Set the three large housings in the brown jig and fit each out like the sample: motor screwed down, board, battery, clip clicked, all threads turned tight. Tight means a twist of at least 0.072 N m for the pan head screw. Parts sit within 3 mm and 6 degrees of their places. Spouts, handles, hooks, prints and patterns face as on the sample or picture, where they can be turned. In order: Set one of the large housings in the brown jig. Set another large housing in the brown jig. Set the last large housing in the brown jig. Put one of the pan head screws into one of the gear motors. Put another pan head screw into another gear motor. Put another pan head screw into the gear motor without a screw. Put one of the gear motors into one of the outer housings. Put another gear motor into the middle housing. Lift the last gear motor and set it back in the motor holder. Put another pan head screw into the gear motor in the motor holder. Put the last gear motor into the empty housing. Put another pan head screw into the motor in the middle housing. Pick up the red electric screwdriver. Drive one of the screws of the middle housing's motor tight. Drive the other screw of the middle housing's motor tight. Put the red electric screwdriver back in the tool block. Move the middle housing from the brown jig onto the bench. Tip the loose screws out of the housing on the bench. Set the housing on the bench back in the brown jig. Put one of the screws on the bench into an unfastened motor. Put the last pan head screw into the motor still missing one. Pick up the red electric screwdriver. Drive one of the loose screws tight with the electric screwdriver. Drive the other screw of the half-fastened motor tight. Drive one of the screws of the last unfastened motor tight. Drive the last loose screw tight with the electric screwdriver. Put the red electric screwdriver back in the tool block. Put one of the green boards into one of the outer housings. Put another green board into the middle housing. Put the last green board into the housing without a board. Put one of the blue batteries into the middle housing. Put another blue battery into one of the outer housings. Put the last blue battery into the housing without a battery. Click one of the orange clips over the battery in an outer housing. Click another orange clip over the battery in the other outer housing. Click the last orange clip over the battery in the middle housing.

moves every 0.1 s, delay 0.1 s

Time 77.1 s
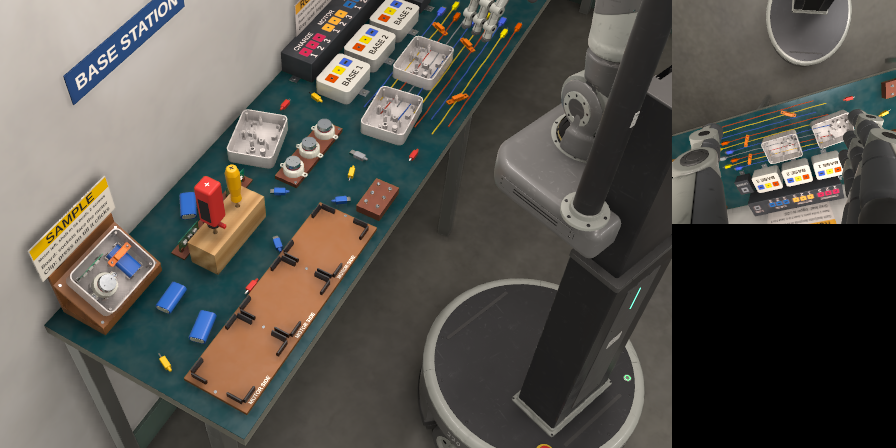C551 R595790635500600500423500436152t500408676i530590678m500590678r470590678e619672553

hold
B500500498
B500500493
B500500485
B500500476
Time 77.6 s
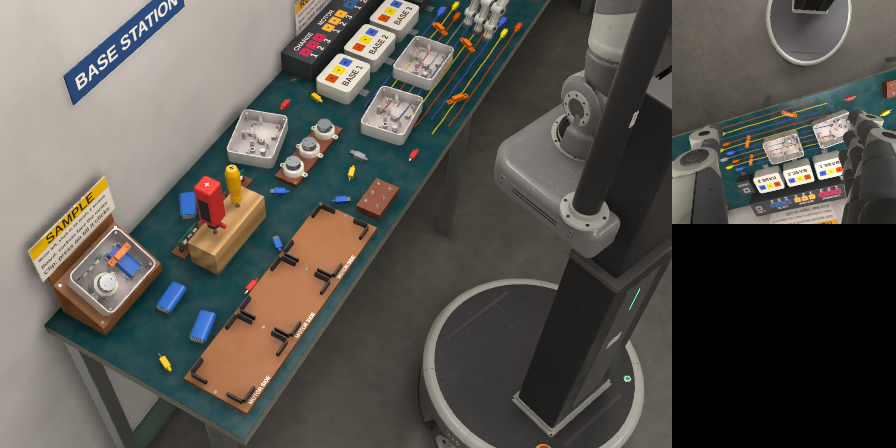C551 R597790636500600500422500438152t500408676i530590678m500590678r470590678e620672553

B500500469
R501500500 B500500463
B500500457
B500500450
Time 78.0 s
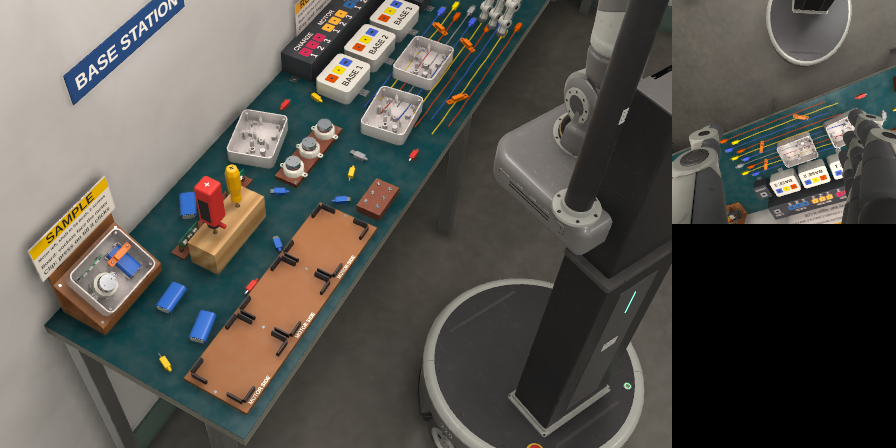C551 R606790639500600500417500444152t500408676i530590678m500590678r470590678e622672554

B500500444
B500500439
R501500500 B500500435
B500500430
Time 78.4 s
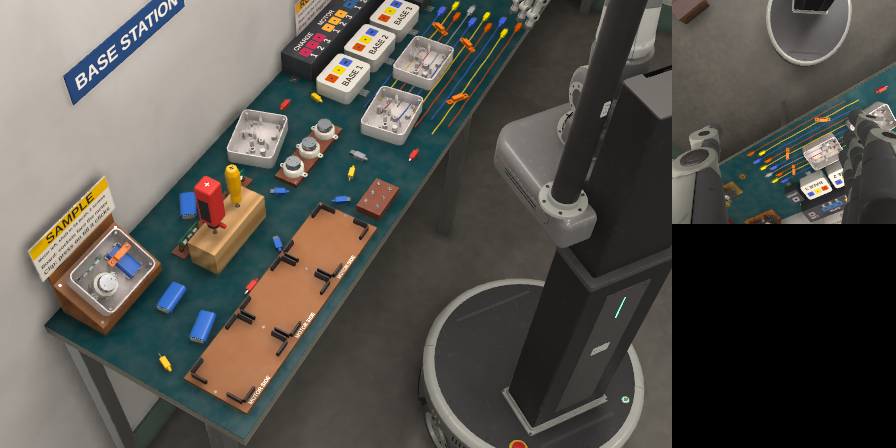C551 R628790642500600500408500461152t500408676i530590678m500590678r470590678e627672556

B500500426
B500500423
B500500421
B500500420
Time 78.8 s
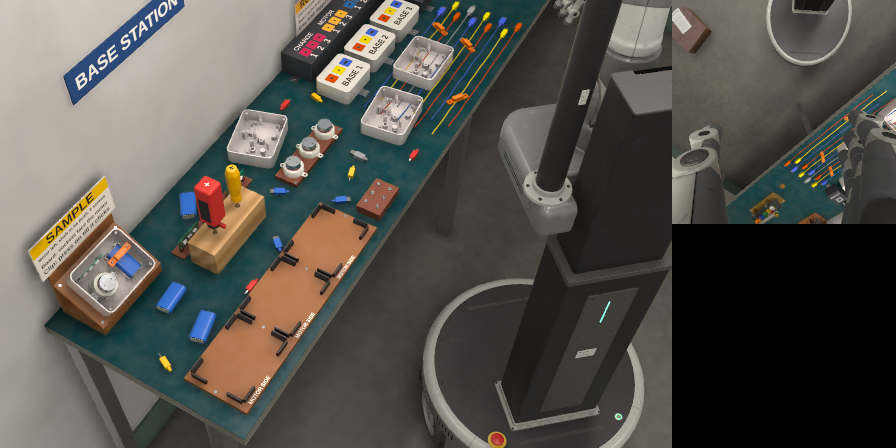C551 R654791640500600500401500484152t500408676i530590678m500590678r470590678e633672557

B500500418
B500500418
B500500418
B500500419
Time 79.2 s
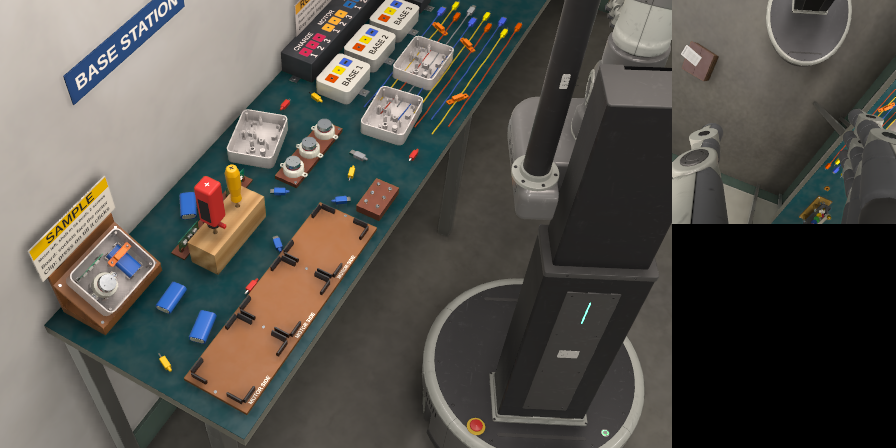C551 R682791632500600500400500509152t500408676i530590678m500590678r470590678e640672557

B500500421
B500500424
B500500427
B500500431
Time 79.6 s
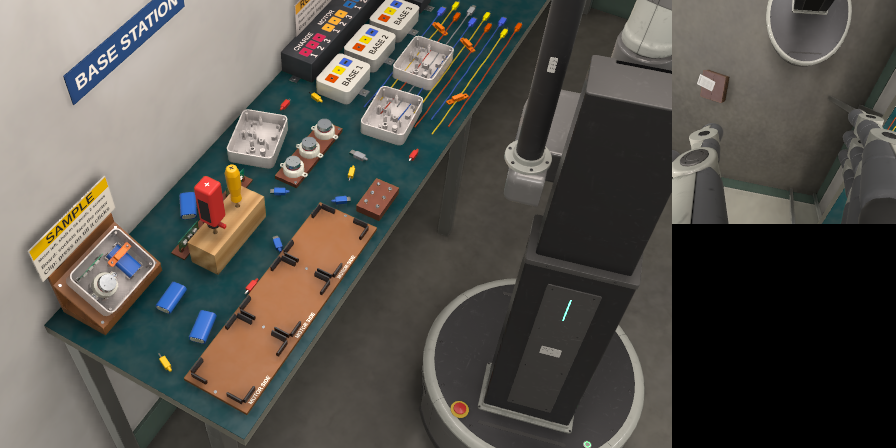C551 R705791617500600500405500533152t500408676i530590678m500590678r470590678e647672554

B500500435
B500500440
B500500445
B500500451
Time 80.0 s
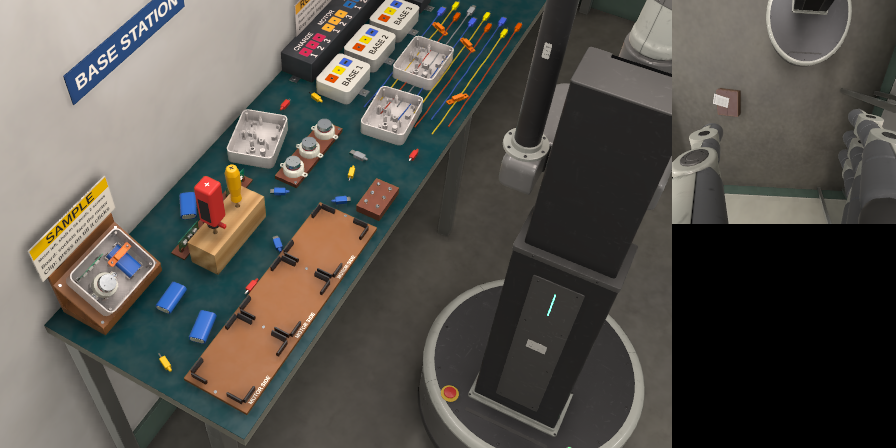C551 R721791602500600500414500550152t500408676i530590678m500590678r470590678e652672551

B500500457
R500500501 B500500465
B500500472
B500500478
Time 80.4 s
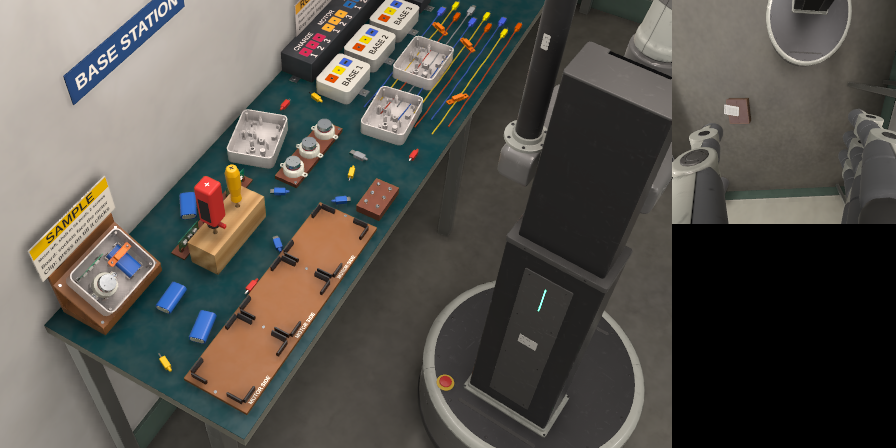C551 R729791591500600500421500561152t500408676i530590678m500590678r470590678e654672549

B500500485
R499500501
B496500499
B485500500
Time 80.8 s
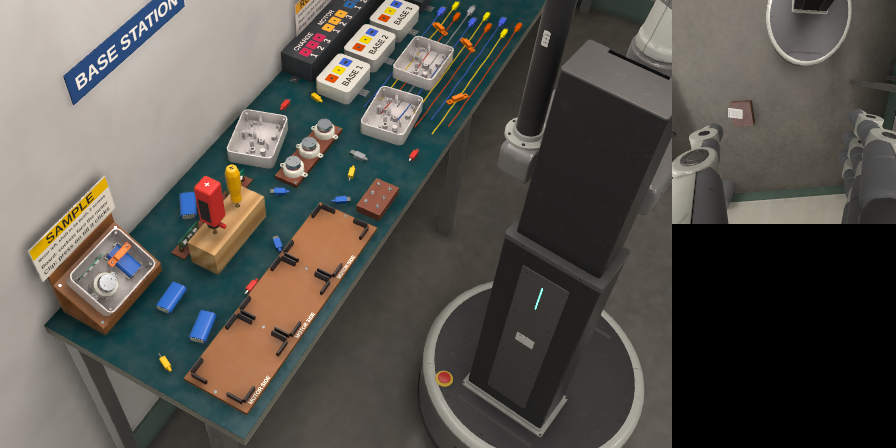C551 R731791587500600500423500564152t500408676i530590678m500590678r470590678e655672548

B472500500
B460500500
B451500500
B444500500
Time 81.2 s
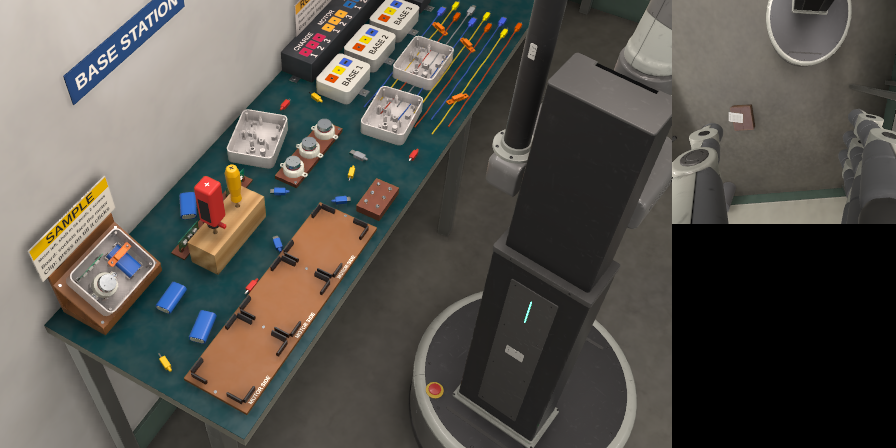C551 R723791577500600500423500564152t500408676i530590678m500590678r470590678e648672539

B440500500
B438500500
B440500500
B444500500
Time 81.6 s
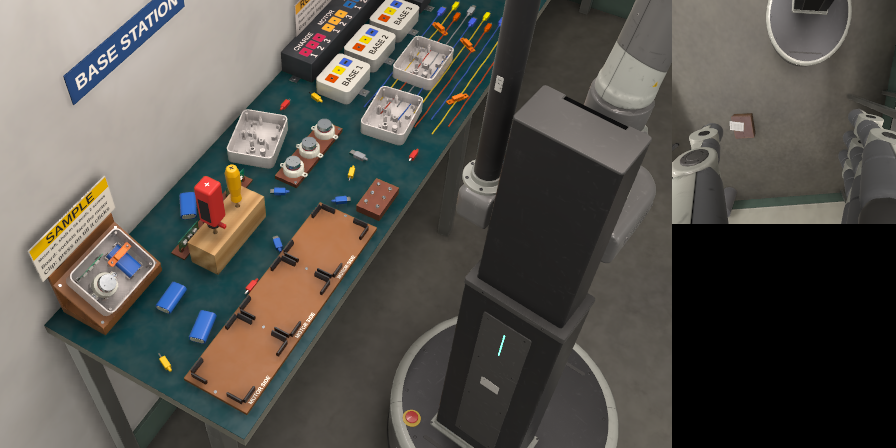C551 R705791556500600500423500564152t500408676i530590678m500590678r470590678e632672519

R501500500 B452500500
B461500500
B473500500
B485500500
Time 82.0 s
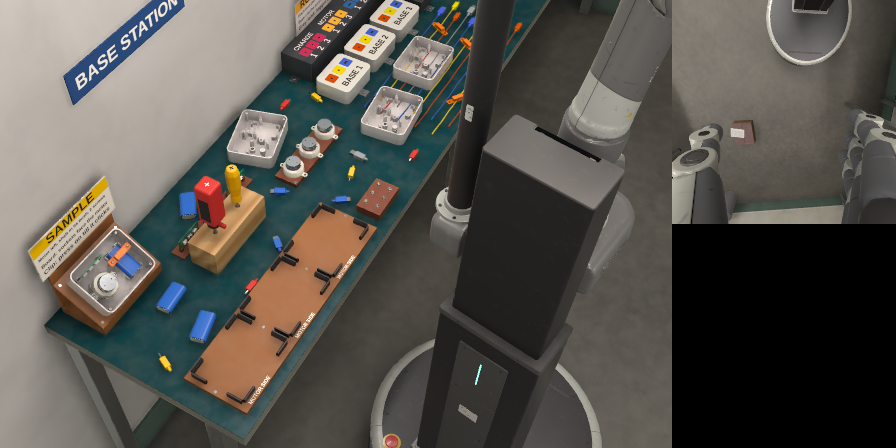C551 R693790540500600500423500564152t500408676i530590678m500590678r470590678e618672502

B496500501
B501500506
B501500514
B500500522
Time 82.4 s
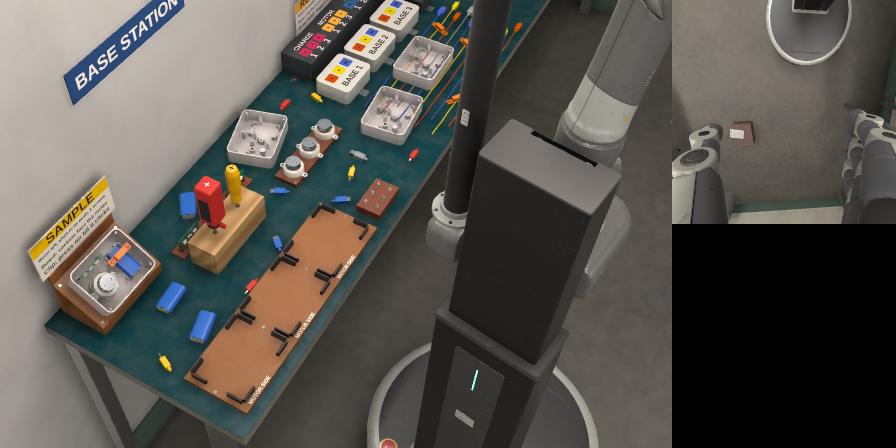C551 R691791540500600500422500563152t500408676i530590678m500590678r470590678e615672499

R498499500 B500500528
B500500534
B500500541
R500500500 B500500548
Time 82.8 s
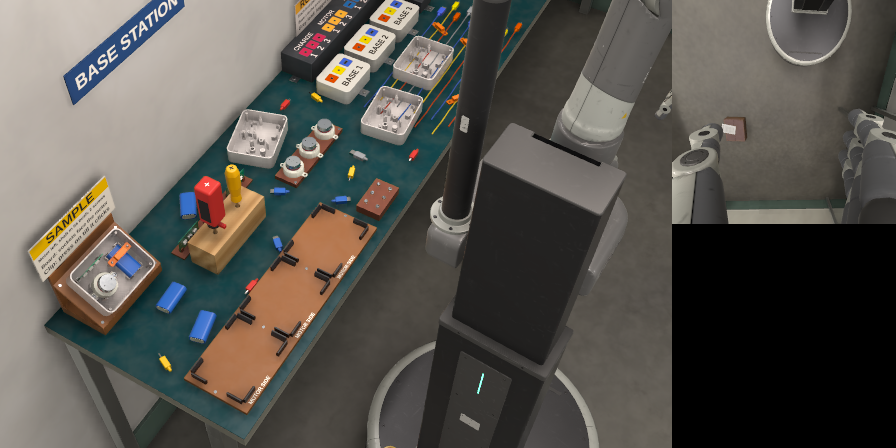C551 R685790549500600500417500555152t500408676i530590678m500590678r470590678e614672501

B500500553
B500500558
B500500563
R499500500 B500500567
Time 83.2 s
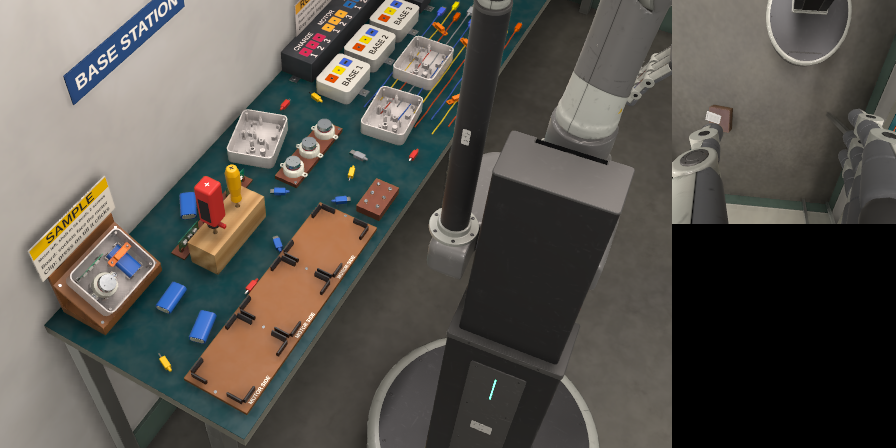C551 R672790563500600500409500540152t500408676i530590678m500590678r470590678e610672504

B500500571
B500500575
B500500578
B500500579
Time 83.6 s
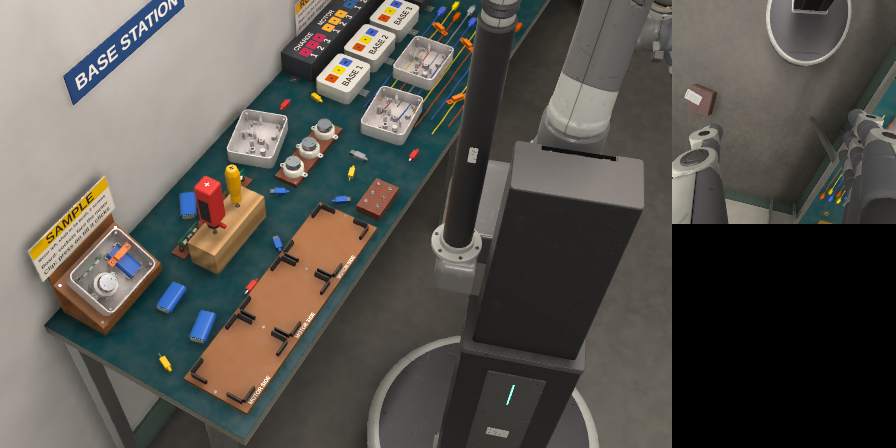C551 R651791579500600500402500519152t500408676i530590678m500590678r470590678e605672507

B500500581
B500500582
B500500583
B500500583
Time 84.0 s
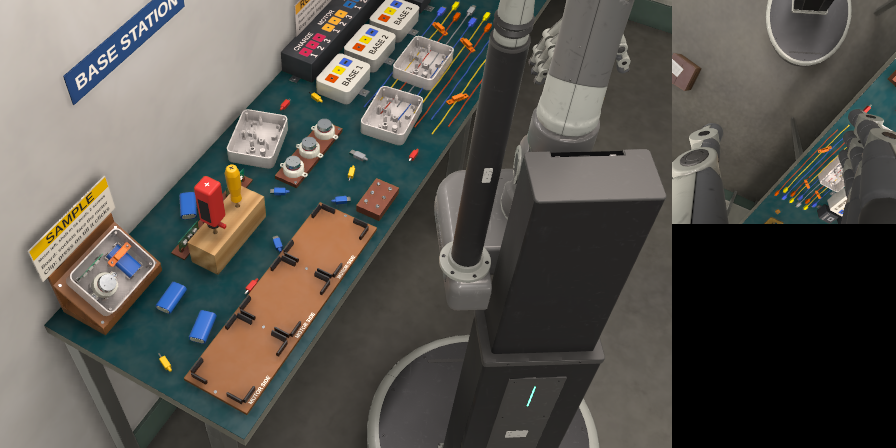C551 R628791589500600500400500497152t500408676i530590678m500590678r470590678e598672509

B500500582
B500500580
B500500578
B500500575
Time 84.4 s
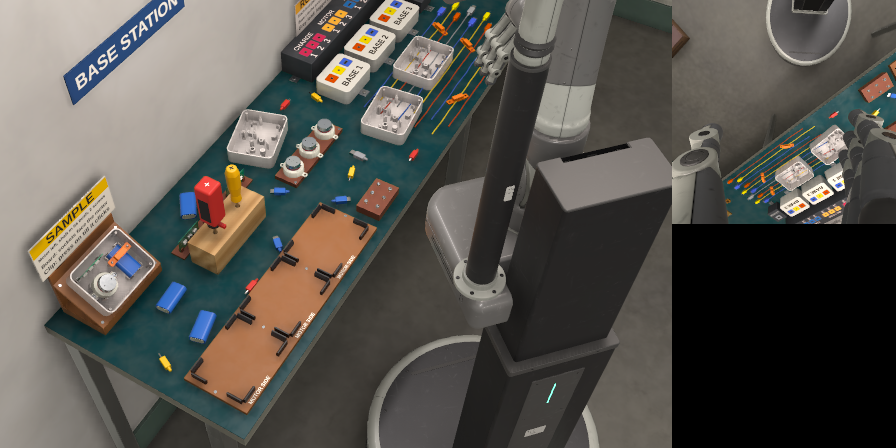C551 R597791594500600500405500469152t500408676i530590678m500590678r470590678e590672509

B500500572
B500500568
B500500563
B500500558
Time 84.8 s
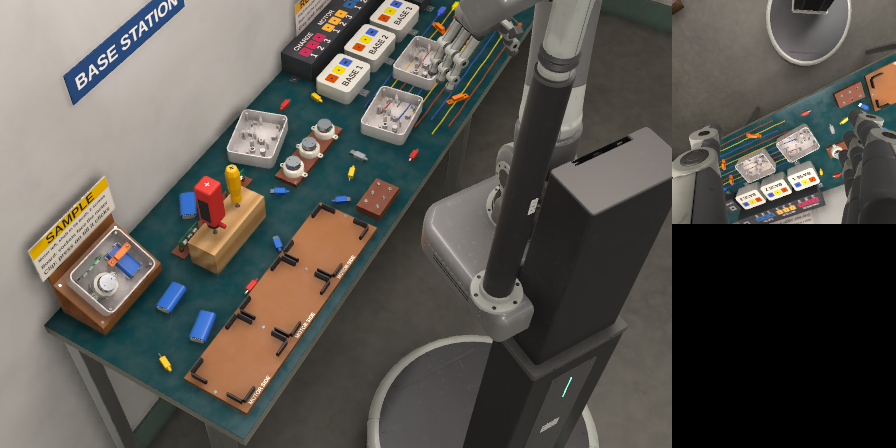C551 R572791592500600500414500449152t500408676i530590678m500590678r470590678e584672507

B500500553
B500500548
B500500542
B500500535
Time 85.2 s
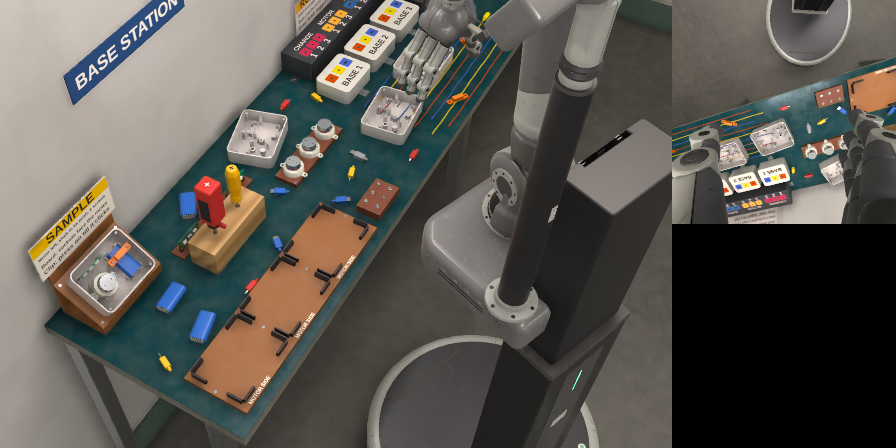C551 R556791587500600500422500437152t500408676i530590678m500590678r470590678e580672505

R501500501 B500500529
B500500522
B500500515
R501500500 B500500508
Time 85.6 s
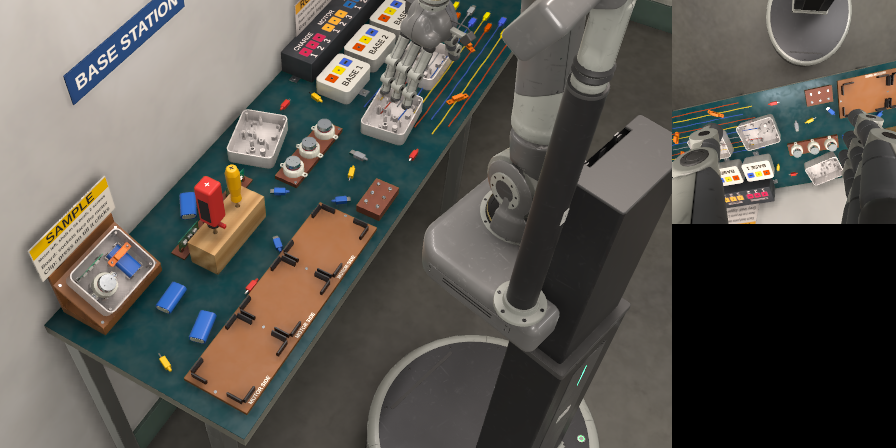C551 R547791584500600500428500430152t500408676i530590678m500590678r470590678e578672504

hold
hold
hold
R501503506500505500500
R502508514500512500500
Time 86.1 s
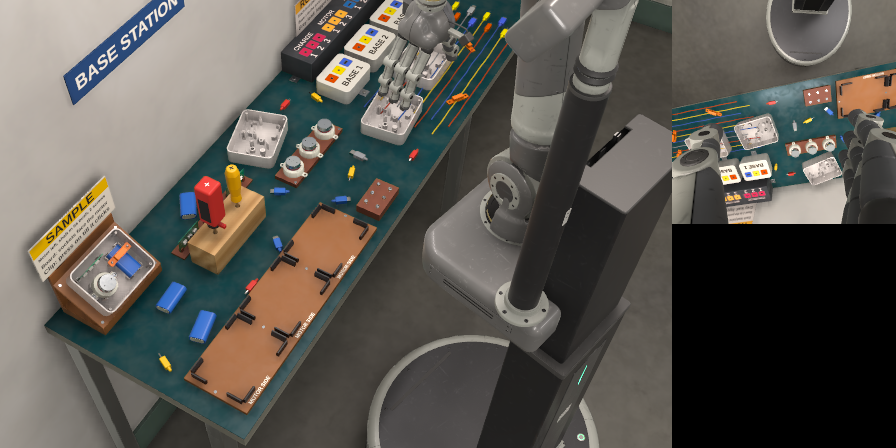C551 R545791583500600500429500429152t500408676i530590678m500590678r470590678e577672503

R503514523500519500500
R504518531500526500500
R505520537500531500500
R505522540500534500500
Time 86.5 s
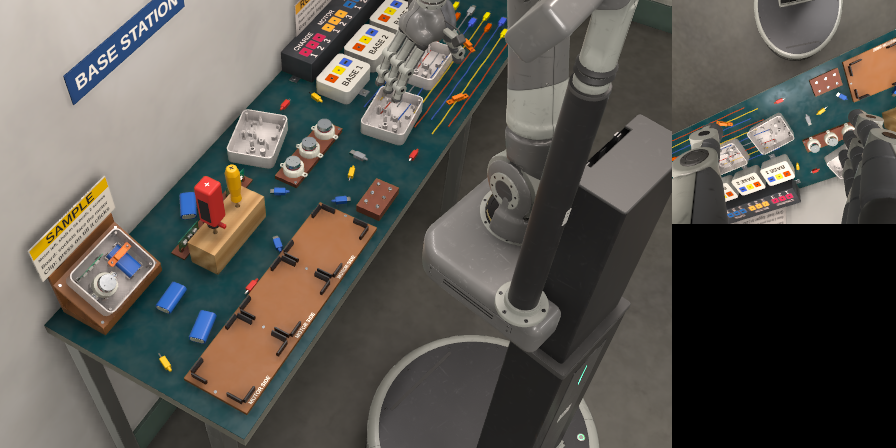C551 R547796592500600500412500452152t500408676i530590678m500590678r470590678e572675513

R505523541501535501500
R505523540501535501500
R505523540501535500500
R505523541501535500500
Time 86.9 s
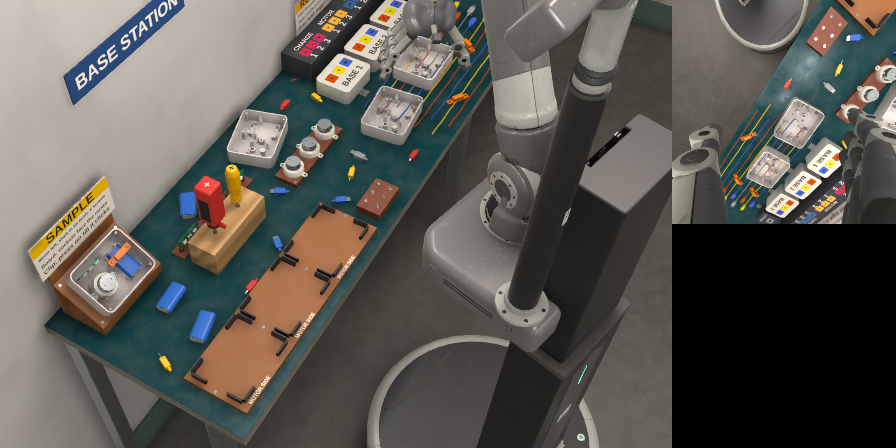C551 R549806610500600499400500504152t500408676i530590678m500590678r470590678e562682530

R505523542501534500500
R506522541502534500500
R505523540502535500500
R505523541501535501500e483533531
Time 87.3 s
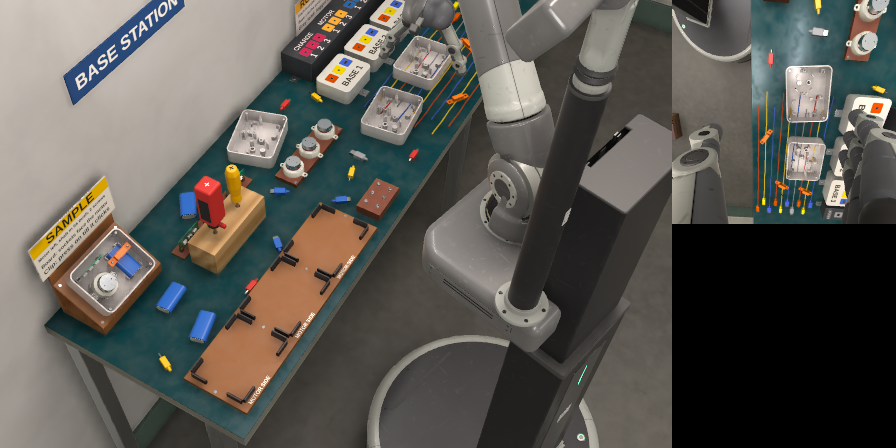C551 R551816629500600499416500554152t500408676i530590678m500590678r470590678e554694546

R505523541501535501500
R505523541501535500500
R505522541502535500500
R505522541502534500500
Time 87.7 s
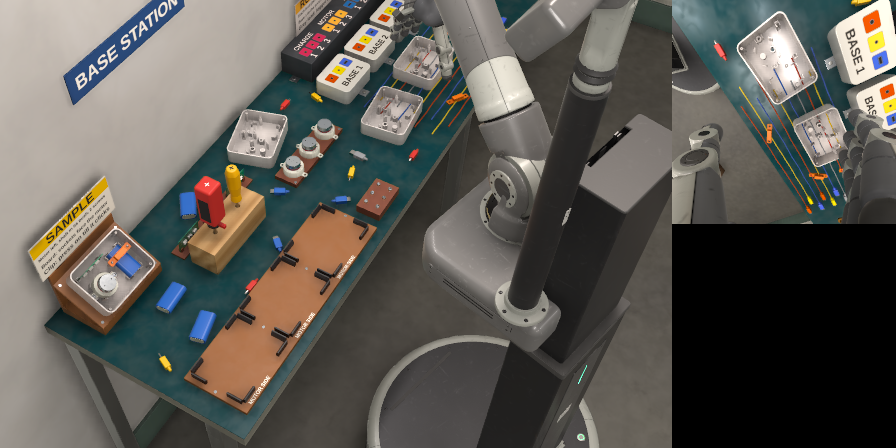C551 R554827647500600500457500590152t500408676i530590678m500590678r470590678e548710560

R505523541502534500500
R505523541502535500500
R505522540501534501500
R504521536501530501500
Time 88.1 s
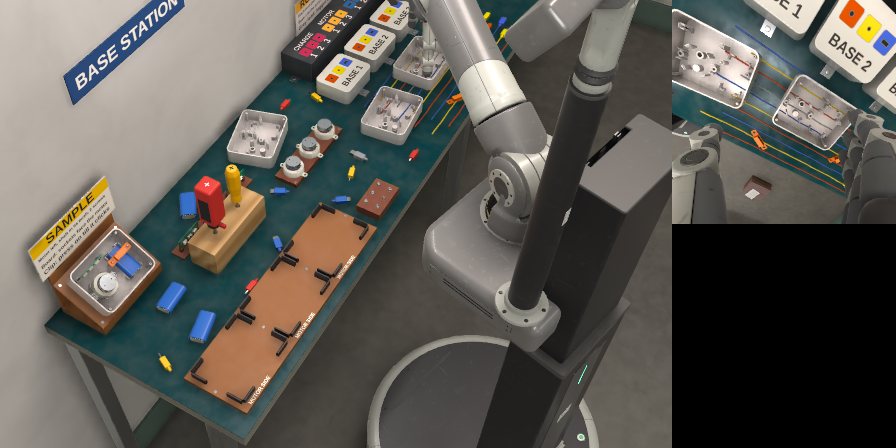C551 R556836662501600500502500600152t500408676i530590678m500590678r470590678e547731573

R504521529502524500500
R502519521502518500500
R500516512502510501500
R500513505501503501500
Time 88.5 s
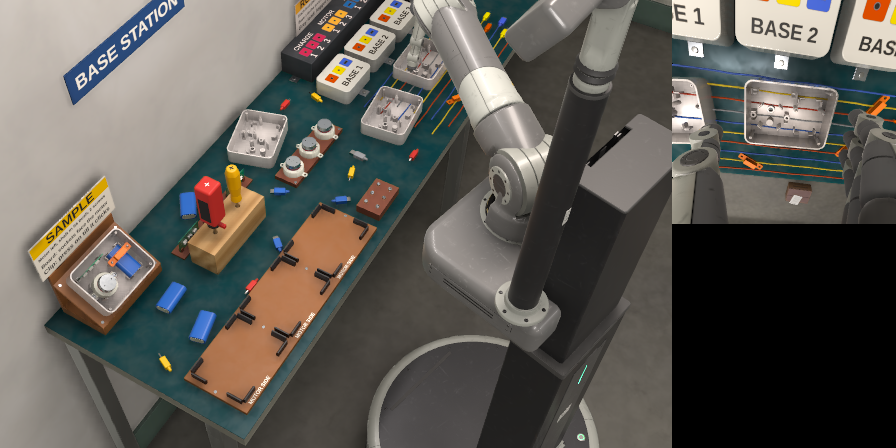C551 R558846677501600500546499589152t500408676i530590678m500590678r470590678e553751582

R500507501
R500501500501500500500
R500499500
hold
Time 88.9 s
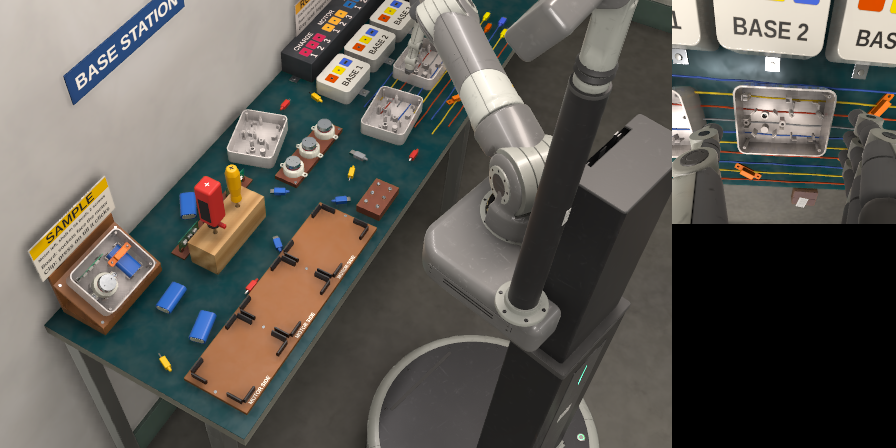C551 R558850679501600501548498588152t500408676i530590678m500590678r470590678e554754583

R500501501
R500506501
R500512500
R500517500
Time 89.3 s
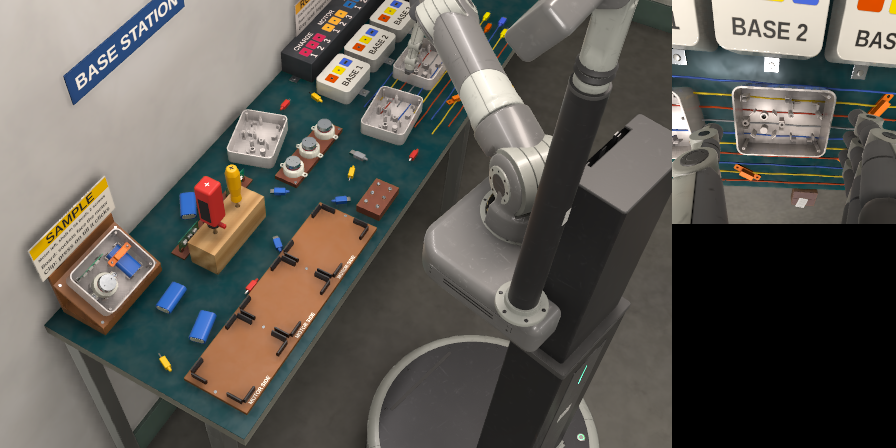C551 R558851679501600502548498588152t500408676i530590678m500590678r470590678e554755583

R501519500
R501516500
R500511501
hold
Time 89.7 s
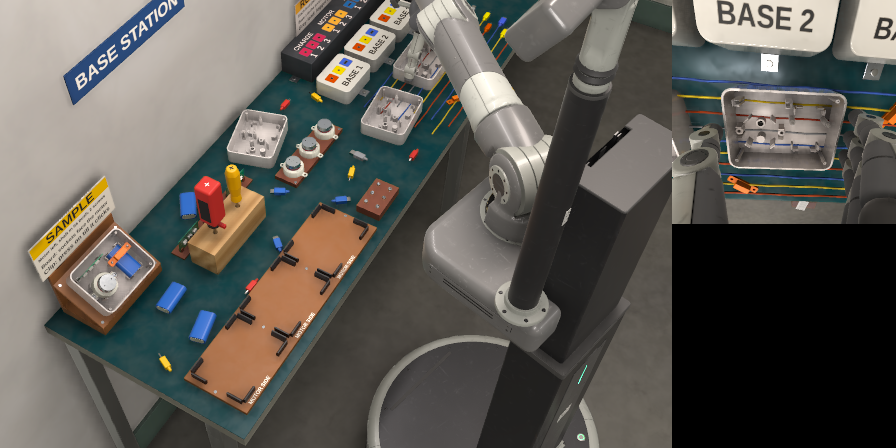C551 R558859679501600501548498588152t500408676i530590678m500590678r470590678e555760584

R500501500
hold
hold
Rt500504500i500496500m500496500r500496500
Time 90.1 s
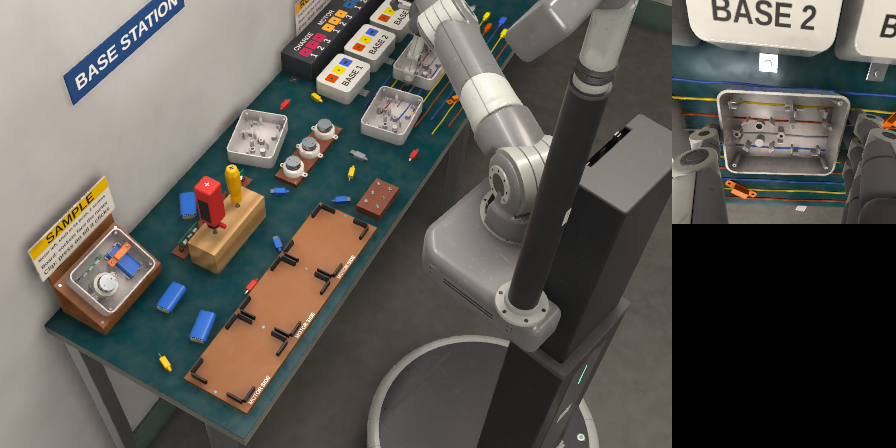C551 R558860679501600502548498588152t500408676i530590678m500590678r470590678e555761584

Rt500505500i500495500m500495500r500495500
hold
Rt500498500i500496500m500496500r500496500
Ri500496500m500496500r500496500
Ri500496500m500496500r500496500
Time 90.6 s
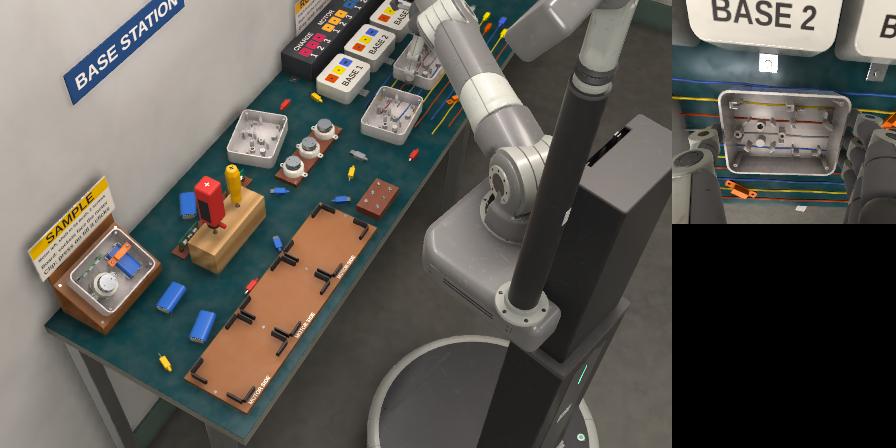C551 R558860679501600502548498588150t500411676i530585678m500585678r470585678e555761584

Ri500496500m500496500r500496500
Ri500501500m500501500r500496500
Rt500504502i500499500m500500501r500500501
Rt500510504i500497501m500497501r500498501
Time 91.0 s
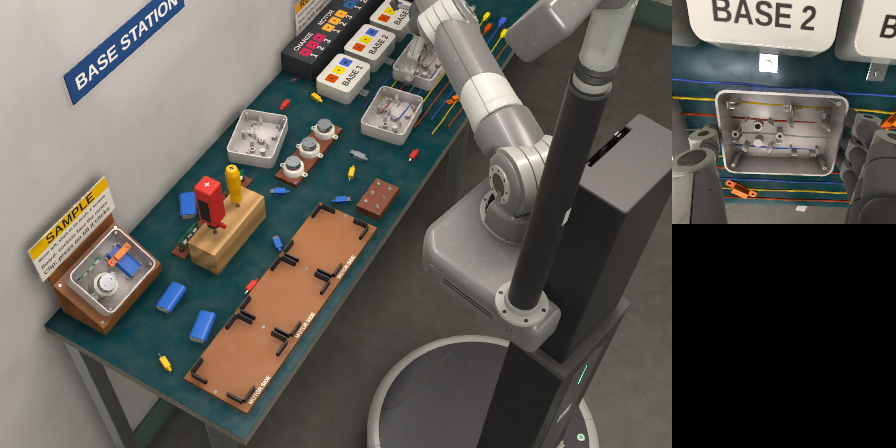C551 R558860679501600502548498588151t500407676i530582678m500582678r470580678e555761584

Rt500516506i500493502m500492502r500494502
Rt500515505i500493502r500492502
Ri500493502
hold
Ri500492502
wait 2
R500491499
R498482497
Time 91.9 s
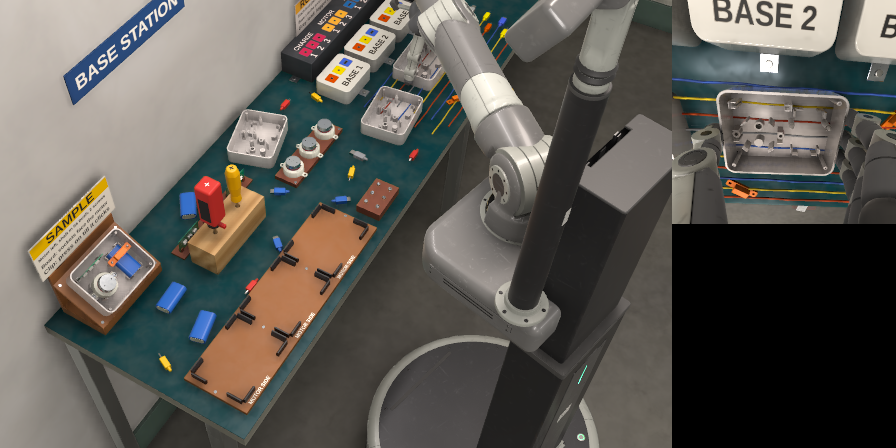C551 R558860679501600501548499588147t500410677i530581679m500581679r470581679e556761584

R493476486
R488476473e470458481
R483474464e466454475
R481472458
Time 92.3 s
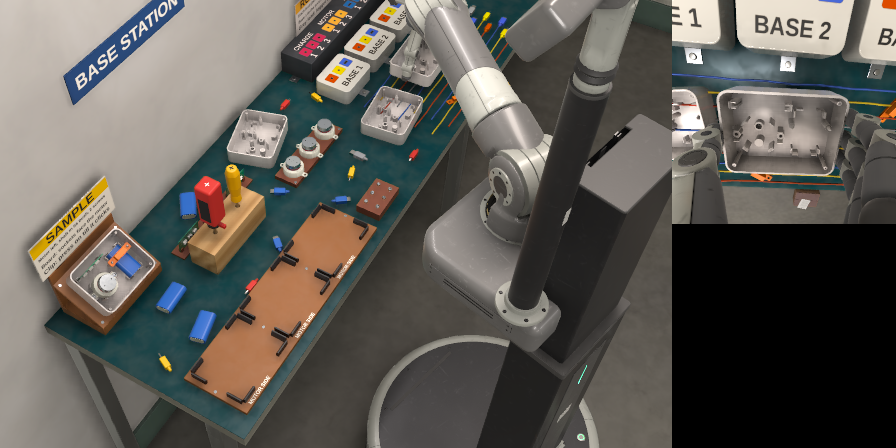C551 R555850671500600502548498588147t500410677i530581679m500581679r470581679e548748579

R480473453499501499500
R479478448
R477485445
R476491445
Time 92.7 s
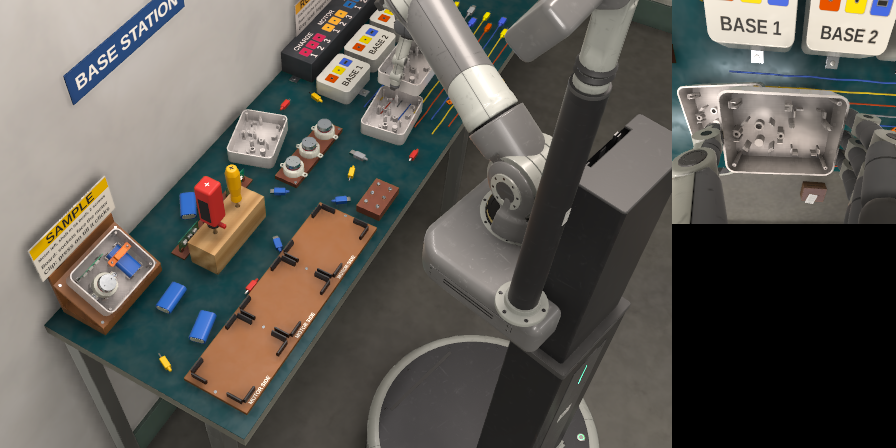C551 R545839650501600503549497587147t500411677i530581679m500581679r470581679e535726564

R476495444499500500500
R476498444e482475461
R476501444
R475504444
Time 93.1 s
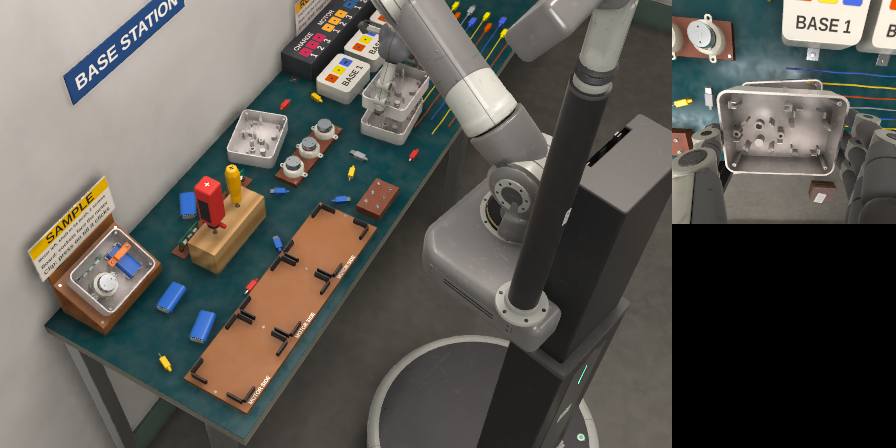C551 R535838625500600503549497587147t500411677i530581679m500581679r470581679e527712546

R476505444
R477505444
R476505445499501500500t500512504m500492502
R476505445
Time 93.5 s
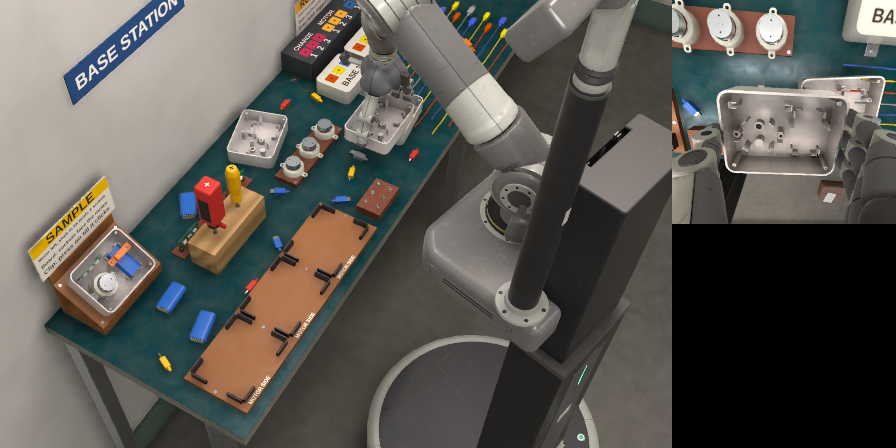C551 R524840600501600502549498587147t500411677i530581679m500581679r470581679e522703529

R476505445
R476505444e494493462
R477505445
R476504445
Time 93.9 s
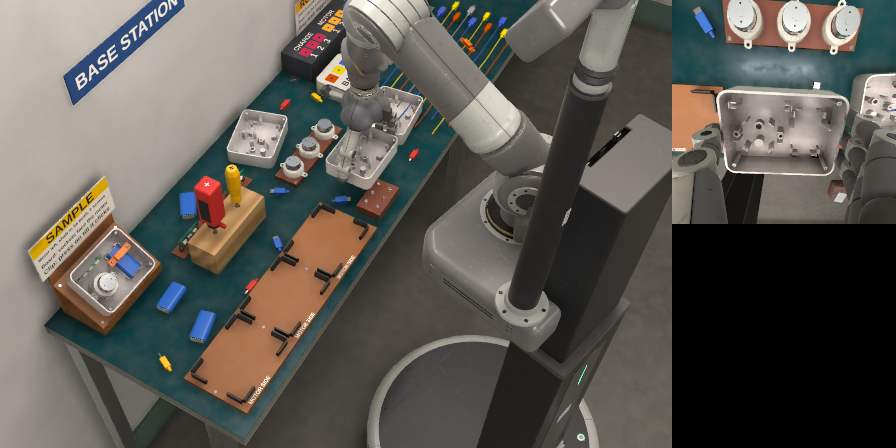C551 R515842579501600502550498587147t500410677i530581679m500581679r470581679e520698513

R476504445
R477505444
R477505446
R478505449
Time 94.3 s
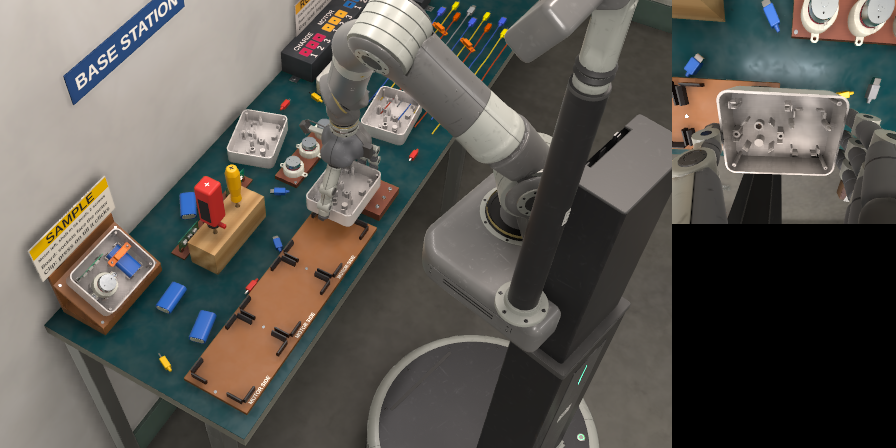C551 R503845551501600502550498587147t500410677i530581679m500581679r470581679e519696496

R481506456
R485506465
R490508477
R495510488499501500500
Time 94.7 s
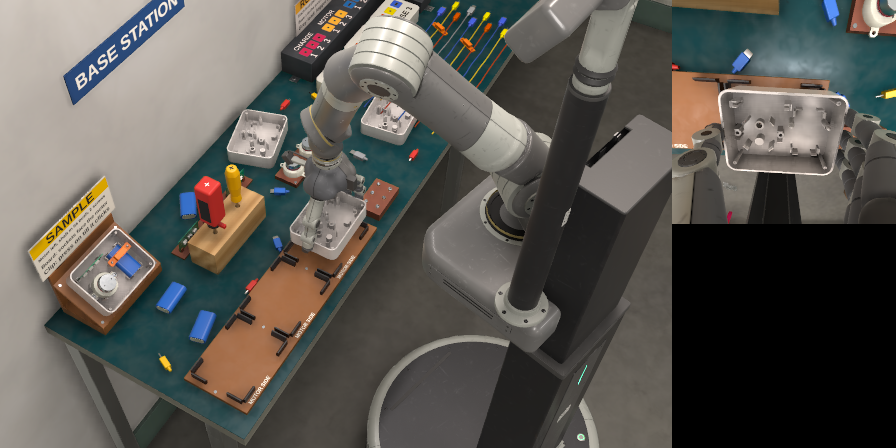C551 R495847533501600502550498587146t500411677i530580679m500580679r470580679e519696483

R499509496
R500504500
Re499501498
hold
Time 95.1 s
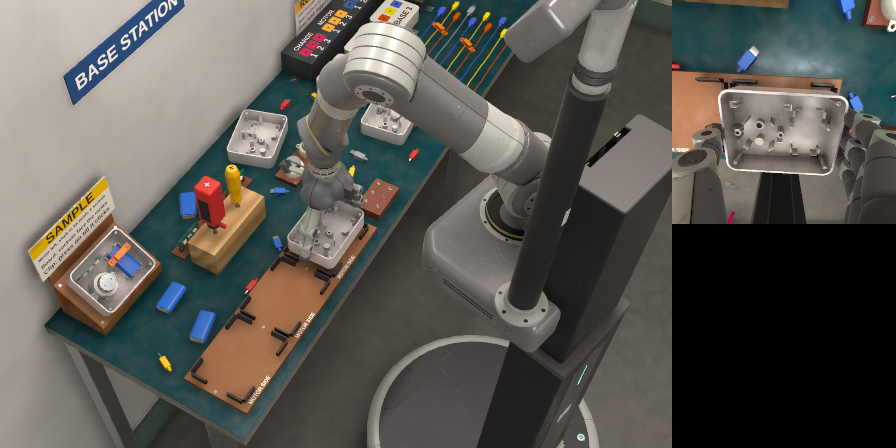C551 R494851531501600501551498586146t500411677i530580679m500580679r470580679e517698482

hold
R500506500499499501500
R501513501497499502500
R502514502497500502500
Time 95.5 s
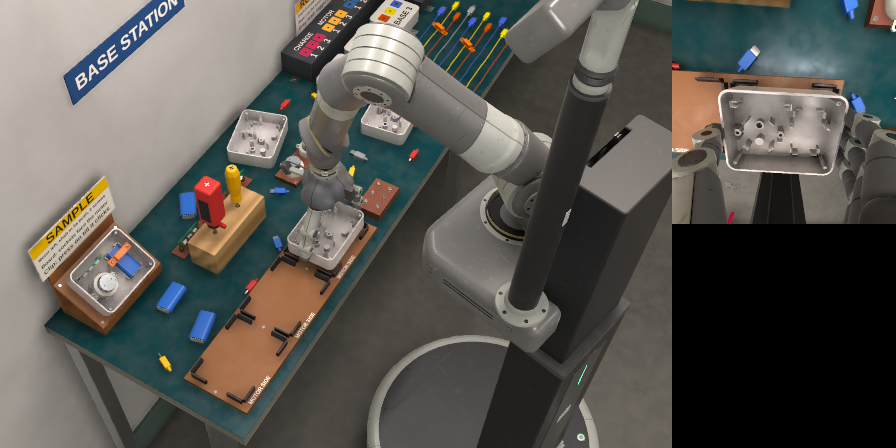C551 R494852531500600501550499586146t500411677i530580679m500580679r470580679e516699482

R501511501
R501506499
hold
hold
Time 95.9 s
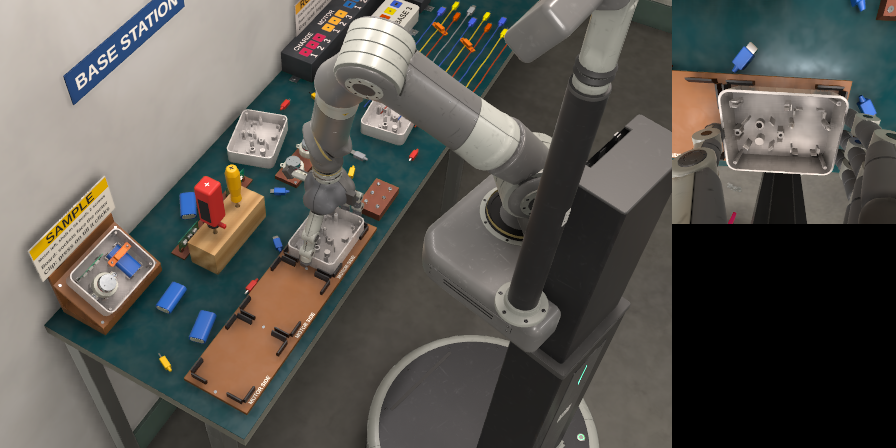C551 R494857531499600498550502586146t500411677i530581679m500580679r470580679e514701488

hold
Rt500505502i500496501m500496501r500496501
Rt500499500i500499500m500499500r500499500
Ri500502500m500502500r500502500
Ri500503500m500503500r500503500
Ri500504500m500504500r500504500
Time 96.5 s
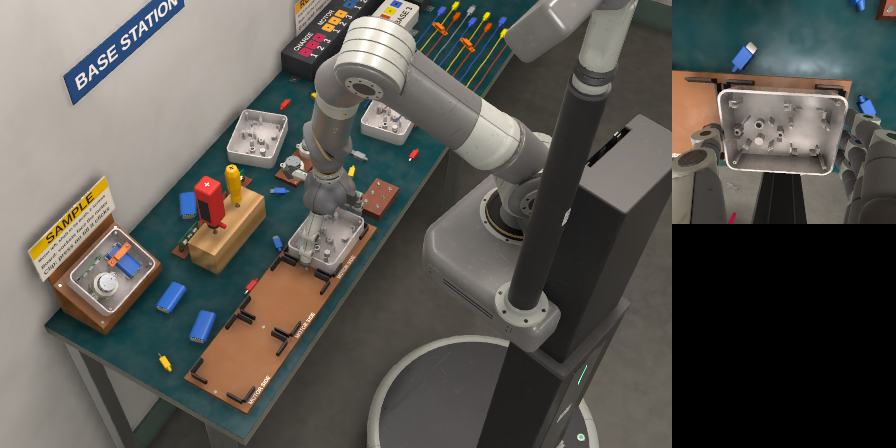C551 R495857531499600498550502586149t500408676i530581679m500581679r470581679e514701488

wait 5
Rt500501500
hold
hold
hold
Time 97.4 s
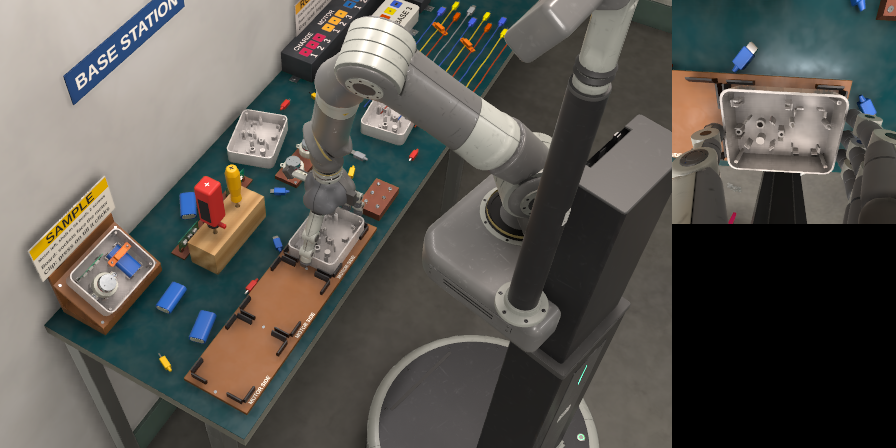C551 R495856531499600498550502586152t500410677i530585678m500585679r470585679e514701488

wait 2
R500495500
R500487500
R503481508500496500500t500499500i500504500m500504500r500504500
R509480521500490500500t500498500i500505500r500505500
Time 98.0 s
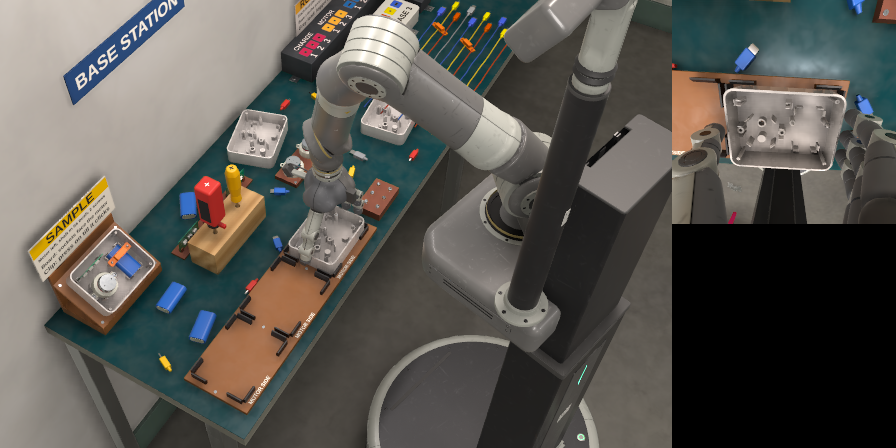C551 R494854531499600498550502586152t500410677i530585678m500585679r470585679e516699487

R515485536500483500500m500504500
R519492548501477499500t500499500
R522497554501474499500
R522499555500473500500
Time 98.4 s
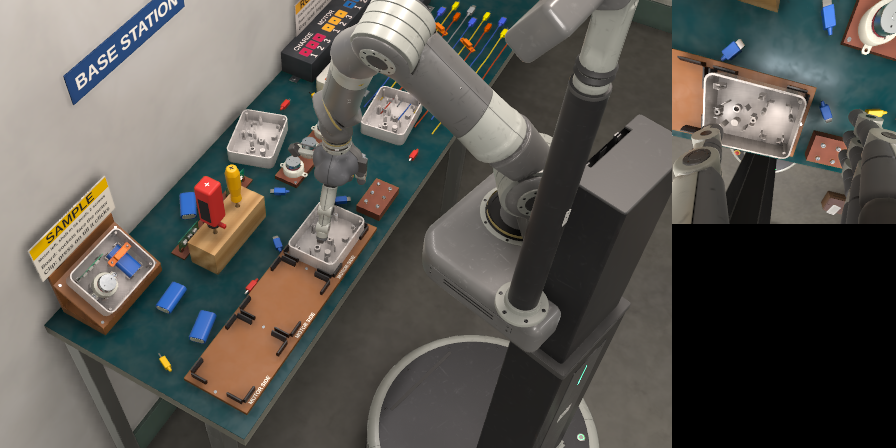C551 R501847546499600499527501596152t500408677i530590678m500590679r470590679e520695497

R523499555500473500500
R523498555501473500500
R522498555501473500500t500500499m500500499e510505538
R522498555501473500500
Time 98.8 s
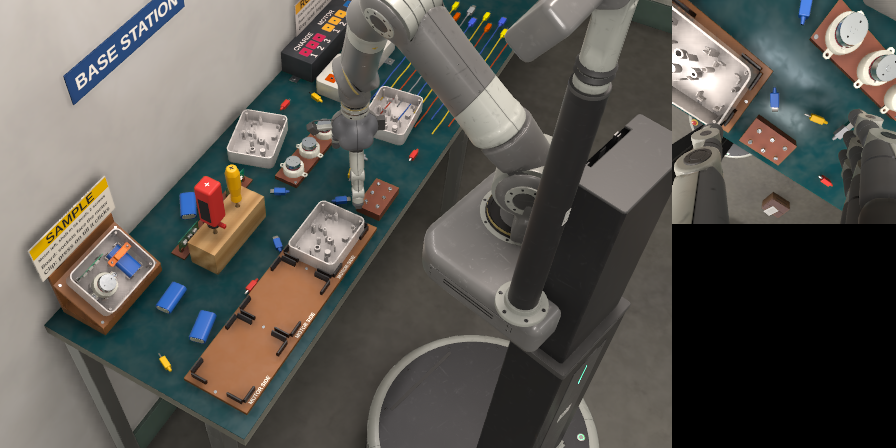C551 R509847567500600499491501600152t500408676i530590678m500590679r470590679e525696518

R522499555501473500500
R523498555501473500500m500501500
R523498555501473500500t500499500
R522499555501474501500
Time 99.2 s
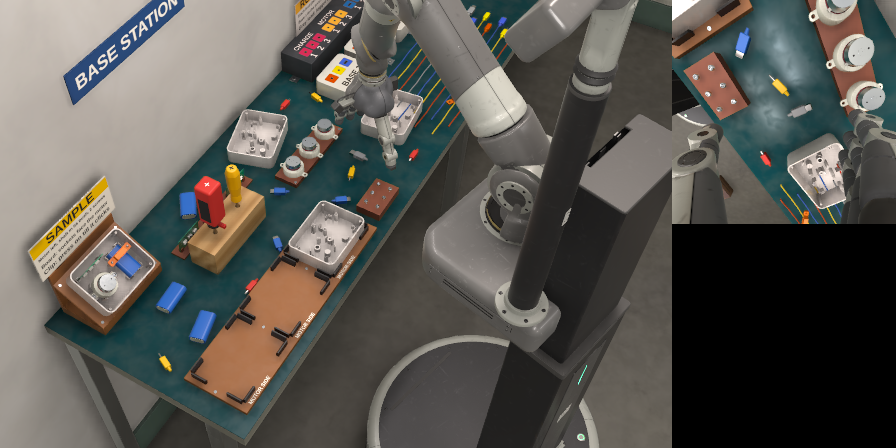C551 R521846595500600499446500584152t500408676i530590678m500590678r470590679e531699535

R522499553501474501500
R521498550501475501500
R517501543501479501500
R513505533501484501500e510515521
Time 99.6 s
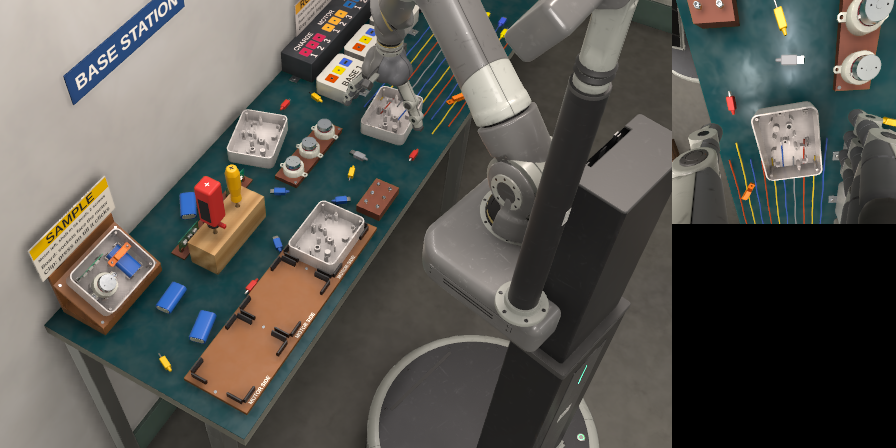C551 R529846616499600500420500560152t500407676i530590678m500591678r470590679e541705551

R509509521501490500500e504513515
R504511509501496500500
R501509502
R500505500501500500500
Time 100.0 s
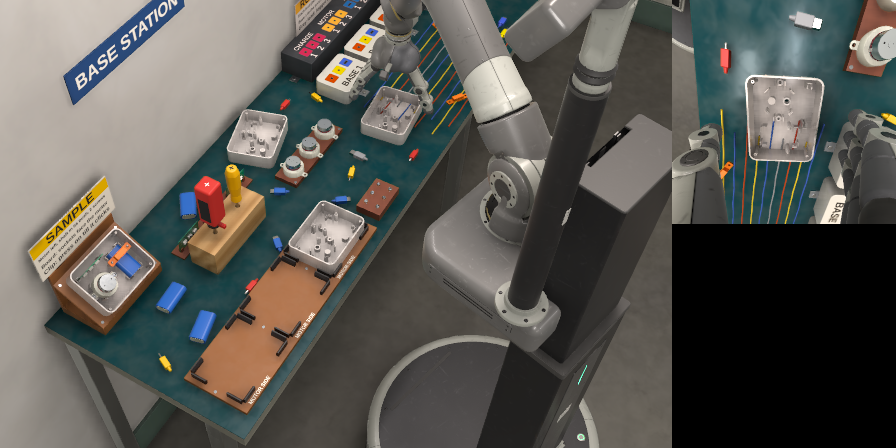C551 R534848629499600500409499541152t500407676i530590678m500591678r470590679e544711559

hold
hold
hold
R500506500t500509500i500492500m500491500r500492500
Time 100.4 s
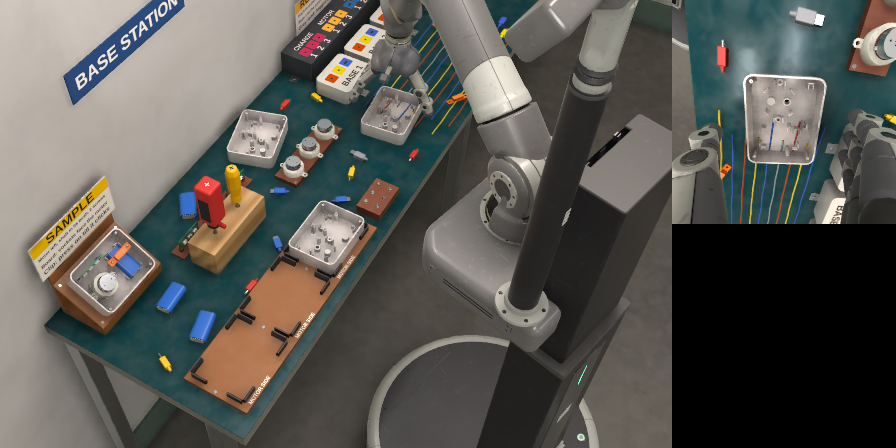C551 R535850629499600501409498541152t500407676i530590678m500591678r470590679e544711559

R500513501t500508501i500498500m500498500r500498500
R500518501t500505502i500498500m500498500r500498500
R500519500t500502499i500497499m500497499r500498499
R500515500t500502499i500496500m500496500
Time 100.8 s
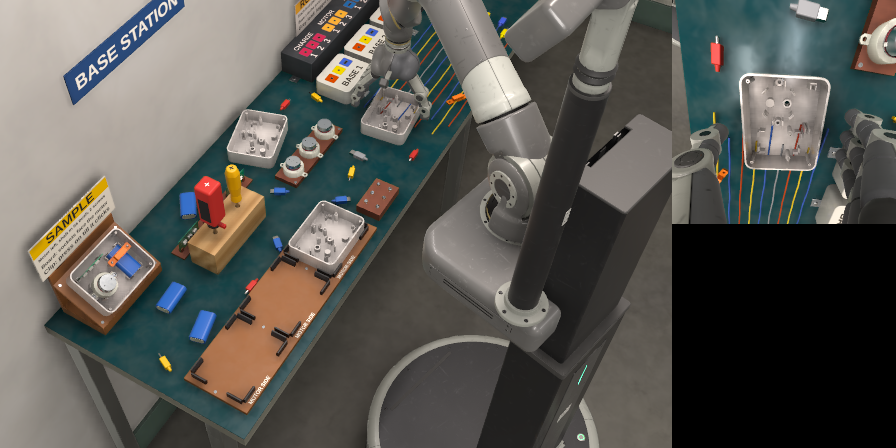C551 R535855629499600501409499541149t500414677i530587679m500587678r470587679e544714561

R500510500i500496499m500496499
R500505500t500502499i500496500m500496500r500496500
Rt500502500r500496500
Rt500501500i500499500m500499500r500501500
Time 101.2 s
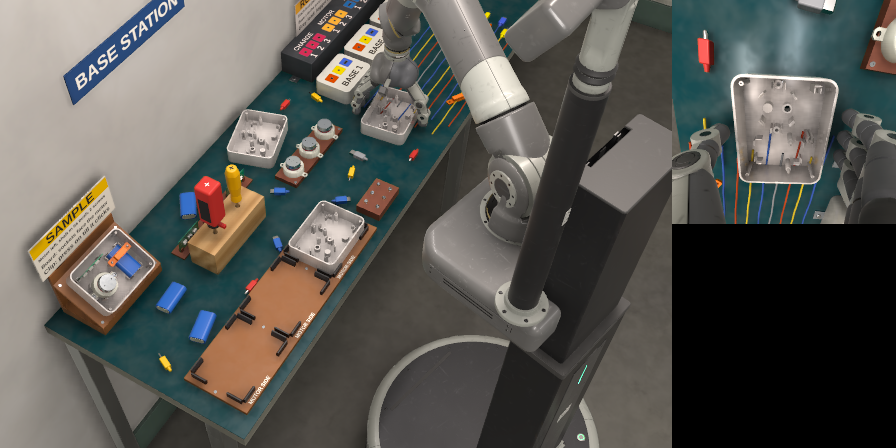C551 R534860629499600501409498541141t500417676i530581678m500581678r470582678e543717563

Rt500505502i500497501m500497501r500498501
Rt500502500i500497500m500496500r500497500
Rt500503500i500496500m500495500r500496500
Rt500502499i500497499r500497499
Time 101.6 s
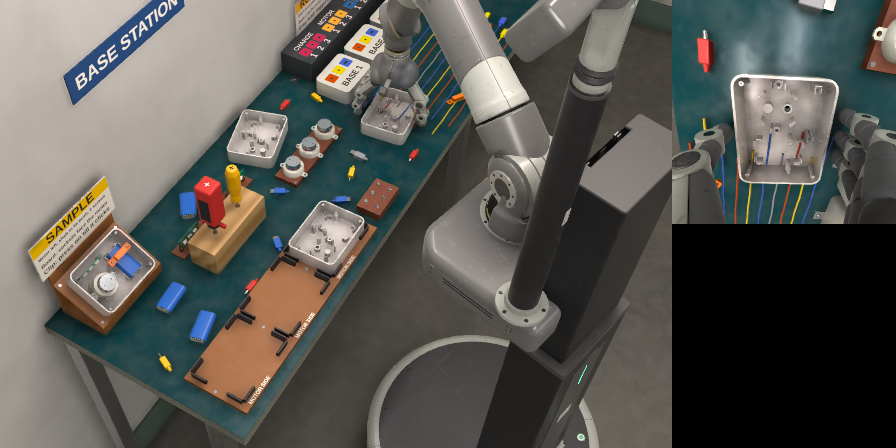C551 R534860629499600501409498541133t500420677i530577679m500577679r470578679e543717563

Rt500502499i500497499m500496499r500497499
Rt500502500i500496500m500496500r500496500
Rt500503500i500495500m500495500r500495500
Rt500504500i500495500m500495500r500495500
Ri500495500m500495500r500496500
Rt500504500i500495500m500495500r500495500
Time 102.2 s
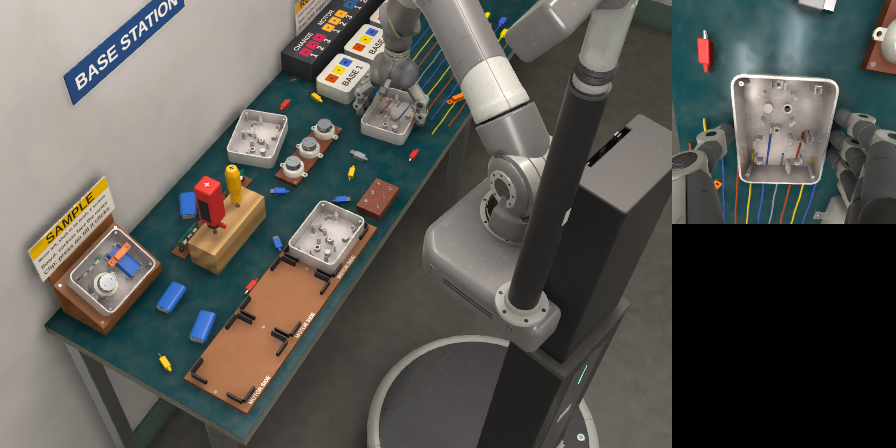C551 R534860629499600501409498541124t500423676i530571678m500570678r470572678e543717563

Rt500503499i500495500m500495500r500495500
Rt500504499i500495500m500495500r500495500
R501500500t500504500i500495500m500500501r500495500
Rt500499500i500499500m500501500r500495500
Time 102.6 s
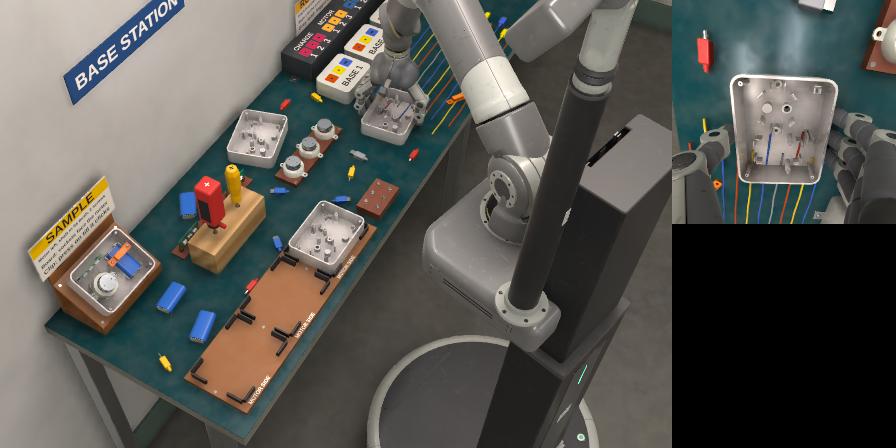C551 R534860629499600501409498541114t500428676i530566678m500565678r470566678e543717563

Rt500502500m500499500r500499500
Rt500508501i500496500m500496500r500498500
Rt500514501i500493500m500493500r500496500
Rt500517502i500491501m500492501r500493501
Rr500492501
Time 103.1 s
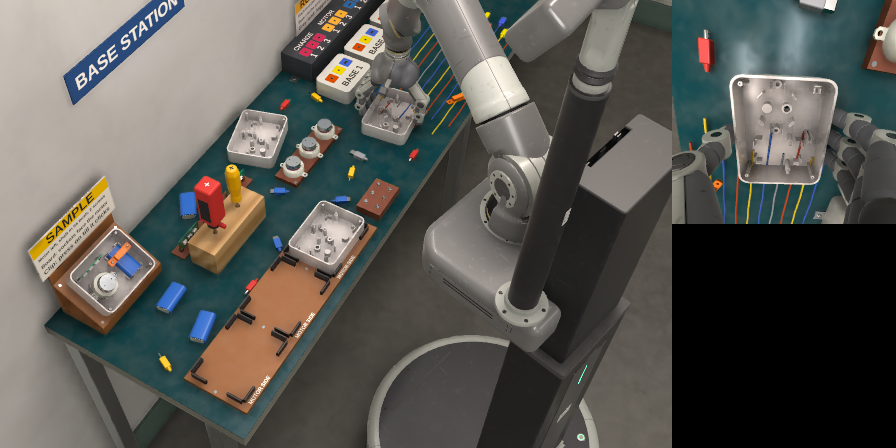C551 R535860629499600501409498541112t500429676i530564678m500564678r470564678e543717563

Rt500517501i500490501m500490501r500491501
Rm500490500
Rr500491500
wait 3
R499492499
R497484495
R491482479
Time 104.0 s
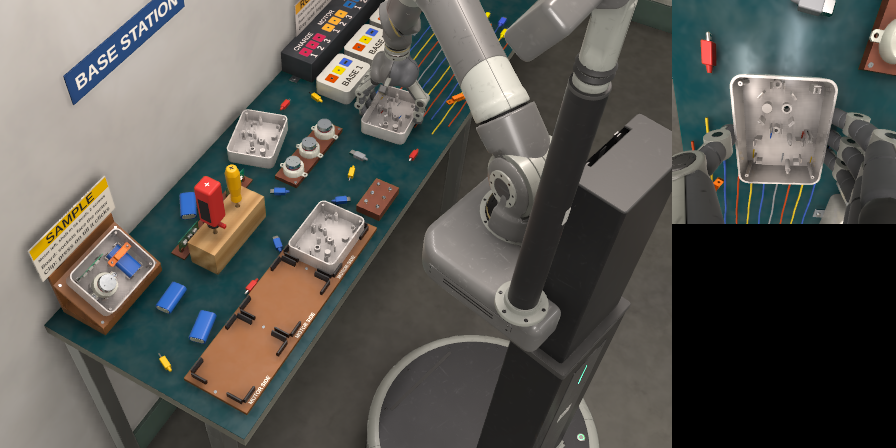C551 R534859629499600501409498541111t500430676i530564678m500564678r470564678e543717563

R484486463500501500500
R477489452
R475490447500501500500
R476490446e486479464
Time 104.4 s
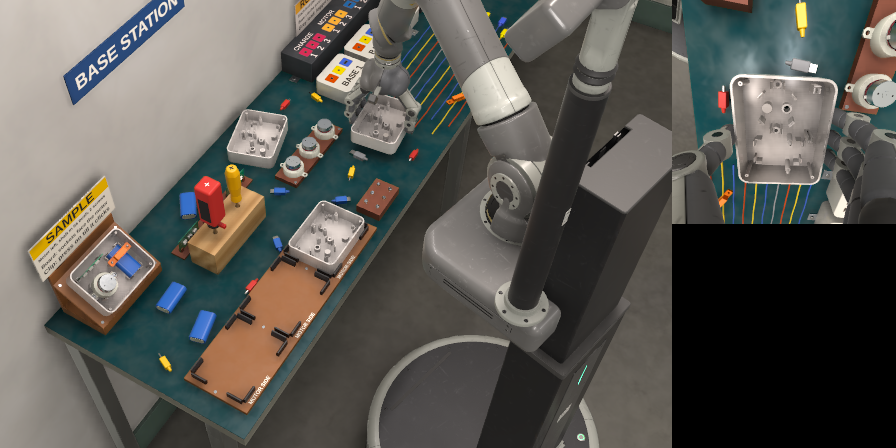C551 R526852612498600501409498542111t500430676i530564678m500563678r470564678e541707553

R476489446499501500500
R475490446499502500500
R475490446
R476490446499501499500
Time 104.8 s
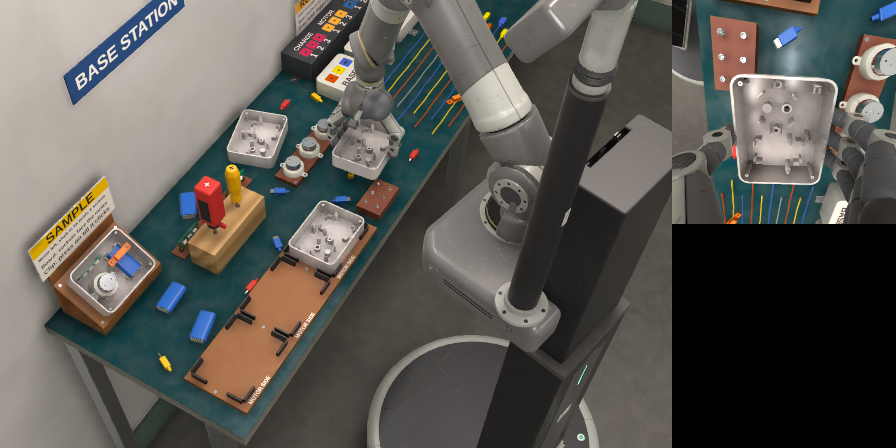C551 R515848588498600502410497544111t500430676i530564678m500563678r470564678e536697537

R476490446
R476490446499501500500
R475490446
R475490446500501500500
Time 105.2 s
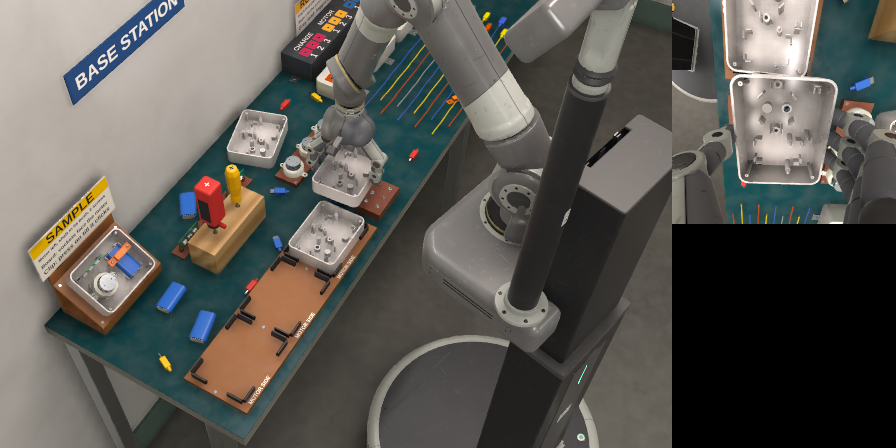C551 R505843564498600501411498546111t500430676i530564678m500563678r470564678e533691520

R475490446
R476491446499501500500e498493462
R476492446499501500500e498495464
R475494446500501500500
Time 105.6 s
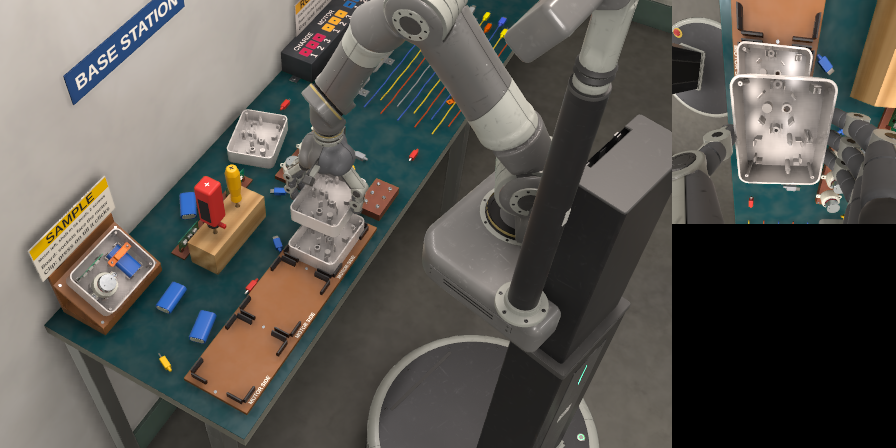C551 R494839539498600501412498547111t500430676i530564678m500563678r470564678e532687503

R475498446500501500500
R476503446499501500500
R476508447499501500500
R477513450499501500500
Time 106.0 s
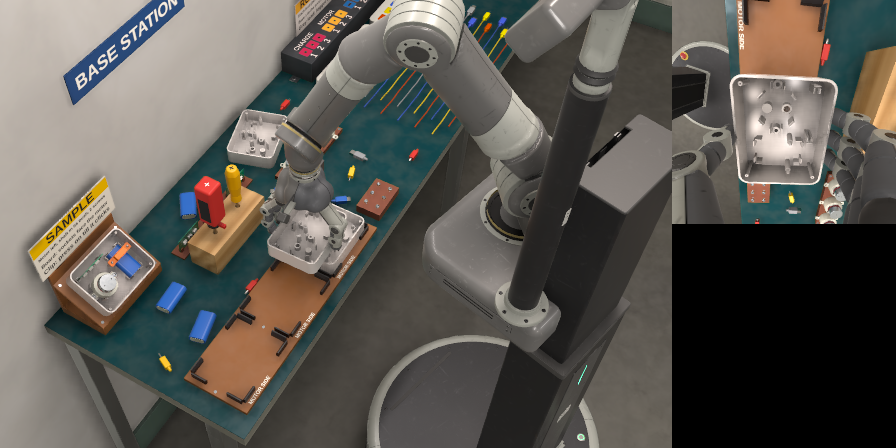C551 R482839515499600501413498549111t500430676i530564678m500563678r470564678e531687489

R480517454500501500500
R483517463
R488516473499500501500
R494514486
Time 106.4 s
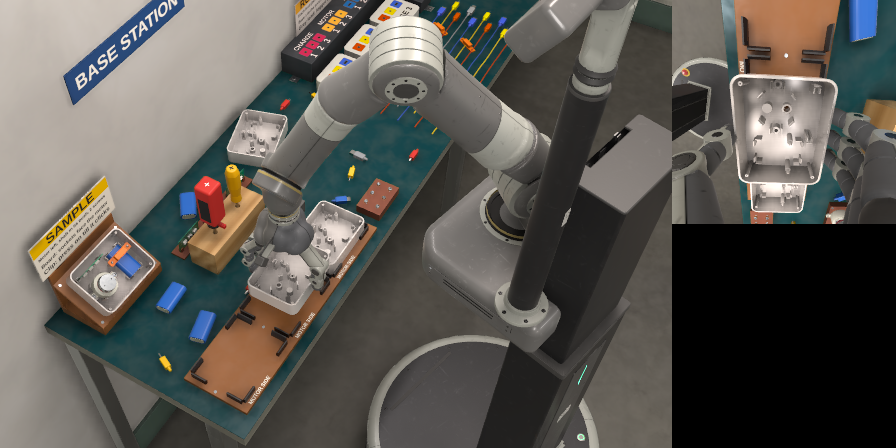C551 R474847497499600502413498550111t500430676i530564678m500563678r470564678e524693477

R497511495
R500506499
hold
hold
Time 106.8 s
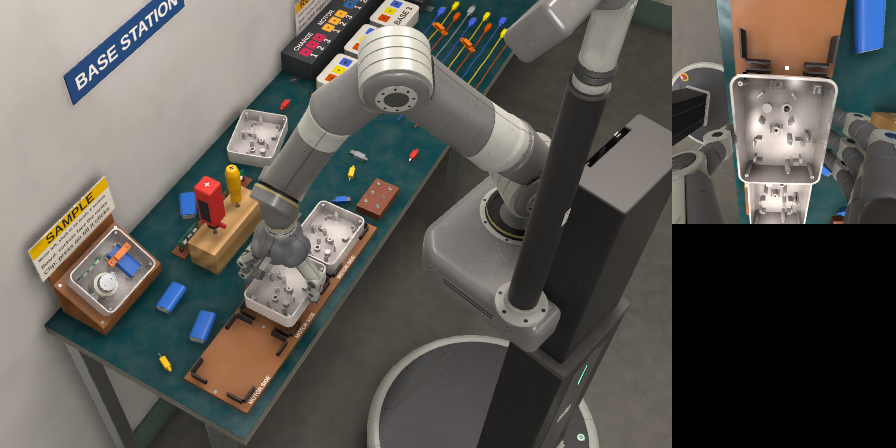C551 R473851494499600501413498550111t500430676i530564678m500563678r470564678e520696476

hold
R498507501500501500500
R497515502
R498516502
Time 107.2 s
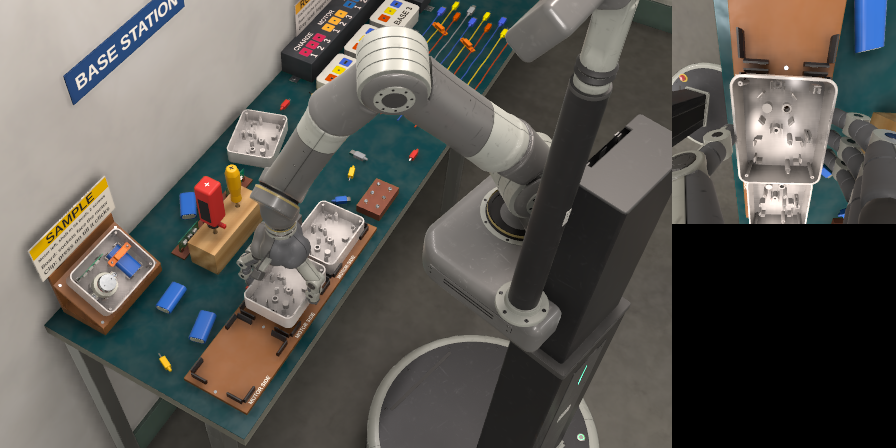C551 R472853494498600501414498551111t500430676i530564678m500563678r470564678e519697477

R499512501499500500500
R500506500
hold
hold
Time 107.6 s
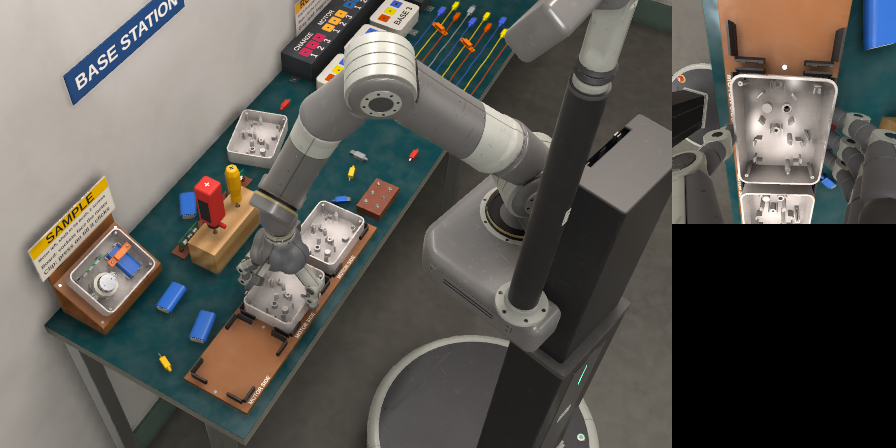C551 R472858495499600500414499551111t500430676i530564678m500563678r470564678e515701478

hold
R500500500t500508500i500495500m500495500r500496500
Rt500499500i500500501m500500501r500500501e500502494
Rt500499500i500502500m500502500r500502500
Rt500498500i500503500m500503500r500503500
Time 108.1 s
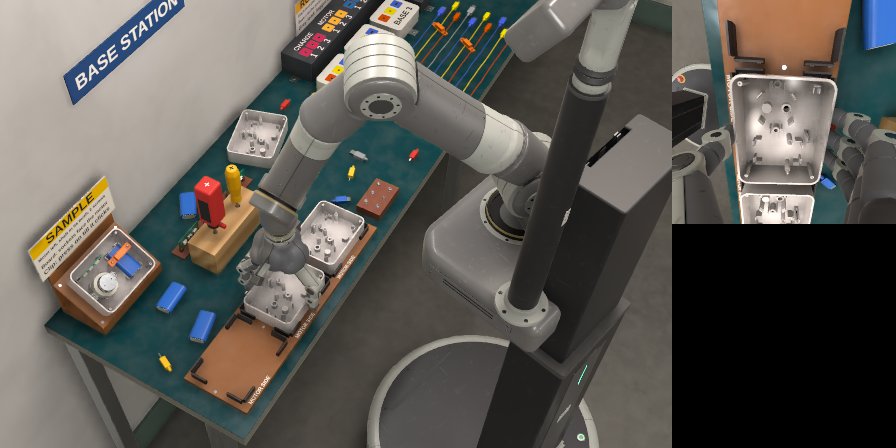C551 R472858495499600500414499551113t500428675i530564678m500564678r470564678e515701478

Rt500497501i500504500m500504500r500504500
Rt500493500i500508500m500508500r500508500
Rt500495500r500508500
Rt500498500m500505500
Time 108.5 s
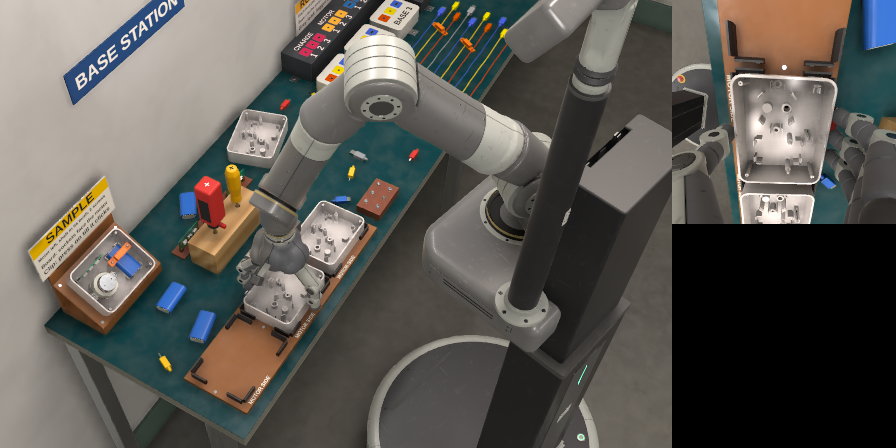C551 R472858495499600500414499551124t500423676i530570679m500570679r470570678e515701477

Rt500501500i500502500
hold
R500495500
R500486500
R503479509
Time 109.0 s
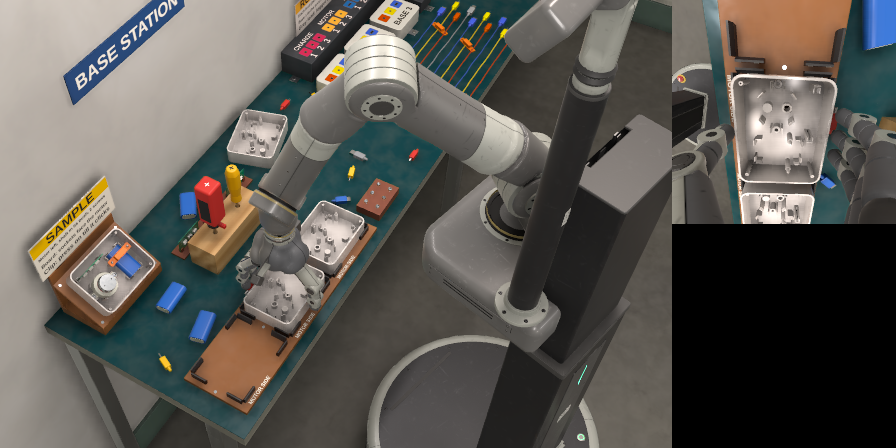C551 R472857495499600500414499551127t500423676i530574678m500573678r470574678e516700477

R507477524500498500500
R510481540500497500500
R514487552500497499500
R516491557500496499500
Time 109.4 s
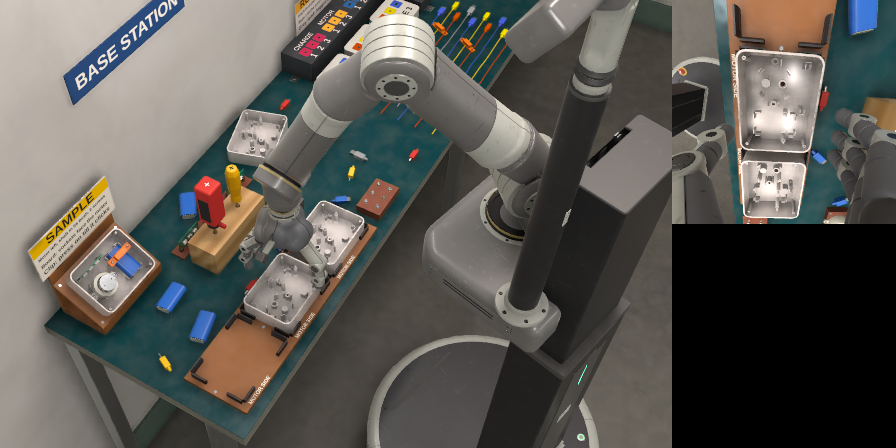C551 R474848504498600500413498549127t500423676i530574678m500573678r470574678e522694482

R516492559500496500500
R515492559501496500500
R514492559501496500500
R508494559500496500500
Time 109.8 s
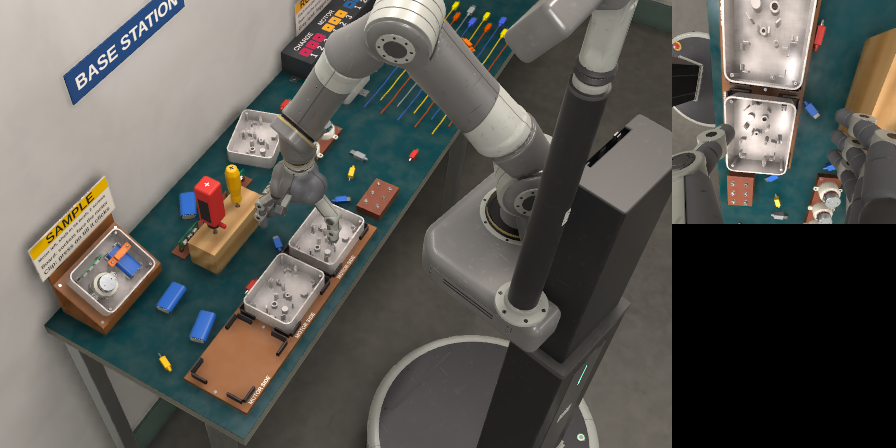C551 R481844527498600500410499544127t500423676i530574678m500573678r470574678e525691498

R500496560500496500500
R491498560501496499500
R483499558501495500500
R476501556501495500500e484522527
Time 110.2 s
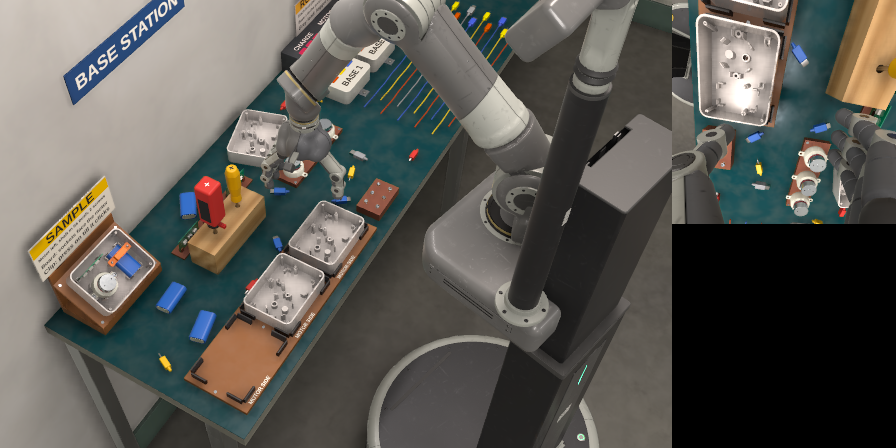C551 R482842557499600500407499537127t500423676i530574678m500573678r470574678e524695513

R472503554501496500500e482527525
R467504551500496501500e482531526
R465504550500496501500e483534527
R465504548501496501500
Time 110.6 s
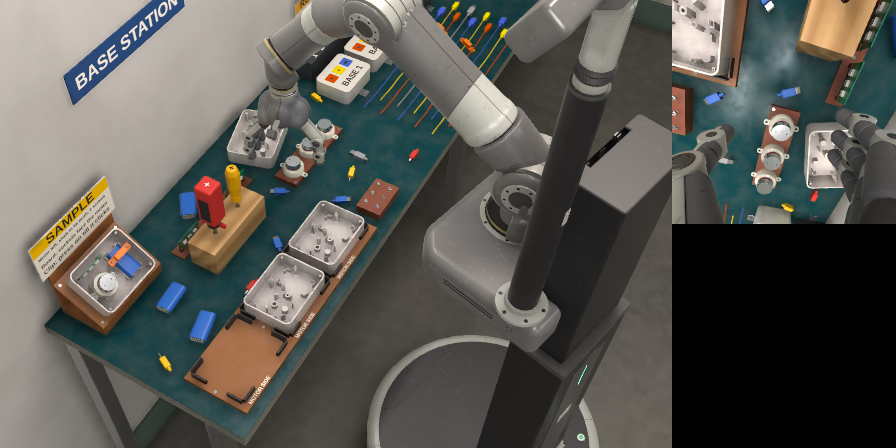C551 R470843581499600500405499530127t500423676i530574678m500573679r470574678e517707525

R466505545501496501500
R470506538501497501500
R477509530501498501500
R485512519
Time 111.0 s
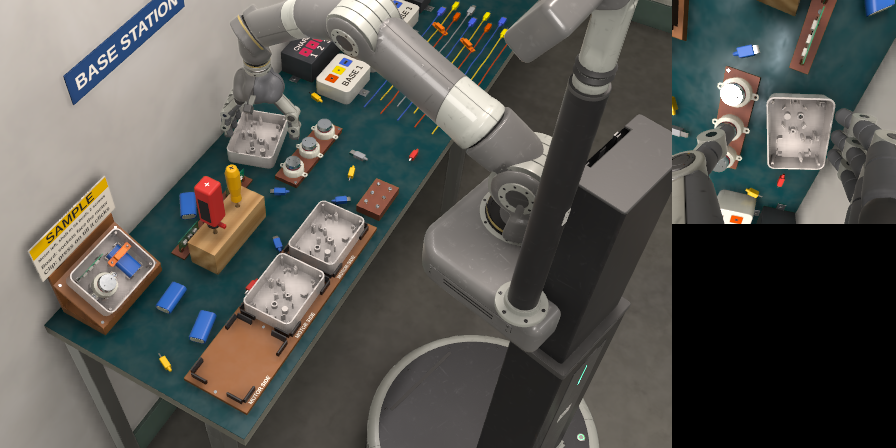C551 R455845601499600500403499524127t500423676i530574678m500573678r470574678e511724537

R492513509
R497510502
hold
hold
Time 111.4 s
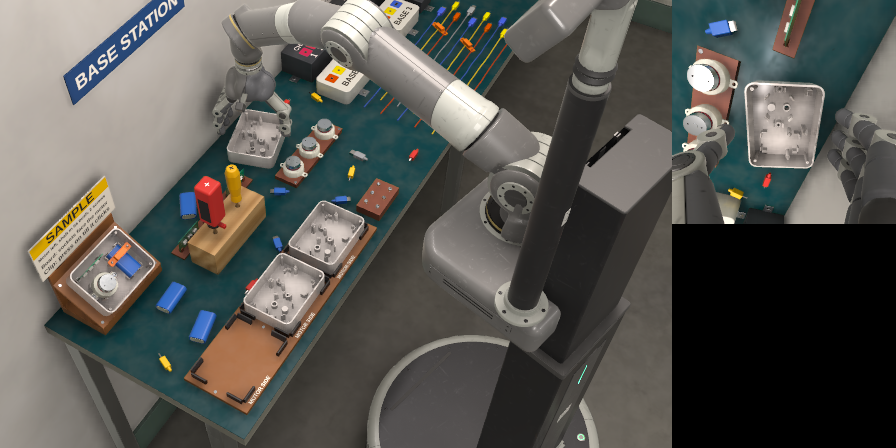C551 R451850606499600500403499523127t500423676i530574678m500573678r470574678e509732541

hold
hold
R500507500
R500514501
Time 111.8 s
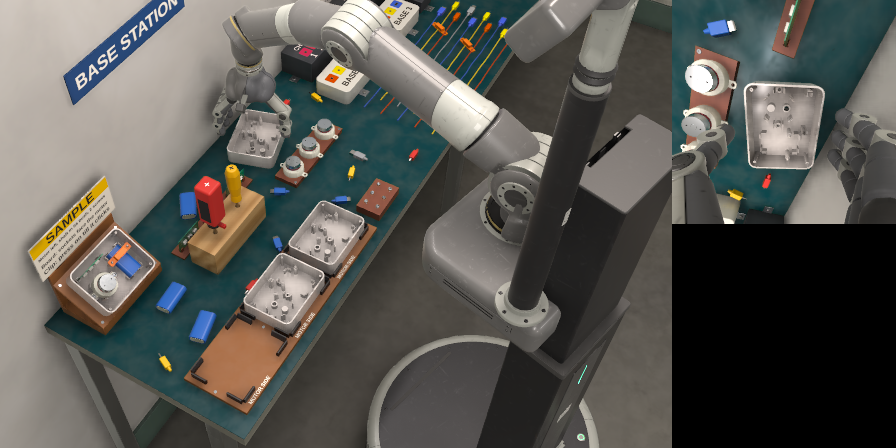C551 R451850606498600501403498524127t500423676i530574678m500573678r470574678e509732541

R500518501
R500518501
R500516500
R500510500
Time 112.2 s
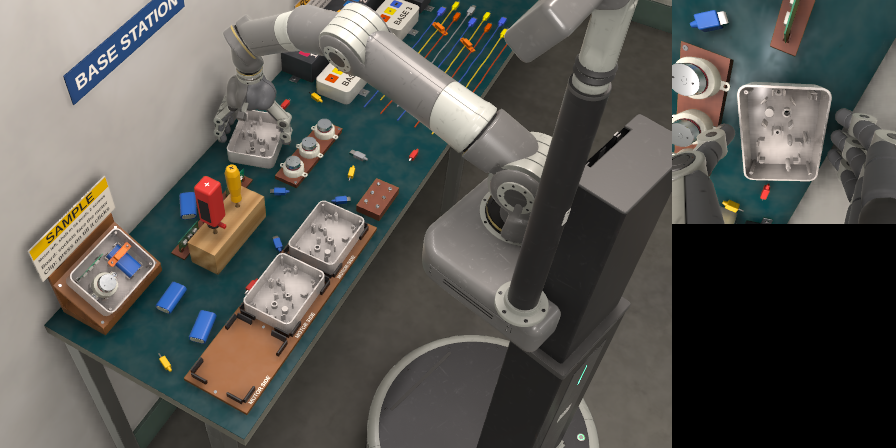C551 R451856606499600500403499524127t500423676i530574678m500573678r470574678e508737543

R500505499
hold
R500500500
hold
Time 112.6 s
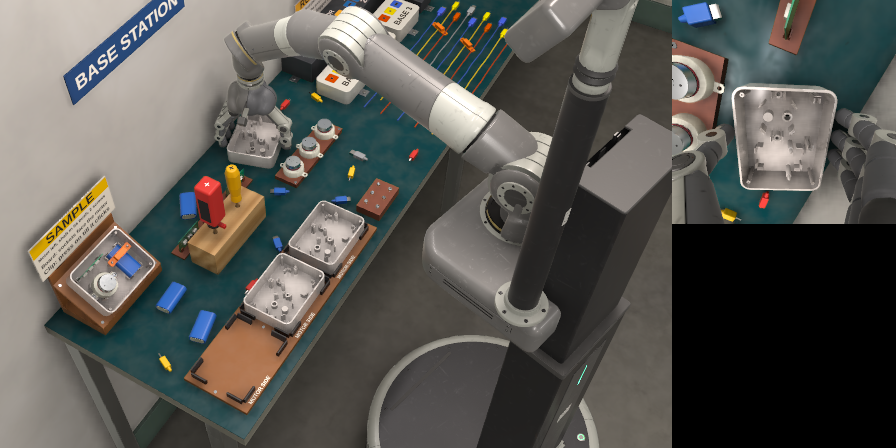C551 R451860606498600501403498524127t500423676i530574678m500573678r470574678e507738543

Rt500506500i500497500m500497500r500496500
Ri500496500m500496500
Rr500496500
Rt500503500i500496500m500496500r500495500
Ri500496500m500496500
Rt500502500i500496500m500496500r500495500
Rt500503500i500496500m500496500r500495500
Rt500498500i500496500m500496500r500495500
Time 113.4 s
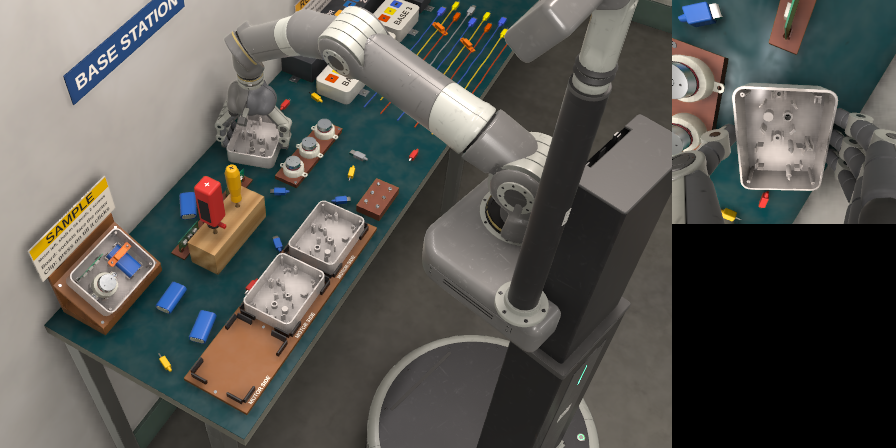C551 R451860606498600501403498524115t500429676i530568678m500568678r470568678e507738543

Ri500501500m500501500r500501500
Rt500506501i500499500m500499500r500498500
Rt500513501i500496500m500496500r500496500
Rt500517501i500493500m500493500r500492500
Ri500493501m500493501r500492501
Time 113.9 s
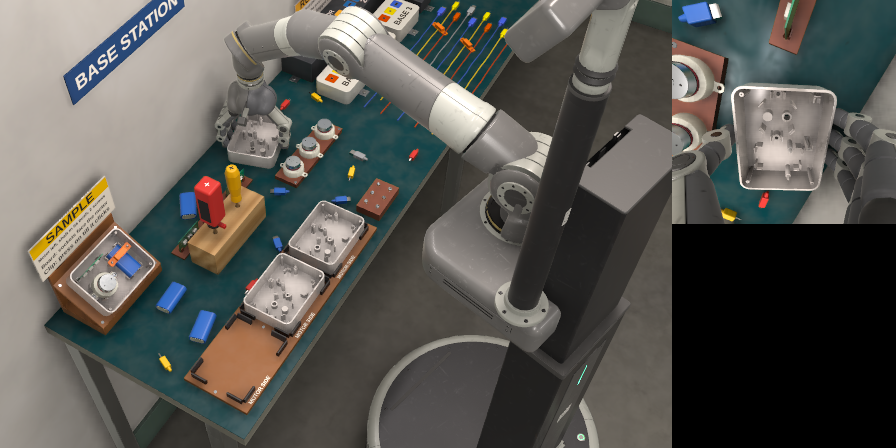C551 R451860606499600501403498524112t500430676i530566678m500566678r470566678e507738543

Rt500516501i500491501m500491501r500489501
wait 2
R501490499r500491500
R503480496
R510471485
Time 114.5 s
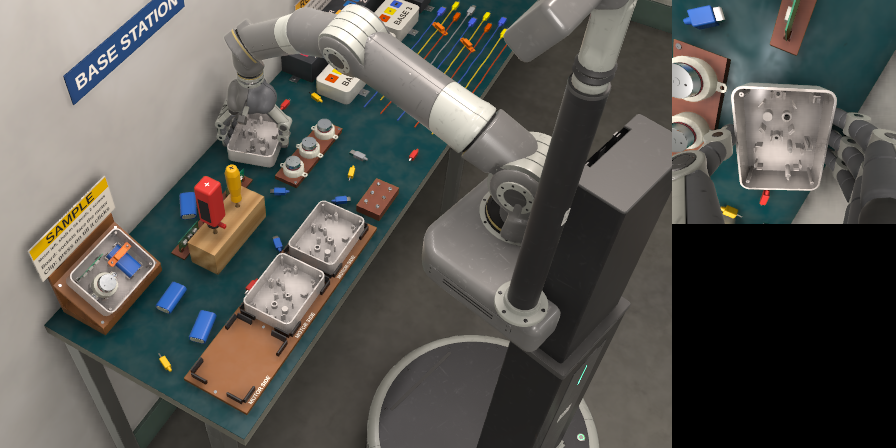C551 R451859606499600501403498524111t500430676i530565678m500565678r470564678e508737543

R520466473500502500500
R525462465500503500500
R528460461500503500500e517449469
R529460461499503499500e521452466
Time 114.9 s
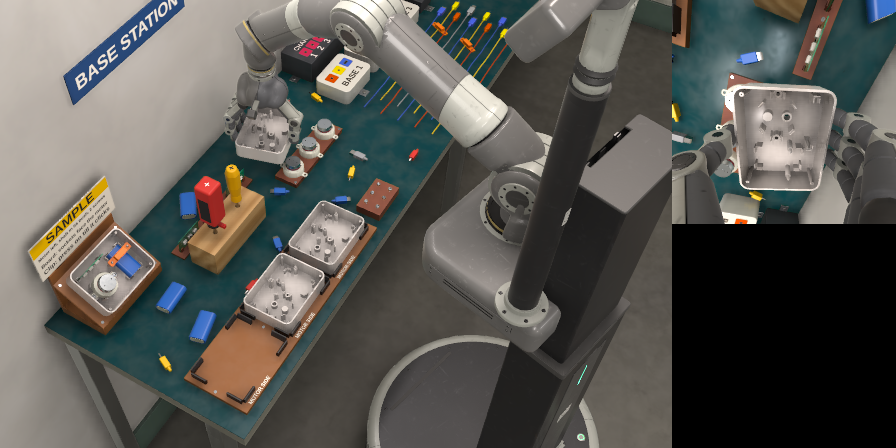C551 R460842594497600501404497526111t500430676i530565678m500565678r470564678e513718534

R528461460499503499500
R526464456499503499500
R523467451499503499500
R519473446499503498500
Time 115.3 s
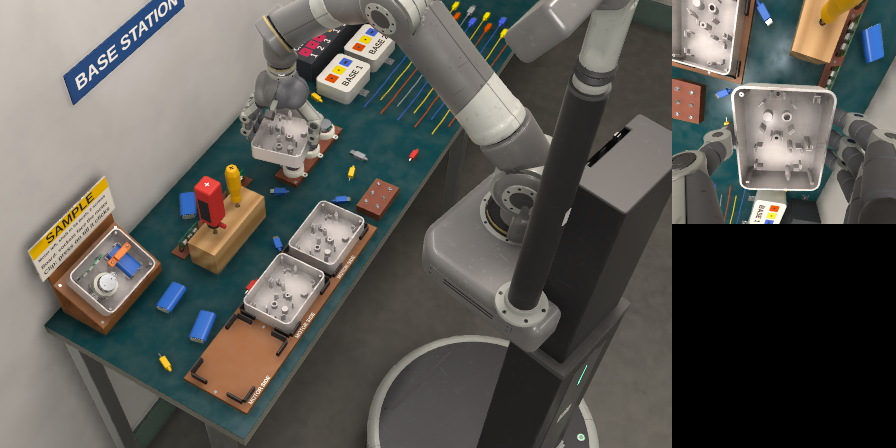C551 R472826575497600501405497530111t500430676i530565678m500565678r470564678e524697519

R514480443499503498500
R509487440500503499500
R506491439500503499500
R504494438499503499500
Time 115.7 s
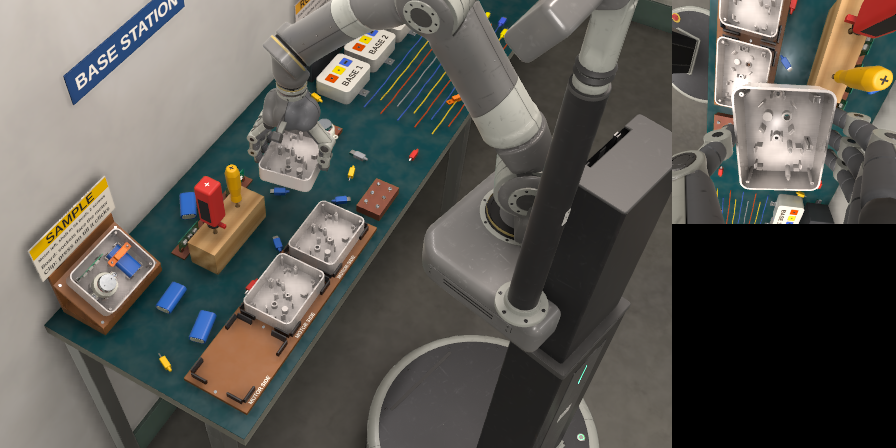C551 R477818549497600502406497535111t500430676i530565678m500565678r470564678e536685504

R501497437499503499500
R500499437499503499500
R499500438499503499500
R497503438e505498477
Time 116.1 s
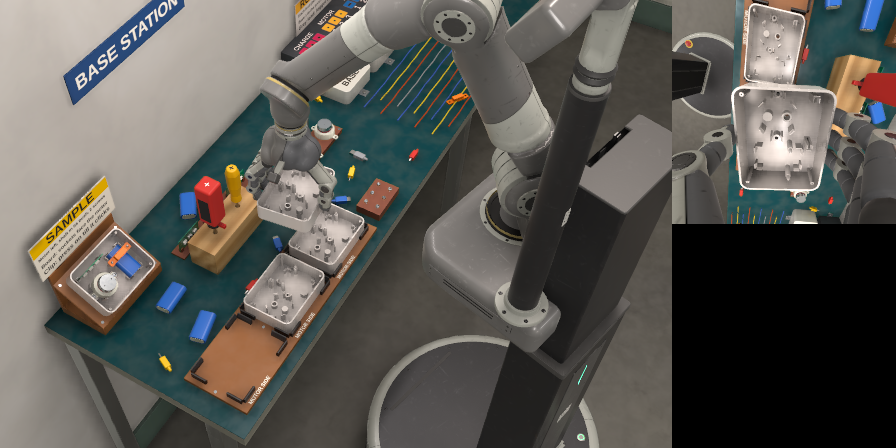C551 R478817521498600501408498539111t500430676i530565678m500565678r470564678e544680493

R494506439500502500500e499500477
R489511440500503500500e491505478
R484517443499503500500
R479523447499503500500
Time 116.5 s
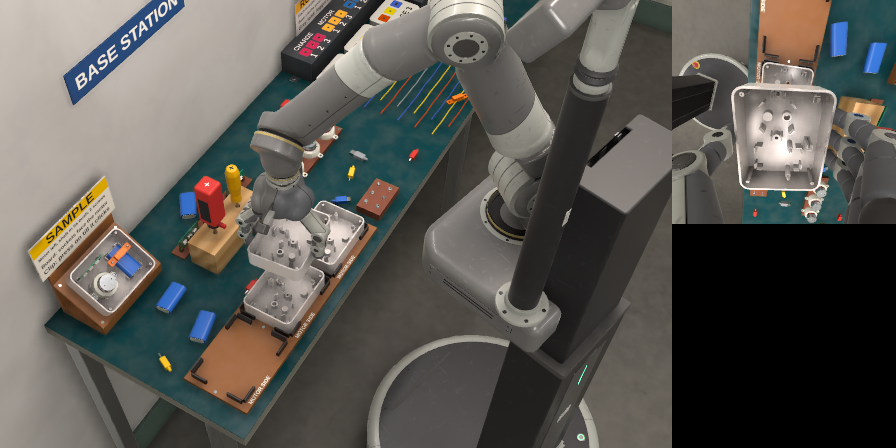C551 R474821494499600502410498543111t500430676i530565678m500565678r470564678e544680483

R475526450499503500500
R472529453499503500500
R470532456500502501500
R470532460500502501500
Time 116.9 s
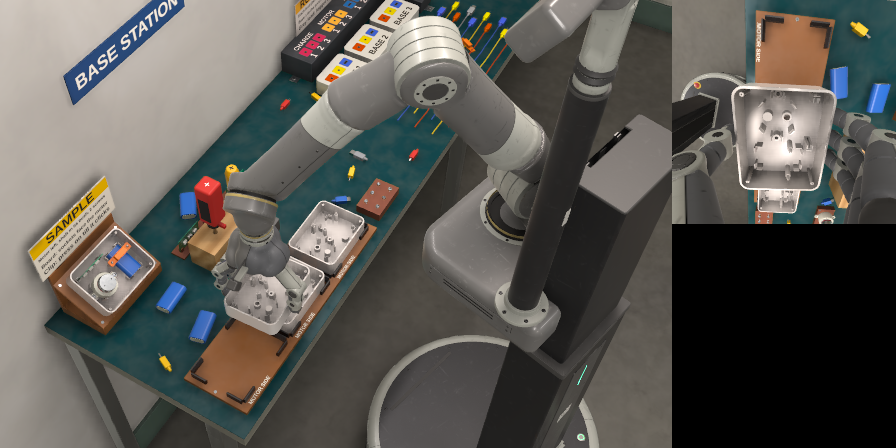C551 R463833473499600501412499547111t500430676i530565678m500565678r470564678e531689472

R472530463499502501500
R477526470499502501500
R482522478
R489518488
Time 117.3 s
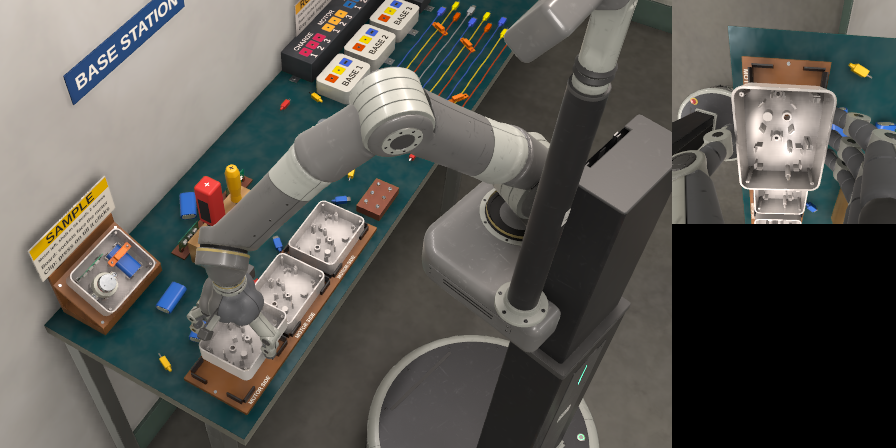C551 R452845458500600502413499550111t500430676i530565678m500565678r470564678e519702461

R496513496
R499506501499501501500
R500501501
R500500501500500501500
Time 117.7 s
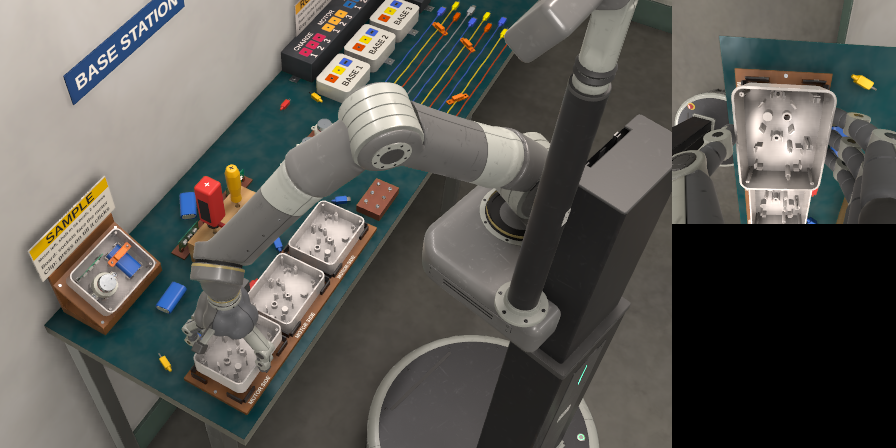C551 R450851455499600501414499551111t500430676i530565678m500565678r470564678e515707459

hold
hold
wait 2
R500507500
R499514501499500499500
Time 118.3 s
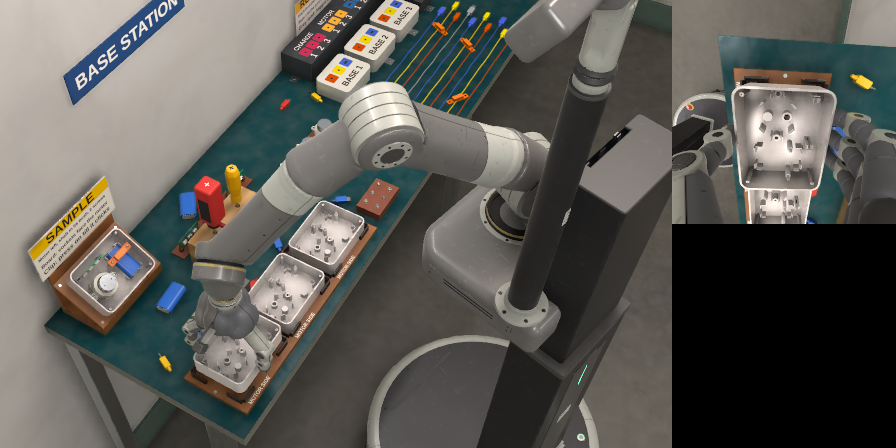C551 R449851455498600501414498551111t500430676i530565678m500565678r470564678e515707459

R499515501
R500512501
R501506500
hold
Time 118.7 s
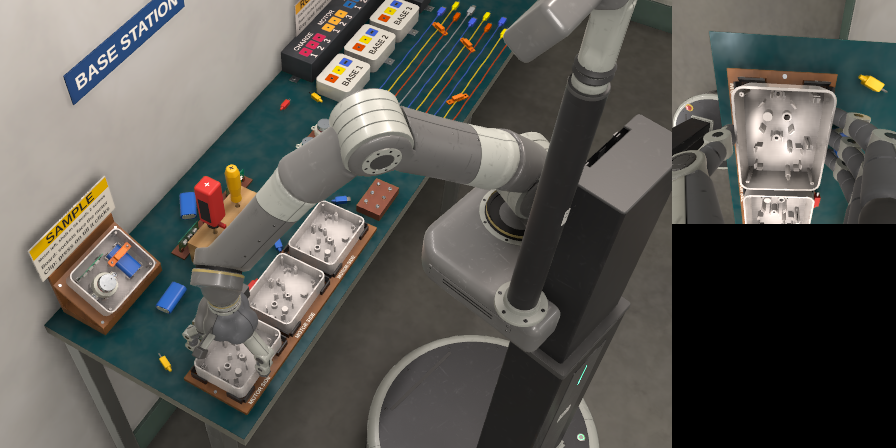C551 R449857455499600500414499551111t500430676i530565678m500565678r470564678e512711460

hold
hold
R500500500t500515501i500494500r500494500
Rt500509502i500502501m500497501r500502502
Rt500499504i500520499m500505502r500523499
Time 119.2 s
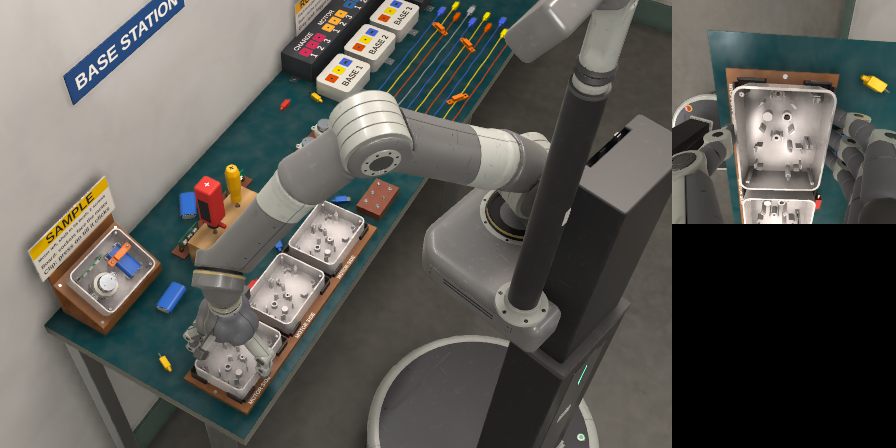C551 R449858455499600500414499551111t500430676i530565678m500565678r470565678e511711460

Rt500481501i500547487m500519501r500545490
Rt500476499i500544486m500522500r500544486
Ri500536483m500518498r500534483
Rt500491498i500520487m500509498r500518487
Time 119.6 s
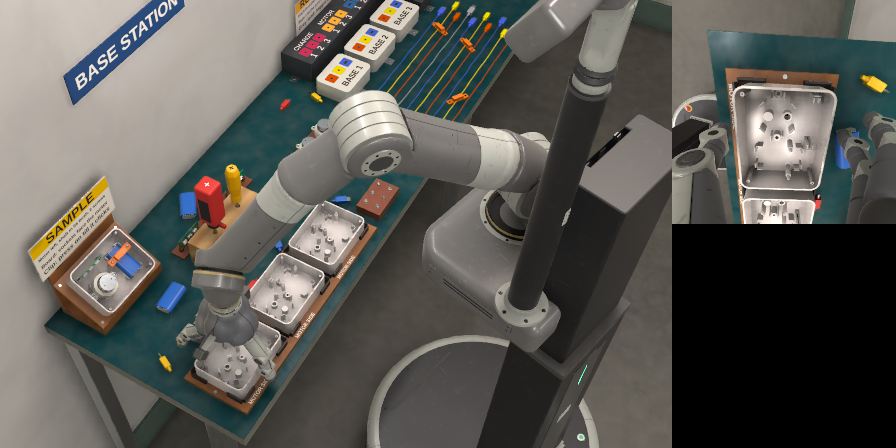C551 R449858455499600500414499551142t500417678i530604671m500582680r470604671e511711460

Rt500497499i500512491r500512490
hold
R500498500t500503500m500496500r500504497
R500490500t500512500m500488500e506495497
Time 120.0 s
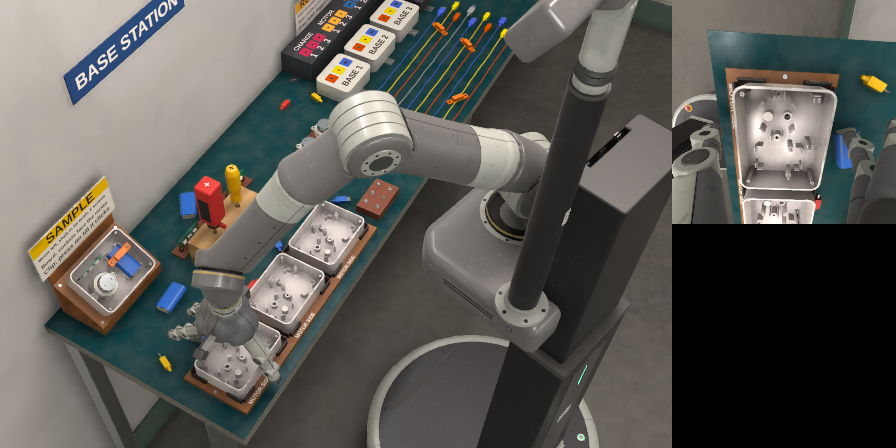C551 R449858455499600500414499551152t500407676i530624657m500590678r470623658e511711460

R500481500m500488500
R501474501500499500500t500509499m500489500
R503472504t500508499m500489500
R509480511500498500500t500507499m500489499
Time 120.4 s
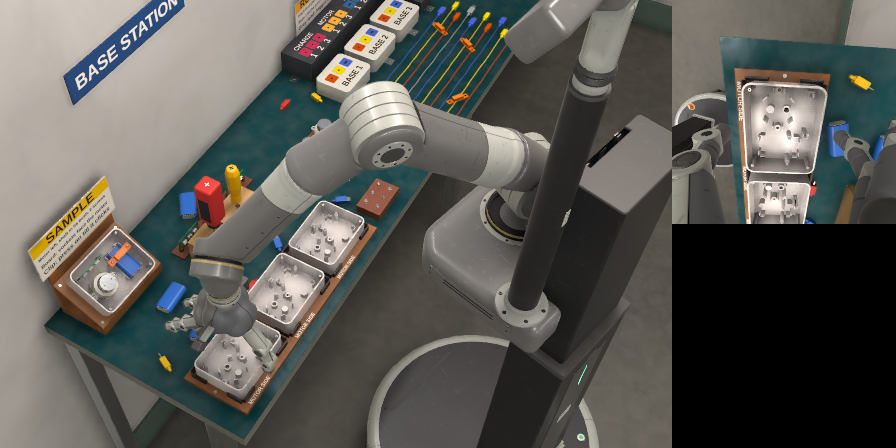C551 R449849456499600500413499550132t500420676i530625657m500576678r470625657e515707460

R514490519501496500500t500507500m500489500
R517497524501496500500t500507500m500489500
R518498525500497500500t500507500m500488500
R518498524500497500500t500508500m500488500
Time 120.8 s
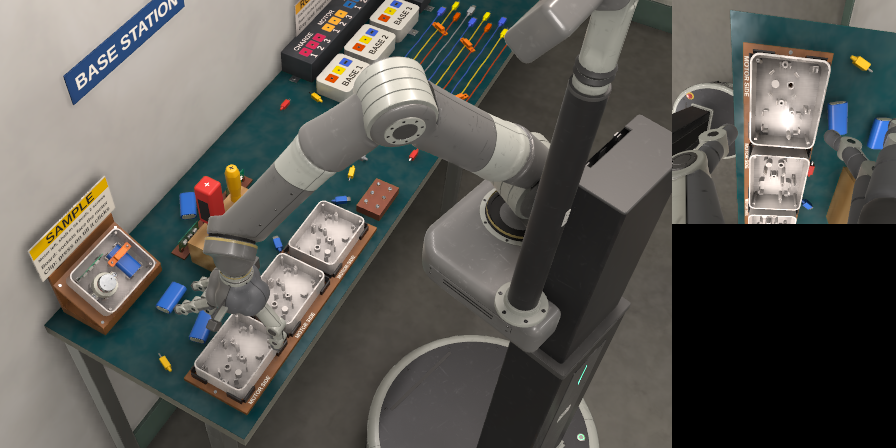C551 R454844463498600501411498546114t500427676i530625657m500564678r470625657e520700464

R517499524500497500500t500509500m500488500
R517499523500497500500t500509500m500488497
R518500524500497499500t500509500m500488492
R518499524500497500500t500509499m500488486
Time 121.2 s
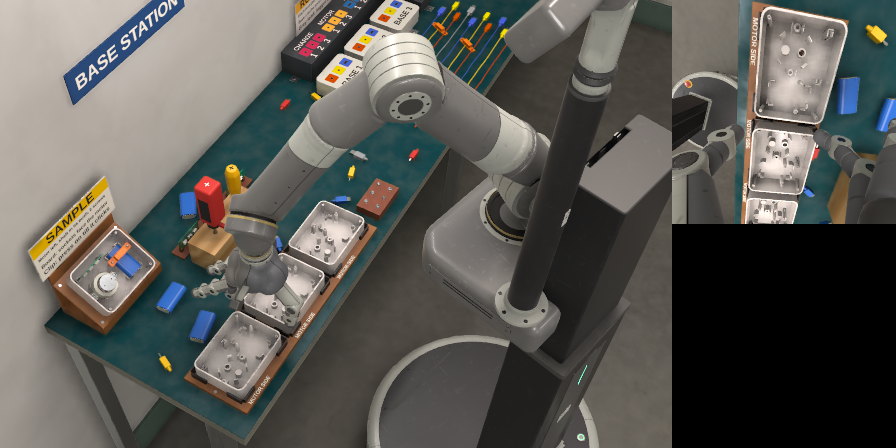C551 R463844474498600500409498541086t500437676i530625657m500547677r470625657e523695471

R517500524501497500500t500510499m500488485
R517500524501497500500t500510500m500489490
R518500524500497500500t500510497m500490495
R518499524500497500500t500512490m500491499
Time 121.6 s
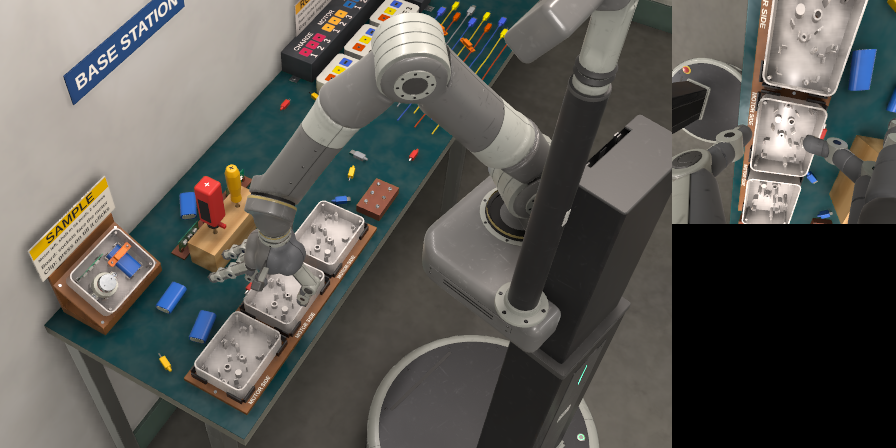C551 R471844485497600501407497537061t500447676i530625657m500532661r470625657e525692478

R518500524500497500500t500512486m500487499
R517500524500497500500t500512485m500489500
R517500524500497499500t500511490m500495500
R517500524500497500500t500508495m500497500
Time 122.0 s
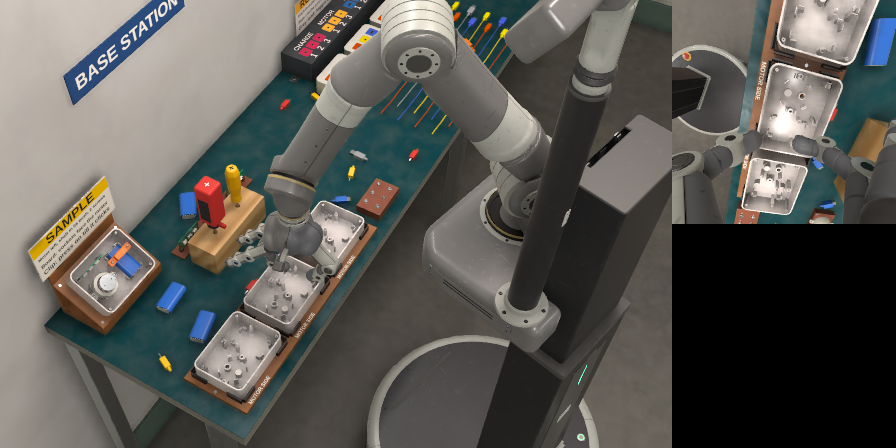C551 R479844496497600500405497532032t500463661i530625657m500519660r470625657e528689485

R518500524501497500500t500506499
R518500524501497500500t500505500m500498500
R517500524500498500500t500506501
R517500524500498500500t500507500
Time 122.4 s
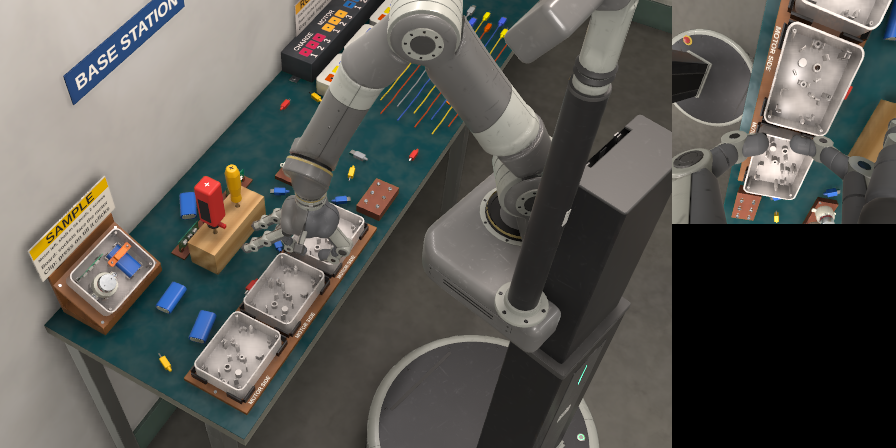C551 R487844506497600501404497527023t500471658i530625657m500517660r470625657e531687492

R518500524500497500500t500506500
R518500524500497500500t500506500
R518500524500497500500t500505500
R517499524500497500500t500500499
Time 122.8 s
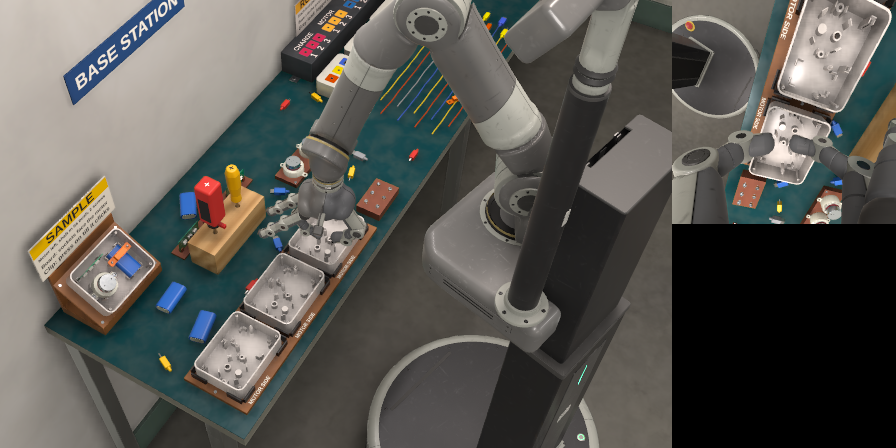C551 R494844516496600500403496524016t500477658i530625657m500516660r470625657e535685500

R518500524500497500500t500501498i500498501m500496498r500498501
R518501524501497500500t500502500i500499500m500500499r500499500
R517502524501497500500t500502500i500499501m500497499r500499501
R517502523500497500500t500504499i500495504m500496498r500495504
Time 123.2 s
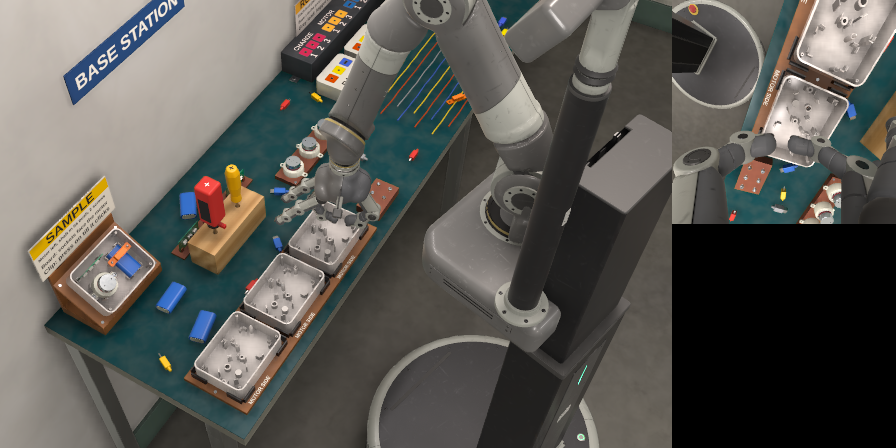C551 R503844528496600501402496518012t500479657i530623658m500515659r470623658e539684508

R517502524500497500500t500501500i500501499m500502501r500501499
R517503524500497500500
R518505524500497500500t500500501
R518506524500497500500
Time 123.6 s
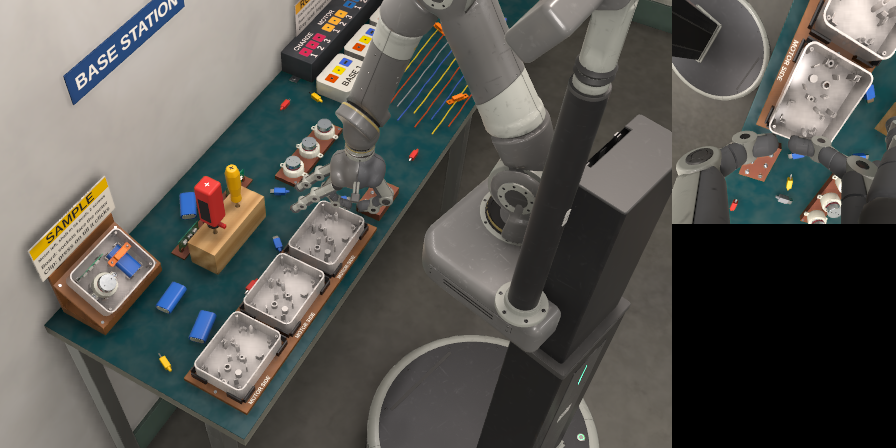C551 R510845538495600500401496513011t500481657i530623658m500516660r470624658e543684516

R517506523500497500500
R517506523501497500500
R517507523501497500500
R517508523500498500500
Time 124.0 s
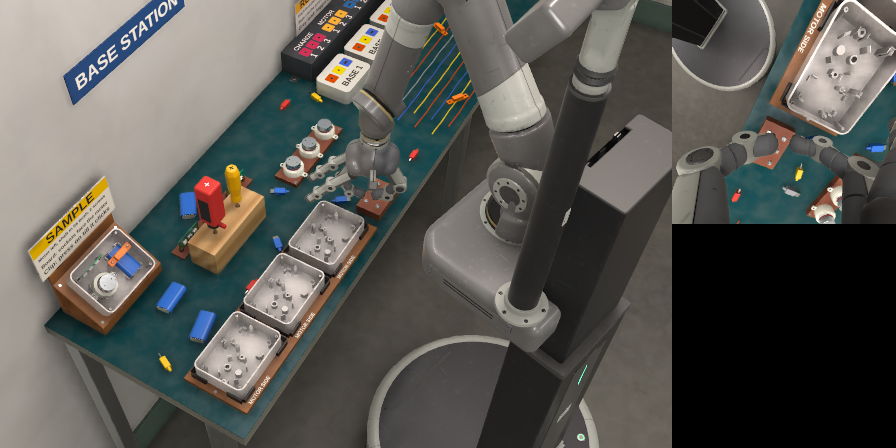C551 R518848549495600500400495508012t500481658i530624657m500517660r470624657e546686526

R516509523500497500500
R516509523500497500500
R517510522500497500500
R516511522501497501500
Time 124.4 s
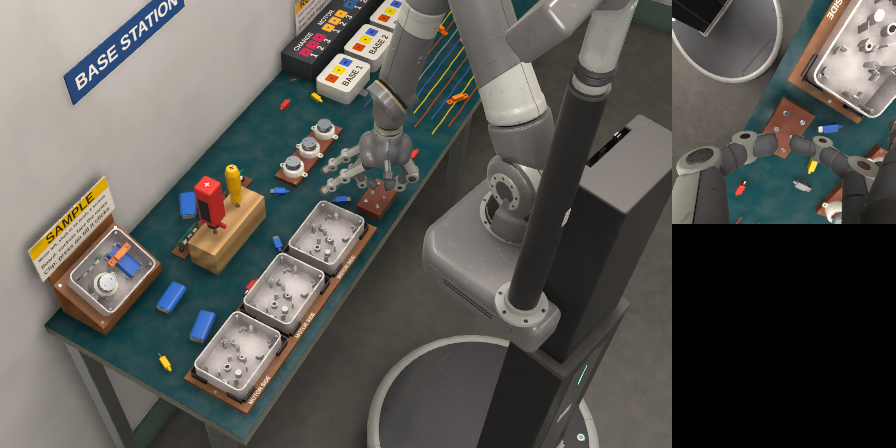C551 R525852559495600500400495504012t500481658i530624657m500517660r470624657e550689536

R514512519501498501500
R509513512500499500500
R504512505
R501507501
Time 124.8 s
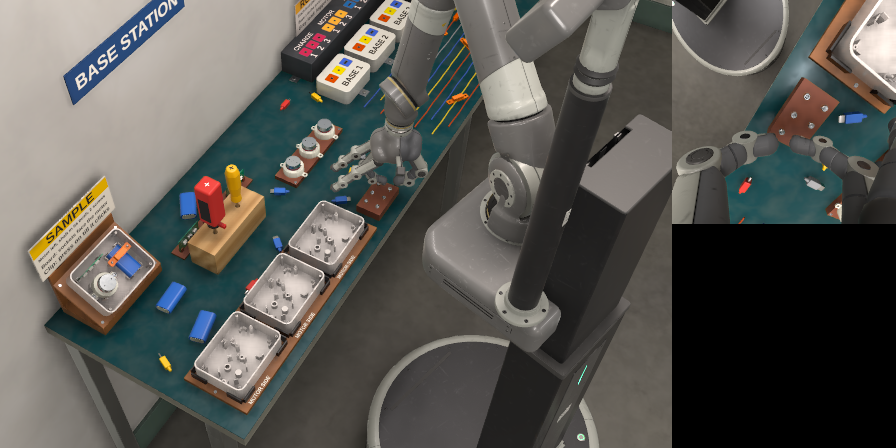C551 R530857566494600500400494501012t500481658i530624657m500517660r470624657e553694545

hold
hold
R500506500
R500511501
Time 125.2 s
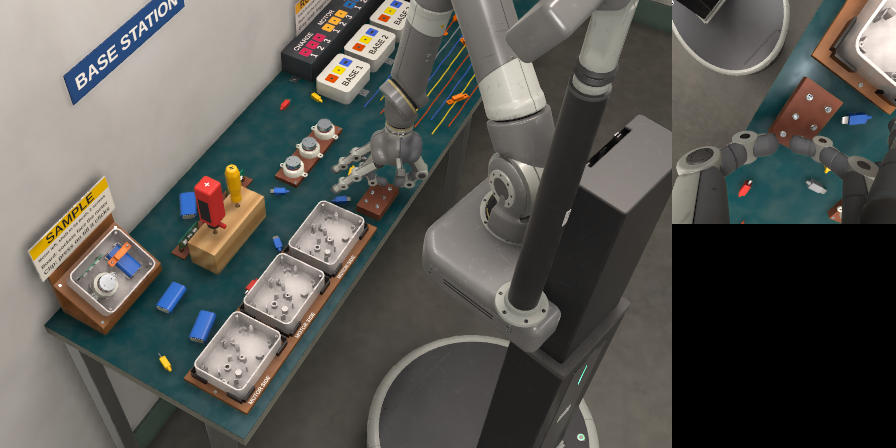C551 R530859566495600500400495501012t500481658i530624657m500517660r470625657e552695546

R500508500
R500502500
hold
hold
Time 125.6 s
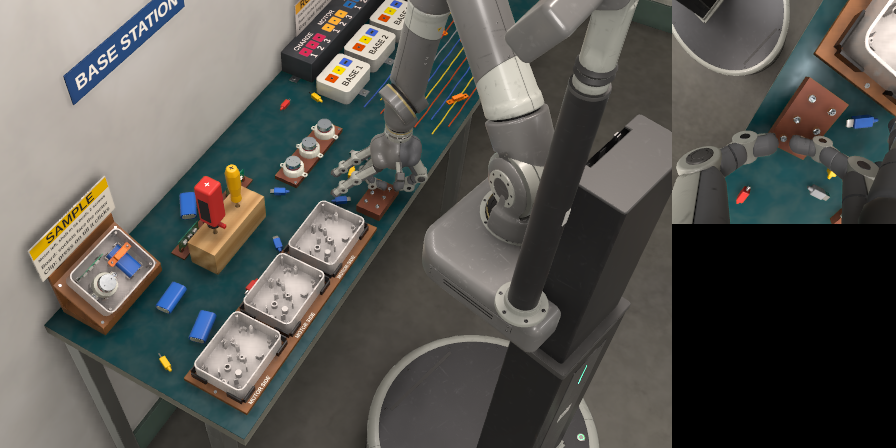C551 R531862566495600500400495501012t500481658i530624657m500517660r470625657e551697548

Rt500505500m500496500
Rt500506500m500495500
Rm500495500
Rt500504500m500495500
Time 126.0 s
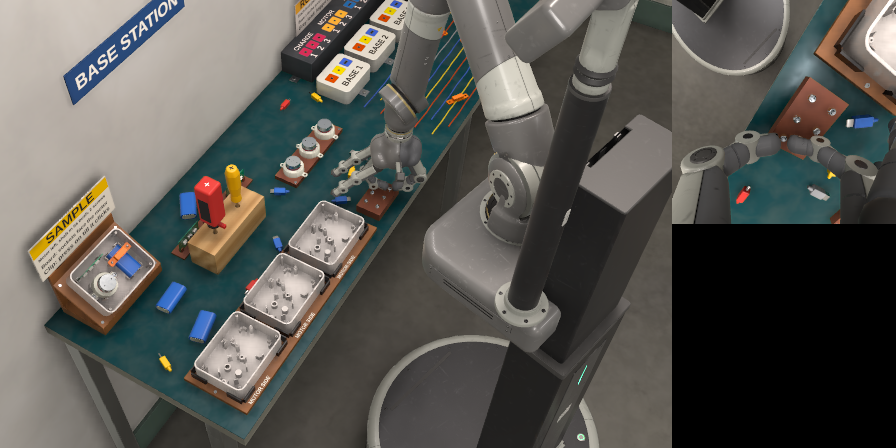C551 R531862566495600500400495501007t500484658i530624657m500514660r470625657e551697548

Rt500504500m500495500
Rt500499500m500499500
Rt500500498i500498502m500497497r500498503
Rt500501498i500495504m500496497r500495504
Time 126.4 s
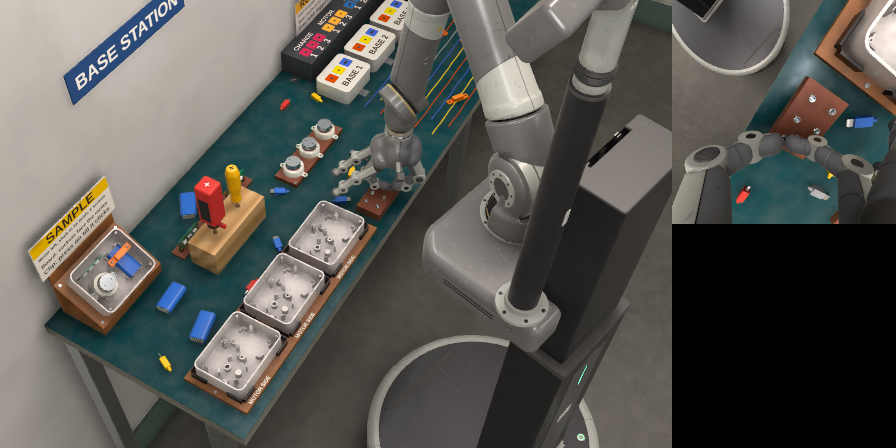C551 R531862566495600500400495501001t500487659i530624657m500511661r470625657e551697548

Rt500503498i500493506m500495497r500493506
Ri500492506m500496499r500492506
Ri500493505r500492506
Ri500493505m500496498r500492506
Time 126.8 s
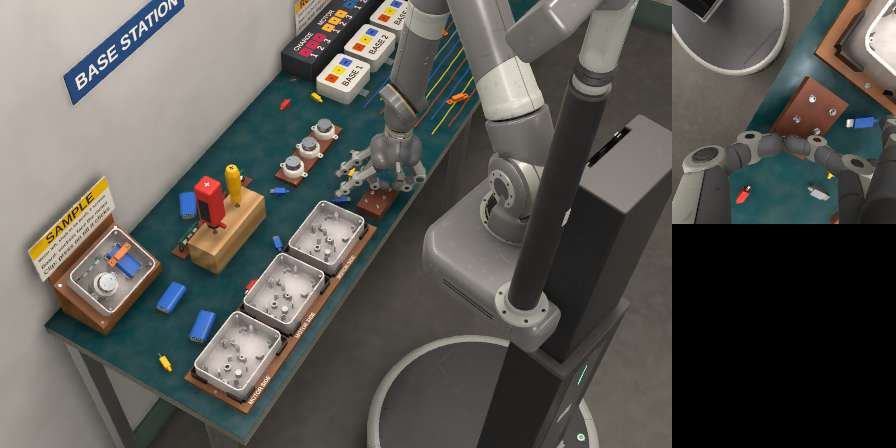C551 R531862566495600500400495501001t500486658i530618662m500511660r470618662e551697548

Ri500495504r500493505
R500499500i500495504r500493504
R500492500500499500500i500495504r500494504
R497485501501497500500i500494504
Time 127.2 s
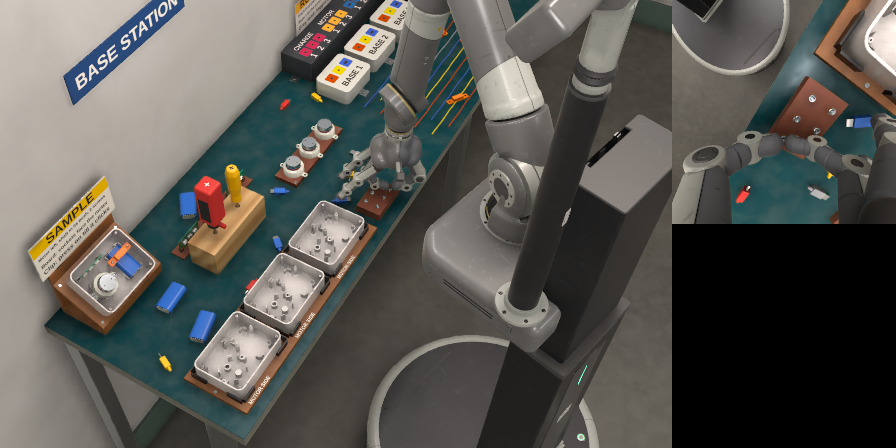C551 R531862566495600500400495501001t500486658i530611668m500511661r470608669e551697548

R485482504502490500500e497489483
R471482507502481500500e491492484
R457486511503474500500e488498490
R448491514504469501500e486505498
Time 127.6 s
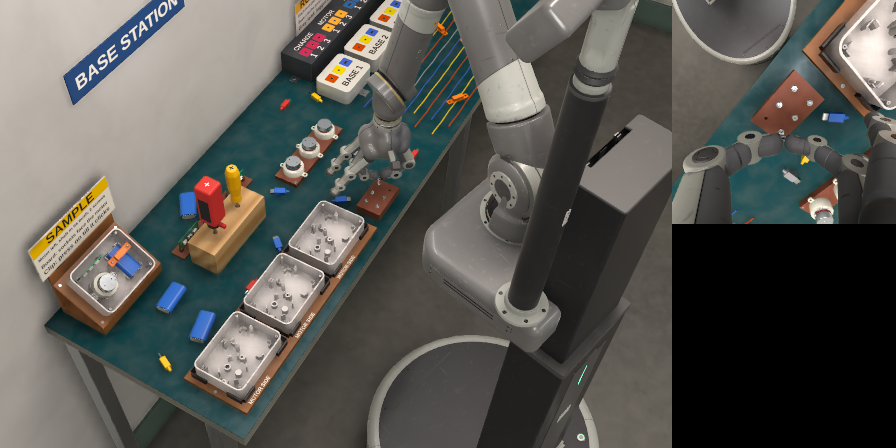C551 R521854569494600502402495480001t500486658i530606671m500511661r470605671e550693542

R445496515504466502500e486511506
R445500515504466503500
R449505515503469503500
R454509514503471503500
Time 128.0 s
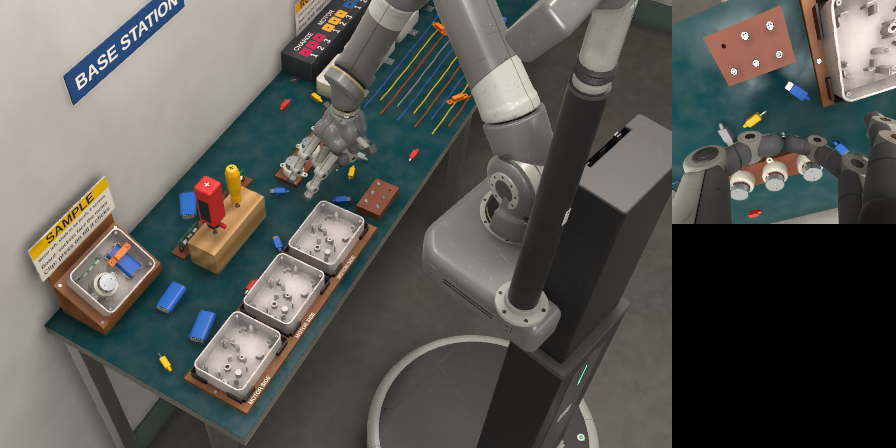C551 R497853575490599504425495434001t500486658i530606671m500511661r470605671e544697544

R463513511502476503500
R473515507502483503500
R485514504501490502500
R494512501
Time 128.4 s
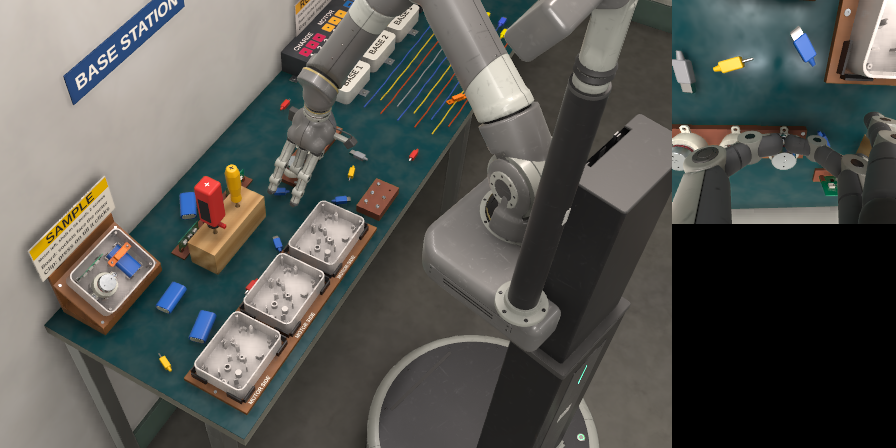C551 R482859579486599502451495413001t500486658i530606671m500511661r470605671e540706552

R500507500
hold
hold
hold
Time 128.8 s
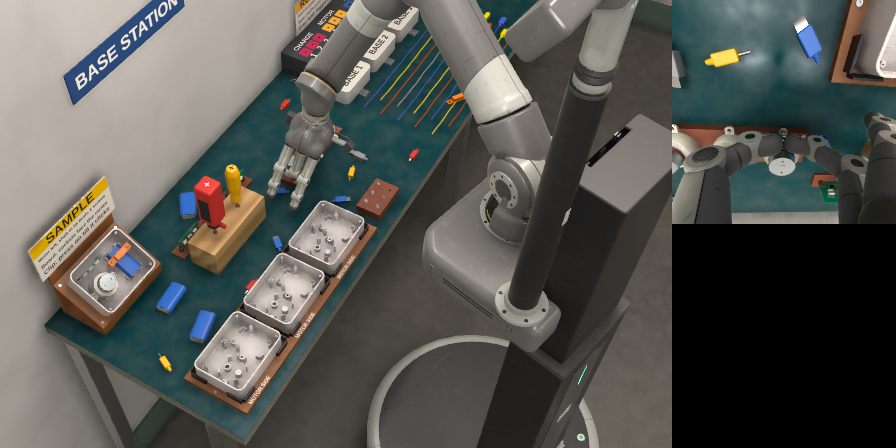C551 R482861580486599502452495413001t500486658i530606671m500511661r470605671e539709554

R499501501
R499503501
R499503500
R500503500
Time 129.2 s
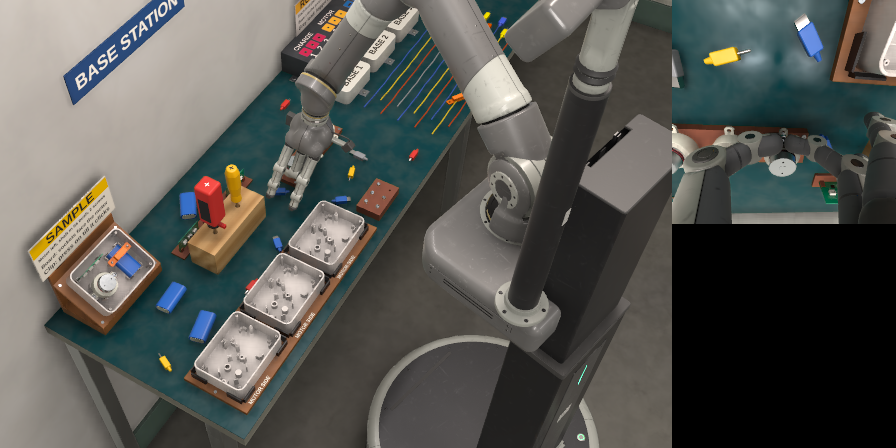C551 R482862580486599502452495413001t500486658i530606671m500511661r470605671e538710554

R500502500
hold
hold
hold
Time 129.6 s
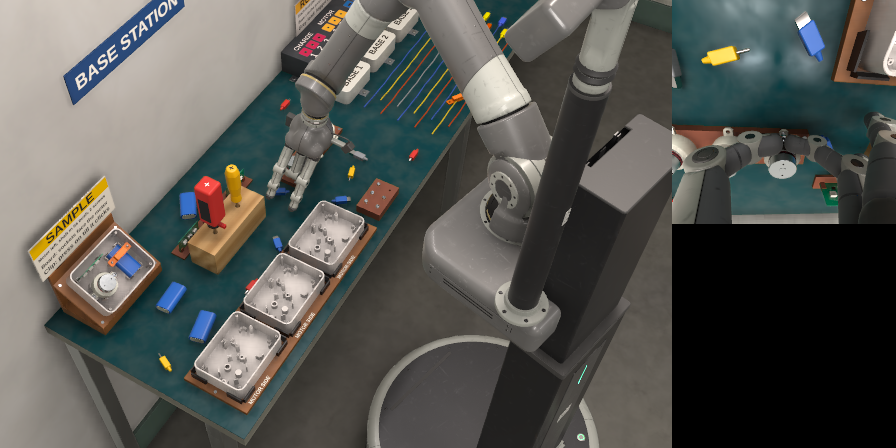C551 R481863580486599502452495413001t500486658i530606671m500511661r470605671e538710554

R501500499
Rt500502499m500495496
hold
R501501500
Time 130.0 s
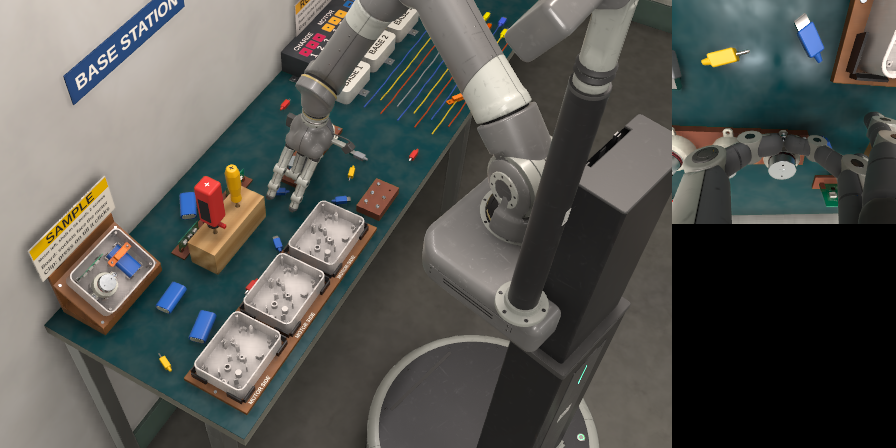C551 R482863580486599502452495413001t500486658i530606671m500511660r470605671e538710554

R500502500
R500503500
hold
Rm500496499
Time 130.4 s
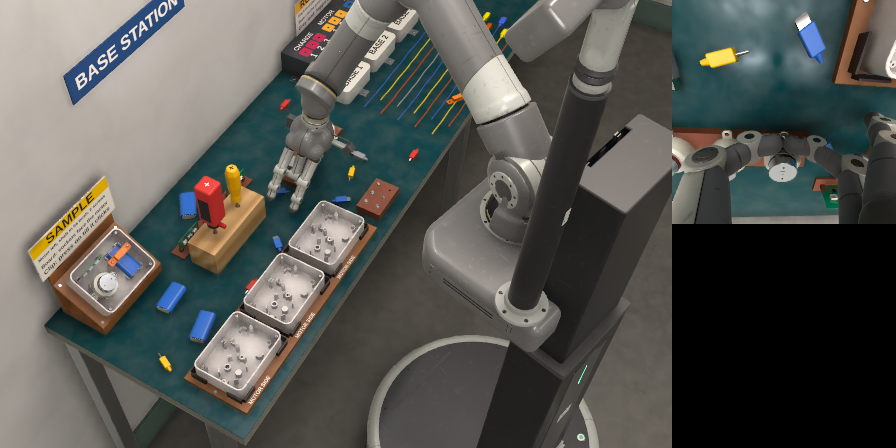C551 R482864580486599502452495413001t500485659i530606671m500510659r470605671e538711555

hold
hold
hold
Rt500502499m500498499
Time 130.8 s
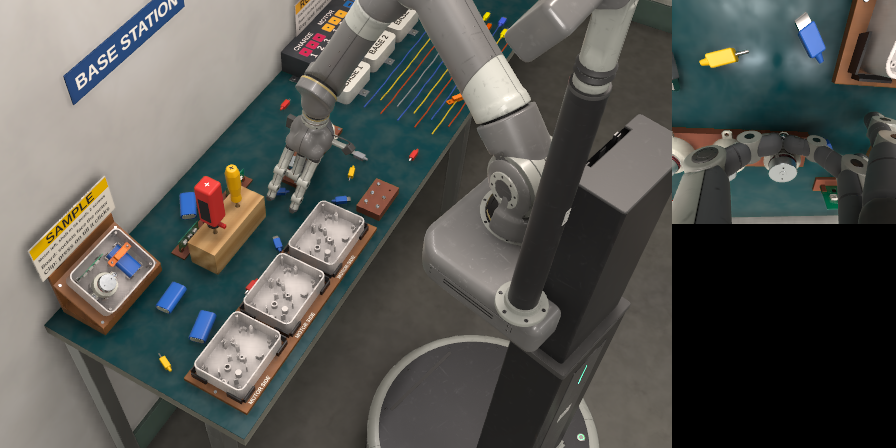C551 R482864580486599502452495413001t500486659i530606671m500510660r470605671e538711555

Rt500499500m500500499
Rt500498500m500502500
Rt500497500m500503500
Rt500496500i500504497m500506501r500504497
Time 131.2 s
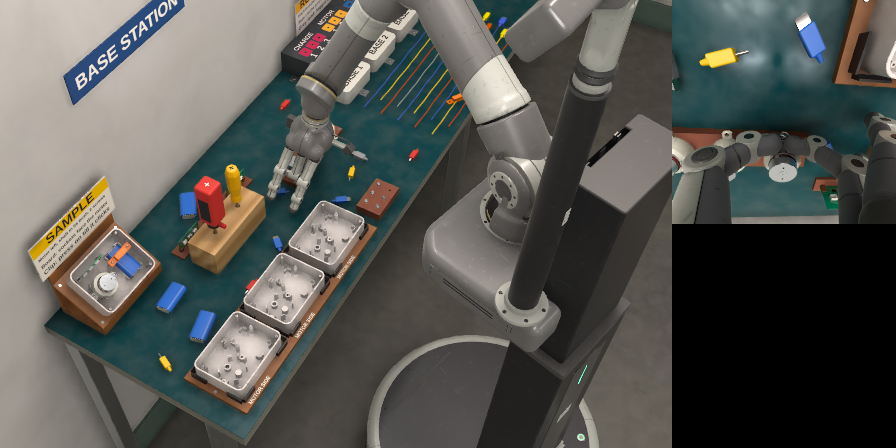C551 R482864580486599502452495413003t500485659i530606671m500511659r470605671e538711555

Ri500511492r500512492
Rt500498499i500514490r500515490
Ri500513490r500513491
Ri500508494m500501500r500508493
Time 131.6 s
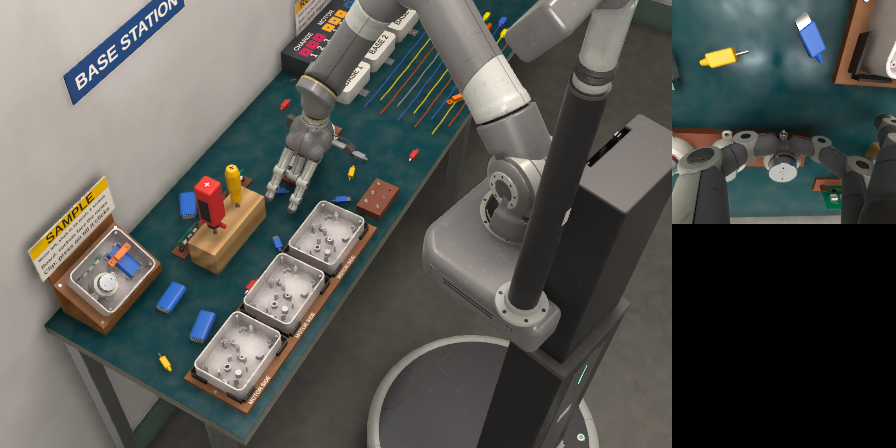C551 R482864580486599502452495413011t500481658i530617663m500516660r470618663e538711555

Ri500506496r500504496
R501494500r500503497
R501485500500499500500r500503497
R508476498500492499500i500501499r500503497
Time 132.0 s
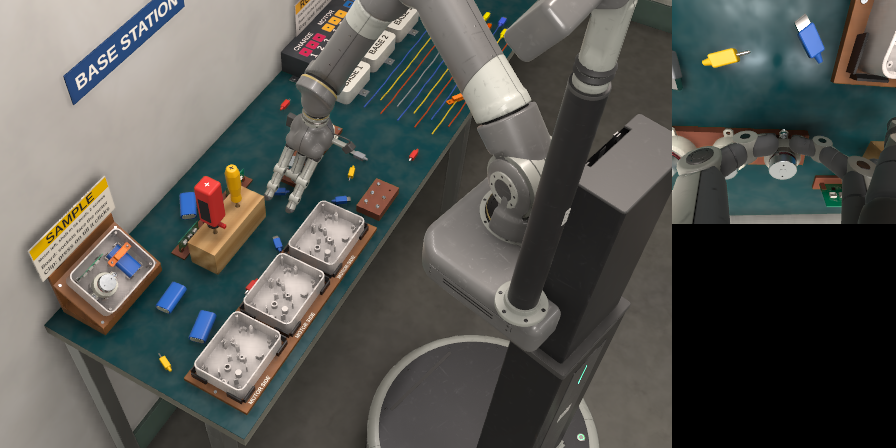C551 R482863580486599502452495413012t500481658i530624657m500516660r470620661e538710554

R521470496499482497500r500503497
R538474492498475496500r500503497
R553487489498472495500r500506494
R560499486499472495500
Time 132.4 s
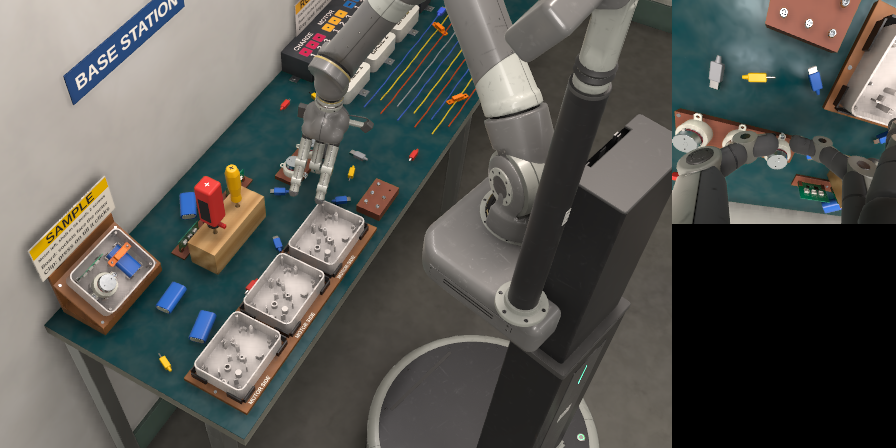C551 R494851577490599498479496402012t500481658i530625657m500516660r470618663e550702554

R560505486499473495500
R553509488499477495500
R541514490500481496500
R527517493500487497500
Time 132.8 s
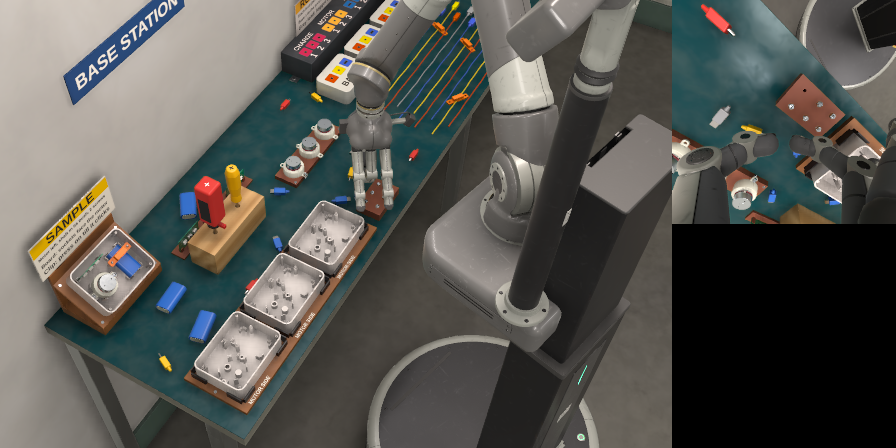C551 R519853571498600495517495402012t500481658i530625657m500516660r470619662e562698554

R513516496500494498500
R505511499
R501505500500500499500
R500501500
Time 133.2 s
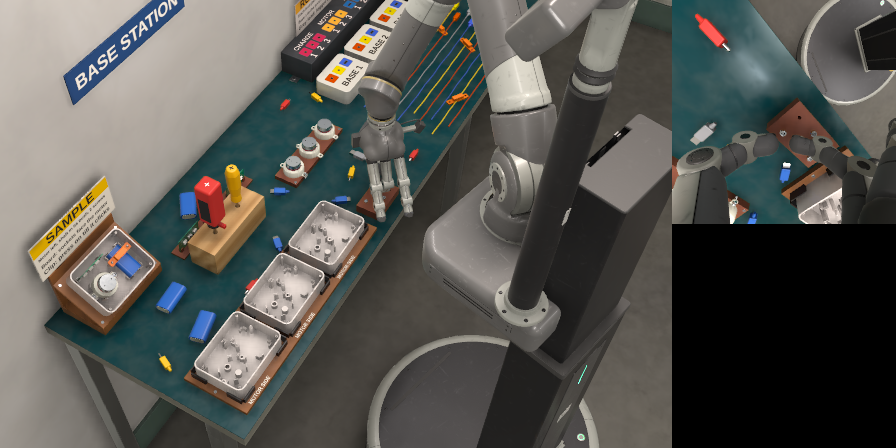C551 R524859570501600495525495403012t500481658i530625657m500516660r470619662e562700557

hold
hold
R500506500
R500511500
R500508500
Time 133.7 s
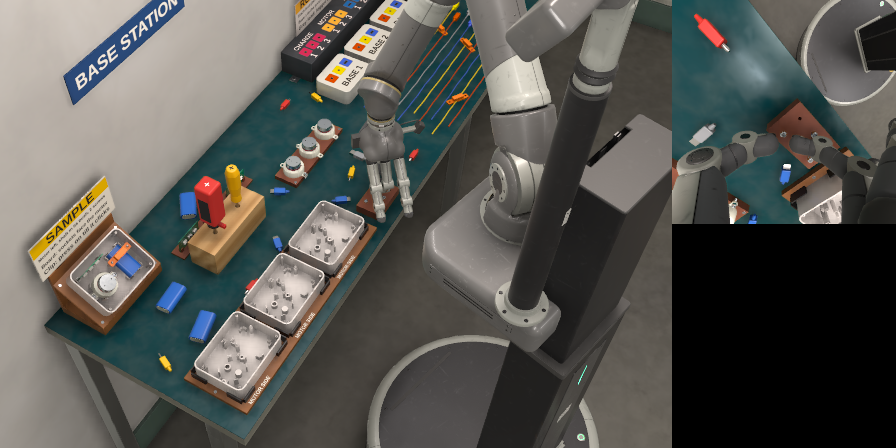C551 R524860570501600495525495403012t500481658i530625657m500516660r470619662e560701557

hold
hold
Rt500504500m500496500
Rt500505500m500495500
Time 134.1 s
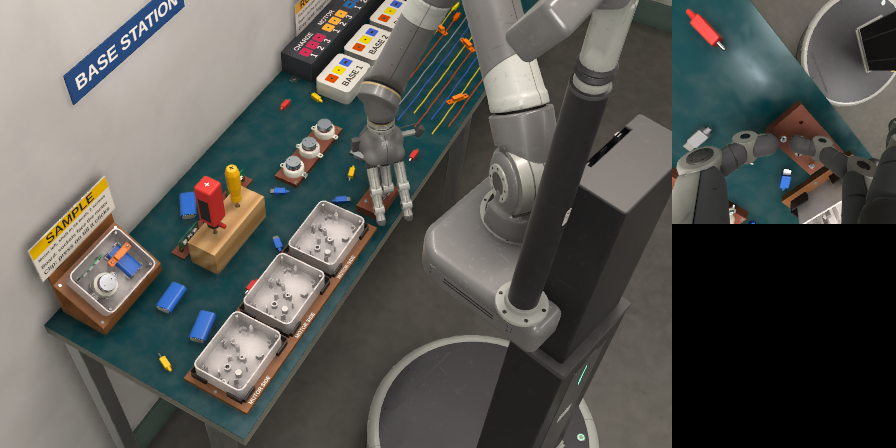C551 R524862570501600495525495403012t500481658i530625657m500516660r470619662e559702558

Rm500495500
Rt500504500m500495500
Rt500504500m500495500
Rt500501500m500499500
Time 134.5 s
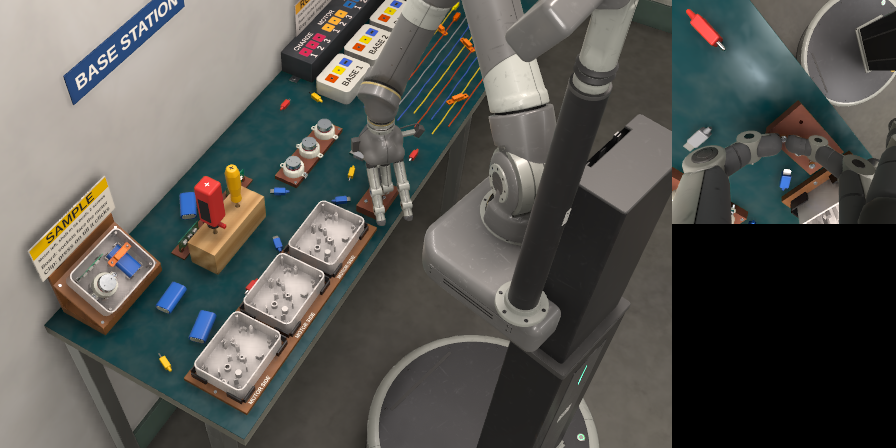C551 R524862570501600495525495403003t500486658i530625657m500512660r470619662e559702558

Rt500500499i500498502m500497498r500505496
Rt500501498i500493506m500495496r500501499
Rt500502499m500494497r500498502
Rt500503499i500492506m500495498r500496503
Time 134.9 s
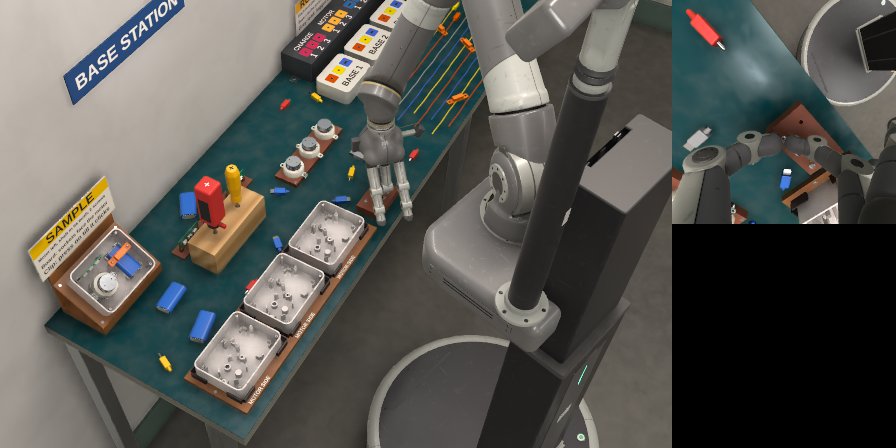C551 R524862570501600495525495403002t500486658i530624657m500511661r470620661e559702558

Ri500492506r500497502
Rt500503498i500492506r500497502
Ri500492505r500495503
R500499500i500494504r500494504
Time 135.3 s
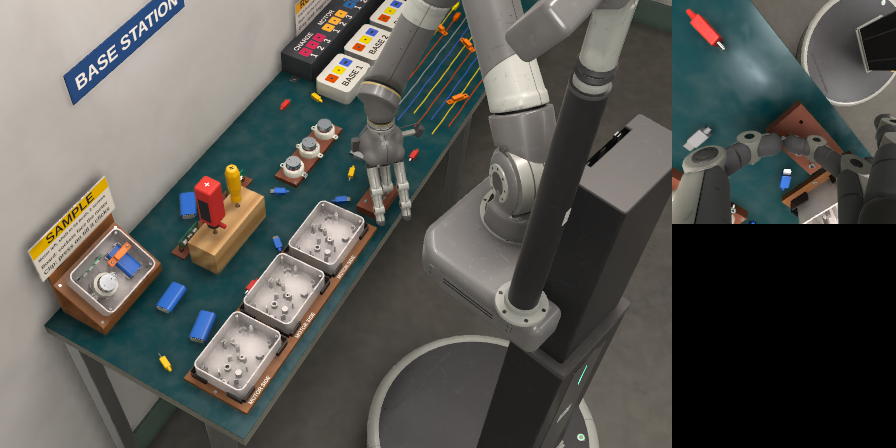C551 R524862570501600495525495403001t500486658i530613666m500510661r470615665e559702558

R499492501
R497486503500502500500i500497502r500494503
R486488512499509502500e506498499
R472494521497517504500
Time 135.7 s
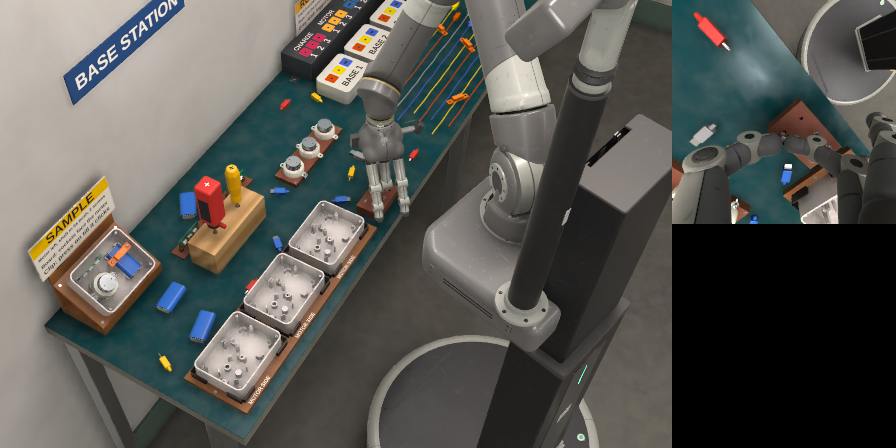C551 R524859570501600495524495403001t500486658i530607670m500510661r470609669e561700557

R462498530497523506500
R457500535497526507500
R457500534498526507500
R459501531499525507500
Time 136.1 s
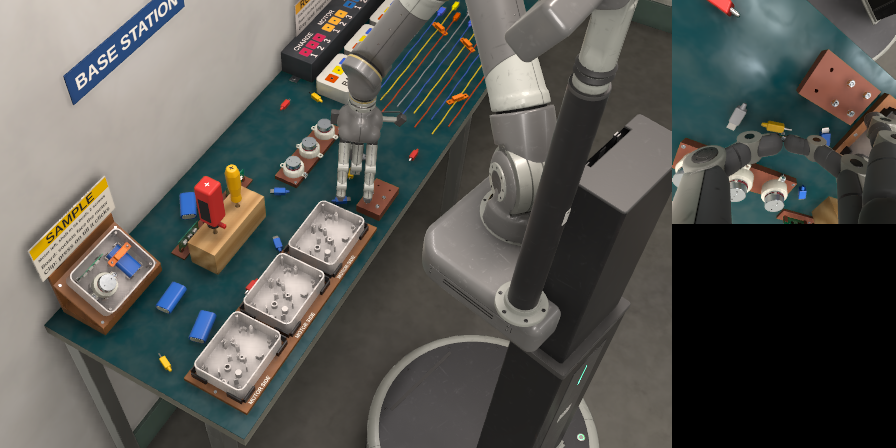C551 R511857581493599492497492400001t500486658i530606671m500510661r470605670e562706562

R465503526500521507500
R475505520501516506500
R486508511501509503500
R494510504
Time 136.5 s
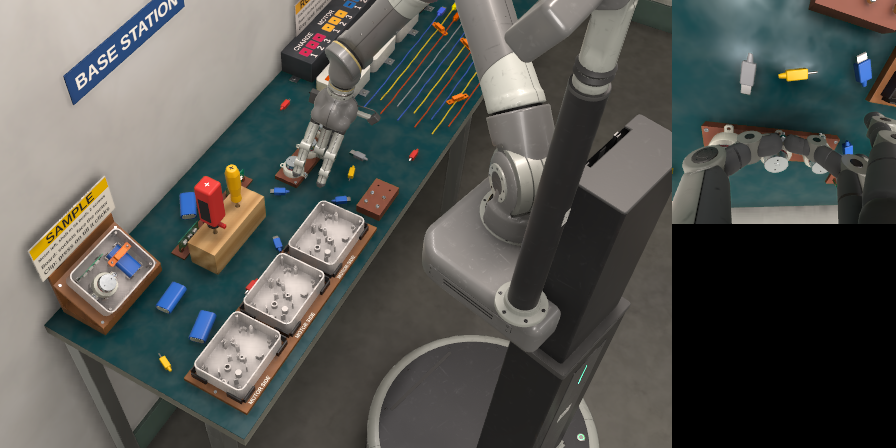C551 R493858594480598496462488408001t500486658i530606671m500510661r470605670e558712566

R499507501500501501500
hold
hold
hold
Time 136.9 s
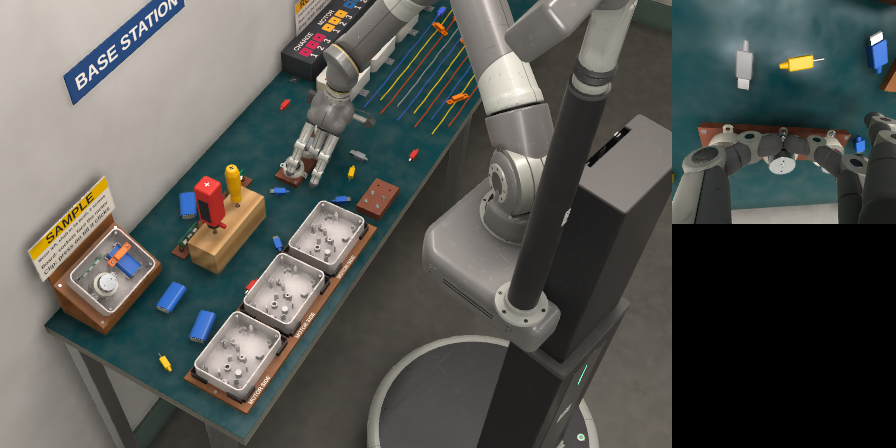C551 R491861596479598496459488410001t500486658i530606671m500510661r470605670e557715567

R498502500
R498503500
R499504500
R499503500
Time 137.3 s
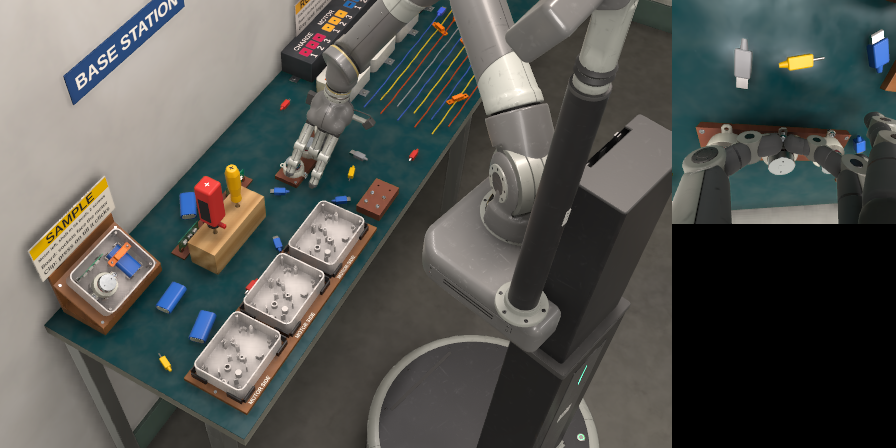C551 R491862596479598496459488410001t500486658i530606671m500510661r470605670e556715568

R500502500
hold
hold
hold
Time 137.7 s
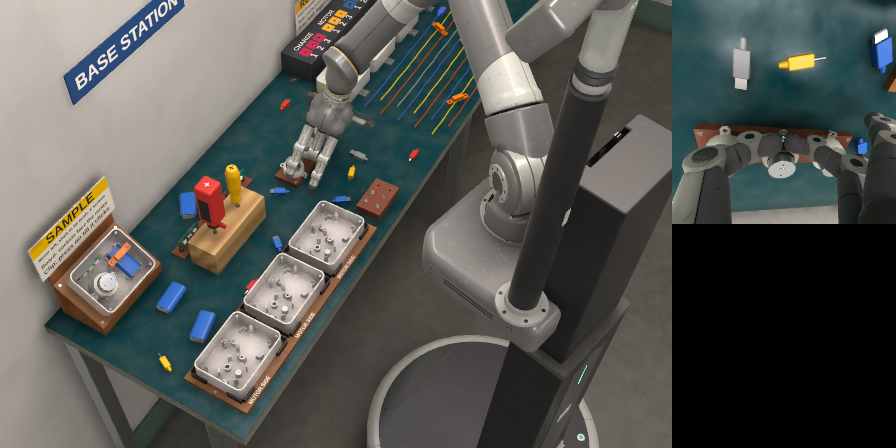C551 R491863595479598496459488410001t500486658i530606671m500510661r470605670e556716568

R500500499
R501500499
R501501499
R501502500
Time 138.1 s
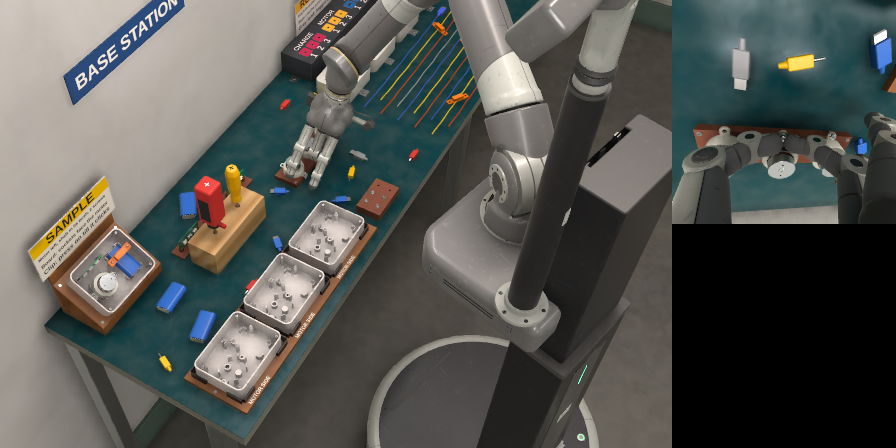C551 R491863595479598496459488410001t500486658i530606671m500510661r470605670e556716568

R500503500
hold
R500503500
hold
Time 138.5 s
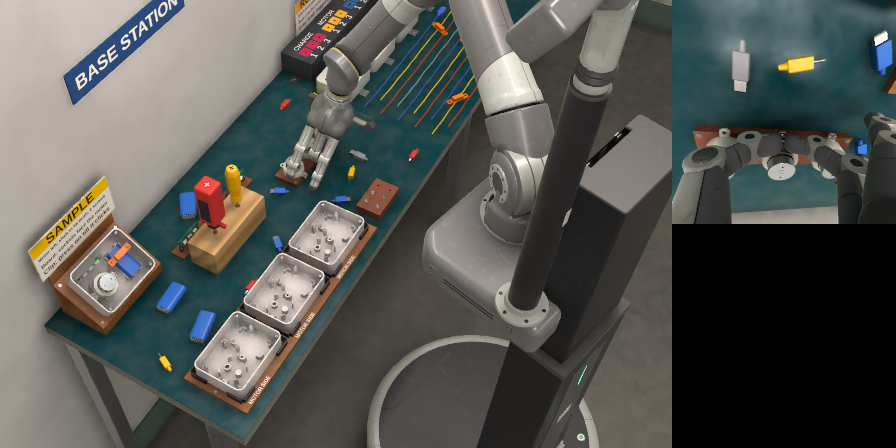C551 R491863595479598496459488410001t500486657i530606671m500511661r470605670e556716568

hold
hold
R499501500
R499499500
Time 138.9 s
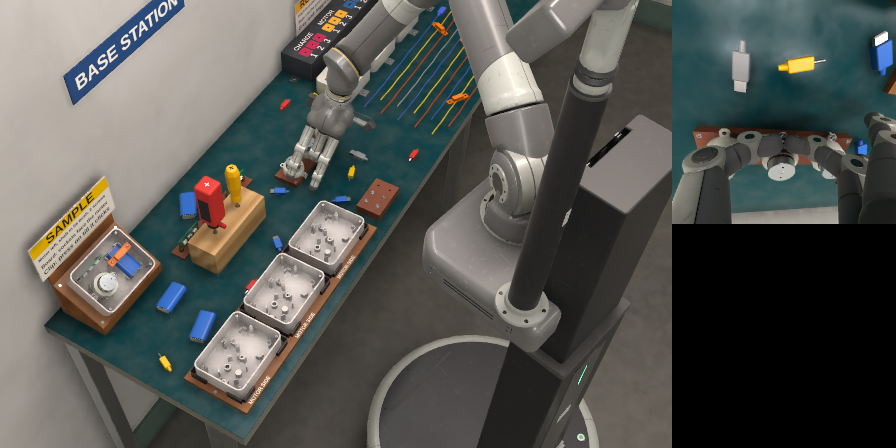C551 R491863595479598496459488410001t500486657i530606671m500511660r470605670e556716568

R500499500
hold
hold
R500501500
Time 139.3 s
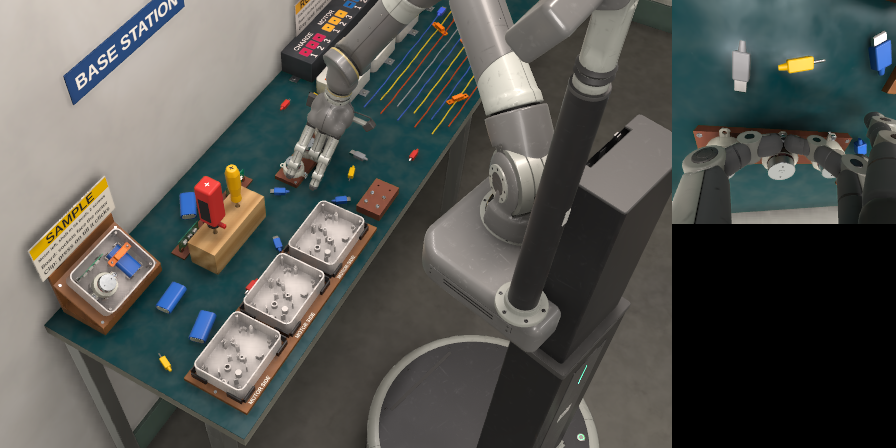C551 R491863595479598496459488410001t500486658i530606671m500510661r470605670e556716568

R500502500
R500503500
hold
hold
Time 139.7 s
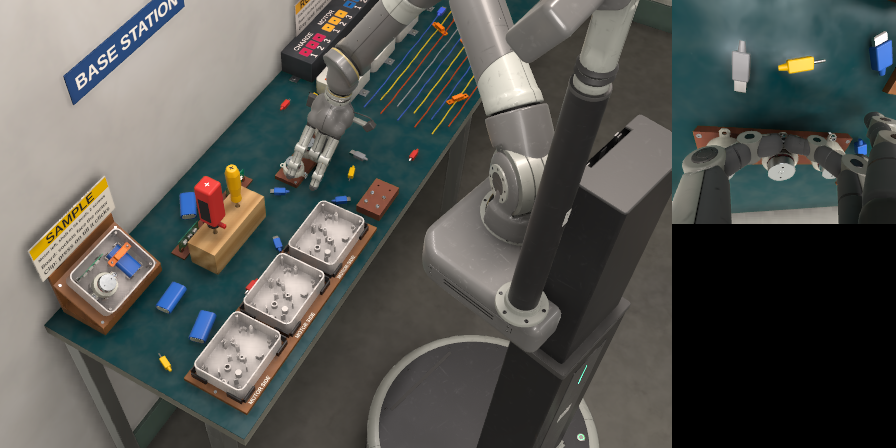C551 R491863595479598496459488410001t500486657i530606671m500511661r470605670e556716568

R500501500
R500499500
R500499500
hold
R501500500
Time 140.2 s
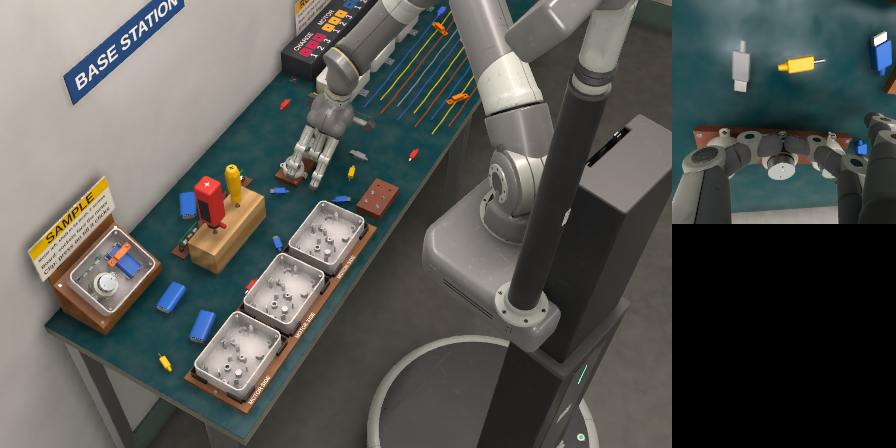C551 R491863595479598496459488410001t500486658i530606671m500510661r470605670e556716568

R501501500
R500502500
R500503500
hold
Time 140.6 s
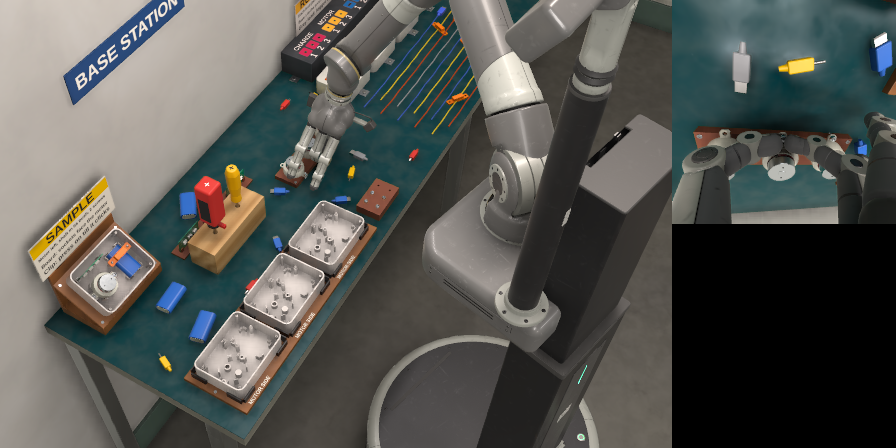C551 R491863595479598496459488410001t500486658i530606671m500510661r470605670e556716568

hold
R500500500
R500499500
R500499500
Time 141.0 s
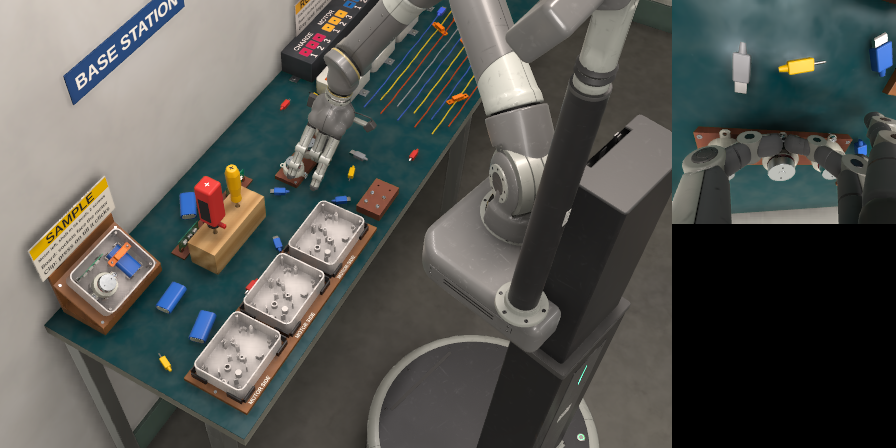C551 R491863595479598496459488410001t500486658i530606671m500510661r470605670e556716568

hold
R500500499
R500501499
R500502500
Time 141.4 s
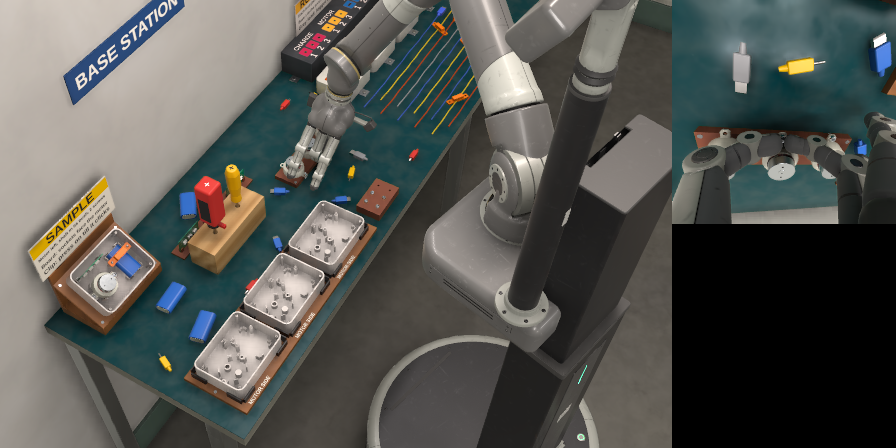C551 R491863595479598496459488410001t500486658i530606671m500510661r470605670e556716568

R500502500
R500502500
hold
hold
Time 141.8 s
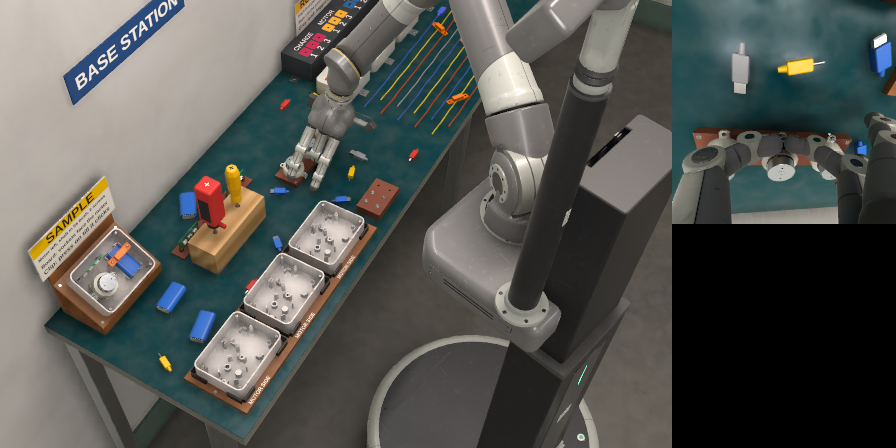C551 R491863595479598496459488410001t500486657i530606671m500510661r470605670e556716568

R500500500
R501499500
R501499500
hold
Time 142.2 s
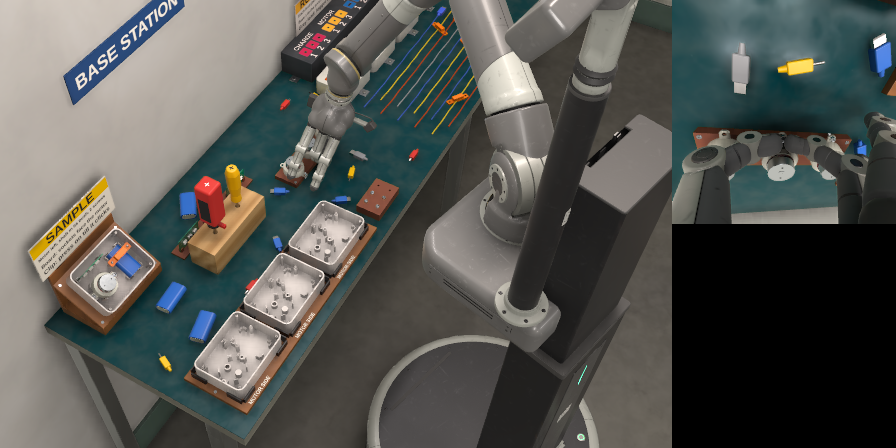C551 R491863595479598496459488410001t500486658i530606671m500510661r470605670e556716568

R500499500
hold
hold
R499500500
Rt500502499m500495496r500500501
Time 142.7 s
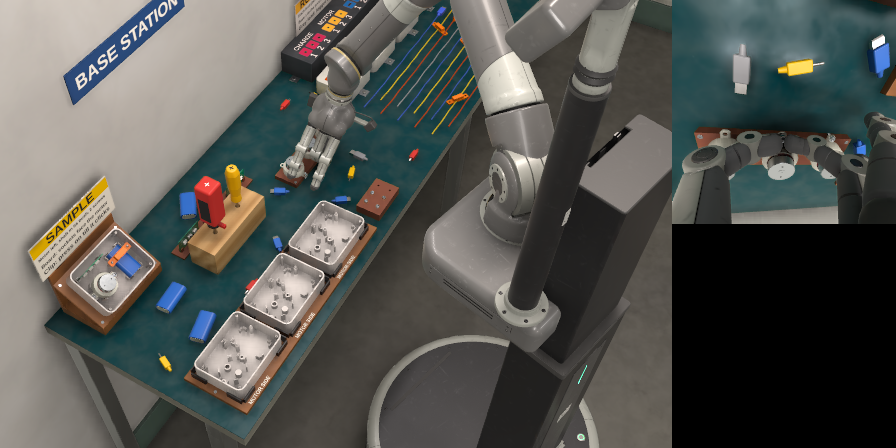C551 R492863595479598496459488410001t500486658i530606671m500510661r470605670e556715568

R498500501
hold
R498500500
hold
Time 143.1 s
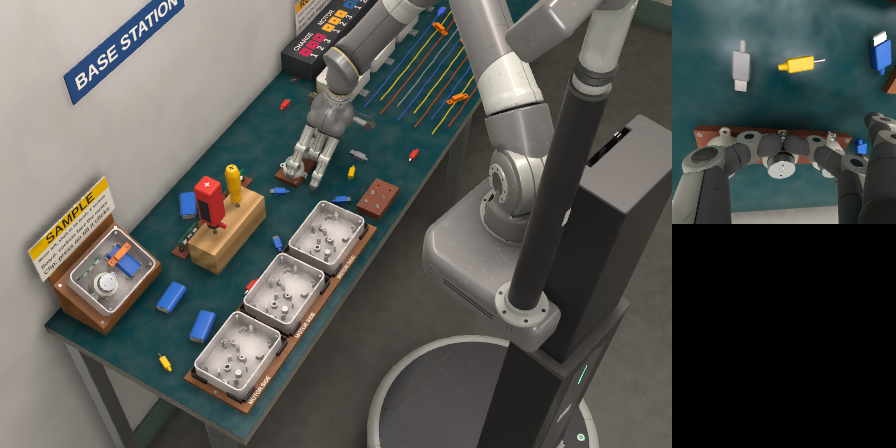C551 R491863595479598496459488410001t500485658i530606671m500510660r470606671e556716568

R499500500
hold
hold
R500500500503500499500
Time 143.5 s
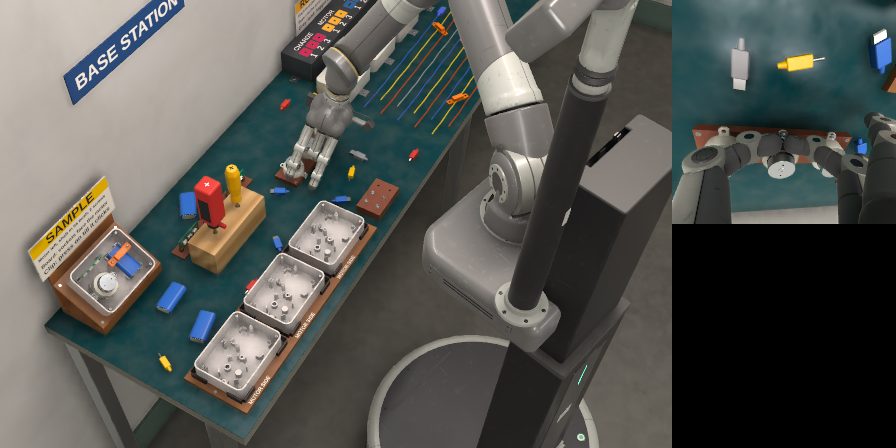C551 R491863595479598496459488410001t500485658i530606671m500510659r470606671e556716568

R500499499506500497500m500496499
R499499498506500497500
R499499499506500497500
hold
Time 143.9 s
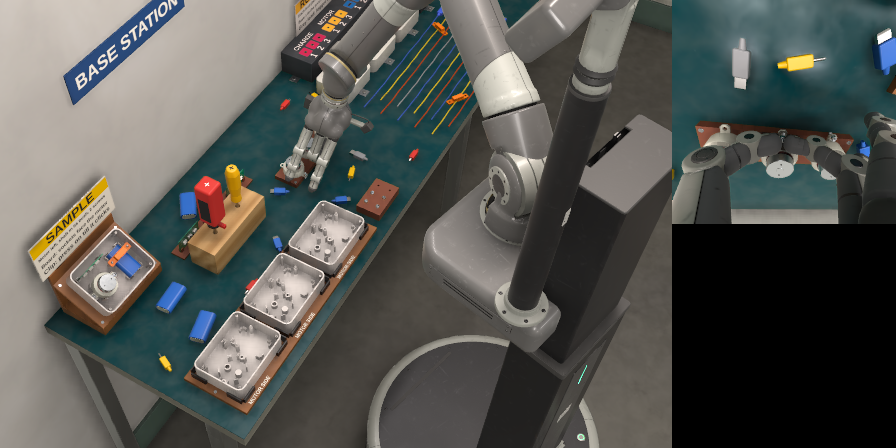C551 R490863595482598503459495409001t500485658i530606671m500510660r470606671e550713564

R501500499
hold
hold
hold
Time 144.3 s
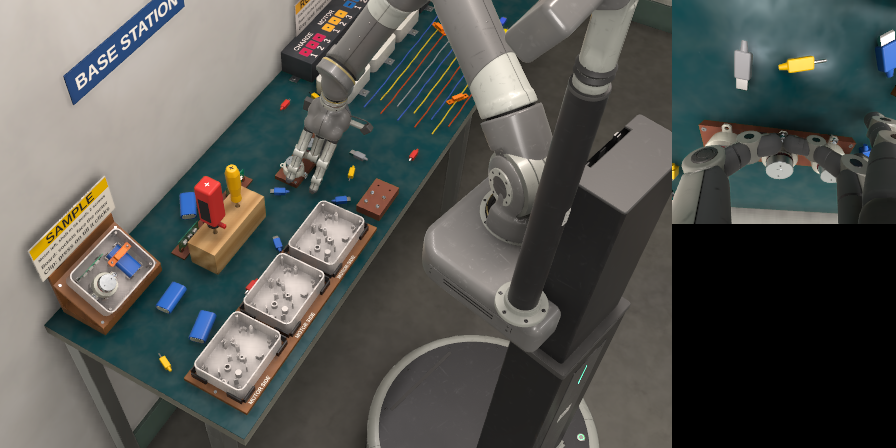C551 R491863595483598505459498409001t500485658i530606671m500510660r470606671e547712561

R499500500
R498500501
hold
R499500500
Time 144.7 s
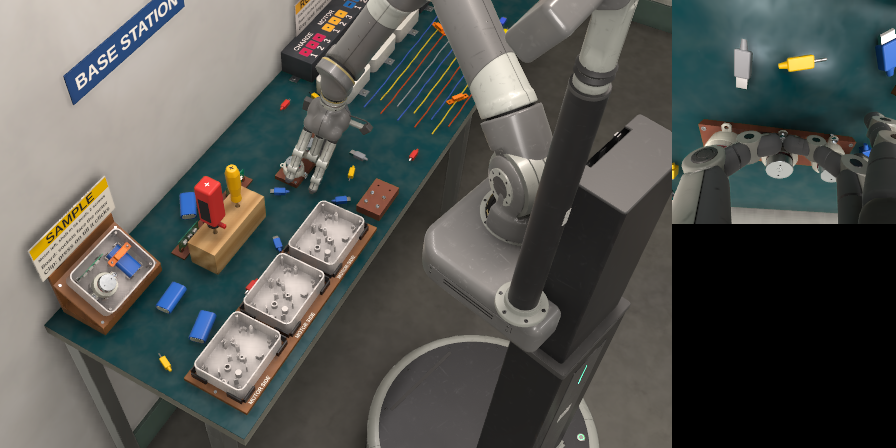C551 R490863595483598506459498409001t500485658i530606671m500510660r470606671e547712561

R499500500
hold
Ri500501499m500498499r500501499
Ri500502498r500503498
Rt500504498i500503498m500496498
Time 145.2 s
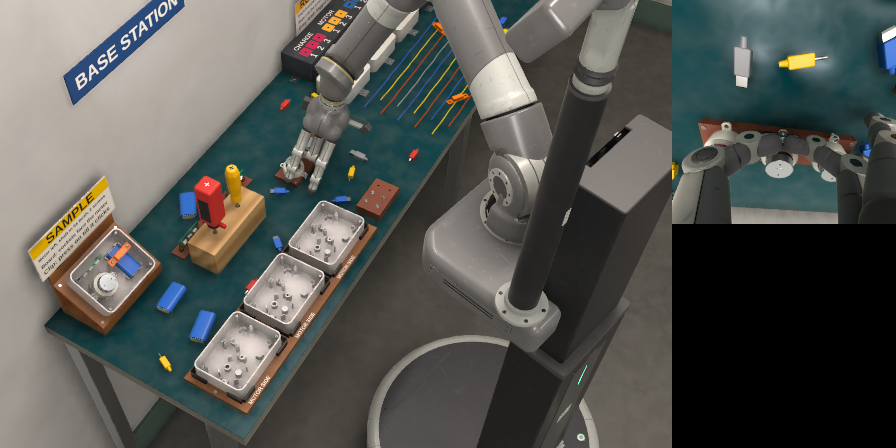C551 R490863595483598506459498409001t500485658i530606671m500510660r470606671e547712561

Rt500505497i500499501m500495497r500499500
Ri500494504m500494497r500495503
Ri500492505r500493504
R501499499i500493504r500492504
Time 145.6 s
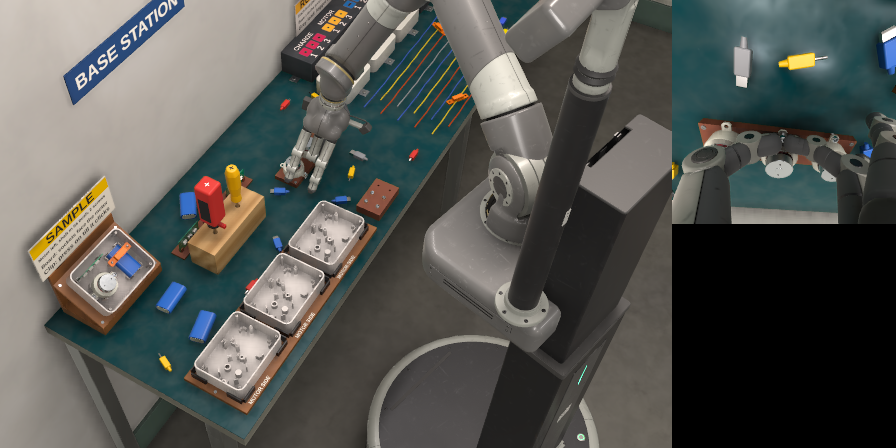C551 R490863595483598506459498409001t500485658i530607670m500510660r470606670e547712561

Ri500495503
R501500500i500496502m500495497r500494503
Ri500497501
Rm500494497
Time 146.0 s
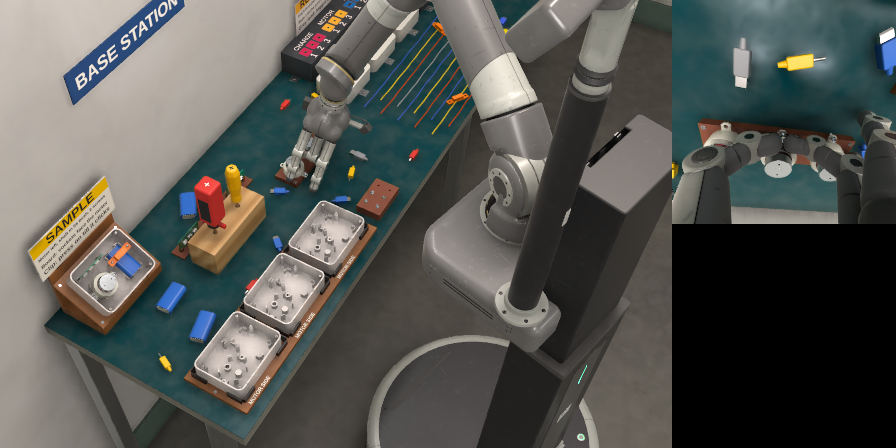C551 R490862595483598506459498409001t500485658i530599675m500510660r470599674e547712561

R501500501i500498501
hold
Ri500498501r500497501
R501500500
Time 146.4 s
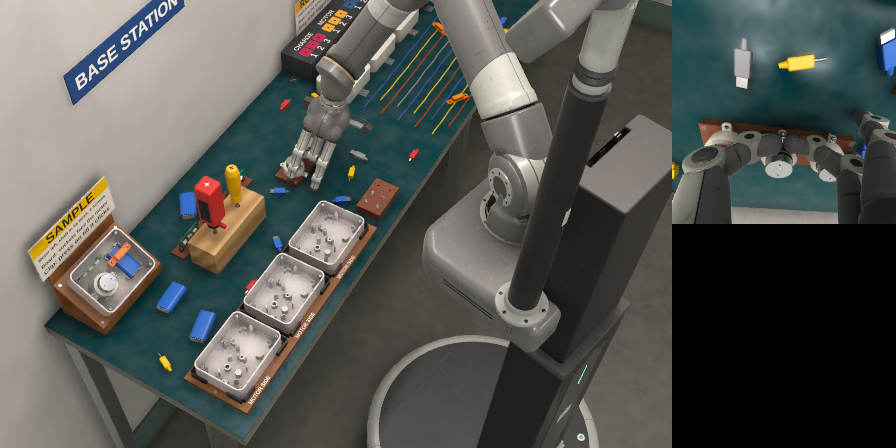C551 R490863595483598505459498409001t500486658i530596676m500510660r470598675e547712561

Rm500495497r500497501
R500500501498499502500t500504498i500501499r500499501
R499499502496497504500i500503498m500495498
Ri500504498r500501499
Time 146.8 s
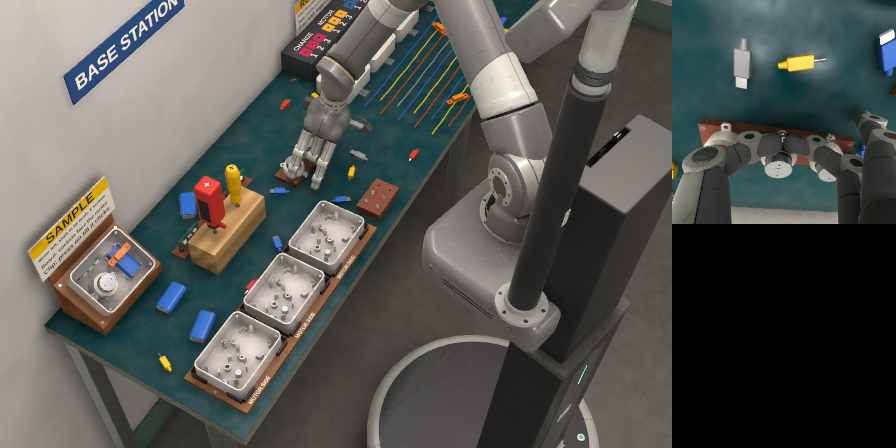C551 R490863595483598505459498409001t500486658i530595677m500510660r470597675e549712562

Ri500504498r500502499
Ri500503499r500502499
Ri500503499r500503499
Rm500495497r500502499
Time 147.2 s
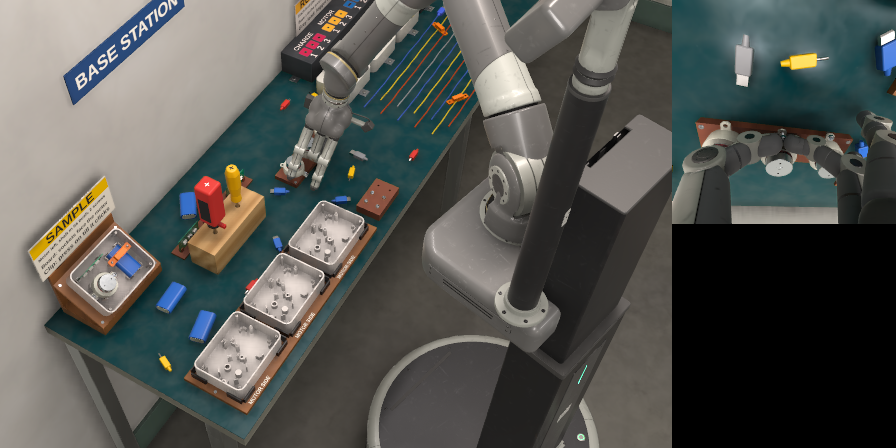C551 R490862595480598502461494408001t500486658i530599674m500510661r470599674e553714565

Ri500502499
hold
hold
R500501500
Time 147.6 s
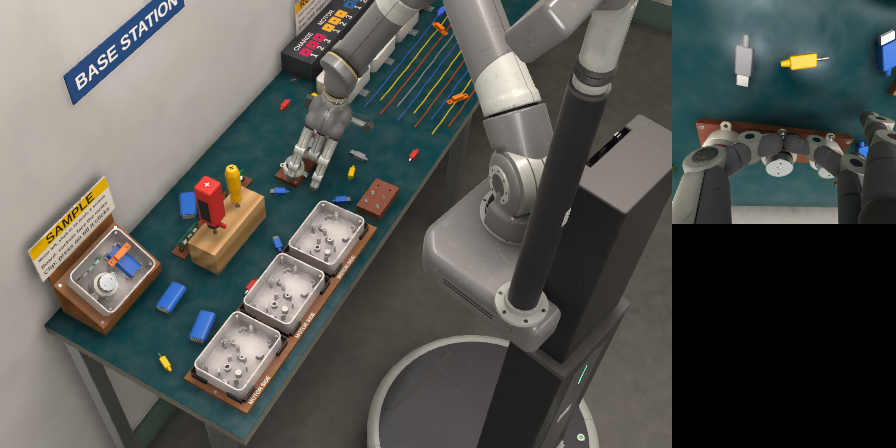C551 R490862595480598501461493408001t500486658i530602673m500510661r470601673e553714565

R500502500
hold
hold
Rr500501499
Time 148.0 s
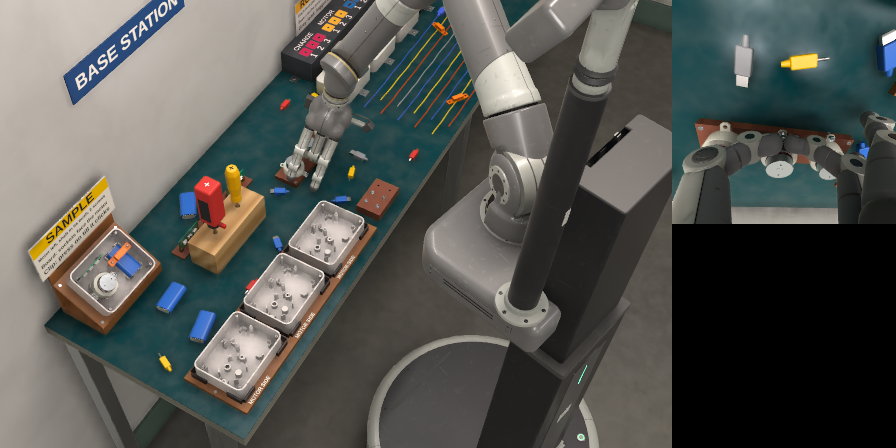C551 R490863595480598501461493408001t500486658i530602673m500510661r470601673e552714565

R501501499500501500500
R501501498
R501500498500501500500
R500500498500501500500
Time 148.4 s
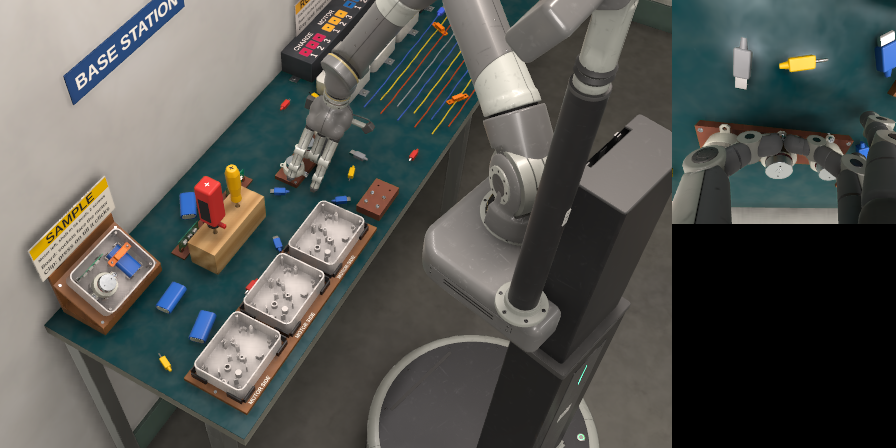C551 R491863595480598502460493408001t500486658i530602673m500510661r470602672e552714565

R500500498500501500500
hold
R500500500
hold
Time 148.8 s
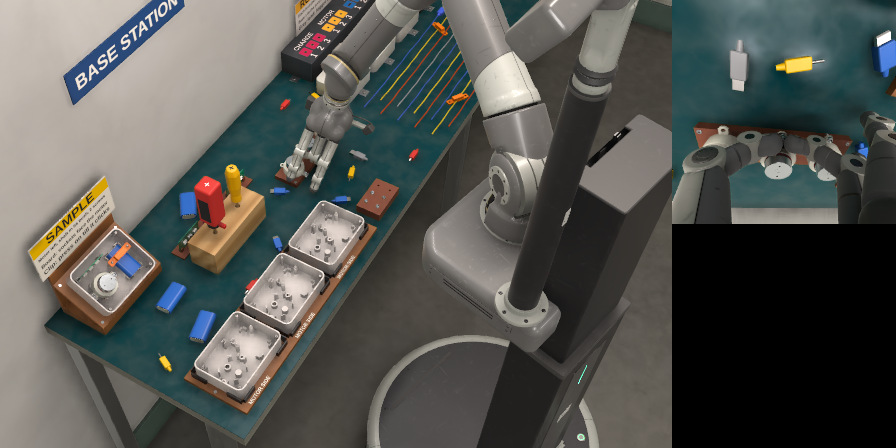C551 R491863594480598502459493409001t500486658i530602673m500510661r470602672e552713564

hold
hold
R499499500
R499499501t500503498i500501499m500496498r500501500
R499498501i500502499
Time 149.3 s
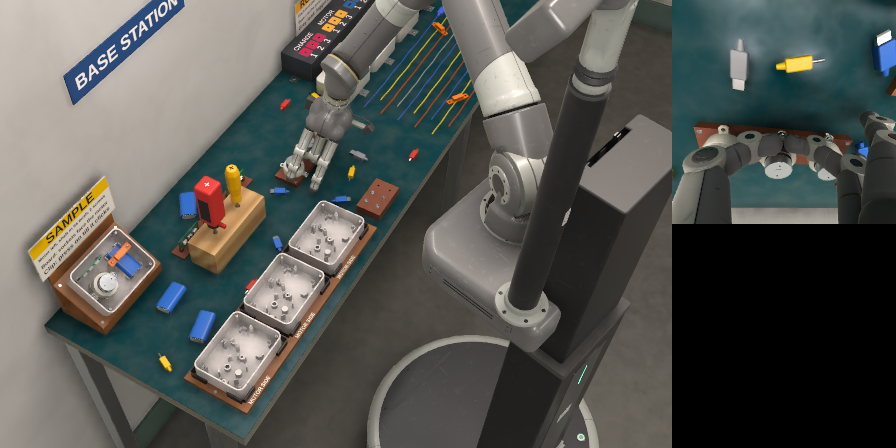C551 R490863594480598502459493409001t500486658i530602673m500510661r470602672e552713564

R500495500r500502499
R500490499i500502499
R501483499
R500479501
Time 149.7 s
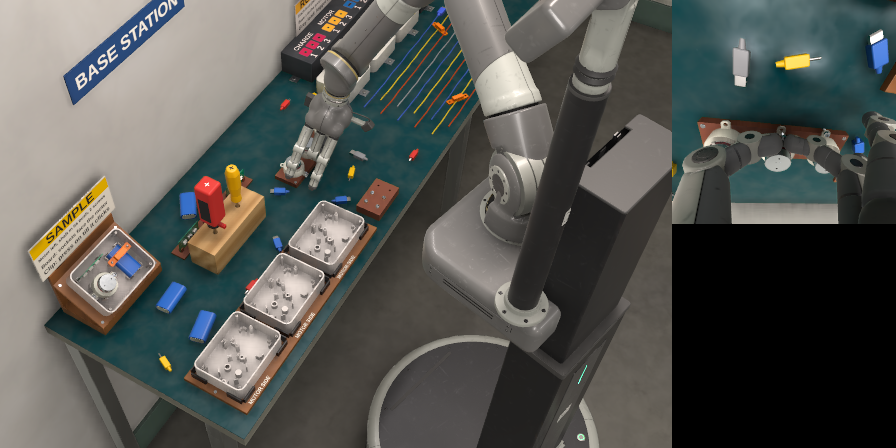C551 R490860594480598502459493409001t500486658i530604672m500510661r470604672e553712564

R495479505498501498500
R487482508495503497500
R479488513494504496500
R475495515494504495500
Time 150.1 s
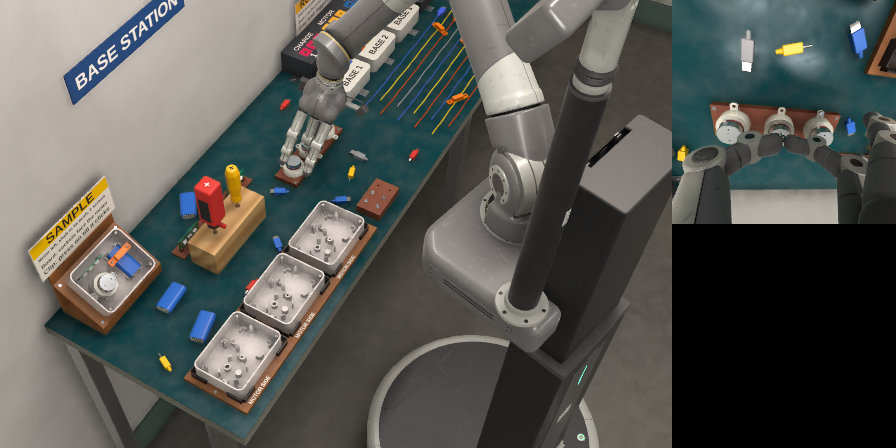C551 R487851597483598498456491411001t500486658i530604672m500510661r470604671e554709562

R475502514494503495500
R479507512495503497500e479523507
R488511508497502498500e485518505
R494514503
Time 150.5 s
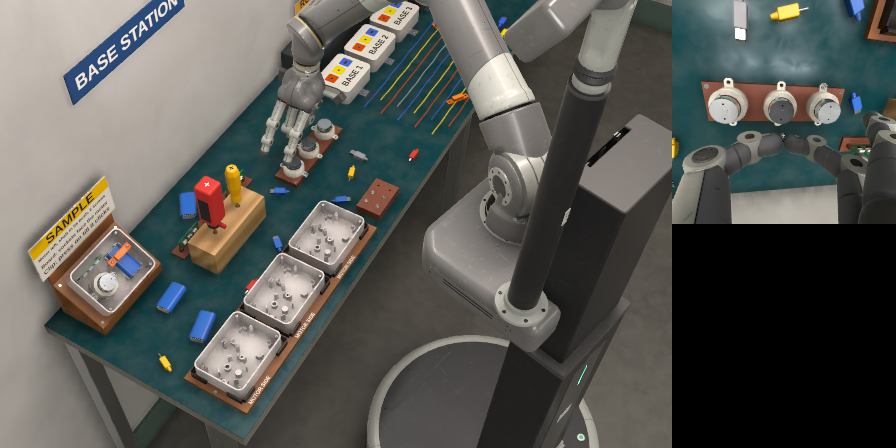C551 R477852603488599491451486414001t500486658i530604672m500510661r470604671e546718565

R499514501
R502511499501500501500
R504506498
R505502497
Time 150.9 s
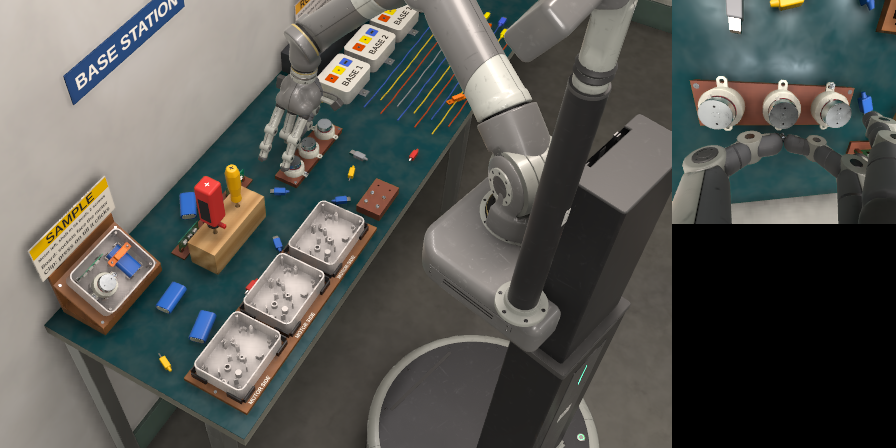C551 R477858603489599490451486414001t500486658i530604672m500510661r470604671e544722567

R505500498
R503500498
hold
R501500499
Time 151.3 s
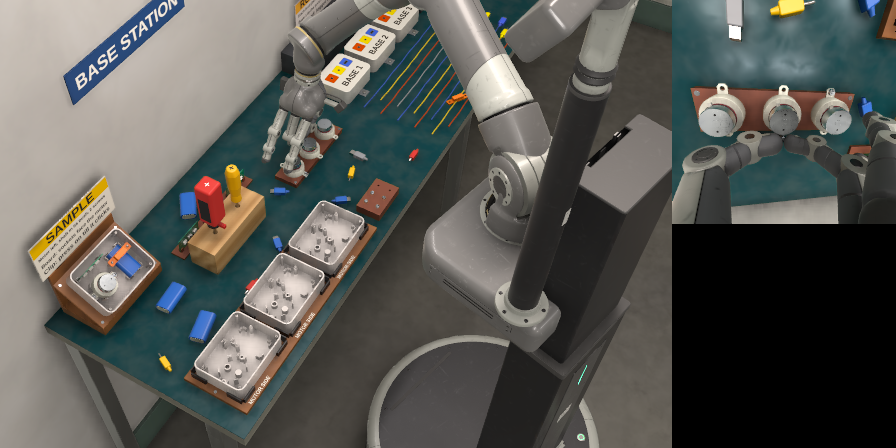C551 R478858602488599491451486414001t500486658i530604672m500510661r470604671e545722567

Ri500502499m500497498r500502499
Ri500504498r500504498
R500500500i500504497r500504497
R498499502i500503498r500504498
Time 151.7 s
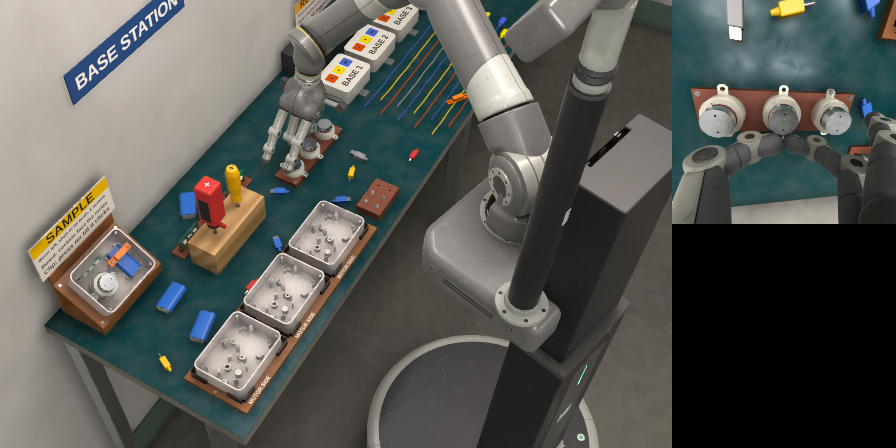C551 R479858602488599491451486414001t500486658i530607670m500510661r470607670e545721567

R496498506
R499497512
R504497518
R511498523
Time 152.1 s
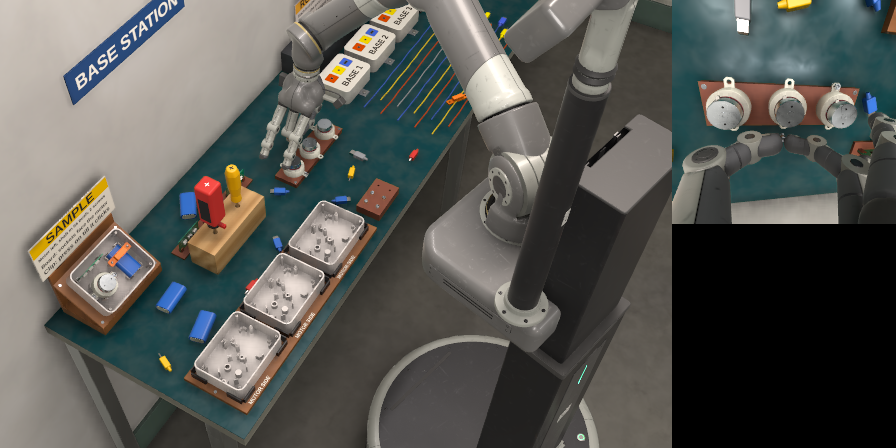C551 R478857604488599491451486414001t500486658i530609669m500510661r470610668e545723567

R515500527
R515501525i500501499r500500499
R513502519
R509503511
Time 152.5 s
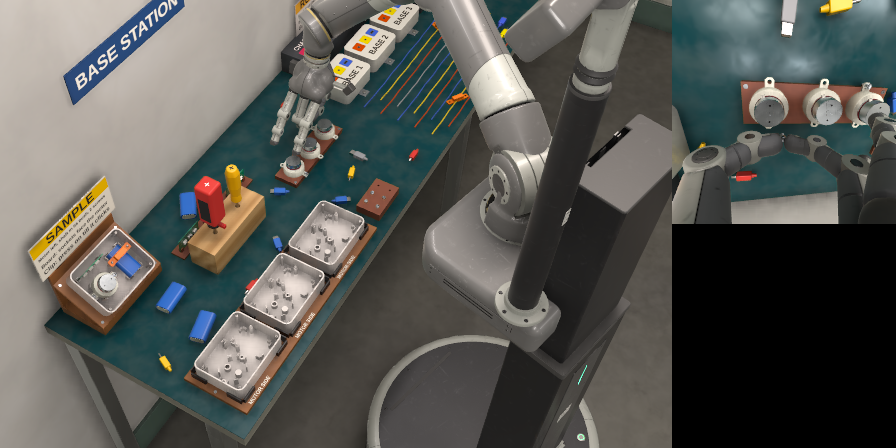C551 R484857616488599491451486414001t500486658i530610668m500510661r470609668e549726571

R507502505
R505501501
R504500499
R503499498
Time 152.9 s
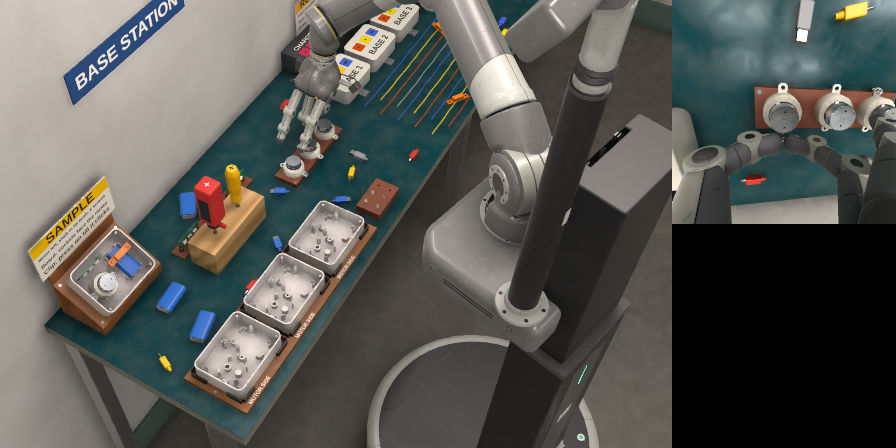C551 R487858618488599491451486414001t500486658i530610668m500510661r470610668e551727573

R503499498
hold
hold
hold
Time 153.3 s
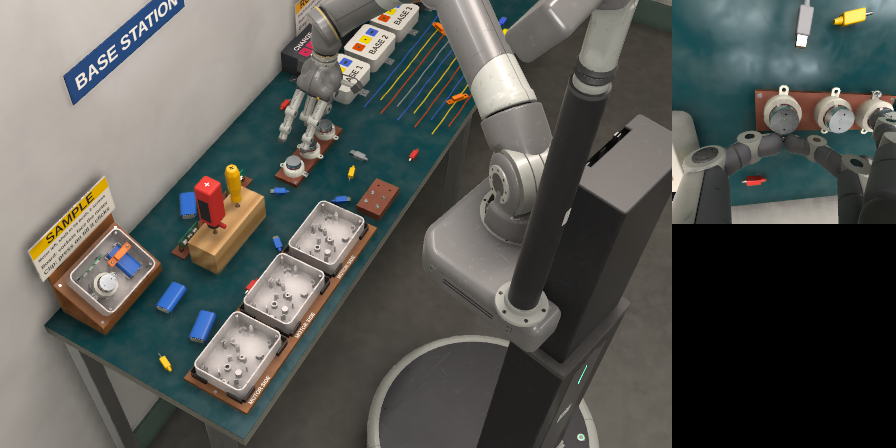C551 R488858618488599491451486414001t500486658i530610668m500510661r470610668e551726572

R497498500
R494494501
R494487499
R497481493
R502482481502499501500
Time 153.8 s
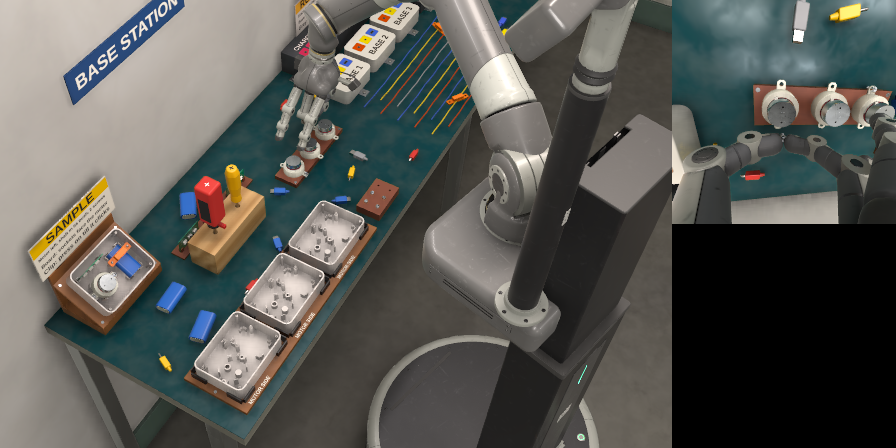C551 R486856618488599491451486414001t500486658i530610668m500510661r470610668e551725571

R507487470504499503500
R511495461505498504500
R513502459506498504500
R511510466506498503500
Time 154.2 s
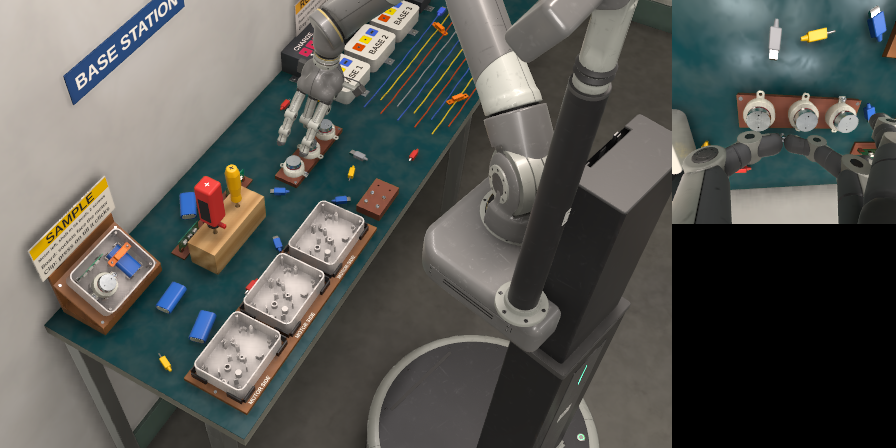C551 R488850606485599496453489412001t500486658i530610668m500510661r470610668e554712565

R507515475504498503500
R502519486502499502500
R500519495
R499516499
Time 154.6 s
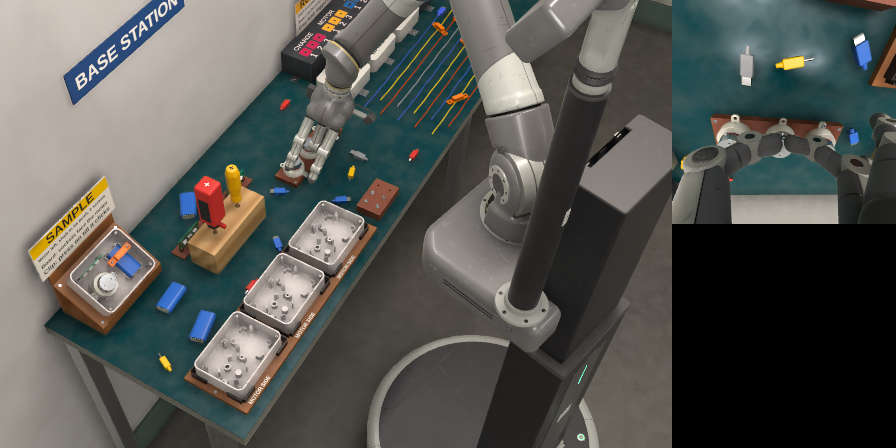C551 R492856594480598503456493411001t500486658i530610668m500510661r470610667e554708561

R498510501
R499506501
R499504500
hold
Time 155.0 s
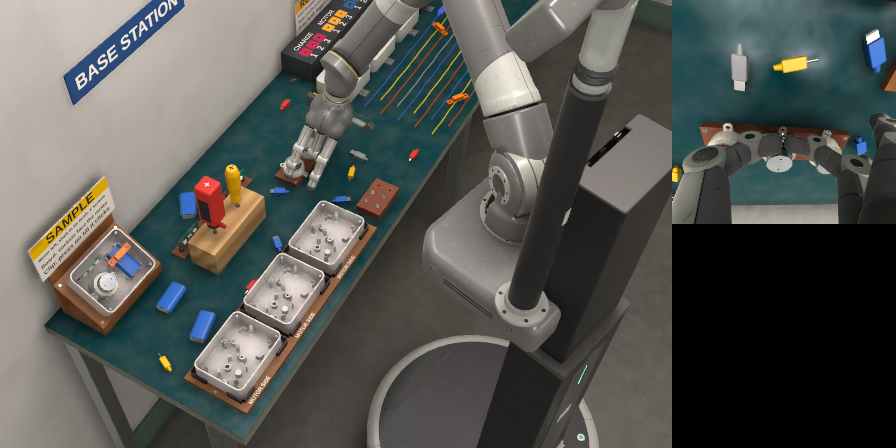C551 R491861594481598502456493411001t500486658i530610668m500510661r470610667e552711563

hold
hold
R500501501
R500503500
R500504500i500499501m500496498r500499501
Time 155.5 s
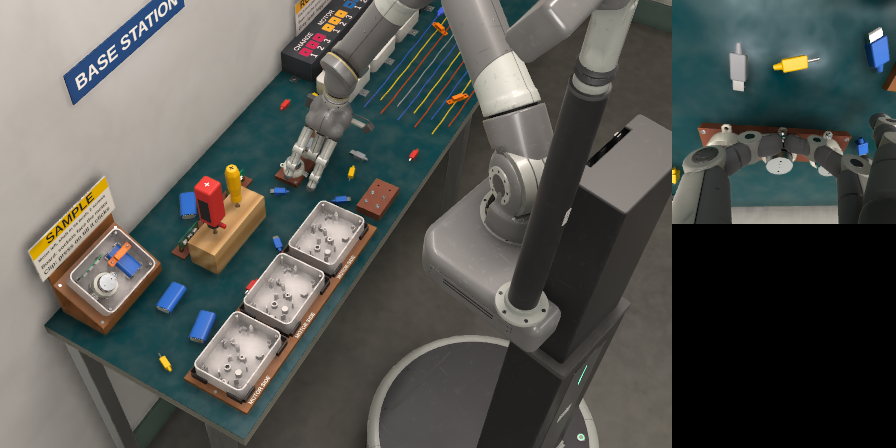C551 R491862594481598502456493411001t500486658i530610668m500510661r470610667e551712563

R501503500
R501502500i500498501
Ri500498501r500498501
Ri500498501r500498501
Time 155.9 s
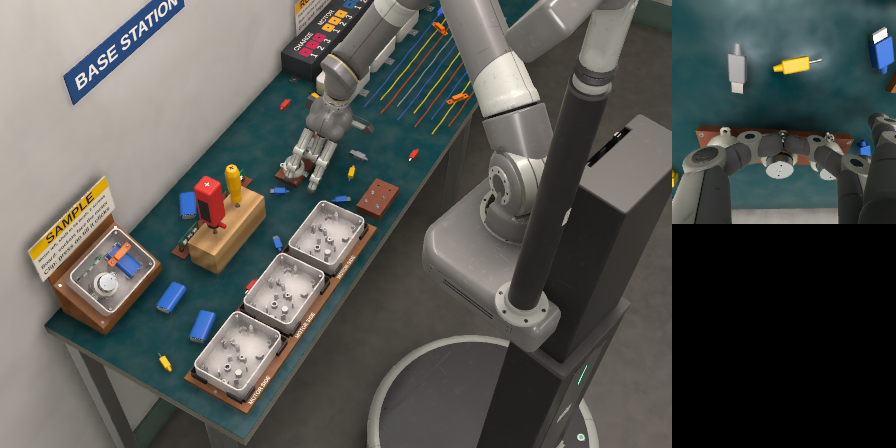C551 R491863594481598502456493411001t500486658i530609669m500510661r470609668e551713564

Rr500498501
Ri500499501r500499501
Ri500498501r500499501
R499501500
R499502500
R500503500i500499501r500499501
hold
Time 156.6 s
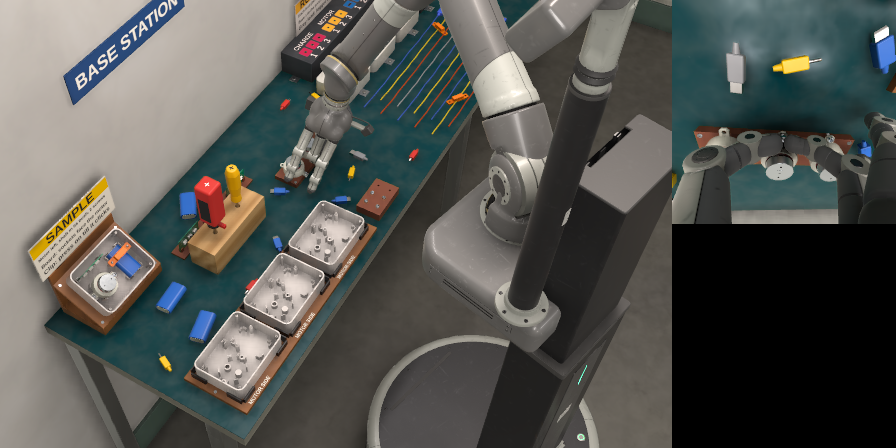C551 R491863594481598502456493411001t500486658i530606670m500510661r470607670e550713564

hold
hold
Rt500501499m500498499
Rt500500499m500499500
Rt500498500m500502500
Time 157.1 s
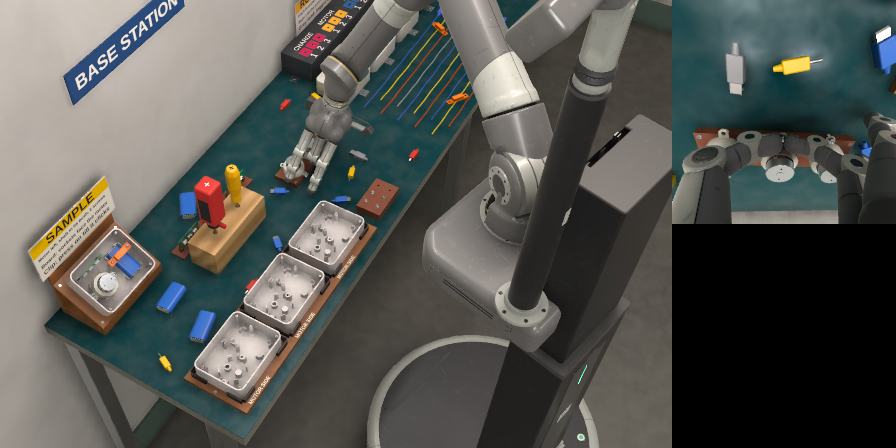C551 R491864594481598502456493411001t500486658i530605671m500510661r470606671e550714564

Rt500497500m500503500
Rt500495501i500503498m500507500r500503498
Ri500511493r500510493
Rt500498500i500515490m500503499r500514490
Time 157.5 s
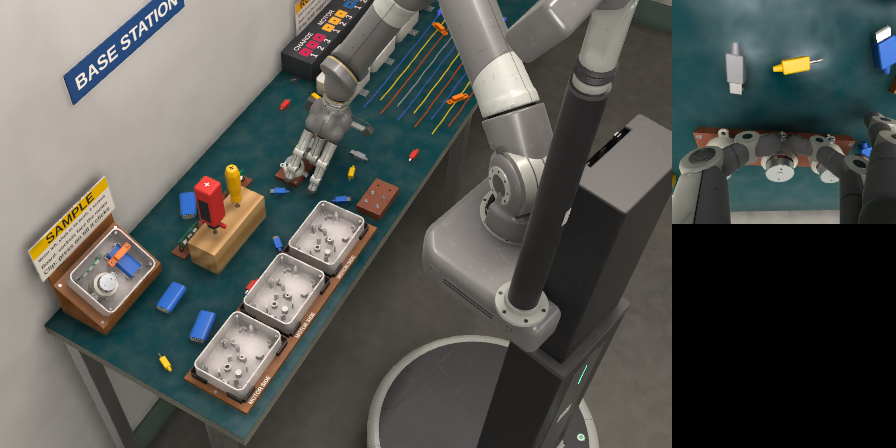C551 R491864594481598502456493411009t500483658i530606670m500515661r470607670e550714564

Ri500514490r500513490
R501495500i500509493r500509493
R502487499i500505496r500506495
R510482492499497499500i500503497
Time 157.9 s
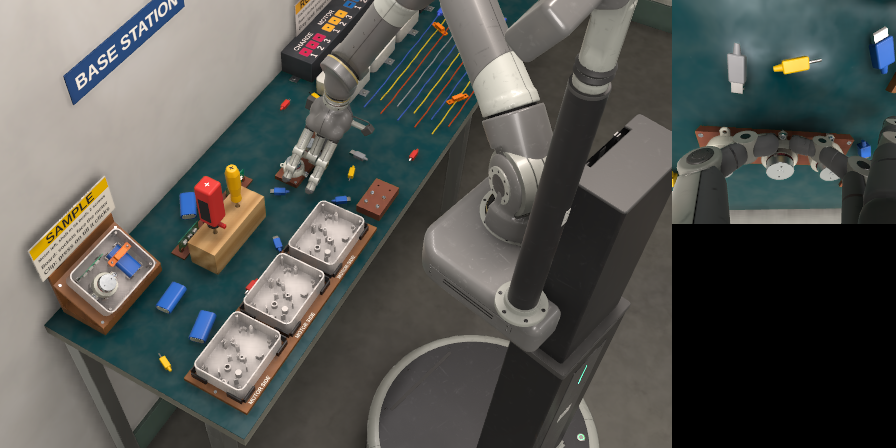C551 R491863594481598502456493411011t500482658i530621660m500516660r470621660e551713564

R521480480499493497500
R531480470499489496500
R537480464498487495500r500501499
R539482462498486494500
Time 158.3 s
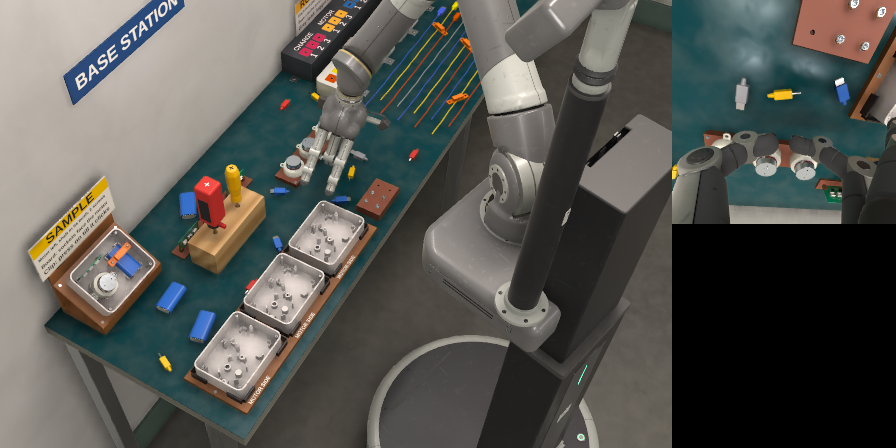C551 R502853584485599499467494406011t500481658i530624657m500516660r470624658e557704559

R540484461499486494500
R538492461499486494500
R536504464499486494500e499489486
R529516472499488494500
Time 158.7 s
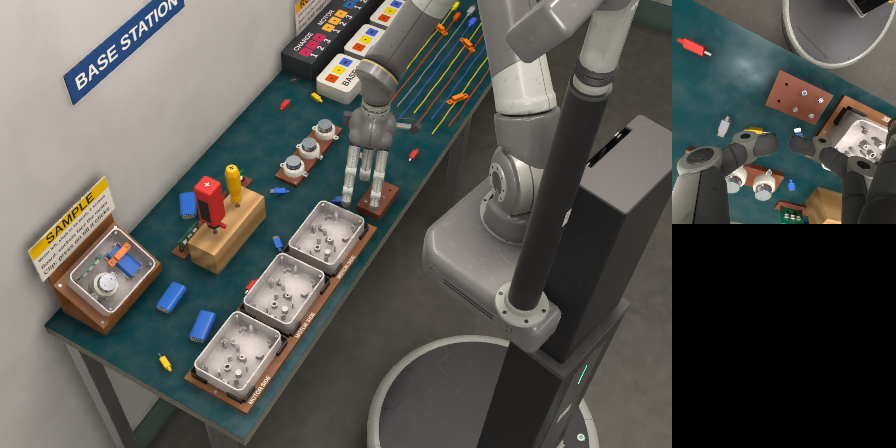C551 R517848569492600496485495401011t500481658i530624657m500516660r470625657e564693549

R519523481499491495500
R511522489499494497500
R505517495
R502510498
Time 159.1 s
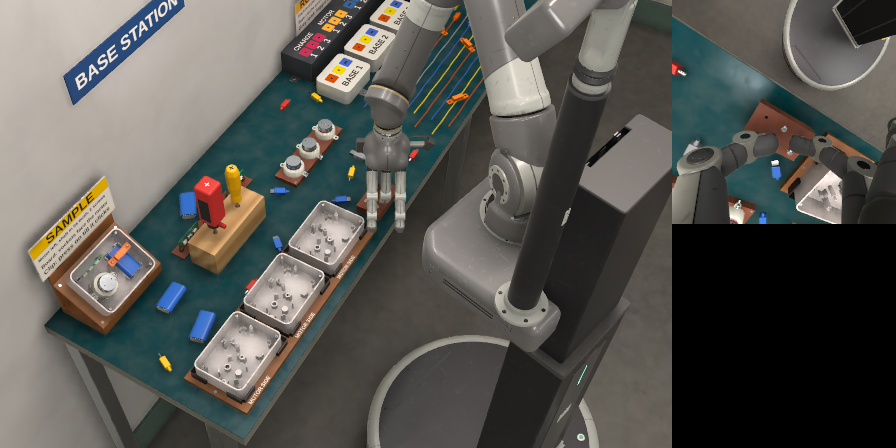C551 R527857560500600495500495400011t500481658i530624657m500516660r470625657e558695549

hold
R500501500
hold
hold
R500505500
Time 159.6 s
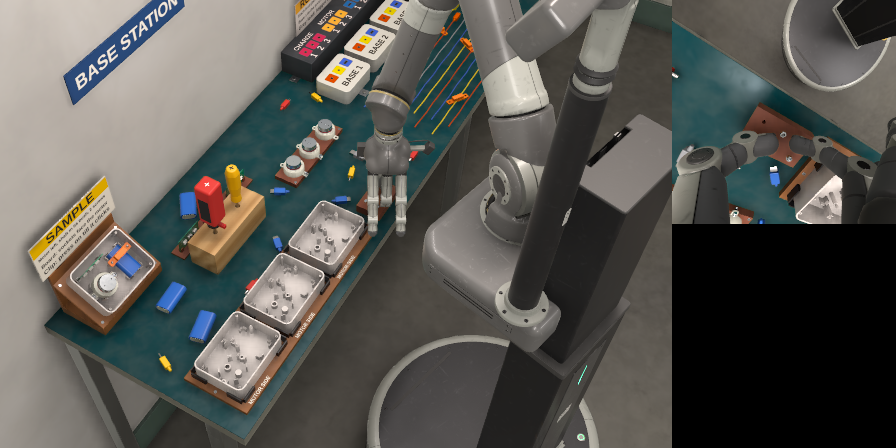C551 R527859560500600495499495400011t500481658i530624657m500516660r470625657e556697551

R500510500
R500508501
hold
R500500499
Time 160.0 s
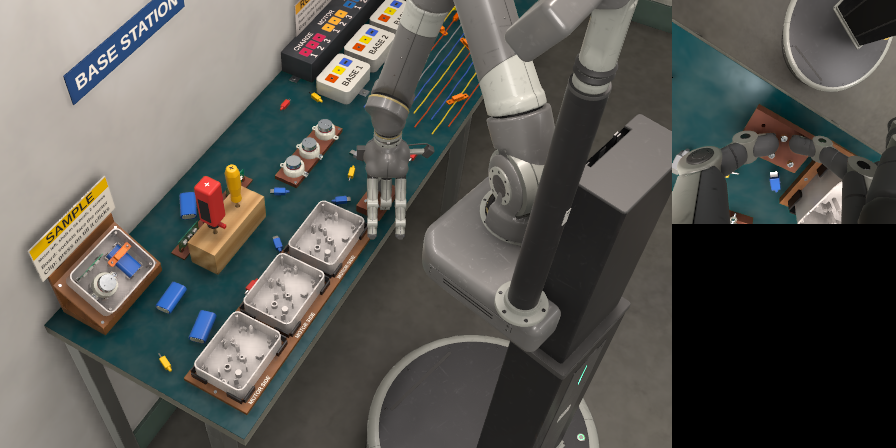C551 R527862560500600494499494400011t500481658i530624657m500516660r470625657e554699552

R500500499
Rt500504500m500496500
Rt500505500m500495500
hold
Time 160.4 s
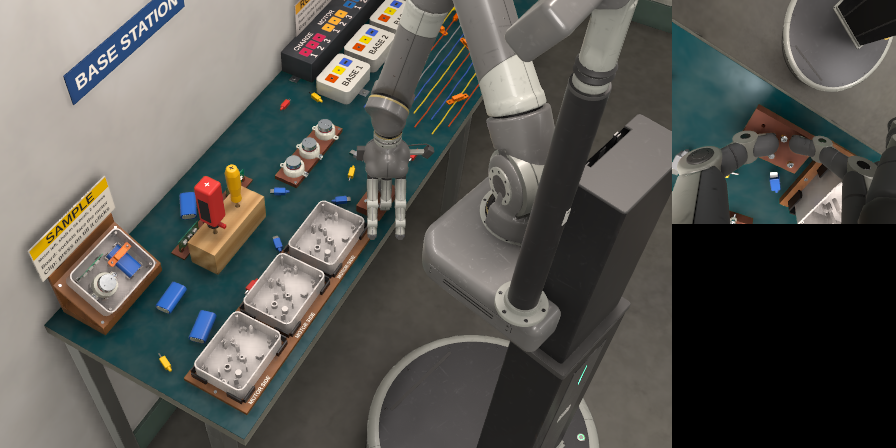C551 R527862560500600495499495400010t500482658i530624657m500516660r470625657e554699552

Rt500504500m500495500
Rt500504500m500495500
Rt500501500m500499500
Rt500500499i500498501m500497498r500498502
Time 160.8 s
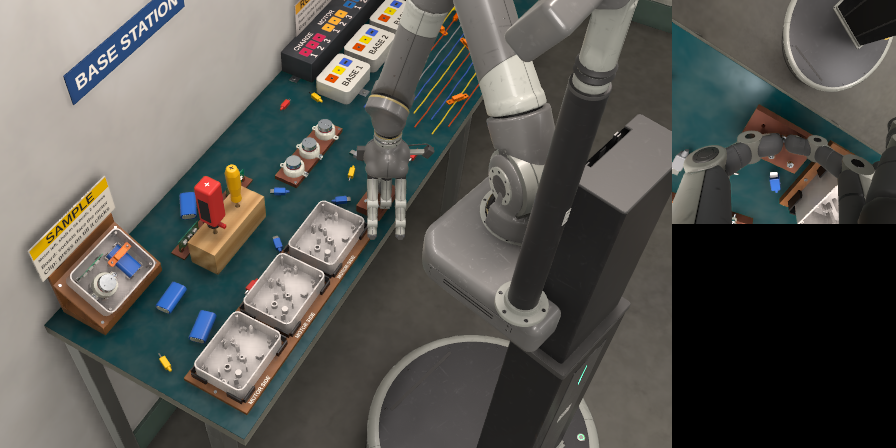C551 R527862560500600495499495400001t500486658i530624657m500511660r470625657e554699552

Rt500501498i500493506m500496497r500494506
Rt500503498i500493506m500495497r500493506
Ri500493506m500496498r500492506
Ri500492506r500493506
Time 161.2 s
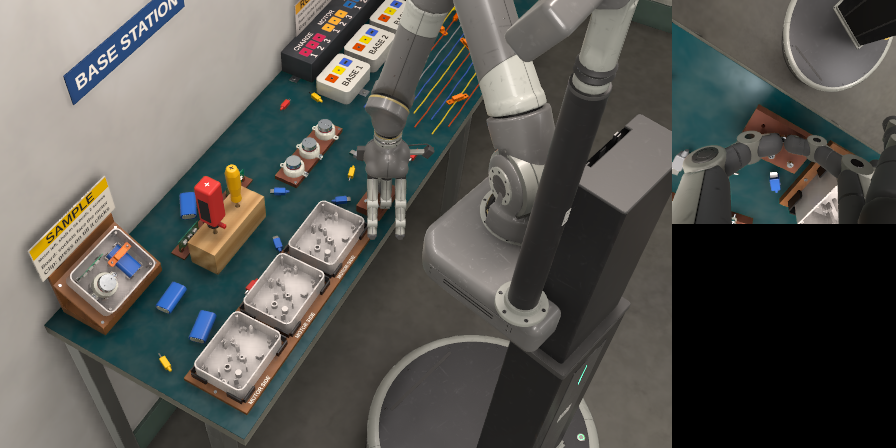C551 R527862560500600495499495400001t500486658i530619661m500510660r470620661e554699552

Ri500492506r500492506
Ri500493505r500492505
R500498500i500494504r500497502
R499492501i500497502r500498501
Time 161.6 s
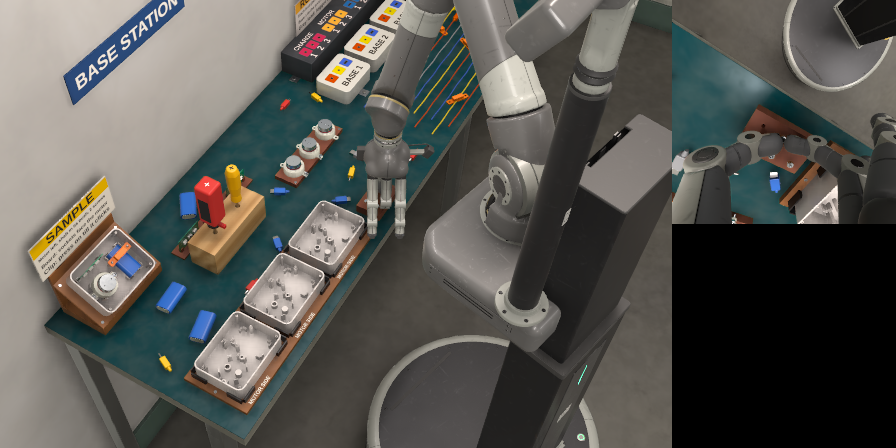C551 R527862560500600495499495400001t500486658i530612667m500510660r470612667e554699552

R498486504500501500500i500498501r500496502
R491488518499504501500i500498501r500497502
R483494533498508503500r500497502
R477499546497512505500
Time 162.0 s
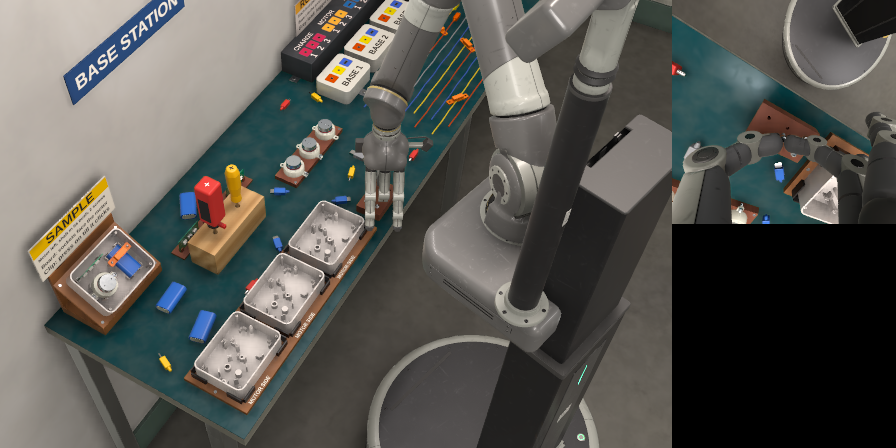C551 R525858563499600494497494400001t500486658i530607670m500510660r470607670e559697552

R473500553497514506500
R472500554498514506500
R473500554498513507500
R474501552499513507500
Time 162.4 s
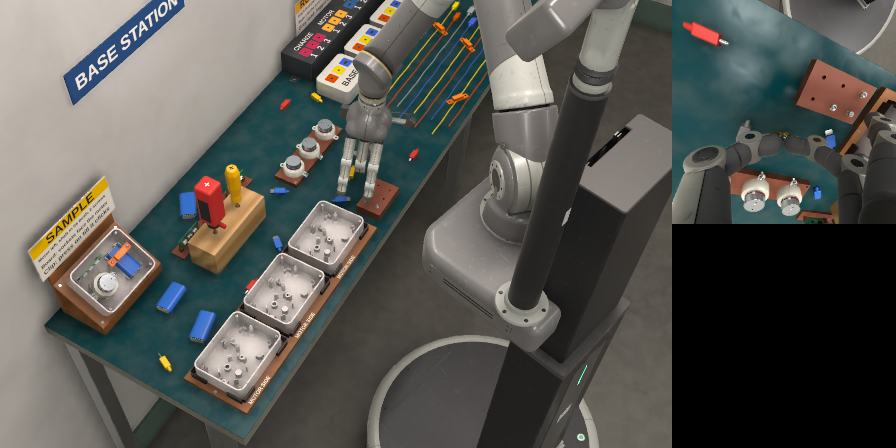C551 R515857582491599491481489402001t500486658i530606671m500510660r470606671e566706563

R476501549499512506500
R479502540500510505500
R484504530500508504500
R491508517501504503500
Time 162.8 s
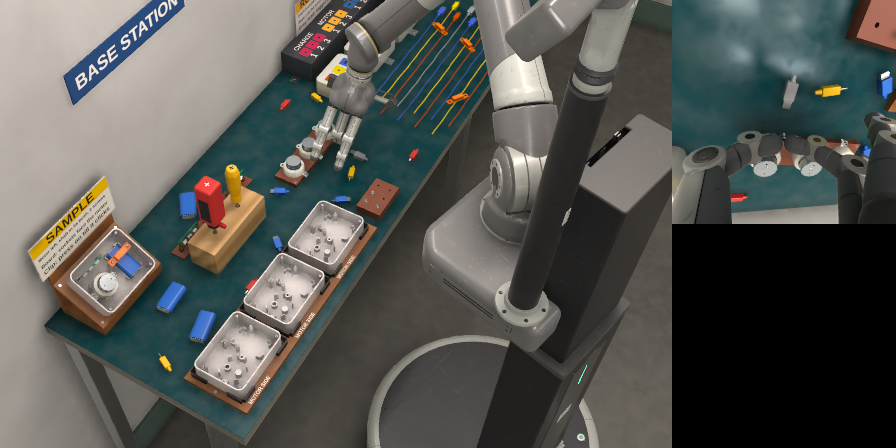C551 R503858606480598491462484409001t500486658i530606671m500510660r470606671e569717572

R497511507501501502500
hold
R500502500
hold
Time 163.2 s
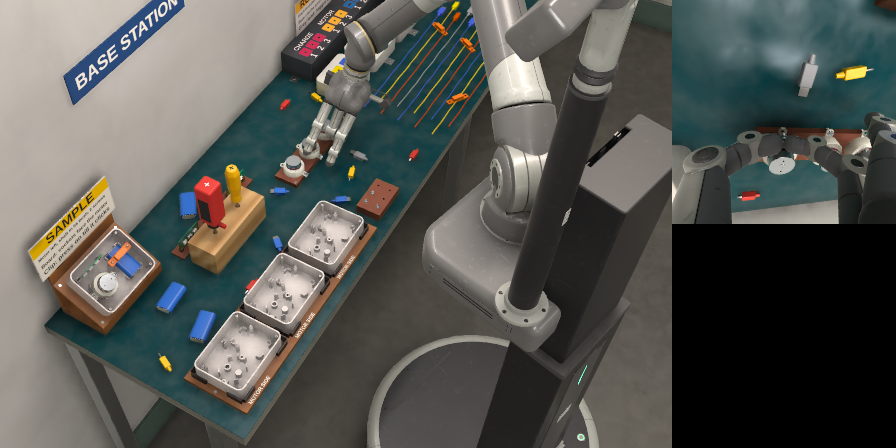C551 R500861611477597492459483410001t500486658i530606671m500510660r470606671e569721575

hold
R500501500
R500503500500501500500
R500504499
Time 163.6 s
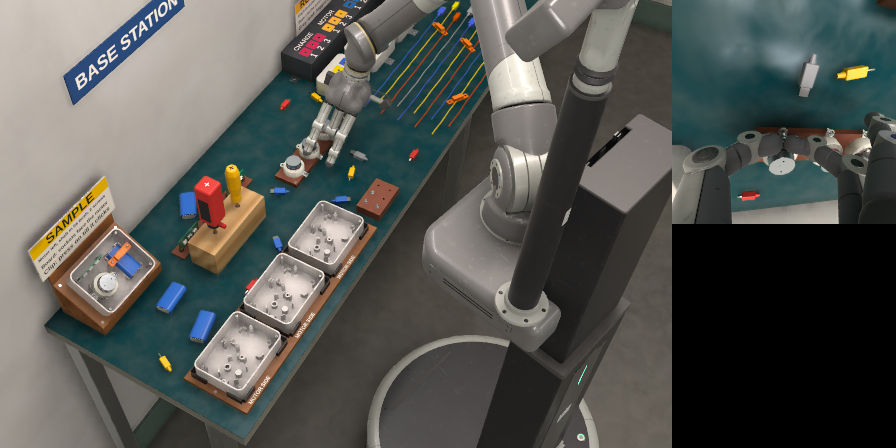C551 R500861611477597492459483410001t500486658i530606671m500510660r470606671e569721575

R500503499
hold
hold
R500501500
R500502500
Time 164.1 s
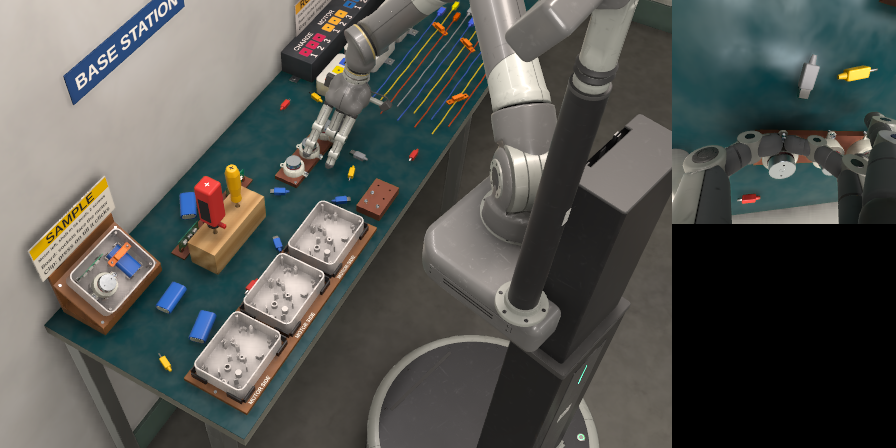C551 R500863611477597493459483411001t500486658i530606671m500510660r470606671e568722575

R500502500
R500502500
hold
hold
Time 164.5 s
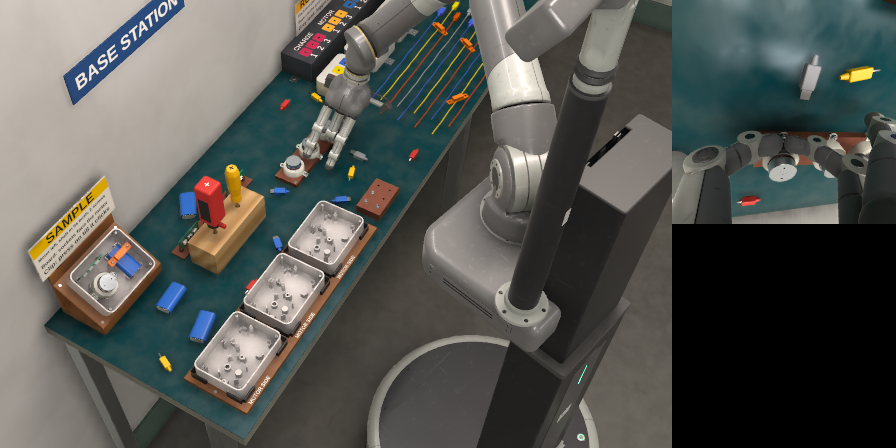C551 R500864611477597492459483411001t500486658i530606671m500510660r470606671e568723575

hold
Rt500502499m500498499
Rt500501500m500499500
Rt500498500m500502500
Rt500497500m500503500
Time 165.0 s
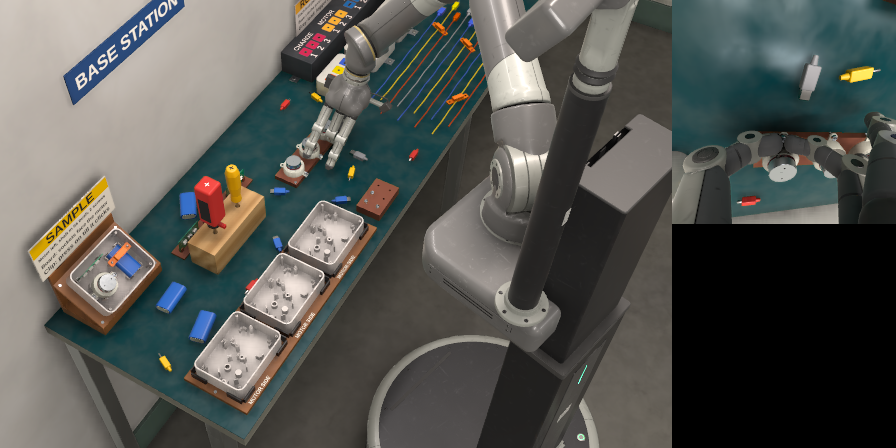C551 R500864611477597493459483411001t500486658i530606671m500511660r470606671e568723576

Rt500496500
Rt500498500i500508495m500503500r500508495
Ri500513491r500513491
Ri500514490r500514490
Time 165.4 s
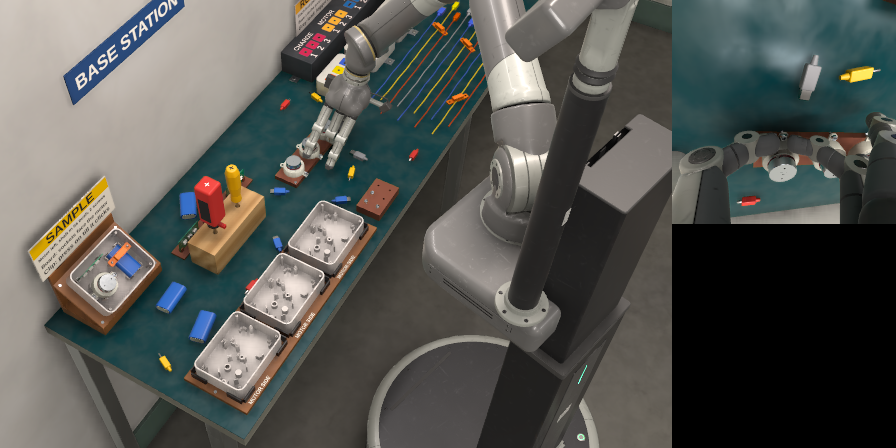C551 R500864611477597493459483411007t500483658i530610668m500514660r470609669e568723576

R501497500i500511492r500511491
R501491501i500507494r500507494
R502485501e501489494
R503481500i500502498r500503498
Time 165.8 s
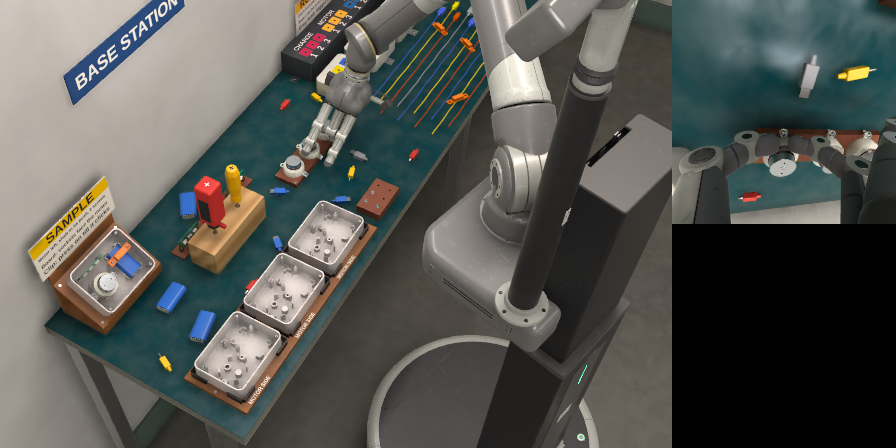C551 R501861611477597493459483410008t500483658i530622659m500515660r470622659e569722575

R502481500i500504496
R501486500
R501493501
Ri500505496r500502498
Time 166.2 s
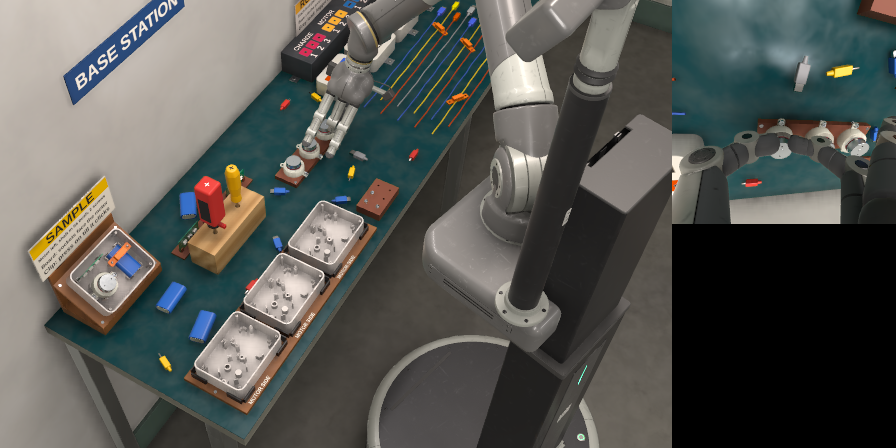C551 R502854611477597493459483410008t500483658i530621660m500515660r470623658e570716572

hold
Ri500503497
hold
Rt500498503m500503503
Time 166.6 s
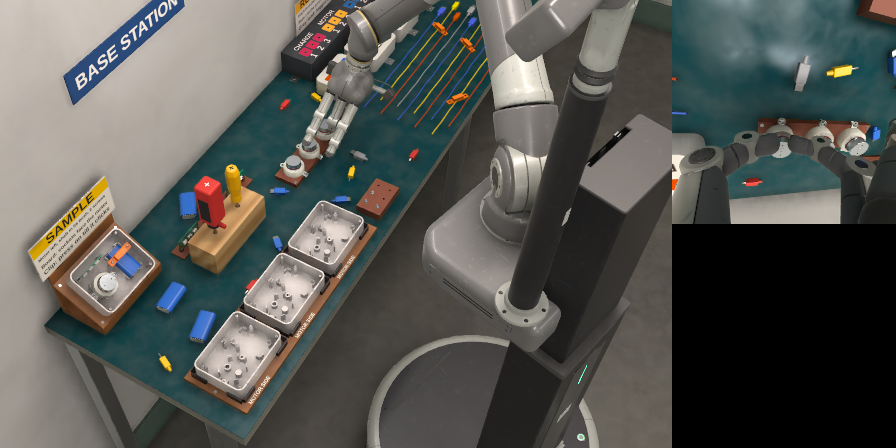C551 R502854611477597493459483410008t500483658i530625657m500515660r470623659e570716572

Rt500482515m500519514
Rt500458521m500546521
Rt500439516m500562515
Rt500443506m500556504
Rt500459497m500535496
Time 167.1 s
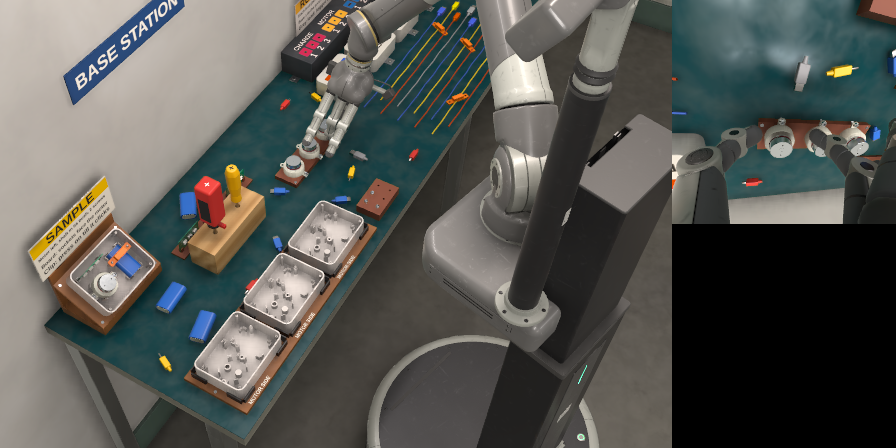C551 R502854611477597492459483410061t500459676i530625656m500544679r470623659e570716572

Rm500516497
Rt500490497
hold
R499497500500502500500t500506499m500490500r500502498
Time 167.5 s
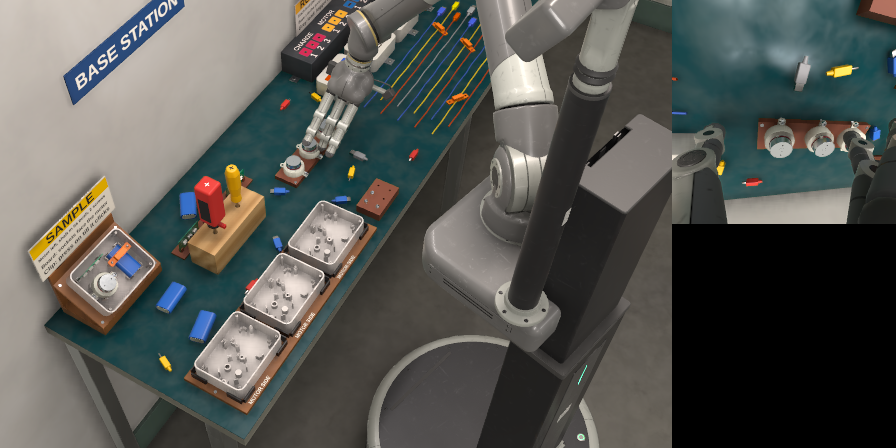C551 R502854611477597492459483411152t500410677i530625656m500590678r470623659e570716572

R497494501501507499500t500512500m500487500
R495491501502510499500
R493490501502512499500t500509499m500490499r500502498
R494490502502513498500t500508499m500489499
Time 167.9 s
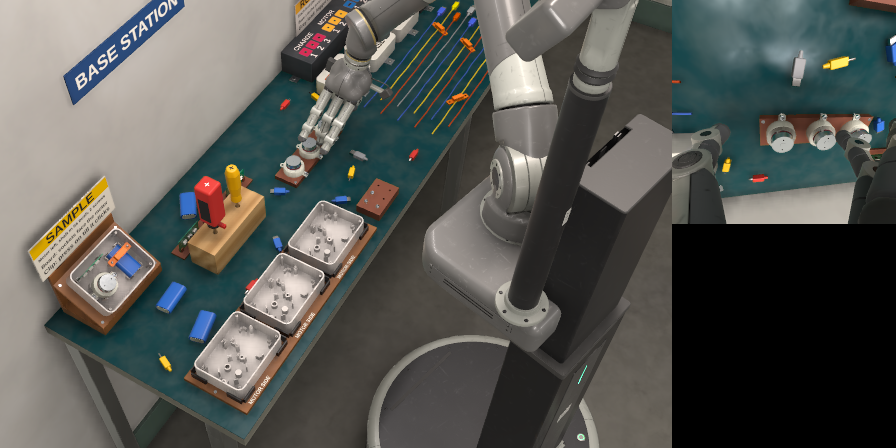C551 R501852612477597495452484414140t500417677i530625656m500580679r470622659e568713570

R494490502502513498500t500507500m500489500
R493490501502512498500t500507500m500488500
R494491501502512498500t500507500m500488500
R494492502502513498500t500507500m500488500
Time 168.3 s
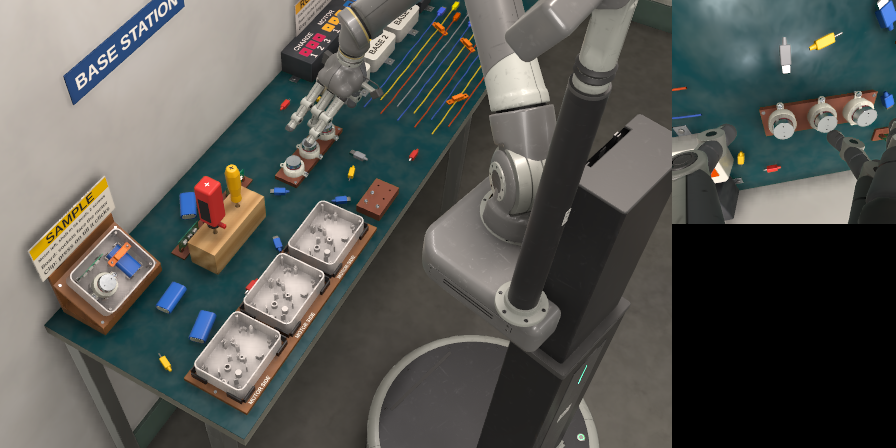C551 R498847612479598503434488426116t500426676i530625656m500566678r470622660e561708564

R494493502502513498500t500508499m500488500
R494495501502512498500t500508499m500488500
R495497501502512498500t500509500m500488500
R495502502501513497500t500509500m500488500
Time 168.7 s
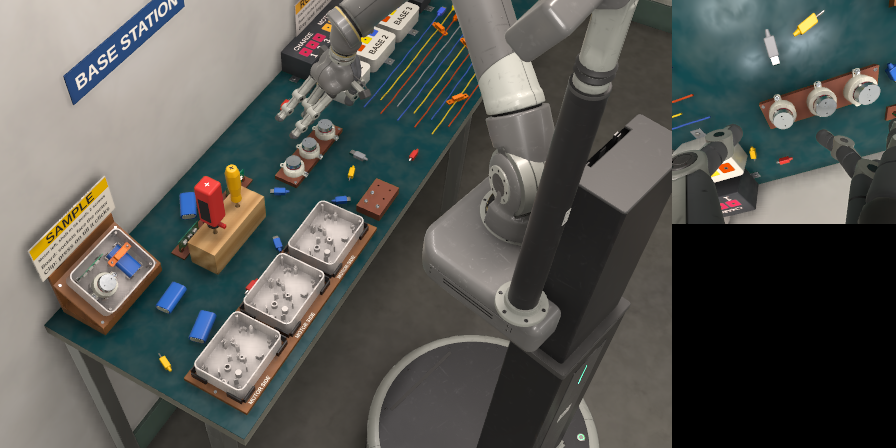C551 R495844613483598509420492440093t500435676i530625656m500551678r470622660e554705558

R495508502501513497500t500510500m500488500
R496512501501510498500t500510500m500488500
R497513500501506499500t500510500m500495500
R500510500t500511500m500495500
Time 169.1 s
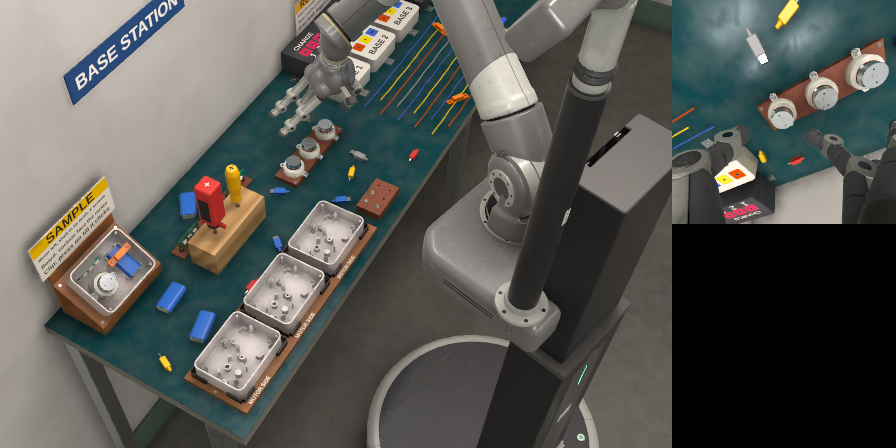C551 R493847614489598513410496456069t500445676i530625656m500537678r470622660e545706555

R500505500t500512500
Rt500512500
Rt500511500
Rt500502499i500498502m500495499r500502498
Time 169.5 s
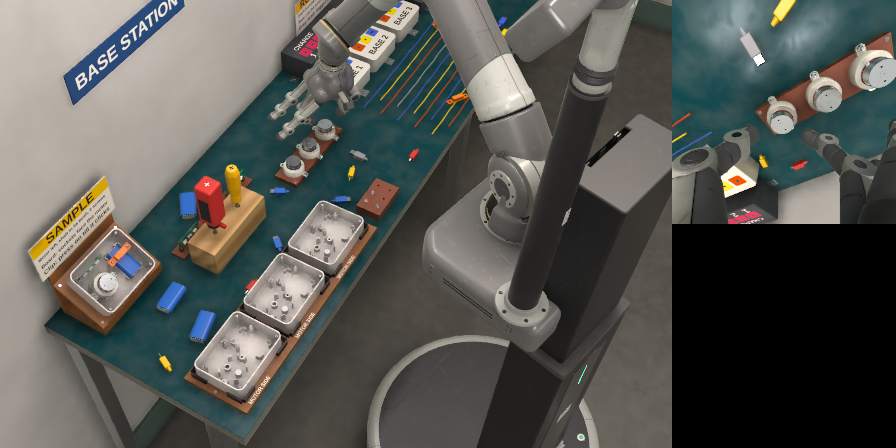C551 R493850614489598514410496457052t500457676i530625656m500533678r470622660e543708556

Rt500503500i500500501m500500499r500503497
R500504500500501500500t500502499i500499501m500497499
R501512500500502500500t500505499i500496504m500496499r500500499
R501516500t500501500i500500499m500501501r500504497
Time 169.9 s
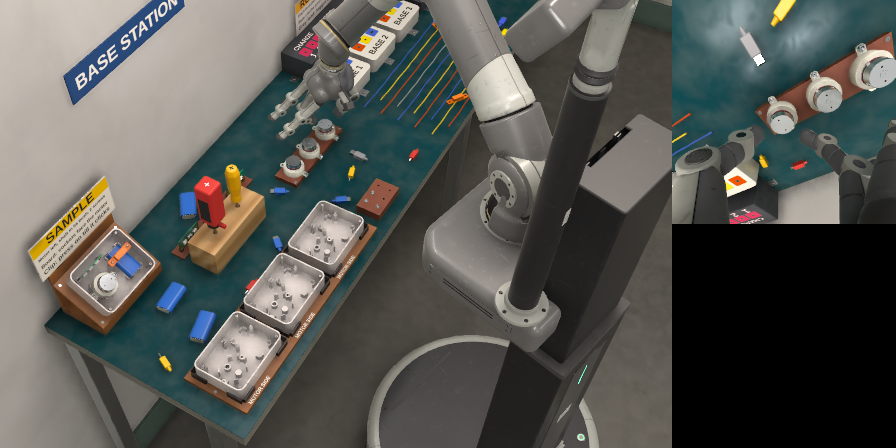C551 R493850614489598514410496458046t500462676i530625657m500531677r470621660e543708556

R500515500t500503500i500500499m500497500r500502498
R500510500t500501501i500503497m500504501r500505496
Rr500505496
hold
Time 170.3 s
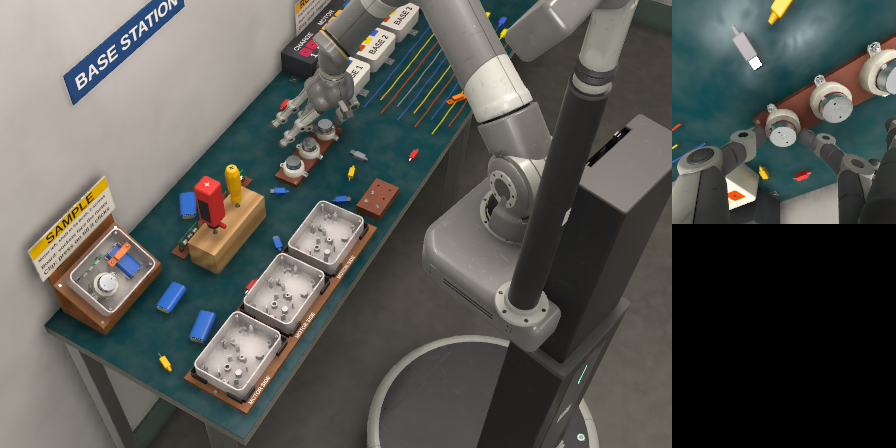C551 R493857614490598514409497459041t500465675i530623658m500529677r470620661e541712558

hold
hold
Rt500505500m500495500
hold
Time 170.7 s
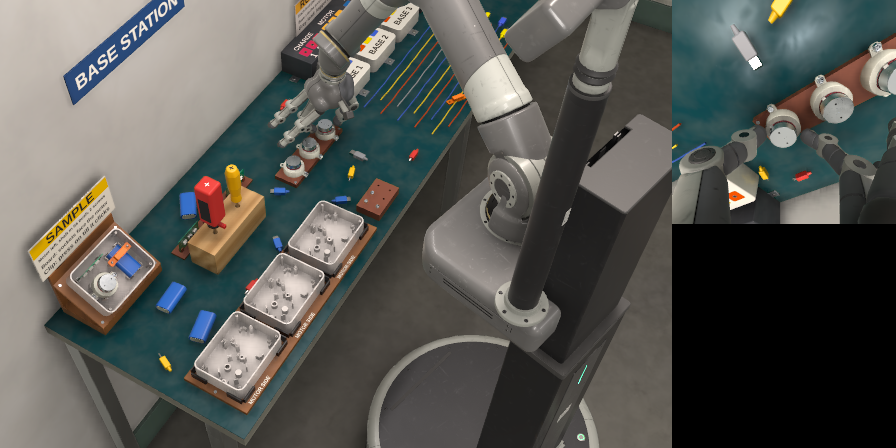C551 R493857614490598514409496459043t500465676i530624657m500532678r470625657e541712558

Rt500505500
Rt500505500m500495500
Rt500505500m500495500
Rt500501500
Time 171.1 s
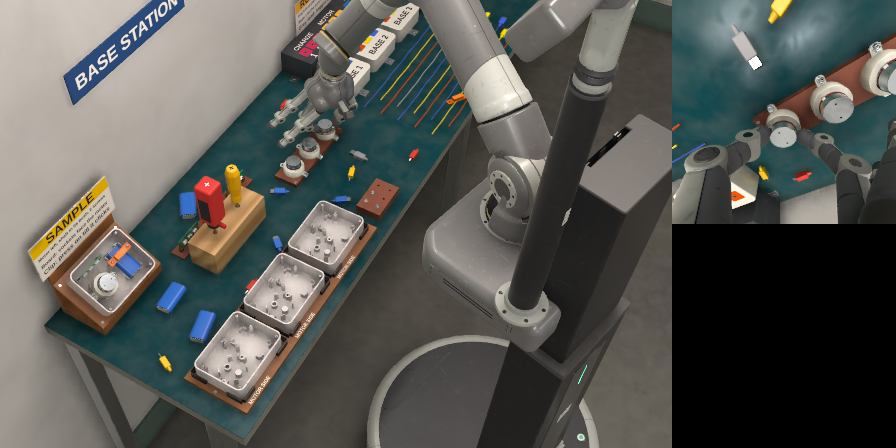C551 R493857614490598514409496459033t500470676i530624657m500527678r470625657e541712558

Rt500502499m500498499r500499500
Rt500505498i500495504m500493498r500496503
Rt500506498i500493506r500493506
Ri500492506m500493498r500492506
Ri500492506r500492506
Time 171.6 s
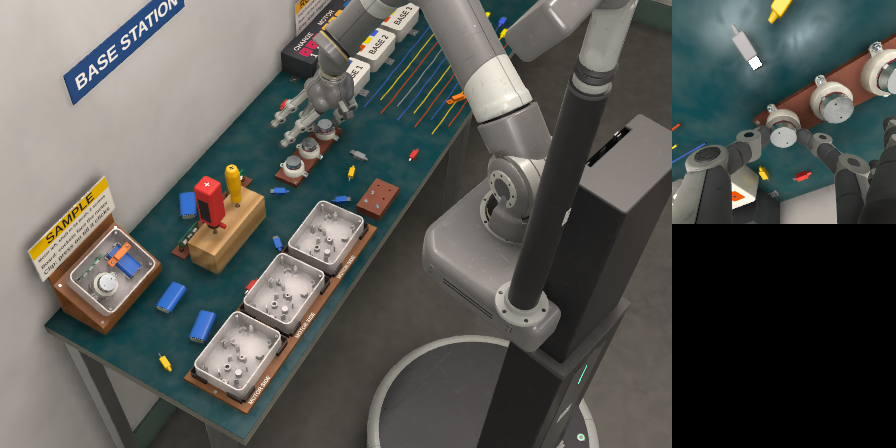C551 R493857614490598514409496459030t500471676i530620661m500525678r470620661e541712558

Ri500492506r500492506
Ri500492505r500492505
R500495499i500492505r500492505
R500487499i500492505r500492505
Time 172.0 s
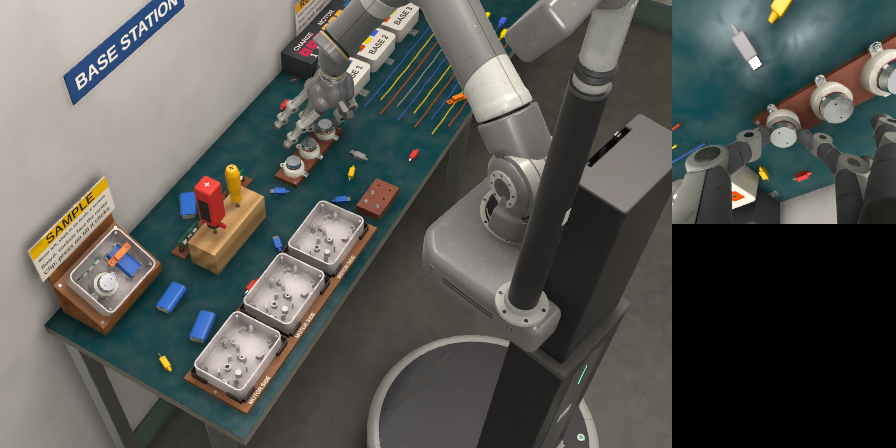C551 R493857614490598514409496459030t500471676i530610668m500525678r470610668e541712558

R500478491500505500500i500494504m500493498r500494504
R500471477500514500500i500494504r500494504
R498469462500521500500
R498472450500526499500
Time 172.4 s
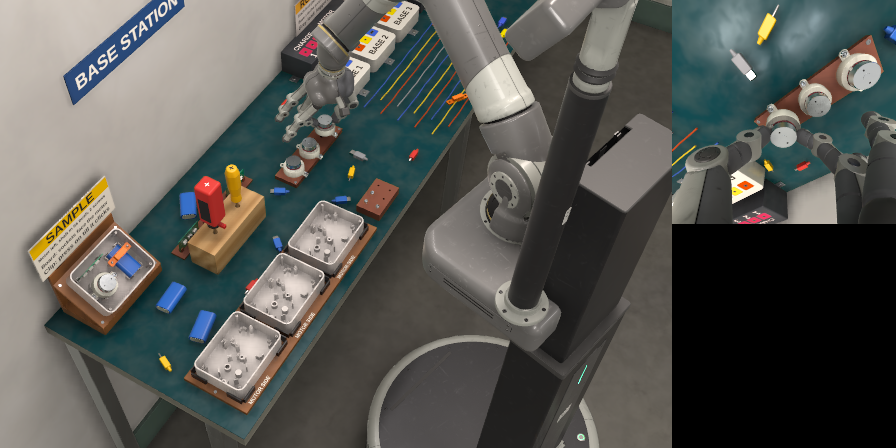C551 R493847607491598516404496472030t500471676i530602673m500525678r470602673e541705551

R499480445500529499500
R499488445500529499500
R499495445500527499500
R498499443500527499500
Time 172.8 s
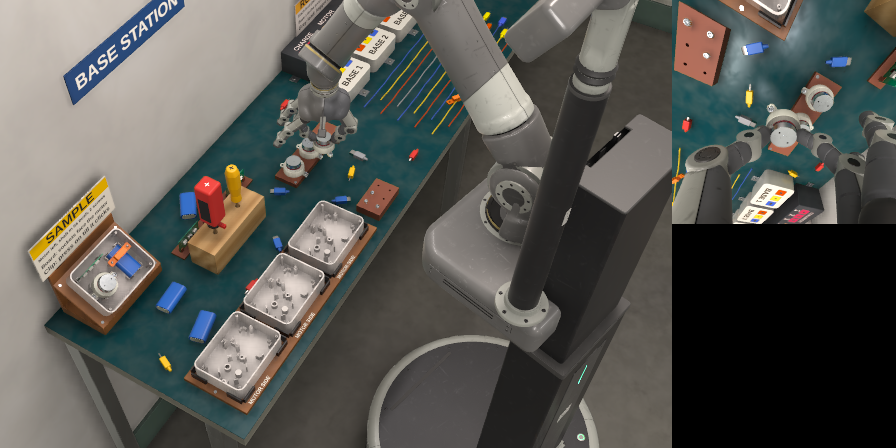C551 R493840587498598518401496510030t500471676i530601674m500525678r470601674e534694529

R498502441500527499500
R498503440500528499500
R499504439499528500500
R499504440499528500500e491501457
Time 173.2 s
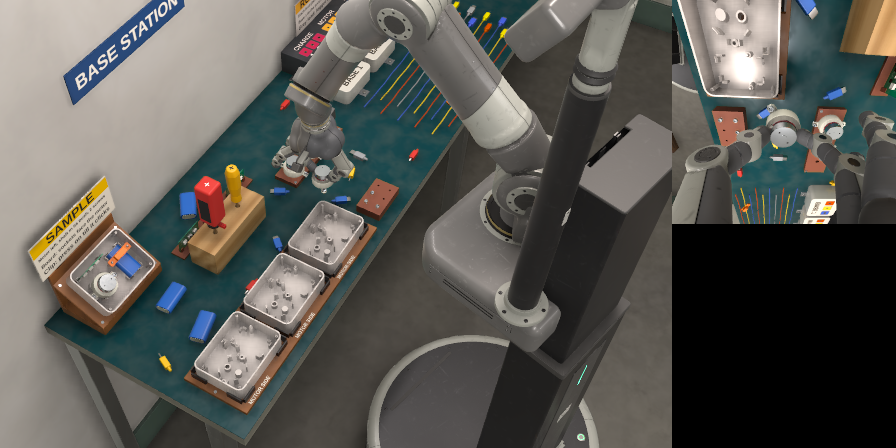C551 R492841557507598517416496554030t500471676i530601674m500525678r470601674e527691509

R499503441500528499500e492502457
R498503443500526499500e495502463
R499506450500523500500
R500513464499517500500
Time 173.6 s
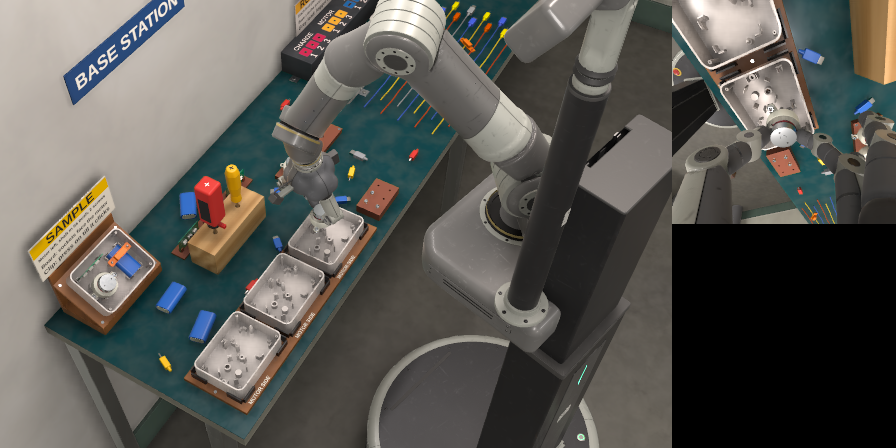C551 R491842532513598513445496584030t500471676i530601674m500525678r470601674e524691491

R500518477499511500500
R499517489
R500512497500501500500
hold
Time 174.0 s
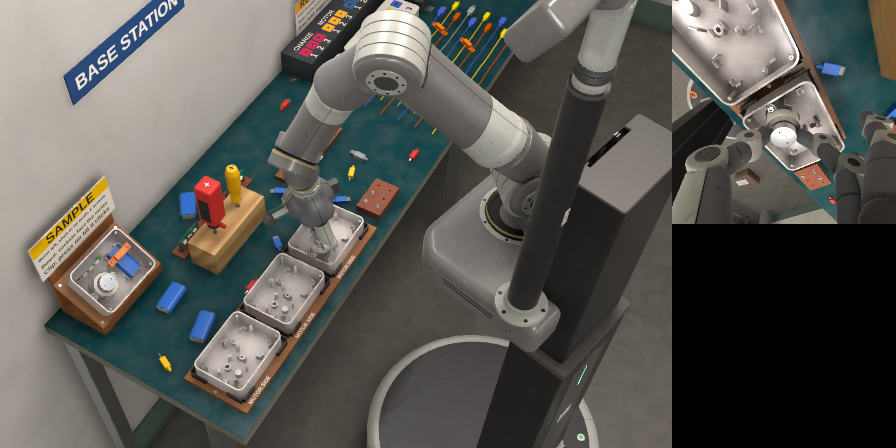C551 R491850523515598511458496591030t500471676i530601674m500525678r470601674e520696484

hold
R500499500
hold
hold
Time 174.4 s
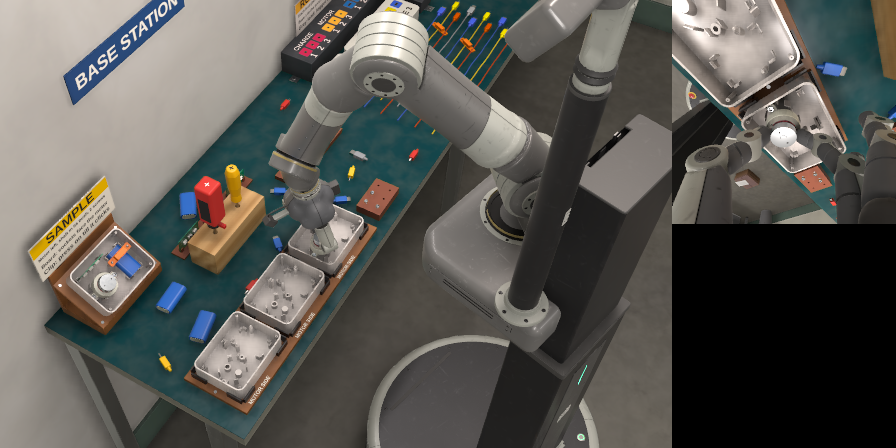C551 R491851523515598511458496591030t500471676i530601674m500525678r470601674e519696485

R501501500500499500500
R501502500501499500500
R501502500501499500500
R500502500
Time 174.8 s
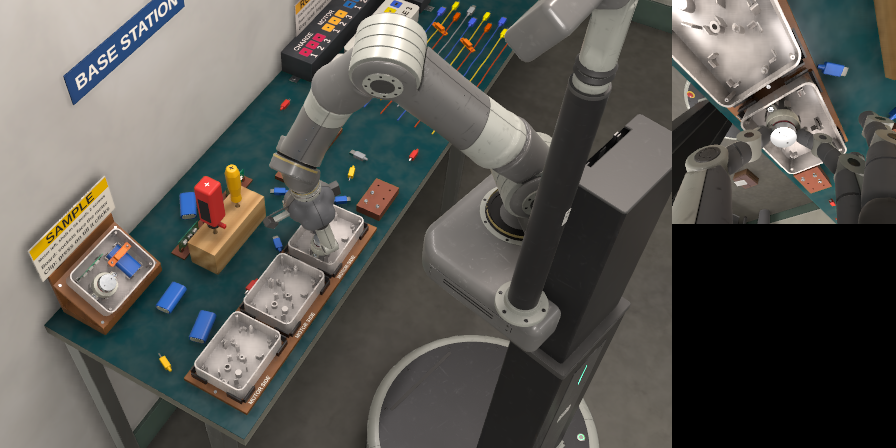C551 R491851523514598512457495590030t500471676i530601674m500525678r470601674e518697484

R500503500
R500502500
hold
hold
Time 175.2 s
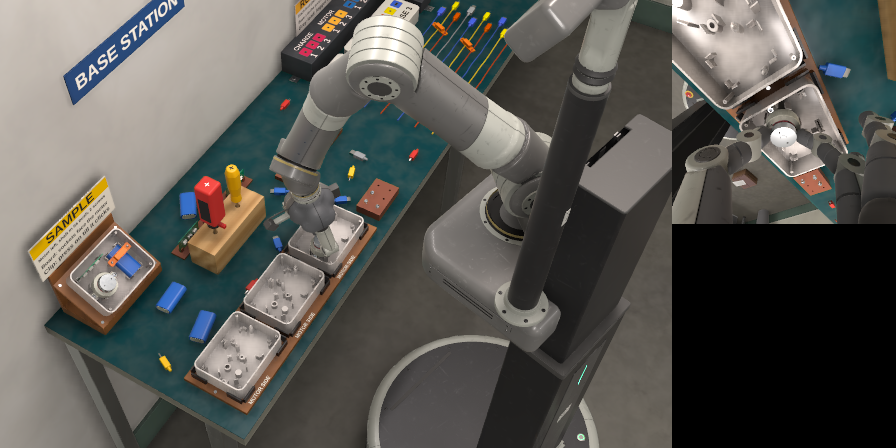C551 R491853523514598512456495590030t500471676i530601674m500525678r470601674e517698484

R500501500
R500503500
hold
hold
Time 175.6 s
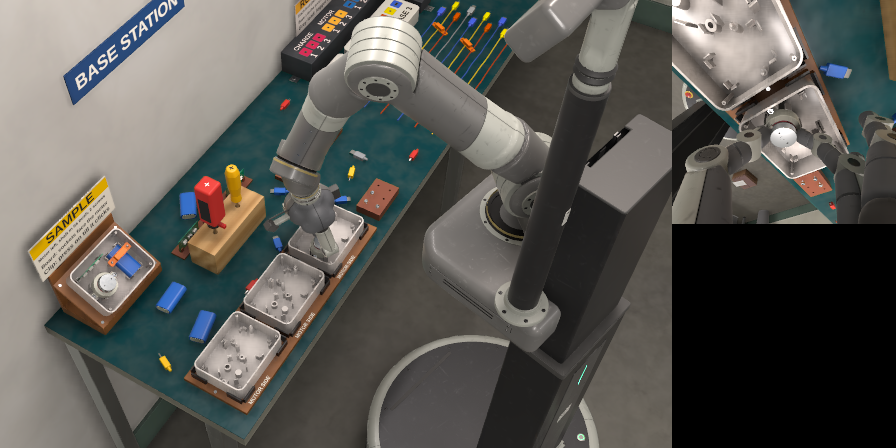C551 R491853523514598512456495590030t500472676i530601674m500525678r470601674e517698484

Rt500504499i500499500m500494498r500499500
Rt500501500i500499500m500498500r500499500
Rt500499500i500501500m500501500r500501500
Rt500498500i500501500m500502500r500501500
Rt500496500m500503500
R500501500t500495500m500504500
Ri500511493m500505500r500511493
Ri500515490r500515490
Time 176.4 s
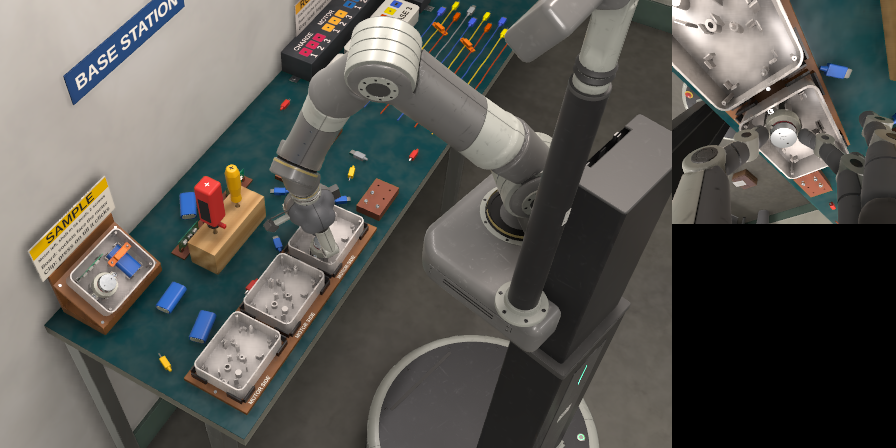C551 R491854523514598512456495590039t500467676i530601674m500529678r470601674e516698484

Ri500516489r500516489
Ri500514490r500514490
R500498500i500510492r500510492
R500490502500499500500r500506495
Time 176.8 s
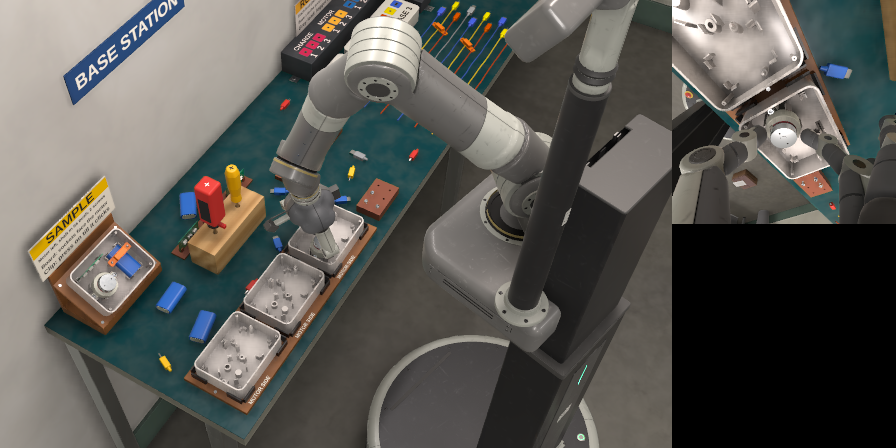C551 R491854523514598512456495590043t500466676i530621661m500532678r470620661e516698484

R500483507500497500500i500502498r500502498
R498483524500487500500r500504496
R496487544500477500500i500503497
R494490556499471500500i500505496
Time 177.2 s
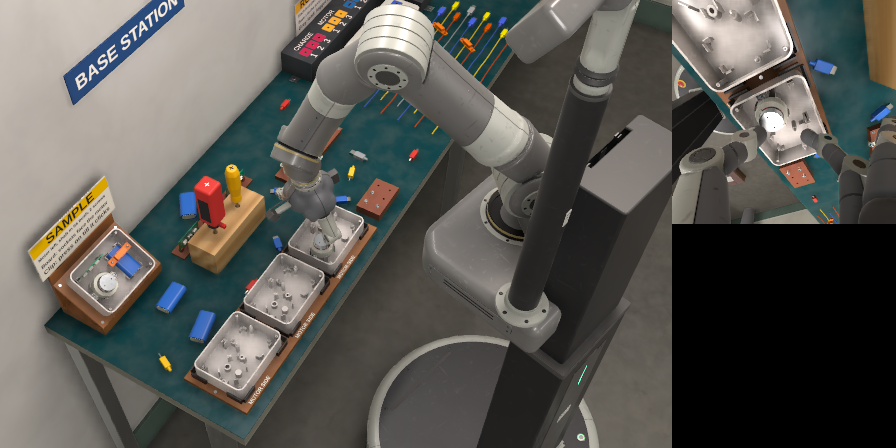C551 R491848527513598514448495585043t500465676i530621660m500532678r470621660e520695487

R494491561499468500500r500505496
R494492561500468500500i500504496
R494495560500469500500i500501499r500503497
R495499558500470500500
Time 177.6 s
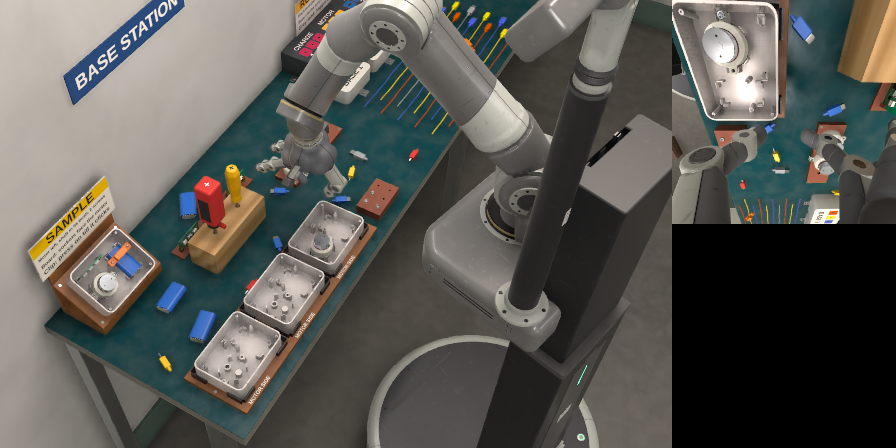C551 R488844557505598517412496547043t500465676i530625657m500532678r470625657e524693505

R495502558500470500500
R495504557500470500500
R495506556500471501500
R495507550500474501500
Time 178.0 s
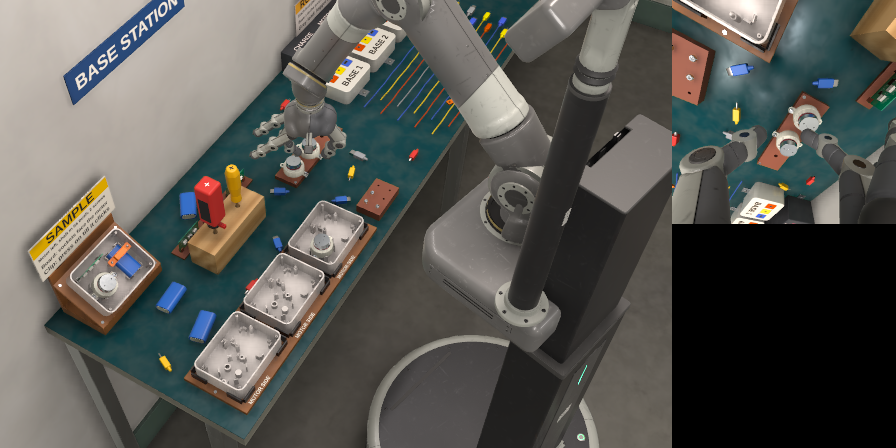C551 R485845579499598517400497508043t500465676i530625657m500532678r470625657e528697527

R496506541501479501500
R497508526501486501500
R499511512500494500500
R500508504500498500500
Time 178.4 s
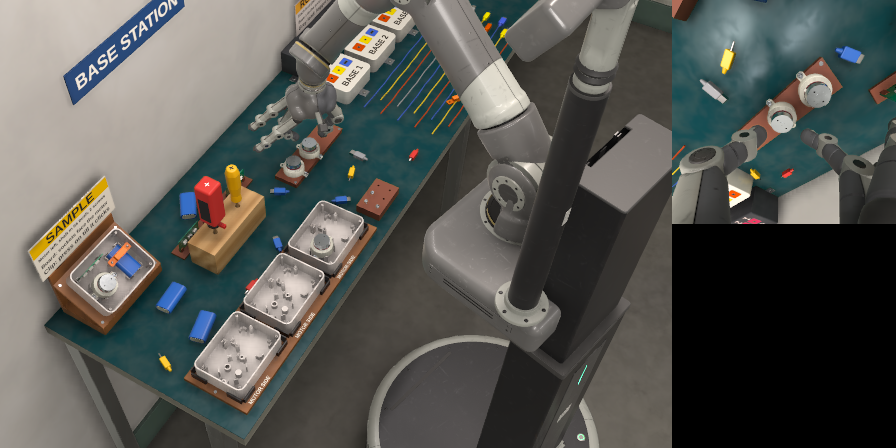C551 R484848598493598516403497475043t500465676i530625657m500532678r470625656e534703543

R500503500
hold
hold
R499508500500501500500
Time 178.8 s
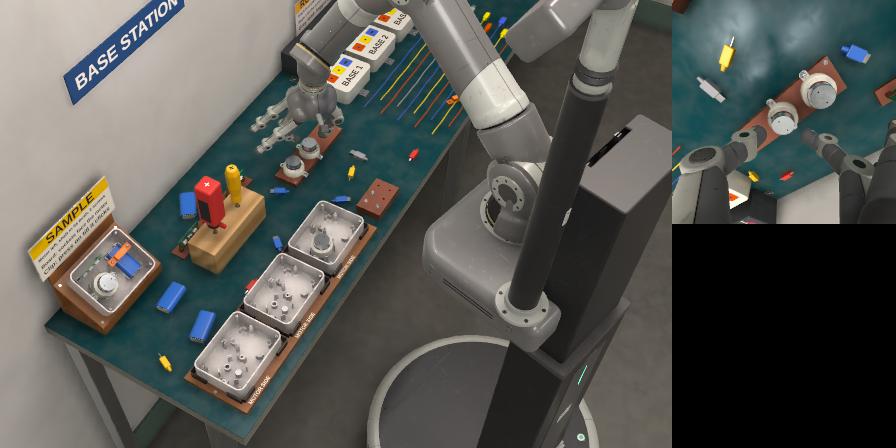C551 R484850598493598516403497474043t500465676i530625657m500532678r470625656e533705545

R499516501500502500500
R500517501500502500500
R500513500
R501507500
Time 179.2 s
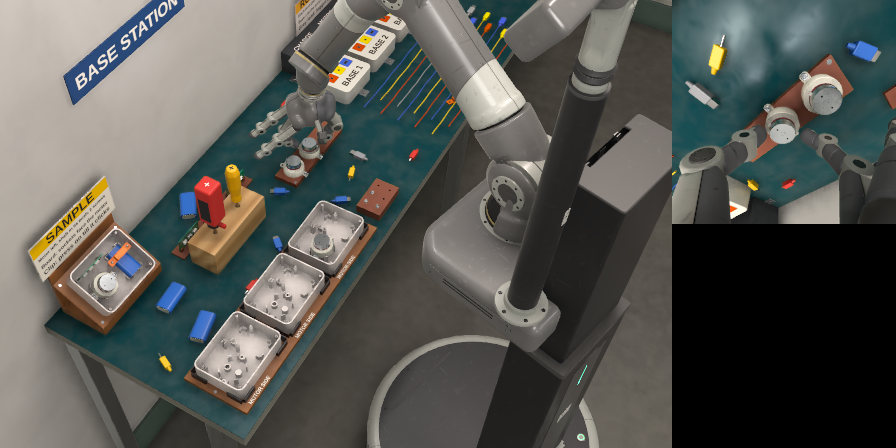C551 R483856599493599516403497476043t500465676i530625657m500532678r470625656e531708546

hold
hold
hold
Rt500505500m500495500
hold
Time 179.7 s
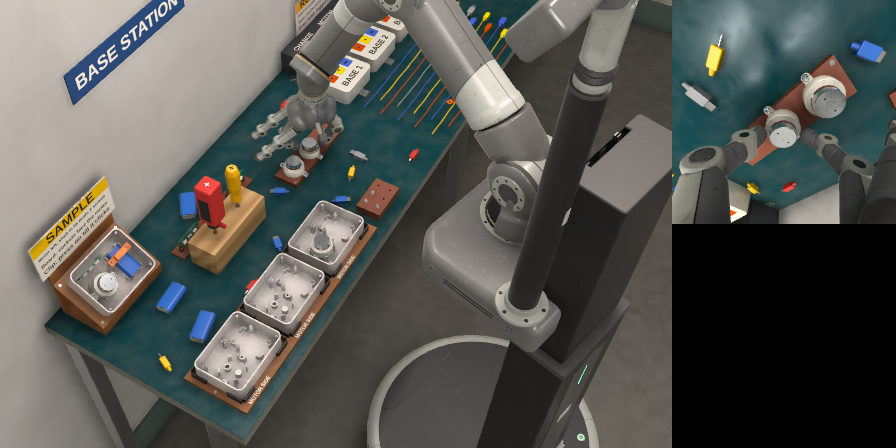C551 R484857599493598516403497476043t500465676i530625657m500532678r470625656e530709547

Rt500505500m500495500
Rt500505500m500495500
Rt500505500m500495500
Rt500500499m500495500
Rt500503499i500499501m500496499r500498502
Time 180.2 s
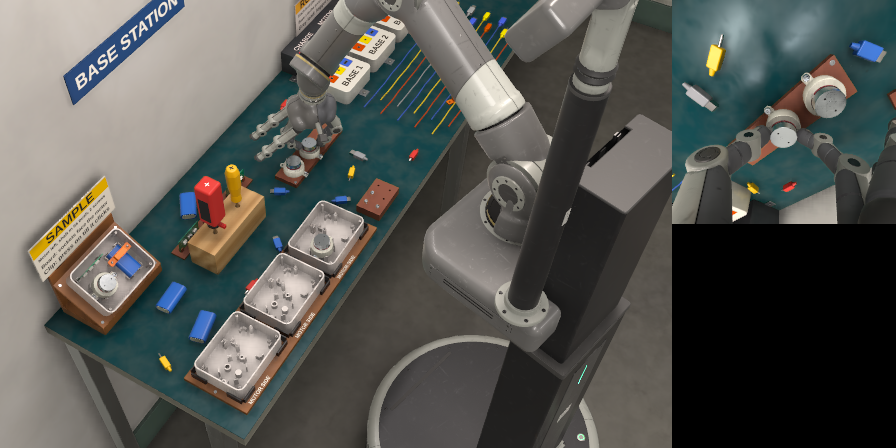C551 R484857599493598516403497476032t500471676i530625657m500526679r470625656e530709547

Rt500505498i500494505m500492497r500493506
R500500500t500506498i500493506m500493497
Rt500507498i500493506r500492506
Ri500492506m500493498r500492506
Rt500506499i500492506r500492506
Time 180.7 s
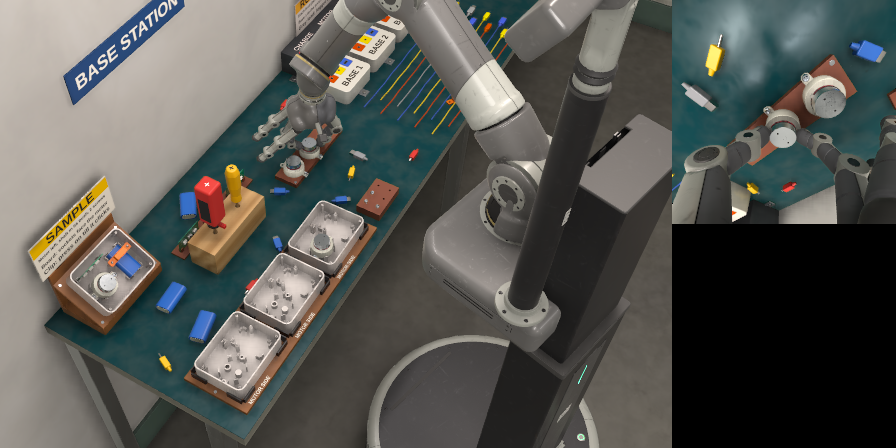C551 R483857599493598516403497476031t500471676i530619662m500525678r470618662e530709547

Ri500492505m500492498r500492505
R500495499i500493505r500492505
R500487499i500494504r500492505
R503480490500504500500i500494504r500492505
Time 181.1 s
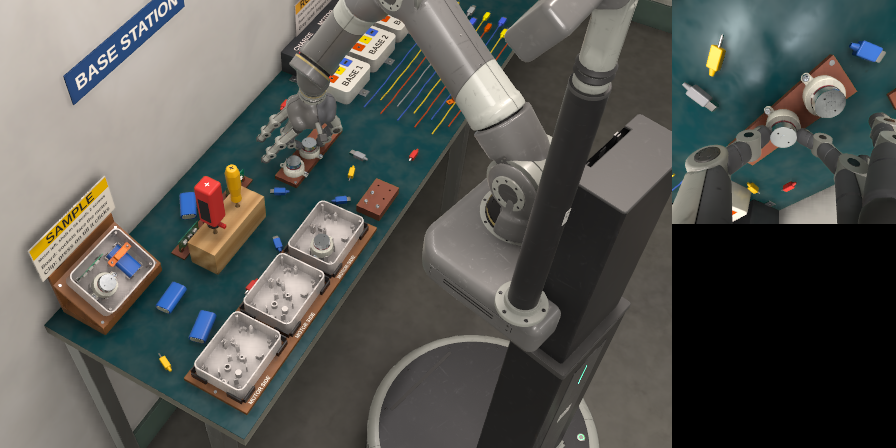C551 R484856598493598516403497476031t500471676i530609669m500525678r470608669e530709546

R507476475500511500500i500497501
R510475461501516500500
R513476451501520500500i500499500
R512478446500522500500i500496502
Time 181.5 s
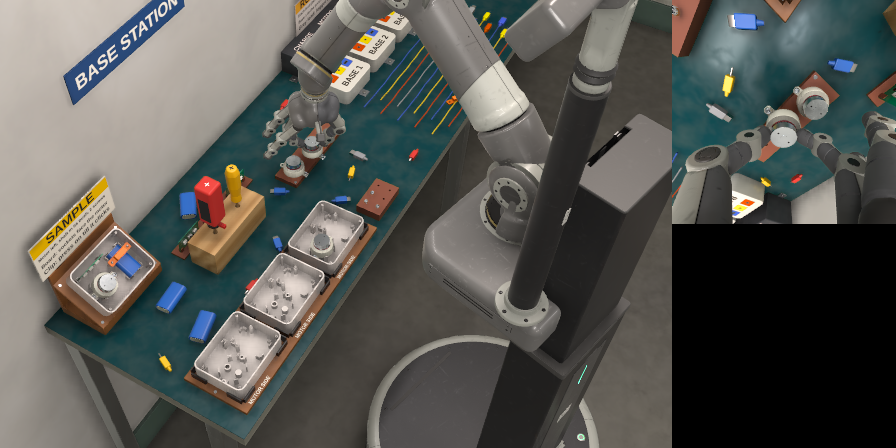C551 R486848591494598517401496487031t500471676i530604672m500525678r470601673e532699536

R509482444499523499500
R505488442499523499500
R500492440500523499500
R497494439500523499500
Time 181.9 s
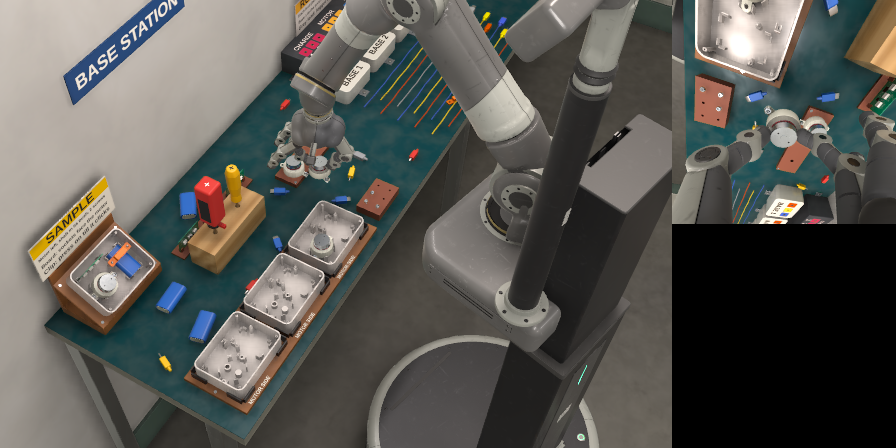C551 R490840567500598518402496521031t500471676i530601673m500525678r470601674e531690514

R495496439500522499500e494497455
R493498440499521499500e495500458
R492500440499521500500e496502463
R490501441500522500500e497503466
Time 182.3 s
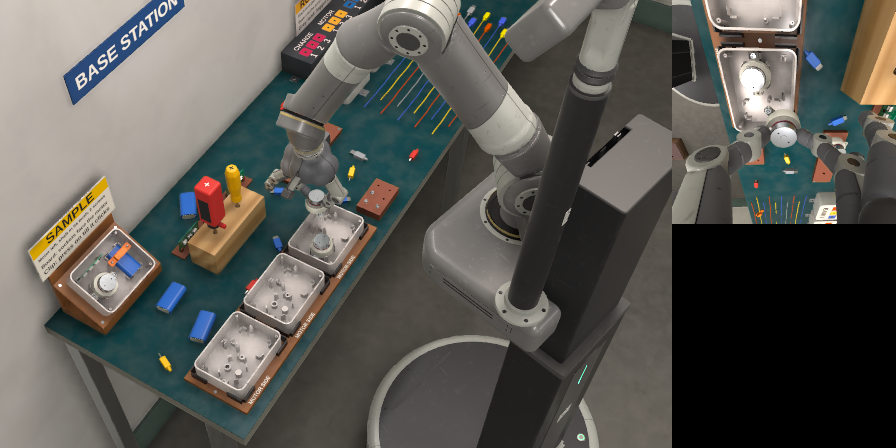C551 R488838537507598517418496556031t500471676i530600674m500525678r470601674e529688494

R487501442500522500500e495506468
R483503443499522500500
R478506445499522500500
R475507449499522500500
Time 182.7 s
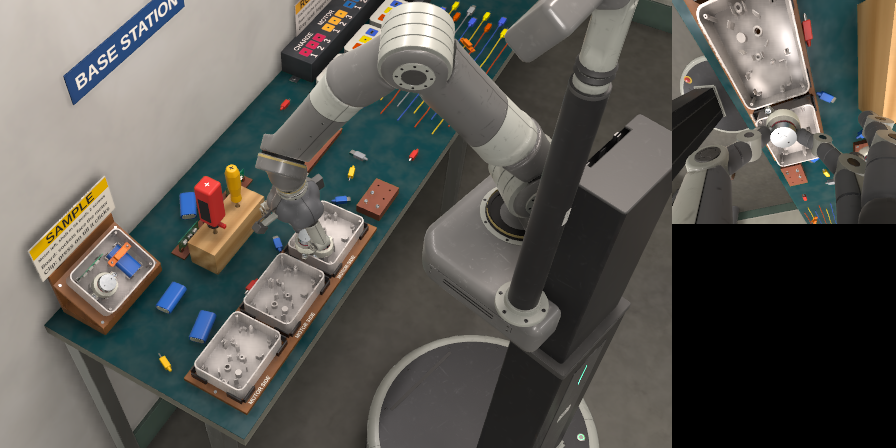C551 R483839511512598514441496581031t500471676i530600674m500525678r470601674e527690479

R474508452499520500500
R478512462499516500500
R485518474500511500500
R491519486500506501500
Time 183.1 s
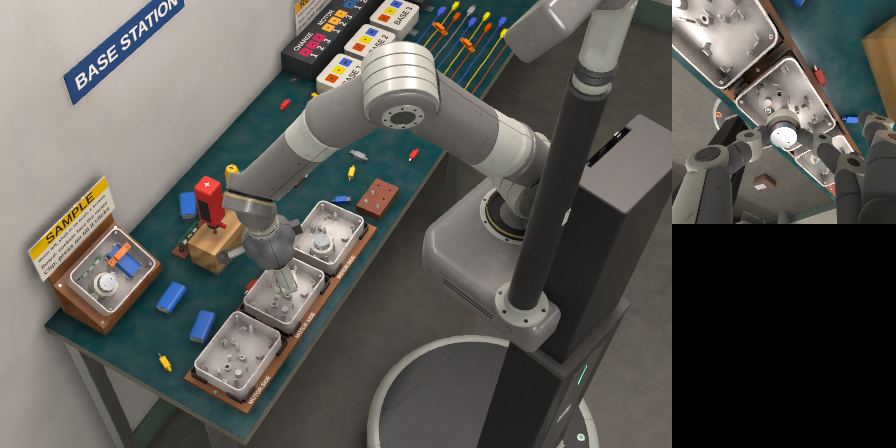C551 R472843490516598509469496595031t500471676i530600674m500525678r470601674e521698468

R496515495499503501500
R499509500
hold
hold
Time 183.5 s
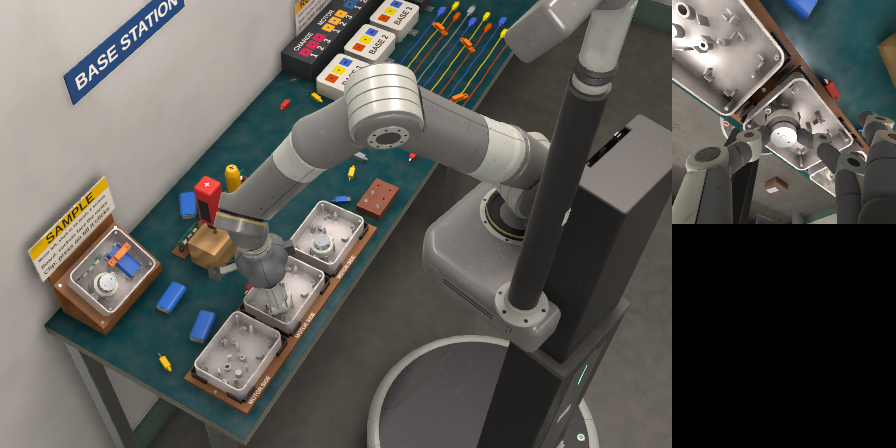C551 R469850486516598508475497597031t500471676i530600674m500525678r470601674e516704465

R501499500
hold
hold
R500500500500499500500
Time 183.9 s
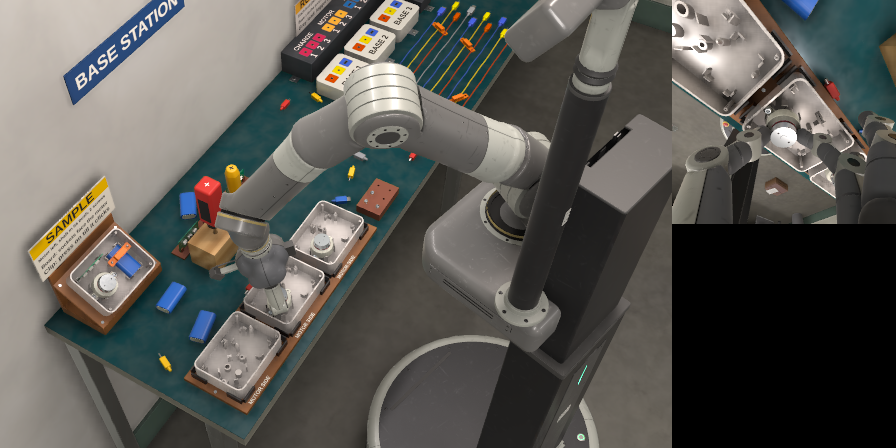C551 R470851486516598508474497597031t500471676i530600674m500525678r470601674e516703466

R501501500501498500500
R501502500
R500502500
R500502500
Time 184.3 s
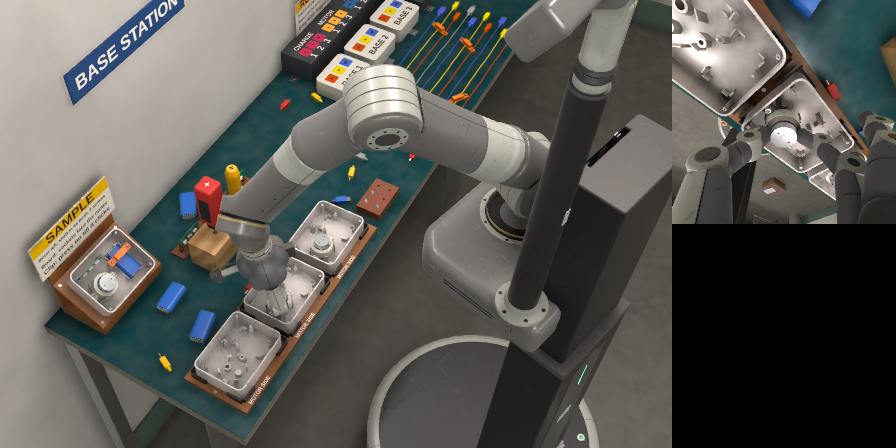C551 R470851486516598509473496596031t500471676i530600674m500525678r470601674e516704465

R500502500
R500501500
hold
hold
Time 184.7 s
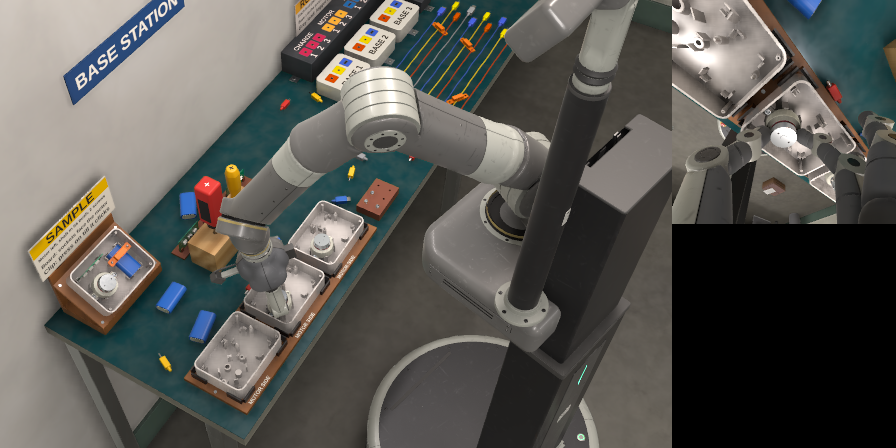C551 R470853486516598509473496596031t500471676i530600674m500525678r470601674e515705465

R501501500
R500502500
hold
hold
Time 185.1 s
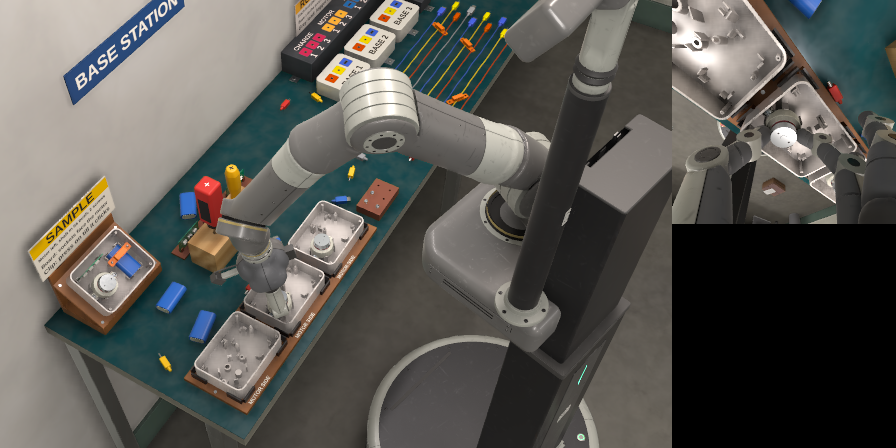C551 R469853486516598509473496596031t500471676i530600674m500525678r470601674e514705465

hold
R501500500t500503500m500496499
Rt500501500m500499500
Rt500498500m500502500
Rt500497500m500503500
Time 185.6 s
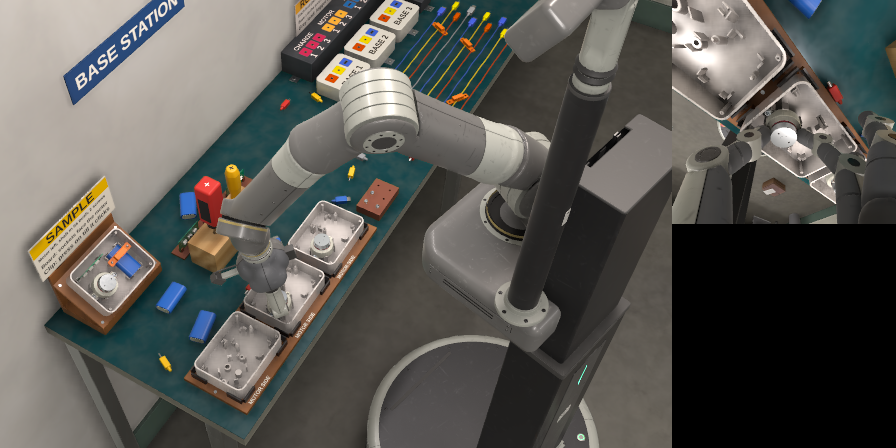C551 R470853486516598509473496596032t500471676i530600674m500526679r470601674e514705465

Rt500495500m500504500
Rt500495500i500507496m500505500r500507496
Ri500515491r500515490
Ri500516490r500516489
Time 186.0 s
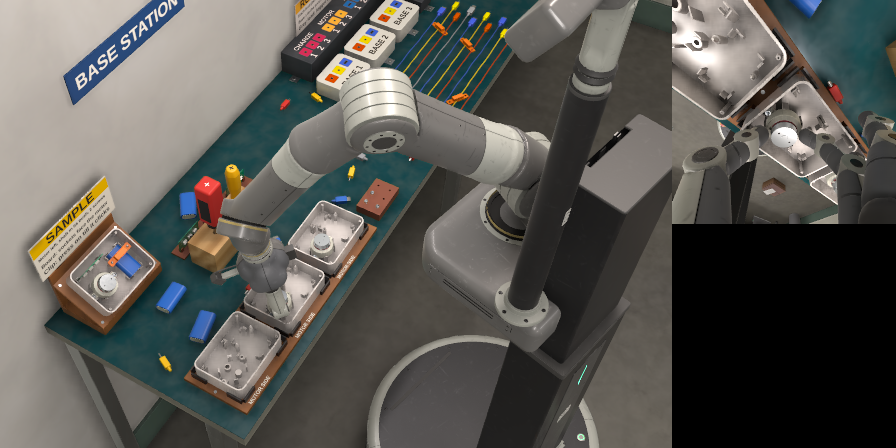C551 R470853486516598509473496596040t500467676i530601673m500530679r470602673e514705465

Ri500515489m500501499r500516489
Ri500511492r500511492
R500495501i500508494r500507494
R501487502500499500500r500503497
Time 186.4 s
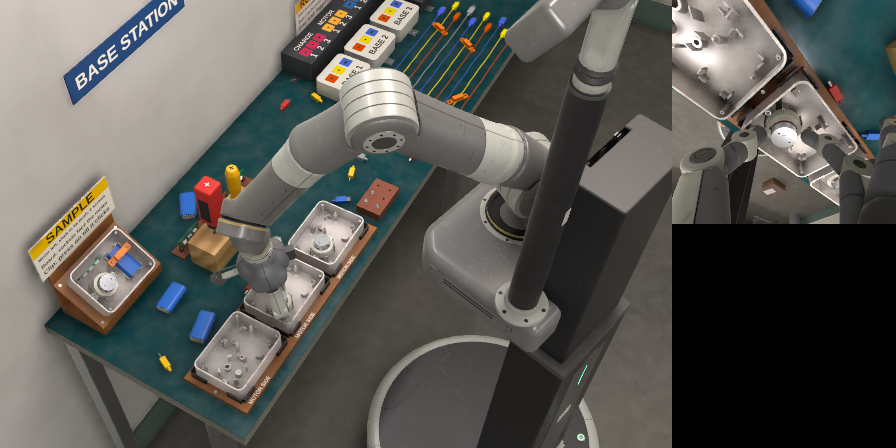C551 R470853486516598509473496596044t500465676i530620661m500532678r470621660e514705465

R507484511500495500500i500502498
R517487526500488500500r500505496
R524491539500482500500i500502498r500505496
R529493546500478500500i500503497
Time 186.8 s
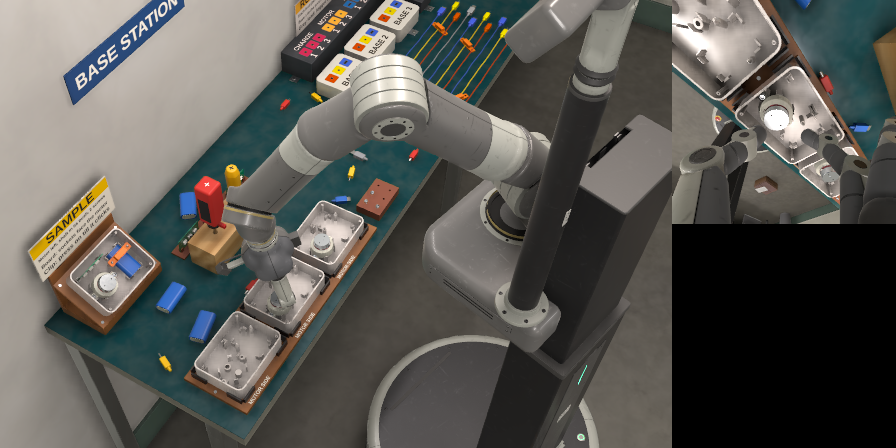C551 R473848492515598510464496593044t500465676i530622659m500533678r470621660e519700468

R531493548500476500500r500501499
R532493549500476500500
R529493551500476499500i500504496
R524494553500476499500
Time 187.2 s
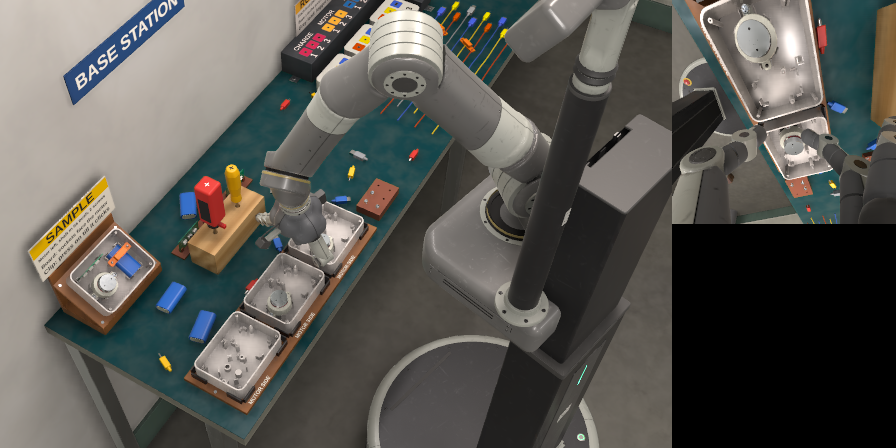C551 R486845513510599514434496575044t500465676i530622659m500533678r470623658e525691482

R516496555501475499500r500502498
R506499557501474500500
R494501557500474500500
R486502557500474500500
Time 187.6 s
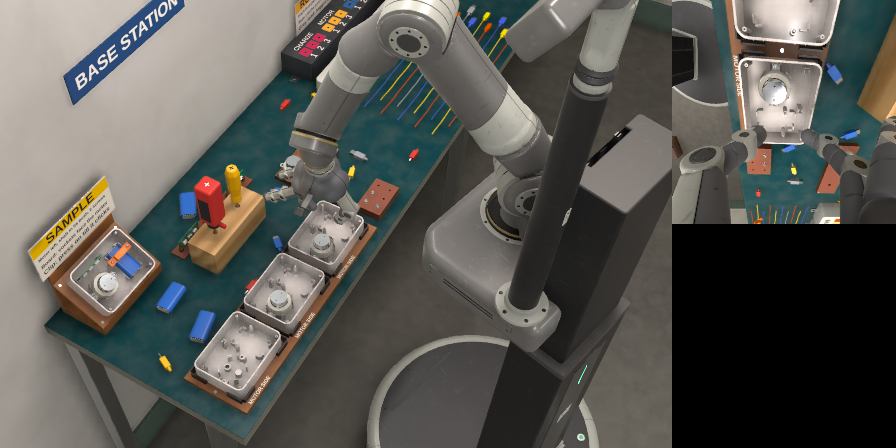C551 R493843537504598517410496543044t500465676i530622659m500533678r470623659e529688498

R480504555501475500500
R477505553501476500500
R476505551500477500500
R477504549500479500500
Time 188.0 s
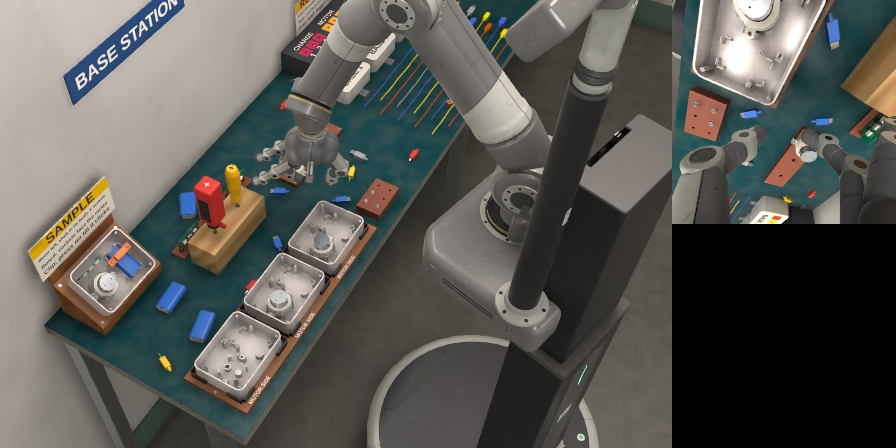C551 R485845562498598517400497506044t500465676i530622659m500533678r470623659e528693518

R479504542501482501500
R483504533501485501500
R488506522500489501500
R494509511500495501500
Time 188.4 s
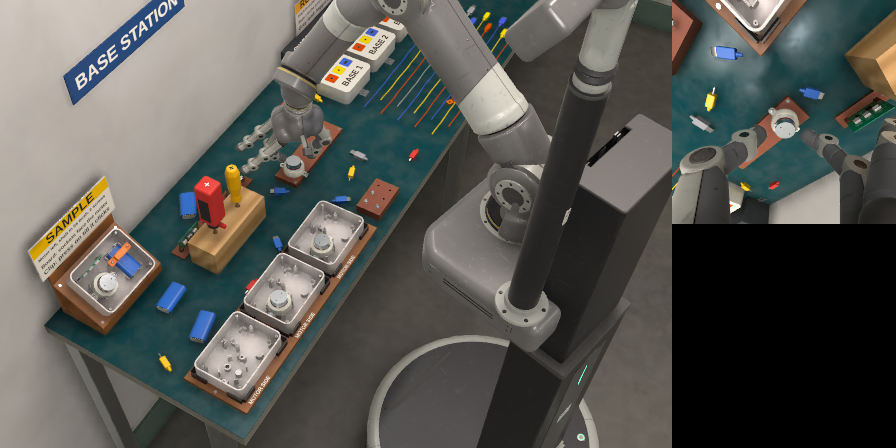C551 R476847580494598516403497477044t500465676i530622659m500533678r470623659e529700534

R498508504
hold
R500501499
hold
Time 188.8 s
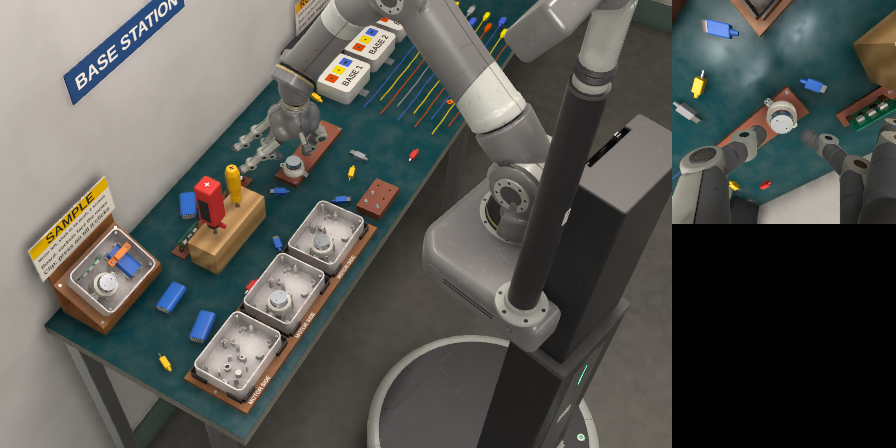C551 R474850584492598516404497473044t500465676i530622659m500533678r470623659e528703537

hold
R501508500500498500500
R501515500500496500500
R501517501500497500500
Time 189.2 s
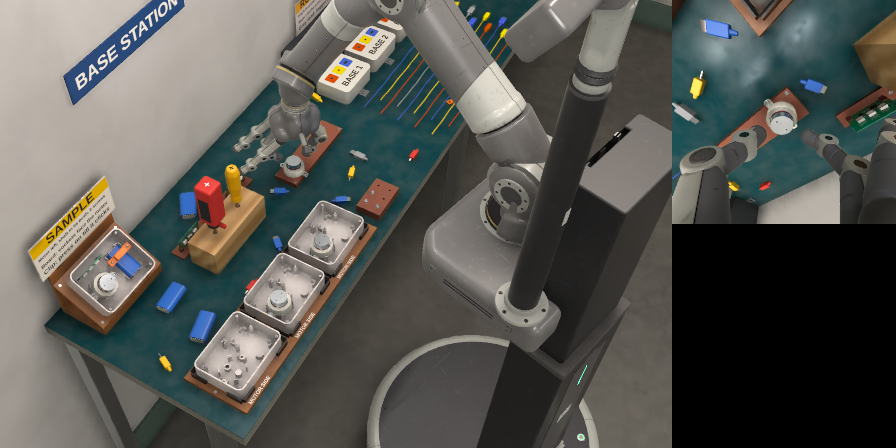C551 R474851583492598516404497472044t500465676i530622659m500533678r470623659e528704538

R500513501
R501507500
hold
hold
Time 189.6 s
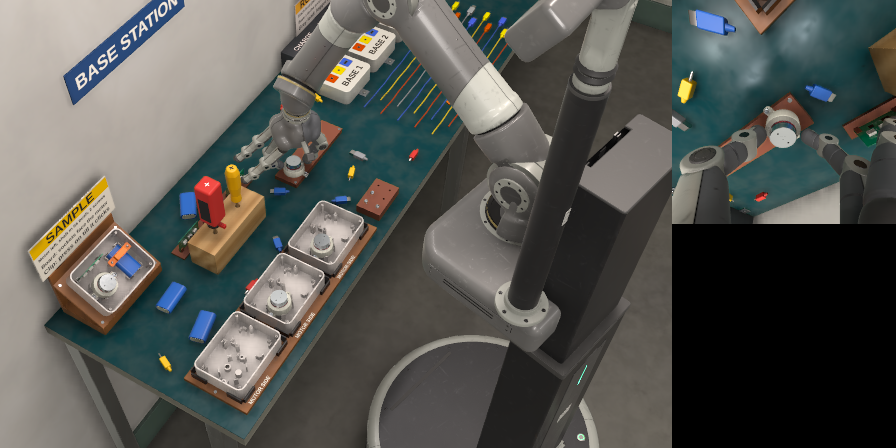C551 R475857584492598516405497469044t500465676i530622659m500533678r470623659e526707540

hold
Rt500505499i500503498m500496500r500502498
Rt500506499
R500500500m500496500
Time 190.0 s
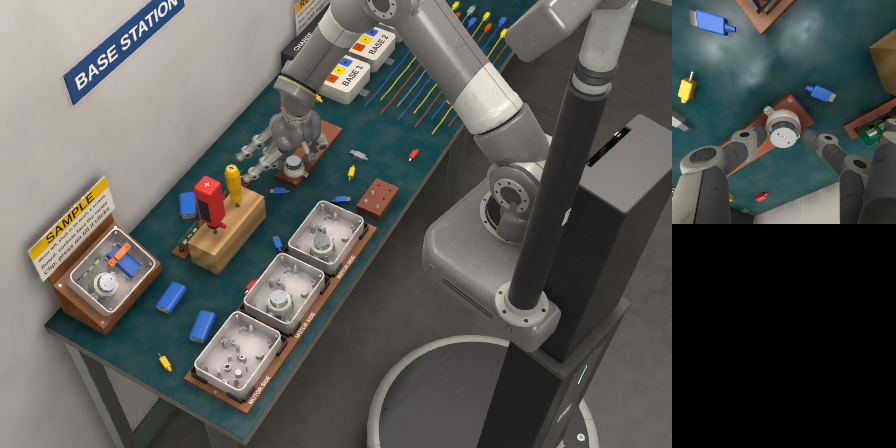C551 R475857584491598516405497469041t500467676i530623658m500531678r470622659e526707540

Rt500505500m500496500
Rt500504500m500496500
Rt500499500m500496500
Rt500501500m500499500
Rt500504499i500497503m500495498r500501499
Rt500506499i500493506m500494498r500496503
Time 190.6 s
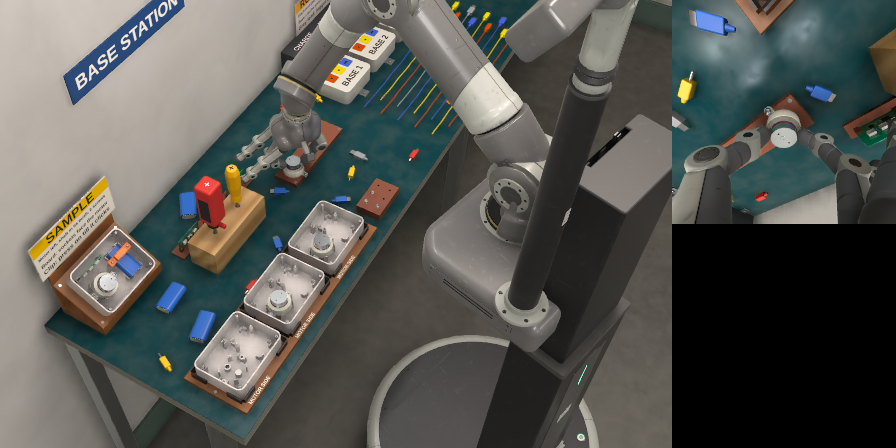C551 R475857584491598516405497469033t500471676i530624657m500527678r470622660e526707540

Ri500493506m500493498r500494505
Ri500492506r500494505
Ri500492506r500496503
Ri500492506
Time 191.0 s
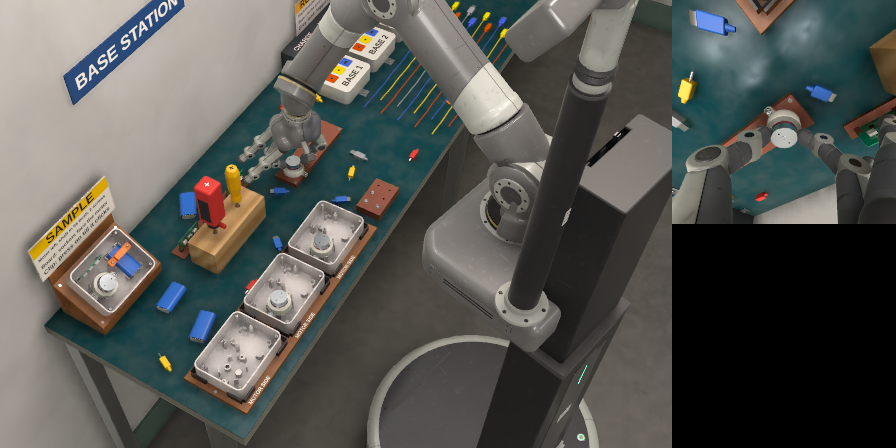C551 R475857584491598516405497469031t500472676i530616664m500526678r470614666e526707540

R500498500i500492505r500498501
R500491499i500492505r500499501
R502482496i500494504r500497502
R511476485i500494504r500496502
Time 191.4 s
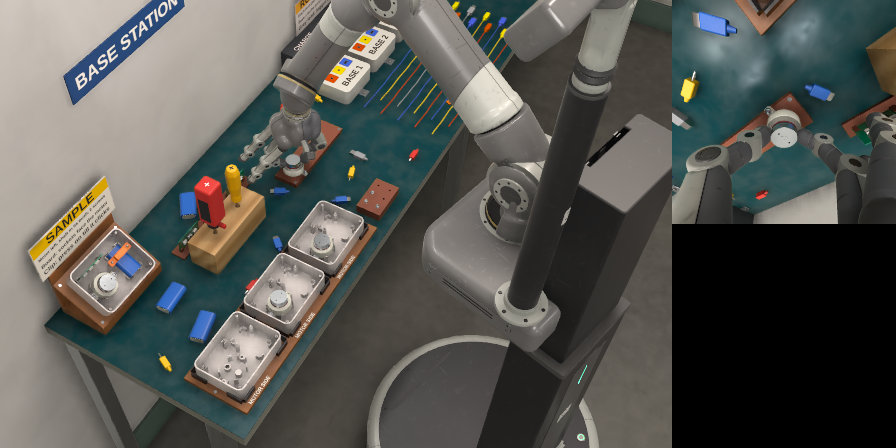C551 R475855583491598516405497469031t500472676i530607670m500526678r470612668e526707539

R520473472r500498501
R526471461i500498501r500498501
R528471455r500496502
R525475451500503499500
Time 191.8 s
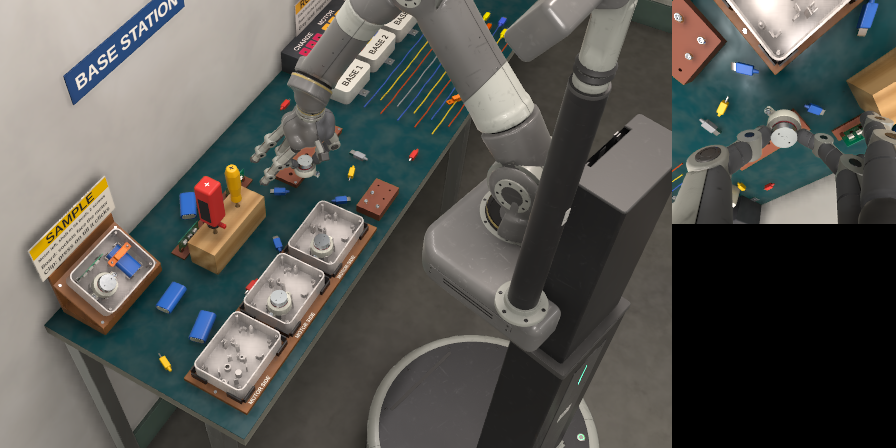C551 R482844572491598516405496469031t500472676i530602673m500526678r470608670e534694530

R519479447499507499500i500499500r500496502
R508484444499512499500r500495502
R499490444500515499500e504490467
R490496446500518499500i500499500
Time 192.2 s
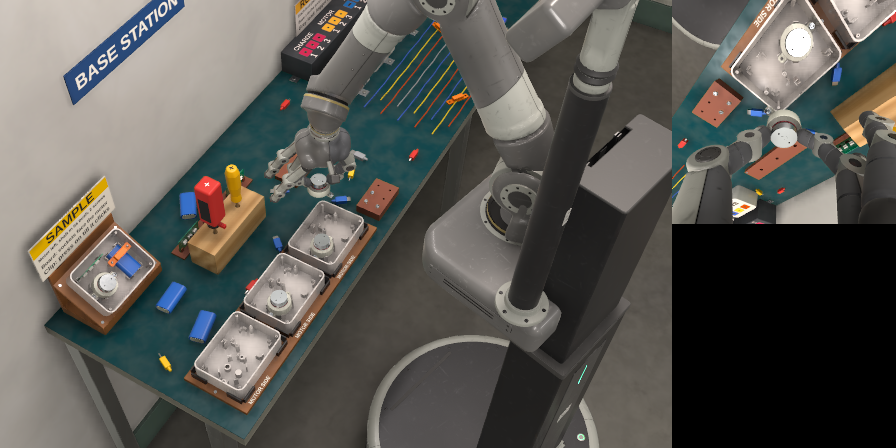C551 R490834546493598517402496482031t500472676i530601673m500526678r470602673e541683512

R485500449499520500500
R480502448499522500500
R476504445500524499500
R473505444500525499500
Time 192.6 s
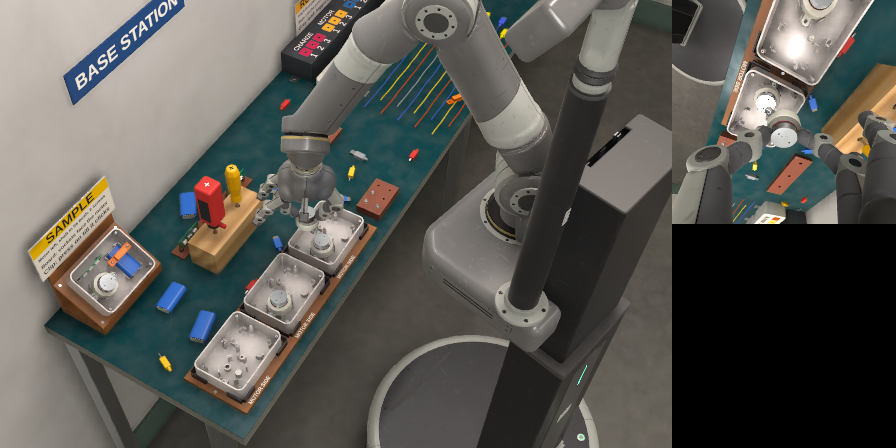C551 R483835523499598518401496514031t500472676i530600673m500526678r470600673e537683499

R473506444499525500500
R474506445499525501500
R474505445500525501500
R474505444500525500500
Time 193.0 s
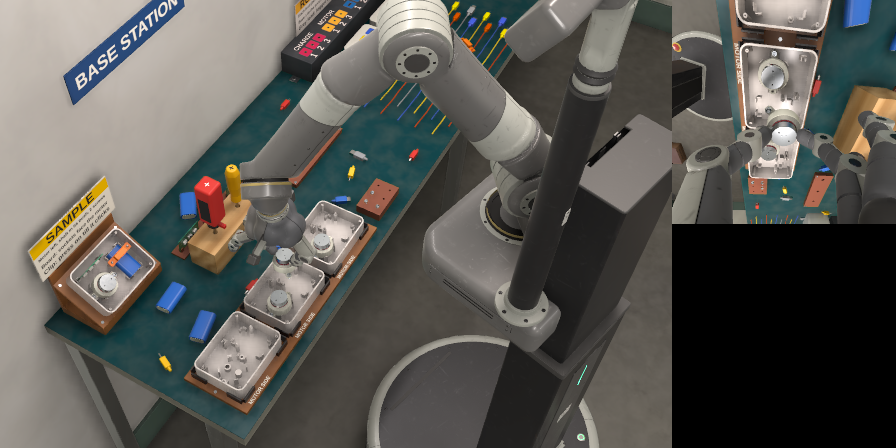C551 R471838498506598517414497551027t500473676i530600673m500524677r470600673e527690486

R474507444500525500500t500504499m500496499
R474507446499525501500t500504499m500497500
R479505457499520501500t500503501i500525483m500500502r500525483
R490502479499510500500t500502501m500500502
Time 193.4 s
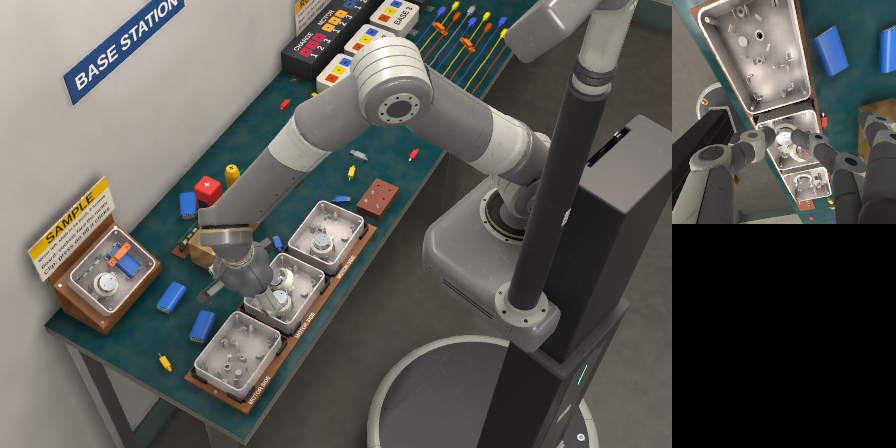C551 R460840474512598514439496579017t500478675i530601673m500518676r470600673e519698473

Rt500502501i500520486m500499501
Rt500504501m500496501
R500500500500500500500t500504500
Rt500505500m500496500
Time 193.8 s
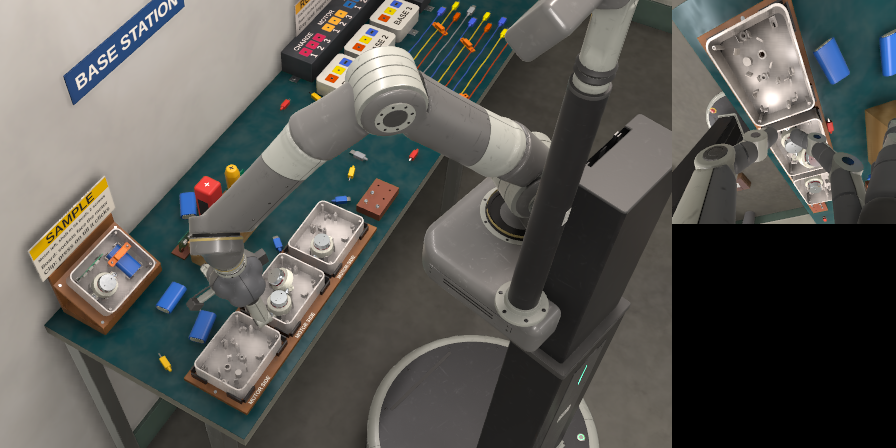C551 R458840471513598513444497583014t500480676i530625657m500517678r470624657e517701470

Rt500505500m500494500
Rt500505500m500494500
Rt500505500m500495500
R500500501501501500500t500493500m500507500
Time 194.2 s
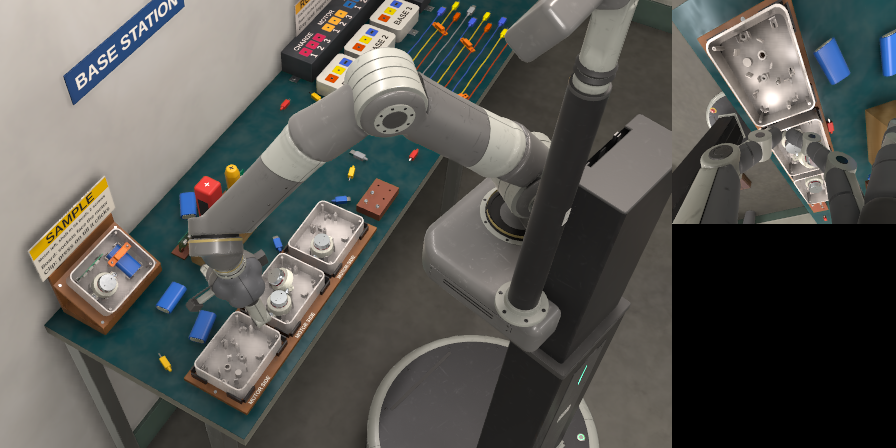C551 R458841471513598513444497583004t500485676i530625657m500512678r470624657e517701470

R501501505503506501500t500484500m500517500
R502502510505512501500t500479500m500521500
R503503515508519501500
R503504520511526501500t500491500
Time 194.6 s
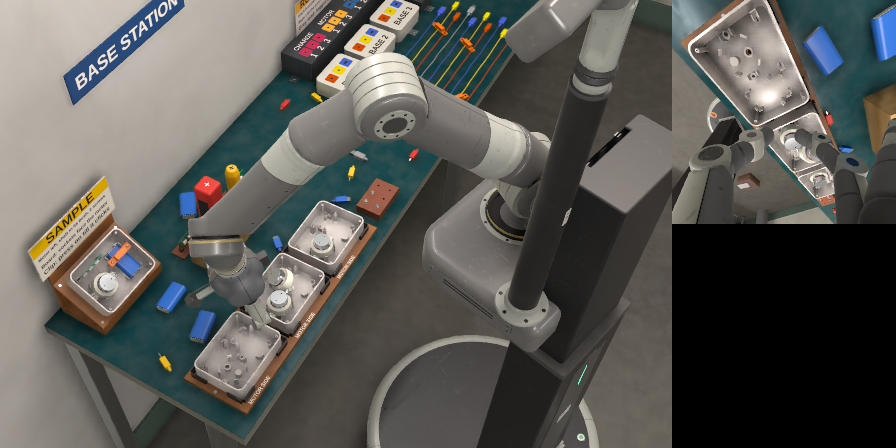C551 R459841474514598517455491589032t500472676i530625657m500527678r470624657e517702468

R503505523513529500500
R503506525513530498500
R503507525513531496500
R503506525513530495500
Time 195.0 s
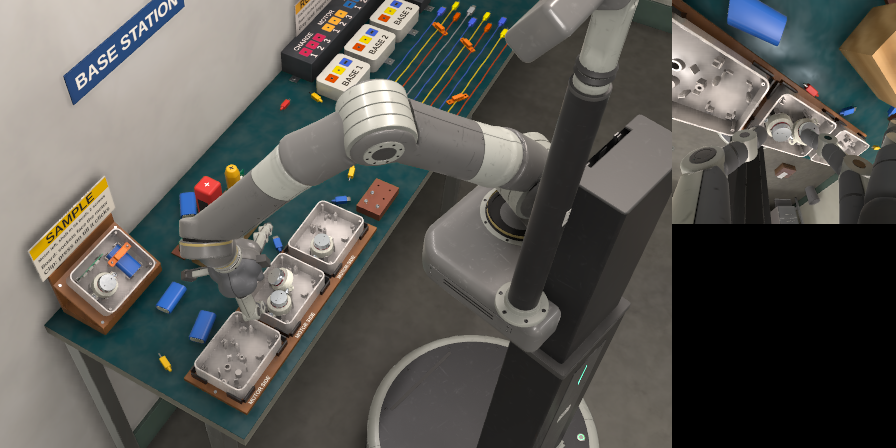C551 R460843483523594525493476597043t500466676i530625657m500532678r470624657e513708462

R503506525511529494500
R503506524509527493500
R502505521507522493500
R501505516505517494500
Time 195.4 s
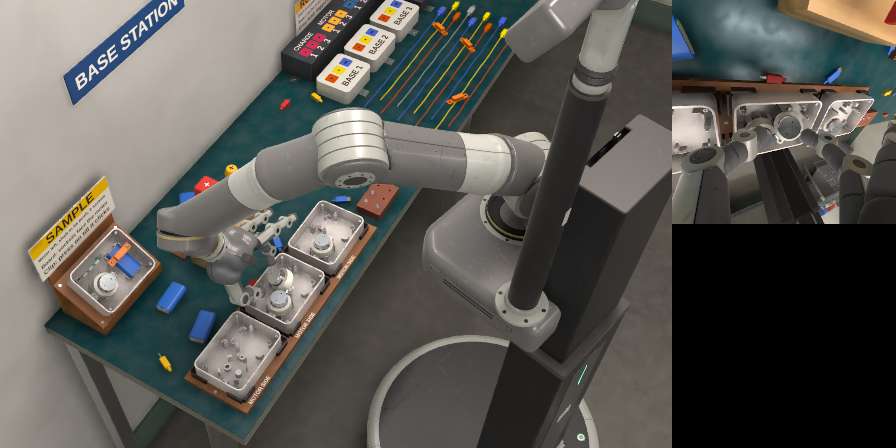C551 R462846494543586525532459585043t500466676i530625657m500532678r470624657e504720461

R501507509503511496500
R501508505502505498500
R501505502501502499500
R501501501
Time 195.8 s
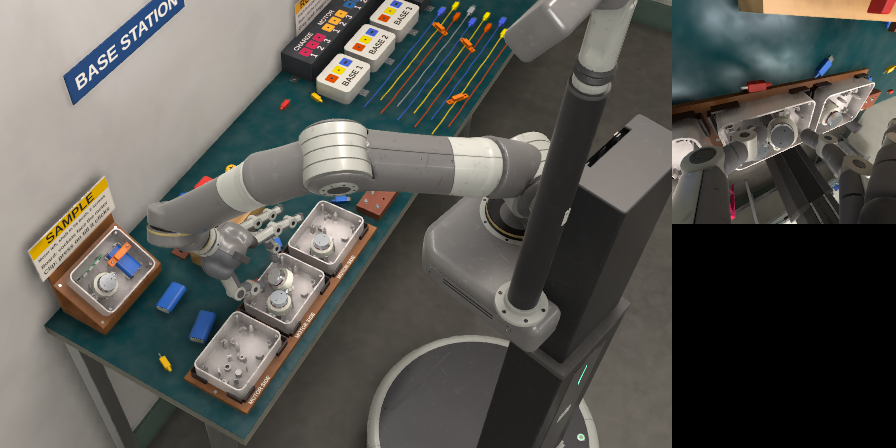C551 R463849498554582521544451575043t500466676i530625657m500532678r470625657e499728464

hold
hold
R501500499505502503500
R503500498510505505500
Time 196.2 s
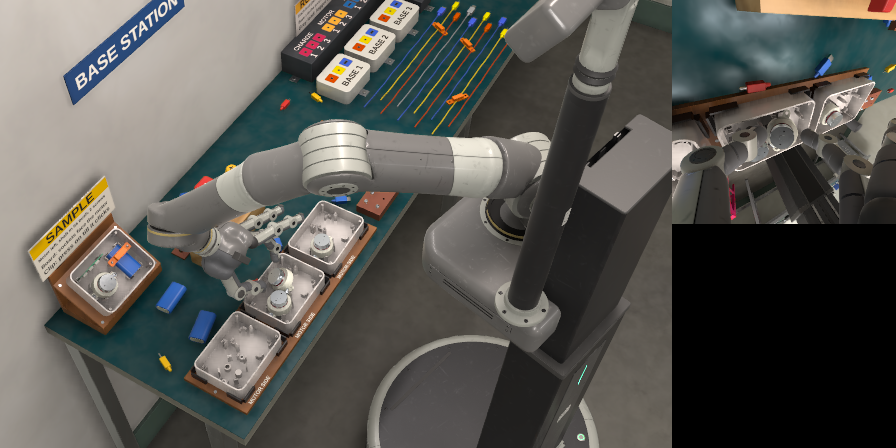C551 R463849499553582522545451575043t500466676i530625657m500532678r470625657e499729464

R505500496512506506500
R504500496513506506500
R504501497513506505500
R504501498512506504500
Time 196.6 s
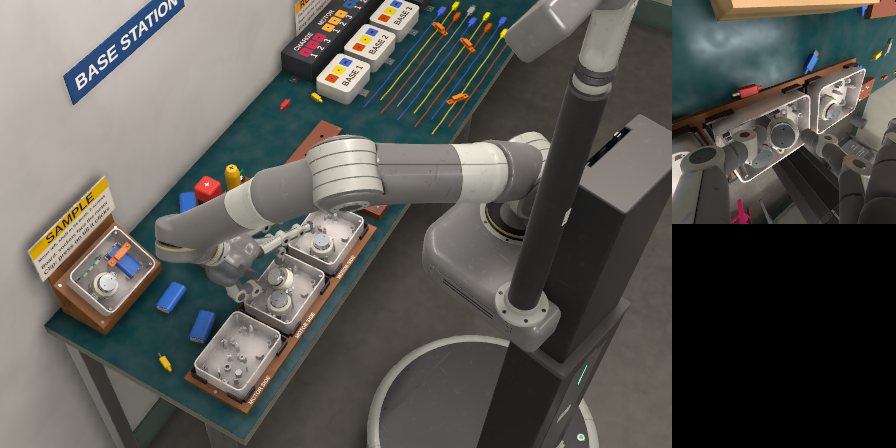C551 R464849497549581532556443560043t500466676i530625657m500532678r470625657e502728456

R505503499508504502500
R505505500
R504505501
R503503500
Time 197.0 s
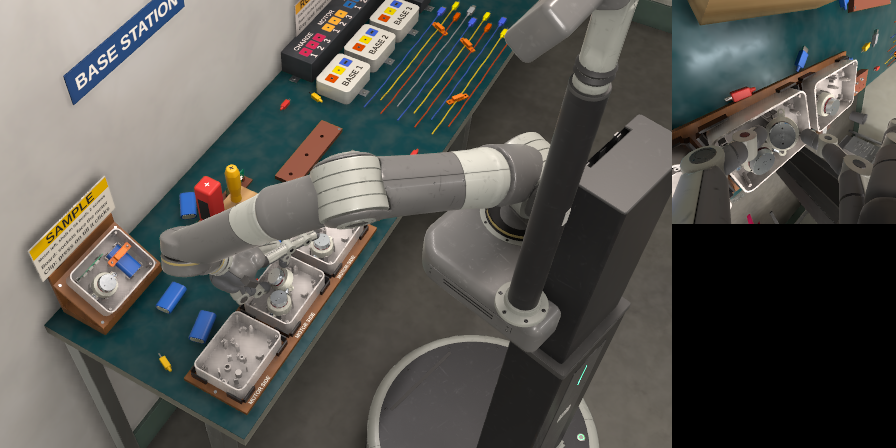C551 R466851497548579537560439551043t500466676i530625657m500532678r470625657e504731450

hold
R501501500
hold
hold
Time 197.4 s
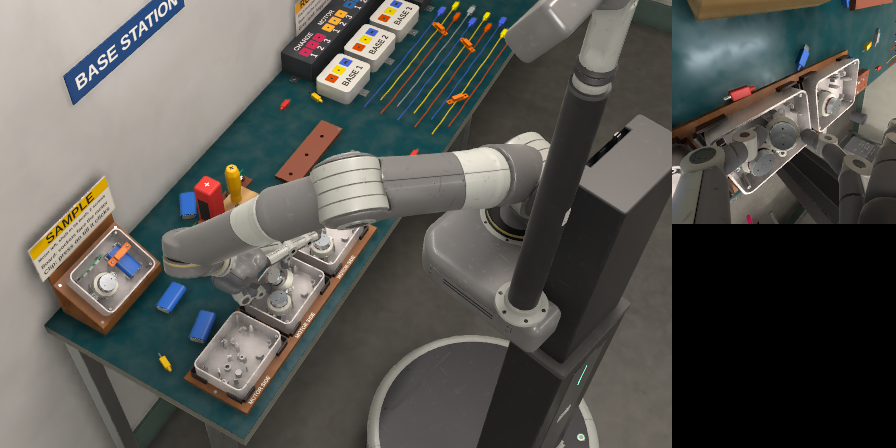C551 R467851497548579537560439551043t500466676i530625657m500532678r470625657e504731450

Rt500505500m500495500
R500499500m500494500
Rt500505500
Rt500500499m500494500
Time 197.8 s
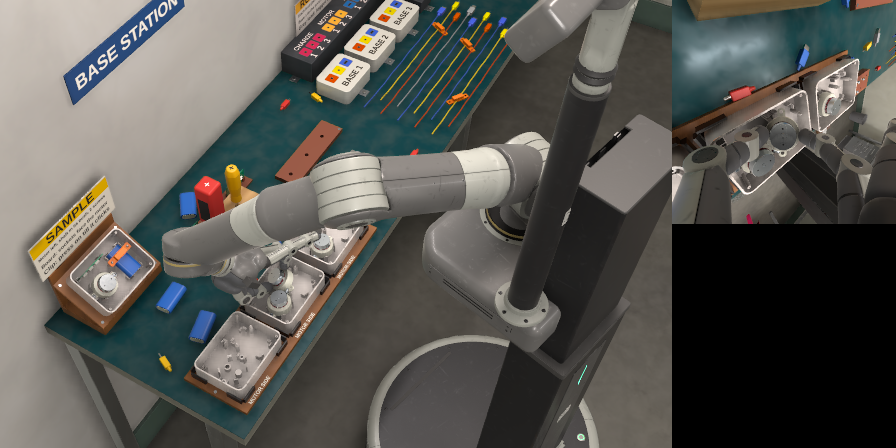C551 R467851497548579537560439551036t500469676i530625657m500528678r470625657e504731450

Rt500499500m500494500
Rm500498500
Rt500504499i500499501m500496498r500499501
Rt500508498i500496504m500492497r500495504
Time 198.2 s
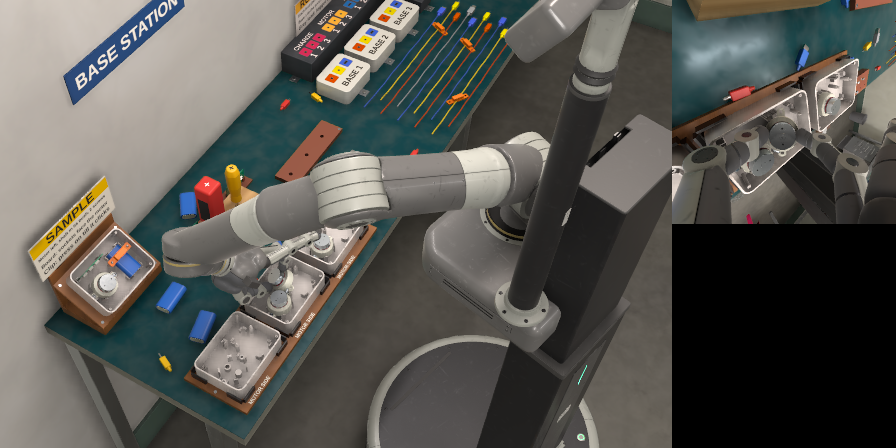C551 R467851497548579537560439551033t500468676i530625657m500525679r470625657e504731450

Ri500491508m500491497r500493506
Ri500491507r500492506
Ri500492506m500491497r500492506
Ri500492506r500492506
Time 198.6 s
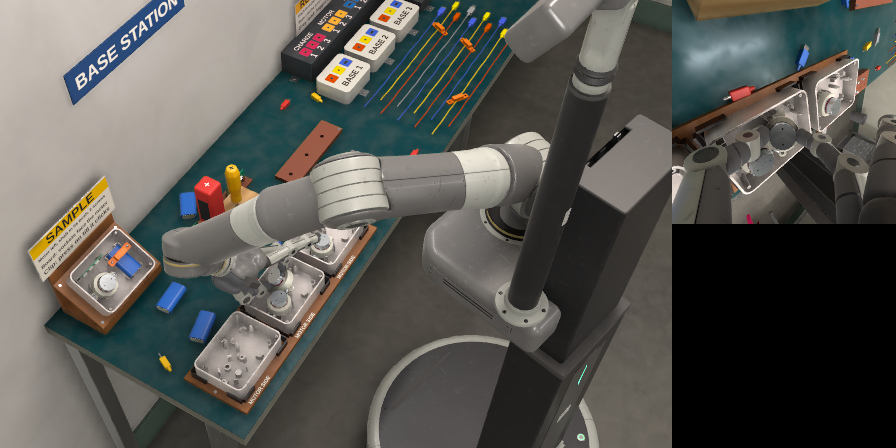C551 R467851497548579537560439551031t500470676i530616664m500524678r470617663e504731450

Ri500492505r500492505
Ri500492505r500492505
R501499501i500493504r500492505
R502497501i500492504r500492504
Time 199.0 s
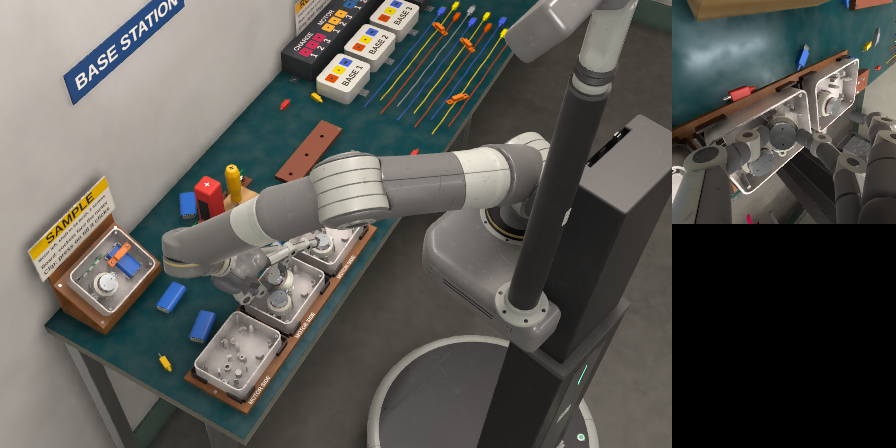C551 R467851497548579537560439551030t500470676i530607670m500524678r470608669e504731450

R503495502i500493504r500492504
R504492502i500493503r500493504
R504488503i500494503
R504485503r500496503
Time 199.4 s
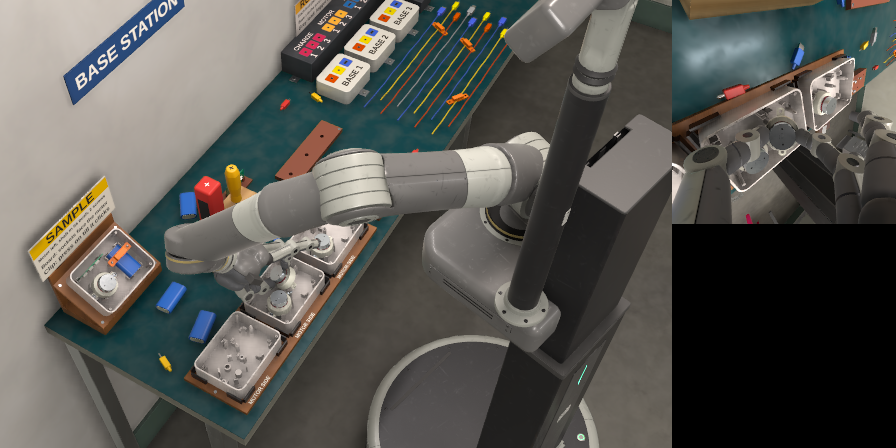C551 R468849498548579537560439551030t500470676i530600674m500524678r470600673e505729450

R503481502
R501478502
R501480505500499502500
R502483511499498505500
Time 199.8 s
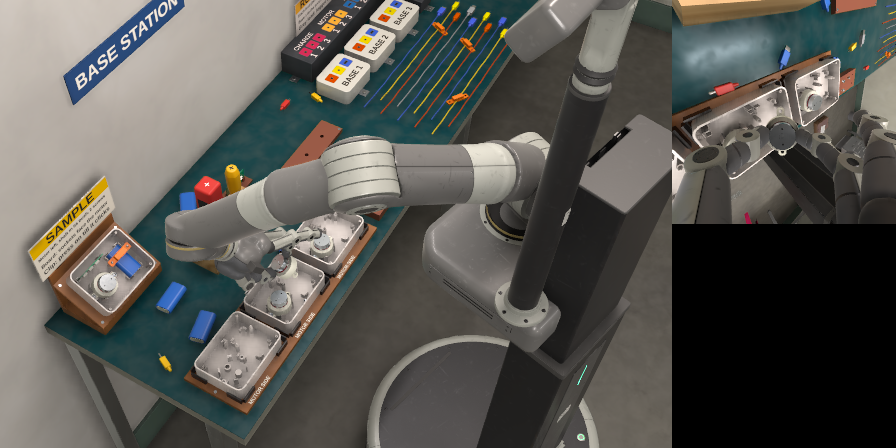C551 R469841499547580537561440552030t500470676i530595676m500524678r470596676e508723450

R503487524498495511500
R504491537496493517500
R506493544495491520500
R506493546495490521500
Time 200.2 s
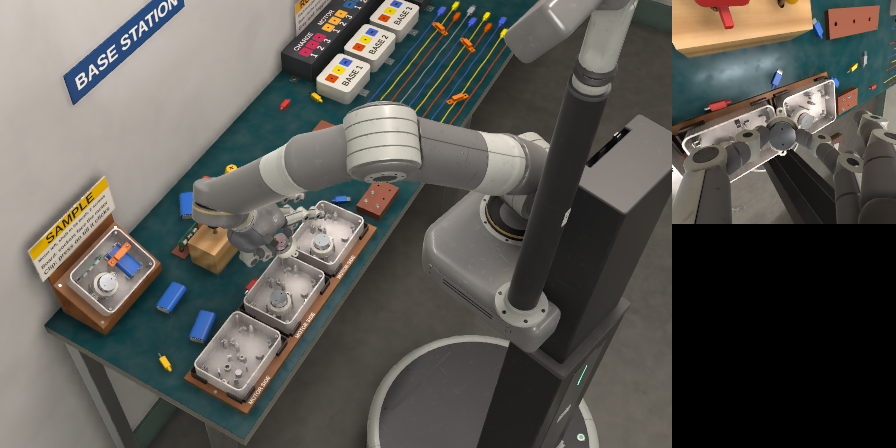C551 R470836509532587537566452558030t500470676i530595676m500524678r470596676e515710454

R506493546494489521500
R506494547493488520500e521466548
R505497542495490516500e514477544
R503500534497493510500e507487537
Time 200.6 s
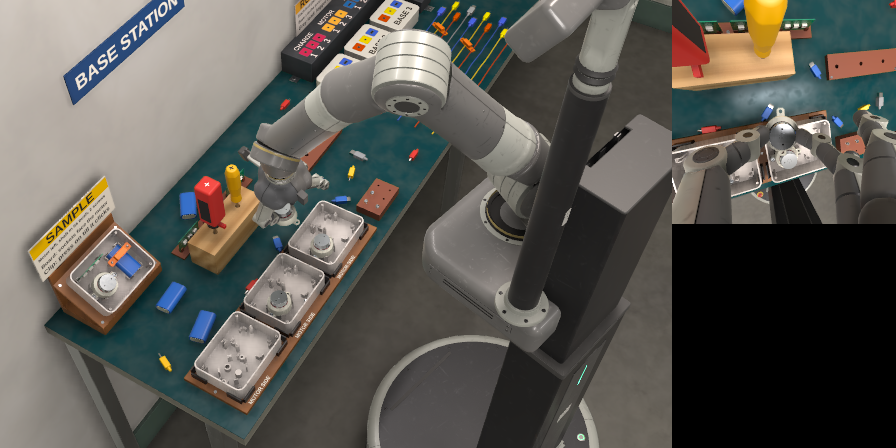C551 R472834529497595530566479572030t500470676i530595676m500524678r470596676e525693471

R502501528497495507500e504492536
R502502528497496507500e505493539
R503503531498496506500e504496540
R503505532499497504500e503499540
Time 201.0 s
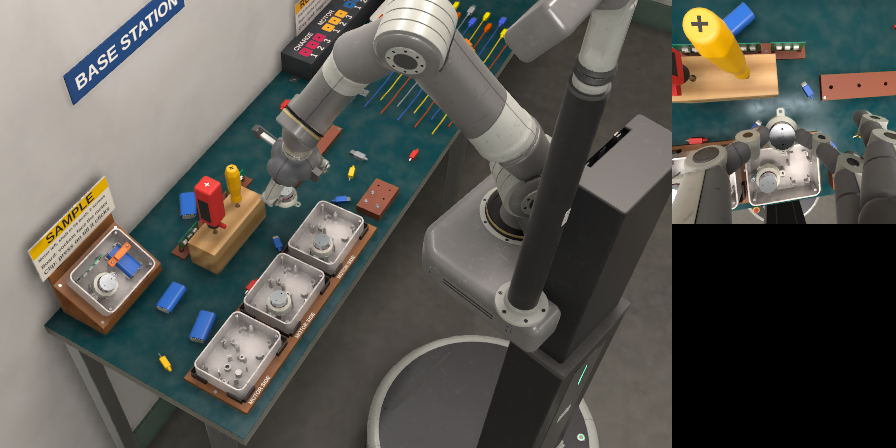C551 R473836545481595524560492579030t500470676i530595676m500524678r470596676e528689488

R502507531499498504500e503502542
R502510537499498503500e501506543
R504513545499499502500e497511545
R504516549e497514546
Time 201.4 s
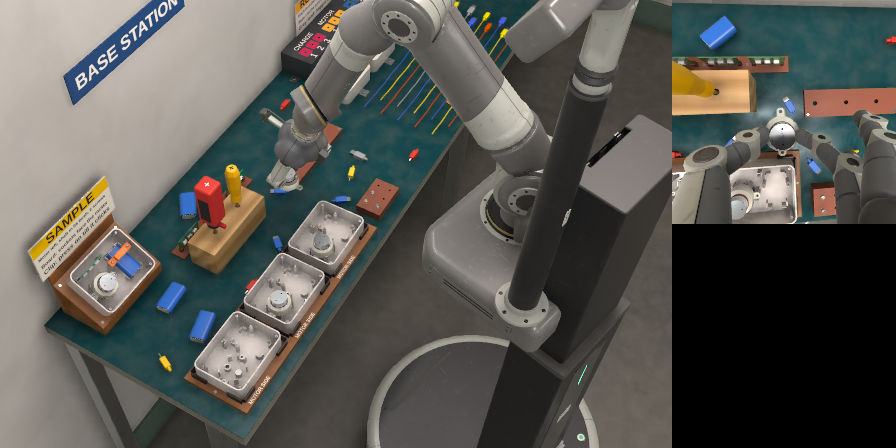C551 R474840560476594523558495581030t500470676i530595676m500524678r470596676e528690506

R503516548e498517545
R503517541e499517539
R502518532e499517533
R501516519e499514524
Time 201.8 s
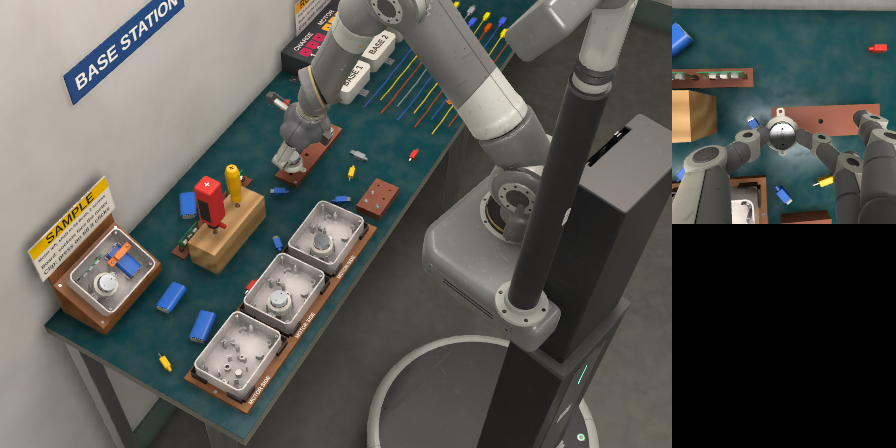C551 R475848580476594522558496581030t500470676i530595676m500524678r470596676e527697525

R501513508e499510515
R500507501e499505508
Re500502503
R500499499
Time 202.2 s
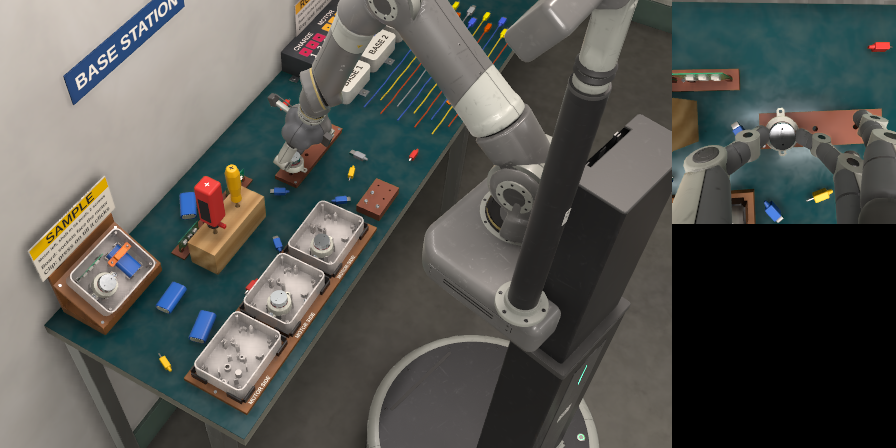C551 R475853584475594522558496581030t500470676i530595676m500524678r470596676e526702533

R501499500
hold
R500500500500500499500
R500502500499501498500
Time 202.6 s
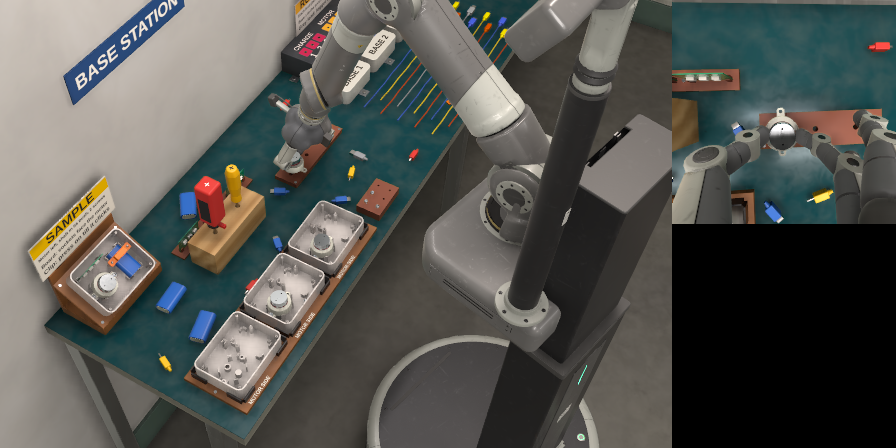C551 R475853584475594522558496581030t500470676i530595676m500524678r470596676e526702533

R500502499
R501502500500500499500
R501503500
R500504500
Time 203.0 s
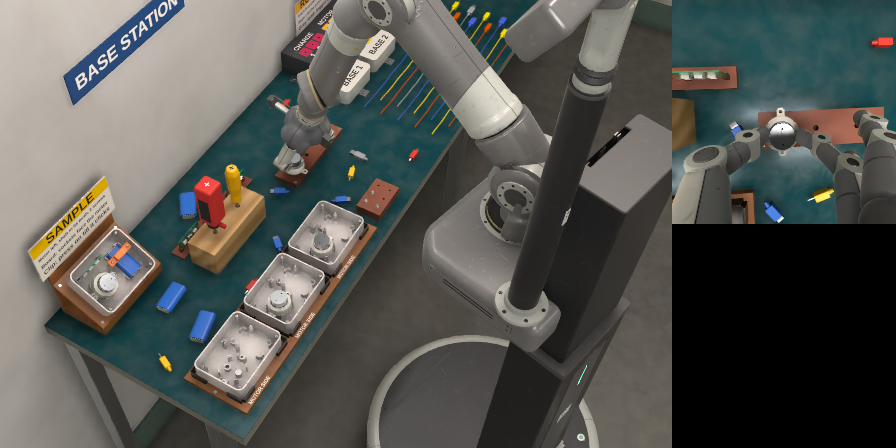C551 R476854584478595521558495581030t500470676i530595676m500524678r470596676e524703531

hold
hold
hold
hold
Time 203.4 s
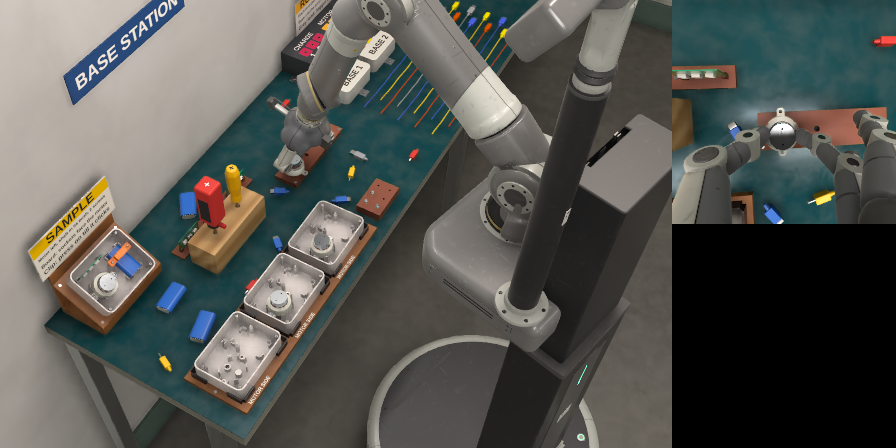C551 R475855584478595521558495581030t500470676i530595676m500524678r470596676e523704532

R501501499
R501503499
R501503500
R501502500
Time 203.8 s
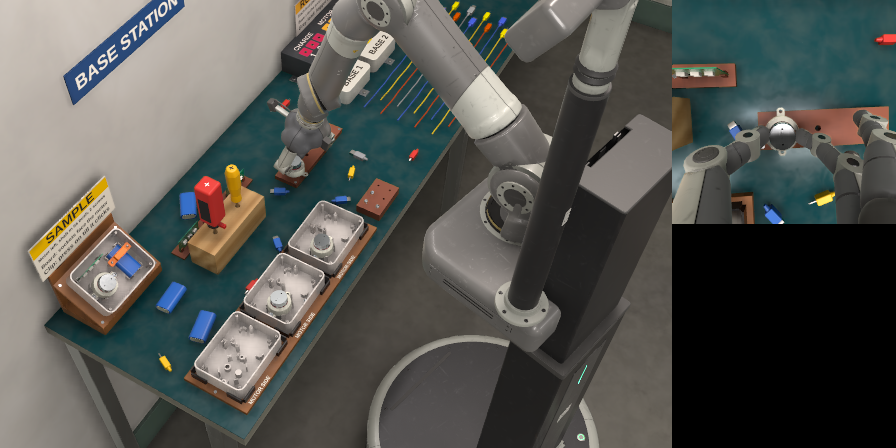C551 R476856584478595522558495581030t500470676i530595676m500524678r470596676e523704532

hold
hold
R500500500t500505499m500494498r500499500
Rt500502500m500498500
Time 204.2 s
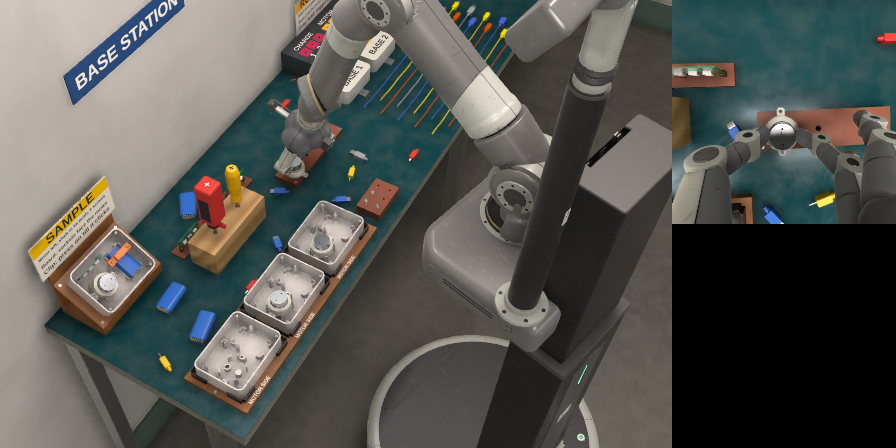C551 R476857584478595522558495581030t500470676i530595676m500524678r470596676e523705533

Rt500499500m500501500r500501500
Rt500498500m500502500r500501500
Rt500496500m500503500
hold
Rt500498500i500502499m500503500r500502499
Rt500501500i500515492m500503500r500515492
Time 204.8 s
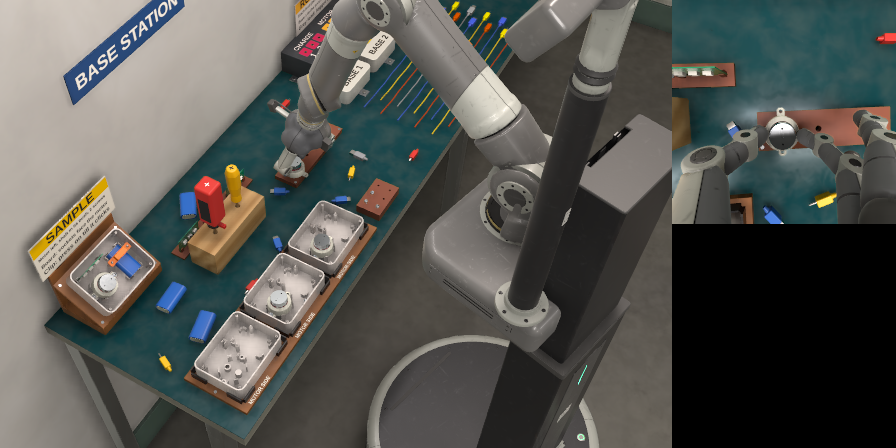C551 R476857584478595522558495581037t500467676i530595676m500527678r470596676e523705533

R500499500t500501500i500522487r500521487
R500494500i500522486m500502500r500520487
R501489500i500514490r500514489
R501488500i500509493r500509492
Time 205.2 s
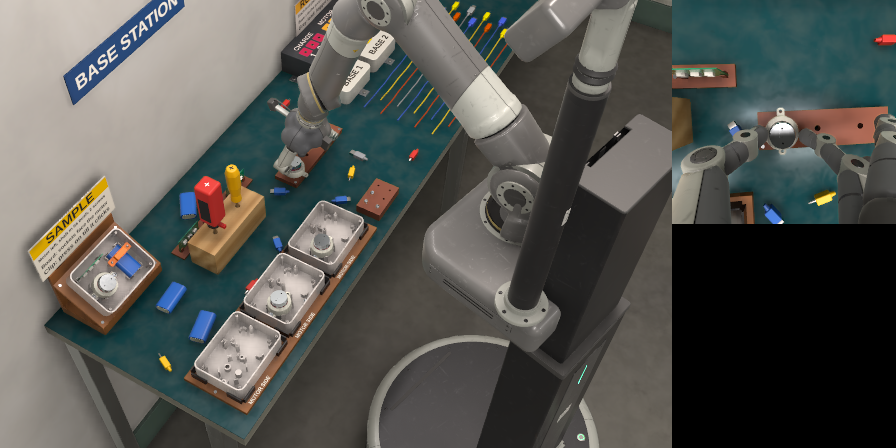C551 R476855584478595522558495581040t500467676i530617663m500530678r470617664e523704532

R500491500i500505495r500505496
R499495500r500503497
Ri500504496
Ri500505496r500505496
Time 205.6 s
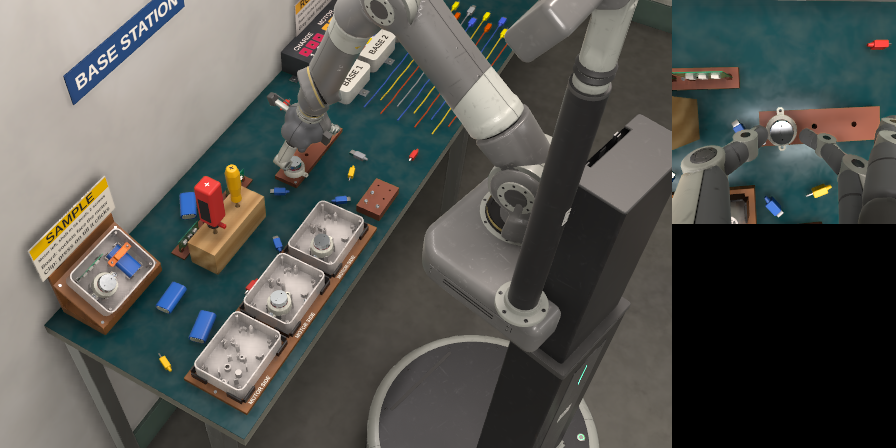C551 R476852584478595521558495581040t500467676i530620661m500530678r470619662e524702530

Rr500505496
Ri500503497
Rt500492503m500509502r500501499
Rt500472506m500528505r500501499
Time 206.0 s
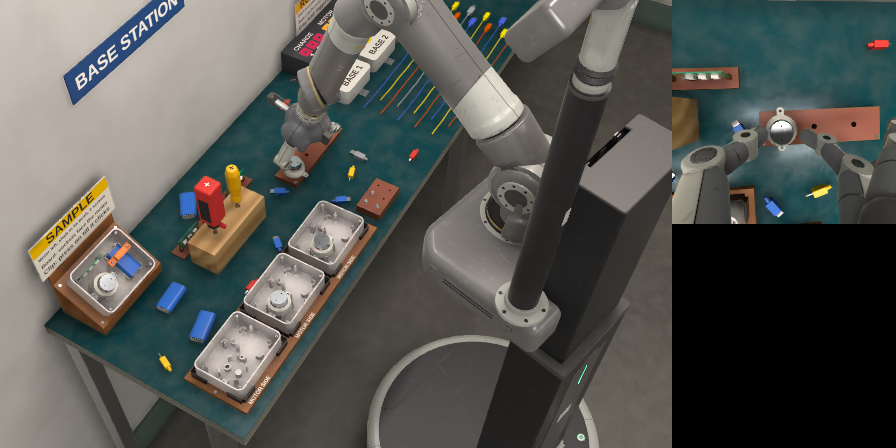C551 R476852584478595521558495581040t500467676i530624658m500531678r470623659e524702530

Rt500453503m500545503r500501499
Rt500449498i500501499m500545499r500503498
Rt500463495m500535495
hold
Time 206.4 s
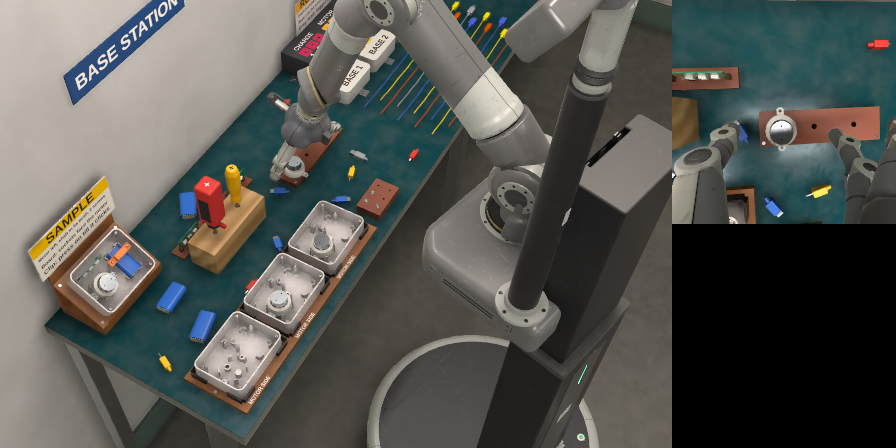C551 R476852584478595522558495581132t500421681i530624657m500577682r470624657e524702530

Rt500491496
Rt500496498
R501499499500499500500t500501498m500497499
R504497498500496499500t500510499m500489499
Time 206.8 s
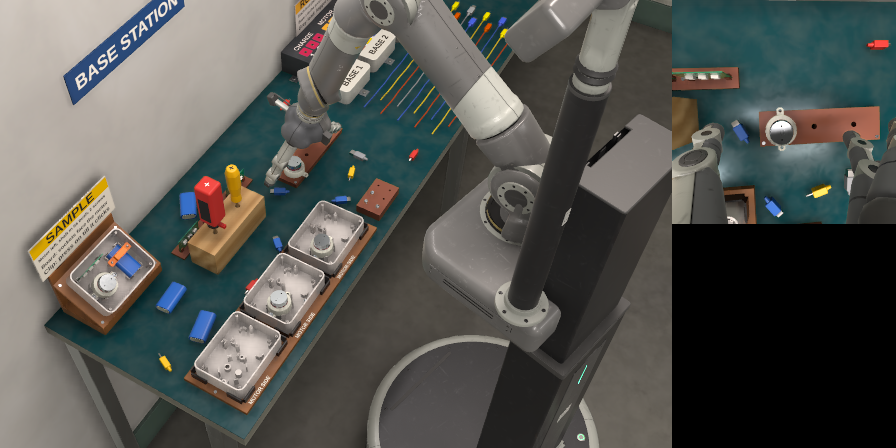C551 R476852584478595521558495581152t500409676i530625657m500590679r470624658e524702530

R508496497499492499500t500511499m500489499
R511495496499490499500t500511500m500489500
R512494496499489498500t500508500m500488500
R511494495499488498500t500507500m500488500
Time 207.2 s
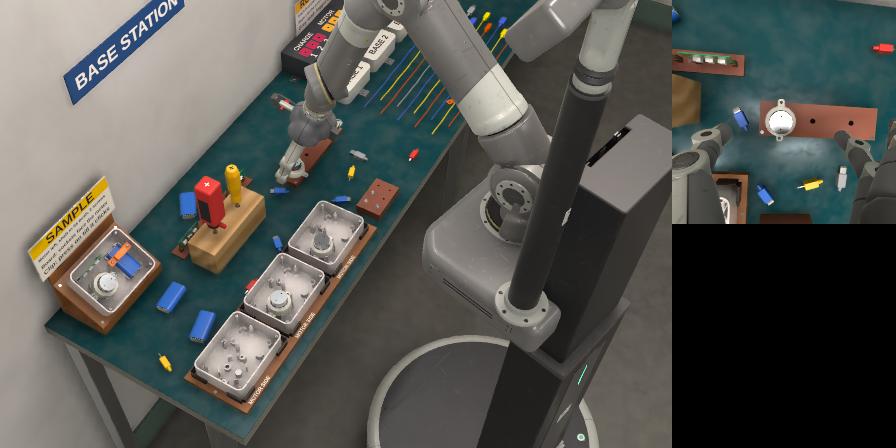C551 R480850582477596518548495588132t500421676i530625657m500576678r470624658e529699532

R511495494498488498500t500506500m500488500e512494504
R512494495498488498500t500506500m500488500e511494502
R512494496499488498500t500507499m500488500e511494503
R511494496499488497500t500508499m500488500e511494503
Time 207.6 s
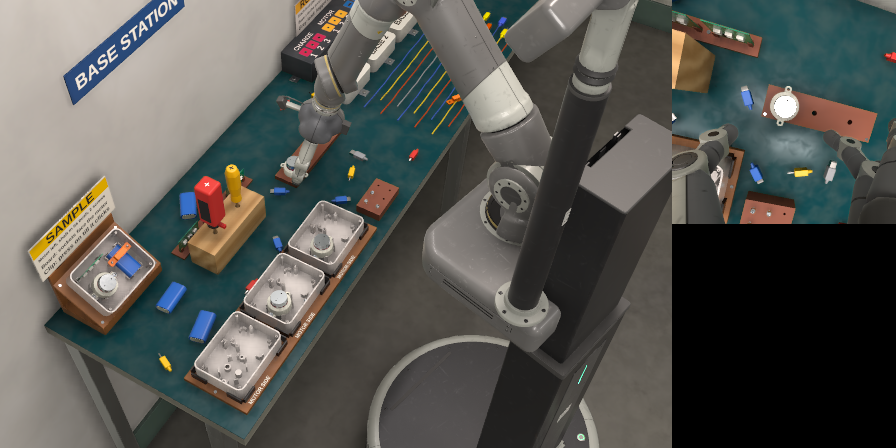C551 R485848580477597512530495595109t500428677i530625657m500561678r470624658e534696534

R511494495499488497500t500509499m500488500
R512495495499489498500t500509500m500488496
R512495495500489498500t500509500m500488490
R511496496500488498500t500510500m500487484
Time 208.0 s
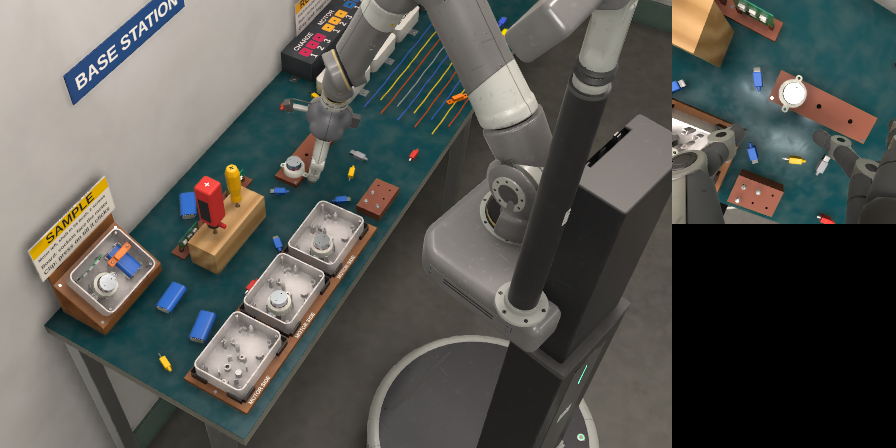C551 R490845577479597507512495599085t500438676i530625657m500546676r470624658e540694535

R511497495499488497500t500510500m500488486
R511498495500489497500t500510500m500489491
R511498495500489498500t500512493m500490497
R511499495500488498500t500512489m500489499
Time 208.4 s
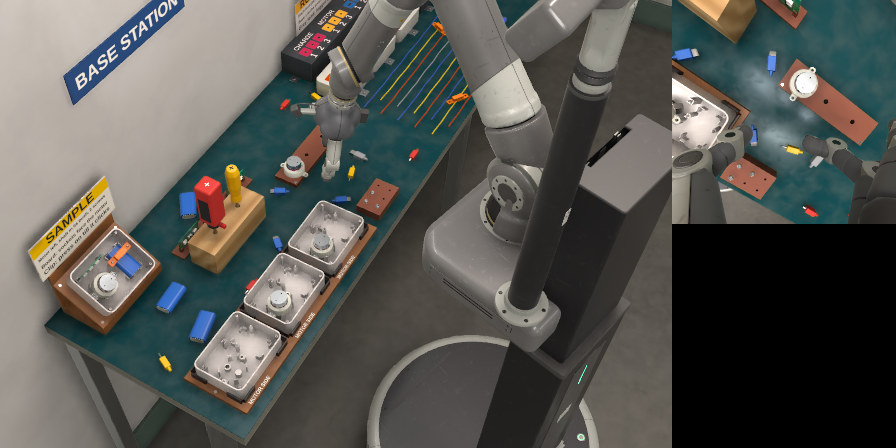C551 R494844575481598504496495600062t500447676i530625657m500532661r470624658e543692535

R511500496500488498500t500512485m500488500
R511502495500488497500t500512487m500495500
R511502495500489497500t500510492m500495500
R511502495501489498500t500507496m500497500
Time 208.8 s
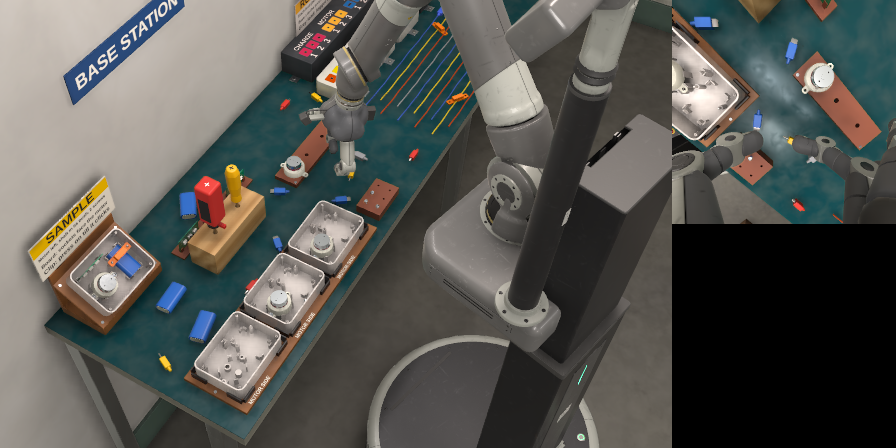C551 R500844573484599501475495597032t500465660i530625657m500520660r470624658e546691536

R511503496501488498500t500506499
R511504495500488498500t500505501m500498500
R510504495500488498500t500507501
R511505495501489498500
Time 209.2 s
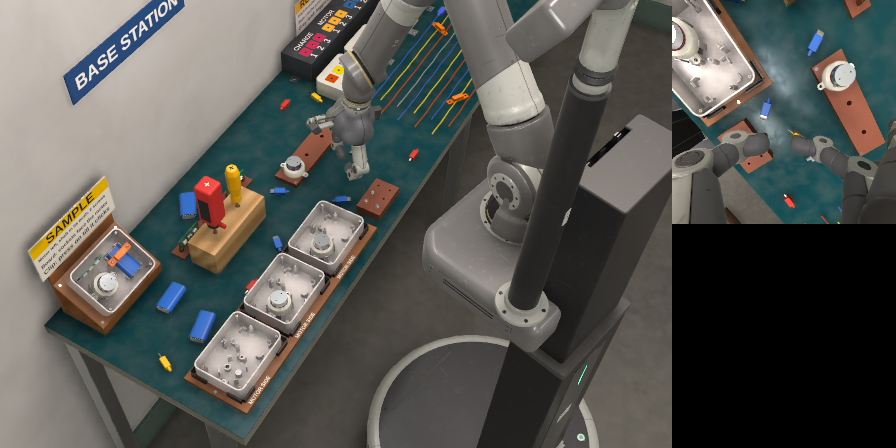C551 R505846571487599499457495590022t500472658i530625657m500517660r470624658e548691537

R511506495502489498500t500506500
R511506495501488498500t500505500
R510507495501488498500t500505500
R510507495501489498500t500500499i500499501m500498499
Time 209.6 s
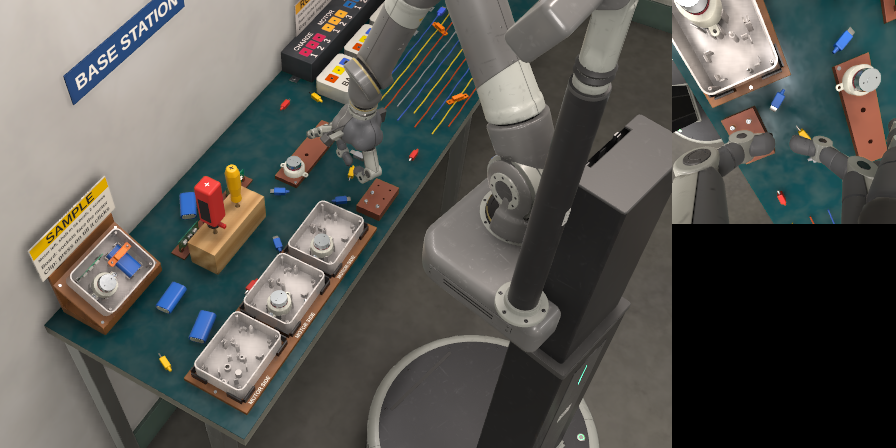C551 R509848569490600499442495581015t500478658i530625657m500517660r470624658e549691538

R511507495502489498500t500502498i500495504m500495498r500498501
R511507495502488498500t500501499i500500501m500499499r500501499
R511507495502488498500t500503499i500497502m500497499r500499500
R511507495501488498500t500502500i500503498m500503501r500503497
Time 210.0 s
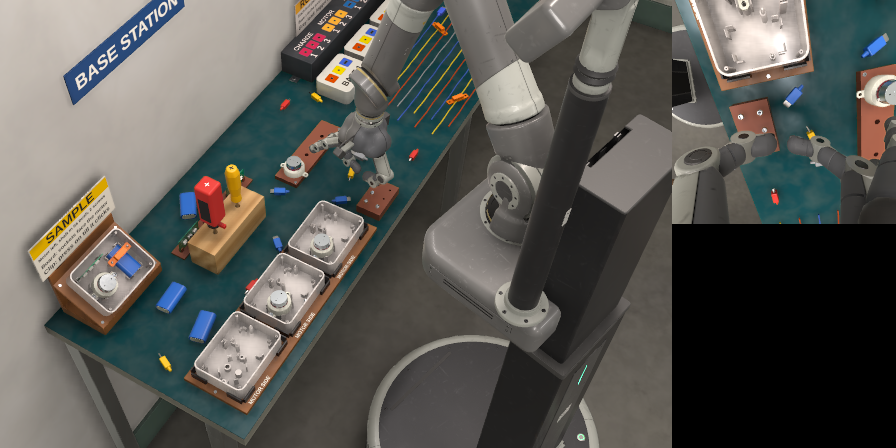C551 R514851566493600501428495569011t500480657i530622659m500514659r470621661e548692539

R510507495501488499500r500505496
R511509495502489499500t500500501r500503497
R511511495502490499500r500503497
R506512497501493499500r500505496
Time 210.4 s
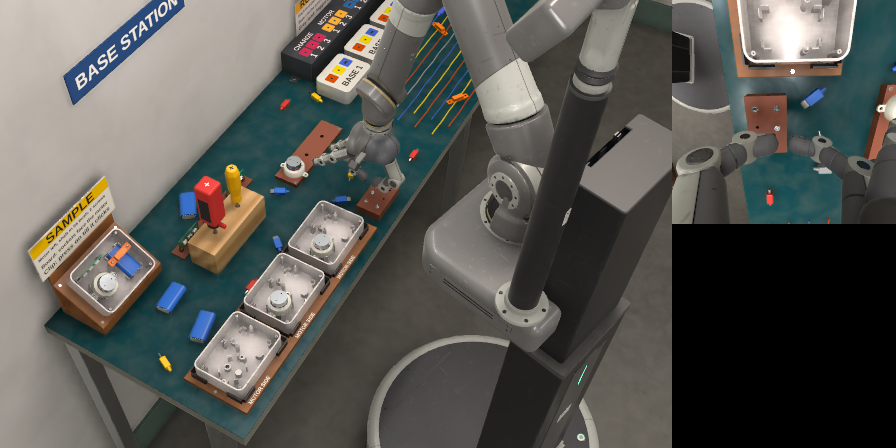C551 R519855564495600502416495555012t500481658i530625657m500516660r470620661e548693540

R503512499501497499500r500505496
R501507500
Rr500504497
R500500500500500500500
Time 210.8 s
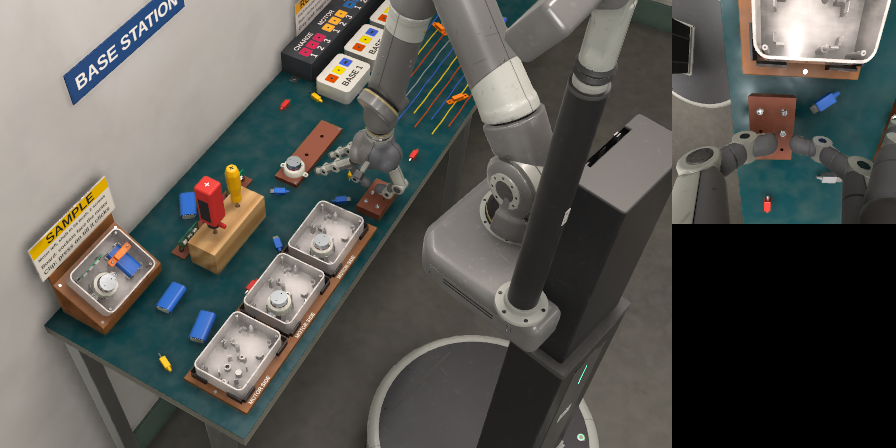C551 R520859564496600503414495551012t500481658i530625657m500516660r470623658e544696542

R500500500
R500501500
R500505500
R500510500
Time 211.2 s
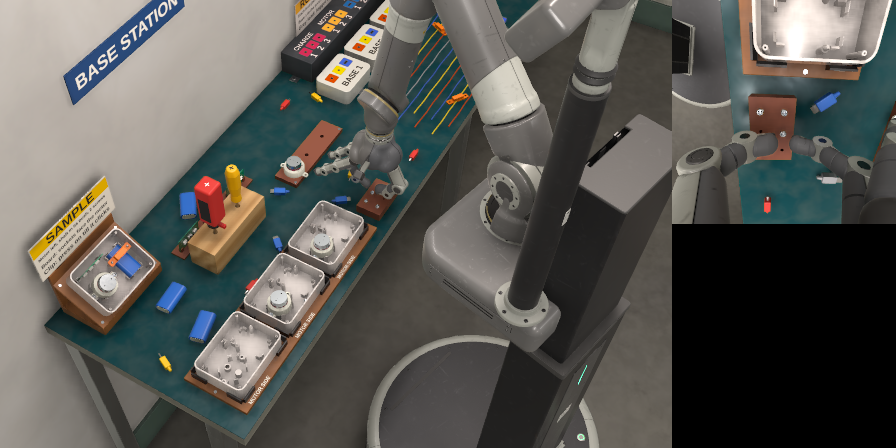C551 R520860564496600503414495551012t500481658i530625657m500516660r470624658e544696542

R500508500
hold
hold
hold
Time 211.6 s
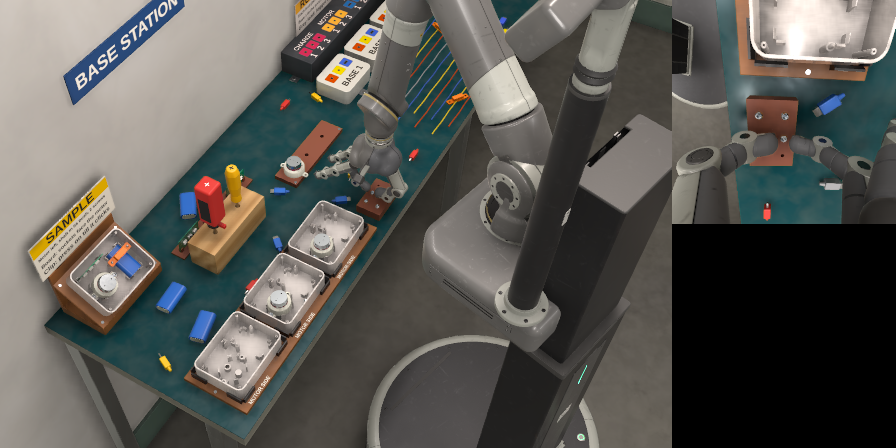C551 R520862563496600503414495551012t500481658i530625657m500516660r470624658e543698544

hold
Rt500505500m500496501
hold
Rt500505500m500495500
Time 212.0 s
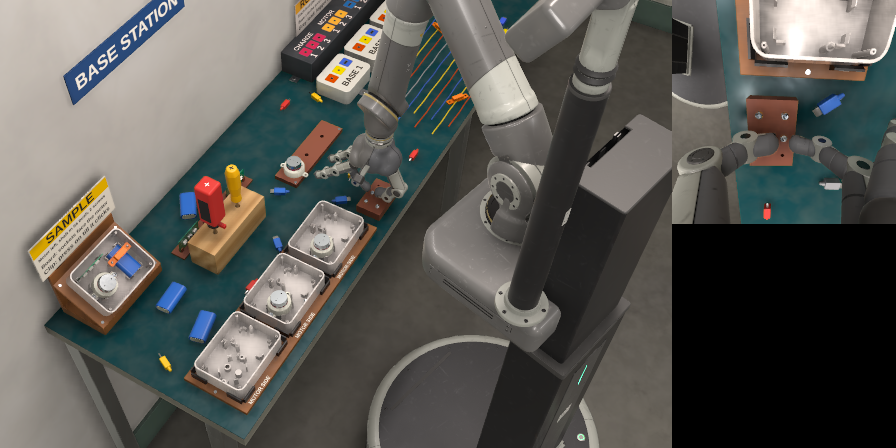C551 R520862563496600503414495551009t500483658i530625657m500515660r470624658e543698544

Rt500504500m500494500
Rt500504500m500494500
Rt500504500
Rt500501499i500499501m500497498
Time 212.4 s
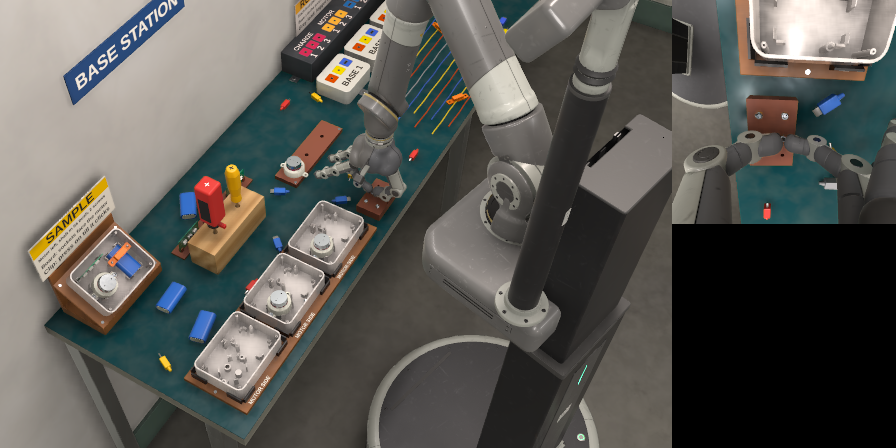C551 R520862564495600503414495551001t500486659i530625657m500511661r470624658e543698544

Rt500501497i500496504m500496496r500497503
Ri500493506r500494505
Ri500492506r500493506
Ri500494505m500497498r500494505
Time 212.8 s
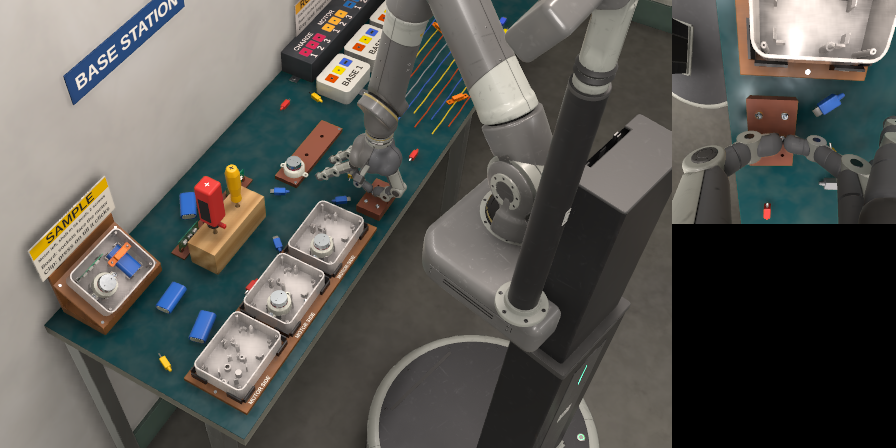C551 R520862564496600503414495551001t500485658i530620661m500510660r470620661e543698544

R500496500i500493505r500495504
R500489500500499500500i500493505
R496486502500494500500i500496503
R488490505501485499500i500496502
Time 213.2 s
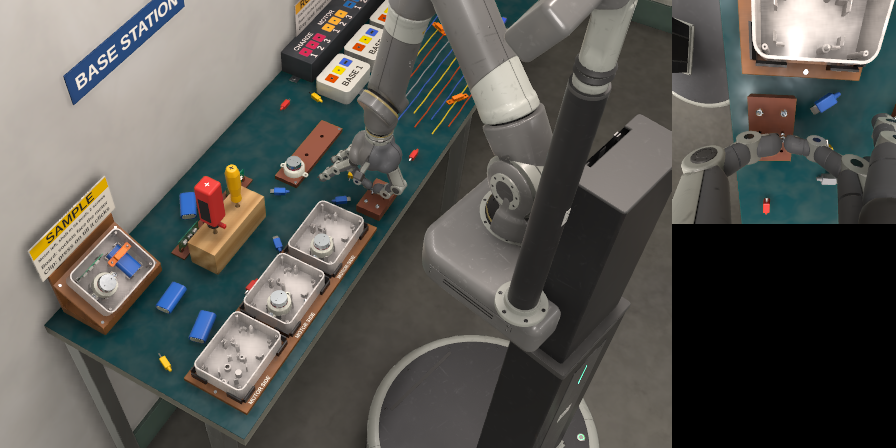C551 R520859564495600503413495549001t500485658i530612667m500510660r470615666e544696543

R479495508502477499500
R474499510502471499500
R473500511503468500500i500496502
R472500512503467500500
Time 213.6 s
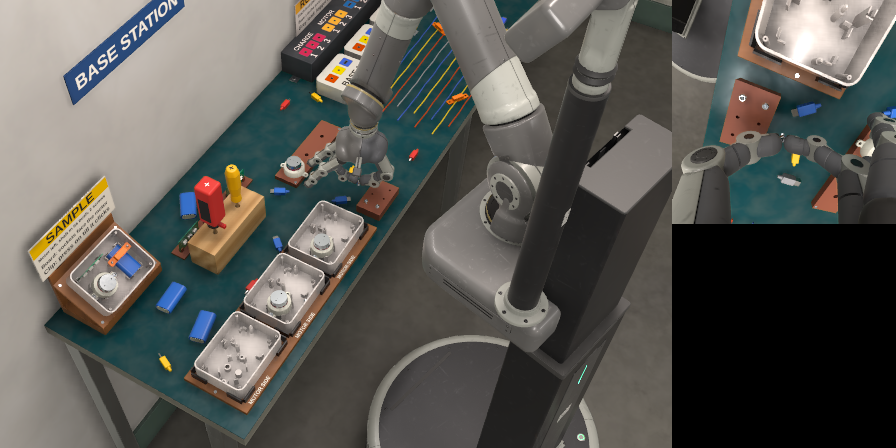C551 R511857567496600504401495513001t500485658i530608669m500510660r470614666e544696542

R472500512503467501500
R472500512503468501500
R473500511503468501500
R472500511503467502500
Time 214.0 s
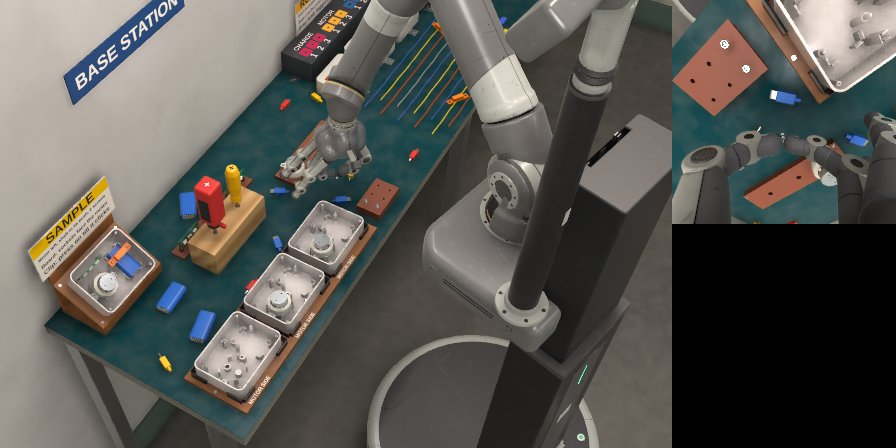C551 R500857572493600505405495469001t500485658i530605671m500510660r470614666e543700547

R473500511503468503500
R475500511502471503500
R479502509501475502500
R482504508501479502500
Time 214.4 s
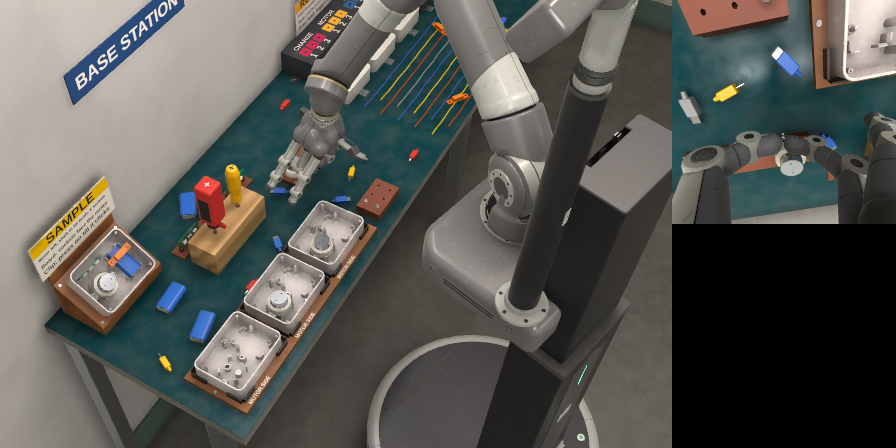C551 R486857578487599504435495424001t500485658i530605671m500510660r470614666e546705555

R488506506501486502500
R495509502501493501500
R498508500
hold
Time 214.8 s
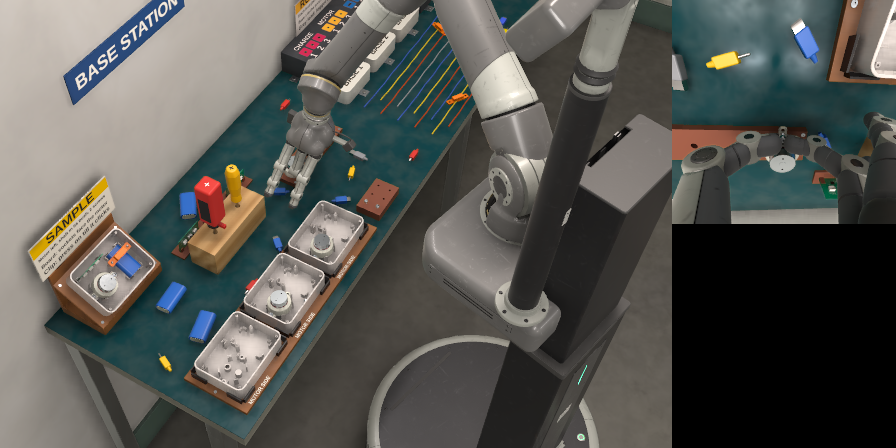C551 R482861579485599502450495413001t500485658i530605671m500510660r470614666e546711560

hold
R501500500500500500500
hold
hold
R500502500
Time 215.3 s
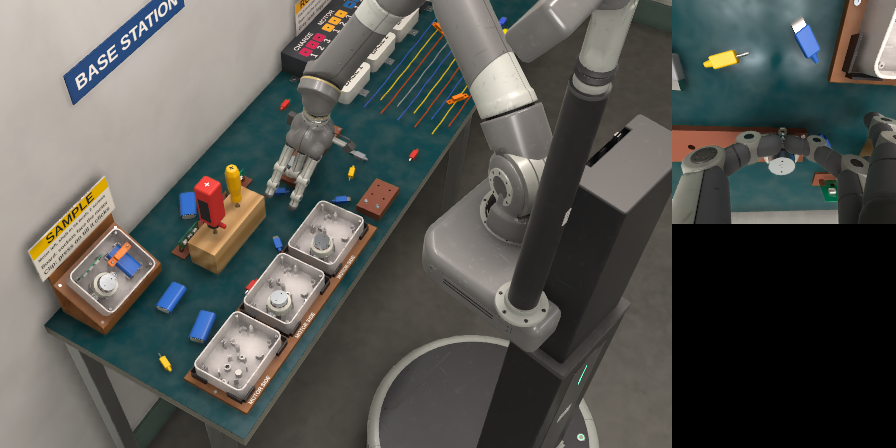C551 R482861579485599503450495413001t500485658i530605671m500510660r470614666e546712560

R500504500
R500504500
R500503500
hold
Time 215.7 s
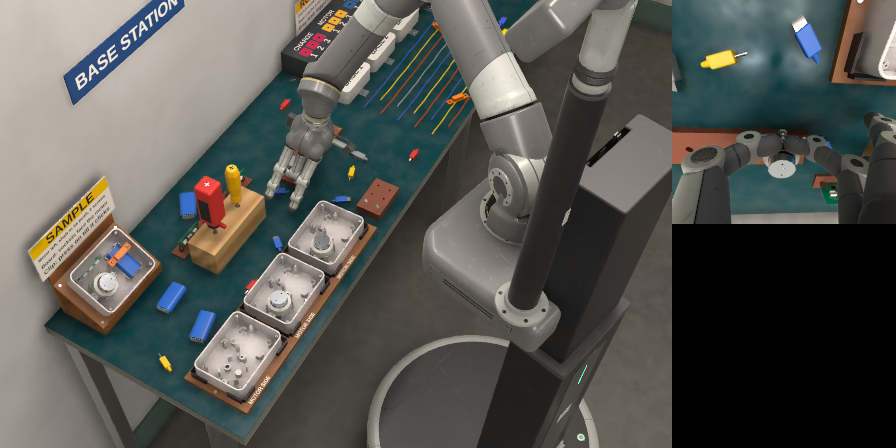C551 R482862579485599503450495413001t500485658i530605671m500510660r470614666e545712561

hold
hold
R501501500
hold
R500502500
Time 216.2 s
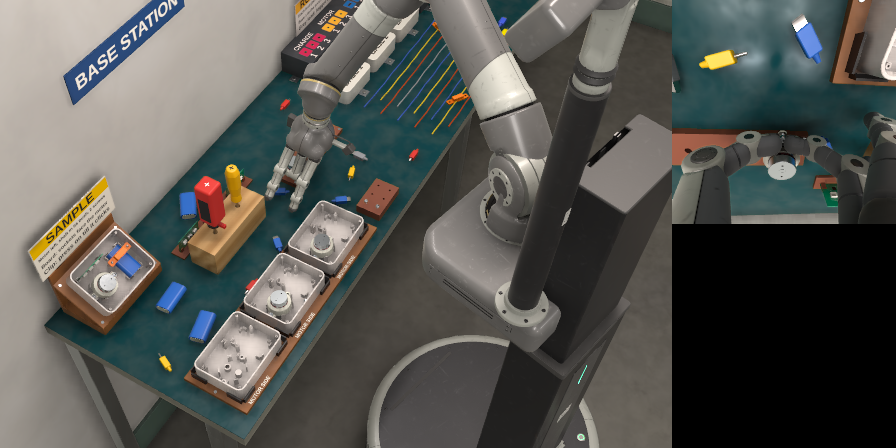C551 R482863579485599503450495413001t500485658i530605671m500510660r470614666e545713561

R500502500
R500502500
hold
hold
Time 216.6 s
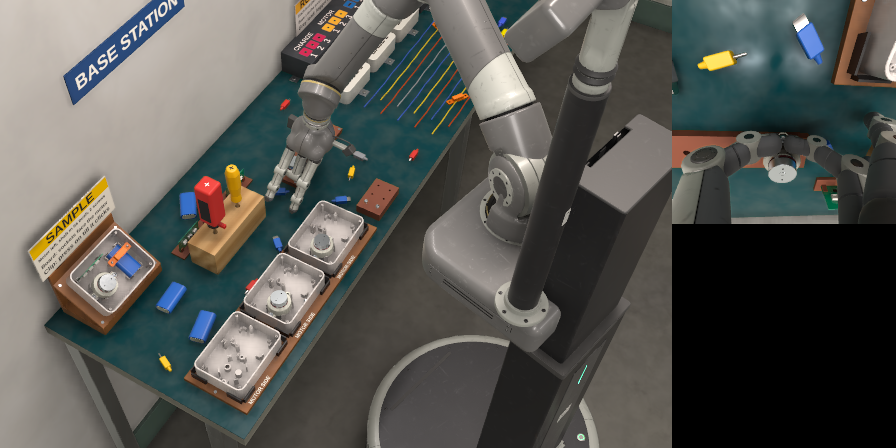C551 R482864579485599503450495413001t500485658i530605671m500510660r470614666e545713561

hold
Rt500501499m500498499
Rt500500499m500499500
Rt500498500m500502500
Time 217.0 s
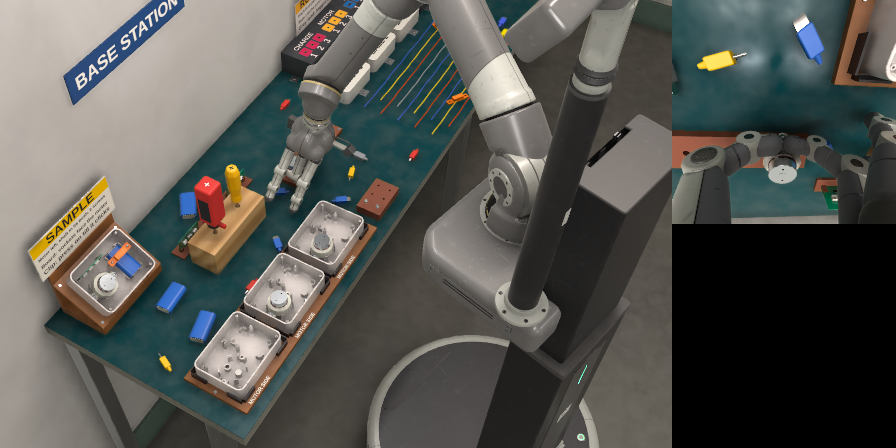C551 R482864579485599503450495413001t500485658i530605671m500510660r470614666e544713561

Rt500497500m500503500
Ri500502499m500504500r500501499
Rt500499500i500511493r500506495
R500495500i500513491m500502500r500508493
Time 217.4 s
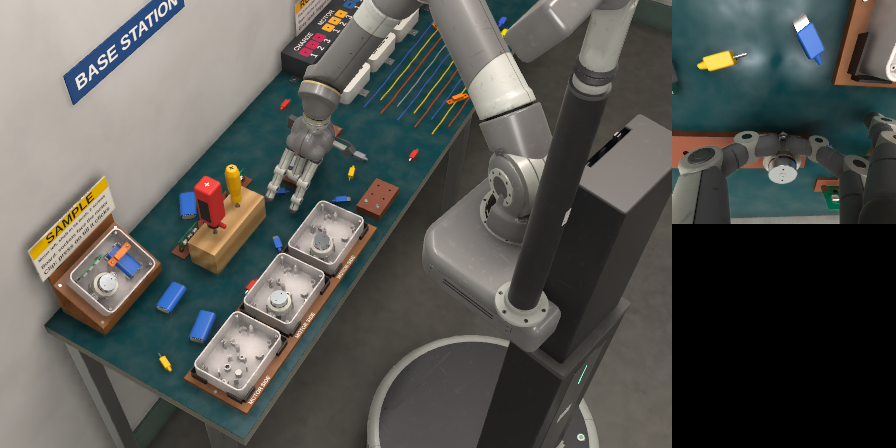C551 R482864579485599503450495413007t500483658i530606670m500513660r470614666e544713561

R501487500i500513491r500508493
R502482500i500510492r500506495
R502484500i500507495
R500489499
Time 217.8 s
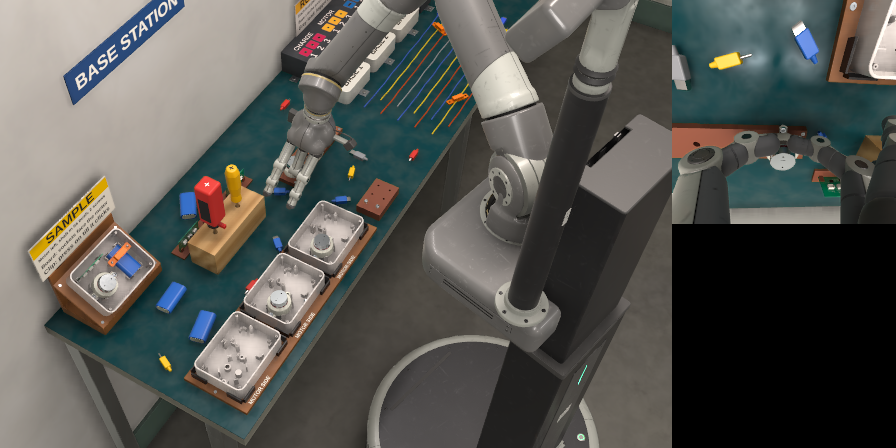C551 R483858580485599503450495413008t500483657i530621660m500514660r470624658e547710560

Ri500502498
hold
hold
Rt500498504m500503503
Rt500482515m500519514
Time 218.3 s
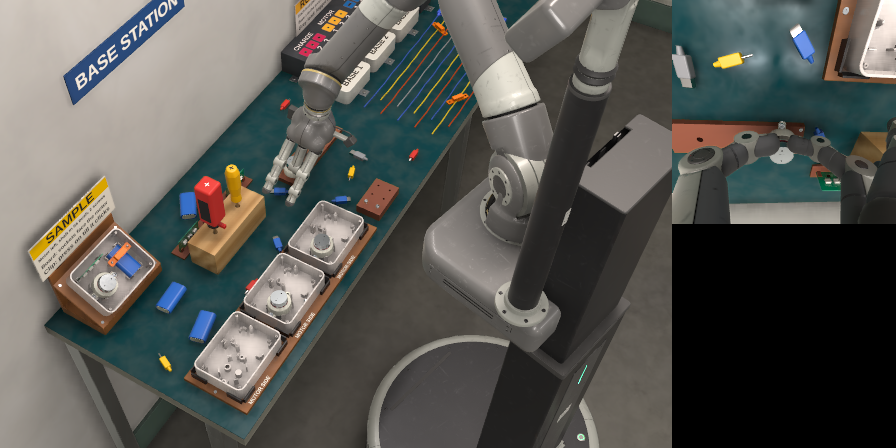C551 R483856579485599503450495413008t500483657i530624657m500514660r470625657e548708559

Rt500457522m500547521
Rt500438517m500562516
Rt500441505m500556504
Rt500462498m500535497
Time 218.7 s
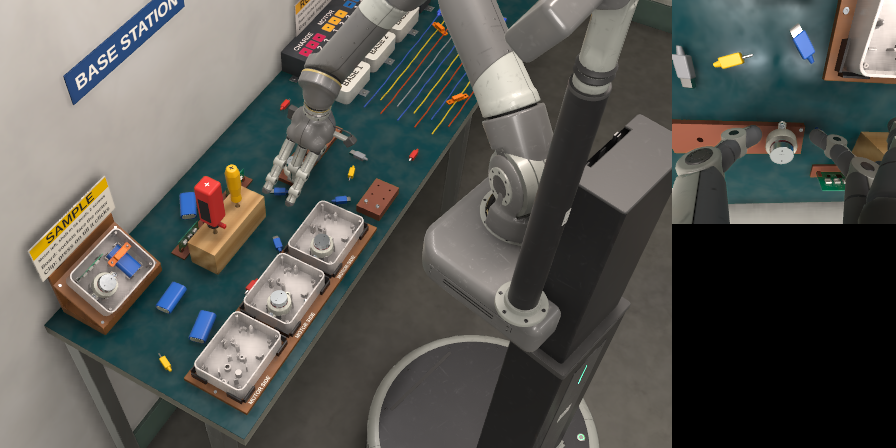C551 R483856579485599503450495413084t500448679i530624657m500556681r470625657e548709559

Rt500479495
hold
hold
R498495501500504500500t500506499m500491500
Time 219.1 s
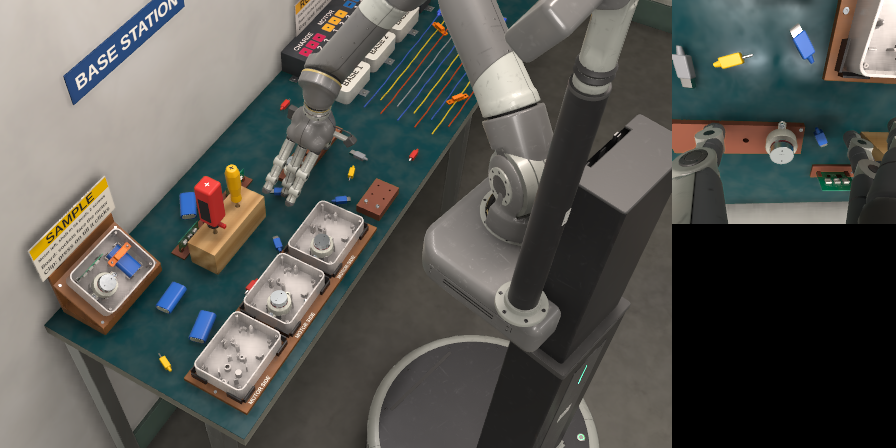C551 R483856579485599503450495413152t500409677i530624657m500591678r470625657e548709559

R496491502500508500500t500511500m500488500
R495489502501510500500t500511499m500490499
R495488502501511500500t500509499m500490499
R495488502500511500500t500508499m500490499
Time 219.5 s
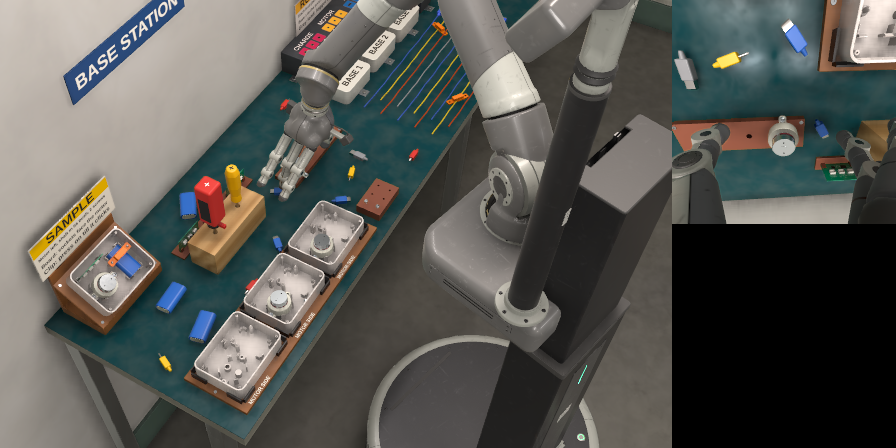C551 R481853580485599505442495419138t500418677i530624657m500579679r470625657e547706556

R495489503500511500500t500507500m500488500
R495489503501511500500t500507500m500488500
R494489502501511500500t500507500m500487500
R494491501501511500500t500507500m500488500
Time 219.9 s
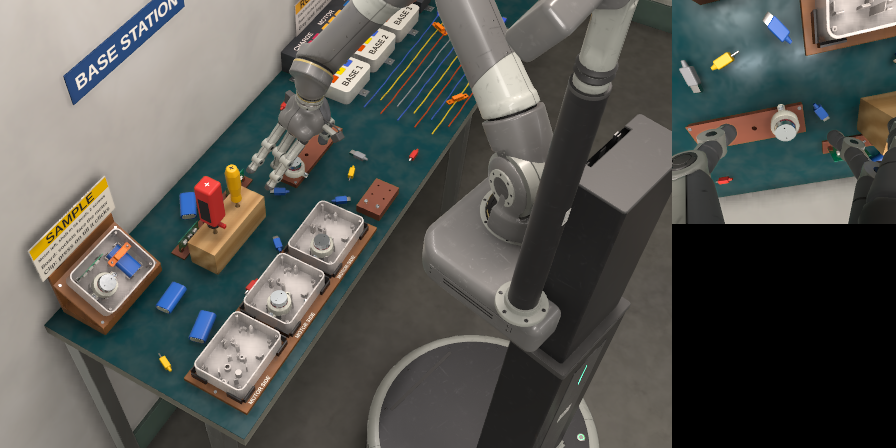C551 R479848582486599508428496430116t500427676i530624657m500566678r470625657e545703552

R495492503501512500500t500507500m500488500
R495494503501512500500t500508500m500488500
R495497502501511500500t500509500m500488500
R495505502501511500500t500510500m500488500
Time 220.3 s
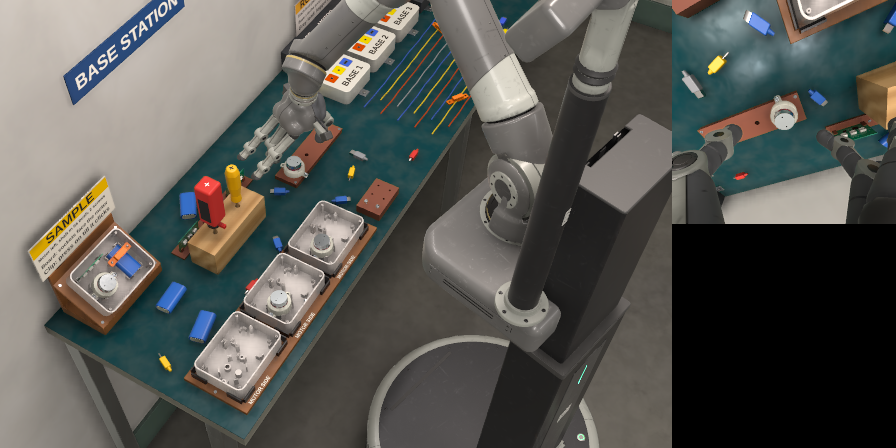C551 R477845582488599511417496445094t500434676i530624657m500552678r470625657e542701547

R496512501501510500500t500510500m500488500
R498514500500506500500t500510500m500488500
R499511501500503500500t500509500m500495500
Rt500511500m500495500
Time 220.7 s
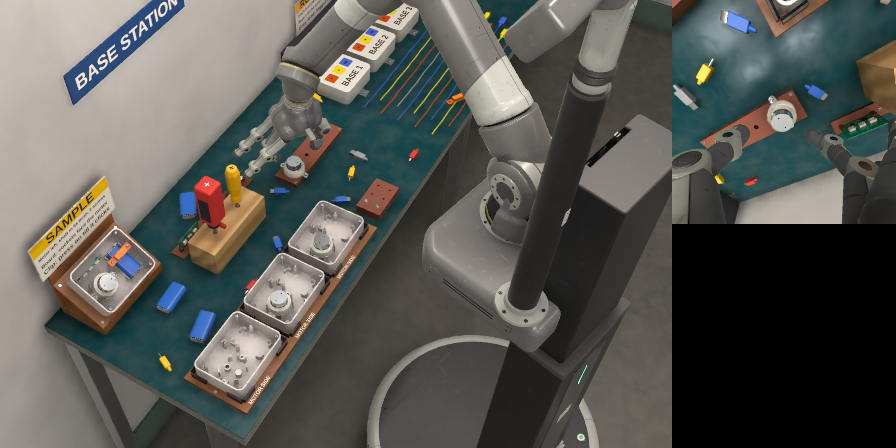C551 R475849583490599514410497457070t500445676i530624657m500538678r470625657e537703546

R500502500t500511500
R500500499t500512500
Rt500512500
Rt500502499i500499501m500495499r500499500
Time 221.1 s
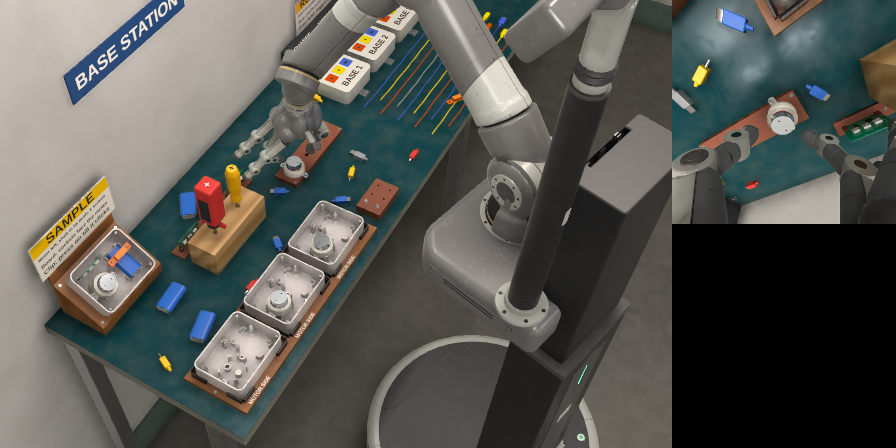C551 R475850583490599514409497458053t500456676i530624657m500533678r470625657e536704546

Rt500504499i500501500m500499500r500500499
Rt500503499i500500501m500498499r500500499
Rt500501500i500501500m500502500r500502499
Rt500501500m500499500r500501500
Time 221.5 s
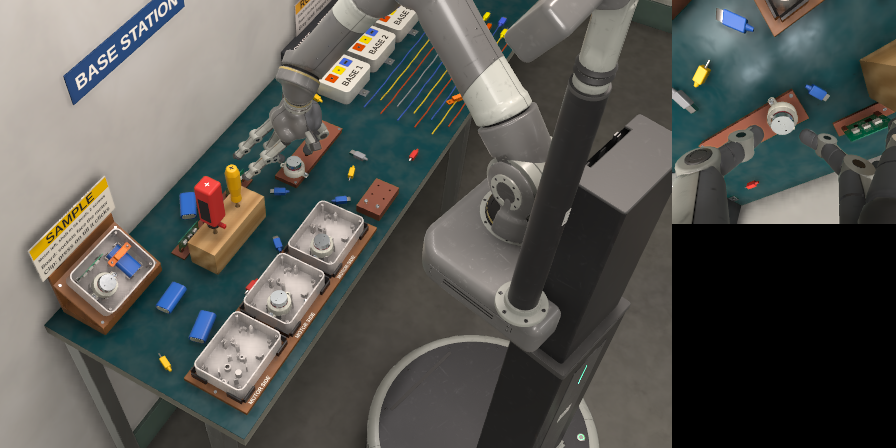C551 R475850583490599514409497458045t500462676i530625657m500531678r470624657e536704546

Rt500503499i500497503m500496499r500497503
Ri500493506m500495499r500493506
Rt500502501i500498502m500503501r500497503
Rt500501501i500502498r500503497
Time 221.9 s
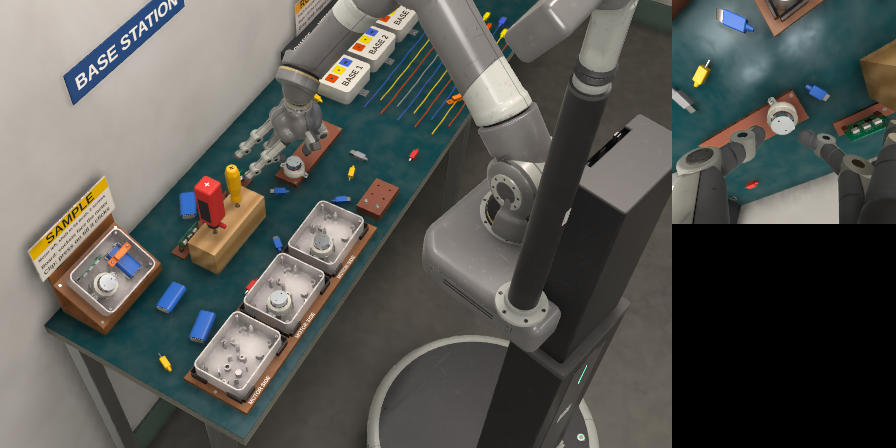C551 R475850583490599514409497458040t500464675i530622659m500528677r470622659e536704546

R500502500
R500509500500499500500m500502500r500503497
R500516501i500504496
R500516501500499501500
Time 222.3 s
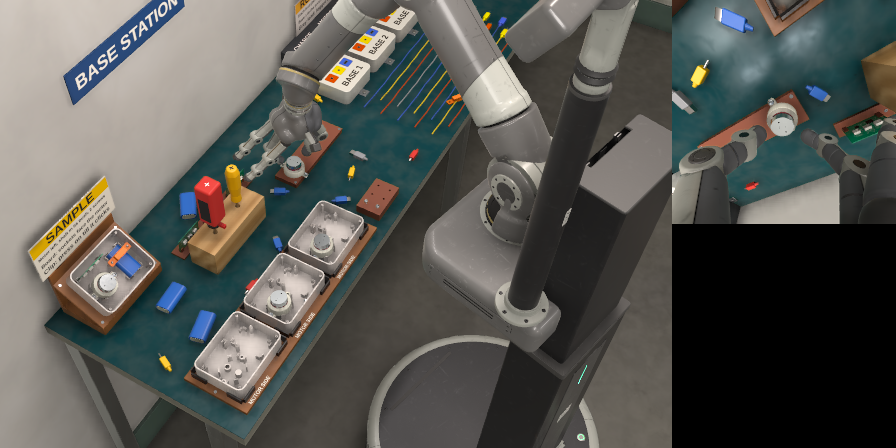C551 R475851583490599514410497457044t500465676i530622660m500532678r470624658e535705546

R501512500
R501505500
hold
hold
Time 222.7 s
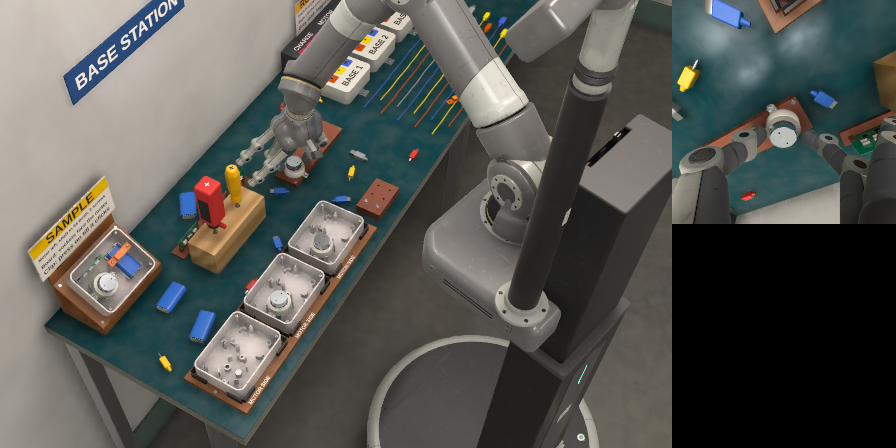C551 R475857583489598514410496456044t500465676i530622660m500533678r470624657e533708548

Rt500505500i500503497m500495500
hold
Rt500505500
Rt500505500m500495500
Rt500505500m500495500
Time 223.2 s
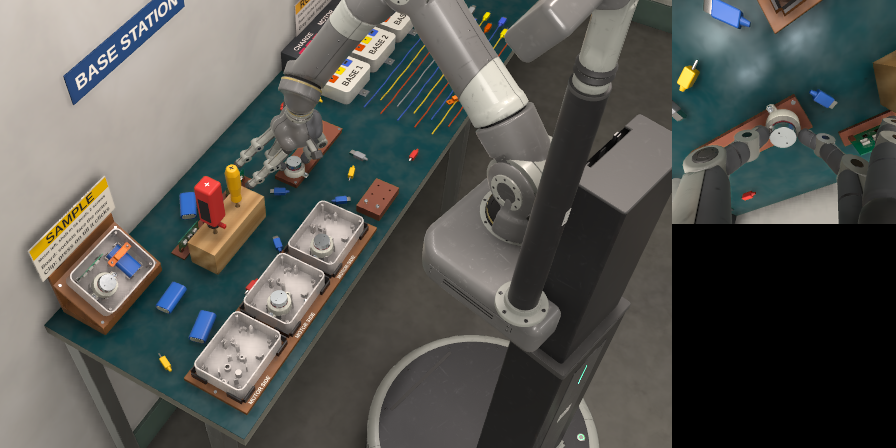C551 R475857583489598514410496456036t500469676i530621661m500528678r470624657e533708548

Rt500500499
Rt500502499m500498499
Rt500505499i500502499m500493498r500496504
Rt500507498i500496503m500491497r500493506
R500500500i500493506
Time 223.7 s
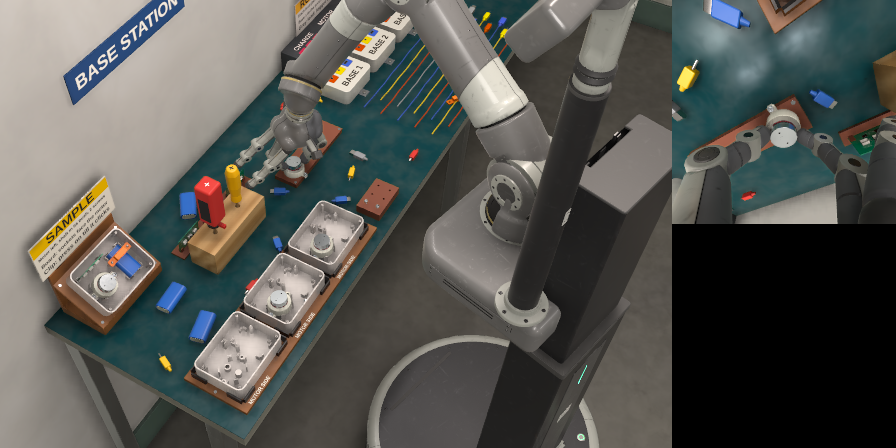C551 R475857583489598514410496456031t500471676i530621660m500526678r470624657e533708548

Ri500492506m500491497r500492506
Ri500492506r500492506
Ri500492505r500492506
R500497500i500492505r500492505
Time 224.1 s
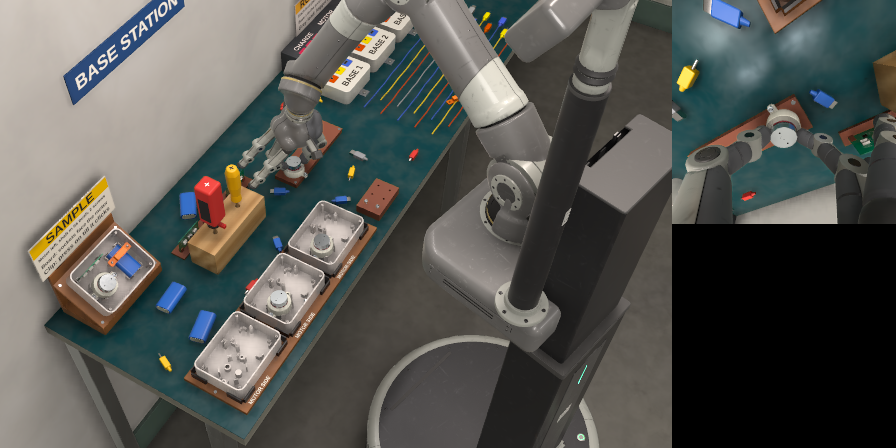C551 R475857583489598514410496456030t500472676i530613667m500525678r470615665e533708548

R500489499i500492505r500492505
R504481495i500492504r500492505
R513474482i500494503r500492505
R521472469
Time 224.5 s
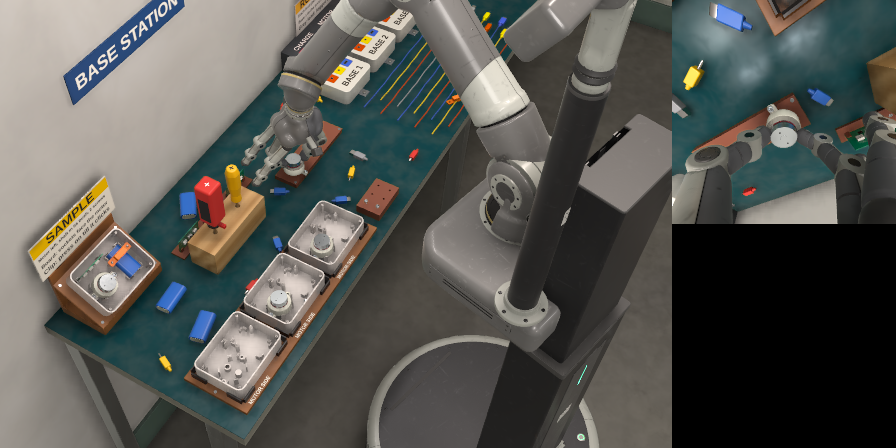C551 R475854583489598514410496456030t500472676i530605672m500525678r470606671e535705546

R527472460i500495502
R528473455500501499500
R524475450500504499500i500495502
R516479445500508499500
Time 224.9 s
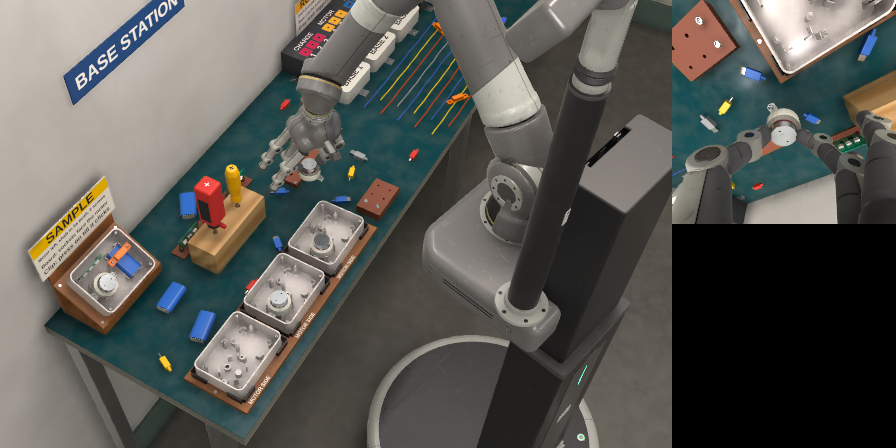C551 R486841566489598514410496457030t500472676i530597675m500525678r470600675e543691533

R506485442500512499500
R497491443499516499500
R489496447499518499500
R484500450500519499500
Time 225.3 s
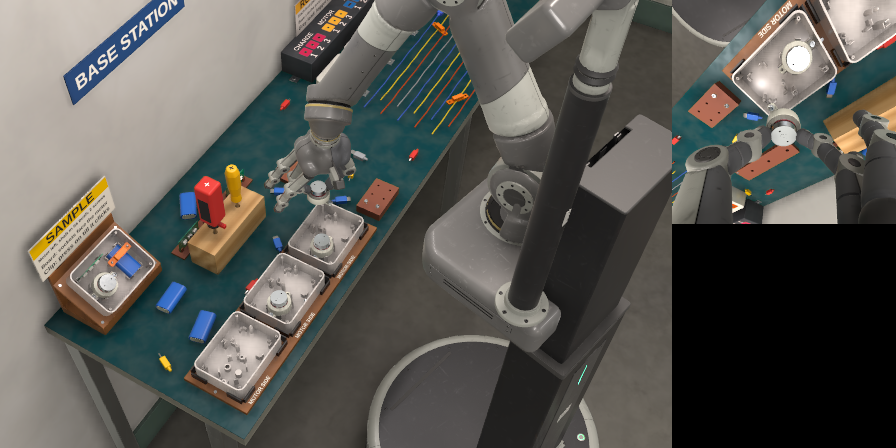C551 R490834544491598516405496470030t500472676i530595676m500525678r470599675e545682514

R479503449500521500500
R476505446499523500500
R474505445499524500500
R473505445500525500500
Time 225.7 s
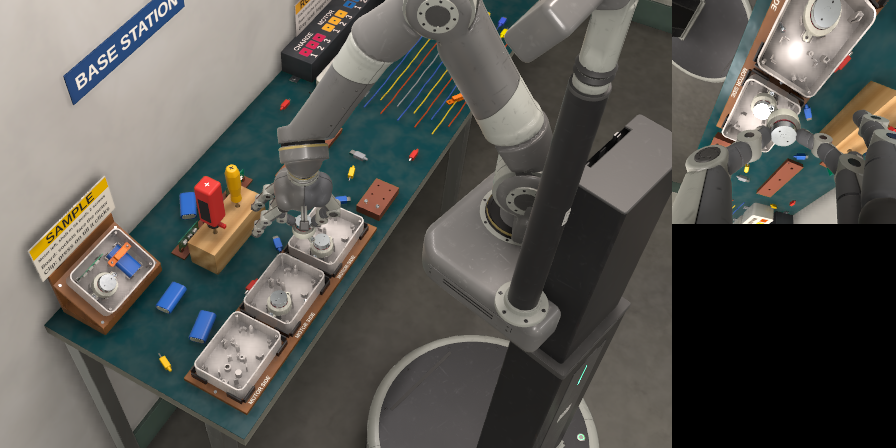C551 R482835521497598518400496501030t500472676i530595676m500525678r470599675e536684501

R474505444500525500500
R474505444499524500500
R474505445499524501500
R474506445500524501500
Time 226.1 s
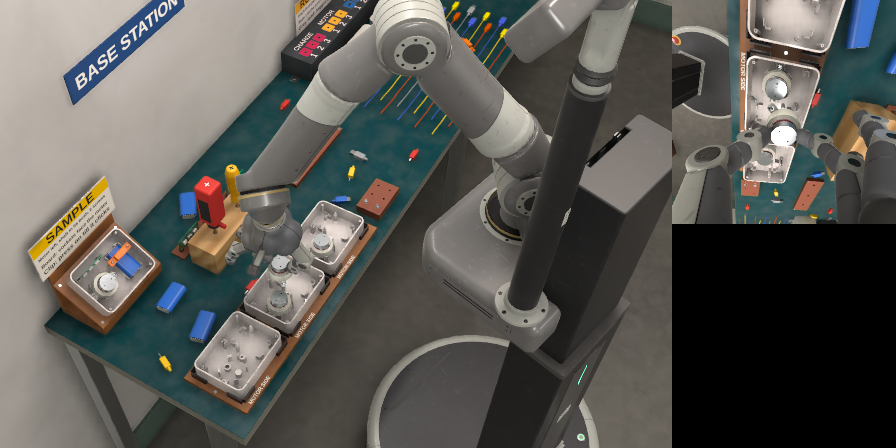C551 R469838493505598517410497543030t500472676i530595676m500525678r470599675e525691489

R474506445500524500500
R473505445499525500500
R475505447499524501500
R477505450499522501500
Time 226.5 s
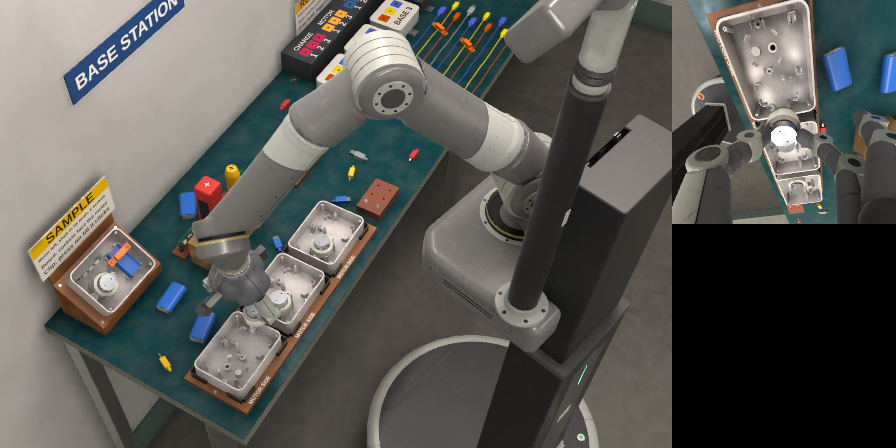C551 R457841469511598514432497574030t500472676i530595676m500525678r470599675e515701476

R481510460500518501500
R486517473500512501500
R493518486499506501500
R498514495499502500500
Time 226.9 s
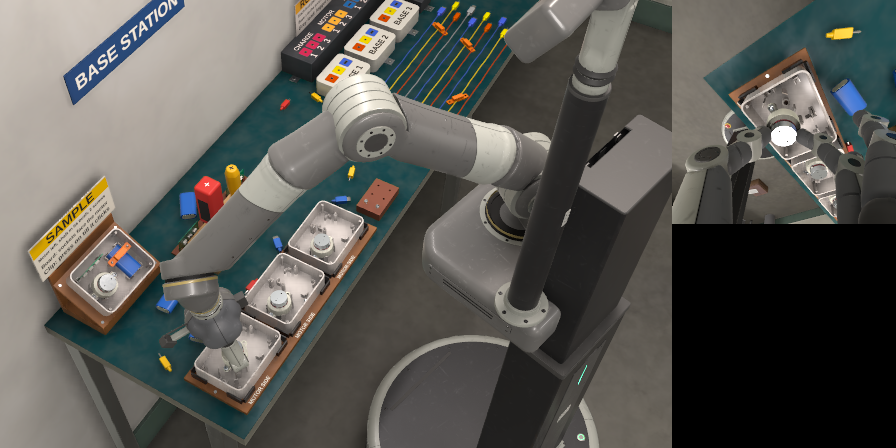C551 R449846451514598511455496589030t500472676i530595676m500525678r470599675e509712466

R500508500
hold
hold
R501499501500500501500
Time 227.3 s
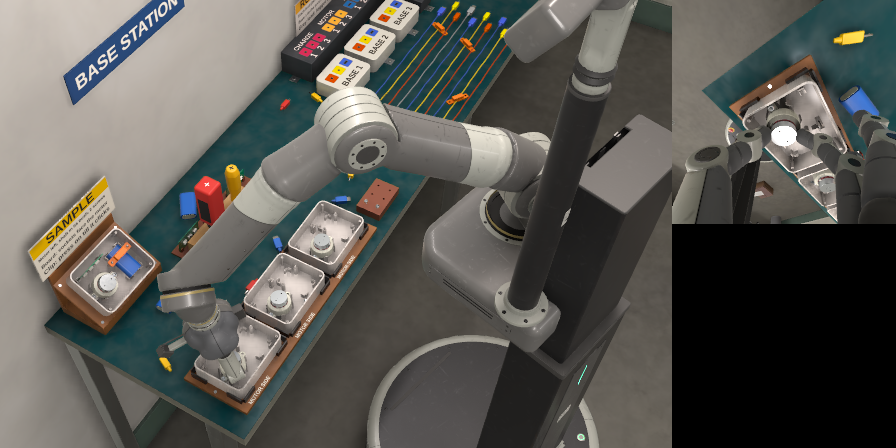C551 R448850449515598510457497590030t500472676i530595676m500525678r470599675e507715465

hold
R500499500
hold
hold
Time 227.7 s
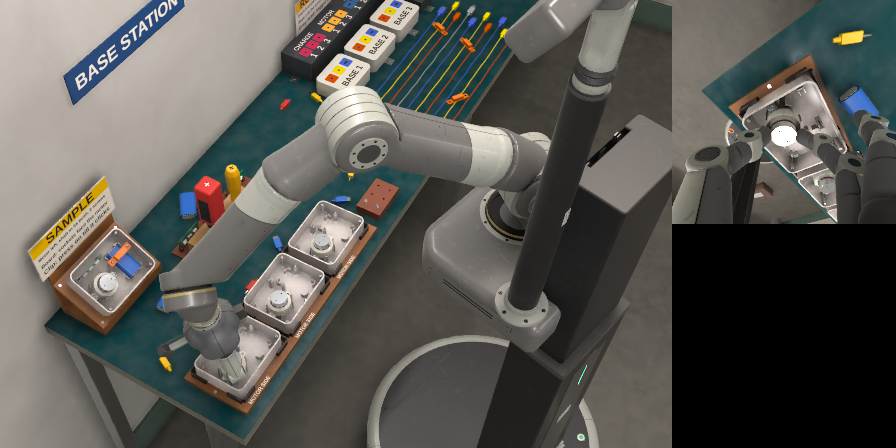C551 R448851449514598510457497590030t500472676i530595676m500525678r470599675e507715465

hold
hold
R501500500502499500500
R501501500503499501500
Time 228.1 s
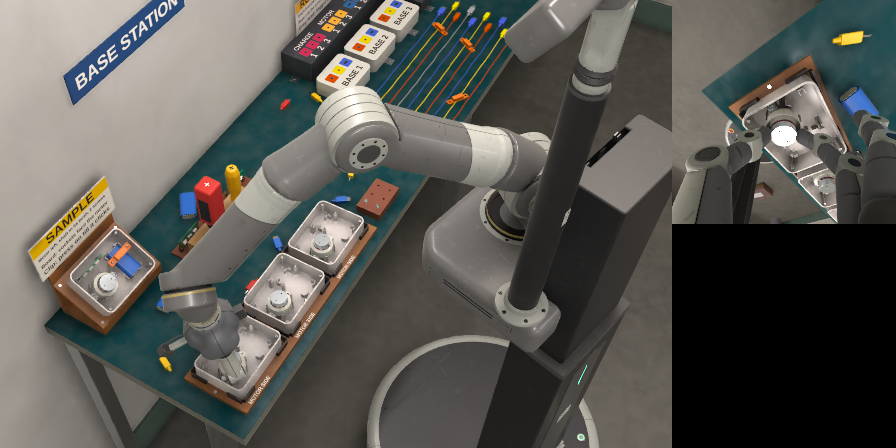C551 R448851449514598510457497590030t500472676i530595676m500525678r470599675e507715465

R500502500502499501500
R500503500
R500504501
R501505501
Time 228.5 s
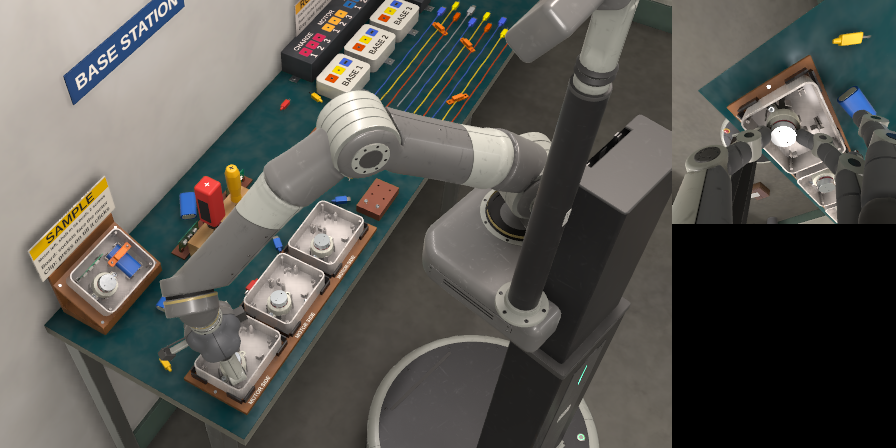C551 R448851449513598513456494590029t500472676i530595676m500525677r470599675e507715463

hold
hold
R500504501
hold
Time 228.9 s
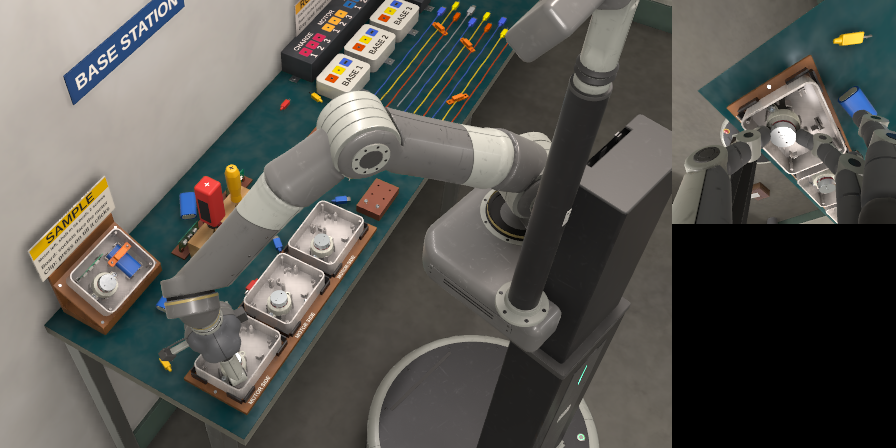C551 R449851449513598513456493590029t500471676i530595676m500524677r470599675e507715463

hold
R500500501
R500496501
R500496501
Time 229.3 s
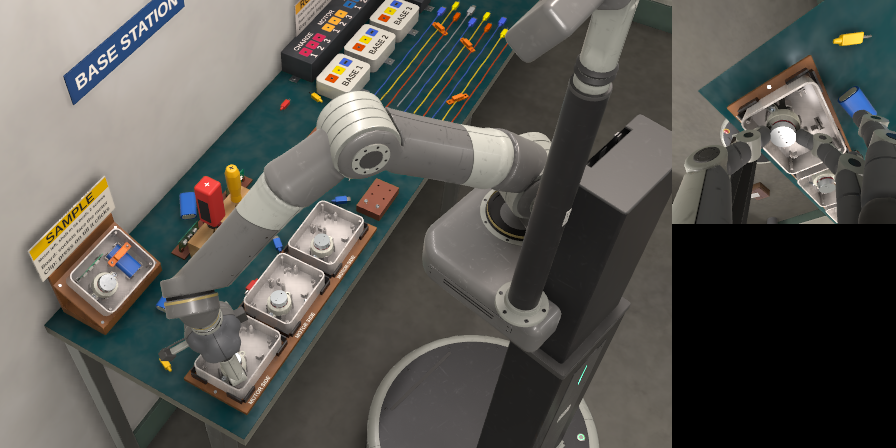C551 R448851449513598513456493590030t500471676i530595676m500524677r470599675e507715463

hold
hold
hold
hold
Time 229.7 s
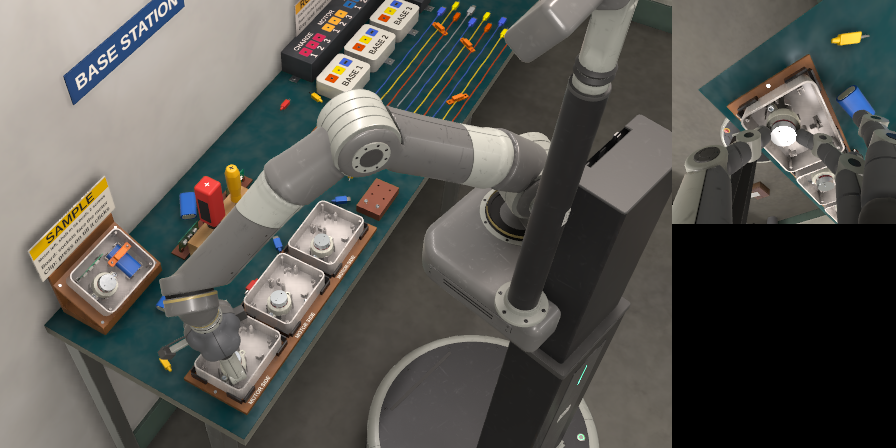C551 R448850449513598513456494590030t500471675i530595676m500525677r470599675e507715463

R500500500499501500500
R500502501498501499500
R500502501
R500502501
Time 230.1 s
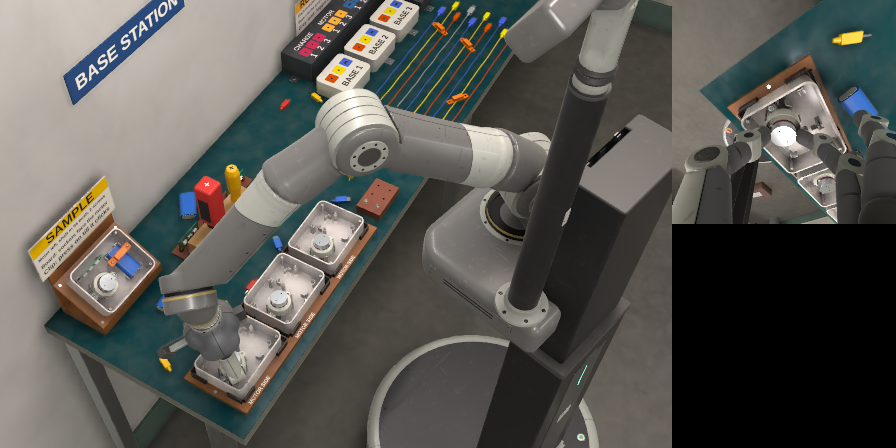C551 R448851449514598512457496590030t500472675i530595676m500525677r470599675e507715464

R500504500
R500505500
hold
hold
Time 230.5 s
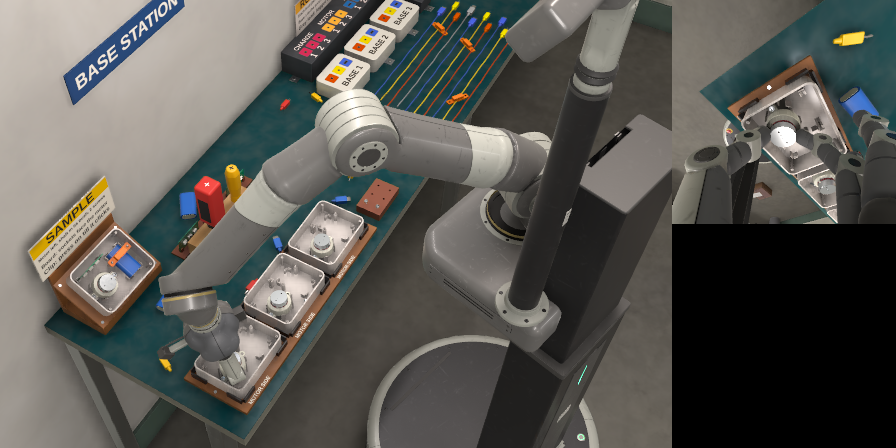C551 R448851449514598512457495590029t500471675i530595676m500524677r470599675e506716464

R501500501500500500500
R501496501
R500496501
hold
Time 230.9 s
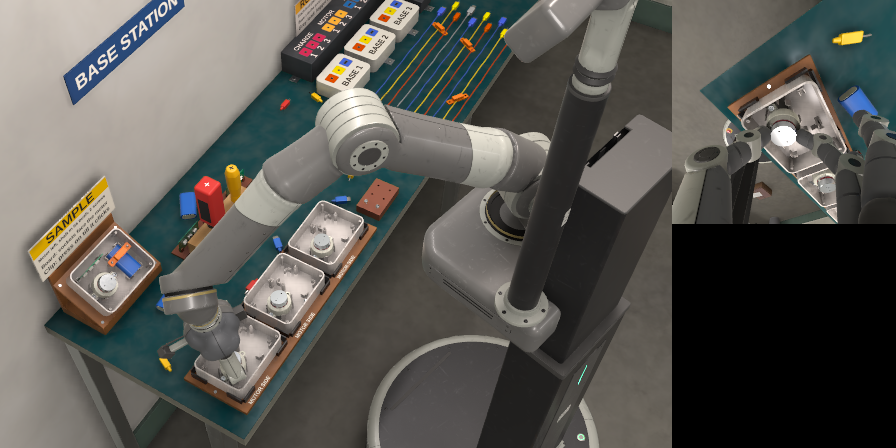C551 R448851449514598512457495590030t500472675i530595676m500525677r470599675e507715464

hold
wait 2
R501500500
R501501500500499500500
R500502500
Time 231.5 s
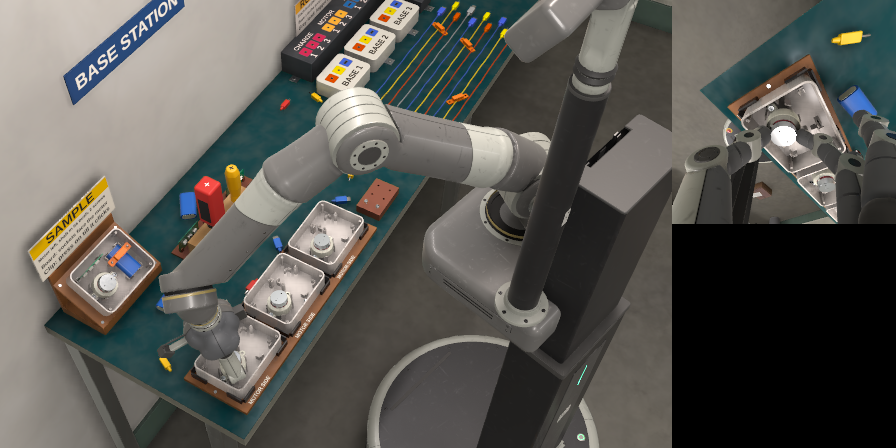C551 R448851449514598512457495590030t500472675i530595676m500525677r470599675e507715465

R500502500
R500503500
R500504501
R500504501
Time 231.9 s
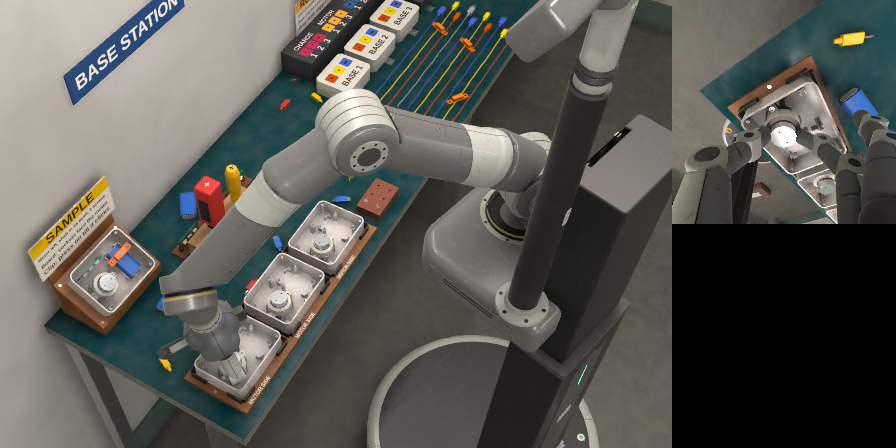C551 R448851449514598512456495590030t500472675i530595676m500524677r470599675e507715464

hold
Rt500507498m500493499
hold
R501503501
R501500501
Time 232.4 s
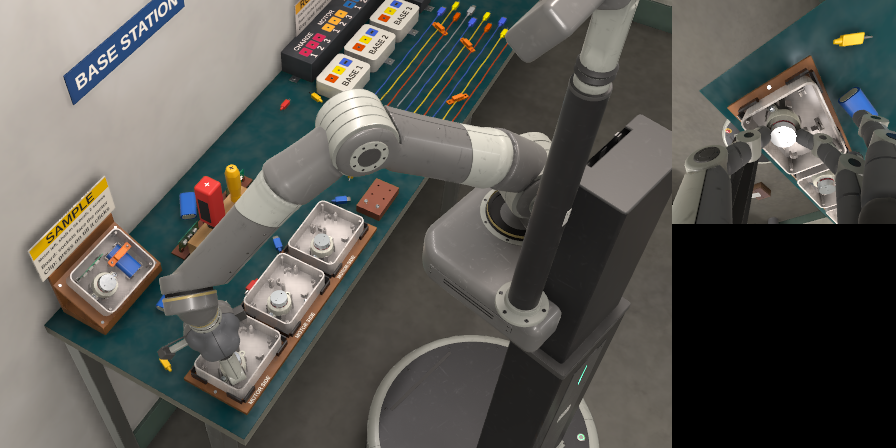C551 R448851449514598512456495590029t500472675i530595676m500524677r470599675e507715464

R500496501
R500496500
R500497500
hold
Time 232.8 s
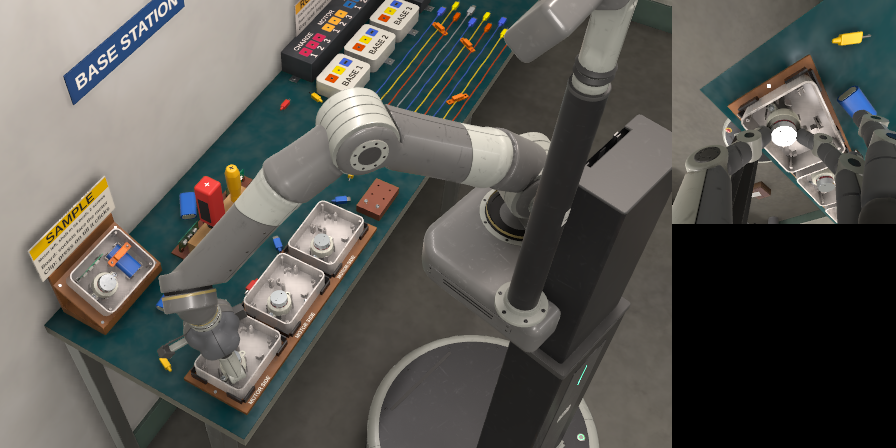C551 R448850449514598512456495590030t500472675i530595676m500526678r470599675e507715465

hold
R501500500501499501500
R501501499502499502500
R501502499501499501500
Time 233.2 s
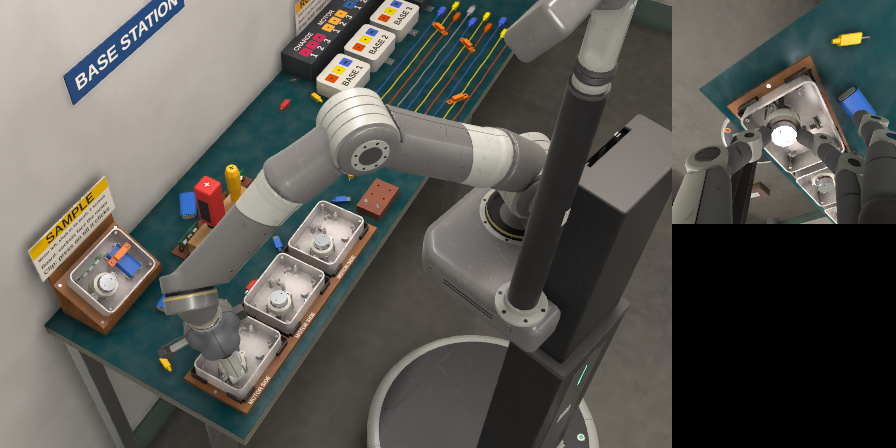C551 R448851449513598513455494589030t500472675i530595676m500526678r470599675e507715464

R500502500
R499503501
R500504500
R500504500
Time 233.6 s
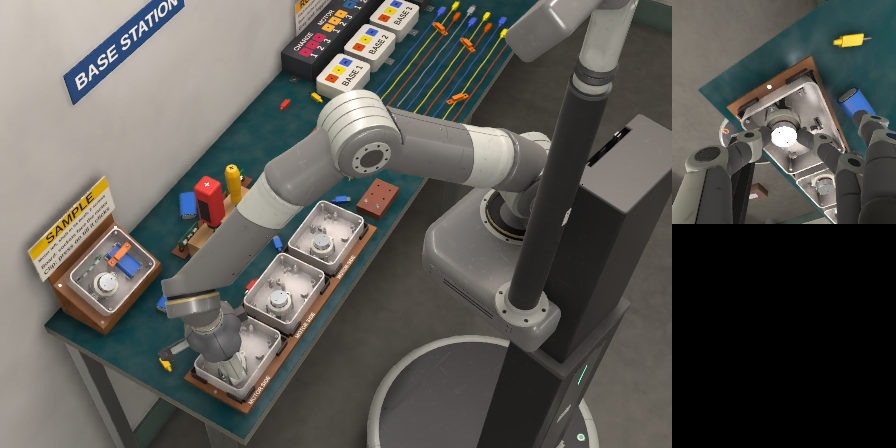C551 R448851449512598513455494589029t500472675i530595676m500525678r470599675e507715463

hold
hold
R501499501
R501495501
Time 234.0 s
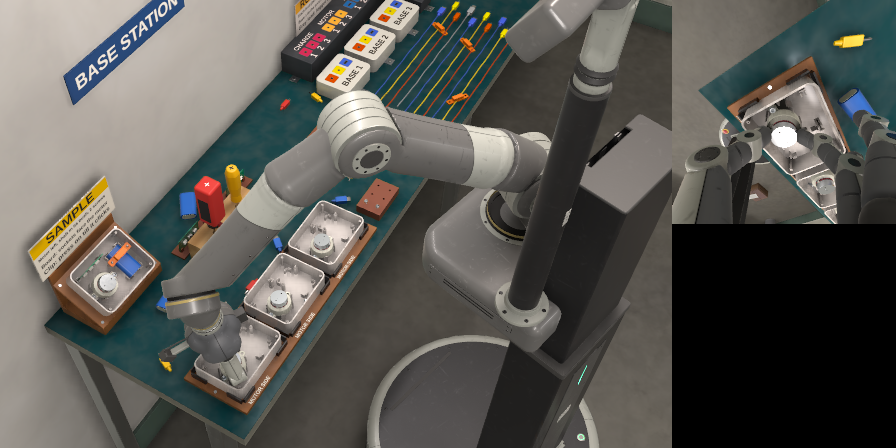C551 R448851449512598513455493589029t500472675i530595676m500525678r470599675e507715463

R500496501
hold
R500498500
hold
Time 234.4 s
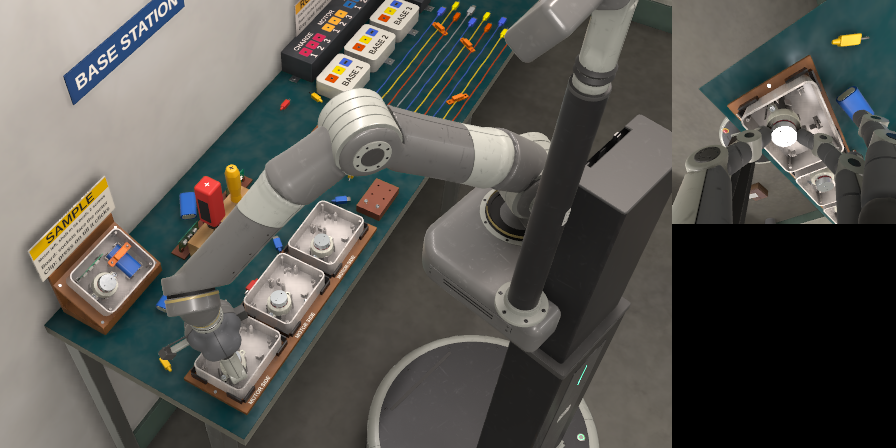C551 R448850449512598513455494589030t500472675i530595676m500526678r470599675e508714463

hold
hold
Rt500506499m500490497
R500500500
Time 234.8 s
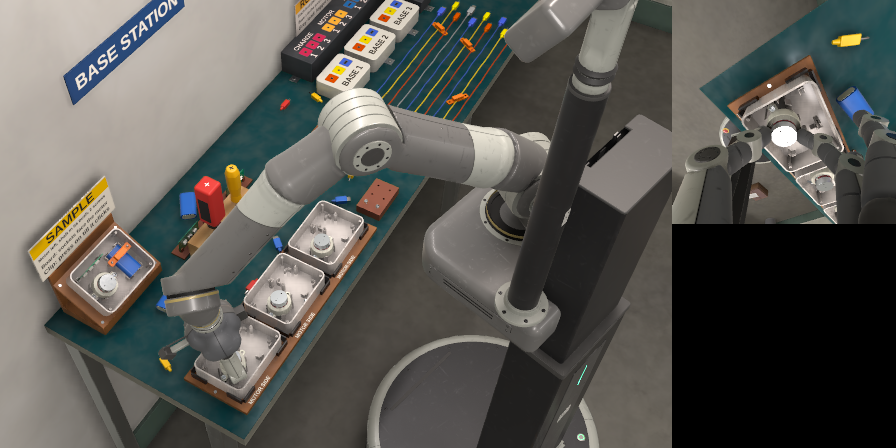C551 R448850449512598513455494589030t500472675i530595676m500526678r470599675e508714463

R500501499499500501500
R500502499
R500502500499500500500
R500502500
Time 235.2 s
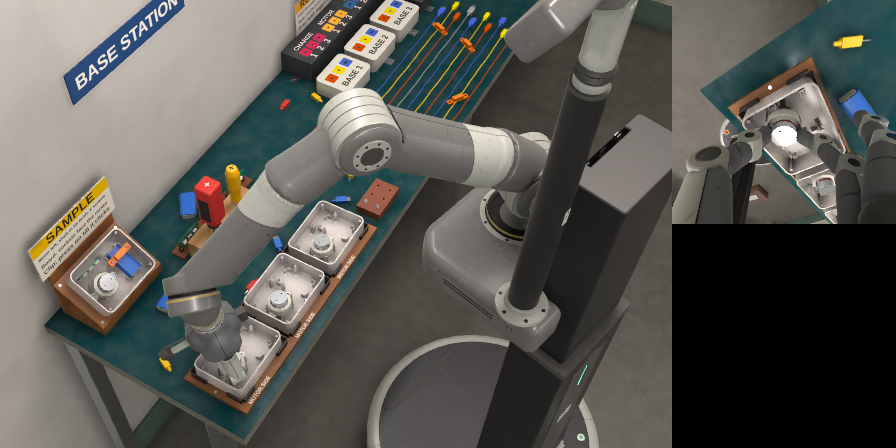C551 R448851449512599512455494589030t500472676i530595676m500525678r470599675e508714464

R500502500
R500502500
hold
hold
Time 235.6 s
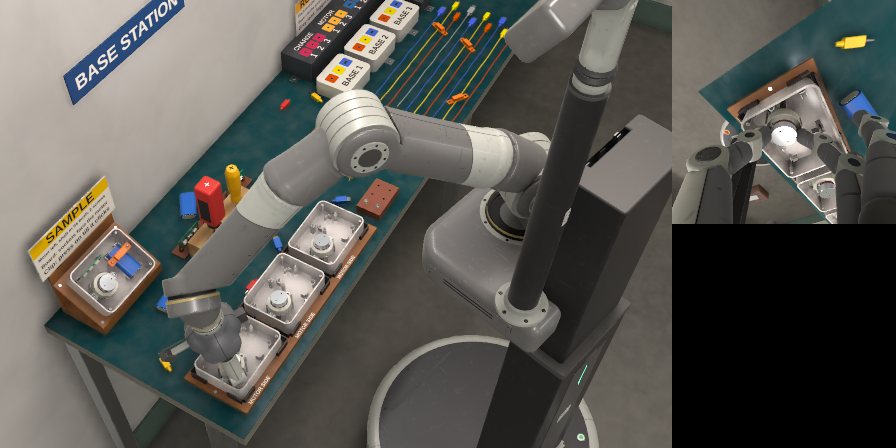C551 R448852449512599512455495589030t500472676i530595676m500526678r470599675e507715464

hold
R501494500
R501491500
R500493500
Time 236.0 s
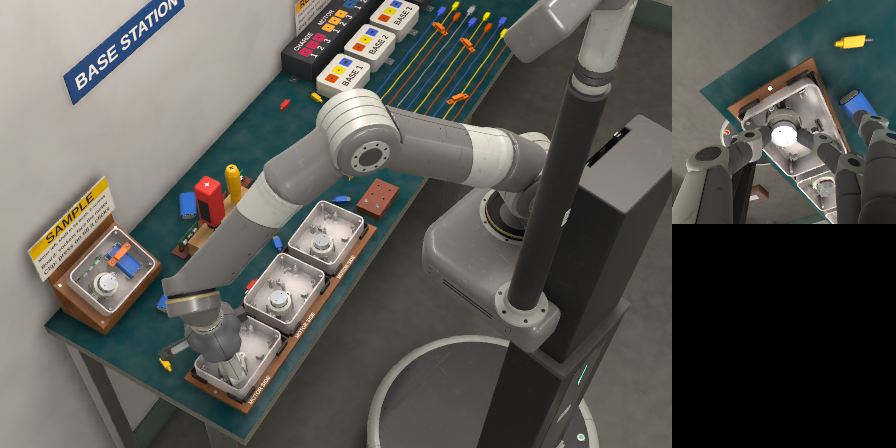C551 R448851449512599512455495589030t500472676i530595676m500525678r470599675e507715464

hold
hold
hold
R501499501499500500500
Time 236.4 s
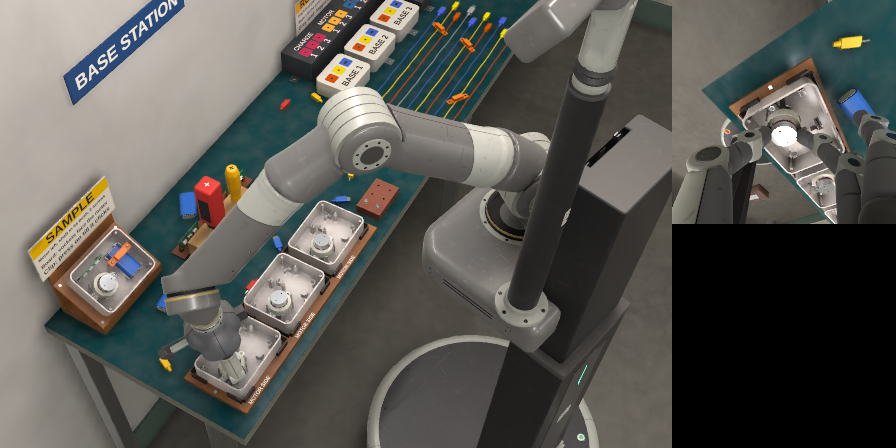C551 R448850449512599512455495589030t500472676i530595676m500525678r470599675e508714464

R500501501498500499500
R500502501
R500502500
R501502500
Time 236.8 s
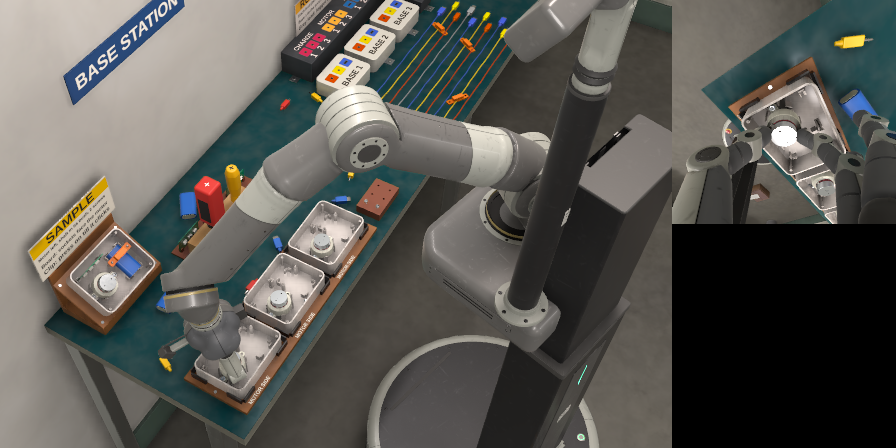C551 R448851449513599510455497589030t500472676i530595676m500526678r470599675e507714465

R501502500
hold
R500500500
hold
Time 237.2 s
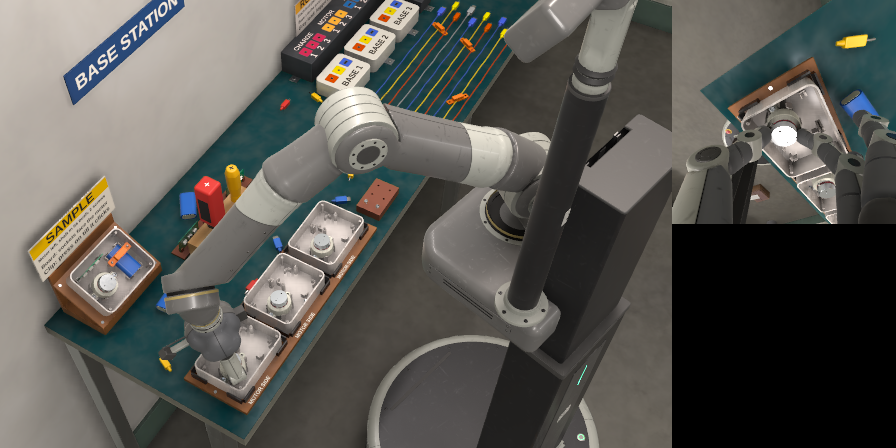C551 R448852449513599510455497589030t500472676i530595676m500526678r470599675e507715465

hold
R500500500
R500502500
hold
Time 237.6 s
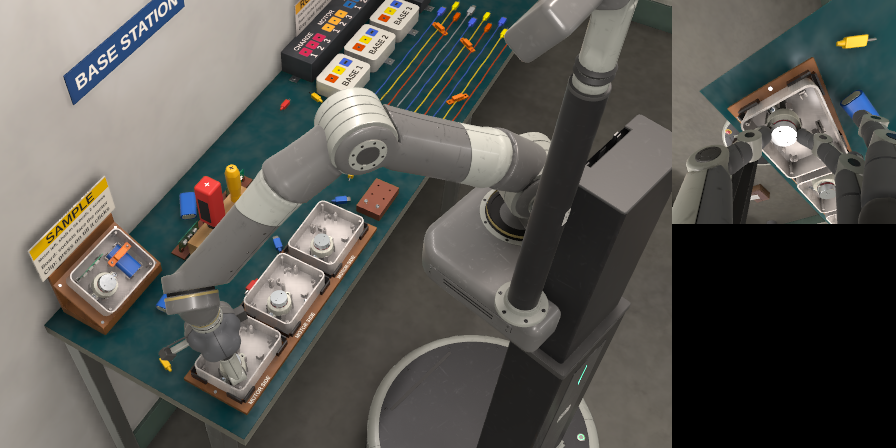C551 R448853449513599510455497589030t500472676i530595676m500526678r470599675e507715465

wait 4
Rt500503499m500495498
Rt500501500m500499500
Rt500498500m500502500
Rt500497500m500503500
Rt500496500m500503500
hold
Ri500512494m500502500r500510494
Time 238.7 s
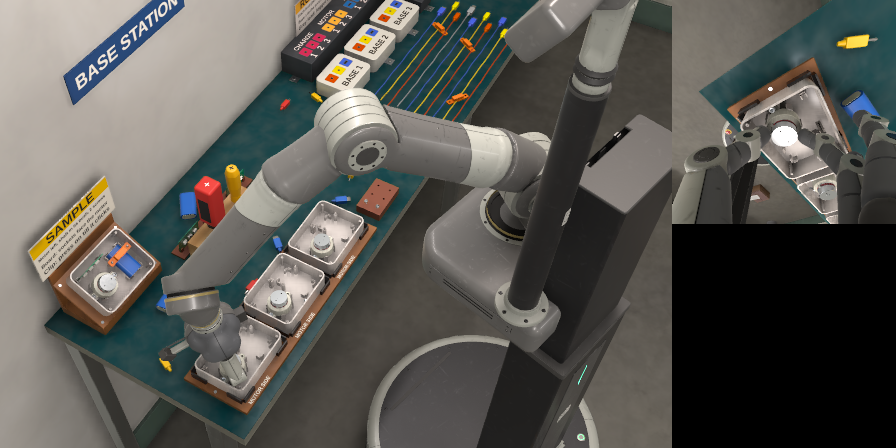C551 R448853449513599510455497589034t500470676i530595676m500528678r470599675e506716465

Ri500520489r500515491
R501497500t500499500i500520488r500515490
R501492500i500517488r500512491
R500488500i500512491
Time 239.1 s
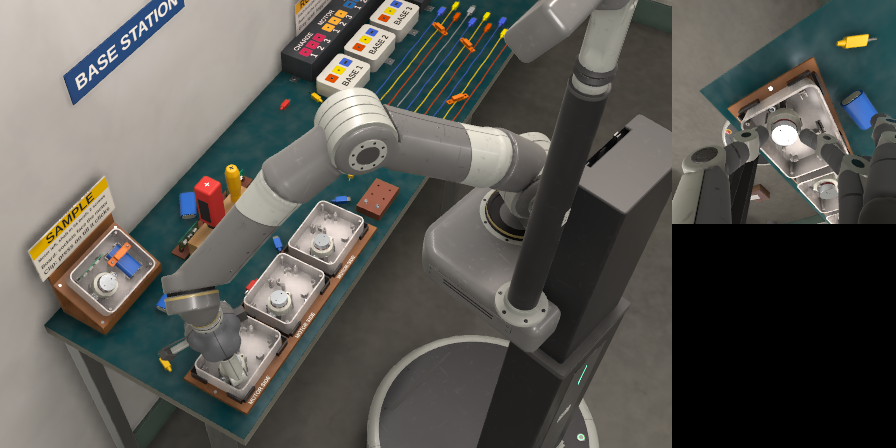C551 R448852449513599510455497589039t500468676i530614666m500530678r470614666e507715465

R500489501i500508493r500507494
R500493501i500504496
R500497500i500501499
Ri500505496
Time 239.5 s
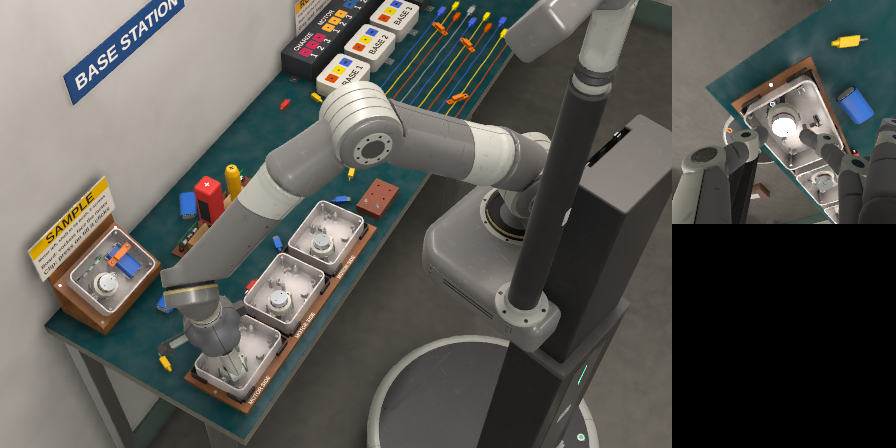C551 R448848449513599510455497589040t500468676i530621660m500531678r470614666e508713466

Ri500505496
hold
Rt500497501m500503501r500505496
Rt500482505m500517504r500507494
Rt500461505m500538504r500508493
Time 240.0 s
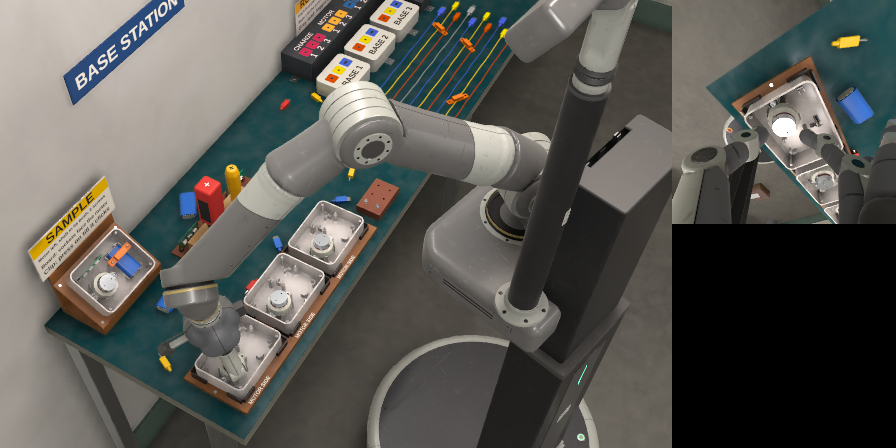C551 R448848449513599510455497589040t500468676i530624658m500531678r470614666e508713466

Rt500446500m500551500r500509492
Rt500453495m500543496r500508493
Rt500472494m500526495
Rt500487496r500503497
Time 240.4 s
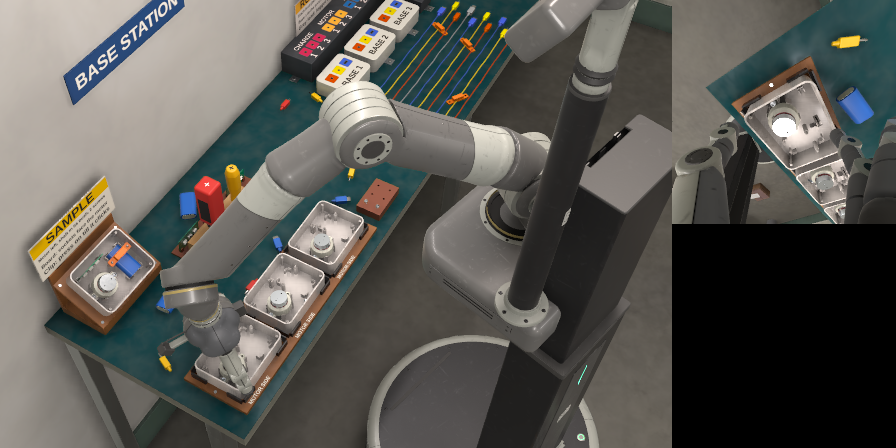C551 R448848449513599510455497589137t500420680i530623658m500580681r470620662e508713466

Rt500495498r500505496
hold
R503499503500502500500t500508499m500492499r500505496
R507497508501504501500t500511499m500488499
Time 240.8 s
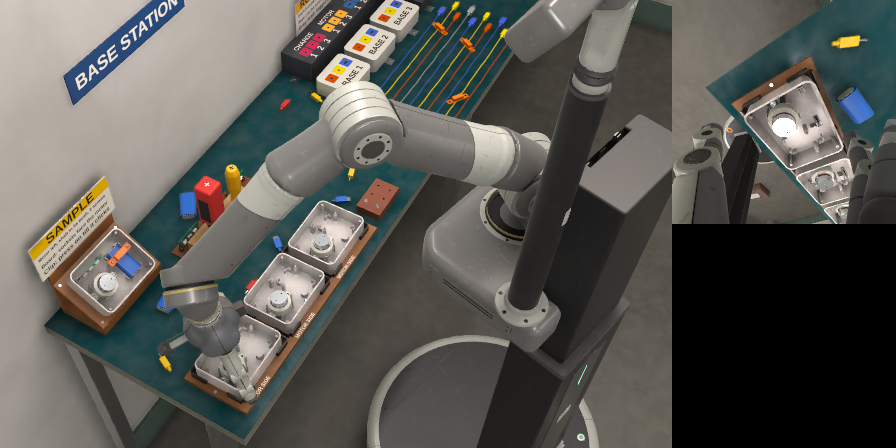C551 R448848449513599510455497589152t500408677i530623658m500590678r470622660e508713466

R511495513501506502500t500510499m500489499
R514495514500507503500t500509499m500489500
R515496515501508502500t500508499m500488500
R514496515501508502500t500508500m500487500
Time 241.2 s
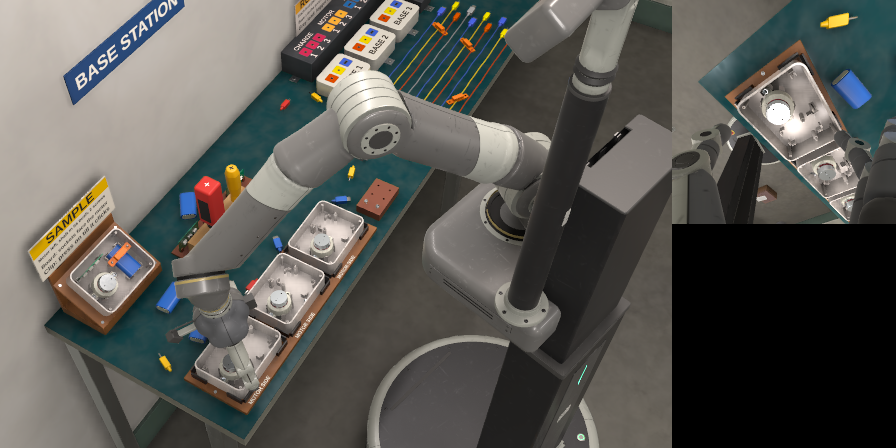C551 R453846454511599510463495593133t500420676i530623658m500576678r470625657e512708467

R514496515501508502500t500507500m500488500
R515496516501508502500t500507500m500488500
R515497515501508502500t500507500m500488500
R514498515501508502500t500508500m500488500
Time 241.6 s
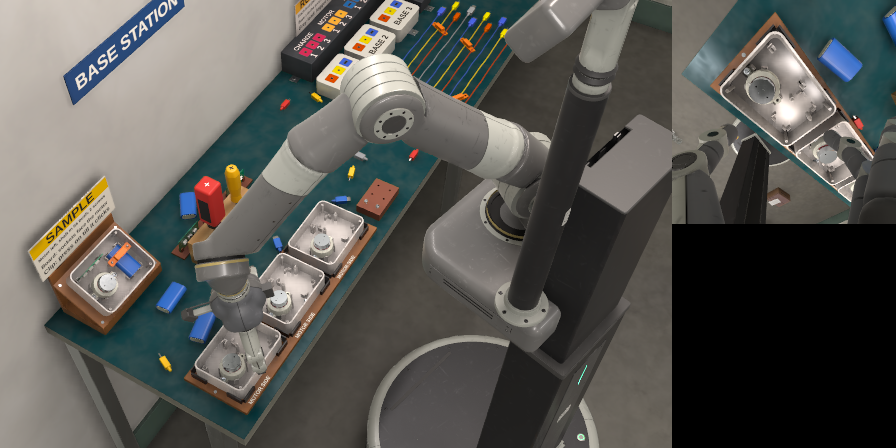C551 R459845461509599510475492597109t500428676i530623658m500561678r470625657e516702469

R514499515502508502500t500509500m500488498
R514499515502508502500t500510500m500488493
R515499515502508501500t500510500m500488488
R515499515501508501500t500510500m500487485
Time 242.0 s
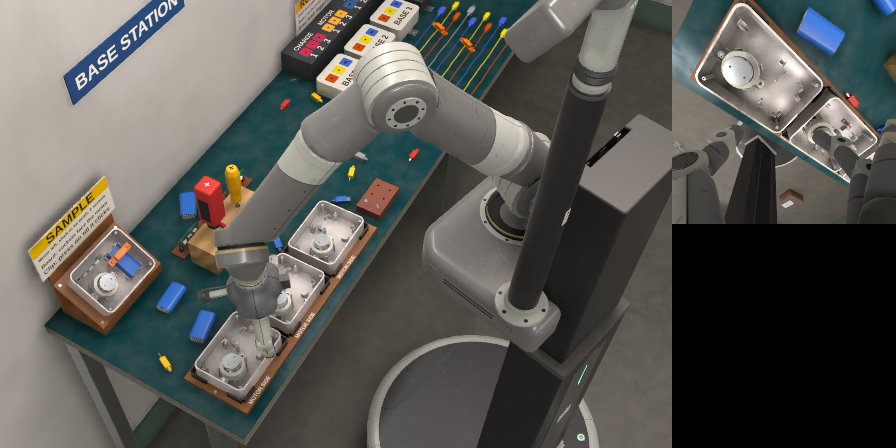C551 R465844466507599511486490599089t500436676i530623658m500548677r470625657e520698470

R515501515501508502500t500510500m500489489
R514501516502508502500t500509499m500497494
R514501515502508502500t500511492m500498498e506495503
R514502515502508502500t500512487m500499499
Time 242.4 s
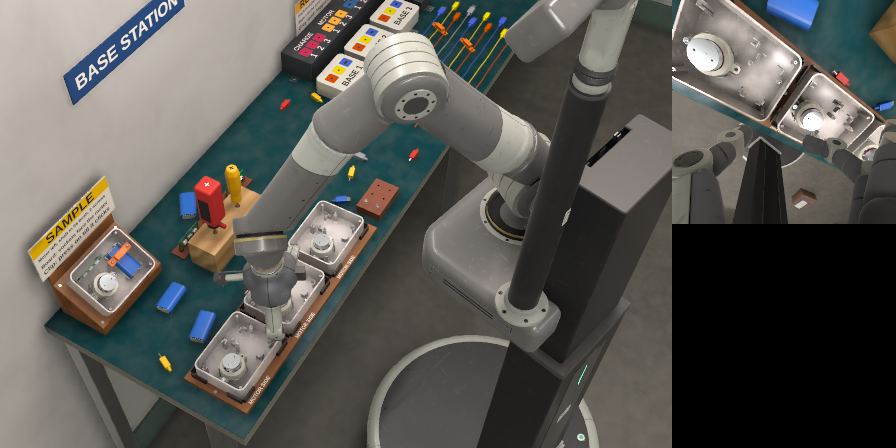C551 R472844474506599512501488599061t500448676i530623658m500532661r470625657e524695470

R515502515502508501500t500512484
R515502514502508501500t500511489
R514503515502508501500t500503501i500500499m500496499r500498502
R514503515502508501500t500495504i500501499m500499500r500500499
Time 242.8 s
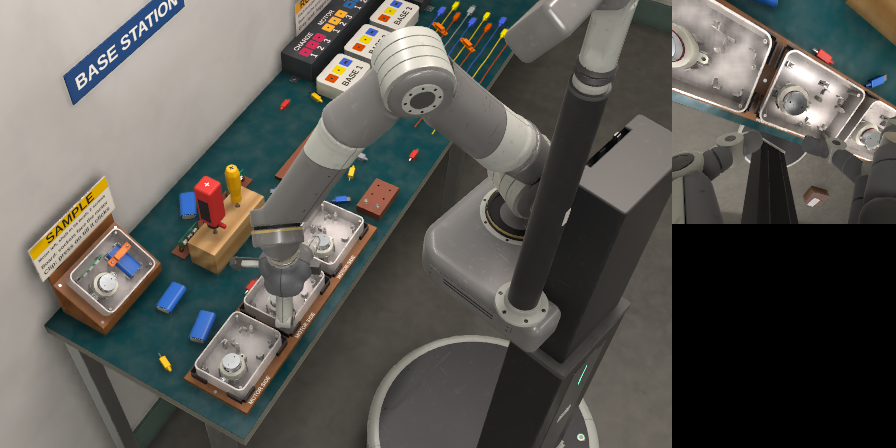C551 R478845481505599514513485598044t500463661i530623658m500531660r470625657e526693471

R512503513502507502500t500498499i500502498
R511502511502506501500t500502495r500501499
R507501507501504500500t500505495
R503501503t500501499
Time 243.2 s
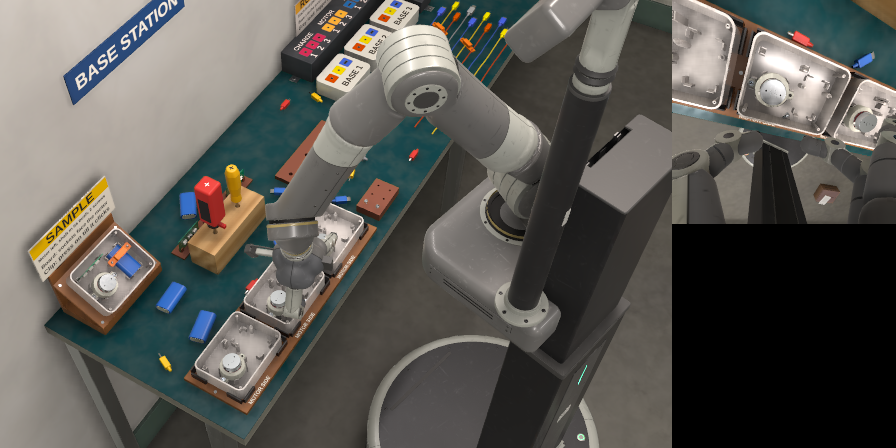C551 R484847486504599516525483595043t500463660i530621660m500530660r470621660e528692471

Ri500502498m500497499r500502498
R500500500t500501499i500503497m500501500r500502498
Rt500499500m500499500
R502499505500502500500t500501499m500497501
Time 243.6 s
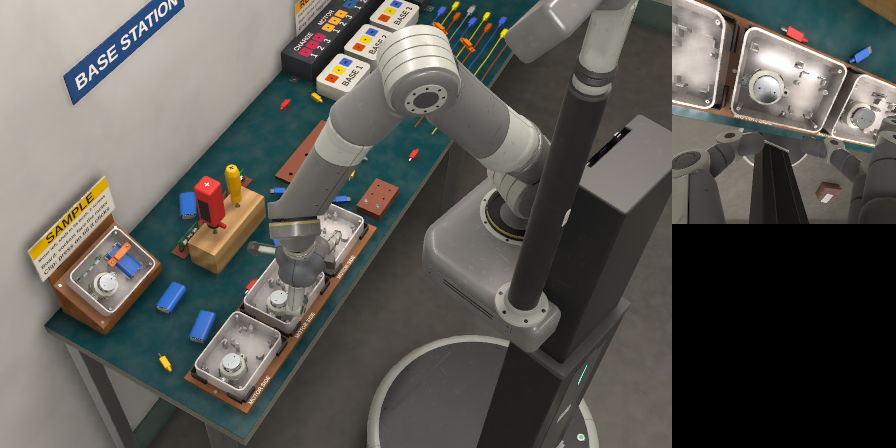C551 R485847487505599517526483595041t500465658i530621661m500529660r470622660e528692471

R506498513500506501500t500509499m500489500
R511496525499510501500m500488500
R517494539498516501500t500513500m500495500
R522494549498520501500t500510500m500495500
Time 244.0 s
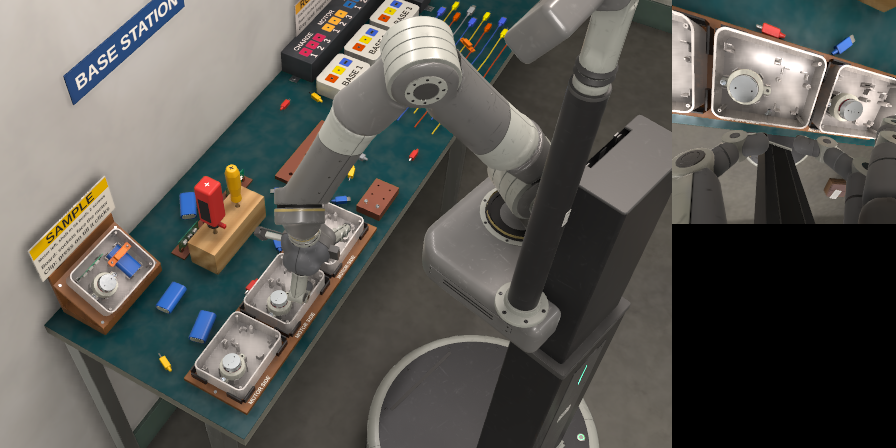C551 R488846495506599515537484591025t500472658i530621661m500520660r470622660e529690474

R525494554498522501500t500502500m500499500
R525497556498524501500t500497499i500503497m500495499r500501499
R526502557498524501500t500500499i500504496m500499500r500503497
R526508557498524502500t500504500m500499500
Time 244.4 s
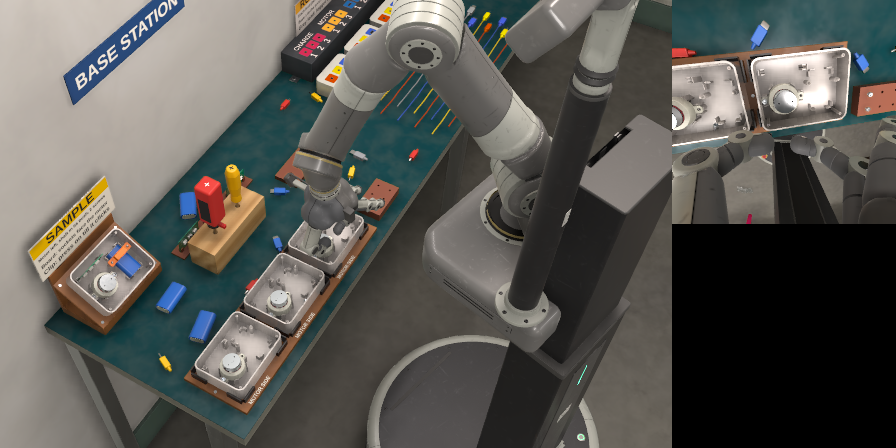C551 R499844519508599509567488573018t500476658i530620661m500517660r470621660e531687488

R526512556498524502500
R525515553499523502500t500501499i500504496m500498499r500503497
R523518551500522502500t500502499i500502499m500495498r500500499
R520518544500519502500t500501500i500505496m500499500r500503497e499513544
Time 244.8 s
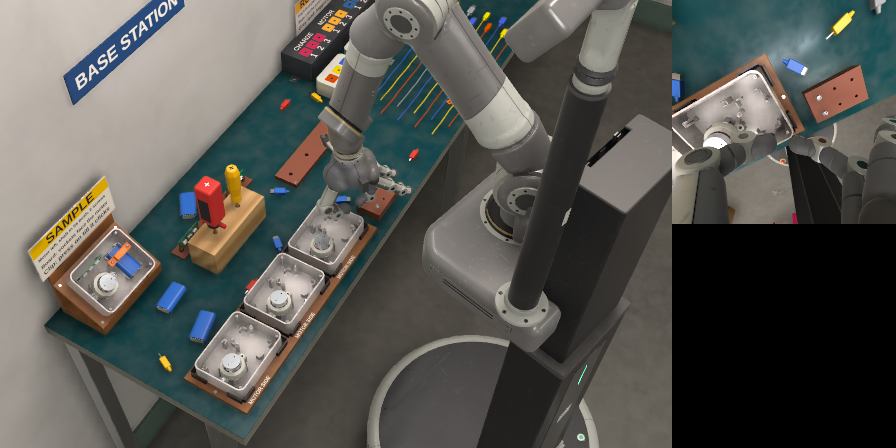C551 R509849540507600504587492549014t500479658i530620661m500516660r470621660e529690507

R516516535500515502500t500503499i500503498m500498499r500502498e501512539
R511514523500510501500t500502500i500503497m500503501r500508493
R505513511500505501500m500503501r500505496
R501510503t500500501i500502498r500505496
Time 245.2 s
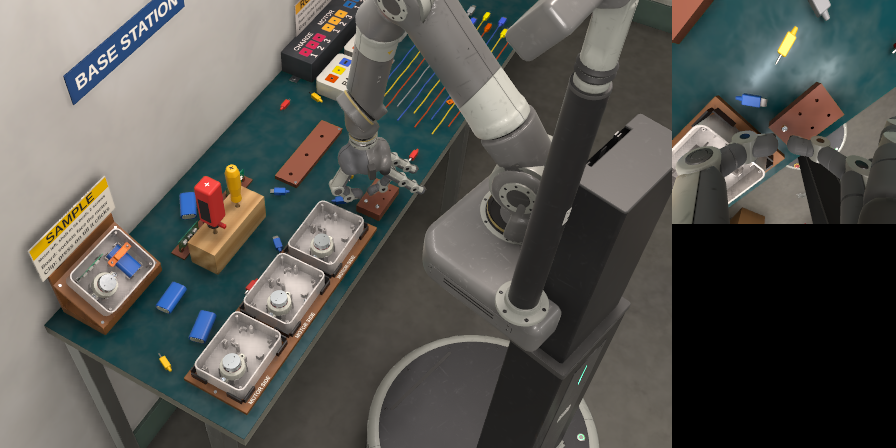C551 R516857557505600501596495526010t500481657i530622659m500514659r470621660e529695524

Ri500504496r500502498
R501500499501500500500
hold
R500500500r500503497
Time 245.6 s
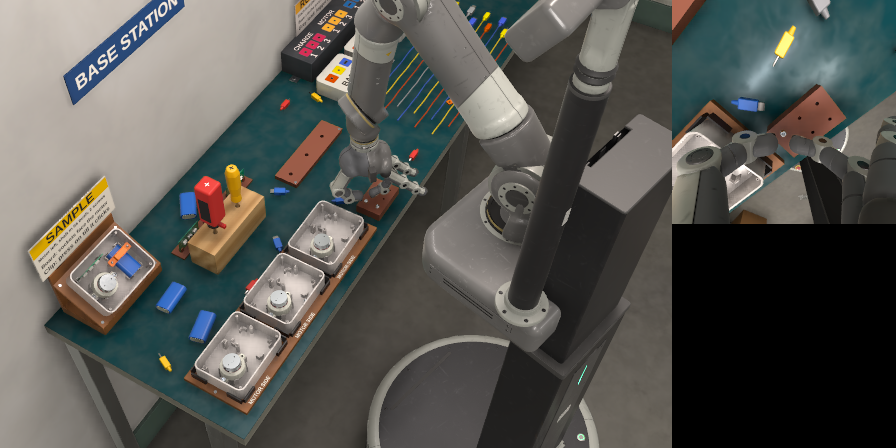C551 R517859557505600502597495525012t500481658i530622660m500516660r470623659e528697526

R500504501i500505496r500503497
R500510500
R500510499i500503497
hold
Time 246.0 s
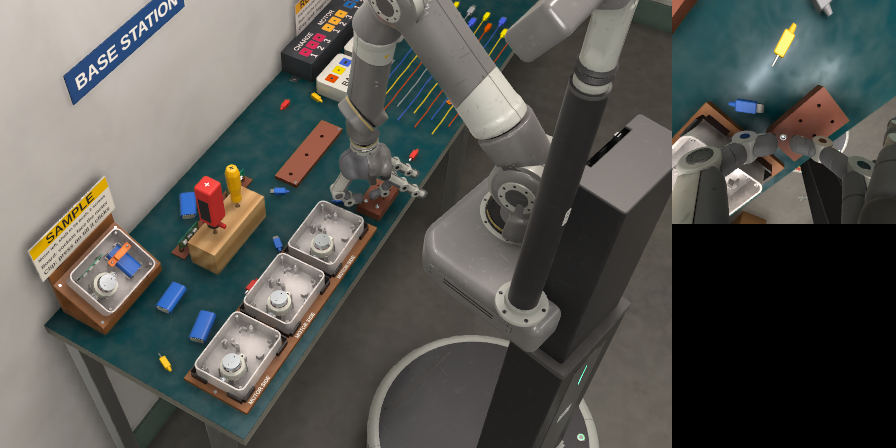C551 R517861557505600502597495525012t500481658i530624657m500516660r470622659e527698527

hold
hold
Rt500505500m500495500r500503498
hold
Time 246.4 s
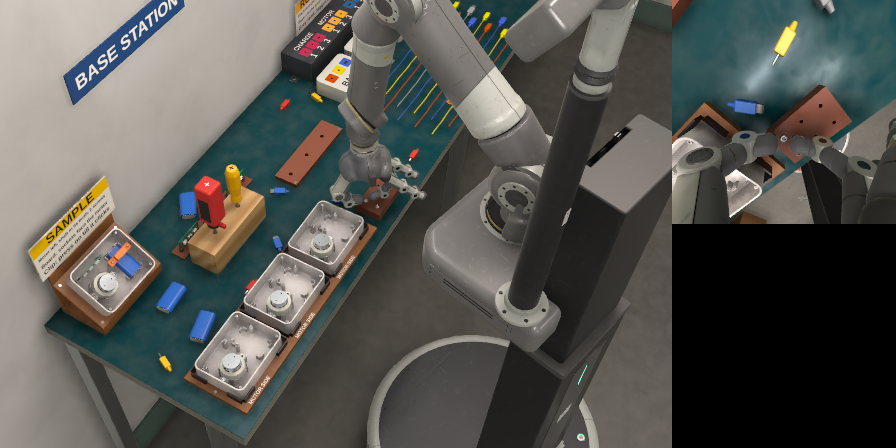C551 R517862557505600502597495525012t500481658i530625656m500516660r470622659e526699528

Rt500505500
Rt500504500m500495500
Rt500504500m500495500
Rt500504500
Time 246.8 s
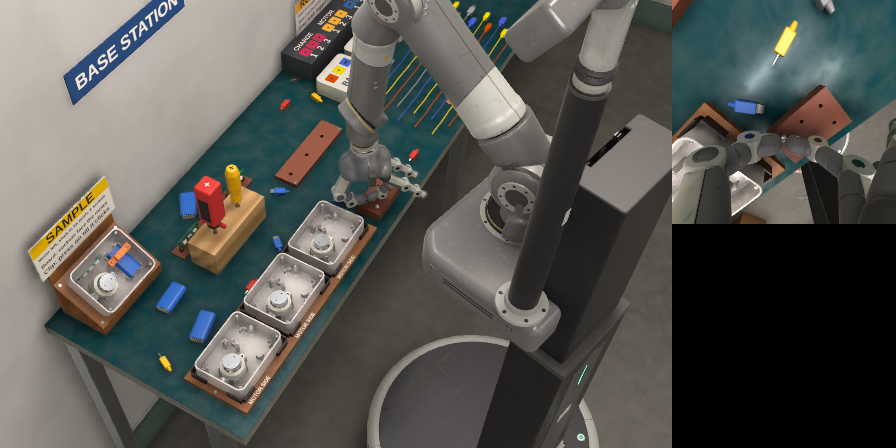C551 R517862557505600502597495525002t500486658i530625656m500511660r470624657e526699528

Rt500501498i500498502m500498498r500499501
Ri500493506m500496497r500494505
Rr500493506
Rt500503498i500492506m500494497r500492506
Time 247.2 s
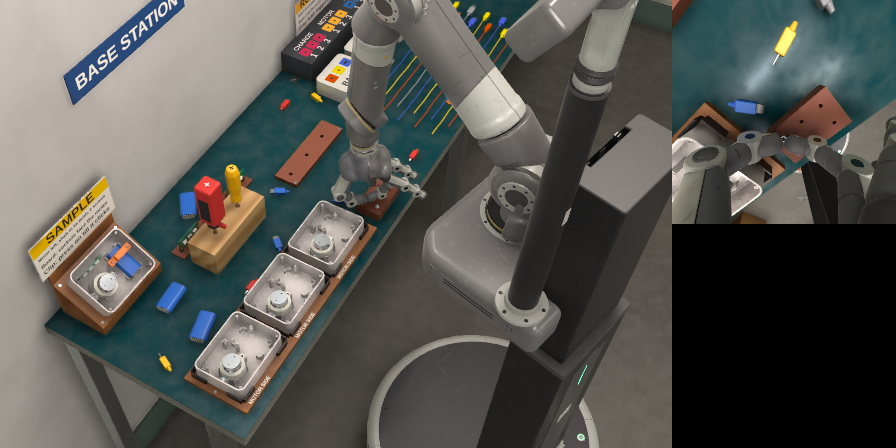C551 R517862557505600502597495525001t500486658i530622660m500511660r470622659e526699528

Ri500492506m500495498r500492506
R500496500t500504499i500492506r500492506
R500488500i500492505r500493505
R495482492499502500500i500493505r500492505
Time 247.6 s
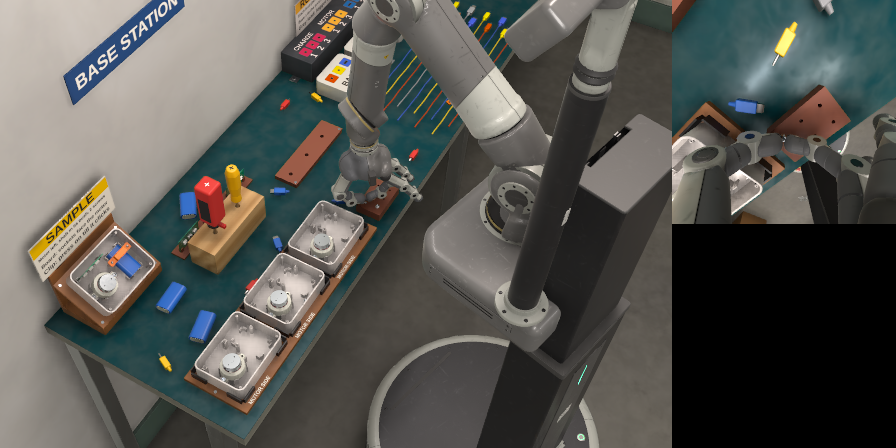C551 R517862557505600502597495525001t500486658i530613666m500510660r470613666e527699528

R487479480499505500500
R480477468498507500500
R474476459497509500500
R471478454497510500500
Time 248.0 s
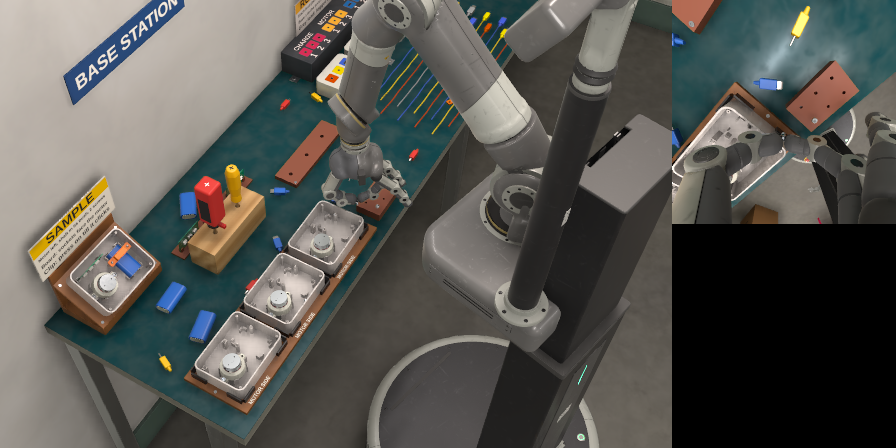C551 R510851546504600499598496517001t500486659i530607671m500511661r470606670e529692516

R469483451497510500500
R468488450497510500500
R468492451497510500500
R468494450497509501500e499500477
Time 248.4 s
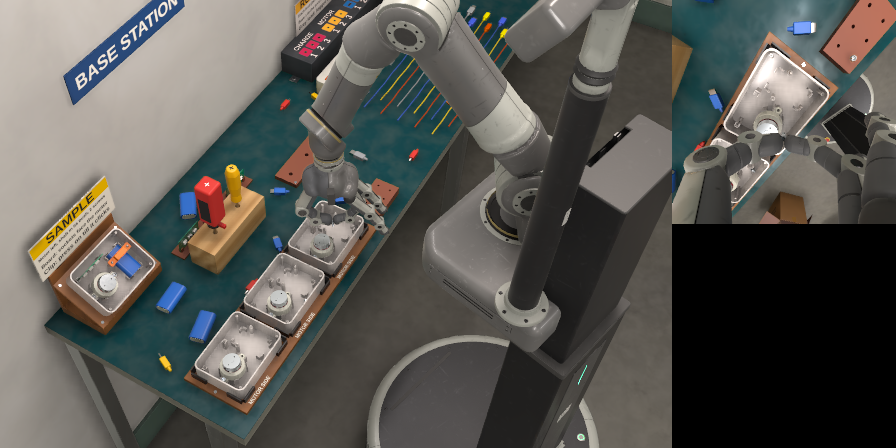C551 R496844524504600495600496501001t500486659i530607671m500511661r470606670e529688499

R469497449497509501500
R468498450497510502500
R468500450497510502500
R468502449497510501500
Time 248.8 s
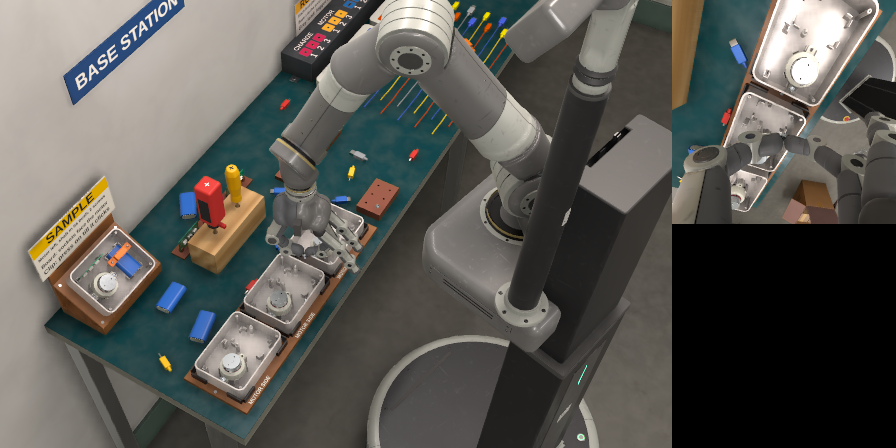C551 R483843505501600491599497488001t500486659i530607671m500511661r470606670e528689488

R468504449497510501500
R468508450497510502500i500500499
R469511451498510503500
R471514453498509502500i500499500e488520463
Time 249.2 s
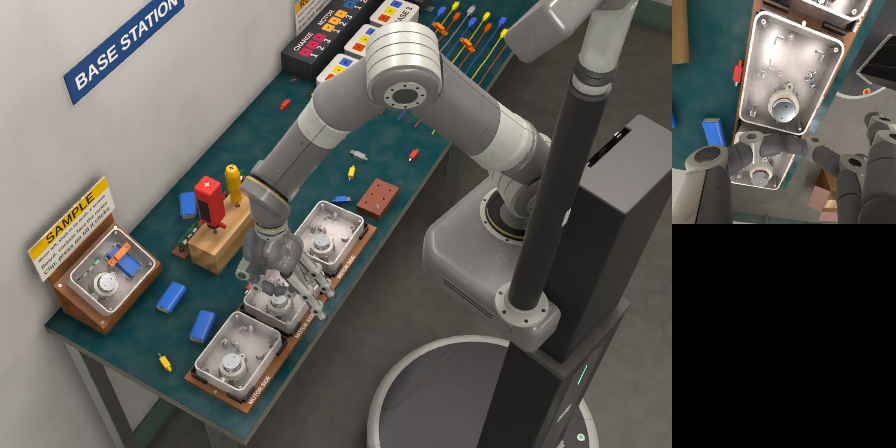C551 R467845479498599487596498471000t500488658i530606671m500508659r470606671e523694476

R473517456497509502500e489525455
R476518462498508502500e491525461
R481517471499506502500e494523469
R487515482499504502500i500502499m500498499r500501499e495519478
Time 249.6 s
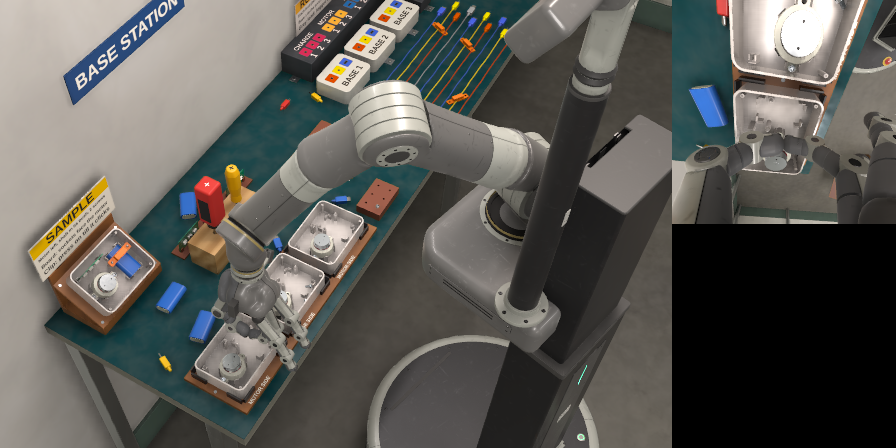C551 R456853460494599485591499459000t500488658i530605671m500508659r470606671e518705458

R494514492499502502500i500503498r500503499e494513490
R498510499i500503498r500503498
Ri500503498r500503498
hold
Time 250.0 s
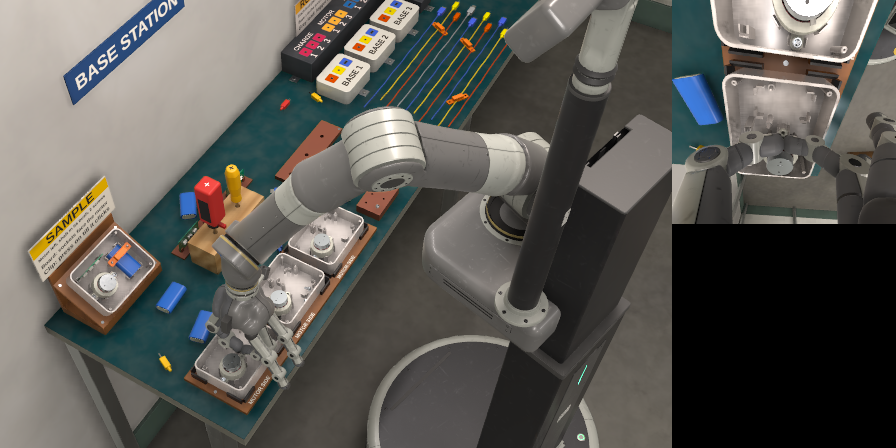C551 R453858457493598484590500456000t500488658i530608669m500508659r470608669e516711452

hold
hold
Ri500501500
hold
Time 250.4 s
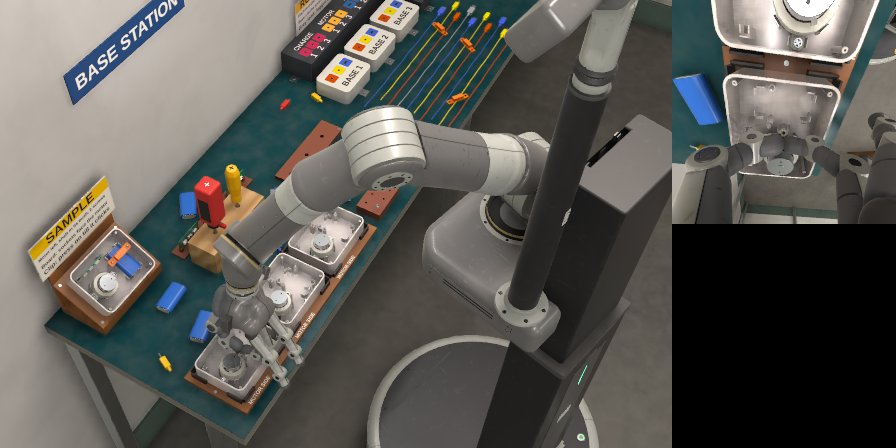C551 R453858457492598484590500456000t500488658i530609668m500508659r470610668e516711452

hold
R501491502t500501499r500501500
R505482507t500499500i500503497m500501500r500504497
R516481522501499499500t500496500i500510493m500505500r500510493
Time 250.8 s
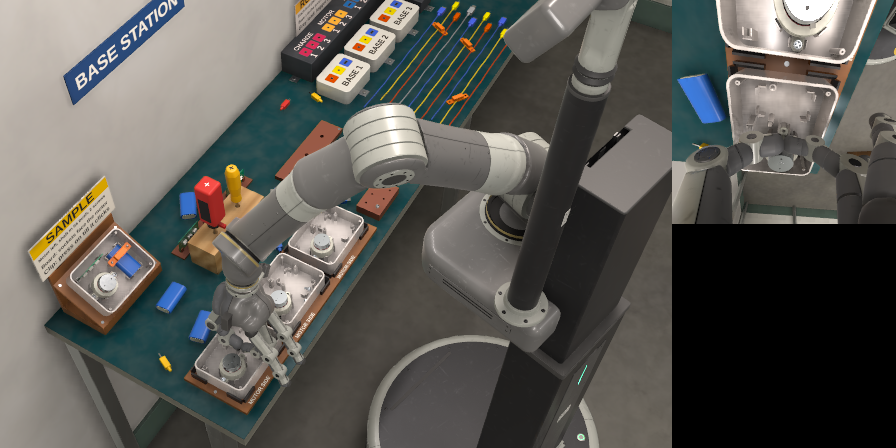C551 R453855458492598484590500456000t500488658i530610668m500508659r470611668e517710452

R527486537502498498500t500494500i500514489m500508501r500513490
R533488547502497498500
R536488550502497498500t500496500r500506495
R537488551502497498500i500504496m500502500
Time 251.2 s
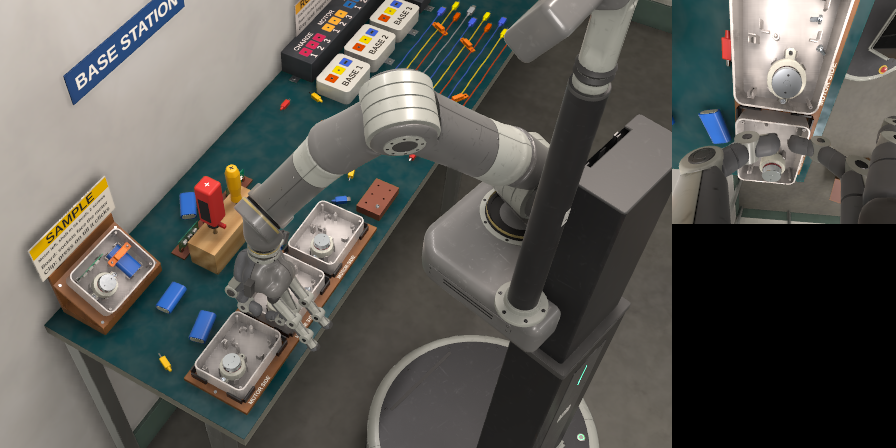C551 R465849474494599487591500459009t500483658i530621660m500515660r470623658e521701460

R537489551502497497500
R537492552502497497500
R538495552503497497500i500505496
R538499553503497497500
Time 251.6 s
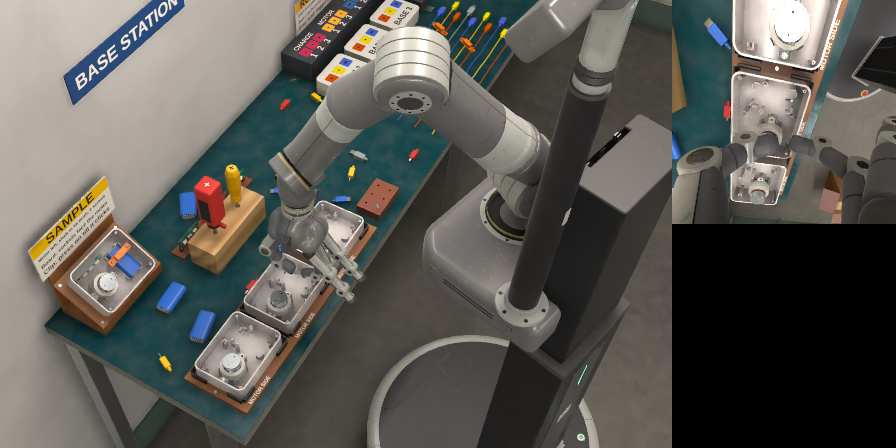C551 R482845497498599489593498464011t500482658i530621660m500516660r470624657e526693472

R538503552503498498500i500503497
R537507552503498498500
R537510551503497498500
R537512551503497497500
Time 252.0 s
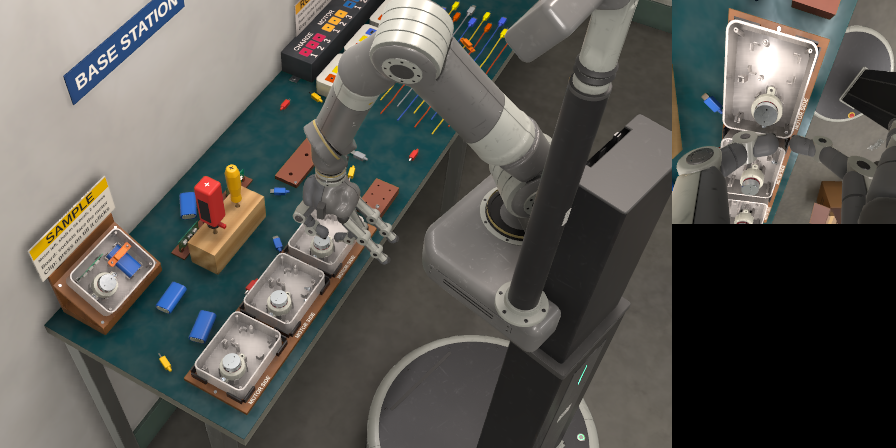C551 R499846520500600493595497468012t500481658i530625657m500516660r470624657e526690485

R537514550503497497500
R535514549503498498500
R533513546502498499500
R528512538502498499500
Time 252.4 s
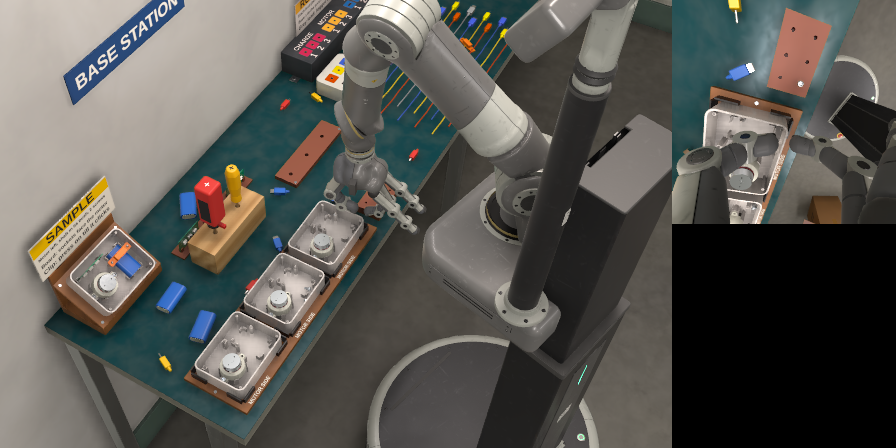C551 R515852542504600496596495472012t500481658i530625657m500516660r470624657e523693501

R522513529502498499500
R512513516502499499500
R505512506
R501507502
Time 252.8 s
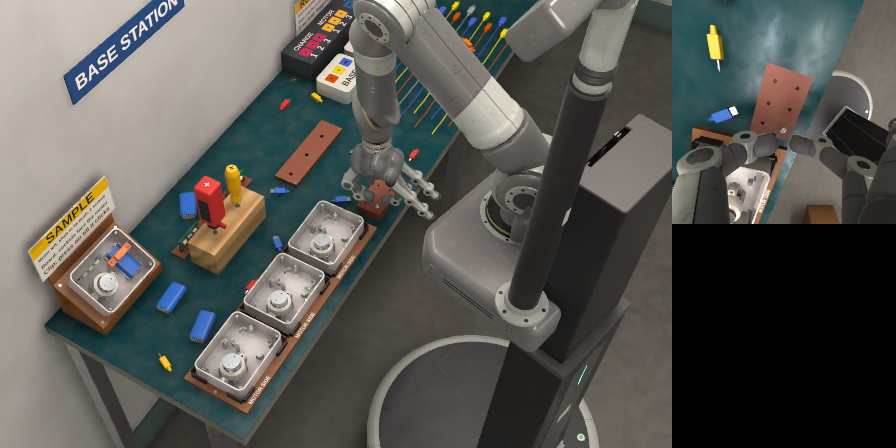C551 R523858553505600498596495474012t500481658i530625657m500516660r470624657e522698515

hold
hold
R500505499
R500510499
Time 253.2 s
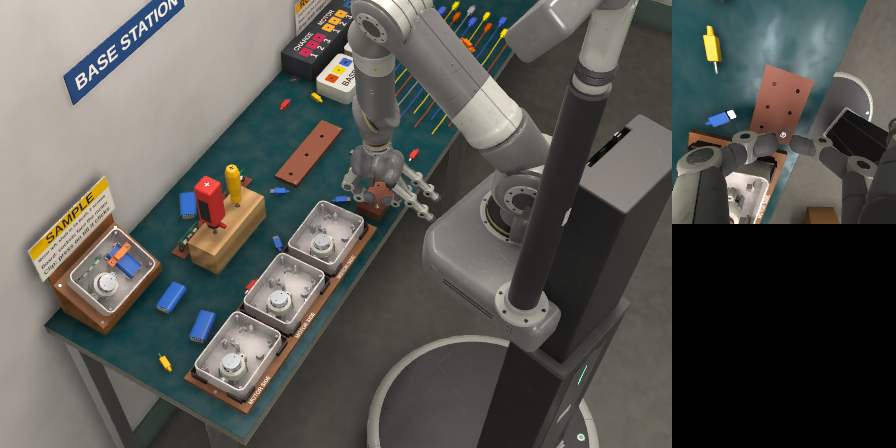C551 R523859553505600499596495474012t500481658i530625657m500516660r470624657e521699517

R500508500
hold
hold
Rt500504500m500496500
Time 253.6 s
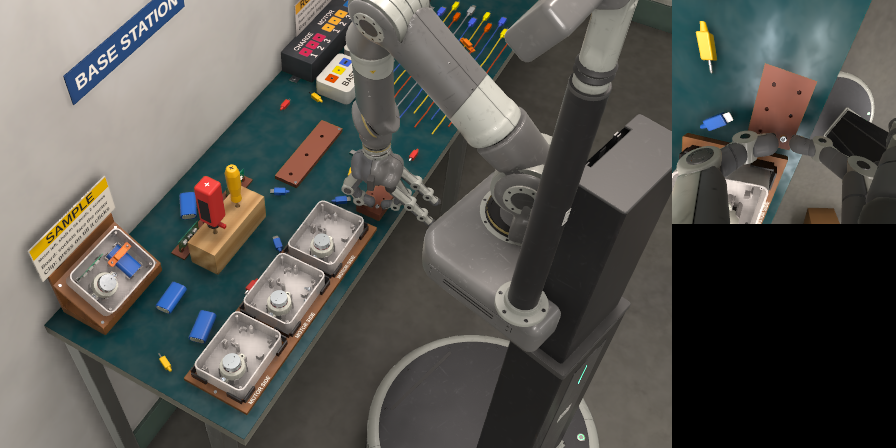C551 R523862553505600499596495474012t500481658i530625657m500516660r470624657e520701519

Rt500505500m500495500
Rm500495500
Rt500504500m500495500
Rt500504500m500495500
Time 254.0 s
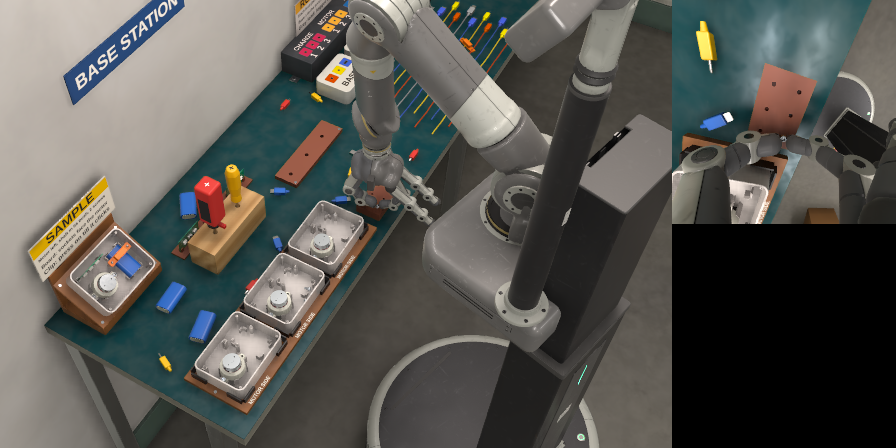C551 R523862553505600499596495474004t500485658i530625657m500512660r470624657e520701519

Rm500495500
Rt500500499i500498502m500497498r500499501
Rt500501498i500493506m500496496r500494505
Rr500493506
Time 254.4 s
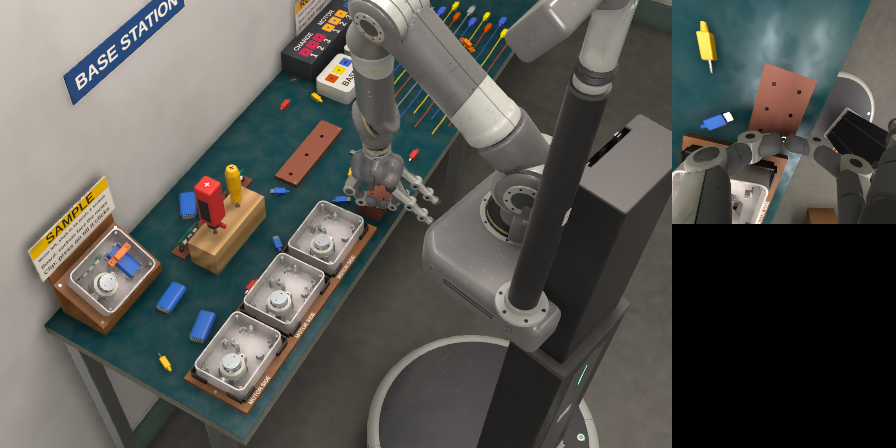C551 R523862553505600499596495474001t500486659i530624657m500510661r470624657e520700519

Rt500504498i500492506m500494497r500493506
Ri500492506m500495498r500492506
Ri500492506
Ri500492505
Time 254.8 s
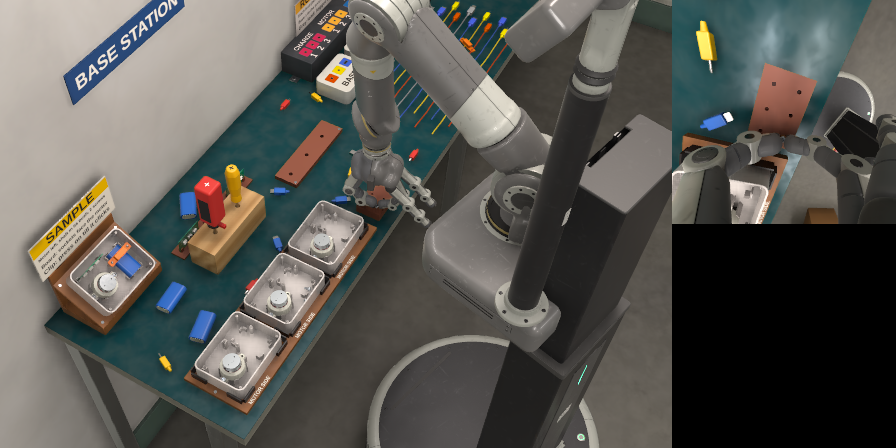C551 R523862553505600499596495474001t500486658i530615665m500510660r470615665e520701519

R500498500i500493504r500495503
R499492500
R497485497i500497502r500495503
R490482487499501500500r500496503
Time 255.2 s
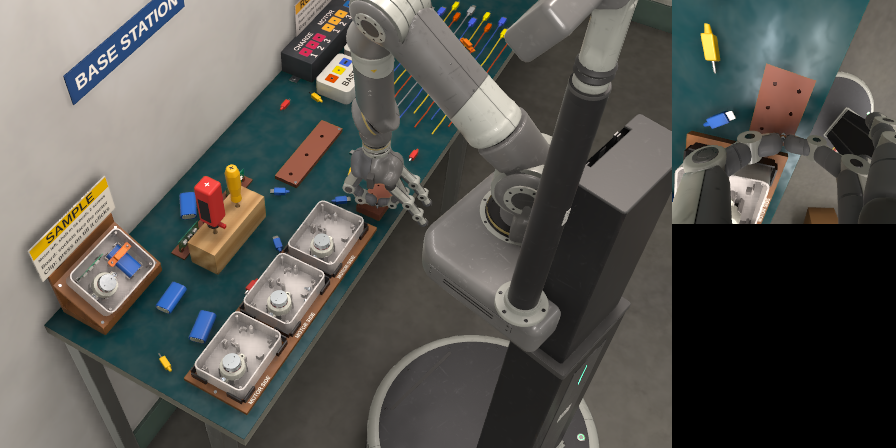C551 R523860553505600499596495474001t500486658i530607670m500510660r470609669e520700518

R481482476498503501500
R472481467498503502500
R468480461497503502500e508487464
R465482457496504502500m500495498r500501499e509489466
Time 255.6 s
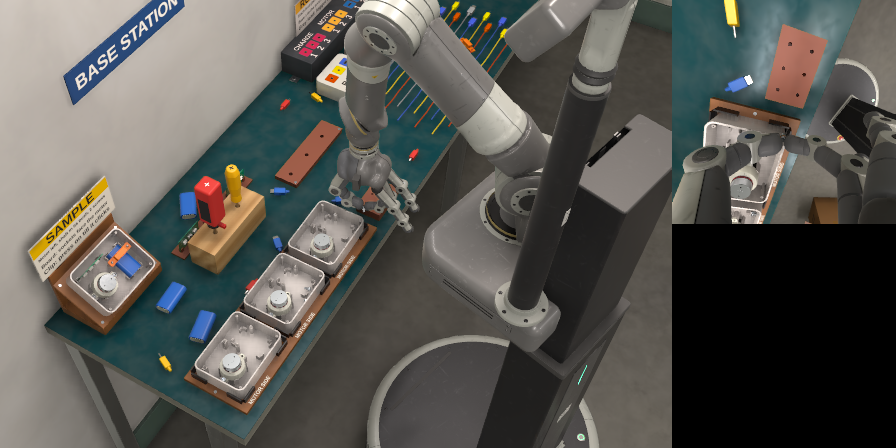C551 R513851541503600496595496470001t500486658i530605671m500510660r470606671e522694504

R464486456496505502500e507493469
R464492455497504502500e503497473
R463498455497504503500r500499500e499501477
R464505455496504503500
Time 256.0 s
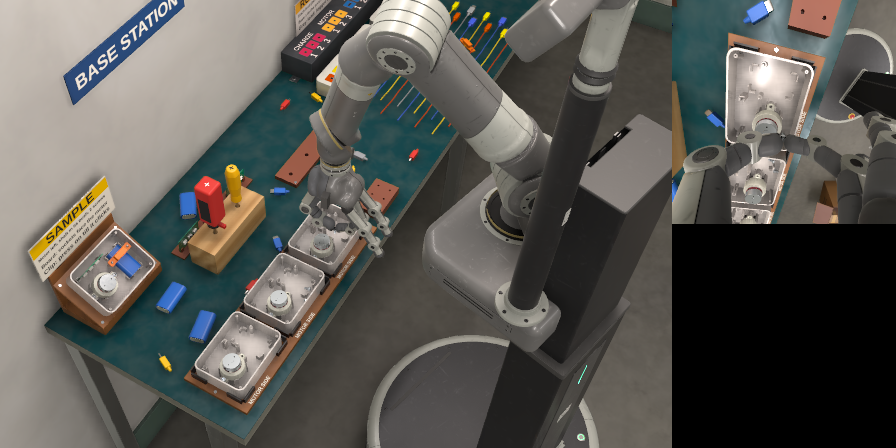C551 R497846521499600491593498464001t500486658i530605671m500510661r470607670e525691490

R464510456496504503500
R466513458496504503500
R470514462497503503500
R476514470498502503500
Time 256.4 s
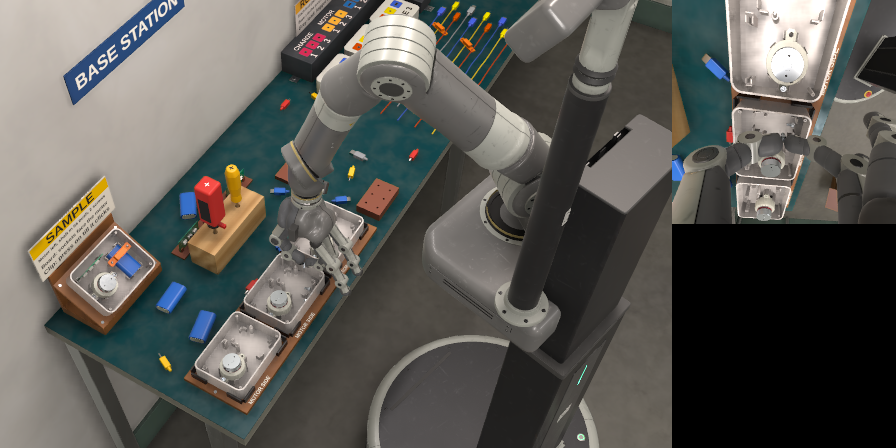C551 R481851502495599486591499458001t500486658i530605671m500510661r470605671e521695481

R481514478498502502500
R489513488
R496511496
R500506500
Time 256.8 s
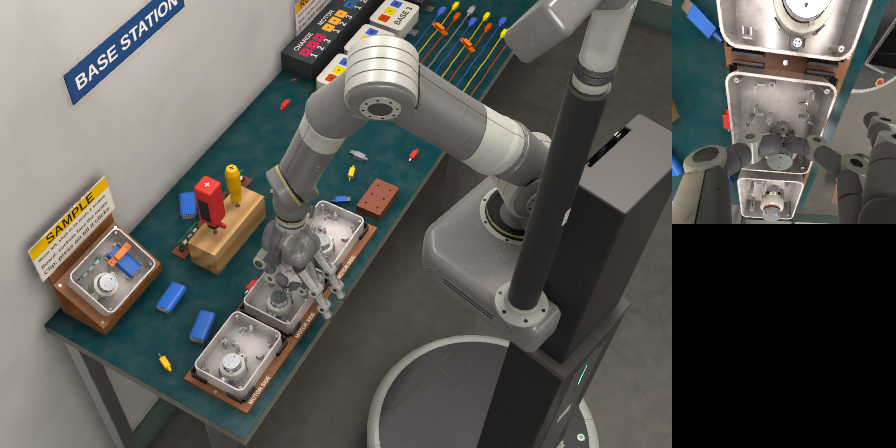C551 R475856493493599485590499456001t500486658i530605671m500510661r470605671e516700477

hold
R500500501
hold
R500500500
R500501500
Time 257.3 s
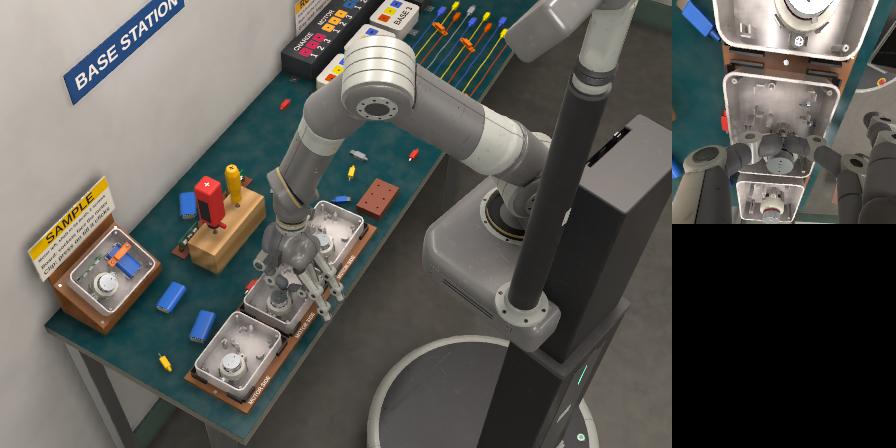C551 R474858493493599484590500456001t500486658i530605671m500510661r470605671e515701478

R500503500
R500504500
R500503500
hold
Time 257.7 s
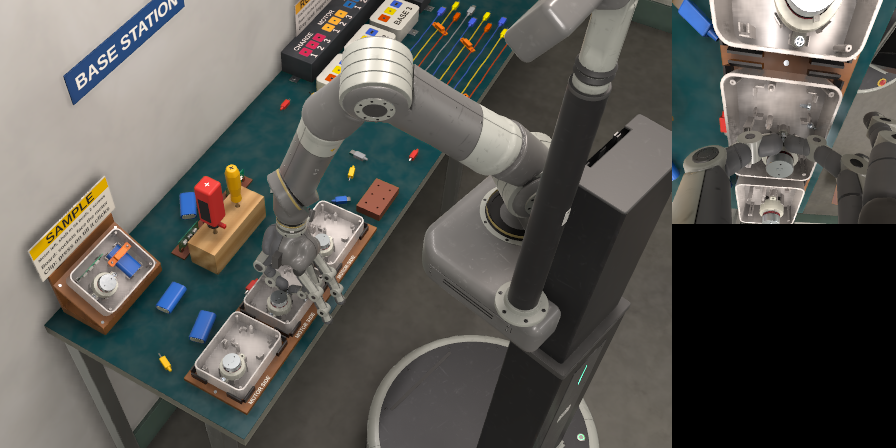C551 R474859493493599485590500456001t500486658i530605671m500510661r470605671e514702478

hold
R500501500
hold
R500502500
hold
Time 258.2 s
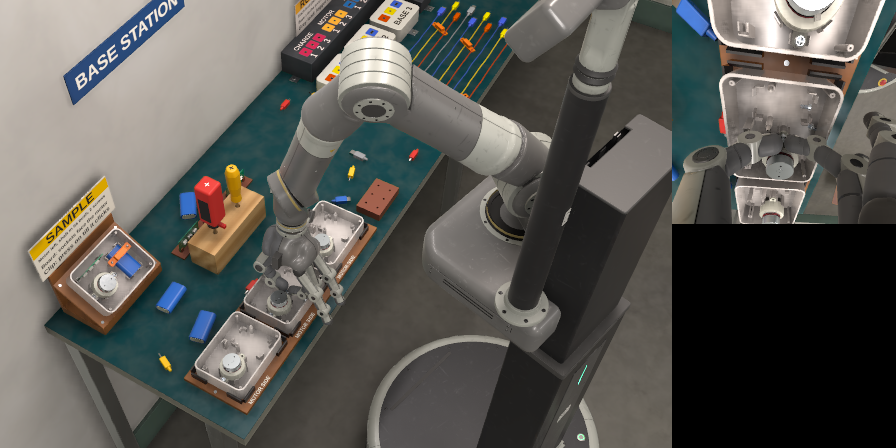C551 R474860493493599485590500456001t500486658i530605671m500510661r470605671e513702478

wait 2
Rt500503499m500496498
Rt500501499m500498499
Rt500499500m500501500
Rt500497500m500502500
Rt500496500m500504500
Rt500497500m500504500
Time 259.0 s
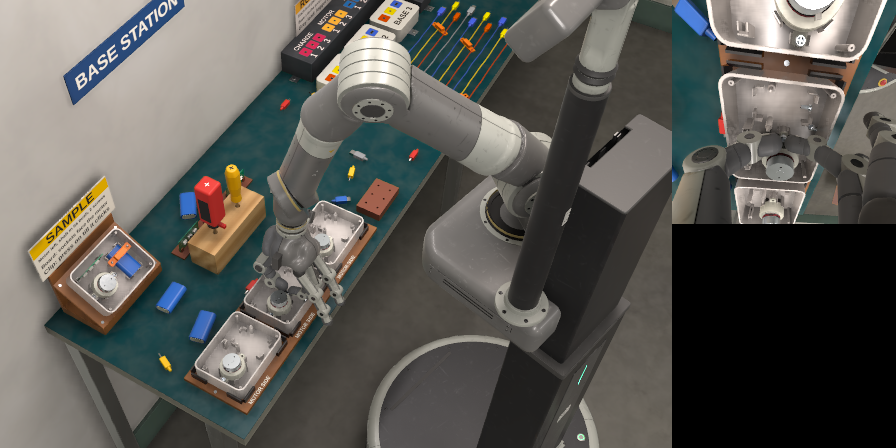C551 R474860493493599485590500456003t500485658i530605671m500511661r470605671e513703478

Rm500504500
hold
Rm500504501
R501494500
R501487500m500504502
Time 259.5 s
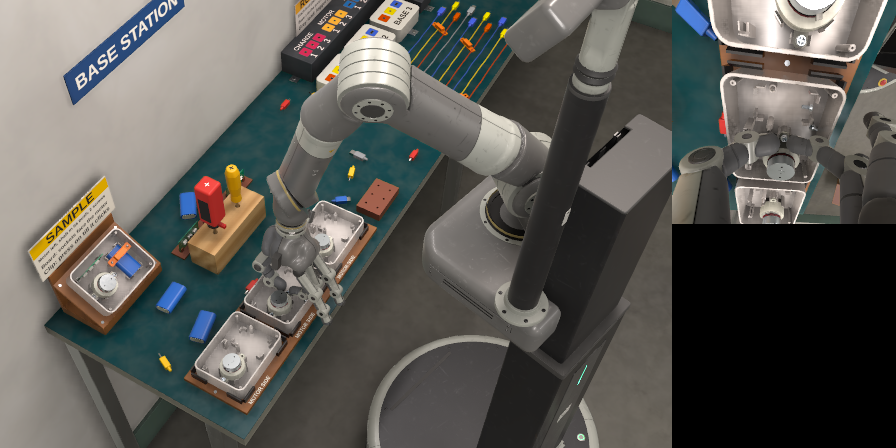C551 R474860493493599484590500456007t500483658i530605671m500514660r470605671e513703478

R501482501i500504498m500503501r500503498
R501481502i500511493m500500499r500511493
R501484502i500514490m500498499r500513491
R501490501i500513490m500498499r500514490
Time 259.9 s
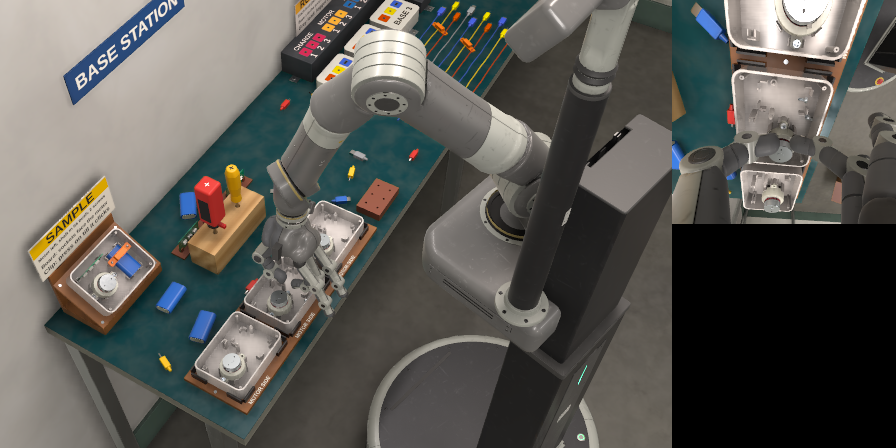C551 R475852494492598484590500456010t500483658i530612667m500517661r470612667e518698477

R500495500i500509493r500510493
Rt500501500i500506495r500506495
Rr500503498
hold
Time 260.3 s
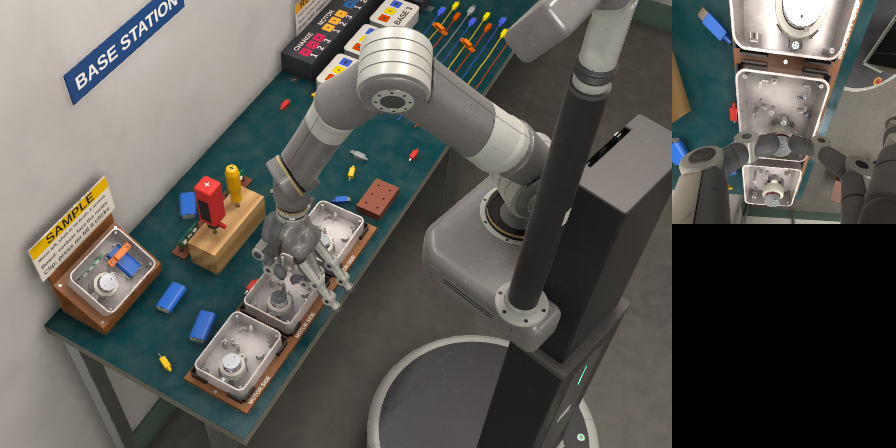C551 R475850494493599484590500456009t500483658i530623658m500515661r470624658e520696476

Rt500499500i500501499r500504496
Rt500491508m500508507
Rt500470519m500531519r500501499
Rt500442521m500552520
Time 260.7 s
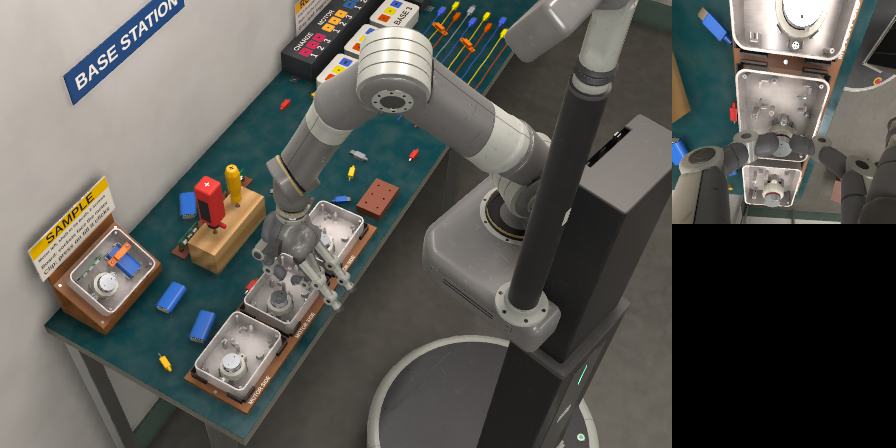C551 R475850494493599484590500456011t500482660i530624657m500516662r470625656e520696476

Rt500438511m500560510
Rt500450500
Rt500471495m500527496
hold
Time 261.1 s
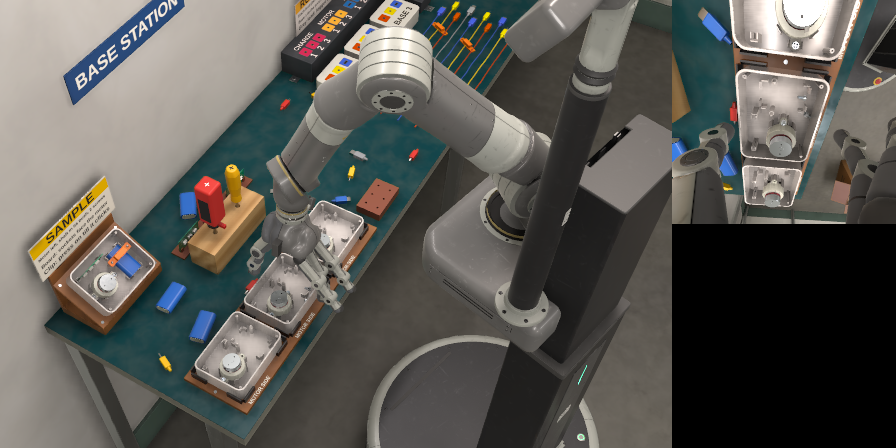C551 R475850494493599485590500456142t500416679i530624657m500581680r470625656e520696476

hold
R493495500t500503499m500497499
R486490499500501500500t500511500m500489500
R482487499m500489500
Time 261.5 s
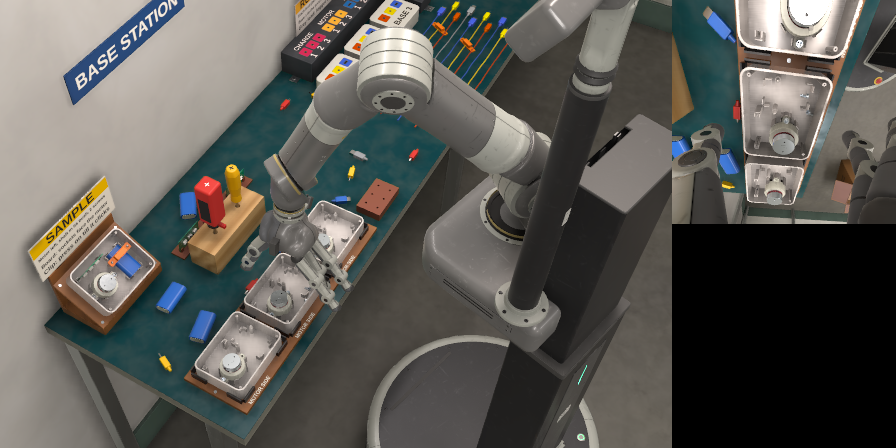C551 R474849494493599484590500456152t500409676i530624657m500589678r470625657e520696476

R481486500t500510499m500489499
R481486501t500508499m500489499
R481486502501501499500t500507500m500489500
R481485503t500506500m500488500
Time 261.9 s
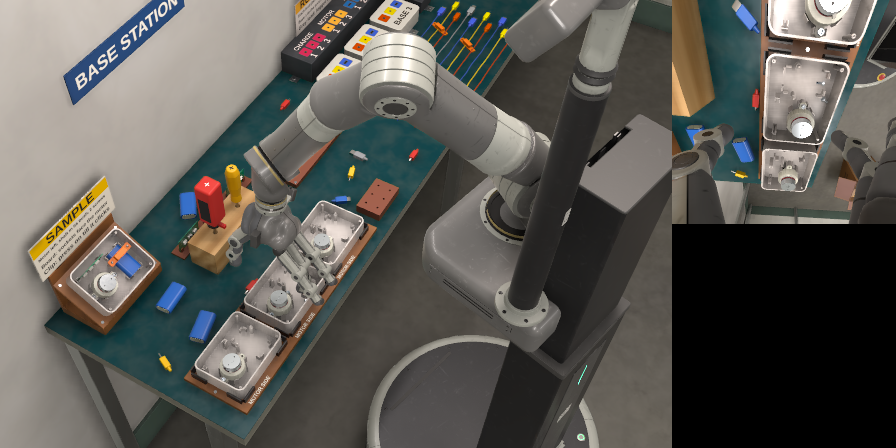C551 R464842494493599485589500455125t500423676i530624657m500571678r470625657e521696473

R482484504t500507500m500487501
R483484505t500507499m500488500
R483484506500500499500t500508499m500488500
R483484507t500508500m500489500
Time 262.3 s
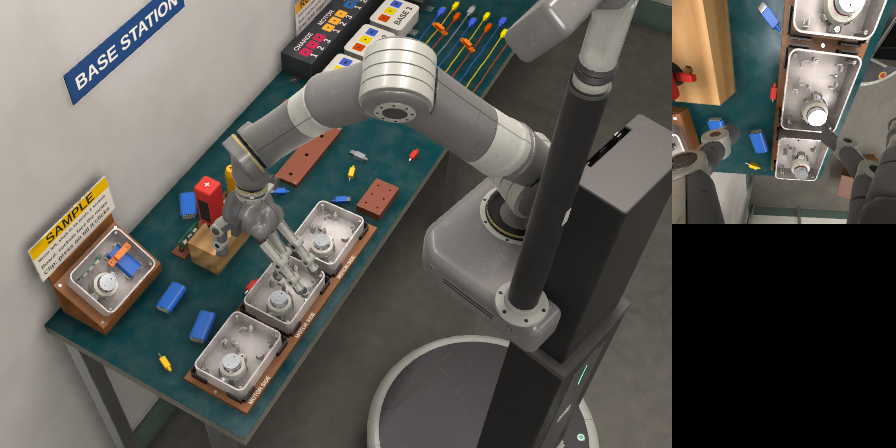C551 R456835496494599486589499454103t500431676i530624657m500557678r470625657e521697471

R483484507501501500500t500509500m500488500
R484484508501501500500t500510500m500488500
R485484508t500510500m500489500
R485484510500501499500t500510500m500495500
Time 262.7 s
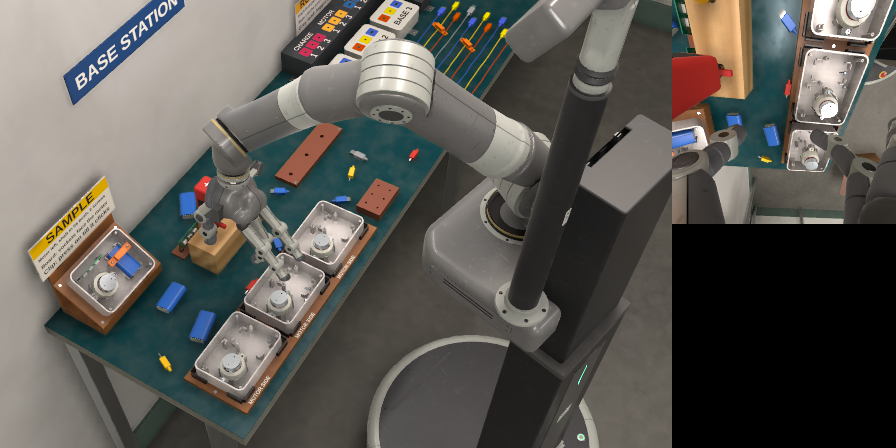C551 R449828499495599487589498454080t500440676i530624657m500543678r470625657e520697471

R485484511t500510500m500496500
R486483510t500511500
R486483510t500512500
R486484511501500500500t500501500m500498500
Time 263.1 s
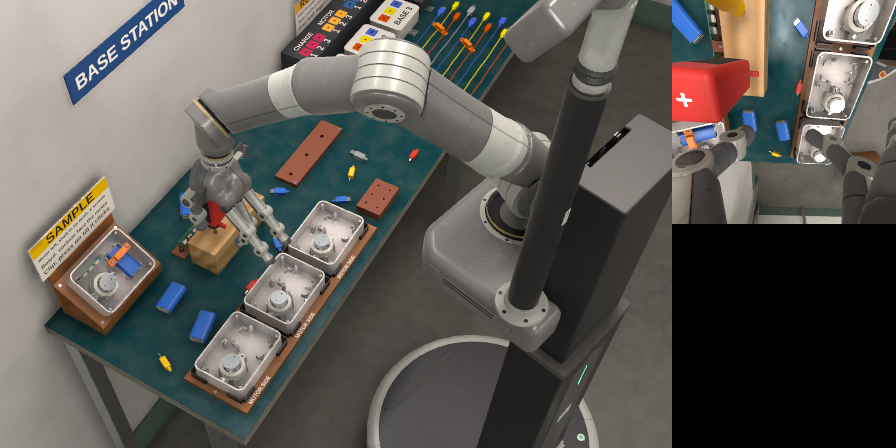C551 R443821504496599487588498453064t500451676i530624657m500538678r470625657e519698473

R486484511501501499500t500502500i500496503m500493499r500496504
R486483511t500503500i500501500m500499500r500500501
R487483512t500505500i500501499m500501500
R488484513t500505500
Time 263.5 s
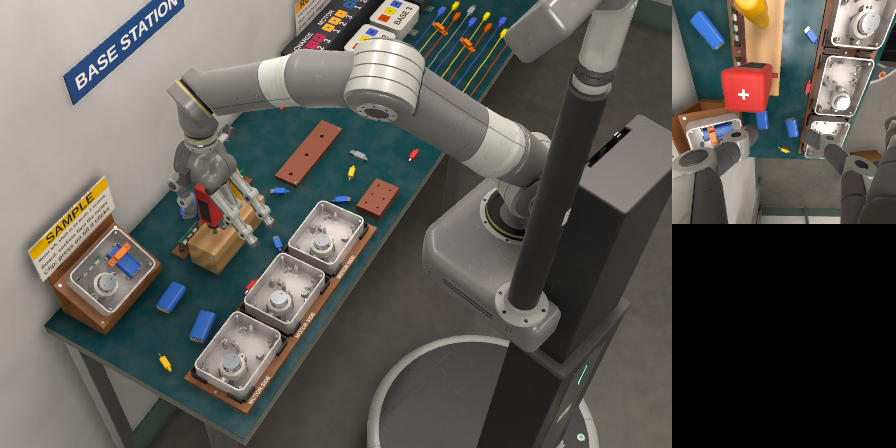C551 R437814508496599487588497452057t500454676i530622659m500534678r470624658e517700475

R488484513500501499500t500501500m500499500
R489484514t500503500m500501500r500502498
R491485515
R496487517501500500500
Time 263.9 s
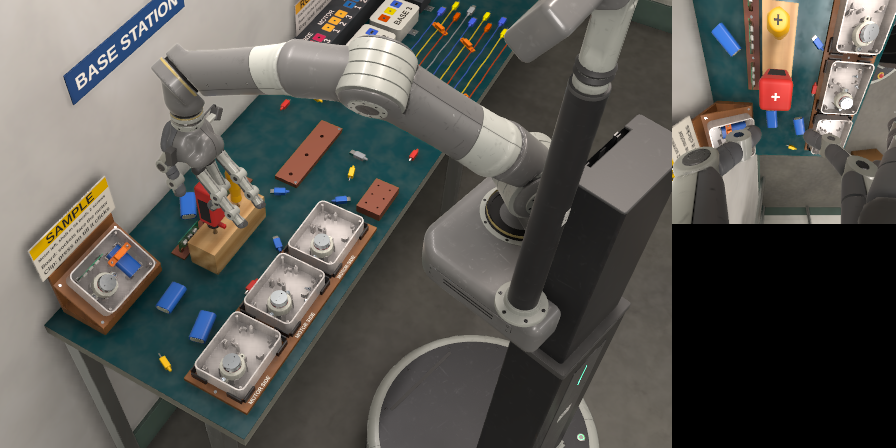C551 R432807514497599488587496451055t500458676i530624657m500536678r470623658e514702479

R500489519501501499500
R507494520
R512500519
R510505513
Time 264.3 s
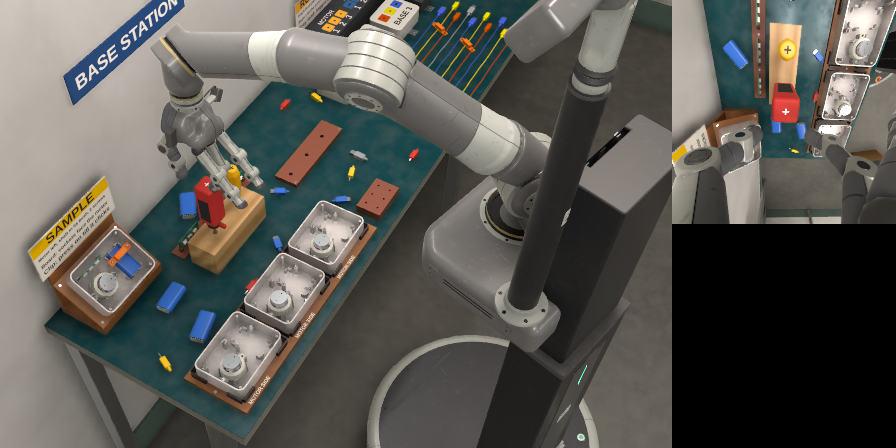C551 R433803523498599489587496451054t500460676i530624657m500537678r470623659e513702482

R506509506
R502507502
hold
hold
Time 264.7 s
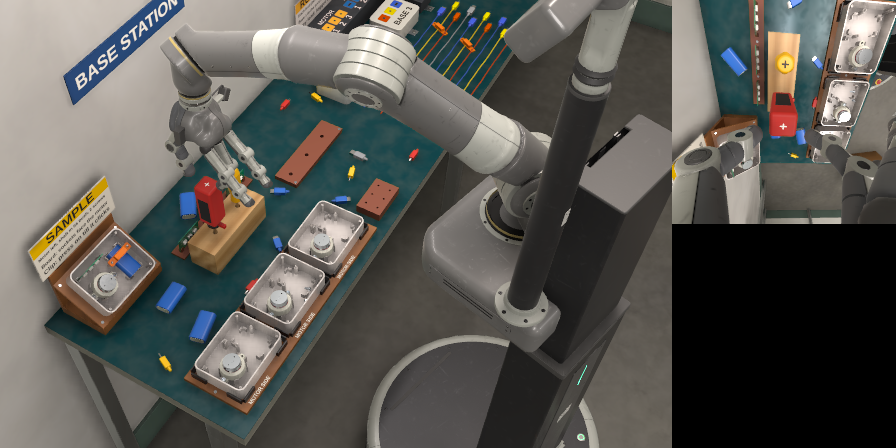C551 R435805526498599488587496451054t500460676i530624657m500537678r470623659e514701484

hold
R500507500
R501515500501501499500
R501521500
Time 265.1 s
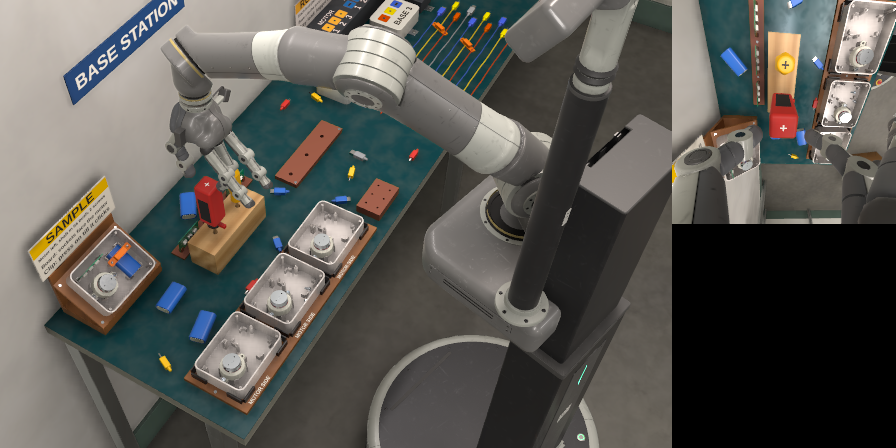C551 R435807526498599489587496450054t500460676i530624657m500537678r470623659e513702484

R500523500
R500523501
R501522501
R501517500
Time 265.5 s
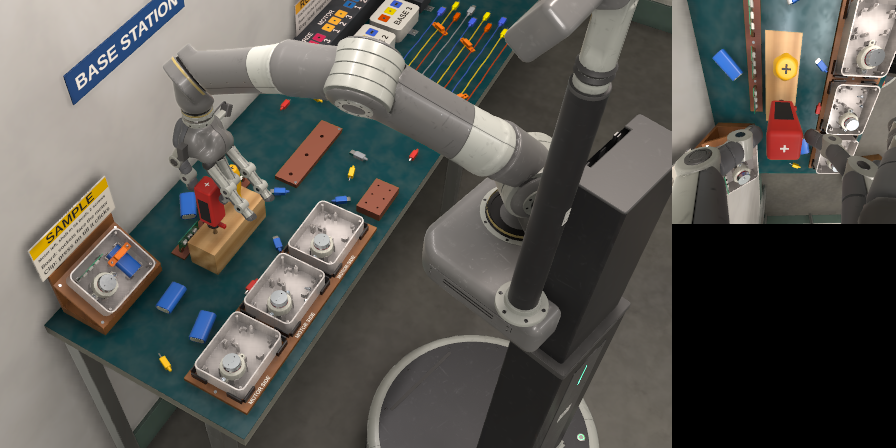C551 R435817526499599489586495450054t500460676i530624657m500537678r470623659e510706483

R500511500
R500505500
hold
hold
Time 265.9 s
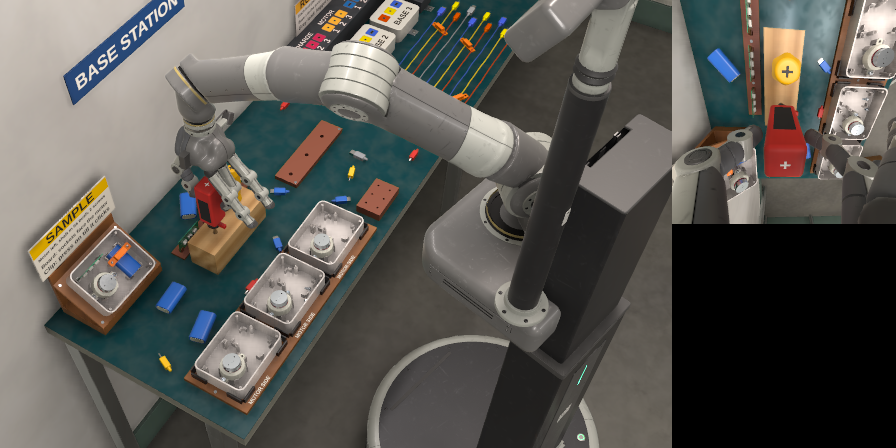C551 R435822526499599489586495450054t500460676i530624657m500537678r470623659e508708484

hold
Rt500505500m500496500r500502498
Rt500506500m500495500
Rm500495500
Rt500506500m500495500
Rt500506500m500495500
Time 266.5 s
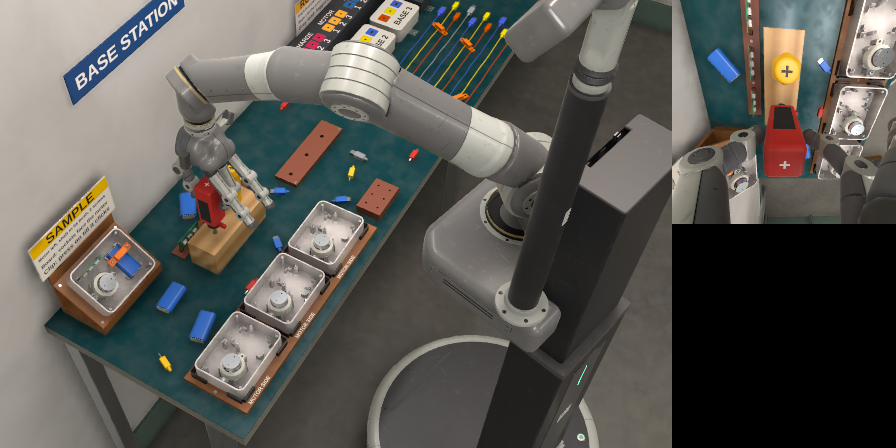C551 R435822526499599489586496450047t500464676i530624657m500534678r470622659e508708484

Rt500506500m500495500
Rt500501500m500499500
Rt500511496i500497503m500483494r500501499
Rt500522491i500494505m500466486r500497502
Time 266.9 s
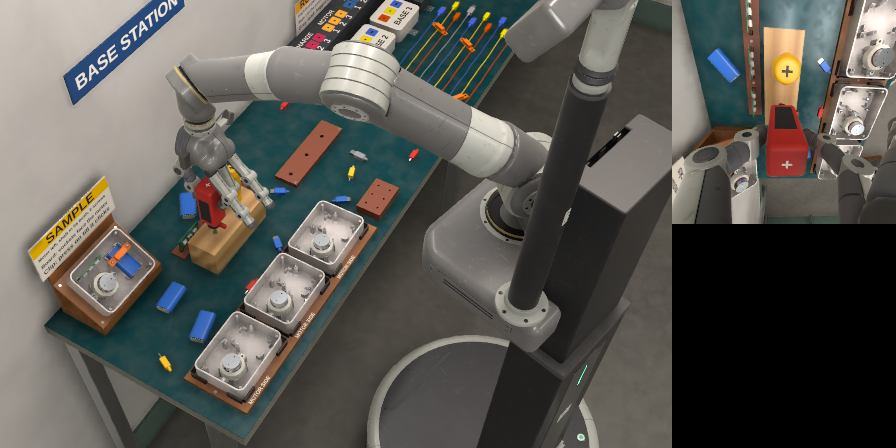C551 R435822526499599489586496450039t500468677i530624657m500531678r470622659e508708484

Rt500531487i500493506m500455478r500494505
Ri500492506r500492506
Ri500492506r500494504
Ri500492506r500496503
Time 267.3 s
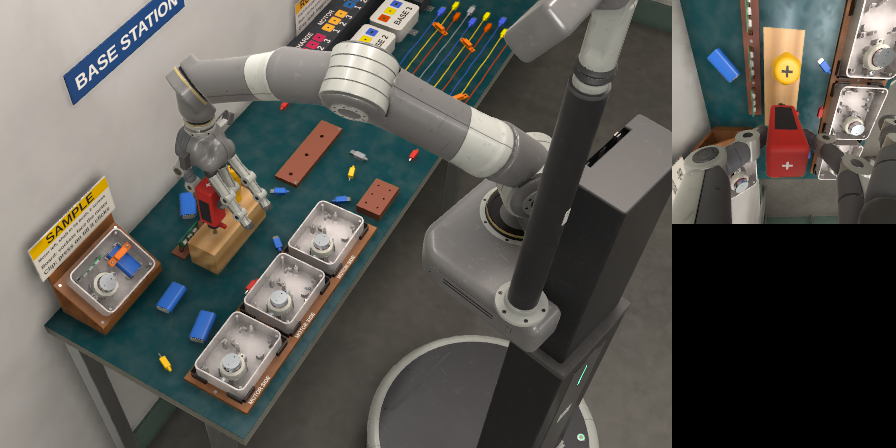C551 R435822526499599489586495450035t500470675i530618663m500529677r470614666e508708484

Ri500492505r500499501
Ri500492505
Ri500492505
Ri500492505
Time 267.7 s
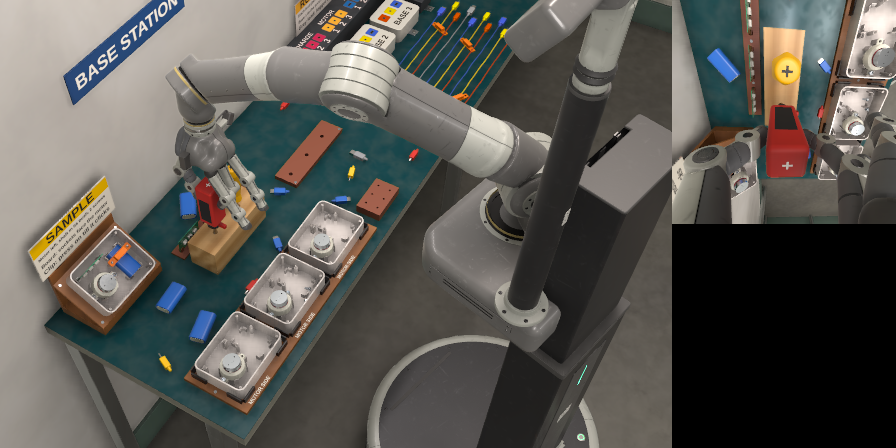C551 R435822526499599489586495450035t500470675i530607670m500529677r470608670e508708484

R500498500i500492505r500499500
hold
hold
R501498500i500499500r500495503
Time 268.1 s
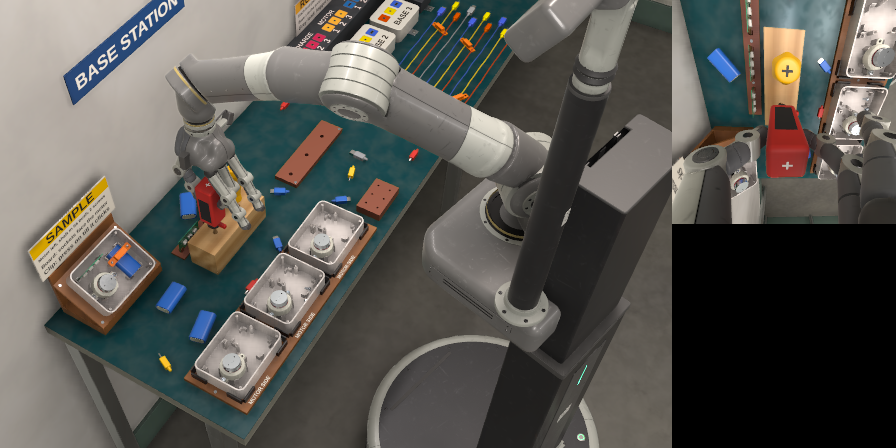C551 R435822526499599489586495450035t500470675i530599675m500529677r470607671e508708483

Rr500493504
hold
R500494500i500498501m500456479
R500486500
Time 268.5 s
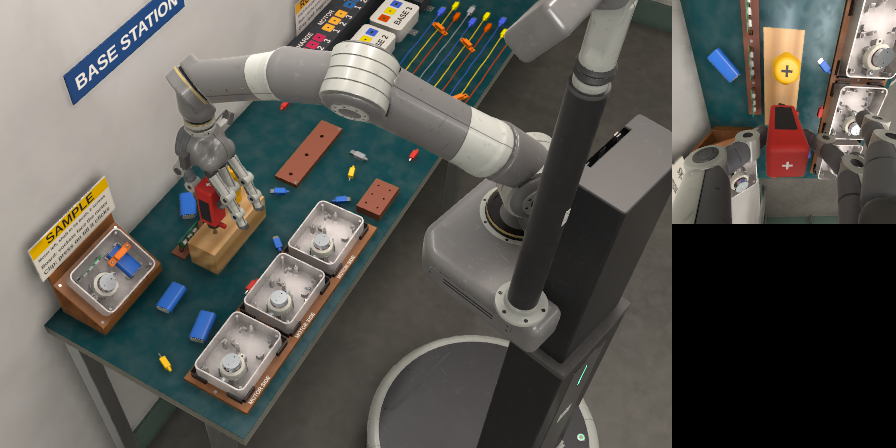C551 R435822526499599489586495450035t500470675i530598675m500529677r470601674e508708483

R501478500i500497501r500498501
R501474500
R500472500
R500472500
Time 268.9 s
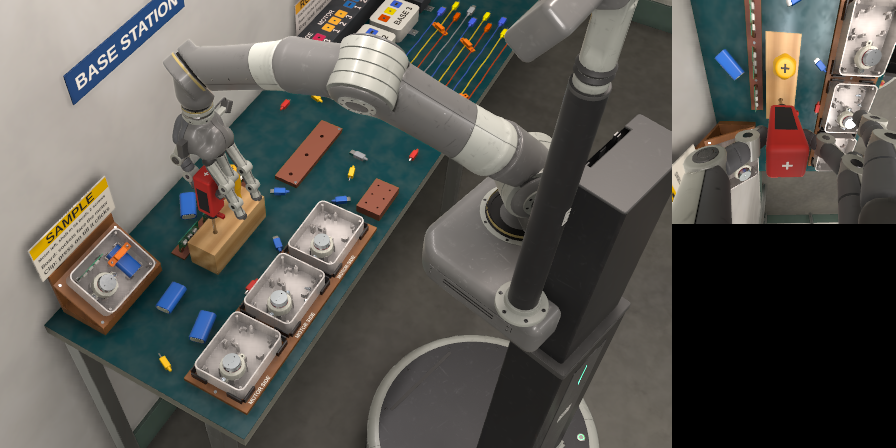C551 R435812526499599489586496450035t500470675i530594676m500529677r470599675e511704483

R503474496499497500500
R508475489499491500500
R515482477500482500500
R523493465500472500500
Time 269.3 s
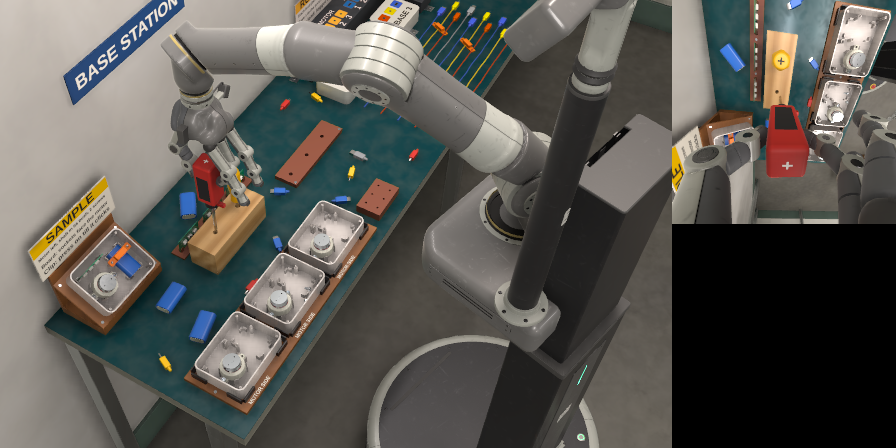C551 R437801523500599489591496459035t500470675i530594676m500529677r470599675e516699483

R528501458500466499500
R529502457500465499500
R528501457500465499500
R528501457500466499500
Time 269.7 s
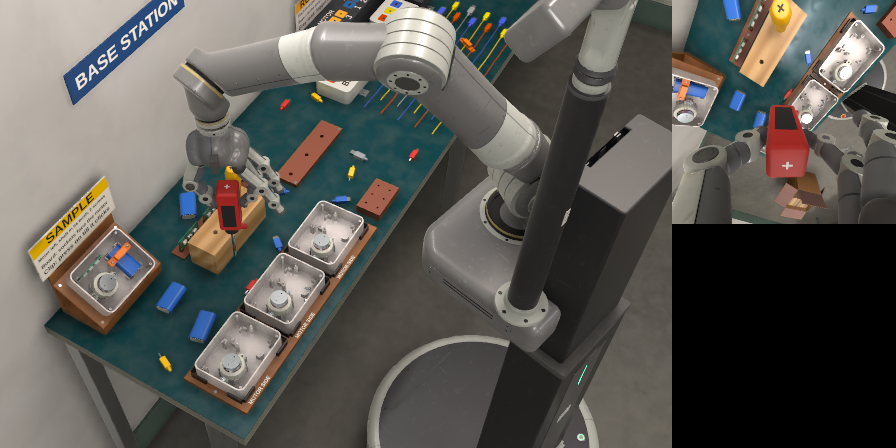C551 R449802504505599490600496509035t500470675i530594676m500529677r470599675e527690479

R528502457500467499500
R527501459500468499500
R523503465500472499500
R518507473500478500500
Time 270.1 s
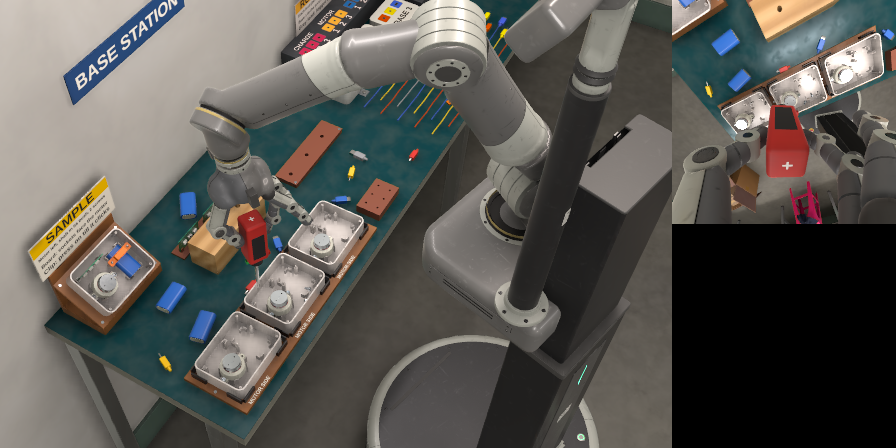C551 R462803486510599495583495556035t500470675i530594676m500529677r470599675e538684476

R512510483499486500500
R506511492499494499500
R502509498500498499500
hold
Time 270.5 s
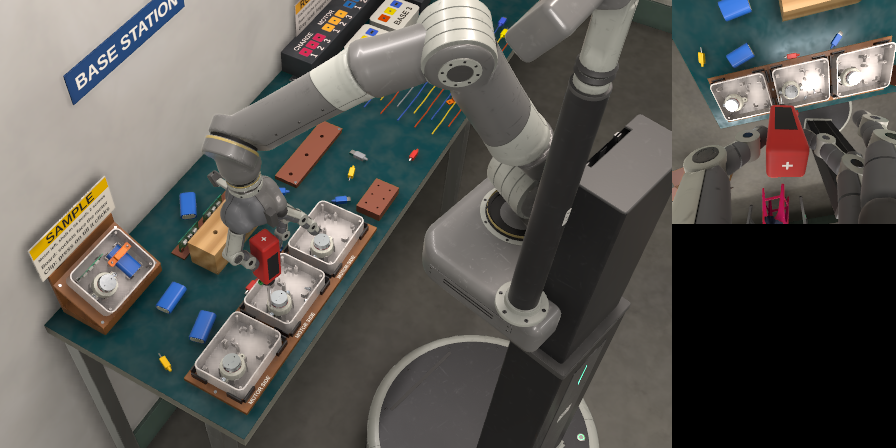C551 R466808480511599497571494570035t500470675i530594676m500529677r470599675e540683475

R500499500
hold
hold
hold
hold
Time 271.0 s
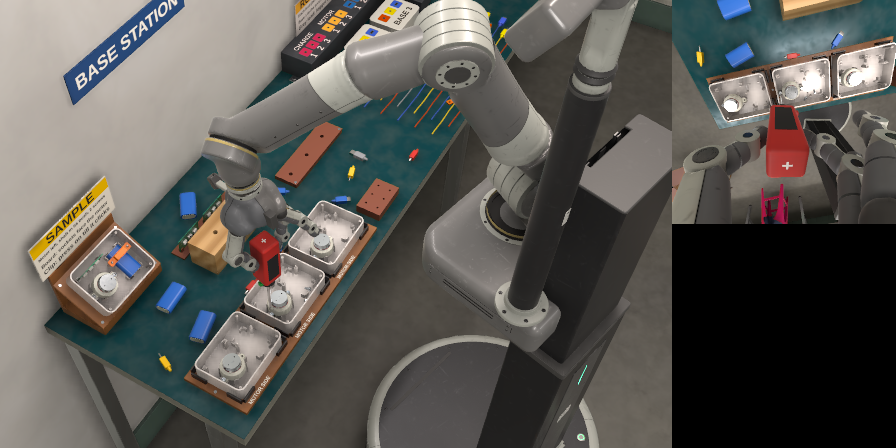C551 R466808480511599497571494570035t500470675i530594676m500529677r470599675e539683474

R500499500
R500500500
hold
hold
hold
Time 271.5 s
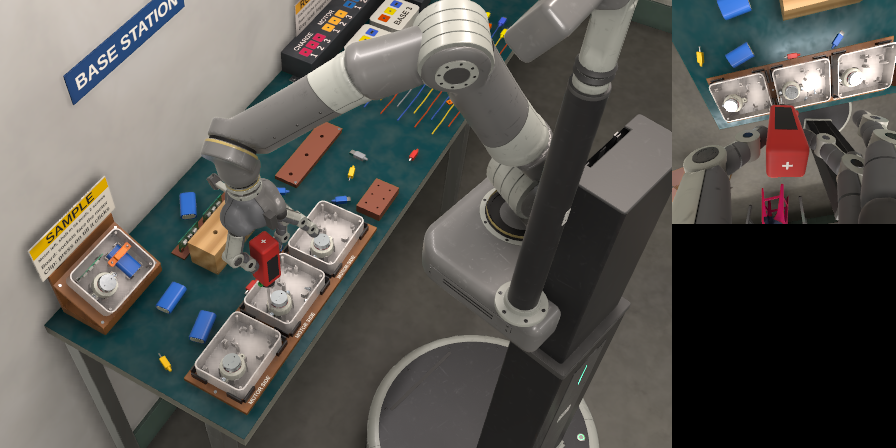C551 R466808480511599497571494570035t500470675i530594676m500529677r470599675e539684474

R500502501
R500507502
R501510502
R501510501
R501507500
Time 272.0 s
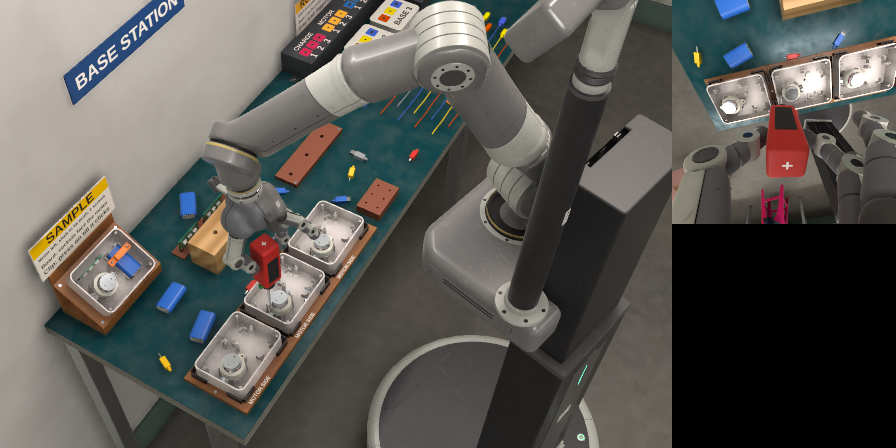C551 R466811480511599497571494570035t500470675i530594676m500529677r470599675e538685474

R500504500
R500503500
R500503500
R501504500
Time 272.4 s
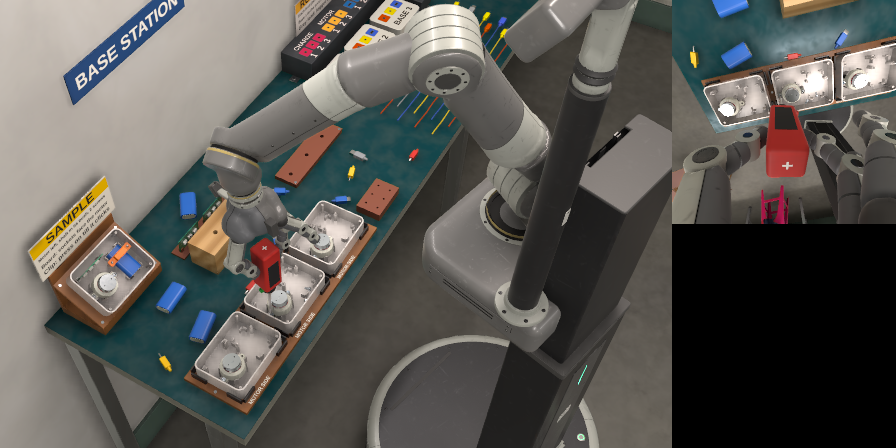C551 R466814480511599497571494570035t500470675i530594676m500529677r470599675e536685473

R501504501
R501506501
R500507500
R500508499
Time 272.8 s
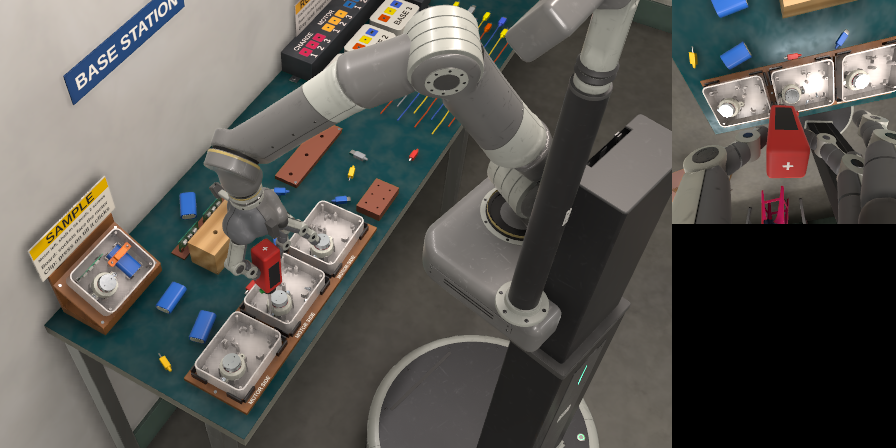C551 R466815480511599497571495570035t500471675i530594676m500529677r470599675e535686473

hold
hold
hold
hold
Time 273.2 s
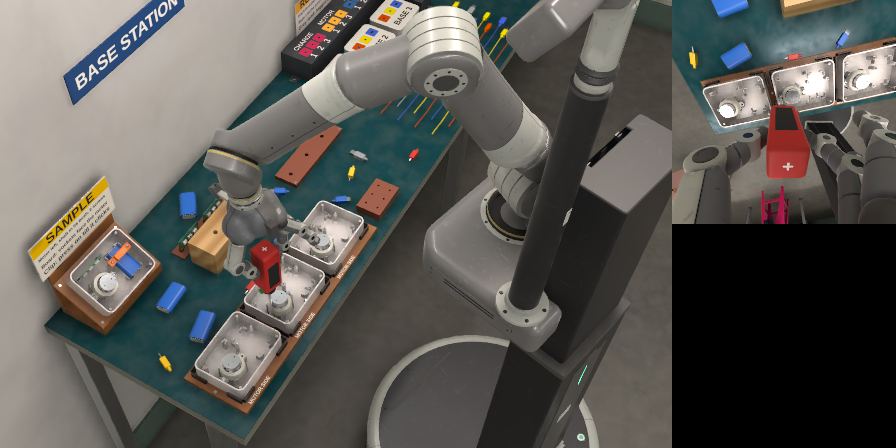C551 R466815480511599497571495570035t500471675i530594676m500529677r470599675e535686473

hold
R501508500
hold
hold
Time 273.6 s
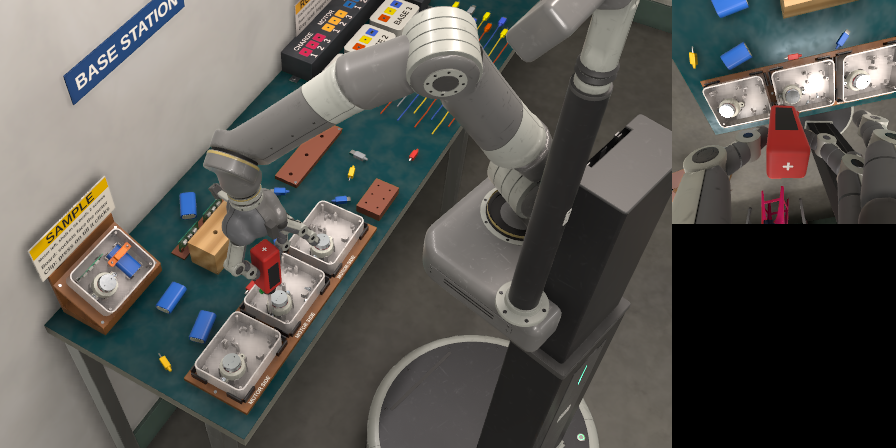C551 R466816480511599497571495570035t500471675i530594676m500529677r470599675e535686473

hold
hold
hold
hold
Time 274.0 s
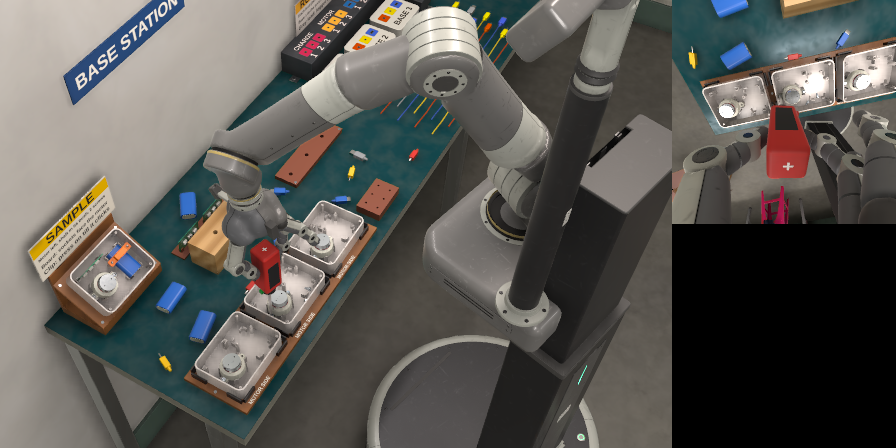C551 R466816480511599497571495570035t500471675i530594676m500529677r470599675e535686473

R501507500
hold
R501507500
hold
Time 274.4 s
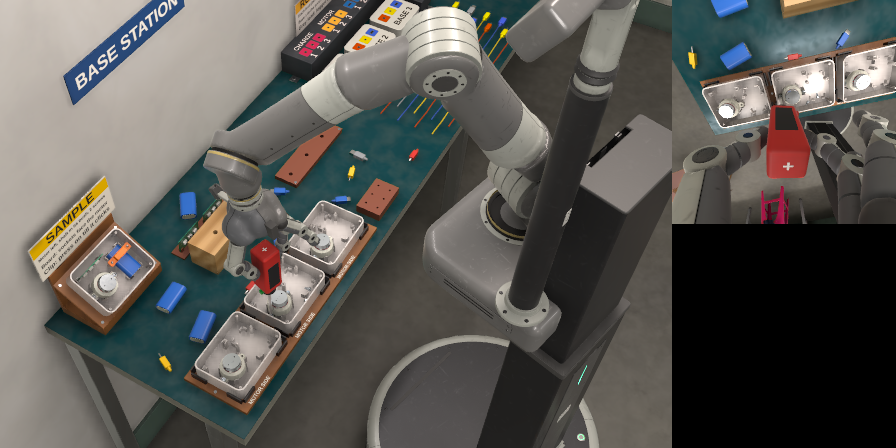C551 R466816480511599497571495570035t500471675i530594676m500529677r470599675e535686473

R501507500
hold
hold
R501507500
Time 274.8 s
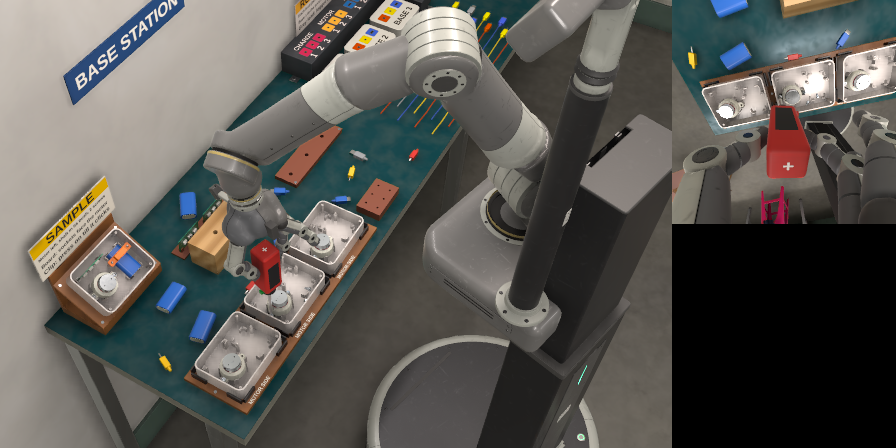C551 R466816480511599497571495570035t500471675i530594676m500529677r470599675e535686473

hold
R501507499
hold
hold
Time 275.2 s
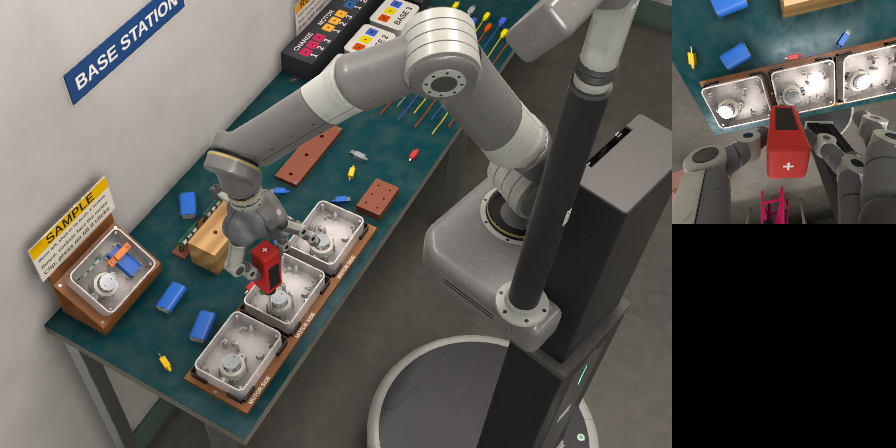C551 R466816480511599497571495570035t500471675i530594676m500529677r470599675e535686473

R501507500
hold
hold
hold
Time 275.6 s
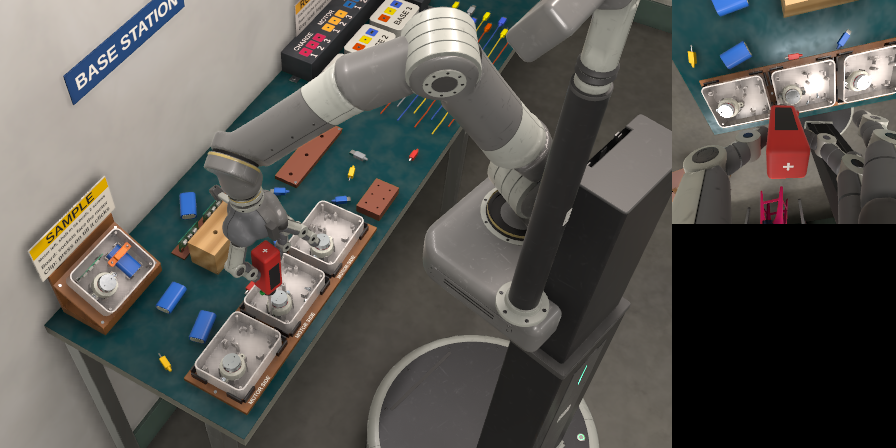C551 R466816480511599497570495571035t500471675i530594676m500529677r470599675e535686473

hold
hold
hold
hold
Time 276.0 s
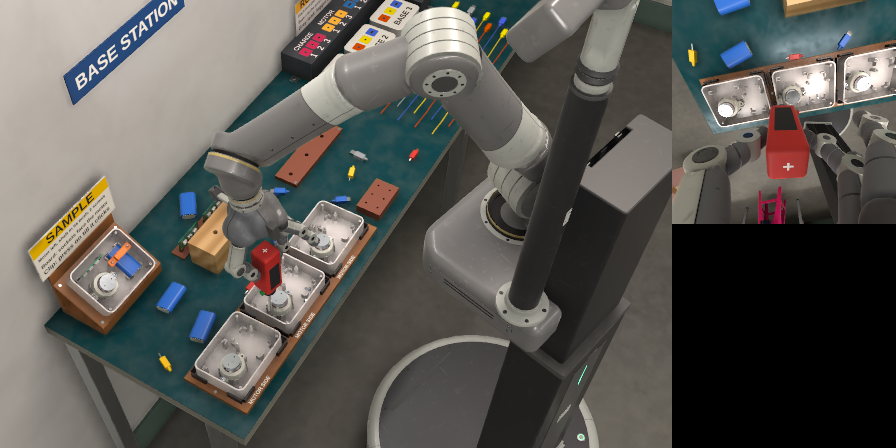C551 R466816480511599497569495572035t500471675i530595676m500529677r470599675e535686473

hold
hold
R501505500500497500500
R501503500500491500500
R501501500500489500500
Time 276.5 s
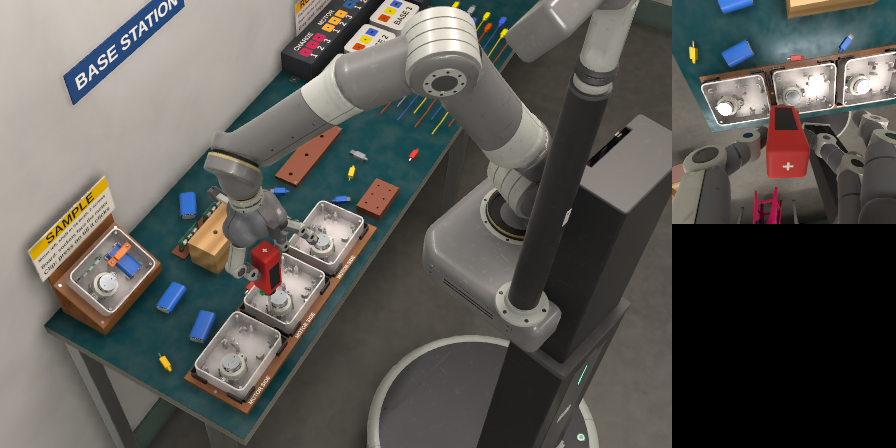C551 R466816480511599498565495576035t500471675i530595676m500529677r470599675e535686473

R500500500500489500500
R500498500500492500500
R500496500
R500493500500499500500
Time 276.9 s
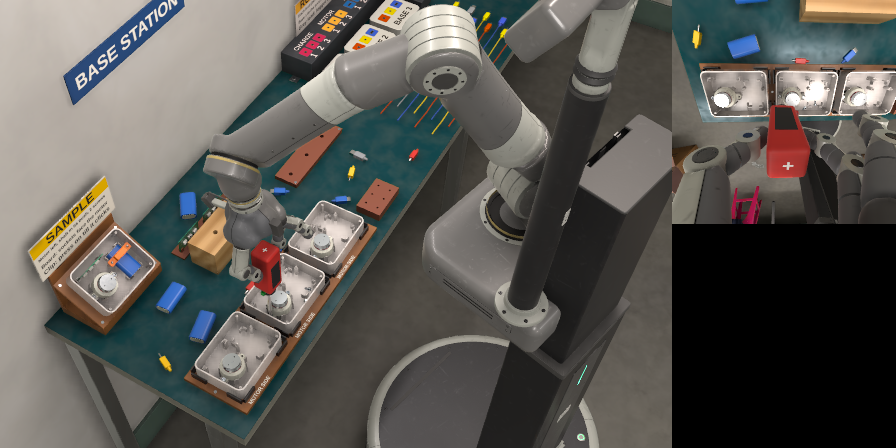C551 R466816480511599499554495584035t500471675i530595676m500529677r470599675e535686474

R500490500
R501484501
R503479503500502500500
R509475515500508500500
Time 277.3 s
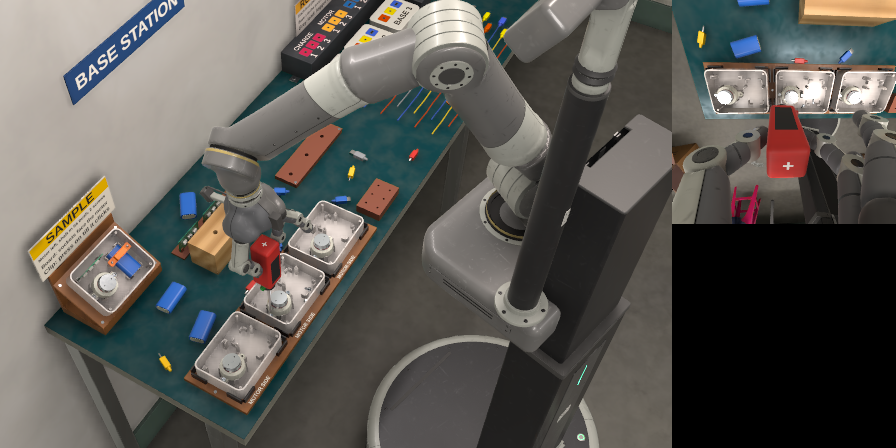C551 R466811480511599499554495584035t500471675i530595676m500529677r470599675e538684475

R516477527500514499500
R517494530501514499500
R514513524501511499500
R508519512500507499500
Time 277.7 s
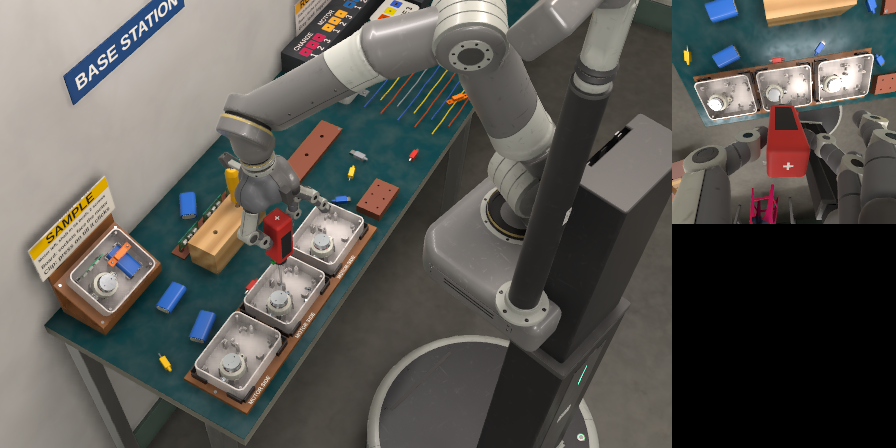C551 R472806491511599498568494573035t500471675i530595676m500529677r470599675e544680479

R503515505
R501507502
hold
hold
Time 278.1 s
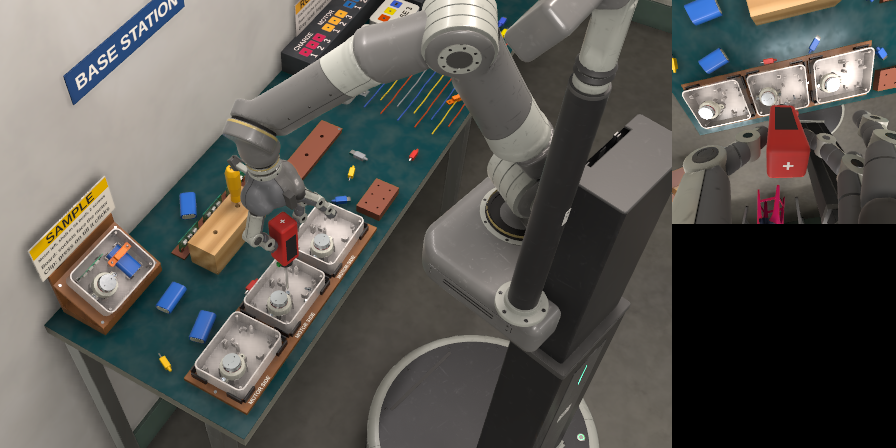C551 R474811493512599497571494570035t500471675i530595676m500529677r470599675e542682479

R500499500
R500500500
R500503500
R501506501
R501506501
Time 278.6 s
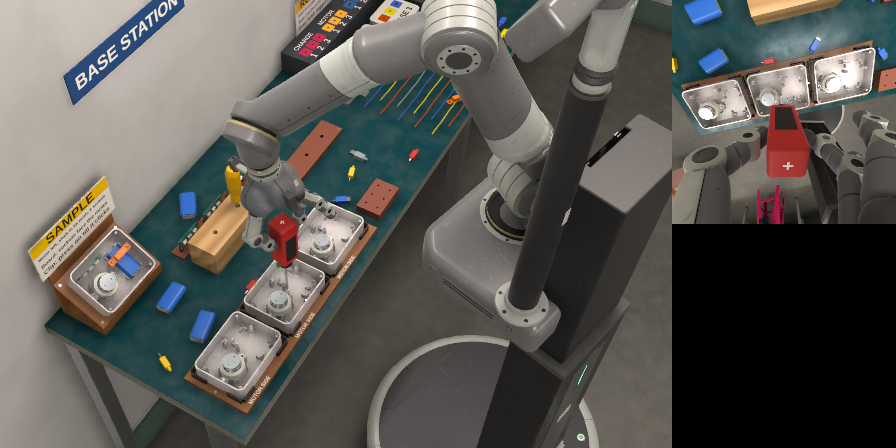C551 R474812493512599497571494570035t500471675i530595676m500529677r470599675e541682479

R500504501
R500503500
R500503500
R500503500
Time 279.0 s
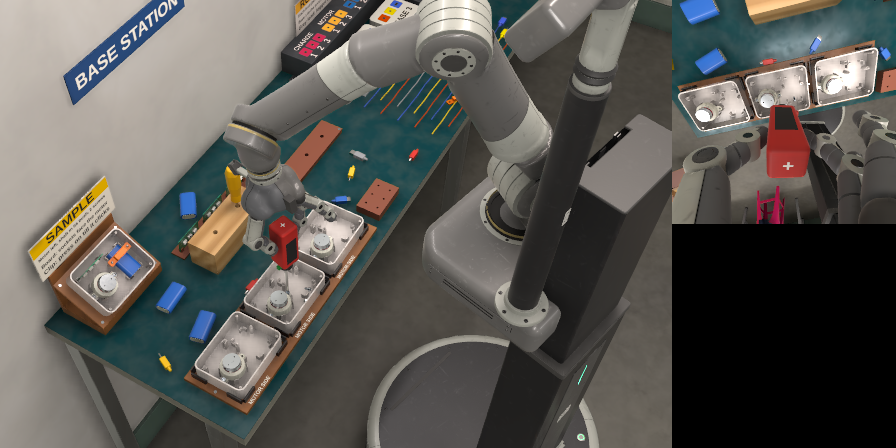C551 R474814493512599497571494570035t500471675i530595676m500529677r470599675e540683479

R500504500
R501506500
R501508500
hold
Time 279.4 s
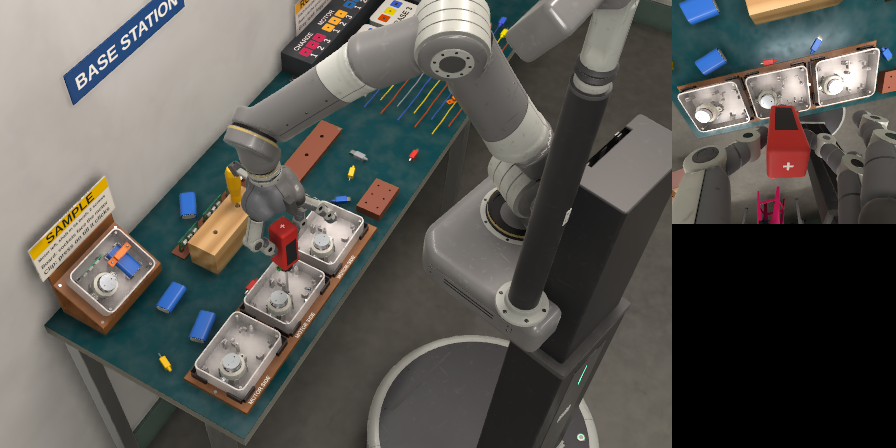C551 R474815493511599497571494570035t500471675i530595676m500529677r470599675e539683479

R501508500
hold
hold
hold
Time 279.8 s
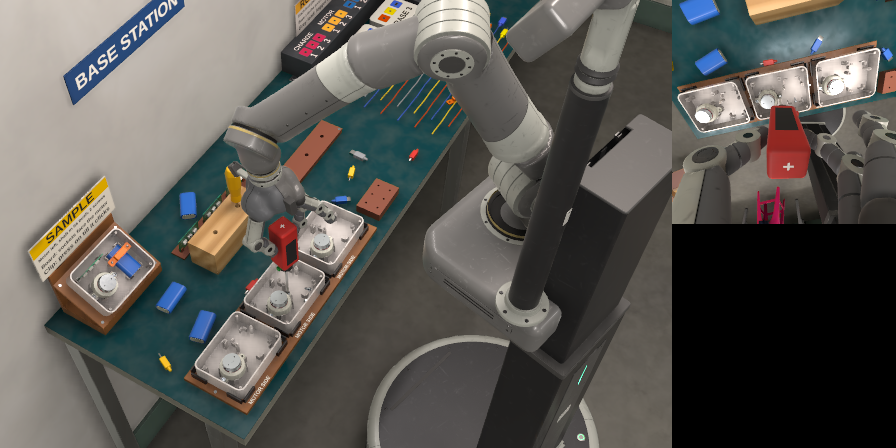C551 R473815493511599497571494570035t500471675i530595676m500529677r470599675e539683479

R501508500
hold
hold
hold
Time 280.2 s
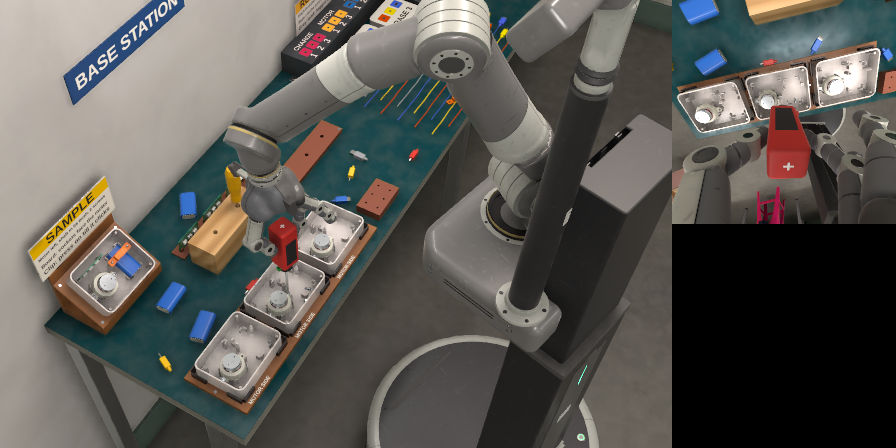C551 R473816493511599497571494570035t500471675i530595676m500529677r470599675e539683479

hold
R501508499
hold
hold
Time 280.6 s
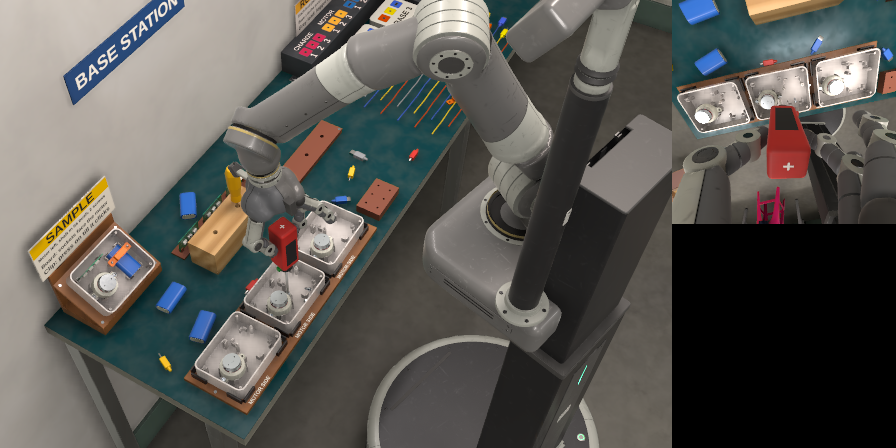C551 R473816493511599497571494570035t500471675i530595676m500529677r470599675e539683479

R502508500
R502508500500500500500
hold
R501508500
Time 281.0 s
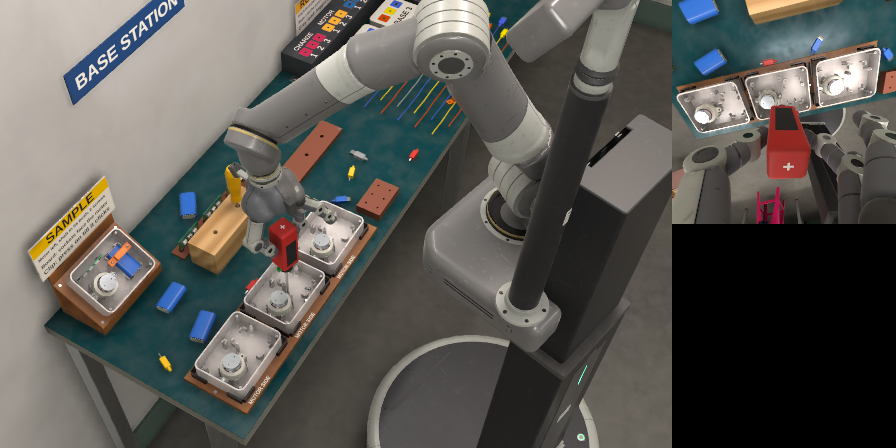C551 R474816493511599497571494570035t500471675i530595676m500529677r470599675e539683479

hold
hold
hold
hold
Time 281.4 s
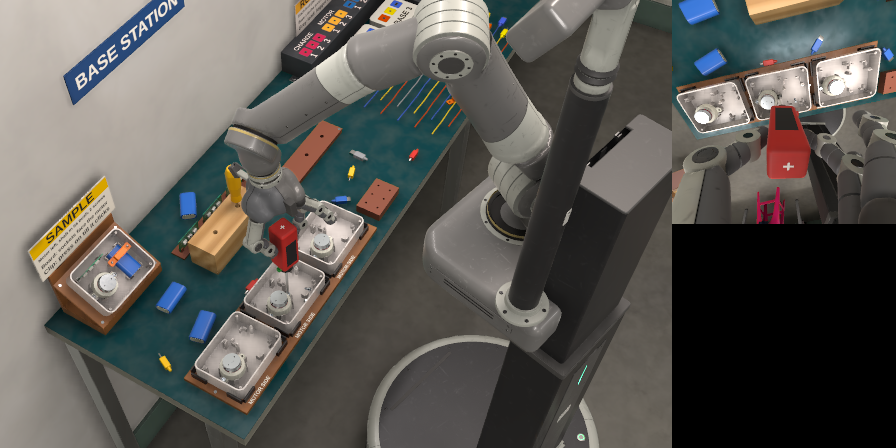C551 R473816493511599497571494570035t500471675i530595676m500529677r470599675e539683479

hold
R501508500
hold
hold
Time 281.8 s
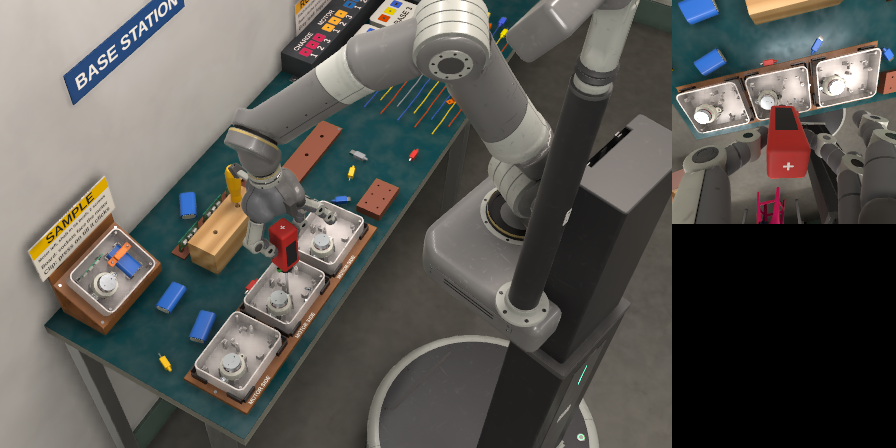C551 R474817493511599497571494570035t500471675i530595676m500529677r470599675e538683479

hold
hold
hold
hold
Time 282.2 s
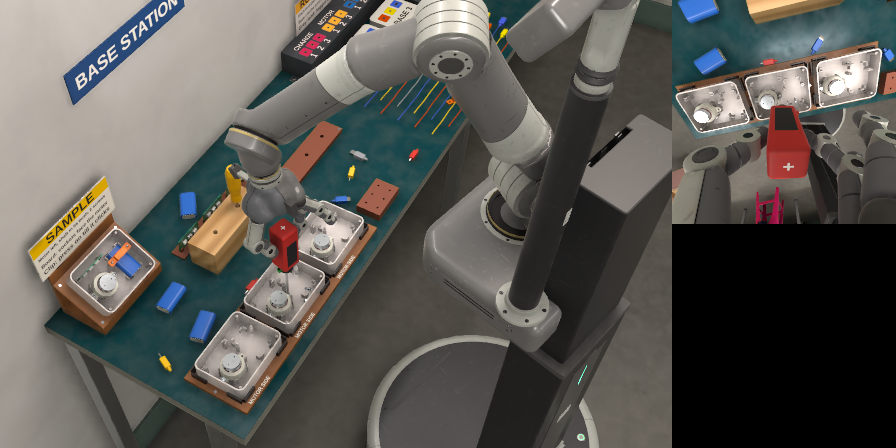C551 R474817493511599497570494571035t500471675i530595676m500529677r470599675e538683479

hold
hold
hold
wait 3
R501505500500497500500
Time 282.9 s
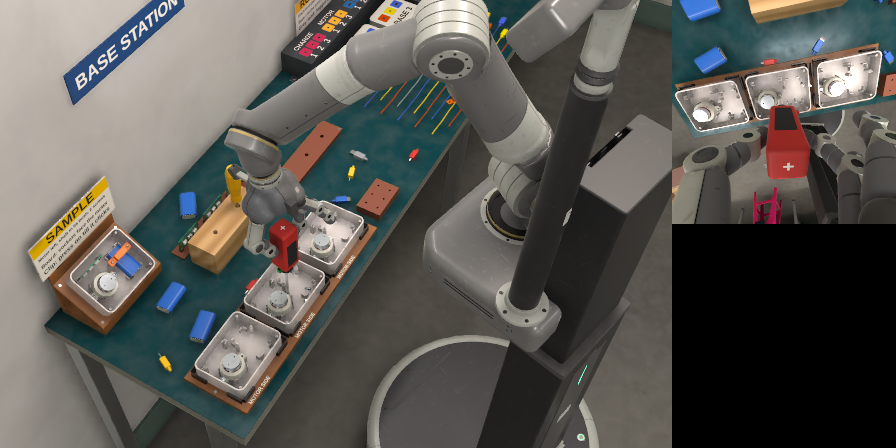C551 R474817493511599498569494572035t500471675i530595676m500529677r470599675e538683479

R501503500500491500500
R500502500500489500500
R500500500500489500500
R500498500500492500500
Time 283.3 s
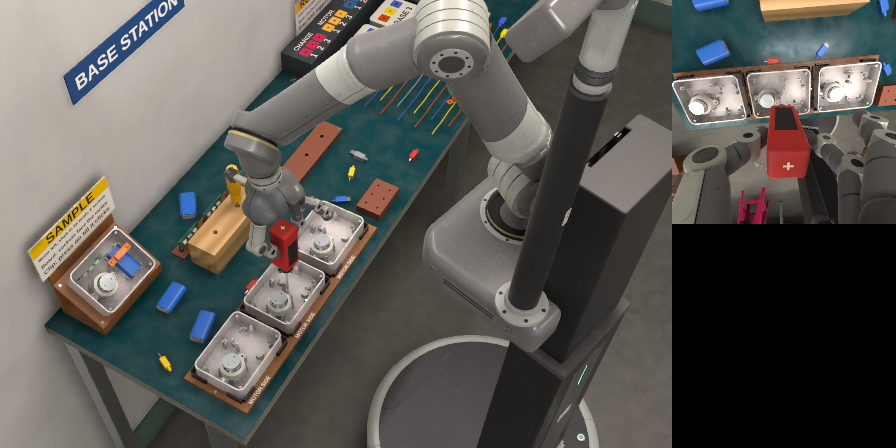C551 R474816493511599499560494580035t500471675i530595676m500529677r470599675e539683479

R500496500500496500500
R500493500
R501490500
R501486500
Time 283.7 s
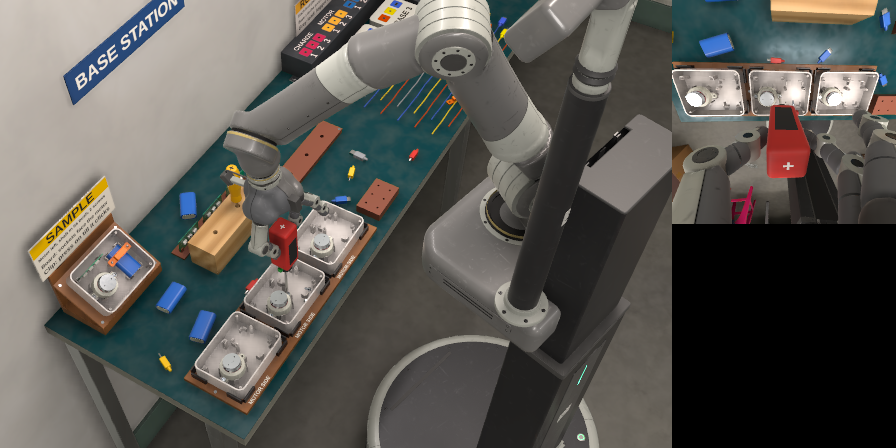C551 R473815493512599500553494585035t500471675i530595676m500529677r470599675e540682480

R498482502500502500500
R491483508500511500500
R483486515500521500500
R476490521500529500500
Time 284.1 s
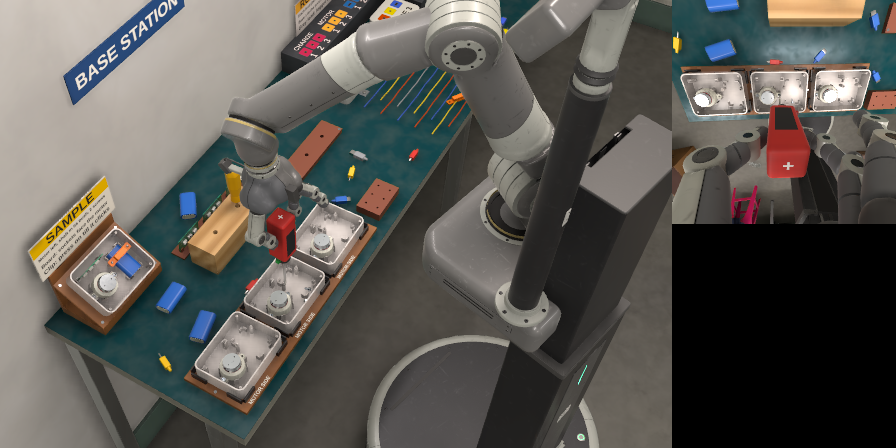C551 R473809494511599500556494583035t500471675i530595676m500529677r470599675e542681481

R473493523500533500500
R472495524500534500500
R472495525500535500500
R472494525500535500500
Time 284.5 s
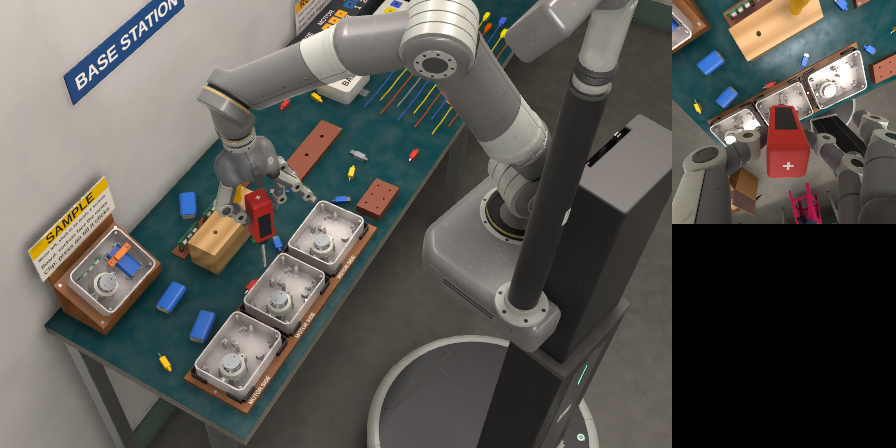C551 R462805503511599495587493549035t500471675i530595676m500529677r470599675e534686481

R473494525500534500500
R473494524501534500500
R473494524501534501500e479517499
R473494523500532501500
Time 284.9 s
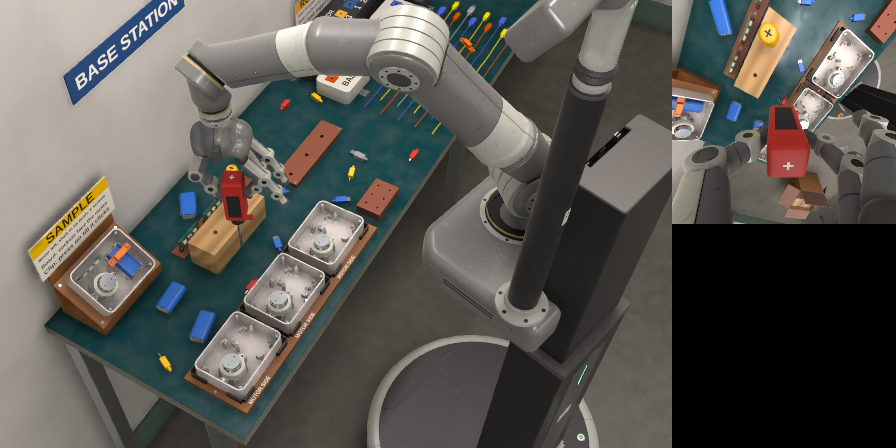C551 R448803515507599490599492490035t500471675i530595676m500529677r470599675e524692482

R476495521500530501500
R480497518500526501500
R485500514500520501500
R491505508501511500500
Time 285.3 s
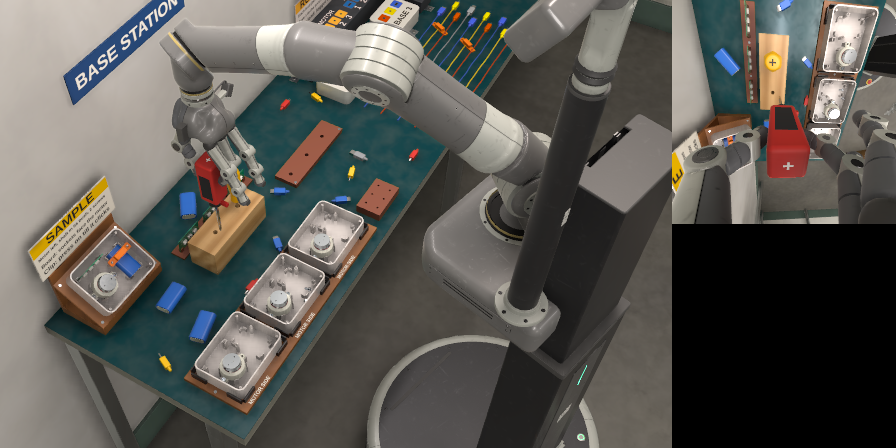C551 R437801524501599488584492447035t500471675i530595676m500529677r470599675e515700483

R497508503500504500500
R500506501500501501500
hold
hold
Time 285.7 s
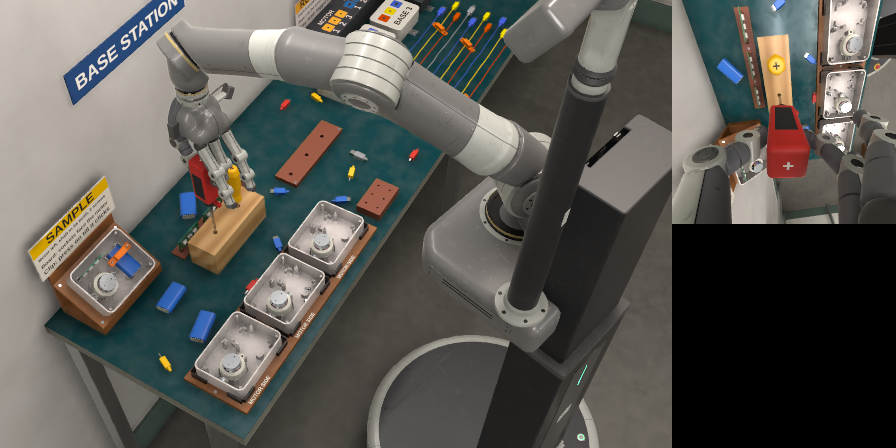C551 R435804527500599488578493438035t500471675i530595676m500529677r470599675e512703483

hold
R500503500
R499507500
R499510500
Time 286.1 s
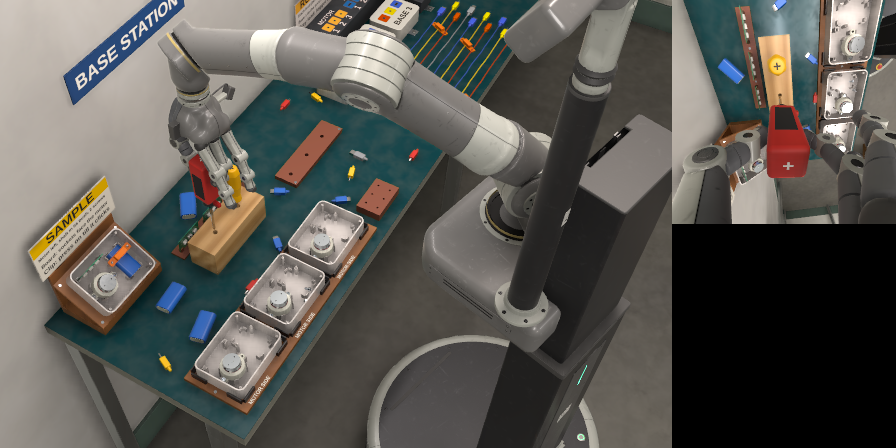C551 R435804527499599488578493438035t500471675i530595676m500529677r470599675e512703483

R500512500
R501516500
R501520500
R500523500
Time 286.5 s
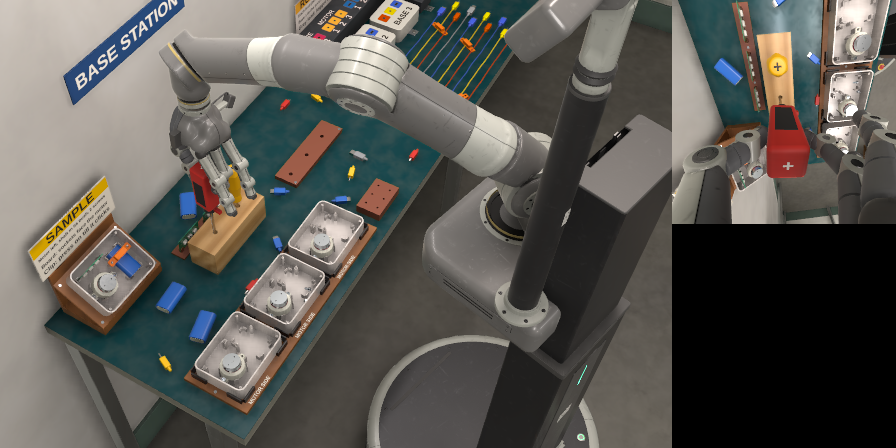C551 R434809527499599488578493438035t500471675i530595676m500529677r470599675e510705483

R500522500
R501517500
R501511501
R501505500
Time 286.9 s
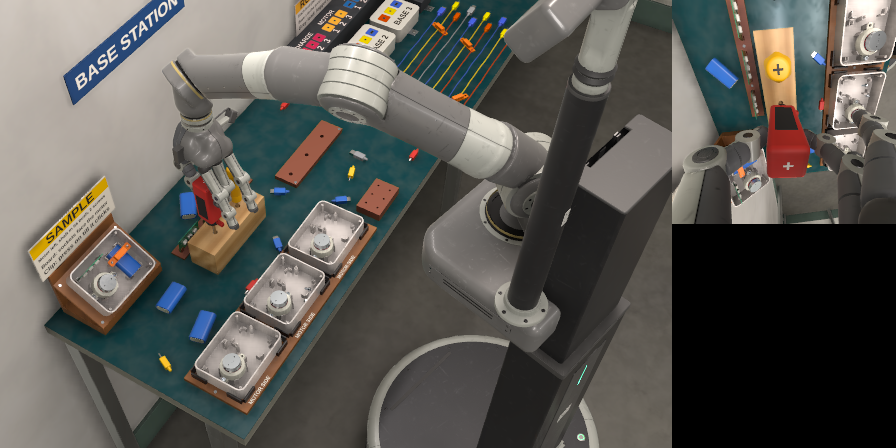C551 R434820527500599488578493438035t500471675i530595676m500529677r470599675e507709483

hold
hold
hold
R500500500t500524491m500464485r500498500
Rt500517497i500499501m500473493r500497501
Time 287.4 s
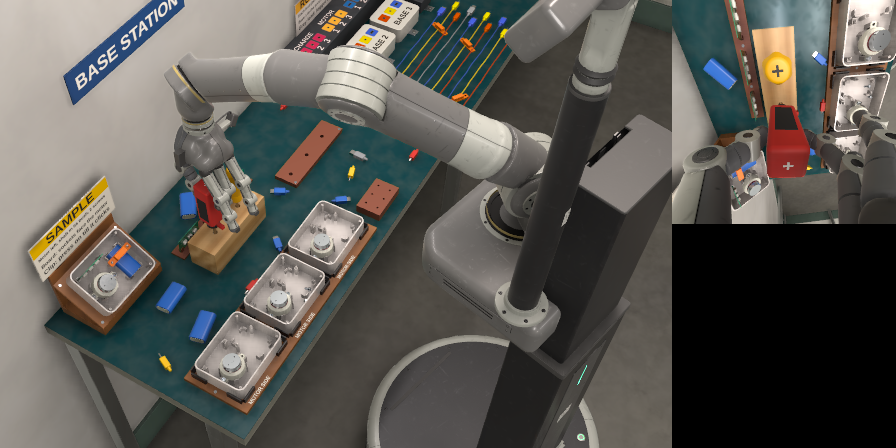C551 R434822526499599488578493438035t500471675i530595676m500529677r470599675e507709483

Rt500490507i500498501m500499504r500496502
Rt500457507i500497501m500533507r500495502
Rt500443501i500497501m500556501r500494502
R500502500500500499500t500450496i500498501m500554497
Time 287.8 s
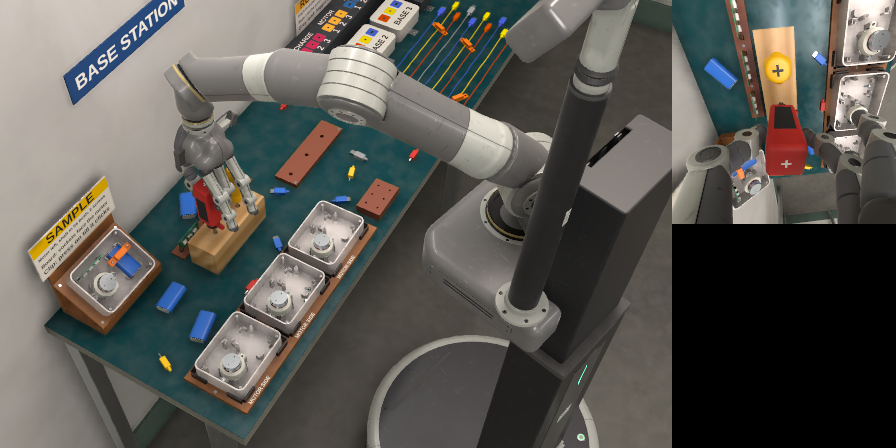C551 R434821526499599488578493438040t500467679i530594677m500530680r470596676e507709483

Rt500470494
Rt500485495m500514495
Rt500492497
R500498500t500499498i500495500m500499499r500495500
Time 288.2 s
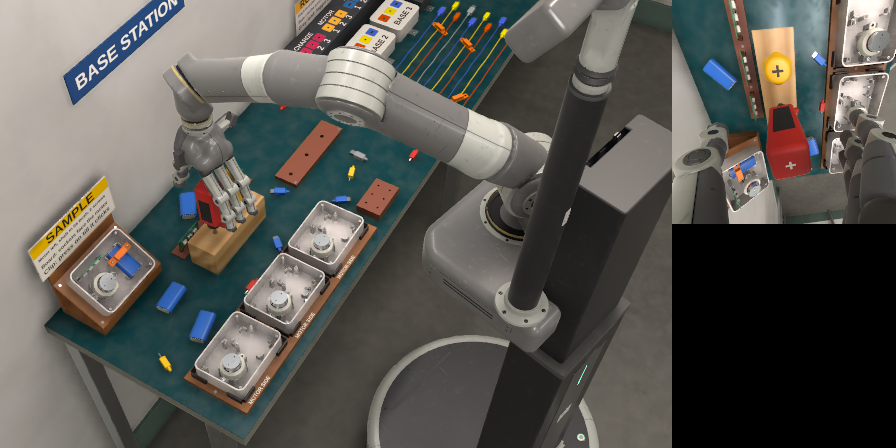C551 R434822526500599488578493438149t500414679i530591678m500586680r470590678e507710483

R500489500t500509498i500488500m500489499r500488500
R500479500i500489500r500488500
R501471499500499500500t500509499i500490500m500490500r500490500
R501468498500496500500t500506500i500496500m500496500r500496500
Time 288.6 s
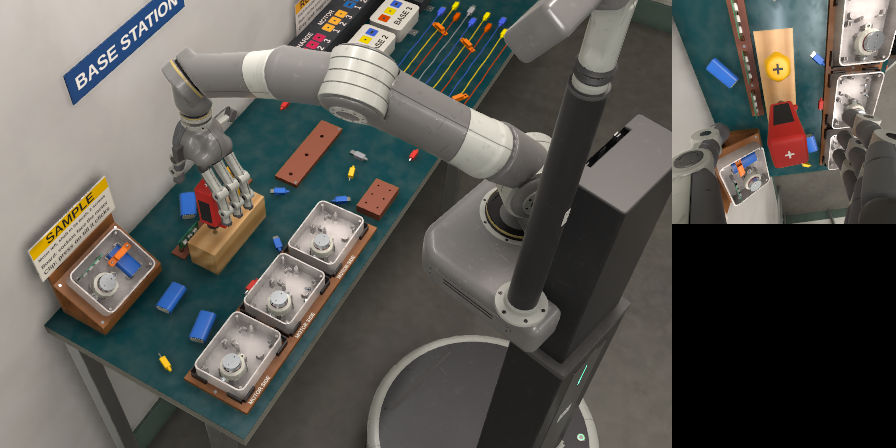C551 R434817526500599488578493438138t500418676i530580679m500579678r470579678e508708483

R503481491500484500500t500501500i500496500m500497500r500498500
R505499484501471500500
R506510480501465499500t500501500
R507513478501464500500t500503501i500499500m500498500r500497500
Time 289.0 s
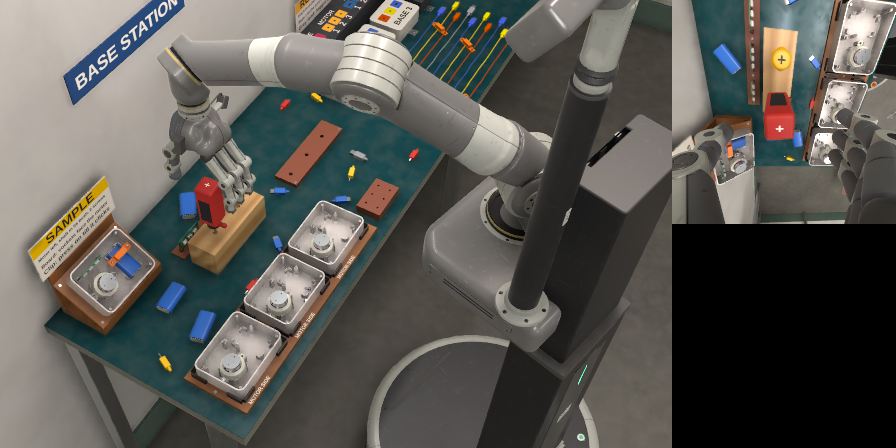C551 R436809523502599489591494459130t500421676i530575679m500575678r470575678e512703483

R507514479501464500500t500502500i500500499m500501500r500499500
R508515479501464500500t500504500i500498500m500498500r500498500
R507515479501464501500t500501499i500501500m500501500r500501500
R507514479501464501500i500501500
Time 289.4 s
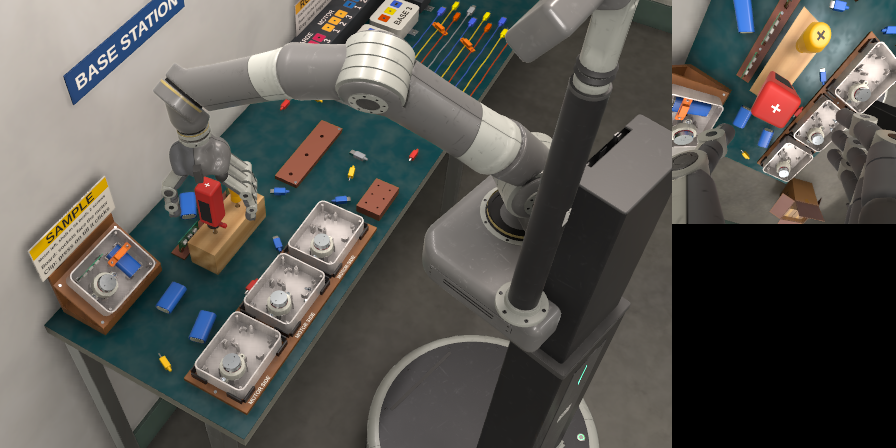C551 R439816513507600494599494514127t500424677i530574678m500574678r470574678e514702481

R508513479501464501500
R509515480500464501500
R511515483500464501500t500499500
R514514486500464501500
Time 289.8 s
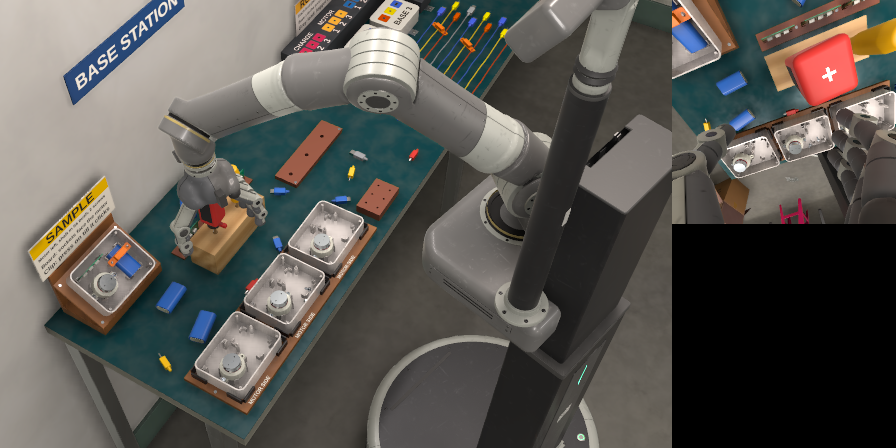C551 R442822504508600499576495565127t500424676i530575678m500574678r470574678e516700480

R516514487500464501500
R517514489500464501500
R518514491499464501500
R520514492499464501500
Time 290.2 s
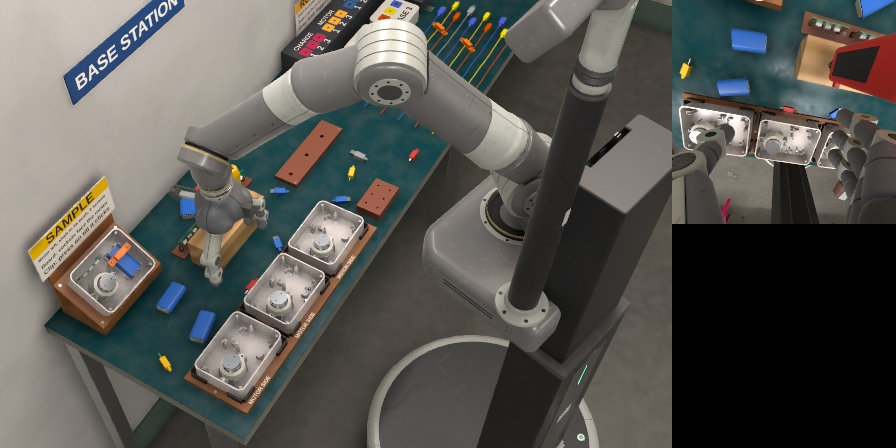C551 R449829498505600503529495595128t500423676i530575678m500574678r470574678e519696481

R521514493499465501500
R522514493499464501500
R521514493499464501500
R521514494499464501500
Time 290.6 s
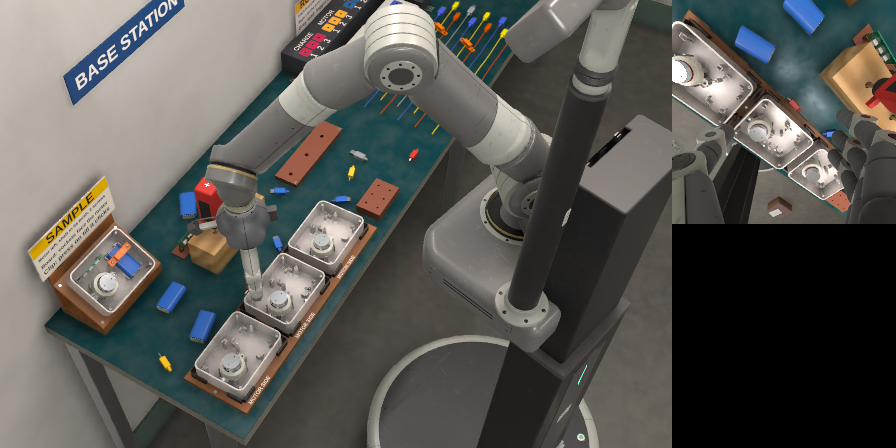C551 R458835495502600504474497596128t500423676i530575678m500574678r470574678e523693485

R520513494499466500500
R519513494498468500500
R517513495498472500500
R513512497499478500500
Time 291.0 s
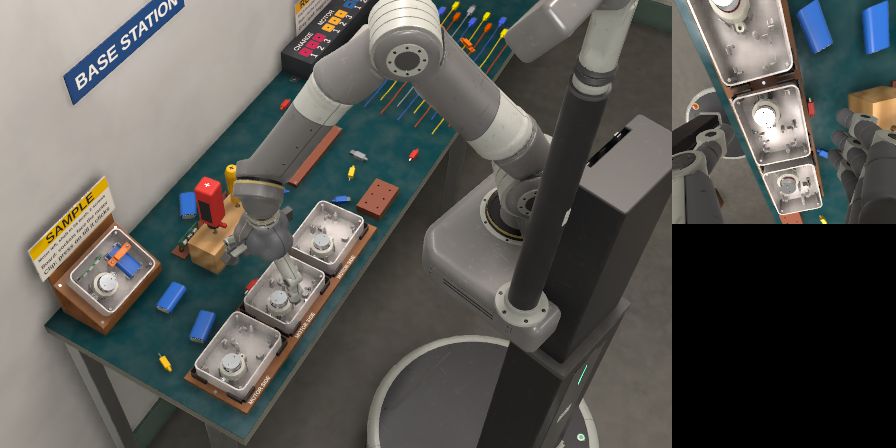C551 R467842492499600502428498569128t500423676i530575678m500574678r470574678e524692490

R507512498500488500500
R503512499500496500500
R501508499
hold
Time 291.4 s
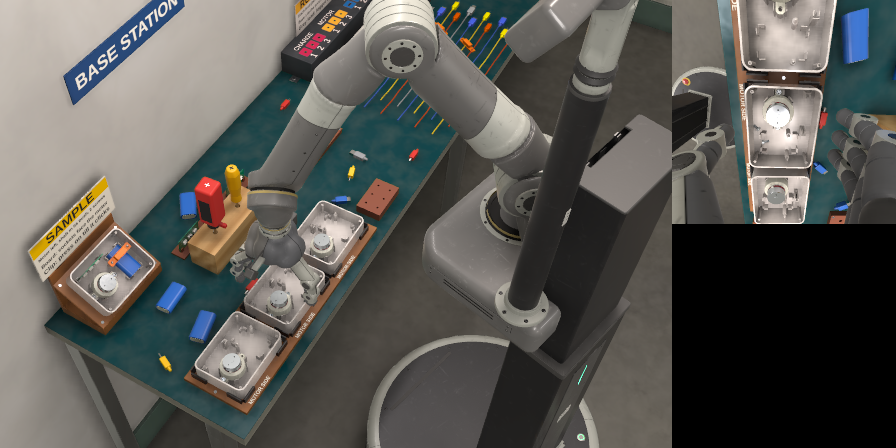C551 R470846491498600502415498552128t500423676i530575678m500574678r470574678e522693492

R500500501500500500500
hold
R500501500
R500507500
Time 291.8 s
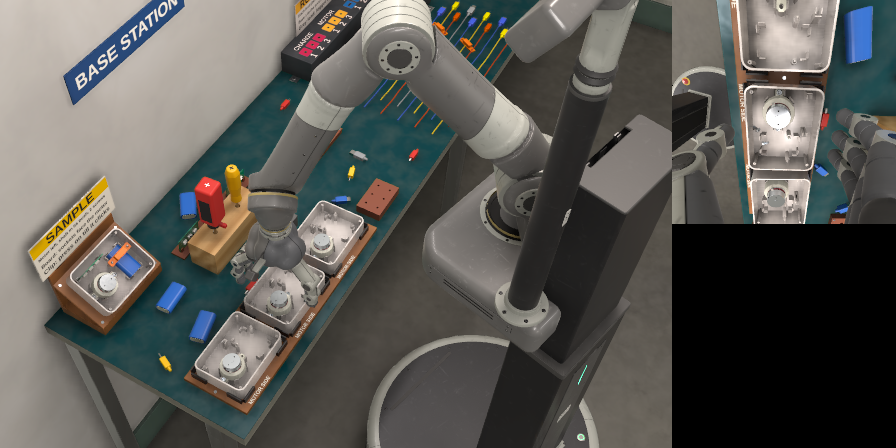C551 R470848491498600501414498552128t500423676i530575678m500574678r470574678e522694492

R500513501
R500517501
R500518501
R500514500
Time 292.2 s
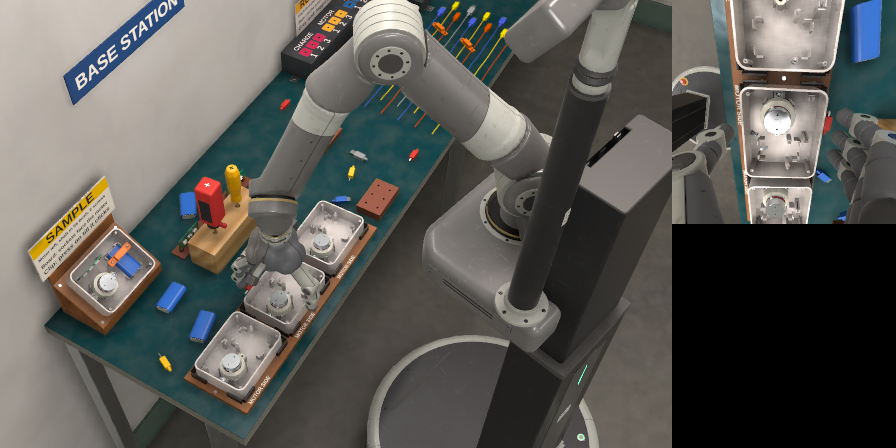C551 R470852491499600501414498552128t500423676i530575678m500574678r470574678e518697492

R500510500
R500506500
R501502500
hold
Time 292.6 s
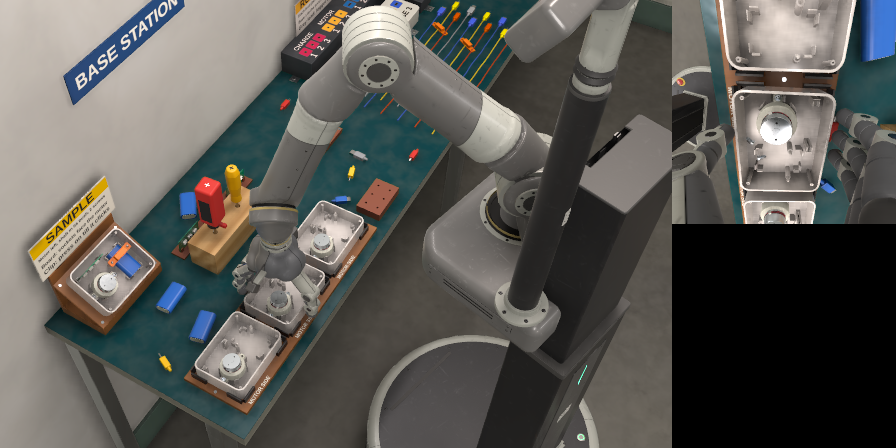C551 R470858491499600501414498552128t500423676i530575678m500574678r470574678e515700492

hold
Rt500505500i500496500m500496500r500496500
Ri500495500m500495500r500495500
Rt500505500i500495500
Rt500503500i500495500m500495500r500495500
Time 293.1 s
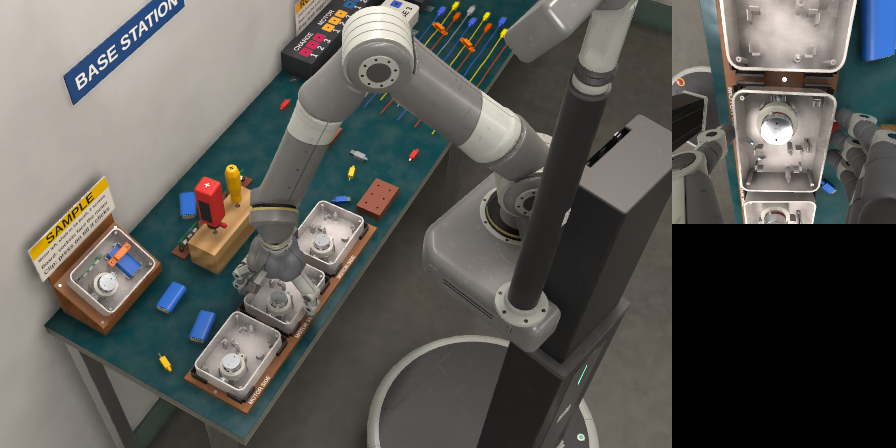C551 R470858491498600501415498552122t500426676i530572678m500572678r470572678e515700492

Rt500502500i500495500m500495500r500495500
Rt500502500i500495500m500495500r500495500
Rt500503500i500495500m500495500r500495500
Rt500501500i500499500m500499500r500499500
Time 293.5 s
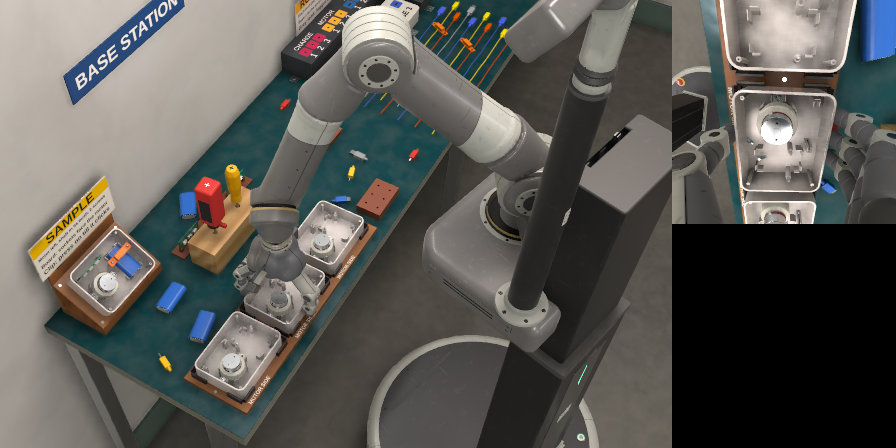C551 R470858491498600501414498552114t500429676i530566678m500566678r470566678e515700492

Rt500505501i500497500m500497500r500497500
Rt500512502i500494501m500494501r500494501
Rt500517502i500491501m500491501r500491501
Rt500516501
Rt500517500i500489500m500489500r500489500
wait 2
R500491500
R501481502500501500500
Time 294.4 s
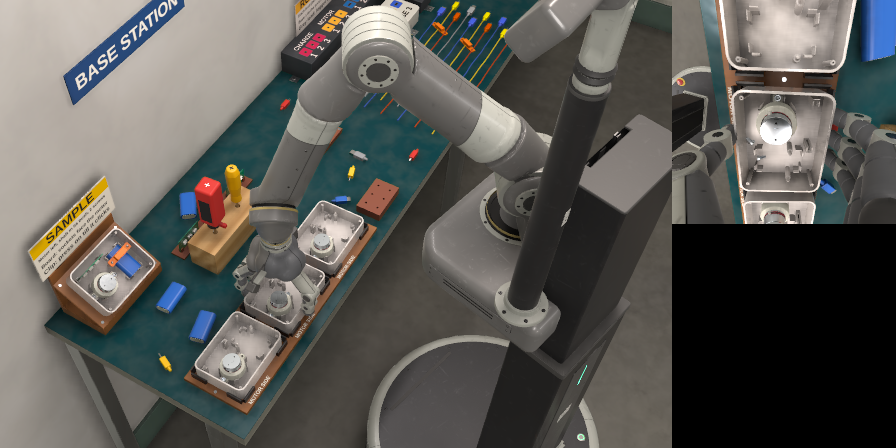C551 R470858491499600501414498552110t500431676i530564678m500564678r470564678e515700492

R502473514500507500500
R503469529500514500500
R504468543499521500500
R505469552499526500500
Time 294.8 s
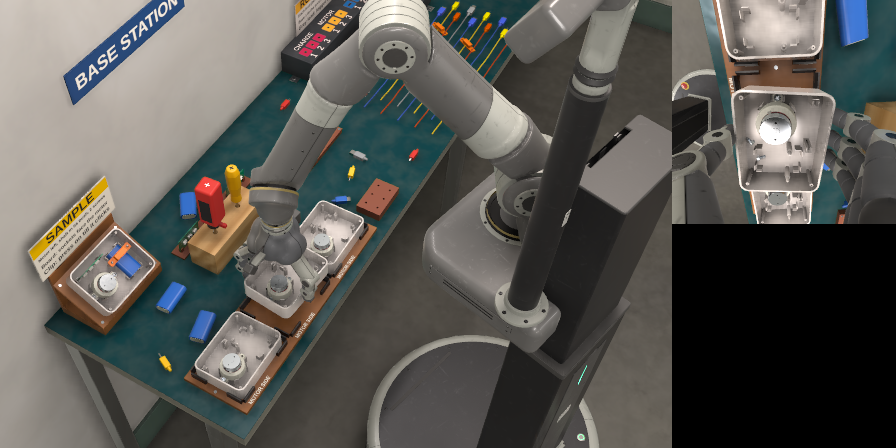C551 R471848497499600502421498561110t500430676i530564678m500564678r470564678e522693494

R508471557500528500500
R510475558500528500500
R515482558500529500500
R521490559501530499500
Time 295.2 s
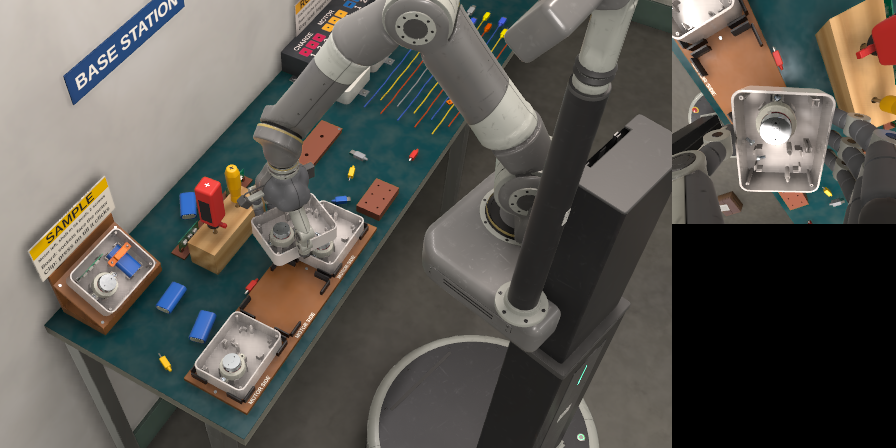C551 R475835522499600501452498588110t500430676i530564678m500564678r470564678e532687502

R525497558501529499500
R528502557500529500500
R531506555500528500500
R532508555501527500500
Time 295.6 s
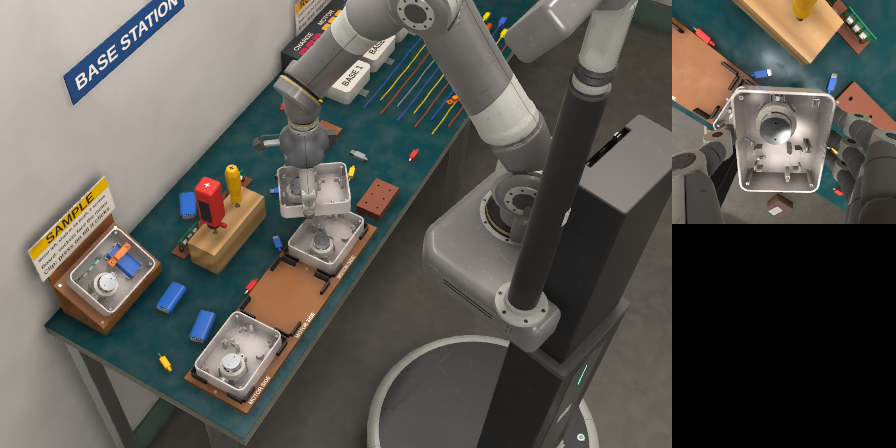C551 R485834547500600501496499600110t500430676i530564678m500564678r470564678e534687510

R532509554501527500500
R531509554501528500500
R532509555501528500500
R532509554501527500500
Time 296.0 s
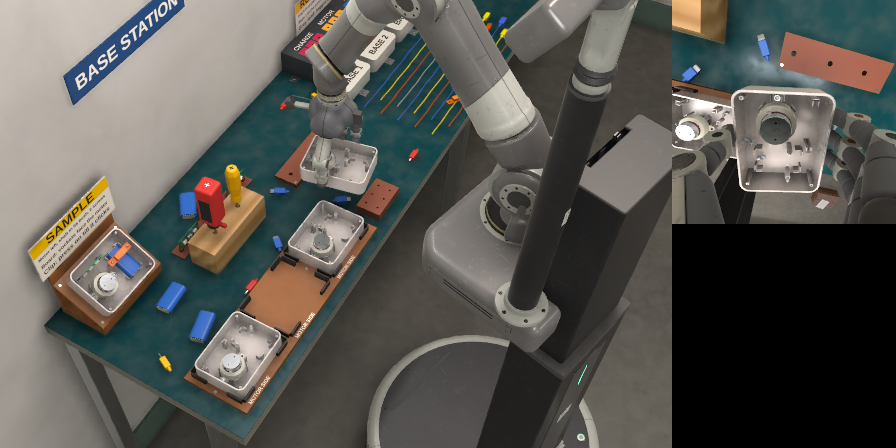C551 R499838572501600501539498592111t500430676i530564678m500564678r470564678e533691521

R532508554501527500500
R532508555500528500500
R531508555500528500500
R531509554501527500500
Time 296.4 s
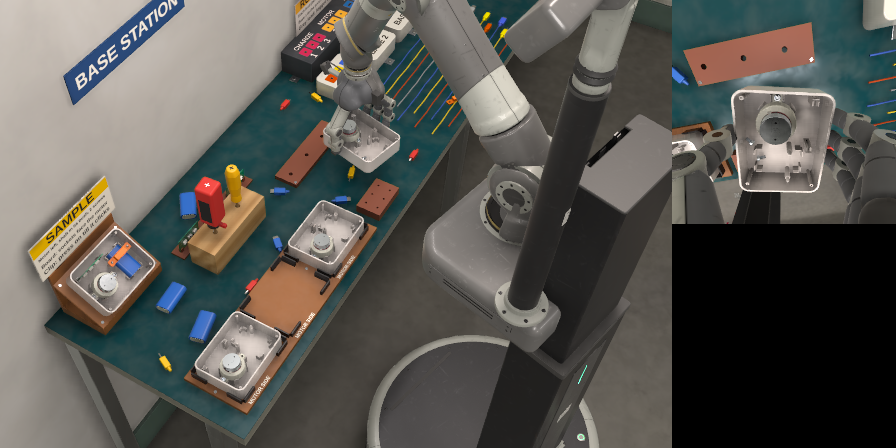C551 R514842596502600501574498567111t500430676i530564678m500564678r470564678e532698534

R532508553501527500500
R532508554501528500500
R531509555501528500500
R531509554501527500500
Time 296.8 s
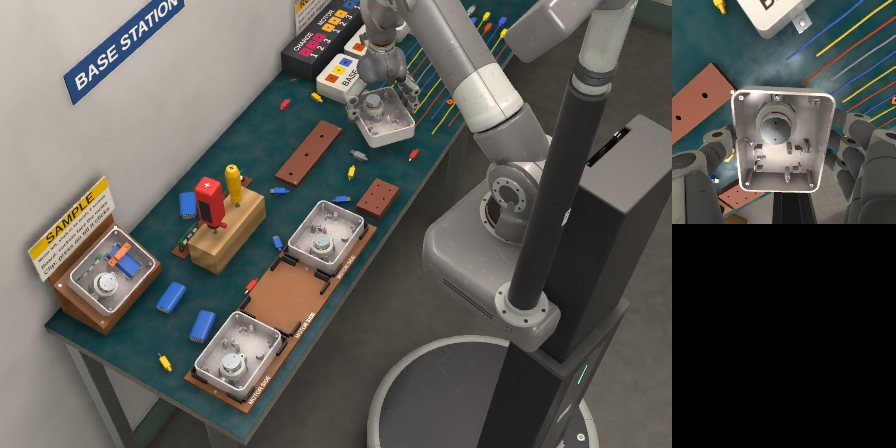C551 R528847620502600500595498530111t500430676i530564678m500564678r470564678e532710549

R531508552502526501500
R529507549502525501500
R524507541501521500500
R518508531501515500500
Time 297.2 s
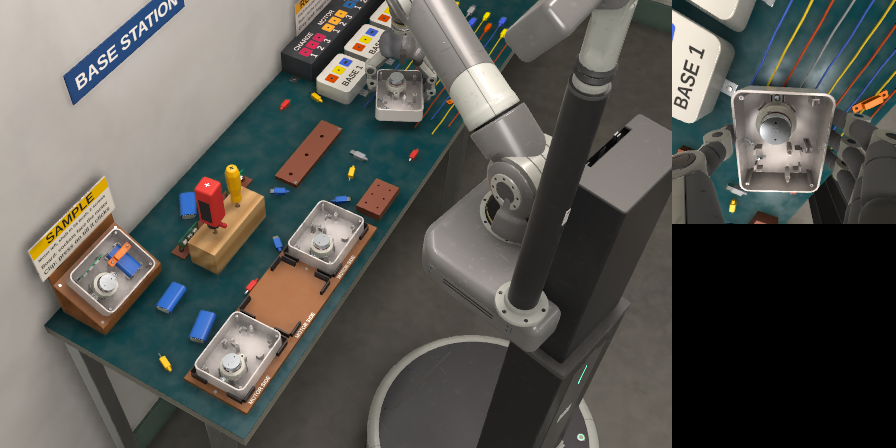C551 R542851643502600499599498489111t500430676i530564678m500564678r470564678e535725563

R510510517501509500500
R504510507
R500506501
hold
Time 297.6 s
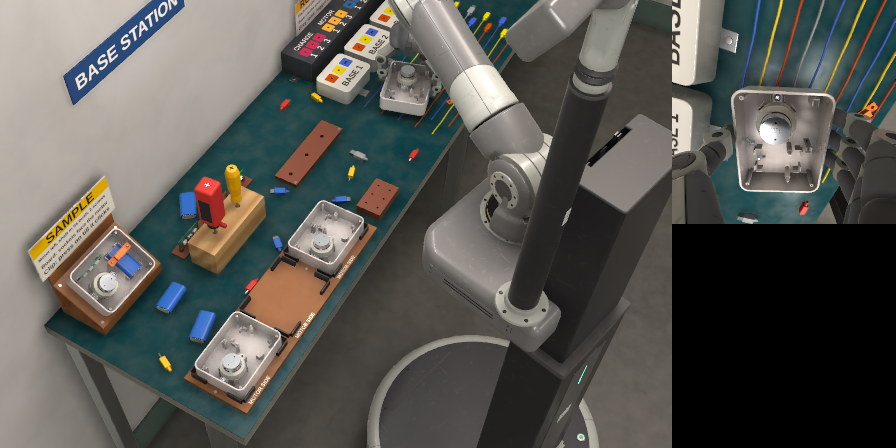C551 R547856652502600499596498473111t500430676i530564678m500564678r470564678e538735570

R500498499501500500500
R500498500
R500499500
R500502500
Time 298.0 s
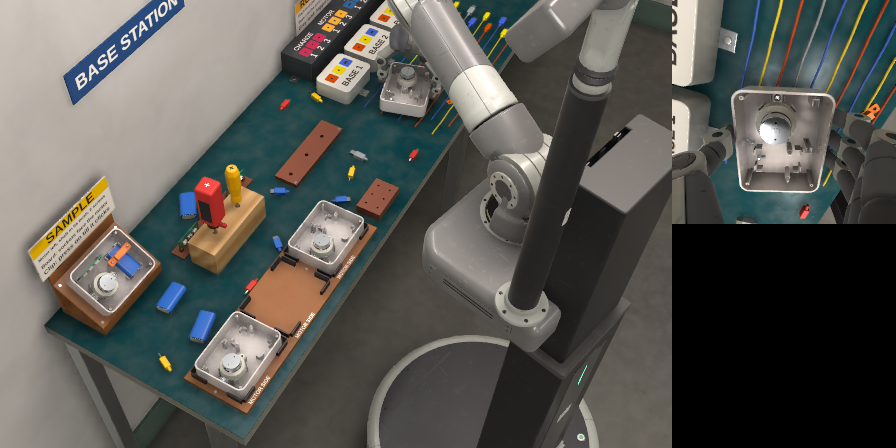C551 R547857652502600499596498473111t500430676i530564678m500564678r470564678e538735570

R501506499
R501507499501500501500
R501506499
hold
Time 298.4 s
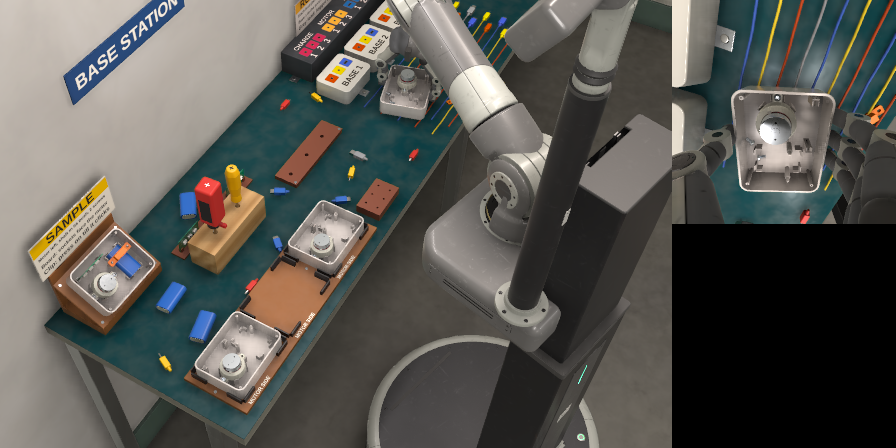C551 R547859652502600500596498474111t500430676i530564678m500564678r470564678e538736570

hold
hold
R501500500t500515502i500496501m500493501r500496501
Rt500505503i500509501m500502502r500509501
Rt500488503i500537494m500509503r500537494
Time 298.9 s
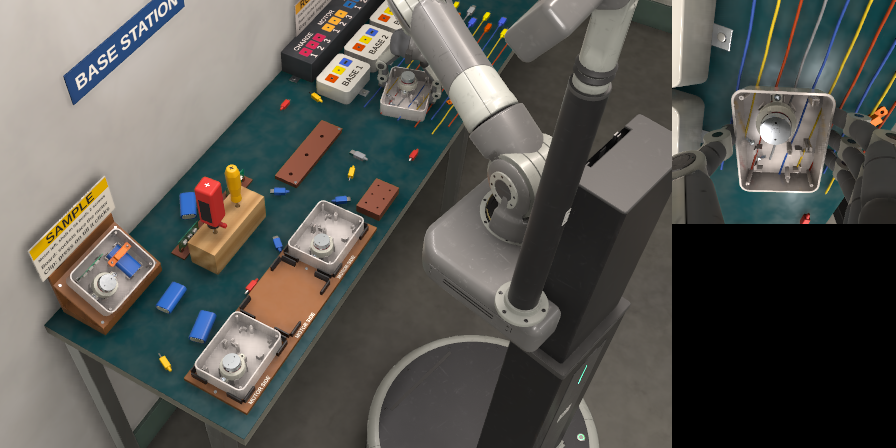C551 R547860652501600500596499474111t500430676i530565678m500564678r470565678e538736570

Rt500478500i500551485m500521501r500551485
Rt500479498i500544483m500517499r500544483
Ri500527484m500513498r500527484
Ri500513490m500508498r500513490
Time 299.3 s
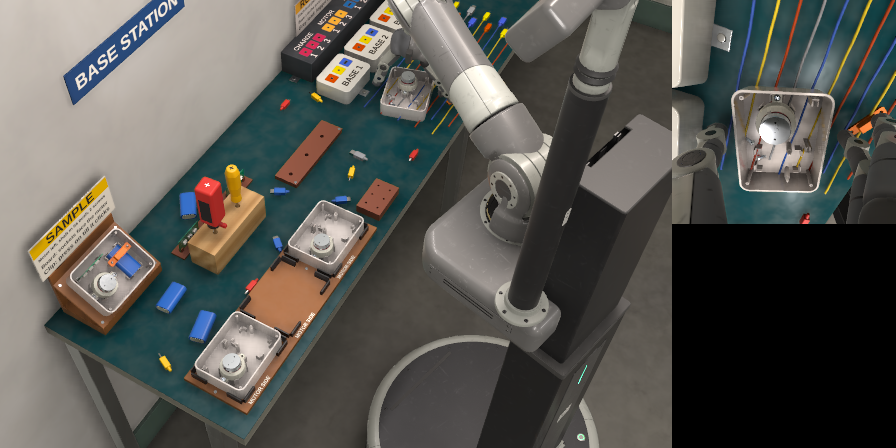C551 R548860652501600500596499474149t500411677i530616664m500584679r470616664e538736570

Rt500497499
hold
R500500503t500508500m500491500
R501501507t500512500m500488500
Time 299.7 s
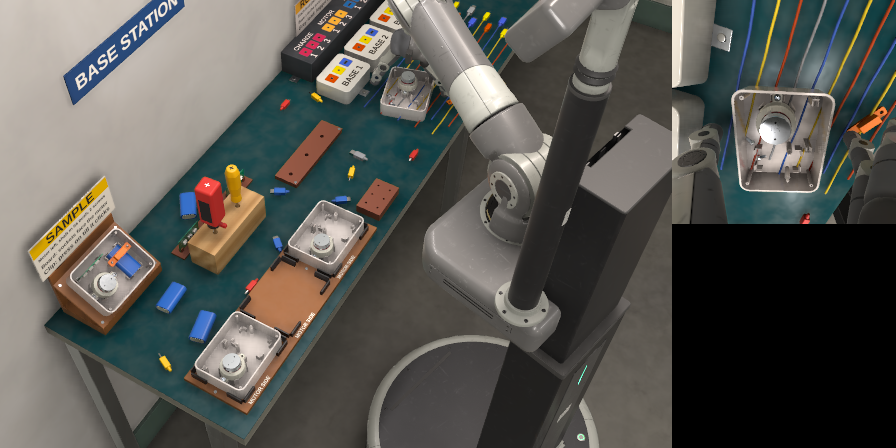C551 R547860652501600500596499474152t500408676i530624658m500590678r470624657e538736570

R502502510t500511500m500488500
R503502511t500509499m500490499
R503501512t500508500m500496500
R503501511m500496500
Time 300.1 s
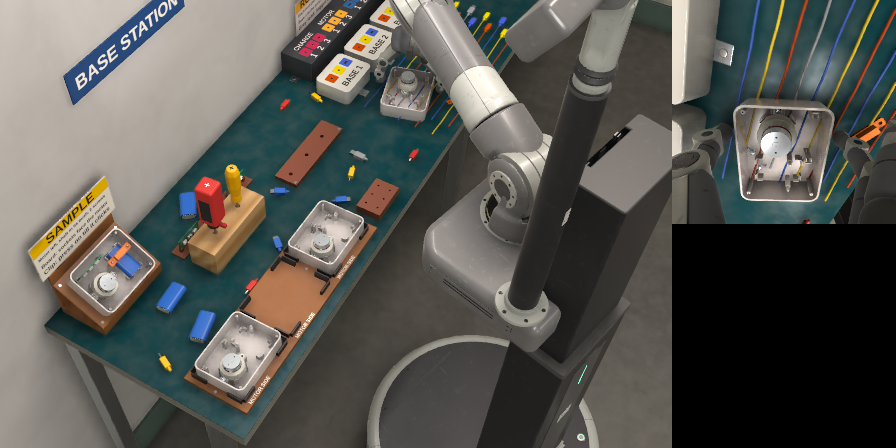C551 R548861657501600500596499474129t500421676i530625657m500574678r470625657e540739573

R502501511500500499500t500499501i500499501m500494501r500499501
R502501510t500498499i500500499m500498500r500500499
R501501507t500502499
Rt500505500i500499500m500493500r500499500
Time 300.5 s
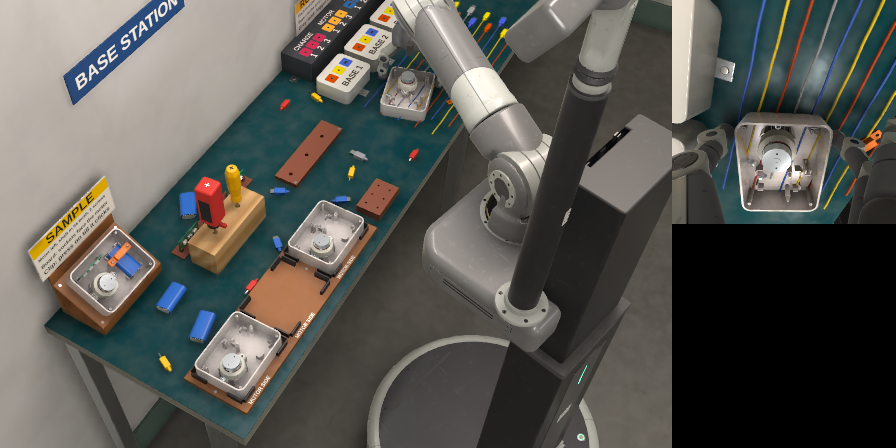C551 R549861661502600500596498474124t500423677i530624658m500570679r470624658e541744575

Rt500503500i500503497m500501500r500503497
Ri500503497r500503497
Ri500503497r500503497
Rt500504500i500505495m500496500r500505495
Rt500505500m500496500
hold
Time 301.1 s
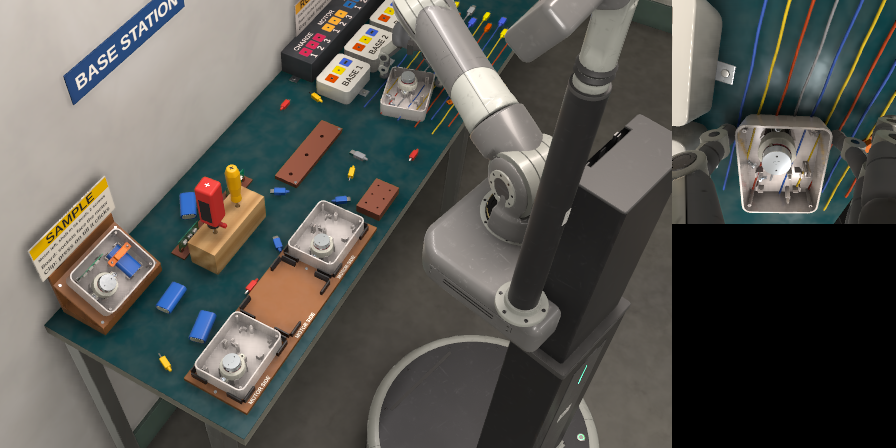C551 R549861662502600500596498474121t500426676i530618663m500571678r470618663e542744575

Rt500503500m500496500
Rt500498500m500500499
Rt500501500i500505496m500495500r500505496
Rt500506501i500501499m500489501r500501499
Rt500508501i500496503m500486501r500496503
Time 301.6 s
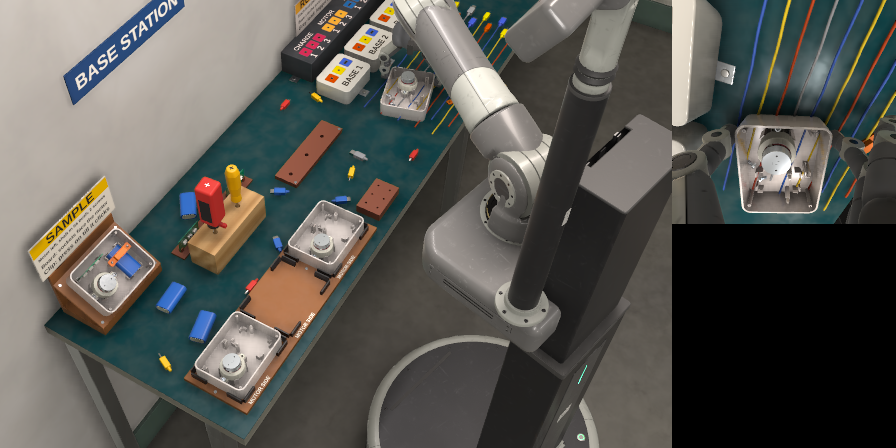C551 R549861662502600500596498474115t500429676i530619662m500567678r470619662e542744575

Rt500508501i500492506r500492506
Rt500510500i500493505m500485500r500493505
Ri500497502r500497502
Ri500499500r500499500
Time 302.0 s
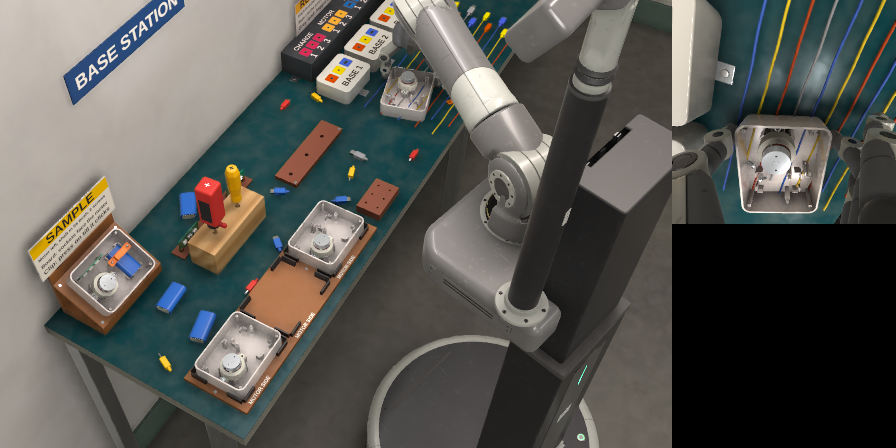C551 R549861662502600500596498474111t500431676i530608670m500565678r470608670e542744575

Rm500484501
R500498500
R500496500
R500492499499500501500
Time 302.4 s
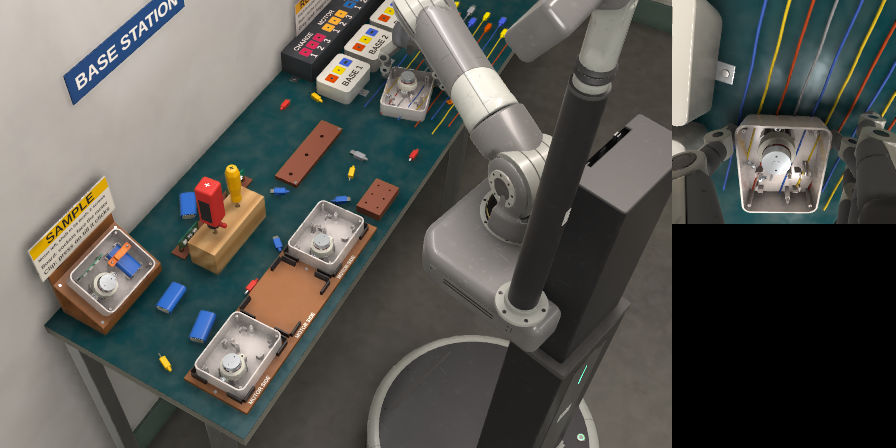C551 R549861662502600500596498474111t500431676i530603674m500565678r470603674e542744575

R499487497498500501500
R499482496498500501500
R498478494497500501500
R498476491495500501500
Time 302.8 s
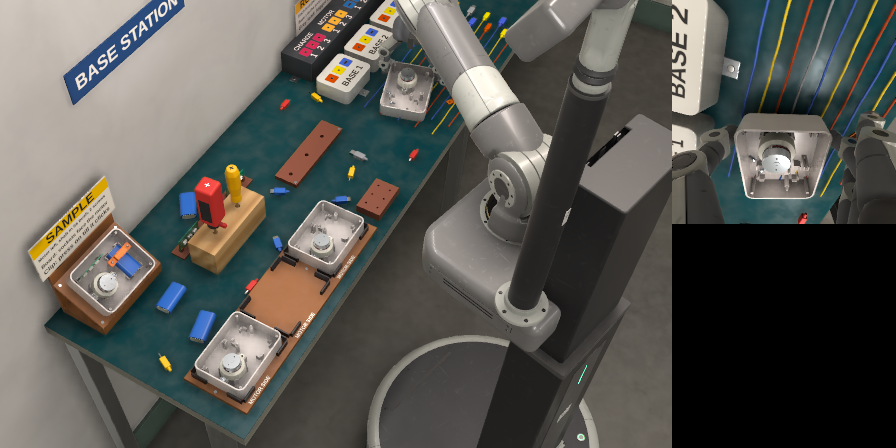C551 R549857661501600498596498474111t500431676i530602674m500565678r470602674e542741575

R497476488495500501500
R496477486495500501500
R495478484495500502500
R496482485496500502500
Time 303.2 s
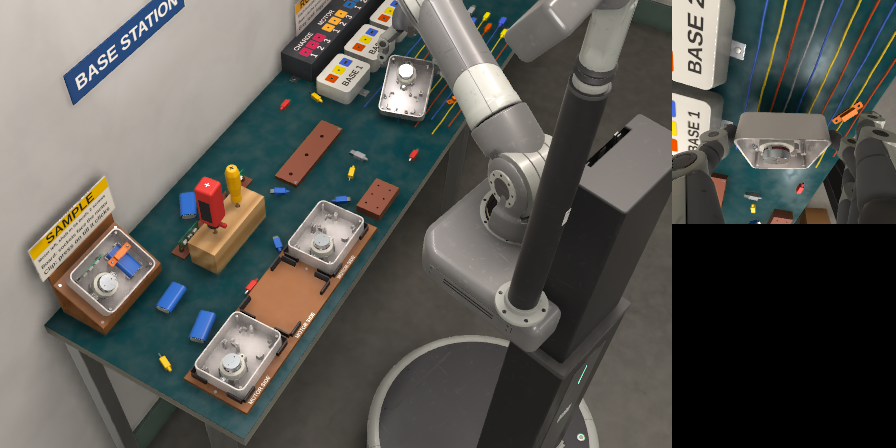C551 R548846656500600492596498474111t500431676i530602674m500565678r470602674e542735572

R497486486496500501500
R498491490
R499496496
hold
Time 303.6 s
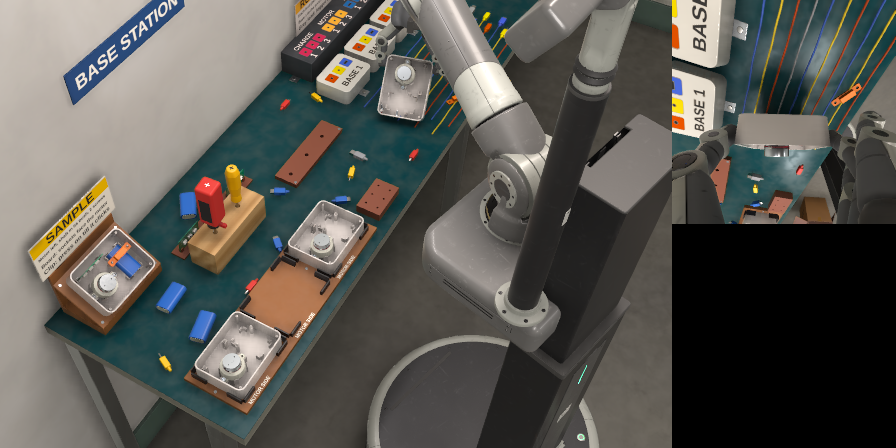C551 R546840650498599487597498474111t500431676i530602674m500565678r470602674e542729570

hold
R500497497497500501500
R499494493495500501500
R498492490494500502500i500505497m500486500r500505497
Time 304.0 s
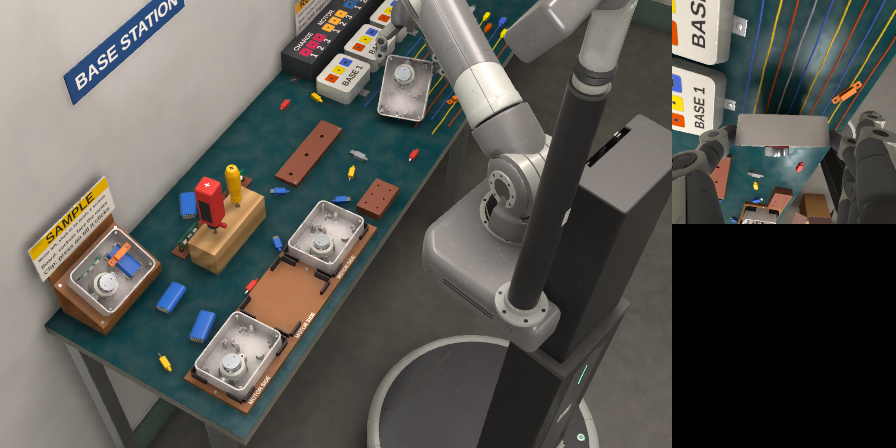C551 R546840649498599484597498474111t500431676i530602674m500565678r470602674e542730570

R497491487493500502500
R496491485494500502500
R496492484
R495493482503499499500
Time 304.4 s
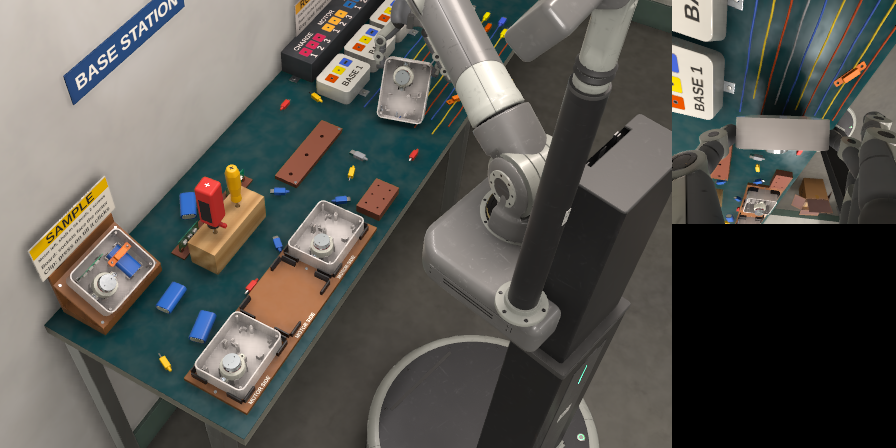C551 R544836643495597476597499474111t500431676i530606672m500565678r470606672e544729570

R495494481509500497500
R494496479513500496500
R494497479515500495500
R495498479515500495500
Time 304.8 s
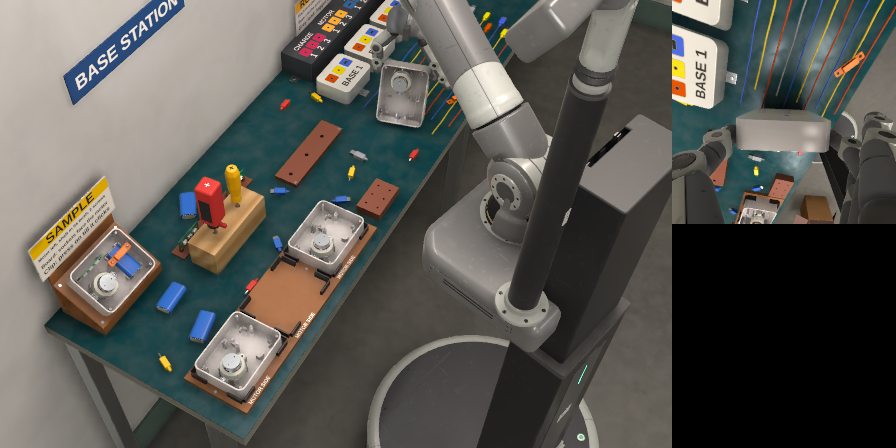C551 R542834636498599488597499474111t500431676i530606671m500565678r470607671e537716559

R495500479515500495500
R495501479515500495500
R495502480515500495500
R494502480515500494500
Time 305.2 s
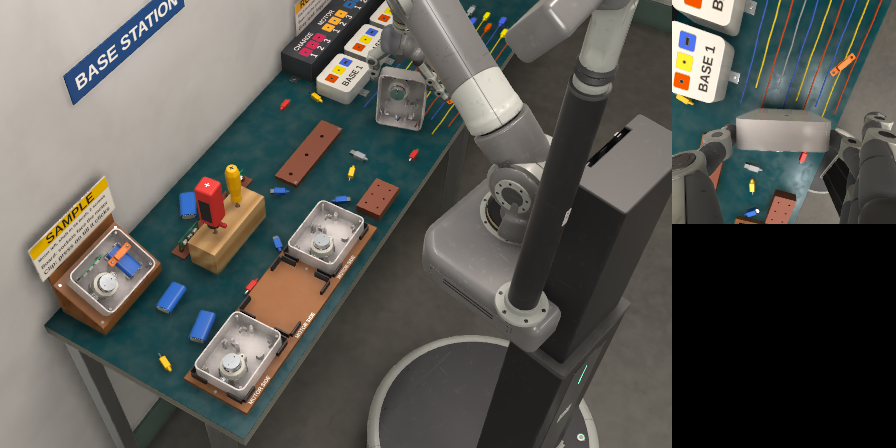C551 R540834626505599515596500474111t500431676i530607671m500565678r470607671e531704542

R494501480515500494500
R495501480515500495500
R495502480514500495500
R495503482513500496500
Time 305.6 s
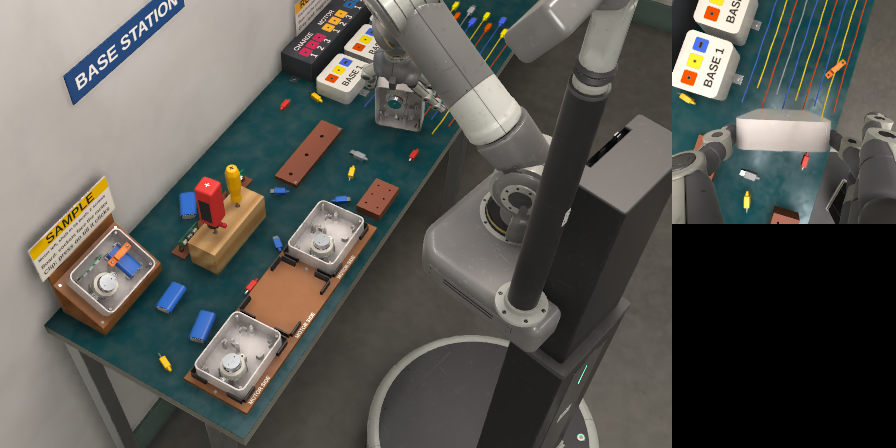C551 R538834618511592538596499473111t500431676i530607671m500565678r470607671e525700526

R495504483511500496500
R497504486508500497500
R497504488505500498500
hold
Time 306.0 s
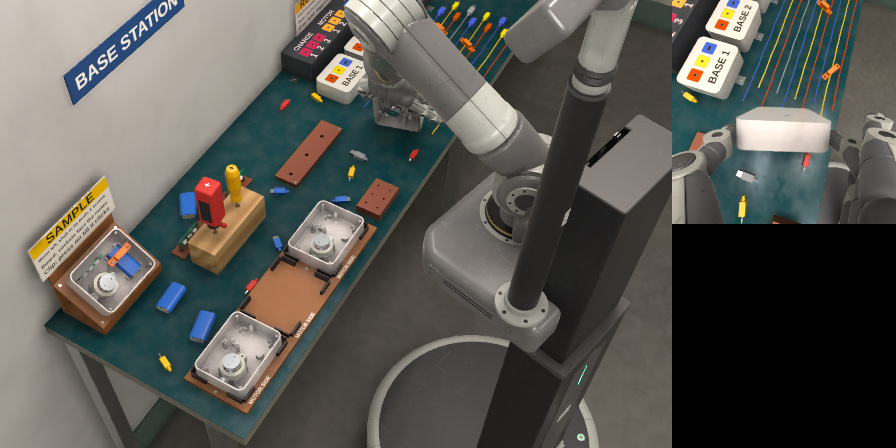C551 R536836612515585550596499473111t500431676i530607671m500565678r470607671e518700515

R500501498500500499500
hold
hold
R499501497
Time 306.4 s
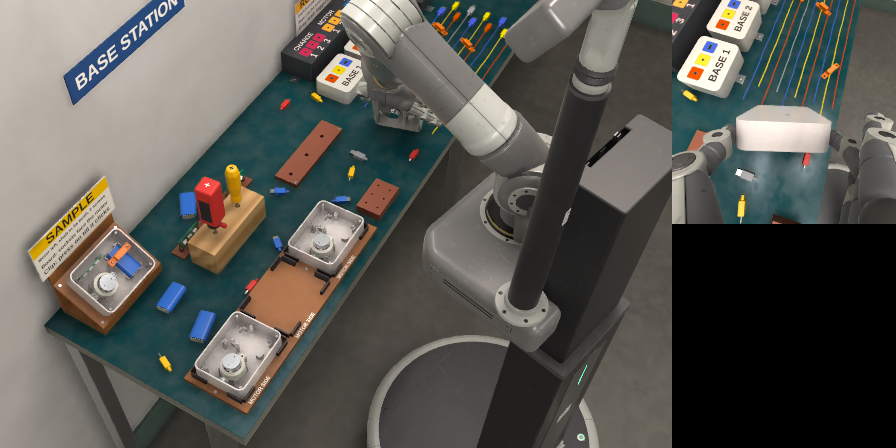C551 R535836610515584552596499473111t500431676i530607671m500565678r470607671e517701513

R498502494
R498504492
R498504491
R498504491
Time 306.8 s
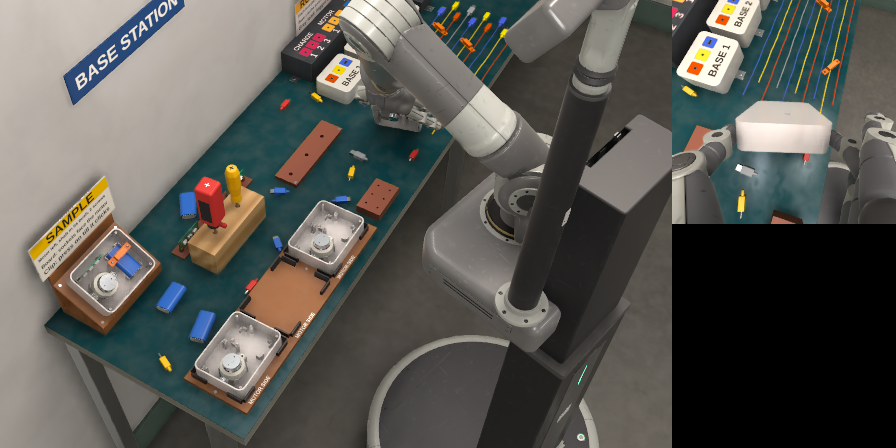C551 R535837607516584552596499473111t500431676i530607671m500565678r470607671e516701511

R498505491
R498505491
R498505492
R498506492
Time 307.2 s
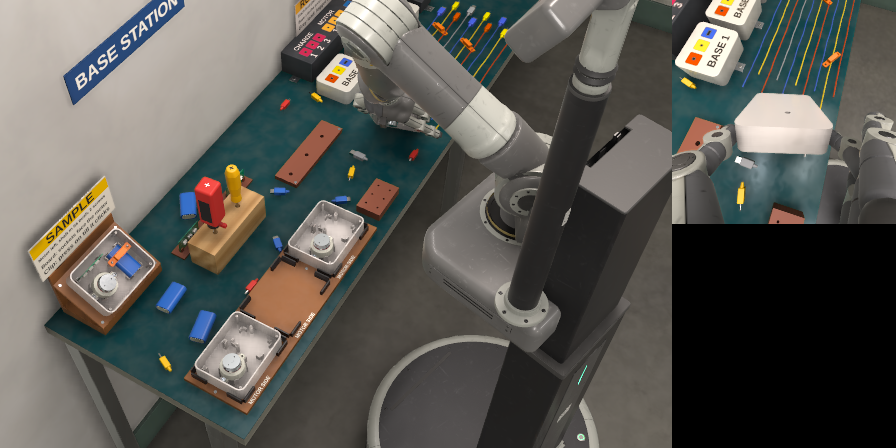C551 R534840603516584552596499473111t500431676i530607671m500565678r470607671e515702509

R498507492
R498507493
R498507493
R499507494
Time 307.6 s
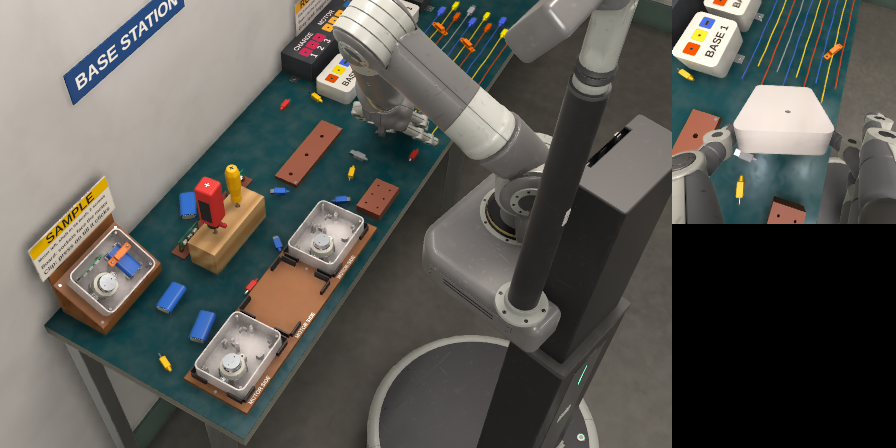C551 R533842600516584552596499473111t500431676i530607671m500565678r470607671e514703508

R499507494
R498507494
R499506495
hold
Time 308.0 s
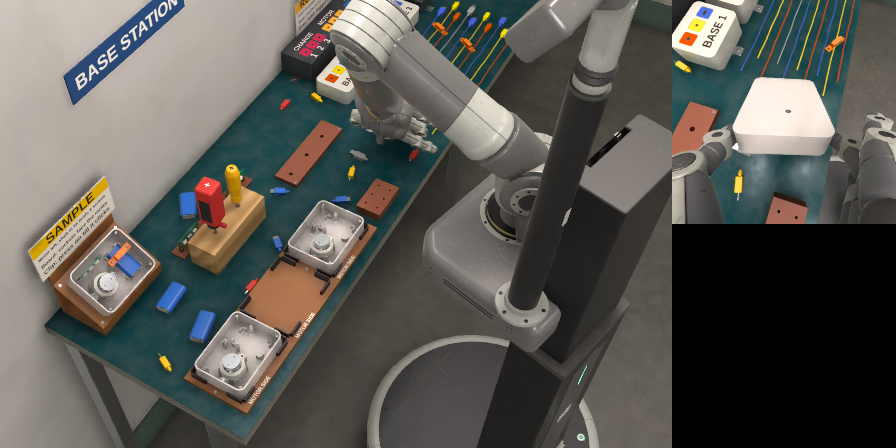C551 R532845597516584552596499473111t500431676i530607671m500565678r470607671e513704508

hold
hold
R499504497
R498509494
R498510494
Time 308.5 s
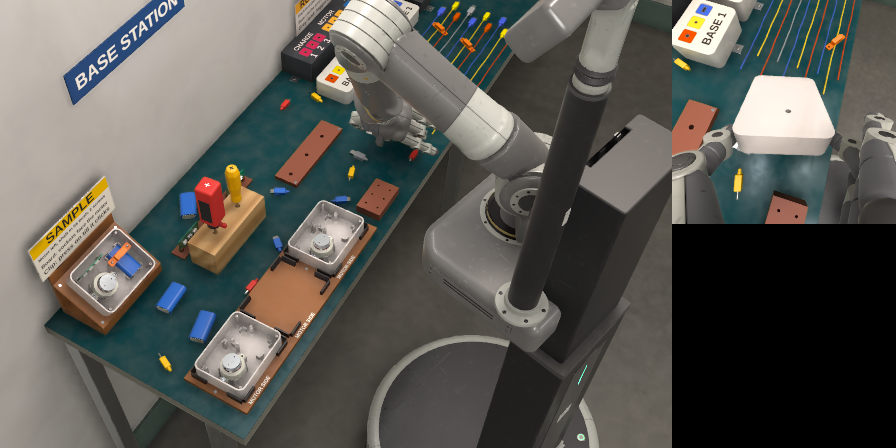C551 R532847596516584552596499473111t500431676i530607671m500565678r470607671e512705508

R499508496
R500504500
R501498504
R503492511
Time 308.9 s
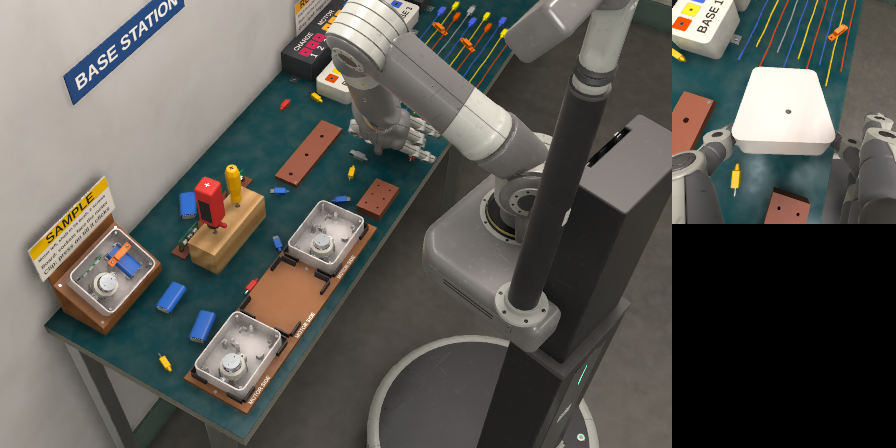C551 R531850594516584552596499473111t500431676i530607671m500565678r470607671e511706509

R505488517
R506485521
R506484523
R506484525
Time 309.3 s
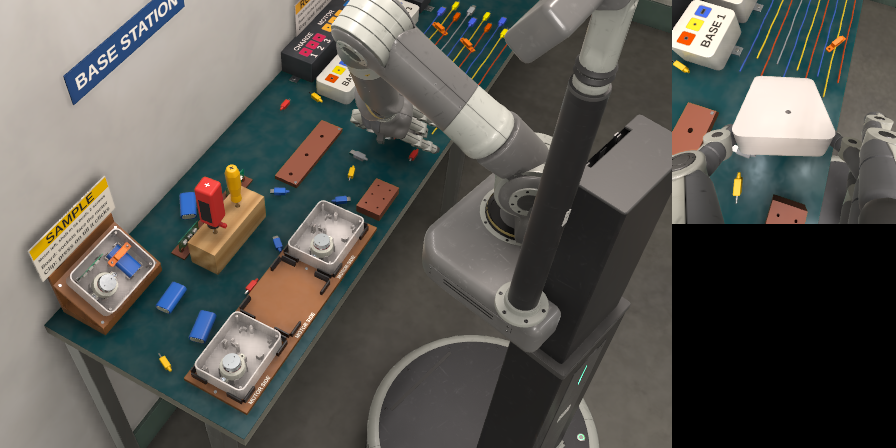C551 R533845599516584552596499473111t500431676i530607671m500565678r470607671e514704510

R507486526
R507487526500500500500
R506489525498500500500
R506491526493500502500
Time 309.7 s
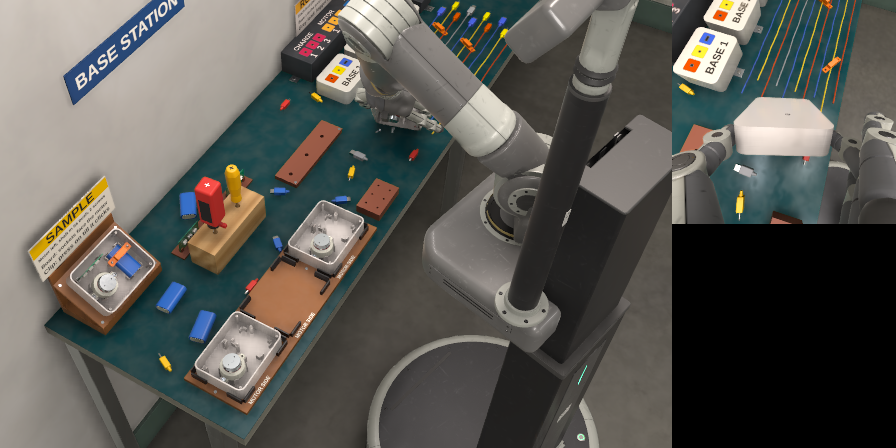C551 R535839608516584552596499473111t500431676i530607671m500565678r470607671e516702513

R506492525489500503500e520493531
R507494525487500504500
R506495523485500504500
R506496522485500504500
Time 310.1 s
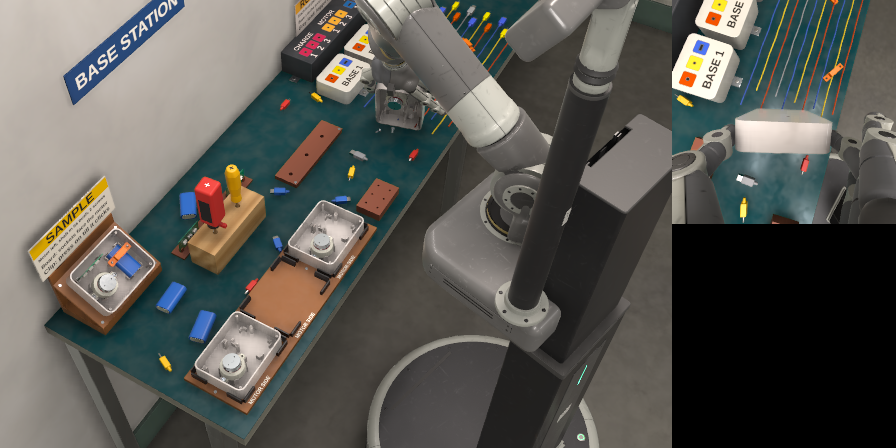C551 R538836618513590541596498473111t500431676i530607671m500565678r470607671e523700525

R506497523485500505500
R506497523485500505500
R506496523485500505500
R506497523485500504500
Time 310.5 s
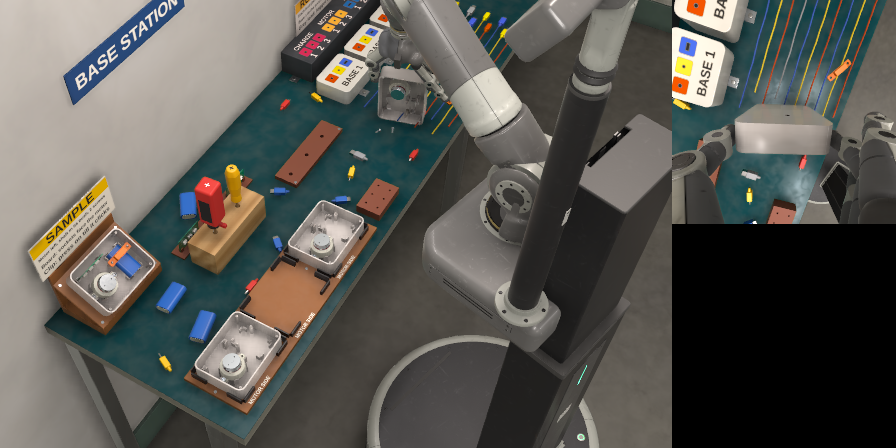C551 R540835628507598518596498473111t500431676i530607671m500565678r470607671e530705541

R507498525485500504500
R507501525487500505500
R507503524489500504500
R506504521492500503500
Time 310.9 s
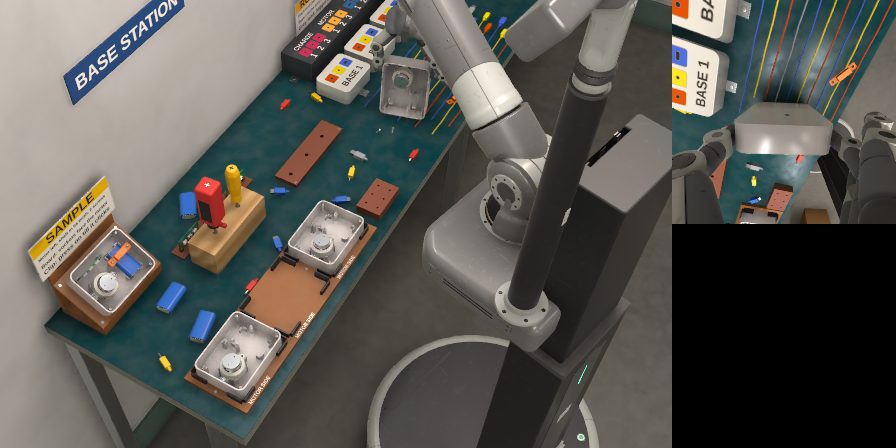C551 R543834639501600493596497474111t500431676i530607671m500565678r470607671e537716558

R505506518495500502500
R503505510
hold
R499503498500500500500
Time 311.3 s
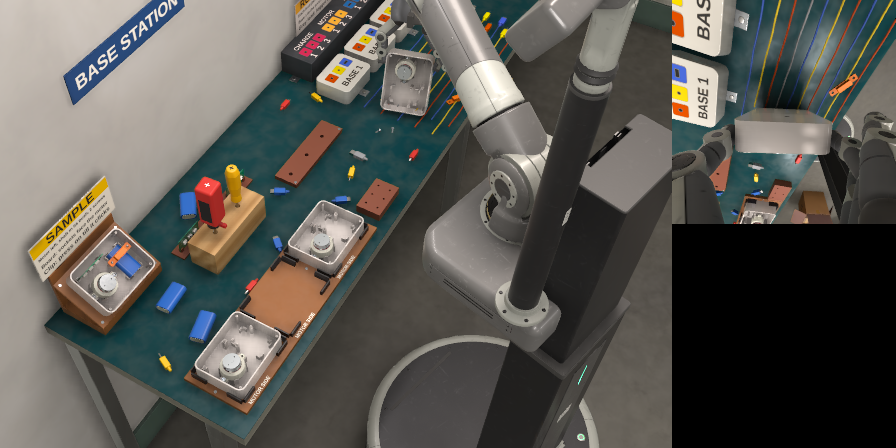C551 R546835647498599484597498474111t500431676i530607671m500565678r470607671e543726568

hold
R500503499
R500503499
R501504503501500500500
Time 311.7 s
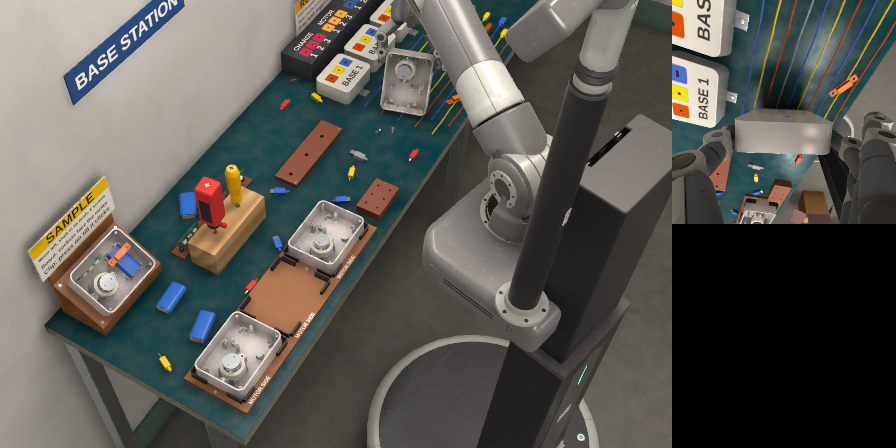C551 R546836647498599484597498474111t500431676i530607671m500565678r470607671e543726568

R502506509502500499500
R504508514503501499500
R505509516
R504512517503500499500
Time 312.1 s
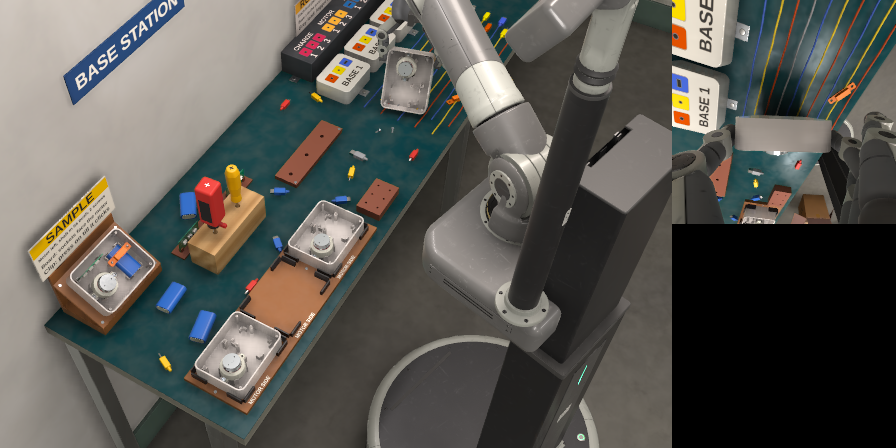C551 R547837651499599487597498474111t500431676i530607671m500565678r470607671e544729570

R504514517505500499500
R503516512505500499500
R502518507505500499500
R500520502504500499500
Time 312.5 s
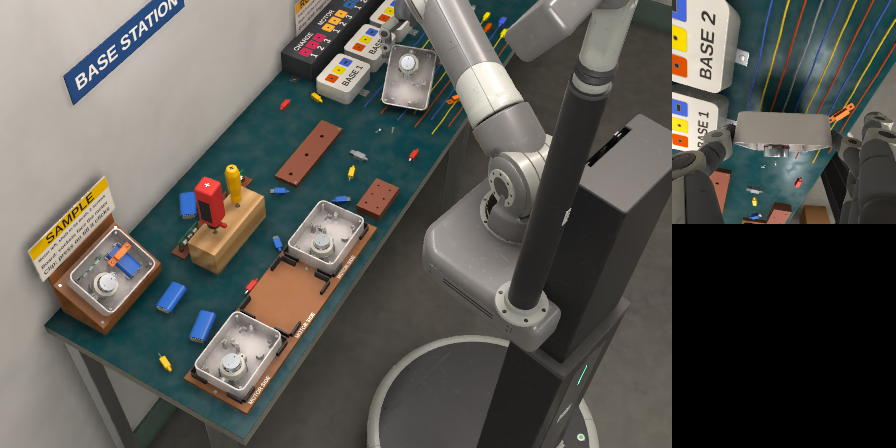C551 R549842659500600492597498474111t500431676i530607671m500565678r470607671e545735574

R499523499503500499500
R499525498503500499500
R499525498
R499524498502500499500
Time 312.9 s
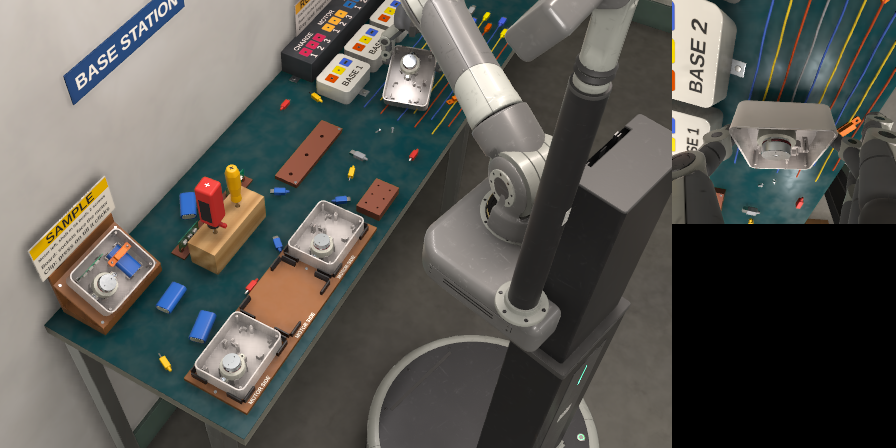C551 R550850661501600497597498474111t500431676i530607671m500565678r470607671e544738574

R500520501503500499500
R500515501
R500512502
R500509502
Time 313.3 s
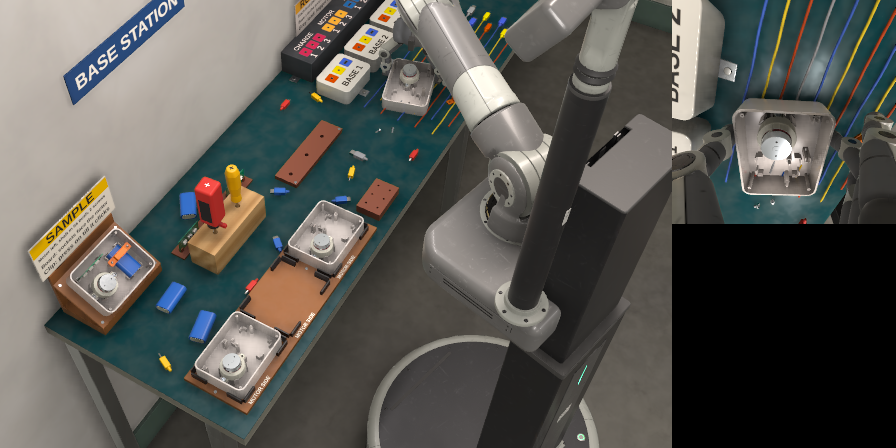C551 R550859661502600499596498474111t500431676i530607671m500565678r470607671e543743576

R499505501
hold
hold
R500499500
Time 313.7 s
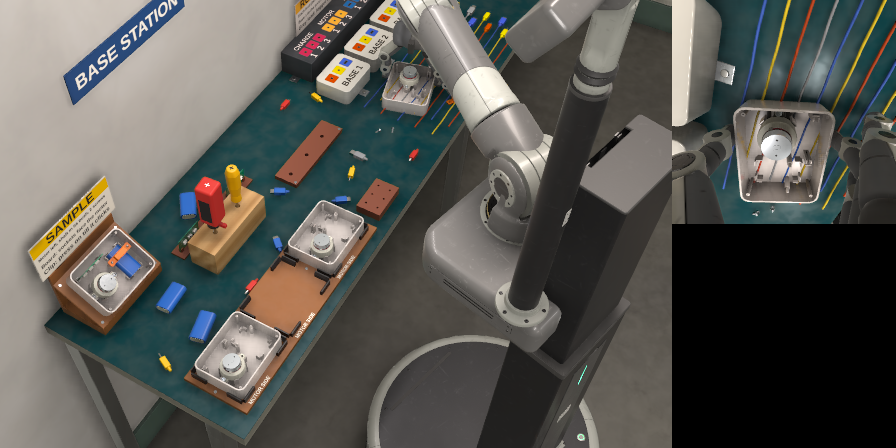C551 R550861662502600499597498474111t500431676i530607671m500565678r470607671e543745576

hold
R500500501500500500500
hold
R500499500
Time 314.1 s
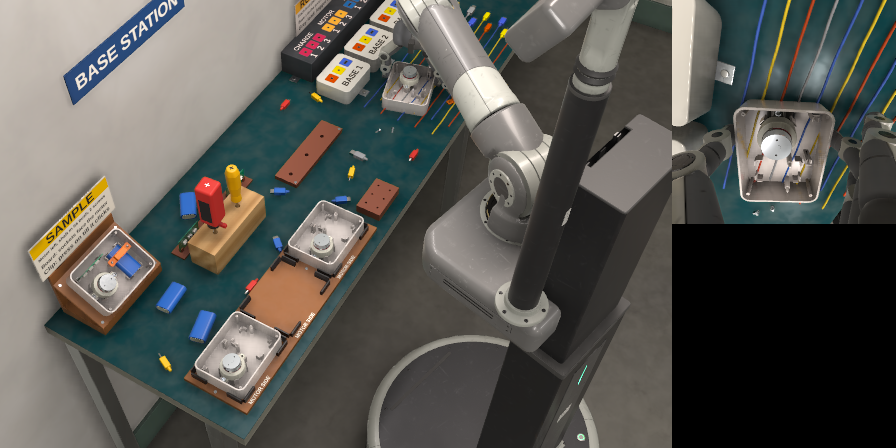C551 R550861662502600499597498474111t500431676i530607671m500565678r470607671e543744576

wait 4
R500500500t500505501m500493501
Rt500499500i500501500m500500501r500501500
Rt500498500m500501500
Rt500497500m500502500
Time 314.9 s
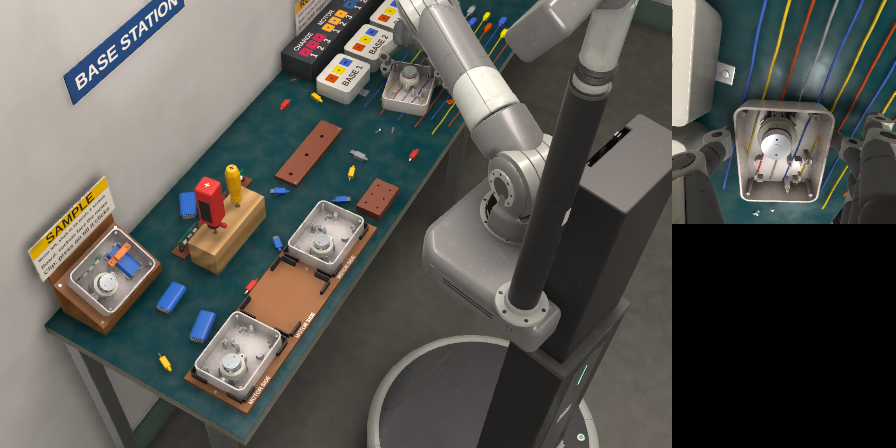C551 R550861662502600499597498474113t500430676i530606671m500567678r470606671e543744576

Rt500496500i500500501m500503500r500500501
Rt500493500i500505497m500509500r500505497
Rt500492500i500511492m500511500r500511492
Ri500508494m500508500r500508494
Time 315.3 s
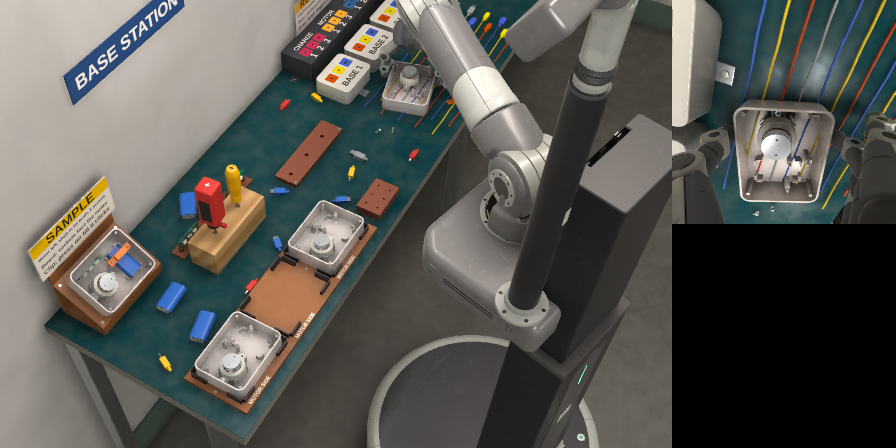C551 R550861662502600499597498474124t500425676i530609670m500572678r470609670e543744576

Ri500506496r500506496
Ri500505496r500505496
Ri500505496r500505496
Ri500508493r500508493
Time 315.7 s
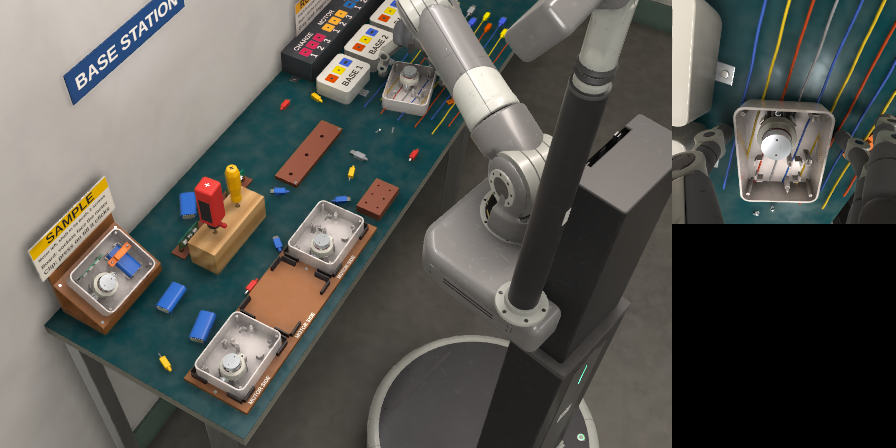C551 R550861662502600499597498474134t500420676i530616664m500578678r470616664e543744576

Ri500507493r500507493
Ri500506495r500506495
R499501497
R498502492501501500500
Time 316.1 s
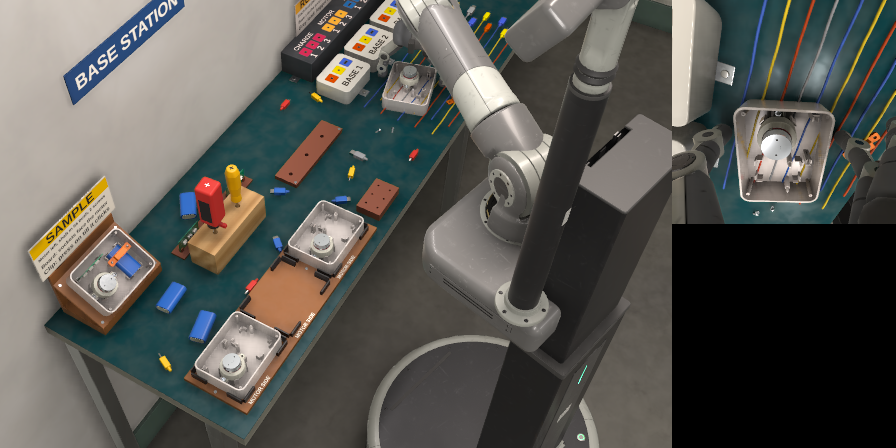C551 R550861662502600499597498474135t500420676i530624657m500578678r470624657e543744576

R497501489
R497499490
R498499492
hold
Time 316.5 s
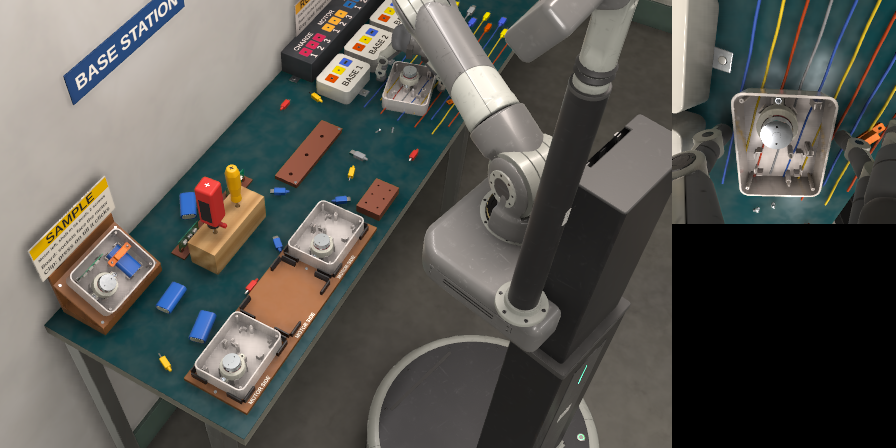C551 R549861658502600500596498473135t500420676i530625657m500578678r470625657e541741574

R500499499
hold
hold
Rt500499500i500498501m500501500r500498501
Rt500496501i500491507m500504500r500491507
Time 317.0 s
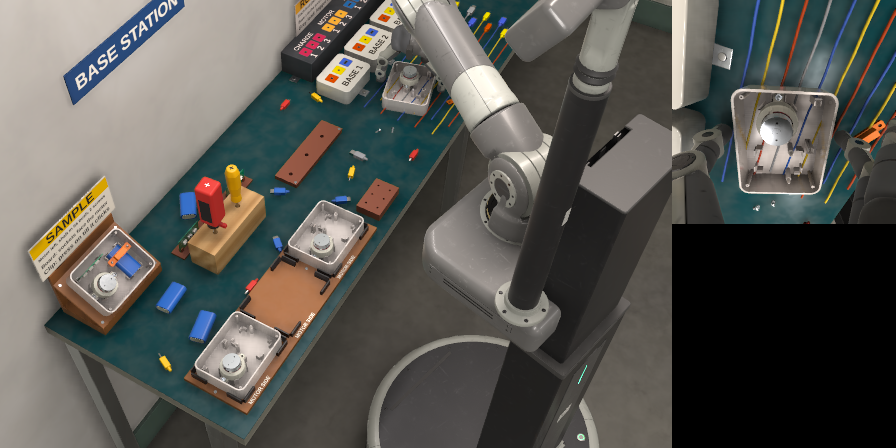C551 R548861657502600500596498473135t500420676i530625657m500578678r470624657e541740574

Rt500492501i500480514m500508500r500484512
Rt500491501i500475515m500510500r500479513
Rt500495501i500480510r500478511
Rt500495500m500504500
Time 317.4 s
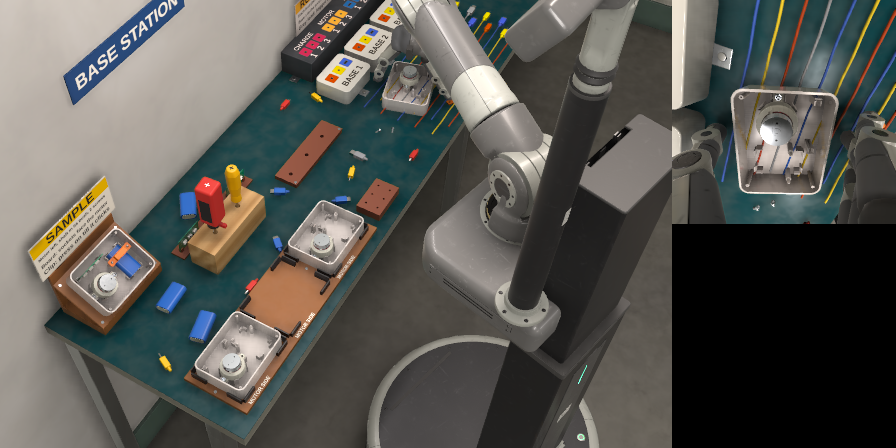C551 R548861657502600500596498473152t500411676i530597677m500588678r470600675e541740574

hold
Ri500500499
hold
Rt500505500i500494500m500495500r500496500
hold
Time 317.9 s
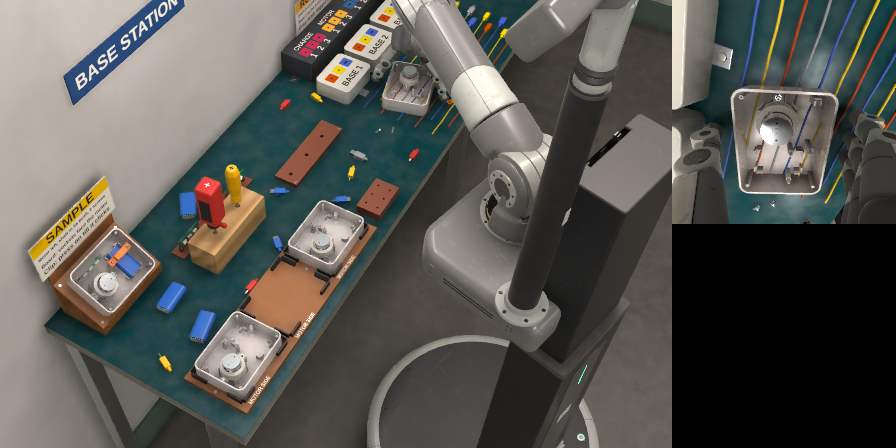C551 R548861657502600500596498473152t500407676i530591678m500590678r470590678e541740574

Rm500495500r500496500
Rt500503499i500496500m500496500r500496500
Rt500503499i500495500m500495500r500496499
Ri500495500m500496500
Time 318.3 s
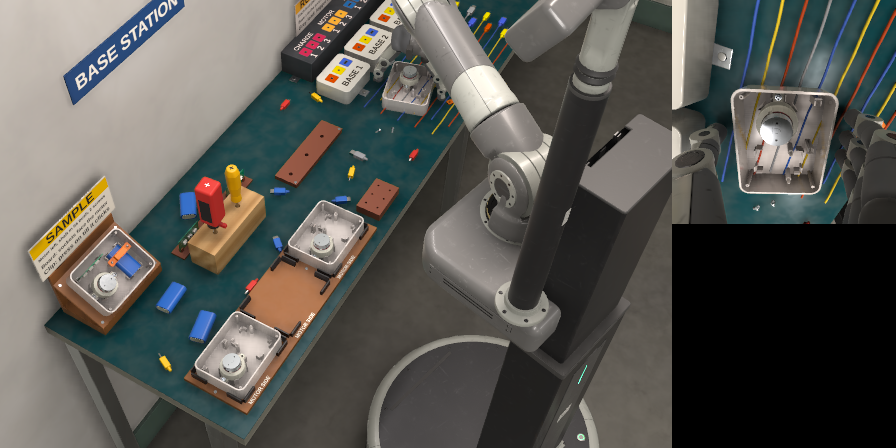C551 R548861657502600500596498473147t500413676i530584678m500584678r470585679e541740574

Rt500503500i500496500m500496500r500496500
Rt500503500i500496500m500496500r500495500
Rt500504500i500496500m500496500r500495500
Rt500504500i500496500m500496500r500495500
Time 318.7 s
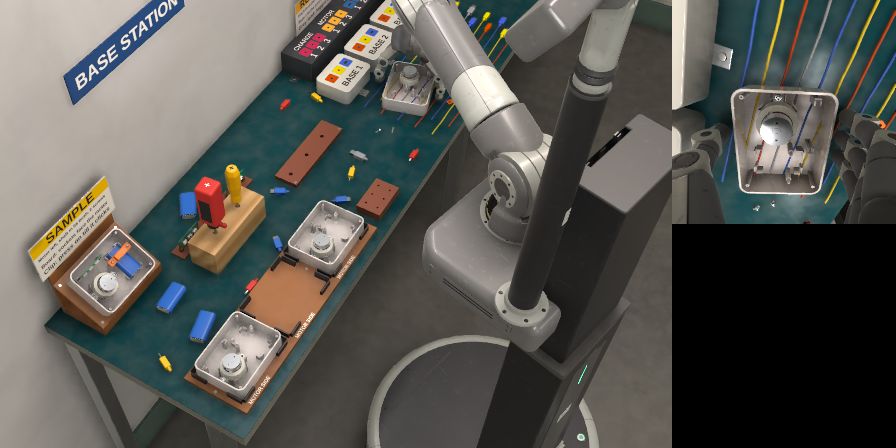C551 R548861657502600500596498473137t500417676i530577678m500577678r470578678e541740574

Rt500504500i500496500m500496500r500496500
Rt500503500i500496500m500496500r500495500
Rt500503500i500496500m500496500r500495500
Rt500504500i500496500m500496500r500495500
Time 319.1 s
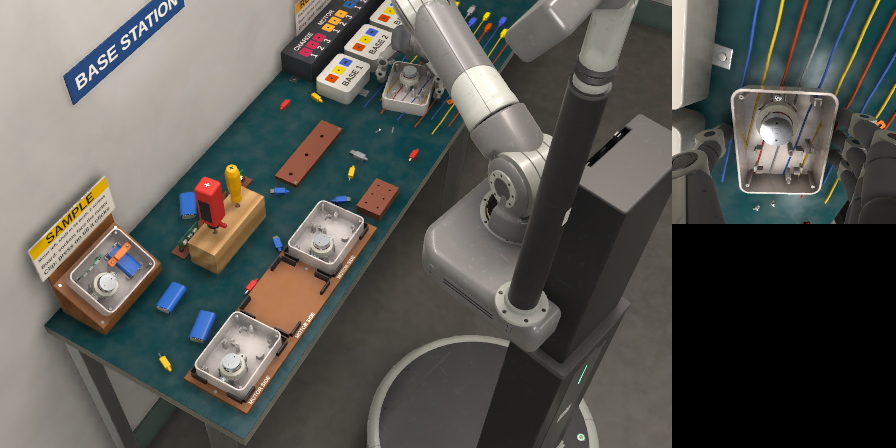C551 R548861657502600500596498473127t500422676i530573678m500573678r470572678e541740574

Rt500504500i500496500m500496500r500495500
Rt500504500i500496500m500496500r500495500
Rt500504500i500496500m500496500r500495500
Rt500504500i500495500m500496500r500495500
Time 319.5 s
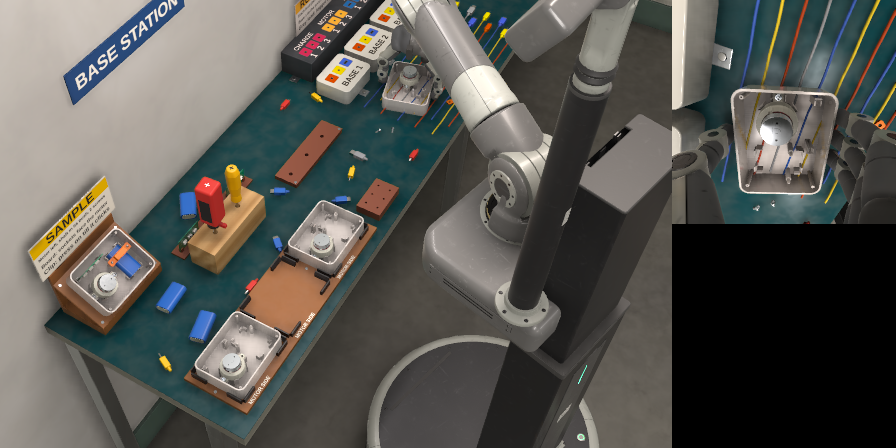C551 R548861657502600500596498473118t500426676i530568678m500568678r470567678e541740574

Rt500504499i500495500m500496500r500499500
Rt500504499i500495500m500496500r500501500
Rt500501500i500499500m500500499r500499500
Rt500507501i500497500m500497500r500494500
Rt500515502i500493501m500493501r500491501
Rt500520501i500490501m500490501r500489501
Ri500489501
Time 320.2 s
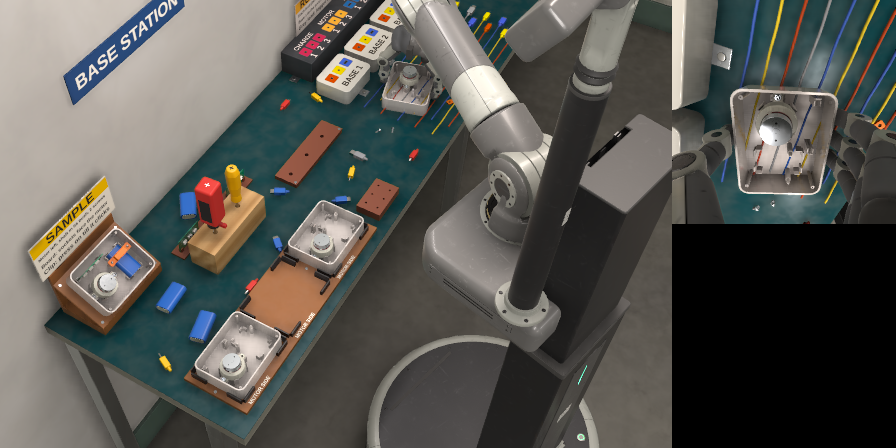C551 R549861657502600500596498473111t500430676i530565678m500565678r470565678e541740574

Rt500520500i500488500m500488500r500488500
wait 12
R499490499
R497482494500497500500
R489480477500489500500
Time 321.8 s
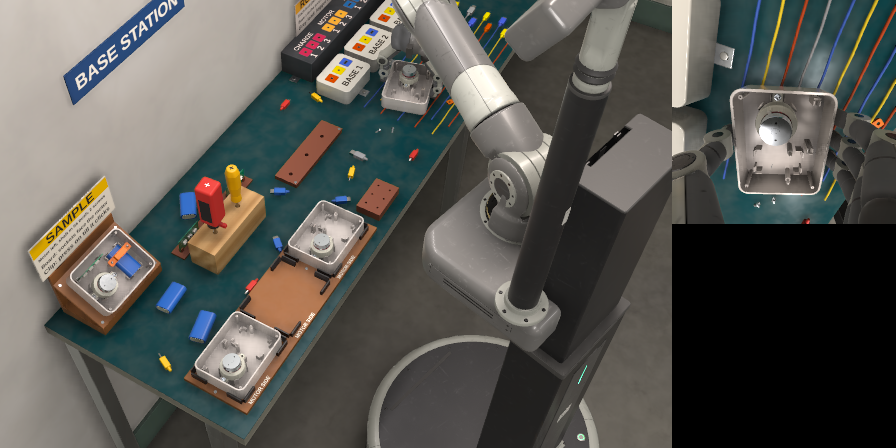C551 R548859657502600500596498474110t500430676i530564678m500564678r470564678e541739573

R481483459500481500500
R475485448500475500500
R474486443500473499500
R474487443500472499500
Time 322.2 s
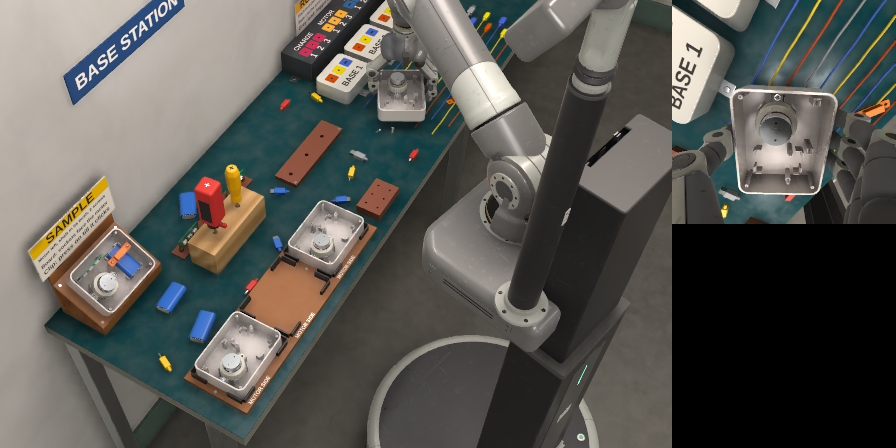C551 R539852638501600501600499504110t500430676i530564678m500564678r470564678e537723563

R473487443499472500500
R473487442499473500500
R473487443499473500500
R473487443499472499500
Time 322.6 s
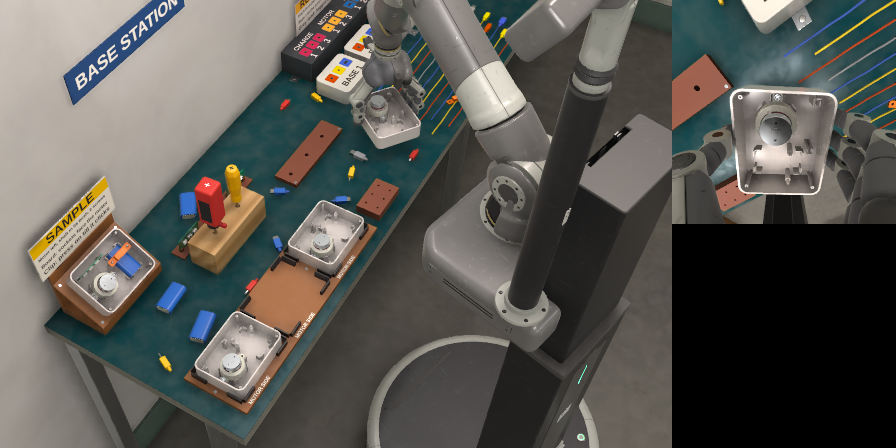C551 R527847613501600502589498545110t500430676i530564678m500564678r470564678e535706548

R474487443499473499500
R474487443499473500500
R473487443499473500500
R473487444499473500500
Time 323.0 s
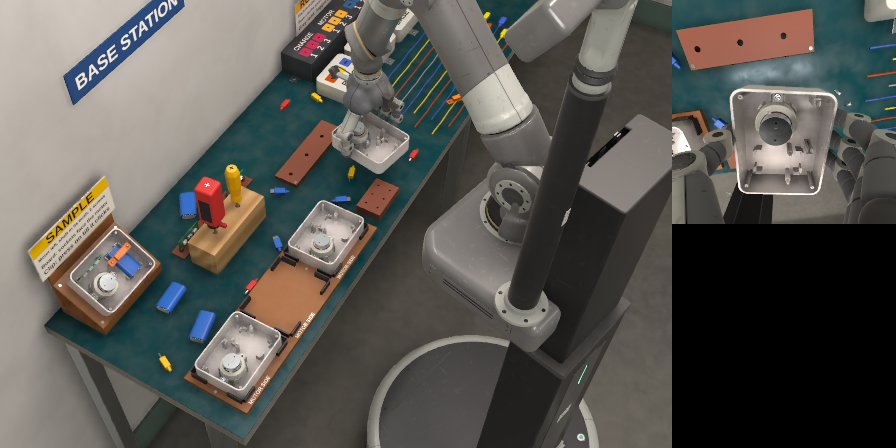C551 R516842588501600503562497578110t500430676i530564678m500564678r470564678e535695532

R473487443499473500500
R474487443499473500500
R474487444499473500500
R473488444499473500500
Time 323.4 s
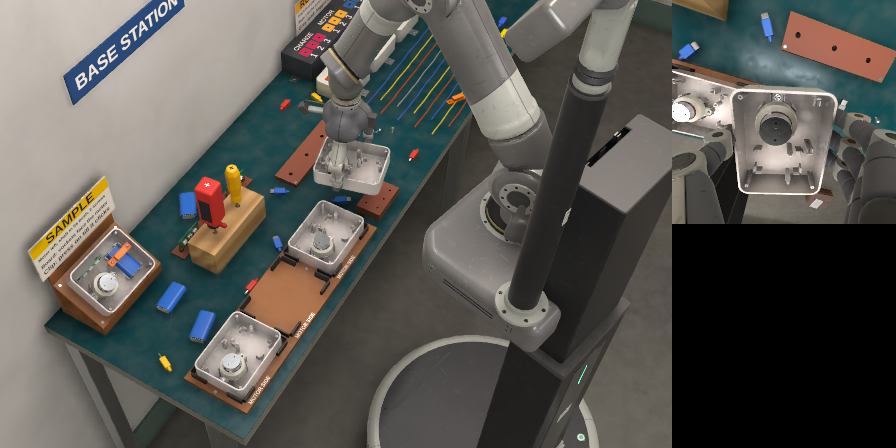C551 R505837566501600503529497596110t500430676i530564678m500564678r470564678e538687518

R473488443499473500500
R473489443499473500500
R474491443499472500500
R474498444499472500500
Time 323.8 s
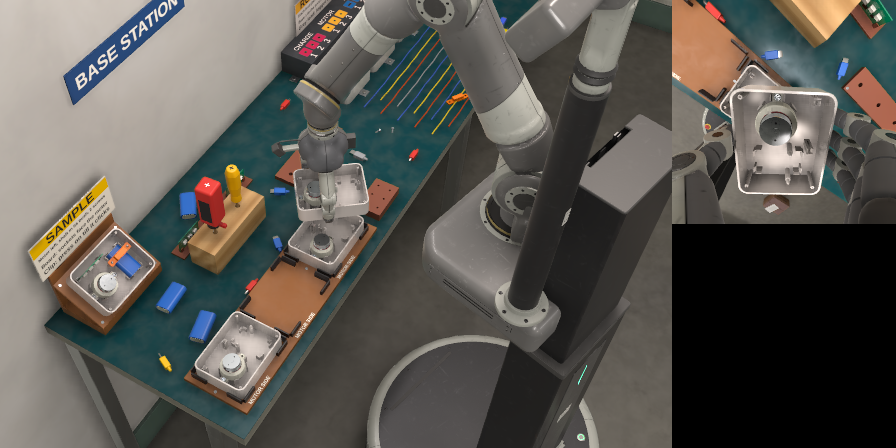C551 R493832540500600503487497599110t500430676i530564678m500564678r470564678e541683506

R474506444499472500500
R474515445499471500500
R475521447499472500500
R476525450499474500500
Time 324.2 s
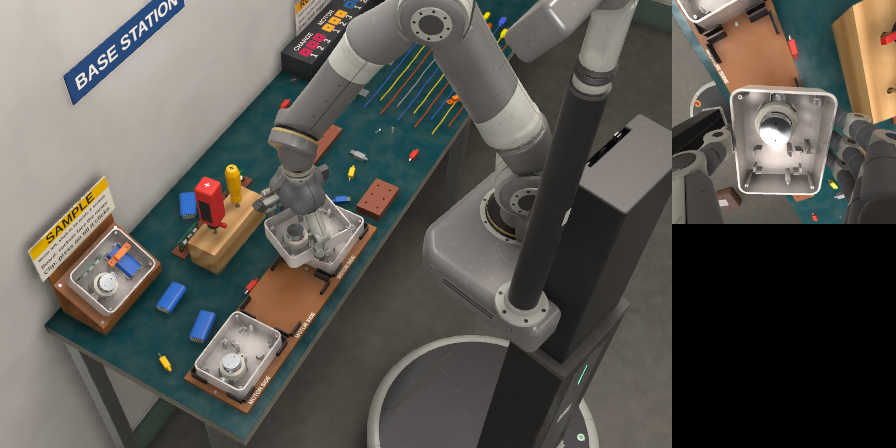C551 R480836513500600502441498580110t500430676i530564678m500564678r470564678e536684499

R479526454499476501500
R483524462499480501500
R487520472499485501500
R493516485499491501500
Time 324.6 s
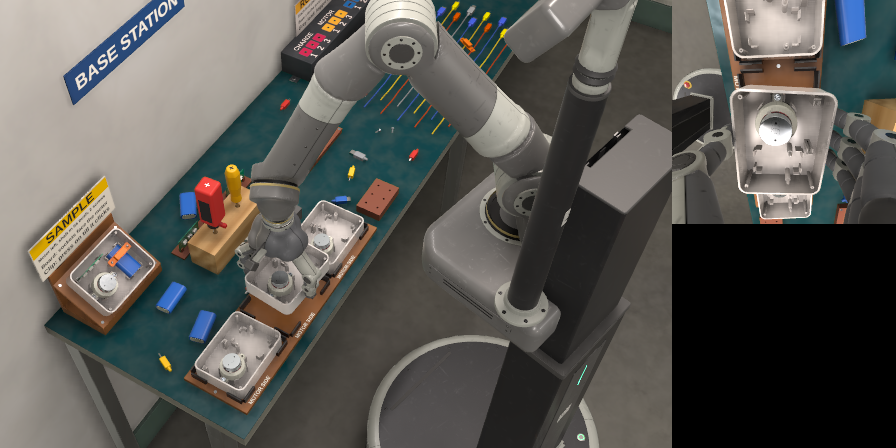C551 R471848494499600502417498556110t500430676i530564678m500564678r470564678e523692494

R497512495
R500506499500499500500
R500501500500500500500
hold
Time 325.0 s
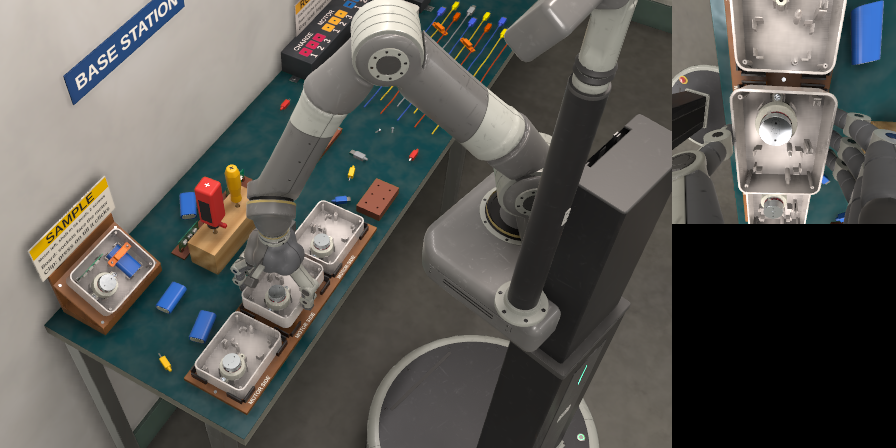C551 R470852491499600502414498550110t500430676i530564678m500564678r470564678e518697492

hold
R501498501
hold
R501503501499500500500
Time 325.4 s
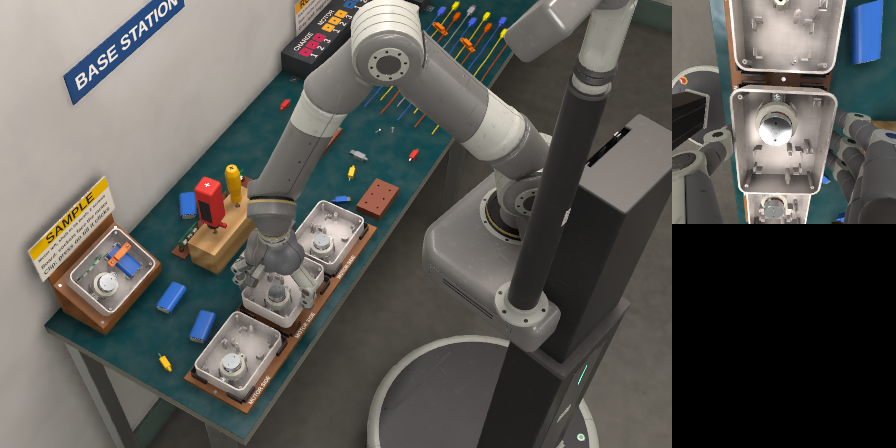C551 R470852491499600502414498551110t500430676i530564678m500564678r470564678e518697492

R501510502498500500500
R502513503
R501512501499500501500
R501508500
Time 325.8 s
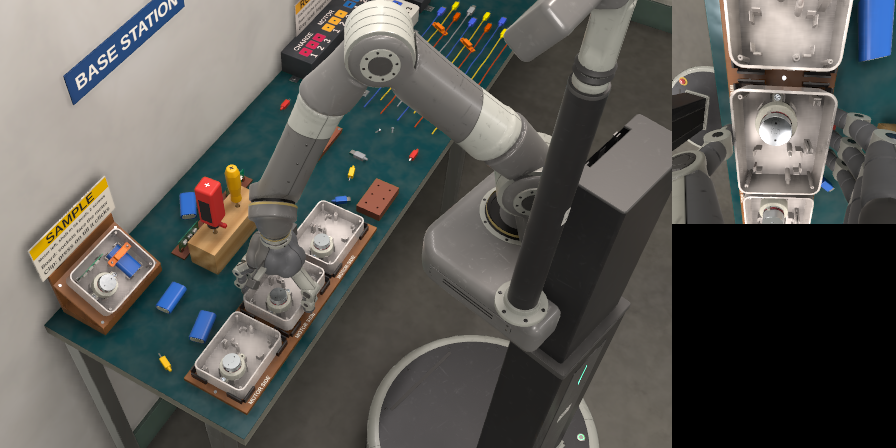C551 R470857492499600500414499551110t500430676i530564678m500564678r470564678e516699494

hold
hold
hold
hold
R500500500t500510501i500495500m500495500r500495500
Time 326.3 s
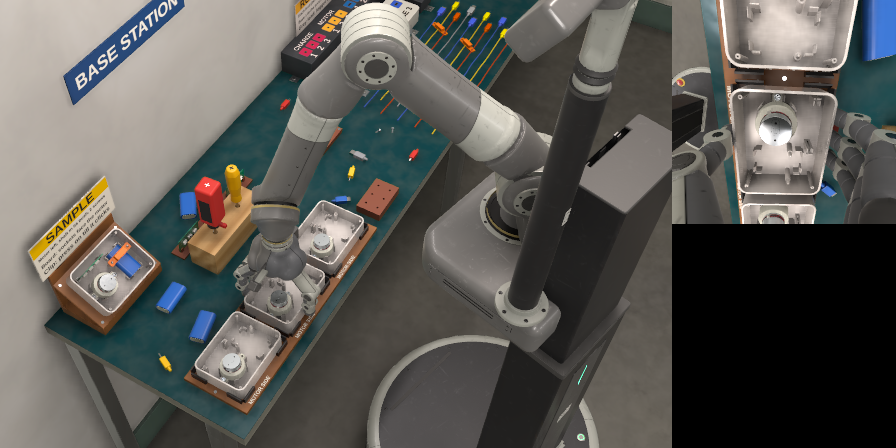C551 R470859492498600500414498551110t500430676i530564678m500564678r470564678e514700494

Rt500501500i500500501m500500501r500500501
R500500500t500499500i500502500m500502500r500501500
R500498500t500497500i500503500m500503500r500503500
R500490501t500497500i500503500m500503500r500503500
R501481501t500497500i500504500m500504500r500505500
R501480500t500499500
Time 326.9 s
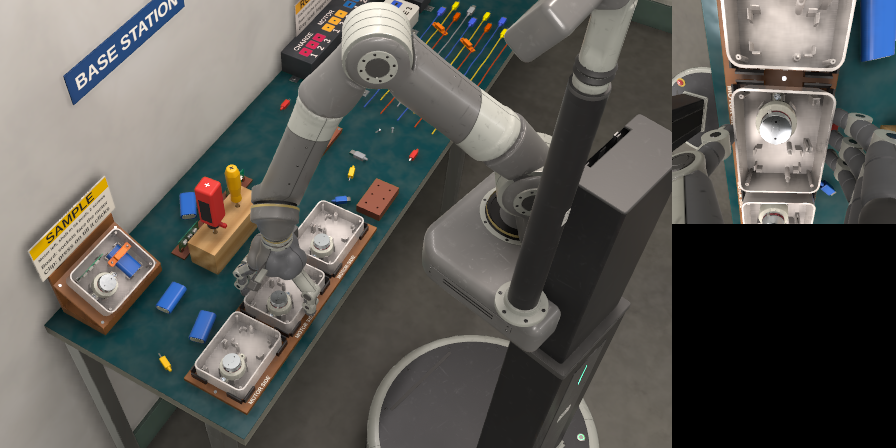C551 R470857492498600500414498551117t500427676i530567678m500567678r470567678e515699494

R500484500t500501500r500502500
R499491500
R500497500
Rt500501500
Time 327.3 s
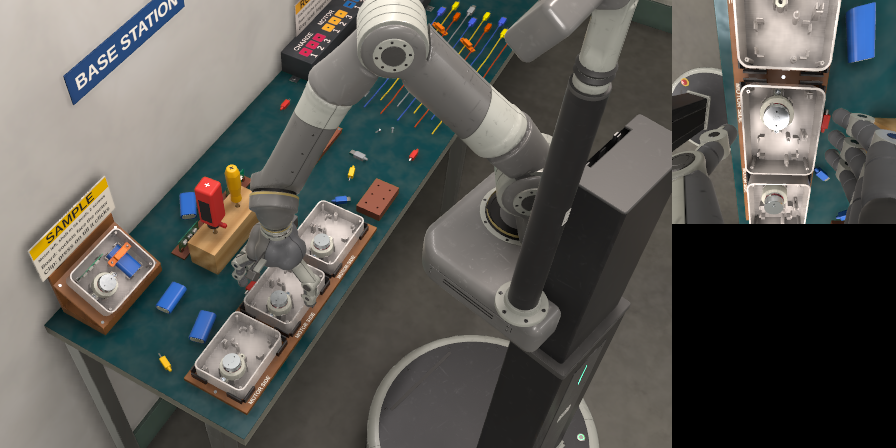C551 R470850492498600499414498551120t500427676i530570678m500570678r470570678e520695495

hold
Ri500501500
Rt500497501i500509499m500504501r500509500
Rt500490502i500524496m500510501r500524496
Rt500484501i500540489m500516500r500540489
Rt500485500i500538485m500516499r500539484
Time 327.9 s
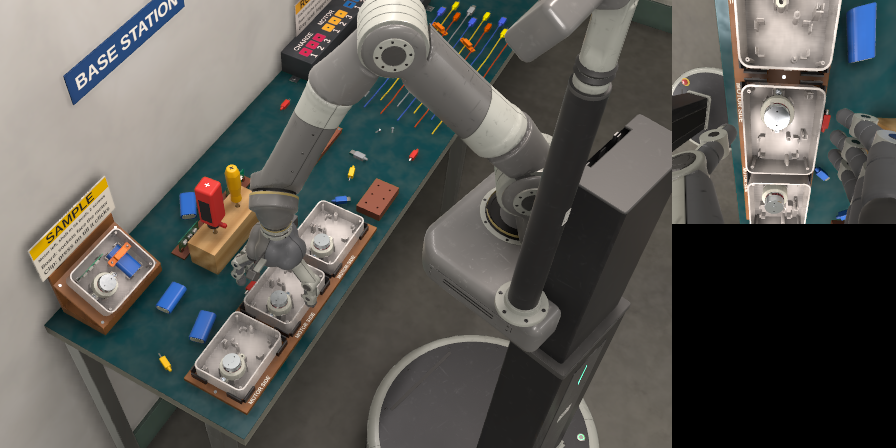C551 R470850492498600499414499551123t500426676i530574678m500572679r470575678e520695495

Rt500491500i500527486r500526486
Rt500494499i500513491r500514490
Ri500509494r500509493
Ri500507495
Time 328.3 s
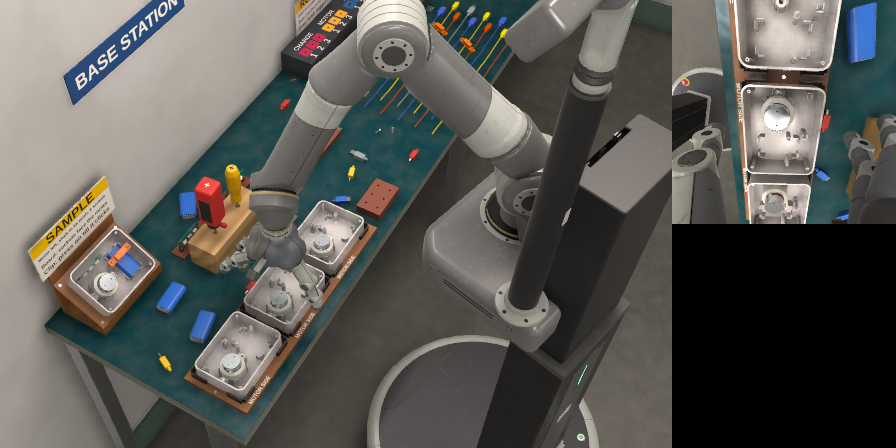C551 R470850492498600499414499551152t500410677i530616663m500590678r470616663e520695495

R501500501t500503499m500495500r500504497
R505498507500501500500t500512500m500487501
R510495514500503501500m500488500
R513493520499504501500t500510500m500489500
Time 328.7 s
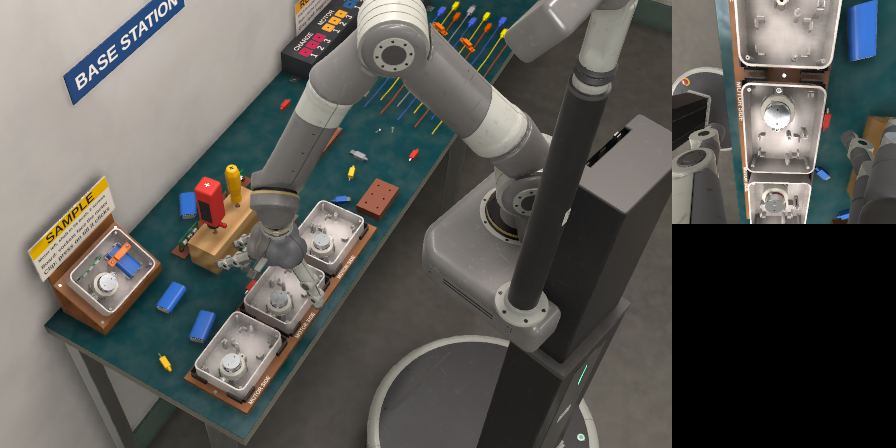C551 R471850493498600500414499551149t500412676i530624658m500584678r470625657e521694495

R516492523499505501500t500508499m500489499
R516492524499506501500t500507500m500489500
R516492523499506501500t500506500m500489500
R516492523499505501500t500507500m500488500
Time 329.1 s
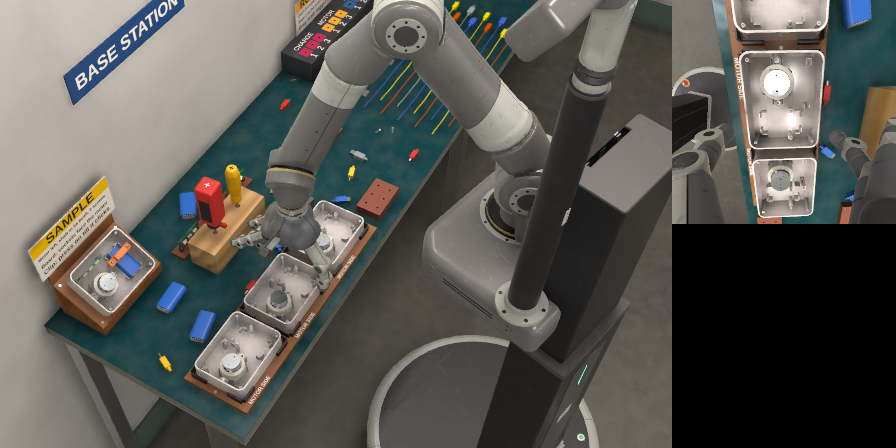C551 R478847503496600499418497558122t500424676i530623658m500569678r470625657e527690501

R516492524500505501500t500507499m500488500
R516492524500505501500t500508499m500488500
R516492523499506501500t500508499m500488500
R516492524499506501500t500509500m500488496
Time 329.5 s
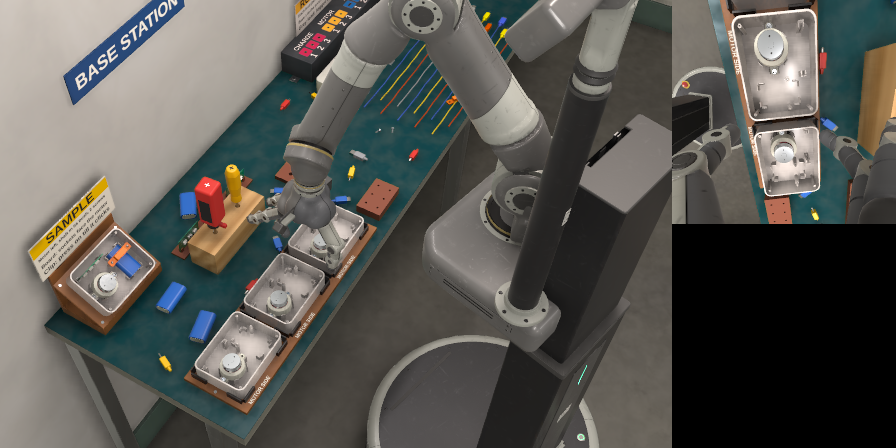C551 R485843513494600498423496564101t500432676i530623658m500556678r470625657e534686507

R516492524500505501500t500509500m500488490
R516492523500505502500t500510500m500487484
R516492523499505502500t500510500m500488486
R516492524499505501500t500510500m500489491
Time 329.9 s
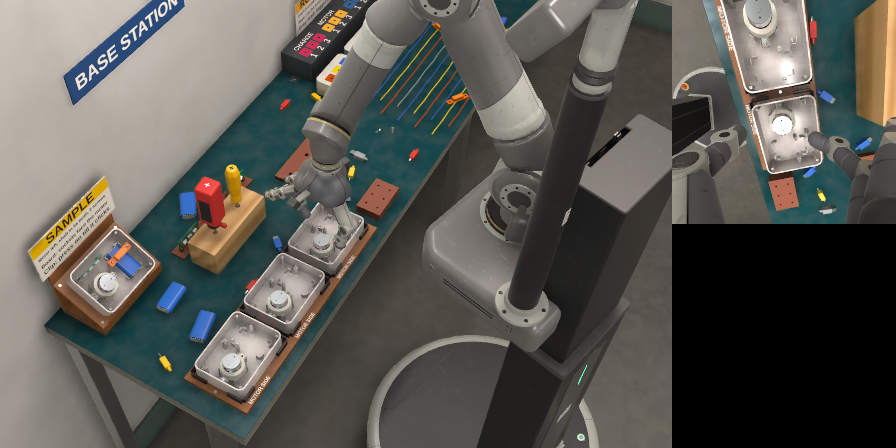C551 R492839523491600498429495570074t500441676i530623658m500539669r470625657e542683512

R516493524500505501500t500512494m500490497
R516493523500506501500t500512489m500489499
R516493523500506501500t500512485m500488500
R515494525500506501500t500513487m500495500
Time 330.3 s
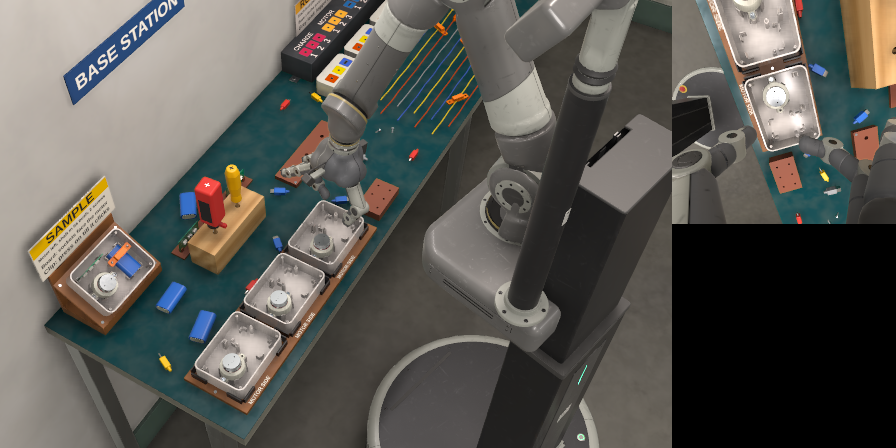C551 R499836534489599498435494576047t500455671i530623658m500526660r470625657e550681516

R514497525500505501500t500510491m500495500
R513499526500505502500t500508496m500497500
R513500526500506502500t500505499
R513501527500506501500t500505501
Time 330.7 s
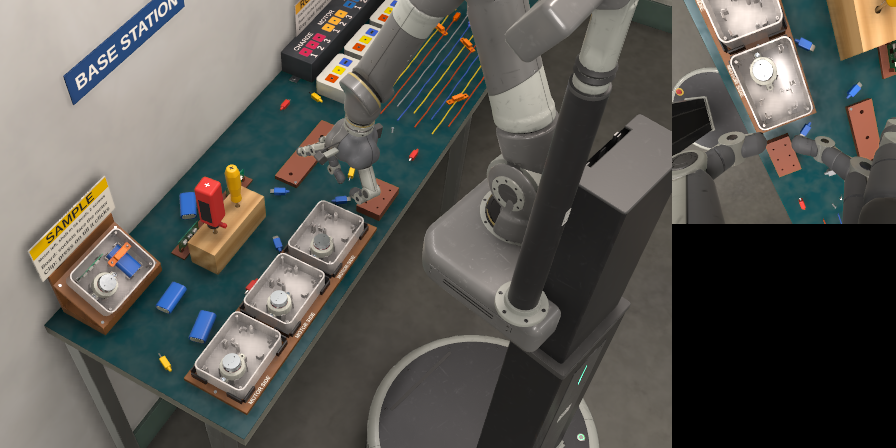C551 R505834545486599498442493581027t500468657i530623658m500518660r470625657e556680520

R512502527500506501500t500507501
R510504527500506502500
R510505527500506502500t500506500
R510506527500506501500t500505500
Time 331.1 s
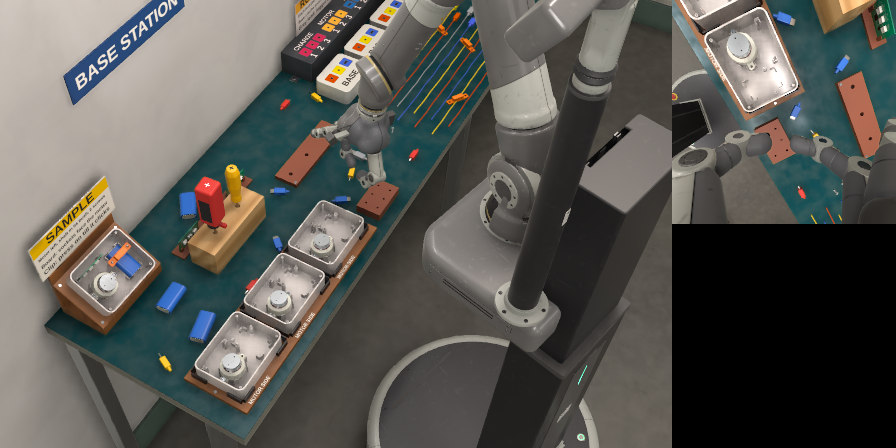C551 R510835557483599499450492586019t500475658i530623658m500517660r470625657e559681526

R509507526500506501500t500505500
R509509526500505502500t500501499i500501499m500497499
R508509527501505502500t500503498i500498501m500493497r500496504
R508509526501506502500t500501499i500501499m500498499r500499500
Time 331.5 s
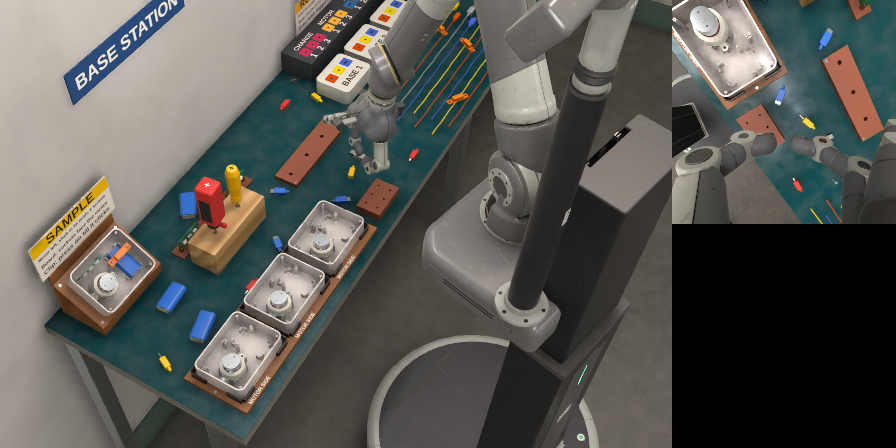C551 R514839569481598500458491590014t500480658i530623658m500517660r470625657e561684534

R507510526500506502500t500502500i500504497m500502501r500501499
R507511526500506501500i500505496
R507511527501505501500
R506511526501505502500
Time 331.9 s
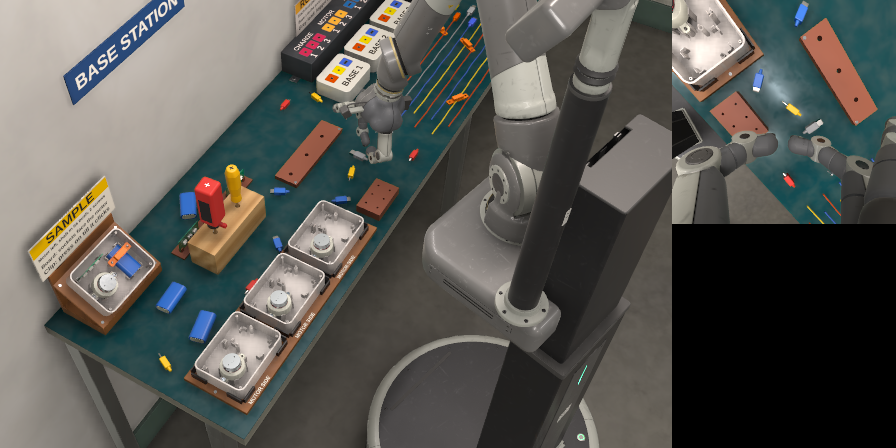C551 R517843579479598502465491593011t500481658i530623659m500515659r470624658e563689543

R506511525500506502500
R507511526500506502500
R507511526501505501500
R507511526501505501500
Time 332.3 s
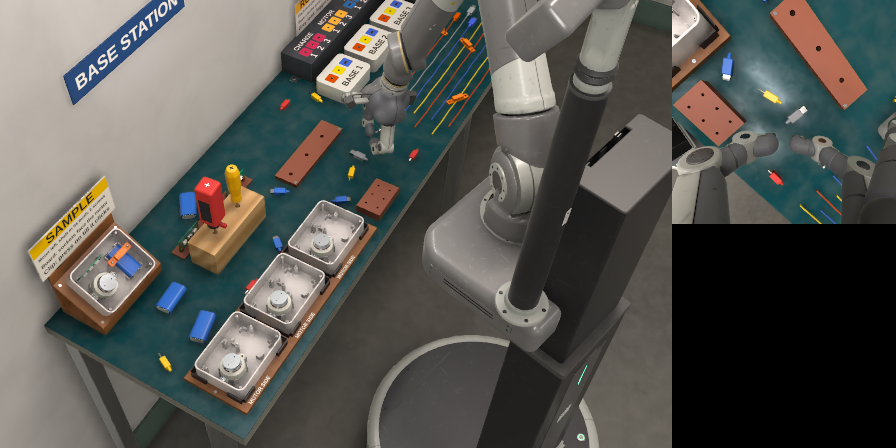C551 R521848592477597504475490596011t500481658i530625657m500516660r470625656e566695552

R506511526501506502500
R506511526501506502500
R507510526501505502500
R507510526501505501500
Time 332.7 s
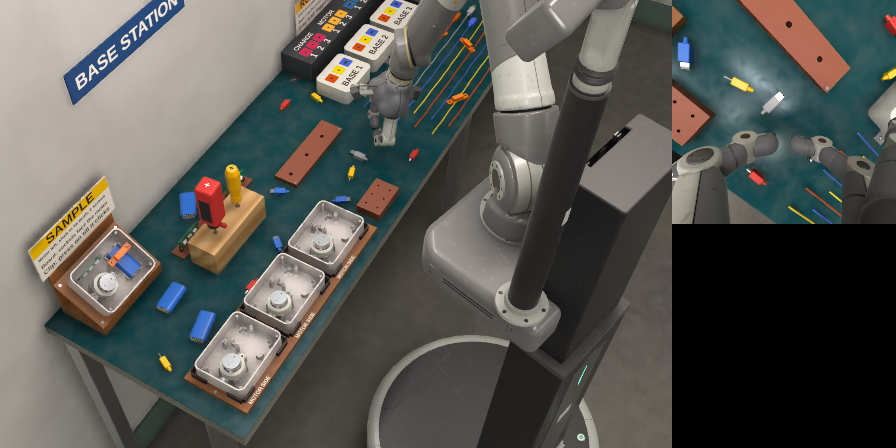C551 R523853604475597507483489598011t500481658i530625657m500516660r470625656e568701559

R506511525501506501500
R506513524501506502500
R506514522501505502500
R504514514
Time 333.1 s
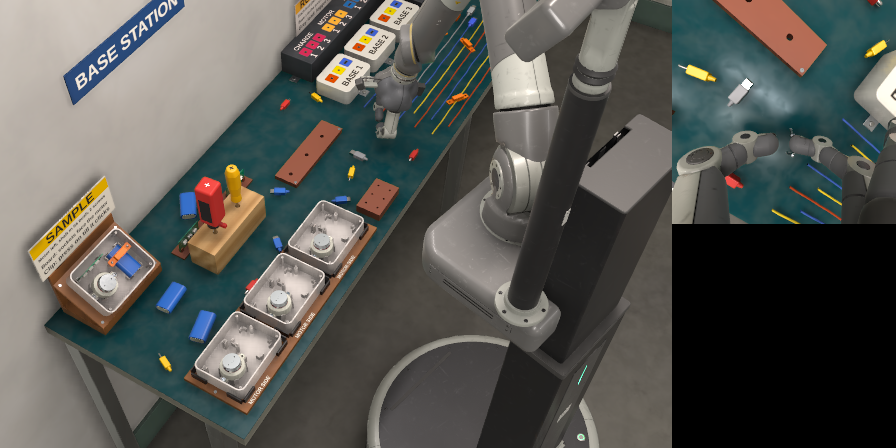C551 R526858614474596509491488599011t500481658i530625657m500516660r470625656e571707565

R501512506
R499507501
hold
hold
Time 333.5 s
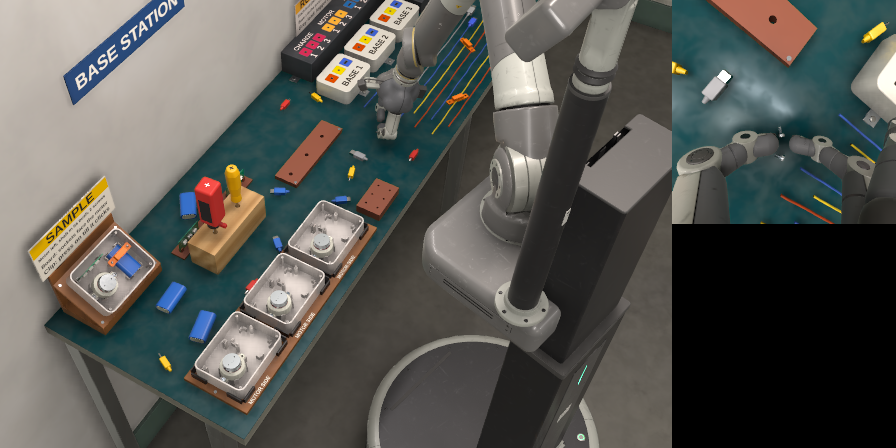C551 R527864619473596511494487599012t500481658i530625657m500516660r470625656e572712569

R501504499500501500500
R501509499
R500509500501501500500
R500507500
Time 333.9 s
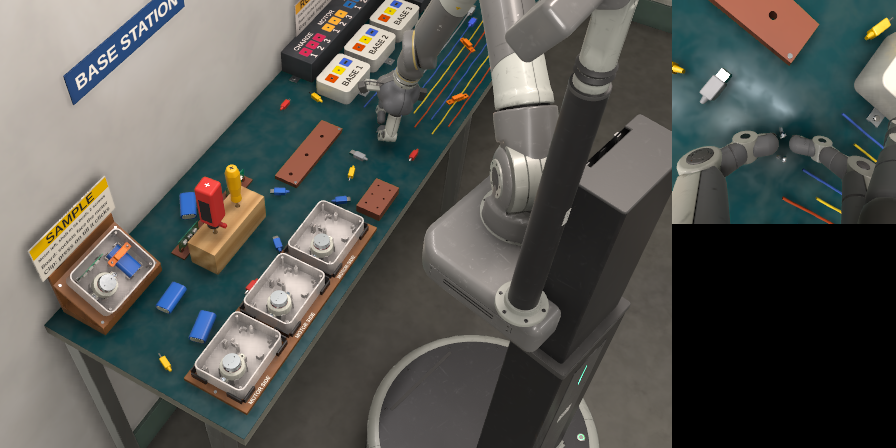C551 R527866619473596511495487599012t500481658i530625657m500516660r470625656e572713570

R500504499
hold
hold
Rt500505500m500496500
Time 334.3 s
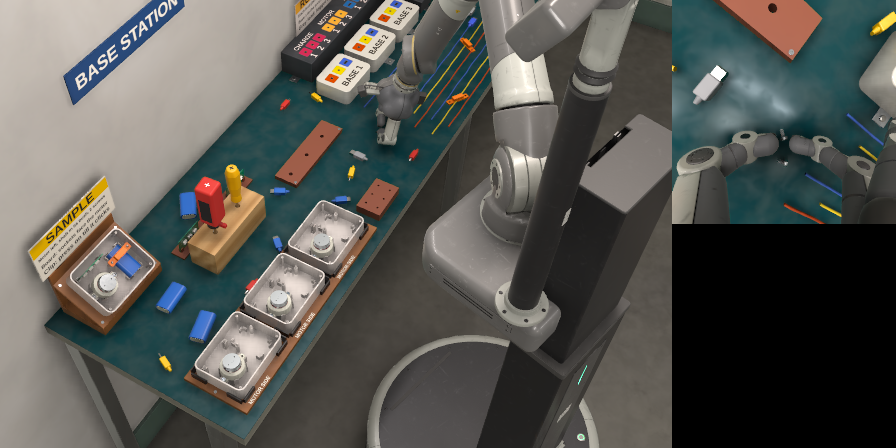C551 R527868619473596512495486599012t500481658i530625657m500516660r470625656e572715571

Rm500495500
Rt500505500m500495500
Rt500504500m500495500
Rt500504500m500495500
Rt500500499m500498498r500499501
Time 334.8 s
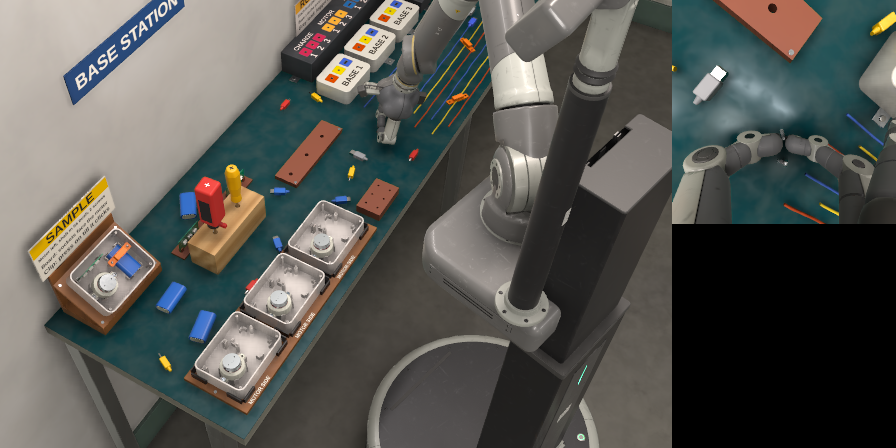C551 R527867619473596512495486599002t500486658i530625657m500512661r470625656e572715571

Rt500500498i500496503m500496497r500494505
Ri500493506r500493506
Rt500503498i500493506m500495498r500493506
Ri500492506r500492506
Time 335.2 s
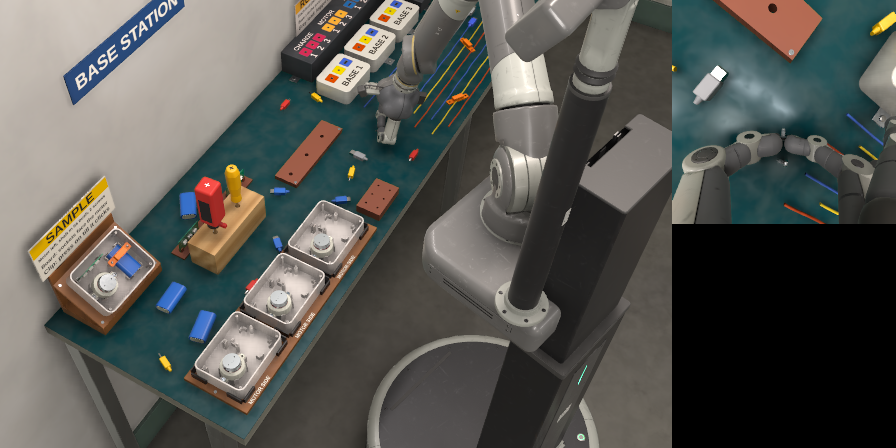C551 R527868619473596512495486599002t500486658i530622659m500511660r470622659e572715571

Ri500492506r500492506
Rr500493505
Rt500503499i500494504r500493504
R500499500
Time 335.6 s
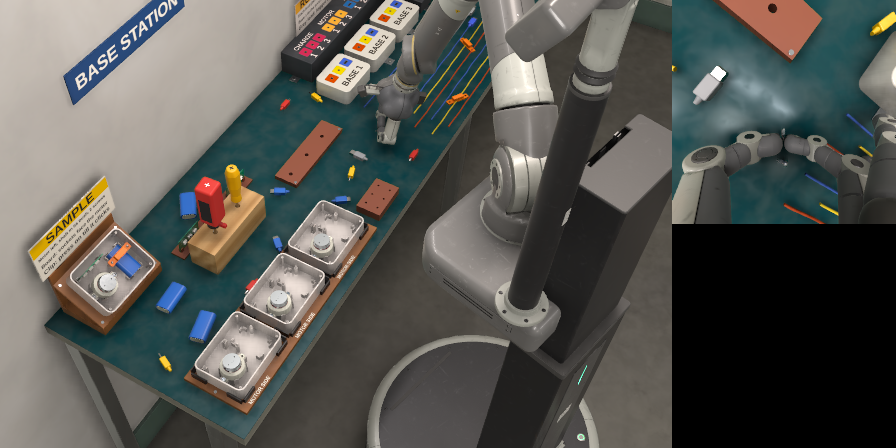C551 R527868619473596512495486599001t500486658i530612667m500511661r470612667e572715571

R500497500i500496502r500496502
R500494500i500497502r500498502
R500488499500501499500
R499483496500503499500
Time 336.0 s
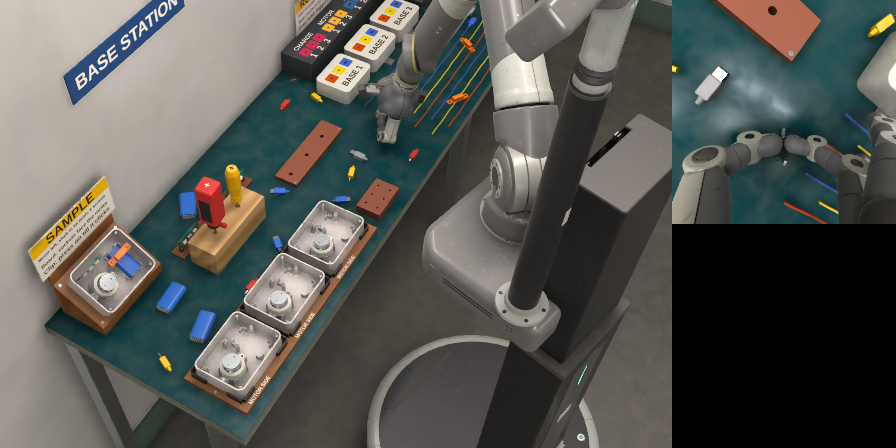C551 R527867619473596512495486599001t500486658i530608670m500511660r470607670e572714571

R497485487499510496500e480482482
R495490479498517493500i500499500r500501499e462482476
R493493477499520492500e451485471
R493494477498521492500e449488469
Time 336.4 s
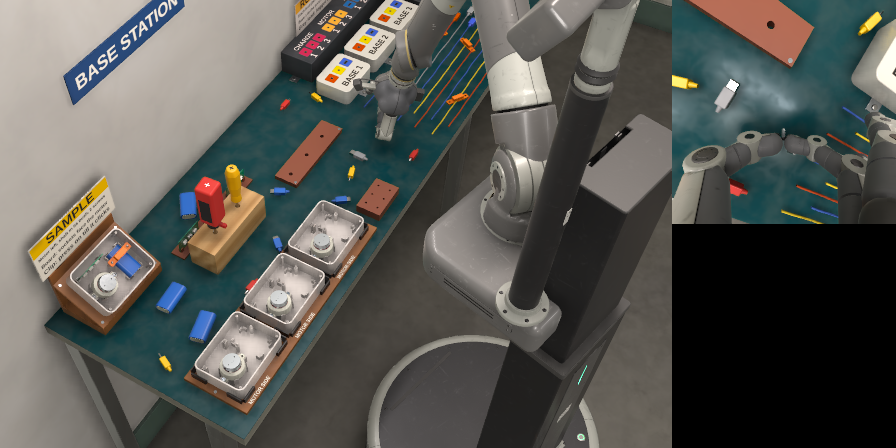C551 R527860614480597514509488599001t500486658i530606671m500511660r470606671e563706563

R495495477497521492500r500499500e451492468
R494495476497522492500e454495467
R492494472496525492500e457498466
R492492469494528491500e462499467
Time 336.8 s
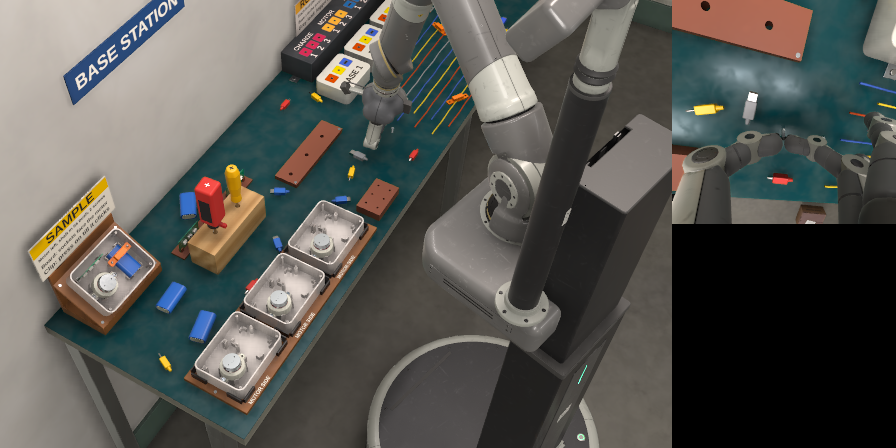C551 R524858604496599514540489591001t500486658i530606671m500511660r470606671e543702550

R492493467492531490500e466503472
R492495466491533491500e470506477
R492497465489533492500
R492499464488533494500
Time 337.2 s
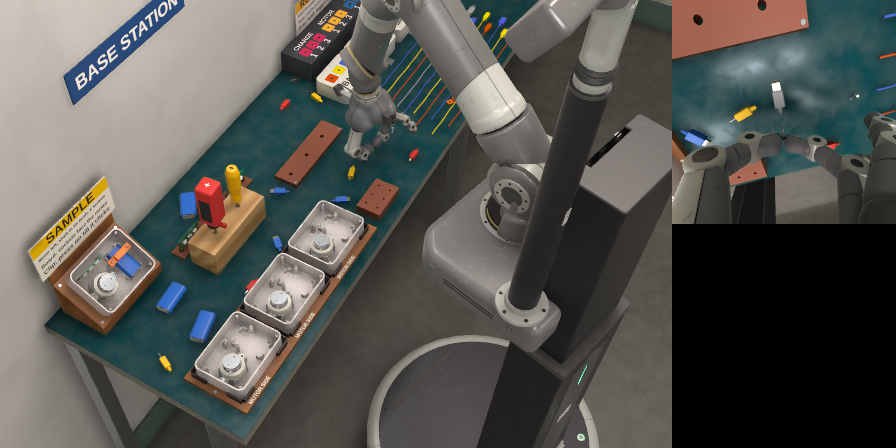C551 R521855589512599501575490565001t500486658i530606671m500511660r470605671e529703538

R493502464488534496500
R493504464487534497500
R493505464487534499500
R494505464487534501500
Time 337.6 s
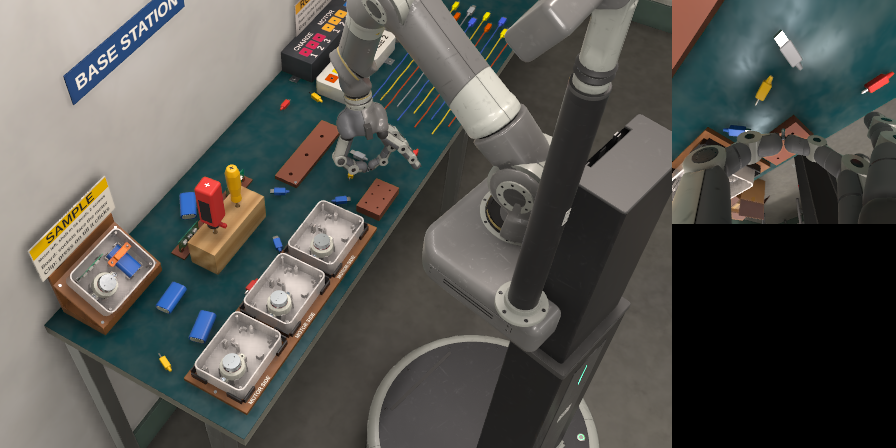C551 R518855573513596477598492521001t500486658i530606671m500511660r470605671e524706536

R495505465487533503500
R496506466488532504500
R497507471490527504500
R497507476492522504500
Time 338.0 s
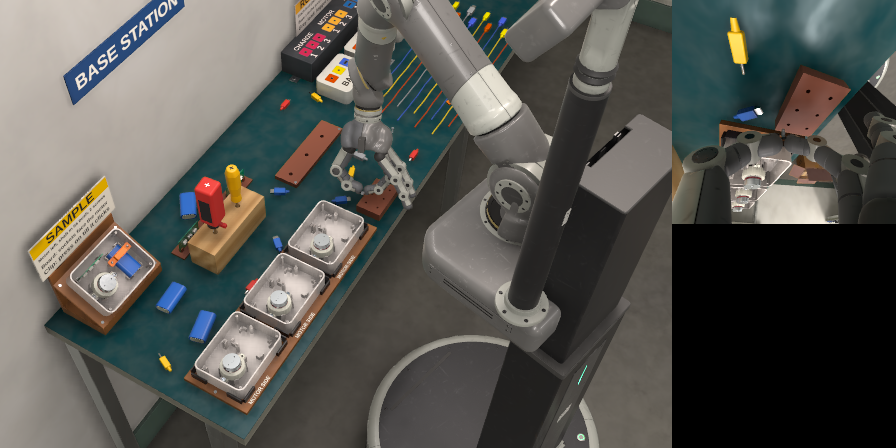C551 R515857557493591458596495472001t500486658i530606670m500511660r470605671e528707541

R498509485495514503500
R500511493498506501500
R500509498
hold
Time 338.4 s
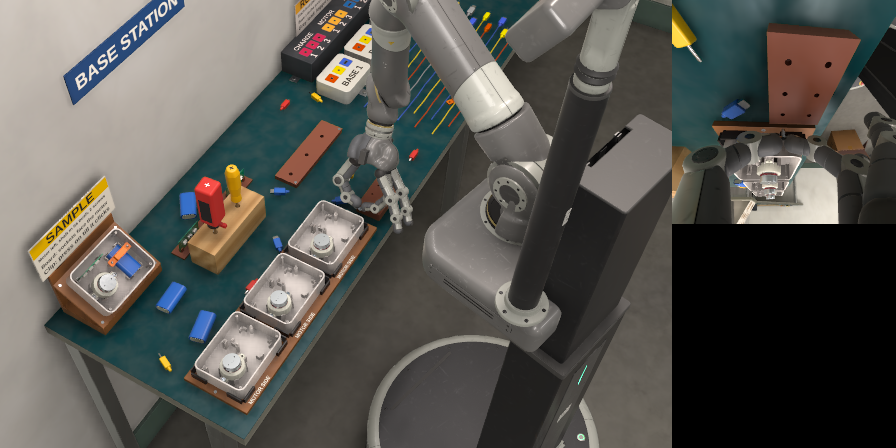C551 R513861550480587454588495452001t500486658i530606670m500511660r470605671e530709546

hold
R501500502
R502500503
R503500504
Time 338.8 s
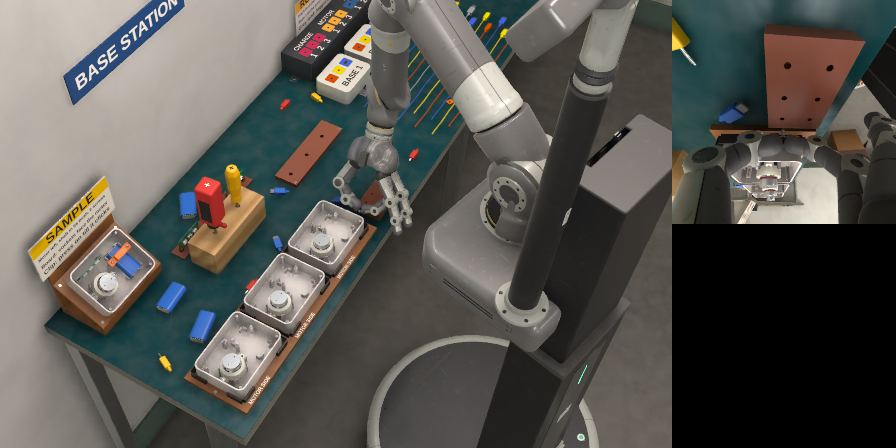C551 R513862550480587454588495452001t500486658i530606670m500511660r470605671e530710547

R502501504
R502501503502500499500
R501500503504500498500
R501499502505500498500
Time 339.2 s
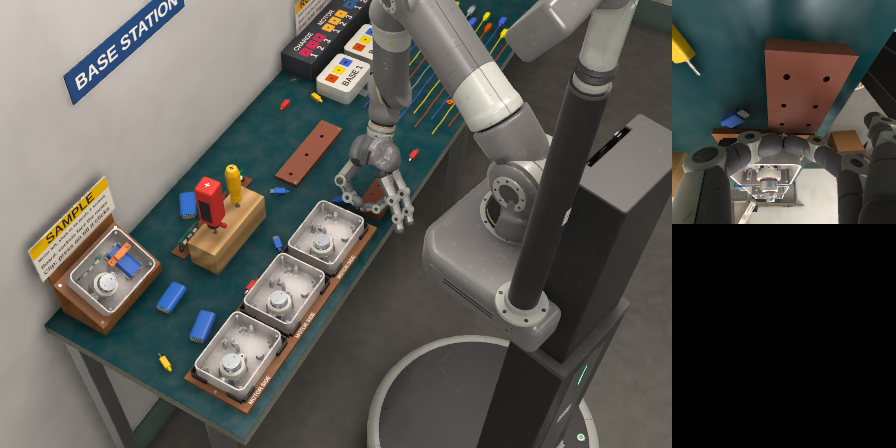C551 R514862551480587455587495452001t500486658i530606670m500510660r470605671e530710547

R501499500506500497500
R501499500506500496500
R500499500505500497500
R500500500505500497500
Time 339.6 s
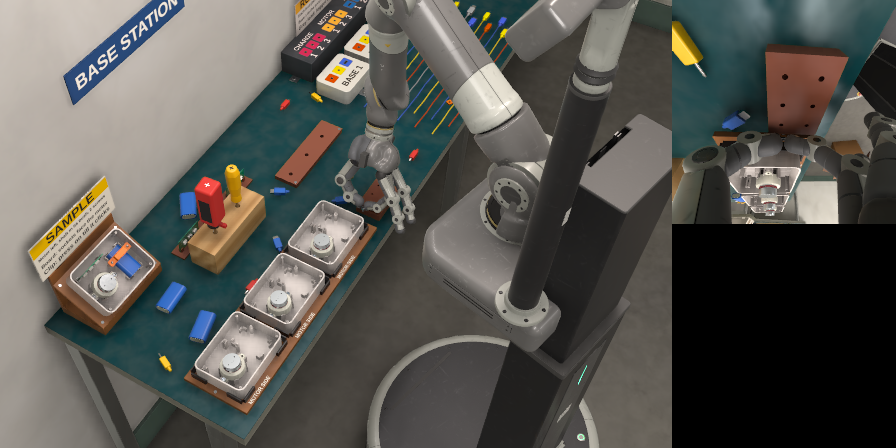C551 R515862552484591463587495451001t500486658i530606670m500510660r470605671e528707542

R500500500506500497500
R499499500506500497500
R500499500506500496500
R500500500505500496500
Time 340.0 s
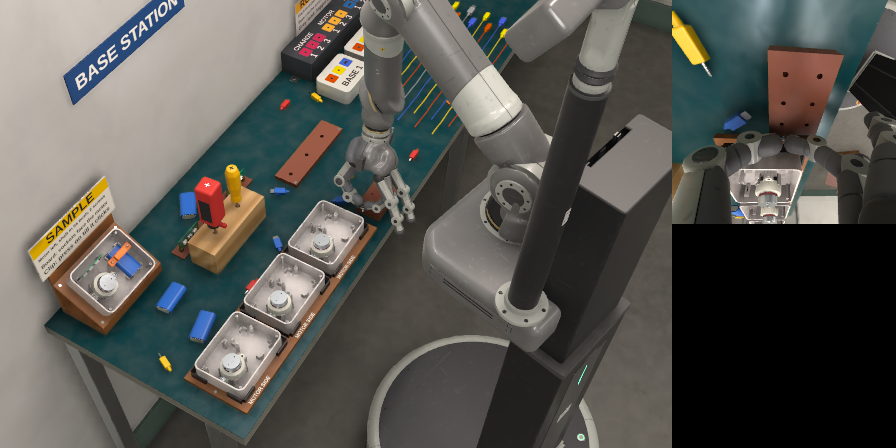C551 R515862552488595470587496451001t500486658i530606670m500510660r470605671e526705537

R499500499505500497500
R500500500506500497500
R500500500506500497500
R500500499505500497500
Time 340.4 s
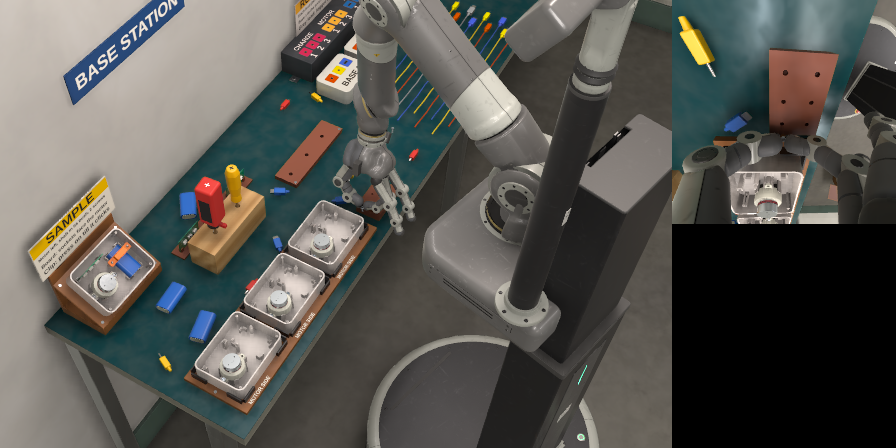C551 R515862553493597479587495450001t500486658i530606670m500510660r470605671e523703531

R500500499505500496500
R500500499506500496500
R500500499506500497500
R500500500506500497500
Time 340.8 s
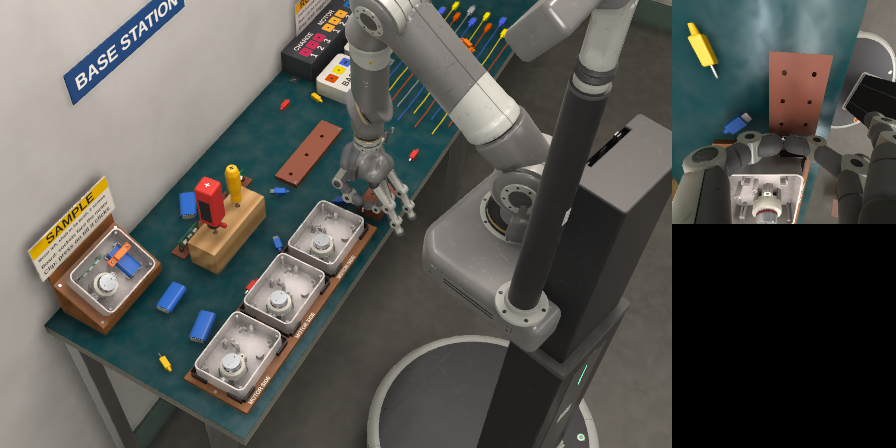C551 R515862552498599486586495450001t500486658i530606670m500510660r470605671e520702524

R500500500505500497500
R499500499505500497500
R500500500505500497500
R500500500503500498500
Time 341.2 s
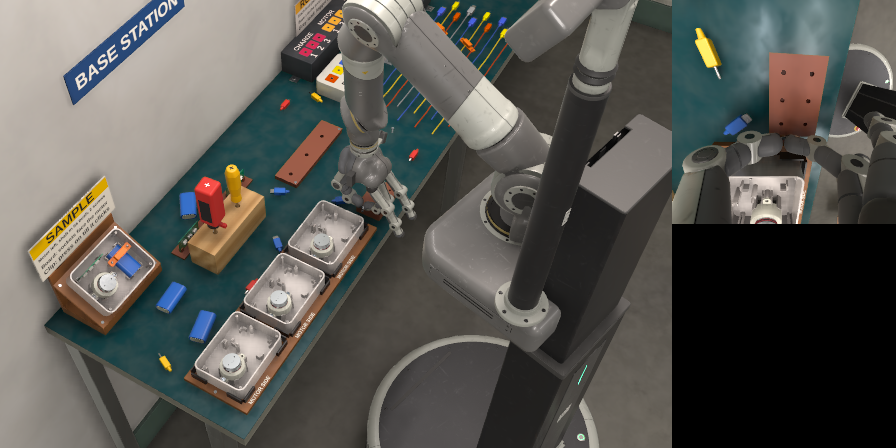C551 R515862552502600493586495449001t500486658i530606670m500510660r470605671e517702518

hold
R500500500
hold
hold
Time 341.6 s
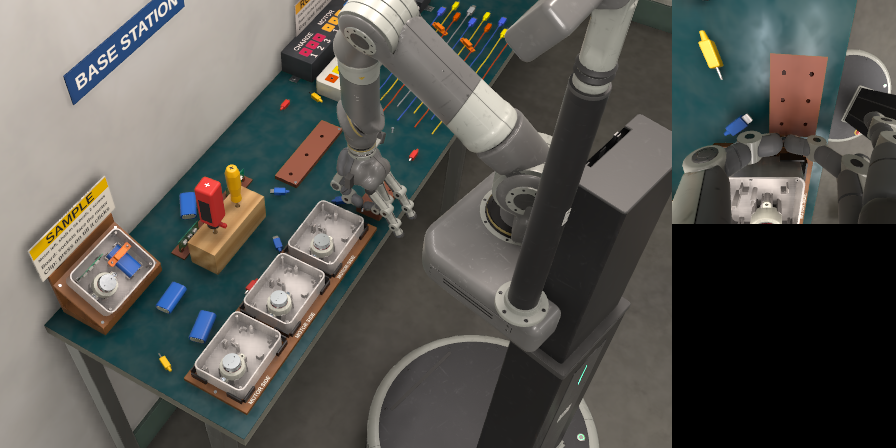C551 R515862552504600497586495449001t500486658i530606670m500510660r470605671e516703515

R499500498
R498500496
R498500496
hold
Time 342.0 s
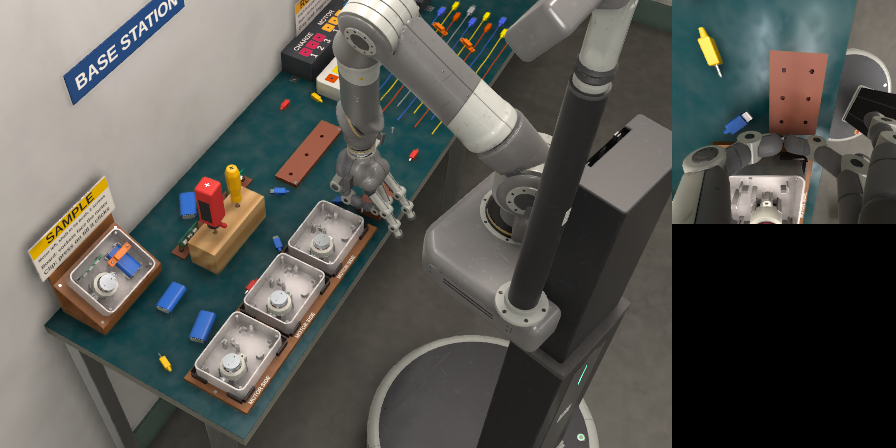C551 R515862552504600497586495449001t500486658i530606670m500510660r470605671e516703514

hold
hold
R500492499
R498485497
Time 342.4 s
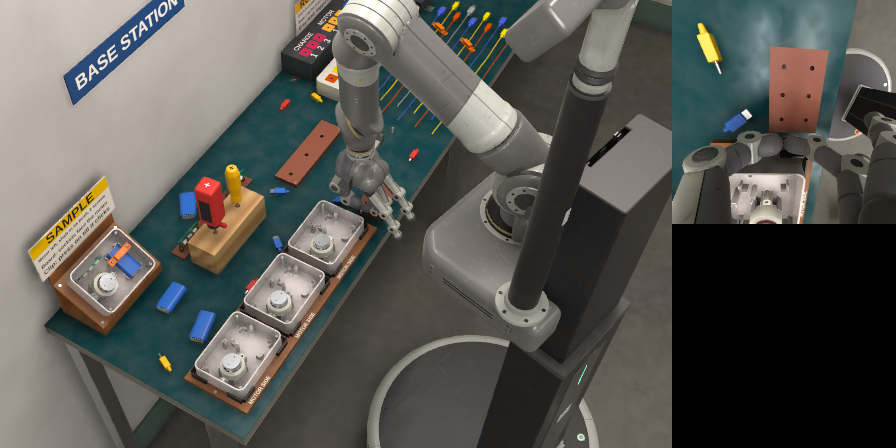C551 R514862551504600497586495449001t500486658i530606670m500510660r470605671e516703514

R495484493
R492487490
R491492490
R492496492
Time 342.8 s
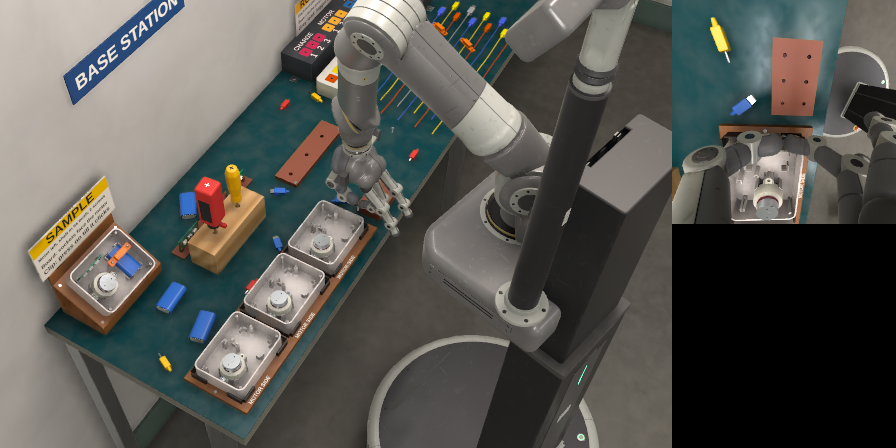C551 R512856548504600497586495449001t500486658i530606670m500510660r470605671e518699507

R496499496
hold
hold
hold
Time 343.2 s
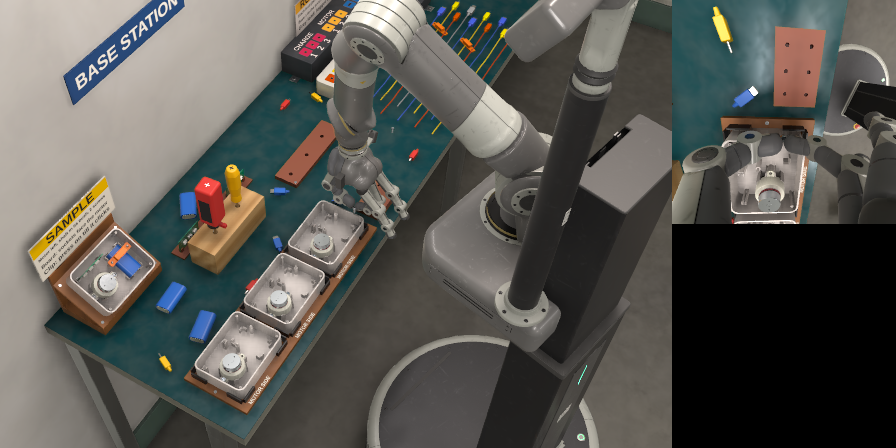C551 R510855546504600497586495449001t500486658i530606670m500510660r470605671e518698504

R499500499
R498500497
R498500497
R498500497
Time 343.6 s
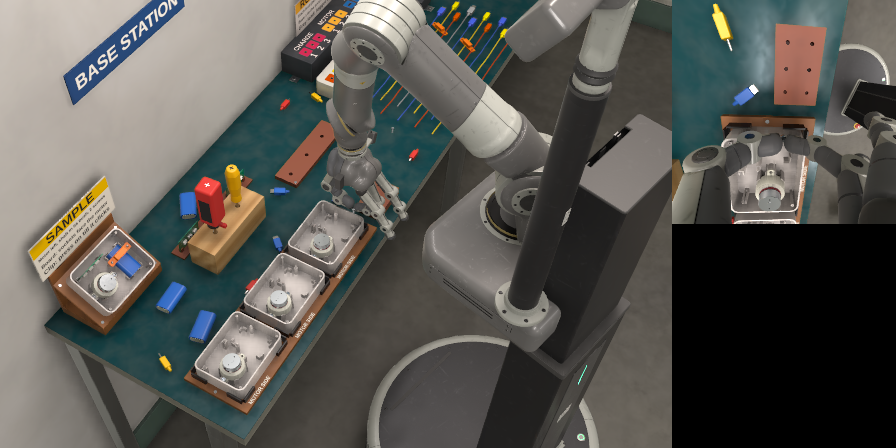C551 R510855546504600497586495449001t500486658i530606670m500510660r470605671e517698504

hold
R499500498
hold
hold
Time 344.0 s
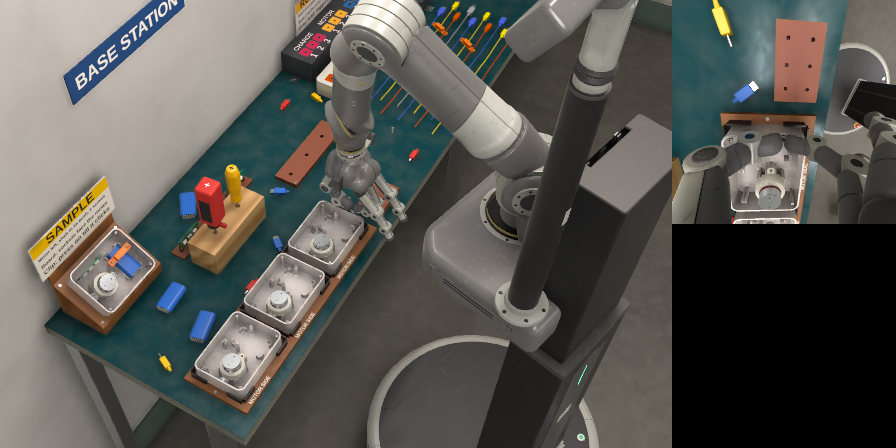C551 R509855544504600497586495449001t500486658i530606670m500510660r470605671e517698503

hold
R501498501
R501496501
R500490500
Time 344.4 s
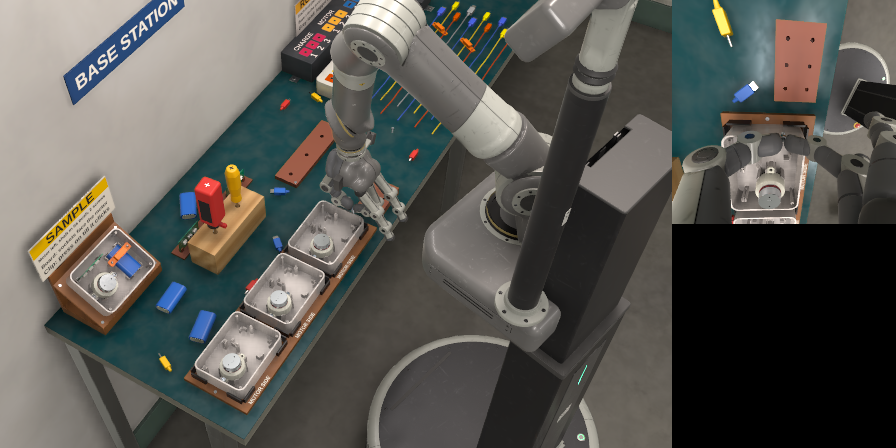C551 R509855545504600497586495449001t500486658i530606670m500510660r470605671e518698503

R496485496499500501500
R485492483496498504500
R476504472493496507500
R473510471492496508500
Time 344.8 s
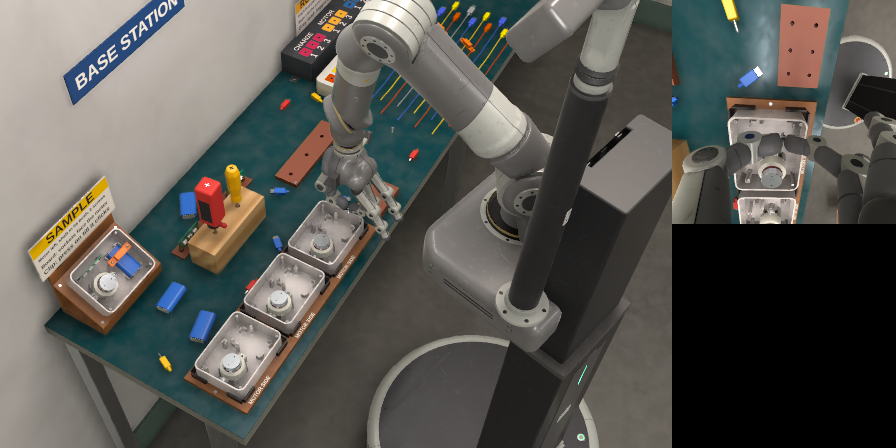C551 R505851540500600493587497451001t500486658i530606670m500510660r470605671e521695501

R476511475493496507500
R485512483495498504500e497506517
R494513492498499502500e496507515
R499508498e497505509
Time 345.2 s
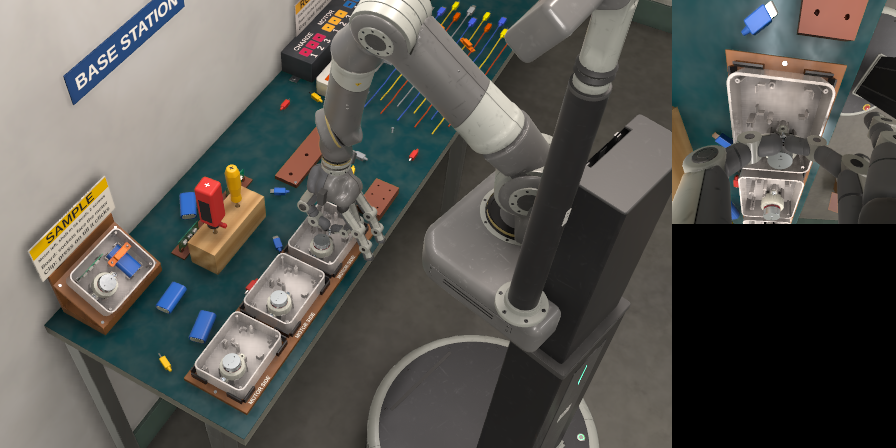C551 R496856530493599485589500455001t500486658i530606670m500510660r470605671e520697507

R500502500499500501500e499502504
hold
hold
R500502500
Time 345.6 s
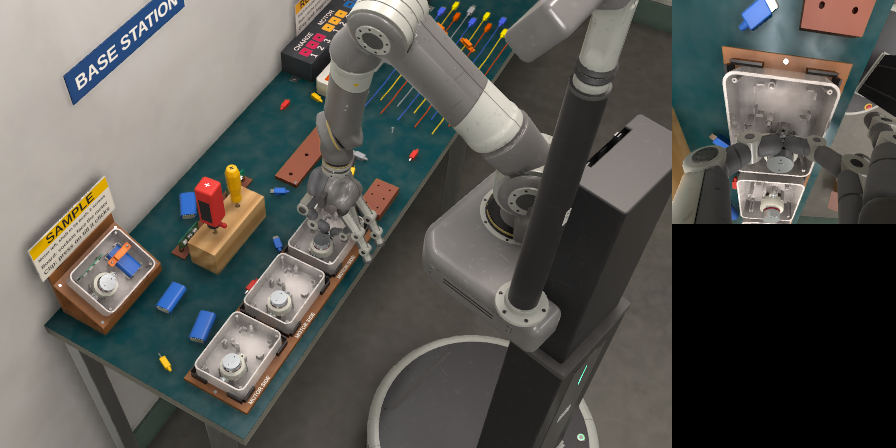C551 R496858530492598484590500456001t500486658i530606670m500510660r470605671e519698509

R501503500
R500503500
R500503500
hold
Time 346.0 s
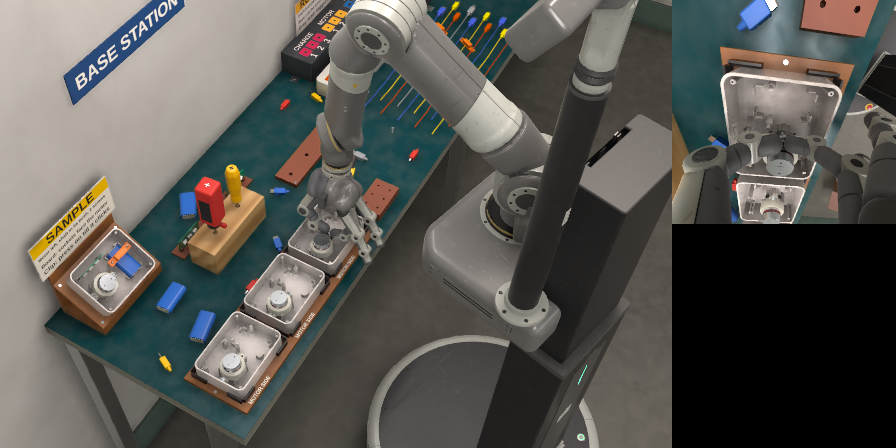C551 R496859530492598484590500455001t500486658i530606670m500510660r470605671e519698510

hold
hold
R500501500
R500502500
R500502500
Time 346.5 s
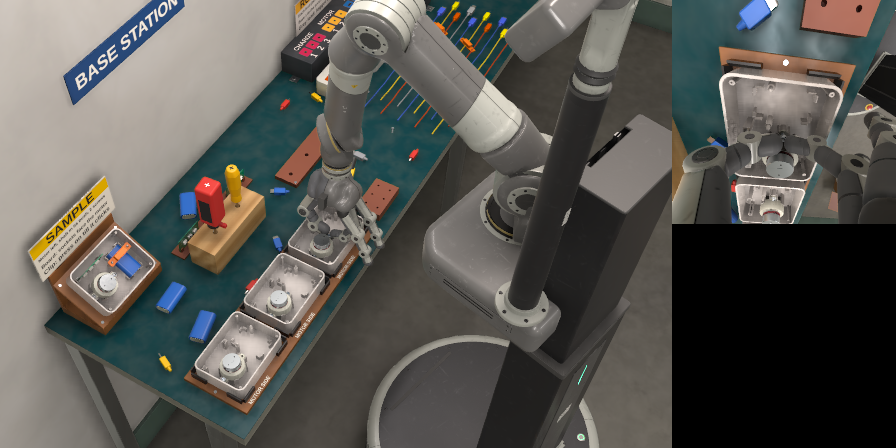C551 R496859530492598484590500456001t500486658i530606670m500510660r470605671e518699510

R500501500
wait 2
Rt500501499m500498499
Rt500499500m500499500
Rt500498500m500502500
Rt500497500m500503500
Rt500496500i500501499m500506500r500501499
Ri500502499m500506500r500502499
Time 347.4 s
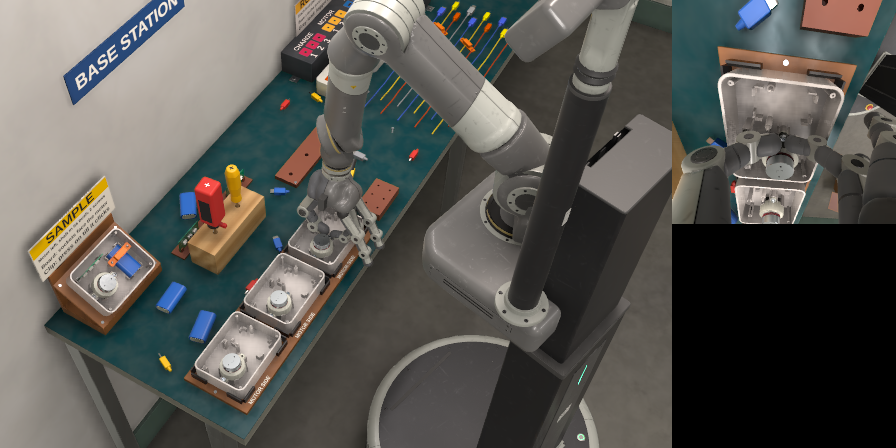C551 R496860530492598484590500456003t500484658i530606670m500511660r470605671e518699510

Rm500506500
Rm500506501r500502499
hold
Rm500506502
R502496500m500506502
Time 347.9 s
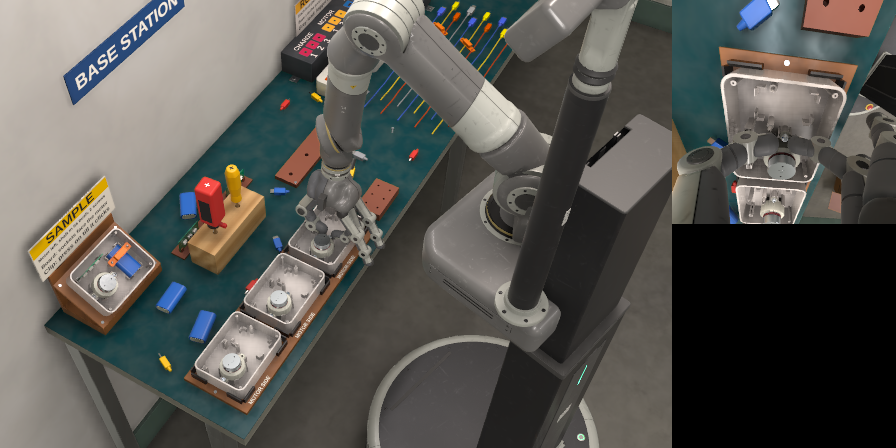C551 R496860530492598484590500456010t500482658i530608669m500515659r470608669e518699510

R503487502500498500500
R505484509501491499500m500504502
R507489519503480498500i500508494m500499500r500508495
R510495527504472498500i500512491m500497499r500512492
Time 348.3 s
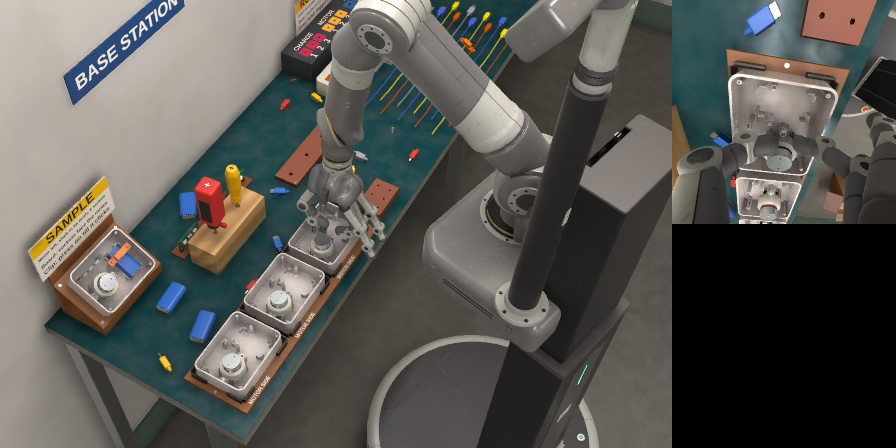C551 R497855532494599484592500461015t500481658i530608669m500520661r470608669e520697508

R512497531504467498500i500513491r500513491
R514496533504465498500m500497499r500509493
R514496532505465499500i500506496r500505495
R513496532505465500500m500499500r500503497
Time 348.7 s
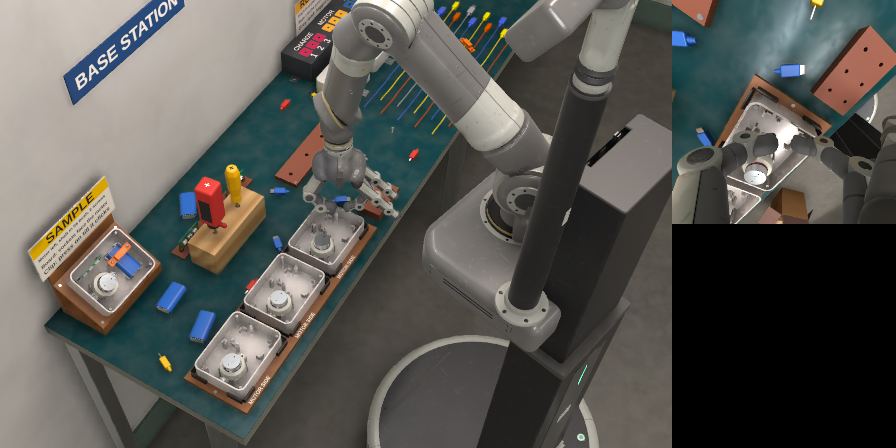C551 R502854543502599489600498502013t500481658i530621660m500518660r470620661e521697512

R514496532505466500500i500502498r500502498
R515497532505466500500r500503497
R514497532505466501500
R514497532505465502500i500503497r500505496
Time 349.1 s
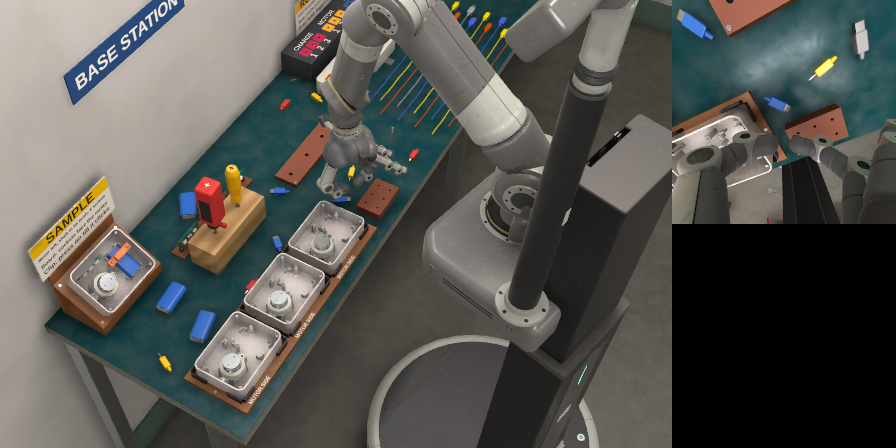C551 R509852559506600499581496559012t500481658i530623659m500517660r470621660e525696518

R515498532504465503500r500503497
R515499531503467503500r500505496
R514501531503468504500r500502498
R513502530503468504500e529501531
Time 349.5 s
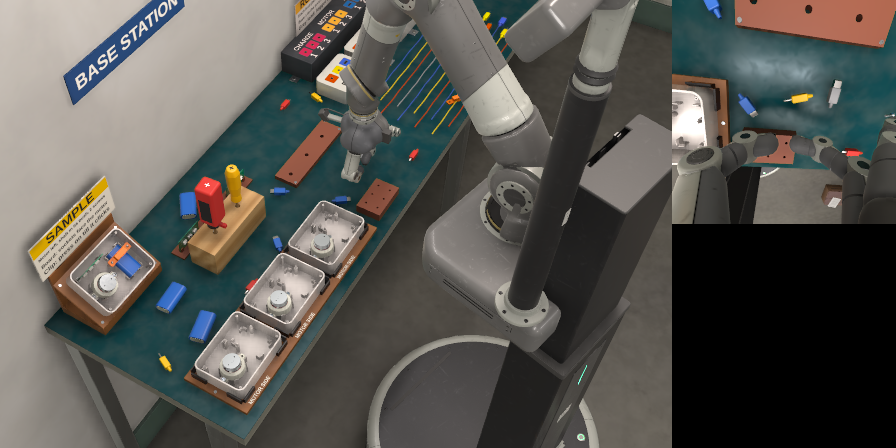C551 R515851574500600507540493592012t500481658i530622659m500517660r470623658e535694530

R513503529502469504500e528503530
R513504528501470505500e531505532
R514505528501471505500e534508533
R514506529500470505500e535511532
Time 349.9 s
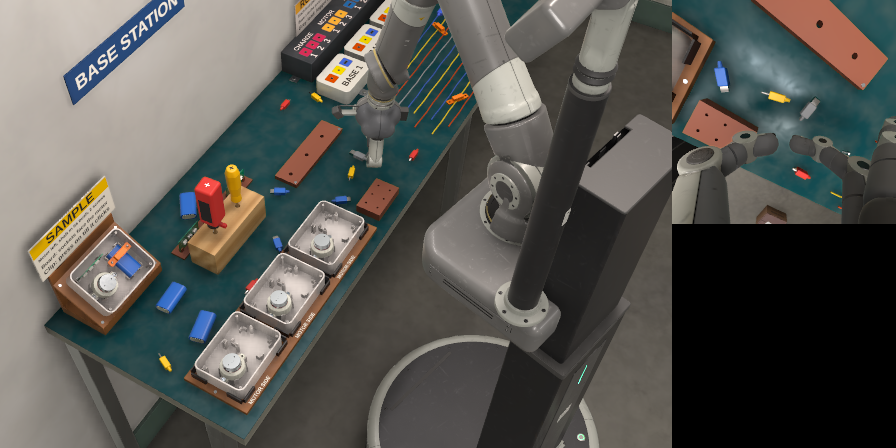C551 R521852587490599508493491599012t500481658i530622659m500517660r470625657e548695544

R513506529500469505500e539514534
R513506531499468505500e542517534
R515506533499467505500e541522533
R515507533498466505500e537526531
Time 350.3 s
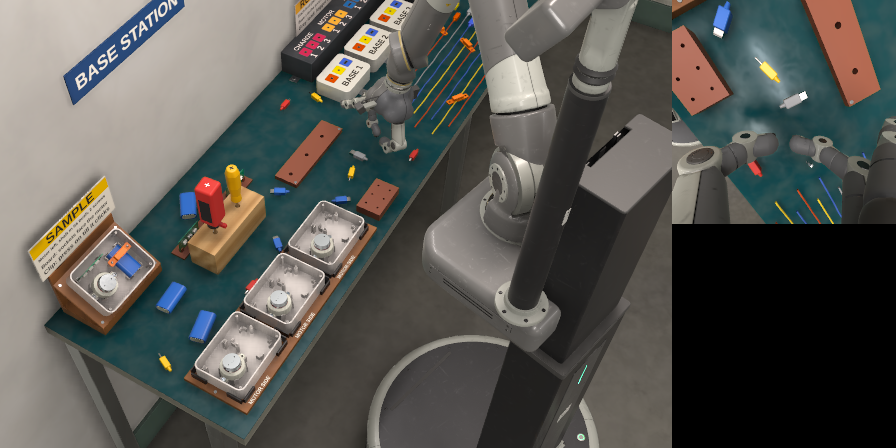C551 R526855600481598500448490585012t500481658i530622659m500517660r470625657e564701558

R514507533498467504500e531529528
R513507531497468504500e523531525
R511507527497472503500e515530522
R508507522498478502500
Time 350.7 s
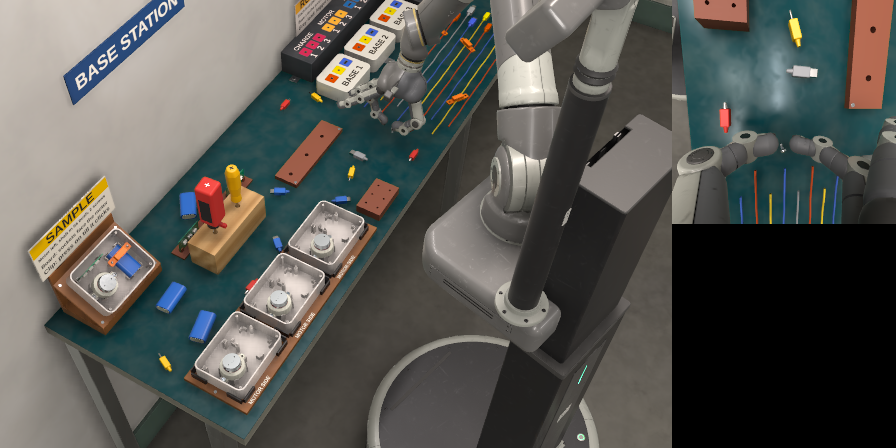C551 R533858614478597486414488549012t500481658i530622659m500517660r470625657e578713571

R505509514499485501500
R503512507499493501500
R501510502500498500500
hold
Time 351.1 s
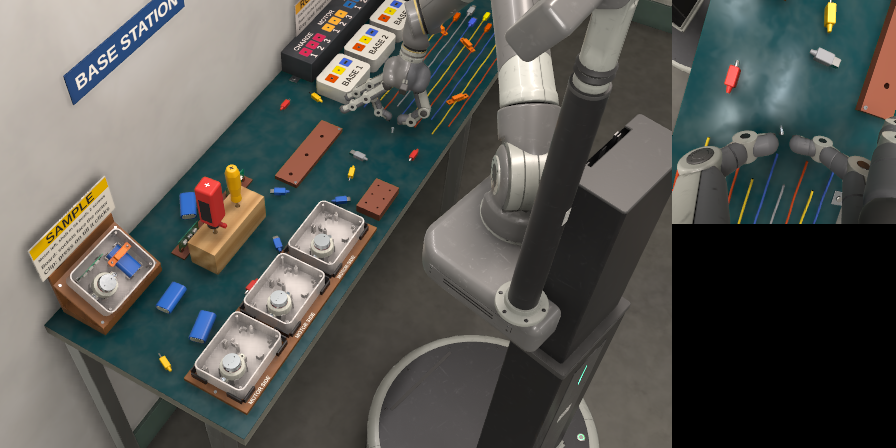C551 R536862621480596478405486527012t500481658i530622659m500517660r470625657e581723577

R499500499
hold
hold
R499503500
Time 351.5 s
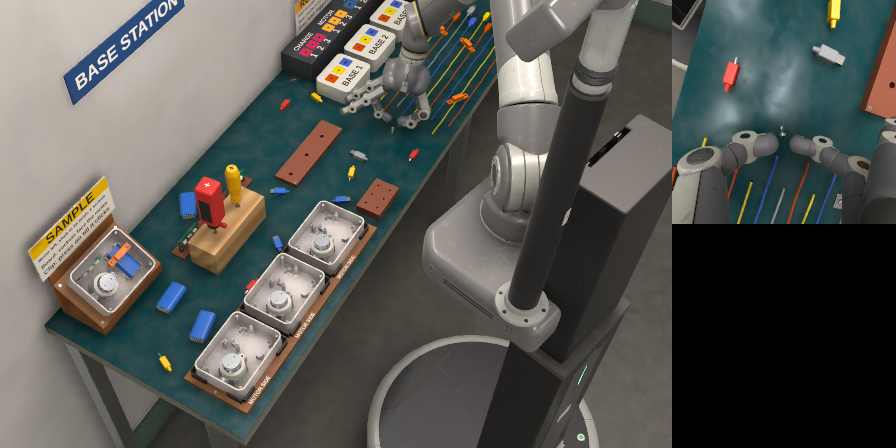C551 R536863621481596478404487526012t500481658i530622659m500517660r470625657e580724577

R499508499
R499511499
R499509500
R500506500
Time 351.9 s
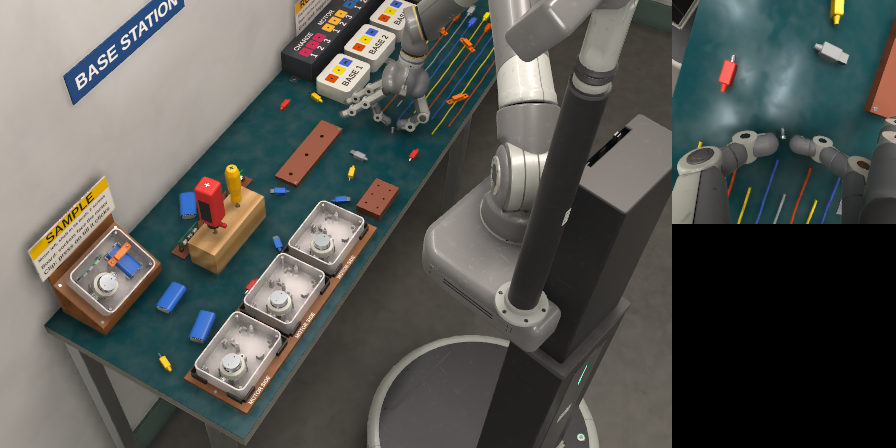C551 R535866621481596478404487527012t500481658i530622659m500517660r470625657e580726578

hold
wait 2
Rt500501500i500502498m500499500
Rt500505500m500495500
hold
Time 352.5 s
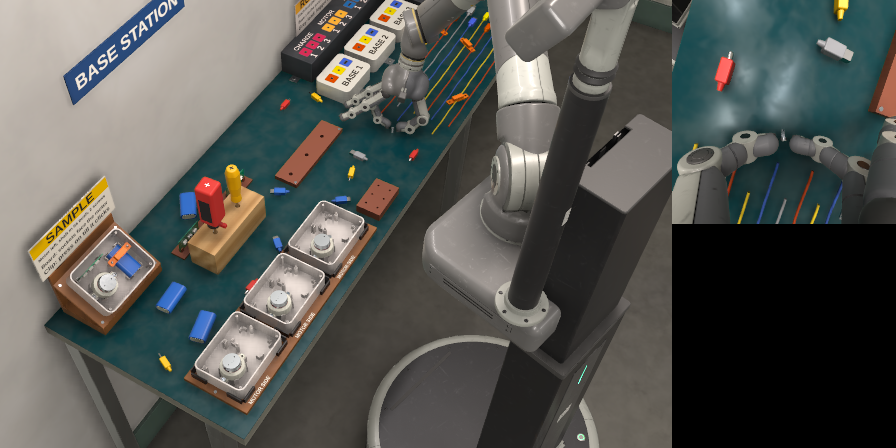C551 R535868621481596478405487527012t500481658i530622659m500517660r470625657e580727579

Rt500505500i500503497m500495500
Rt500504500m500495500
Rt500504500m500495500
Rt500499499m500499499
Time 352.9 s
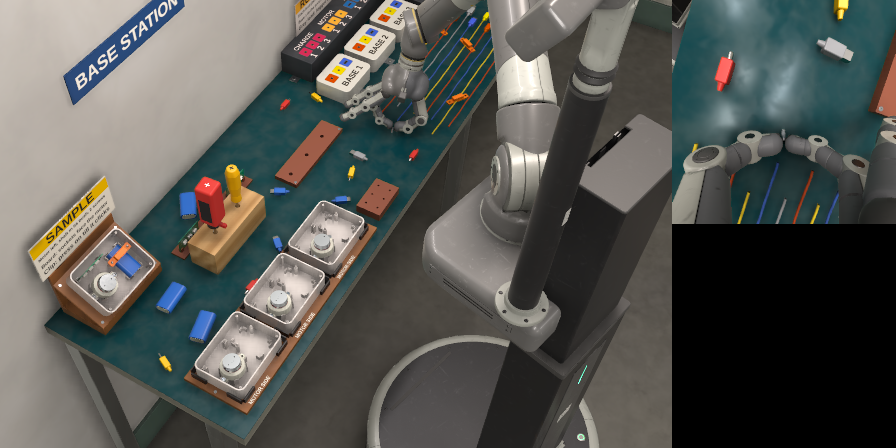C551 R535868621481596478405487527002t500486658i530621660m500511660r470625657e580727579

Rt500501498i500501499m500496497r500496504
Ri500498502r500493506
Rt500503498i500496503m500496498r500493506
Ri500496503r500493506
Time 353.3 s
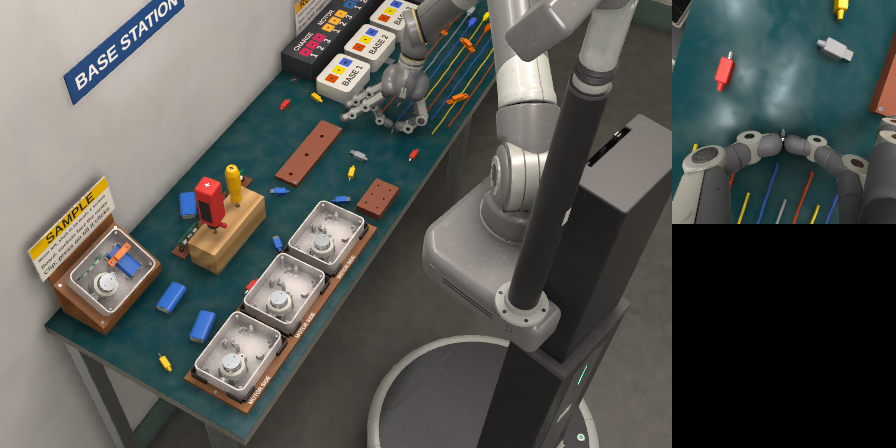C551 R535868621481596478405487527001t500486658i530620662m500510660r470622659e580727579

Ri500496503r500493505
Ri500495504
hold
R500498500i500497502r500496503
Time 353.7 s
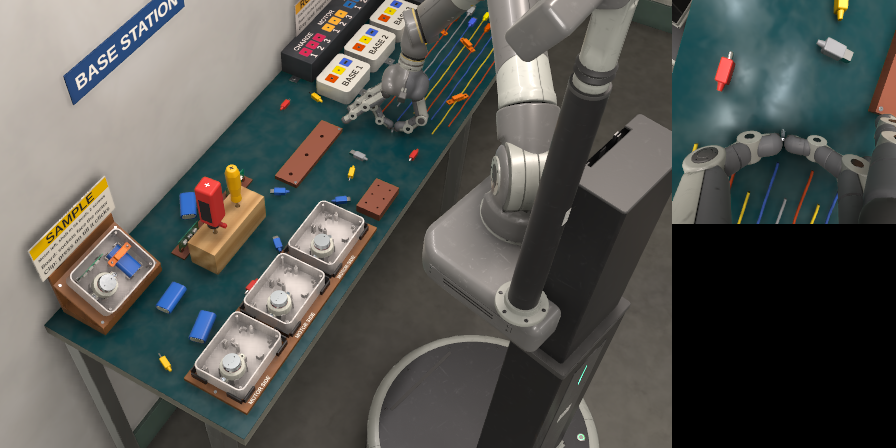C551 R535868621481596478405487527001t500486658i530615665m500511660r470613667e580727579

R500496500i500500499r500495503
R499490499
R499483498500502500500i500498501r500498501
R498483492502510499500i500494504r500498501
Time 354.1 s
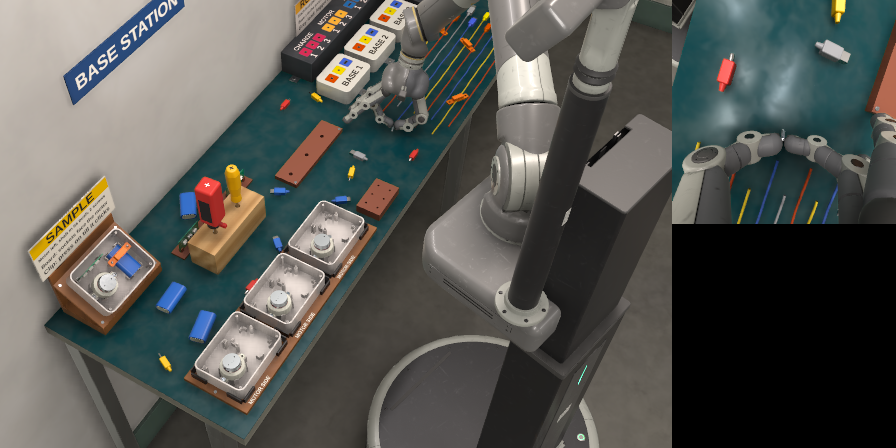C551 R535865621481596479405487527001t500486658i530612667m500511660r470608670e580725578

R496489483505522498500
R493493476506530496500
R492493474506533495500
R492494474505533495500
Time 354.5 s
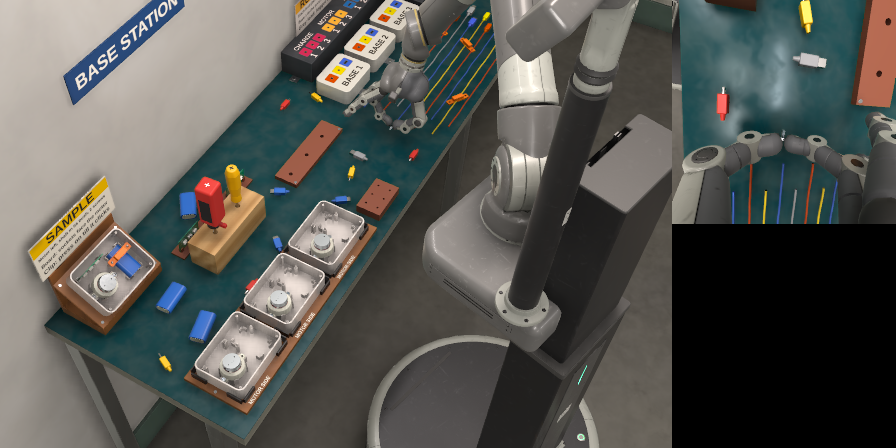C551 R534861616479597488413487548001t500486658i530607670m500511660r470606670e577713571

R493495476504531494500
R493495478504529494500
R492495479503528494500
R493495480502527493500e458490471
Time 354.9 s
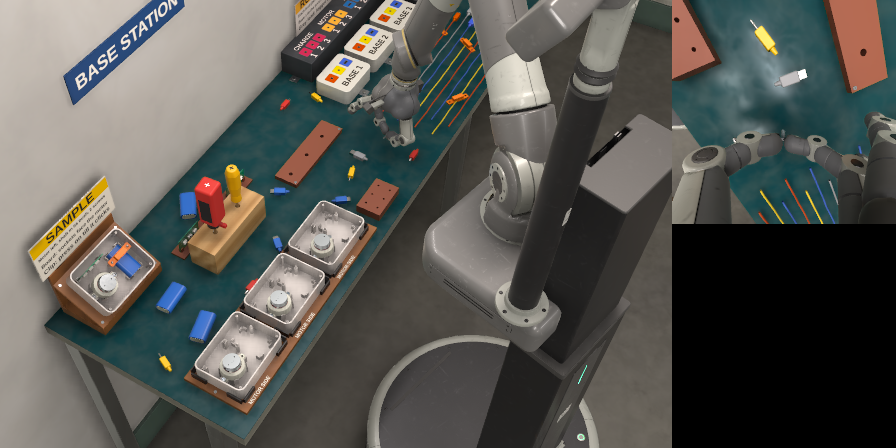C551 R530858604486599506449488585001t500486658i530606671m500511660r470606671e561702558

R493495481501526493500e461494472
R492496480500528493500e462497471
R491496478499529492500e464499472
R492497477499530492500e464502473
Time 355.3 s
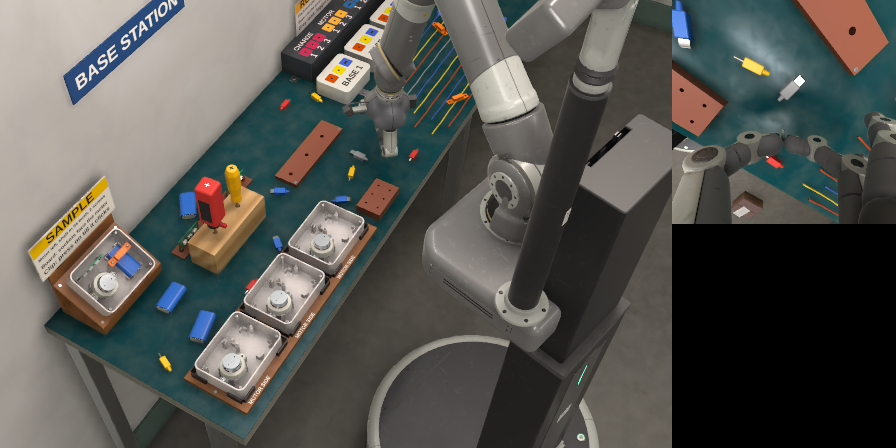C551 R527856595499599511489489599001t500486658i530606671m500511660r470606671e544699546

R492497478498532492500e464506473
R492499477497534492500e466510476
R491500476496535492500e471512482
R491501476495535493500
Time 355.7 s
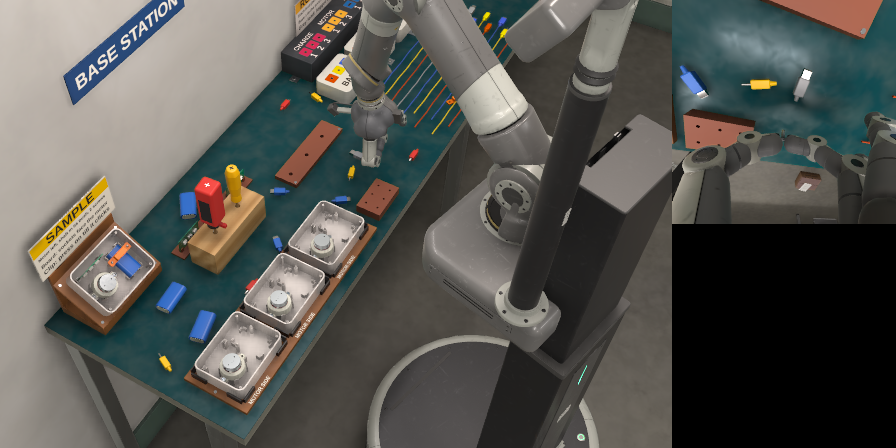C551 R524854585515599504536491593001t500486658i530606671m500511660r470606671e529701535

R491502476494535494500
R492503476493535495500
R492504476492535496500
R493504477491535497500
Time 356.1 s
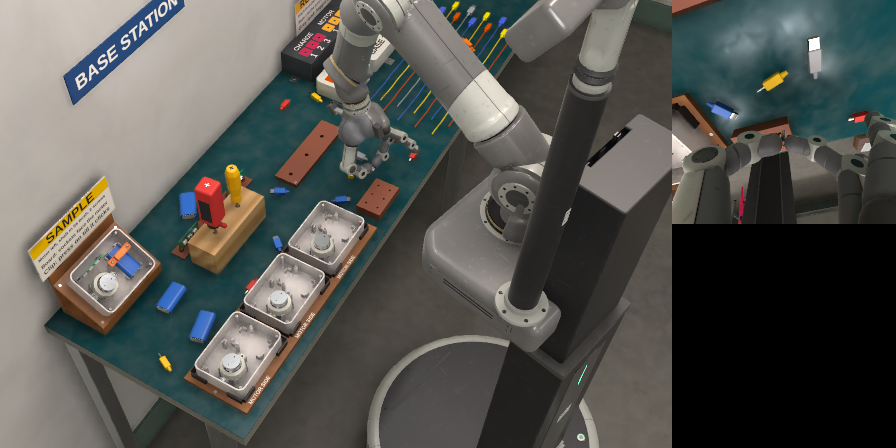C551 R521855575521597488574492566001t500486658i530606671m500511660r470606671e521706531

R494504477491536498500
R495504476491536499500
R494504476491535501500
R495504476492534502500
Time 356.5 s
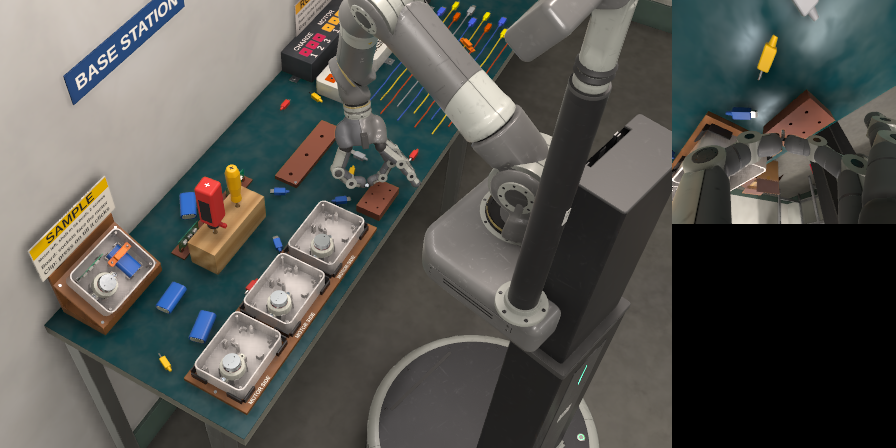C551 R517856564513593466598493518001t500486658i530606671m500511660r470606671e520709535

R496504477493533503500
R497504481494528503500
R497505484495522503500
R498509490497514502500
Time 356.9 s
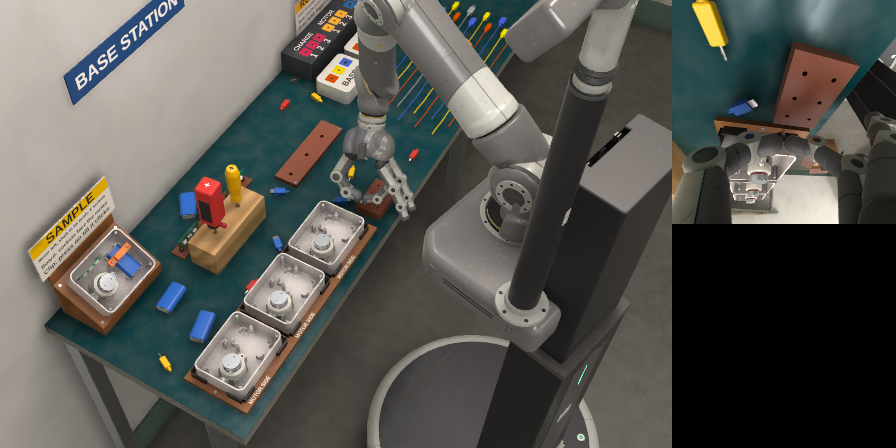C551 R514858553490589455595495468001t500486658i530606671m500511660r470606671e524709540

R500511496499506501500
R501508498
R501503499500500501500
hold
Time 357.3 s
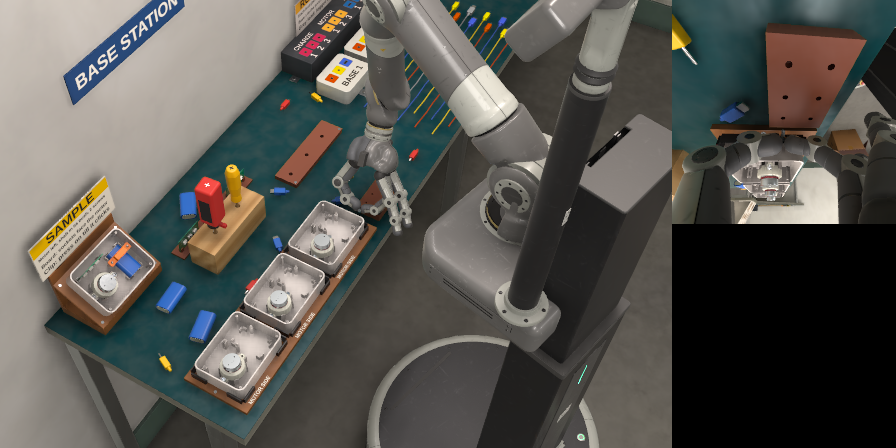C551 R513862550480587454587495452001t500486658i530606671m500511660r470606671e525711543

hold
R501500502
R502500504
R502500505
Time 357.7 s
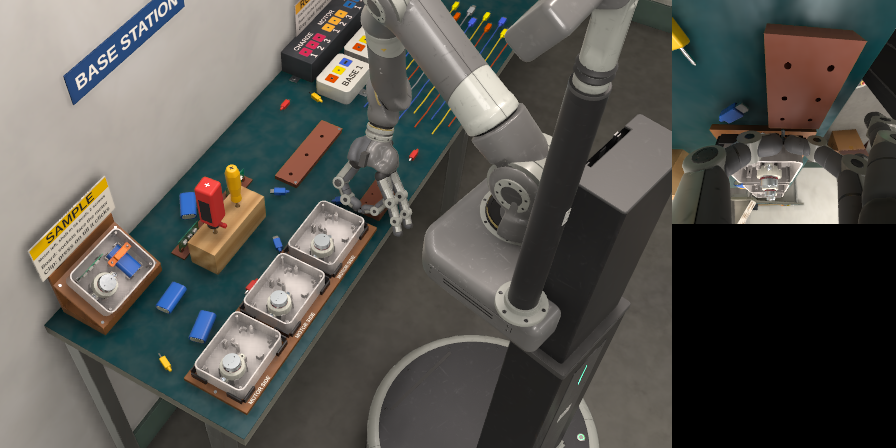C551 R513862550479586454587496452001t500486658i530606671m500511660r470606671e525711544

R502501504
R502500503502500498500
R501499502504500497500
R500499501505500497500
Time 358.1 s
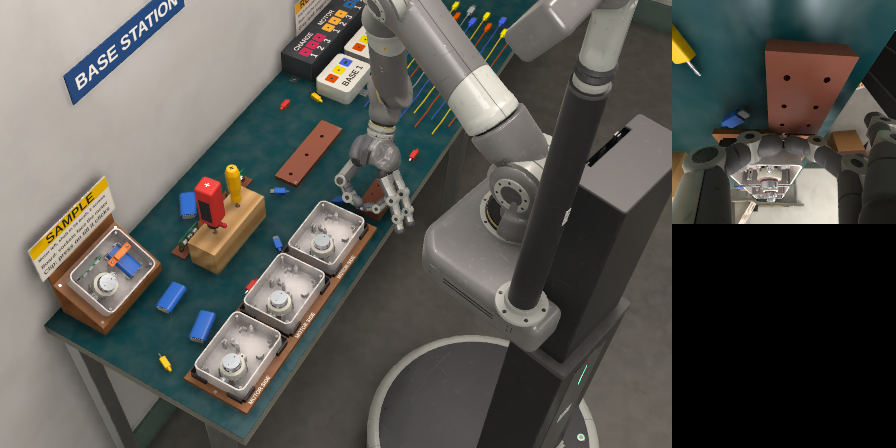C551 R515862552480587455587495452001t500486658i530606671m500511660r470606671e525711544

R501500500506500497500
R501500500506500497500
R500500500505500497500
R499500500505500497500
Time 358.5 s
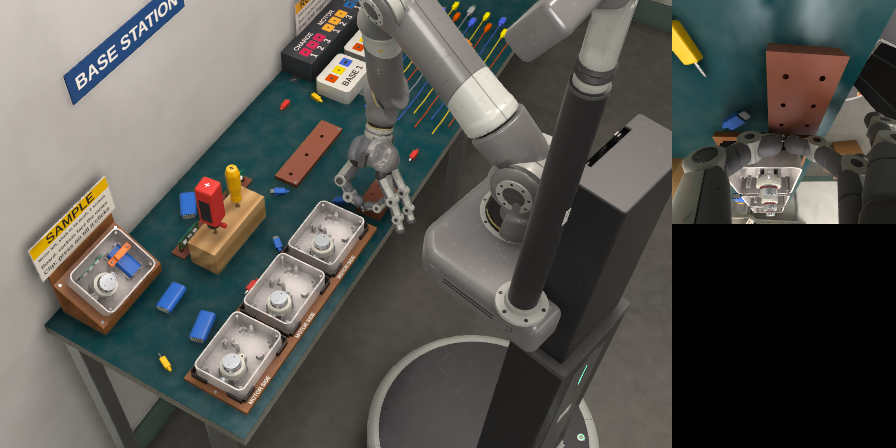C551 R515862552484591462587495451001t500486658i530606671m500511660r470606671e523709539

R500499499506500496500
R500499499506500496500
R499500499506500497500
R500500500505500497500
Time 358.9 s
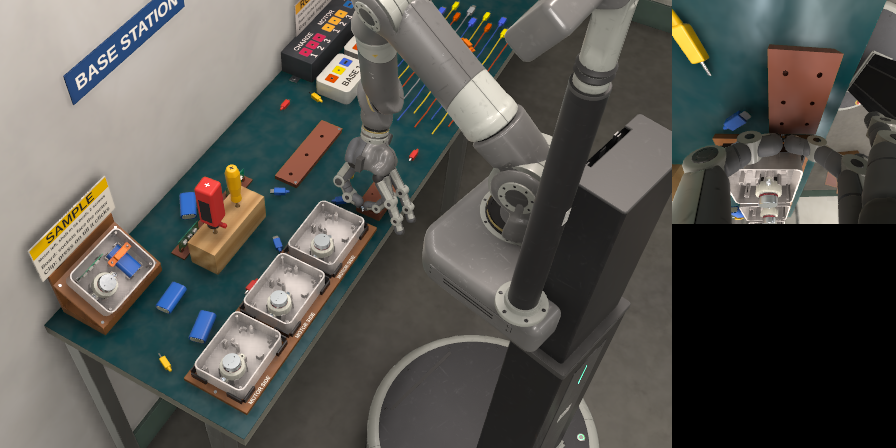C551 R515862552488595470587495451001t500486658i530606671m500511660r470606671e521707532

R500499500505500497500
R500500499506500497500
R500500499506500497500
R500500499505500496500
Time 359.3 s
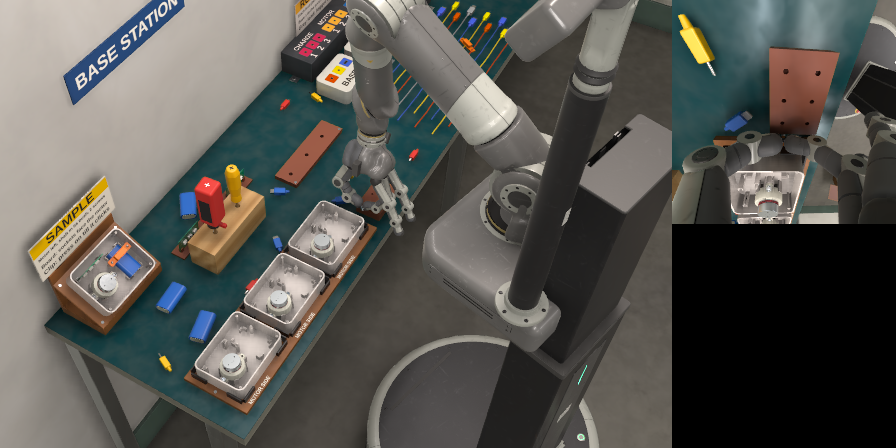C551 R515862552493597478587495450001t500486658i530606671m500511660r470606671e519705526

R499500500505500496500
R499500500506500497500
R500500499506500497500
R500500499506500497500
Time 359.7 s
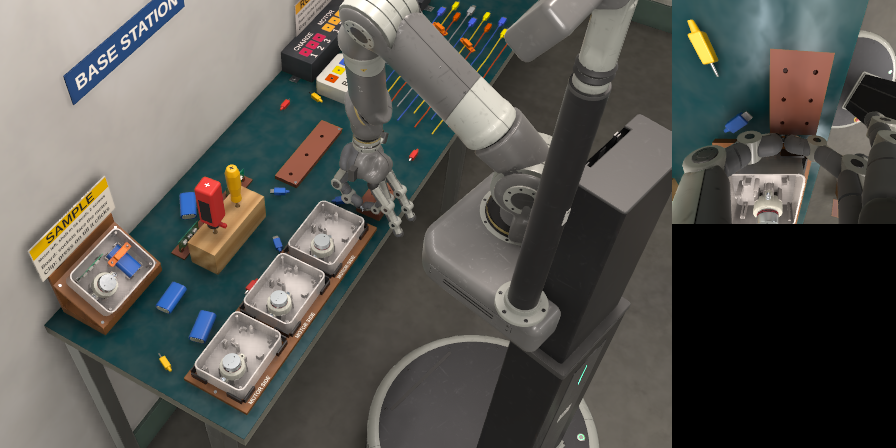C551 R515862552498599485586495450001t500486658i530606671m500511660r470606671e516704520

R500500499505500497500
R500500499505500496500
R500500500505500497500
R499500500503500498500
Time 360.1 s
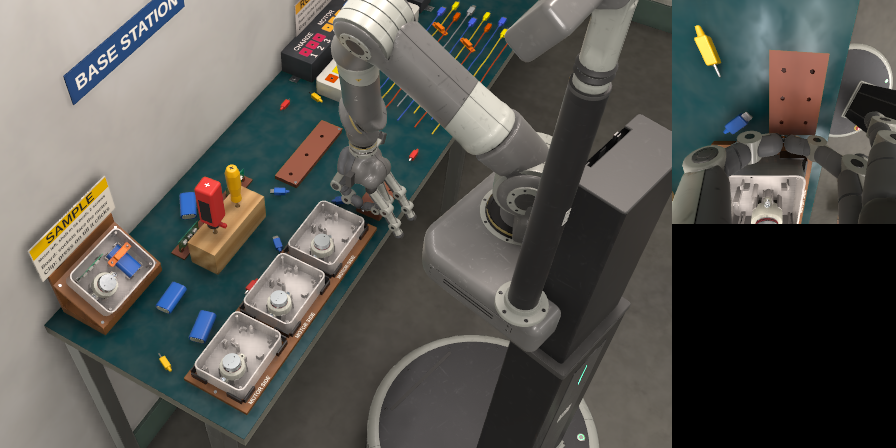C551 R515862552502600493586495449001t500486658i530606671m500511660r470606671e513705512

R500500500
hold
hold
R500496499
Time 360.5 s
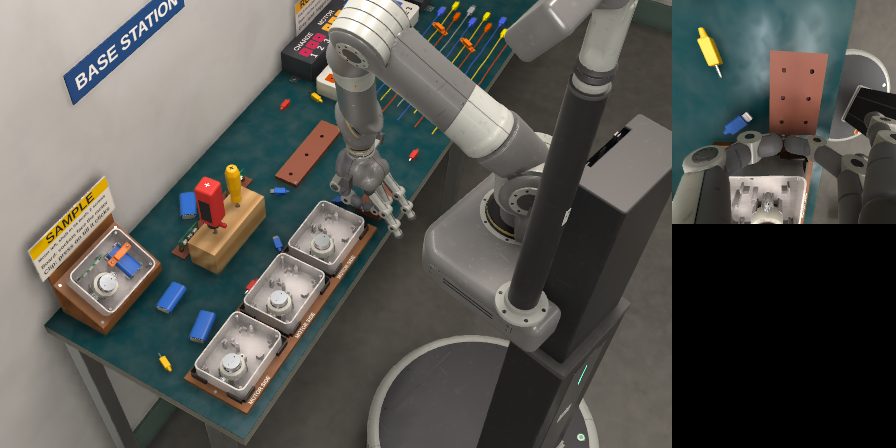C551 R515862552505600497586494449001t500486658i530606671m500511660r470606671e512705510

R499491499
R499486498
R497482495
R490479484500499501500
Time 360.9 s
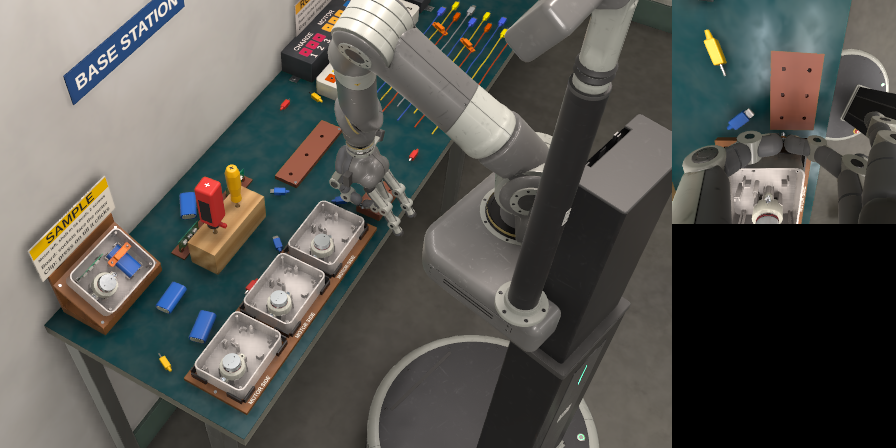C551 R514860552505600497586494449001t500486658i530606671m500511660r470606671e514703507

R481478470499499502500
R473478459498499502500
R469480453498499501500
R467484449498499501500
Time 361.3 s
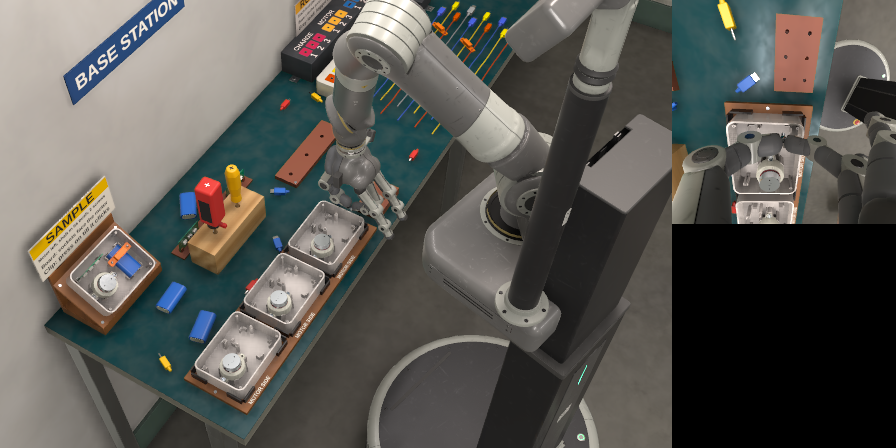C551 R506849540502600496587496450001t500486658i530606671m500511660r470606671e520695494

R467488448498499502500
R467492447497498502500
R466495447497499502500
R465498448498499503500
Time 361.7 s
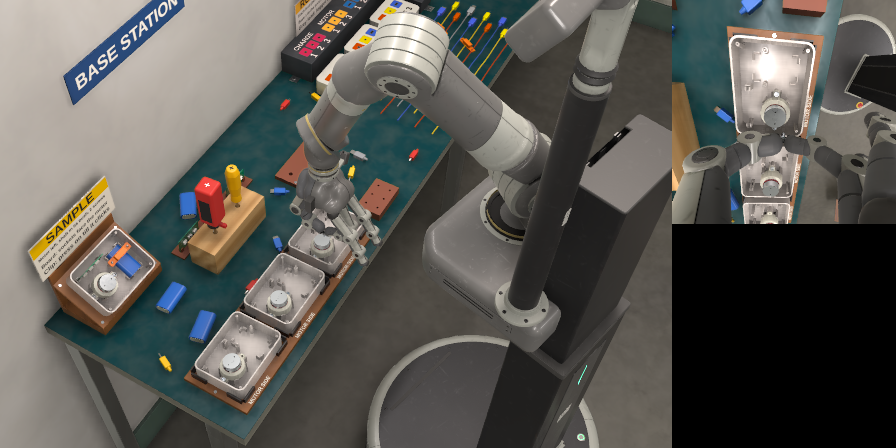C551 R492843516500600493588496452001t500486658i530606671m500511660r470606671e525692477

R466500447497499503500
R466502447497499502500
R466504448498498502500
R466508447497498503500
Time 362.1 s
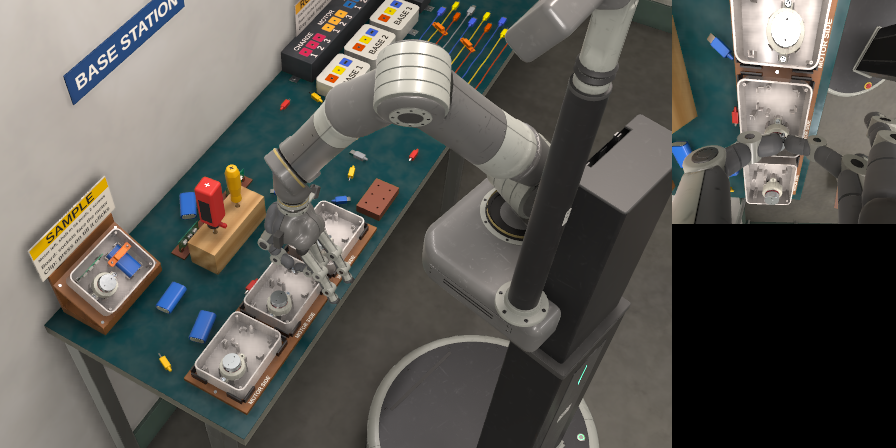C551 R478843496497599490588498453001t500486658i530606671m500511660r470606671e525695465

R467511449497499503500
R468515452498499503500
R470519455498499503500
R476519463498499502500
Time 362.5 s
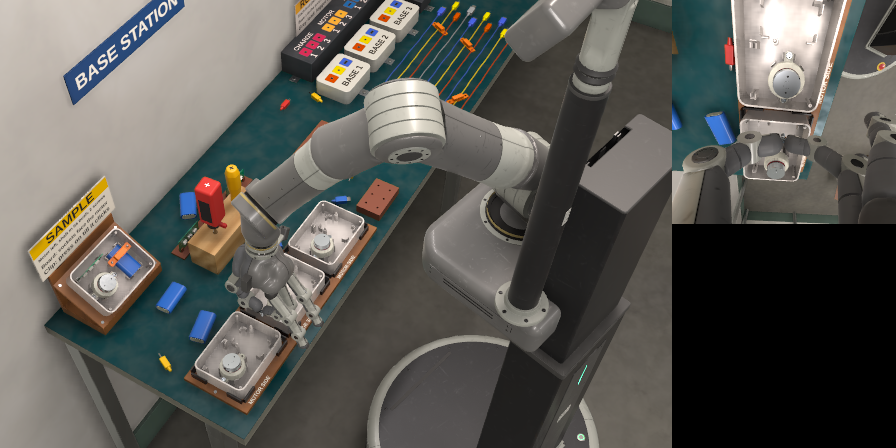C551 R461848470494599487589499455001t500486658i530606671m500511660r470606671e522703454

R482517474498499502500
R490515486
R496513495
R499508500
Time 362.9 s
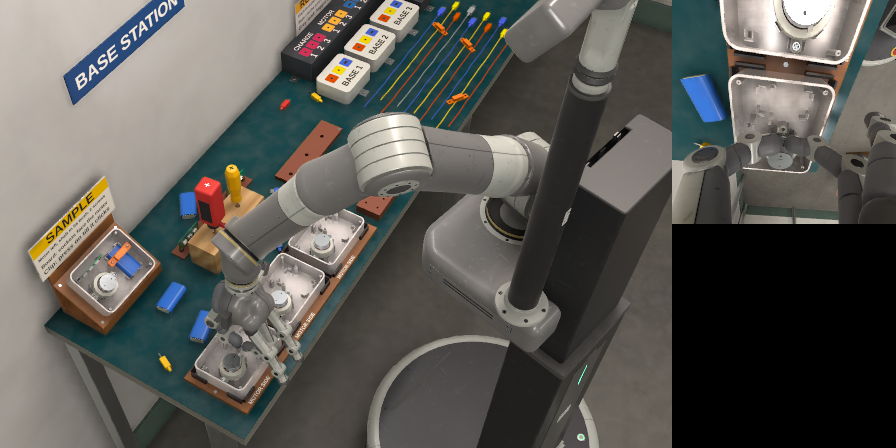C551 R453855457493599485590500456001t500486658i530606671m500511660r470606671e517711449

R500502501
hold
hold
R500501501
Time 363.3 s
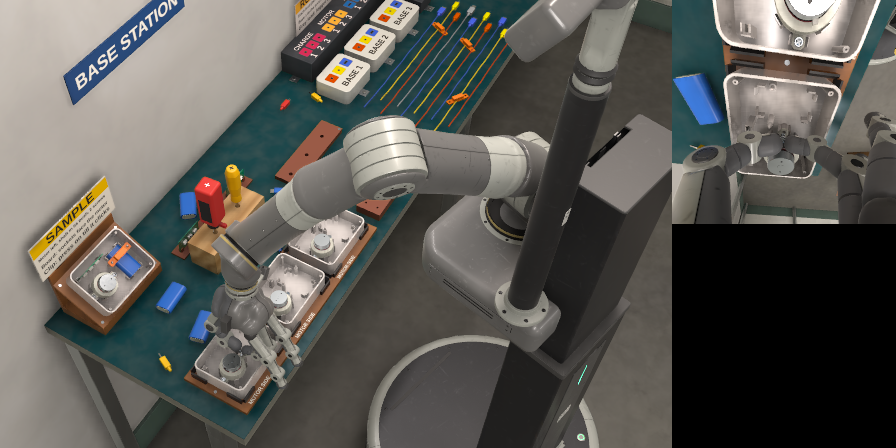C551 R453858457492599484590500456001t500486658i530606671m500511660r470606671e516712449

R500503500
R501503500
R501503500
hold
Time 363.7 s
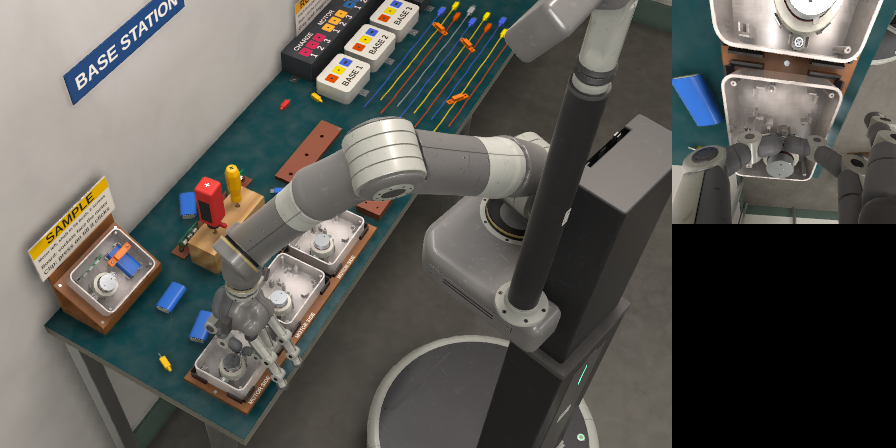C551 R453859457492599485590500456001t500486658i530606671m500511660r470606671e516713449

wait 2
R500500500
R500501500
R500502500
R500502500
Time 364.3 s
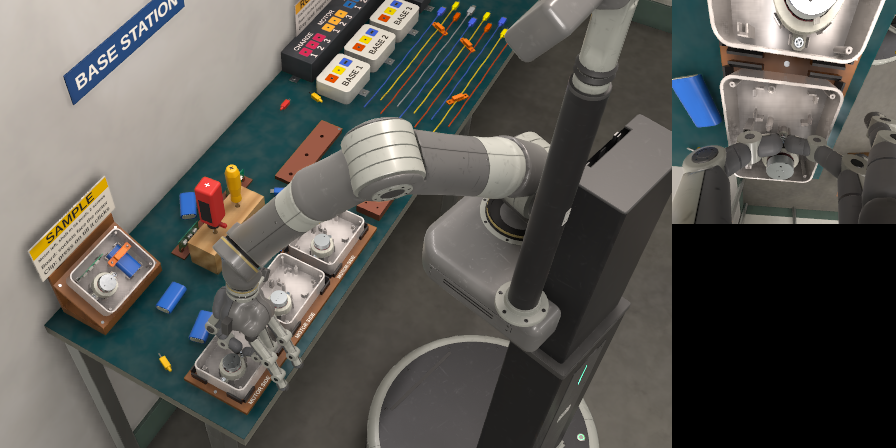C551 R453860457492598485590500456001t500486658i530606671m500511660r470606671e516713449

hold
hold
Rt500502499i500499500
Rt500501500m500499500
Rt500499500i500501500m500501500
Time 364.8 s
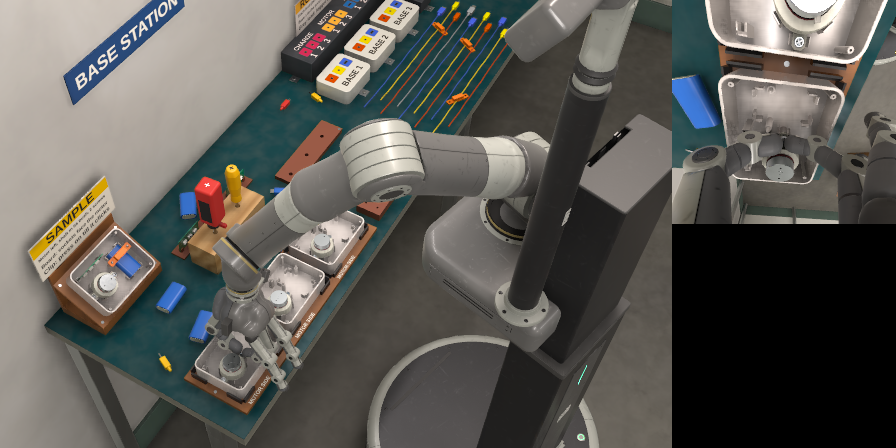C551 R453860457493598484590500456001t500486658i530605671m500511661r470606671e515714449

Rt500497500i500501500m500503500
Rt500496500
Rt500498500m500503500
hold
Rm500503501
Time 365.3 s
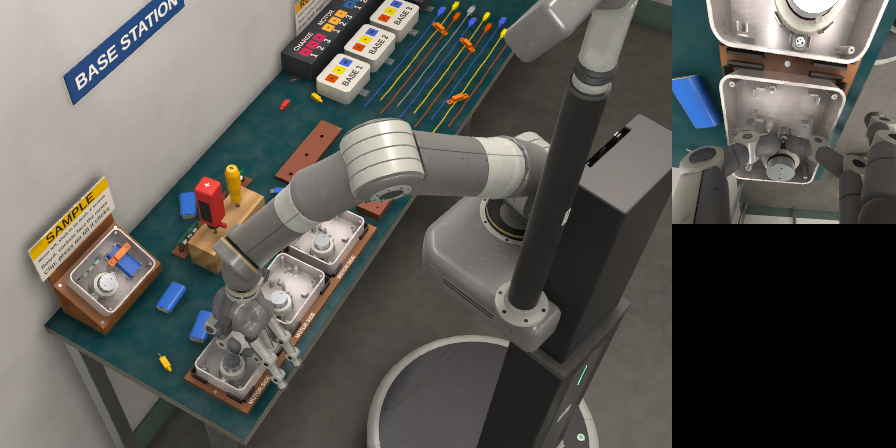C551 R453860457492598484590500456006t500483658i530606671m500512660r470606671e515714449

R501499500
R501494500m500503501
R501487501m500503501
R501482502i500503498r500503498
R501481502i500511493m500500499r500511493
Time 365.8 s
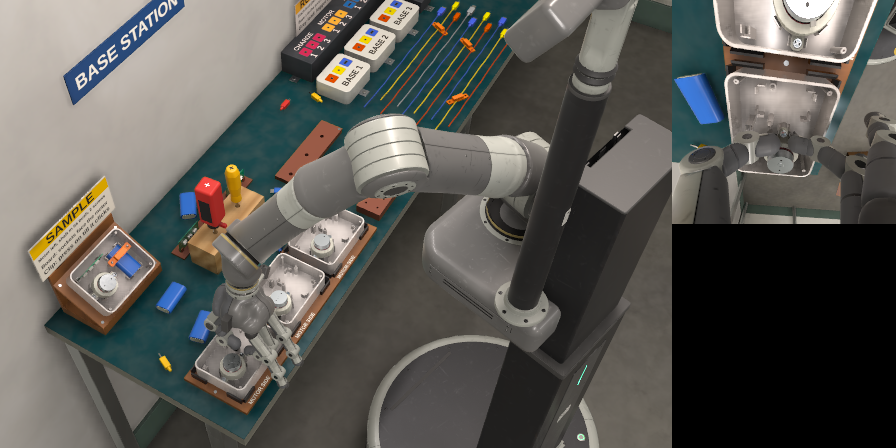C551 R453856457492598484590500456008t500483658i530606671m500515661r470606671e517712449

R500484501i500513490r500514490
R500489501i500511491r500513490
Ri500508493r500509493
Ri500510491r500506495
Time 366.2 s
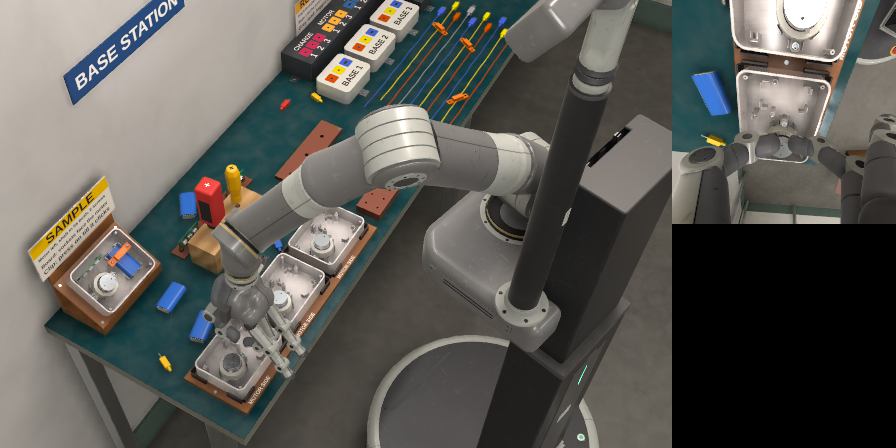C551 R453850457492598484590500456008t500483658i530616665m500515660r470618662e520707449

hold
Ri500505496
Rt500499501i500505496m500500501r500503497
Rt500491508i500503497m500509508
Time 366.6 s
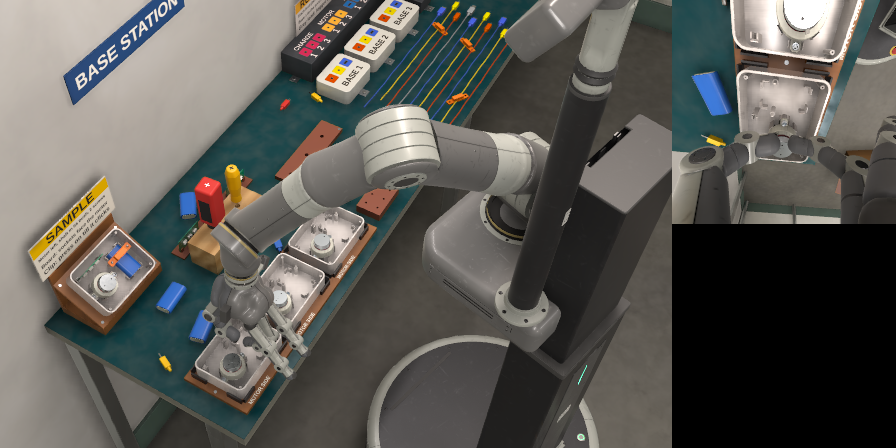C551 R453850458492598485590500456008t500483658i530622660m500515660r470621660e520707449

Rt500469520m500532519
Rt500444521i500502498m500552520
Rt500436511i500505496m500560510
Rt500451500m500542501
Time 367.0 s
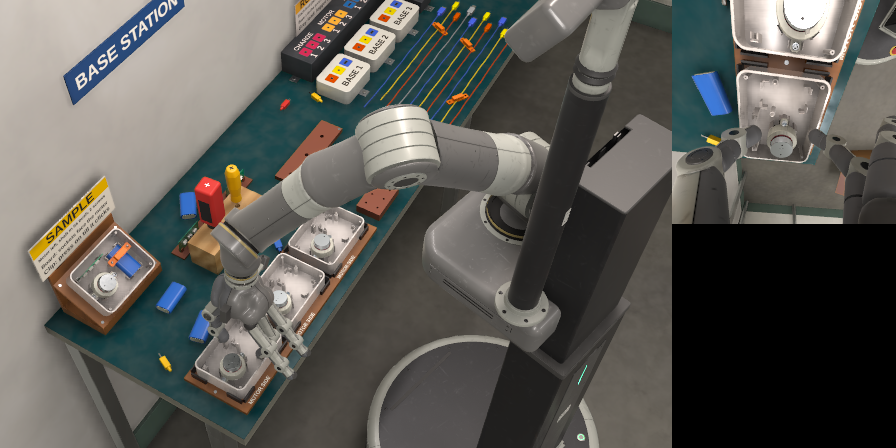C551 R453850458492598485590500456083t500447680i530621660m500553681r470622659e520707449

Ri500503497m500527496
Rt500487496
hold
R500499501t500501499m500497499r500502498
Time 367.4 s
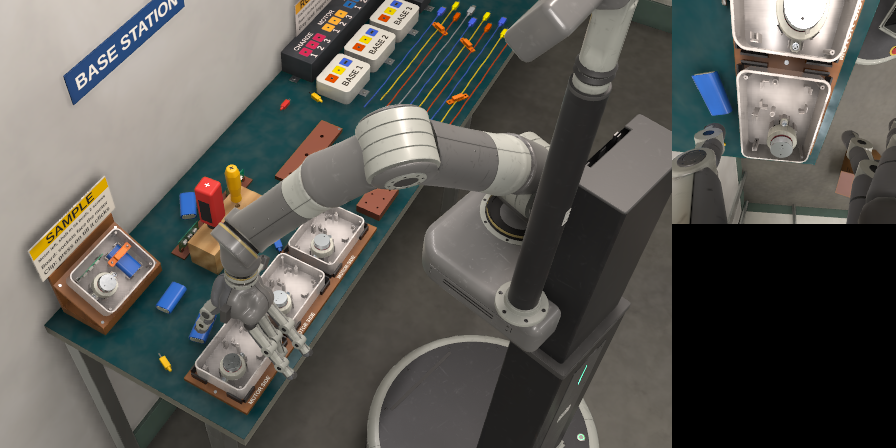C551 R453850458492598485590500456152t500410677i530625656m500589678r470622659e520707449

R500495505500495500500t500510500m500489500
R500490510500488500500t500511500m500488500
R499485517500482499500t500511499m500489499r500503497
R498481521500477499500t500508499m500489499
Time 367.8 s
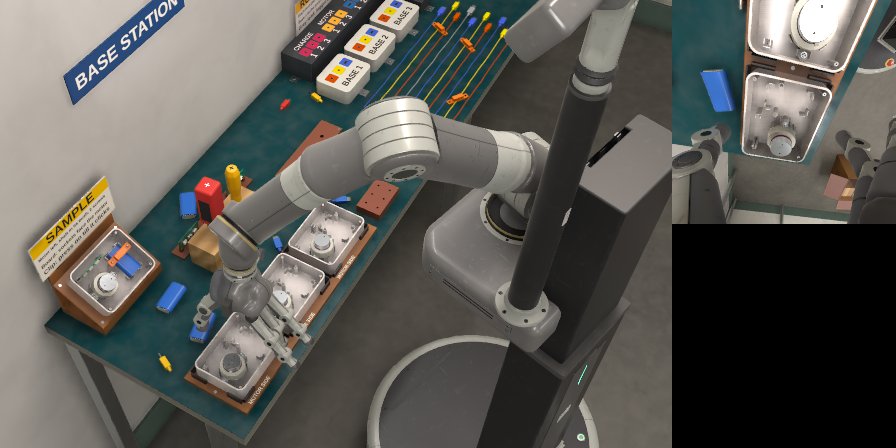C551 R453847461494599484595500468136t500419677i530625656m500578678r470621660e520706452

R497480523500474499500t500507500m500489500
R498480523500474499500t500506500m500487500
R498479523501474500500t500507499m500487500
R498479523501474500500t500507499m500488500
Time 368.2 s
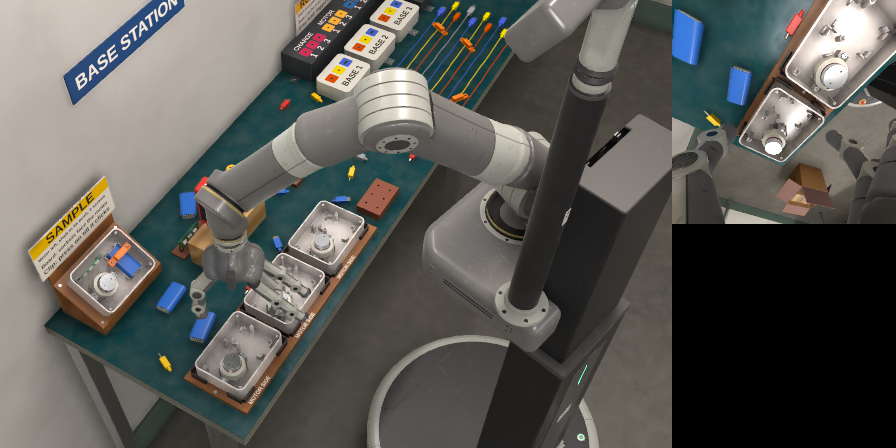C551 R453838471502599483600499507114t500427676i530625656m500564678r470621661e519702461

R499479522501474499500t500508499m500488500
R498480522501474499500t500508500m500487500
R498480522501474500500t500509500m500488500
R498480522501474500500t500510500m500488500
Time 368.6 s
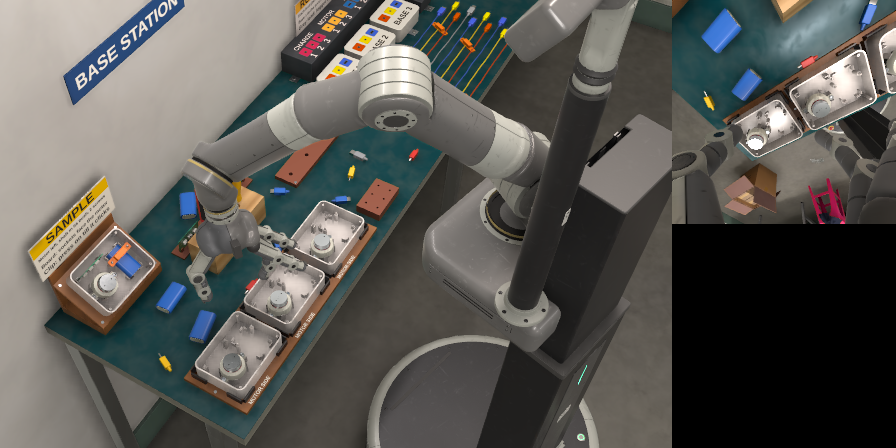C551 R452829481508599487589499546090t500435676i530625656m500549678r470621661e520698469

R498479522501475499500t500510500m500495500
R498479522500475499500t500510500m500495500
R499480522500474500500t500510500m500496500
R499480523501474500500t500512500
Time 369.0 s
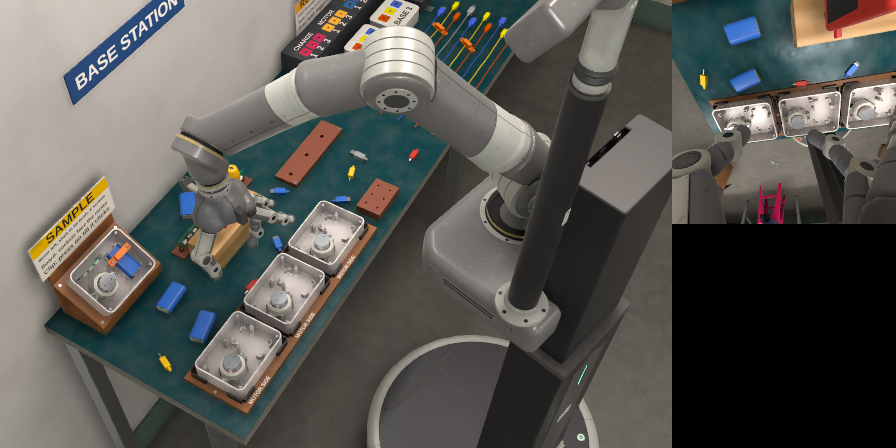C551 R451821489512599491567498574074t500444676i530625656m500541678r470621661e521696476

R499479522501474500500t500512500
R499480521501474500500t500501500i500499501m500497500
R498480523501474501500t500502500i500494505m500493499r500501499
R498480522500474500500i500500501m500499500r500504496
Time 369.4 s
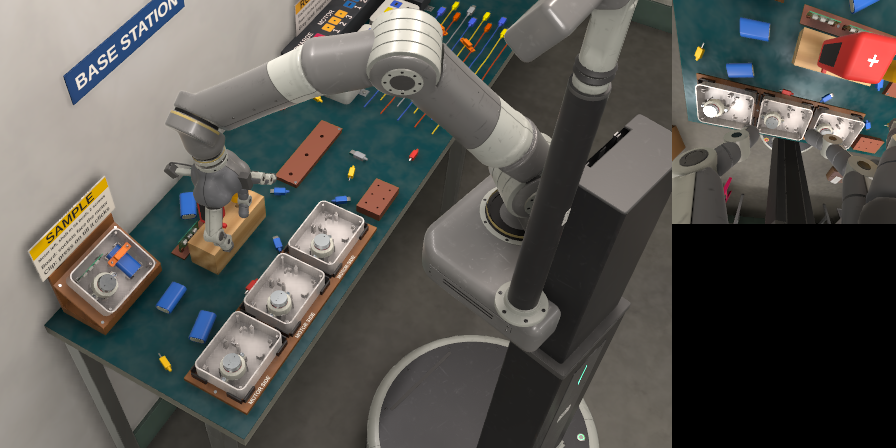C551 R451812500514599498532497595059t500456676i530625656m500538678r470621661e524692481

R498480522500474500500t500505499i500499501m500497499r500503497
R498482522501474500500t500503500i500503498m500503501r500505495
R495484521501474501500t500501500m500501500
R492488520500474501500t500503501m500503501r500503497
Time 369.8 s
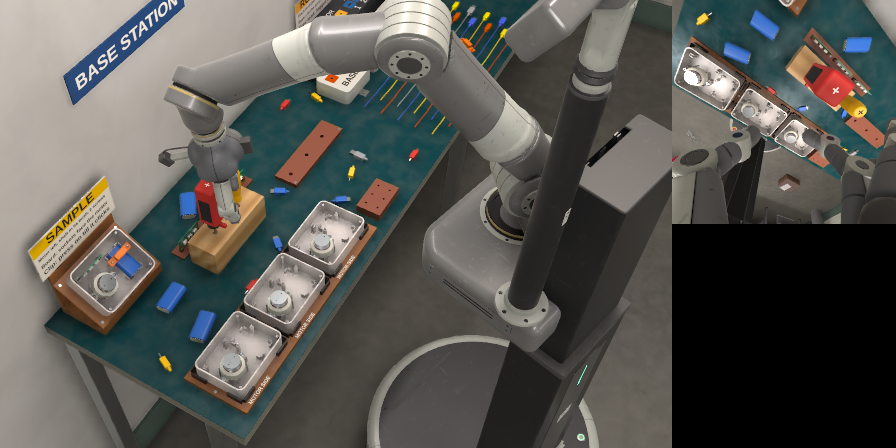C551 R450802511512599505487497599054t500458675i530625657m500535678r470620662e527690486

R489493520500474500500t500503500m500502500
R485497519500474500500i500501499r500503497
R481501517500474501500r500503497
R478505516500475501500r500503497
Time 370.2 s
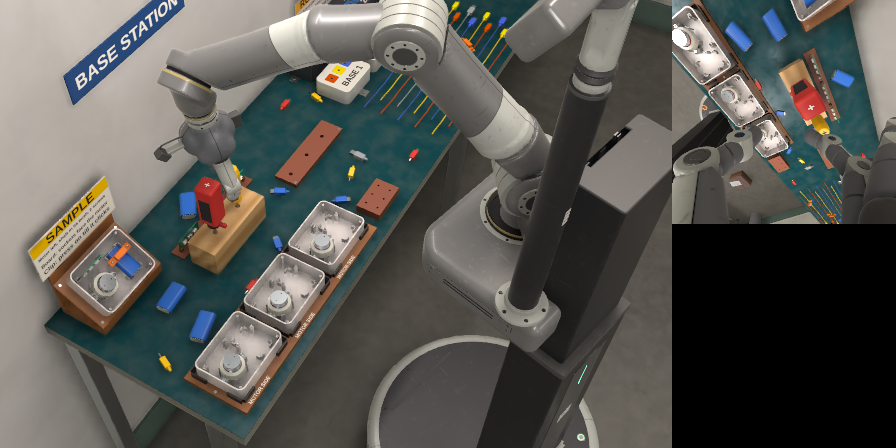C551 R445800519509599508453497588054t500460676i530623658m500537678r470618663e526690491

R479507515500477501500
R481508513500480501500r500505496
R488510508500487501500
R495511503500494501500
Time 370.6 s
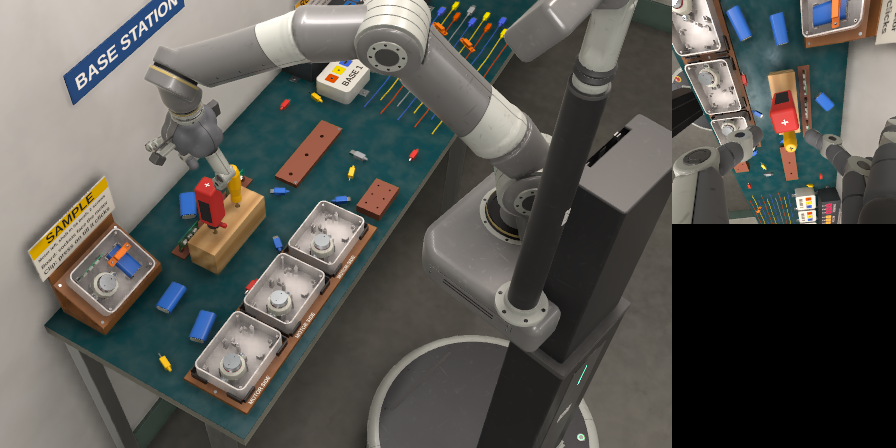C551 R435802525505599511425497566054t500460676i530623658m500537678r470616664e520695496

R499507501r500505496
Rr500504496
hold
Rr500504496
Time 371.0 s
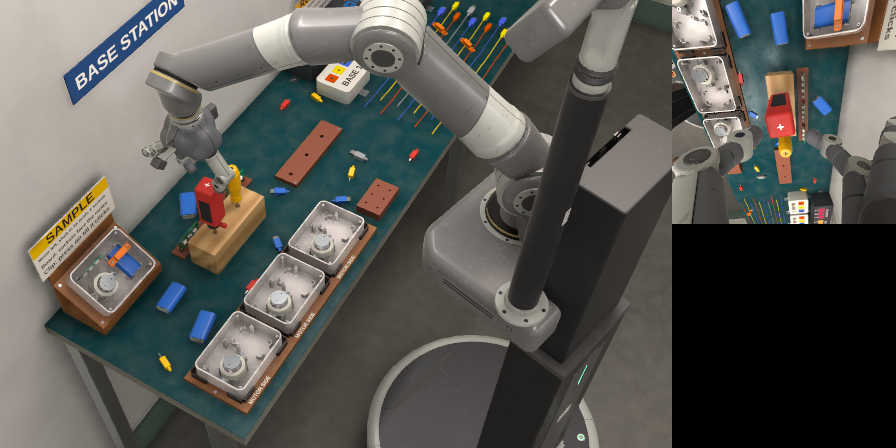C551 R434805526503599511422496562054t500460676i530623658m500538678r470621660e519696497

R500500500500499500500
R500504499500494500500
R501509499500490500500
R502514499500487500500
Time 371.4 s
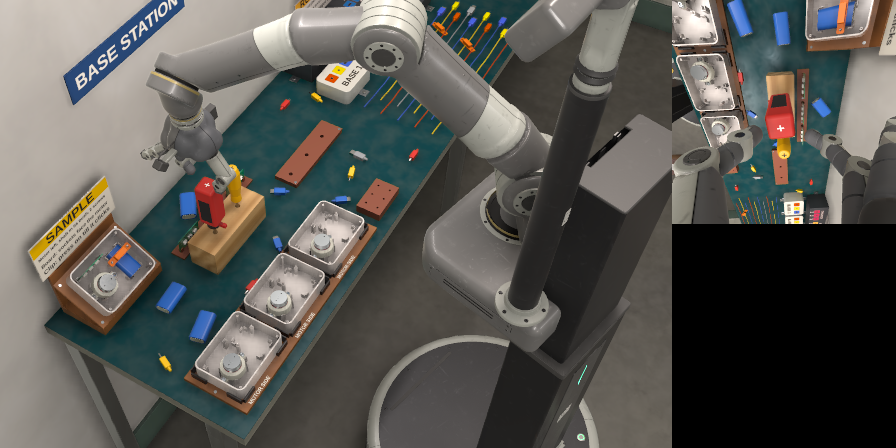C551 R434807526503599511418496557054t500460676i530623658m500538678r470621660e519696497

R502518499500486501500
R501524498500490500500
R501526500500496500500r500505496
R500523500
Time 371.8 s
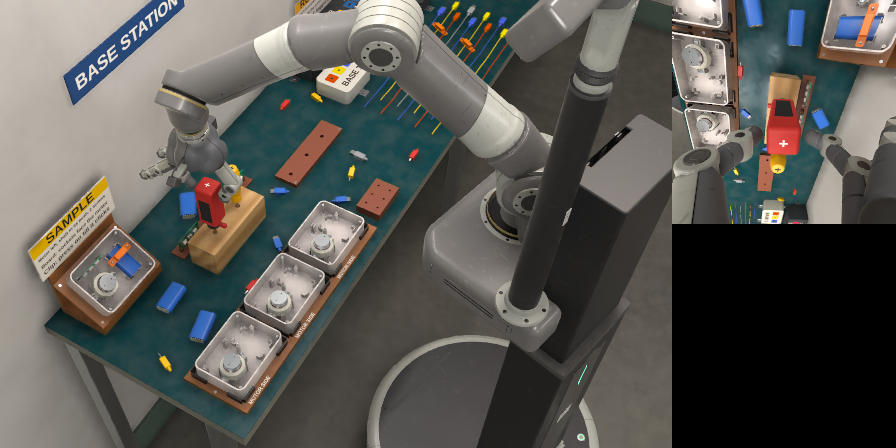C551 R435816525501599511409496542054t500460676i530623658m500538678r470621660e518697498

R500515500r500503497
R501507500
hold
R500500500
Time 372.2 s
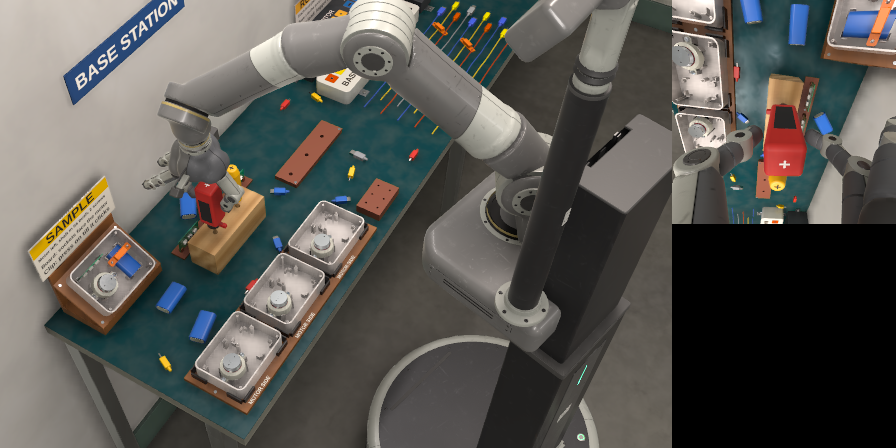C551 R435822525501599511410496542054t500460676i530623658m500538678r470625657e515700499

hold
Rt500504500m500496500
Rt500505500m500495500
Rm500495500
Rt500505500m500495500
Rt500505500m500495500
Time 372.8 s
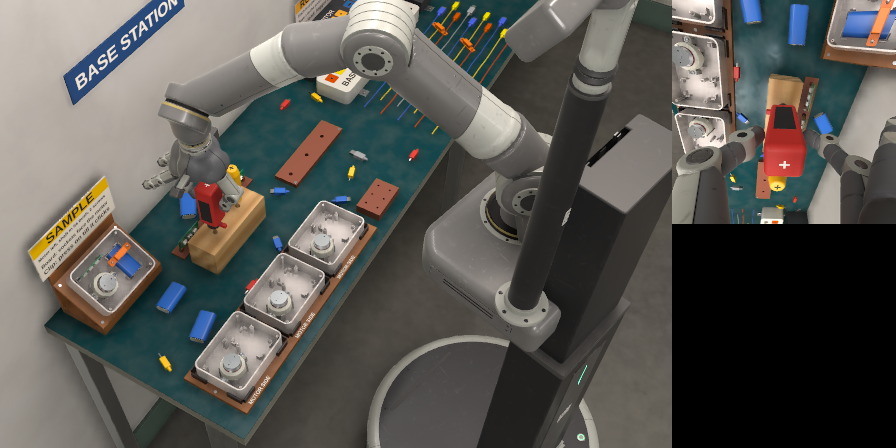C551 R435822525501599511410496542046t500464676i530623658m500533678r470625657e515700499

Rt500505500m500495500
Rt500505500m500495500
Rt500505499i500501499m500492498r500499501
Rt500516495i500498502m500474491r500494506
Rt500526490i500494505m500459481r500493506
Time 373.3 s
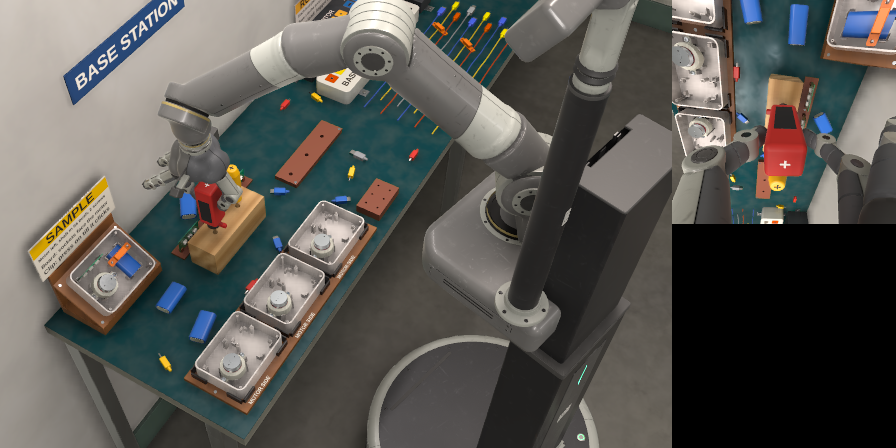C551 R435822525501599511410496542039t500468676i530623658m500530678r470625657e515700499

Rt500529488i500491507m500456478r500493506
Rt500531488i500491507m500456478r500492506
Rt500530488i500494505r500492506
Ri500497502r500492506
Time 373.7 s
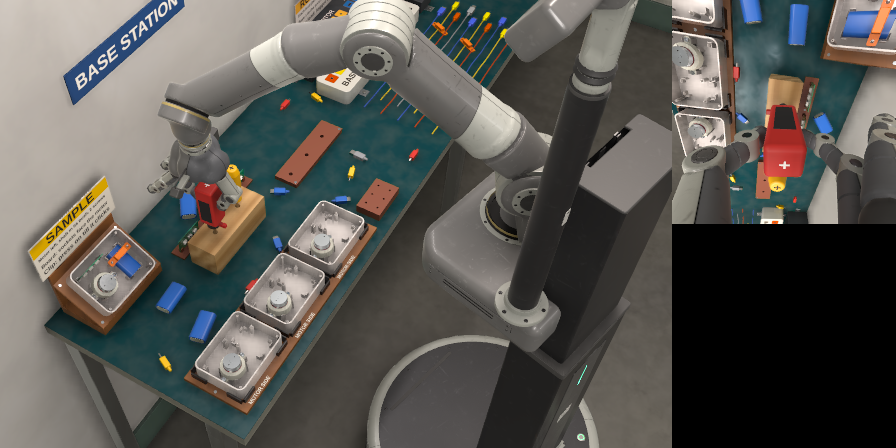C551 R435822525501599511410496542035t500469675i530612668m500528678r470617664e515700499

Rr500492505
Ri500498501r500492505
Ri500497502r500494504
R500498500i500497502r500493504
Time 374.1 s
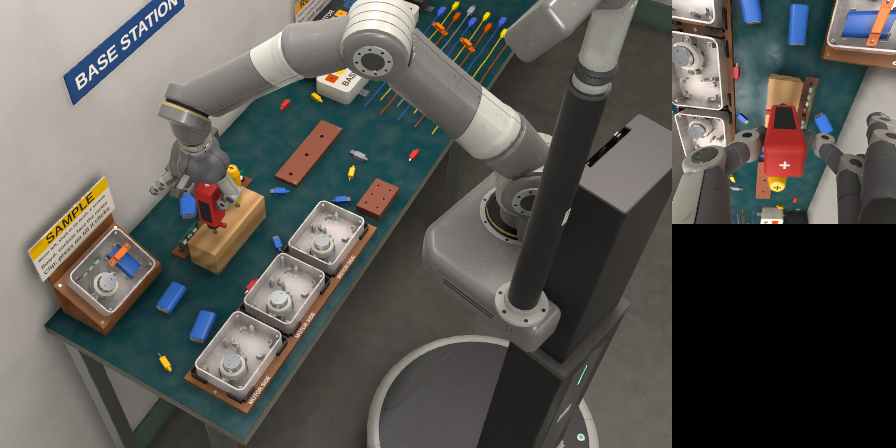C551 R435822525501599511410496542035t500470675i530609670m500528678r470608670e515700499

R500490500i500496502r500495502
R500482500i500498501r500498501
R501476500r500497501
R501473500i500497501r500496502
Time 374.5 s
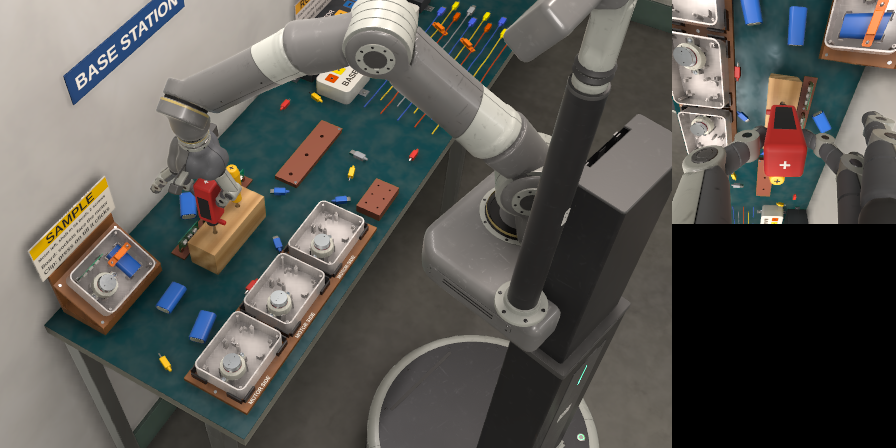C551 R435818525501599511410496542035t500470675i530604672m500528678r470600674e517698498

R500471500
R502473500500501500500
R510475501500506500500i500495502r500498501
R522478502500514499500
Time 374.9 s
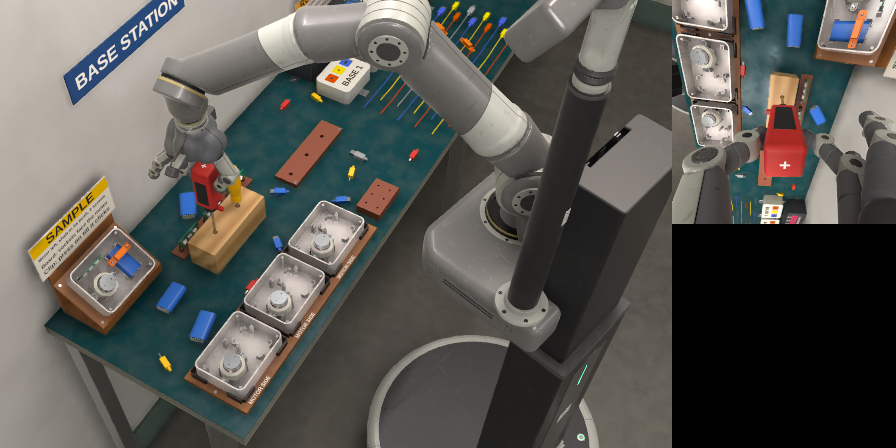C551 R435808525500599511410495543035t500470675i530601674m500528678r470597676e521694498

R538487503500523499500i500495502
R550497504500531500500
R555501505500534500500
R556501505499535499500
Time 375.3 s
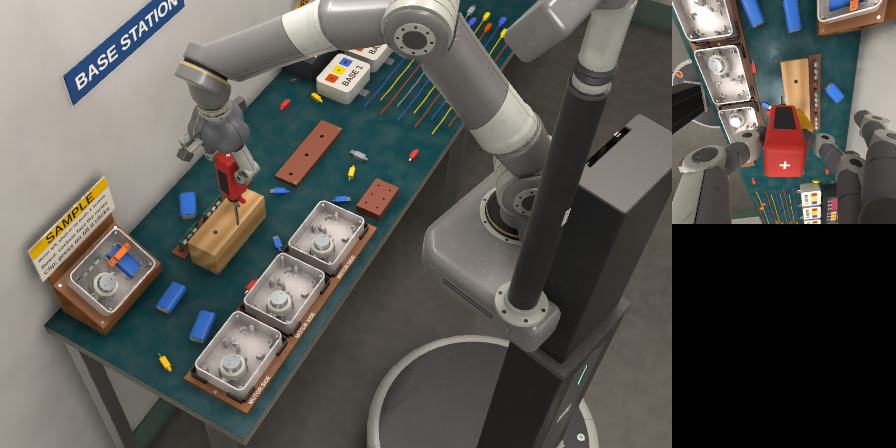C551 R450801526504599510429495570035t500470675i530596676m500528678r470596676e532686495

R557502504499535499500
R556502504499535499500
R554501505499533499500
R549501504500531500500
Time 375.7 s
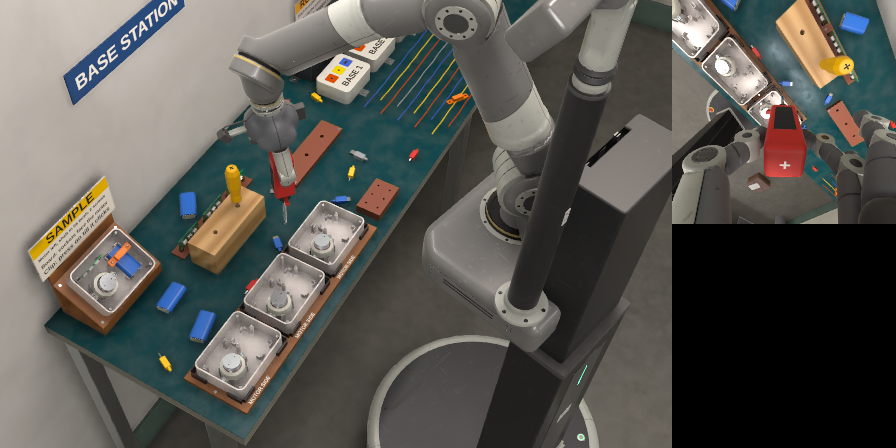C551 R475802528508599506475497597035t500470675i530595676m500528678r470596676e546679494

R540505503500525499500
R530509502500518499500
R516511502500510499500
R506510501500504499500
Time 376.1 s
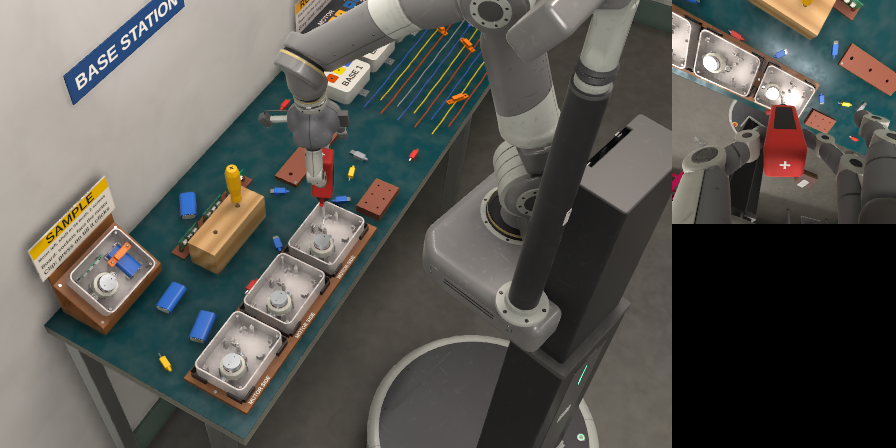C551 R492804529509600502511497599035t500470675i530595676m500528678r470596676e557675495

R501506501
hold
R500499500
hold
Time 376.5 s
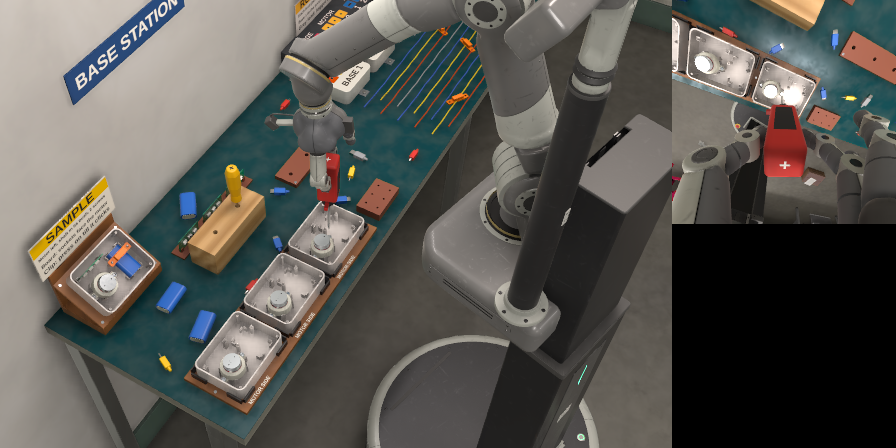C551 R495808530510599501518497598035t500470675i530595676m500528678r470596676e555675495

R500500499
R500503499
R501507499
R501510500
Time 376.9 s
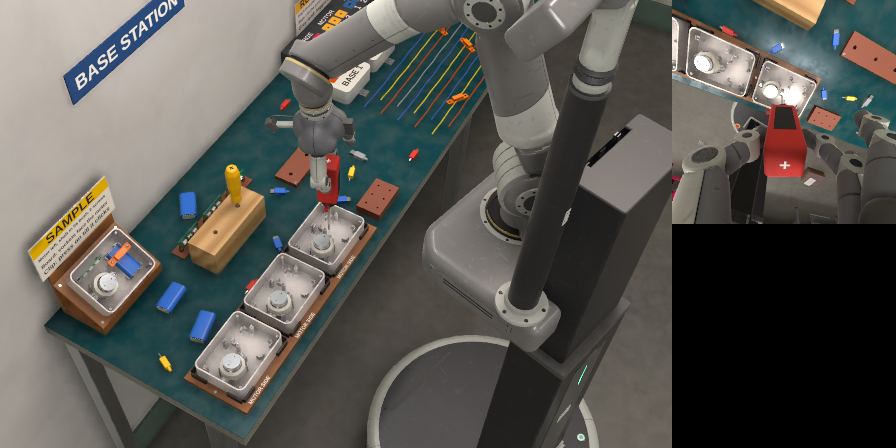C551 R495809530511599501518497598035t500470675i530595676m500528678r470596676e555676495

R500511500
R500508500
R501504500
R501502500
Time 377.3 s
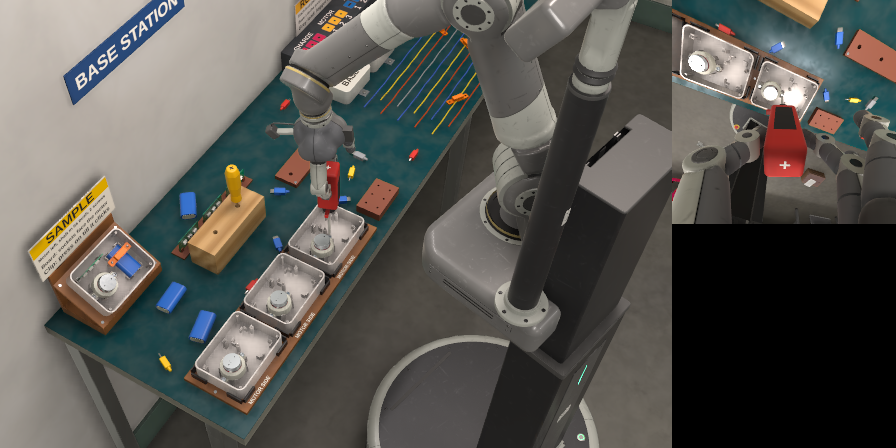C551 R495814530511599501518497598035t500470675i530595676m500528678r470596676e551677495

R500502500
R499504500
R500504500
R501506500
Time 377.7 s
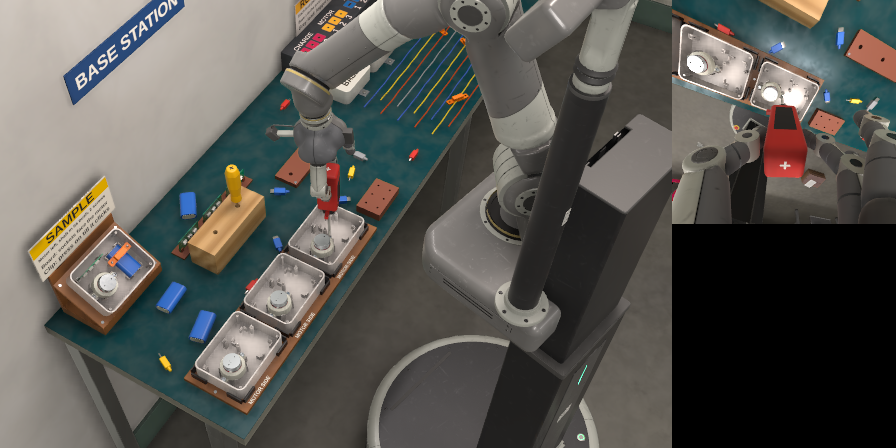C551 R495815530510599501518497598035t500470675i530595676m500528677r470596676e550677495

R501508500
R501508500
hold
hold
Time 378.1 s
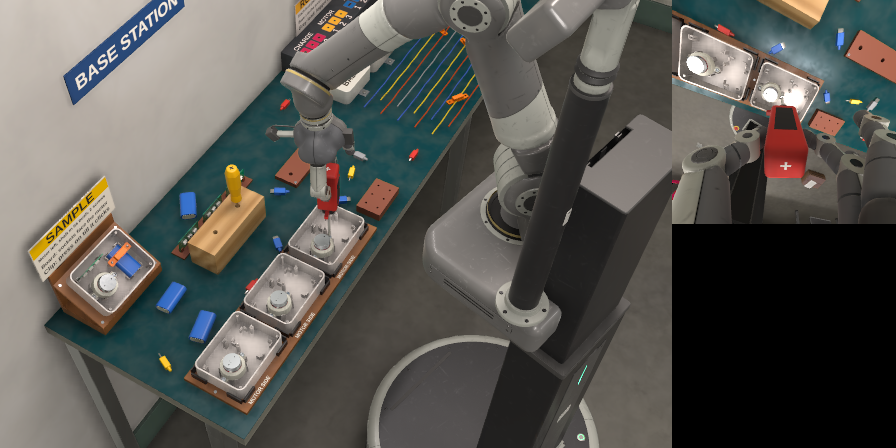C551 R495815530510599502518497598034t500470675i530595676m500528677r470596676e550677495

R502508500
hold
hold
hold
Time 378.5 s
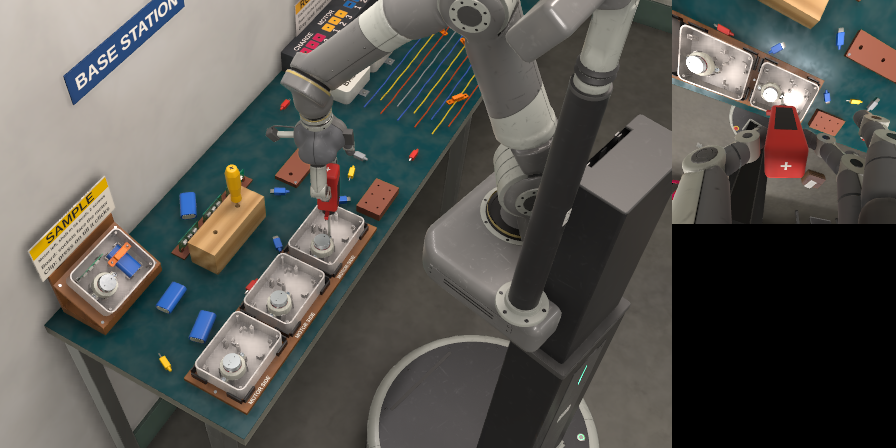C551 R495816530510599502518497598034t500470675i530595676m500528677r470596676e550677496

R501507500
hold
hold
R502507500
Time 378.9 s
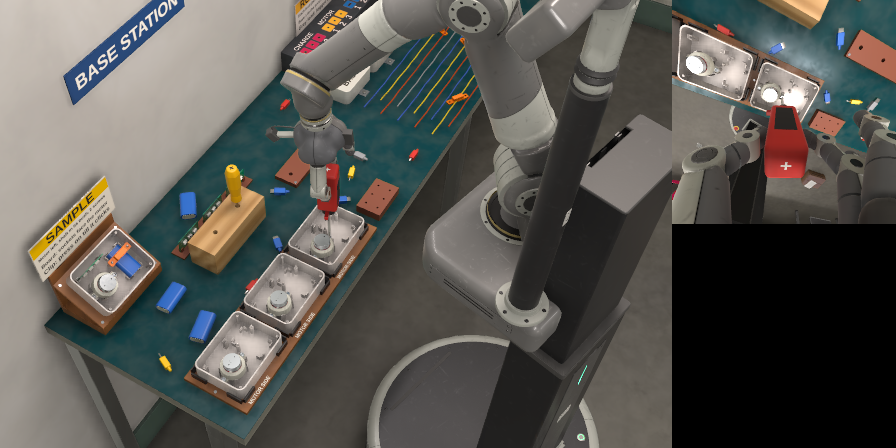C551 R495816530510599502518497598034t500470675i530595676m500528677r470596676e550677496

hold
R501507500
R501507500
hold
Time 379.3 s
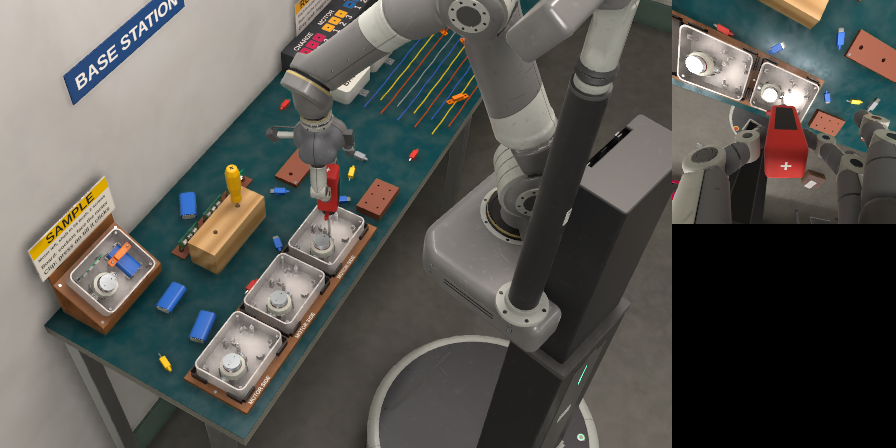C551 R495816530510599502518497598034t500470675i530595676m500528677r470596676e549677496

R502507500
hold
R501507500
hold
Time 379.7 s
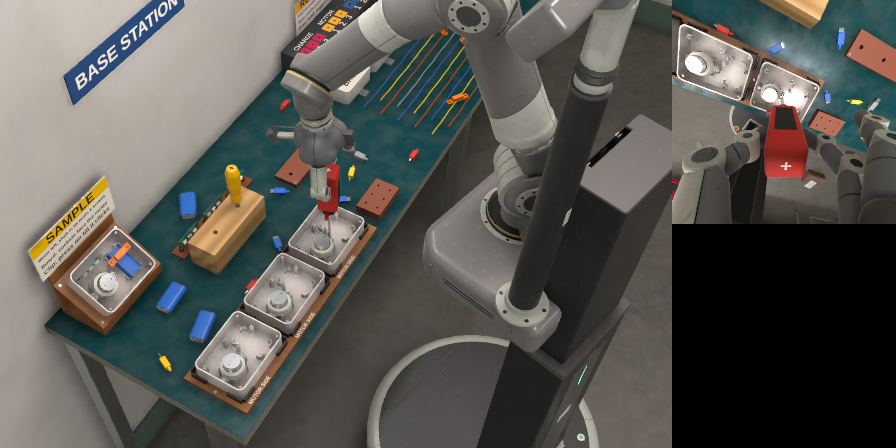C551 R495816530510599502518497598034t500470675i530595676m500528677r470596676e549677496

R501507500
hold
hold
hold
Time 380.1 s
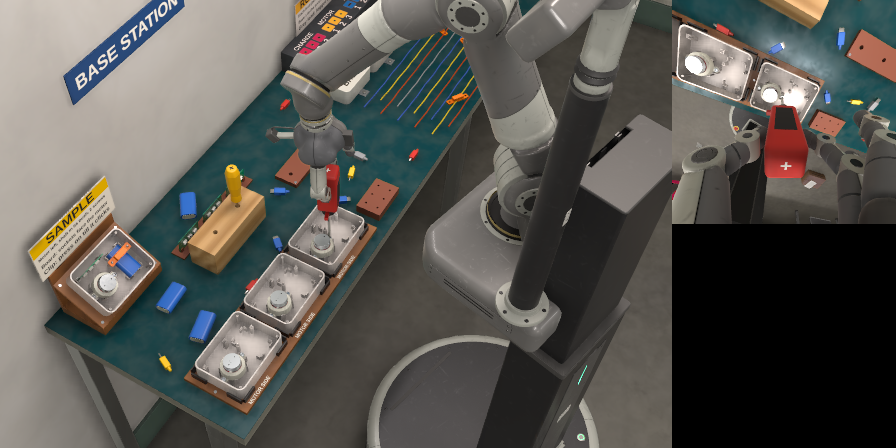C551 R495816530510599502518497598034t500470675i530595676m500528677r470596676e549678496

R502507500
hold
R501507500
hold
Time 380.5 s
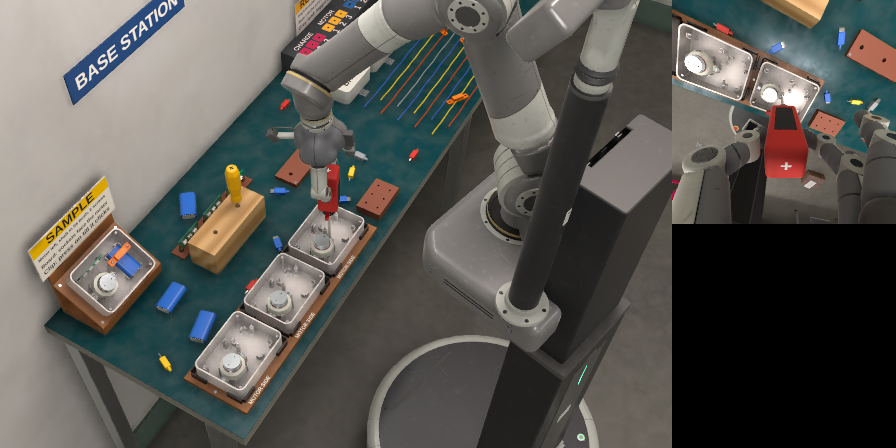C551 R495816530510599502517497598034t500471675i530595676m500528677r470596676e549678496

hold
hold
hold
R501505500499497500500
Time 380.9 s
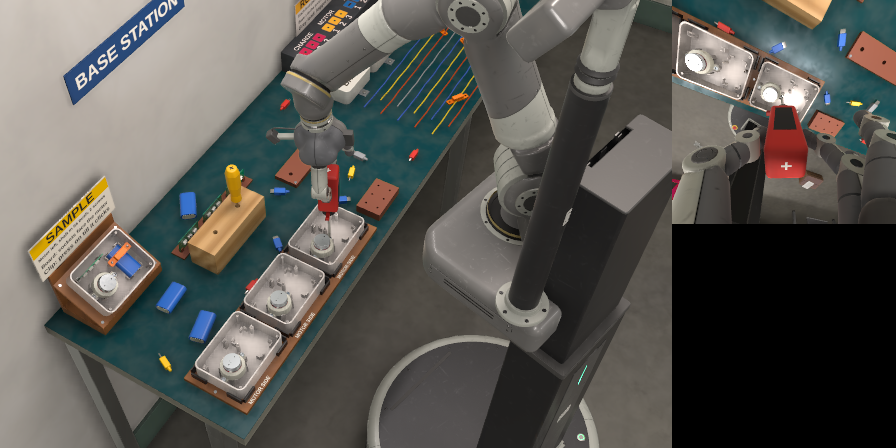C551 R495816530510599502515497599035t500471675i530595676m500528677r470596676e549678496

R501503499499491500500
R501502499500489500500
R501500499500489500500
R501498499500492500500
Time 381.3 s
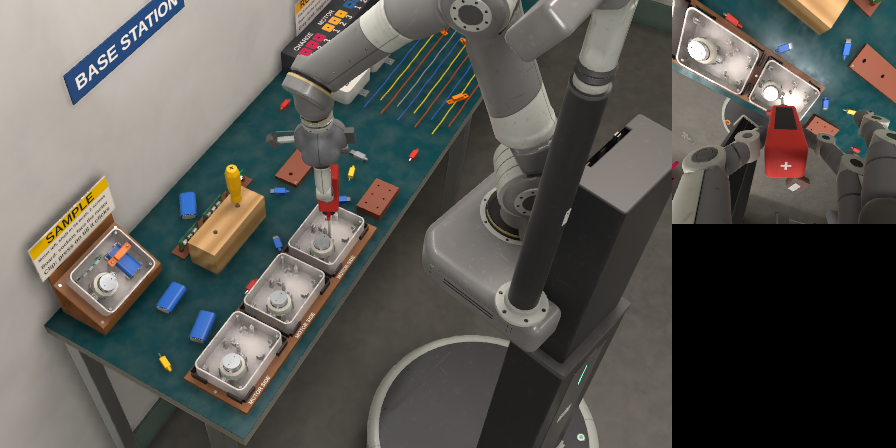C551 R495816530509600503501497600035t500470675i530595676m500528677r470596676e550677496

R501497500500496500500
R500493500
R500490500
R500484499
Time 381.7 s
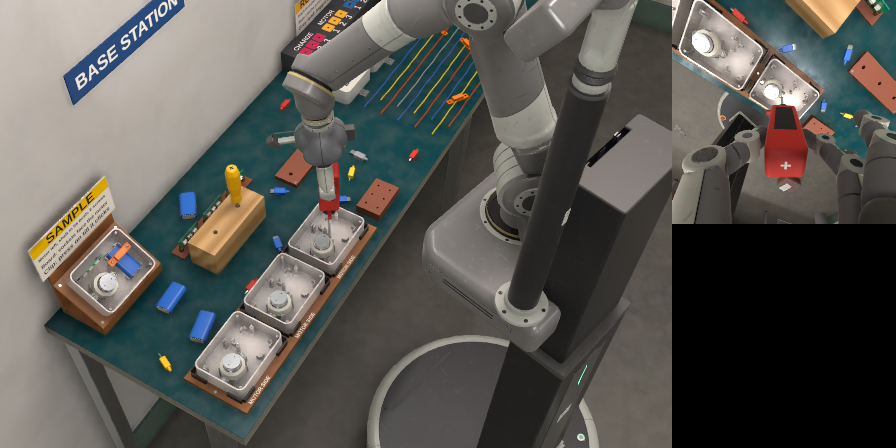C551 R495814529509600504495497600035t500470675i530595676m500528677r470596676e552677496

R498479496500502500500
R491475485500508500500
R484478473500514499500
R482495471500514499500
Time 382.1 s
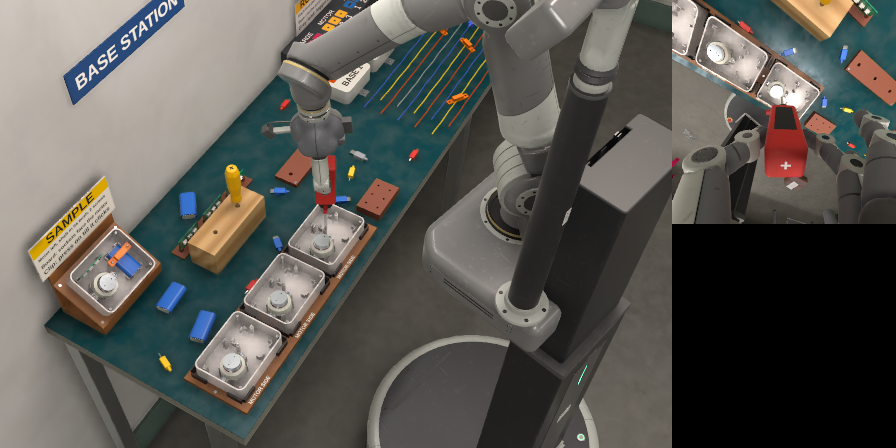C551 R493805525509600503504497600035t500470675i530595676m500528677r470596676e558675495

R485514476500511500500
R491519486499506500500
R497515495
R500507499
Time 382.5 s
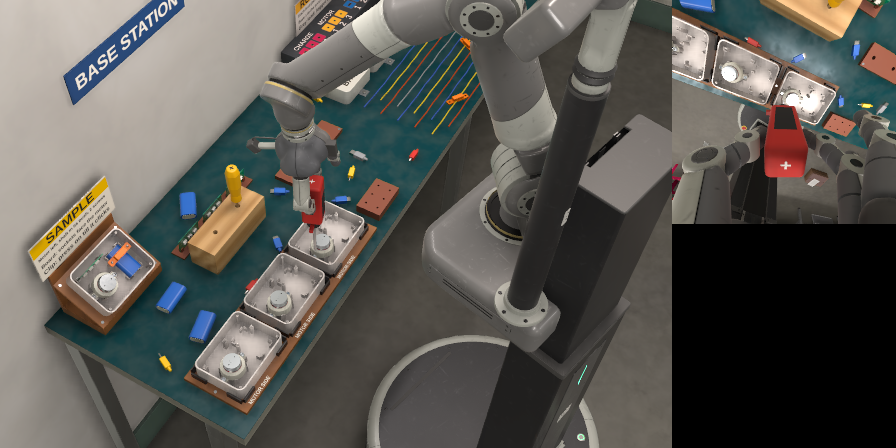C551 R487810516511599501517497598035t500470675i530595676m500528677r470596676e552676492

R501502500
hold
hold
R500502501
R500506502e495502496
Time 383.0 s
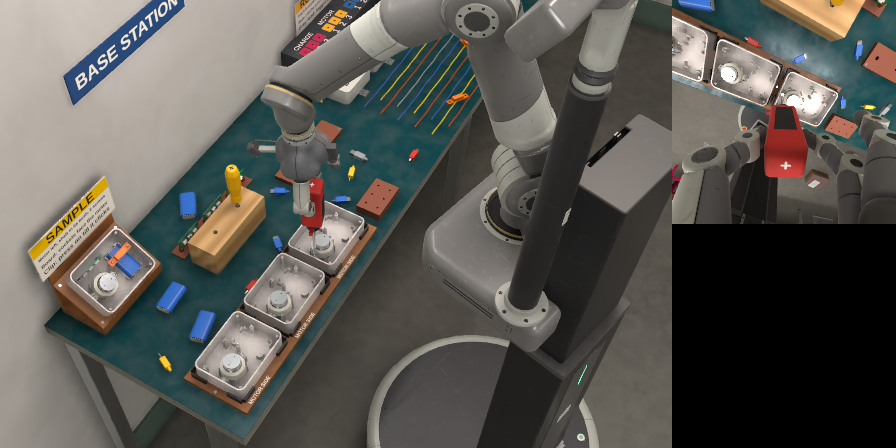C551 R487811516510599501517497598035t500470675i530595676m500528677r470596676e550677492

R500506502
R500504500
R501503500
R501503500
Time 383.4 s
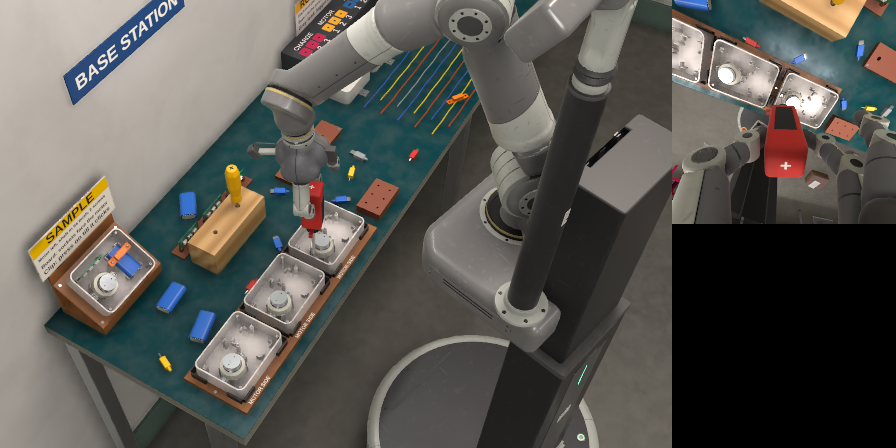C551 R487814517510599501517497598035t500470675i530595676m500528677r470596676e548678491

R500503500
R500504500
R500506500
R501508500
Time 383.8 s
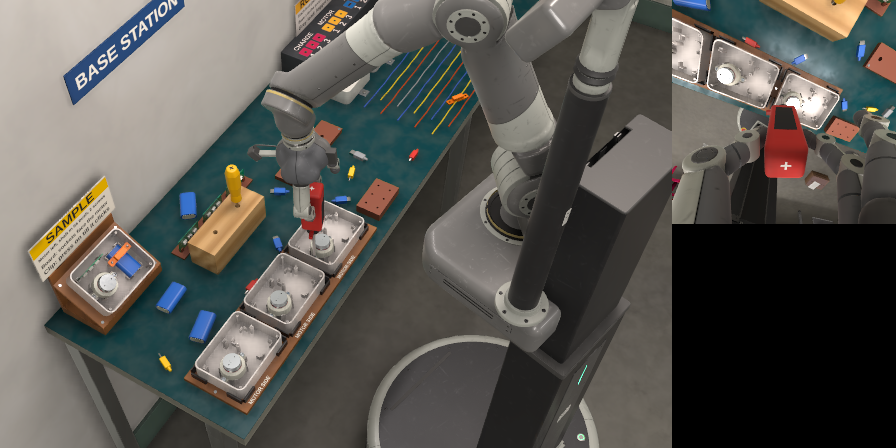C551 R487815517510599501517497598035t500470675i530595676m500528677r470596676e547678491

R501508500
hold
R501508500
hold
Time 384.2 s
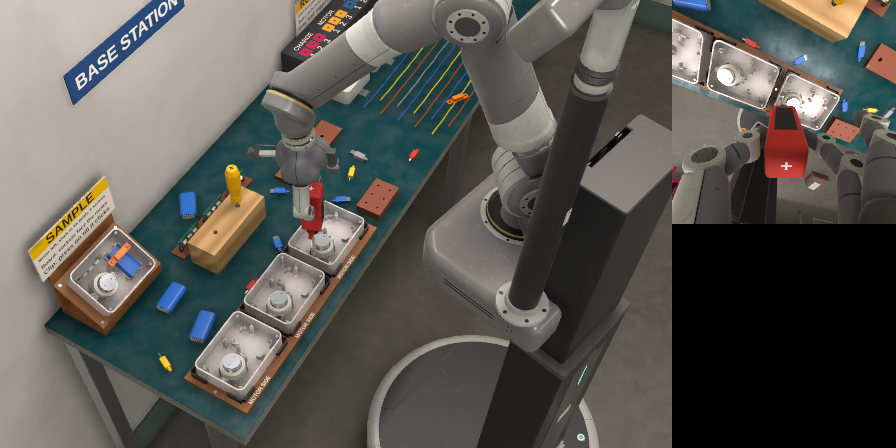C551 R487815517510600501517498598034t500471675i530595676m500528677r470596676e547678491

R502508500
hold
hold
R501508500
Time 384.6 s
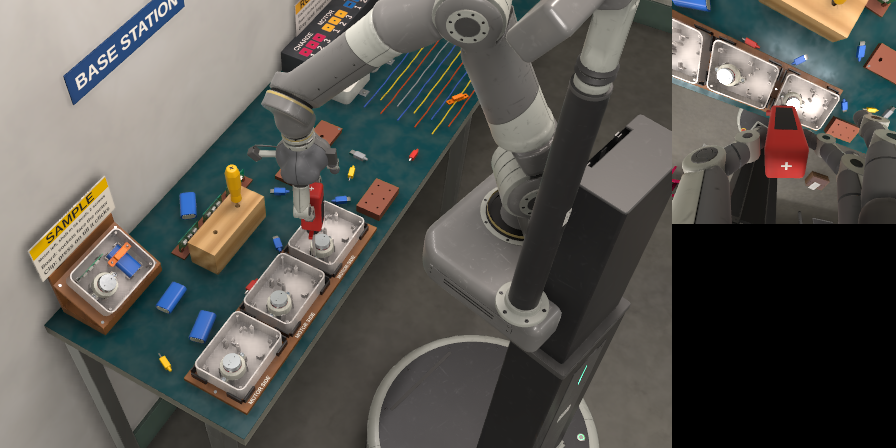C551 R487815517510600501517498598034t500471674i530595676m500528677r470596676e547678491

hold
R501508500
hold
hold
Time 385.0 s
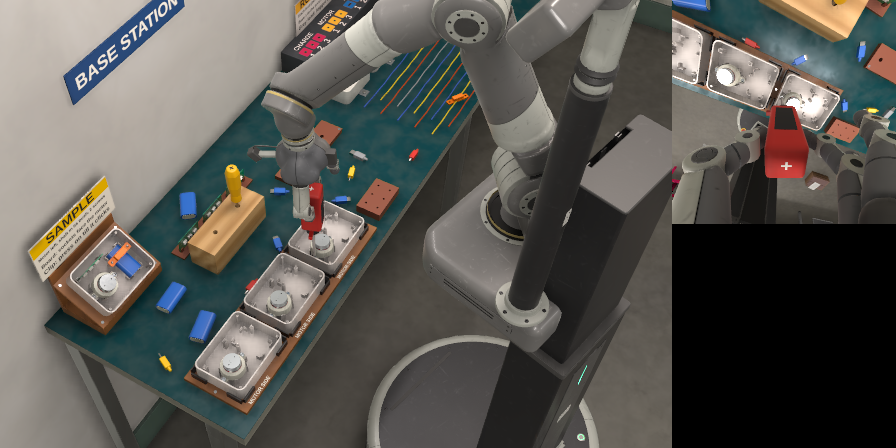C551 R487816517510600501517498598034t500471674i530595676m500528677r470596676e547679491

R502508500
hold
hold
R501508500
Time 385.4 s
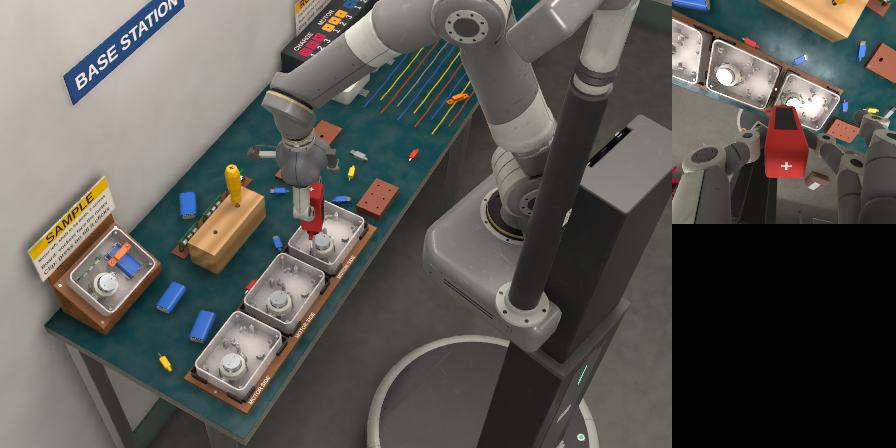C551 R487816517510600501517498598034t500471675i530595676m500528677r470596676e547679491

hold
hold
hold
hold
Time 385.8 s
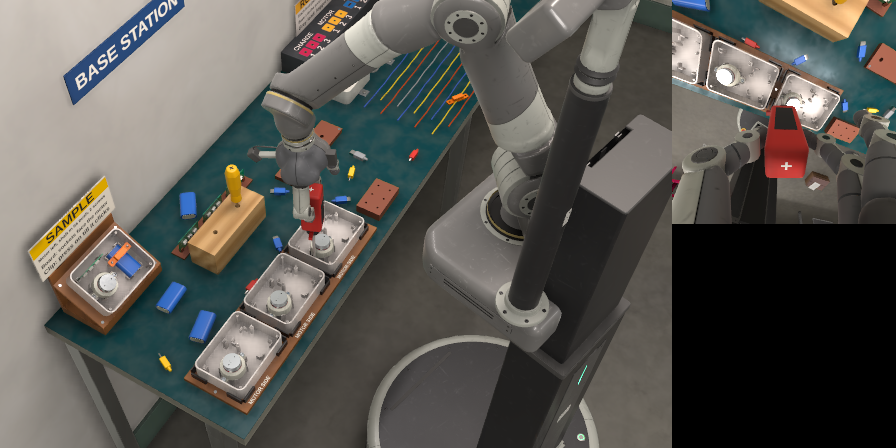C551 R487816517510600501517498598034t500471675i530595676m500528677r470596676e547679491

R502508500
hold
hold
R501508500
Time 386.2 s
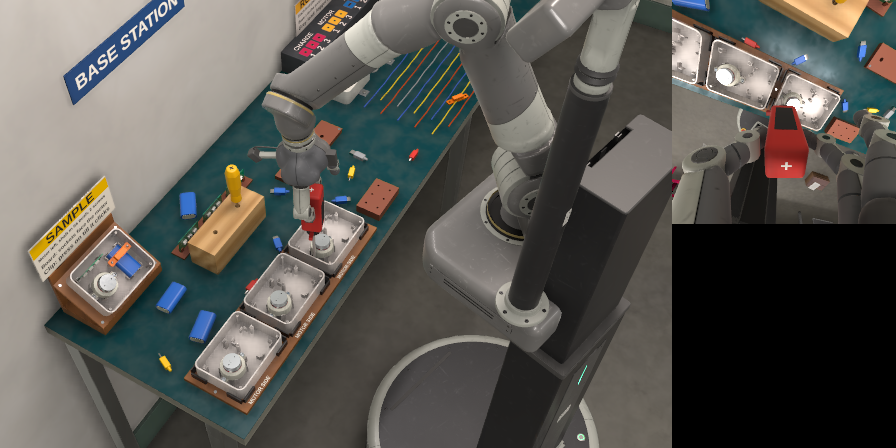C551 R487816517510600501517498598034t500471674i530595676m500528677r470596676e546679491

hold
hold
hold
hold
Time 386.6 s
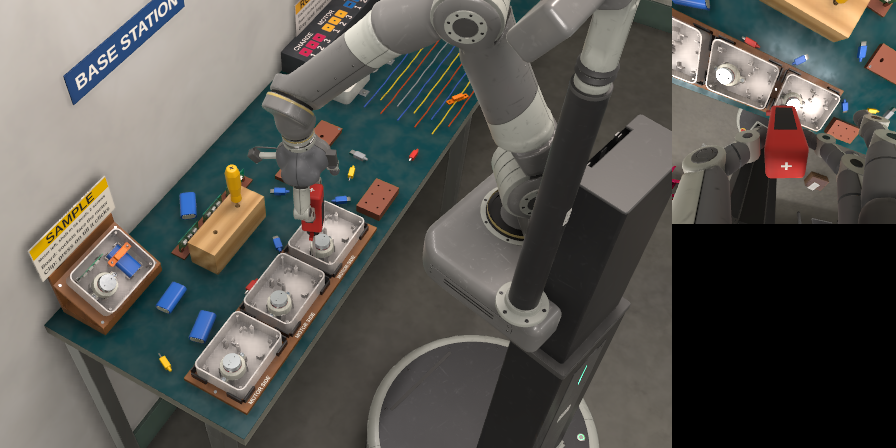C551 R487816517510600501516498599034t500471675i530595676m500528677r470596676e546679491

hold
R501506500501497500500
R501503500501492500500
R501502500500489499500
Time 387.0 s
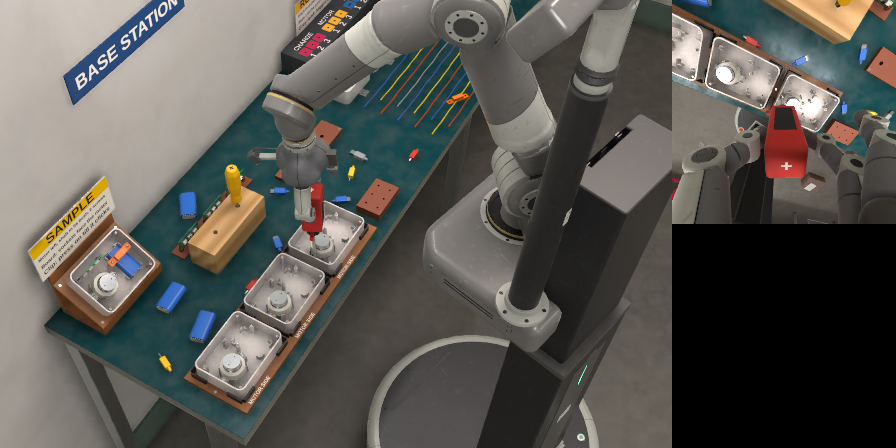C551 R487816517510600501514497599035t500471675i530595676m500528677r470596676e547678491

R500500500500489499500
R500498500500492500500
R501496500500496500500
R501493500
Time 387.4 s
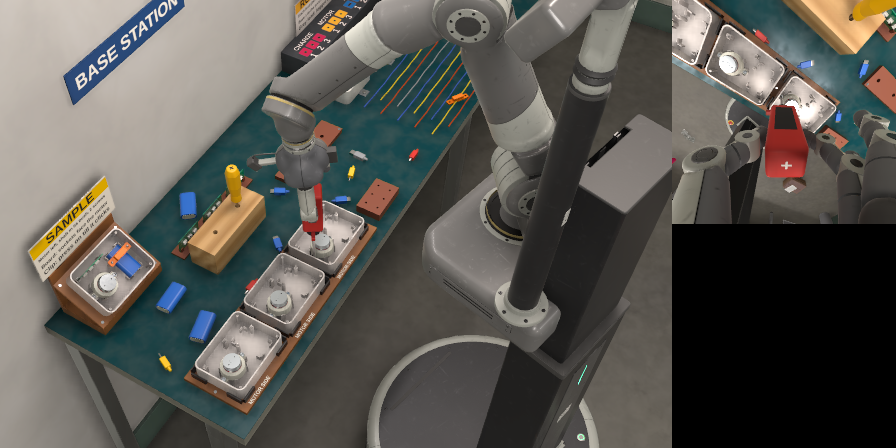C551 R487816517510599503496497600035t500470675i530595676m500528678r470596676e548678492

R500490500
R499486500
R498482496
R490482482500502500500
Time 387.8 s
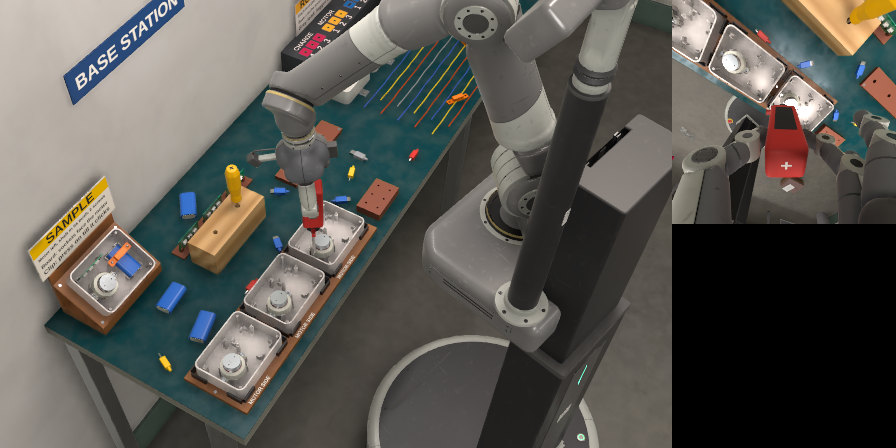C551 R487812516510599504495497600035t500470675i530595676m500528678r470596676e550677492

R481485467500504500500
R474487455500505500500
R471489449500505500500
R470492448500506500500
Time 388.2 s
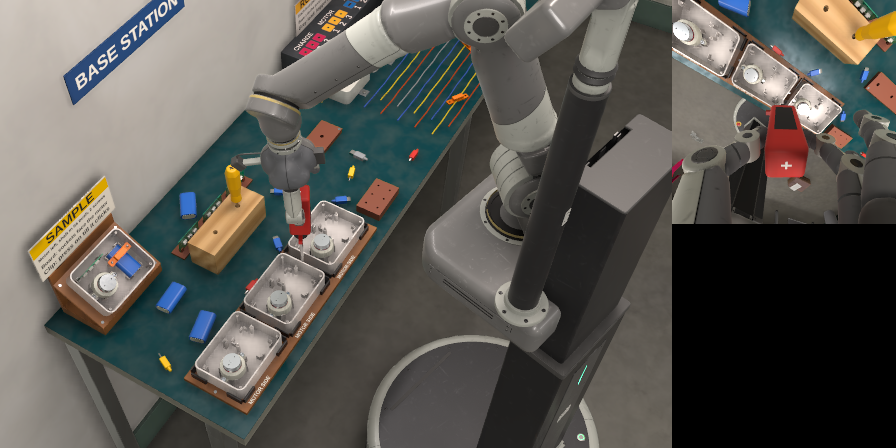C551 R480805504509599503500497600035t500470675i530595676m500528678r470596676e551677489

R469495447500506500500
R469499447500506500500
R470503447499505500500
R472505450499505501500
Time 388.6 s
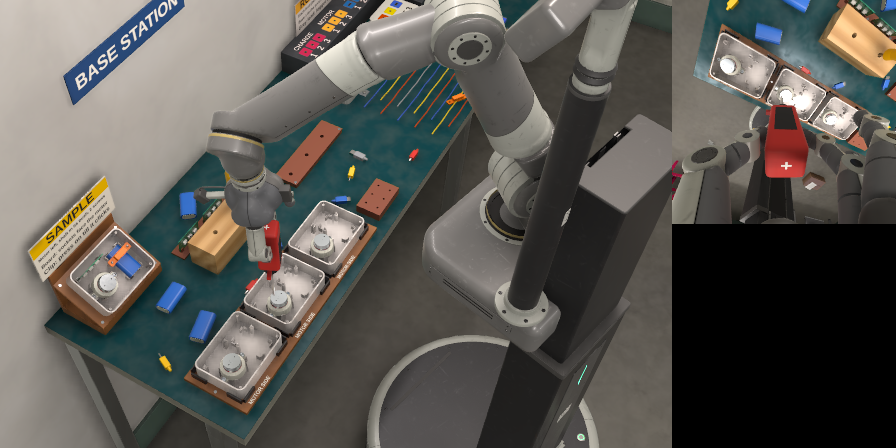C551 R466803480510599503509496599035t500470675i530595676m500528678r470596676e542681481

R474507455500505501500
R479509464500504501500
R485512473499503501500
R492513486
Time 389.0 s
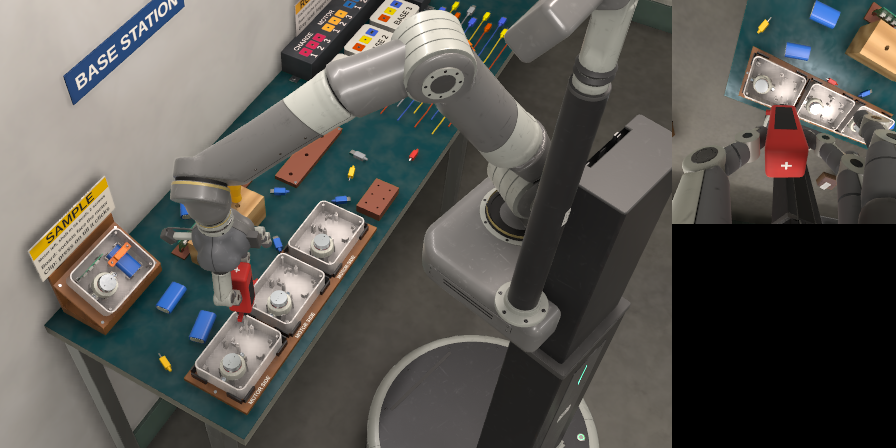C551 R454807460511599503517495599035t500470675i530595676m500528678r470596676e532688472

R497511496
R500506500
R501501501
hold
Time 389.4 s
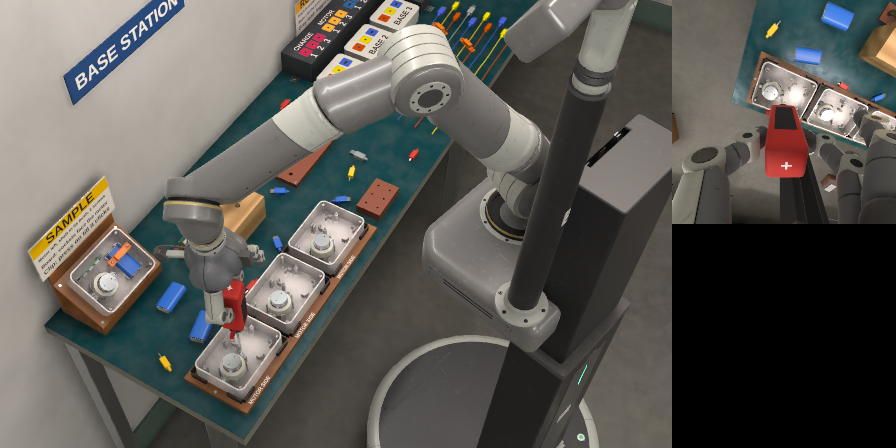C551 R452812456510599502518496598035t500470675i530595676m500528678r470596676e528691470

hold
hold
hold
R501502501
R501505502
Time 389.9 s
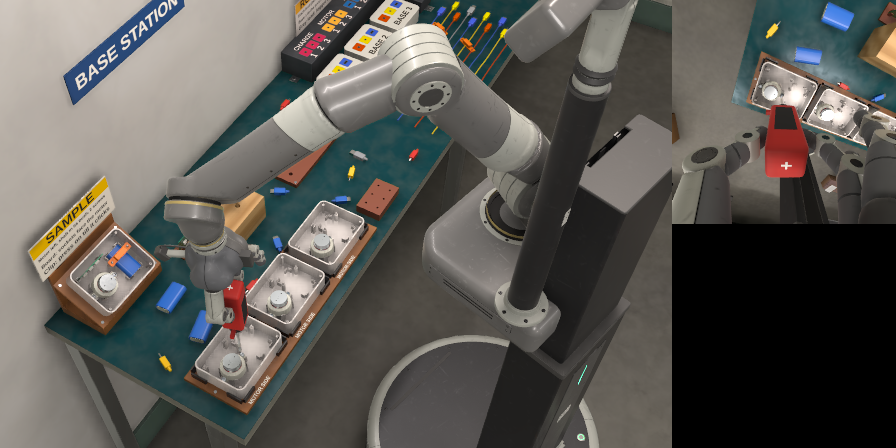C551 R452812456510600502518497598035t500470675i530595676m500528678r470596676e528691470

R501505502
R500504501
R500503500
R500502500
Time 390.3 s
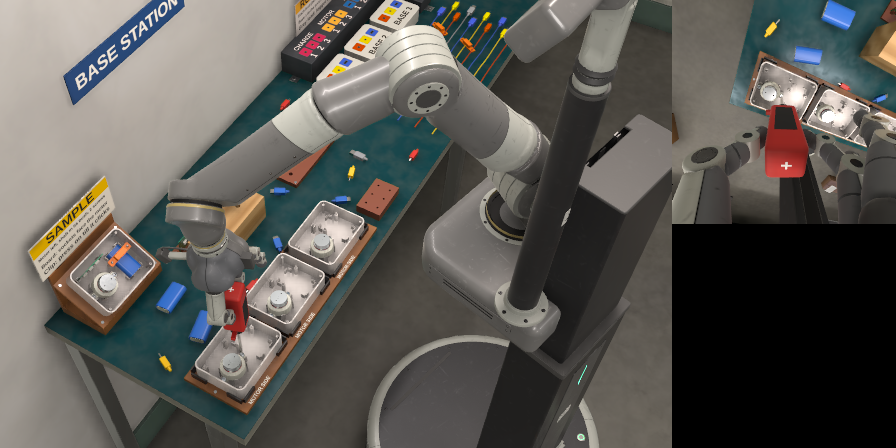C551 R452814457510599502518497598035t500470675i530595676m500528678r470596676e527692470

R501503500
R501504501
R501506501
R500508500
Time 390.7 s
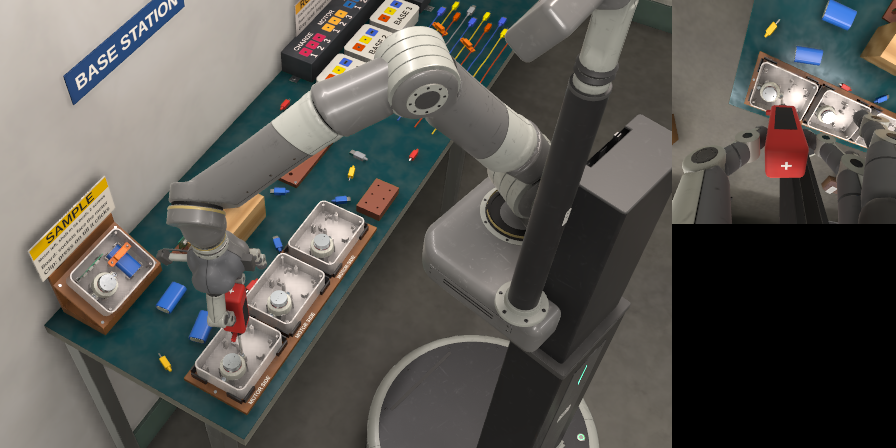C551 R452815457509600502518497598035t500470675i530595676m500528677r470596676e527692470

R501508500
hold
hold
R501508500
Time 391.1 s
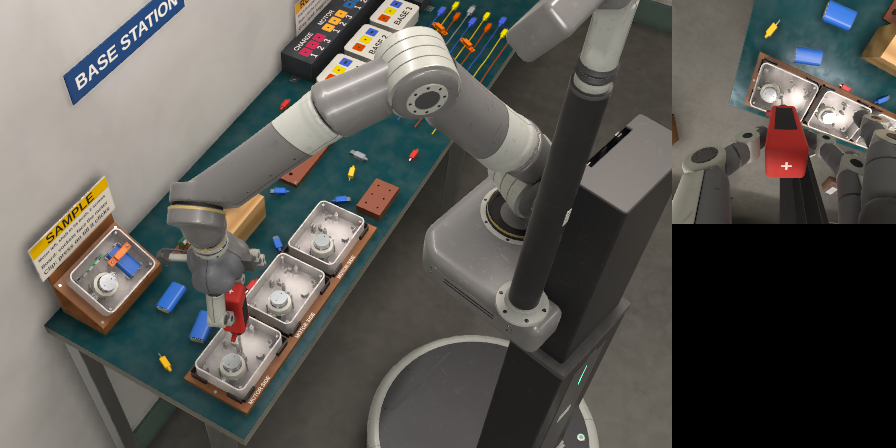C551 R452815457509600501518497598034t500471675i530595676m500528677r470596676e527692470

hold
R501509501
hold
hold
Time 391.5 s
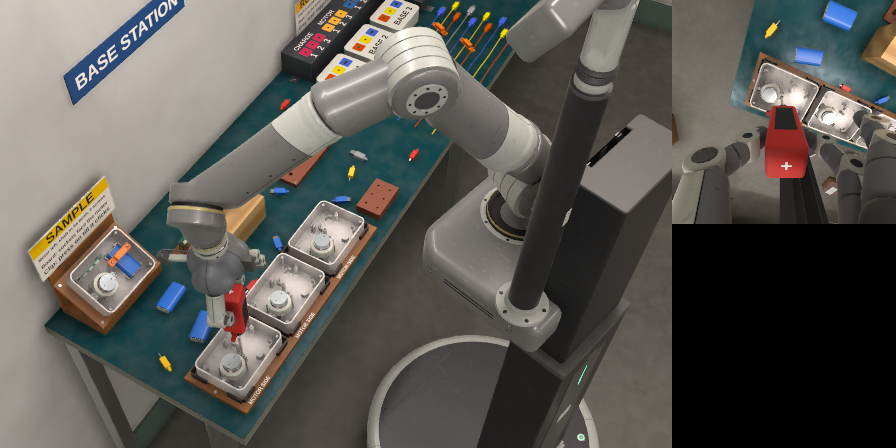C551 R452815457509600502518497598034t500471674i530595676m500529677r470596676e527692470

hold
R502508500
hold
R501508500
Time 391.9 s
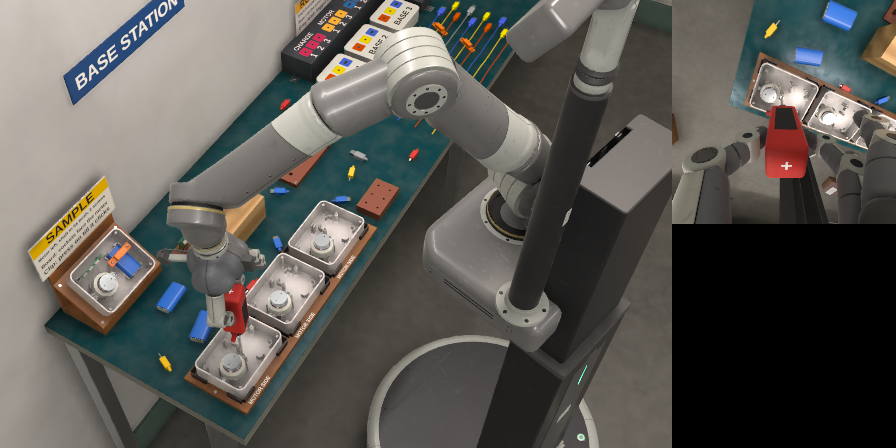C551 R452816457509600501518497598034t500471674i530595676m500529677r470596676e527693470

hold
hold
R502508501
hold
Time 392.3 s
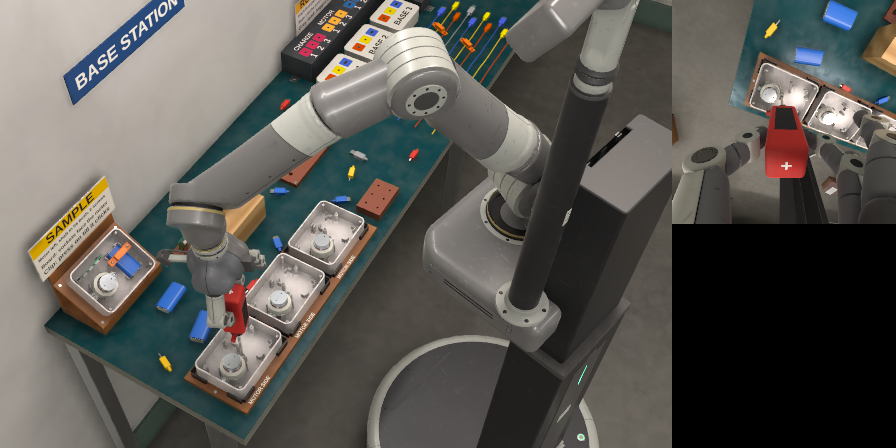C551 R452816457509600502518497598034t500471674i530595676m500529677r470596676e526693470

R501508500
hold
R501508500
hold
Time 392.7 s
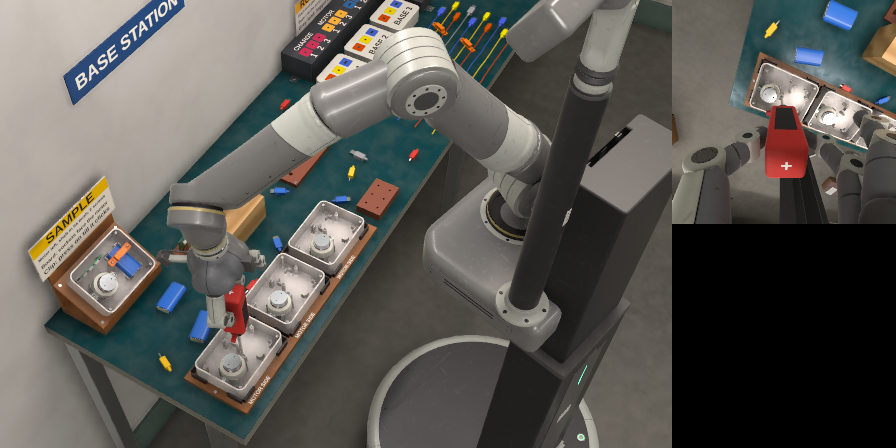C551 R452816457509600501518497598034t500471674i530595676m500529677r470596676e526693470

hold
hold
hold
R502508501
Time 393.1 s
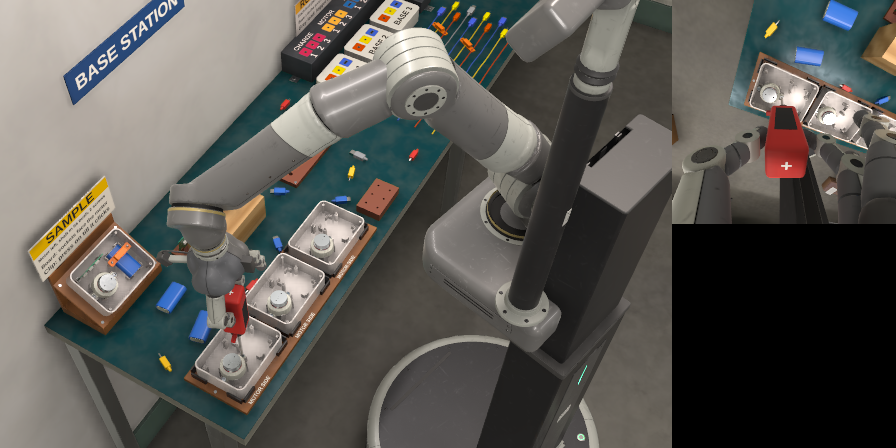C551 R452816457509600502518497598034t500471674i530595676m500529677r470596676e526693470

hold
hold
R500508500
hold
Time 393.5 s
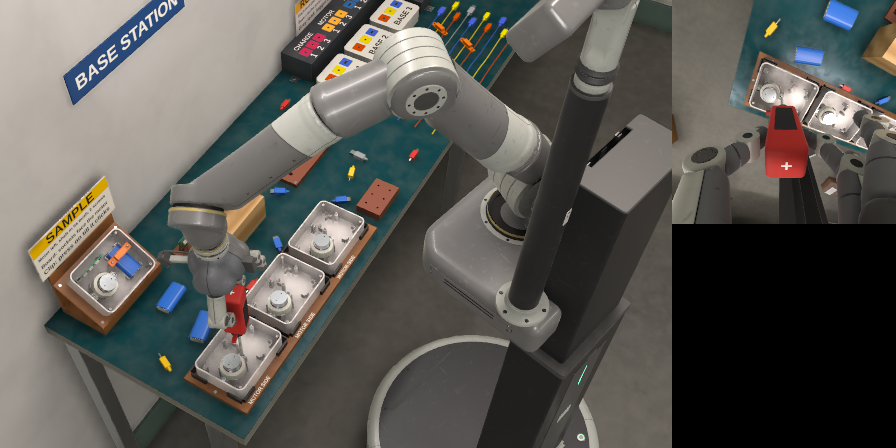C551 R452816457509600501518497598035t500471675i530595676m500529677r470596676e526693470

hold
hold
hold
R501508501
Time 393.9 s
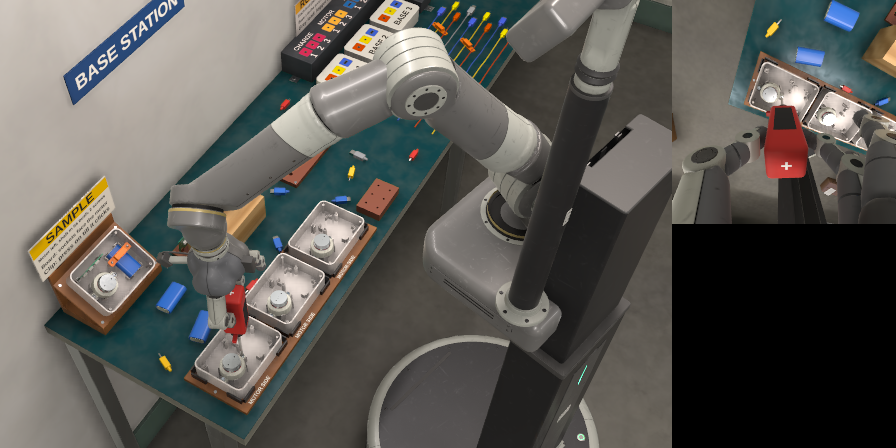C551 R452816457509600502516497599035t500471675i530595676m500529677r470596676e526693470

hold
hold
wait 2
R501506501501497499500
R501504501501491499500
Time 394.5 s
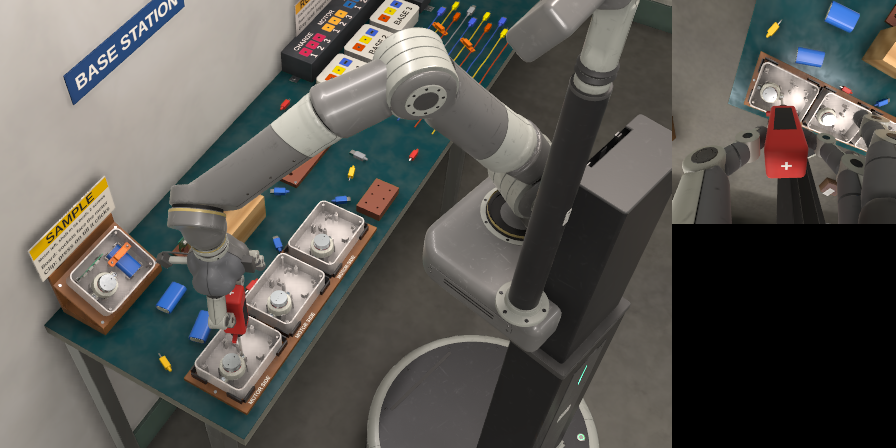C551 R452816457509600502515497599035t500471675i530595676m500528677r470596676e526693470

R501502500500489499500
R501500500500489500500
R501498500500492500500
R501496500500496500500
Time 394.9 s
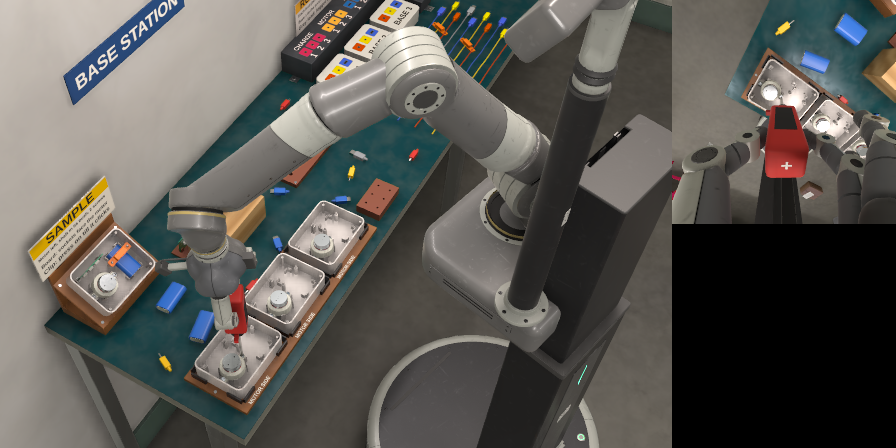C551 R452816457509600504497496600035t500470675i530595676m500528678r470596676e526693471

R500493501
R500490500
R500484499
R498478496500502500500
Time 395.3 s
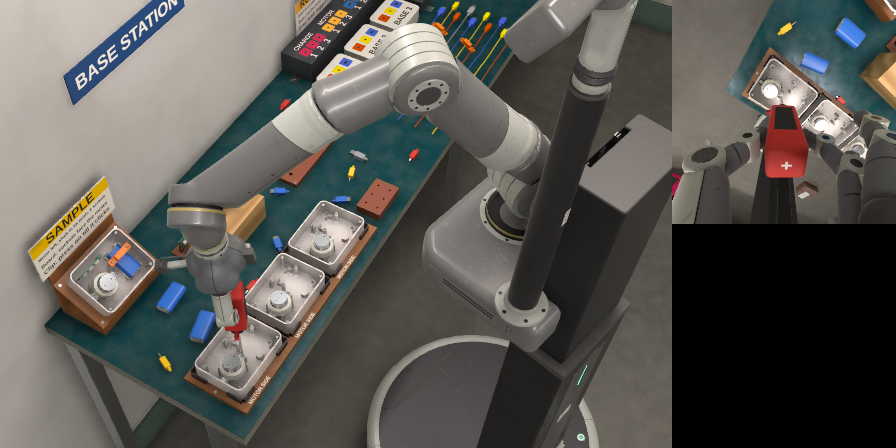C551 R452813457509600504496497600035t500470675i530595676m500528678r470596676e527692471

R491475484500508500500
R484478472501514500500
R483496469501514499500
R486515474500511499500
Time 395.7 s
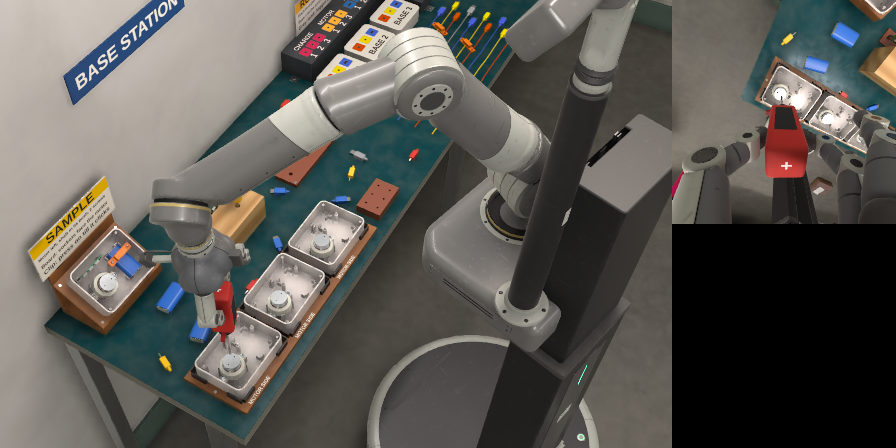C551 R448804450509600503507496600035t500470675i530595676m500528678r470596676e528692469

R492520486500507500500
R497515495
R500507500
hold
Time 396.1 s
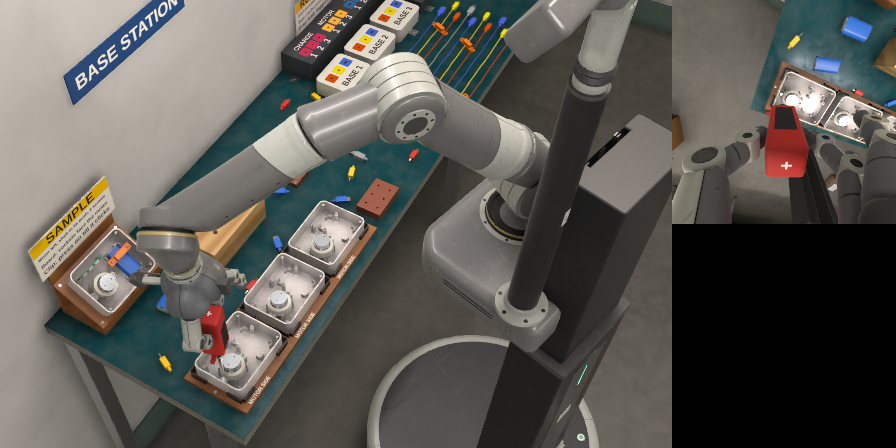C551 R444811442511599503518495598035t500470675i530595676m500528678r470596676e522698464

hold
R501499500
hold
hold
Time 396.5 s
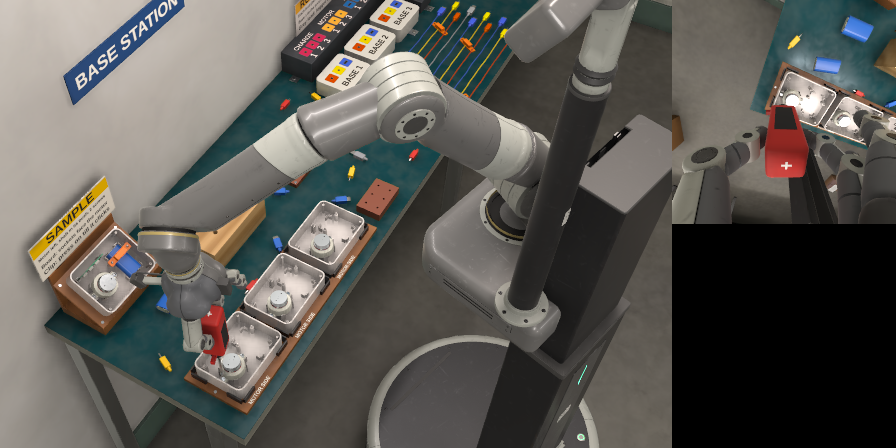C551 R444812443510599503518495598035t500470675i530595676m500528678r470596676e522698464

R500502500
R500505500
R500506500
R500504500
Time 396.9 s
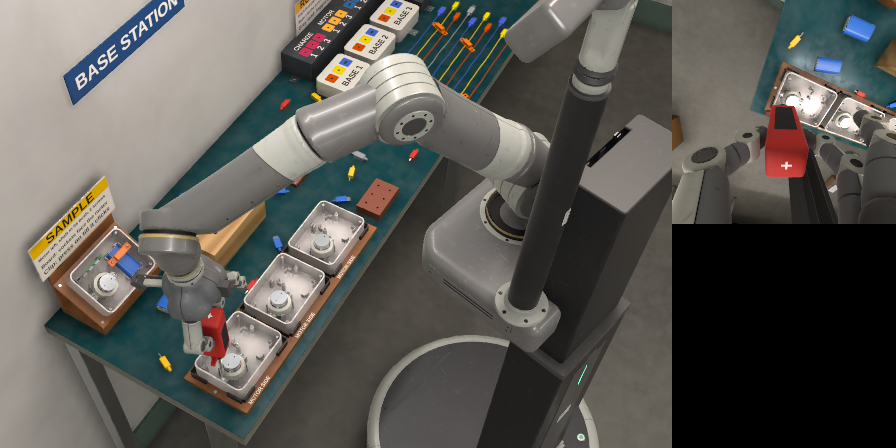C551 R444813443510599503518495598035t500470675i530595676m500528678r470596676e522699464

R500503500
R500503501
R500503501
R500504500
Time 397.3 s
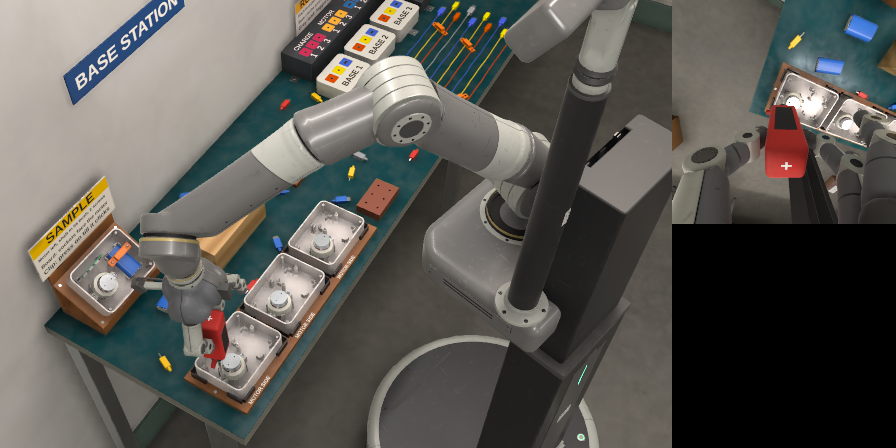C551 R444815443510599503518496598035t500470675i530595676m500528677r470596676e521699464

R501506500
R501508500
R501509500
hold
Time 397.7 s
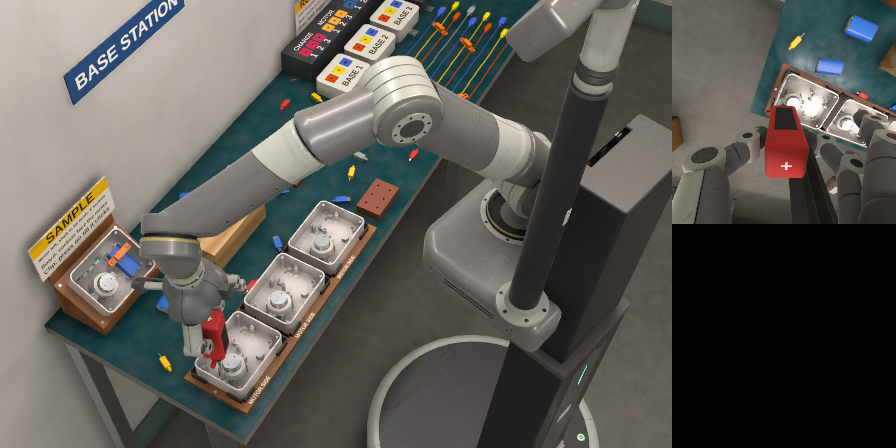C551 R444815443510599502518496598035t500471675i530595676m500529677r470596676e521699464

hold
hold
hold
R501509501
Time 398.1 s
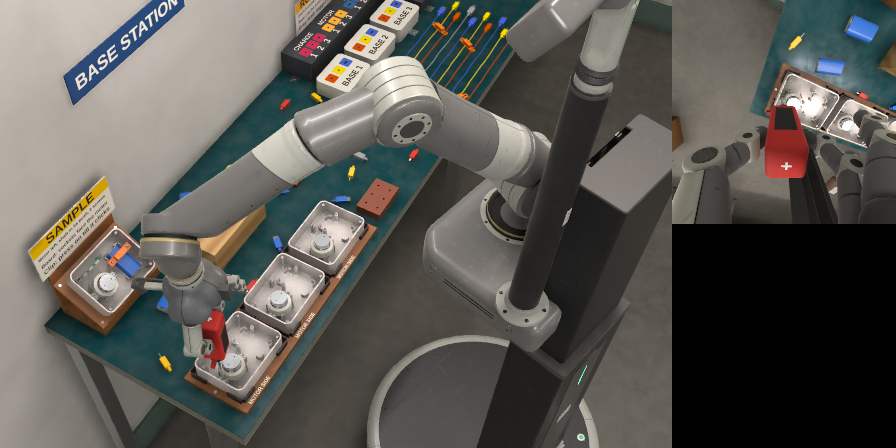C551 R444815442510599503518496598035t500471675i530595676m500529677r470596676e521700463

hold
hold
hold
hold
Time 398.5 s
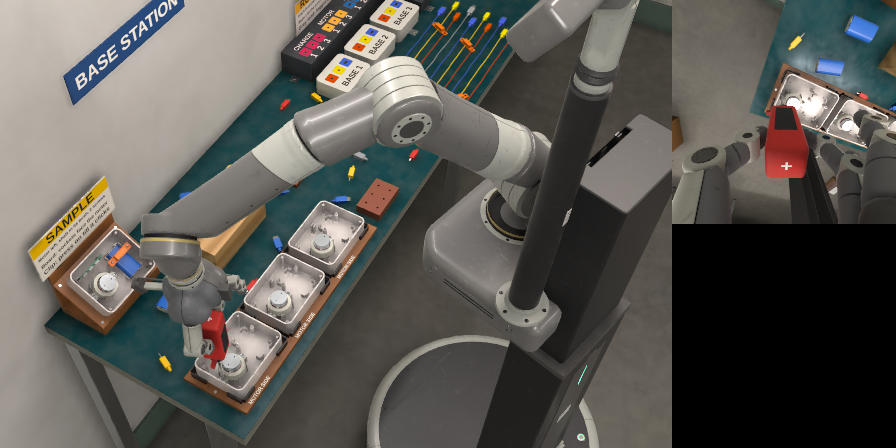C551 R444815443510599502518496598035t500471675i530595676m500529677r470596676e521700464

hold
hold
R501509500
hold
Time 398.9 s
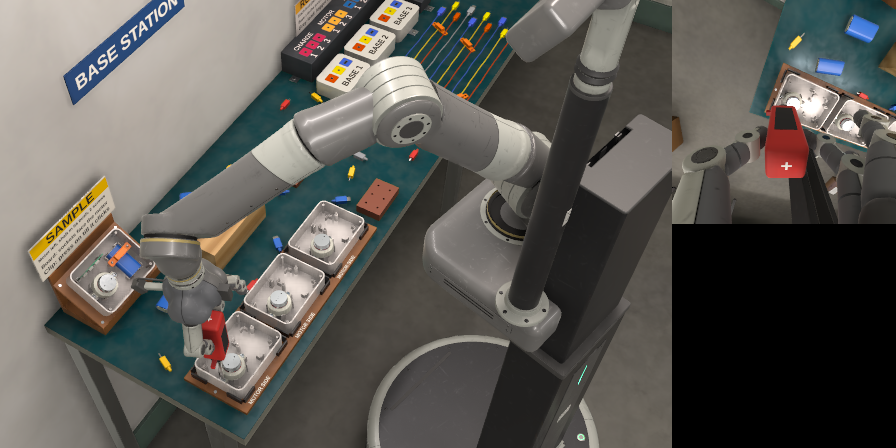C551 R444816443510599502518496598035t500471675i530595676m500529677r470596676e521700464

hold
hold
hold
hold
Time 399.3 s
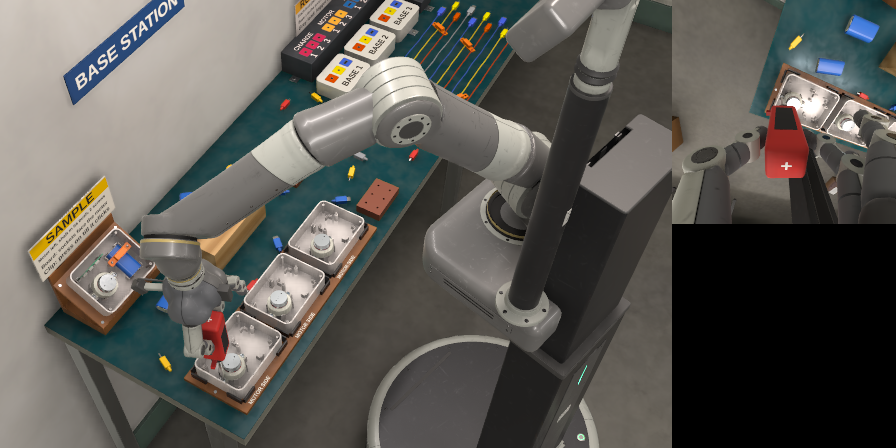C551 R444816443510599503518496598035t500471675i530595676m500529677r470596676e520700463

hold
R501508501
hold
R501508500
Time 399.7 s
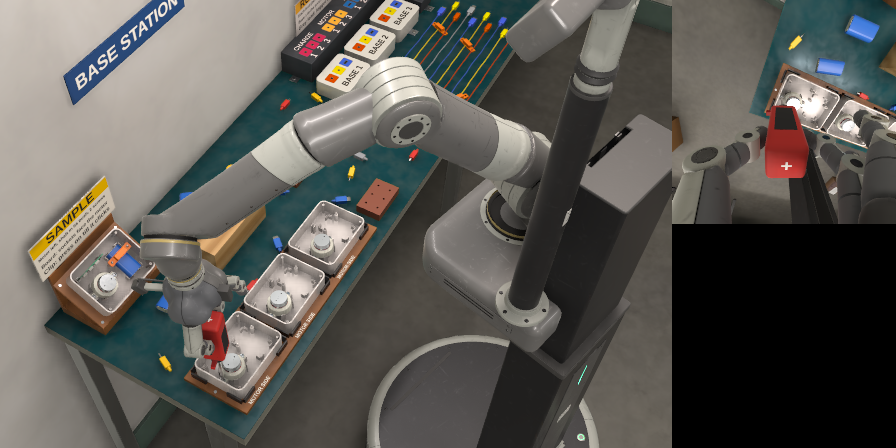C551 R444816443510599503518496598035t500471675i530595676m500529677r470596676e520700463

R501508500
hold
hold
R501508500
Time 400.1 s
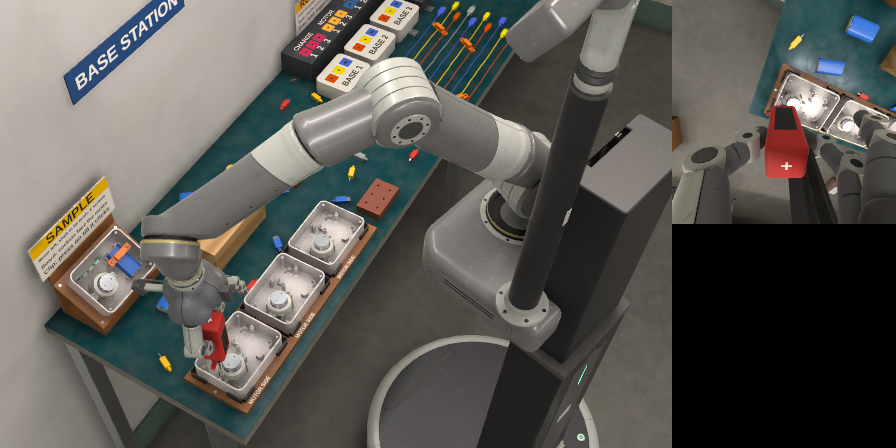C551 R444816443510599503518496598035t500471674i530595676m500529677r470596676e520700463

hold
hold
hold
hold
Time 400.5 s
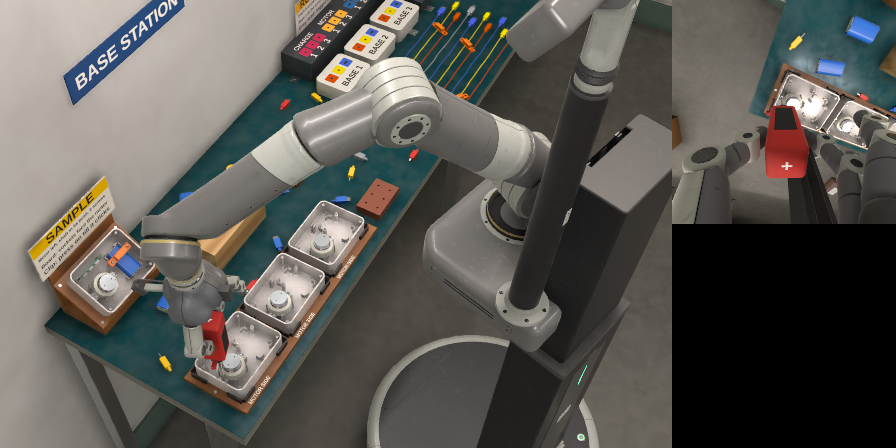C551 R444816443510599503517496598035t500471674i530595676m500529677r470596676e520700463

hold
hold
hold
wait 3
R501506500500497500500
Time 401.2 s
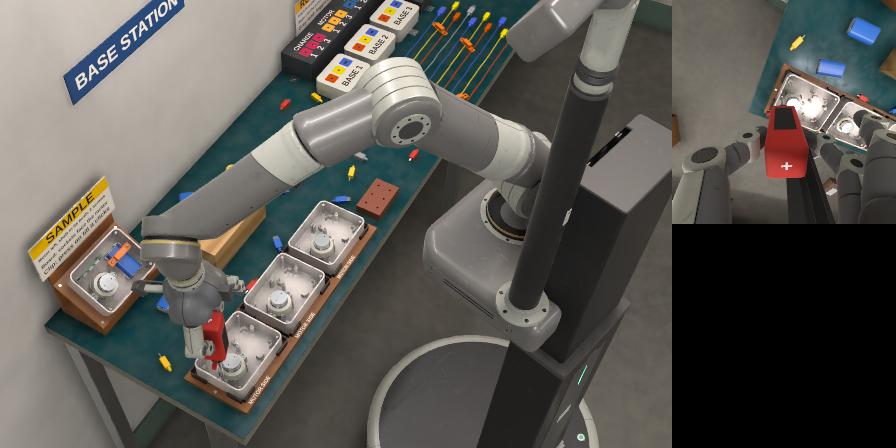C551 R444816443510600503516496599035t500471674i530595676m500529677r470596676e520700463

R501504500500491500500
R501502500500489499500
R501500500500489499500
R501498500500492500500
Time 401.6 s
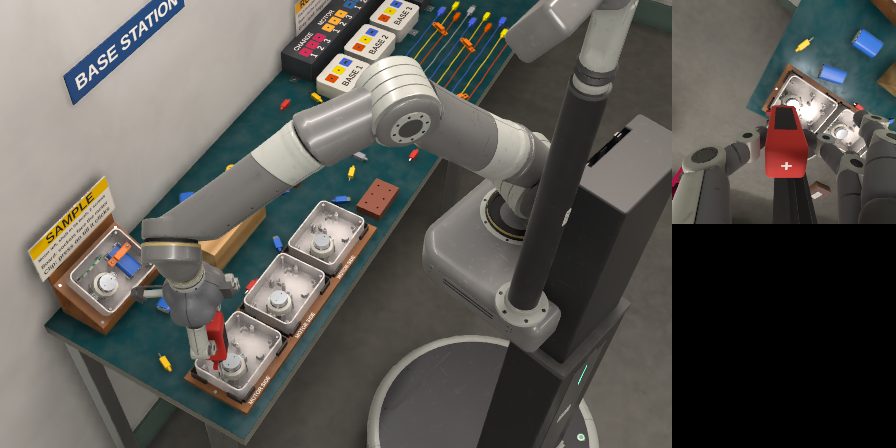C551 R444816442509599504503496600035t500471675i530595676m500529677r470596676e520700464

R501496500500496500500
R500493500
R500490501
R500485501
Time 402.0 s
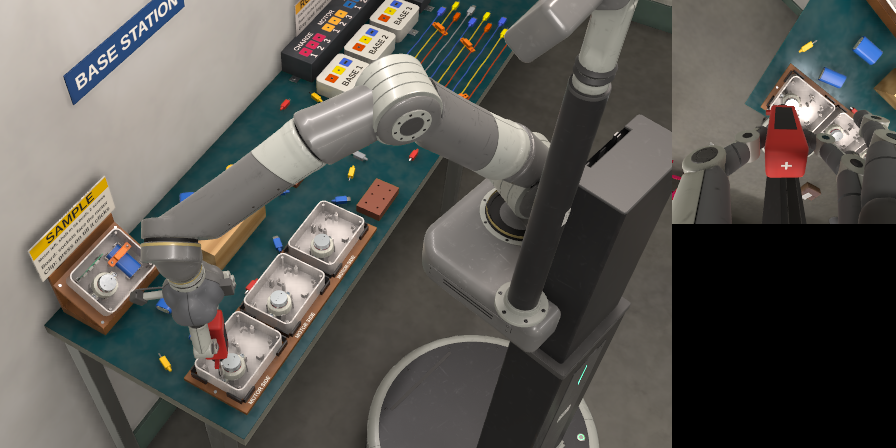C551 R444814442509599505495496600035t500470675i530595676m500528678r470596676e521699464

R500481504500499500500
R498482518500494500500
R496486536500489500500
R494491550500485500500
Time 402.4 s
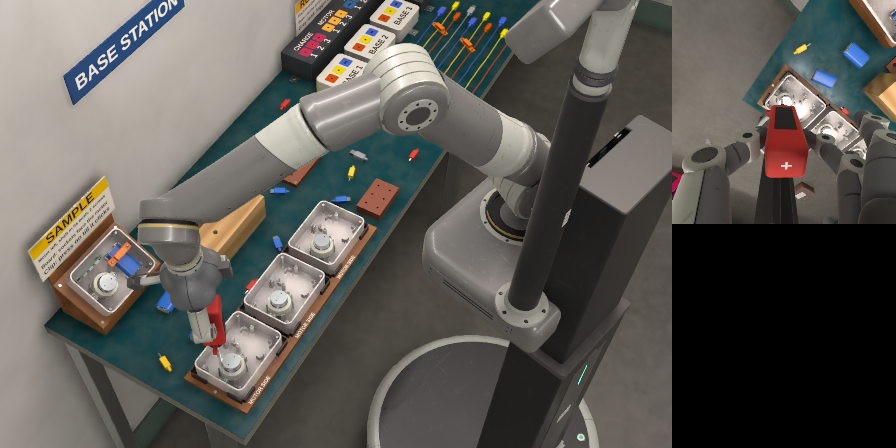C551 R444808448509599506489495599035t500470675i530595676m500528678r470596676e523696467

R493492558500482500500
R494494560500480499500
R493493561500480500500
R494494560500481500500
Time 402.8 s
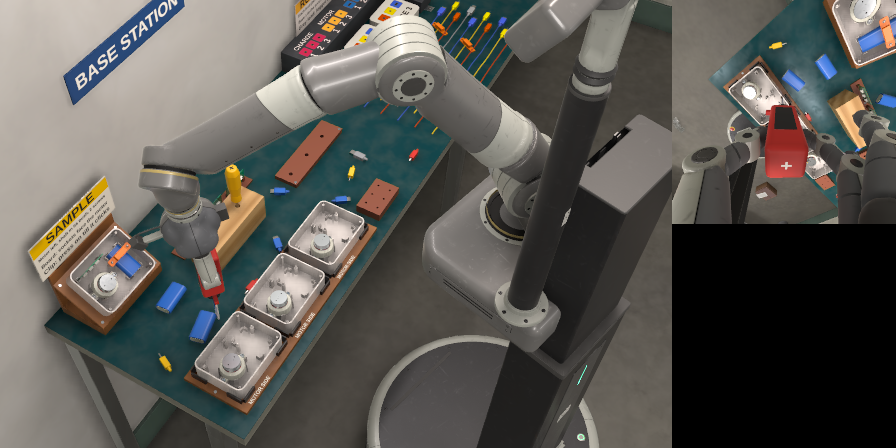C551 R440805473507599507462496592035t500470675i530595676m500528678r470596676e524693478

R494494560501481500500
R493493560501480500500
R493493560500480500500
R494494558500482500500
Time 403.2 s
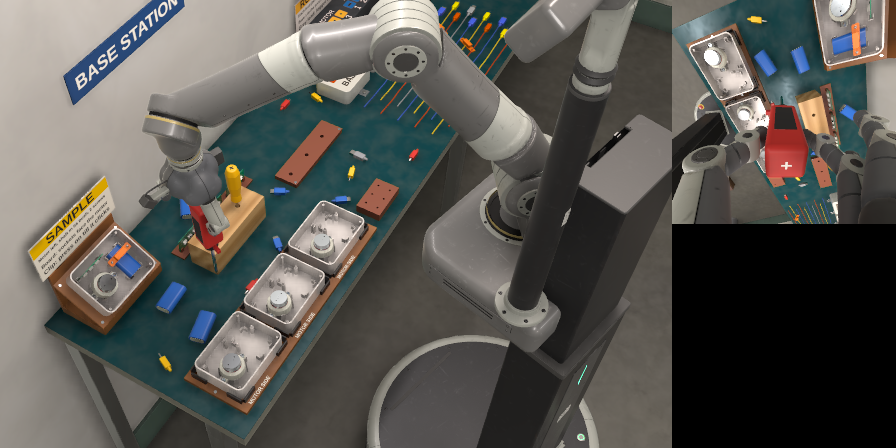C551 R438803497505599509439496579035t500470675i530595676m500528678r470596676e524692489

R494495553501483500500
R495497544501485500500
R496500534500489500500
R498505520500494501500
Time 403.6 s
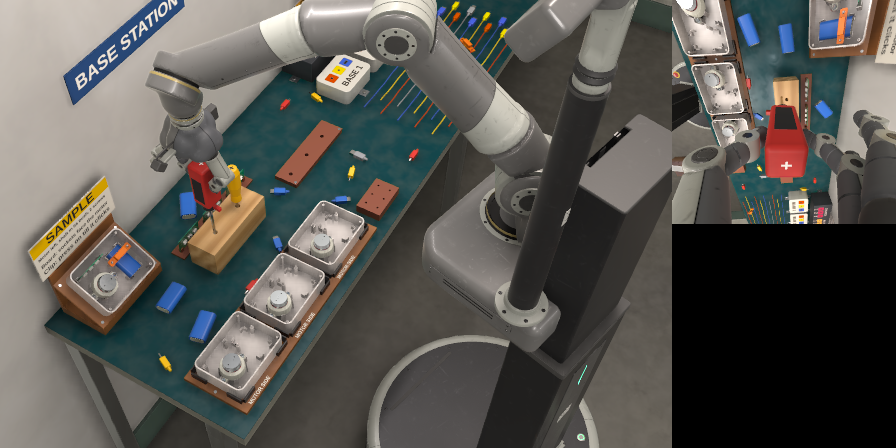C551 R435801522503599510419496559035t500470675i530595676m500528678r470596676e523693499

R499508508
R501506500
R500501499501500500500
hold
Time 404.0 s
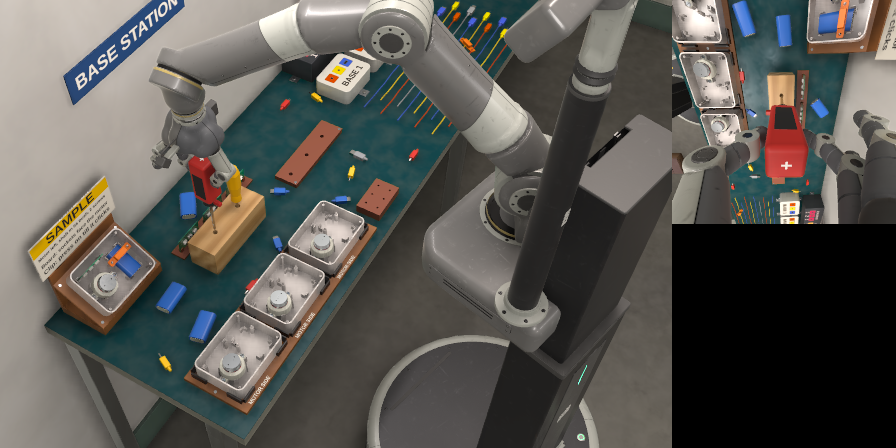C551 R435804526501599510417495556035t500470675i530595676m500528678r470596676e522694502

hold
R501503500499500500500
R500507500
R500510500
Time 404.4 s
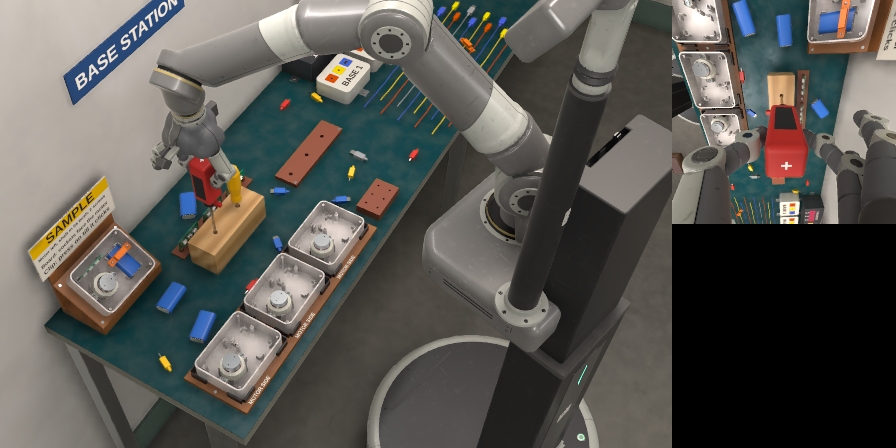C551 R435804526502599510417496556035t500470675i530595676m500528678r470596676e522694502

R500512499
R501517500
R501521500
R500522500e492507498
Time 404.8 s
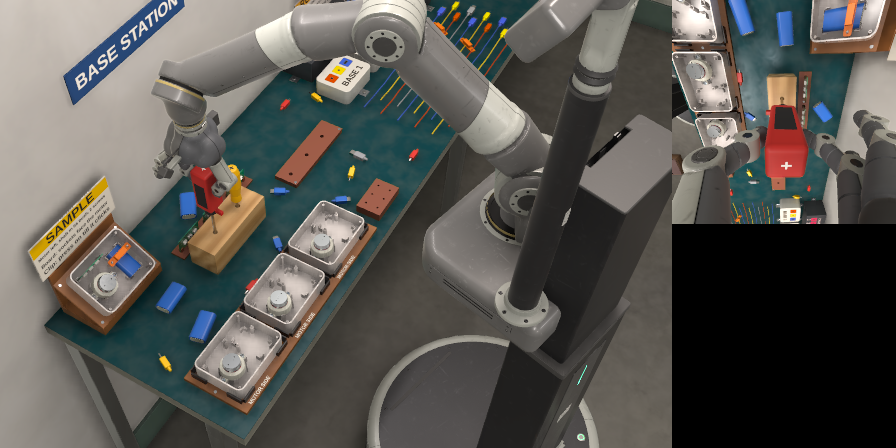C551 R435812526502599510417496556035t500470675i530595676m500528678r470596676e519696502

R500521500e492507498
R501517500
R501512501
hold
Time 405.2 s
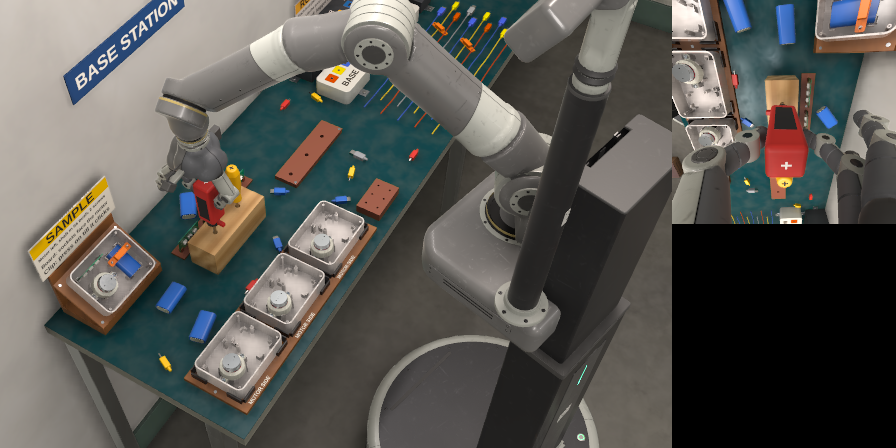C551 R434820526502599510417496556035t500470675i530595676m500528678r470596676e516700502

R501500500
hold
hold
R500500500t500523492m500463485r500499500
Rt500517497i500499501m500472492r500498500
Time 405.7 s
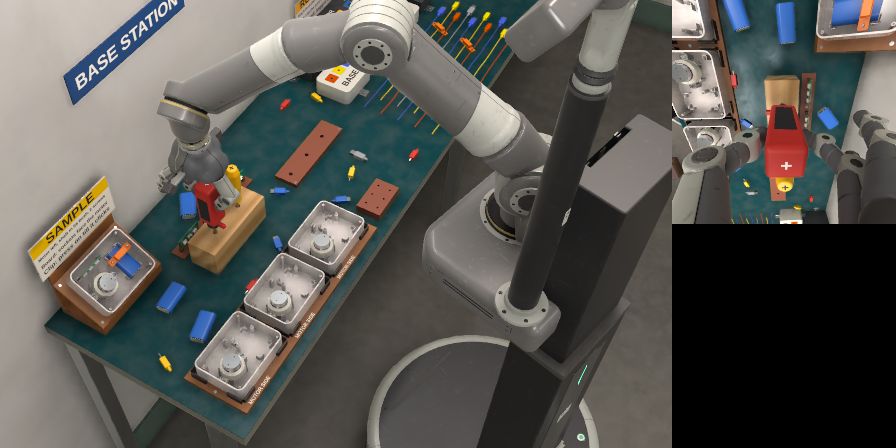C551 R435822526502599510417496556035t500470675i530595676m500528678r470596676e515700502

Rt500490508i500497502m500499504r500497501
Rt500458507i500496502m500533507r500497501
Rt500445502m500551503
Rt500450496i500497501m500548498r500498501
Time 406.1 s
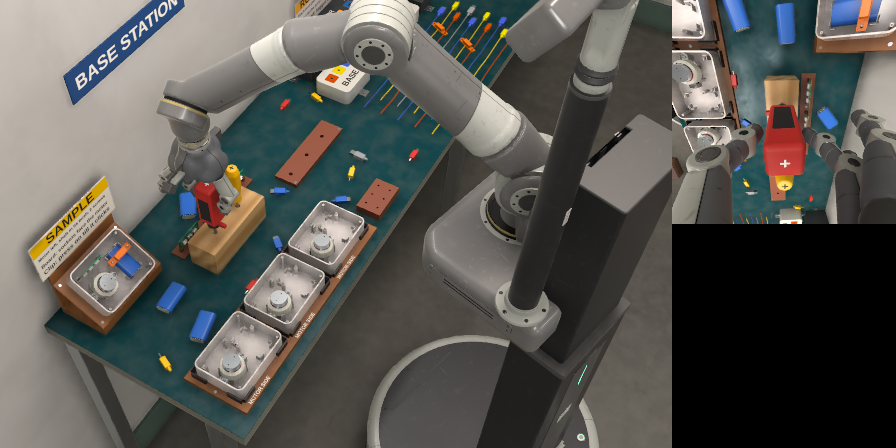C551 R435821526501599510417496556050t500460681i530593677m500534682r470593677e515700502

Rm500526496
Rt500484494m500519494
Rt500490496
R500498500t500499498i500496500m500503497r500495500
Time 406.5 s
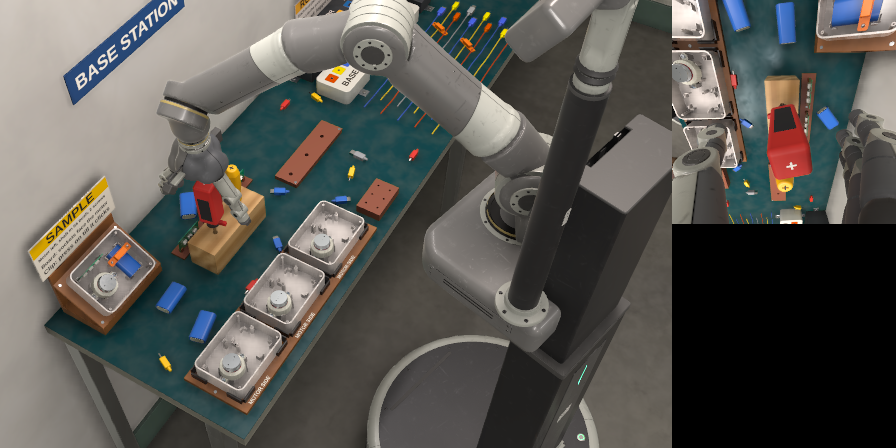C551 R435822526502599510417496556146t500413678i530591678m500582681r470591678e515700502

R500490500t500509499i500488500m500491499r500488500
R500481500i500488500m500489499r500488500
R500473501t500510499i500489500m500490500r500489500
R501469503t500508499i500489500m500489500r500489500
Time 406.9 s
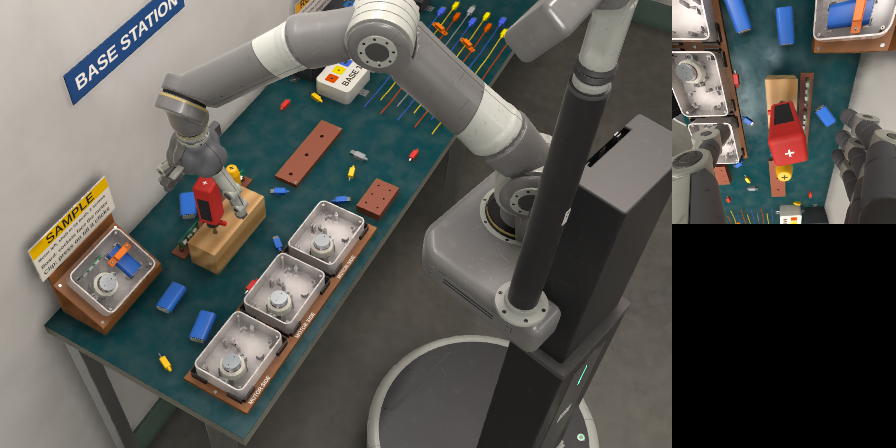C551 R435816526501599510417496556136t500418677i530578678m500578678r470579678e517699502

R502473510t500507500i500489500m500489500r500489500
R503481518499499500500t500506500i500489500m500489500r500489500
R502489522t500507500i500489500m500489500r500489500
R503495522t500508500i500489500m500489500r500489500
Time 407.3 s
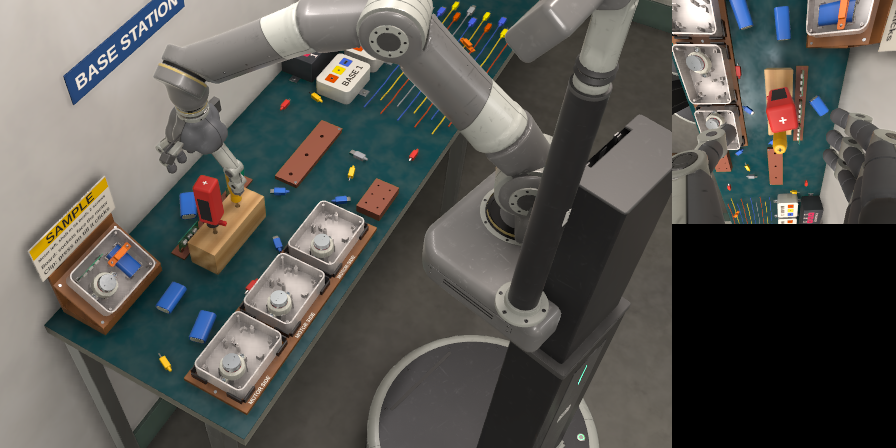C551 R435806531501600509417496555116t500426677i530566678m500565678r470566678e521695503

R503497521499500500500t500508500i500489500m500489500r500489500
R503497521t500509500i500489500m500489500r500488500
R503497521t500510500i500489500m500488500r500488500
R503498521499499500500t500510500i500489500m500488500r500488500
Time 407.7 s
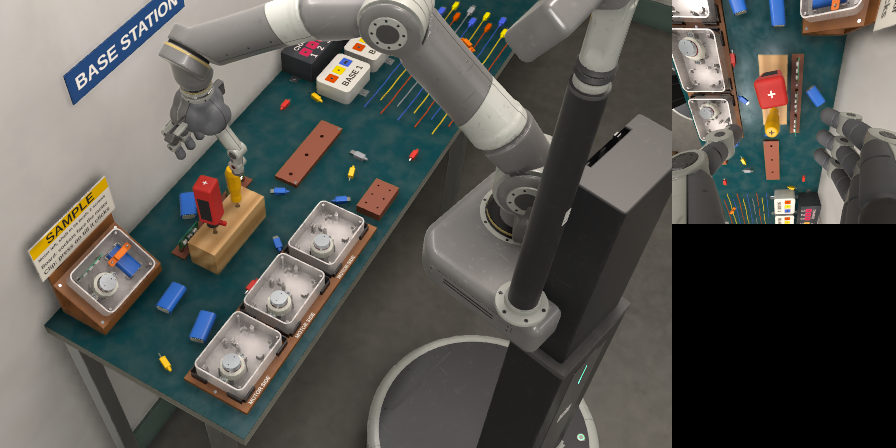C551 R436804539501600508416496555097t500434677i530554678m500554678r470554678e522695507

R503499521t500510500i500488500m500488500r500488500
R503500522t500510500i500488500m500488500r500488500
R503502521t500510500i500488500m500488500r500488500
R503505521499499500500t500510500i500487500m500487500r500488500
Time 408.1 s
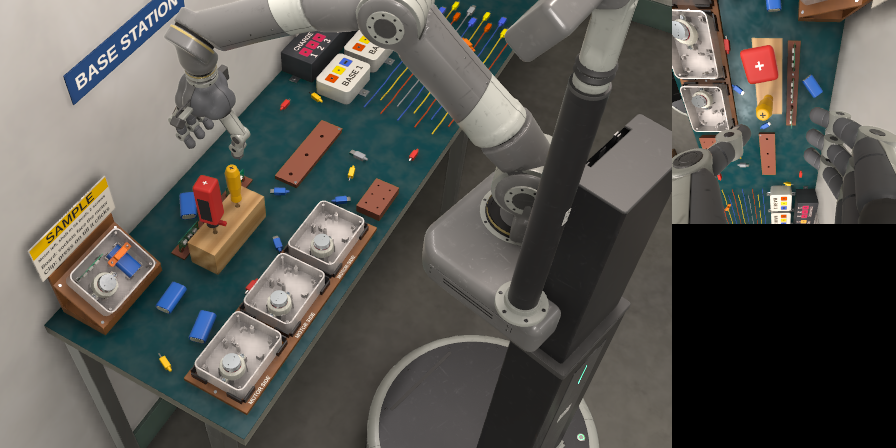C551 R438804550501600507416497554069t500446677i530539679m500538678r470538678e522696512

R502508520t500511500i500487500m500487500r500487500
R502511519499500500500t500512500i500487500m500487500r500487500
R502513516499500501500t500512500i500487500m500488500r500487500
R502515514499499501500t500513499i500494499m500494499r500494499
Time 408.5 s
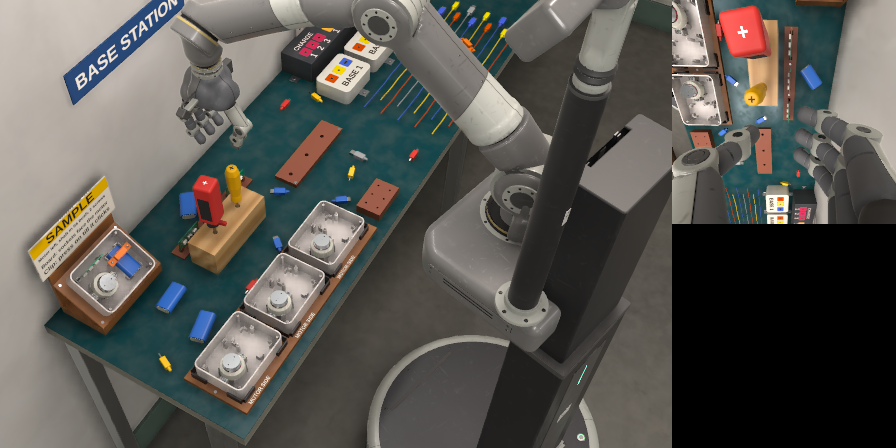C551 R439808559501600505416498554042t500458677i530524679m500523679r470523678e521699517

R502517512t500513499i500494499m500495499r500495499
R501518511t500514500r500497500
R501520508499500500500t500513499m500498500
R502520507t500505500i500500501m500500501r500501500
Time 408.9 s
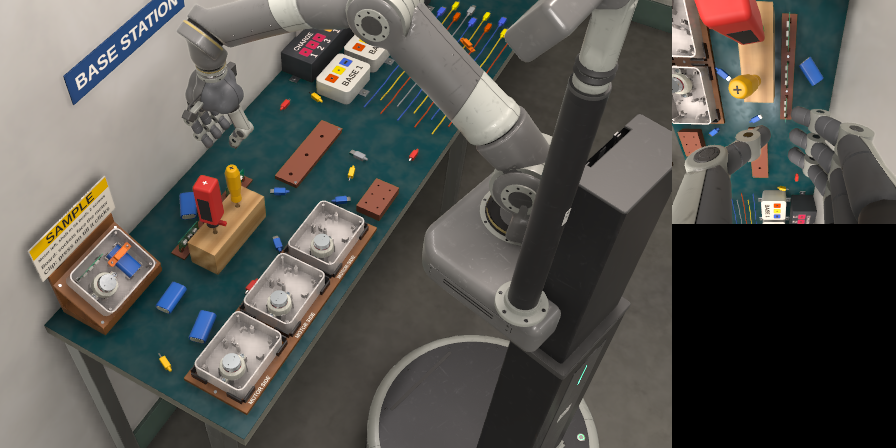C551 R440816564501600504415498553021t500472676i530517678m500517678r470517678e519702521

R502520507t500506497i500496499m500496499r500496498
R501520505499499501500t500503500i500499500m500499500r500499500
R500520504t500504499i500498499m500498499r500498500
R501521505t500510497i500495498m500495498r500496499
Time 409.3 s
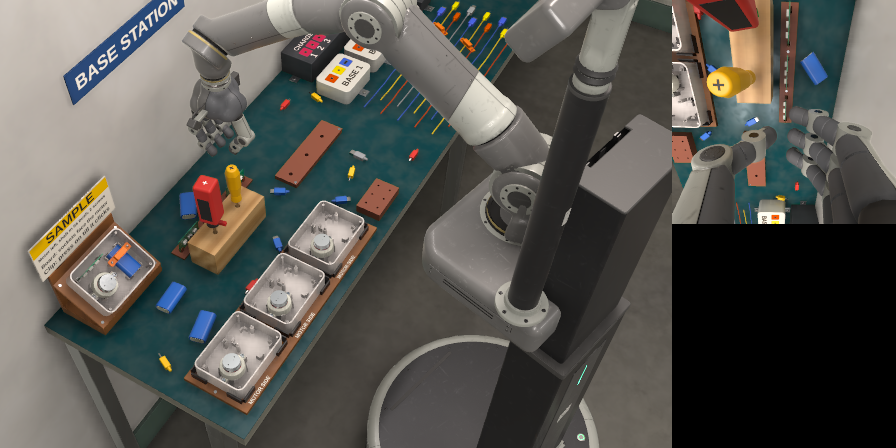C551 R440825566500600503415499552013t500479675i530515678m500515678r470515677e516707524

R501521504499500500500t500501501i500501501m500501501r500501501
R501521504t500502500i500499500m500499500r500499500
R500520505500499500500t500506498i500498499m500498499r500497499
R501521504t500499501i500502500m500502500r500502500
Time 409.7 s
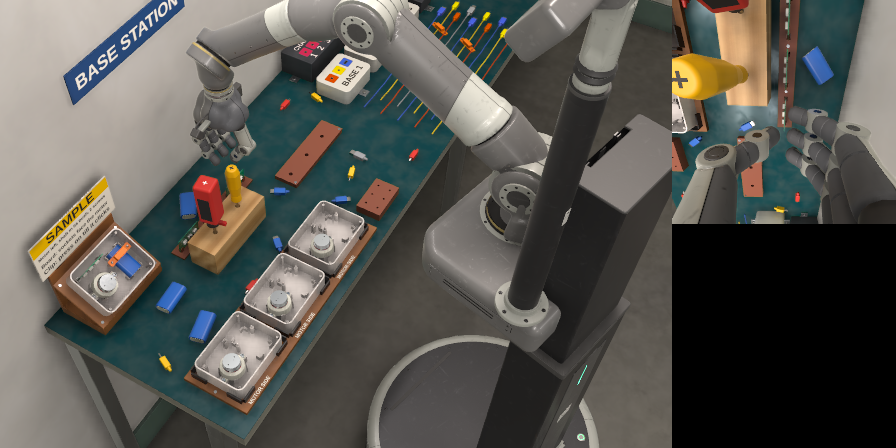C551 R440833568500600502415499552008t500482675i530514678m500514678r470514678e514711528

R501521504499499501500i500503501m500503501
R501521504
R501521505
R500521503499500500500
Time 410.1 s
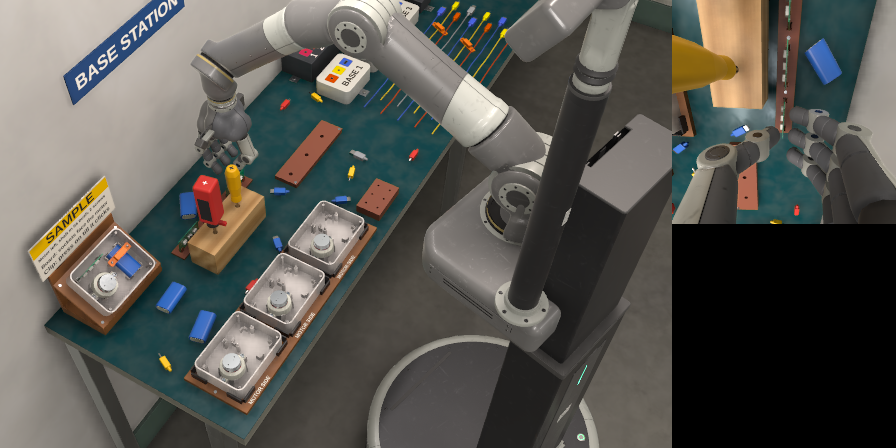C551 R441844570500600501414500551010t500482675i530515678m500515678r470515678e511717531

R500518502
R501514501
R501507500
hold
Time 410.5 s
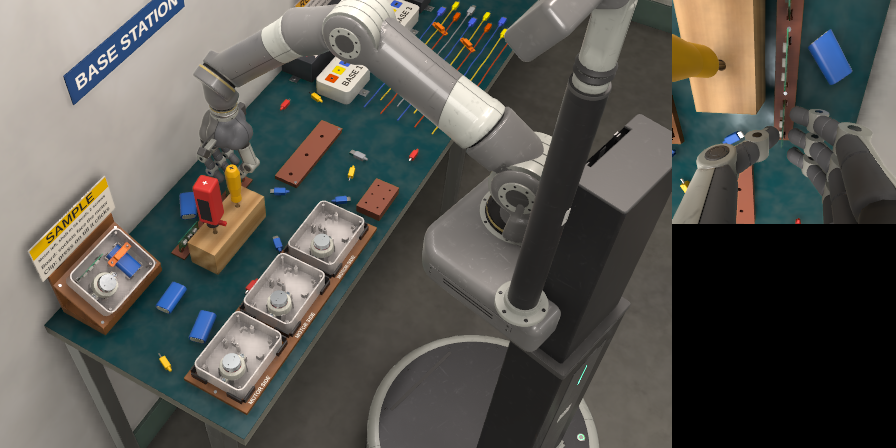C551 R441851571500600500414500551010t500482676i530516678m500516678r470516678e509722533

hold
hold
R500506500
R500512499
R500513499
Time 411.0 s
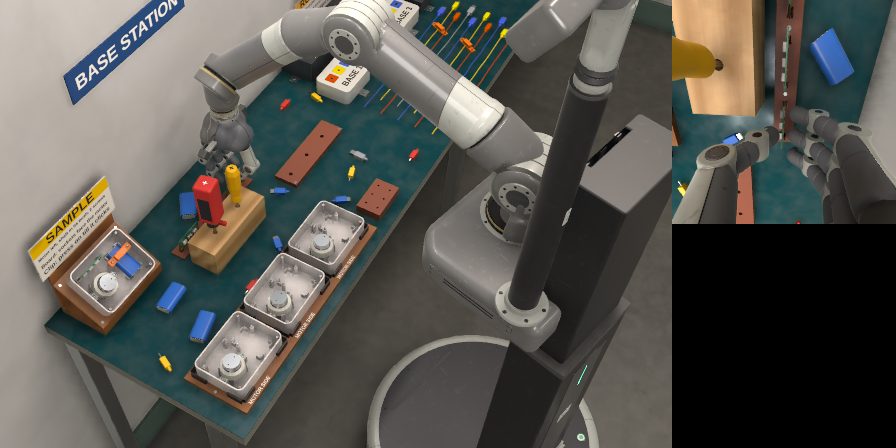C551 R441853571500600500414500551010t500482676i530516678m500516678r470516678e509723533

R500510500
R501506500
hold
hold
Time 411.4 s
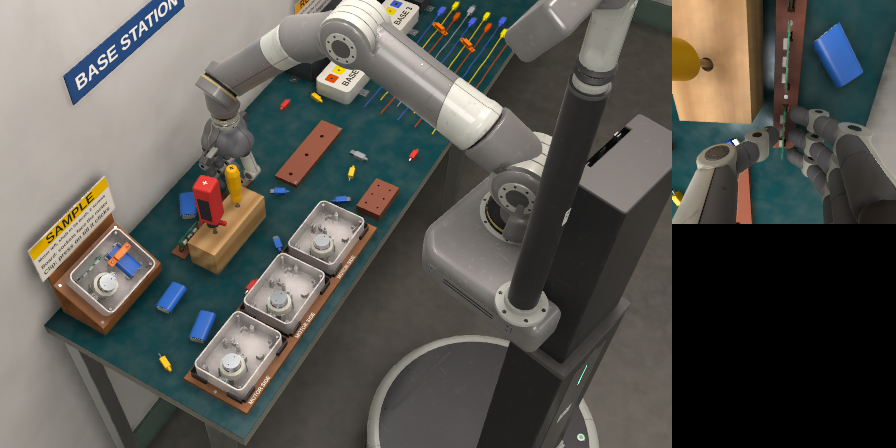C551 R441857571500600500414500551010t500482676i530516678m500516678r470516678e508725534

hold
Rt500504500i500495500m500495500r500496500
hold
Rt500504500i500495500m500495500r500496500
Rt500504500i500495500m500495500r500496500
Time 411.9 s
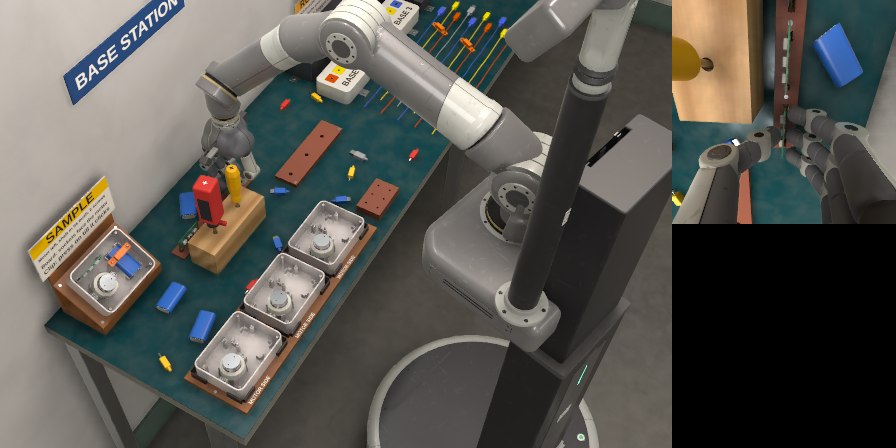C551 R441857571500600500414500551004t500485676i530512678m500512678r470513678e508725534

Rt500504500i500495500m500495500r500496500
Rt500504500r500496500
Rt500501499i500499499m500499499r500501500
R500500500t500504498i500498498m500498498r500500499
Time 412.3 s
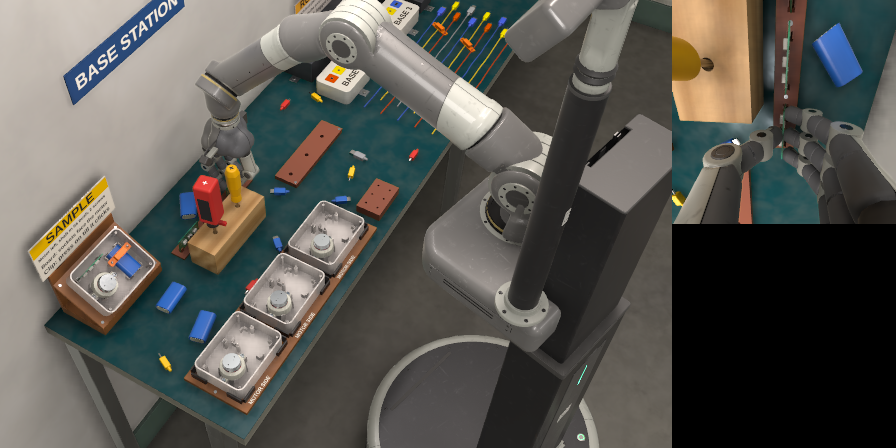C551 R441857571500600500414500551000t500487676i530509679m500509679r470509678e508725534

Rt500507497i500497498m500496498r500498499
Rt500507497i500496498r500497499
hold
Rm500495498r500497499
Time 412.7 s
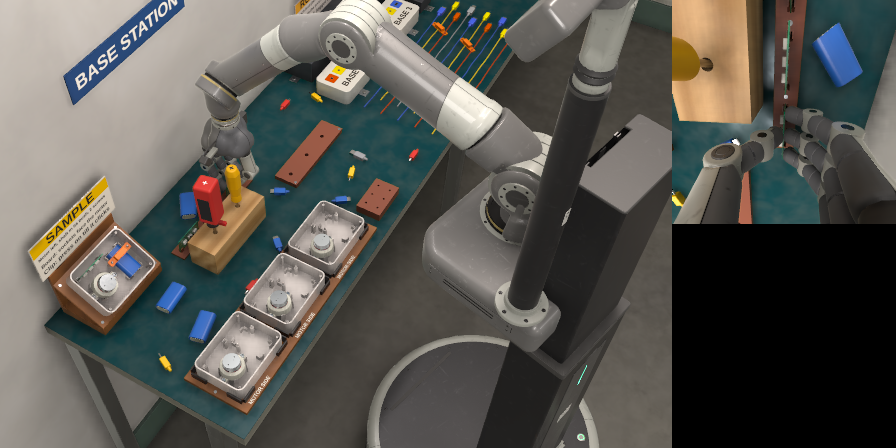C551 R441857571500600500414500551000t500488675i530509678m500509678r470510678e508725534

Ri500496499
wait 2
R501491500
R503481500
R517473499
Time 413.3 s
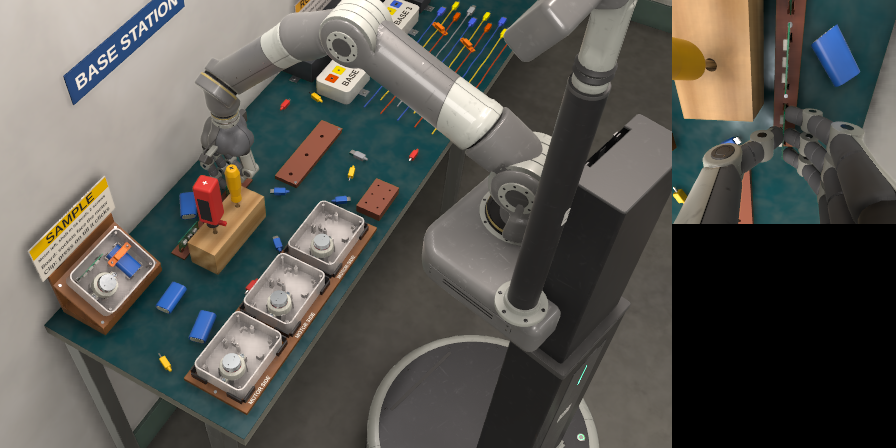C551 R441854571500600500414500551000t500488675i530509678m500509678r470509678e508724534

R532470497
R543470492
R549474485
R550482475
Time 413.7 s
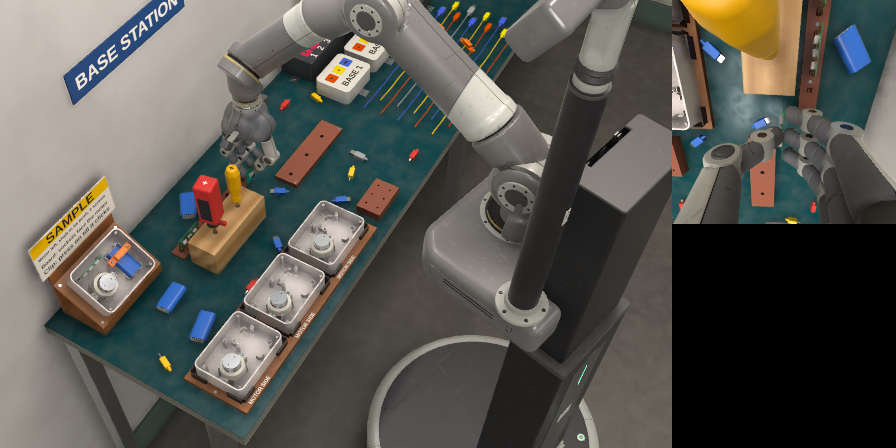C551 R456842568499600500414499551000t500488675i530508678m500509678r470509678e518709531

R548491466
R542498457
R536503453
R526507451
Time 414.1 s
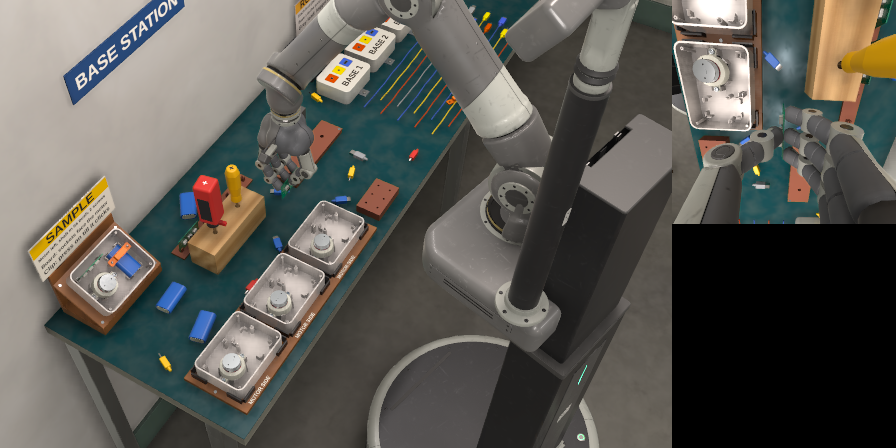C551 R476838552499600500414499551000t500488675i530508678m500509678r470509678e530694523

R515510451
R507514460
R503516471
R502516484
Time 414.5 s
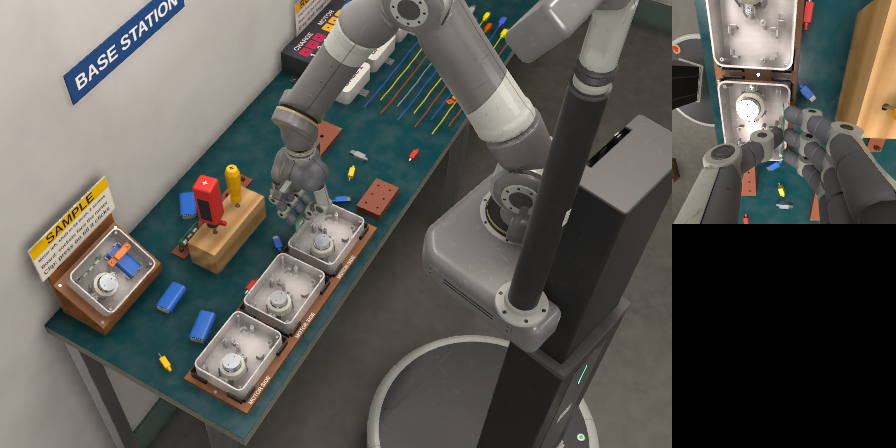C551 R482842534499600500414499551000t500488675i530508678m500509678r470509678e531690514

R501513494
hold
R500501500500500500500
R500500500
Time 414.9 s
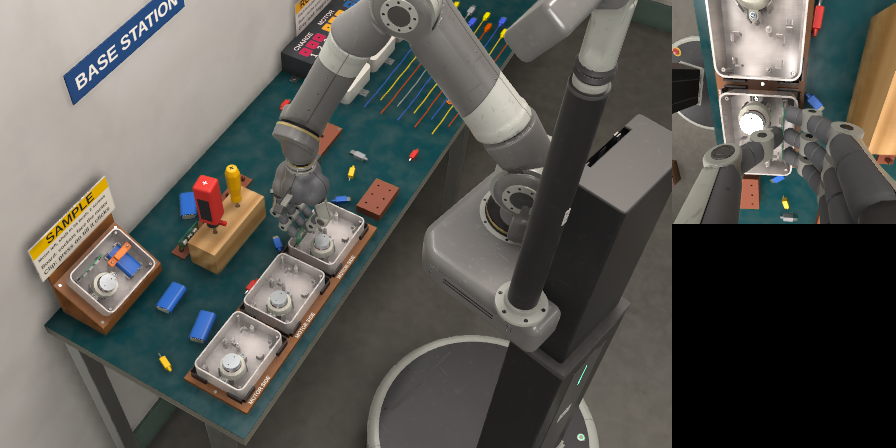C551 R482848530500600500414500551000t500488675i530508678m500509678r470509678e527692513

hold
hold
hold
R500500500501501502500
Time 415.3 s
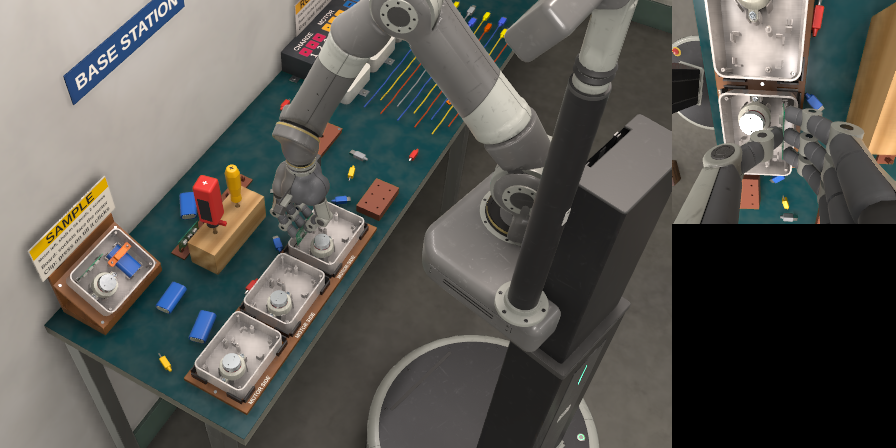C551 R482848530500600500414500551000t500488675i530508678m500509678r470509678e527692513

R500501500502502504500
R501503500
R500505500
R500507500500501500500
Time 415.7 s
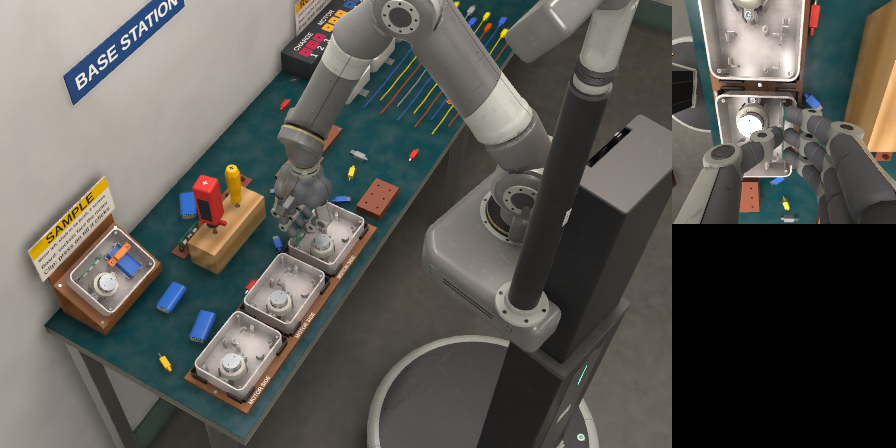C551 R482849530497600502415496552000t500488675i530508678m500509678r470509678e527692513

R500507500
R500508500
R500508500
R500506500
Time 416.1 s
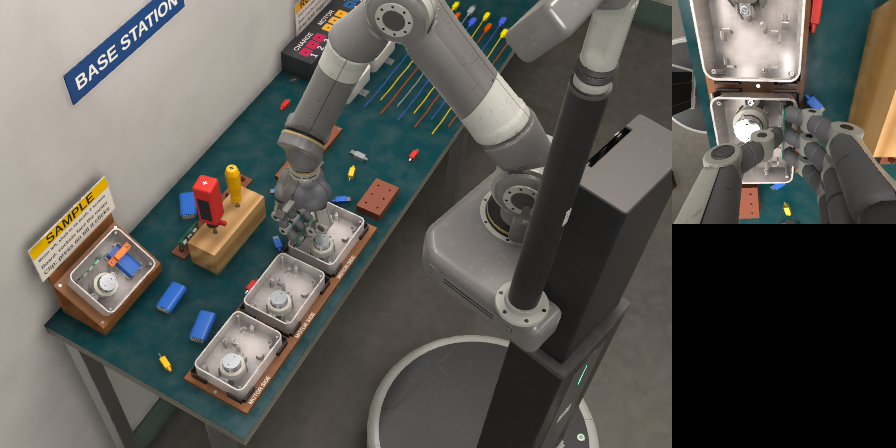C551 R482852530497600502415496553000t500488675i530508678m500509678r470509678e525694513

hold
hold
hold
R500499500t500503499i500498499m500498499r500498499
R500497500t500500501i500499500m500499500r500499500
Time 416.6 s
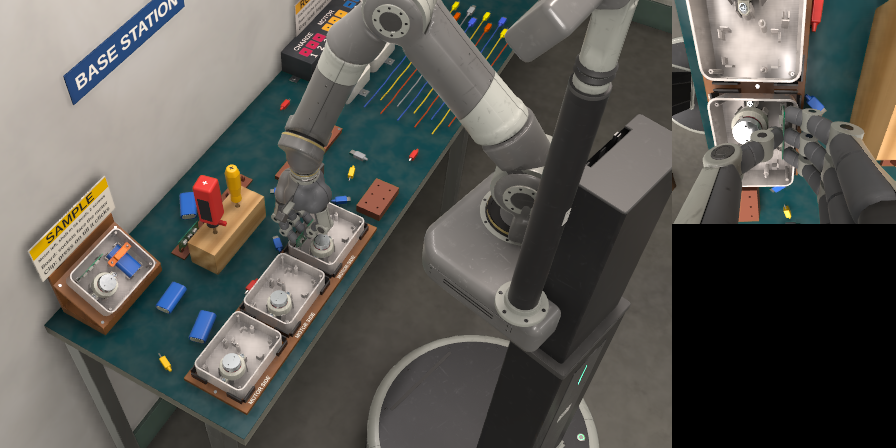C551 R482853530497600502415496553000t500488675i530508678m500509678r470509678e524695514

R499494500498500497500t500499500i500502500m500502500r500502500
R499492501496500493500t500497500i500503500m500503500r500503500
R497494503494500490500t500497499i500504500m500504500r500504500
R495496503493500489500i500505500m500504500
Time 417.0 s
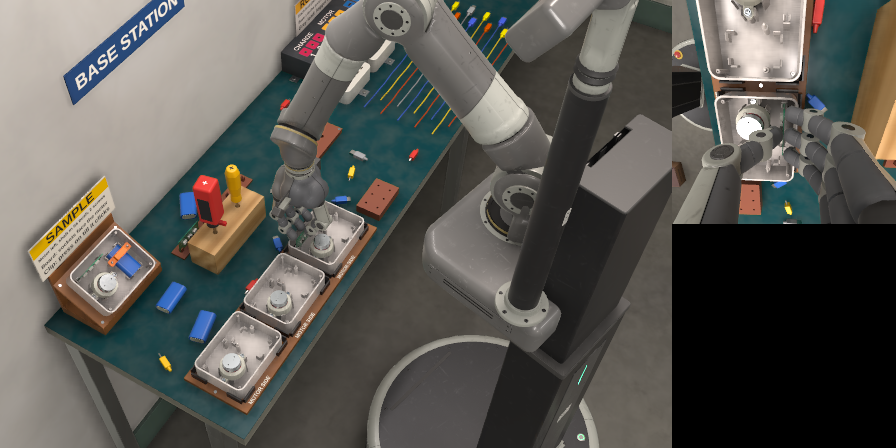C551 R482851530503600498415504553002t500486676i530510678m500511678r470511678e525695515

R493499504493500489500
R493500505493500489500t500499500m500502500
R494501504494500491500r500501500
R496501503496500494500
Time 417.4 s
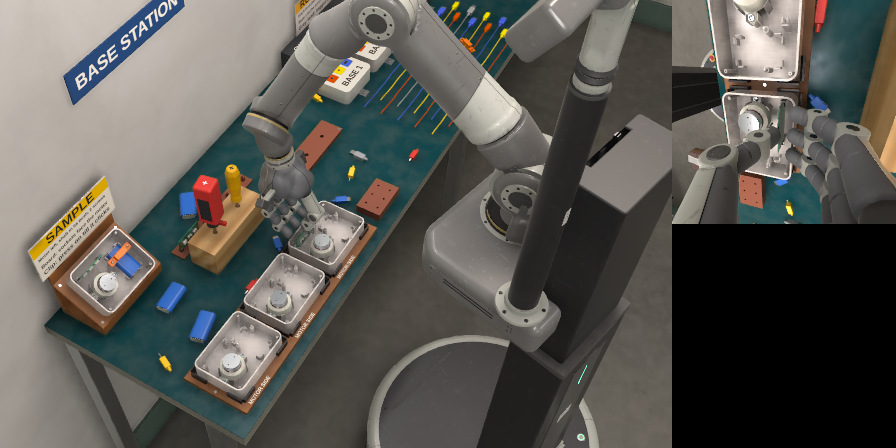C551 R480850531518598489417521552007t500484675i530514678m500514678r470514678e520701520

R498502501498500497500
R499504500
R500505500
R500504500
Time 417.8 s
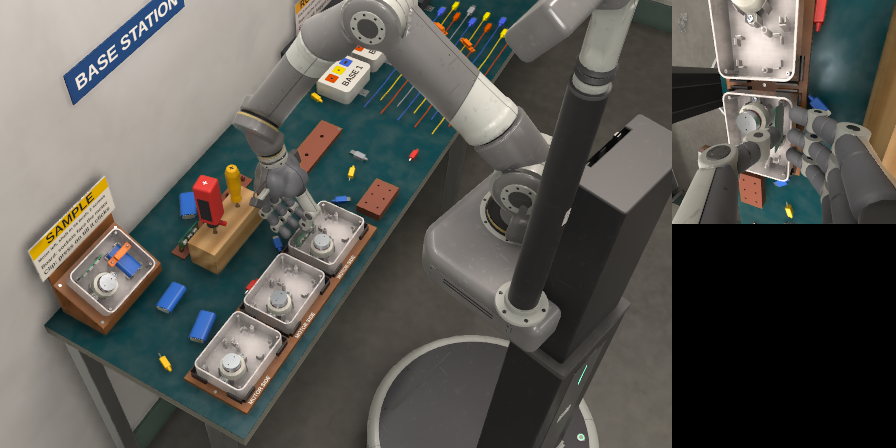C551 R479851532524596485419528551008t500484675i530515678m500514678r470514678e517705522

R500505500
R500505500t500500501
hold
hold
hold
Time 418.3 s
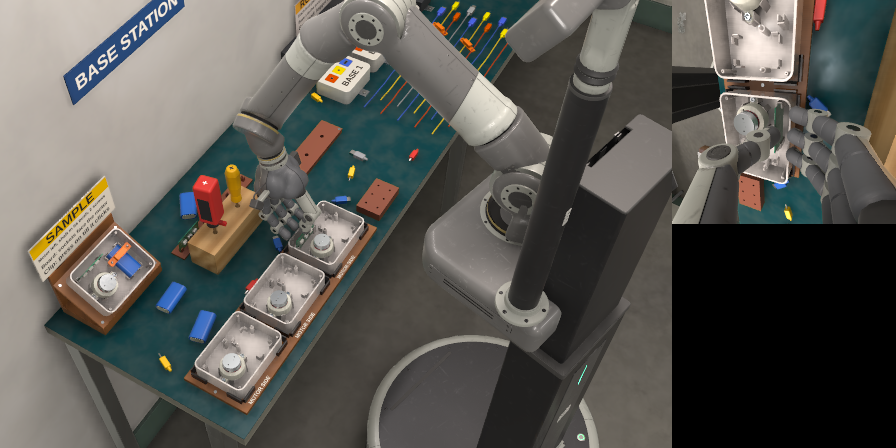C551 R479852532524596485419528551008t500483676i530515678m500514678r470514678e516706522

R501500500m500499500
R500495500t500503499i500498499m500498499r500498499
R500489502501502500500t500506498i500496499m500496499r500497499
R499481505501506501500t500508497i500496499m500496499r500496499
R496473512503516502500m500497499
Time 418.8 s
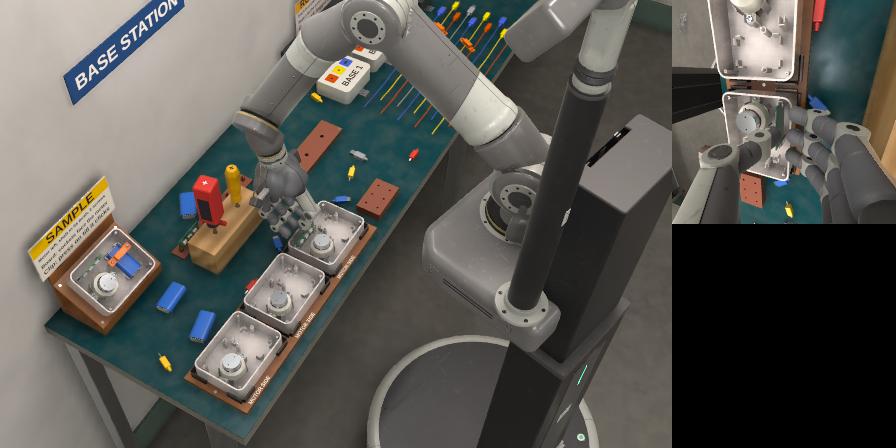C551 R479851532524596485419528551006t500484676i530514678m500513678r470514678e517704522

R494467520504526502500t500497501i500501501m500502501r500501501
R492463524505531502500i500502501m500502501
R490461526506534501500
R489461525506535500500
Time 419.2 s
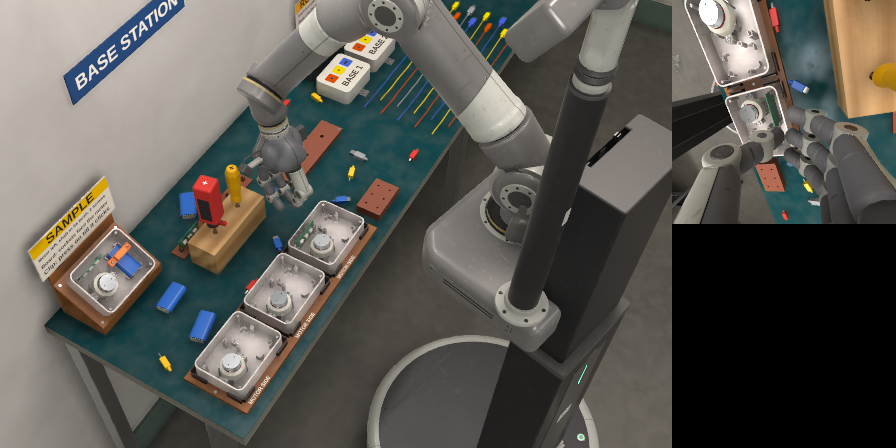C551 R476836540515598484441522578001t500487675i530512678m500512678r470512678e525696520

R488465524506534500500
R484473523506534500500
R480481520506534500500
R476490517506535500500
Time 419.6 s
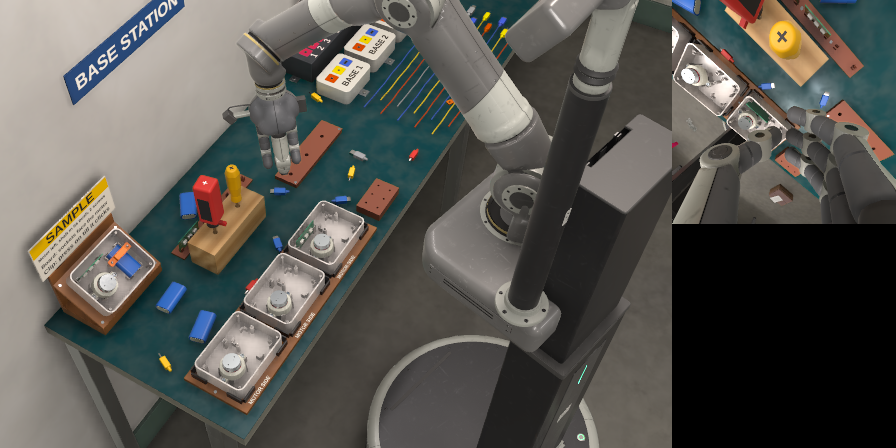C551 R471822550508599487484514598004t500485675i530512678m500513678r470513678e529692515

R473497516507535500500
R470502514507534500500
R468506513507534499500
R467508512507535498500
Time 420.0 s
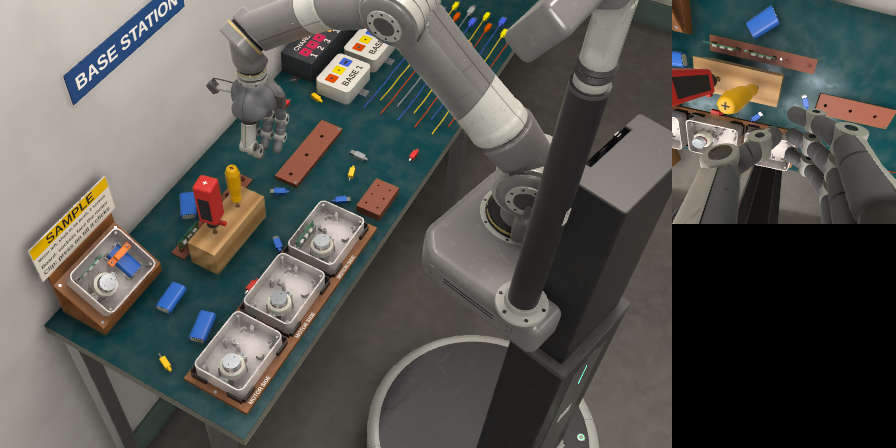C551 R460818558503600493536505593004t500485675i530513678m500513678r470513678e522696512

R467509512507535498500
R467510512507535497500
R467510512506535497500
R468512510505535496500
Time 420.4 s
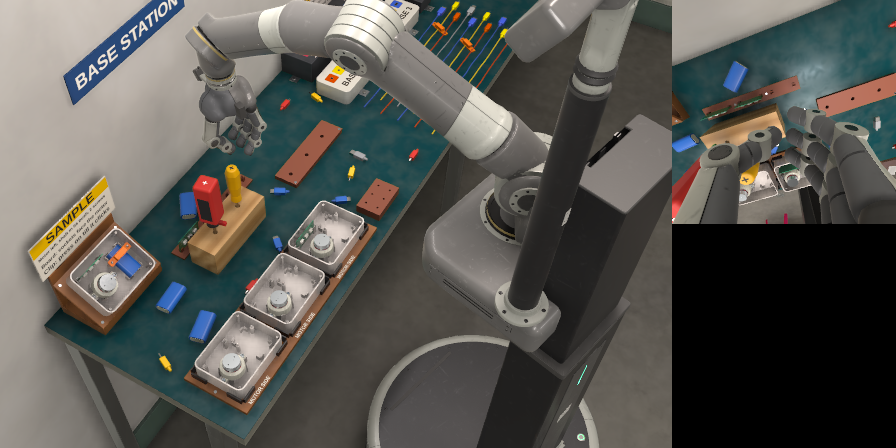C551 R445822564505600502579495561004t500485675i530513678m500513678r470513678e508709508

R471515506504535495500
R476521497502534495500
R482528488501534495500
R490534479499534496500
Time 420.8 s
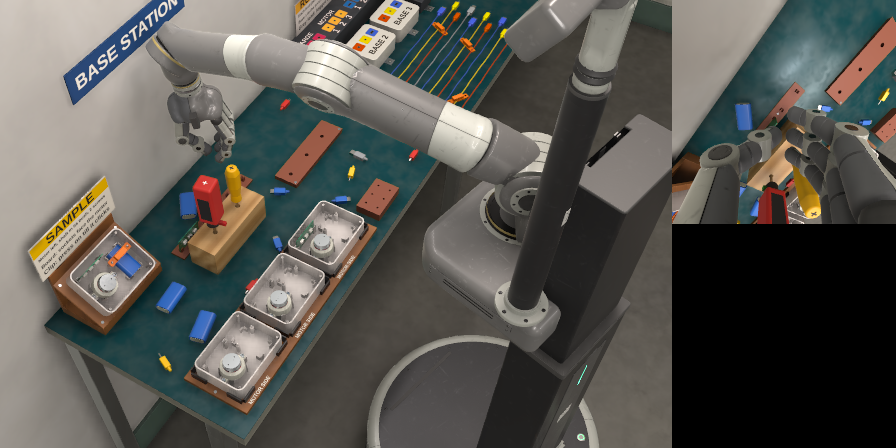C551 R432827567515599503598485511004t500485675i530513678m500513678r470513678e496730509

R497537473498531496500
R500533474498526497500
R501528479498520498500
R501521488499511499500
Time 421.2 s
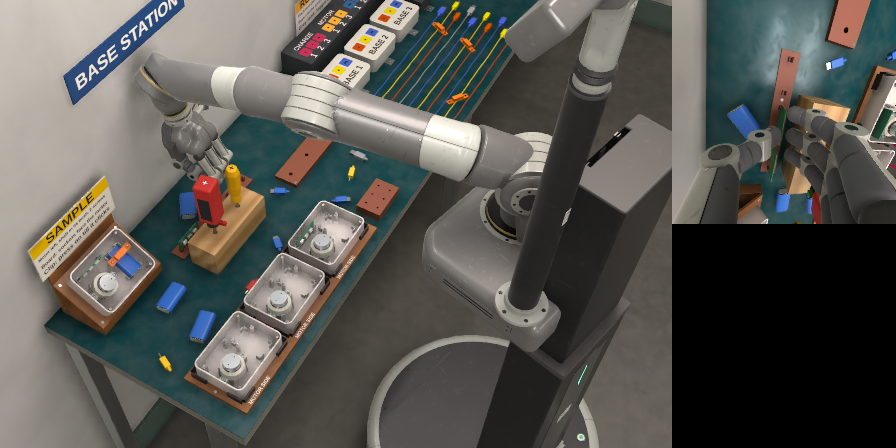C551 R428844555521597491589477460004t500485675i530513678m500513678r470513678e491745509

R501515496499504500500
R500507499
hold
R500499500
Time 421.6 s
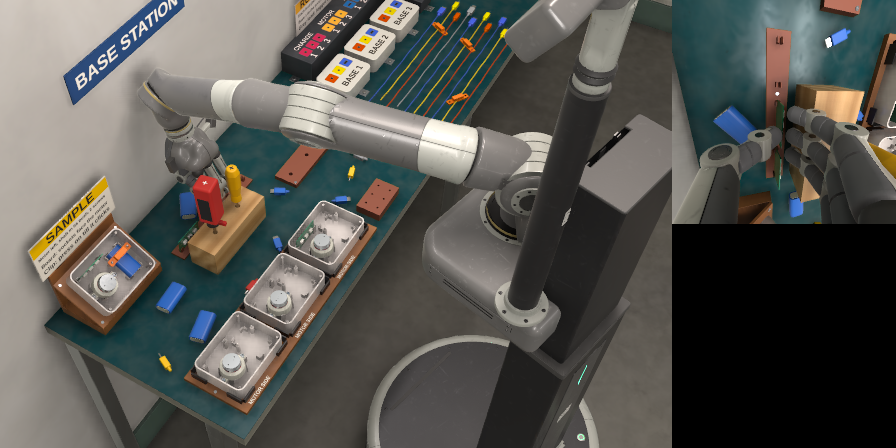C551 R429851552521597488584475451004t500485675i530513678m500513678r470513678e490749508

hold
R500501500
R500505500500501499500
R500509500499501499500
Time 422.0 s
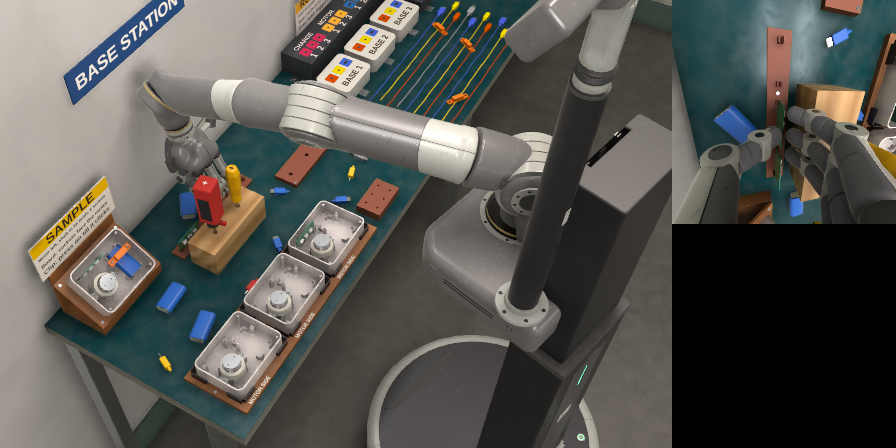C551 R428851552521597488584476451004t500485675i530513678m500513678r470513678e490749508

R500510501499500499500
R500509500
R500508500500500499500
R500508500
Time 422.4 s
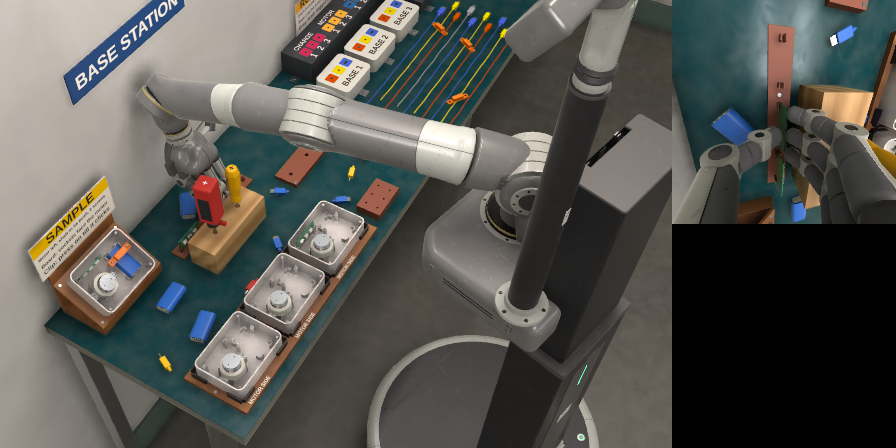C551 R428854552522597487583474451004t500485675i530512678m500512678r470512678e490753510

R501507500
R501504500i500502500m500502500
Ri500502501r500502501
hold
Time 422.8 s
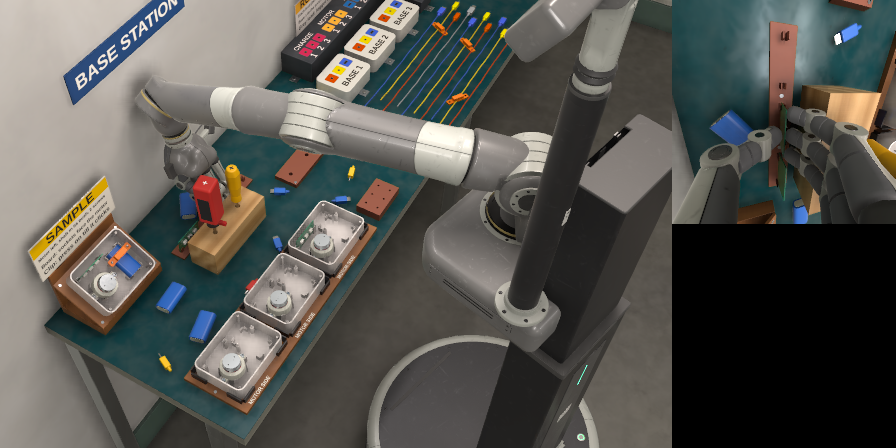C551 R428856552523596487583473451003t500485675i530512678m500512678r470512678e489756511

Ri500502501
Rm500502501
Rt500503500i500497500r500496500
R502502499t500504501i500495500r500495500
R503502499i500499500r500499500
R503501499t500504500
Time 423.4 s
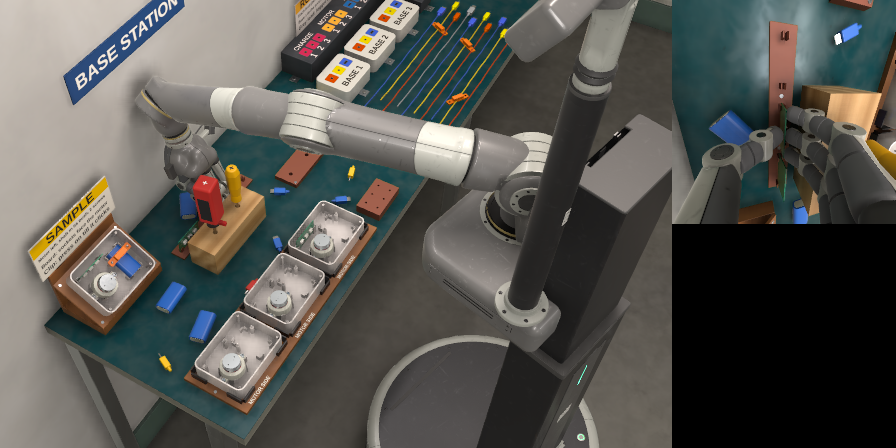C551 R428857552524596486583473451000t500487676i530510679m500511677r470510679e489756511

Rt500502499i500498499m500501500r500497499
Rt500504498i500497499m500499500r500496499
Rt500505496i500496498r500495498
R502502499t500506497
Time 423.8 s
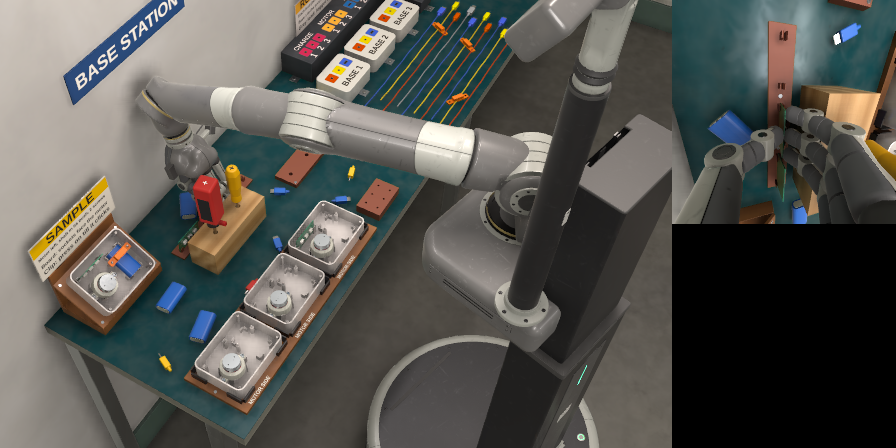C551 R428857552524596486583473451000t500488676i530510678m500509677r470509678e489755511

Rt500507497i500496499m500499500
R501501499
R501499499i500497500r500497499
R501496499
R501493500500500501500
R501490500
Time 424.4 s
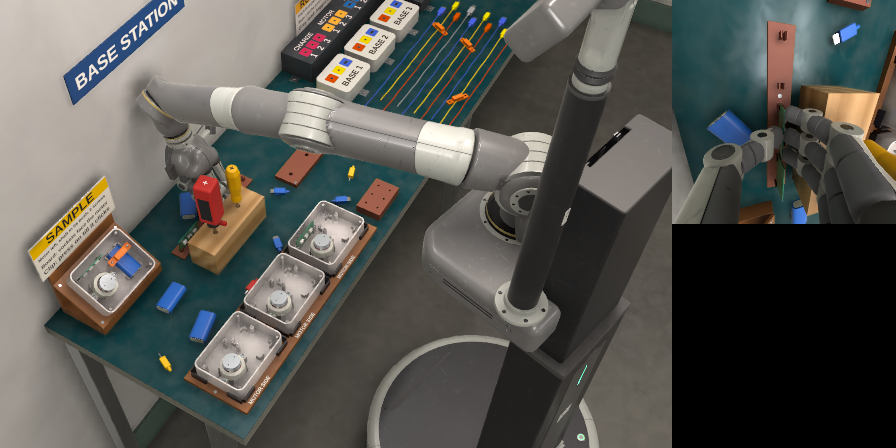C551 R428856552523596487583473451000t500488676i530509678m500509677r470509678e489754510

R500488500501500502500
R500487500
R500491499501500501500
hold
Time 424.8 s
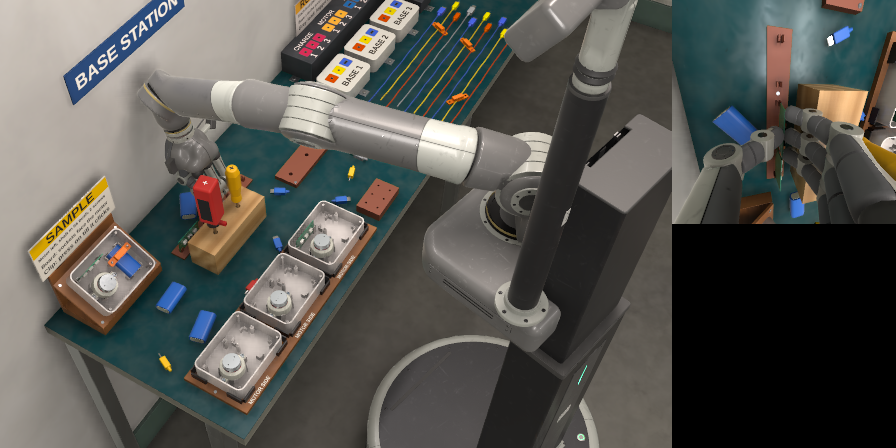C551 R429851552521597487583475451000t500488676i530509679m500509678r470509678e490749509

R500500501
hold
hold
hold
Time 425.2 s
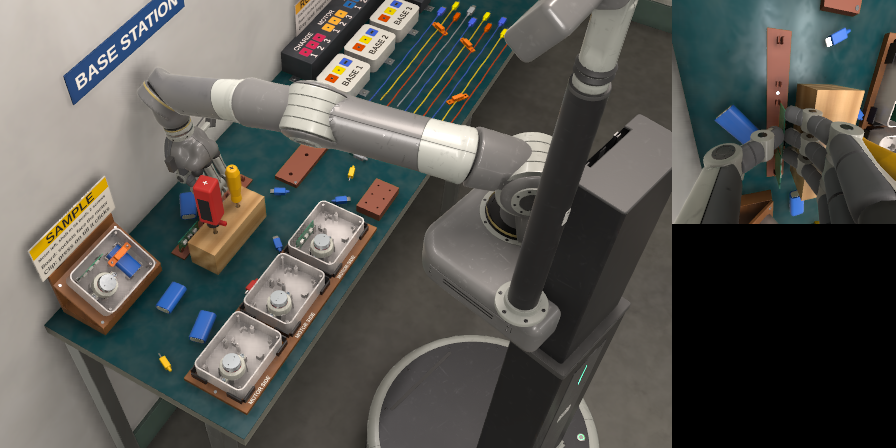C551 R428851552521597488584476451000t500488676i530509679m500509678r470509678e490748508

R500491500
R499479499
R497465497
R494455495501499500500
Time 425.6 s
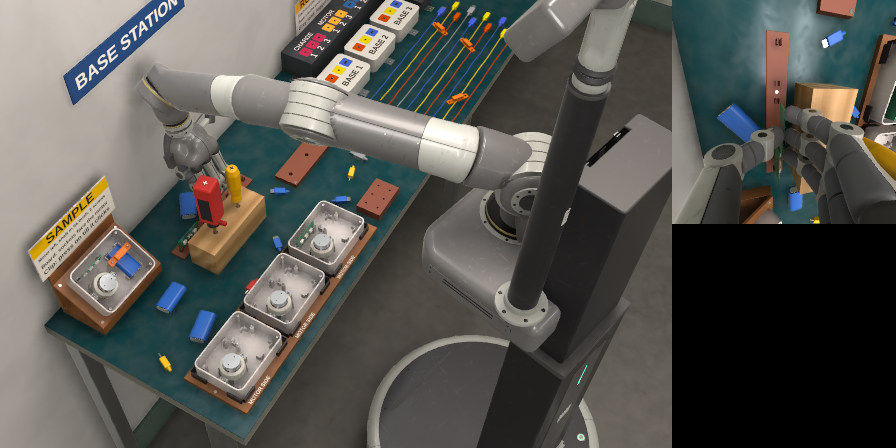C551 R428846552521597488584476451000t500488676i530509679m500509678r470509678e491746508

R491448493
R490443492501500500500i500496498m500498499
R490441491501500501500
R493442489501499500500
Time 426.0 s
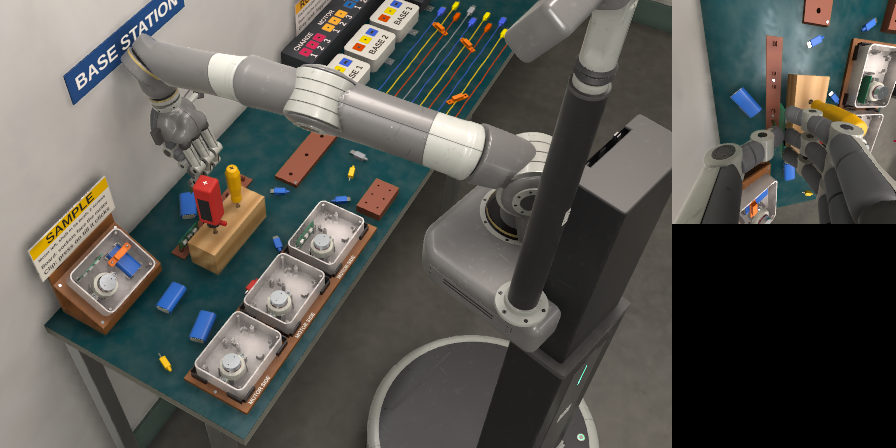C551 R425827550520597489584477451000t500488676i530509679m500509678r470509678e493736506

R503446483501499499500
R514453477501500499500
R526468471501500498500
R535484469502500497500
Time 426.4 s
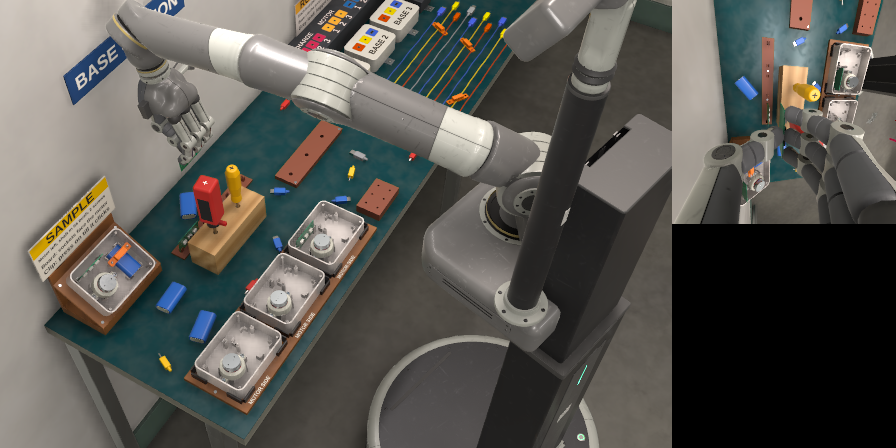C551 R424803543520598491585479451000t500488676i530509678m500509677r470509678e498723499

R540499467502500497500
R544508465501500497500
R543518464
R538527463501500498500
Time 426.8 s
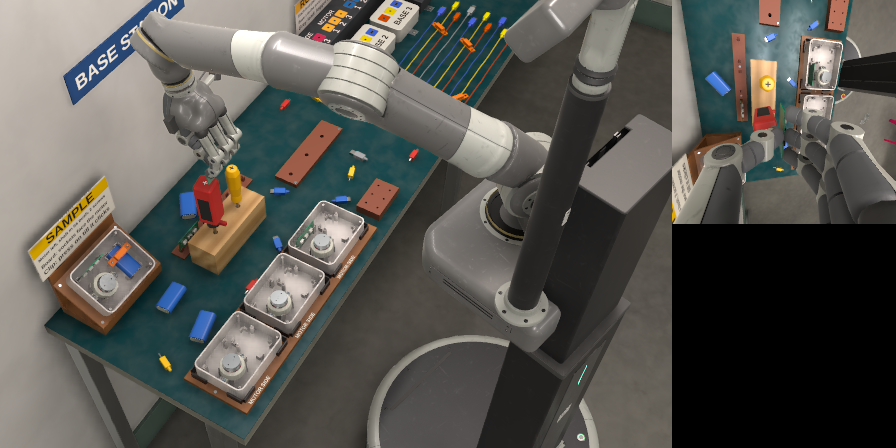C551 R442797527522597494584478450000t500488676i530509678m500509677r470509678e509706482

R531536463501500499500
R523542463500500501500
R516547466499500502500
R511550469499500502500
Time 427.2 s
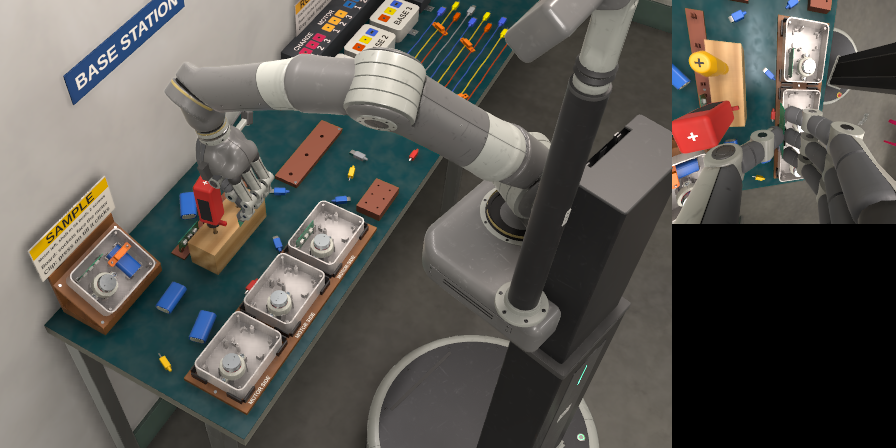C551 R456812511522597494584478450000t500488676i530509678m500509677r470509678e517701470

R508550472500500503500
R506547473500500504500
R505541478499500503500
R504534485499500502500i500497499r500498500
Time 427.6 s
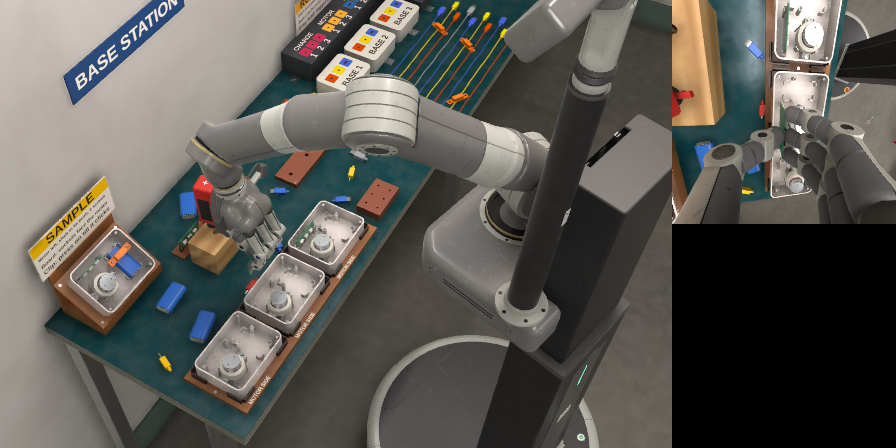C551 R459832499519598494585481450000t500488676i530509678m500509677r470509678e515706462

R502526491
R501517496500500501500
R500509499
hold
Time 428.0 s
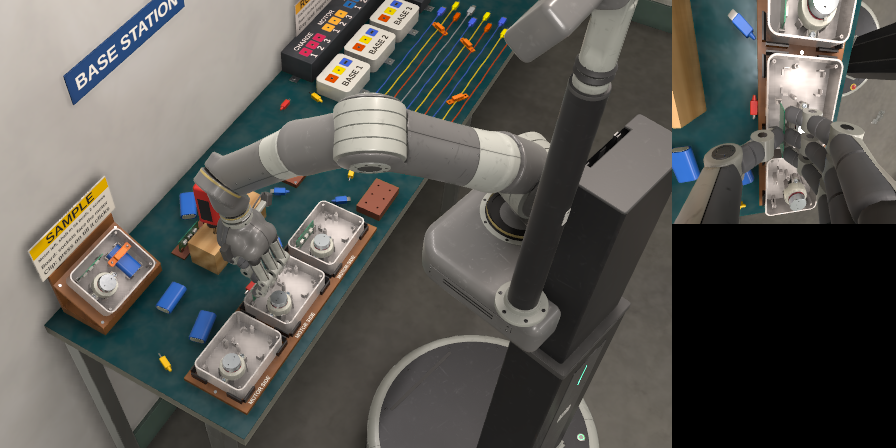C551 R461847493517598493585482450000t500488676i530509678m500509677r470510679e511712460

hold
hold
hold
R500501501499502501500t500508497m500497499r500496499
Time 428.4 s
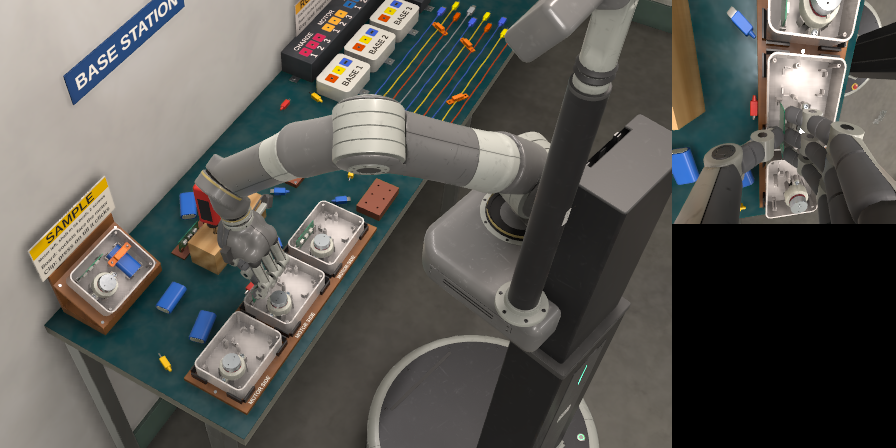C551 R461848493516598493585483450000t500488676i530509678m500509677r470510679e511712460

R500502501499504502500
R500503501499503502500
R500504500
R500506500
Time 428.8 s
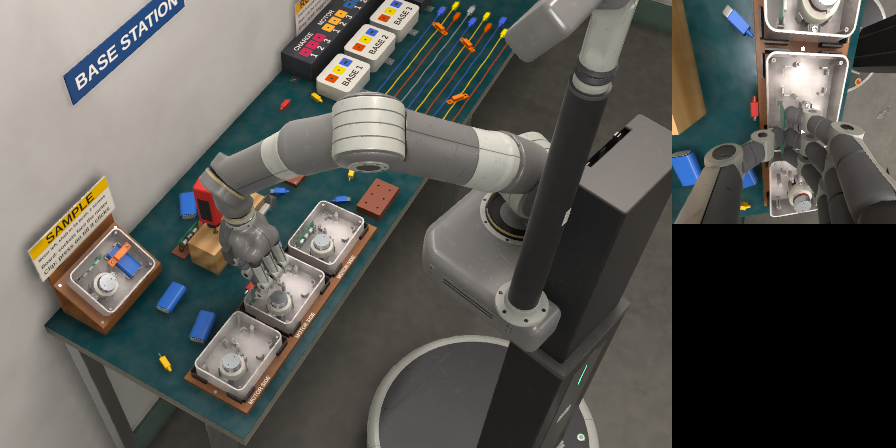C551 R460849493514599491583484447000t500488676i530509678m500509677r470509679e511712461

R500507500
R500507500
R500507500
hold
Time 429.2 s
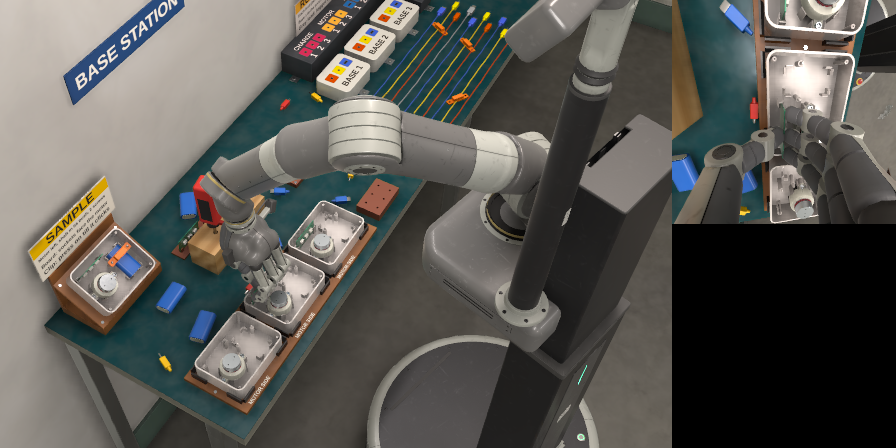C551 R460852493514599491584484447000t500488676i530509678m500509677r470509679e509713461

hold
hold
R501499500t500506498i500498499
R500497501t500502500i500499500m500499500r500499500
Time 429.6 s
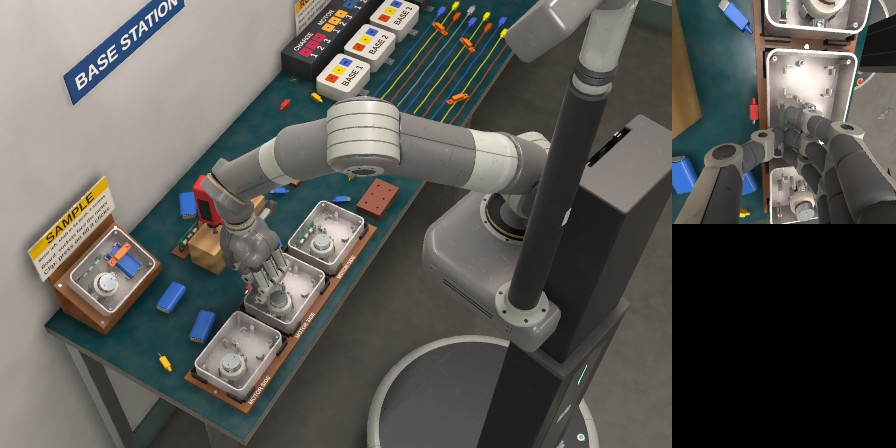C551 R460852493514599491584484447000t500488676i530509678m500509677r470509679e509714461

R500492502500500499500t500499500i500501500m500501500r500501500
R500489504499500498500t500498500i500502500m500502500r500502500
R501492511498500498500t500497500i500503500m500504500r500504500
R501497517498500498500t500496500i500504500r500504500
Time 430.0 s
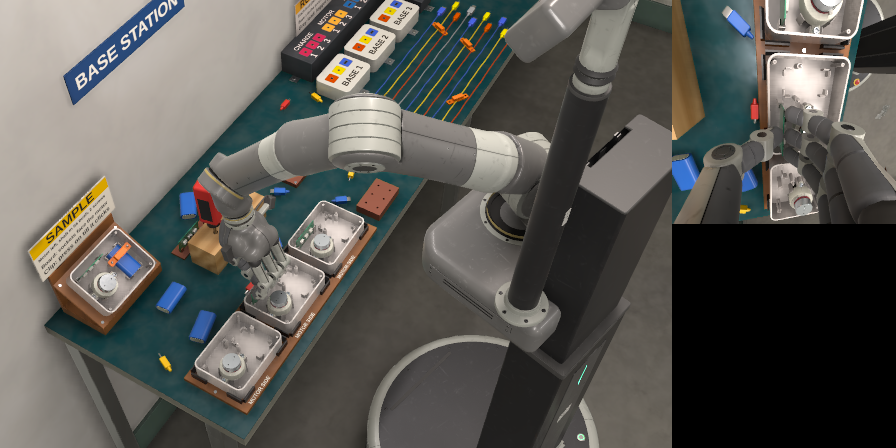C551 R460849495515598490583482448001t500487676i530510678m500511678r470511679e510713461

R501500517m500502500
R500501511500500499500
R500502505500500499500
R500504502t500500499r500500499
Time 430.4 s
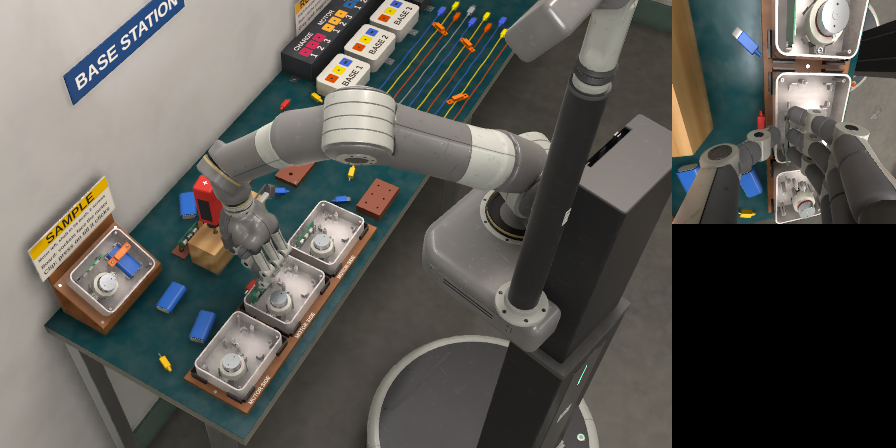C551 R461849500517598489583480448007t500483676i530513678m500513678r470515680e507713466

R500505501
R501506501r500499499
R501508501
R500508502r500498500
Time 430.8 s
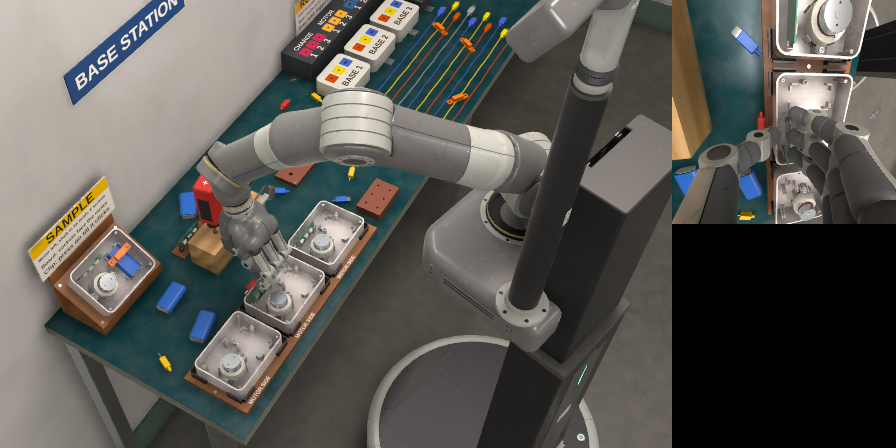C551 R461850500518598489583479448007t500484676i530513678m500514677r470516679e507714466

Rm500499500
R500502501r500497500
Rm500498500r500496499
Rm500497500
Rr500495499
R500504501
R500505501m500497499r500495499
hold
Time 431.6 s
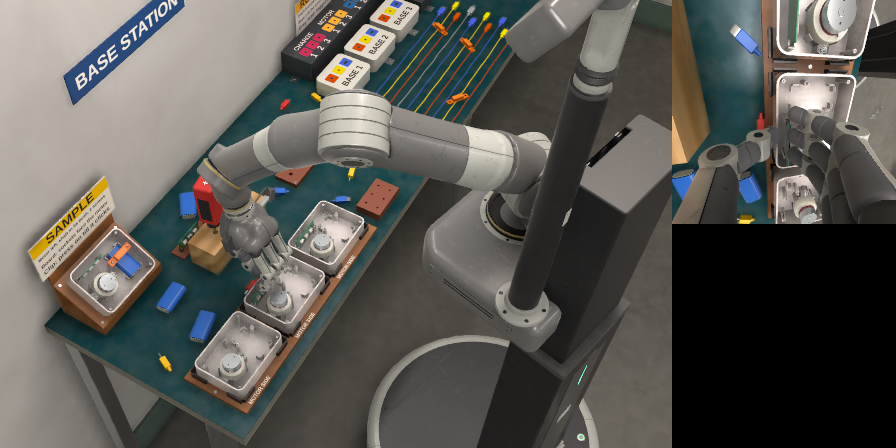C551 R461852500518598489583479448007t500484676i530513678m500514678r470516679e506716466

hold
R499500502t500501500i500499499m500500501r500495498
R499494502t500504499i500497499m500499500r500494498
R496489501501500500500
R492484499502499500500t500504498i500497499m500498499
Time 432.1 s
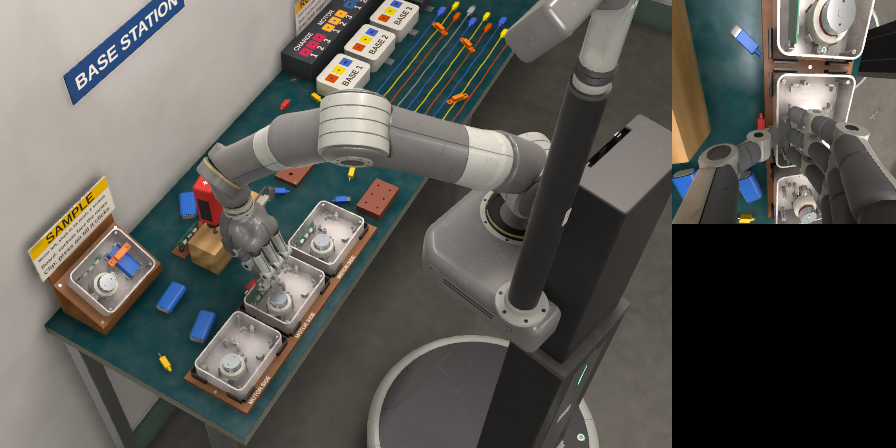C551 R461851501518598489583479448007t500484675i530513678m500514678r470514679e506715467

R479483497503496501500t500499501i500501501m500500501r500502501
R465483494504493501500i500502501m500500501r500502501
R458484494505492500500
R456484496505492501500r500501500
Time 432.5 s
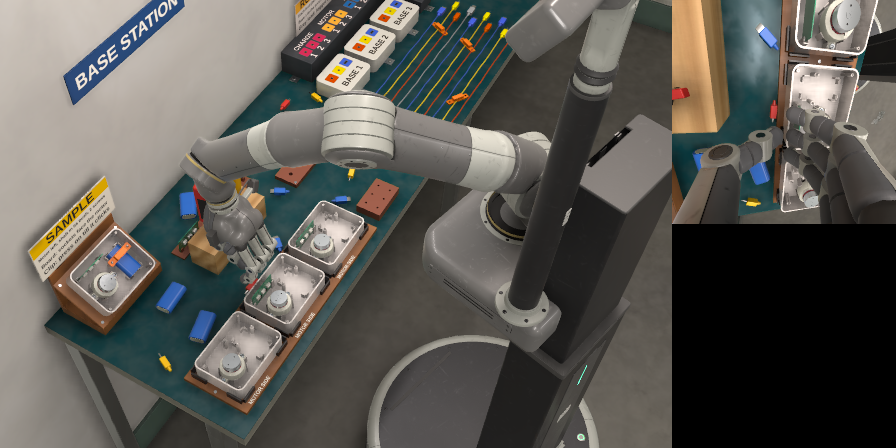C551 R452843500517598494586482452004t500486675i530512678m500513678r470512678e507715464

R455488502504492502500
R455492508502493502500
R456497514499495502500
R457501519498496502500
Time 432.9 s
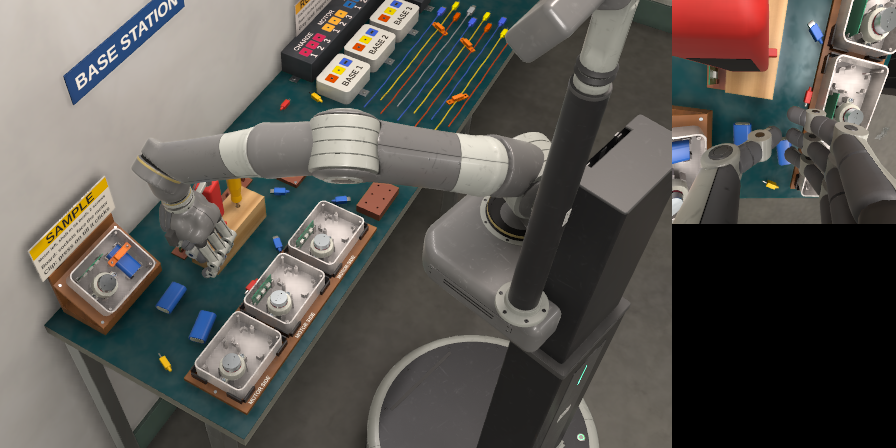C551 R432838500516599502591485462005t500485676i530512678m500513678r470512678e501724465

R459504525497497502500
R462508528495499501500
R471510531495501501500
R478511532495502500500
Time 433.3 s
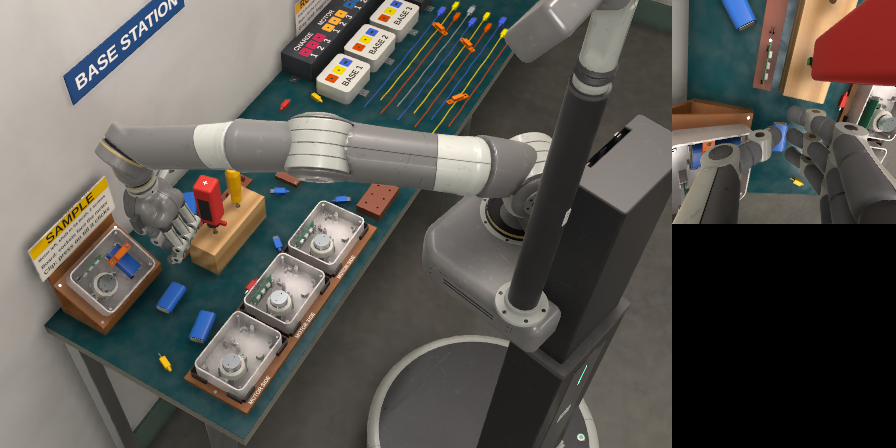C551 R413839510516599498593485467005t500485676i530512678m500513678r470512678e491740481

R491511532496505499500
R508515535497509497500
R519514533498511496500
R522513526498510496500
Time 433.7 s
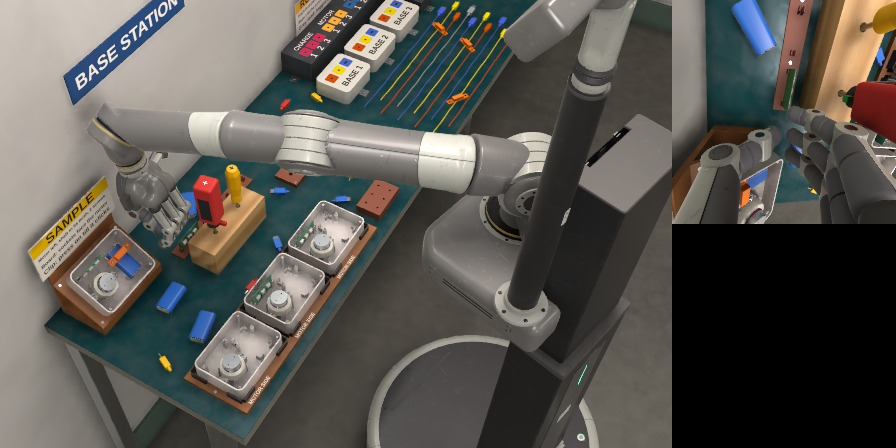C551 R409844523518598492591481462004t500485676i530512678m500513678r470512678e488754498

R516511517499507497500
R509511508
R504509503500501500500
hold
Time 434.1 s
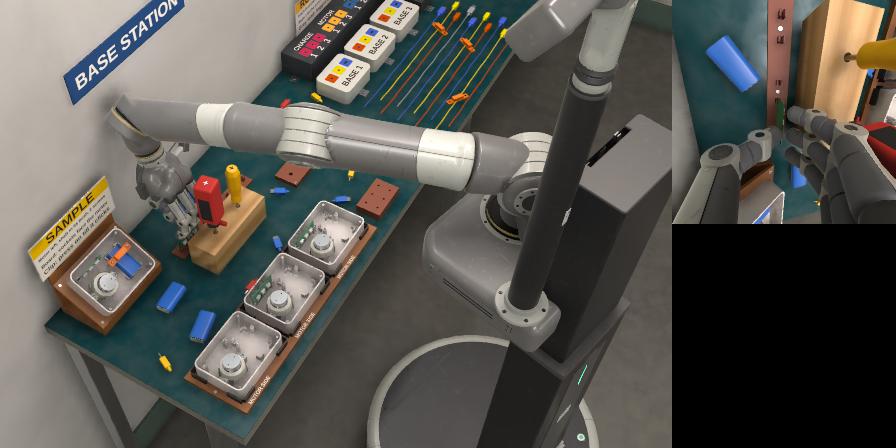C551 R417849532522597487584475452004t500485676i530512678m500513678r470512678e488755502

hold
hold
hold
R500505499500500499500
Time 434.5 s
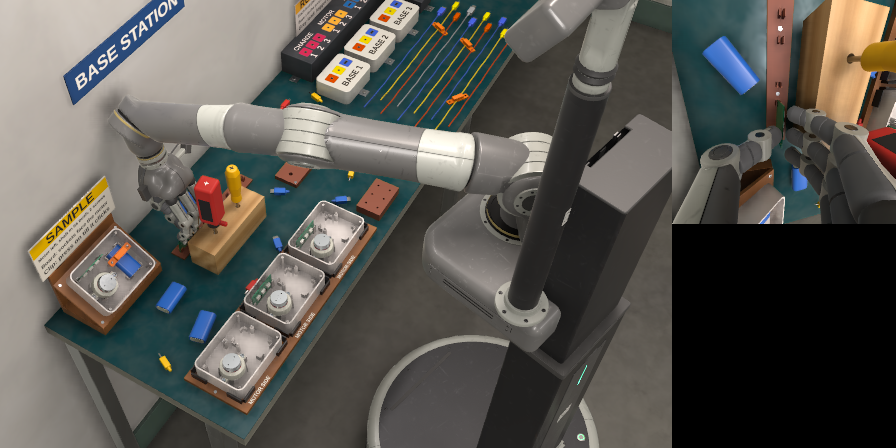C551 R417851533521597487584475451004t500485676i530512678m500513678r470512678e488755502

R501510499
R500511500500500499500
R500508500499500499500
R500509500
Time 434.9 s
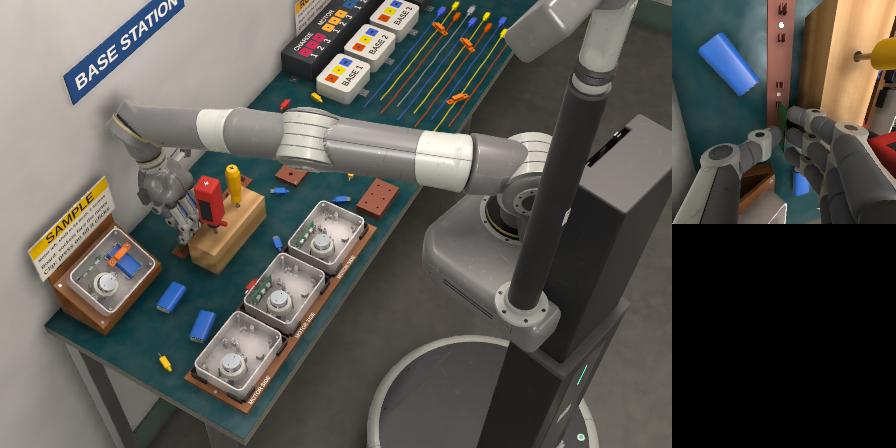C551 R417854532523597487583474451004t500485676i530512678m500512678r470512678e488758503

R500509500m500501500
R501507500r500502500
R501504500m500502500
Ri500502500
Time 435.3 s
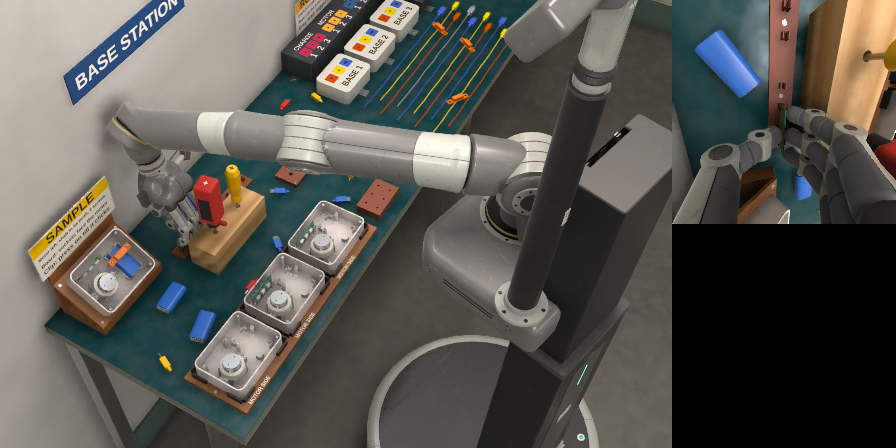C551 R417856533523596486583473452003t500485676i530511678m500511678r470511677e488762505

Rr500503501
R501503499m500503501r500503501
Ri500502501
Rt500504500i500498501
R502502499t500505500i500496501m500502501r500502501
R503502498t500505500i500495500
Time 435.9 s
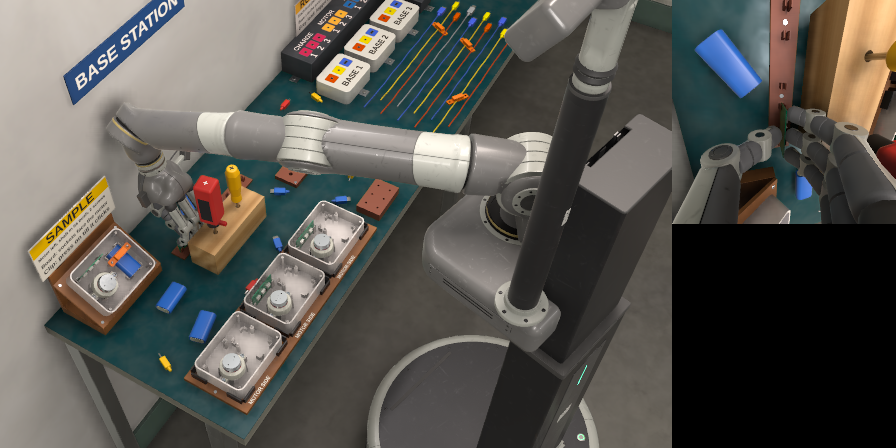C551 R416857533523596486583473452003t500485676i530512678m500512678r470511677e488762505

Rt500501499i500499499m500501500r500501500
Rt500503498i500499498m500500499r500500499
Rt500506496i500498498m500499499r500499499
Rt500506497
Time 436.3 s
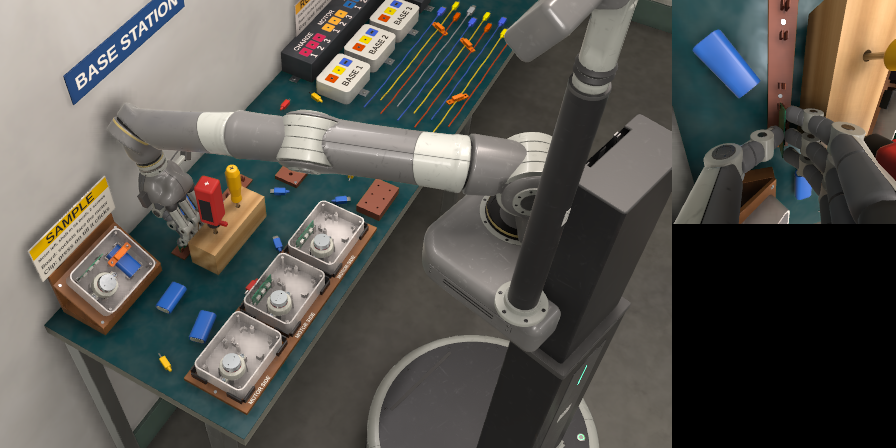C551 R417857533523596486583473451000t500488676i530510678m500510677r470510677e488762505

hold
R501499499m500500501
R501497499
R501493500501500501500
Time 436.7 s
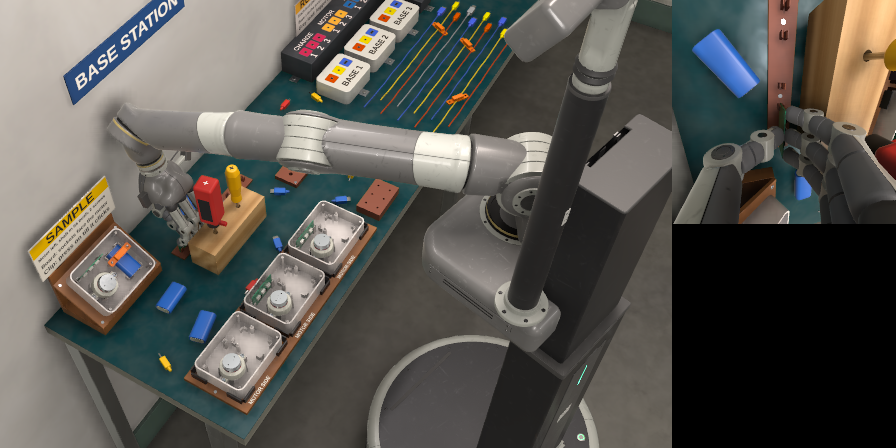C551 R417857533523596486583473451000t500488675i530510678m500510677r470510676e488761504

R501490500
R500487499501500502500
R500487500501500502500m500498499r500498500
R500491500
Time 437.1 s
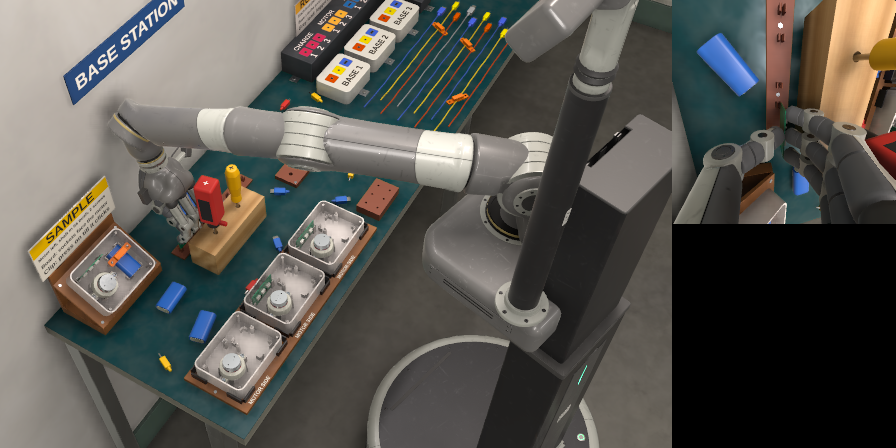C551 R417854532522597487583474451000t500489675i530510678m500510678r470511677e488756502

hold
hold
R500500500
hold
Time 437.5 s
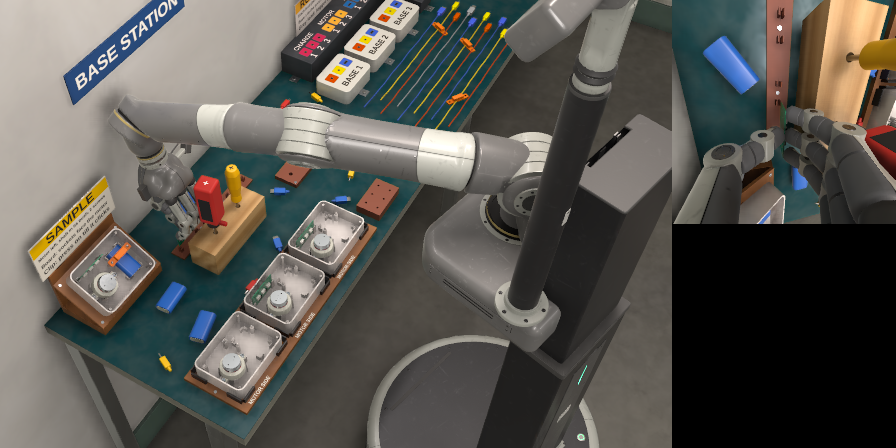C551 R417851532521597487584476451000t500489675i530510677m500510677r470511677e488754501

R498496499501499500500
R494490496501498500500
R488482489502496501500
R480476482503493501500
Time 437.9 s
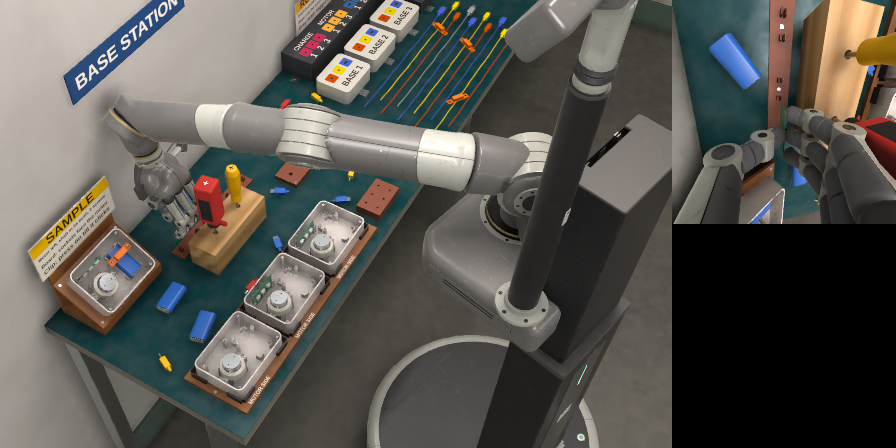C551 R415848531521597489585476452000t500489675i530510677m500510677r470511677e488754501

R481475472503493502500
R491479464502496502500
R502482458502499502500
R510487457501501502500
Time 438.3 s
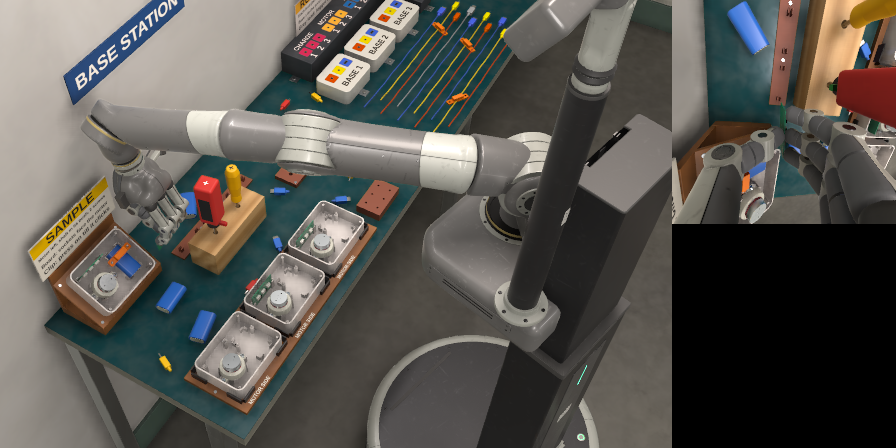C551 R409839520519598494589480458000t500489675i530510677m500510677r470511677e488751494

R515491457501503501500
R518493458500504501500
R520494458500505501500
R521496458500505501500
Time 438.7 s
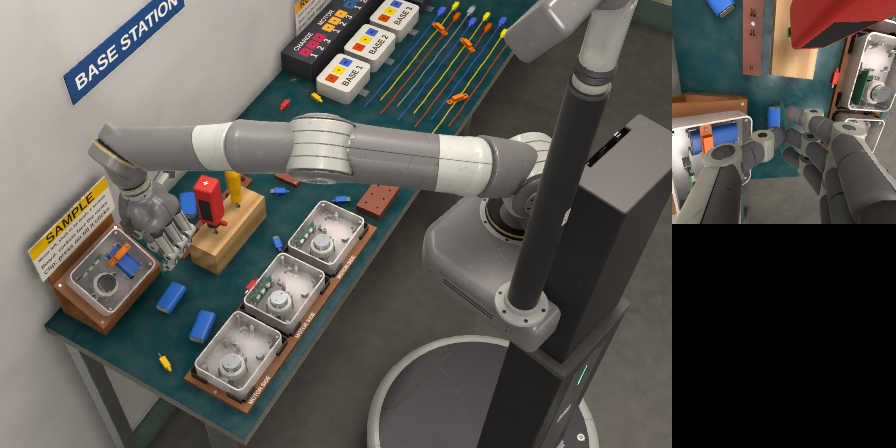C551 R415834501516599495588483455000t500489675i530510677m500510677r470511677e493736476

R521499458500504501500e518481465
R522502458499503500500e518491459
R522504459499503500500e518499455
R522508460499502500500i500499500m500497499r500497499e519500460
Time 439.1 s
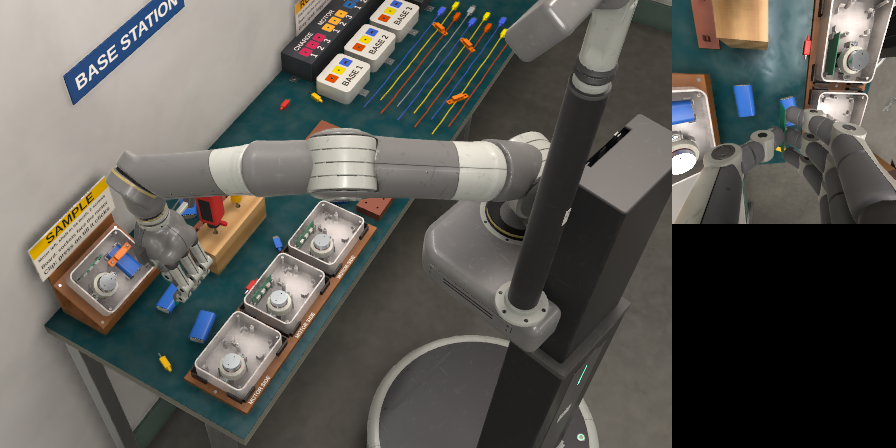C551 R425834480514599493584484449000t500489675i530510677m500510677r470511677e501727459

R523512462499501500500e519503463
R523514464498500500500e518503468
R520517468
R516519475
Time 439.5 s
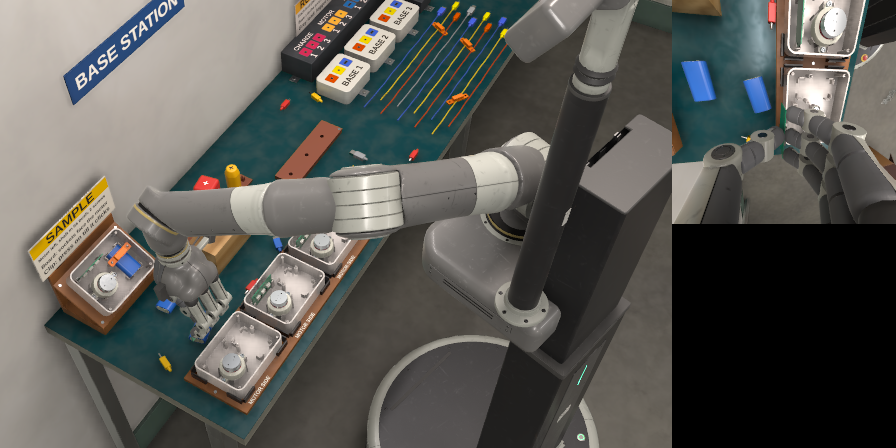C551 R434839465513599491584484448000t500489675i530510678m500510677r470510677e510728443

R511519483499500500500
R506515492
R502509498
R500504500
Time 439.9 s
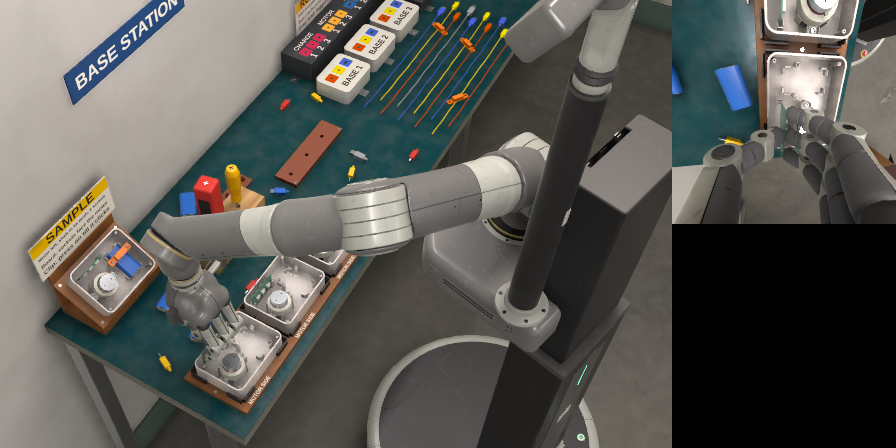C551 R439847457513599490584484448000t500489675i530510678m500510677r470510677e512730437

hold
hold
hold
R500500500500499500500m500497498
R500501500501498500500i500498500
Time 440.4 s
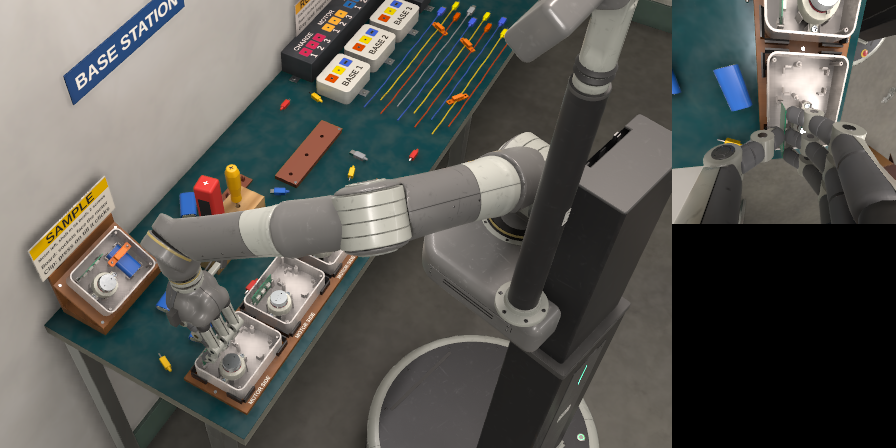C551 R439848457513599490584484448000t500489675i530510678m500510677r470510677e512731437

R500503500
R500504500
R500506500
R500507500
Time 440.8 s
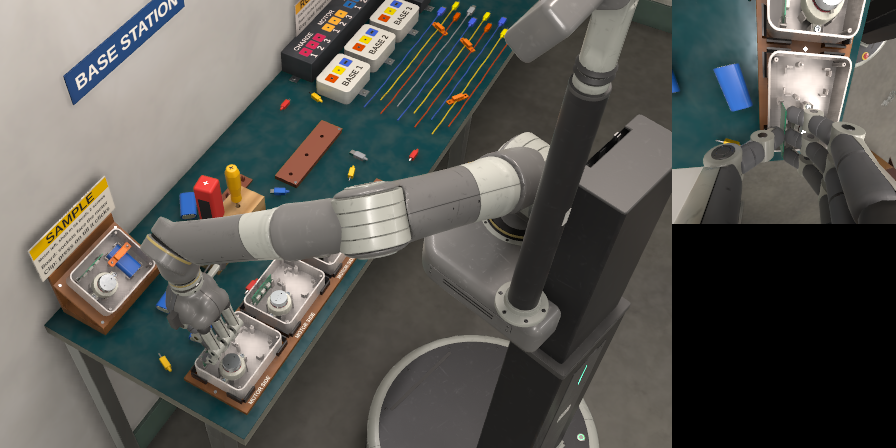C551 R439849457513599491585484449000t500489675i530510678m500510677r470510677e512732437

R500508500
R500507501
R501505501
R501502500
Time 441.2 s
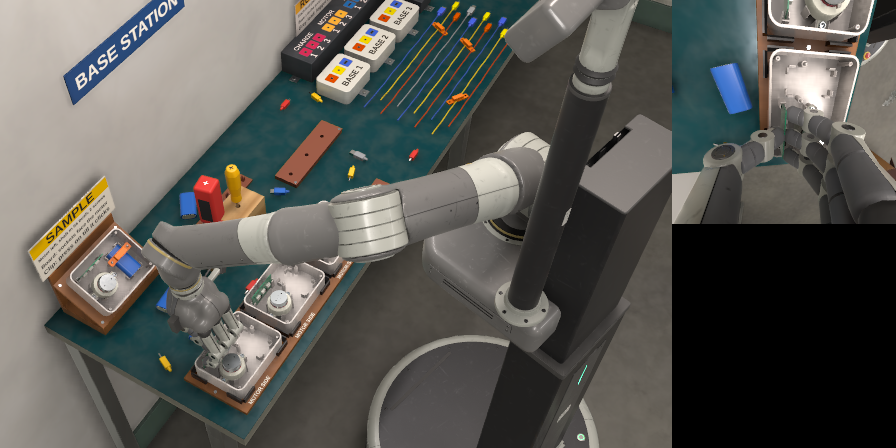C551 R439852457513599491585484449000t500489675i530510678m500510677r470510677e511734437

hold
hold
R500499500t500504499i500498499
R500497500t500501500i500499500m500499500r500499500
R500492502t500499500i500501500m500501500r500501500
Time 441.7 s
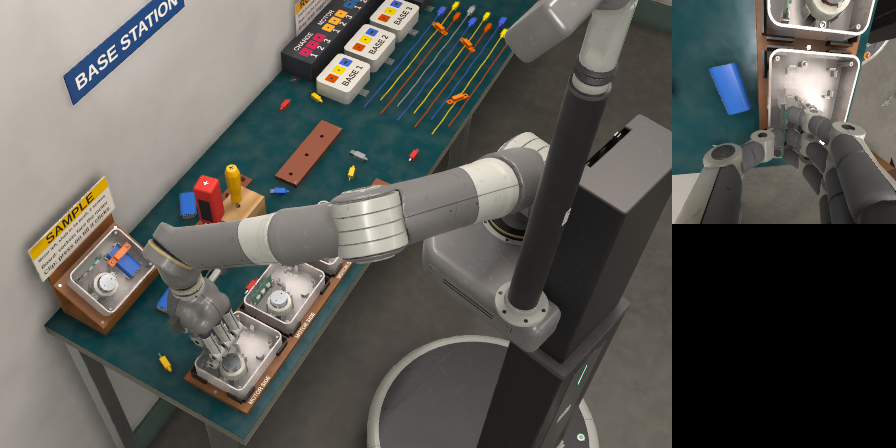C551 R439853457513599491585484449000t500489675i530510678m500510677r470510677e511734437

R500488504499500498500t500498500i500502500m500502500r500502500
R500490511499500497500t500498500i500503500m500503500r500503500
R500497517499500497500t500497500i500504500m500502500
R501501516t500497500m500502501
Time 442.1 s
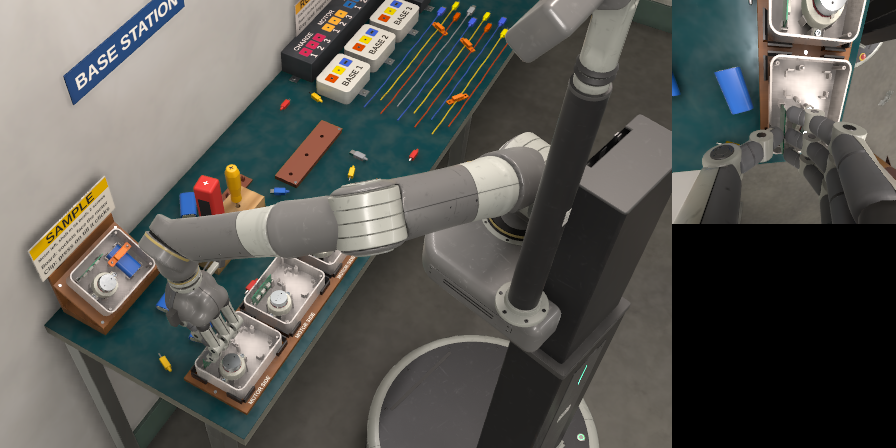C551 R439849458515598490584482449001t500487675i530511679m500511677r470511677e510732439

R501501511499500499500r500502501
R501502505500500499500
R500504502m500501500
R500505500
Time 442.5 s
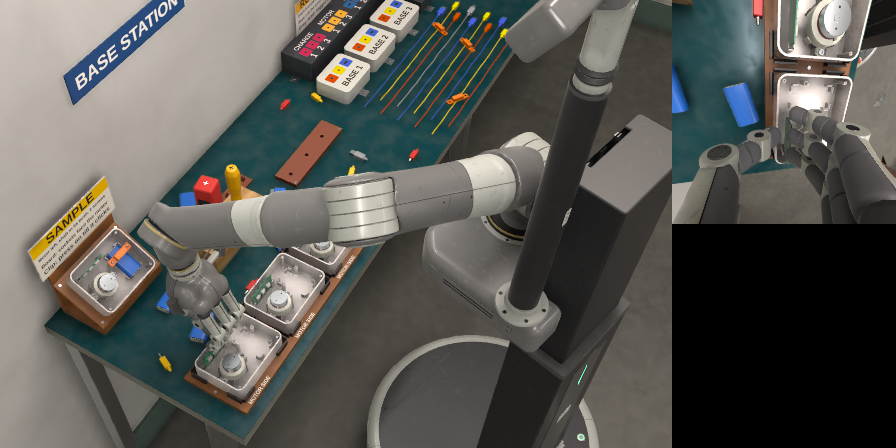C551 R439849464518598489584479450006t500484675i530515679m500514678r470514678e508732442

R500504499
R500505500
R500505500m500501501
hold
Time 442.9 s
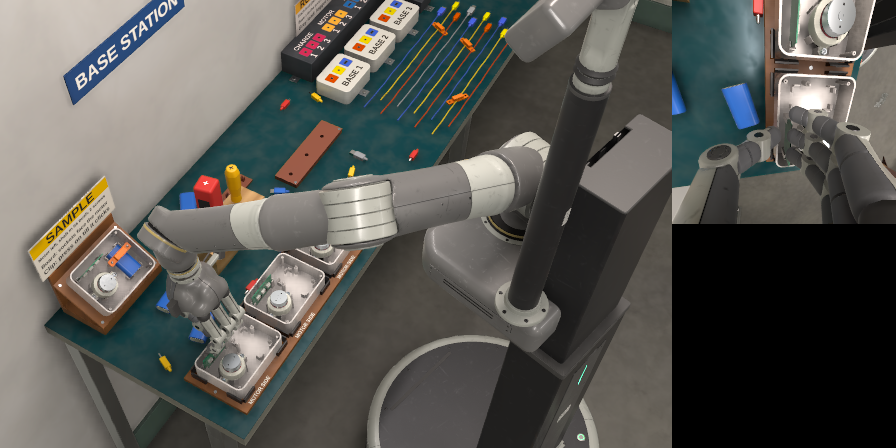C551 R439851464518598490584479450007t500484675i530515679m500514677r470514678e507734442

hold
R501504500
R501505500
hold
R500505500
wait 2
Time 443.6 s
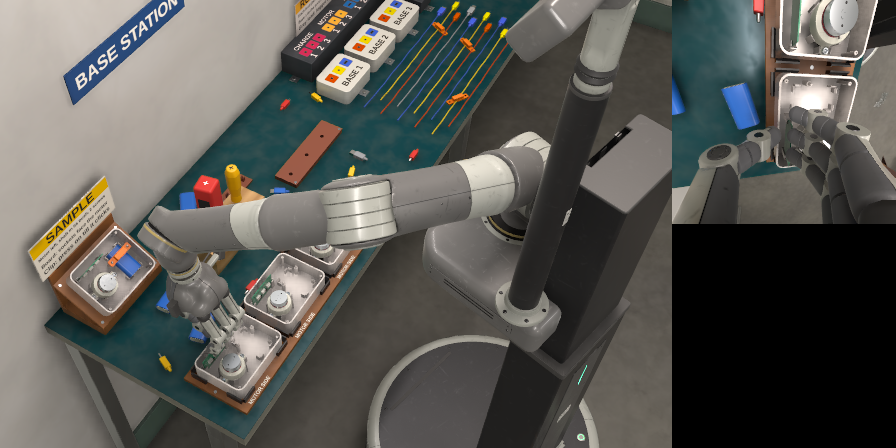C551 R439851464518598489584479450007t500484675i530515679m500514678r470514678e507734442

R501501500
R501496500
R500490500
R500486500
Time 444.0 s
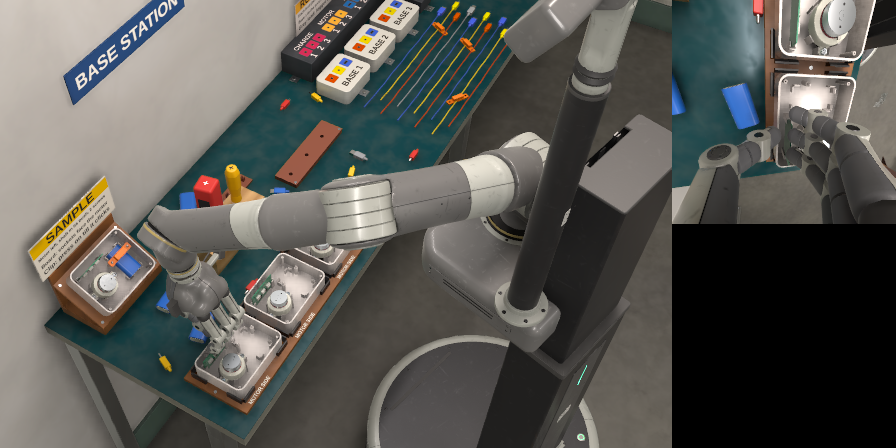C551 R439851464518598489584479450007t500484675i530515679m500515678r470515678e507733442

R501488500
R500491500
hold
R500498500
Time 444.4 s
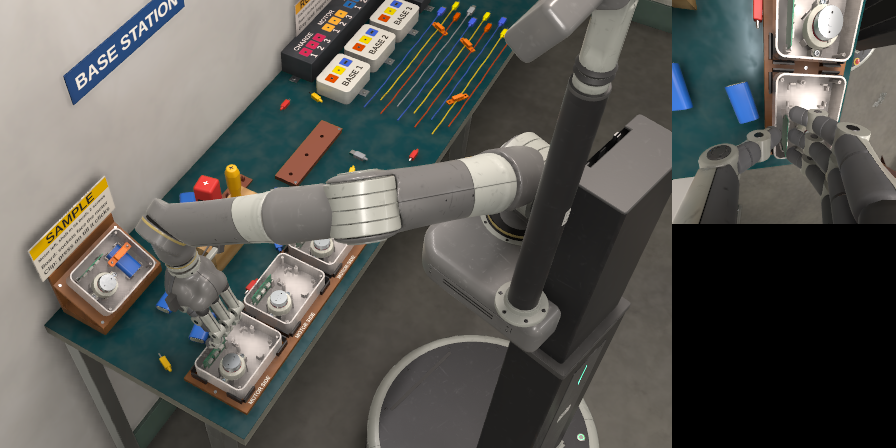C551 R439846464518598490584479450008t500484675i530515679m500515678r470515678e509730442

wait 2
Rt500499501r500501500
Rt500488504i500516504m500510503r500516505
Rt500469508i500554505m500535507r500554506
Rt500441505i500583494m500557504r500582494
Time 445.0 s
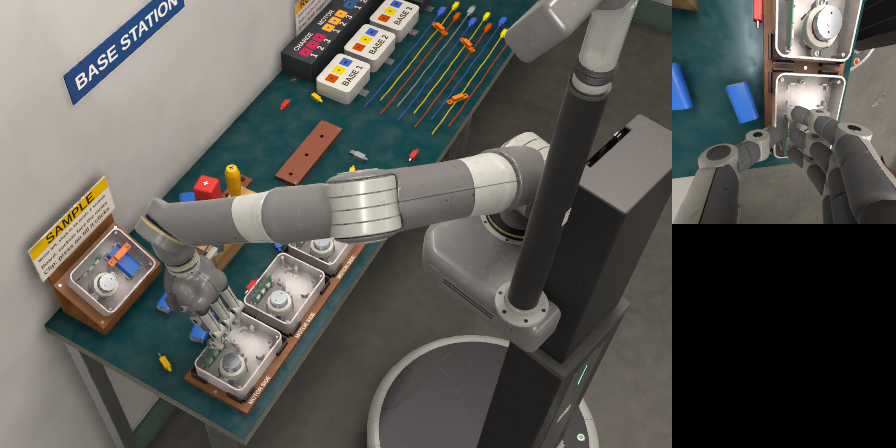C551 R439845464518598490584479450017t500479678i530523681m500520680r470523681e509730442

Rt500434497i500581483m500561497r500581482
Rt500449493i500554480m500545493r500561474
Rt500472492i500526486
Rt500488495i500514490r500517487
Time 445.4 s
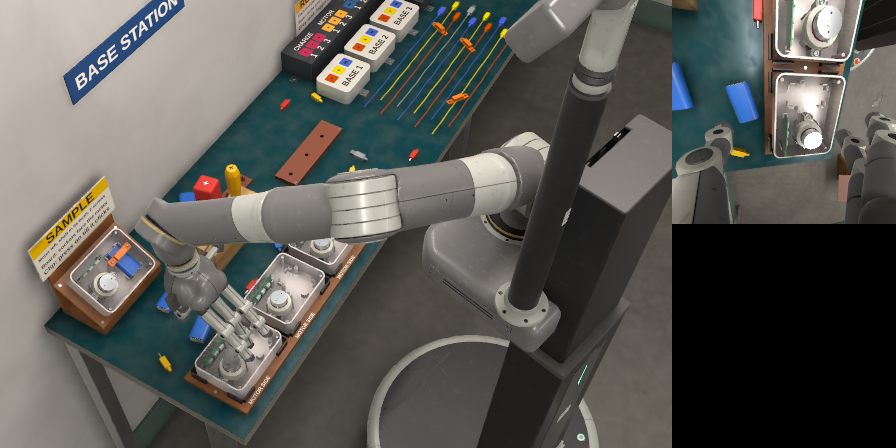C551 R439845464518598490584479450147t500415679i530611668m500585680r470614666e509730442

hold
R500500501500499500500t500501499i500509492m500497499
R499500502499494501500t500510499m500489499
R498501503499489502500t500511500i500504496
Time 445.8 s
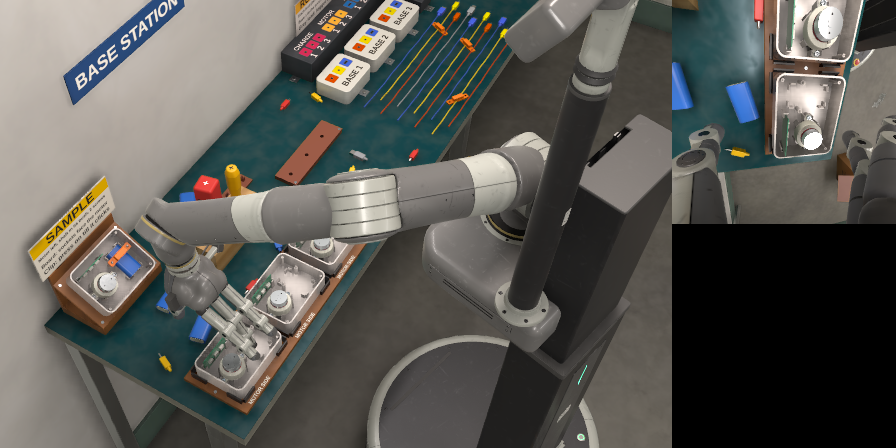C551 R439845464518598490585479451152t500410676i530621660m500587679r470624657e509730442

R498501504499484502500t500511499m500490499
R497502504499479502500t500508500m500489500
R496502505498477503500t500507500m500488500
R497502506498477503500t500506500m500488500
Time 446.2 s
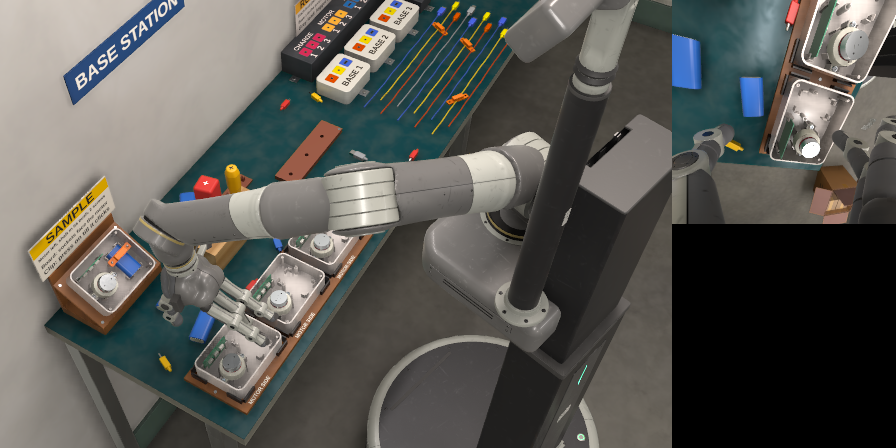C551 R438846466517598493596482477126t500423676i530620661m500573678r470624657e508729445

R497501506498478503500t500506500m500488500
R496502505497478502500t500507499m500488500
R496502506497478502500t500508499m500488500
R497502506497478502500t500508499m500489500
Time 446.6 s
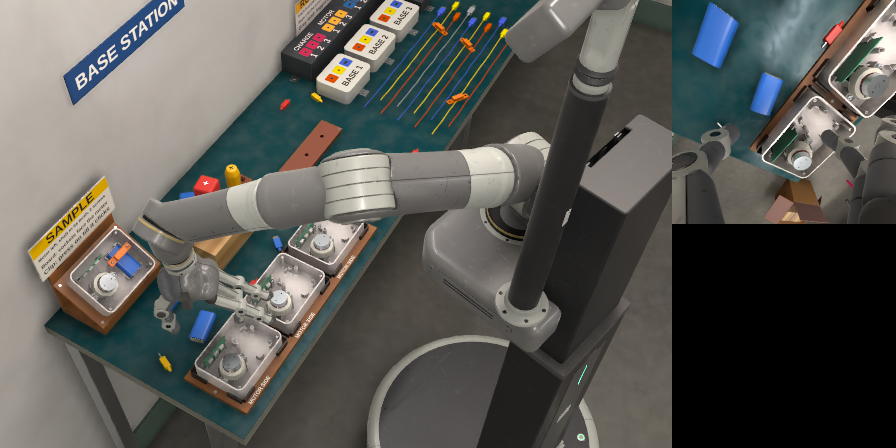C551 R436847468516599494598485512104t500431676i530620661m500558678r470624657e506727449

R497502505497478502500t500509500m500495500
R496502506497478501500t500509500m500496500
R495501506497478501500t500510500
R496501506497478501500t500510500
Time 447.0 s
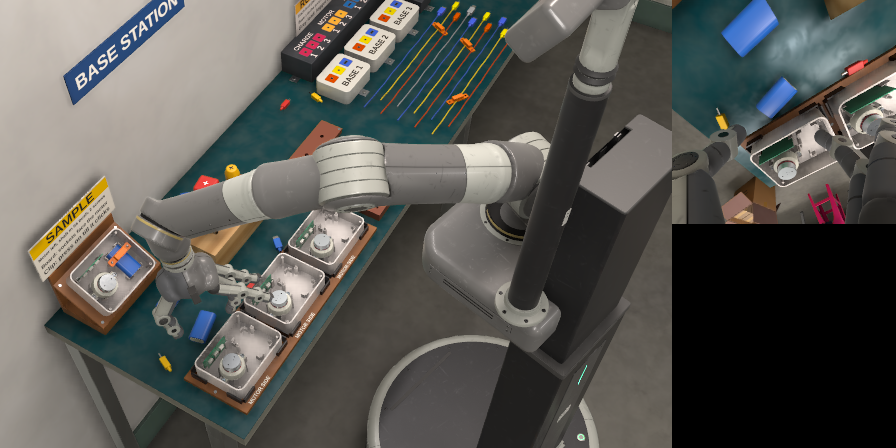C551 R434848471515599495588489546087t500440676i530620661m500550678r470624657e505726454

R497502505496478500500t500499500m500496500r500499501
R496502506496478500500t500503500i500501499m500491499r500496504
R496502506497478500500t500501500i500504496m500499500r500501500
R497502505497478500500t500506500i500504497m500497500r500499501
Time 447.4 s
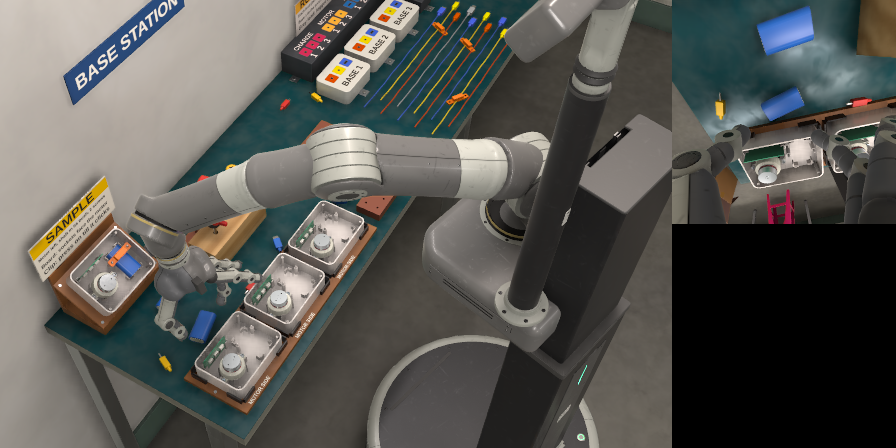C551 R433849474516599495567492574077t500444676i530619662m500544678r470623658e502726459

R496502505496478499500t500504500m500505501r500502498
R496503506496479499500i500505496
R496506506497480499500t500501500m500504500
R497509504498483499500
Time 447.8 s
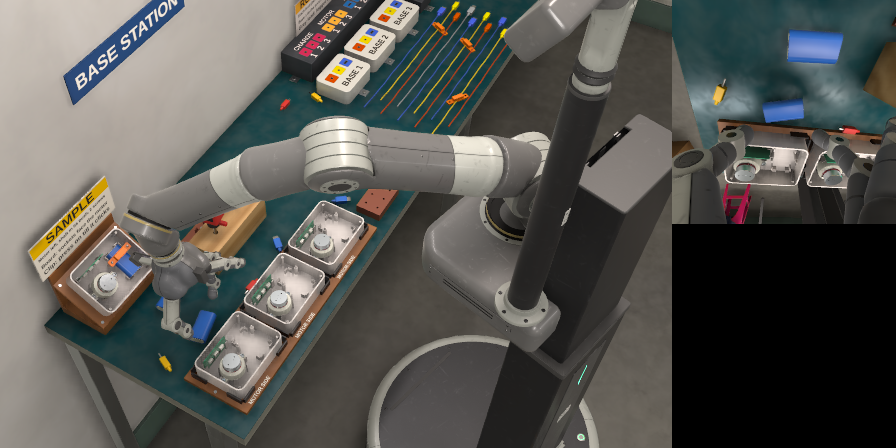C551 R431850476519598496539496592076t500448676i530624658m500548678r470624657e499727465

R498512502499490499500i500501499
R500512501499496499500i500502498
R500507501500499500500
hold
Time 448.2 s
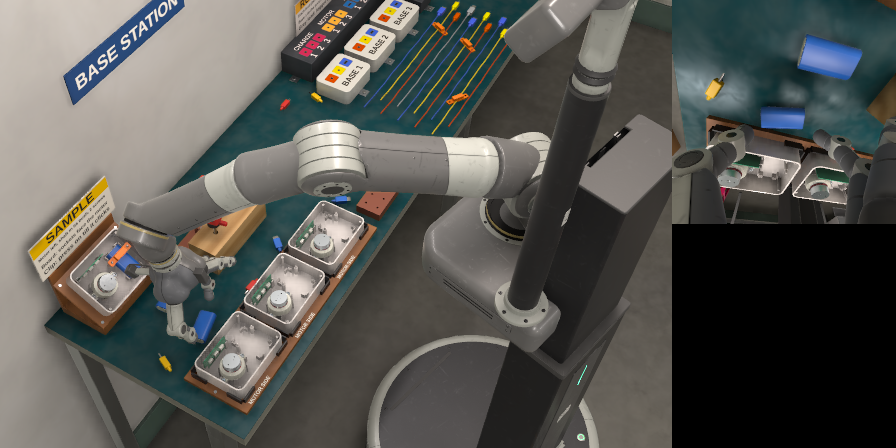C551 R430855477521598497526497597077t500448676i530623659m500549678r470625657e497732467

hold
hold
R501507499500501500500
R501514499
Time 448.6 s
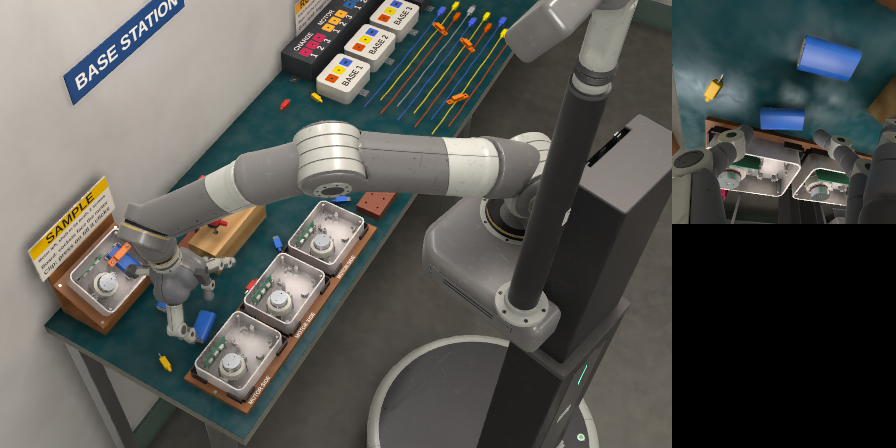C551 R430855477521598497526497597077t500448676i530623659m500549678r470625657e497732467

R500515499500501500500
R500512500
R500507500
hold
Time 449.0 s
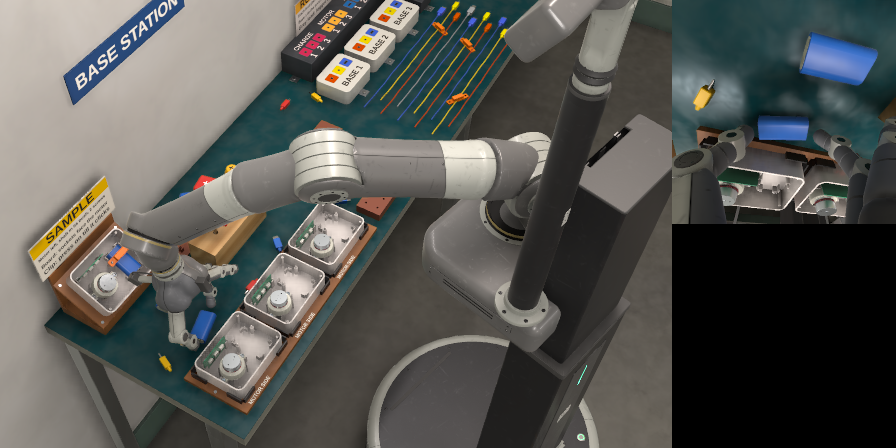C551 R430862477521598497527497596077t500448676i530623659m500549678r470625657e495736467

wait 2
Rt500505500i500502498m500495500
hold
Rt500505500m500495500
Rt500505500m500495500
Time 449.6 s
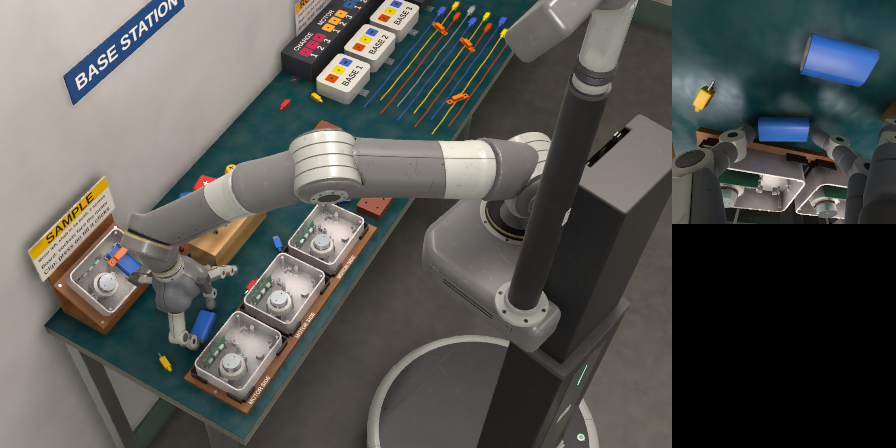C551 R430862476521598497527497596072t500451676i530622659m500546678r470625657e495736467

Rt500505500m500495500
Rt500505500m500495500
Rt500501500m500499500
Rt500503499i500502498m500495499r500498502
Rt500506499i500498501m500490498r500493506
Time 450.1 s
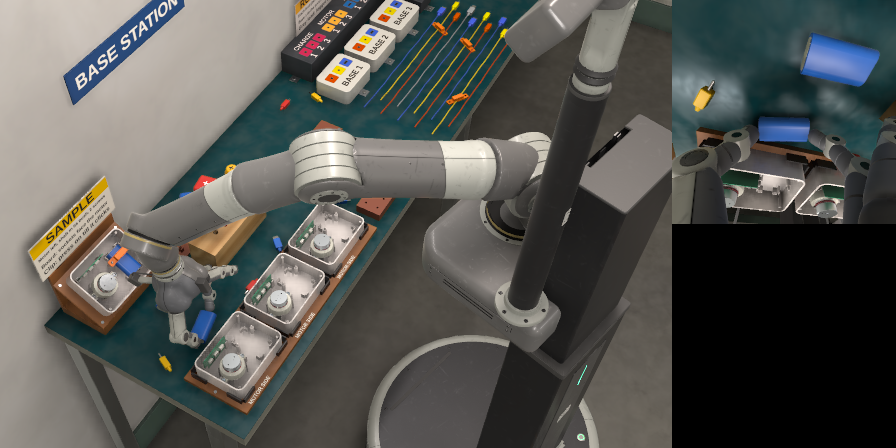C551 R430862476521598497527497596064t500455676i530622660m500542678r470625657e495736467

Rt500507499i500494505m500489498
Rt500507499i500492506m500489498r500492506
Rt500508499i500494505r500492506
Ri500495503r500492506
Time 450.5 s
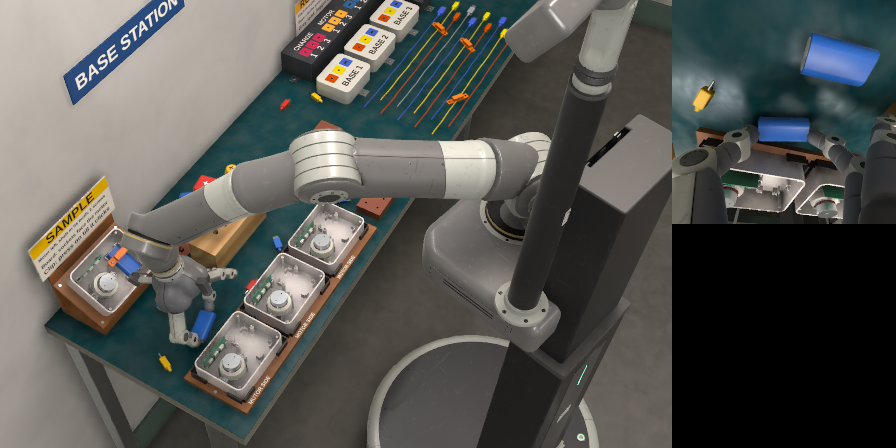C551 R430862476521598497527497596062t500456676i530615665m500541678r470619662e495736467

Ri500498501r500492505
Ri500498501m500489498r500492505
Rt500507499i500494503r500492505
Rr500492505
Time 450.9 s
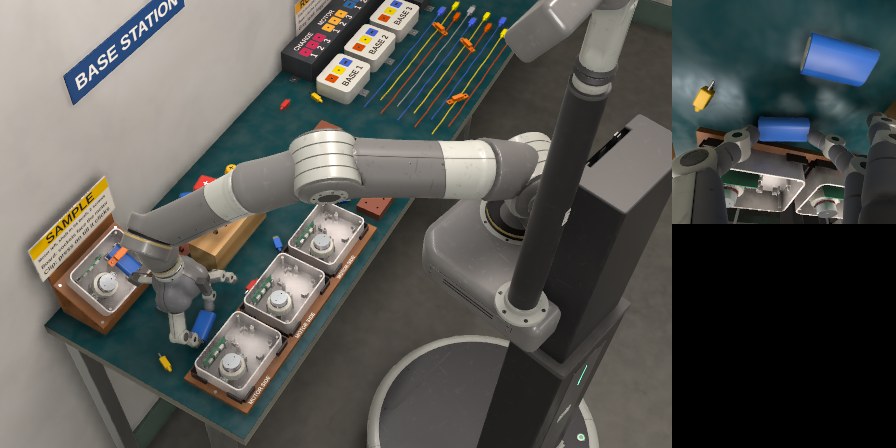C551 R430862476521598497527497596061t500456676i530608670m500541678r470608669e495736467

R501494500500501500500i500494503r500492505
R502485500500502500500i500494503r500493504
R509475501500509500500i500494503e511478495
R522469503500520500500
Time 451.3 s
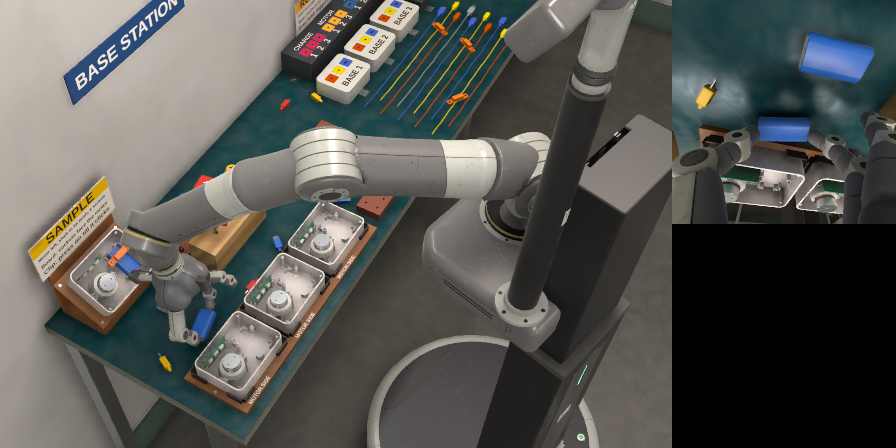C551 R431859476521598497529497596061t500456676i530601673m500541678r470599675e496734467

R532465504501529500500i500495502r500499500
R538463504501534499500
R539464504501536498500
R539467505501537498500r500498501
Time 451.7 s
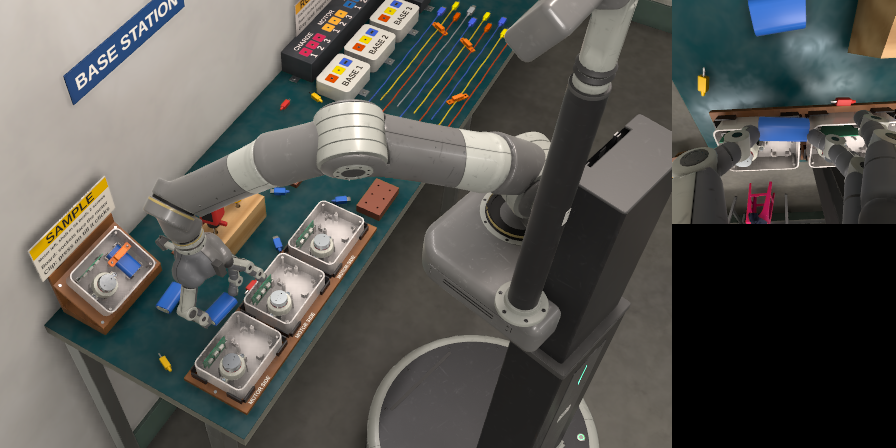C551 R441846477518598491559497581061t500456676i530596676m500541678r470597676e506716464

R537475510501537498500
R535486516501536498500
R533500522500536498500
R531511527500536498500
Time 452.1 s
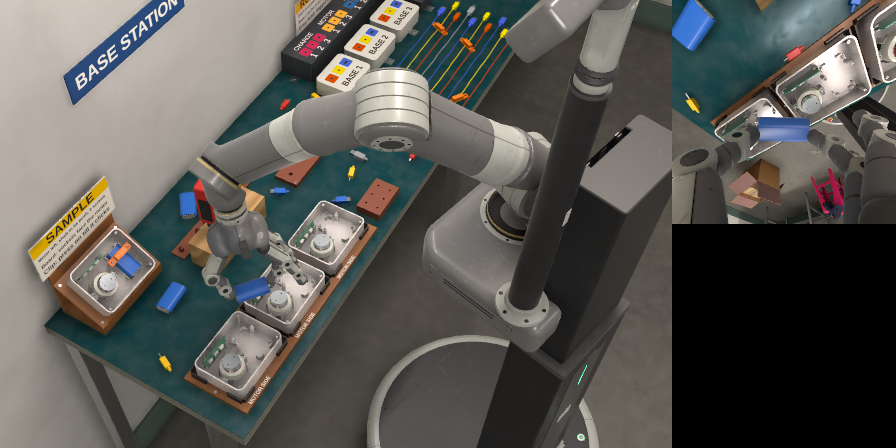C551 R459833481511598482595495530061t500456676i530595676m500541678r470595677e520701462

R529519531500535497500e497502502
R526524533500534498500
R523525530500530499500
R519521525500525499500
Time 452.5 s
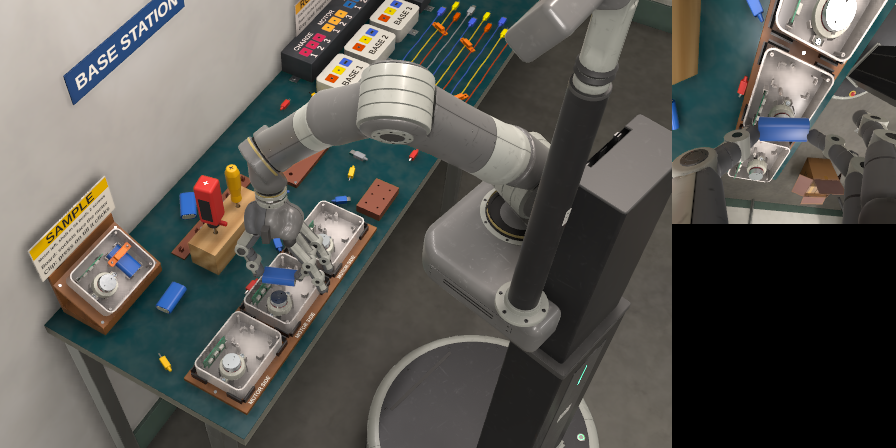C551 R472841494502598478597492475061t500456676i530595676m500541678r470595677e519701464

R514518518500517499500
R507515509500508499500
R502510503
R501504500501501500500
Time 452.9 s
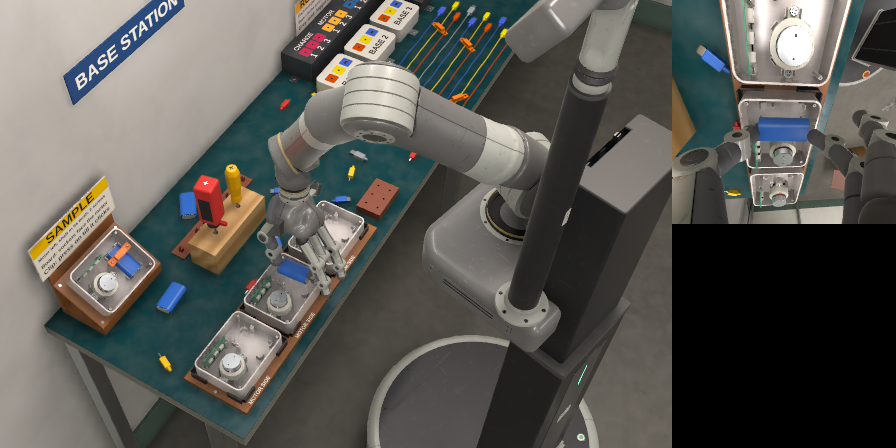C551 R478849502497597477587491451061t500456676i530595676m500541678r470595677e514704468

hold
R500500500
hold
hold
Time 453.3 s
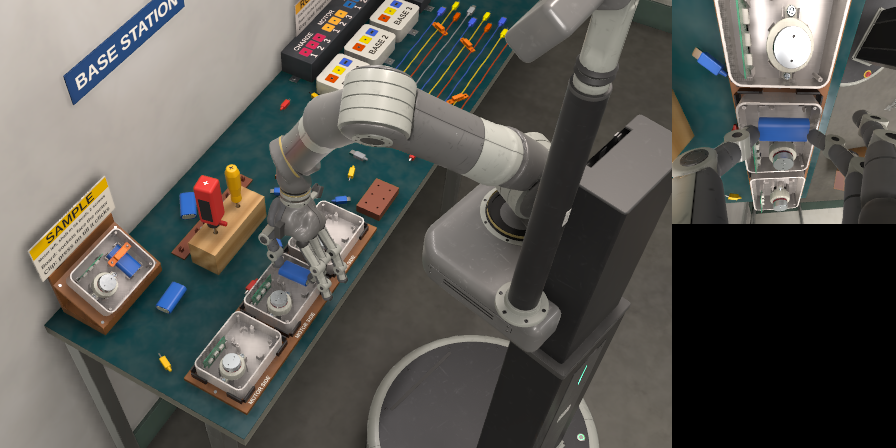C551 R478851502497598478586491449061t500456676i530595676m500541678r470595677e514705467

R500501500
R499503500500500499500
R499503501
R499504501
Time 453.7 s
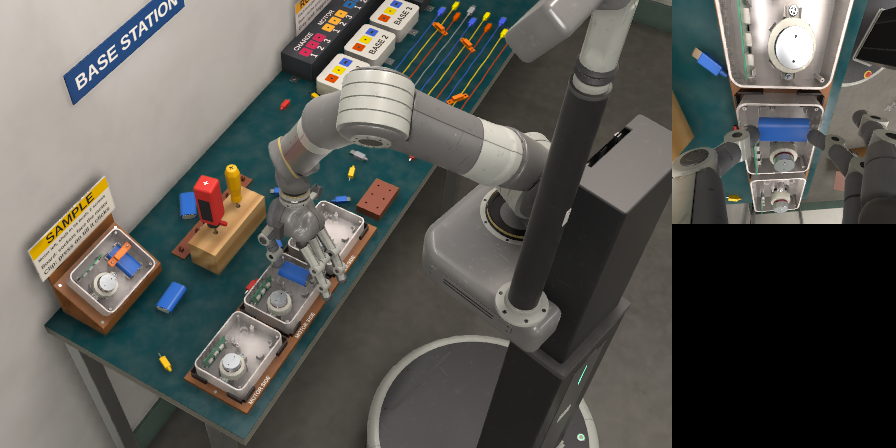C551 R478852502498598478586491449061t500456676i530595676m500541678r470595677e513706467

R500505500
R500506500
R500506500
R500504500
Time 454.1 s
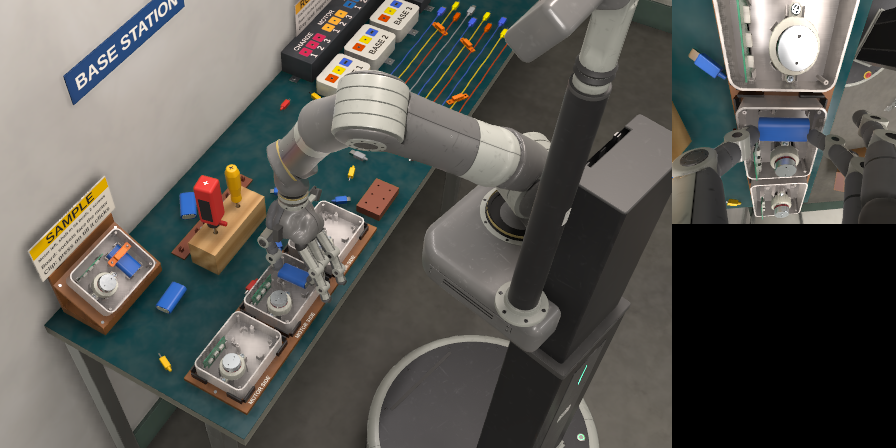C551 R478854503498598478586490449061t500456676i530595676m500541678r470595677e511708467

R500503500501500500500
hold
R500501500
hold
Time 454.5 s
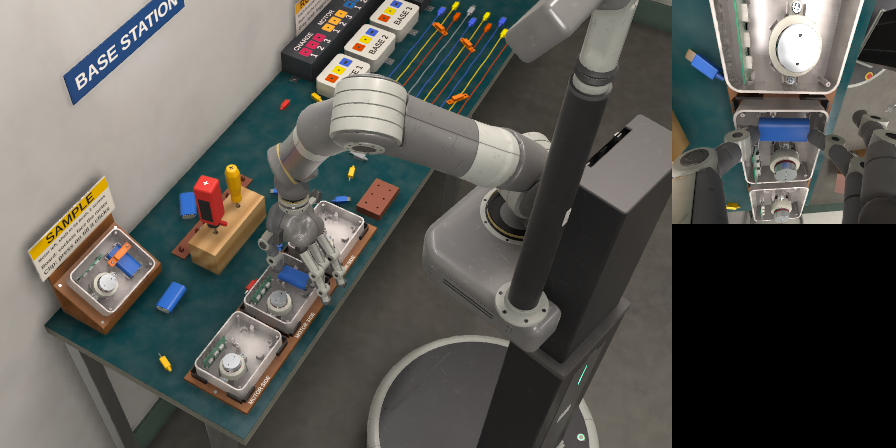C551 R478855502498598479586491449061t500457676i530595676m500541678r470595677e511709467

hold
Rt500503500m500494500
Rt500501500m500499500
Rt500498500m500501500
Rt500497500m500502500
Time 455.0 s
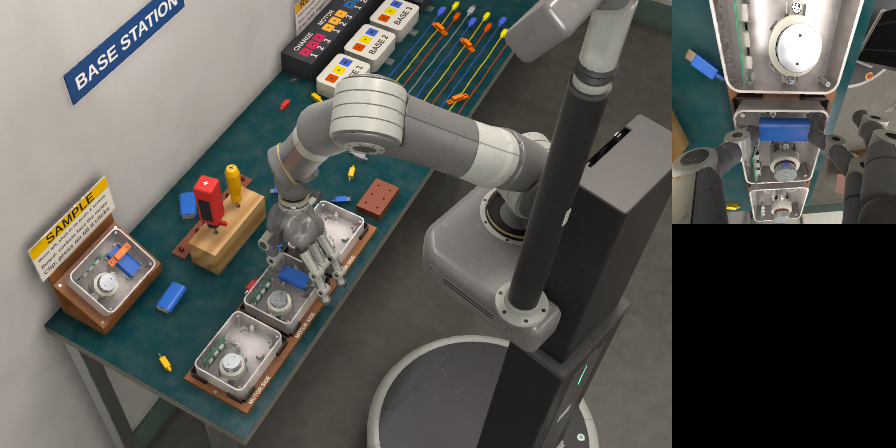C551 R478855502498598479586491449062t500457676i530595676m500542678r470595677e511709467

R500501500
Rm500501500
Rt500497500
Rt500496500
Rm500502499
R499500501
R499499501t500495500
R500497500m500502500
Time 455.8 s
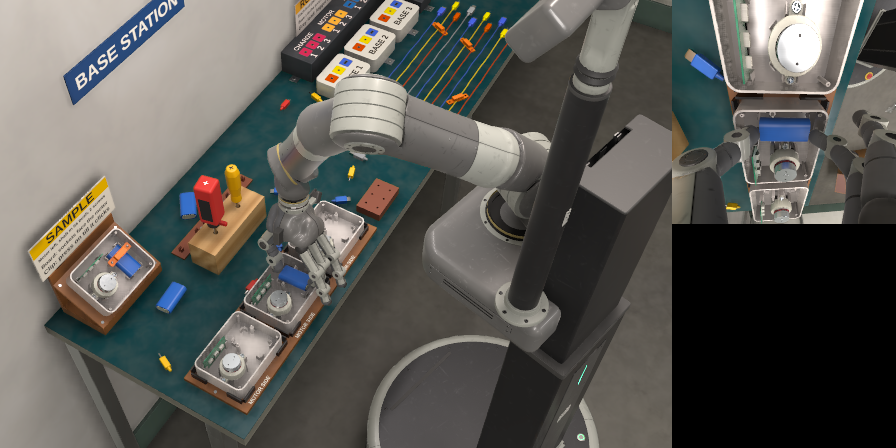C551 R478855502498598479586491449063t500456675i530595676m500543677r470595677e511709467

R500494500t500494500
R500492501
R500494501m500500501
R500497500
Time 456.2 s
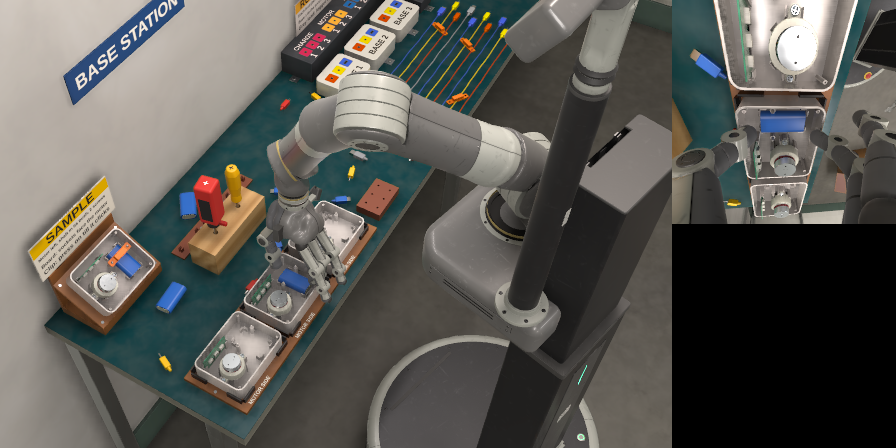C551 R478853503498598479586491449069t500452675i530595676m500544677r470595677e512707467

Rt500501500i500511494r500511494
R500500500t500502501i500517491m500499500r500517491
Ri500517491r500521487
Rt500502500i500516490r500516489
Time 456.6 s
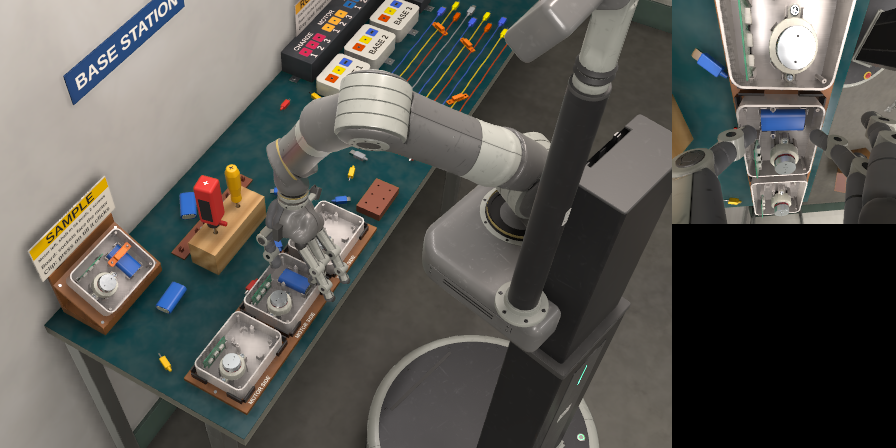C551 R478852503498598479586491449068t500453676i530607670m500544678r470607671e513707467

Rt500501500i500514489r500512490
Ri500511491r500509492
Rt500497500m500503500r500506495
R499496499500497500500t500496500m500505500r500504497
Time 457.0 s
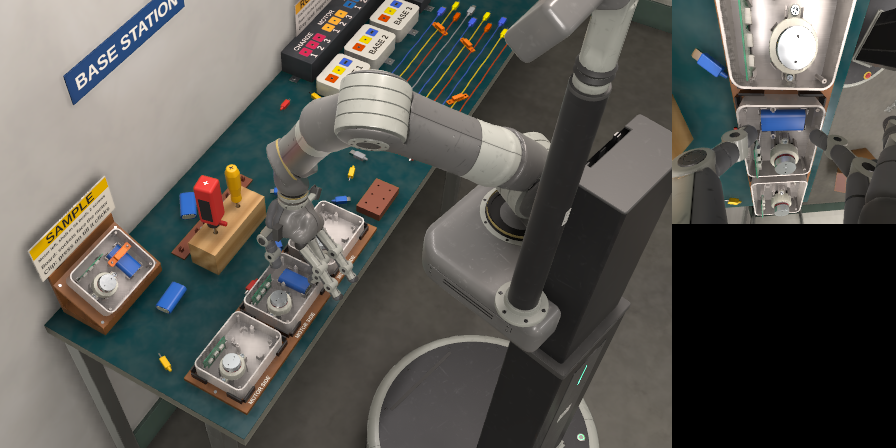C551 R478852503498598479586491449068t500453676i530622659m500544678r470622659e513707467

R497492497500493500500
R493492493500485500500i500501499
R489494488501476500500
R486494485502469500500
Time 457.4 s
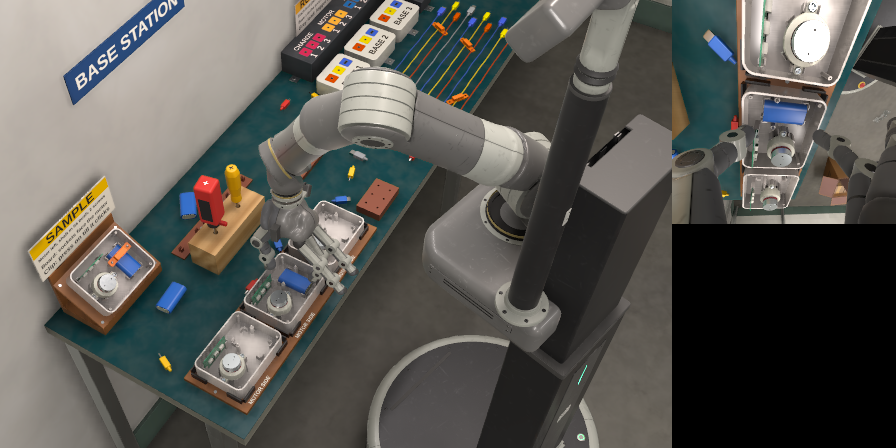C551 R476850500502598479593491465075t500450676i530624657m500549678r470625657e514705467

R484494483502466500500
R484494483501465500500
R485495483501465500500
R485494484501465501500
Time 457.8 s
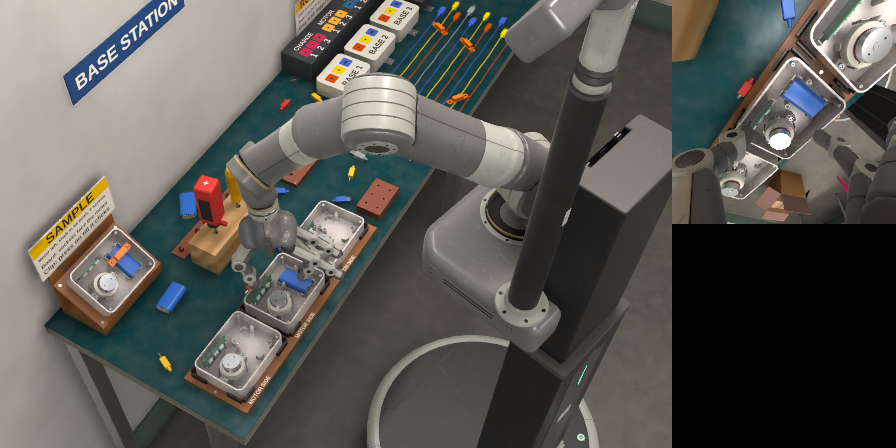C551 R469847493511598485598491517076t500449676i530625657m500549678r470624657e514706464

R485494483501465501500
R485494483501465501500
R485495483501465501500
R485494483500465502500
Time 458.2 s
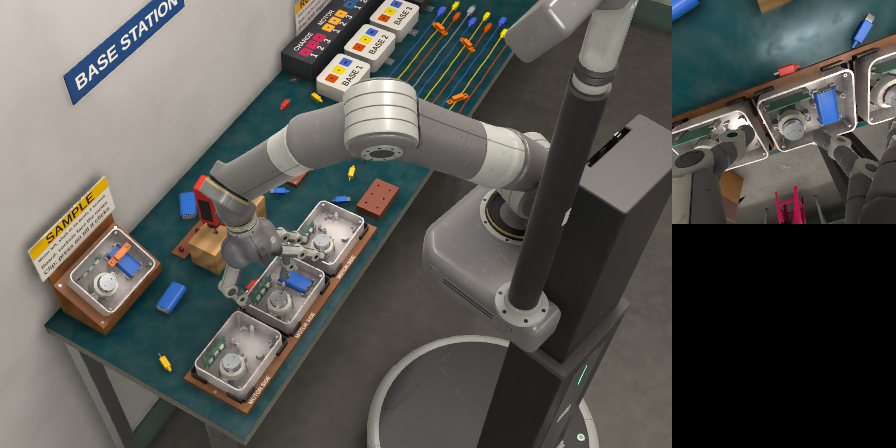C551 R463845487515599493579492560076t500449676i530625657m500549678r470624657e515706462

R486494484500466502500
R486494484500466502500
R485494483500465502500
R485495485500465501500
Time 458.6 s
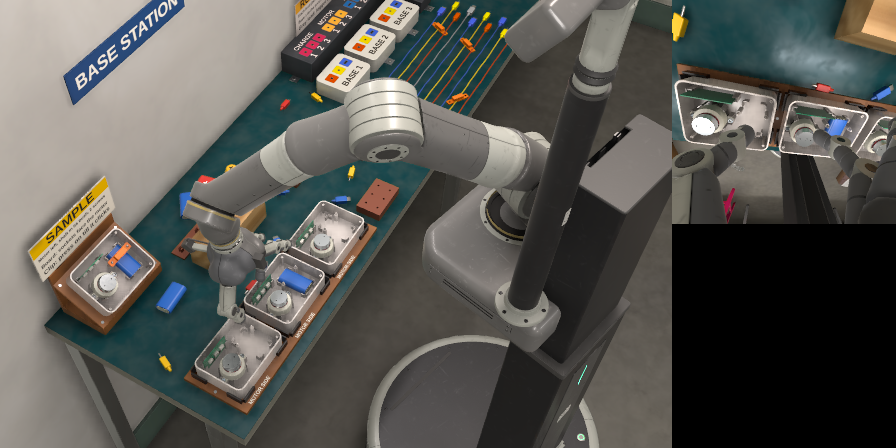C551 R456842480514599502537493593076t500449676i530625657m500549678r470624657e516706461

R485496487500465501500
R485498492499465502500e499500502
R485499496499466502500
R484500500499466501500
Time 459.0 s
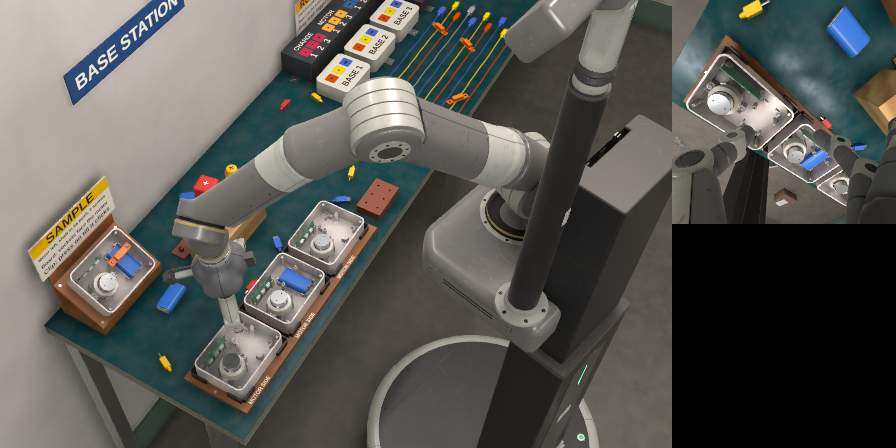C551 R449841474509599508482494598076t500449676i530625657m500549678r470624657e516706461

R483502503498465501500
R483504507498465501500
R483504509498465501500
R483505510498465501500
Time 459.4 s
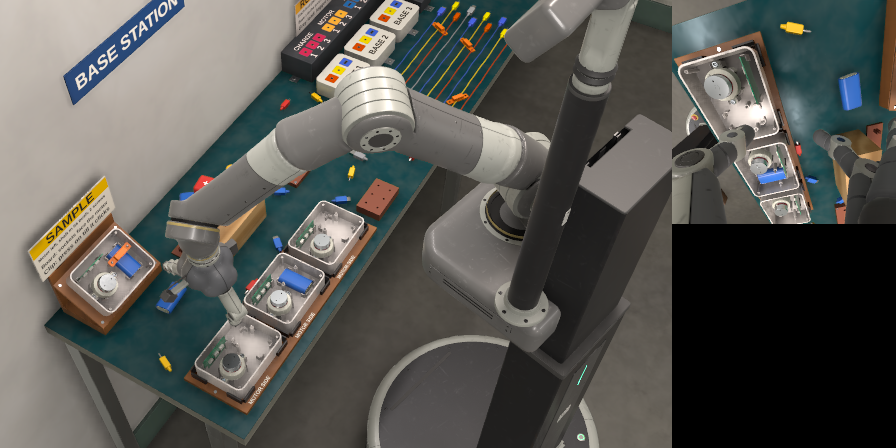C551 R441842476502600509429495570076t500449676i530625657m500549678r470624657e513706467

R482505512498465501500
R482505513498465501500
R483505513498465500500
R482506512499465500500
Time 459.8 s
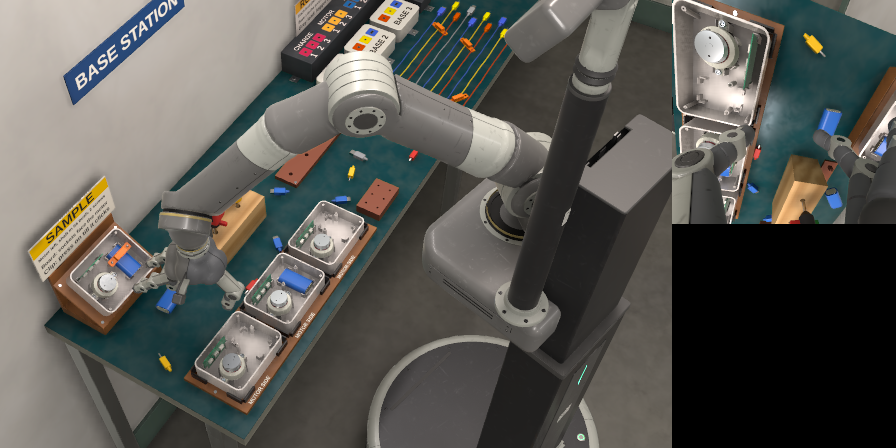C551 R434844480498600507405496530076t500449676i530625657m500549678r470624657e508708477

R482506512499465500500
R482506512498465500500
R482505513498465499500
R482505513498465499500
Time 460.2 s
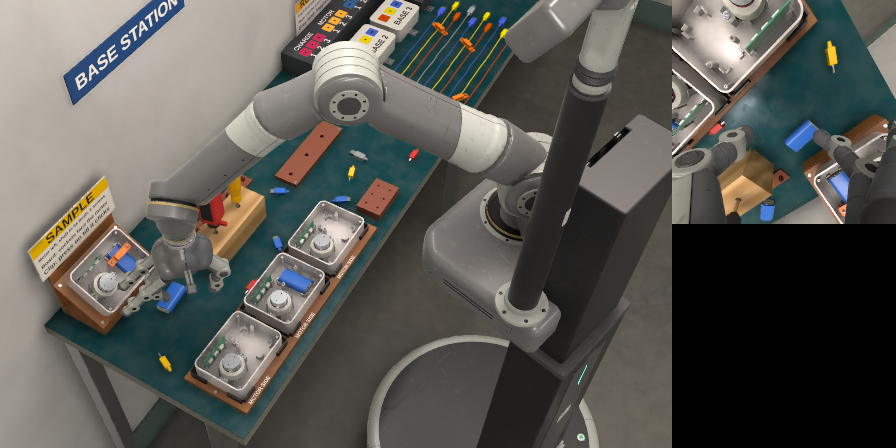C551 R424847486496600502405497469076t500449676i530625657m500549678r470624657e504713489

R481506512499465499500
R482506512499466499500
R483505511499468499500
R486507509499473500500
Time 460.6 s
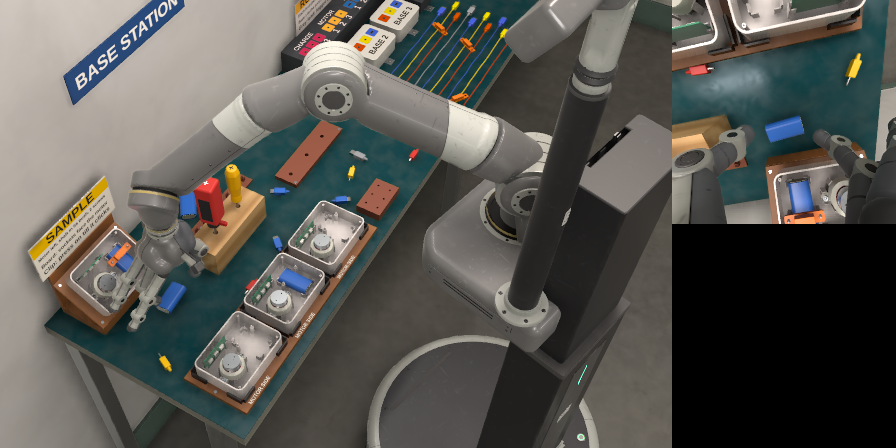C551 R416849492498600499434498425076t500449676i530625657m500549678r470624657e499722499

R489511507499479500500
R494513505500487500500
R497513502500494500500
R500508500
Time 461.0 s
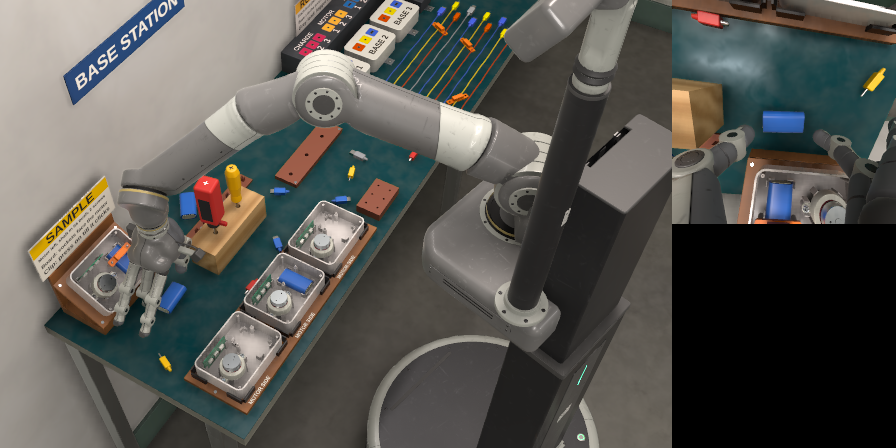C551 R412854494499600498457497410076t500449676i530625657m500549678r470624657e495730504

R500502500
hold
hold
R500507499
R500514499
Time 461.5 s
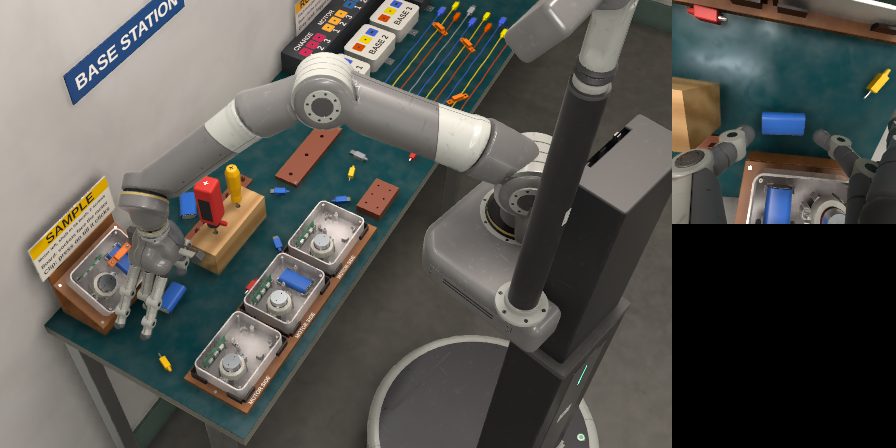C551 R412855494499600497458497409076t500449676i530625657m500549678r470624657e495731504

R500515500
R500511500
R501506500
R500502500
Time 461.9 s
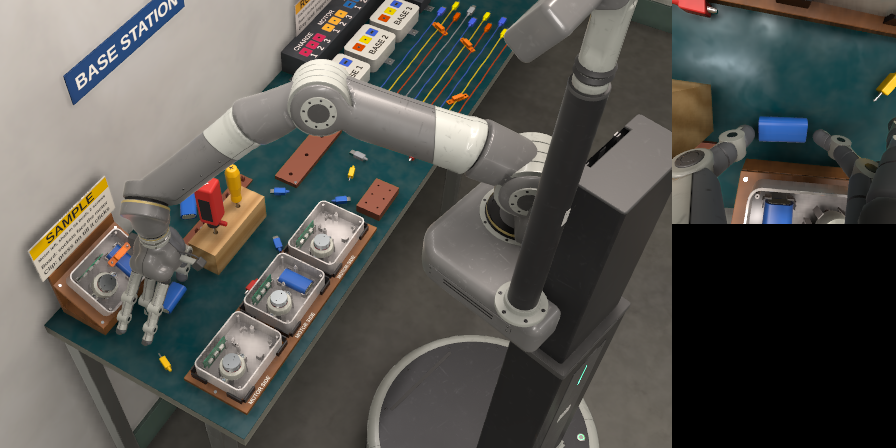C551 R412861494499600497458497409076t500449676i530625657m500549678r470624657e493735504

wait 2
Rt500504500m500496500
Rt500505500m500495500
Rt500505500m500495500
Rt500505500m500495500
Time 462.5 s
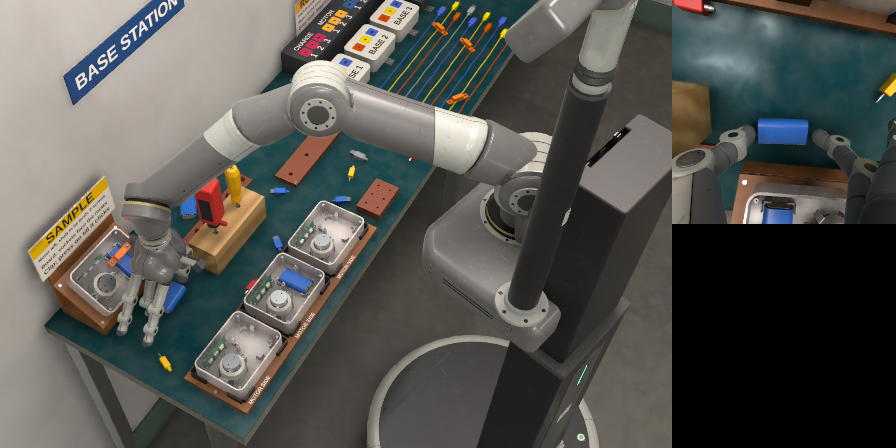C551 R412862494499600497458497409073t500451676i530625657m500547678r470624657e493736504

Rt500505500m500495500
Rt500505500m500495500
Rt500501500m500499500
Rt500503499i500498502m500494499r500498502
Rt500506499i500493506m500489498r500493506
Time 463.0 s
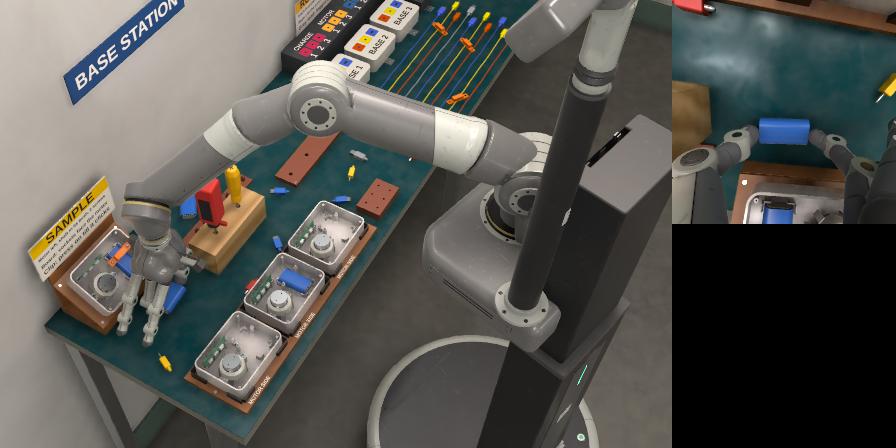C551 R412862494499600497458497409064t500456676i530625657m500543678r470624657e493736504

Rt500507499r500493506
Rt500508499i500492506m500489498r500492506
Ri500492506r500492506
Ri500492506r500492506
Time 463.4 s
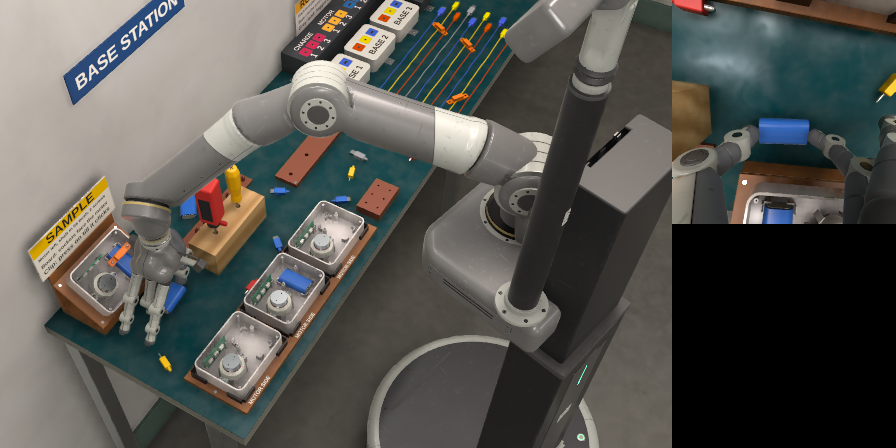C551 R412862494499600497458497409062t500456676i530617663m500541678r470616664e493736504

Ri500492505r500492505
Ri500492505r500492505
R500498500i500492505r500492505
R501491499i500492505r500492505
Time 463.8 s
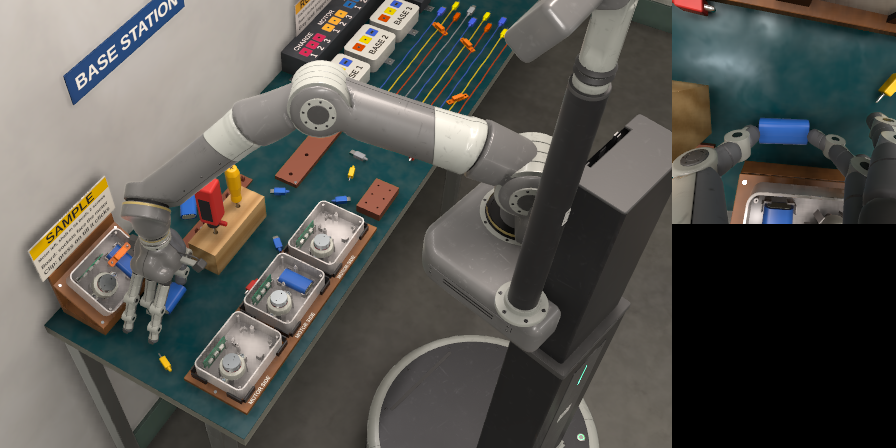C551 R412862494499600497458497409062t500456676i530608669m500541678r470608670e493736504

R504482498500497500500i500492505r500492504
R514478491500486500500
R525478484499476500500
R532479480499469500500i500499500r500496501
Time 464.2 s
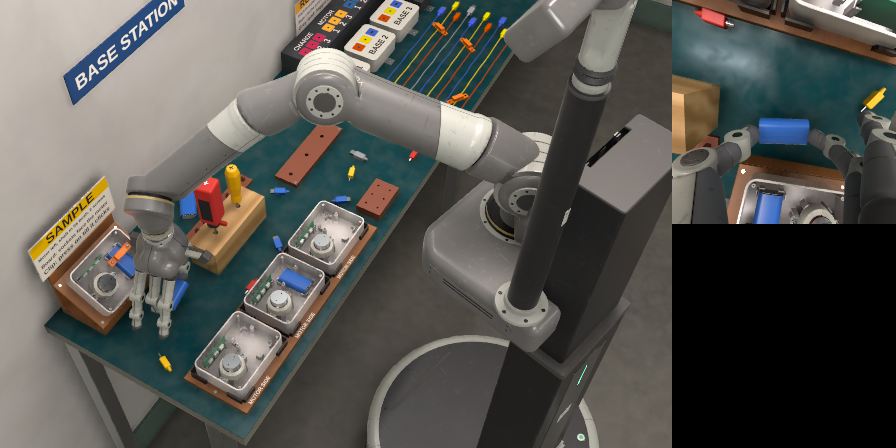C551 R416854491499600497472497404062t500456676i530599675m500541678r470598675e496729505

R534479478499466500500
R535483477498465500500
R537487477498465499500i500498501
R537493477499465499500
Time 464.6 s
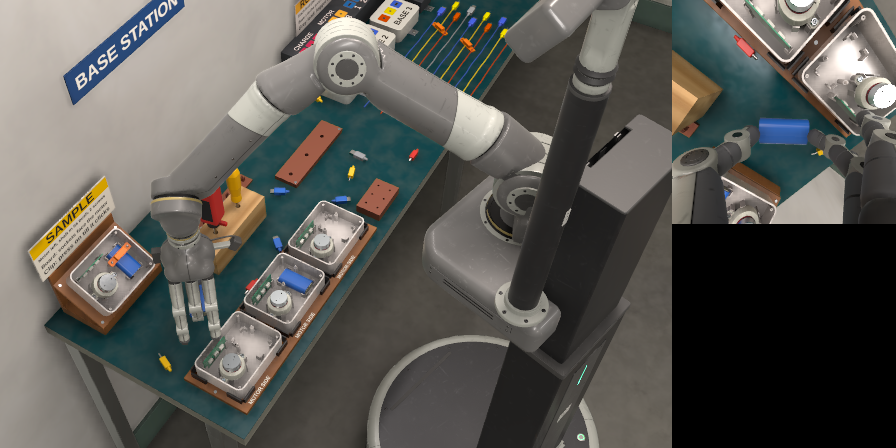C551 R432846481500600495523495403062t500456676i530598675m500541678r470594676e503716507

R537498475499465498500
R536503476499467498500
R534506478499470498500e504494497
R529507481499475498500e501497496
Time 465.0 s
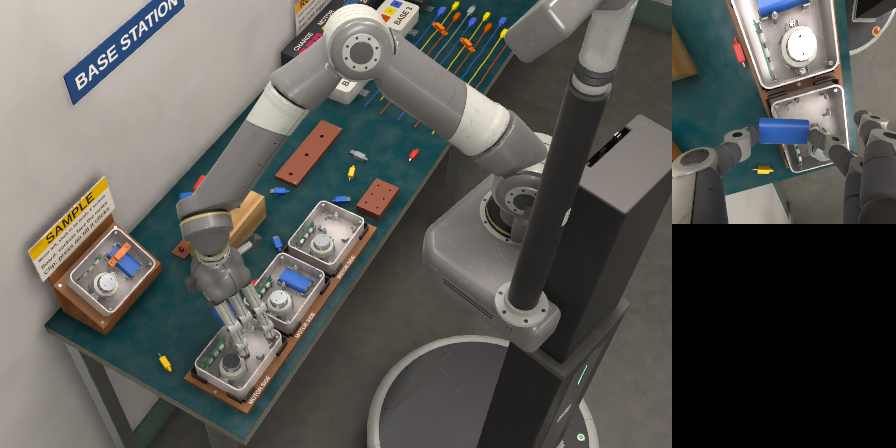C551 R448846471505600495569493428062t500456676i530596676m500541678r470594676e508710508

R522507484499480499500e500499498
R513509491499488499500e498503499
R506510497499495499500
R502507500
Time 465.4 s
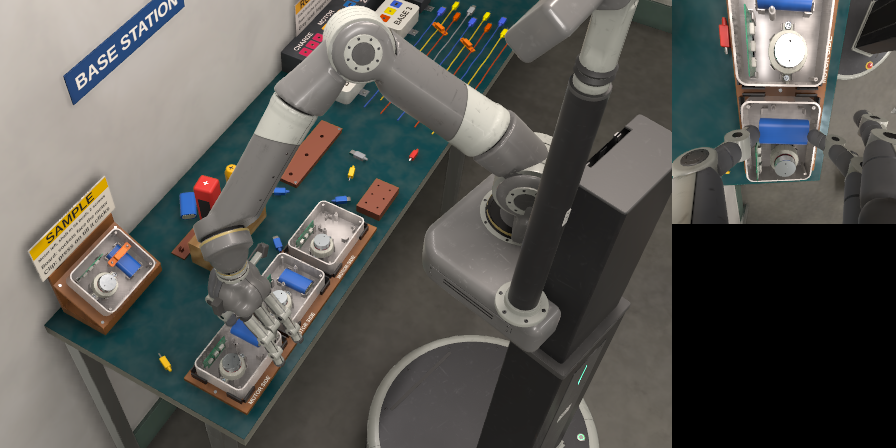C551 R456850465507600496585492448062t500456676i530596676m500541678r470594676e508709507

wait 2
R500499500
hold
R500502501
R499504502
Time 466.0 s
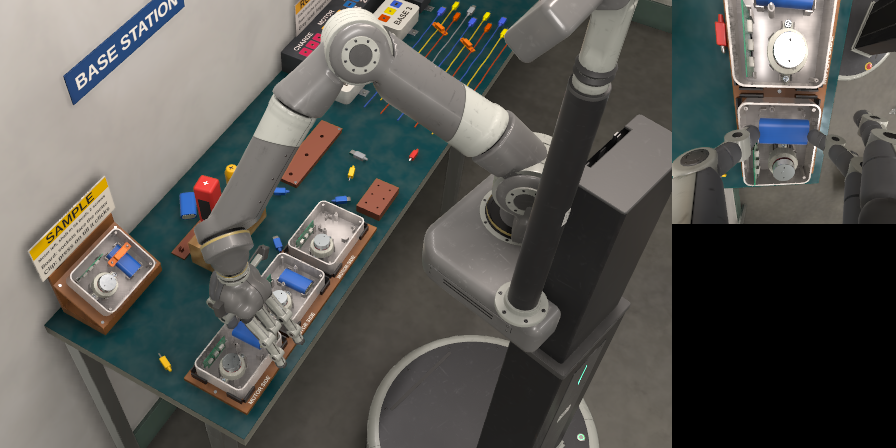C551 R456851465508600495585491448062t500456676i530596676m500541678r470594676e507710507

R499506501
R500506500
R501506500
R500505500
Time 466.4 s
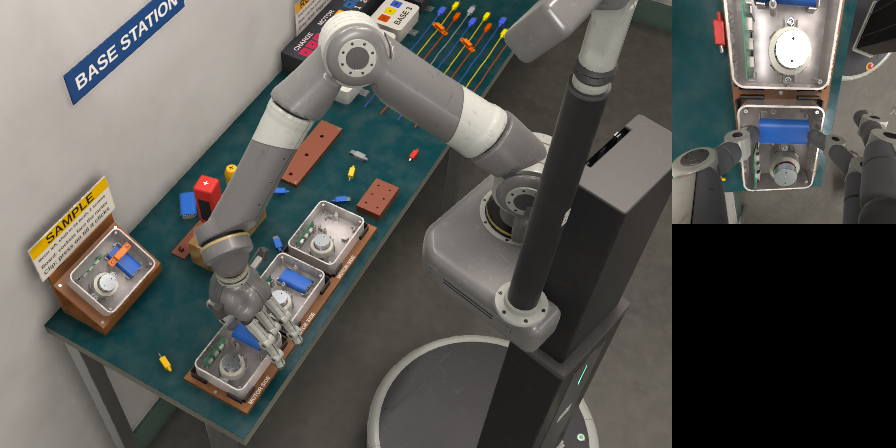C551 R456853465508600495585491448062t500456676i530596676m500541678r470594676e506712507

R500504500
R500503500
hold
hold
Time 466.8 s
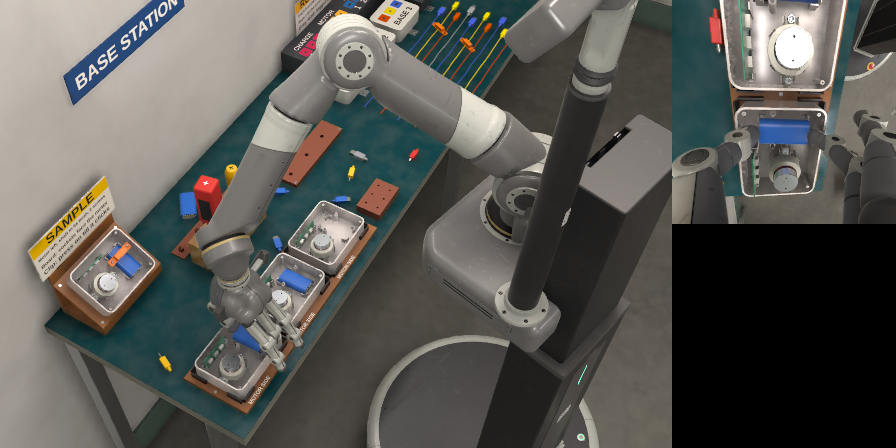C551 R456855465508600495585491448061t500457676i530596676m500541678r470594676e505713507

hold
Rt500503499m500494499
Rt500499500m500499500
Rt500498500m500501500
Rt500497500m500502500
hold
Ri500502499r500502499
Rt500497500i500504498m500502500r500504498
Rt500496500
Rm500503500
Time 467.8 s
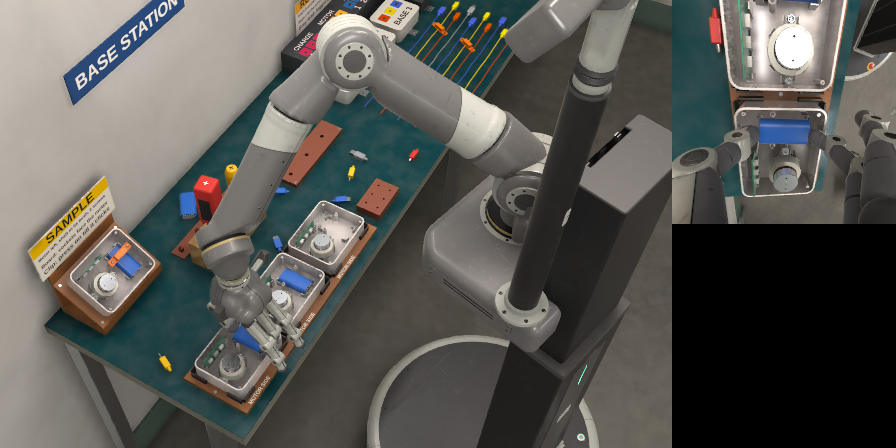C551 R456855465508600495585491448063t500456676i530597676m500542678r470596675e505713507

Rt500495500
R500498500
R500497500t500494501m500504501
R500495501
R500492501
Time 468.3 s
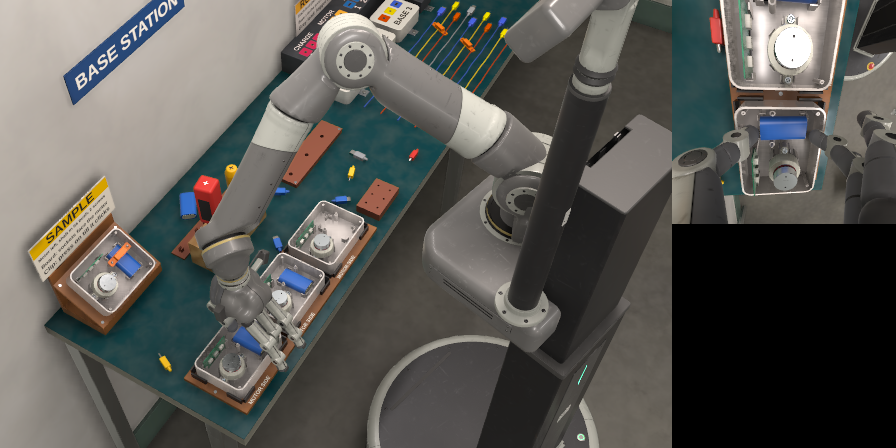C551 R456855465507600495585491448066t500455676i530599674m500544678r470598674e506713507

R500493500t500496500m500501500
R500497500501500500500m500498500
Rt500501500i500510494r500510495
Rt500503500i500516490r500518490
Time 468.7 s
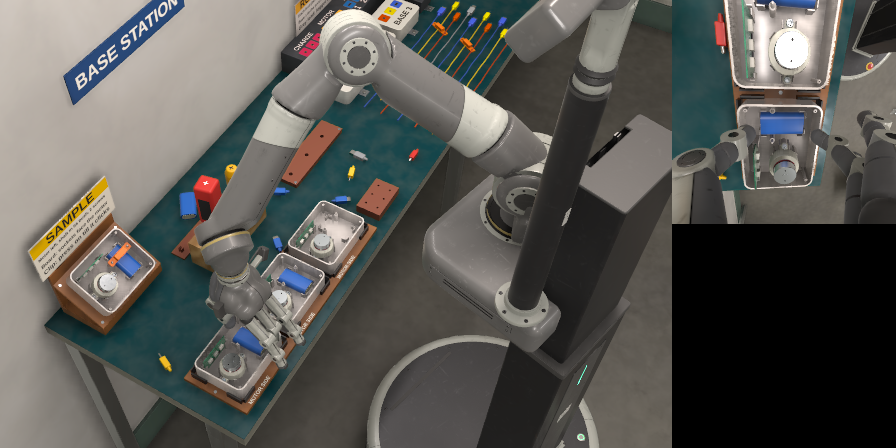C551 R456852465507600496585491448072t500450676i530599674m500546678r470598674e507711507

Ri500516490
R499496502500502500500t500498500i500513491m500505500r500514491
R495489504500504500500i500509493r500510493
R486481511500509501500i500507494r500507494
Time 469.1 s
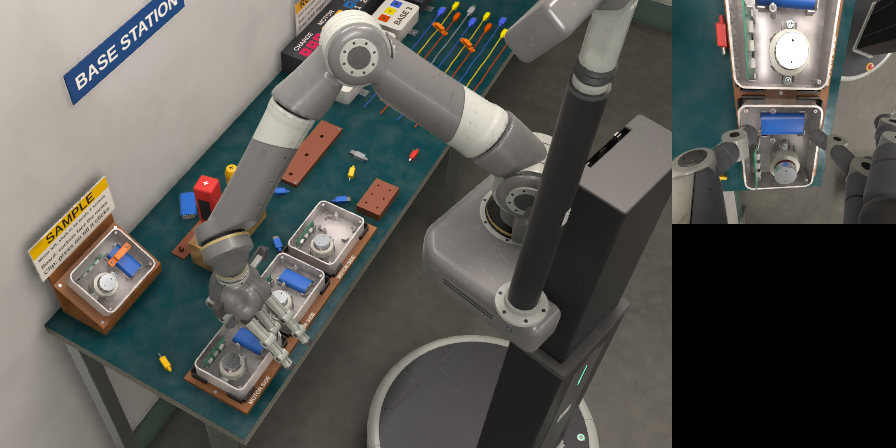C551 R456852466507600496585492447069t500452676i530616664m500545678r470616664e507711507

R476476519500516501500i500505495r500504496
R469472524501521501500r500504496
R465469527501524501500i500502498r500503497
R464468527501525500500r500503497
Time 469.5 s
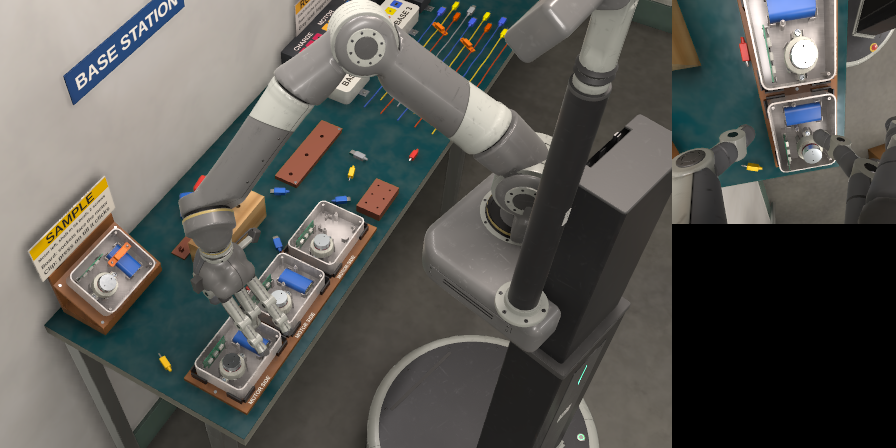C551 R448843472505600495574493433076t500450676i530623658m500549678r470620661e510708509

R464469528501524500500r500503497
R463470527501524501500r500503497
R464469527502524501500r500503497
R466472530502524501500r500503497
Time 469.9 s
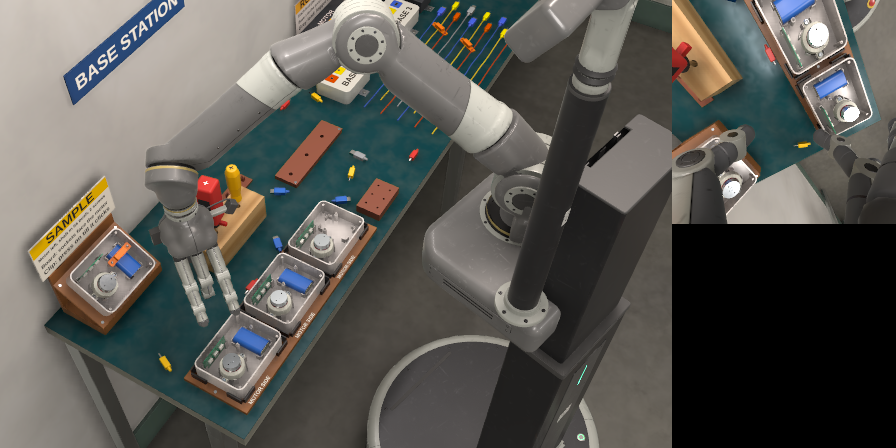C551 R432829484503600495544494410076t500450676i530624657m500549678r470618662e510708510

R467478535502523501500r500503497
R472489542501519500500r500504496
R480503548501514500500r500505496
R488515551501510501500r500506495
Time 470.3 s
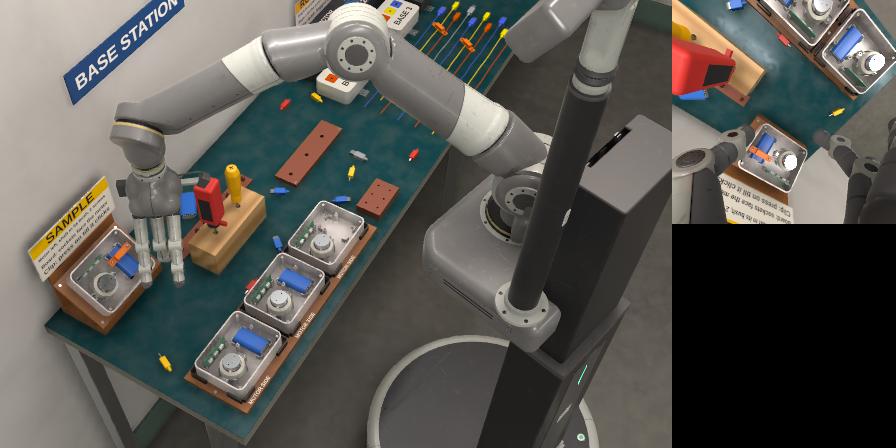C551 R416818501501600496506496400076t500450676i530624657m500549678r470616665e507712511

R494522550501506501500
R499527548500503500500r500505496
R501530547500502500500r500505496
R502531546r500505496
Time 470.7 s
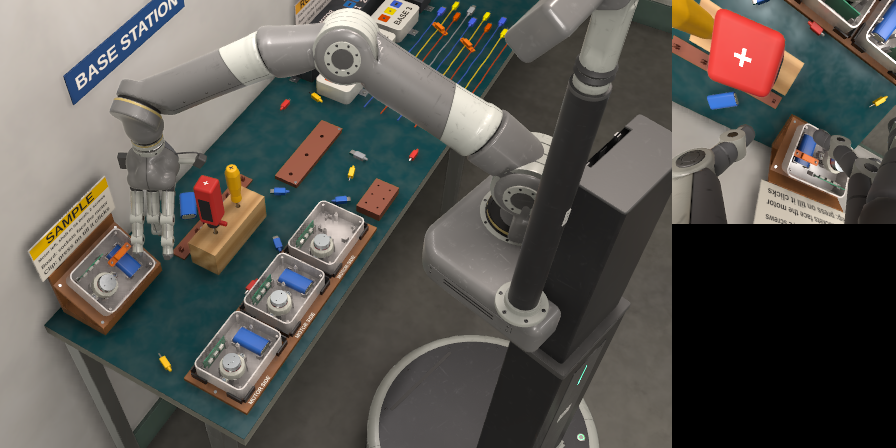C551 R412825520500600497495497400076t500450676i530624657m500549678r470619662e504721519

R503531546r500503497
R504531545
R504531544
R503529538
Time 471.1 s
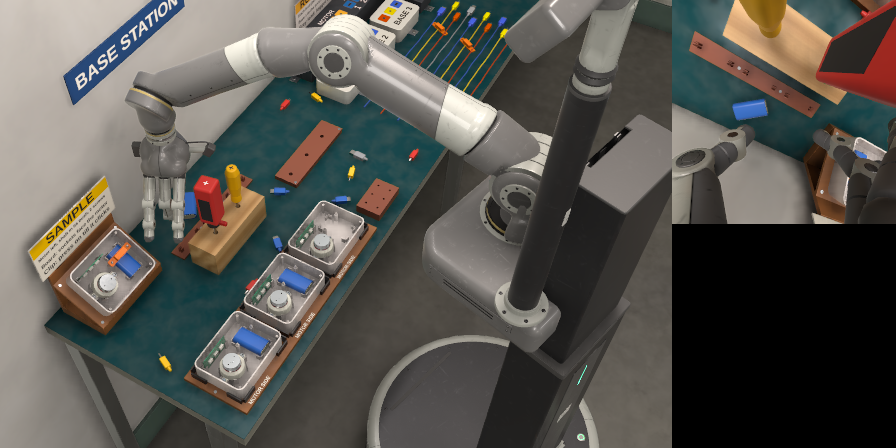C551 R413839541501600497494497400076t500450676i530624657m500549678r470623658e502732529

R502527529
R501523518
R500517509
R500510503
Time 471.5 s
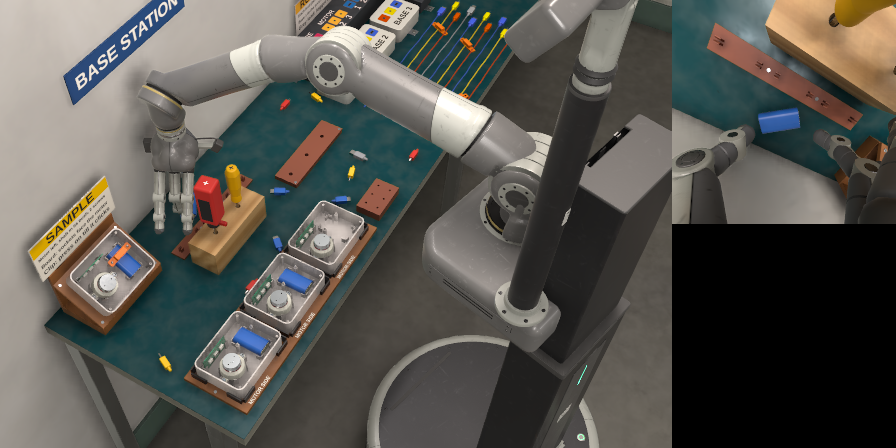C551 R415853557501600497494497400076t500450676i530624657m500549678r470624657e501743535

hold
hold
hold
hold
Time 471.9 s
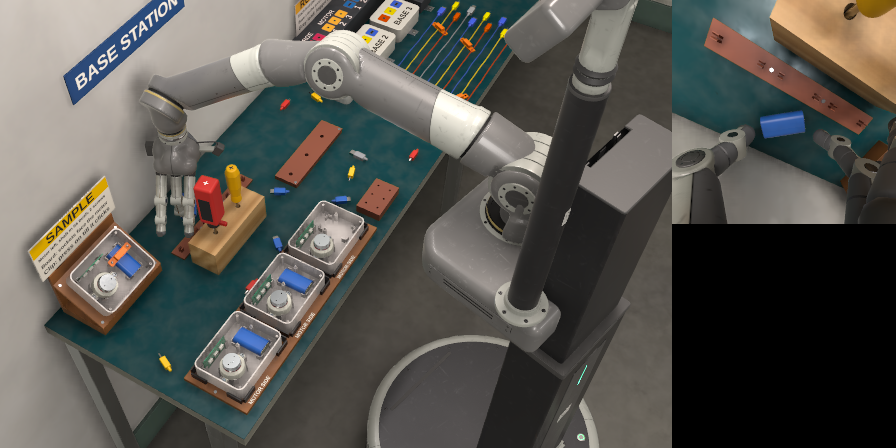C551 R415855557500600497494497400076t500450676i530624657m500549678r470624657e501744536

R500507500500499500500
R499514499500498500500
R499515499500498500500
R500512499
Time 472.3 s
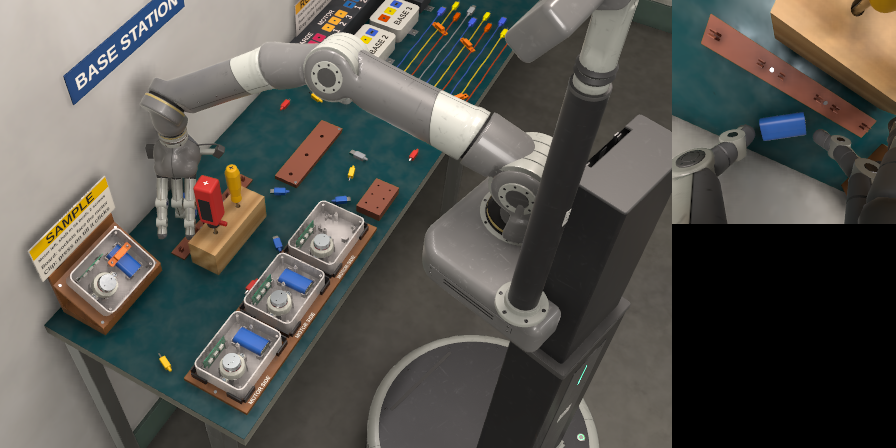C551 R415858557500600497495497400076t500450676i530624657m500549678r470624657e500747536

R501506500
hold
R500500500
hold
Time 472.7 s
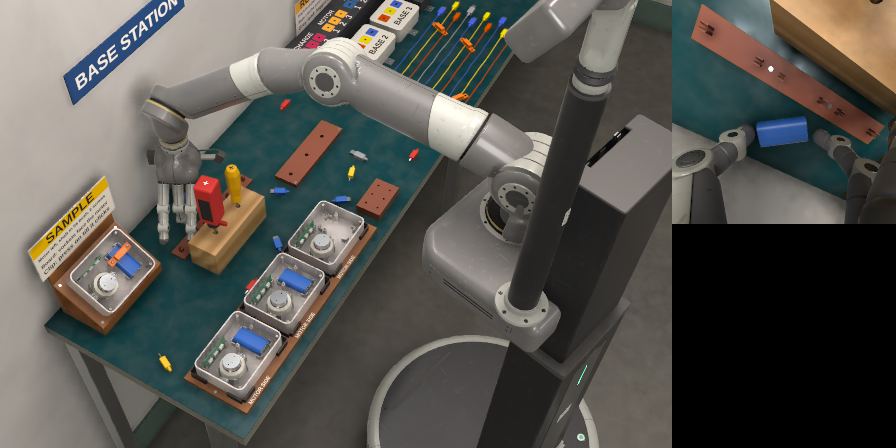C551 R414862557500600497497497400076t500450676i530624657m500549678r470624657e500749536

R500500500t500504500m500496500
Rt500505500m500495500
hold
Rt500505500m500495500
Rt500505500m500495500
Rt500505500m500495500
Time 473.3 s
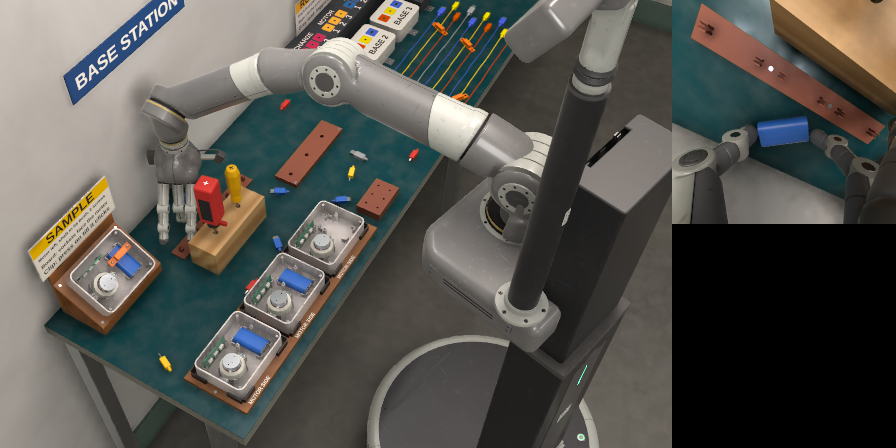C551 R414862557500600497496497400066t500454676i530624657m500544678r470624657e500749536

Rt500502499i500499501m500496499
Rt500505499i500496504m500491499r500495504
Rt500507499i500493506m500488498r500493506
Rt500507499i500492506m500489498r500492506
Rt500508499i500492506m500488498r500492506
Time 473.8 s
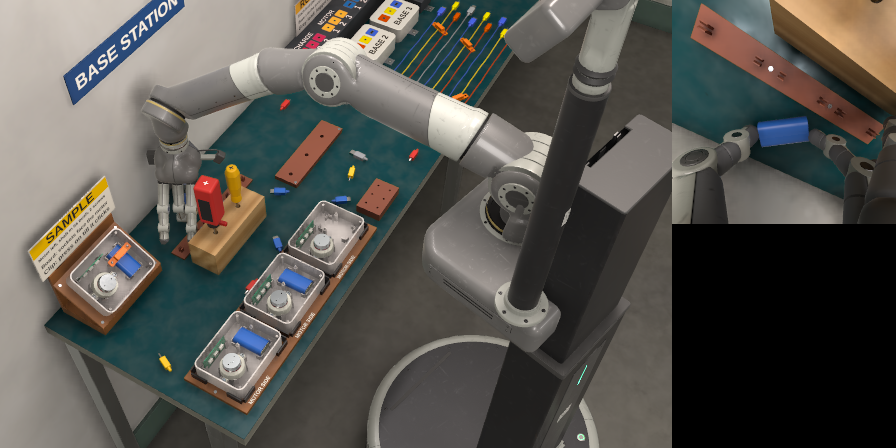C551 R414862557500600497496497400063t500455676i530620661m500542678r470620661e500749536

Ri500492506r500492506
Ri500492505m500489498r500492505
R500499500i500492505r500492505
R500496500i500492505r500492505
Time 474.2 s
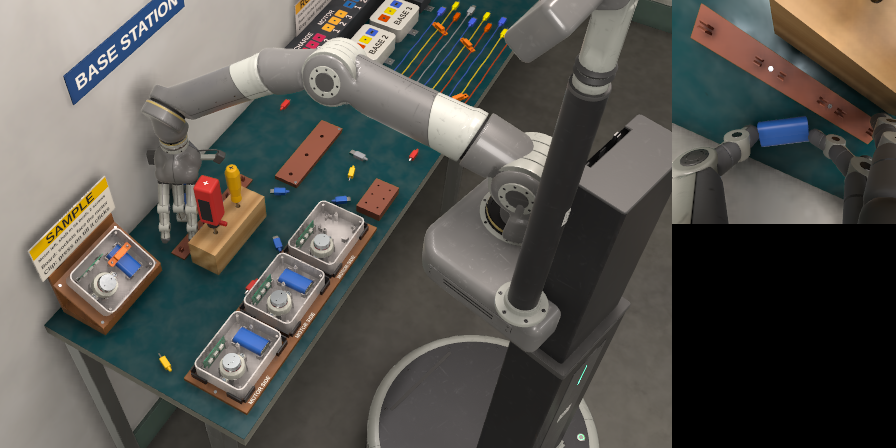C551 R414862557500600497496497400063t500455676i530611667m500542678r470611667e500749536

R500491500i500492505r500492505
R500486500i500492505r500492505
R500483500i500491504r500492504
R501488500
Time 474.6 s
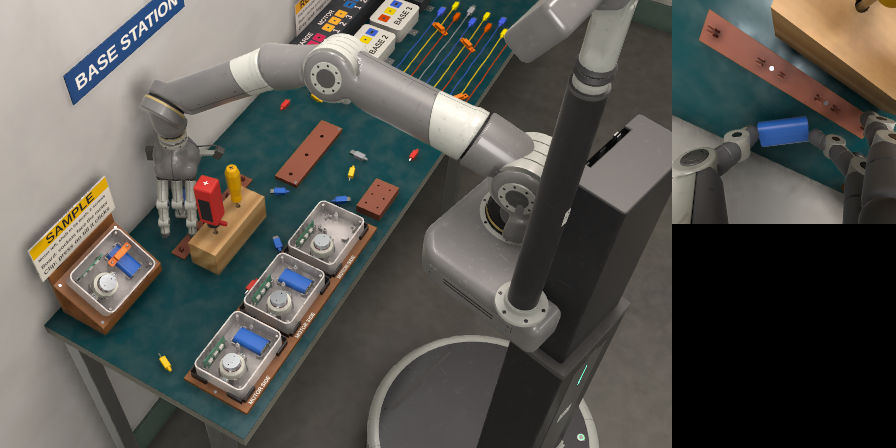C551 R414858557500600497497497400063t500455676i530602673m500542678r470602673e500746536

hold
Ri500498501r500497501
hold
R500498500
R499490499
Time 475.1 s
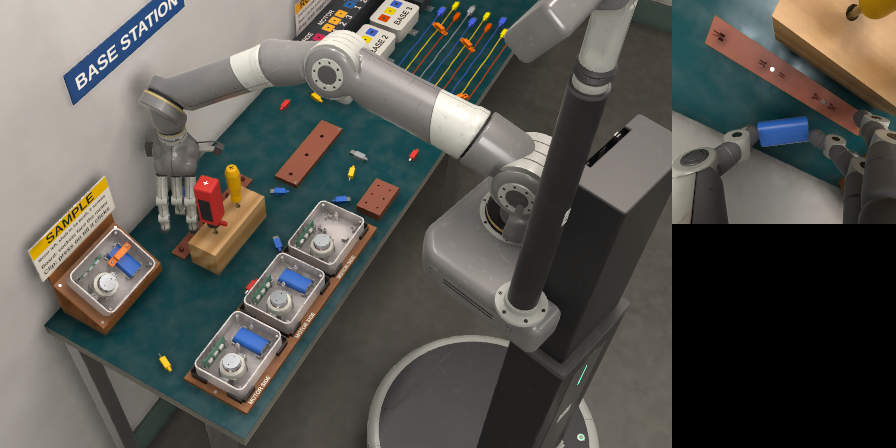C551 R415856557500600497496497400063t500455676i530595676m500542678r470595676e501744536

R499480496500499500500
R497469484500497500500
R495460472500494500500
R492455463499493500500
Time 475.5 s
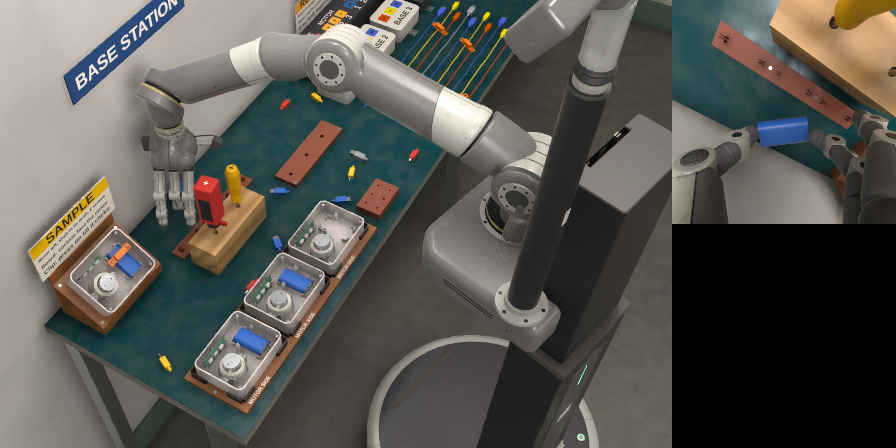C551 R414847554500600497498497400063t500455676i530594676m500542678r470594676e502739534

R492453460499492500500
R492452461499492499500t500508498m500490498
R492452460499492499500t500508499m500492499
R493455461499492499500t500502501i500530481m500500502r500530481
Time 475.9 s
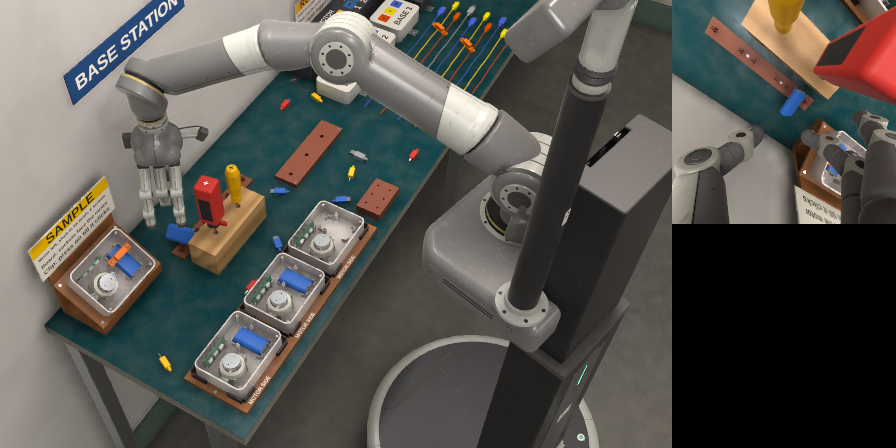C551 R410827537500600496510496401046t500462675i530594676m500532676r470594676e503727526

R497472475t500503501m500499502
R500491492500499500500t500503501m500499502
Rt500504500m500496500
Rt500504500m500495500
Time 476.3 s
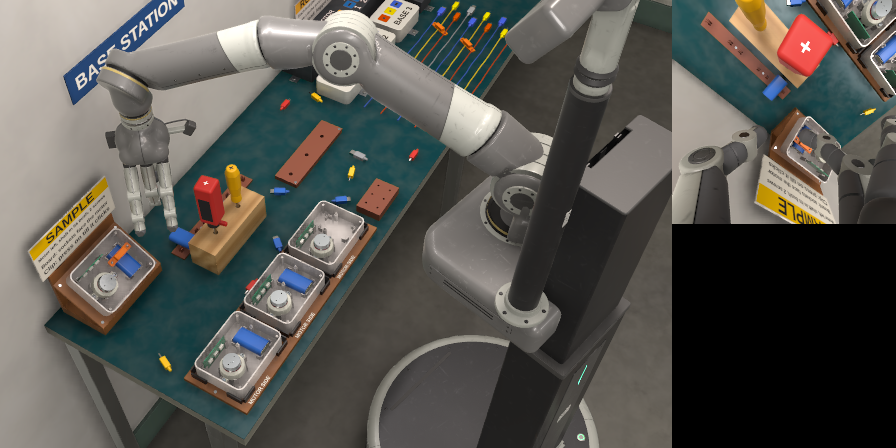C551 R408814526501600496518496402040t500466676i530622659m500529678r470622659e503722520

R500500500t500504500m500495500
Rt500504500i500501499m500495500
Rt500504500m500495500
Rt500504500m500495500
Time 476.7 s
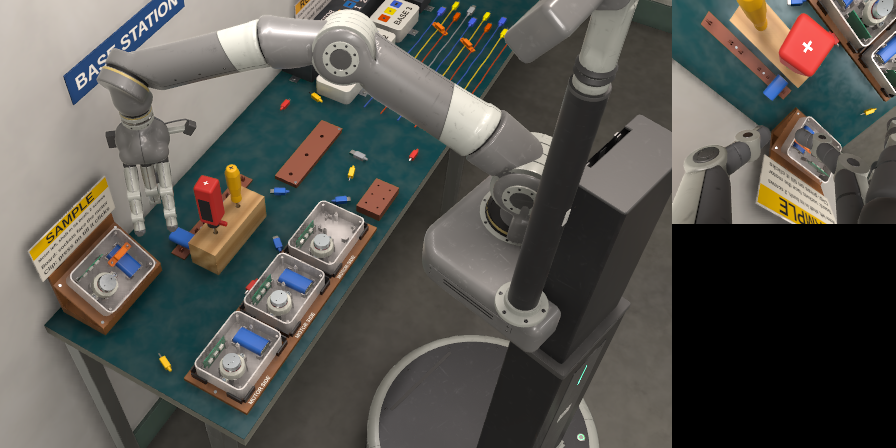C551 R408814526501600496517496402029t500471676i530624657m500524678r470624657e503722520

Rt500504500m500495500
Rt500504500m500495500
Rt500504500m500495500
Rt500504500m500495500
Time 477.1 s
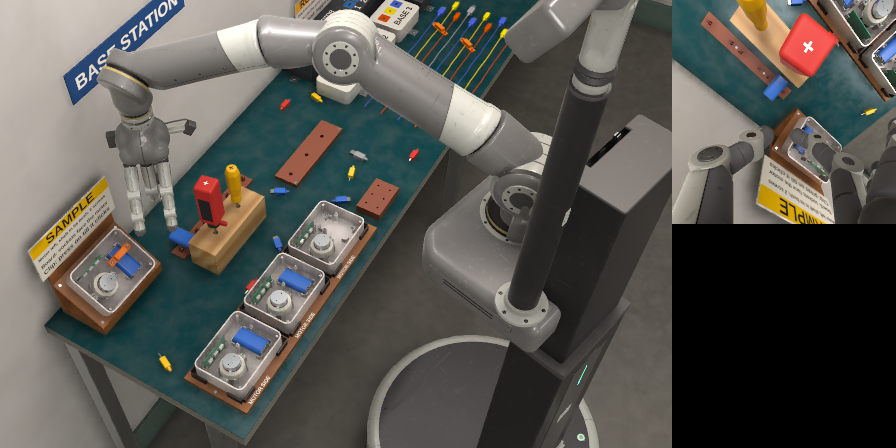C551 R408814527501600496517496402019t500475675i530625657m500518678r470624657e503722520

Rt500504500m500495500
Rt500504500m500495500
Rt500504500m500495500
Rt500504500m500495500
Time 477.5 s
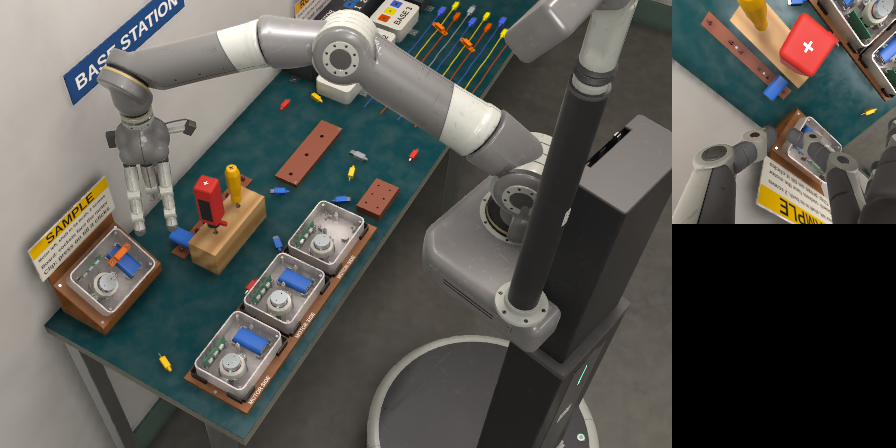C551 R408814527501600496517496402009t500480675i530625657m500512678r470624657e503722520

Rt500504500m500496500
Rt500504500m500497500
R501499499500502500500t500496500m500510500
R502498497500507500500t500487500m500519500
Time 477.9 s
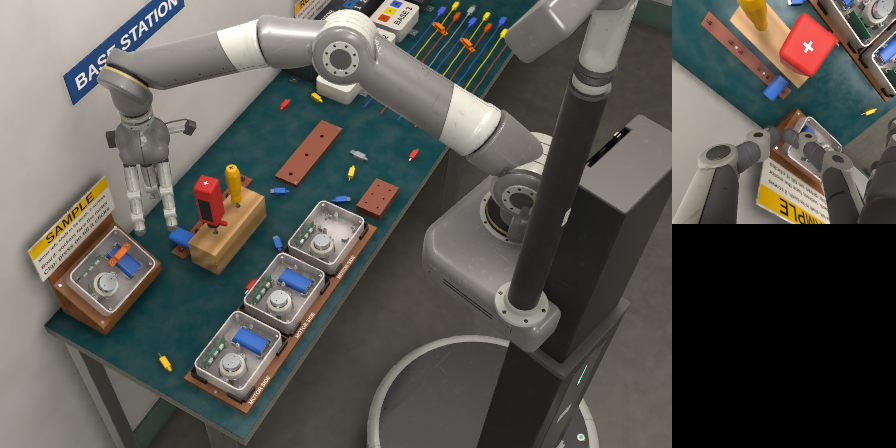C551 R408814527501600496517496402000t500484675i530625657m500508678r470624657e503722520

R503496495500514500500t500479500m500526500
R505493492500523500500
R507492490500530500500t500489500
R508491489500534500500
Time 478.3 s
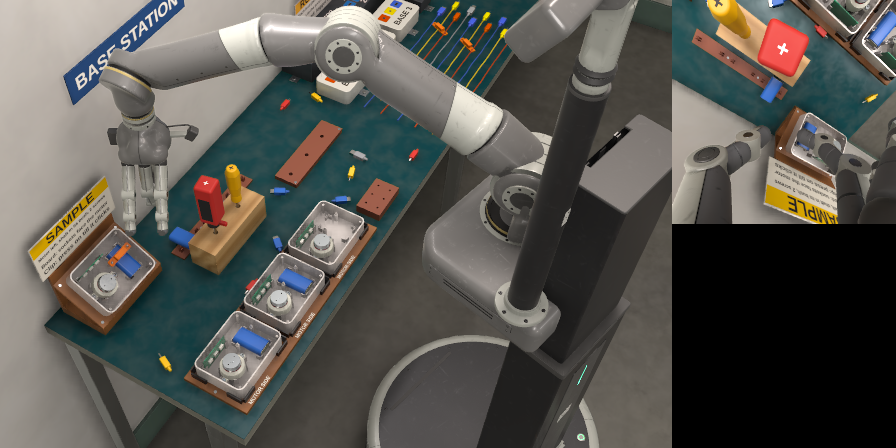C551 R410813524500600496496496400039t500468676i530625657m500530678r470624657e505718519

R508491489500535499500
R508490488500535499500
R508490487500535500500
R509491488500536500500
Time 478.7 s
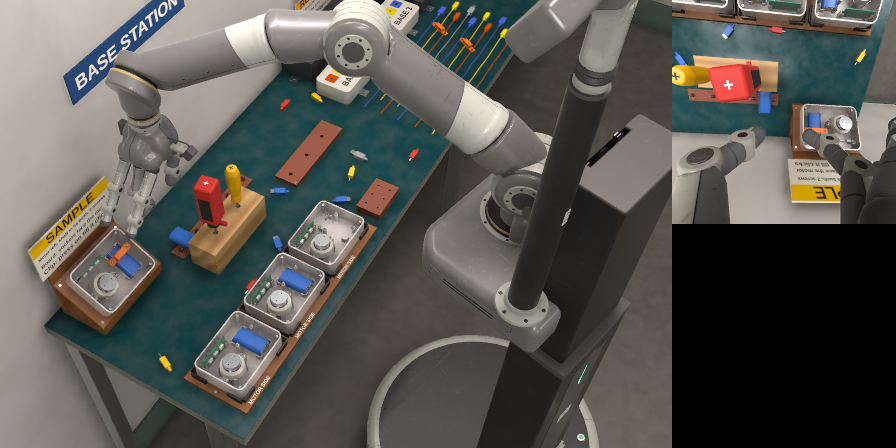C551 R413809519498600497445496416048t500464676i530625657m500534678r470624657e508711513

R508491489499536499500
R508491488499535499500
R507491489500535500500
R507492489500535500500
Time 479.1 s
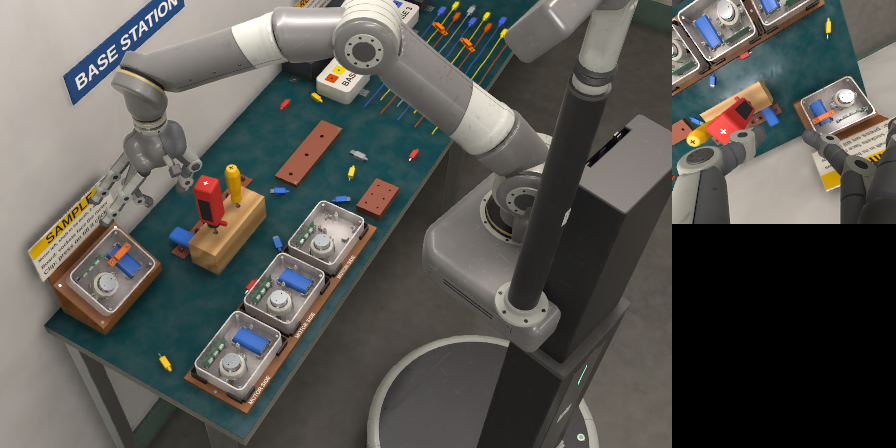C551 R416805514497600497409496458048t500463676i530625657m500535678r470624657e512705508

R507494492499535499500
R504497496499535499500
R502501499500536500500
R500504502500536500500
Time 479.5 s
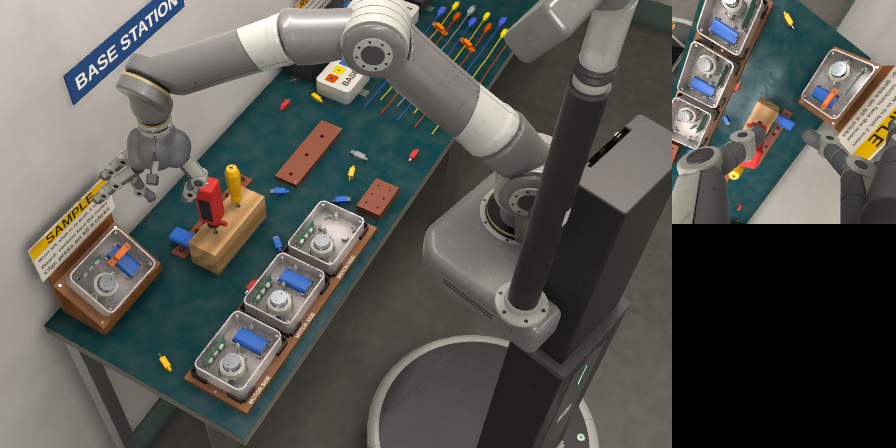C551 R419802511496600498401497511048t500463676i530625657m500535678r470624657e514701502

R498506505499535500500
R497508509499535500500
R496511512499535500500
R495512512499535501500
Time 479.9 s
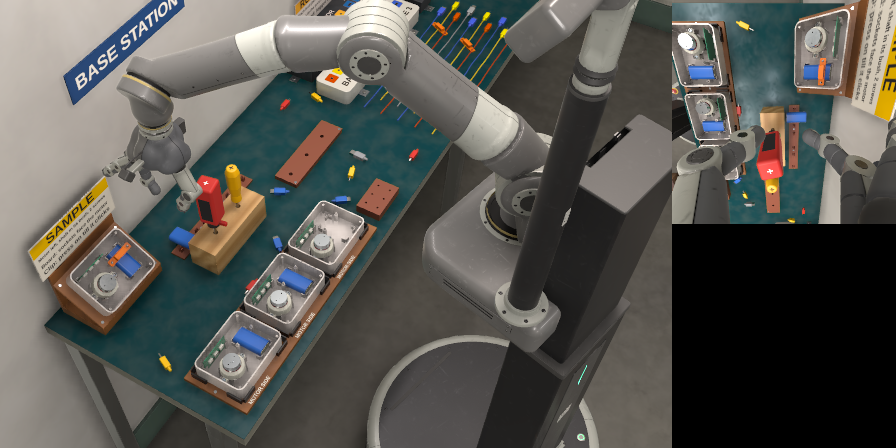C551 R419804512496600500417497556048t500463676i530625657m500535678r470624657e513702498

R494514514500535501500
R493514515500535501500
R493514515500535501500
R494515515500535501500
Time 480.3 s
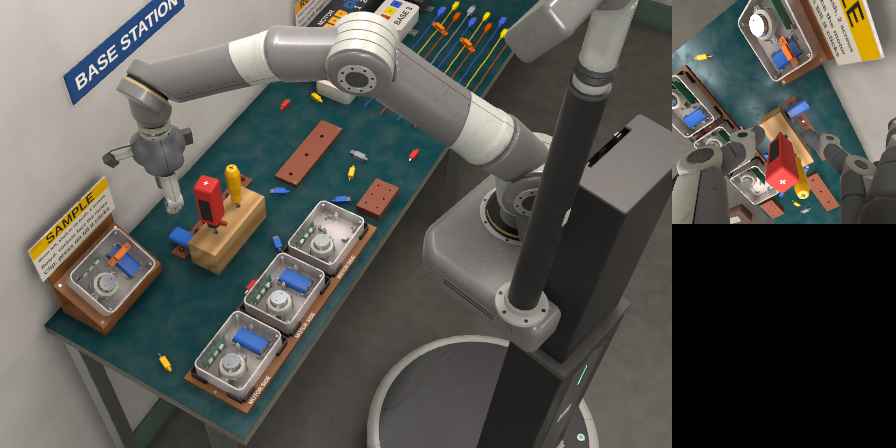C551 R416810518496600501459497591048t500463676i530625657m500535678r470624657e509707497

R494518516500535501500
R495525517500535501500
R497535519500533500500
R501544519500526499500
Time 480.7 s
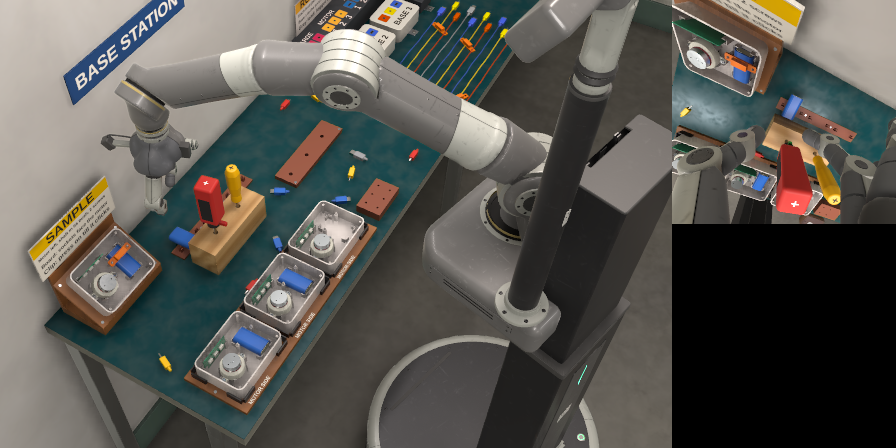C551 R413819526496600503519498598048t500463676i530625657m500535678r470624657e503714495

R503548516500519499500
R503546510500511500500
R502542505500505500500
R501537502
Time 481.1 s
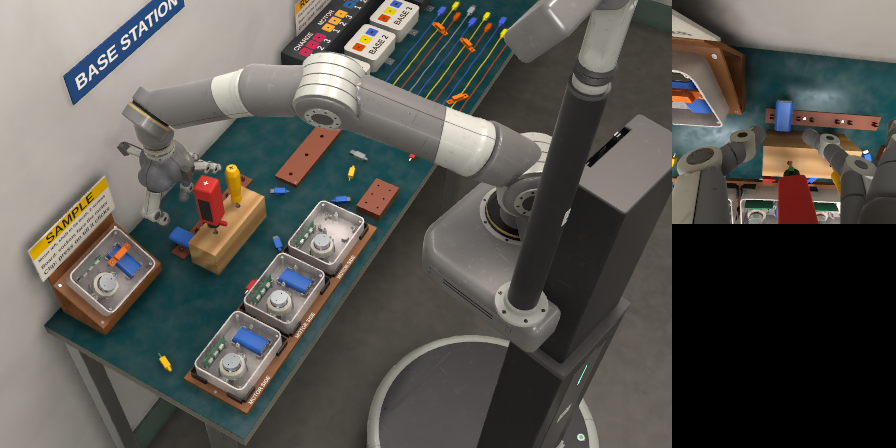C551 R414840533499600503548497588048t500463676i530625657m500535678r470624657e496726497

R500530501
R500521500
R501513500
R500506500
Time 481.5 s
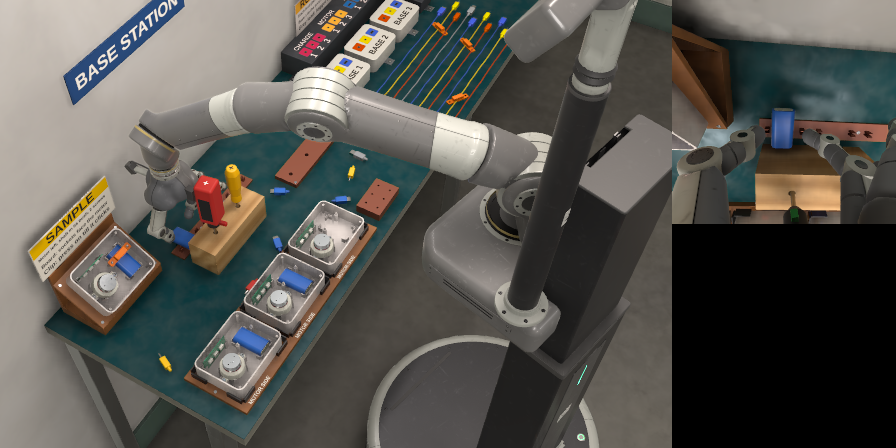C551 R414852533500600503550497587048t500463676i530625657m500535678r470624657e493734499

hold
hold
R501508499
R502517499
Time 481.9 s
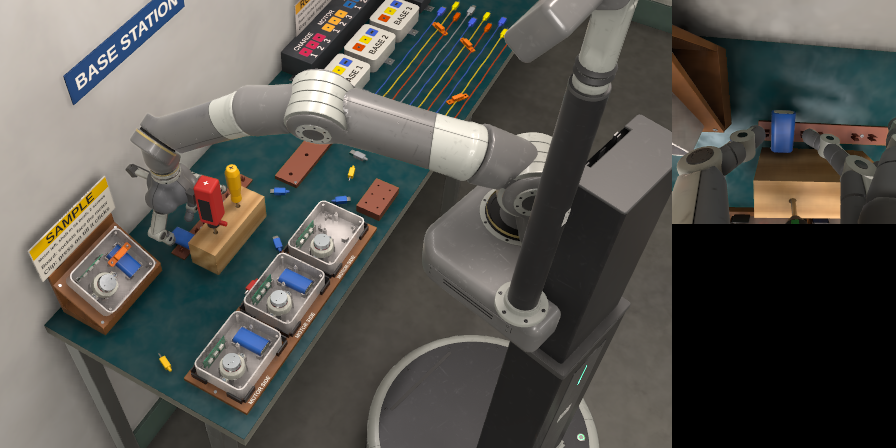C551 R414855533499600504549497587048t500463676i530625657m500535678r470624657e493735499

R501518500
R500513501
R501507500
R501502500
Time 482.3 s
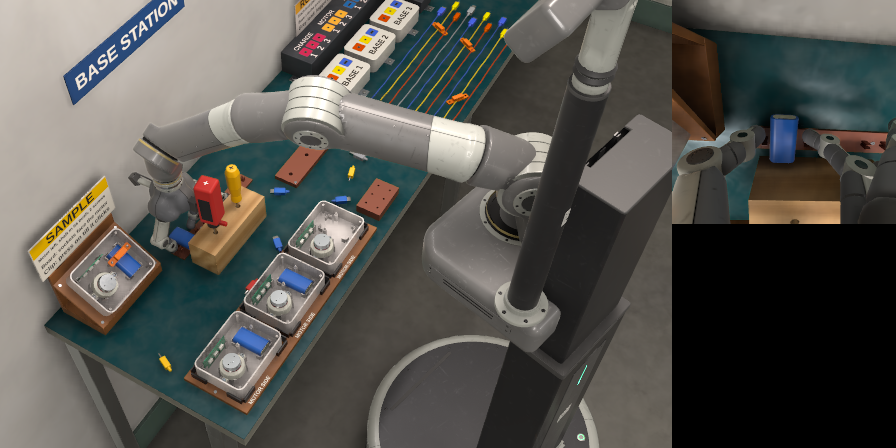C551 R414862533499600503549497587048t500463676i530625657m500535678r470624657e491739499

hold
hold
Rt500504501m500495500
hold
Rt500504500m500495500
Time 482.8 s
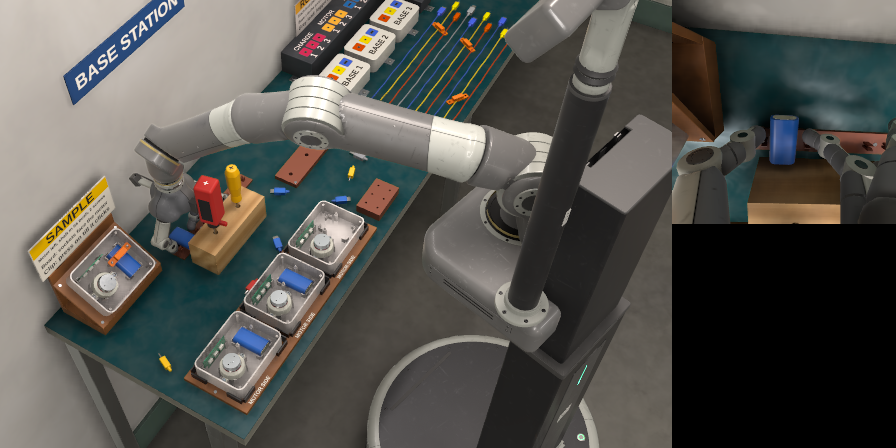C551 R414862533499600503549498587047t500464676i530625657m500534678r470624657e491739499

R501502501t500506500m500495500
Rm500495500
Rt500506500m500495500
Rt500506500m500495500
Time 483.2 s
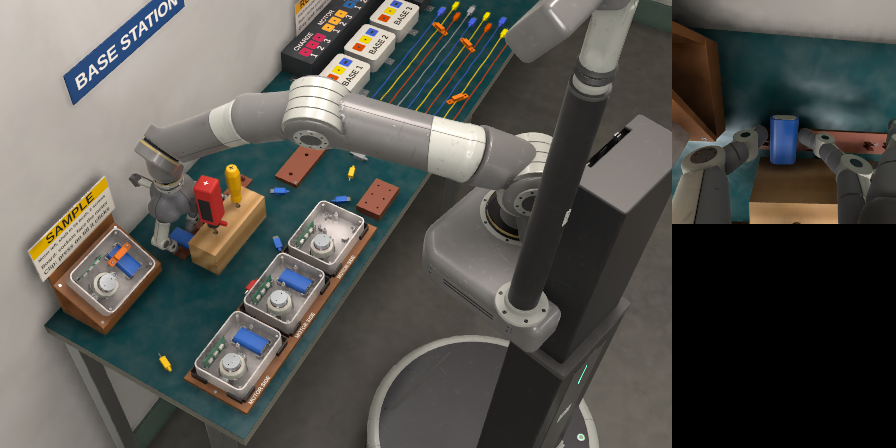C551 R414862533499600503549498587037t500467676i530625657m500528678r470624657e491739499

Rt500506500m500499500
Rt500502499m500498499
Rt500506498i500497502m500492497r500498502
Rt500509497i500493506m500486496r500493506
Rt500511497i500493506m500484495
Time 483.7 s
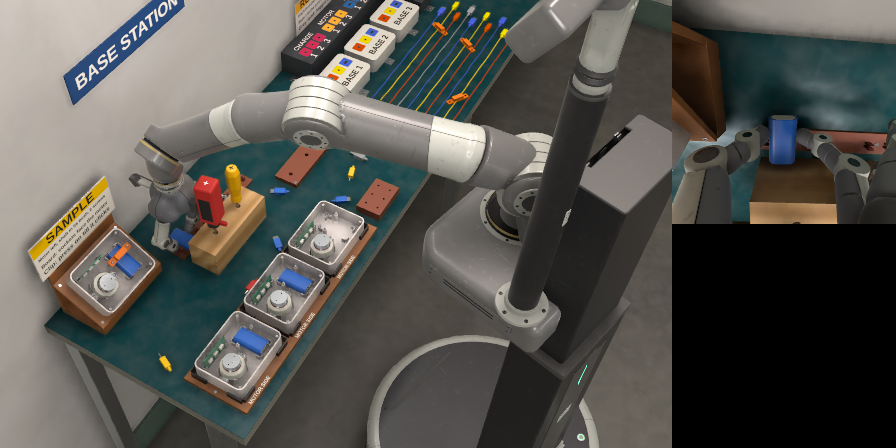C551 R414862533499600503549498587033t500469676i530624657m500525678r470624657e491739499

Ri500492506r500492506
Rt500511497i500492506r500492506
Ri500492506r500492506
Ri500492505r500492505
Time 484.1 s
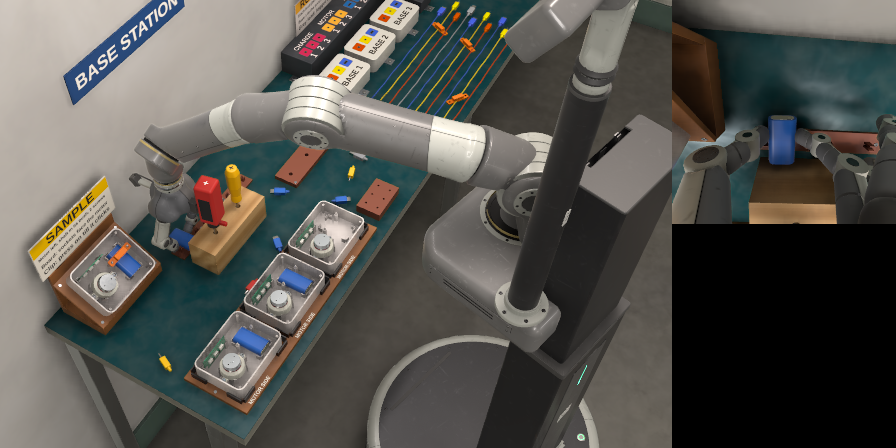C551 R414862533499600503549498587031t500469676i530615665m500523678r470615665e491739499

Ri500492505r500492505
R501500502i500492505r500492505
R501496502i500492505r500492505
R501490501i500492504
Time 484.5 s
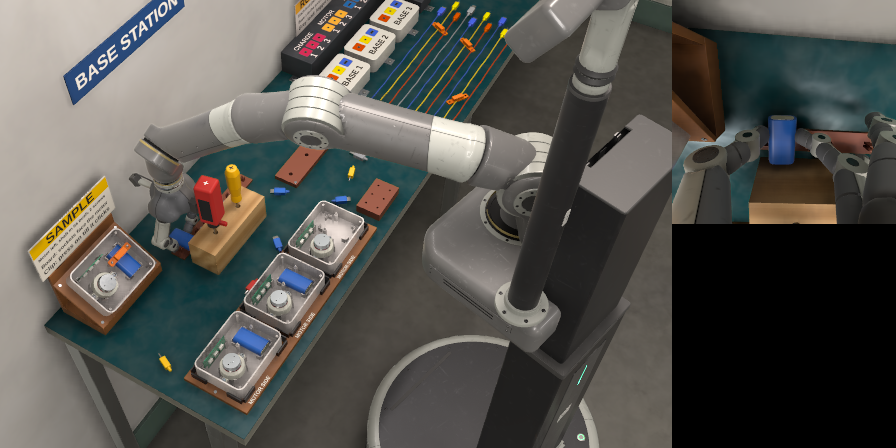C551 R414862533499600503549498587031t500469676i530606670m500524678r470606670e491739499

R501484499t500509497i500494503m500488496
R500486499t500506498i500496502m500493498
R500493500i500499500m500494498r500501499
Ri500499500m500492498
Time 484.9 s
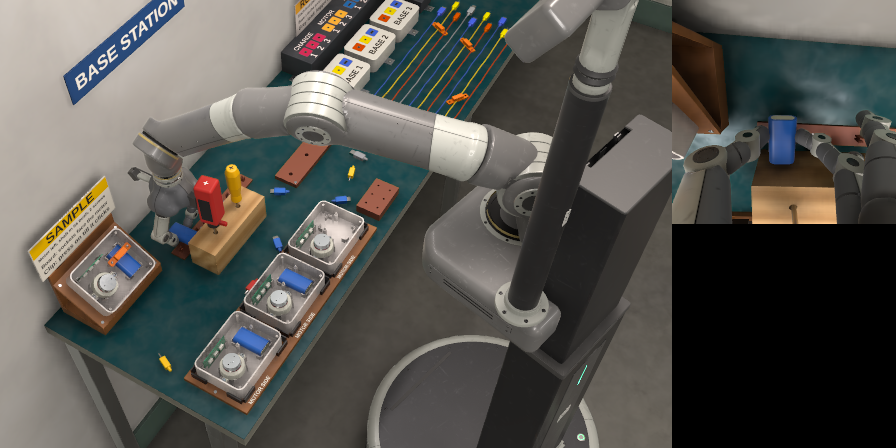C551 R414857533499600504549497587031t500470676i530598675m500524678r470600675e492736499

Rt500507498i500499500m500489497r500500499
Rt500508498i500499501m500488496r500498501
R502499504t500510497i500499501m500485495r500496502
R506498511r500495502
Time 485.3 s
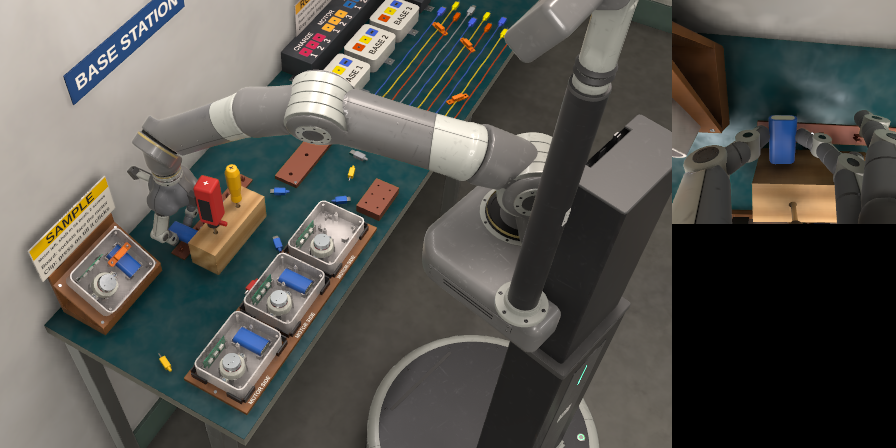C551 R414856533499600504549497587031t500470676i530596675m500524678r470600674e493735499

R512497521i500499500r500497501
R518497529500499500500i500499500r500498501
R520497534
R521498536500499500500
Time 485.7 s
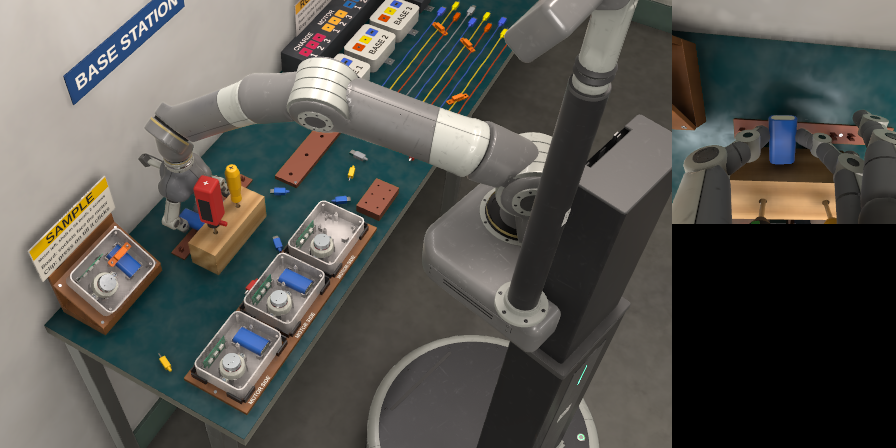C551 R420855543499600504549497587031t500470676i530595676m500524678r470595676e494732503

R522500537500498500500
R522499537500498500500
R522499536500498500500
R521500536500498500500
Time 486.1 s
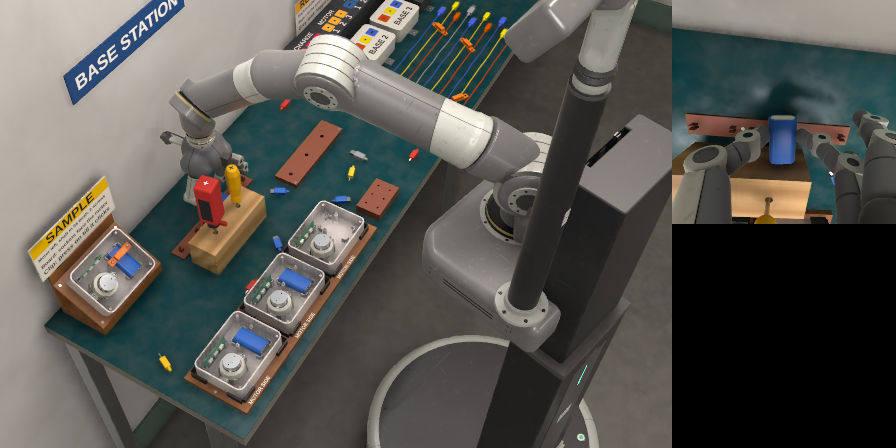C551 R429855558499600503546498589031t500470676i530595676m500524678r470595676e497729512

R521500536500498499500
R521499536500498499500
R521500536500496500500
R522501536500494500500
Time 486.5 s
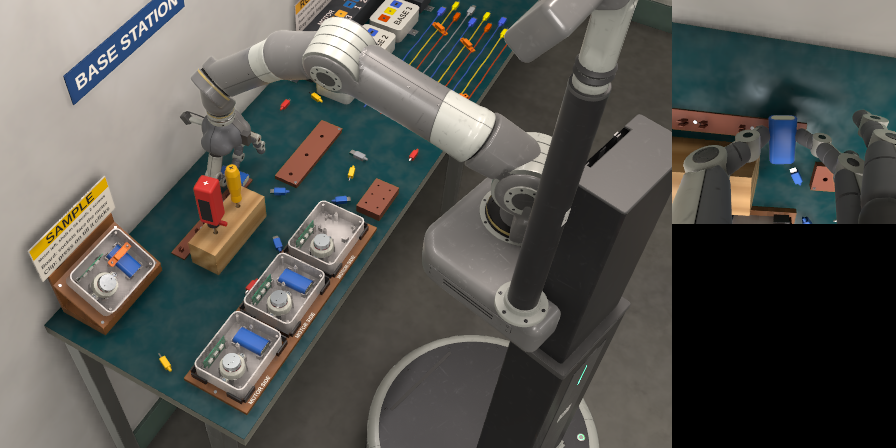C551 R439855576499600503543497590031t500470676i530595676m500524678r470595676e501728522

R523503536501492500500
R523505535500489500500
R521507532500487500500
R517510527500488500500
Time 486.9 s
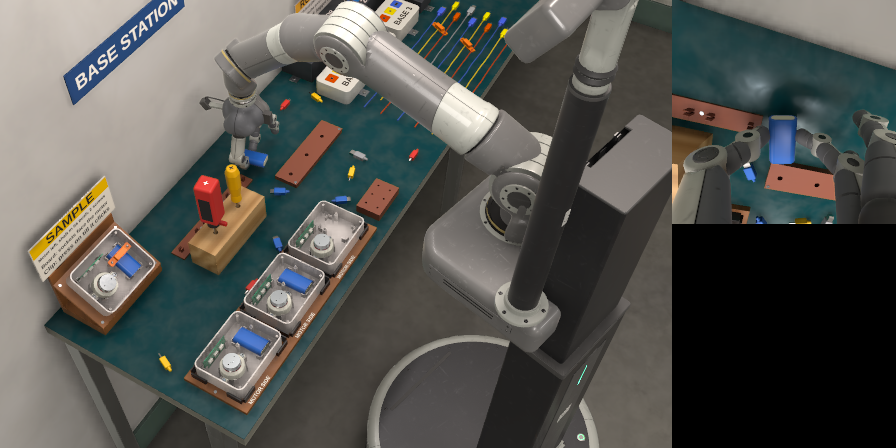C551 R449857591499600503529498596031t500470676i530595676m500524678r470595676e506728533

R511512517500492500500
R506511507500496500500
R502508502
R500505500
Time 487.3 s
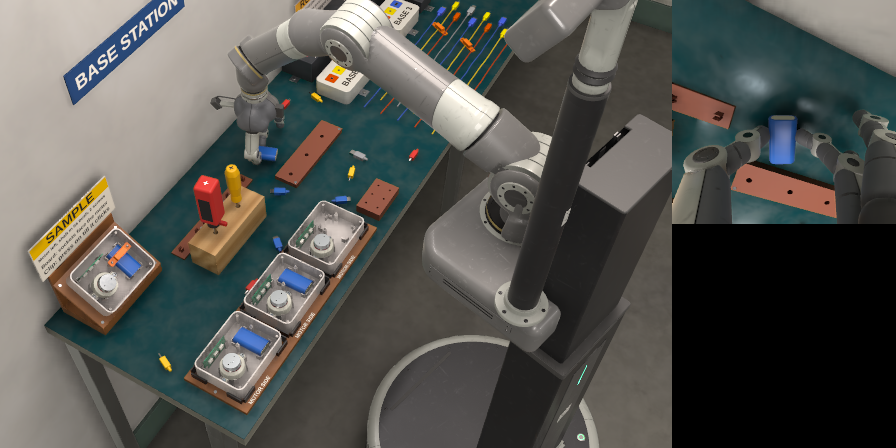C551 R454862598498600503518498598031t500470676i530595676m500524678r470595676e508731540

R500503500
hold
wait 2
R500500500t500505499m500492498
Rt500501500m500499500
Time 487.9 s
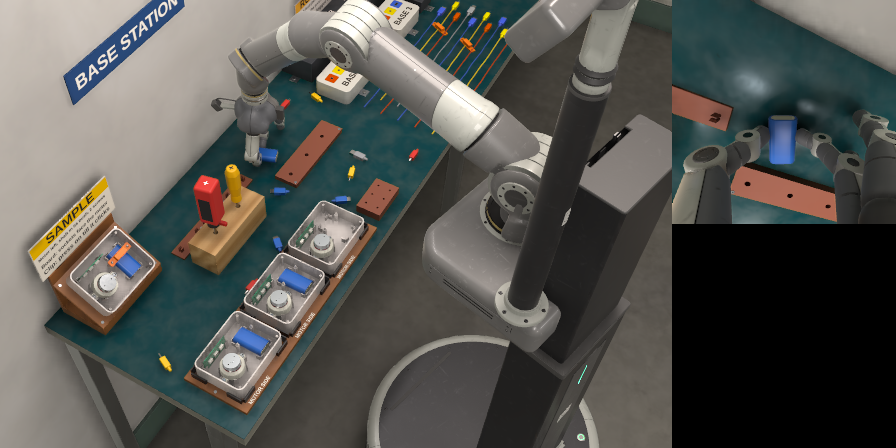C551 R454863598498600503519498598031t500470676i530595676m500524678r470595676e508732540

Rt500498500m500501500
Rt500497500m500503500
Rt500496500m500504500
Rt500492500i500509496m500510500r500508496
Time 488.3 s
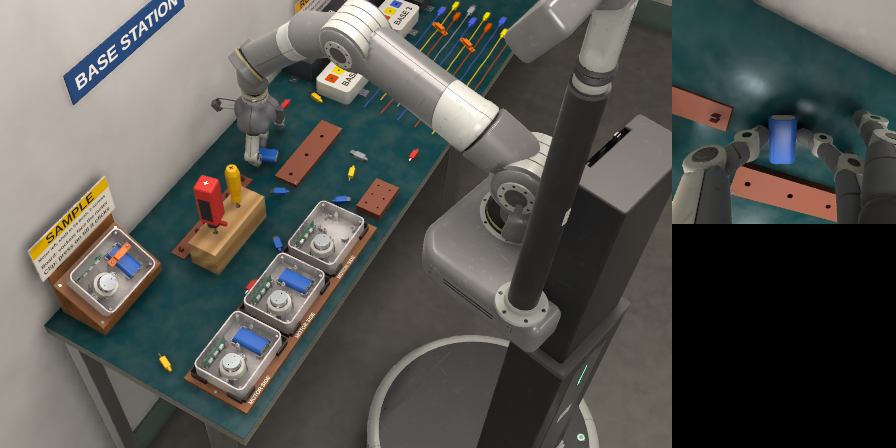C551 R454863598498600503519498598034t500469676i530595676m500526678r470595676e508732540

Rt500485500i500517491m500517500r500517491
Rt500482500i500517490m500519500r500517490
Rt500487500i500516489r500516489
Ri500515489r500512491
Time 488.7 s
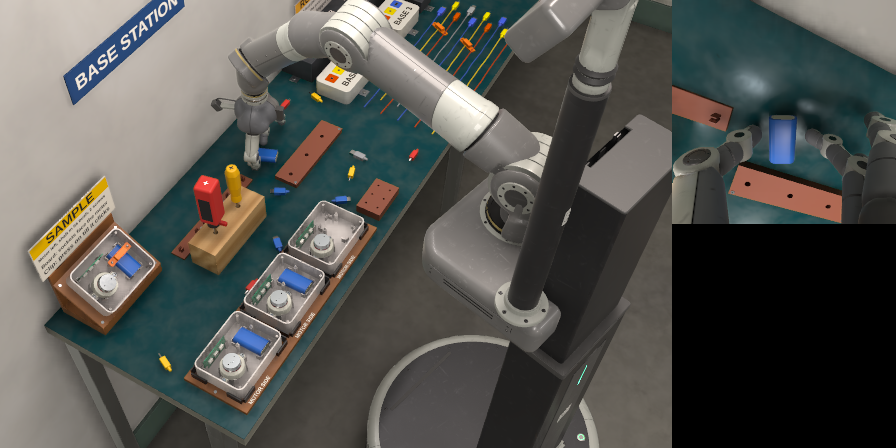C551 R454863598498600503519498598056t500459676i530606671m500538679r470606671e508732540

Rr500512491
Ri500507494
hold
Rr500502498
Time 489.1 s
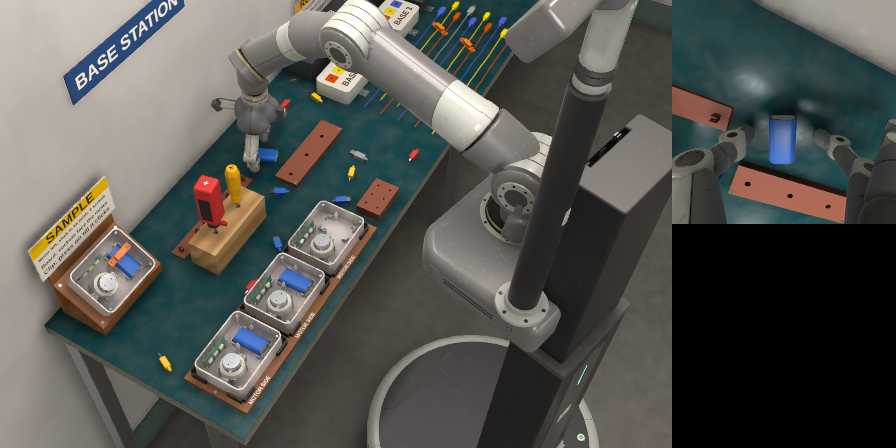C551 R454863598498600503519498598075t500449676i530623658m500548678r470623659e508732540

R500495500
R500486500500501500500
R501481500500508500500
R501484499500520500500
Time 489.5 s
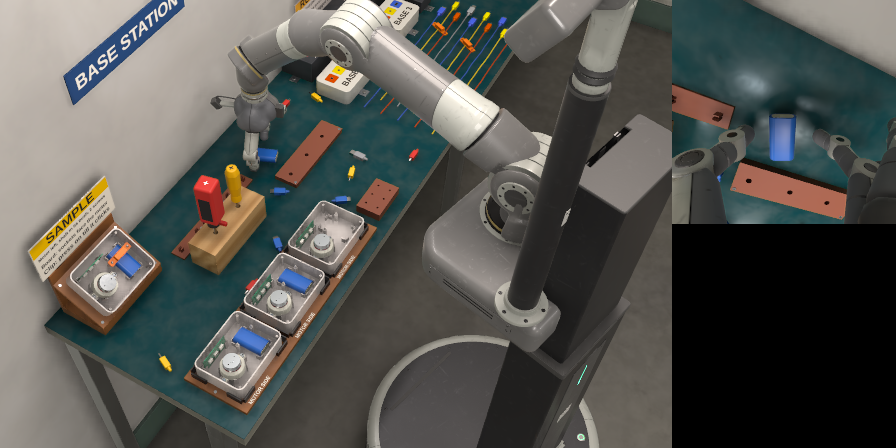C551 R453860598498600503519497598076t500449676i530624657m500548678r470624657e509730540

R501488499500529500500
R501490499500534499500
R501491499499535499500
R501493500500535499500
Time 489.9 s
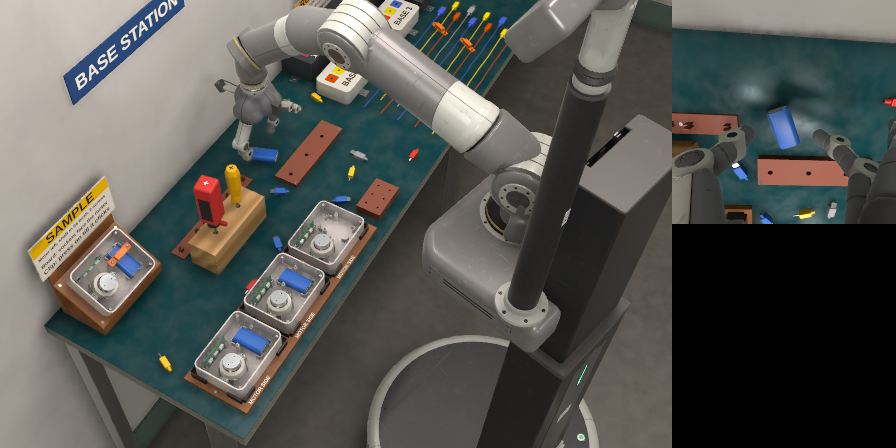C551 R454854598500600503557497582076t500449676i530624657m500548678r470625657e507728534

R502496500500535499500
R502499499499535500500
R502502500499535500500
R502504500500533500500
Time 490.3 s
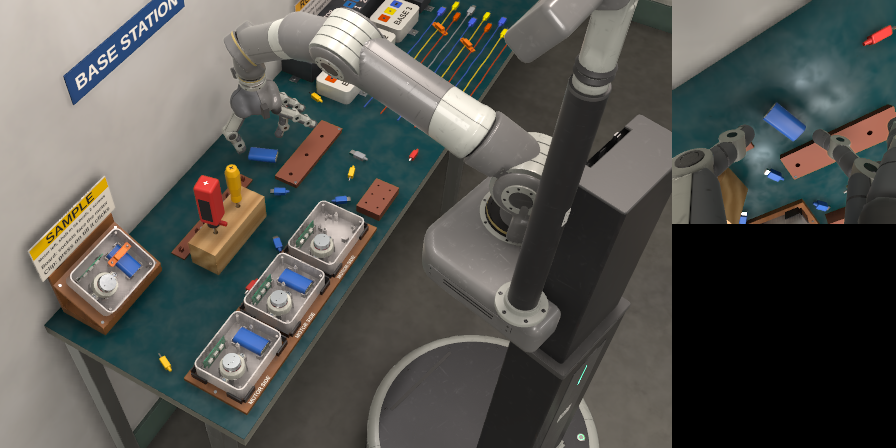C551 R455852597502600502588497547076t500449676i530624657m500548678r470625657e503729530

R502505499500529499500
R501505499500524499500
R501504500500518500500
R501503500500511501500
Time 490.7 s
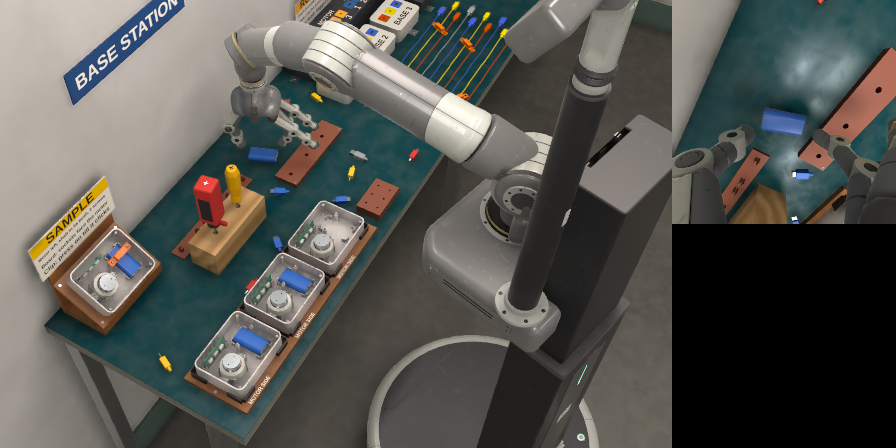C551 R456854597503600500600497496076t500449676i530624657m500548678r470625657e500733527

R501502500500506500500
hold
hold
hold
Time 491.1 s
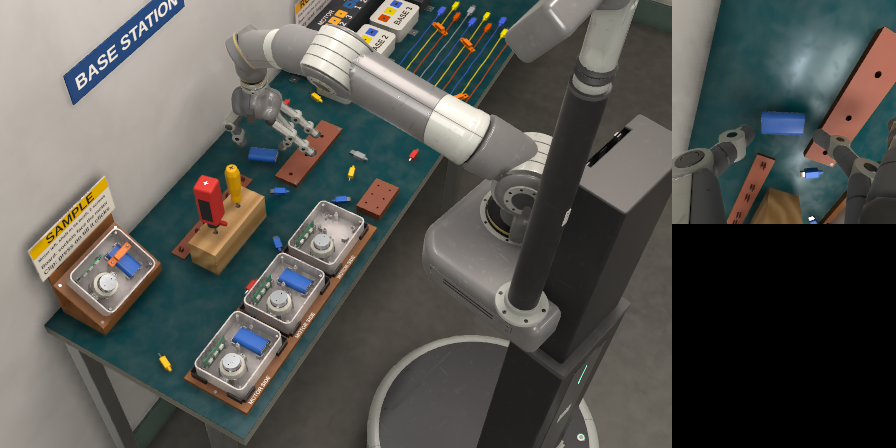C551 R456855597503600500599497484076t500449676i530624657m500548678r470625657e500735527

R501506500
R500513500
R500515500
R500512500
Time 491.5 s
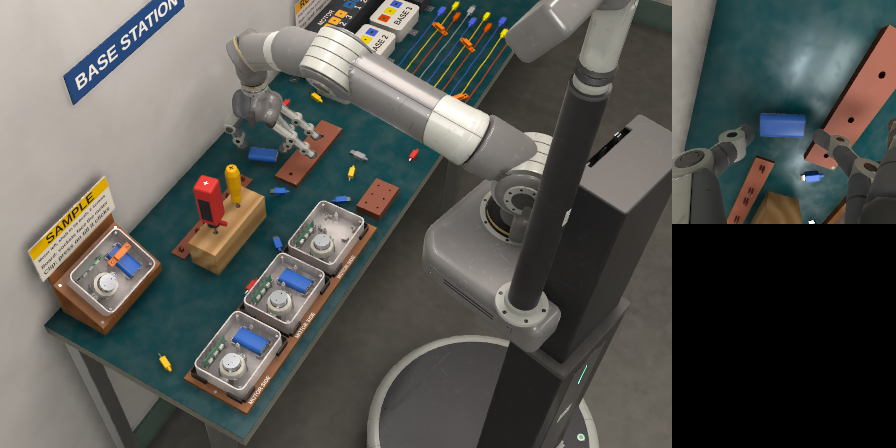C551 R456857597503600500599497485076t500449676i530624657m500548678r470625657e499736527

R501506500
hold
hold
hold
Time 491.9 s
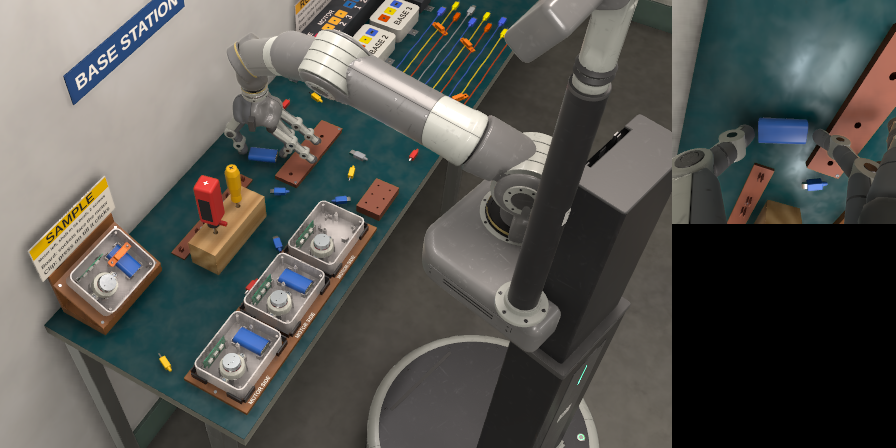C551 R456861597503600500599497485076t500449676i530624657m500548678r470625657e499738528

Rt500505500m500495500
hold
Rt500505500m500495500
Rt500505500m500495500
Rt500505500m500495500
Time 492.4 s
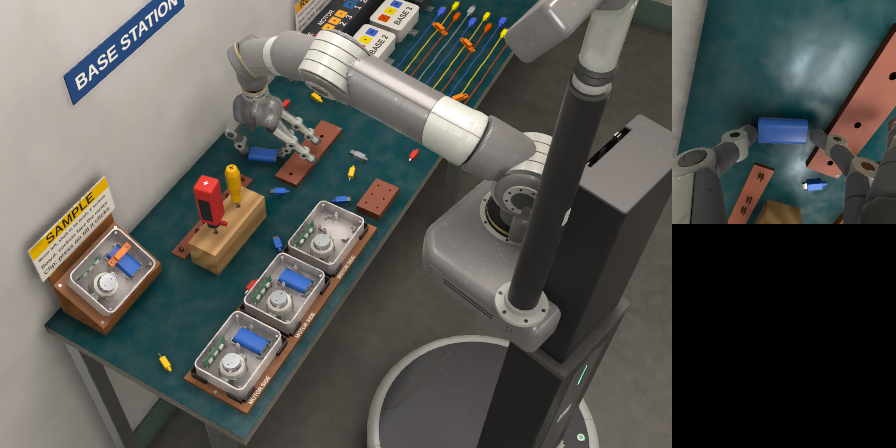C551 R456861597503600500599497485067t500453676i530624657m500544678r470625657e499738528

Rt500505500m500495500
Rt500501499m500498499
Rt500504499i500497502m500493498r500497503
Rt500506499i500493506m500488498r500493506
R500500500t500507499i500492506m500489498
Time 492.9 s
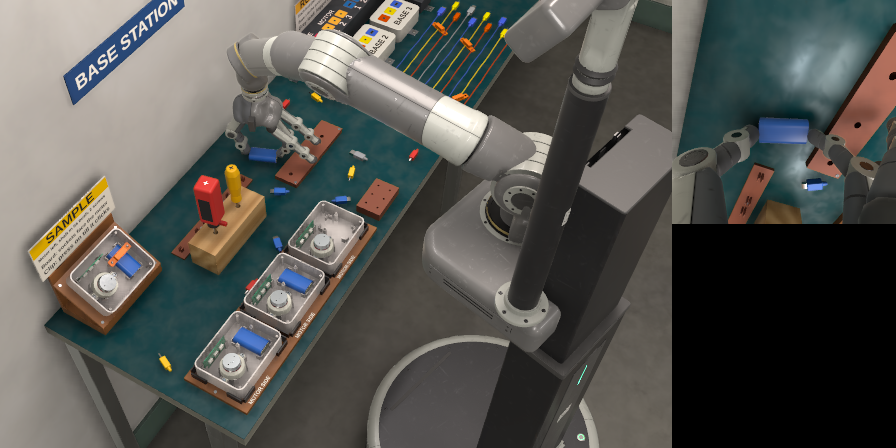C551 R456861597503600500599497485063t500455676i530624658m500541678r470624657e499738528

Rt500508499i500492506m500489498r500492506
Ri500492506r500492506
Ri500492505r500492506
Ri500492505r500492505
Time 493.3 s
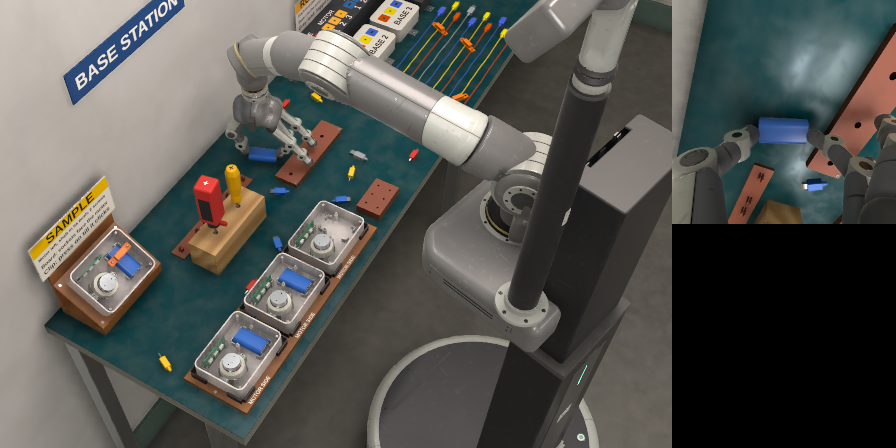C551 R456861597503600500599497485061t500456676i530613666m500540678r470614666e499738528

Ri500492505r500492505
R501495499i500493504r500492505
R502487498500501500500i500493504r500492505
R508481489500503500500i500493504r500493504
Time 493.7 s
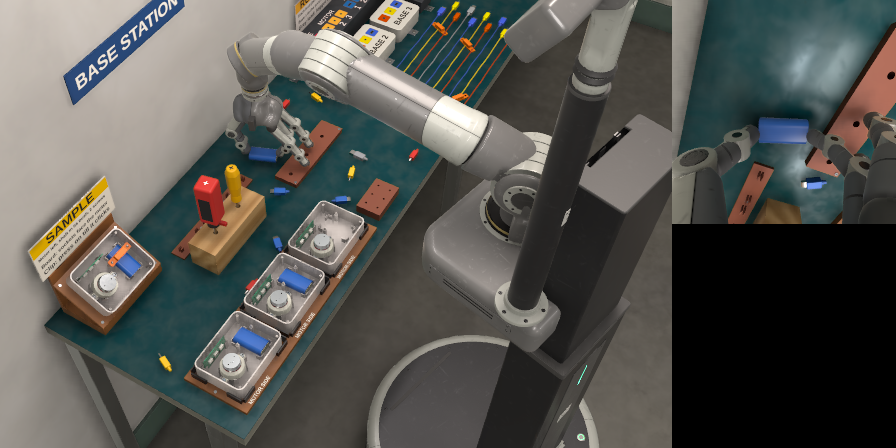C551 R456861597503600500599497485061t500456676i530605671m500540678r470606671e499738527

R520482473499505499500
R530484461500507499500i500494503
R534485454500508499500
R536485452499509498500r500498501
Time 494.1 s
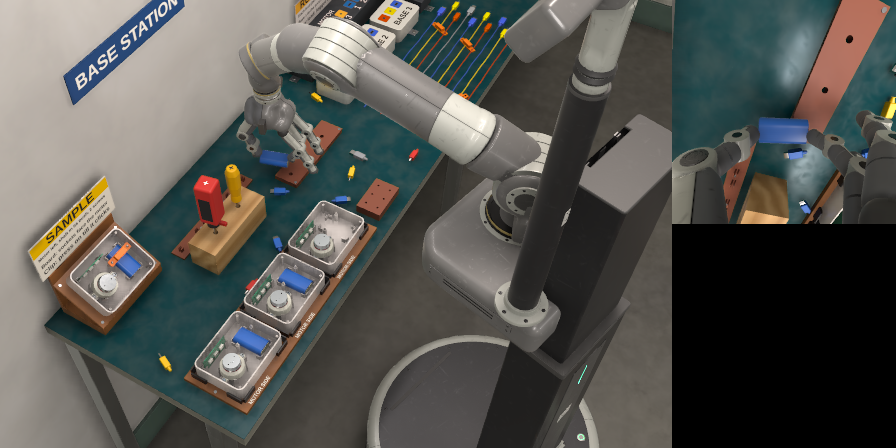C551 R464853586503600500597497477061t500456676i530598674m500540678r470599675e501725519

R537485452499509497500
R537486452499509497500
R537488450499509498500
R537491452499509498500
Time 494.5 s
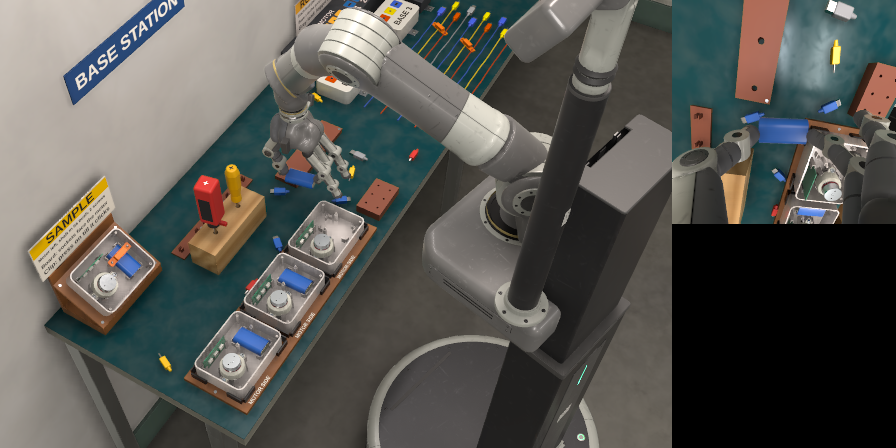C551 R480847565505600499593495465061t500456676i530595676m500540678r470598676e508709503

R535496454498509497500
R531503460498508497500
R524509468499506498500
R516512479500504499500
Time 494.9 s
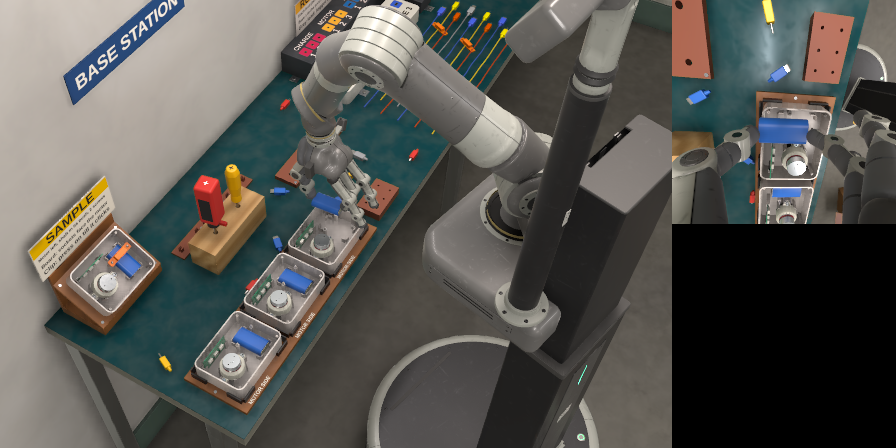C551 R495845545506600496588493453061t500456676i530595676m500540678r470597676e516699492

R508513490
R503510496499501499500
R501504499
hold
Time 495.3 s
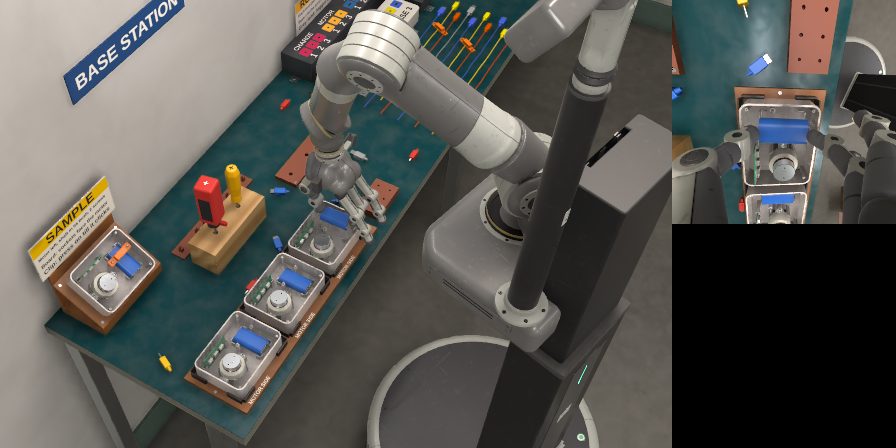C551 R500851539507600496586492449061t500456676i530595676m500540678r470597676e515700490

hold
R500502501499500501500
R500504501498499502500
R500506500498499501500
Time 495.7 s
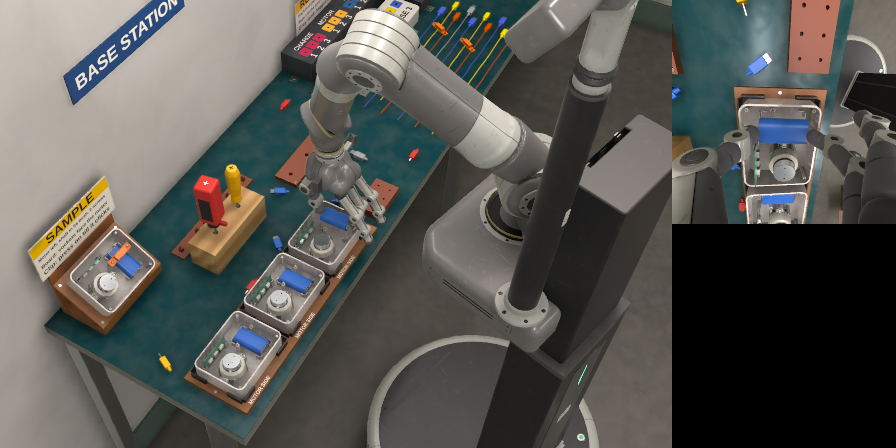C551 R500851539507600495586491449061t500456676i530595676m500540678r470597676e515700491

R500506500
R500506500
R500505500
R500503500
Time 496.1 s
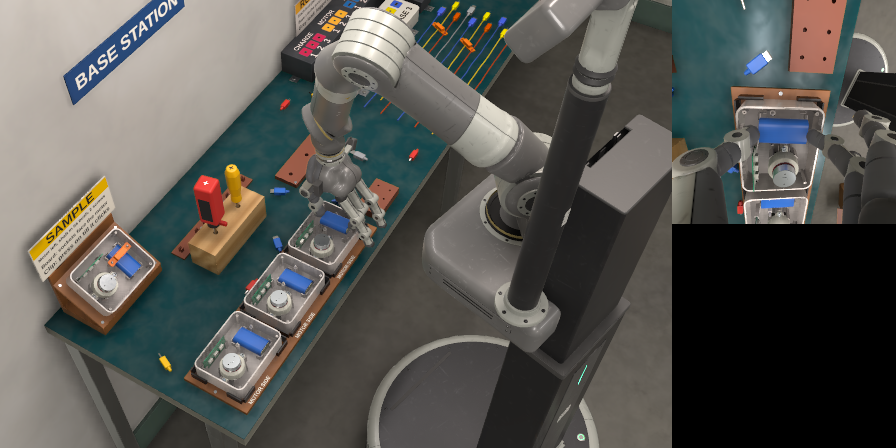C551 R500854539506600493586491450061t500456676i530595676m500540678r470597676e513701494

R500502500
hold
hold
hold
R500500500t500504499m500495499
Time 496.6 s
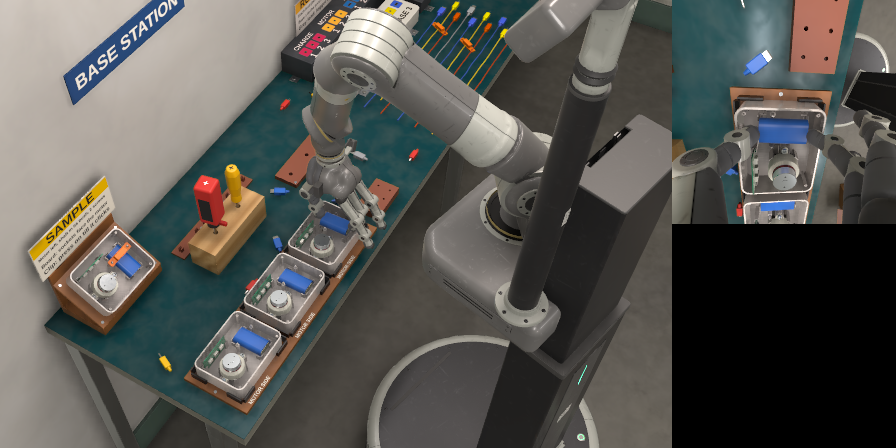C551 R500855539506600493586491450061t500456676i530595676m500540678r470597676e513702494

Rt500499500m500499500
Rt500498500m500501500
Rt500497500i500502499m500504500r500502499
Rt500498500i500514493r500514492
Ri500514492r500515491
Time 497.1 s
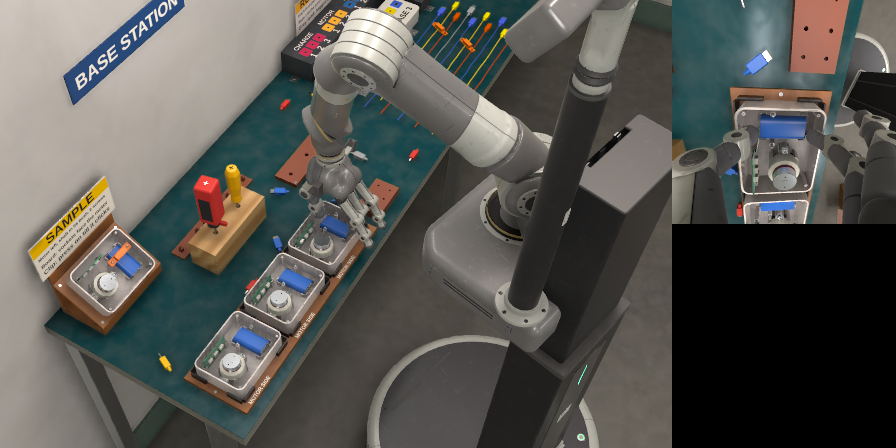C551 R500855539506600493586491450062t500455676i530595676m500541678r470598676e513702494

Ri500513493
Rt500498500
Rm500502500
hold
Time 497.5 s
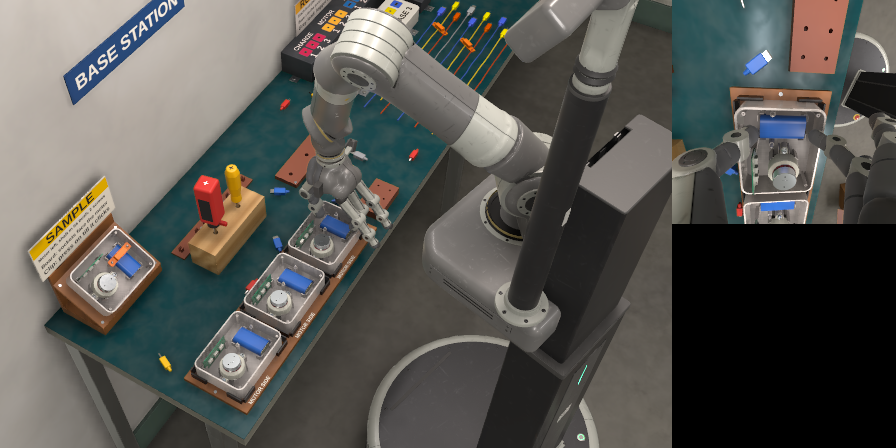C551 R500855539506600493586491450064t500455676i530612667m500543678r470612667e513702494

R500498501t500497500m500503500
R500496501
R500495500m500501501
R500493500t500498501
R500493500m500499500
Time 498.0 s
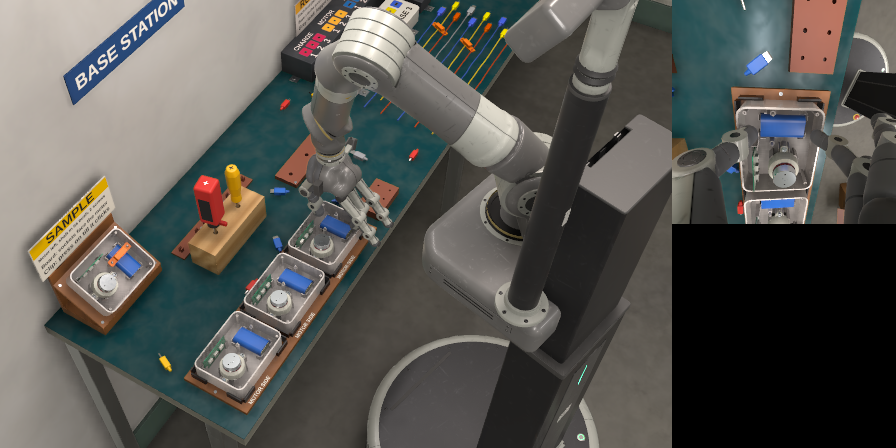C551 R500854539506600493586491450068t500453676i530612667m500545678r470612667e513701494

Rt500501500i500506496r500505496
Ri500509493r500509493
Ri500509492r500509493
Ri500507494r500507494
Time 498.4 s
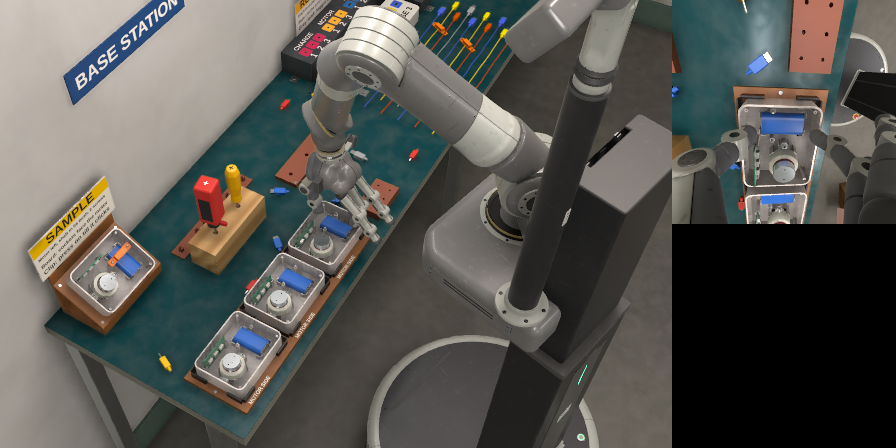C551 R500852539506600493586491450068t500453676i530617664m500544678r470616664e515700493

R502496502500498500500t500508500i500506495m500492500r500505496
R505490507500495500500t500512500m500488500
R513485518500488500500t500512500m500488500
R522481531500478500500t500512500m500488500
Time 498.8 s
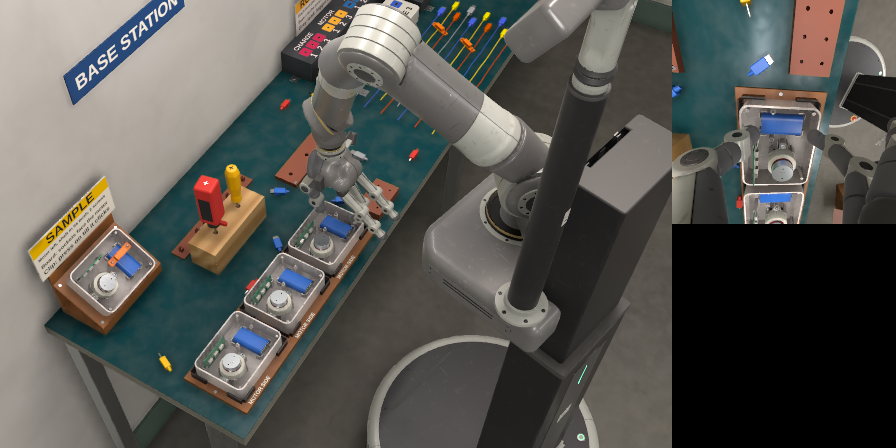C551 R500851540506600494587491452061t500456676i530624657m500541678r470624657e516699494

R530481541500470500500t500512500m500488500
R534484547501467500500t500512500m500488500
R536489550501465501500t500502500i500499501m500498500
R537495552500464500500t500505499i500496504m500493498r500498502
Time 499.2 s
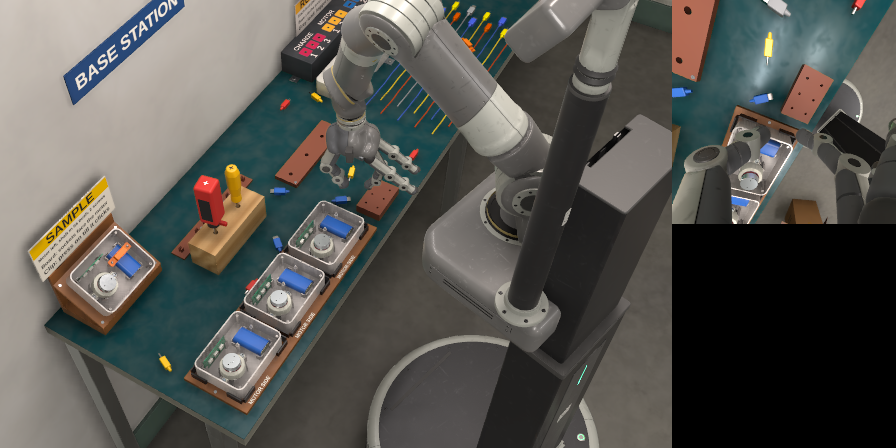C551 R511843554508600497599492487032t500470676i530625657m500526678r470625657e525692505

R537501551500465500500t500502500i500499500m500499500r500499500
R535505548501467500500t500504499i500499501m500495499r500499501
R534506547501469501500t500501500i500502498m500500501r500501499
R533506545500469501500t500501500m500499500
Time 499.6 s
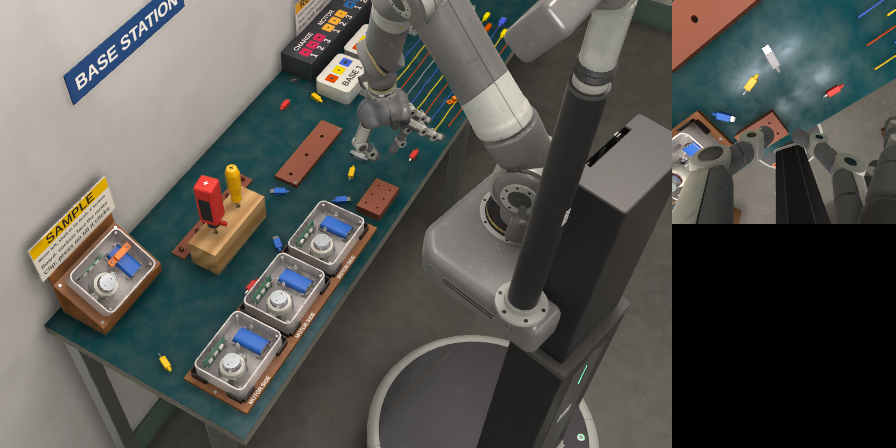C551 R529842580507600502589493545021t500475676i530623658m500520677r470622660e534692523

R533506545500469500500t500504499i500497502m500495498r500501499
R533507545501470500500t500501500i500501500m500499500r500502498
R533507546501469501500t500503499i500498502m500495499r500501499
R535507548500468501500t500500501i500502498m500503502r500503497
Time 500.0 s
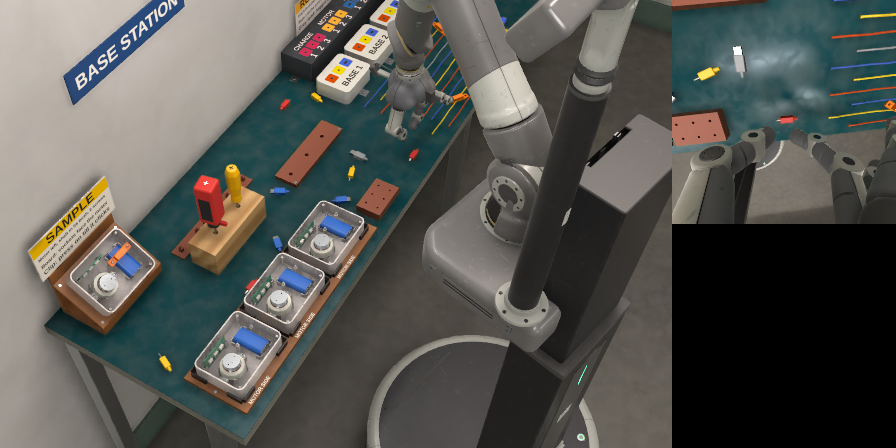C551 R542844597505600504563494578017t500477675i530623659m500517677r470622660e545695541

R536508549500468501500t500501500i500501500m500499500
R536508550500467501500t500500501i500502498m500503501r500505496
R537507550500466501500i500501499
R537507550500466500500
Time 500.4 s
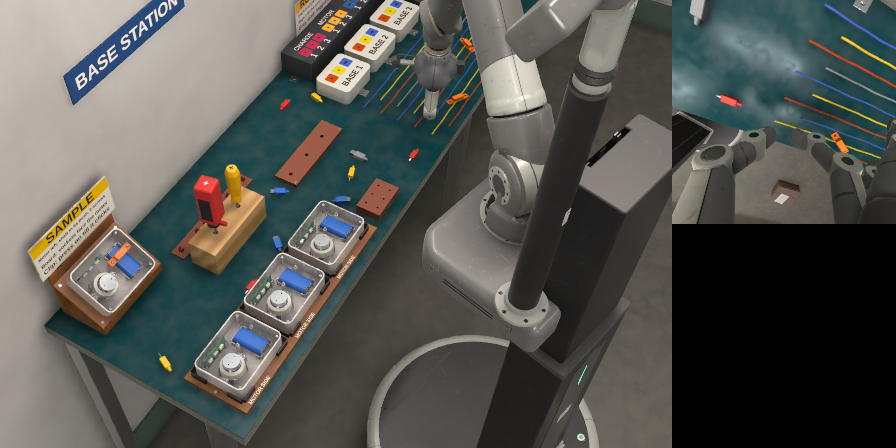C551 R559848622501600505512495599016t500478675i530624657m500517678r470622660e562701558

R535508548500467500500r500501499
R529509541501472501500
R523511532501479501500
R514513519501487500500
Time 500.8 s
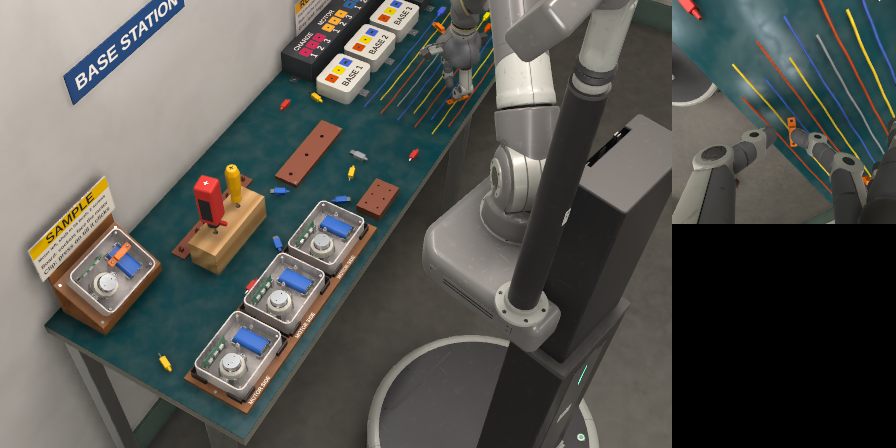C551 R573851640499600504468496595018t500478676i530624657m500519678r470625656e578712570

R505513507501495500500
R500509501
R500503500
R500501500500500500500
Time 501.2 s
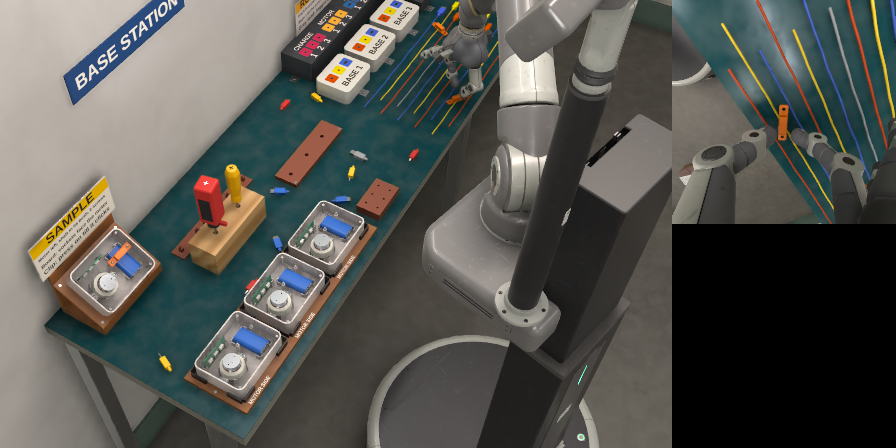C551 R578857647497600505452495588018t500478676i530624657m500519678r470625657e582718574

hold
hold
R499504500
R499510500
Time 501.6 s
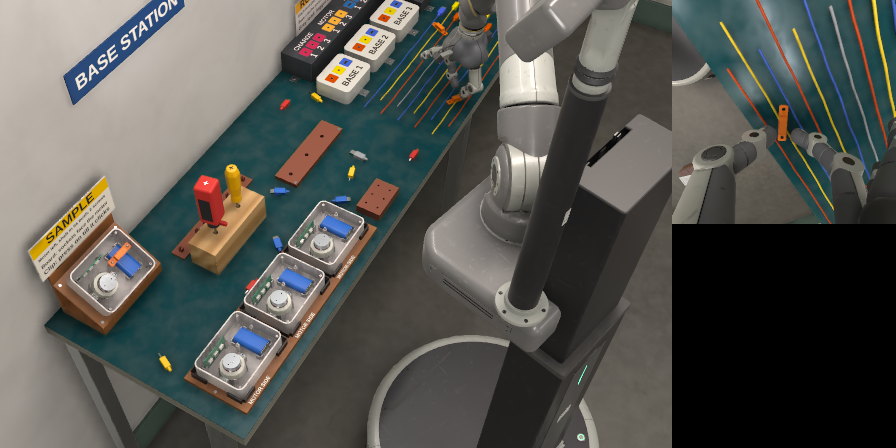C551 R578857648497600504452495588018t500478676i530624657m500519678r470625657e582719574

R499513500
R500511500
R500507500
hold
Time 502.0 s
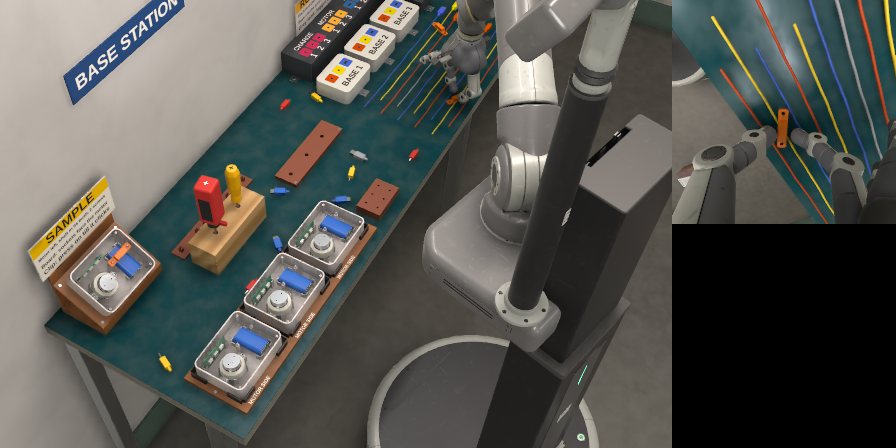C551 R578862648498600504452495588018t500478676i530624657m500519678r470625657e582722576

hold
Rt500502500m500499500
Rt500505500m500495500
Rt500505500
Rt500505500m500495500
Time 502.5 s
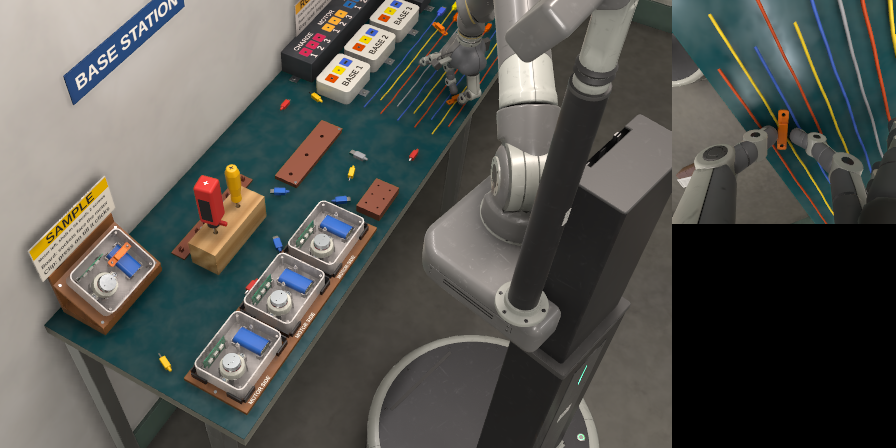C551 R578863648497600505452495588015t500479676i530624657m500518678r470625657e582722577

Rt500505500m500495500
Rt500501500m500499500
Rt500503499i500497503m500495498r500497503
Rt500503498i500494505m500494497r500493506
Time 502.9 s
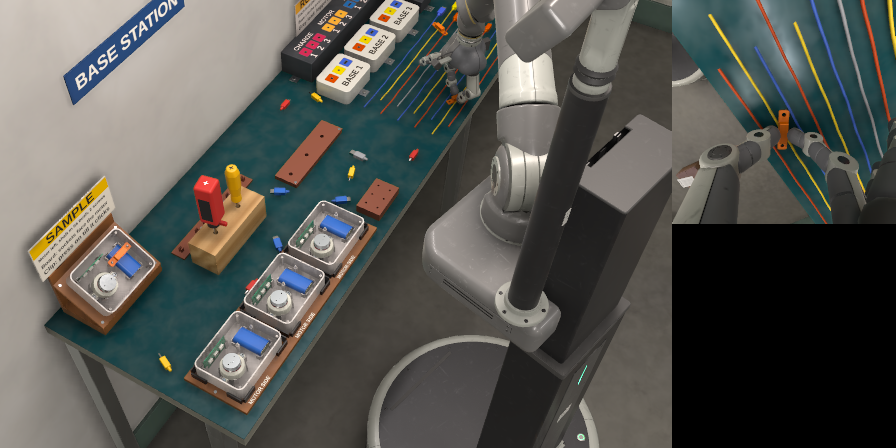C551 R578863648497600505452495588008t500483676i530624657m500515679r470625657e582722576

Rt500505498i500493506m500492497r500493506
Ri500492506m500493498r500493506
Ri500492506r500493505
Ri500492506
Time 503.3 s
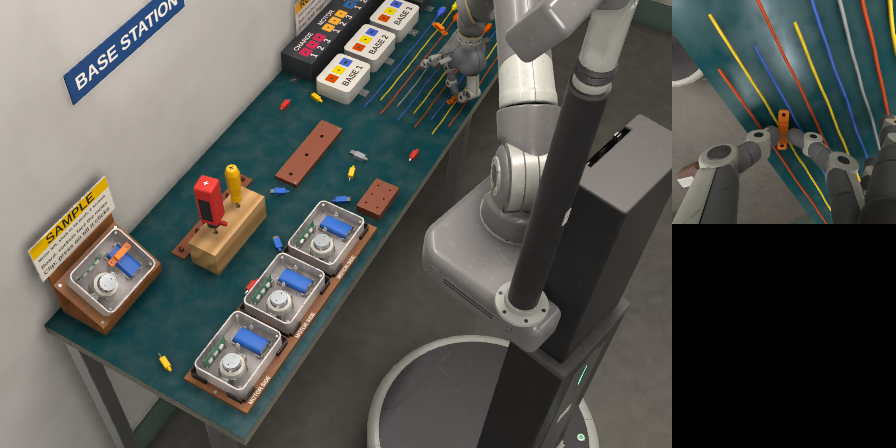C551 R578863648497600505452495588007t500483676i530616664m500514678r470617663e582722576

Ri500492505r500497502
Ri500493504r500495503
R499493499
R498485497
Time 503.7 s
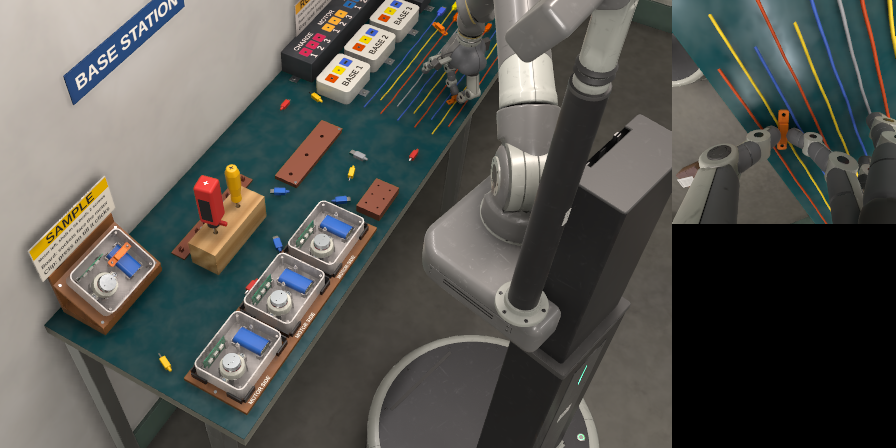C551 R578863648497600504452495588007t500484676i530607670m500514678r470611668e582722576

R490483485500498500500i500499501r500495503
R479486469500497500500
R470489457500497500500
R466489452500496500500
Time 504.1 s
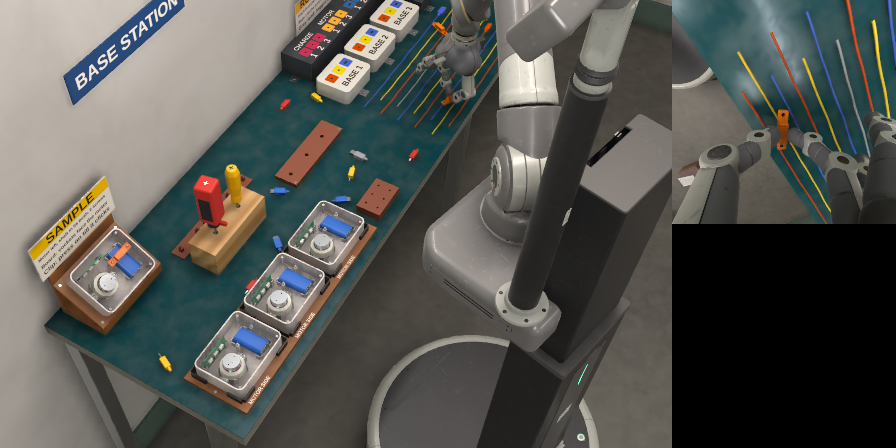C551 R573857641497600505450494587007t500484676i530606671m500514678r470606670e580714571

R466490450499495500500
R466490450499496500500
R466490450499496500500
R465490450499496500500
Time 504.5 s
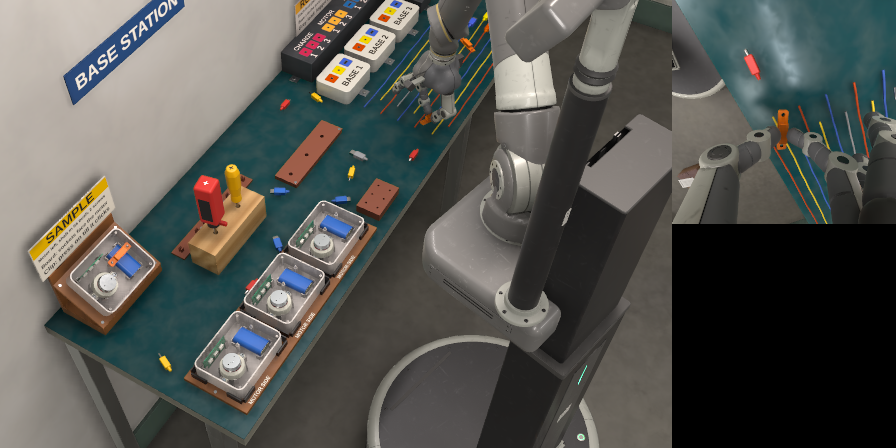C551 R558852619497600505445494583007t500484676i530605671m500514678r470605671e572702561

R465490450499496500500
R466490450499496499500
R466490450499496500500
R465490450499495500500
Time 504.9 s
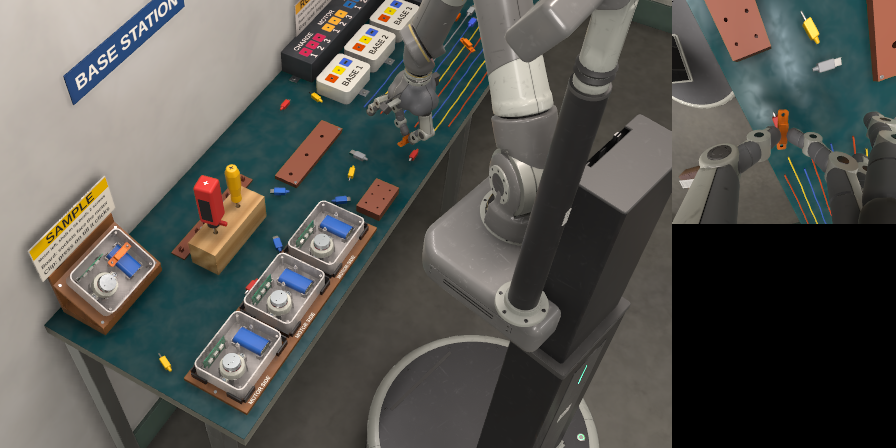C551 R541847594497600505439495579007t500484676i530605671m500514678r470605671e563693548

R466490450499495500500
R466490450500496500500
R465490450500496500500
R465490450499496500500
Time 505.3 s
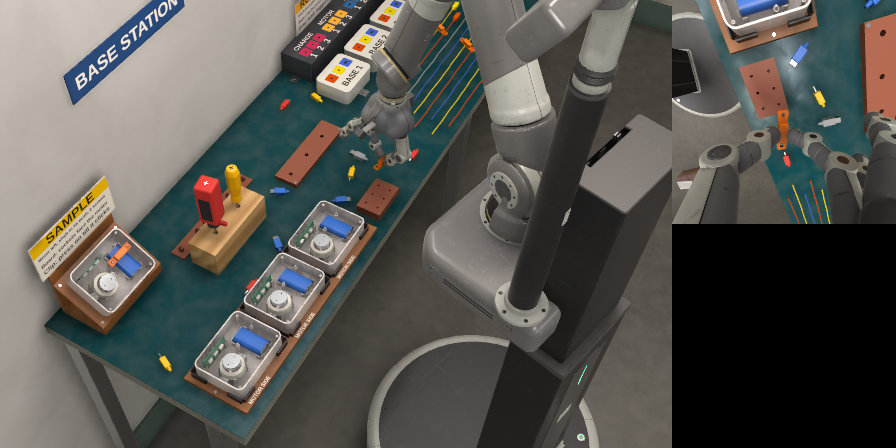C551 R527843574497600505435494575007t500484676i530605671m500514678r470605671e555686534

R466490450499496500500
R466490450499496500500
R466490450499495500500
R465490451499495500500
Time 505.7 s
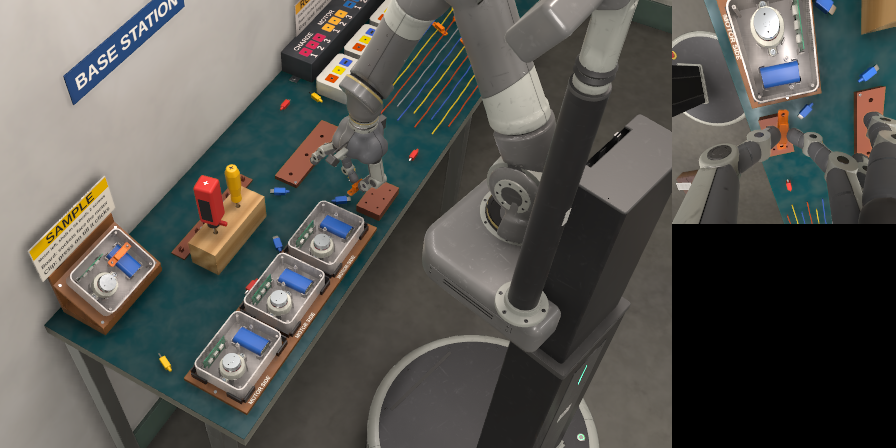C551 R510838549497600504429495571007t500484676i530605671m500514678r470605671e549682519

R466490450499496500500
R465490450500496501500
R465491450500496501500
R466492450499495500500
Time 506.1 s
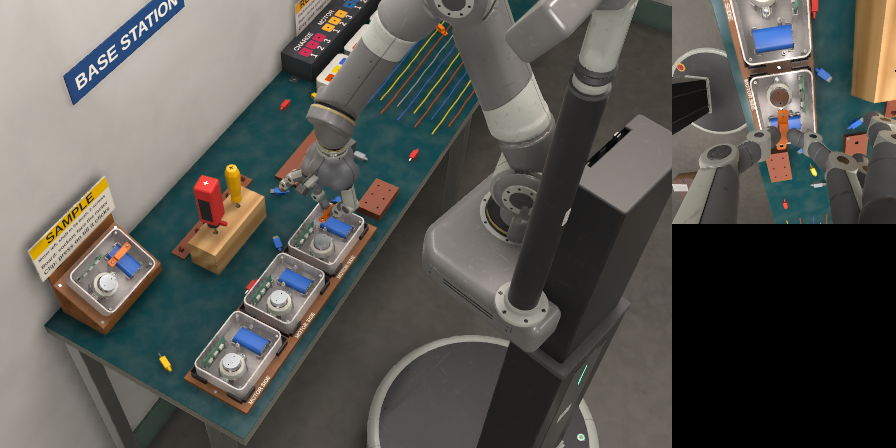C551 R494833527496600504425494566007t500484676i530605671m500514678r470605671e546680507

R466495450499495500500
R465499450499496500500
R465505450499496500500
R466511451500495501500
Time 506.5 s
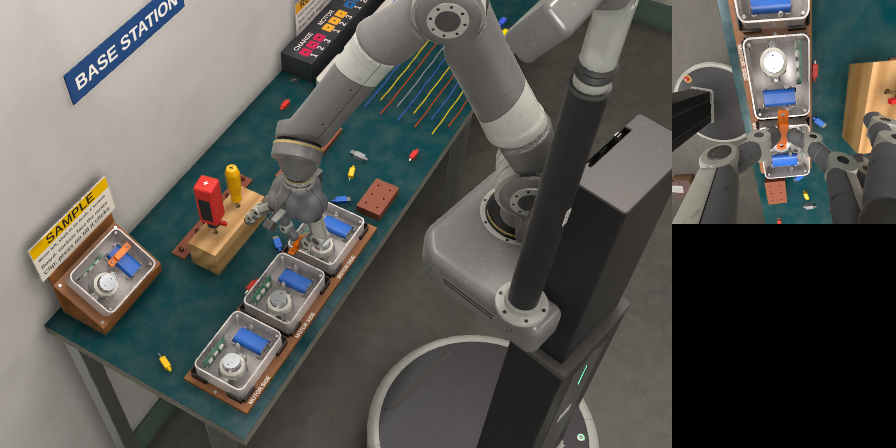C551 R481832507496600504421495561007t500484676i530605671m500514678r470605671e540682498

R467517452500495501500
R468521452499496501500
R469523455499496501500
R470523458500496501500
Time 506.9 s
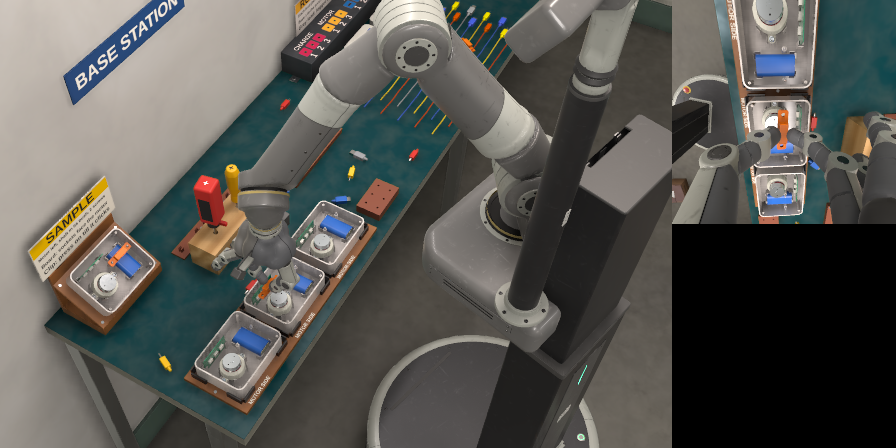C551 R466839486496600503417495556007t500484676i530605671m500514678r470605671e526690489

R475520464500496501500
R481517471
R488515483499498501500
R494513493m500492497
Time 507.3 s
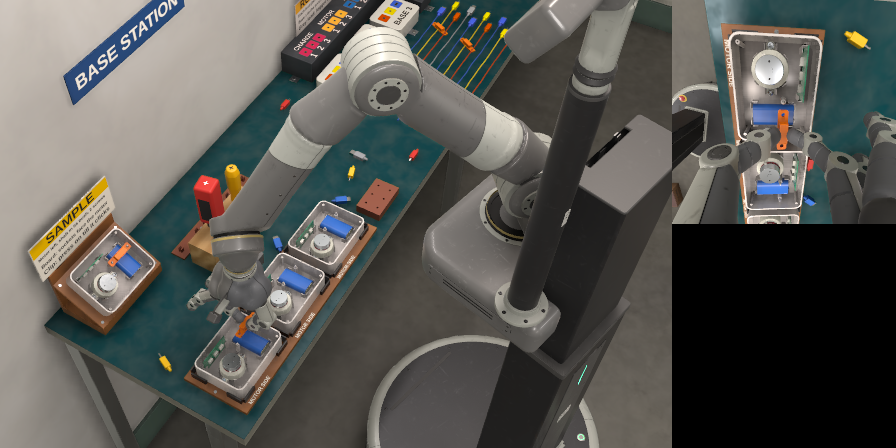C551 R454849468496600503414495551007t500484676i530605671m500514678r470605671e515700480

R498508498
R500503500
hold
hold
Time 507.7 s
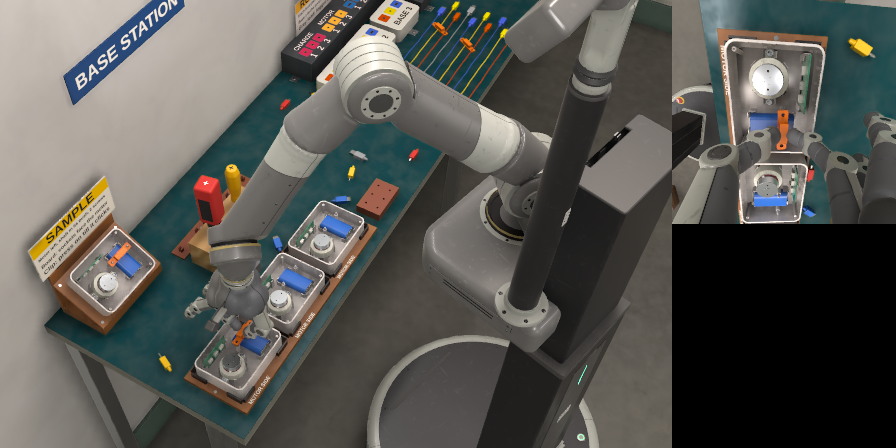C551 R453852467496600503414495551006t500484676i530605671m500513678r470605671e513703479

R501500500502500503500
R502500500504500505500
R503500499504500506500
R502501499504500506500
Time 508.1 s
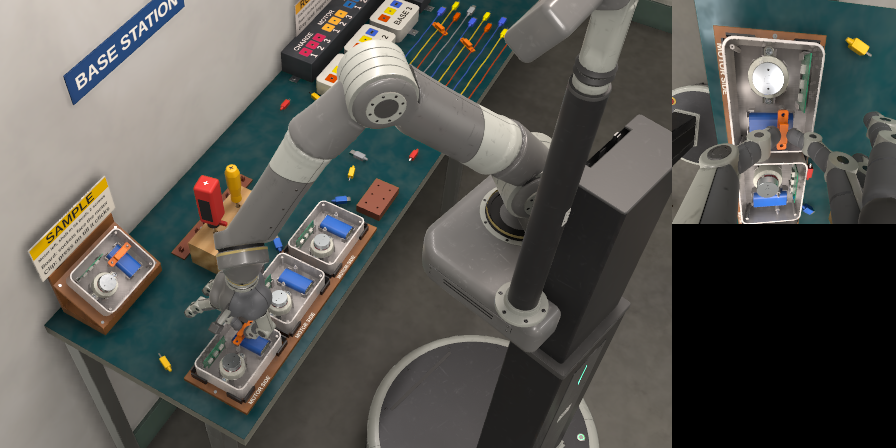C551 R453852467490599506414489550006t500484676i530605671m500513678r470605671e514702476

R501502500502500504500
hold
R500502501
R500502501
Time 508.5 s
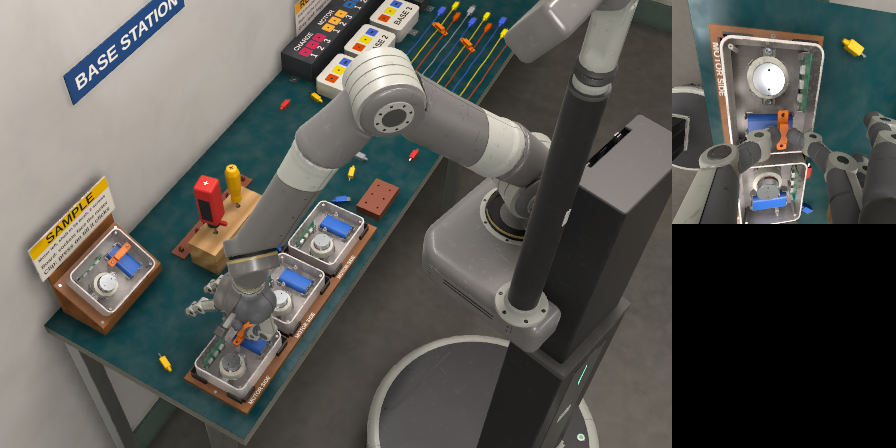C551 R453853467486599508415483550006t500484676i530605671m500513678r470605671e516701471

R500502500
R500502500
hold
hold
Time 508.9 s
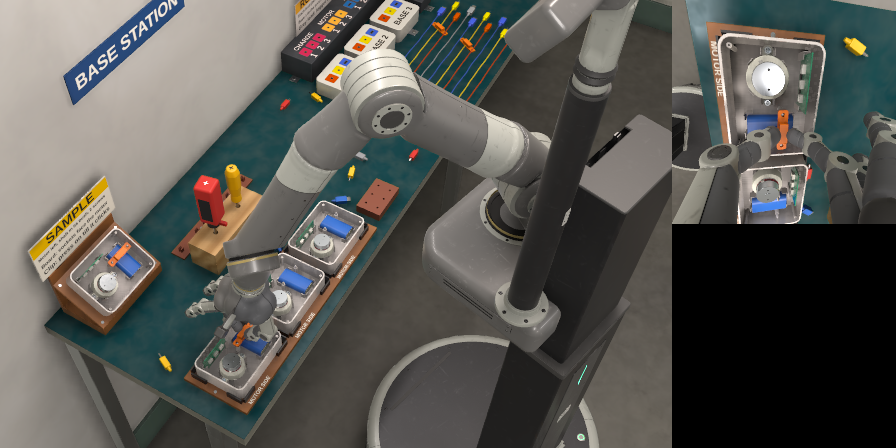C551 R453854467486599508415483550006t500484676i530605671m500513678r470605671e516702471

R501500500
hold
hold
hold
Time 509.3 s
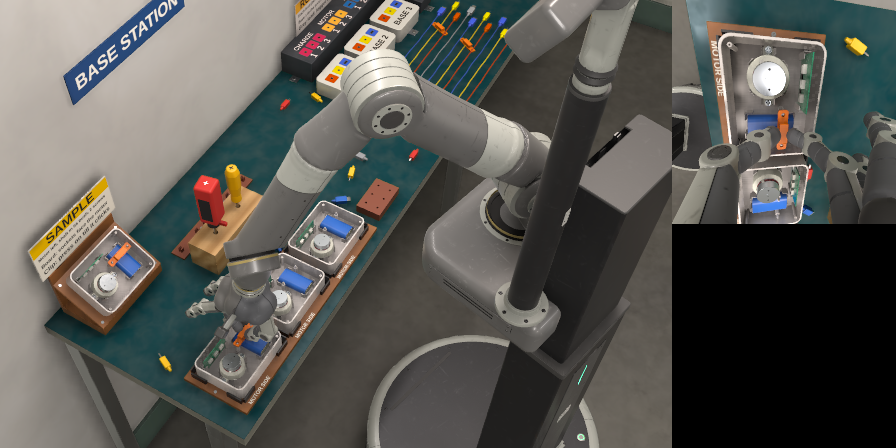C551 R453854467486599508415483550006t500484676i530605671m500513678r470605671e516702471

R500501500t500506498m500488495
R500502500t500510496i500498501m500482491r500498501
R500502500t500511496i500494503m500481491r500495503
Ri500493504r500493503
R500501500t500512496i500493504r500494503
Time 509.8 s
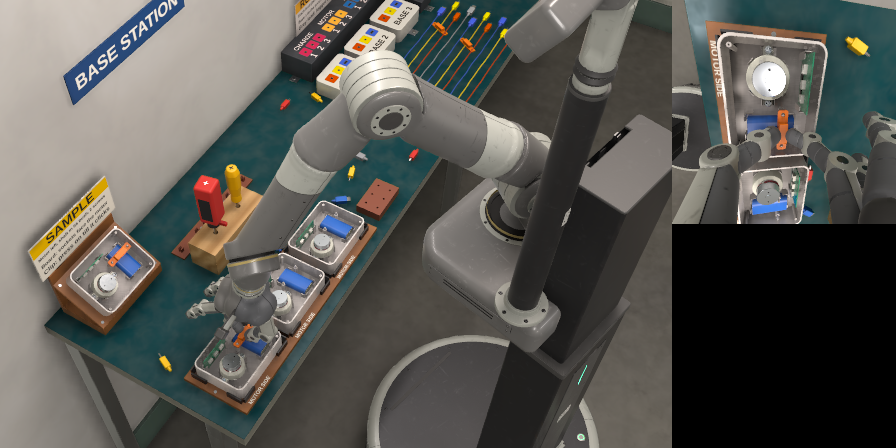C551 R453854467486599508415483550005t500484676i530603672m500512678r470604672e515703470

R500502500i500495503r500495502
R500503501t500511496i500496502r500496502
hold
R500503500
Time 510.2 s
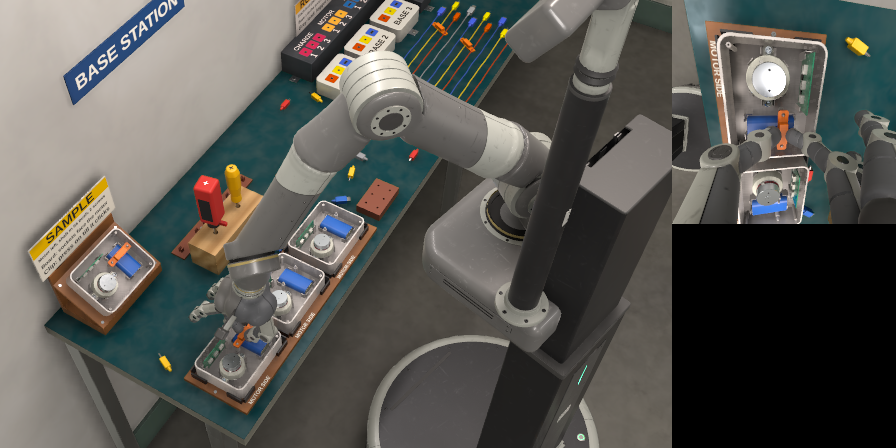C551 R453855467486599508415483550005t500484676i530596676m500512678r470596675e515703470

hold
hold
R500505501t500516493i500501499m500474487r500501499
Rt500520491m500470484r500501500
R501506500i500500499m500469483
R501507500i500499500r500499500
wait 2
R500508501
R500509501
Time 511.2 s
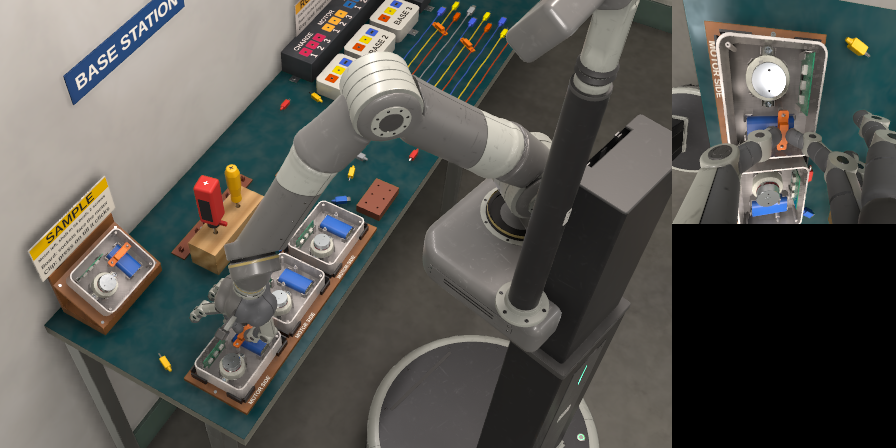C551 R453855467485599508415483550004t500485676i530595676m500512677r470594676e515703470

R501509501t500520490m500470484
R501509501
R500509501
R500509501
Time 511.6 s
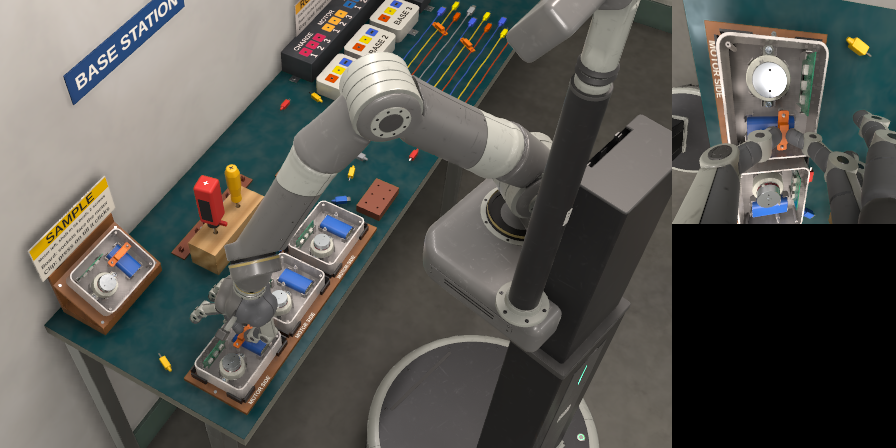C551 R453855467485599508415483550004t500485675i530595676m500512677r470594676e515703470

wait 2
R500504501t500510496m500484493
R500500501t500500501m500499500
R500499501t500499500m500501500
R500498501t500498499m500503500
R501491502t500497499m500503500
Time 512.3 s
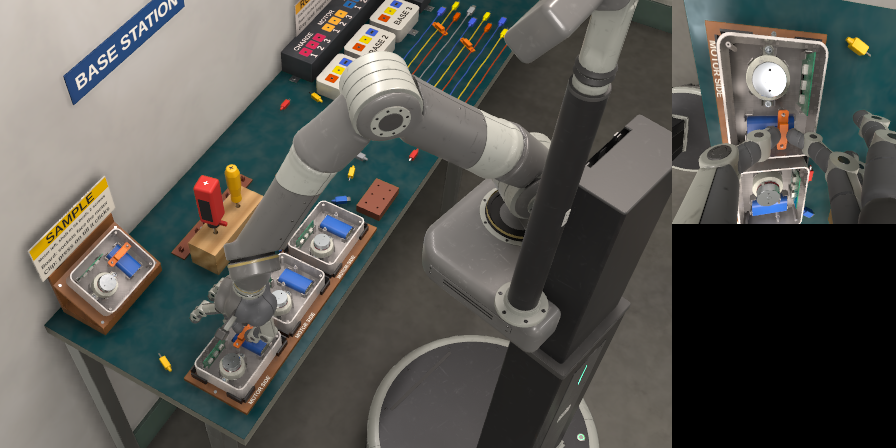C551 R453855467486599508415483550007t500483676i530595676m500514678r470594676e515703470

R504484506i500502499m500503500r500502499
R515481518i500511495m500503500r500511495
R525483532t500498500i500516491m500503500r500520489
R532483541t500498501i500517490
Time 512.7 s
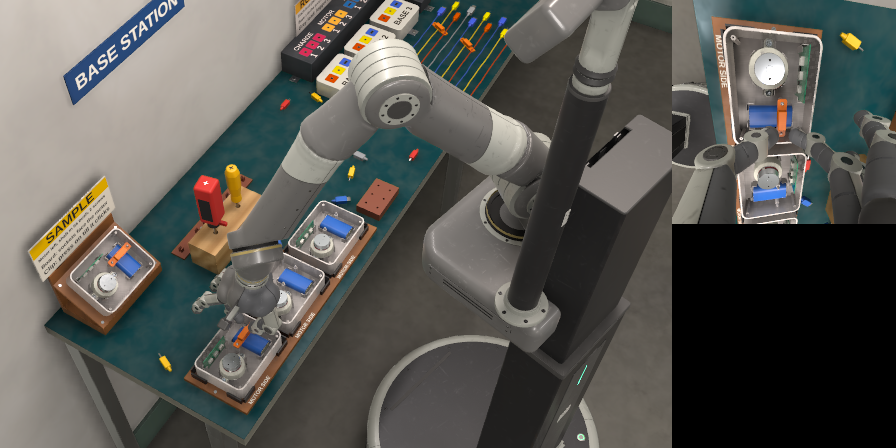C551 R456849471486599509415483550013t500481675i530598675m500517678r470597675e519698473

R535483545t500498501i500516489r500515490
R536483545i500512492r500511492
R536483546i500509493r500509493
R535483547i500506495r500507495
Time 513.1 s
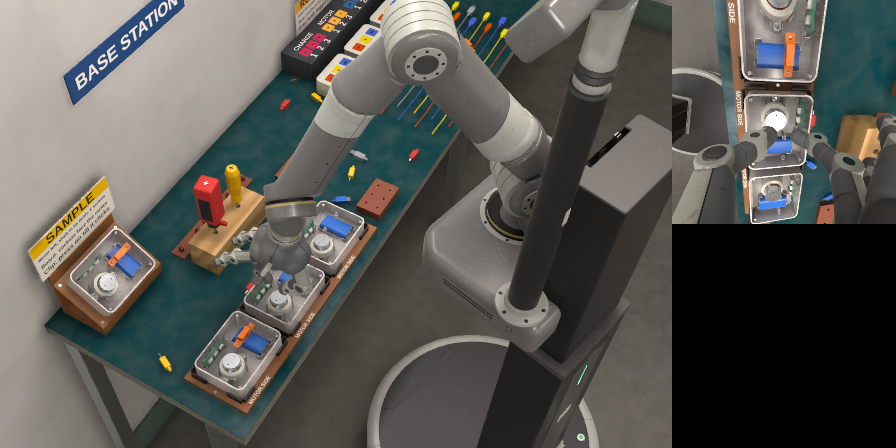C551 R471841490485599508415483550016t500479676i530618662m500519678r470618663e531687485

R533484548i500504496
R527487550
R520491553
R512494556e509498521
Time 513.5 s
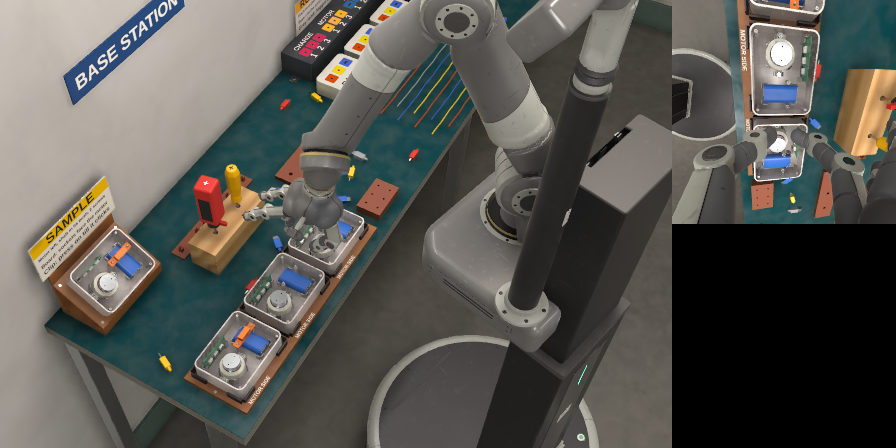C551 R486834511485599508415483550017t500479676i530624657m500519678r470624657e544680497

R505496557e503502521
R499499558e499505527
R496501560e495509532
R492503560e493511533
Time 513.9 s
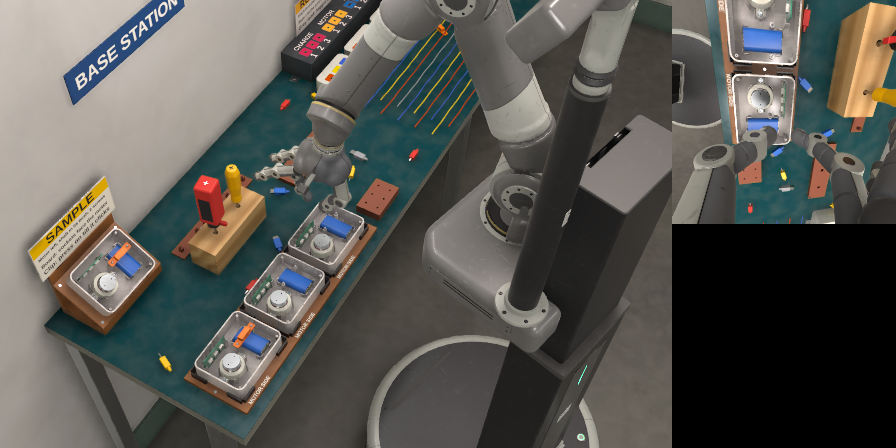C551 R489832536486599508415483550017t500479676i530624657m500519678r470624657e546681509

R489504560e491514533
R488505557e492515532
R489504553
R491503545
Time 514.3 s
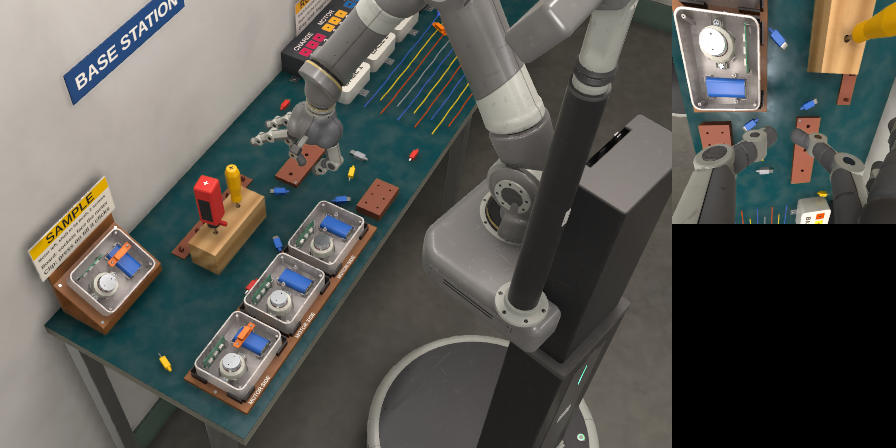C551 R484834563486599508415484550017t500479676i530624657m500519678r470624657e543687524

R492503536
R494502526
R497501517
R499500508
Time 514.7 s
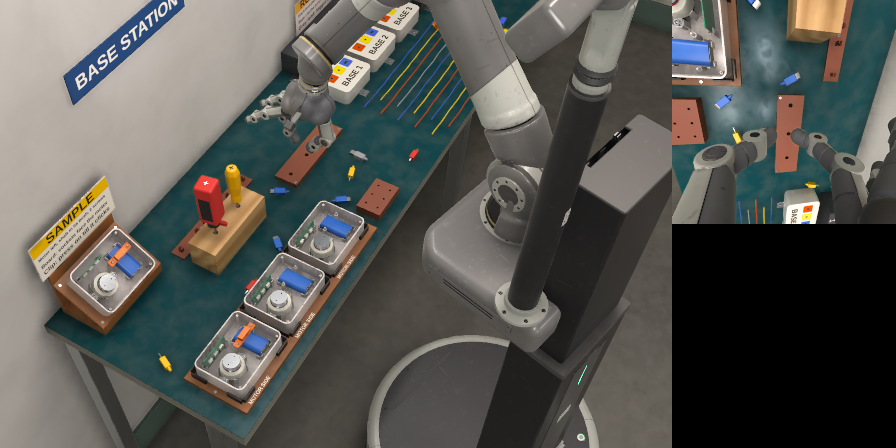C551 R481835578486599508415484550017t500479676i530624657m500519678r470624657e541692534

R500500502
hold
hold
R500500500 B500500498
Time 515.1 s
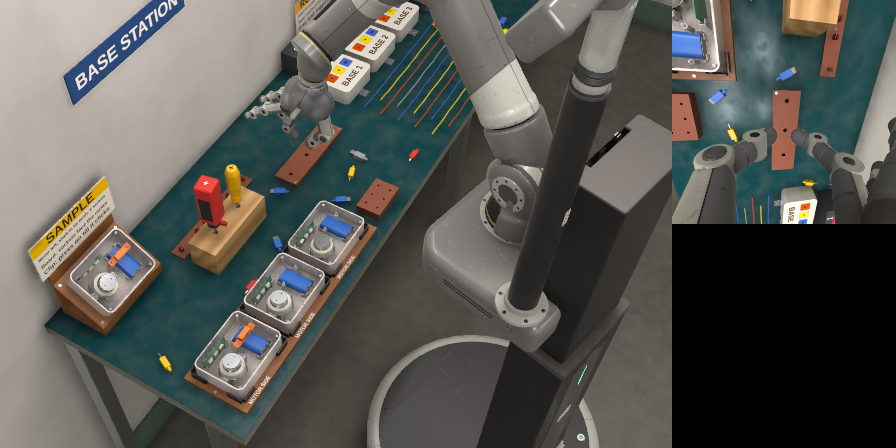C551 R481836582486599508415484550017t500479676i530624657m500519678r470624657e541693535

B500500489
B500500474
R501500501 B500500459
B500500448
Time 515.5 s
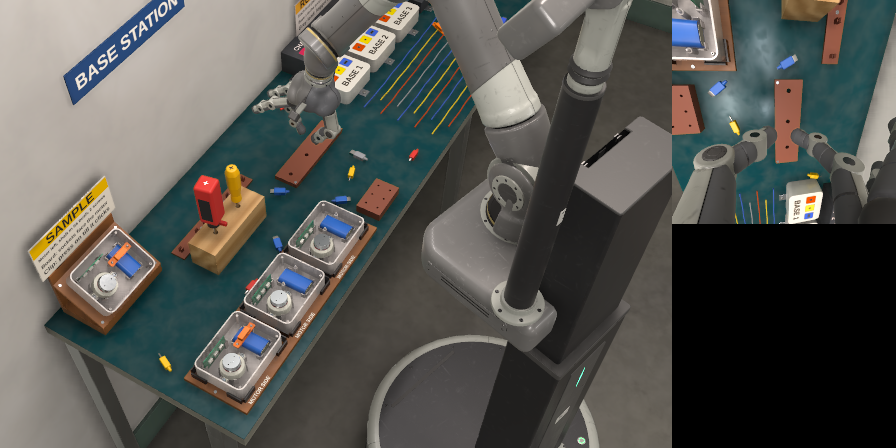C551 R486836588486599509418484554017t500479676i530624657m500519678r470624657e543693536

R501500501 B500500439
R501500501 B500500432
R501500501500501500500 B500500429
R501500500 B500500431
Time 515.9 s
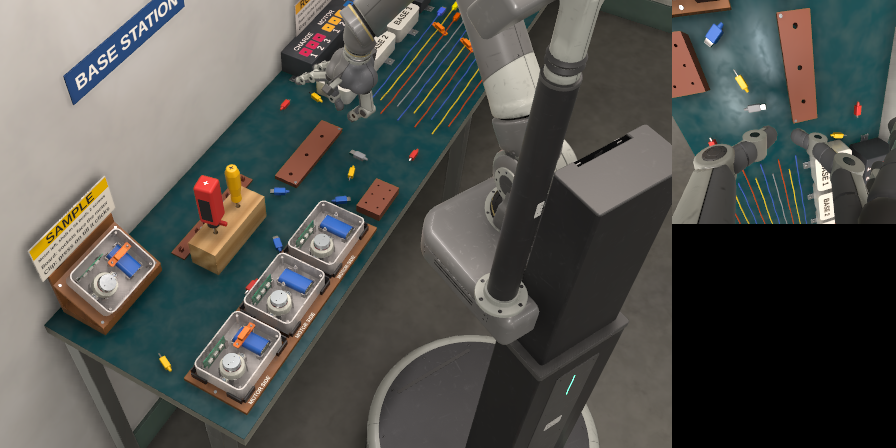C551 R509836607489599512430484569017t500479676i530624657m500519678r470624657e554693545

B500500436
B500500443
B500500453
R499500500 B500500466
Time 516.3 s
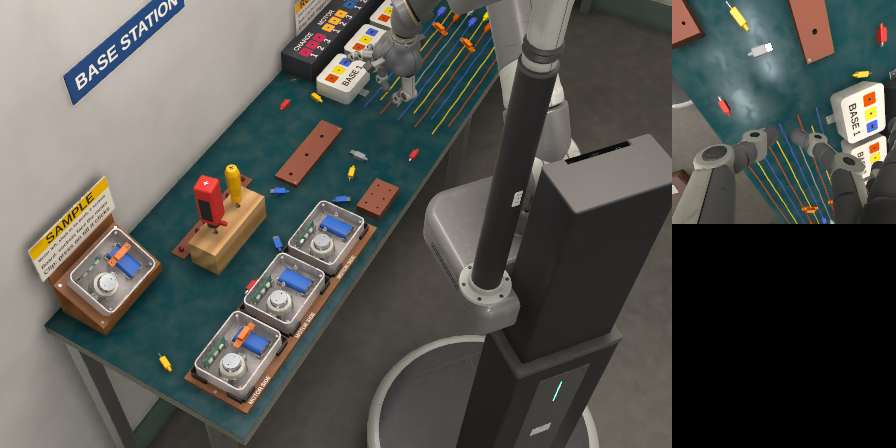C551 R535836621491599514445484582017t500479676i530624657m500519678r470624657e568693552

R498500499 B500500480
B503500493
R499500499 B513500500
B526500501
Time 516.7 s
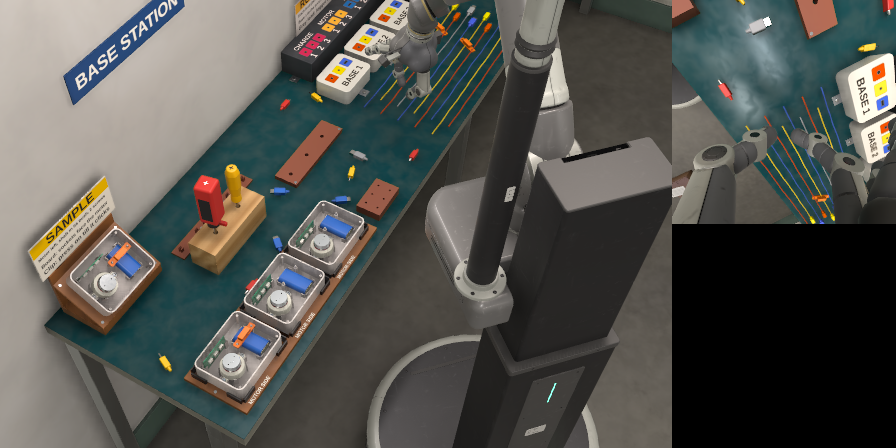C551 R542836623492599514449483585017t500479676i530624657m500519678r470624657e572693554

R499501503500499500500 B532500501
B527500500
B513500500
R501498497
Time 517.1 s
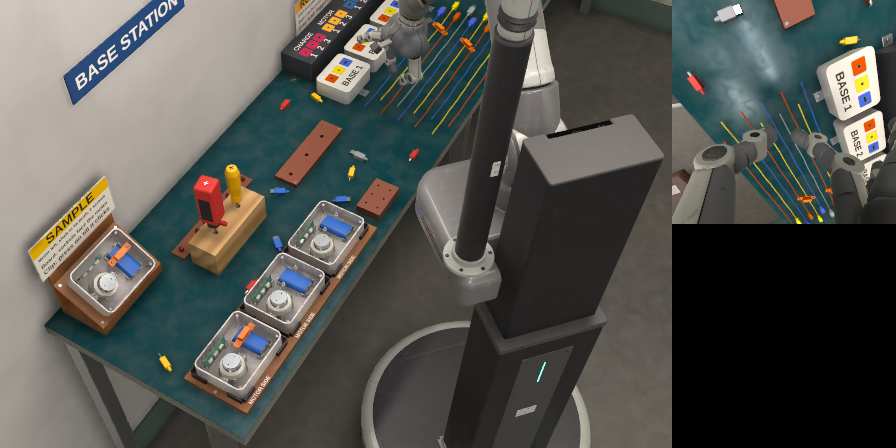C551 R538836636491599514448483584017t500479676i530624657m500519678r470624657e569693565

hold
hold
hold
hold
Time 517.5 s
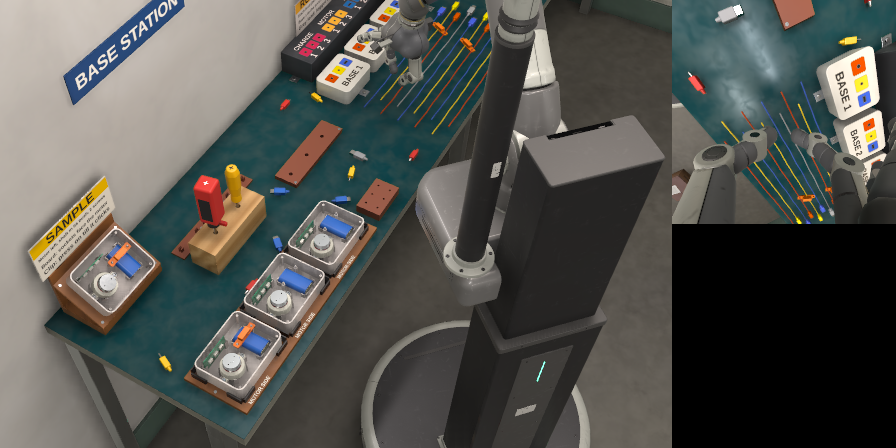C551 R538836635491599515448483584017t500479676i530624657m500519678r470624657e569693565

hold
R504502509499505501500
R508504519498510503500
R514507533496517505500
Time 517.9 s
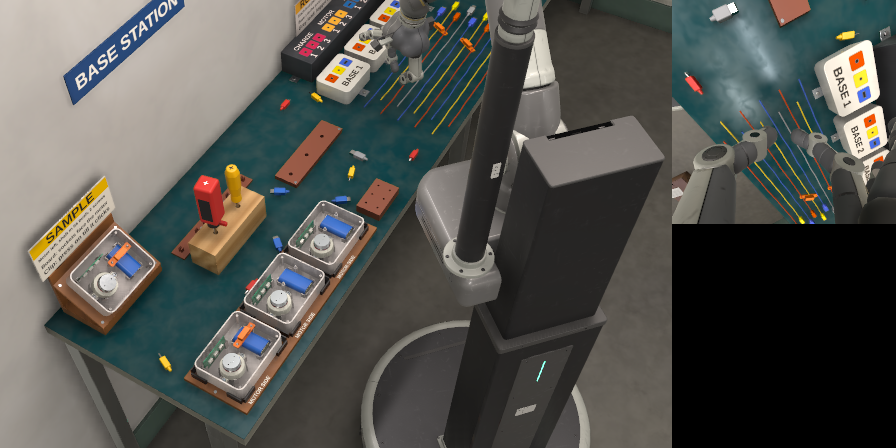C551 R539836638491599514453483587017t500479676i530624657m500519678r470624657e569694566

R519508544496523507500
R522510551496527509500
R524511555496529510500
R525512556498530510500
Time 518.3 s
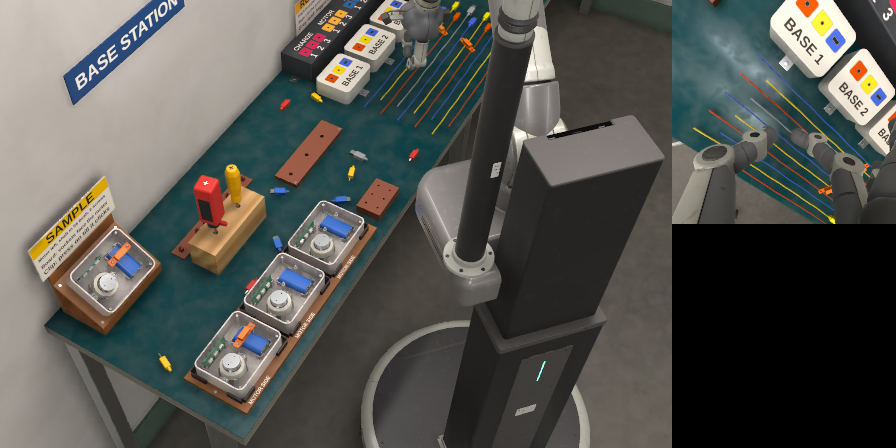C551 R546839655486598512483486598017t500479676i530624657m500519678r470624657e574703578

R525512556499531511500
R525511556501531511500
R525511556503530511500
R524512555504530510500
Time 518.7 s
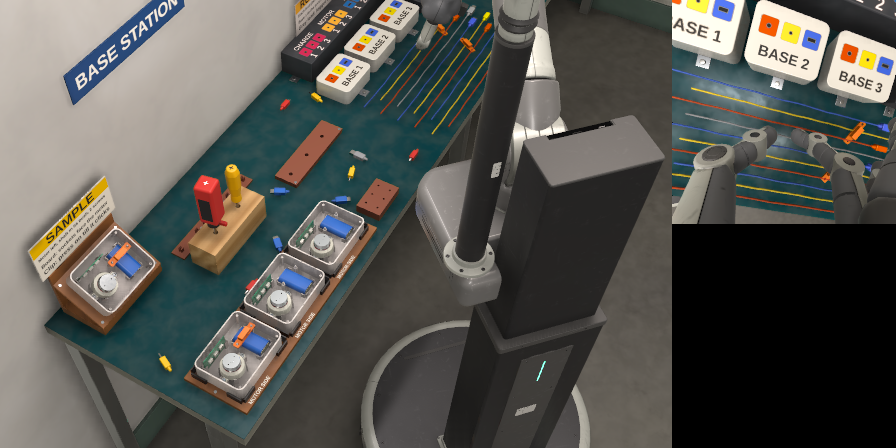C551 R558845683476595519537491593017t500479676i530624657m500519678r470624657e580718590

R524512555505530510500
R522511553506528509500
R522511549507527508500
R517512539506522506500
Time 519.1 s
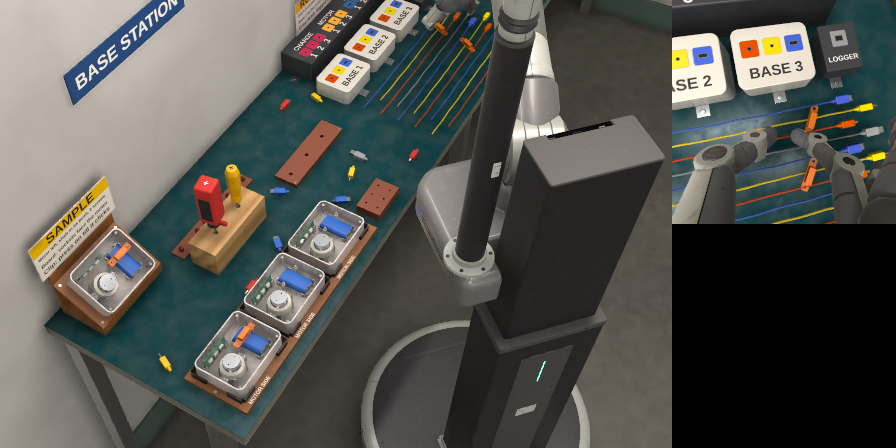C551 R568850707475590535574495567017t500479676i530624657m500519678r470624657e584734598

R512514529505516504500
R505514517504509502500
R502512506
R500506501502501500500
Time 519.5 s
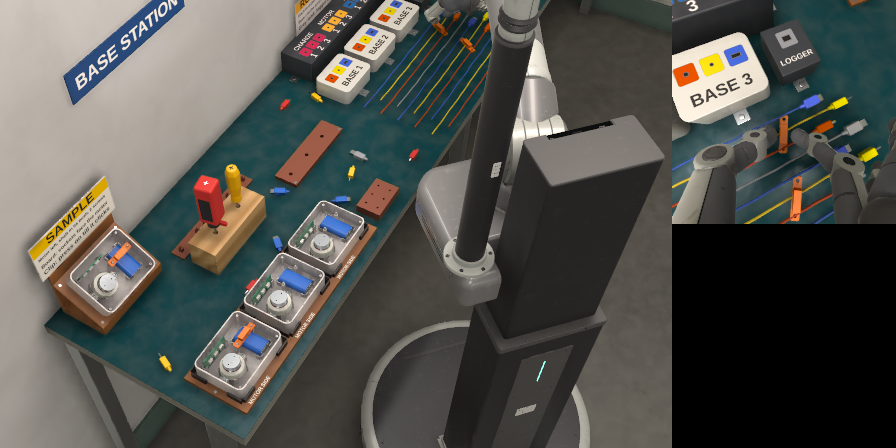C551 R573857717478587544586496551017t500479676i530624657m500519678r470624657e585746601

R500502500
hold
hold
R500506500
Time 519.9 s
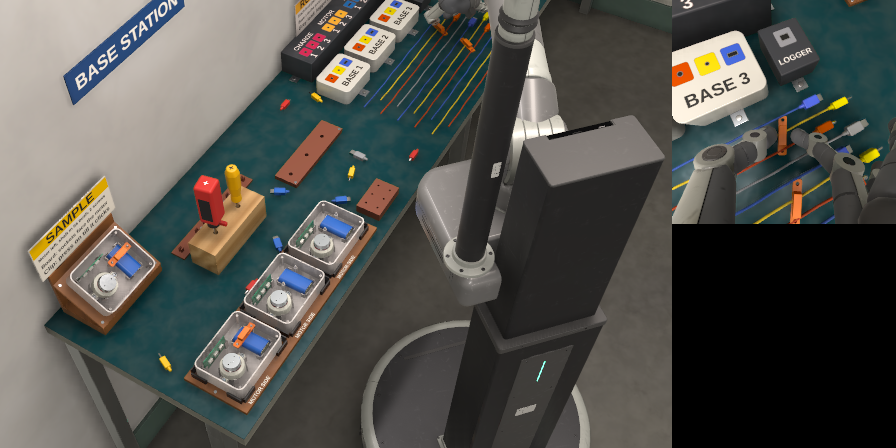C551 R573857718478586545586496550017t500479676i530624657m500519678r470624657e585747602

R500513500
R500514500
R500510501
hold
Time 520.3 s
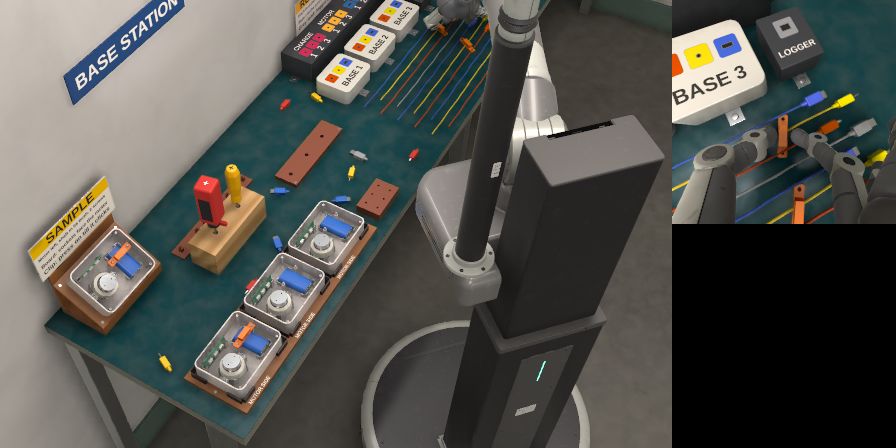C551 R573862718478586545586496550017t500479676i530624657m500519678r470624657e585750602

R500502500
R500500500
hold
Rt500504500m500497500
Rt500505500m500496500
Rt500505500
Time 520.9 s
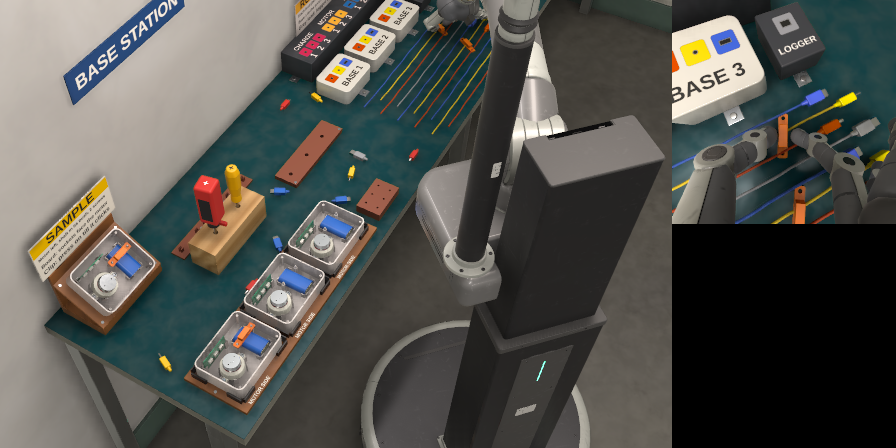C551 R573863718478586545586496550016t500479676i530624657m500519678r470624657e586751603

Rt500505500m500496500
Rt500505500m500496500
Rt500501500m500499500
Rt500503498i500498502m500496498r500497503
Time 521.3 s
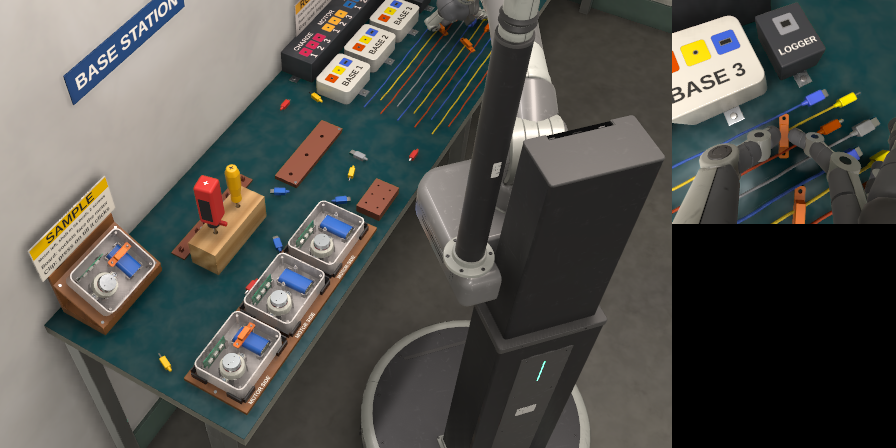C551 R573863718478586545586496550008t500484676i530624657m500515678r470624657e585751603

Ri500496503m500495498r500494505
Rt500505498i500495504m500494498r500493506
Rt500504499i500494505m500494498r500494505
Rr500494505
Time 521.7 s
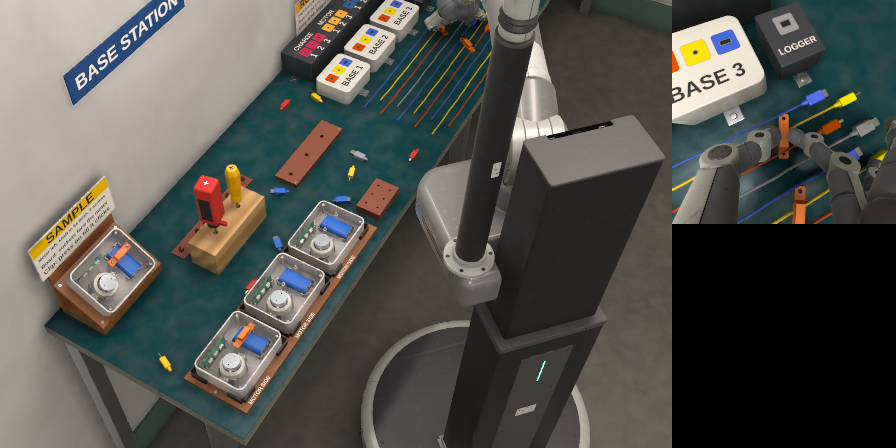C551 R573863718478586545586496550007t500485676i530621659m500515678r470620661e585751603

Ri500495504
Ri500494504r500497502
R500499500i500494505m500493498
R500491499i500495504
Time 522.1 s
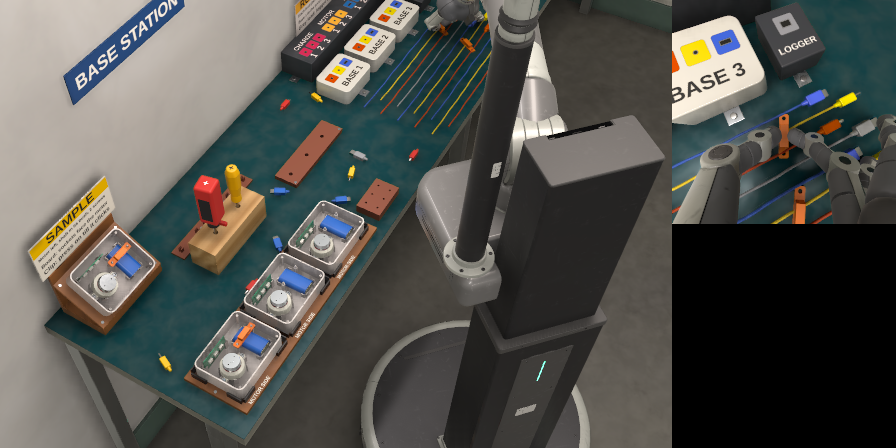C551 R573863718478586545586496550007t500485676i530615664m500515678r470614666e585751603

R497484494500498500500i500495504
R491485479500493500500i500493504m500494498
R485491462500487500500
R480493451500483500500
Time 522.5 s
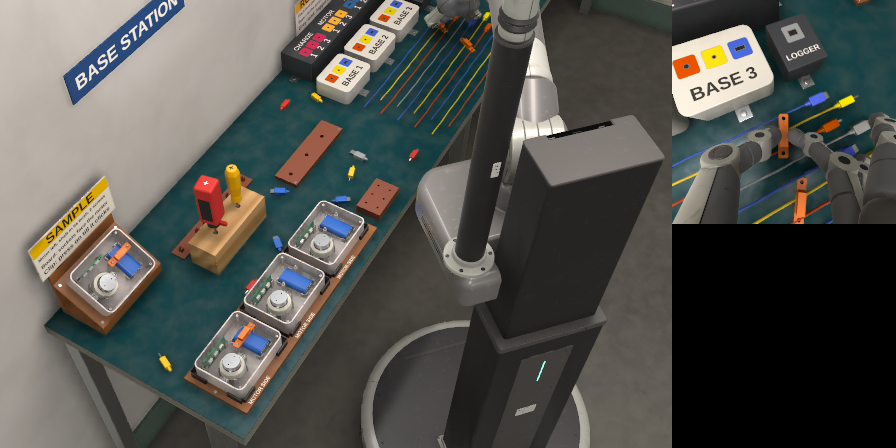C551 R571858714476586545584495554006t500485676i530609669m500514678r470609669e587743601

R478494446499482500500
R477495445499481500500
R477495445499481500500
R477495445499481500500
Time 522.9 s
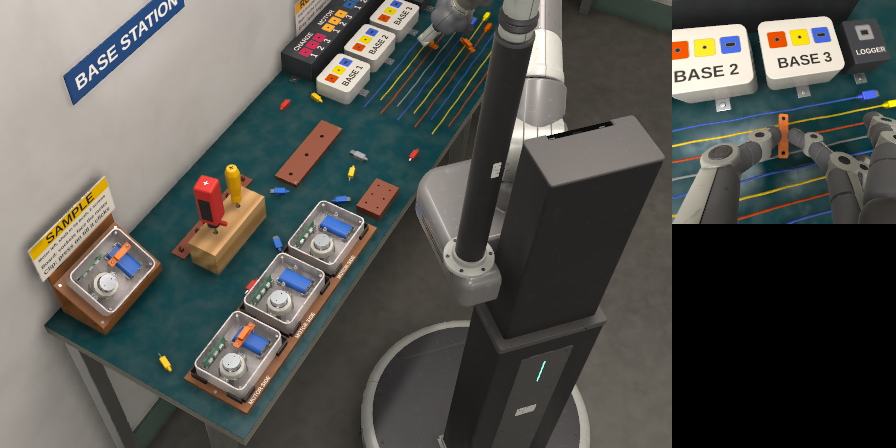C551 R562855691466586537567494574006t500485676i530605671m500514678r470609669e596728594

R477495444499481501500
R477495444498481501500
R477495445498481500500
R476495445499480500500
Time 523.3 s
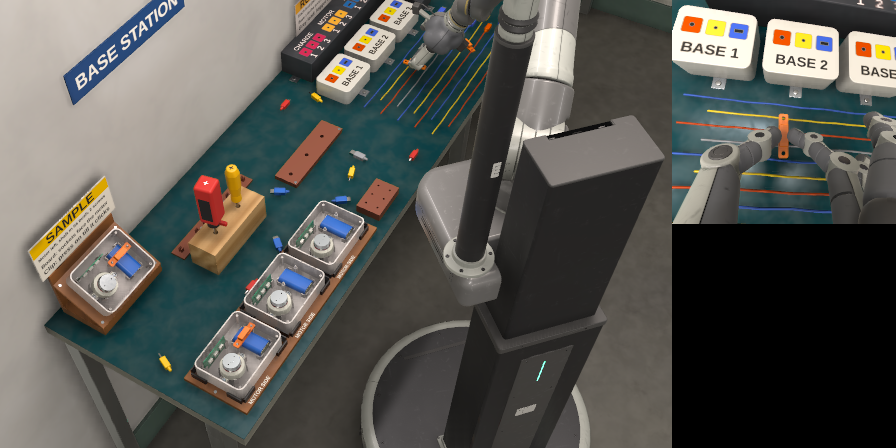C551 R552853669458586528547494588006t500485676i530605671m500514678r470609669e604718588

R477495445499480501500
R478495445499481501500
R477494445499481500500
R476495445499481500500
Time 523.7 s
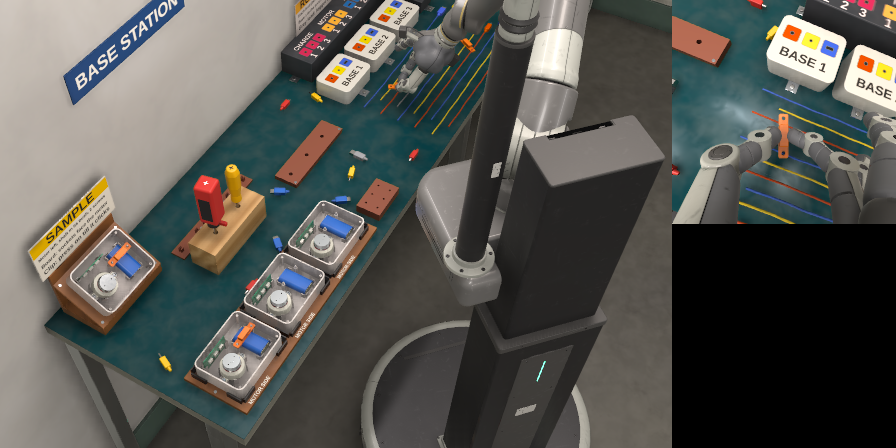C551 R541850642451586513516494599006t500485676i530605671m500514678r470609669e607712583

R475495446499481500500
R476495445498481500500
R476494445499481500500
R476495446499482500500
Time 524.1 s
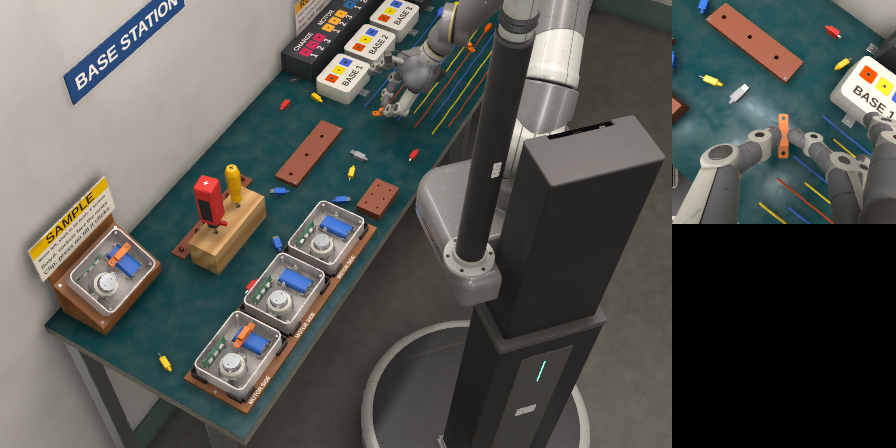C551 R531848620450587500491494599006t500485676i530605671m500514678r470609669e605707579

R476495446499482500500
R476495445499481500500
R476496446499481500500
R476498446499481500500
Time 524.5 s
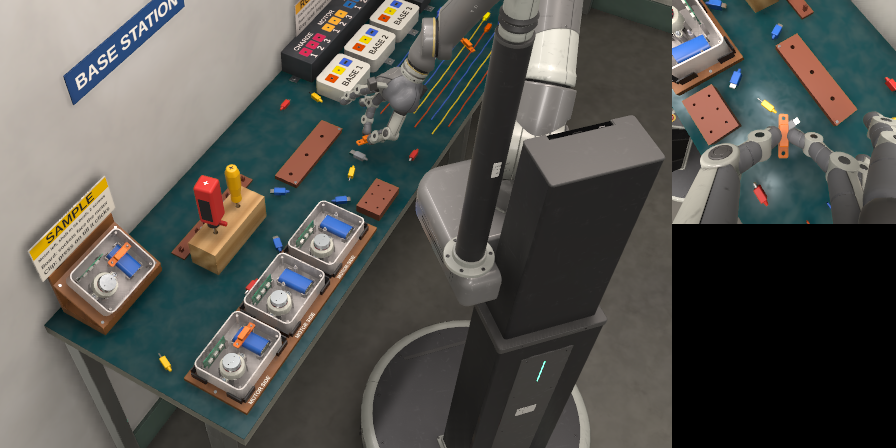C551 R519846592453587484460495591006t500485676i530605671m500514678r470609669e599703577

R475500446499481500500
R475503445499482500500
R476505446500482500500
R477506448500482500500
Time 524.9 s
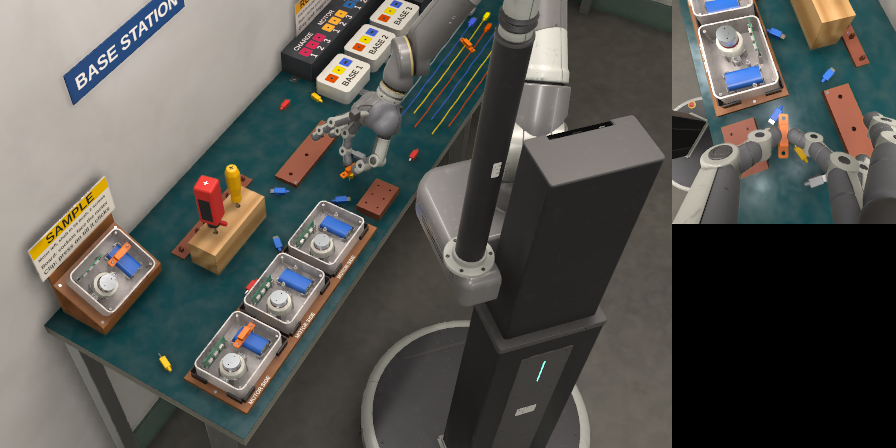C551 R510846571459587473438495579006t500485676i530605671m500514678r470609669e587702577

R479506452499484500500
R483506460499487500500
R487506470500490500500
R492508482500494501500
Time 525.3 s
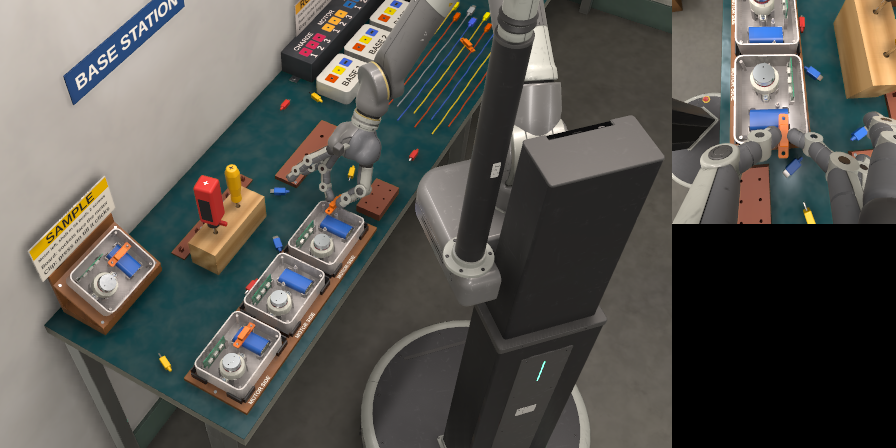C551 R499849547468587462419496558006t500485676i530605671m500514678r470609669e572704578

R496510493500497501500
R500506499
hold
R500500500
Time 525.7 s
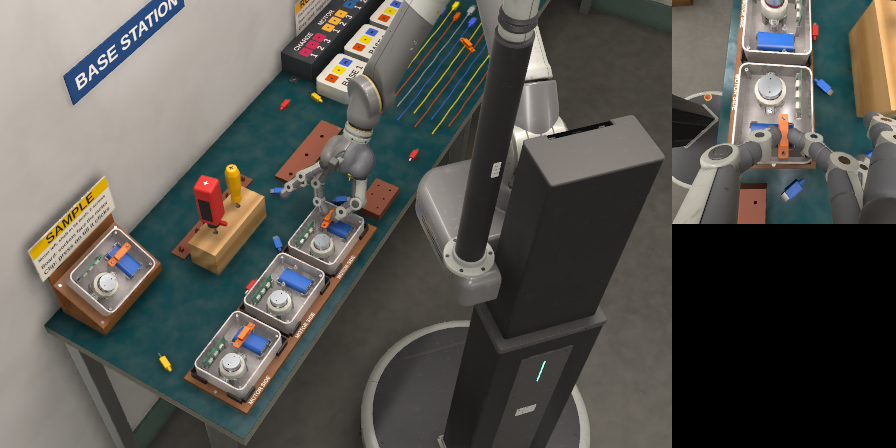C551 R497852542470587460415495553006t500485676i530605671m500514678r470609669e567707580

R500500500
hold
R500500500500501499500
R501501500500502498500
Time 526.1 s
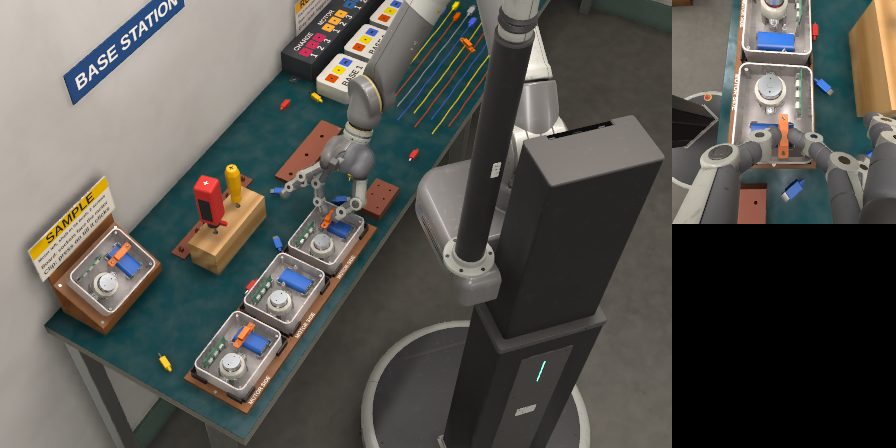C551 R497852542470587460415495553006t500485676i530605671m500514678r470609669e567707580

R500502500500502499500
R500502500
R500502500
R500502500
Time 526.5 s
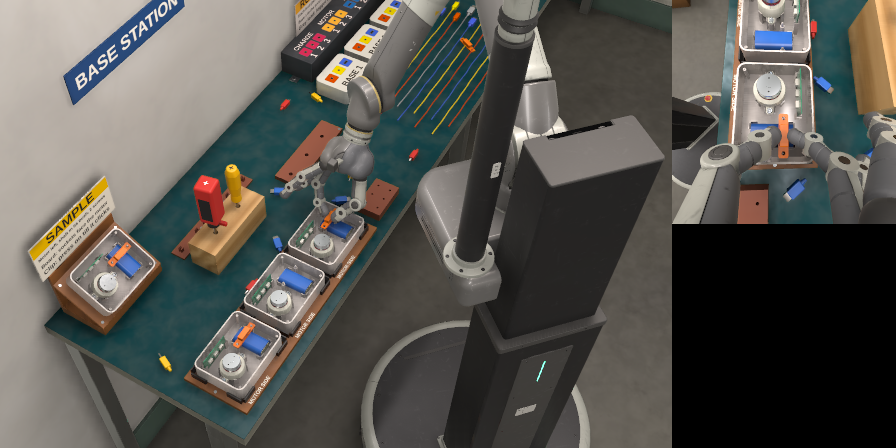C551 R497853542470587461417496555006t500485676i530605671m500514678r470609669e566707579

R500502499
R500502500
hold
R500500500
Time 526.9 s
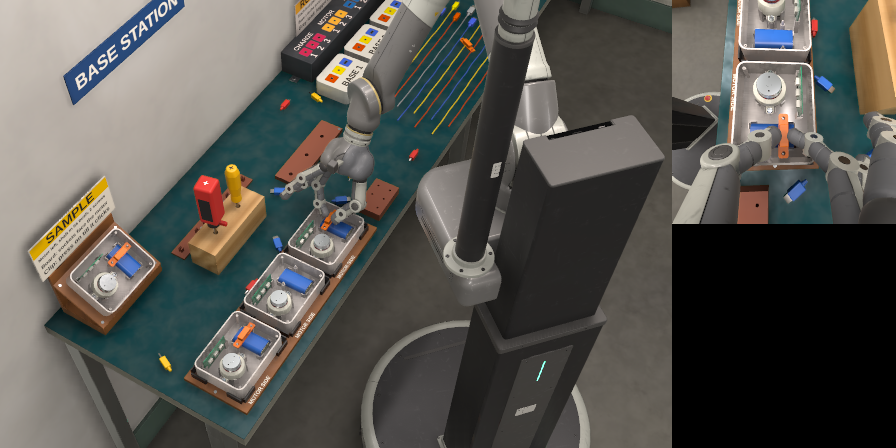C551 R497854542470587461417496555006t500485676i530605671m500514678r470609669e565708580

hold
hold
R500501500t500509497i500502499m500486494r500505496
R500502500t500516493i500501500m500476488
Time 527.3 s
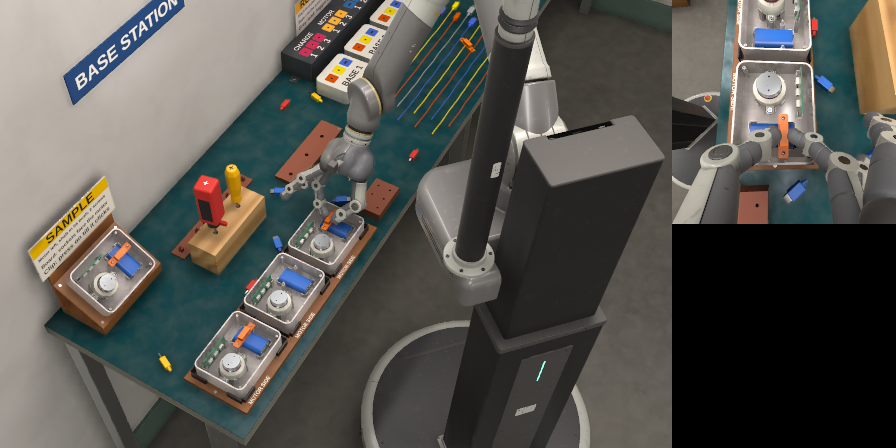C551 R497854542470587461417496555006t500485676i530605671m500514678r470609669e565708580

R500502500t500520490i500497502m500469483r500503498
R500502500i500493504m500471485r500501499
R500502500t500516493m500477489
R500502500t500512495i500497502m500483492r500502499
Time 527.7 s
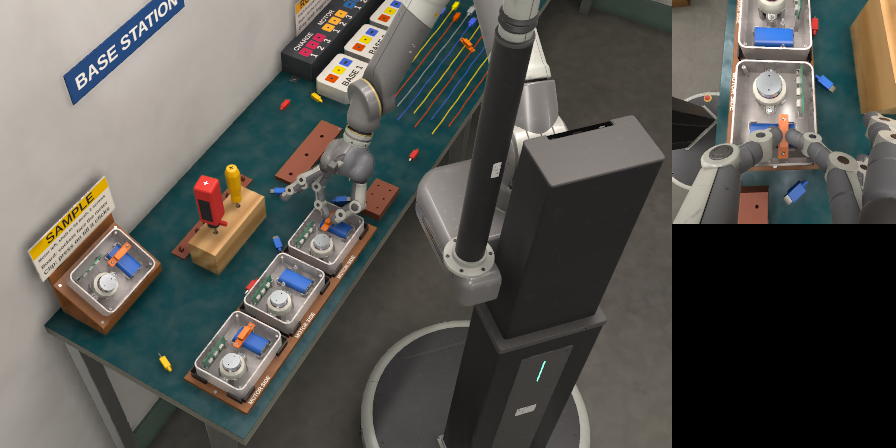C551 R497855542470587461417496555002t500486675i530603672m500512677r470609670e565709580

R500504500t500508497i500502499m500488495r500506496
R500505500t500505498i500506496m500494498r500508494
R500506500t500504499i500510494m500494498r500509493
R500508500i500510494r500508494
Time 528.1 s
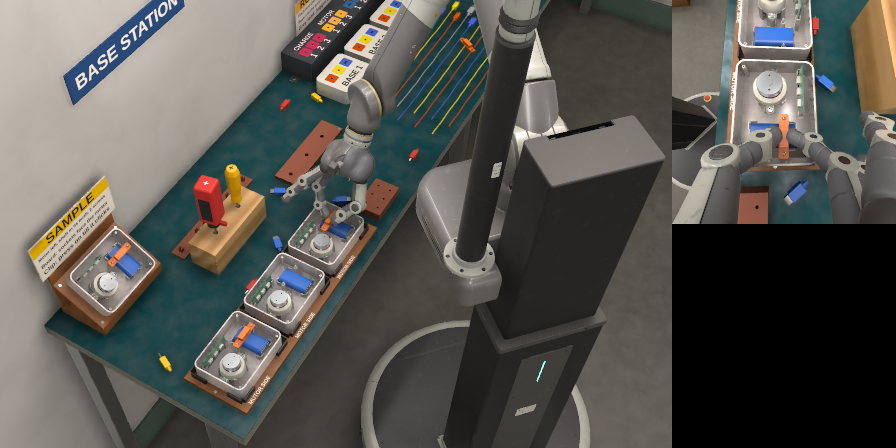C551 R497855542470587461417496555004t500486676i530601673m500513677r470609669e565709581

R500509500i500508495m500492498
R499509500t500506498m500491498
R499509501t500507498m500489497
Ri500499500m500488497r500500499
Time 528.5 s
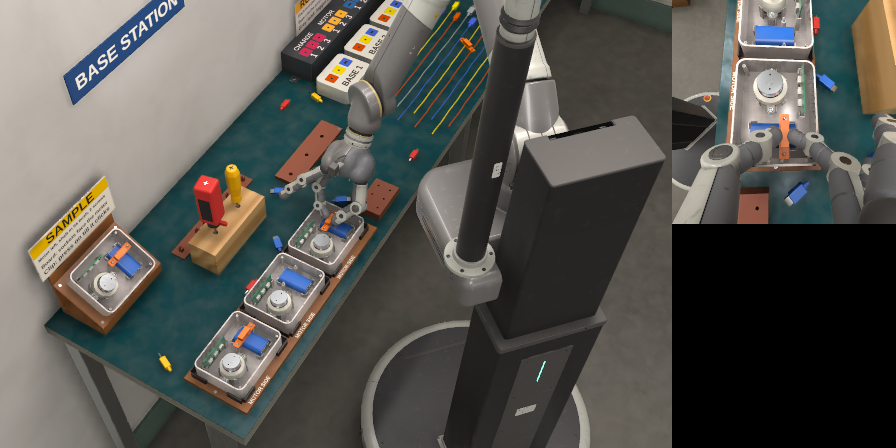C551 R497856541470587460417496555005t500486675i530613666m500514677r470617664e565710581

Rt500508497i500498501m500487496r500499500
Ri500498502m500486495r500499501
R499508501t500507498i500499501m500489497r500497502
R499504501t500502499i500499500m500496499r500499501
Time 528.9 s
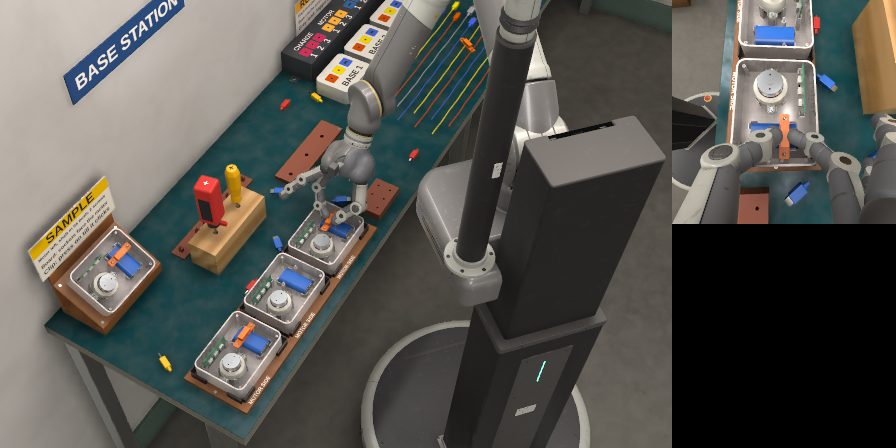C551 R497856541470587460417496555005t500486675i530612667m500514677r470617663e565710581

R499500500t500499500i500501499m500501500
R499500500t500498500m500502500r500502499
R500499501t500497500m500504500r500501499
R501492503
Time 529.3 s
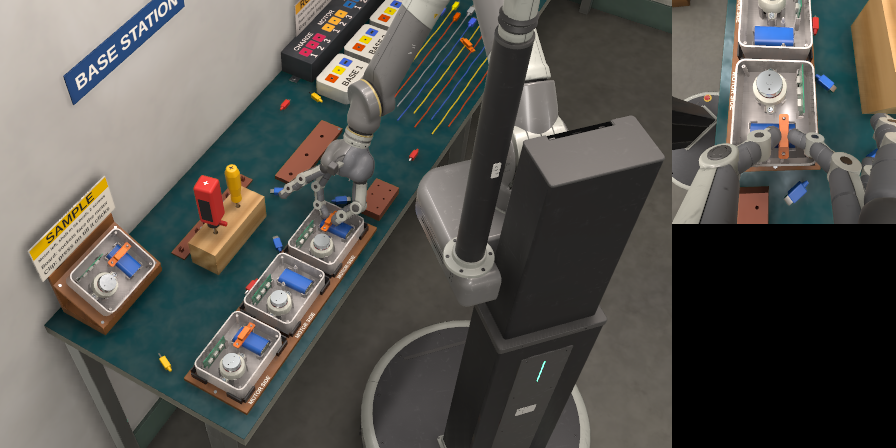C551 R497855542470587461417496555008t500484675i530612667m500515677r470616664e565709581

R504485507501499499500r500501499
R513488521502496498500t500497500i500504497r500502498
R522496538504493498500t500497500i500508494m500501501r500504497
R527500549505491498500t500497500i500509493r500505496
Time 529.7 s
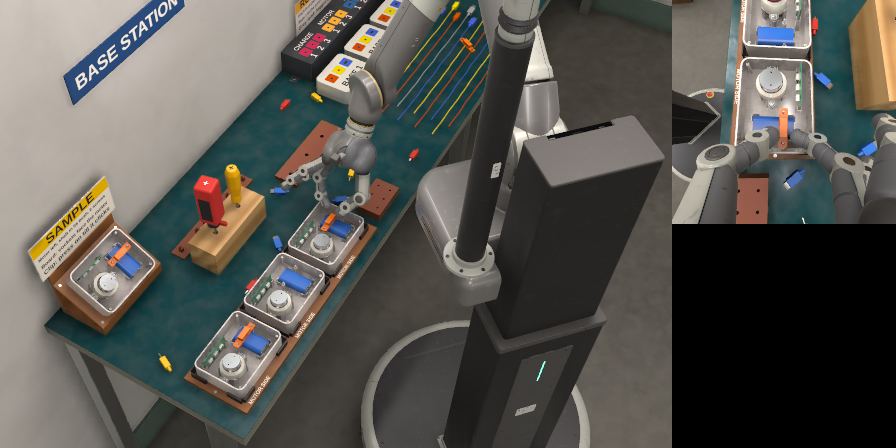C551 R499851544472588461416497554013t500482675i530613666m500518677r470613667e568704577

R530501553505491497500i500508494r500513489
R530501553506490497500i500505496r500511490
R531501554507490497500
R531501554507491497500i500501499r500505496
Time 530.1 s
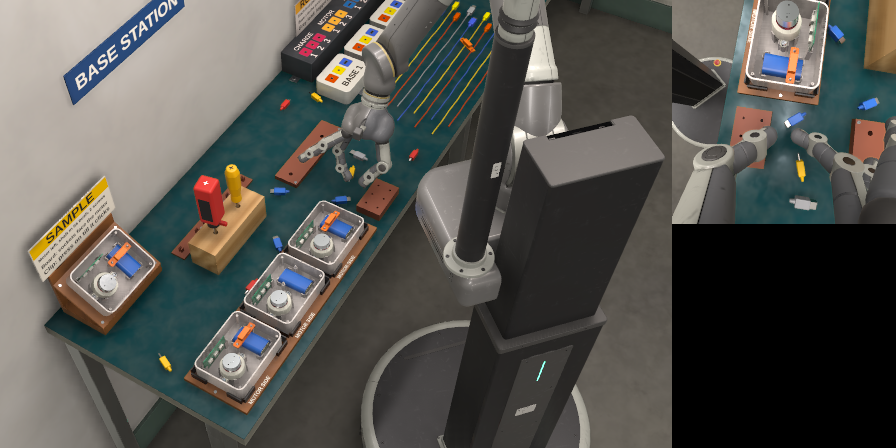C551 R511851566479591465409496542017t500479675i530622659m500519678r470617663e574703577

R531500553507491497500i500501499r500505496
R530500553507490497500
R530501553507490498500
R530502553507491498500r500502498
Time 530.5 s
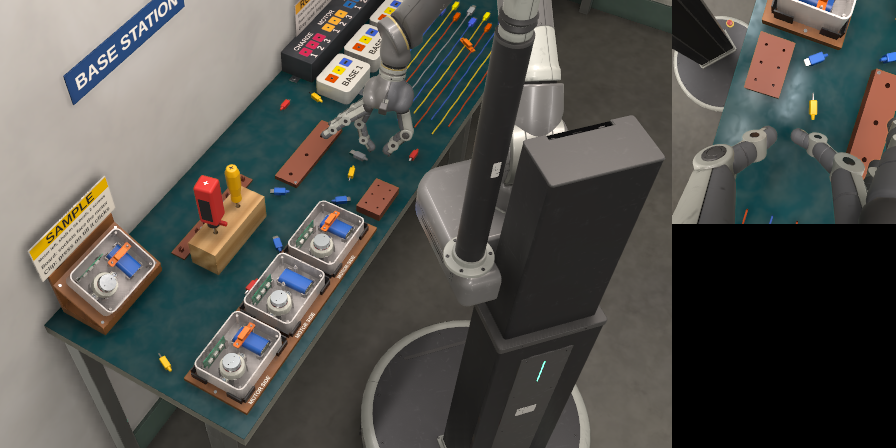C551 R527851593488595473403495526017t500479675i530624657m500519678r470623659e579703578

R531501553507491498500
R531500553507490499500
R531501553507490499500
R531501553507491499500
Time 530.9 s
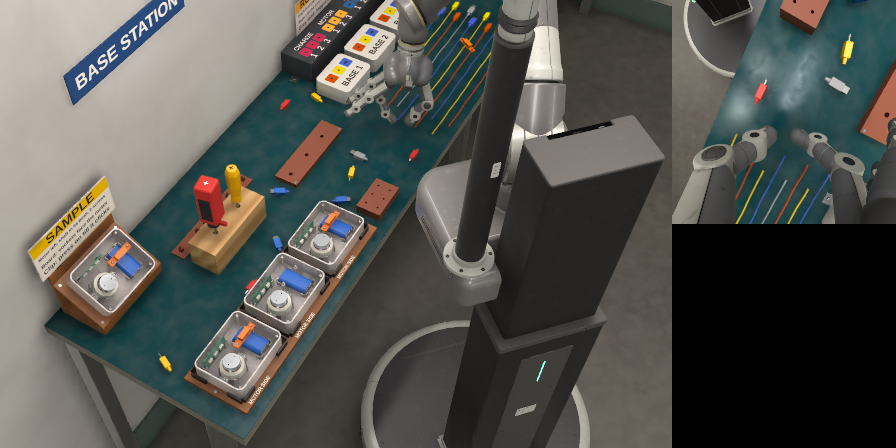C551 R539851614493598480401496513017t500479675i530624657m500519678r470624657e585707582

R531501553508491500500
R530500553508491500500
R530500552507491500500
R531501553507491501500
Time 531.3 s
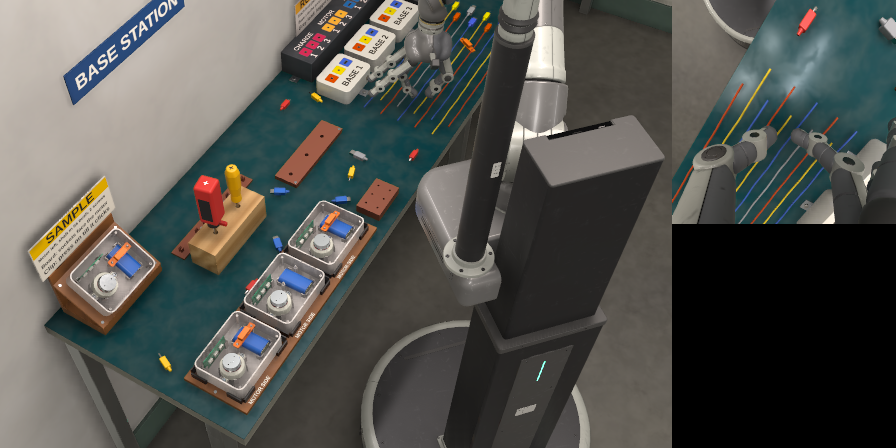C551 R555852640496599490400495496017t500479675i530624657m500519678r470625657e591713586

R531501553508490501500
R532501553508490501500
R531501553507491501500
R530501553507491502500
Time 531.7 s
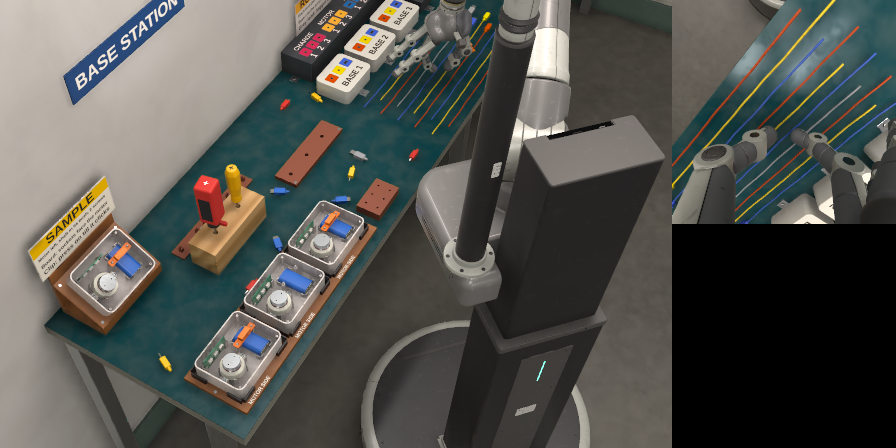C551 R569852664495600500402495480017t500479675i530624657m500519678r470625657e598722591

R531501553508491502500
R531500550507491502500
R527501547506492502500
R522505539506493502500
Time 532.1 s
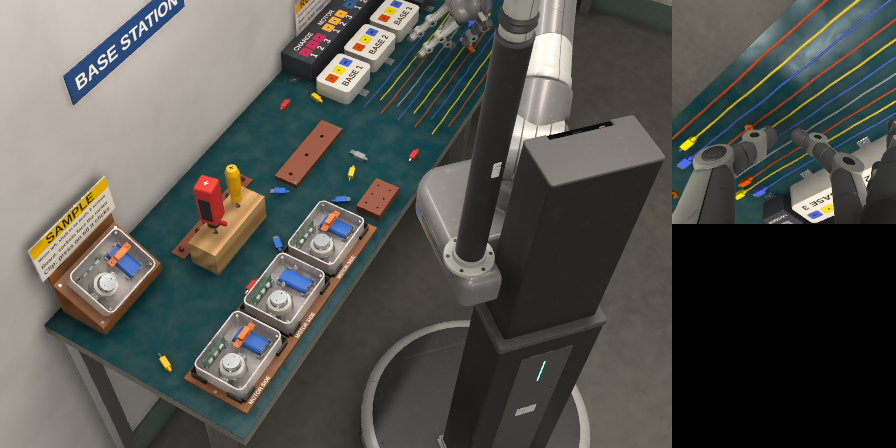C551 R581852685492599507405495468017t500479675i530624657m500519678r470625657e605736597

R517509529505495501500
R510511516
R502511506502499500500
R500507502
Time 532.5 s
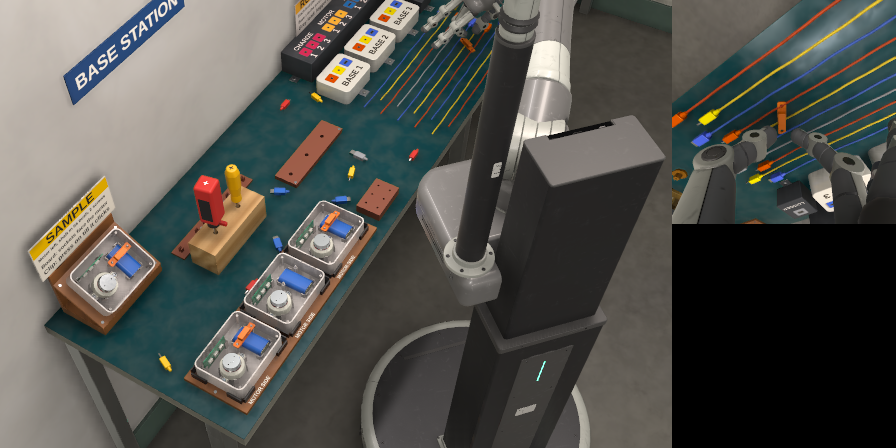C551 R591855701488599513409495459017t500479675i530624657m500519678r470625657e606751600

R500502500
hold
hold
R499506500500498500500
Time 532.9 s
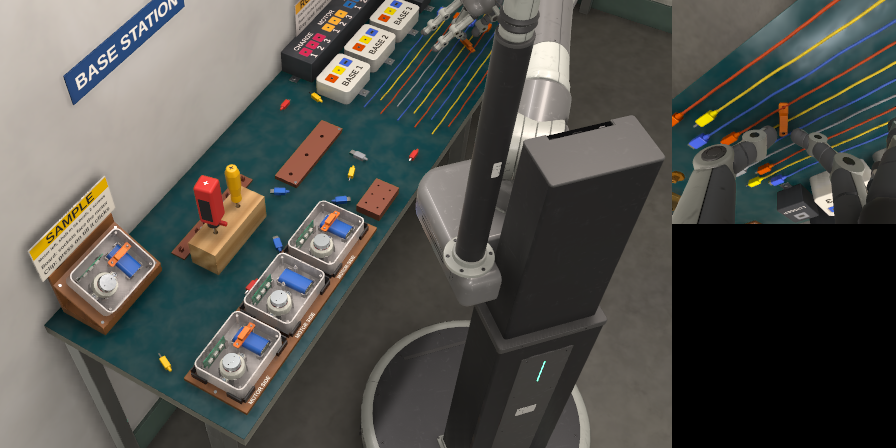C551 R590857701488598514409495458017t500479675i530624657m500519678r470625657e606752600

R499513500500496500500
R499514500500497500500
R499510500
R499505500500499500500
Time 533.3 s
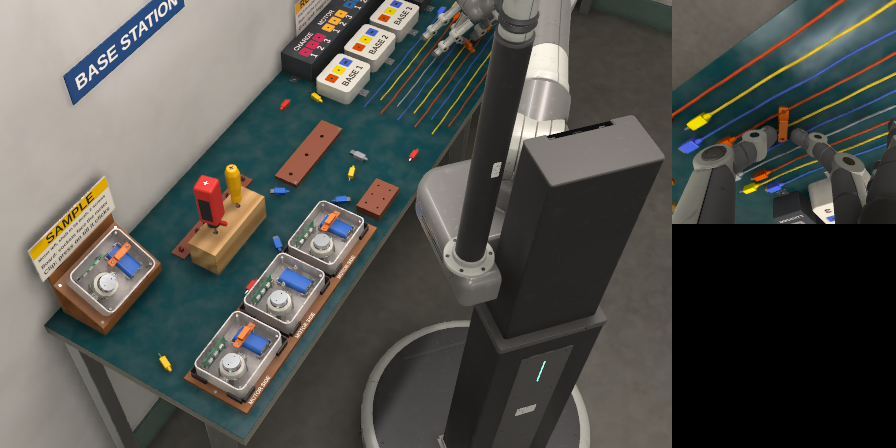C551 R590861701488598513411495455017t500479675i530624657m500519678r470625657e606755601

R500502500
R500500500
hold
Rt500503500m500496500
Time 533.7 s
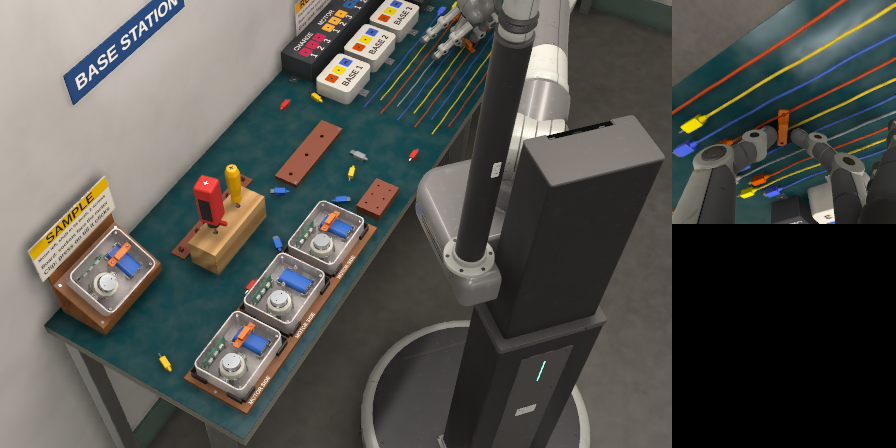C551 R590863701488598513411495454017t500479675i530624657m500519678r470625657e606757601

Rt500504500
Rm500496500
Rt500504500m500495500
Rt500504500
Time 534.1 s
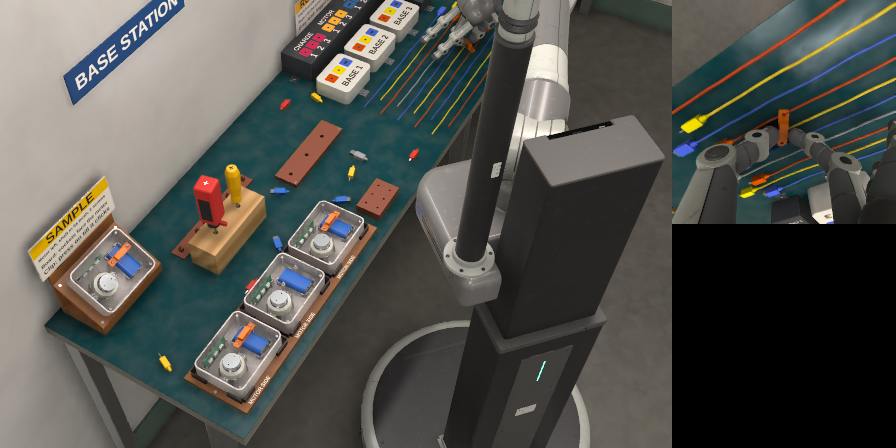C551 R590863701488598513411495454010t500482675i530624657m500515678r470625657e606756601

Rt500499500m500499500
Rt500502499i500498502m500496498r500497502
Rt500503498i500493506m500494497r500493506
Rt500505499r500493506
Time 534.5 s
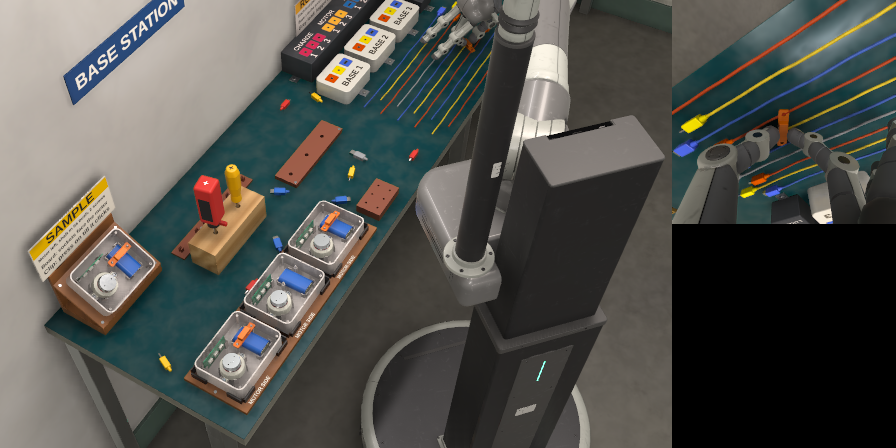C551 R590863701488598513411495454008t500482676i530624658m500514678r470623658e606756601

Rt500504499i500492506r500492506
Ri500492506r500492506
Ri500492506r500492506
Ri500492505r500492505
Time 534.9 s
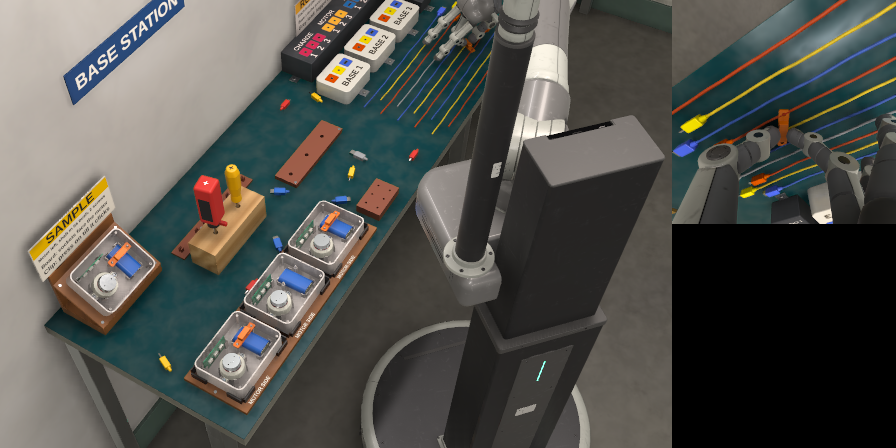C551 R590863701488598513411495454007t500483676i530614665m500513678r470614666e606756601

R500498500
R499491498i500496503r500496502
R496484495500501500500
R488484483500503500500
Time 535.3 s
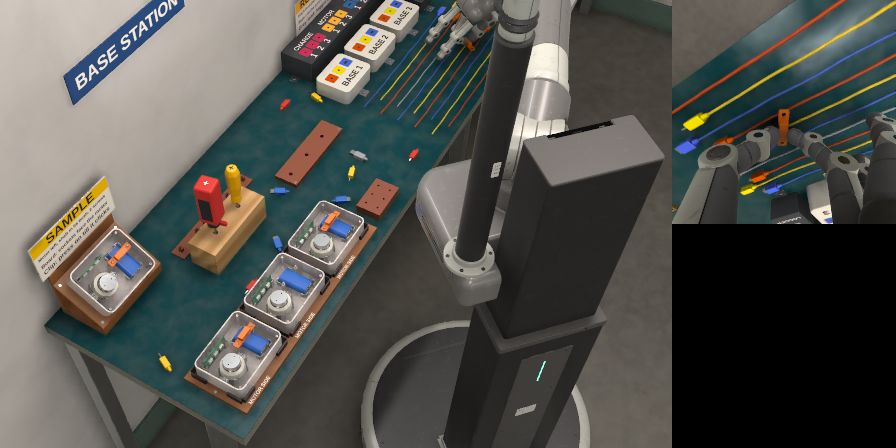C551 R590860701488598513411495454007t500483676i530608670m500513678r470607670e606755601

R480490470500505500500i500499500r500499501
R475493462500506500500i500501499
R470493456500506501500
R467494452499506501500i500499500m500495499
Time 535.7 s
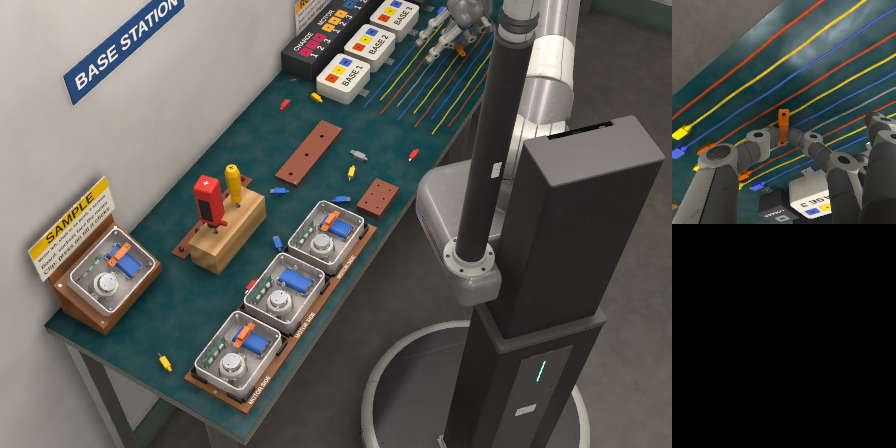C551 R580856687489598515408496461007t500483676i530607670m500513678r470606671e607738597

R466494448499507500500
R465493447499508500500
R464493447499508500500
R465493447499507500500
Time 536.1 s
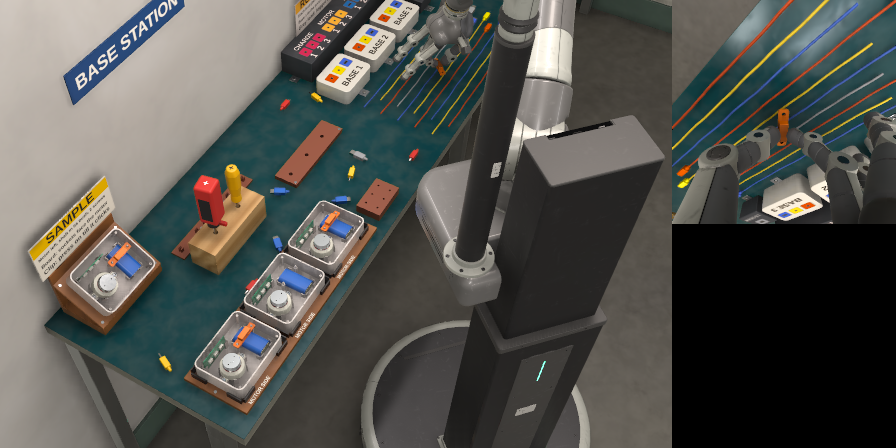C551 R565853665490598516404495472007t500483676i530605671m500514678r470606671e600718589

R464493447499507500500
R464493448499508500500
R465494448499508500500
R465493448499508500500
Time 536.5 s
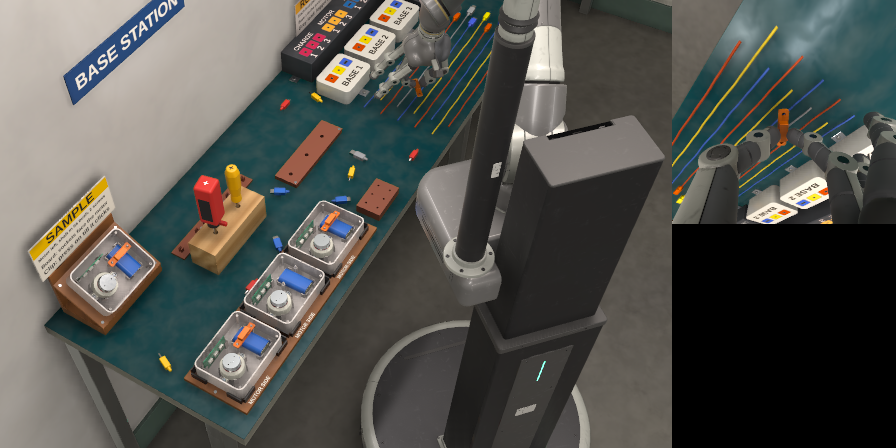C551 R551850644492598517402495482007t500483676i530605671m500514678r470606671e585704579

R465493448499507500500
R465493448499507500500
R466494449499508499500
R466494450499508499500
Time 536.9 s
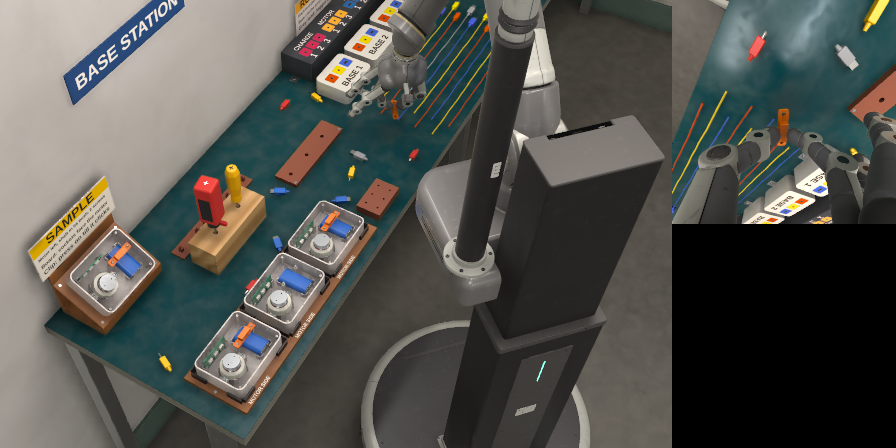C551 R534847618494598518400495495007t500483676i530605671m500514678r470606671e568694567

R465493450499507500500e472488469
R466493451499507500500e475490468
R467493451500507500500e474492466
R466494450500507500500e475493465
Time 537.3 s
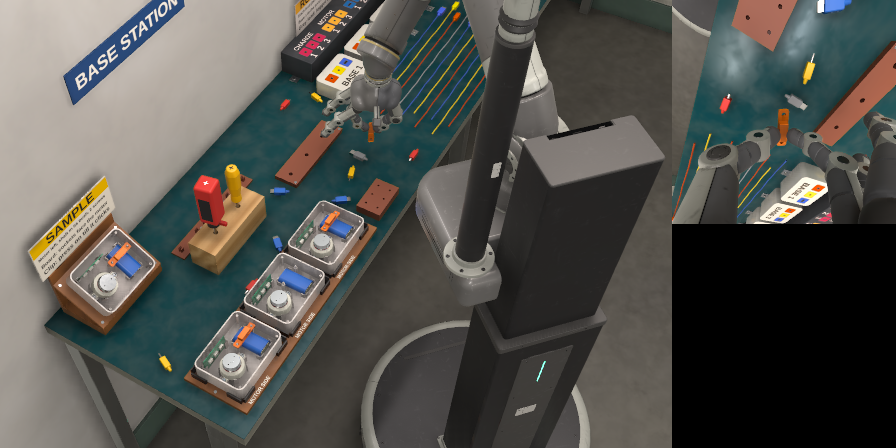C551 R519844596496598518400495507007t500483676i530605671m500514678r470606671e554689552

R465494449500508500500
R465493448499508500500
R465493447499507500500
R465494447499507500500
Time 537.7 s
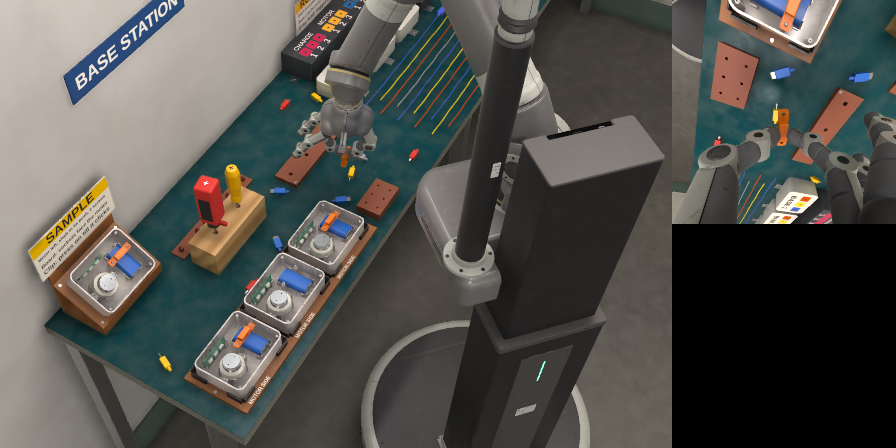C551 R503841573498598518402495519007t500483676i530605671m500514678r470606671e544686536

R467497446500508500500
R469499445500508500500
R473503443499507500500
R476506443499507500500
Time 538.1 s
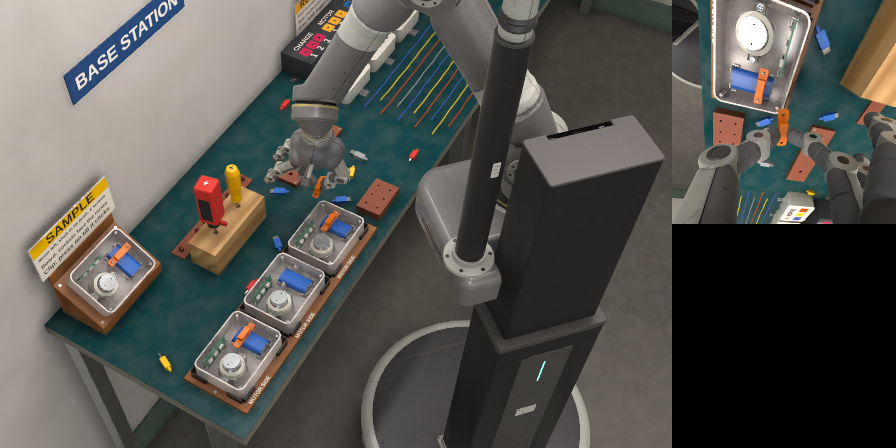C551 R488840549501598519405495531007t500483676i530605671m500514678r470606671e537686521

R479509442500508500500
R481512441500508500500
R484513443499507500500
R486513447499507501500
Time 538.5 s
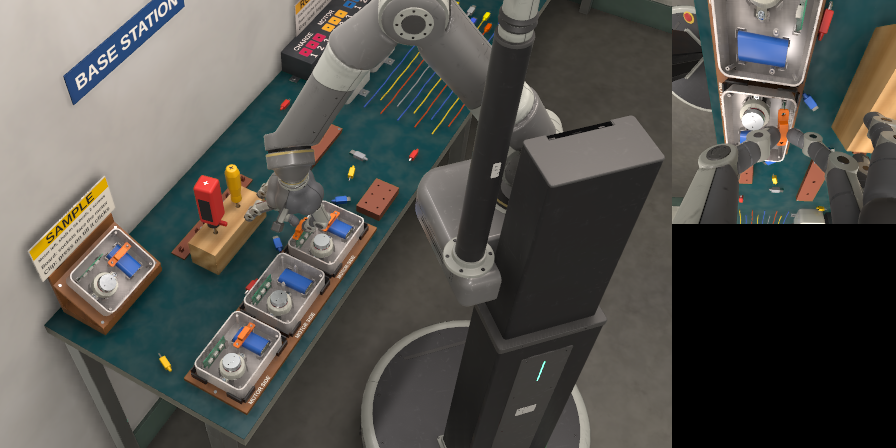C551 R479844523503598518409495542007t500483676i530605671m500514678r470606671e528690508

R488512455500506501500
R491511465500504500500
R495511479
R498511492499501501500
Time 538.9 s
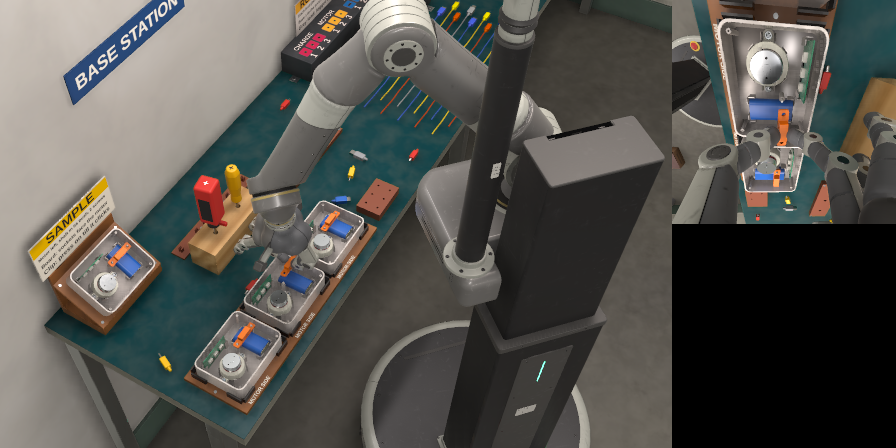C551 R475849505505598518413495549007t500483676i530605671m500514678r470606671e522696497

R500507498
hold
hold
hold
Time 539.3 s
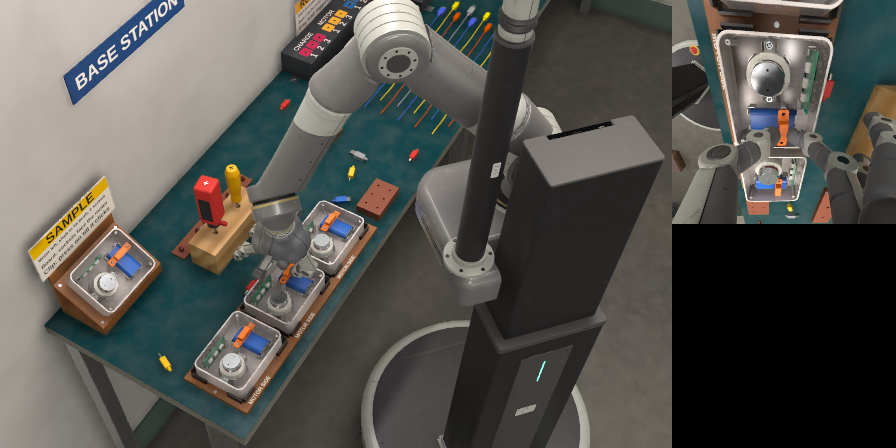C551 R474852504504598518413495550007t500483676i530605671m500514678r470606671e520698495

R500500500501500502500
R501500500503500504500
R502500499503500505500
R501500499503500506500t500504499m500494498
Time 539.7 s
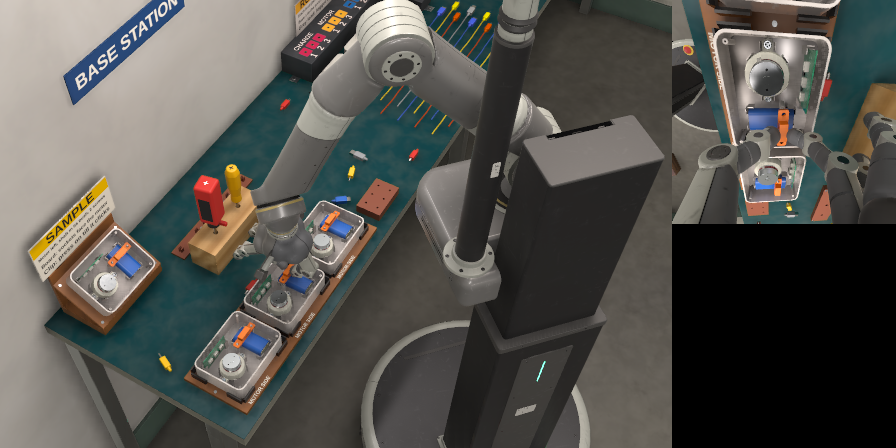C551 R474852504500598520414490550007t500483676i530605671m500514678r470606671e521698493

R501501501
R500502500
R500503500
R500502500
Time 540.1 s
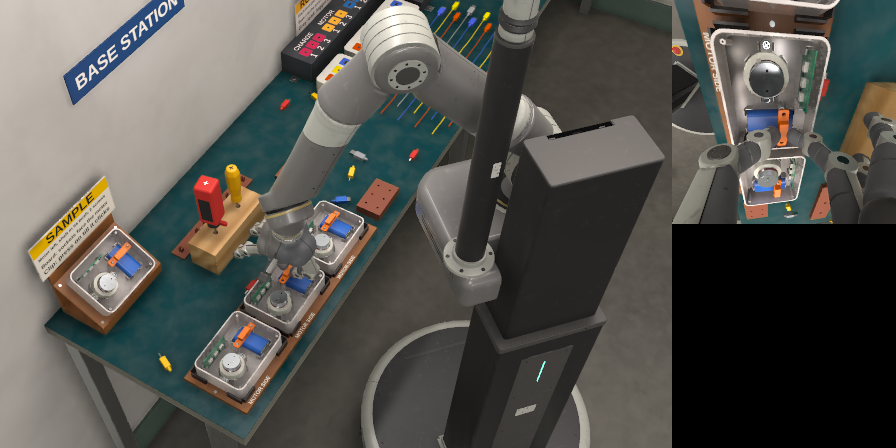C551 R474853504496597522414485550007t500484676i530605671m500514678r470606671e523697489

R500502500
R500502500
hold
hold
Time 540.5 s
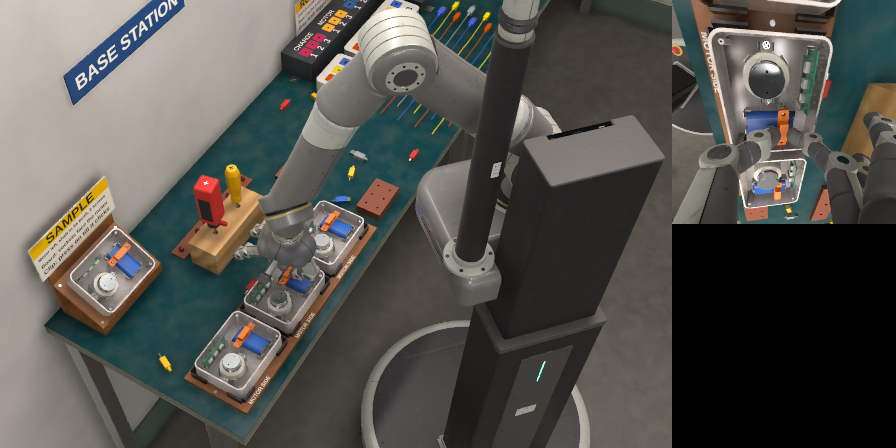C551 R475854504496597522414485550007t500484676i530605671m500514678r470606671e522698488

hold
R500501500t500502500m500497499
Rt500499500m500500501
R500496500t500498500m500502500
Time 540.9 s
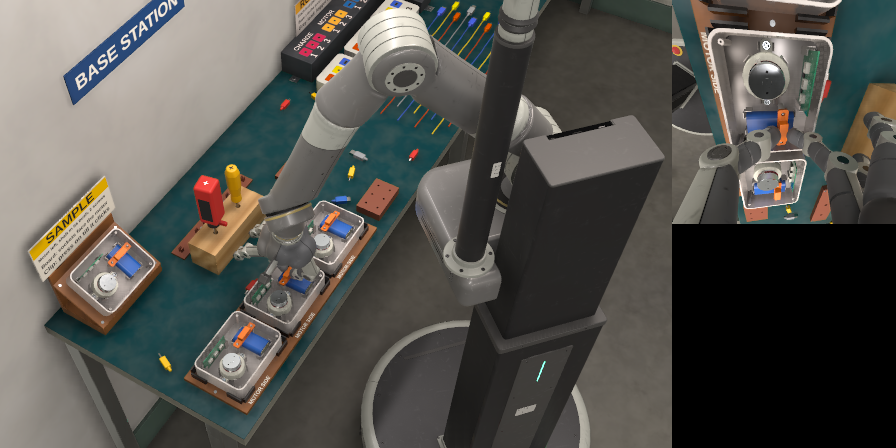C551 R475854504496597522414485550007t500483676i530605671m500513678r470606671e522698488

R500491500t500497500m500503500
R501493500m500503499
Ri500509495m500503500r500508494
Ri500513492m500502500r500514491
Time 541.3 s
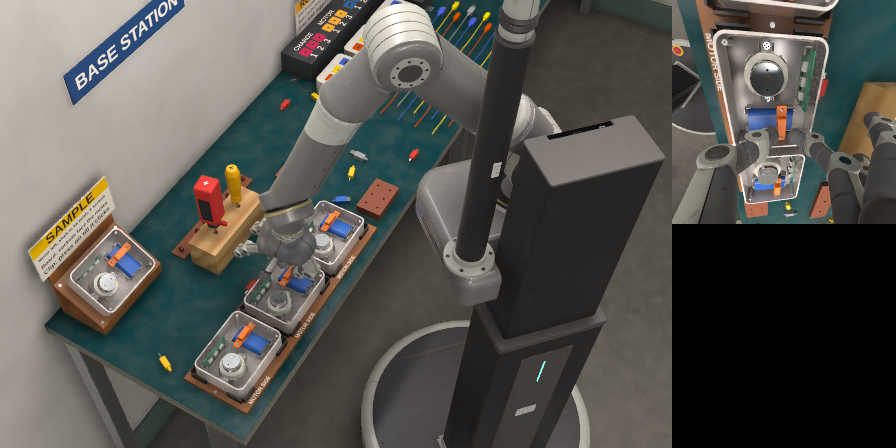C551 R475851504496597522414485549012t500481676i530605671m500516678r470606671e523697489

Ri500514490m500501500r500514490
Rt500505500i500512490m500495500r500512490
R501500500497500498500t500506500m500494500
R501500500493501495500
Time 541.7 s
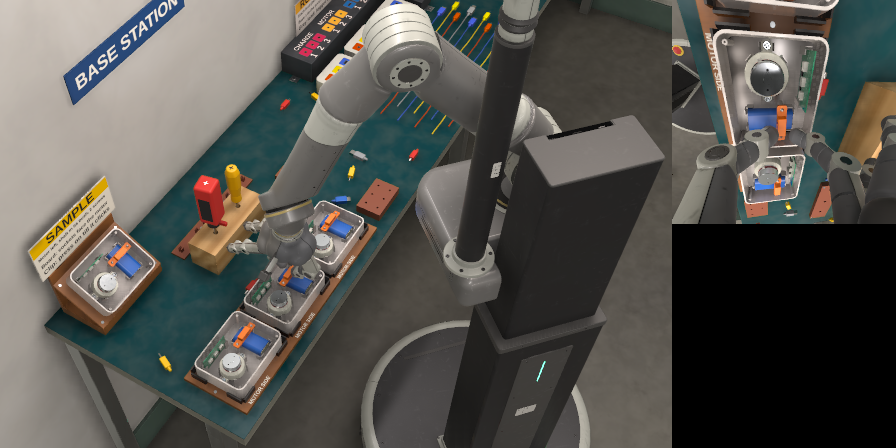C551 R475852503497598522414486550010t500482676i530622660m500516678r470618662e523697489

R501500501491502494500t500506500m500494500
R501499501491502493500t500506500m500494500
R501499500492501494500t500504499i500500501m500495498
R501500500493500496500t500510495i500495504m500485493r500503497
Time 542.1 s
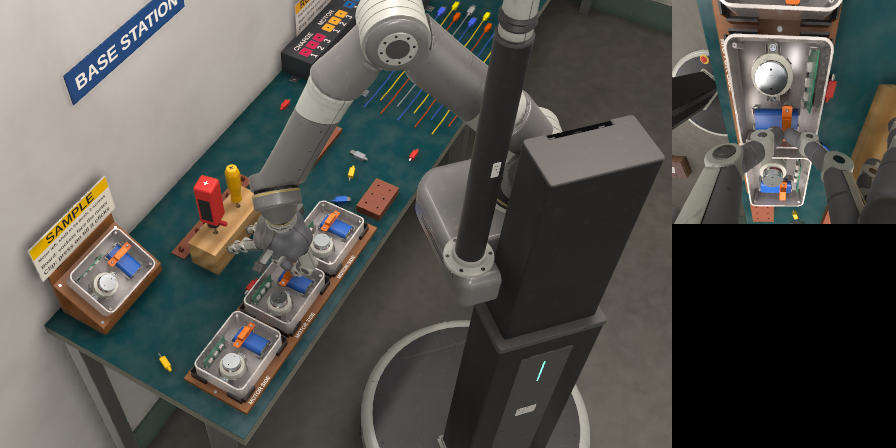C551 R475852503505599511415498552000t500488676i530624657m500510679r470619662e521697501

R501502500496500497500t500512494i500493506m500482491r500497502
R500503500t500506498i500493506m500492497r500490507
R500505499t500502499i500492506m500496498r500495504
R501507500i500492506m500496499r500502498
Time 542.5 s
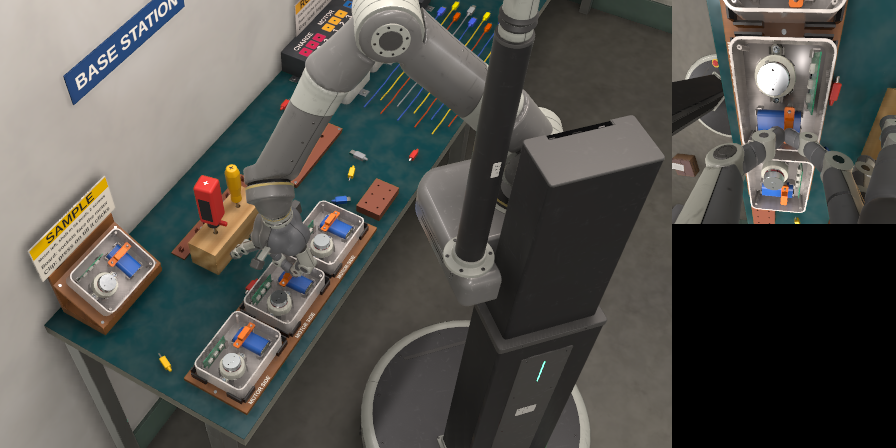C551 R476852503509599505415506552000t500490676i530618662m500508677r470609670e519698507

R501509500t500502499i500492506m500497499r500508495
R501511500r500507495
R502513499i500497502r500506495
R502515499t500503498i500500499m500500501
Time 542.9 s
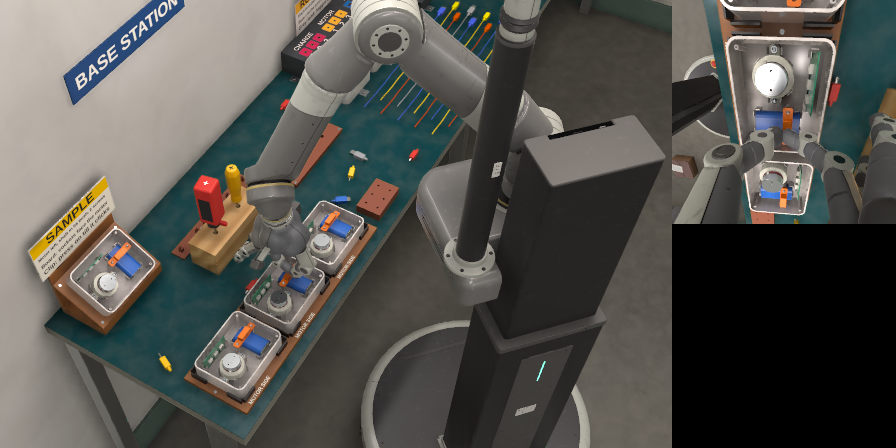C551 R475853503509600505415505552000t500488676i530610668m500506675r470613667e518699507

Rt500502499i500501499r500501499
R503513498500500499500m500501503
Rr500505496
Rt500502499m500503504
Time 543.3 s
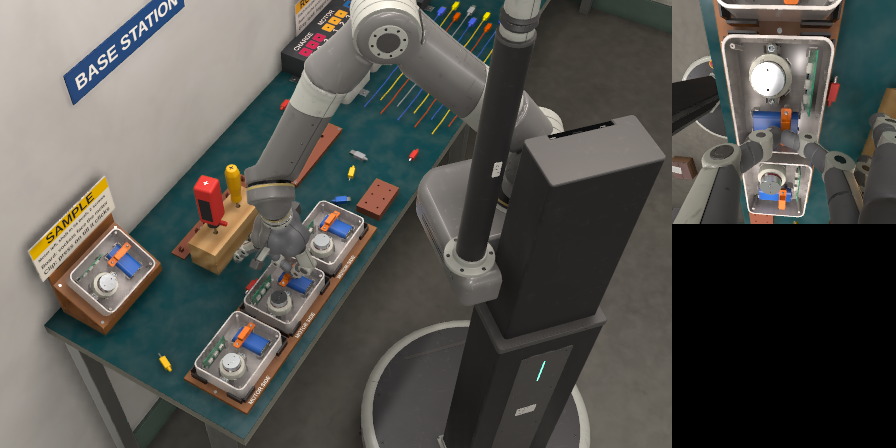C551 R475854504508600505415504552000t500486676i530610668m500505673r470612668e518699507

R504510498
R504503498
R504495498
R502486498m500502502
R500477499t500505497i500501499m500495498r500505496
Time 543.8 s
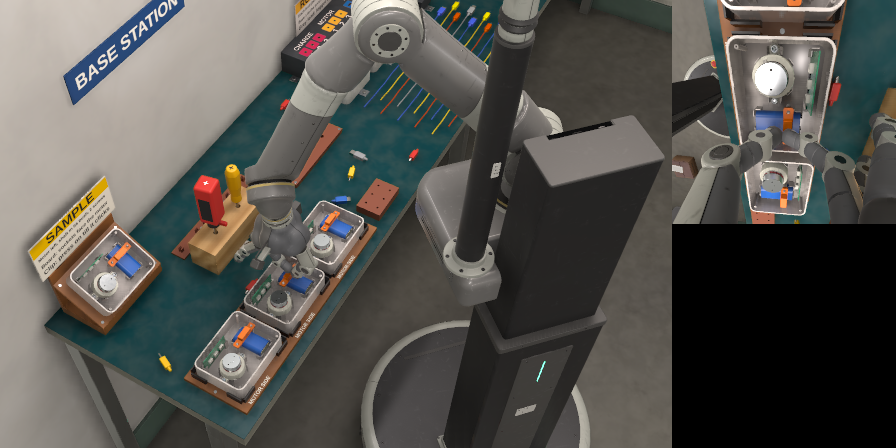C551 R475853503509600504415505552000t500486676i530611668m500507675r470612668e519699507

R500466500t500512494i500499500m500484492r500504497
R500458501t500497501i500514489m500504502r500513489
R501457500t500497501
R501462500
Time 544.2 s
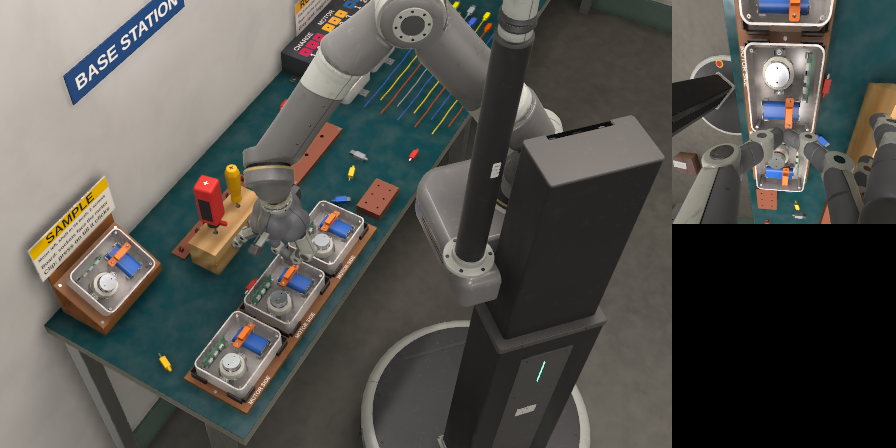C551 R476841503509600505415505552000t500488674i530610668m500507676r470613667e528691508

R500472500t500499500m500501501
R499482500t500501500m500499500
R499492500m500498500
Rt500501499i500500501m500496497r500504497
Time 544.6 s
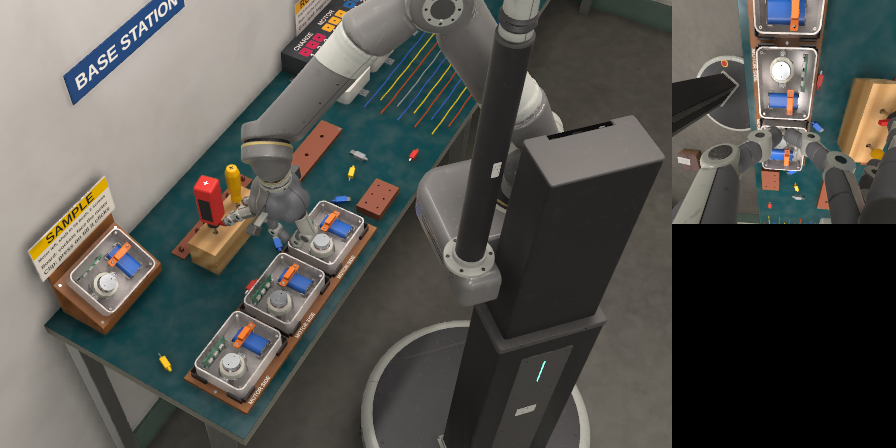C551 R476825503509600505415505552002t500486675i530624657m500511678r470621661e537685508

Rt500508496i500495504m500484492r500501499
Rt500516492i500493506m500474485r500496503
R501499500t500517491m500474485r500493506
R504496499t500507496i500498502m500487492r500497503
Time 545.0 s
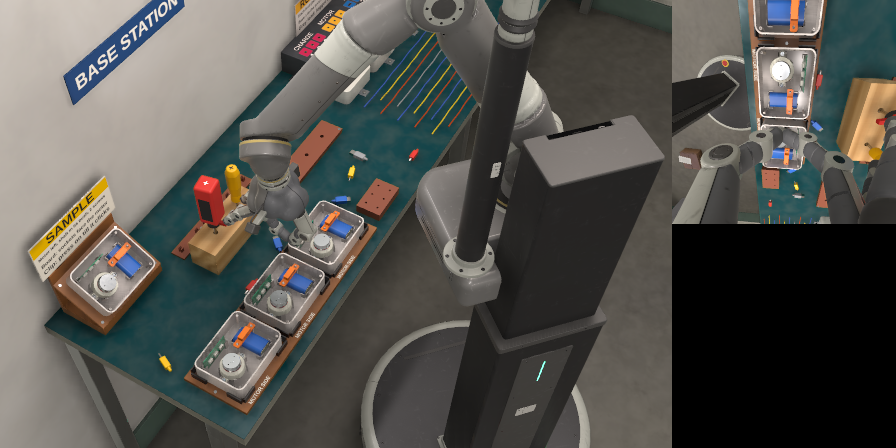C551 R476825503509599505415505552000t500488674i530622659m500506676r470622659e537685508

R507493497t500489500i500504497m500510500r500503497
R509490495t500477502i500506495m500526503r500506494
R510489494t500477502m500527504r500505496
R510490494t500484502i500503497m500520503r500503497
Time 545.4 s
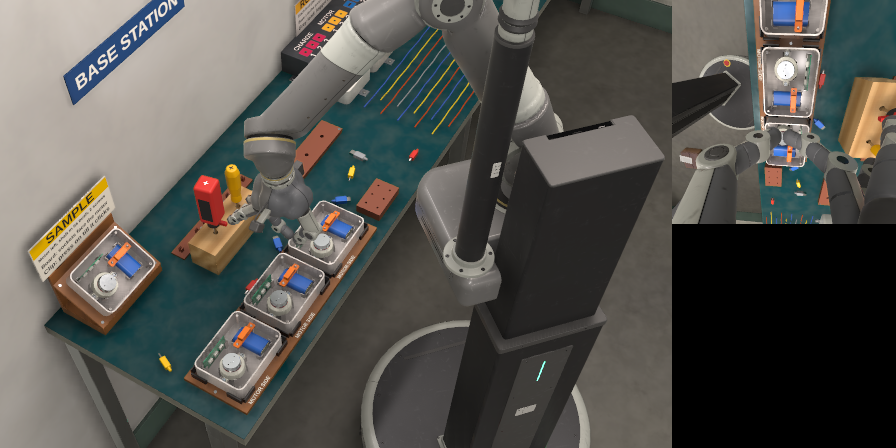C551 R478822502509599505415505552009t500481674i530622660m500513676r470618663e541683507

R508490495m500508501r500503497
R506493496t500498500m500502500r500505496
R504496498r500509492
R502498499t500501500
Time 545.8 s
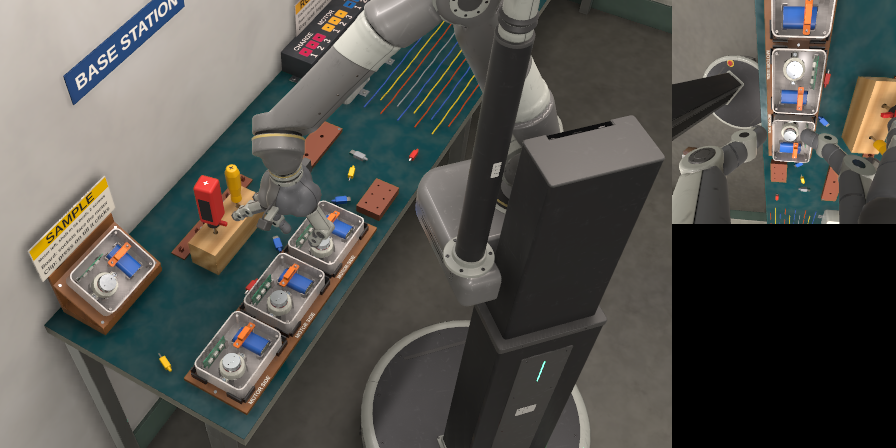C551 R481818500509599505415505552043t500466676i530624657m500532678r470617664e546680507

Rm500499500r500505496
Rr500503497
Rr500501499
Rt500501500
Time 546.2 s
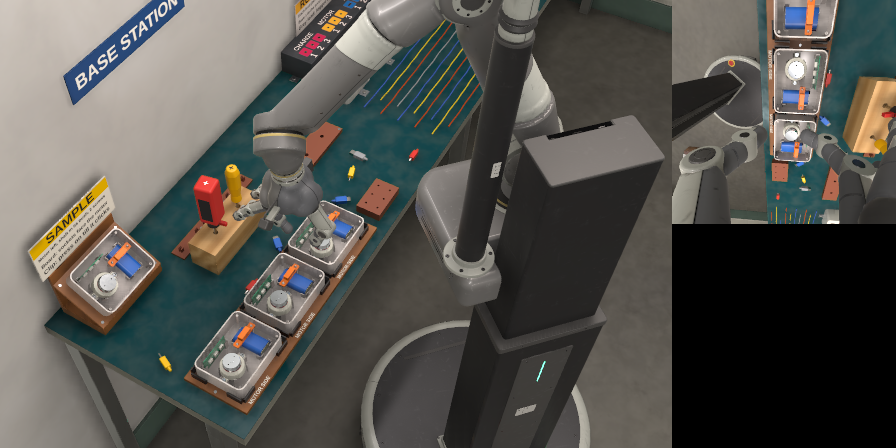C551 R482817499509599505415505552042t500466676i530625657m500532678r470624657e546680507

hold
hold
hold
hold
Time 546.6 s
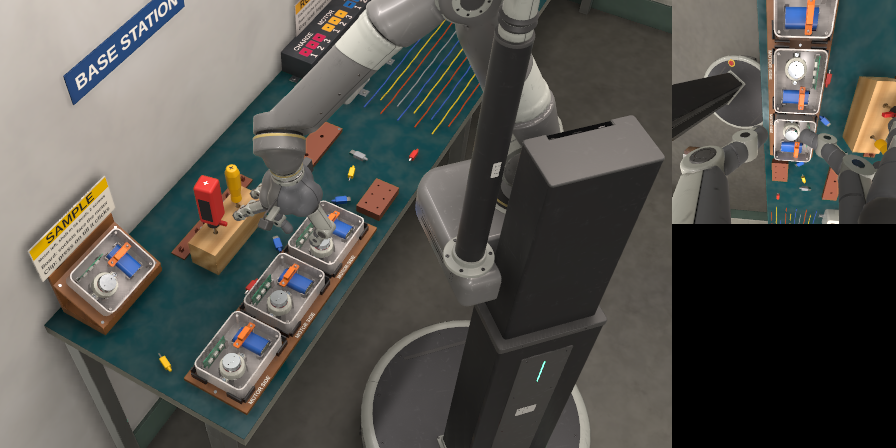C551 R482817499509599505415505552041t500467676i530625657m500531678r470625657e546680507

hold
hold
hold
hold
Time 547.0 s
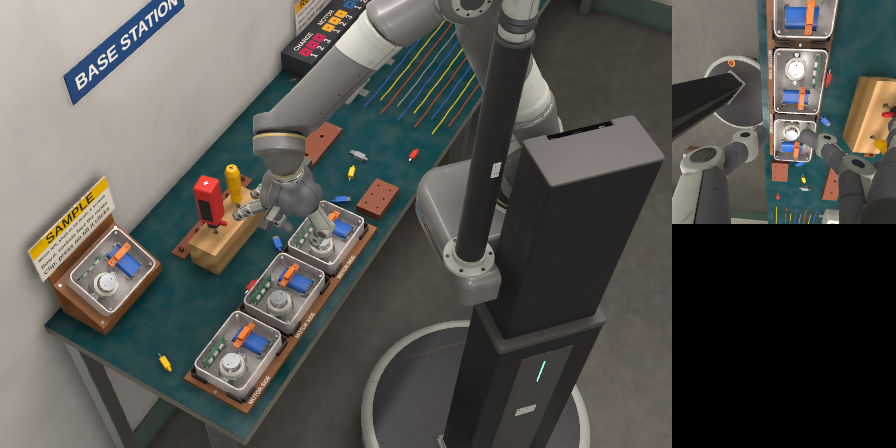C551 R482817499509599505415505552041t500467676i530625657m500531678r470625657e546680507

done
